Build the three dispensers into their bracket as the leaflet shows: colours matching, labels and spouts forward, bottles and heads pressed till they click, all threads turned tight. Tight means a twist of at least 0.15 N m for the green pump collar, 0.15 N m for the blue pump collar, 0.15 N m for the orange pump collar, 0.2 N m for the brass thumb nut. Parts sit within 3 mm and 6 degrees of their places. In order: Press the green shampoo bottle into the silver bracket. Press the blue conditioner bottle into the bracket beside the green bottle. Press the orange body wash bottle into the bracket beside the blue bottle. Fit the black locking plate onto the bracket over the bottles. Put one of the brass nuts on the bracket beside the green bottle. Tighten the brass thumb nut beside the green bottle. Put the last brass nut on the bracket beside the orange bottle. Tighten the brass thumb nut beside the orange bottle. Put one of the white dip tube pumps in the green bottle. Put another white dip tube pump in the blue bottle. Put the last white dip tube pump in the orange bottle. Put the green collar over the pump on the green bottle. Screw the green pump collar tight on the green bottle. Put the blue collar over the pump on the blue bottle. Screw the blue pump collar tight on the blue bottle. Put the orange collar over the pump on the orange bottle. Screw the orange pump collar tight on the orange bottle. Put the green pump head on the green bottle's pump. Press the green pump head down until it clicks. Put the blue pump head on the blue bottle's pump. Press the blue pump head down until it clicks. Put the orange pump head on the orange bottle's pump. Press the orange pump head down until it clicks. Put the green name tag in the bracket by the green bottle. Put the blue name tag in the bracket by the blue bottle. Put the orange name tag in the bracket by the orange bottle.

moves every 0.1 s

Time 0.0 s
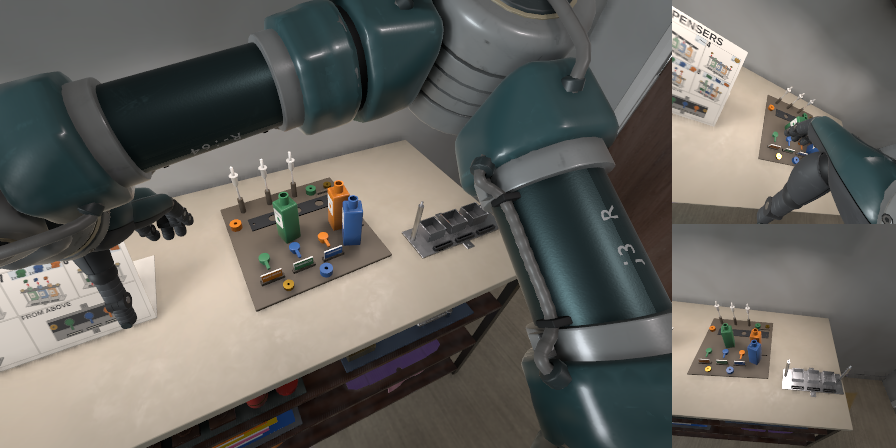C545 R446571301500600500486500599096t515488623i521606624m504606625r487607622l472604602e527514307 E493545

R500500499
R500500498
R500502497498500501500
R499504494495500501500e503502502
R499507491492501502500e505502502
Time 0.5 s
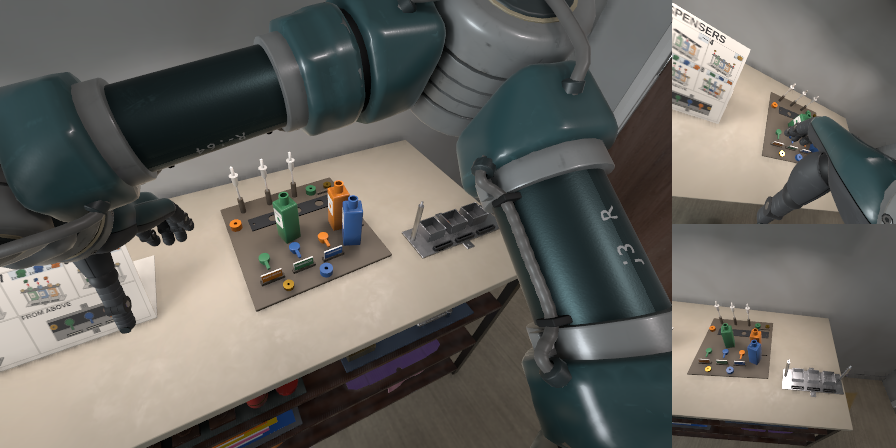C545 R446572300499600497486503599096t515488623i521606624m504606625r487607622l472604602e527515307 E493545

R499509487488502504500e507502502
R499510483484502505500e510504504
R499510480481503506500e513505505
R499509476478504508500e514507505
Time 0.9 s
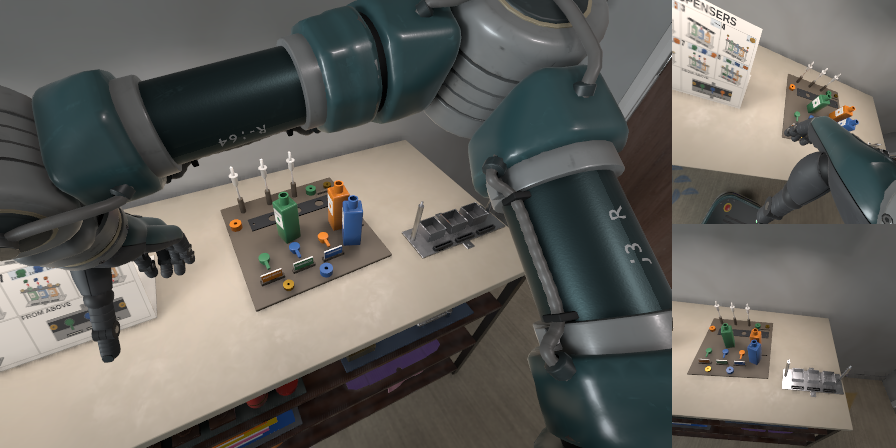C545 R446576291491596473489526596096t515488623i521606624m504606625r487607622l472604602e530516308 E493545

R497507472474506509500e517508506
R496503469470508510500e518508506
R494498467467511511500e520509506
R492491467465514512500e522511506
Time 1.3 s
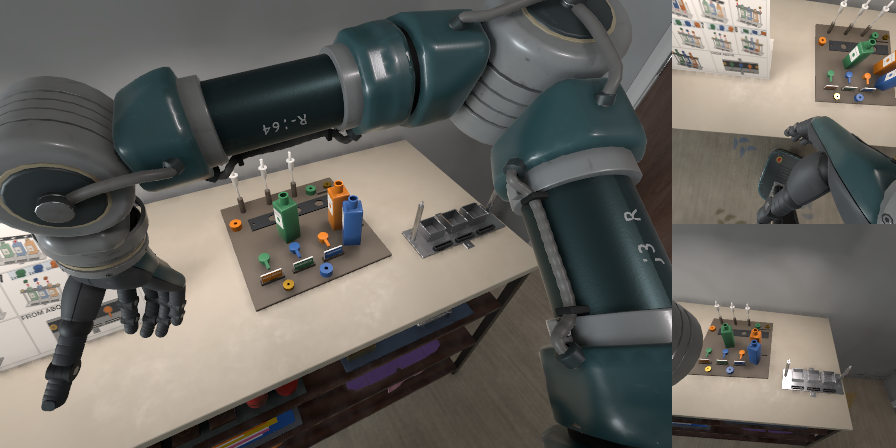C545 R443576277472573438494563577096t515488623i521606624m504606625r487607622l472604602e537518310 E493545

R490483470462516513500e523513506
R488474475459519514500e525514506
R486466483457523513500e526514505
R485460494455526513500e527514503
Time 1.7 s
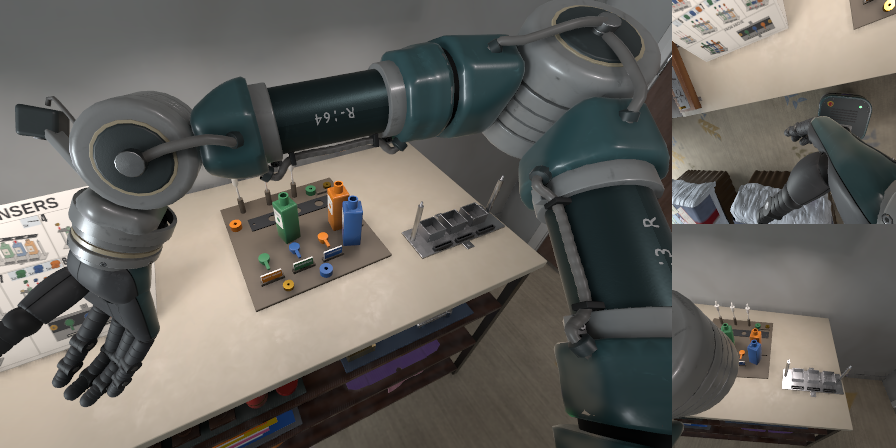C545 R437563268441522422495595531096t515488623i521606624m504606625r487607622l472604602e547523312 E493545

R484456507454529512500e528517503
R486455523452532511500e528518502
R489457539451534510500e530519501
R494461555450536509500e530518499
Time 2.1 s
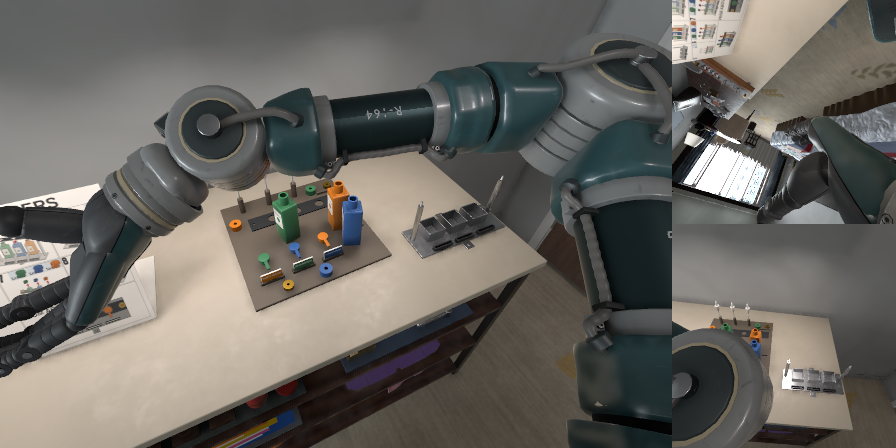C545 R431543281413469462480593470096t515488623i521606624m504606625r487607622l472604602e558529313 E493545

R501466569448538507500e530517497
R511473579445540506500e531516495
R522480585443540506500
R533489586442539507500
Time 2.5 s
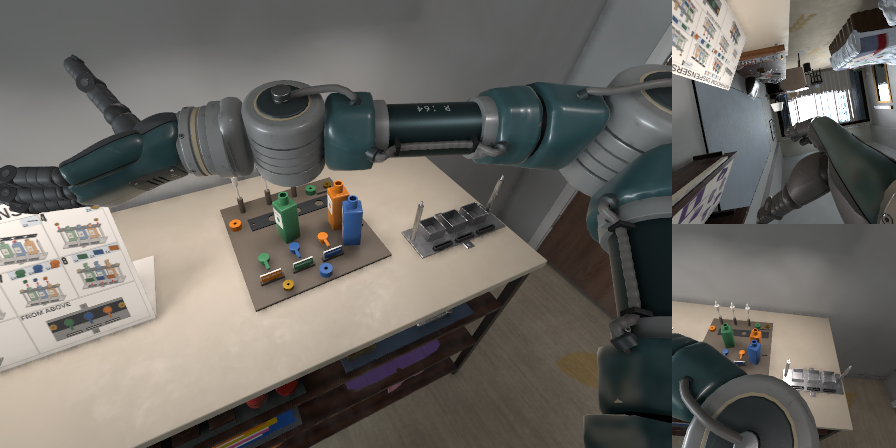C545 R437532317417463543444549433096t515488623i521606624m504606625r487607622l472604602e570534311 E493545

R543498582442537508500
R551509575442536509500e530514489
R558518565443536510500e530512487
R562527554445535510500e528511486
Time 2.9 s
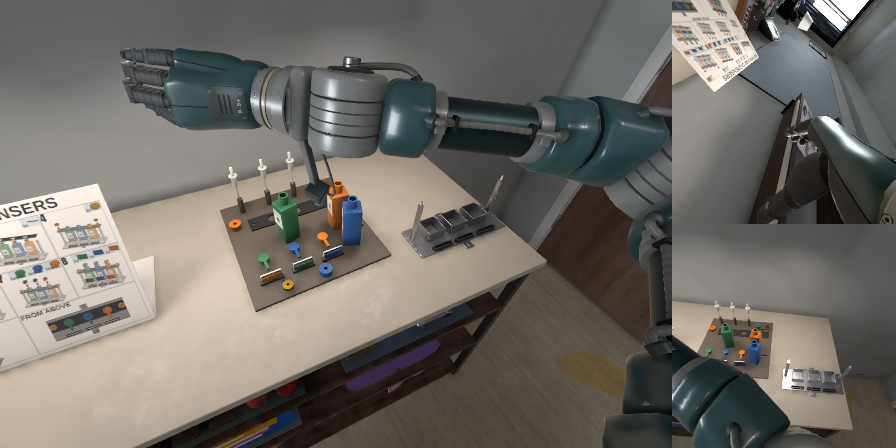C545 R460539349456513589410490457096t515488623i521606624m504606625r487607622l472604602e582539306 E493545

R564530541448534511500e527510485
R563533528450533511500
R561534516453532510500
R556533505457530509500
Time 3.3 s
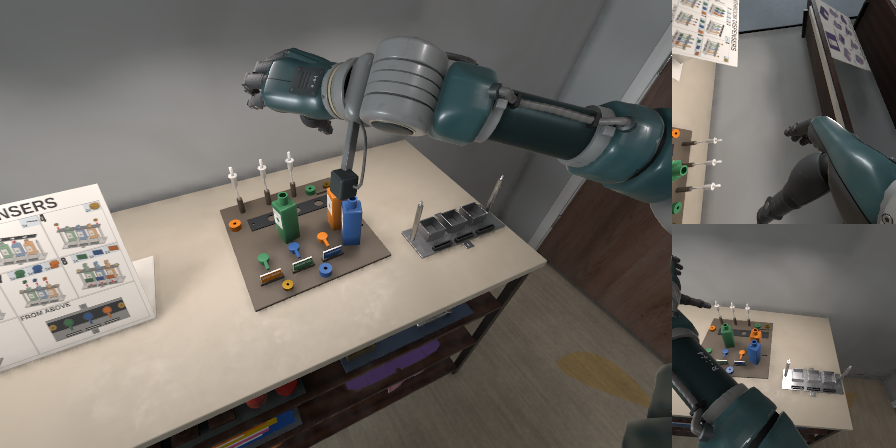C545 R488555359489568572408466518096t515488623i521606624m504606625r487607622l472604602e592542300 E493545

R551531496461527508500
R546527489464524507500
R540523485468522506500e515506487
R534519482472520504500e512505489
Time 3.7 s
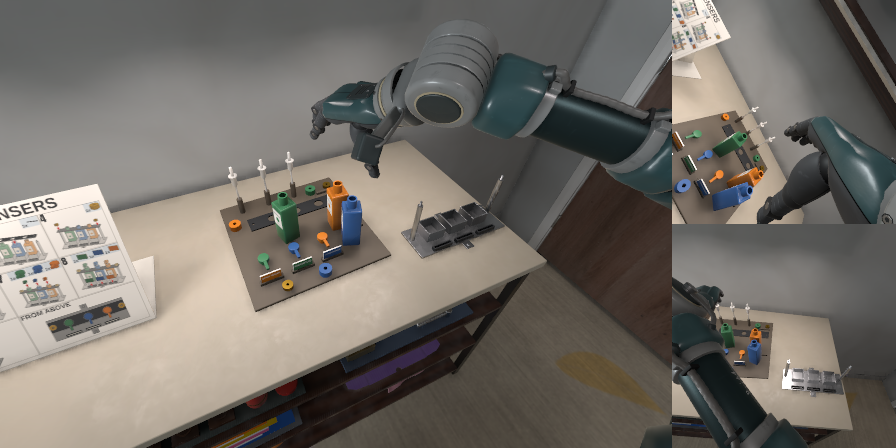C545 R507568354500594533425478562096t515488623i521606624m504606625r487607622l472604602e600544294 E493545

R528516481476517503500e510504490
R523511482479514502500e509503491
R518509484483511502500e506502493
R513506487487508501500e506503494
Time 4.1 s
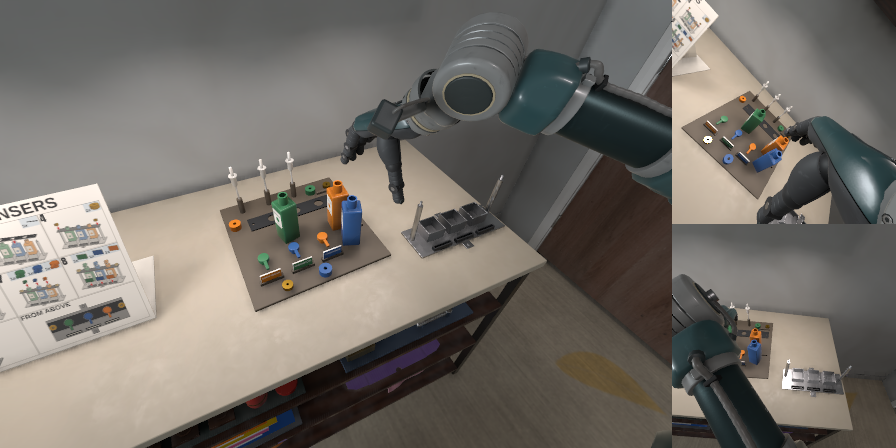C545 R516573346500600506439495579096t515488623i521606624m504606625r487607622l472604602e604545290 E493545

R509504490491506500500
R504501494495504500500
R501500497
hold
hold
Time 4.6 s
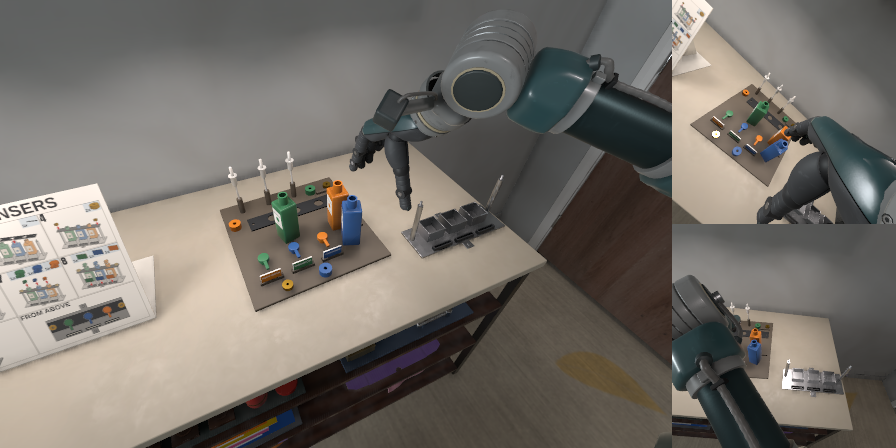C545 R518573344500600500443500582096t515488623i521606624m504606625r487607622l472604602e605545289 E493545

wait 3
R497499498
hold
R498499498
hold
hold
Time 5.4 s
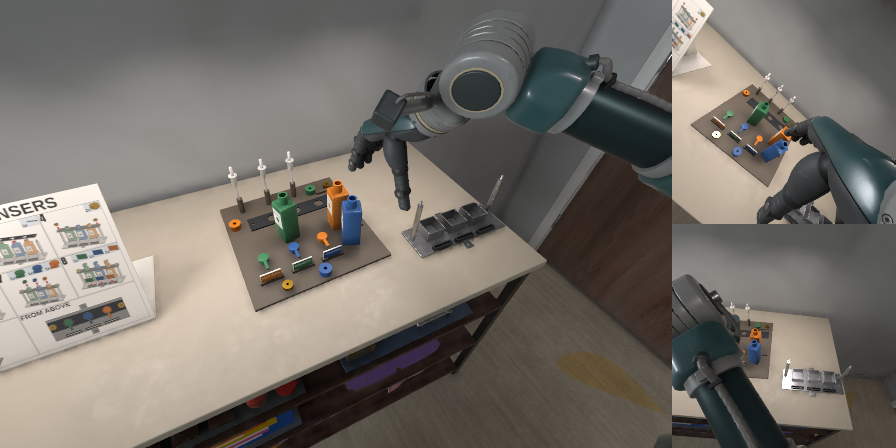C545 R518573344500600500443500582096t515488623i521606624m504606625r487607622l472604602e604545289 E493545

B501498503
B503492513
B507482528
B512472544
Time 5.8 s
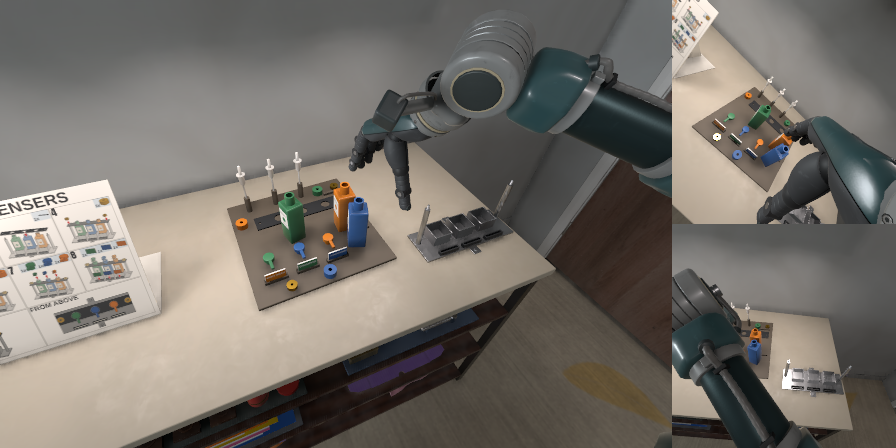C545 R519573344500600500443500582096t515488623i521606624m504606625r487607622l472604602e605546288 E493545

B516464556
B519459566
B520455572
B522453577
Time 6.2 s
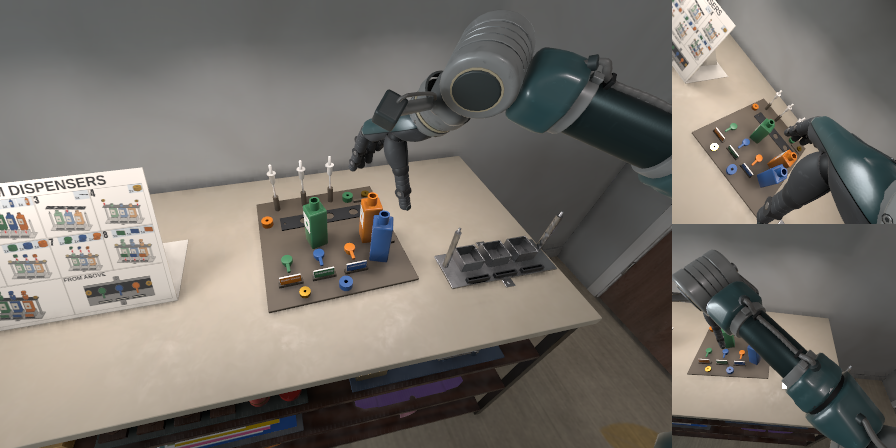C545 R518574344500600500443500582096t515488623i521606624m504606625r487607622l472604602e604545285 E493545

B522453577
B522454575
B519458568
B517463560
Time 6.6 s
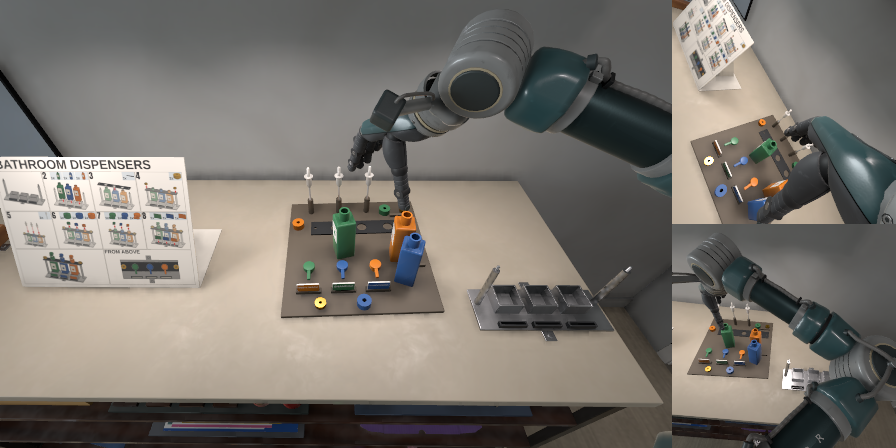C545 R518574344500600500443500582096t515488623i521606624m504606625r487607622l472604602e603545286 E493545

B513470548
B509478535
B504488519
hold
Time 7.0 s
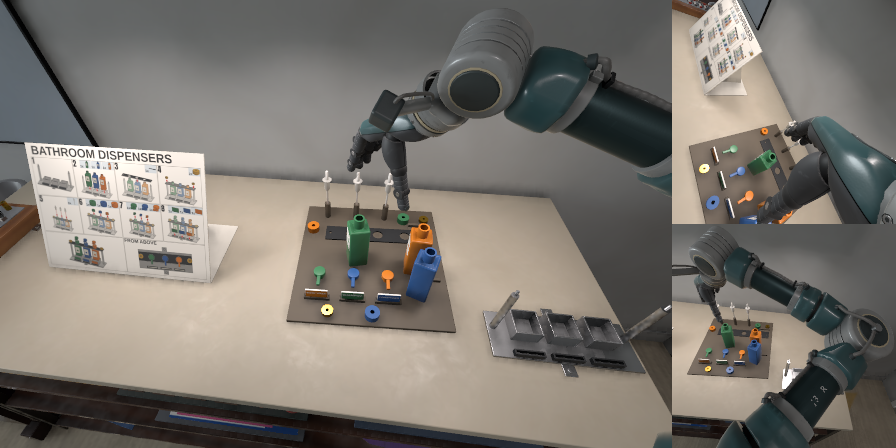C545 R517573343500600500443500582096t515488623i521606624m504606625r487607622l472604602e603545289 E493545

hold
hold
hold
hold
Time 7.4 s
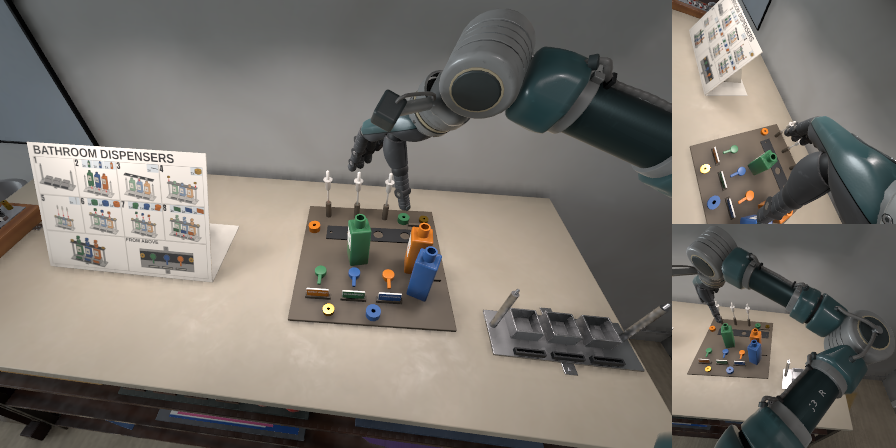C545 R518573344500600500443500582096t515488623i521606624m504606625r487607622l472604602e605545289 E493545

hold
hold
hold
E493500
E470500
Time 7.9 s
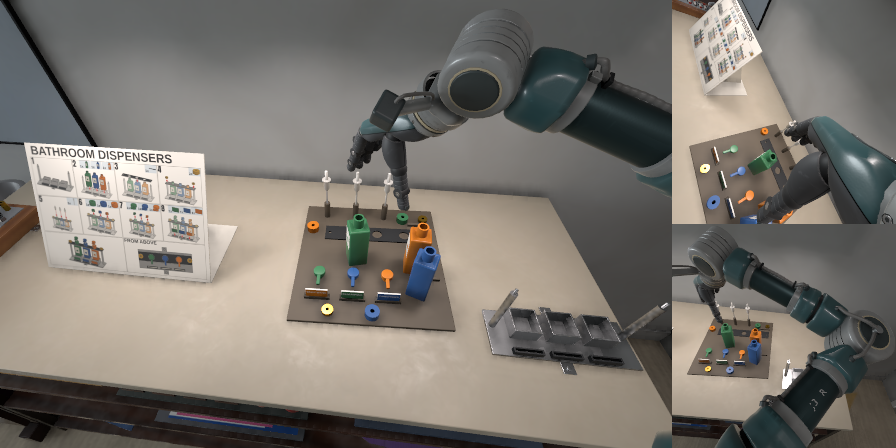C545 R517573344500600500442500582096t515488623i521606624m504606625r487607622l472604602e604545290 E492545

E438500
E410500
E400500
E413500
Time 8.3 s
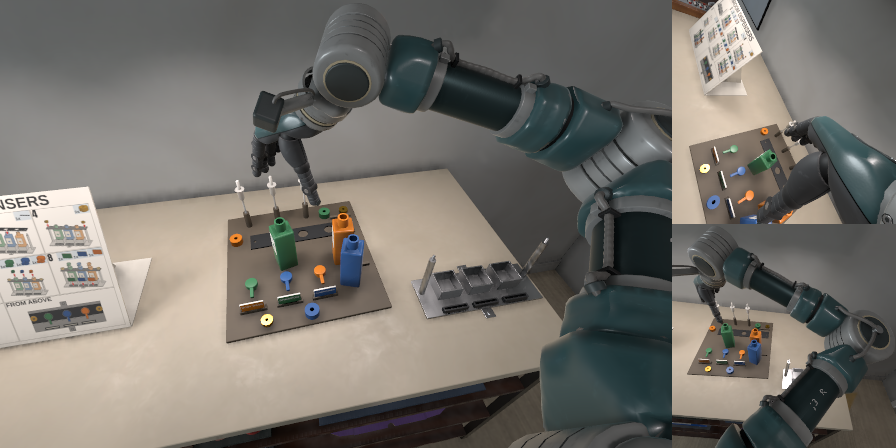C545 R476573342500600500418500557096t515488623i521606624m504606625r487607622l472604602e576545321 E472545

E443500
hold
hold
hold
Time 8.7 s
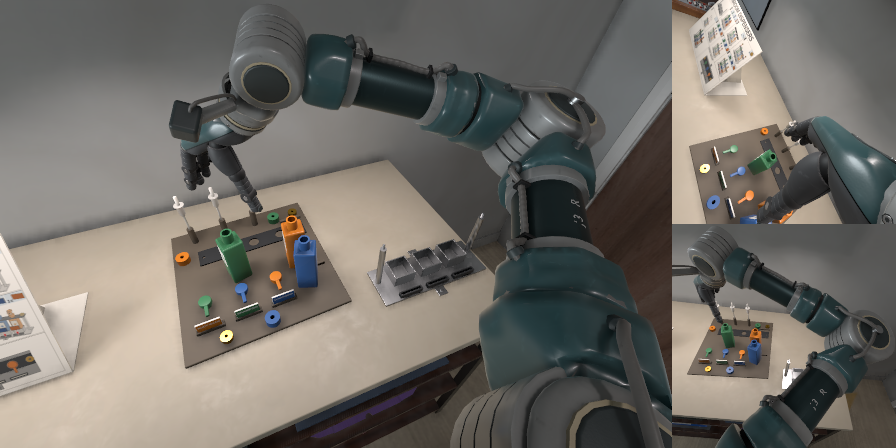C545 R459573337500600500411500545096t515488623i521606624m504606625r487607622l472604602e561545331 E464545

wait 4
Rr500498500
Ri501500500m501500500r500475500l501490505
Ri502500500m502500500r501445484l504460505
Ri502500500r502441459l507438484
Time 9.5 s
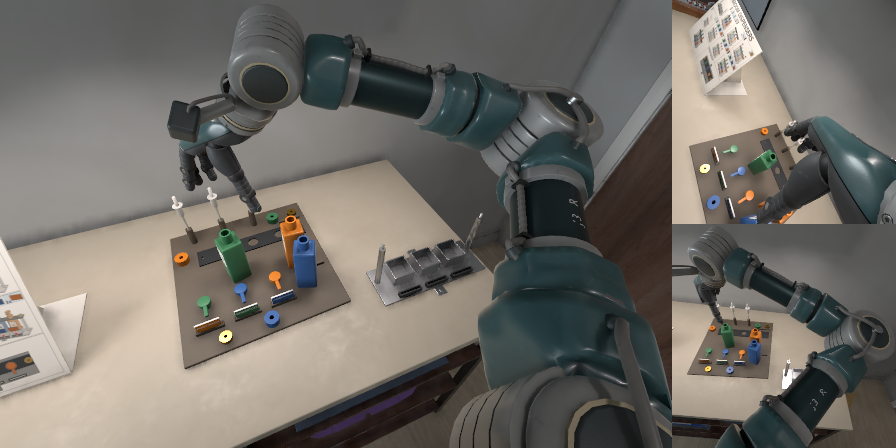C545 R459573337500600500411500545096t515488623i522605624m505606625r488579620l473590608e561545331 E464545

Rr502462446l506448457
Rr502487462l503475456
Rl500497475
Rr500500496l500500493
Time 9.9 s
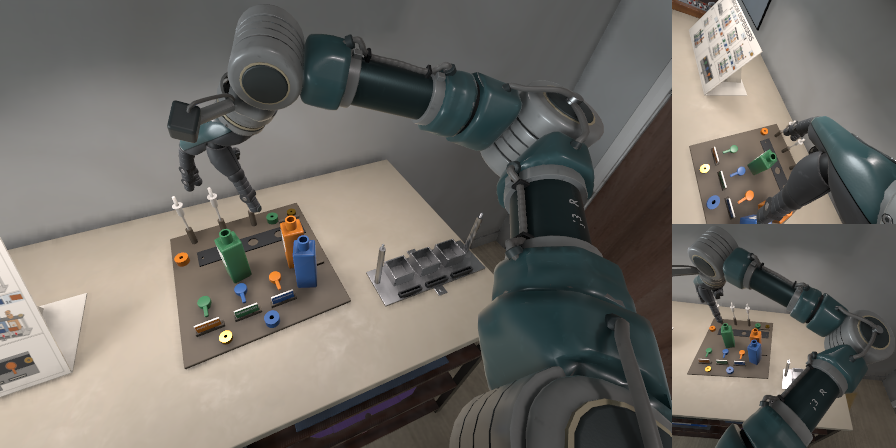C545 R459573337500600500411500545096t515488623i523606624m506606625r490540568l478538564e561545331 E464545

R499499499500501500500t500503501i501494501m500497500r500500498l500501495
R497496502500505500500t500509501i501488501m500491500
R493495507500511500500t500511501i500486501m500488500
R486502517500523499500t500512500i500488500m500488500
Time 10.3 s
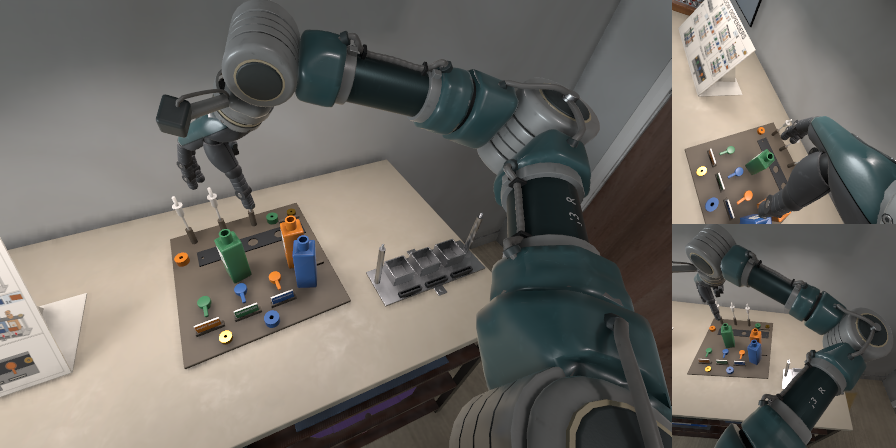C545 R458572339500600500414500551085t515496624i524594626m506598625r490540566l478539559e559544332 E464545

R480512526500534499500t500512500i500489500m500488500l501500500
R475526532500542499500t500512500i500489500m500488500
R474538533501544499500t500514500i500488500m500488500
R477550530501540499500t500512500i500490500m500488500e453510506
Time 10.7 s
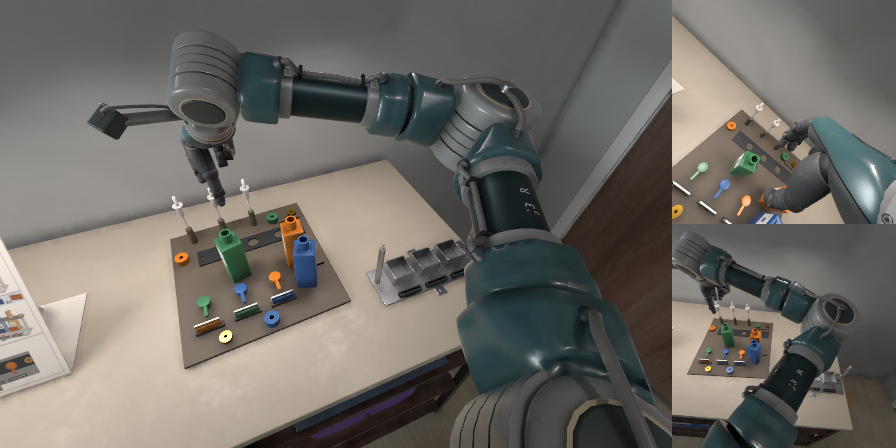C545 R449582351501600500453501588056t515511624i524580626m506583625r490540566l479539559e543545335 E464545

R482555524501533499500t500510500i500495500m500493500
R489555516501522499500t500502500i500497500m500495500
R494549508501512500500t500502500m501497500
R497536502501505500500t500502499i500496499
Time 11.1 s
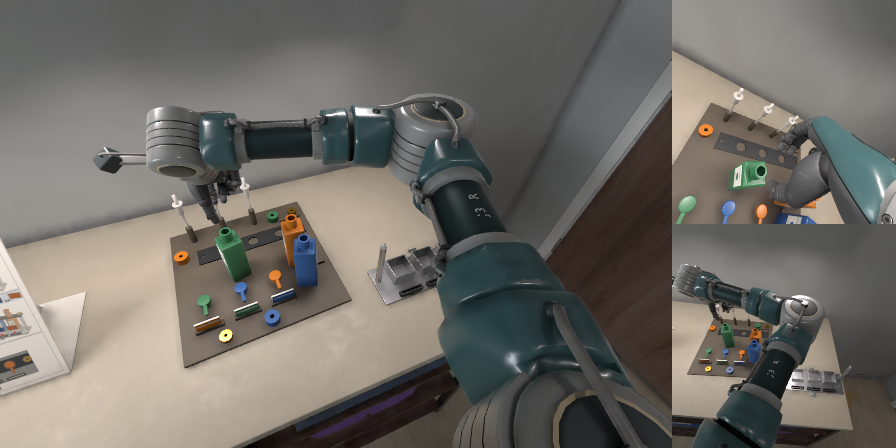C545 R444602359502600500485500599041t515518624i524574626m506575625r490540566l479539559e531552336 E464545

R499521499t501512498i499493499m500494499r500500498l500500498
R499509498t500502500i500499500m500498500r499500500l500499500
R500503498500500500500t500498501i500503501m500501500r500500501l500500501
Rt499495501r500500501l500500501
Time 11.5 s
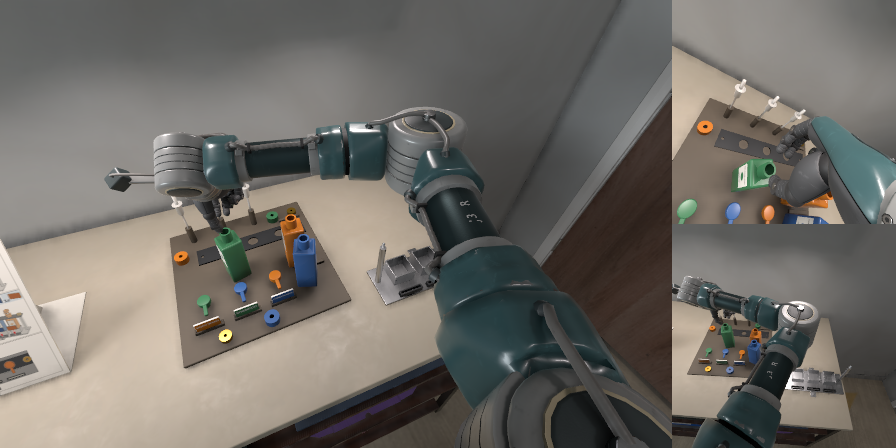C545 R444608359502600501486500599033t516523624i523571625m506572625r490540566l479539559e530555336 E464545

Ri500502500
R500500499
R499502498
R499506498
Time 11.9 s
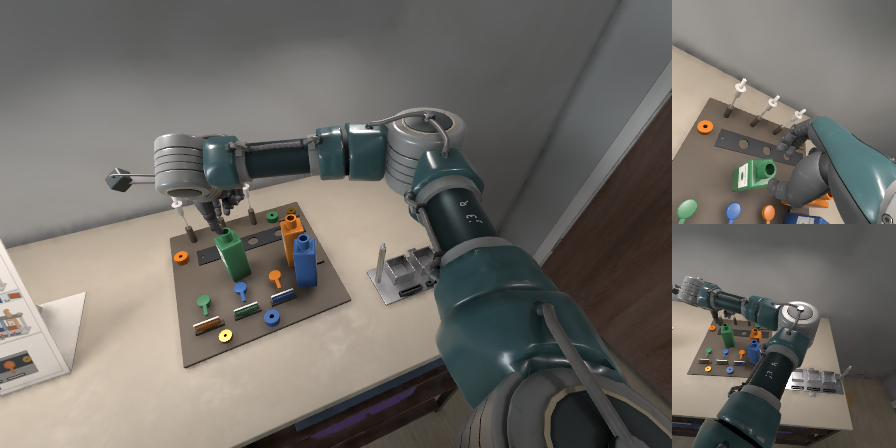C545 R444609359502600500486500599038t515521624i524573625m507574625r490540566l479539560e530555336 E464545

R499512498
R500517499
R500519498
R500518498
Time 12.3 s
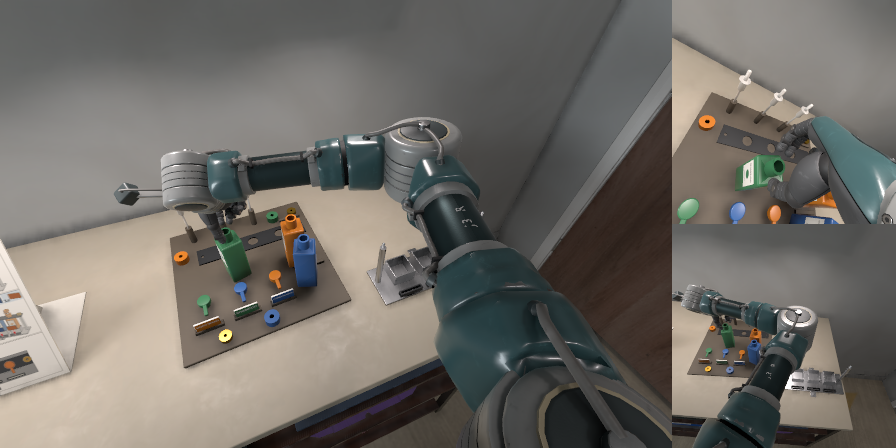C545 R444616359502600500486500599038t515521624i524573625m507574625r490540566l479539560e530558336 E464545

R500513498
R500508499
hold
hold
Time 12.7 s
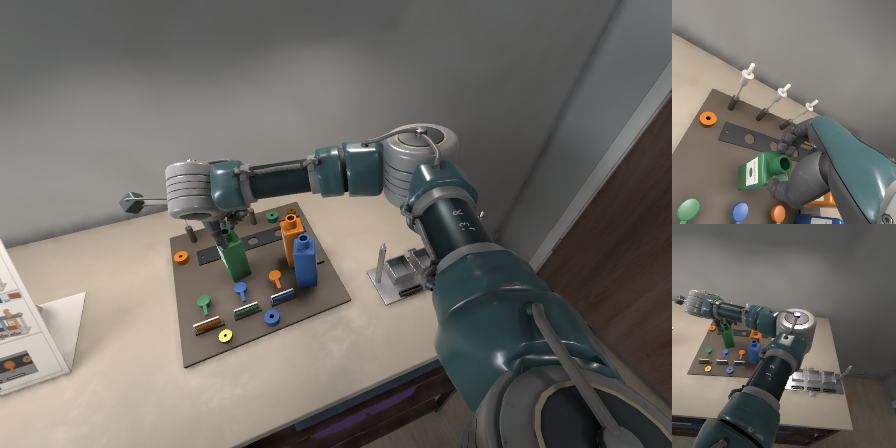C545 R444619359502600500486500599038t515521624i524573625m507574625r490540566l479539560e530560336 E464545

hold
Rt500504500i500497500m500497500
Rt500509500i500491500m500491500
Rt500502500i500499500m500499500
Rt501512497i499494498m500494498r500500499l500500499
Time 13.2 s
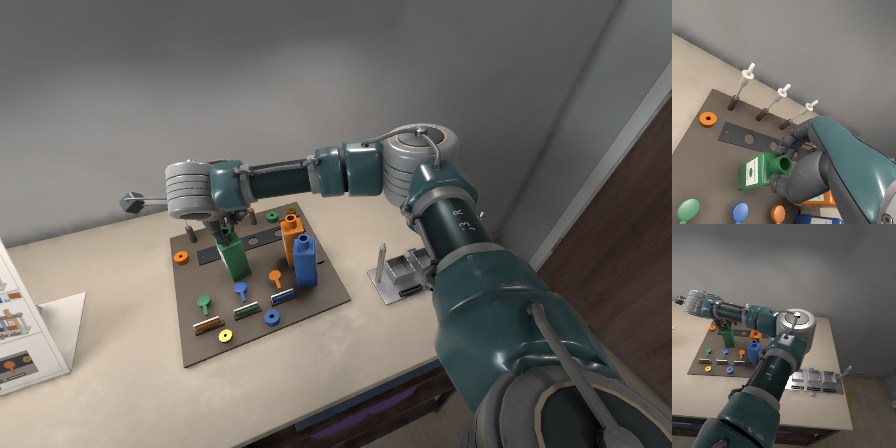C545 R444619359502600500486500599028t515526624i524568625m507569625r490540566l479539559e530560336 E464545

Rt500501500i500497500m500497500r500501500l501500500
Rt500502500r500500501
Rt499495501i501503501m500497501r500500501l500500501
Rt500506499i500497499m500497499
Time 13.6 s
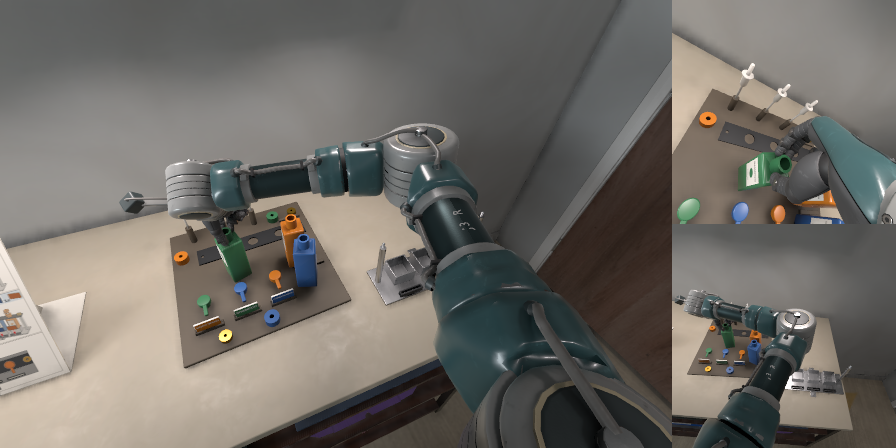C545 R444619359502600500486500599023t515527624i524566625m507564625r490540566l479539560e530560336 E464545

Rt502523493i499489497m499490496r500500497l500500498
Rt504536484i497481493m499484492
R499498499t504536482i497482493m499481490r500500497
R499493498t503530486i498484494m499482491r500500497l501501497
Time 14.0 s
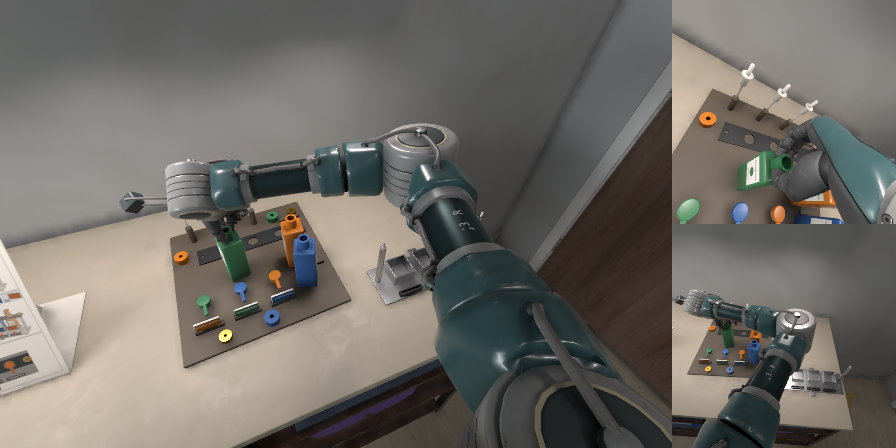C545 R444619359502600500486500599014t516534623i523562624m506564625r490540563l479539558e530560336 E464545

R500487498t501522492i499488497m499485494r500500497
R500481498t501518494i499491497m499487495r500500497
R500477499t500515495i498493498m500491497r500500497l500500498e502487501
R500479498t500514495i498494498l500500498
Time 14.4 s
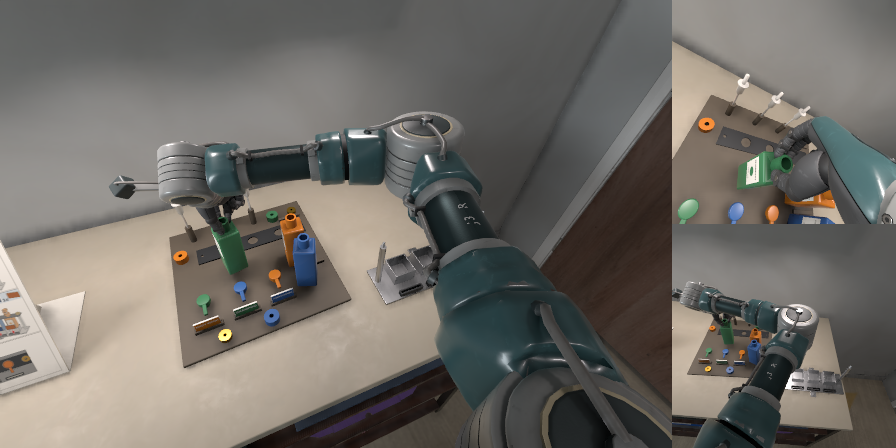C545 R444610359502600501486500599015t516532624i524561625m505564625r490540560l479540554e530555336 E464545

R500485498t500514495i499495498m501493497r500501497l500500498
R500491498t500513496m501491496l500501498
Rt500512496l500501498
Rt500515495i499494498m499490496r499501498
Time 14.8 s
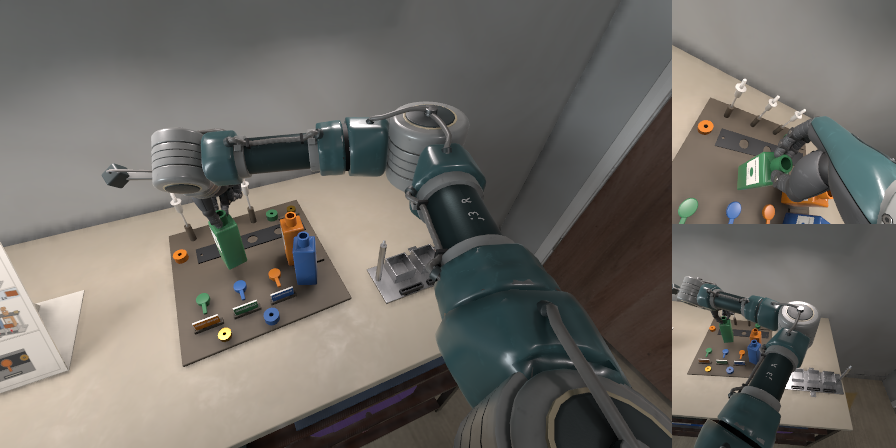C545 R444607359502600500486500599016t515532624i524561624m507564625r490541557l478541552e530553336 E464545

Rt500517494i498494498m499490496l500501499
R499498499t501519494i498492498m499488496r500501499
R500492499t501520493m500488495r500502499
R502483498501499500500
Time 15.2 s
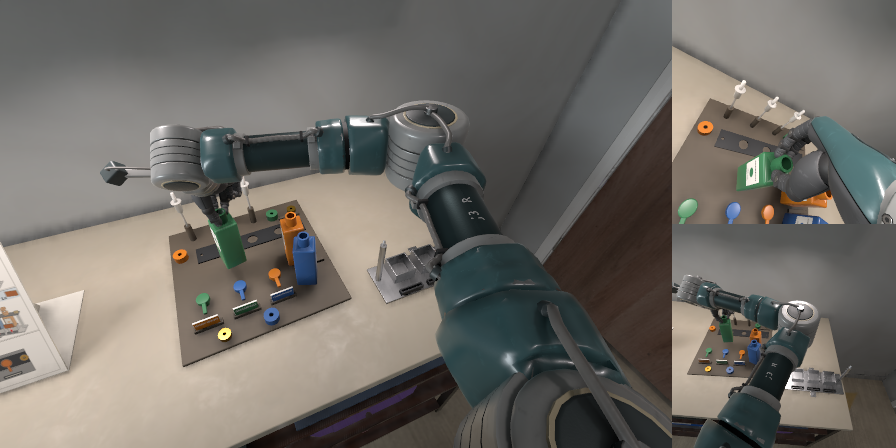C545 R444605359502600501486500599015t515532624i523561625m506564625r490543556l478542551e530553336 E464545

R508469498501497500500t501519494
R515459498500494500500t501517494m500489495
R529452498501489500500t500516495i499494498
R542453497501484500500t500514496m500492497e554482493
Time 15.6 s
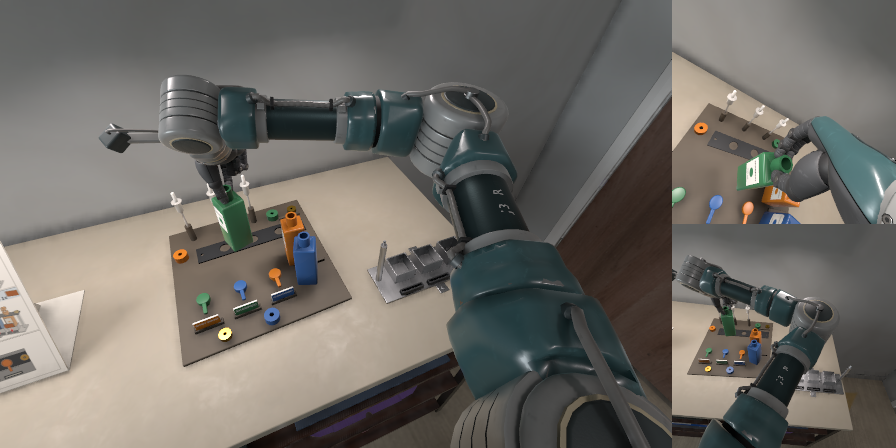C545 R453588359502600502475499597015t515532624i523561625m507563625r490543556l478542551e539547336 E464545

R553459498501480500500t500513496i499495498
R559467497501478500500t500512496i499496499
R562475497502476500500
R564482497502475500500t500512497i499497499
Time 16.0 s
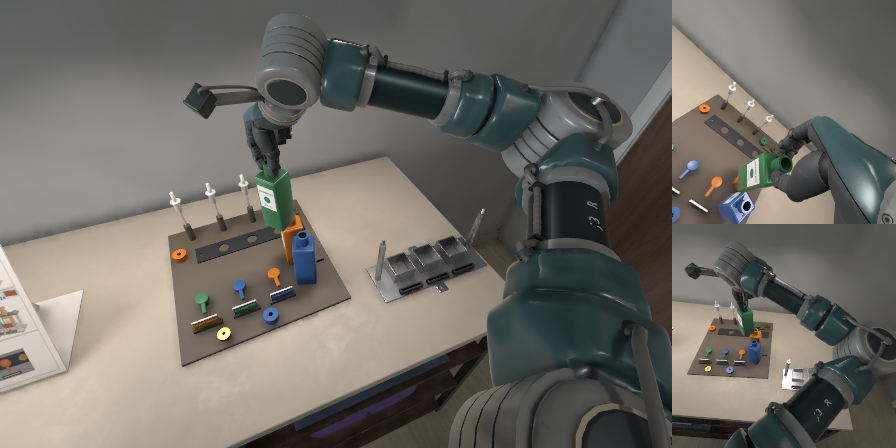C545 R476575358501600504446497584016t515531624i523561625m507564625r490543556l478542551e567545329 E464545

R566487497502475500500i499496499
R566491497502475500500
R567495498502474500500
R567499498502474501500
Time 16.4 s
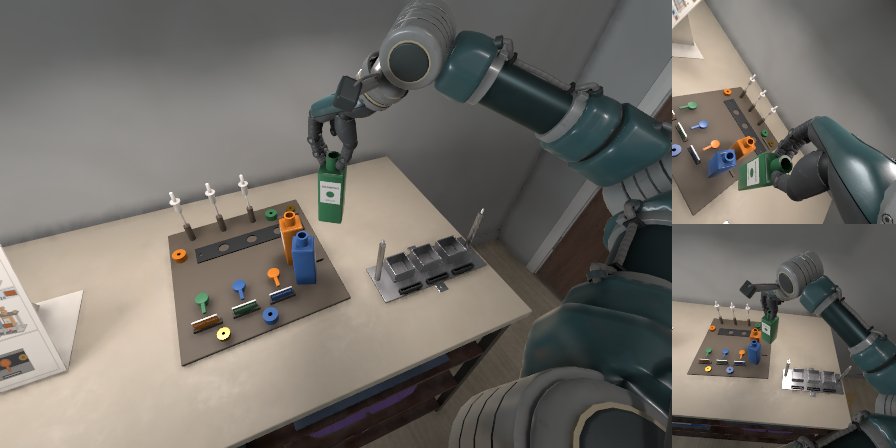C545 R504573358499600506419496559016t514531624i523561625m507564625r490543556l478542551e592550312 E464545

R567502498501474501500t501510497i500497499m500494498
R566505498501474501500t500509497m500495498
R564510498501475501500i500498499
R559516498501477501500t500508498m499494498
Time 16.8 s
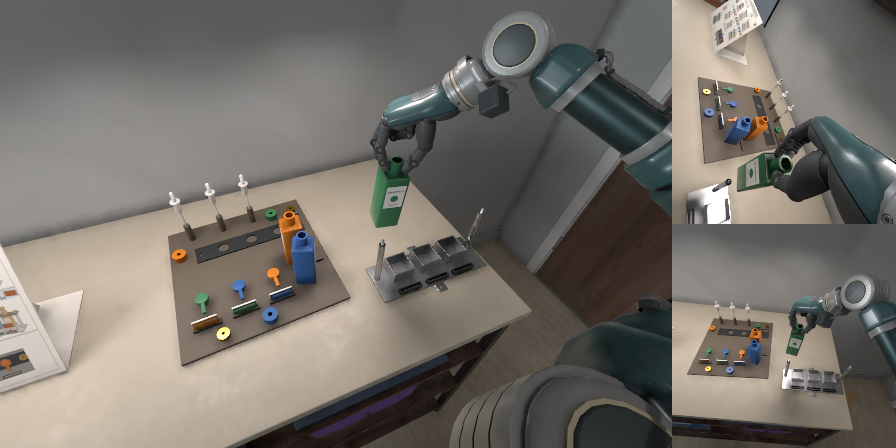C545 R530576357495600505404493527017t515531624i524562625m507564625r490543556l478542551e606554294 E464545

R545520498501482501500t501509497i499497499m499492497
R529525499501488500500t501512496i499495498m499491496
R513536499t501514496m500491496e503507490
R503545499t501515496i499494499m500490496e503506493
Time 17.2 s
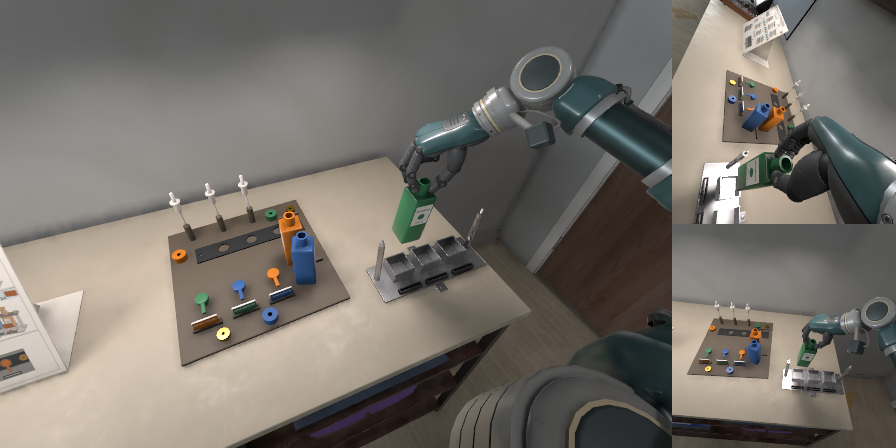C545 R541586357493600505401492513016t515531624i524561624m506563625r490543556l478542551e609556287 E464545

R499549499t501519494i499493498m500489495e502505494
R499546499
R499534499t501517494i499494498m500490496
R500521499t501515496i499495499m500492497
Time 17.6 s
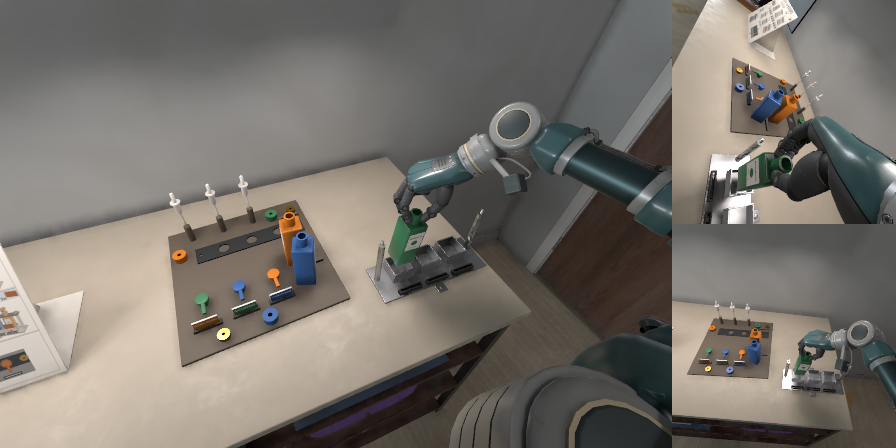C545 R541606357493600504401493512015t515532624i524561625m506564625r490543556l478542551e610557285 E464545

R500509499t500513496i499496499
Rt500512497
Rt500510497i499497499m500493498
Rt500508498i499498499m500494498
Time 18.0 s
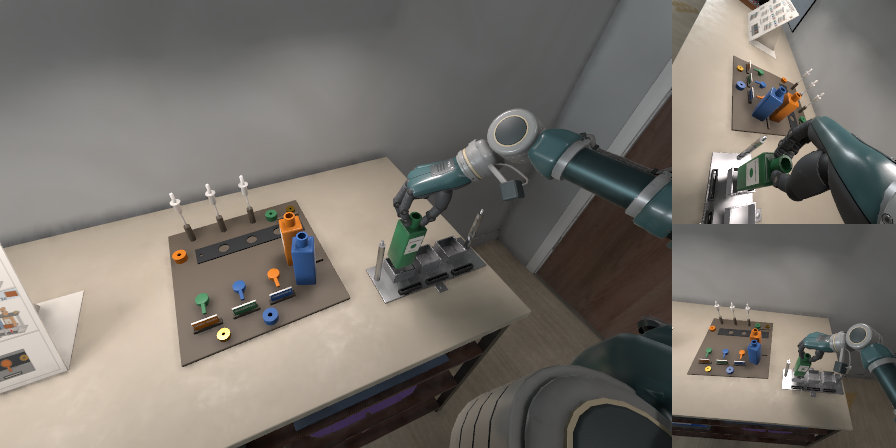C545 R541607357493600504401493512016t515531624i524561625m507564626r490543556l478542551e610557285 E464545

Rt500507498i499499499m500495498e500492500
R499502498500500501500t500506498m500495498
R499505498499500502500
R500506498t500508498i500497500m499493497
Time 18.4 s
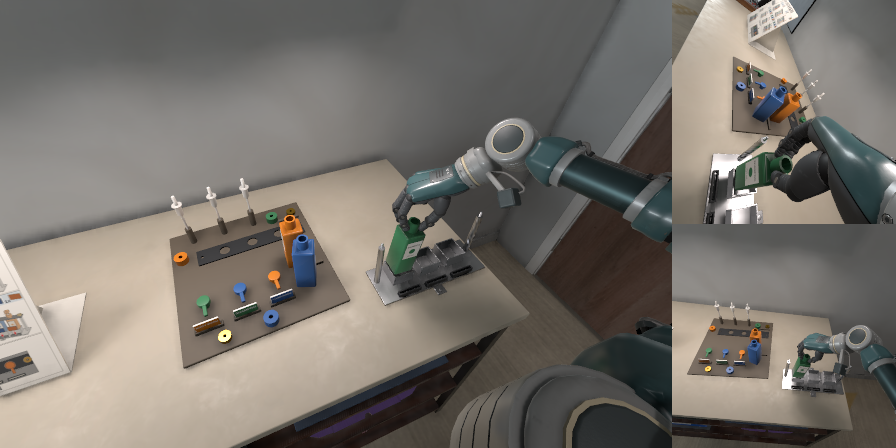C545 R541611357492600503401491512017t515531624i523562625m507564626r490543556l478542551e610557285 E464545

R500504499t500513496i499495499m499491496
R501503498t501516495i499494498m499490495
R502502497t501515495m500490496
R503501497
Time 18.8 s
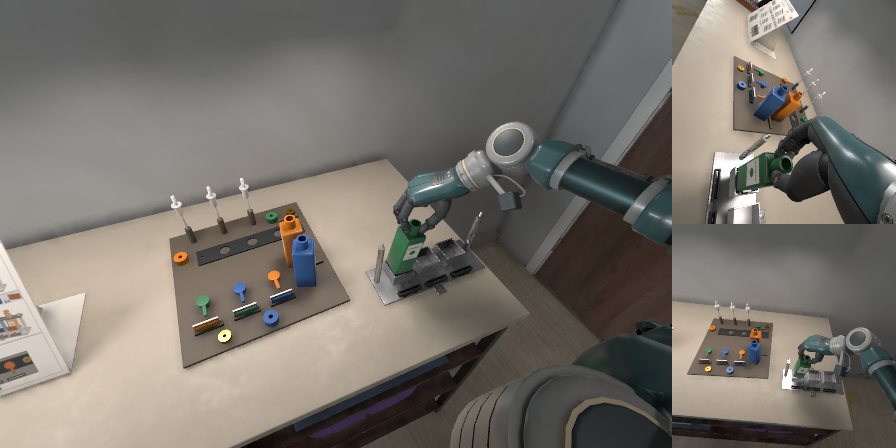C545 R542612356491600503401491512015t515532624i523561624m506563625r490543556l478542551e610558285 E464545

R502501497t501516495
R499501499500501499500t501517495i499494499m500489496
R496502500499501498500
R493502501498500496500
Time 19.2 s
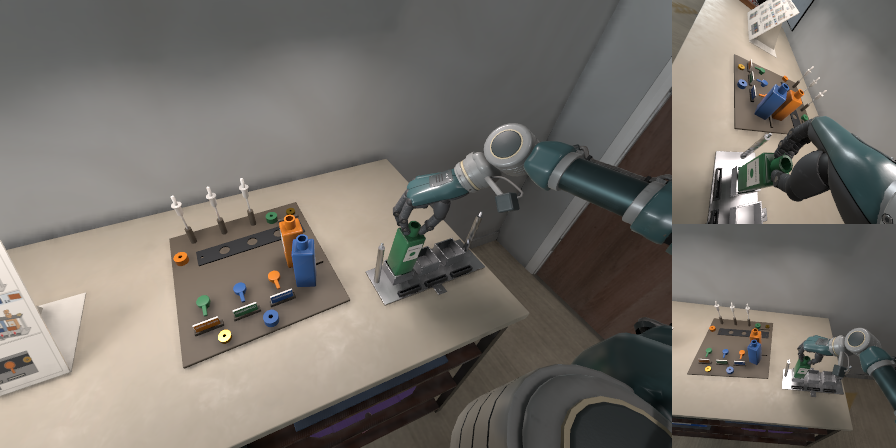C545 R541613356493600503401493513015t515532624i523561625m506564625r490543556l478542551e610557285 E464545

R492503502498500495500t500514495m500491496
R491503503498500495500t500511497i499496499m500492497
R493502502499500496500t500509498i500498499m500494498
Rt500507498
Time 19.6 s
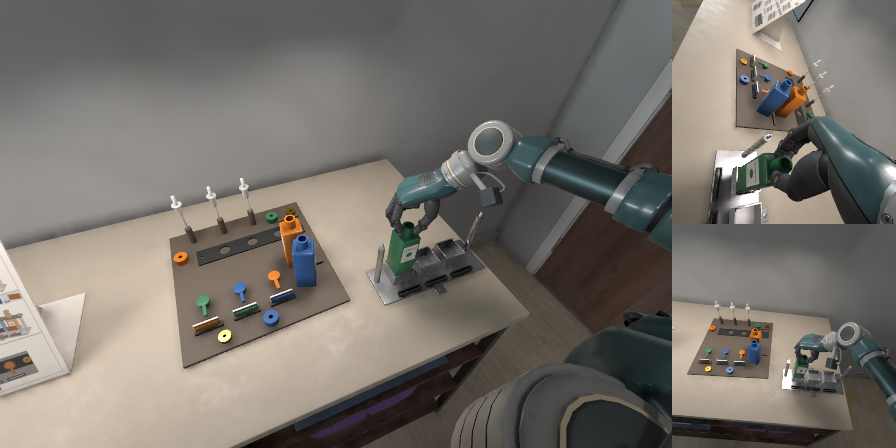C545 R539615358500600500401500513016t515531624i524561625m507564626r490543556l478542551e608556290 E464545

R499499499500500499500t500507498i500499499m499495498
R499499498t500506499r500500501
Rl501500501
R499501498t500509498i499497500m500493497
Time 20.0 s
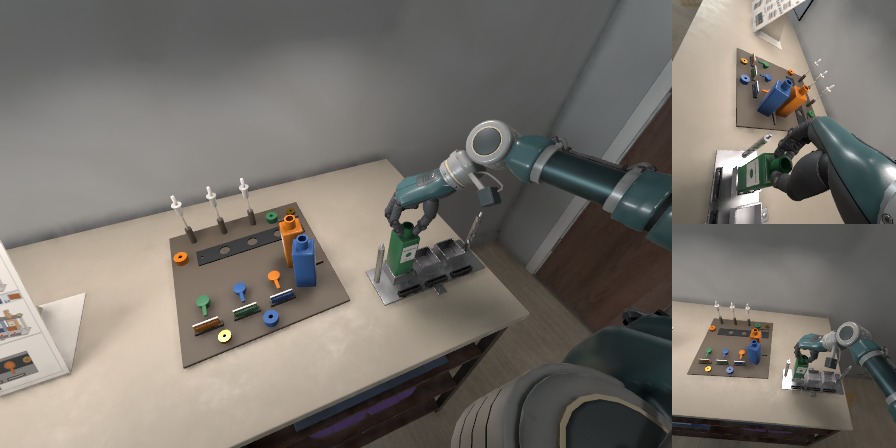C545 R539615358500600500401500513017t515531625i524561625m506564626r490543557l478542552e608556290 E464545

R500505499t500510497
R500510499t500508498i499498500m500494498r500500499l500500499
R500513499t500507498i500499499m500495498
R500514499t500504499m500496499r500499500l500499500
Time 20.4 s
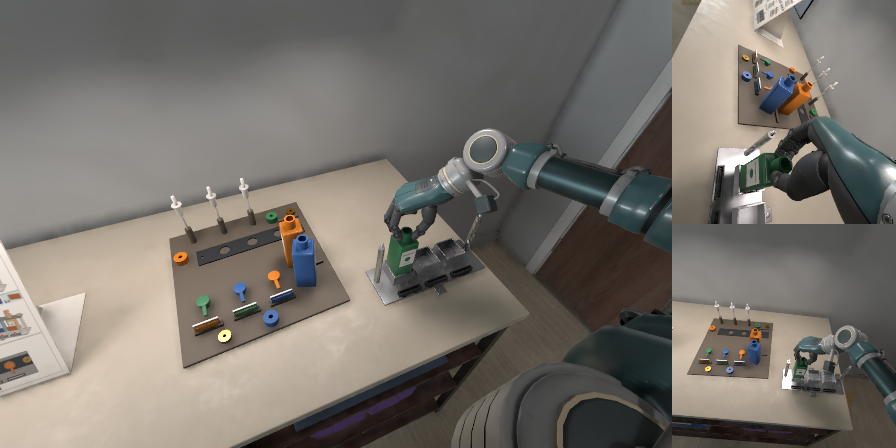C545 R539619358500600500401500513017t515531624i524562625m506564626r490543556l478542551e608556291 E464545

R500515499t500503499i500500499r500499502l500499502
R500514498r500499503
R500514498t500508498i499499500m500494498
R500513499t501513496i499495499m500493497r499500500
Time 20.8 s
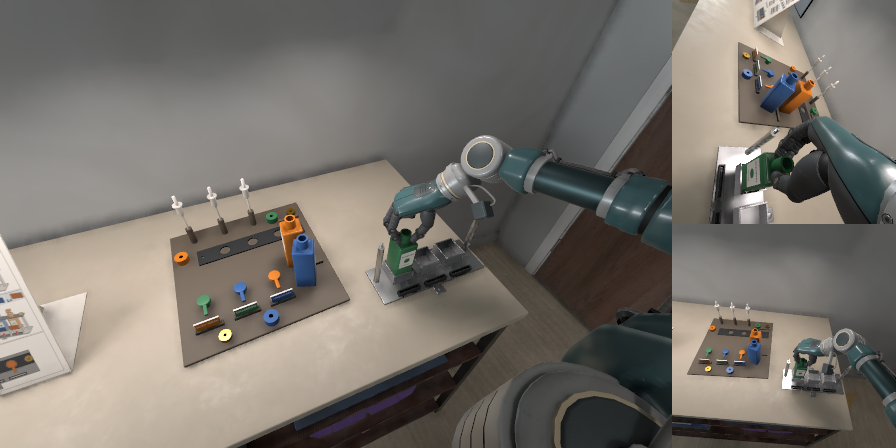C545 R539621359500600501401500513017t515530624i523562625m506563625r490542559l478541553e607556293 E464545

Rt502520494i499491498m499490496l501500499
Rt502521493i499491497m499489495r500501498
Rt502522493l500501498
Rt502520493m500489496r500501498
R500511499t502520494
R500506499
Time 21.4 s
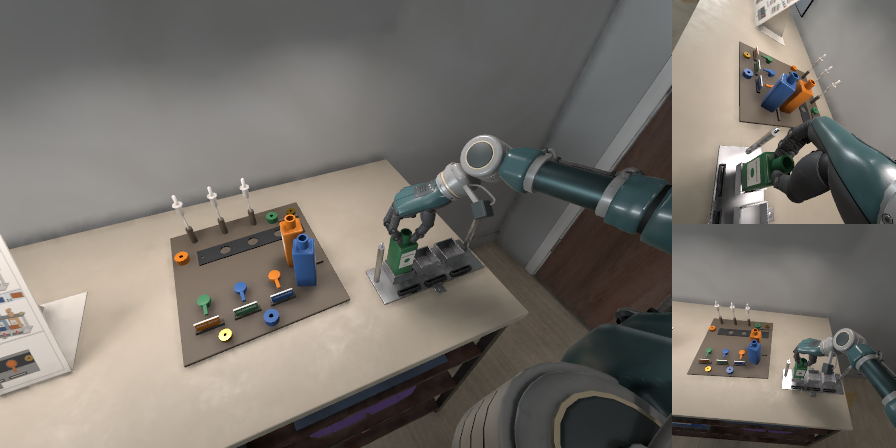C545 R539621359501600501401500513015t515532623i524560624m506563625r490543556l478542551e607556293 E464545

R500501499
R499499499
R499497499t502517495i499493498m500491497
Rt501516495i499494498
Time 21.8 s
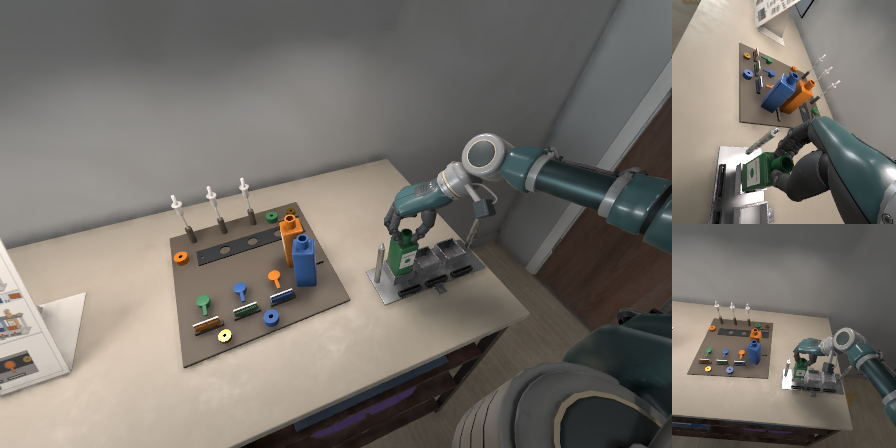C545 R539621358500600500401500513015t516532624i524561625m507564625r490543556l478542551e607556291 E464545

Rt501515496m500492497
Rt500513496i499495498m499493497
Rt500511497i499496499
Rt500507498i499498499m500496498
Rt500502500i500499500m501499500
Rt500499500i500501500m501500500
Rt500499500i500501500m500501500
Rt500499500i500502500m500502500
Rt500498500i500502500m500503500
Rt500494500i500506500m500506500r500499502l500499501
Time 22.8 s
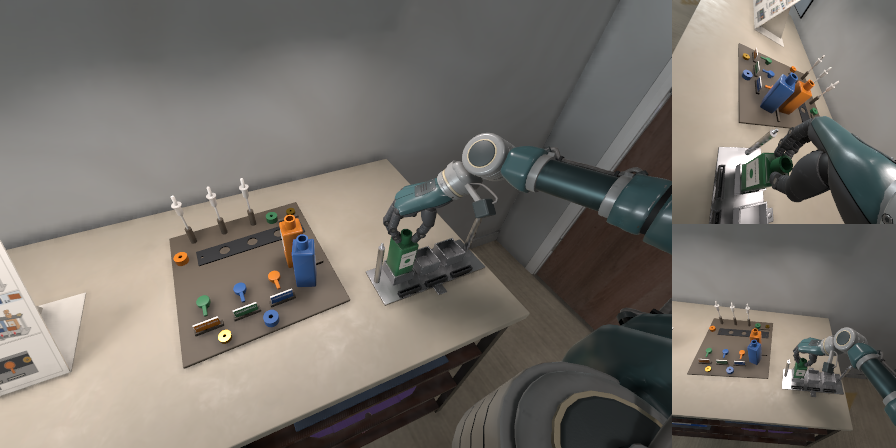C545 R539620358500600500401500513021t516529625i524563625m507566626r490543556l478542551e607556291 E464545

Rt500492499i500508500m500506499l501498503
Rt500494500r500498506l501498506
Ri500504500r500499504l500500504
R500498498l500500503
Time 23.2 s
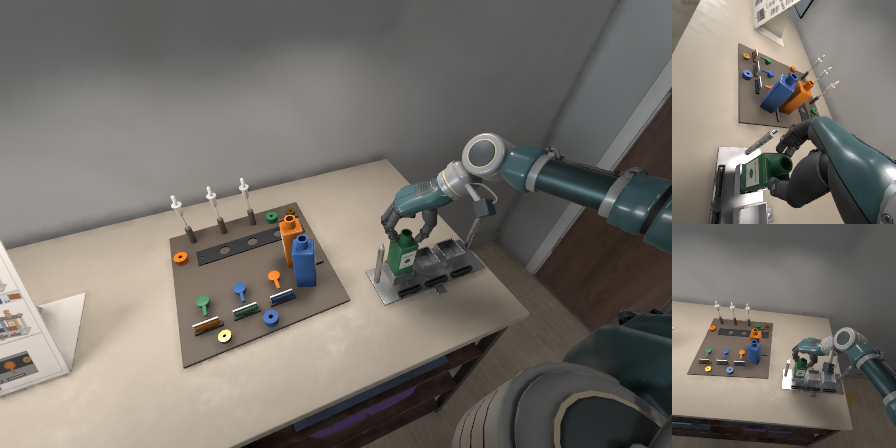C545 R539620358500600500401500513035t515521624i524571625m507572625r490541561l478540556e607556291 E464545

R500492498r500500502l500500502
R499484499
R497475499500501500500r500500502l501500502
R493469498500505500500r500500502
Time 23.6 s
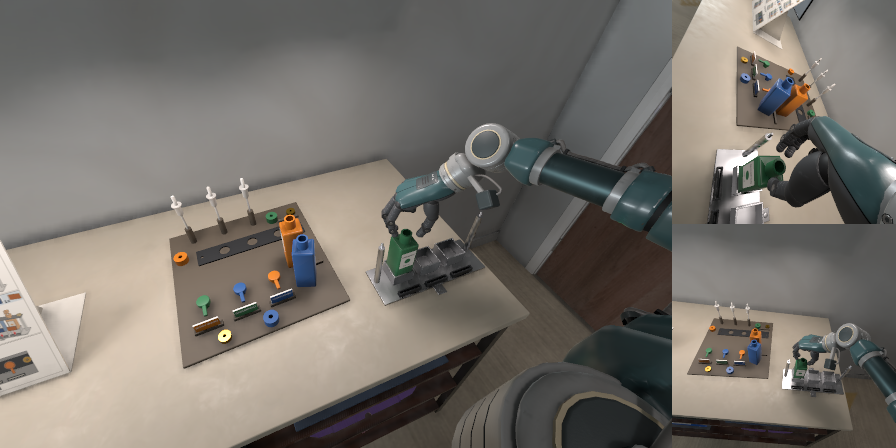C545 R538615358500600500401500514036t515521625i524572625m507572625r490541563l478540558e608556290 E464545

R480471497500517499500r500500502e501502497
R467476496499529499500r500500502l500499501
R460482496499534500500
R459487495499534500500
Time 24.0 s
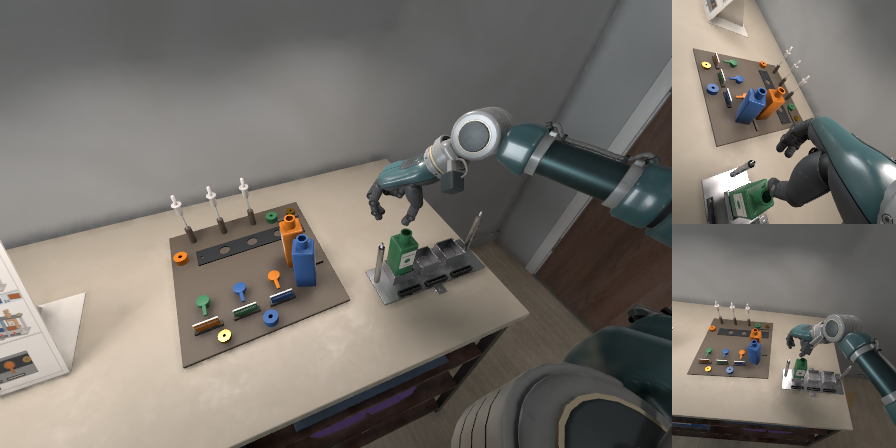C545 R527604357502600500411501546036t515521625i524572625m507572625r490541566l478539559e607555291 E464545

R459490495500534500500
R459493496500535500500
R459494496500536500500
R459496496500536500500
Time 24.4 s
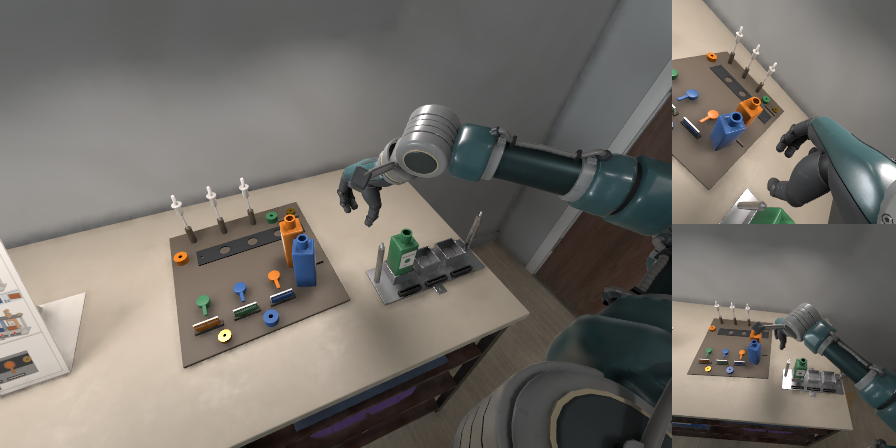C545 R511601356502600500444501583036t515521625i524572625m507572625r490541566l478539560e600554303 E464545

R455497496500540500500e451496551
R450501496500544501500e433494558
R450506496500543500500e424494554
R457514496500537500500
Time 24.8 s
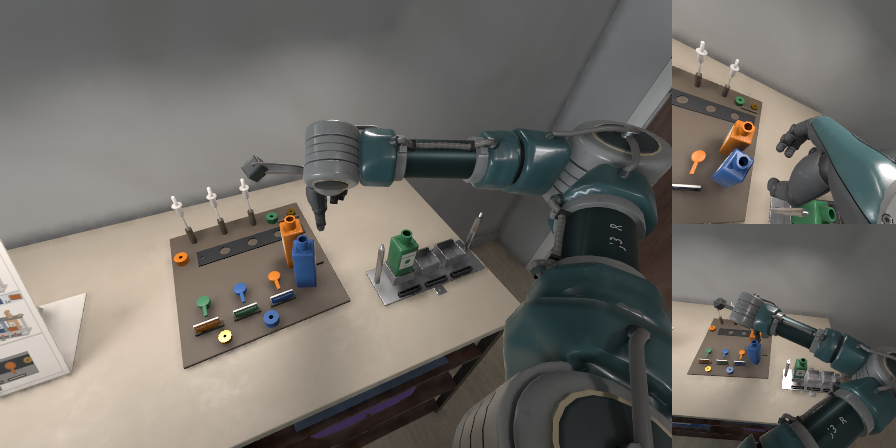C545 R494601355501600500492500600036t515521625i524572625m507572625r490541566l478539560e575552325 E464545

R472517496500526500500
R488518497500513500500
R498512498
R500505498
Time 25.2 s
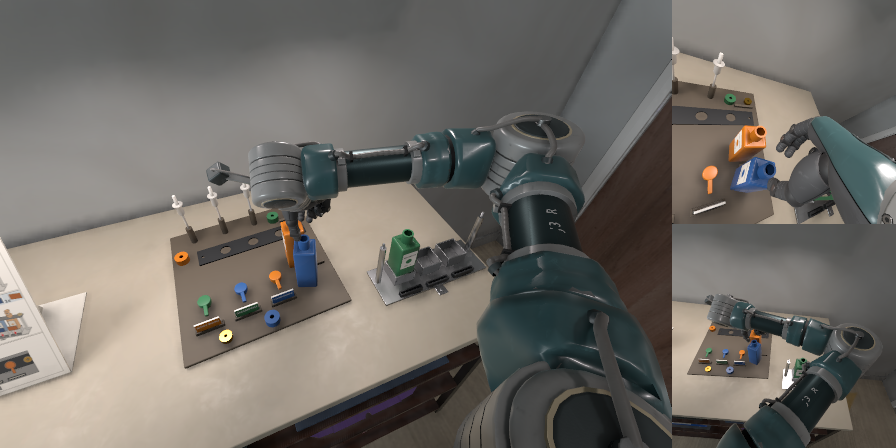C545 R485608354501600501522499597036t515521625i524572625m507572625r490541566l478539560e562554331 E464545

R499501498
hold
Ri500501501m499501501
R500501499t500499500
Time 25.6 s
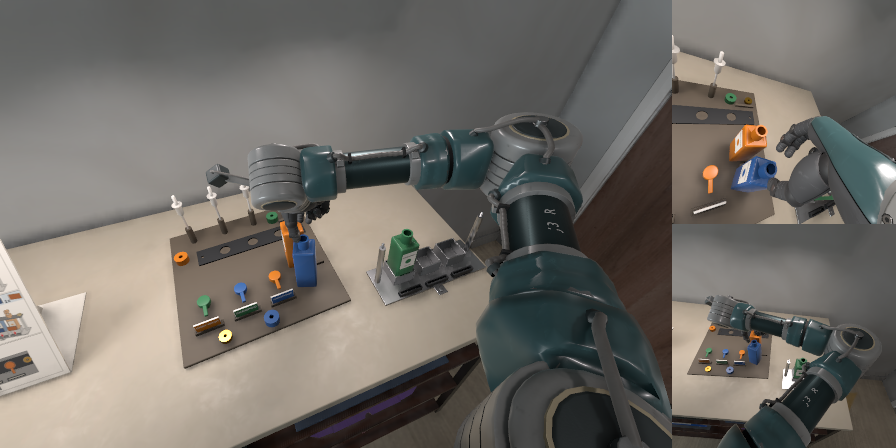C545 R485608354501600501522499598036t515521625i524572625m507572625r490541566l478539560e562554331 E464545

R500504499m500501500
R500509499
R500514499500500499500
R500517499
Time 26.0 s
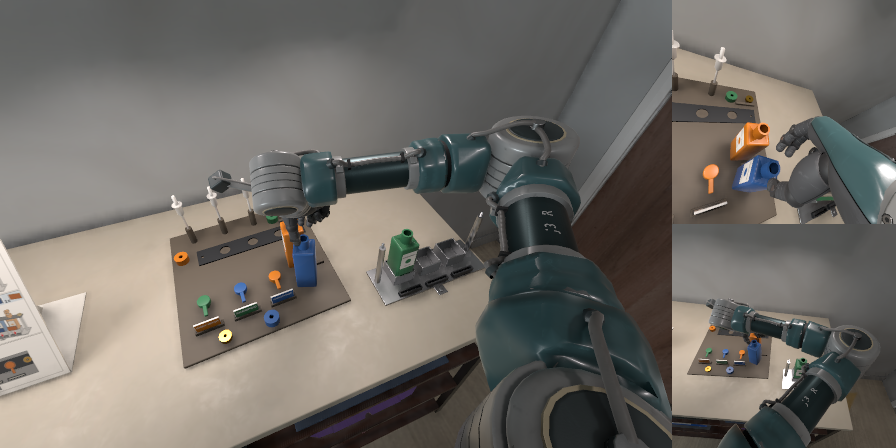C545 R485612354501600501522499598038t515520625i524573626m507573625r490541566l478539560e561555331 E464545

R500519498
R499515498
R500510498
R500505499
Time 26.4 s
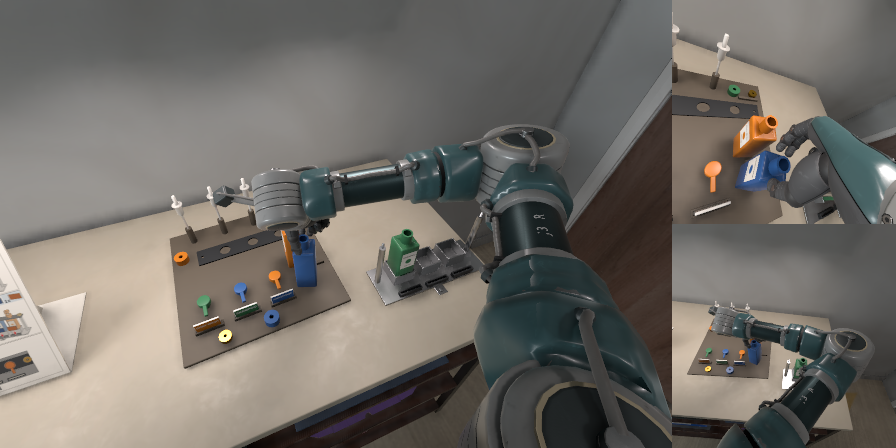C545 R485618354502600501522499598038t515520625i524573626m507573625r490541566l478539560e561558331 E464545

hold
hold
Rt500501500i500497499
Rt500507500i500493499m500494500
Rt500511500m500489500
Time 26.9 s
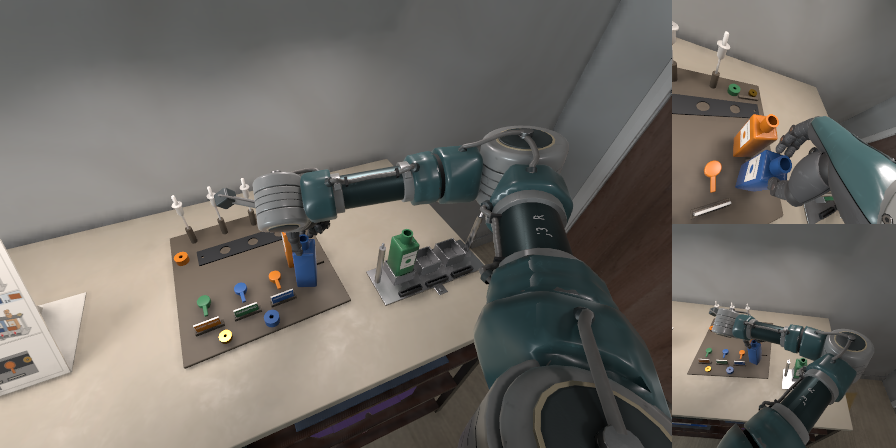C545 R485619354502600501522499598030t515524625i524568625m507570625r490541566l478539560e561558331 E464545

Rt500505500
Rt500505500i499496500m500495500
Rt500503500m500498500
Rt500501499i500501500m500499500
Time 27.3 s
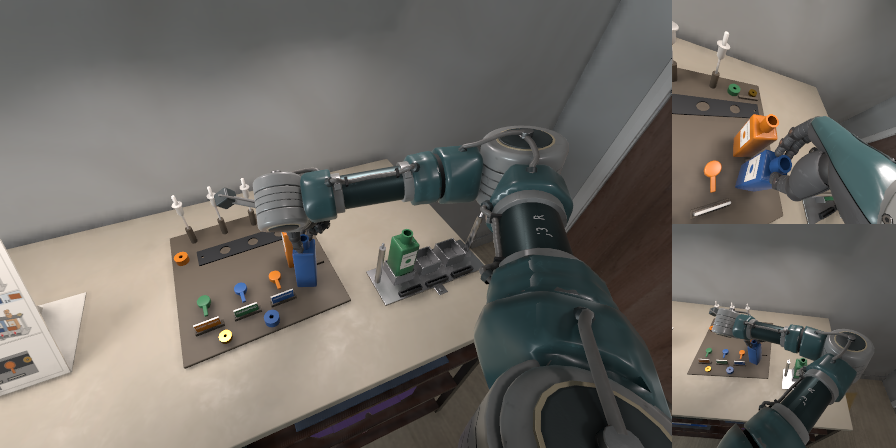C545 R485619354502600501522499598019t515529625i523564625m507564625r490541566l478539560e561558331 E464545

Rt501511497i499497499m499494498r500500499l501500499
Rt501514496i499496499m499492497r500500497l501500497
R499496498t500512497
R500490498t500512497i500495499m500491497r500500497e500493500
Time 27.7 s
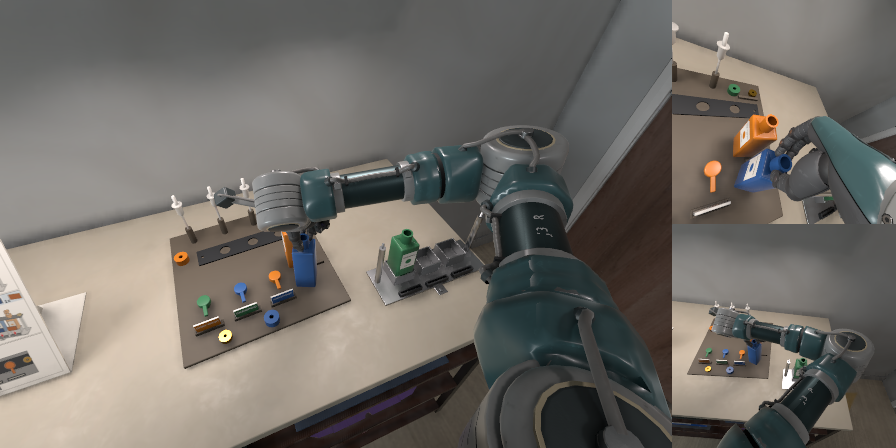C545 R485618354502600500522499598016t516532624i523564625m506563625r490540563l479539557e561558331 E464545

R500483498t500513496i500494498m500491496r500500497l501501497
R500478499t500515495i499494498m500491496
R500478498i499494498m500490496r500500497
R500482498r500501497l500500498
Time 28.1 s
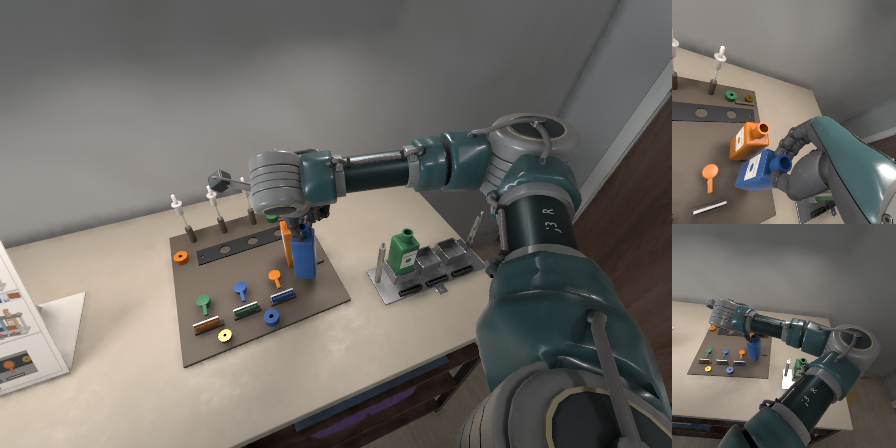C545 R485610354502600501522499598016t516532624i523563625m506562625r490541560l479540554e561554331 E464545

R499489498
R499495499t500516495i499493498r500501497l500500498
Rt500515495i499494498l500501498
R500499499r500501498
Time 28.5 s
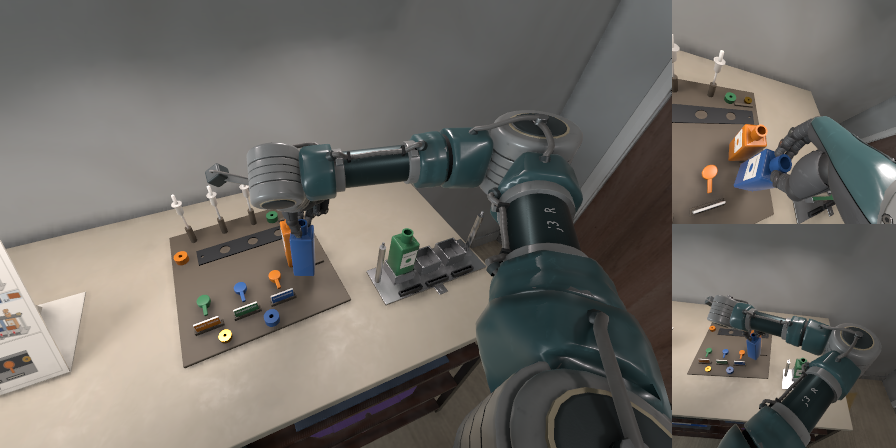C545 R485608354502600500522499598016t516531624i523562625m507562625r490542557l479540552e561553331 E464545

Rt500514496i499495499
R500494499r499501499l500501499
R501487499500499500500t500513496r499501499
R507475499501495500500m499491496
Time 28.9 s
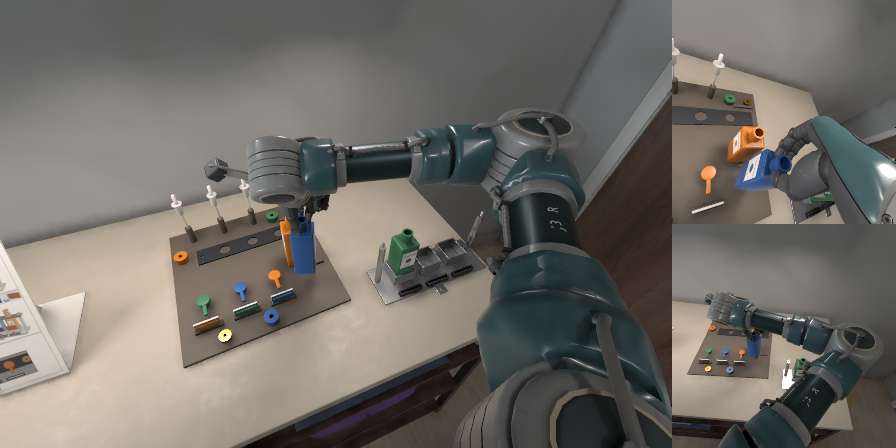C545 R485606354502600500521499598016t516531624i523562625m507562625r490542556l478542551e562553331 E464545

R515463500501489500500t499512497i500496499m499493498
R528456502501479499500t499511497m500492497
R542456503501468499500t499510497
R551462504502461499500t500509497i499497499m500493497
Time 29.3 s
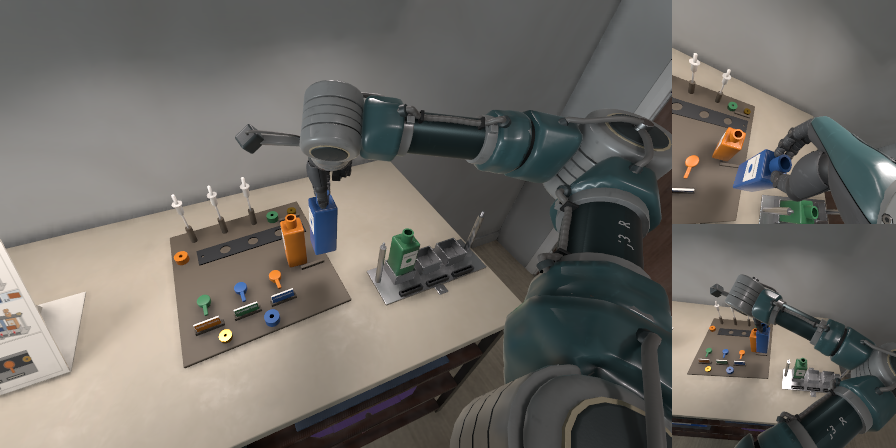C545 R498588356503600502486499599016t515531624i524562625m507562626r490543556l478542551e579550322 E464545

R553470505502459499500t500508498i499498499m499494498
R551477506503460499500t500507498
R549483506503461500500t500509498m500493497
R549487505503462500500t500511497i500496499m500492497
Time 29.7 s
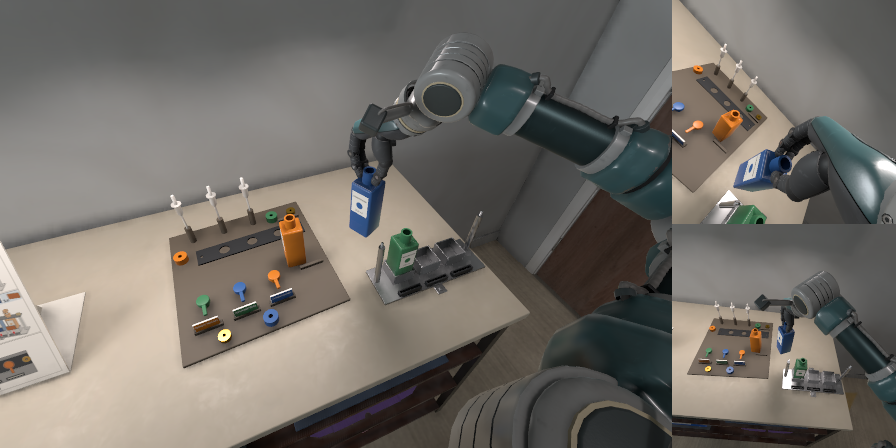C545 R519580359502600505435497576017t515530624i523563625m506562626r490543556l478542551e601553301 E464545

R549490505503462500500t500512497
R550493506503462501500e513510476
R551496506503461501500t500511497e506509487
R554500506502458501500t500510497i499497499e501505498
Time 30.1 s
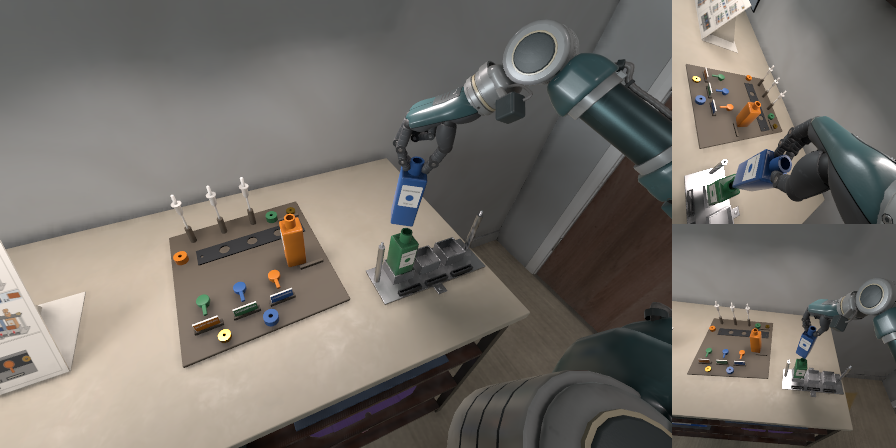C545 R540578362497600507405495532016t515531624i524562625m506562626r490543556l478542551e608557290 E464545

R554504506502457501500t500508498i499498500m500494498
R546513505502463501500m500494497
R534520504501471501500
R518533501500484500500t500507498
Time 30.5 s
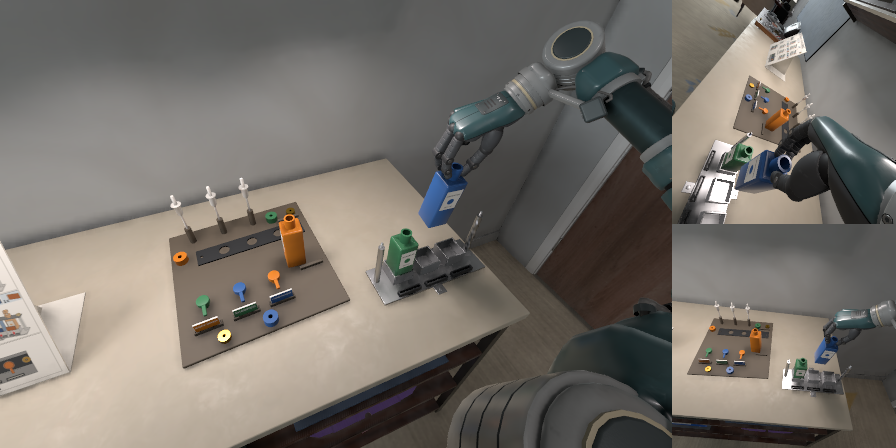C545 R557584364490599505402491485017t515530624i523563625m506562625r490543556l478542551e606557293 E464545

R506543499500494499500t500506498i500498499m500495498r500500501l500500501
R500550498t500506499i500499499
R499549498m500494498
R500538499t501511497i499497499m499493497
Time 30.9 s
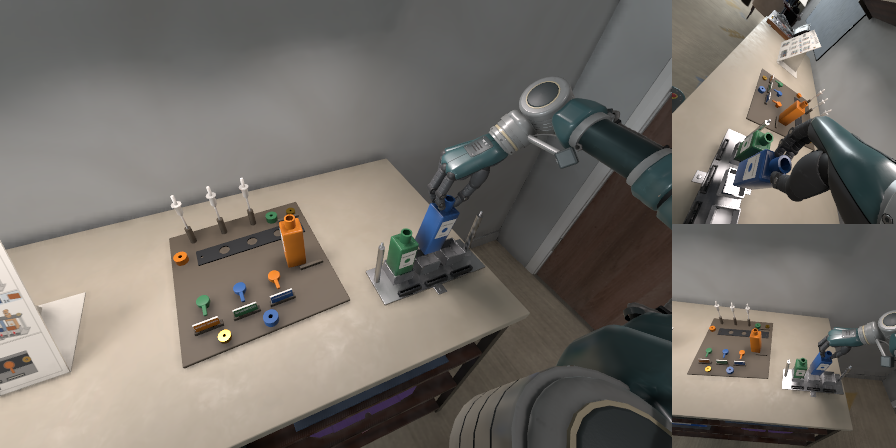C545 R558604364491600504402492482017t515530625i524562625m507562625r490543557l478542551e607556292 E464545

R500524499t501512497m499492497
R500510498
R499503498t500510497
Ri500496499r500501499
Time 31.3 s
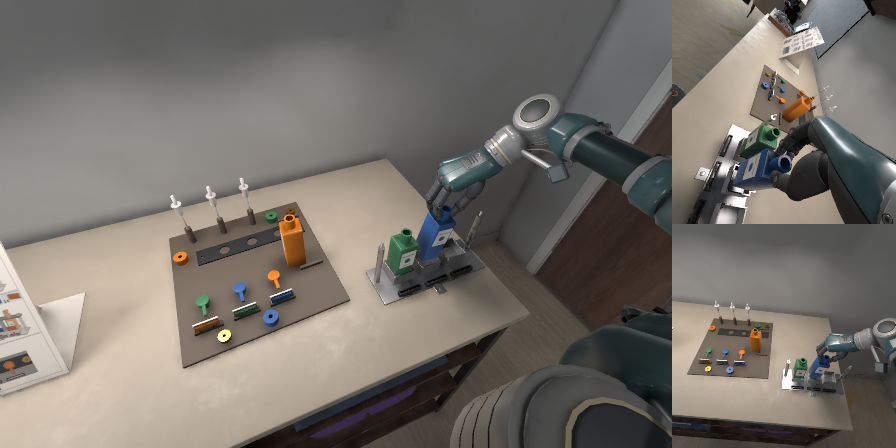C545 R558609364491599505402492482016t516531624i523563625m506562625r490543557l478542551e607556292 E464545

Rl501500499
Rm500493497
R500502498501499500500
R499505498502498500500
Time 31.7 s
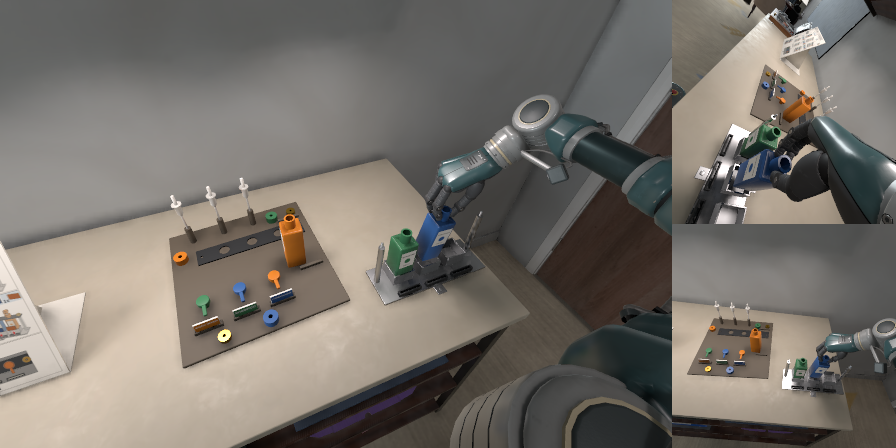C545 R558609364491599505402492481016t516531624i524562625m506562625r490543556l478542551e607556292 E464545

R499506498
R500505498
R501504498t499509498i499497499
R502502498
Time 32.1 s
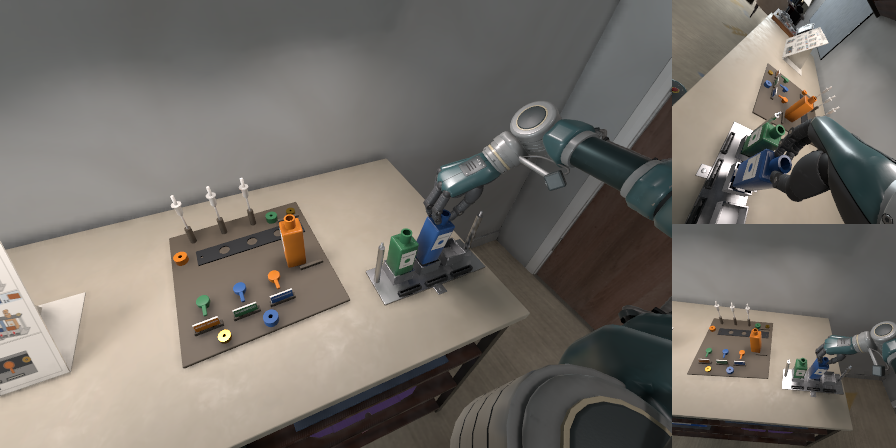C545 R558612364491599506402492480017t515530624i523562625m506562625r490543556l478542551e607556291 E464545

R503501497
R502501497500500499500e499505500
R500501498500500498500i500498500e499503502
R496501500499500497500t500509498
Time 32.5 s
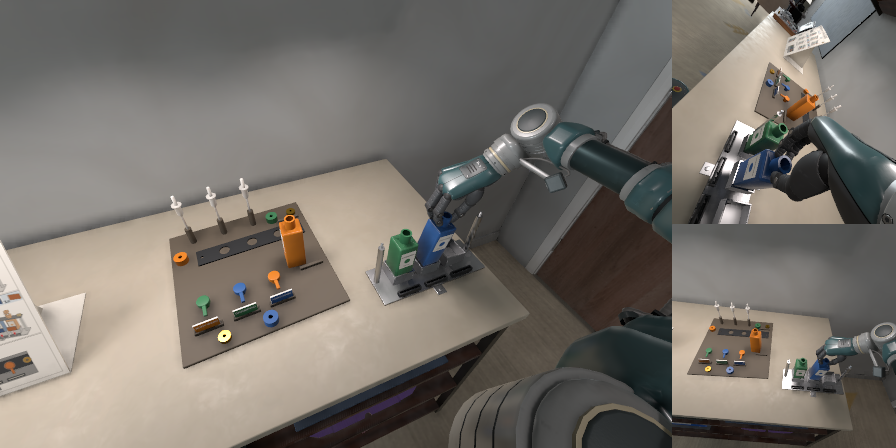C545 R559613363493600506402494480017t515530625i523562625m506562625r490543556l478542551e607558291 E464545

R493502501498500496500
R491502502498500495500t500508498m500494498
R492503502499500495500t500506498i500499499m500495498r500499501l500500501
R493503502499500496500t500505499m500496499r500499502l500499502
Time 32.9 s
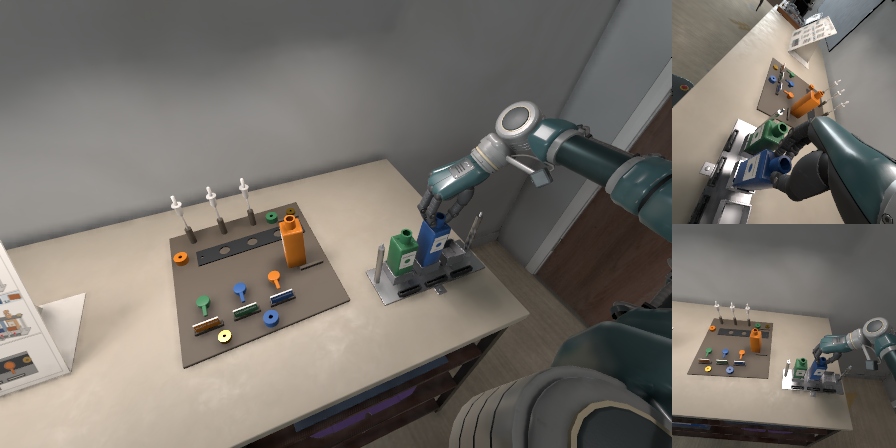C545 R556614364499600503402500480017t515530624i524562625m506562626r490543556l478542551e605557294 E464545

R496501500t500504499i499500500r500499503l501499503
Rt500507498i499499500m500495498
R499499498500500500500t500510497i499497499m500494497r500500501l501500500
Rt500509498i500497499r500500498
R500500499t500509498m500493497r500501498l500501498
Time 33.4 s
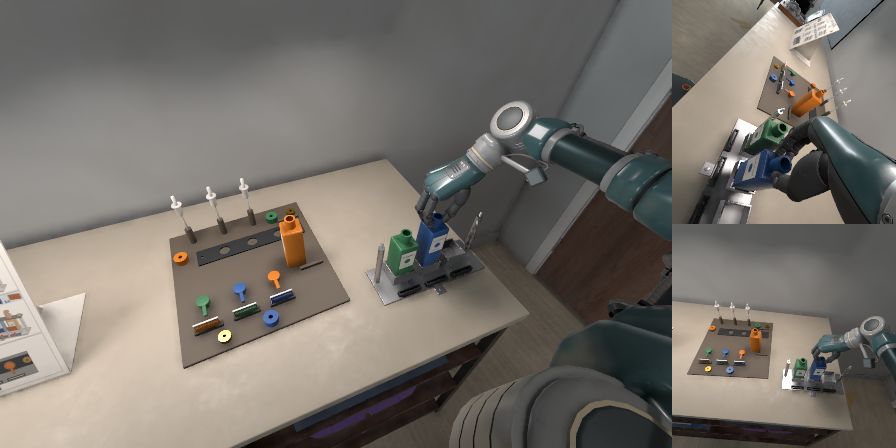C545 R555615365500600503402501480017t515530624i523562625m506562625r490542558l479541553e605556296 E464545

R500504499t500512497i500496499m500492497r500501498
R500509498
R500513498
R500514499t500510497i499497499m499493497
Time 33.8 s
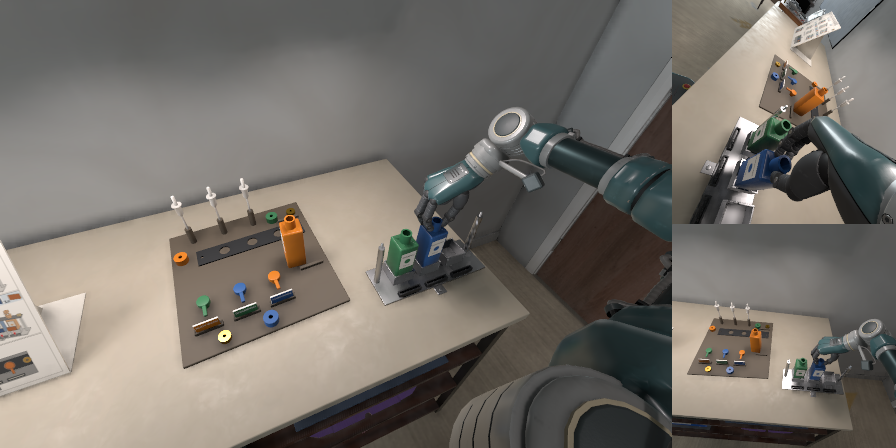C545 R555618365500600502402501480016t515530624i524562625m507562626r490543557l478542551e604556296 E464545

R499515499r500500499
R499514498t500509498i499498500
R501513498t501510498i500497500
R501513499t502517496i500495499m500492498
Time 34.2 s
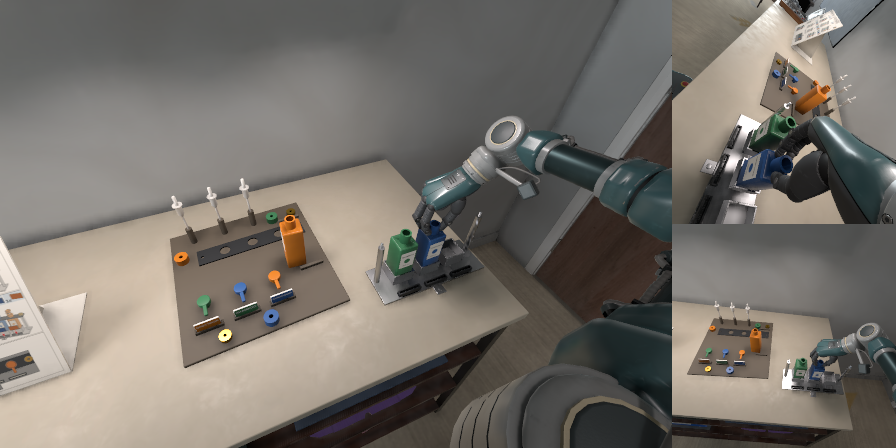C545 R555621366500600504402501481016t515530624i523562625m506561625r490543556l478542551e604556298 E464545

Rt502518495i499494498m500491497
R500513499t502517495m500492497
Rt501515496i499495499
Rt501514496m500493497
R500512499i499496499
R500507499m500493498
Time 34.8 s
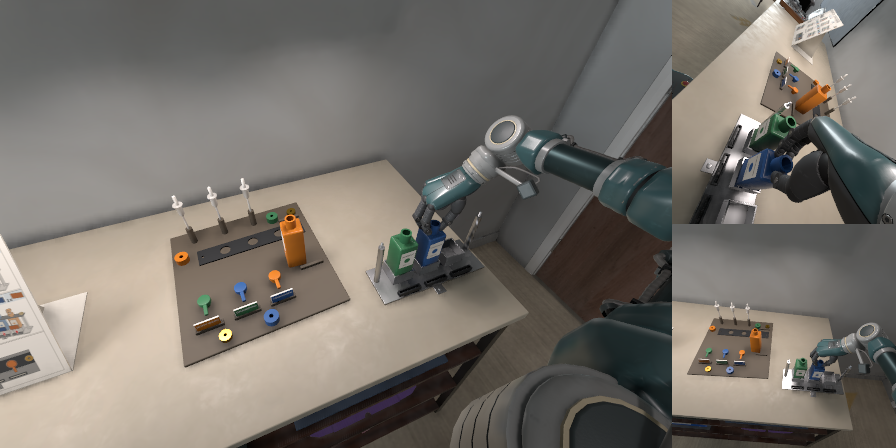C545 R556621366500600503402501481016t515531624i523561625m506561625r490543556l478542551e604556298 E464545

R500501499t501514497
R500498499
R499497498t501514496i500495498
R499497498t500512497i500495499
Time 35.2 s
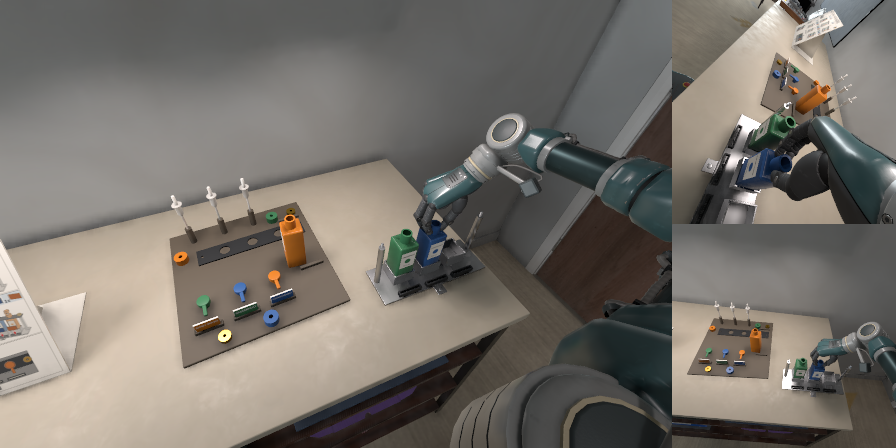C545 R556620365501600503402501480016t515531624i524562625m506562626r490543556l478542551e604556297 E464545

Rt500508498i500497499m500494498
Rt500506498i499498499m500495498
Rt500505498i499499499r500500501l500500501
Rt500504499m500496499r500499502l500499502
Rt500506499m500495498r500499503
Rt500511497i500496499m500493497
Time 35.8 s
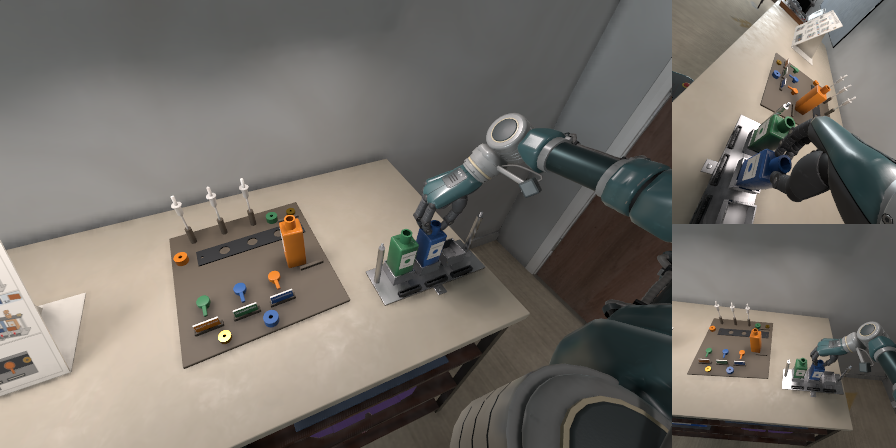C545 R555620365500600503402501480018t515530624i523563625m507562626r490542558l478541553e604556296 E464545

R499498498t501513497i499495499m499492497r500500499l501500500
Rt500512497i499496499m499493497l501501499
R500497498t500511497l500501498
Rt500509498i500498500m500494498r499501498
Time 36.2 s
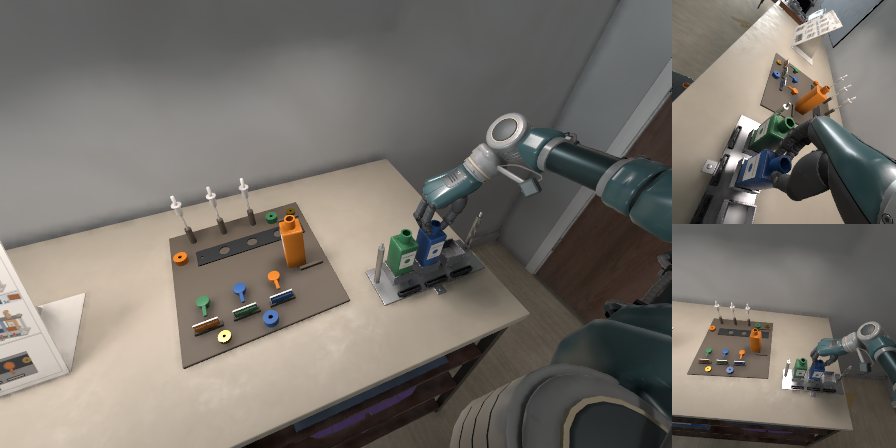C545 R555620364500600502402501480017t515530625i523563625m506562626r490542557l478542552e604556296 E464545

Rt500507498i500499500m500495498r499501499
Rt500506498l501500501
Rt500503499i500499500m500497499r500500501l500500501
Rt500501500i500499500m500499500l501500500
Rt500499500i500501500m500501500l500500499
R499499499t500499500i500502500m500502500
Rt500498500i500503500
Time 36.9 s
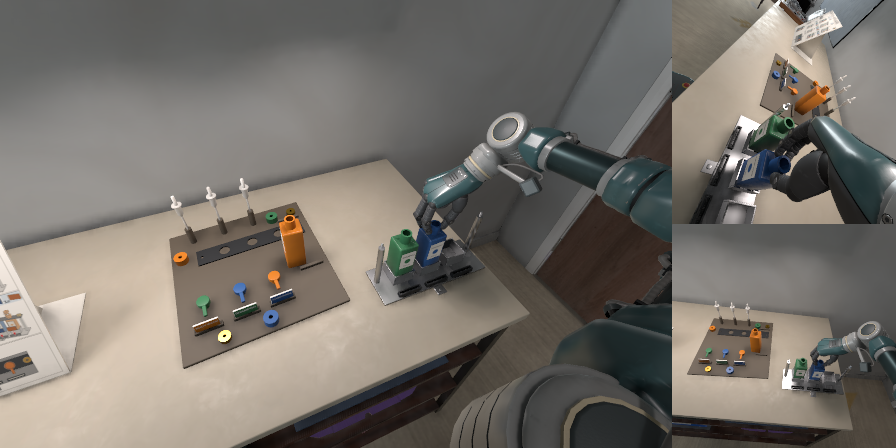C545 R555620365500600503402501480020t515529625i524564625m506564626r490543557l478542551e604556296 E464545

Rt500497500i500503500m500503500
Rt500492500i500508500m500509499r500500502l501499503
Rt500494500i500506500m500508499r501497504l500499503
R500499498r500497504l501498506
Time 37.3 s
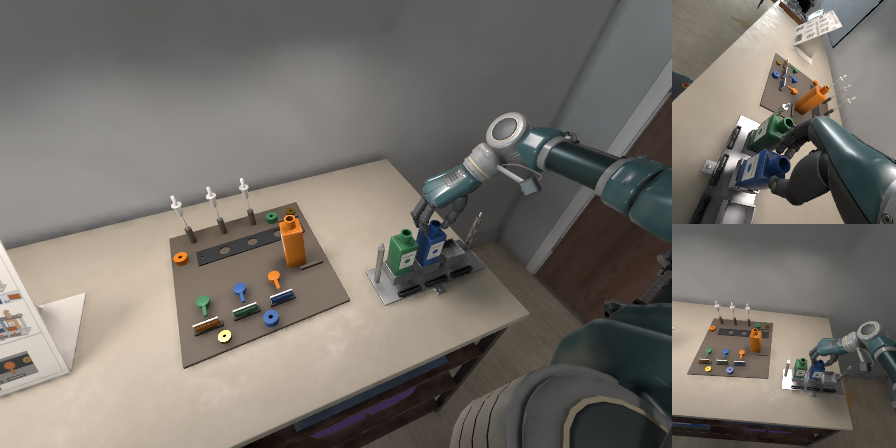C545 R555620365500600503402501480034t515522625i524571625m506571626r490542559l478541553e604556296 E464545

Rr500500502
Rr500500502l500500503
Rr500500502l500500502
R500496498r500500502l500500502
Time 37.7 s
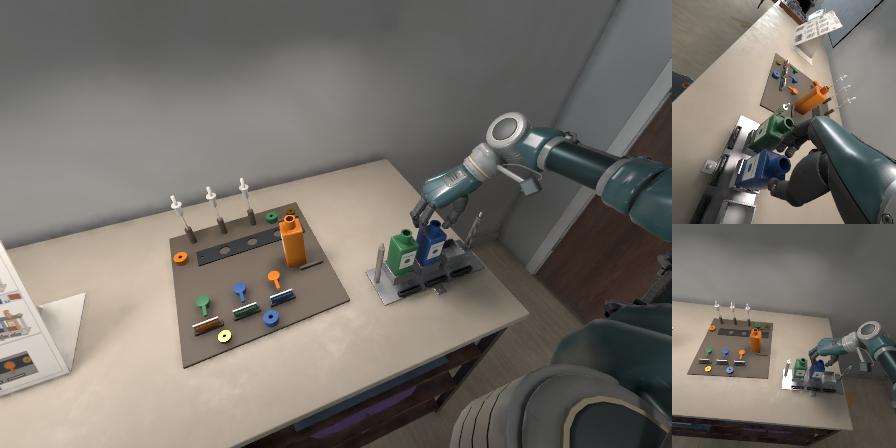C545 R555620365500600503402501480036t515521625i524572626m506573625r490540563l478540558e604556296 E464545

R500490498r500500502
R499481499r500500502
R498470499500501500500r500500502
R490465499500505500500
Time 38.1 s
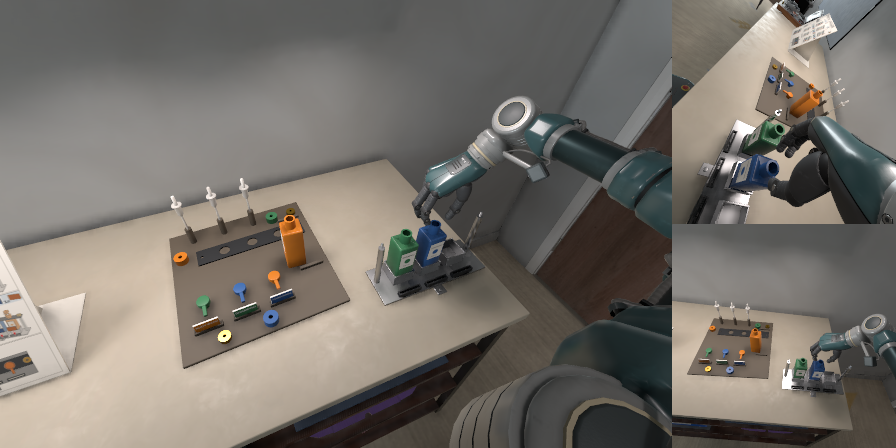C545 R555611365500600503402501482036t515521625i524572625m506573625r490540565l478540559e605556296 E464545

R476466499499512500500r500500501
R459472500499520499500
R446478501499527500500
R439484501499531500500
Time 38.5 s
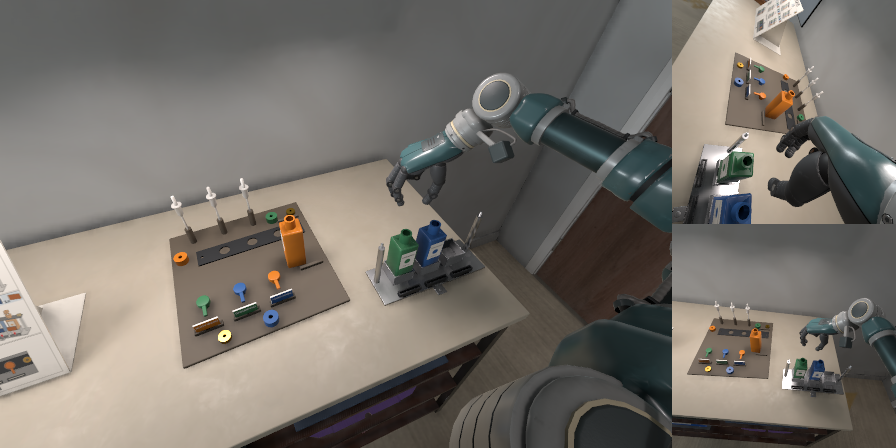C545 R537600366502600502401502513036t515521625i524572625m506573625r490540566l478540559e604555296 E464545

R438489501499532500500
R437493502500532501500
R436497502500533501500
R436500501500533501500
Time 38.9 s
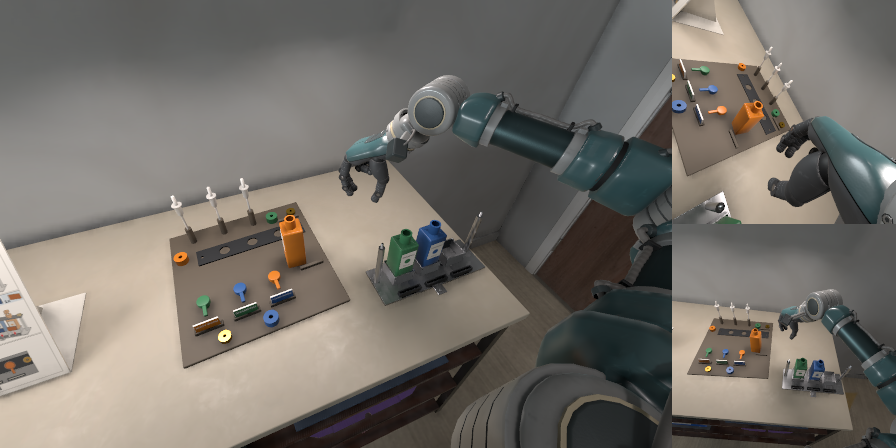C545 R512598367503600501417502556036t515521625i524572625m506573625r490540566l478540559e599553305 E464545

R435502501500533501500
R436506502500532501500
R438510502500532501500e446488541
R445514501500529500500
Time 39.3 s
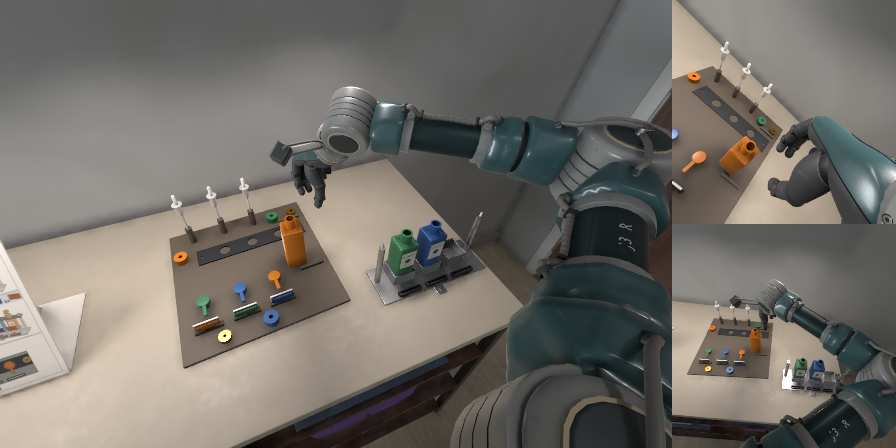C545 R486601368502600500450501587036t515521625i524572625m506573625r490540566l478540559e581551321 E464545

R457516501501523500500
R472520499500515500500
R488518499500508501500
R497512498
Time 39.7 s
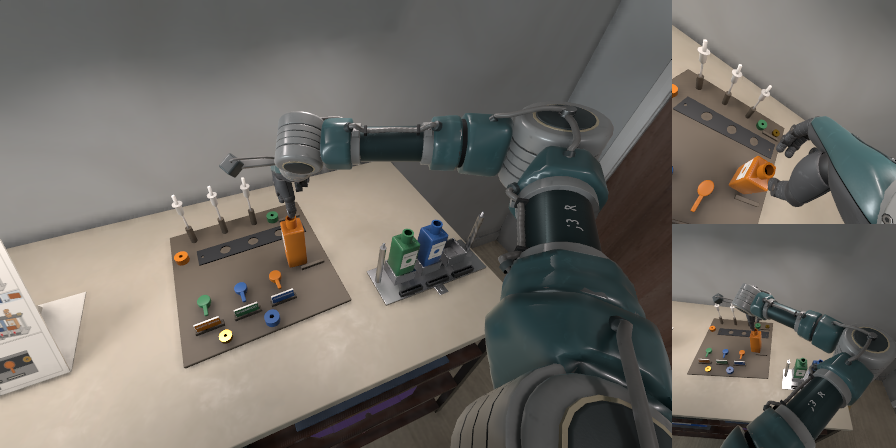C545 R477608369502600500467500594036t515521625i524572625m506573625r490540566l478540559e567550329 E464545

hold
hold
R499500499
hold
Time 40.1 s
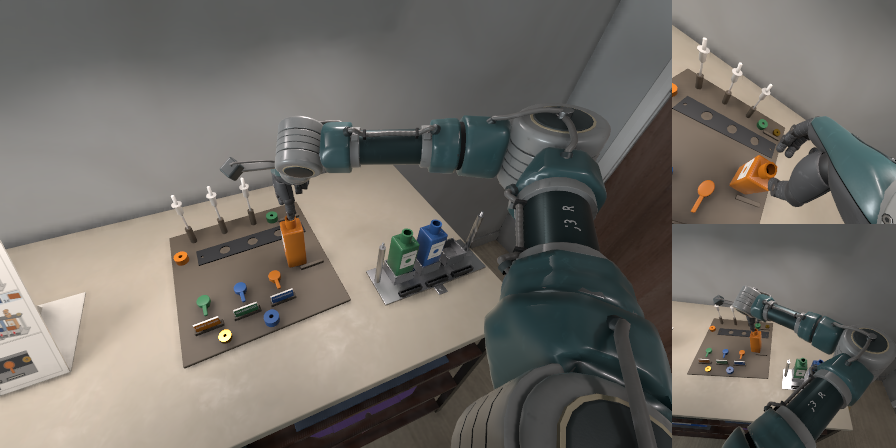C545 R477609369501600500467500594036t515521625i524572626m506573625r490540566l478540559e566550329 E464545

R500501499t500499500i500501500m500501500
R500503499
R500508499i500501500
R500513499
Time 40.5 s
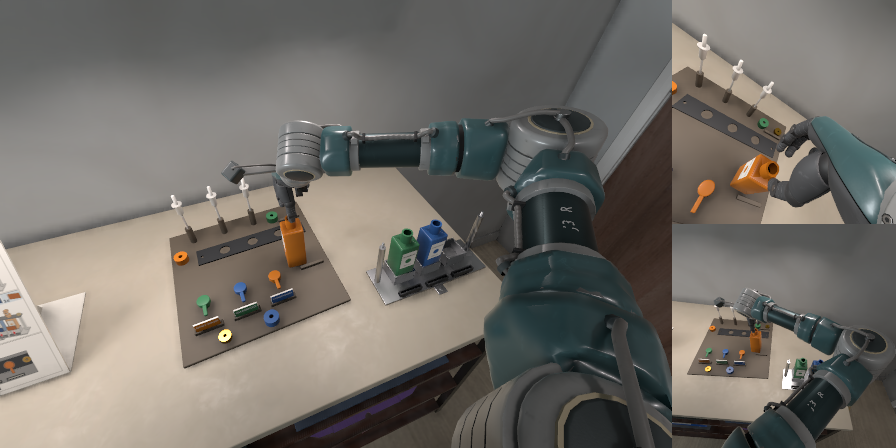C545 R477611369501600500467500594038t515521625i524573626m506574625r490540566l478540559e566551329 E464545

R500517499
R500518498
R500516498
R499511498
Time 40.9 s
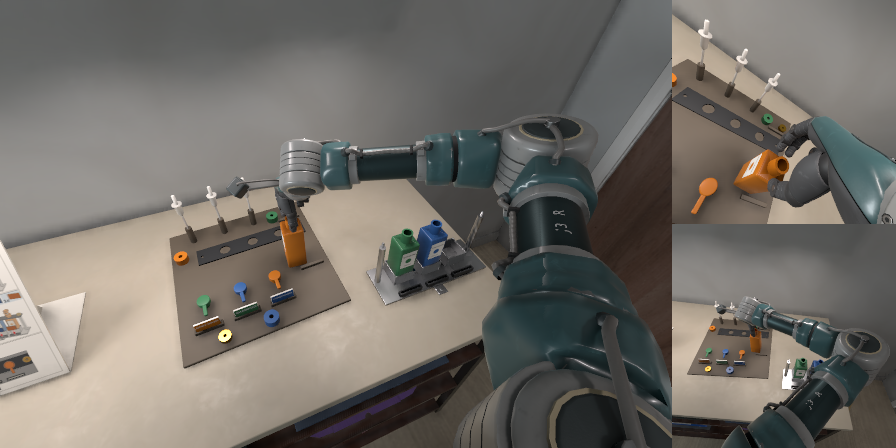C545 R477618369501600500467500594038t515520625i524573626m506574625r490540566l478540559e566554330 E464545

R500506499
hold
hold
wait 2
Rt500506500i500494500m500494500
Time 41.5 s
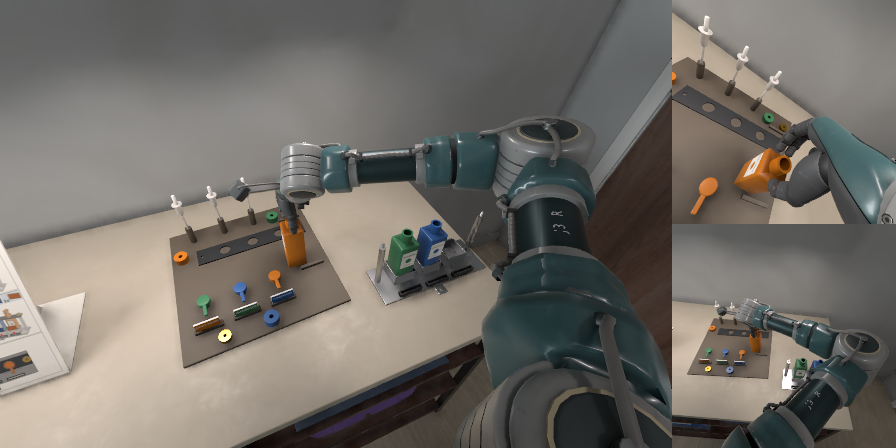C545 R477619369501600500467500594038t515520625i524573626m506574625r490540566l478540559e565554330 E464545

Ri500489500m500489500
Rt500506500i500494500
Rt500505500i500494500
Rt500505500
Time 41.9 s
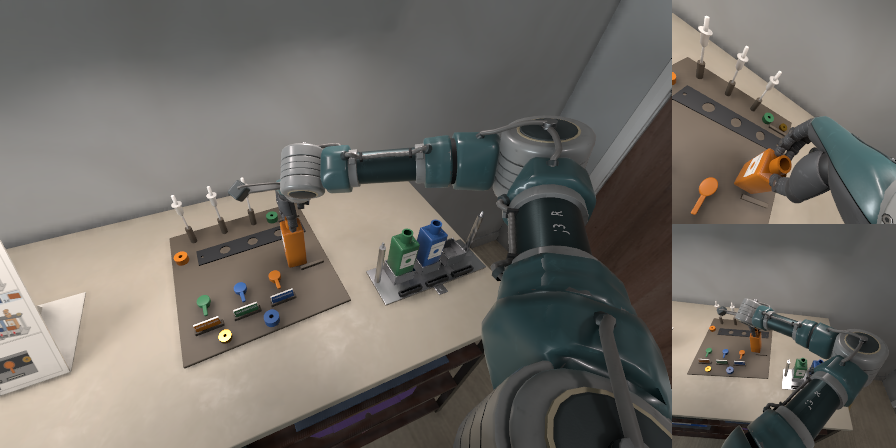C545 R477619369501600500467500594022t515527625i524564626m506563626r490540566l478540559e565554330 E464545

Rt501506498i500496499m500497499
Rt502517494i499492497m500491496r500500497l501500498
Rt502523492i498489496m500488495
R499496498t501519494i498490497m500490496r500500497l501500497
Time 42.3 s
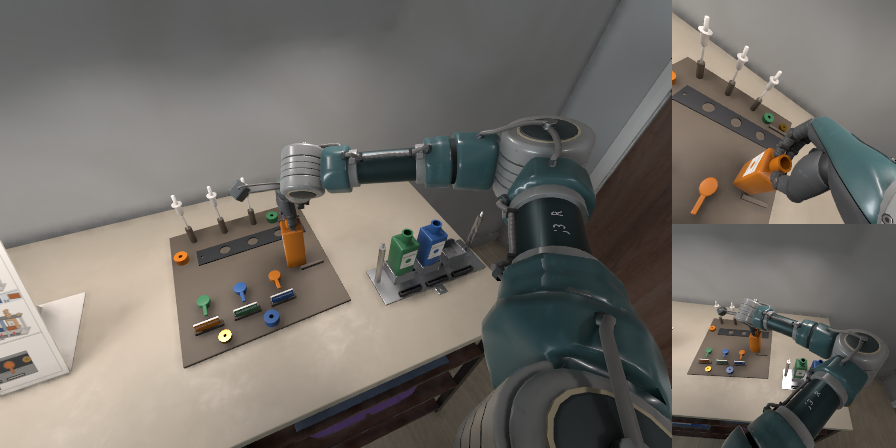C545 R477619369501600500467500594016t516531624i524562625m506562625r490540564l479540558e565554330 E464545

R499491498m499489496r500500497
R499484498t501517495m499490496r500500497l500500498
R500478499t501515495i499492497m499491496r500500497l500500498
R500477498t500514496i499493498m500493497r500500497l500500498e501491499
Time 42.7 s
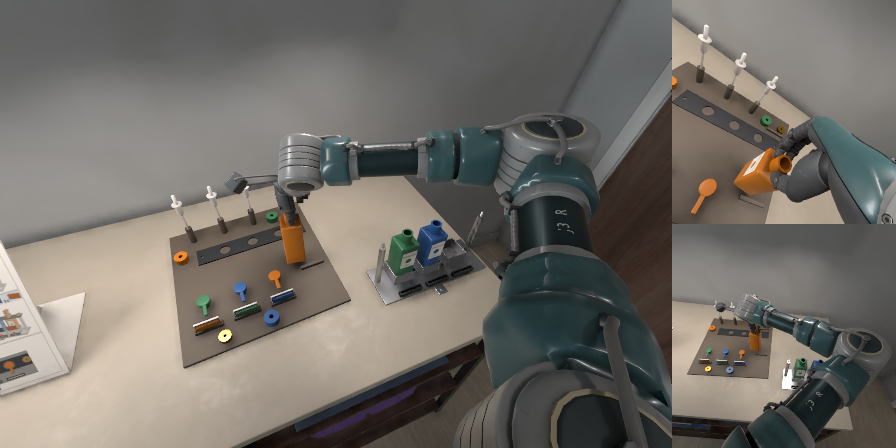C545 R477614369501600500467500594016t516530624i524561625m506561625r490540561l479540555e566553329 E464545

R500482498t500512496i499494498l500501498e502491499
R500488498t500511497m500494498r500501497l500501498
R500494499i499495498l500501498
Rt500511497m500495498l500501498
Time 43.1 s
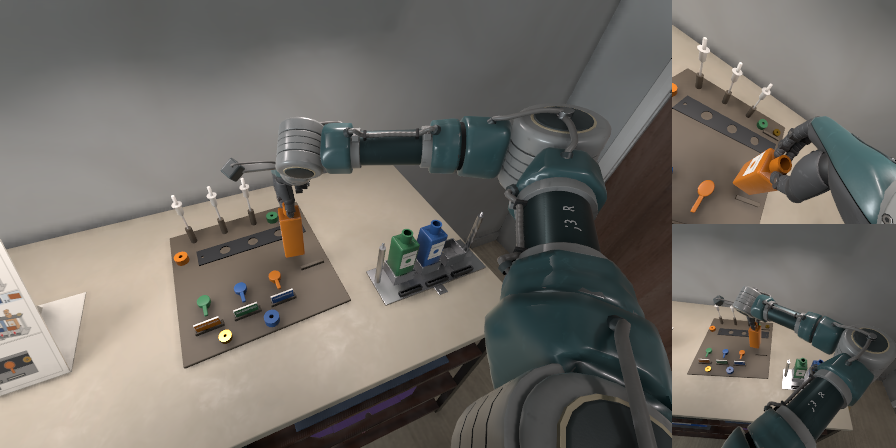C545 R477609369501600500467500594017t515530624i524561625m506561625r490541558l479541553e566550329 E464545

Ri499495499r499501499
Rl500501499
R500496498
R500489498501499499500i499494498m500494497r500502499
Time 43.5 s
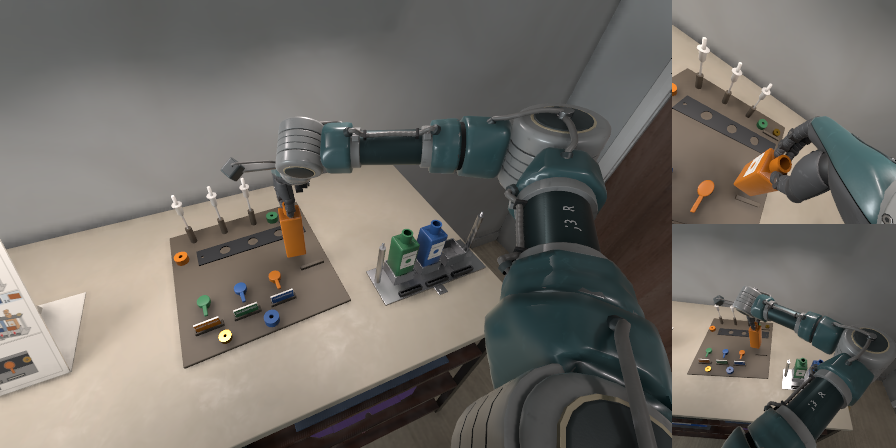C545 R477609369501600500467500594017t515530624i524562625m506562625r490542556l478542551e566550329 E464545

R506478499501496499500
R514468499500493500500t499509498i499495499m500495498
R527461499501487500500i499496499
R541459499501480499500
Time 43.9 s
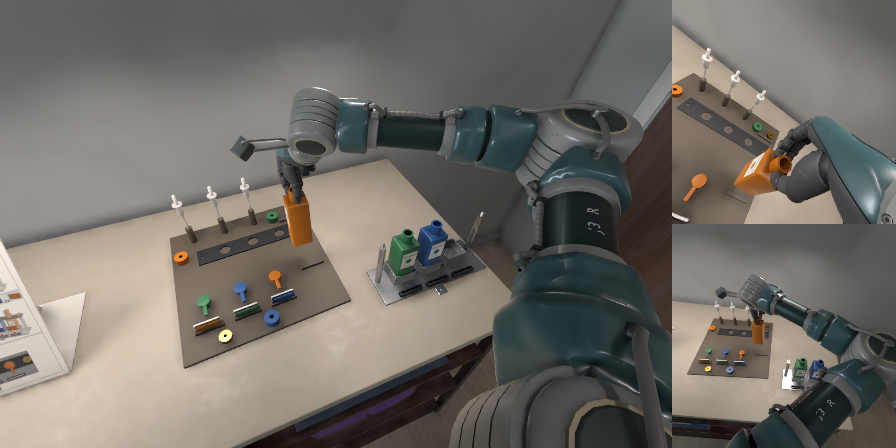C545 R483597369502600501457500590017t515529624i524561626m506562625r490543556l478542551e574548325 E464545

R552463499502474499500
R558469499502471500500t500509498
R560475500502469500500t500508498i500497499m500496498
R562480500502468499500t500507498
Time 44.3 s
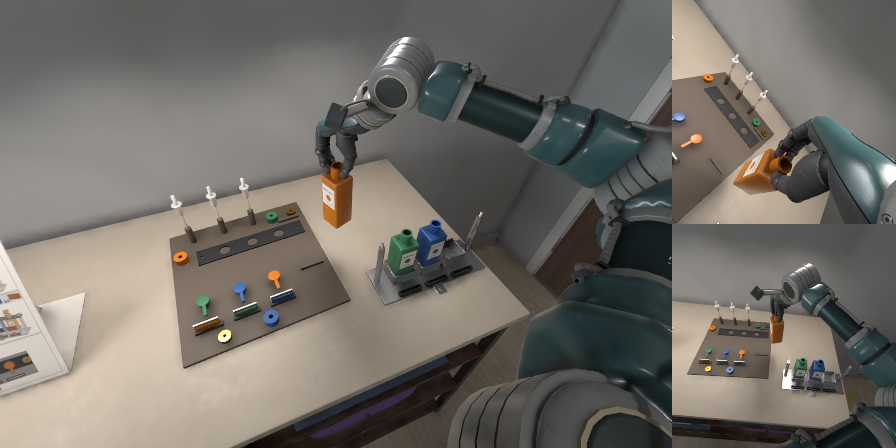C545 R505584370502600503426499567017t514529624i524561625m506562625r490543556l478542551e592551311 E464545

R562484500502468499500
R563487500502468500500m500496499
R564490500502467501500t500509498
R565492500502467501500t501510498i499496499m500495499
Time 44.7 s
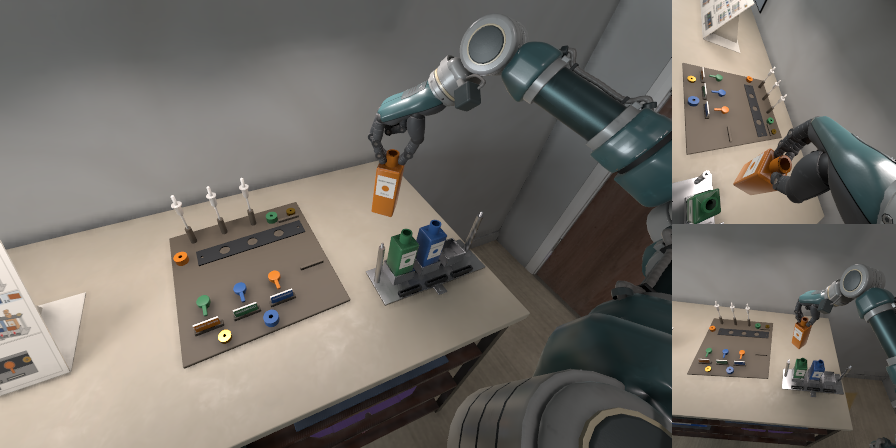C545 R531579370499600506404498527017t514529624i524561625m506562625r490543556l478542551e602554301 E464545

R566495500502467500500i499495499m500494498
R566498501502466500500
R563503500501467501500t500508498i499496499
R560507500500469500500t500506499i499497499m500496498r500500501
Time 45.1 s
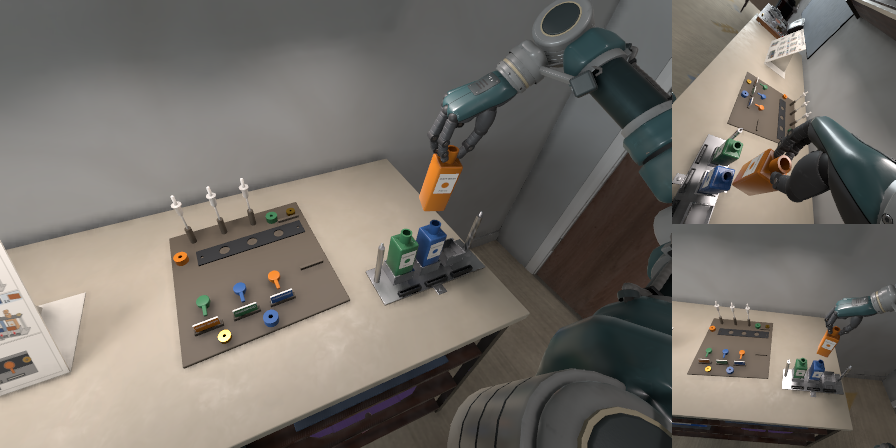C545 R557578371493600507402495481017t515529624i524561626m506562626r490543556l478542551e601554301 E464545

R550512500500474500500t500504499i499498499r500499502l501499502
R535518500500481499500t500503499m500497499r500499503
R519528499500489499500t500503499i500499499m500498499r500499503l501499503
R508539498t500504499r500499503l500499503
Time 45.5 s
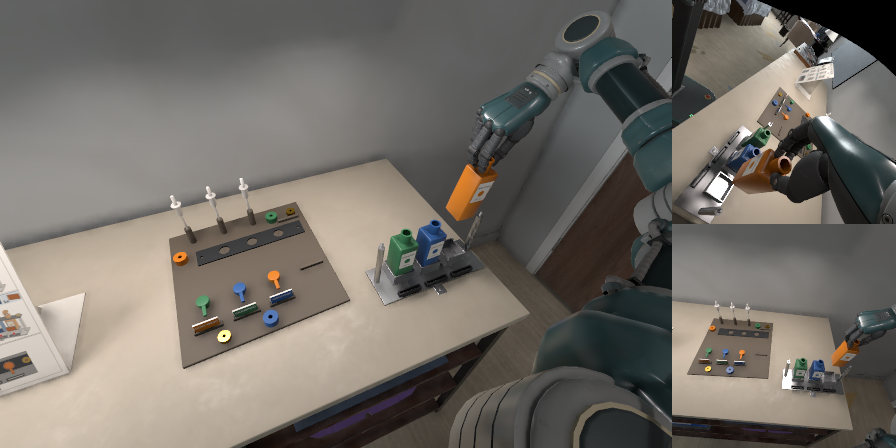C545 R573585371490599504411493454018t515528624i523561625m506562625r490542559l479541553e598553304 E464545

R502546498t500508498i500498499m500496498
R500548498t501511497i499496499m500495498r500500499l500500499
R499541498t501513497i499495499m500494498r500501497
R500528498t501514496i499494498m500493497l501501498
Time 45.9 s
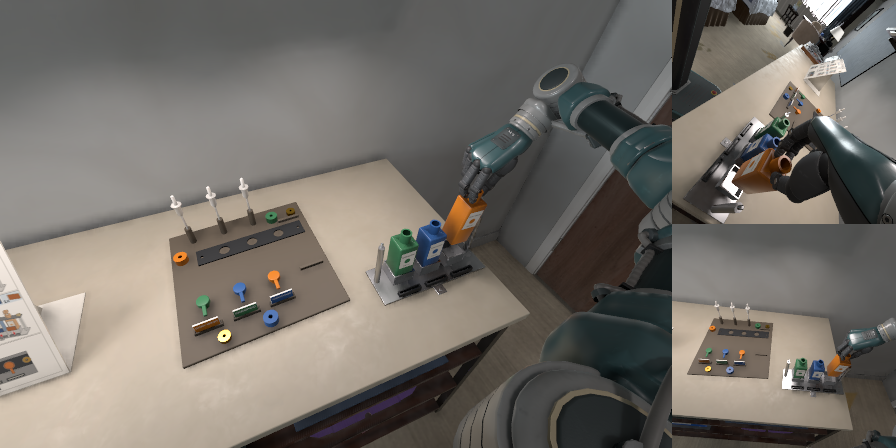C545 R574604371491600503412494453017t515529624i524561625m506562625r490542559l478540554e599554303 E464545

R500514498i499493498r500501498l500501498
R500505498t500511497r500501498
R499500498i499494498
Rl500500499
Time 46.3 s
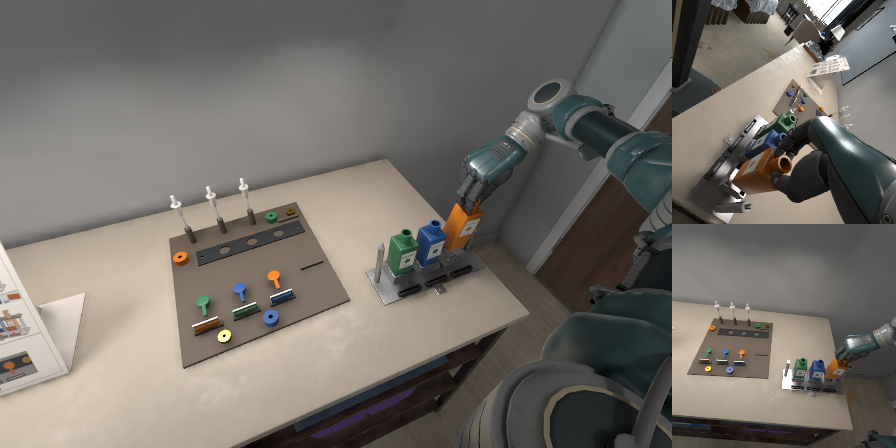C545 R574608371491600504412494453016t515530624i524561625m506561625r490543557l478541552e599554303 E464545

Rt500510498i499495499m500494498
hold
hold
Rt500508498i499496499m499495498
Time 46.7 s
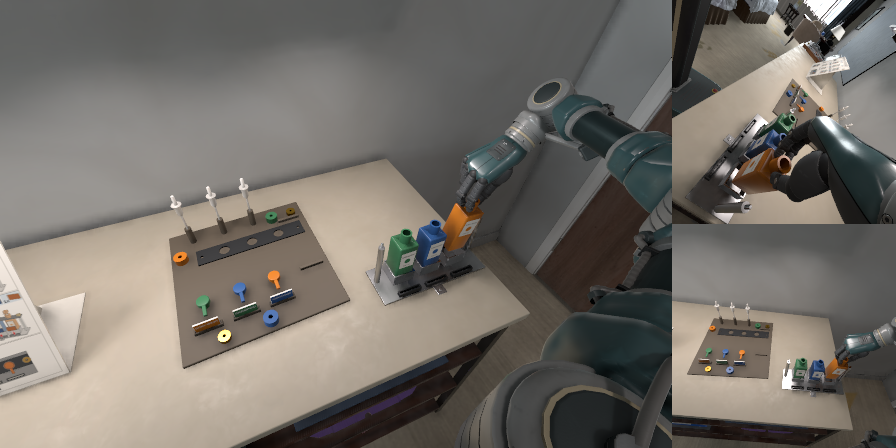C545 R574608371491600504412494453017t515529625i524561625m507561625r490543556l478541551e599554303 E464545

Rt500506498i499497499m500496498
Rt500505499i500498500m500497499r500499501l501500501
Rt500504499r500499502l501499502
Rt500504499i500499499r500499503l501499503
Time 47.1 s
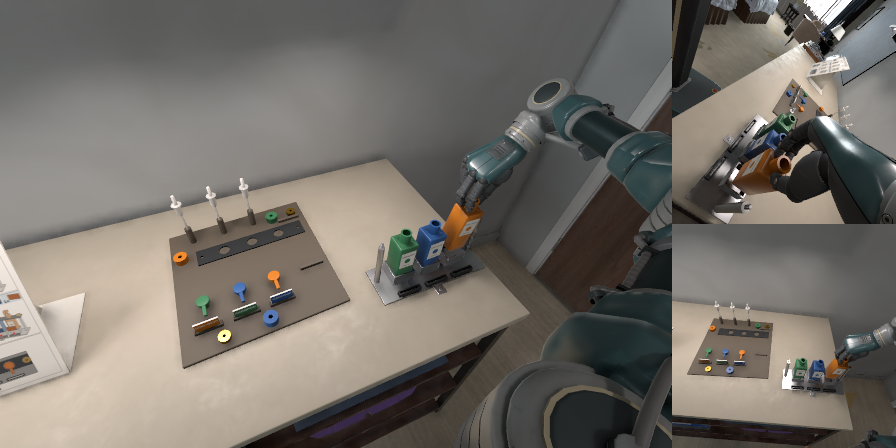C545 R574608371491600504412494453018t515528624i524561626m507562626r490542557l479541552e599554303 E464545

Rt500503499m500498499r500499503l500499503
R499502498i499499499r500499503l500499503
R499506497499499500500t500505499m500497499r500499503
R500507497t501509498i499496499m500495498r500500501l501500500
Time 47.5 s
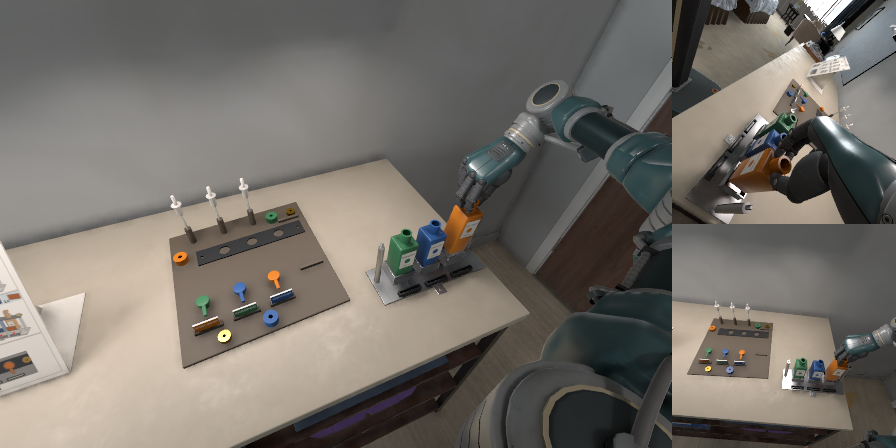C545 R574609371491600503412493453018t515528624i524562625m507562626r490541561l478540556e599554304 E464545

R500505498t501513497i499494499m499494497r499501498l501501498
R501502498t501512497r499500497
R502501497t501511497r500500497l500501498
R503501497t500509498i499495499m500495498r500501497l500500498
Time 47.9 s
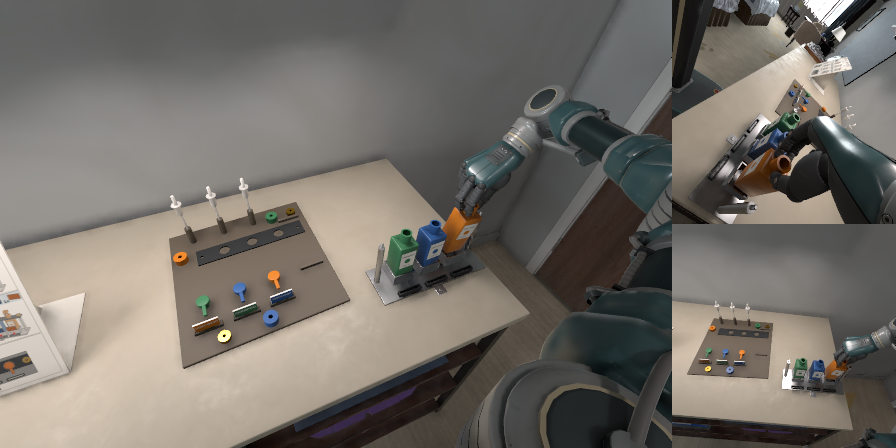C545 R575611370491600503412493453016t515529624i524561626m506561625r490541559l479541553e599554304 E464545

R502501497t500508498i499496498l500501498
R499501498500500498500t500507499i500497499m500496499
R496501499499500497500t500506499m500497499
R493502501499500496500r500500501l500500501
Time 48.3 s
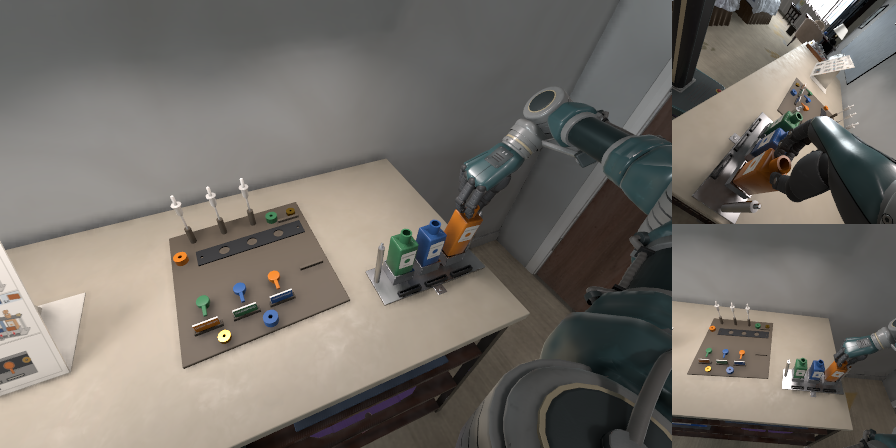C545 R575612370492600502412494453017t515529625i524561625m506561625r490542557l478541552e599554304 E464545

R492503502498500495500t499505499i499498499
R492503502498500495500t499504499m500498499r500499502l501499502
R493502501498500496500t499503499i500499500r500499503l501499503
R496501499t500502499i500499500r500499503
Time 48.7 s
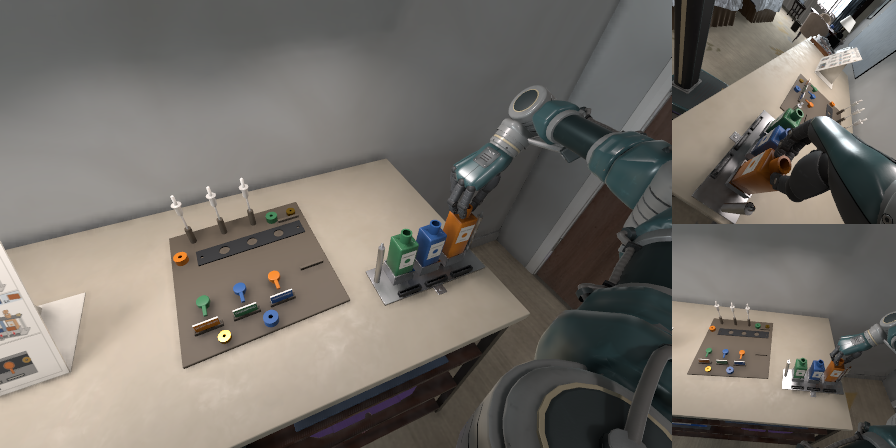C545 R572614371499600499412499453018t515528625i524562625m506562625r490542559l479541554e597554307 E464545

R498500498500500499500t500503499r500499503l500499502
R500499498t500504499
Rt501507499i499497499m500497499r499500500
R500499498t501509498m500496498r500501498l500501499
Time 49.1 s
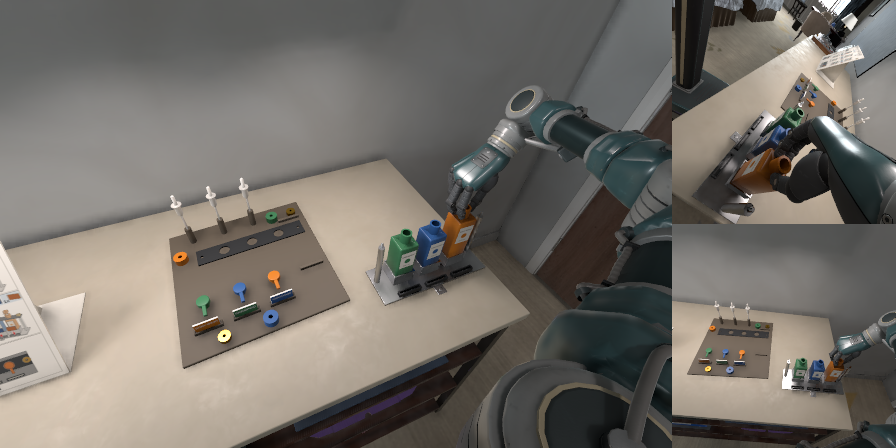C545 R572614371500600499412500453018t515528624i524561626m506561625r490541562l478540556e596554307 E464545

R499504498i499496499l501501498
R499510498t500507498r500501497l501501498
R499513499l500501498
R500514499
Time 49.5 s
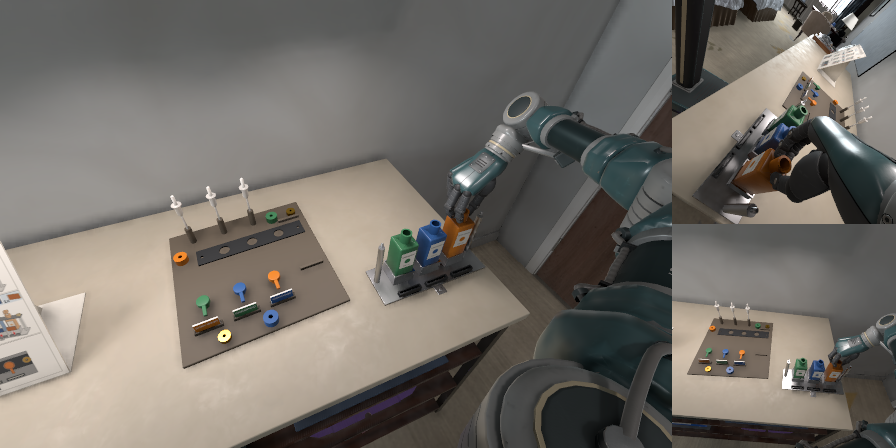C545 R572618371500600499412500453017t515529624i524561626m506561625r490542559l479541553e596555307 E464545

R500515498
R499514498t501508499r500500499
R499512498t501509498m500496499r500501499l501500499
Rt502513497i499494498m500494499r500501498
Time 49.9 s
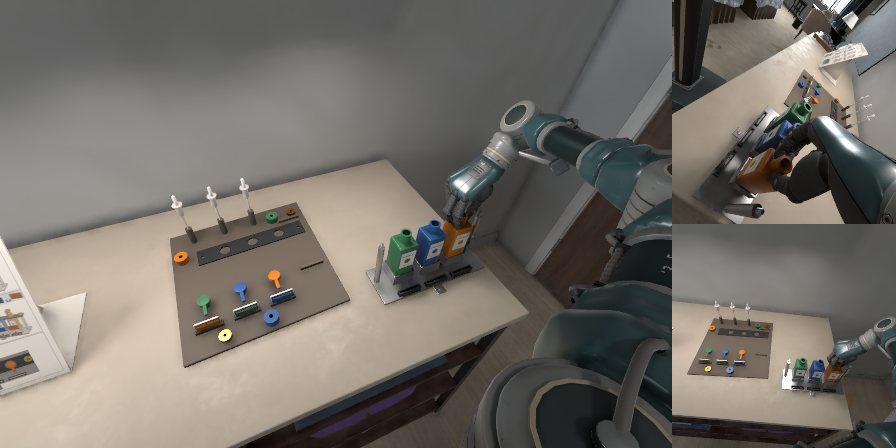C545 R572621372500600500412500453017t514528624i523560625m506560624r490542558l478541552e596555309 E464545

Rl500500499
hold
R500511499m500495498
hold
R500510499t501511498i499496499
R499505499m500496499
R499500499
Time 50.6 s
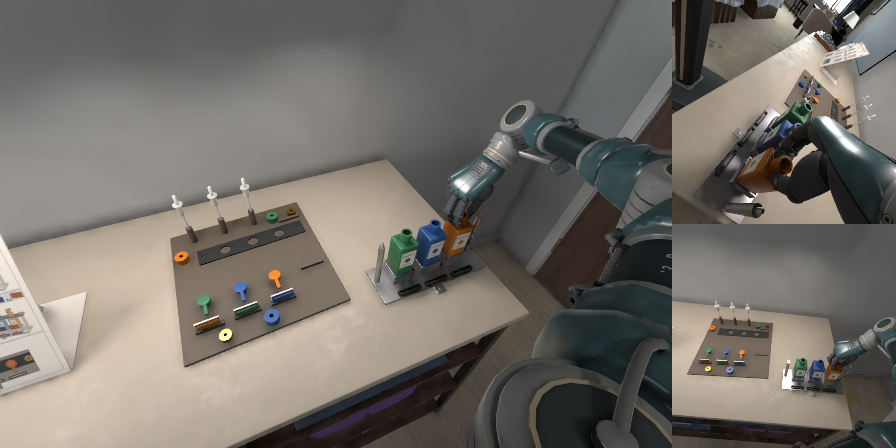C545 R572620372501600500412501453016t515529624i523560625m506560625r490543556l478541551e596555309 E464545

R499497499
R499495499t501509498
Rt500506499i500496499m500496499
Rt500504499i500497499m500497499r500500501l501500501
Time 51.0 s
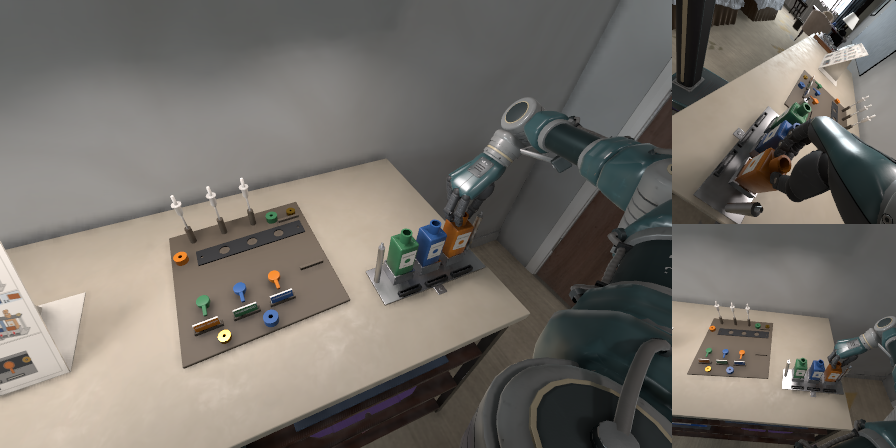C545 R572620371500600499412500452017t515529625i524562626m506561626r490543557l478541552e596555308 E464545

Rt500503499r500499502l501499502
Ri499498499m500498499r500499503l501499503
Rt500503500r500499504
R499497498t500502500l500499503
Rt500503499r500499503
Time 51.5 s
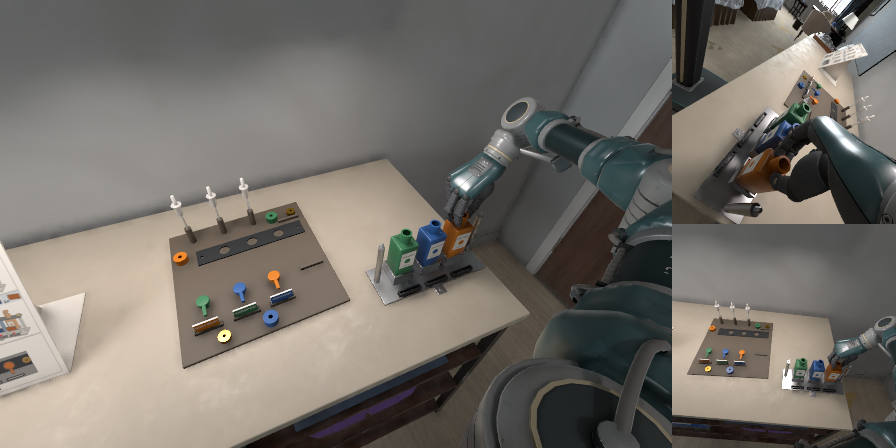C545 R572619371500600499412500453019t515528625i524562625m506561626r490541561l479540555e596555308 E464545

Ri500498500
Rt500503499i500499500l501500501
Rt500504499i500498499r500500501
Rt500505499i499497499m500497499
R500498498r500500499l500500499
R500497498t501507498i499496499m500496498r500500498
Rr500500497l500501498
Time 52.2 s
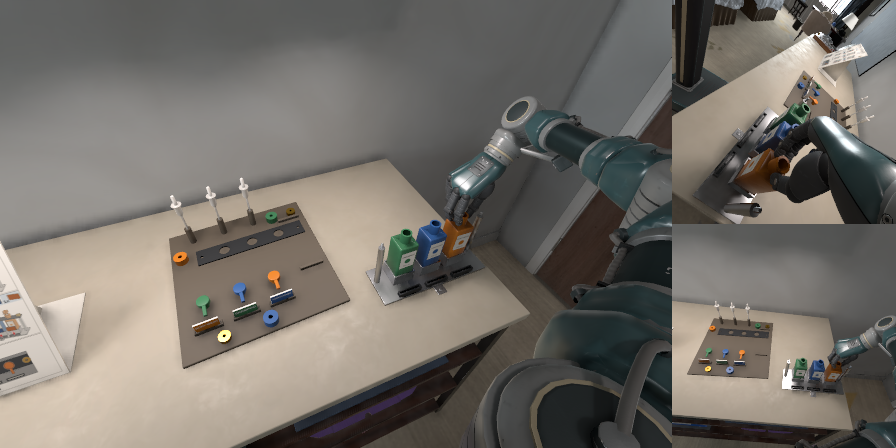C545 R572619371500600499412500453018t515529624i524562626m507561626r490541562l479540556e596555307 E464545

R499500498t501507499l500501498
R499505498r500501498
R500511498t501508499l500500499
R500515499r500501498l500500499
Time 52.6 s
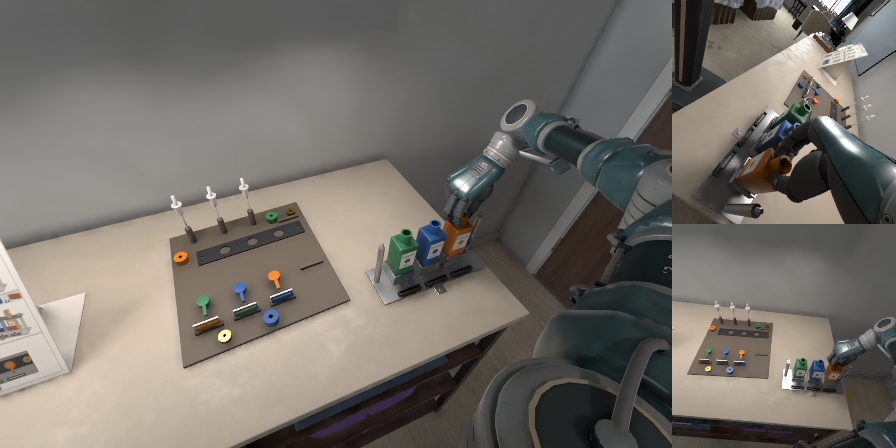C545 R572620372500600500412500453017t515528625i524561625m507560625r490542559l478540554e596555308 E464545

R500514499t501507498
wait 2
Rt501511498i499496499m500496499
Rt502516496i499493498m499494498l501501499
Rt502519495i499492497m499492497r499501499
R500512499r499501498l500501498
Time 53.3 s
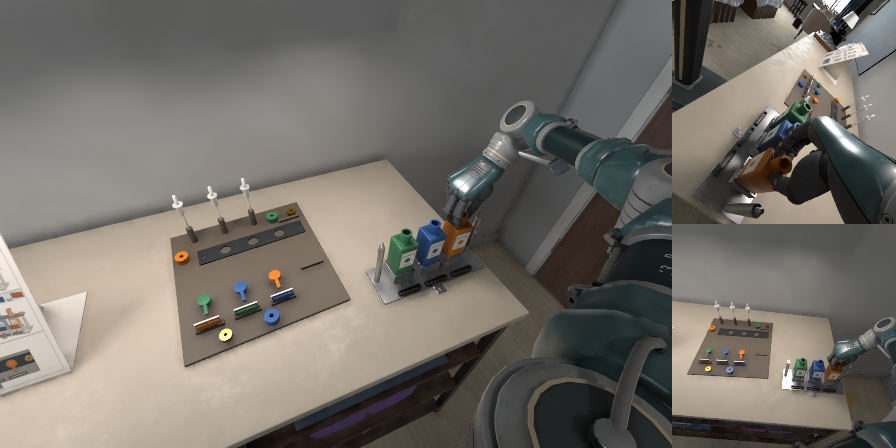C545 R572621373500600500412500453017t514528624i524560625m506560624r490542558l479541553e595556310 E464545

R500506499m500493497
R500500499i498493498
R499497498
R499495498t502515496
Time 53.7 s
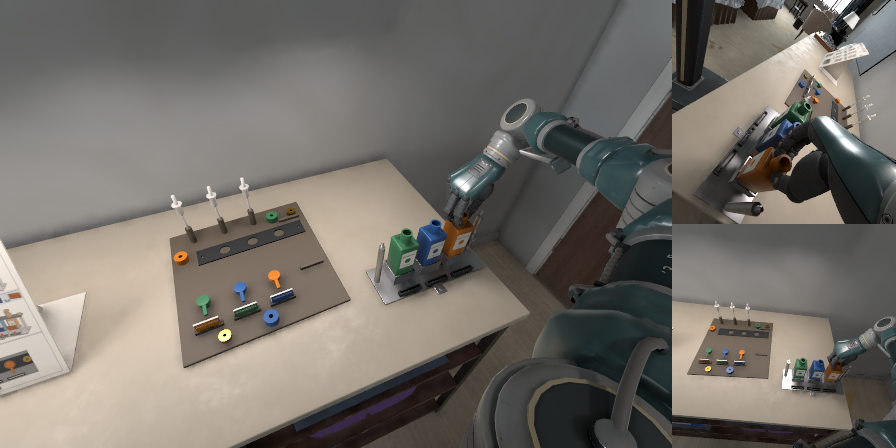C545 R572620372501600499412500453016t515530624i524562625m506561625r489543556l478542551e596555308 E464545

Rt501513497m500493498
Rt501512497i499493498m500494498
R499496498t501510498
Rt501508498i499495499m500496498
R499497498t501505499i499497499m500497499
Rt500502500i500499500m500499500
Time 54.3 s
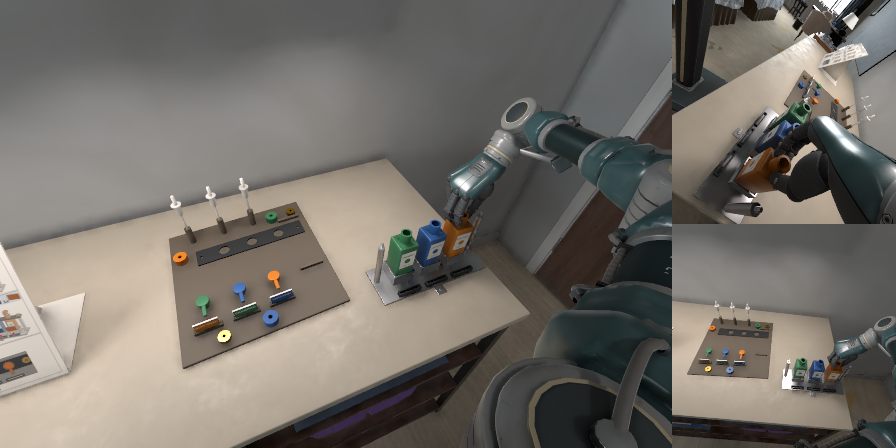C545 R572620371500600499412500453018t515529625i524562626m507561626r489543556l478542551e596555307 E464545

Rt500500499i500500499m500501500
Rt500499500i500501500
Rt500499500i500502500m500502500
Rt500498500i500503500m500503500
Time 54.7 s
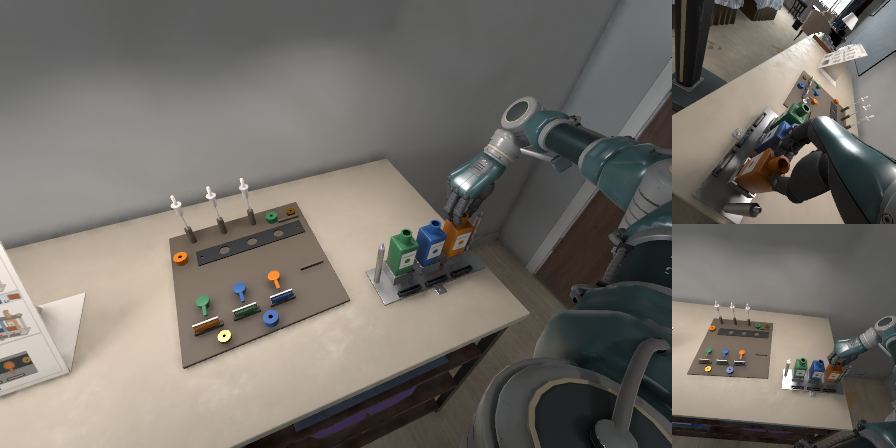C545 R572619372500600499412500453021t514527625i524564626m507563626r489543556l478542551e596555308 E464545

Rt500495500i500506500m500507500r500499501l500499501
Rt500490500i500511500m500512500r500498504l500500503
Rt500489500i500513500m500513500r500499504l500499504
Rt501493500i500509500r501498504
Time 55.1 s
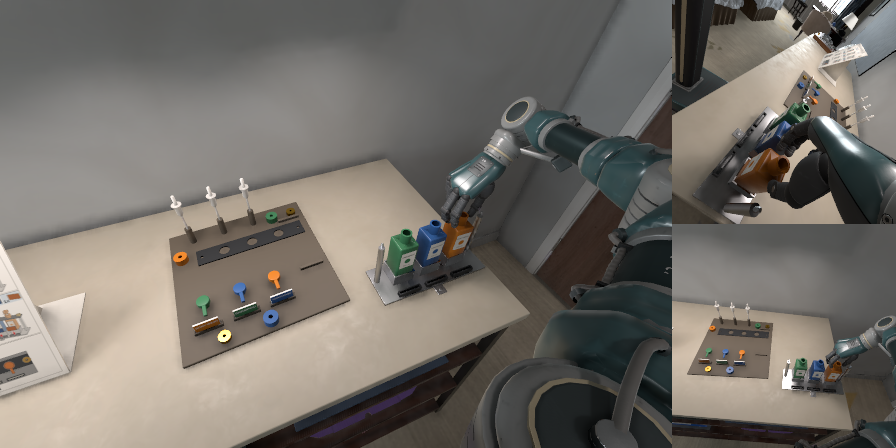C545 R572619372500600499412500453044t514517625i524576626m507576626r490541560l478541554e596555308 E464545

Rr500499505l501498504
Rr500499505
Rr500501503l501499503
Rr500500502
R499498498r500500501l500500502
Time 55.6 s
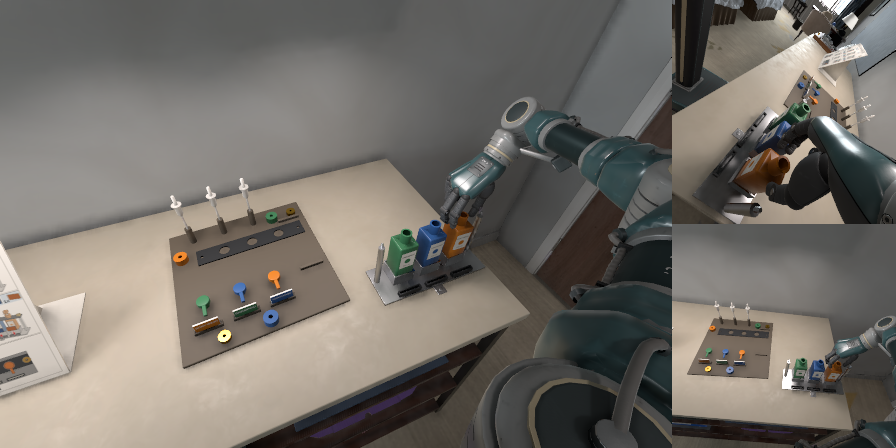C545 R572619371500600499412500453048t515515625i524578626m507578626r490540565l479539558e596555308 E464545

R499493498
R500485498
R499476497
R495471496500502500500
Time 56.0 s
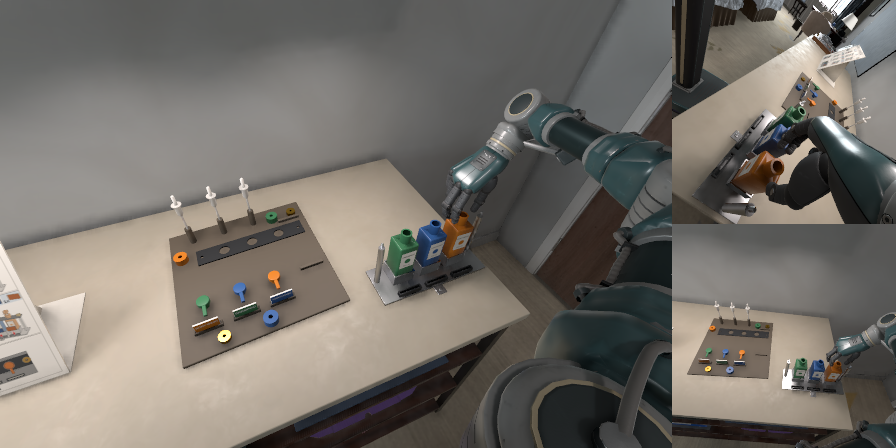C545 R572614371500600499412500453048t515515625i524578626m507578626r490540566l478539560e596555307 E464545

R483473491500506500500l501500500
R470479485500511500500
R454485480500516500500
R444490478500520500500
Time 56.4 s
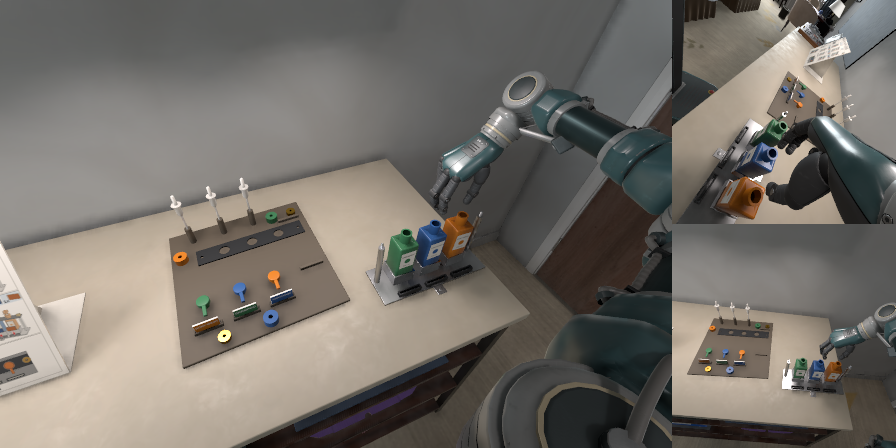C545 R560605367501600500406501466048t515515625i524578626m507578626r490540566l479539560e601553300 E464545

R437495479500522500500e510501486
R435498482500523500500e506502493
R434500486500524501500e501501500
R433502489500524501500e495499508
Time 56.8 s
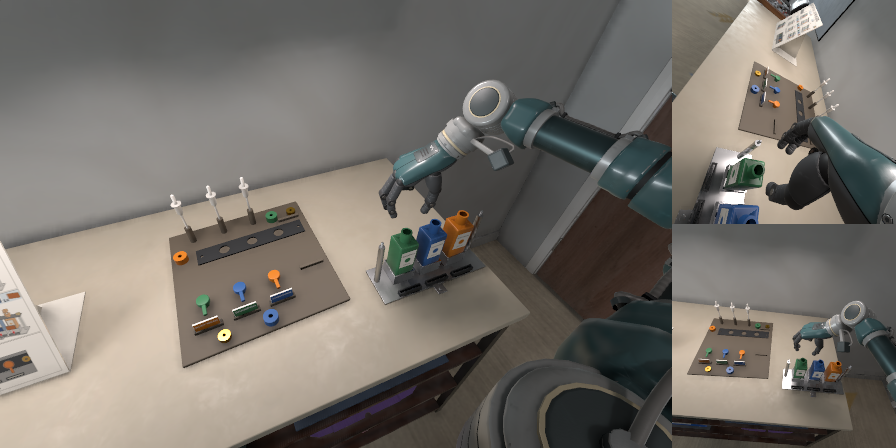C545 R534604360502600501400502498048t515515625i524578626m507578626r490540566l479539560e604553297 E464545

R433505493500524501500e489500517
R432507497500524501500
R433509502500525501500
R433510505500525501500
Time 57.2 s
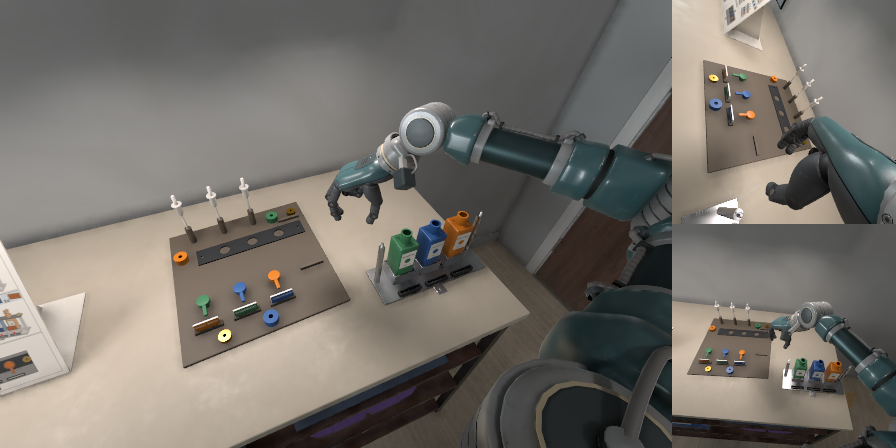C545 R508607359503600500405502532048t515515625i524578626m507578626r490540566l479539560e597554307 E464545

R434512509500524500500e460502540
R435513513501524500500e452502541
R437515518501524500500e447502539
R439518521501523500500
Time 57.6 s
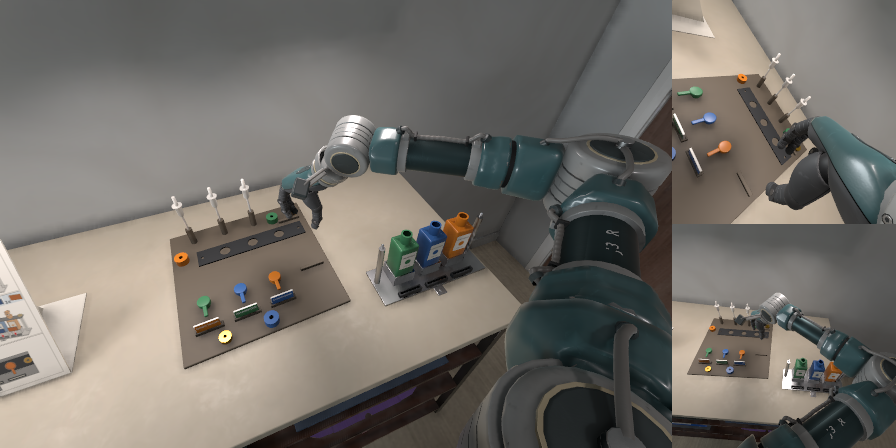C545 R482613365503600500421502562048t515515625i524578626m507578626r490540566l479539560e578556323 E464545

R441520525501523500500
R443523527501522500500
R446529528501521500500
R451533528501519500500
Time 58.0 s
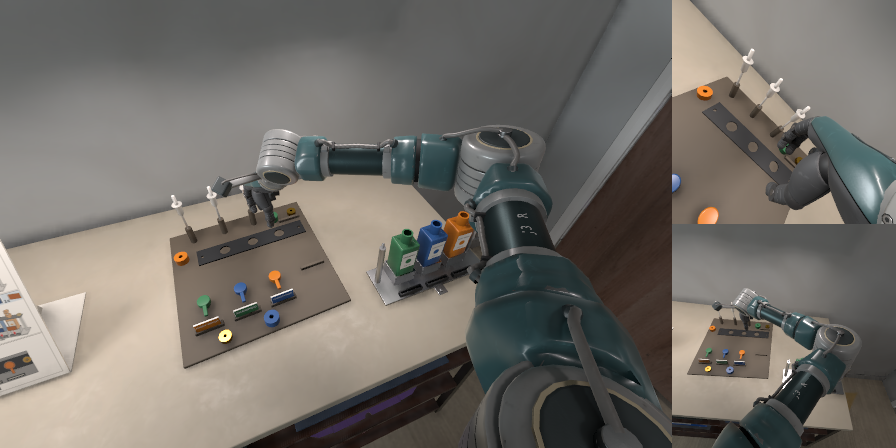C545 R459622376502600500444501583048t515515625i524578626m507578626r490540566l479539560e551560334 E464545

R463537522501515500500e446518506
R475538516501511500500e460517501
R488531508
R496522503
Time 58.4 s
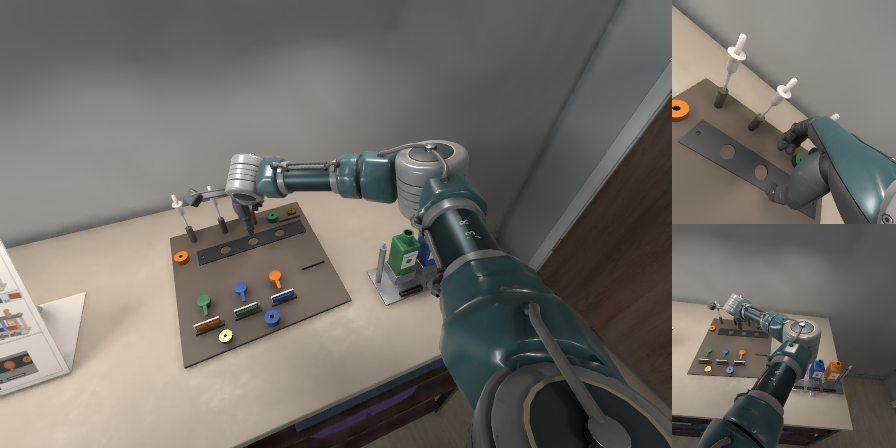C545 R447636383502600500457501590048t515515625i524578626m507578626r490540566l479539560e535567335 E464545

R501511500
hold
hold
hold
hold
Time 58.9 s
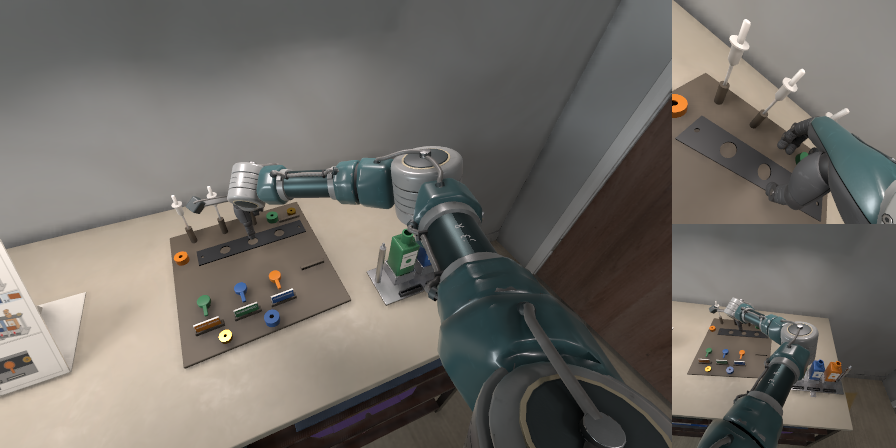C545 R447638383502600501457500590048t515515625i524578626m507578626r490540566l479539560e534568335 E464545

hold
R500500500
hold
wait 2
R500502498500501500500t500496500i500504500m500504500
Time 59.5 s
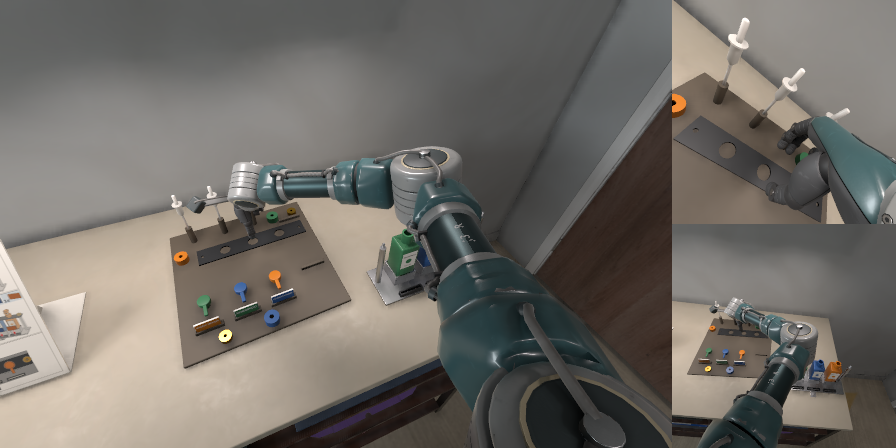C545 R447639384502600501457500590048t515515625i524578626m507578626r490540566l479539560e534568335 E464545

R500506498
R500512498
R500517498
R500520498
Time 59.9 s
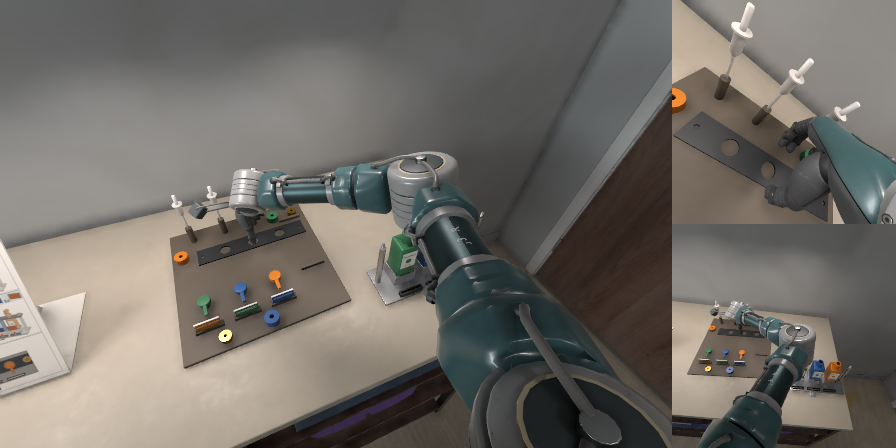C545 R447643383502600500458501591055t515512625i524582626m507582626r490540566l479539560e533571334 E464545

R500520499
R500515499
R500509499
hold
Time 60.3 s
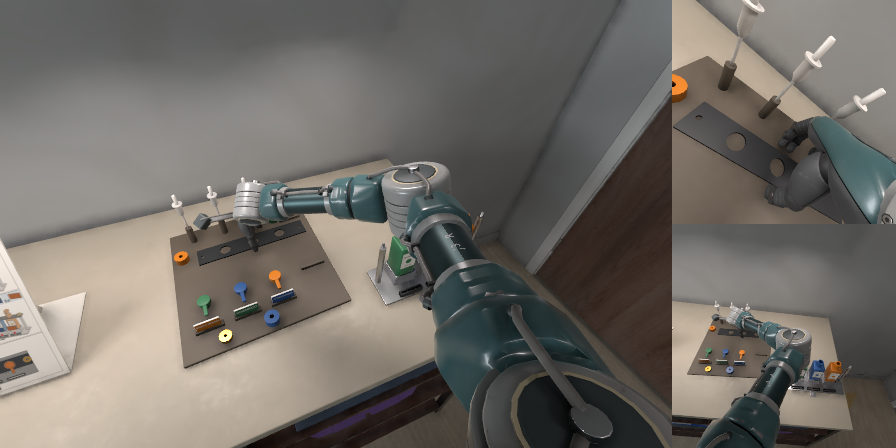C545 R447650383502600501458500591055t515512625i524582626m507582626r490540566l479539560e532574334 E464545

hold
Rm499500500
hold
Rt500504500i500497500m499497500
Rt500505500i500495500m500495500
Ri500495500
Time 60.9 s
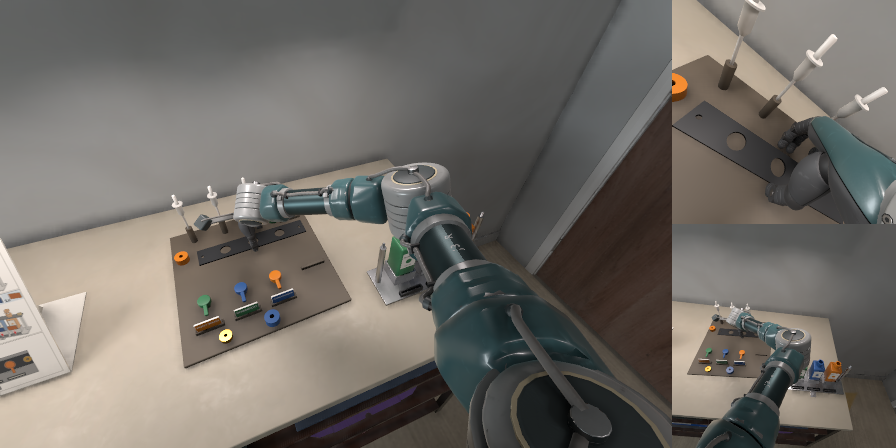C545 R447650384502600501458500591049t515515625i524578626m507580626r490540566l479539560e532574334 E464545

Rt500504500i500495500m500494500
Rt500504500i500495500m499494500
Ri500494500
Rt500505500i500498500m500494500
Rt499500500m500497500
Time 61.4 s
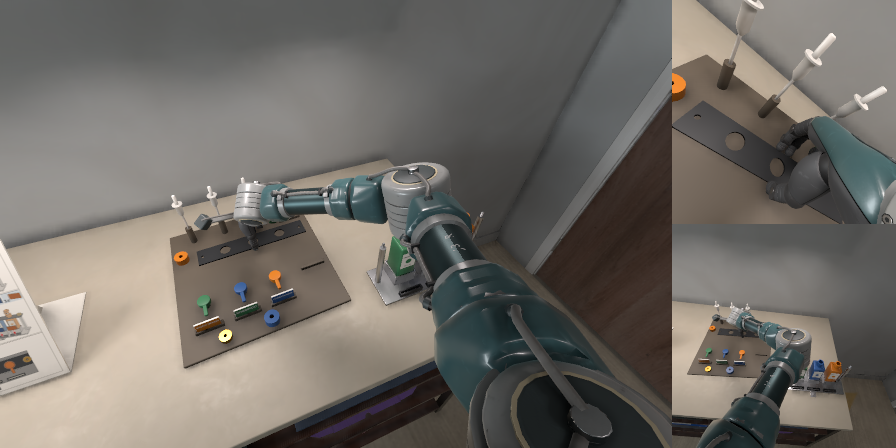C545 R447650384502600501458500591042t516517625i524574626m506574626r490540566l479539560e532574334 E464545

Rt500505499i499497499m500498499l500500499
Rt500508499i499495499m500497499r500501498l500500498
Rr500500497l500500497
Rt500508499i500495499m500496499r500500497
Rr500500497l500500497
Rt500507499i500495500m500496499
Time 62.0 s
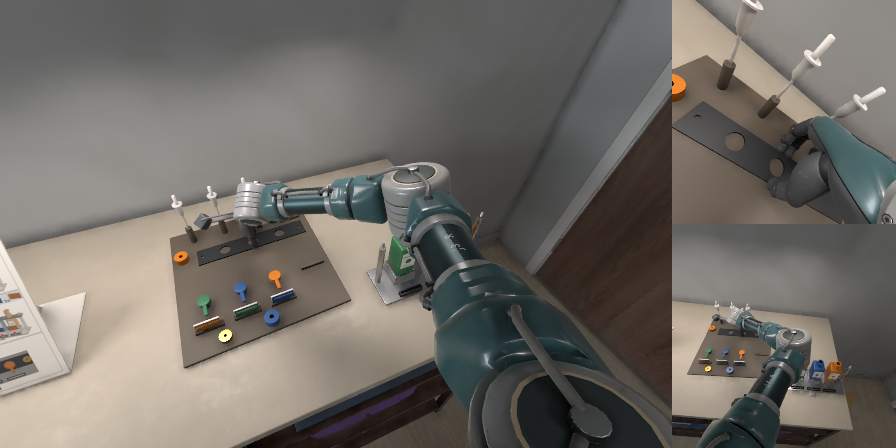C545 R447650384502600501458500591034t515522624i524570625m506572625r490540562l479539556e531574334 E464545

R500502498t500506499i499496500m500496499r500501498l500501498
hold
R500501497t501508498i499496499m500495499r500501497l501501498
R500500497
R500498498
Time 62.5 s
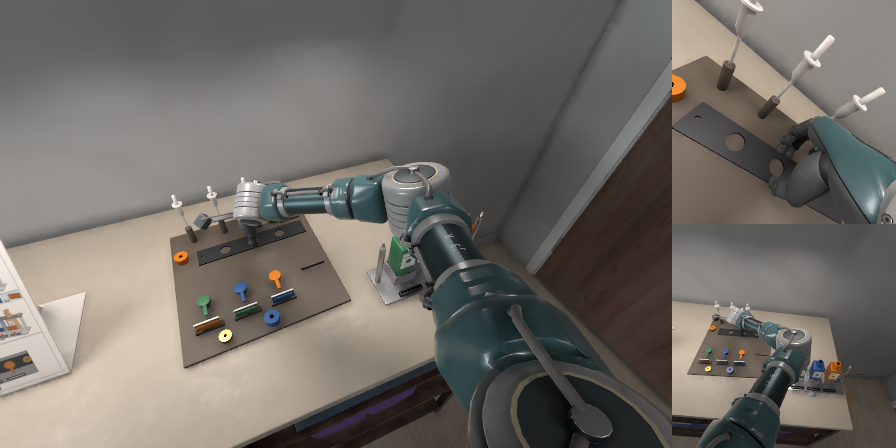C545 R447649384502600501458500591032t515523624i523569625m506572625r490541559l479540553e532574334 E464545

R500494498t501508498i500495499r500501498l500501498
R500487498e501491502
R500480498
R500477498r499501498
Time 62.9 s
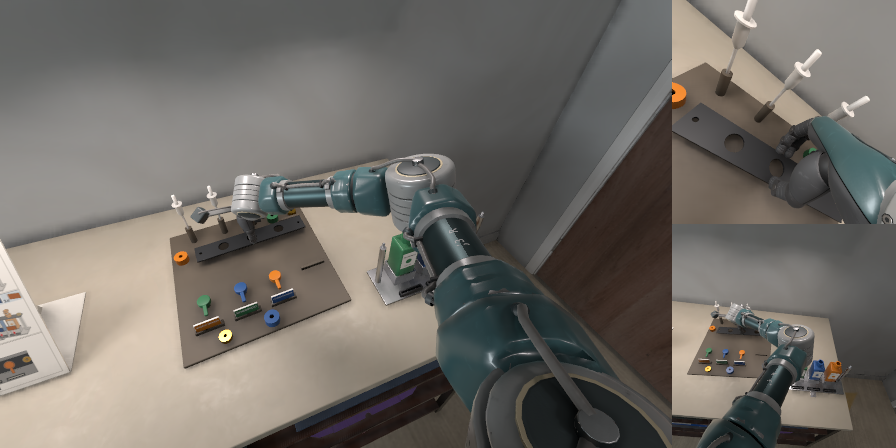C545 R447644383502600501458500591032t515523624i524569625m507571625r490542557l479541552e533571334 E464545

R500479498
R500486499
hold
hold
hold
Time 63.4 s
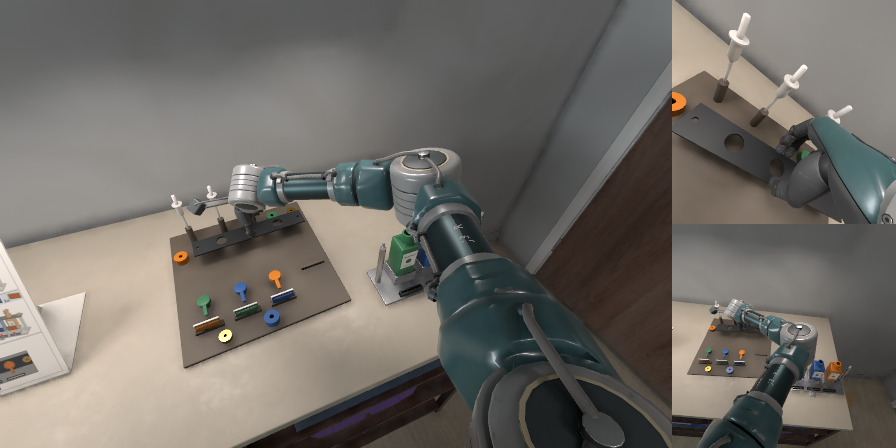C545 R447640383502600500458500591032t515523624i524569625m507571625r490543556l478541551e534569335 E464545

R500492498
R502483498
R510469497
R521460495
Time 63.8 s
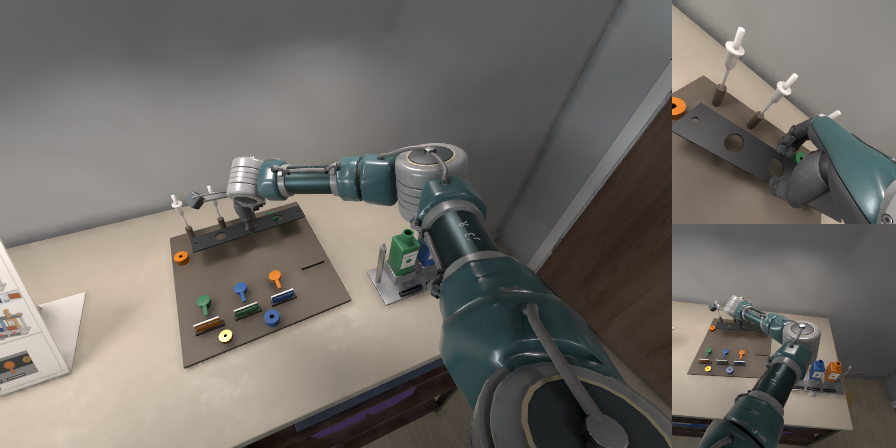C545 R449634383502600501458500591032t515523624i524569625m507571625r490543556l478541551e537566335 E464545

R536455493e538477499
R548457491500501500500
R558463489
R563468488
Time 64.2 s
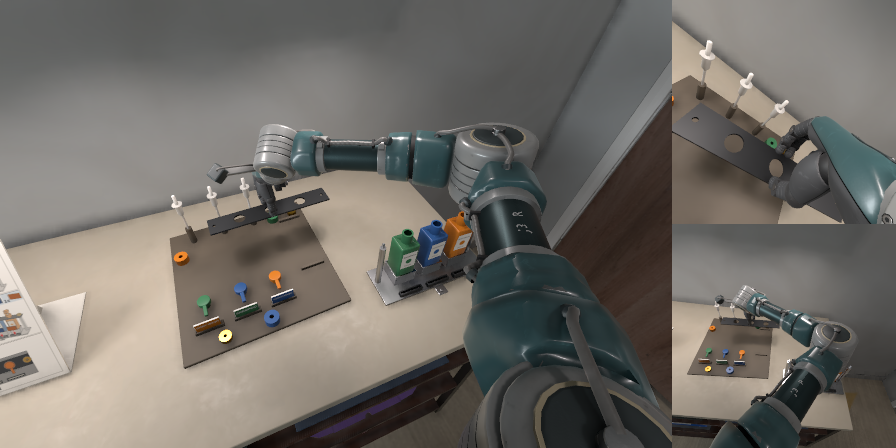C545 R467617380502600501459500591032t515523624i524569625m507571625r490543556l478541551e556558333 E464545

R565474488499501499500
R566478488500502499500
R567483487
R569485487
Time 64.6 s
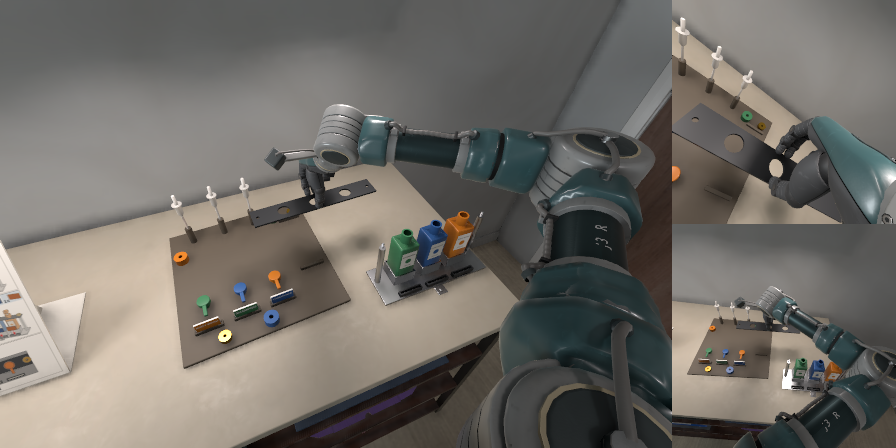C545 R490608376502600501461500592032t515523624i524569625m507571625r490543556l478541551e580555322 E464545

R569488487499501500500
R569490487
R569494487499501500500
R569496488500501500500
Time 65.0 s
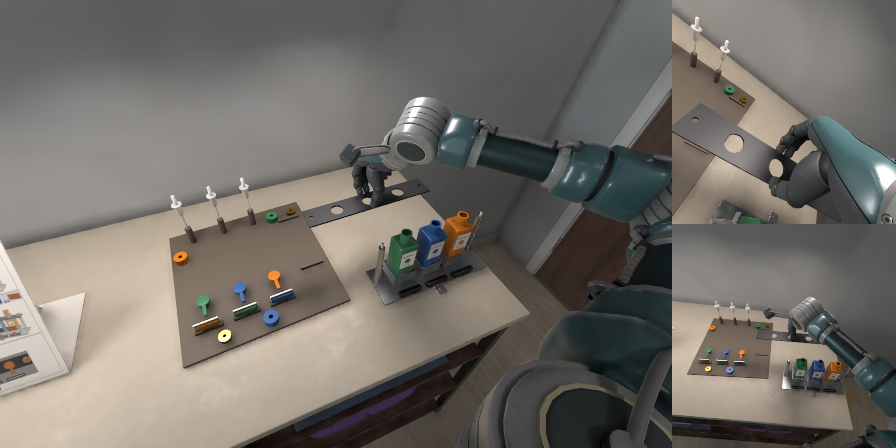C545 R522604371502600500462501593032t515523624i524569625m507571625r490543556l478541551e600553302 E464545

R568500488500502499500
R566503488
R556509489
R543513492500501500500
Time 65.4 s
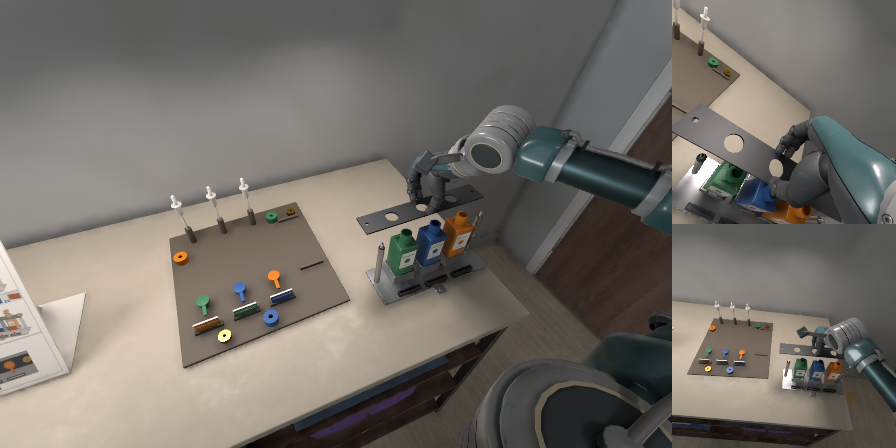C545 R548605367502600500464501593032t515523624i524569625m507571625r490543556l478541551e611551282 E464545

R524516495e507509483
R509514498e503512494
R501509499
hold
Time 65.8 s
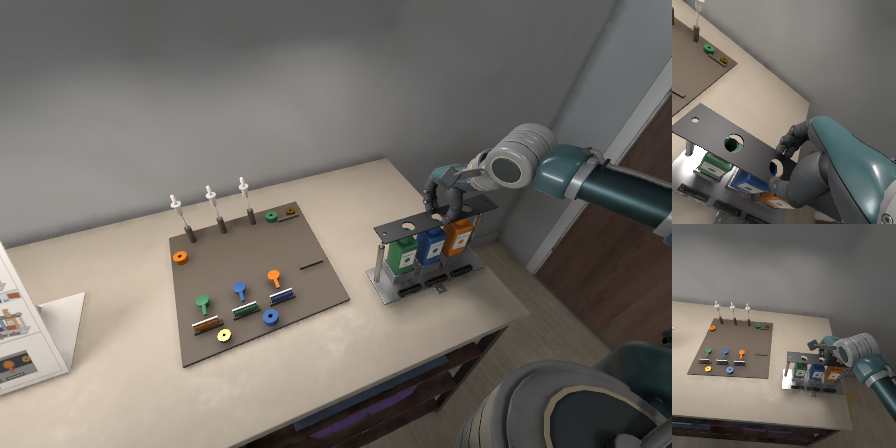C545 R555610366502600499464501593032t515523624i524569625m507571625r490543556l478541551e613554277 E464545

hold
hold
R498502499
R498506500
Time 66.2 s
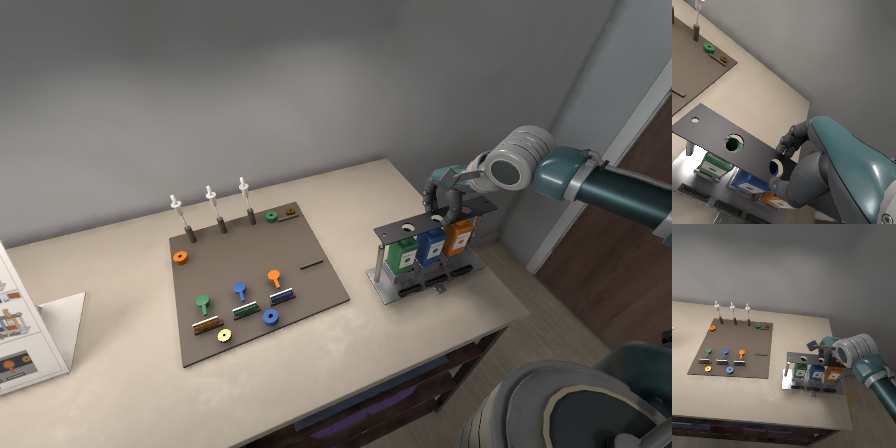C545 R555611366502600499464501593032t515523624i524569625m507571625r490543556l478541551e613554278 E464545

R499508500
R500507499
R499506499
R499506499
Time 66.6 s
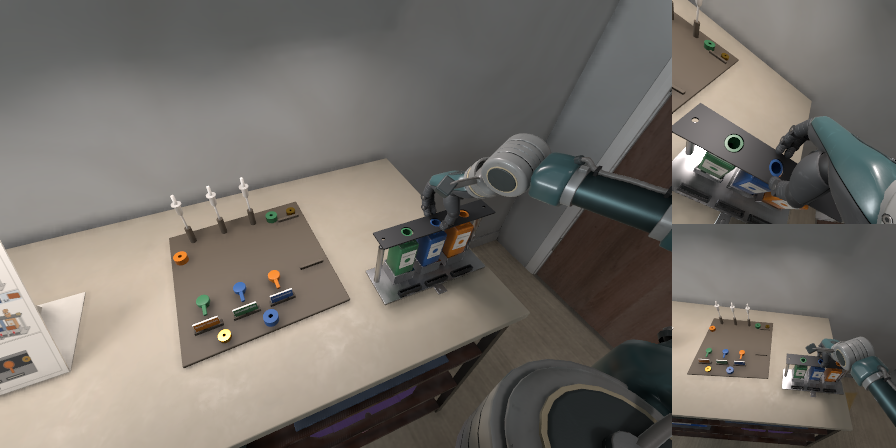C545 R555614366502600499464501593032t515523624i524569625m507571625r490543556l478541551e613553278 E464545

R499504499
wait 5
R499499499
hold
hold
R499502499
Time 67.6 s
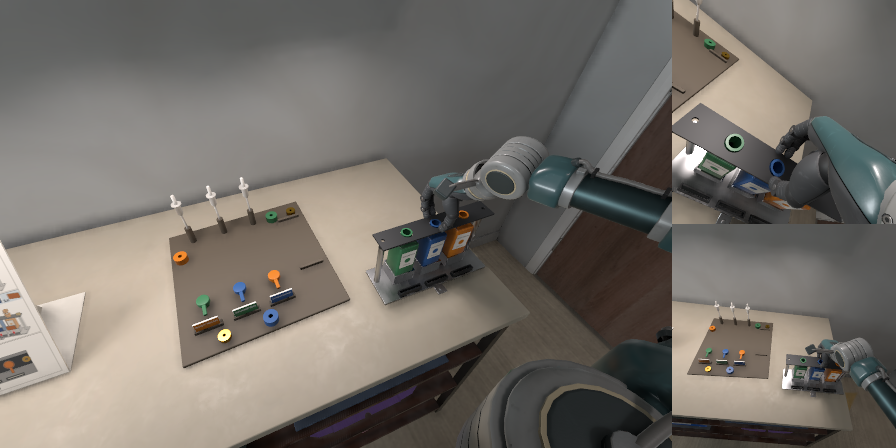C545 R555615366502600499464501593032t515523624i524569625m507571625r490543556l478541551e613553278 E464545

R499505499
R499507499
R499507499
R499507499
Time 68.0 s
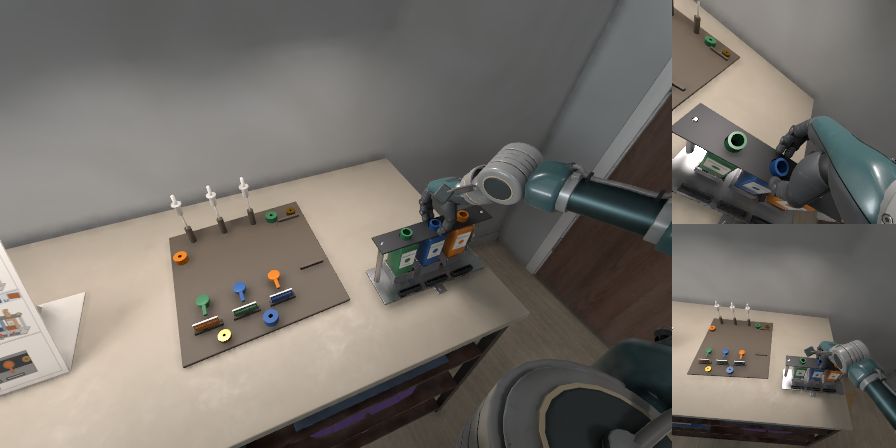C545 R555618366502600499464501593032t515523624i524569625m507571625r490543556l478541551e613553279 E464545

R499506499
R500503499
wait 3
R499500499t501507499i499497500m499496499r500500501
Rt501501500i500503500m500501500r500499502l500500502
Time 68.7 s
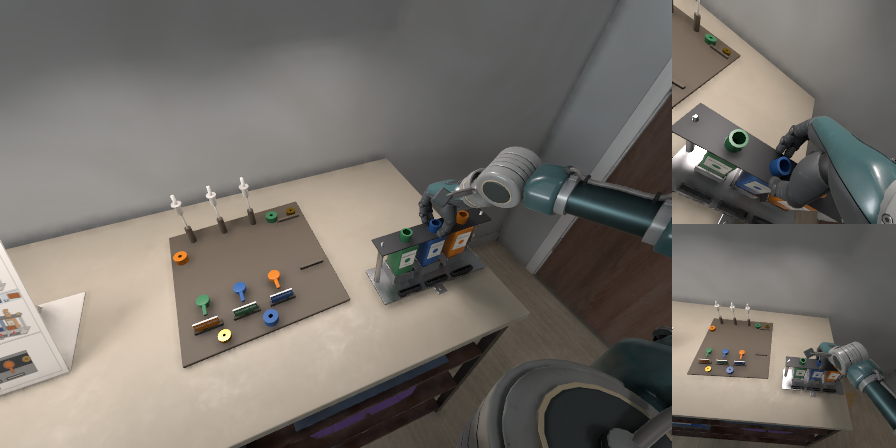C545 R555620366502600499464501593032t515523624i524568625m507571625r490543556l478541551e613553279 E464545

Rt501493500i500509500m500507500r500498505l500499503
Rt501491501i500512500m500509500r500498508l501498507
Rt500490501i500510500l501498506
hold
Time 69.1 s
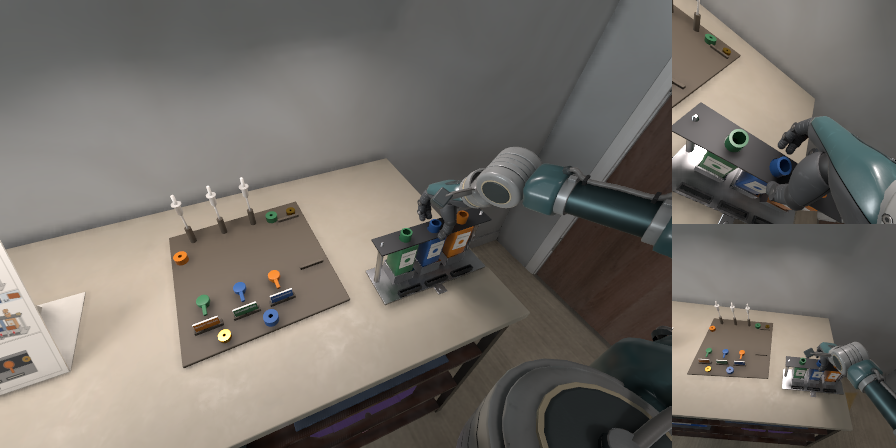C545 R555620366502600499464501593049t515515624i524579625m506579625r490540564l479539558e613553279 E464545

Rt500498500i500501500r500500502l500500502
Rl500500501
R499496498
R499489498
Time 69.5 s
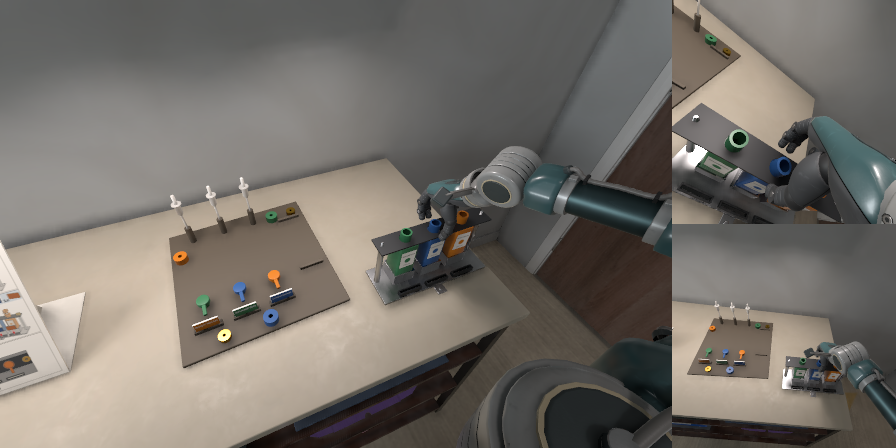C545 R555619365502600499464501593052t515513625i524580625m506580625r490540566l478539559e613553279 E464545

R499480499
R497472499500499500500
R488470494500494500500
R474475488500486500500e500504503
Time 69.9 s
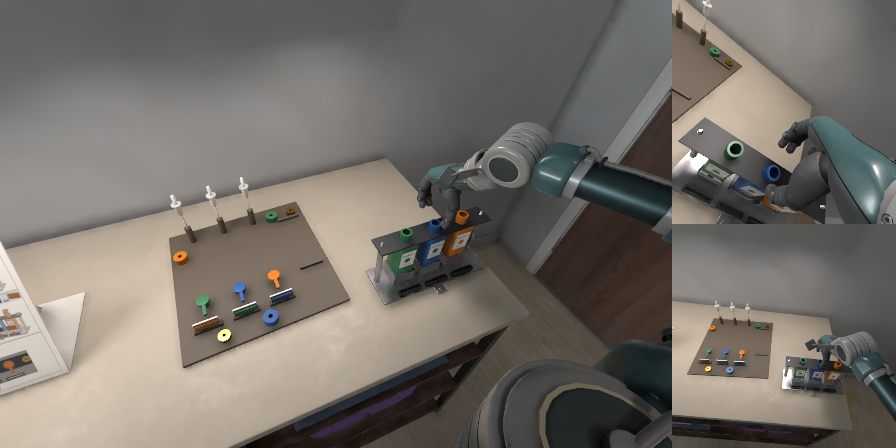C545 R552608364502600500459501591052t515513624i524580625m506580625r490540566l478539559e613553278 E464545

R459483481500477500500
R447489477500471500500
R441494474500467500500
R438498473500466500500
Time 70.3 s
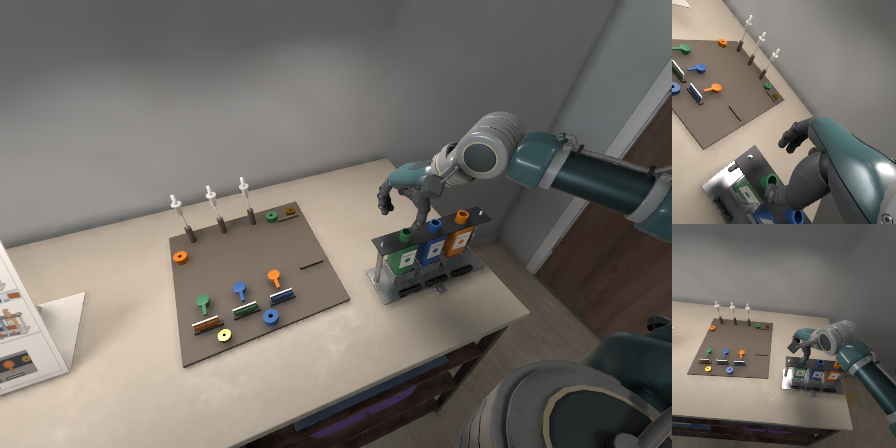C545 R531604355502600500425502567052t515513625i524580625m506580625r490540566l478539559e611553285 E464545

R438501473499466501500
R438504472499465501500
R439506473500465500500
R439507473500466500500
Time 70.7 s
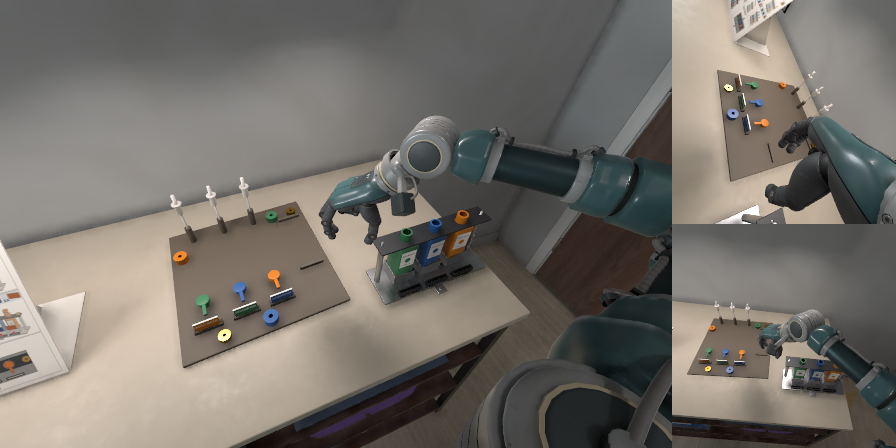C545 R505606344502600500403502523052t515513625i524580625m506580625r490540566l478539559e602553300 E464545

R440509473499467500500e463501546
R440511472499466500500
R441513472500466501500e451501544
R441516472500467501500e446503540
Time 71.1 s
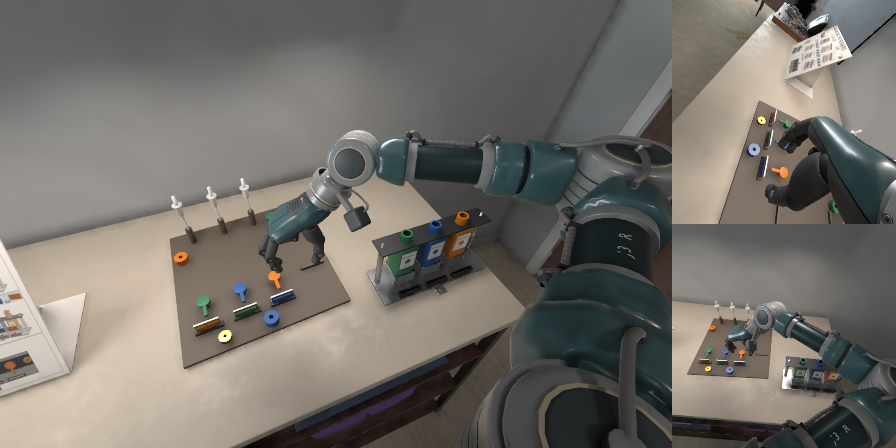C545 R484611335502600500402502480052t515513624i524580625m506580625r490540566l478539559e584555319 E464545

R442517473500468501500e438505537
R443521473500468500500
R445526474500469500500
R447531475500470500500
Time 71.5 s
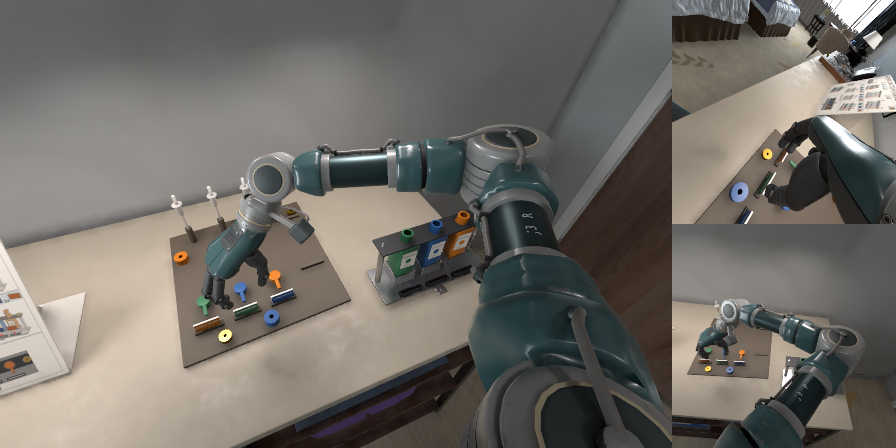C545 R461620324503600500421502439052t515513625i524580625m506580625r490540566l478539559e557559333 E464545

R455536479500474501500
R467539484501481501500e453523503
R481536490501489501500e469516500
R492527495e484511499
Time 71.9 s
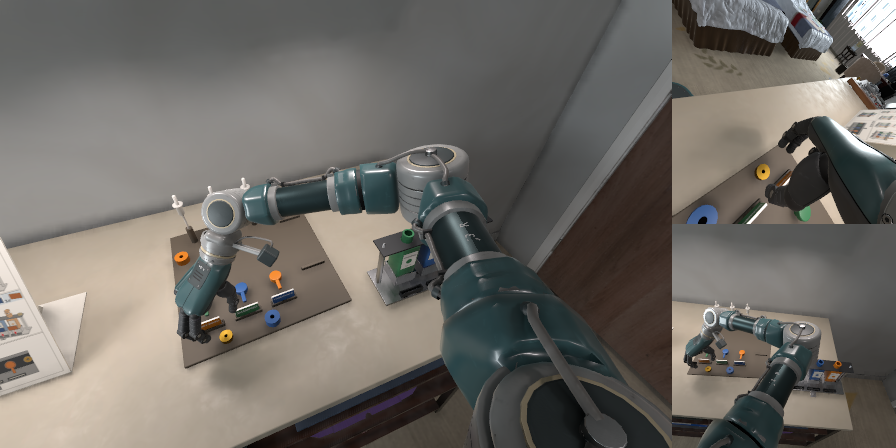C545 R447637317502600501443502418052t515513625i524580625m506580625r490540566l478539559e536567335 E464545

R498515498e494508499
R501506499500500500500e500505499
hold
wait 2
Rt500505500i500495500m500495500
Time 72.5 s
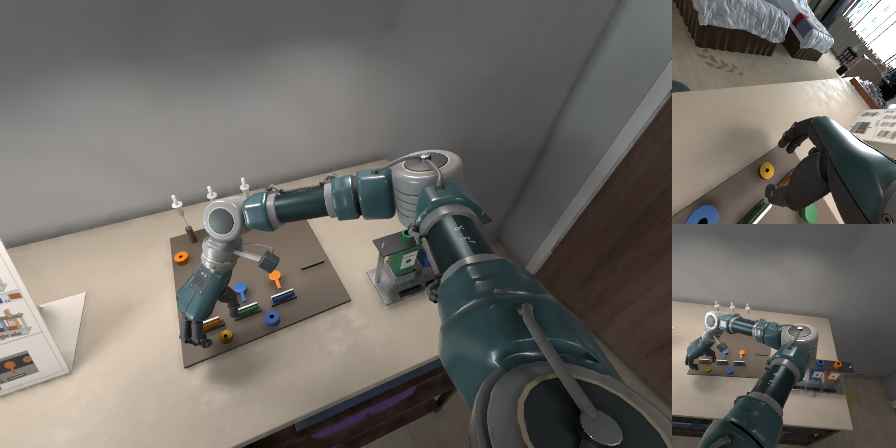C545 R447640317502600500443501418052t515513625i524580625m506580625r490540566l478539559e535569335 E464545

hold
Rt500505500i500495500m500495500
Rt500501500i500500501m500499500
Rt500510499i500496500m500495499r500500499l500500499
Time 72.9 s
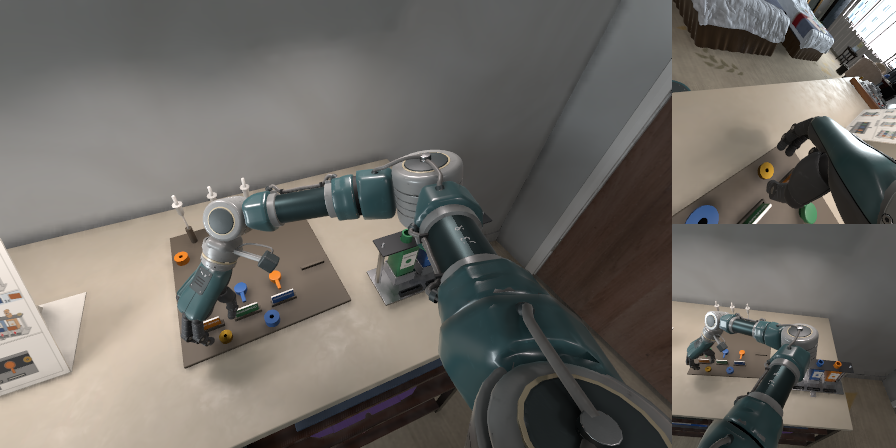C545 R447640317502600500443501418042t515518625i524576626m506575625r490540566l478539559e535569335 E464545

Rt500501500i500498500m500498500r500500501l501500500
Rt500507499i500495499m500496499r501500500
Rt500497500i501500500m500501501r500500501l500500501
R500501499t500498500i500501500
R500503499
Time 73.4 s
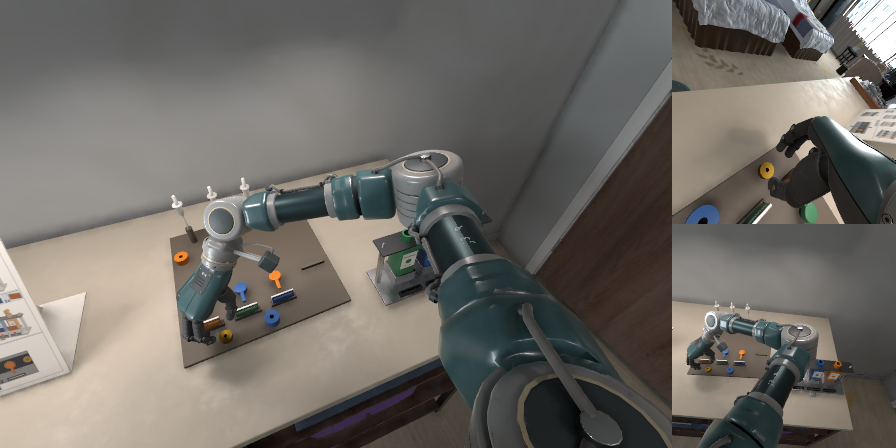C545 R447640318502600500443501418037t515521624i524573625m506573626r490540566l478539560e535569335 E464545

R500508498
R500514498
R500518499
R500519499
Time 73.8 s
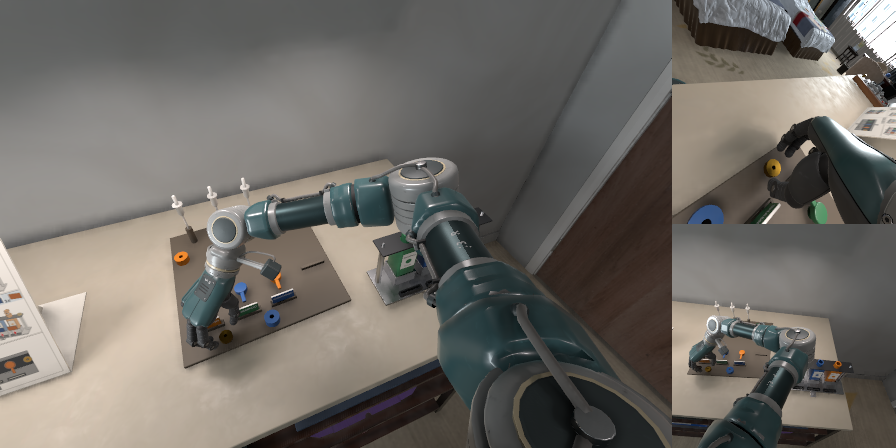C545 R447646317502600500443501418038t515521624i524574625m506573626r490540566l478539560e534572334 E464545

R499516499
R500511498
R500505498
R500502499
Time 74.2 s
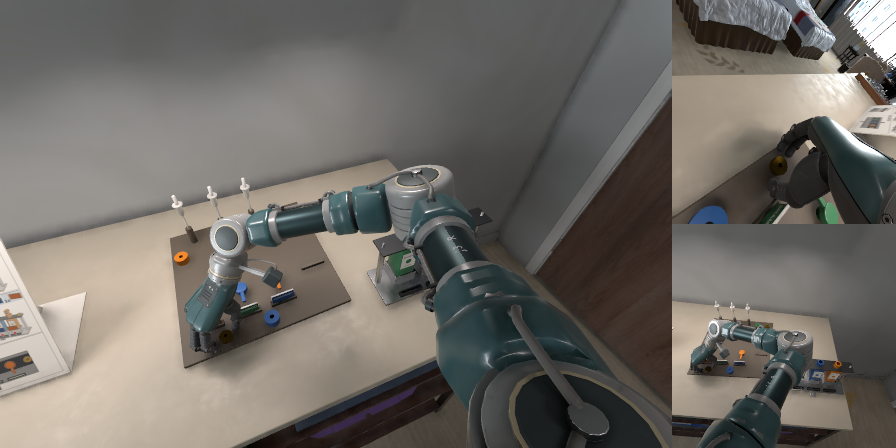C545 R447650317502600500443501418038t515520624i524574625m506573626r490540566l478539560e533575334 E464545

hold
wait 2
Rt500505500i500495500m500494500
Rt500510500i500489500
Rt500506500m500494499
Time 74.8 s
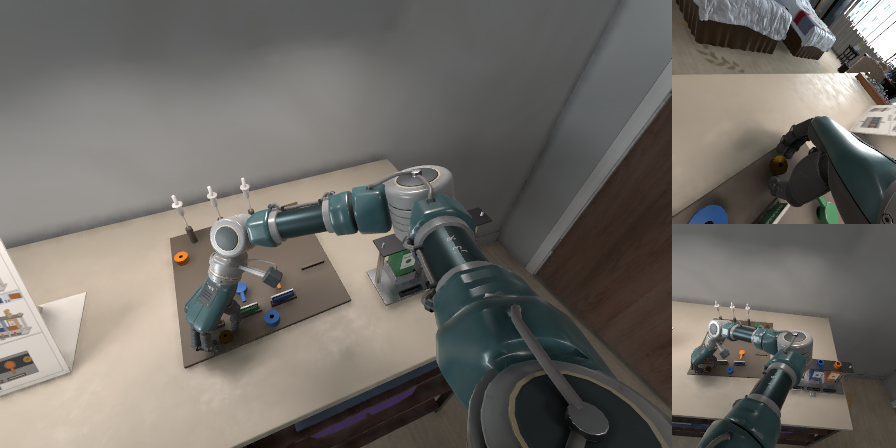C545 R447650317502600500443501418029t515525624i524569625m506569626r490540566l478539560e533575333 E464545

Rt500504500i500495500m500494500
Rt500499500m500499500
Rt501511497i499495498m500495498r500500498l501500498
Rt501516495i499492497m500494497r500500497
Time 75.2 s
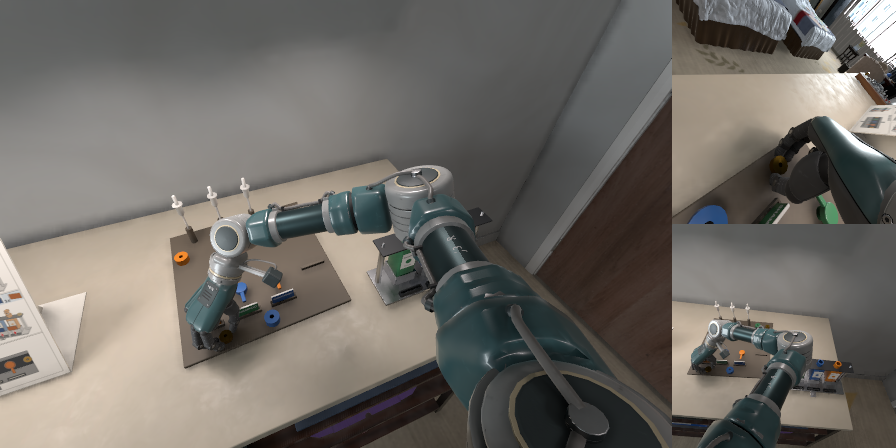C545 R447650317502600500443501418021t515528624i524564625m506565625r490540566l478539560e533575334 E464545

Rt501514496i499493498m500495498l501500497
R500497498t501514496i499491497m500495498r500500497l501500497
R500491498t502516495i498489497m500493497r500500497
R500485499t503518494i498488496m499492497r500500497l501500498
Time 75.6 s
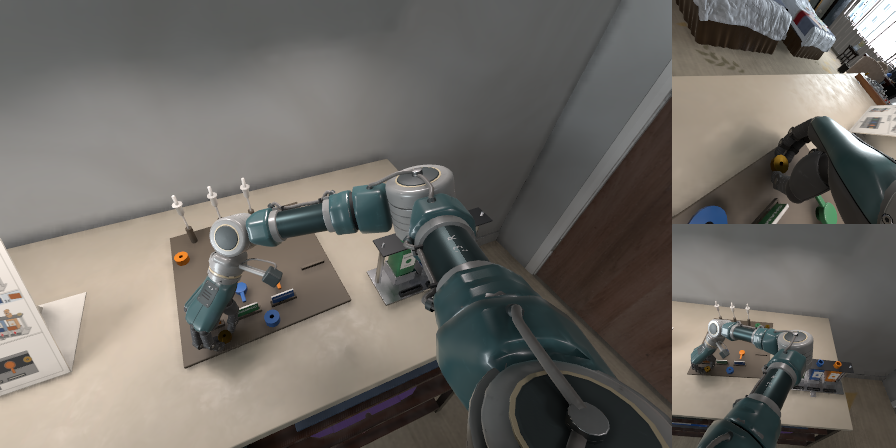C545 R447649317502600500443501418017t515531623i524564625m506563624r490540562l479539556e533575334 E464545

R500480499i498489497r500500497l500500498e503487503
R500479498t503517495l500500498e502487503
R500482498t502516495m500494498r500501497l500500498
R500489498t502514496i498490497m501495499l500501498
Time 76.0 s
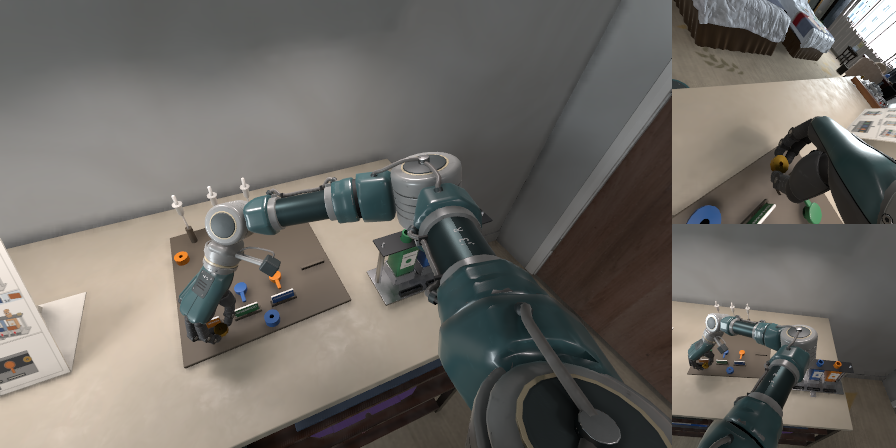C545 R447641317502600500443502418017t515531623i524563625m505562624r490540559l479539554e535570335 E464545

Rt501513496i499491497m501496499r500501498
Rt501511497m500497499r500501498l500501499
Rt501510498i499492498l500501499
Rt501509498i498493498m500498499r500501499
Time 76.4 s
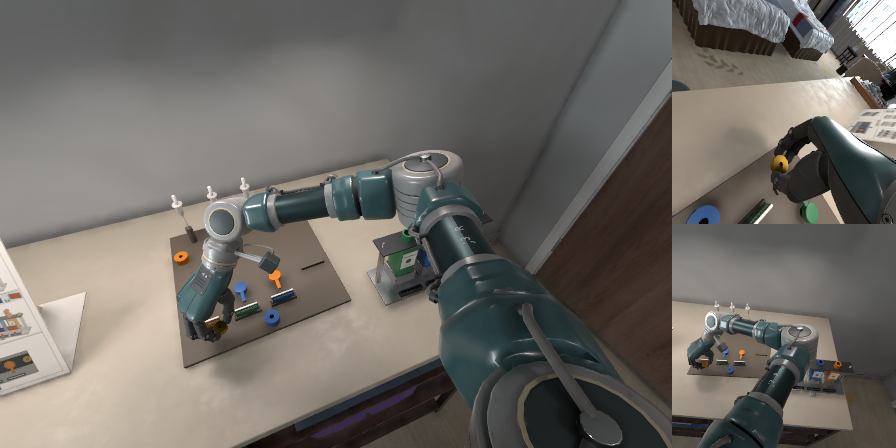C545 R447640317502600500443501418017t515530624i524563625m506562624r490541557l478541552e535570335 E464545

Rt502509498i498494498r500502499l500501499
Rt502508498
Rt501507498m500499499
hold
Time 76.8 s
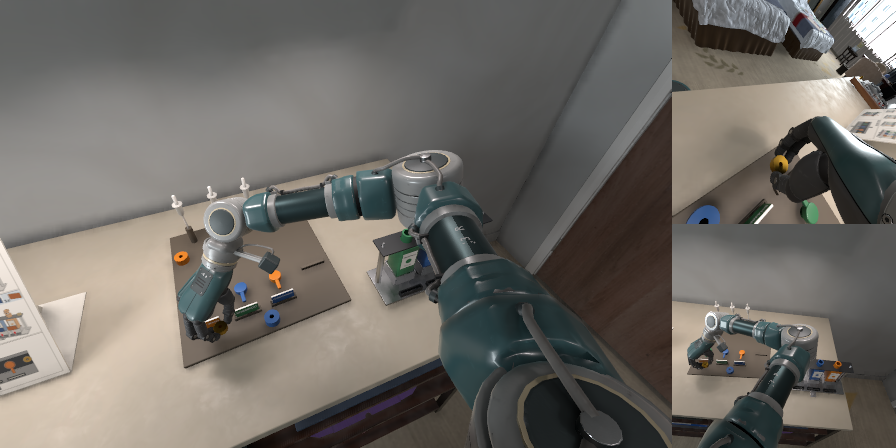C545 R447640317502600500443501418018t515530624i524564625m506562624r490543556l478542551e535570335 E464545

Rt501508498i499494499r499500500
Rt501510498m500498500
Rt502512497i499492498m500497499
R500498498t502510497
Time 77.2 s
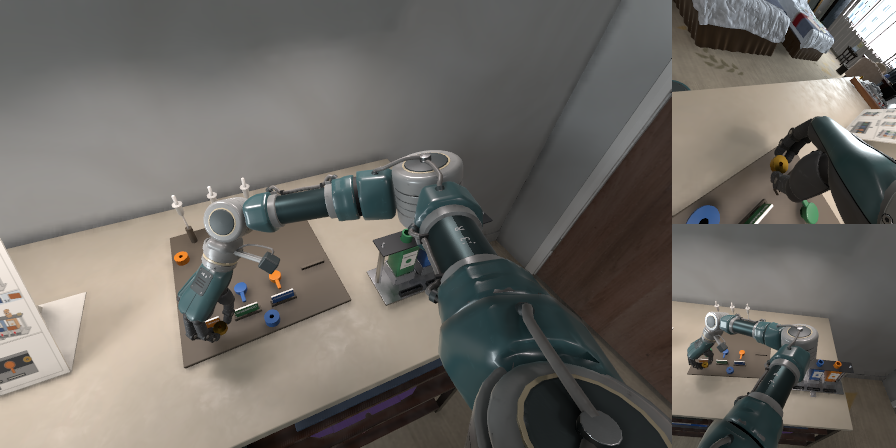C545 R447640317502600500443501418018t515530624i524564626m506563624r490543556l478542551e535570335 E464545

R501493499t501508498i499492498m500497499
R502485500t501507498i499493498m500498499
R508473502500498500500
R515463505500495500500t501507498i499494498
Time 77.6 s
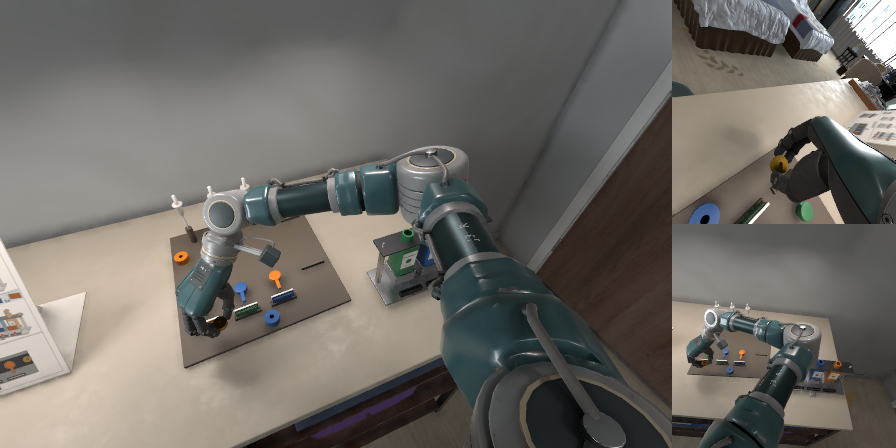C545 R448634318502600500444502417018t515530624i524563626m506563624r490543556l478542551e537567335 E464545

R528457511500491500500t501507498m500499500e521480501
R539458516500488500500e529479499
R548462520500486500500t502510497i498493498m500498499e532482497
R553469522500484500500t502512497i498492498m500496499e532487495
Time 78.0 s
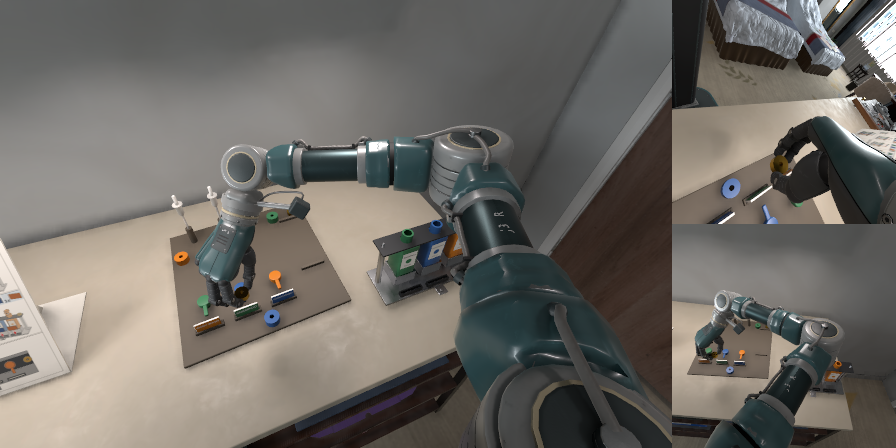C545 R463618325501600501457501410018t515530624i524563625m506563624r490543556l478542551e548559335 E464545

R557475524500483499500t502513496i498491497e532490493
R558479525500482499500t502514496i498490497m500495498e530491492
R559484525500482499500m500495498
R559488526500482499500t502513496
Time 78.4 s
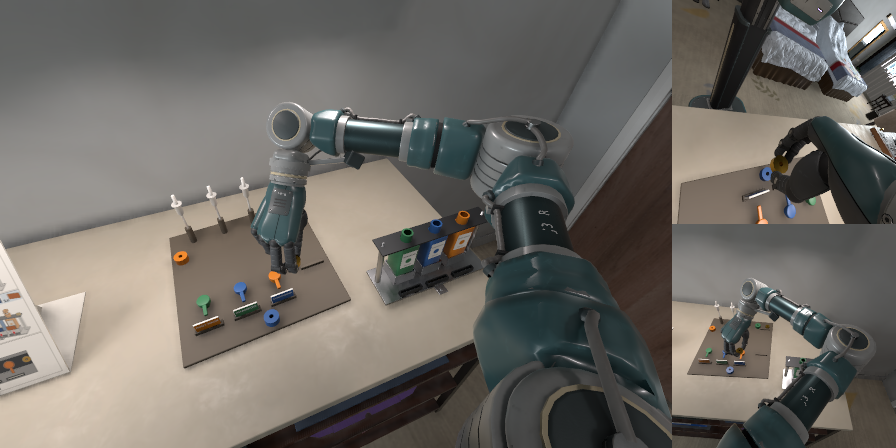C545 R486608335501600501480501402017t515530624i524563625m506562624r490543556l478542551e561555331 E464545

R560492526500482499500t502513497m500496499
R561495526500482499500
R560500525500482499500e521498490
R558504524500482498500t501511497i499492498m500497499e518496491
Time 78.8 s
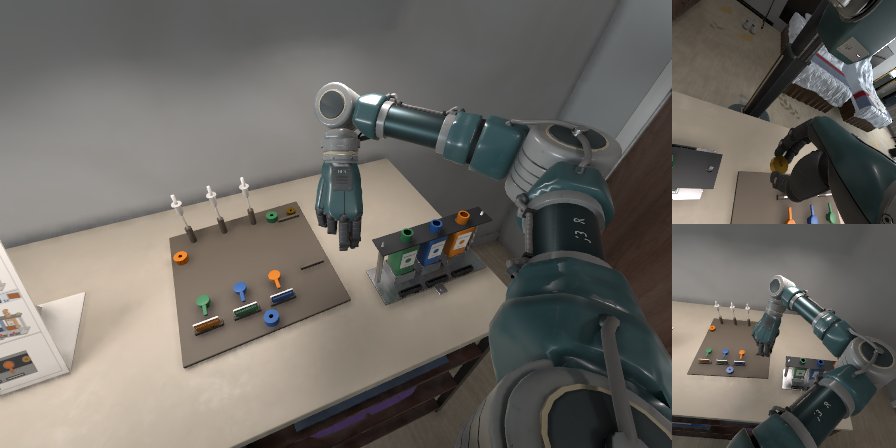C545 R510606346501600500505500400017t515530624i524563625m506562625r490543556l478542551e571555327 E464545

R548510520500485498500t501510497i499493498m500498499
R536516515500489499500t501508498i499494498
R520517508501494499500t501506498m500499499
R508515502t501506499m500499500
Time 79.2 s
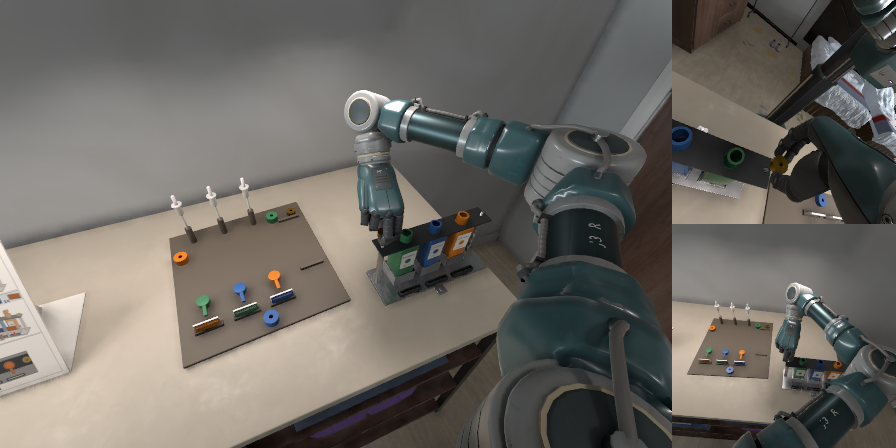C545 R526611353502600499521499402018t515530624i524563625m506562624r490543556l478542551e576555324 E464545

R501508499t501507498
R500503499
hold
Rt501506499r500500501l500500501
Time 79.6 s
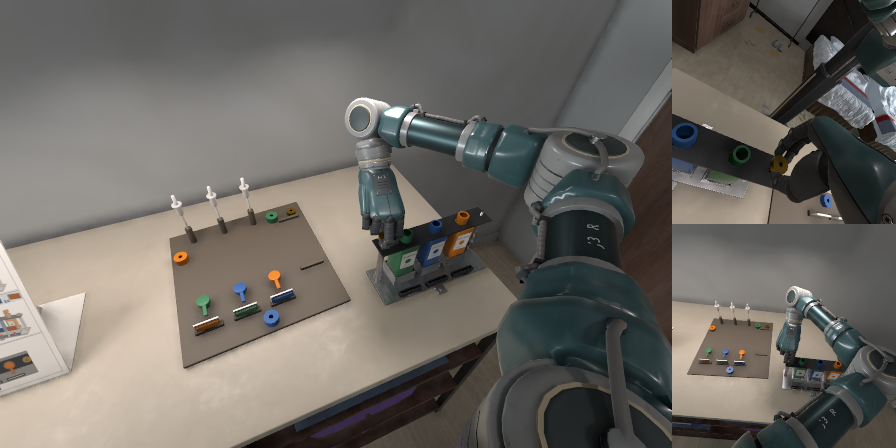C545 R526614353502600500522500402018t515530624i524563625m506563625r490543556l478542551e576556324 E464545

R500500498
R499502498
R499505498500499500500
R499506499l501500500
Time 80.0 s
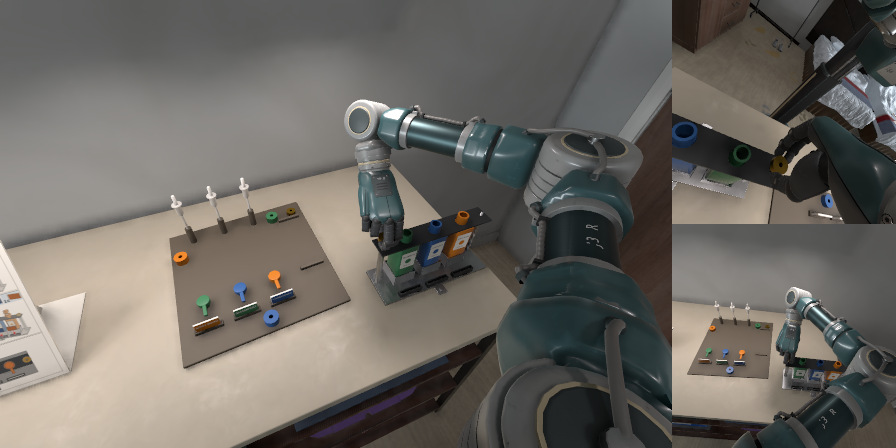C545 R526614353502600500522499402019t515529624i524563625m506562625r490543557l478542552e575556325 E464545

R499506499500500500500i499495499
R499505499
R500505498t501506499r500500501l501499501
R500504498t501505499m501500500r500499501
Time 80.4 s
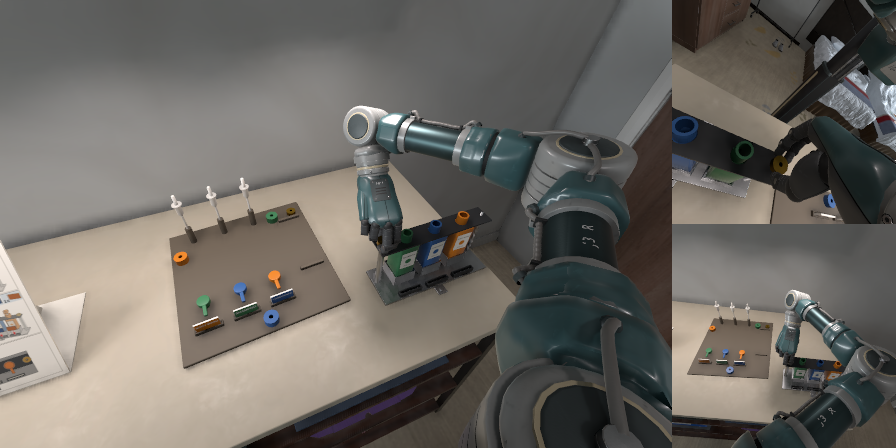C545 R526617353502600500522499402019t515529624i524563626m506563625r490543557l478542552e575557325 E464545

R500503498t500504499i499496499r500499501
Rr500499501l500500501
Rr500500502
R500501499t501505499i499496499l500500501
Rt501506498i499495498m500499499r500500501
R500501499500502500500t501507498r500500499l501500499
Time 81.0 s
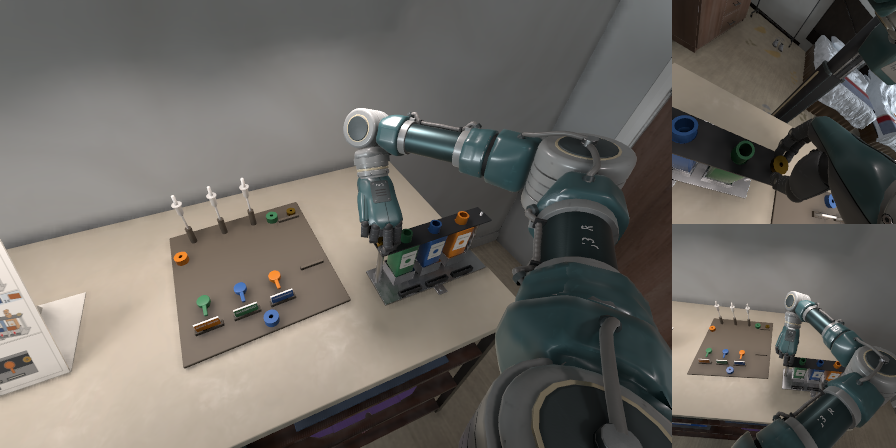C545 R526618353502600500522499402019t515529624i523563625m507563625r490542560l478541554e575557325 E464545

R500500499500513500500m500498499r500500498
R500499499500526500500t501511497i499493498m500496499r500501498
R500499499500540500500t502517495i499489497m499493498l500501499
R500499499501550500500t503519494i498488497m499492497r500501498l500501499
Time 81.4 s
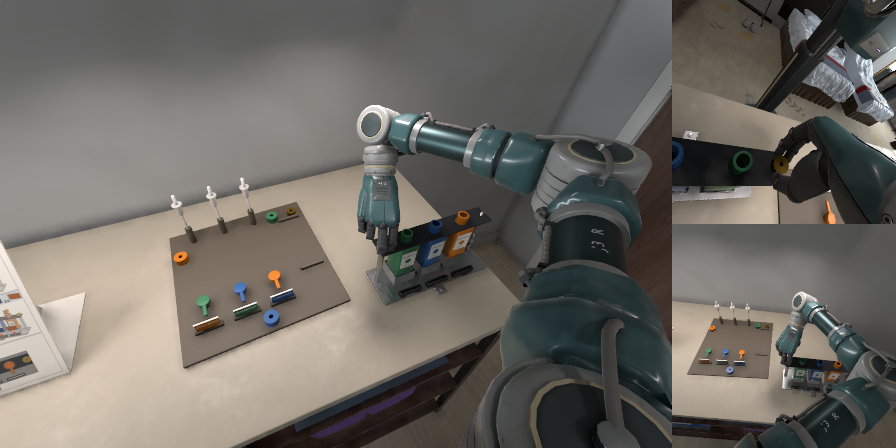C545 R526618353503600499489500401018t514530624i524563625m507563625r490542558l479541552e579558322 E464545

R500499499501554500500t503512497i499491498m500496498l500501499
R500499498501555501500t503512497m500495498
R500499499500555501500l500500499
R500499499500555501500i498492498m500496499
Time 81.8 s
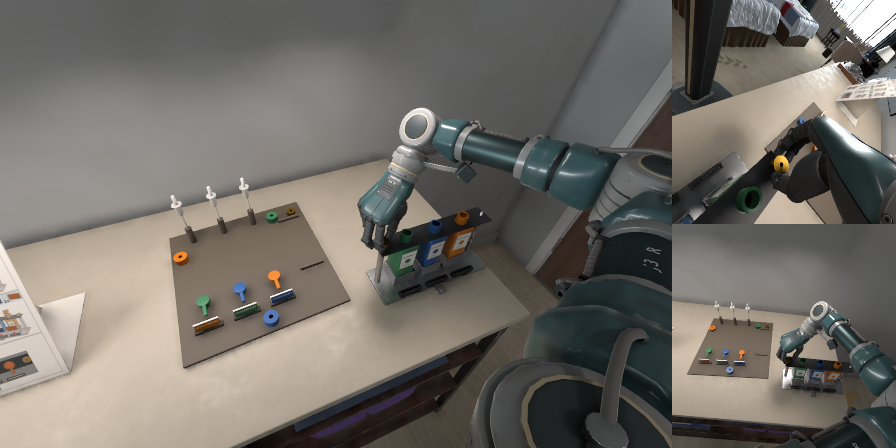C545 R526619353503600499423502437017t514530624i525562625m506562624r490543556l478542551e593556311 E464545

R500499499501554501500t503511497i498493498m500497499
R501499498501554500500t502509498i498494498m500498499
R501499498501551500500t502507498i498494498e524494467
R500500498501546501500t502506498i499495498m500498499
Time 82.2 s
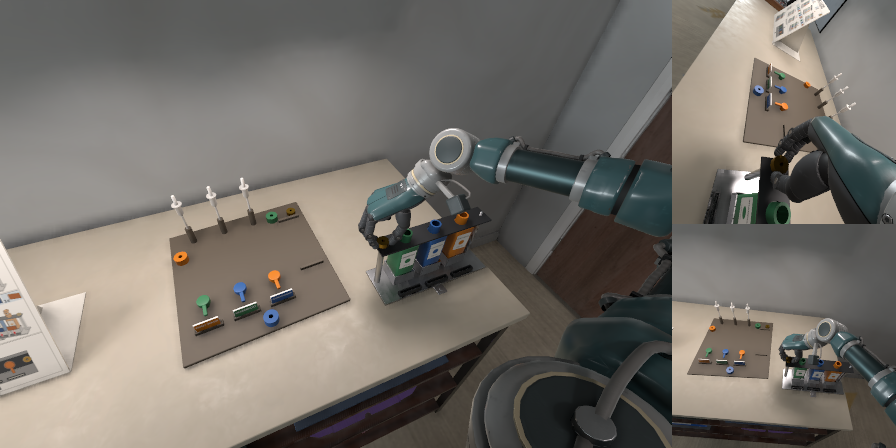C545 R526618353503600499400503507018t515530624i524563626m506563625r490543556l478542551e604552297 E464545

R500499498501542501500
R500499498501539500500t503508498i499493498m500497499
R500500498500537499500t503512497i498491497m500495498e506497490
R500499498500537500500t503516496i498489497m500493498
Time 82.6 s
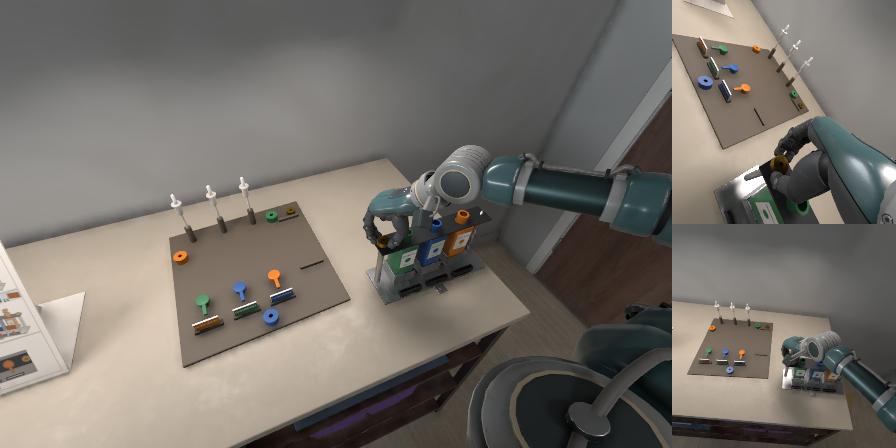C545 R526618353502600499420503560018t515530624i524563625m506563624r490543556l478542551e608550291 E464545

R500499498501537500500t503515496
R500500498501538500500
R499500498500542500500t503512497i498491497m499494498
R499500498500547500500t502509497m500496498
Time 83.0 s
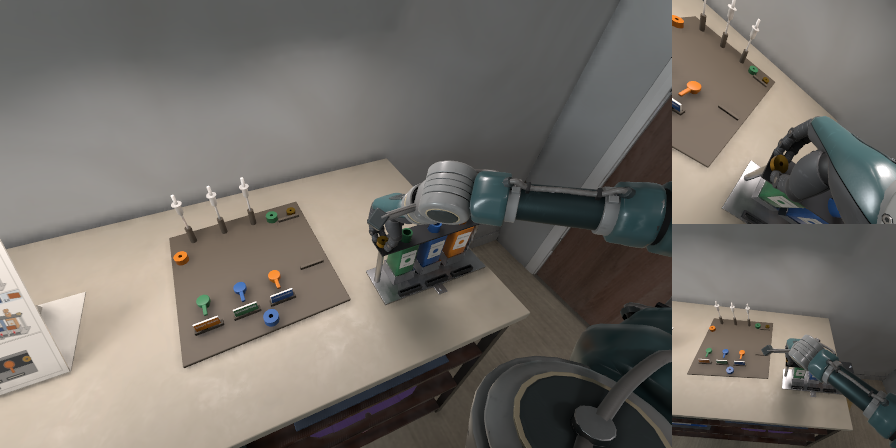C545 R526618353501600499463501593017t516531624i524563626m506563625r490543556l478542551e607551293 E464545

R499500498500552499500t502507499i498493498m500497499
R499500498500554499500t502506499i498494499m500498499
R499499498500555500500
R500500498500555500500e462510542
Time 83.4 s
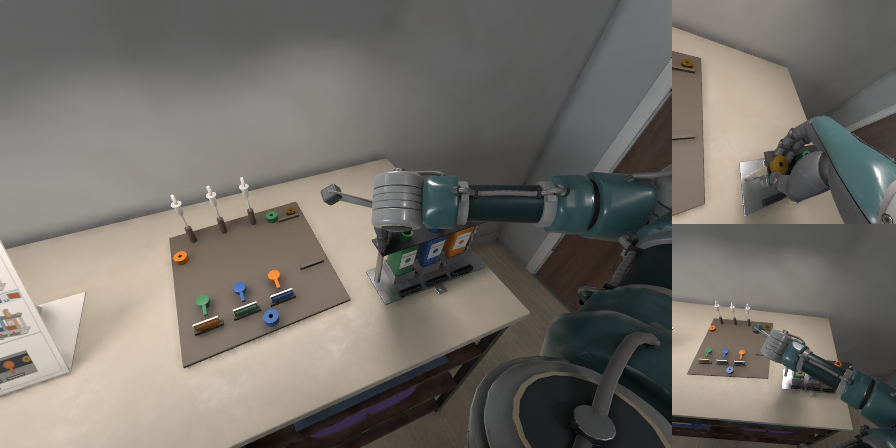C545 R526618353501600500527499596018t516530624i524563626m506562625r490543556l478542551e596555308 E464545

R499500498499550499500t501505499i499495499m500499500l501500501
R499500498499542499500t501504499i500496499m500501500r500499502l501499502
R500500498499529499500t501503499i500497499r500499503l501499503
R500500498499514499500t501502499r500499504l500499503
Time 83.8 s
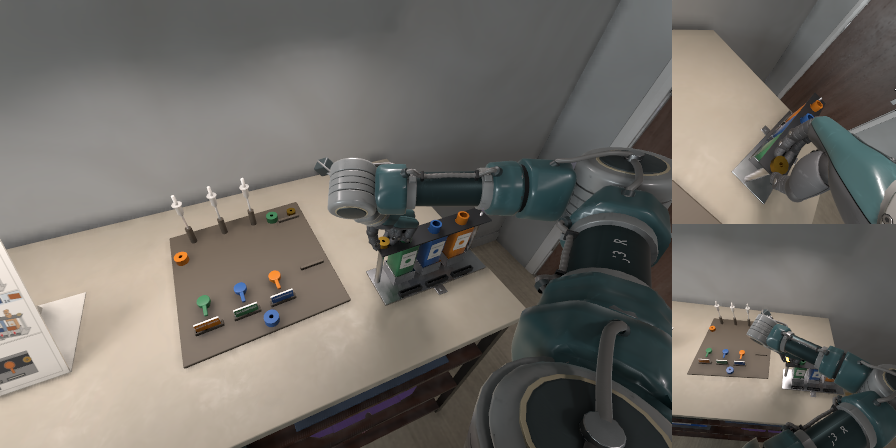C545 R526618353501600501582498557019t515529624i524563626m506563625r490542558l479541553e584559319 E464545

Ri499498499r500499503l500499503
Rt502505499i499496499m500499500
Rt502509498i499495498m500497499r500500499l501500500
Rt501505499i500497499m500499499r500500499l500500499
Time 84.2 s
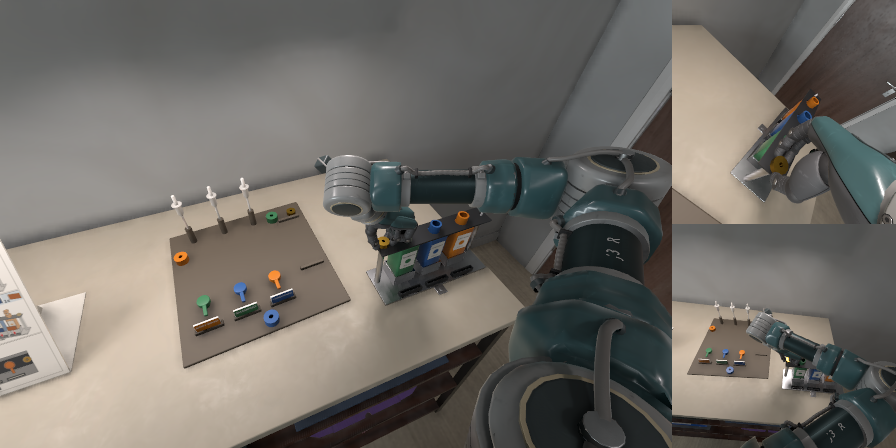C545 R526618353502600501584498554019t515529624i524563626m506563625r490541561l478540555e583559320 E464545

R499499499t500499500i500500501m500501500
R499499499500493500500t500498500i500501500m500502500
R499500499500482500500t500497500i500502500m500502500
R500500498500468500500t500497500i500502499m500503500
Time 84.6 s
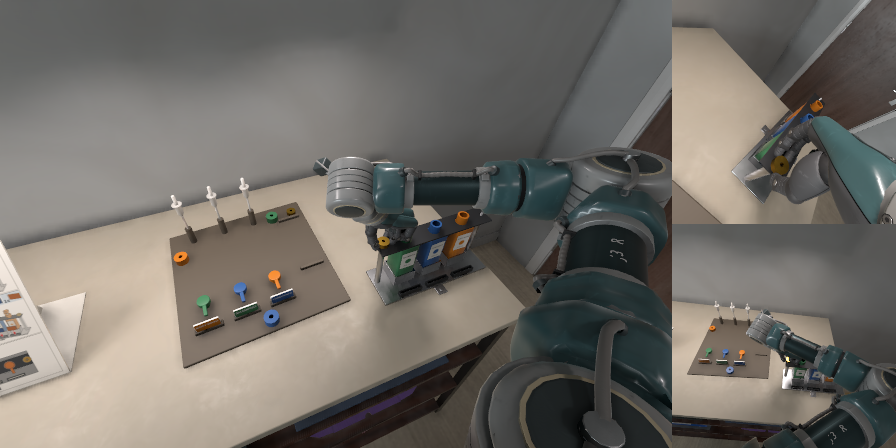C545 R526618353502600500578498563022t515527624i524564626m506565625r490541560l478540554e585558318 E464545

R500499498500457500500t500497500i500503500m500503500
R500499498500450500500i500505500m500503500r500500501l500500501
R500499498500448500500m500503500r500500502l500500502
R500499498500447501500t500499500m500502501r500499504l501499503
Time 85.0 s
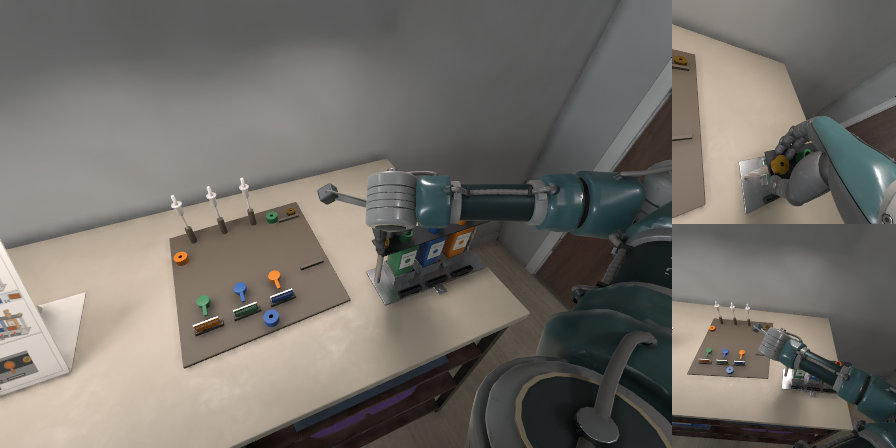C545 R526618353502600499523500597029t515525624i524569626m506568624r490541561l478540555e598555306 E464545

R500498498500447501500i499501500r500499504l501499503e531489457
R500498499501450501500
R500498500501456501500r500500502l500500502
R500499499500460501500
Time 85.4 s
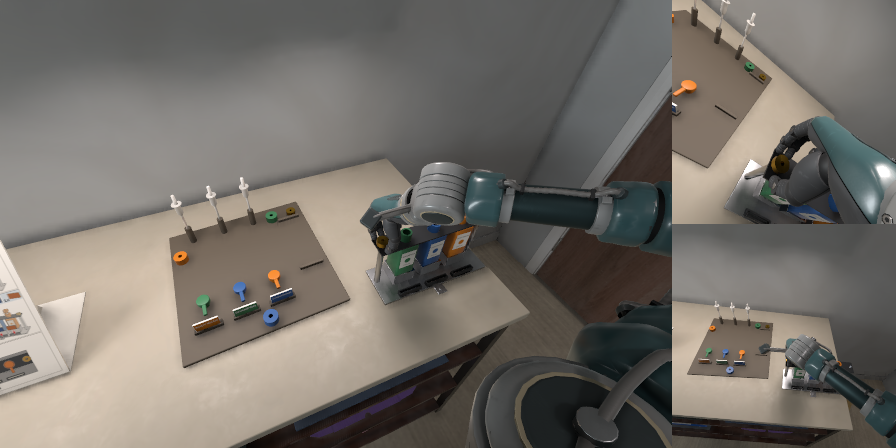C545 R526618353503600499454502589031t515524624i523570626m506570625r490540565l479539558e607551293 E464545

R500499499500462501500
R500499500500464502500
R499499500500464501500
R499499500500463501500
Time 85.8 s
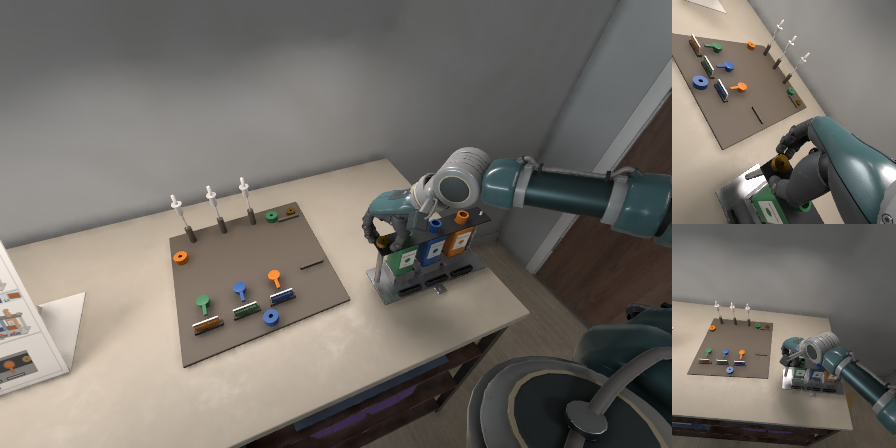C545 R526618353503600499416503554031t515524624i523570626m506570625r490540566l478539559e607549291 E464545

R499499500500462501500
R499499499500460501500
R499499499500454500500
R499499499501450500500
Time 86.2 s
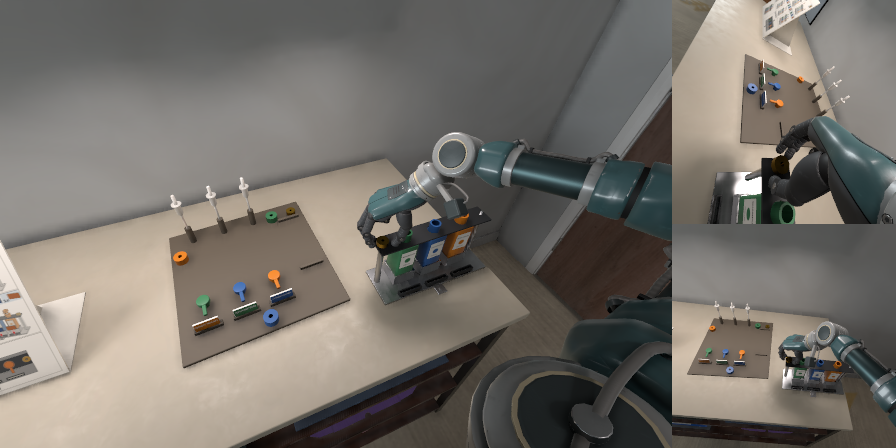C545 R526618353502600499400502498031t515524624i523570626m506570625r490540566l478539559e603552299 E464545

R499500499500448500500
R499500498500447500500
R499499499500447500500e467507536
R500499499500448499500
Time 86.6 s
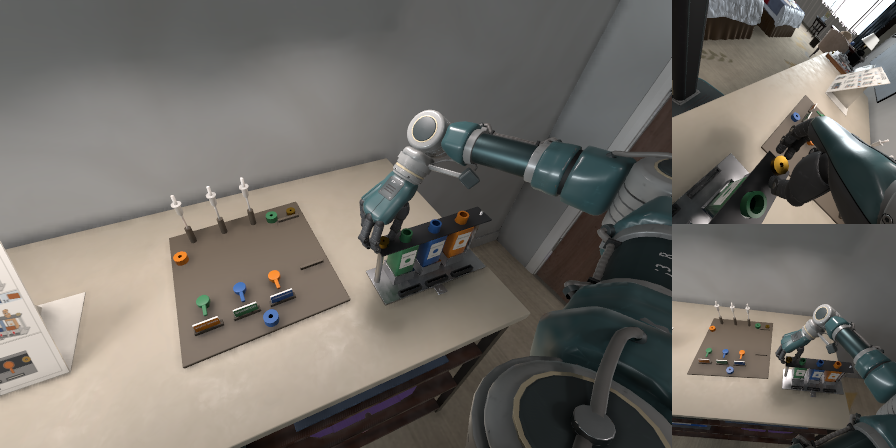C545 R526618353501600499421501438031t515524624i523570626m506570625r490540566l478539559e592556312 E464545

R500499499500448499500
R500501498500447499500e467504526
R500500498501447499500
R500499499501450498500
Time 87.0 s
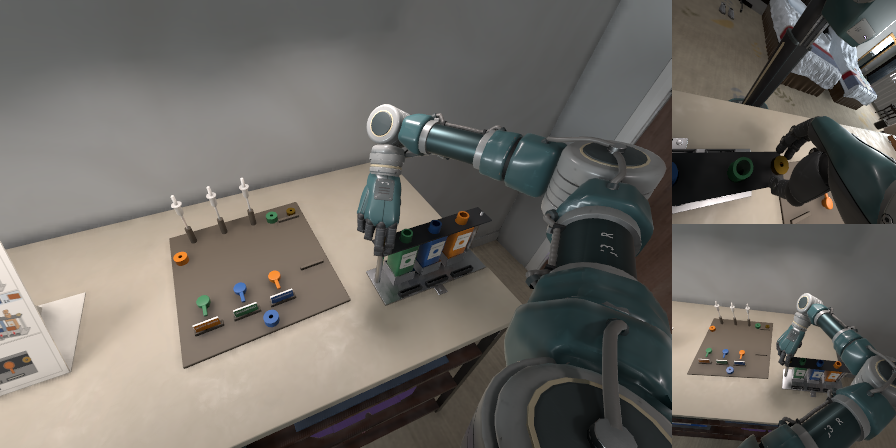C545 R526618353501600499493499400031t515524624i523570626m506570625r490540566l478539559e579558322 E464545

R500499499501458498500
R500500499501468499500
R500499499500482499500
R501499498500494499500
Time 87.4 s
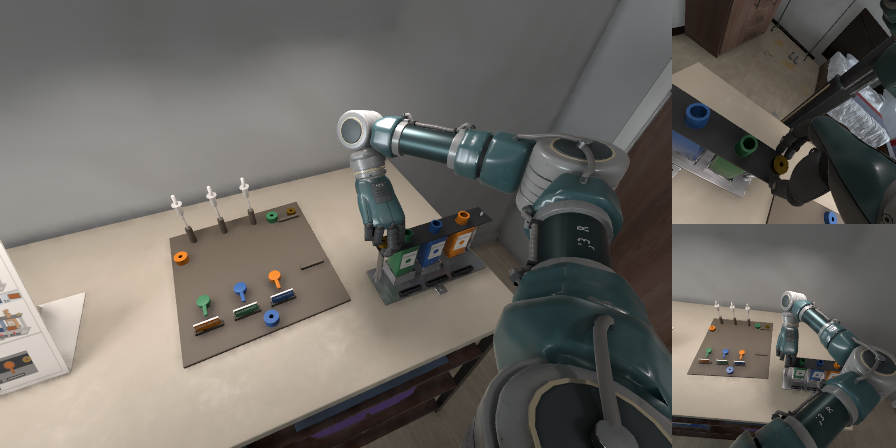C545 R526618353502600499538499408031t515524624i523570626m506570625r490540566l478539559e574558325 E464545

R500500499
hold
Rt500503500i500495500m500496500
Rt500504500i500494500m500495500
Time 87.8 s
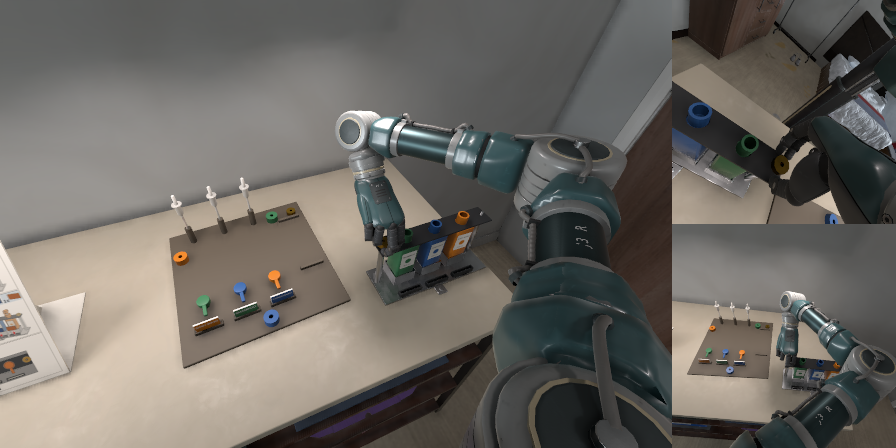C545 R526618353502600500539499408027t515525624i523568626m506568626r490540566l478539559e573558326 E464545

Rt500504500i500494500m500495500
R500499498501501500500t500504500m500497500
R500499498501505500500t500501500
R500499499500516500500t501509498i500494498m500495498r500500499l500500499
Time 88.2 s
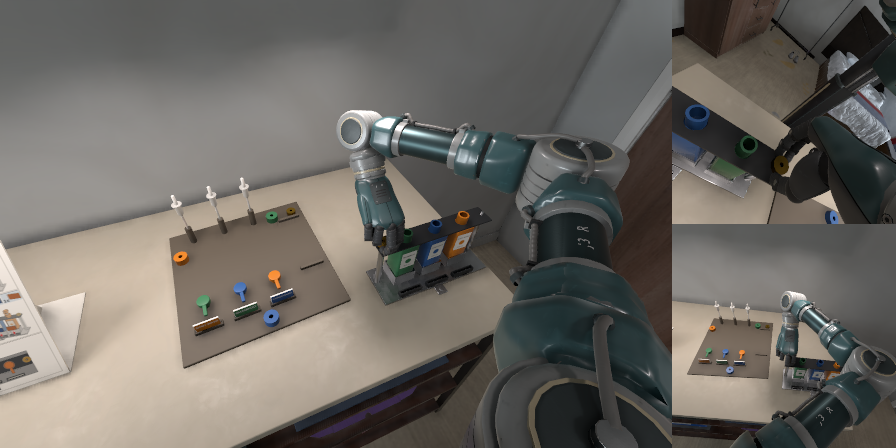C545 R526618353502600500534499406021t515528624i524564626m506564626r490540566l478539559e574558325 E464545

R500500499500529500500t502518494i499490497m500491496r500500497l501500497
R500500499500541500500t502517495i499491497m500492496
R501499498500549500500t503517495i498490497m500491497r500500497l501501497
R501499498500553500500r500500497l501501498e530495479
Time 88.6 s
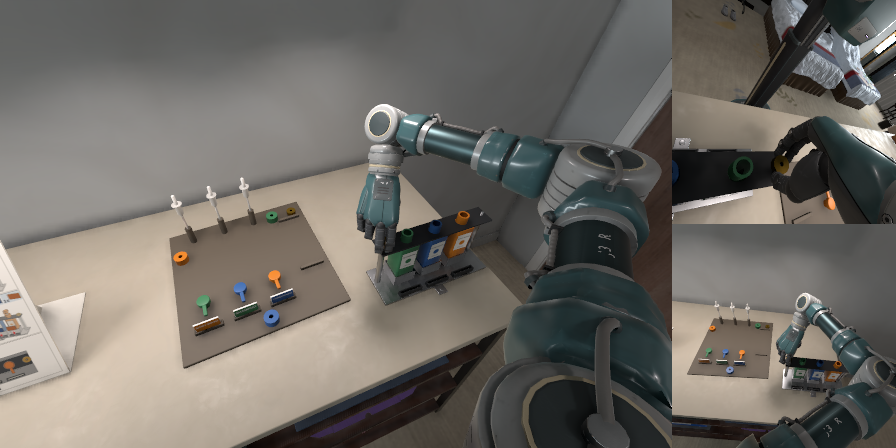C545 R526618353503600500485500401017t514530624i524563625m506562625r490540563l479539556e580559321 E464545

R501499498501554500500t503515495m500492497l500501498
R500499498501555501500t503513497i499492498m500494498r500500497l500500498
R501499498501555501500t503511497i499493498m499495498l500500498
R501499498500554501500t503509498i499494499m499496499r500501497l500501498
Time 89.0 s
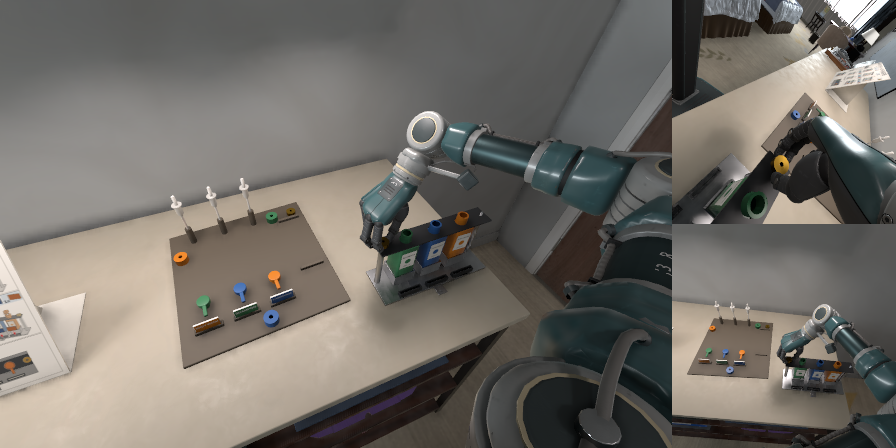C545 R526619353503600499415502448018t514530624i524563625m506562625r491540559l479540553e594556310 E464545

R500500498500554500500t503508499i499495499m500497499l500501498
R500500498501554500500t502506499i499496499
R500500498501552501500t502504499m500498499r499501499e523492467
R500500498501546501500t502503499i499497499m500499499r499501500l500500501
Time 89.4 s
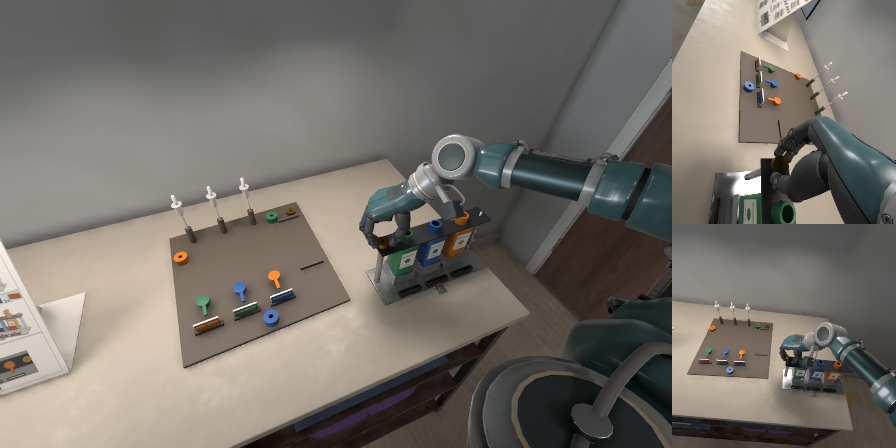C545 R526619353502600499402503520019t515529624i524563626m506563625r490541557l479541552e604551297 E464545

R500500498501540500500t502502499i499498499r500501502l500500502
R500500498501537500500t502503499i499497499r500500503l500499503
R500500498501536500500t502506499i499495499m500497499e506498490
R500500497500536500500t502510497i499493498m500495498r499500500l501500500
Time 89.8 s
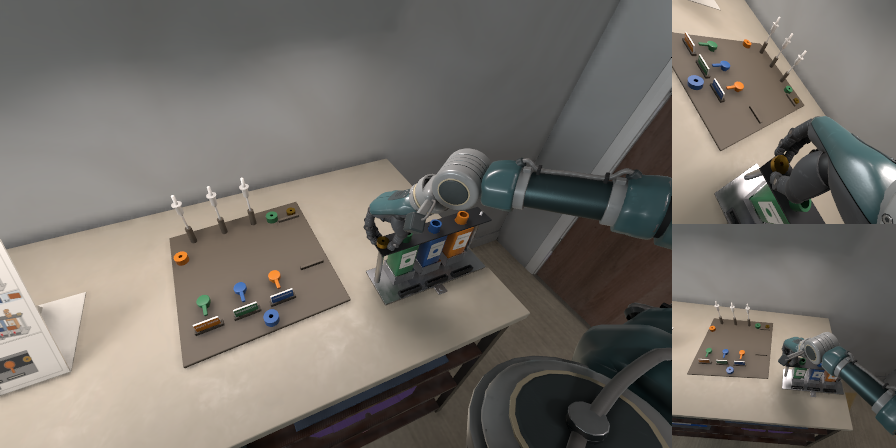C545 R526619353503600499421503562019t515529624i524564626m506563625r490542560l478540554e608549291 E464545

R499500498500537500500t502515496i499491497m500492497r500501498l500501498
R499500498500540500500t502513496
R499499498501542500500t502512497m499493498r500501497l500501498
R499500498501547500500m499494498
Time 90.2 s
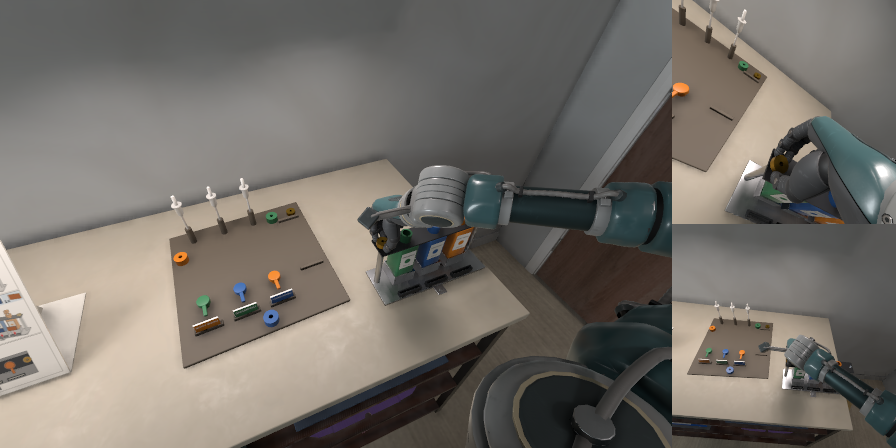C545 R526619353501600500474501596018t515530624i524563625m506562625r490543557l478541552e606551293 E464545

R499500498500551499500
R499500499500554499500t502511497i498493498m500495498l500500499
R499499499500554499500t502510497
R499499499500554499500t502510498m500497499
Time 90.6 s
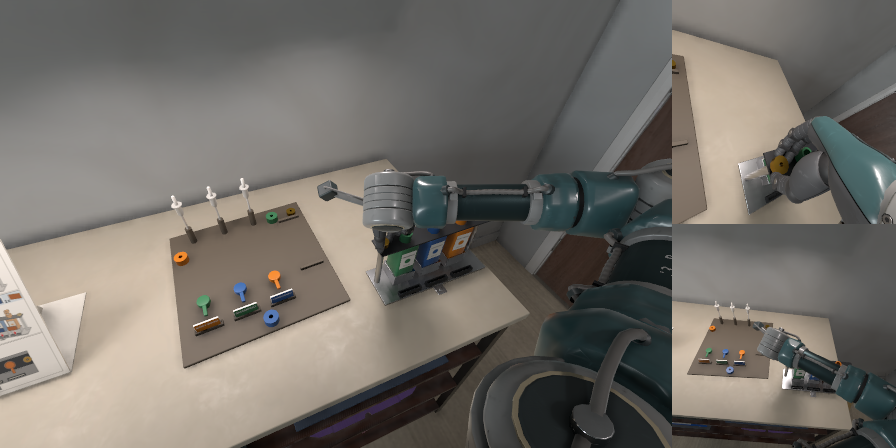C545 R526618353501600501547499588018t515529624i523563625m506562625r490543556l478542551e595556309 E464545

R499500499500554499500i499494499
R499499499500549499500e466508529
R499499499499542499500t503510498i500495499e472500522
R499500499499538499500t503507498i500496498m500498499
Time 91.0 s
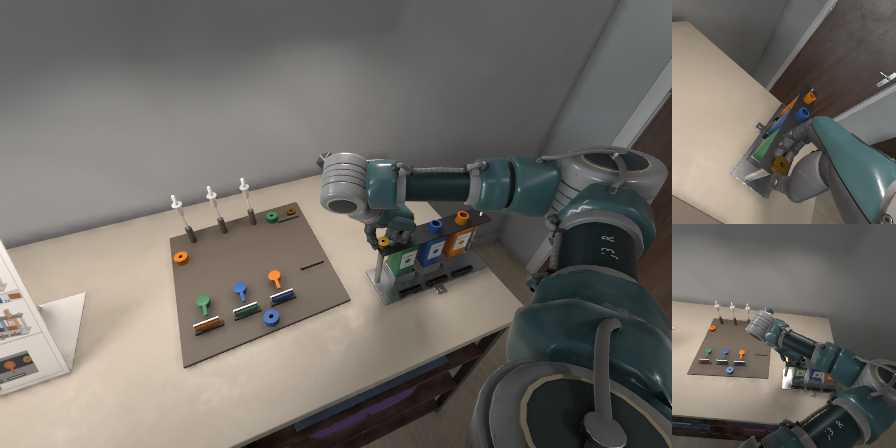C545 R526618354501600501591498541018t514529624i524562626m506562625r490543556l478541551e582559321 E464545

R499500499499536499500t503506499i500497499m500499500l501500501e479484516
R500500499499533500500t503504499i499498499r500500501e482479513
R500498499500521500500t503506499r500499502l501499502
Rt502507498i499496499m500496499
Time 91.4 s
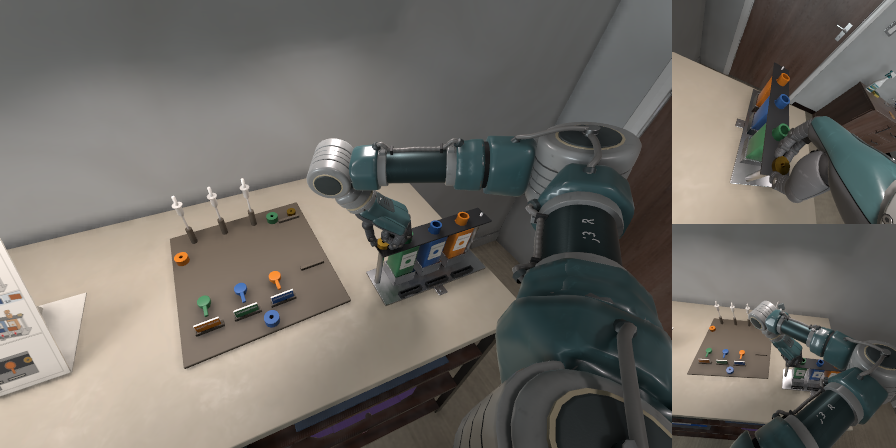C545 R526619354502600501600498505018t516529624i523562625m506564626r490542558l479541552e575554325 E464545

R500499497499502500500t501506499i500497500
Rt500504499i500498500m500497499
hold
Rt499503499i500499499m500499499
R499499498500499500500t500501500m500499500
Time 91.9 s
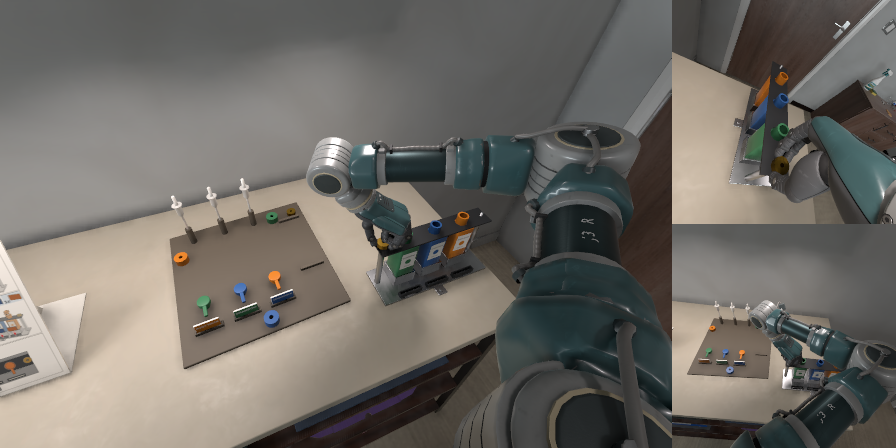C545 R526618353502600500600498504019t517529624i524562625m506563625r490542558l479540553e574554325 E464545

R499499498500498500500t500499500i500501500m500501500
R499499498500488500500m500501500
R500499498500475500500t500498500i500502500m500502500
R500499498501462500500t500497500i500502500m500502500
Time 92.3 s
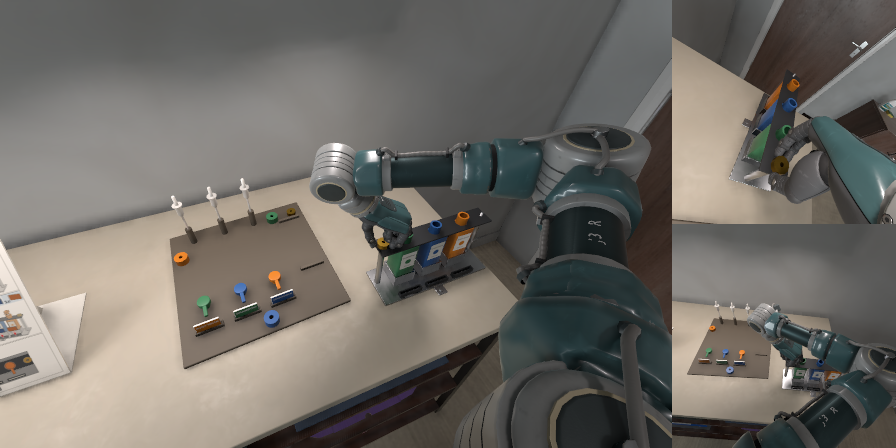C545 R526618353502600500596498528023t517527624i524564626m506565626r490542558l479540553e577554324 E464545

R500499498501452500500t500495500i500506500m500506500r500500501l500500501
R500500498500447500500t499496500i500506500m500505500r500500503l500499502
R500500498500447500500t499499500r500500504l501498503
R500500499500447500500t499500500i500501500l501498503
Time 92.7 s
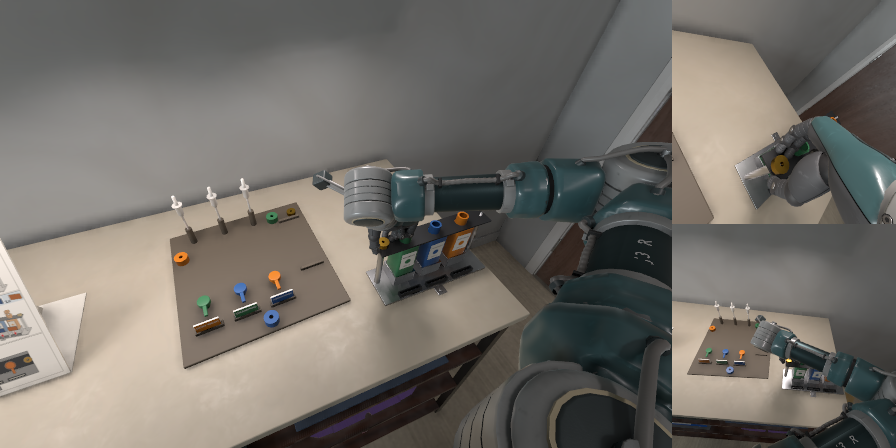C545 R526619353502600500552499585032t516523624i524570626m506570626r490542562l479539555e589554315 E464545

R500499499501446500500t499501500l501499503
R500499499501446500500m500499500r500500502l500500502e539505451
R500499498500447501500r500500502
R500499498500450501500l500500501
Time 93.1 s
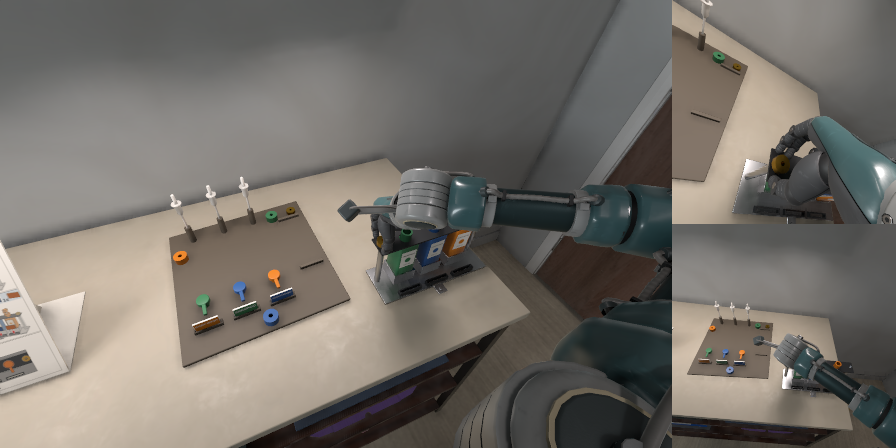C545 R526618353503600499479501598031t515524624i524570626m506570626r490542564l479538558e604555298 E464545

R501498499500454501500r500499501l500500501
R500499500500457501500r500499501e510500480
R500499500500460501500l500501501
R500499501500462502500r500499501
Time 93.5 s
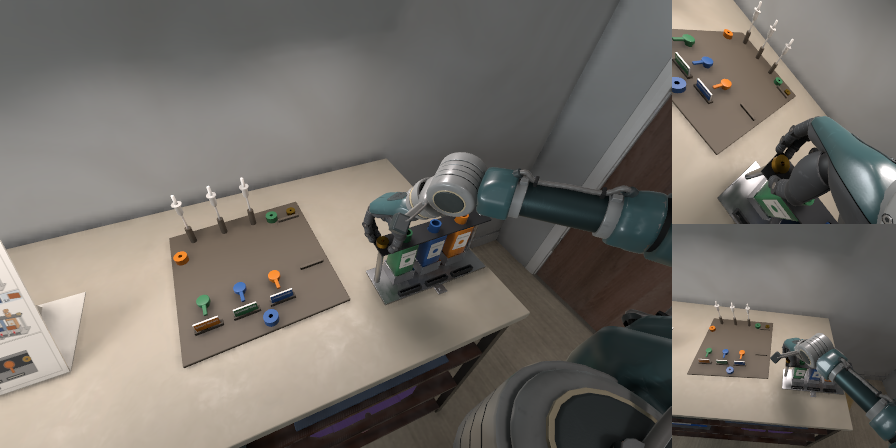C545 R526618353503600499427503568031t515524624i524570626m506569626r490541565l478539559e608555290 E464545

R500499500500462501500
R499499500500461501500
R499499499500459501500
R499500500500455500500
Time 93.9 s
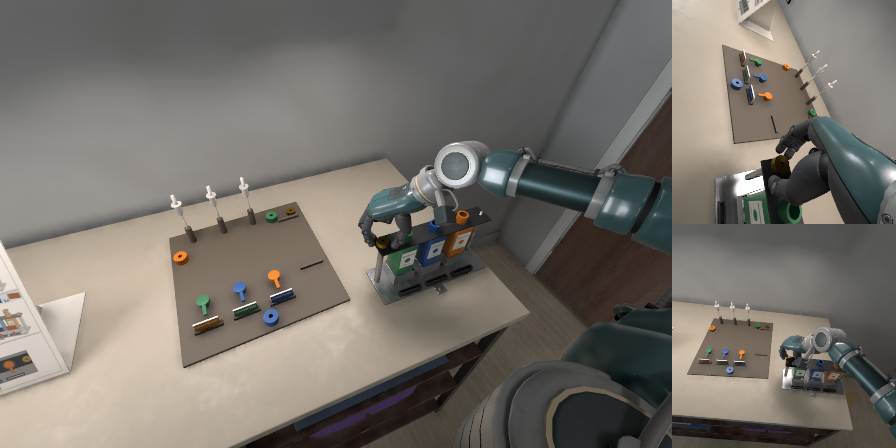C545 R526619353502600499404503526031t515524624i524570626m506569626r490540566l478539559e606555293 E464545

R499500499500450500500
R499499499500446500500
R499499499500445500500
R499499499500446500500e467496539
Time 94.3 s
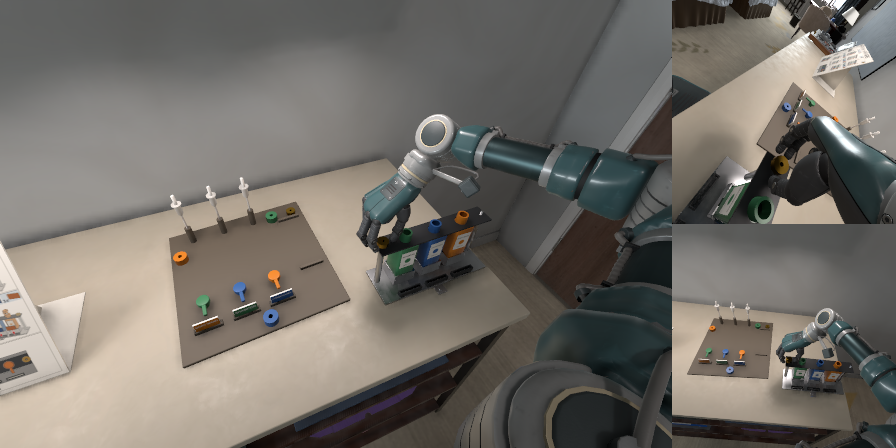C545 R526619353502600500416502446031t515524624i524570626m506569626r490540566l478539559e597555307 E464545

R500500499500446499500
R500500499500446499500
R500501498500446499500
R500499498500446499500
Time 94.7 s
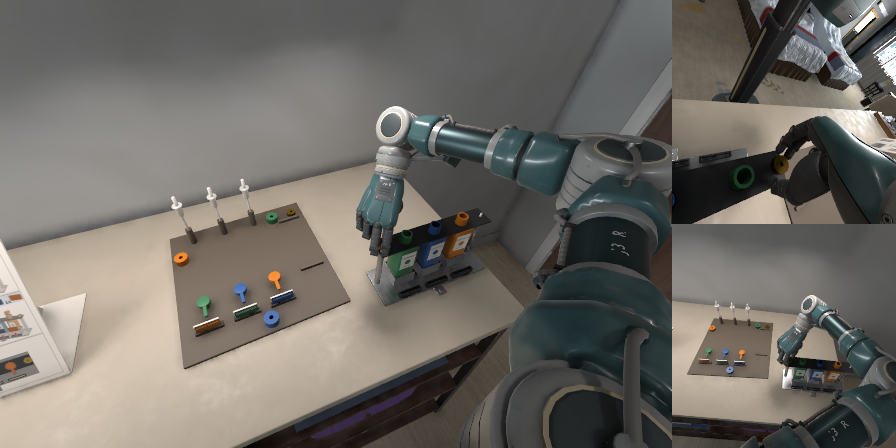C545 R526619353501600500476500403031t515524624i524570626m506569626r490540566l478539559e583555319 E464545

R500499498500447498500
R500500499500453498500
R500500499500463499500
R501499499501478499500
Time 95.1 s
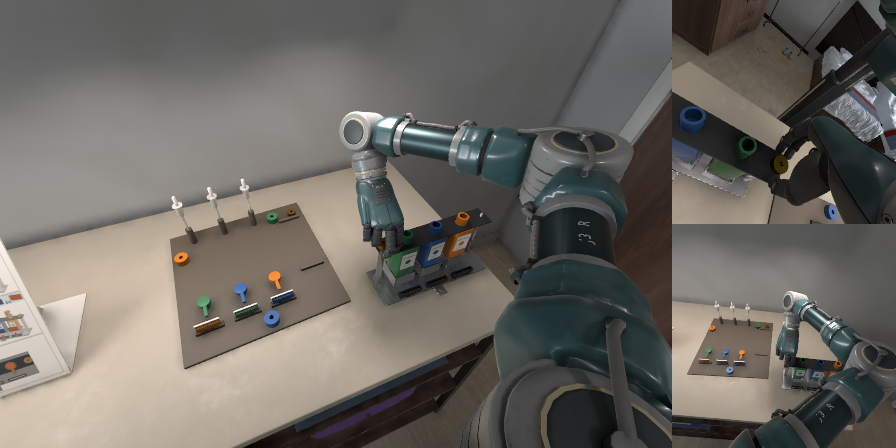C545 R526619353502600499536499407031t515524624i524570626m506569626r490540566l478539559e574556325 E464545

R501499498501491499500
hold
hold
R499500499t500502500i500497500m500497500
R499500499t500505500i500494500m500494500
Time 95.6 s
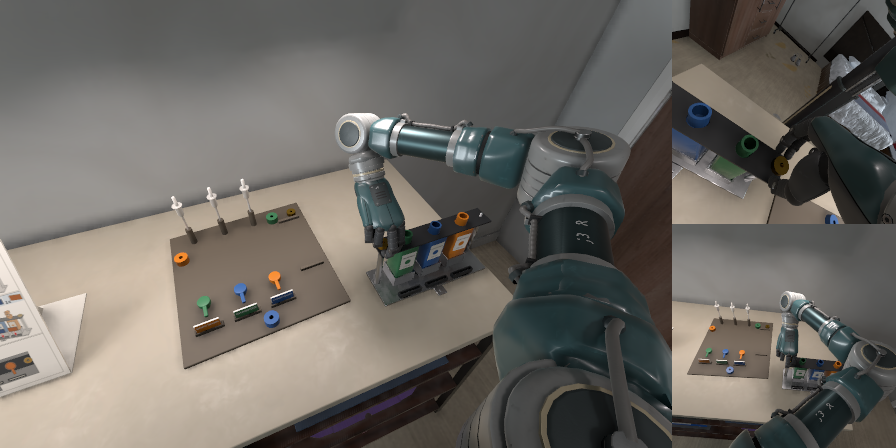C545 R527619353502600500539499408030t515524624i524569626m506569626r490540566l478539559e573556326 E464545

R499500499500501500500
R499499499500503500500t499505500i500496500
R500499499501514500500t500507498i499496499m500496498
R500499499501526500500t501514496i498492498m500492497r500500497l501500497
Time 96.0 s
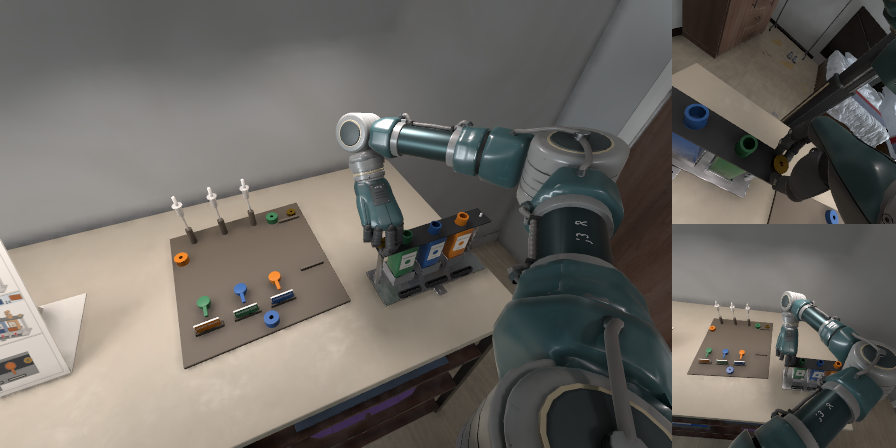C545 R526619353503600500532499405020t515529624i524565626m506564626r490540566l478539559e574556326 E464545

R501499498500540500500t502516495i498490497m500491496
R501499498500549500500t502514496i499492497m500493497r500500497
R500499498500553500500i499492497m499493497r500500497l501500498
R500499498501554501500t503512497i499493498m499494498l501501498
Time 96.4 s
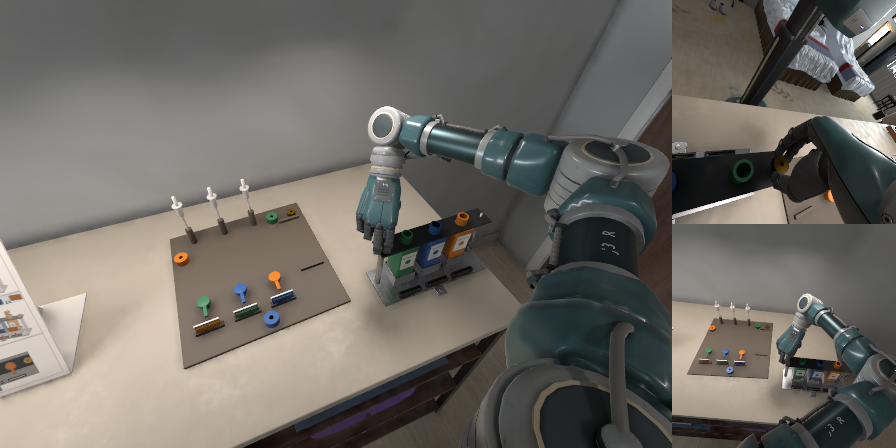C545 R526620353503600499469501405017t514530624i524563625m506562625r490540562l479539556e582557320 E464545

R500499498501554501500t503511497r500500497l500500498
R500499498501554501500m500495498r500500497l500500498
R500499498500554501500t502510497i499494498l500500498
R500499498500554501500t502509498i499495499m500496499r500501498l500501498
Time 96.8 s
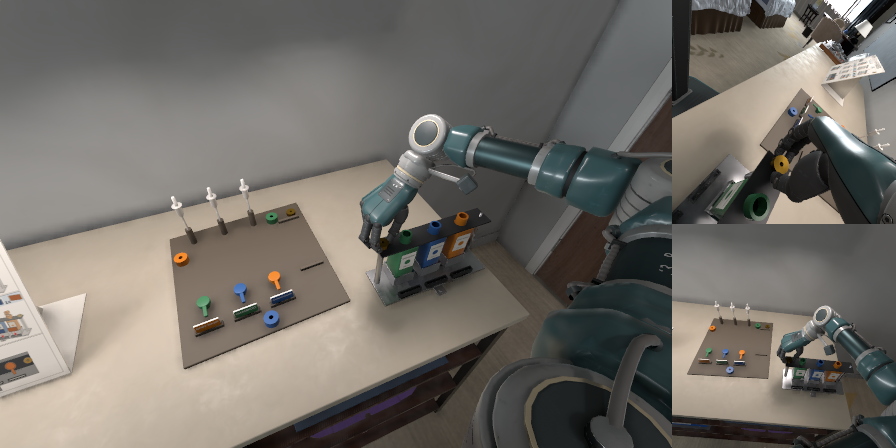C545 R526620353503600500417502445018t515530624i524563625m506562625r490540559l479540554e596555307 E464545

R500499498501554500500m500497499r500501498l500501498e528494465
R500499498501552500500t502508498
R500499498501547501500r499501499l500501499e519497472
R500500498501541501500t502506499i499496499m500497499r499502500
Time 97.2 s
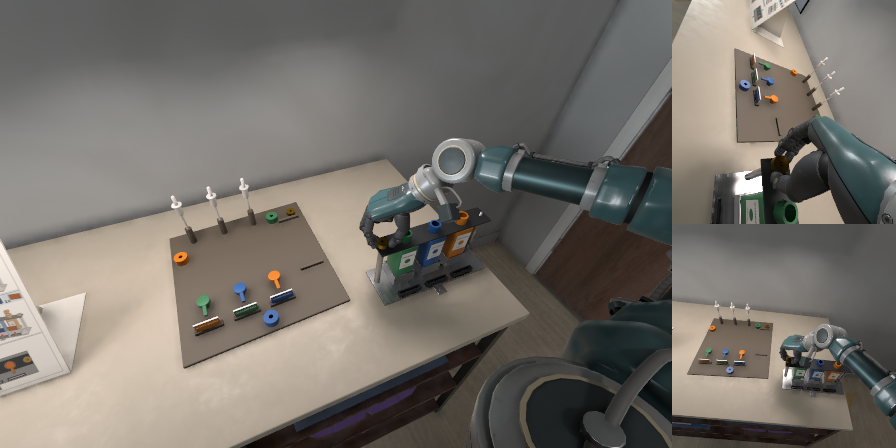C545 R526619353503600499401503517018t515530624i524563626m506563625r490541557l478541552e605552295 E464545

R499500498501538500500t502505499
R499500498500537500500m500498499r500501501l500500501
R499500498500536500500t502504499i500497499r500500501
R499500498500536500500r500500502l501499502e501503500
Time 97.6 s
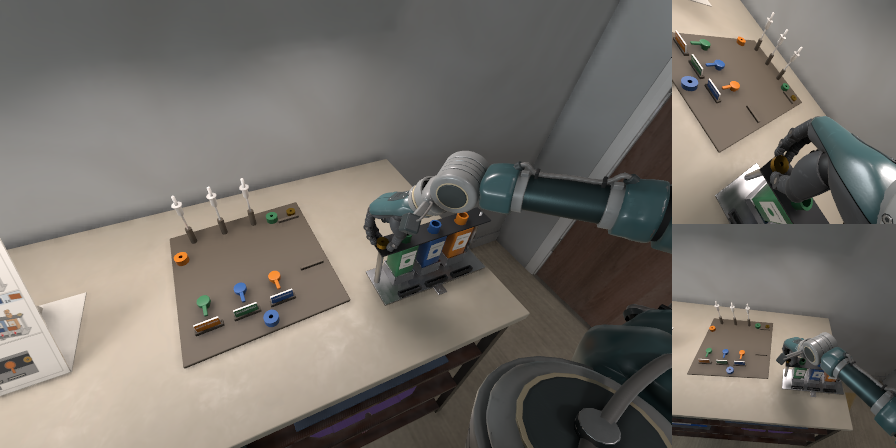C545 R526619353502600499429503570019t515530624i524564626m506563625r490542558l478541552e608550291 E464545

R499500498501539500500
R499500498501542500500t502506499i499496499r500500501
R499500498500546500500t502508498i499495499m500497499r500500499
R498500499500550500500m500496499r500500498l500501499
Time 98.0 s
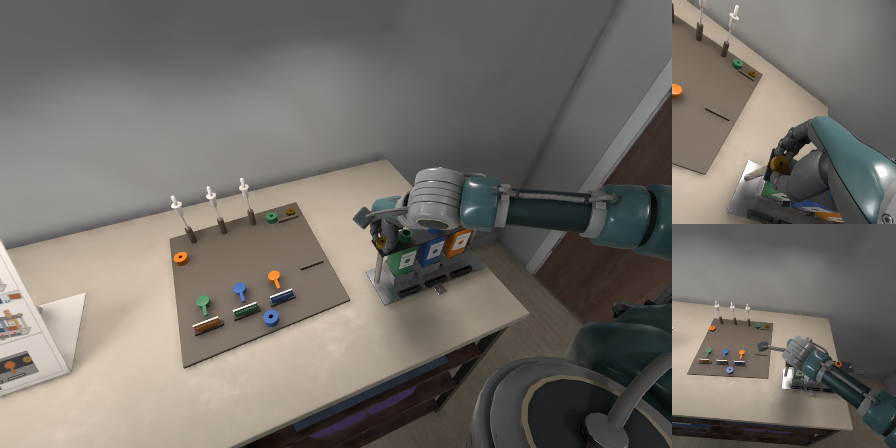C545 R526619353501600500480501598018t515530624i524564626m506563625r490542559l479540553e605553296 E464545

R498500499500553499500r500501498
R499500499500555499500t502507498m500497499r500501498l500501498e464508546
R499500499500555499500t502506499i499496499l500500499
R499500499500555499500i499497499m500498500
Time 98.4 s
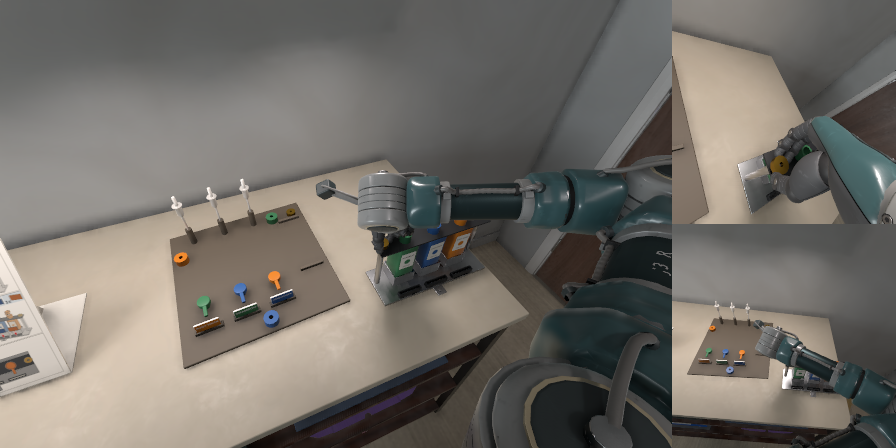C545 R526619354501600501553499585018t515529624i524563626m506562625r490543557l478541552e592556312 E464545

R499500499499550499500t503506499m500499500r500499501l500500501e464504531
R499499499499542499500t503505499r500499502l501499502
R499499499499528499500i500498499
R499500499499514499500t503504499r500500502l501499502
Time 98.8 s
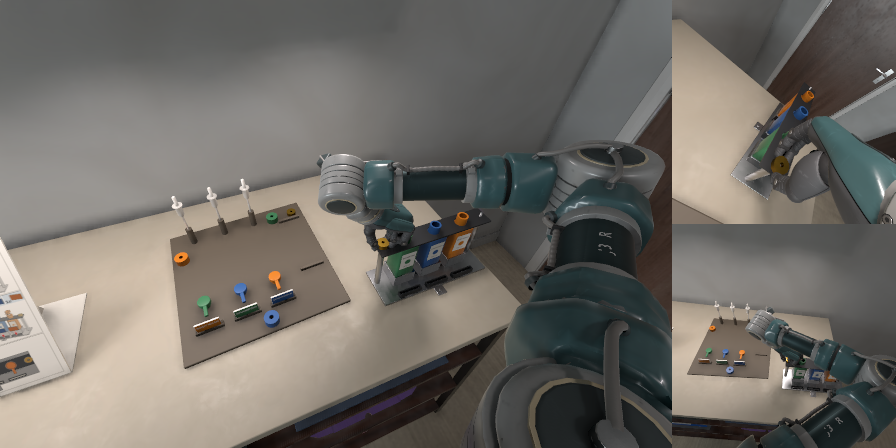C545 R526619354502600501591498542019t514529624i524563625m506563626r490542559l479540553e580558322 E464545

hold
Rt504506499
Rt504509498i499496499m500497499
Rt502504499i500498499m500499499
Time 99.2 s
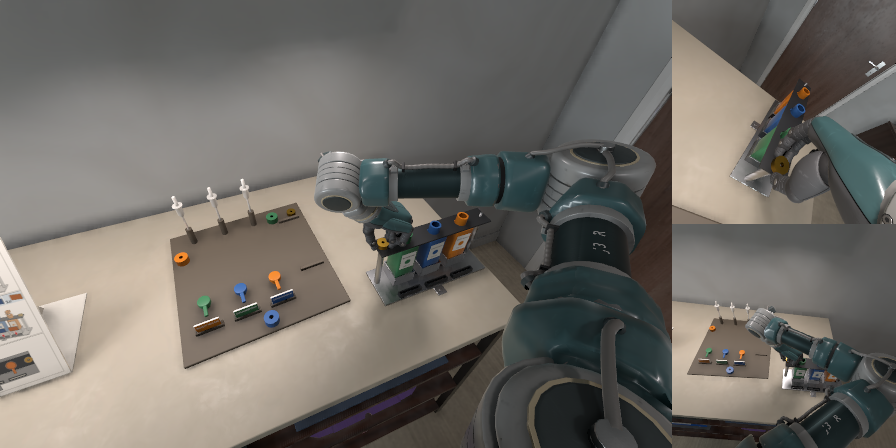C545 R526619354502600501592498538019t515529624i524563625m506563626r490542560l479540554e579558323 E464545

R499499499500499500500t500499500i501500500m500500501
R499499499500492500500i500501500m500501500
R499499499499480500500t500498500i500502500m500502500
R500499498499467500500t500498500i499503500m500502499
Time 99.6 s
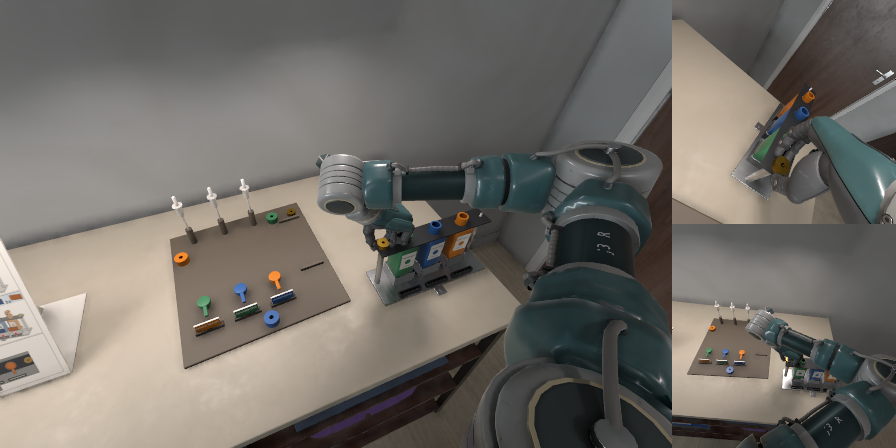C545 R526619354502600501587498549022t514527624i524564625m506565626r490542560l479540554e581558321 E464545

R500499497500455500500t500497500i500503500m500503500
R500499497500448500500t500497500i500504500m500504500
R500499497500446500500m500505500r500499501l500500501
R500500498500446500500t501499500m500503500r500498503l500500502
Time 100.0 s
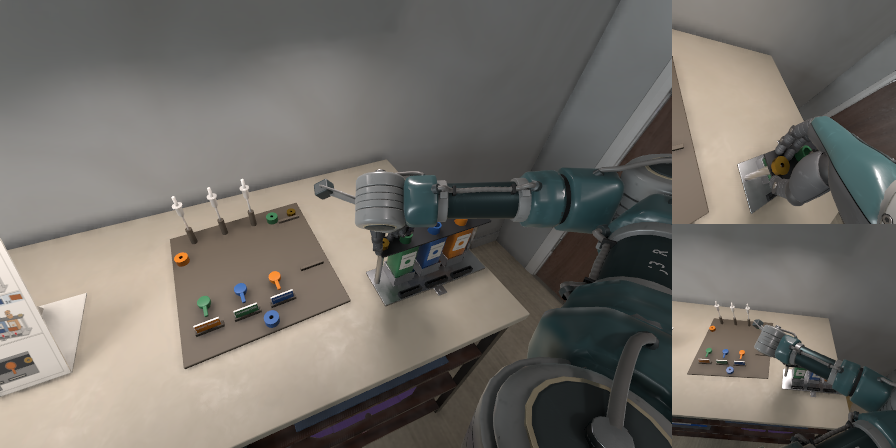C545 R526619353502600500536499593029t514524624i524568625m506569626r490542560l479540554e595556309 E464545

R500500498500446500500i500501500r500499504
R500499499500448501500r500499504l500500502e529492459
R501499499500452501500r500500502l500500502
R501499499500456501500r500500502
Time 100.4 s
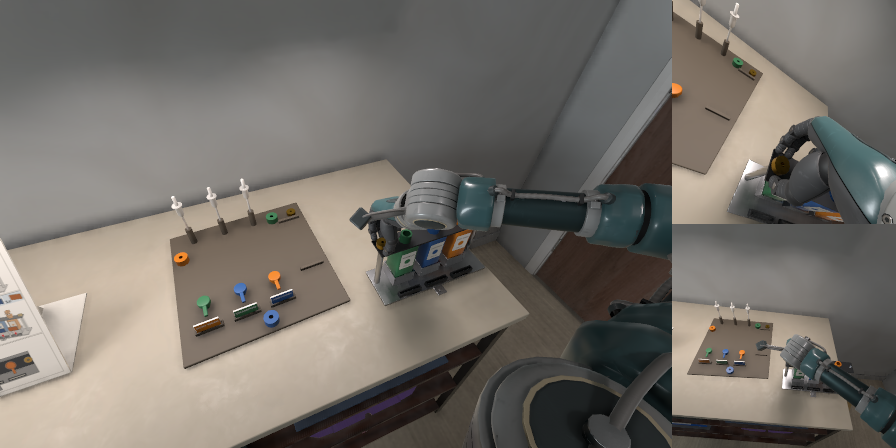C545 R526619353503600499464502593031t515524624i524569625m506570626r490540564l478540557e606552294 E464545

R500499499500459501500l500500502
R499499500500462501500
R500499500500464501500
R500500500500464501500l501499501
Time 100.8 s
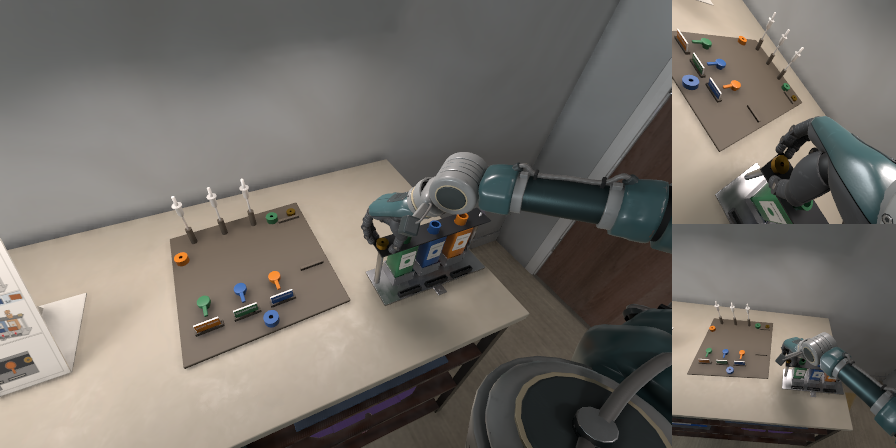C545 R526620353503600500424503565031t515524624i524569625m506570626r490540566l478540559e608550291 E464545

R499499500500463501500
R499499499500461500500
R499499499500455500500
R499500499500449500500
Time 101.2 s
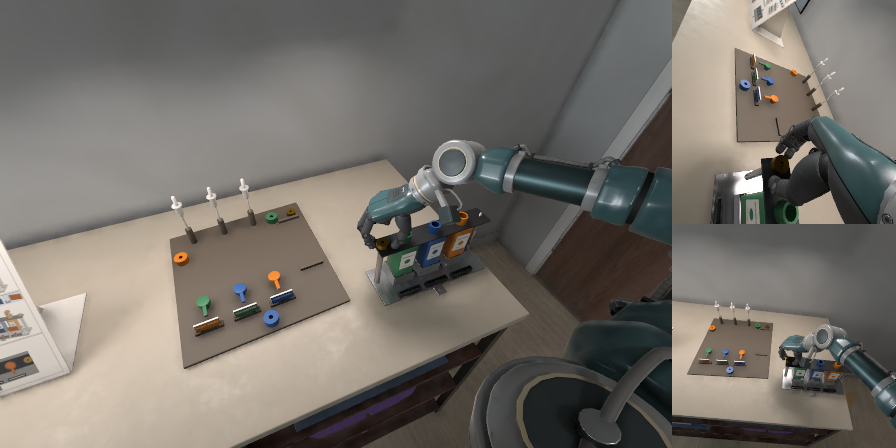C545 R526620353503600500400503508031t515524624i524569625m506570626r490540566l479539560e604552297 E464545

R499499499499446500500
R499499499499445500500
R499499498500445500500e468507537
R499500498500445499500
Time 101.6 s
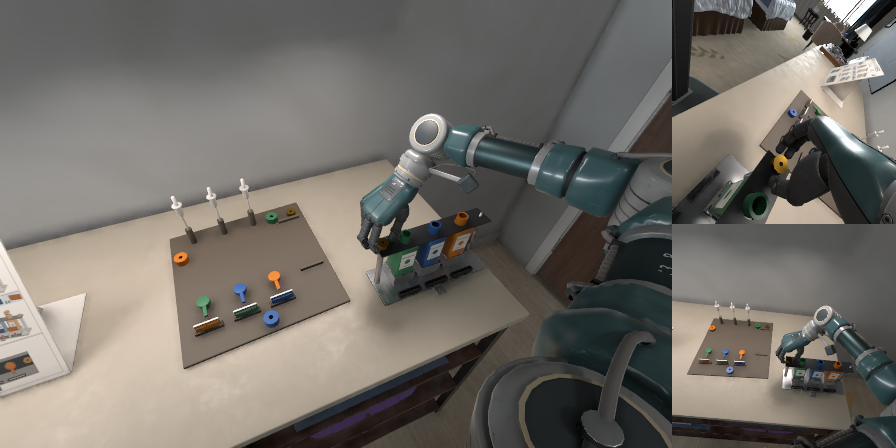C545 R526620353501600500423501436031t515524624i524569625m506570626r490540566l479539560e593556311 E464545

R500499498500446499500
R500500499500446499500e465504528
R500500499500445499500
R500499499501447498500
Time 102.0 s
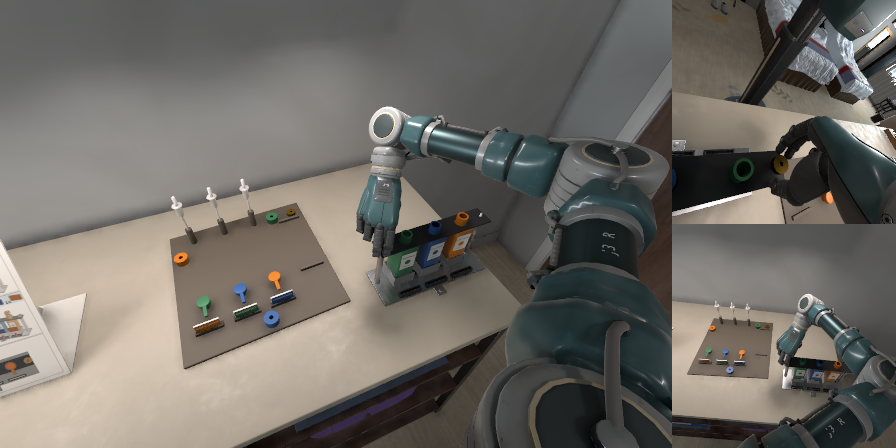C545 R526619353501600500489500401031t515524624i524569625m506570626r490540566l479539560e579557322 E464545

R500500498501455498500e479499513
R501500499500466498500
R501499499500481498500
R500499499500493499500
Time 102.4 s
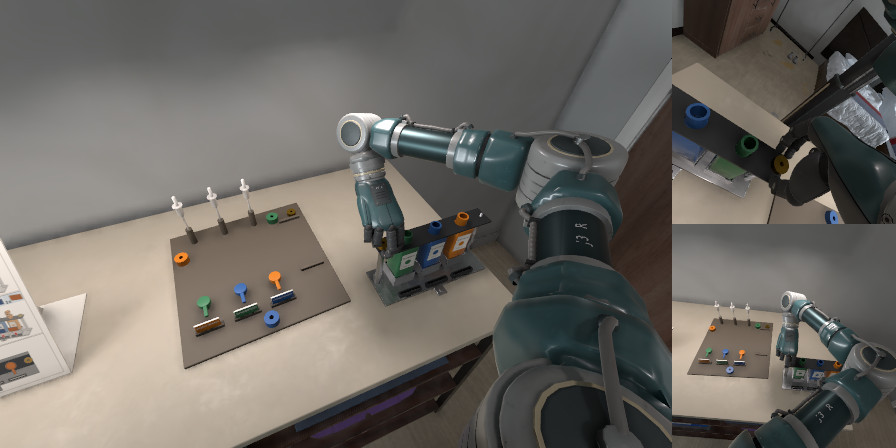C545 R527619353502600499538499407031t515524624i524569625m506570626r490540566l479539560e573557326 E464545

hold
hold
R500500498t500503500i500498500m500496499
Rt500505500i500496500m500494499
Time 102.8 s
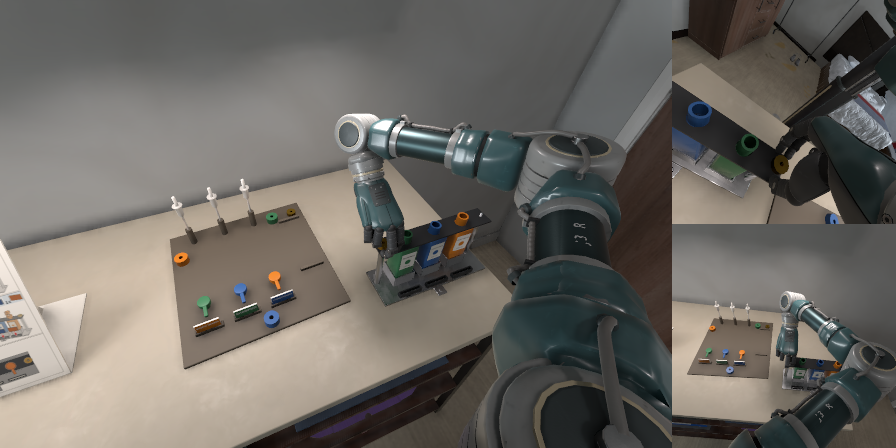C545 R526619353502600499539498408028t515525624i524568625m506568625r490540566l479539560e573557326 E464545

R500499498501501500500
R500499499501503500500t500504500i500496500m500496500
R500499499501513500500t500504499i499499500m500499500
R500500498500526500500t502515495i499494498m500494497r500500498l500500498
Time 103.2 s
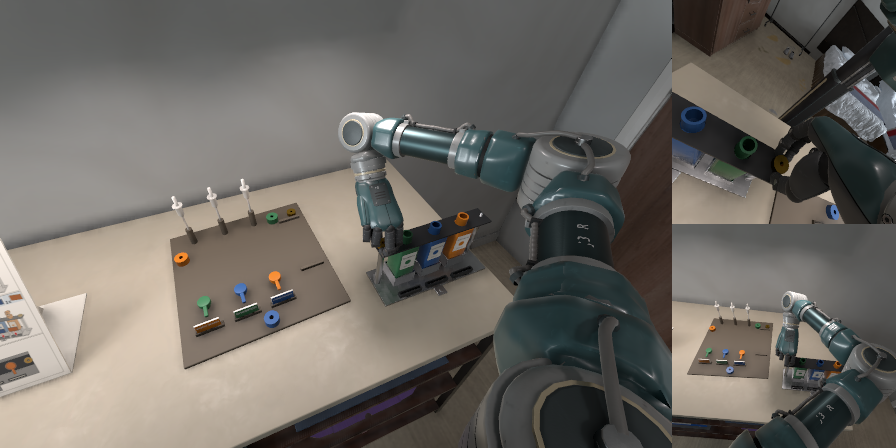C545 R526619353503600500527500404020t515529624i524565625m506564625r490540566l479539560e574557325 E464545

R501500498500540500500t503522493i498491497m500490496r500500497
R501499498500549500500t503521493i499491497l501500497
R501499498500553501500t503523492i498490497m499490496r500500497
R501499498500554501500t504525490i498489496m499489495r500500497l501501497
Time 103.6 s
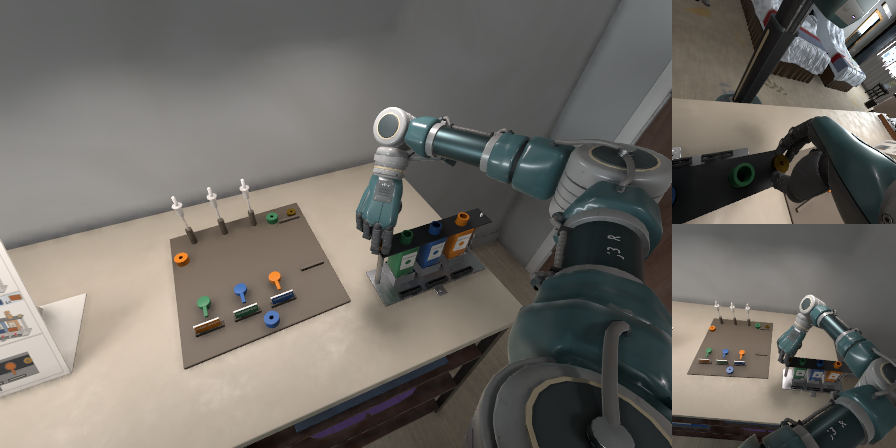C545 R526620353503600500460501408017t514531624i523564624m506563624r490540562l479539556e583558320 E464545

R501499497501555500500t504526490i498487496m499488495
R500499497501555500500t504524492i499488497m500489496r500500497l500500498
R500499497500555501500t504522492l500500498
R500499498500554501500t504521493i499490497m500491497r500501497l500500498
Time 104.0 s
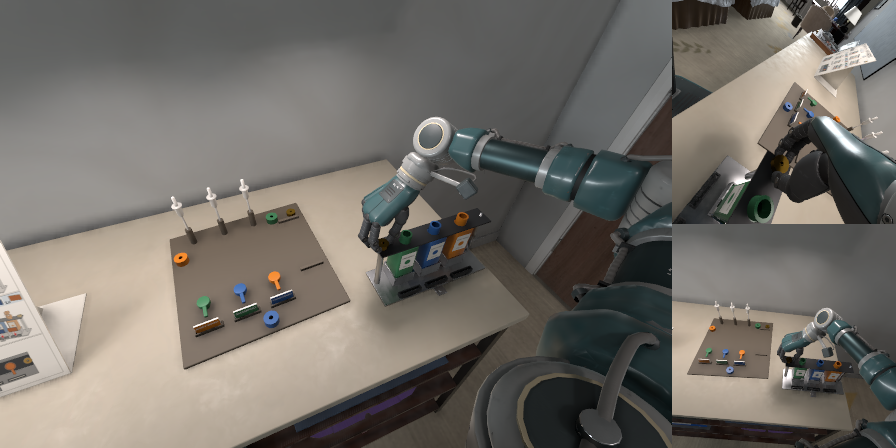C545 R526620353503600499407502462017t514531624i524563625m506562624r491540559l479540553e596555307 E464545

R500499497501553501500t504517495i499493498m500493498l500501498e528492465
R500500497501552501500t503512497i499495499m500495499l500501498
R500499497501547501500t503509498i499496499m500497499r499501499e518494472
R499500498500542500500t502507498i499497499r499501499l500501499
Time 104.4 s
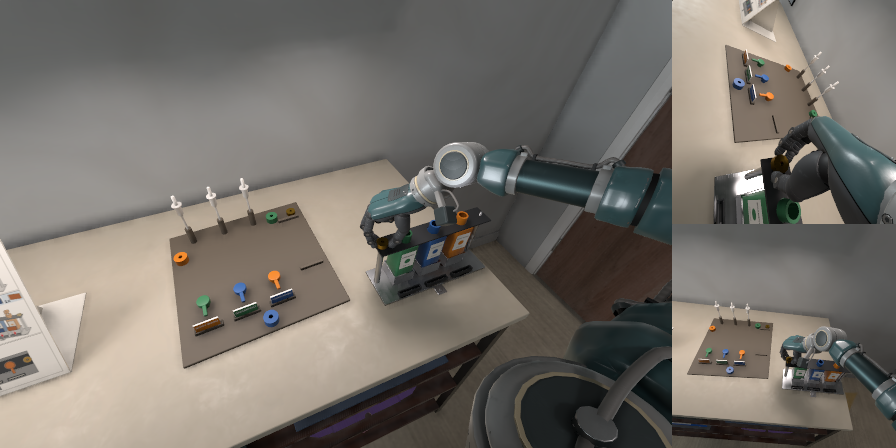C545 R526619353503600499405503531018t514530624i524564625m506563625r490541557l479541551e605551295 E464545

R499500498500538500500t502505499i499497499m500497499
R499500497501537500500r500501500e506498490
R499500497501536500500t502508498i500496499m500497499
R499500498501537500500t502510498i499495499m500495498r500501500
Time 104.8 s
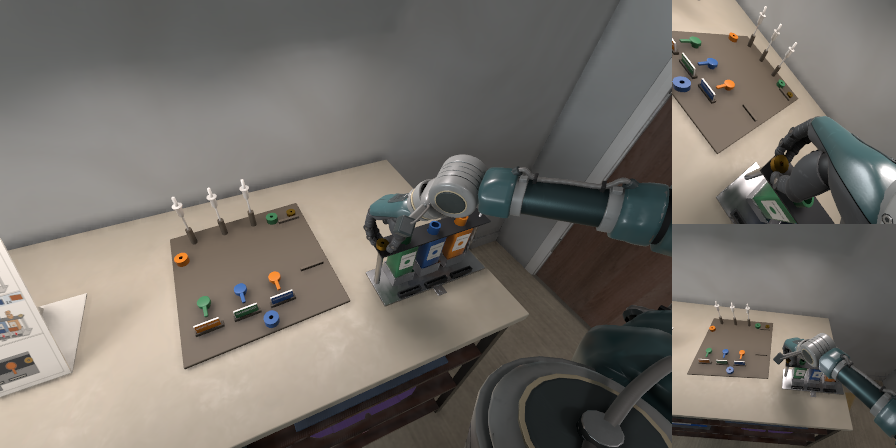C545 R526620353502600499429502570019t515530624i524564625m506563625r490542557l478542551e608551290 E464545

R499501498500539500500t502511497r500501499
R498500498501542500500t502511497i499494498m500494497
R498500499501545500500m500494498
R498500499501550499500
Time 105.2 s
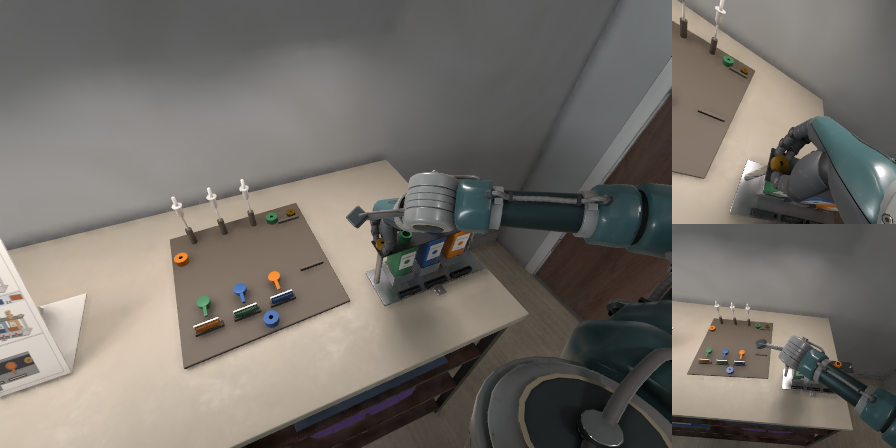C545 R526620353501600500480501598018t515530624i524564625m506563625r490543556l478542551e605552296 E464545

R498500499500553499500
R498500500500554499500t502512497
R499500500500555499500
R499500500500555499500
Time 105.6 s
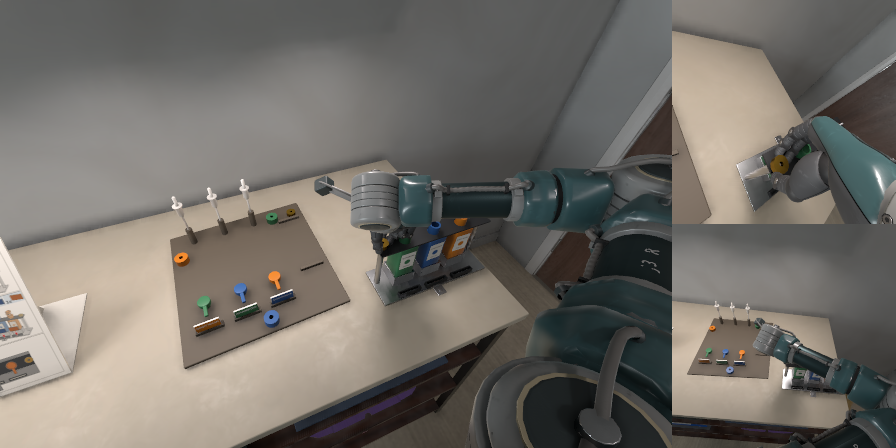C545 R526620353501600500561499579018t514530624i524563625m506562625r490543556l478542551e592557313 E464545

R499499500500550499500e465506530
R499499499500541499500
R499499499500528499500
R500500499500514499500
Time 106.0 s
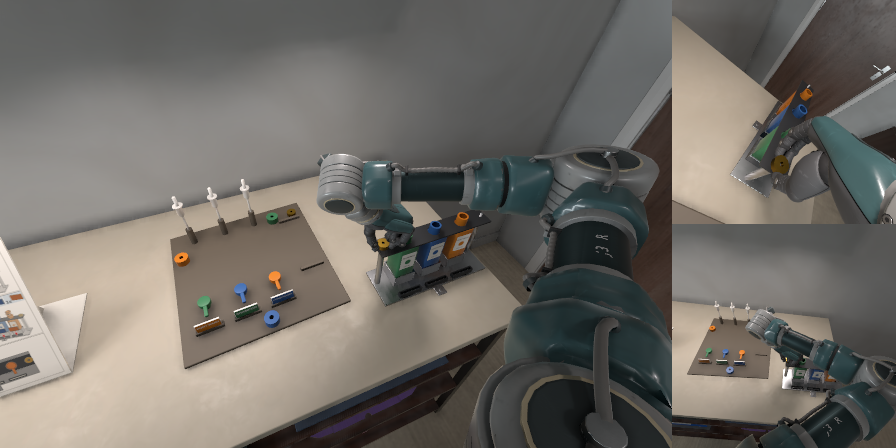C545 R526619353502600501591498542018t514530624i524563625m506563625r490543556l478542551e580559322 E464545

Rt503511497i499496499m500495498
R500499499m500496498
Rt503510497
Rt501505499i500498500m500498499
Rt499500500i500499500m500500501
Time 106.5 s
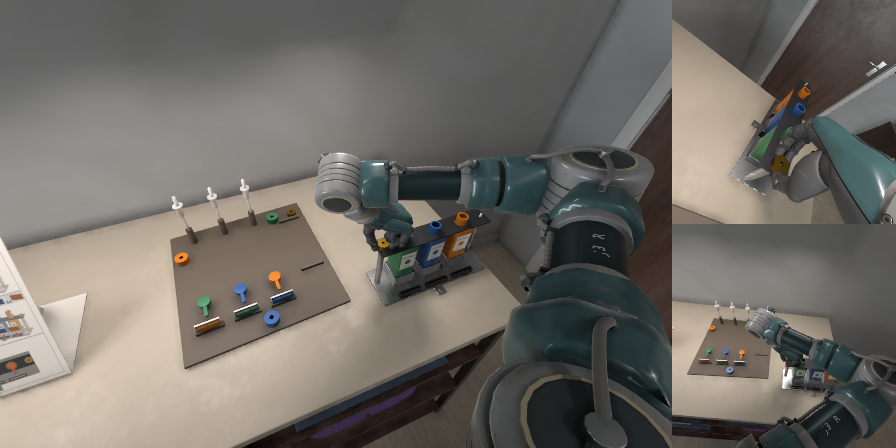C545 R526619353502600501592498538019t514529624i523564625m506563625r490543556l478542551e579559322 E464545

R500499499500493500500t500499500i500501500m500501500
R500500499500480500500t500499500i500502500m500502500
R500500499500466500500t500498500i500503500m500502500
R500499498500455500500t500498500i500503500m500503500
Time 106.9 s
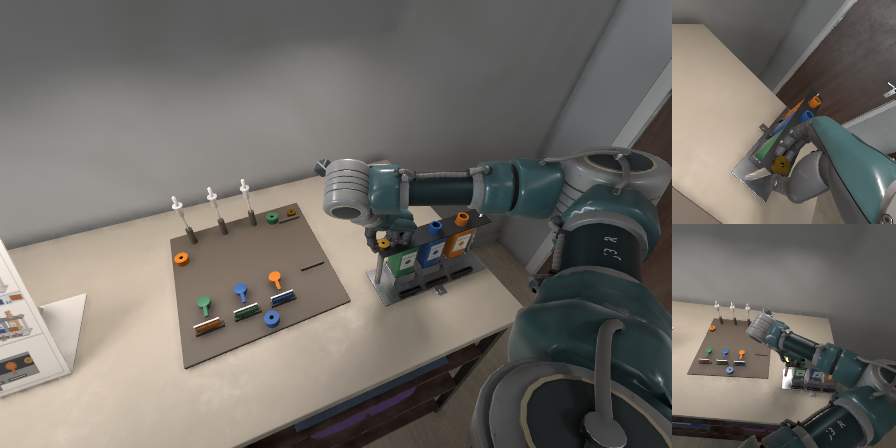C545 R526620353502600500580498561023t514527624i524565625m506565625r490543556l478542551e584559319 E464545

R500499498500449500500t500496500m500504500
R500499497500446500500t501497500i500502500m500504500r500499502l500499501
R500499498500445500500i500502500r500497504l500499503
R500498498500445500500r500498506l501497504
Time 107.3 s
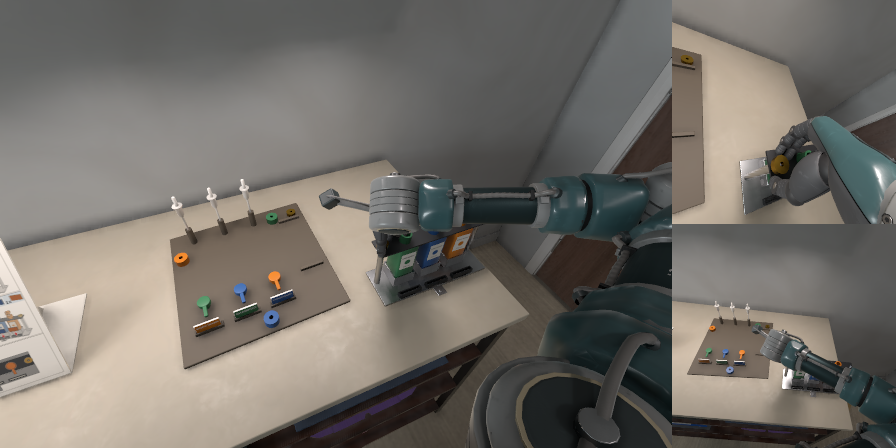C545 R526620353502600499518500598030t514524624i524568625m506569625r490542558l478541552e599555305 E464545

R500499499501448501500r500499504l501499505e528491460
R500499499500452501500i500501500
R500499499500456501500r500500502l500500503
R500499499500459501500r500500502
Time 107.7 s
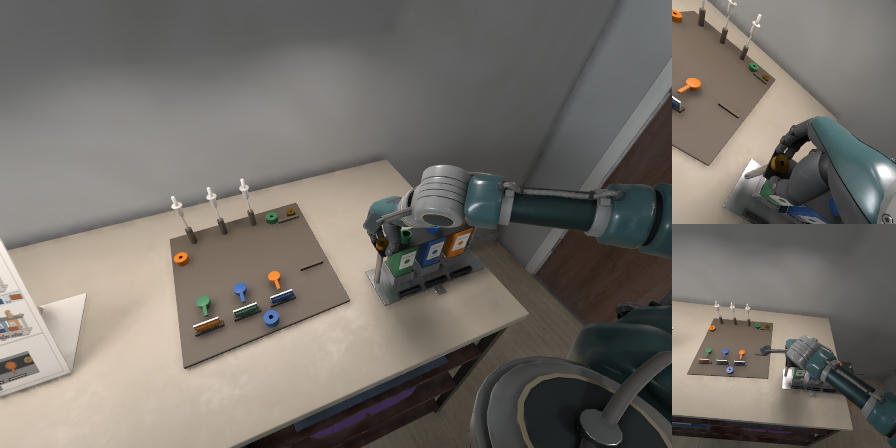C545 R526620353504600499450503587031t514524624i524570625m506569625r490541562l479539557e607551292 E464545

R499499500500462501500r500500502l500500502
R500499500500464501500r500500502l500500502
R499499500500464501500r500500502
R499499500500463501500
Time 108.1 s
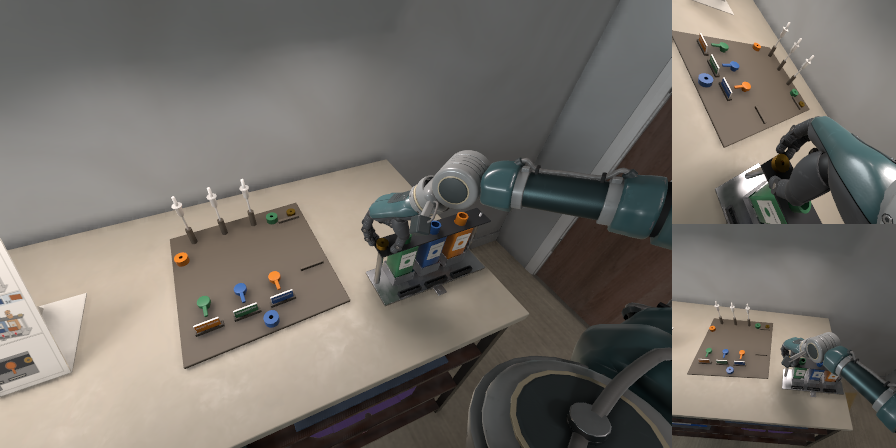C545 R526620353503600499417503555031t514524624i524570625m506569625r490540565l479539559e607550292 E464545

R499499499500461501500
R499499499500455500500
R499499499500449500500
R498499499500445500500
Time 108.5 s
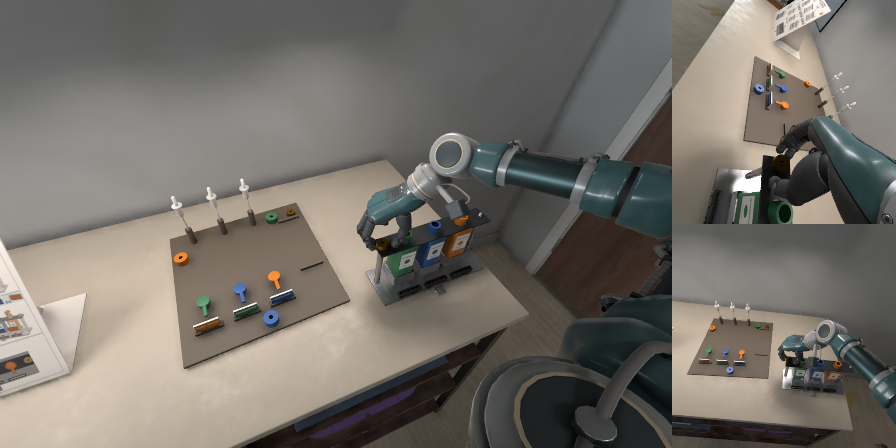C545 R526620353503600500401503489031t514524624i524570625m506569625r490540566l478539560e602553300 E464545

R499499499500445500500
R499499498499445500500
R500499498499445499500e465508535
R500500498500445499500
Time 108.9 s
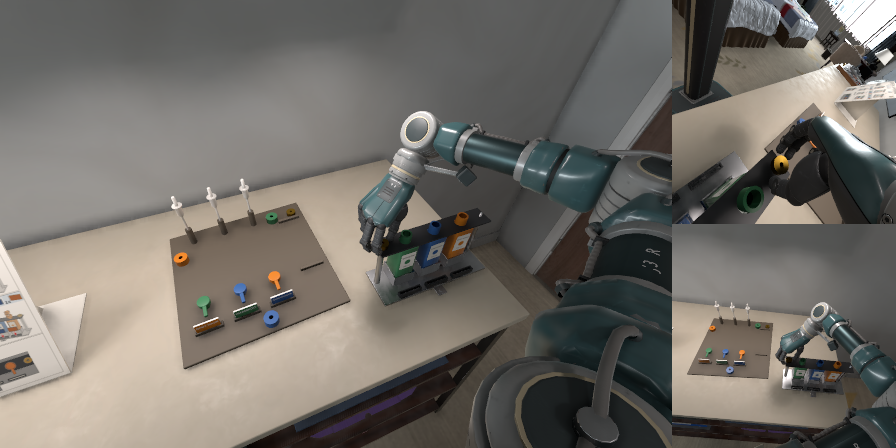C545 R526620353501600499437500422031t514524624i524570625m506569625r490540566l478539560e589557314 E464545

R500500499501446499500
R500500498500446498500
R500500499500447498500e470501520
R500499499500455498500
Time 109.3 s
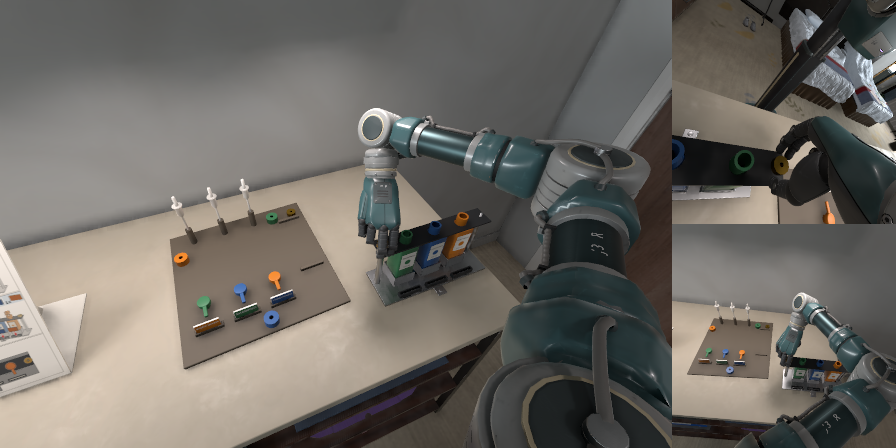C545 R526620353501600500508499400031t514524624i524570625m506569625r490540566l478539560e577559323 E464545

R500499499501466498500
R500499498501481499500
R500499499500493499500
hold
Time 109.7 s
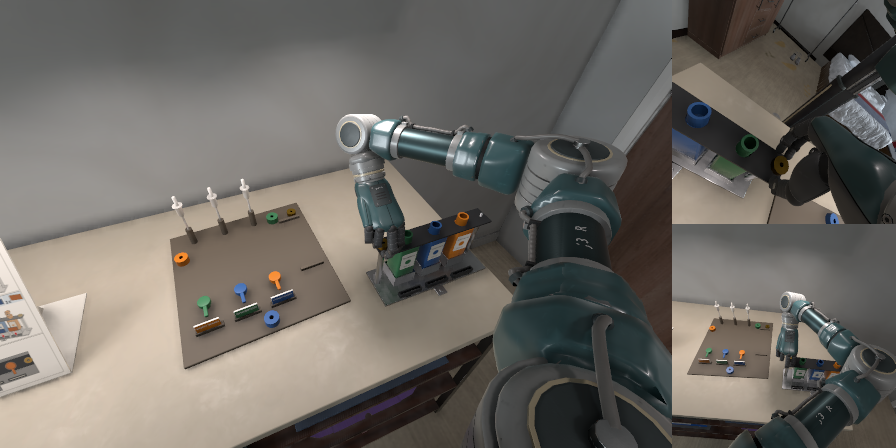C545 R527619353502600500539499408031t514524624i524570625m506569625r490540566l478539560e573559326 E464545

hold
Rt501504500i500498500m500497500
R500500498t501505500i500496500m500495500
Rt500505500
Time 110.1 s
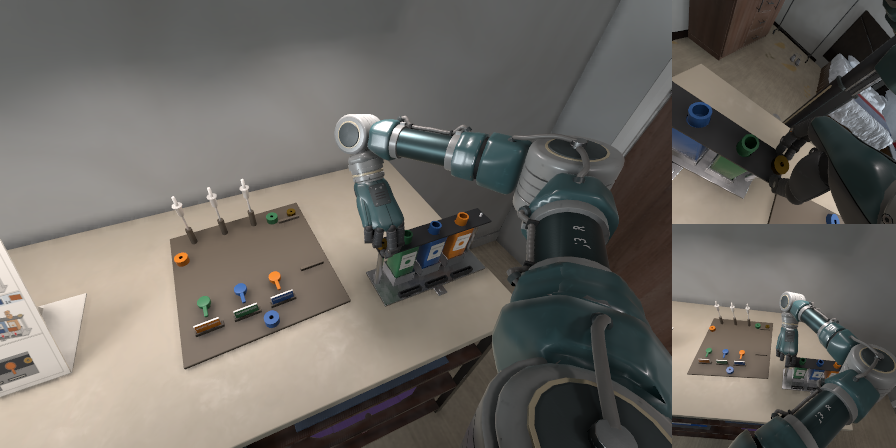C545 R526619353503600500539498408026t515526624i524568625m506567625r490540566l478539560e573559326 E464545

R500500498501503500500t500504500i500496500m500496500
R500499499501513500500t500503499i500499500m500499499
R500499498500526500500t501513496i499495499m500494498r500500498l501500498
R500500498500540500500t502524491i499491497m500489495r500500497l501500497
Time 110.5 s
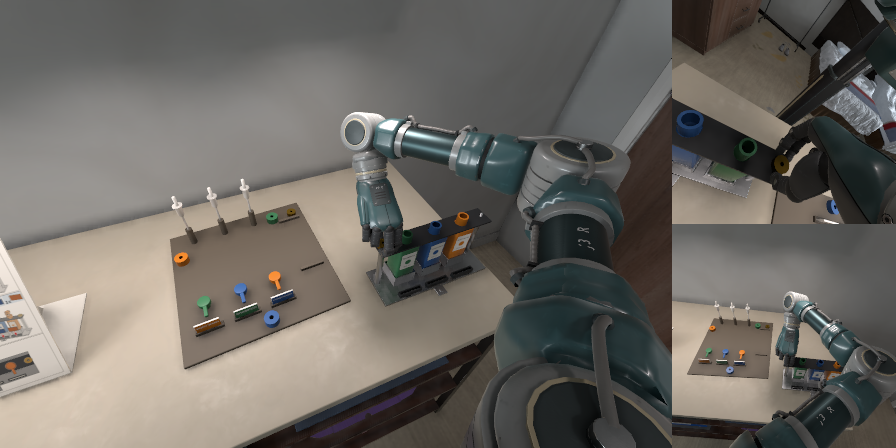C545 R526620353503600500521499402020t515530624i523565625m506564625r490540565l479539559e575559325 E464545

R501500498500549501500t503526490i499489496m500487494
R500499498501553501500i499489497m500487495r500500497l501500497
R500499498501554500500t503524491i498490497r500500497
R500499498500554500500t504523492i498491497m499488495l500500498
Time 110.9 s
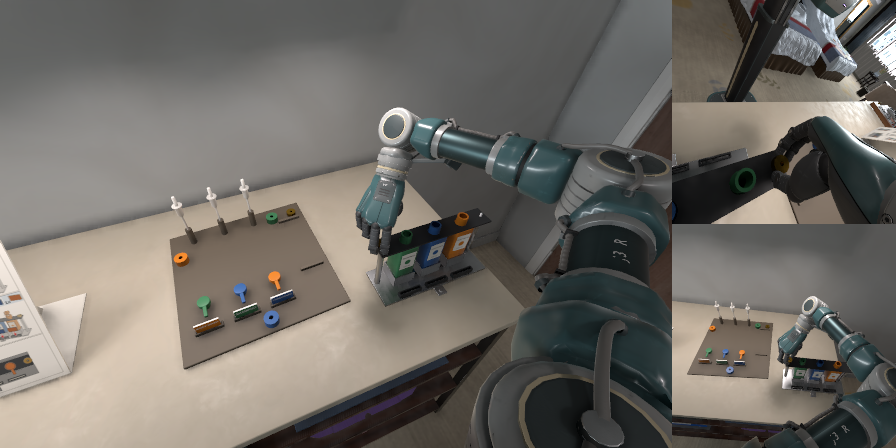C545 R526620353503600500452502412017t514531623i524563625m507564625r490540561l479539556e586558317 E464545

R500499498500554501500t503520493i498492498m499489496r500500497l500500498
R500499498501554501500t503518494i499494498m499491496l500500498
R500499498501554501500t503515495i499495498m500493497r500501497l500501498
R500500498501554500500t503513496i499496498l500501498e528489465
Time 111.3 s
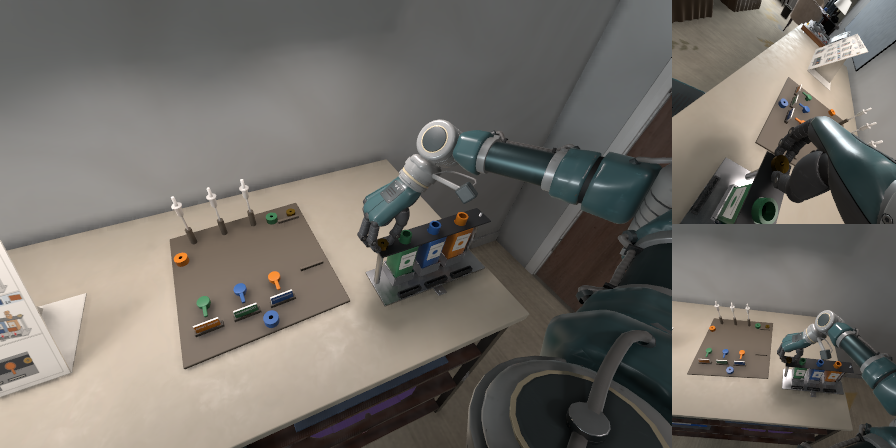C545 R526620353503600499405503470017t514531624i524563625m506563625r491540558l479539553e599554304 E464545

R500500498501553500500t503512497i499496499m500493498
R499499498501547501500t503514496i499494499m500492497r499501499l500501499e518492472
R499499498501541501500t502518494i498492498m500490496l500501499
R499500498501538500500r499501499
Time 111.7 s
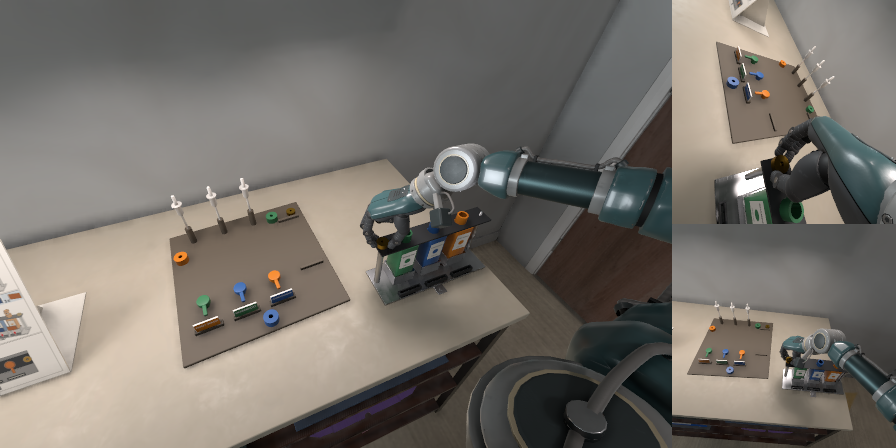C545 R526620353503600499407503537017t515531624i524563625m506564625r490542557l478541552e606550293 E464545

R499500498501537500500t502517495r500501499l500501499e506497490
R499499498500536500500m500490497
R499500498500536501500t502516495i499493498r500501499
R499500498500538500500m499491497
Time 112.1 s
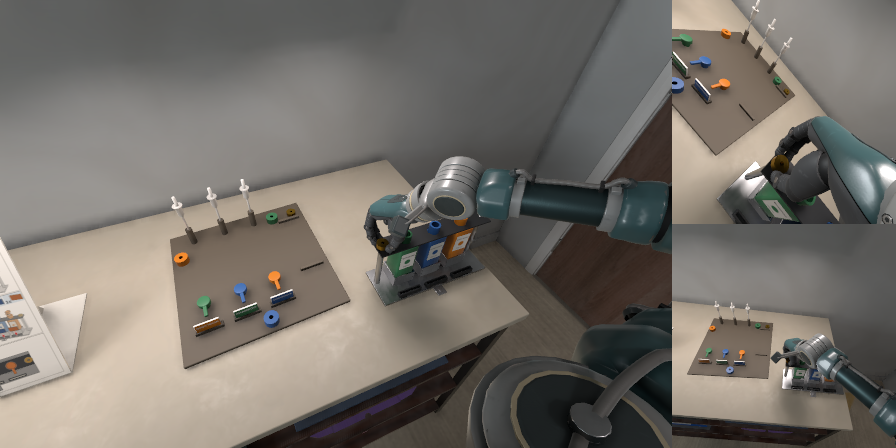C545 R526620353502600499438502578017t515531624i523563625m506564625r490543556l478542551e607550291 E464545

R499500499501541500500t502514496i499494498m499492497
R499500499501545500500t502512496m500493497
R499500499500549500500t502512497i499495499m500493497
R499500500500553500500
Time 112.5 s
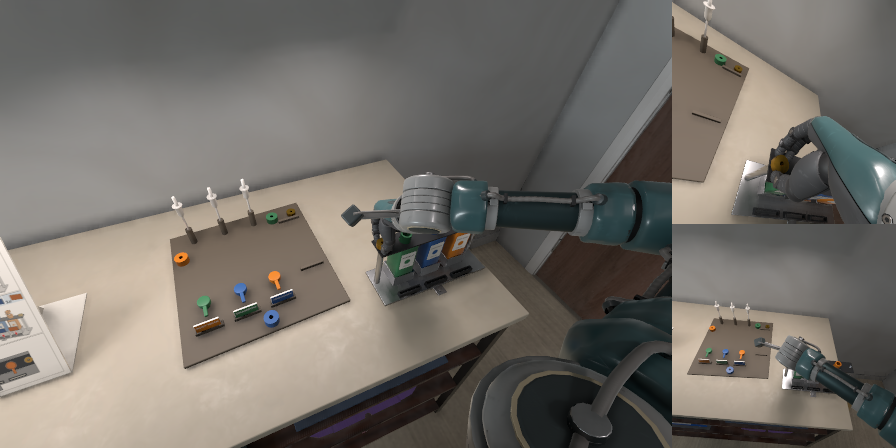C545 R526620353501600500495500600018t515531624i523564625m506563625r490543556l478542551e603553299 E464545

R499500500500554499500
R499500499500554499500
R499500499500554499500i500496499m500494498e461512538
R499500499500551499500t502511497i500497499
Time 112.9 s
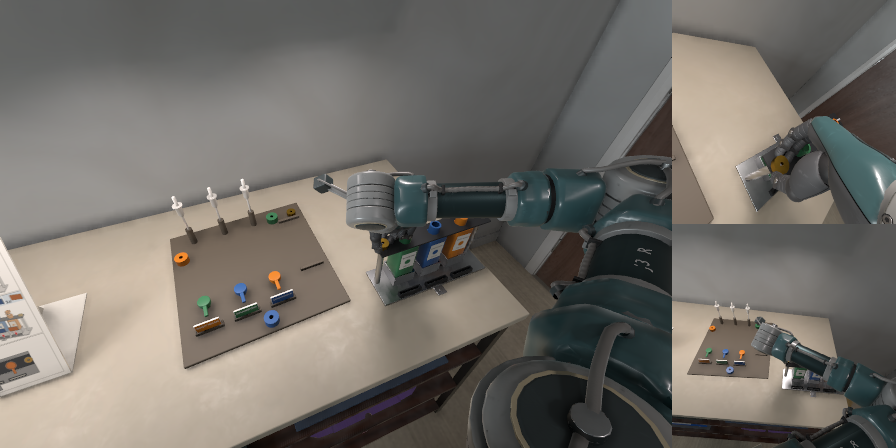C545 R526620353501600501565498576018t515530624i523563625m506563625r490543556l478542551e588558315 E464545

R500499499499543499500m500495498
R500500499499537500500t503510497i499498499e476499517
R500500499499535500500t503509498e479488515
R500499499499534500500e481484513
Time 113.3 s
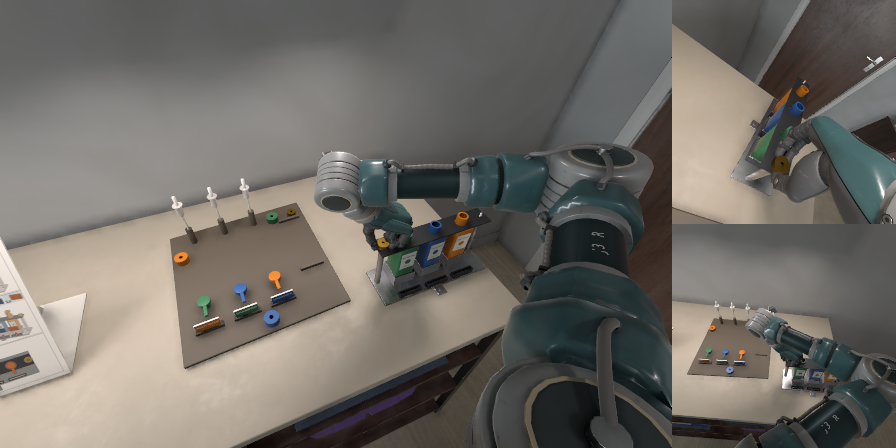C545 R526620354502600501596498529018t514530624i523563625m506563625r490543556l478542551e578558323 E464545

R500499499499527500500t503513497i499496499m500493498e485486510
R500499499499515500500t503515496i499495499
Rt503514496
Rt503512496
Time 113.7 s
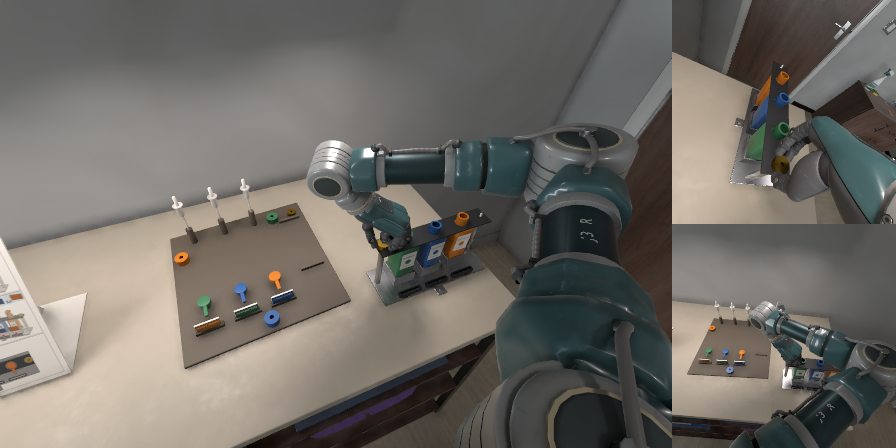C545 R526619354502600501600498505018t514530624i523563625m506563625r490543556l478542551e574554326 E464545

Rt503511497i500496499m500494498
Rt502506499i500498500m500497499
Rt500501500i499500500m500499500
R500500499500494500500t500499500i500501500m500501500
R499500499500482500500t500499500i500502500m500502500
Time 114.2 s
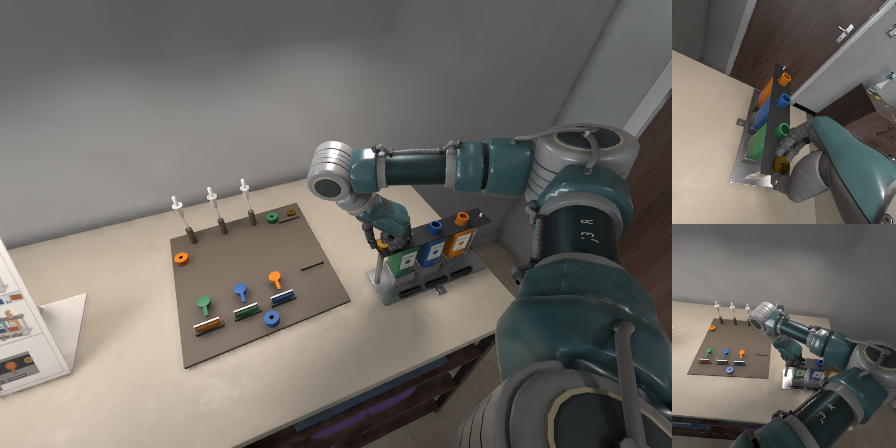C545 R526620354502600501599498510021t514528624i523564625m506564626r490543556l478542551e575554325 E464545

R500500498500468500500t500499500i500503500m500503500
R500499498500456499500t500498500i500503500m500503500
R500499497500449499500t500495500i500505500m500506500r500499502l500499501
R500499497500447500500t501496500i500503500r500498506l501498505
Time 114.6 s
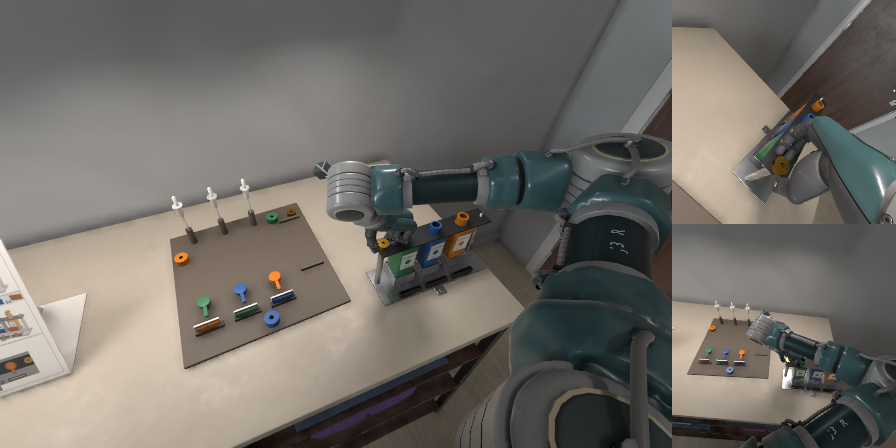C545 R526619353502600501574498567028t514525625i523568625m505568625r490542557l478541551e583554320 E464545

R500500498500446500500i500502500m501504500r500499504l500498504
R500500498500446500500t501500500m501501500r500498504l501498504
R500499498500446500500r500499505l501499504
R500499498500446500500m500499500l501500504e536502452
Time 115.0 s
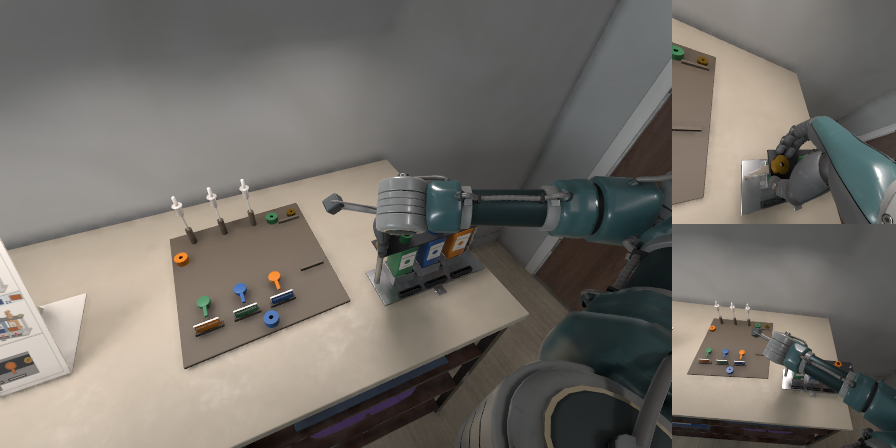C545 R526620353503600500507500600031t515524625i523569625m506571625r490540563l479539557e599555305 E464545

R500499499500448501500r500501503
R500499499500452501500i500501500r500500502
R500499499500456501500l500500501
R500499499500459501500
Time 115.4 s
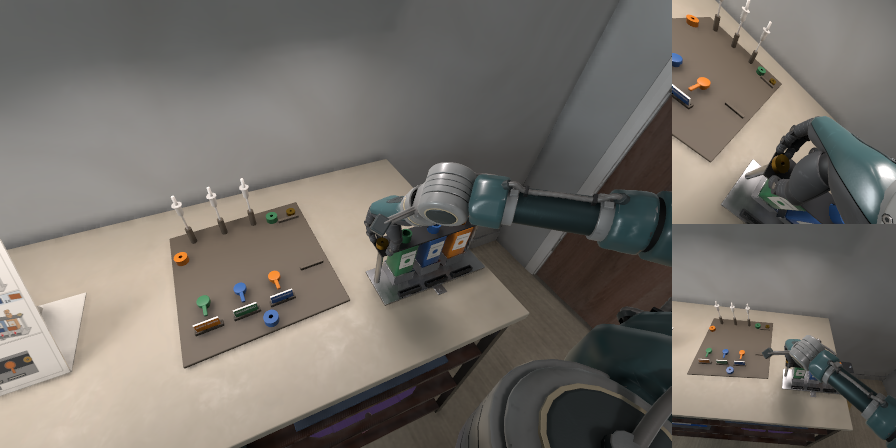C545 R526620353503600500443502582031t515524625i523570625m506570625r490540566l479539559e607554292 E464545

R500499500500461501500
R500500500500461501500e500501502
R499499501500462501500
R499499500500462501500
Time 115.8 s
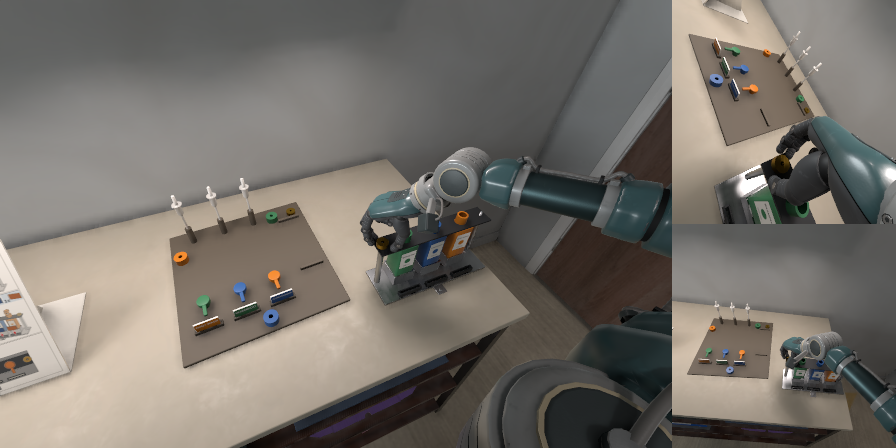C545 R526620353503600500411503546031t515524625i523570625m506569625r490540566l479539560e607554291 E464545

R499499500500459500500
R499500499500453500500
R499499499499448500500
R499499499499446500500
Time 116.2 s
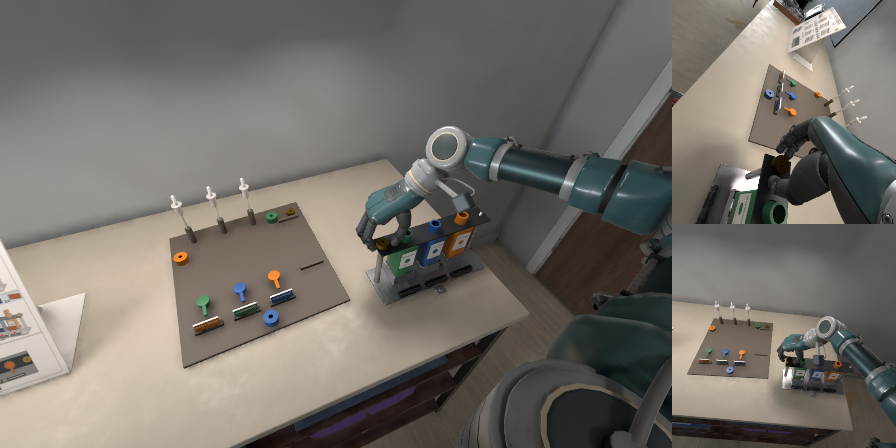C545 R526620353503600499403502474031t515524625i523570625m506569625r490540566l479539560e601554301 E464545

R499499499500446500500e469498538
R499500499500446500500
R500500498500446499500
R500500498500446499500
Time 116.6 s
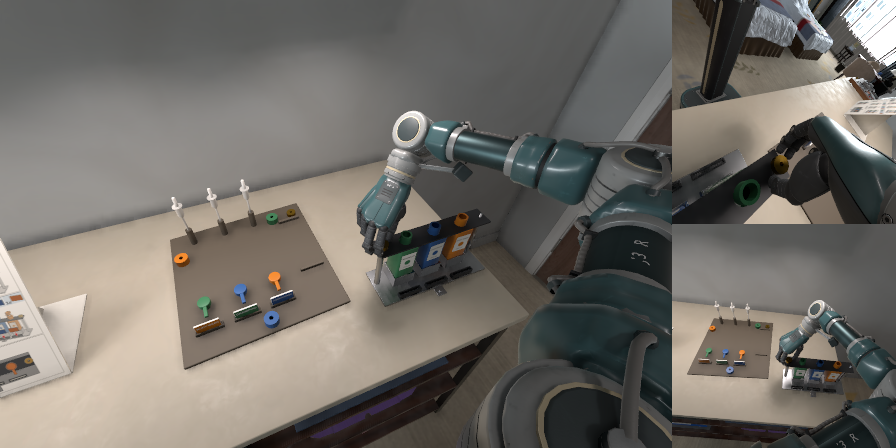C545 R526621353502600500448501415031t515524625i523570625m506569625r490540566l479539560e588555315 E464545

R500499498500446499500
R500500499500445498500
R500500499500449498500
R500499499500457498500
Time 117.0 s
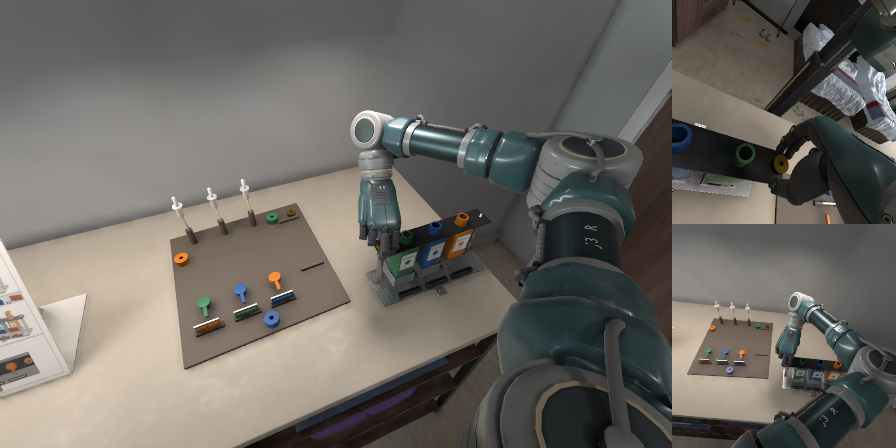C545 R526620353502600499519499402031t515524625i523570625m506569625r490540566l479539560e576557324 E464545

R501499499501469499500
R500500498501483499500
hold
hold
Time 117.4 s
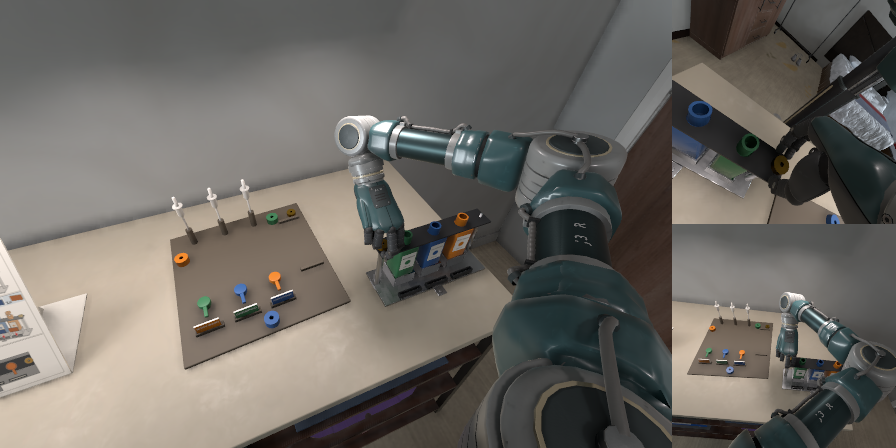C545 R526620353503600500539499408031t515524625i523570625m506569625r490540566l479539560e573557326 E464545

R500499499
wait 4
Rt500505500i500496500m500496500
R500499498500501500500i500491500
Rt500505500i500496500m500495500
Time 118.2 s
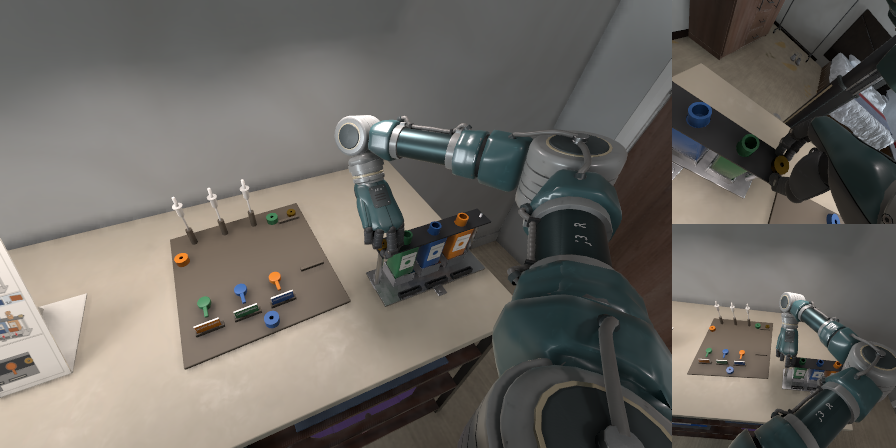C545 R527620353503600500538499408023t515527625i523564625m506566625r490540566l479539560e573557326 E464545

R500499499500503500500t500505500i500495500m500495500
R500499499500513500500t499500500i501500500m500495500
R500499498500525500500t501515496i499492498m500495498r500500499l500500499
R500499498500538501500t503529489i498486495m499488494r500500497l500500497
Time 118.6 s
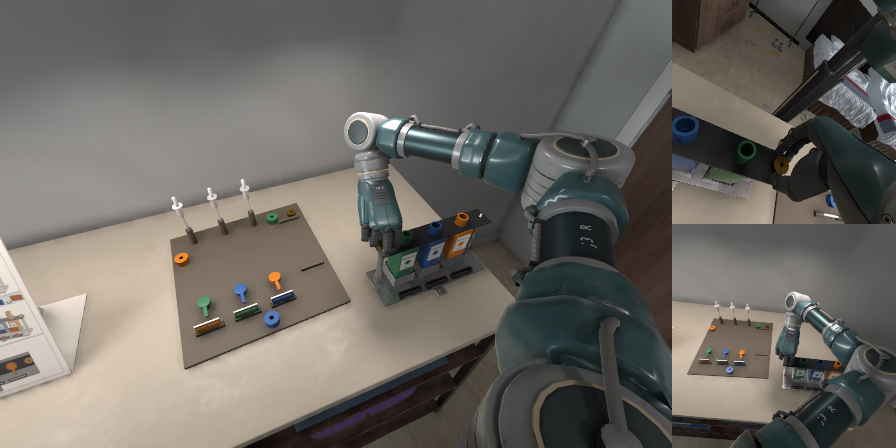C545 R527620353503600500515499401018t514529625i524562625m506563625r490540566l479539559e575557325 E464545

R500500499500548501500t505535484i497484494m499485492l501500497
R500499498500552500500t504529488i498487495m499487494r500500497
R500499498501552500500t503521493i498489497m500489496r500500497l501501498
R500499498501552500500l501500498
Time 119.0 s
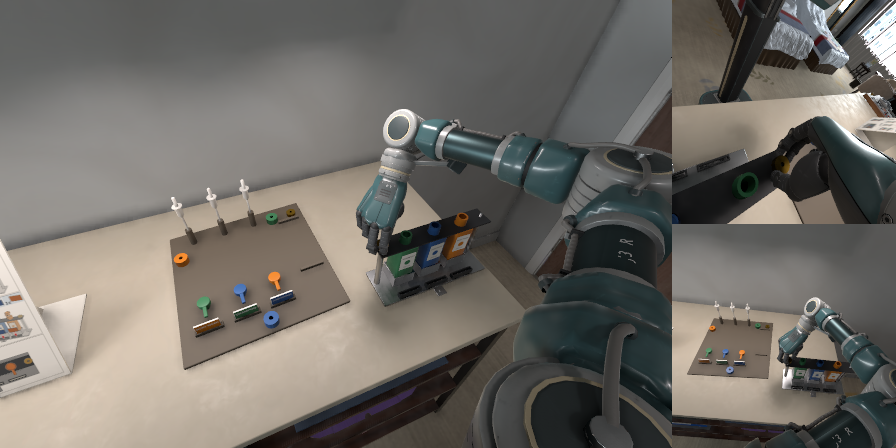C545 R526620353503600500445501416016t515531624i523562625m506563625r490540562l479540556e585557317 E464545

R500499498501553501500t503522492m500489495r500500497l500500498
R500499499500553501500i498488496r500500497l500500498
R500499499500553501500
R500499499501553500500t502520493i499489496r500501497l500501498
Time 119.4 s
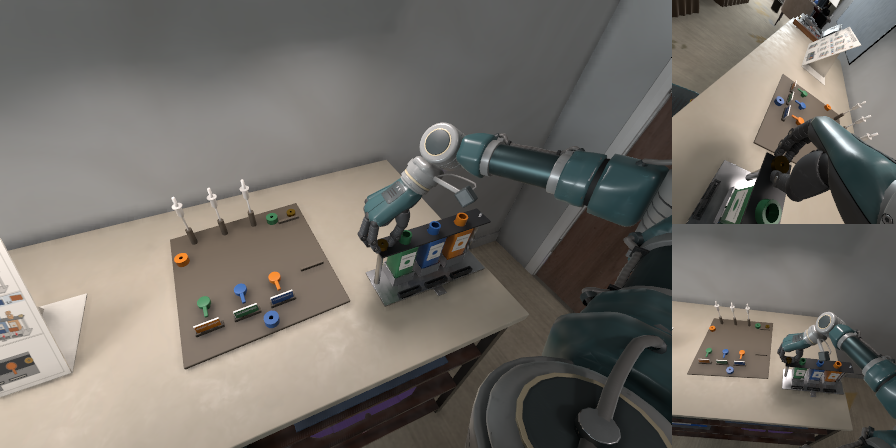C545 R526621353503600499403502477016t515531624i523562625m506563625r490540559l479540553e598554305 E464545

R500499499501551500500t502519493m500490496l500501498
R500499499501546500500t502519494i498490497e519495472
R500499499501541500500r499501499l500501499
R500499499501538500500t502518494i498491497l500501499
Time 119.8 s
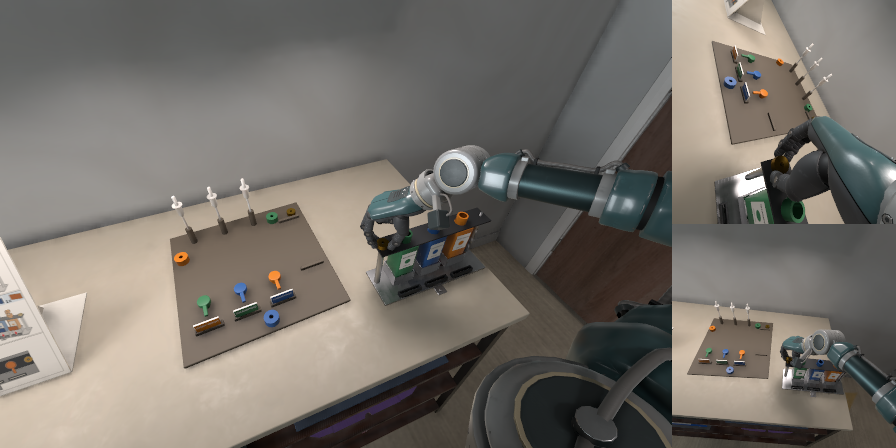C545 R526620353503600499408503540017t515531624i524562625m507563625r490541557l478541551e606551294 E464545

R500499499501537500500t502513496i499493498m499493497r500502499e507497489
R500499499500536500500
R500500499500536500500t502514496i498492498m499492497
R500500498500538500500
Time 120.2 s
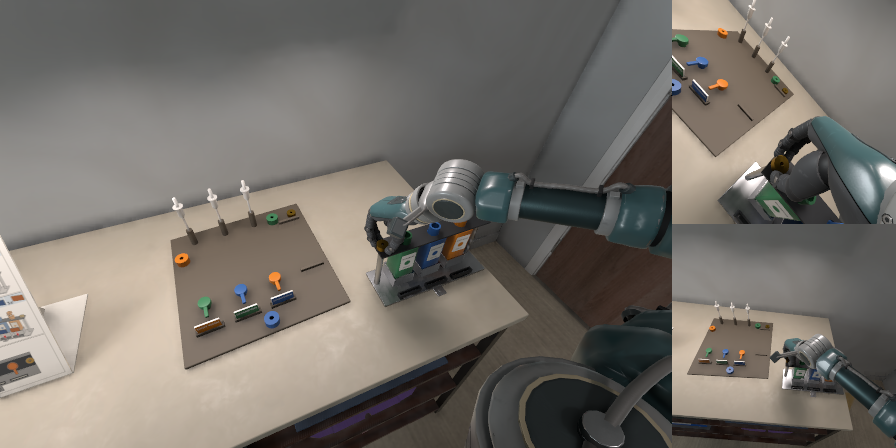C545 R526621353502600499440502580017t515531624i524562626m506564625r490543556l478542551e608551291 E464545

R499499499501540500500t502515496i498492497r499501500
R500499499501544500500t502516495i499491497m500491496
R500500499500549500500t503514496i499492498m500492497
R500499499500547500500
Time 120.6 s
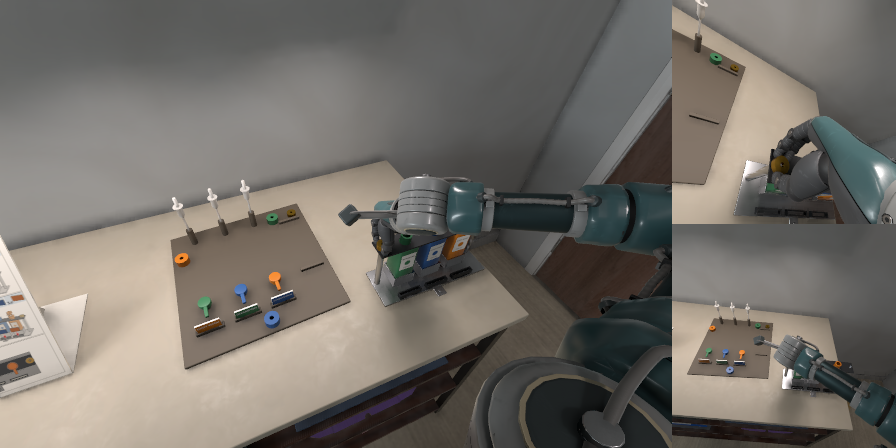C545 R526621353501600500499500600017t512531624i524561625m506564625r490543556l478542551e604553298 E464545

R500499499500540499500t506515495m499491496
R501499499500527499500t507517495i498493497m499490496
R501499499500513499500t508518495
Rt509518495i498493497
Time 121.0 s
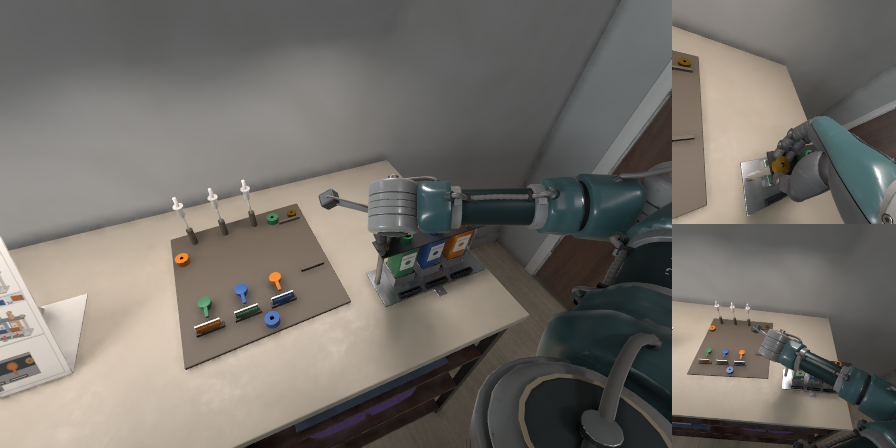C545 R526620353502600500530499595016t512531624i524560625m506564625r490543556l478542551e597555307 E464545

Rt509518494m500490496
Ri497492497
R501499499500512500500
R501499499500531500500
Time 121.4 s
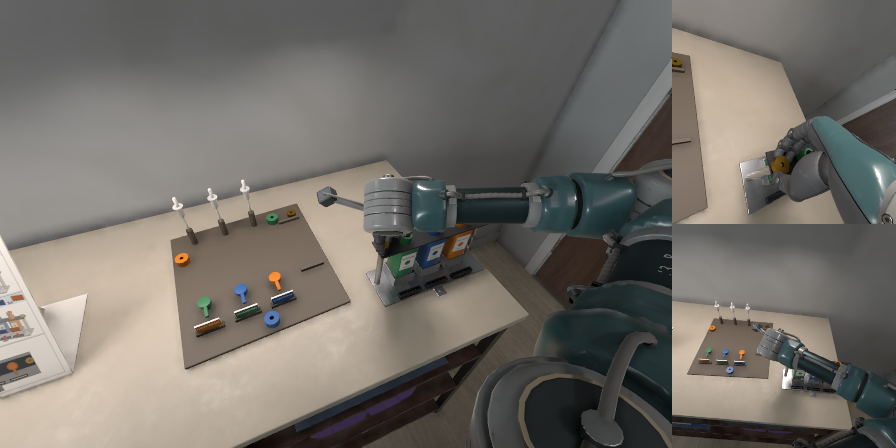C545 R526620353501600501540499592016t512531624i524561625m506563625r490543556l478542551e595556309 E464545

R501499499500533500500t510518494i497490497
R501499498500519499500t510520494
R502499498t511521493m500489495
hold
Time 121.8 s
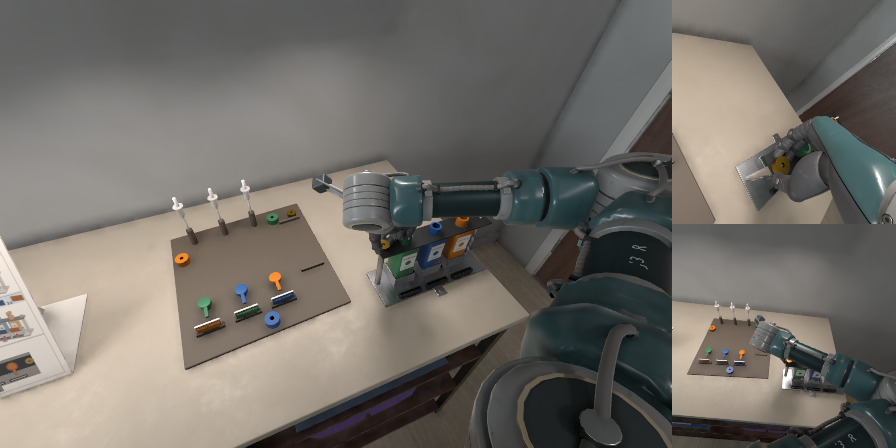C545 R526620353502600501561498580016t512531624i524561625m506563625r490543556l478542551e590558314 E464545

Rt511519494i498491497m500490496
Rt505509498i499496498m500495498
Rt499500500i499500500m499500500
Rt500499500i499501500m500501500
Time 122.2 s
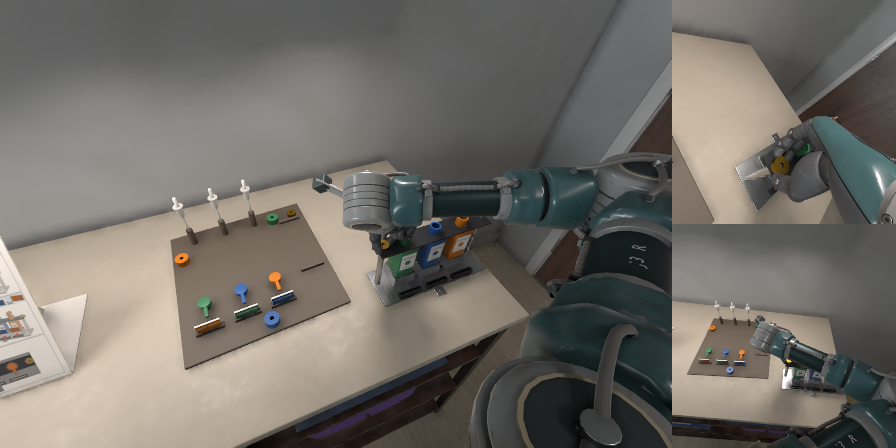C545 R526620353502600501561498579019t512529624i524562626m506563625r490543556l478542551e589558315 E464545

Rt500499500i500501500m500502500
Rt500499499i500501499m500503500
Rt500498500i500503500m500504500
Rt501495500i500507500m500505500r500500503l500499501
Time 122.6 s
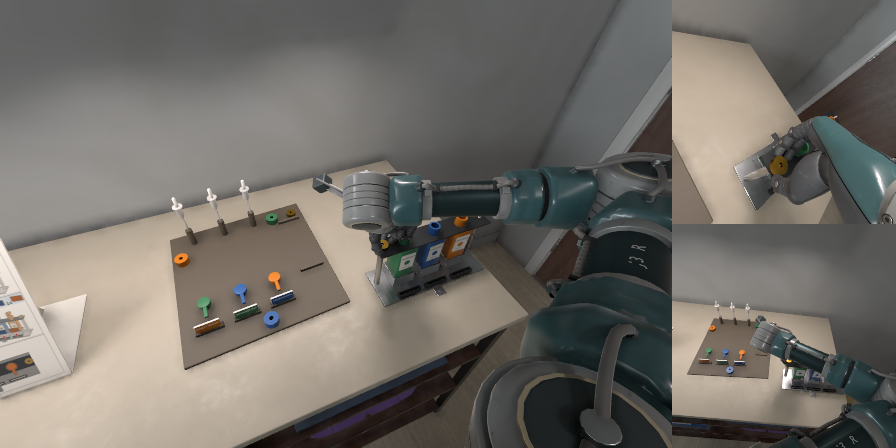C545 R526620353502600501561498579024t512527624i524565625m506567625r490543556l478542551e589558315 E464545

Rt502496500i500506500m500503500r500498506l501498505
Rt502498500r500499504l500499504
Rr500498506l500499503
R499495498r500498503l501498503
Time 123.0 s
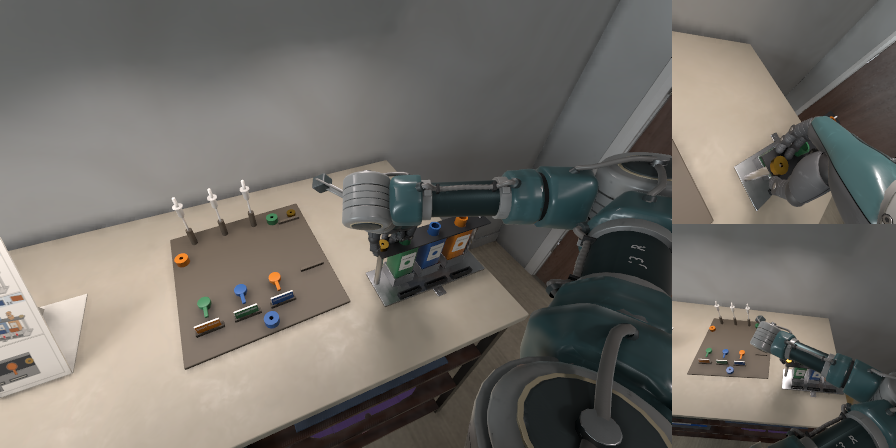C545 R526620353502600501561498579031t514524624i524570625m506569625r490541563l478540555e589558315 E464545

R500488498t501500500r500498503l501498503
R501480499500499500500r500500502
R502474501500498500500r500500502
R507475509500490500500l500501501
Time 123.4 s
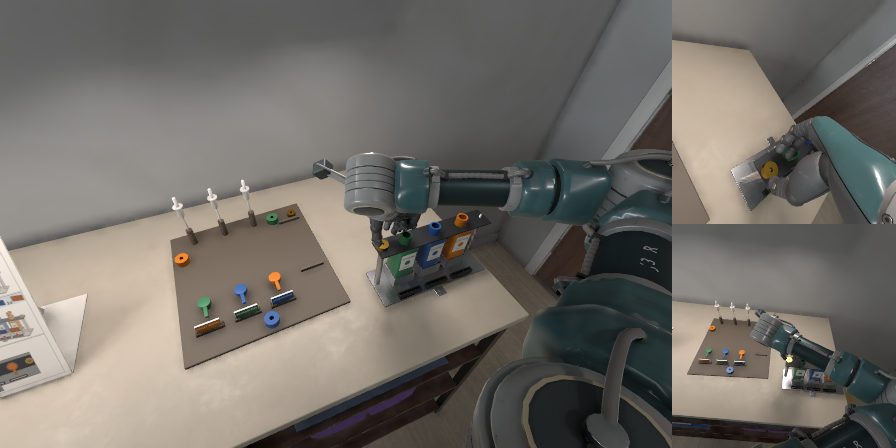C545 R527612354502600501559498581031t515524624i524570625m506569625r490540566l479538558e590556314 E464545

R515483520500478500500
R524492532500466500500l500501501
R530498540500458500500e533494460
R531501542500457500500e526497465
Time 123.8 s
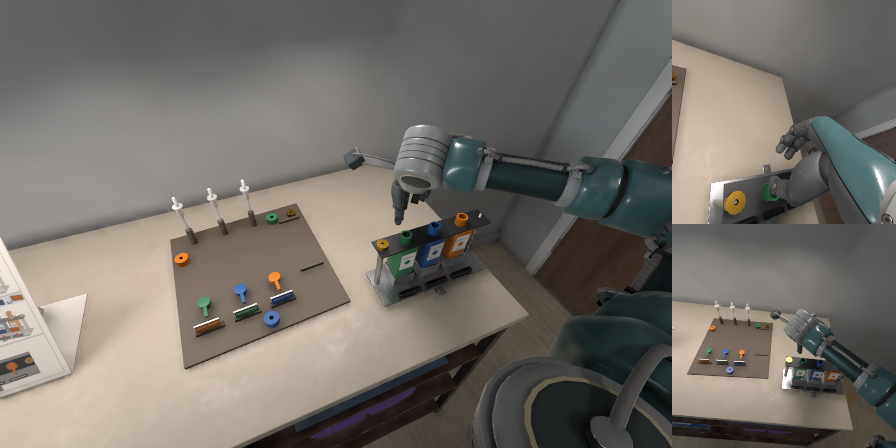C545 R536609368503600499514501599031t515524624i524570625m506569625r490540566l478539559e601553302 E464545

R528503539501460501500e517499476
R525505535501463501500e509499486
R524507532501466501500
R522510530501469501500
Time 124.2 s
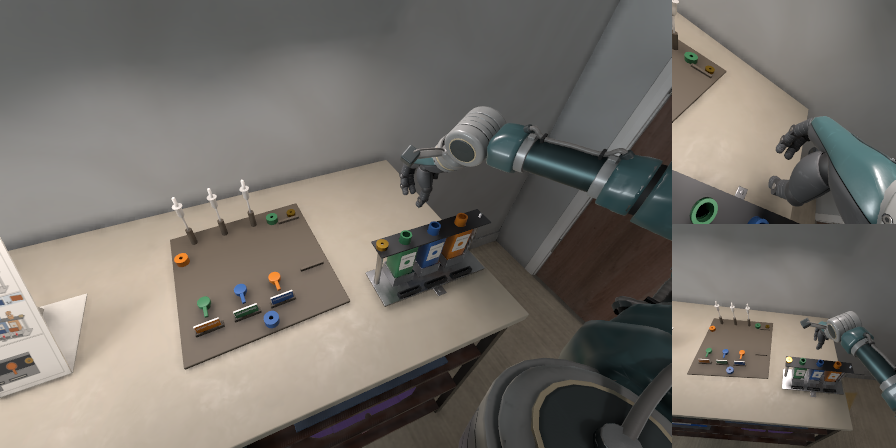C545 R547612382503600498463503593031t515524624i524570625m506569625r490540566l478539559e605553295 E464545

R521512529501470501500
R521513529501471500500
R521517528501471500500
R520522527501471500500
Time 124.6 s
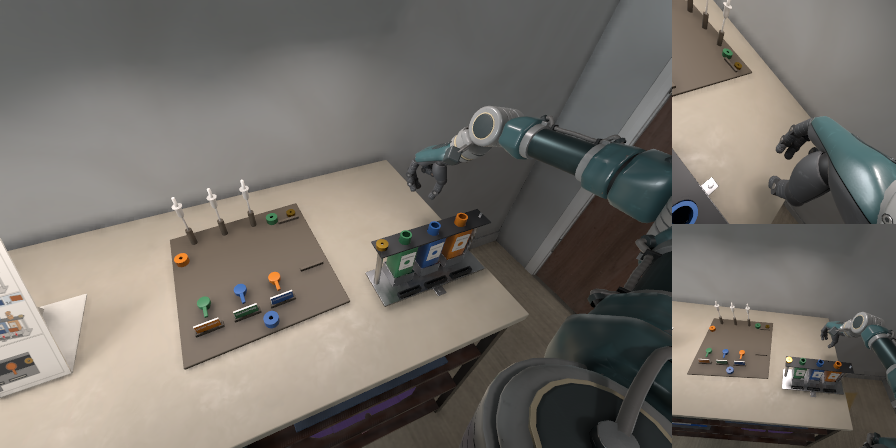C545 R555619394503600498429504570031t515524624i524570625m506569625r490540566l478539559e600554302 E464545

R519526526501472500500
R515530523501476500500
R512535518501480500500
R508532510501487500500
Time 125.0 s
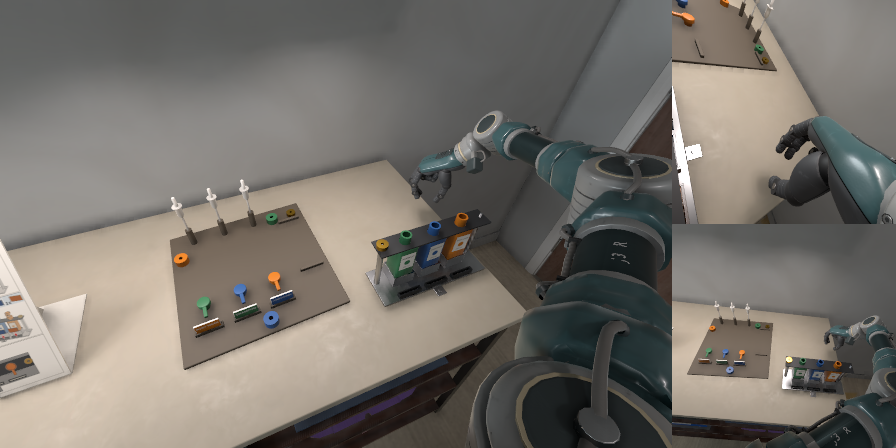C545 R561633403502600498410503543031t515524624i524570625m506569625r490540566l478539559e586559317 E464545

R504523503501494500500
R502511498
R500503498
R499499498
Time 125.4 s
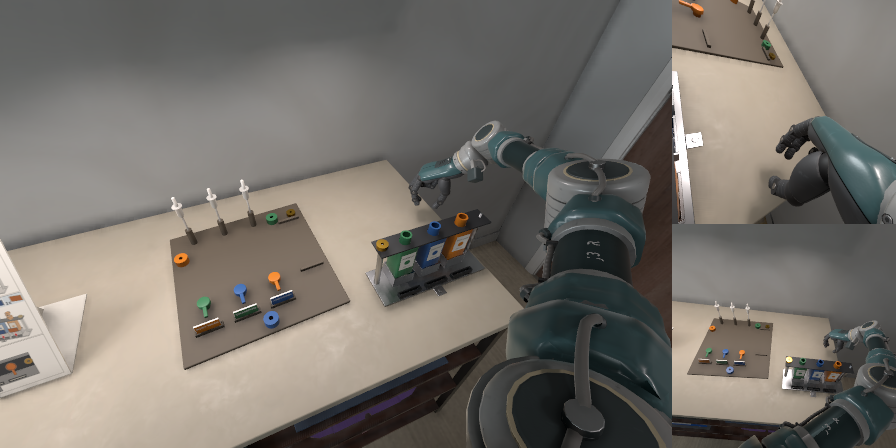C545 R562637404502600498409503541031t515524624i524570625m506569625r490540566l478539559e581563320 E464545

hold
hold
B499499505
B497496516
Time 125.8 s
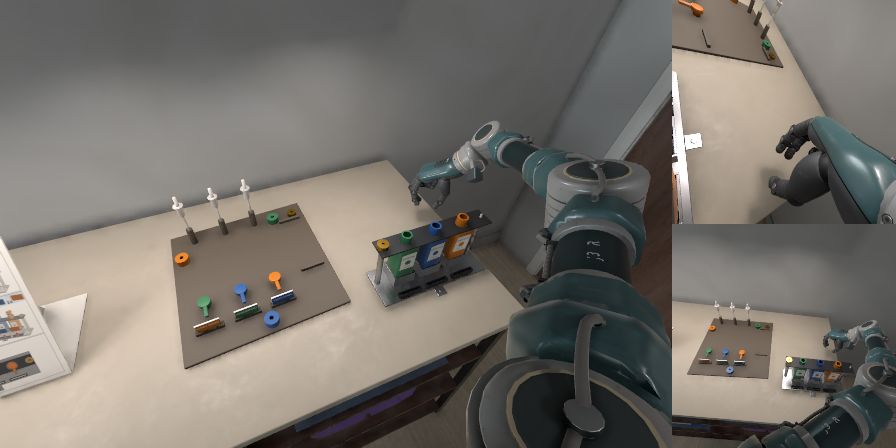C545 R562637404502600498409503541031t515524624i524570625m506569625r490540566l478539559e582563320 E464545

B495492530
B493488544
B491484556
B490481565
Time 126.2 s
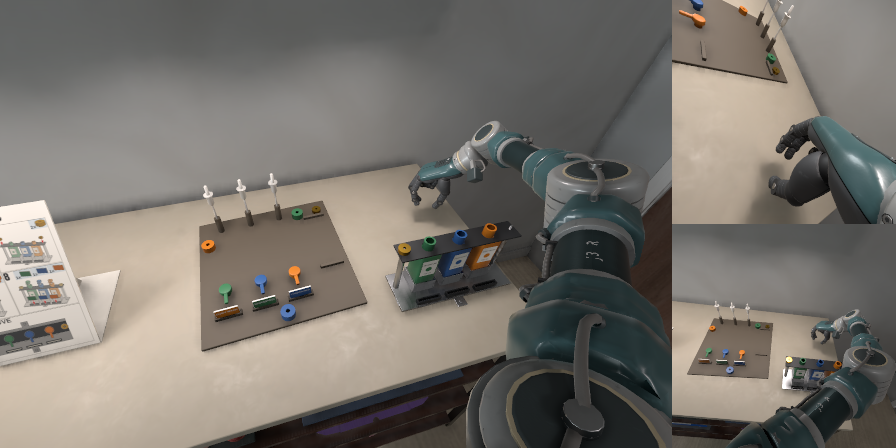C545 R562637404502600498409503541031t515524624i524570625m506569625r490540566l478539559e583563318 E464545

B489479572
B488478577
B488477580
B488478580
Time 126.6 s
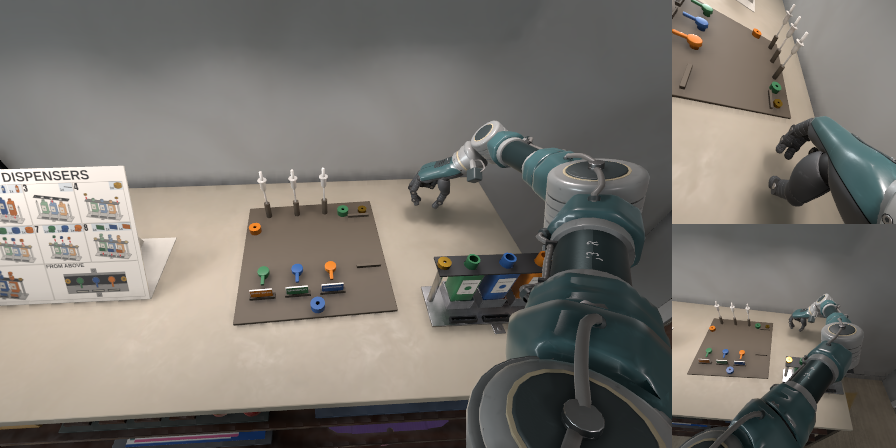C545 R562637404502600498409503541031t515524624i524570625m506569625r490540566l478539559e583563318 E464545

B489479576
B489480571
B491482563
B492485553
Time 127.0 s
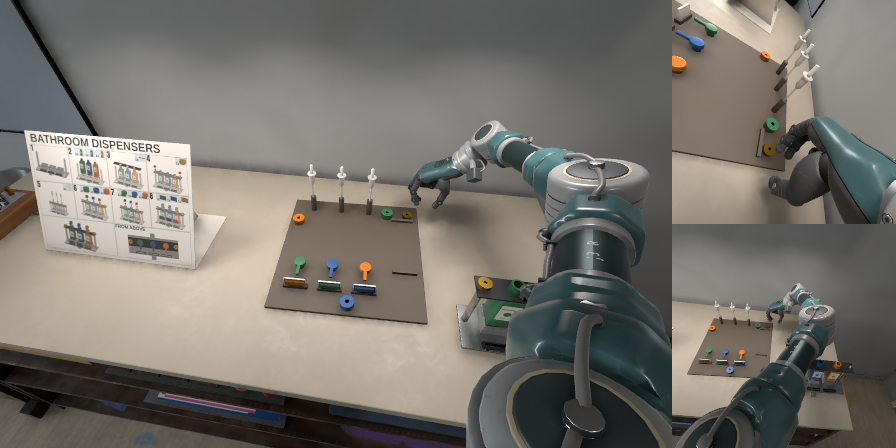C545 R562637404502600498409503541031t515524624i524570625m506569625r490540566l478539559e581563320 E464545

B494489540
B495492528
B497496514
hold
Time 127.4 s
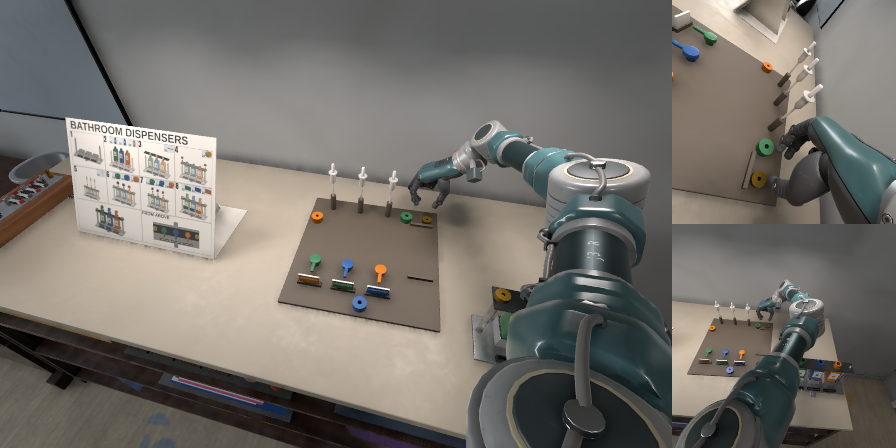C545 R562637404502600498409503541031t515524624i524570625m506569625r490540566l478539559e581563320 E464545

hold
hold
hold
R502499496
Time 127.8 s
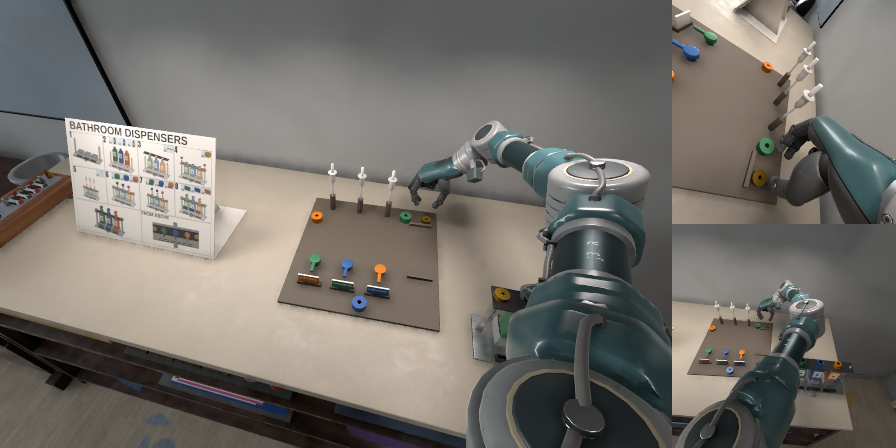C545 R562637404502600498409503541031t515524624i524570625m506569625r490540566l478539559e581563320 E464545

R504500494500501500500
R505503493500502500500
R505509493
R504517494501501500500
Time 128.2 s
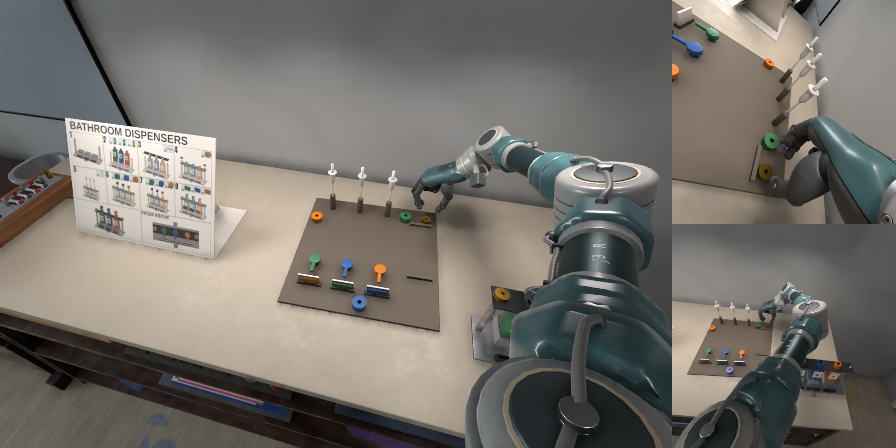C545 R564640402502600498410503543031t515524624i524570625m506569625r490540566l478539559e583563319 E464545

R503522496501501500500
R501523497
R500520498
R499514498e489516505
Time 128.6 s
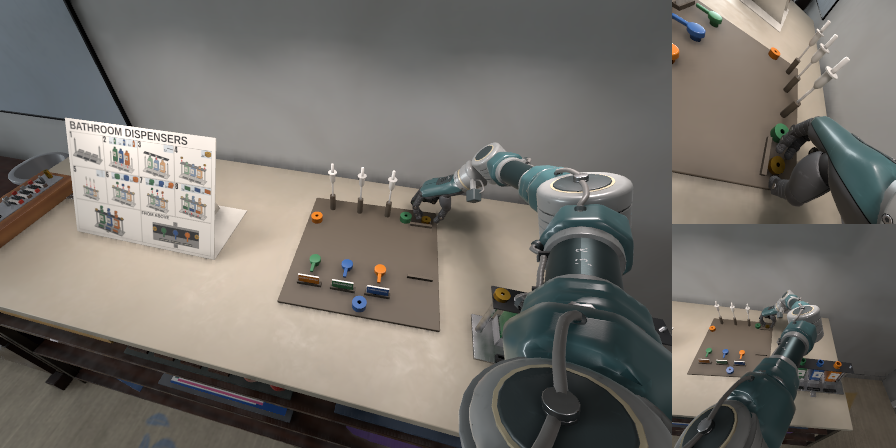C545 R565649402502600499410502543031t515524624i524570625m506569625r490540566l478539559e581568319 E464545

R499508497e493514503
hold
hold
hold
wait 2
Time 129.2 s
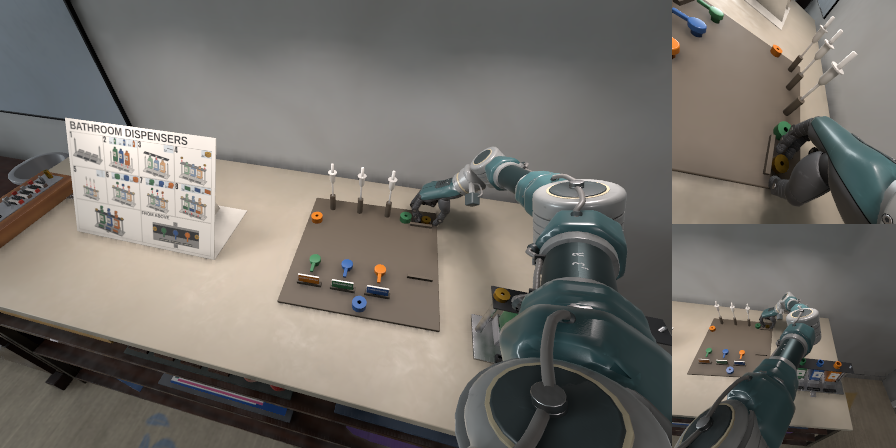C545 R565651401502600499410502543031t515524624i524570625m506569625r490540566l478539559e580570319 E464545

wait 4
Rt500505500i500496500m500496500
hold
Ri500496500m500496500
Rt500504500i500496500m500496500
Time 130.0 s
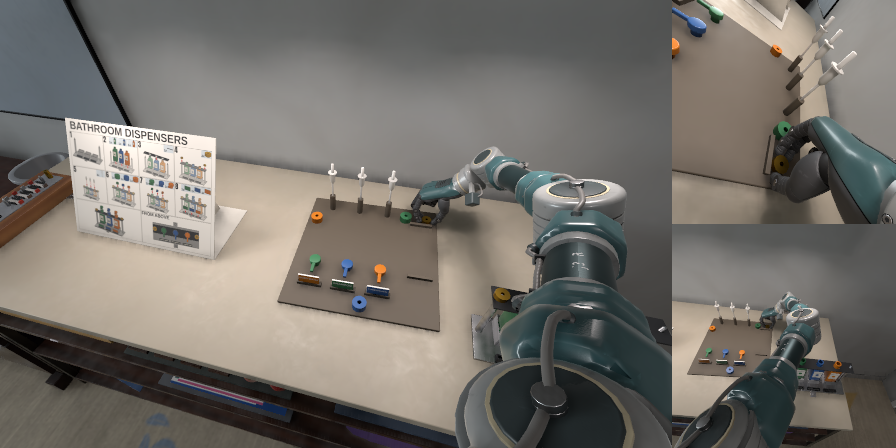C545 R565651401502600499410502543022t515528624i524566625m506565625r490540566l478539559e580570319 E464545

Rt501509498i499496499m500496499r500500499
Rt502521493i498490497m500490496r500500497l501501498
Rt503525490i498488496m500488495
Rt502522492i498489497m500490496r500500497l501501497
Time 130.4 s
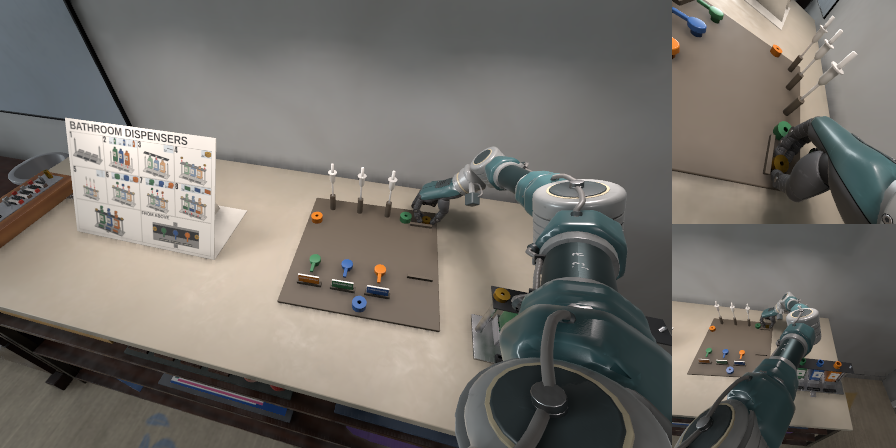C545 R565651401502600499410502543017t516532623i524565625m506564625r490540564l479540557e580570319 E464545

R499495497i498488497m499489496r500500497
R499490497t501519493l500500498
R499484497t501518494i498489497m500490496r500500497l500500498
R499479497t501516495i499491497m500492497l500500498
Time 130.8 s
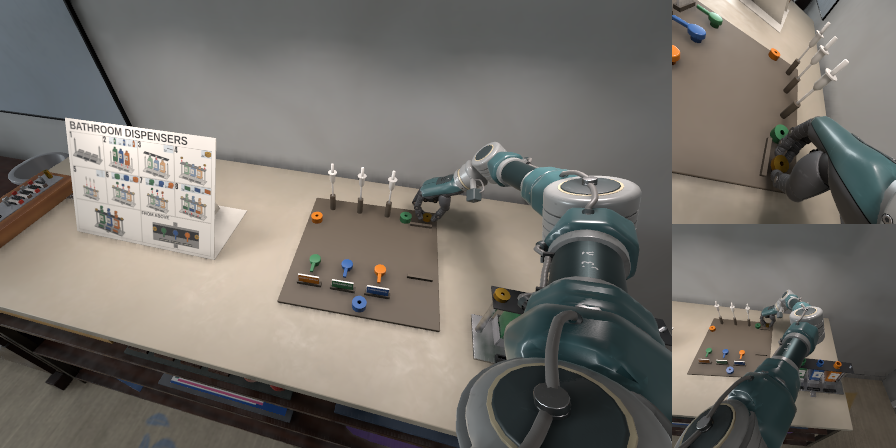C545 R565647401502600499410502543017t516532624i524564625m506563625r490540560l479540555e582568318 E464545

R499478498t500513496i499493497m500494497r500501497l500501498
R499482498t500511497i499494498m500495498r500501497l500501498
R499488498t500510497l500501498
Rt500511497r500501498l500501498
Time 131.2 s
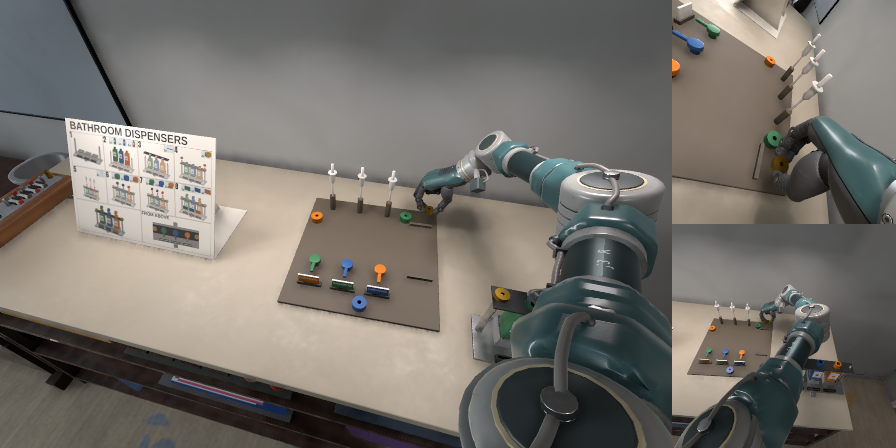C545 R565641401502600499410502543018t515531624i524564625m506563625r490541557l478541552e585565317 E464545

hold
Rt500512497m500494498r500501499
Rr500502499
R500495497
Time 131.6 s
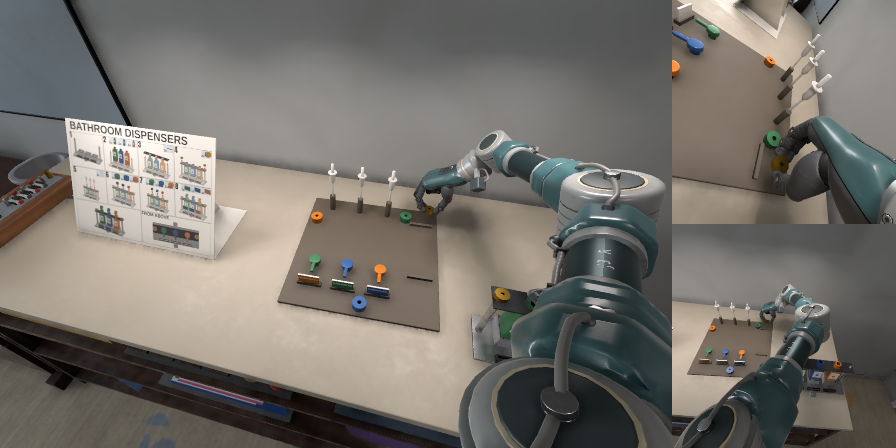C545 R565641401502600499410502543018t515531624i524564625m506563625r490542556l478542551e585565317 E464545

R500489497
R502478496500501500500t500510497m500495498
R503466493500503500500i499495499
R509456485500507500500t500509497
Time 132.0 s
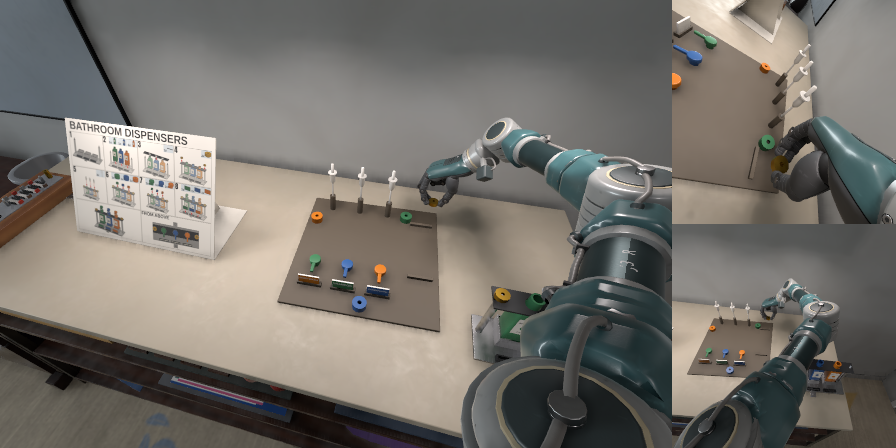C545 R566631400502600499411503546018t515531624i524564625m506564625r490543556l478542551e589561314 E464545

R517450476500512500500
R525452467500517500500
R530458461500520501500t501510497
R531469459500521501500t501512497i499494498e531479448
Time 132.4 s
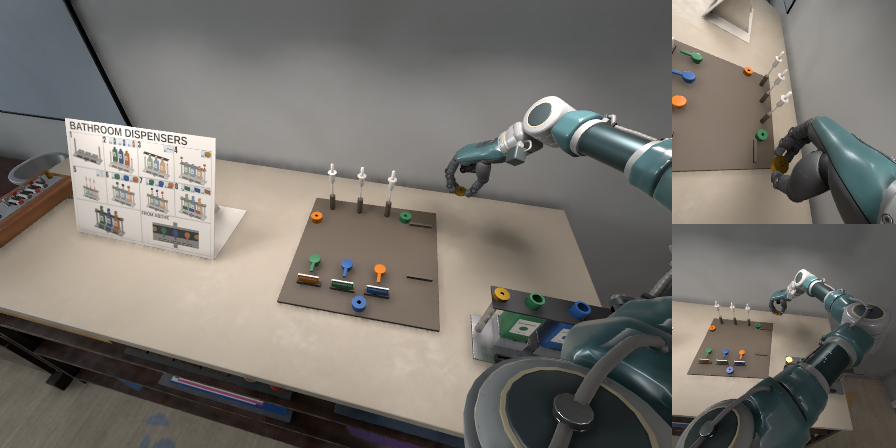C545 R577613387502600499425502567018t515531624i524564625m506563625r490543556l478542551e604550296 E464545

R529481462499520500500m500494498
R522492470499516500500
R514500481499510500500
R506504490499505501500
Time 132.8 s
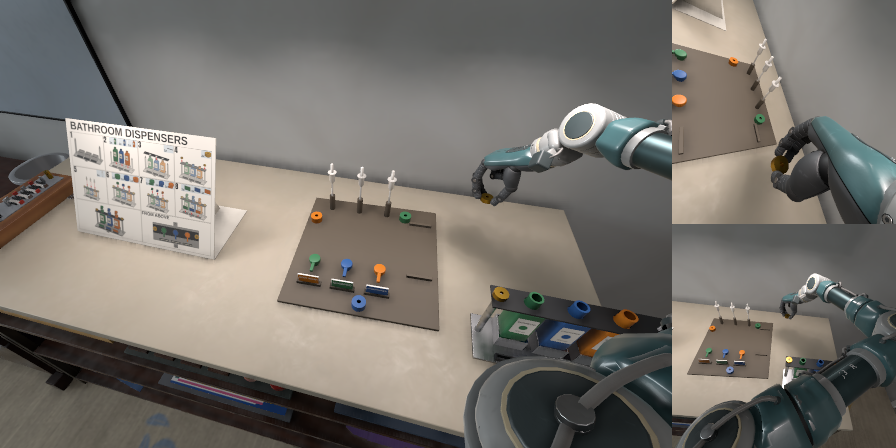C545 R585610377502600498440503580018t515531624i524564625m506563625r490543556l478542551e611543281 E464545

R502503496
R500500499500500500500
R499499499
Rt501510497i499495499m500495498
B501501497
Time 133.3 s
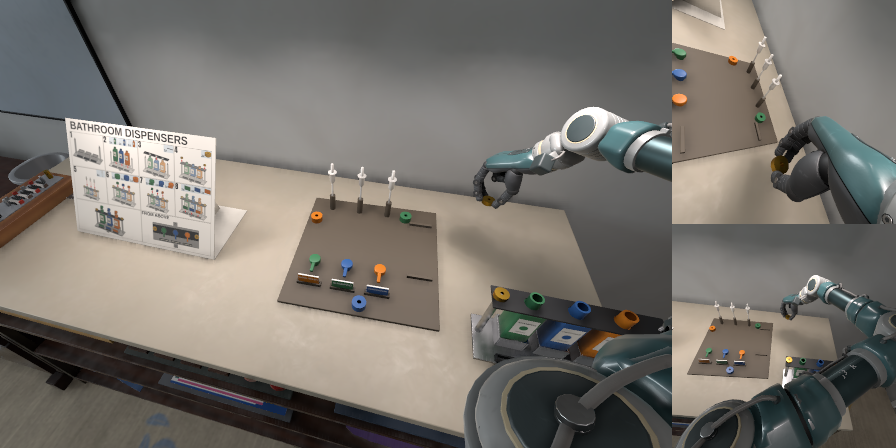C545 R585611376501600498441503580018t515531624i524564625m506563625r490543556l478542551e611543280 E464545

B502503487
B504507474
B506510459
B509514447
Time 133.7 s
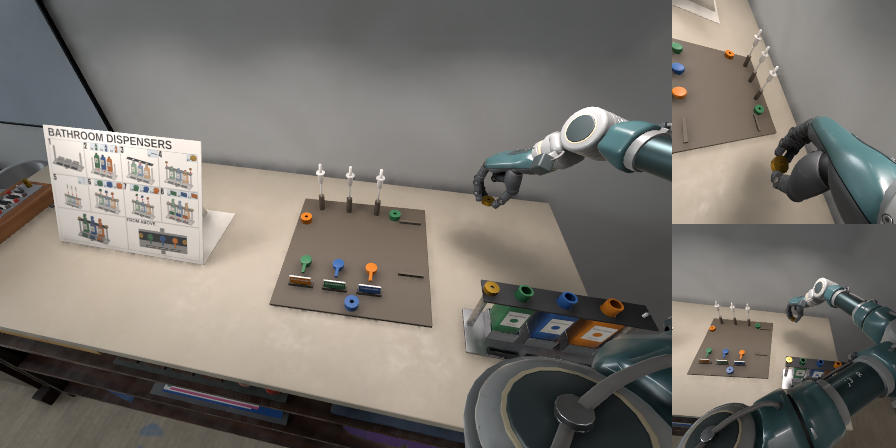C545 R585611376502600498441503580018t515531624i524564625m506563625r490543556l478542551e611543279 E464545

B511516437
B512518430
B513519424
B514520421
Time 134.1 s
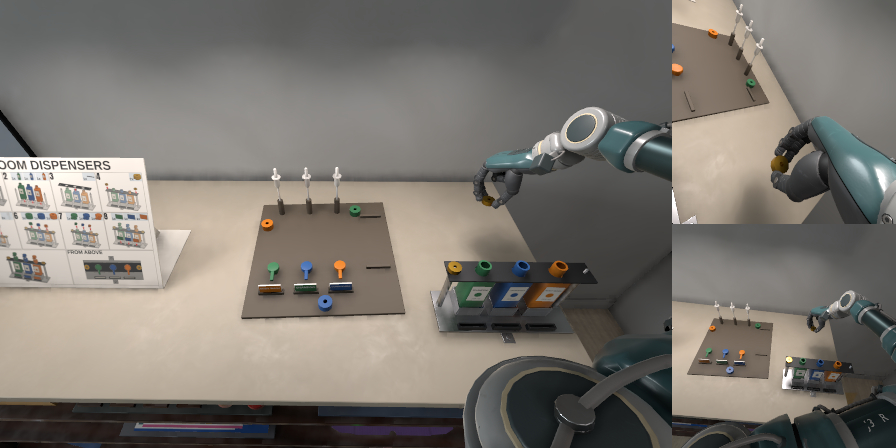C545 R585611376502600498441503580018t515531624i524564625m506563625r490543556l478542551e611543280 E464545

B514520421
B514519424
B513518428
B511516436
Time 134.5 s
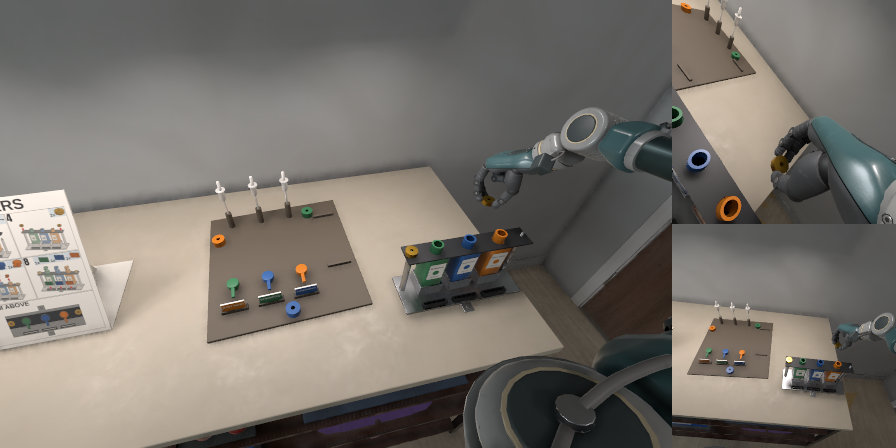C545 R585611376501600498441503580018t515531624i524564625m506563625r490543556l478542551e612543280 E464545

B509514446
B507511458
B505507470
B502503484
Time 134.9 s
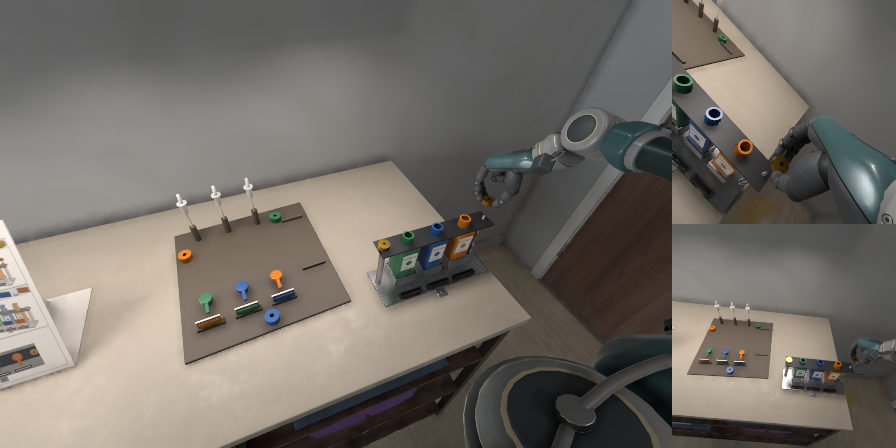C545 R586611376501600498441503580018t515531624i524564625m506563625r490543556l478542551e612543280 E464545

hold
hold
hold
hold
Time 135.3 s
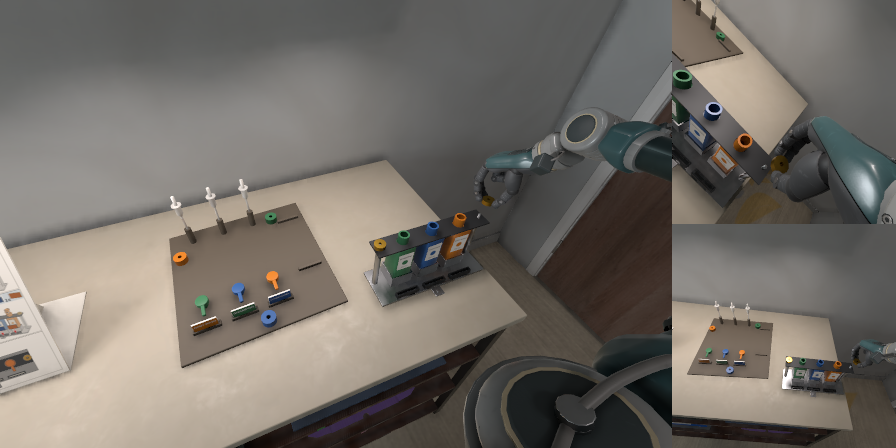C545 R585611376501600498441503580018t515531624i524564625m506563625r490543556l478542551e611543280 E464545

R498500499
R496509499
R494518498501501499500
R495516498
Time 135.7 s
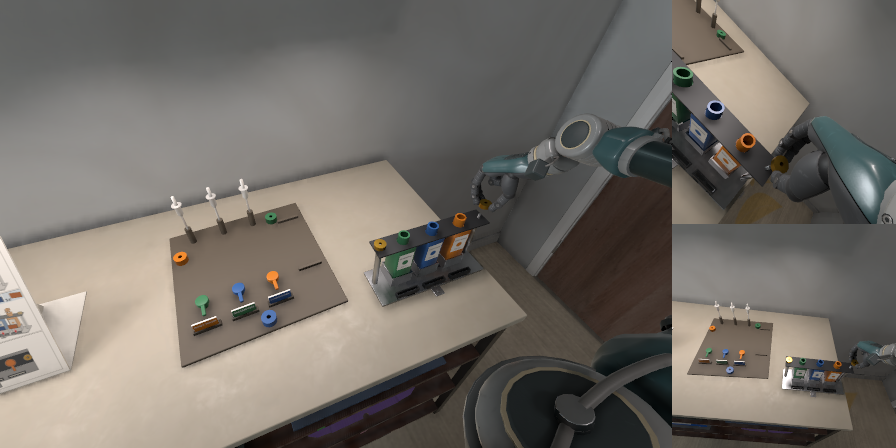C545 R585613376502600498441503580018t515531624i524564625m506563625r490543556l478542551e611543280 E464545

R497508498
R499505499500500500500
R499505499
R500505499
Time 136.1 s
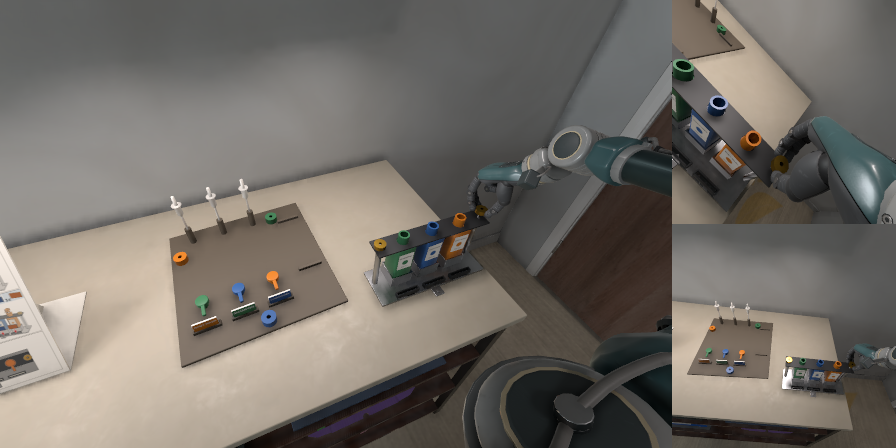C545 R584618376502600498441503581018t515531624i524564625m506563625r490543556l478542551e611544281 E464545

R500504499
R499503499
R499503499
hold
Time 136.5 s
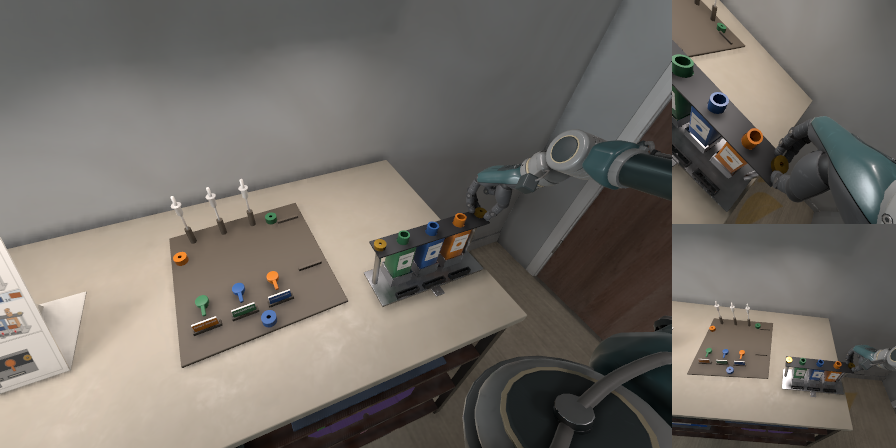C545 R584620376502600498441502581018t515531624i524564625m506563625r490543556l478542551e611544281 E464545

hold
R499500499500512500500
R499499498500524500500
R499499498500529500500
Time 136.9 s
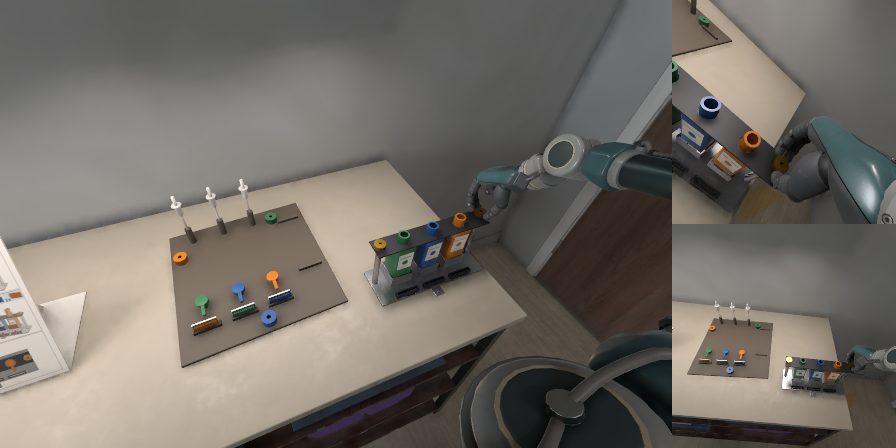C545 R584620376502600498455502589018t514531624i524564625m506564625r490543556l478542551e611540281 E464545

R499499499500528500500
R499499499500528500500t503511497i499494498m500494498e494483505
R498500498500529500500e499499502
R498500498500532500500e504516500
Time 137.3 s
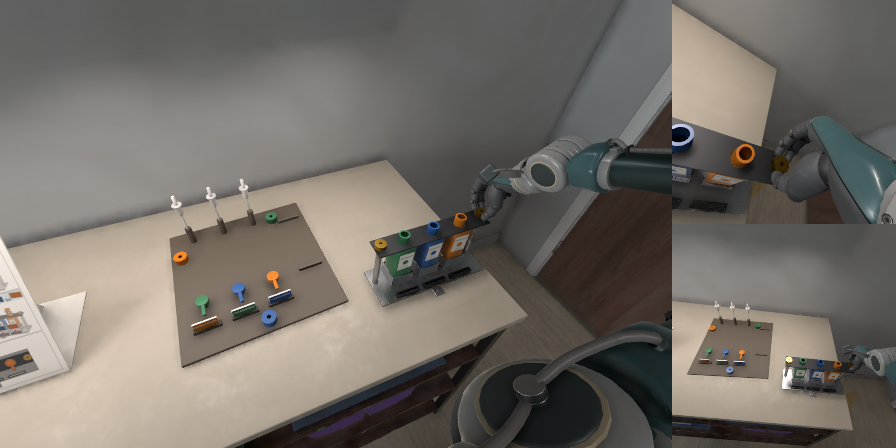C545 R584619376502600498494502600018t515531624i524564625m506564625r490543556l478542551e609534281 E464545

R499499499500535500500t502512497i499493498e504523503
R499499499500540500500m499493497
R498499499500546500500
R498500499500550500500e490522529
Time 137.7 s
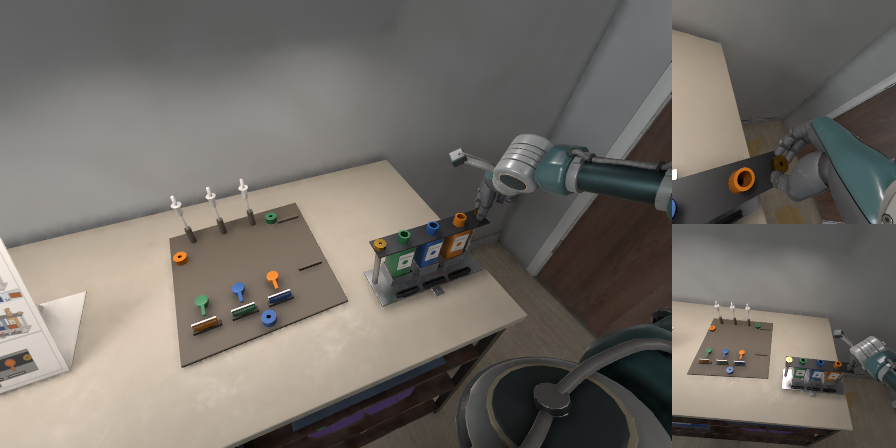C545 R584619376502600499548500588017t515531624i524564625m505563625r490543556l478542551e609541285 E464545

R499499500500551500500t501511497m500495498
R499499500500552500500
R499500499500552500500t502511497i499494498
R499499499499551500500t502510497i499495498
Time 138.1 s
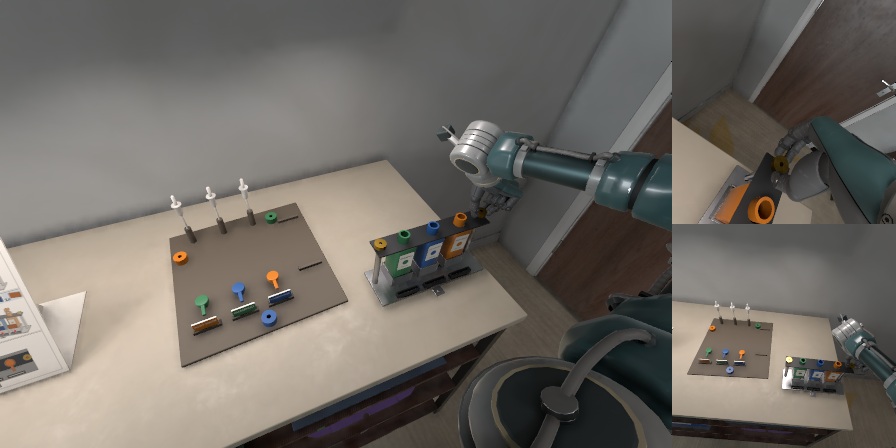C545 R584618377502600500594498534017t514531624i524564625m505563625r490543556l478542551e603550299 E464545

R499499499499551500500i499495499m500496499
R499499499499547500500
R499499499500540500500t502511497
R499499499500527500500i499494498m500495498
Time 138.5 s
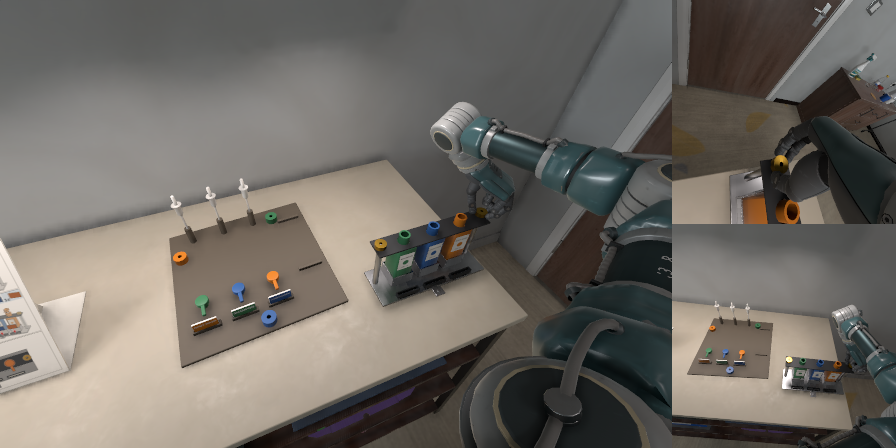C545 R584618377503600500595497469018t515531624i524564625m505563625r490543556l478542551e593558310 E464545

R499499498500513500500t502510497
Rt502509497i499495498m500496498
Rt502509498
Rt502511497i499494498m500495498
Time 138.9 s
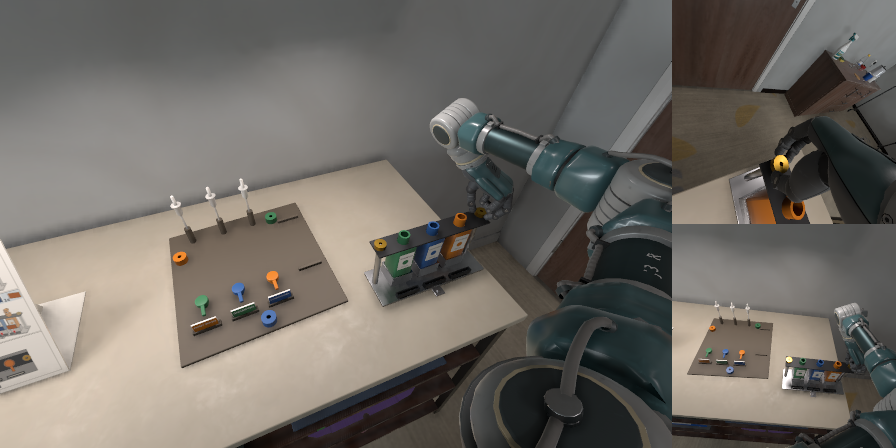C545 R584618376503600499591497459018t515531624i524564625m505563625r490543556l478542551e591559312 E464545

Rt501505499i499497499m500498499
R500499498500499500500t499500500i500499500m500500501
R500500498500492500500t500499500i500501500m500501500
R500500498500480500500t500498500i500501500m500501500
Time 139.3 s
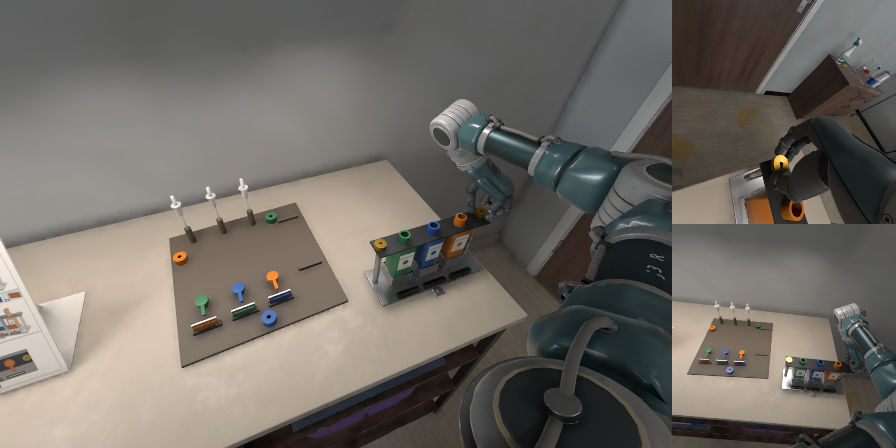C545 R584618376503600499594497466020t515529624i524565625m505564625r490543556l478542551e592558311 E464545

R500499498500467500500t500498500i500502500m500502500
R500499499500455500500t500497500i500503500m500503500
R500499499500448500500t500497500m500504500
R500499498500446500500t500497500r500499501l500500501e526478464
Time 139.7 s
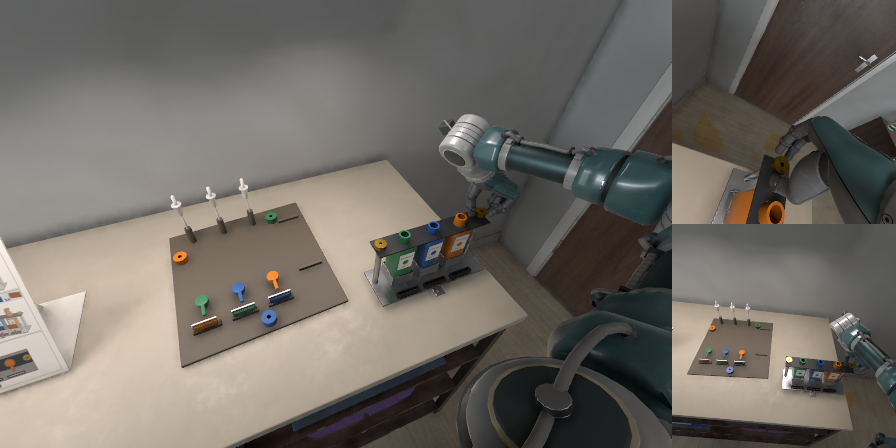C545 R584619377503600499596498529027t515526624i524568625m505568625r490543556l478542551e600552302 E464545

R500499498500445500500r500498504l501498503
R499499498500445501500t500498500i499501500m501501500l501497504
R500499498500446501500r500499507l500499503
R500499498500447501500r500499505l500499502
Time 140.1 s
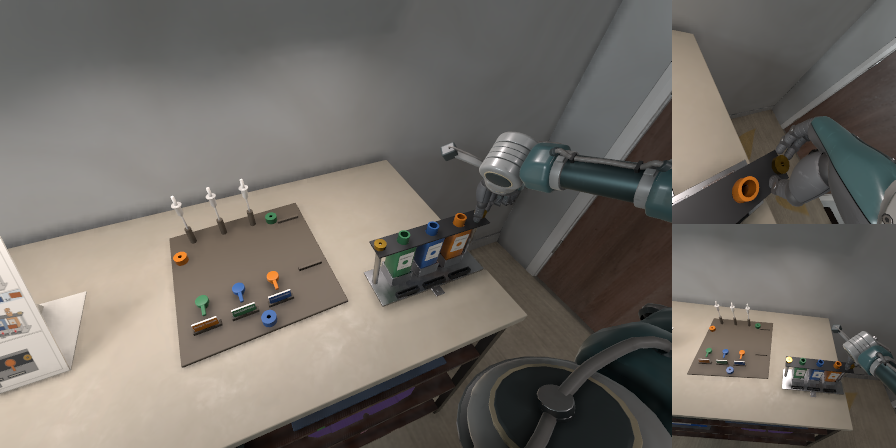C545 R584619376503600498548501588030t515524624i524569625m506569625r490541562l478540555e608543287 E464545

R500499499501452501500r500500504l500500502
R500499499501460501500r500500502
R500498500501467501500r500500502l500500502
R500498500501470500500
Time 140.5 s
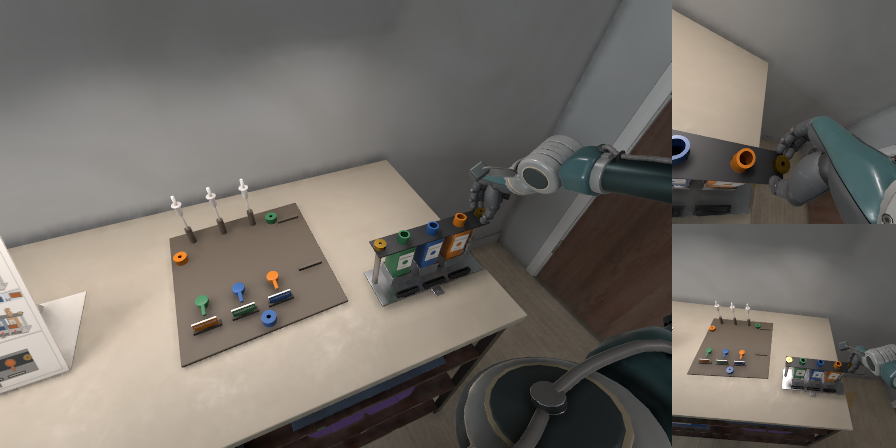C545 R584619376502600498494502600030t515524624i523570625m506569625r490541565l478539557e610538281 E464545

R501499500501471500500l500500502
R501499499500471500500e504520499
R500499499500470500500
R498499499500468501500l501500501
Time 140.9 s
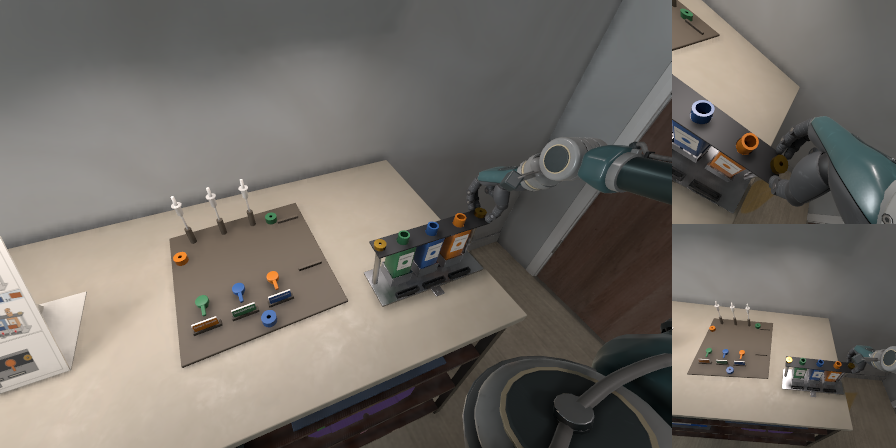C545 R584620376502600498454503588030t515524624i523570625m506569625r490540566l478539559e611543280 E464545

R498500499500464500500
R498500500500459500500
R498499500500453500500
R499499499500449500500
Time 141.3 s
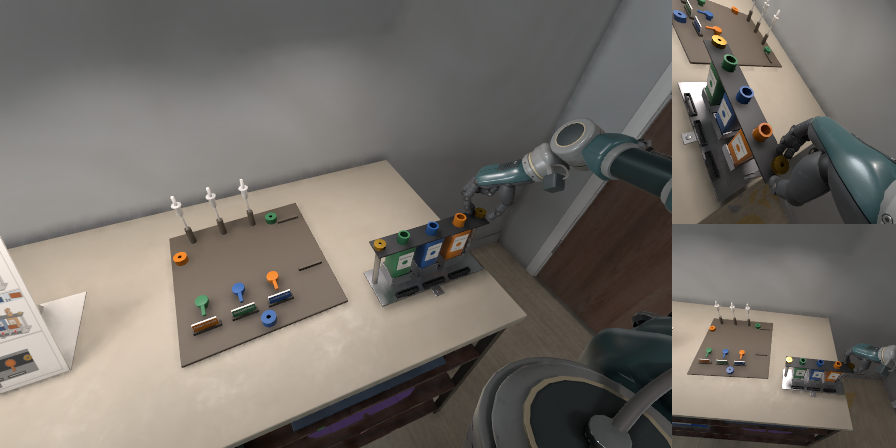C545 R584620376502600498411503546030t515524624i523570625m506569625r490540566l479539559e609551287 E464545

R499499499500446500500
R499500499500445500500
R498500499500445499500
R499500499500445499500
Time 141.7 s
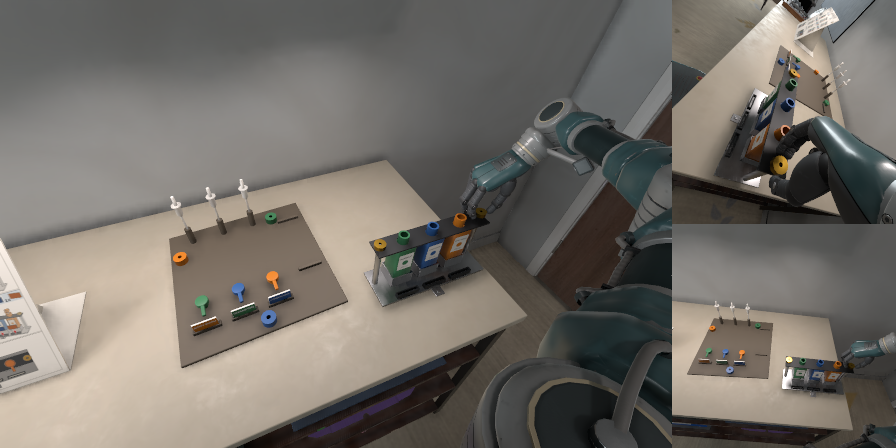C545 R584619376502600499404501471030t515524624i523570625m506569625r490540566l479539559e597555306 E464545

R499500498499450499500
R499500497499459499500e459504537
R500499496499473498500
hold
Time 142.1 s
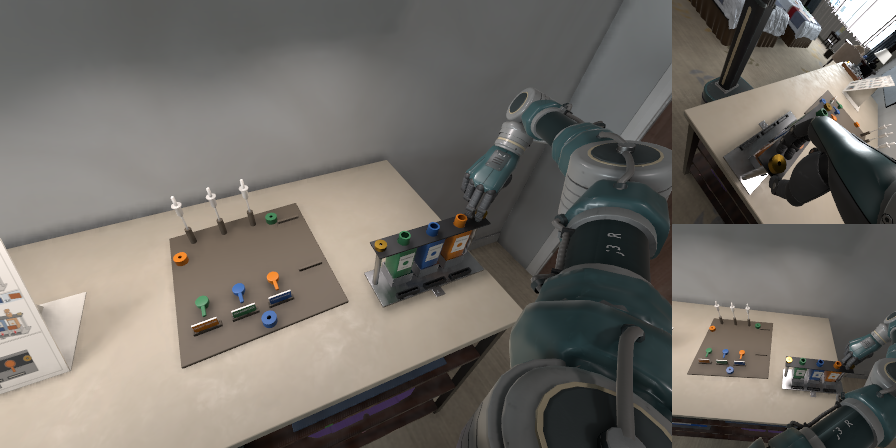C545 R584619376502600499430500429030t515524624i523570625m506569625r490540566l479539559e583556319 E464545

R500500496499497499500
hold
hold
R499499497500500499500
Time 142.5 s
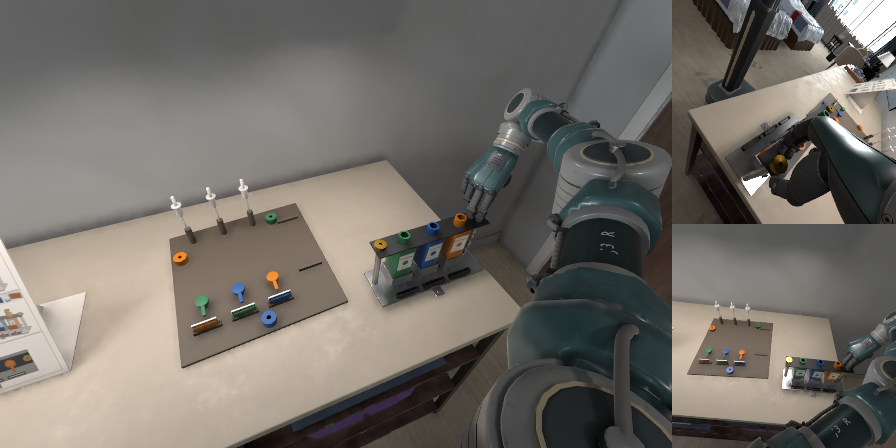C545 R584619376502600498431500428030t515524624i523570625m506569625r490540566l479539559e582557320 E464545

hold
Rt500503500i500498500m500497500
Rt500504500i500496500m500496500
R500500497t500504500m500495500
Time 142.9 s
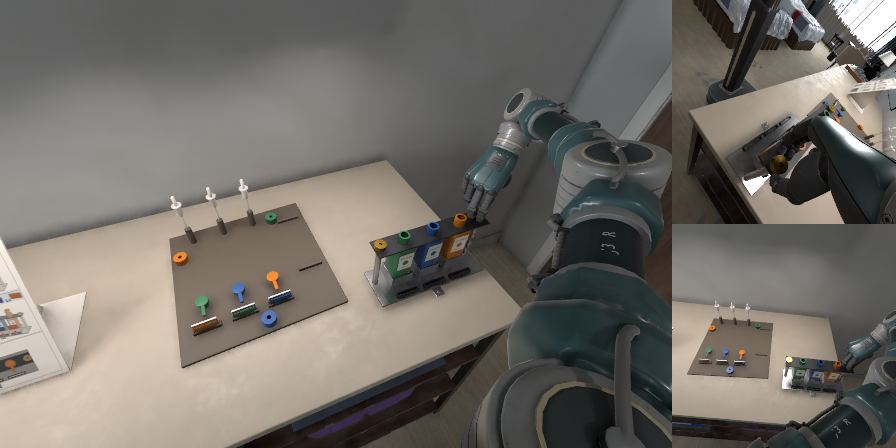C545 R584619376502600498431500428026t515526624i523568625m506567625r490540566l479539559e582557320 E464545

Rt500504500i500496500m500496500
R499499497501504500500i500499500m500498500
R499499497501515500500t502518494i499492497m499492496r500500498l500500498
R499499496500528500500t504531487i498485495m499485493r500500497
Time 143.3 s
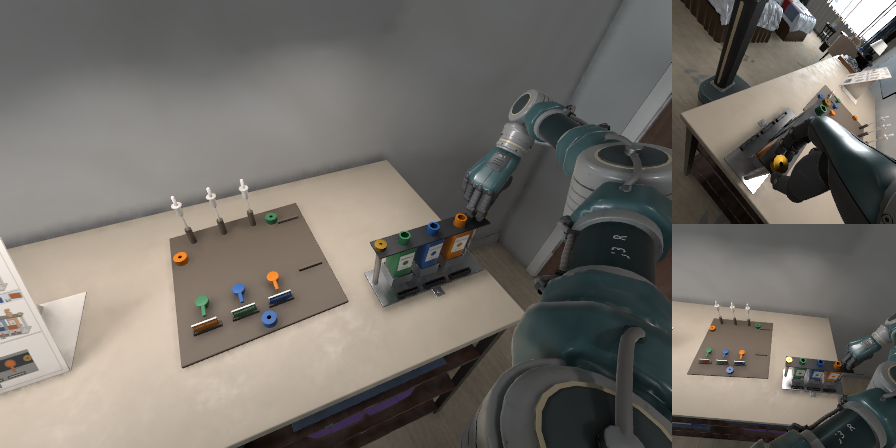C545 R584619376503600498421501438018t515531624i523564624m506563624r490540565l479539558e585556318 E464545

R500499496500541500500t504531486l501500497
R499498496500550500500t504529488m500486494r500500497
R499498496501554500500t504527489m500487495r500500497l501500498
R499498497501555501500t504524491i498488496m500489495l500500498e538495451
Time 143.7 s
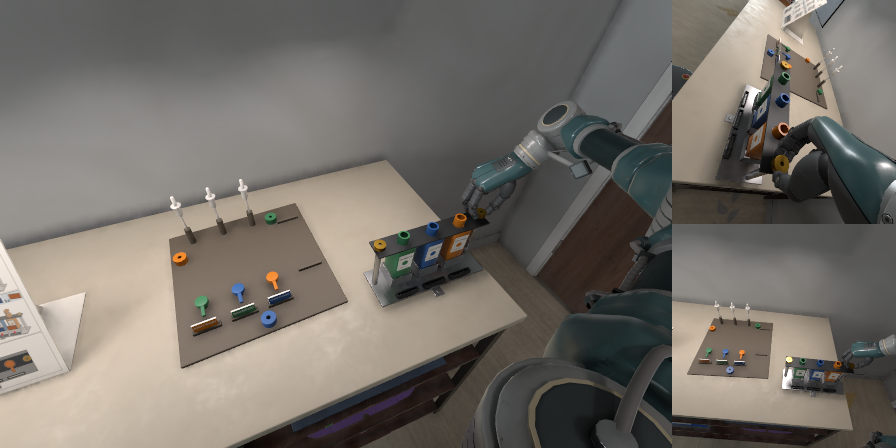C545 R584620376503600498400503503016t513532623i524563624m506563624r491540561l479540555e599554303 E464545

R499499497501555501500t505520493i498491498m500491497r500500497l500500498
R499499497501554501500t505516495i499493498m500493497l500500498e525494455
R498499497501550500500t505513496i499495498m500494498r499501497l500501498
R499499498501547500500t504509497i499496498m500495498l500501498
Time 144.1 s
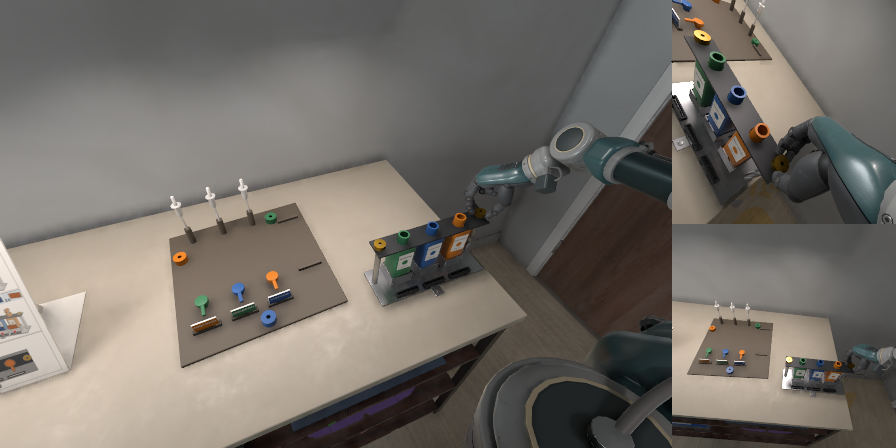C545 R584620376503600498428503569017t513531623i524563625m506564625r490541558l479540553e610551284 E464545

R499499498500542500500t504507498i499497499m500496499e506484482
R498499498501536500500t504509498i498495499m500494498r500501499l500501499
R498499498501532500500t503515496i498492498m500491497l500501499
R498499498500531500500t503517494i498491497m500490496r500501499
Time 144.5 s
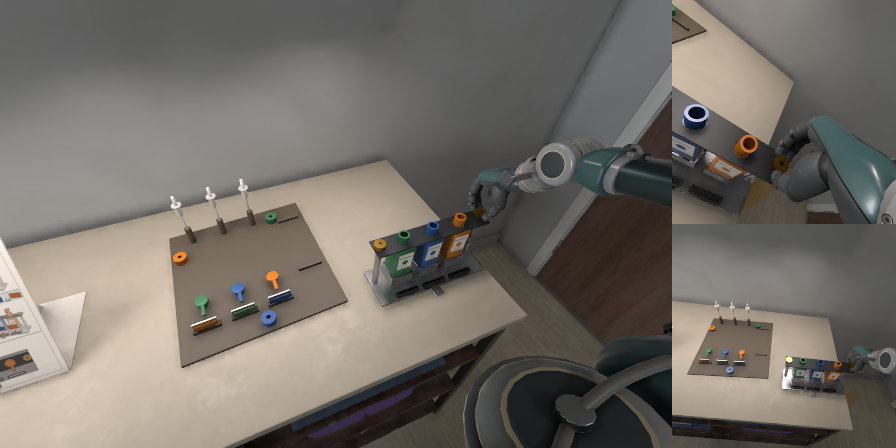C545 R584620376502600498472502596017t515532624i524564625m506564625r490542557l478541551e612543279 E464545

R498499498500531500500m500491496r500501499e498493503
R498499498500531500500t503515495
R498499499501532500500r500501499
R498499499500537499500e497509512
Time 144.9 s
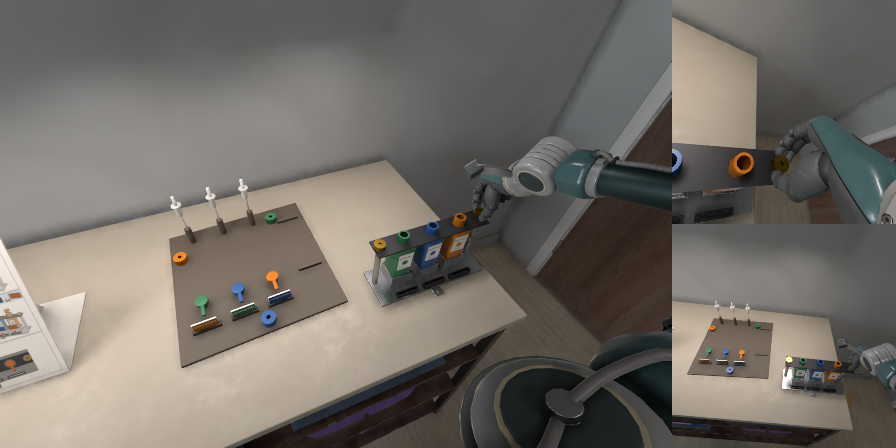C545 R584620376502600498510501599017t515532623i523564625m506564625r490542556l478542551e611541280 E464545

R498499499500544499500
R498499500500551499500
R499499500501554499500
R499499500500555499500
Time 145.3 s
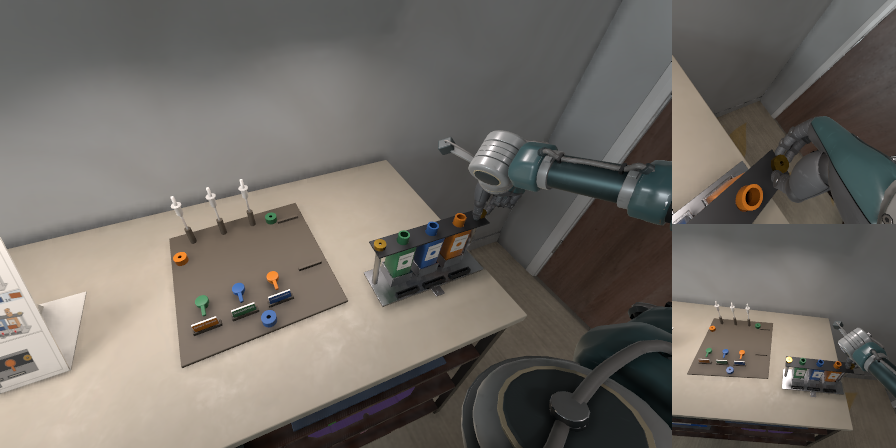C545 R584619376502600500577499564017t515532623i523564625m506563625r490543556l478542551e608547290 E464545

R499499500500555499500
R500499500500555500500t503517495
R500499499500555500500
R500499499499551499500
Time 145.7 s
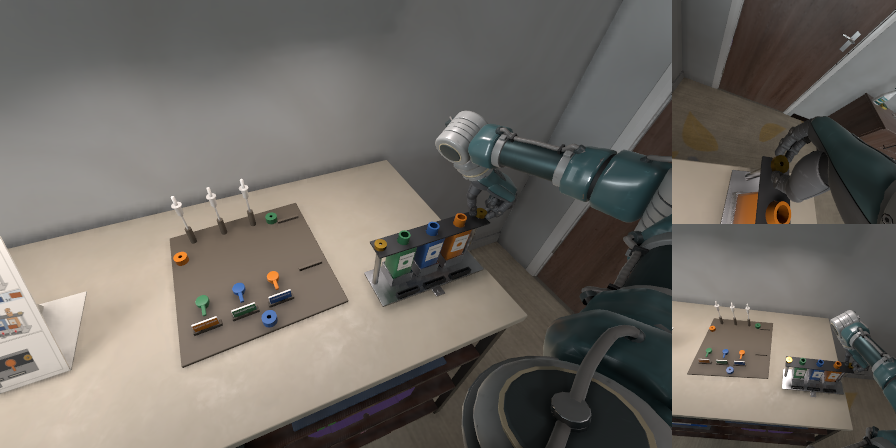C545 R584619376502600500600498492017t515531624i523564624m506563624r490543556l478542551e598554305 E464545

R499499499499542499500
R500499498500529499500
R500498498500514500500
Rt503516495i499492498m500492497
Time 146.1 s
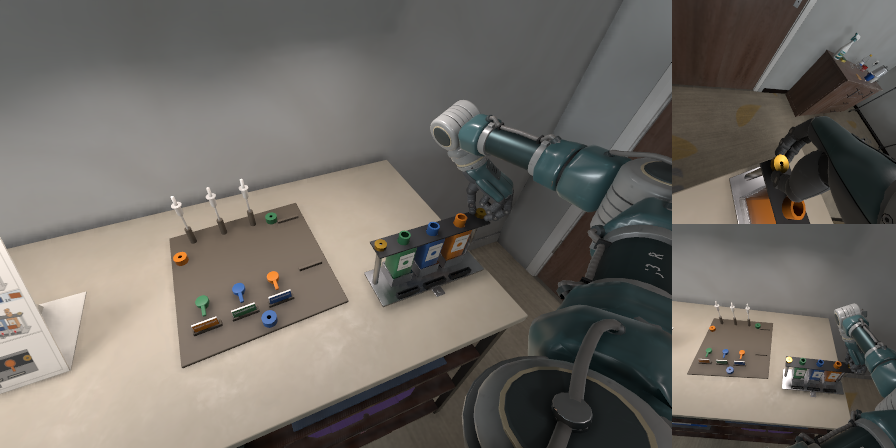C545 R584619376502600499591498459017t515531624i523564624m506563625r490543556l478542551e592558311 E464545

hold
hold
Rt502514495m500493497
Rt502514496i498493498
R501499499t502513496
Rm500494498
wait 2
Rt501507498i500497499m500497499
R500499499500498500500t501500500i501500500m500499500
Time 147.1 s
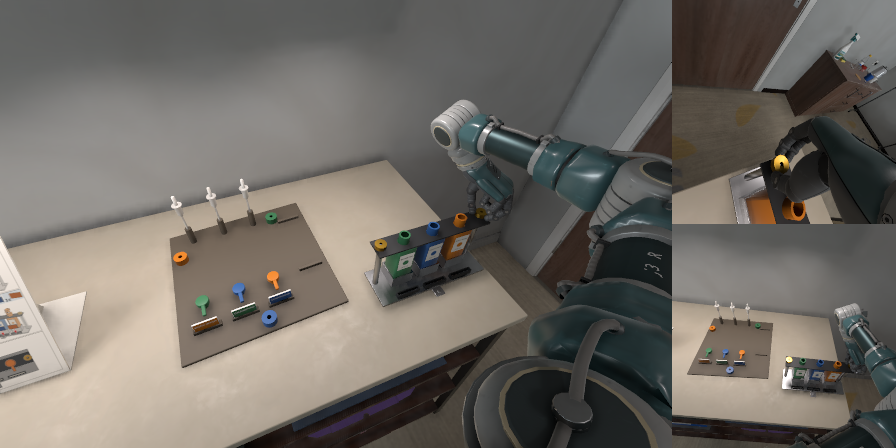C545 R584619377502600499591497459018t514530624i524564625m506564625r490543556l478542551e592558312 E464545

R500499499500487500500t500499500i500501500m500501500
R500499499500475499500t500499500i499502500m500502500
R500499498500462499500t500498500i499503500m500502500
R500499498500453500500t500498500i500503500m500503500
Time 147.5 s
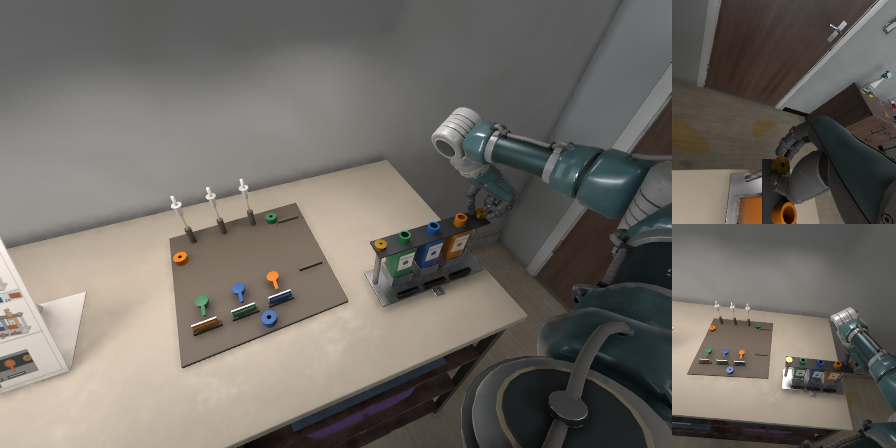C545 R584619377503600499600497498024t515527624i523566625m506566625r490543556l478542551e596556307 E464545

R500498497500448500500t500497500e527484466
R499498497500447500500
R499499498500447500500m500501500r500500501e524486461
R499499499500447500500t500499500i500501500m500502500r500497503l500499504
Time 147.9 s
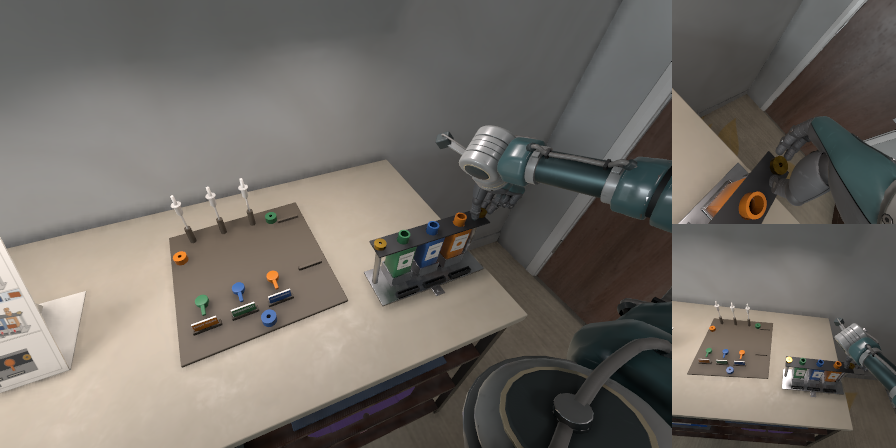C545 R584619377503600499574498567027t515525624i523567625m506568625r490543556l478542551e606549293 E464545

R499499499500447501500t500499500i500502500r500498506l500499503
R499500497500448501500r500499504l501498506
R500499498501454501500r500500503
R500499499501461501500r500500502l500500503
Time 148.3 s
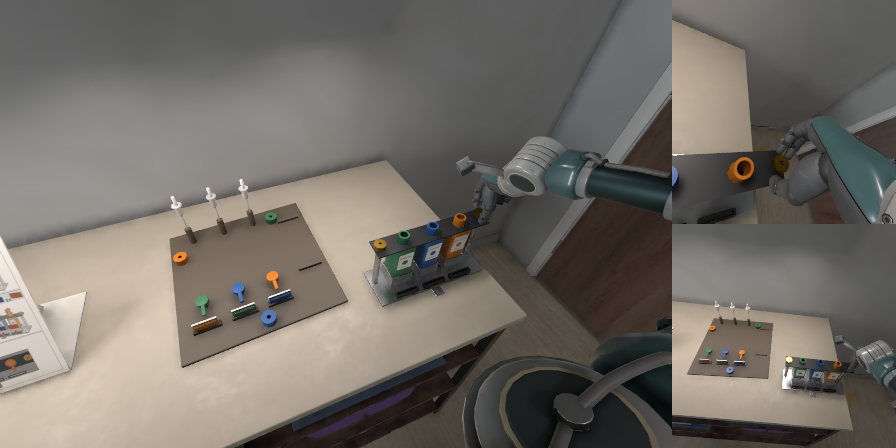C545 R584620376503600498515501599030t515524624i523569625m506570625r490541562l479539557e611544281 E464545

R500499500500464501500r500500502l500500502
R499498500500467500500r500500502l500500502
R500498500501469500500r500500502
R500499499501469500500r500500502
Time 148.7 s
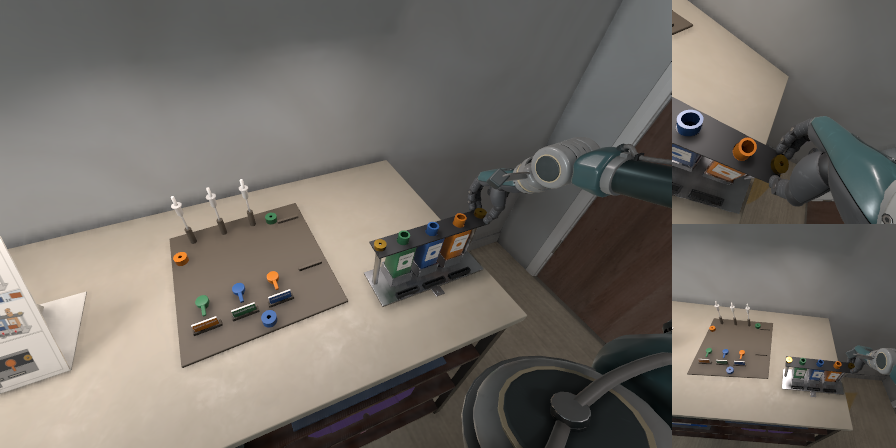C545 R584620376503600498469503595030t515524624i523569625m506570625r490541564l478539559e612542279 E464545

R500500499500467501500r500500502
R498499499500464501500
R498499500500461500500
R498499500500455500500
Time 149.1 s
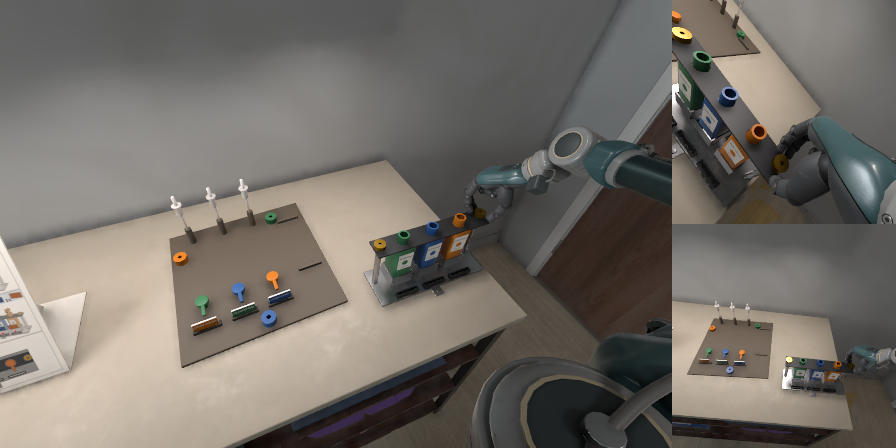C545 R584620376503600498425503567030t515524624i523569625m506570625r490540566l479539559e611550283 E464545

R498499499500450500500
R498499500500448500500
R499499499500447500500
R499499499500447500500
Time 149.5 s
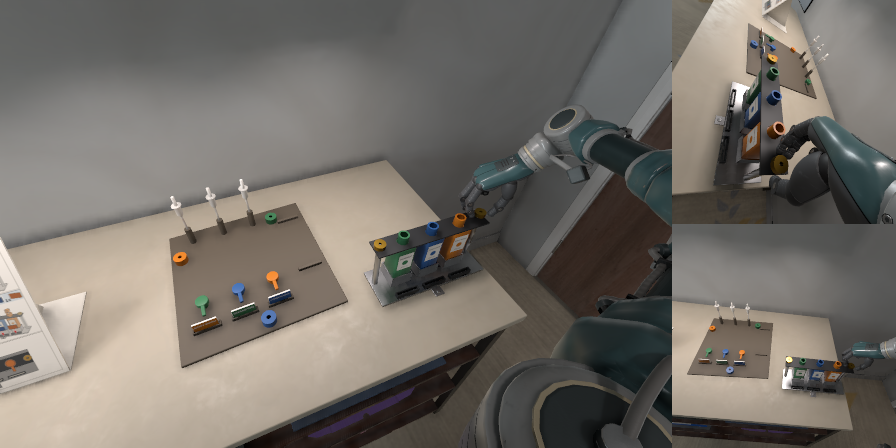C545 R584620376502600499400502499030t515524624i523569625m506570625r490541566l479539559e602554299 E464545

R499500498500448499500
R499500498499455499500
R499500498499464499500
R500500497499479499500
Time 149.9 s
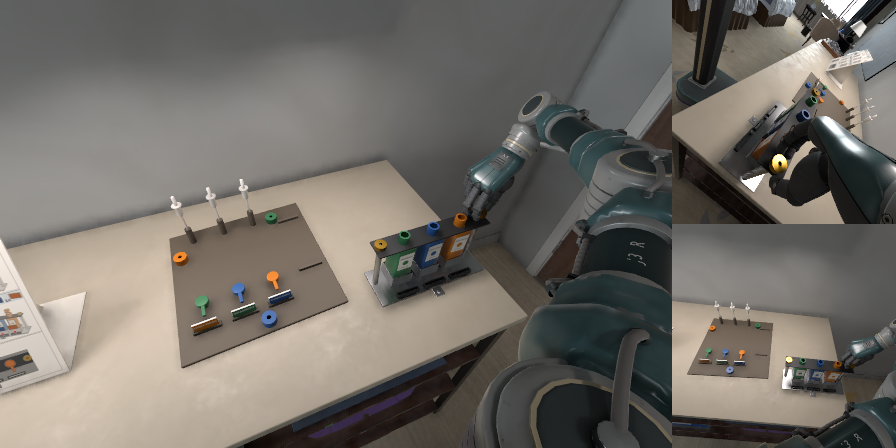C545 R584619376501600499417500444030t515524624i523569625m506570625r490541566l479539559e588556315 E464545

R500500496499491498500
hold
hold
hold
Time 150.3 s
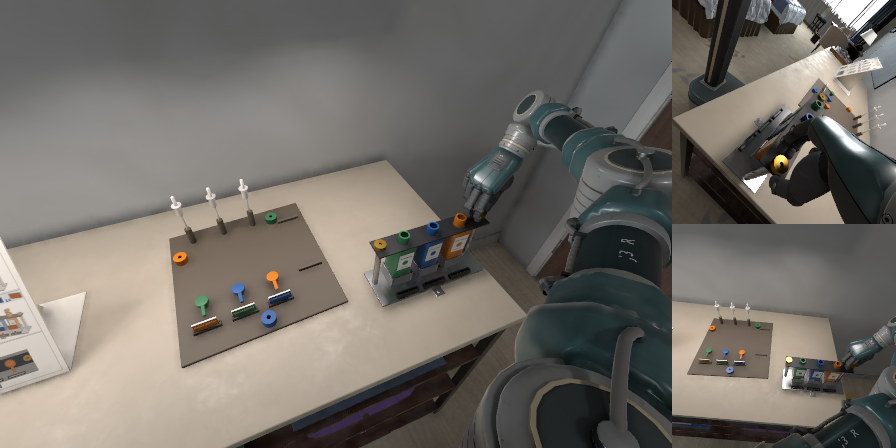C545 R584619376502600498419501441030t515524624i523569625m506570625r490541566l479539559e586557317 E464545

hold
hold
R498500497
hold
hold
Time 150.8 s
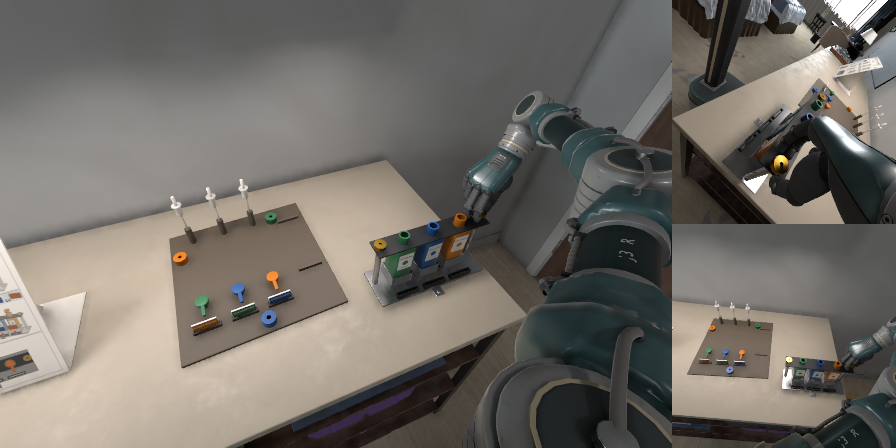C545 R584619376503600498419501441029t515524624i523569625m506569625r490541566l479539559e586557317 E464545

hold
Rt500504500i500497500m500496500
hold
R499499497501501500500t500504500m500496500
R500499497500503500500t500504500i500497500m500497500
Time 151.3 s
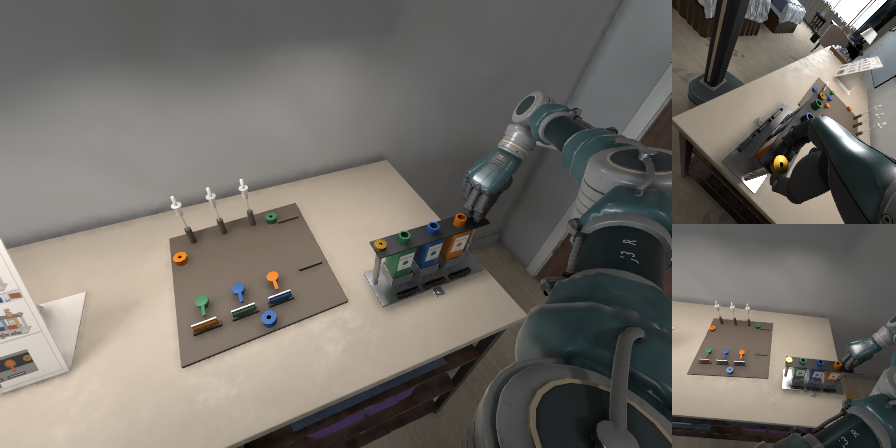C545 R584620376502600499419501442023t515527624i523566625m506564625r490541566l479539559e587557316 E464545

R500499497500513500500t500499500i500497500
R499499497500526500500
R500499496501539500500t501512497i500497499m500495498r500500499l500500499
R500499497501547500500t503525492i499492497m500490495r500500497l500500497
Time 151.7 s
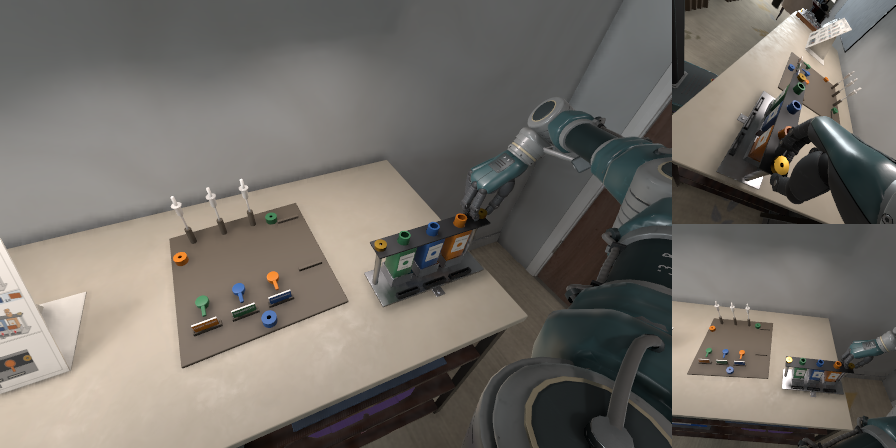C545 R584620376503600498402503479019t514529624i524563625m506562625r490541565l478539559e595556309 E464545

R500498497501552501500t504532488i498488496m499487494l501500497
R499498497501553501500t505527489r500500497
R499498497501553501500t505525491r500500497l501501498e527494455
R498498498501552501500t504522492i498489497m500488495l500500498
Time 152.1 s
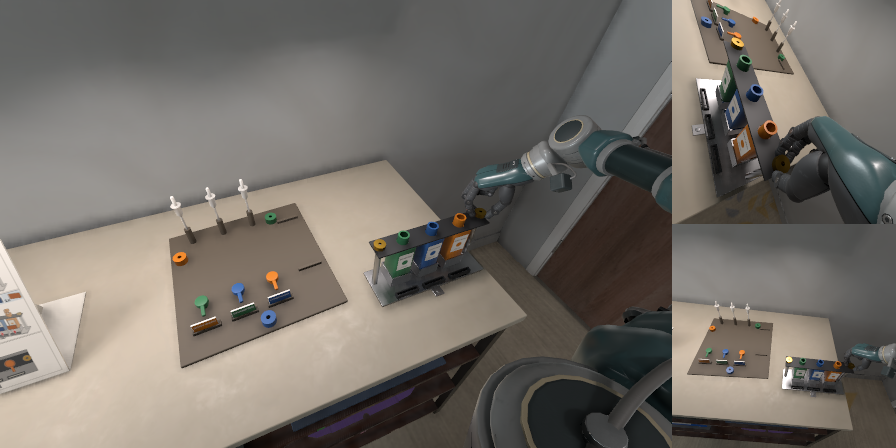C545 R584621376503600498414503550016t514532624i523563624m505562624r490540561l479540556e607551290 E464545

R498498498501547501500t504520493i499490497m501489496r500500497l500500498
R499498498500542500500t503517494i499492497m501492497r500500497l500500498
R499498498500538500500t503513496i499495498m501493497l500501498e503482488
R498498498501534500500t503510498i499496499m500494498r500501497l500501498
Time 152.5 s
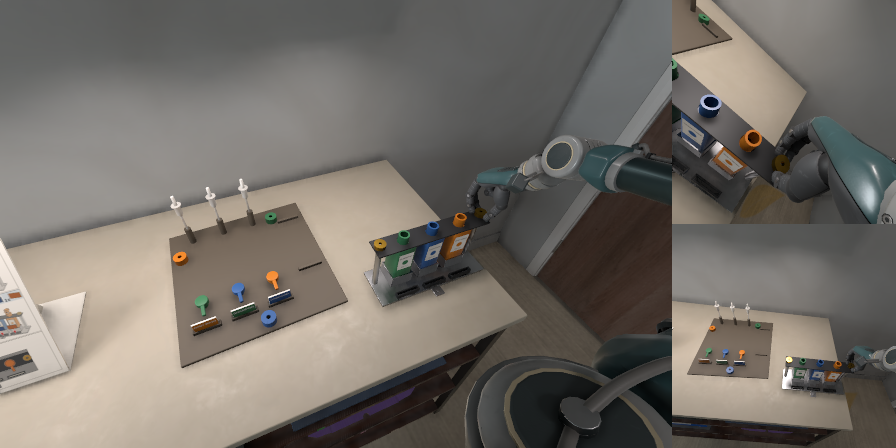C545 R584620376502600498456503590017t514531624i524564625m506563625r490540558l479540553e611545280 E464545

R498498498501531500500t503509498l500501498
R498499498500530500500e497485502
R498499498500531500500t503508498m500494498r499501499l500501499e499499503
R498499498500533500500t503507498e502514501
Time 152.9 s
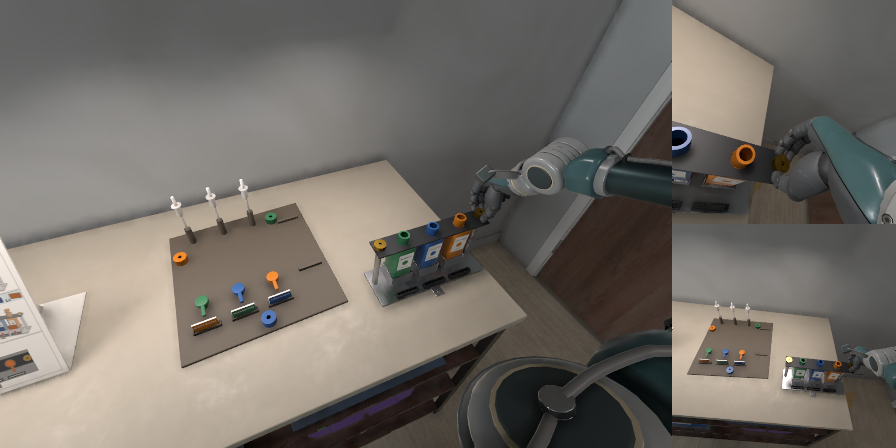C545 R584620376502600498498502600018t514531624i524565625m506564625r490542556l478542551e611539279 E464545

R498499499501535499500i499495499r499502499
R498499499501541499500t503506498e496517516
R498499499500547499500m500493497
R498499500500551500500t502507498i499494498
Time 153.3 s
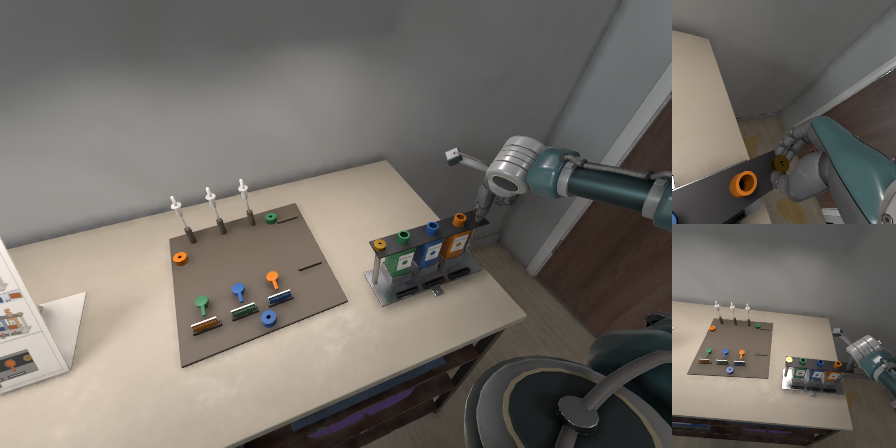C545 R584620376502600499555500583018t515531624i524565625m506563625r490543556l478542551e610546284 E464545

R498499499500553500500t501509498m500493497
R498499499500553499500t501510497i499493498m500493497
R499499499500553499500t502512497m500492497
R499499499500553499500
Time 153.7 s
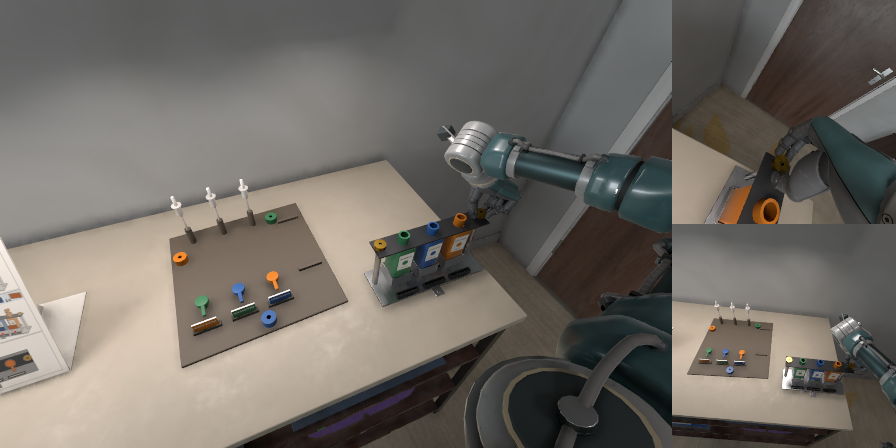C545 R584620376502600500597498524017t515531624i524564625m506563625r490543556l478542551e602552299 E464545

R499499499499553500500
R499499499499547500500
R499498499500539500500
R499498499500525499500t501510497i498495498m500494497
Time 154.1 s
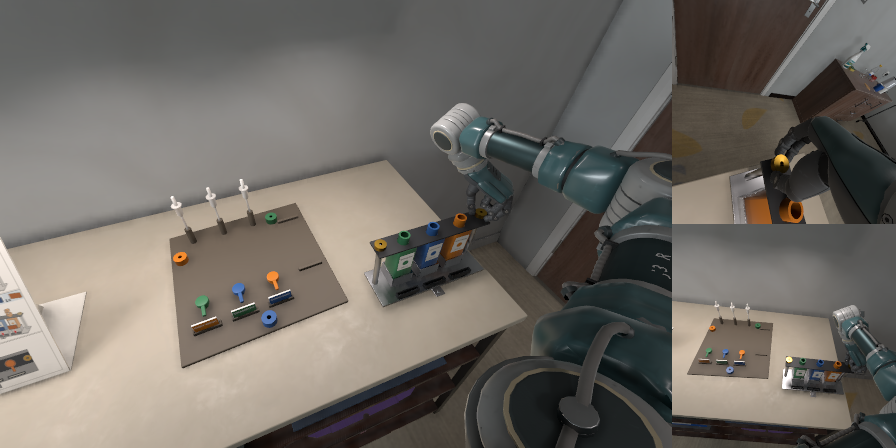C545 R584620376502600500593498463017t515531624i524564625m506563625r490543556l478542551e593557310 E464545

Rt501509497
Rm500494498
R499498498t502510497i499494498m500493497
Rt502513496i499493498m499492497
Rt501506499i500497500m500496499
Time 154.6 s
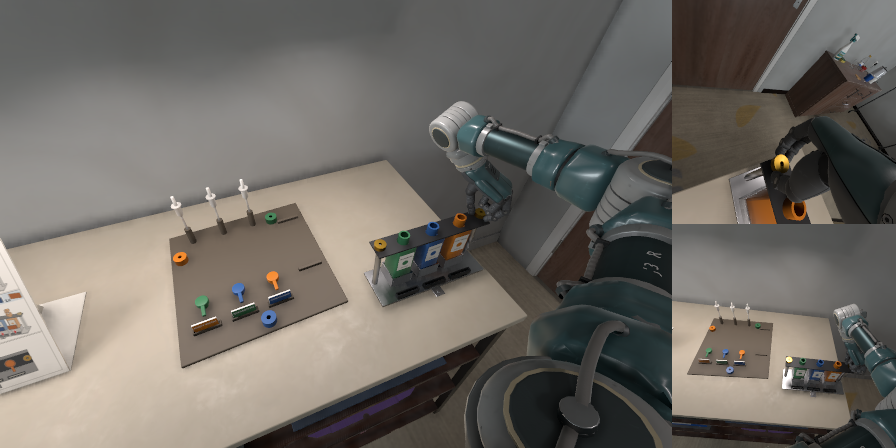C545 R584620376503600499591497459018t515531624i523564625m506563625r490543556l478542551e591558312 E464545

Rt500499500i500501500m500501500
R499498498500491500500
R499499498500478500500t500498500i499502500m500502500
R500499498500463500500t500497500i499501500m500502500
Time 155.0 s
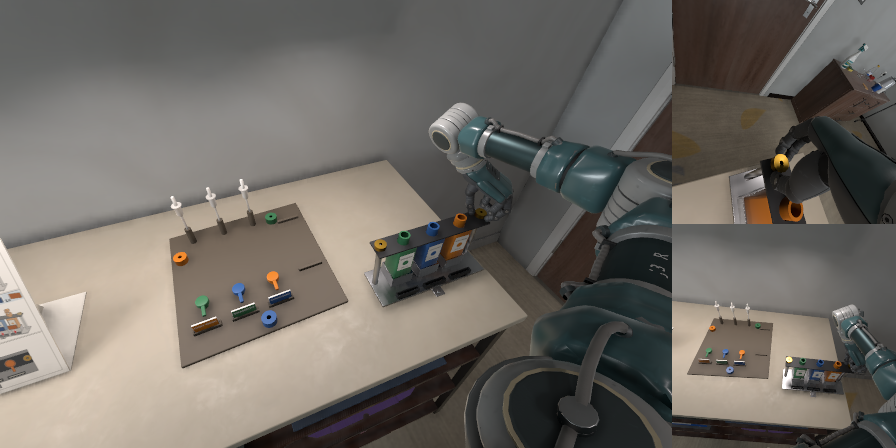C545 R584619376503600499596497472022t515529624i523567625m506565625r490543556l478542551e594557310 E464545

R500499499500453500500t500496500i500502500m500503500
R500499499500447500500m500502499
R500499498500446500500i500501500m500502499r500499501l500500501e526485464
R500499497500446500500t500499500i500499500m500502500r500499502
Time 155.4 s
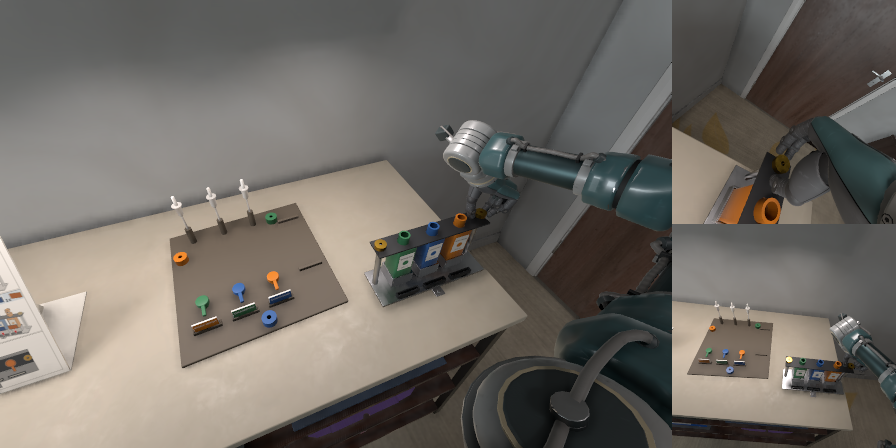C545 R584620376503600499591498542028t515526624i523569625m506568625r490543556l478542551e603551298 E464545

R500499498500446501500t500499500i500499500r500498504l501498502
R501499498500446500500i501500500r500499503l500499502
R500499498501447501500t500499500i500501500r501497504l501498505e513488468
R500499498501453501500i500502500r500499506l500500504
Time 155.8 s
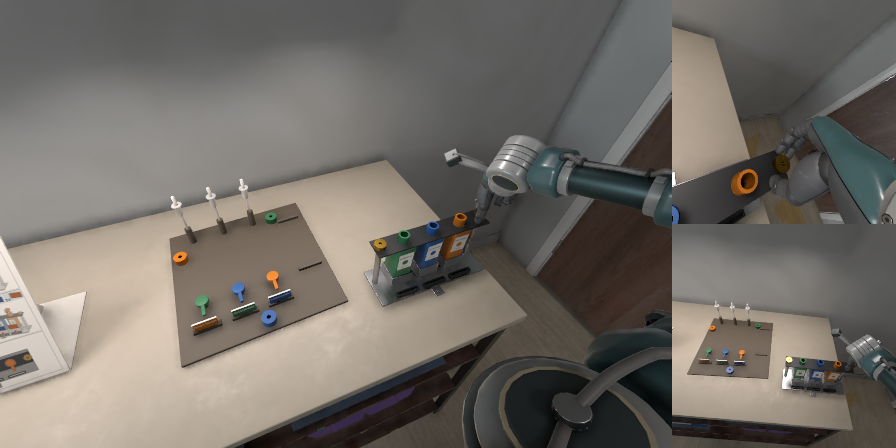C545 R583620376503600498536501593029t515525624i524568625m506569625r490540560l478540554e610545283 E464545

R501499499501461501500
R501500500500466500500l500500502
R500499500500468500500e499494500
R500499500500469501500r500500501
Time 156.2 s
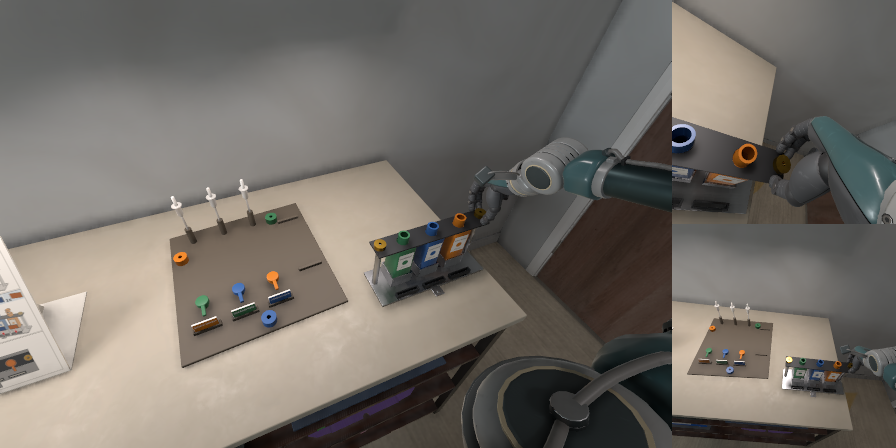C545 R583621376503600498484503599030t515525624i523570625m506569625r490540565l478540558e611542279 E464545

R501499500501470501500l501500501
R500499500501470500500
R499500499500466500500
R498499499500460500500l500499501
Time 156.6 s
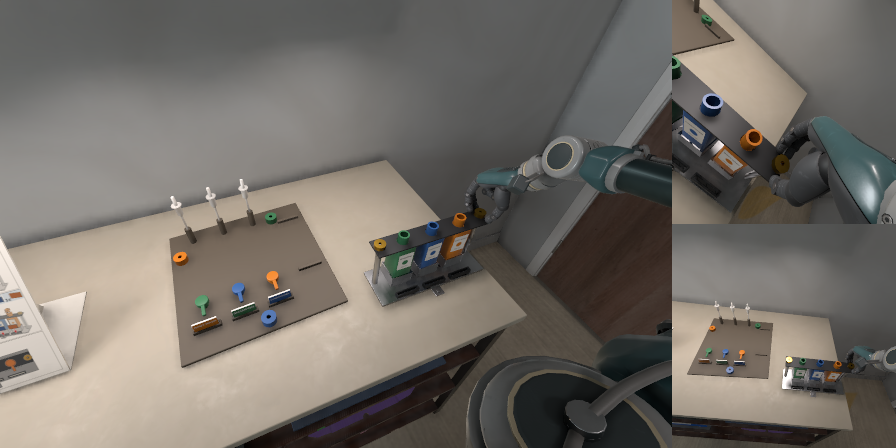C545 R584621376502600498444503582030t515525624i523570625m506569625r490540566l479540559e612547281 E464545

R498499500500456500500
R498499499500451500500
R498499499500447500500
R499499499500445500500
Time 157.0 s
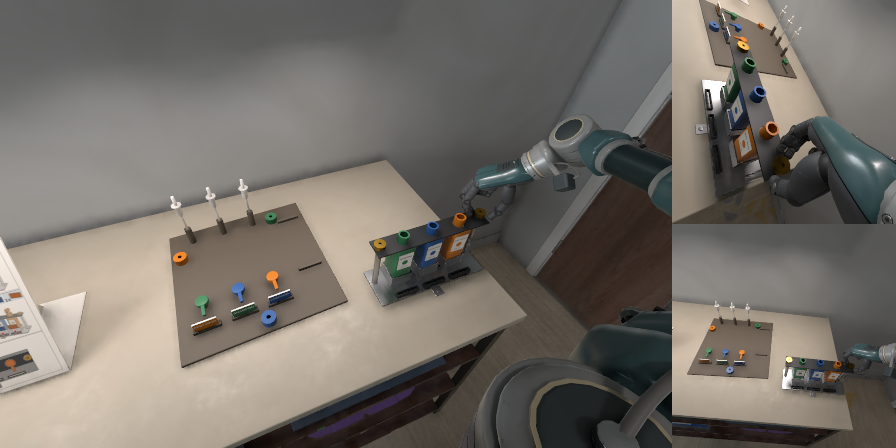C545 R584620376502600499404502529030t515525624i523570625m506569625r490540566l478539560e606553293 E464545

R499499499500445500500
R499500499500445499500
R499500498499447499500
R499500498499455499500
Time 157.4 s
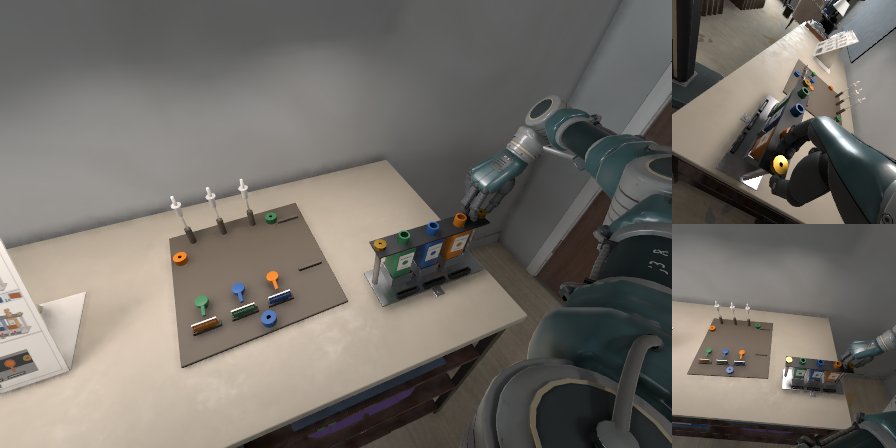C545 R584620376501600499411501454030t515525624i523570625m506569625r490540566l478539560e590556313 E464545

R499499497499465499500
R500500496499480498500
Rm500503500
hold
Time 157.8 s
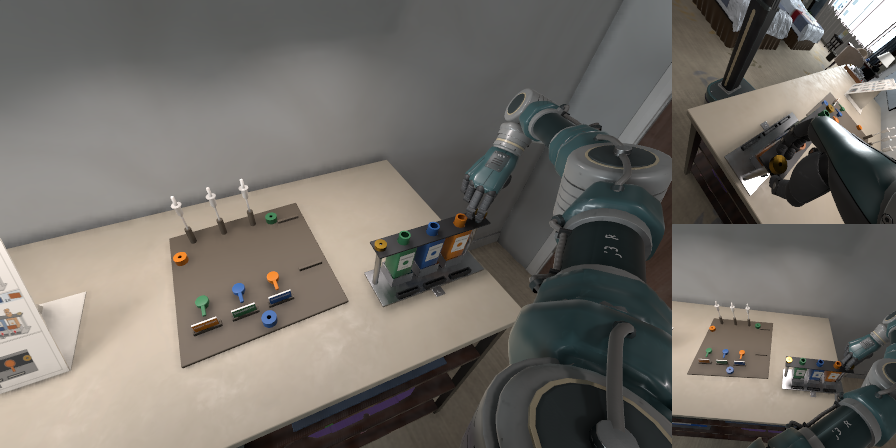C545 R584619376501600498431500428030t515525624i523570625m506569625r490540566l478539560e583558319 E464545

Rm500501500
hold
Rt500499500
R499499497t500503500i500496500m500496500
hold
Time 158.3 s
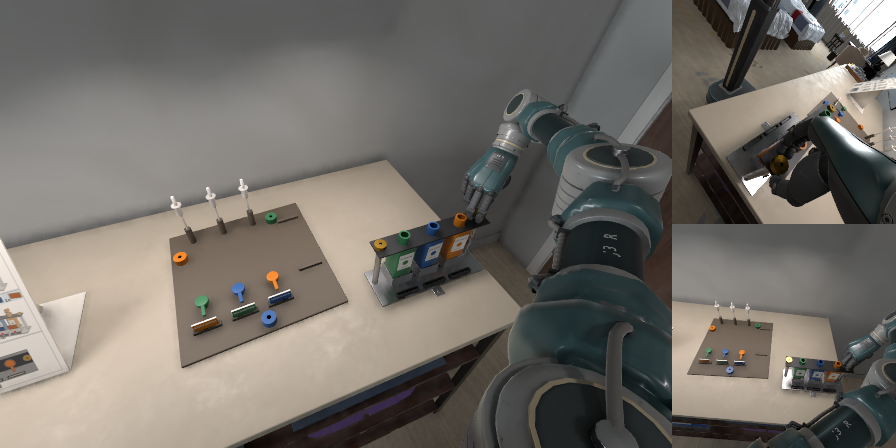C545 R584619376502600498431500428027t515526624i523568625m506568625r490540566l478539560e582558320 E464545

Ri500496500m500496500
R499499497500501500500t500503500i500496500m500496500
R499499497500509500500e502497499
R500499497501521500500t500498500i501500500m500501500
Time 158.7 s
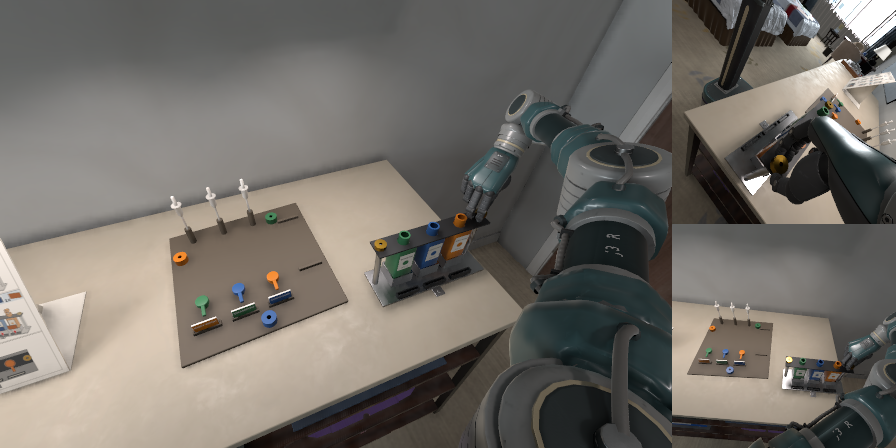C545 R584620376502600498427500431021t515528624i523564625m506564625r490540566l478539560e583557319 E464545

R500498496501535500500t501510498i499496499m500496499r500501499l501500499
R500499496501546500500t503523493i498490497m500490496r500500497l501500497
R500499497500553500500t504534486i497484494m499484493
R499498497500555501500t505530487m499486493r500500497l501500497
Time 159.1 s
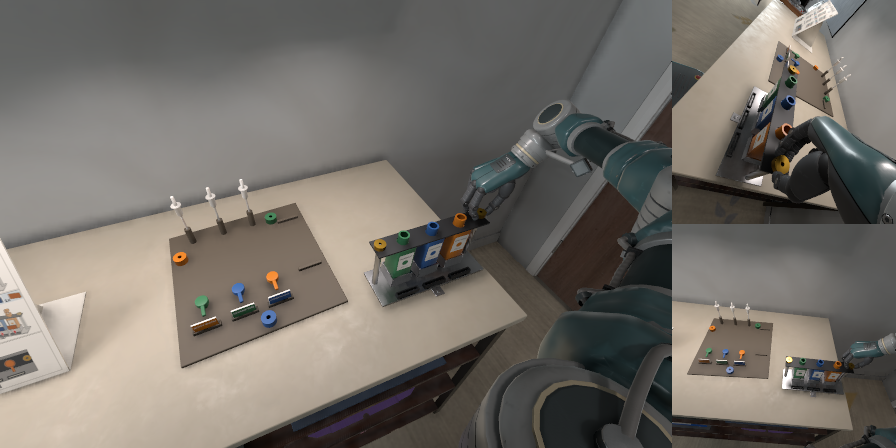C545 R584620376503600498400503494016t514531623i523563625m506563624r490540563l479539557e597555305 E464545

R499498497501555501500t505528489i498485495m499486494r500500497l501500497
R499498497501555500500t504524491i499487496m500487495e529494452
R499498497501553500500t504521493i499488497m500489496r500500497l500500498
R499499498501548501500t504517495i499491498m500491497r500501497l500500498
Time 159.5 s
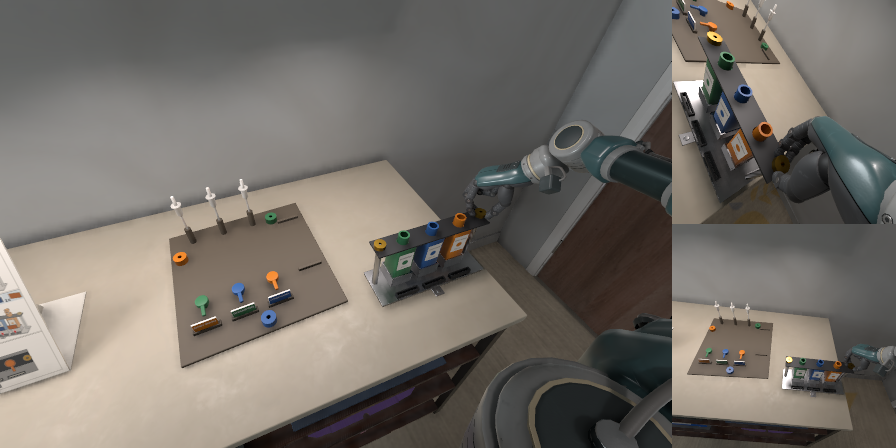C545 R584621376503600498418504557016t513531623i524562625m506563625r490540560l479539554e609552286 E464545

R499499498501544500500t504512497i498494498m500493498l500501498
R499499498501538500500t504508498i498495498m501495498r500501498l500501498
R499499498501533500500t503505499i499496499m501496499r500501498e501483493
R499499498500531500500t503503499i499497499m501497499l500501499
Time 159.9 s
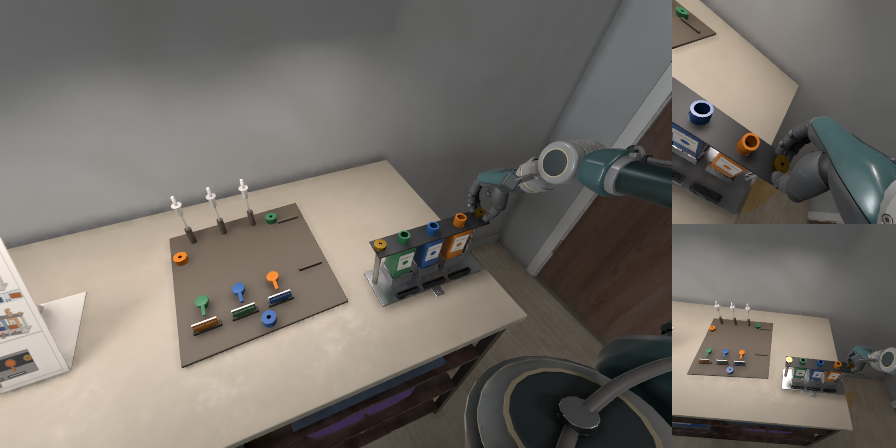C545 R584621376502600498461502592018t514531624i524564625m506564625r490541557l479540552e612544279 E464545

R498499498500531500500m500497499r499502500l500501500
R498499498500531499500e498497504
R498499498500531499500t502505499i499495499m500495498
R499499498500533499500t502509498i499493498m500492497
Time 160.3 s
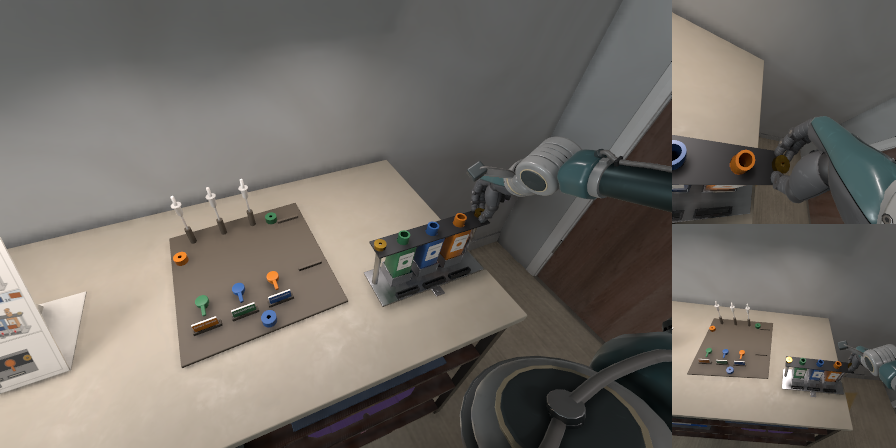C545 R584620376502600498509502600019t515531624i524564626m506565626r490543558l478541552e611541279 E464545

R499500498501539499500t502512497i499491497m500491496r500500499
R499500499501547499500t502510497l500501499
R499499499500553500500t501509498i498492498
R499499499500555500500i498493498r500501499
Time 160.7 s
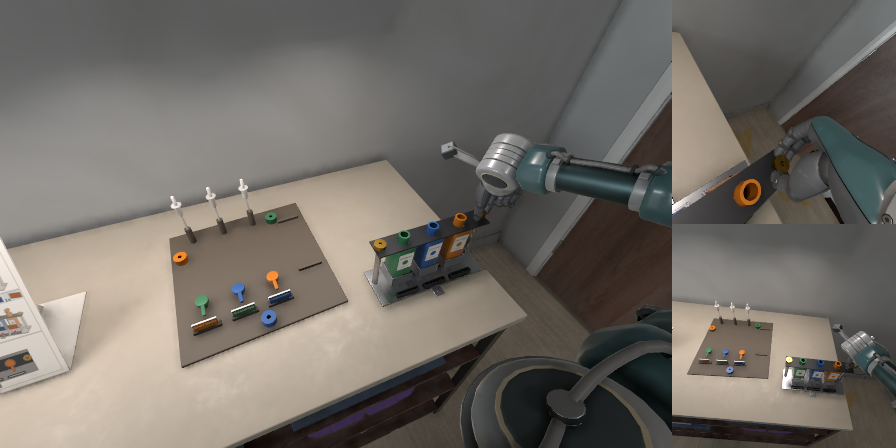C545 R584620376501600499569500572017t515531624i524564625m506564625r490542557l478542551e608545288 E464545

R499499499500555499500
R499499499500555499500
R499499498499555499500t501509498i499494498m500494498
R499499498499554499500t501508498
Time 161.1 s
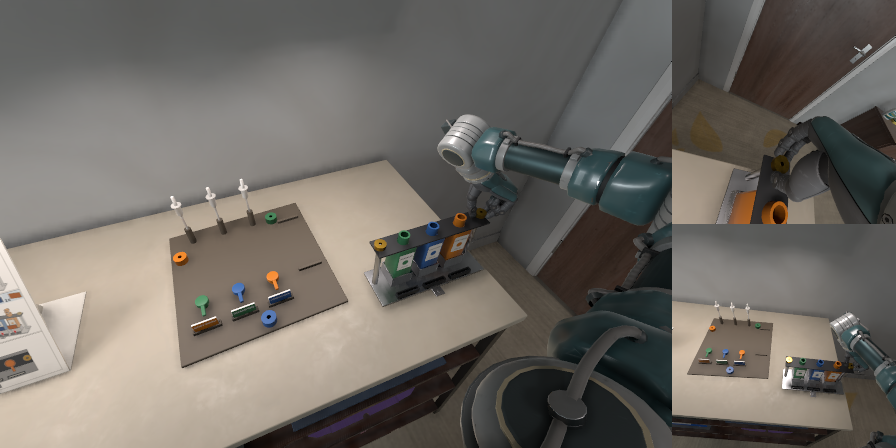C545 R584620376502600500599498513018t515531624i524563625m506563625r490543556l478542551e600553303 E464545

R499499498499547499500t501507498
R499499498499538500500i499495499
R499499498500522500500t500506498m499495498e487504514
R499499498500509500500t500507498
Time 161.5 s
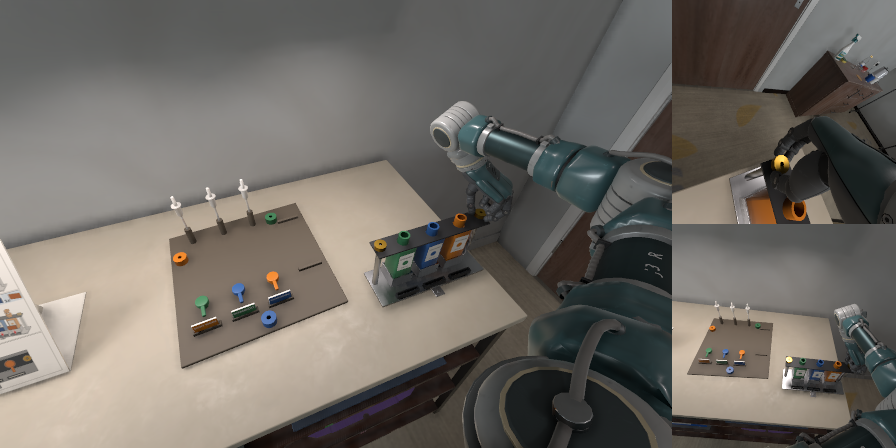C545 R584620376503600499591497459018t516530624i524563625m506563625r490543556l478542551e592558311 E464545

hold
hold
Rt500505499i499496499m500496499
R499499498500497500500t500502500i499498500m500499500
R499499498500486500500t500499500i500501500m500501500
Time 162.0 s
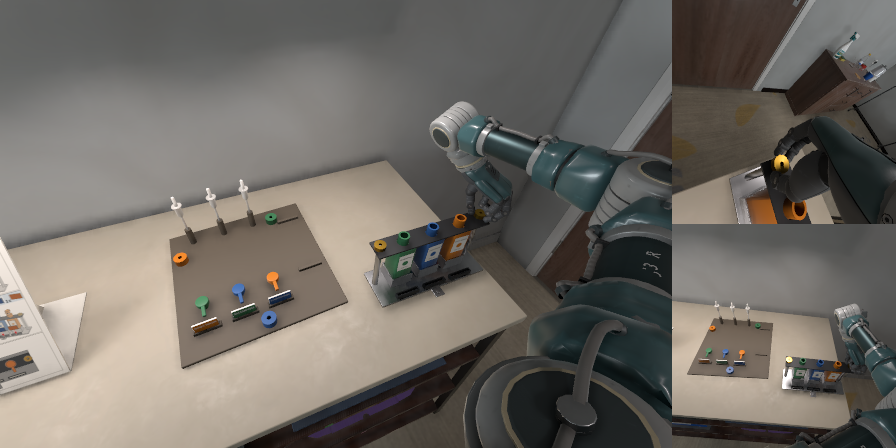C545 R584620376502600499591497459018t516530624i525564626m506564625r490543556l478542551e591558312 E464545

R500499497500473500500i500501500m500501500
R500499498500459500500t500498500i500502500m500502500
R500499499500450499500t500497500i500502500m500503500
R500499498500446499500t500495500i500504500m500504500e527487467
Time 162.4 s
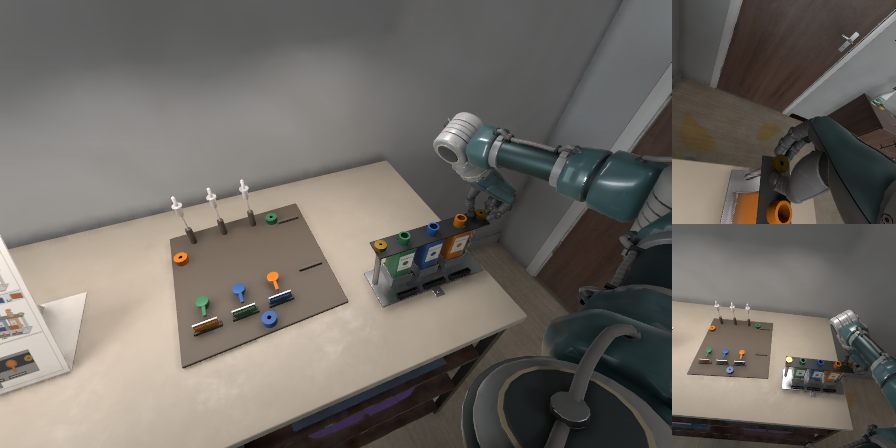C545 R584620376503600499599497510023t516528624i525566626m506566625r490543556l478542551e599554304 E464545

R500499498500446500500t500496500r500499501l500500501
R500499498500445501500r500498503l501498503
R500499498500445500500i499501499r500497504l501497504
R500498498501446500500m501501500r500499506l500499504e516486464
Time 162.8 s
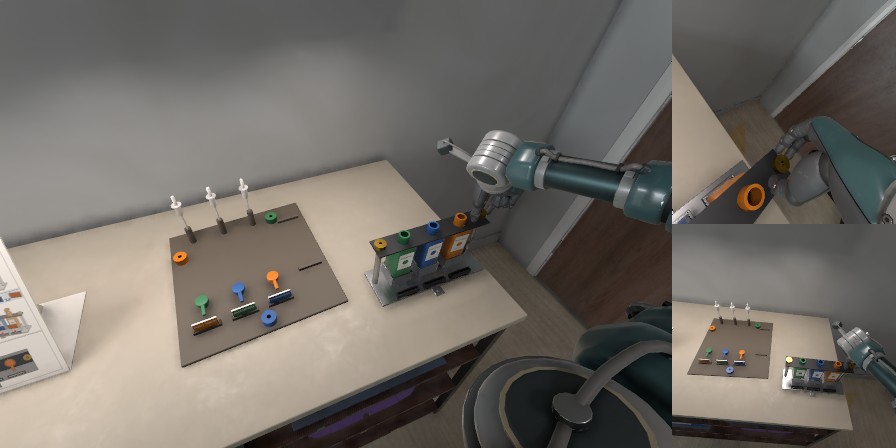C545 R584620376503600498564500577030t516524624i524569626m506569625r490541559l478540554e608546289 E464545

R500499498501448501500r500499505l500499502
R500499499501455501500t499500500r500500504l500500502
R501499499500463500500
R500499500500467500500r500500502l501500502e500491496
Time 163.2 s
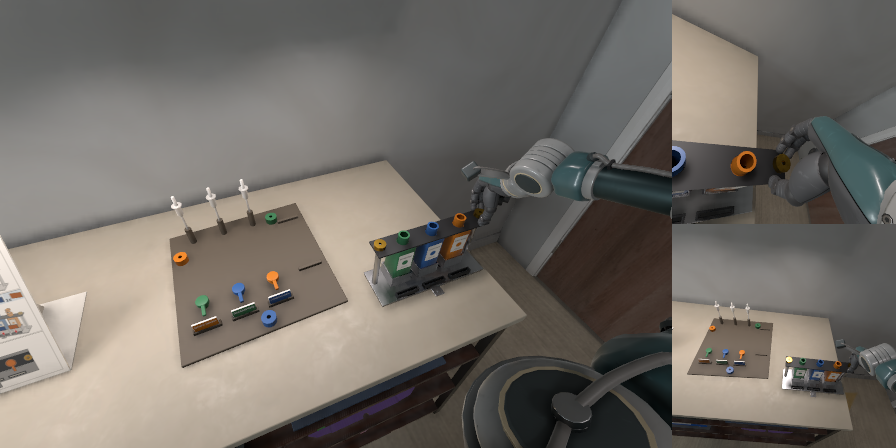C545 R584621376503600498504502600031t515524624i524570625m507570625r490540564l478539557e611542280 E464545

R500499500501468501500
R501498500501469501500l501500502
R501498500500470500500
R499499499500469500500
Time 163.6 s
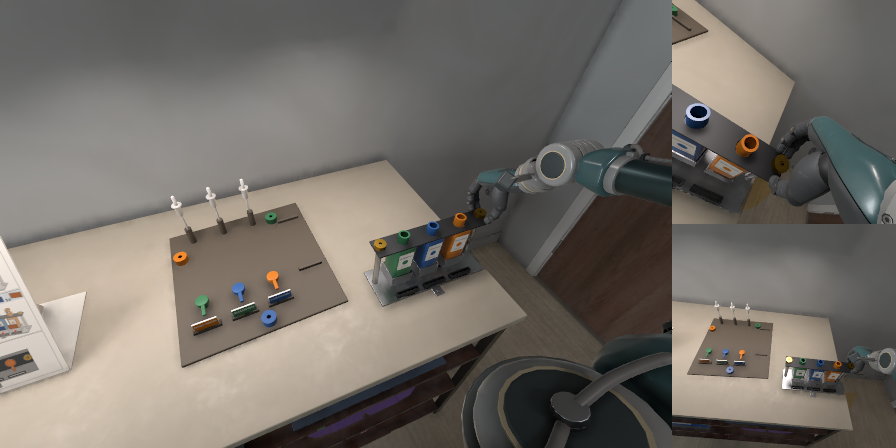C545 R584620376503600498461503592031t515524624i524570625m507570625r490540566l479539559e612543280 E464545

R498500499500465500500l500500501
R498500499500459500500
R499499500500454500500
R499499500500450500500
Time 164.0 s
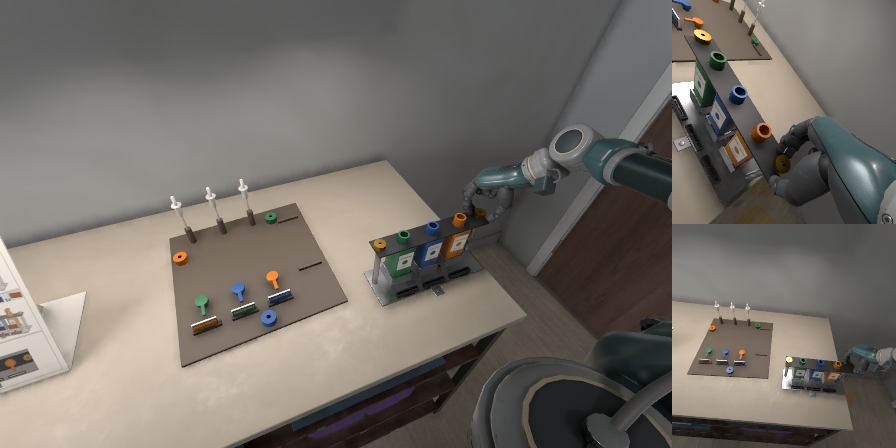C545 R584621376502600498423503564031t515524624i524570625m507570625r490540566l479539559e610551286 E464545

R498499500500447500500
R498499499500445500500
R499499499500445500500
R499500498499445499500
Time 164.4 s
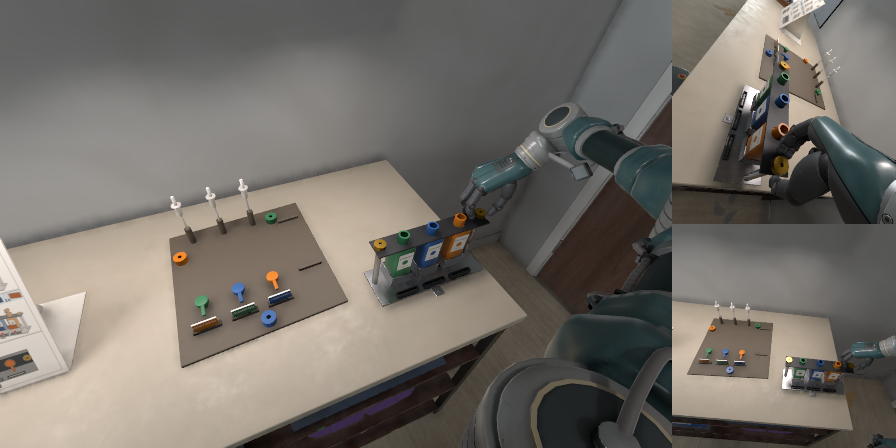C545 R584620376502600499401501485031t515524624i524570625m507570625r490540566l479539560e598555305 E464545

R499500498499449499500
R499500497499457499500
R499500497499469499500
R500500496499484498500
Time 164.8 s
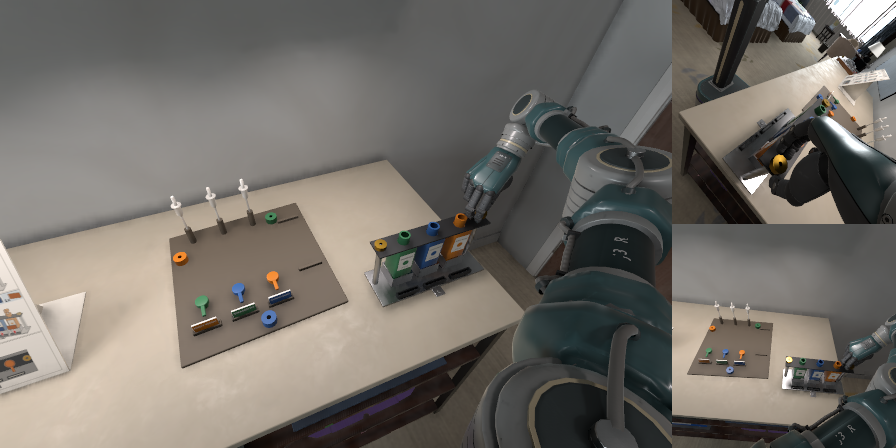C545 R584619376501600499428500431030t515524624i524570625m506569625r490540566l479539560e584557318 E464545

R500500496m500502500
hold
hold
hold
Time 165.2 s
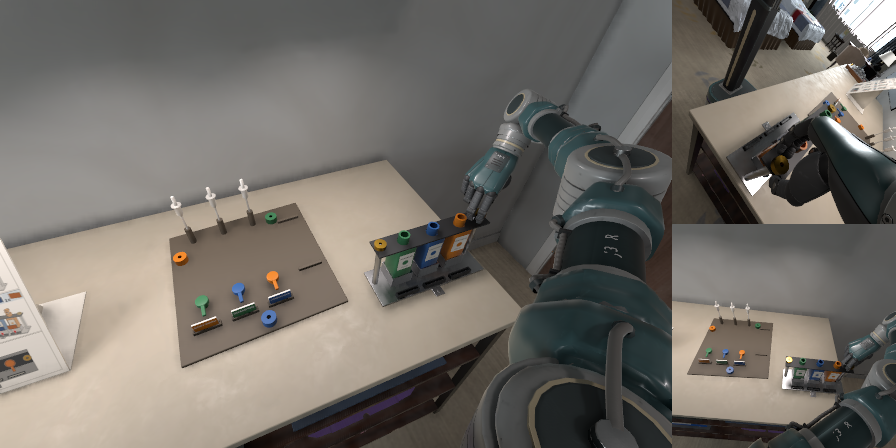C545 R584620376502600498431500428031t515524624i524570625m507571625r490540566l479539560e582558320 E464545

Rt500501500i500499500m500498500
Rt500504500i500496500m500495500
R499499497500501500500
R499499497500503500500t500504500i500496500m500495500e497498502
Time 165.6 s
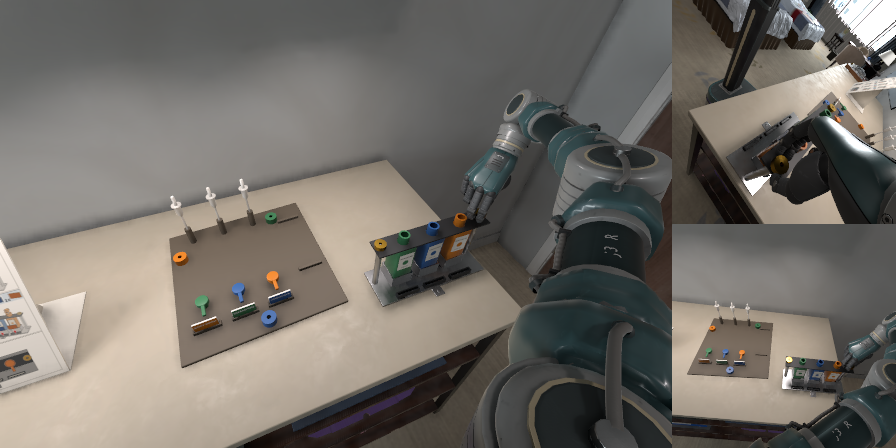C545 R584620376502600498430500429024t515527624i524566625m506566625r490540566l479539560e582558320 E464545

R499499497501514500500t500503500i500496500
R499498497501526500500t501508498m500497498r500500499l500500499
R501499496500540500500t502521493i499492497m499492496r500500497l500500497
R500499497500549500500t504530488i498488495m499487494l501500497
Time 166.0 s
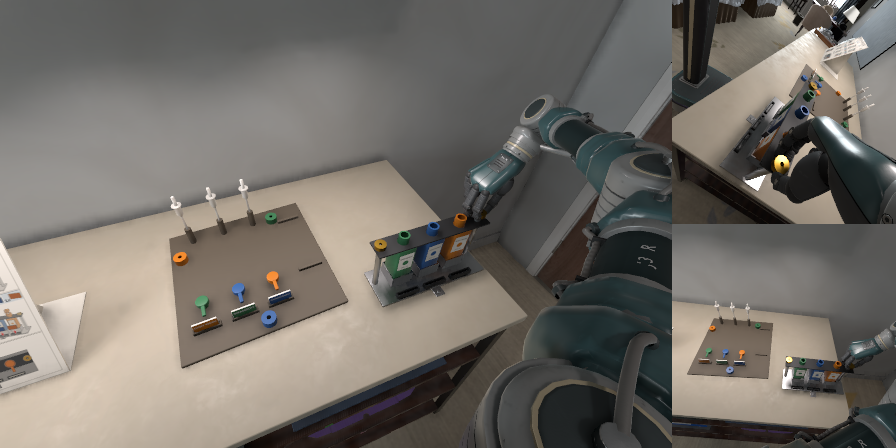C545 R584620376503600498407502464017t514531623i524563624m506564624r490540564l478539558e591556313 E464545

R499498497501554500500t504527490i498489496m499488495r500500497
R499498497501555501500t505527490i498487496m500486495r500500497l501501498e539494450
R499498497501555501500t505526490m500487495l501500498
R499498497501555501500t505524491i498489496m500488495r500500497l500500498
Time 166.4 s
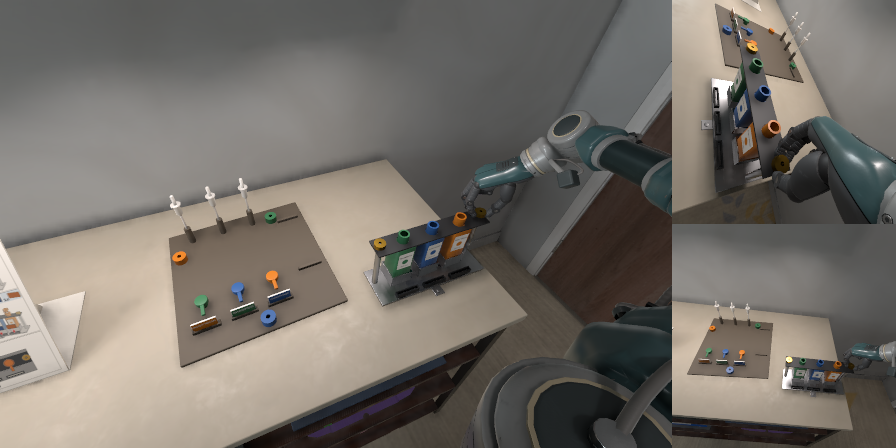C545 R584620376503600498408504539016t513532623i524562624m506563624r490540561l479540555e606553293 E464545

R498498497501550501500t505520493i498491497m500490496r500500497l500500498e519492462
R499499497501546500500t505516495i498493498m500492497l500500498
R499499498501541500500t505512497i499495499m500494498r500501497l500501498
R499499498501536500500t504510497i499496499m500495498l500501498
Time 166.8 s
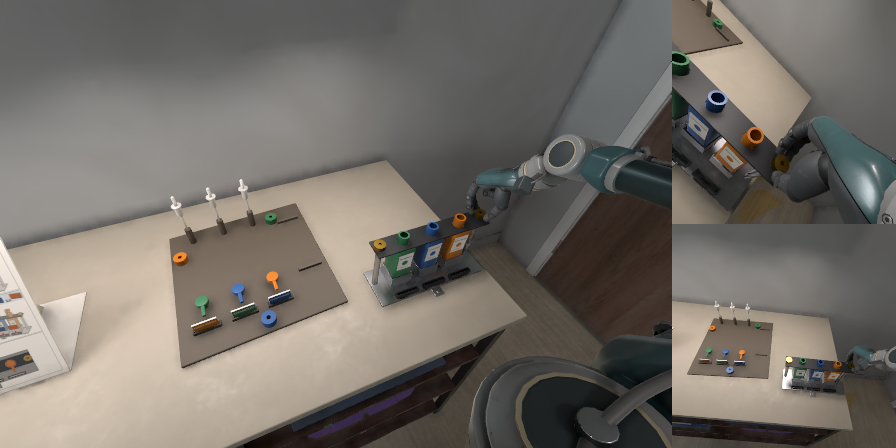C545 R584621376502600498449503586017t514531624i524564625m506564625r490540558l479540552e612548280 E464545

R498499498500532500500t503509497
R498499498500530500500t503508498r500501499l500501499
R498499498500530500500t503509498i498494498m500493498r500502499e498490501
R498499498501531500500t503512497i498492498m500492497
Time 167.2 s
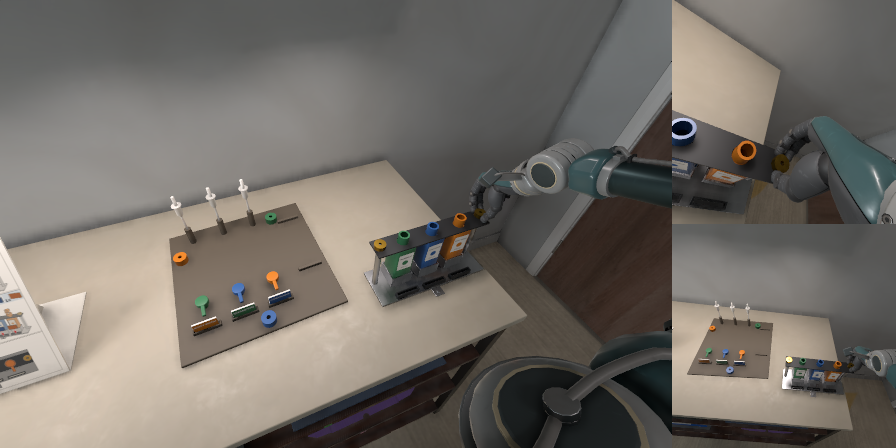C545 R584621376502600498490502599018t514531624i524564625m506564625r490542556l478542551e611540279 E464545

R498499498501532499500t503513496e499505505
R498499499500534499500m500491496r499501500
R498499499500542500500t503511497m500491497
R498499499500549500500t503510497m500492497
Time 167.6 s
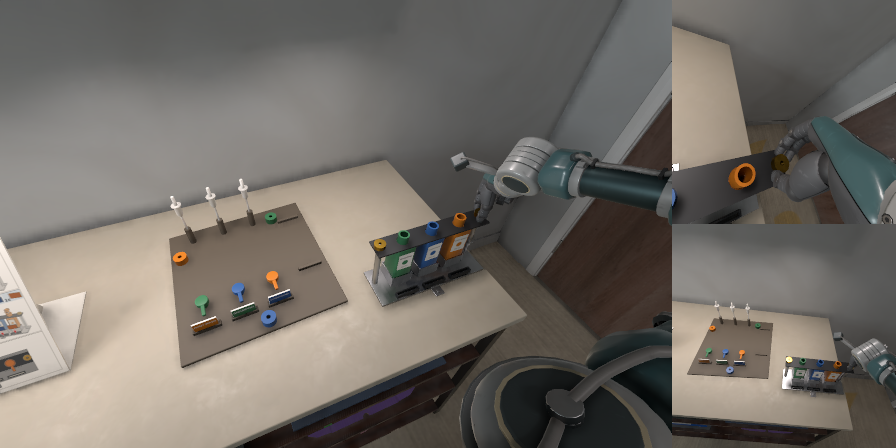C545 R584620376502600499543500590017t515532624i524564625m506564625r490543556l478542551e610543283 E464545

R499499500500553499500
R499499500500555499500
R499499499500555499500t502510497i499493497m499493497
R499499499500555499500i499494498m499494498
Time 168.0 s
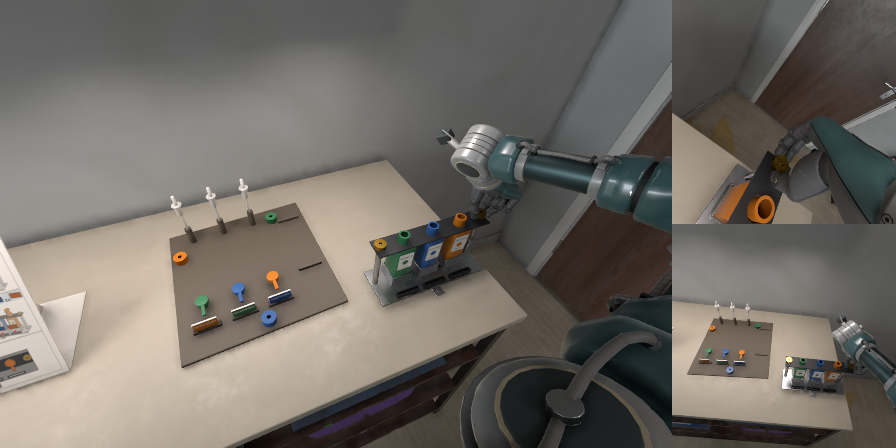C545 R584620376502600500593498536017t516531624i524564625m506563625r490543556l478542551e604549296 E464545

R499499499500555499500
R499499499500553500500t501512496i498493498
R499499499499545500500t501513496m500494498
R499499499499534500500
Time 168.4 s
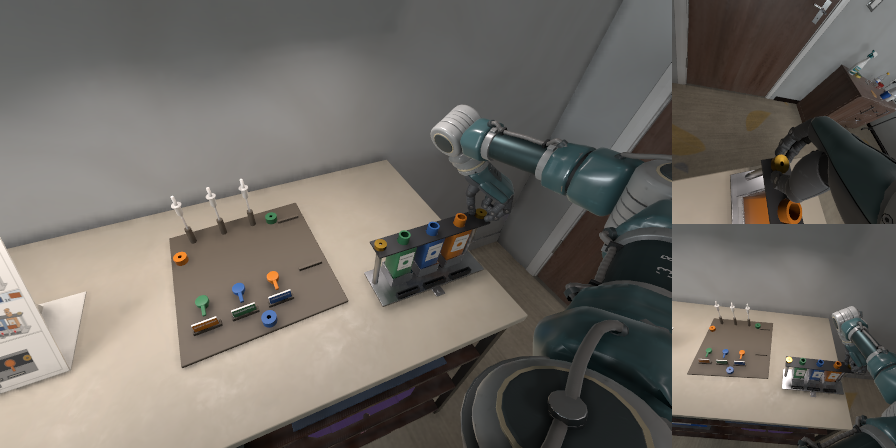C545 R584620376502600499595498468017t515531624i523564625m505563625r490543556l478542551e594557309 E464545

R499499498499518499500e489504512
R499499498500506499500
hold
hold
R500498498t501508498i499495499m500496499
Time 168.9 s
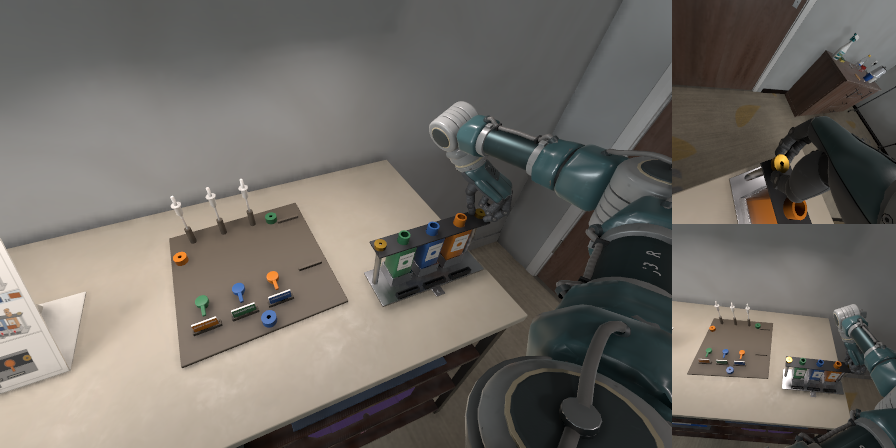C545 R584620376503600499591497459017t515531624i523564625m505563625r490543556l478542551e591558312 E464545

R500498498500498500500t500502500i500499500m500499500
R500498498500487500500t500499500i500501500m500501500
R500499498500473500500t500499500i500501500m500501500
R500499498500460500500t500498500i500502500m500502500
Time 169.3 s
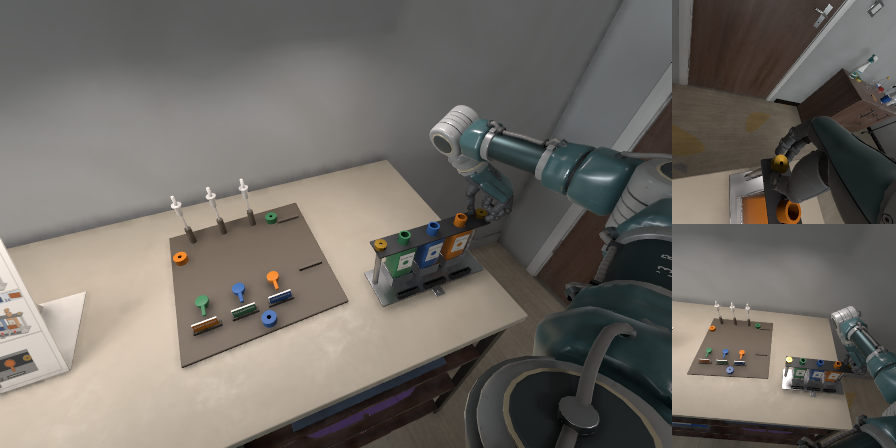C545 R584619376503600499599497483021t516529624i523566625m505565625r490543556l478542551e594556309 E464545

R500499498500451500500t499498500i500502500m500502500
R500499498500446500500t499497500i500503500m500503500
R500499498500445500500m500504500r500499502l500499501
R500499498500446500500t500497500m501503500r500500504l500499503e523483461
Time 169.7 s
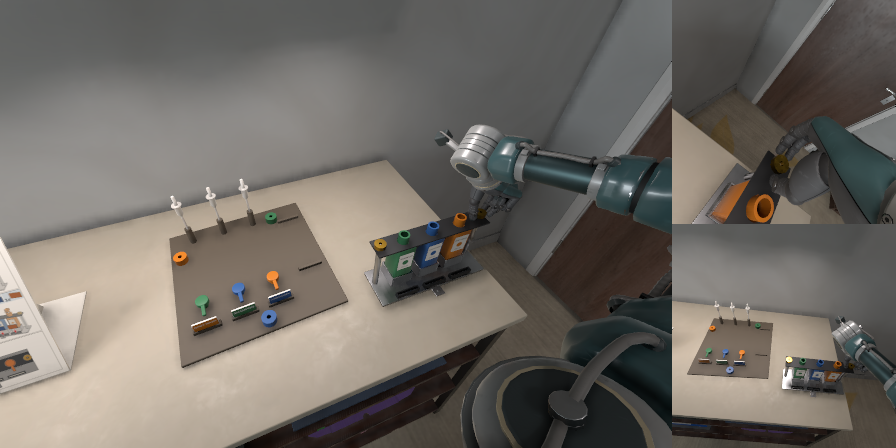C545 R584620376503600499583498556027t515526624i524569625m505568625r490542557l478541552e604550297 E464545

R499499498500446501500i500501500r500499504
R499499499500446501500l501499506
R500499499500448501500i500501500r500497504
R500499499501456501500r500498504l500500503
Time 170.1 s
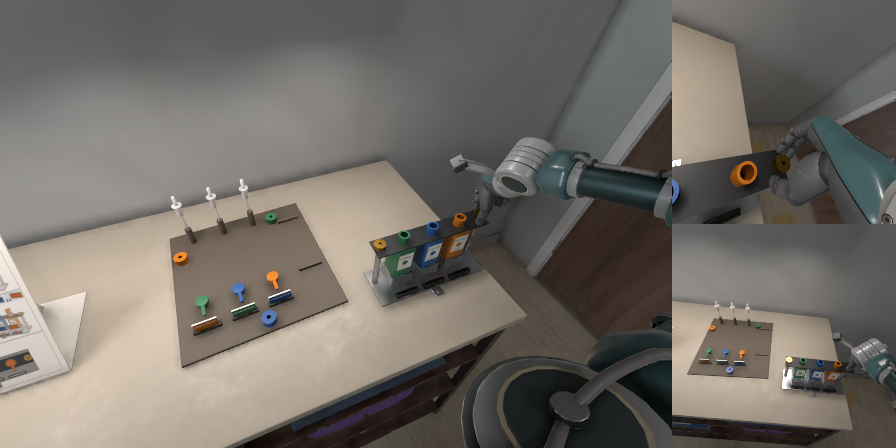C545 R584621376503600498523502597030t515525624i524569625m506569625r490540562l478540558e610544283 E464545

R501499499501464501500r500499504l500500502
R500499499501468501500
R500499500501469501500r500500502
R501499500500470500500
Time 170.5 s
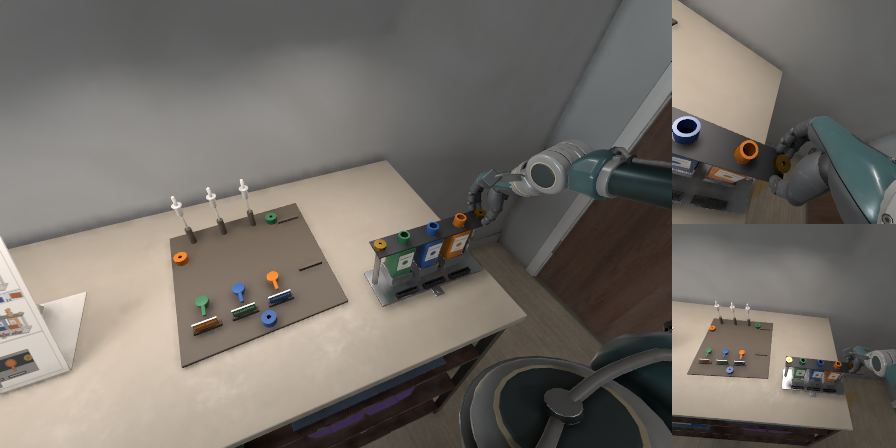C545 R584621376502600498477502597030t515524624i524570625m506569625r490540565l478540559e611541279 E464545

R501499500500470500500l501499501e502519501
R499499499500469500500
R498499499500465500500
R498500499500460500500
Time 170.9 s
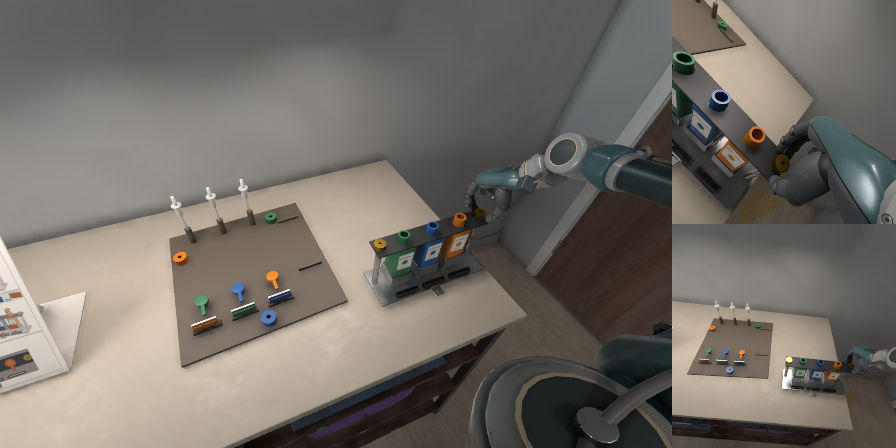C545 R584621376503600498436503577030t515524624i524570625m506569625r490540566l479539560e612548281 E464545

R498499500500455500500
R499499500500450500500
R499499500500446500500
R499499499500445500500
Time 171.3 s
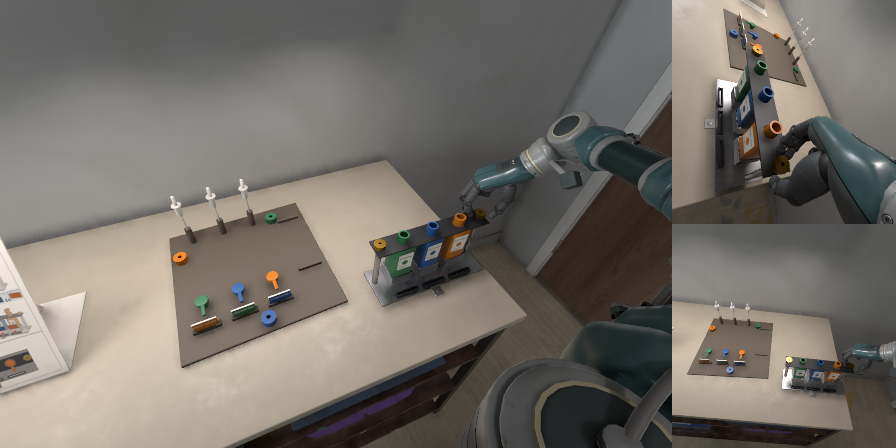C545 R584620376502600499401502515030t515524624i524570625m506569625r490540566l479539560e605554294 E464545

R498499499500445500500
R499500498499445499500
R499500498499448499500
R499500498499456499500
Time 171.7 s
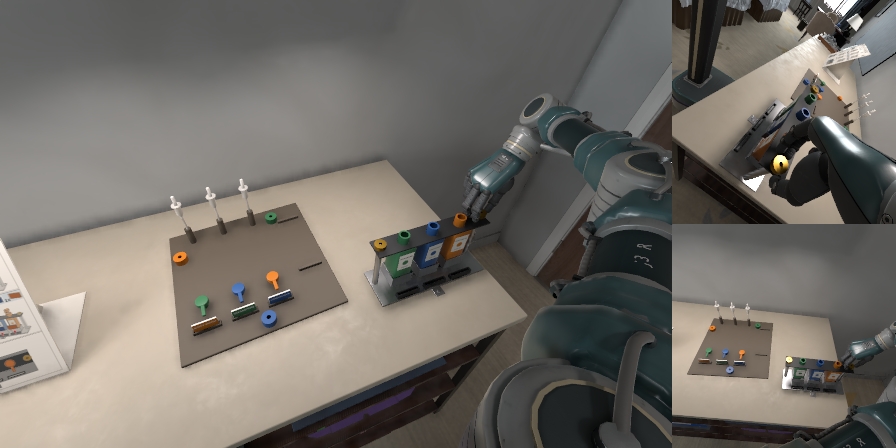C545 R584620376501600499417500444030t515524624i524570625m506569625r490540566l479539560e590556313 E464545

R499500497499468499500m500501500
R500500496499483498500
hold
Rm500502500
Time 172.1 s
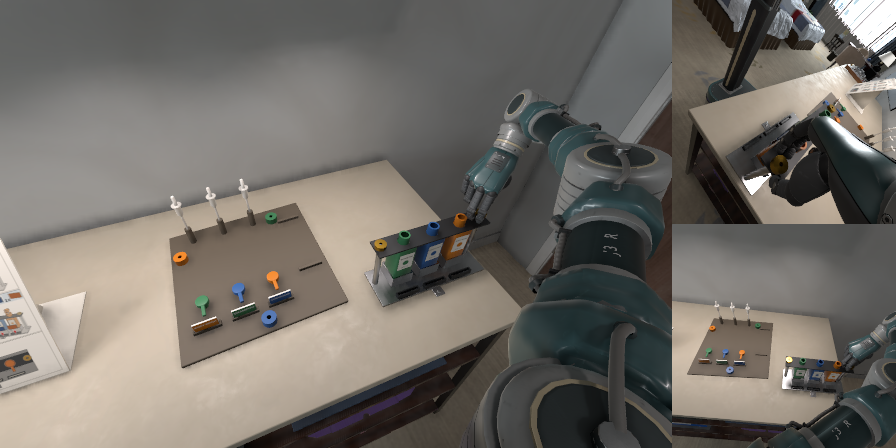C545 R584619376502600498431500428030t515524624i524570625m506570625r490540566l479539560e582557320 E464545

hold
Rm500499500
Rt500501500i500498500
Rt500504500i500495500m500495500
Rm500495500
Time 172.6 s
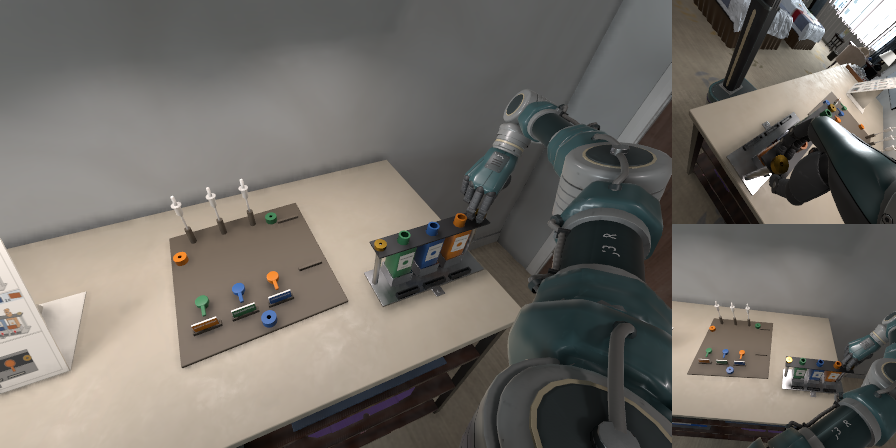C545 R584620376503600498431500428025t515527624i524567625m506567625r490540566l479539560e582557320 E464545

R499499496500501500500t500504500i500495500m500495500
R499499497500502500500t500503500m500497500
R499499497500511500500t501510497i499495498m500495498r500501499l500500499
R499499497501523500500t503523492i498489496m500490495r500500497l500500497
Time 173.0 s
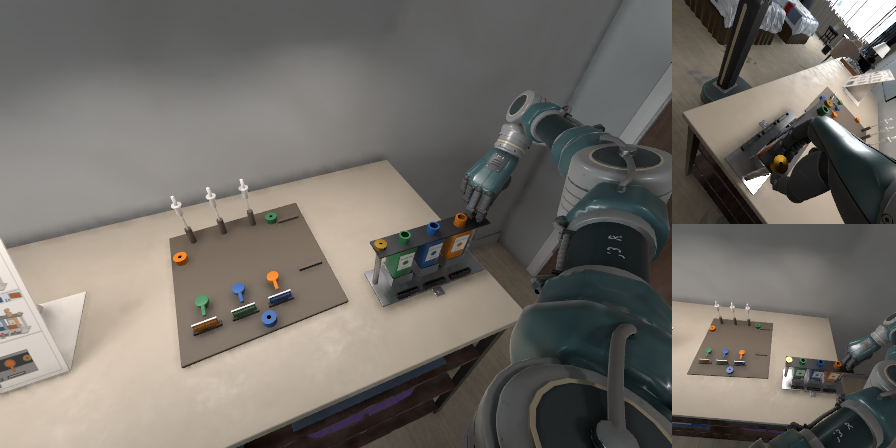C545 R584620376503600498423501436019t514529624i523563625m506563625r490540566l479539559e584557319 E464545

R500499496501537500500t503529489i498486495m499488494l501500497
R500499496501548500500t504526490m499490496r500500497
R499498496500554501500t504525491r500500497l501501497
R499498496500555501500t505522492i498488496m500491497
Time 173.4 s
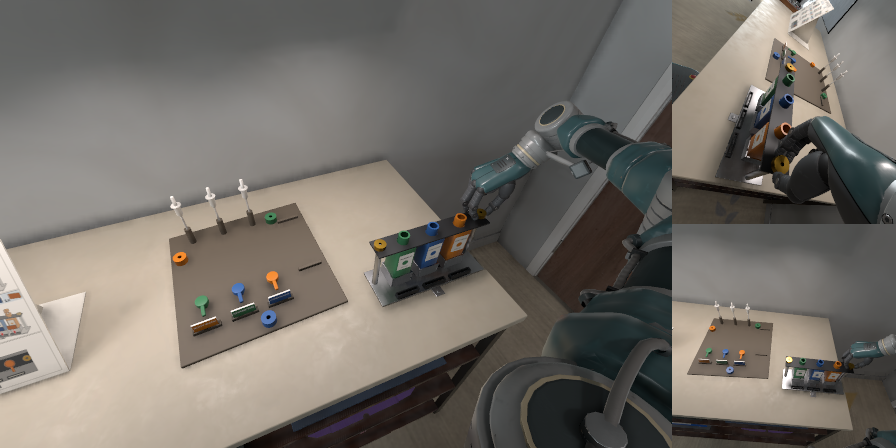C545 R584621376503600498400503497016t513531623i523562625m505562624r490540562l479539556e598555304 E464545

R499499497501555501500t505520493i499490497m500492497r500500497l500500498
R499499497501555500500t505517495i499492498m500493498r500501497l500500498
R499498496501551500500t505514496i499493498m500495498l500500498e521497459
R499499497501547500500t505512497i499493498m500495498r500501497l500501498e515499466
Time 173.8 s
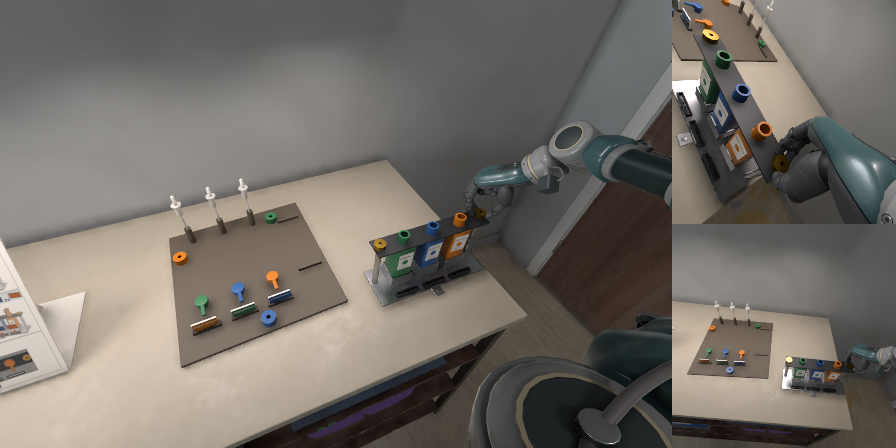C545 R584621376503600498420504559017t513531624i524563625m506563625r490541559l479540553e609550286 E464545

R498499497501542501500t504508498i499495499m500496499l500501498
R498499497501537501500r500501498
R498499497500533500500i499494498l500501499
R498499498500531500500t504507498m500496498r500502499l500501499
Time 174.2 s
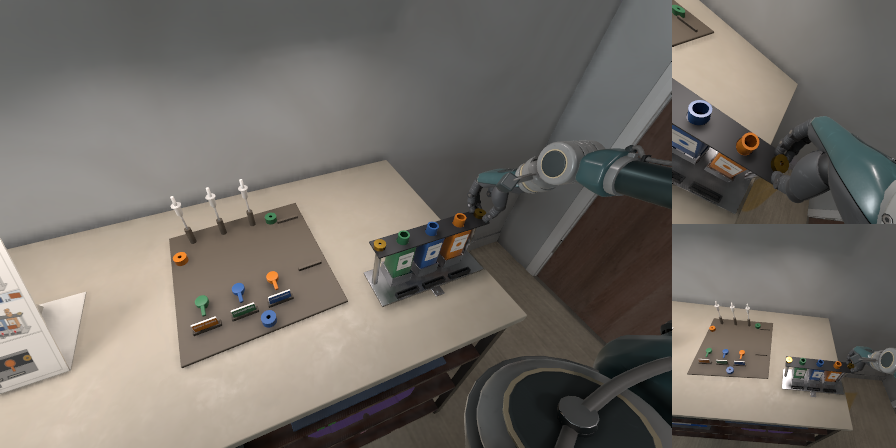C545 R584621376502600498467503594018t514531624i524564625m506563625r490542556l478541551e612544279 E464545

R497500498500530500500e498488501
R497499497500530500500
R498499498500531500500t503510497i499493498m500495498e499504505
R498499498500533499500t504513496i498490497m500493497
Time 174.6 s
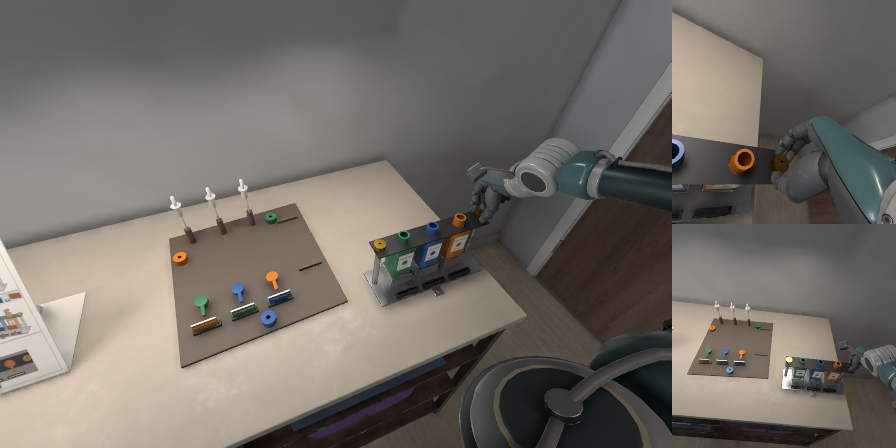C545 R584621376502600498510502599018t515531623i524564625m506563625r490543556l478542551e611541280 E464545

R498499498501541499500t504515496i498489497m500492497
R498499499501548499500t504515496
R498499499501553500500m500492497
R498499500500555500500t502514495m500493497
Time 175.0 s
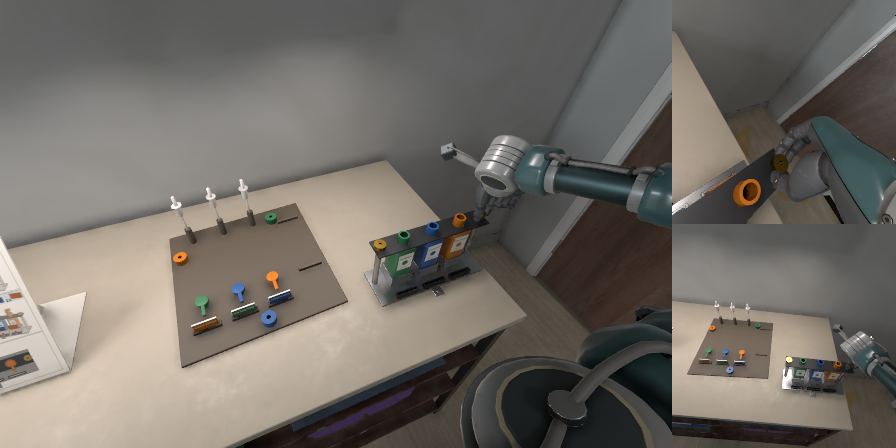C545 R584620376502600500571499571017t516531624i524564625m506562625r490543556l478542551e608545288 E464545

R498499500500555500500t502513496i499490497m500494498
R498499500500555499500t502512496i499491497m500495498
R498499500499555499500t502511497
R499499500499554500500t502510497i499493498m500496498
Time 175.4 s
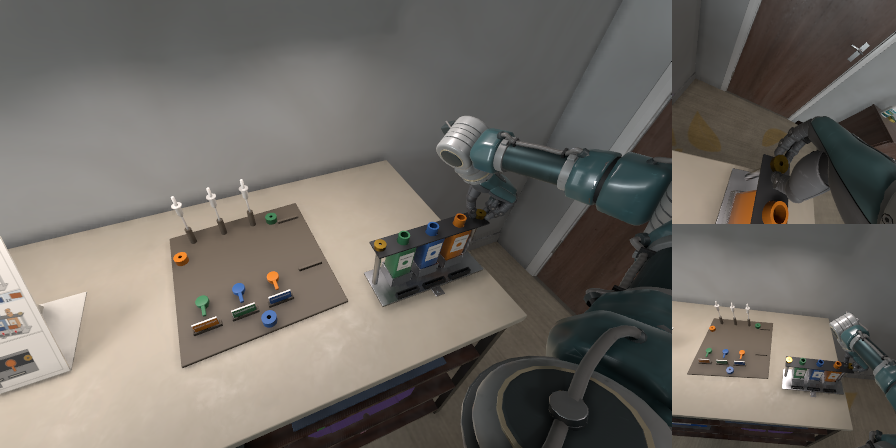C545 R584620376502600499600498501017t514530624i524563625m506562625r490543556l478542551e599553304 E464545

R499499499500547500500
R499499499500536499500t503510497
R499499499500521499500t504511497
Rt504512497i498492498m500495498
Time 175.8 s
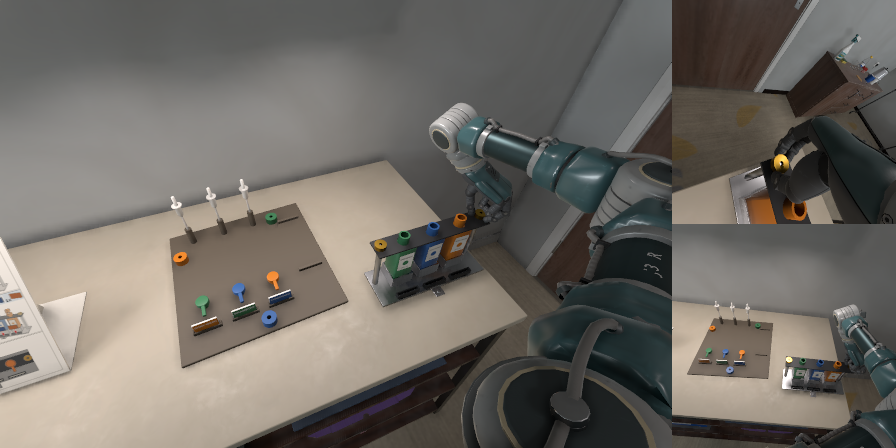C545 R584620376503600499591497459018t515530624i524563625m506563624r490543556l478542551e592558312 E464545

R500498498500502500500t504513496m500494498
Ri498491497
Rt502510498i499493498m500496499
Rt500503499i500498499m500499499
R500498499500497500500t500499500i500501500m500501500
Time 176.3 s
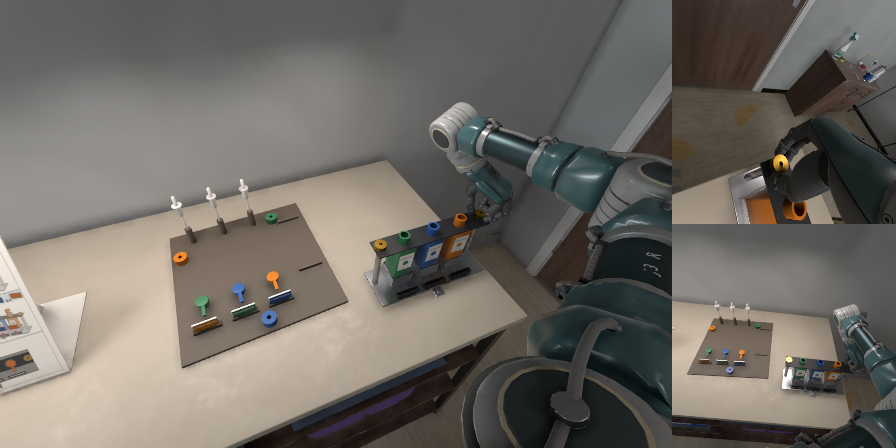C545 R584620376503600499591497459018t515530624i524564625m507562625r490543556l478542551e592558312 E464545

R499499499500487500500t500499500i500502500m500502500
R500499499500475500500t500498500i500502500m500502500
R500499498500462500500t500498500i500502500m500503500
R500499498500453500500t500497500i500503500m500504500
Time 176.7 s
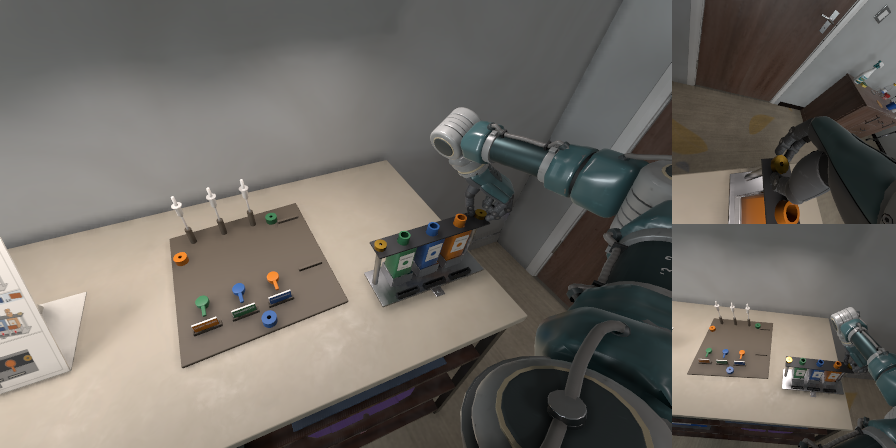C545 R584620376503600499599497490023t515528624i524566625m507565625r490543556l478542551e596556307 E464545

R500499498500448500500
R500499498500447500500t500498500i500502500r500499502l500499501e525485464
R499499498500448500500t500498500i500501500m500501500r500499504l500499504
R499499498500448501500m500501500l500499503e520487462
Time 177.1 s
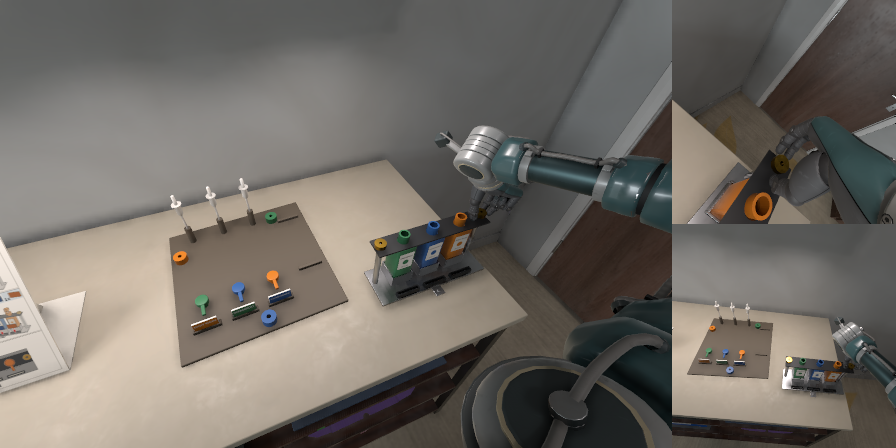C545 R584620376503600499585498552028t515526624i524569625m507568625r490542557l478541551e606548293 E464545

R500499498500448501500r500499506l501499505
R500499498501449501500
R500499499501455500500r499500503l500500503
R500499499500462501500r500500502l500500502
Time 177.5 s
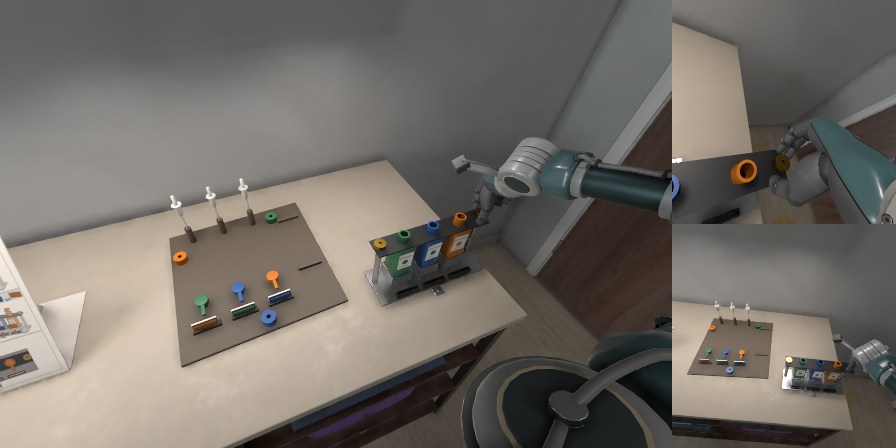C545 R584620376503600498522501598030t515525624i524570625m507569625r490541563l478540557e611543282 E464545

R500499500500466501500r500500502
R500499500501468501500
R501499500501469500500r500499501l501500501
R501499499500470500500r500499501
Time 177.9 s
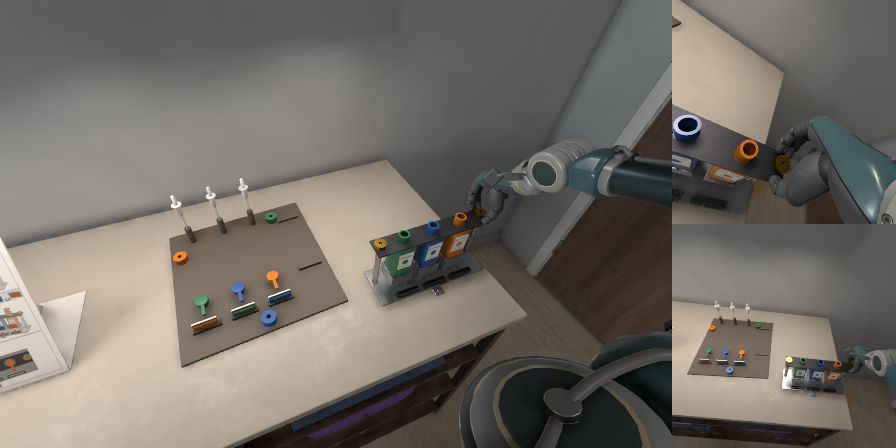C545 R584620376502600498475502597030t515524624i524570625m507569625r490541565l478540558e611541279 E464545

R500499499500469500500t500499501
R499500499500466500500l500499501
R498500500500463500500
R498499500500458500500
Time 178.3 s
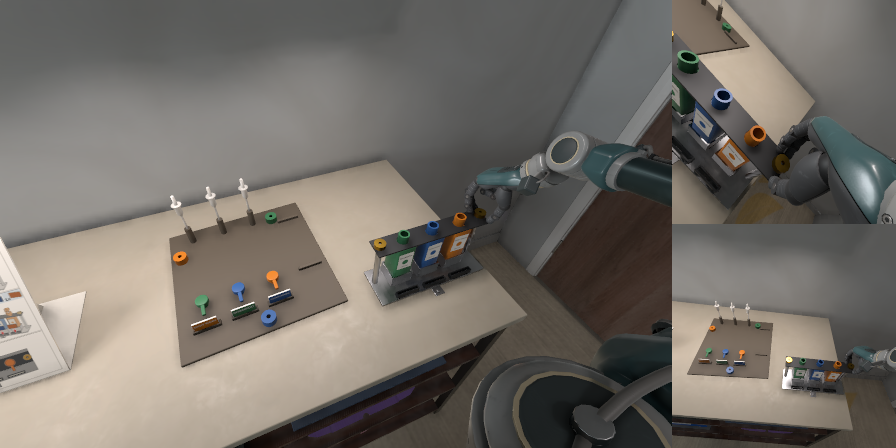C545 R584621376503600498434503575031t515523625i524570625m507569625r490540566l479539560e611549282 E464545

R498499499500452500500
R498499499500448500500
R499499499500447500500
R499499500500447500500
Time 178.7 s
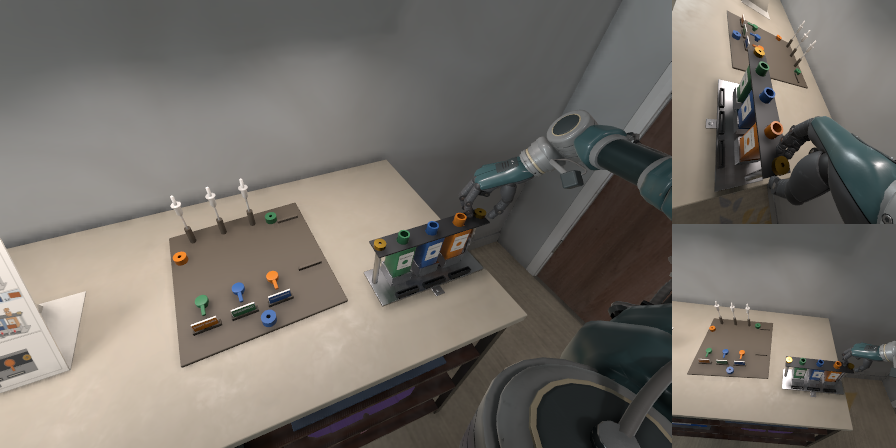C545 R584620376502600499401502514031t515523625i524570625m507569625r490540566l479539560e604554297 E464545

R499500499499448499500
R498500498499453499500
R499500498499460499500
R500500497499474499500
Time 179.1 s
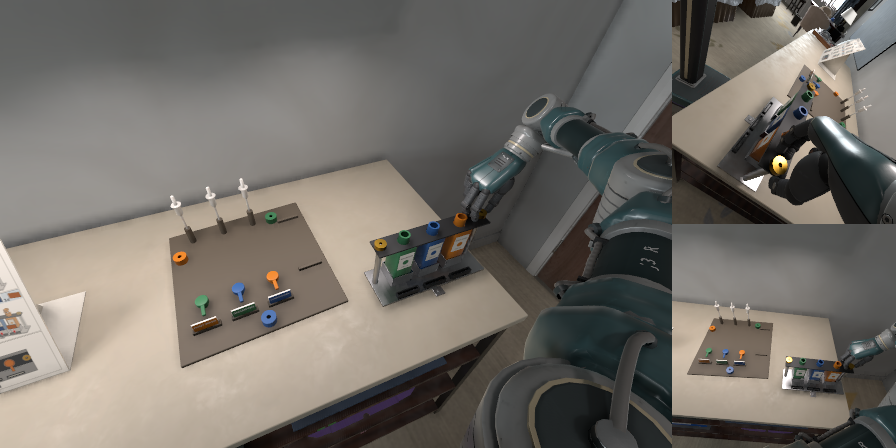C545 R584619376501600499413501450030t515523625i524570625m506568625r490540566l479539560e589556314 E464545

R500500496499488499500m500502501
hold
R500500496
Rt500502500i500499500m500502501
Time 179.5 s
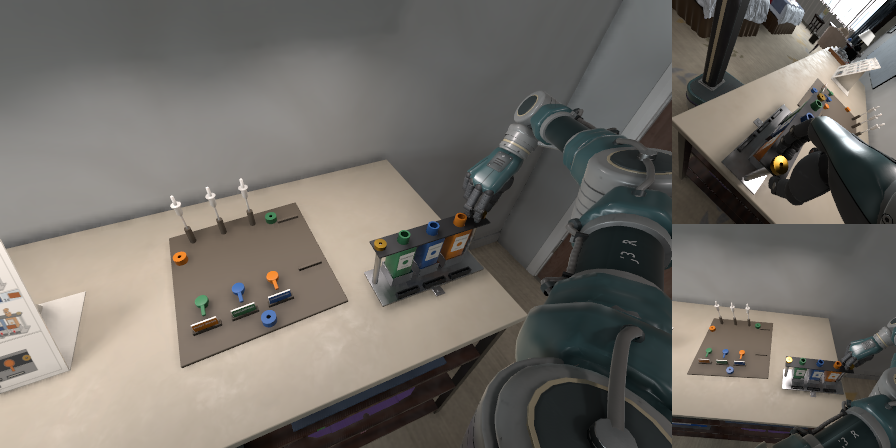C545 R584619376501600498419500441030t515523625i524570625m506568625r490540566l479539560e586557316 E464545

Rt500506500i500495500m500496501
R499501497500500499500t500506500i500495500
Rt500506500i500494500m500495500
R500500497500501499500t500502499i500499499m500499499
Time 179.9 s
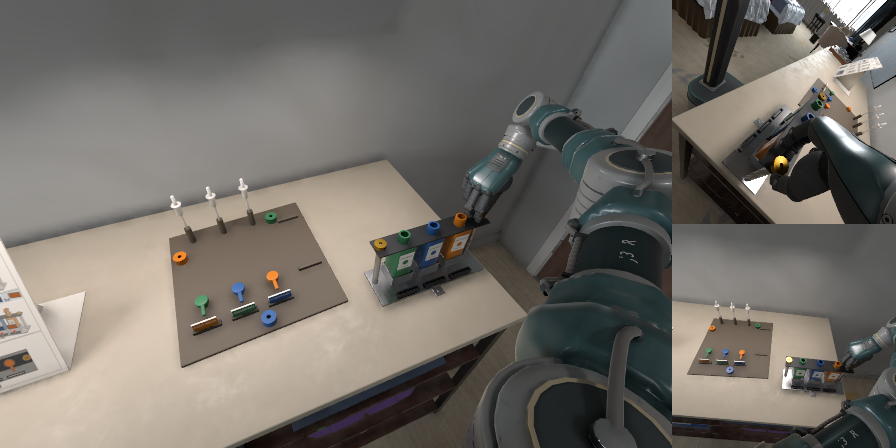C545 R584620376502600498419500441021t515528625i524564626m506564626r490540566l479539560e587557316 E464545

R500500497500509499500t501512497i499495499m500495498r500500499l500501499
R500499497501521499500t503522492i498491497m500490496r500500497l501500497
R500499497501536500500t504533486i498485495m499486493
R500499497501547500500t506536483i498483493m499484492r500500497l501500497
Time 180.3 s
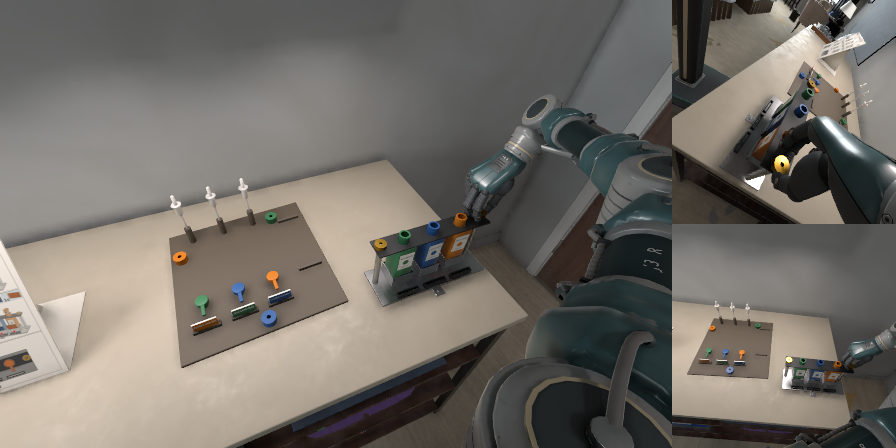C545 R584620376503600498406502466017t513531624i524563625m506562625r490540564l479539557e594556310 E464545

R499499497501554500500t506535484r500500497l501500497
R499499497501556500500t507533485i497484494m500484493r500500497
R499499497501555501500t506531486i496486495m500485493r500500497l500500498
R499499497501553501500t506529488i496488496m500486494r500500497l500500498e522493458
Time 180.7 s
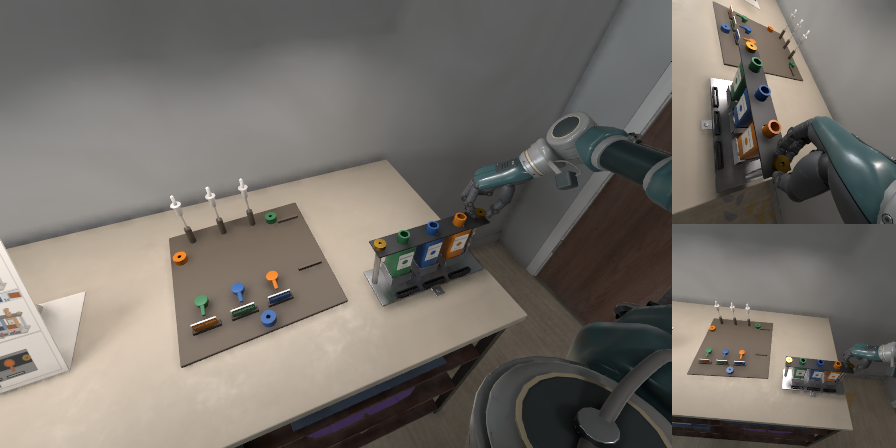C545 R584621376503600498408504540015t513532624i525561624m506562625r491540560l479539554e607551291 E464545

R499499498501549500500t506525491i497489497m500488496l500501498
R499499498501542500500t506518494i498492498m500491497r500501498l500501498
R499499498501537500500t505515495i498493498m500492497
R499500498501534500500t504514496r499501499l500501499
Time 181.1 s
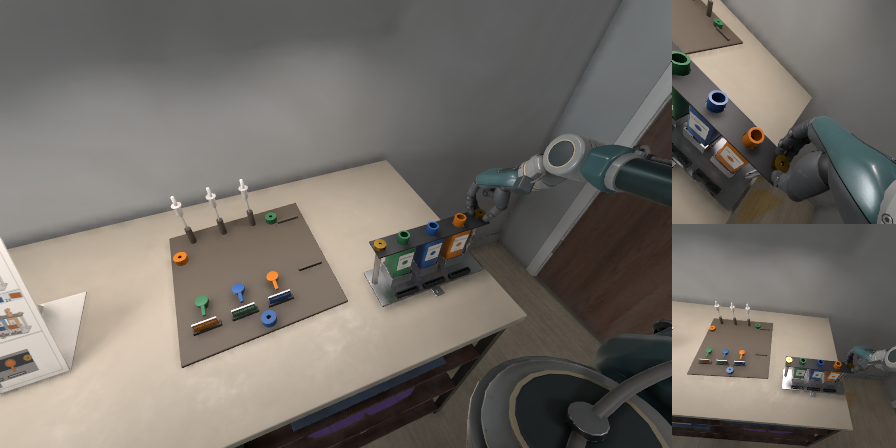C545 R584621376503600498449503586016t515532624i524563625m506563625r491540558l479540552e611545280 E464545

R499499498501532500500r499501499e498482499
R498499498500530500500t503518495i498490497m500490496l500501499
R498500498500529500500t503521493i498488496m500488495r500501499l500501499e498495503
R498500498500531499500r500502499
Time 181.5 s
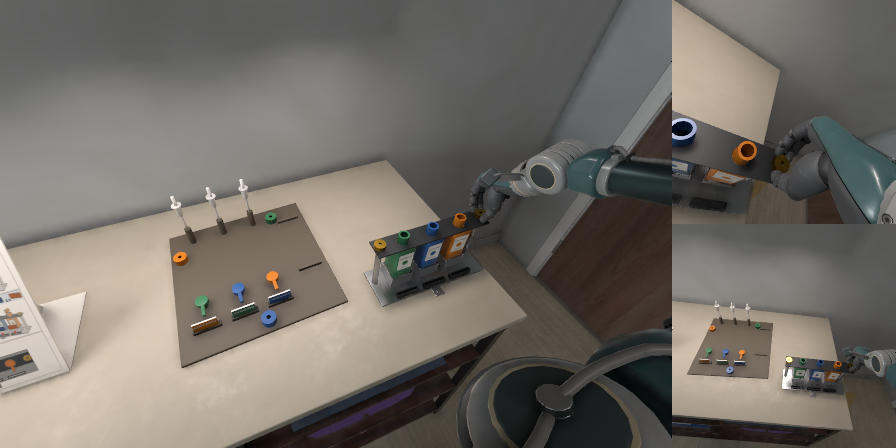C545 R584621376502600498490502599016t515532624i524564625m506563625r490541557l478541551e611539280 E464545

R498500498500536499500t504519493m500489495
R499499499500540499500t504518493i498489496
R499499499501545500500t504517494
R499499499501551500500
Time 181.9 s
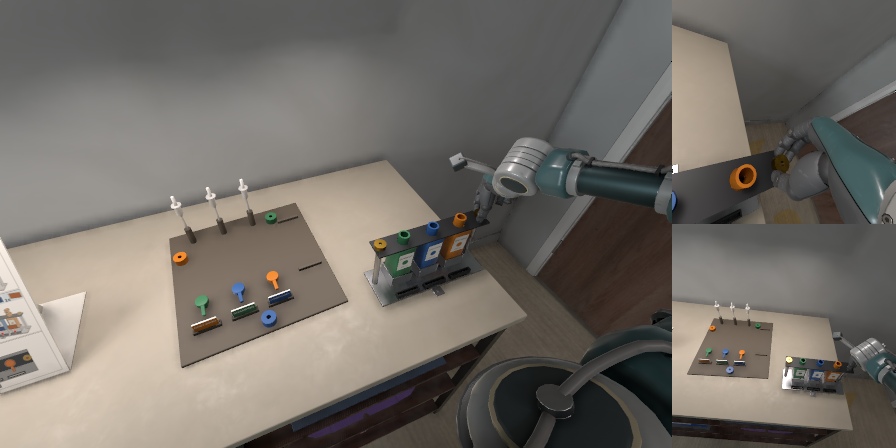C545 R584620376502600499544500590016t515532624i525563625m506563625r490543556l478542551e609542285 E464545

R499499499500555499500t504520493i497488496
R499499499500556499500t504521492i497487496m500488495
R500499499500551499500
R499499499500542499500t508521492
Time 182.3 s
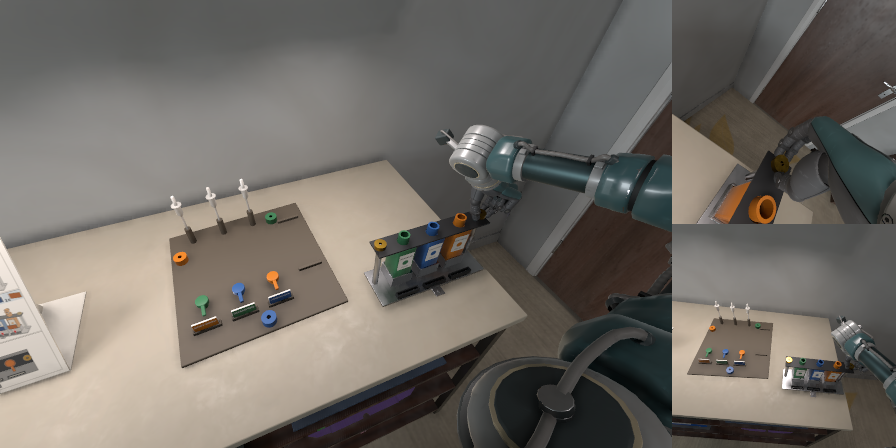C545 R584620376502600500593498536016t510532624i524562625m507563625r490543556l478542551e603550298 E464545

R499499498499528499500t510522492i498489496
R499499497500513500500t512520494i498491497
R499499497500504500500
Rt514520493
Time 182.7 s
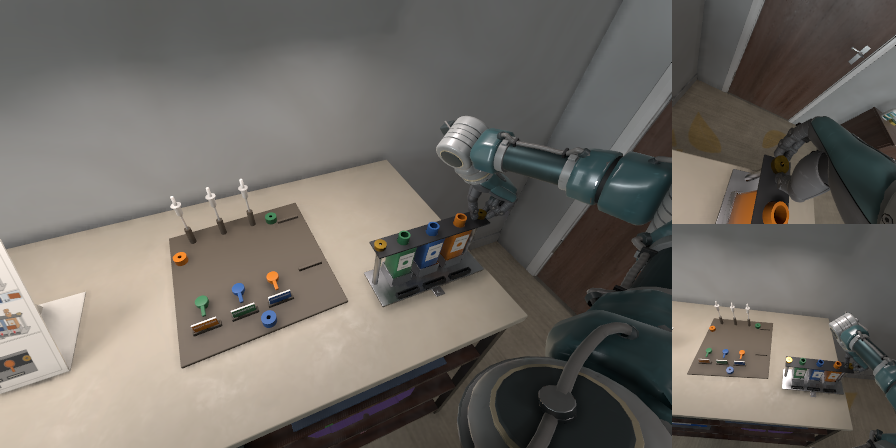C545 R584620376503600500599497512016t509532624i524562625m508564626r490543556l478542551e599553303 E464545

Rt514517495i498493498m498488495
R499499498500513500500t515516495
R500499498500532501500t514517495i498492497
R499500500500533500500i497490497m499493497
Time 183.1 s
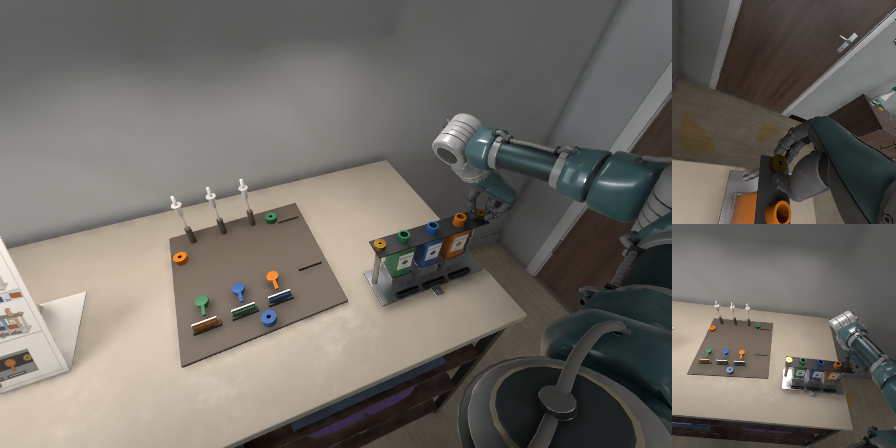C545 R584620376503600499600497493015t512531624i525564625m506559624r490543556l478542551e597555307 E464545

R499499501500519500500i497489496m499496498
hold
hold
Rt509511497i499491498m500499500
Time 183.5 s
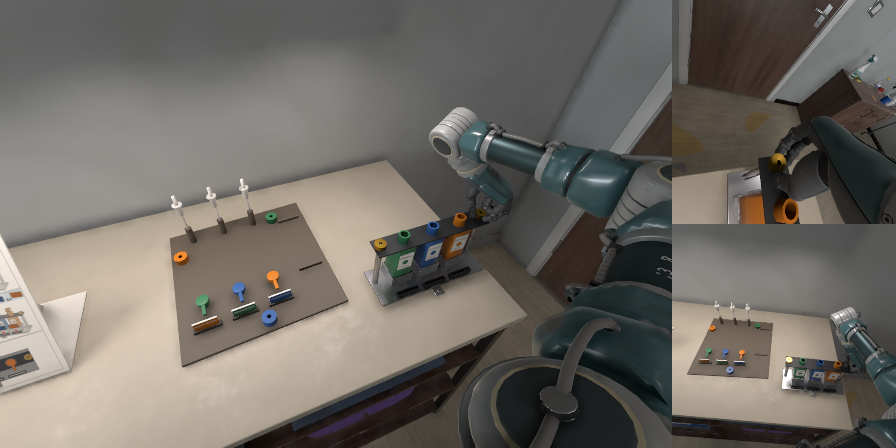C545 R584620376503600499597497477014t511532624i523564625m505558623r490543556l478542551e594557310 E464545

Rt503503499i500497499
Rt500499500i500501500m500501500
Rt501499500i500501500m500501500
Rt502498500i500502500m500502500
Rt502498500i500503500m500502500
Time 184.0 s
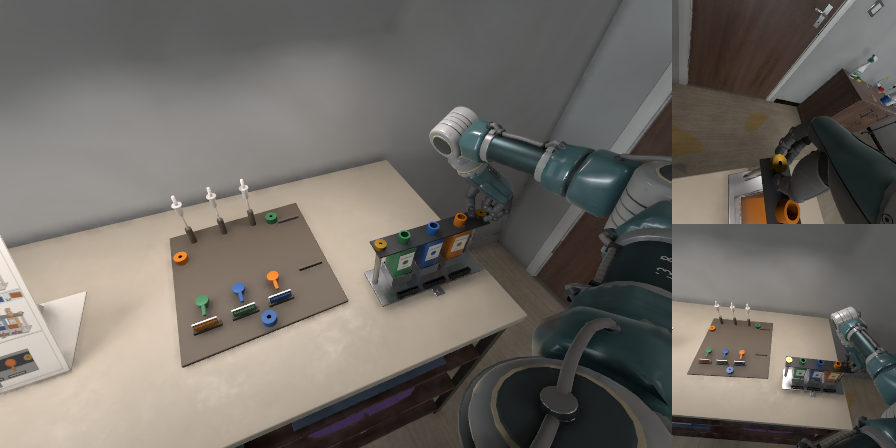C545 R584620376503600499597497476019t510530624i524566626m505561624r490543556l478542551e594557310 E464545

Rt502494500i500506500m500506500r500499502l500499501
Rt503494500i500504500m501508501r500500504l500499504
Rt503496500i500501500m501509501r500499503l500499503
Rm501504501r500498506l501499505
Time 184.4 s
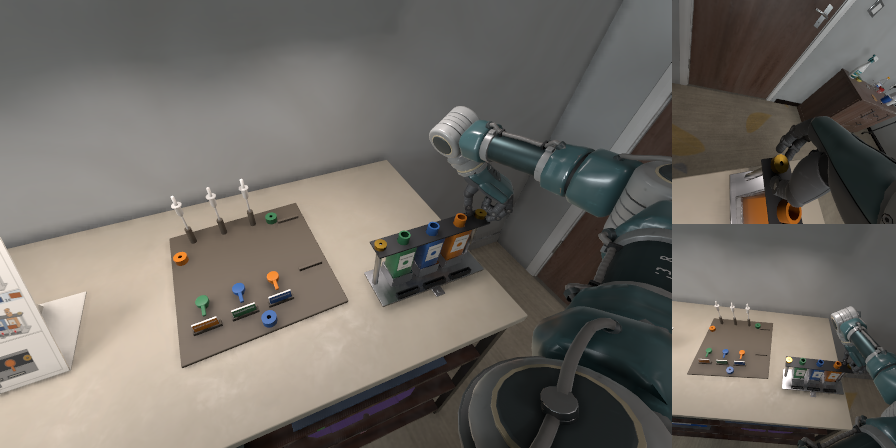C545 R584620376503600499597497477031t514524624i524571626m506569624r490542559l478541554e594557309 E464545

R500498498l500500503
R500492498r500499505l500500503
R499483499r500500502l500500502
R497472499500498500500r500500502
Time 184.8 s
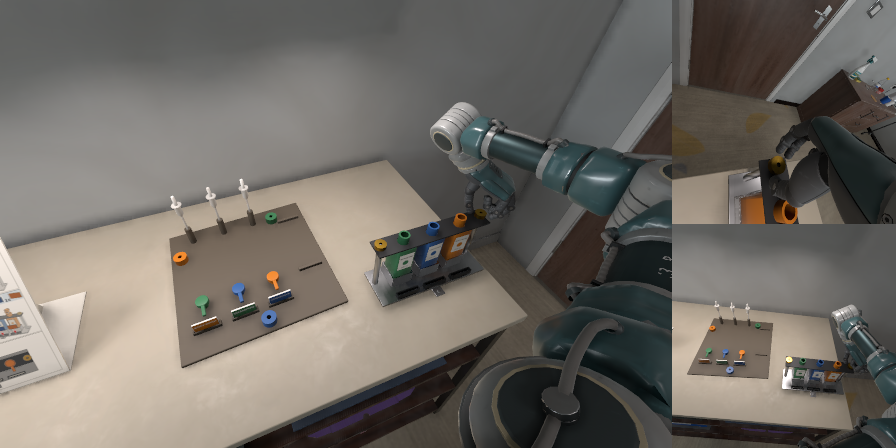C545 R584617376503600499597497477031t515524624i524570625m506570625r490540565l478540557e594557309 E464545

R491466500500495500500
R476468502500485500500l500500501
R459474506500475500500
R445481508500467500500
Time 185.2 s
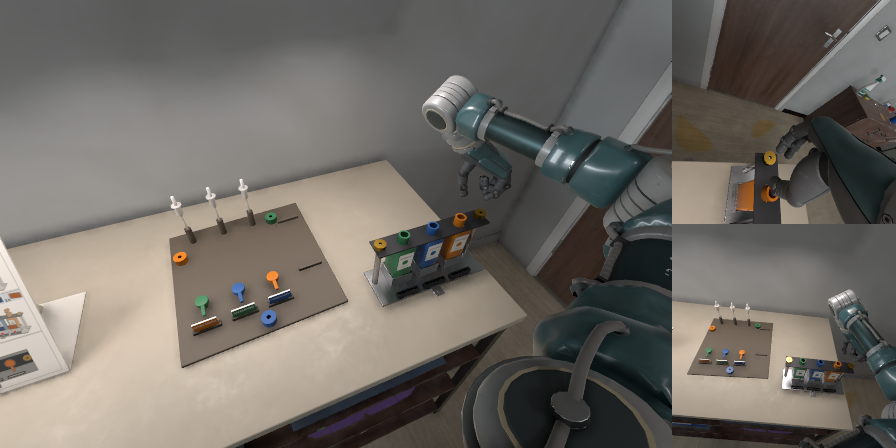C545 R574605378503600499600497496031t515524624i524570625m506570625r490540566l478540559e593556310 E464545

R437487510500462500500l501499501e488502513
R435491510500460500500e486501514
R435493510500460500500
R435495509500460500500
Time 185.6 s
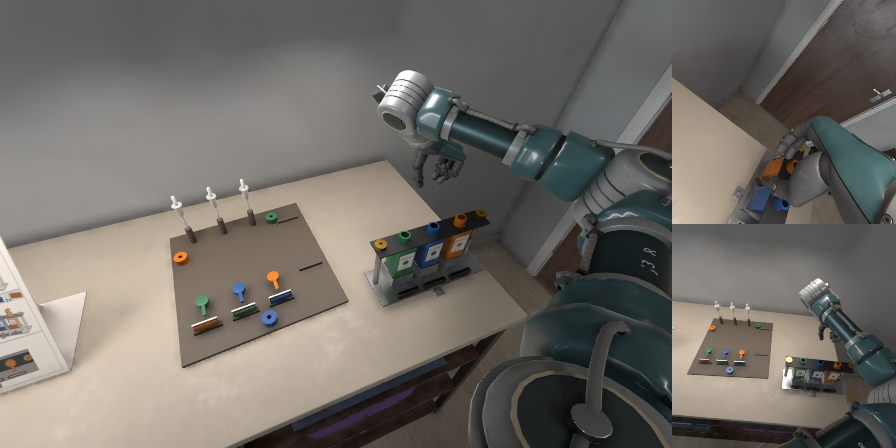C545 R549601383503600499587498549031t515524624i524570625m506570625r490540566l479539560e588557316 E464545

R434496510500460500500
R434497510500460500500
R434499510500460501500
R435500510500459501500e480502513
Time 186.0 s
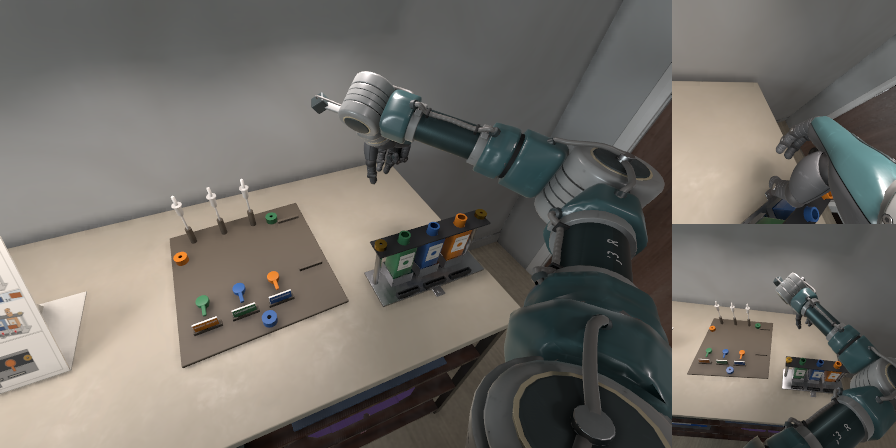C545 R521600387504600499546499589031t515524624i524570625m506570625r490540566l479539560e579560322 E464545

R435500510500459501500
R435500510500460501500
R434502510500460501500
R434503511500460501500
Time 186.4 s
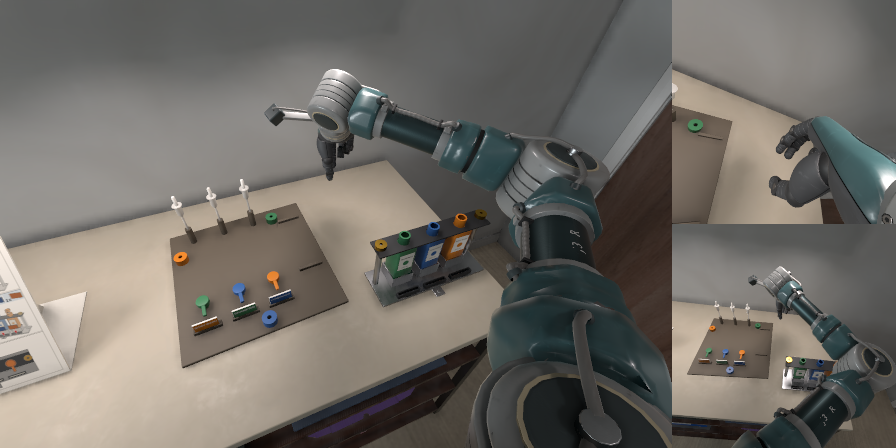C545 R495601392504600500490501599031t515524624i524570625m506570625r490540566l479539560e568561328 E464545

R435503511500460501500
R435504510500460502500e458505514
R435504510500460502500e452502513
R436506510500460501500
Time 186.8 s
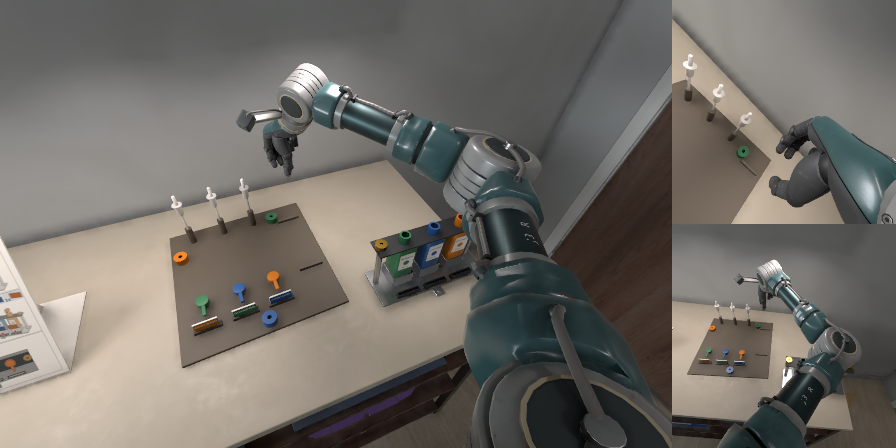C545 R468603397504600500437503577031t515524624i524570625m506570625r490540566l479539560e551563334 E464545

R439506510500462501500
R447508509500468501500
R459508506500476501500
R477511502500486501500
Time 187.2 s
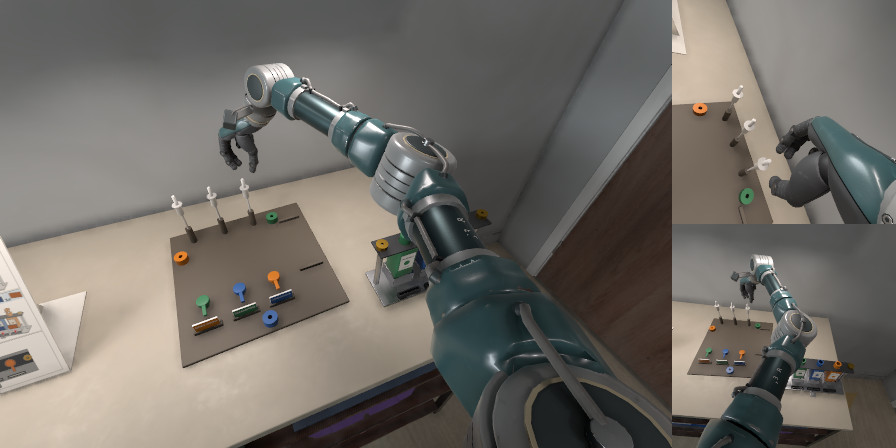C545 R446606400504600500409504540031t515524624i524570625m506570625r490540566l479539560e525563335 E464545

R492511499500494501500
R500507499500498501500
hold
hold
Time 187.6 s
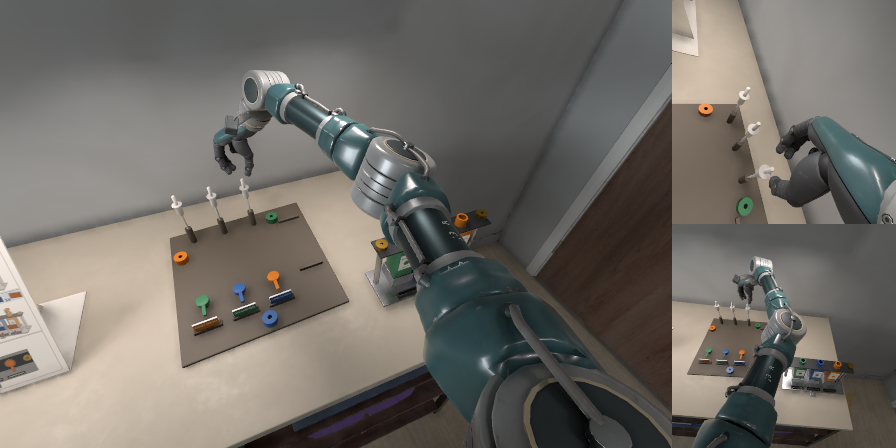C545 R444609401503600500406503535031t515524624i524570625m506570625r490540566l479539560e521564334 E464545

Rt500499501i500499500
Rt500504501i500496500m500496501
Ri500496500m500496500
Rt501502500i500498500m500499500
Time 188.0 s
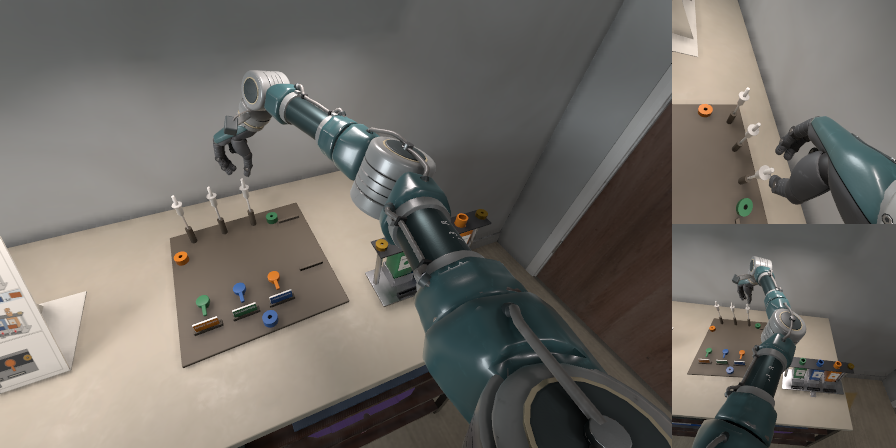C545 R443609401503600500406503535028t515525625i524568626m506568626r490540566l479539560e521564334 E464545

Rt501510497i499494498m500495498r500500499l500500499
R500501498t500501500i500499500m500499500r500501500l500500499
R500503498r500500501l500500501
R500507498501500500500r500500501l500500501
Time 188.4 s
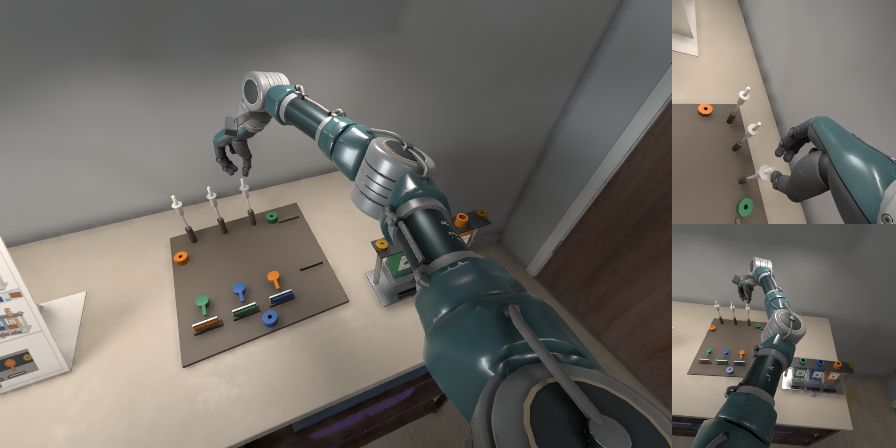C545 R443610401503600500406503535020t515529624i523564625m506565625r490540566l479539559e521565334 E464545

R500512498t500499500
R501516498
R501516499
R500513499
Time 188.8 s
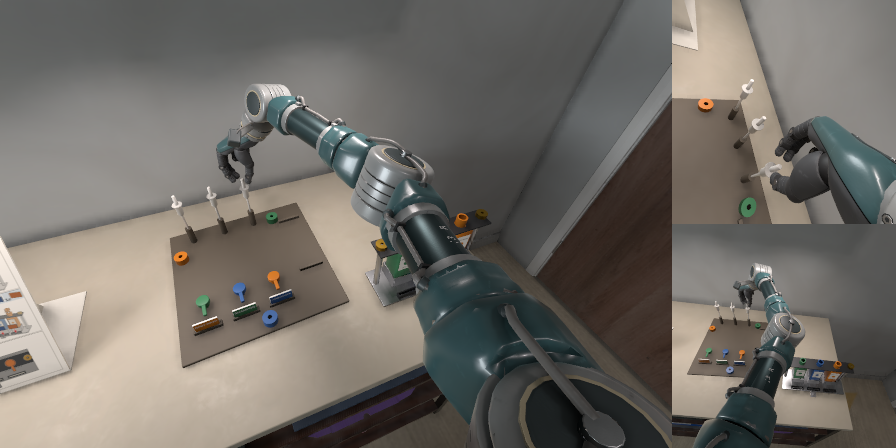C545 R444615401503600501406503535022t515528624i524565625m506565625r490540566l479539560e521568334 E464545

R500509498
R500504497
hold
hold
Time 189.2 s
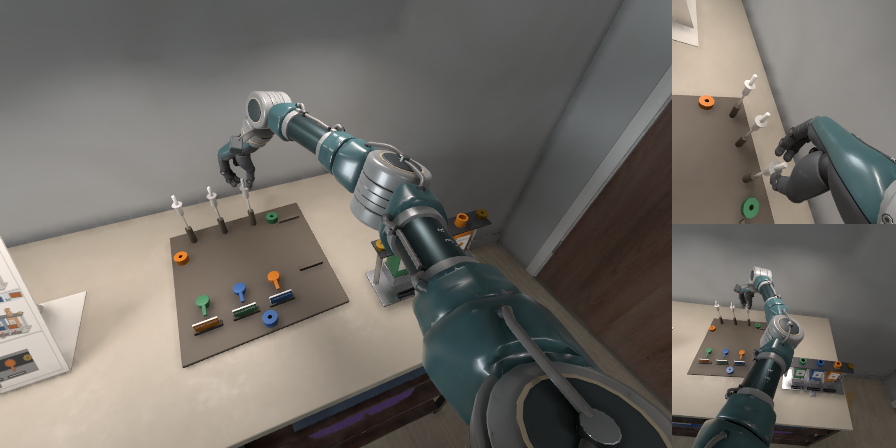C545 R444618401503600501406503535022t515528624i524565625m506565625r490540566l479539560e520569334 E464545

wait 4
R501498498
hold
hold
hold
Rt500503500i500496500m500497500
Rt500505500i500495500m500495500
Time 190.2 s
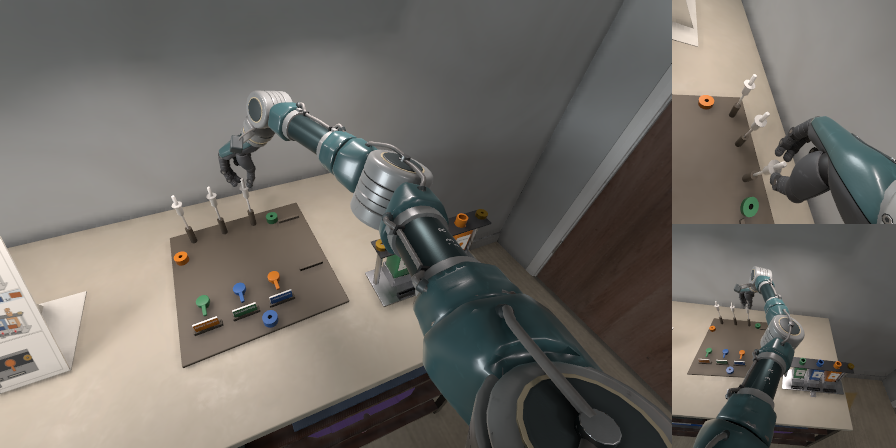C545 R444618401503600501406503535021t515529624i524564626m506565625r490540566l479539560e521569334 E464545

Ri500494500
Rt500504500i500494500m500495500
Rt500504500i500494500m500495500
Rt500504500i500494500m500495500
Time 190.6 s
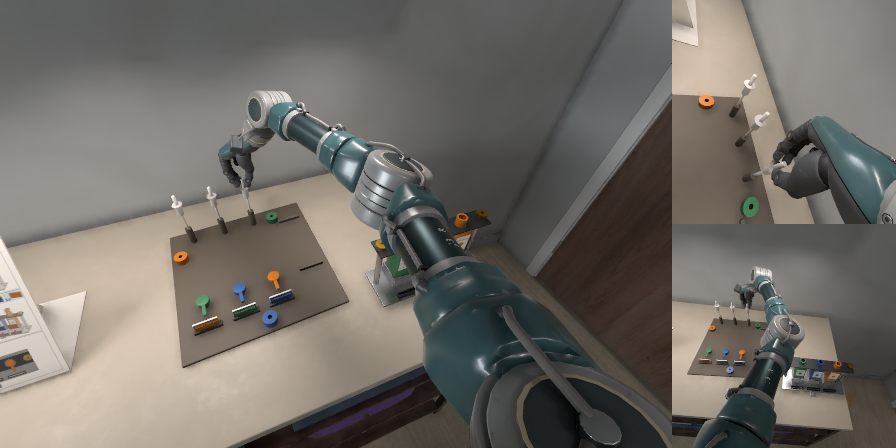C545 R444618401503600501406503535008t515534624i524557626m506558625r490540566l479539560e521569334 E464545

Rt500504500i500494500m500495500
Rt500504500m500495500
R500497498t500504500m500495500
R500489498t500502499i499497499m500499499r500500499l500500499
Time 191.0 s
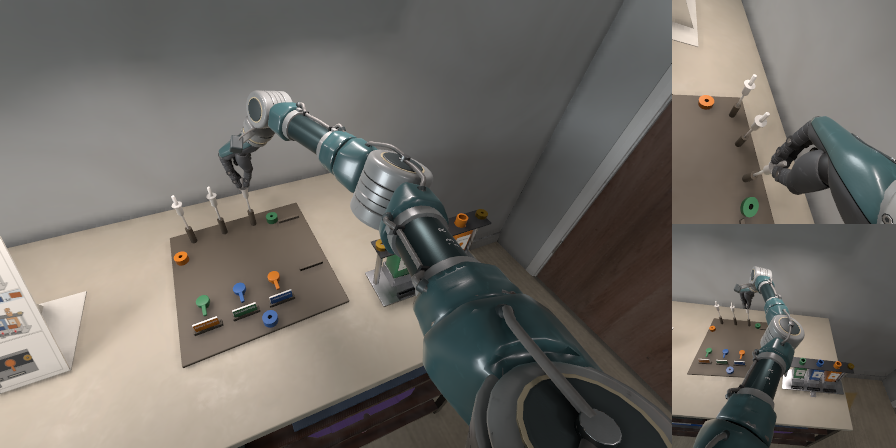C545 R444618401503600501406503535000t515537625i524552626m506554626r490540566l479539560e521569334 E464545

R500480498t500502499r500500498l500500498
R500469497r500500497
R500465497i500499499l500500498
R500467497
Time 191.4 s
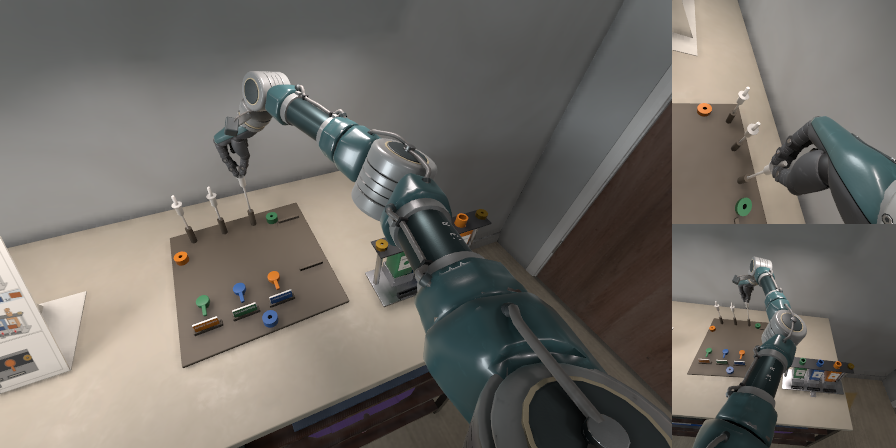C545 R444607401503600501406503535000t515537624i524551626m506554625r490540564l478539558e521564334 E464545

R500477497e499486500
R500487498
hold
hold
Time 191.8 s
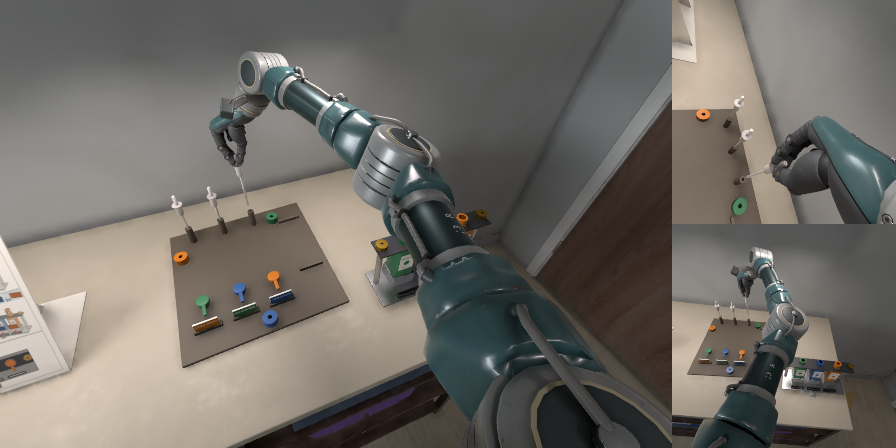C545 R444601401503600501406503535000t515537624i524551625m506554625r490540563l478539557e521560335 E464545

hold
hold
R501498498
R502492497
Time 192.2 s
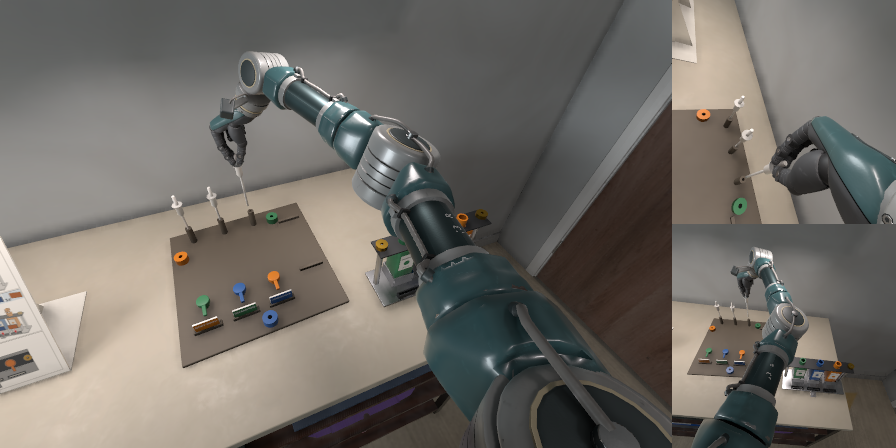C545 R444601401503600501406503535000t515537624i524551625m506554625r490540563l478539557e521560335 E464545

R505484495500501501500
R516474490500503500500
R530467484500505500500
R545465478500508500500
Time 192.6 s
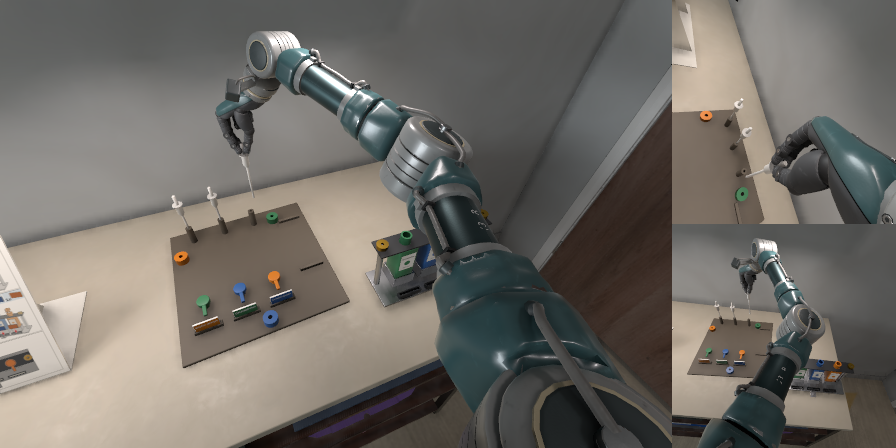C545 R452590397503600501408502540000t515537624i524551625m506554625r490540563l478539557e531558336 E464545

R555468473500510500500
R560473471499511499500
R561477470499511499500e563493485
R562481469499511500500e564492479
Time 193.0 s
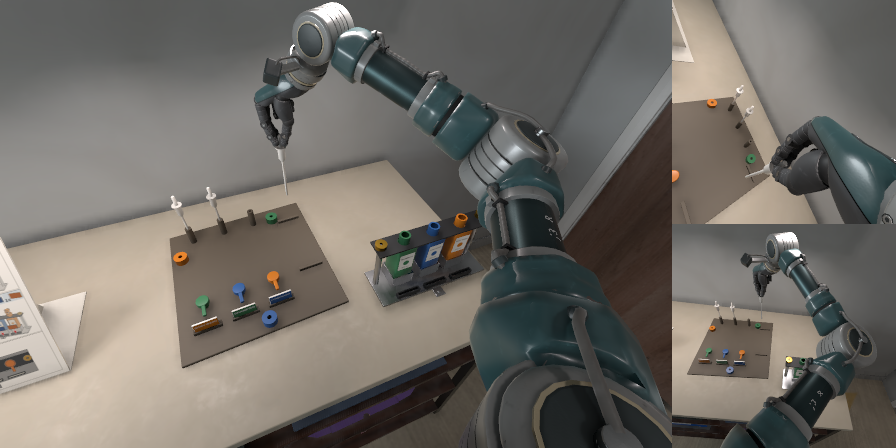C545 R477580386503600501416502554000t515537624i524551625m506554625r490540563l478539557e558556332 E464545

R563484468499511500500
R564487468498511499500
R564488469499511499500
R565491469499512499500
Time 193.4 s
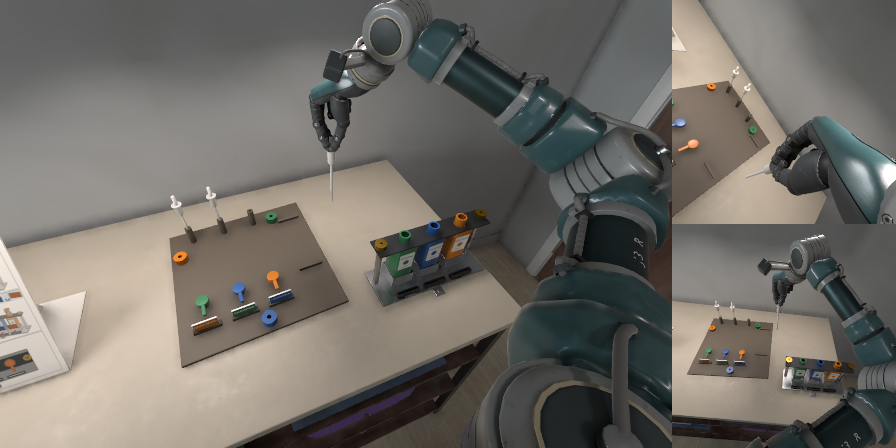C545 R503574374503600500426502567000t515537624i524551625m506554625r490540563l478539557e583554320 E464545

R565493469499512500500
R565496469498511500500
R562500470498511499500t501503499i500499500r500501499
R553506474499509499500
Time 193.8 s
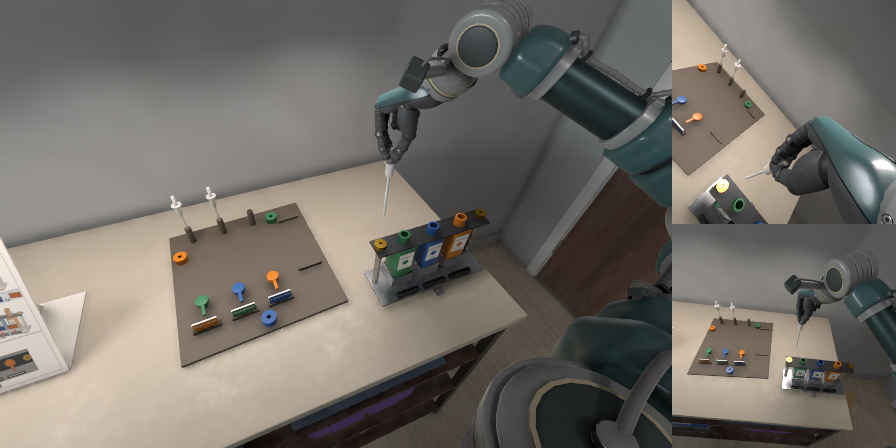C545 R529573362503600499438503578000t515538624i524551625m506554625r490541563l478539557e602551299 E464545

R541512480499507499500
R524515488499504500500
R509514495e507502486
R501510498e502502495
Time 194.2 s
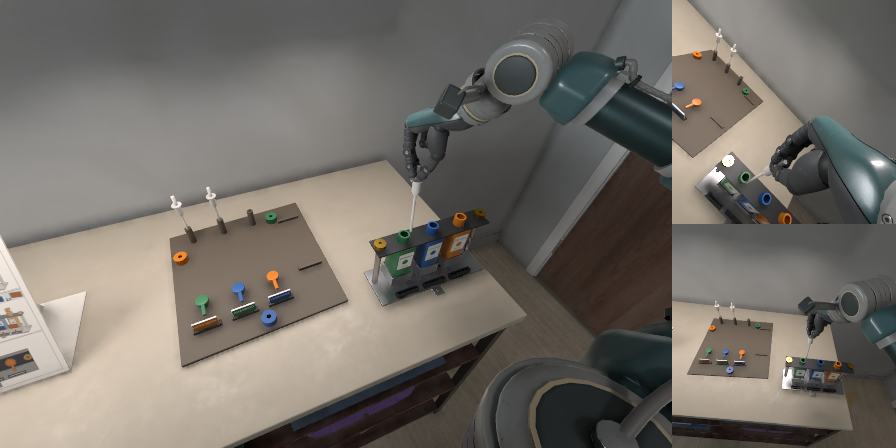C545 R537579358503600498442504581000t515538624i524551626m507554625r490541563l478539557e610549286 E464545

R499503499500500499500
R499500499
hold
hold
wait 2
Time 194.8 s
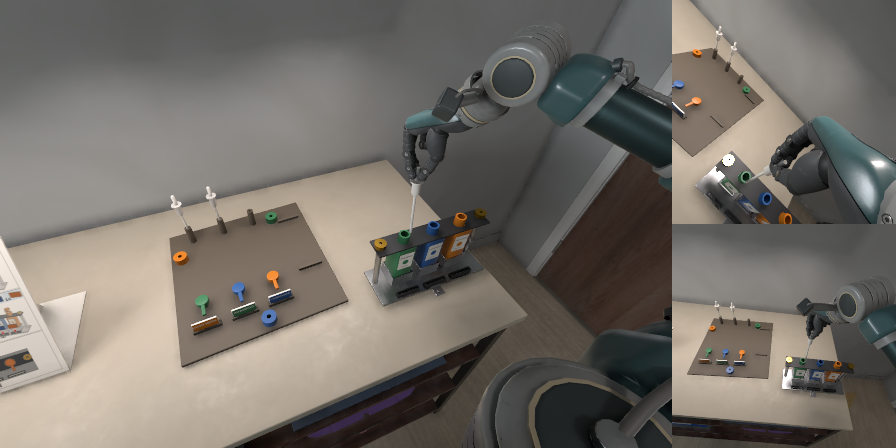C545 R538579358504600497442504581000t515538624i524551626m507554625r490541563l478539557e610549286 E464545

R499500500
hold
hold
hold
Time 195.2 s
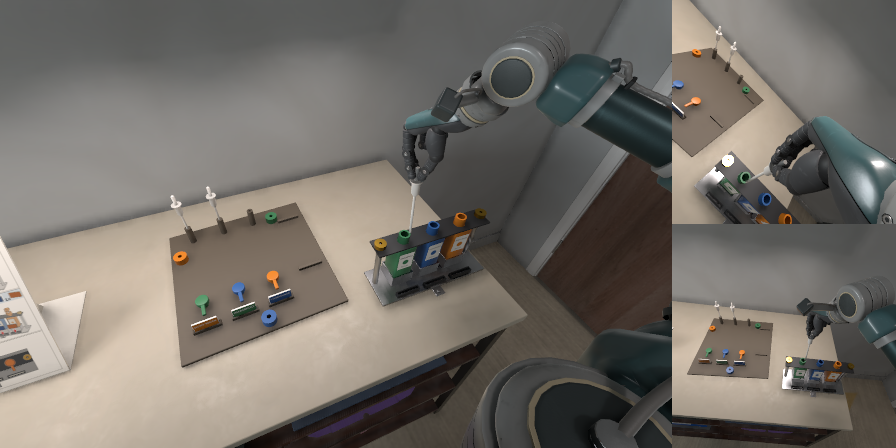C545 R537579359504600497442504581000t515538624i524551626m507554625r490541563l478539557e610549287 E464545

R501500498501500504500
R501501498502500506500
R501503498502500505500
R500503499
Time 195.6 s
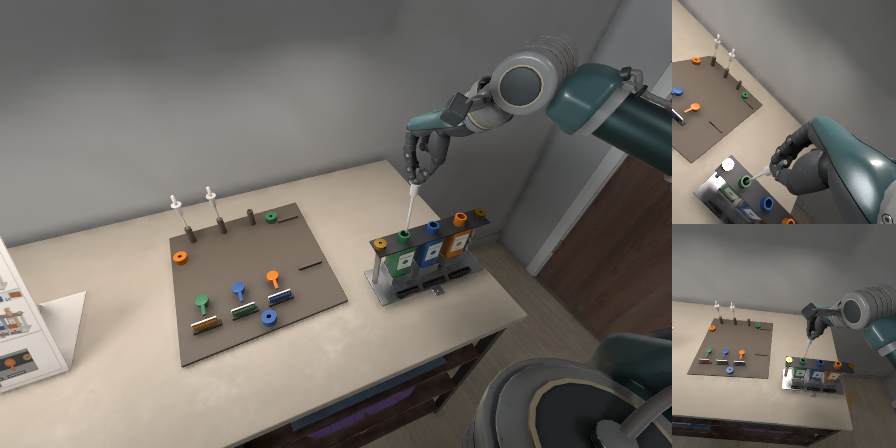C545 R538580358497600500442499581000t515538624i524551626m507554625r490541563l478539557e611549283 E464545

hold
R499501499
hold
hold
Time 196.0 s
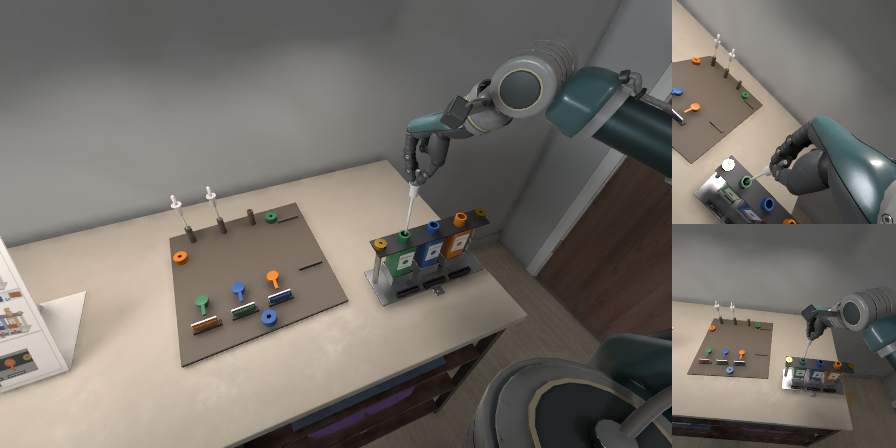C545 R538581358497600499442499581000t515538624i524551626m507554625r490541563l478539557e611549283 E464545

R500500498501501500500
R500503498
R499508499501500500500
R499514499
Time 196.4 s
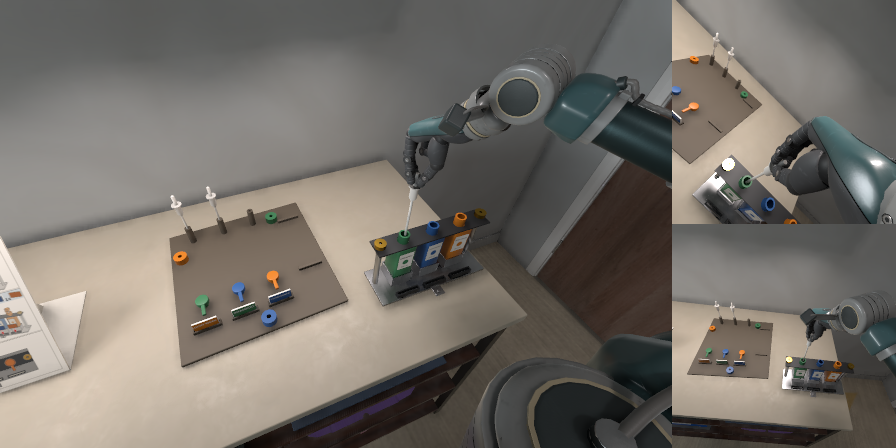C545 R538583359497600501442498581000t515538624i524551626m507554625r490541563l478539557e611549282 E464545

R499524499
R499533499
R499539499
R500539499e501501498
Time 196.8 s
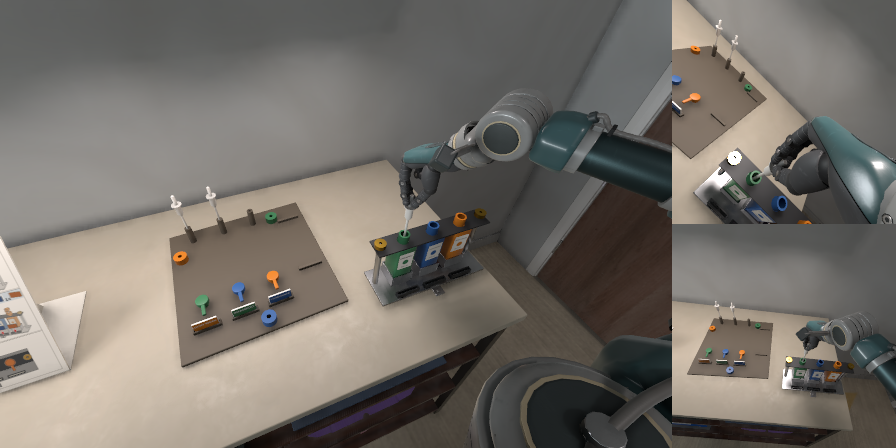C545 R538597358497600500442498581000t515538624i524551626m507554625r490541563l478539557e612548280 E464545

R500533498
R499526498
R499521498
R499516499
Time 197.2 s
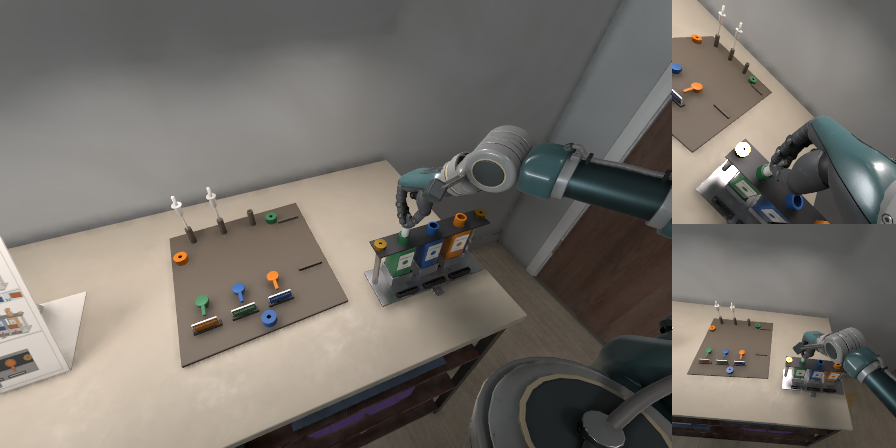C545 R538608358497600501442498581000t515538624i524551626m507554625r490541563l478539557e612548281 E464545

R499514499
R499513499
R499512499
R499510499t499502499m500498499
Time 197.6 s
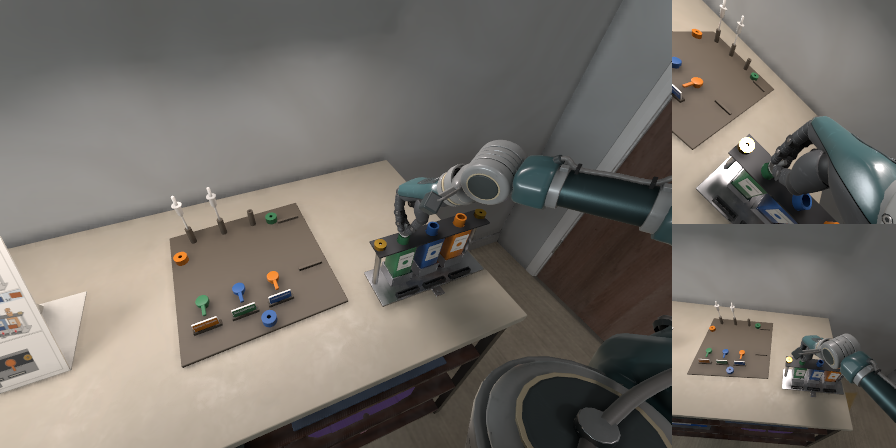C545 R538613358497600501442498581000t515538624i524551626m507554625r490541563l478539557e611548282 E464545

hold
hold
hold
Rt500501500m500499500
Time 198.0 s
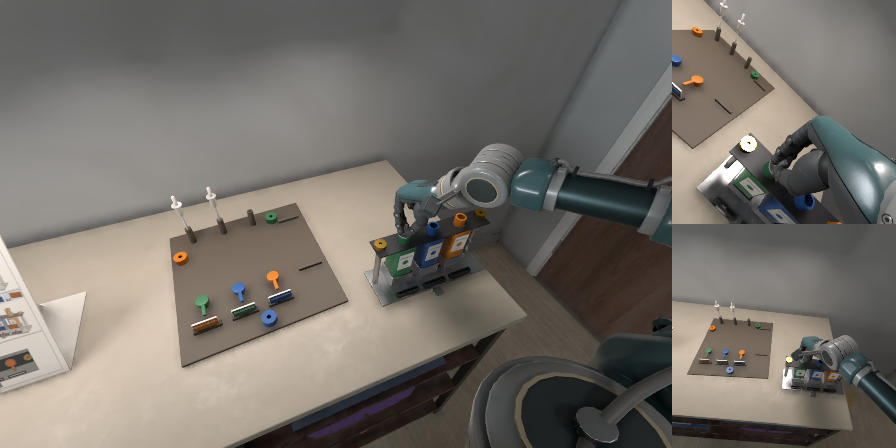C545 R538615358497600501441498581000t515538624i524551625m507554625r490541563l478539557e611548282 E464545

Rt501500500i500501500m500499500
Rt500499500m500501500
Rt500498500i500502500m500502500
R499500499t500497500i500503500m500503500
Rt500497500i500503500m500504500
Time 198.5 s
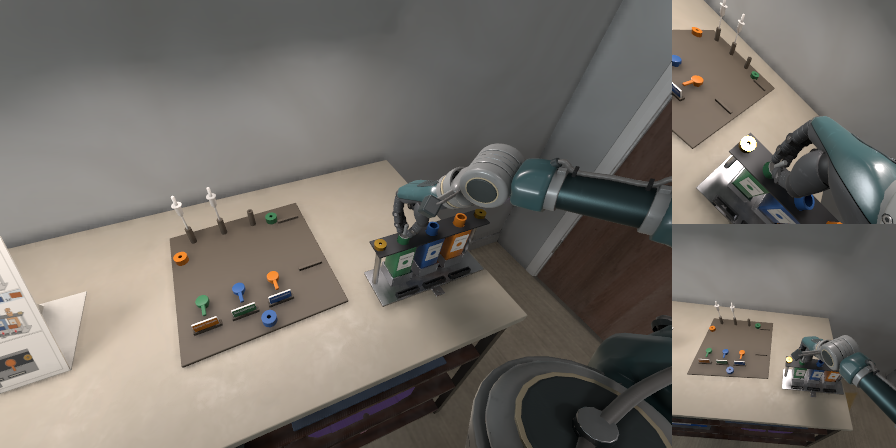C545 R538615358497600501442498581005t515535624i524553625m507557625r490541563l478539557e611548282 E464545

Rt500492500i500512500m500509500r500500501l500500501
Rr500500502l500500502
Rt500495500
Rr500500502
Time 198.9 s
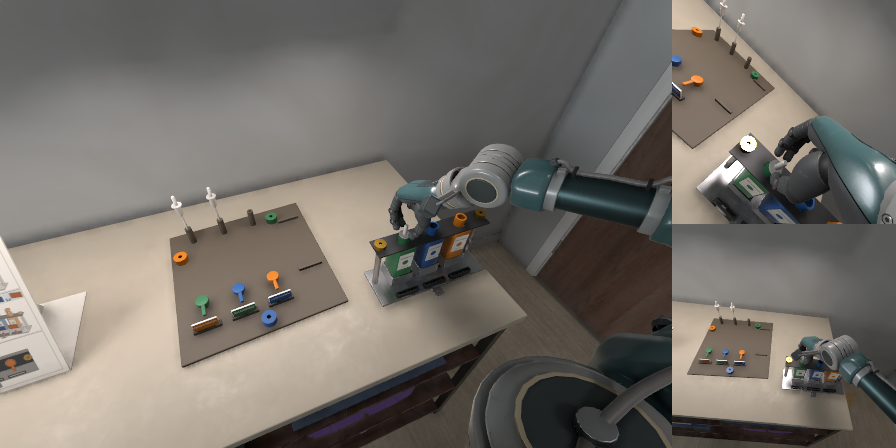C545 R538615358497600501442498581021t515528624i524565625m507565625r490541565l478539559e611548282 E464545

Rl501500501
Rr500499501
R500496499
R500489499
R499479499
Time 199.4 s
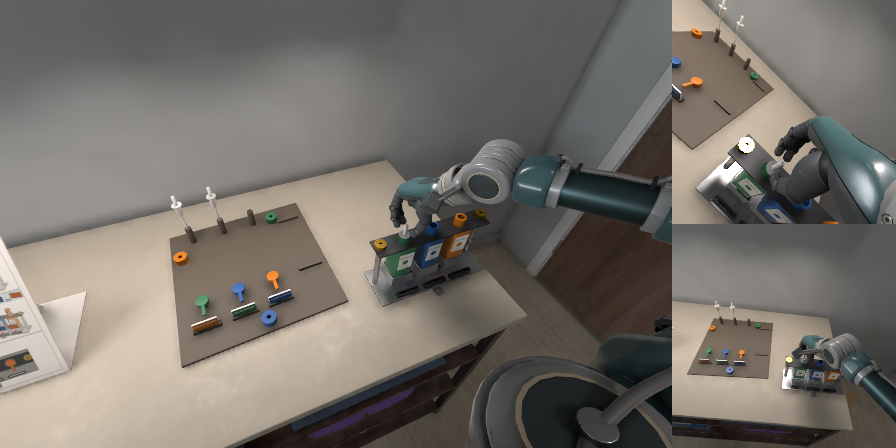C545 R538612358497600501442498581022t515528624i524565625m507565625r490540566l479539560e611548282 E464545

R498469499
R489466502500498500500
R475470506500496500500
R458478512500494500500
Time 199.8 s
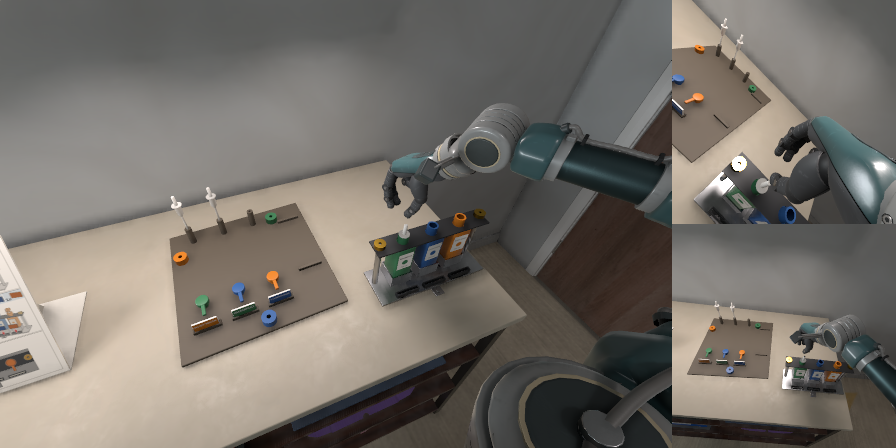C545 R531599360497600501439498579022t515528624i524565625m507565625r490540566l479539560e610548285 E464545

R444484517500492499500
R435488520500491499500
R432492521500490499500
R432494520500490499500
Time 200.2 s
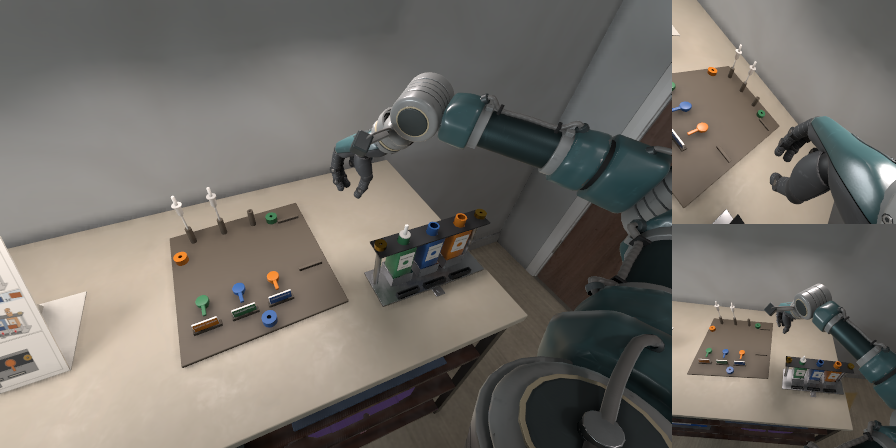C545 R505595369499600500429499570022t515528624i524565625m507565625r490540566l479539560e597553307 E464545

R433496519500490499500e449509549
R433497519501490500500e446504543
R433498520501490500500
R432500520501490499500
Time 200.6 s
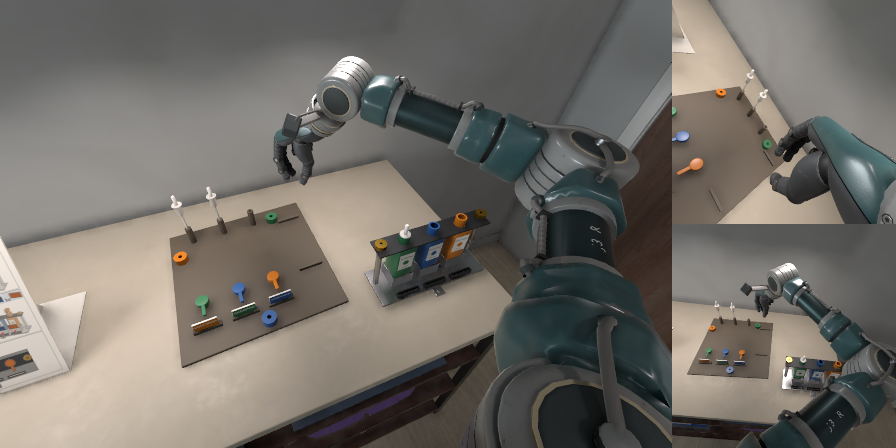C545 R478595377500600499419501559022t515528624i524565625m507565625r490540566l479539560e574556325 E464545

R432502520501490499500
R433504519501491500500
R434505519501491500500
R434507520501490500500
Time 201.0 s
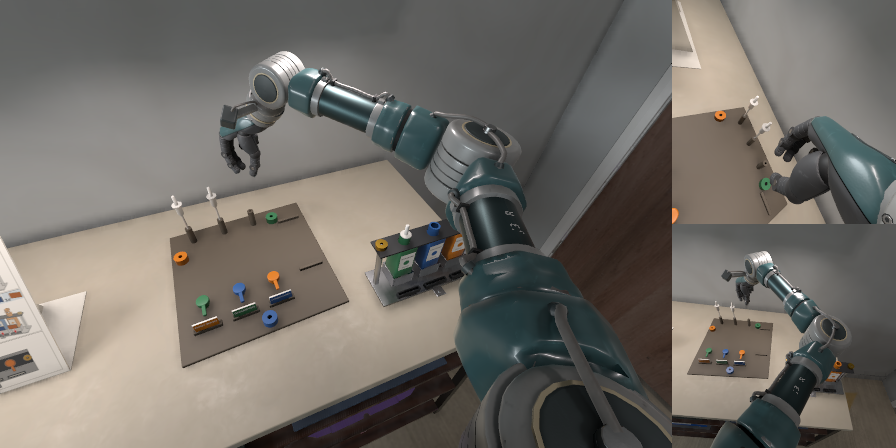C545 R454596385502600499413502549022t515528624i524565625m507565625r490540566l479539560e546558335 E464545

R435510520502490500500e422502504
R441515518502492500500e424501497
R452518515502493500500e430502491
R468519509501495500500
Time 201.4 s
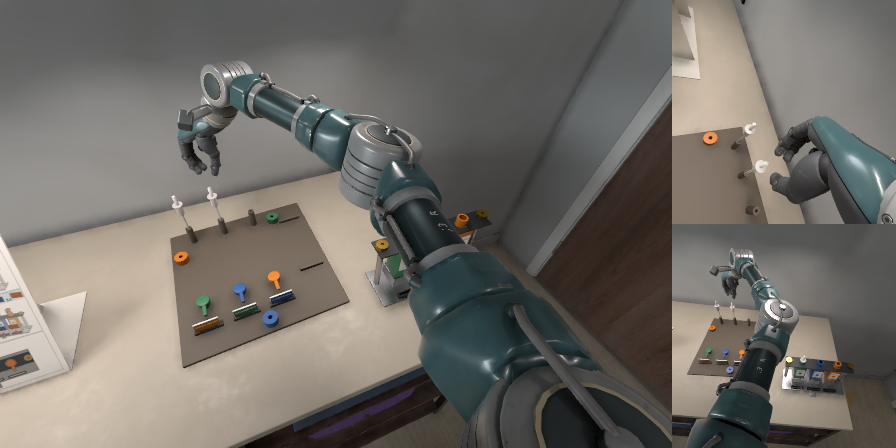C545 R428603393503600500407503536022t515528624i524565625m507565625r490540566l479539560e516559334 E464545

R486518504
R498514501
hold
R501501499
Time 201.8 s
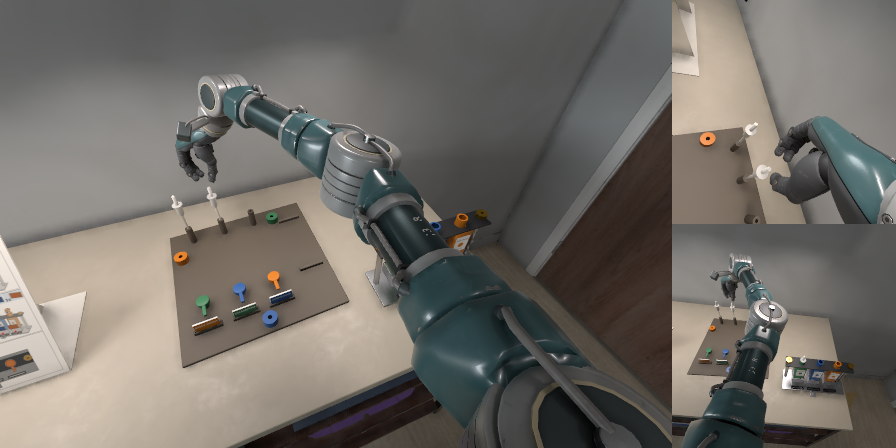C545 R426608394503600500406502535022t515528624i524565625m507565625r490540566l479539560e509561332 E464545

hold
hold
hold
hold
R501499497
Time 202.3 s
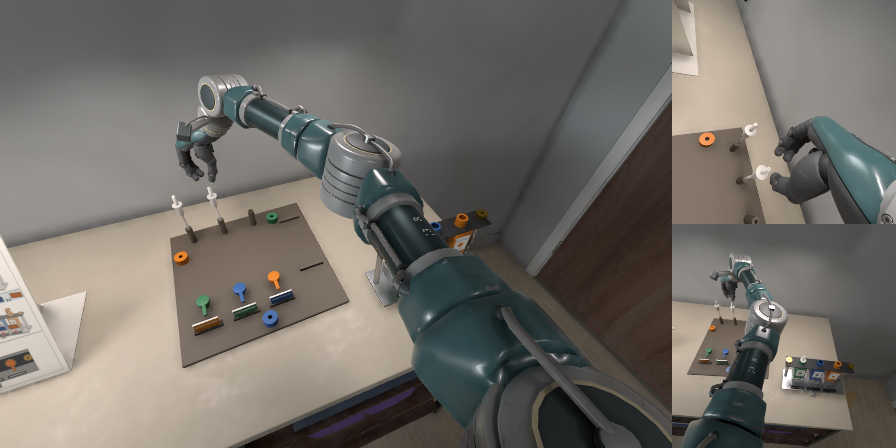C545 R426608394503600500406502535022t515528624i524565625m507565625r490540566l479539560e509561332 E464545

hold
R501499497
hold
hold
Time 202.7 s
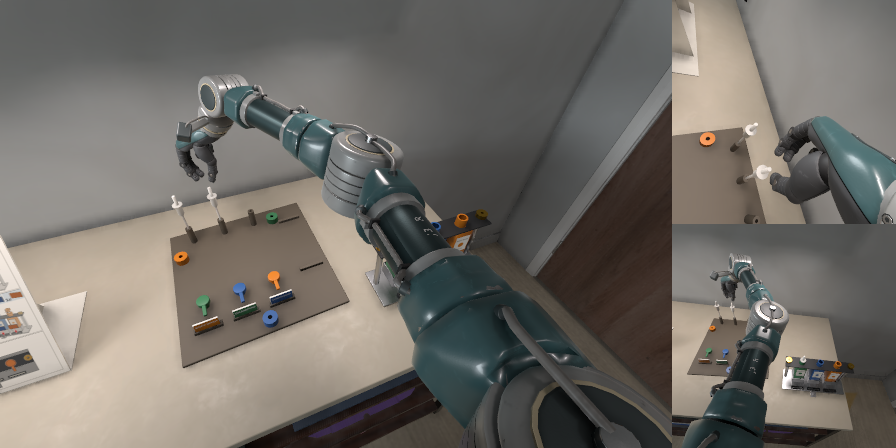C545 R426608393503600500406502535022t515528624i524565625m507565625r490540566l479539560e510561332 E464545

R500502498
R500505497
R500510497
R500515497
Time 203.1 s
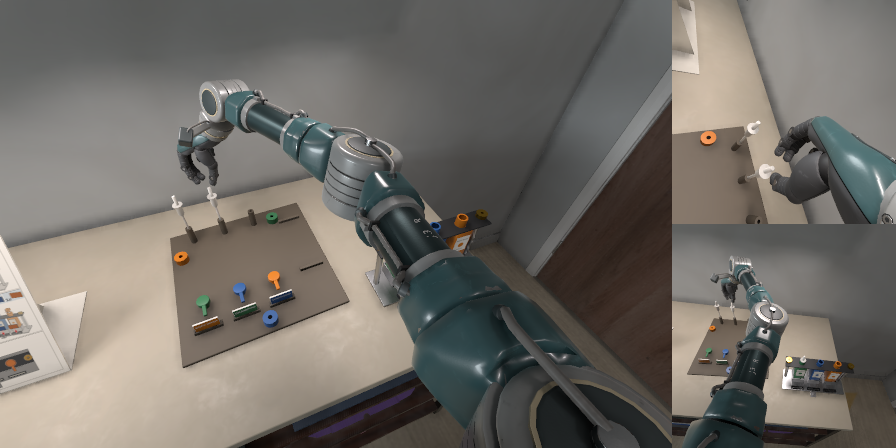C545 R426611393503600500406502535022t515528624i524565625m507565625r490540566l479539560e510562332 E464545

R500518498
R500518498
R500513498
R500508497
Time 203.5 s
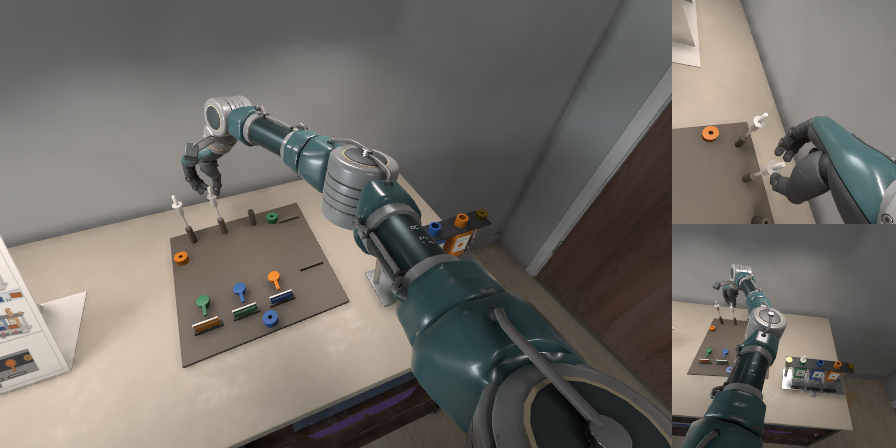C545 R426618393503600500406502535022t515528624i524565625m507565625r490540566l479539560e509566331 E464545

R500502498
hold
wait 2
Rt500504500i500495500m500495500
hold
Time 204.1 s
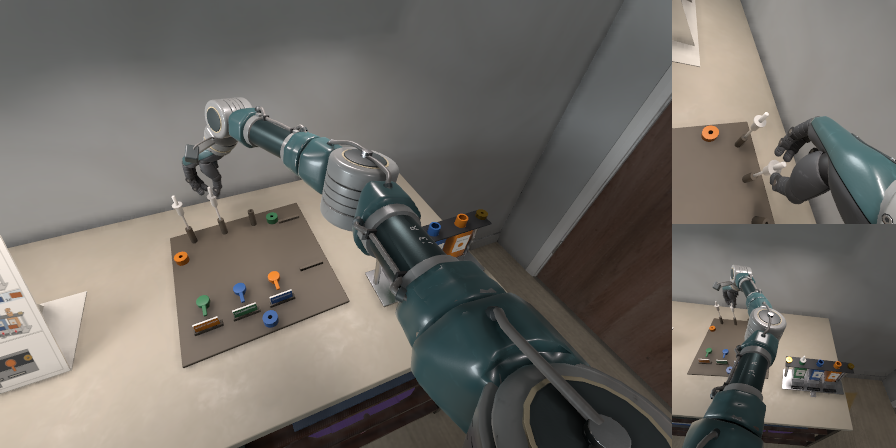C545 R426618393503600500406502535020t515529624i524564625m507564625r490540566l479539560e509566331 E464545

Ri499495500m500495500
Rt500503500i499494500m500495500
Rt500503500i500495500m500495500
Rt500503500i500494500m500495500
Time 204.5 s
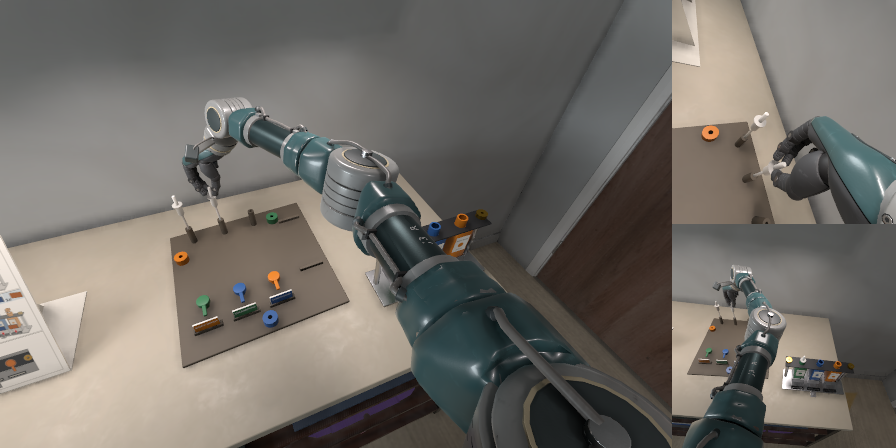C545 R426618393503600500406502535009t515533624i524557626m507557625r490540566l479539560e509566331 E464545

Rt500503500i500494500m500495500
Rt500503501m500495500
Rt500504500
Rt500501499i500498499m500499499
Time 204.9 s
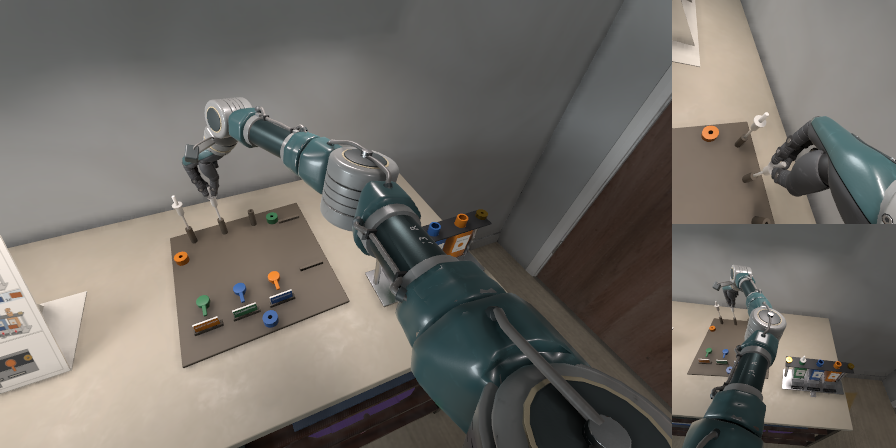C545 R426618393503600500406502535001t515536625i524552626m507552626r490540566l479539560e509566331 E464545

Rt500502499i500497499r500500499l500500499
Rr500501498l500500498
R501494498m499499500
R501486497i499499500
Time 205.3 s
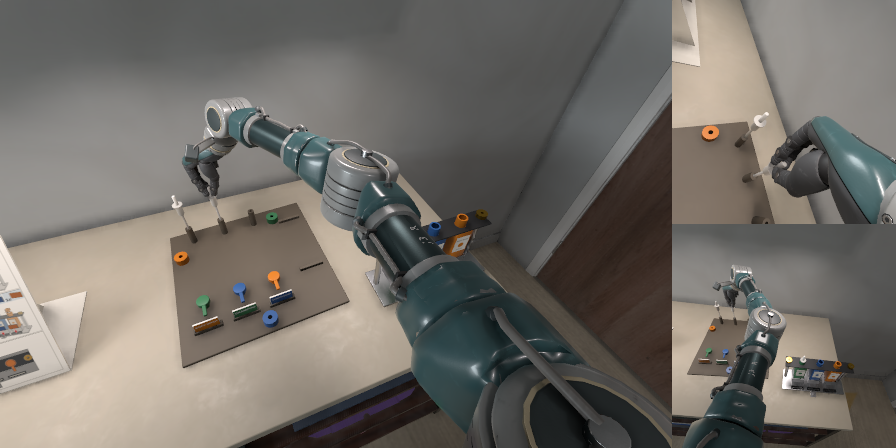C545 R426618393503600500406502535001t515536624i524550625m507553625r490541564l479539558e509566331 E464545

R500475497
R500466497t500503499m500498499r500500499l500501499
R500465497i500498499
R500470497
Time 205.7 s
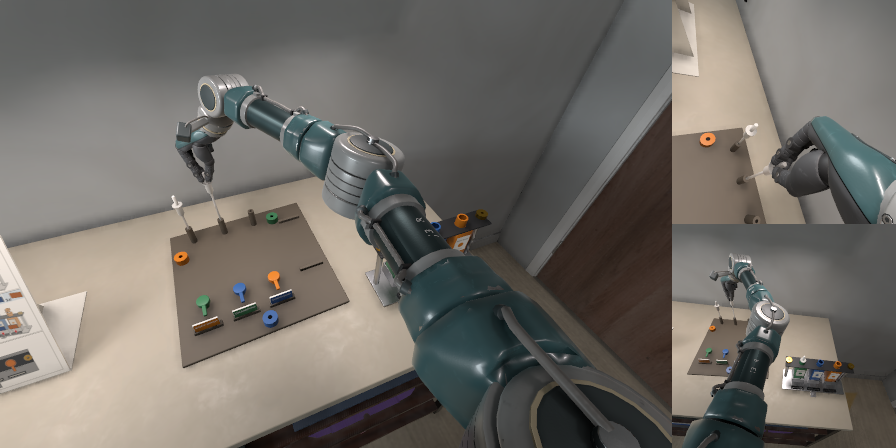C545 R426606393502600501406502535000t515536624i524550626m506552625r491541563l479540557e510561332 E464545

R500481497e497487500
R500491498e497493499
hold
hold
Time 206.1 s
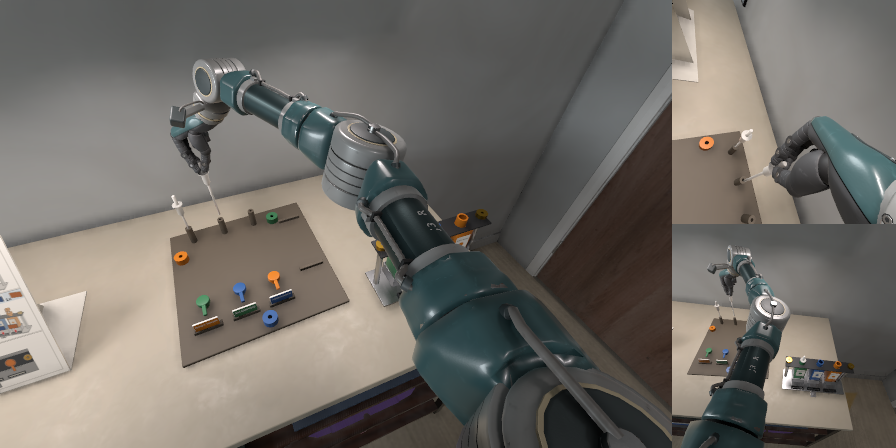C545 R426601393503600500407502535000t515536624i524550625m506552625r491541563l479540557e510557333 E464545

hold
R502492497
R506485496
R519475494501503500500
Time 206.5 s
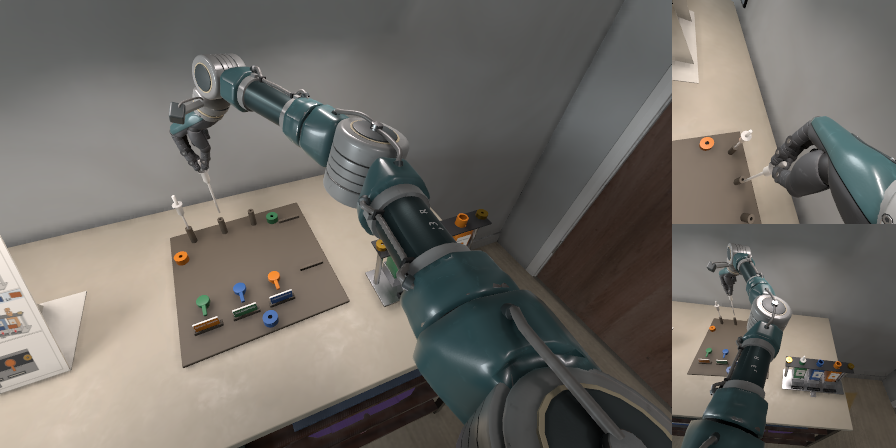C545 R427598393503600500406502535000t515536624i524550625m506552625r491541563l479540557e512556333 E464545

R534470491500505500500
R550468488500508500500
R559471485500509501500e567491503
R565476484500510500500
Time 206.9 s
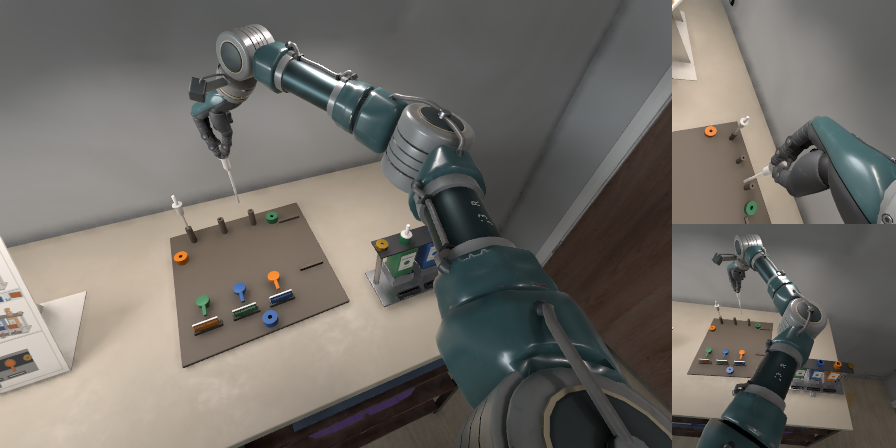C545 R445587389502600501411501545000t515536624i524550625m506552625r491541563l479540557e535553336 E464545

R566479483499511500500
R567482483499511500500
R567484484499511500500
R568486484499511500500
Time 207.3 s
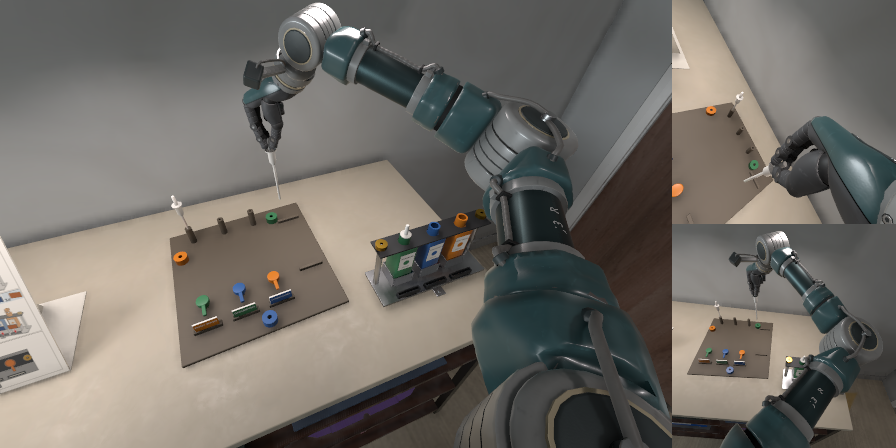C545 R472579383501600501419500558000t515536624i524550625m506552625r491541563l479540557e561552331 E464545

R568488483500511500500
R569489483500511500500
R569490483499511500500
R569492484499511500500
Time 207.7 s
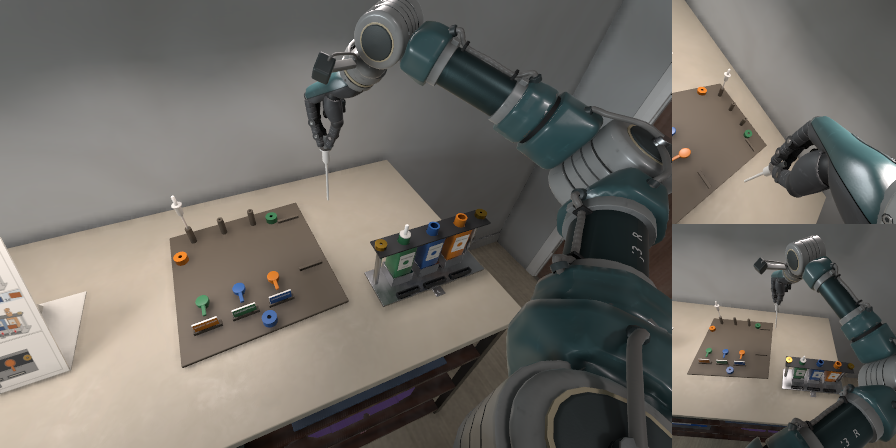C545 R497575378501600502428499569000t515536624i524550625m506552625r491541563l479540557e584552319 E464545

R569494484499511499500
R569495484500511499500
R568496483500511500500
R568499483500511500500
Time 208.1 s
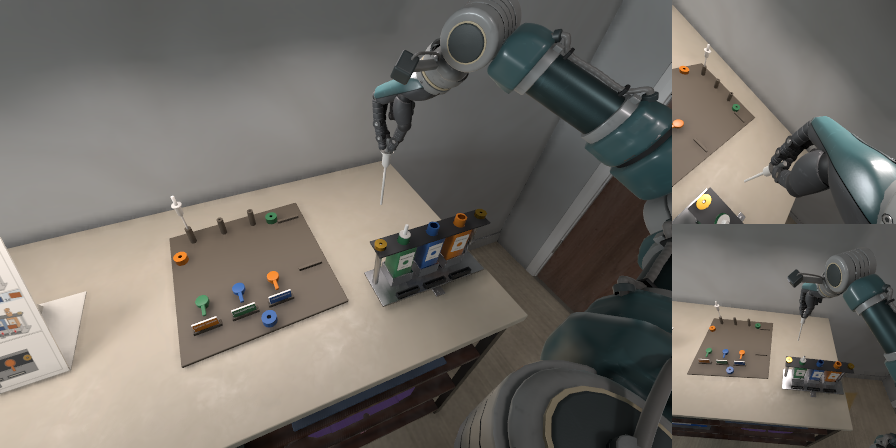C545 R529573371501600501442499581000t515536624i524550625m506552625r491541563l479540557e602552300 E464545

R565502484500510500500e529505453
R555507487500509500500e522507459
R542511490500507500500e516505467
R524514494e510501478
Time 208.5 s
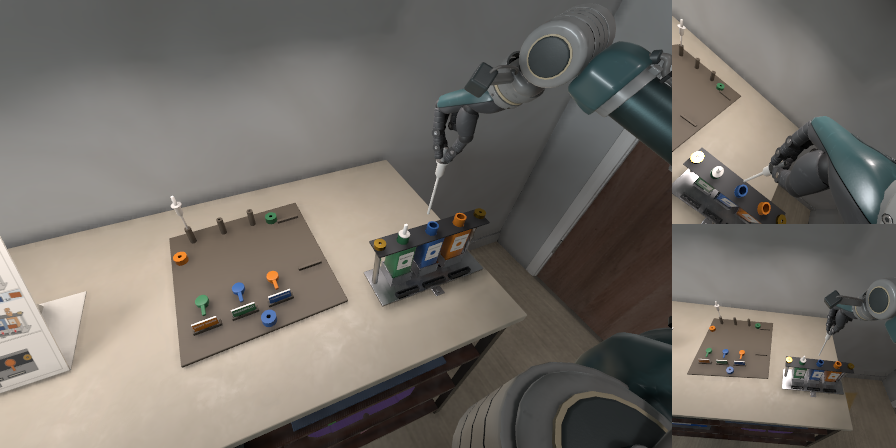C545 R551575366500600501452499588000t515536624i524550625m506552625r491541563l479540557e611554283 E464545

R509514497e505500489
R501509499499501499500e502500496
Re501500499
R499500499500500500500
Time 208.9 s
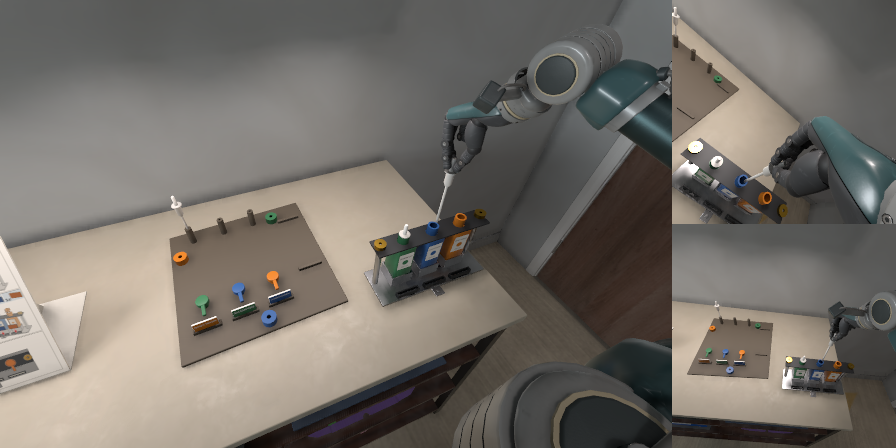C545 R554579365501600501454500589000t515536624i524550625m506552625r491541563l479540557e612554280 E464545

hold
hold
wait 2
R499499499
R498499500
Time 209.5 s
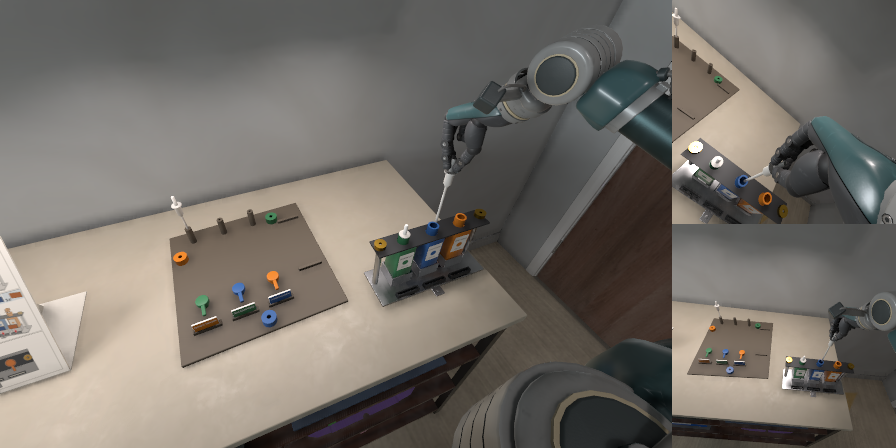C545 R554579365501600501454500589000t515536624i524550625m506552625r491541563l479540557e612554280 E464545

hold
hold
hold
R499503498
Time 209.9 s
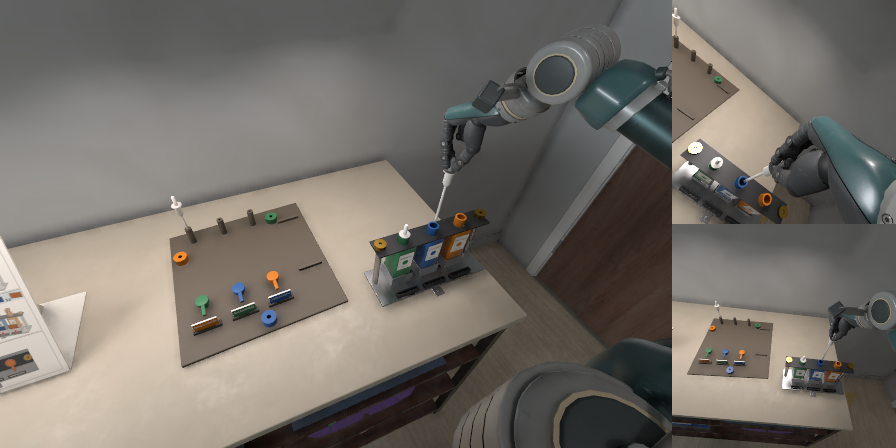C545 R554579366501600501454500589000t515536624i524550625m506552625r491541563l479540557e612554280 E464545

R499507498501500500500
R499513498
R499517499
R500526499
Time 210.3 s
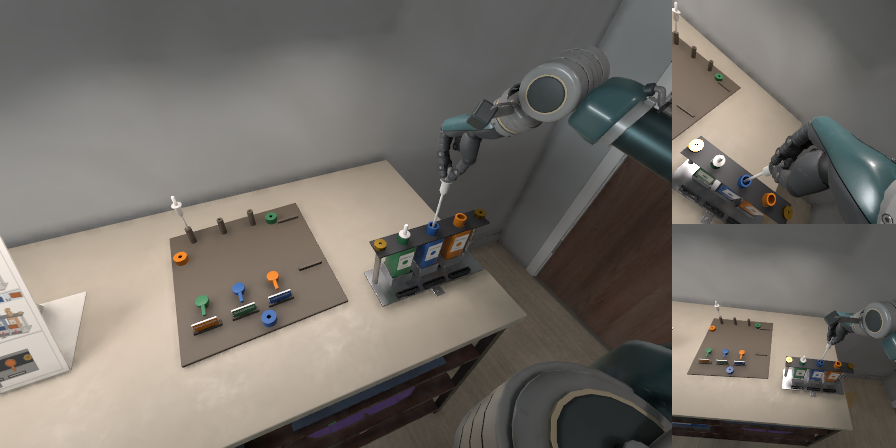C545 R554585366501600502453499588000t515536624i524550625m506552625r491541563l479540557e613554278 E464545

R500534499
R500539499e502502495
R499539499e502502497
R499533499e501501499
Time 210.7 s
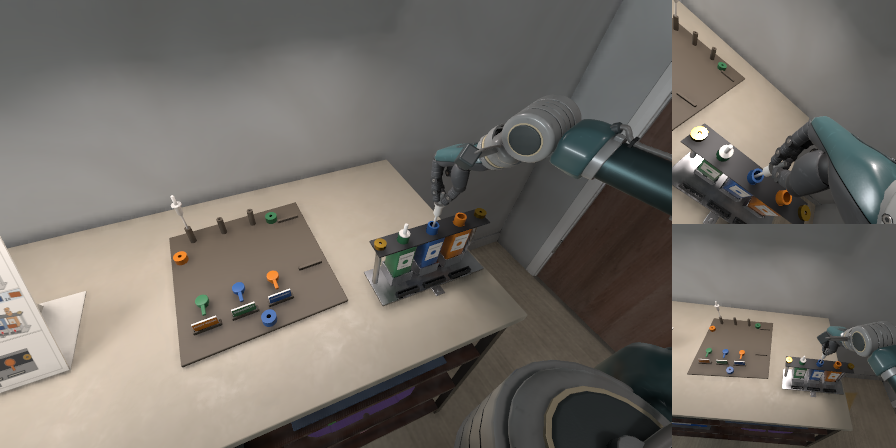C545 R554601365501600501453499588000t515536624i524550625m506552625r491541563l479540557e613554276 E464545

R499526499e501499499
R499520498
R499516499
R499514499
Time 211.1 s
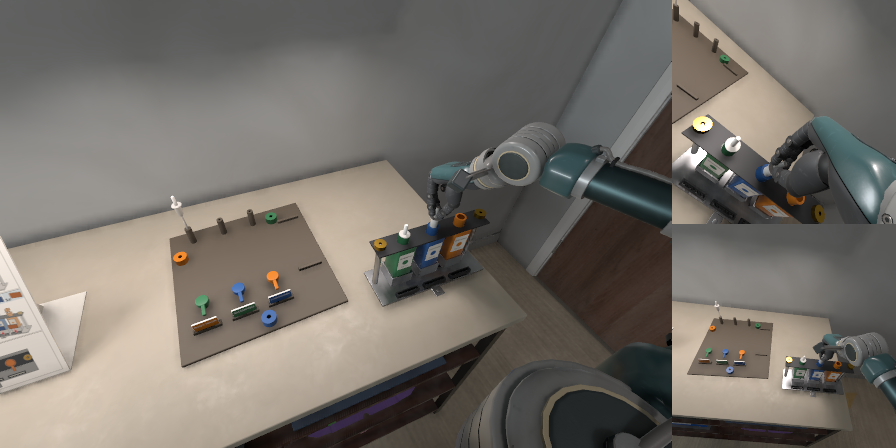C545 R554609365501600502453499588000t515536624i524550625m506552625r491541563l479540557e614553276 E464545

R500514499
R500512499
R499510499
R499505499
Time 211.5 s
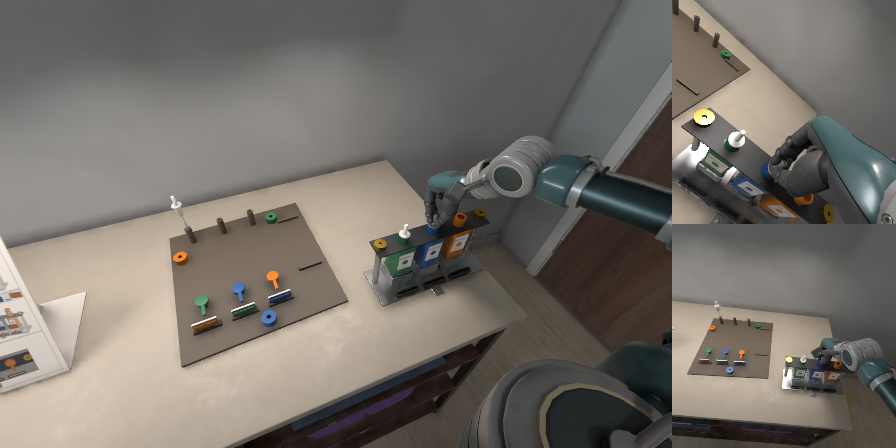C545 R554614365501600502453499588000t515536624i524550625m506552625r491541563l479540557e613553277 E464545

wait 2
Rt500501500m500499500
Rt500499500i500499500m500499500
Ri500501500m500501500
Rt500498500i500502500m500502500
R499500499t500498500i500503500m500503500
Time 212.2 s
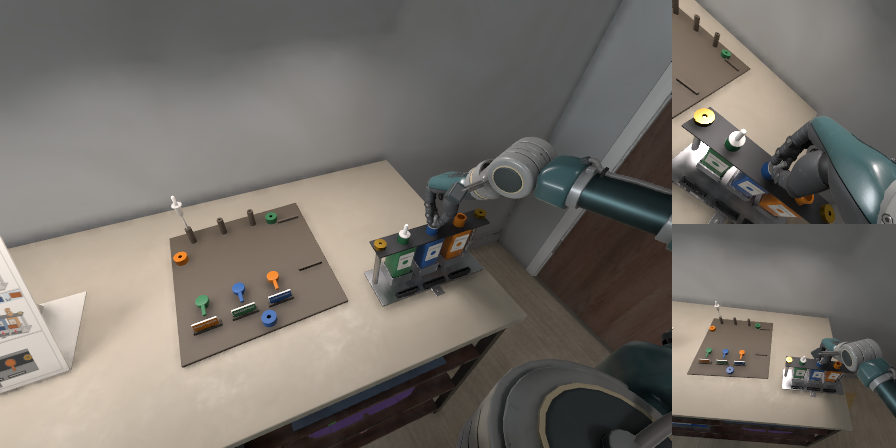C545 R554614365501600502453499588001t515535624i524550625m506553625r491541563l479540557e613553277 E464545

Rt500497500i500504500m500504500
Rt500492500i501515501m500511500r500500501l500500501
Ri500513500r500500502
Rt500496500m500508500l500500502
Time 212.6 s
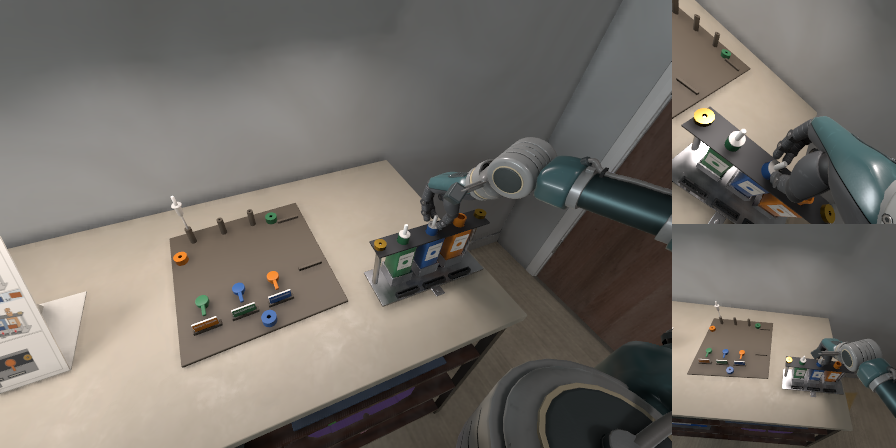C545 R554615365501600502453499588019t515528624i525562626m506562625r491541564l479540558e613553277 E464545

Rr500500502
Rt500501500
Rl500499501
R499496499
R499489499
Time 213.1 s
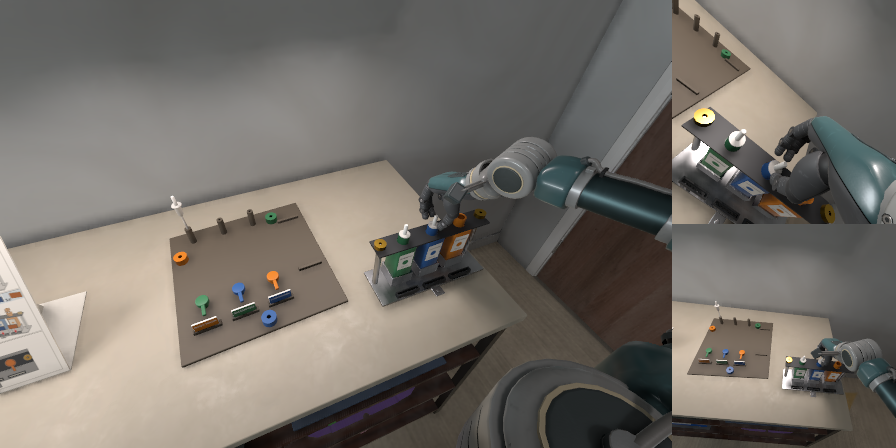C545 R554614365501600502453499588022t515528624i524565625m506565625r491541566l478539560e613553277 E464545

R499479499
R498469499e500503499
R489467500500499500500e498504506
R474472503500498500500
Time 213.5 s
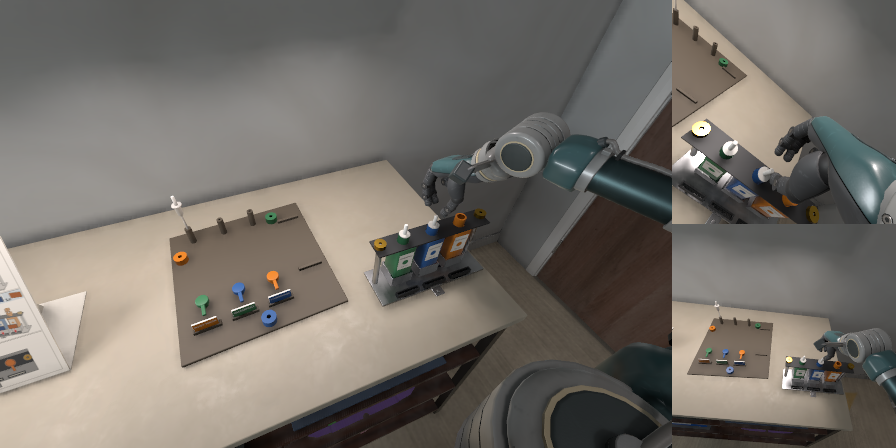C545 R553603365501600502453498588022t515528624i524565625m506565625r491541566l478539560e613554277 E464545

R456479505500496500500
R441485507499495499500
R433488509499494499500
R429491509500494500500
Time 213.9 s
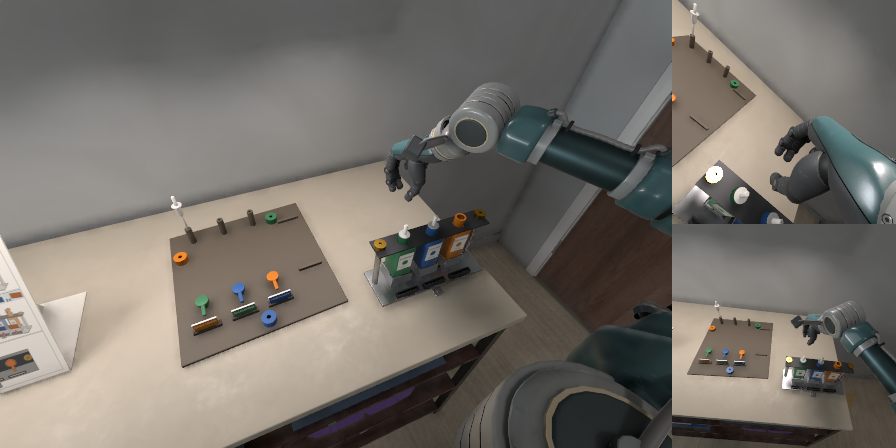C545 R531597369501600501447500585022t515528624i524565625m506565625r491541566l478539560e606553293 E464545

R429494509500494500500
R429495508500493500500
R429497508500493500500
R429497508500494500500
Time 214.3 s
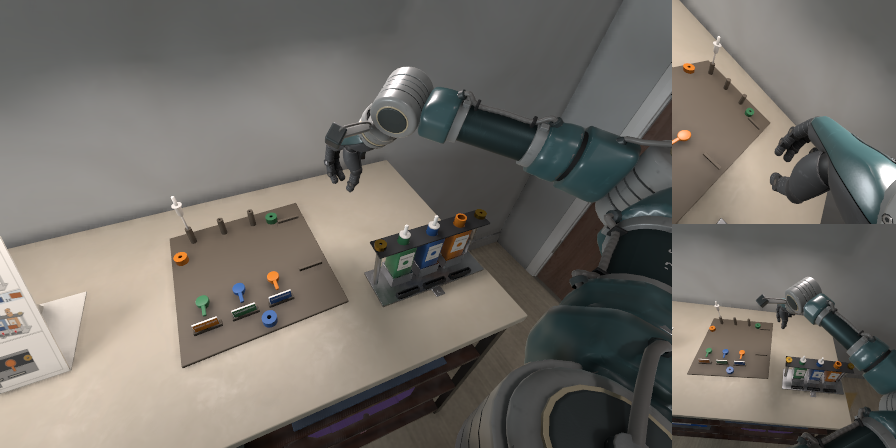C545 R502595373501600501440500580022t515528624i524565625m506565625r491541566l478539560e590553314 E464545

R429498508500494500500
R430499508501494500500
R430501508501493500500
R430501508501493500500
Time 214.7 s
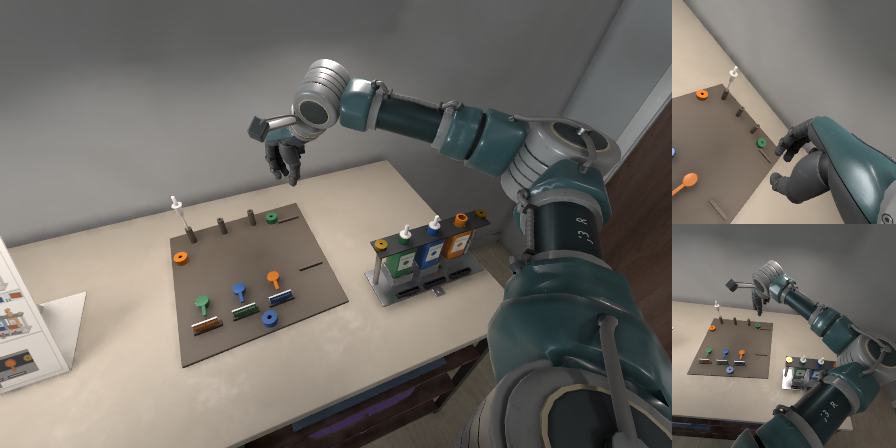C545 R473595377502600501433501574022t515528624i524565625m506565625r491541566l478539560e566554329 E464545

R430502508500494500500
R430503508500494500500
R430504508501494500500
R430506508501494501500e433492505
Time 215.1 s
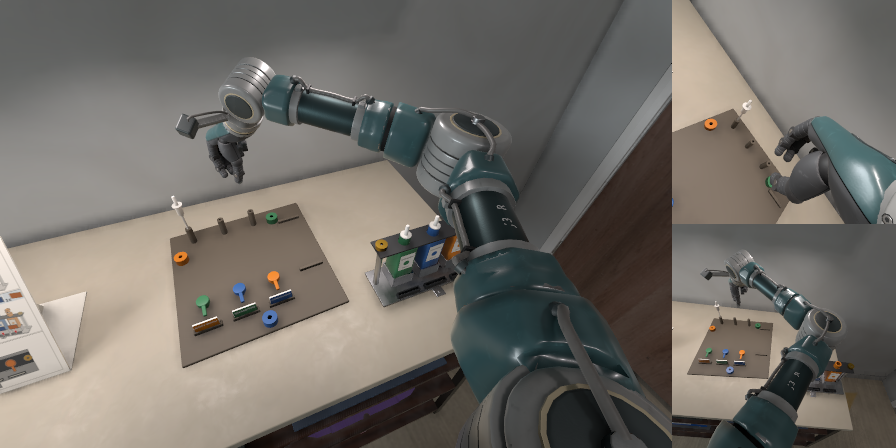C545 R444597380503600501426502567022t515528624i524565625m506565625r491541566l478539560e539556336 E464545

R430507508501494501500e429492499
R432508509501494501500e425498492
R438513508501494500500
R449516507501495500500
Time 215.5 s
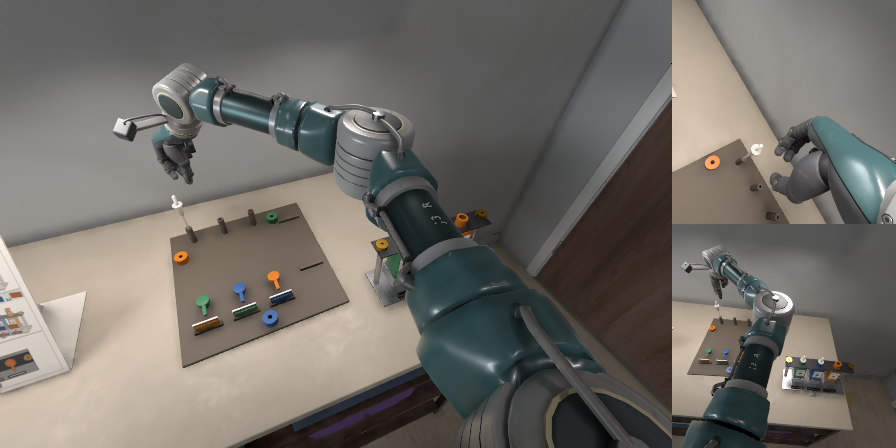C545 R417601384503600500420502560022t515528624i524565625m506565625r491541566l478539560e509554333 E464545

R466517504
R485517502501499501500
R498512501
R502506500
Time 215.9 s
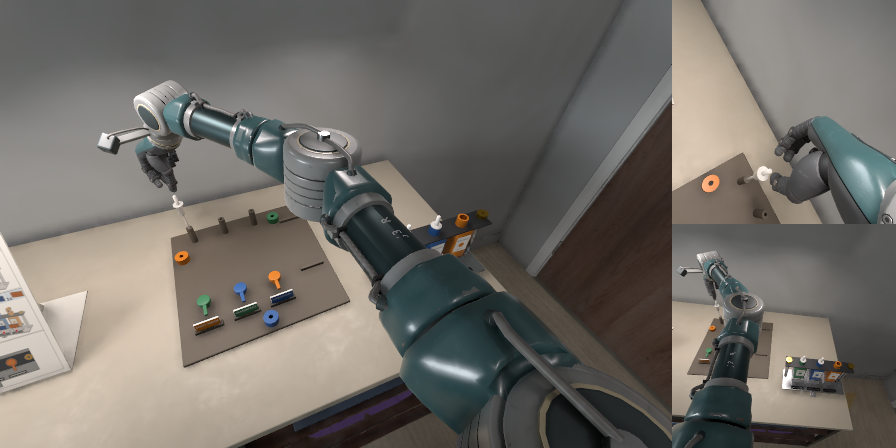C545 R408607385503600500419502558022t515528624i524565625m506565625r491541566l478539560e497558328 E464545

hold
hold
hold
hold
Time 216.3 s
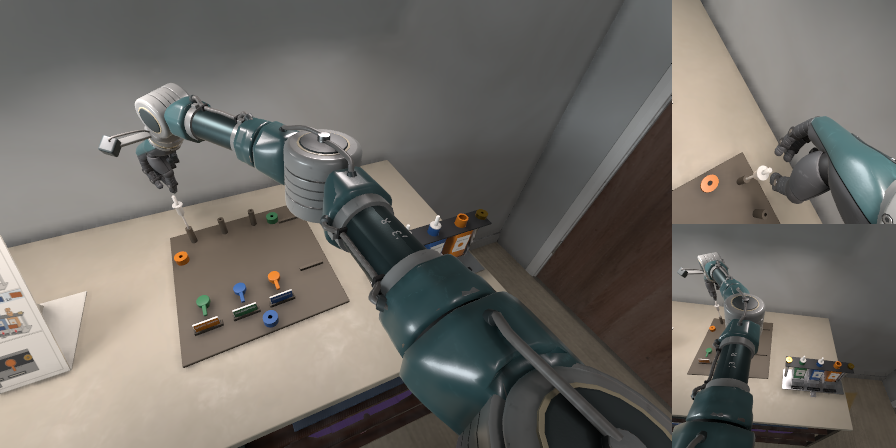C545 R407608385503600501419502558022t515528624i524565625m506565625r491541566l478539560e497558328 E464545

hold
R502499497
hold
hold
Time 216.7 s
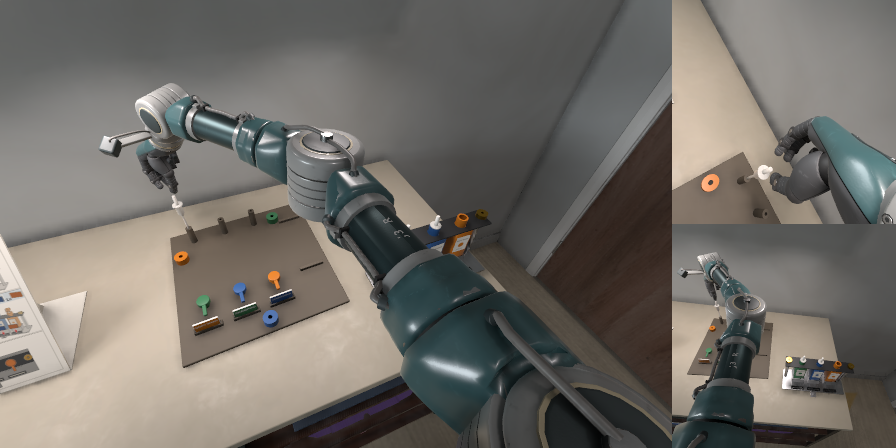C545 R408608385503600501419502558022t515528624i524565625m506565625r491541566l478539560e498558328 E464545

hold
R500501498
R500504498
R501510498
R501515498
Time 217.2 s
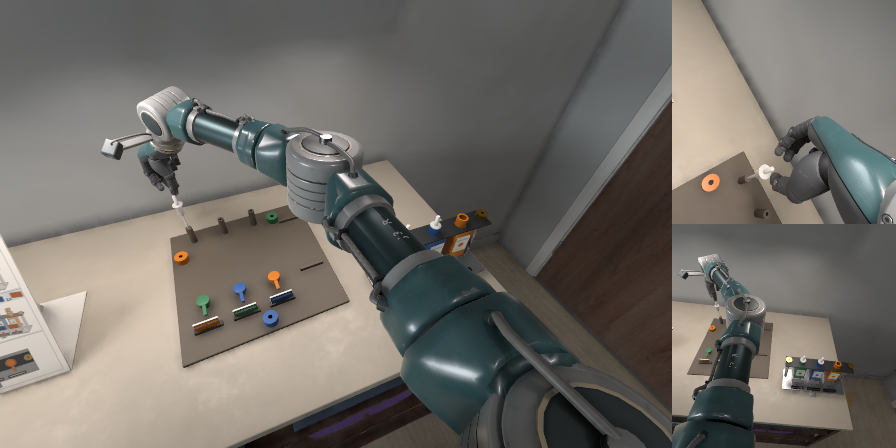C545 R408610385503600501419502558022t515528624i524565625m506565625r491541566l478539560e498559328 E464545

R501518498
R500517498
R500513498
R500507498
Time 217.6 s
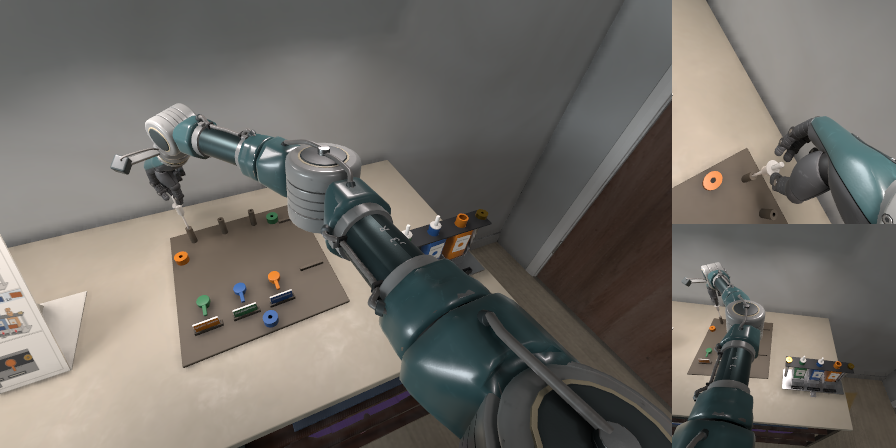C545 R408617385503600501419502558022t515528624i524565625m506565625r491541566l478539560e497563327 E464545

hold
R501501497
hold
hold
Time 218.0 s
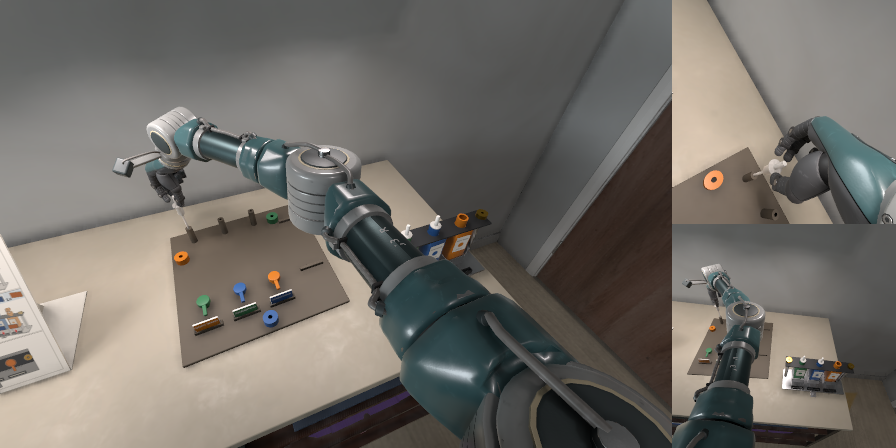C545 R408618385503600501419502558022t515528624i524565625m506565625r491541566l478539560e497563327 E464545

R500499498t500502500i499497500m500498500
Rt500504500i499495500m500495500
Rt500504500i500495500
Rt500504500i500495500m500495500
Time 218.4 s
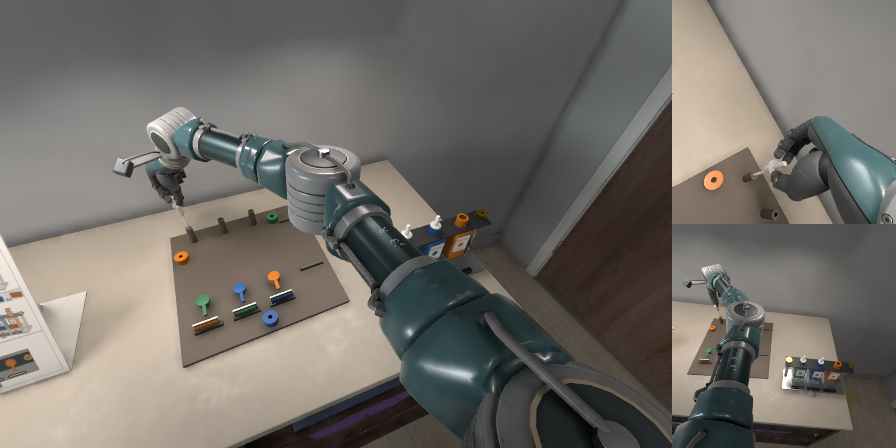C545 R408618385503600501419502558015t515531624i523561625m506561625r491541566l478539560e497563327 E464545

Rt500504500i500495500m500495500
Ri500495500m500495500
Rt500504500i500495500m500495500
Rt500504500i500495500m500495500
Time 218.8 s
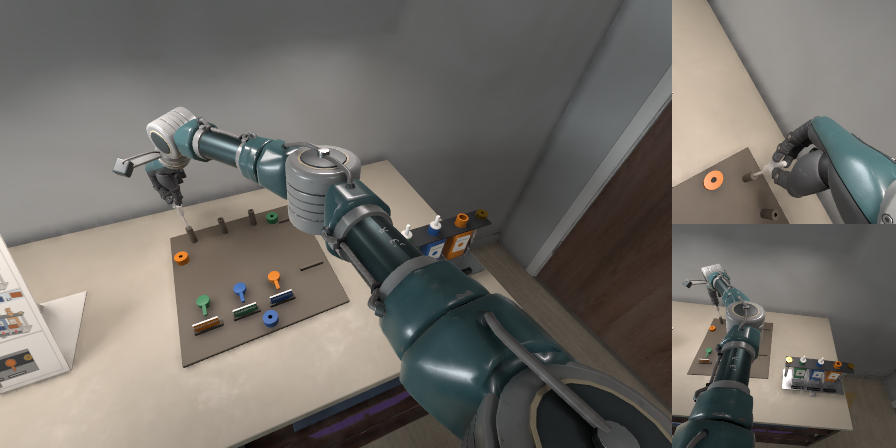C545 R408618385503600501419502558004t515536624i524555626m506555625r491541566l478539560e497563327 E464545

Rt500504500i500495500m500495500
Rt500504500
Rt500502499i499499499m500500499l501500499
Rm500500499r499500498l501500498
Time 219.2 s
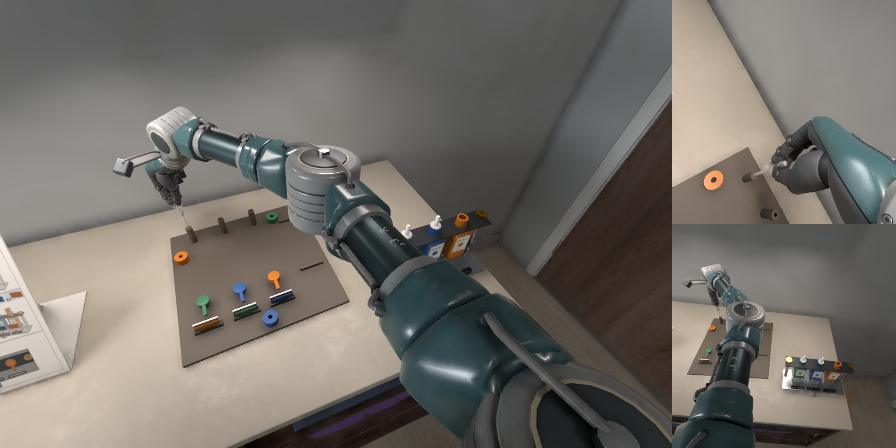C545 R408618385503600501419502558000t515537624i524552626m506553625r491541566l479539559e497563327 E464545

R500498498
R500490498t500502499i500498499m500498499r500500498
R500480497
R501469497
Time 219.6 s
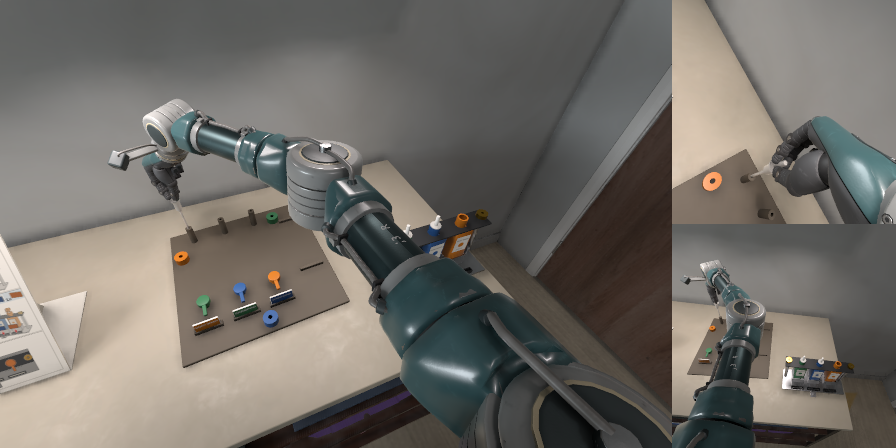C545 R408613385503600501419502558000t515537624i524552625m506553625r490541564l479539558e497562328 E464545

R501464497
R501467498e497481500
R500476498
R500486498
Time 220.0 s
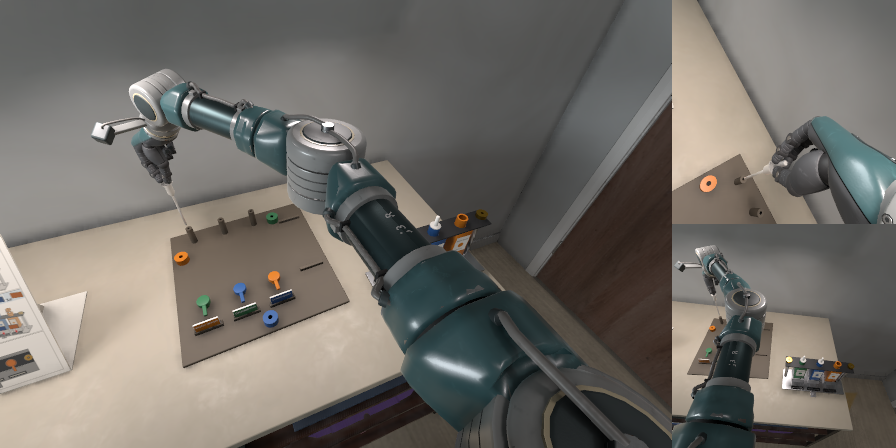C545 R408602385503600501419502558000t515537624i524552625m506553625r490541564l479539558e498555328 E464545

hold
hold
hold
R502492498
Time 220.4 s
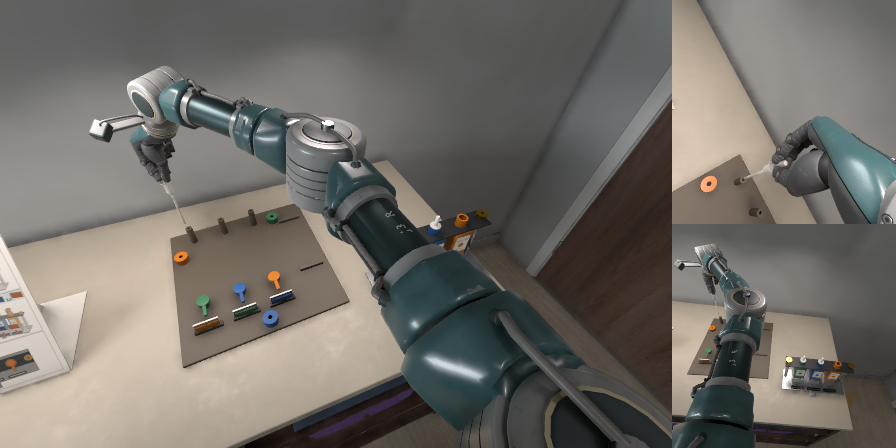C545 R408601385503600501419502558000t515537624i524552625m506553625r490541564l479539558e498554328 E464545

R506484498
R518472497500501500500
R533466495500503500500
R550465494500505500500
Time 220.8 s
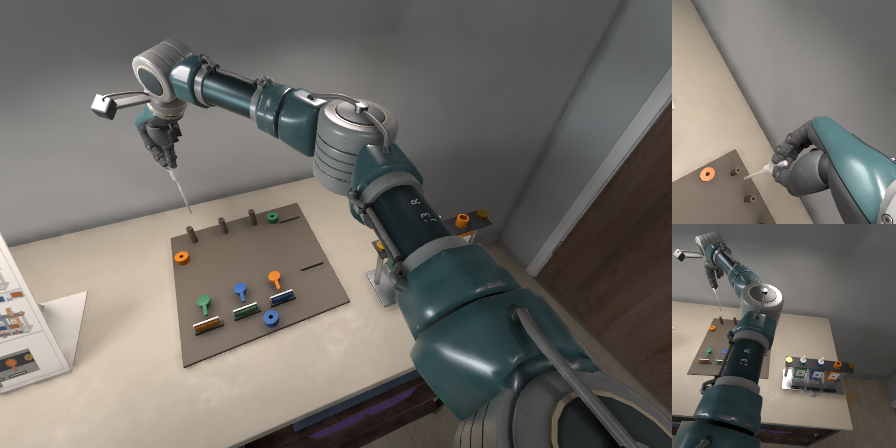C545 R417590384502600501420501561000t515537624i524552625m506553625r490541564l479539558e507550332 E464545

R561469493500506500500
R567474493500507499500e566489508
R568478492500507499500e564492503
R569482492499507499500e565494497
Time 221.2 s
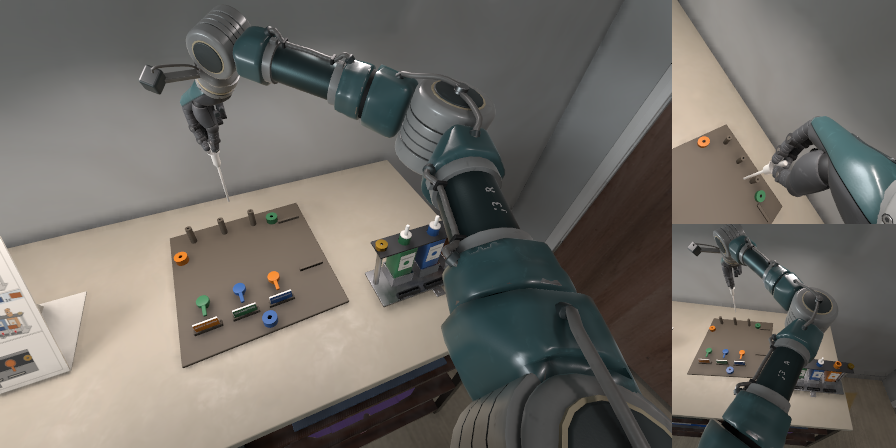C545 R444580382502600502427500568000t515537624i524552625m506553625r490541564l479539558e534546336 E464545

R570485492499507500500
R572487492499508500500
R572488493500508499500
R572490493500507499500
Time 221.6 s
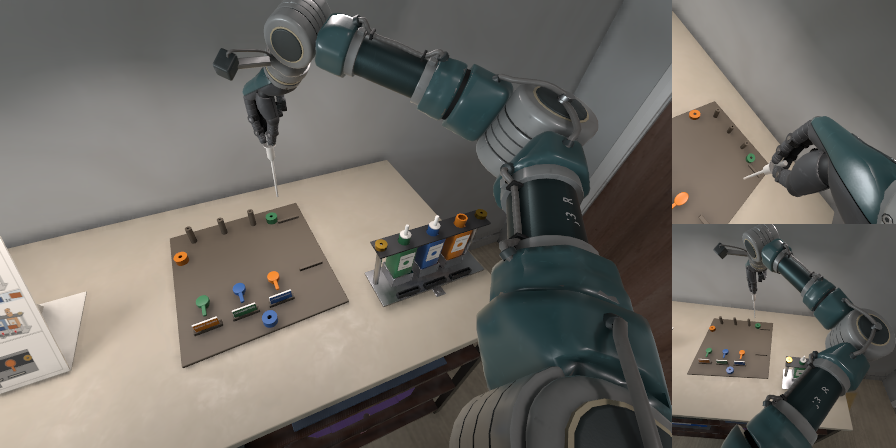C545 R473574380502600502435500576000t515537624i524552625m506553625r490541564l479539558e560545331 E464545

R571491493499507499500
R572493493499507499500
R572494493499507499500
R573496492500507499500
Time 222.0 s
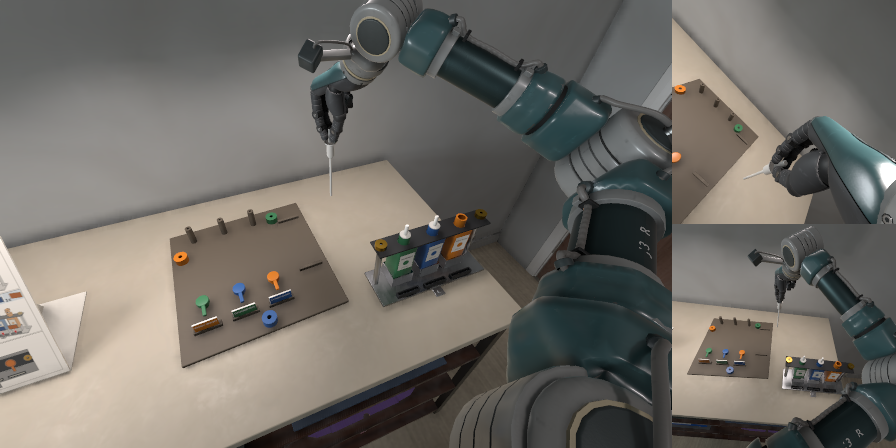C545 R503572378503600501443501582000t515537624i524552625m506553625r490541564l479539558e582548320 E464545

R572496492500508500500
R572497492500508500500
R571498493500507499500
R571500493499507499500t501503500i500499500m500499500r500500499l500501499
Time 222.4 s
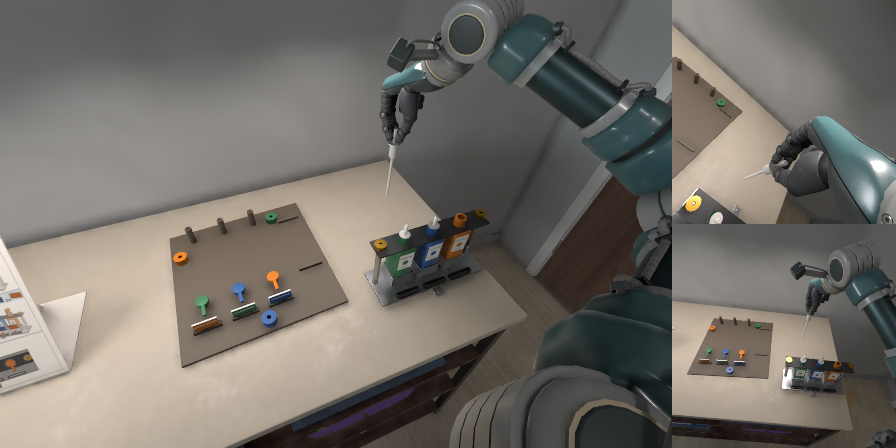C545 R532571375503600501452501588000t515537624i524552625m506553625r490541564l479539558e599552304 E464545

R571502493499507499500
R571504493500508500500
R569506493500507500500
R559509494500506499500e513516470
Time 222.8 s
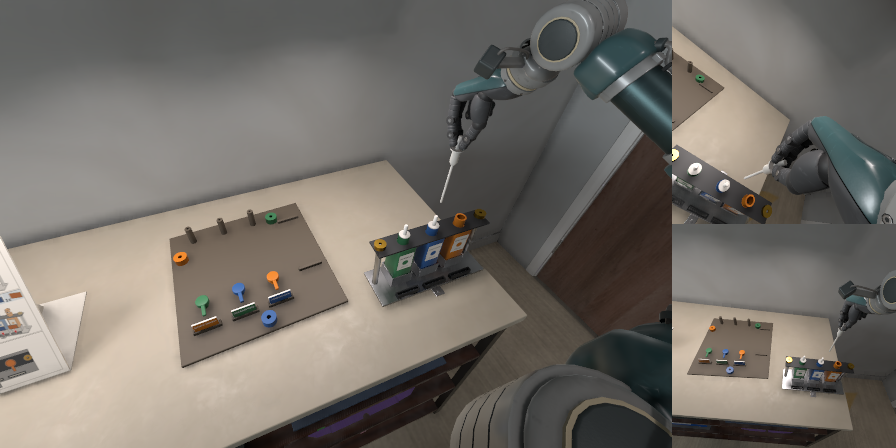C545 R561573373503600500461501592000t516538624i524553626m506553626r490541563l479540557e609555288 E464545

R545512495500505499500e509515478
R525515497e505511486
R511514498e504502489
R502509499e502502494
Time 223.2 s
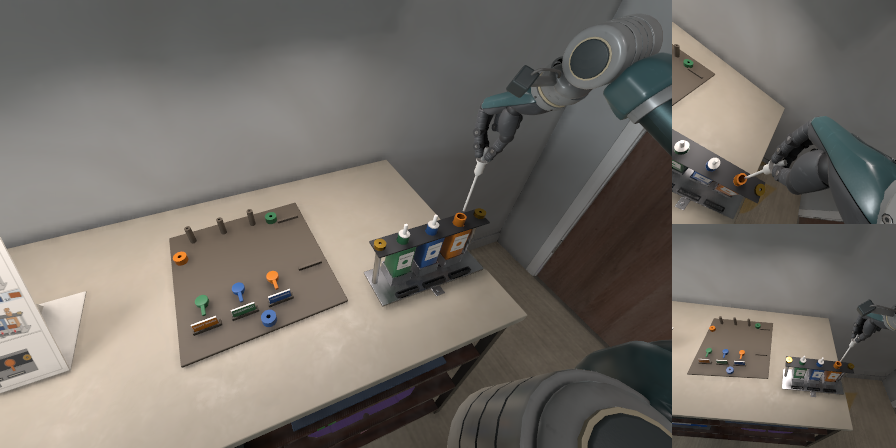C545 R571579372503600499464502593000t516538624i524553626m506553626r490541563l479540557e612559281 E464545

hold
hold
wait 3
R498499500
hold
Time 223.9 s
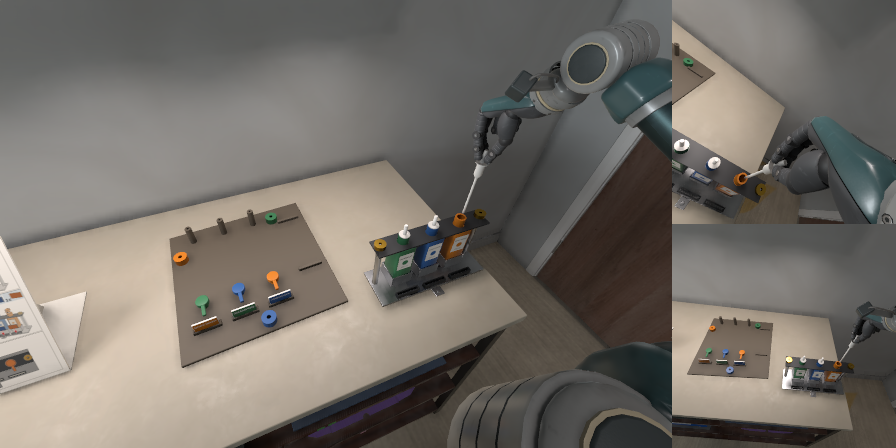C545 R571579372503600500464502593000t516538624i524553626m506553626r490541563l479540557e612559280 E464545

R498499500
hold
hold
hold
R500503498
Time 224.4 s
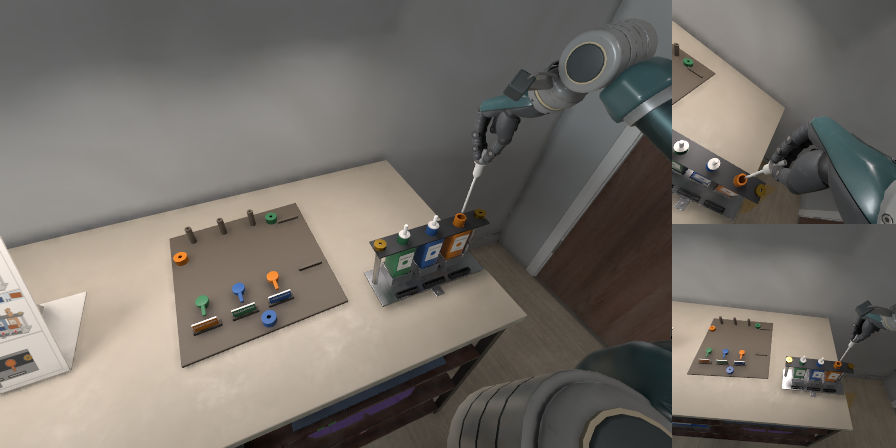C545 R571579372503600500464502593000t516538624i524553626m506553626r490541563l479540557e612559281 E464545

R500507498500501501500
R500513498
R500518498
R499526499
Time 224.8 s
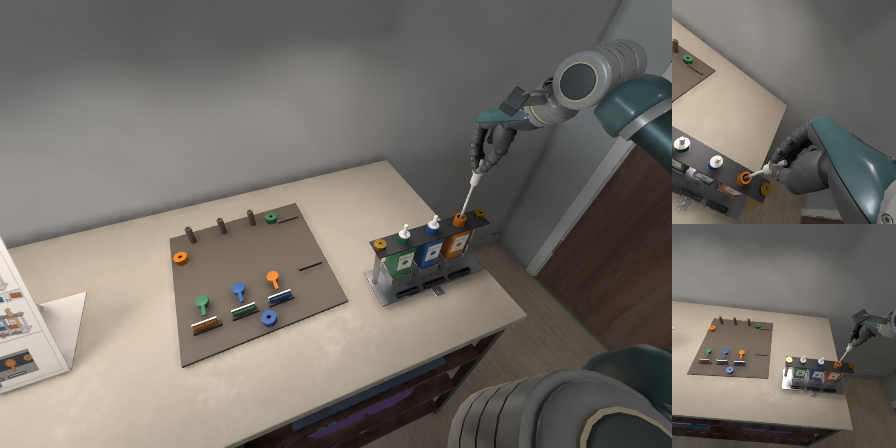C545 R571586372502600499465502594000t516538624i524553626m506553626r490541563l479540557e612559279 E464545

R499533499
R499539499
R500539499e502503493
R499533499e501504496
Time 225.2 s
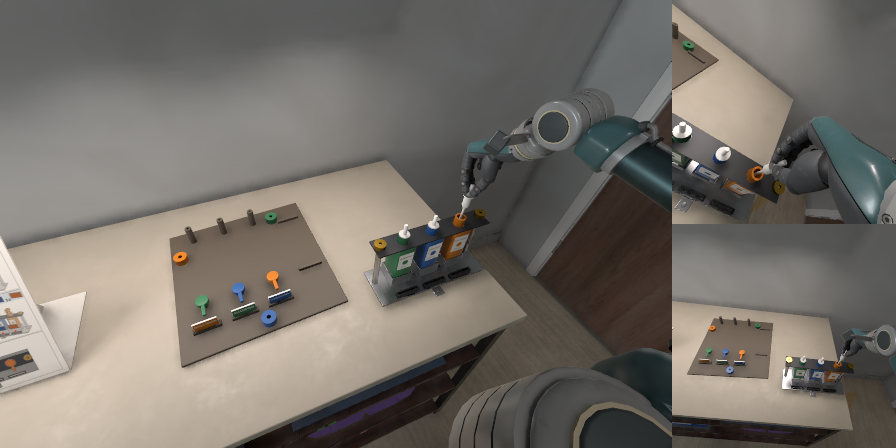C545 R571601372503600499465502594000t516538624i524553626m506553626r490541563l479540557e613559275 E464545

R499526499e500502499
R499520499e500501499
R499516498
R499514499
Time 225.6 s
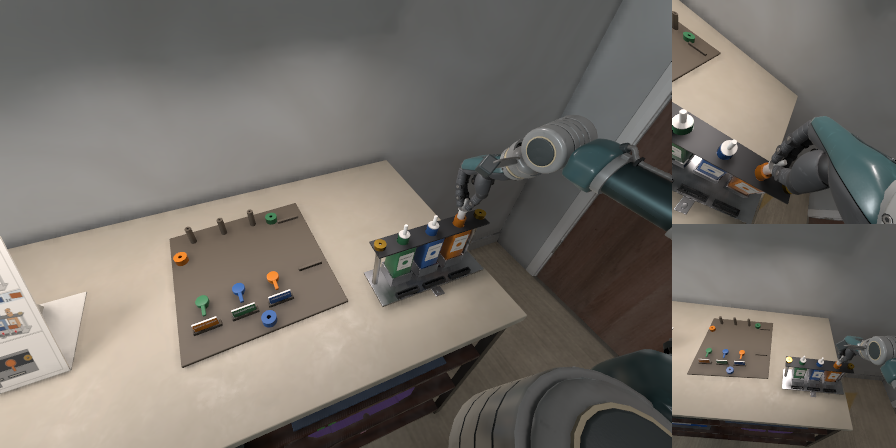C545 R571610372502600499465502594000t516538624i524553626m506553626r490541563l479540557e614560275 E464545

R500514499
R500512499
R499509499
R499505499
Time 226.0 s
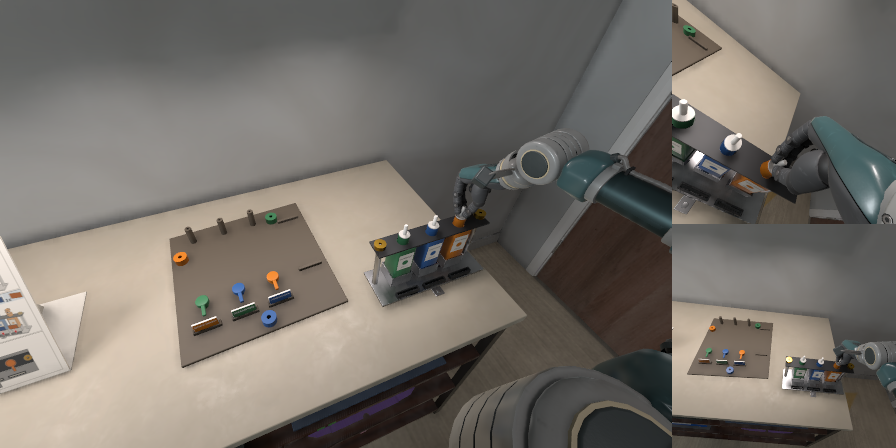C545 R571615372503600499465502594000t516538624i524553626m506553626r490541563l479540557e614560275 E464545

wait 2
Rt500501499
Rt500501500i500499500m500499500
Rt500499500i500501500m500501500
Rt500499500i500502500m500502500
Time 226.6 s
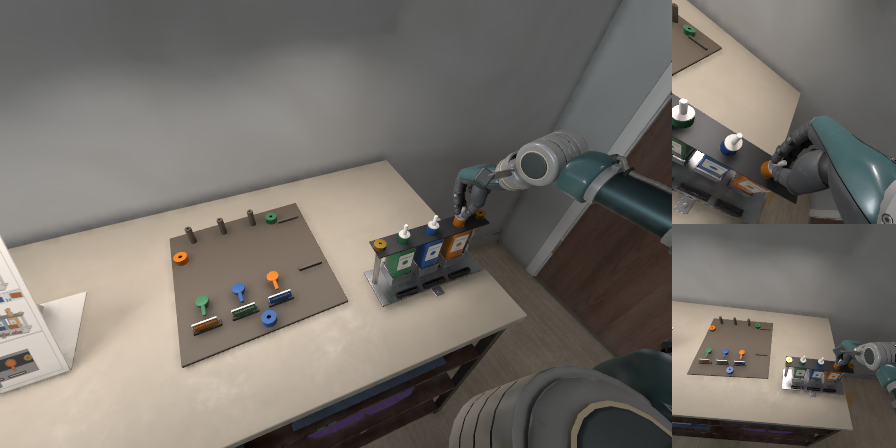C545 R571615372502600499465501594001t516537625i524553626m506553626r490541563l479540557e614560275 E464545

Rt500498500i500503500m500503500
Rt500497500i500503500m500503500
Rt500494500i500507500m500507500r500500501
Rt500490500i500512500m500512500r500500502l500500501
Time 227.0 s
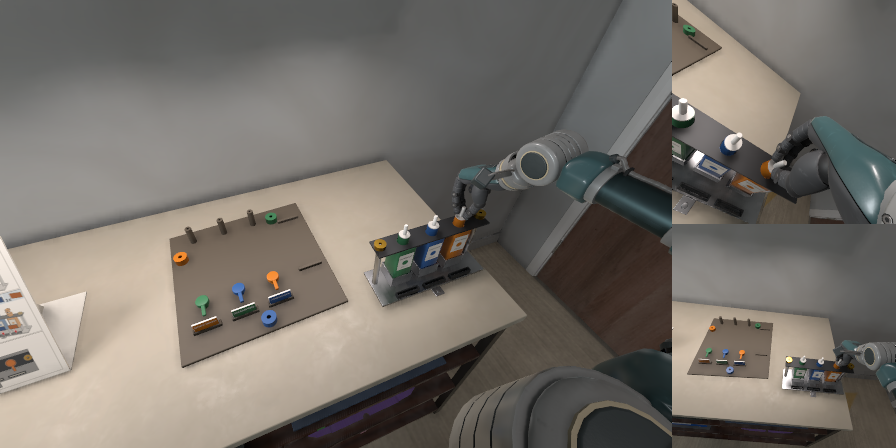C545 R571615372502600499465501594008t516534624i524557625m506557625r490541563l479540557e614560275 E464545

Rt500491500i500512500m500511500l500500502
Rr500500502
hold
Rl500499501
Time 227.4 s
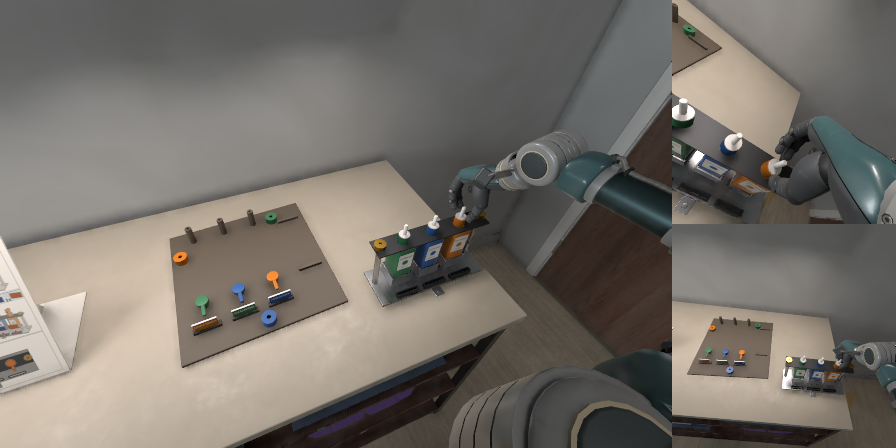C545 R571615372502600499465501594028t515525624i524568625m507568625r490541565l479540559e614560275 E464545

R499498499i499500500
R499493499
R499485499
R499474499
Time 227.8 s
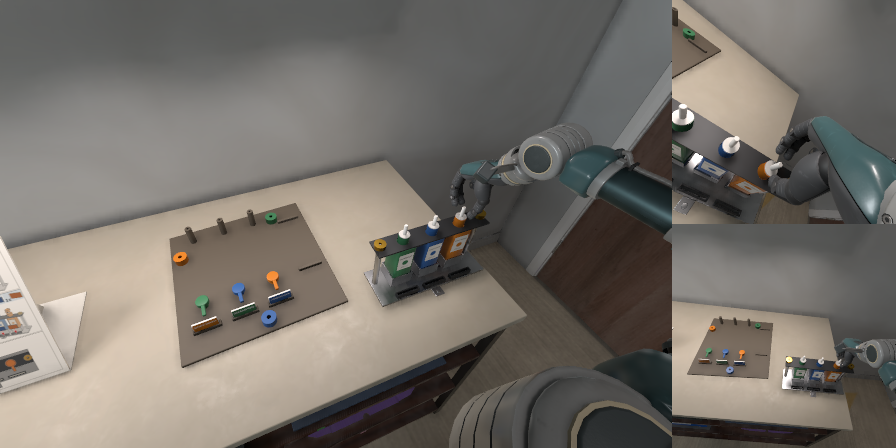C545 R571612372502600499465501594028t515525624i523568625m507568625r491541566l478539559e614560275 E464545

R496467500e499500504
R484470503e496500513
R469477508500501500500e493499522
R451485514500502499500
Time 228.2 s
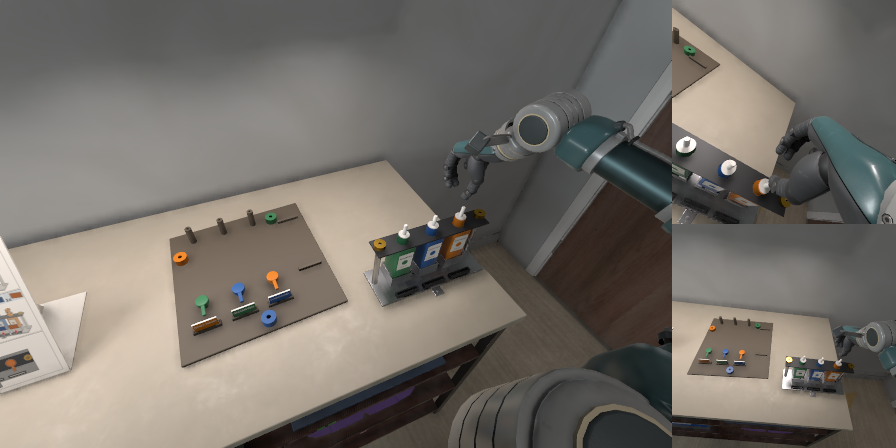C545 R563600374502600500466501594028t515525624i523568625m507568625r491541566l478539559e612560279 E464545

R440492517500503499500
R433498518500503500500
R432501518500504500500
R432504519500504500500
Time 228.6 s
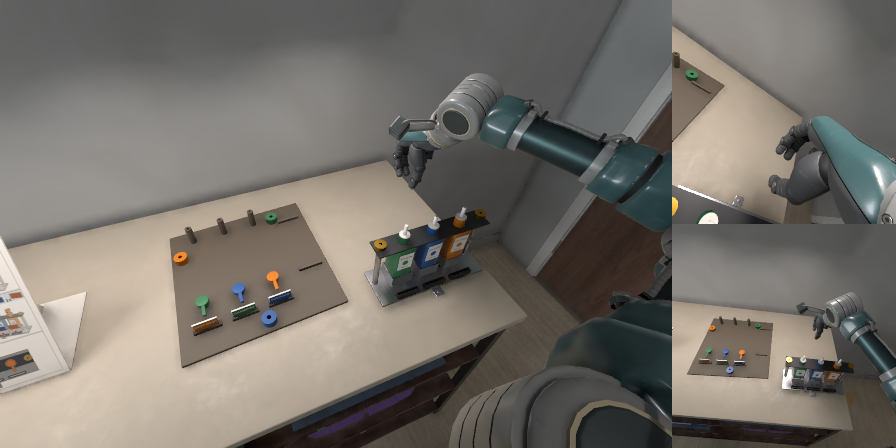C545 R536599382503600500471501596028t515525624i523568625m506568625r491541566l478539559e603555298 E464545

R433507519500503500500
R434509518500503501500
R434511517501503500500
R434513517501503500500e449495539
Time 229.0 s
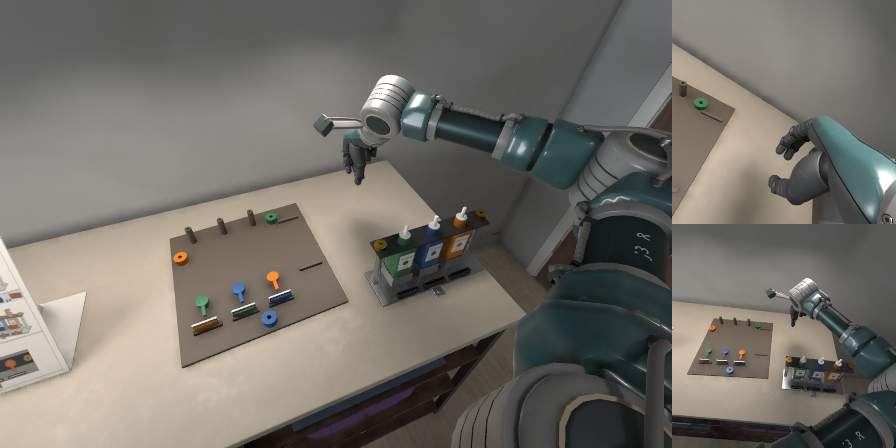C545 R509604390503600500475501597028t515525624i523568625m507568625r491541566l478539559e586552317 E464545

R435516517501503500500e444496537
R436517518501503501500e442499532
R437521517501503501500
R438525516501503500500
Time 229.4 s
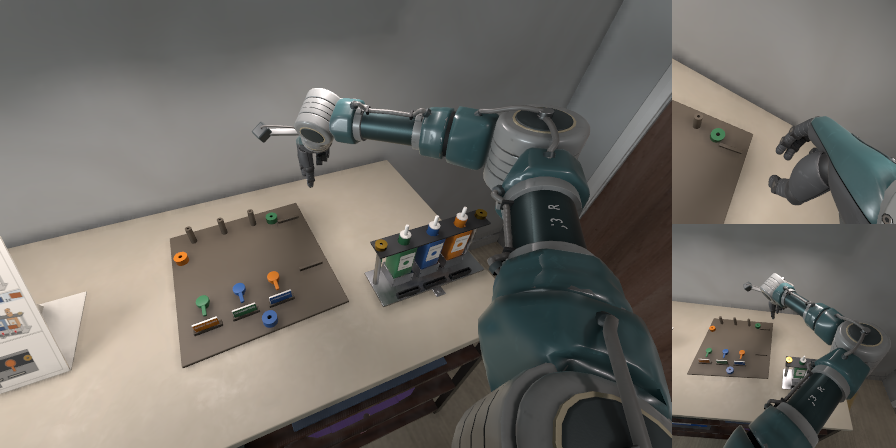C545 R486610397503600500479501598028t515525624i523568625m506568625r491541566l478539559e562551331 E464545

R440530516501503500500
R444536515500503500500
R451542513
R464544509501502501500e450523501
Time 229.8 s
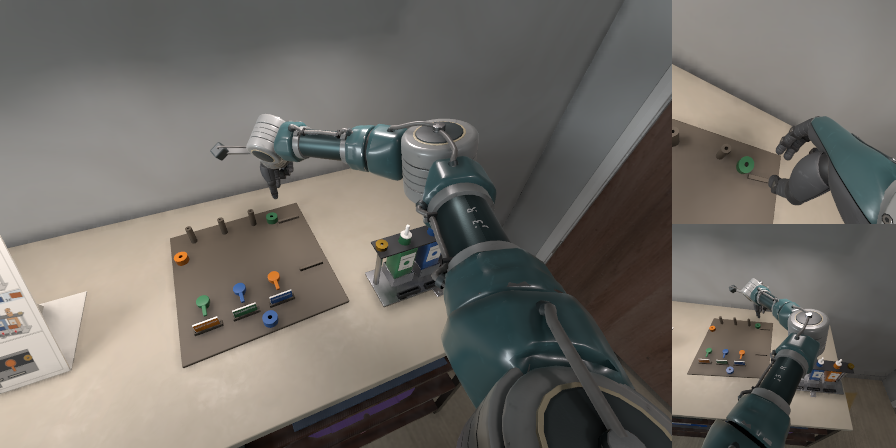C545 R461627404503600499482501598028t515525624i523568625m507568625r491541566l478539559e536559336 E464545

R477543506e464522497
R490533503
R498522500
R502510499
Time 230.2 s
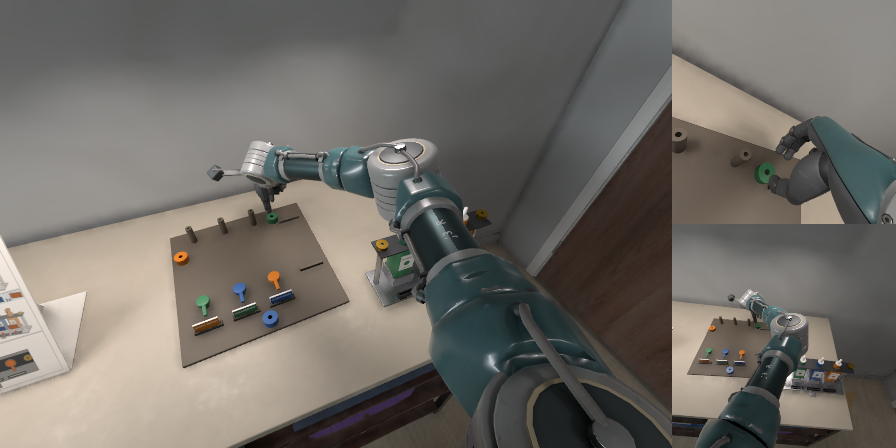C545 R457640405503600500483500599028t515525624i523568625m507568625r491541566l478539559e526565335 E464545

hold
R500500499
hold
hold
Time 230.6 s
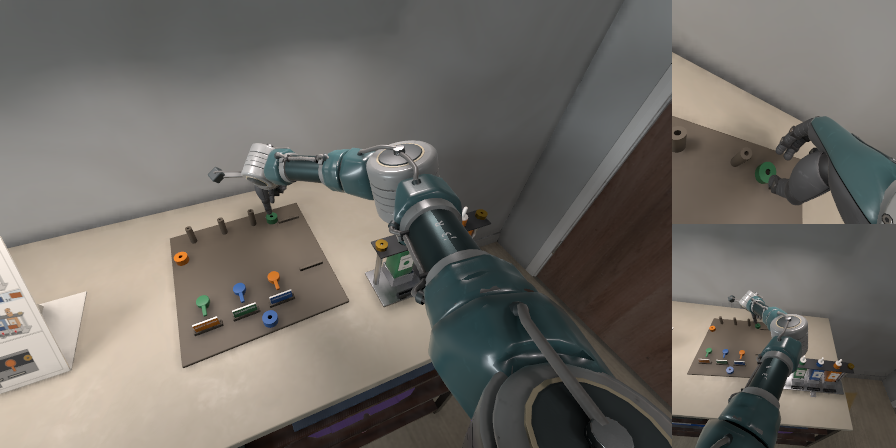C545 R457640406502600501483500599028t515525624i523568625m506568625r490541566l478539559e526566335 E464545

hold
hold
R501498498
hold
R501499498
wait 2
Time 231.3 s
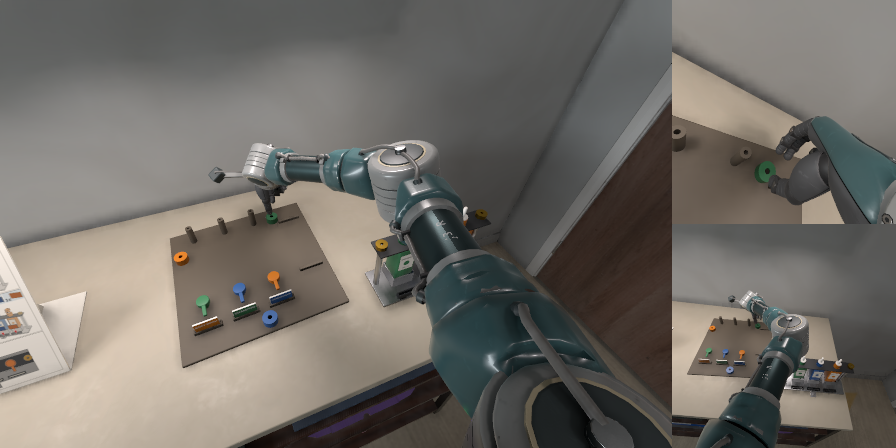C545 R457640405502600501483500599028t515525624i523568625m506568625r490541566l478539559e526566335 E464545

R500501498t500495500i500505500m500506500
R500505497t500493500i500508500m500508500
R500512497
R501517498
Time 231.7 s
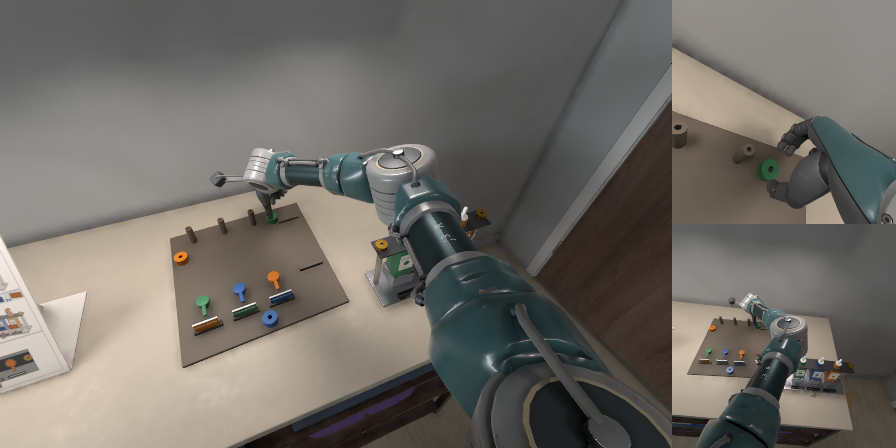C545 R457644405502600501483500599042t515519624i523576625m507576625r491541566l478539559e526567335 E464545

R501519498500500499500
R500519498
R499514498
R500509498
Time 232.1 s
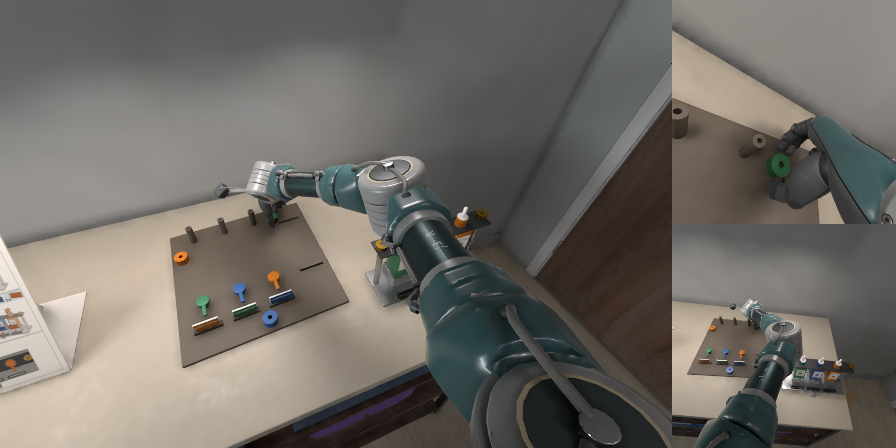C545 R457651405503600500483500599043t515518624i523576625m507576625r490541566l478539559e523572333 E464545

hold
hold
hold
Rt500506500i500495500m500495500
hold
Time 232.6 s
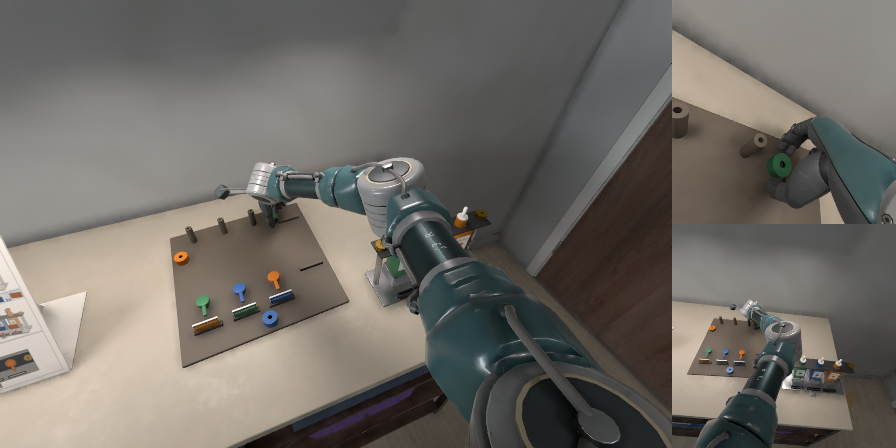C545 R457651405503600501483500599038t515520625i523574626m507574625r491541566l478539559e523572333 E464545

Rt500506500i500495500m500495500
Rt500505500i500495500m500495500
Ri500495500m500495500
R500500499t500508498i500496499m500496499
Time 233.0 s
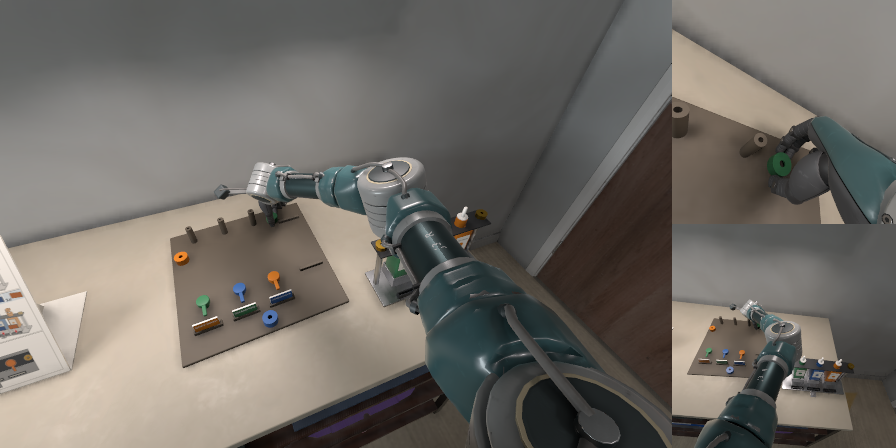C545 R457651405503600500483500599028t515525625i523568626m507568625r491541566l478539559e523572333 E464545

Rt501522493i499490497m499490496r500500498l501501498
Rt502525492i499488497m499489496r500500497
R500496498t502522493i499489497l501501497
R500491498t501514496i499492498m500493497r499500497
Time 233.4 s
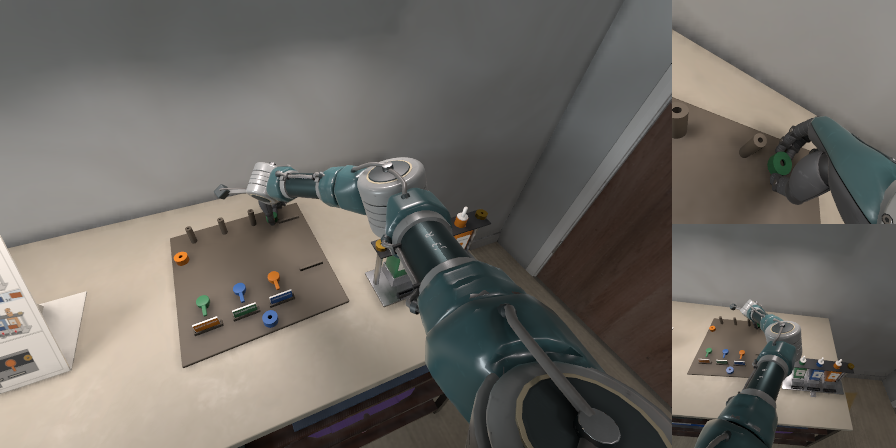C545 R457651405503600500483500599024t515528624i524568625m506566625r491541563l479540557e523572333 E464545

R500485498t501513497m500494498r499500497l500500498
R500479498t501511497i499493498m500495498l500500498e503488503
R500478498t501511498i499494499r500500497l500500498
R500482499t501510498i499495499m500496499l500501498
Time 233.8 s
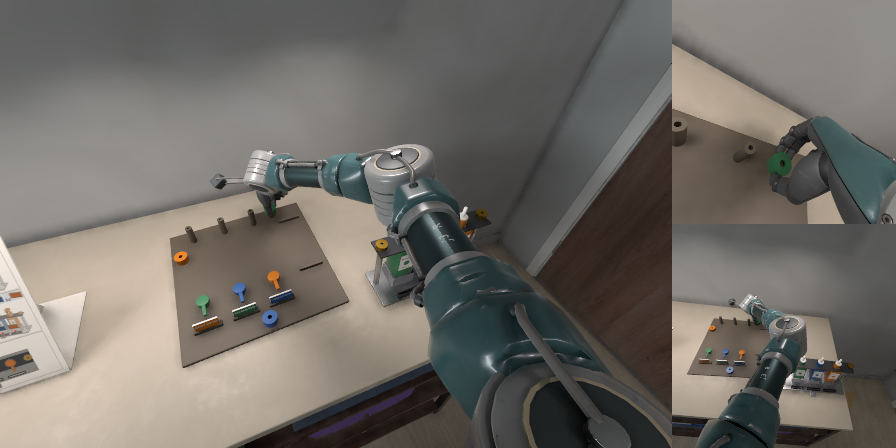C545 R457643405503600501483500599025t515527624i523568625m506566625r490540560l479540554e525568335 E464545

R500489498r500501497l500501498
Rt501509498l500501498
Rt501508498i500496499m500497499r500501498l500501498
Rt501507498
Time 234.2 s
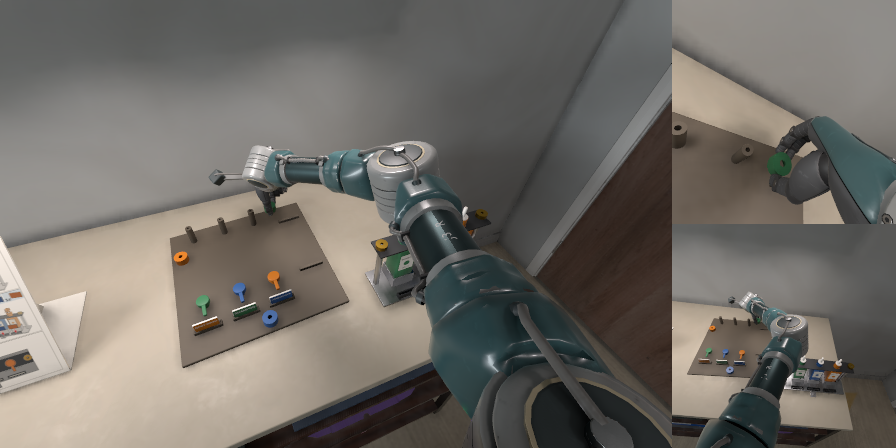C545 R457641405503600500483500599025t515527624i524568625m506567625r490541557l478542552e526566335 E464545

Rr500501499
R500495498r500502499
R500489498t501509498
R503478497500496500500t501511498i499495499m500496499
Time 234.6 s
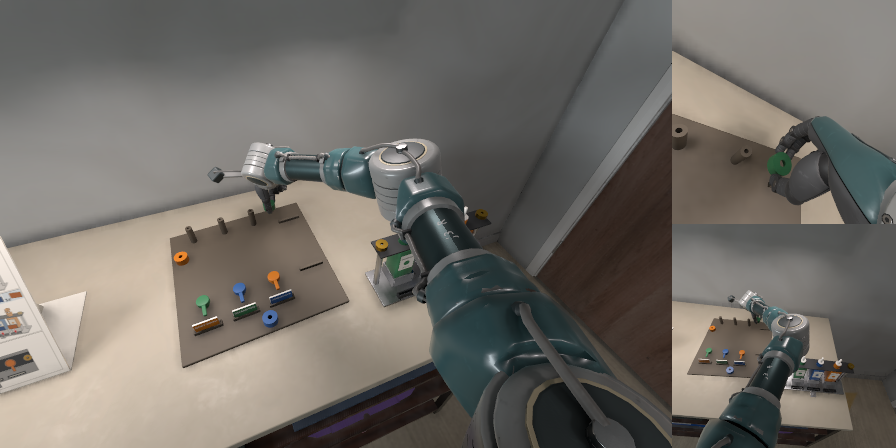C545 R457639405503600501483500598025t515527624i524568625m506567625r490543556l478542551e527566335 E464545

R508467494500491500500i499494499
R517457489500482500500t501511497m500495498
R527453483500471500500e555476498
R533456480500463500500
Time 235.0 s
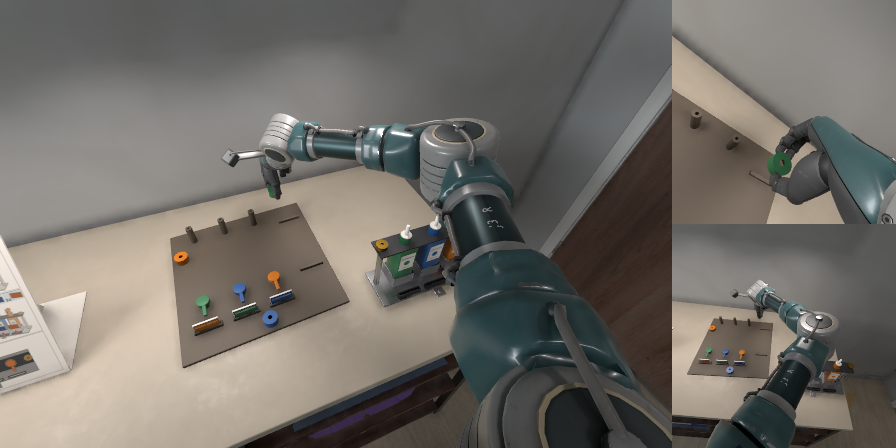C545 R465622400503600501454501589025t515527624i524568625m506567625r490543556l478542551e542558335 E464545

R535463478500459501500
R535471478499458500500t501513497i499492498m500494498
R536476478499458500500
R536479477499457500500t501514497
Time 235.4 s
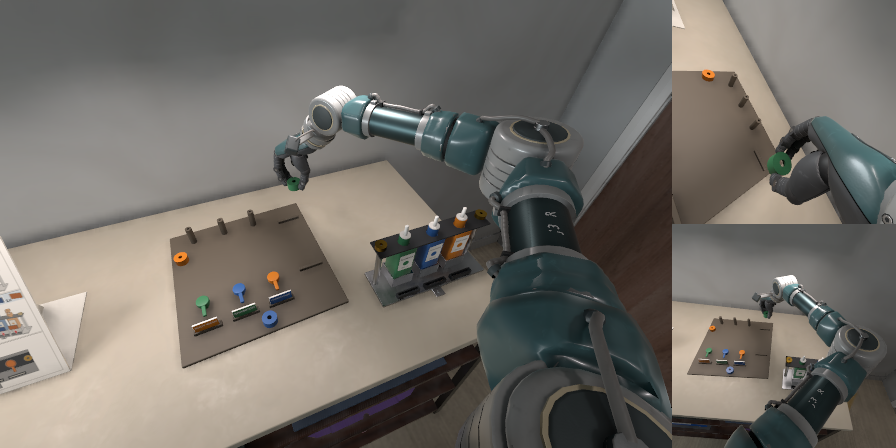C545 R479611392503600501412502548025t515527624i523568625m506566625r490543556l478542551e562555331 E464545

R539481476499455500500
R541482475499451500500
R544484473499448500500t501511497i499493498m500495498e509499496
R545486472499447500500t501509498i499495499m500496499e503496499
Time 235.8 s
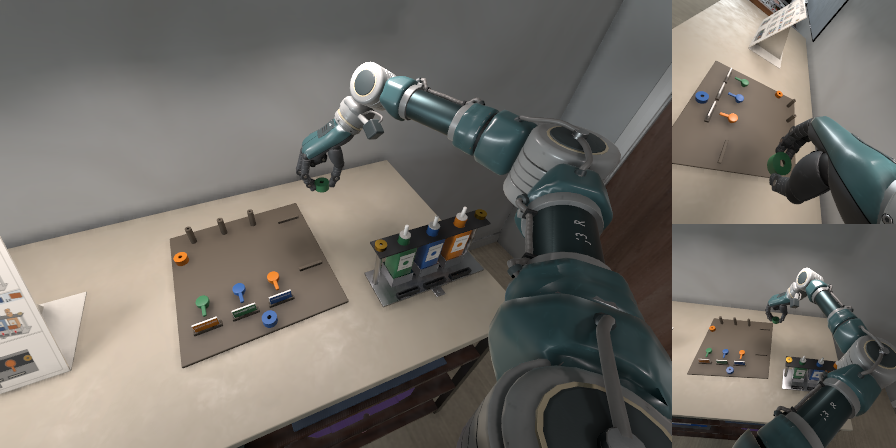C545 R497604382503600501402503480025t515527624i523567625m506566625r490543556l478542551e570556327 E464545

R546487472499446500500t501508498
R546490471498445500500m500497499
R546493471498445499500
R547496472499446499500
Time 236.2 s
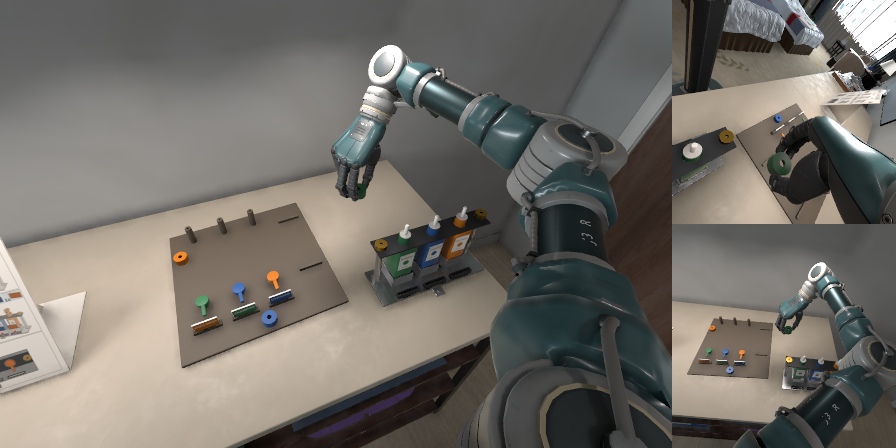C545 R516600371502600501443502418025t516527624i523568625m506567625r490543556l478542551e571555327 E464545

R542498474499451499500e504497498
R534500478499460499500m500496499
R527501482499468499500
R525504484499471498500t500509498
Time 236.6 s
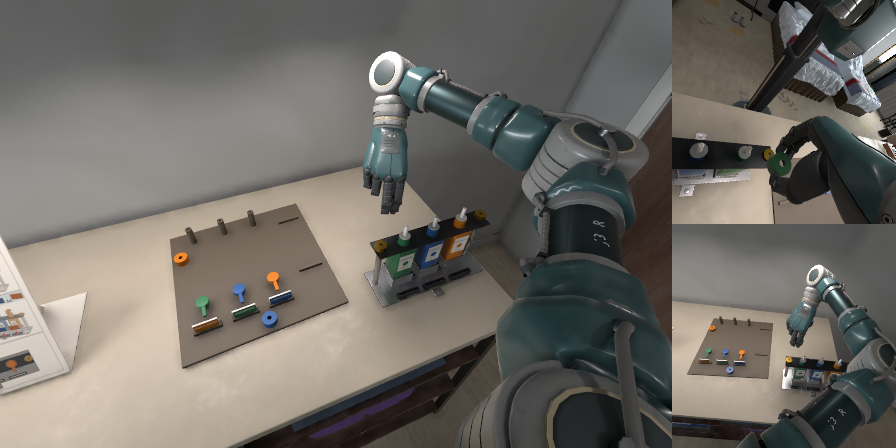C545 R530600363501600500494500400025t516527624i523568625m506567625r490543556l478542551e575553325 E464545

R525507484499471499500e507470494
R524512484499471499500e508479493
R517514489500480499500e506492495
R508514494500491499500e501499499
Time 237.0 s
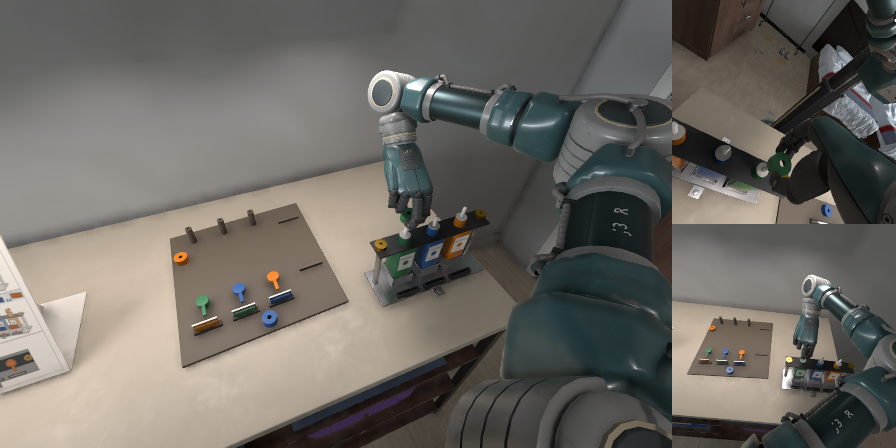C545 R538605358502600500527499404025t515527624i523568625m506567625r490543556l478542551e578545322 E464545

R502509498t501506499i500495499m500497499
Rt501505499i500496499m500498499r500500501
Rr500499501l501499501
Rr500499502
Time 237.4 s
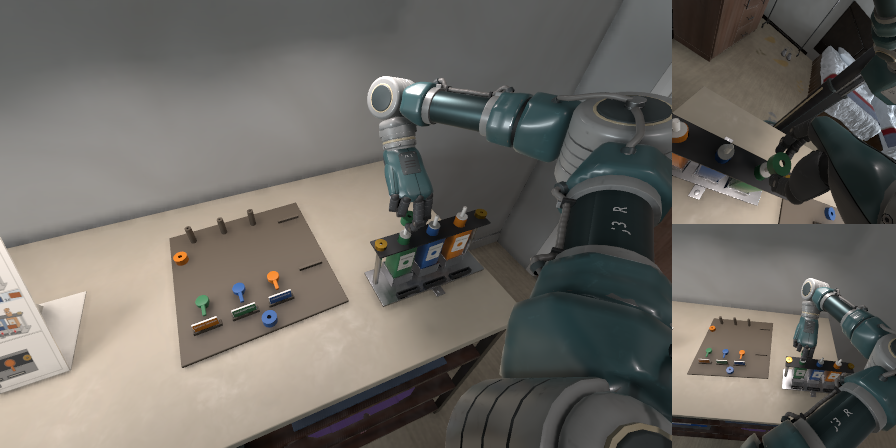C545 R538606358502600500528499404026t515526624i524568625m507567625r490543557l478541552e578544322 E464545

R500500498t500506499
R500503498t500507499
R500506499m500497499r499500500
R500509499
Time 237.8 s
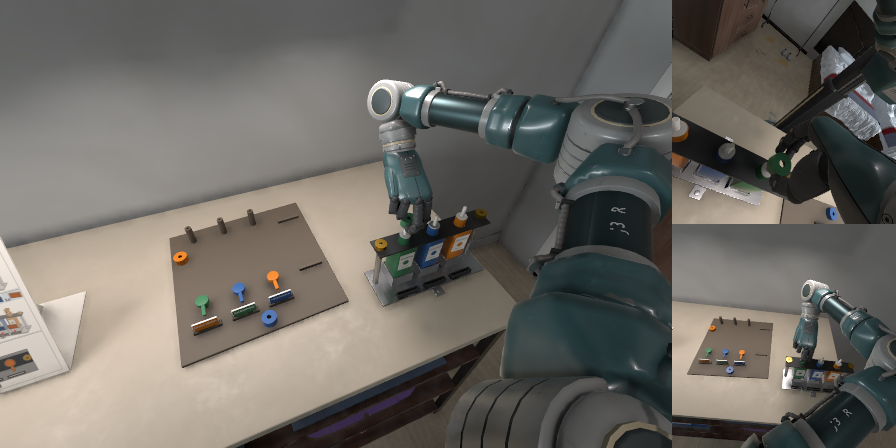C545 R538608358502600500528499404026t515526625i524568625m507567625r490542558l479541552e578545322 E464545

R499510498
R499509498t501506499m500498500
R500507498t501505499i499497499
R500505499r500500501l500500501
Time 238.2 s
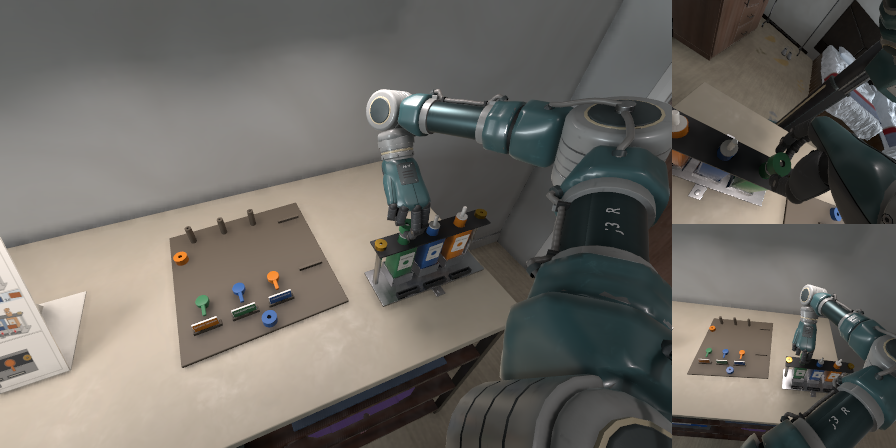C545 R538612358502600499528499404026t515526625i523568625m507567625r490542558l478541552e578546323 E464545

R500504499t501504499m500499499
R499503499r500500502l501499502
R500501498i500497500
Rt500507498i500496499m500498499
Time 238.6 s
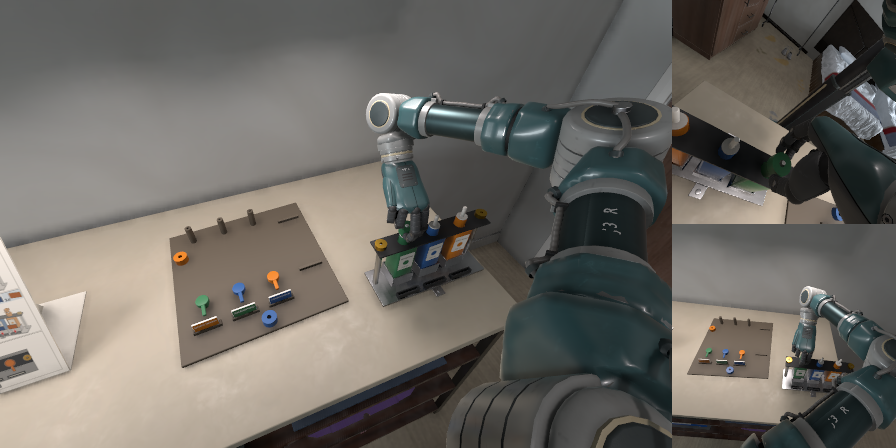C545 R538613358502600500528499404026t516526624i523568625m507567625r490542560l479540554e578546323 E464545

Rt501510498i500495499m500496499r500500499l500501499
Rt501509498r500501497l500501498
R499501499t501510498i499494499
R499504499l500501498
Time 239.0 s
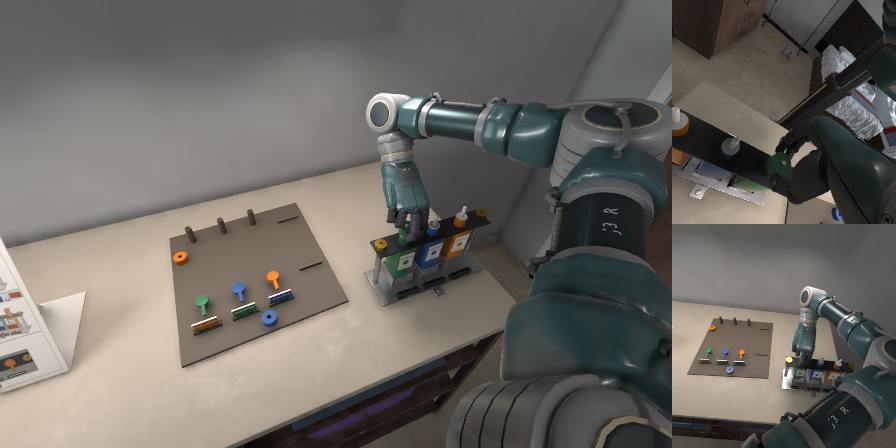C545 R538613358502600500528499404025t516527624i524568625m507567625r490543558l478541553e578546323 E464545

R500506499t501509498i499495499r500500498
R500507498t501508498
R500506498t501507499m500497500
R499505498i499496499
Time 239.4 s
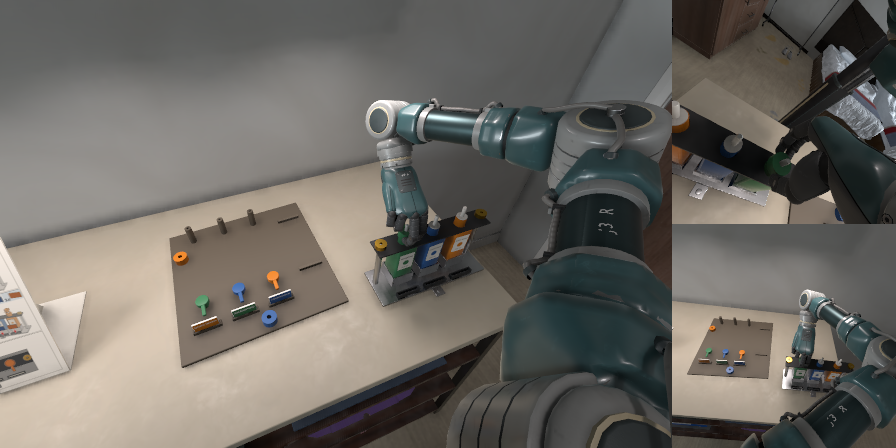C545 R538616358502600499528499404025t516527624i524568626m507567625r490543556l478542551e577547323 E464545

R500503499t500506499
Rm500498499r500500501l501500501
Rt500505499i500497499m500499499r500500502l501499501
Rt501505499l501499502
R500500499500502500500r500499502
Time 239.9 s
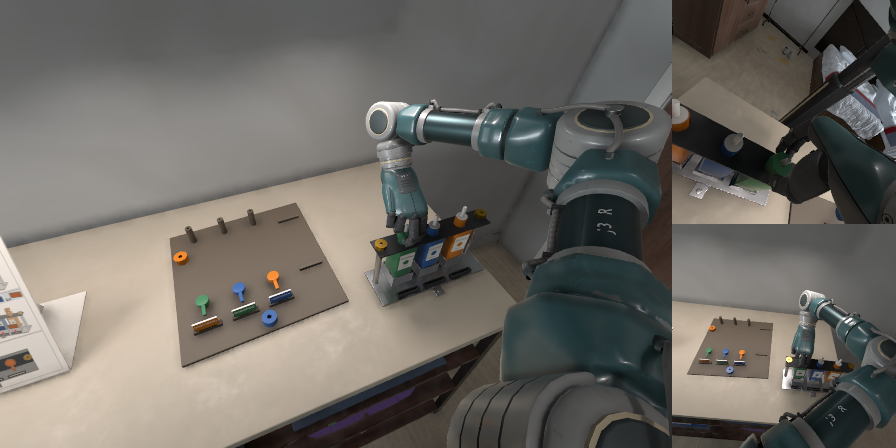C545 R538617358502600500528499404026t515526625i524568625m507567625r490542558l479541552e577547323 E464545

R500499498500512500500t501507498i499496499m500497499
R500499498500525500500t501510498i499494499m499496499r500500499l500500499
R500499498500540500500t501509498r500501498
R500499499500550500500l500501498e521504485
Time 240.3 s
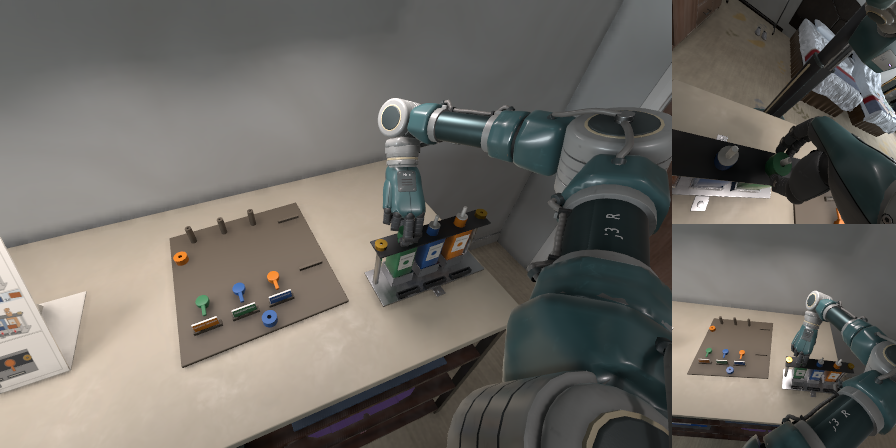C545 R538617358503600499496499400025t515527624i523567625m506567625r490542558l478541552e581549321 E464545

R501499498500555501500t502510498m500496499r500501498
R500499498501556501500
R500499498501556500500
R500499498500556500500t502509498
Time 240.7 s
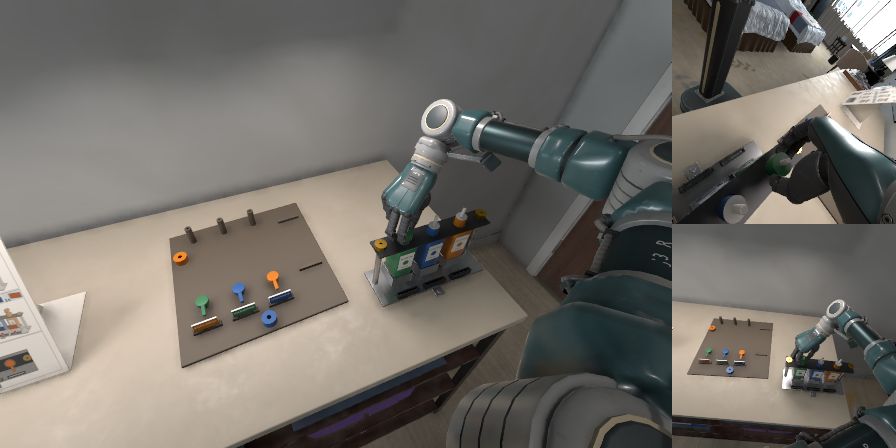C545 R538617358503600499426502433025t515527624i523567625m506567625r490543556l478542551e594553310 E464545

R500500498500556501500t502508498i500495499m500497499
R500500497501556501500t502507498i500496499e531519455
R500499497501556500500
R500500497501554500500i499496499r500500501
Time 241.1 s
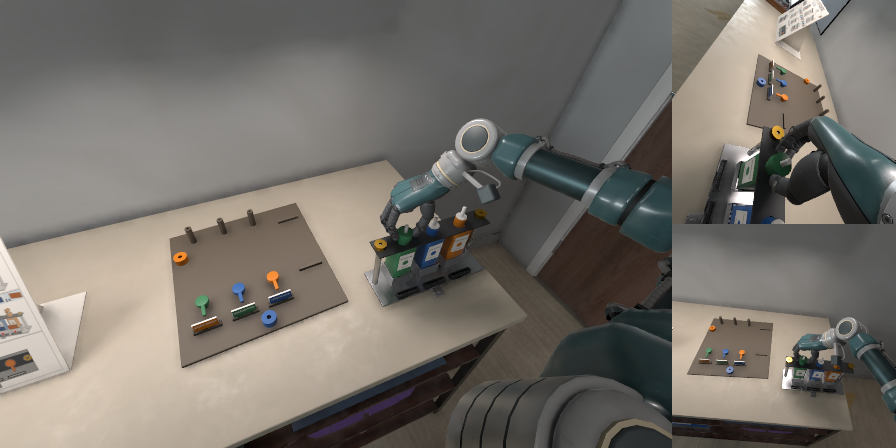C545 R538618358503600499400503506026t515526624i524567625m506567625r490543556l478542551e606560293 E464545

R500500497501550500500t503510498i499495499m500496499e515509468
R499499497501545500500t503512497i499493498m500495498r499500500
R499499498501542500500t503513497m500494498
R499500498500541500500r500500499e503503491
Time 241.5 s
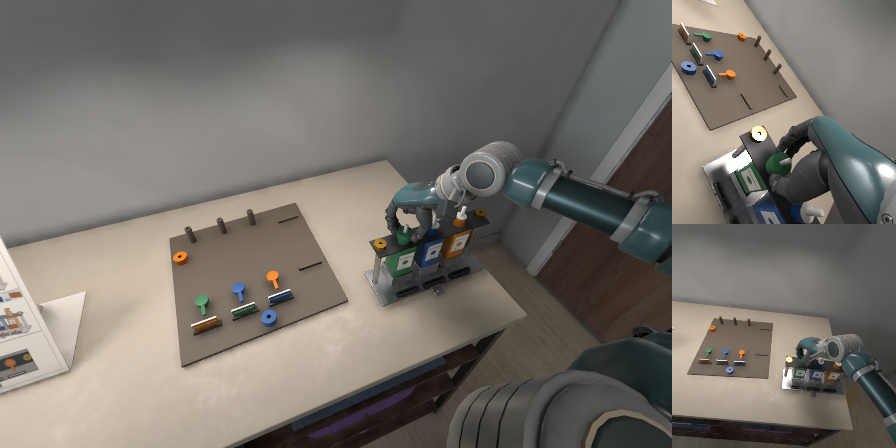C545 R538618358502600499426503567025t515527624i524567625m506567625r489543556l478542551e611561283 E464545

R499500498500541500500
R498499498501543499500i499492498e497505506
R498499498501545499500
R498499498501547499500
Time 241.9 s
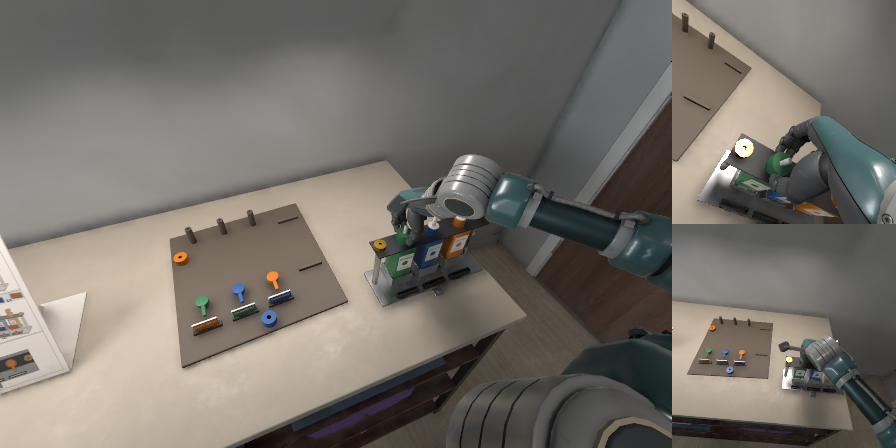C545 R538618358501600499478501598025t516527624i524567625m506566625r490543556l478542551e610563285 E464545

R498500498500550499500
R498500499500554499500
R498499499500556499500t502511497i499493498m500495498
R498499499500556498500m500495499
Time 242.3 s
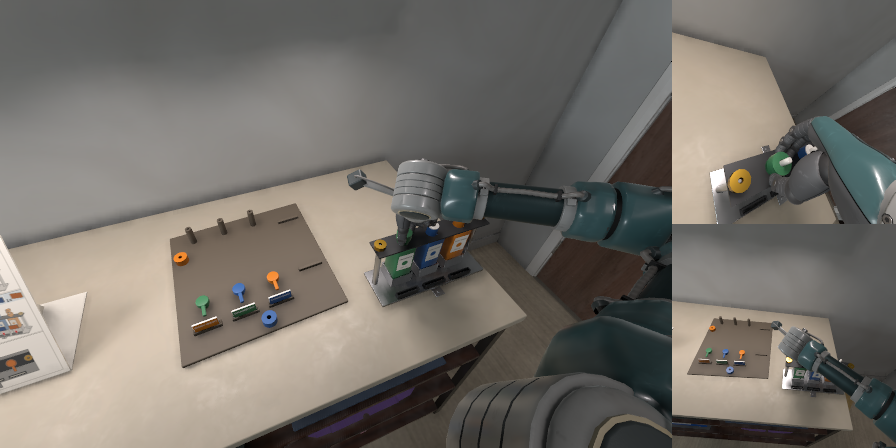C545 R538618358500600500550500587025t516527624i524567625m506566625r490543556l478542551e600556302 E464545

R498499499499556498500m500496499
R499499499499555498500t502513497m500495499
R499499499499548499500e468489527
R499499499500537499500
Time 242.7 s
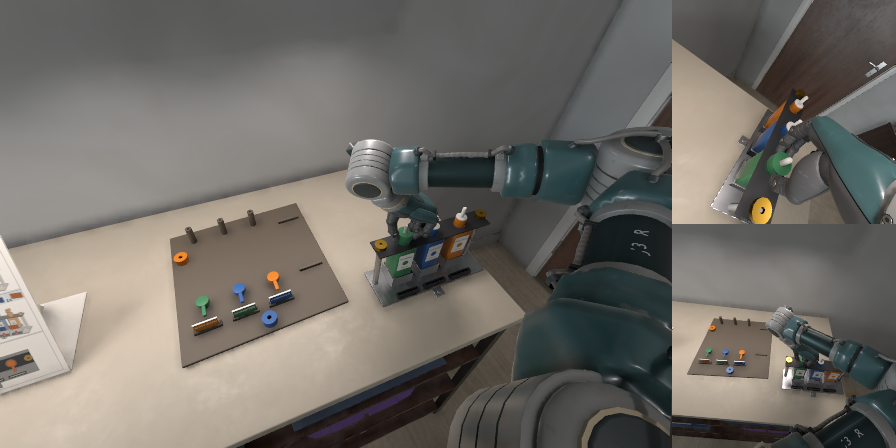C545 R538618358501600500596499529025t516527624i524567625m507566625r490543556l478542551e586550318 E464545

R499498499500521499500
Rt502510498i499494499m500496499
Rt502508499i499495499m500497499
R499499498500500500500
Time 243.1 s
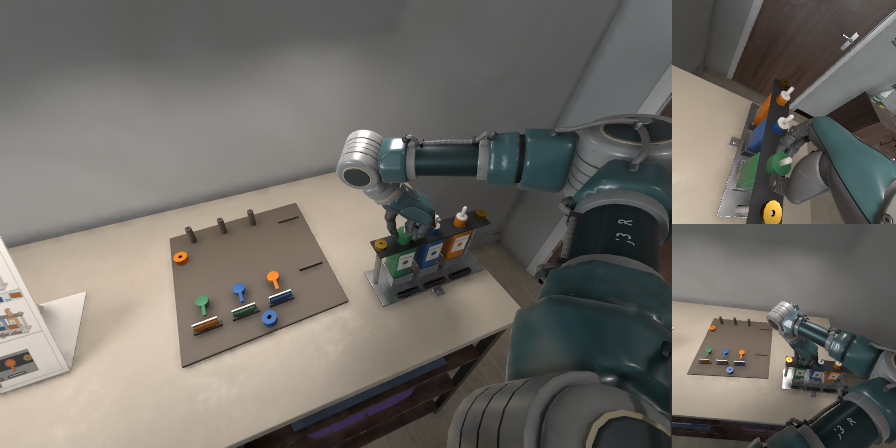C545 R538617358502600500599498511025t516527624i524568625m507567625r490543556l478542551e582549320 E464545

Rt501507499
Rt501506498i499496499m500498499
Rt501504499i499497500m500499500r500500501l501500501
Rr500499502l501499502
Rt501506499i499496499m500498499r500499503
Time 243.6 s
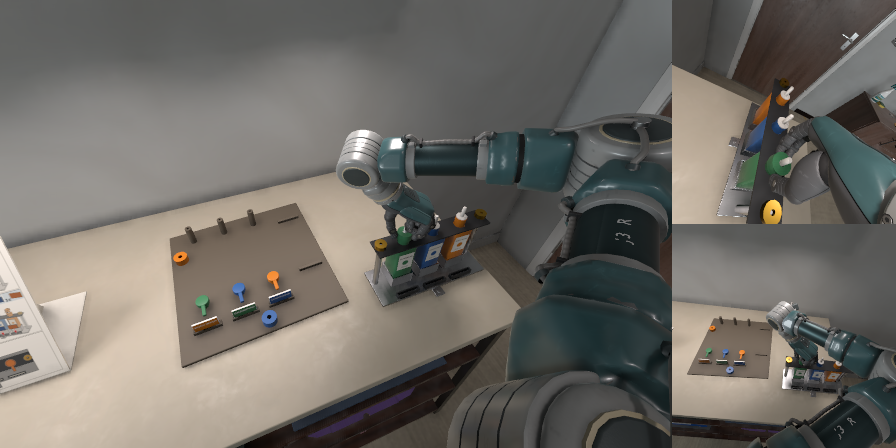C545 R538617358502600500599498510026t516526624i523568626m507567626r490542558l479541552e582549320 E464545

R499500499r500499501
Rt501505499i500496499
hold
Rt501508498i500495499m499496499r500501499
Ri499494499l500501499
Rt501504499i499497499m500498499r500500499
R500500500t500499500i499500500m501500500r500499500l500500501
R500500500500492500500t500499500i500501500m501501500l500499501
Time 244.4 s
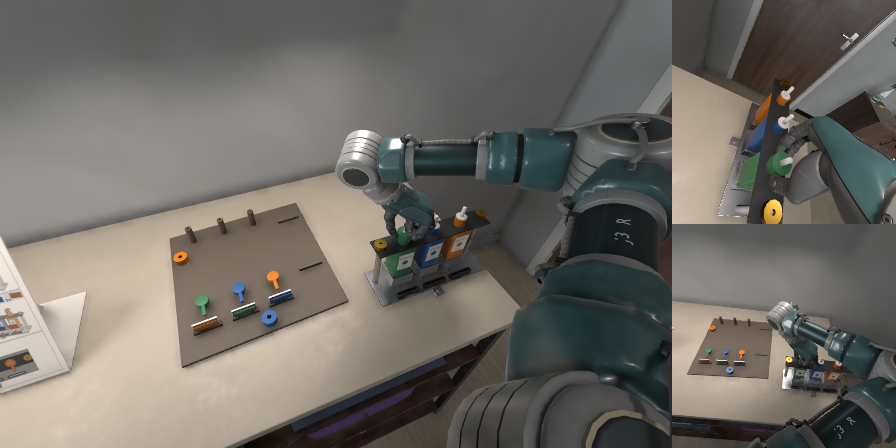C545 R538617358502600500599498510027t515526624i523568625m507567625r490542558l478541552e582549320 E464545

R500500499500480500500t500498500i500502500m500502500
R500499498500465500500t501498500i501502500m500503500
R500499498500454500500t500497500i500503500m500503500
R500499498501447500500t500496500i500503500m500504500
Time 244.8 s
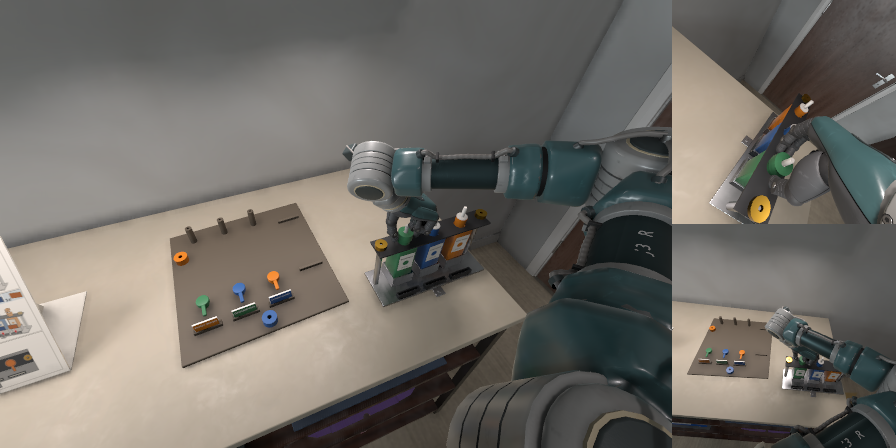C545 R538617358502600499585499552032t516524624i524571625m507571625r490541558l478540553e590551314 E464545

R500499498501444500500r500500502l501500501
R500499498500443500500r500500503l500500502e539521449
R500499498500444501500r500500504l500500503
R500500498501446501500r500500504l500500503
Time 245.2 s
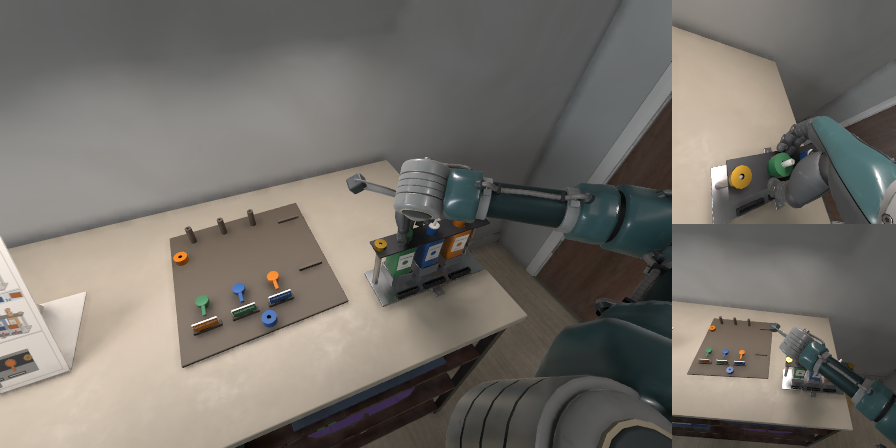C545 R537618358502600498522501597037t515521624i523573625m507574625r490541561l478540555e604559296 E464545

R501500498501449501500
R500500499501453501500l500500502e514499470
R500499500500456501500r500500502
R500499500500459501500
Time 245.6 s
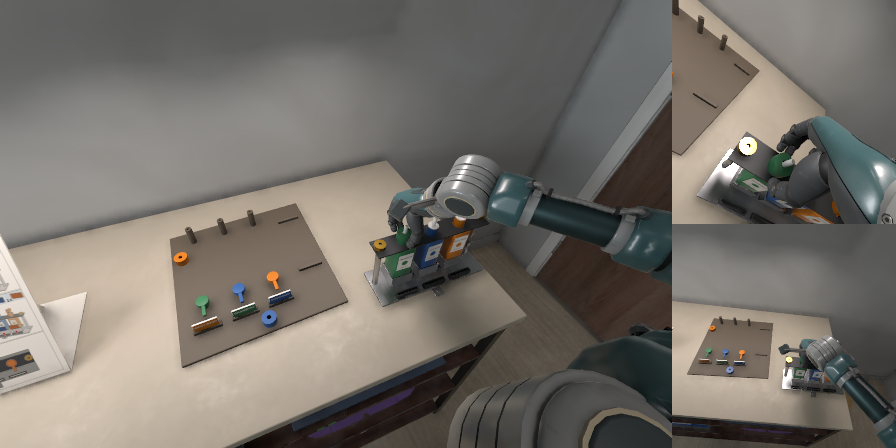C545 R537619358503600499455502589037t515521624i523573625m507574625r490541564l478540558e610560284 E464545

R500499500500460501500l500500501
R500499500500460501500r500499501e498501505
R499499500500460501500l501499501
R499500500500457501500l501499501
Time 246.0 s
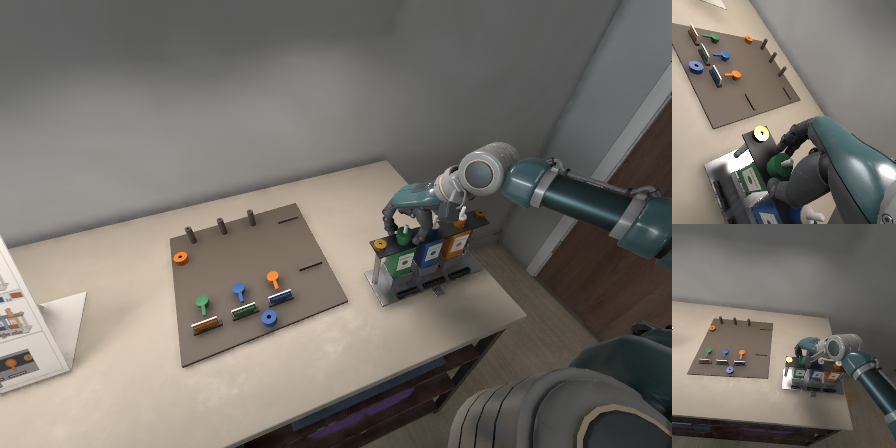C545 R537618358502600499414503551037t515521624i523573625m507574625r490540566l478540559e610560286 E464545

R499500499500453500500
R499499499500449500500
R499499499500446500500
R499499499500444501500
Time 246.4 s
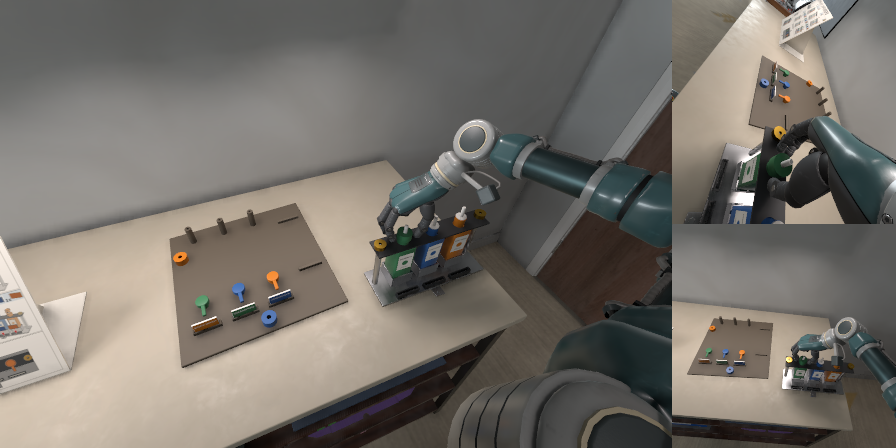C545 R538618358502600499401502483037t515521624i523573625m507574625r490540566l479539559e603557298 E464545

R499499499500444500500
R499500499500444500500
R499500498500443499500e462490537
R500500498500443499500
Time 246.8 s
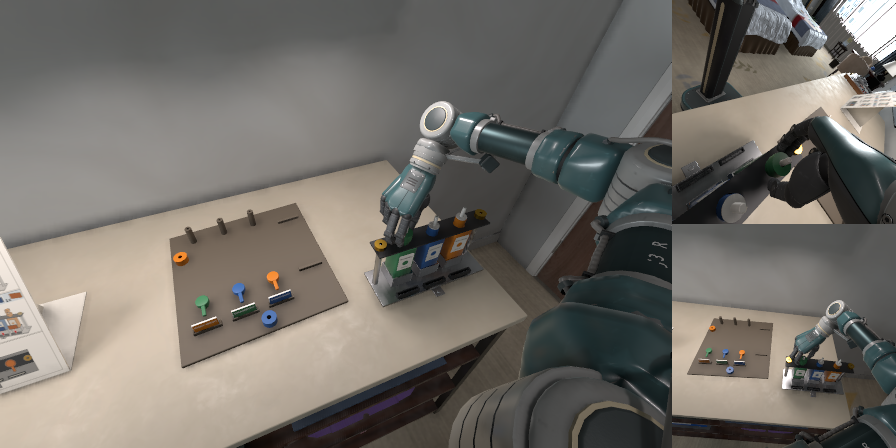C545 R538618358501600499443500418037t515521624i523573625m507574625r490540566l479539559e589553314 E464545

R500499498500443499500e466491526
R501500498500447499500
R500498499500455499500
R501499498500467498500
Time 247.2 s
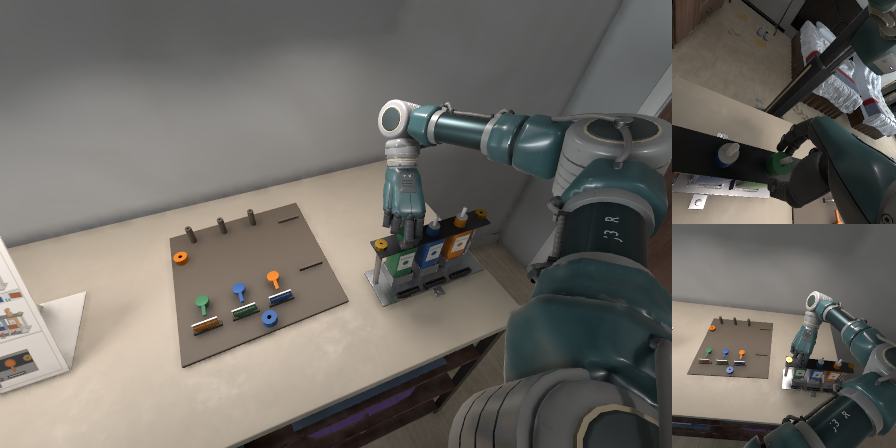C545 R538617358501600499513499401037t515521624i523573625m507574625r490540566l479539559e579550322 E464545

R500500498501483499500
R500500499501495499500
hold
hold
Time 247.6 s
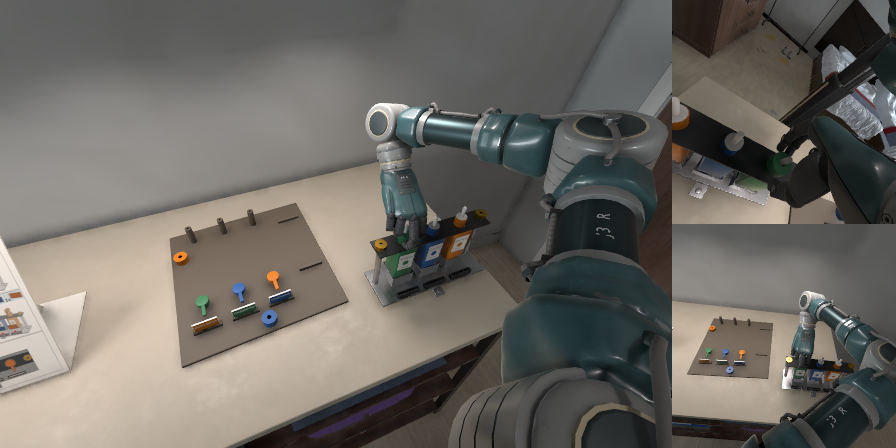C545 R538618358502600499528499404037t515521624i523573625m507574625r490540566l479539559e577549323 E464545

Rt500504500i500495500m500496500
R501499498m500495500
Rt500504500i500495500m500495500
R501499498500503500500t500504500i500497500m500496500
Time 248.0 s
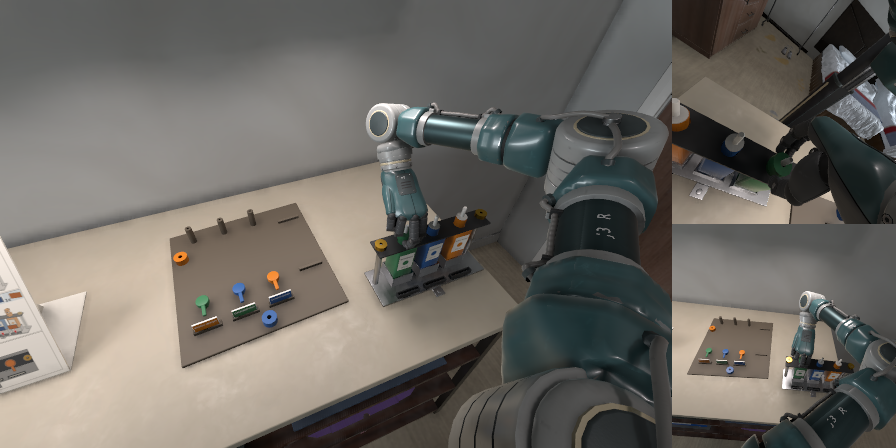C545 R538618358502600499528499404029t515524624i523569626m507569625r490540566l479539559e578549323 E464545

R500499499500513500500t500508499i500495499m499496499r500500499l500500499
R500500499500526500500t501521494i499489497m499491496r500500497l500500497e506500496
R500500499500540500500t503528489i498485495m499487494
R500499498501549500500t503523492i498488496m500490496r500500497
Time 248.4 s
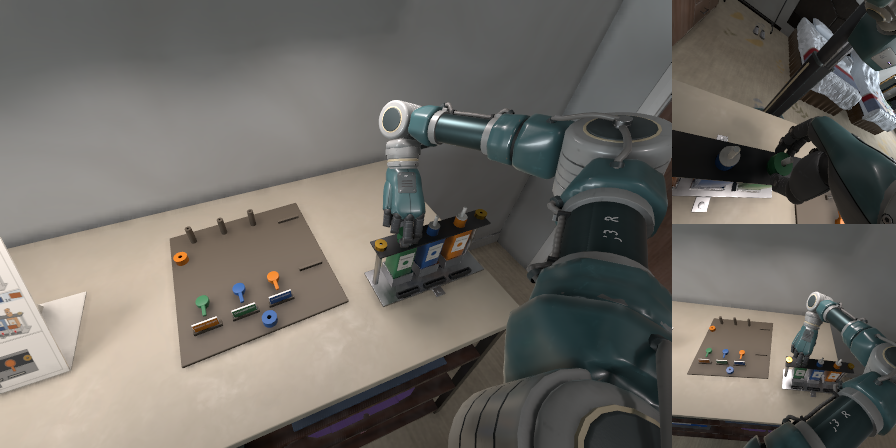C545 R539618358503600499494499400023t515528624i524567625m506567624r490540563l479539557e581550321 E464545

R500499498501553500500t503520494i498487497m500490497r500500497l501501498
R500499498500554500500t503518495i498488497m500491497l501501498
R499499498500554501500t502516496i498490498m500492498r500500497l501501498
R500499498501554501500t502512497i499492498m500495499r500500497l500500498
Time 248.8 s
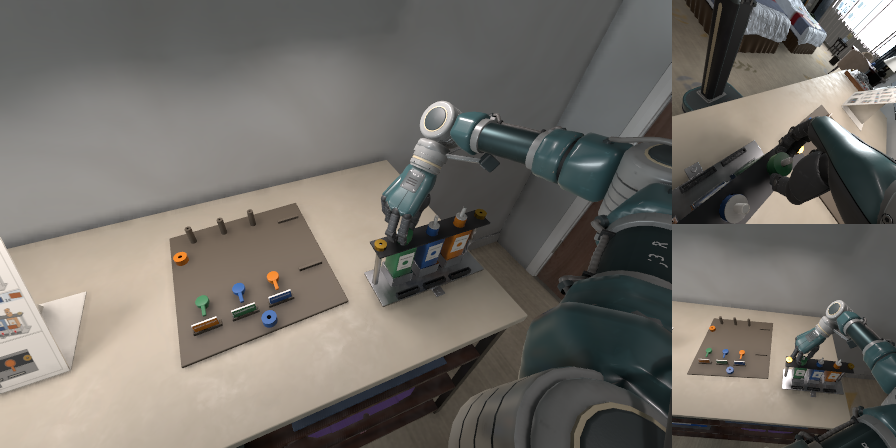C545 R538618358503600499427501432024t515527624i524566625m506566624r491540560l479540555e593553311 E464545

R500500498501554500500t501509498i499494499m500497500l500500498
R500500498500554500500t501507499i499496499m500498500r499501498l500500498e529513458
R500500498500554500500t501505499i499497499m500498499l500501499
R499500498501553500500t501503499m500499499r499502500
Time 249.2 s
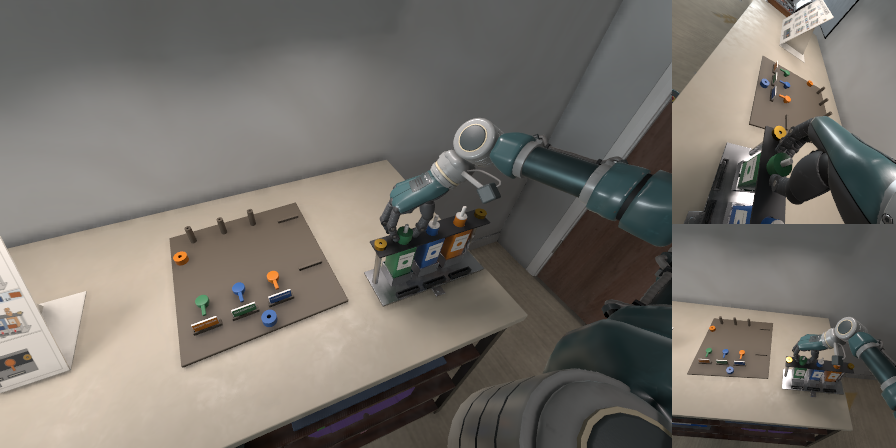C545 R538618358503600498400503502025t515526624i524567626m506567625r490541558l479541552e605558295 E464545

R500500498501549500500i499498499r500501501l500500501e516505468
R500500498501545500500i499497499m500499500r500500502l500499502
R499500498501542500500t502508499i499495499m500497500e507501483
R499500498501540500500t502513497i499492498m500494498
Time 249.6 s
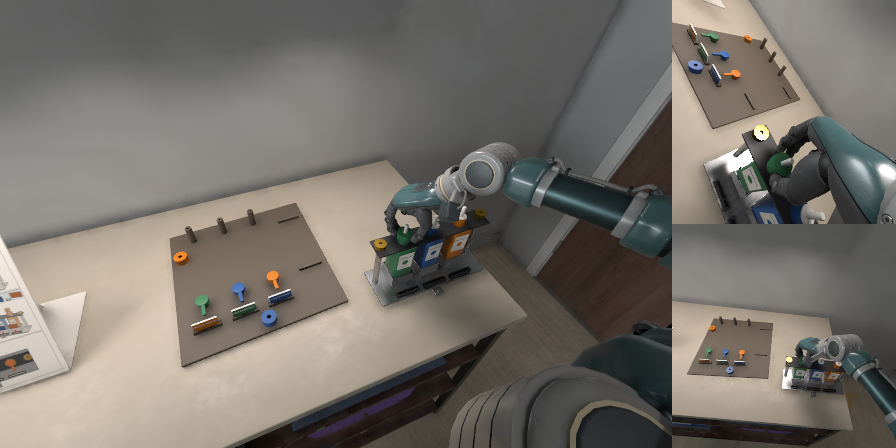C545 R538619358503600499418503557026t515526624i524567625m506567625r490541559l478540554e611559284 E464545

R499500498500540500500t503517495i499490497m500492497r500501498l501501499e501504496
R499500499500541500500t502514497i499491498m500493498l501501498
R499500499500543500500t502512497i499492498m500494498
R499500499500545499500t502511497m500495498r500501498l500501498e490499522
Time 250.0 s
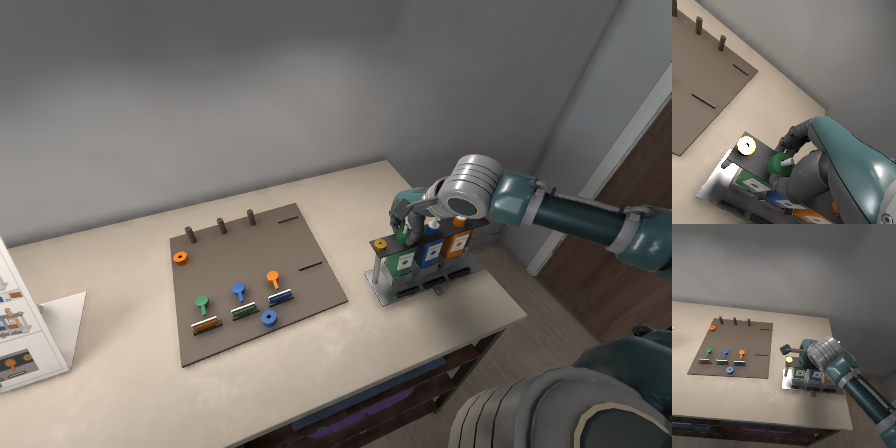C545 R538618358502600499470501595024t515527624i524566625m506567625r490542558l479541552e610559285 E464545

R499500499500549499500t502509498i498494499m500496499
R499500499500553499500t501507498i498495499m500497499
R499500499500554499500i499495499
R499500499499555499500t501506499i499495499m500498499
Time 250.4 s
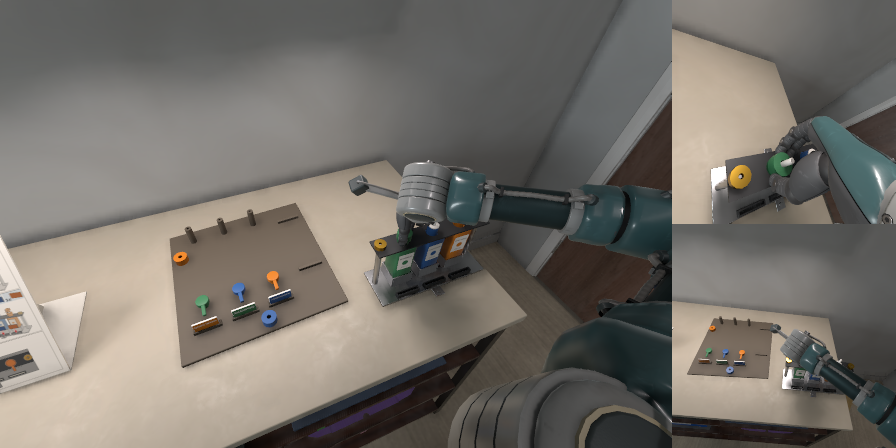C545 R538618358501600500540499591025t515527624i523567626m506567625r490543556l478542551e602556301 E464545

R499500499499555499500
R499500499499552499500t502509498i499495498m500497499
R499500498499544499500
R499499498499533499500i499495499
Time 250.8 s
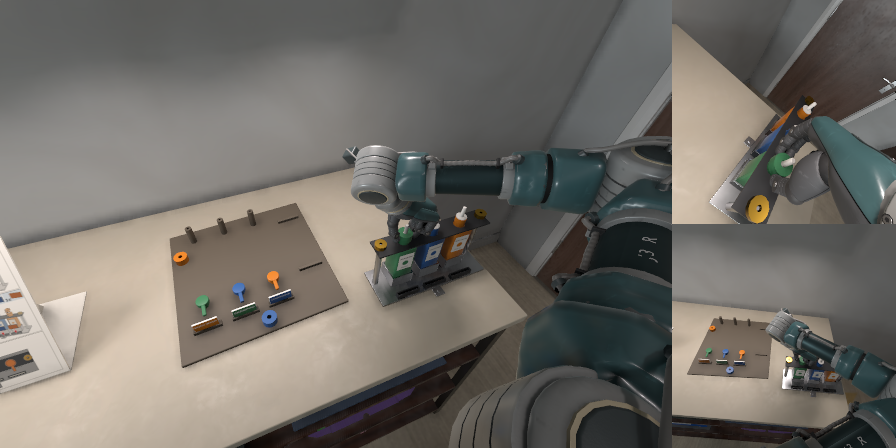C545 R538618359501600501590498543025t515527624i523567625m506567625r490543556l478542551e588553316 E464545

R500499498499518499500t503510498i499494499m500496499
R500499498499507499500t503513497i499492498m500494498
hold
Rt502512497m500495498
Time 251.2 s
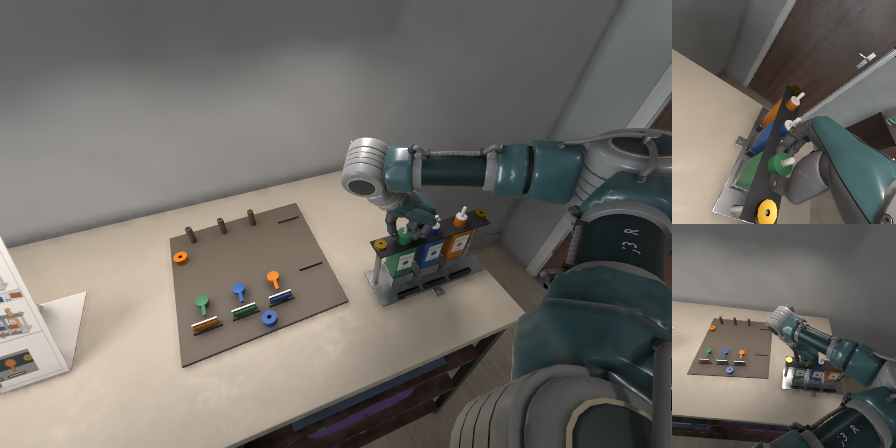C545 R538618358503600500596498527024t516527624i524566625m506566625r490543556l478542551e585552318 E464545

Rt501508498i499495499m500497499
Rt500502500i500499500m500499500
R499499499500496500500t500499500i500501500m500501500
R499499498500484500500t500499500i500502500m500502500
R500499498500471501500t500498500i500502500m500502500
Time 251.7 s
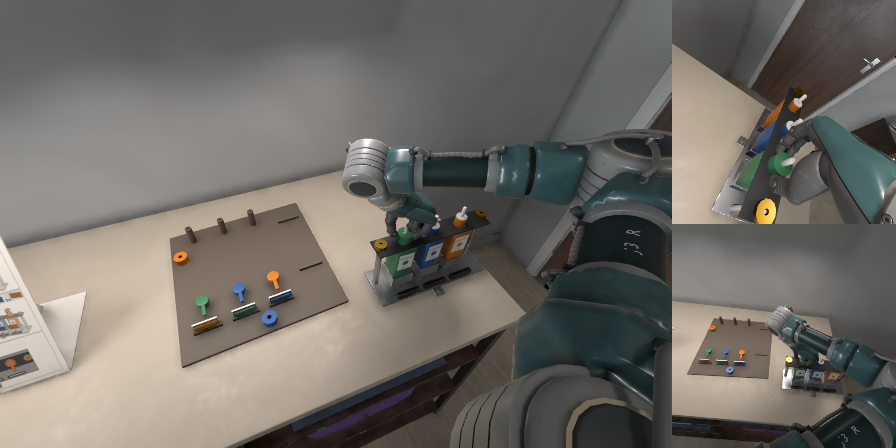C545 R538618358503600499593498536028t516526624i524568626m506568625r490543556l478542551e586552317 E464545

R500499498500458501500t500497500i500502500m500502500
R500499499500450500500t500496500i500504500m500504500r500499502l500499501
R500500498501446500500t500496500r500499504l501498505
R500500498501446500500l500499503
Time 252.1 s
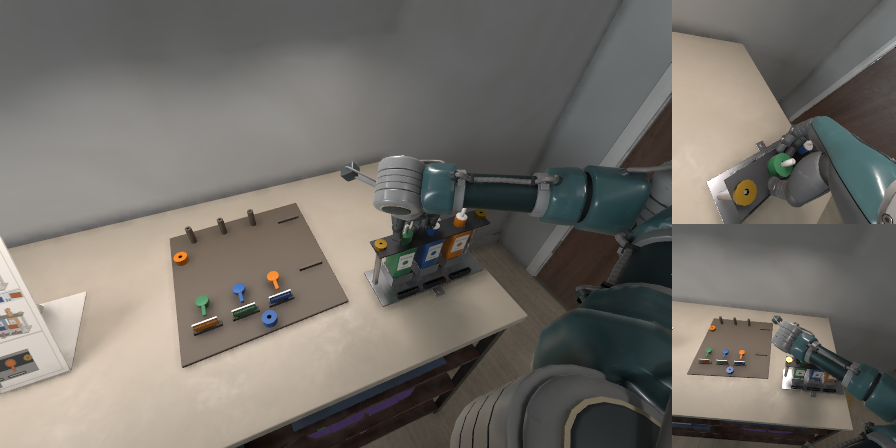C545 R538618358502600499551500586035t515522624i524572626m506572625r490542558l478541553e599555304 E464545

R501500498500446500500r500497504l501498504e532510450
R500499499500447500500r500499505l501498503
R500499499500450501500r500499505
R500500498500454501500l500500502
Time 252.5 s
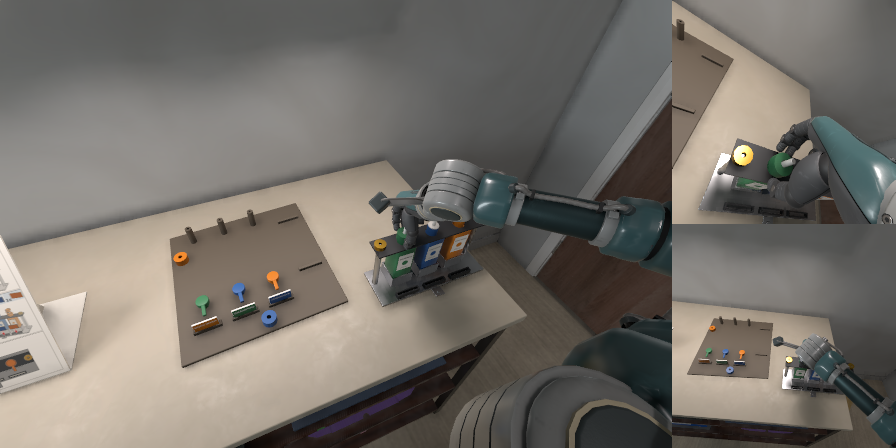C545 R538619358504600499479502598037t515520624i524573626m506573625r490540564l479538557e609558288 E464545

R500499499500458502500
R500499500500460502500l500500501
R500499500500461501500l500500501
R500499500500461501500
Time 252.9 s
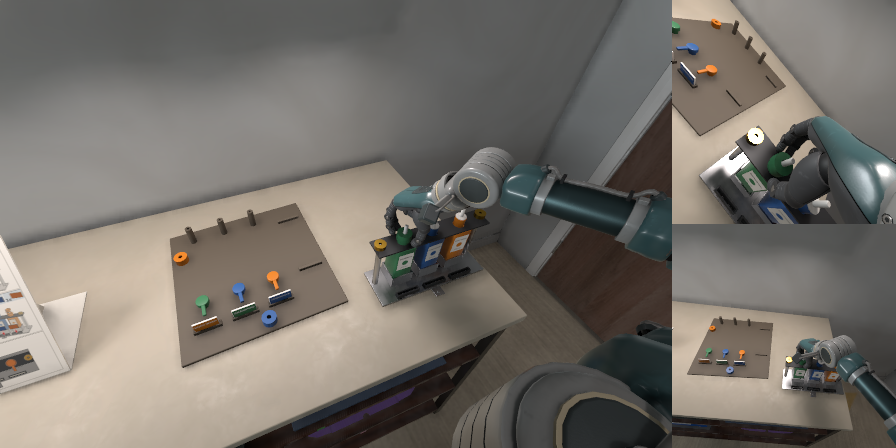C545 R538619358503600499429503570037t515520624i524573626m506573625r490540566l479539559e611556284 E464545

R499499500500461501500
R499500500500458501500e491506518
R499500499500453500500
R499499499500448500500
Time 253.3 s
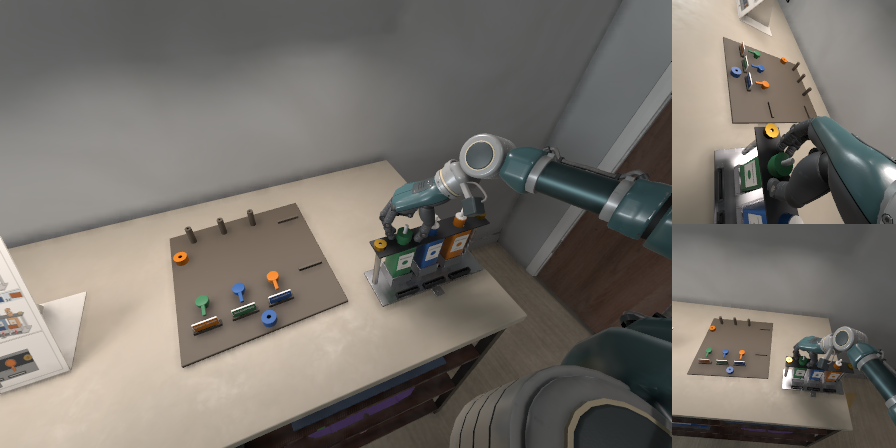C545 R538619358503600499402503517037t515520624i524573626m506573625r490540566l479539559e607557292 E464545

R499499499500446500500
R499499499500445500500
R499500499500445500500
R499500498500445500500
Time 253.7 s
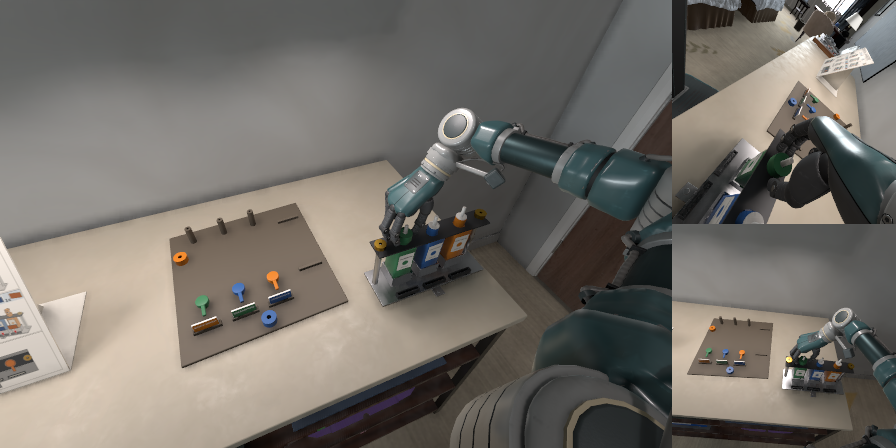C545 R538619358502600500417501444037t515520624i524573626m506573625r490540566l479539559e596554307 E464545

R499499498500446499500
R500499498500446499500e465494531
R500500499500445499500
R500500499500448498500
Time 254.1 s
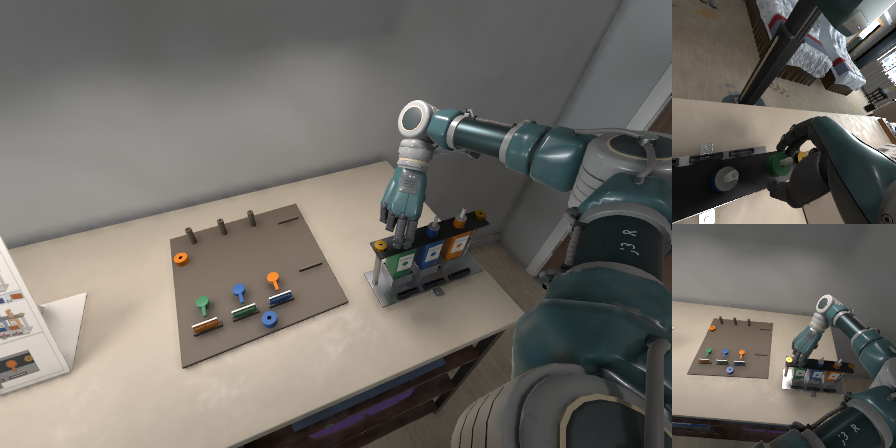C545 R538619358501600500480500402037t515520624i524573626m506573625r490540566l479539559e583553319 E464545

R500500498500456498500e478497514
R501500498500467499500
R501499498500482499500
hold
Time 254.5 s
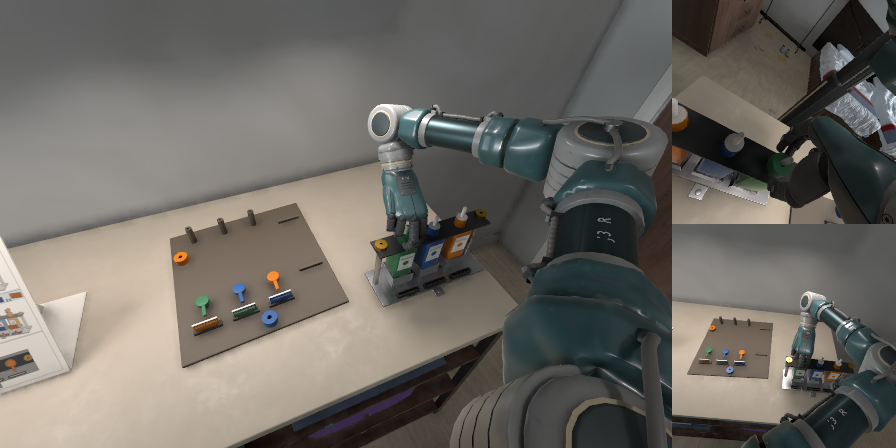C545 R538618358502600499527499404037t515520624i524573626m506573625r490540566l479539559e578551323 E464545

R500500499500499499500
hold
hold
Rt500504500i500495500m500496500
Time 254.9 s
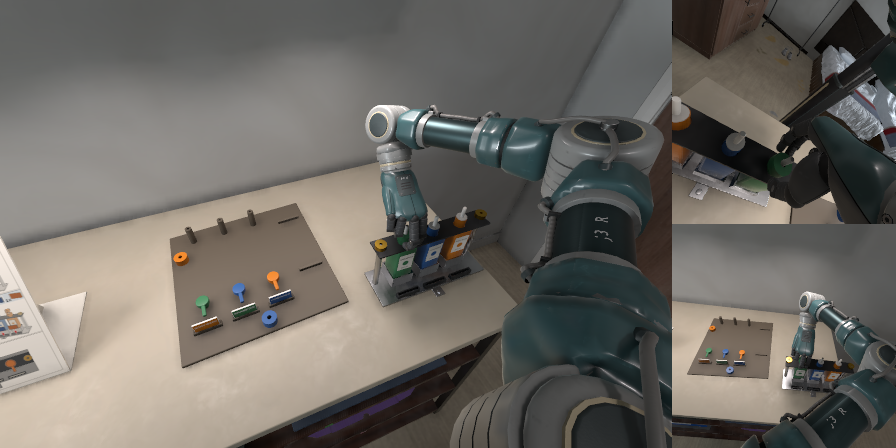C545 R538618358502600499528498404037t515520624i524573626m506573625r490540566l479539559e577551323 E464545

R499500498501501500500t500505500i500494500m500495500
Ri500494500m500495500
R500499498500503500500t499504500i500495500m500495500
R500499499500512500500t499504500i500499500m500496500
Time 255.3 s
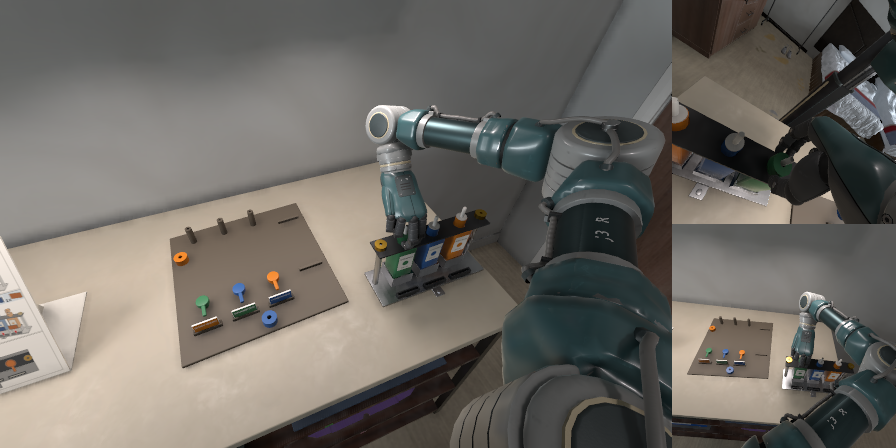C545 R538618358502600499526499404028t515525624i524568626m506567625r490540566l479539559e578551323 E464545

R500499499500525500500t500505499i499496499m500498499
R500500499501538500500t502518495i498489497m500492497r500501498l500501499
R500500499501547500500t504525491i498485495m500488495r500500497l501500497
R500499498500551500500t503522493i498486496m500489496l501501497
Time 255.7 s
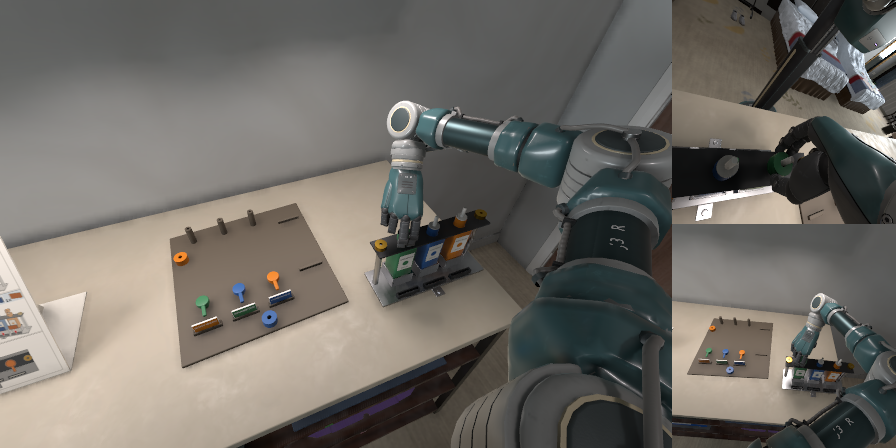C545 R538619358503600500478500402024t515527624i524567626m506566625r490540564l479539558e583553319 E464545

R500499498500552501500t503524492i498485495m499488495r500500497
R500499498501552501500t503526491i497484495m499487495r500500497l501501498
R500499498501552500500t504527490m499487495l500500498
R500499498501552500500i497484495r500500497l500500498
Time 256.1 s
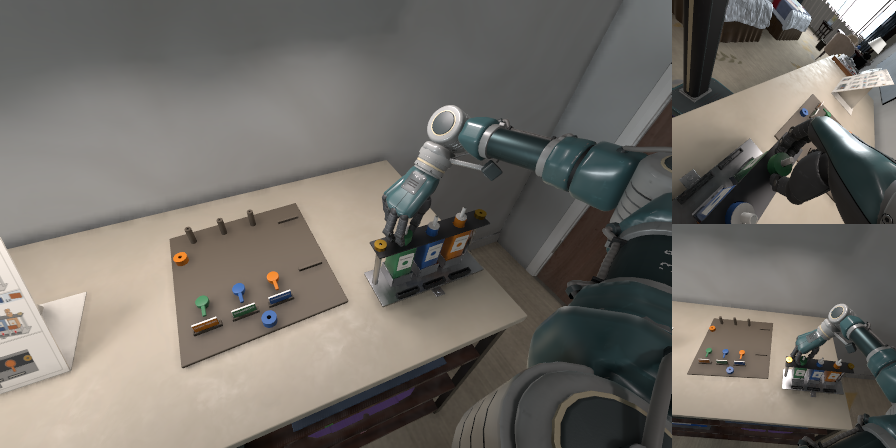C545 R538619358503600499418502443023t515527624i524566625m506565625r490540561l479540555e596554308 E464545

R500499498501552501500t504525491i498485495m500488495l500500498
R500499498501551501500t503523492i498486496m500489496r500501497l500501498
R500499498501551500500t502522493m500490496l500501498
R499499498501548500500t502520494i498487497m500491497
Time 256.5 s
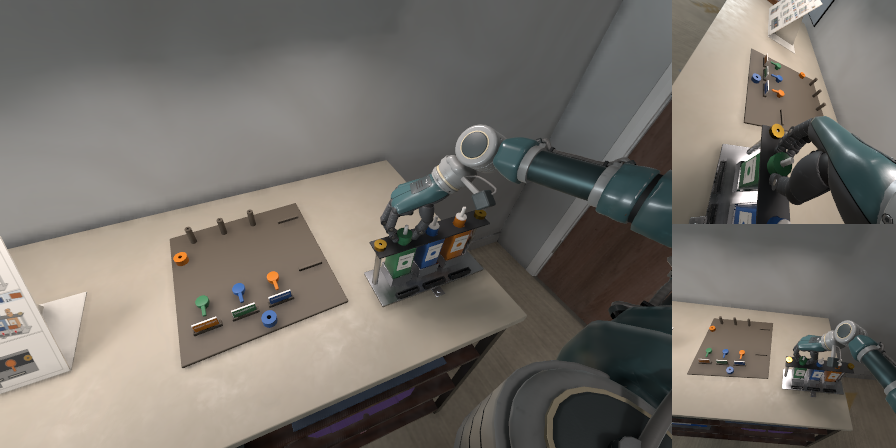C545 R538619358503600499401503513023t515527624i524566626m506565625r491541558l479541552e606554293 E464545

R499499497501545500500t502519495i498488497m500492497r499501499l500501499
R499499498501542500500t502517495i498489497l500501499
R499499498501540500500t502516496i498490497m500493498r499501499
R499499498501539500500t503514496i498491497m500494498r500501499
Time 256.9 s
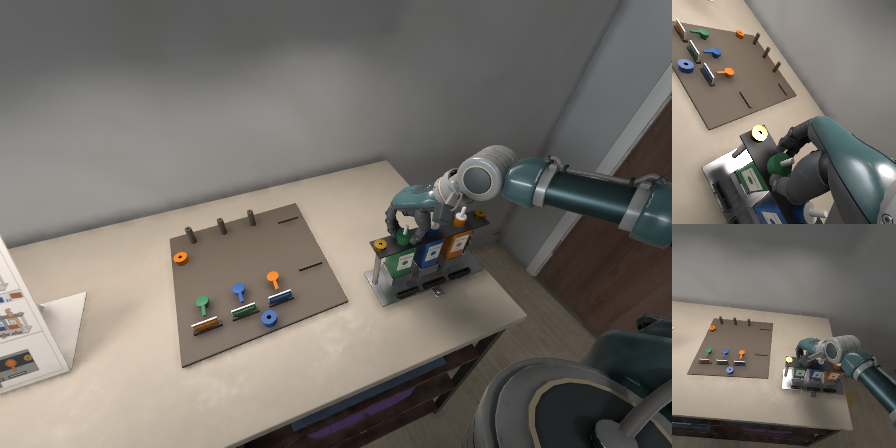C545 R538619358503600499426503568024t515527624i524566626m506566625r490542557l478542551e610551285 E464545

R499499498500540500500t503513497
R499499498500541500500r500501499
R499499498501543499500t502516495i498490497m500493497
R498499498501547499500t502518495i498489497m500492497
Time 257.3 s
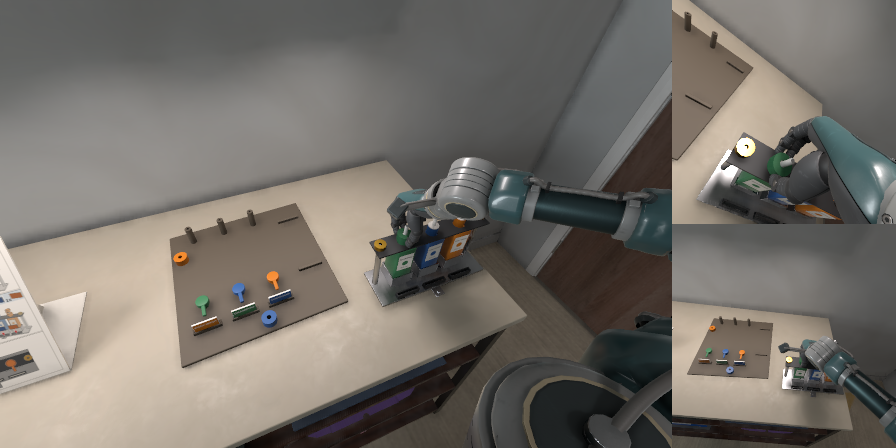C545 R538619358502600499476501597024t515527624i524566626m506565625r490543556l478542551e609551287 E464545

R498499499500551499500t503519495
R499499499500552499500t504520494i498487497m500490497
R499499499500549499500m500490496
R499499499500541499500t510520494i498490497
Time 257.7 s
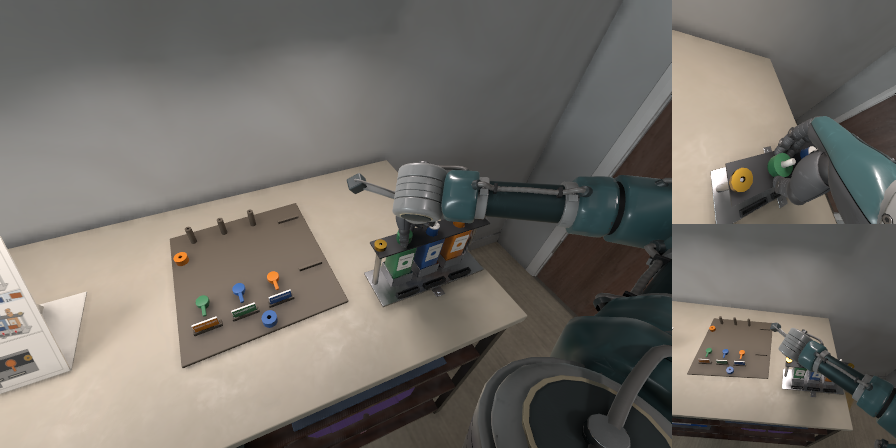C545 R538619358501600500545500589023t509527624i524564626m506566626r490543556l478542551e601554302 E464545

R500499498500529498500t512517495i498491497m500491496
R500499498500515498500t512514497i498494498m500492497
R501499497t513513497m499491497
Rm499490496
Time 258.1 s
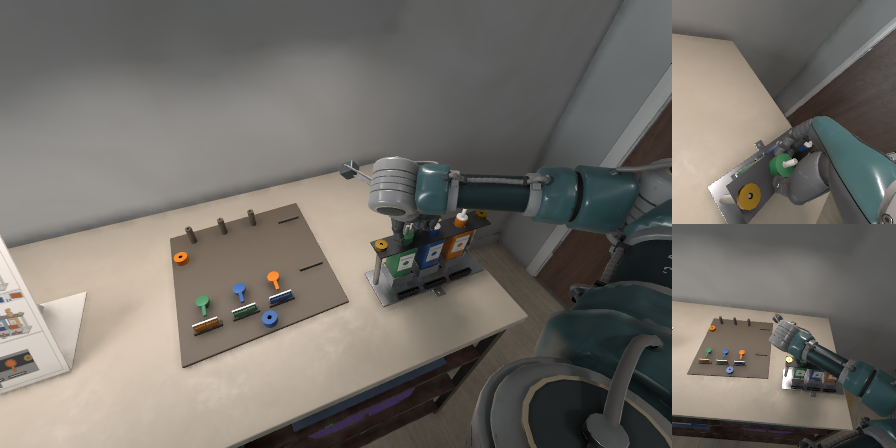C545 R538619358502600500566498575023t511527624i525564625m507568626r490543556l478542551e596555308 E464545

hold
Rt505508498i499496499m500495498
Rt493500500i500499500m501500500
Rt492498500i500501500m500501500
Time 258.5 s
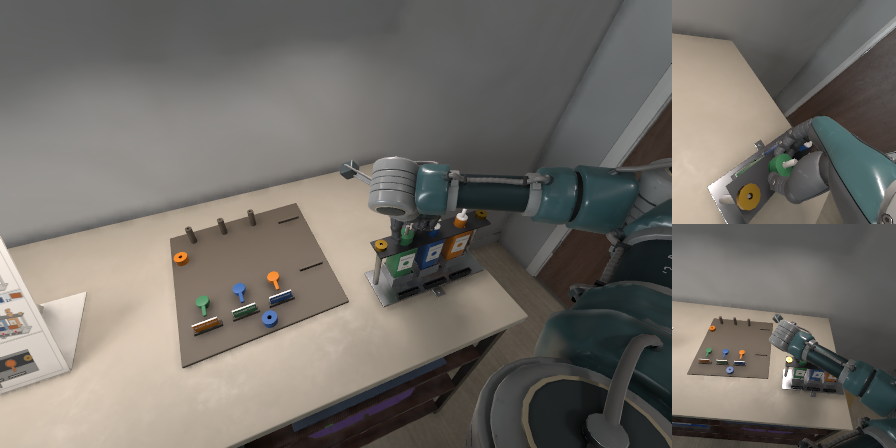C545 R538619358502600500566498575024t517527624i525564626m507568626r490543556l478542551e596555308 E464545

Rt494498500i500502500m500502500
Rt496498500i500502500m500502500
Rt499498500i500502500m500503500
Rt501494500i499508500m500505500r500499502l500499501
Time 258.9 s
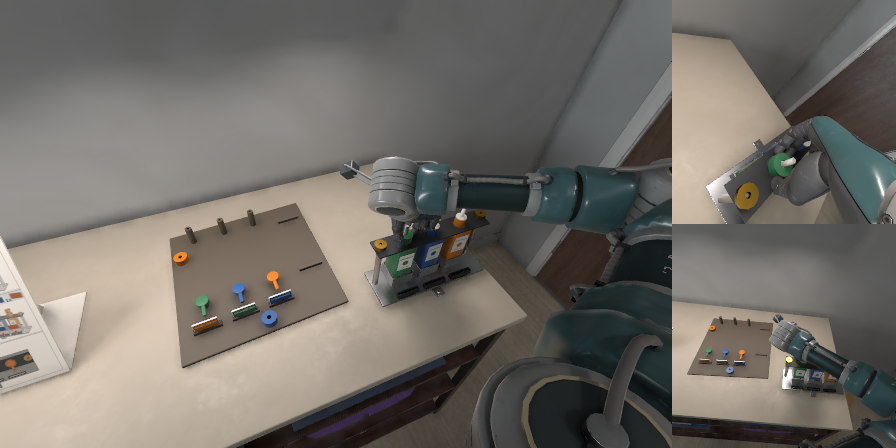C545 R538618358502600500567498575030t511524624i525567626m507571626r490543556l478542551e596555308 E464545

Rt502496500i499508499m500503500r500498506l501498505
Rt503497500i499505500r500499504l500499504
Rr500498504l501498504
R499496499i500499500r500499505l501498503
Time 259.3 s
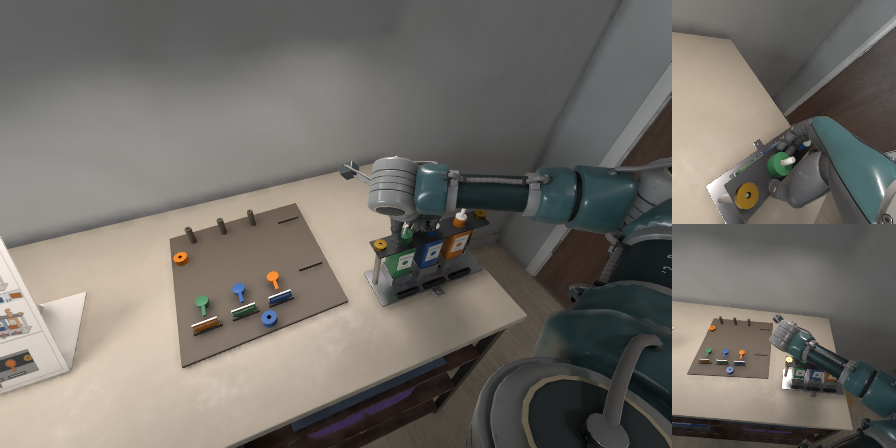C545 R538619358502600500567498575039t514520624i524574626m507574626r490541561l478540555e595555308 E464545

R500490499t501500500
R499479498r500501503l500500502
R498466497500498500500r500500502
R490460495500490500500r500500501l500500501
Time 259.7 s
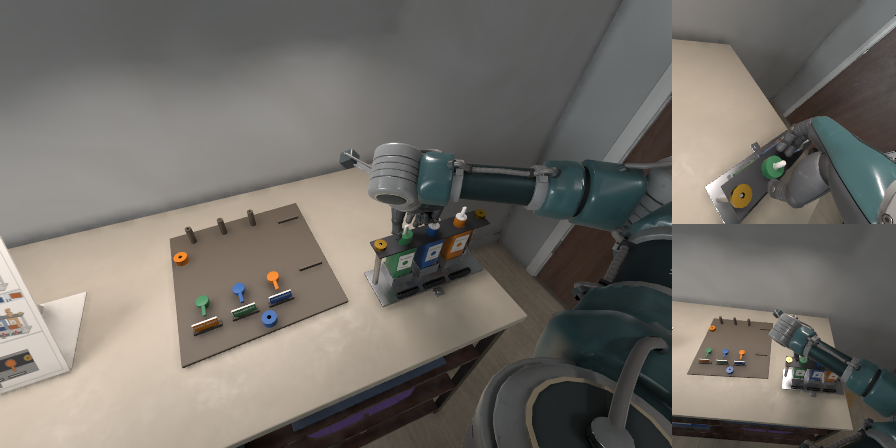C545 R537611358502600500566498575038t515520624i524573625m507574626r490540565l479539558e596555308 E464545

R478464490500477500500l500500501
R465474484500463500500
R456486480500452500500
R452497478500447500500
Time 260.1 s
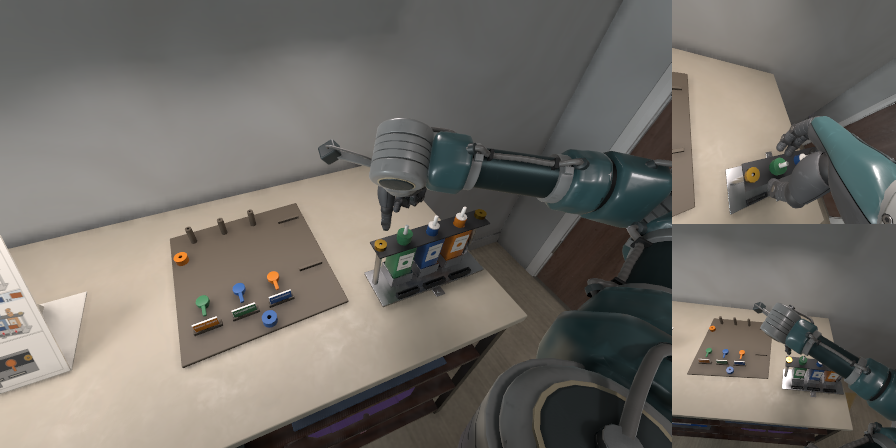C545 R525600353502600500525499597038t515520624i524573625m507574626r490540566l478539559e598553306 E464545

R450506478500445500500
R449511478500444500500
R449516477499444501500
R449520477499444501500
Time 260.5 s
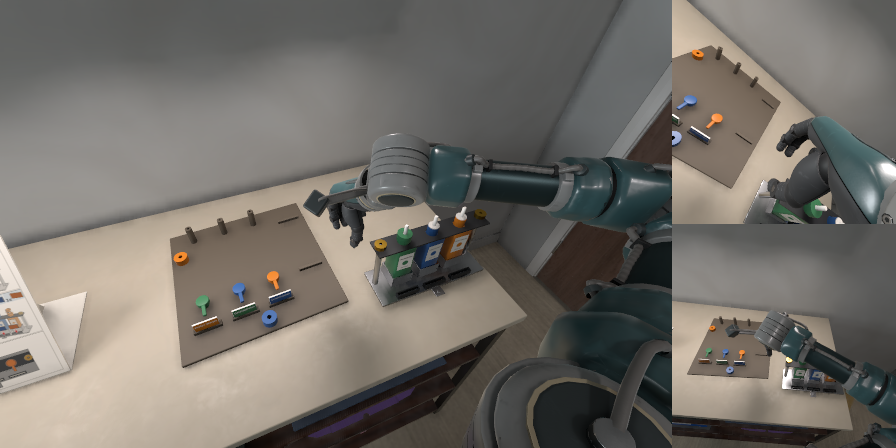C545 R504604344503600500449502586038t515520624i524573625m507574626r490540566l478539559e597554307 E464545

R449524478499445501500
R449527478500446501500e475507526
R451531478500447501500e467507530
R453535479500448501500
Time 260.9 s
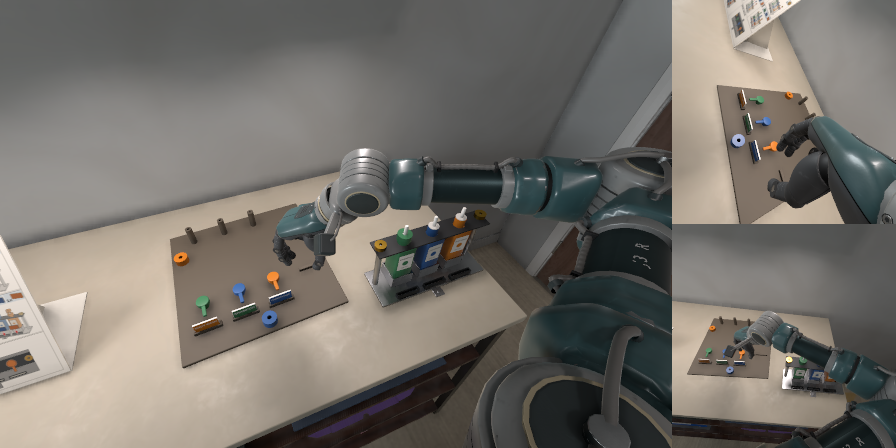C545 R484615336504600501403503525038t515520624i524573625m507574626r490540566l478539559e586557317 E464545

R455541481499451501500
R461544483499458501500
R471545486499469501500
R483539490500480501500
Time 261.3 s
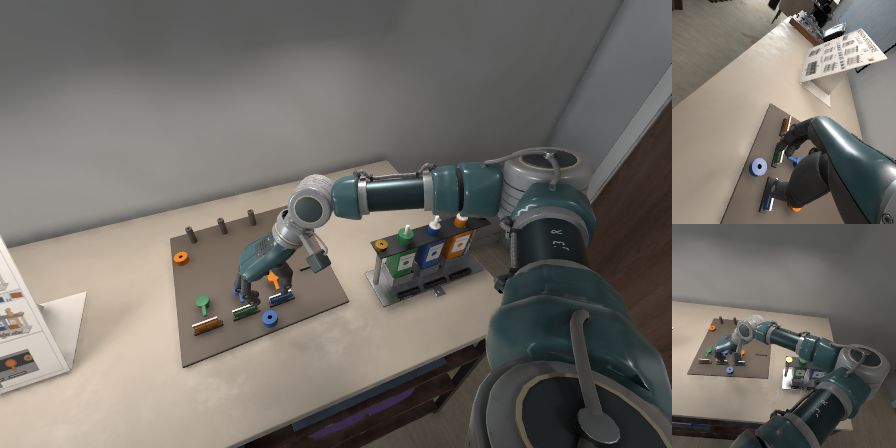C545 R469632329503600500406503466038t515520624i524573625m507574626r490540566l478539559e568565328 E464545

R493529494
R498516498501497501500
R500507499
R500501499500500500500
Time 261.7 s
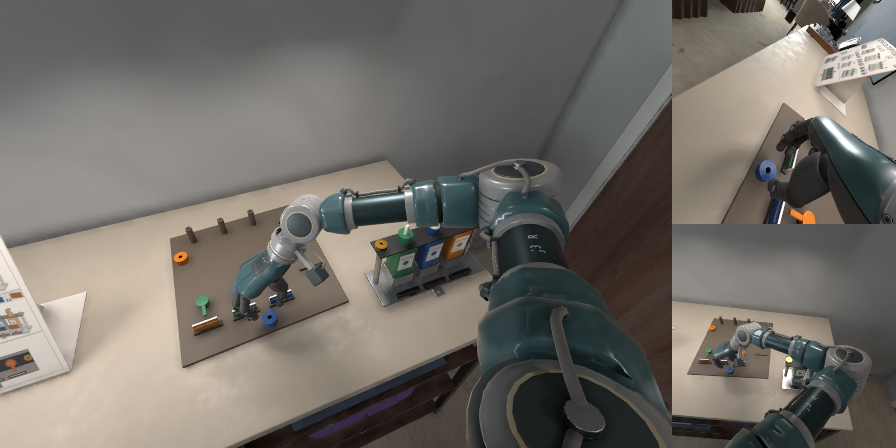C545 R467641328502600501410502457038t515520624i524573625m507574626r490540566l478539559e564569329 E464545

hold
hold
R499502499t500497500i500503500m500502499
R499506499
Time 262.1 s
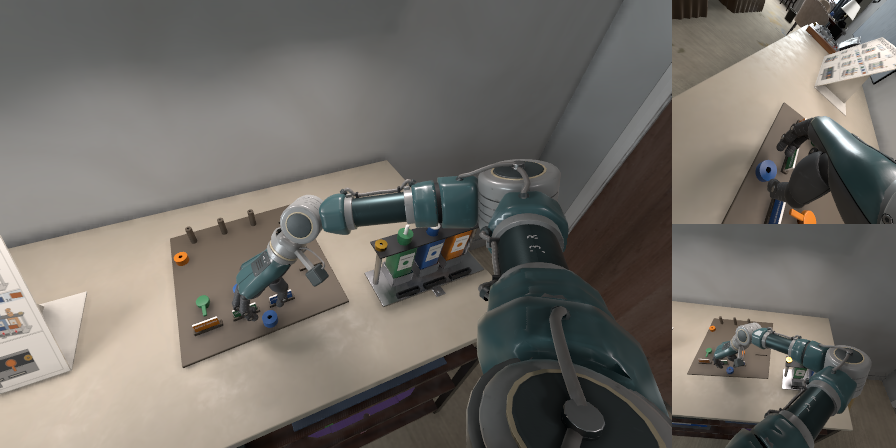C545 R467642328502600500409502458041t515519624i524575625m507575625r490540566l478539559e564569329 E464545

R500512498
R500517498
R500519498
R500518499e494505501
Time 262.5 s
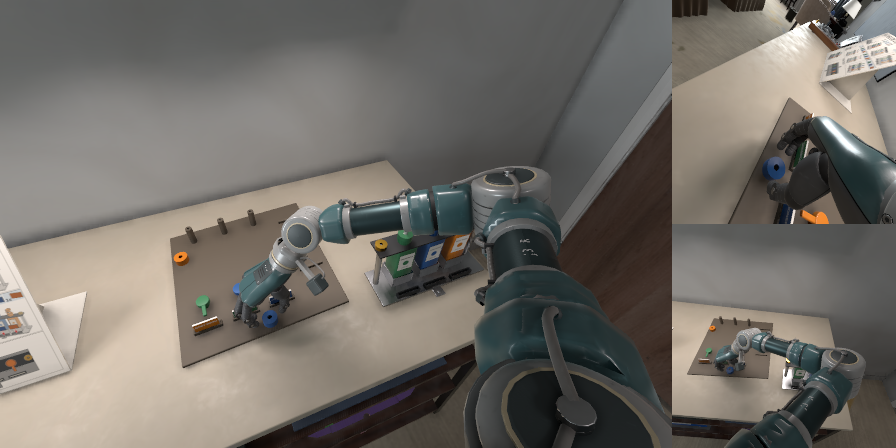C545 R467648327502600500409502458044t515517624i524576625m507576625r490540566l478539559e563572329 E464545

R500514499
R500509499
hold
hold
hold
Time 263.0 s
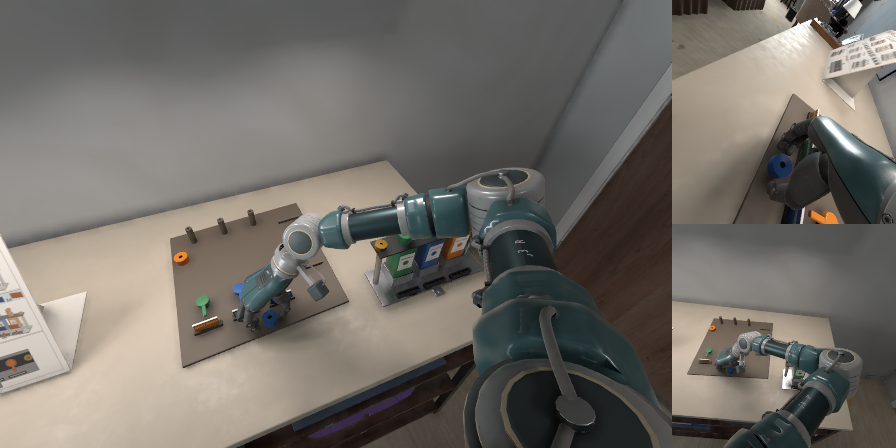C545 R467652328502600500409502458044t515517624i524576625m507576625r490540566l478539559e562573329 E464545

hold
Rt500503500i499497500m499498500
Rt500506500i500495500m499492500
Rm500494500
Rt500505500i500495500
Rt500505500i500495500m500496500
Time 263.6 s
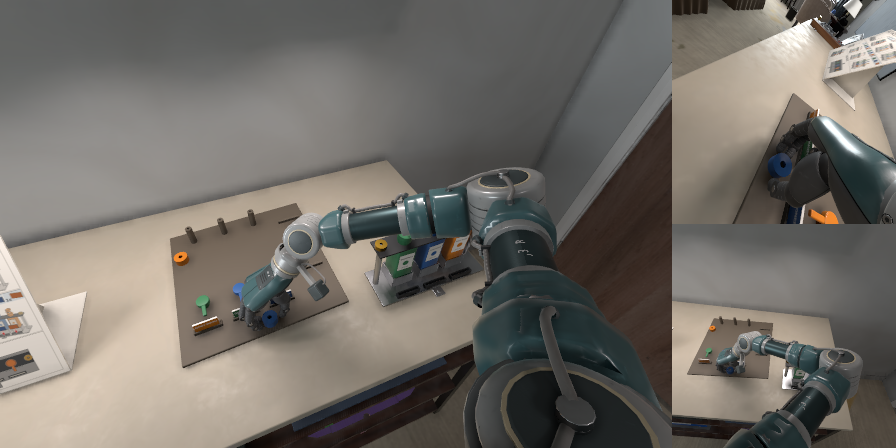C545 R467652328502600500409502458035t515520624i524572625m506570625r490540566l478539559e562573329 E464545

Ri500495500
Rt500506500
Rt501509498i499497499m500498499
Rt502525493i498490497m500491497r500501498l501501498
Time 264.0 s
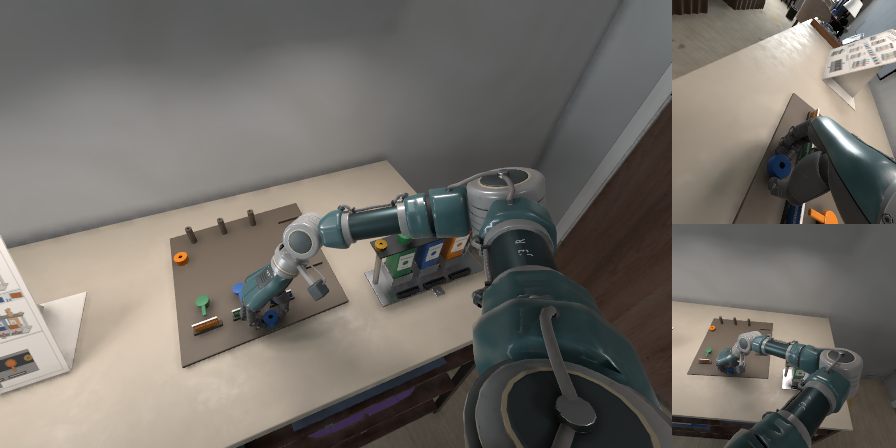C545 R467652328502600501409502458029t515522625i524567625m506566625r490540566l478539559e561573329 E464545

Rt503527491i498488496m500489496r500500497
R499499498t501519495i499490497m500491497l501501497
R499495498t501517495r500500497
R500489499i499490498r500500497l500500498
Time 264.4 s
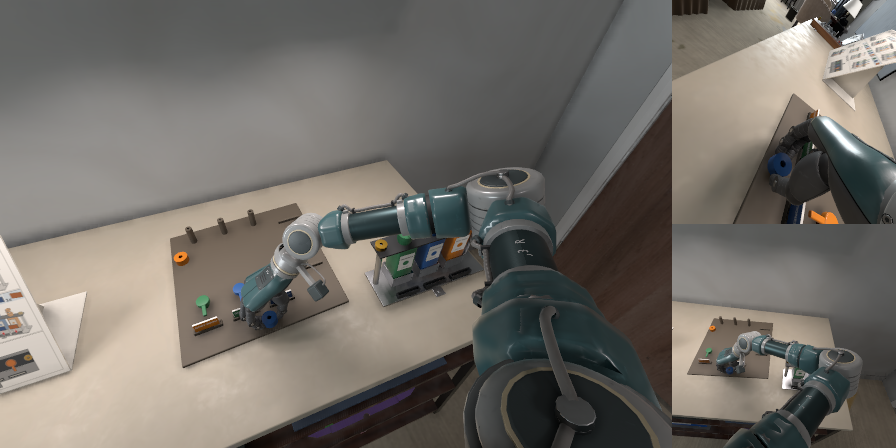C545 R467651327502600500410502457024t515527624i524566625m506565624r490540563l479540556e562573329 E464545

R500482499t501515496i499491498m499492498r500500497l500500498
R500478498t501514497i499492499m499493498r500500497l500500498
R500480498t500512497i499494498m500495498l500501498
R500485499t500510498i499495499r500501497l500501498
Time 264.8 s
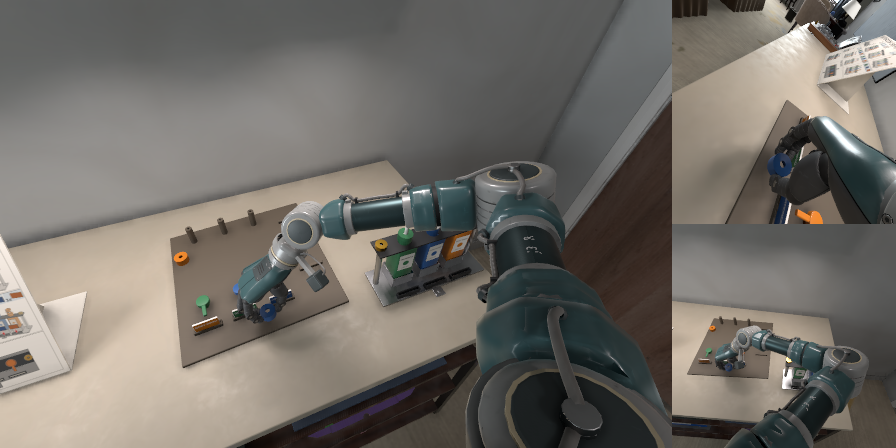C545 R467644328502600501409502458024t515526624i524566625m506565625r490540559l479540554e563570329 E464545

R500493498t500507499i499497499m500497499l500501498
Rt500506499m500498499
Rt500505499r499501499l500501499
Ri500497499r499502500
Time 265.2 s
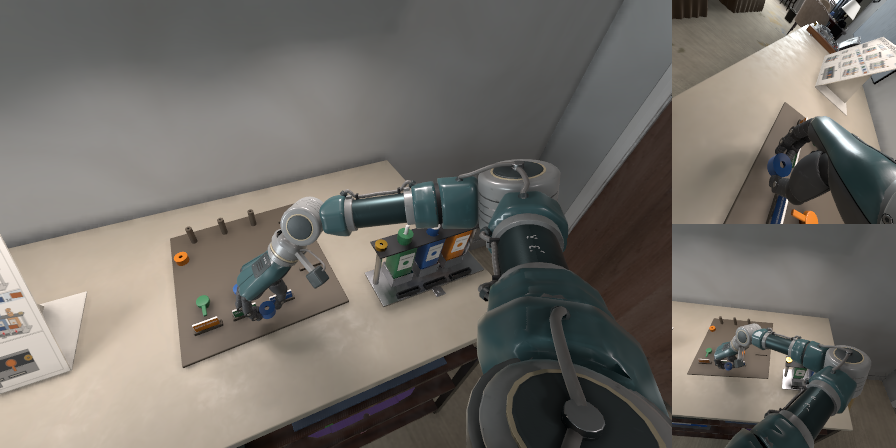C545 R467642327502600500409502458025t515525624i524566625m506566625r490541557l478541552e564569329 E464545

R500498499r500501501l500500501
R500492499
R501482500500499500500t501508498i499496499m500497499
R508468502500497500500t501509498m500496499r500501499l500500499
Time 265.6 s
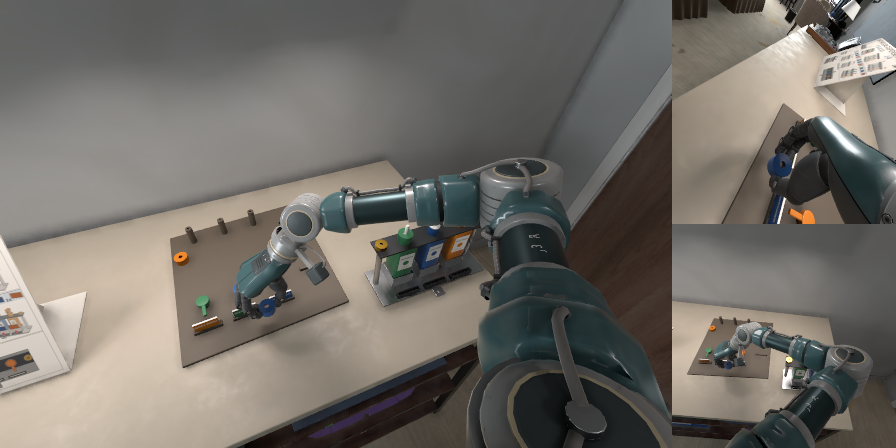C545 R467639328502600500410502457025t515525624i524566625m506566625r490542558l478541552e565568329 E464545

R516456505500495500500
R530450511500491500500t501510498i499495499m500495499r499501498e525479491
R541450516500487500500t501511498i499494499
R551455521500485500500t501510498m500495498
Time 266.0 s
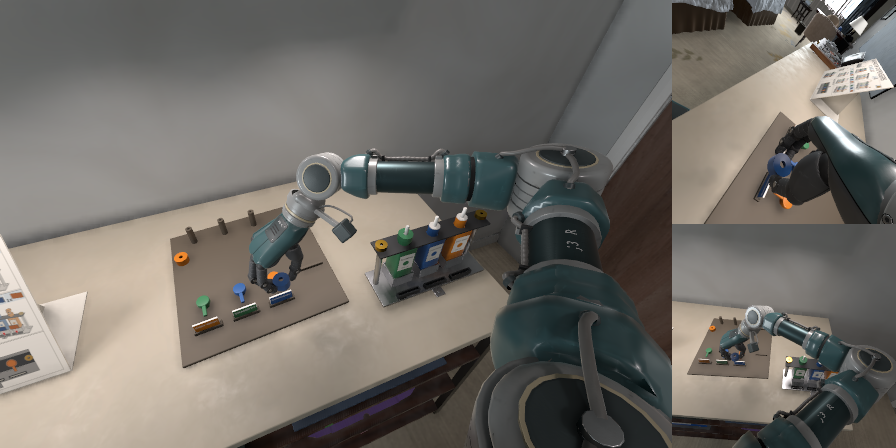C545 R478620333502600501415502447025t515526624i524566625m506565625r490543556l478541551e574561325 E464545

R556462522500483499500t501509498i499495499
R560469524500481499500t501507499i499497499m500497499
R562474525499480499500t500505499m500498499
R564479526499480499500i500498499r500500501l501500501
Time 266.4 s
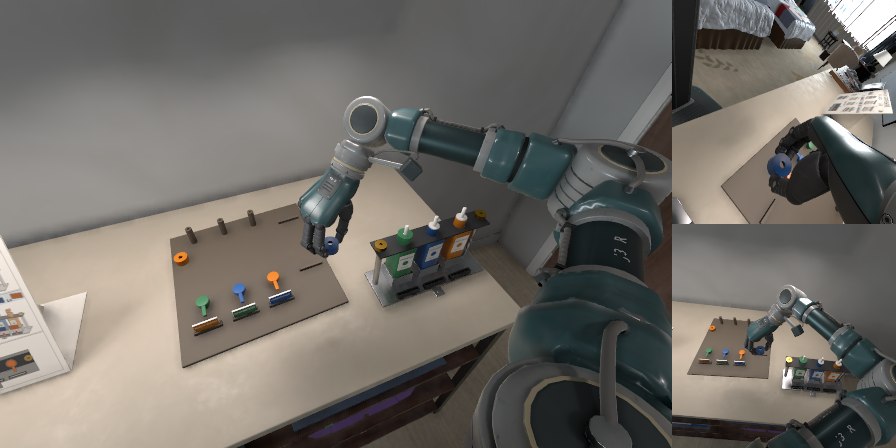C545 R502607343501600500431501427025t515525624i523566625m506565625r489543556l478541551e583557319 E464545

R564482526500480499500t500505499r500499501
R565486527500480499500i500497499r500499502l501500502
R564490526500481499500t500507498i499496499m500497499r500499501l500500501
R550495520500485499500t500509498i499495499m500496499r500500499l500500499e502496500
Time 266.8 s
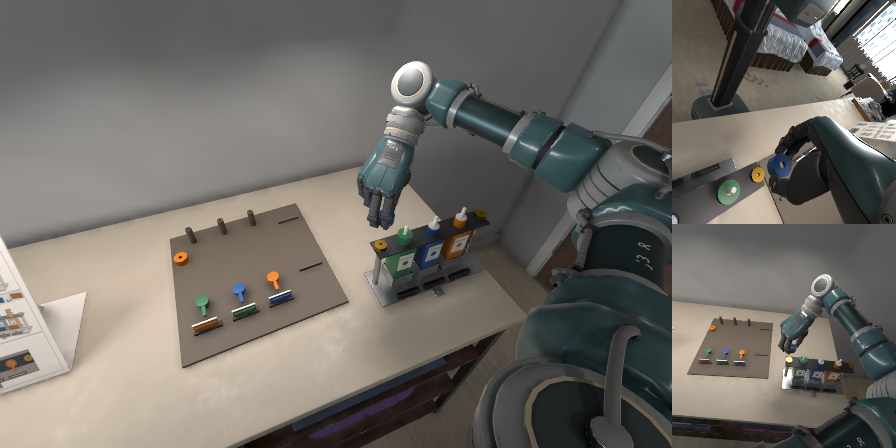C545 R529600354501600500454500411025t515525624i524566625m506565625r490542558l478541553e587556316 E464545

R534499512500489498500t500510498r500501498
R525500509500492498500t501512497i499494498m500494498
R524501509500492498500
R524501509500492499500t501511498i499494499
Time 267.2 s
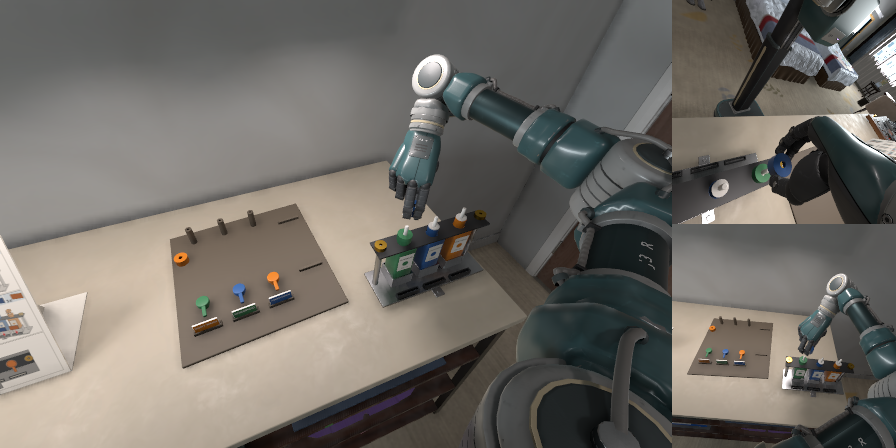C545 R541600359502600499466500406024t515526624i524566625m506565625r490543557l478541551e587555316 E464545

R526504510500492499500
R530508511500491500500
R528511510501492500500t501510498i499495499m500496499r500500499l500501500
R518514506501495499500t501507498i500497499m500497499
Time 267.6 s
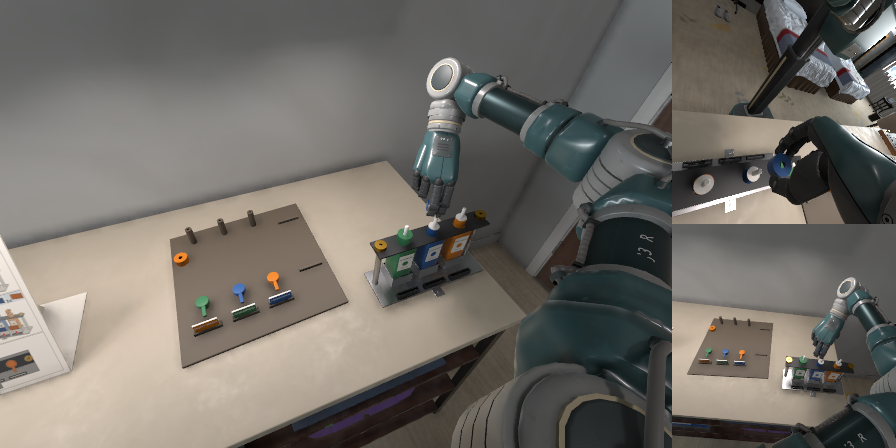C545 R551602363502600499476499403025t515526624i524565625m506565625r490543556l478541551e587552317 E464545

R507514501500497499500t500505499i500498499m500498499
R501508499t500503499i500499499m500498499r500500501l501499501
Rt500504499i499498499r500499502l501499502
Rt500507499i499496499m500496499
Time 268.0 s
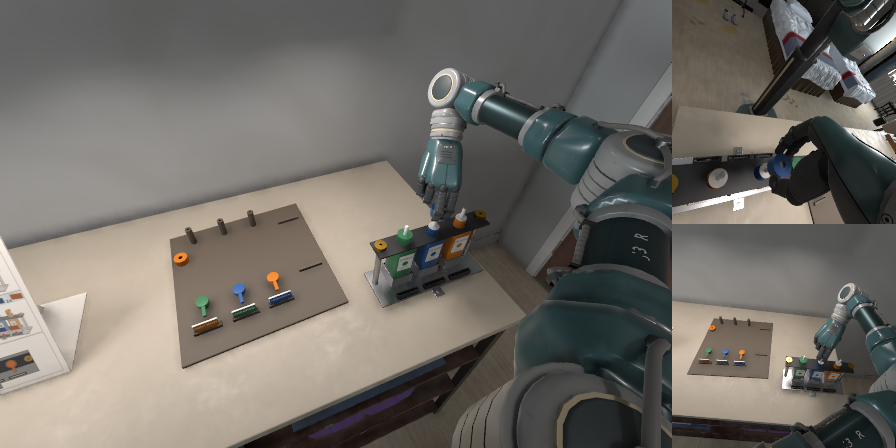C545 R555607365502600499480499402026t515525624i524566625m506565625r490542557l478541552e586553317 E464545

Rt501512497i499494499m499494498l501500500
R499501498t501516496i499492498m499493497r500501499l500500499
R500504498t501515496i499493498r500501498
R500508498t501513497m500494498l500501499
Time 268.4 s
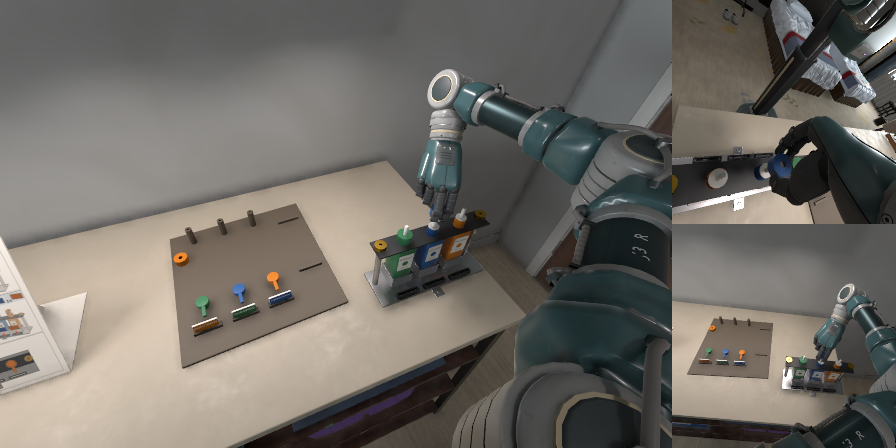C545 R555608365502600499480499402024t515526624i524565625m506565624r490543557l478541552e586553317 E464545

R500510498
R500510498t501512497
R499508498501501500500i499494499
R499506498t500511498
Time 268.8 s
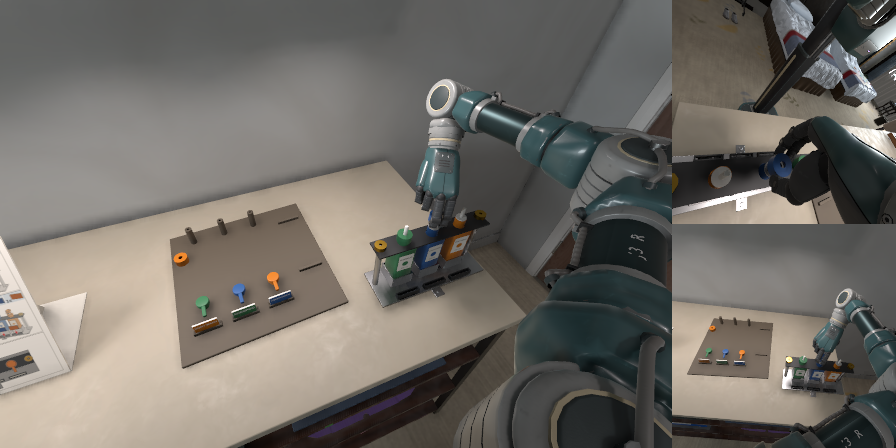C545 R555612365502600499480500402024t515526624i524565625m506565624r490543556l478542551e586554317 E464545

R500505498m500495499
R500504498t500510498i499495498
Rt501508498i500496499m500497499
Rt501506499i500498499
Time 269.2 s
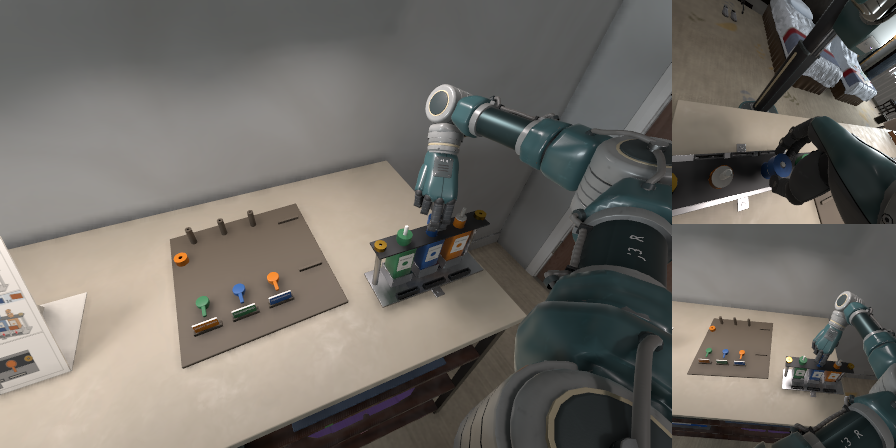C545 R555614364502600499479500402025t515525624i524565625m506565625r490543556l478542551e586554317 E464545

Rt500505499i500498500m500498499r500500501l501499501
R500499499
Rr500499502l501499502
Ri499497499
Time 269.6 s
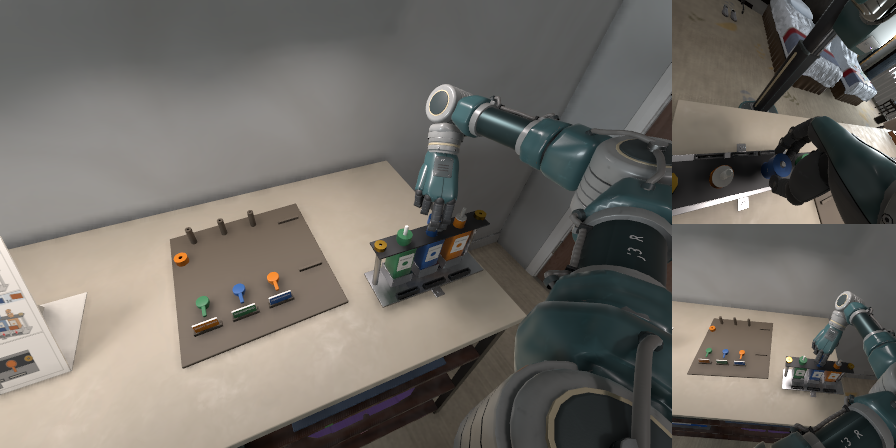C545 R555614365502600499479500402025t515525624i524566625m506565625r490543557l479541552e586554317 E464545

R499500498t500505499
R499503498500499500500r500500501l500500501
R500505498t501505499
R500506498t501507499i500497499m500496499
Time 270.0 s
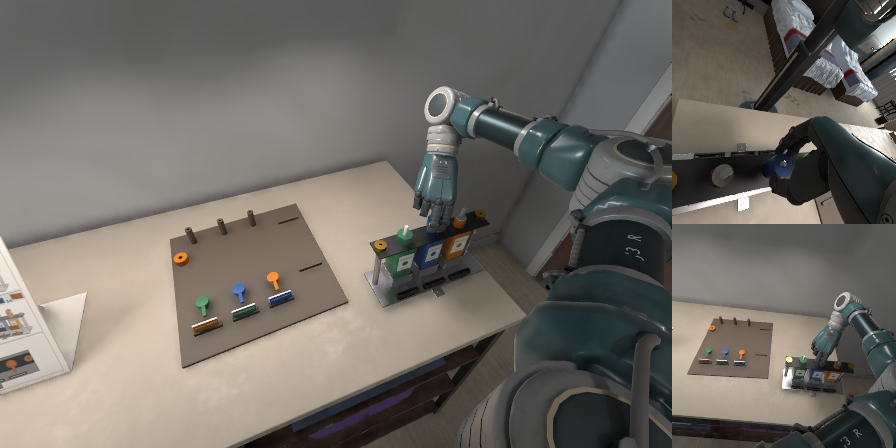C545 R555615364502600499480500402025t515525624i524566625m506565625r490542559l479541554e586554317 E464545

R500506498t501508498i500496499r500500499l500500499
R499506498r500500498
R500505498i499496499r500501498l500501498
Rm500496498
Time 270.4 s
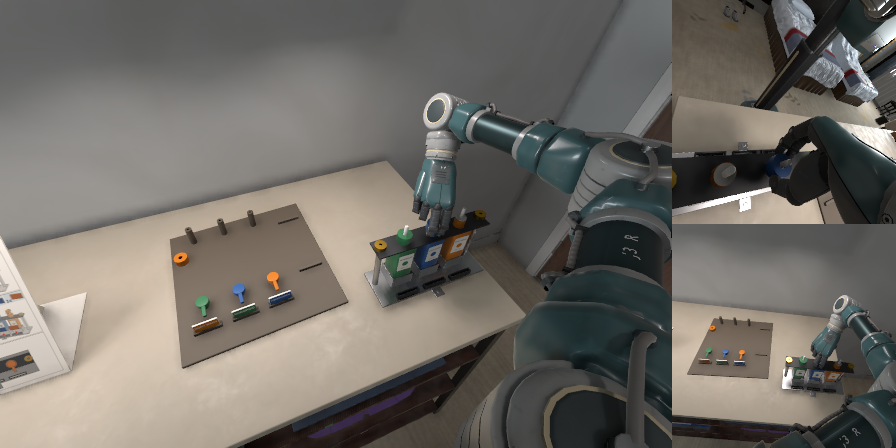C545 R555618364502600499480500402025t515525624i524565625m506565625r490542558l478541553e586555317 E464545

R500501498t500509498i499496499r500501499
Rt500512498i499495499m500495498
Rt501514497i499494499r500500499
R500500499500504500500m500494498l500500499
R500499499500516500500t501513497m500495498
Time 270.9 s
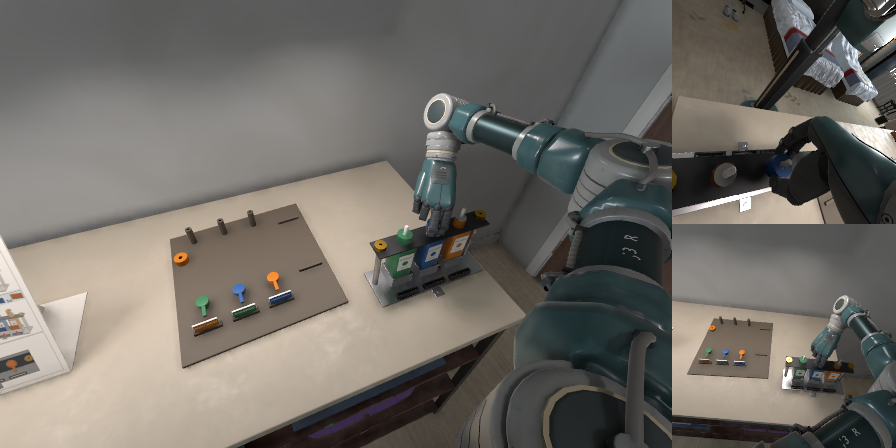C545 R555618364502600499480500402024t515525624i524565625m506564624r490543557l478542552e586555317 E464545

R499499498500529500500t501511498i499495499
R499499498500542500500t501509498i499496499m500496499
R499499498500551500500t501508499
R500499499501555500500t500507499i499497499m500497499
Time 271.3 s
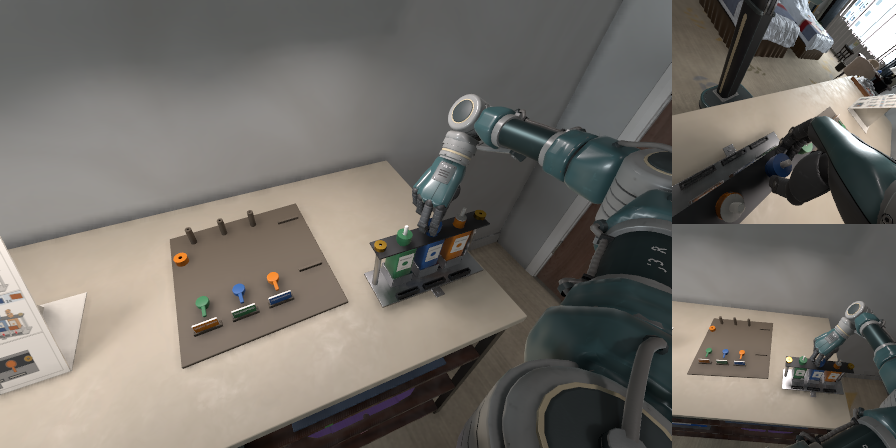C545 R554618364503600499431501428025t515525624i524565625m506565624r490543556l478542551e593555310 E464545

R500500499501555500500t500506499l501500501
R500500499501554501500t501505499i500498499m500498499r500500501e530499460
R500500499501554501500r500499502l501499502
R500500499501555500500
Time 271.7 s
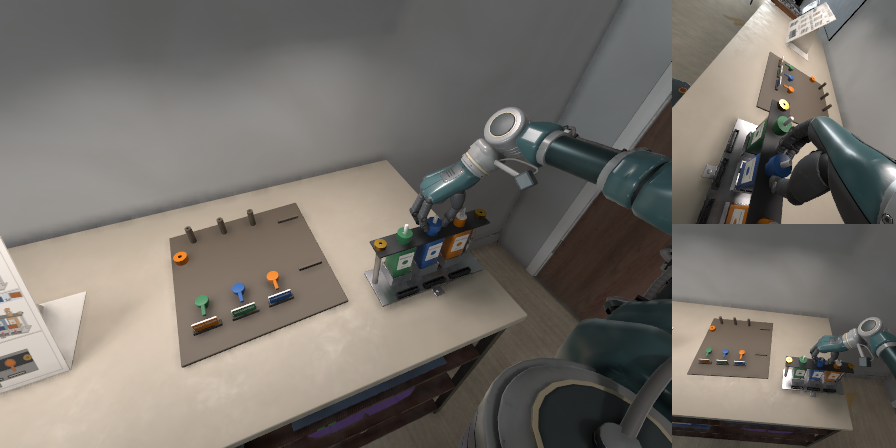C545 R554618365503600499400503497025t514525624i524565625m506565624r490543557l478541552e605553295 E464545

R500499499501553500500t501507498i499497499m500497499l500499502
R500499498501547501500t501510498i499495499m500495499l500501500e515496469
R500500499501542500500t501511498i499494499r499501499l500501499e509491478
R499500499501539500500t502513497i499492498m500493497r499501498
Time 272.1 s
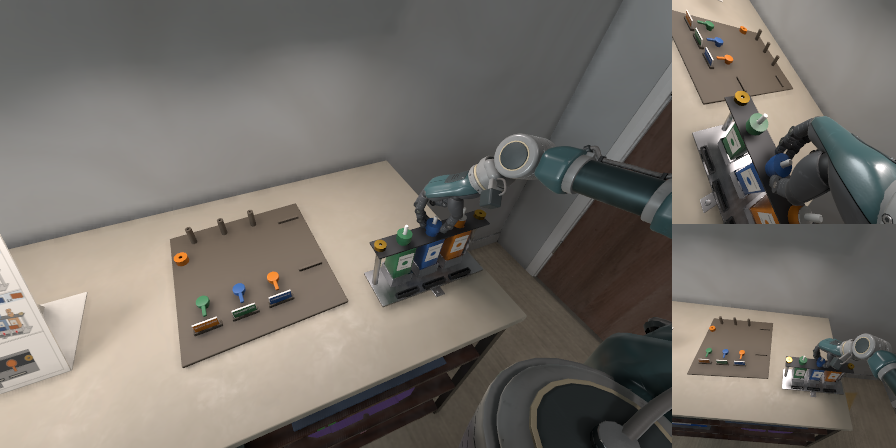C545 R554619365502600498421503561025t514526624i524566625m506565625r490542558l478541553e611551282 E464545

R499500498501536500500t502512497i499493498m500493497l500500499
R499500499500535500500t501510498i499495499m500495498l500500499
R499500499500535500500t501507499i499496499m500496499
R499500498500537500500
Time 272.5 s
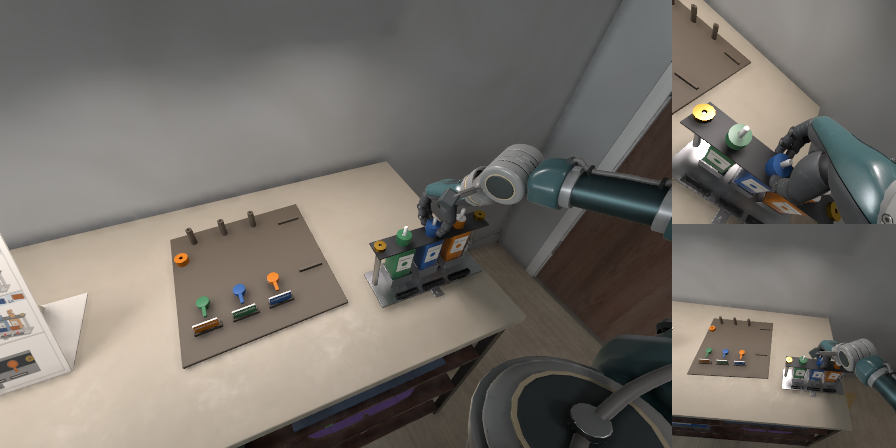C545 R554619365502600499461502592025t514526624i524565625m506565624r490543556l478542551e612546280 E464545

R499500499500538500500t502506499i499497499m500497499
R499500499500542499500t502505499e495511516
R499500499500548499500t502504499i499497499m500497499r500500501l501499501
R500500499500553500500t501504499r500499502l501499502
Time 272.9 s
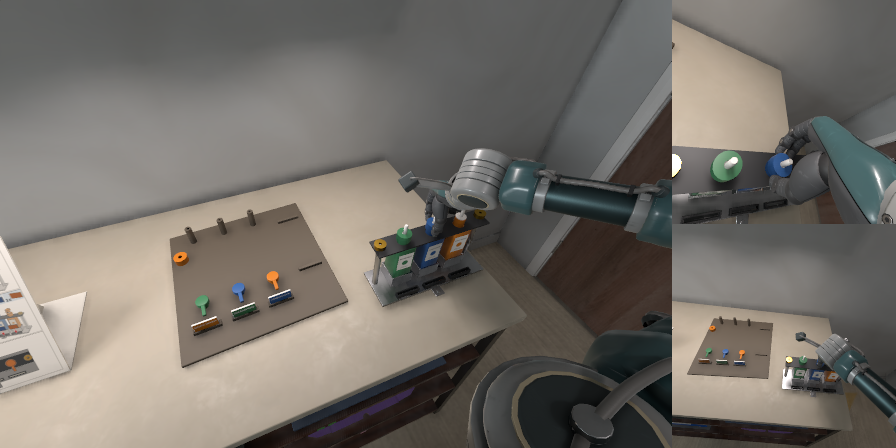C545 R554617365502600499519500598025t515525624i524566625m506565625r490543557l478541551e609549287 E464545

R500500499500555500500t501506499i499496499m500496499
R500500499500556499500t501509498i499495499m500495498
R499500499499556499500t501511498i499494499r500501499l500501499
R499500498499552499500i499495499r500501498
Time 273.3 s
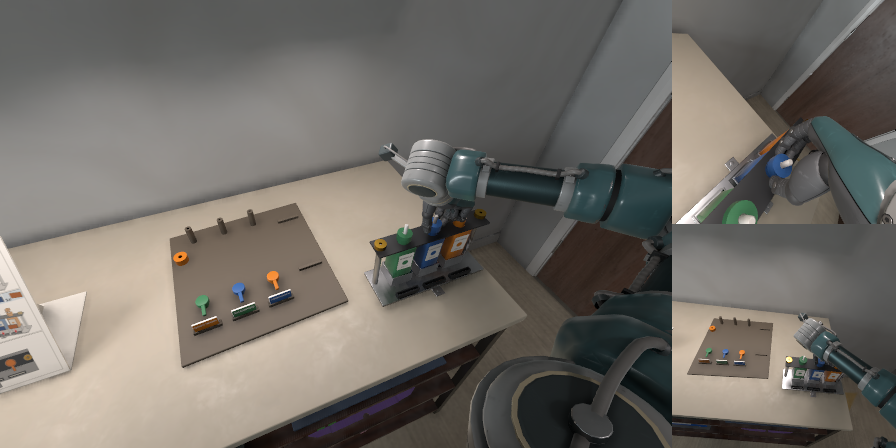C545 R555617365501600500583499556025t514525624i523565625m506564624r490542558l478541553e600554303 E464545

R499500498499543499500l500501498e476506529
R499499498499530499500t503509498i500496499m500496499
R499499498499515499500t503508499i500497499
R500499498499505500500t503507499m500497499
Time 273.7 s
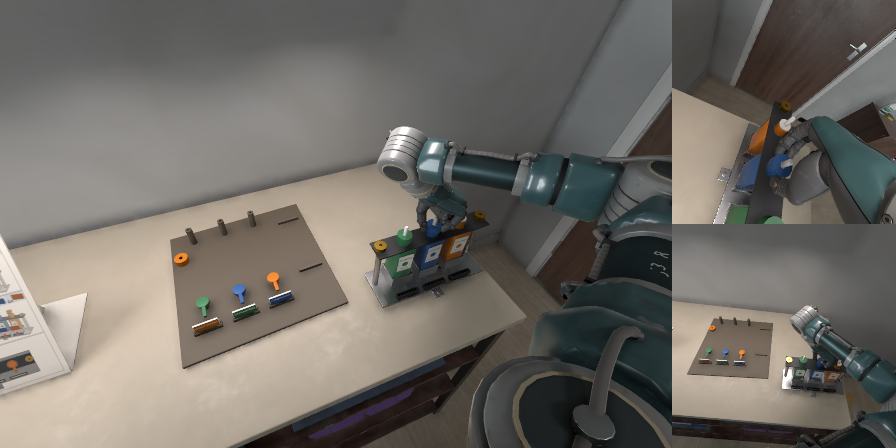C545 R555618365503600500599497515025t514525624i524565625m506565625r490543557l478542551e593557311 E464545

Rt502506499l501500501
Rt502505499i499498500r500500501l501499501
R499500499t501503500i500499500m500499500l500500501
R498499498t500501500i500499500m500499500r500500499l500500499
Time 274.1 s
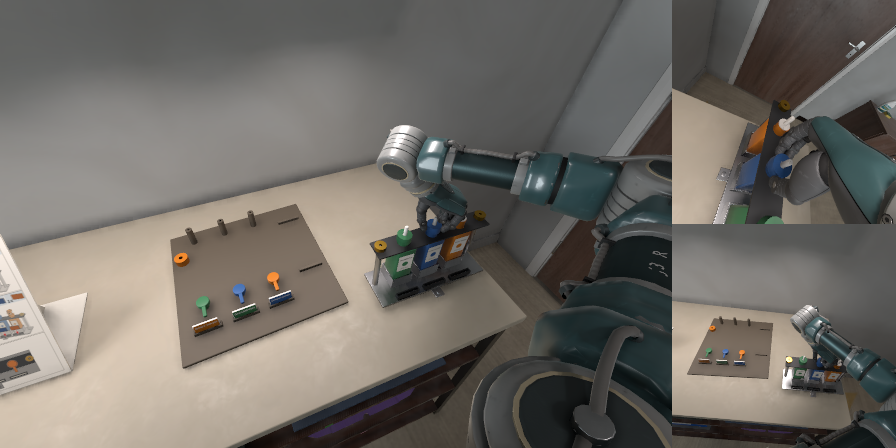C545 R555618365502600500599498514026t515524625i524566625m506565625r490542557l478541552e593557311 E464545

R498499498500494500500t500499500i500501500m500501500r500500499
R498499498500482500500t500498500i500502500m500502500l500500499
R499500498500468500500t500497500i500502500m500502500
R500499498500455500500t500497500i500502500m500502500
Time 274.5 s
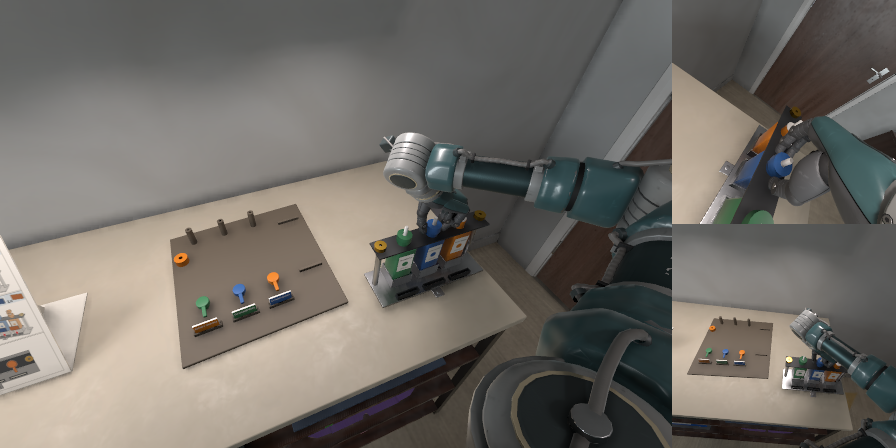C545 R554618365502600499593498537030t515523625i524568625m506568625r490542556l478541551e596555308 E464545

R500499498500448500500t500496500i500505500m500505500r500499502l501499502e530491463
R500499498500446500500t500498500m500505500r500498506l501498505
R500499499501446500500l500499504e527492456
R500499498501445500500r500499503l500499502
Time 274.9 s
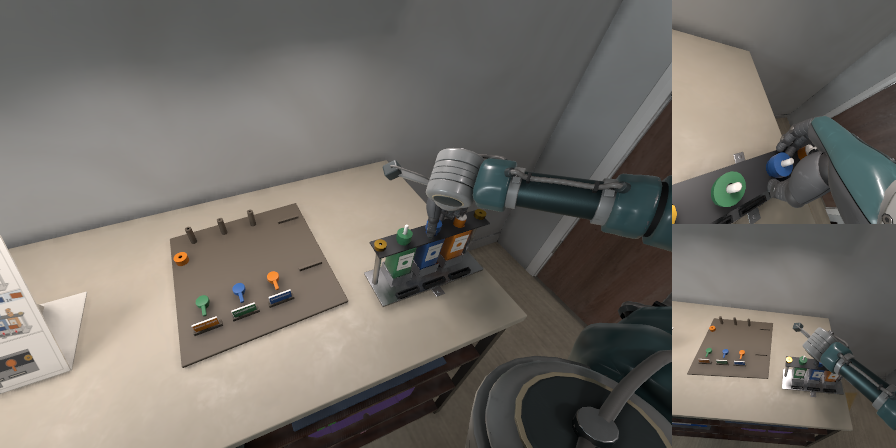C545 R554618365503600499534500594038t514520625i524573626m506573625r490540562l478540555e607551292 E464545

R500499498500448501500m501500500r500500502l500500502
R501500498500454501500r500500502e509483475
R500499500500459501500
R500499500500462501500r500500502l501500502
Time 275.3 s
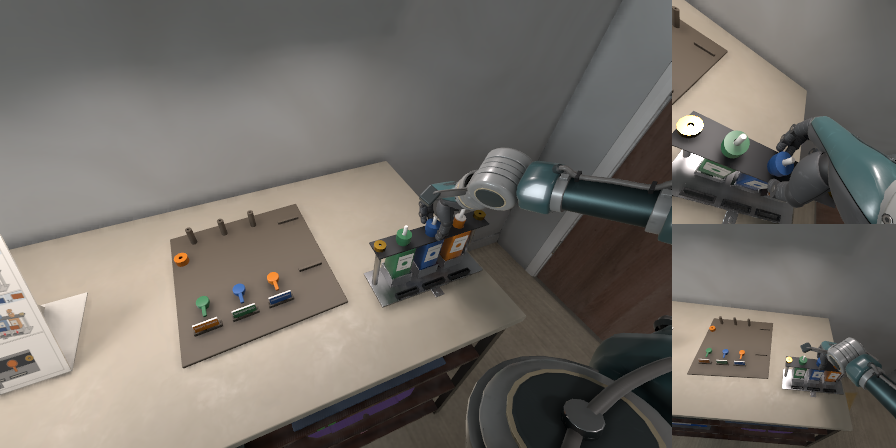C545 R554619364503600498469503595038t514520625i524573626m507573625r490540564l478540557e611546282 E464545

R500498500501466501500r500500502
R501499500501468501500r500500502
R501499500500468500500l500500501
R500499500500465500500
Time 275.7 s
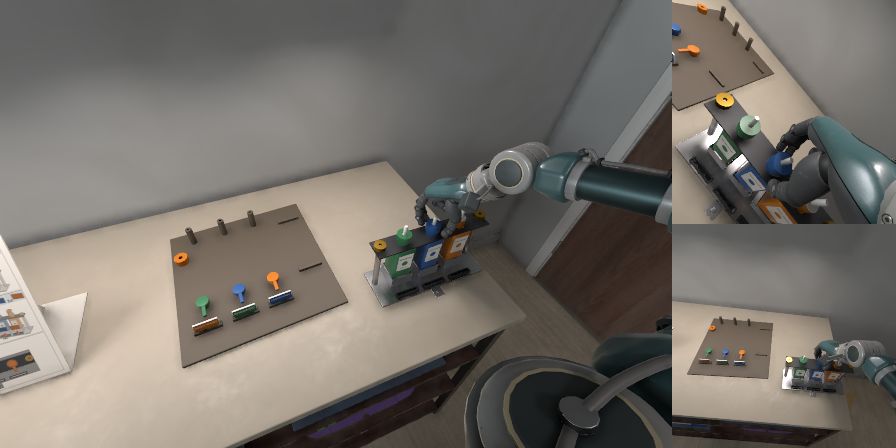C545 R555619364503600499430503571038t514520625i524573626m507573625r490540566l479539559e611545281 E464545

R499499499500463500500e497519512
R498500499500459501500l500500501
R498499499500453500500
R499499500500448500500
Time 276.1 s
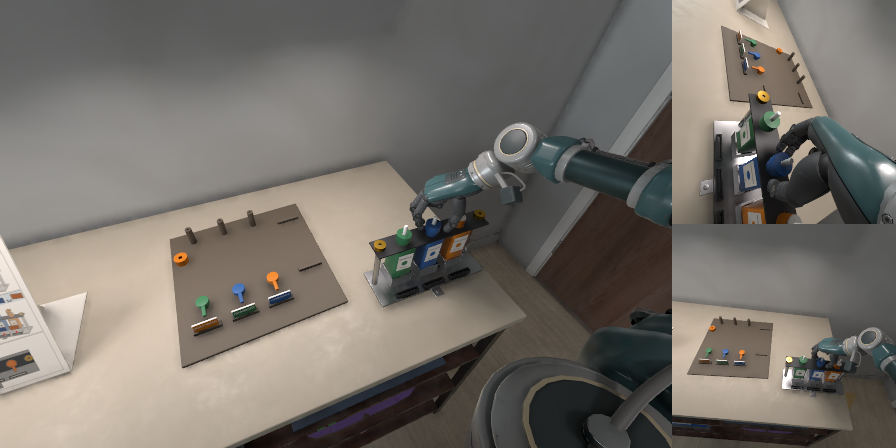C545 R554619364503600499404503526038t514520625i524573626m507573625r490540566l478539560e609551289 E464545

R499499500500445500500
R499500499499445500500
R499500498499445499500
R499500498500445499500
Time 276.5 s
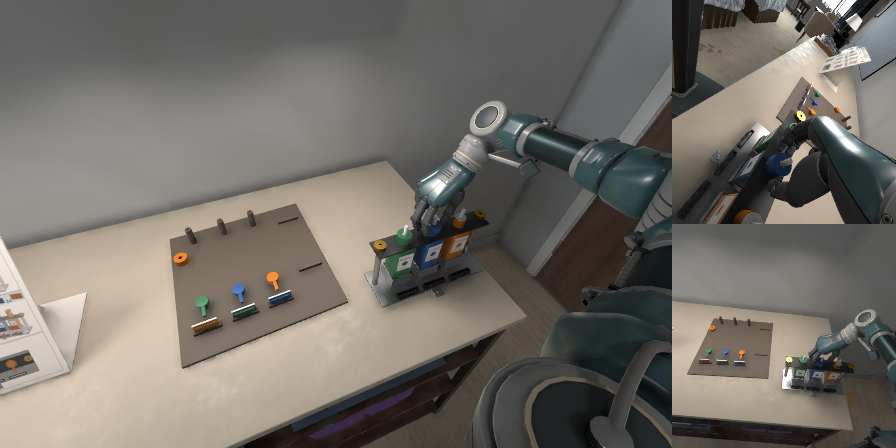C545 R555618365501600499418501443038t514520625i524573626m507573625r490540566l478539560e598554305 E464545

R499500499500445499500
R500500498500448499500e470503531
R500500498500456498500
R500499498500468498500
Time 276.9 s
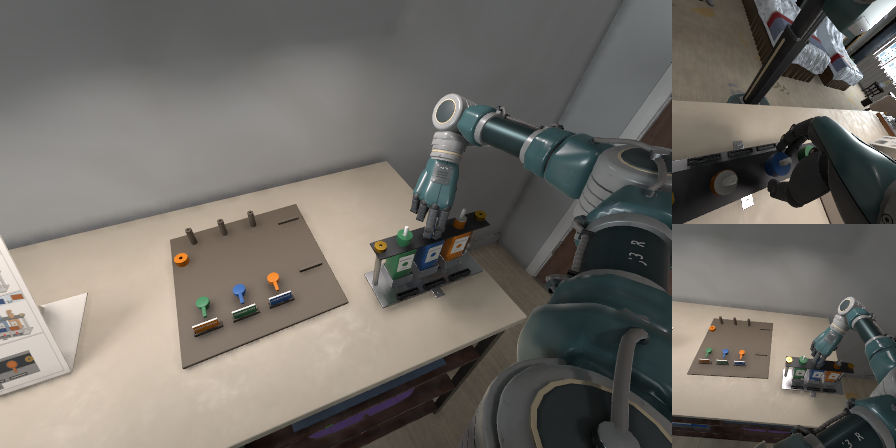C545 R555618365501600500466500406038t514520625i524573626m507573625r490540566l478539560e588556316 E464545

R501500498499484498500
R501500499500495499500
hold
hold
Rt501506500i500495500m500496500
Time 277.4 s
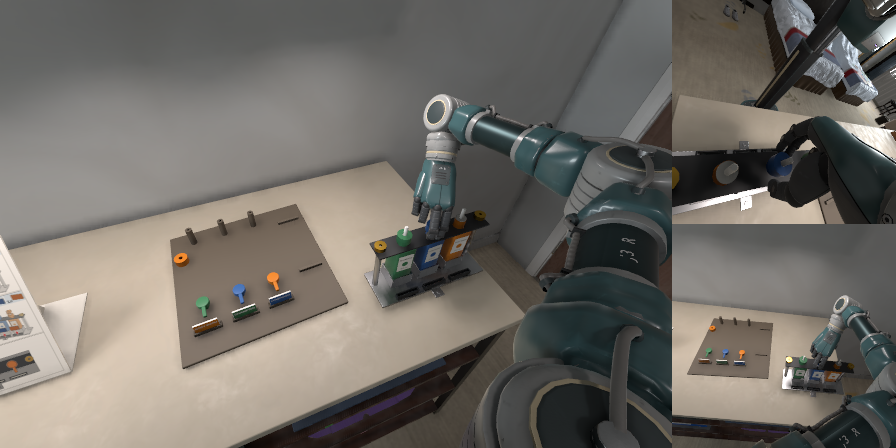C545 R555619365502600499480500402038t514520625i524573626m507573625r490540566l478539560e585556317 E464545

Rm500495500
R500500498500501500500t500506500i500494500m500495500
R500500498500503500500t500505499
R500499498500514500500t501513496i499494498m499495498r500500498l501500498
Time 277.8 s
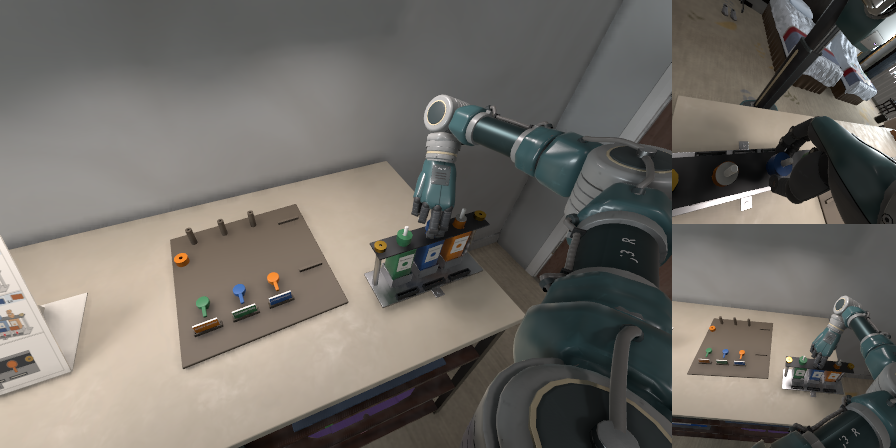C545 R555619365502600499478500402027t515526625i524568626m507569625r490540566l478539560e586557317 E464545

R500499498500526500500t502520494i498491497m499491497r500500497
R500499498500540500500t502516495i498492497m499493497l501500497
R500499498501549500500t502516496i499492498m500493498r500500497
R500499497501554500500r500500497l501500498
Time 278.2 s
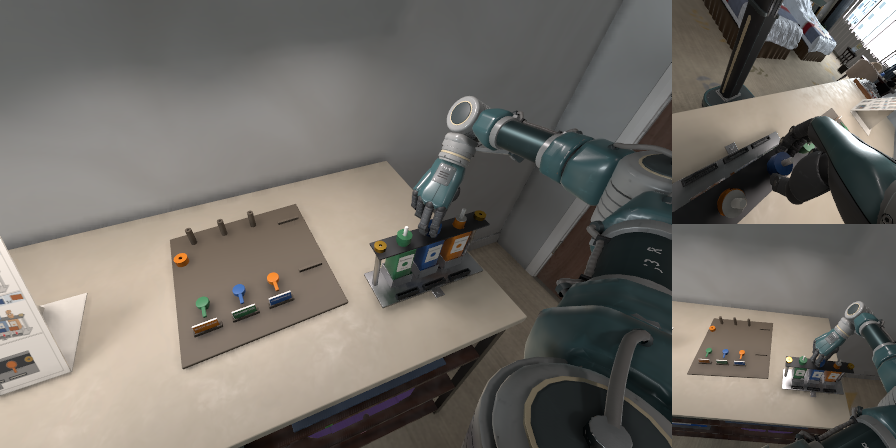C545 R555619364503600499433501426024t515528624i524567625m506567625r490540563l479539557e593556311 E464545

R499498498501554500500i499491498m500493498l500500498
R499499498500554501500r500500497l500500498e530495462
R499499498501555501500t503513497i498493499m500494498l500500498
R500499498501555501500t502511497i499495499m500496498r500501497l500501498
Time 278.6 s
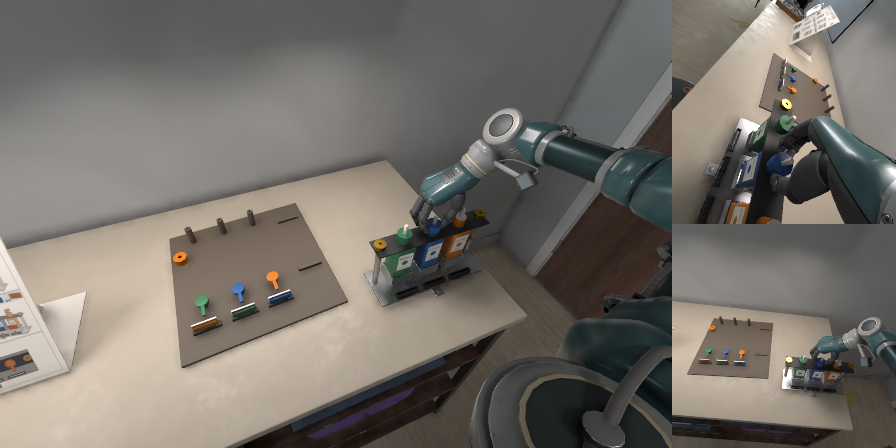C545 R554618364503600498400503494024t514528624i524566625m506567625r490540560l479540554e605552296 E464545

R500499498501554500500t502509498i499496499m500497499l500501498e520492462
R500499498501548500500t502507498i499497499m500498499r500501498l500501498
R499499498501543500500t502505499r500501499
R499500499501539500500t502506499i499496499l500501499
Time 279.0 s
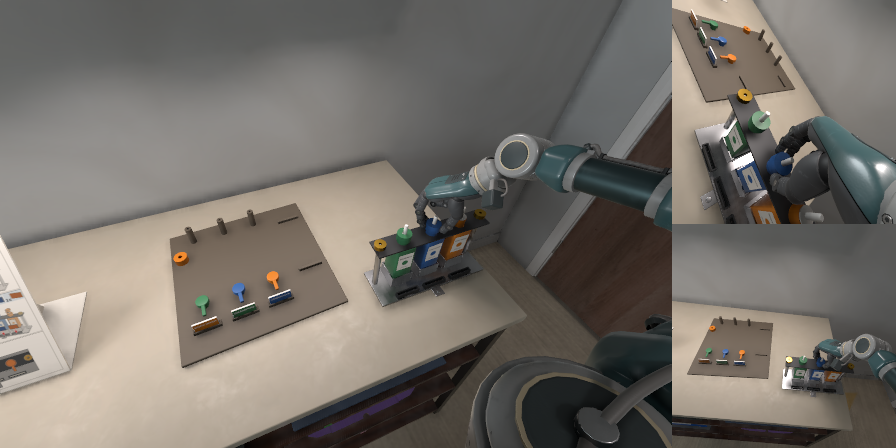C545 R555619364503600498420503560025t515528624i524568625m506568625r490541557l478541552e611548283 E464545

R499499499501536500500t501508499i499494499m500495499r499502499
R499499498501533500500t501511497i499493498m500494498
R499499498500532500500
R499500499500534500500t501508498i499495499m500496499
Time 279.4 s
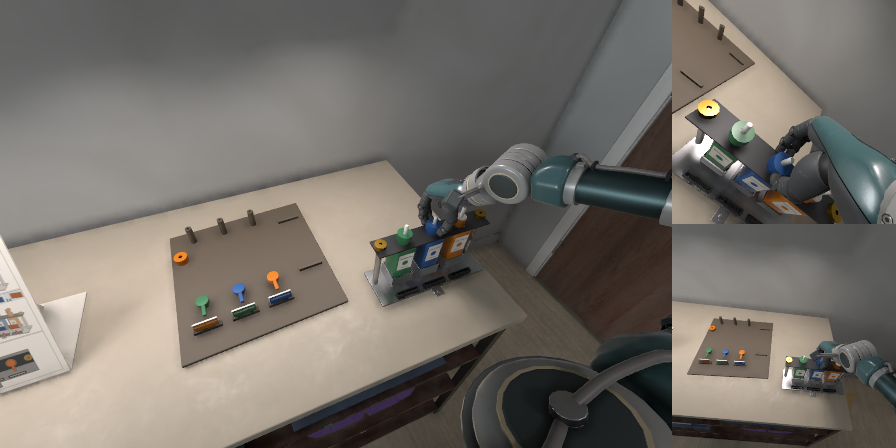C545 R555619364503600499452502588024t515528624i524567625m506568625r490543556l478542551e611542281 E464545

R499500499500537500500
R499499499501540500500i499494499
R499499499501546500500
R499499500500551500500
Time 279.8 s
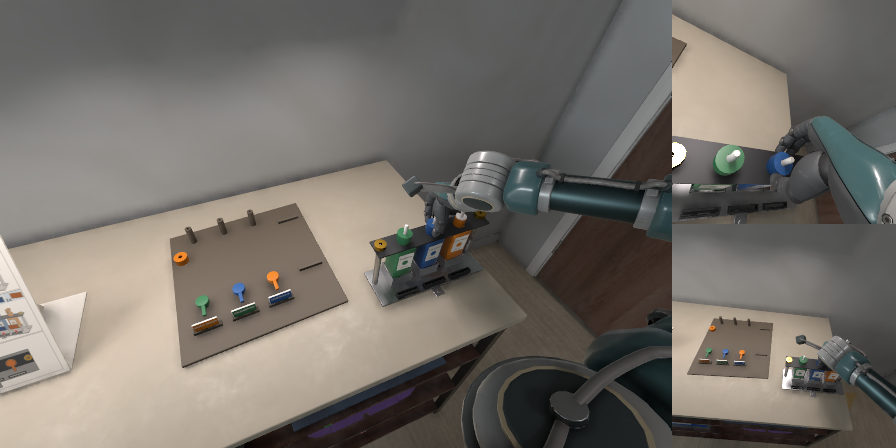C545 R555618365502600499513500599025t515528624i524567626m506568625r490543556l478542551e609545286 E464545

R499500500500554500500t501507499i499495499
R499500499500555500500t501507499m500497499
R500499499500556499500t501506499i499497499m500498499
R500500499499554499500t501505499m500499499r500500501
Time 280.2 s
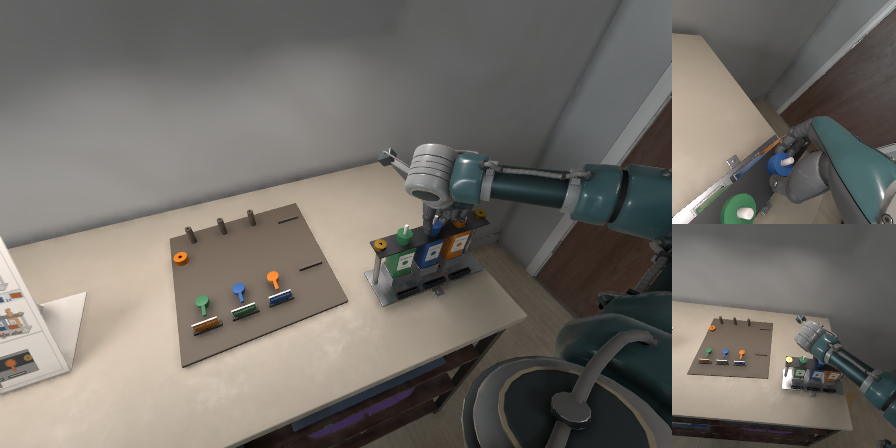C545 R554618365502600500578498562025t515527625i524567625m506567625r490543556l478542551e601553302 E464545

R499500499499546500500t501504499i500498499r500499502l501499501e475513531
R500499498500536500500t501503499i500499500m501500500r500499503l501499502
R500499498500521500500t502505499i500498500m500498500l501499503
Rt502509498i499496499m500497499r500500501l500500501
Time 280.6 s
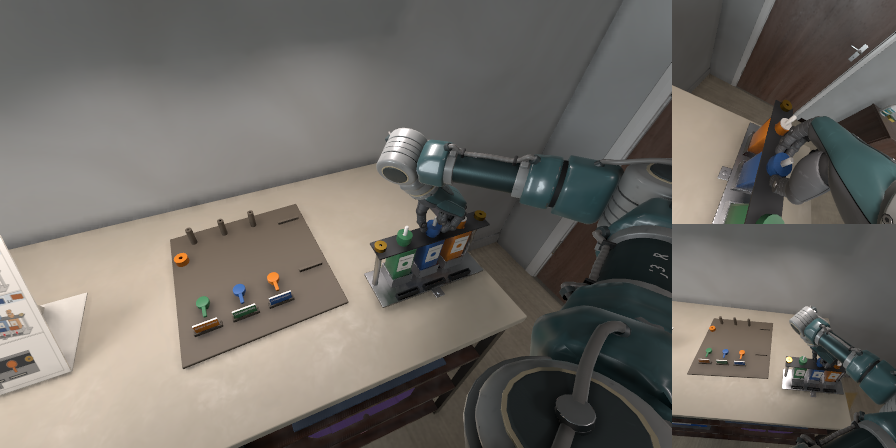C545 R555619365502600500599498515026t514526624i524567626m506568625r490542559l479541553e593557311 E464545

Rt502510498i499495499m500496499r500501498l500501499
Rt502510498i499494499m500496499
Rt501507498i499496499m500497499l500500499
Rt500502500i500499500m500499500r500499501l500499501
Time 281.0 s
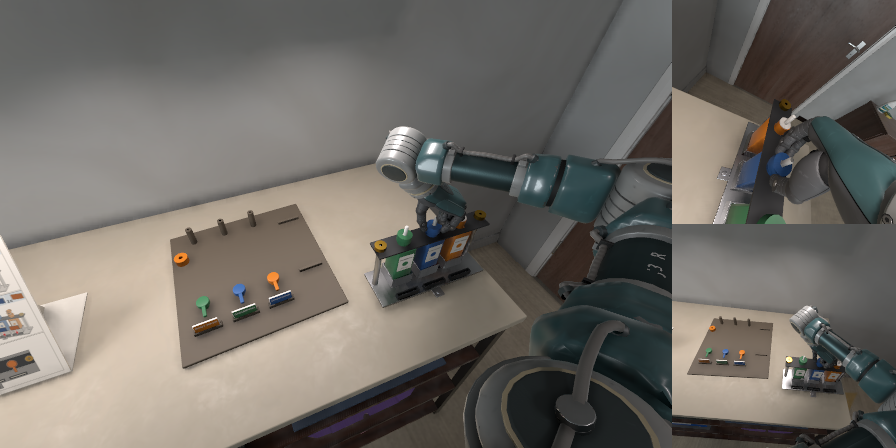C545 R555619365502600500599498514025t515526624i524567626m506567625r490543558l478541552e593558311 E464545

R500499499500498500500t500499500i500501500m500501500
R500499498500487500500t500499500i500502500m500502500
R500499498500474500500t500498500i500502500m500503500r500500501
R500499498500460500500t500498500i500503500m500503500
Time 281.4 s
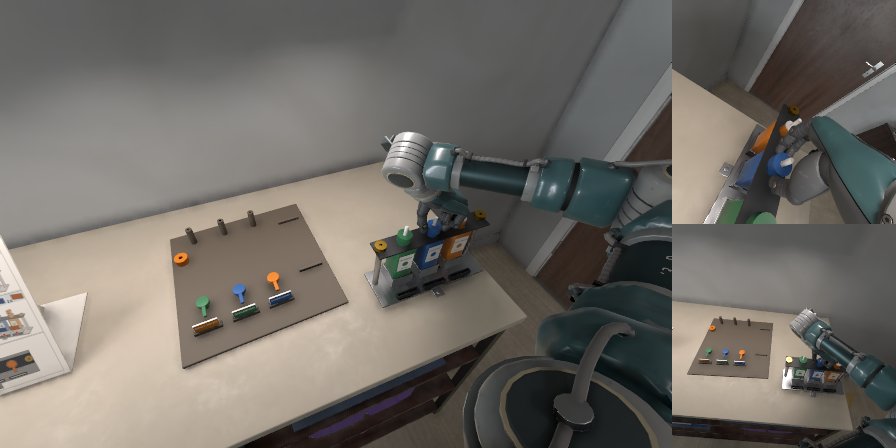C545 R555619365502600500595498532029t515525625i524569626m506569625r490542559l478540553e595556308 E464545

R500499498500451500500t500495500i500505500m500504500r500500501l501500501e527486468
R500499498500446500500t500496500r500499503l500500502
R500499498500445500500r500499505l500500503e527484457
R500499498500445500500r500499505l500500503
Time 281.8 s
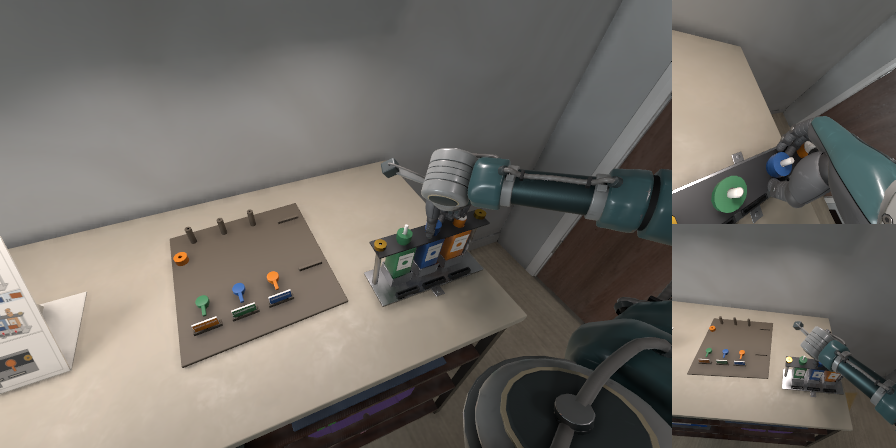C545 R554618365503600499541500591038t515520625i524573626m506573625r490541563l478540556e605549294 E464545

R500499499500446501500r500499503
R500500498500452501500r500500502l500500502
R500499499501458501500r500500501
R500499499501462501500
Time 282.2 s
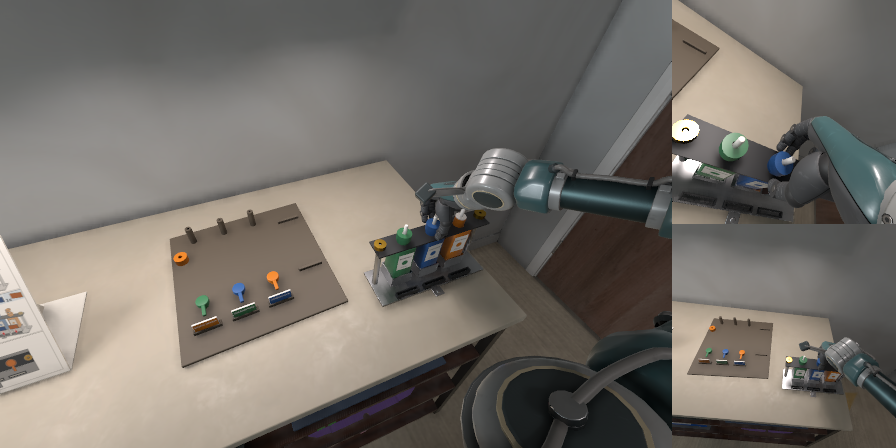C545 R554619364503600499476502597038t515520625i524573626m506573625r490540566l478540558e611543283 E464545

R500499500500465501500l501499501
R500499500500468501500
R500499500500469501500
R500499500500467500500e501520505
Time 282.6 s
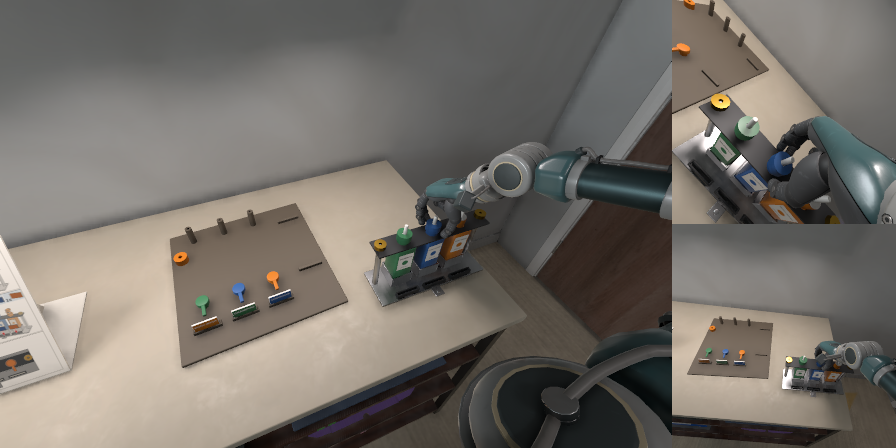C545 R555619364503600498435503576038t515520625i524573626m506573625r490540566l479539559e611541282 E464545

R499499500500464500500
R498499500501461501500
R499500499500456500500
R498499499500449500500
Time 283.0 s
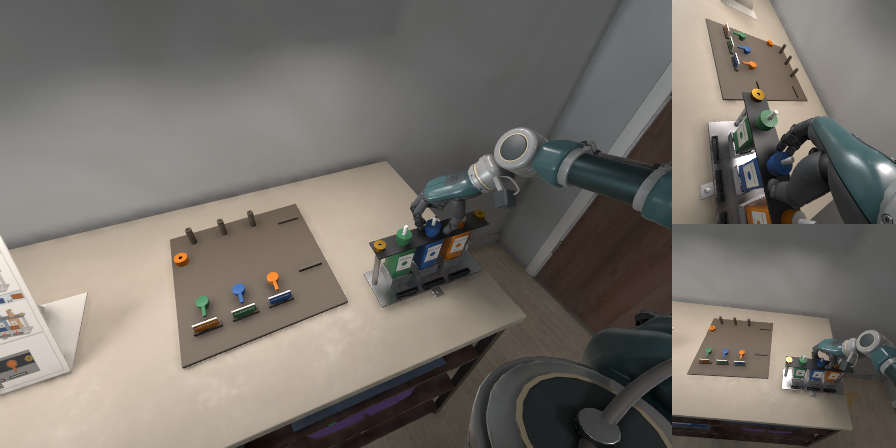C545 R555620364503600499404503527038t515520625i524573626m506573625r490540566l479539559e609550287 E464545

R498499499500445500500
R499500499500445500500
R499499499499445500500
R499499499499445499500
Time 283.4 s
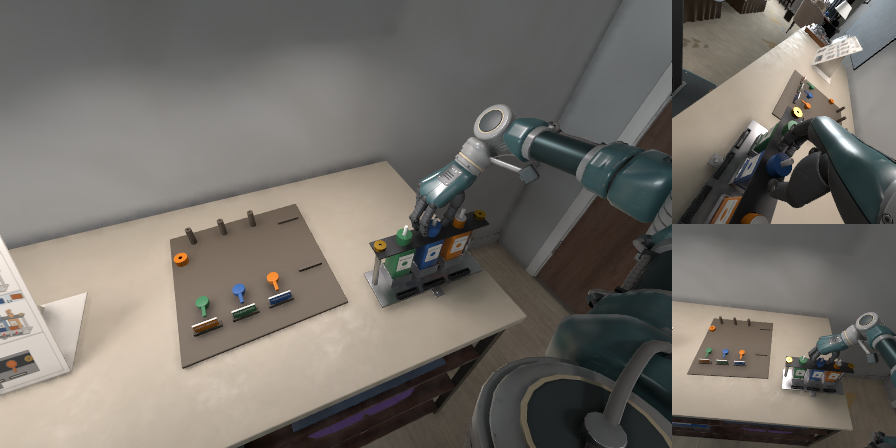C545 R555619364501600499413501451038t515520625i524573626m506573625r490540566l479539559e600554303 E464545

R499500499500445499500
R500500498500446499500
R500500498500452498500e473503526
R500499498500461498500
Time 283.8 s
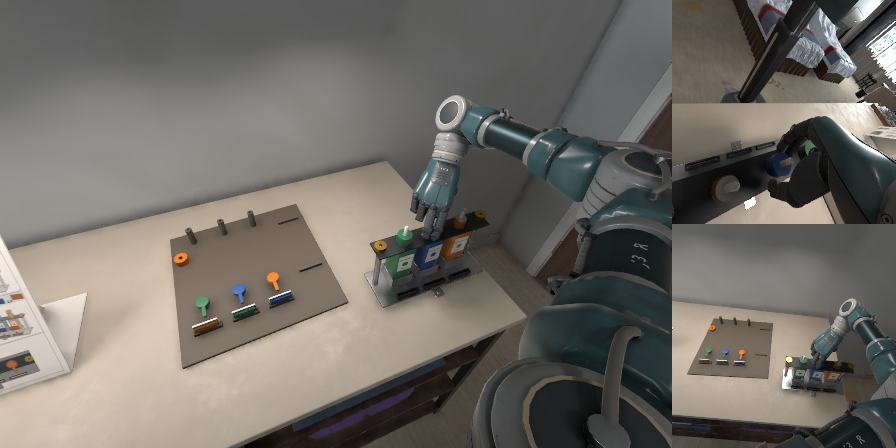C545 R555619365502600500466500406038t515520625i524573626m506573625r490540566l479539559e588557315 E464545

R500499499500476498500
R501500498499490499500
hold
hold
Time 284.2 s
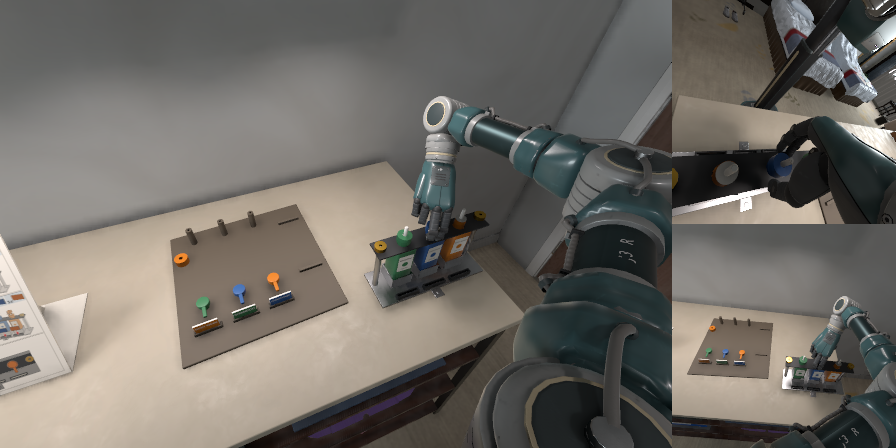C545 R555619365502600499480499402038t515520625i524573626m506573625r490540566l479539559e585557317 E464545

Rt500502500i500498500m500499500
Rt500506500i500494500m500495500
R500499499501501500500
R500499499501503500500t500505500i500495500m500495500
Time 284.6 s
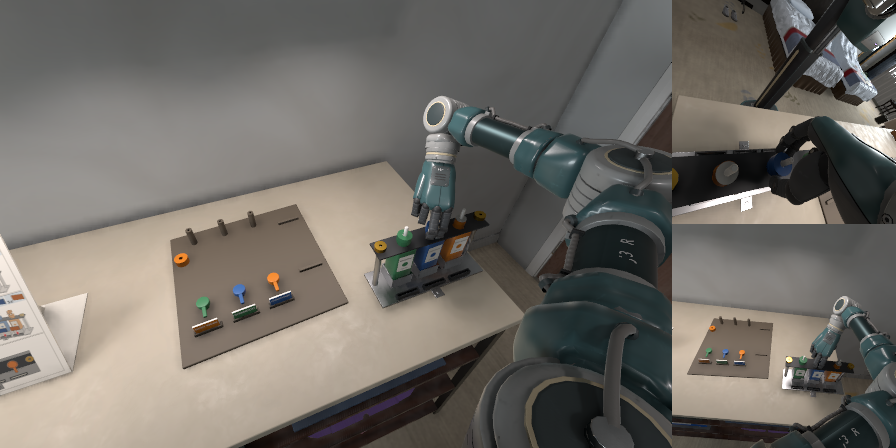C545 R555619365502600499479500402029t515525625i524568626m506569625r490540566l479539559e585557317 E464545

R500499498500513500500t501505499i500497499m500498499
R500500498500526500500t502514496i499493498m500494498r500500498l500500498
R500500498501540500500t502522493i498489497m500491496r500500497
R500499498501549500500t502519494i498490497m500492497l501500497
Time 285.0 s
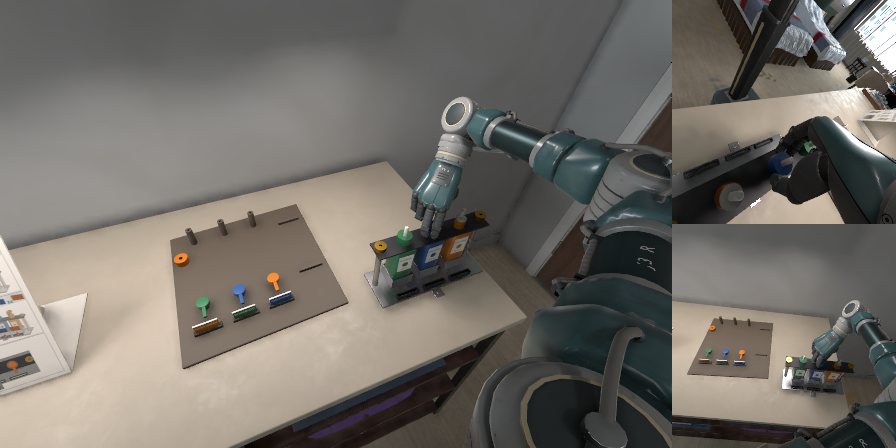C545 R555620364503600499441501419024t514528624i524567625m506567624r490540564l479539557e590557313 E464545

R500499498500553500500t502518495m500492498r500500497
R500499498500554501500t503517495r500500497l501501498e530494465
R500499498501555501500t503516496i499491498l501501498
R500499498501555500500t503515496i499492498m499493498r500500497l500500498
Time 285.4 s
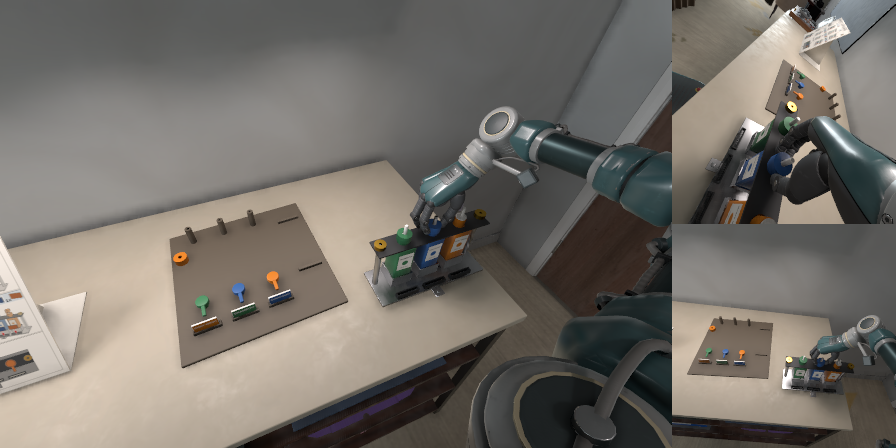C545 R555619364503600499401503483024t514528624i524567625m506567625r490540561l479540555e602553300 E464545

R500499498501554500500t502513496i499493498m499494498l500500498
R499499498501553500500t502511497i499494498m500495498r500501497l500500498e521496462
R499499498501548500500t502509498i499495499m500496499l500501498
R499499499501543501500i499494499r500501498
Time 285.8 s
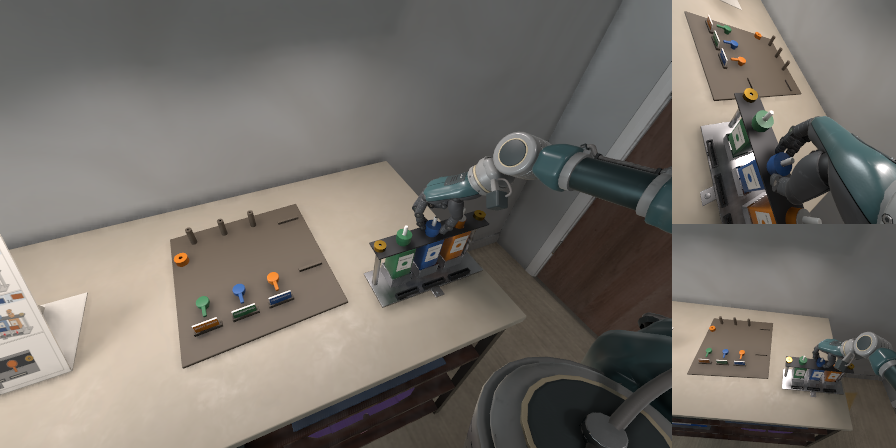C545 R554620364503600498415503552025t515527624i524567625m506567625r490541558l479541552e610550285 E464545

R500500498501539500500t502511498r500501498l500501499e504479486
R499499498501535500500l500501499
R499499498501532500500t501509498r499501499
R499500499500531500500t501507498i499495499m500497499r499502499
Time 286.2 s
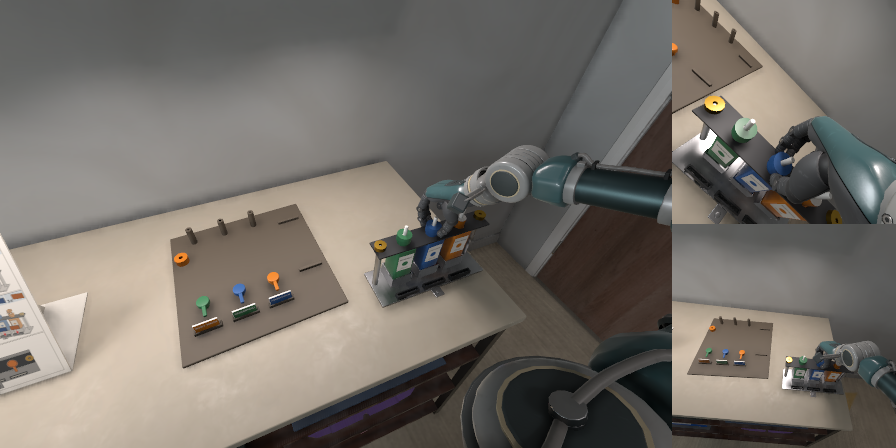C545 R555620364503600499450502586025t515528624i524567625m506567625r490542556l478542551e611542281 E464545

R499500499500533500500t501505499i499496499m500498499
R499500499500536500500t501504499r500501501l500500501
R499499499501538500500r500500502
R499500499501543500500t501506499i499495499m500497499
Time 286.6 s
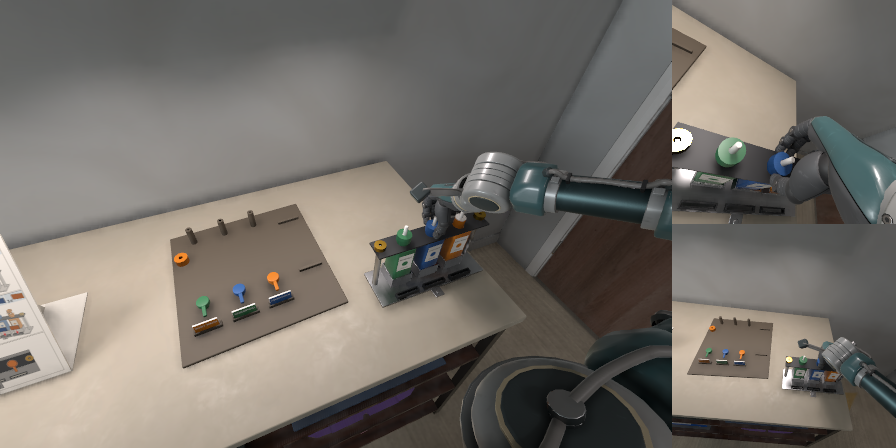C545 R555620365503600499499501600025t515527624i524567625m506568625r490543557l478542552e610543283 E464545

R499500500501549500500t501508498m500496499r500499500
R499499500501547500500i499494499r500500499
R499499499500539500500l501500499
R500499499500524500500i499496499r500501499
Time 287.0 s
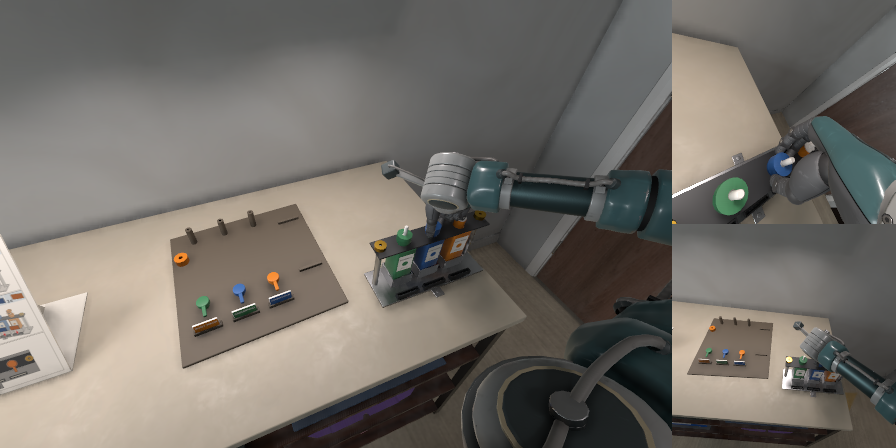C545 R555619365502600500555499583025t514527624i524566626m506567625r490543557l478542551e605549294 E464545

Rt502508498m500498499
R500499499500502499500t502507498
hold
Rt502508498
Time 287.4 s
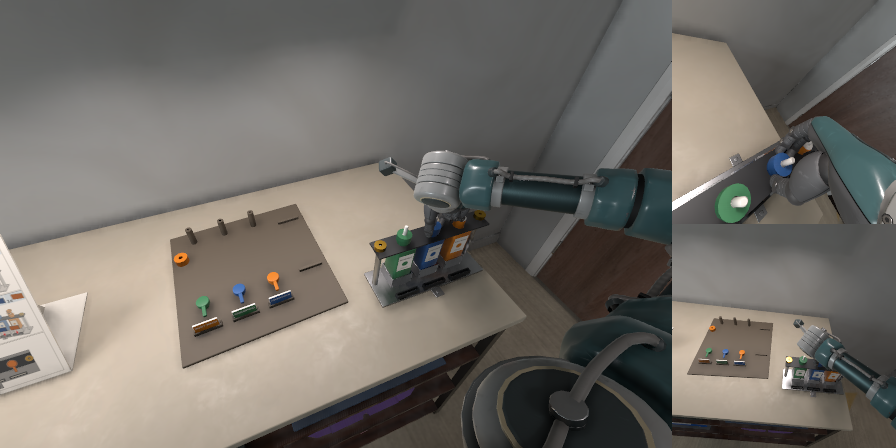C545 R554619365503600500559498581025t514526624i524566625m506567625r490543556l478542551e604550297 E464545

Rt502509498m500497499
Rt501504500i500498500m500499500
R500499498500499500500t500499500i500501500m500501500
R500499498500489500500t500499500e506499490
R500499498499476500500t500498500i500502500m500502500
R500499498499462500500t500498500i500503500m500503500
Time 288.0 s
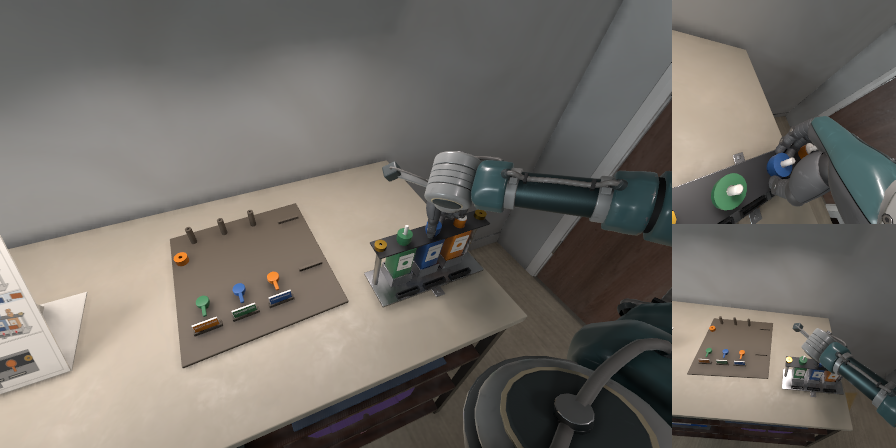C545 R555619365503600499545499589029t515524624i524568625m506568625r490543556l478542551e606549293 E464545

R500499498500452500500t500496500i500504500m500504500
R499499498500452501500t500497500i500505500r500499501l500499501
R499499499500458501500m500502500r500500503l501498503
R499499499500462501500m500501500r500498506l500498505
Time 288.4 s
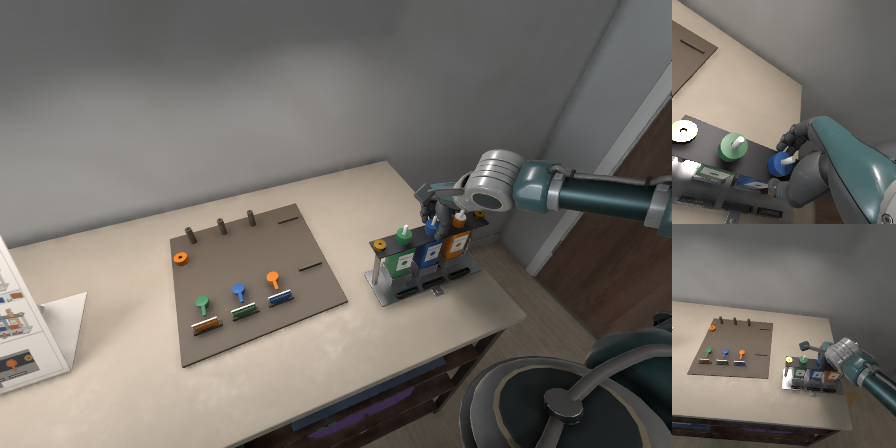C545 R555619365503600499477502597037t514521624i524573626m506572625r490542558l479540553e610542283 E464545

R499499500500465501500m500501500r500499503
R500498500501468501500r500500502
R500499500501470501500r500500502l500500502
R500500499500470500500t501500500r500500503
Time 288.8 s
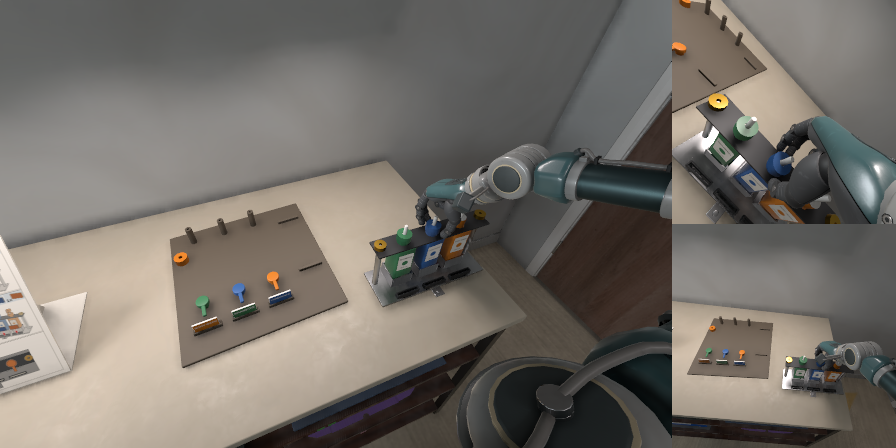C545 R555620364503600499436503577038t514521624i524574626m506573625r490542562l478539557e610540282 E464545

R499500499500467500500r500500502
R498499499500463500500r500500502l501500502
R498499499500462500500
R498498499500464500500
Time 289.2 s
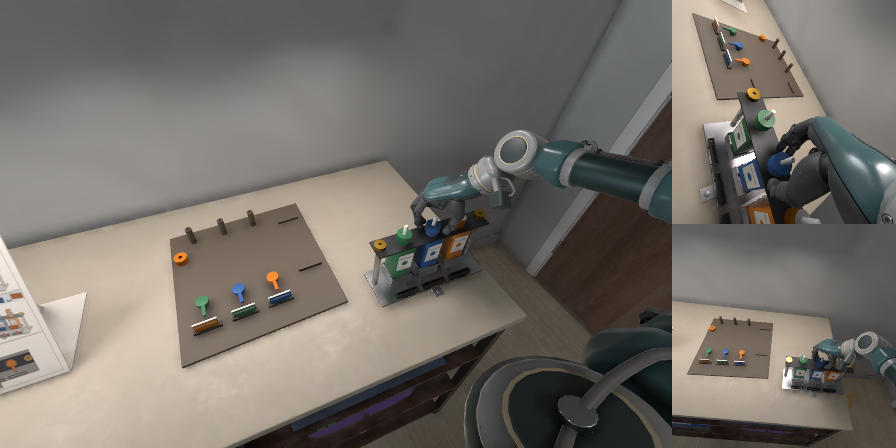C545 R555620364503600499407503536038t515521624i524574626m506573625r490541565l479539559e609546286 E464545

R499499499500469500500r500499501l500500501
R499499499500482500500
Rr500499501
hold
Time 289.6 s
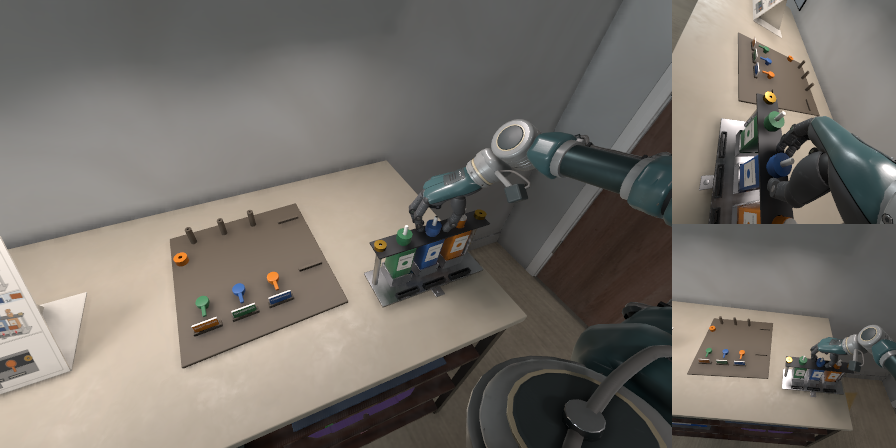C545 R555619364503600499401503515038t515521624i524574626m506573625r490540566l478539560e607549291 E464545

R500499498500500500500
hold
hold
Rt500504500i500495500m500497500
R499500499t500505500i500494500m500496500
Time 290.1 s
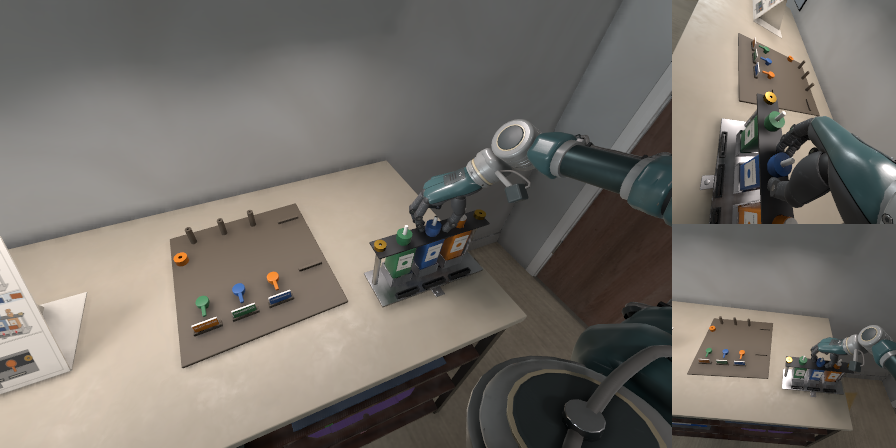C545 R555619364502600499401503515034t515522624i524571626m506572625r490540566l478539560e607549291 E464545

R499500499500501500500i500494500m500496500
R500500499500503500500t500504500i500494500m500496500
R500499499501513500500t500504500m500496500
R500499499501525500500t500499500i500499499m500496500
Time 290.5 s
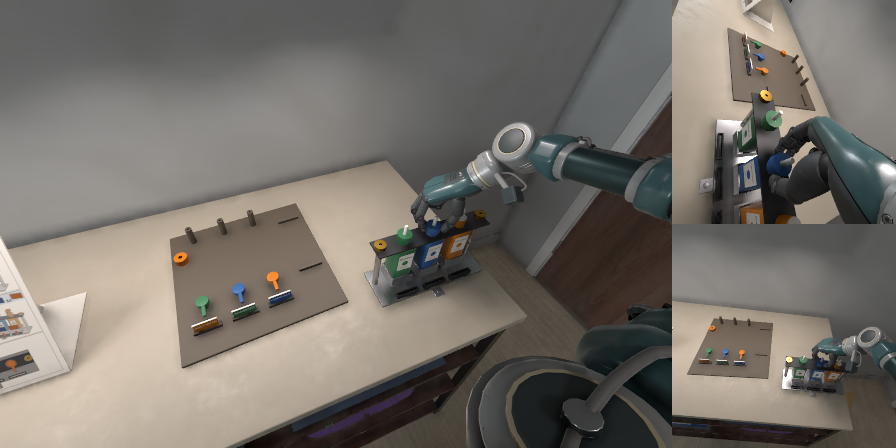C545 R554620364502600499404503527026t515525625i524567626m506567625r490540566l478539560e608548290 E464545

R500499498500533500500t501514496i498492497m500495498r500500499l500500499
R500500498500536500500t503528490i497485495m500489495r500500497l501500497
R500500499500536500500t504532488i497482495m500487494
R500499499501533500500t503528490i498483495m500488495r500500497
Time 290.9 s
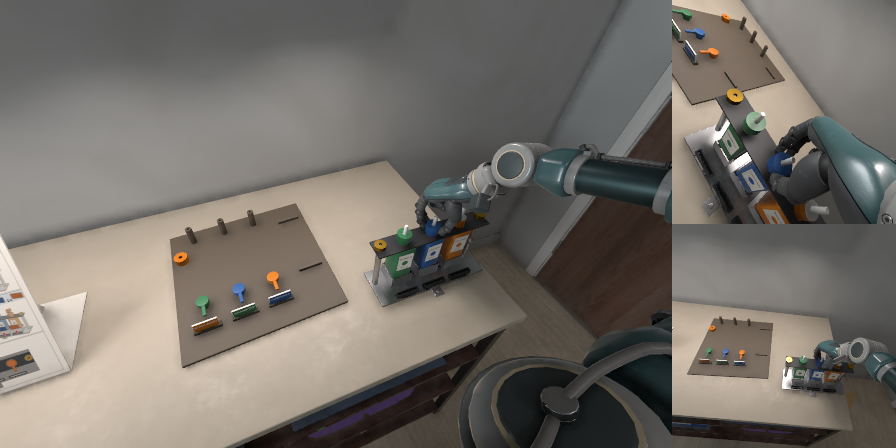C545 R555620365503600499428503570023t515528624i524566626m506566624r490540563l479539557e610542284 E464545

R499499499501530500500t503526491i498484495m500489496r500500497l501500498
R499499499500529500500t502522492i498486495m500491496l501500498
R499499499500529500500t503519494i497488496m500492497r500500497l500500498
R499499499500531500500t504517495i497490497m499493497r500500497l500500498
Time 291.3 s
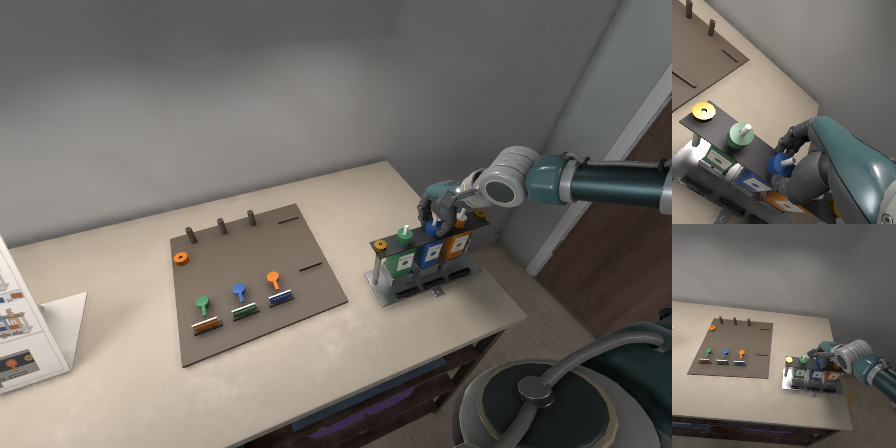C545 R555620364503600499462502593023t512528624i525565625m507567625r490540560l479539555e609536283 E464545

R499499499500533500500t506518495m499492497l500500498
R500499499501534500500t507520494i498489497m499490497r500501497l500501498
R501499500501534500500t510522493i498488497m500489496l500501498
R499499499501532500500
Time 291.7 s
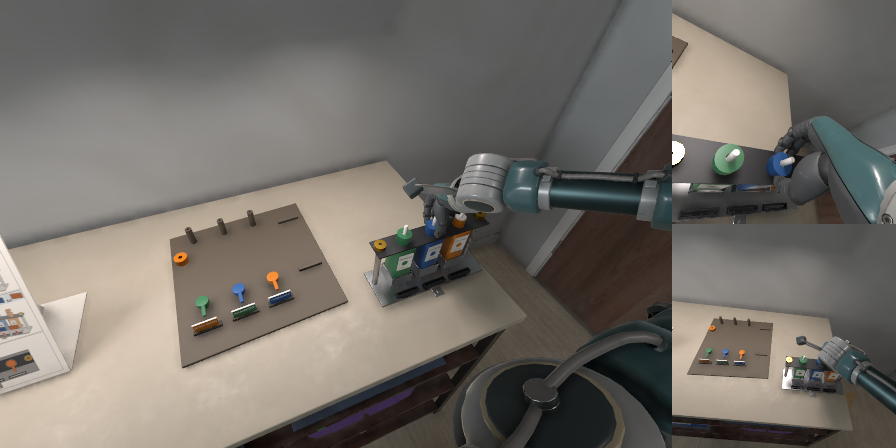C545 R555619365502600500508500600022t509528623i525565625m506566624r491541557l479540552e608539286 E464545

R499499499500521500500t512521493i497488496m500492496r499501499l500501499
R499499499t514520494m499492497
Rt514519495i497490497r499502499l500501499
hold
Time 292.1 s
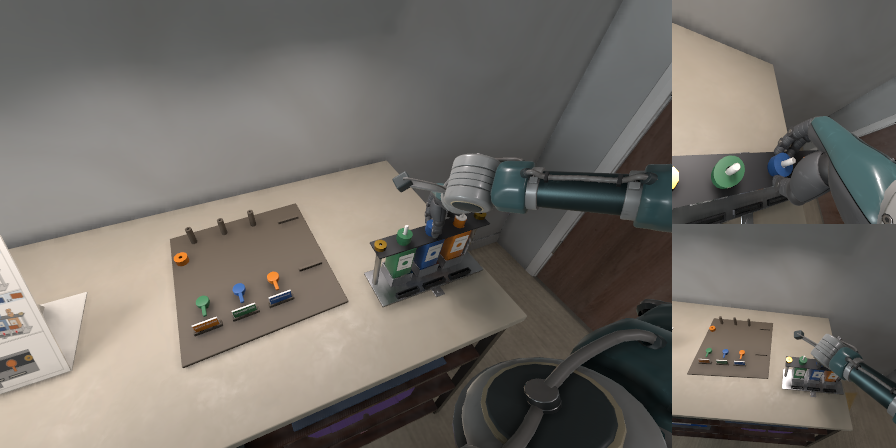C545 R554619365502600500520500598023t511527624i525564625m506566624r490542556l478541551e608541289 E464545

R500499499500504500500t513520494
R500499499500520500500t512519494m500492497
R500499499500535500500
R500499499500529499500
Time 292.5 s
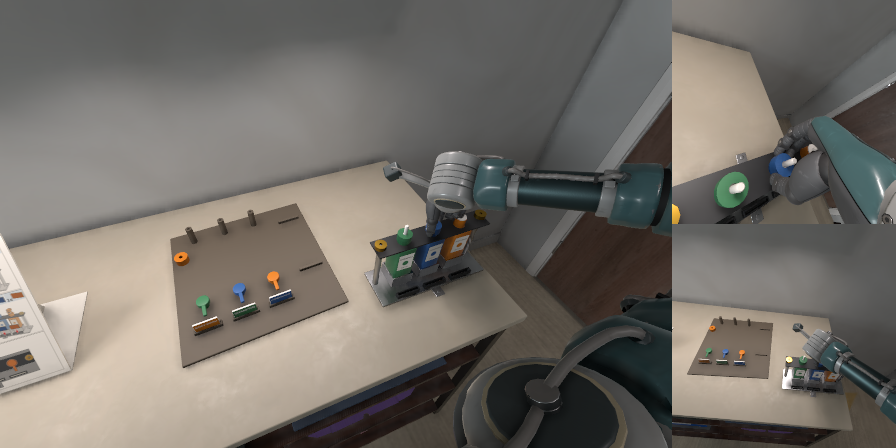C545 R554619365501600500543500590023t515528624i525564625m506568625r490543556l478542551e606545294 E464545

hold
R503499497500503499500t504520494i497492497m499487495
Rt499517495
Rt499513496i498494498m500490496
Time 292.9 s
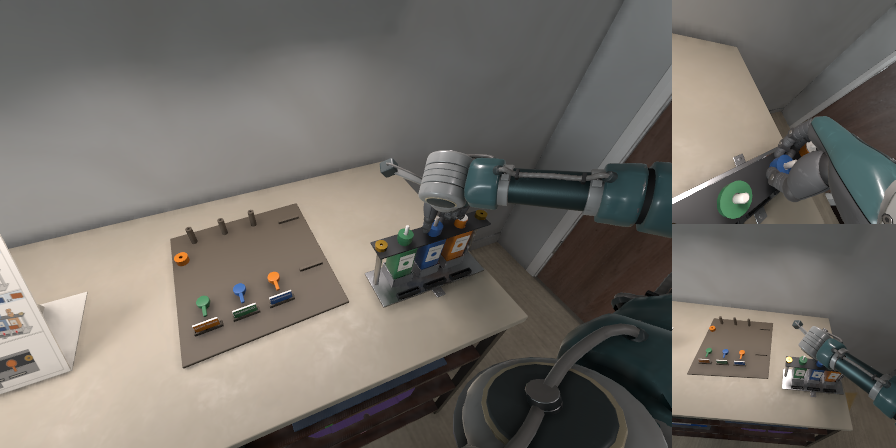C545 R554619365502600500553499585018t523532623i524562625m506567625r490543556l478542551e605547296 E464545

Rt499504499i500498499m500497499
Rt499499500i501500500m501501500
Rt499498500i500501500m500502500
Rt499498500i500502500m500502500
Rt499498500i499502500m500503500
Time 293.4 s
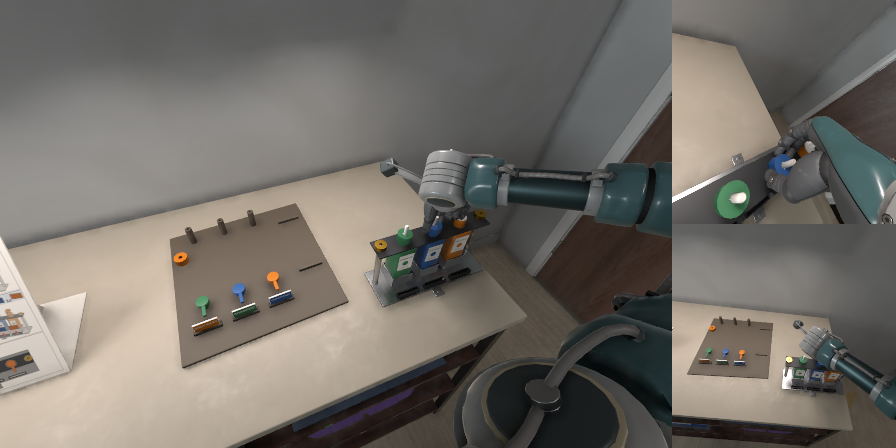C545 R555619365503600500553499585024t524528623i525565625m506570625r490543556l478542551e605547296 E464545

Rt497495500i500506500m500505500r500499501l500499501
Rt493493500i499509500r500499502
Rt490492501i499508500m500501501r500498506l501498505
Ri499504500r500499504l501499504
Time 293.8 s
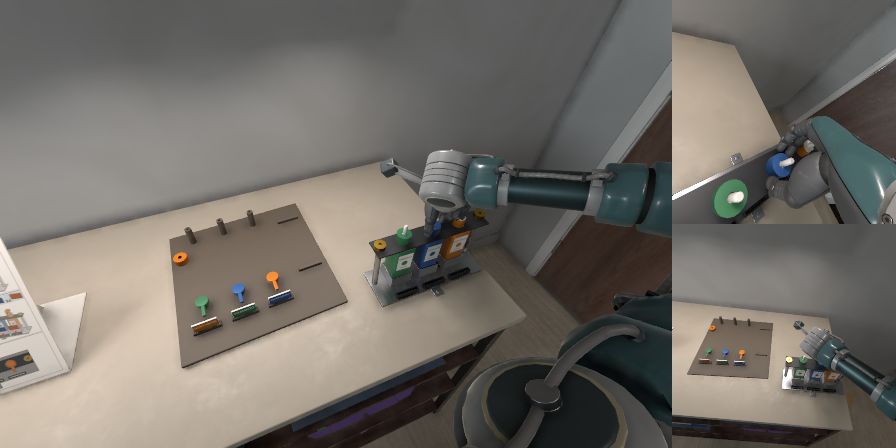C545 R555619365503600500553499585038t516520624i524574625m506574625r490541560l478540554e604547296 E464545

Rt497499500
Rt500501500i500499500r500498503l501499503
Rr500498503
Rr500499503l501499503
Rl500500502
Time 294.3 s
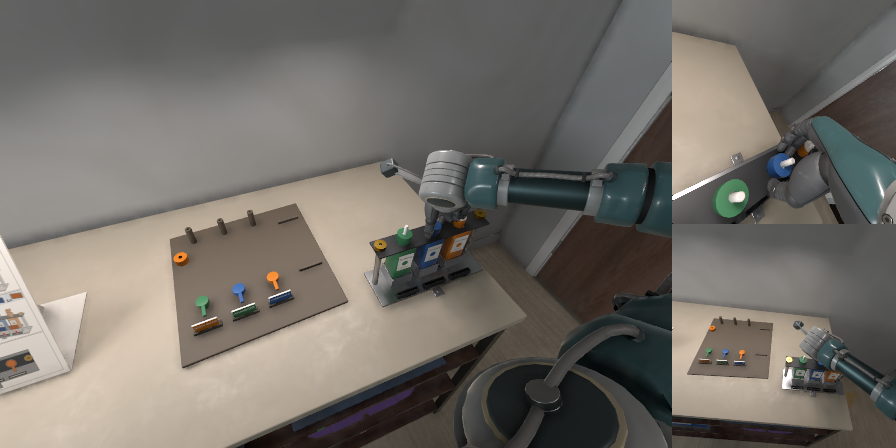C545 R555619365503600500553499585037t515520624i524573625m506573626r490539564l479538558e604547296 E464545

Rr500501501
Rr500501501e501503499
Rr500501501e501507499
Re503509498
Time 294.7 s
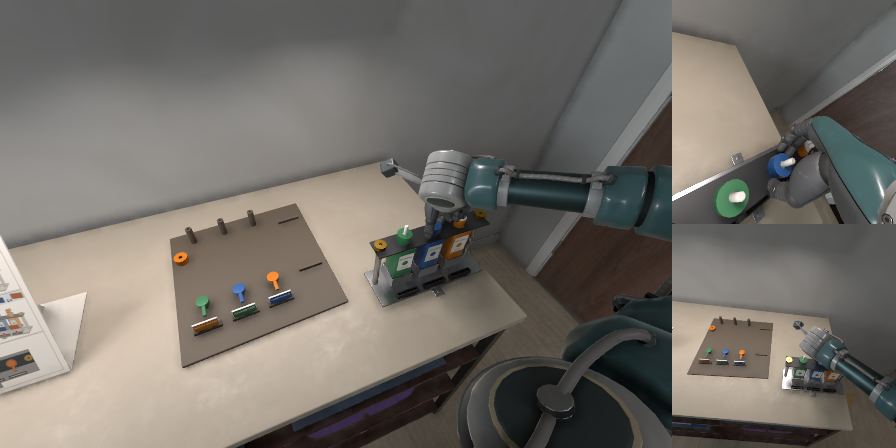C545 R555619365503600500553499585037t515520624i524573625m506573626r490540565l479539559e605548296 E464545

Rr500500501
Re502508498
hold
hold
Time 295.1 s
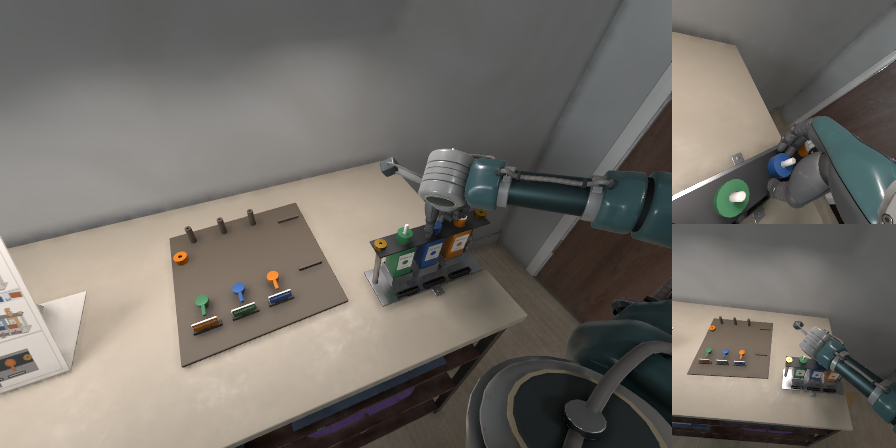C545 R554618365503600500553499585037t515520624i524573625m506573626r490540566l479539559e605551295 E464545

hold
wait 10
R500500499
Re504553489
Re502572486
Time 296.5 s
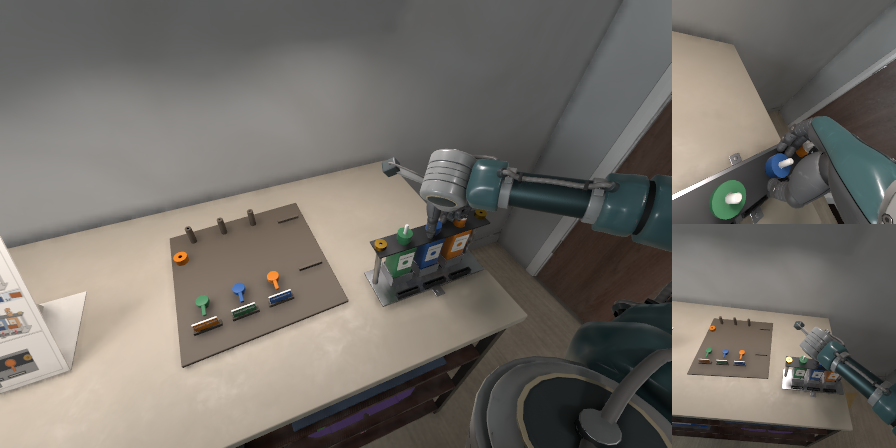C545 R556618365504600500554498584038t515520624i524573625m506573626r490540566l479539559e606552294 E464545

hold
Rt500501500
hold
hold
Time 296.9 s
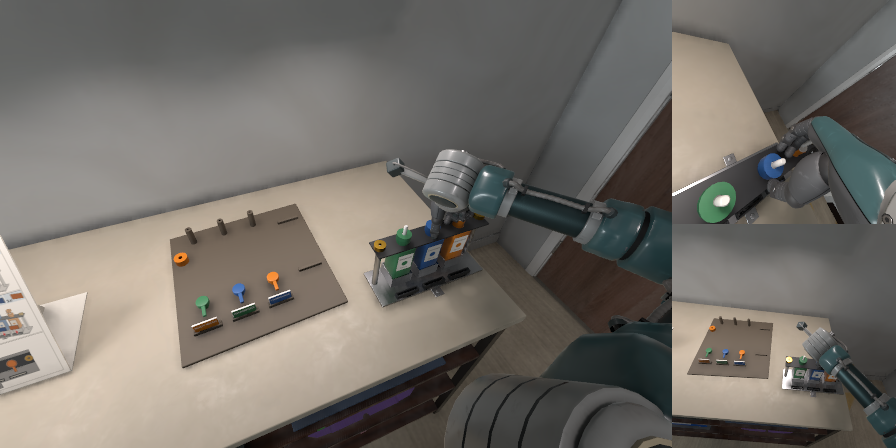C545 R557619365503600500554498584038t515520624i524573625m506573626r490540566l479539559e607564291 E464545

R487496500e496516503
R494484499e500499501
R498471498500499500500e502488501
R493463498500498501500
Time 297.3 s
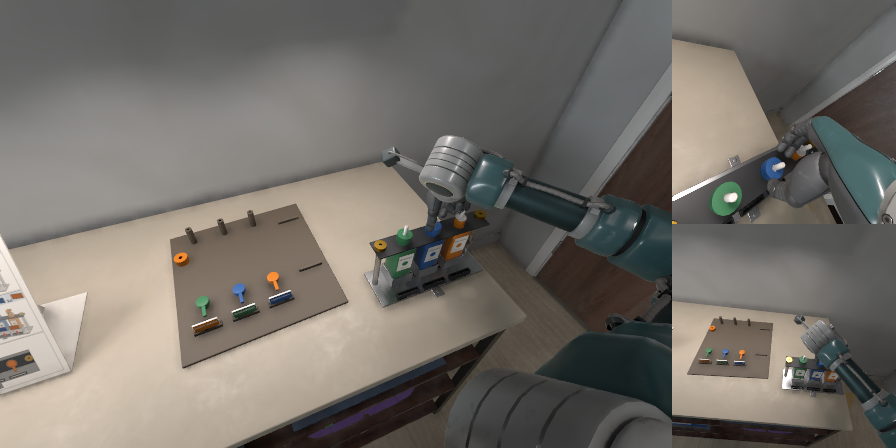C545 R554611365503600500553499585038t515520624i524573625m506573626r490540566l479539559e606566292 E464545

R476463499500492500500
R458467501500486500500
R443476501500481500500
R435484501500478500500
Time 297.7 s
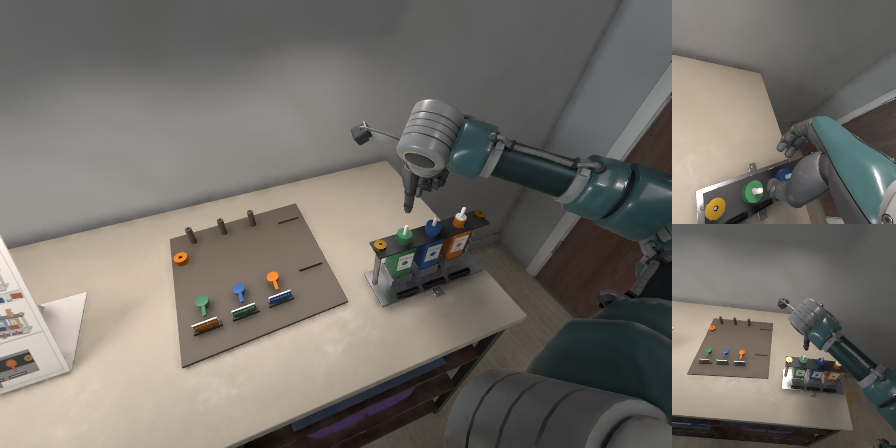C545 R536599366503600500534499594038t515520624i524573625m506573626r490540566l479539559e601558301 E464545

R431492501500477500500
R430496501500477500500
R430500500500477501500
R431502500500476501500
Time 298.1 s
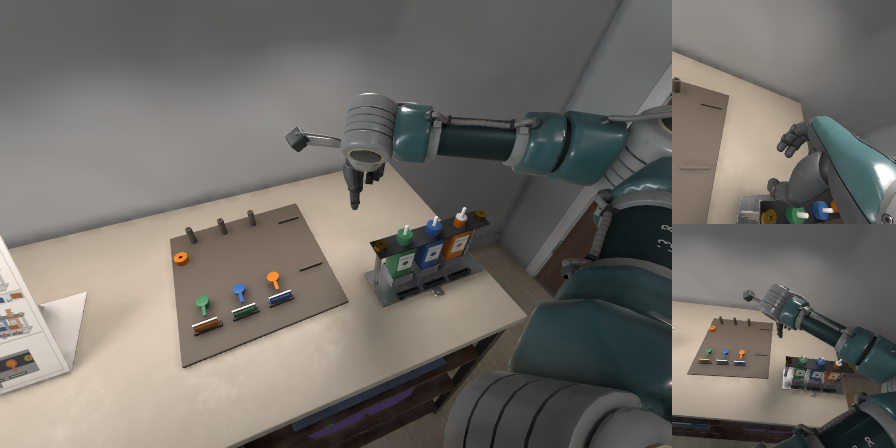C545 R508599366503600500501500600038t515520624i524573625m506573626r490540566l479539559e588545315 E464545

R431504500500476501500
R431506501500476501500e457481525
R431508501500477501500
R432509501501477501500
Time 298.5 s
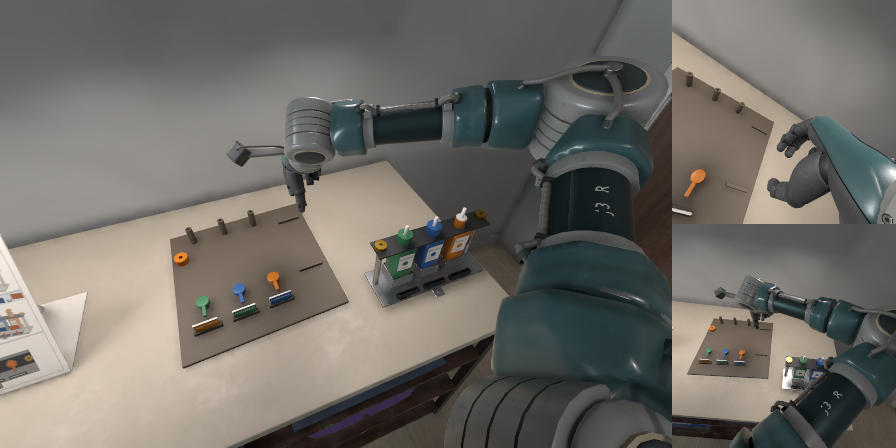C545 R480602367503600500468501595038t515520624i524573625m506573626r490540566l479539559e569537326 E464545

R432511501501477501500
R432513501500477501500e449499516
R432515501500477501500e446503514
R433516502501477501500e446507511
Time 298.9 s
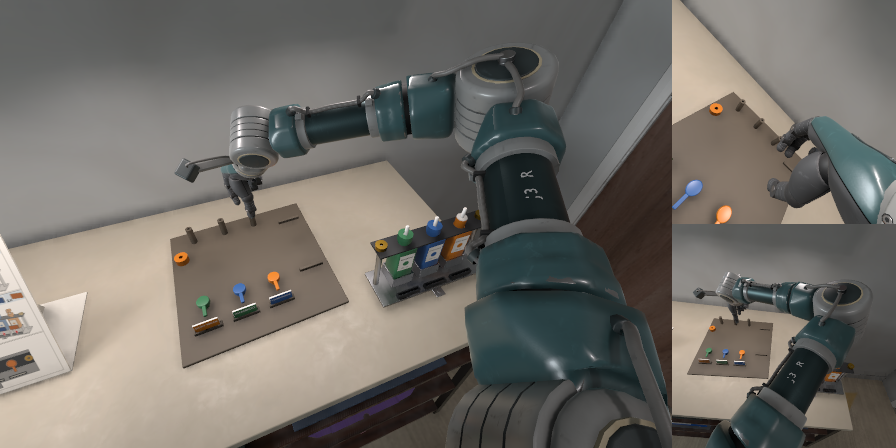C545 R452608368503600500439502579038t515520624i524573625m506573626r490540566l479539559e548536333 E464545

R434518502501477501500e445512508
R435521502500477501500e442519505
R436524502500478501500e442525501
R437528502501479501500e441534497
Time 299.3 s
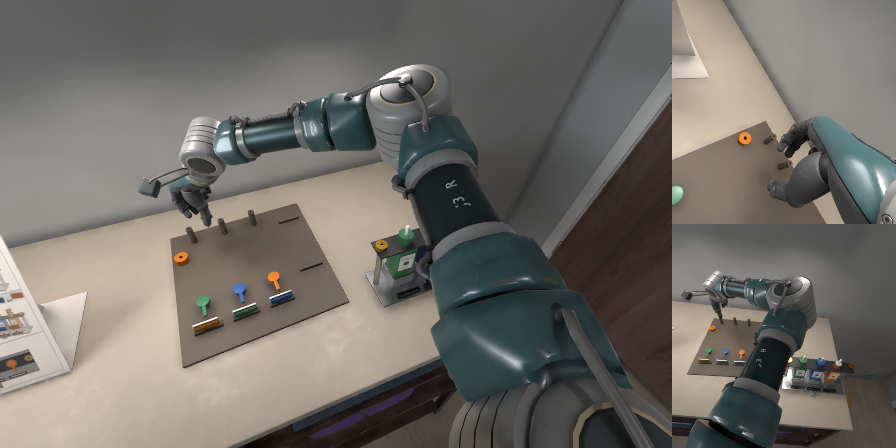C545 R425617368504600500417503555038t515520624i524573625m506573626r490540566l479539559e524542335 E464545

R441534502501480501500e441542492
R449540502501482501500e445547486
R466544501501488501500e456544485
R483544501501494501500
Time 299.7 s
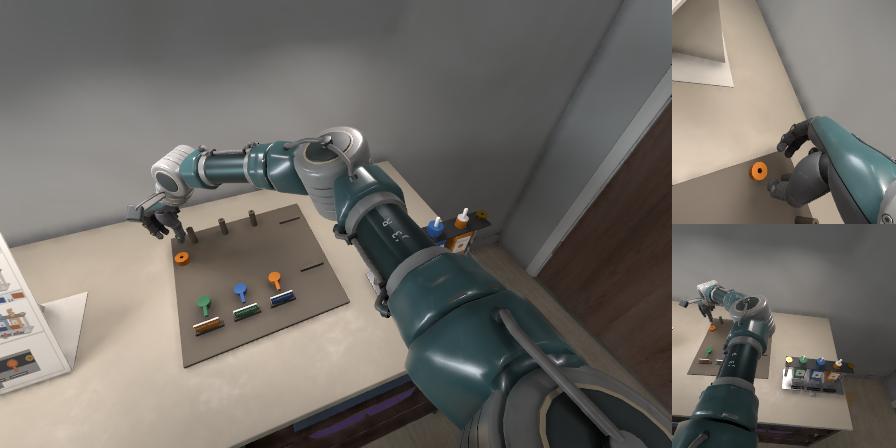C545 R407634368504600500407503535038t515520624i524573625m506573626r490540566l479539559e503559330 E464545

R495534501
R500523501
R501510499
R501503499
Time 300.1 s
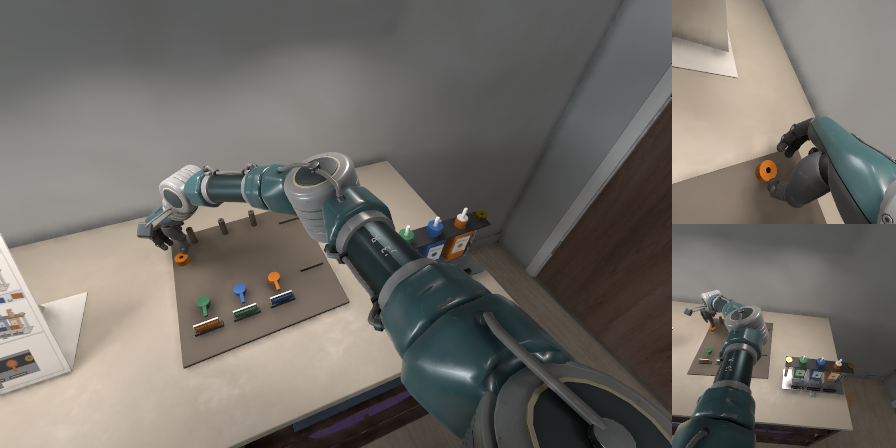C545 R406642369503600501406502535038t515520624i524573625m506573626r490540566l479539559e499567327 E464545

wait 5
R501499498
hold
R501499498
hold
hold
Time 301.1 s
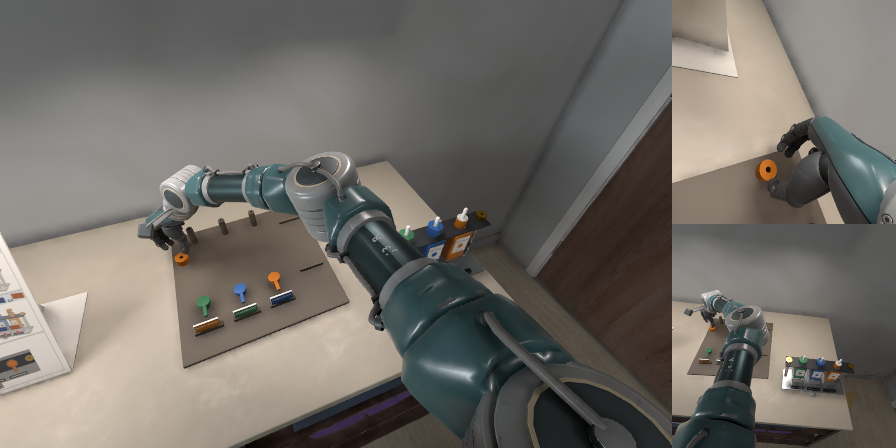C545 R406642369503600501406502535038t515520624i524573625m506573626r490540566l479539559e499567328 E464545

R500502498t500497500i500503500m500504499
R500505498
R500512497m500503500
R501516498
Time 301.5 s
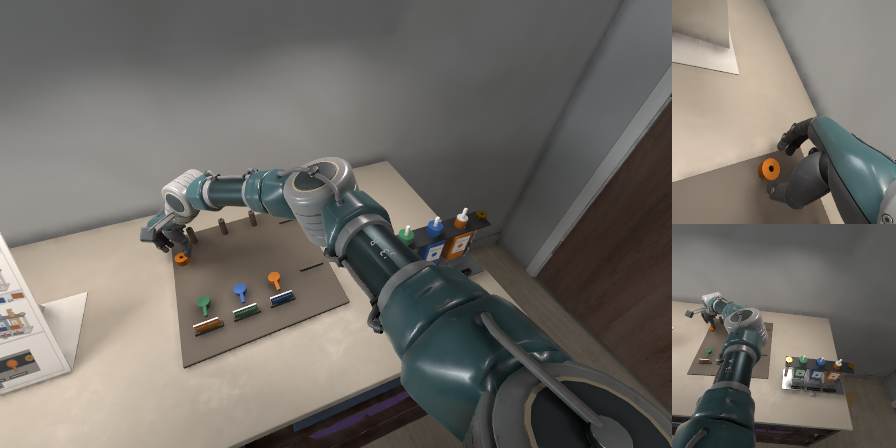C545 R406646369503600501406503535043t515518624i524576625m506577625r490540566l479539559e498569327 E464545

R501519498
R500517498
R500514498
R500508498
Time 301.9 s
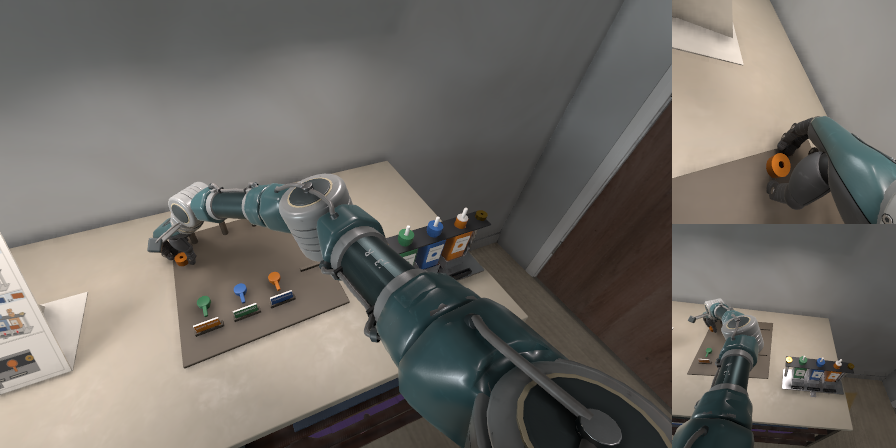C545 R406652369503600501406502535044t515518624i524576625m506576625r490540566l479539559e497574325 E464545

R500503498
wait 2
Rt500504500i500498500m500497500
Rt500506500i500492500m500495500
Ri500496500
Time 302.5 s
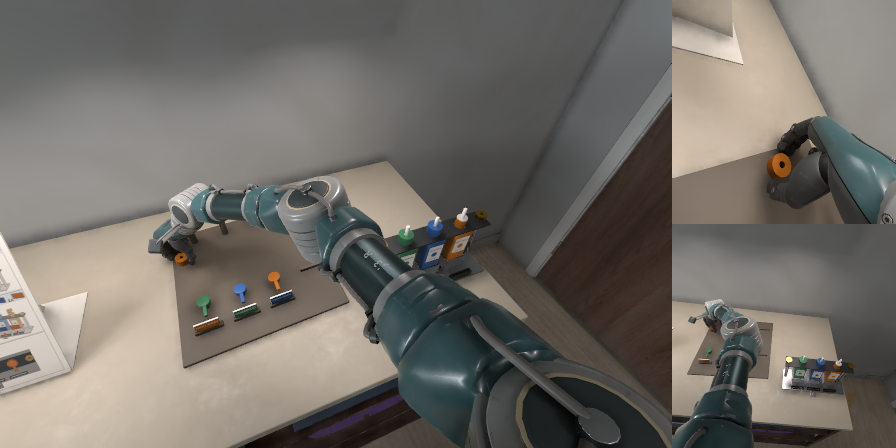C545 R406652369503600501406502535040t515519625i524573625m506575625r490540566l479539559e496575325 E464545

Rt500505500i500495500m500495500
Rt500505500i500496500m500495500
Rt500505500m500495500
Rt500506500
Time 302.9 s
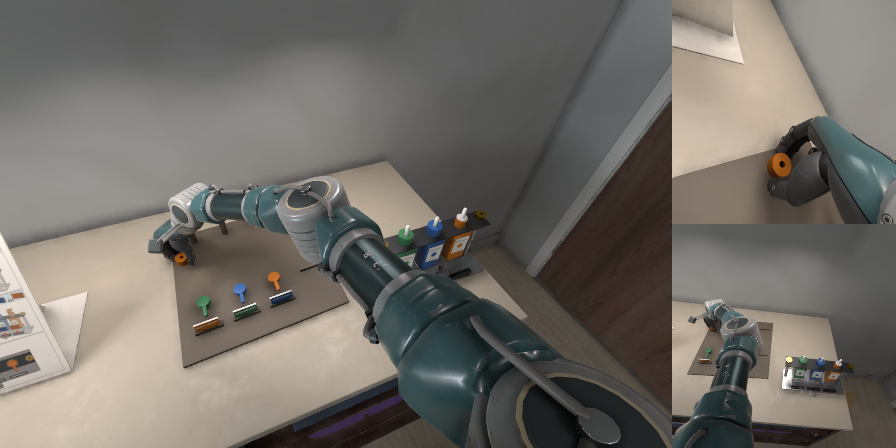C545 R406652369503600501406503535032t515520625i524567625m506568625r490540566l479539559e496575325 E464545

Rt500509498i500497499m500497499
R500501498t502525493i499490497m500490496r500501498l500501498
Rt503536487i498484495m500485494r500500497l501500497
R500499498t502525493i498488497m500489496l501501497
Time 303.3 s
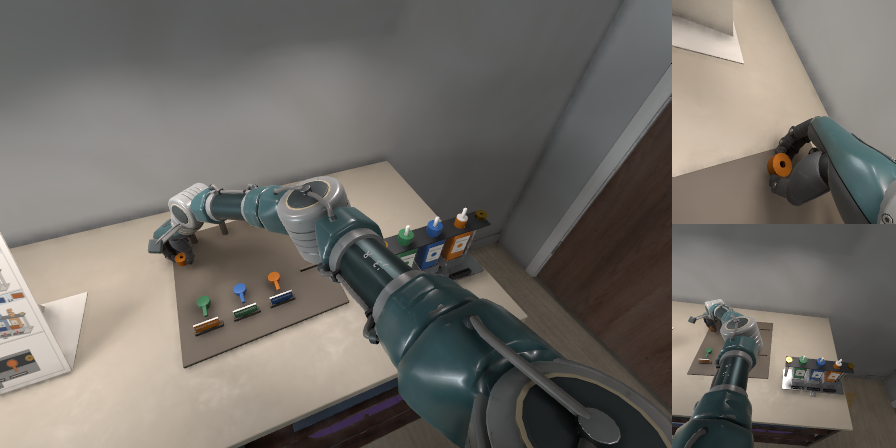C545 R406652369503600501406503535024t515526624i524565625m506565624r490541564l479539558e496575325 E464545

R500495498t502519495i498491498m499492497r500500497l501501497
R500489498t502513497i499494499m499495499r500500497
R501481498t501505499i500497500m500498500l500500498
R501477497t501502500i500499500m501500500r500500497l500500498e504485506
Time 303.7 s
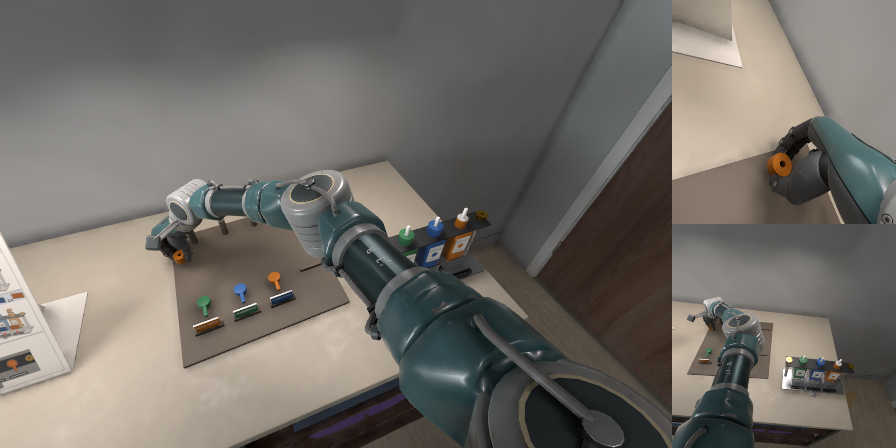C545 R406649369503600501406502535025t515526624i524566626m506565625r490540561l479540555e498572326 E464545

R501480498500499500500t500501500r500501498l500501499e502487504
R500485497m500500499r500501500l500500501
R500492498t500502500r500501502l500500502
Rr500500503l500499503
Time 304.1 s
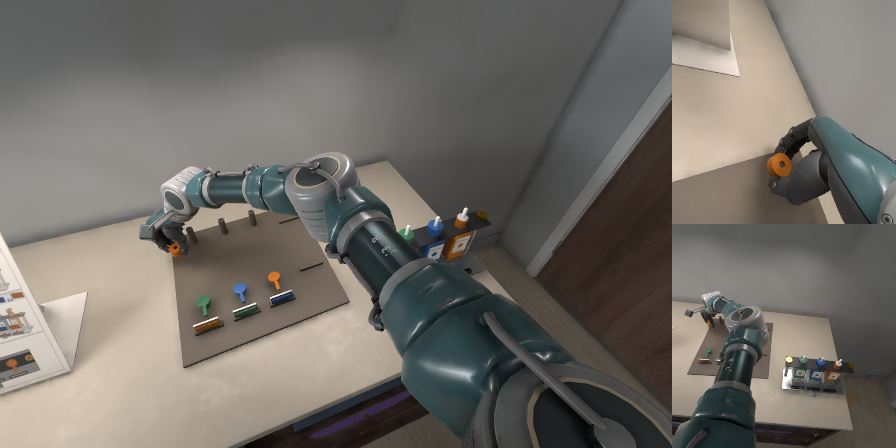C545 R406643369503600501406502534027t515524625i524566626m506566625r490541560l479540555e499567328 E464545

Rt501504499i499497499m500498500
Rt501505499r500500499l501500500
R501498498t501506499i500496499m500496500l500501498
R501492498t501507499i500495499m500496499r500501498
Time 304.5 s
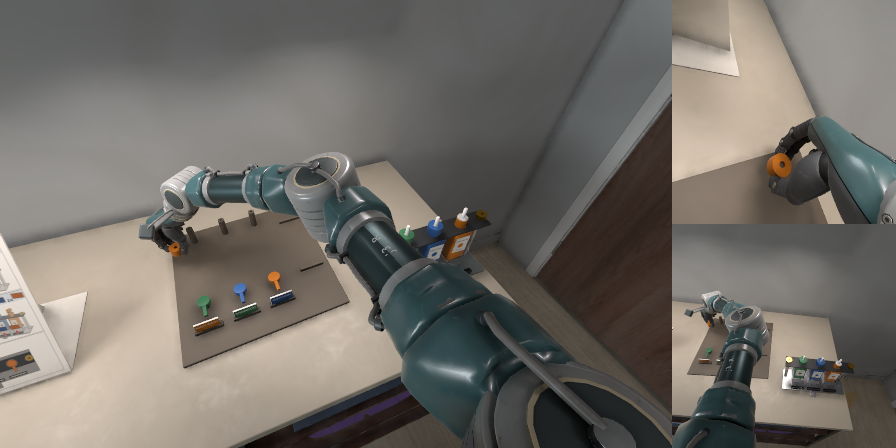C545 R406642369503600501406502534026t515524625i524566625m506565625r490541561l479540555e499567328 E464545

R504484498t501508499r500501498l500501498
R512472498500497500500t501507499i499497499m500498499
R523462499500494500500t501505499
R538457500500491500500t501504499i499498499m500499499l500499501e545476515
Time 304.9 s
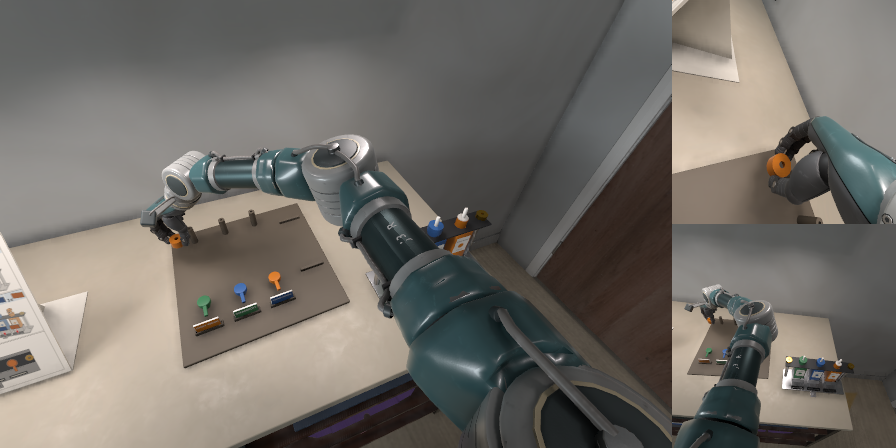C545 R411632369503600501405502530026t515524625i524565625m506565625r490542559l478541553e507561331 E464545

R550459499500488500500t500503499i500498500m500499500r500499502e555479514
R559463499500486500500l501499502e560485511
R563469499500484500500t500506499i499496499m500498499e561492506
R565474499499483500500t501507499m500497499e560497501
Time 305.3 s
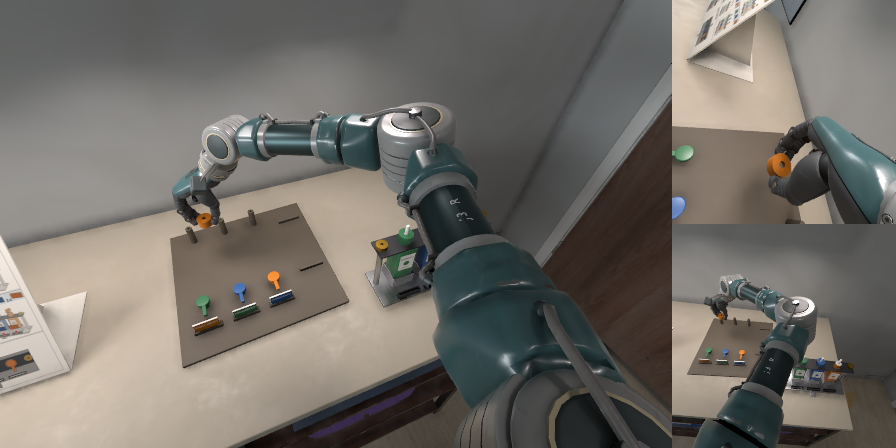C545 R433618369502600502401502512026t515524624i524566626m506565625r490541561l479540555e531553336 E464545

R566477499499483499500t501506499i499496499r500501499l500501499e554500497
R567480499499483499500t501507499e553502493
R568482500500483500500r499501498e549502491
R569485500499483500500l500500499e546501489
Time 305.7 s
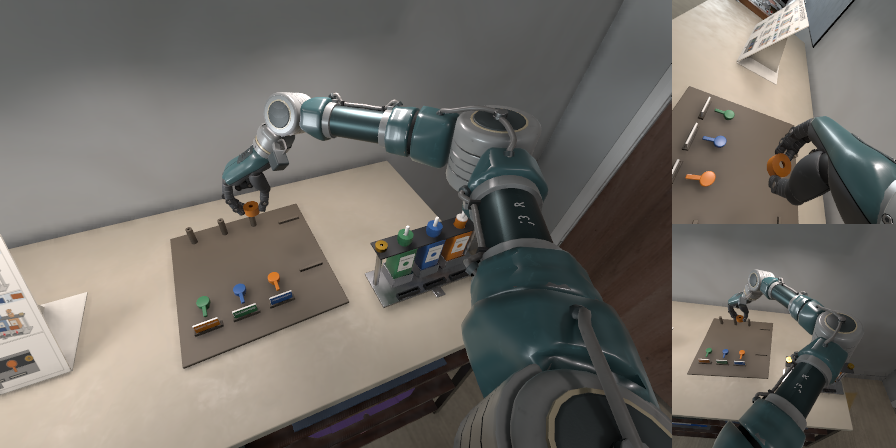C545 R460610369502600501401502489026t515525625i524565625m506565625r490542560l479541554e554553333 E464545

R569486500499483499500t501505499i500497499m500498499e540501487
R569488499499483499500t500504499e537500485
R569489499499482499500i500498500m500499500r500499501l501499501e534499484
R569490500499482500500i499497500r500499502
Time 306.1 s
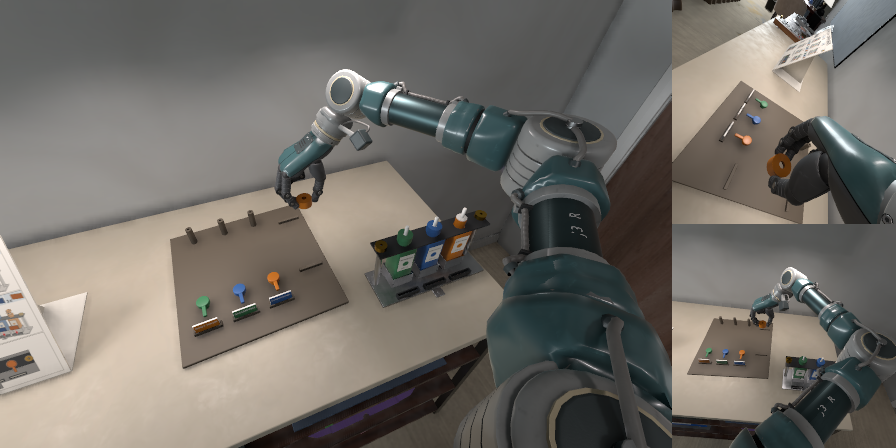C545 R489604370502600501406502465026t515524624i524565625m506565625r490542559l478540554e570553327 E464545

R569491500500482500500t501507499i499496499m500498499r500500501
R570493500500483499500t501506499m500497499
R570494500499483499500t501504499i500497499m500498499
R570495500499483499500
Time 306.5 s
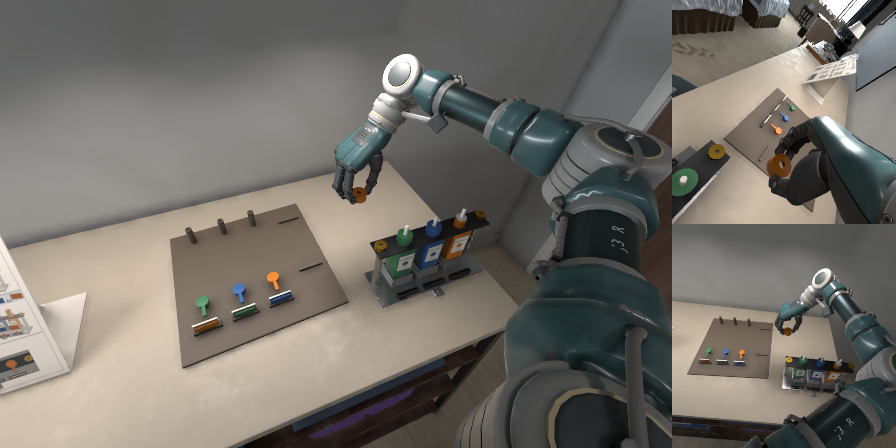C545 R517601370502600500417502444026t515524624i524565625m506565625r490541560l479540555e581553321 E464545

R570497500499482499500t501505499
R570498500500482499500t501508499i499496499m500497499
R570500500500482500500t501510499i499495499m500496499r500501498l500501499
R569502499500483499500r500501497l500501498
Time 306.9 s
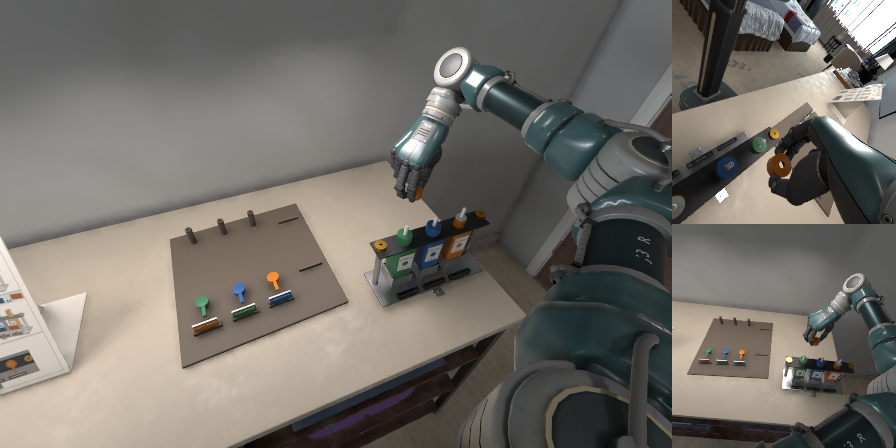C545 R545600371502600500434501425025t515525625i524565625m506565625r490542560l479540555e586554317 E464545

R566505499499484499500t501508499
R555508499499486499500t500506499i499496499m500498499
R543512499500489499500t500504499i499497499m500499499r500500501
R526513499500493499500t500503499i499498499l500500501
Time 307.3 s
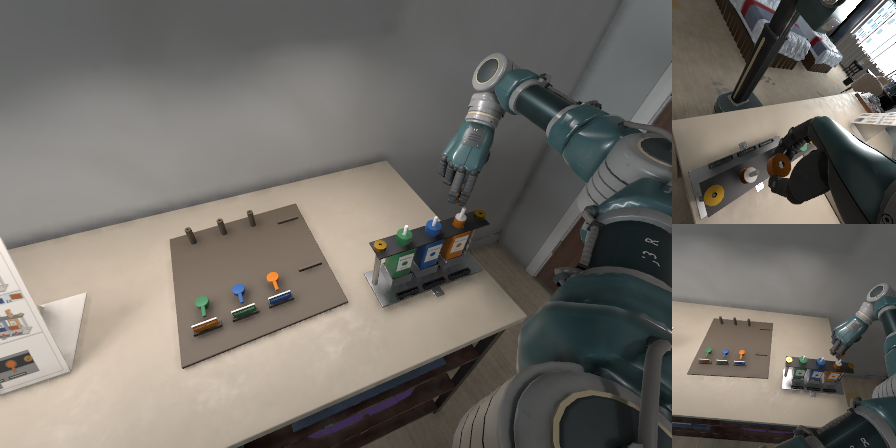C545 R566602371502600499448500415025t515525625i524565626m506565625r490542558l478541553e588553315 E464545

R512513498m500499500r500499503l500499502
R502509498t500503499r500499503l501499503
Rt500505499m500498500
Rt501508499i500496499m500497499l501500500
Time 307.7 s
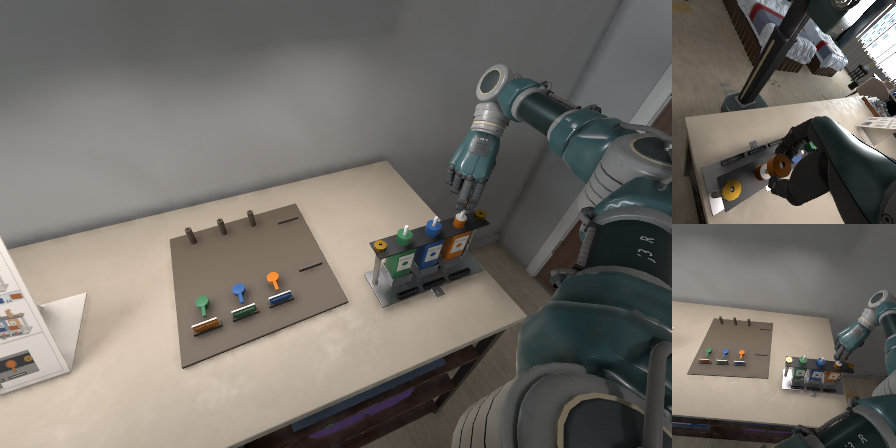C545 R571607371502600498452499412026t515524624i523565625m506565625r490541561l479540556e587553316 E464545

Rt501509498r500501498l500501498
hold
R500502499501500500500t501507499r500500497l500501498
R500506499t501506499r500500498
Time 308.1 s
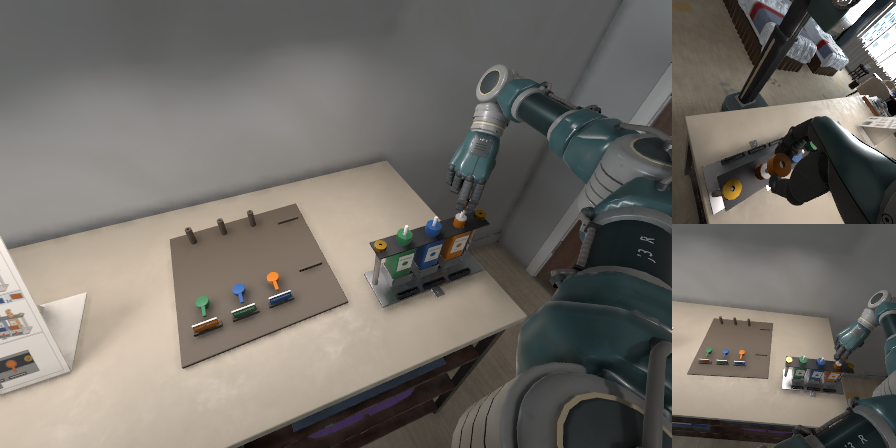C545 R572608371502600499452500412025t515525624i524565625m506565625r490542559l478541553e587553316 E464545

R500509498
R499510498
R499509498t500505499r500500501
R500507498i499497499l500500501
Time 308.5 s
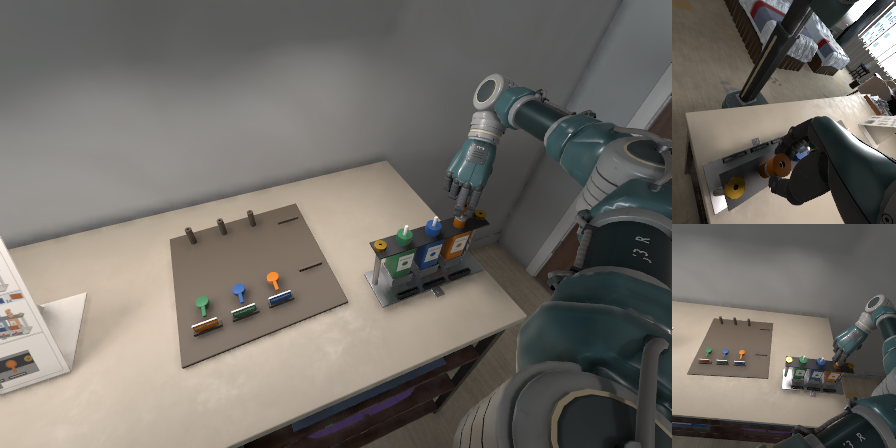C545 R571611371502600499452500412025t515525625i524565625m506565625r490542558l478541553e587554316 E464545

R500505497m500498499
R500504498t501505499r500500501
R499503498t501507499i499496499m500497499
Rt501508498r500500499
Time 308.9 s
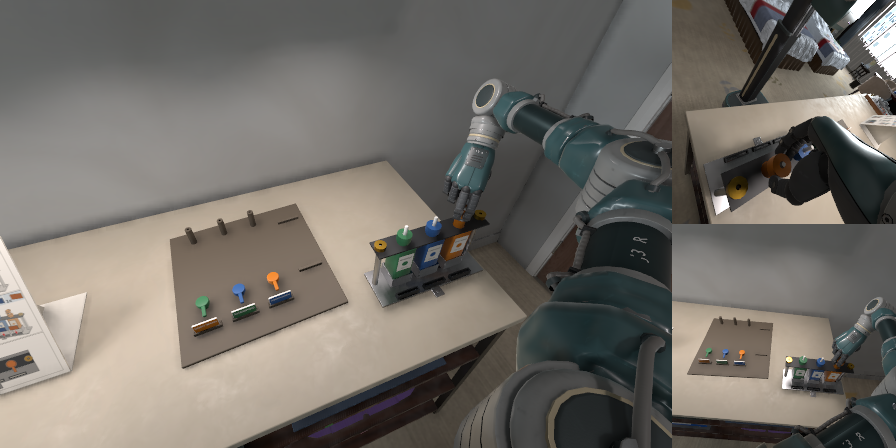C545 R571614371502600499452500412026t515524625i524565625m506565625r490542560l478541554e587554316 E464545

Rt501509498i499495499m500496499l500500499
Rr500501498l500500498
Rr500501498
Rl500501498
Rr499501498
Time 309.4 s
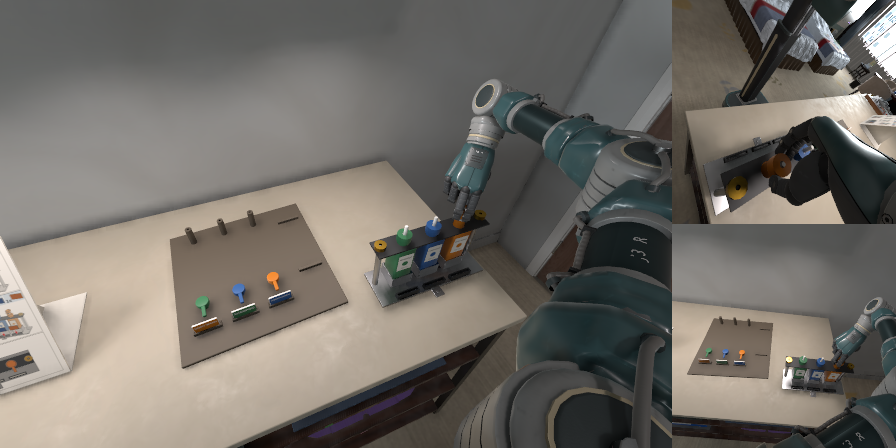C545 R571614371502600499452500412025t515525624i524565625m506565625r490543557l478541552e587554316 E464545

R499498498
Rt501508499l501500500
hold
Rt501507499r500499501
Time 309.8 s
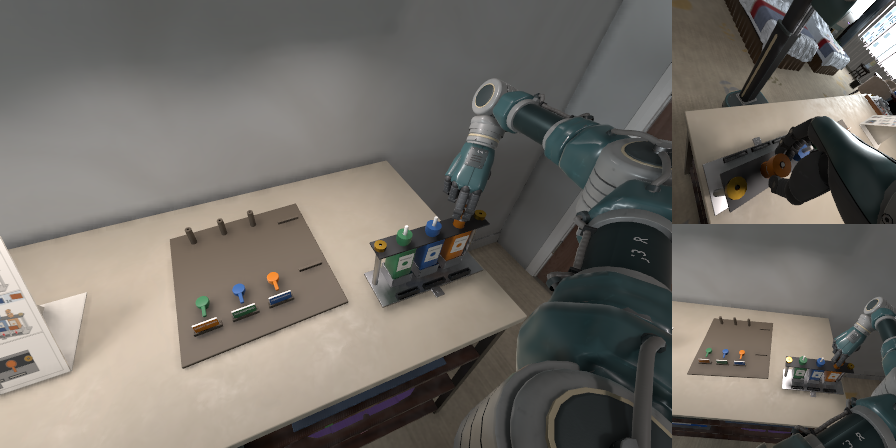C545 R571614371502600499452500412025t515524625i524565625m506565625r489543556l478542551e587554316 E464545

Rt501507499i500497499m500498499l500499501
R500501498t500505499r500499502l501499502
R500503498t500504500i500498500m500499500r500499503l501499503
R499505498t500503499r500499503l501499503
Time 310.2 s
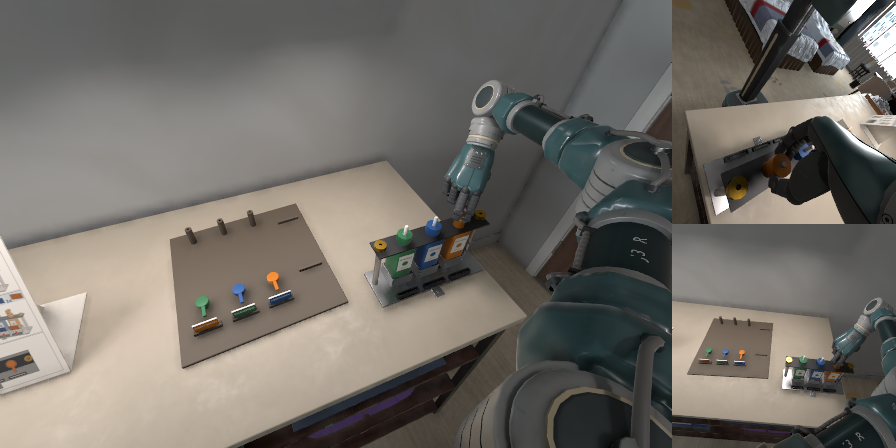C545 R571615371502600499452500412026t515524625i524565625m506565625r490542559l479540554e587554316 E464545

R499506498r500499503
R499507498i499498499m500499499l500499502
R500506498r500500502
R500505498t500505499m500499499l500500502
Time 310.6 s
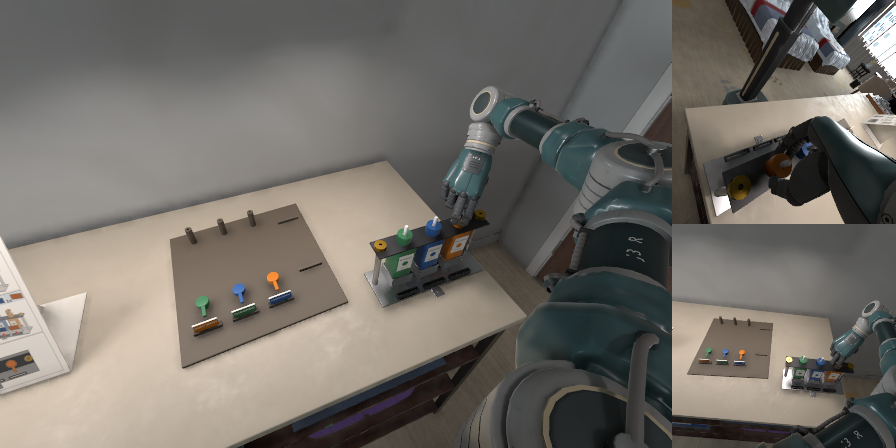C545 R571617371502600499452500412026t515524624i524566625m506566625r490541562l478539556e587555316 E464545

Rt501509499i500496499m500497499l501500500
Rt501512498i499493499m500493498r500500498l501501498
Rt501515497i499491498m500491497
Rt501513497m500492497r500500497l500501498
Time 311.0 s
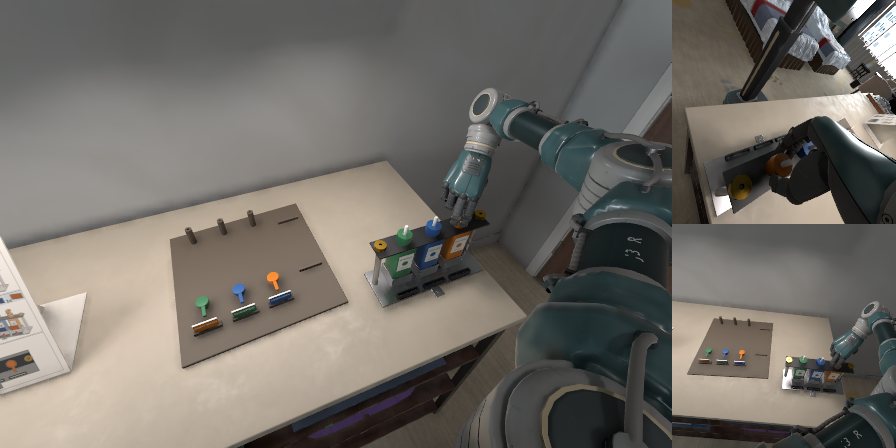C545 R571618371502600499452500412024t515526624i524565625m506565625r490541560l479540555e587555316 E464545

R500499498500505500500t501508498i499495498m500496498r500501497l500500498
R500498498500518500500t501506499i499496499m500497499l500501498
R500497498500532500500t501504499i499497499
R500497498500544501500m500498499
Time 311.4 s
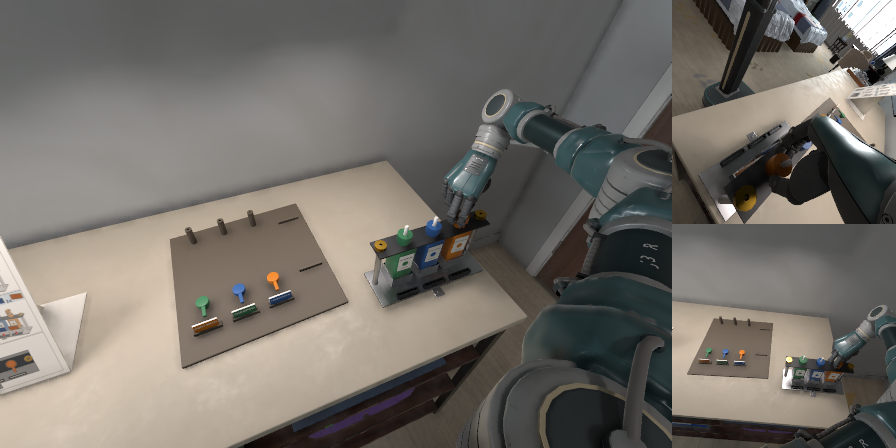C545 R571618371503600498427501431026t515525624i524566625m506566625r490542558l478541552e590555313 E464545

R499498498501552501500t501503499i499497499r500500501l500499501
R499498498501555500500r500499502l501499502
R499498498501555500500t501505499i499496499m500496499
R500498499501555501500t502510498i499494498m499494498
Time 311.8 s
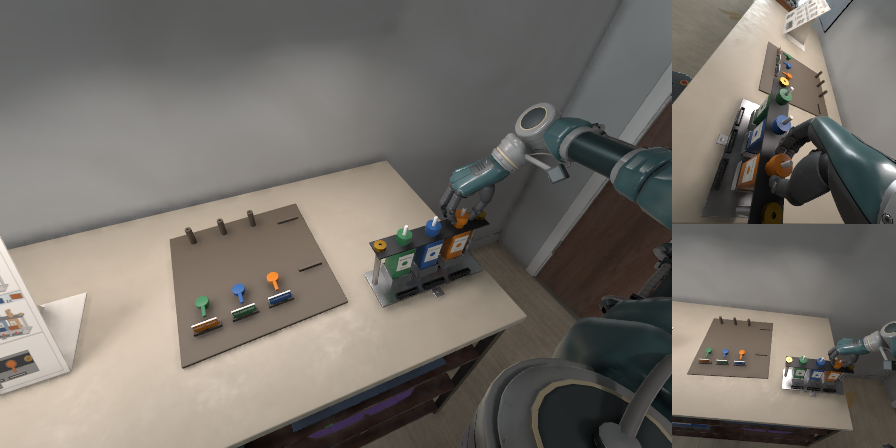C545 R571619371503600498400503501026t515525624i523565625m506566625r490541560l479540554e603554298 E464545

R500498499501555501500t502513497i499493498m499492497r500501498l500501498
R500498499501553501500
R499498499501549501500t502511498m500494498r500501497e515500467
R499498499501543501500l500501498
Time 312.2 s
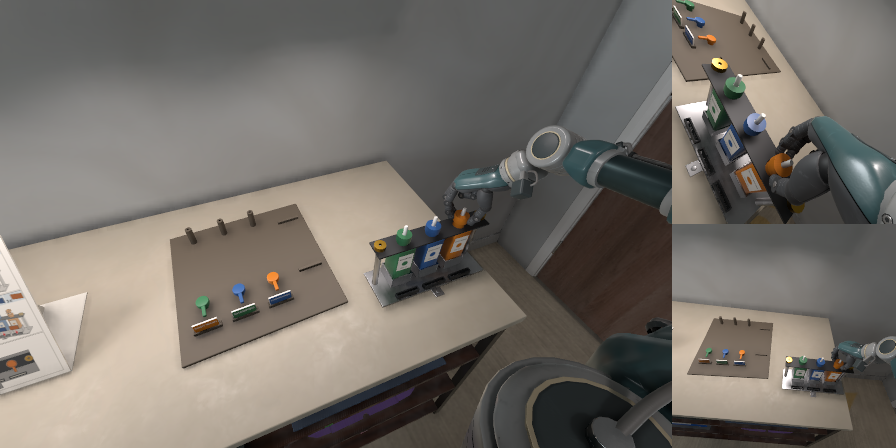C545 R571619371503600498421503561024t515526624i524565625m506565625r490542558l478541552e611551282 E464545

R499498499501539500500r500501498
R499498498501536500500t501509498e502488492
R499498498501535500500t501508498i499495499m500496498
R499498498500534500500t501506499m500496499e500496499
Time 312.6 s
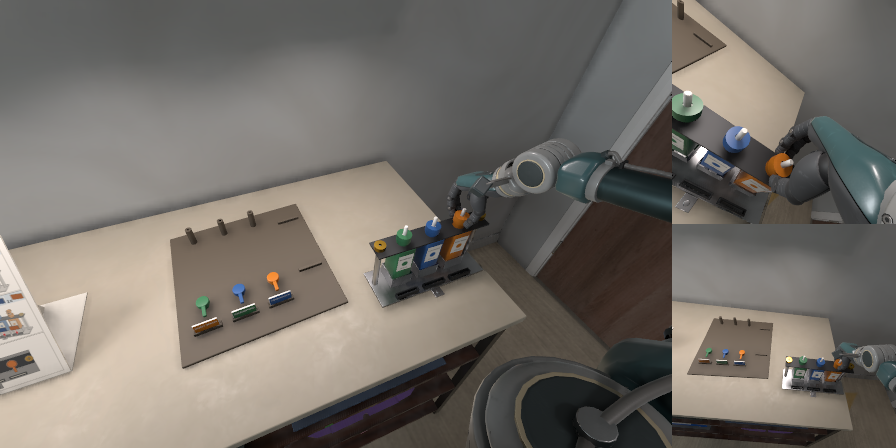C545 R571619371503600498468502595025t515526624i524566625m506566625r490543556l478542551e613547277 E464545

R499498499500535500500t501505499i500496499m500497499r500500501l500500501
R499498499500539500500m500496499l501499502e497507510
R499498499501543500500r500499502
R499498500501547500500t501504499i499496499r500499502l501499502
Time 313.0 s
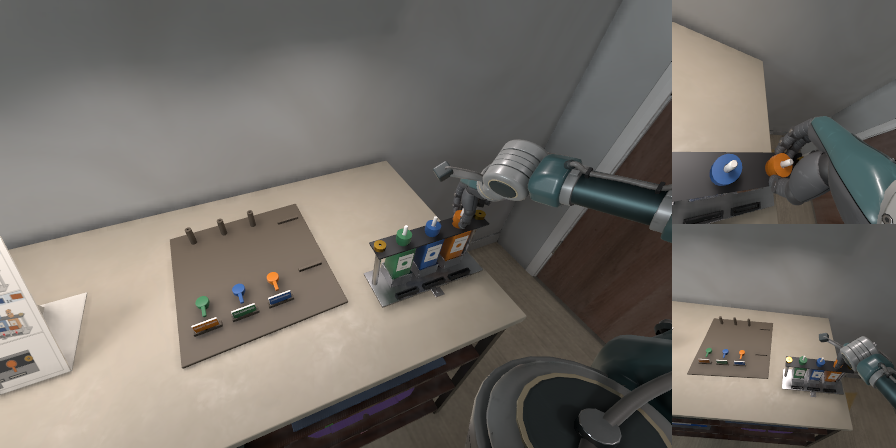C545 R571618371502600499524500597025t515525624i524565625m506566625r490542558l479541552e612548280 E464545

R499498500500551500500m500497499
R499499499500554500500r500499502
R499499499500555500500l500500501
R499499499499556499500t501506499m500496498
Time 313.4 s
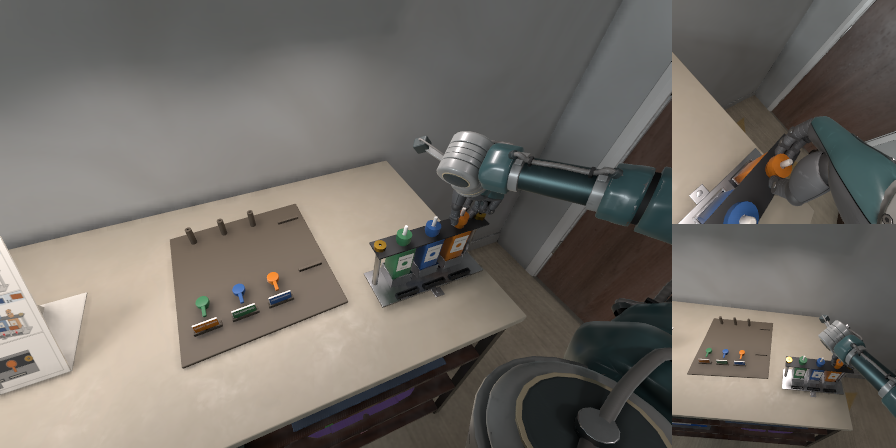C545 R571618372501600500578499562026t515524624i524565625m506565625r490541560l479541554e605551294 E464545

R499499498499556499500t501507499
R499499498499551500500i499496499r500501499l500500499
R499499498499542500500
R499498498499529500500r499501498
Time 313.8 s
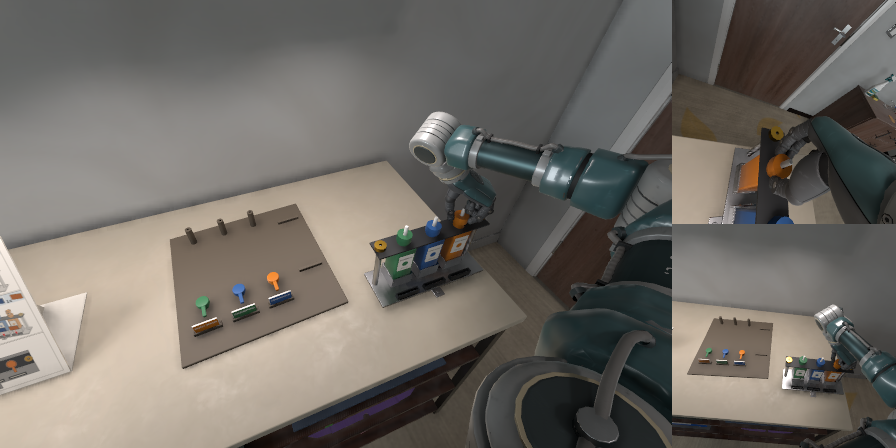C545 R571618372502600500600498491025t514525624i524565625m506565625r490542559l478541553e595555308 E464545

R499498497499514500500
Rt502506499
Ri500497499m500497499
Rt501505499r500500501l501500501
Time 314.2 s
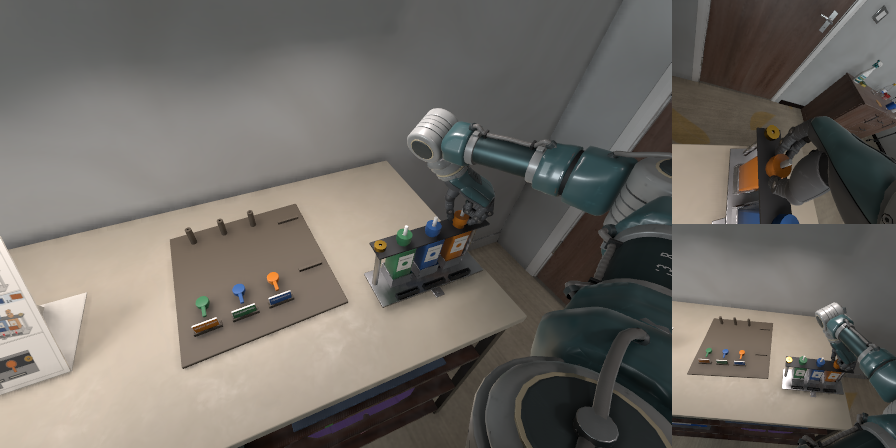C545 R571618371502600499599498484025t515524625i524565625m506565625r490542558l478541553e594556310 E464545

R499499499t500503500i500499500m500499500
Rt499500500i499500500m500499500r500500499l499500500
R498499498500492500500t500499500i499501500m500501500r500500499l500500499
R499499498500480500500t500498500i500501500m500502500
R499499498500466500500t500497500i500502500m500502500
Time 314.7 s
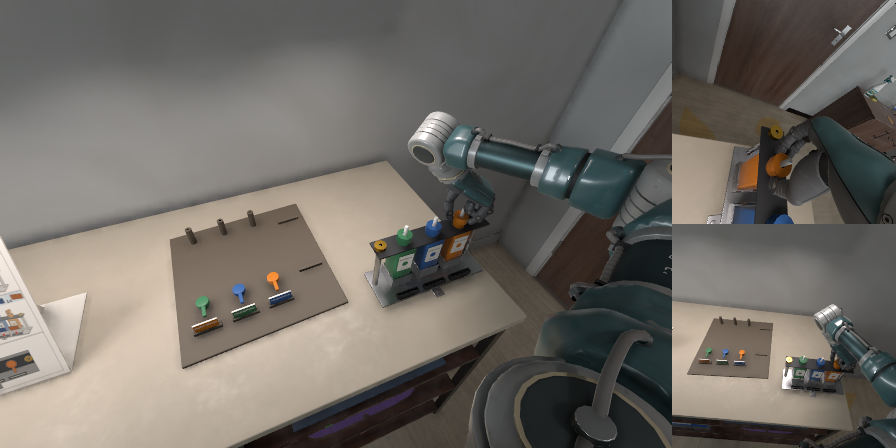C545 R571618371502600499600498497028t515523625i524567625m506567625r490542558l478541553e595555308 E464545

R500499499500455500500t500497500i500502500m500503500
R500499498500448500500t500497500i500506500m500505500r500500502l500500502e527492465
R500499498500446500500m500505500r500500503
R500499498501446500500t500499500r500500504l501498503e525493458
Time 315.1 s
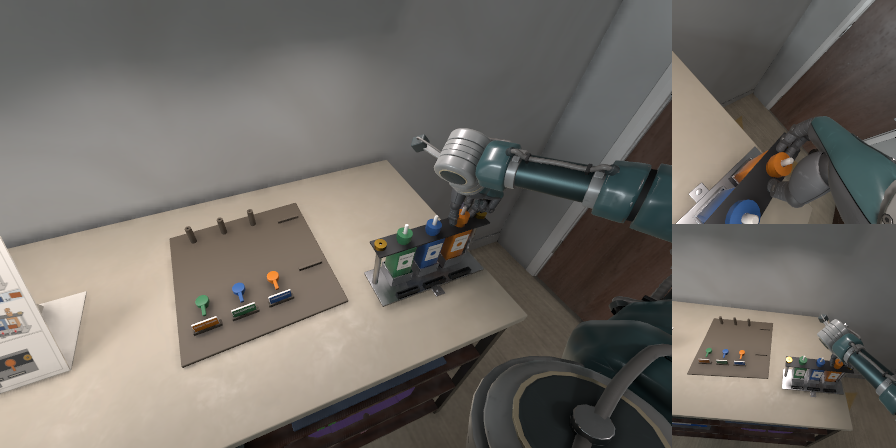C545 R571617371503600498573499569038t515520625i524573625m506572625r490542560l478540555e605551296 E464545

R500499498501445501500r500501503l501498503
R500500498500447501500r500500502l501499503
R501500498500451500500r500500502
R500499499501455501500l500500502
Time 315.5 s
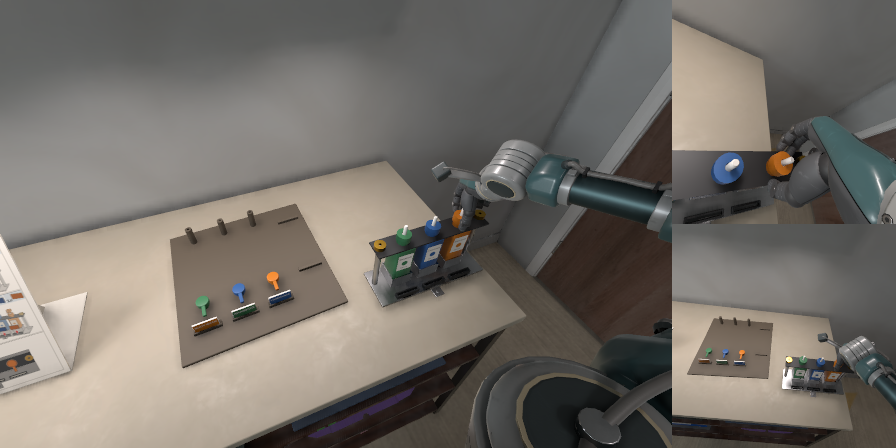C545 R571619371503600498516501599038t515520625i524573625m506573625r490542563l479539558e612548281 E464545

R500499499501460501500
R501499500500465501500r500499501
R501499500500467501500l500500501
R500499500501467501500r500499501
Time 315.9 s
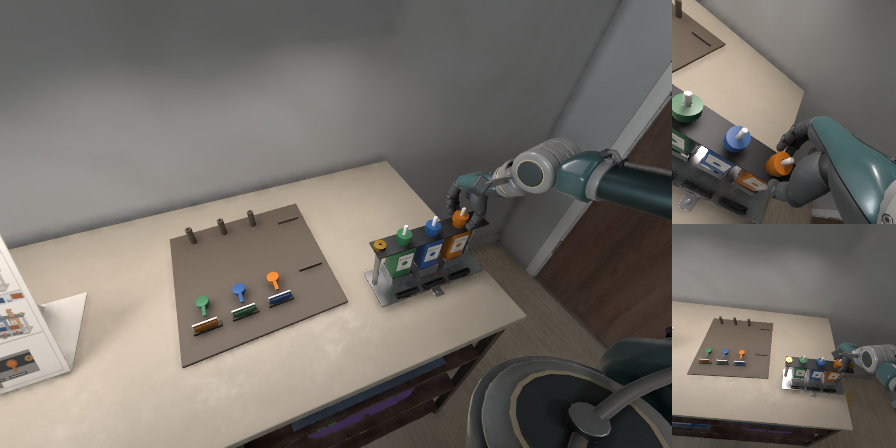C545 R571619371502600498458503591038t515520625i524573625m506573625r490541565l478539559e613546278 E464545

R500499500501466500500r500499501e500520505
R499500499500466500500
R498499499500461500500r500499501
R498500499500455500500
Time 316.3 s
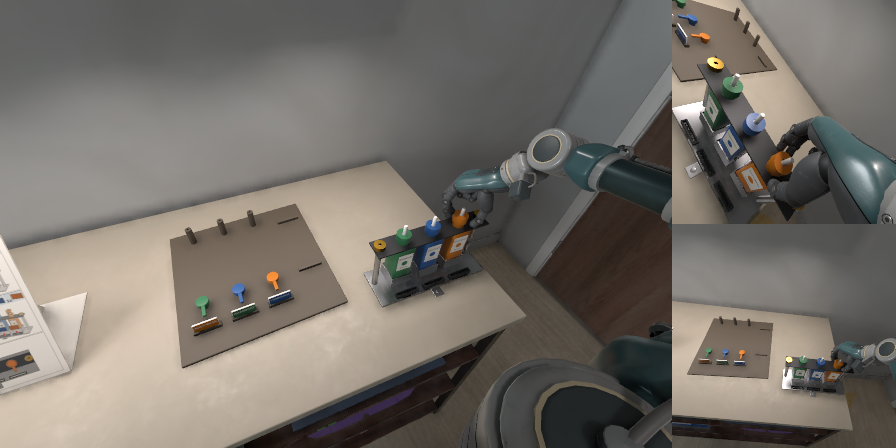C545 R571619371503600499418503558038t515520625i524573625m506573625r490540566l478539560e612552281 E464545

R498499500500450500500
R499499500500447500500
R499499500500446500500
R499500499500445500500
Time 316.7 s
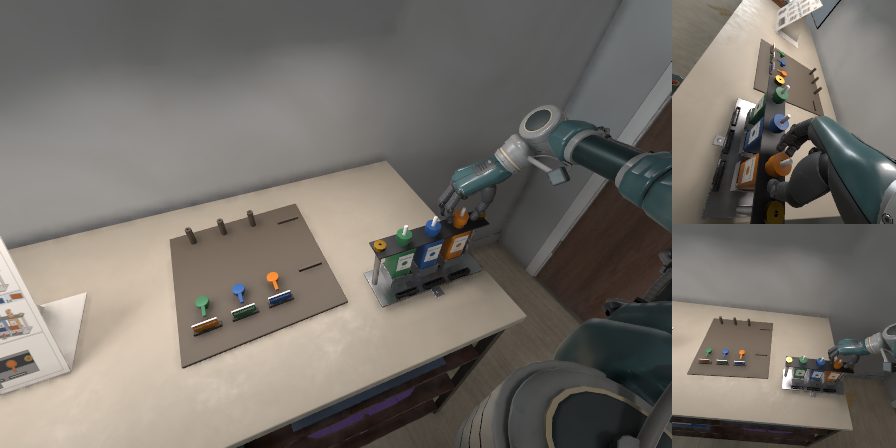C545 R571618371502600499400502497038t515520625i524573625m506573625r490540566l478539560e604555297 E464545

R499500498500445499500
R499500498500445499500
R499499498499449499500
R500500498499457499500
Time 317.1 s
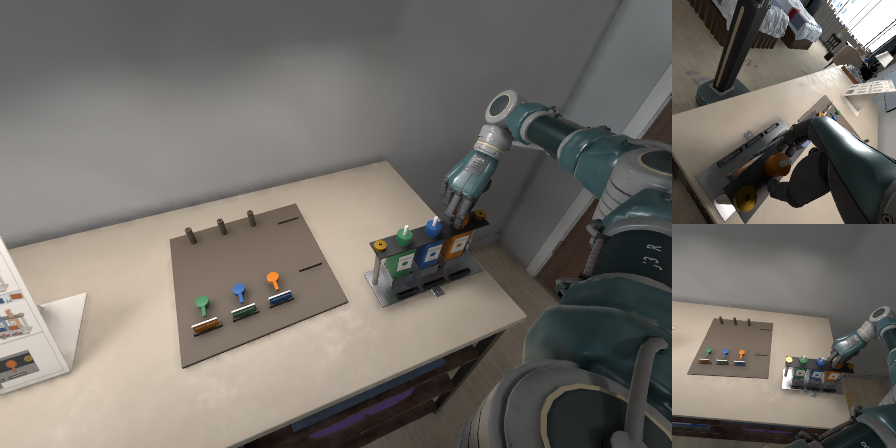C545 R571618371501600499436500424038t515520625i524573625m506573625r490540566l478539560e591555313 E464545

R500500498499470498500
R501500498500485498500
hold
hold
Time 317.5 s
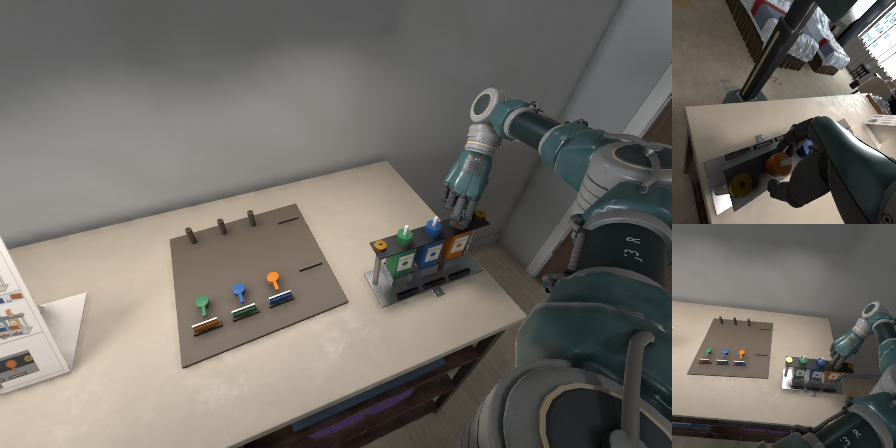C545 R572618371502600499452500412038t515520625i524573625m506573625r490540566l478539560e587555317 E464545

hold
Rt500506500i500495500m500495500
R499499497
Rt500506500i500494500m500495500
R500499498500503500500t501505499m500497499
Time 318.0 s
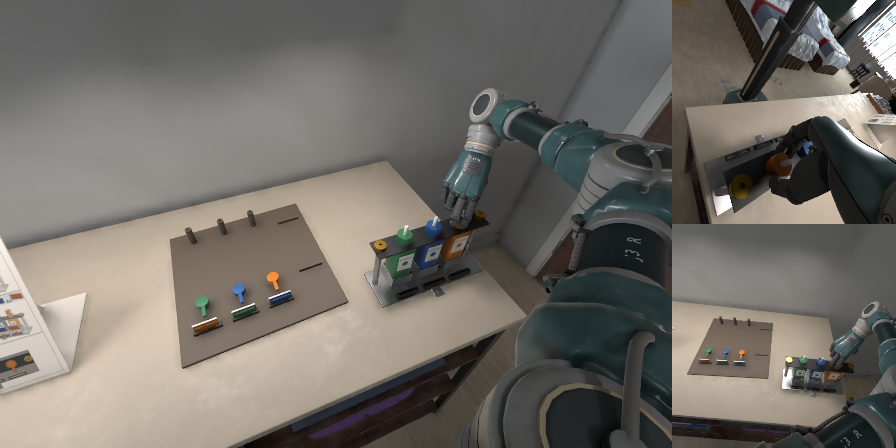C545 R571618371502600499452500412029t515525625i524568626m506568626r490540566l478539560e587555316 E464545

R500500498500514500500t501514496i499494498m500494497r500501498l501501498
R500500498500527500500t502517495i499493498m500493497r500500497l501501497
R500499497500540500500t501514496r500500497
R500499497500549500500t502518495i499491498m500492498r500500497l501500497
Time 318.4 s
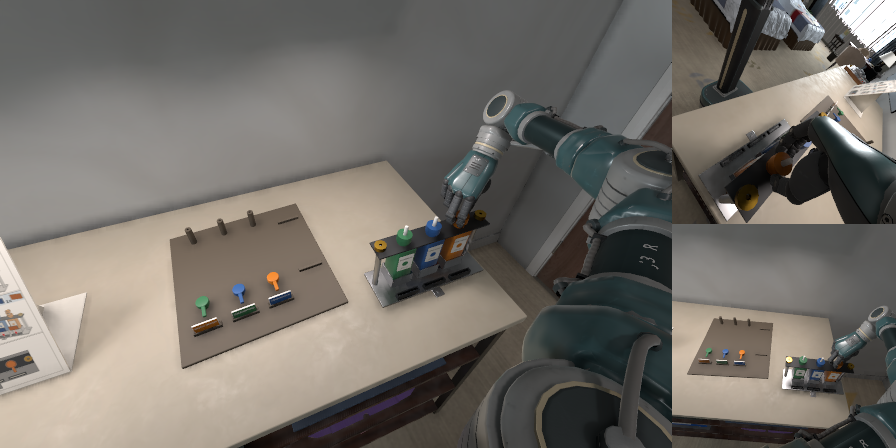C545 R572619371503600498425501434024t514527624i524567625m506567624r490540563l479540557e592555312 E464545

R499499497501554500500t503519495r500500497
R499499497501555500500t503518495r500500497l500500498
R499499498501555501500t504517496i498493498r500500497l500500498e531495456
R499499498501555501500t504514496i499494498m500494498l500500498
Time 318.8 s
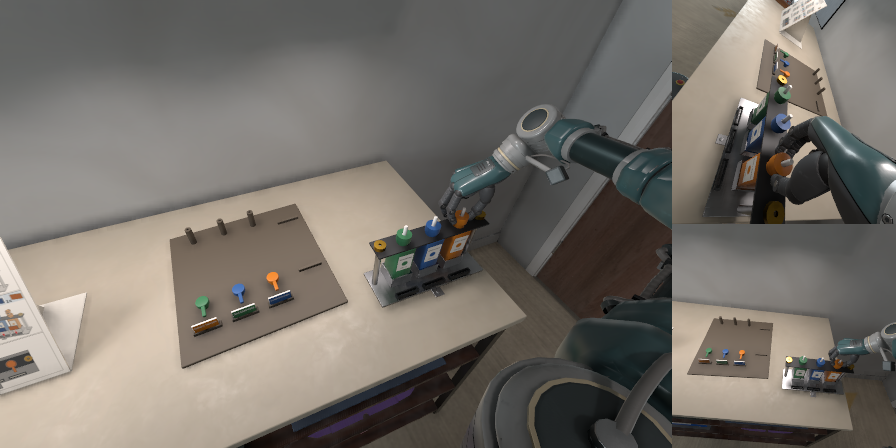C545 R571619371503600498400503504024t514527624i524566625m506566625r490540560l479540554e605553295 E464545

R499499498501553501500t503511498i499495499m500496499r500501497l500501498
R499499498500551500500t502508498i499497499m500497499l500501498e516491464
R499499498500545500500t502507498m500497499
R499499498501538500500t502506498i499497499m500497499r500501499l500501499
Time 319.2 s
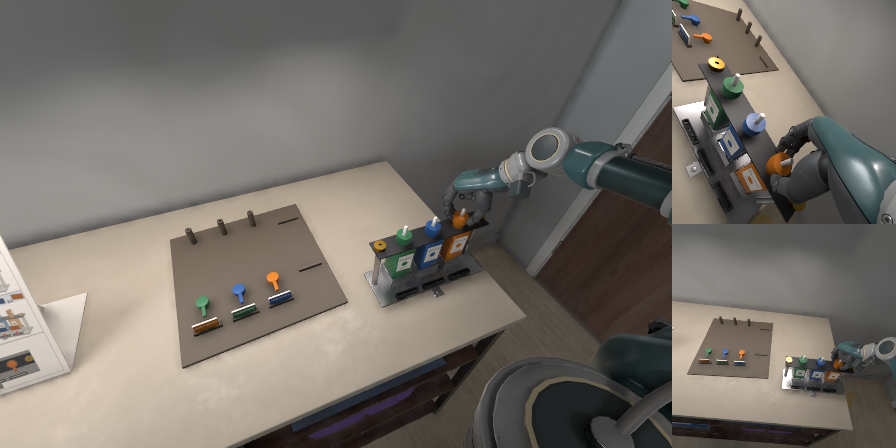C545 R571619371503600498422504563025t514527624i524567625m506567625r490541557l478541552e612550281 E464545

R499500498501534500500i499496499
R499499498501533500500t503511498i499494499m500495499r500502499
R498499498501533500500t503516496i499491498m500492497e499487498
R498499498500532500500t503518495i499490497m500491497e499500502
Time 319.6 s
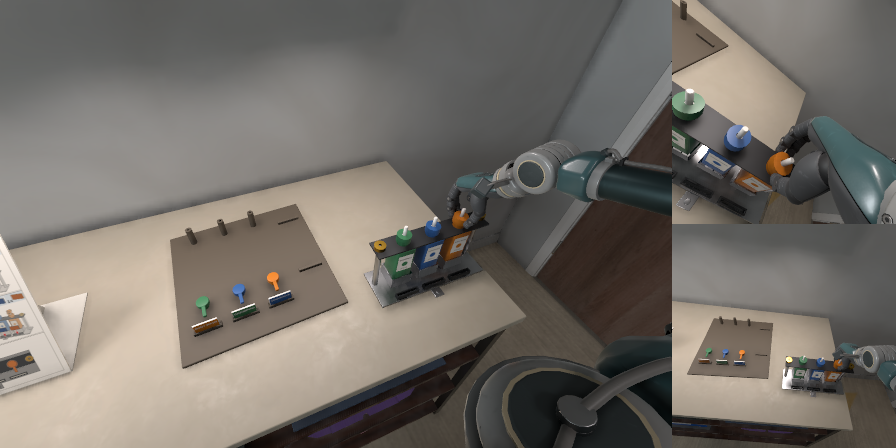C545 R571619371502600498467502594024t515528624i524567625m506567625r490543556l478541551e612543278 E464545

R498500499500533500500t503515496
R499500499500538499500t503513497i499492498m500493498
R499499499501543499500t502511497i499494498m500494498
R499499500501548499500t502510498i499495499m500495499
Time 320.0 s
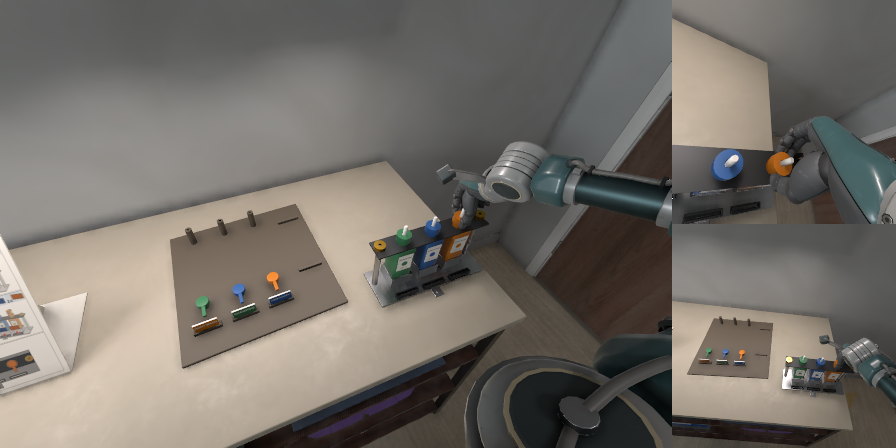C545 R571619371502600499519501598024t515528624i524567625m506567625r490543556l478541551e611545282 E464545

R499499500500552499500t502509498
R498499500500554499500m500496499
R499500500500555499500t502508498
R499500500500555499500t501507499i499496499m500497499
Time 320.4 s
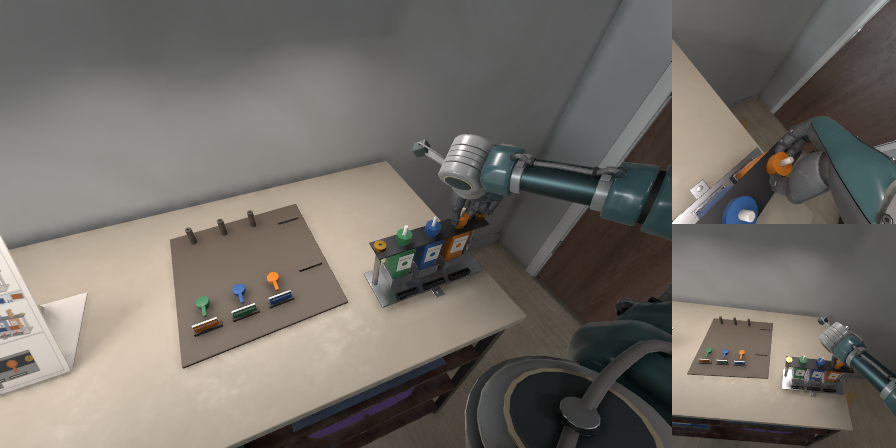C545 R571619371502600500581499559025t515527624i524567625m506567625r490543556l478541551e604550296 E464545

R499500499499555499500
R499499499499549500500
R499499499499540500500t502506498i499497499m500498499
R499499498499525499500r499500501
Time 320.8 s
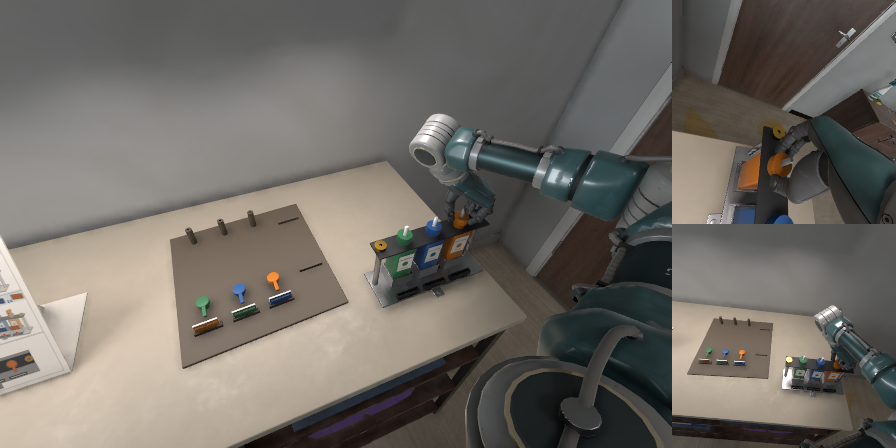C545 R571619371502600499600498494025t515527624i524567625m506567625r490543556l478541551e595556309 E464545

R499499498499511499500t502505499l501500501
Rt501507499i499496499m500497499r500499502
R500499498t502513497i499493498m500494498r500499501
Rt502515496i499492498m500493498
Rt501506498i500497499m500497499r500500499
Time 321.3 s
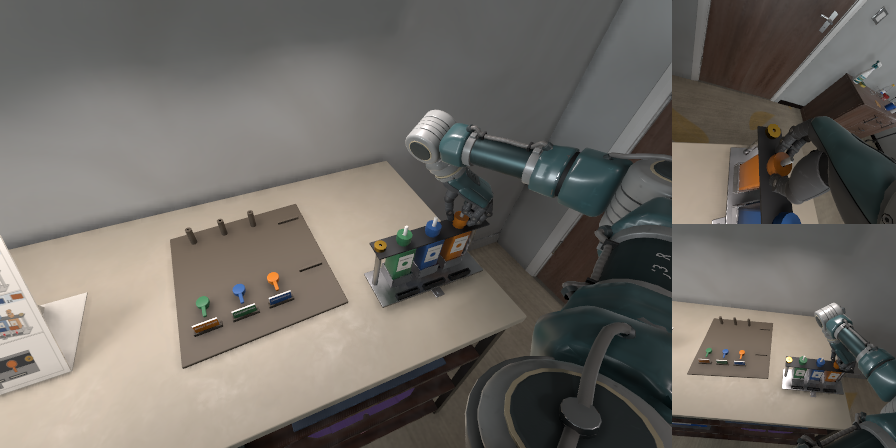C545 R571619371503600498599497484024t515527624i524567625m506567625r490542558l479541552e593557310 E464545

Rt500499500i500501500m500501500r500501499
R500499498501490500500t500498500m500502500
R500499498501478500500t500498500i500502500m500502500
R500499498500464500500t500497500i500502500m500503500
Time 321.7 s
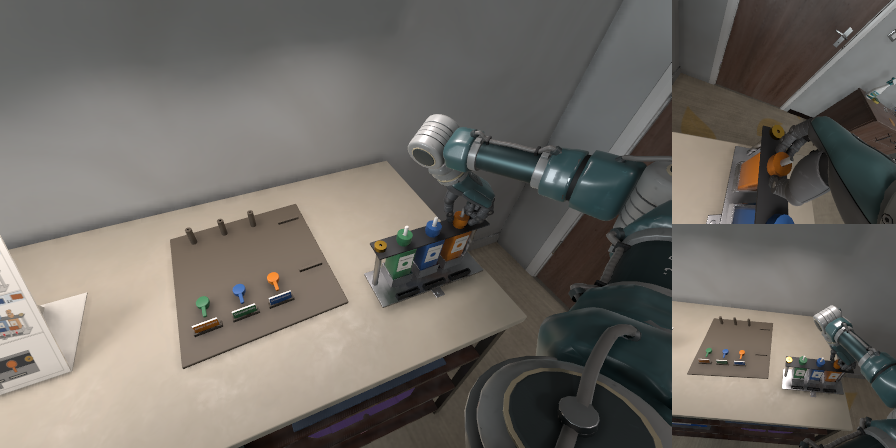C545 R571619371503600499600497505029t515525624i524569625m506569625r490543557l479541552e595556308 E464545

R500499498500453500500t500496500i500504500m500504500e523489472
R500499498500447500500e527488464
R500498498500445500500r500499502l500499501
R500498498500445501500m500501500r500498504l500500503e524488458
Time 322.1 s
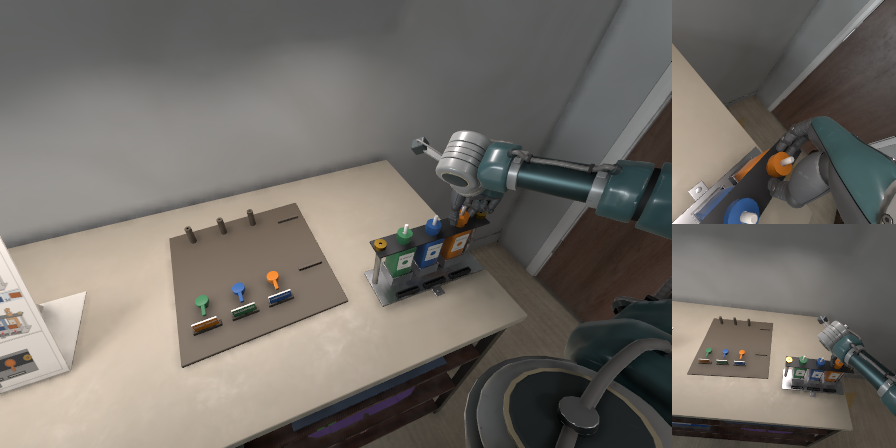C545 R571618371503600498570499571036t515521624i524573625m506573625r490542558l479541553e605550295 E464545

R500499498500445501500t500499500r500500504l500499503
R499499499501448501500r500501504
R500500498501452501500r500500503l500499502
R500499499500456501500
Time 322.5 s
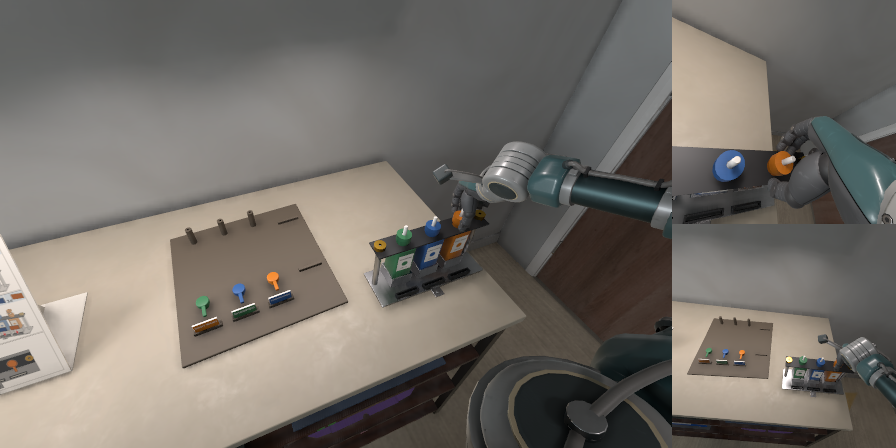C545 R571619371503600498505502600037t515521624i524573625m506573625r490542563l478540556e611546281 E464545

R500499500500461501500i500501500l500500502
R500499500501466501500r500500502
R500499500501468501500r500500502l500500502
R501499500501468500500r500499501
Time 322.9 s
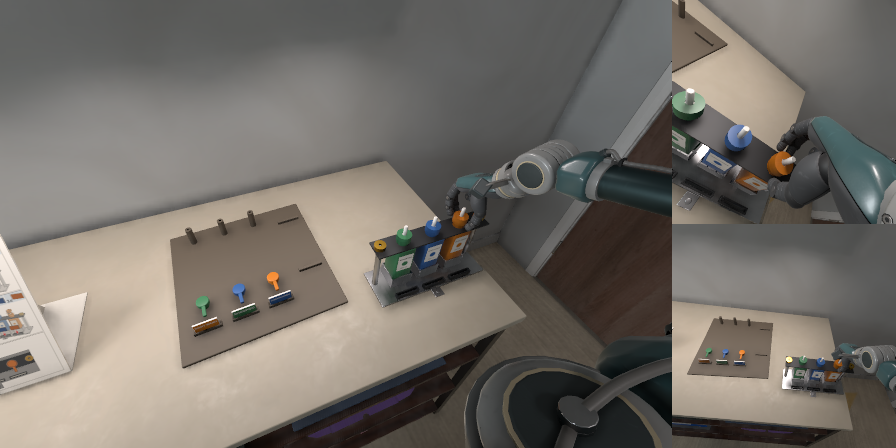C545 R571619371503600498457503590037t515521624i524574625m506573625r490541565l478540558e612543278 E464545

R500499500500467500500r500499501
R499499500500467500500
R498499499500462501500l501499501
R498500499500456501500
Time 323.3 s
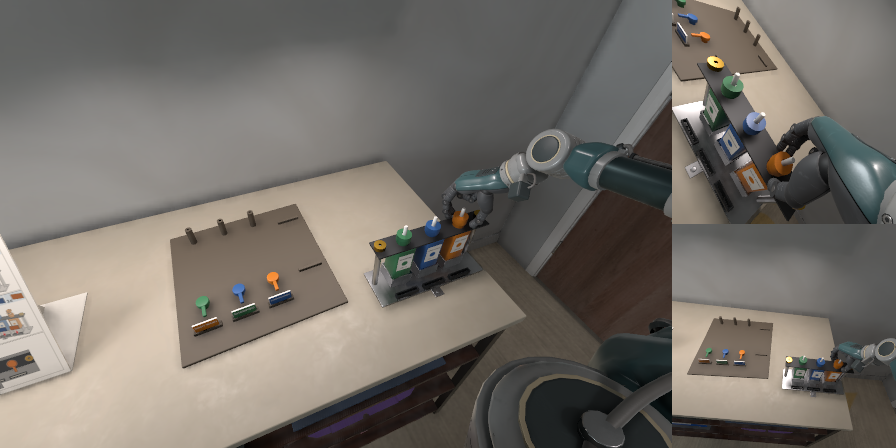C545 R571619371502600498418503558038t515521624i524574625m506573625r490540566l478539559e611549282 E464545

R498499500500451500500
R498499500500447500500
R499499499500445500500
R499500499500445500500
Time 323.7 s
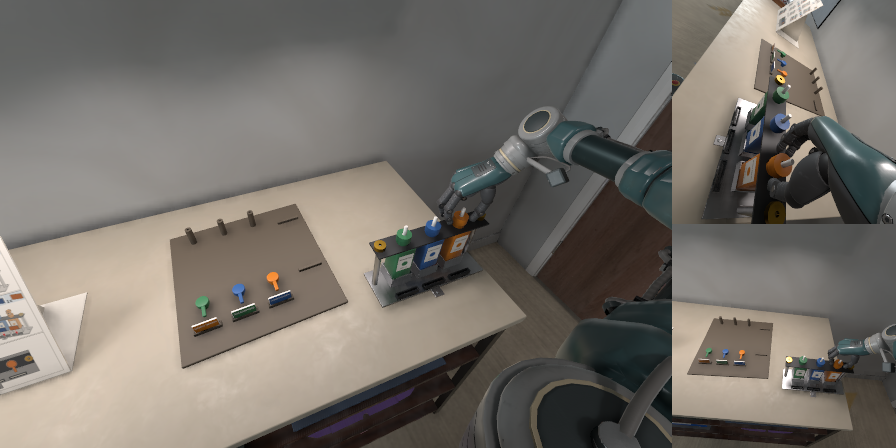C545 R571619371502600499401501487038t515521624i524574625m506573625r490540566l479539560e604553297 E464545

R499500499500445499500
R499500498500445499500
R499500498499449499500
R500500498499457499500
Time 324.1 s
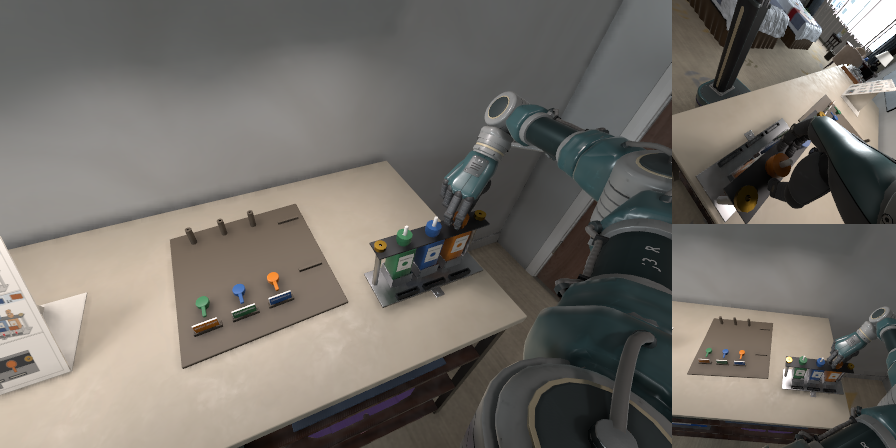C545 R571619371501600499436500424038t515521624i524574625m506573625r490540566l479539560e591556313 E464545

R500499498499470498500
R501499498500485498500
hold
R500500498
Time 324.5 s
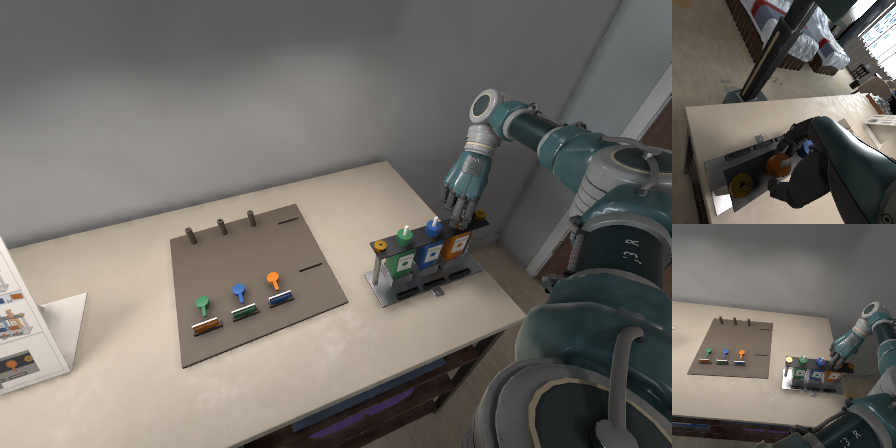C545 R571618371502600499452500412038t515521624i524574625m506573625r490540566l479539560e586557317 E464545

hold
hold
R500500498t500502500i500499500m500498500
Rt500504500i500496500m500495500
hold
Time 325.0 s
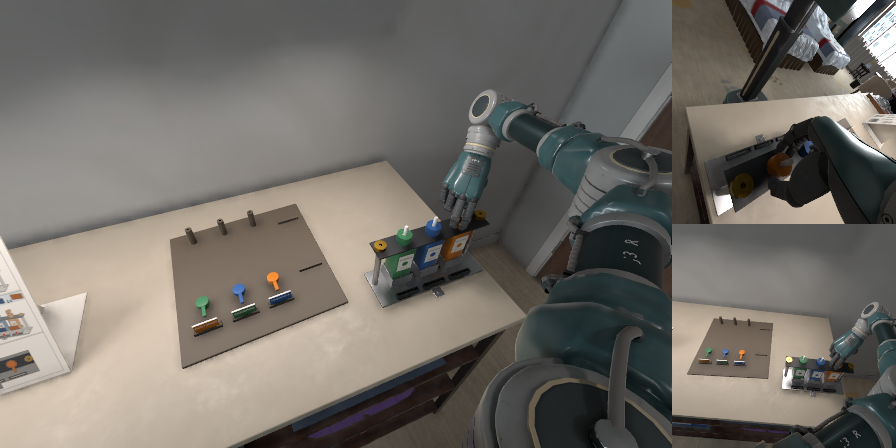C545 R572619371502600499452500412032t515523624i524571625m506570625r490540566l479539560e586557317 E464545

R500499498500503500500t500504500i500496500m500495500
R499499498500514500500t500503500i500496500
R499499498500526500500t500507499i499497500m500497499
R501500497500539500500t502522494i498491498m500490496r500500497l500501498
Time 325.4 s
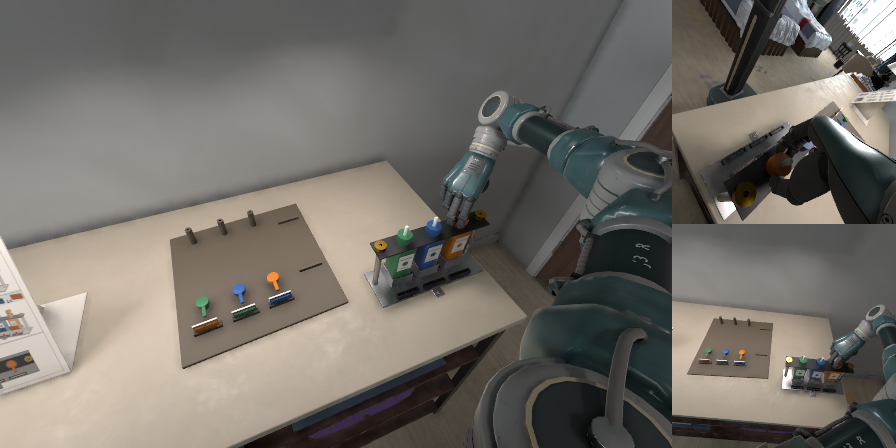C545 R571619371503600498432501427026t514526624i524567625m506566625r490540566l479539560e589557314 E464545

R501500497501549500500t504534486i498485495m500485493l501500497
R500499497501554500500t504529489i499487496m500487495r500500497l501500497
R500499497501555501500t504526491r500500497l501500497
R499499498501555501500t504522493i498488497m499488496r500500497
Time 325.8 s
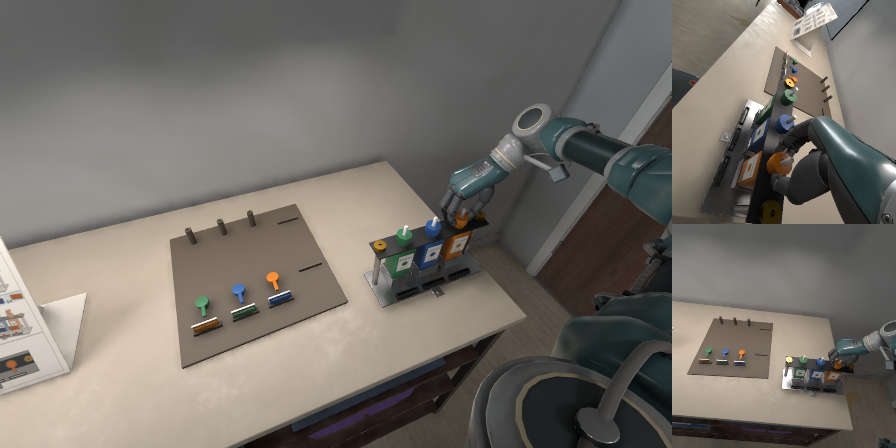C545 R571620371503600499400503494023t514528624i524567625m506566625r490540562l479539556e601553300 E464545

R499499498500554500500t504517495i498491498m499490497r500500497l500500498e527498456
R499499497500553500500t503512497i498494499m500493498r500500497l500500498
R499499498501552501500t502507498i499497499m500496499l500500498
R500499497501546500500t502505499i499498499m500497499r500501497l500501498
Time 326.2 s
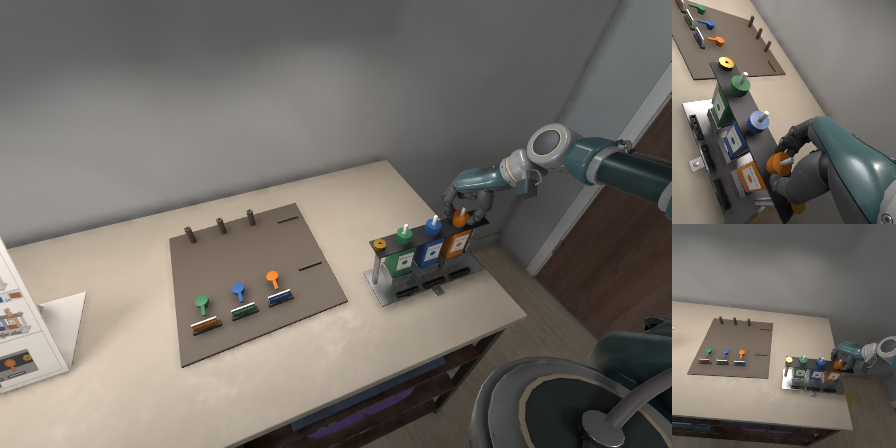C545 R571619371502600498422503563025t515527624i524567625m506566625r490540559l479539553e610549284 E464545

R499499498501539500500t502504499m500498499r500501499e506485482
R499500498501535500500t502506499i499496499m500496499r499502499l500501500
R499499498501533500500t502510498i499494499m500494499l500501500
R498499498500532499500t502516496i499491498m500492497e499489499
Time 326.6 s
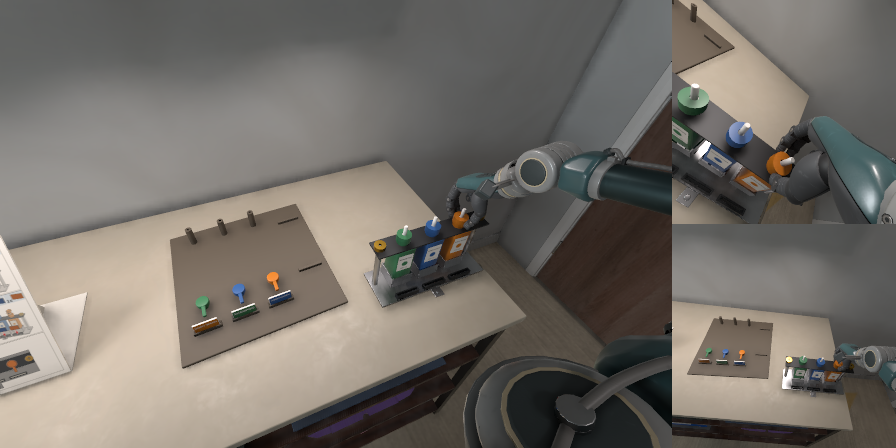C545 R571620371502600498462503592025t515527624i523568625m506566625r490542558l478541552e612543279 E464545

R498499499500532499500m500492497r500501499l500501499e499499502
R498500499500534500500t501513497i499492498
R498500499501538500500t501511497i499494498m500494498r500501499
R498499499501542499500t501510498i499494499m500495499l500500499e495512517
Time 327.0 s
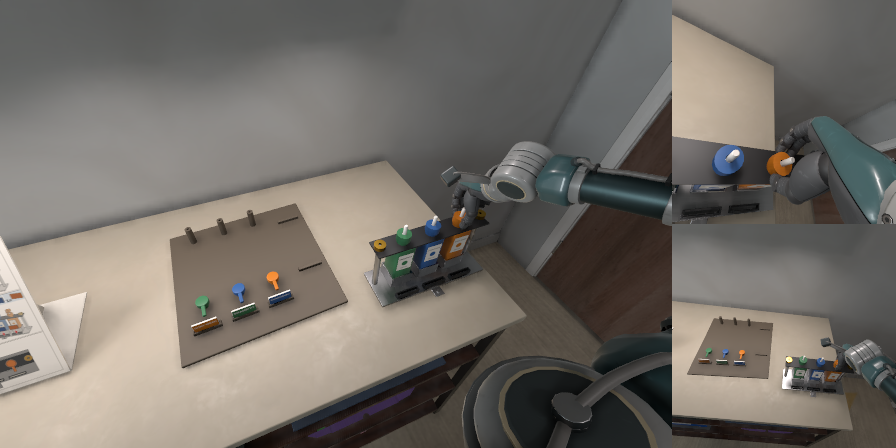C545 R571619371502600499512501599024t515527624i524567625m506566625r490543557l478542552e611543280 E464545

R498499499500547499500t502509498i499495499
R499499500500551499500r500500499
R499500500500547499500t502507498i500496499m500496498
R499500500500538499500t501506499i500497500m500497499
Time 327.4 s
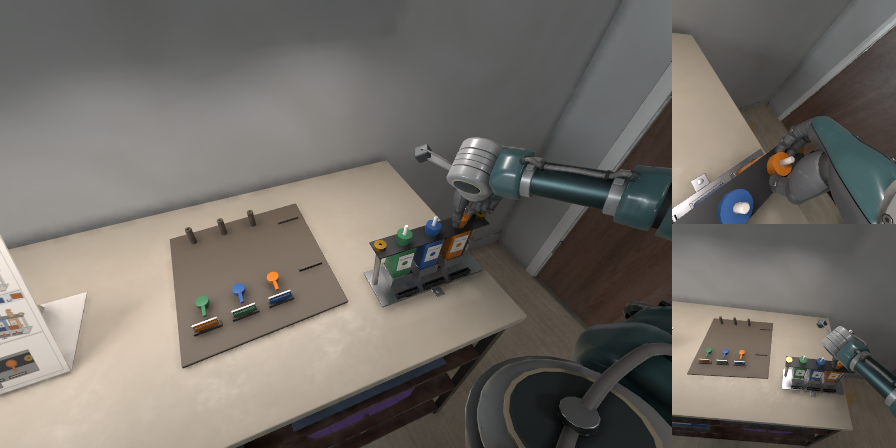C545 R571619371502600499570499571025t515527624i524567625m506566625r490543556l478542551e607548291 E464545

R499499499500524499500t501505499i500497499
Rt501507499i499496499m500496499r500500501l501500501
hold
Ri499497499
Rm500497499
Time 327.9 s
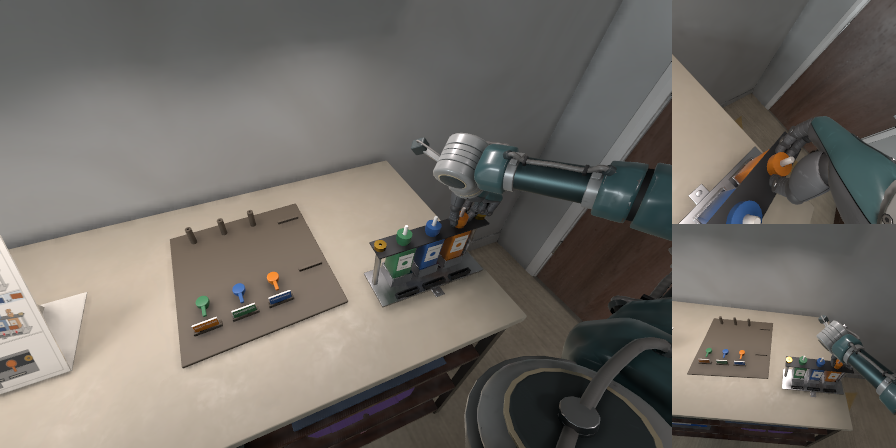C545 R571619371502600499580499560025t515526624i524567625m506566625r490543557l478542552e604550296 E464545

Rt501503499i500498499m500498499
Rt500499500i500499500m500499500
R499499498500493500500i500501500m500501500
R499499498500480500500t500499500i500502500m500502500
R500499498500466500500t500498500i500503500m500503500
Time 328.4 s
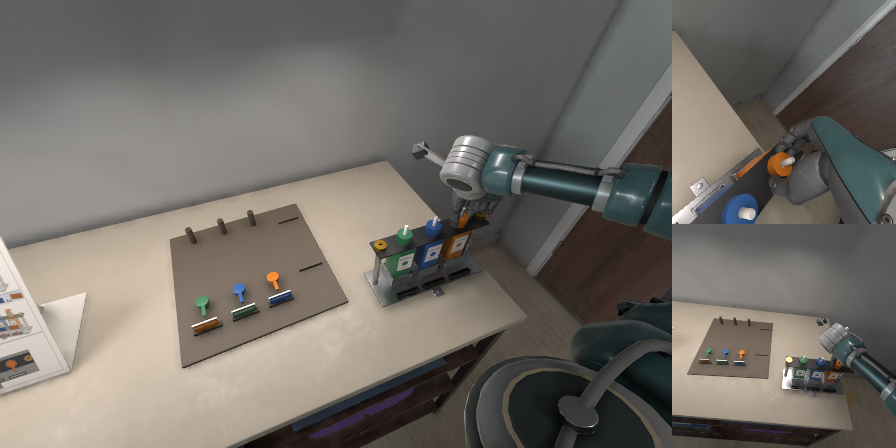C545 R571619371503600499568499574029t515524624i524569625m506568625r490543557l478542552e606549293 E464545

R500499498500455500500t500497500i500503500m500503500e516490467
R500499498500451500500t500496500i500504500m500506500r500500502l500499501
R500499498500452501500m500504500r500497504l500500503
R501500498500456501500r500497504l500499504
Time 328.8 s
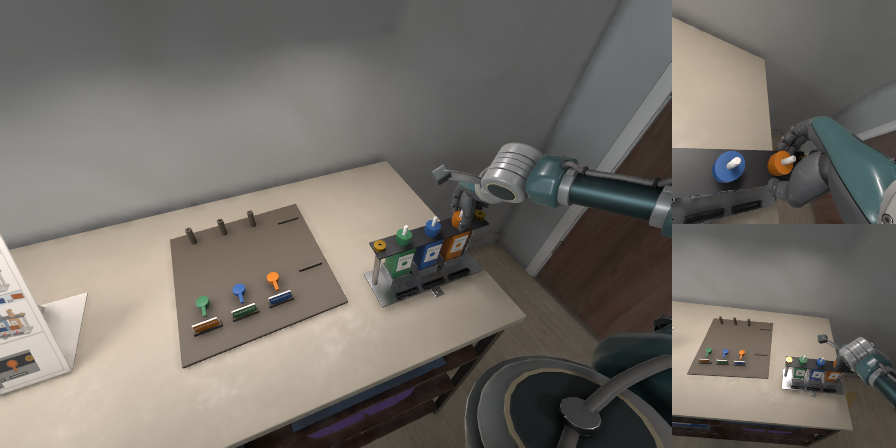C545 R571620371503600498507502600037t515521624i524573625m506573626r490541560l478541554e611545282 E464545

R500499500501462501500r500499502l500499502
R500499500501466501500r500500502l501498504
R499499500500469500500r500500502e499493500
R500499500500469500500l501499504
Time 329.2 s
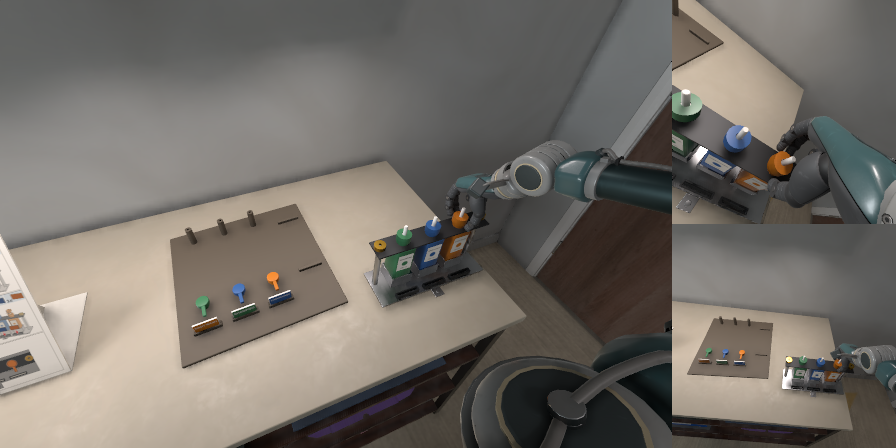C545 R571620371503600498460503592038t515520624i524573625m506573626r490540563l479539558e612541279 E464545

R500499499500468500500r500500502l500500502
R499499499501467501500r500500502
R498499499501466501500r500500502
R498499499500466500500r500500502
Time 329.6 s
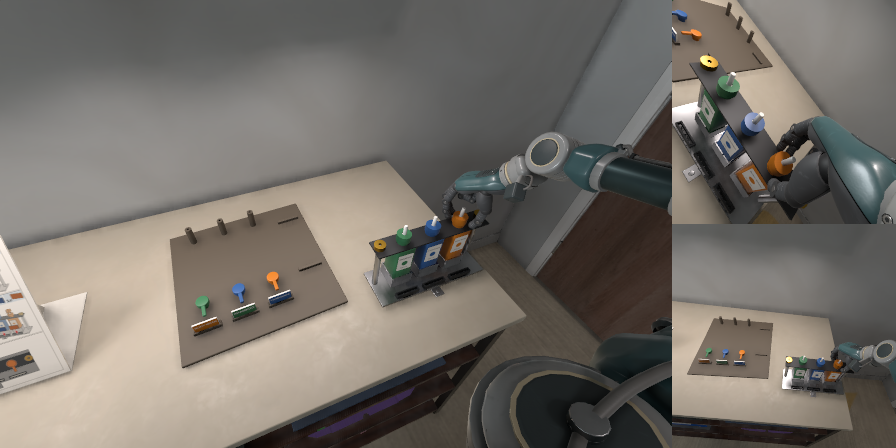C545 R571620371502600499423502563038t515520624i524573625m506573626r490540565l479539559e611547282 E464545

R498499499500469500500
R499499499500480500500
hold
hold
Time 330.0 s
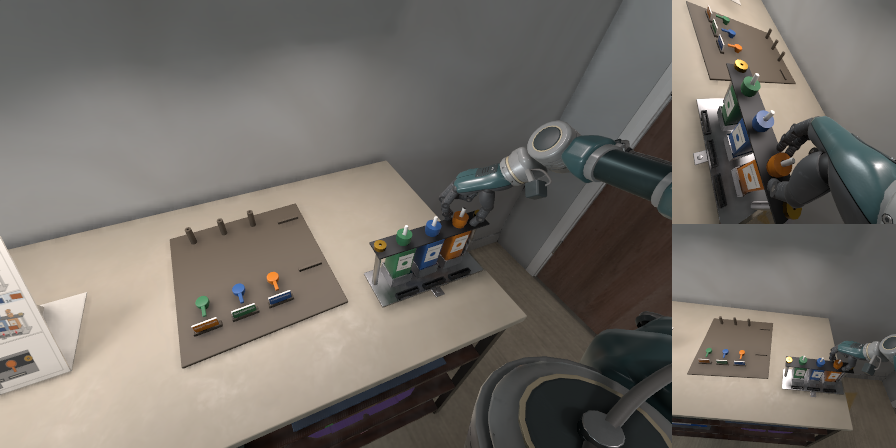C545 R571620371502600499410503544038t515520624i524573625m506573626r490540566l479539559e610550286 E464545

R499499498500500500500
R499500499t500503500i500498500m501497500
Rt500505500i500493500m501495500
Rt500505500i500491500m500495500
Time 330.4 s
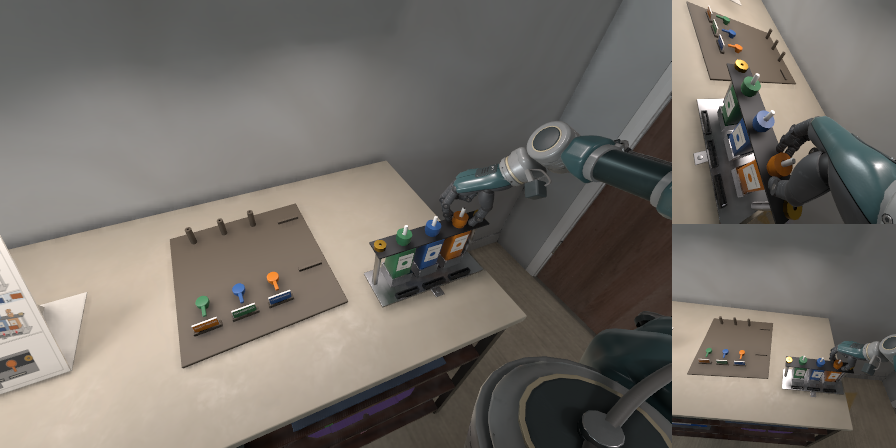C545 R571620371502600499410502543031t515524624i524569625m507570626r490540566l479539559e609550286 E464545

R499499499500501500500t500505500i500496500m500494500
R499499498500503500500t500504500i500501500
R500500498500513500500t501506499i499497500m500497499
R500500498500525500500t502521494i498489498m499490496r500500498l500500498
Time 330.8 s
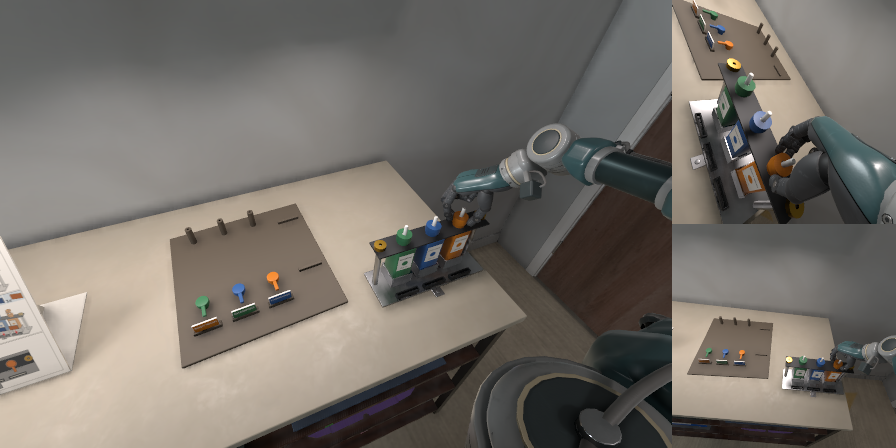C545 R571620371502600498416503554026t515526625i524567625m507567626r490540566l479539559e610549285 E464545

R500500498500531499500t503529490i498485496m499486494r500500497l501500497
R500499498500533499500t503528489i498485495m499485493
R500499499500533500500t504530488i498483494m500483493r500500497l501501497
R500499499501532500500t504527490i498484495m500484494r500500497e499483496
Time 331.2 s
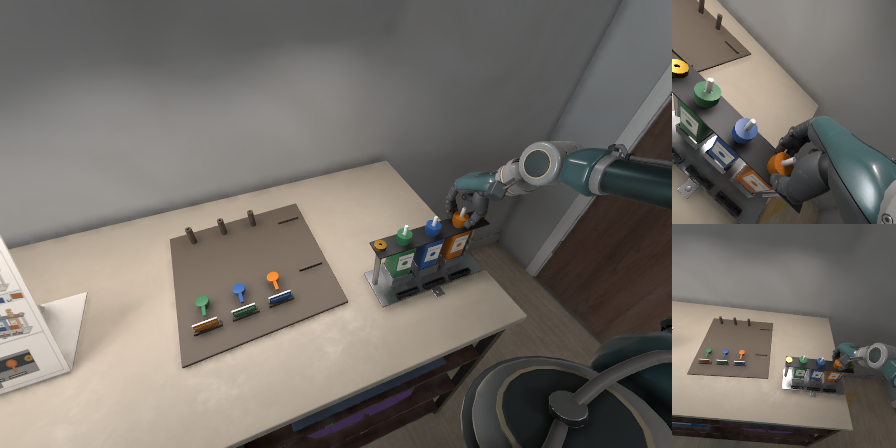C545 R571620371502600498449503586023t515528624i524566625m506567625r490540562l479540556e611542280 E464545

R499499498501531500500t503525491i498485495m500485494l500500498
R499499498500530500500t503523492i497487496m499487495r500500497l500500498e499496501
R499499498500531500500t502519494i497489497m499489496l500500498
R499499499500535500500t502517495i498490497m499490496r500501497l500501498
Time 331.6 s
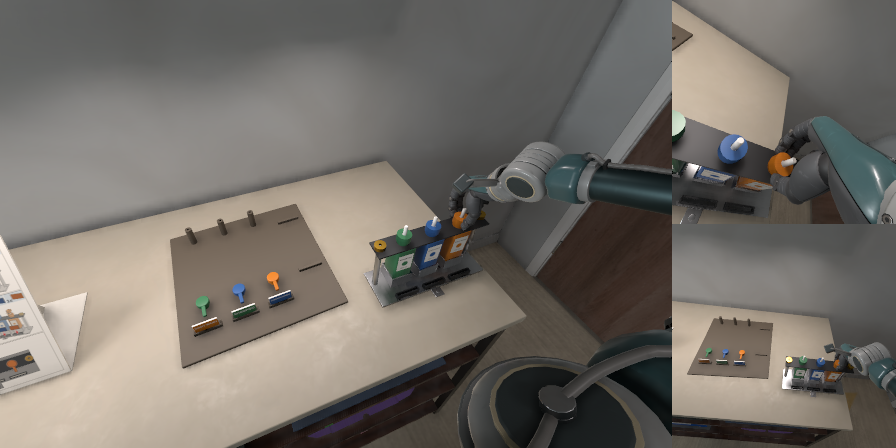C545 R571620371502600498491502600023t514528624i524566625m506567625r490540559l479540553e611539280 E464545

R499499499500540499500t503516496i498491498m500490497l500501498
R500499500500540499500t505515496m500490497r500501498
R500499500501537500500t507515496i498492498l500501499
R501499499501528500500t509515496i499494498r499501499l500501499
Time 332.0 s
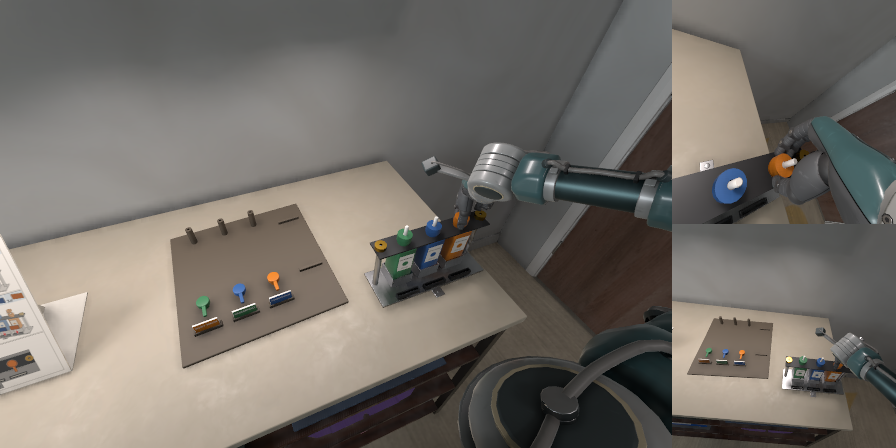C545 R571620371502600499537500593024t511527624i524564625m507568626r490541557l478541552e609543286 E464545

Rt508514497m499490497
R500499498t509513497m499491497r500501499
R500499498499501500500t509514497r500502499
Rt510514497e500505501
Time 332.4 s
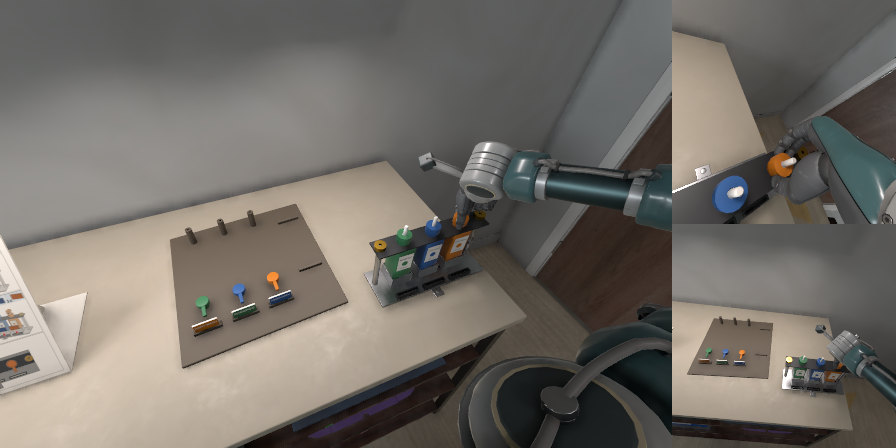C545 R571619371502600499548500588024t512527624i525565625m506567626r490543556l478542551e608544288 E464545

R500499498500501500500
hold
hold
R499499499500520500500t509515496i497493498
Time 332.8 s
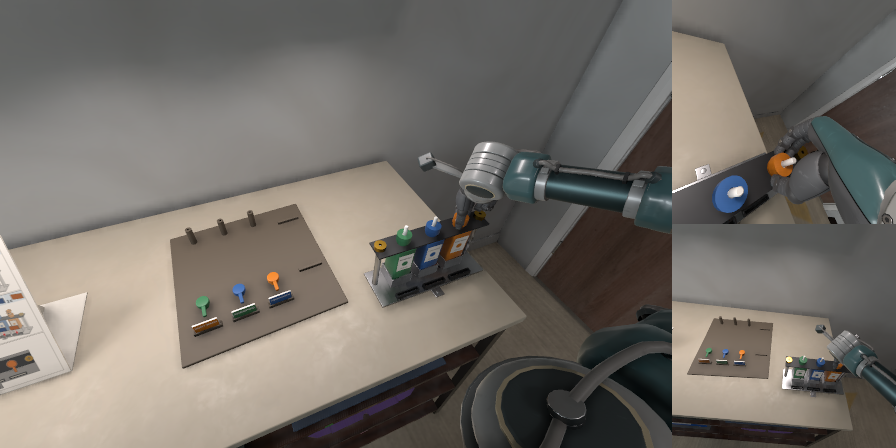C545 R571619371502600499550500587024t513527624i525565625m506567626r490543556l478542551e609545288 E464545

R499499499500536500500
R499499499500530499500
Ri498493498m500489496
Rt504517495i498493498m500488495
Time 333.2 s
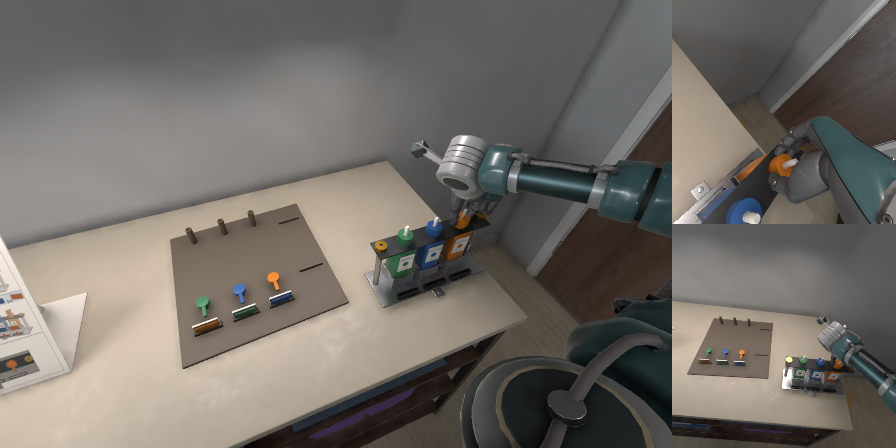C545 R571619371503600499575499566023t517528624i524564625m507568626r490543556l478542551e605549294 E464545

Rt504518495
Rt502513496i499494498m499491496
Rt501505499i500498499m499497499
Rt500499500i501500500m500501500
Rt500499500i500501500m500501500
Rt500498500i499502500m500502500
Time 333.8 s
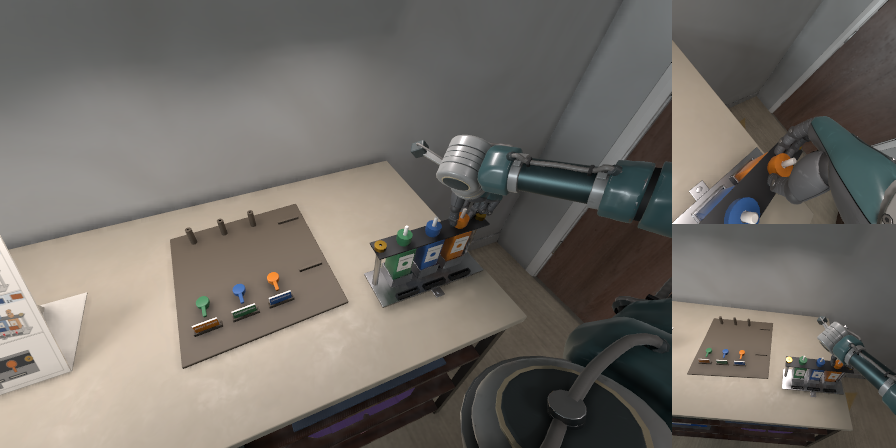C545 R571619371503600499576498565027t518526624i525566625m507569626r490543556l478542551e605549295 E464545

Rt499498500i499502500m500502500
Rt499495500i499506500m500505500r500499501l500499501
Rt498495500i500507500r500499502
Rt498497500i500505500r500498506l501498505
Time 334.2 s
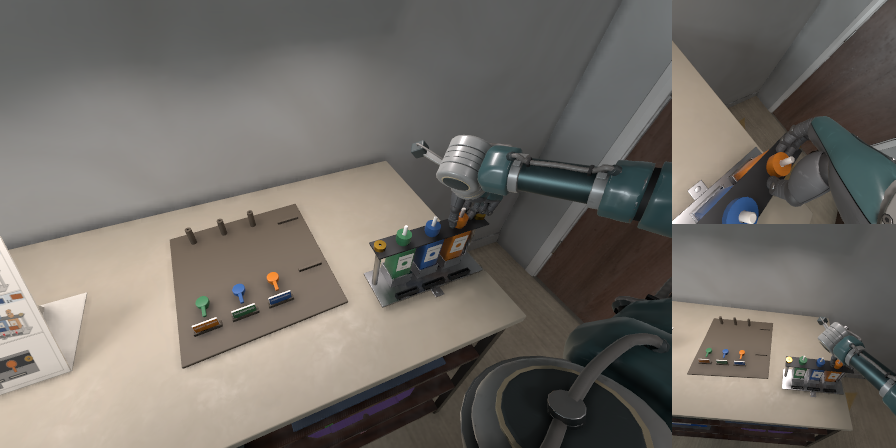C545 R571619371503600499576499565036t517521624i524572625m507573626r490542557l478541551e605549295 E464545

Rm500500499r500499504l501499504
R499498499r500497504l500500504
R499492499r500499505l500499504
R499484499l500499504
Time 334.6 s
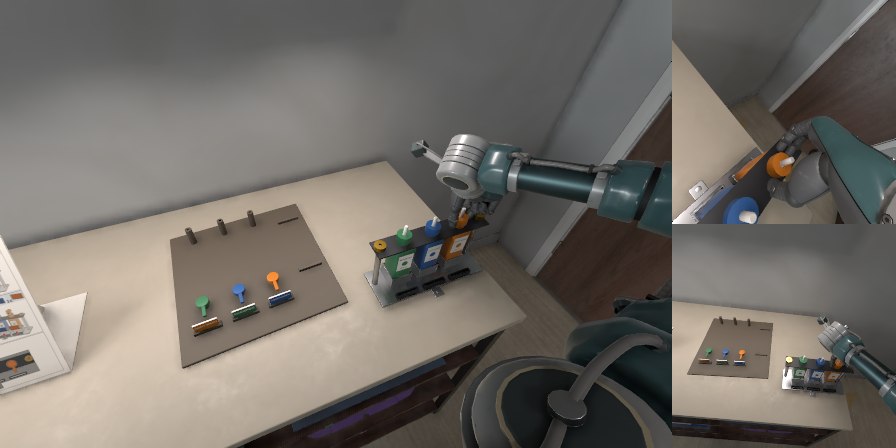C545 R571618371503600499576499565038t515520624i524574625m507573625r490540563l478540557e605549295 E464545

R500471498l501499503
R498462497
R490463496500495500500r500500501
R478472494500488500500
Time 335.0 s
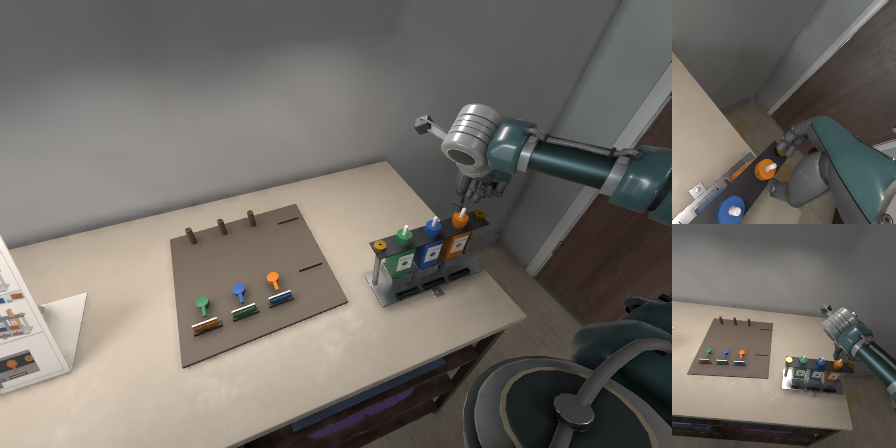C545 R569605371503600499574499567038t515520624i524574625m507573625r490540566l479539560e606548293 E464545

R460482490500479500500
R445488486500471500500
R436493484500466500500
R434497483500465501500
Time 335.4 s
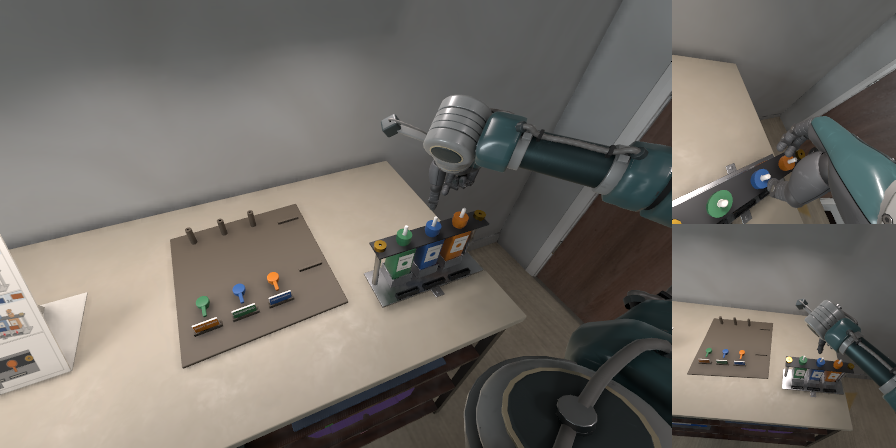C545 R549600367503600500544499590038t515520624i524574625m507573625r490540566l479539560e605549295 E464545

R433500483499464501500
R433503483499464500500
R432505483500464500500
R432506483500464501500
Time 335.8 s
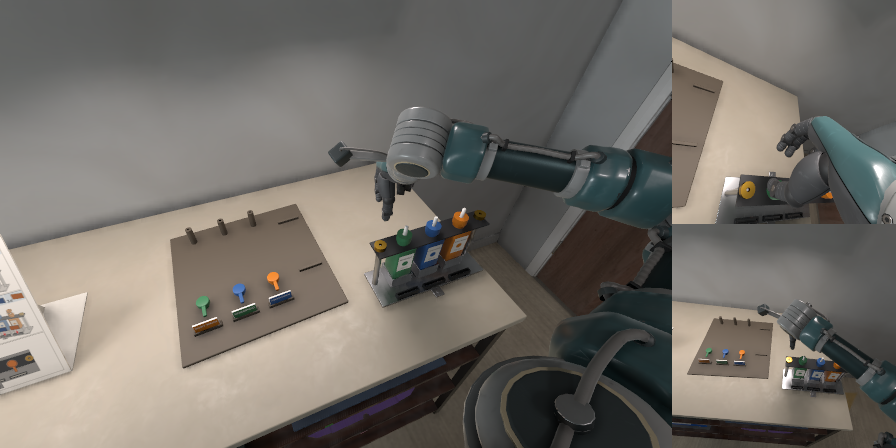C545 R522601360503600500495501600038t515520624i524574625m507573625r490540566l479539560e599552304 E464545

R433507482500464501500
R434508483500464501500
R434510483500464501500e472513527
R434512483500464501500
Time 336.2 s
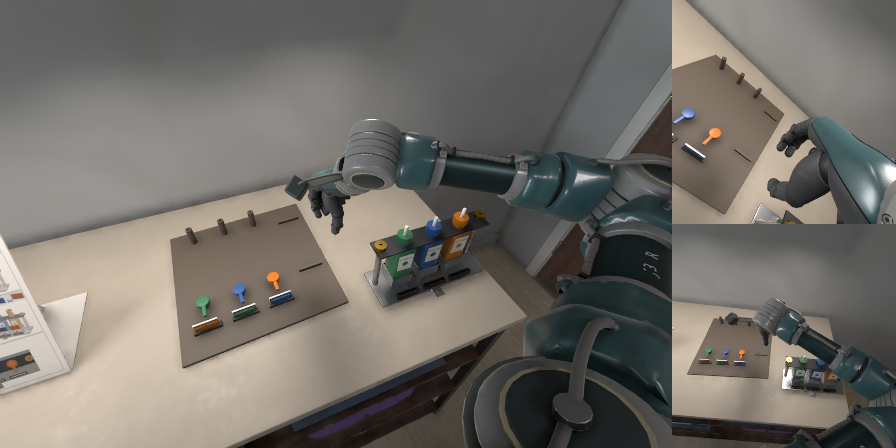C545 R495605353503600500446501584038t515520624i524574625m507573625r490540566l479539560e588559315 E464545

R434513483500465501500
R434516483500465500500
R435518483500465500500
R435520483500465501500
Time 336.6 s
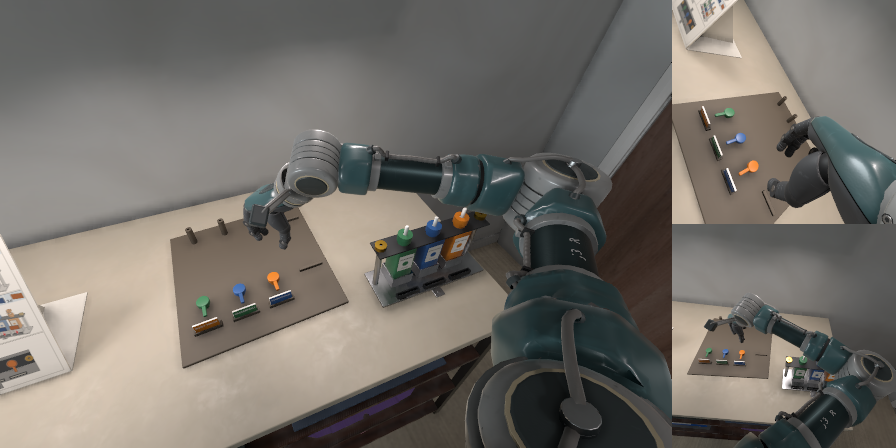C545 R471610347503600501415502552038t515520624i524574625m507573625r490540566l479539560e570566327 E464545

R437523484500466501500e447516518
R438526485500467501500e443515515
R441532485500469500500
R445538486500471500500
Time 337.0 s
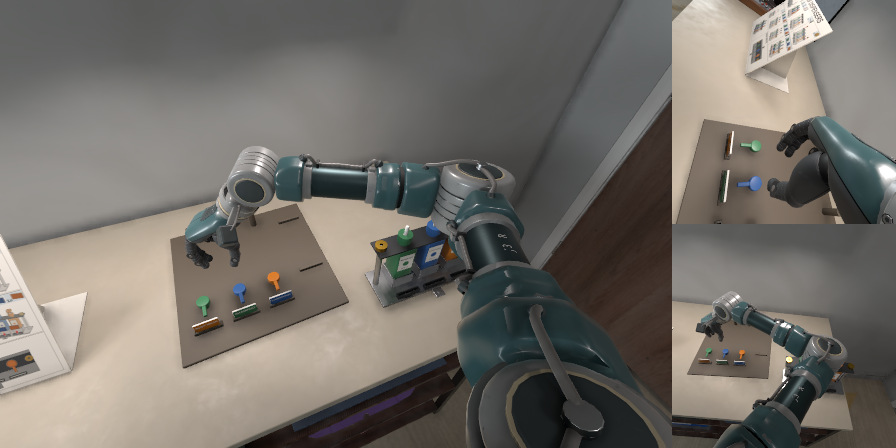C545 R443622340503600501400503501038t515520624i524574625m507573625r490540566l479539560e547573333 E464545

R457543489500477501500
R470543492500484501500
R486535495500491500500
R495523498
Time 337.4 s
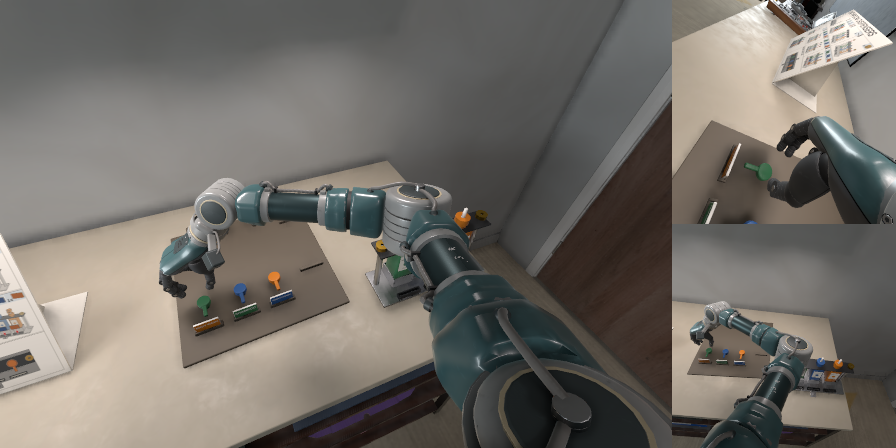C545 R429638336503600501403503475038t515520624i524574625m507573625r490540566l479539560e531582331 E464545

R500512499
hold
hold
hold
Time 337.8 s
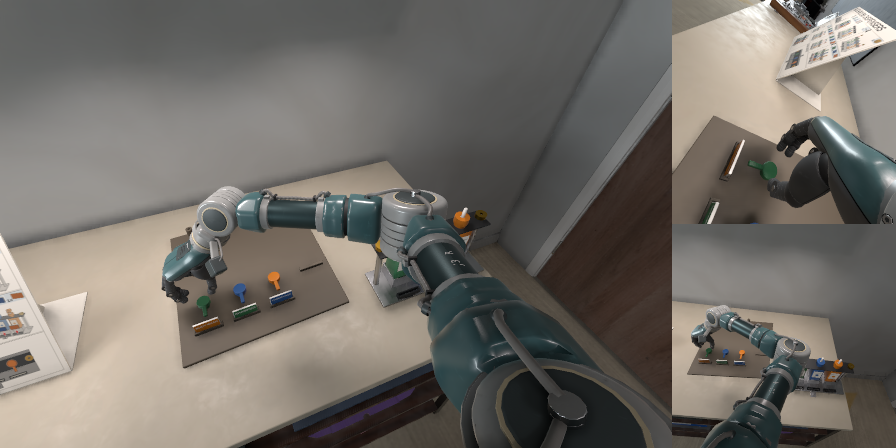C545 R429641337502600501403503474038t515520624i524574625m507573625r490540566l479539560e531583331 E464545

R500502499t500499500m500501500
R500505499
R500510499
R500514499
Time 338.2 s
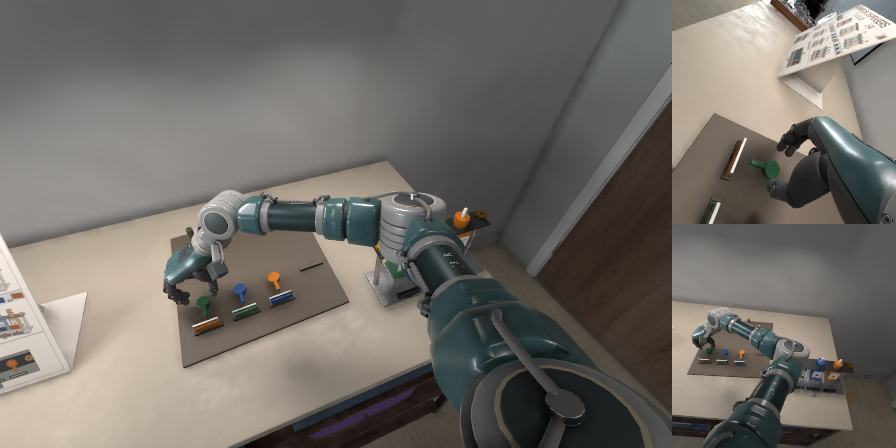C545 R429644337502600501403503474039t515520624i524574625m507574625r490540566l479539560e530584330 E464545

R500517499
R500517499
R500513498e498504498
R500508499e499501499
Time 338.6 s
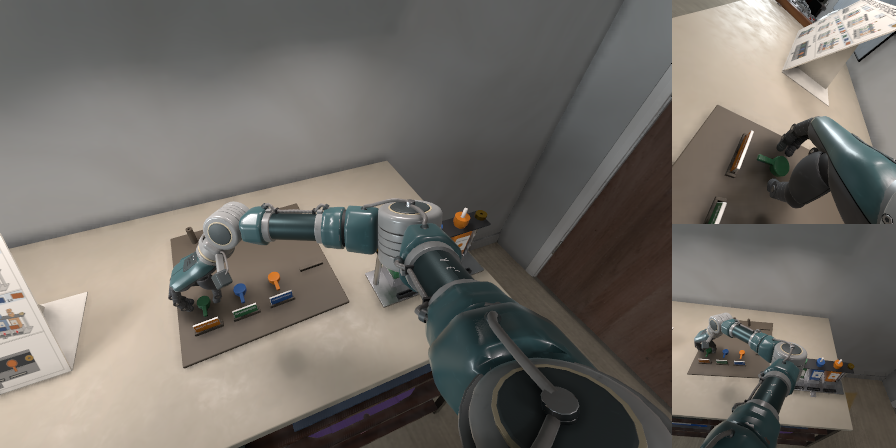C545 R429651336503600501403503474039t515520624i524574625m507574625r490540566l479539560e530587329 E464545

R500503499
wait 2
Rt500503500i500498500m500498500
Rt500506500i500492500m500492500
Ri500493500m500490500
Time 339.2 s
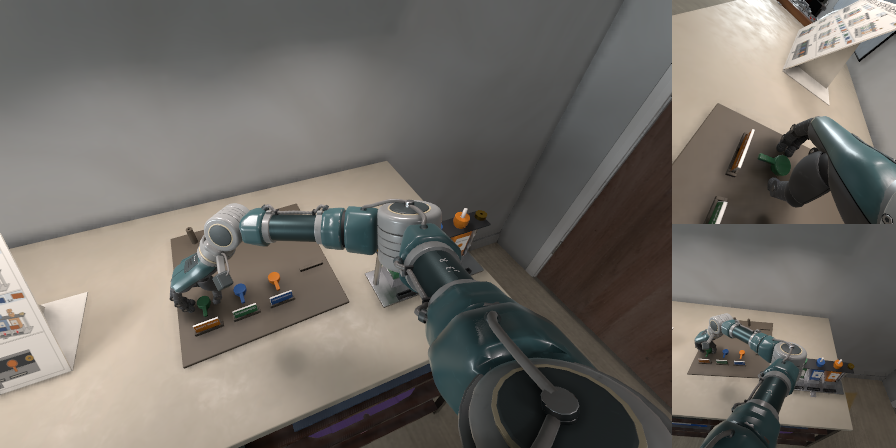C545 R429651337502600501403503474034t515522624i524571625m507572625r490540566l479539560e530587329 E464545

Rt500505500m500495500
Rt500504500i500496500m500496500
Rt500504500
Rt501513496i499494498m499493497r500500499l500500499
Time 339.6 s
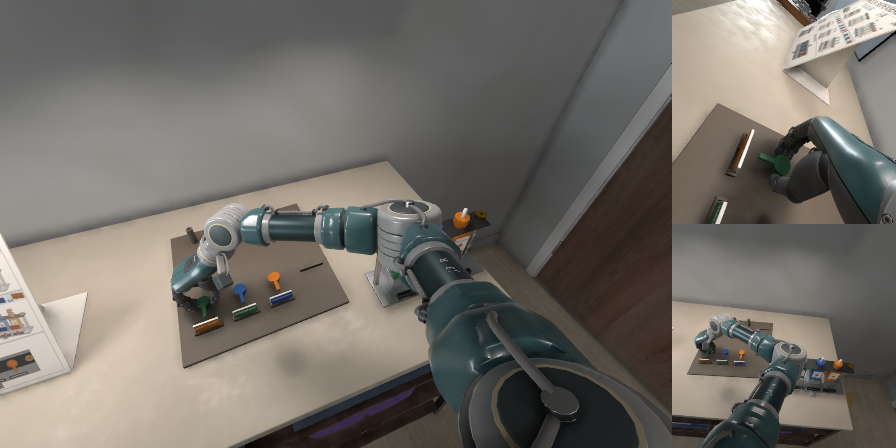C545 R429651337502600501403503474024t515527625i524565625m507565625r490540566l479539560e530587329 E464545

Rt502527490i498488496m499487494r500500497l500500497
R500499498t503529488i498487495m499486493l501500497
R500494498t502524491i498489496m499488495r500500497
R500487498i498488496m499487495r500500497l501501497
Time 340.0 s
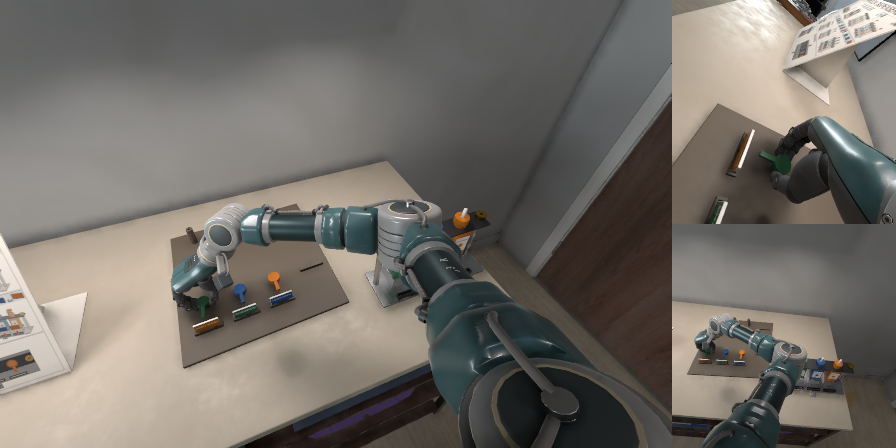C545 R429651336503600501403503474019t516530624i524564625m506564625r490540563l479539557e530587329 E464545

R499479499t501522493
R500476499t500520494i499490497m500489496r500500497
R500478499t500518495i499491498m501490497r500500497l500500498
R501484499t500516495i499492498m501491497l500500498
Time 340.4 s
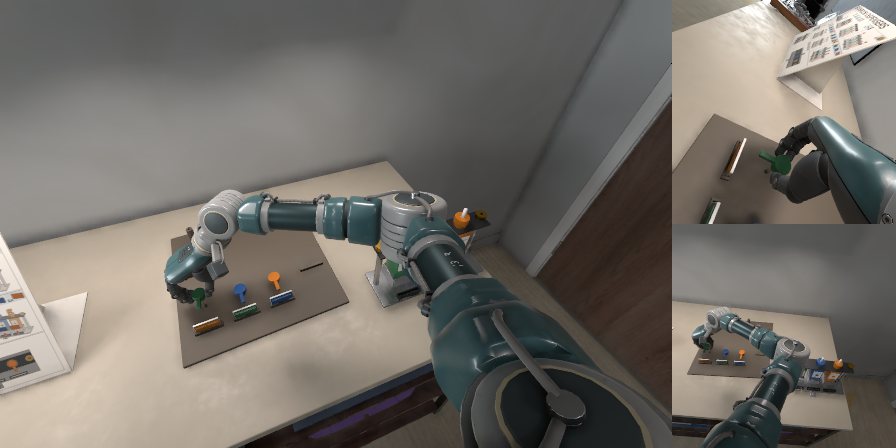C545 R429642337502600501403503474020t516529624i523564625m505564625r490540560l479540554e531584331 E464545

R500491498t500515495i499493498m500492497r500501497l500500498
Rt500512496i499495498m500493497l500501498
Rt499510498i499495499m500494498
Rt499511497r499501499
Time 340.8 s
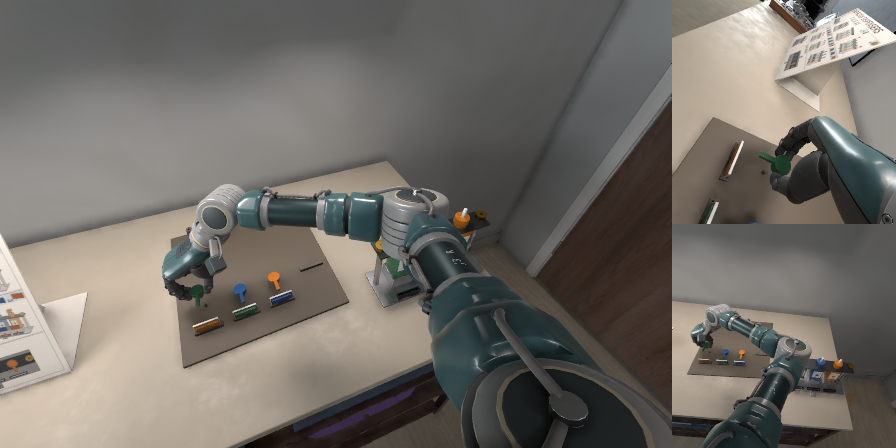C545 R429640337502600501403503475021t515528624i523564625m506564625r491541557l479541551e531583331 E464545

Rt500515496i499494498m500492497r499502499l500501499
Rt500514496
Rt501513496i500495498m500493497
R500500499t501512497i500496499r500501500
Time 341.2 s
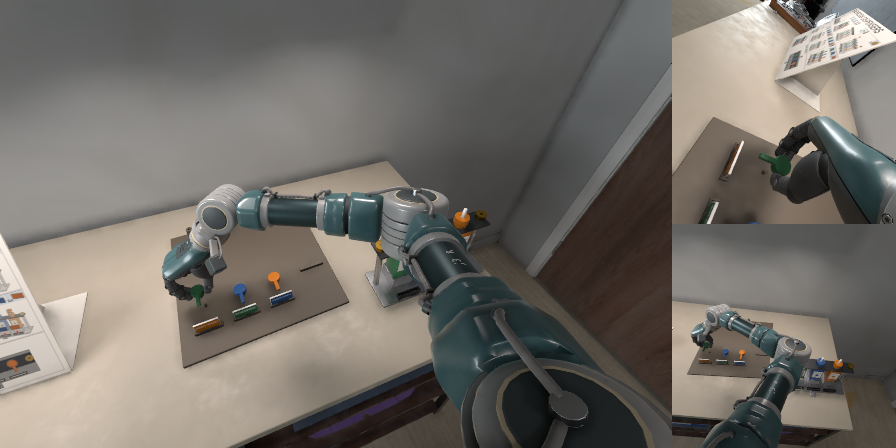C545 R429640337502600501403503474021t515528624i523563625m507564625r490542556l478542551e531583331 E464545

Rt501513496i499495499
Rt501515496i499494499m499492497
hold
hold
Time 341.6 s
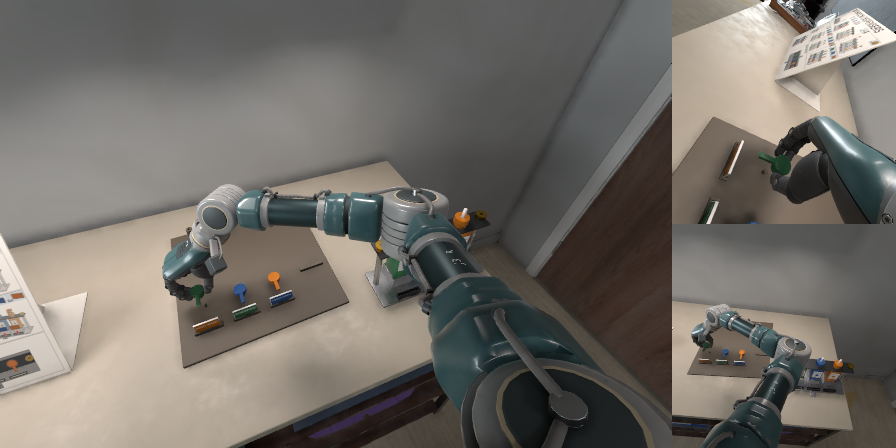C545 R429640337502600501403503474020t515528624i524563625m506564625r490543556l478542551e531583331 E464545

R501493499t500514496
R503484499t500513497i499495498
R512471501t500512497m500493497
R523462503e523480506
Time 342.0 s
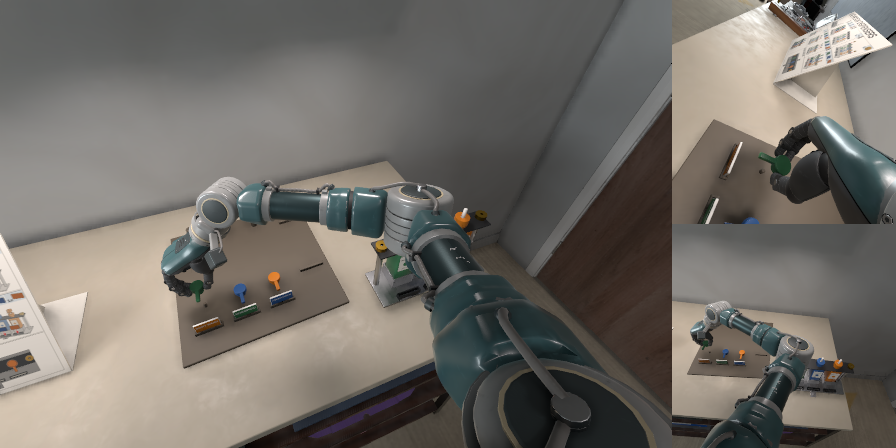C545 R432634337502600501403503474021t515528624i524563625m506564625r490543556l478542551e534581332 E464545

R539457507t500512497i499496499
R551459509t501513497i499495499
R559464510
R562468511t501514496m500492497
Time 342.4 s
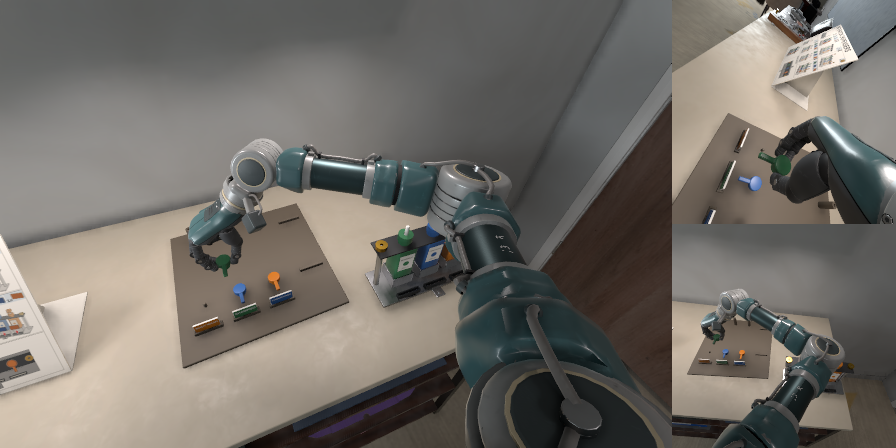C545 R450618341502600501403502475021t515528624i523564625m506564625r490543556l478542551e552572332 E464545

R564473511t500513496m500493497
R566476512499501500500t500512497m500493498
R567480512t500511497e553482477
R568482512e550479474
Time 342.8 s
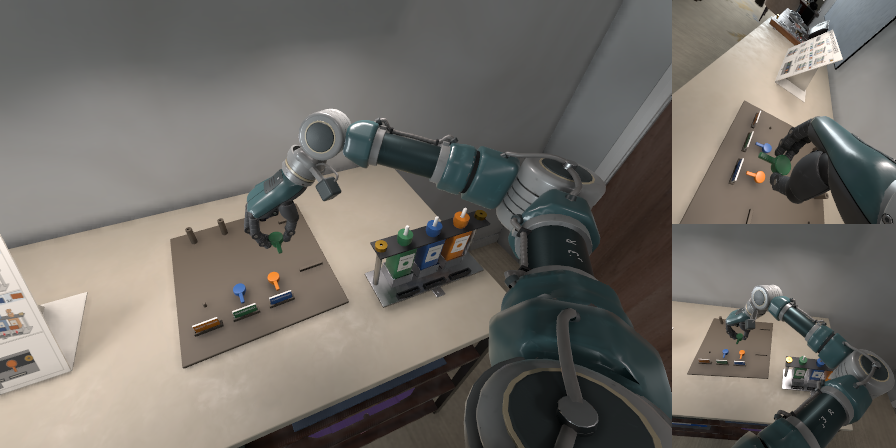C545 R477608346502600500403502476021t515528624i523564625m506564625r490543556l478542551e574565325 E464545

R568484512
R568486512t500510498i499496499m500494498
R569489512
R569491512
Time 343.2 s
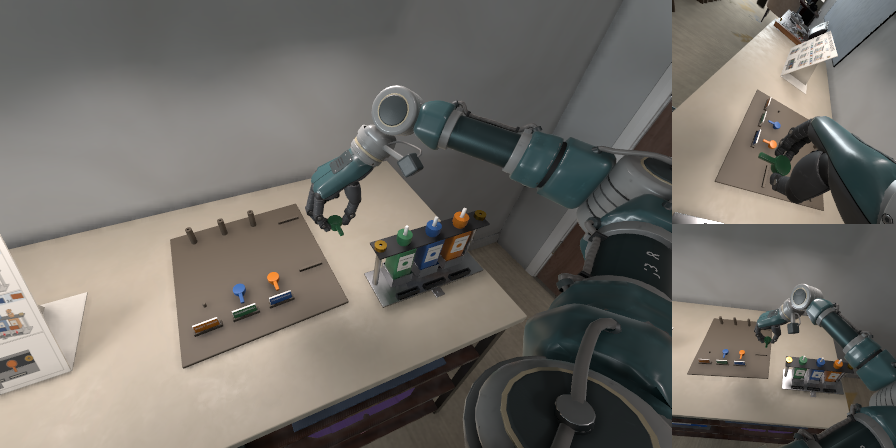C545 R505602352502600500403501476021t515528624i523564625m506564625r490543556l478542551e592557312 E464545

R568494513500501499500t500509498
R565499512i500497499m500495498
R556505510t500508498
R543510507t500507498
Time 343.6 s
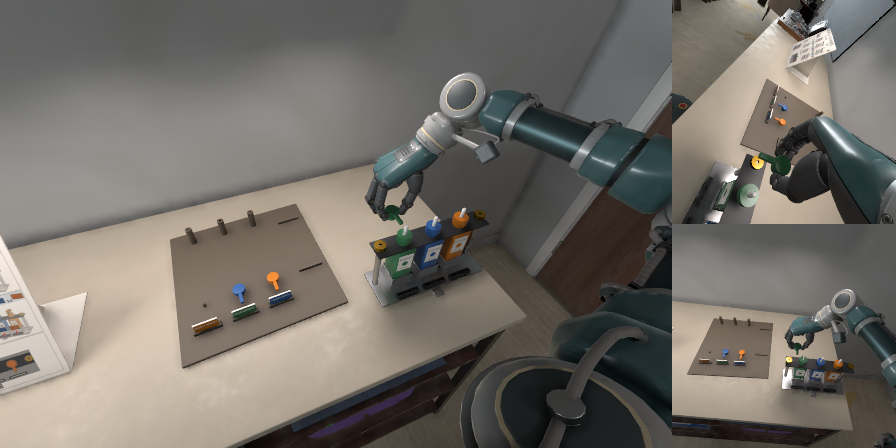C545 R531602357502600499403502477021t515528624i524564625m506564625r490543556l478542551e601551301 E464545

R524513503500500500500
R510514500t500508498
R502509499t500511497i499496499m500494498
Rt500513497
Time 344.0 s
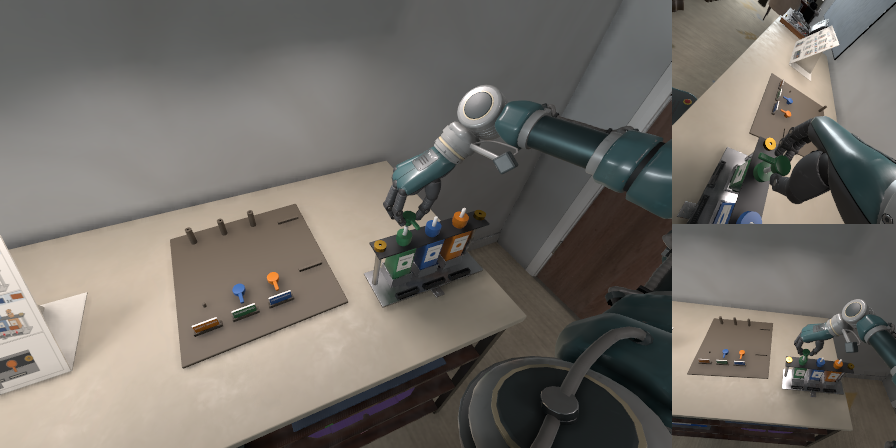C545 R538607358501600499403501477021t515528624i524564625m506564625r490543556l478542551e602550299 E464545

Rm500493497
Rt500514497i499494499m500492497
Rt500513497
Rt500512497
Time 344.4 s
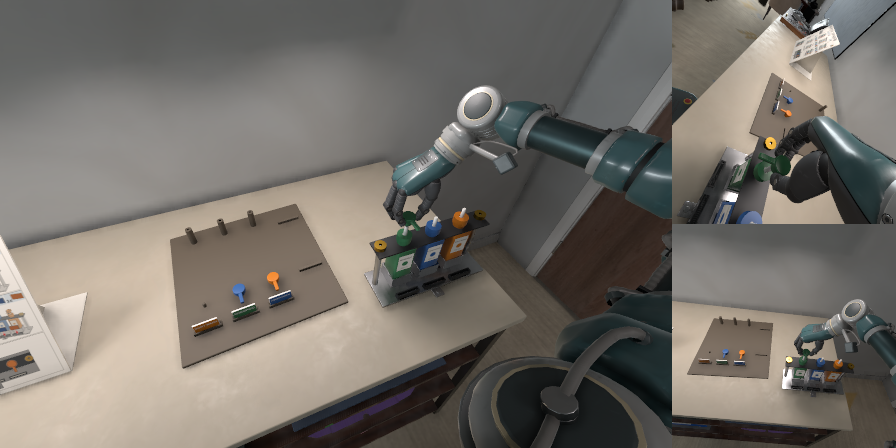C545 R538607358502600499403501477021t515528624i523563625m507564625r490543556l478542551e602550299 E464545

R499501498t500509498i500496499m500494498
R499503498t500507498i500498499m500495498
R499505498t500505499m500496499r500500501l500500501
R499504498t500504499i499499500r500499502l500499502
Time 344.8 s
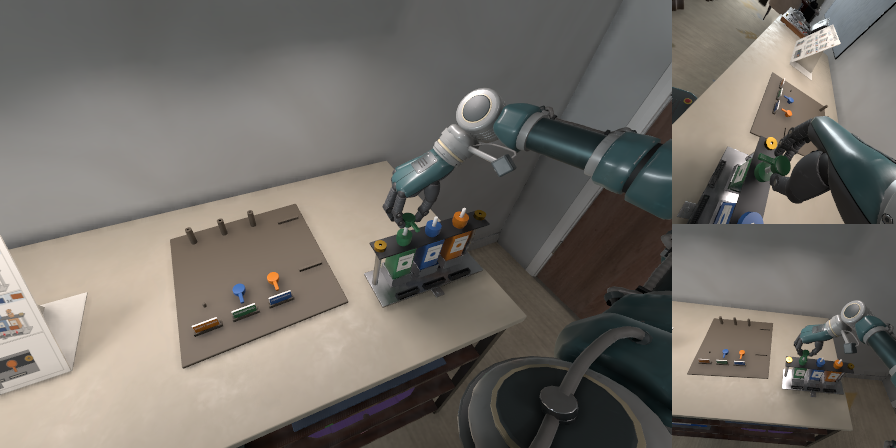C545 R538608358502600499403501477021t515527625i524563625m507564625r490543556l478542551e602550299 E464545

R499503498t500506499l501499503
R500502499t501507498i499498499
Ri500498499l501500501
R501500499t500505499r500500501
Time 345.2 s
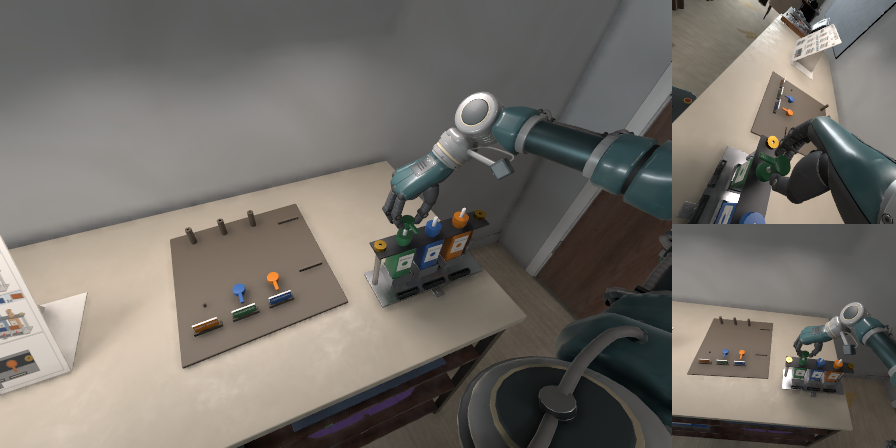C545 R538609358502600499403501477022t515527624i523564625m507564626r490542558l479541553e602550299 E464545

R501499499t500507498i500497499m499495498
R499499500t500512497i499495499m499493497r500500499l500500499
R498499499t500513497m499492497r500501498l500501498
R498499498t500514497i499494499
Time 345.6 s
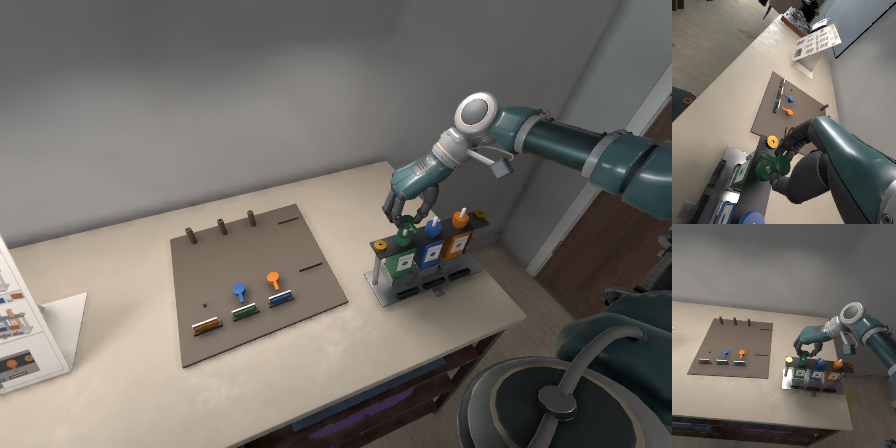C545 R538609358502600499403501477021t515528624i524564625m506564625r490542558l478541552e602550300 E464545

R499499497m500492497r500501498
R500500497t500513497m500493497
Rt500510497i499496498m500494497
R501500499t500507498i499497499m500495498
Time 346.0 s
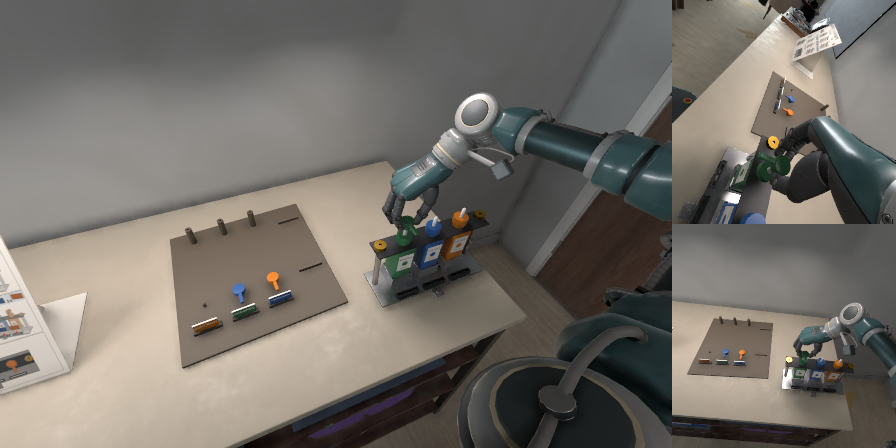C545 R538609358502600499403501477021t515528624i524563625m506564625r490543556l478542551e602550299 E464545

R500501500t500505499i500499500m500496499
Rt500508498i500498499r500499501l500500501
R499501499t500511498i500496499m500494498r500500501
Rt500510498l501500500
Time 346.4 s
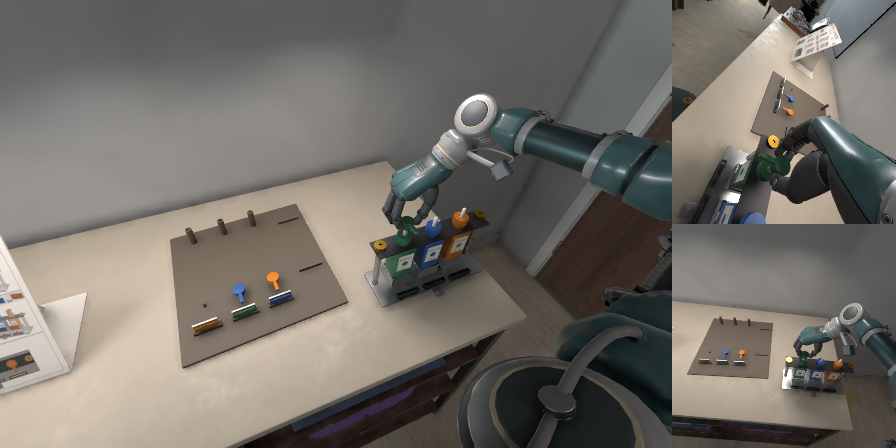C545 R538610358502600499403501477021t515528624i524564625m506564626r490542557l478542552e602550299 E464545

R500500498r499501499l500500499
Rt500509498
Rt500507498i499497499m500495498
R499500499t500504499i500499500m500497499
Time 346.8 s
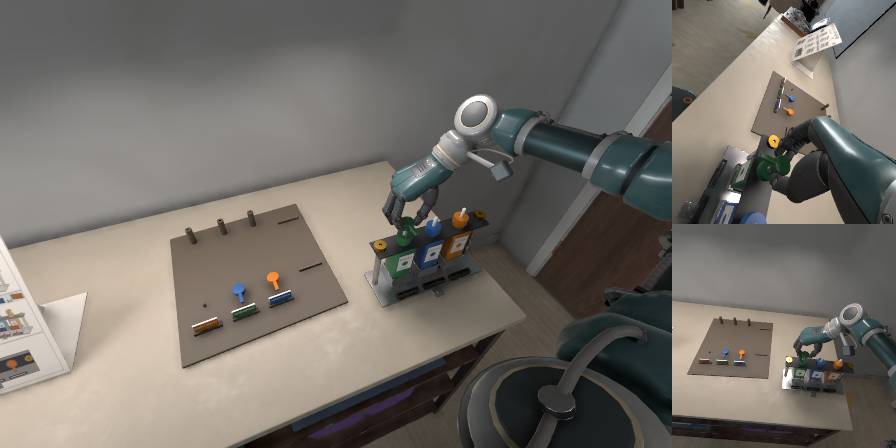C545 R538610358502600499403501477021t515528625i524563625m506564626r489543556l478542551e602550299 E464545

R500503499t500501500i501500500m500500501r501500501
R500503499t500499500i500501500m500501500l501500501
R500502498t500499500i500502500m500502500
Rt500498500i499502500m500502499
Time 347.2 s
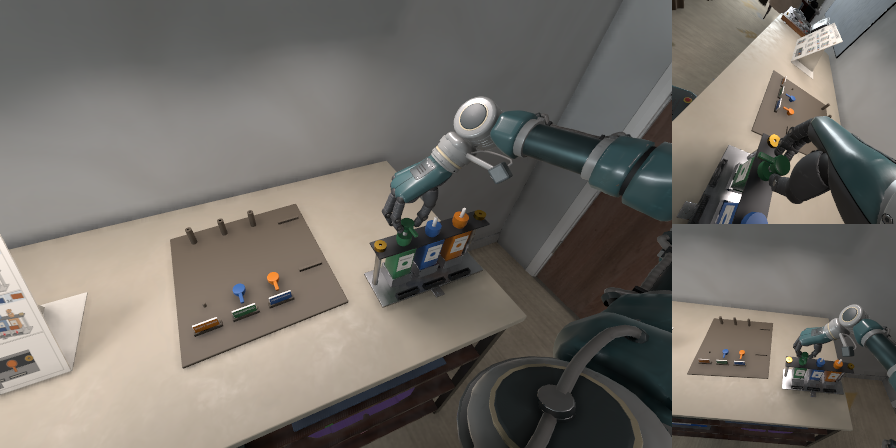C545 R538611358502600499403501477024t515526625i524565625m506566626r490543557l478542552e602550300 E464545

R500499499t500497500i500503500m500503500
R499495499t500496500i500504500m500505500r499499502l500499502
R499491499t500498500i500504500m500504500r500497504l501497503
R499488498m500502500r500497504l501498504
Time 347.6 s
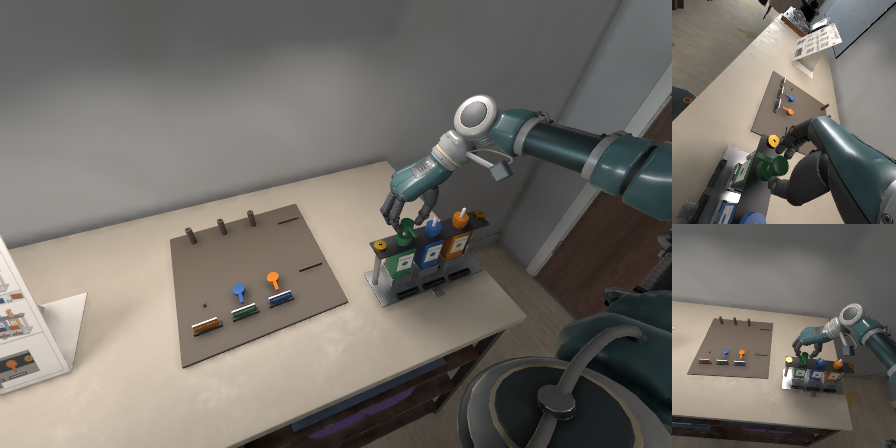C545 R538610358502600499403501477032t515523625i524569625m506570626r490542559l478540554e602550299 E464545

R500488498r500500502l501498503
R500490498r500500502
Rr500500502l500500502
Rl500500502
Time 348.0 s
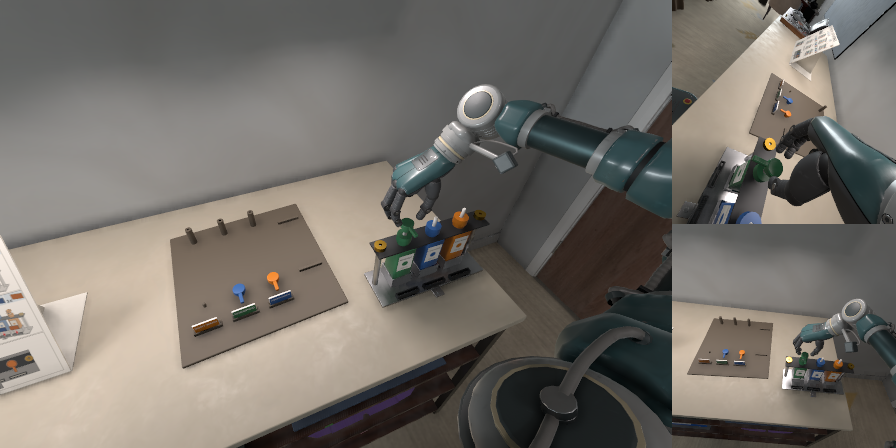C545 R538606358502600499403501477033t515523625i524570625m506571626r490541563l479538557e603550299 E464545

Rr500500502
Rr500500502l500500502
Rt500506500i500494500m500494500r500500502
Rl500501501
Rt500506500i500494500m500494500
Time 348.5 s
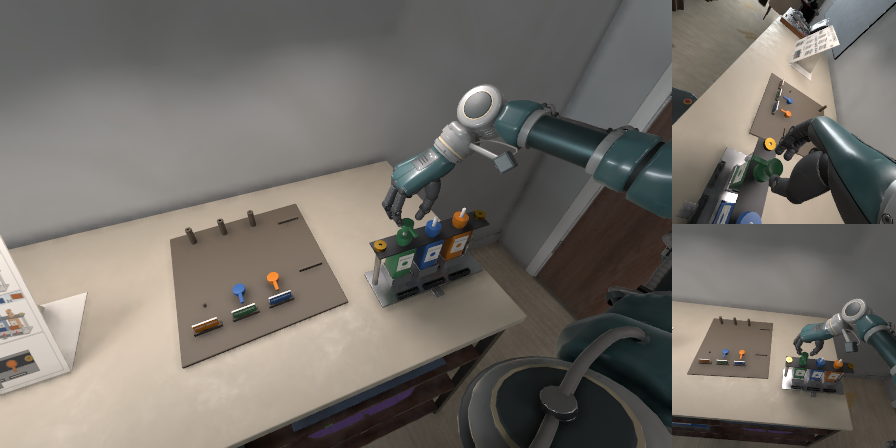C545 R538606358502600499403501477024t515527625i524566626m506566626r490540565l479539559e603550299 E464545

Rt500505500i500494500m500494500
Rt500505500i500494500m500494500
Rt500505500i500494500m500494500
Rt500505500i500495500m500495500
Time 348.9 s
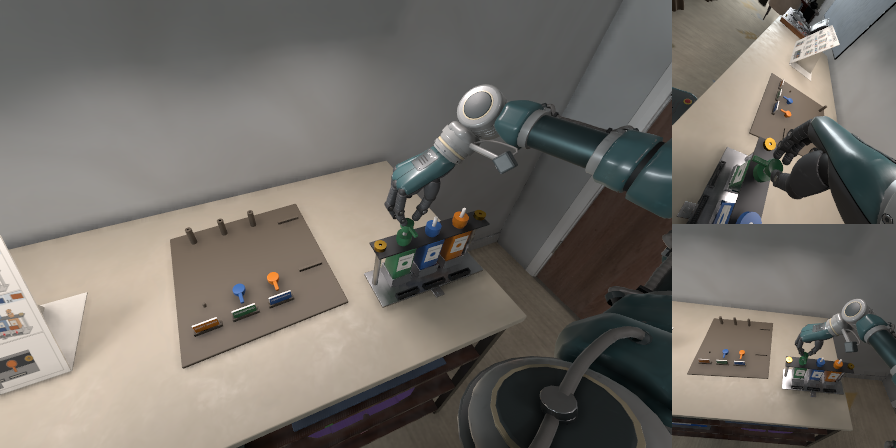C545 R538606358502600499403501477011t515533625i524559626m506559626r490541566l479539559e603550299 E464545

Rt500505500
Rt500508498i499495499m500495498l500500499
Rt500502500i500499500m500499500l501500500
R500500499
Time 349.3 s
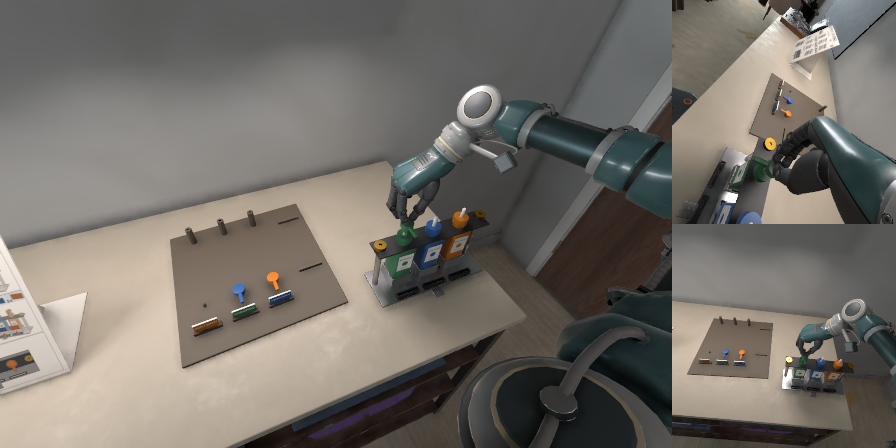C545 R538606358502600499403501477000t516540624i524554625m506554625r490540566l479539559e602550299 E464545

R500501499m500501500l500500501
R499503499i500501500m500501500
R499503499
R500502499501498499500
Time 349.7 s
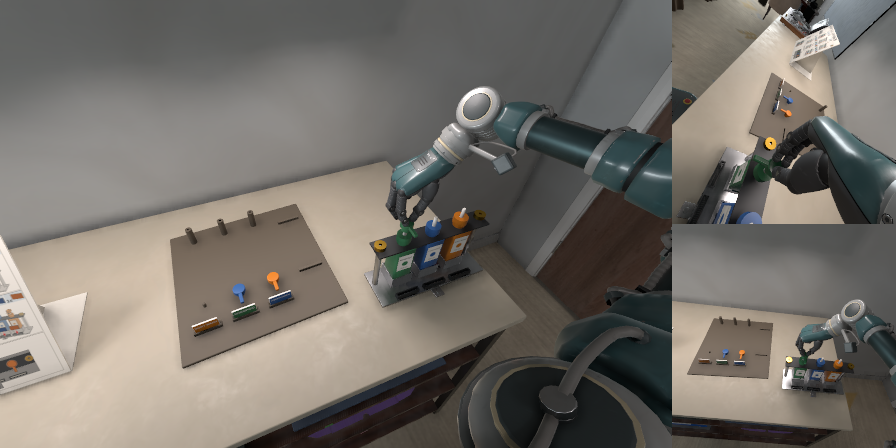C545 R538607358502600499403501477003t515537625i524555625m506556625r490540566l479539560e602550299 E464545

R500502499500494499500
R500502499500493500500
R500502499500495500500
Rt499501499
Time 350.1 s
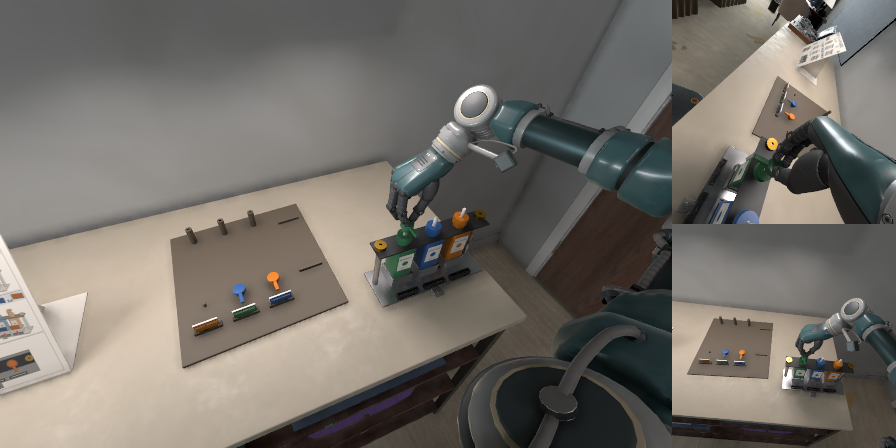C545 R538607358502600499405501470003t516537625i524556625m506556625r490540566l479539560e601551301 E464545

hold
hold
R500505499
R500508499
R500511499
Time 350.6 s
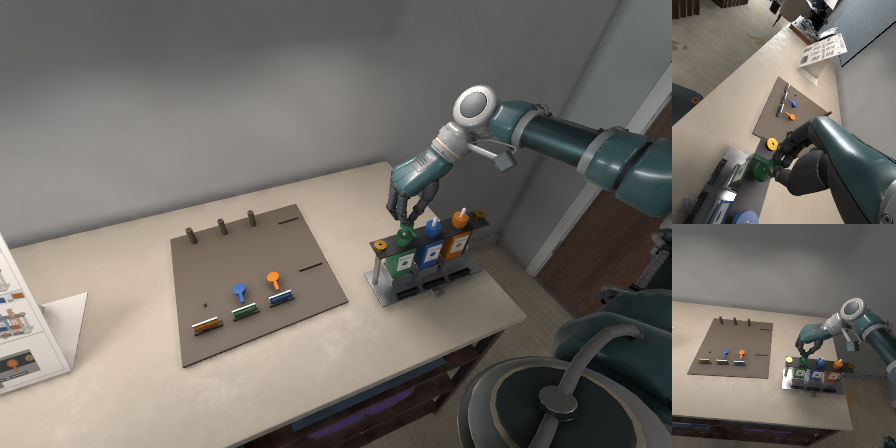C545 R538607359502600500405501469003t515538624i524556625m506556625r490540566l479539560e601551302 E464545

R500513499
R500513499i500501500
Rt500500501
R500509499m500501500
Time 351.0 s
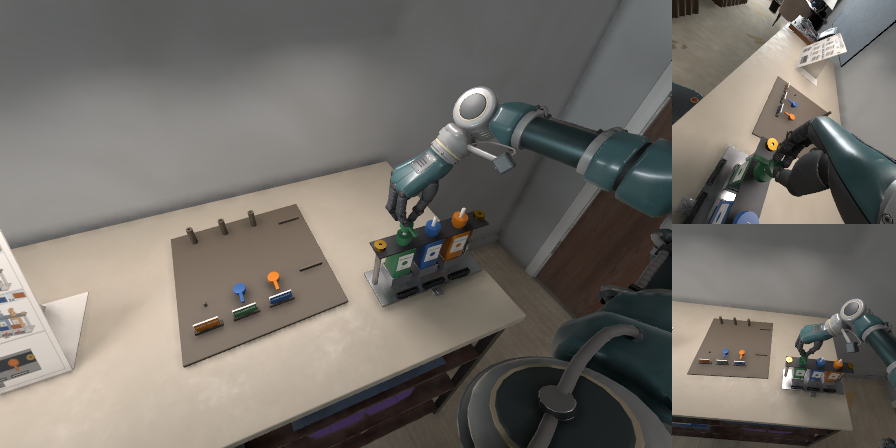C545 R538608359501600500405501469003t515538624i524556625m506555625r490540566l479539560e601551302 E464545

R500506499
R500504499t501504499i500498500m500498499r500500499l500500499
R500503499t501507497i499496499m500496498r500500497l501500497
Rt501505498m500497499
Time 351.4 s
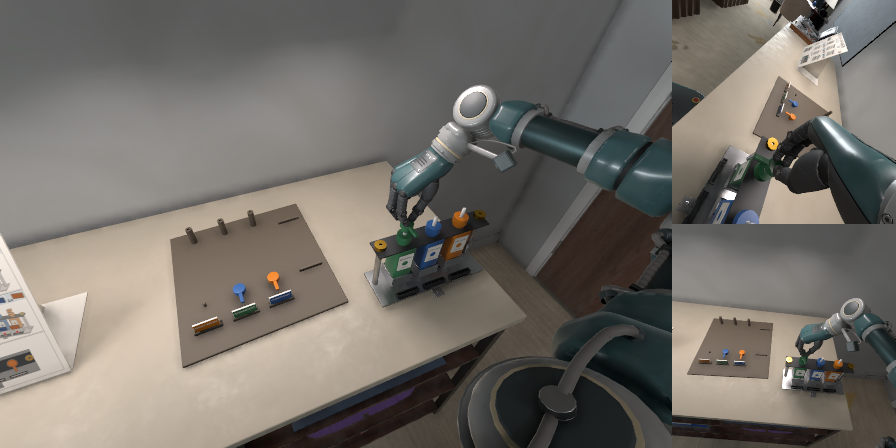C545 R538607359502600499405502469000t515540624i524556625m506554624r490540565l479539559e601551301 E464545

Rt500502499i500497499m500499500r500500497l501500497
R500502499t499495502i500501500m500503501r500500502l500500502
Rl500500502
R501501499t500493501i500505501m500505501
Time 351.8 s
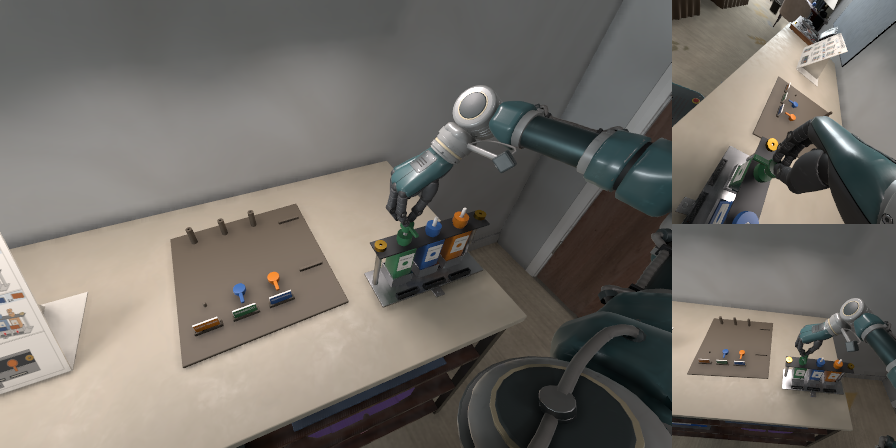C545 R538607358502600499405502469000t515541623i524555625m506555625r490540564l479539559e601551301 E464545

R500495499t500486501i501511501m500509501r500500502l500500501
R497488499t500478500i501518500m500514500
R485481497t500481500i500518499m500515500
R471479494500501500500t500490500i499510500
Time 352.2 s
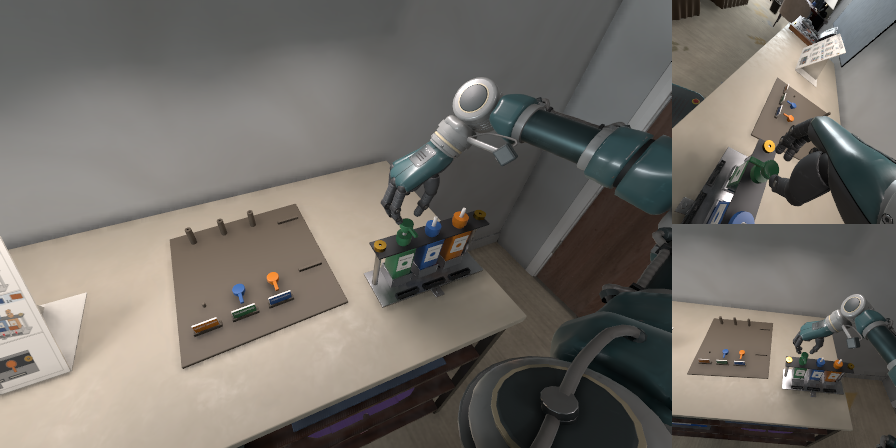C545 R536603358502600499405502469033t515522624i524572625m506569625r491540566l479539559e601551301 E464545

R452484491i499503500
R438492490500501500500
R430500489i500499500
R428506489500501500500e469516531
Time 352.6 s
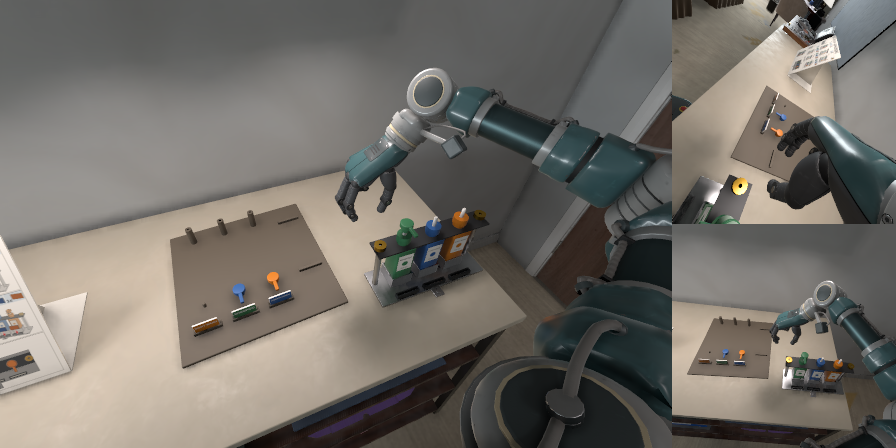C545 R513600355503600499404502471041t515519624i523575625m506574625r491540566l479539559e593557311 E464545

R429511489e464514531
R430514488501501500500
R431519488
R432523489501502501500
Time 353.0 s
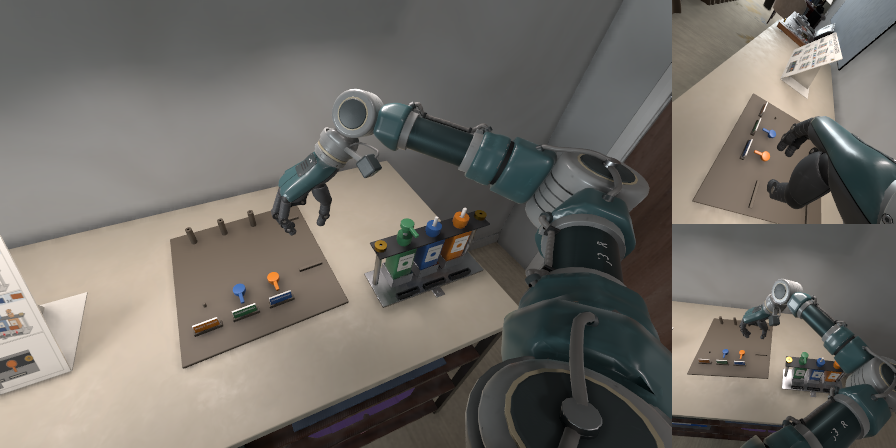C545 R484605351503600500404503472040t515519624i523575625m506574625r491540566l479539559e576563324 E464545

R435529489
R438534490
R443542491500501500500e453520513
R450548492
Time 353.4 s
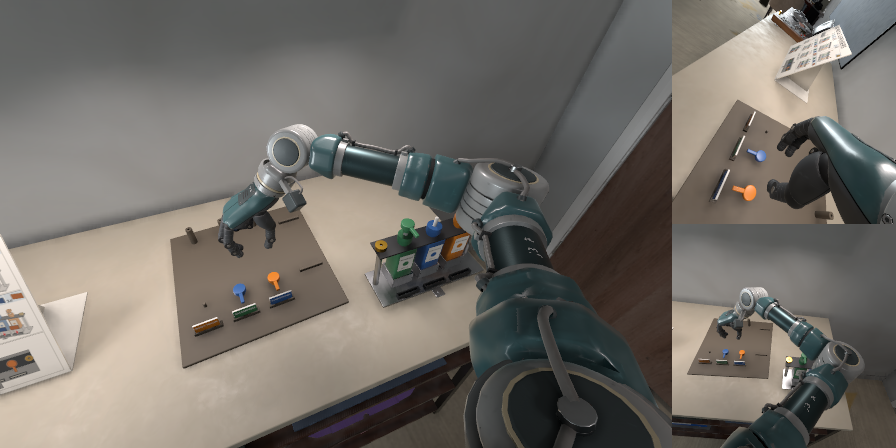C545 R458619347503600500404503473040t515519624i523575625m506574625r491540566l479539559e557572331 E464545

R463551493
R477550495501501501500
R491539498
R499526499
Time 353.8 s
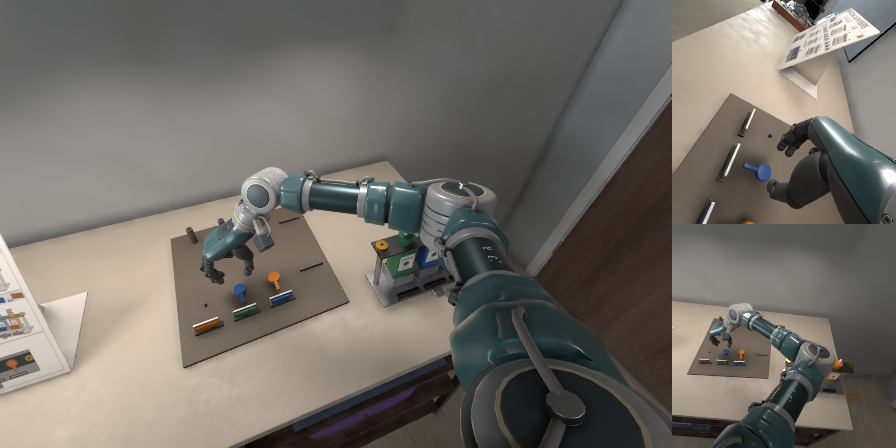C545 R447638345503600500403503474040t515519624i523575625m506574625r491540566l479539559e547580331 E464545

R501512499
R500505499
hold
hold
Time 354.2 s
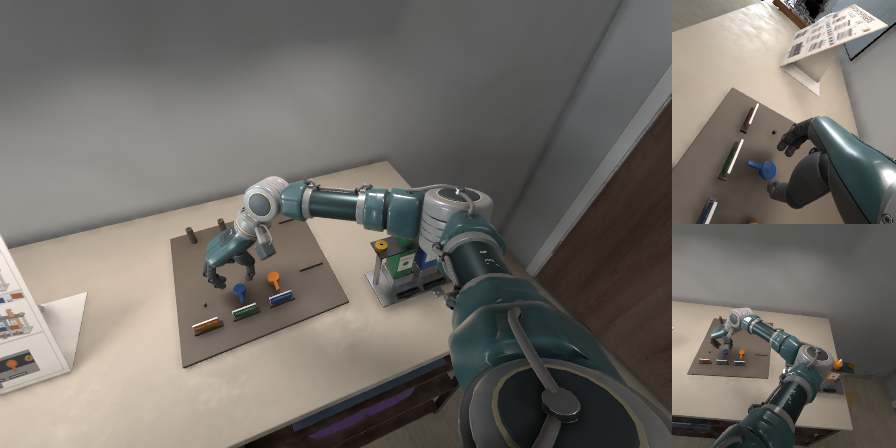C545 R447641345502600501403502474040t515519624i523575625m506574625r491540566l479539559e546582330 E464545

R501502499
R501505499
R500510499
R500515498500501500500
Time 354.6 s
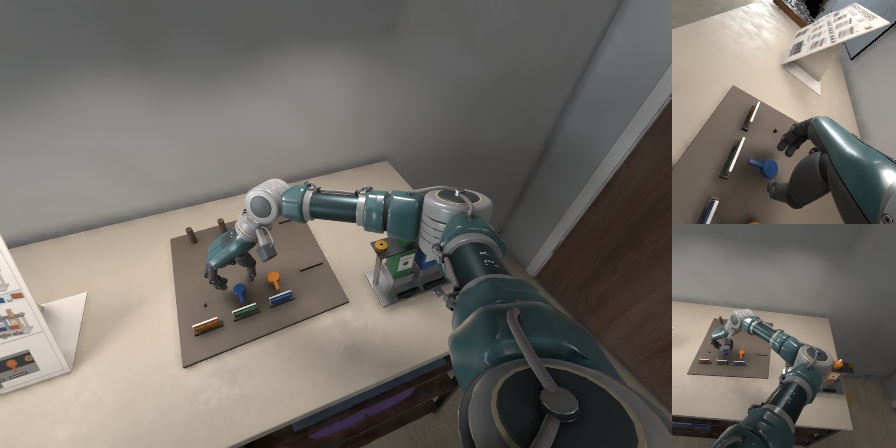C545 R447644345502600501403502474040t515519624i523575625m506574625r491540566l479539559e546583330 E464545

R500518498
R500517499
R500512499e497503499
R500507498e498500500
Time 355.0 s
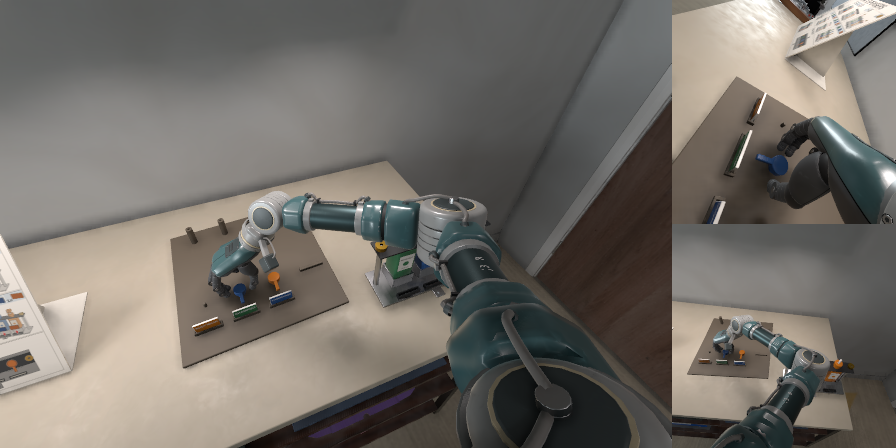C545 R447651345502600500403502475040t515519624i523575625m506574625r491540566l479539559e545585329 E464545

R500503499
hold
hold
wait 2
Rt500503500i500498500m500497500
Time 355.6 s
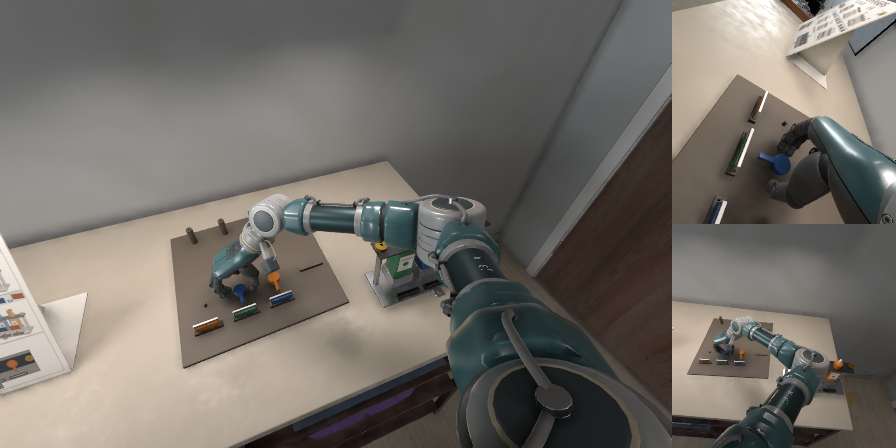C545 R448652345502600501403502475040t515519624i523575625m506574625r491540566l479539559e545585329 E464545

Rt500508500i500492500m500492500
Rt500504500i500499500m500498500
Rt501516496i499492498m500493497r500500498l500500498
Rt500502500i500497500m500496500r499500500l500499500
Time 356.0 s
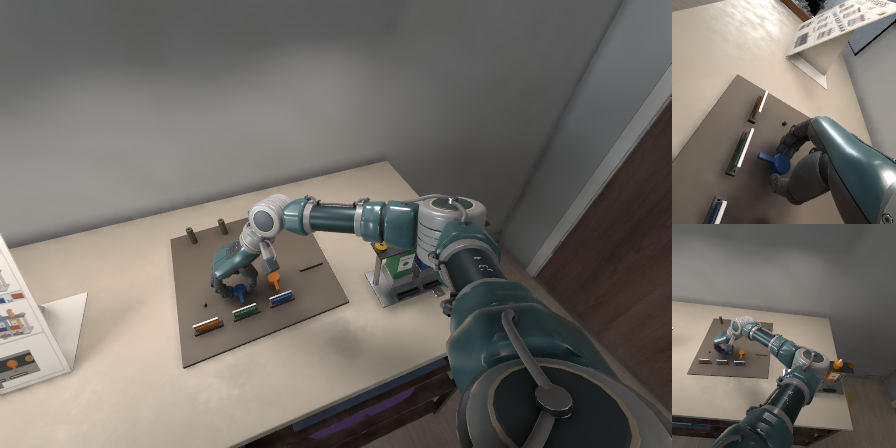C545 R448652345502600501403502475024t516529623i523568624m506567624r490540565l479539559e545585329 E464545

Rt500502501l500500501
Rt500501500i501500500m500500501l500500501
Rt502519494i499493498m500494497r500500498l500501498
R500499498t502522492i499492497m500493496r500500497l501500497
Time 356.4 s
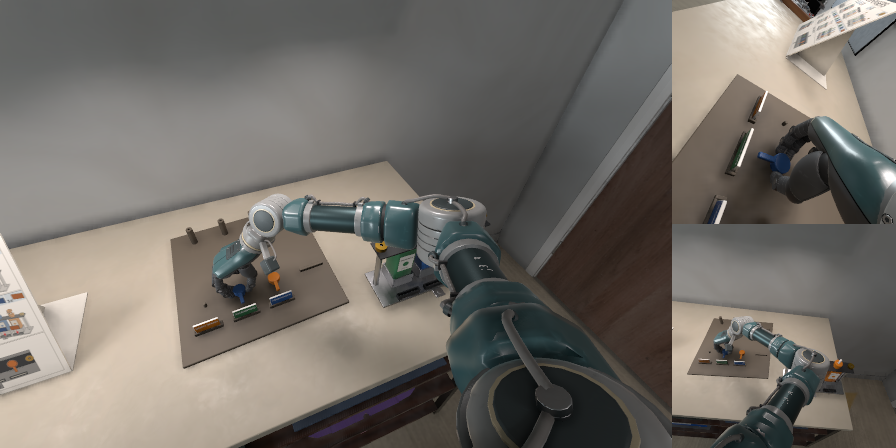C545 R448652345502600501403502475021t516530623i523567625m506566625r490540565l478539558e545585329 E464545

R499493498t501515495i499494498m500494497l501501497
R499487498t502517494i499492498m499492497r500500497l501501497
R499479498t502522492i499489497m499490496r500500497
R499476498t503526489i498487496m499488495l500500498
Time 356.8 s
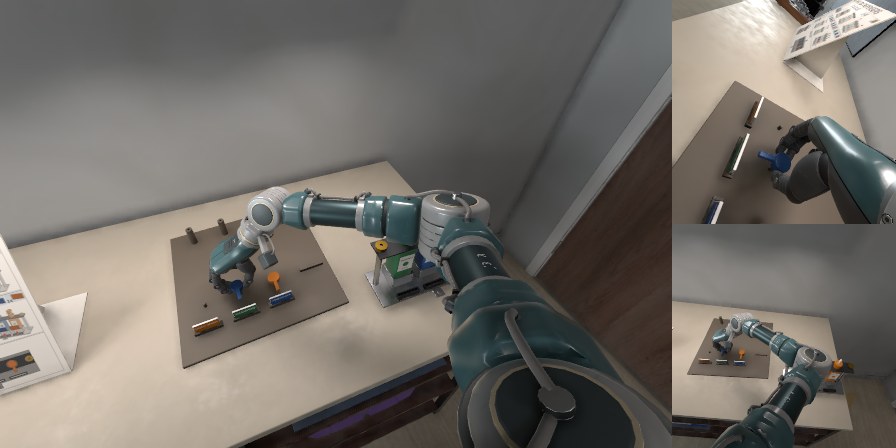C545 R447646345502600501403502475020t516531623i524567625m506566624r490540561l479540555e546584330 E464545

R500478499r500500497l500500498
R501484499t503528489i498484495m500485494l500500498
R501491498i498483495r500501497l500501498
Rt503527489l500501498
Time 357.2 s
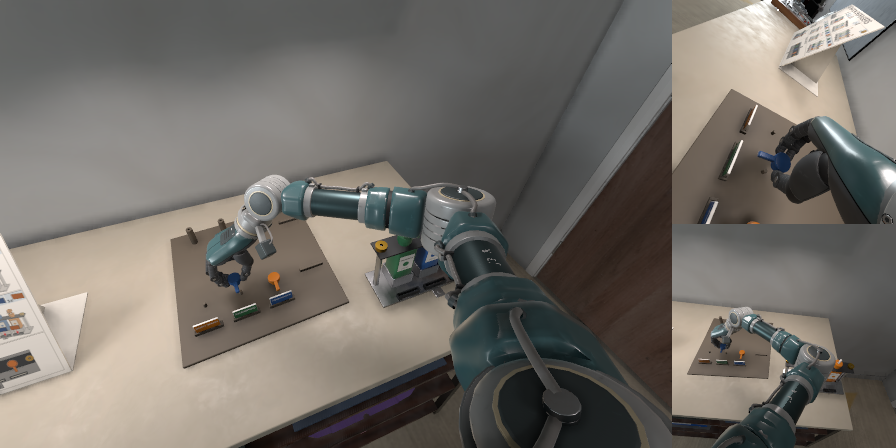C545 R448640345502600501403502475019t516531623i524566625m506565624r490541558l478541553e547581330 E464545

Rt503526490i498485496m500486495r500501498
Rt502524490i498487496m500488495r500501498
R499498499t502522492i498488497m500489496l500501499
R500492499t502520493i498489497m499490496r500501499
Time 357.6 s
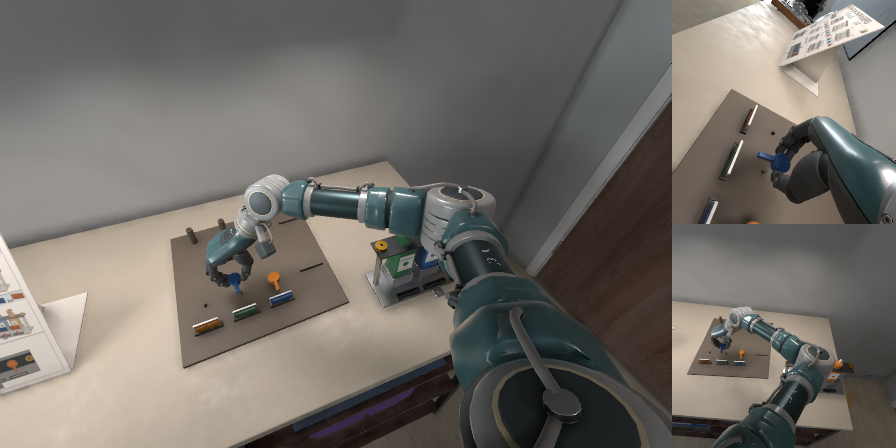C545 R447640345502600501403502475020t516531623i523566625m507565625r490542556l478542551e547581330 E464545

R502484499t502519494i499490497r500502499
R509470500t501517494m499491496
R518458502t501517495i499491498
R534452506t501517495m500492497e531476499
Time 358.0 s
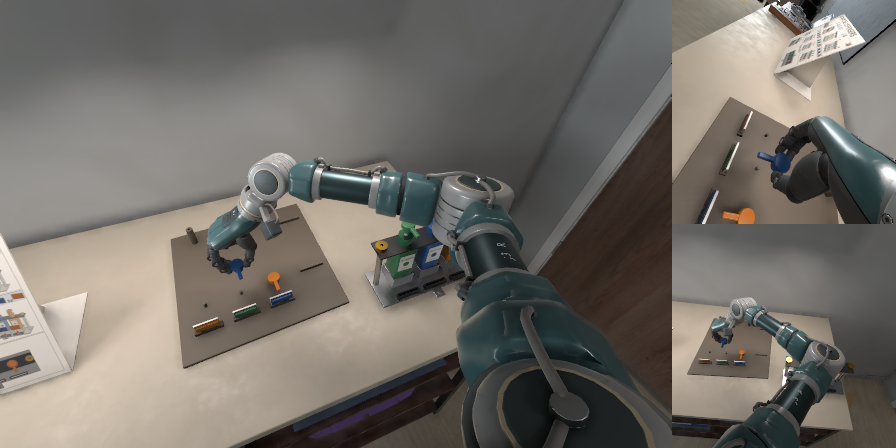C545 R453627346502600501403502475020t515531624i524566625m505565624r490543556l478542551e551577331 E464545

R547454507t502518494m500491497e539475495
R556459509i499491497e546477489
R560465509500501499500t501517494m500492497
R564471511t501516495
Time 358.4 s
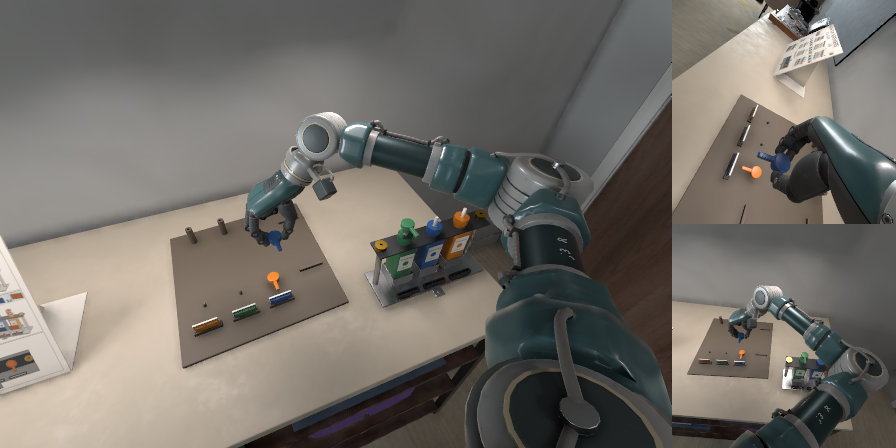C545 R472612350502600501403502476020t515531624i524566625m506565625r490543556l478542551e569567327 E464545

R566475511499501500500
R568479511499501500500t502519494m500491497
R568483511
R569486512
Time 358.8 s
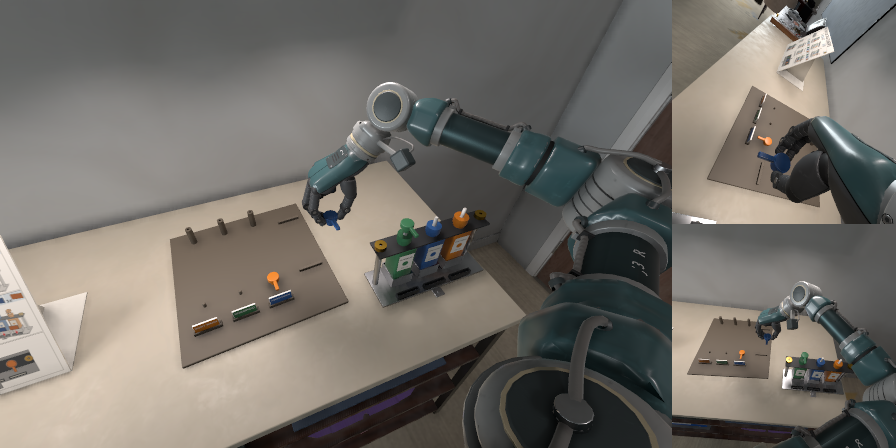C545 R503602356502600500403502478020t515531624i524566625m506565625r490543556l478542551e587560316 E464545

R569488512500501499500
R570491512
R569494511
R569498511499501500500t502517494m500491496
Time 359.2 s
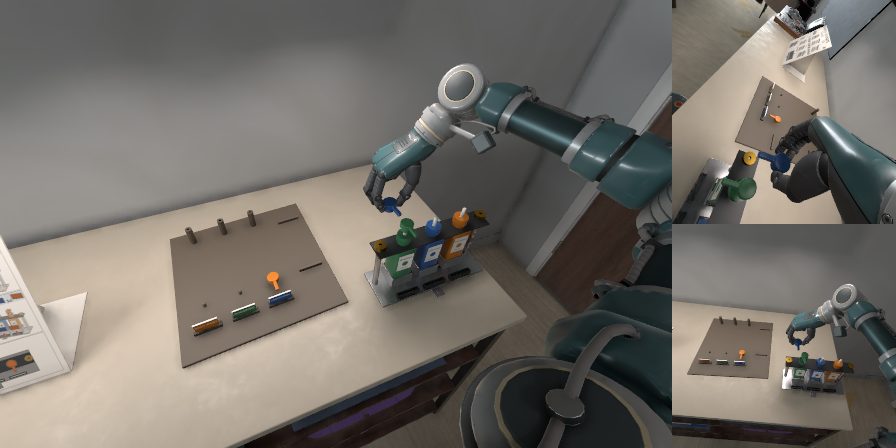C545 R532599361502600500402502479020t515531624i524566625m506565625r490543556l478542551e599553304 E464545

R567502511
R557508509500501499500
R544513507
R525516503t501519493m500491496
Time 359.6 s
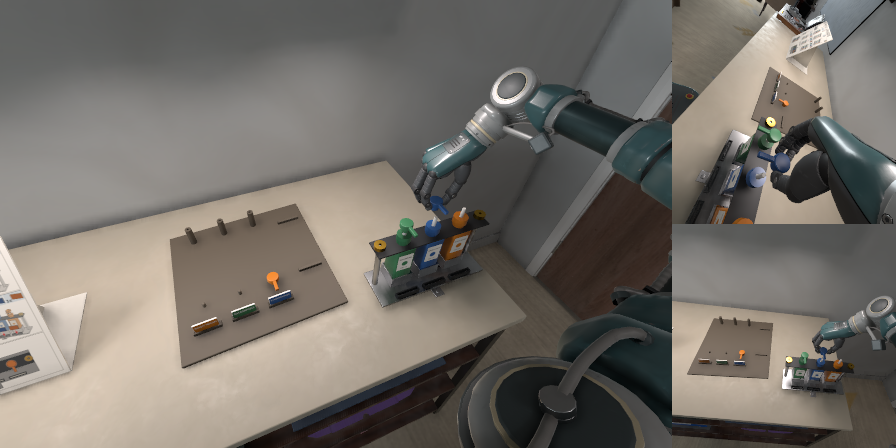C545 R554603365502600499402502480020t516531624i524566625m506565625r490543556l478542551e603549298 E464545

R510515501
R501509499
Rt502520493i498490497m500490496
hold
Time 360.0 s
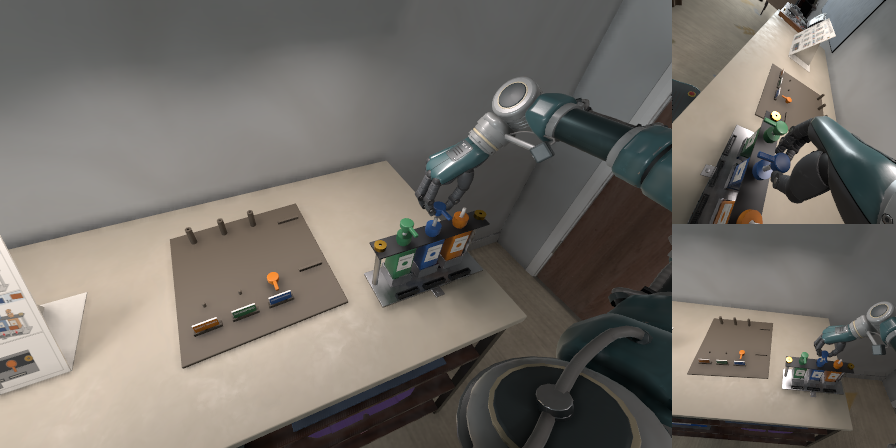C545 R555606365502600499402502480020t516531623i524566625m506565624r490543556l478542551e603549298 E464545

Rt502521493
hold
hold
R499499499
Rt502520493
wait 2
R500502498500501500500
R500505498500502500500
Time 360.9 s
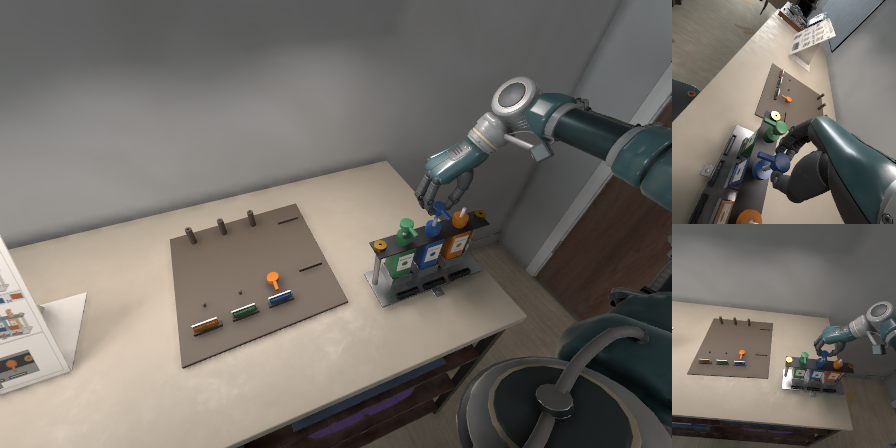C545 R555606365503600499402502480020t516531624i524566625m506565624r490543556l478542551e603549298 E464545

R500506498
R499504498
R499502499
Rt501519494i499491498
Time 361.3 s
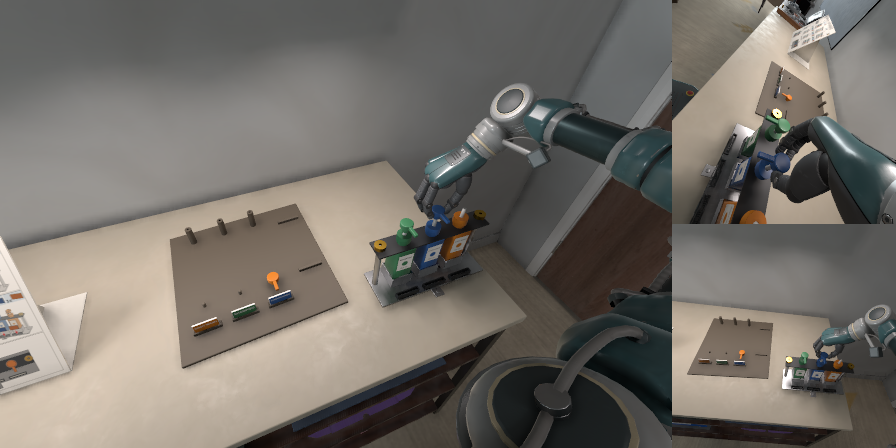C545 R555609365503600499402502481020t516531624i524566625m506565624r490543556l478542551e603549298 E464545

R501500499
hold
R500500499
R498500500t501518494m499491496
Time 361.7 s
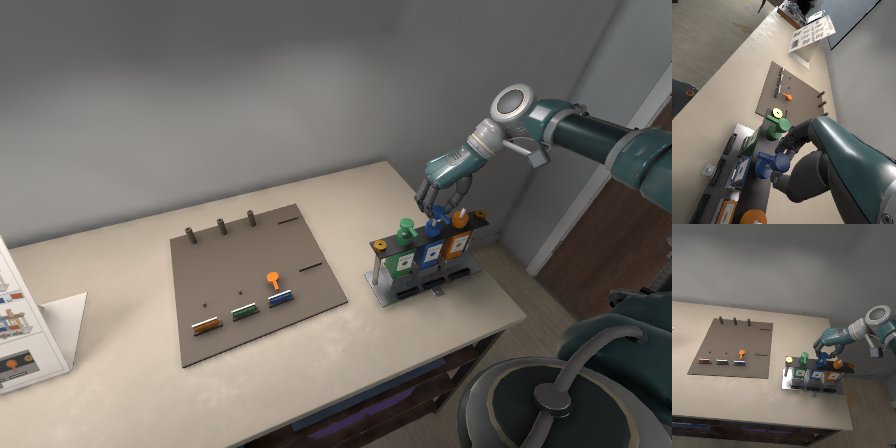C545 R555609365502600499402502481020t516531624i524566625m506565624r490543556l478542551e603549298 E464545

R497500499t501517494i498492498
R498499497
hold
R501500497t501518494i499491498
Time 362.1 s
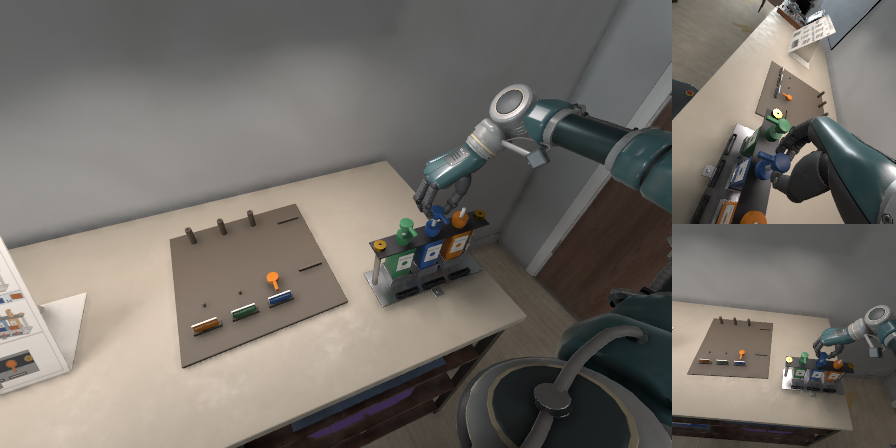C545 R555609365503600499402502481020t516531624i523567625m505565624r490543556l478542551e603548298 E464545

R501500498t501520493i499490497m500490496
R501501500
R499501500
R499501499
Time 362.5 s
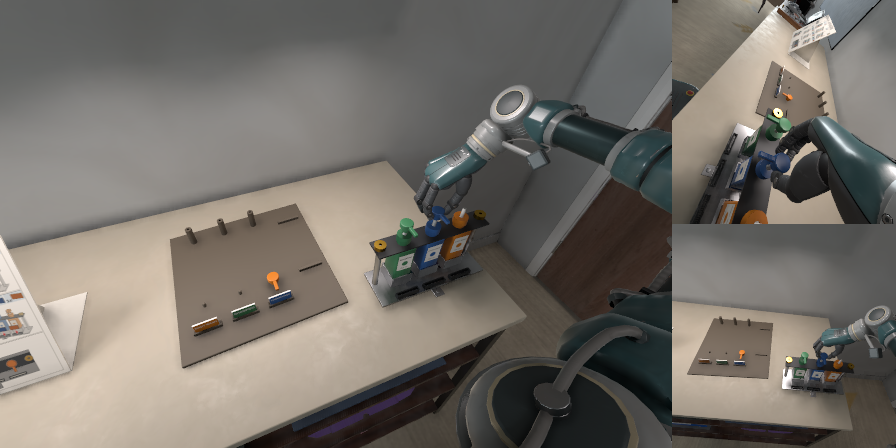C545 R555609365502600499402502481020t516531624i523566625m505565624r490543556l478542551e603549298 E464545

R499501499
hold
hold
hold
R499502499t500510497i499495499m500495498
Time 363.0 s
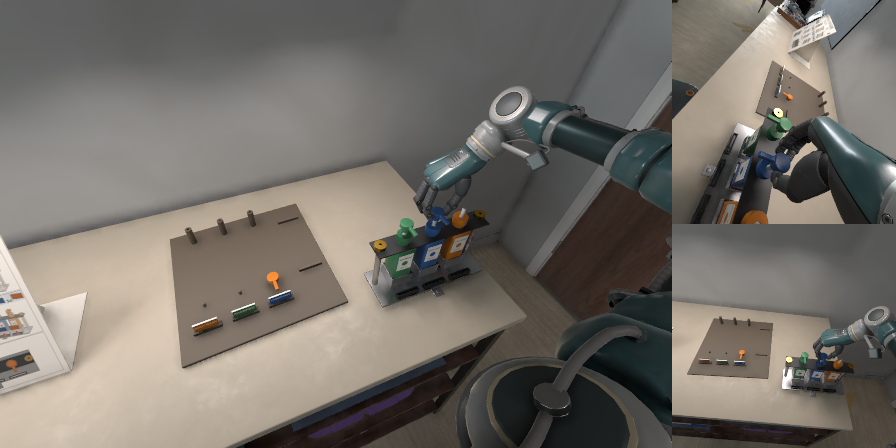C545 R555610365503600499402502481020t516531624i523566625m505565624r490543556l478542551e603549298 E464545

R499504499t501500500i500499500m500499500
Rt500499500i500501500m500501500
Rt500499500i500502500m500502500
R500499499t499499500i500502500m500503500
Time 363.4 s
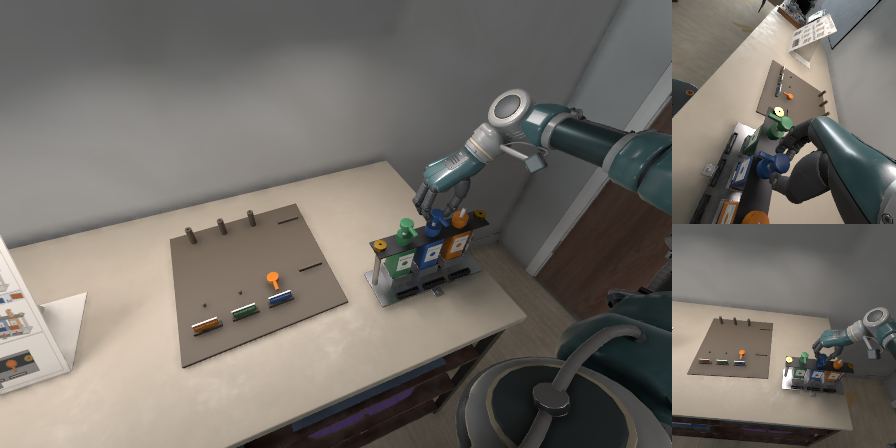C545 R555611365502600499402502481024t516528624i524568625m505566625r490543556l478542551e603549298 E464545

R500497499t499498500i500503500m500503500
R500494498m500501500
R500490498t500497500i500501500m500501500r500499502l500499501
R500488498t500497500m500501500r500496504l501498505e502505499
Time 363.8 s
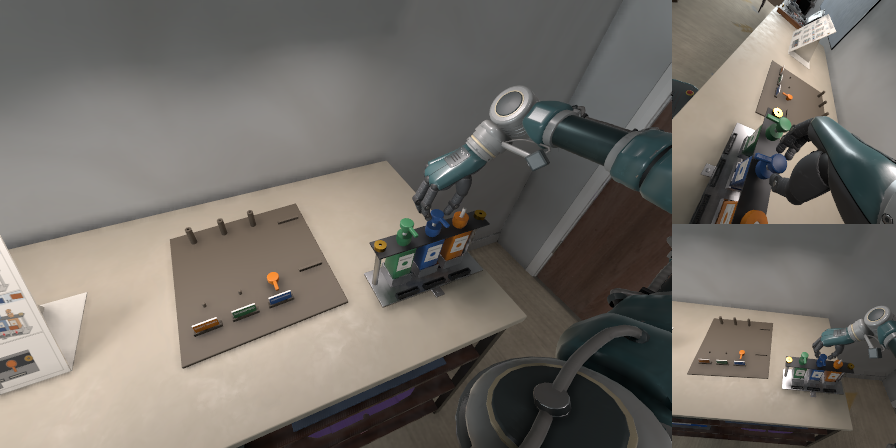C545 R555609365503600499402502481028t515526624i524571625m506568625r490543556l478542551e603548298 E464545

R499488498r500499505l500499503e500504500
R499492499r500499503l501498505
Rt500499500m501501500r500501505l500500503
Rl500500503
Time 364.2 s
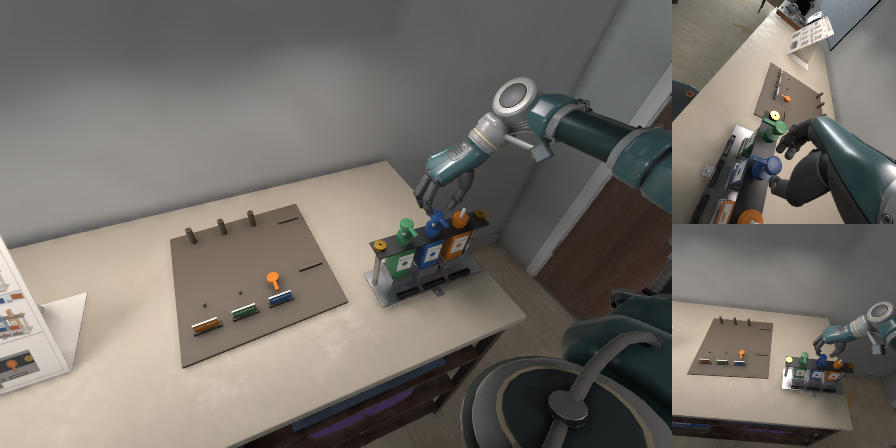C545 R555606365503600499402502481031t515524624i524570625m506570625r490541561l478540556e603549298 E464545

Rl500500502
Rt500502500i500498500m500498500r500499503l501499502
Rt500504500i500495500m500496500l501499502
hold
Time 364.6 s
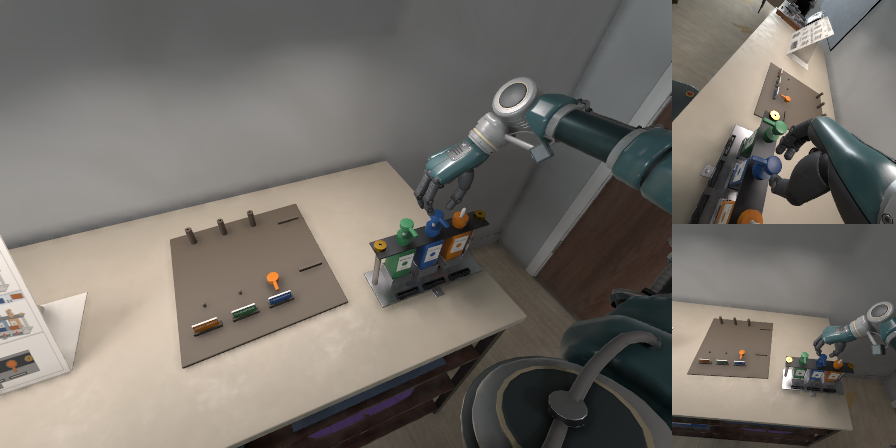C545 R555606365503600499402502481026t515526624i524567625m506567625r490540566l479539559e603549298 E464545

Ri500495500m500496500
Rt500503501i500495500m500496501
Ri500495500m500496501
Rt500503500i500495500m500496500
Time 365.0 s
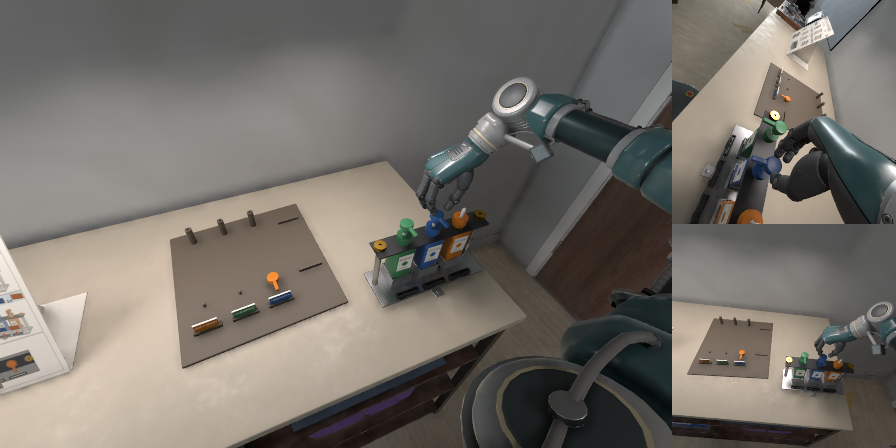C545 R555606365503600499402502481017t515529625i524561625m506563626r490540566l479539560e603549298 E464545

Rt500505500i500495500m500494500
Rt500506500i500495500m500494500
hold
Ri500499500m500499500
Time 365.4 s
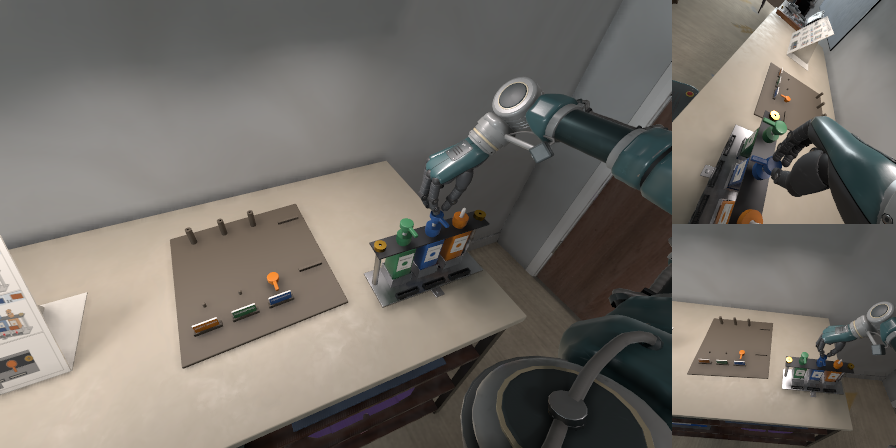C545 R555606365503600499402502481006t516535625i524556625m506557626r490540566l479539560e603549298 E464545

Rt500507498i499496499m500496498r500500499l500500499
Rt499502500i500499500m500499500r499500500l501500500
R499500497l501500500
R498502496l500500501
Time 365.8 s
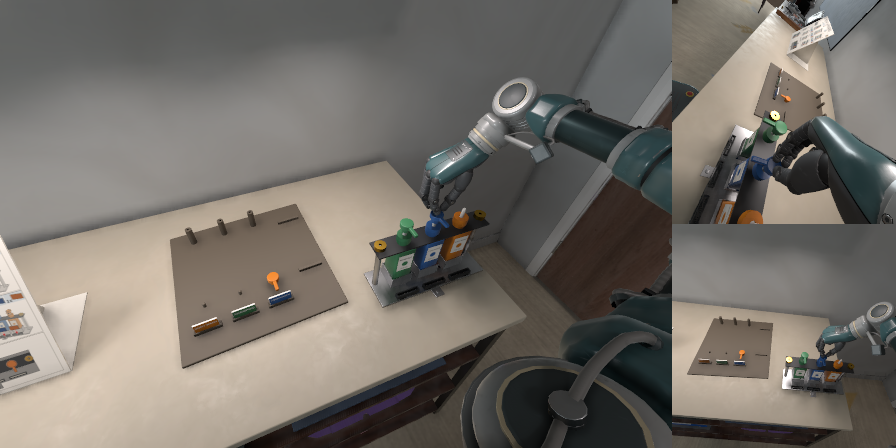C545 R555606365503600499402502481002t515538625i524555625m506555625r490540566l479539559e603549298 E464545

R498503496i500501500
R499503497
Rr501500500
Rm500501500
Ri500501500
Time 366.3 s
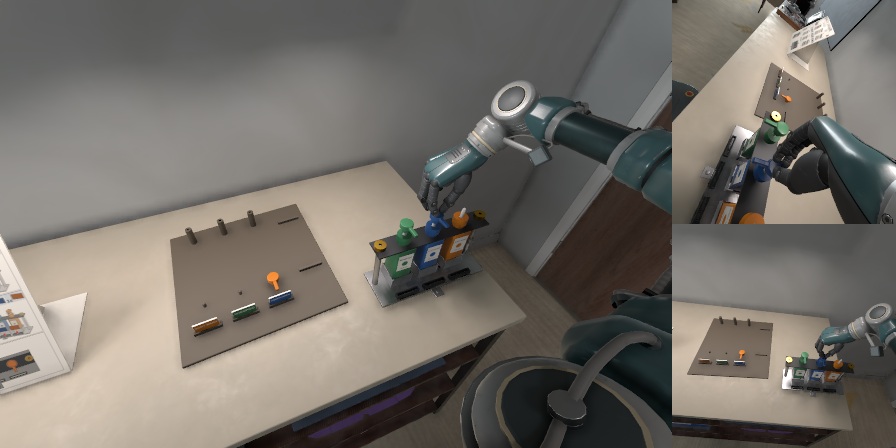C545 R554607365502600499402502481003t514537625i523555625m506555625r490540566l479539560e604549297 E464545

Rt501501499
hold
R500504499i501501500
R500507499i501501501
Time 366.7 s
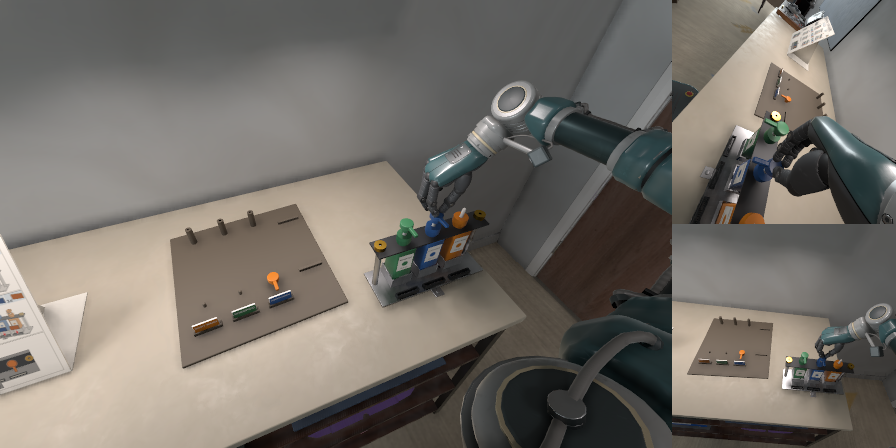C545 R554607365502600499402502481003t515537624i524555625m506556625r490540566l479539560e604549298 E464545

R500510499500500500500
R500512499t501506499i500499500m500498500r500500499l500500499
R500512499t501508498i499499499m500497499r500500497l500500497
R500511499
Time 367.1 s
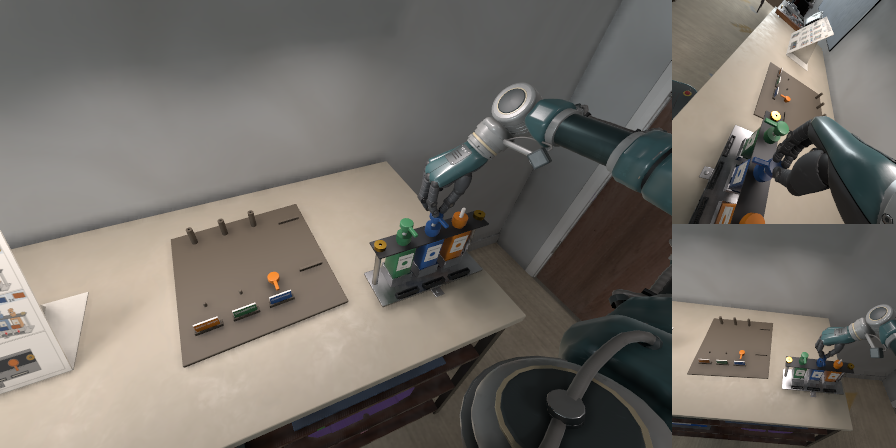C545 R555608366502600500402501482002t514537624i523555625m506553624r490540564l478539558e604549298 E464545

R499508499t501507498r500500497l501500497
R499505499r500500497l501501497
R499503499
R499501499r499500497l500501498
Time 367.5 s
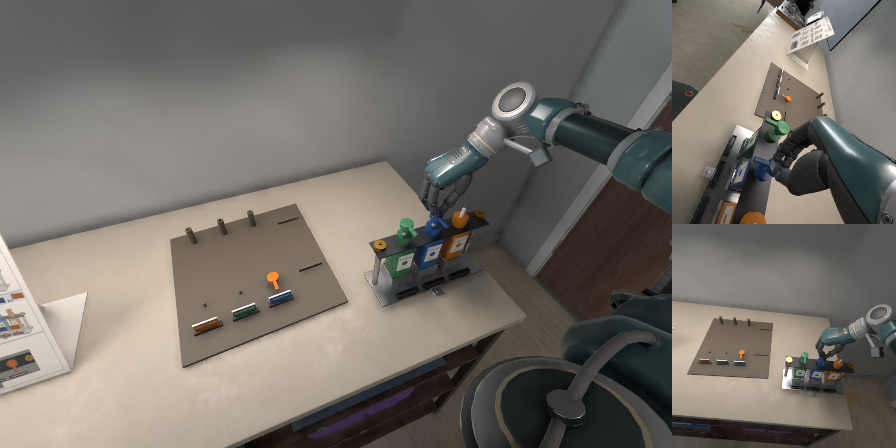C545 R555607365502600499402502481001t514538624i523555625m506553624r491540561l479540555e604549298 E464545

Rr499501498l500501498
hold
Rr500501499
Rr500501499l500500499
R498499498t500495501i501505501m500507501r500499507l501498506
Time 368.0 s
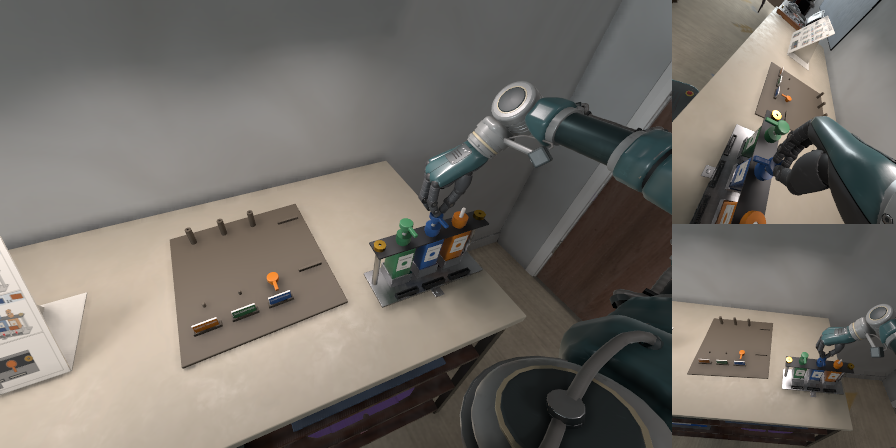C545 R555607365502600499402502481000t515539624i523554624m506553624r490541559l478541553e603549297 E464545

R497493498t500488500i501511501m500512501r500499507
R495486498t501480500i501516501m500517501l500499505
R486480497t500482500i500516501m500516501
R472479495t500490500l500500501
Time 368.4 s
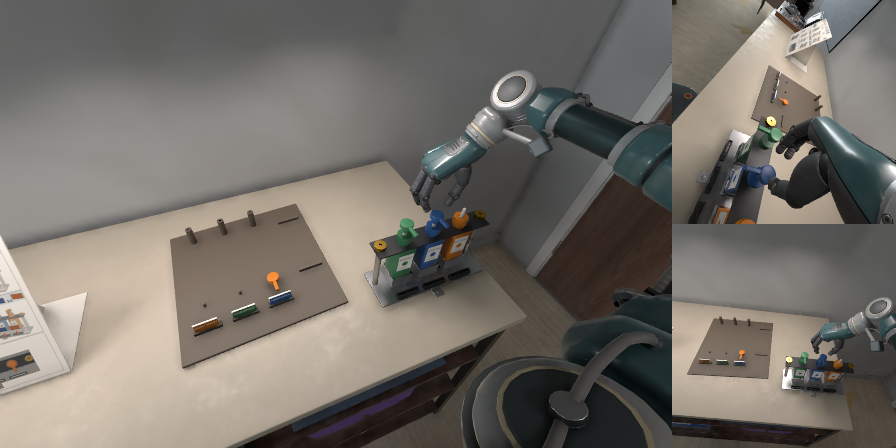C545 R551602364502600499402502481036t515520624i524571626m506572625r490540566l478539559e603549297 E464545

R451484493500499500500t500497500i500505500m500505500
R437491491500498500500
R429499490500498500500
R428504490500498500500
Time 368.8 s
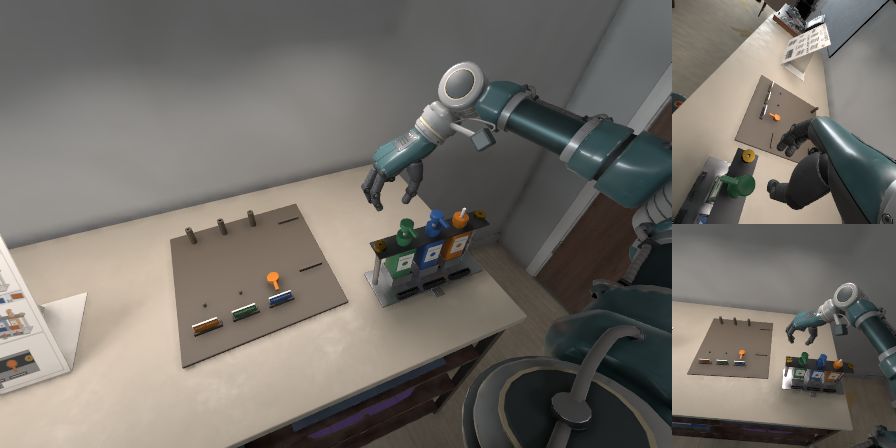C545 R525599361503600499402503479040t515519624i524574625m506574625r490540566l479539560e598553305 E464545

R428509490
R429513490501498501500
R430518489
R432522489500498501500e462517528
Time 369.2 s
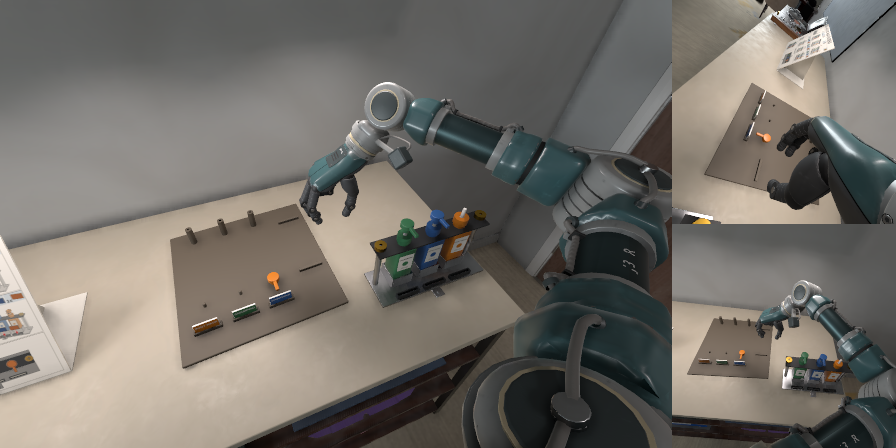C545 R496606358503600500403503477040t515519624i524574625m506574625r490540566l479539560e585561317 E464545

R434527490
R437532491501499500500
R443542491501499500500
R452549493
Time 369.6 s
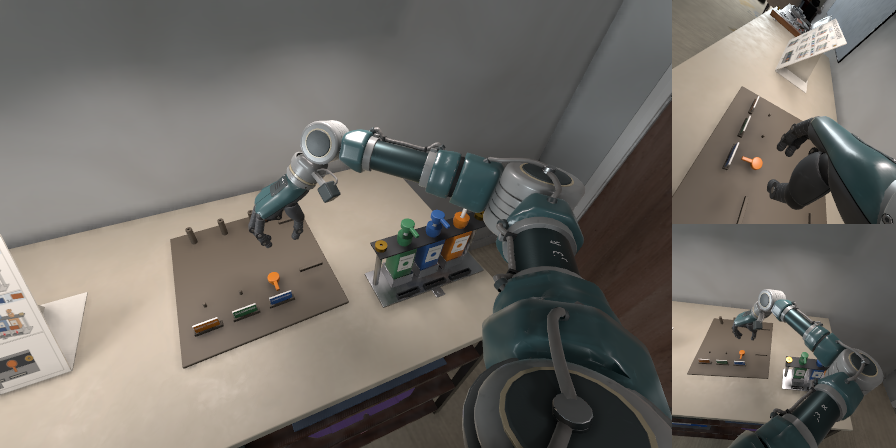C545 R471620354503600500403503475040t515519624i524574625m506574625r490540566l479539560e568569327 E464545

R469553495500499501500
R484551497e484520501
R496540498
R500526499
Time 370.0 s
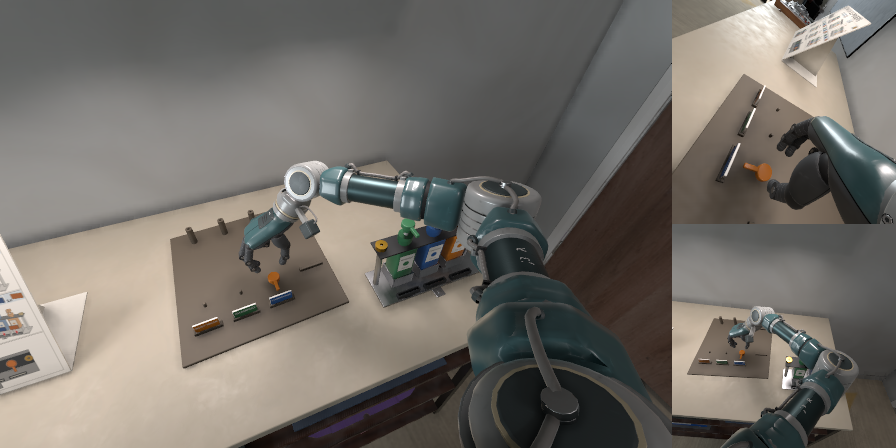C545 R465639353502600500404502474040t515519624i524574625m506574625r490540566l479539560e560577328 E464545

R500512499501500500500
hold
hold
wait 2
R501502499
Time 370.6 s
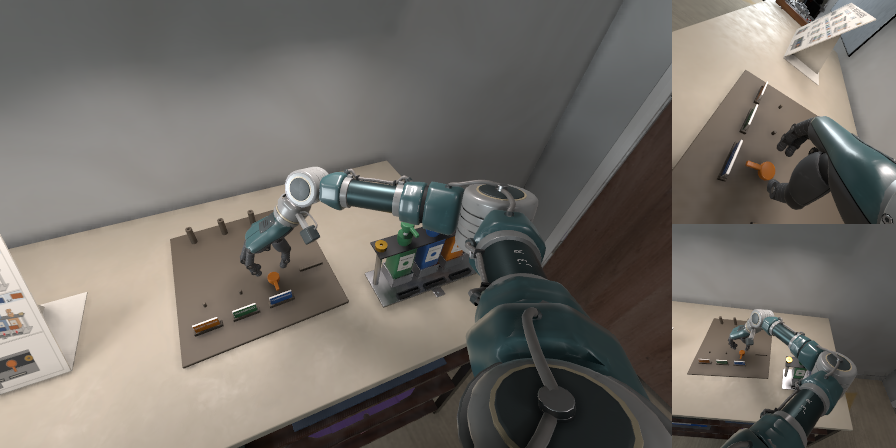C545 R465641353502600500404502474040t515519624i524574625m506574625r490540566l479539560e559578328 E464545

R501505499
R501510498
R500515498
R500518498
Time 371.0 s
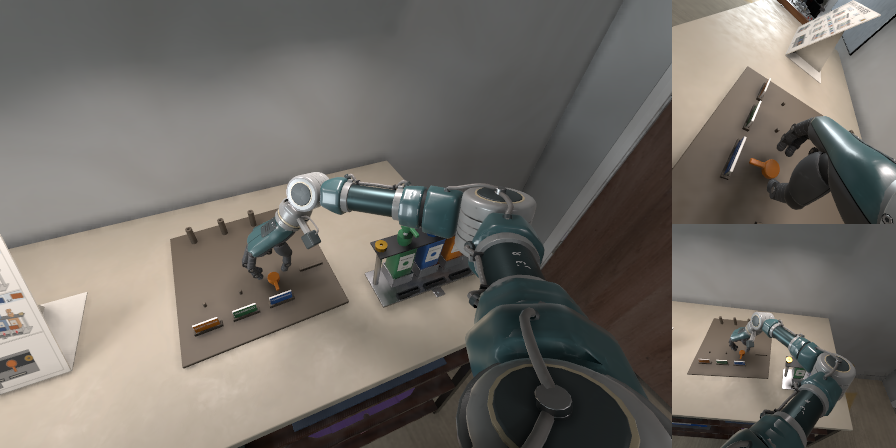C545 R465645353502600500404502474040t515519624i524574625m506574625r490540566l479539560e559580328 E464545

R500517499
R500513498
R500508498
hold
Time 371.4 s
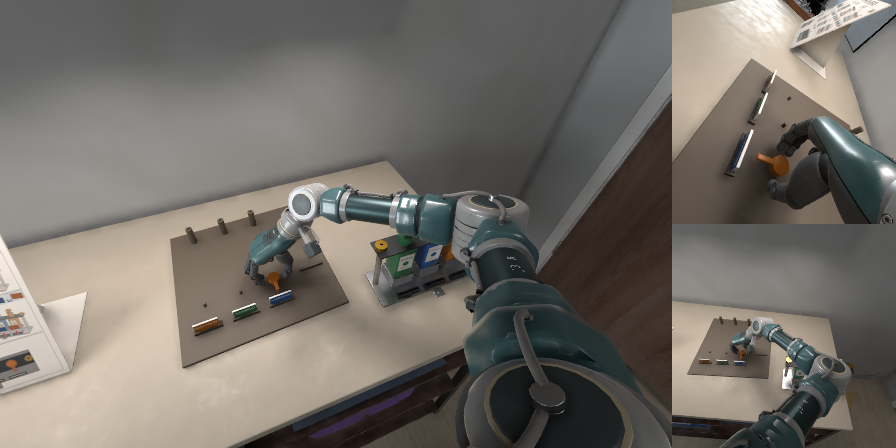C545 R465651353502600500404502474040t515519624i524574625m506574625r490540566l479539560e558582327 E464545

hold
hold
Rt500505500i500494500m500494500
Rt500511500i500490500m500489500
Rt500510499i499496499m500496499r500500499l500500499
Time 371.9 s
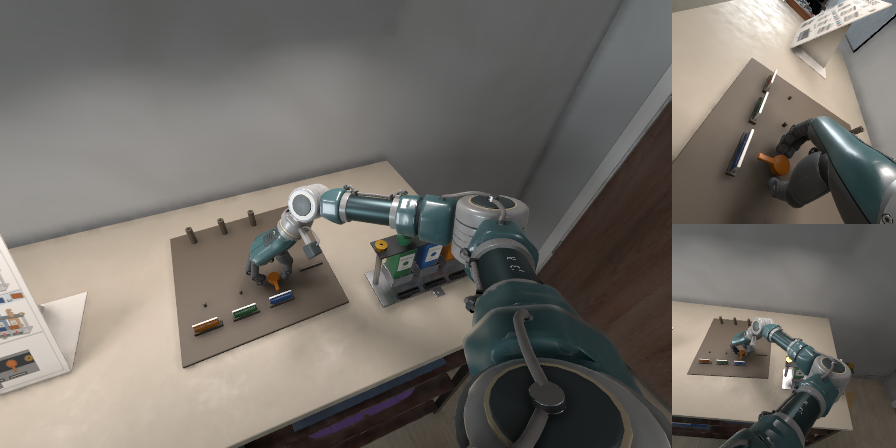C545 R466651353502600500404502474035t515521624i524571625m506571625r490540566l479539560e558583327 E464545

Rt500499500i500499500m500499500r500500501l501500500
Rt500499500i500499500m500499500r500500501
Rt501515496i499491498m500490497r500500499l500500499
Rt503532489i498483495m499483494r500500497l500500497
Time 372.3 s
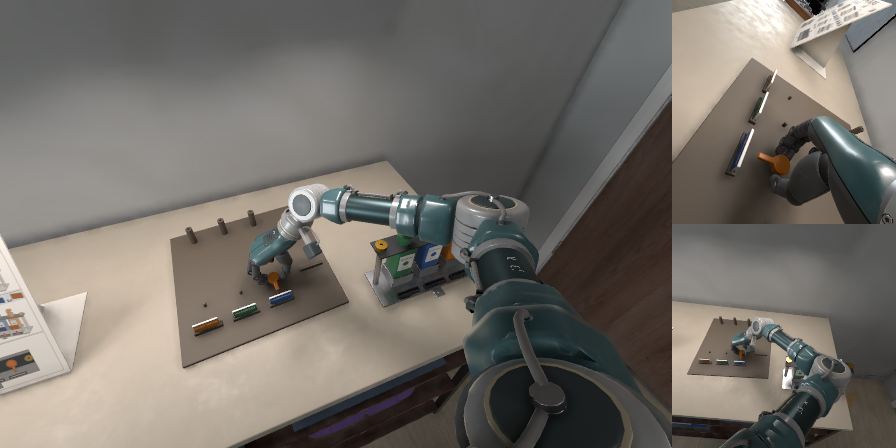C545 R466651353502600500404502474023t515528624i523565625m506565625r490540566l479539560e558583327 E464545

Rt504538483i498481493m499481491
R499496499t504535484m499483492r500500497l501501497
R499491499t504533486r500500497
R499483498t503529488i497484495m499484494l501501498
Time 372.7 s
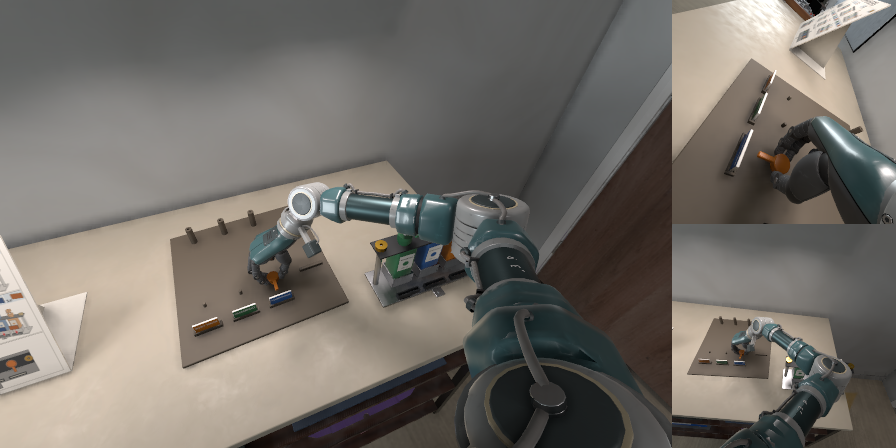C545 R465649353502600500404502474018t515530623i525564625m506564624r490540562l479540556e558582327 E464545

R500477498t502524491i497487496m499487495r500500497l500500498
R500476498t502520493i497490497m500490496l500500498
R500481498t501515495i498492498m500492497r500501497l500500498
R500488499t501511497i499494499m500494498r500501497l500501498
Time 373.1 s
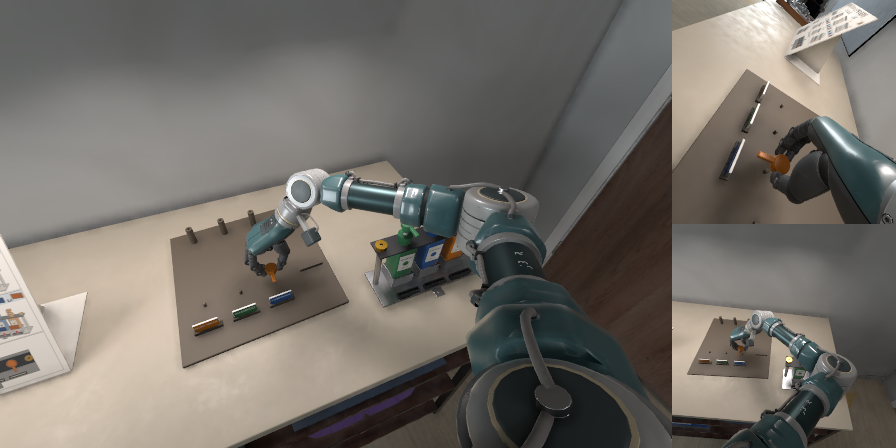C545 R465641353502600501404502474020t515529624i523564625m506564625r490540559l479540553e560579328 E464545

Rt500510497m500495498l500501498
Rt500509498i499494498r500501498
R500499498t500508498i499495498l500501499
Rt501510497r499501499
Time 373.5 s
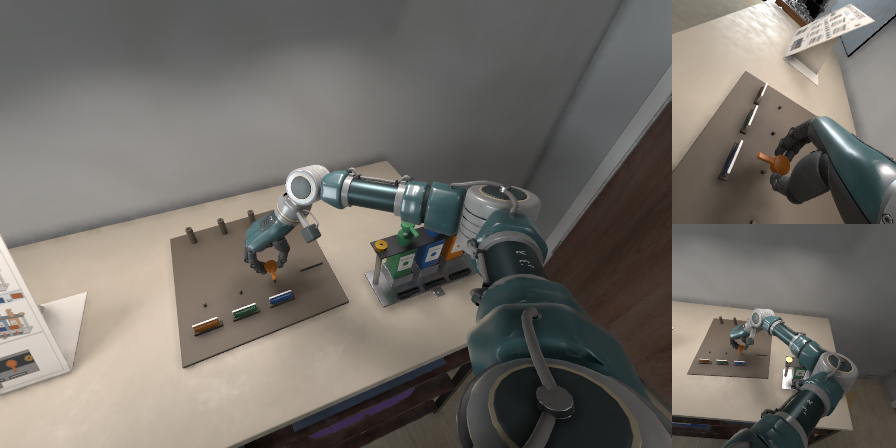C545 R465640353502600500404502474021t515528624i524564625m506564625r490541557l478541551e560578328 E464545

R500495499t501514496i499494498m500494498r499502499e501495501
R501489499t501517495i499492498m500493497
R506479500t502520494i499490497m500491496
R516468501m500490496
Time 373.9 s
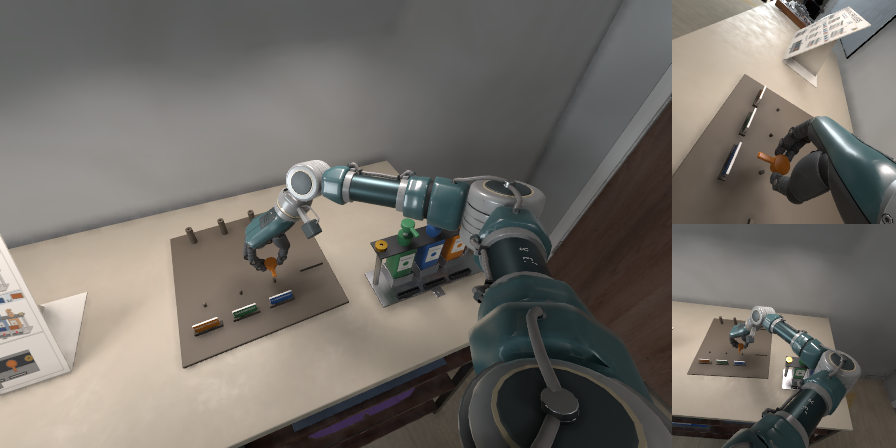C545 R467636353502600500404502474020t515529624i524564625m506564625r490543556l478542551e561576328 E464545

R530459504t502520493i498489497
R543457506t502519494i498490497
R553461508
R559466509t501517495i498491497m500491497
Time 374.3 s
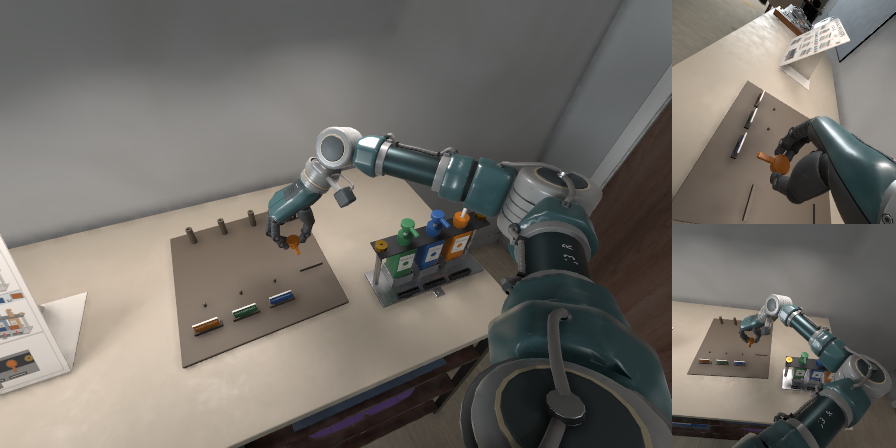C545 R483619356502600501403502474020t515529624i524564625m506564625r490543556l478542551e574568324 E464545

R562470509499501500500t501516495m500492497
R563474510t501515496i499492498
R564478510t501514496i499493498m499493497
R565480510m499493498
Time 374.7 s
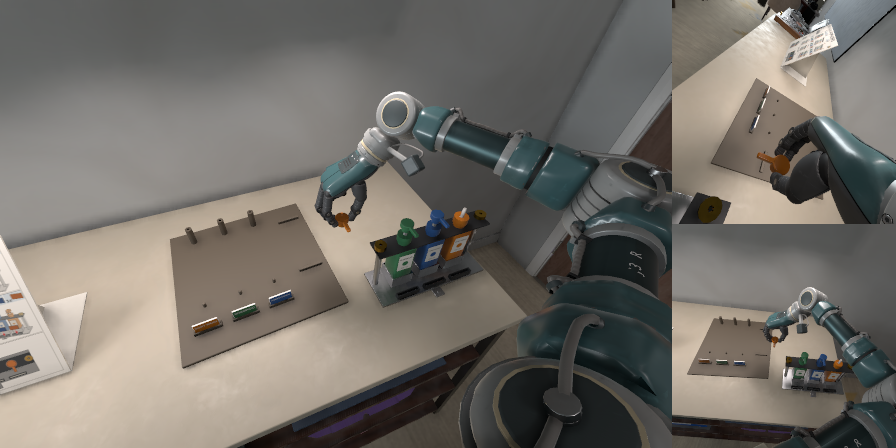C545 R508608361502600500403501475020t515529624i524564625m506564625r490543556l478542551e589560314 E464545

R566483510t501513496
R566484510t501513497
R567487510
R567489510500501499500t501512497i499494498m500494498
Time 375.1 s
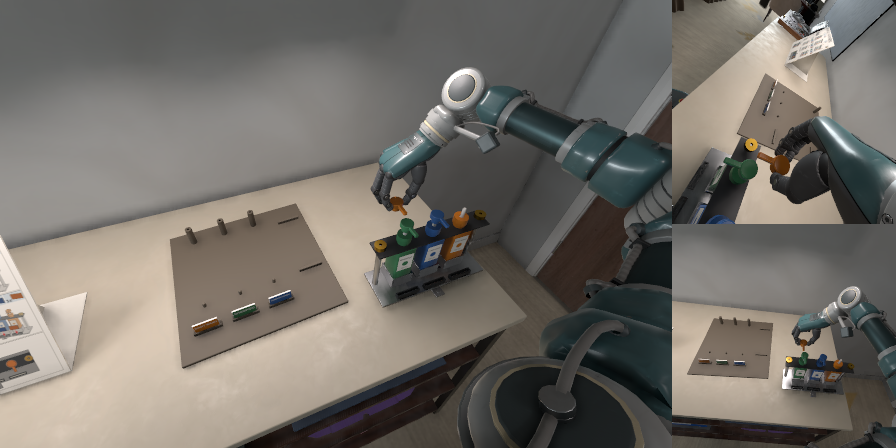C545 R536602365501600499403501475020t515528624i524564625m506564625r490543556l478542551e598553305 E464545

R567493510
R566496510t501511497
R560502509i499495499m500495498
R549508507
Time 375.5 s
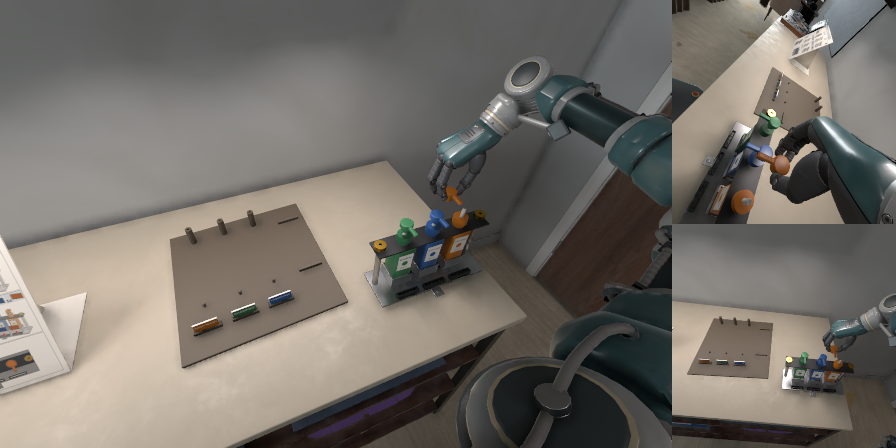C545 R563600370502600499403501476020t515528624i524564625m506564625r490543556l478542551e601550301 E464545

R532512504
R514514501
R503511499
R500505499
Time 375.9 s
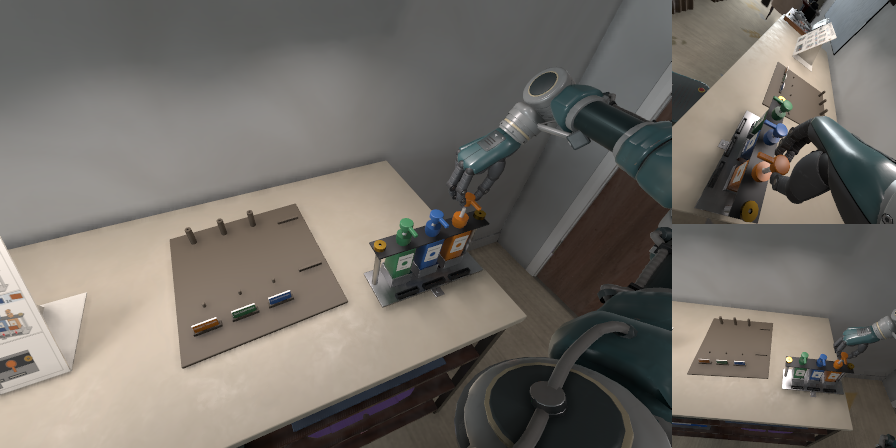C545 R571605371502600498403501476021t515528624i524564625m506564625r490543556l478542551e601550301 E464545

Rt500510497
hold
hold
R499503498t501511497i499494498
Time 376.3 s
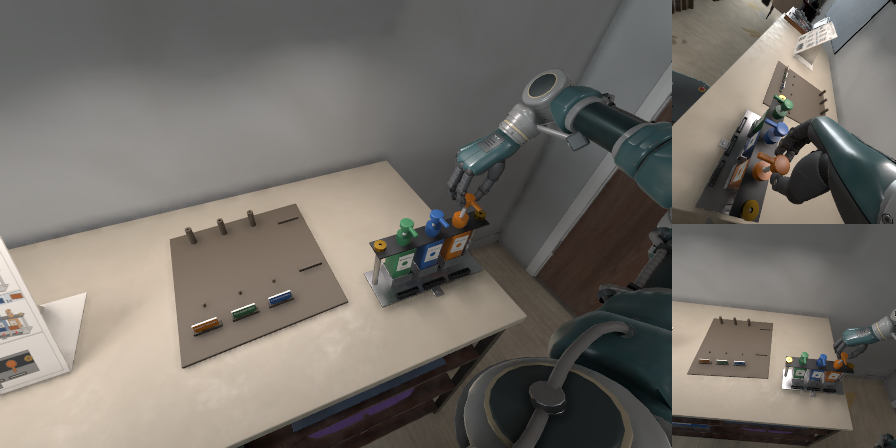C545 R571606371502600498403502476021t515528624i524564625m506564625r490543556l478542551e601551301 E464545

R498506498501499500500t501513497i499493498m500494498
R499506498
R499504498t501514496m500493497
R500502498
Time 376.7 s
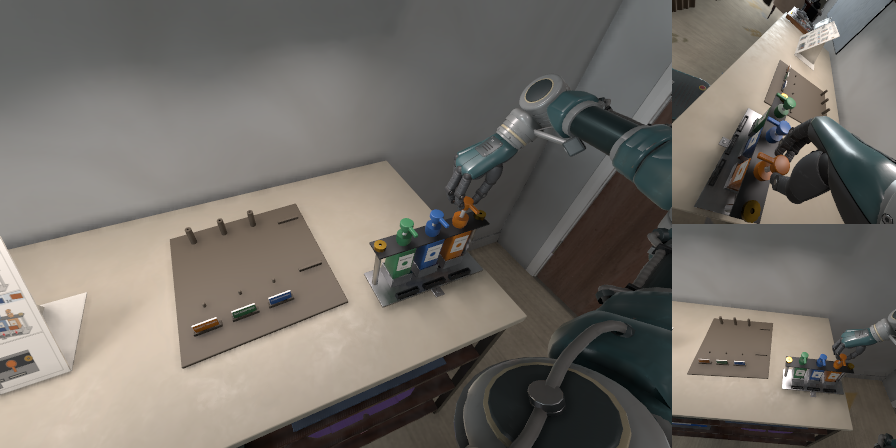C545 R571608371502600499403502475020t515528624i524564625m506564625r490543556l478542551e601551301 E464545

Rt501512497m500494498
R501501499
hold
R499499499
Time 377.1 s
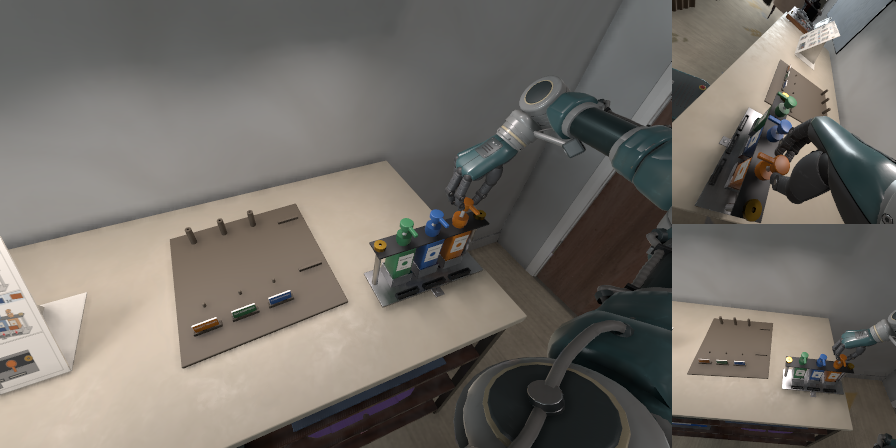C545 R571609372502600499403502475020t515528624i524564625m506564625r490543556l478542551e601551302 E464545

R498499499
R497499498t500511498i499494499
R498499497m501495498
R500499496t500510497i499495498
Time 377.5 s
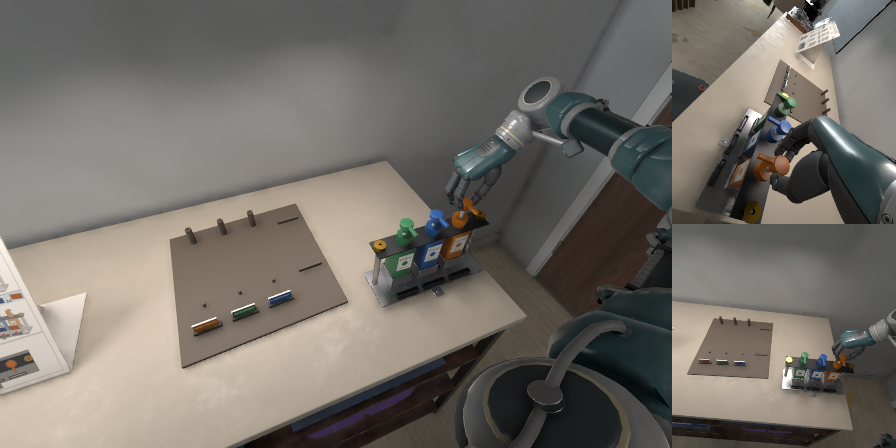C545 R571609371502600499403502475021t515528624i524563626m506564625r490543556l478542551e601551302 E464545

R501499497t500509498i499496499m500496499
R501500498t501506498i499498499m500497499
R500501500r500500501
Rl501500501
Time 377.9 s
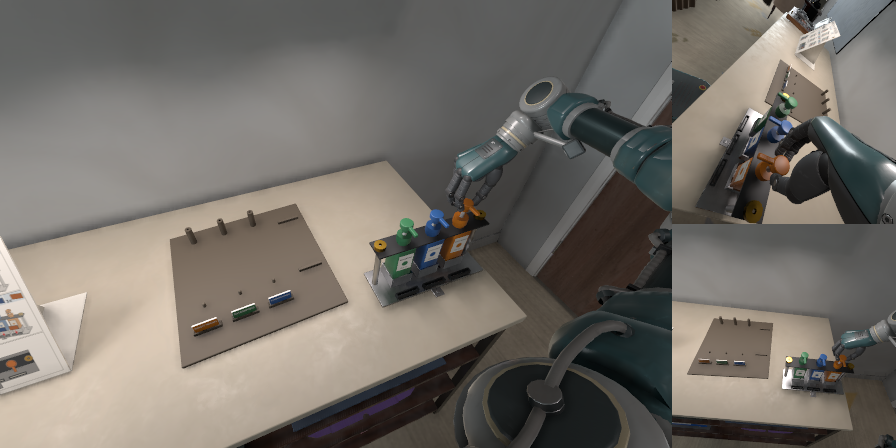C545 R571609371502600499403502475022t515527624i523564625m507564626r490543556l478542551e601551301 E464545

R499501499t500508498i499496499r500499501
Rt501513497i499494498m500494497
Rt501515496i499493498m500493497r500500499
Rt501516496l500500499
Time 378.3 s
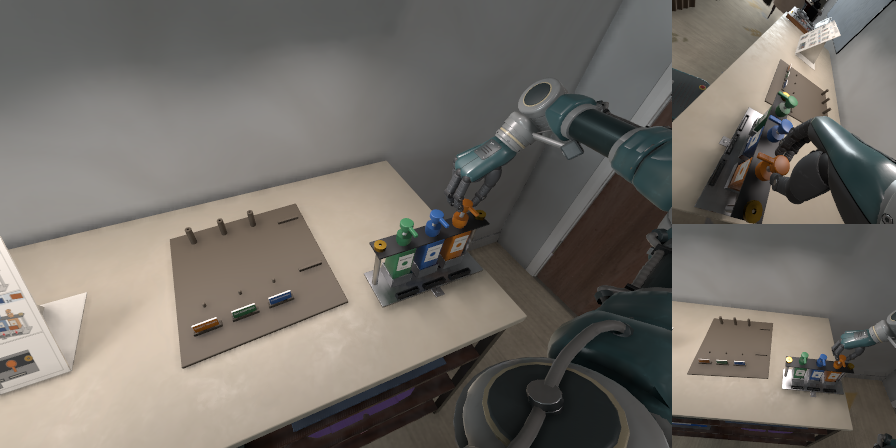C545 R571609371502600499403502475021t515528624i523564625m507564625r490542557l479542552e601551302 E464545

Ri499493498
Rt501512497i499495499m499495498
R500501498t500504499i500498499m500498499l500500501
R500503498t500499500i500501500m500501500r500500501
R500503498t500498500i500501500
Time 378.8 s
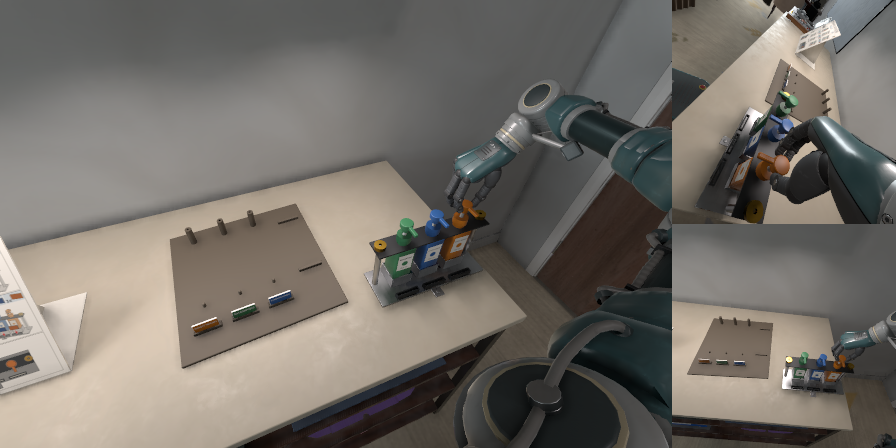C545 R571610371502600499403502475022t515527624i524565625m507565625r490543556l478542552e601551301 E464545

Rt500498500i500502500m500502500
Rt500498500i500502500m500502500
R499498498t500497500i500503500m500503500
R499494498t500498500i500503500m500504500
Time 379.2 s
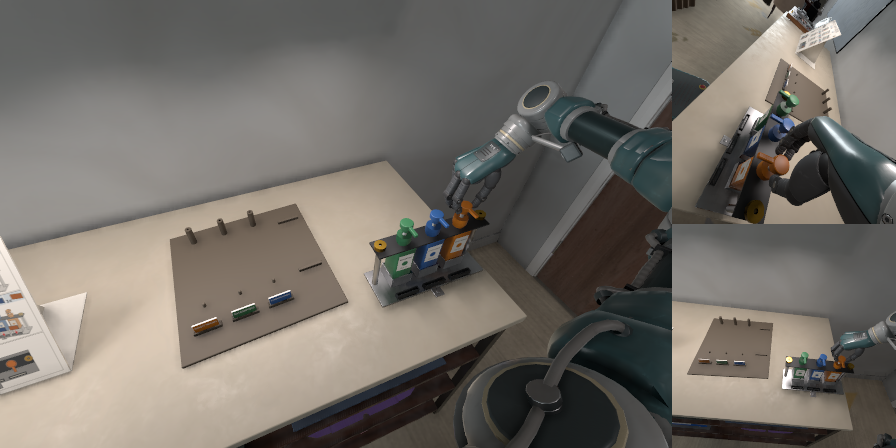C545 R571610371502600499403502475027t515525624i523567625m507567625r490543557l478542552e601551301 E464545

R500489498r500498504l501498503
R500487498i500502500r500500504l500499503
R499488498r500500504l501498505
R499493498r500500503
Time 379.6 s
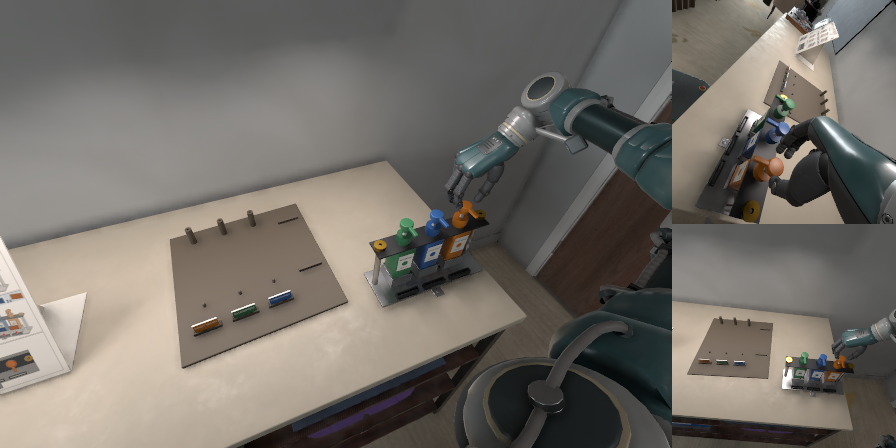C545 R571606371502600499403502475031t515524624i523570625m507570625r490542561l478540555e601550301 E464545

Rl501499504
R500499499r500500502l500500502
Rr500500502l500500502
Rt500502500i500498500m500497500r500499503
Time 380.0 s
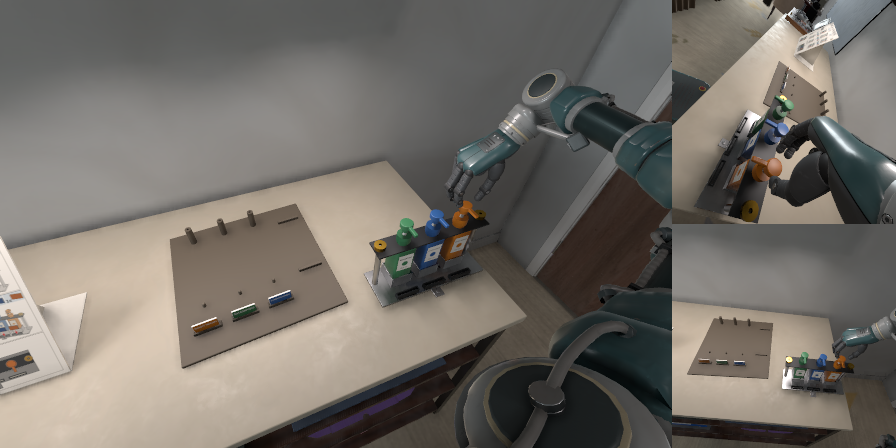C545 R571606371502600499403502475032t515524624i523570625m507570625r490542564l479539559e601550301 E464545

Rt500504500i500495500m500495500
Rt500504500m500495500
Rt500504500i500495500m500495500
Rt500504500i500495500m500495500
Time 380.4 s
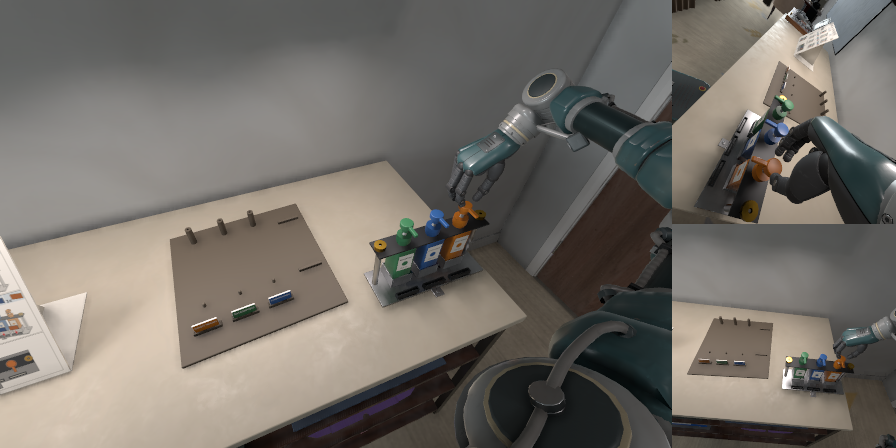C545 R571606371502600499403502475021t515528624i524565625m507564625r490540566l479539560e601550301 E464545

Ri500495500m500495500
Rt500503500i500495500m500495500
Rt500504500i500495500m500495500
Ri500495500m500496500
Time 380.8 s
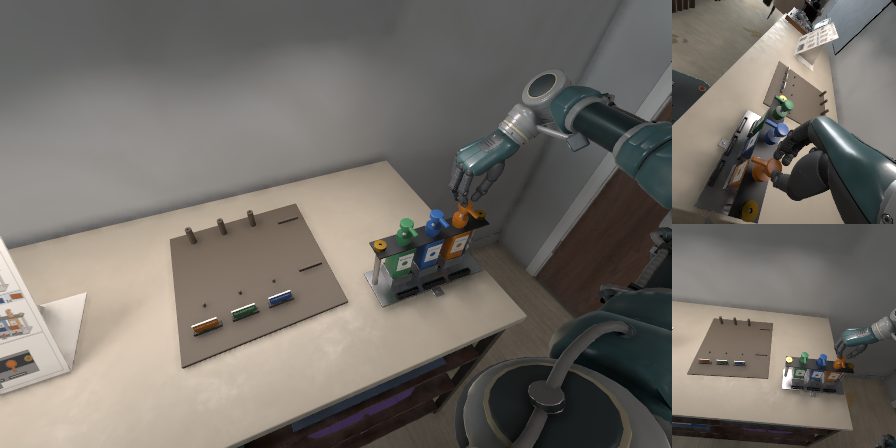C545 R571606371502600499403502475010t515532624i524558626m507558625r490540566l479539560e601550301 E464545

Rt500504500
Rt500504500
Rt500501500
Rt500505499i500497499m499497499r500500499l500500499
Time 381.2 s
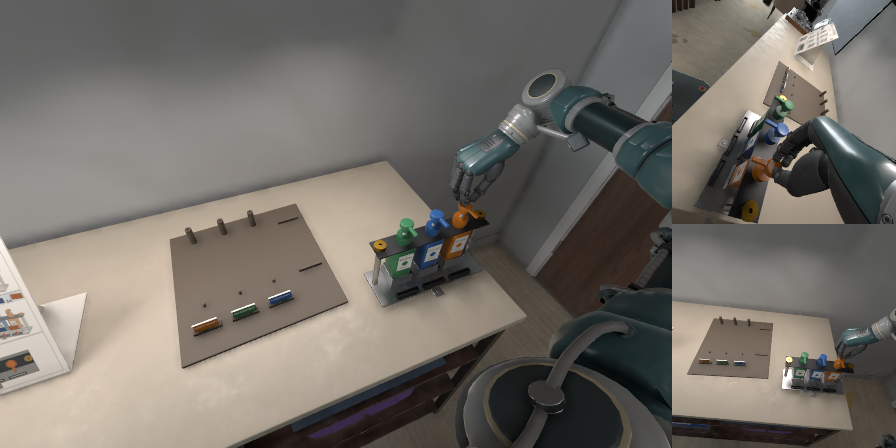C545 R571606371502600499403502475005t515536624i524556625m507556625r490540566l479539560e601550301 E464545

R499501498t500501500i501500500m499500500r500499500l501500500
R499503498t500504499i500498499m500498499r500500499
R500504498t500500501i500502500m500501500r500500501
R500503498
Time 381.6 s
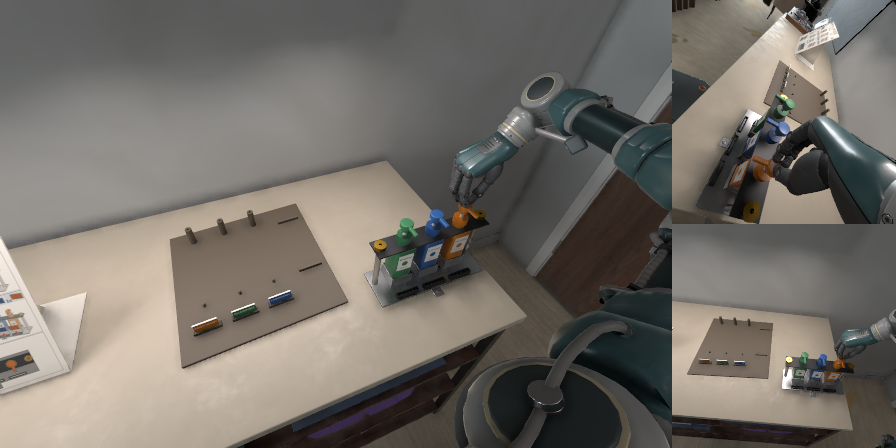C545 R571607371502600499403502475001t516539624i524555625m506555625r490540566l479539560e601550301 E464545

Ri500502501
hold
R499502498499500500500t499498500
hold
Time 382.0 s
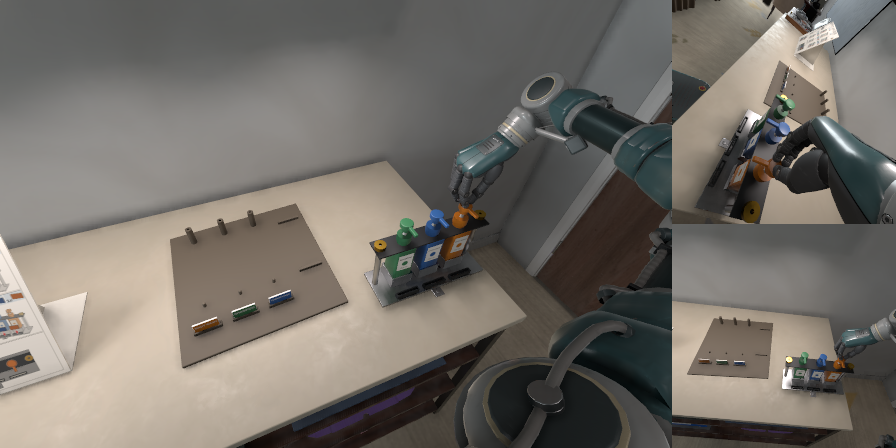C545 R571607371502600499403502475001t515539624i524555625m506556625r490540567l479539560e601550301 E464545

hold
R500505499
R500508499
R500510499t500498501
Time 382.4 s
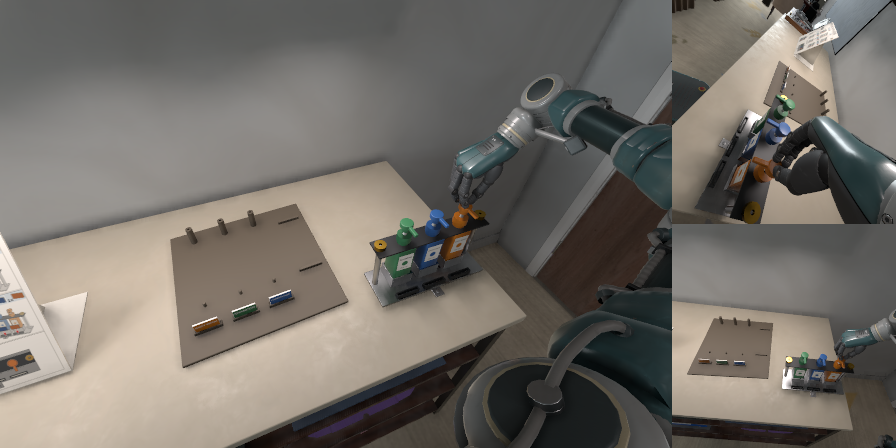C545 R571607372502600499403501475002t515538624i523555625m506555625r490540567l479539560e601551302 E464545

R500512499i500502501
R500512499t500498501
Rt500497501
R500509500i501503501
R500506500
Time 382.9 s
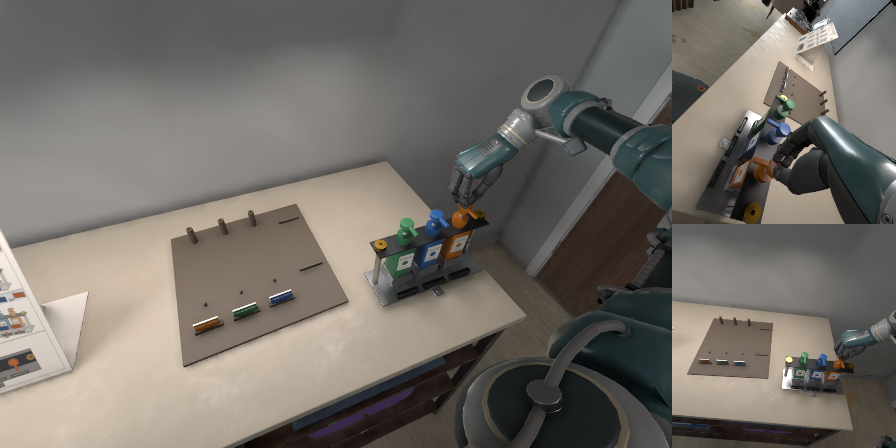C545 R572607372502600499403501475001t515539624i523555625m506555625r490540567l479539560e601551303 E464545

R500504500
R499502499t500496501
hold
hold
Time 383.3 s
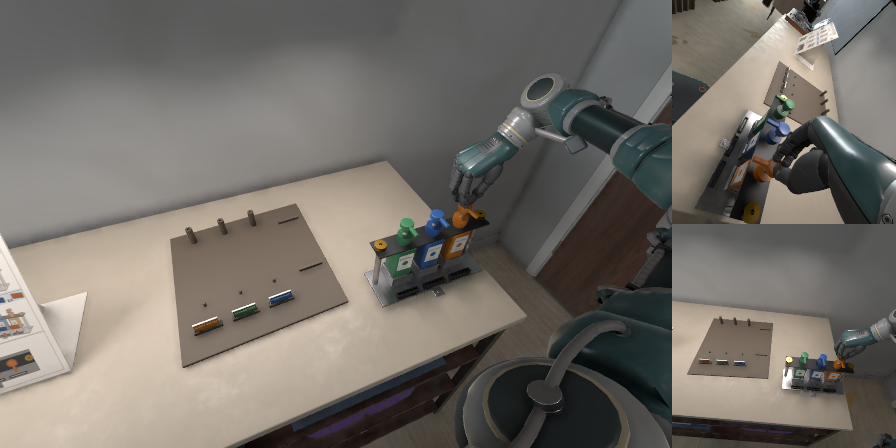C545 R571607371502600498403501475001t515539624i524555625m506556625r490540567l479539560e601551302 E464545

R500495498t500492501i501506500m500503500
R498488498t500486501i501513500m500509501
R490476495501503501500t500488500i500512500m500510501
R479469491500507502500t500495499i500506500m500508500
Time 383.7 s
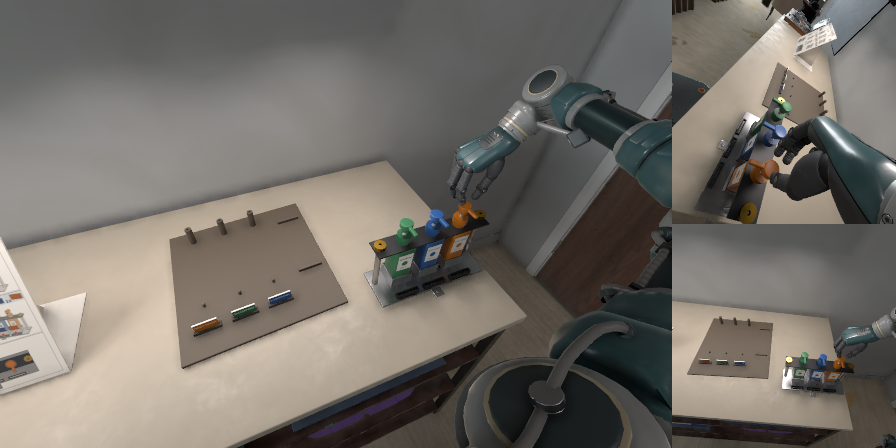C545 R570603371502600498403501476022t515527625i524566625m506563626r490540567l479539560e601550300 E464545

R463470485500513503500i499501500
R449478480500517504500
R440488477500520505500t500501500i500499500
R437496476500522505500i500499500
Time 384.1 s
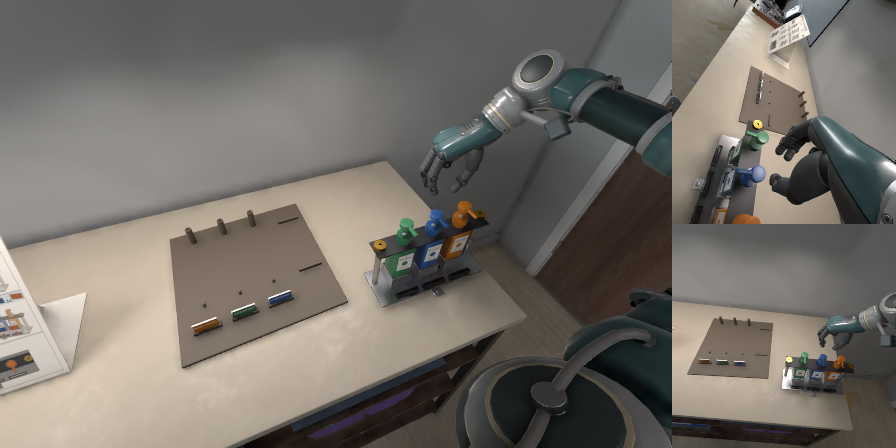C545 R554594365498600499400498495025t515527624i524567626m506567625r490540567l479539560e606544293 E464545

R436502476500522506500
R437505476501522506500
R438509477502522505500
R440511477502521505500
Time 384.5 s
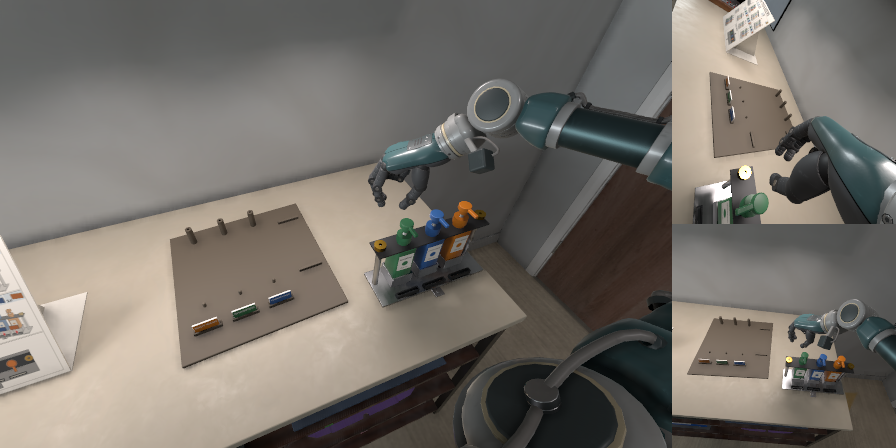C545 R528595356492600502404492526024t515527624i524566626m506567625r490540567l479539560e607539289 E464545

R445512479502518505500e493499512
R451512481502516505500e491506517
R454512483502515504500e492518521
R455514482502515504500
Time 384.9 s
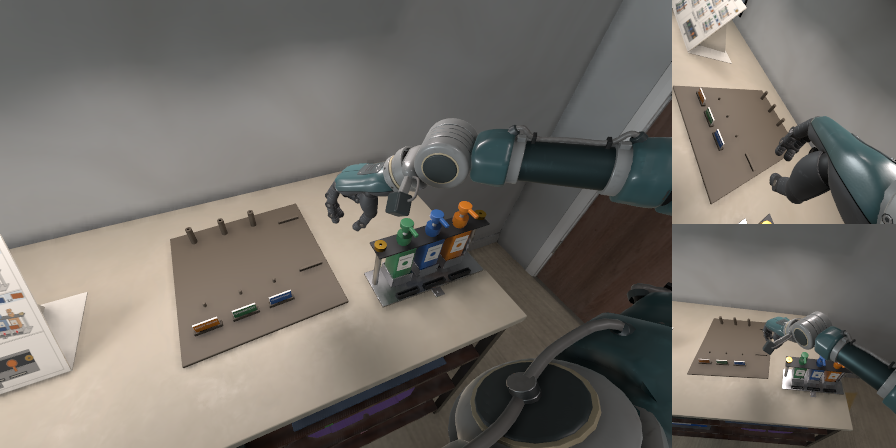C545 R505600348488599509415485551024t515527624i524566626m506567625r490540567l479539560e604542296 E464545

R455515482503515503500
R452518482503516503500
R447521481504518503500
R443526480504520504500
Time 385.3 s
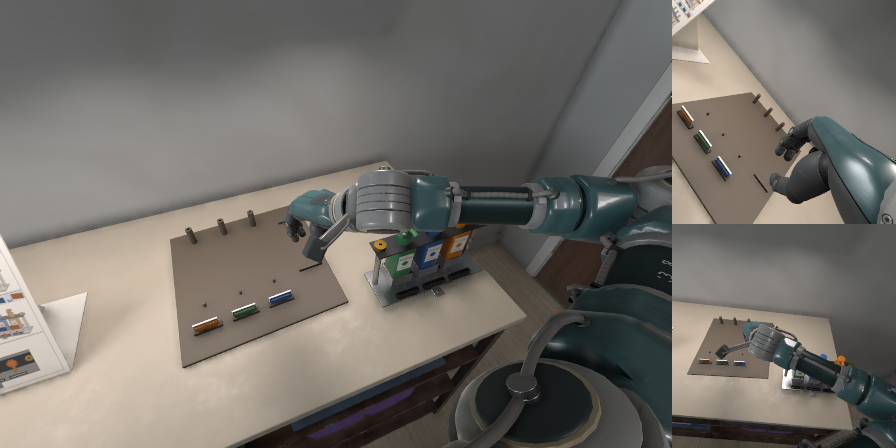C545 R485608341486598516430479568024t515527624i524566626m506567625r490540567l479539560e592563312 E464545

R442530479504520504500
R445535479504519503500
R450541480504518501500
R458546482504515501500
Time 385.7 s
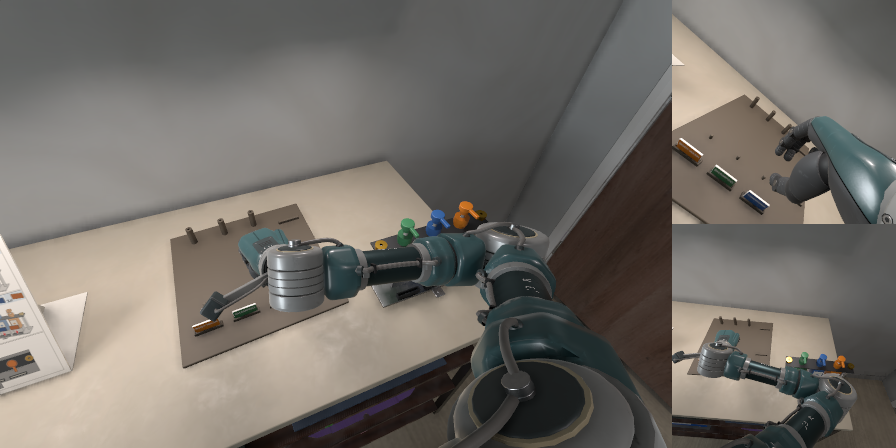C545 R463621333486596525451471582024t515527624i524566626m506567625r490540567l479539560e562594320 E464545

R470548487503511500500e459539489
R483543492502506500500e478524489
R492531496501503500500e492513492
R498519498
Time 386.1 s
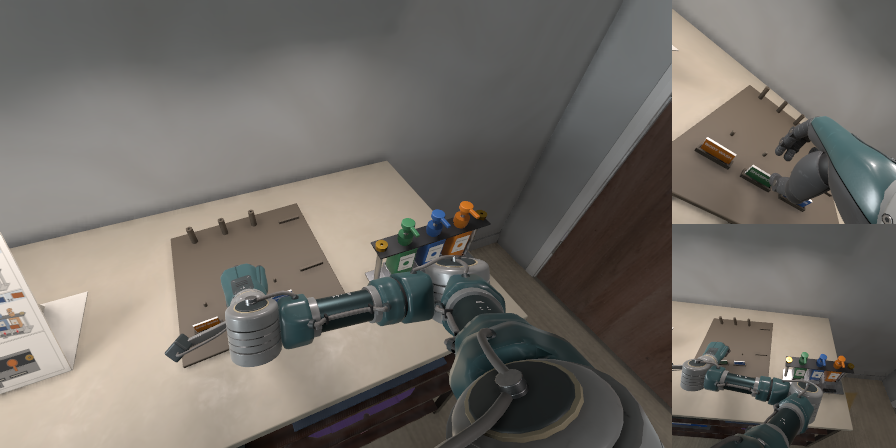C545 R454637330488595530461468586024t515527624i524566626m506567625r490540567l479539560e550606316 E464545

R499508499
hold
hold
hold
R501502499
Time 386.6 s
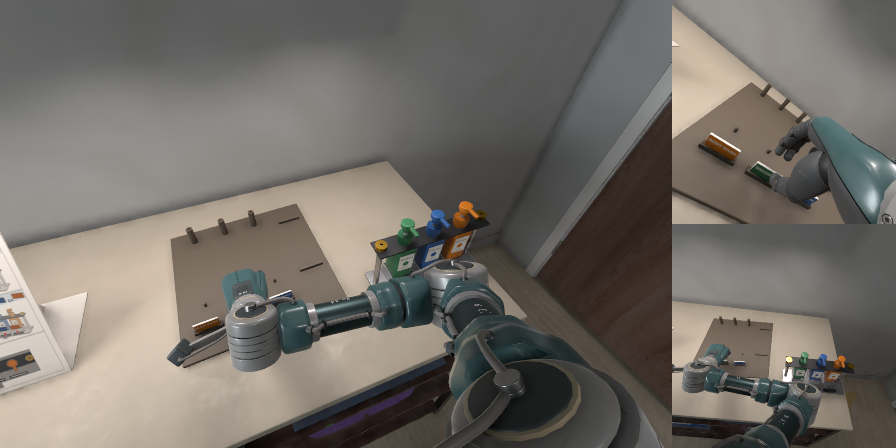C545 R454640330488595530461468586024t515527624i524566626m506567625r490540567l479539560e550607315 E464545

R501505499
R500510499
R500514499
R500516499
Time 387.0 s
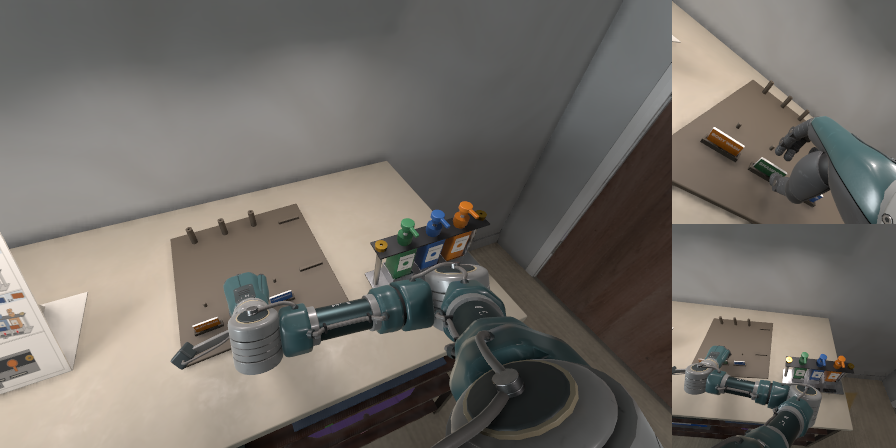C545 R454644330488595530461468586024t515527624i524566626m506567625r490540567l479539560e551608314 E464545

R500515499
R500512499
R500508499
hold
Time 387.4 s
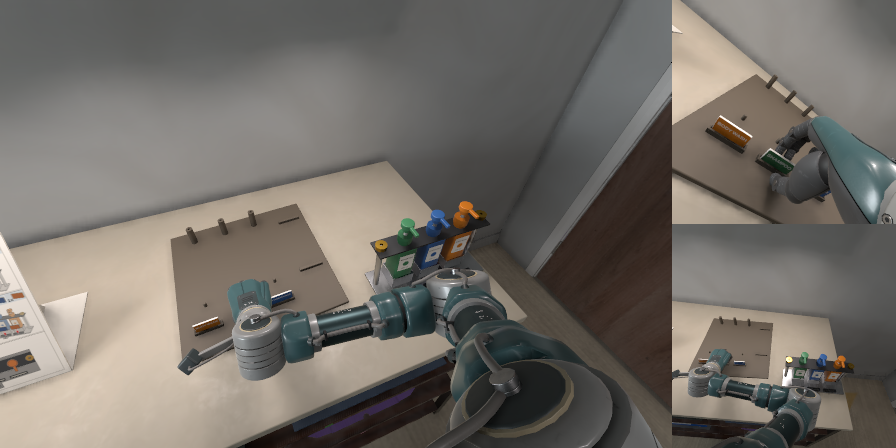C545 R454649330488595530461468586024t515527624i524566626m506567625r490540567l479539560e551610313 E464545

hold
hold
Rt500504500
Rt500507499
Rt500507499
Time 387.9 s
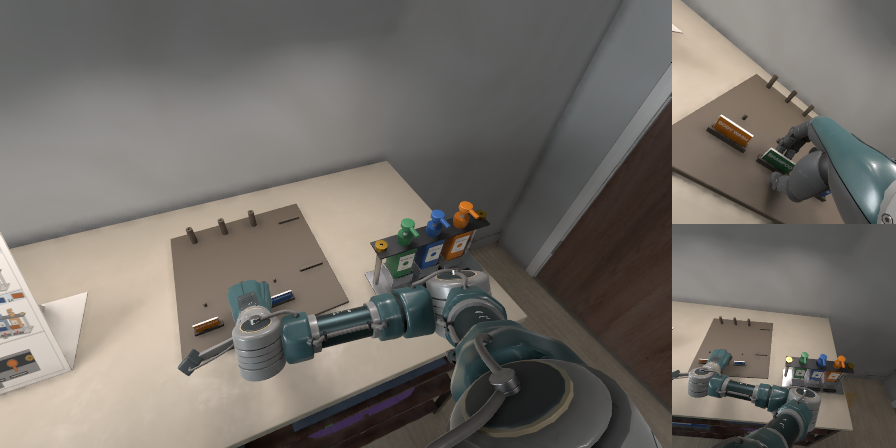C545 R454649330488595530461468586021t515531624i524566626m506567625r490540567l479539560e551610313 E464545

Rt501507499
Rt501506499
Rt501506499
Rt501506499
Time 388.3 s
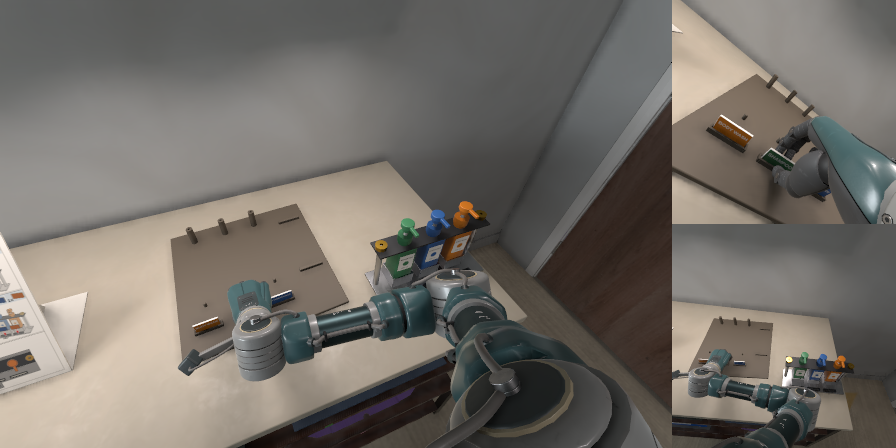C545 R454649330488595530461468586013t516538623i524566626m506567625r490540567l479539560e551610313 E464545

Rt501506499
Rt501506498
Rt501506498
Rt501506498
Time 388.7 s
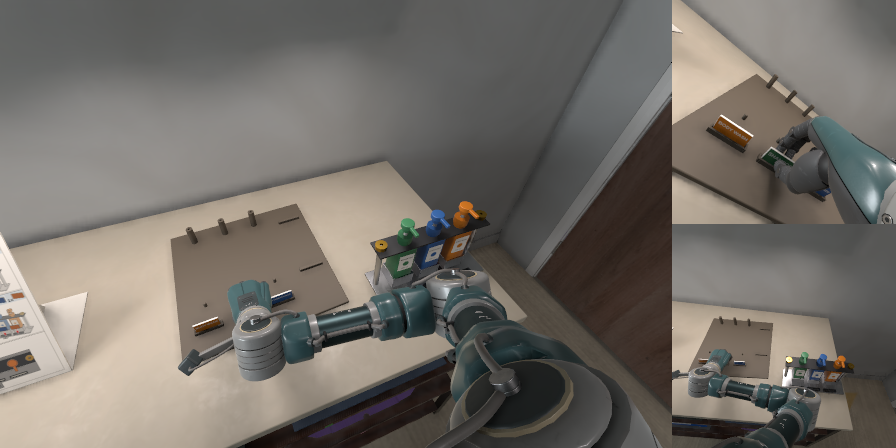C545 R454649330488595530461468586006t517545621i524566626m506567625r490540567l479539560e551610313 E464545

Rt501505499
Rt501505499
Rt501505499
R500499499t500506498
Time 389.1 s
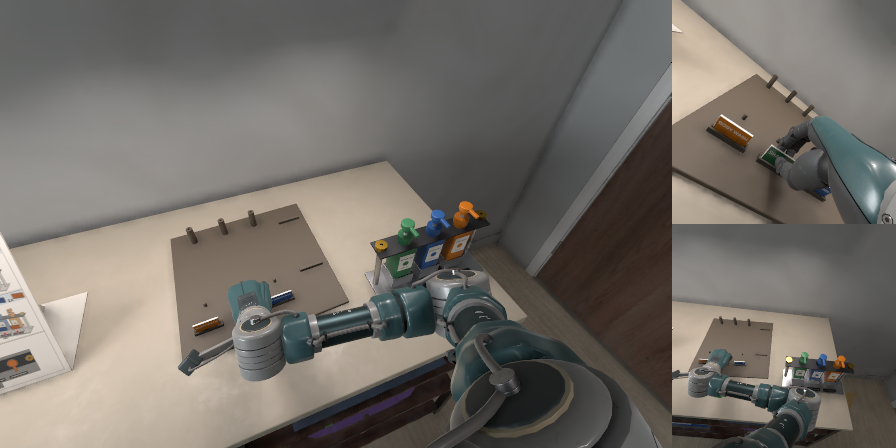C545 R454649330488595530461468586002t518550620i524567626m506567625r490540567l479539560e551610313 E464545

R500494499t500507497
R500488499t500508496
R499481499t500508496e499493507
R499477499
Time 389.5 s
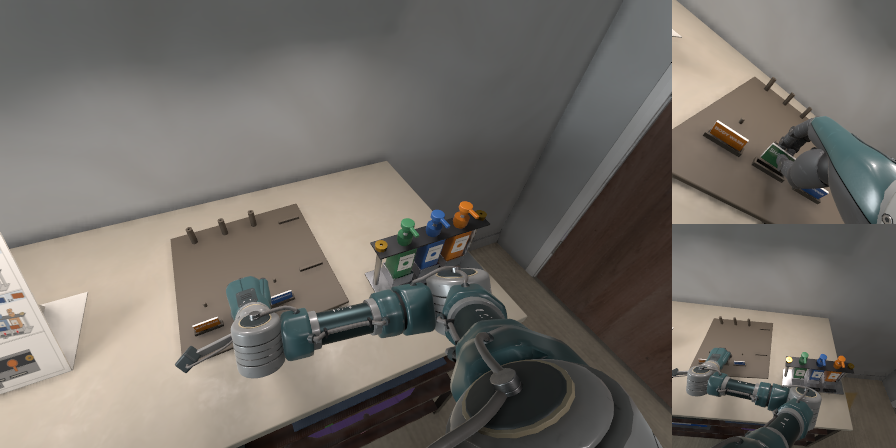C545 R454645330488595530461468586000t518554619i524568626m506568625r490540567l479539560e551609314 E464545

R500479498t499504497
R500484498
R500491498
R500496499
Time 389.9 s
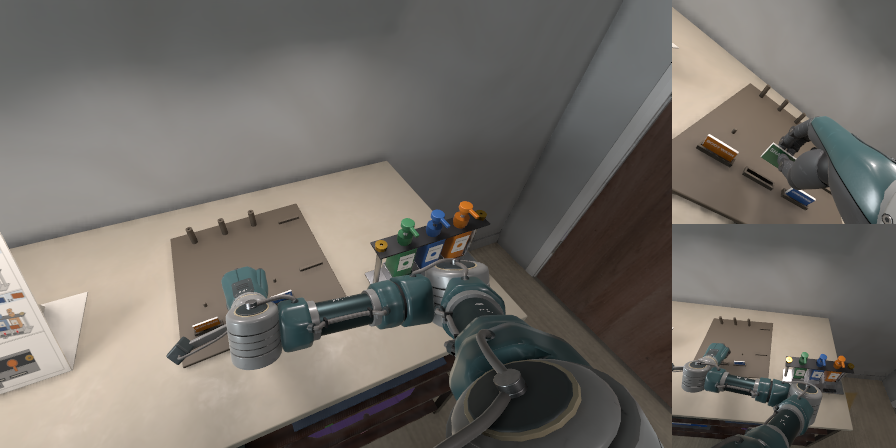C545 R454638330488595530461468586000t517554618i524568626m506568626r490540567l479539560e550607316 E464545

hold
hold
R501494500
R504489503501500500500
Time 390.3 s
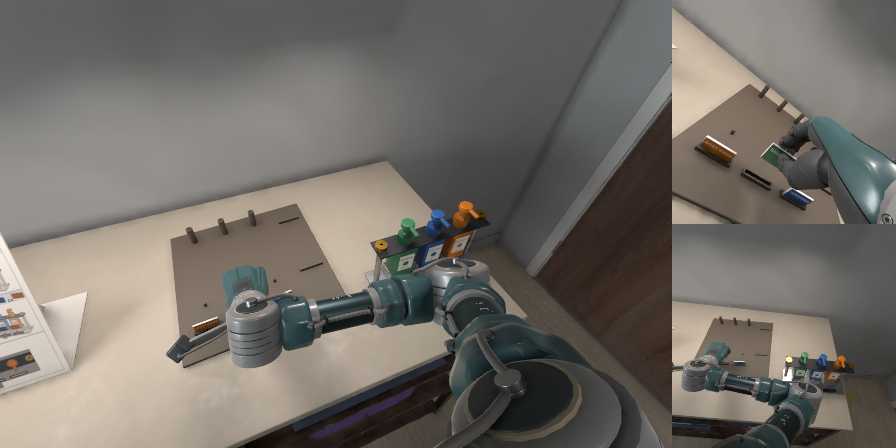C545 R455637331488595530461468586000t517554618i524568626m506568626r490540567l479539560e550606316 E464545

R515488511503500501500
R529493520505500503500e538480502
R545503526507500504500e557472496
R555512527510500506500e564468489
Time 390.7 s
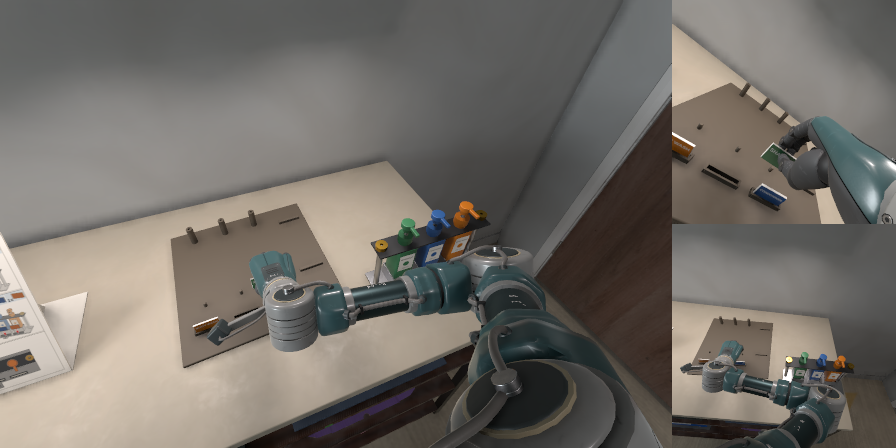C545 R468636340484592537462460584000t517554618i524568626m506568626r490540567l479539560e564599316 E464545

R561519521512501507500e563467482
R564522512514501507500e556468479
R565520500514501506500e546468479
R566516490514501506500e538468481
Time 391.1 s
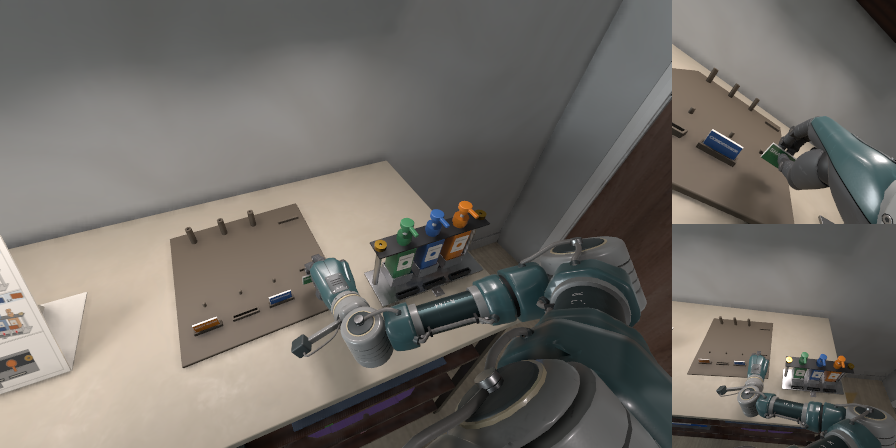C545 R494643344476581553468441574000t517554618i524568626m506568626r490540567l479539560e587586308 E464545

R566508484512502505500e531464485
R566500482511502504500
R567493486509501502500
R567490491507501501500
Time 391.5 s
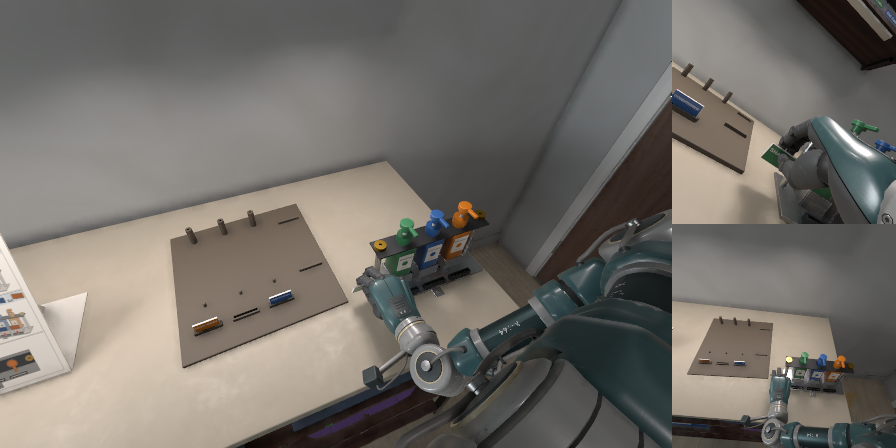C545 R522642338473572564472430566000t517554618i524568626m506568626r490540567l479539560e598570304 E464545

R564489499505501500500
R557492504503501499500
R542501507502501499500
R527511506
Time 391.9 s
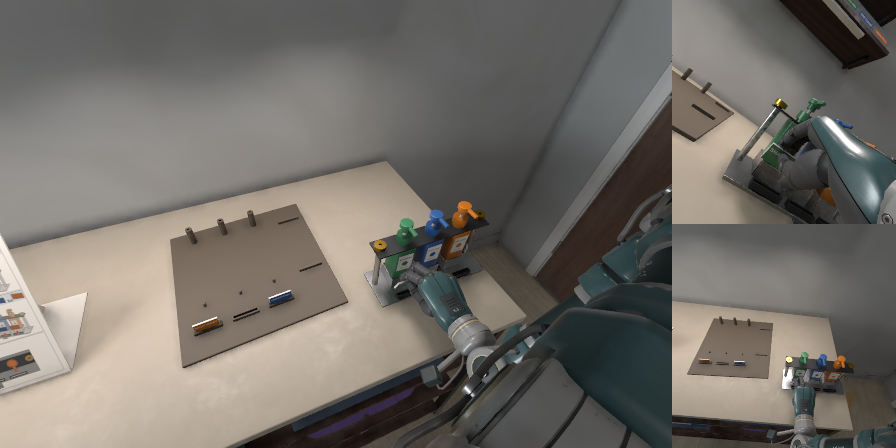C545 R542641340473569567472428563000t517554618i524568626m506568626r490540567l479539560e600554303 E464545

R512516503501501500500
R504516501
R499510499
hold
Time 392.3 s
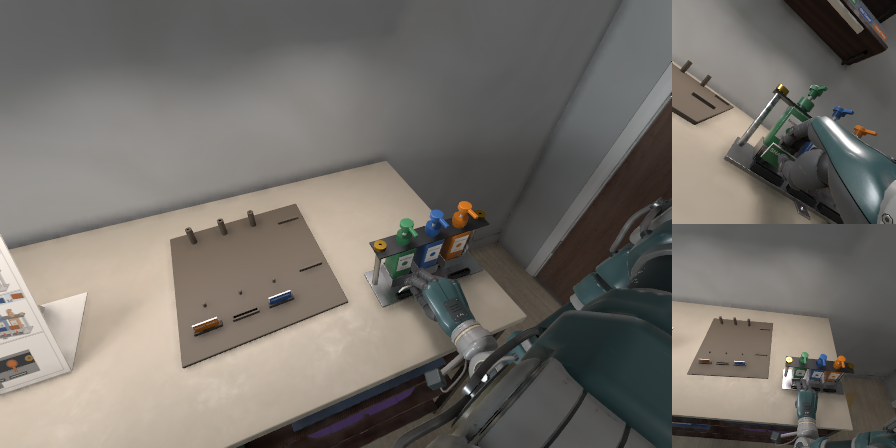C545 R544646341473569567472427563000t517554618i524568626m506568626r490540567l479539560e600559303 E464545

hold
hold
R499503500501501500500
R499506501502501500500
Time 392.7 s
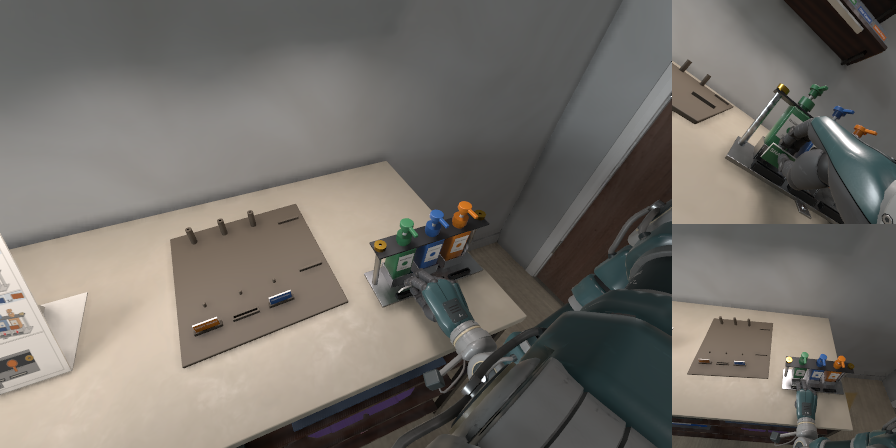C545 R544647341474568568473427563000t517554618i524568626m506568626r490540567l479539560e600560303 E464545

R499506501
R500504500501500500500
R500502498
R501501497
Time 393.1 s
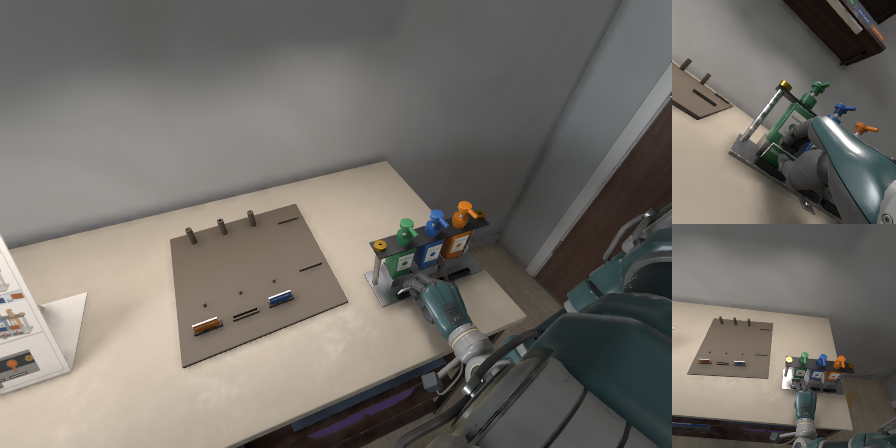C545 R544649341474567569473426562000t517554618i524568626m506568626r490540567l479539560e600563302 E464545

R501501497
hold
R500501498
hold
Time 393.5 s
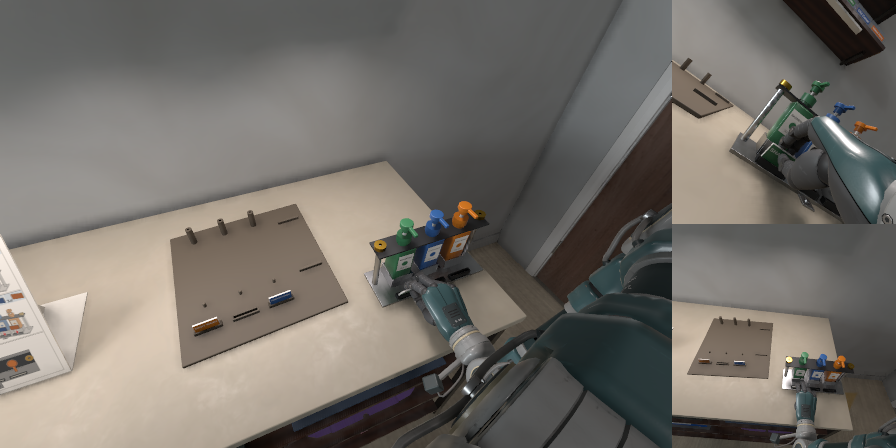C545 R545650340474567569473426562000t517554618i524568626m506569626r490540567l479539560e600563302 E464545

R499499500495500498500
R498497502489500496500
R498496503486500494500
R498496503485500494500
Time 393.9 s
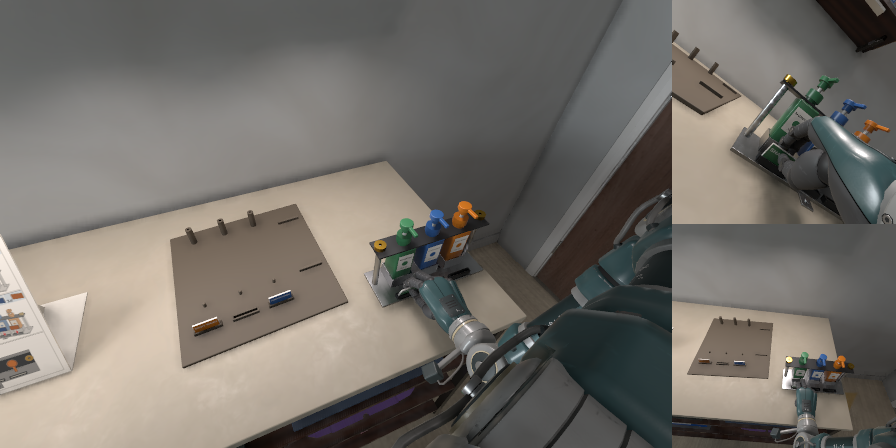C545 R544649341477577560470436570000t517554618i524568626m506569626r490540567l479539560e600556303 E464545

R498497504484500494500
R498497504485500494500
R498497502490500496500
hold
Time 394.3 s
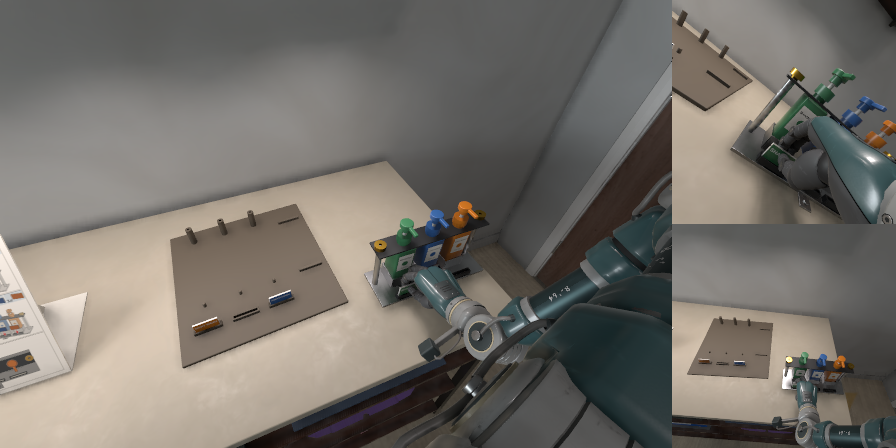C545 R544649342484589544465454582000t517555618i524568626m506569626r490540567l479539560e600546303 E464545

hold
hold
R499501501
R498503502499500499500
R498503502
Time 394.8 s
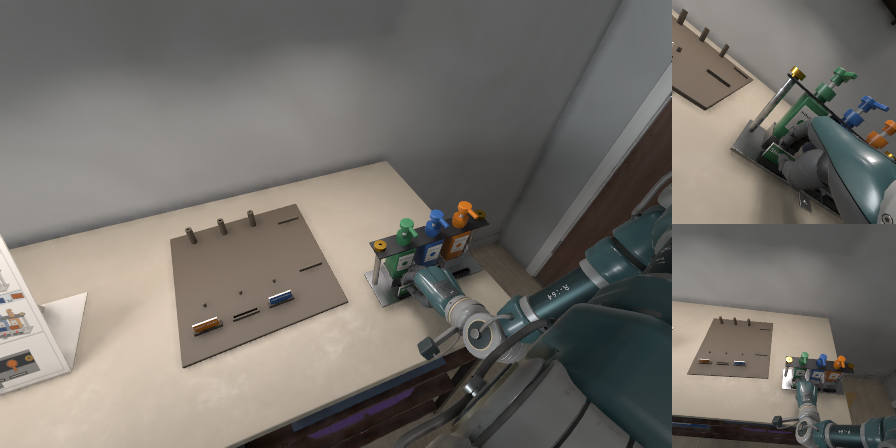C545 R544650343485589543465455582000t517555618i524568626m506569626r490540567l479539560e600546303 E464545

R499502500
hold
hold
R499500500
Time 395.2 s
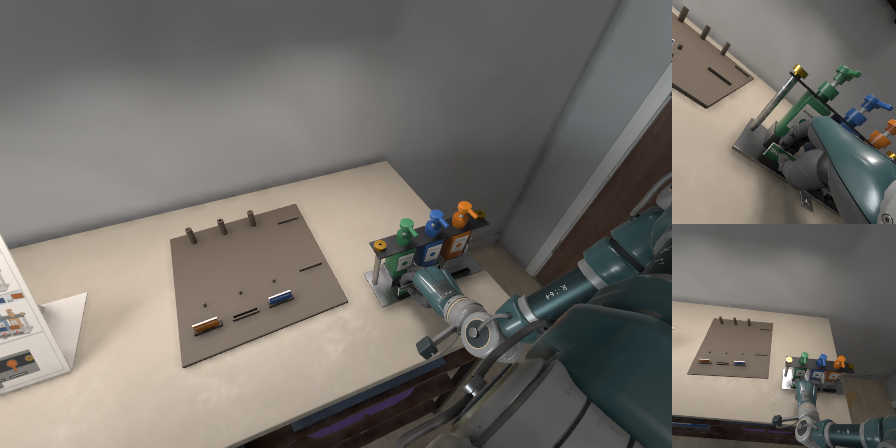C545 R544650343485589543465455582000t517555617i524568626m506569626r490540567l479539560e600547303 E464545

hold
hold
hold
Rt498491504i499501500m499500500
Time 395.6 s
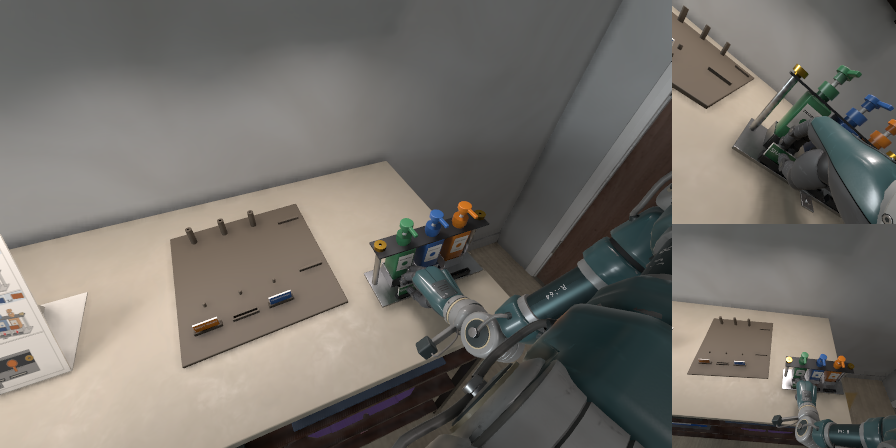C545 R544650343485589543465455582000t517555618i524568626m506569626r490540567l479539560e600547303 E464545

Ri499502500
Rt498491504m499501499
Rt498492503i499500499
Rt498492503m499500500
Rt498492503i499499500
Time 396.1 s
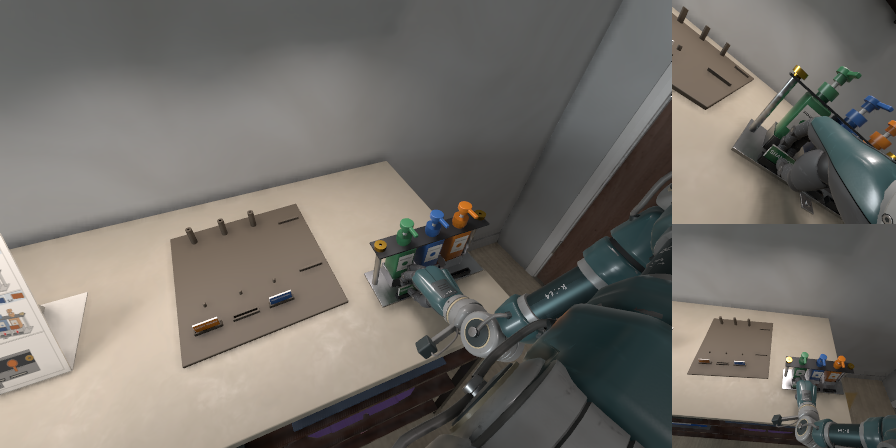C545 R544650343485589543465455582006t515548621i522569625m504569625r490540567l479539560e600547303 E464545

Ri499499500
Rt499494502
Rt499495501
Rt499496501
Rt499498500
Rt500499500
Rt499500500
R500500499t500501500
R500498499
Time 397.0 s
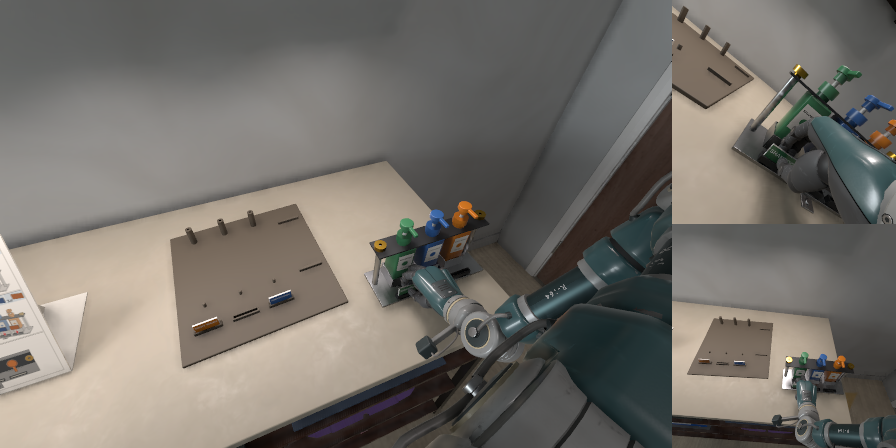C545 R544650343485589543465455582004t515549620i521568625m504569625r490540567l479539560e600547303 E464545

R500494499t500501501
R500490498t500499501
R499488499t500498502
R499488499t500497501
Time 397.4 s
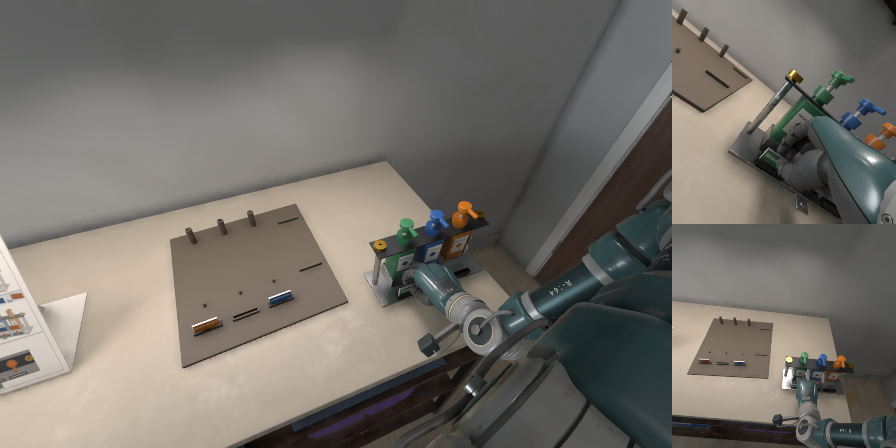C545 R544647343485589543465455582005t515548621i521568625m504569625r490540567l479539560e599543303 E464545

R499488498t500497501
R500488496
R502488494
R503490492
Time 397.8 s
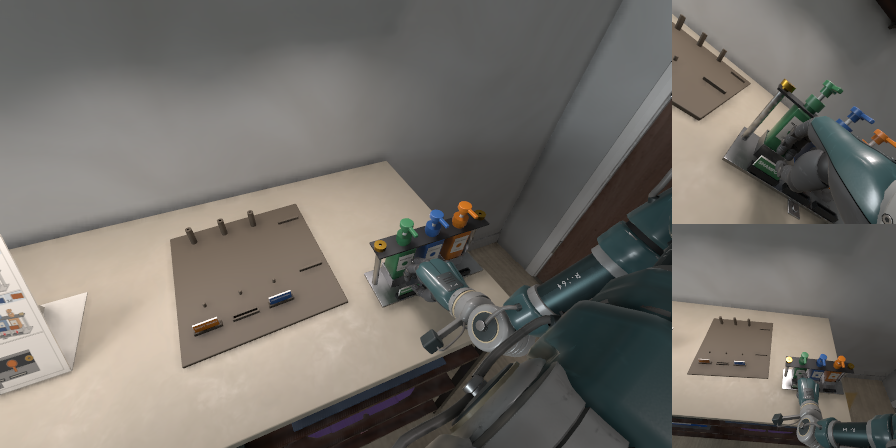C545 R545642342485589543465455582008t515546622i521568625m504569625r490540567l479539560e599538302 E464545

R501494493
hold
hold
hold
hold
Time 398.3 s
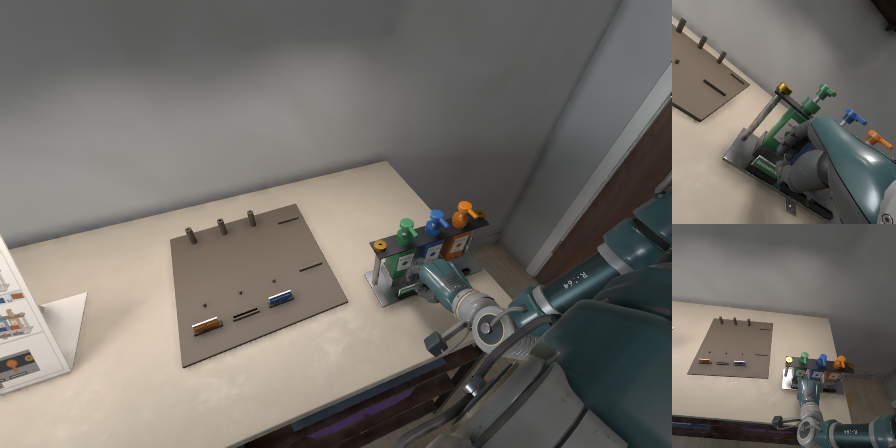C545 R545641340485589543465455582008t515546622i521568625m504569625r490540567l479539560e599536302 E464545

R497496496t500485502i502497500m502497500
R492495492499501500500t500482503i502498500m502498500
R480503486499502499500
R466513482499503498500i501500500
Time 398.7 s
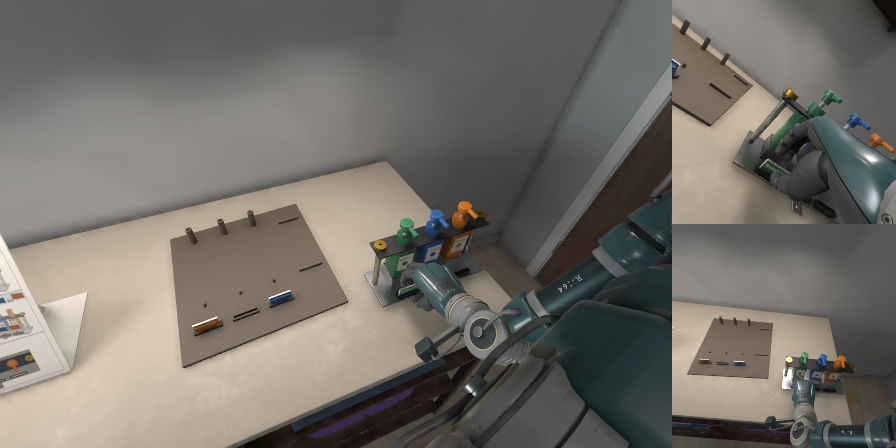C545 R540641337487590542466456583022t515529625i523566625m506567625r490540567l479539560e599538302 E464545

R450518487499504497500
R439516496498505497500
R433508508497503497500
R433496516496501498500
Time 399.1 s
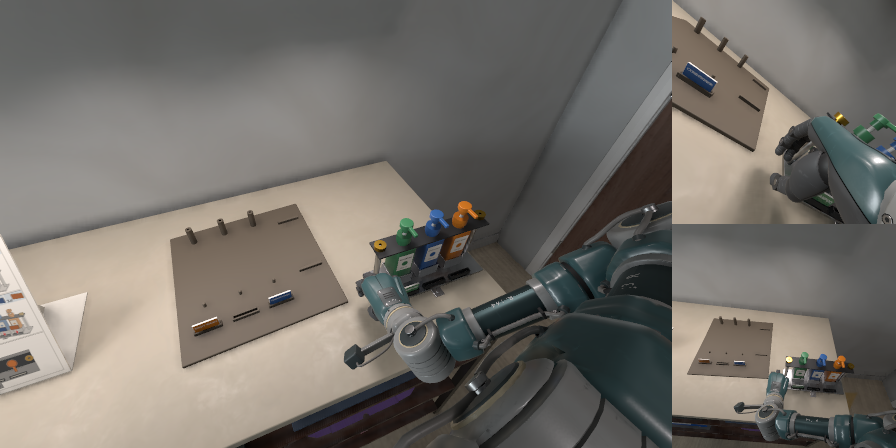C545 R515647337493592540469460586024t515528625i524566625m506567625r490540567l479539560e598566304 E464545

R434485519496499499500
R436478517496498500500e470540516
R437473511496496501500e465533519
R438471504497495501500
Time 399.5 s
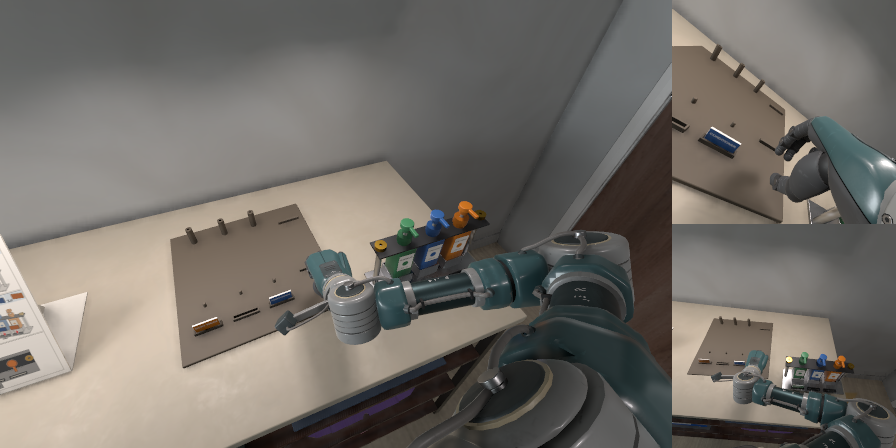C545 R489638343492594533466466588024t515528625i524566625m506567625r490540567l479539560e586585310 E464545

R445477494497494501500
R455485487497495501500
R471499486498497501500
R484512490
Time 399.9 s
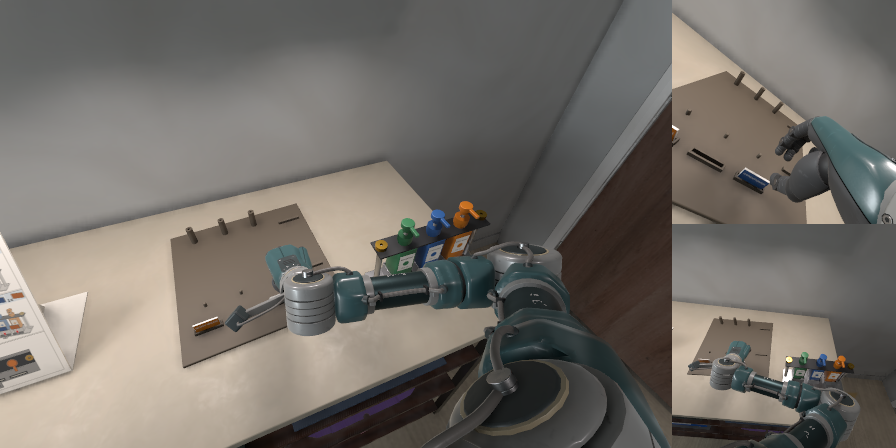C545 R473634339489595529462469587024t515528625i524566625m506567625r490540567l479539560e571596315 E464545

R495519494500499500500
R499517497
R500510499
hold
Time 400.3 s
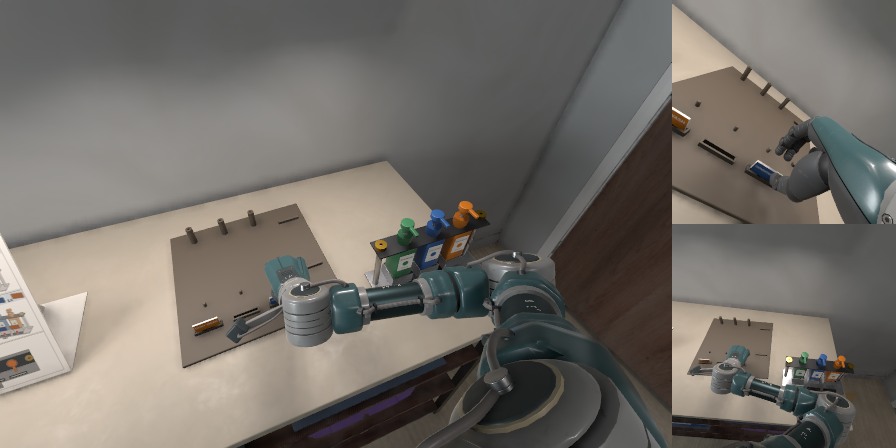C545 R472640338489595529461469587024t515528625i524566625m506567625r490540567l479539560e570599313 E464545

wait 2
R500501499
R500504499
R500510499500499501500e503498500
R500514499
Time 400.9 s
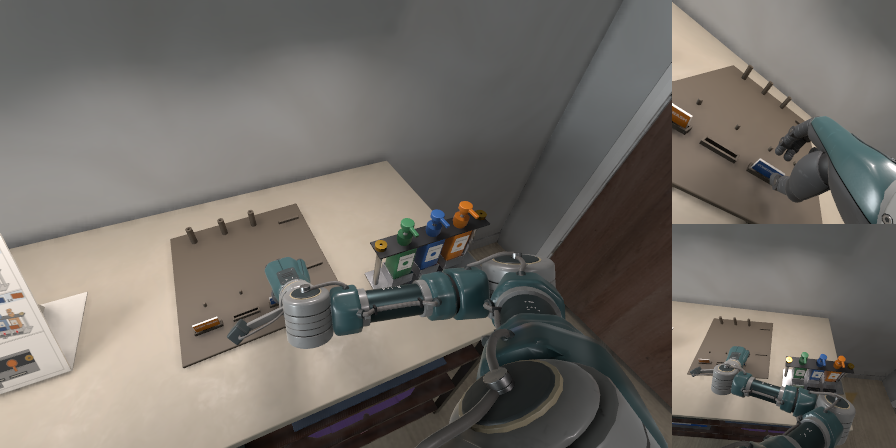C545 R472642338488595529460469586024t515528625i524566625m506567625r490540567l479539560e570599313 E464545

R501515500
R500515499
R500512499
R499508499
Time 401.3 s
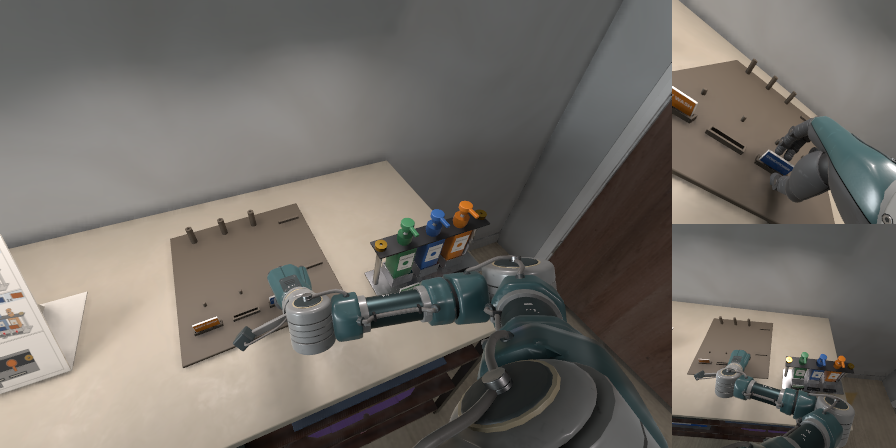C545 R472648338488595529460469586024t515528625i524566625m506567625r490540567l479539560e571600312 E464545

hold
hold
hold
Rt501507499
Rt501509498
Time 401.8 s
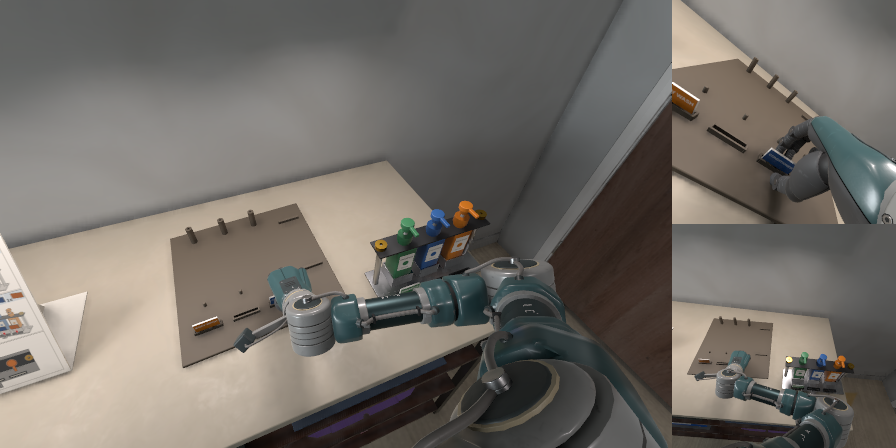C545 R472649338488595529460469586022t515529625i524566625m506567625r490540567l479539560e570601312 E464545

hold
Rt501507498
Rt501506499
Rt501505499
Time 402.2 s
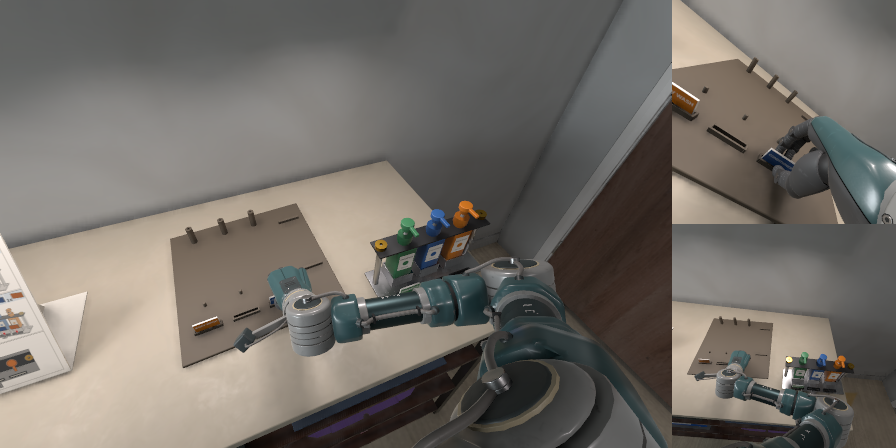C545 R472649338488595529460468586013t516539622i524566625m506567625r490540567l479539560e570601312 E464545

Rt501505499
Rt501505499
Rt501505499
Rt501505499
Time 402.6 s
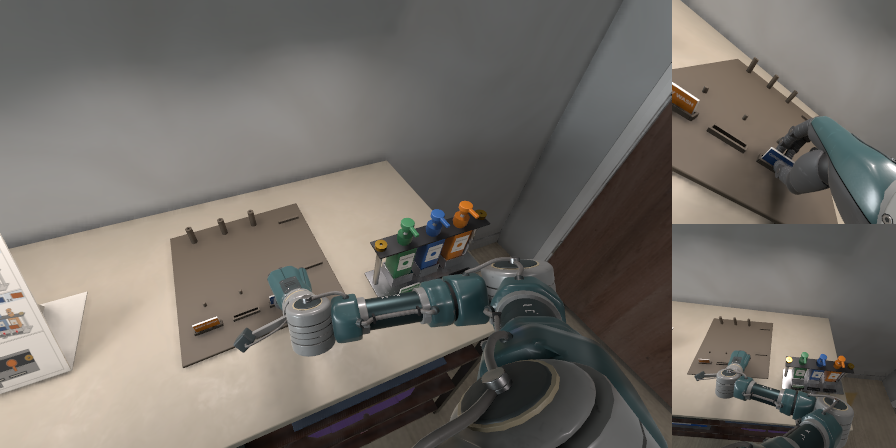C545 R472649338488595529460468586006t517545621i524566625m506567625r490540567l479539560e570601312 E464545

Rt501505499
Rt501505498
Rt501505498
Rt500506497
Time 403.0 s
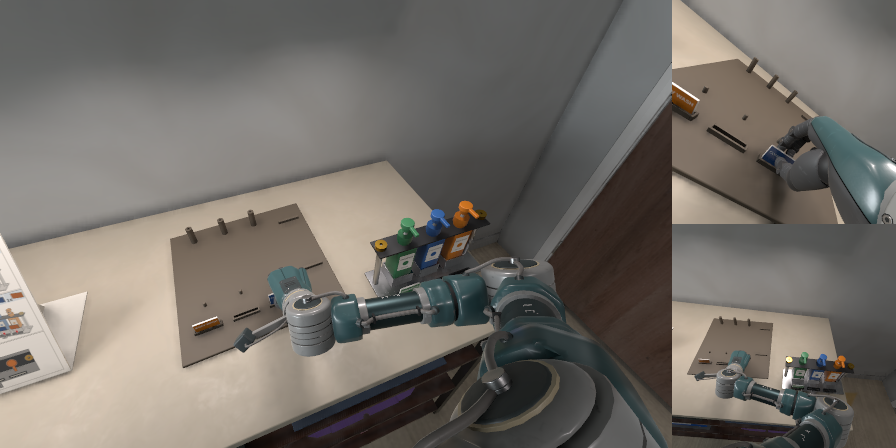C545 R472649338488595529460468586002t518549620i524567625m506567625r490540567l479539560e570601312 E464545

R500499498
R500494498t499505498
R500488499t499504499
R500481499
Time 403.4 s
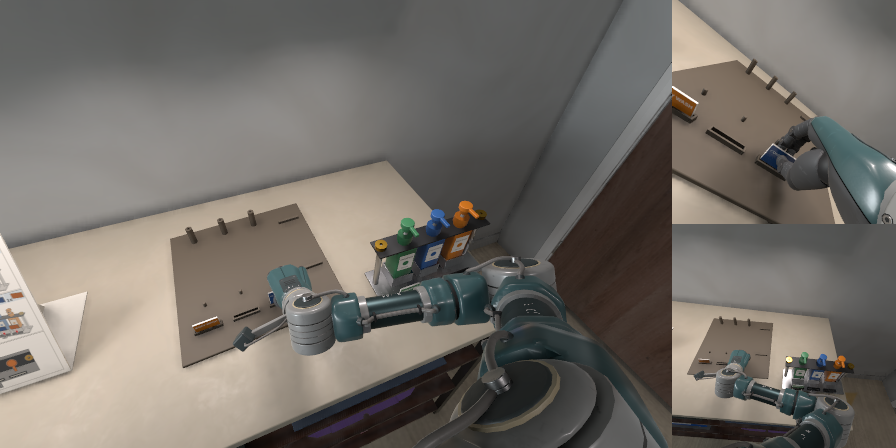C545 R472647338488595529460468586000t517552619i524568625m506568626r490540567l479539560e571600312 E464545

R500478498t499504499
R500479498t499503499
R500483499
R500490499
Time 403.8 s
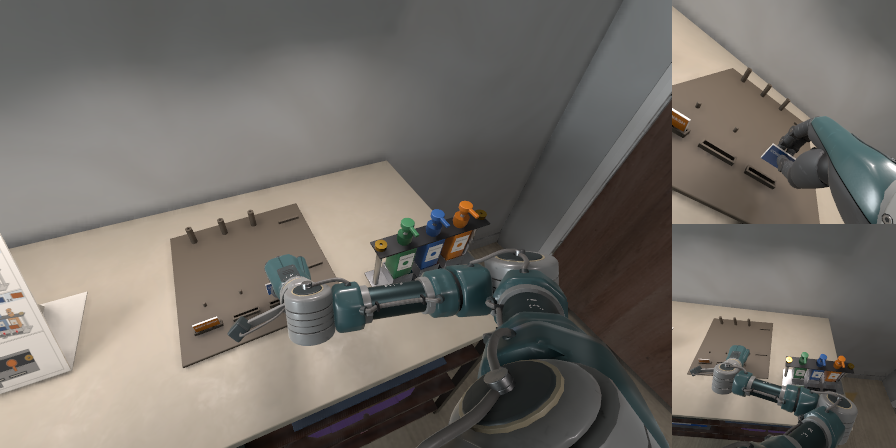C545 R472639338488595529461468586000t517553620i524568625m506568626r490540567l479539560e571598313 E464545

hold
hold
hold
R500493500501499500500
R504487503503499500500
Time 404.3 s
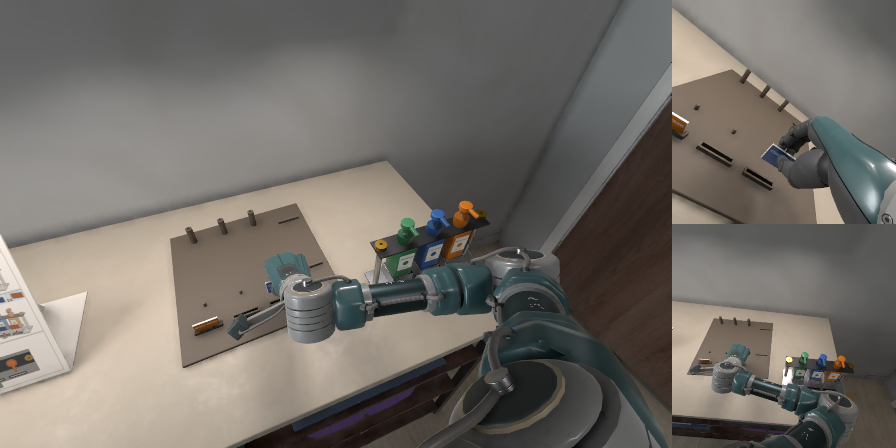C545 R472637338488595529460468586000t517553620i524568625m506568626r490540567l479539560e571597314 E464545

R516486510508498501500e521478500
R531491515514496501500
R548501512520494502500
R559510503524493504500
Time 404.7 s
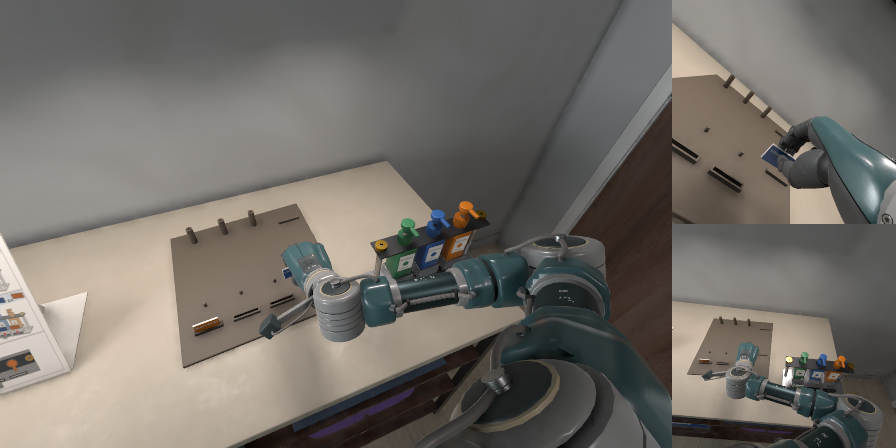C545 R484634344484588545457453577000t517553620i524568625m506568626r490540567l479539560e584586311 E464545

R565513490523493505500
R566511480520495505500
R565505476515497506500
R566500477510499506500
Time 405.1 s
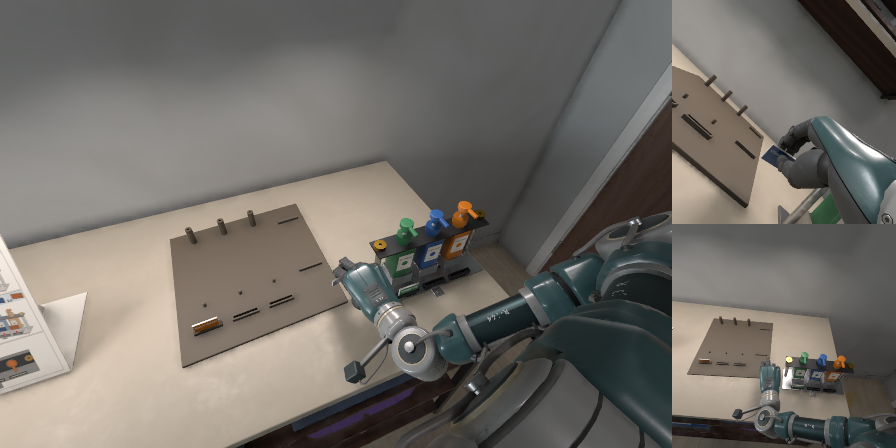C545 R510637339473570566456430557000t517553620i524568625m506568626r490540567l479539560e598569304 E464545

R568495484506502506500
R569492491502504506500
R568490503499506506500
R567491514496507505500
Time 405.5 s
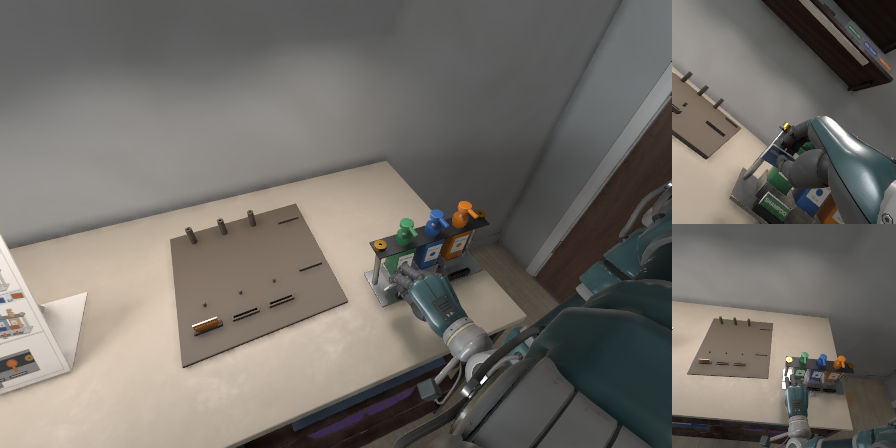C545 R538634336470566569464425555000t517553620i524568625m506568626r490540567l479539560e599550304 E464545

R561498524495507504500
R553506529495507503500
R536520523497505502500
R519529514499503501500
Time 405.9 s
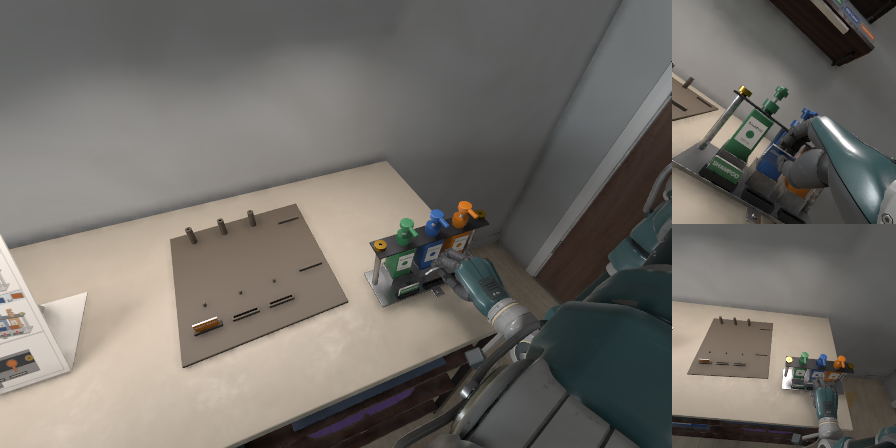C545 R559636345472569567472428563000t517553620i524568625m506568626r490540567l479539560e598543304 E464545

R507530506
R502522502500502500500
R499512499
hold
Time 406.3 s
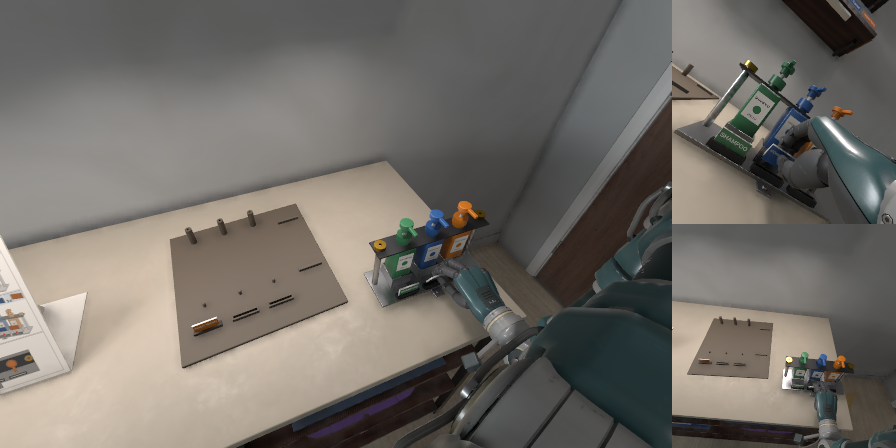C545 R561646347472569567473428564000t517553620i524568625m506568626r490540567l479539560e600552303 E464545

hold
hold
R500503501
R500506501501500500500
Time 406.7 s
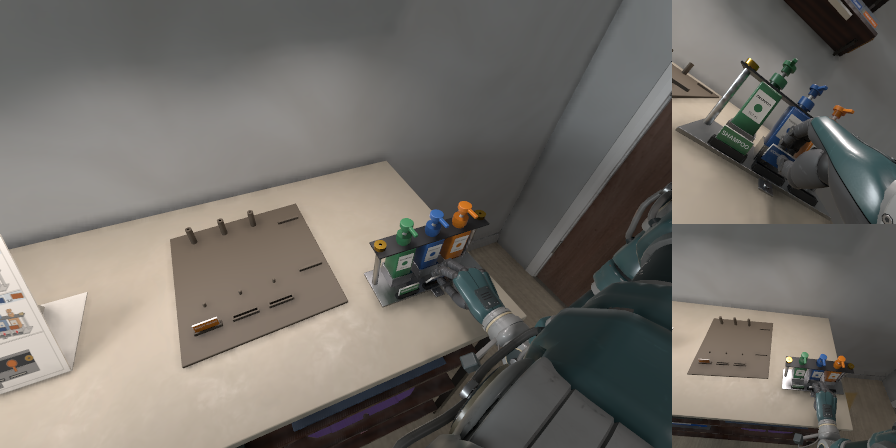C545 R561647347473569567473428564000t517553620i524568625m506568626r490540567l479539560e600553303 E464545

R500506501
R500503499
R500502498
hold
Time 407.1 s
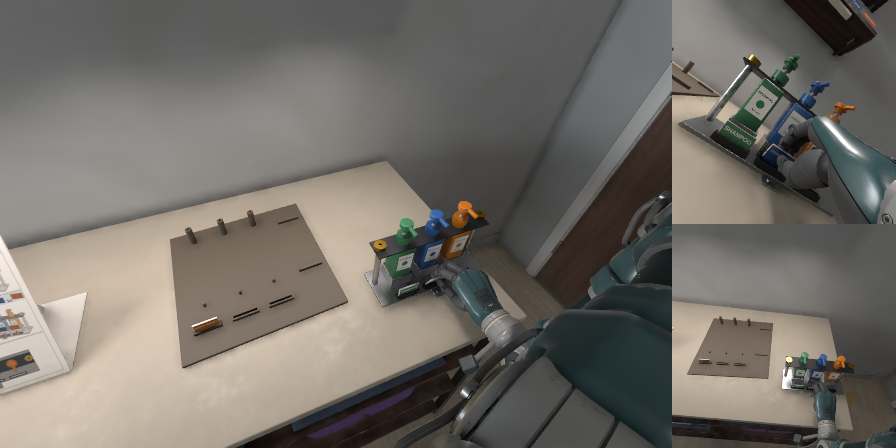C545 R561649347473568568473427563000t517553620i524568625m506568626r490540567l479539560e600555303 E464545

R500501497
R500501497
R500501497
hold
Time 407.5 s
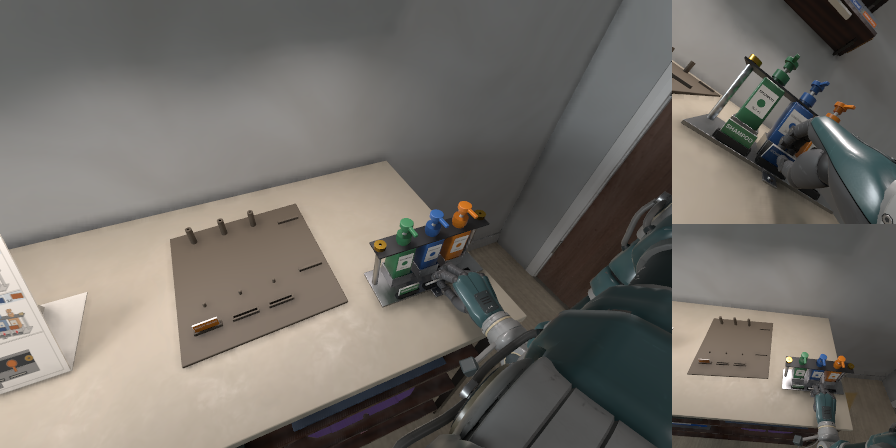C545 R561649347473568568473427563000t517553620i524568625m506568626r490540567l479539560e600556303 E464545

R499498500495500498500
R498497502490500496500
R498496504486500494500
R498497504485500494500
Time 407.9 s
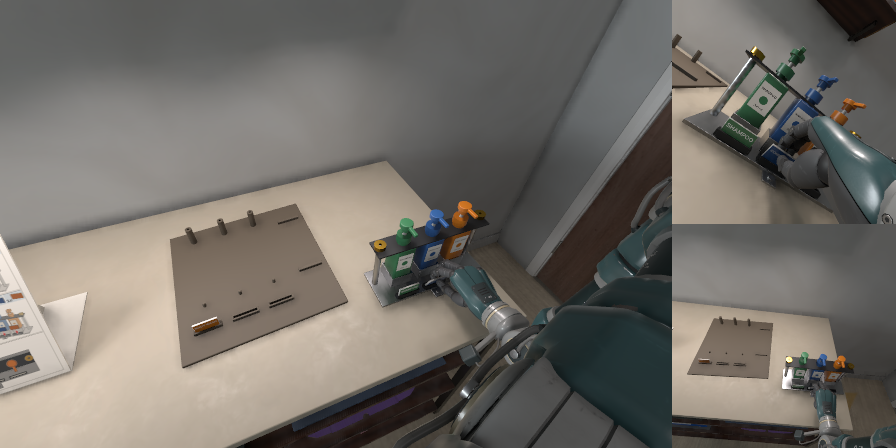C545 R561649347477579557469439573000t517553620i524568625m506568626r490540567l479539560e599549304 E464545

R497496505484500494500
R497496504485500494500e498473497
R498497502490500496500
hold
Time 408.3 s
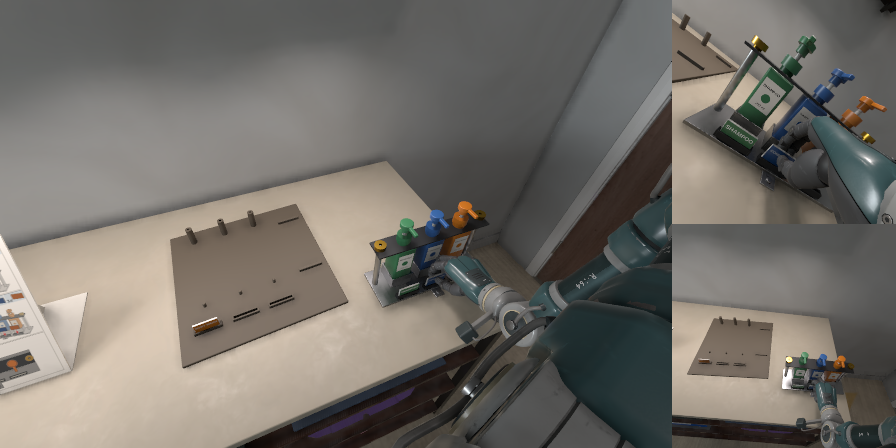C545 R561649349483589542466455582000t517553620i524568625m506568626r490540567l479539560e598539303 E464545

hold
hold
R499501501499500499500
R498502502
R498503501
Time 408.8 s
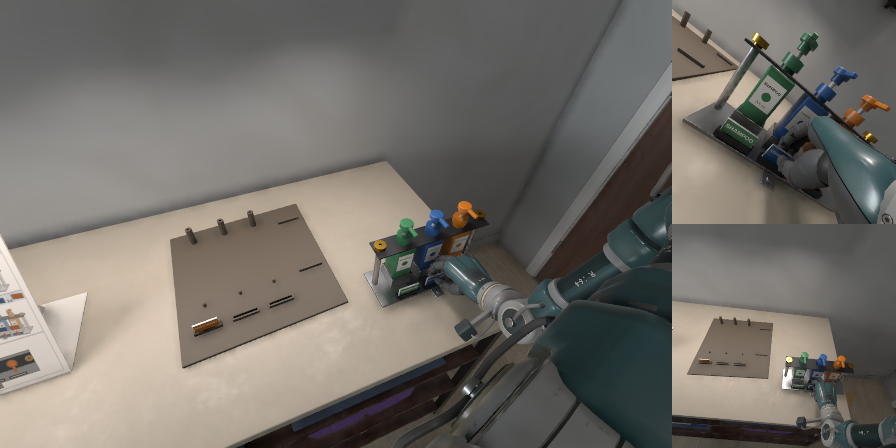C545 R561649349484590541466456583000t517553620i524568625m506568626r490540567l479539560e598539303 E464545

R499503500
hold
hold
hold
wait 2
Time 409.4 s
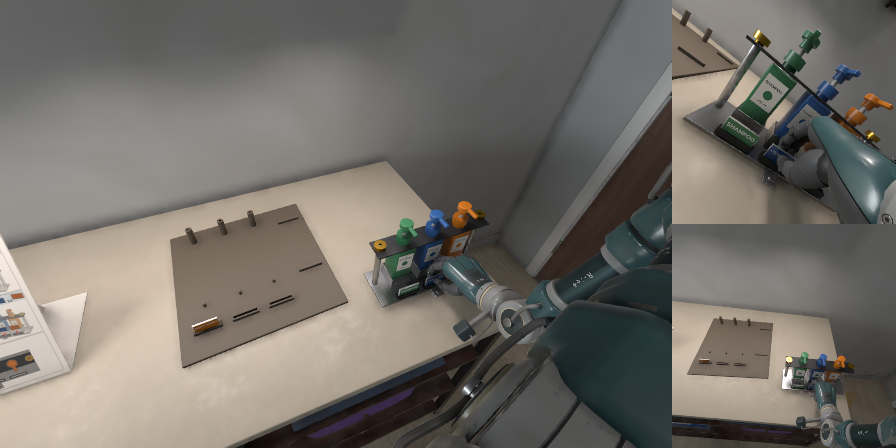C545 R560650349484590541466456583000t517553620i524568626m506568626r490540567l479539560e598540303 E464545

R499500500
hold
Rt500500499
hold
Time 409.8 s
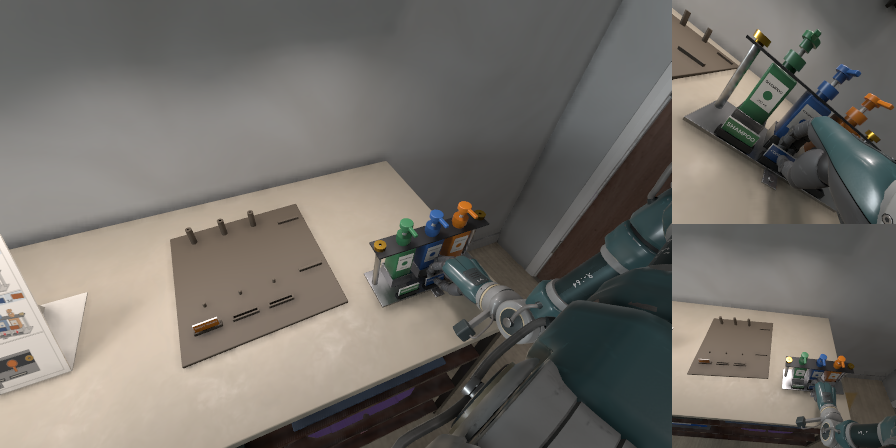C545 R560650349484590541466456583001t517552619i524568626m506568626r490540567l479539560e598540303 E464545

Rt500500499
Rt499493503i499501500m499501500
Rt498491504m499502500
Rt498491503i499502500
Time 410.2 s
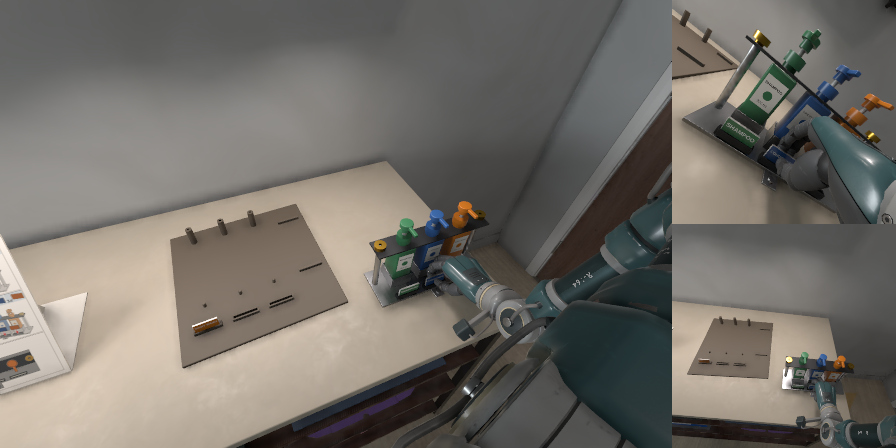C545 R560650350484590541466456583005t516548621i523569625m505569626r490540567l479539560e598540303 E464545

Rt498492503i499500500m499501500
Rt498492503i499500500m499500500
Rt499494503i499499500m499499500
Rt499495502i499500500
Ri499500500
Rt499496502
Rt499496501
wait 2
R500500499t499496501
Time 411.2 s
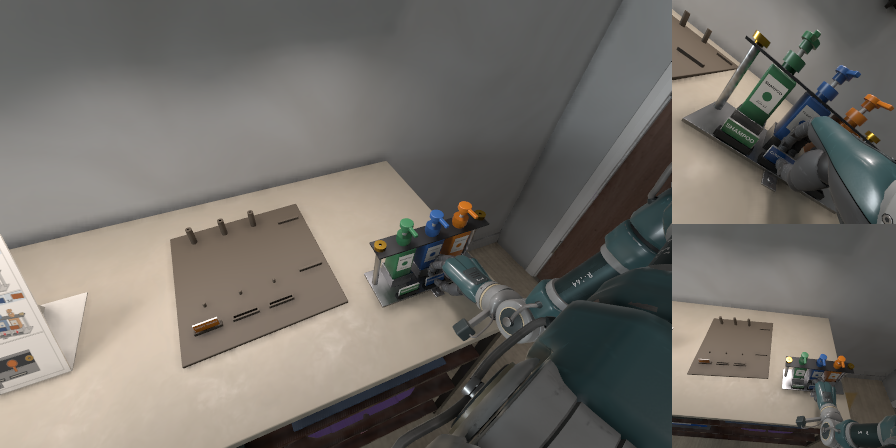C545 R560650350484590541466455583006t516548621i521569625m504569626r490540567l479539560e598540303 E464545

R500499498
R500495498
R500490499t500500501
R499487499
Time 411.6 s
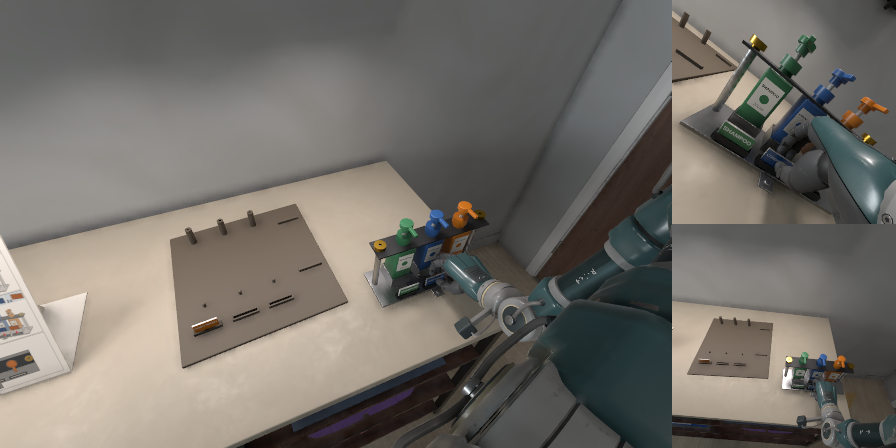C545 R561647349484590541465456583009t515544622i521569625m504569626r490540567l479539560e598537303 E464545

R499488499t500501500
R500488498
R501488497
R501489494
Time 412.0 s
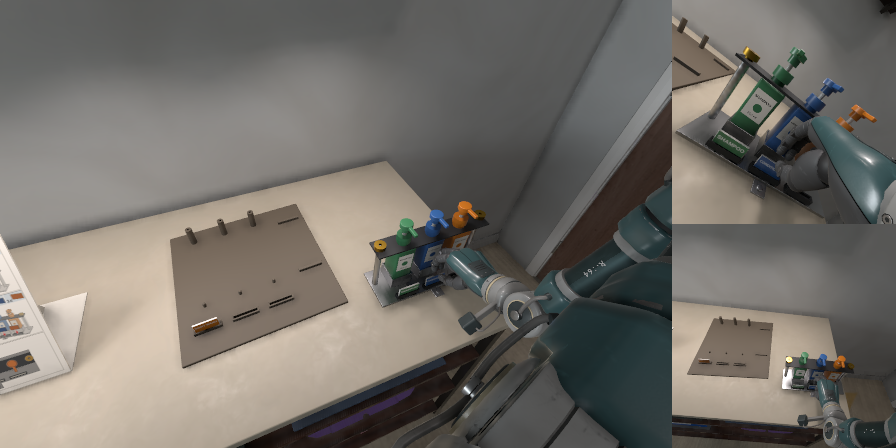C545 R561643349484590541466456583008t515545622i521569625m504569626r490540567l479539560e597532302 E464545

R502490492
R501494493
hold
R500500499
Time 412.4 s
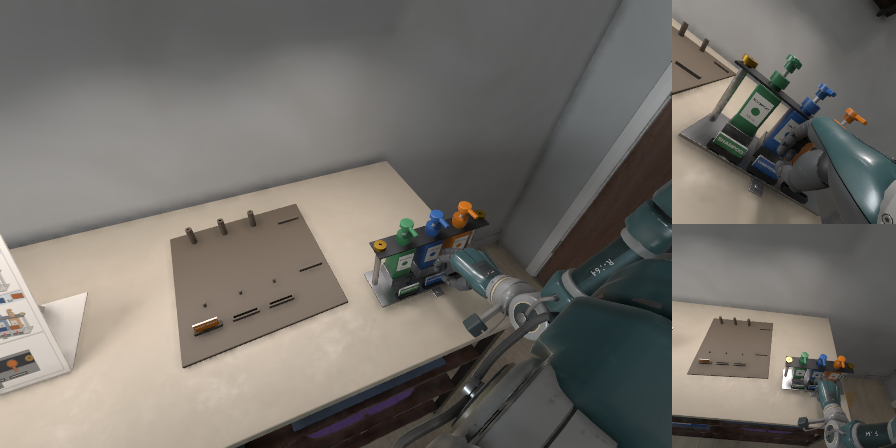C545 R561641347484590541466456583008t515545622i521569625m504569626r490540567l479539560e596530302 E464545

hold
R499501500
R497507505
R495514510
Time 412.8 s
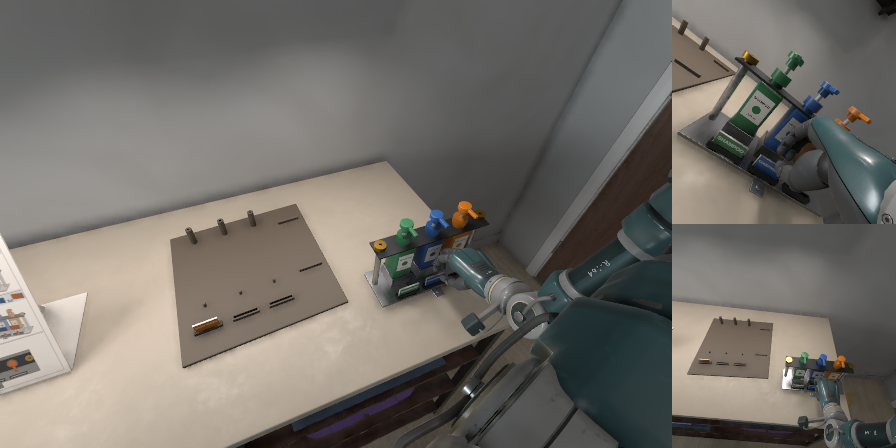C545 R561643348484590541466456583008t515545622i521569625m504569626r490540567l479539560e597531302 E464545

R496516508
R498513503
R499511499
R499509498
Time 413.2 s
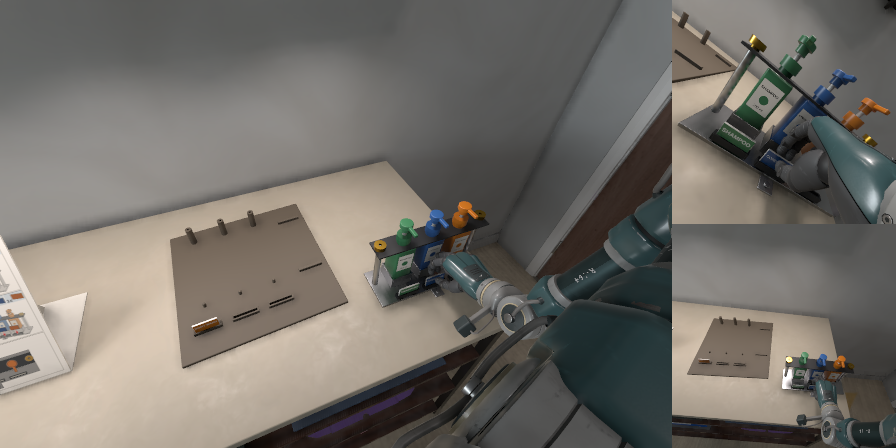C545 R560649350484590541466456583008t515545622i521569625m504569626r490540567l479539560e598538303 E464545

R500506497
R501502497
R501499497
R500497498
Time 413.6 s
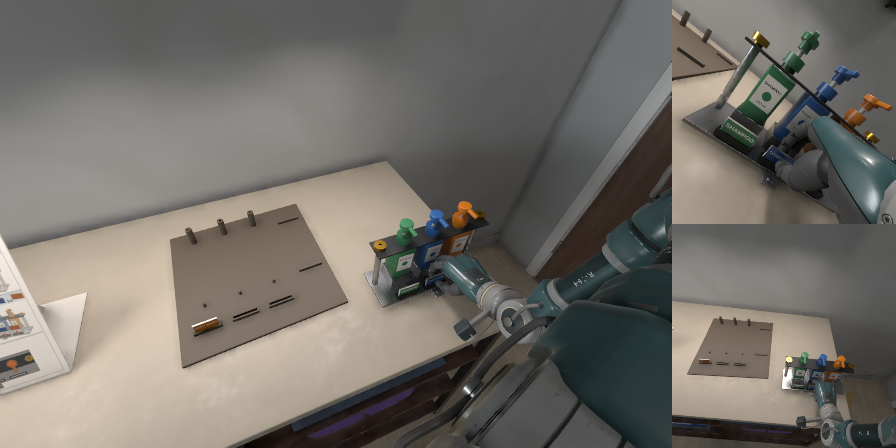C545 R561650349484590541466456583008t515545622i521569625m504569626r490540567l479539560e598539303 E464545

R499493499
R499490499
R499488499
R499488499
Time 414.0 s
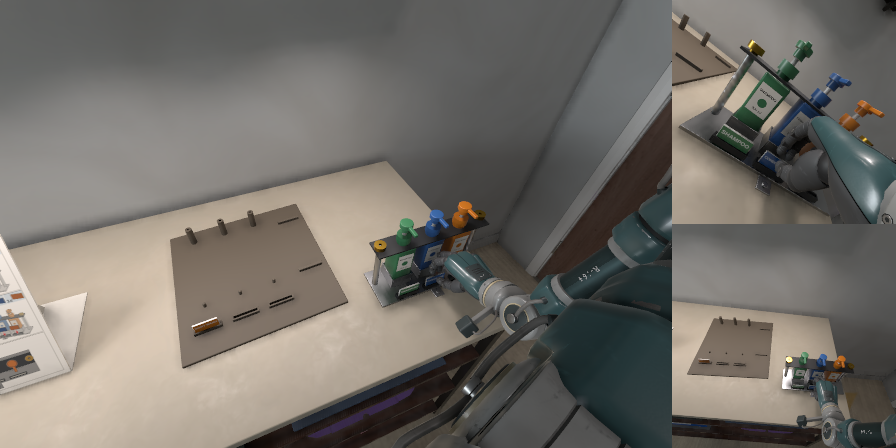C545 R560646349484590541465456583008t515545622i521569625m504569626r490540567l479539560e598536303 E464545

R500487499
R500488497
R502489493
R502491491
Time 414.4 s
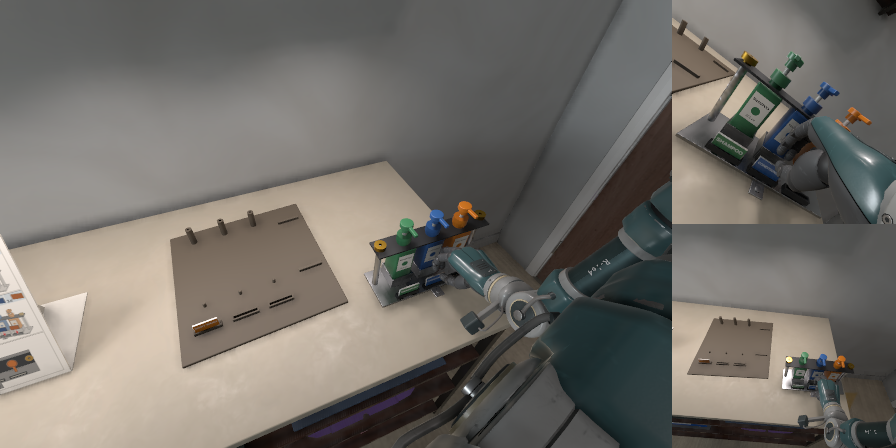C545 R561641348484590541466456583008t515545622i521569625m504569626r490540567l479539560e597531302 E464545

R502494493
hold
hold
hold
R497508506
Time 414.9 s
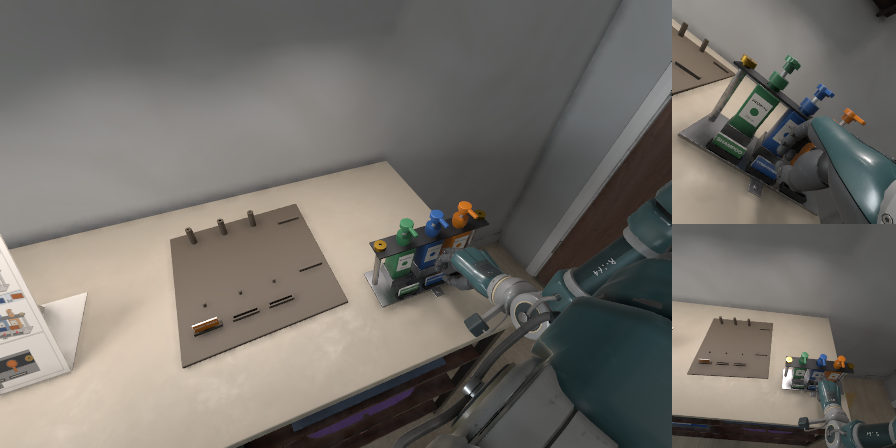C545 R562640347484590541466456583008t515545622i521569625m504569626r490540567l479539560e596529301 E464545

R494517511
R495519509
R498514503
R500510499
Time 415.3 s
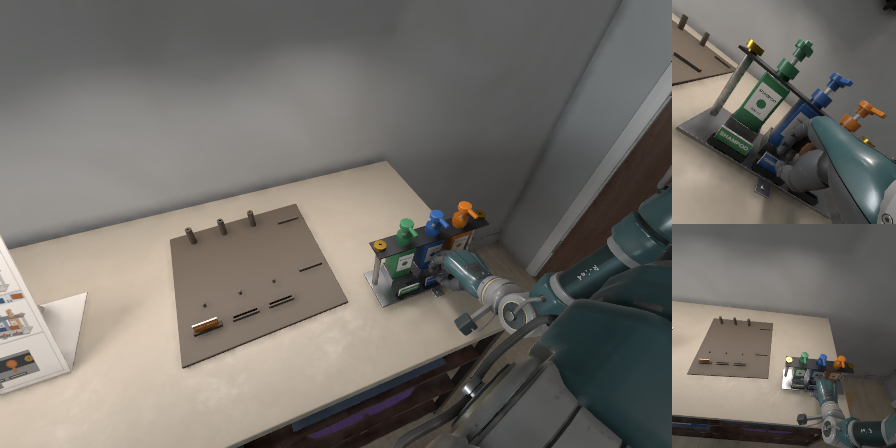C545 R560647350484590541466456583008t515545622i521569625m504569626r490540567l479539560e598536302 E464545

R500509498
R500506497
R501502496
hold
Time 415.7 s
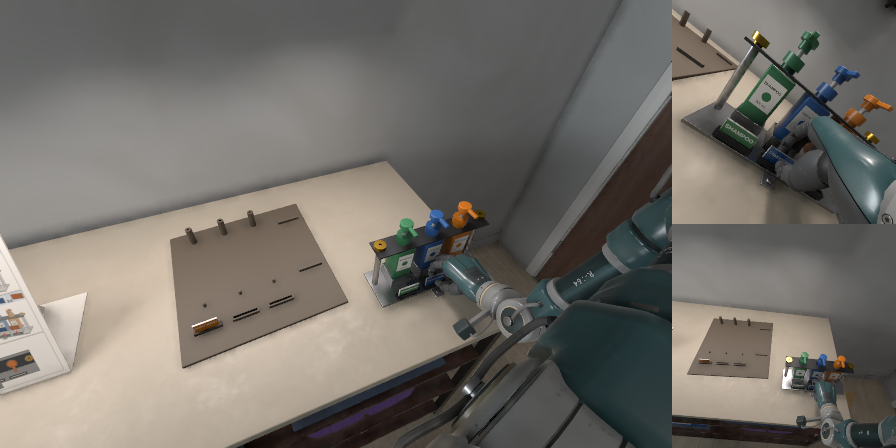C545 R560650349484590541466456583008t515545622i521569625m504569626r490540567l479539560e598539303 E464545

R500497498
R499493499
R499490500
R499488499
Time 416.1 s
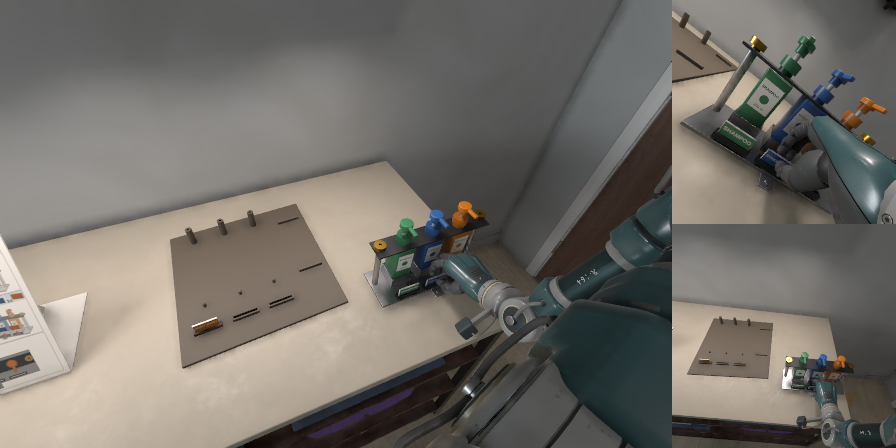C545 R561647349484590541465456583008t515545622i521569625m504569626r490540567l479539560e598537302 E464545

R499488499
R500488498
R500488497
R502489494
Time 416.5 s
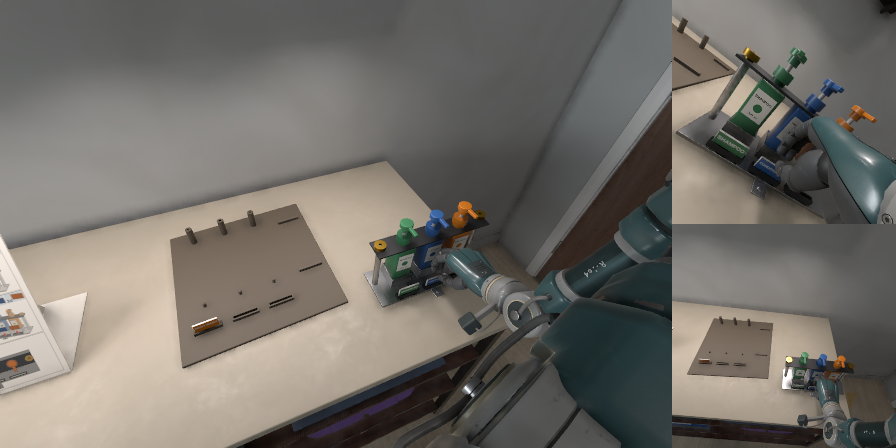C545 R561643349484590541466456583008t515545622i521569625m504569626r490540567l479539560e597532302 E464545

R502490492
R502494493
hold
hold
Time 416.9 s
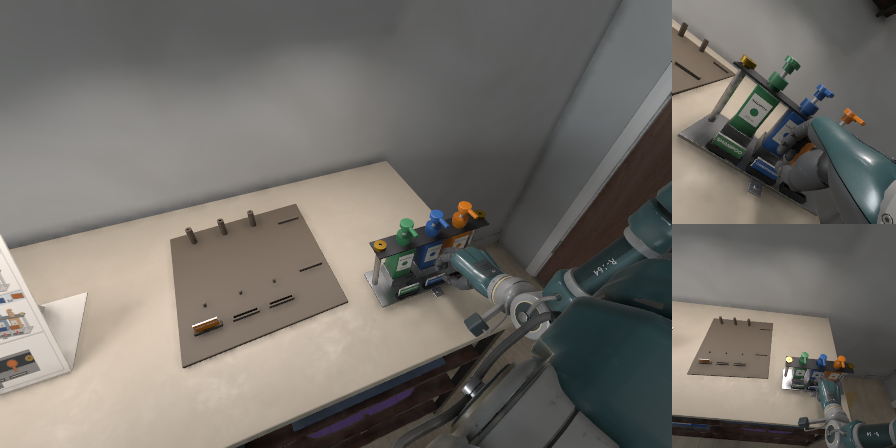C545 R562640347484590541466456583008t515545622i521569625m504569626r490540567l479539560e596529301 E464545

hold
R496495497t500482502i503498500m502498500
R490493494501501499500e497496502
R475497488503503499500i502498500
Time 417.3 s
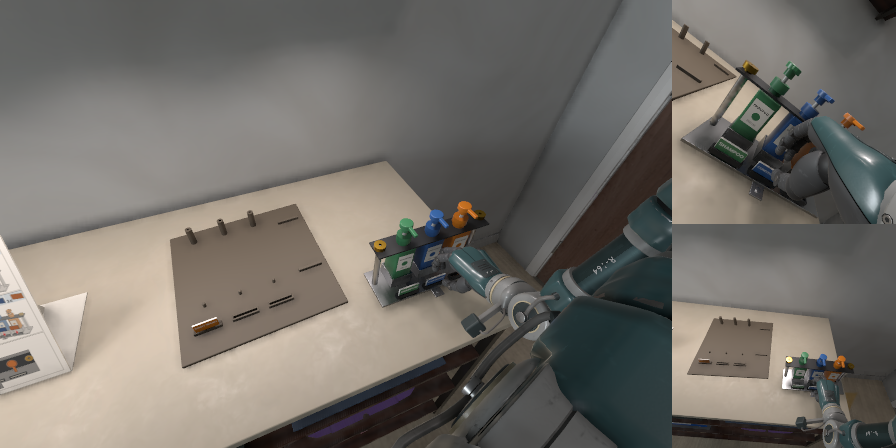C545 R559638346485589542466455583021t515531624i524567625m506567626r490540567l479539560e596528302 E464545

R461505482505504499500
R446510480506505499500
R437513481507506499500
R431513485506506499500
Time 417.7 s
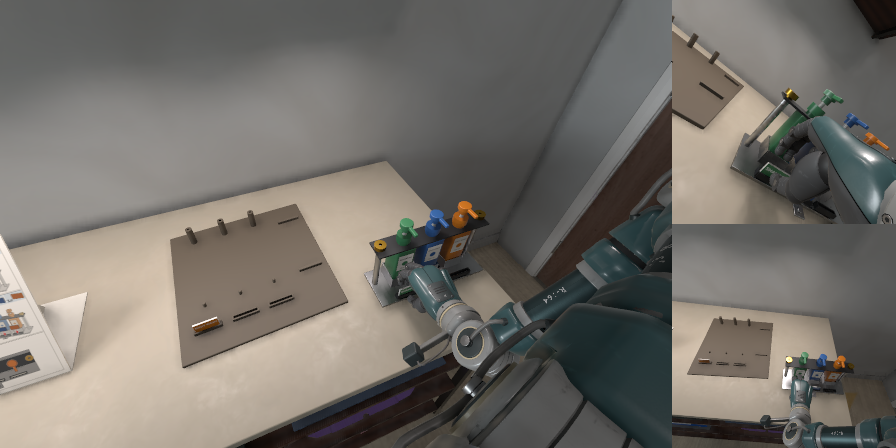C545 R537643338490585551472448581024t515528624i524566625m506567626r490540567l479539560e599546303 E464545

R429512489505505499500
R428508493504504499500
R428505495503503499500
R429501497
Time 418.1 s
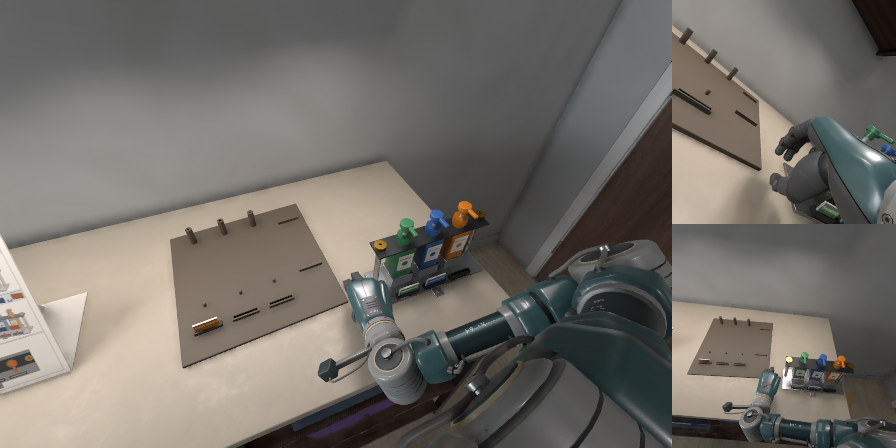C545 R508646336494583556476445580024t515528624i524566625m506567626r490540567l479539560e594582303 E464545

R429498498500500499500
R429494498498499499500e449553506
R429491498496498500500e444543509
R430487496494496500500e443533510
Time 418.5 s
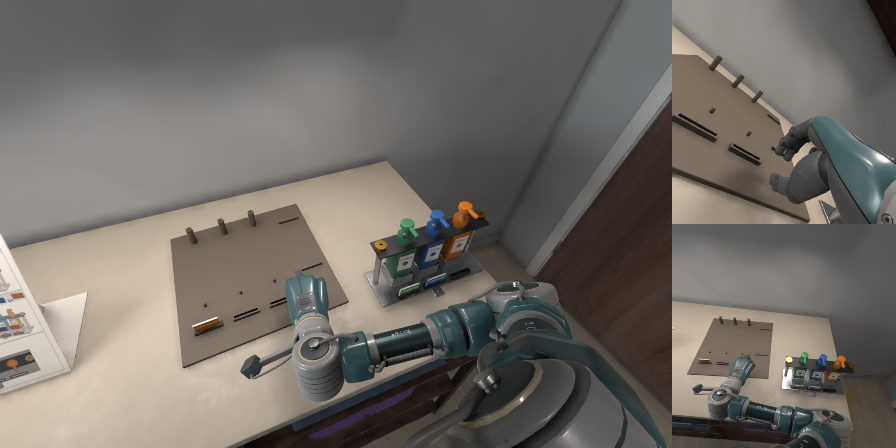C545 R479643336495585552475448582024t515528624i524566625m506567626r490540567l479539560e573607305 E464545

R431485492492495500500e442526509
R433483488491493500500e440519508
R435483484490493500500e440514507
R439484479490492500500e443510504
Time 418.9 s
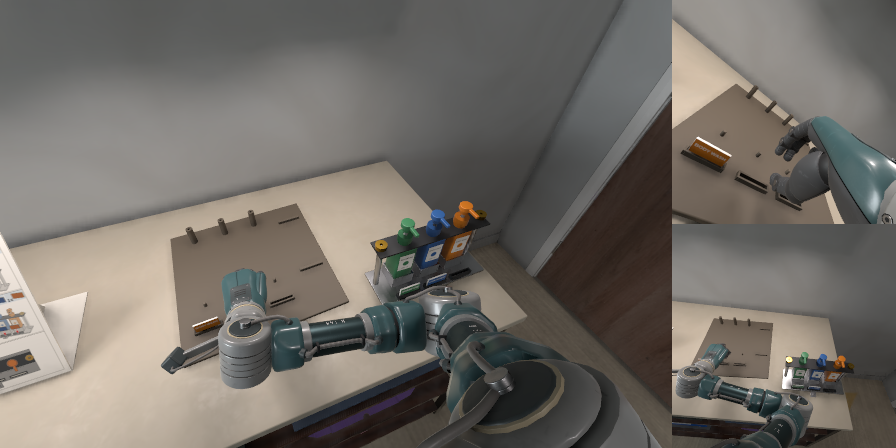C545 R455638331492591541468458585024t515528624i524566625m506567626r490540567l479539560e548616308 E464545

R445487475490492501500e448507500
R459495477492494501500e462505496
R474504482495496500500e477505495
R488512490e492504495
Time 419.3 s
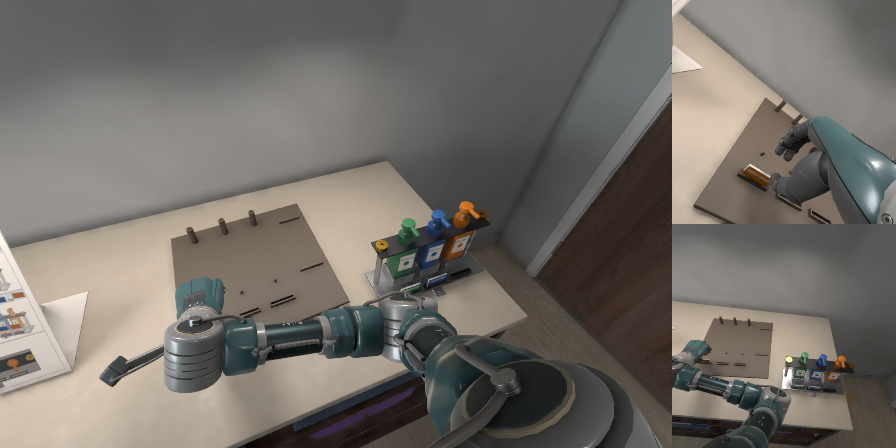C545 R436636322489595530460468586024t515528624i524566625m506567626r490540567l479539560e531618307 E464545

R496514495
R500510498
hold
hold
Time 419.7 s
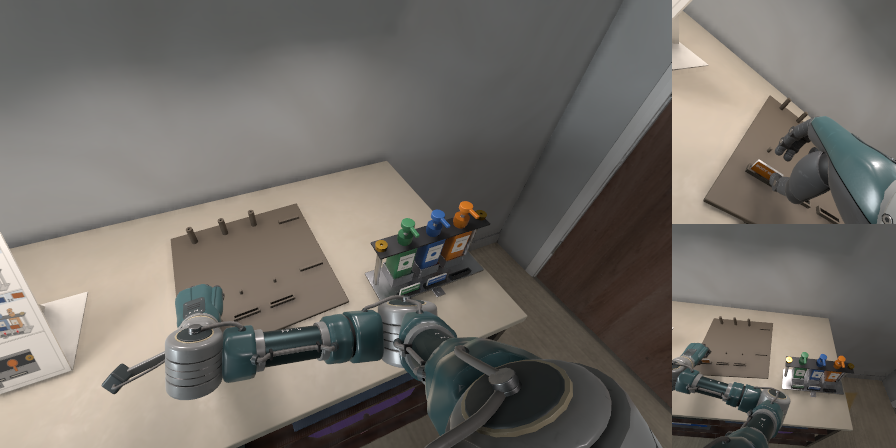C545 R436640322489595530460468586024t515528624i524566625m506567626r490540567l479539560e531619306 E464545

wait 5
R500502499
R500505499
R501509499
R500513499500500501500
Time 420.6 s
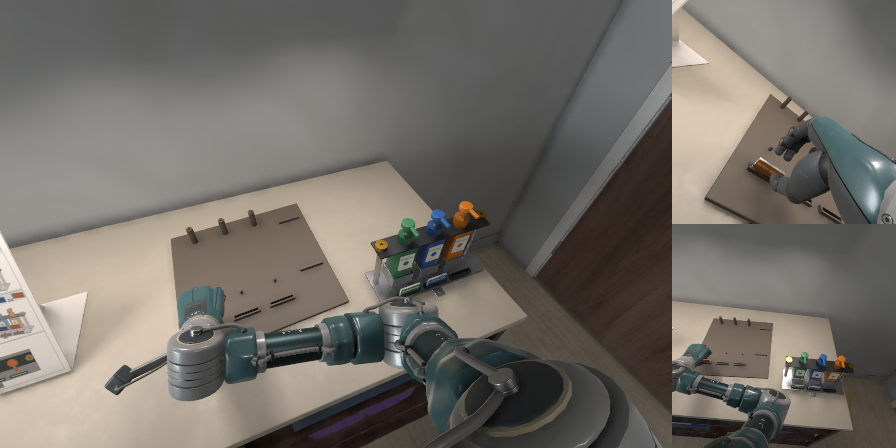C545 R436642322489595530460468586024t515528624i524566625m506567626r490540567l479539560e532620305 E464545

R500516499
R500516499
R500512499
R500507499
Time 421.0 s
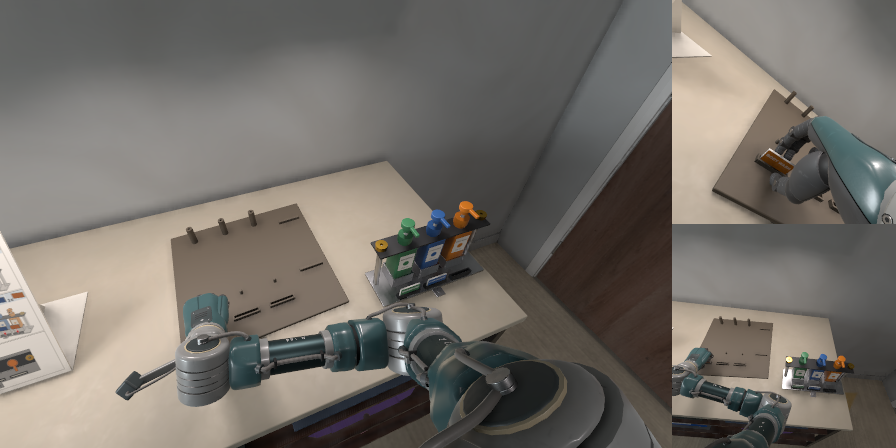C545 R436648322488595530460468586024t515528624i524566625m506567626r490540567l479539560e533621303 E464545

hold
hold
hold
Rt500503501
Rt500506500
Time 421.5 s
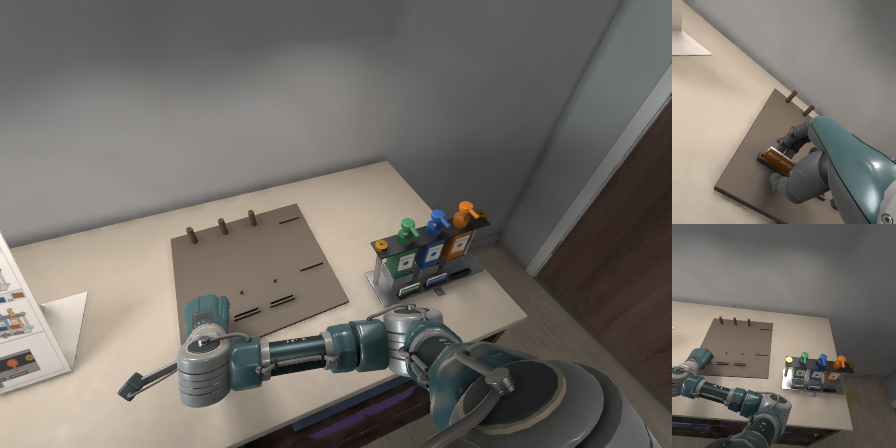C545 R436649322488595530460468586024t515528624i524566625m506567626r490540567l479539560e533622303 E464545

Rt500507499
Rt501508498
Rt501508498
Rt501507499
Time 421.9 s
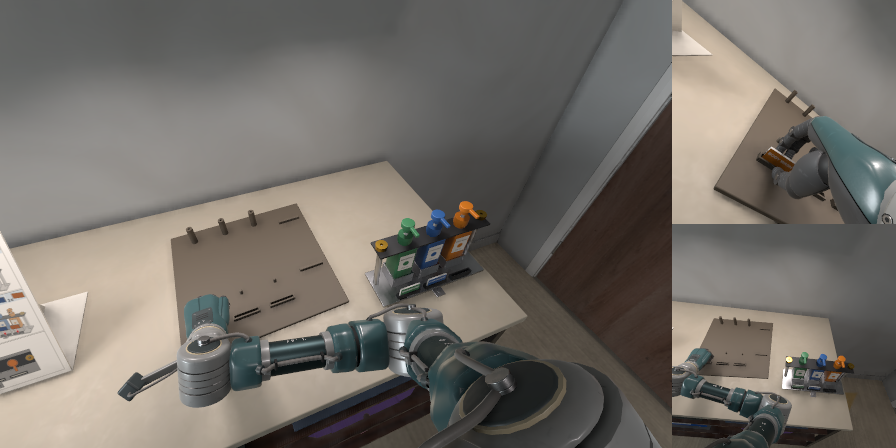C545 R436649322488595530460468586014t516537623i524566625m506567626r490540567l479539560e533622303 E464545

Rt501506499
Rt501506499
Rt501506498
Rt501506498
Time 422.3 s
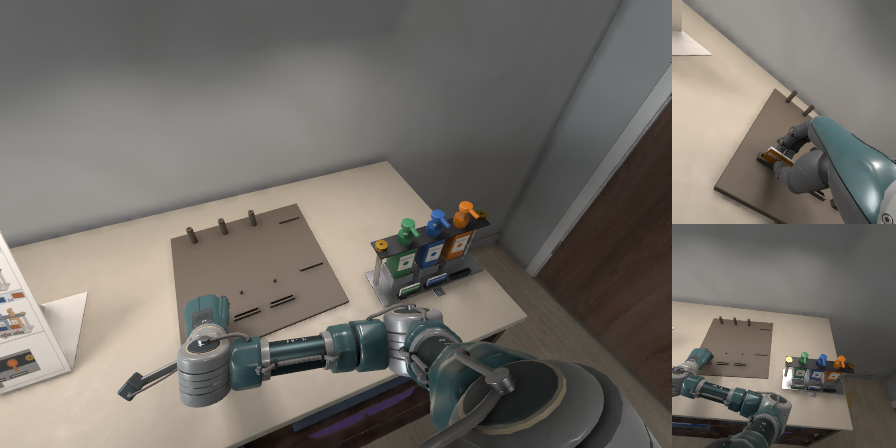C545 R436649322488595530460468586007t517544622i524566625m506567626r490540567l479539560e533621303 E464545

Rt501506498
Rt501505499
Rt501505499
Rt501505498
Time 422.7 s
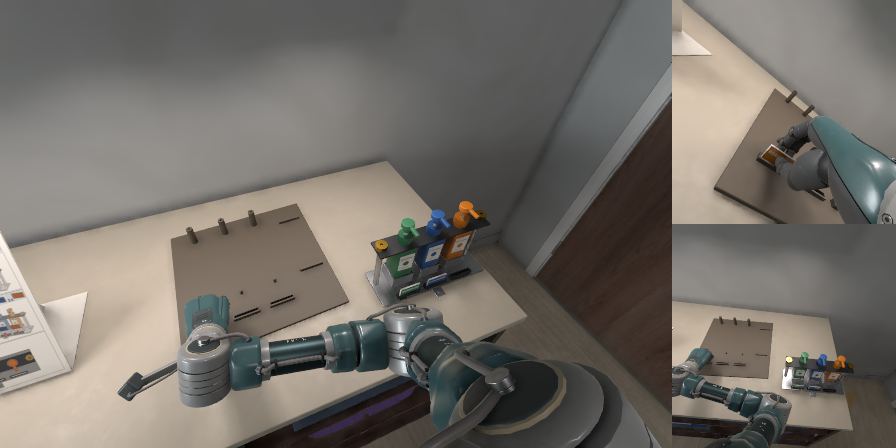C545 R436649322488595530460468586002t518550620i524567626m506567626r490540567l479539560e533622303 E464545

Rt500507497
R499495499t500508496
R500488499
R500481499e496494508
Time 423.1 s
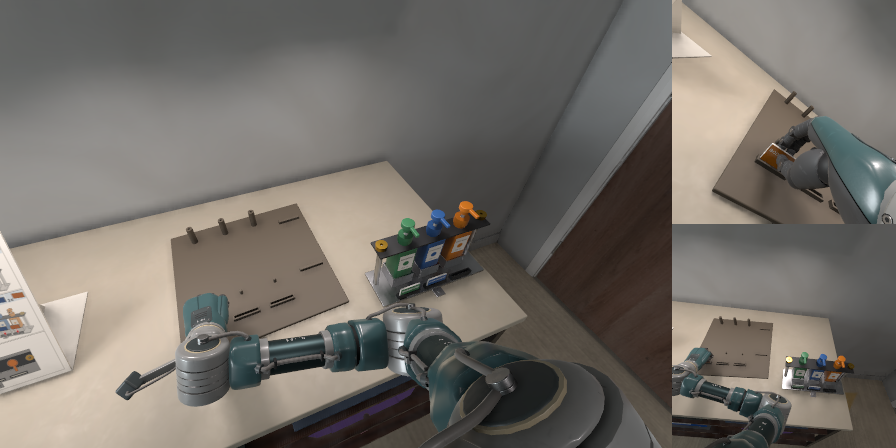C545 R436647322488595530460468586000t518554619i524568626m506568626r490540567l479539560e533621303 E464545

R500477499t499505497
R499479499t499503498
R499483498
R500490498
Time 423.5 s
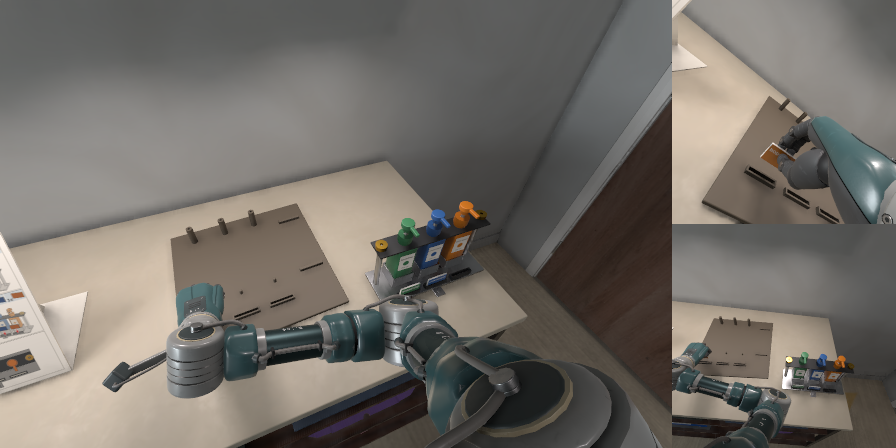C545 R436639322488595530460468586000t517554618i524568626m506568626r490540567l479539560e531619306 E464545

hold
hold
hold
R499493499
R500484500499499500500
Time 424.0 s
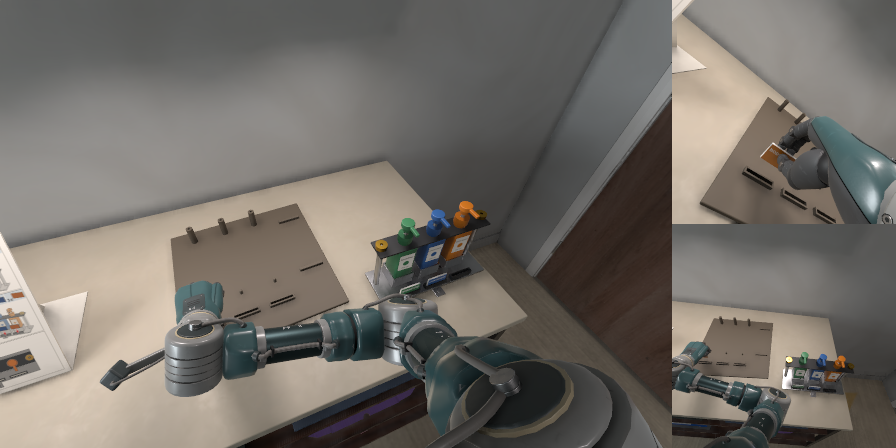C545 R436637322488595530460468586000t517554618i524568626m506568626r490540567l479539560e531619306 E464545

R505469502497495502500
R513458507495489504500e523482519
R528453511490481509500e554471524
R541455512486474513500e584460521
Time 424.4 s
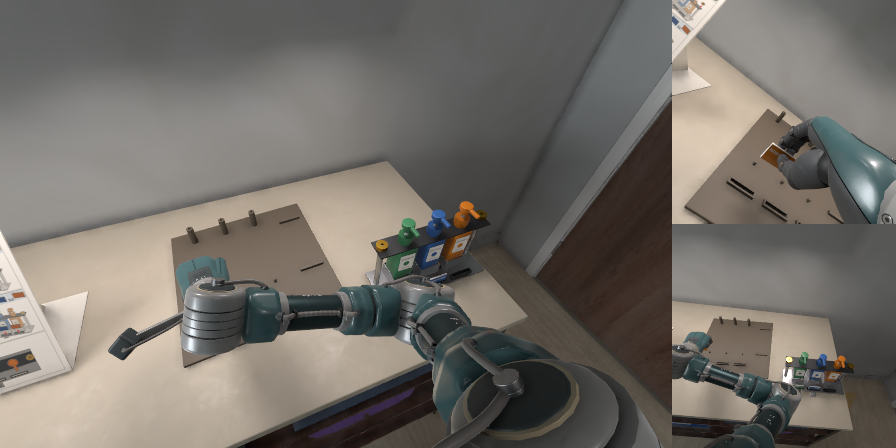C545 R442622325479596519450472582000t517554618i524568626m506568626r490540567l479539560e541612313 E464545

R551462509486474514500e600454507
R555470505488477514500e601445493
R552479501491482512500
R548486500493487510500
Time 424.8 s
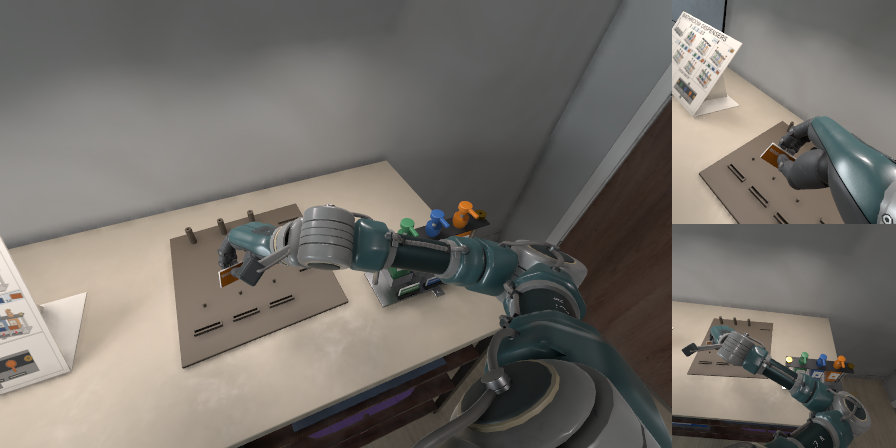C545 R461610326460591493430475566000t517554618i524568626m506568626r490540567l479539560e579591312 E464545

R544490500494490508500
R543494501496493507500
R541497501497496506500
R541499499497497505500
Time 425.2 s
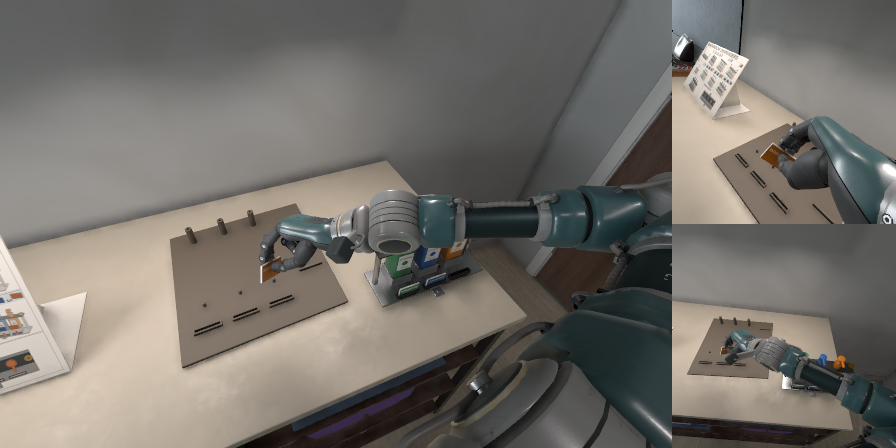C545 R479607327453586482426471560000t517554618i524568626m506568626r490540567l479539560e598552305 E464545

R548501500499499505500e491397483
R558503502501501505500e483410481
R565506504504505504500e484434480
R567510501505506503500
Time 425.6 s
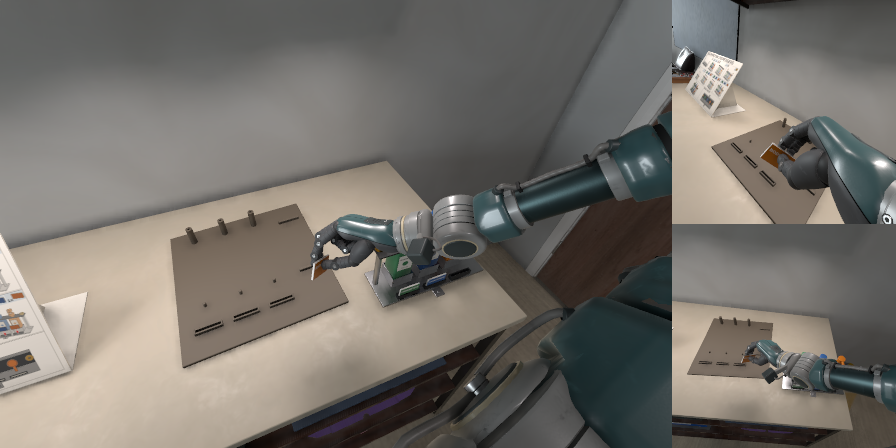C545 R502608328447583484428466561000t517554618i524568626m506568626r490540567l479539560e594517297 E464545

R567513503507508502500
R566516505508510501500
R564519507510513500500
R562522509511515499500
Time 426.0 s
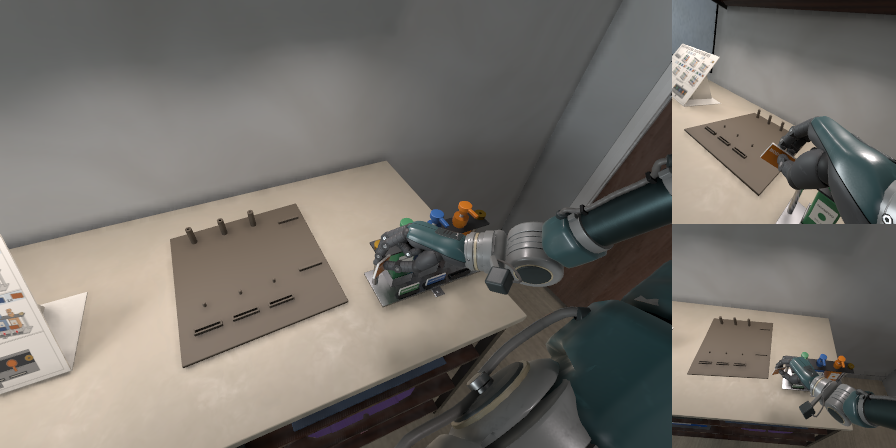C545 R529614331443582502439457567000t517554618i524568626m506568626r490540567l479539560e596512291 E464545

R559525512513517498500
R558527514514518497500
R556530517515519496500
R553532520516520495500
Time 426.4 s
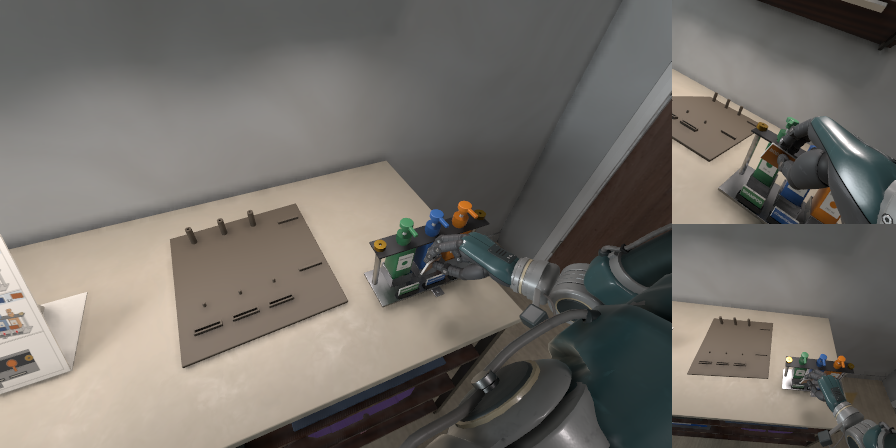C545 R554623339450581532455445570000t517554618i524568626m506568626r490540567l479539560e601521290 E464545

R549535523516520495500
R546538525516520495500
R536539524514517495500
R524537520510513496500
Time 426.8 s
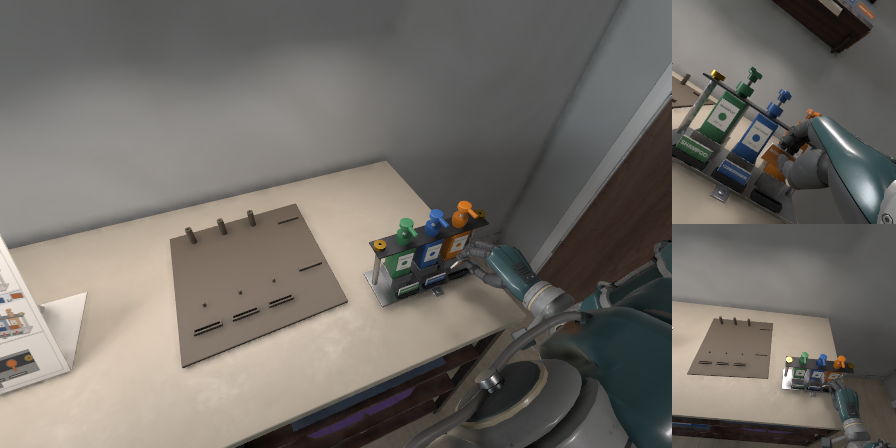C545 R574637350467573560470431566000t517554618i524568626m506568626r490540567l479539560e603539296 E464545

R512531512506507498500
R502525504
R497516499
hold
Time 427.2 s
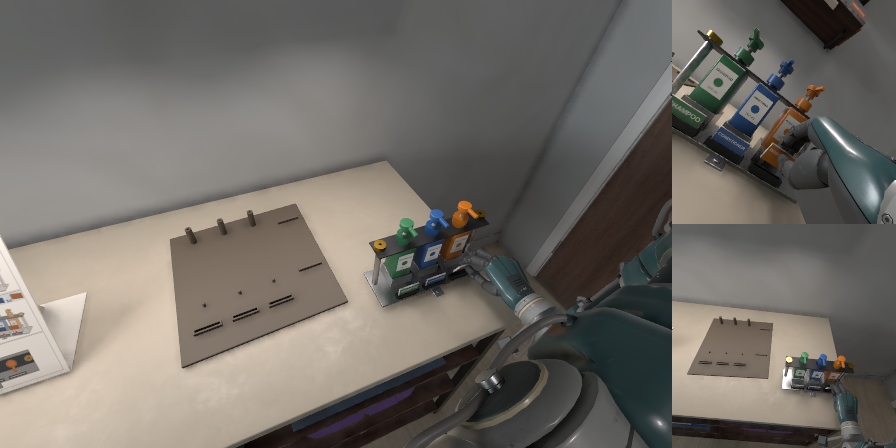C545 R578647354472570566472428564000t517554618i524568626m506568626r490540567l479539560e602551300 E464545

hold
hold
hold
R499500500
R499501500
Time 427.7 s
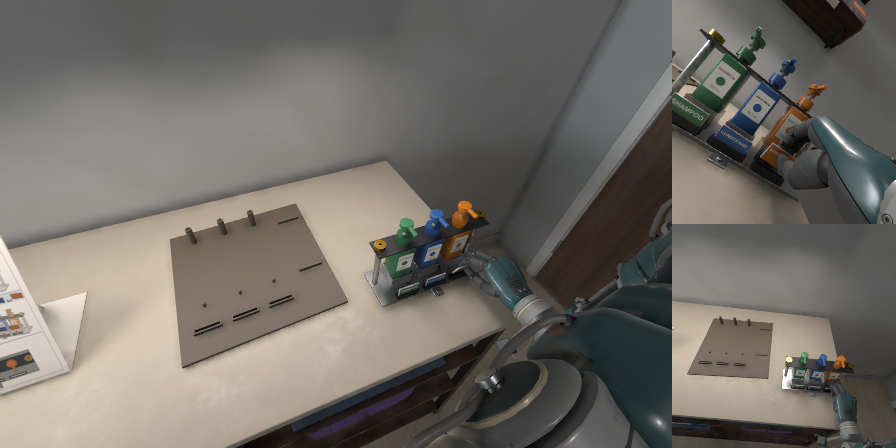C545 R578647354472570566472429564000t517554618i524568626m506568626r490540567l479539560e602551300 E464545

R499503500501501500500
R498505500
R499505500501500500500
R500504500501500500500
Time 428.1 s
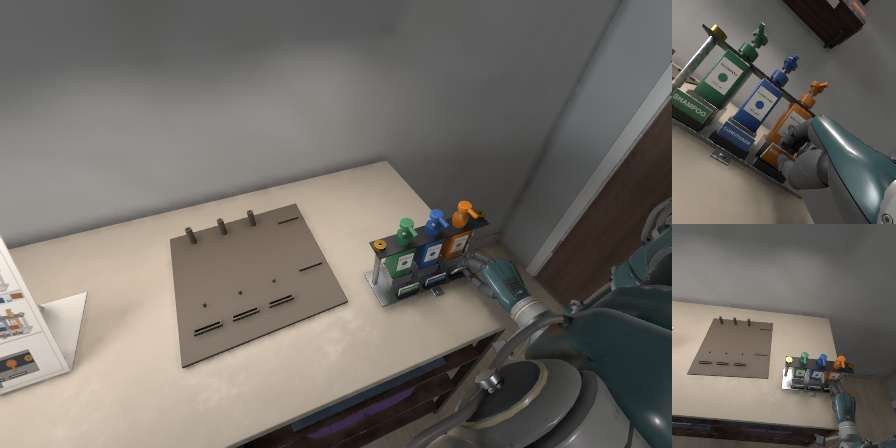C545 R578649354473569567473428563000t517554618i524568626m506568626r490540567l479539560e601554301 E464545

R500503498
hold
R500500497
R500501497
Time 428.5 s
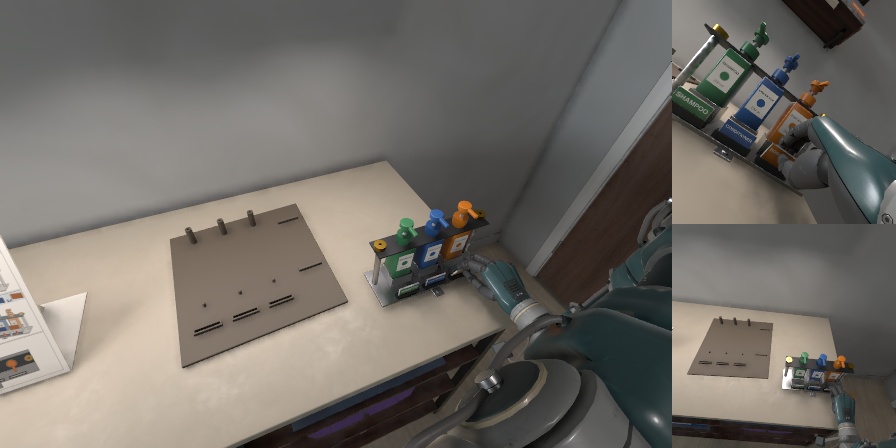C545 R578650353473569567473428563000t517554618i524568626m506568626r490540567l479539560e601555301 E464545

hold
R500500499498500499500
R499498501494500497500
R498496502489500496500
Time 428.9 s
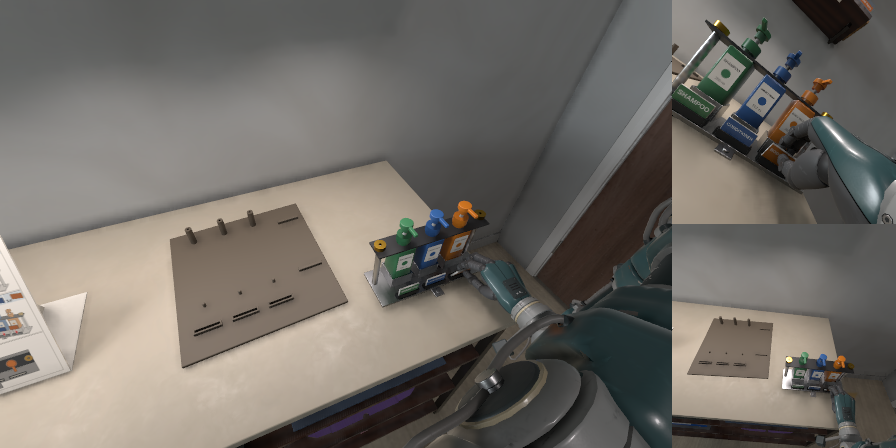C545 R578650353475573563471432567000t517554618i524568626m506568626r490540567l479539560e601553301 E464545

R498496503486500495500
R498496504485500494500
R497496504484500493500
R497497503485500494500
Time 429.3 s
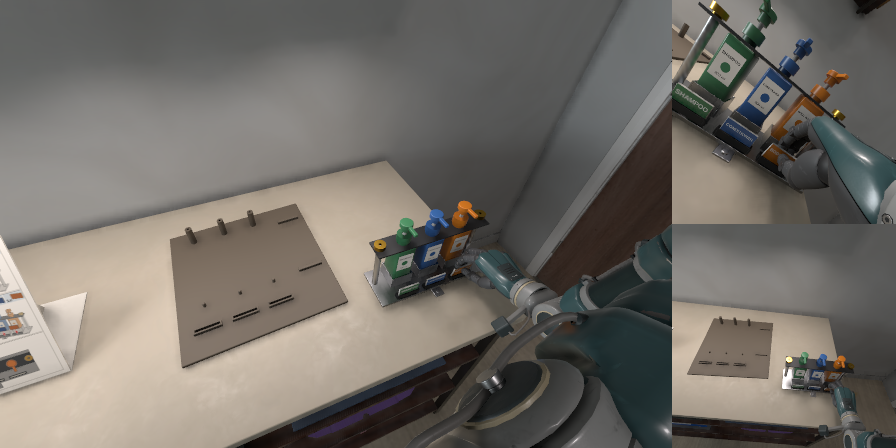C545 R577650354482587546466451580000t517554618i524568626m506568626r490540567l479539560e603542297 E464545

hold
R499499500497500499500
hold
hold
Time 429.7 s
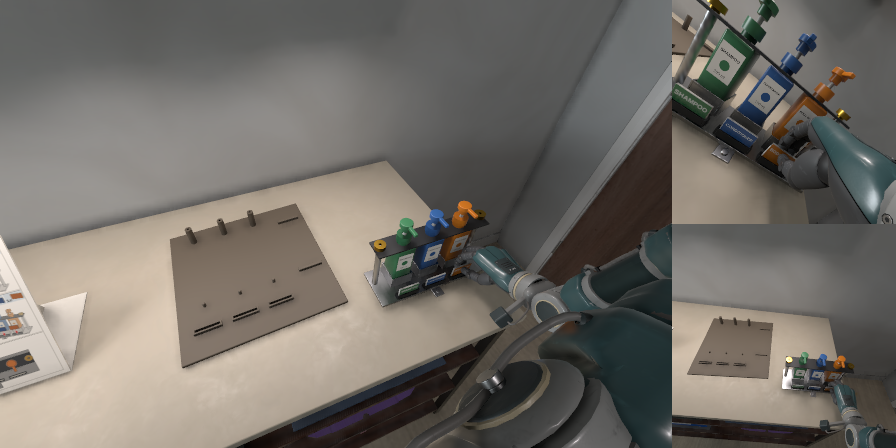C545 R578650355484590541465456583000t517554618i524568626m506568626r490540567l479539560e603539296 E464545

R499501501499500500500
R498502502
R498503502499500499500
hold
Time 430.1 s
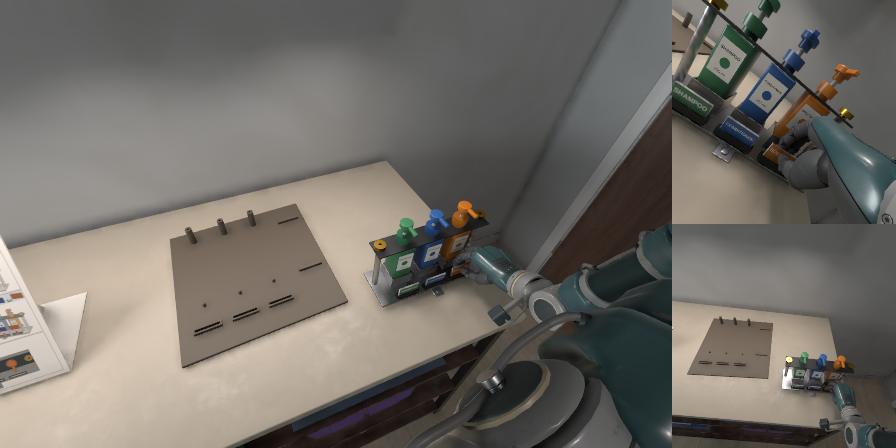C545 R577651356485590540465457583000t517554618i524568626m506568626r490540567l479539560e603540296 E464545

R499501500
hold
hold
hold
Rt498491504i499501500m499502500
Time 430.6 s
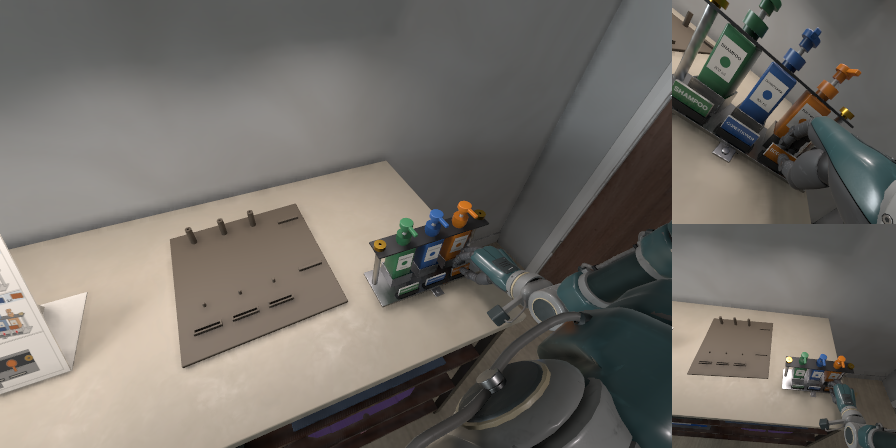C545 R577651356485590540465457583000t517554618i524568626m506568626r490540567l479539560e603540296 E464545

hold
Rt498491504i499502500
Rt498490503i499500499m499500499
Rt498491503m499499499
Ri499499500
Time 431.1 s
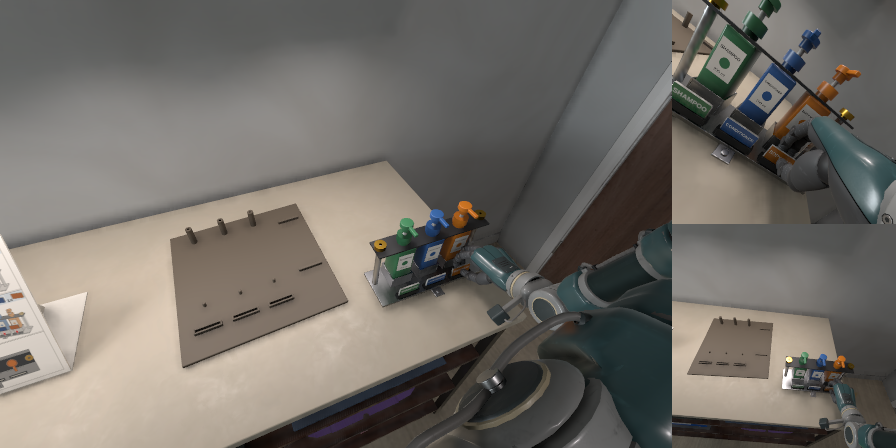C545 R577650356484590540465457583007t515547621i522569625m504569625r490540567l479539560e603540296 E464545

hold
Rt499494502i499500500
R500502498t499495502
Rt499496502i499500500
Rt499496502
Rt499497501
hold
R500500498t498496501
R500498497
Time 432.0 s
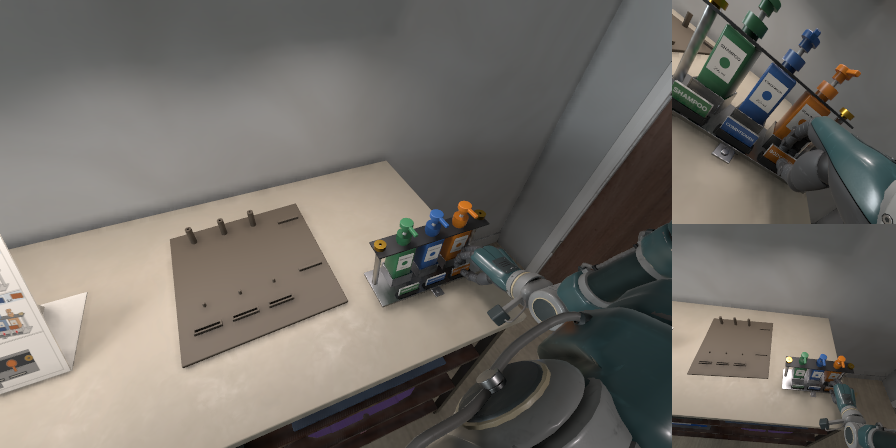C545 R577651355485590540465457583007t515547621i521569625m504569625r490540567l479539560e603540296 E464545

R500495497t498495502
R499491498t500499501
R499488499
R499487499t501501500
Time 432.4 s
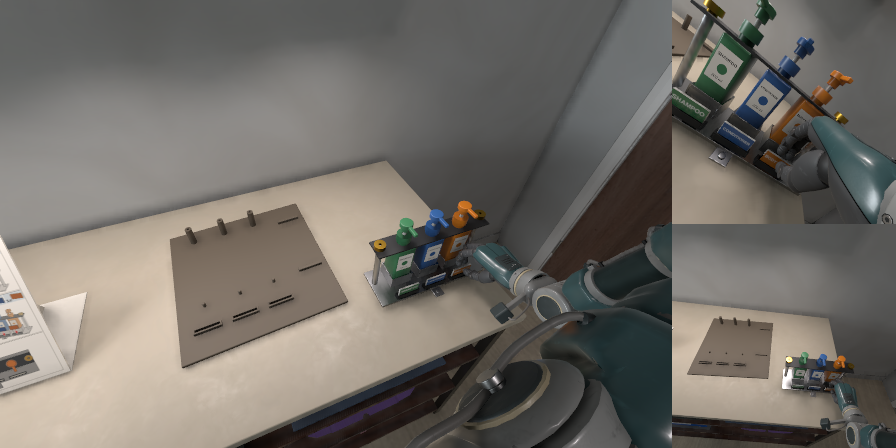C545 R577647355485590540465457583009t514545622i521569625m504569625r490540567l479539560e603537295 E464545

R500487499t501501500
R500488498
R502489494
R502491491
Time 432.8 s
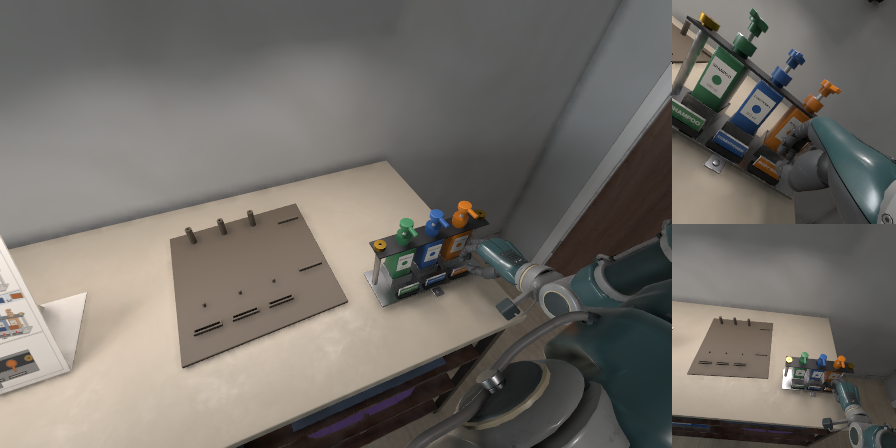C545 R578643354485590540465457583008t515546622i521569625m504569625r490540567l479539560e603532293 E464545

R502494493
hold
hold
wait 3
R498499500
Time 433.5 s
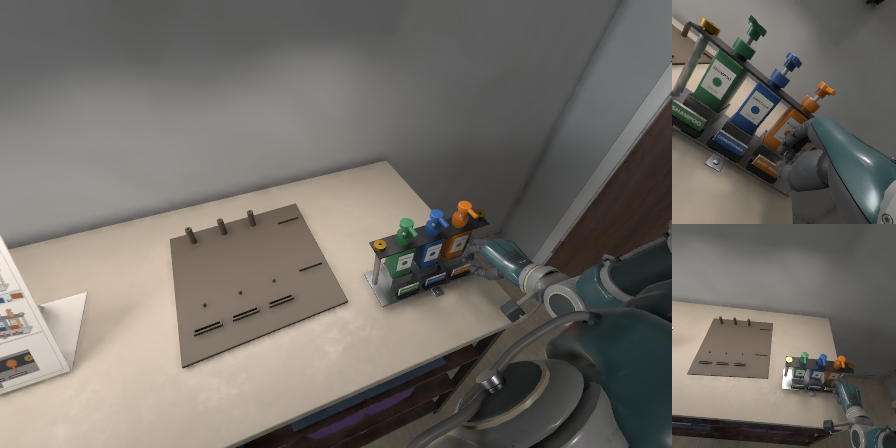C545 R578642353485590540465457583008t515546622i521569625m504569625r490540567l479539560e603531292 E464545

hold
hold
hold
R501495494t500480502i503499500m502499500
R504489487t500474502i503505500m502505500
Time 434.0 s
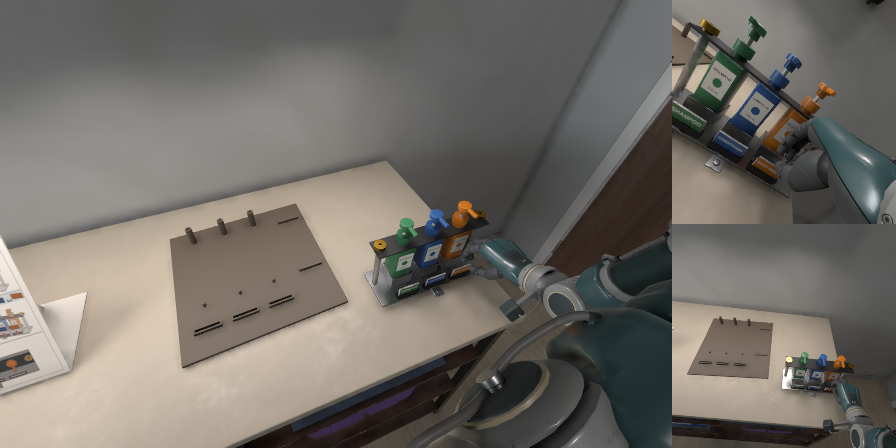C545 R578641353485590540465457583009t515545622i521569625m504569625r490540567l479539560e603530292 E464545

R509480476t500472502i502510500m502510500
R512473467
R514469462t500492500i500506500m500506500
R513470463
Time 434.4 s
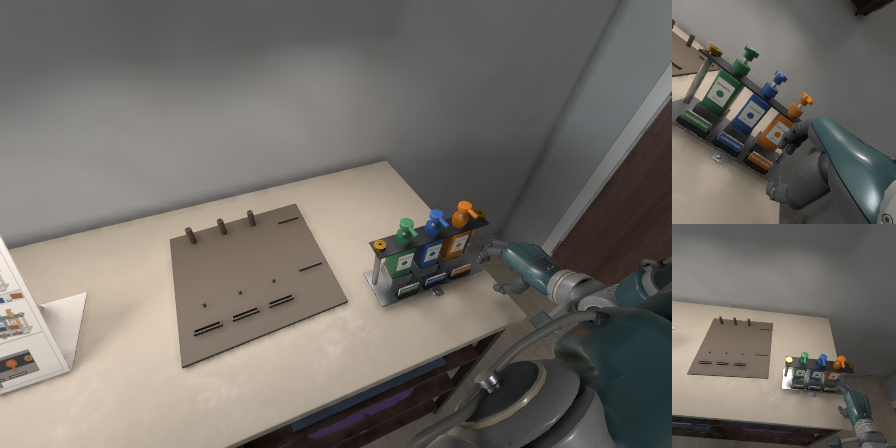C545 R583631340485590540465457583048t515515625i523578626m506579625r490540567l479539560e601519286 E464545

R510477472
R506486482
R503494492
R500498497
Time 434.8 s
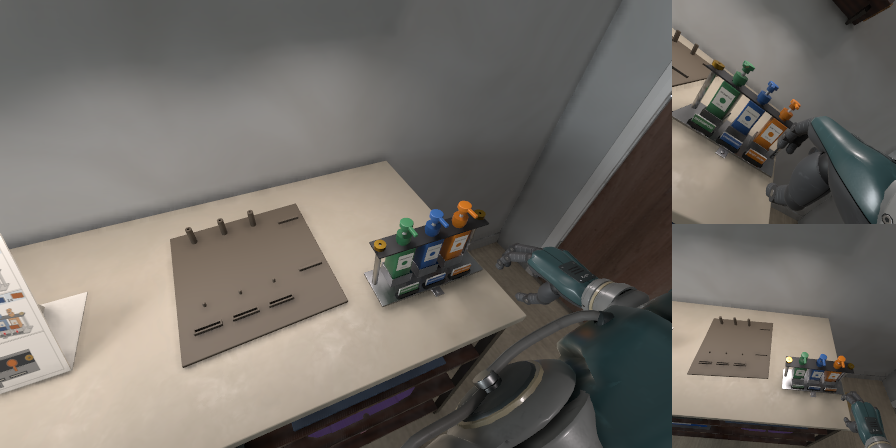C545 R586624332485590540466457584049t515515624i524579626m506579625r490540567l479539560e599511283 E464545

hold
hold
hold
hold
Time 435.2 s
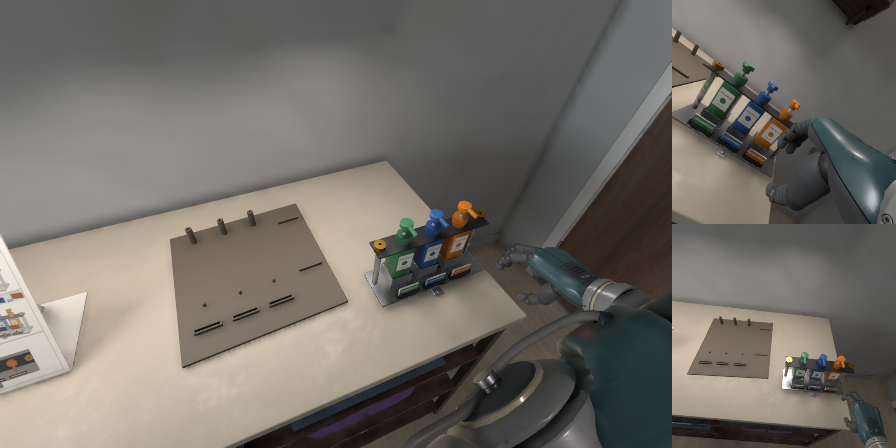C545 R586624332485590540465457584049t515515624i524579626m506579625r490540567l479539560e599511282 E464545

hold
hold
hold
hold
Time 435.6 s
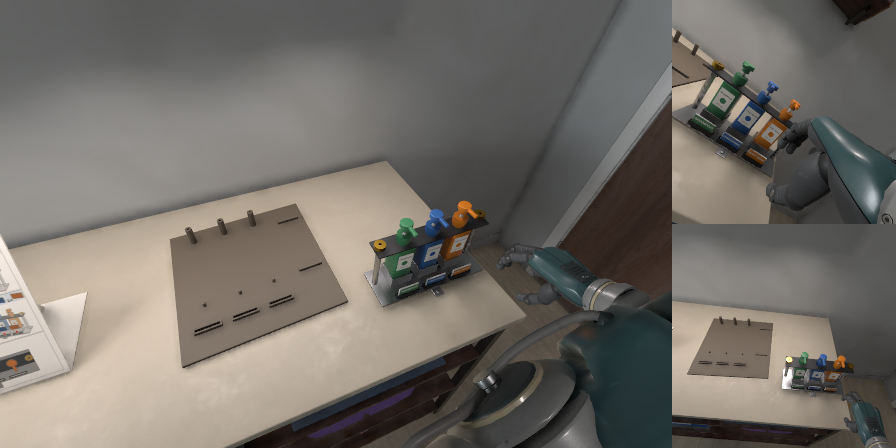C545 R586624332485590540466457584049t515515624i524579626m506579625r490540567l479539560e599511282 E464545

done
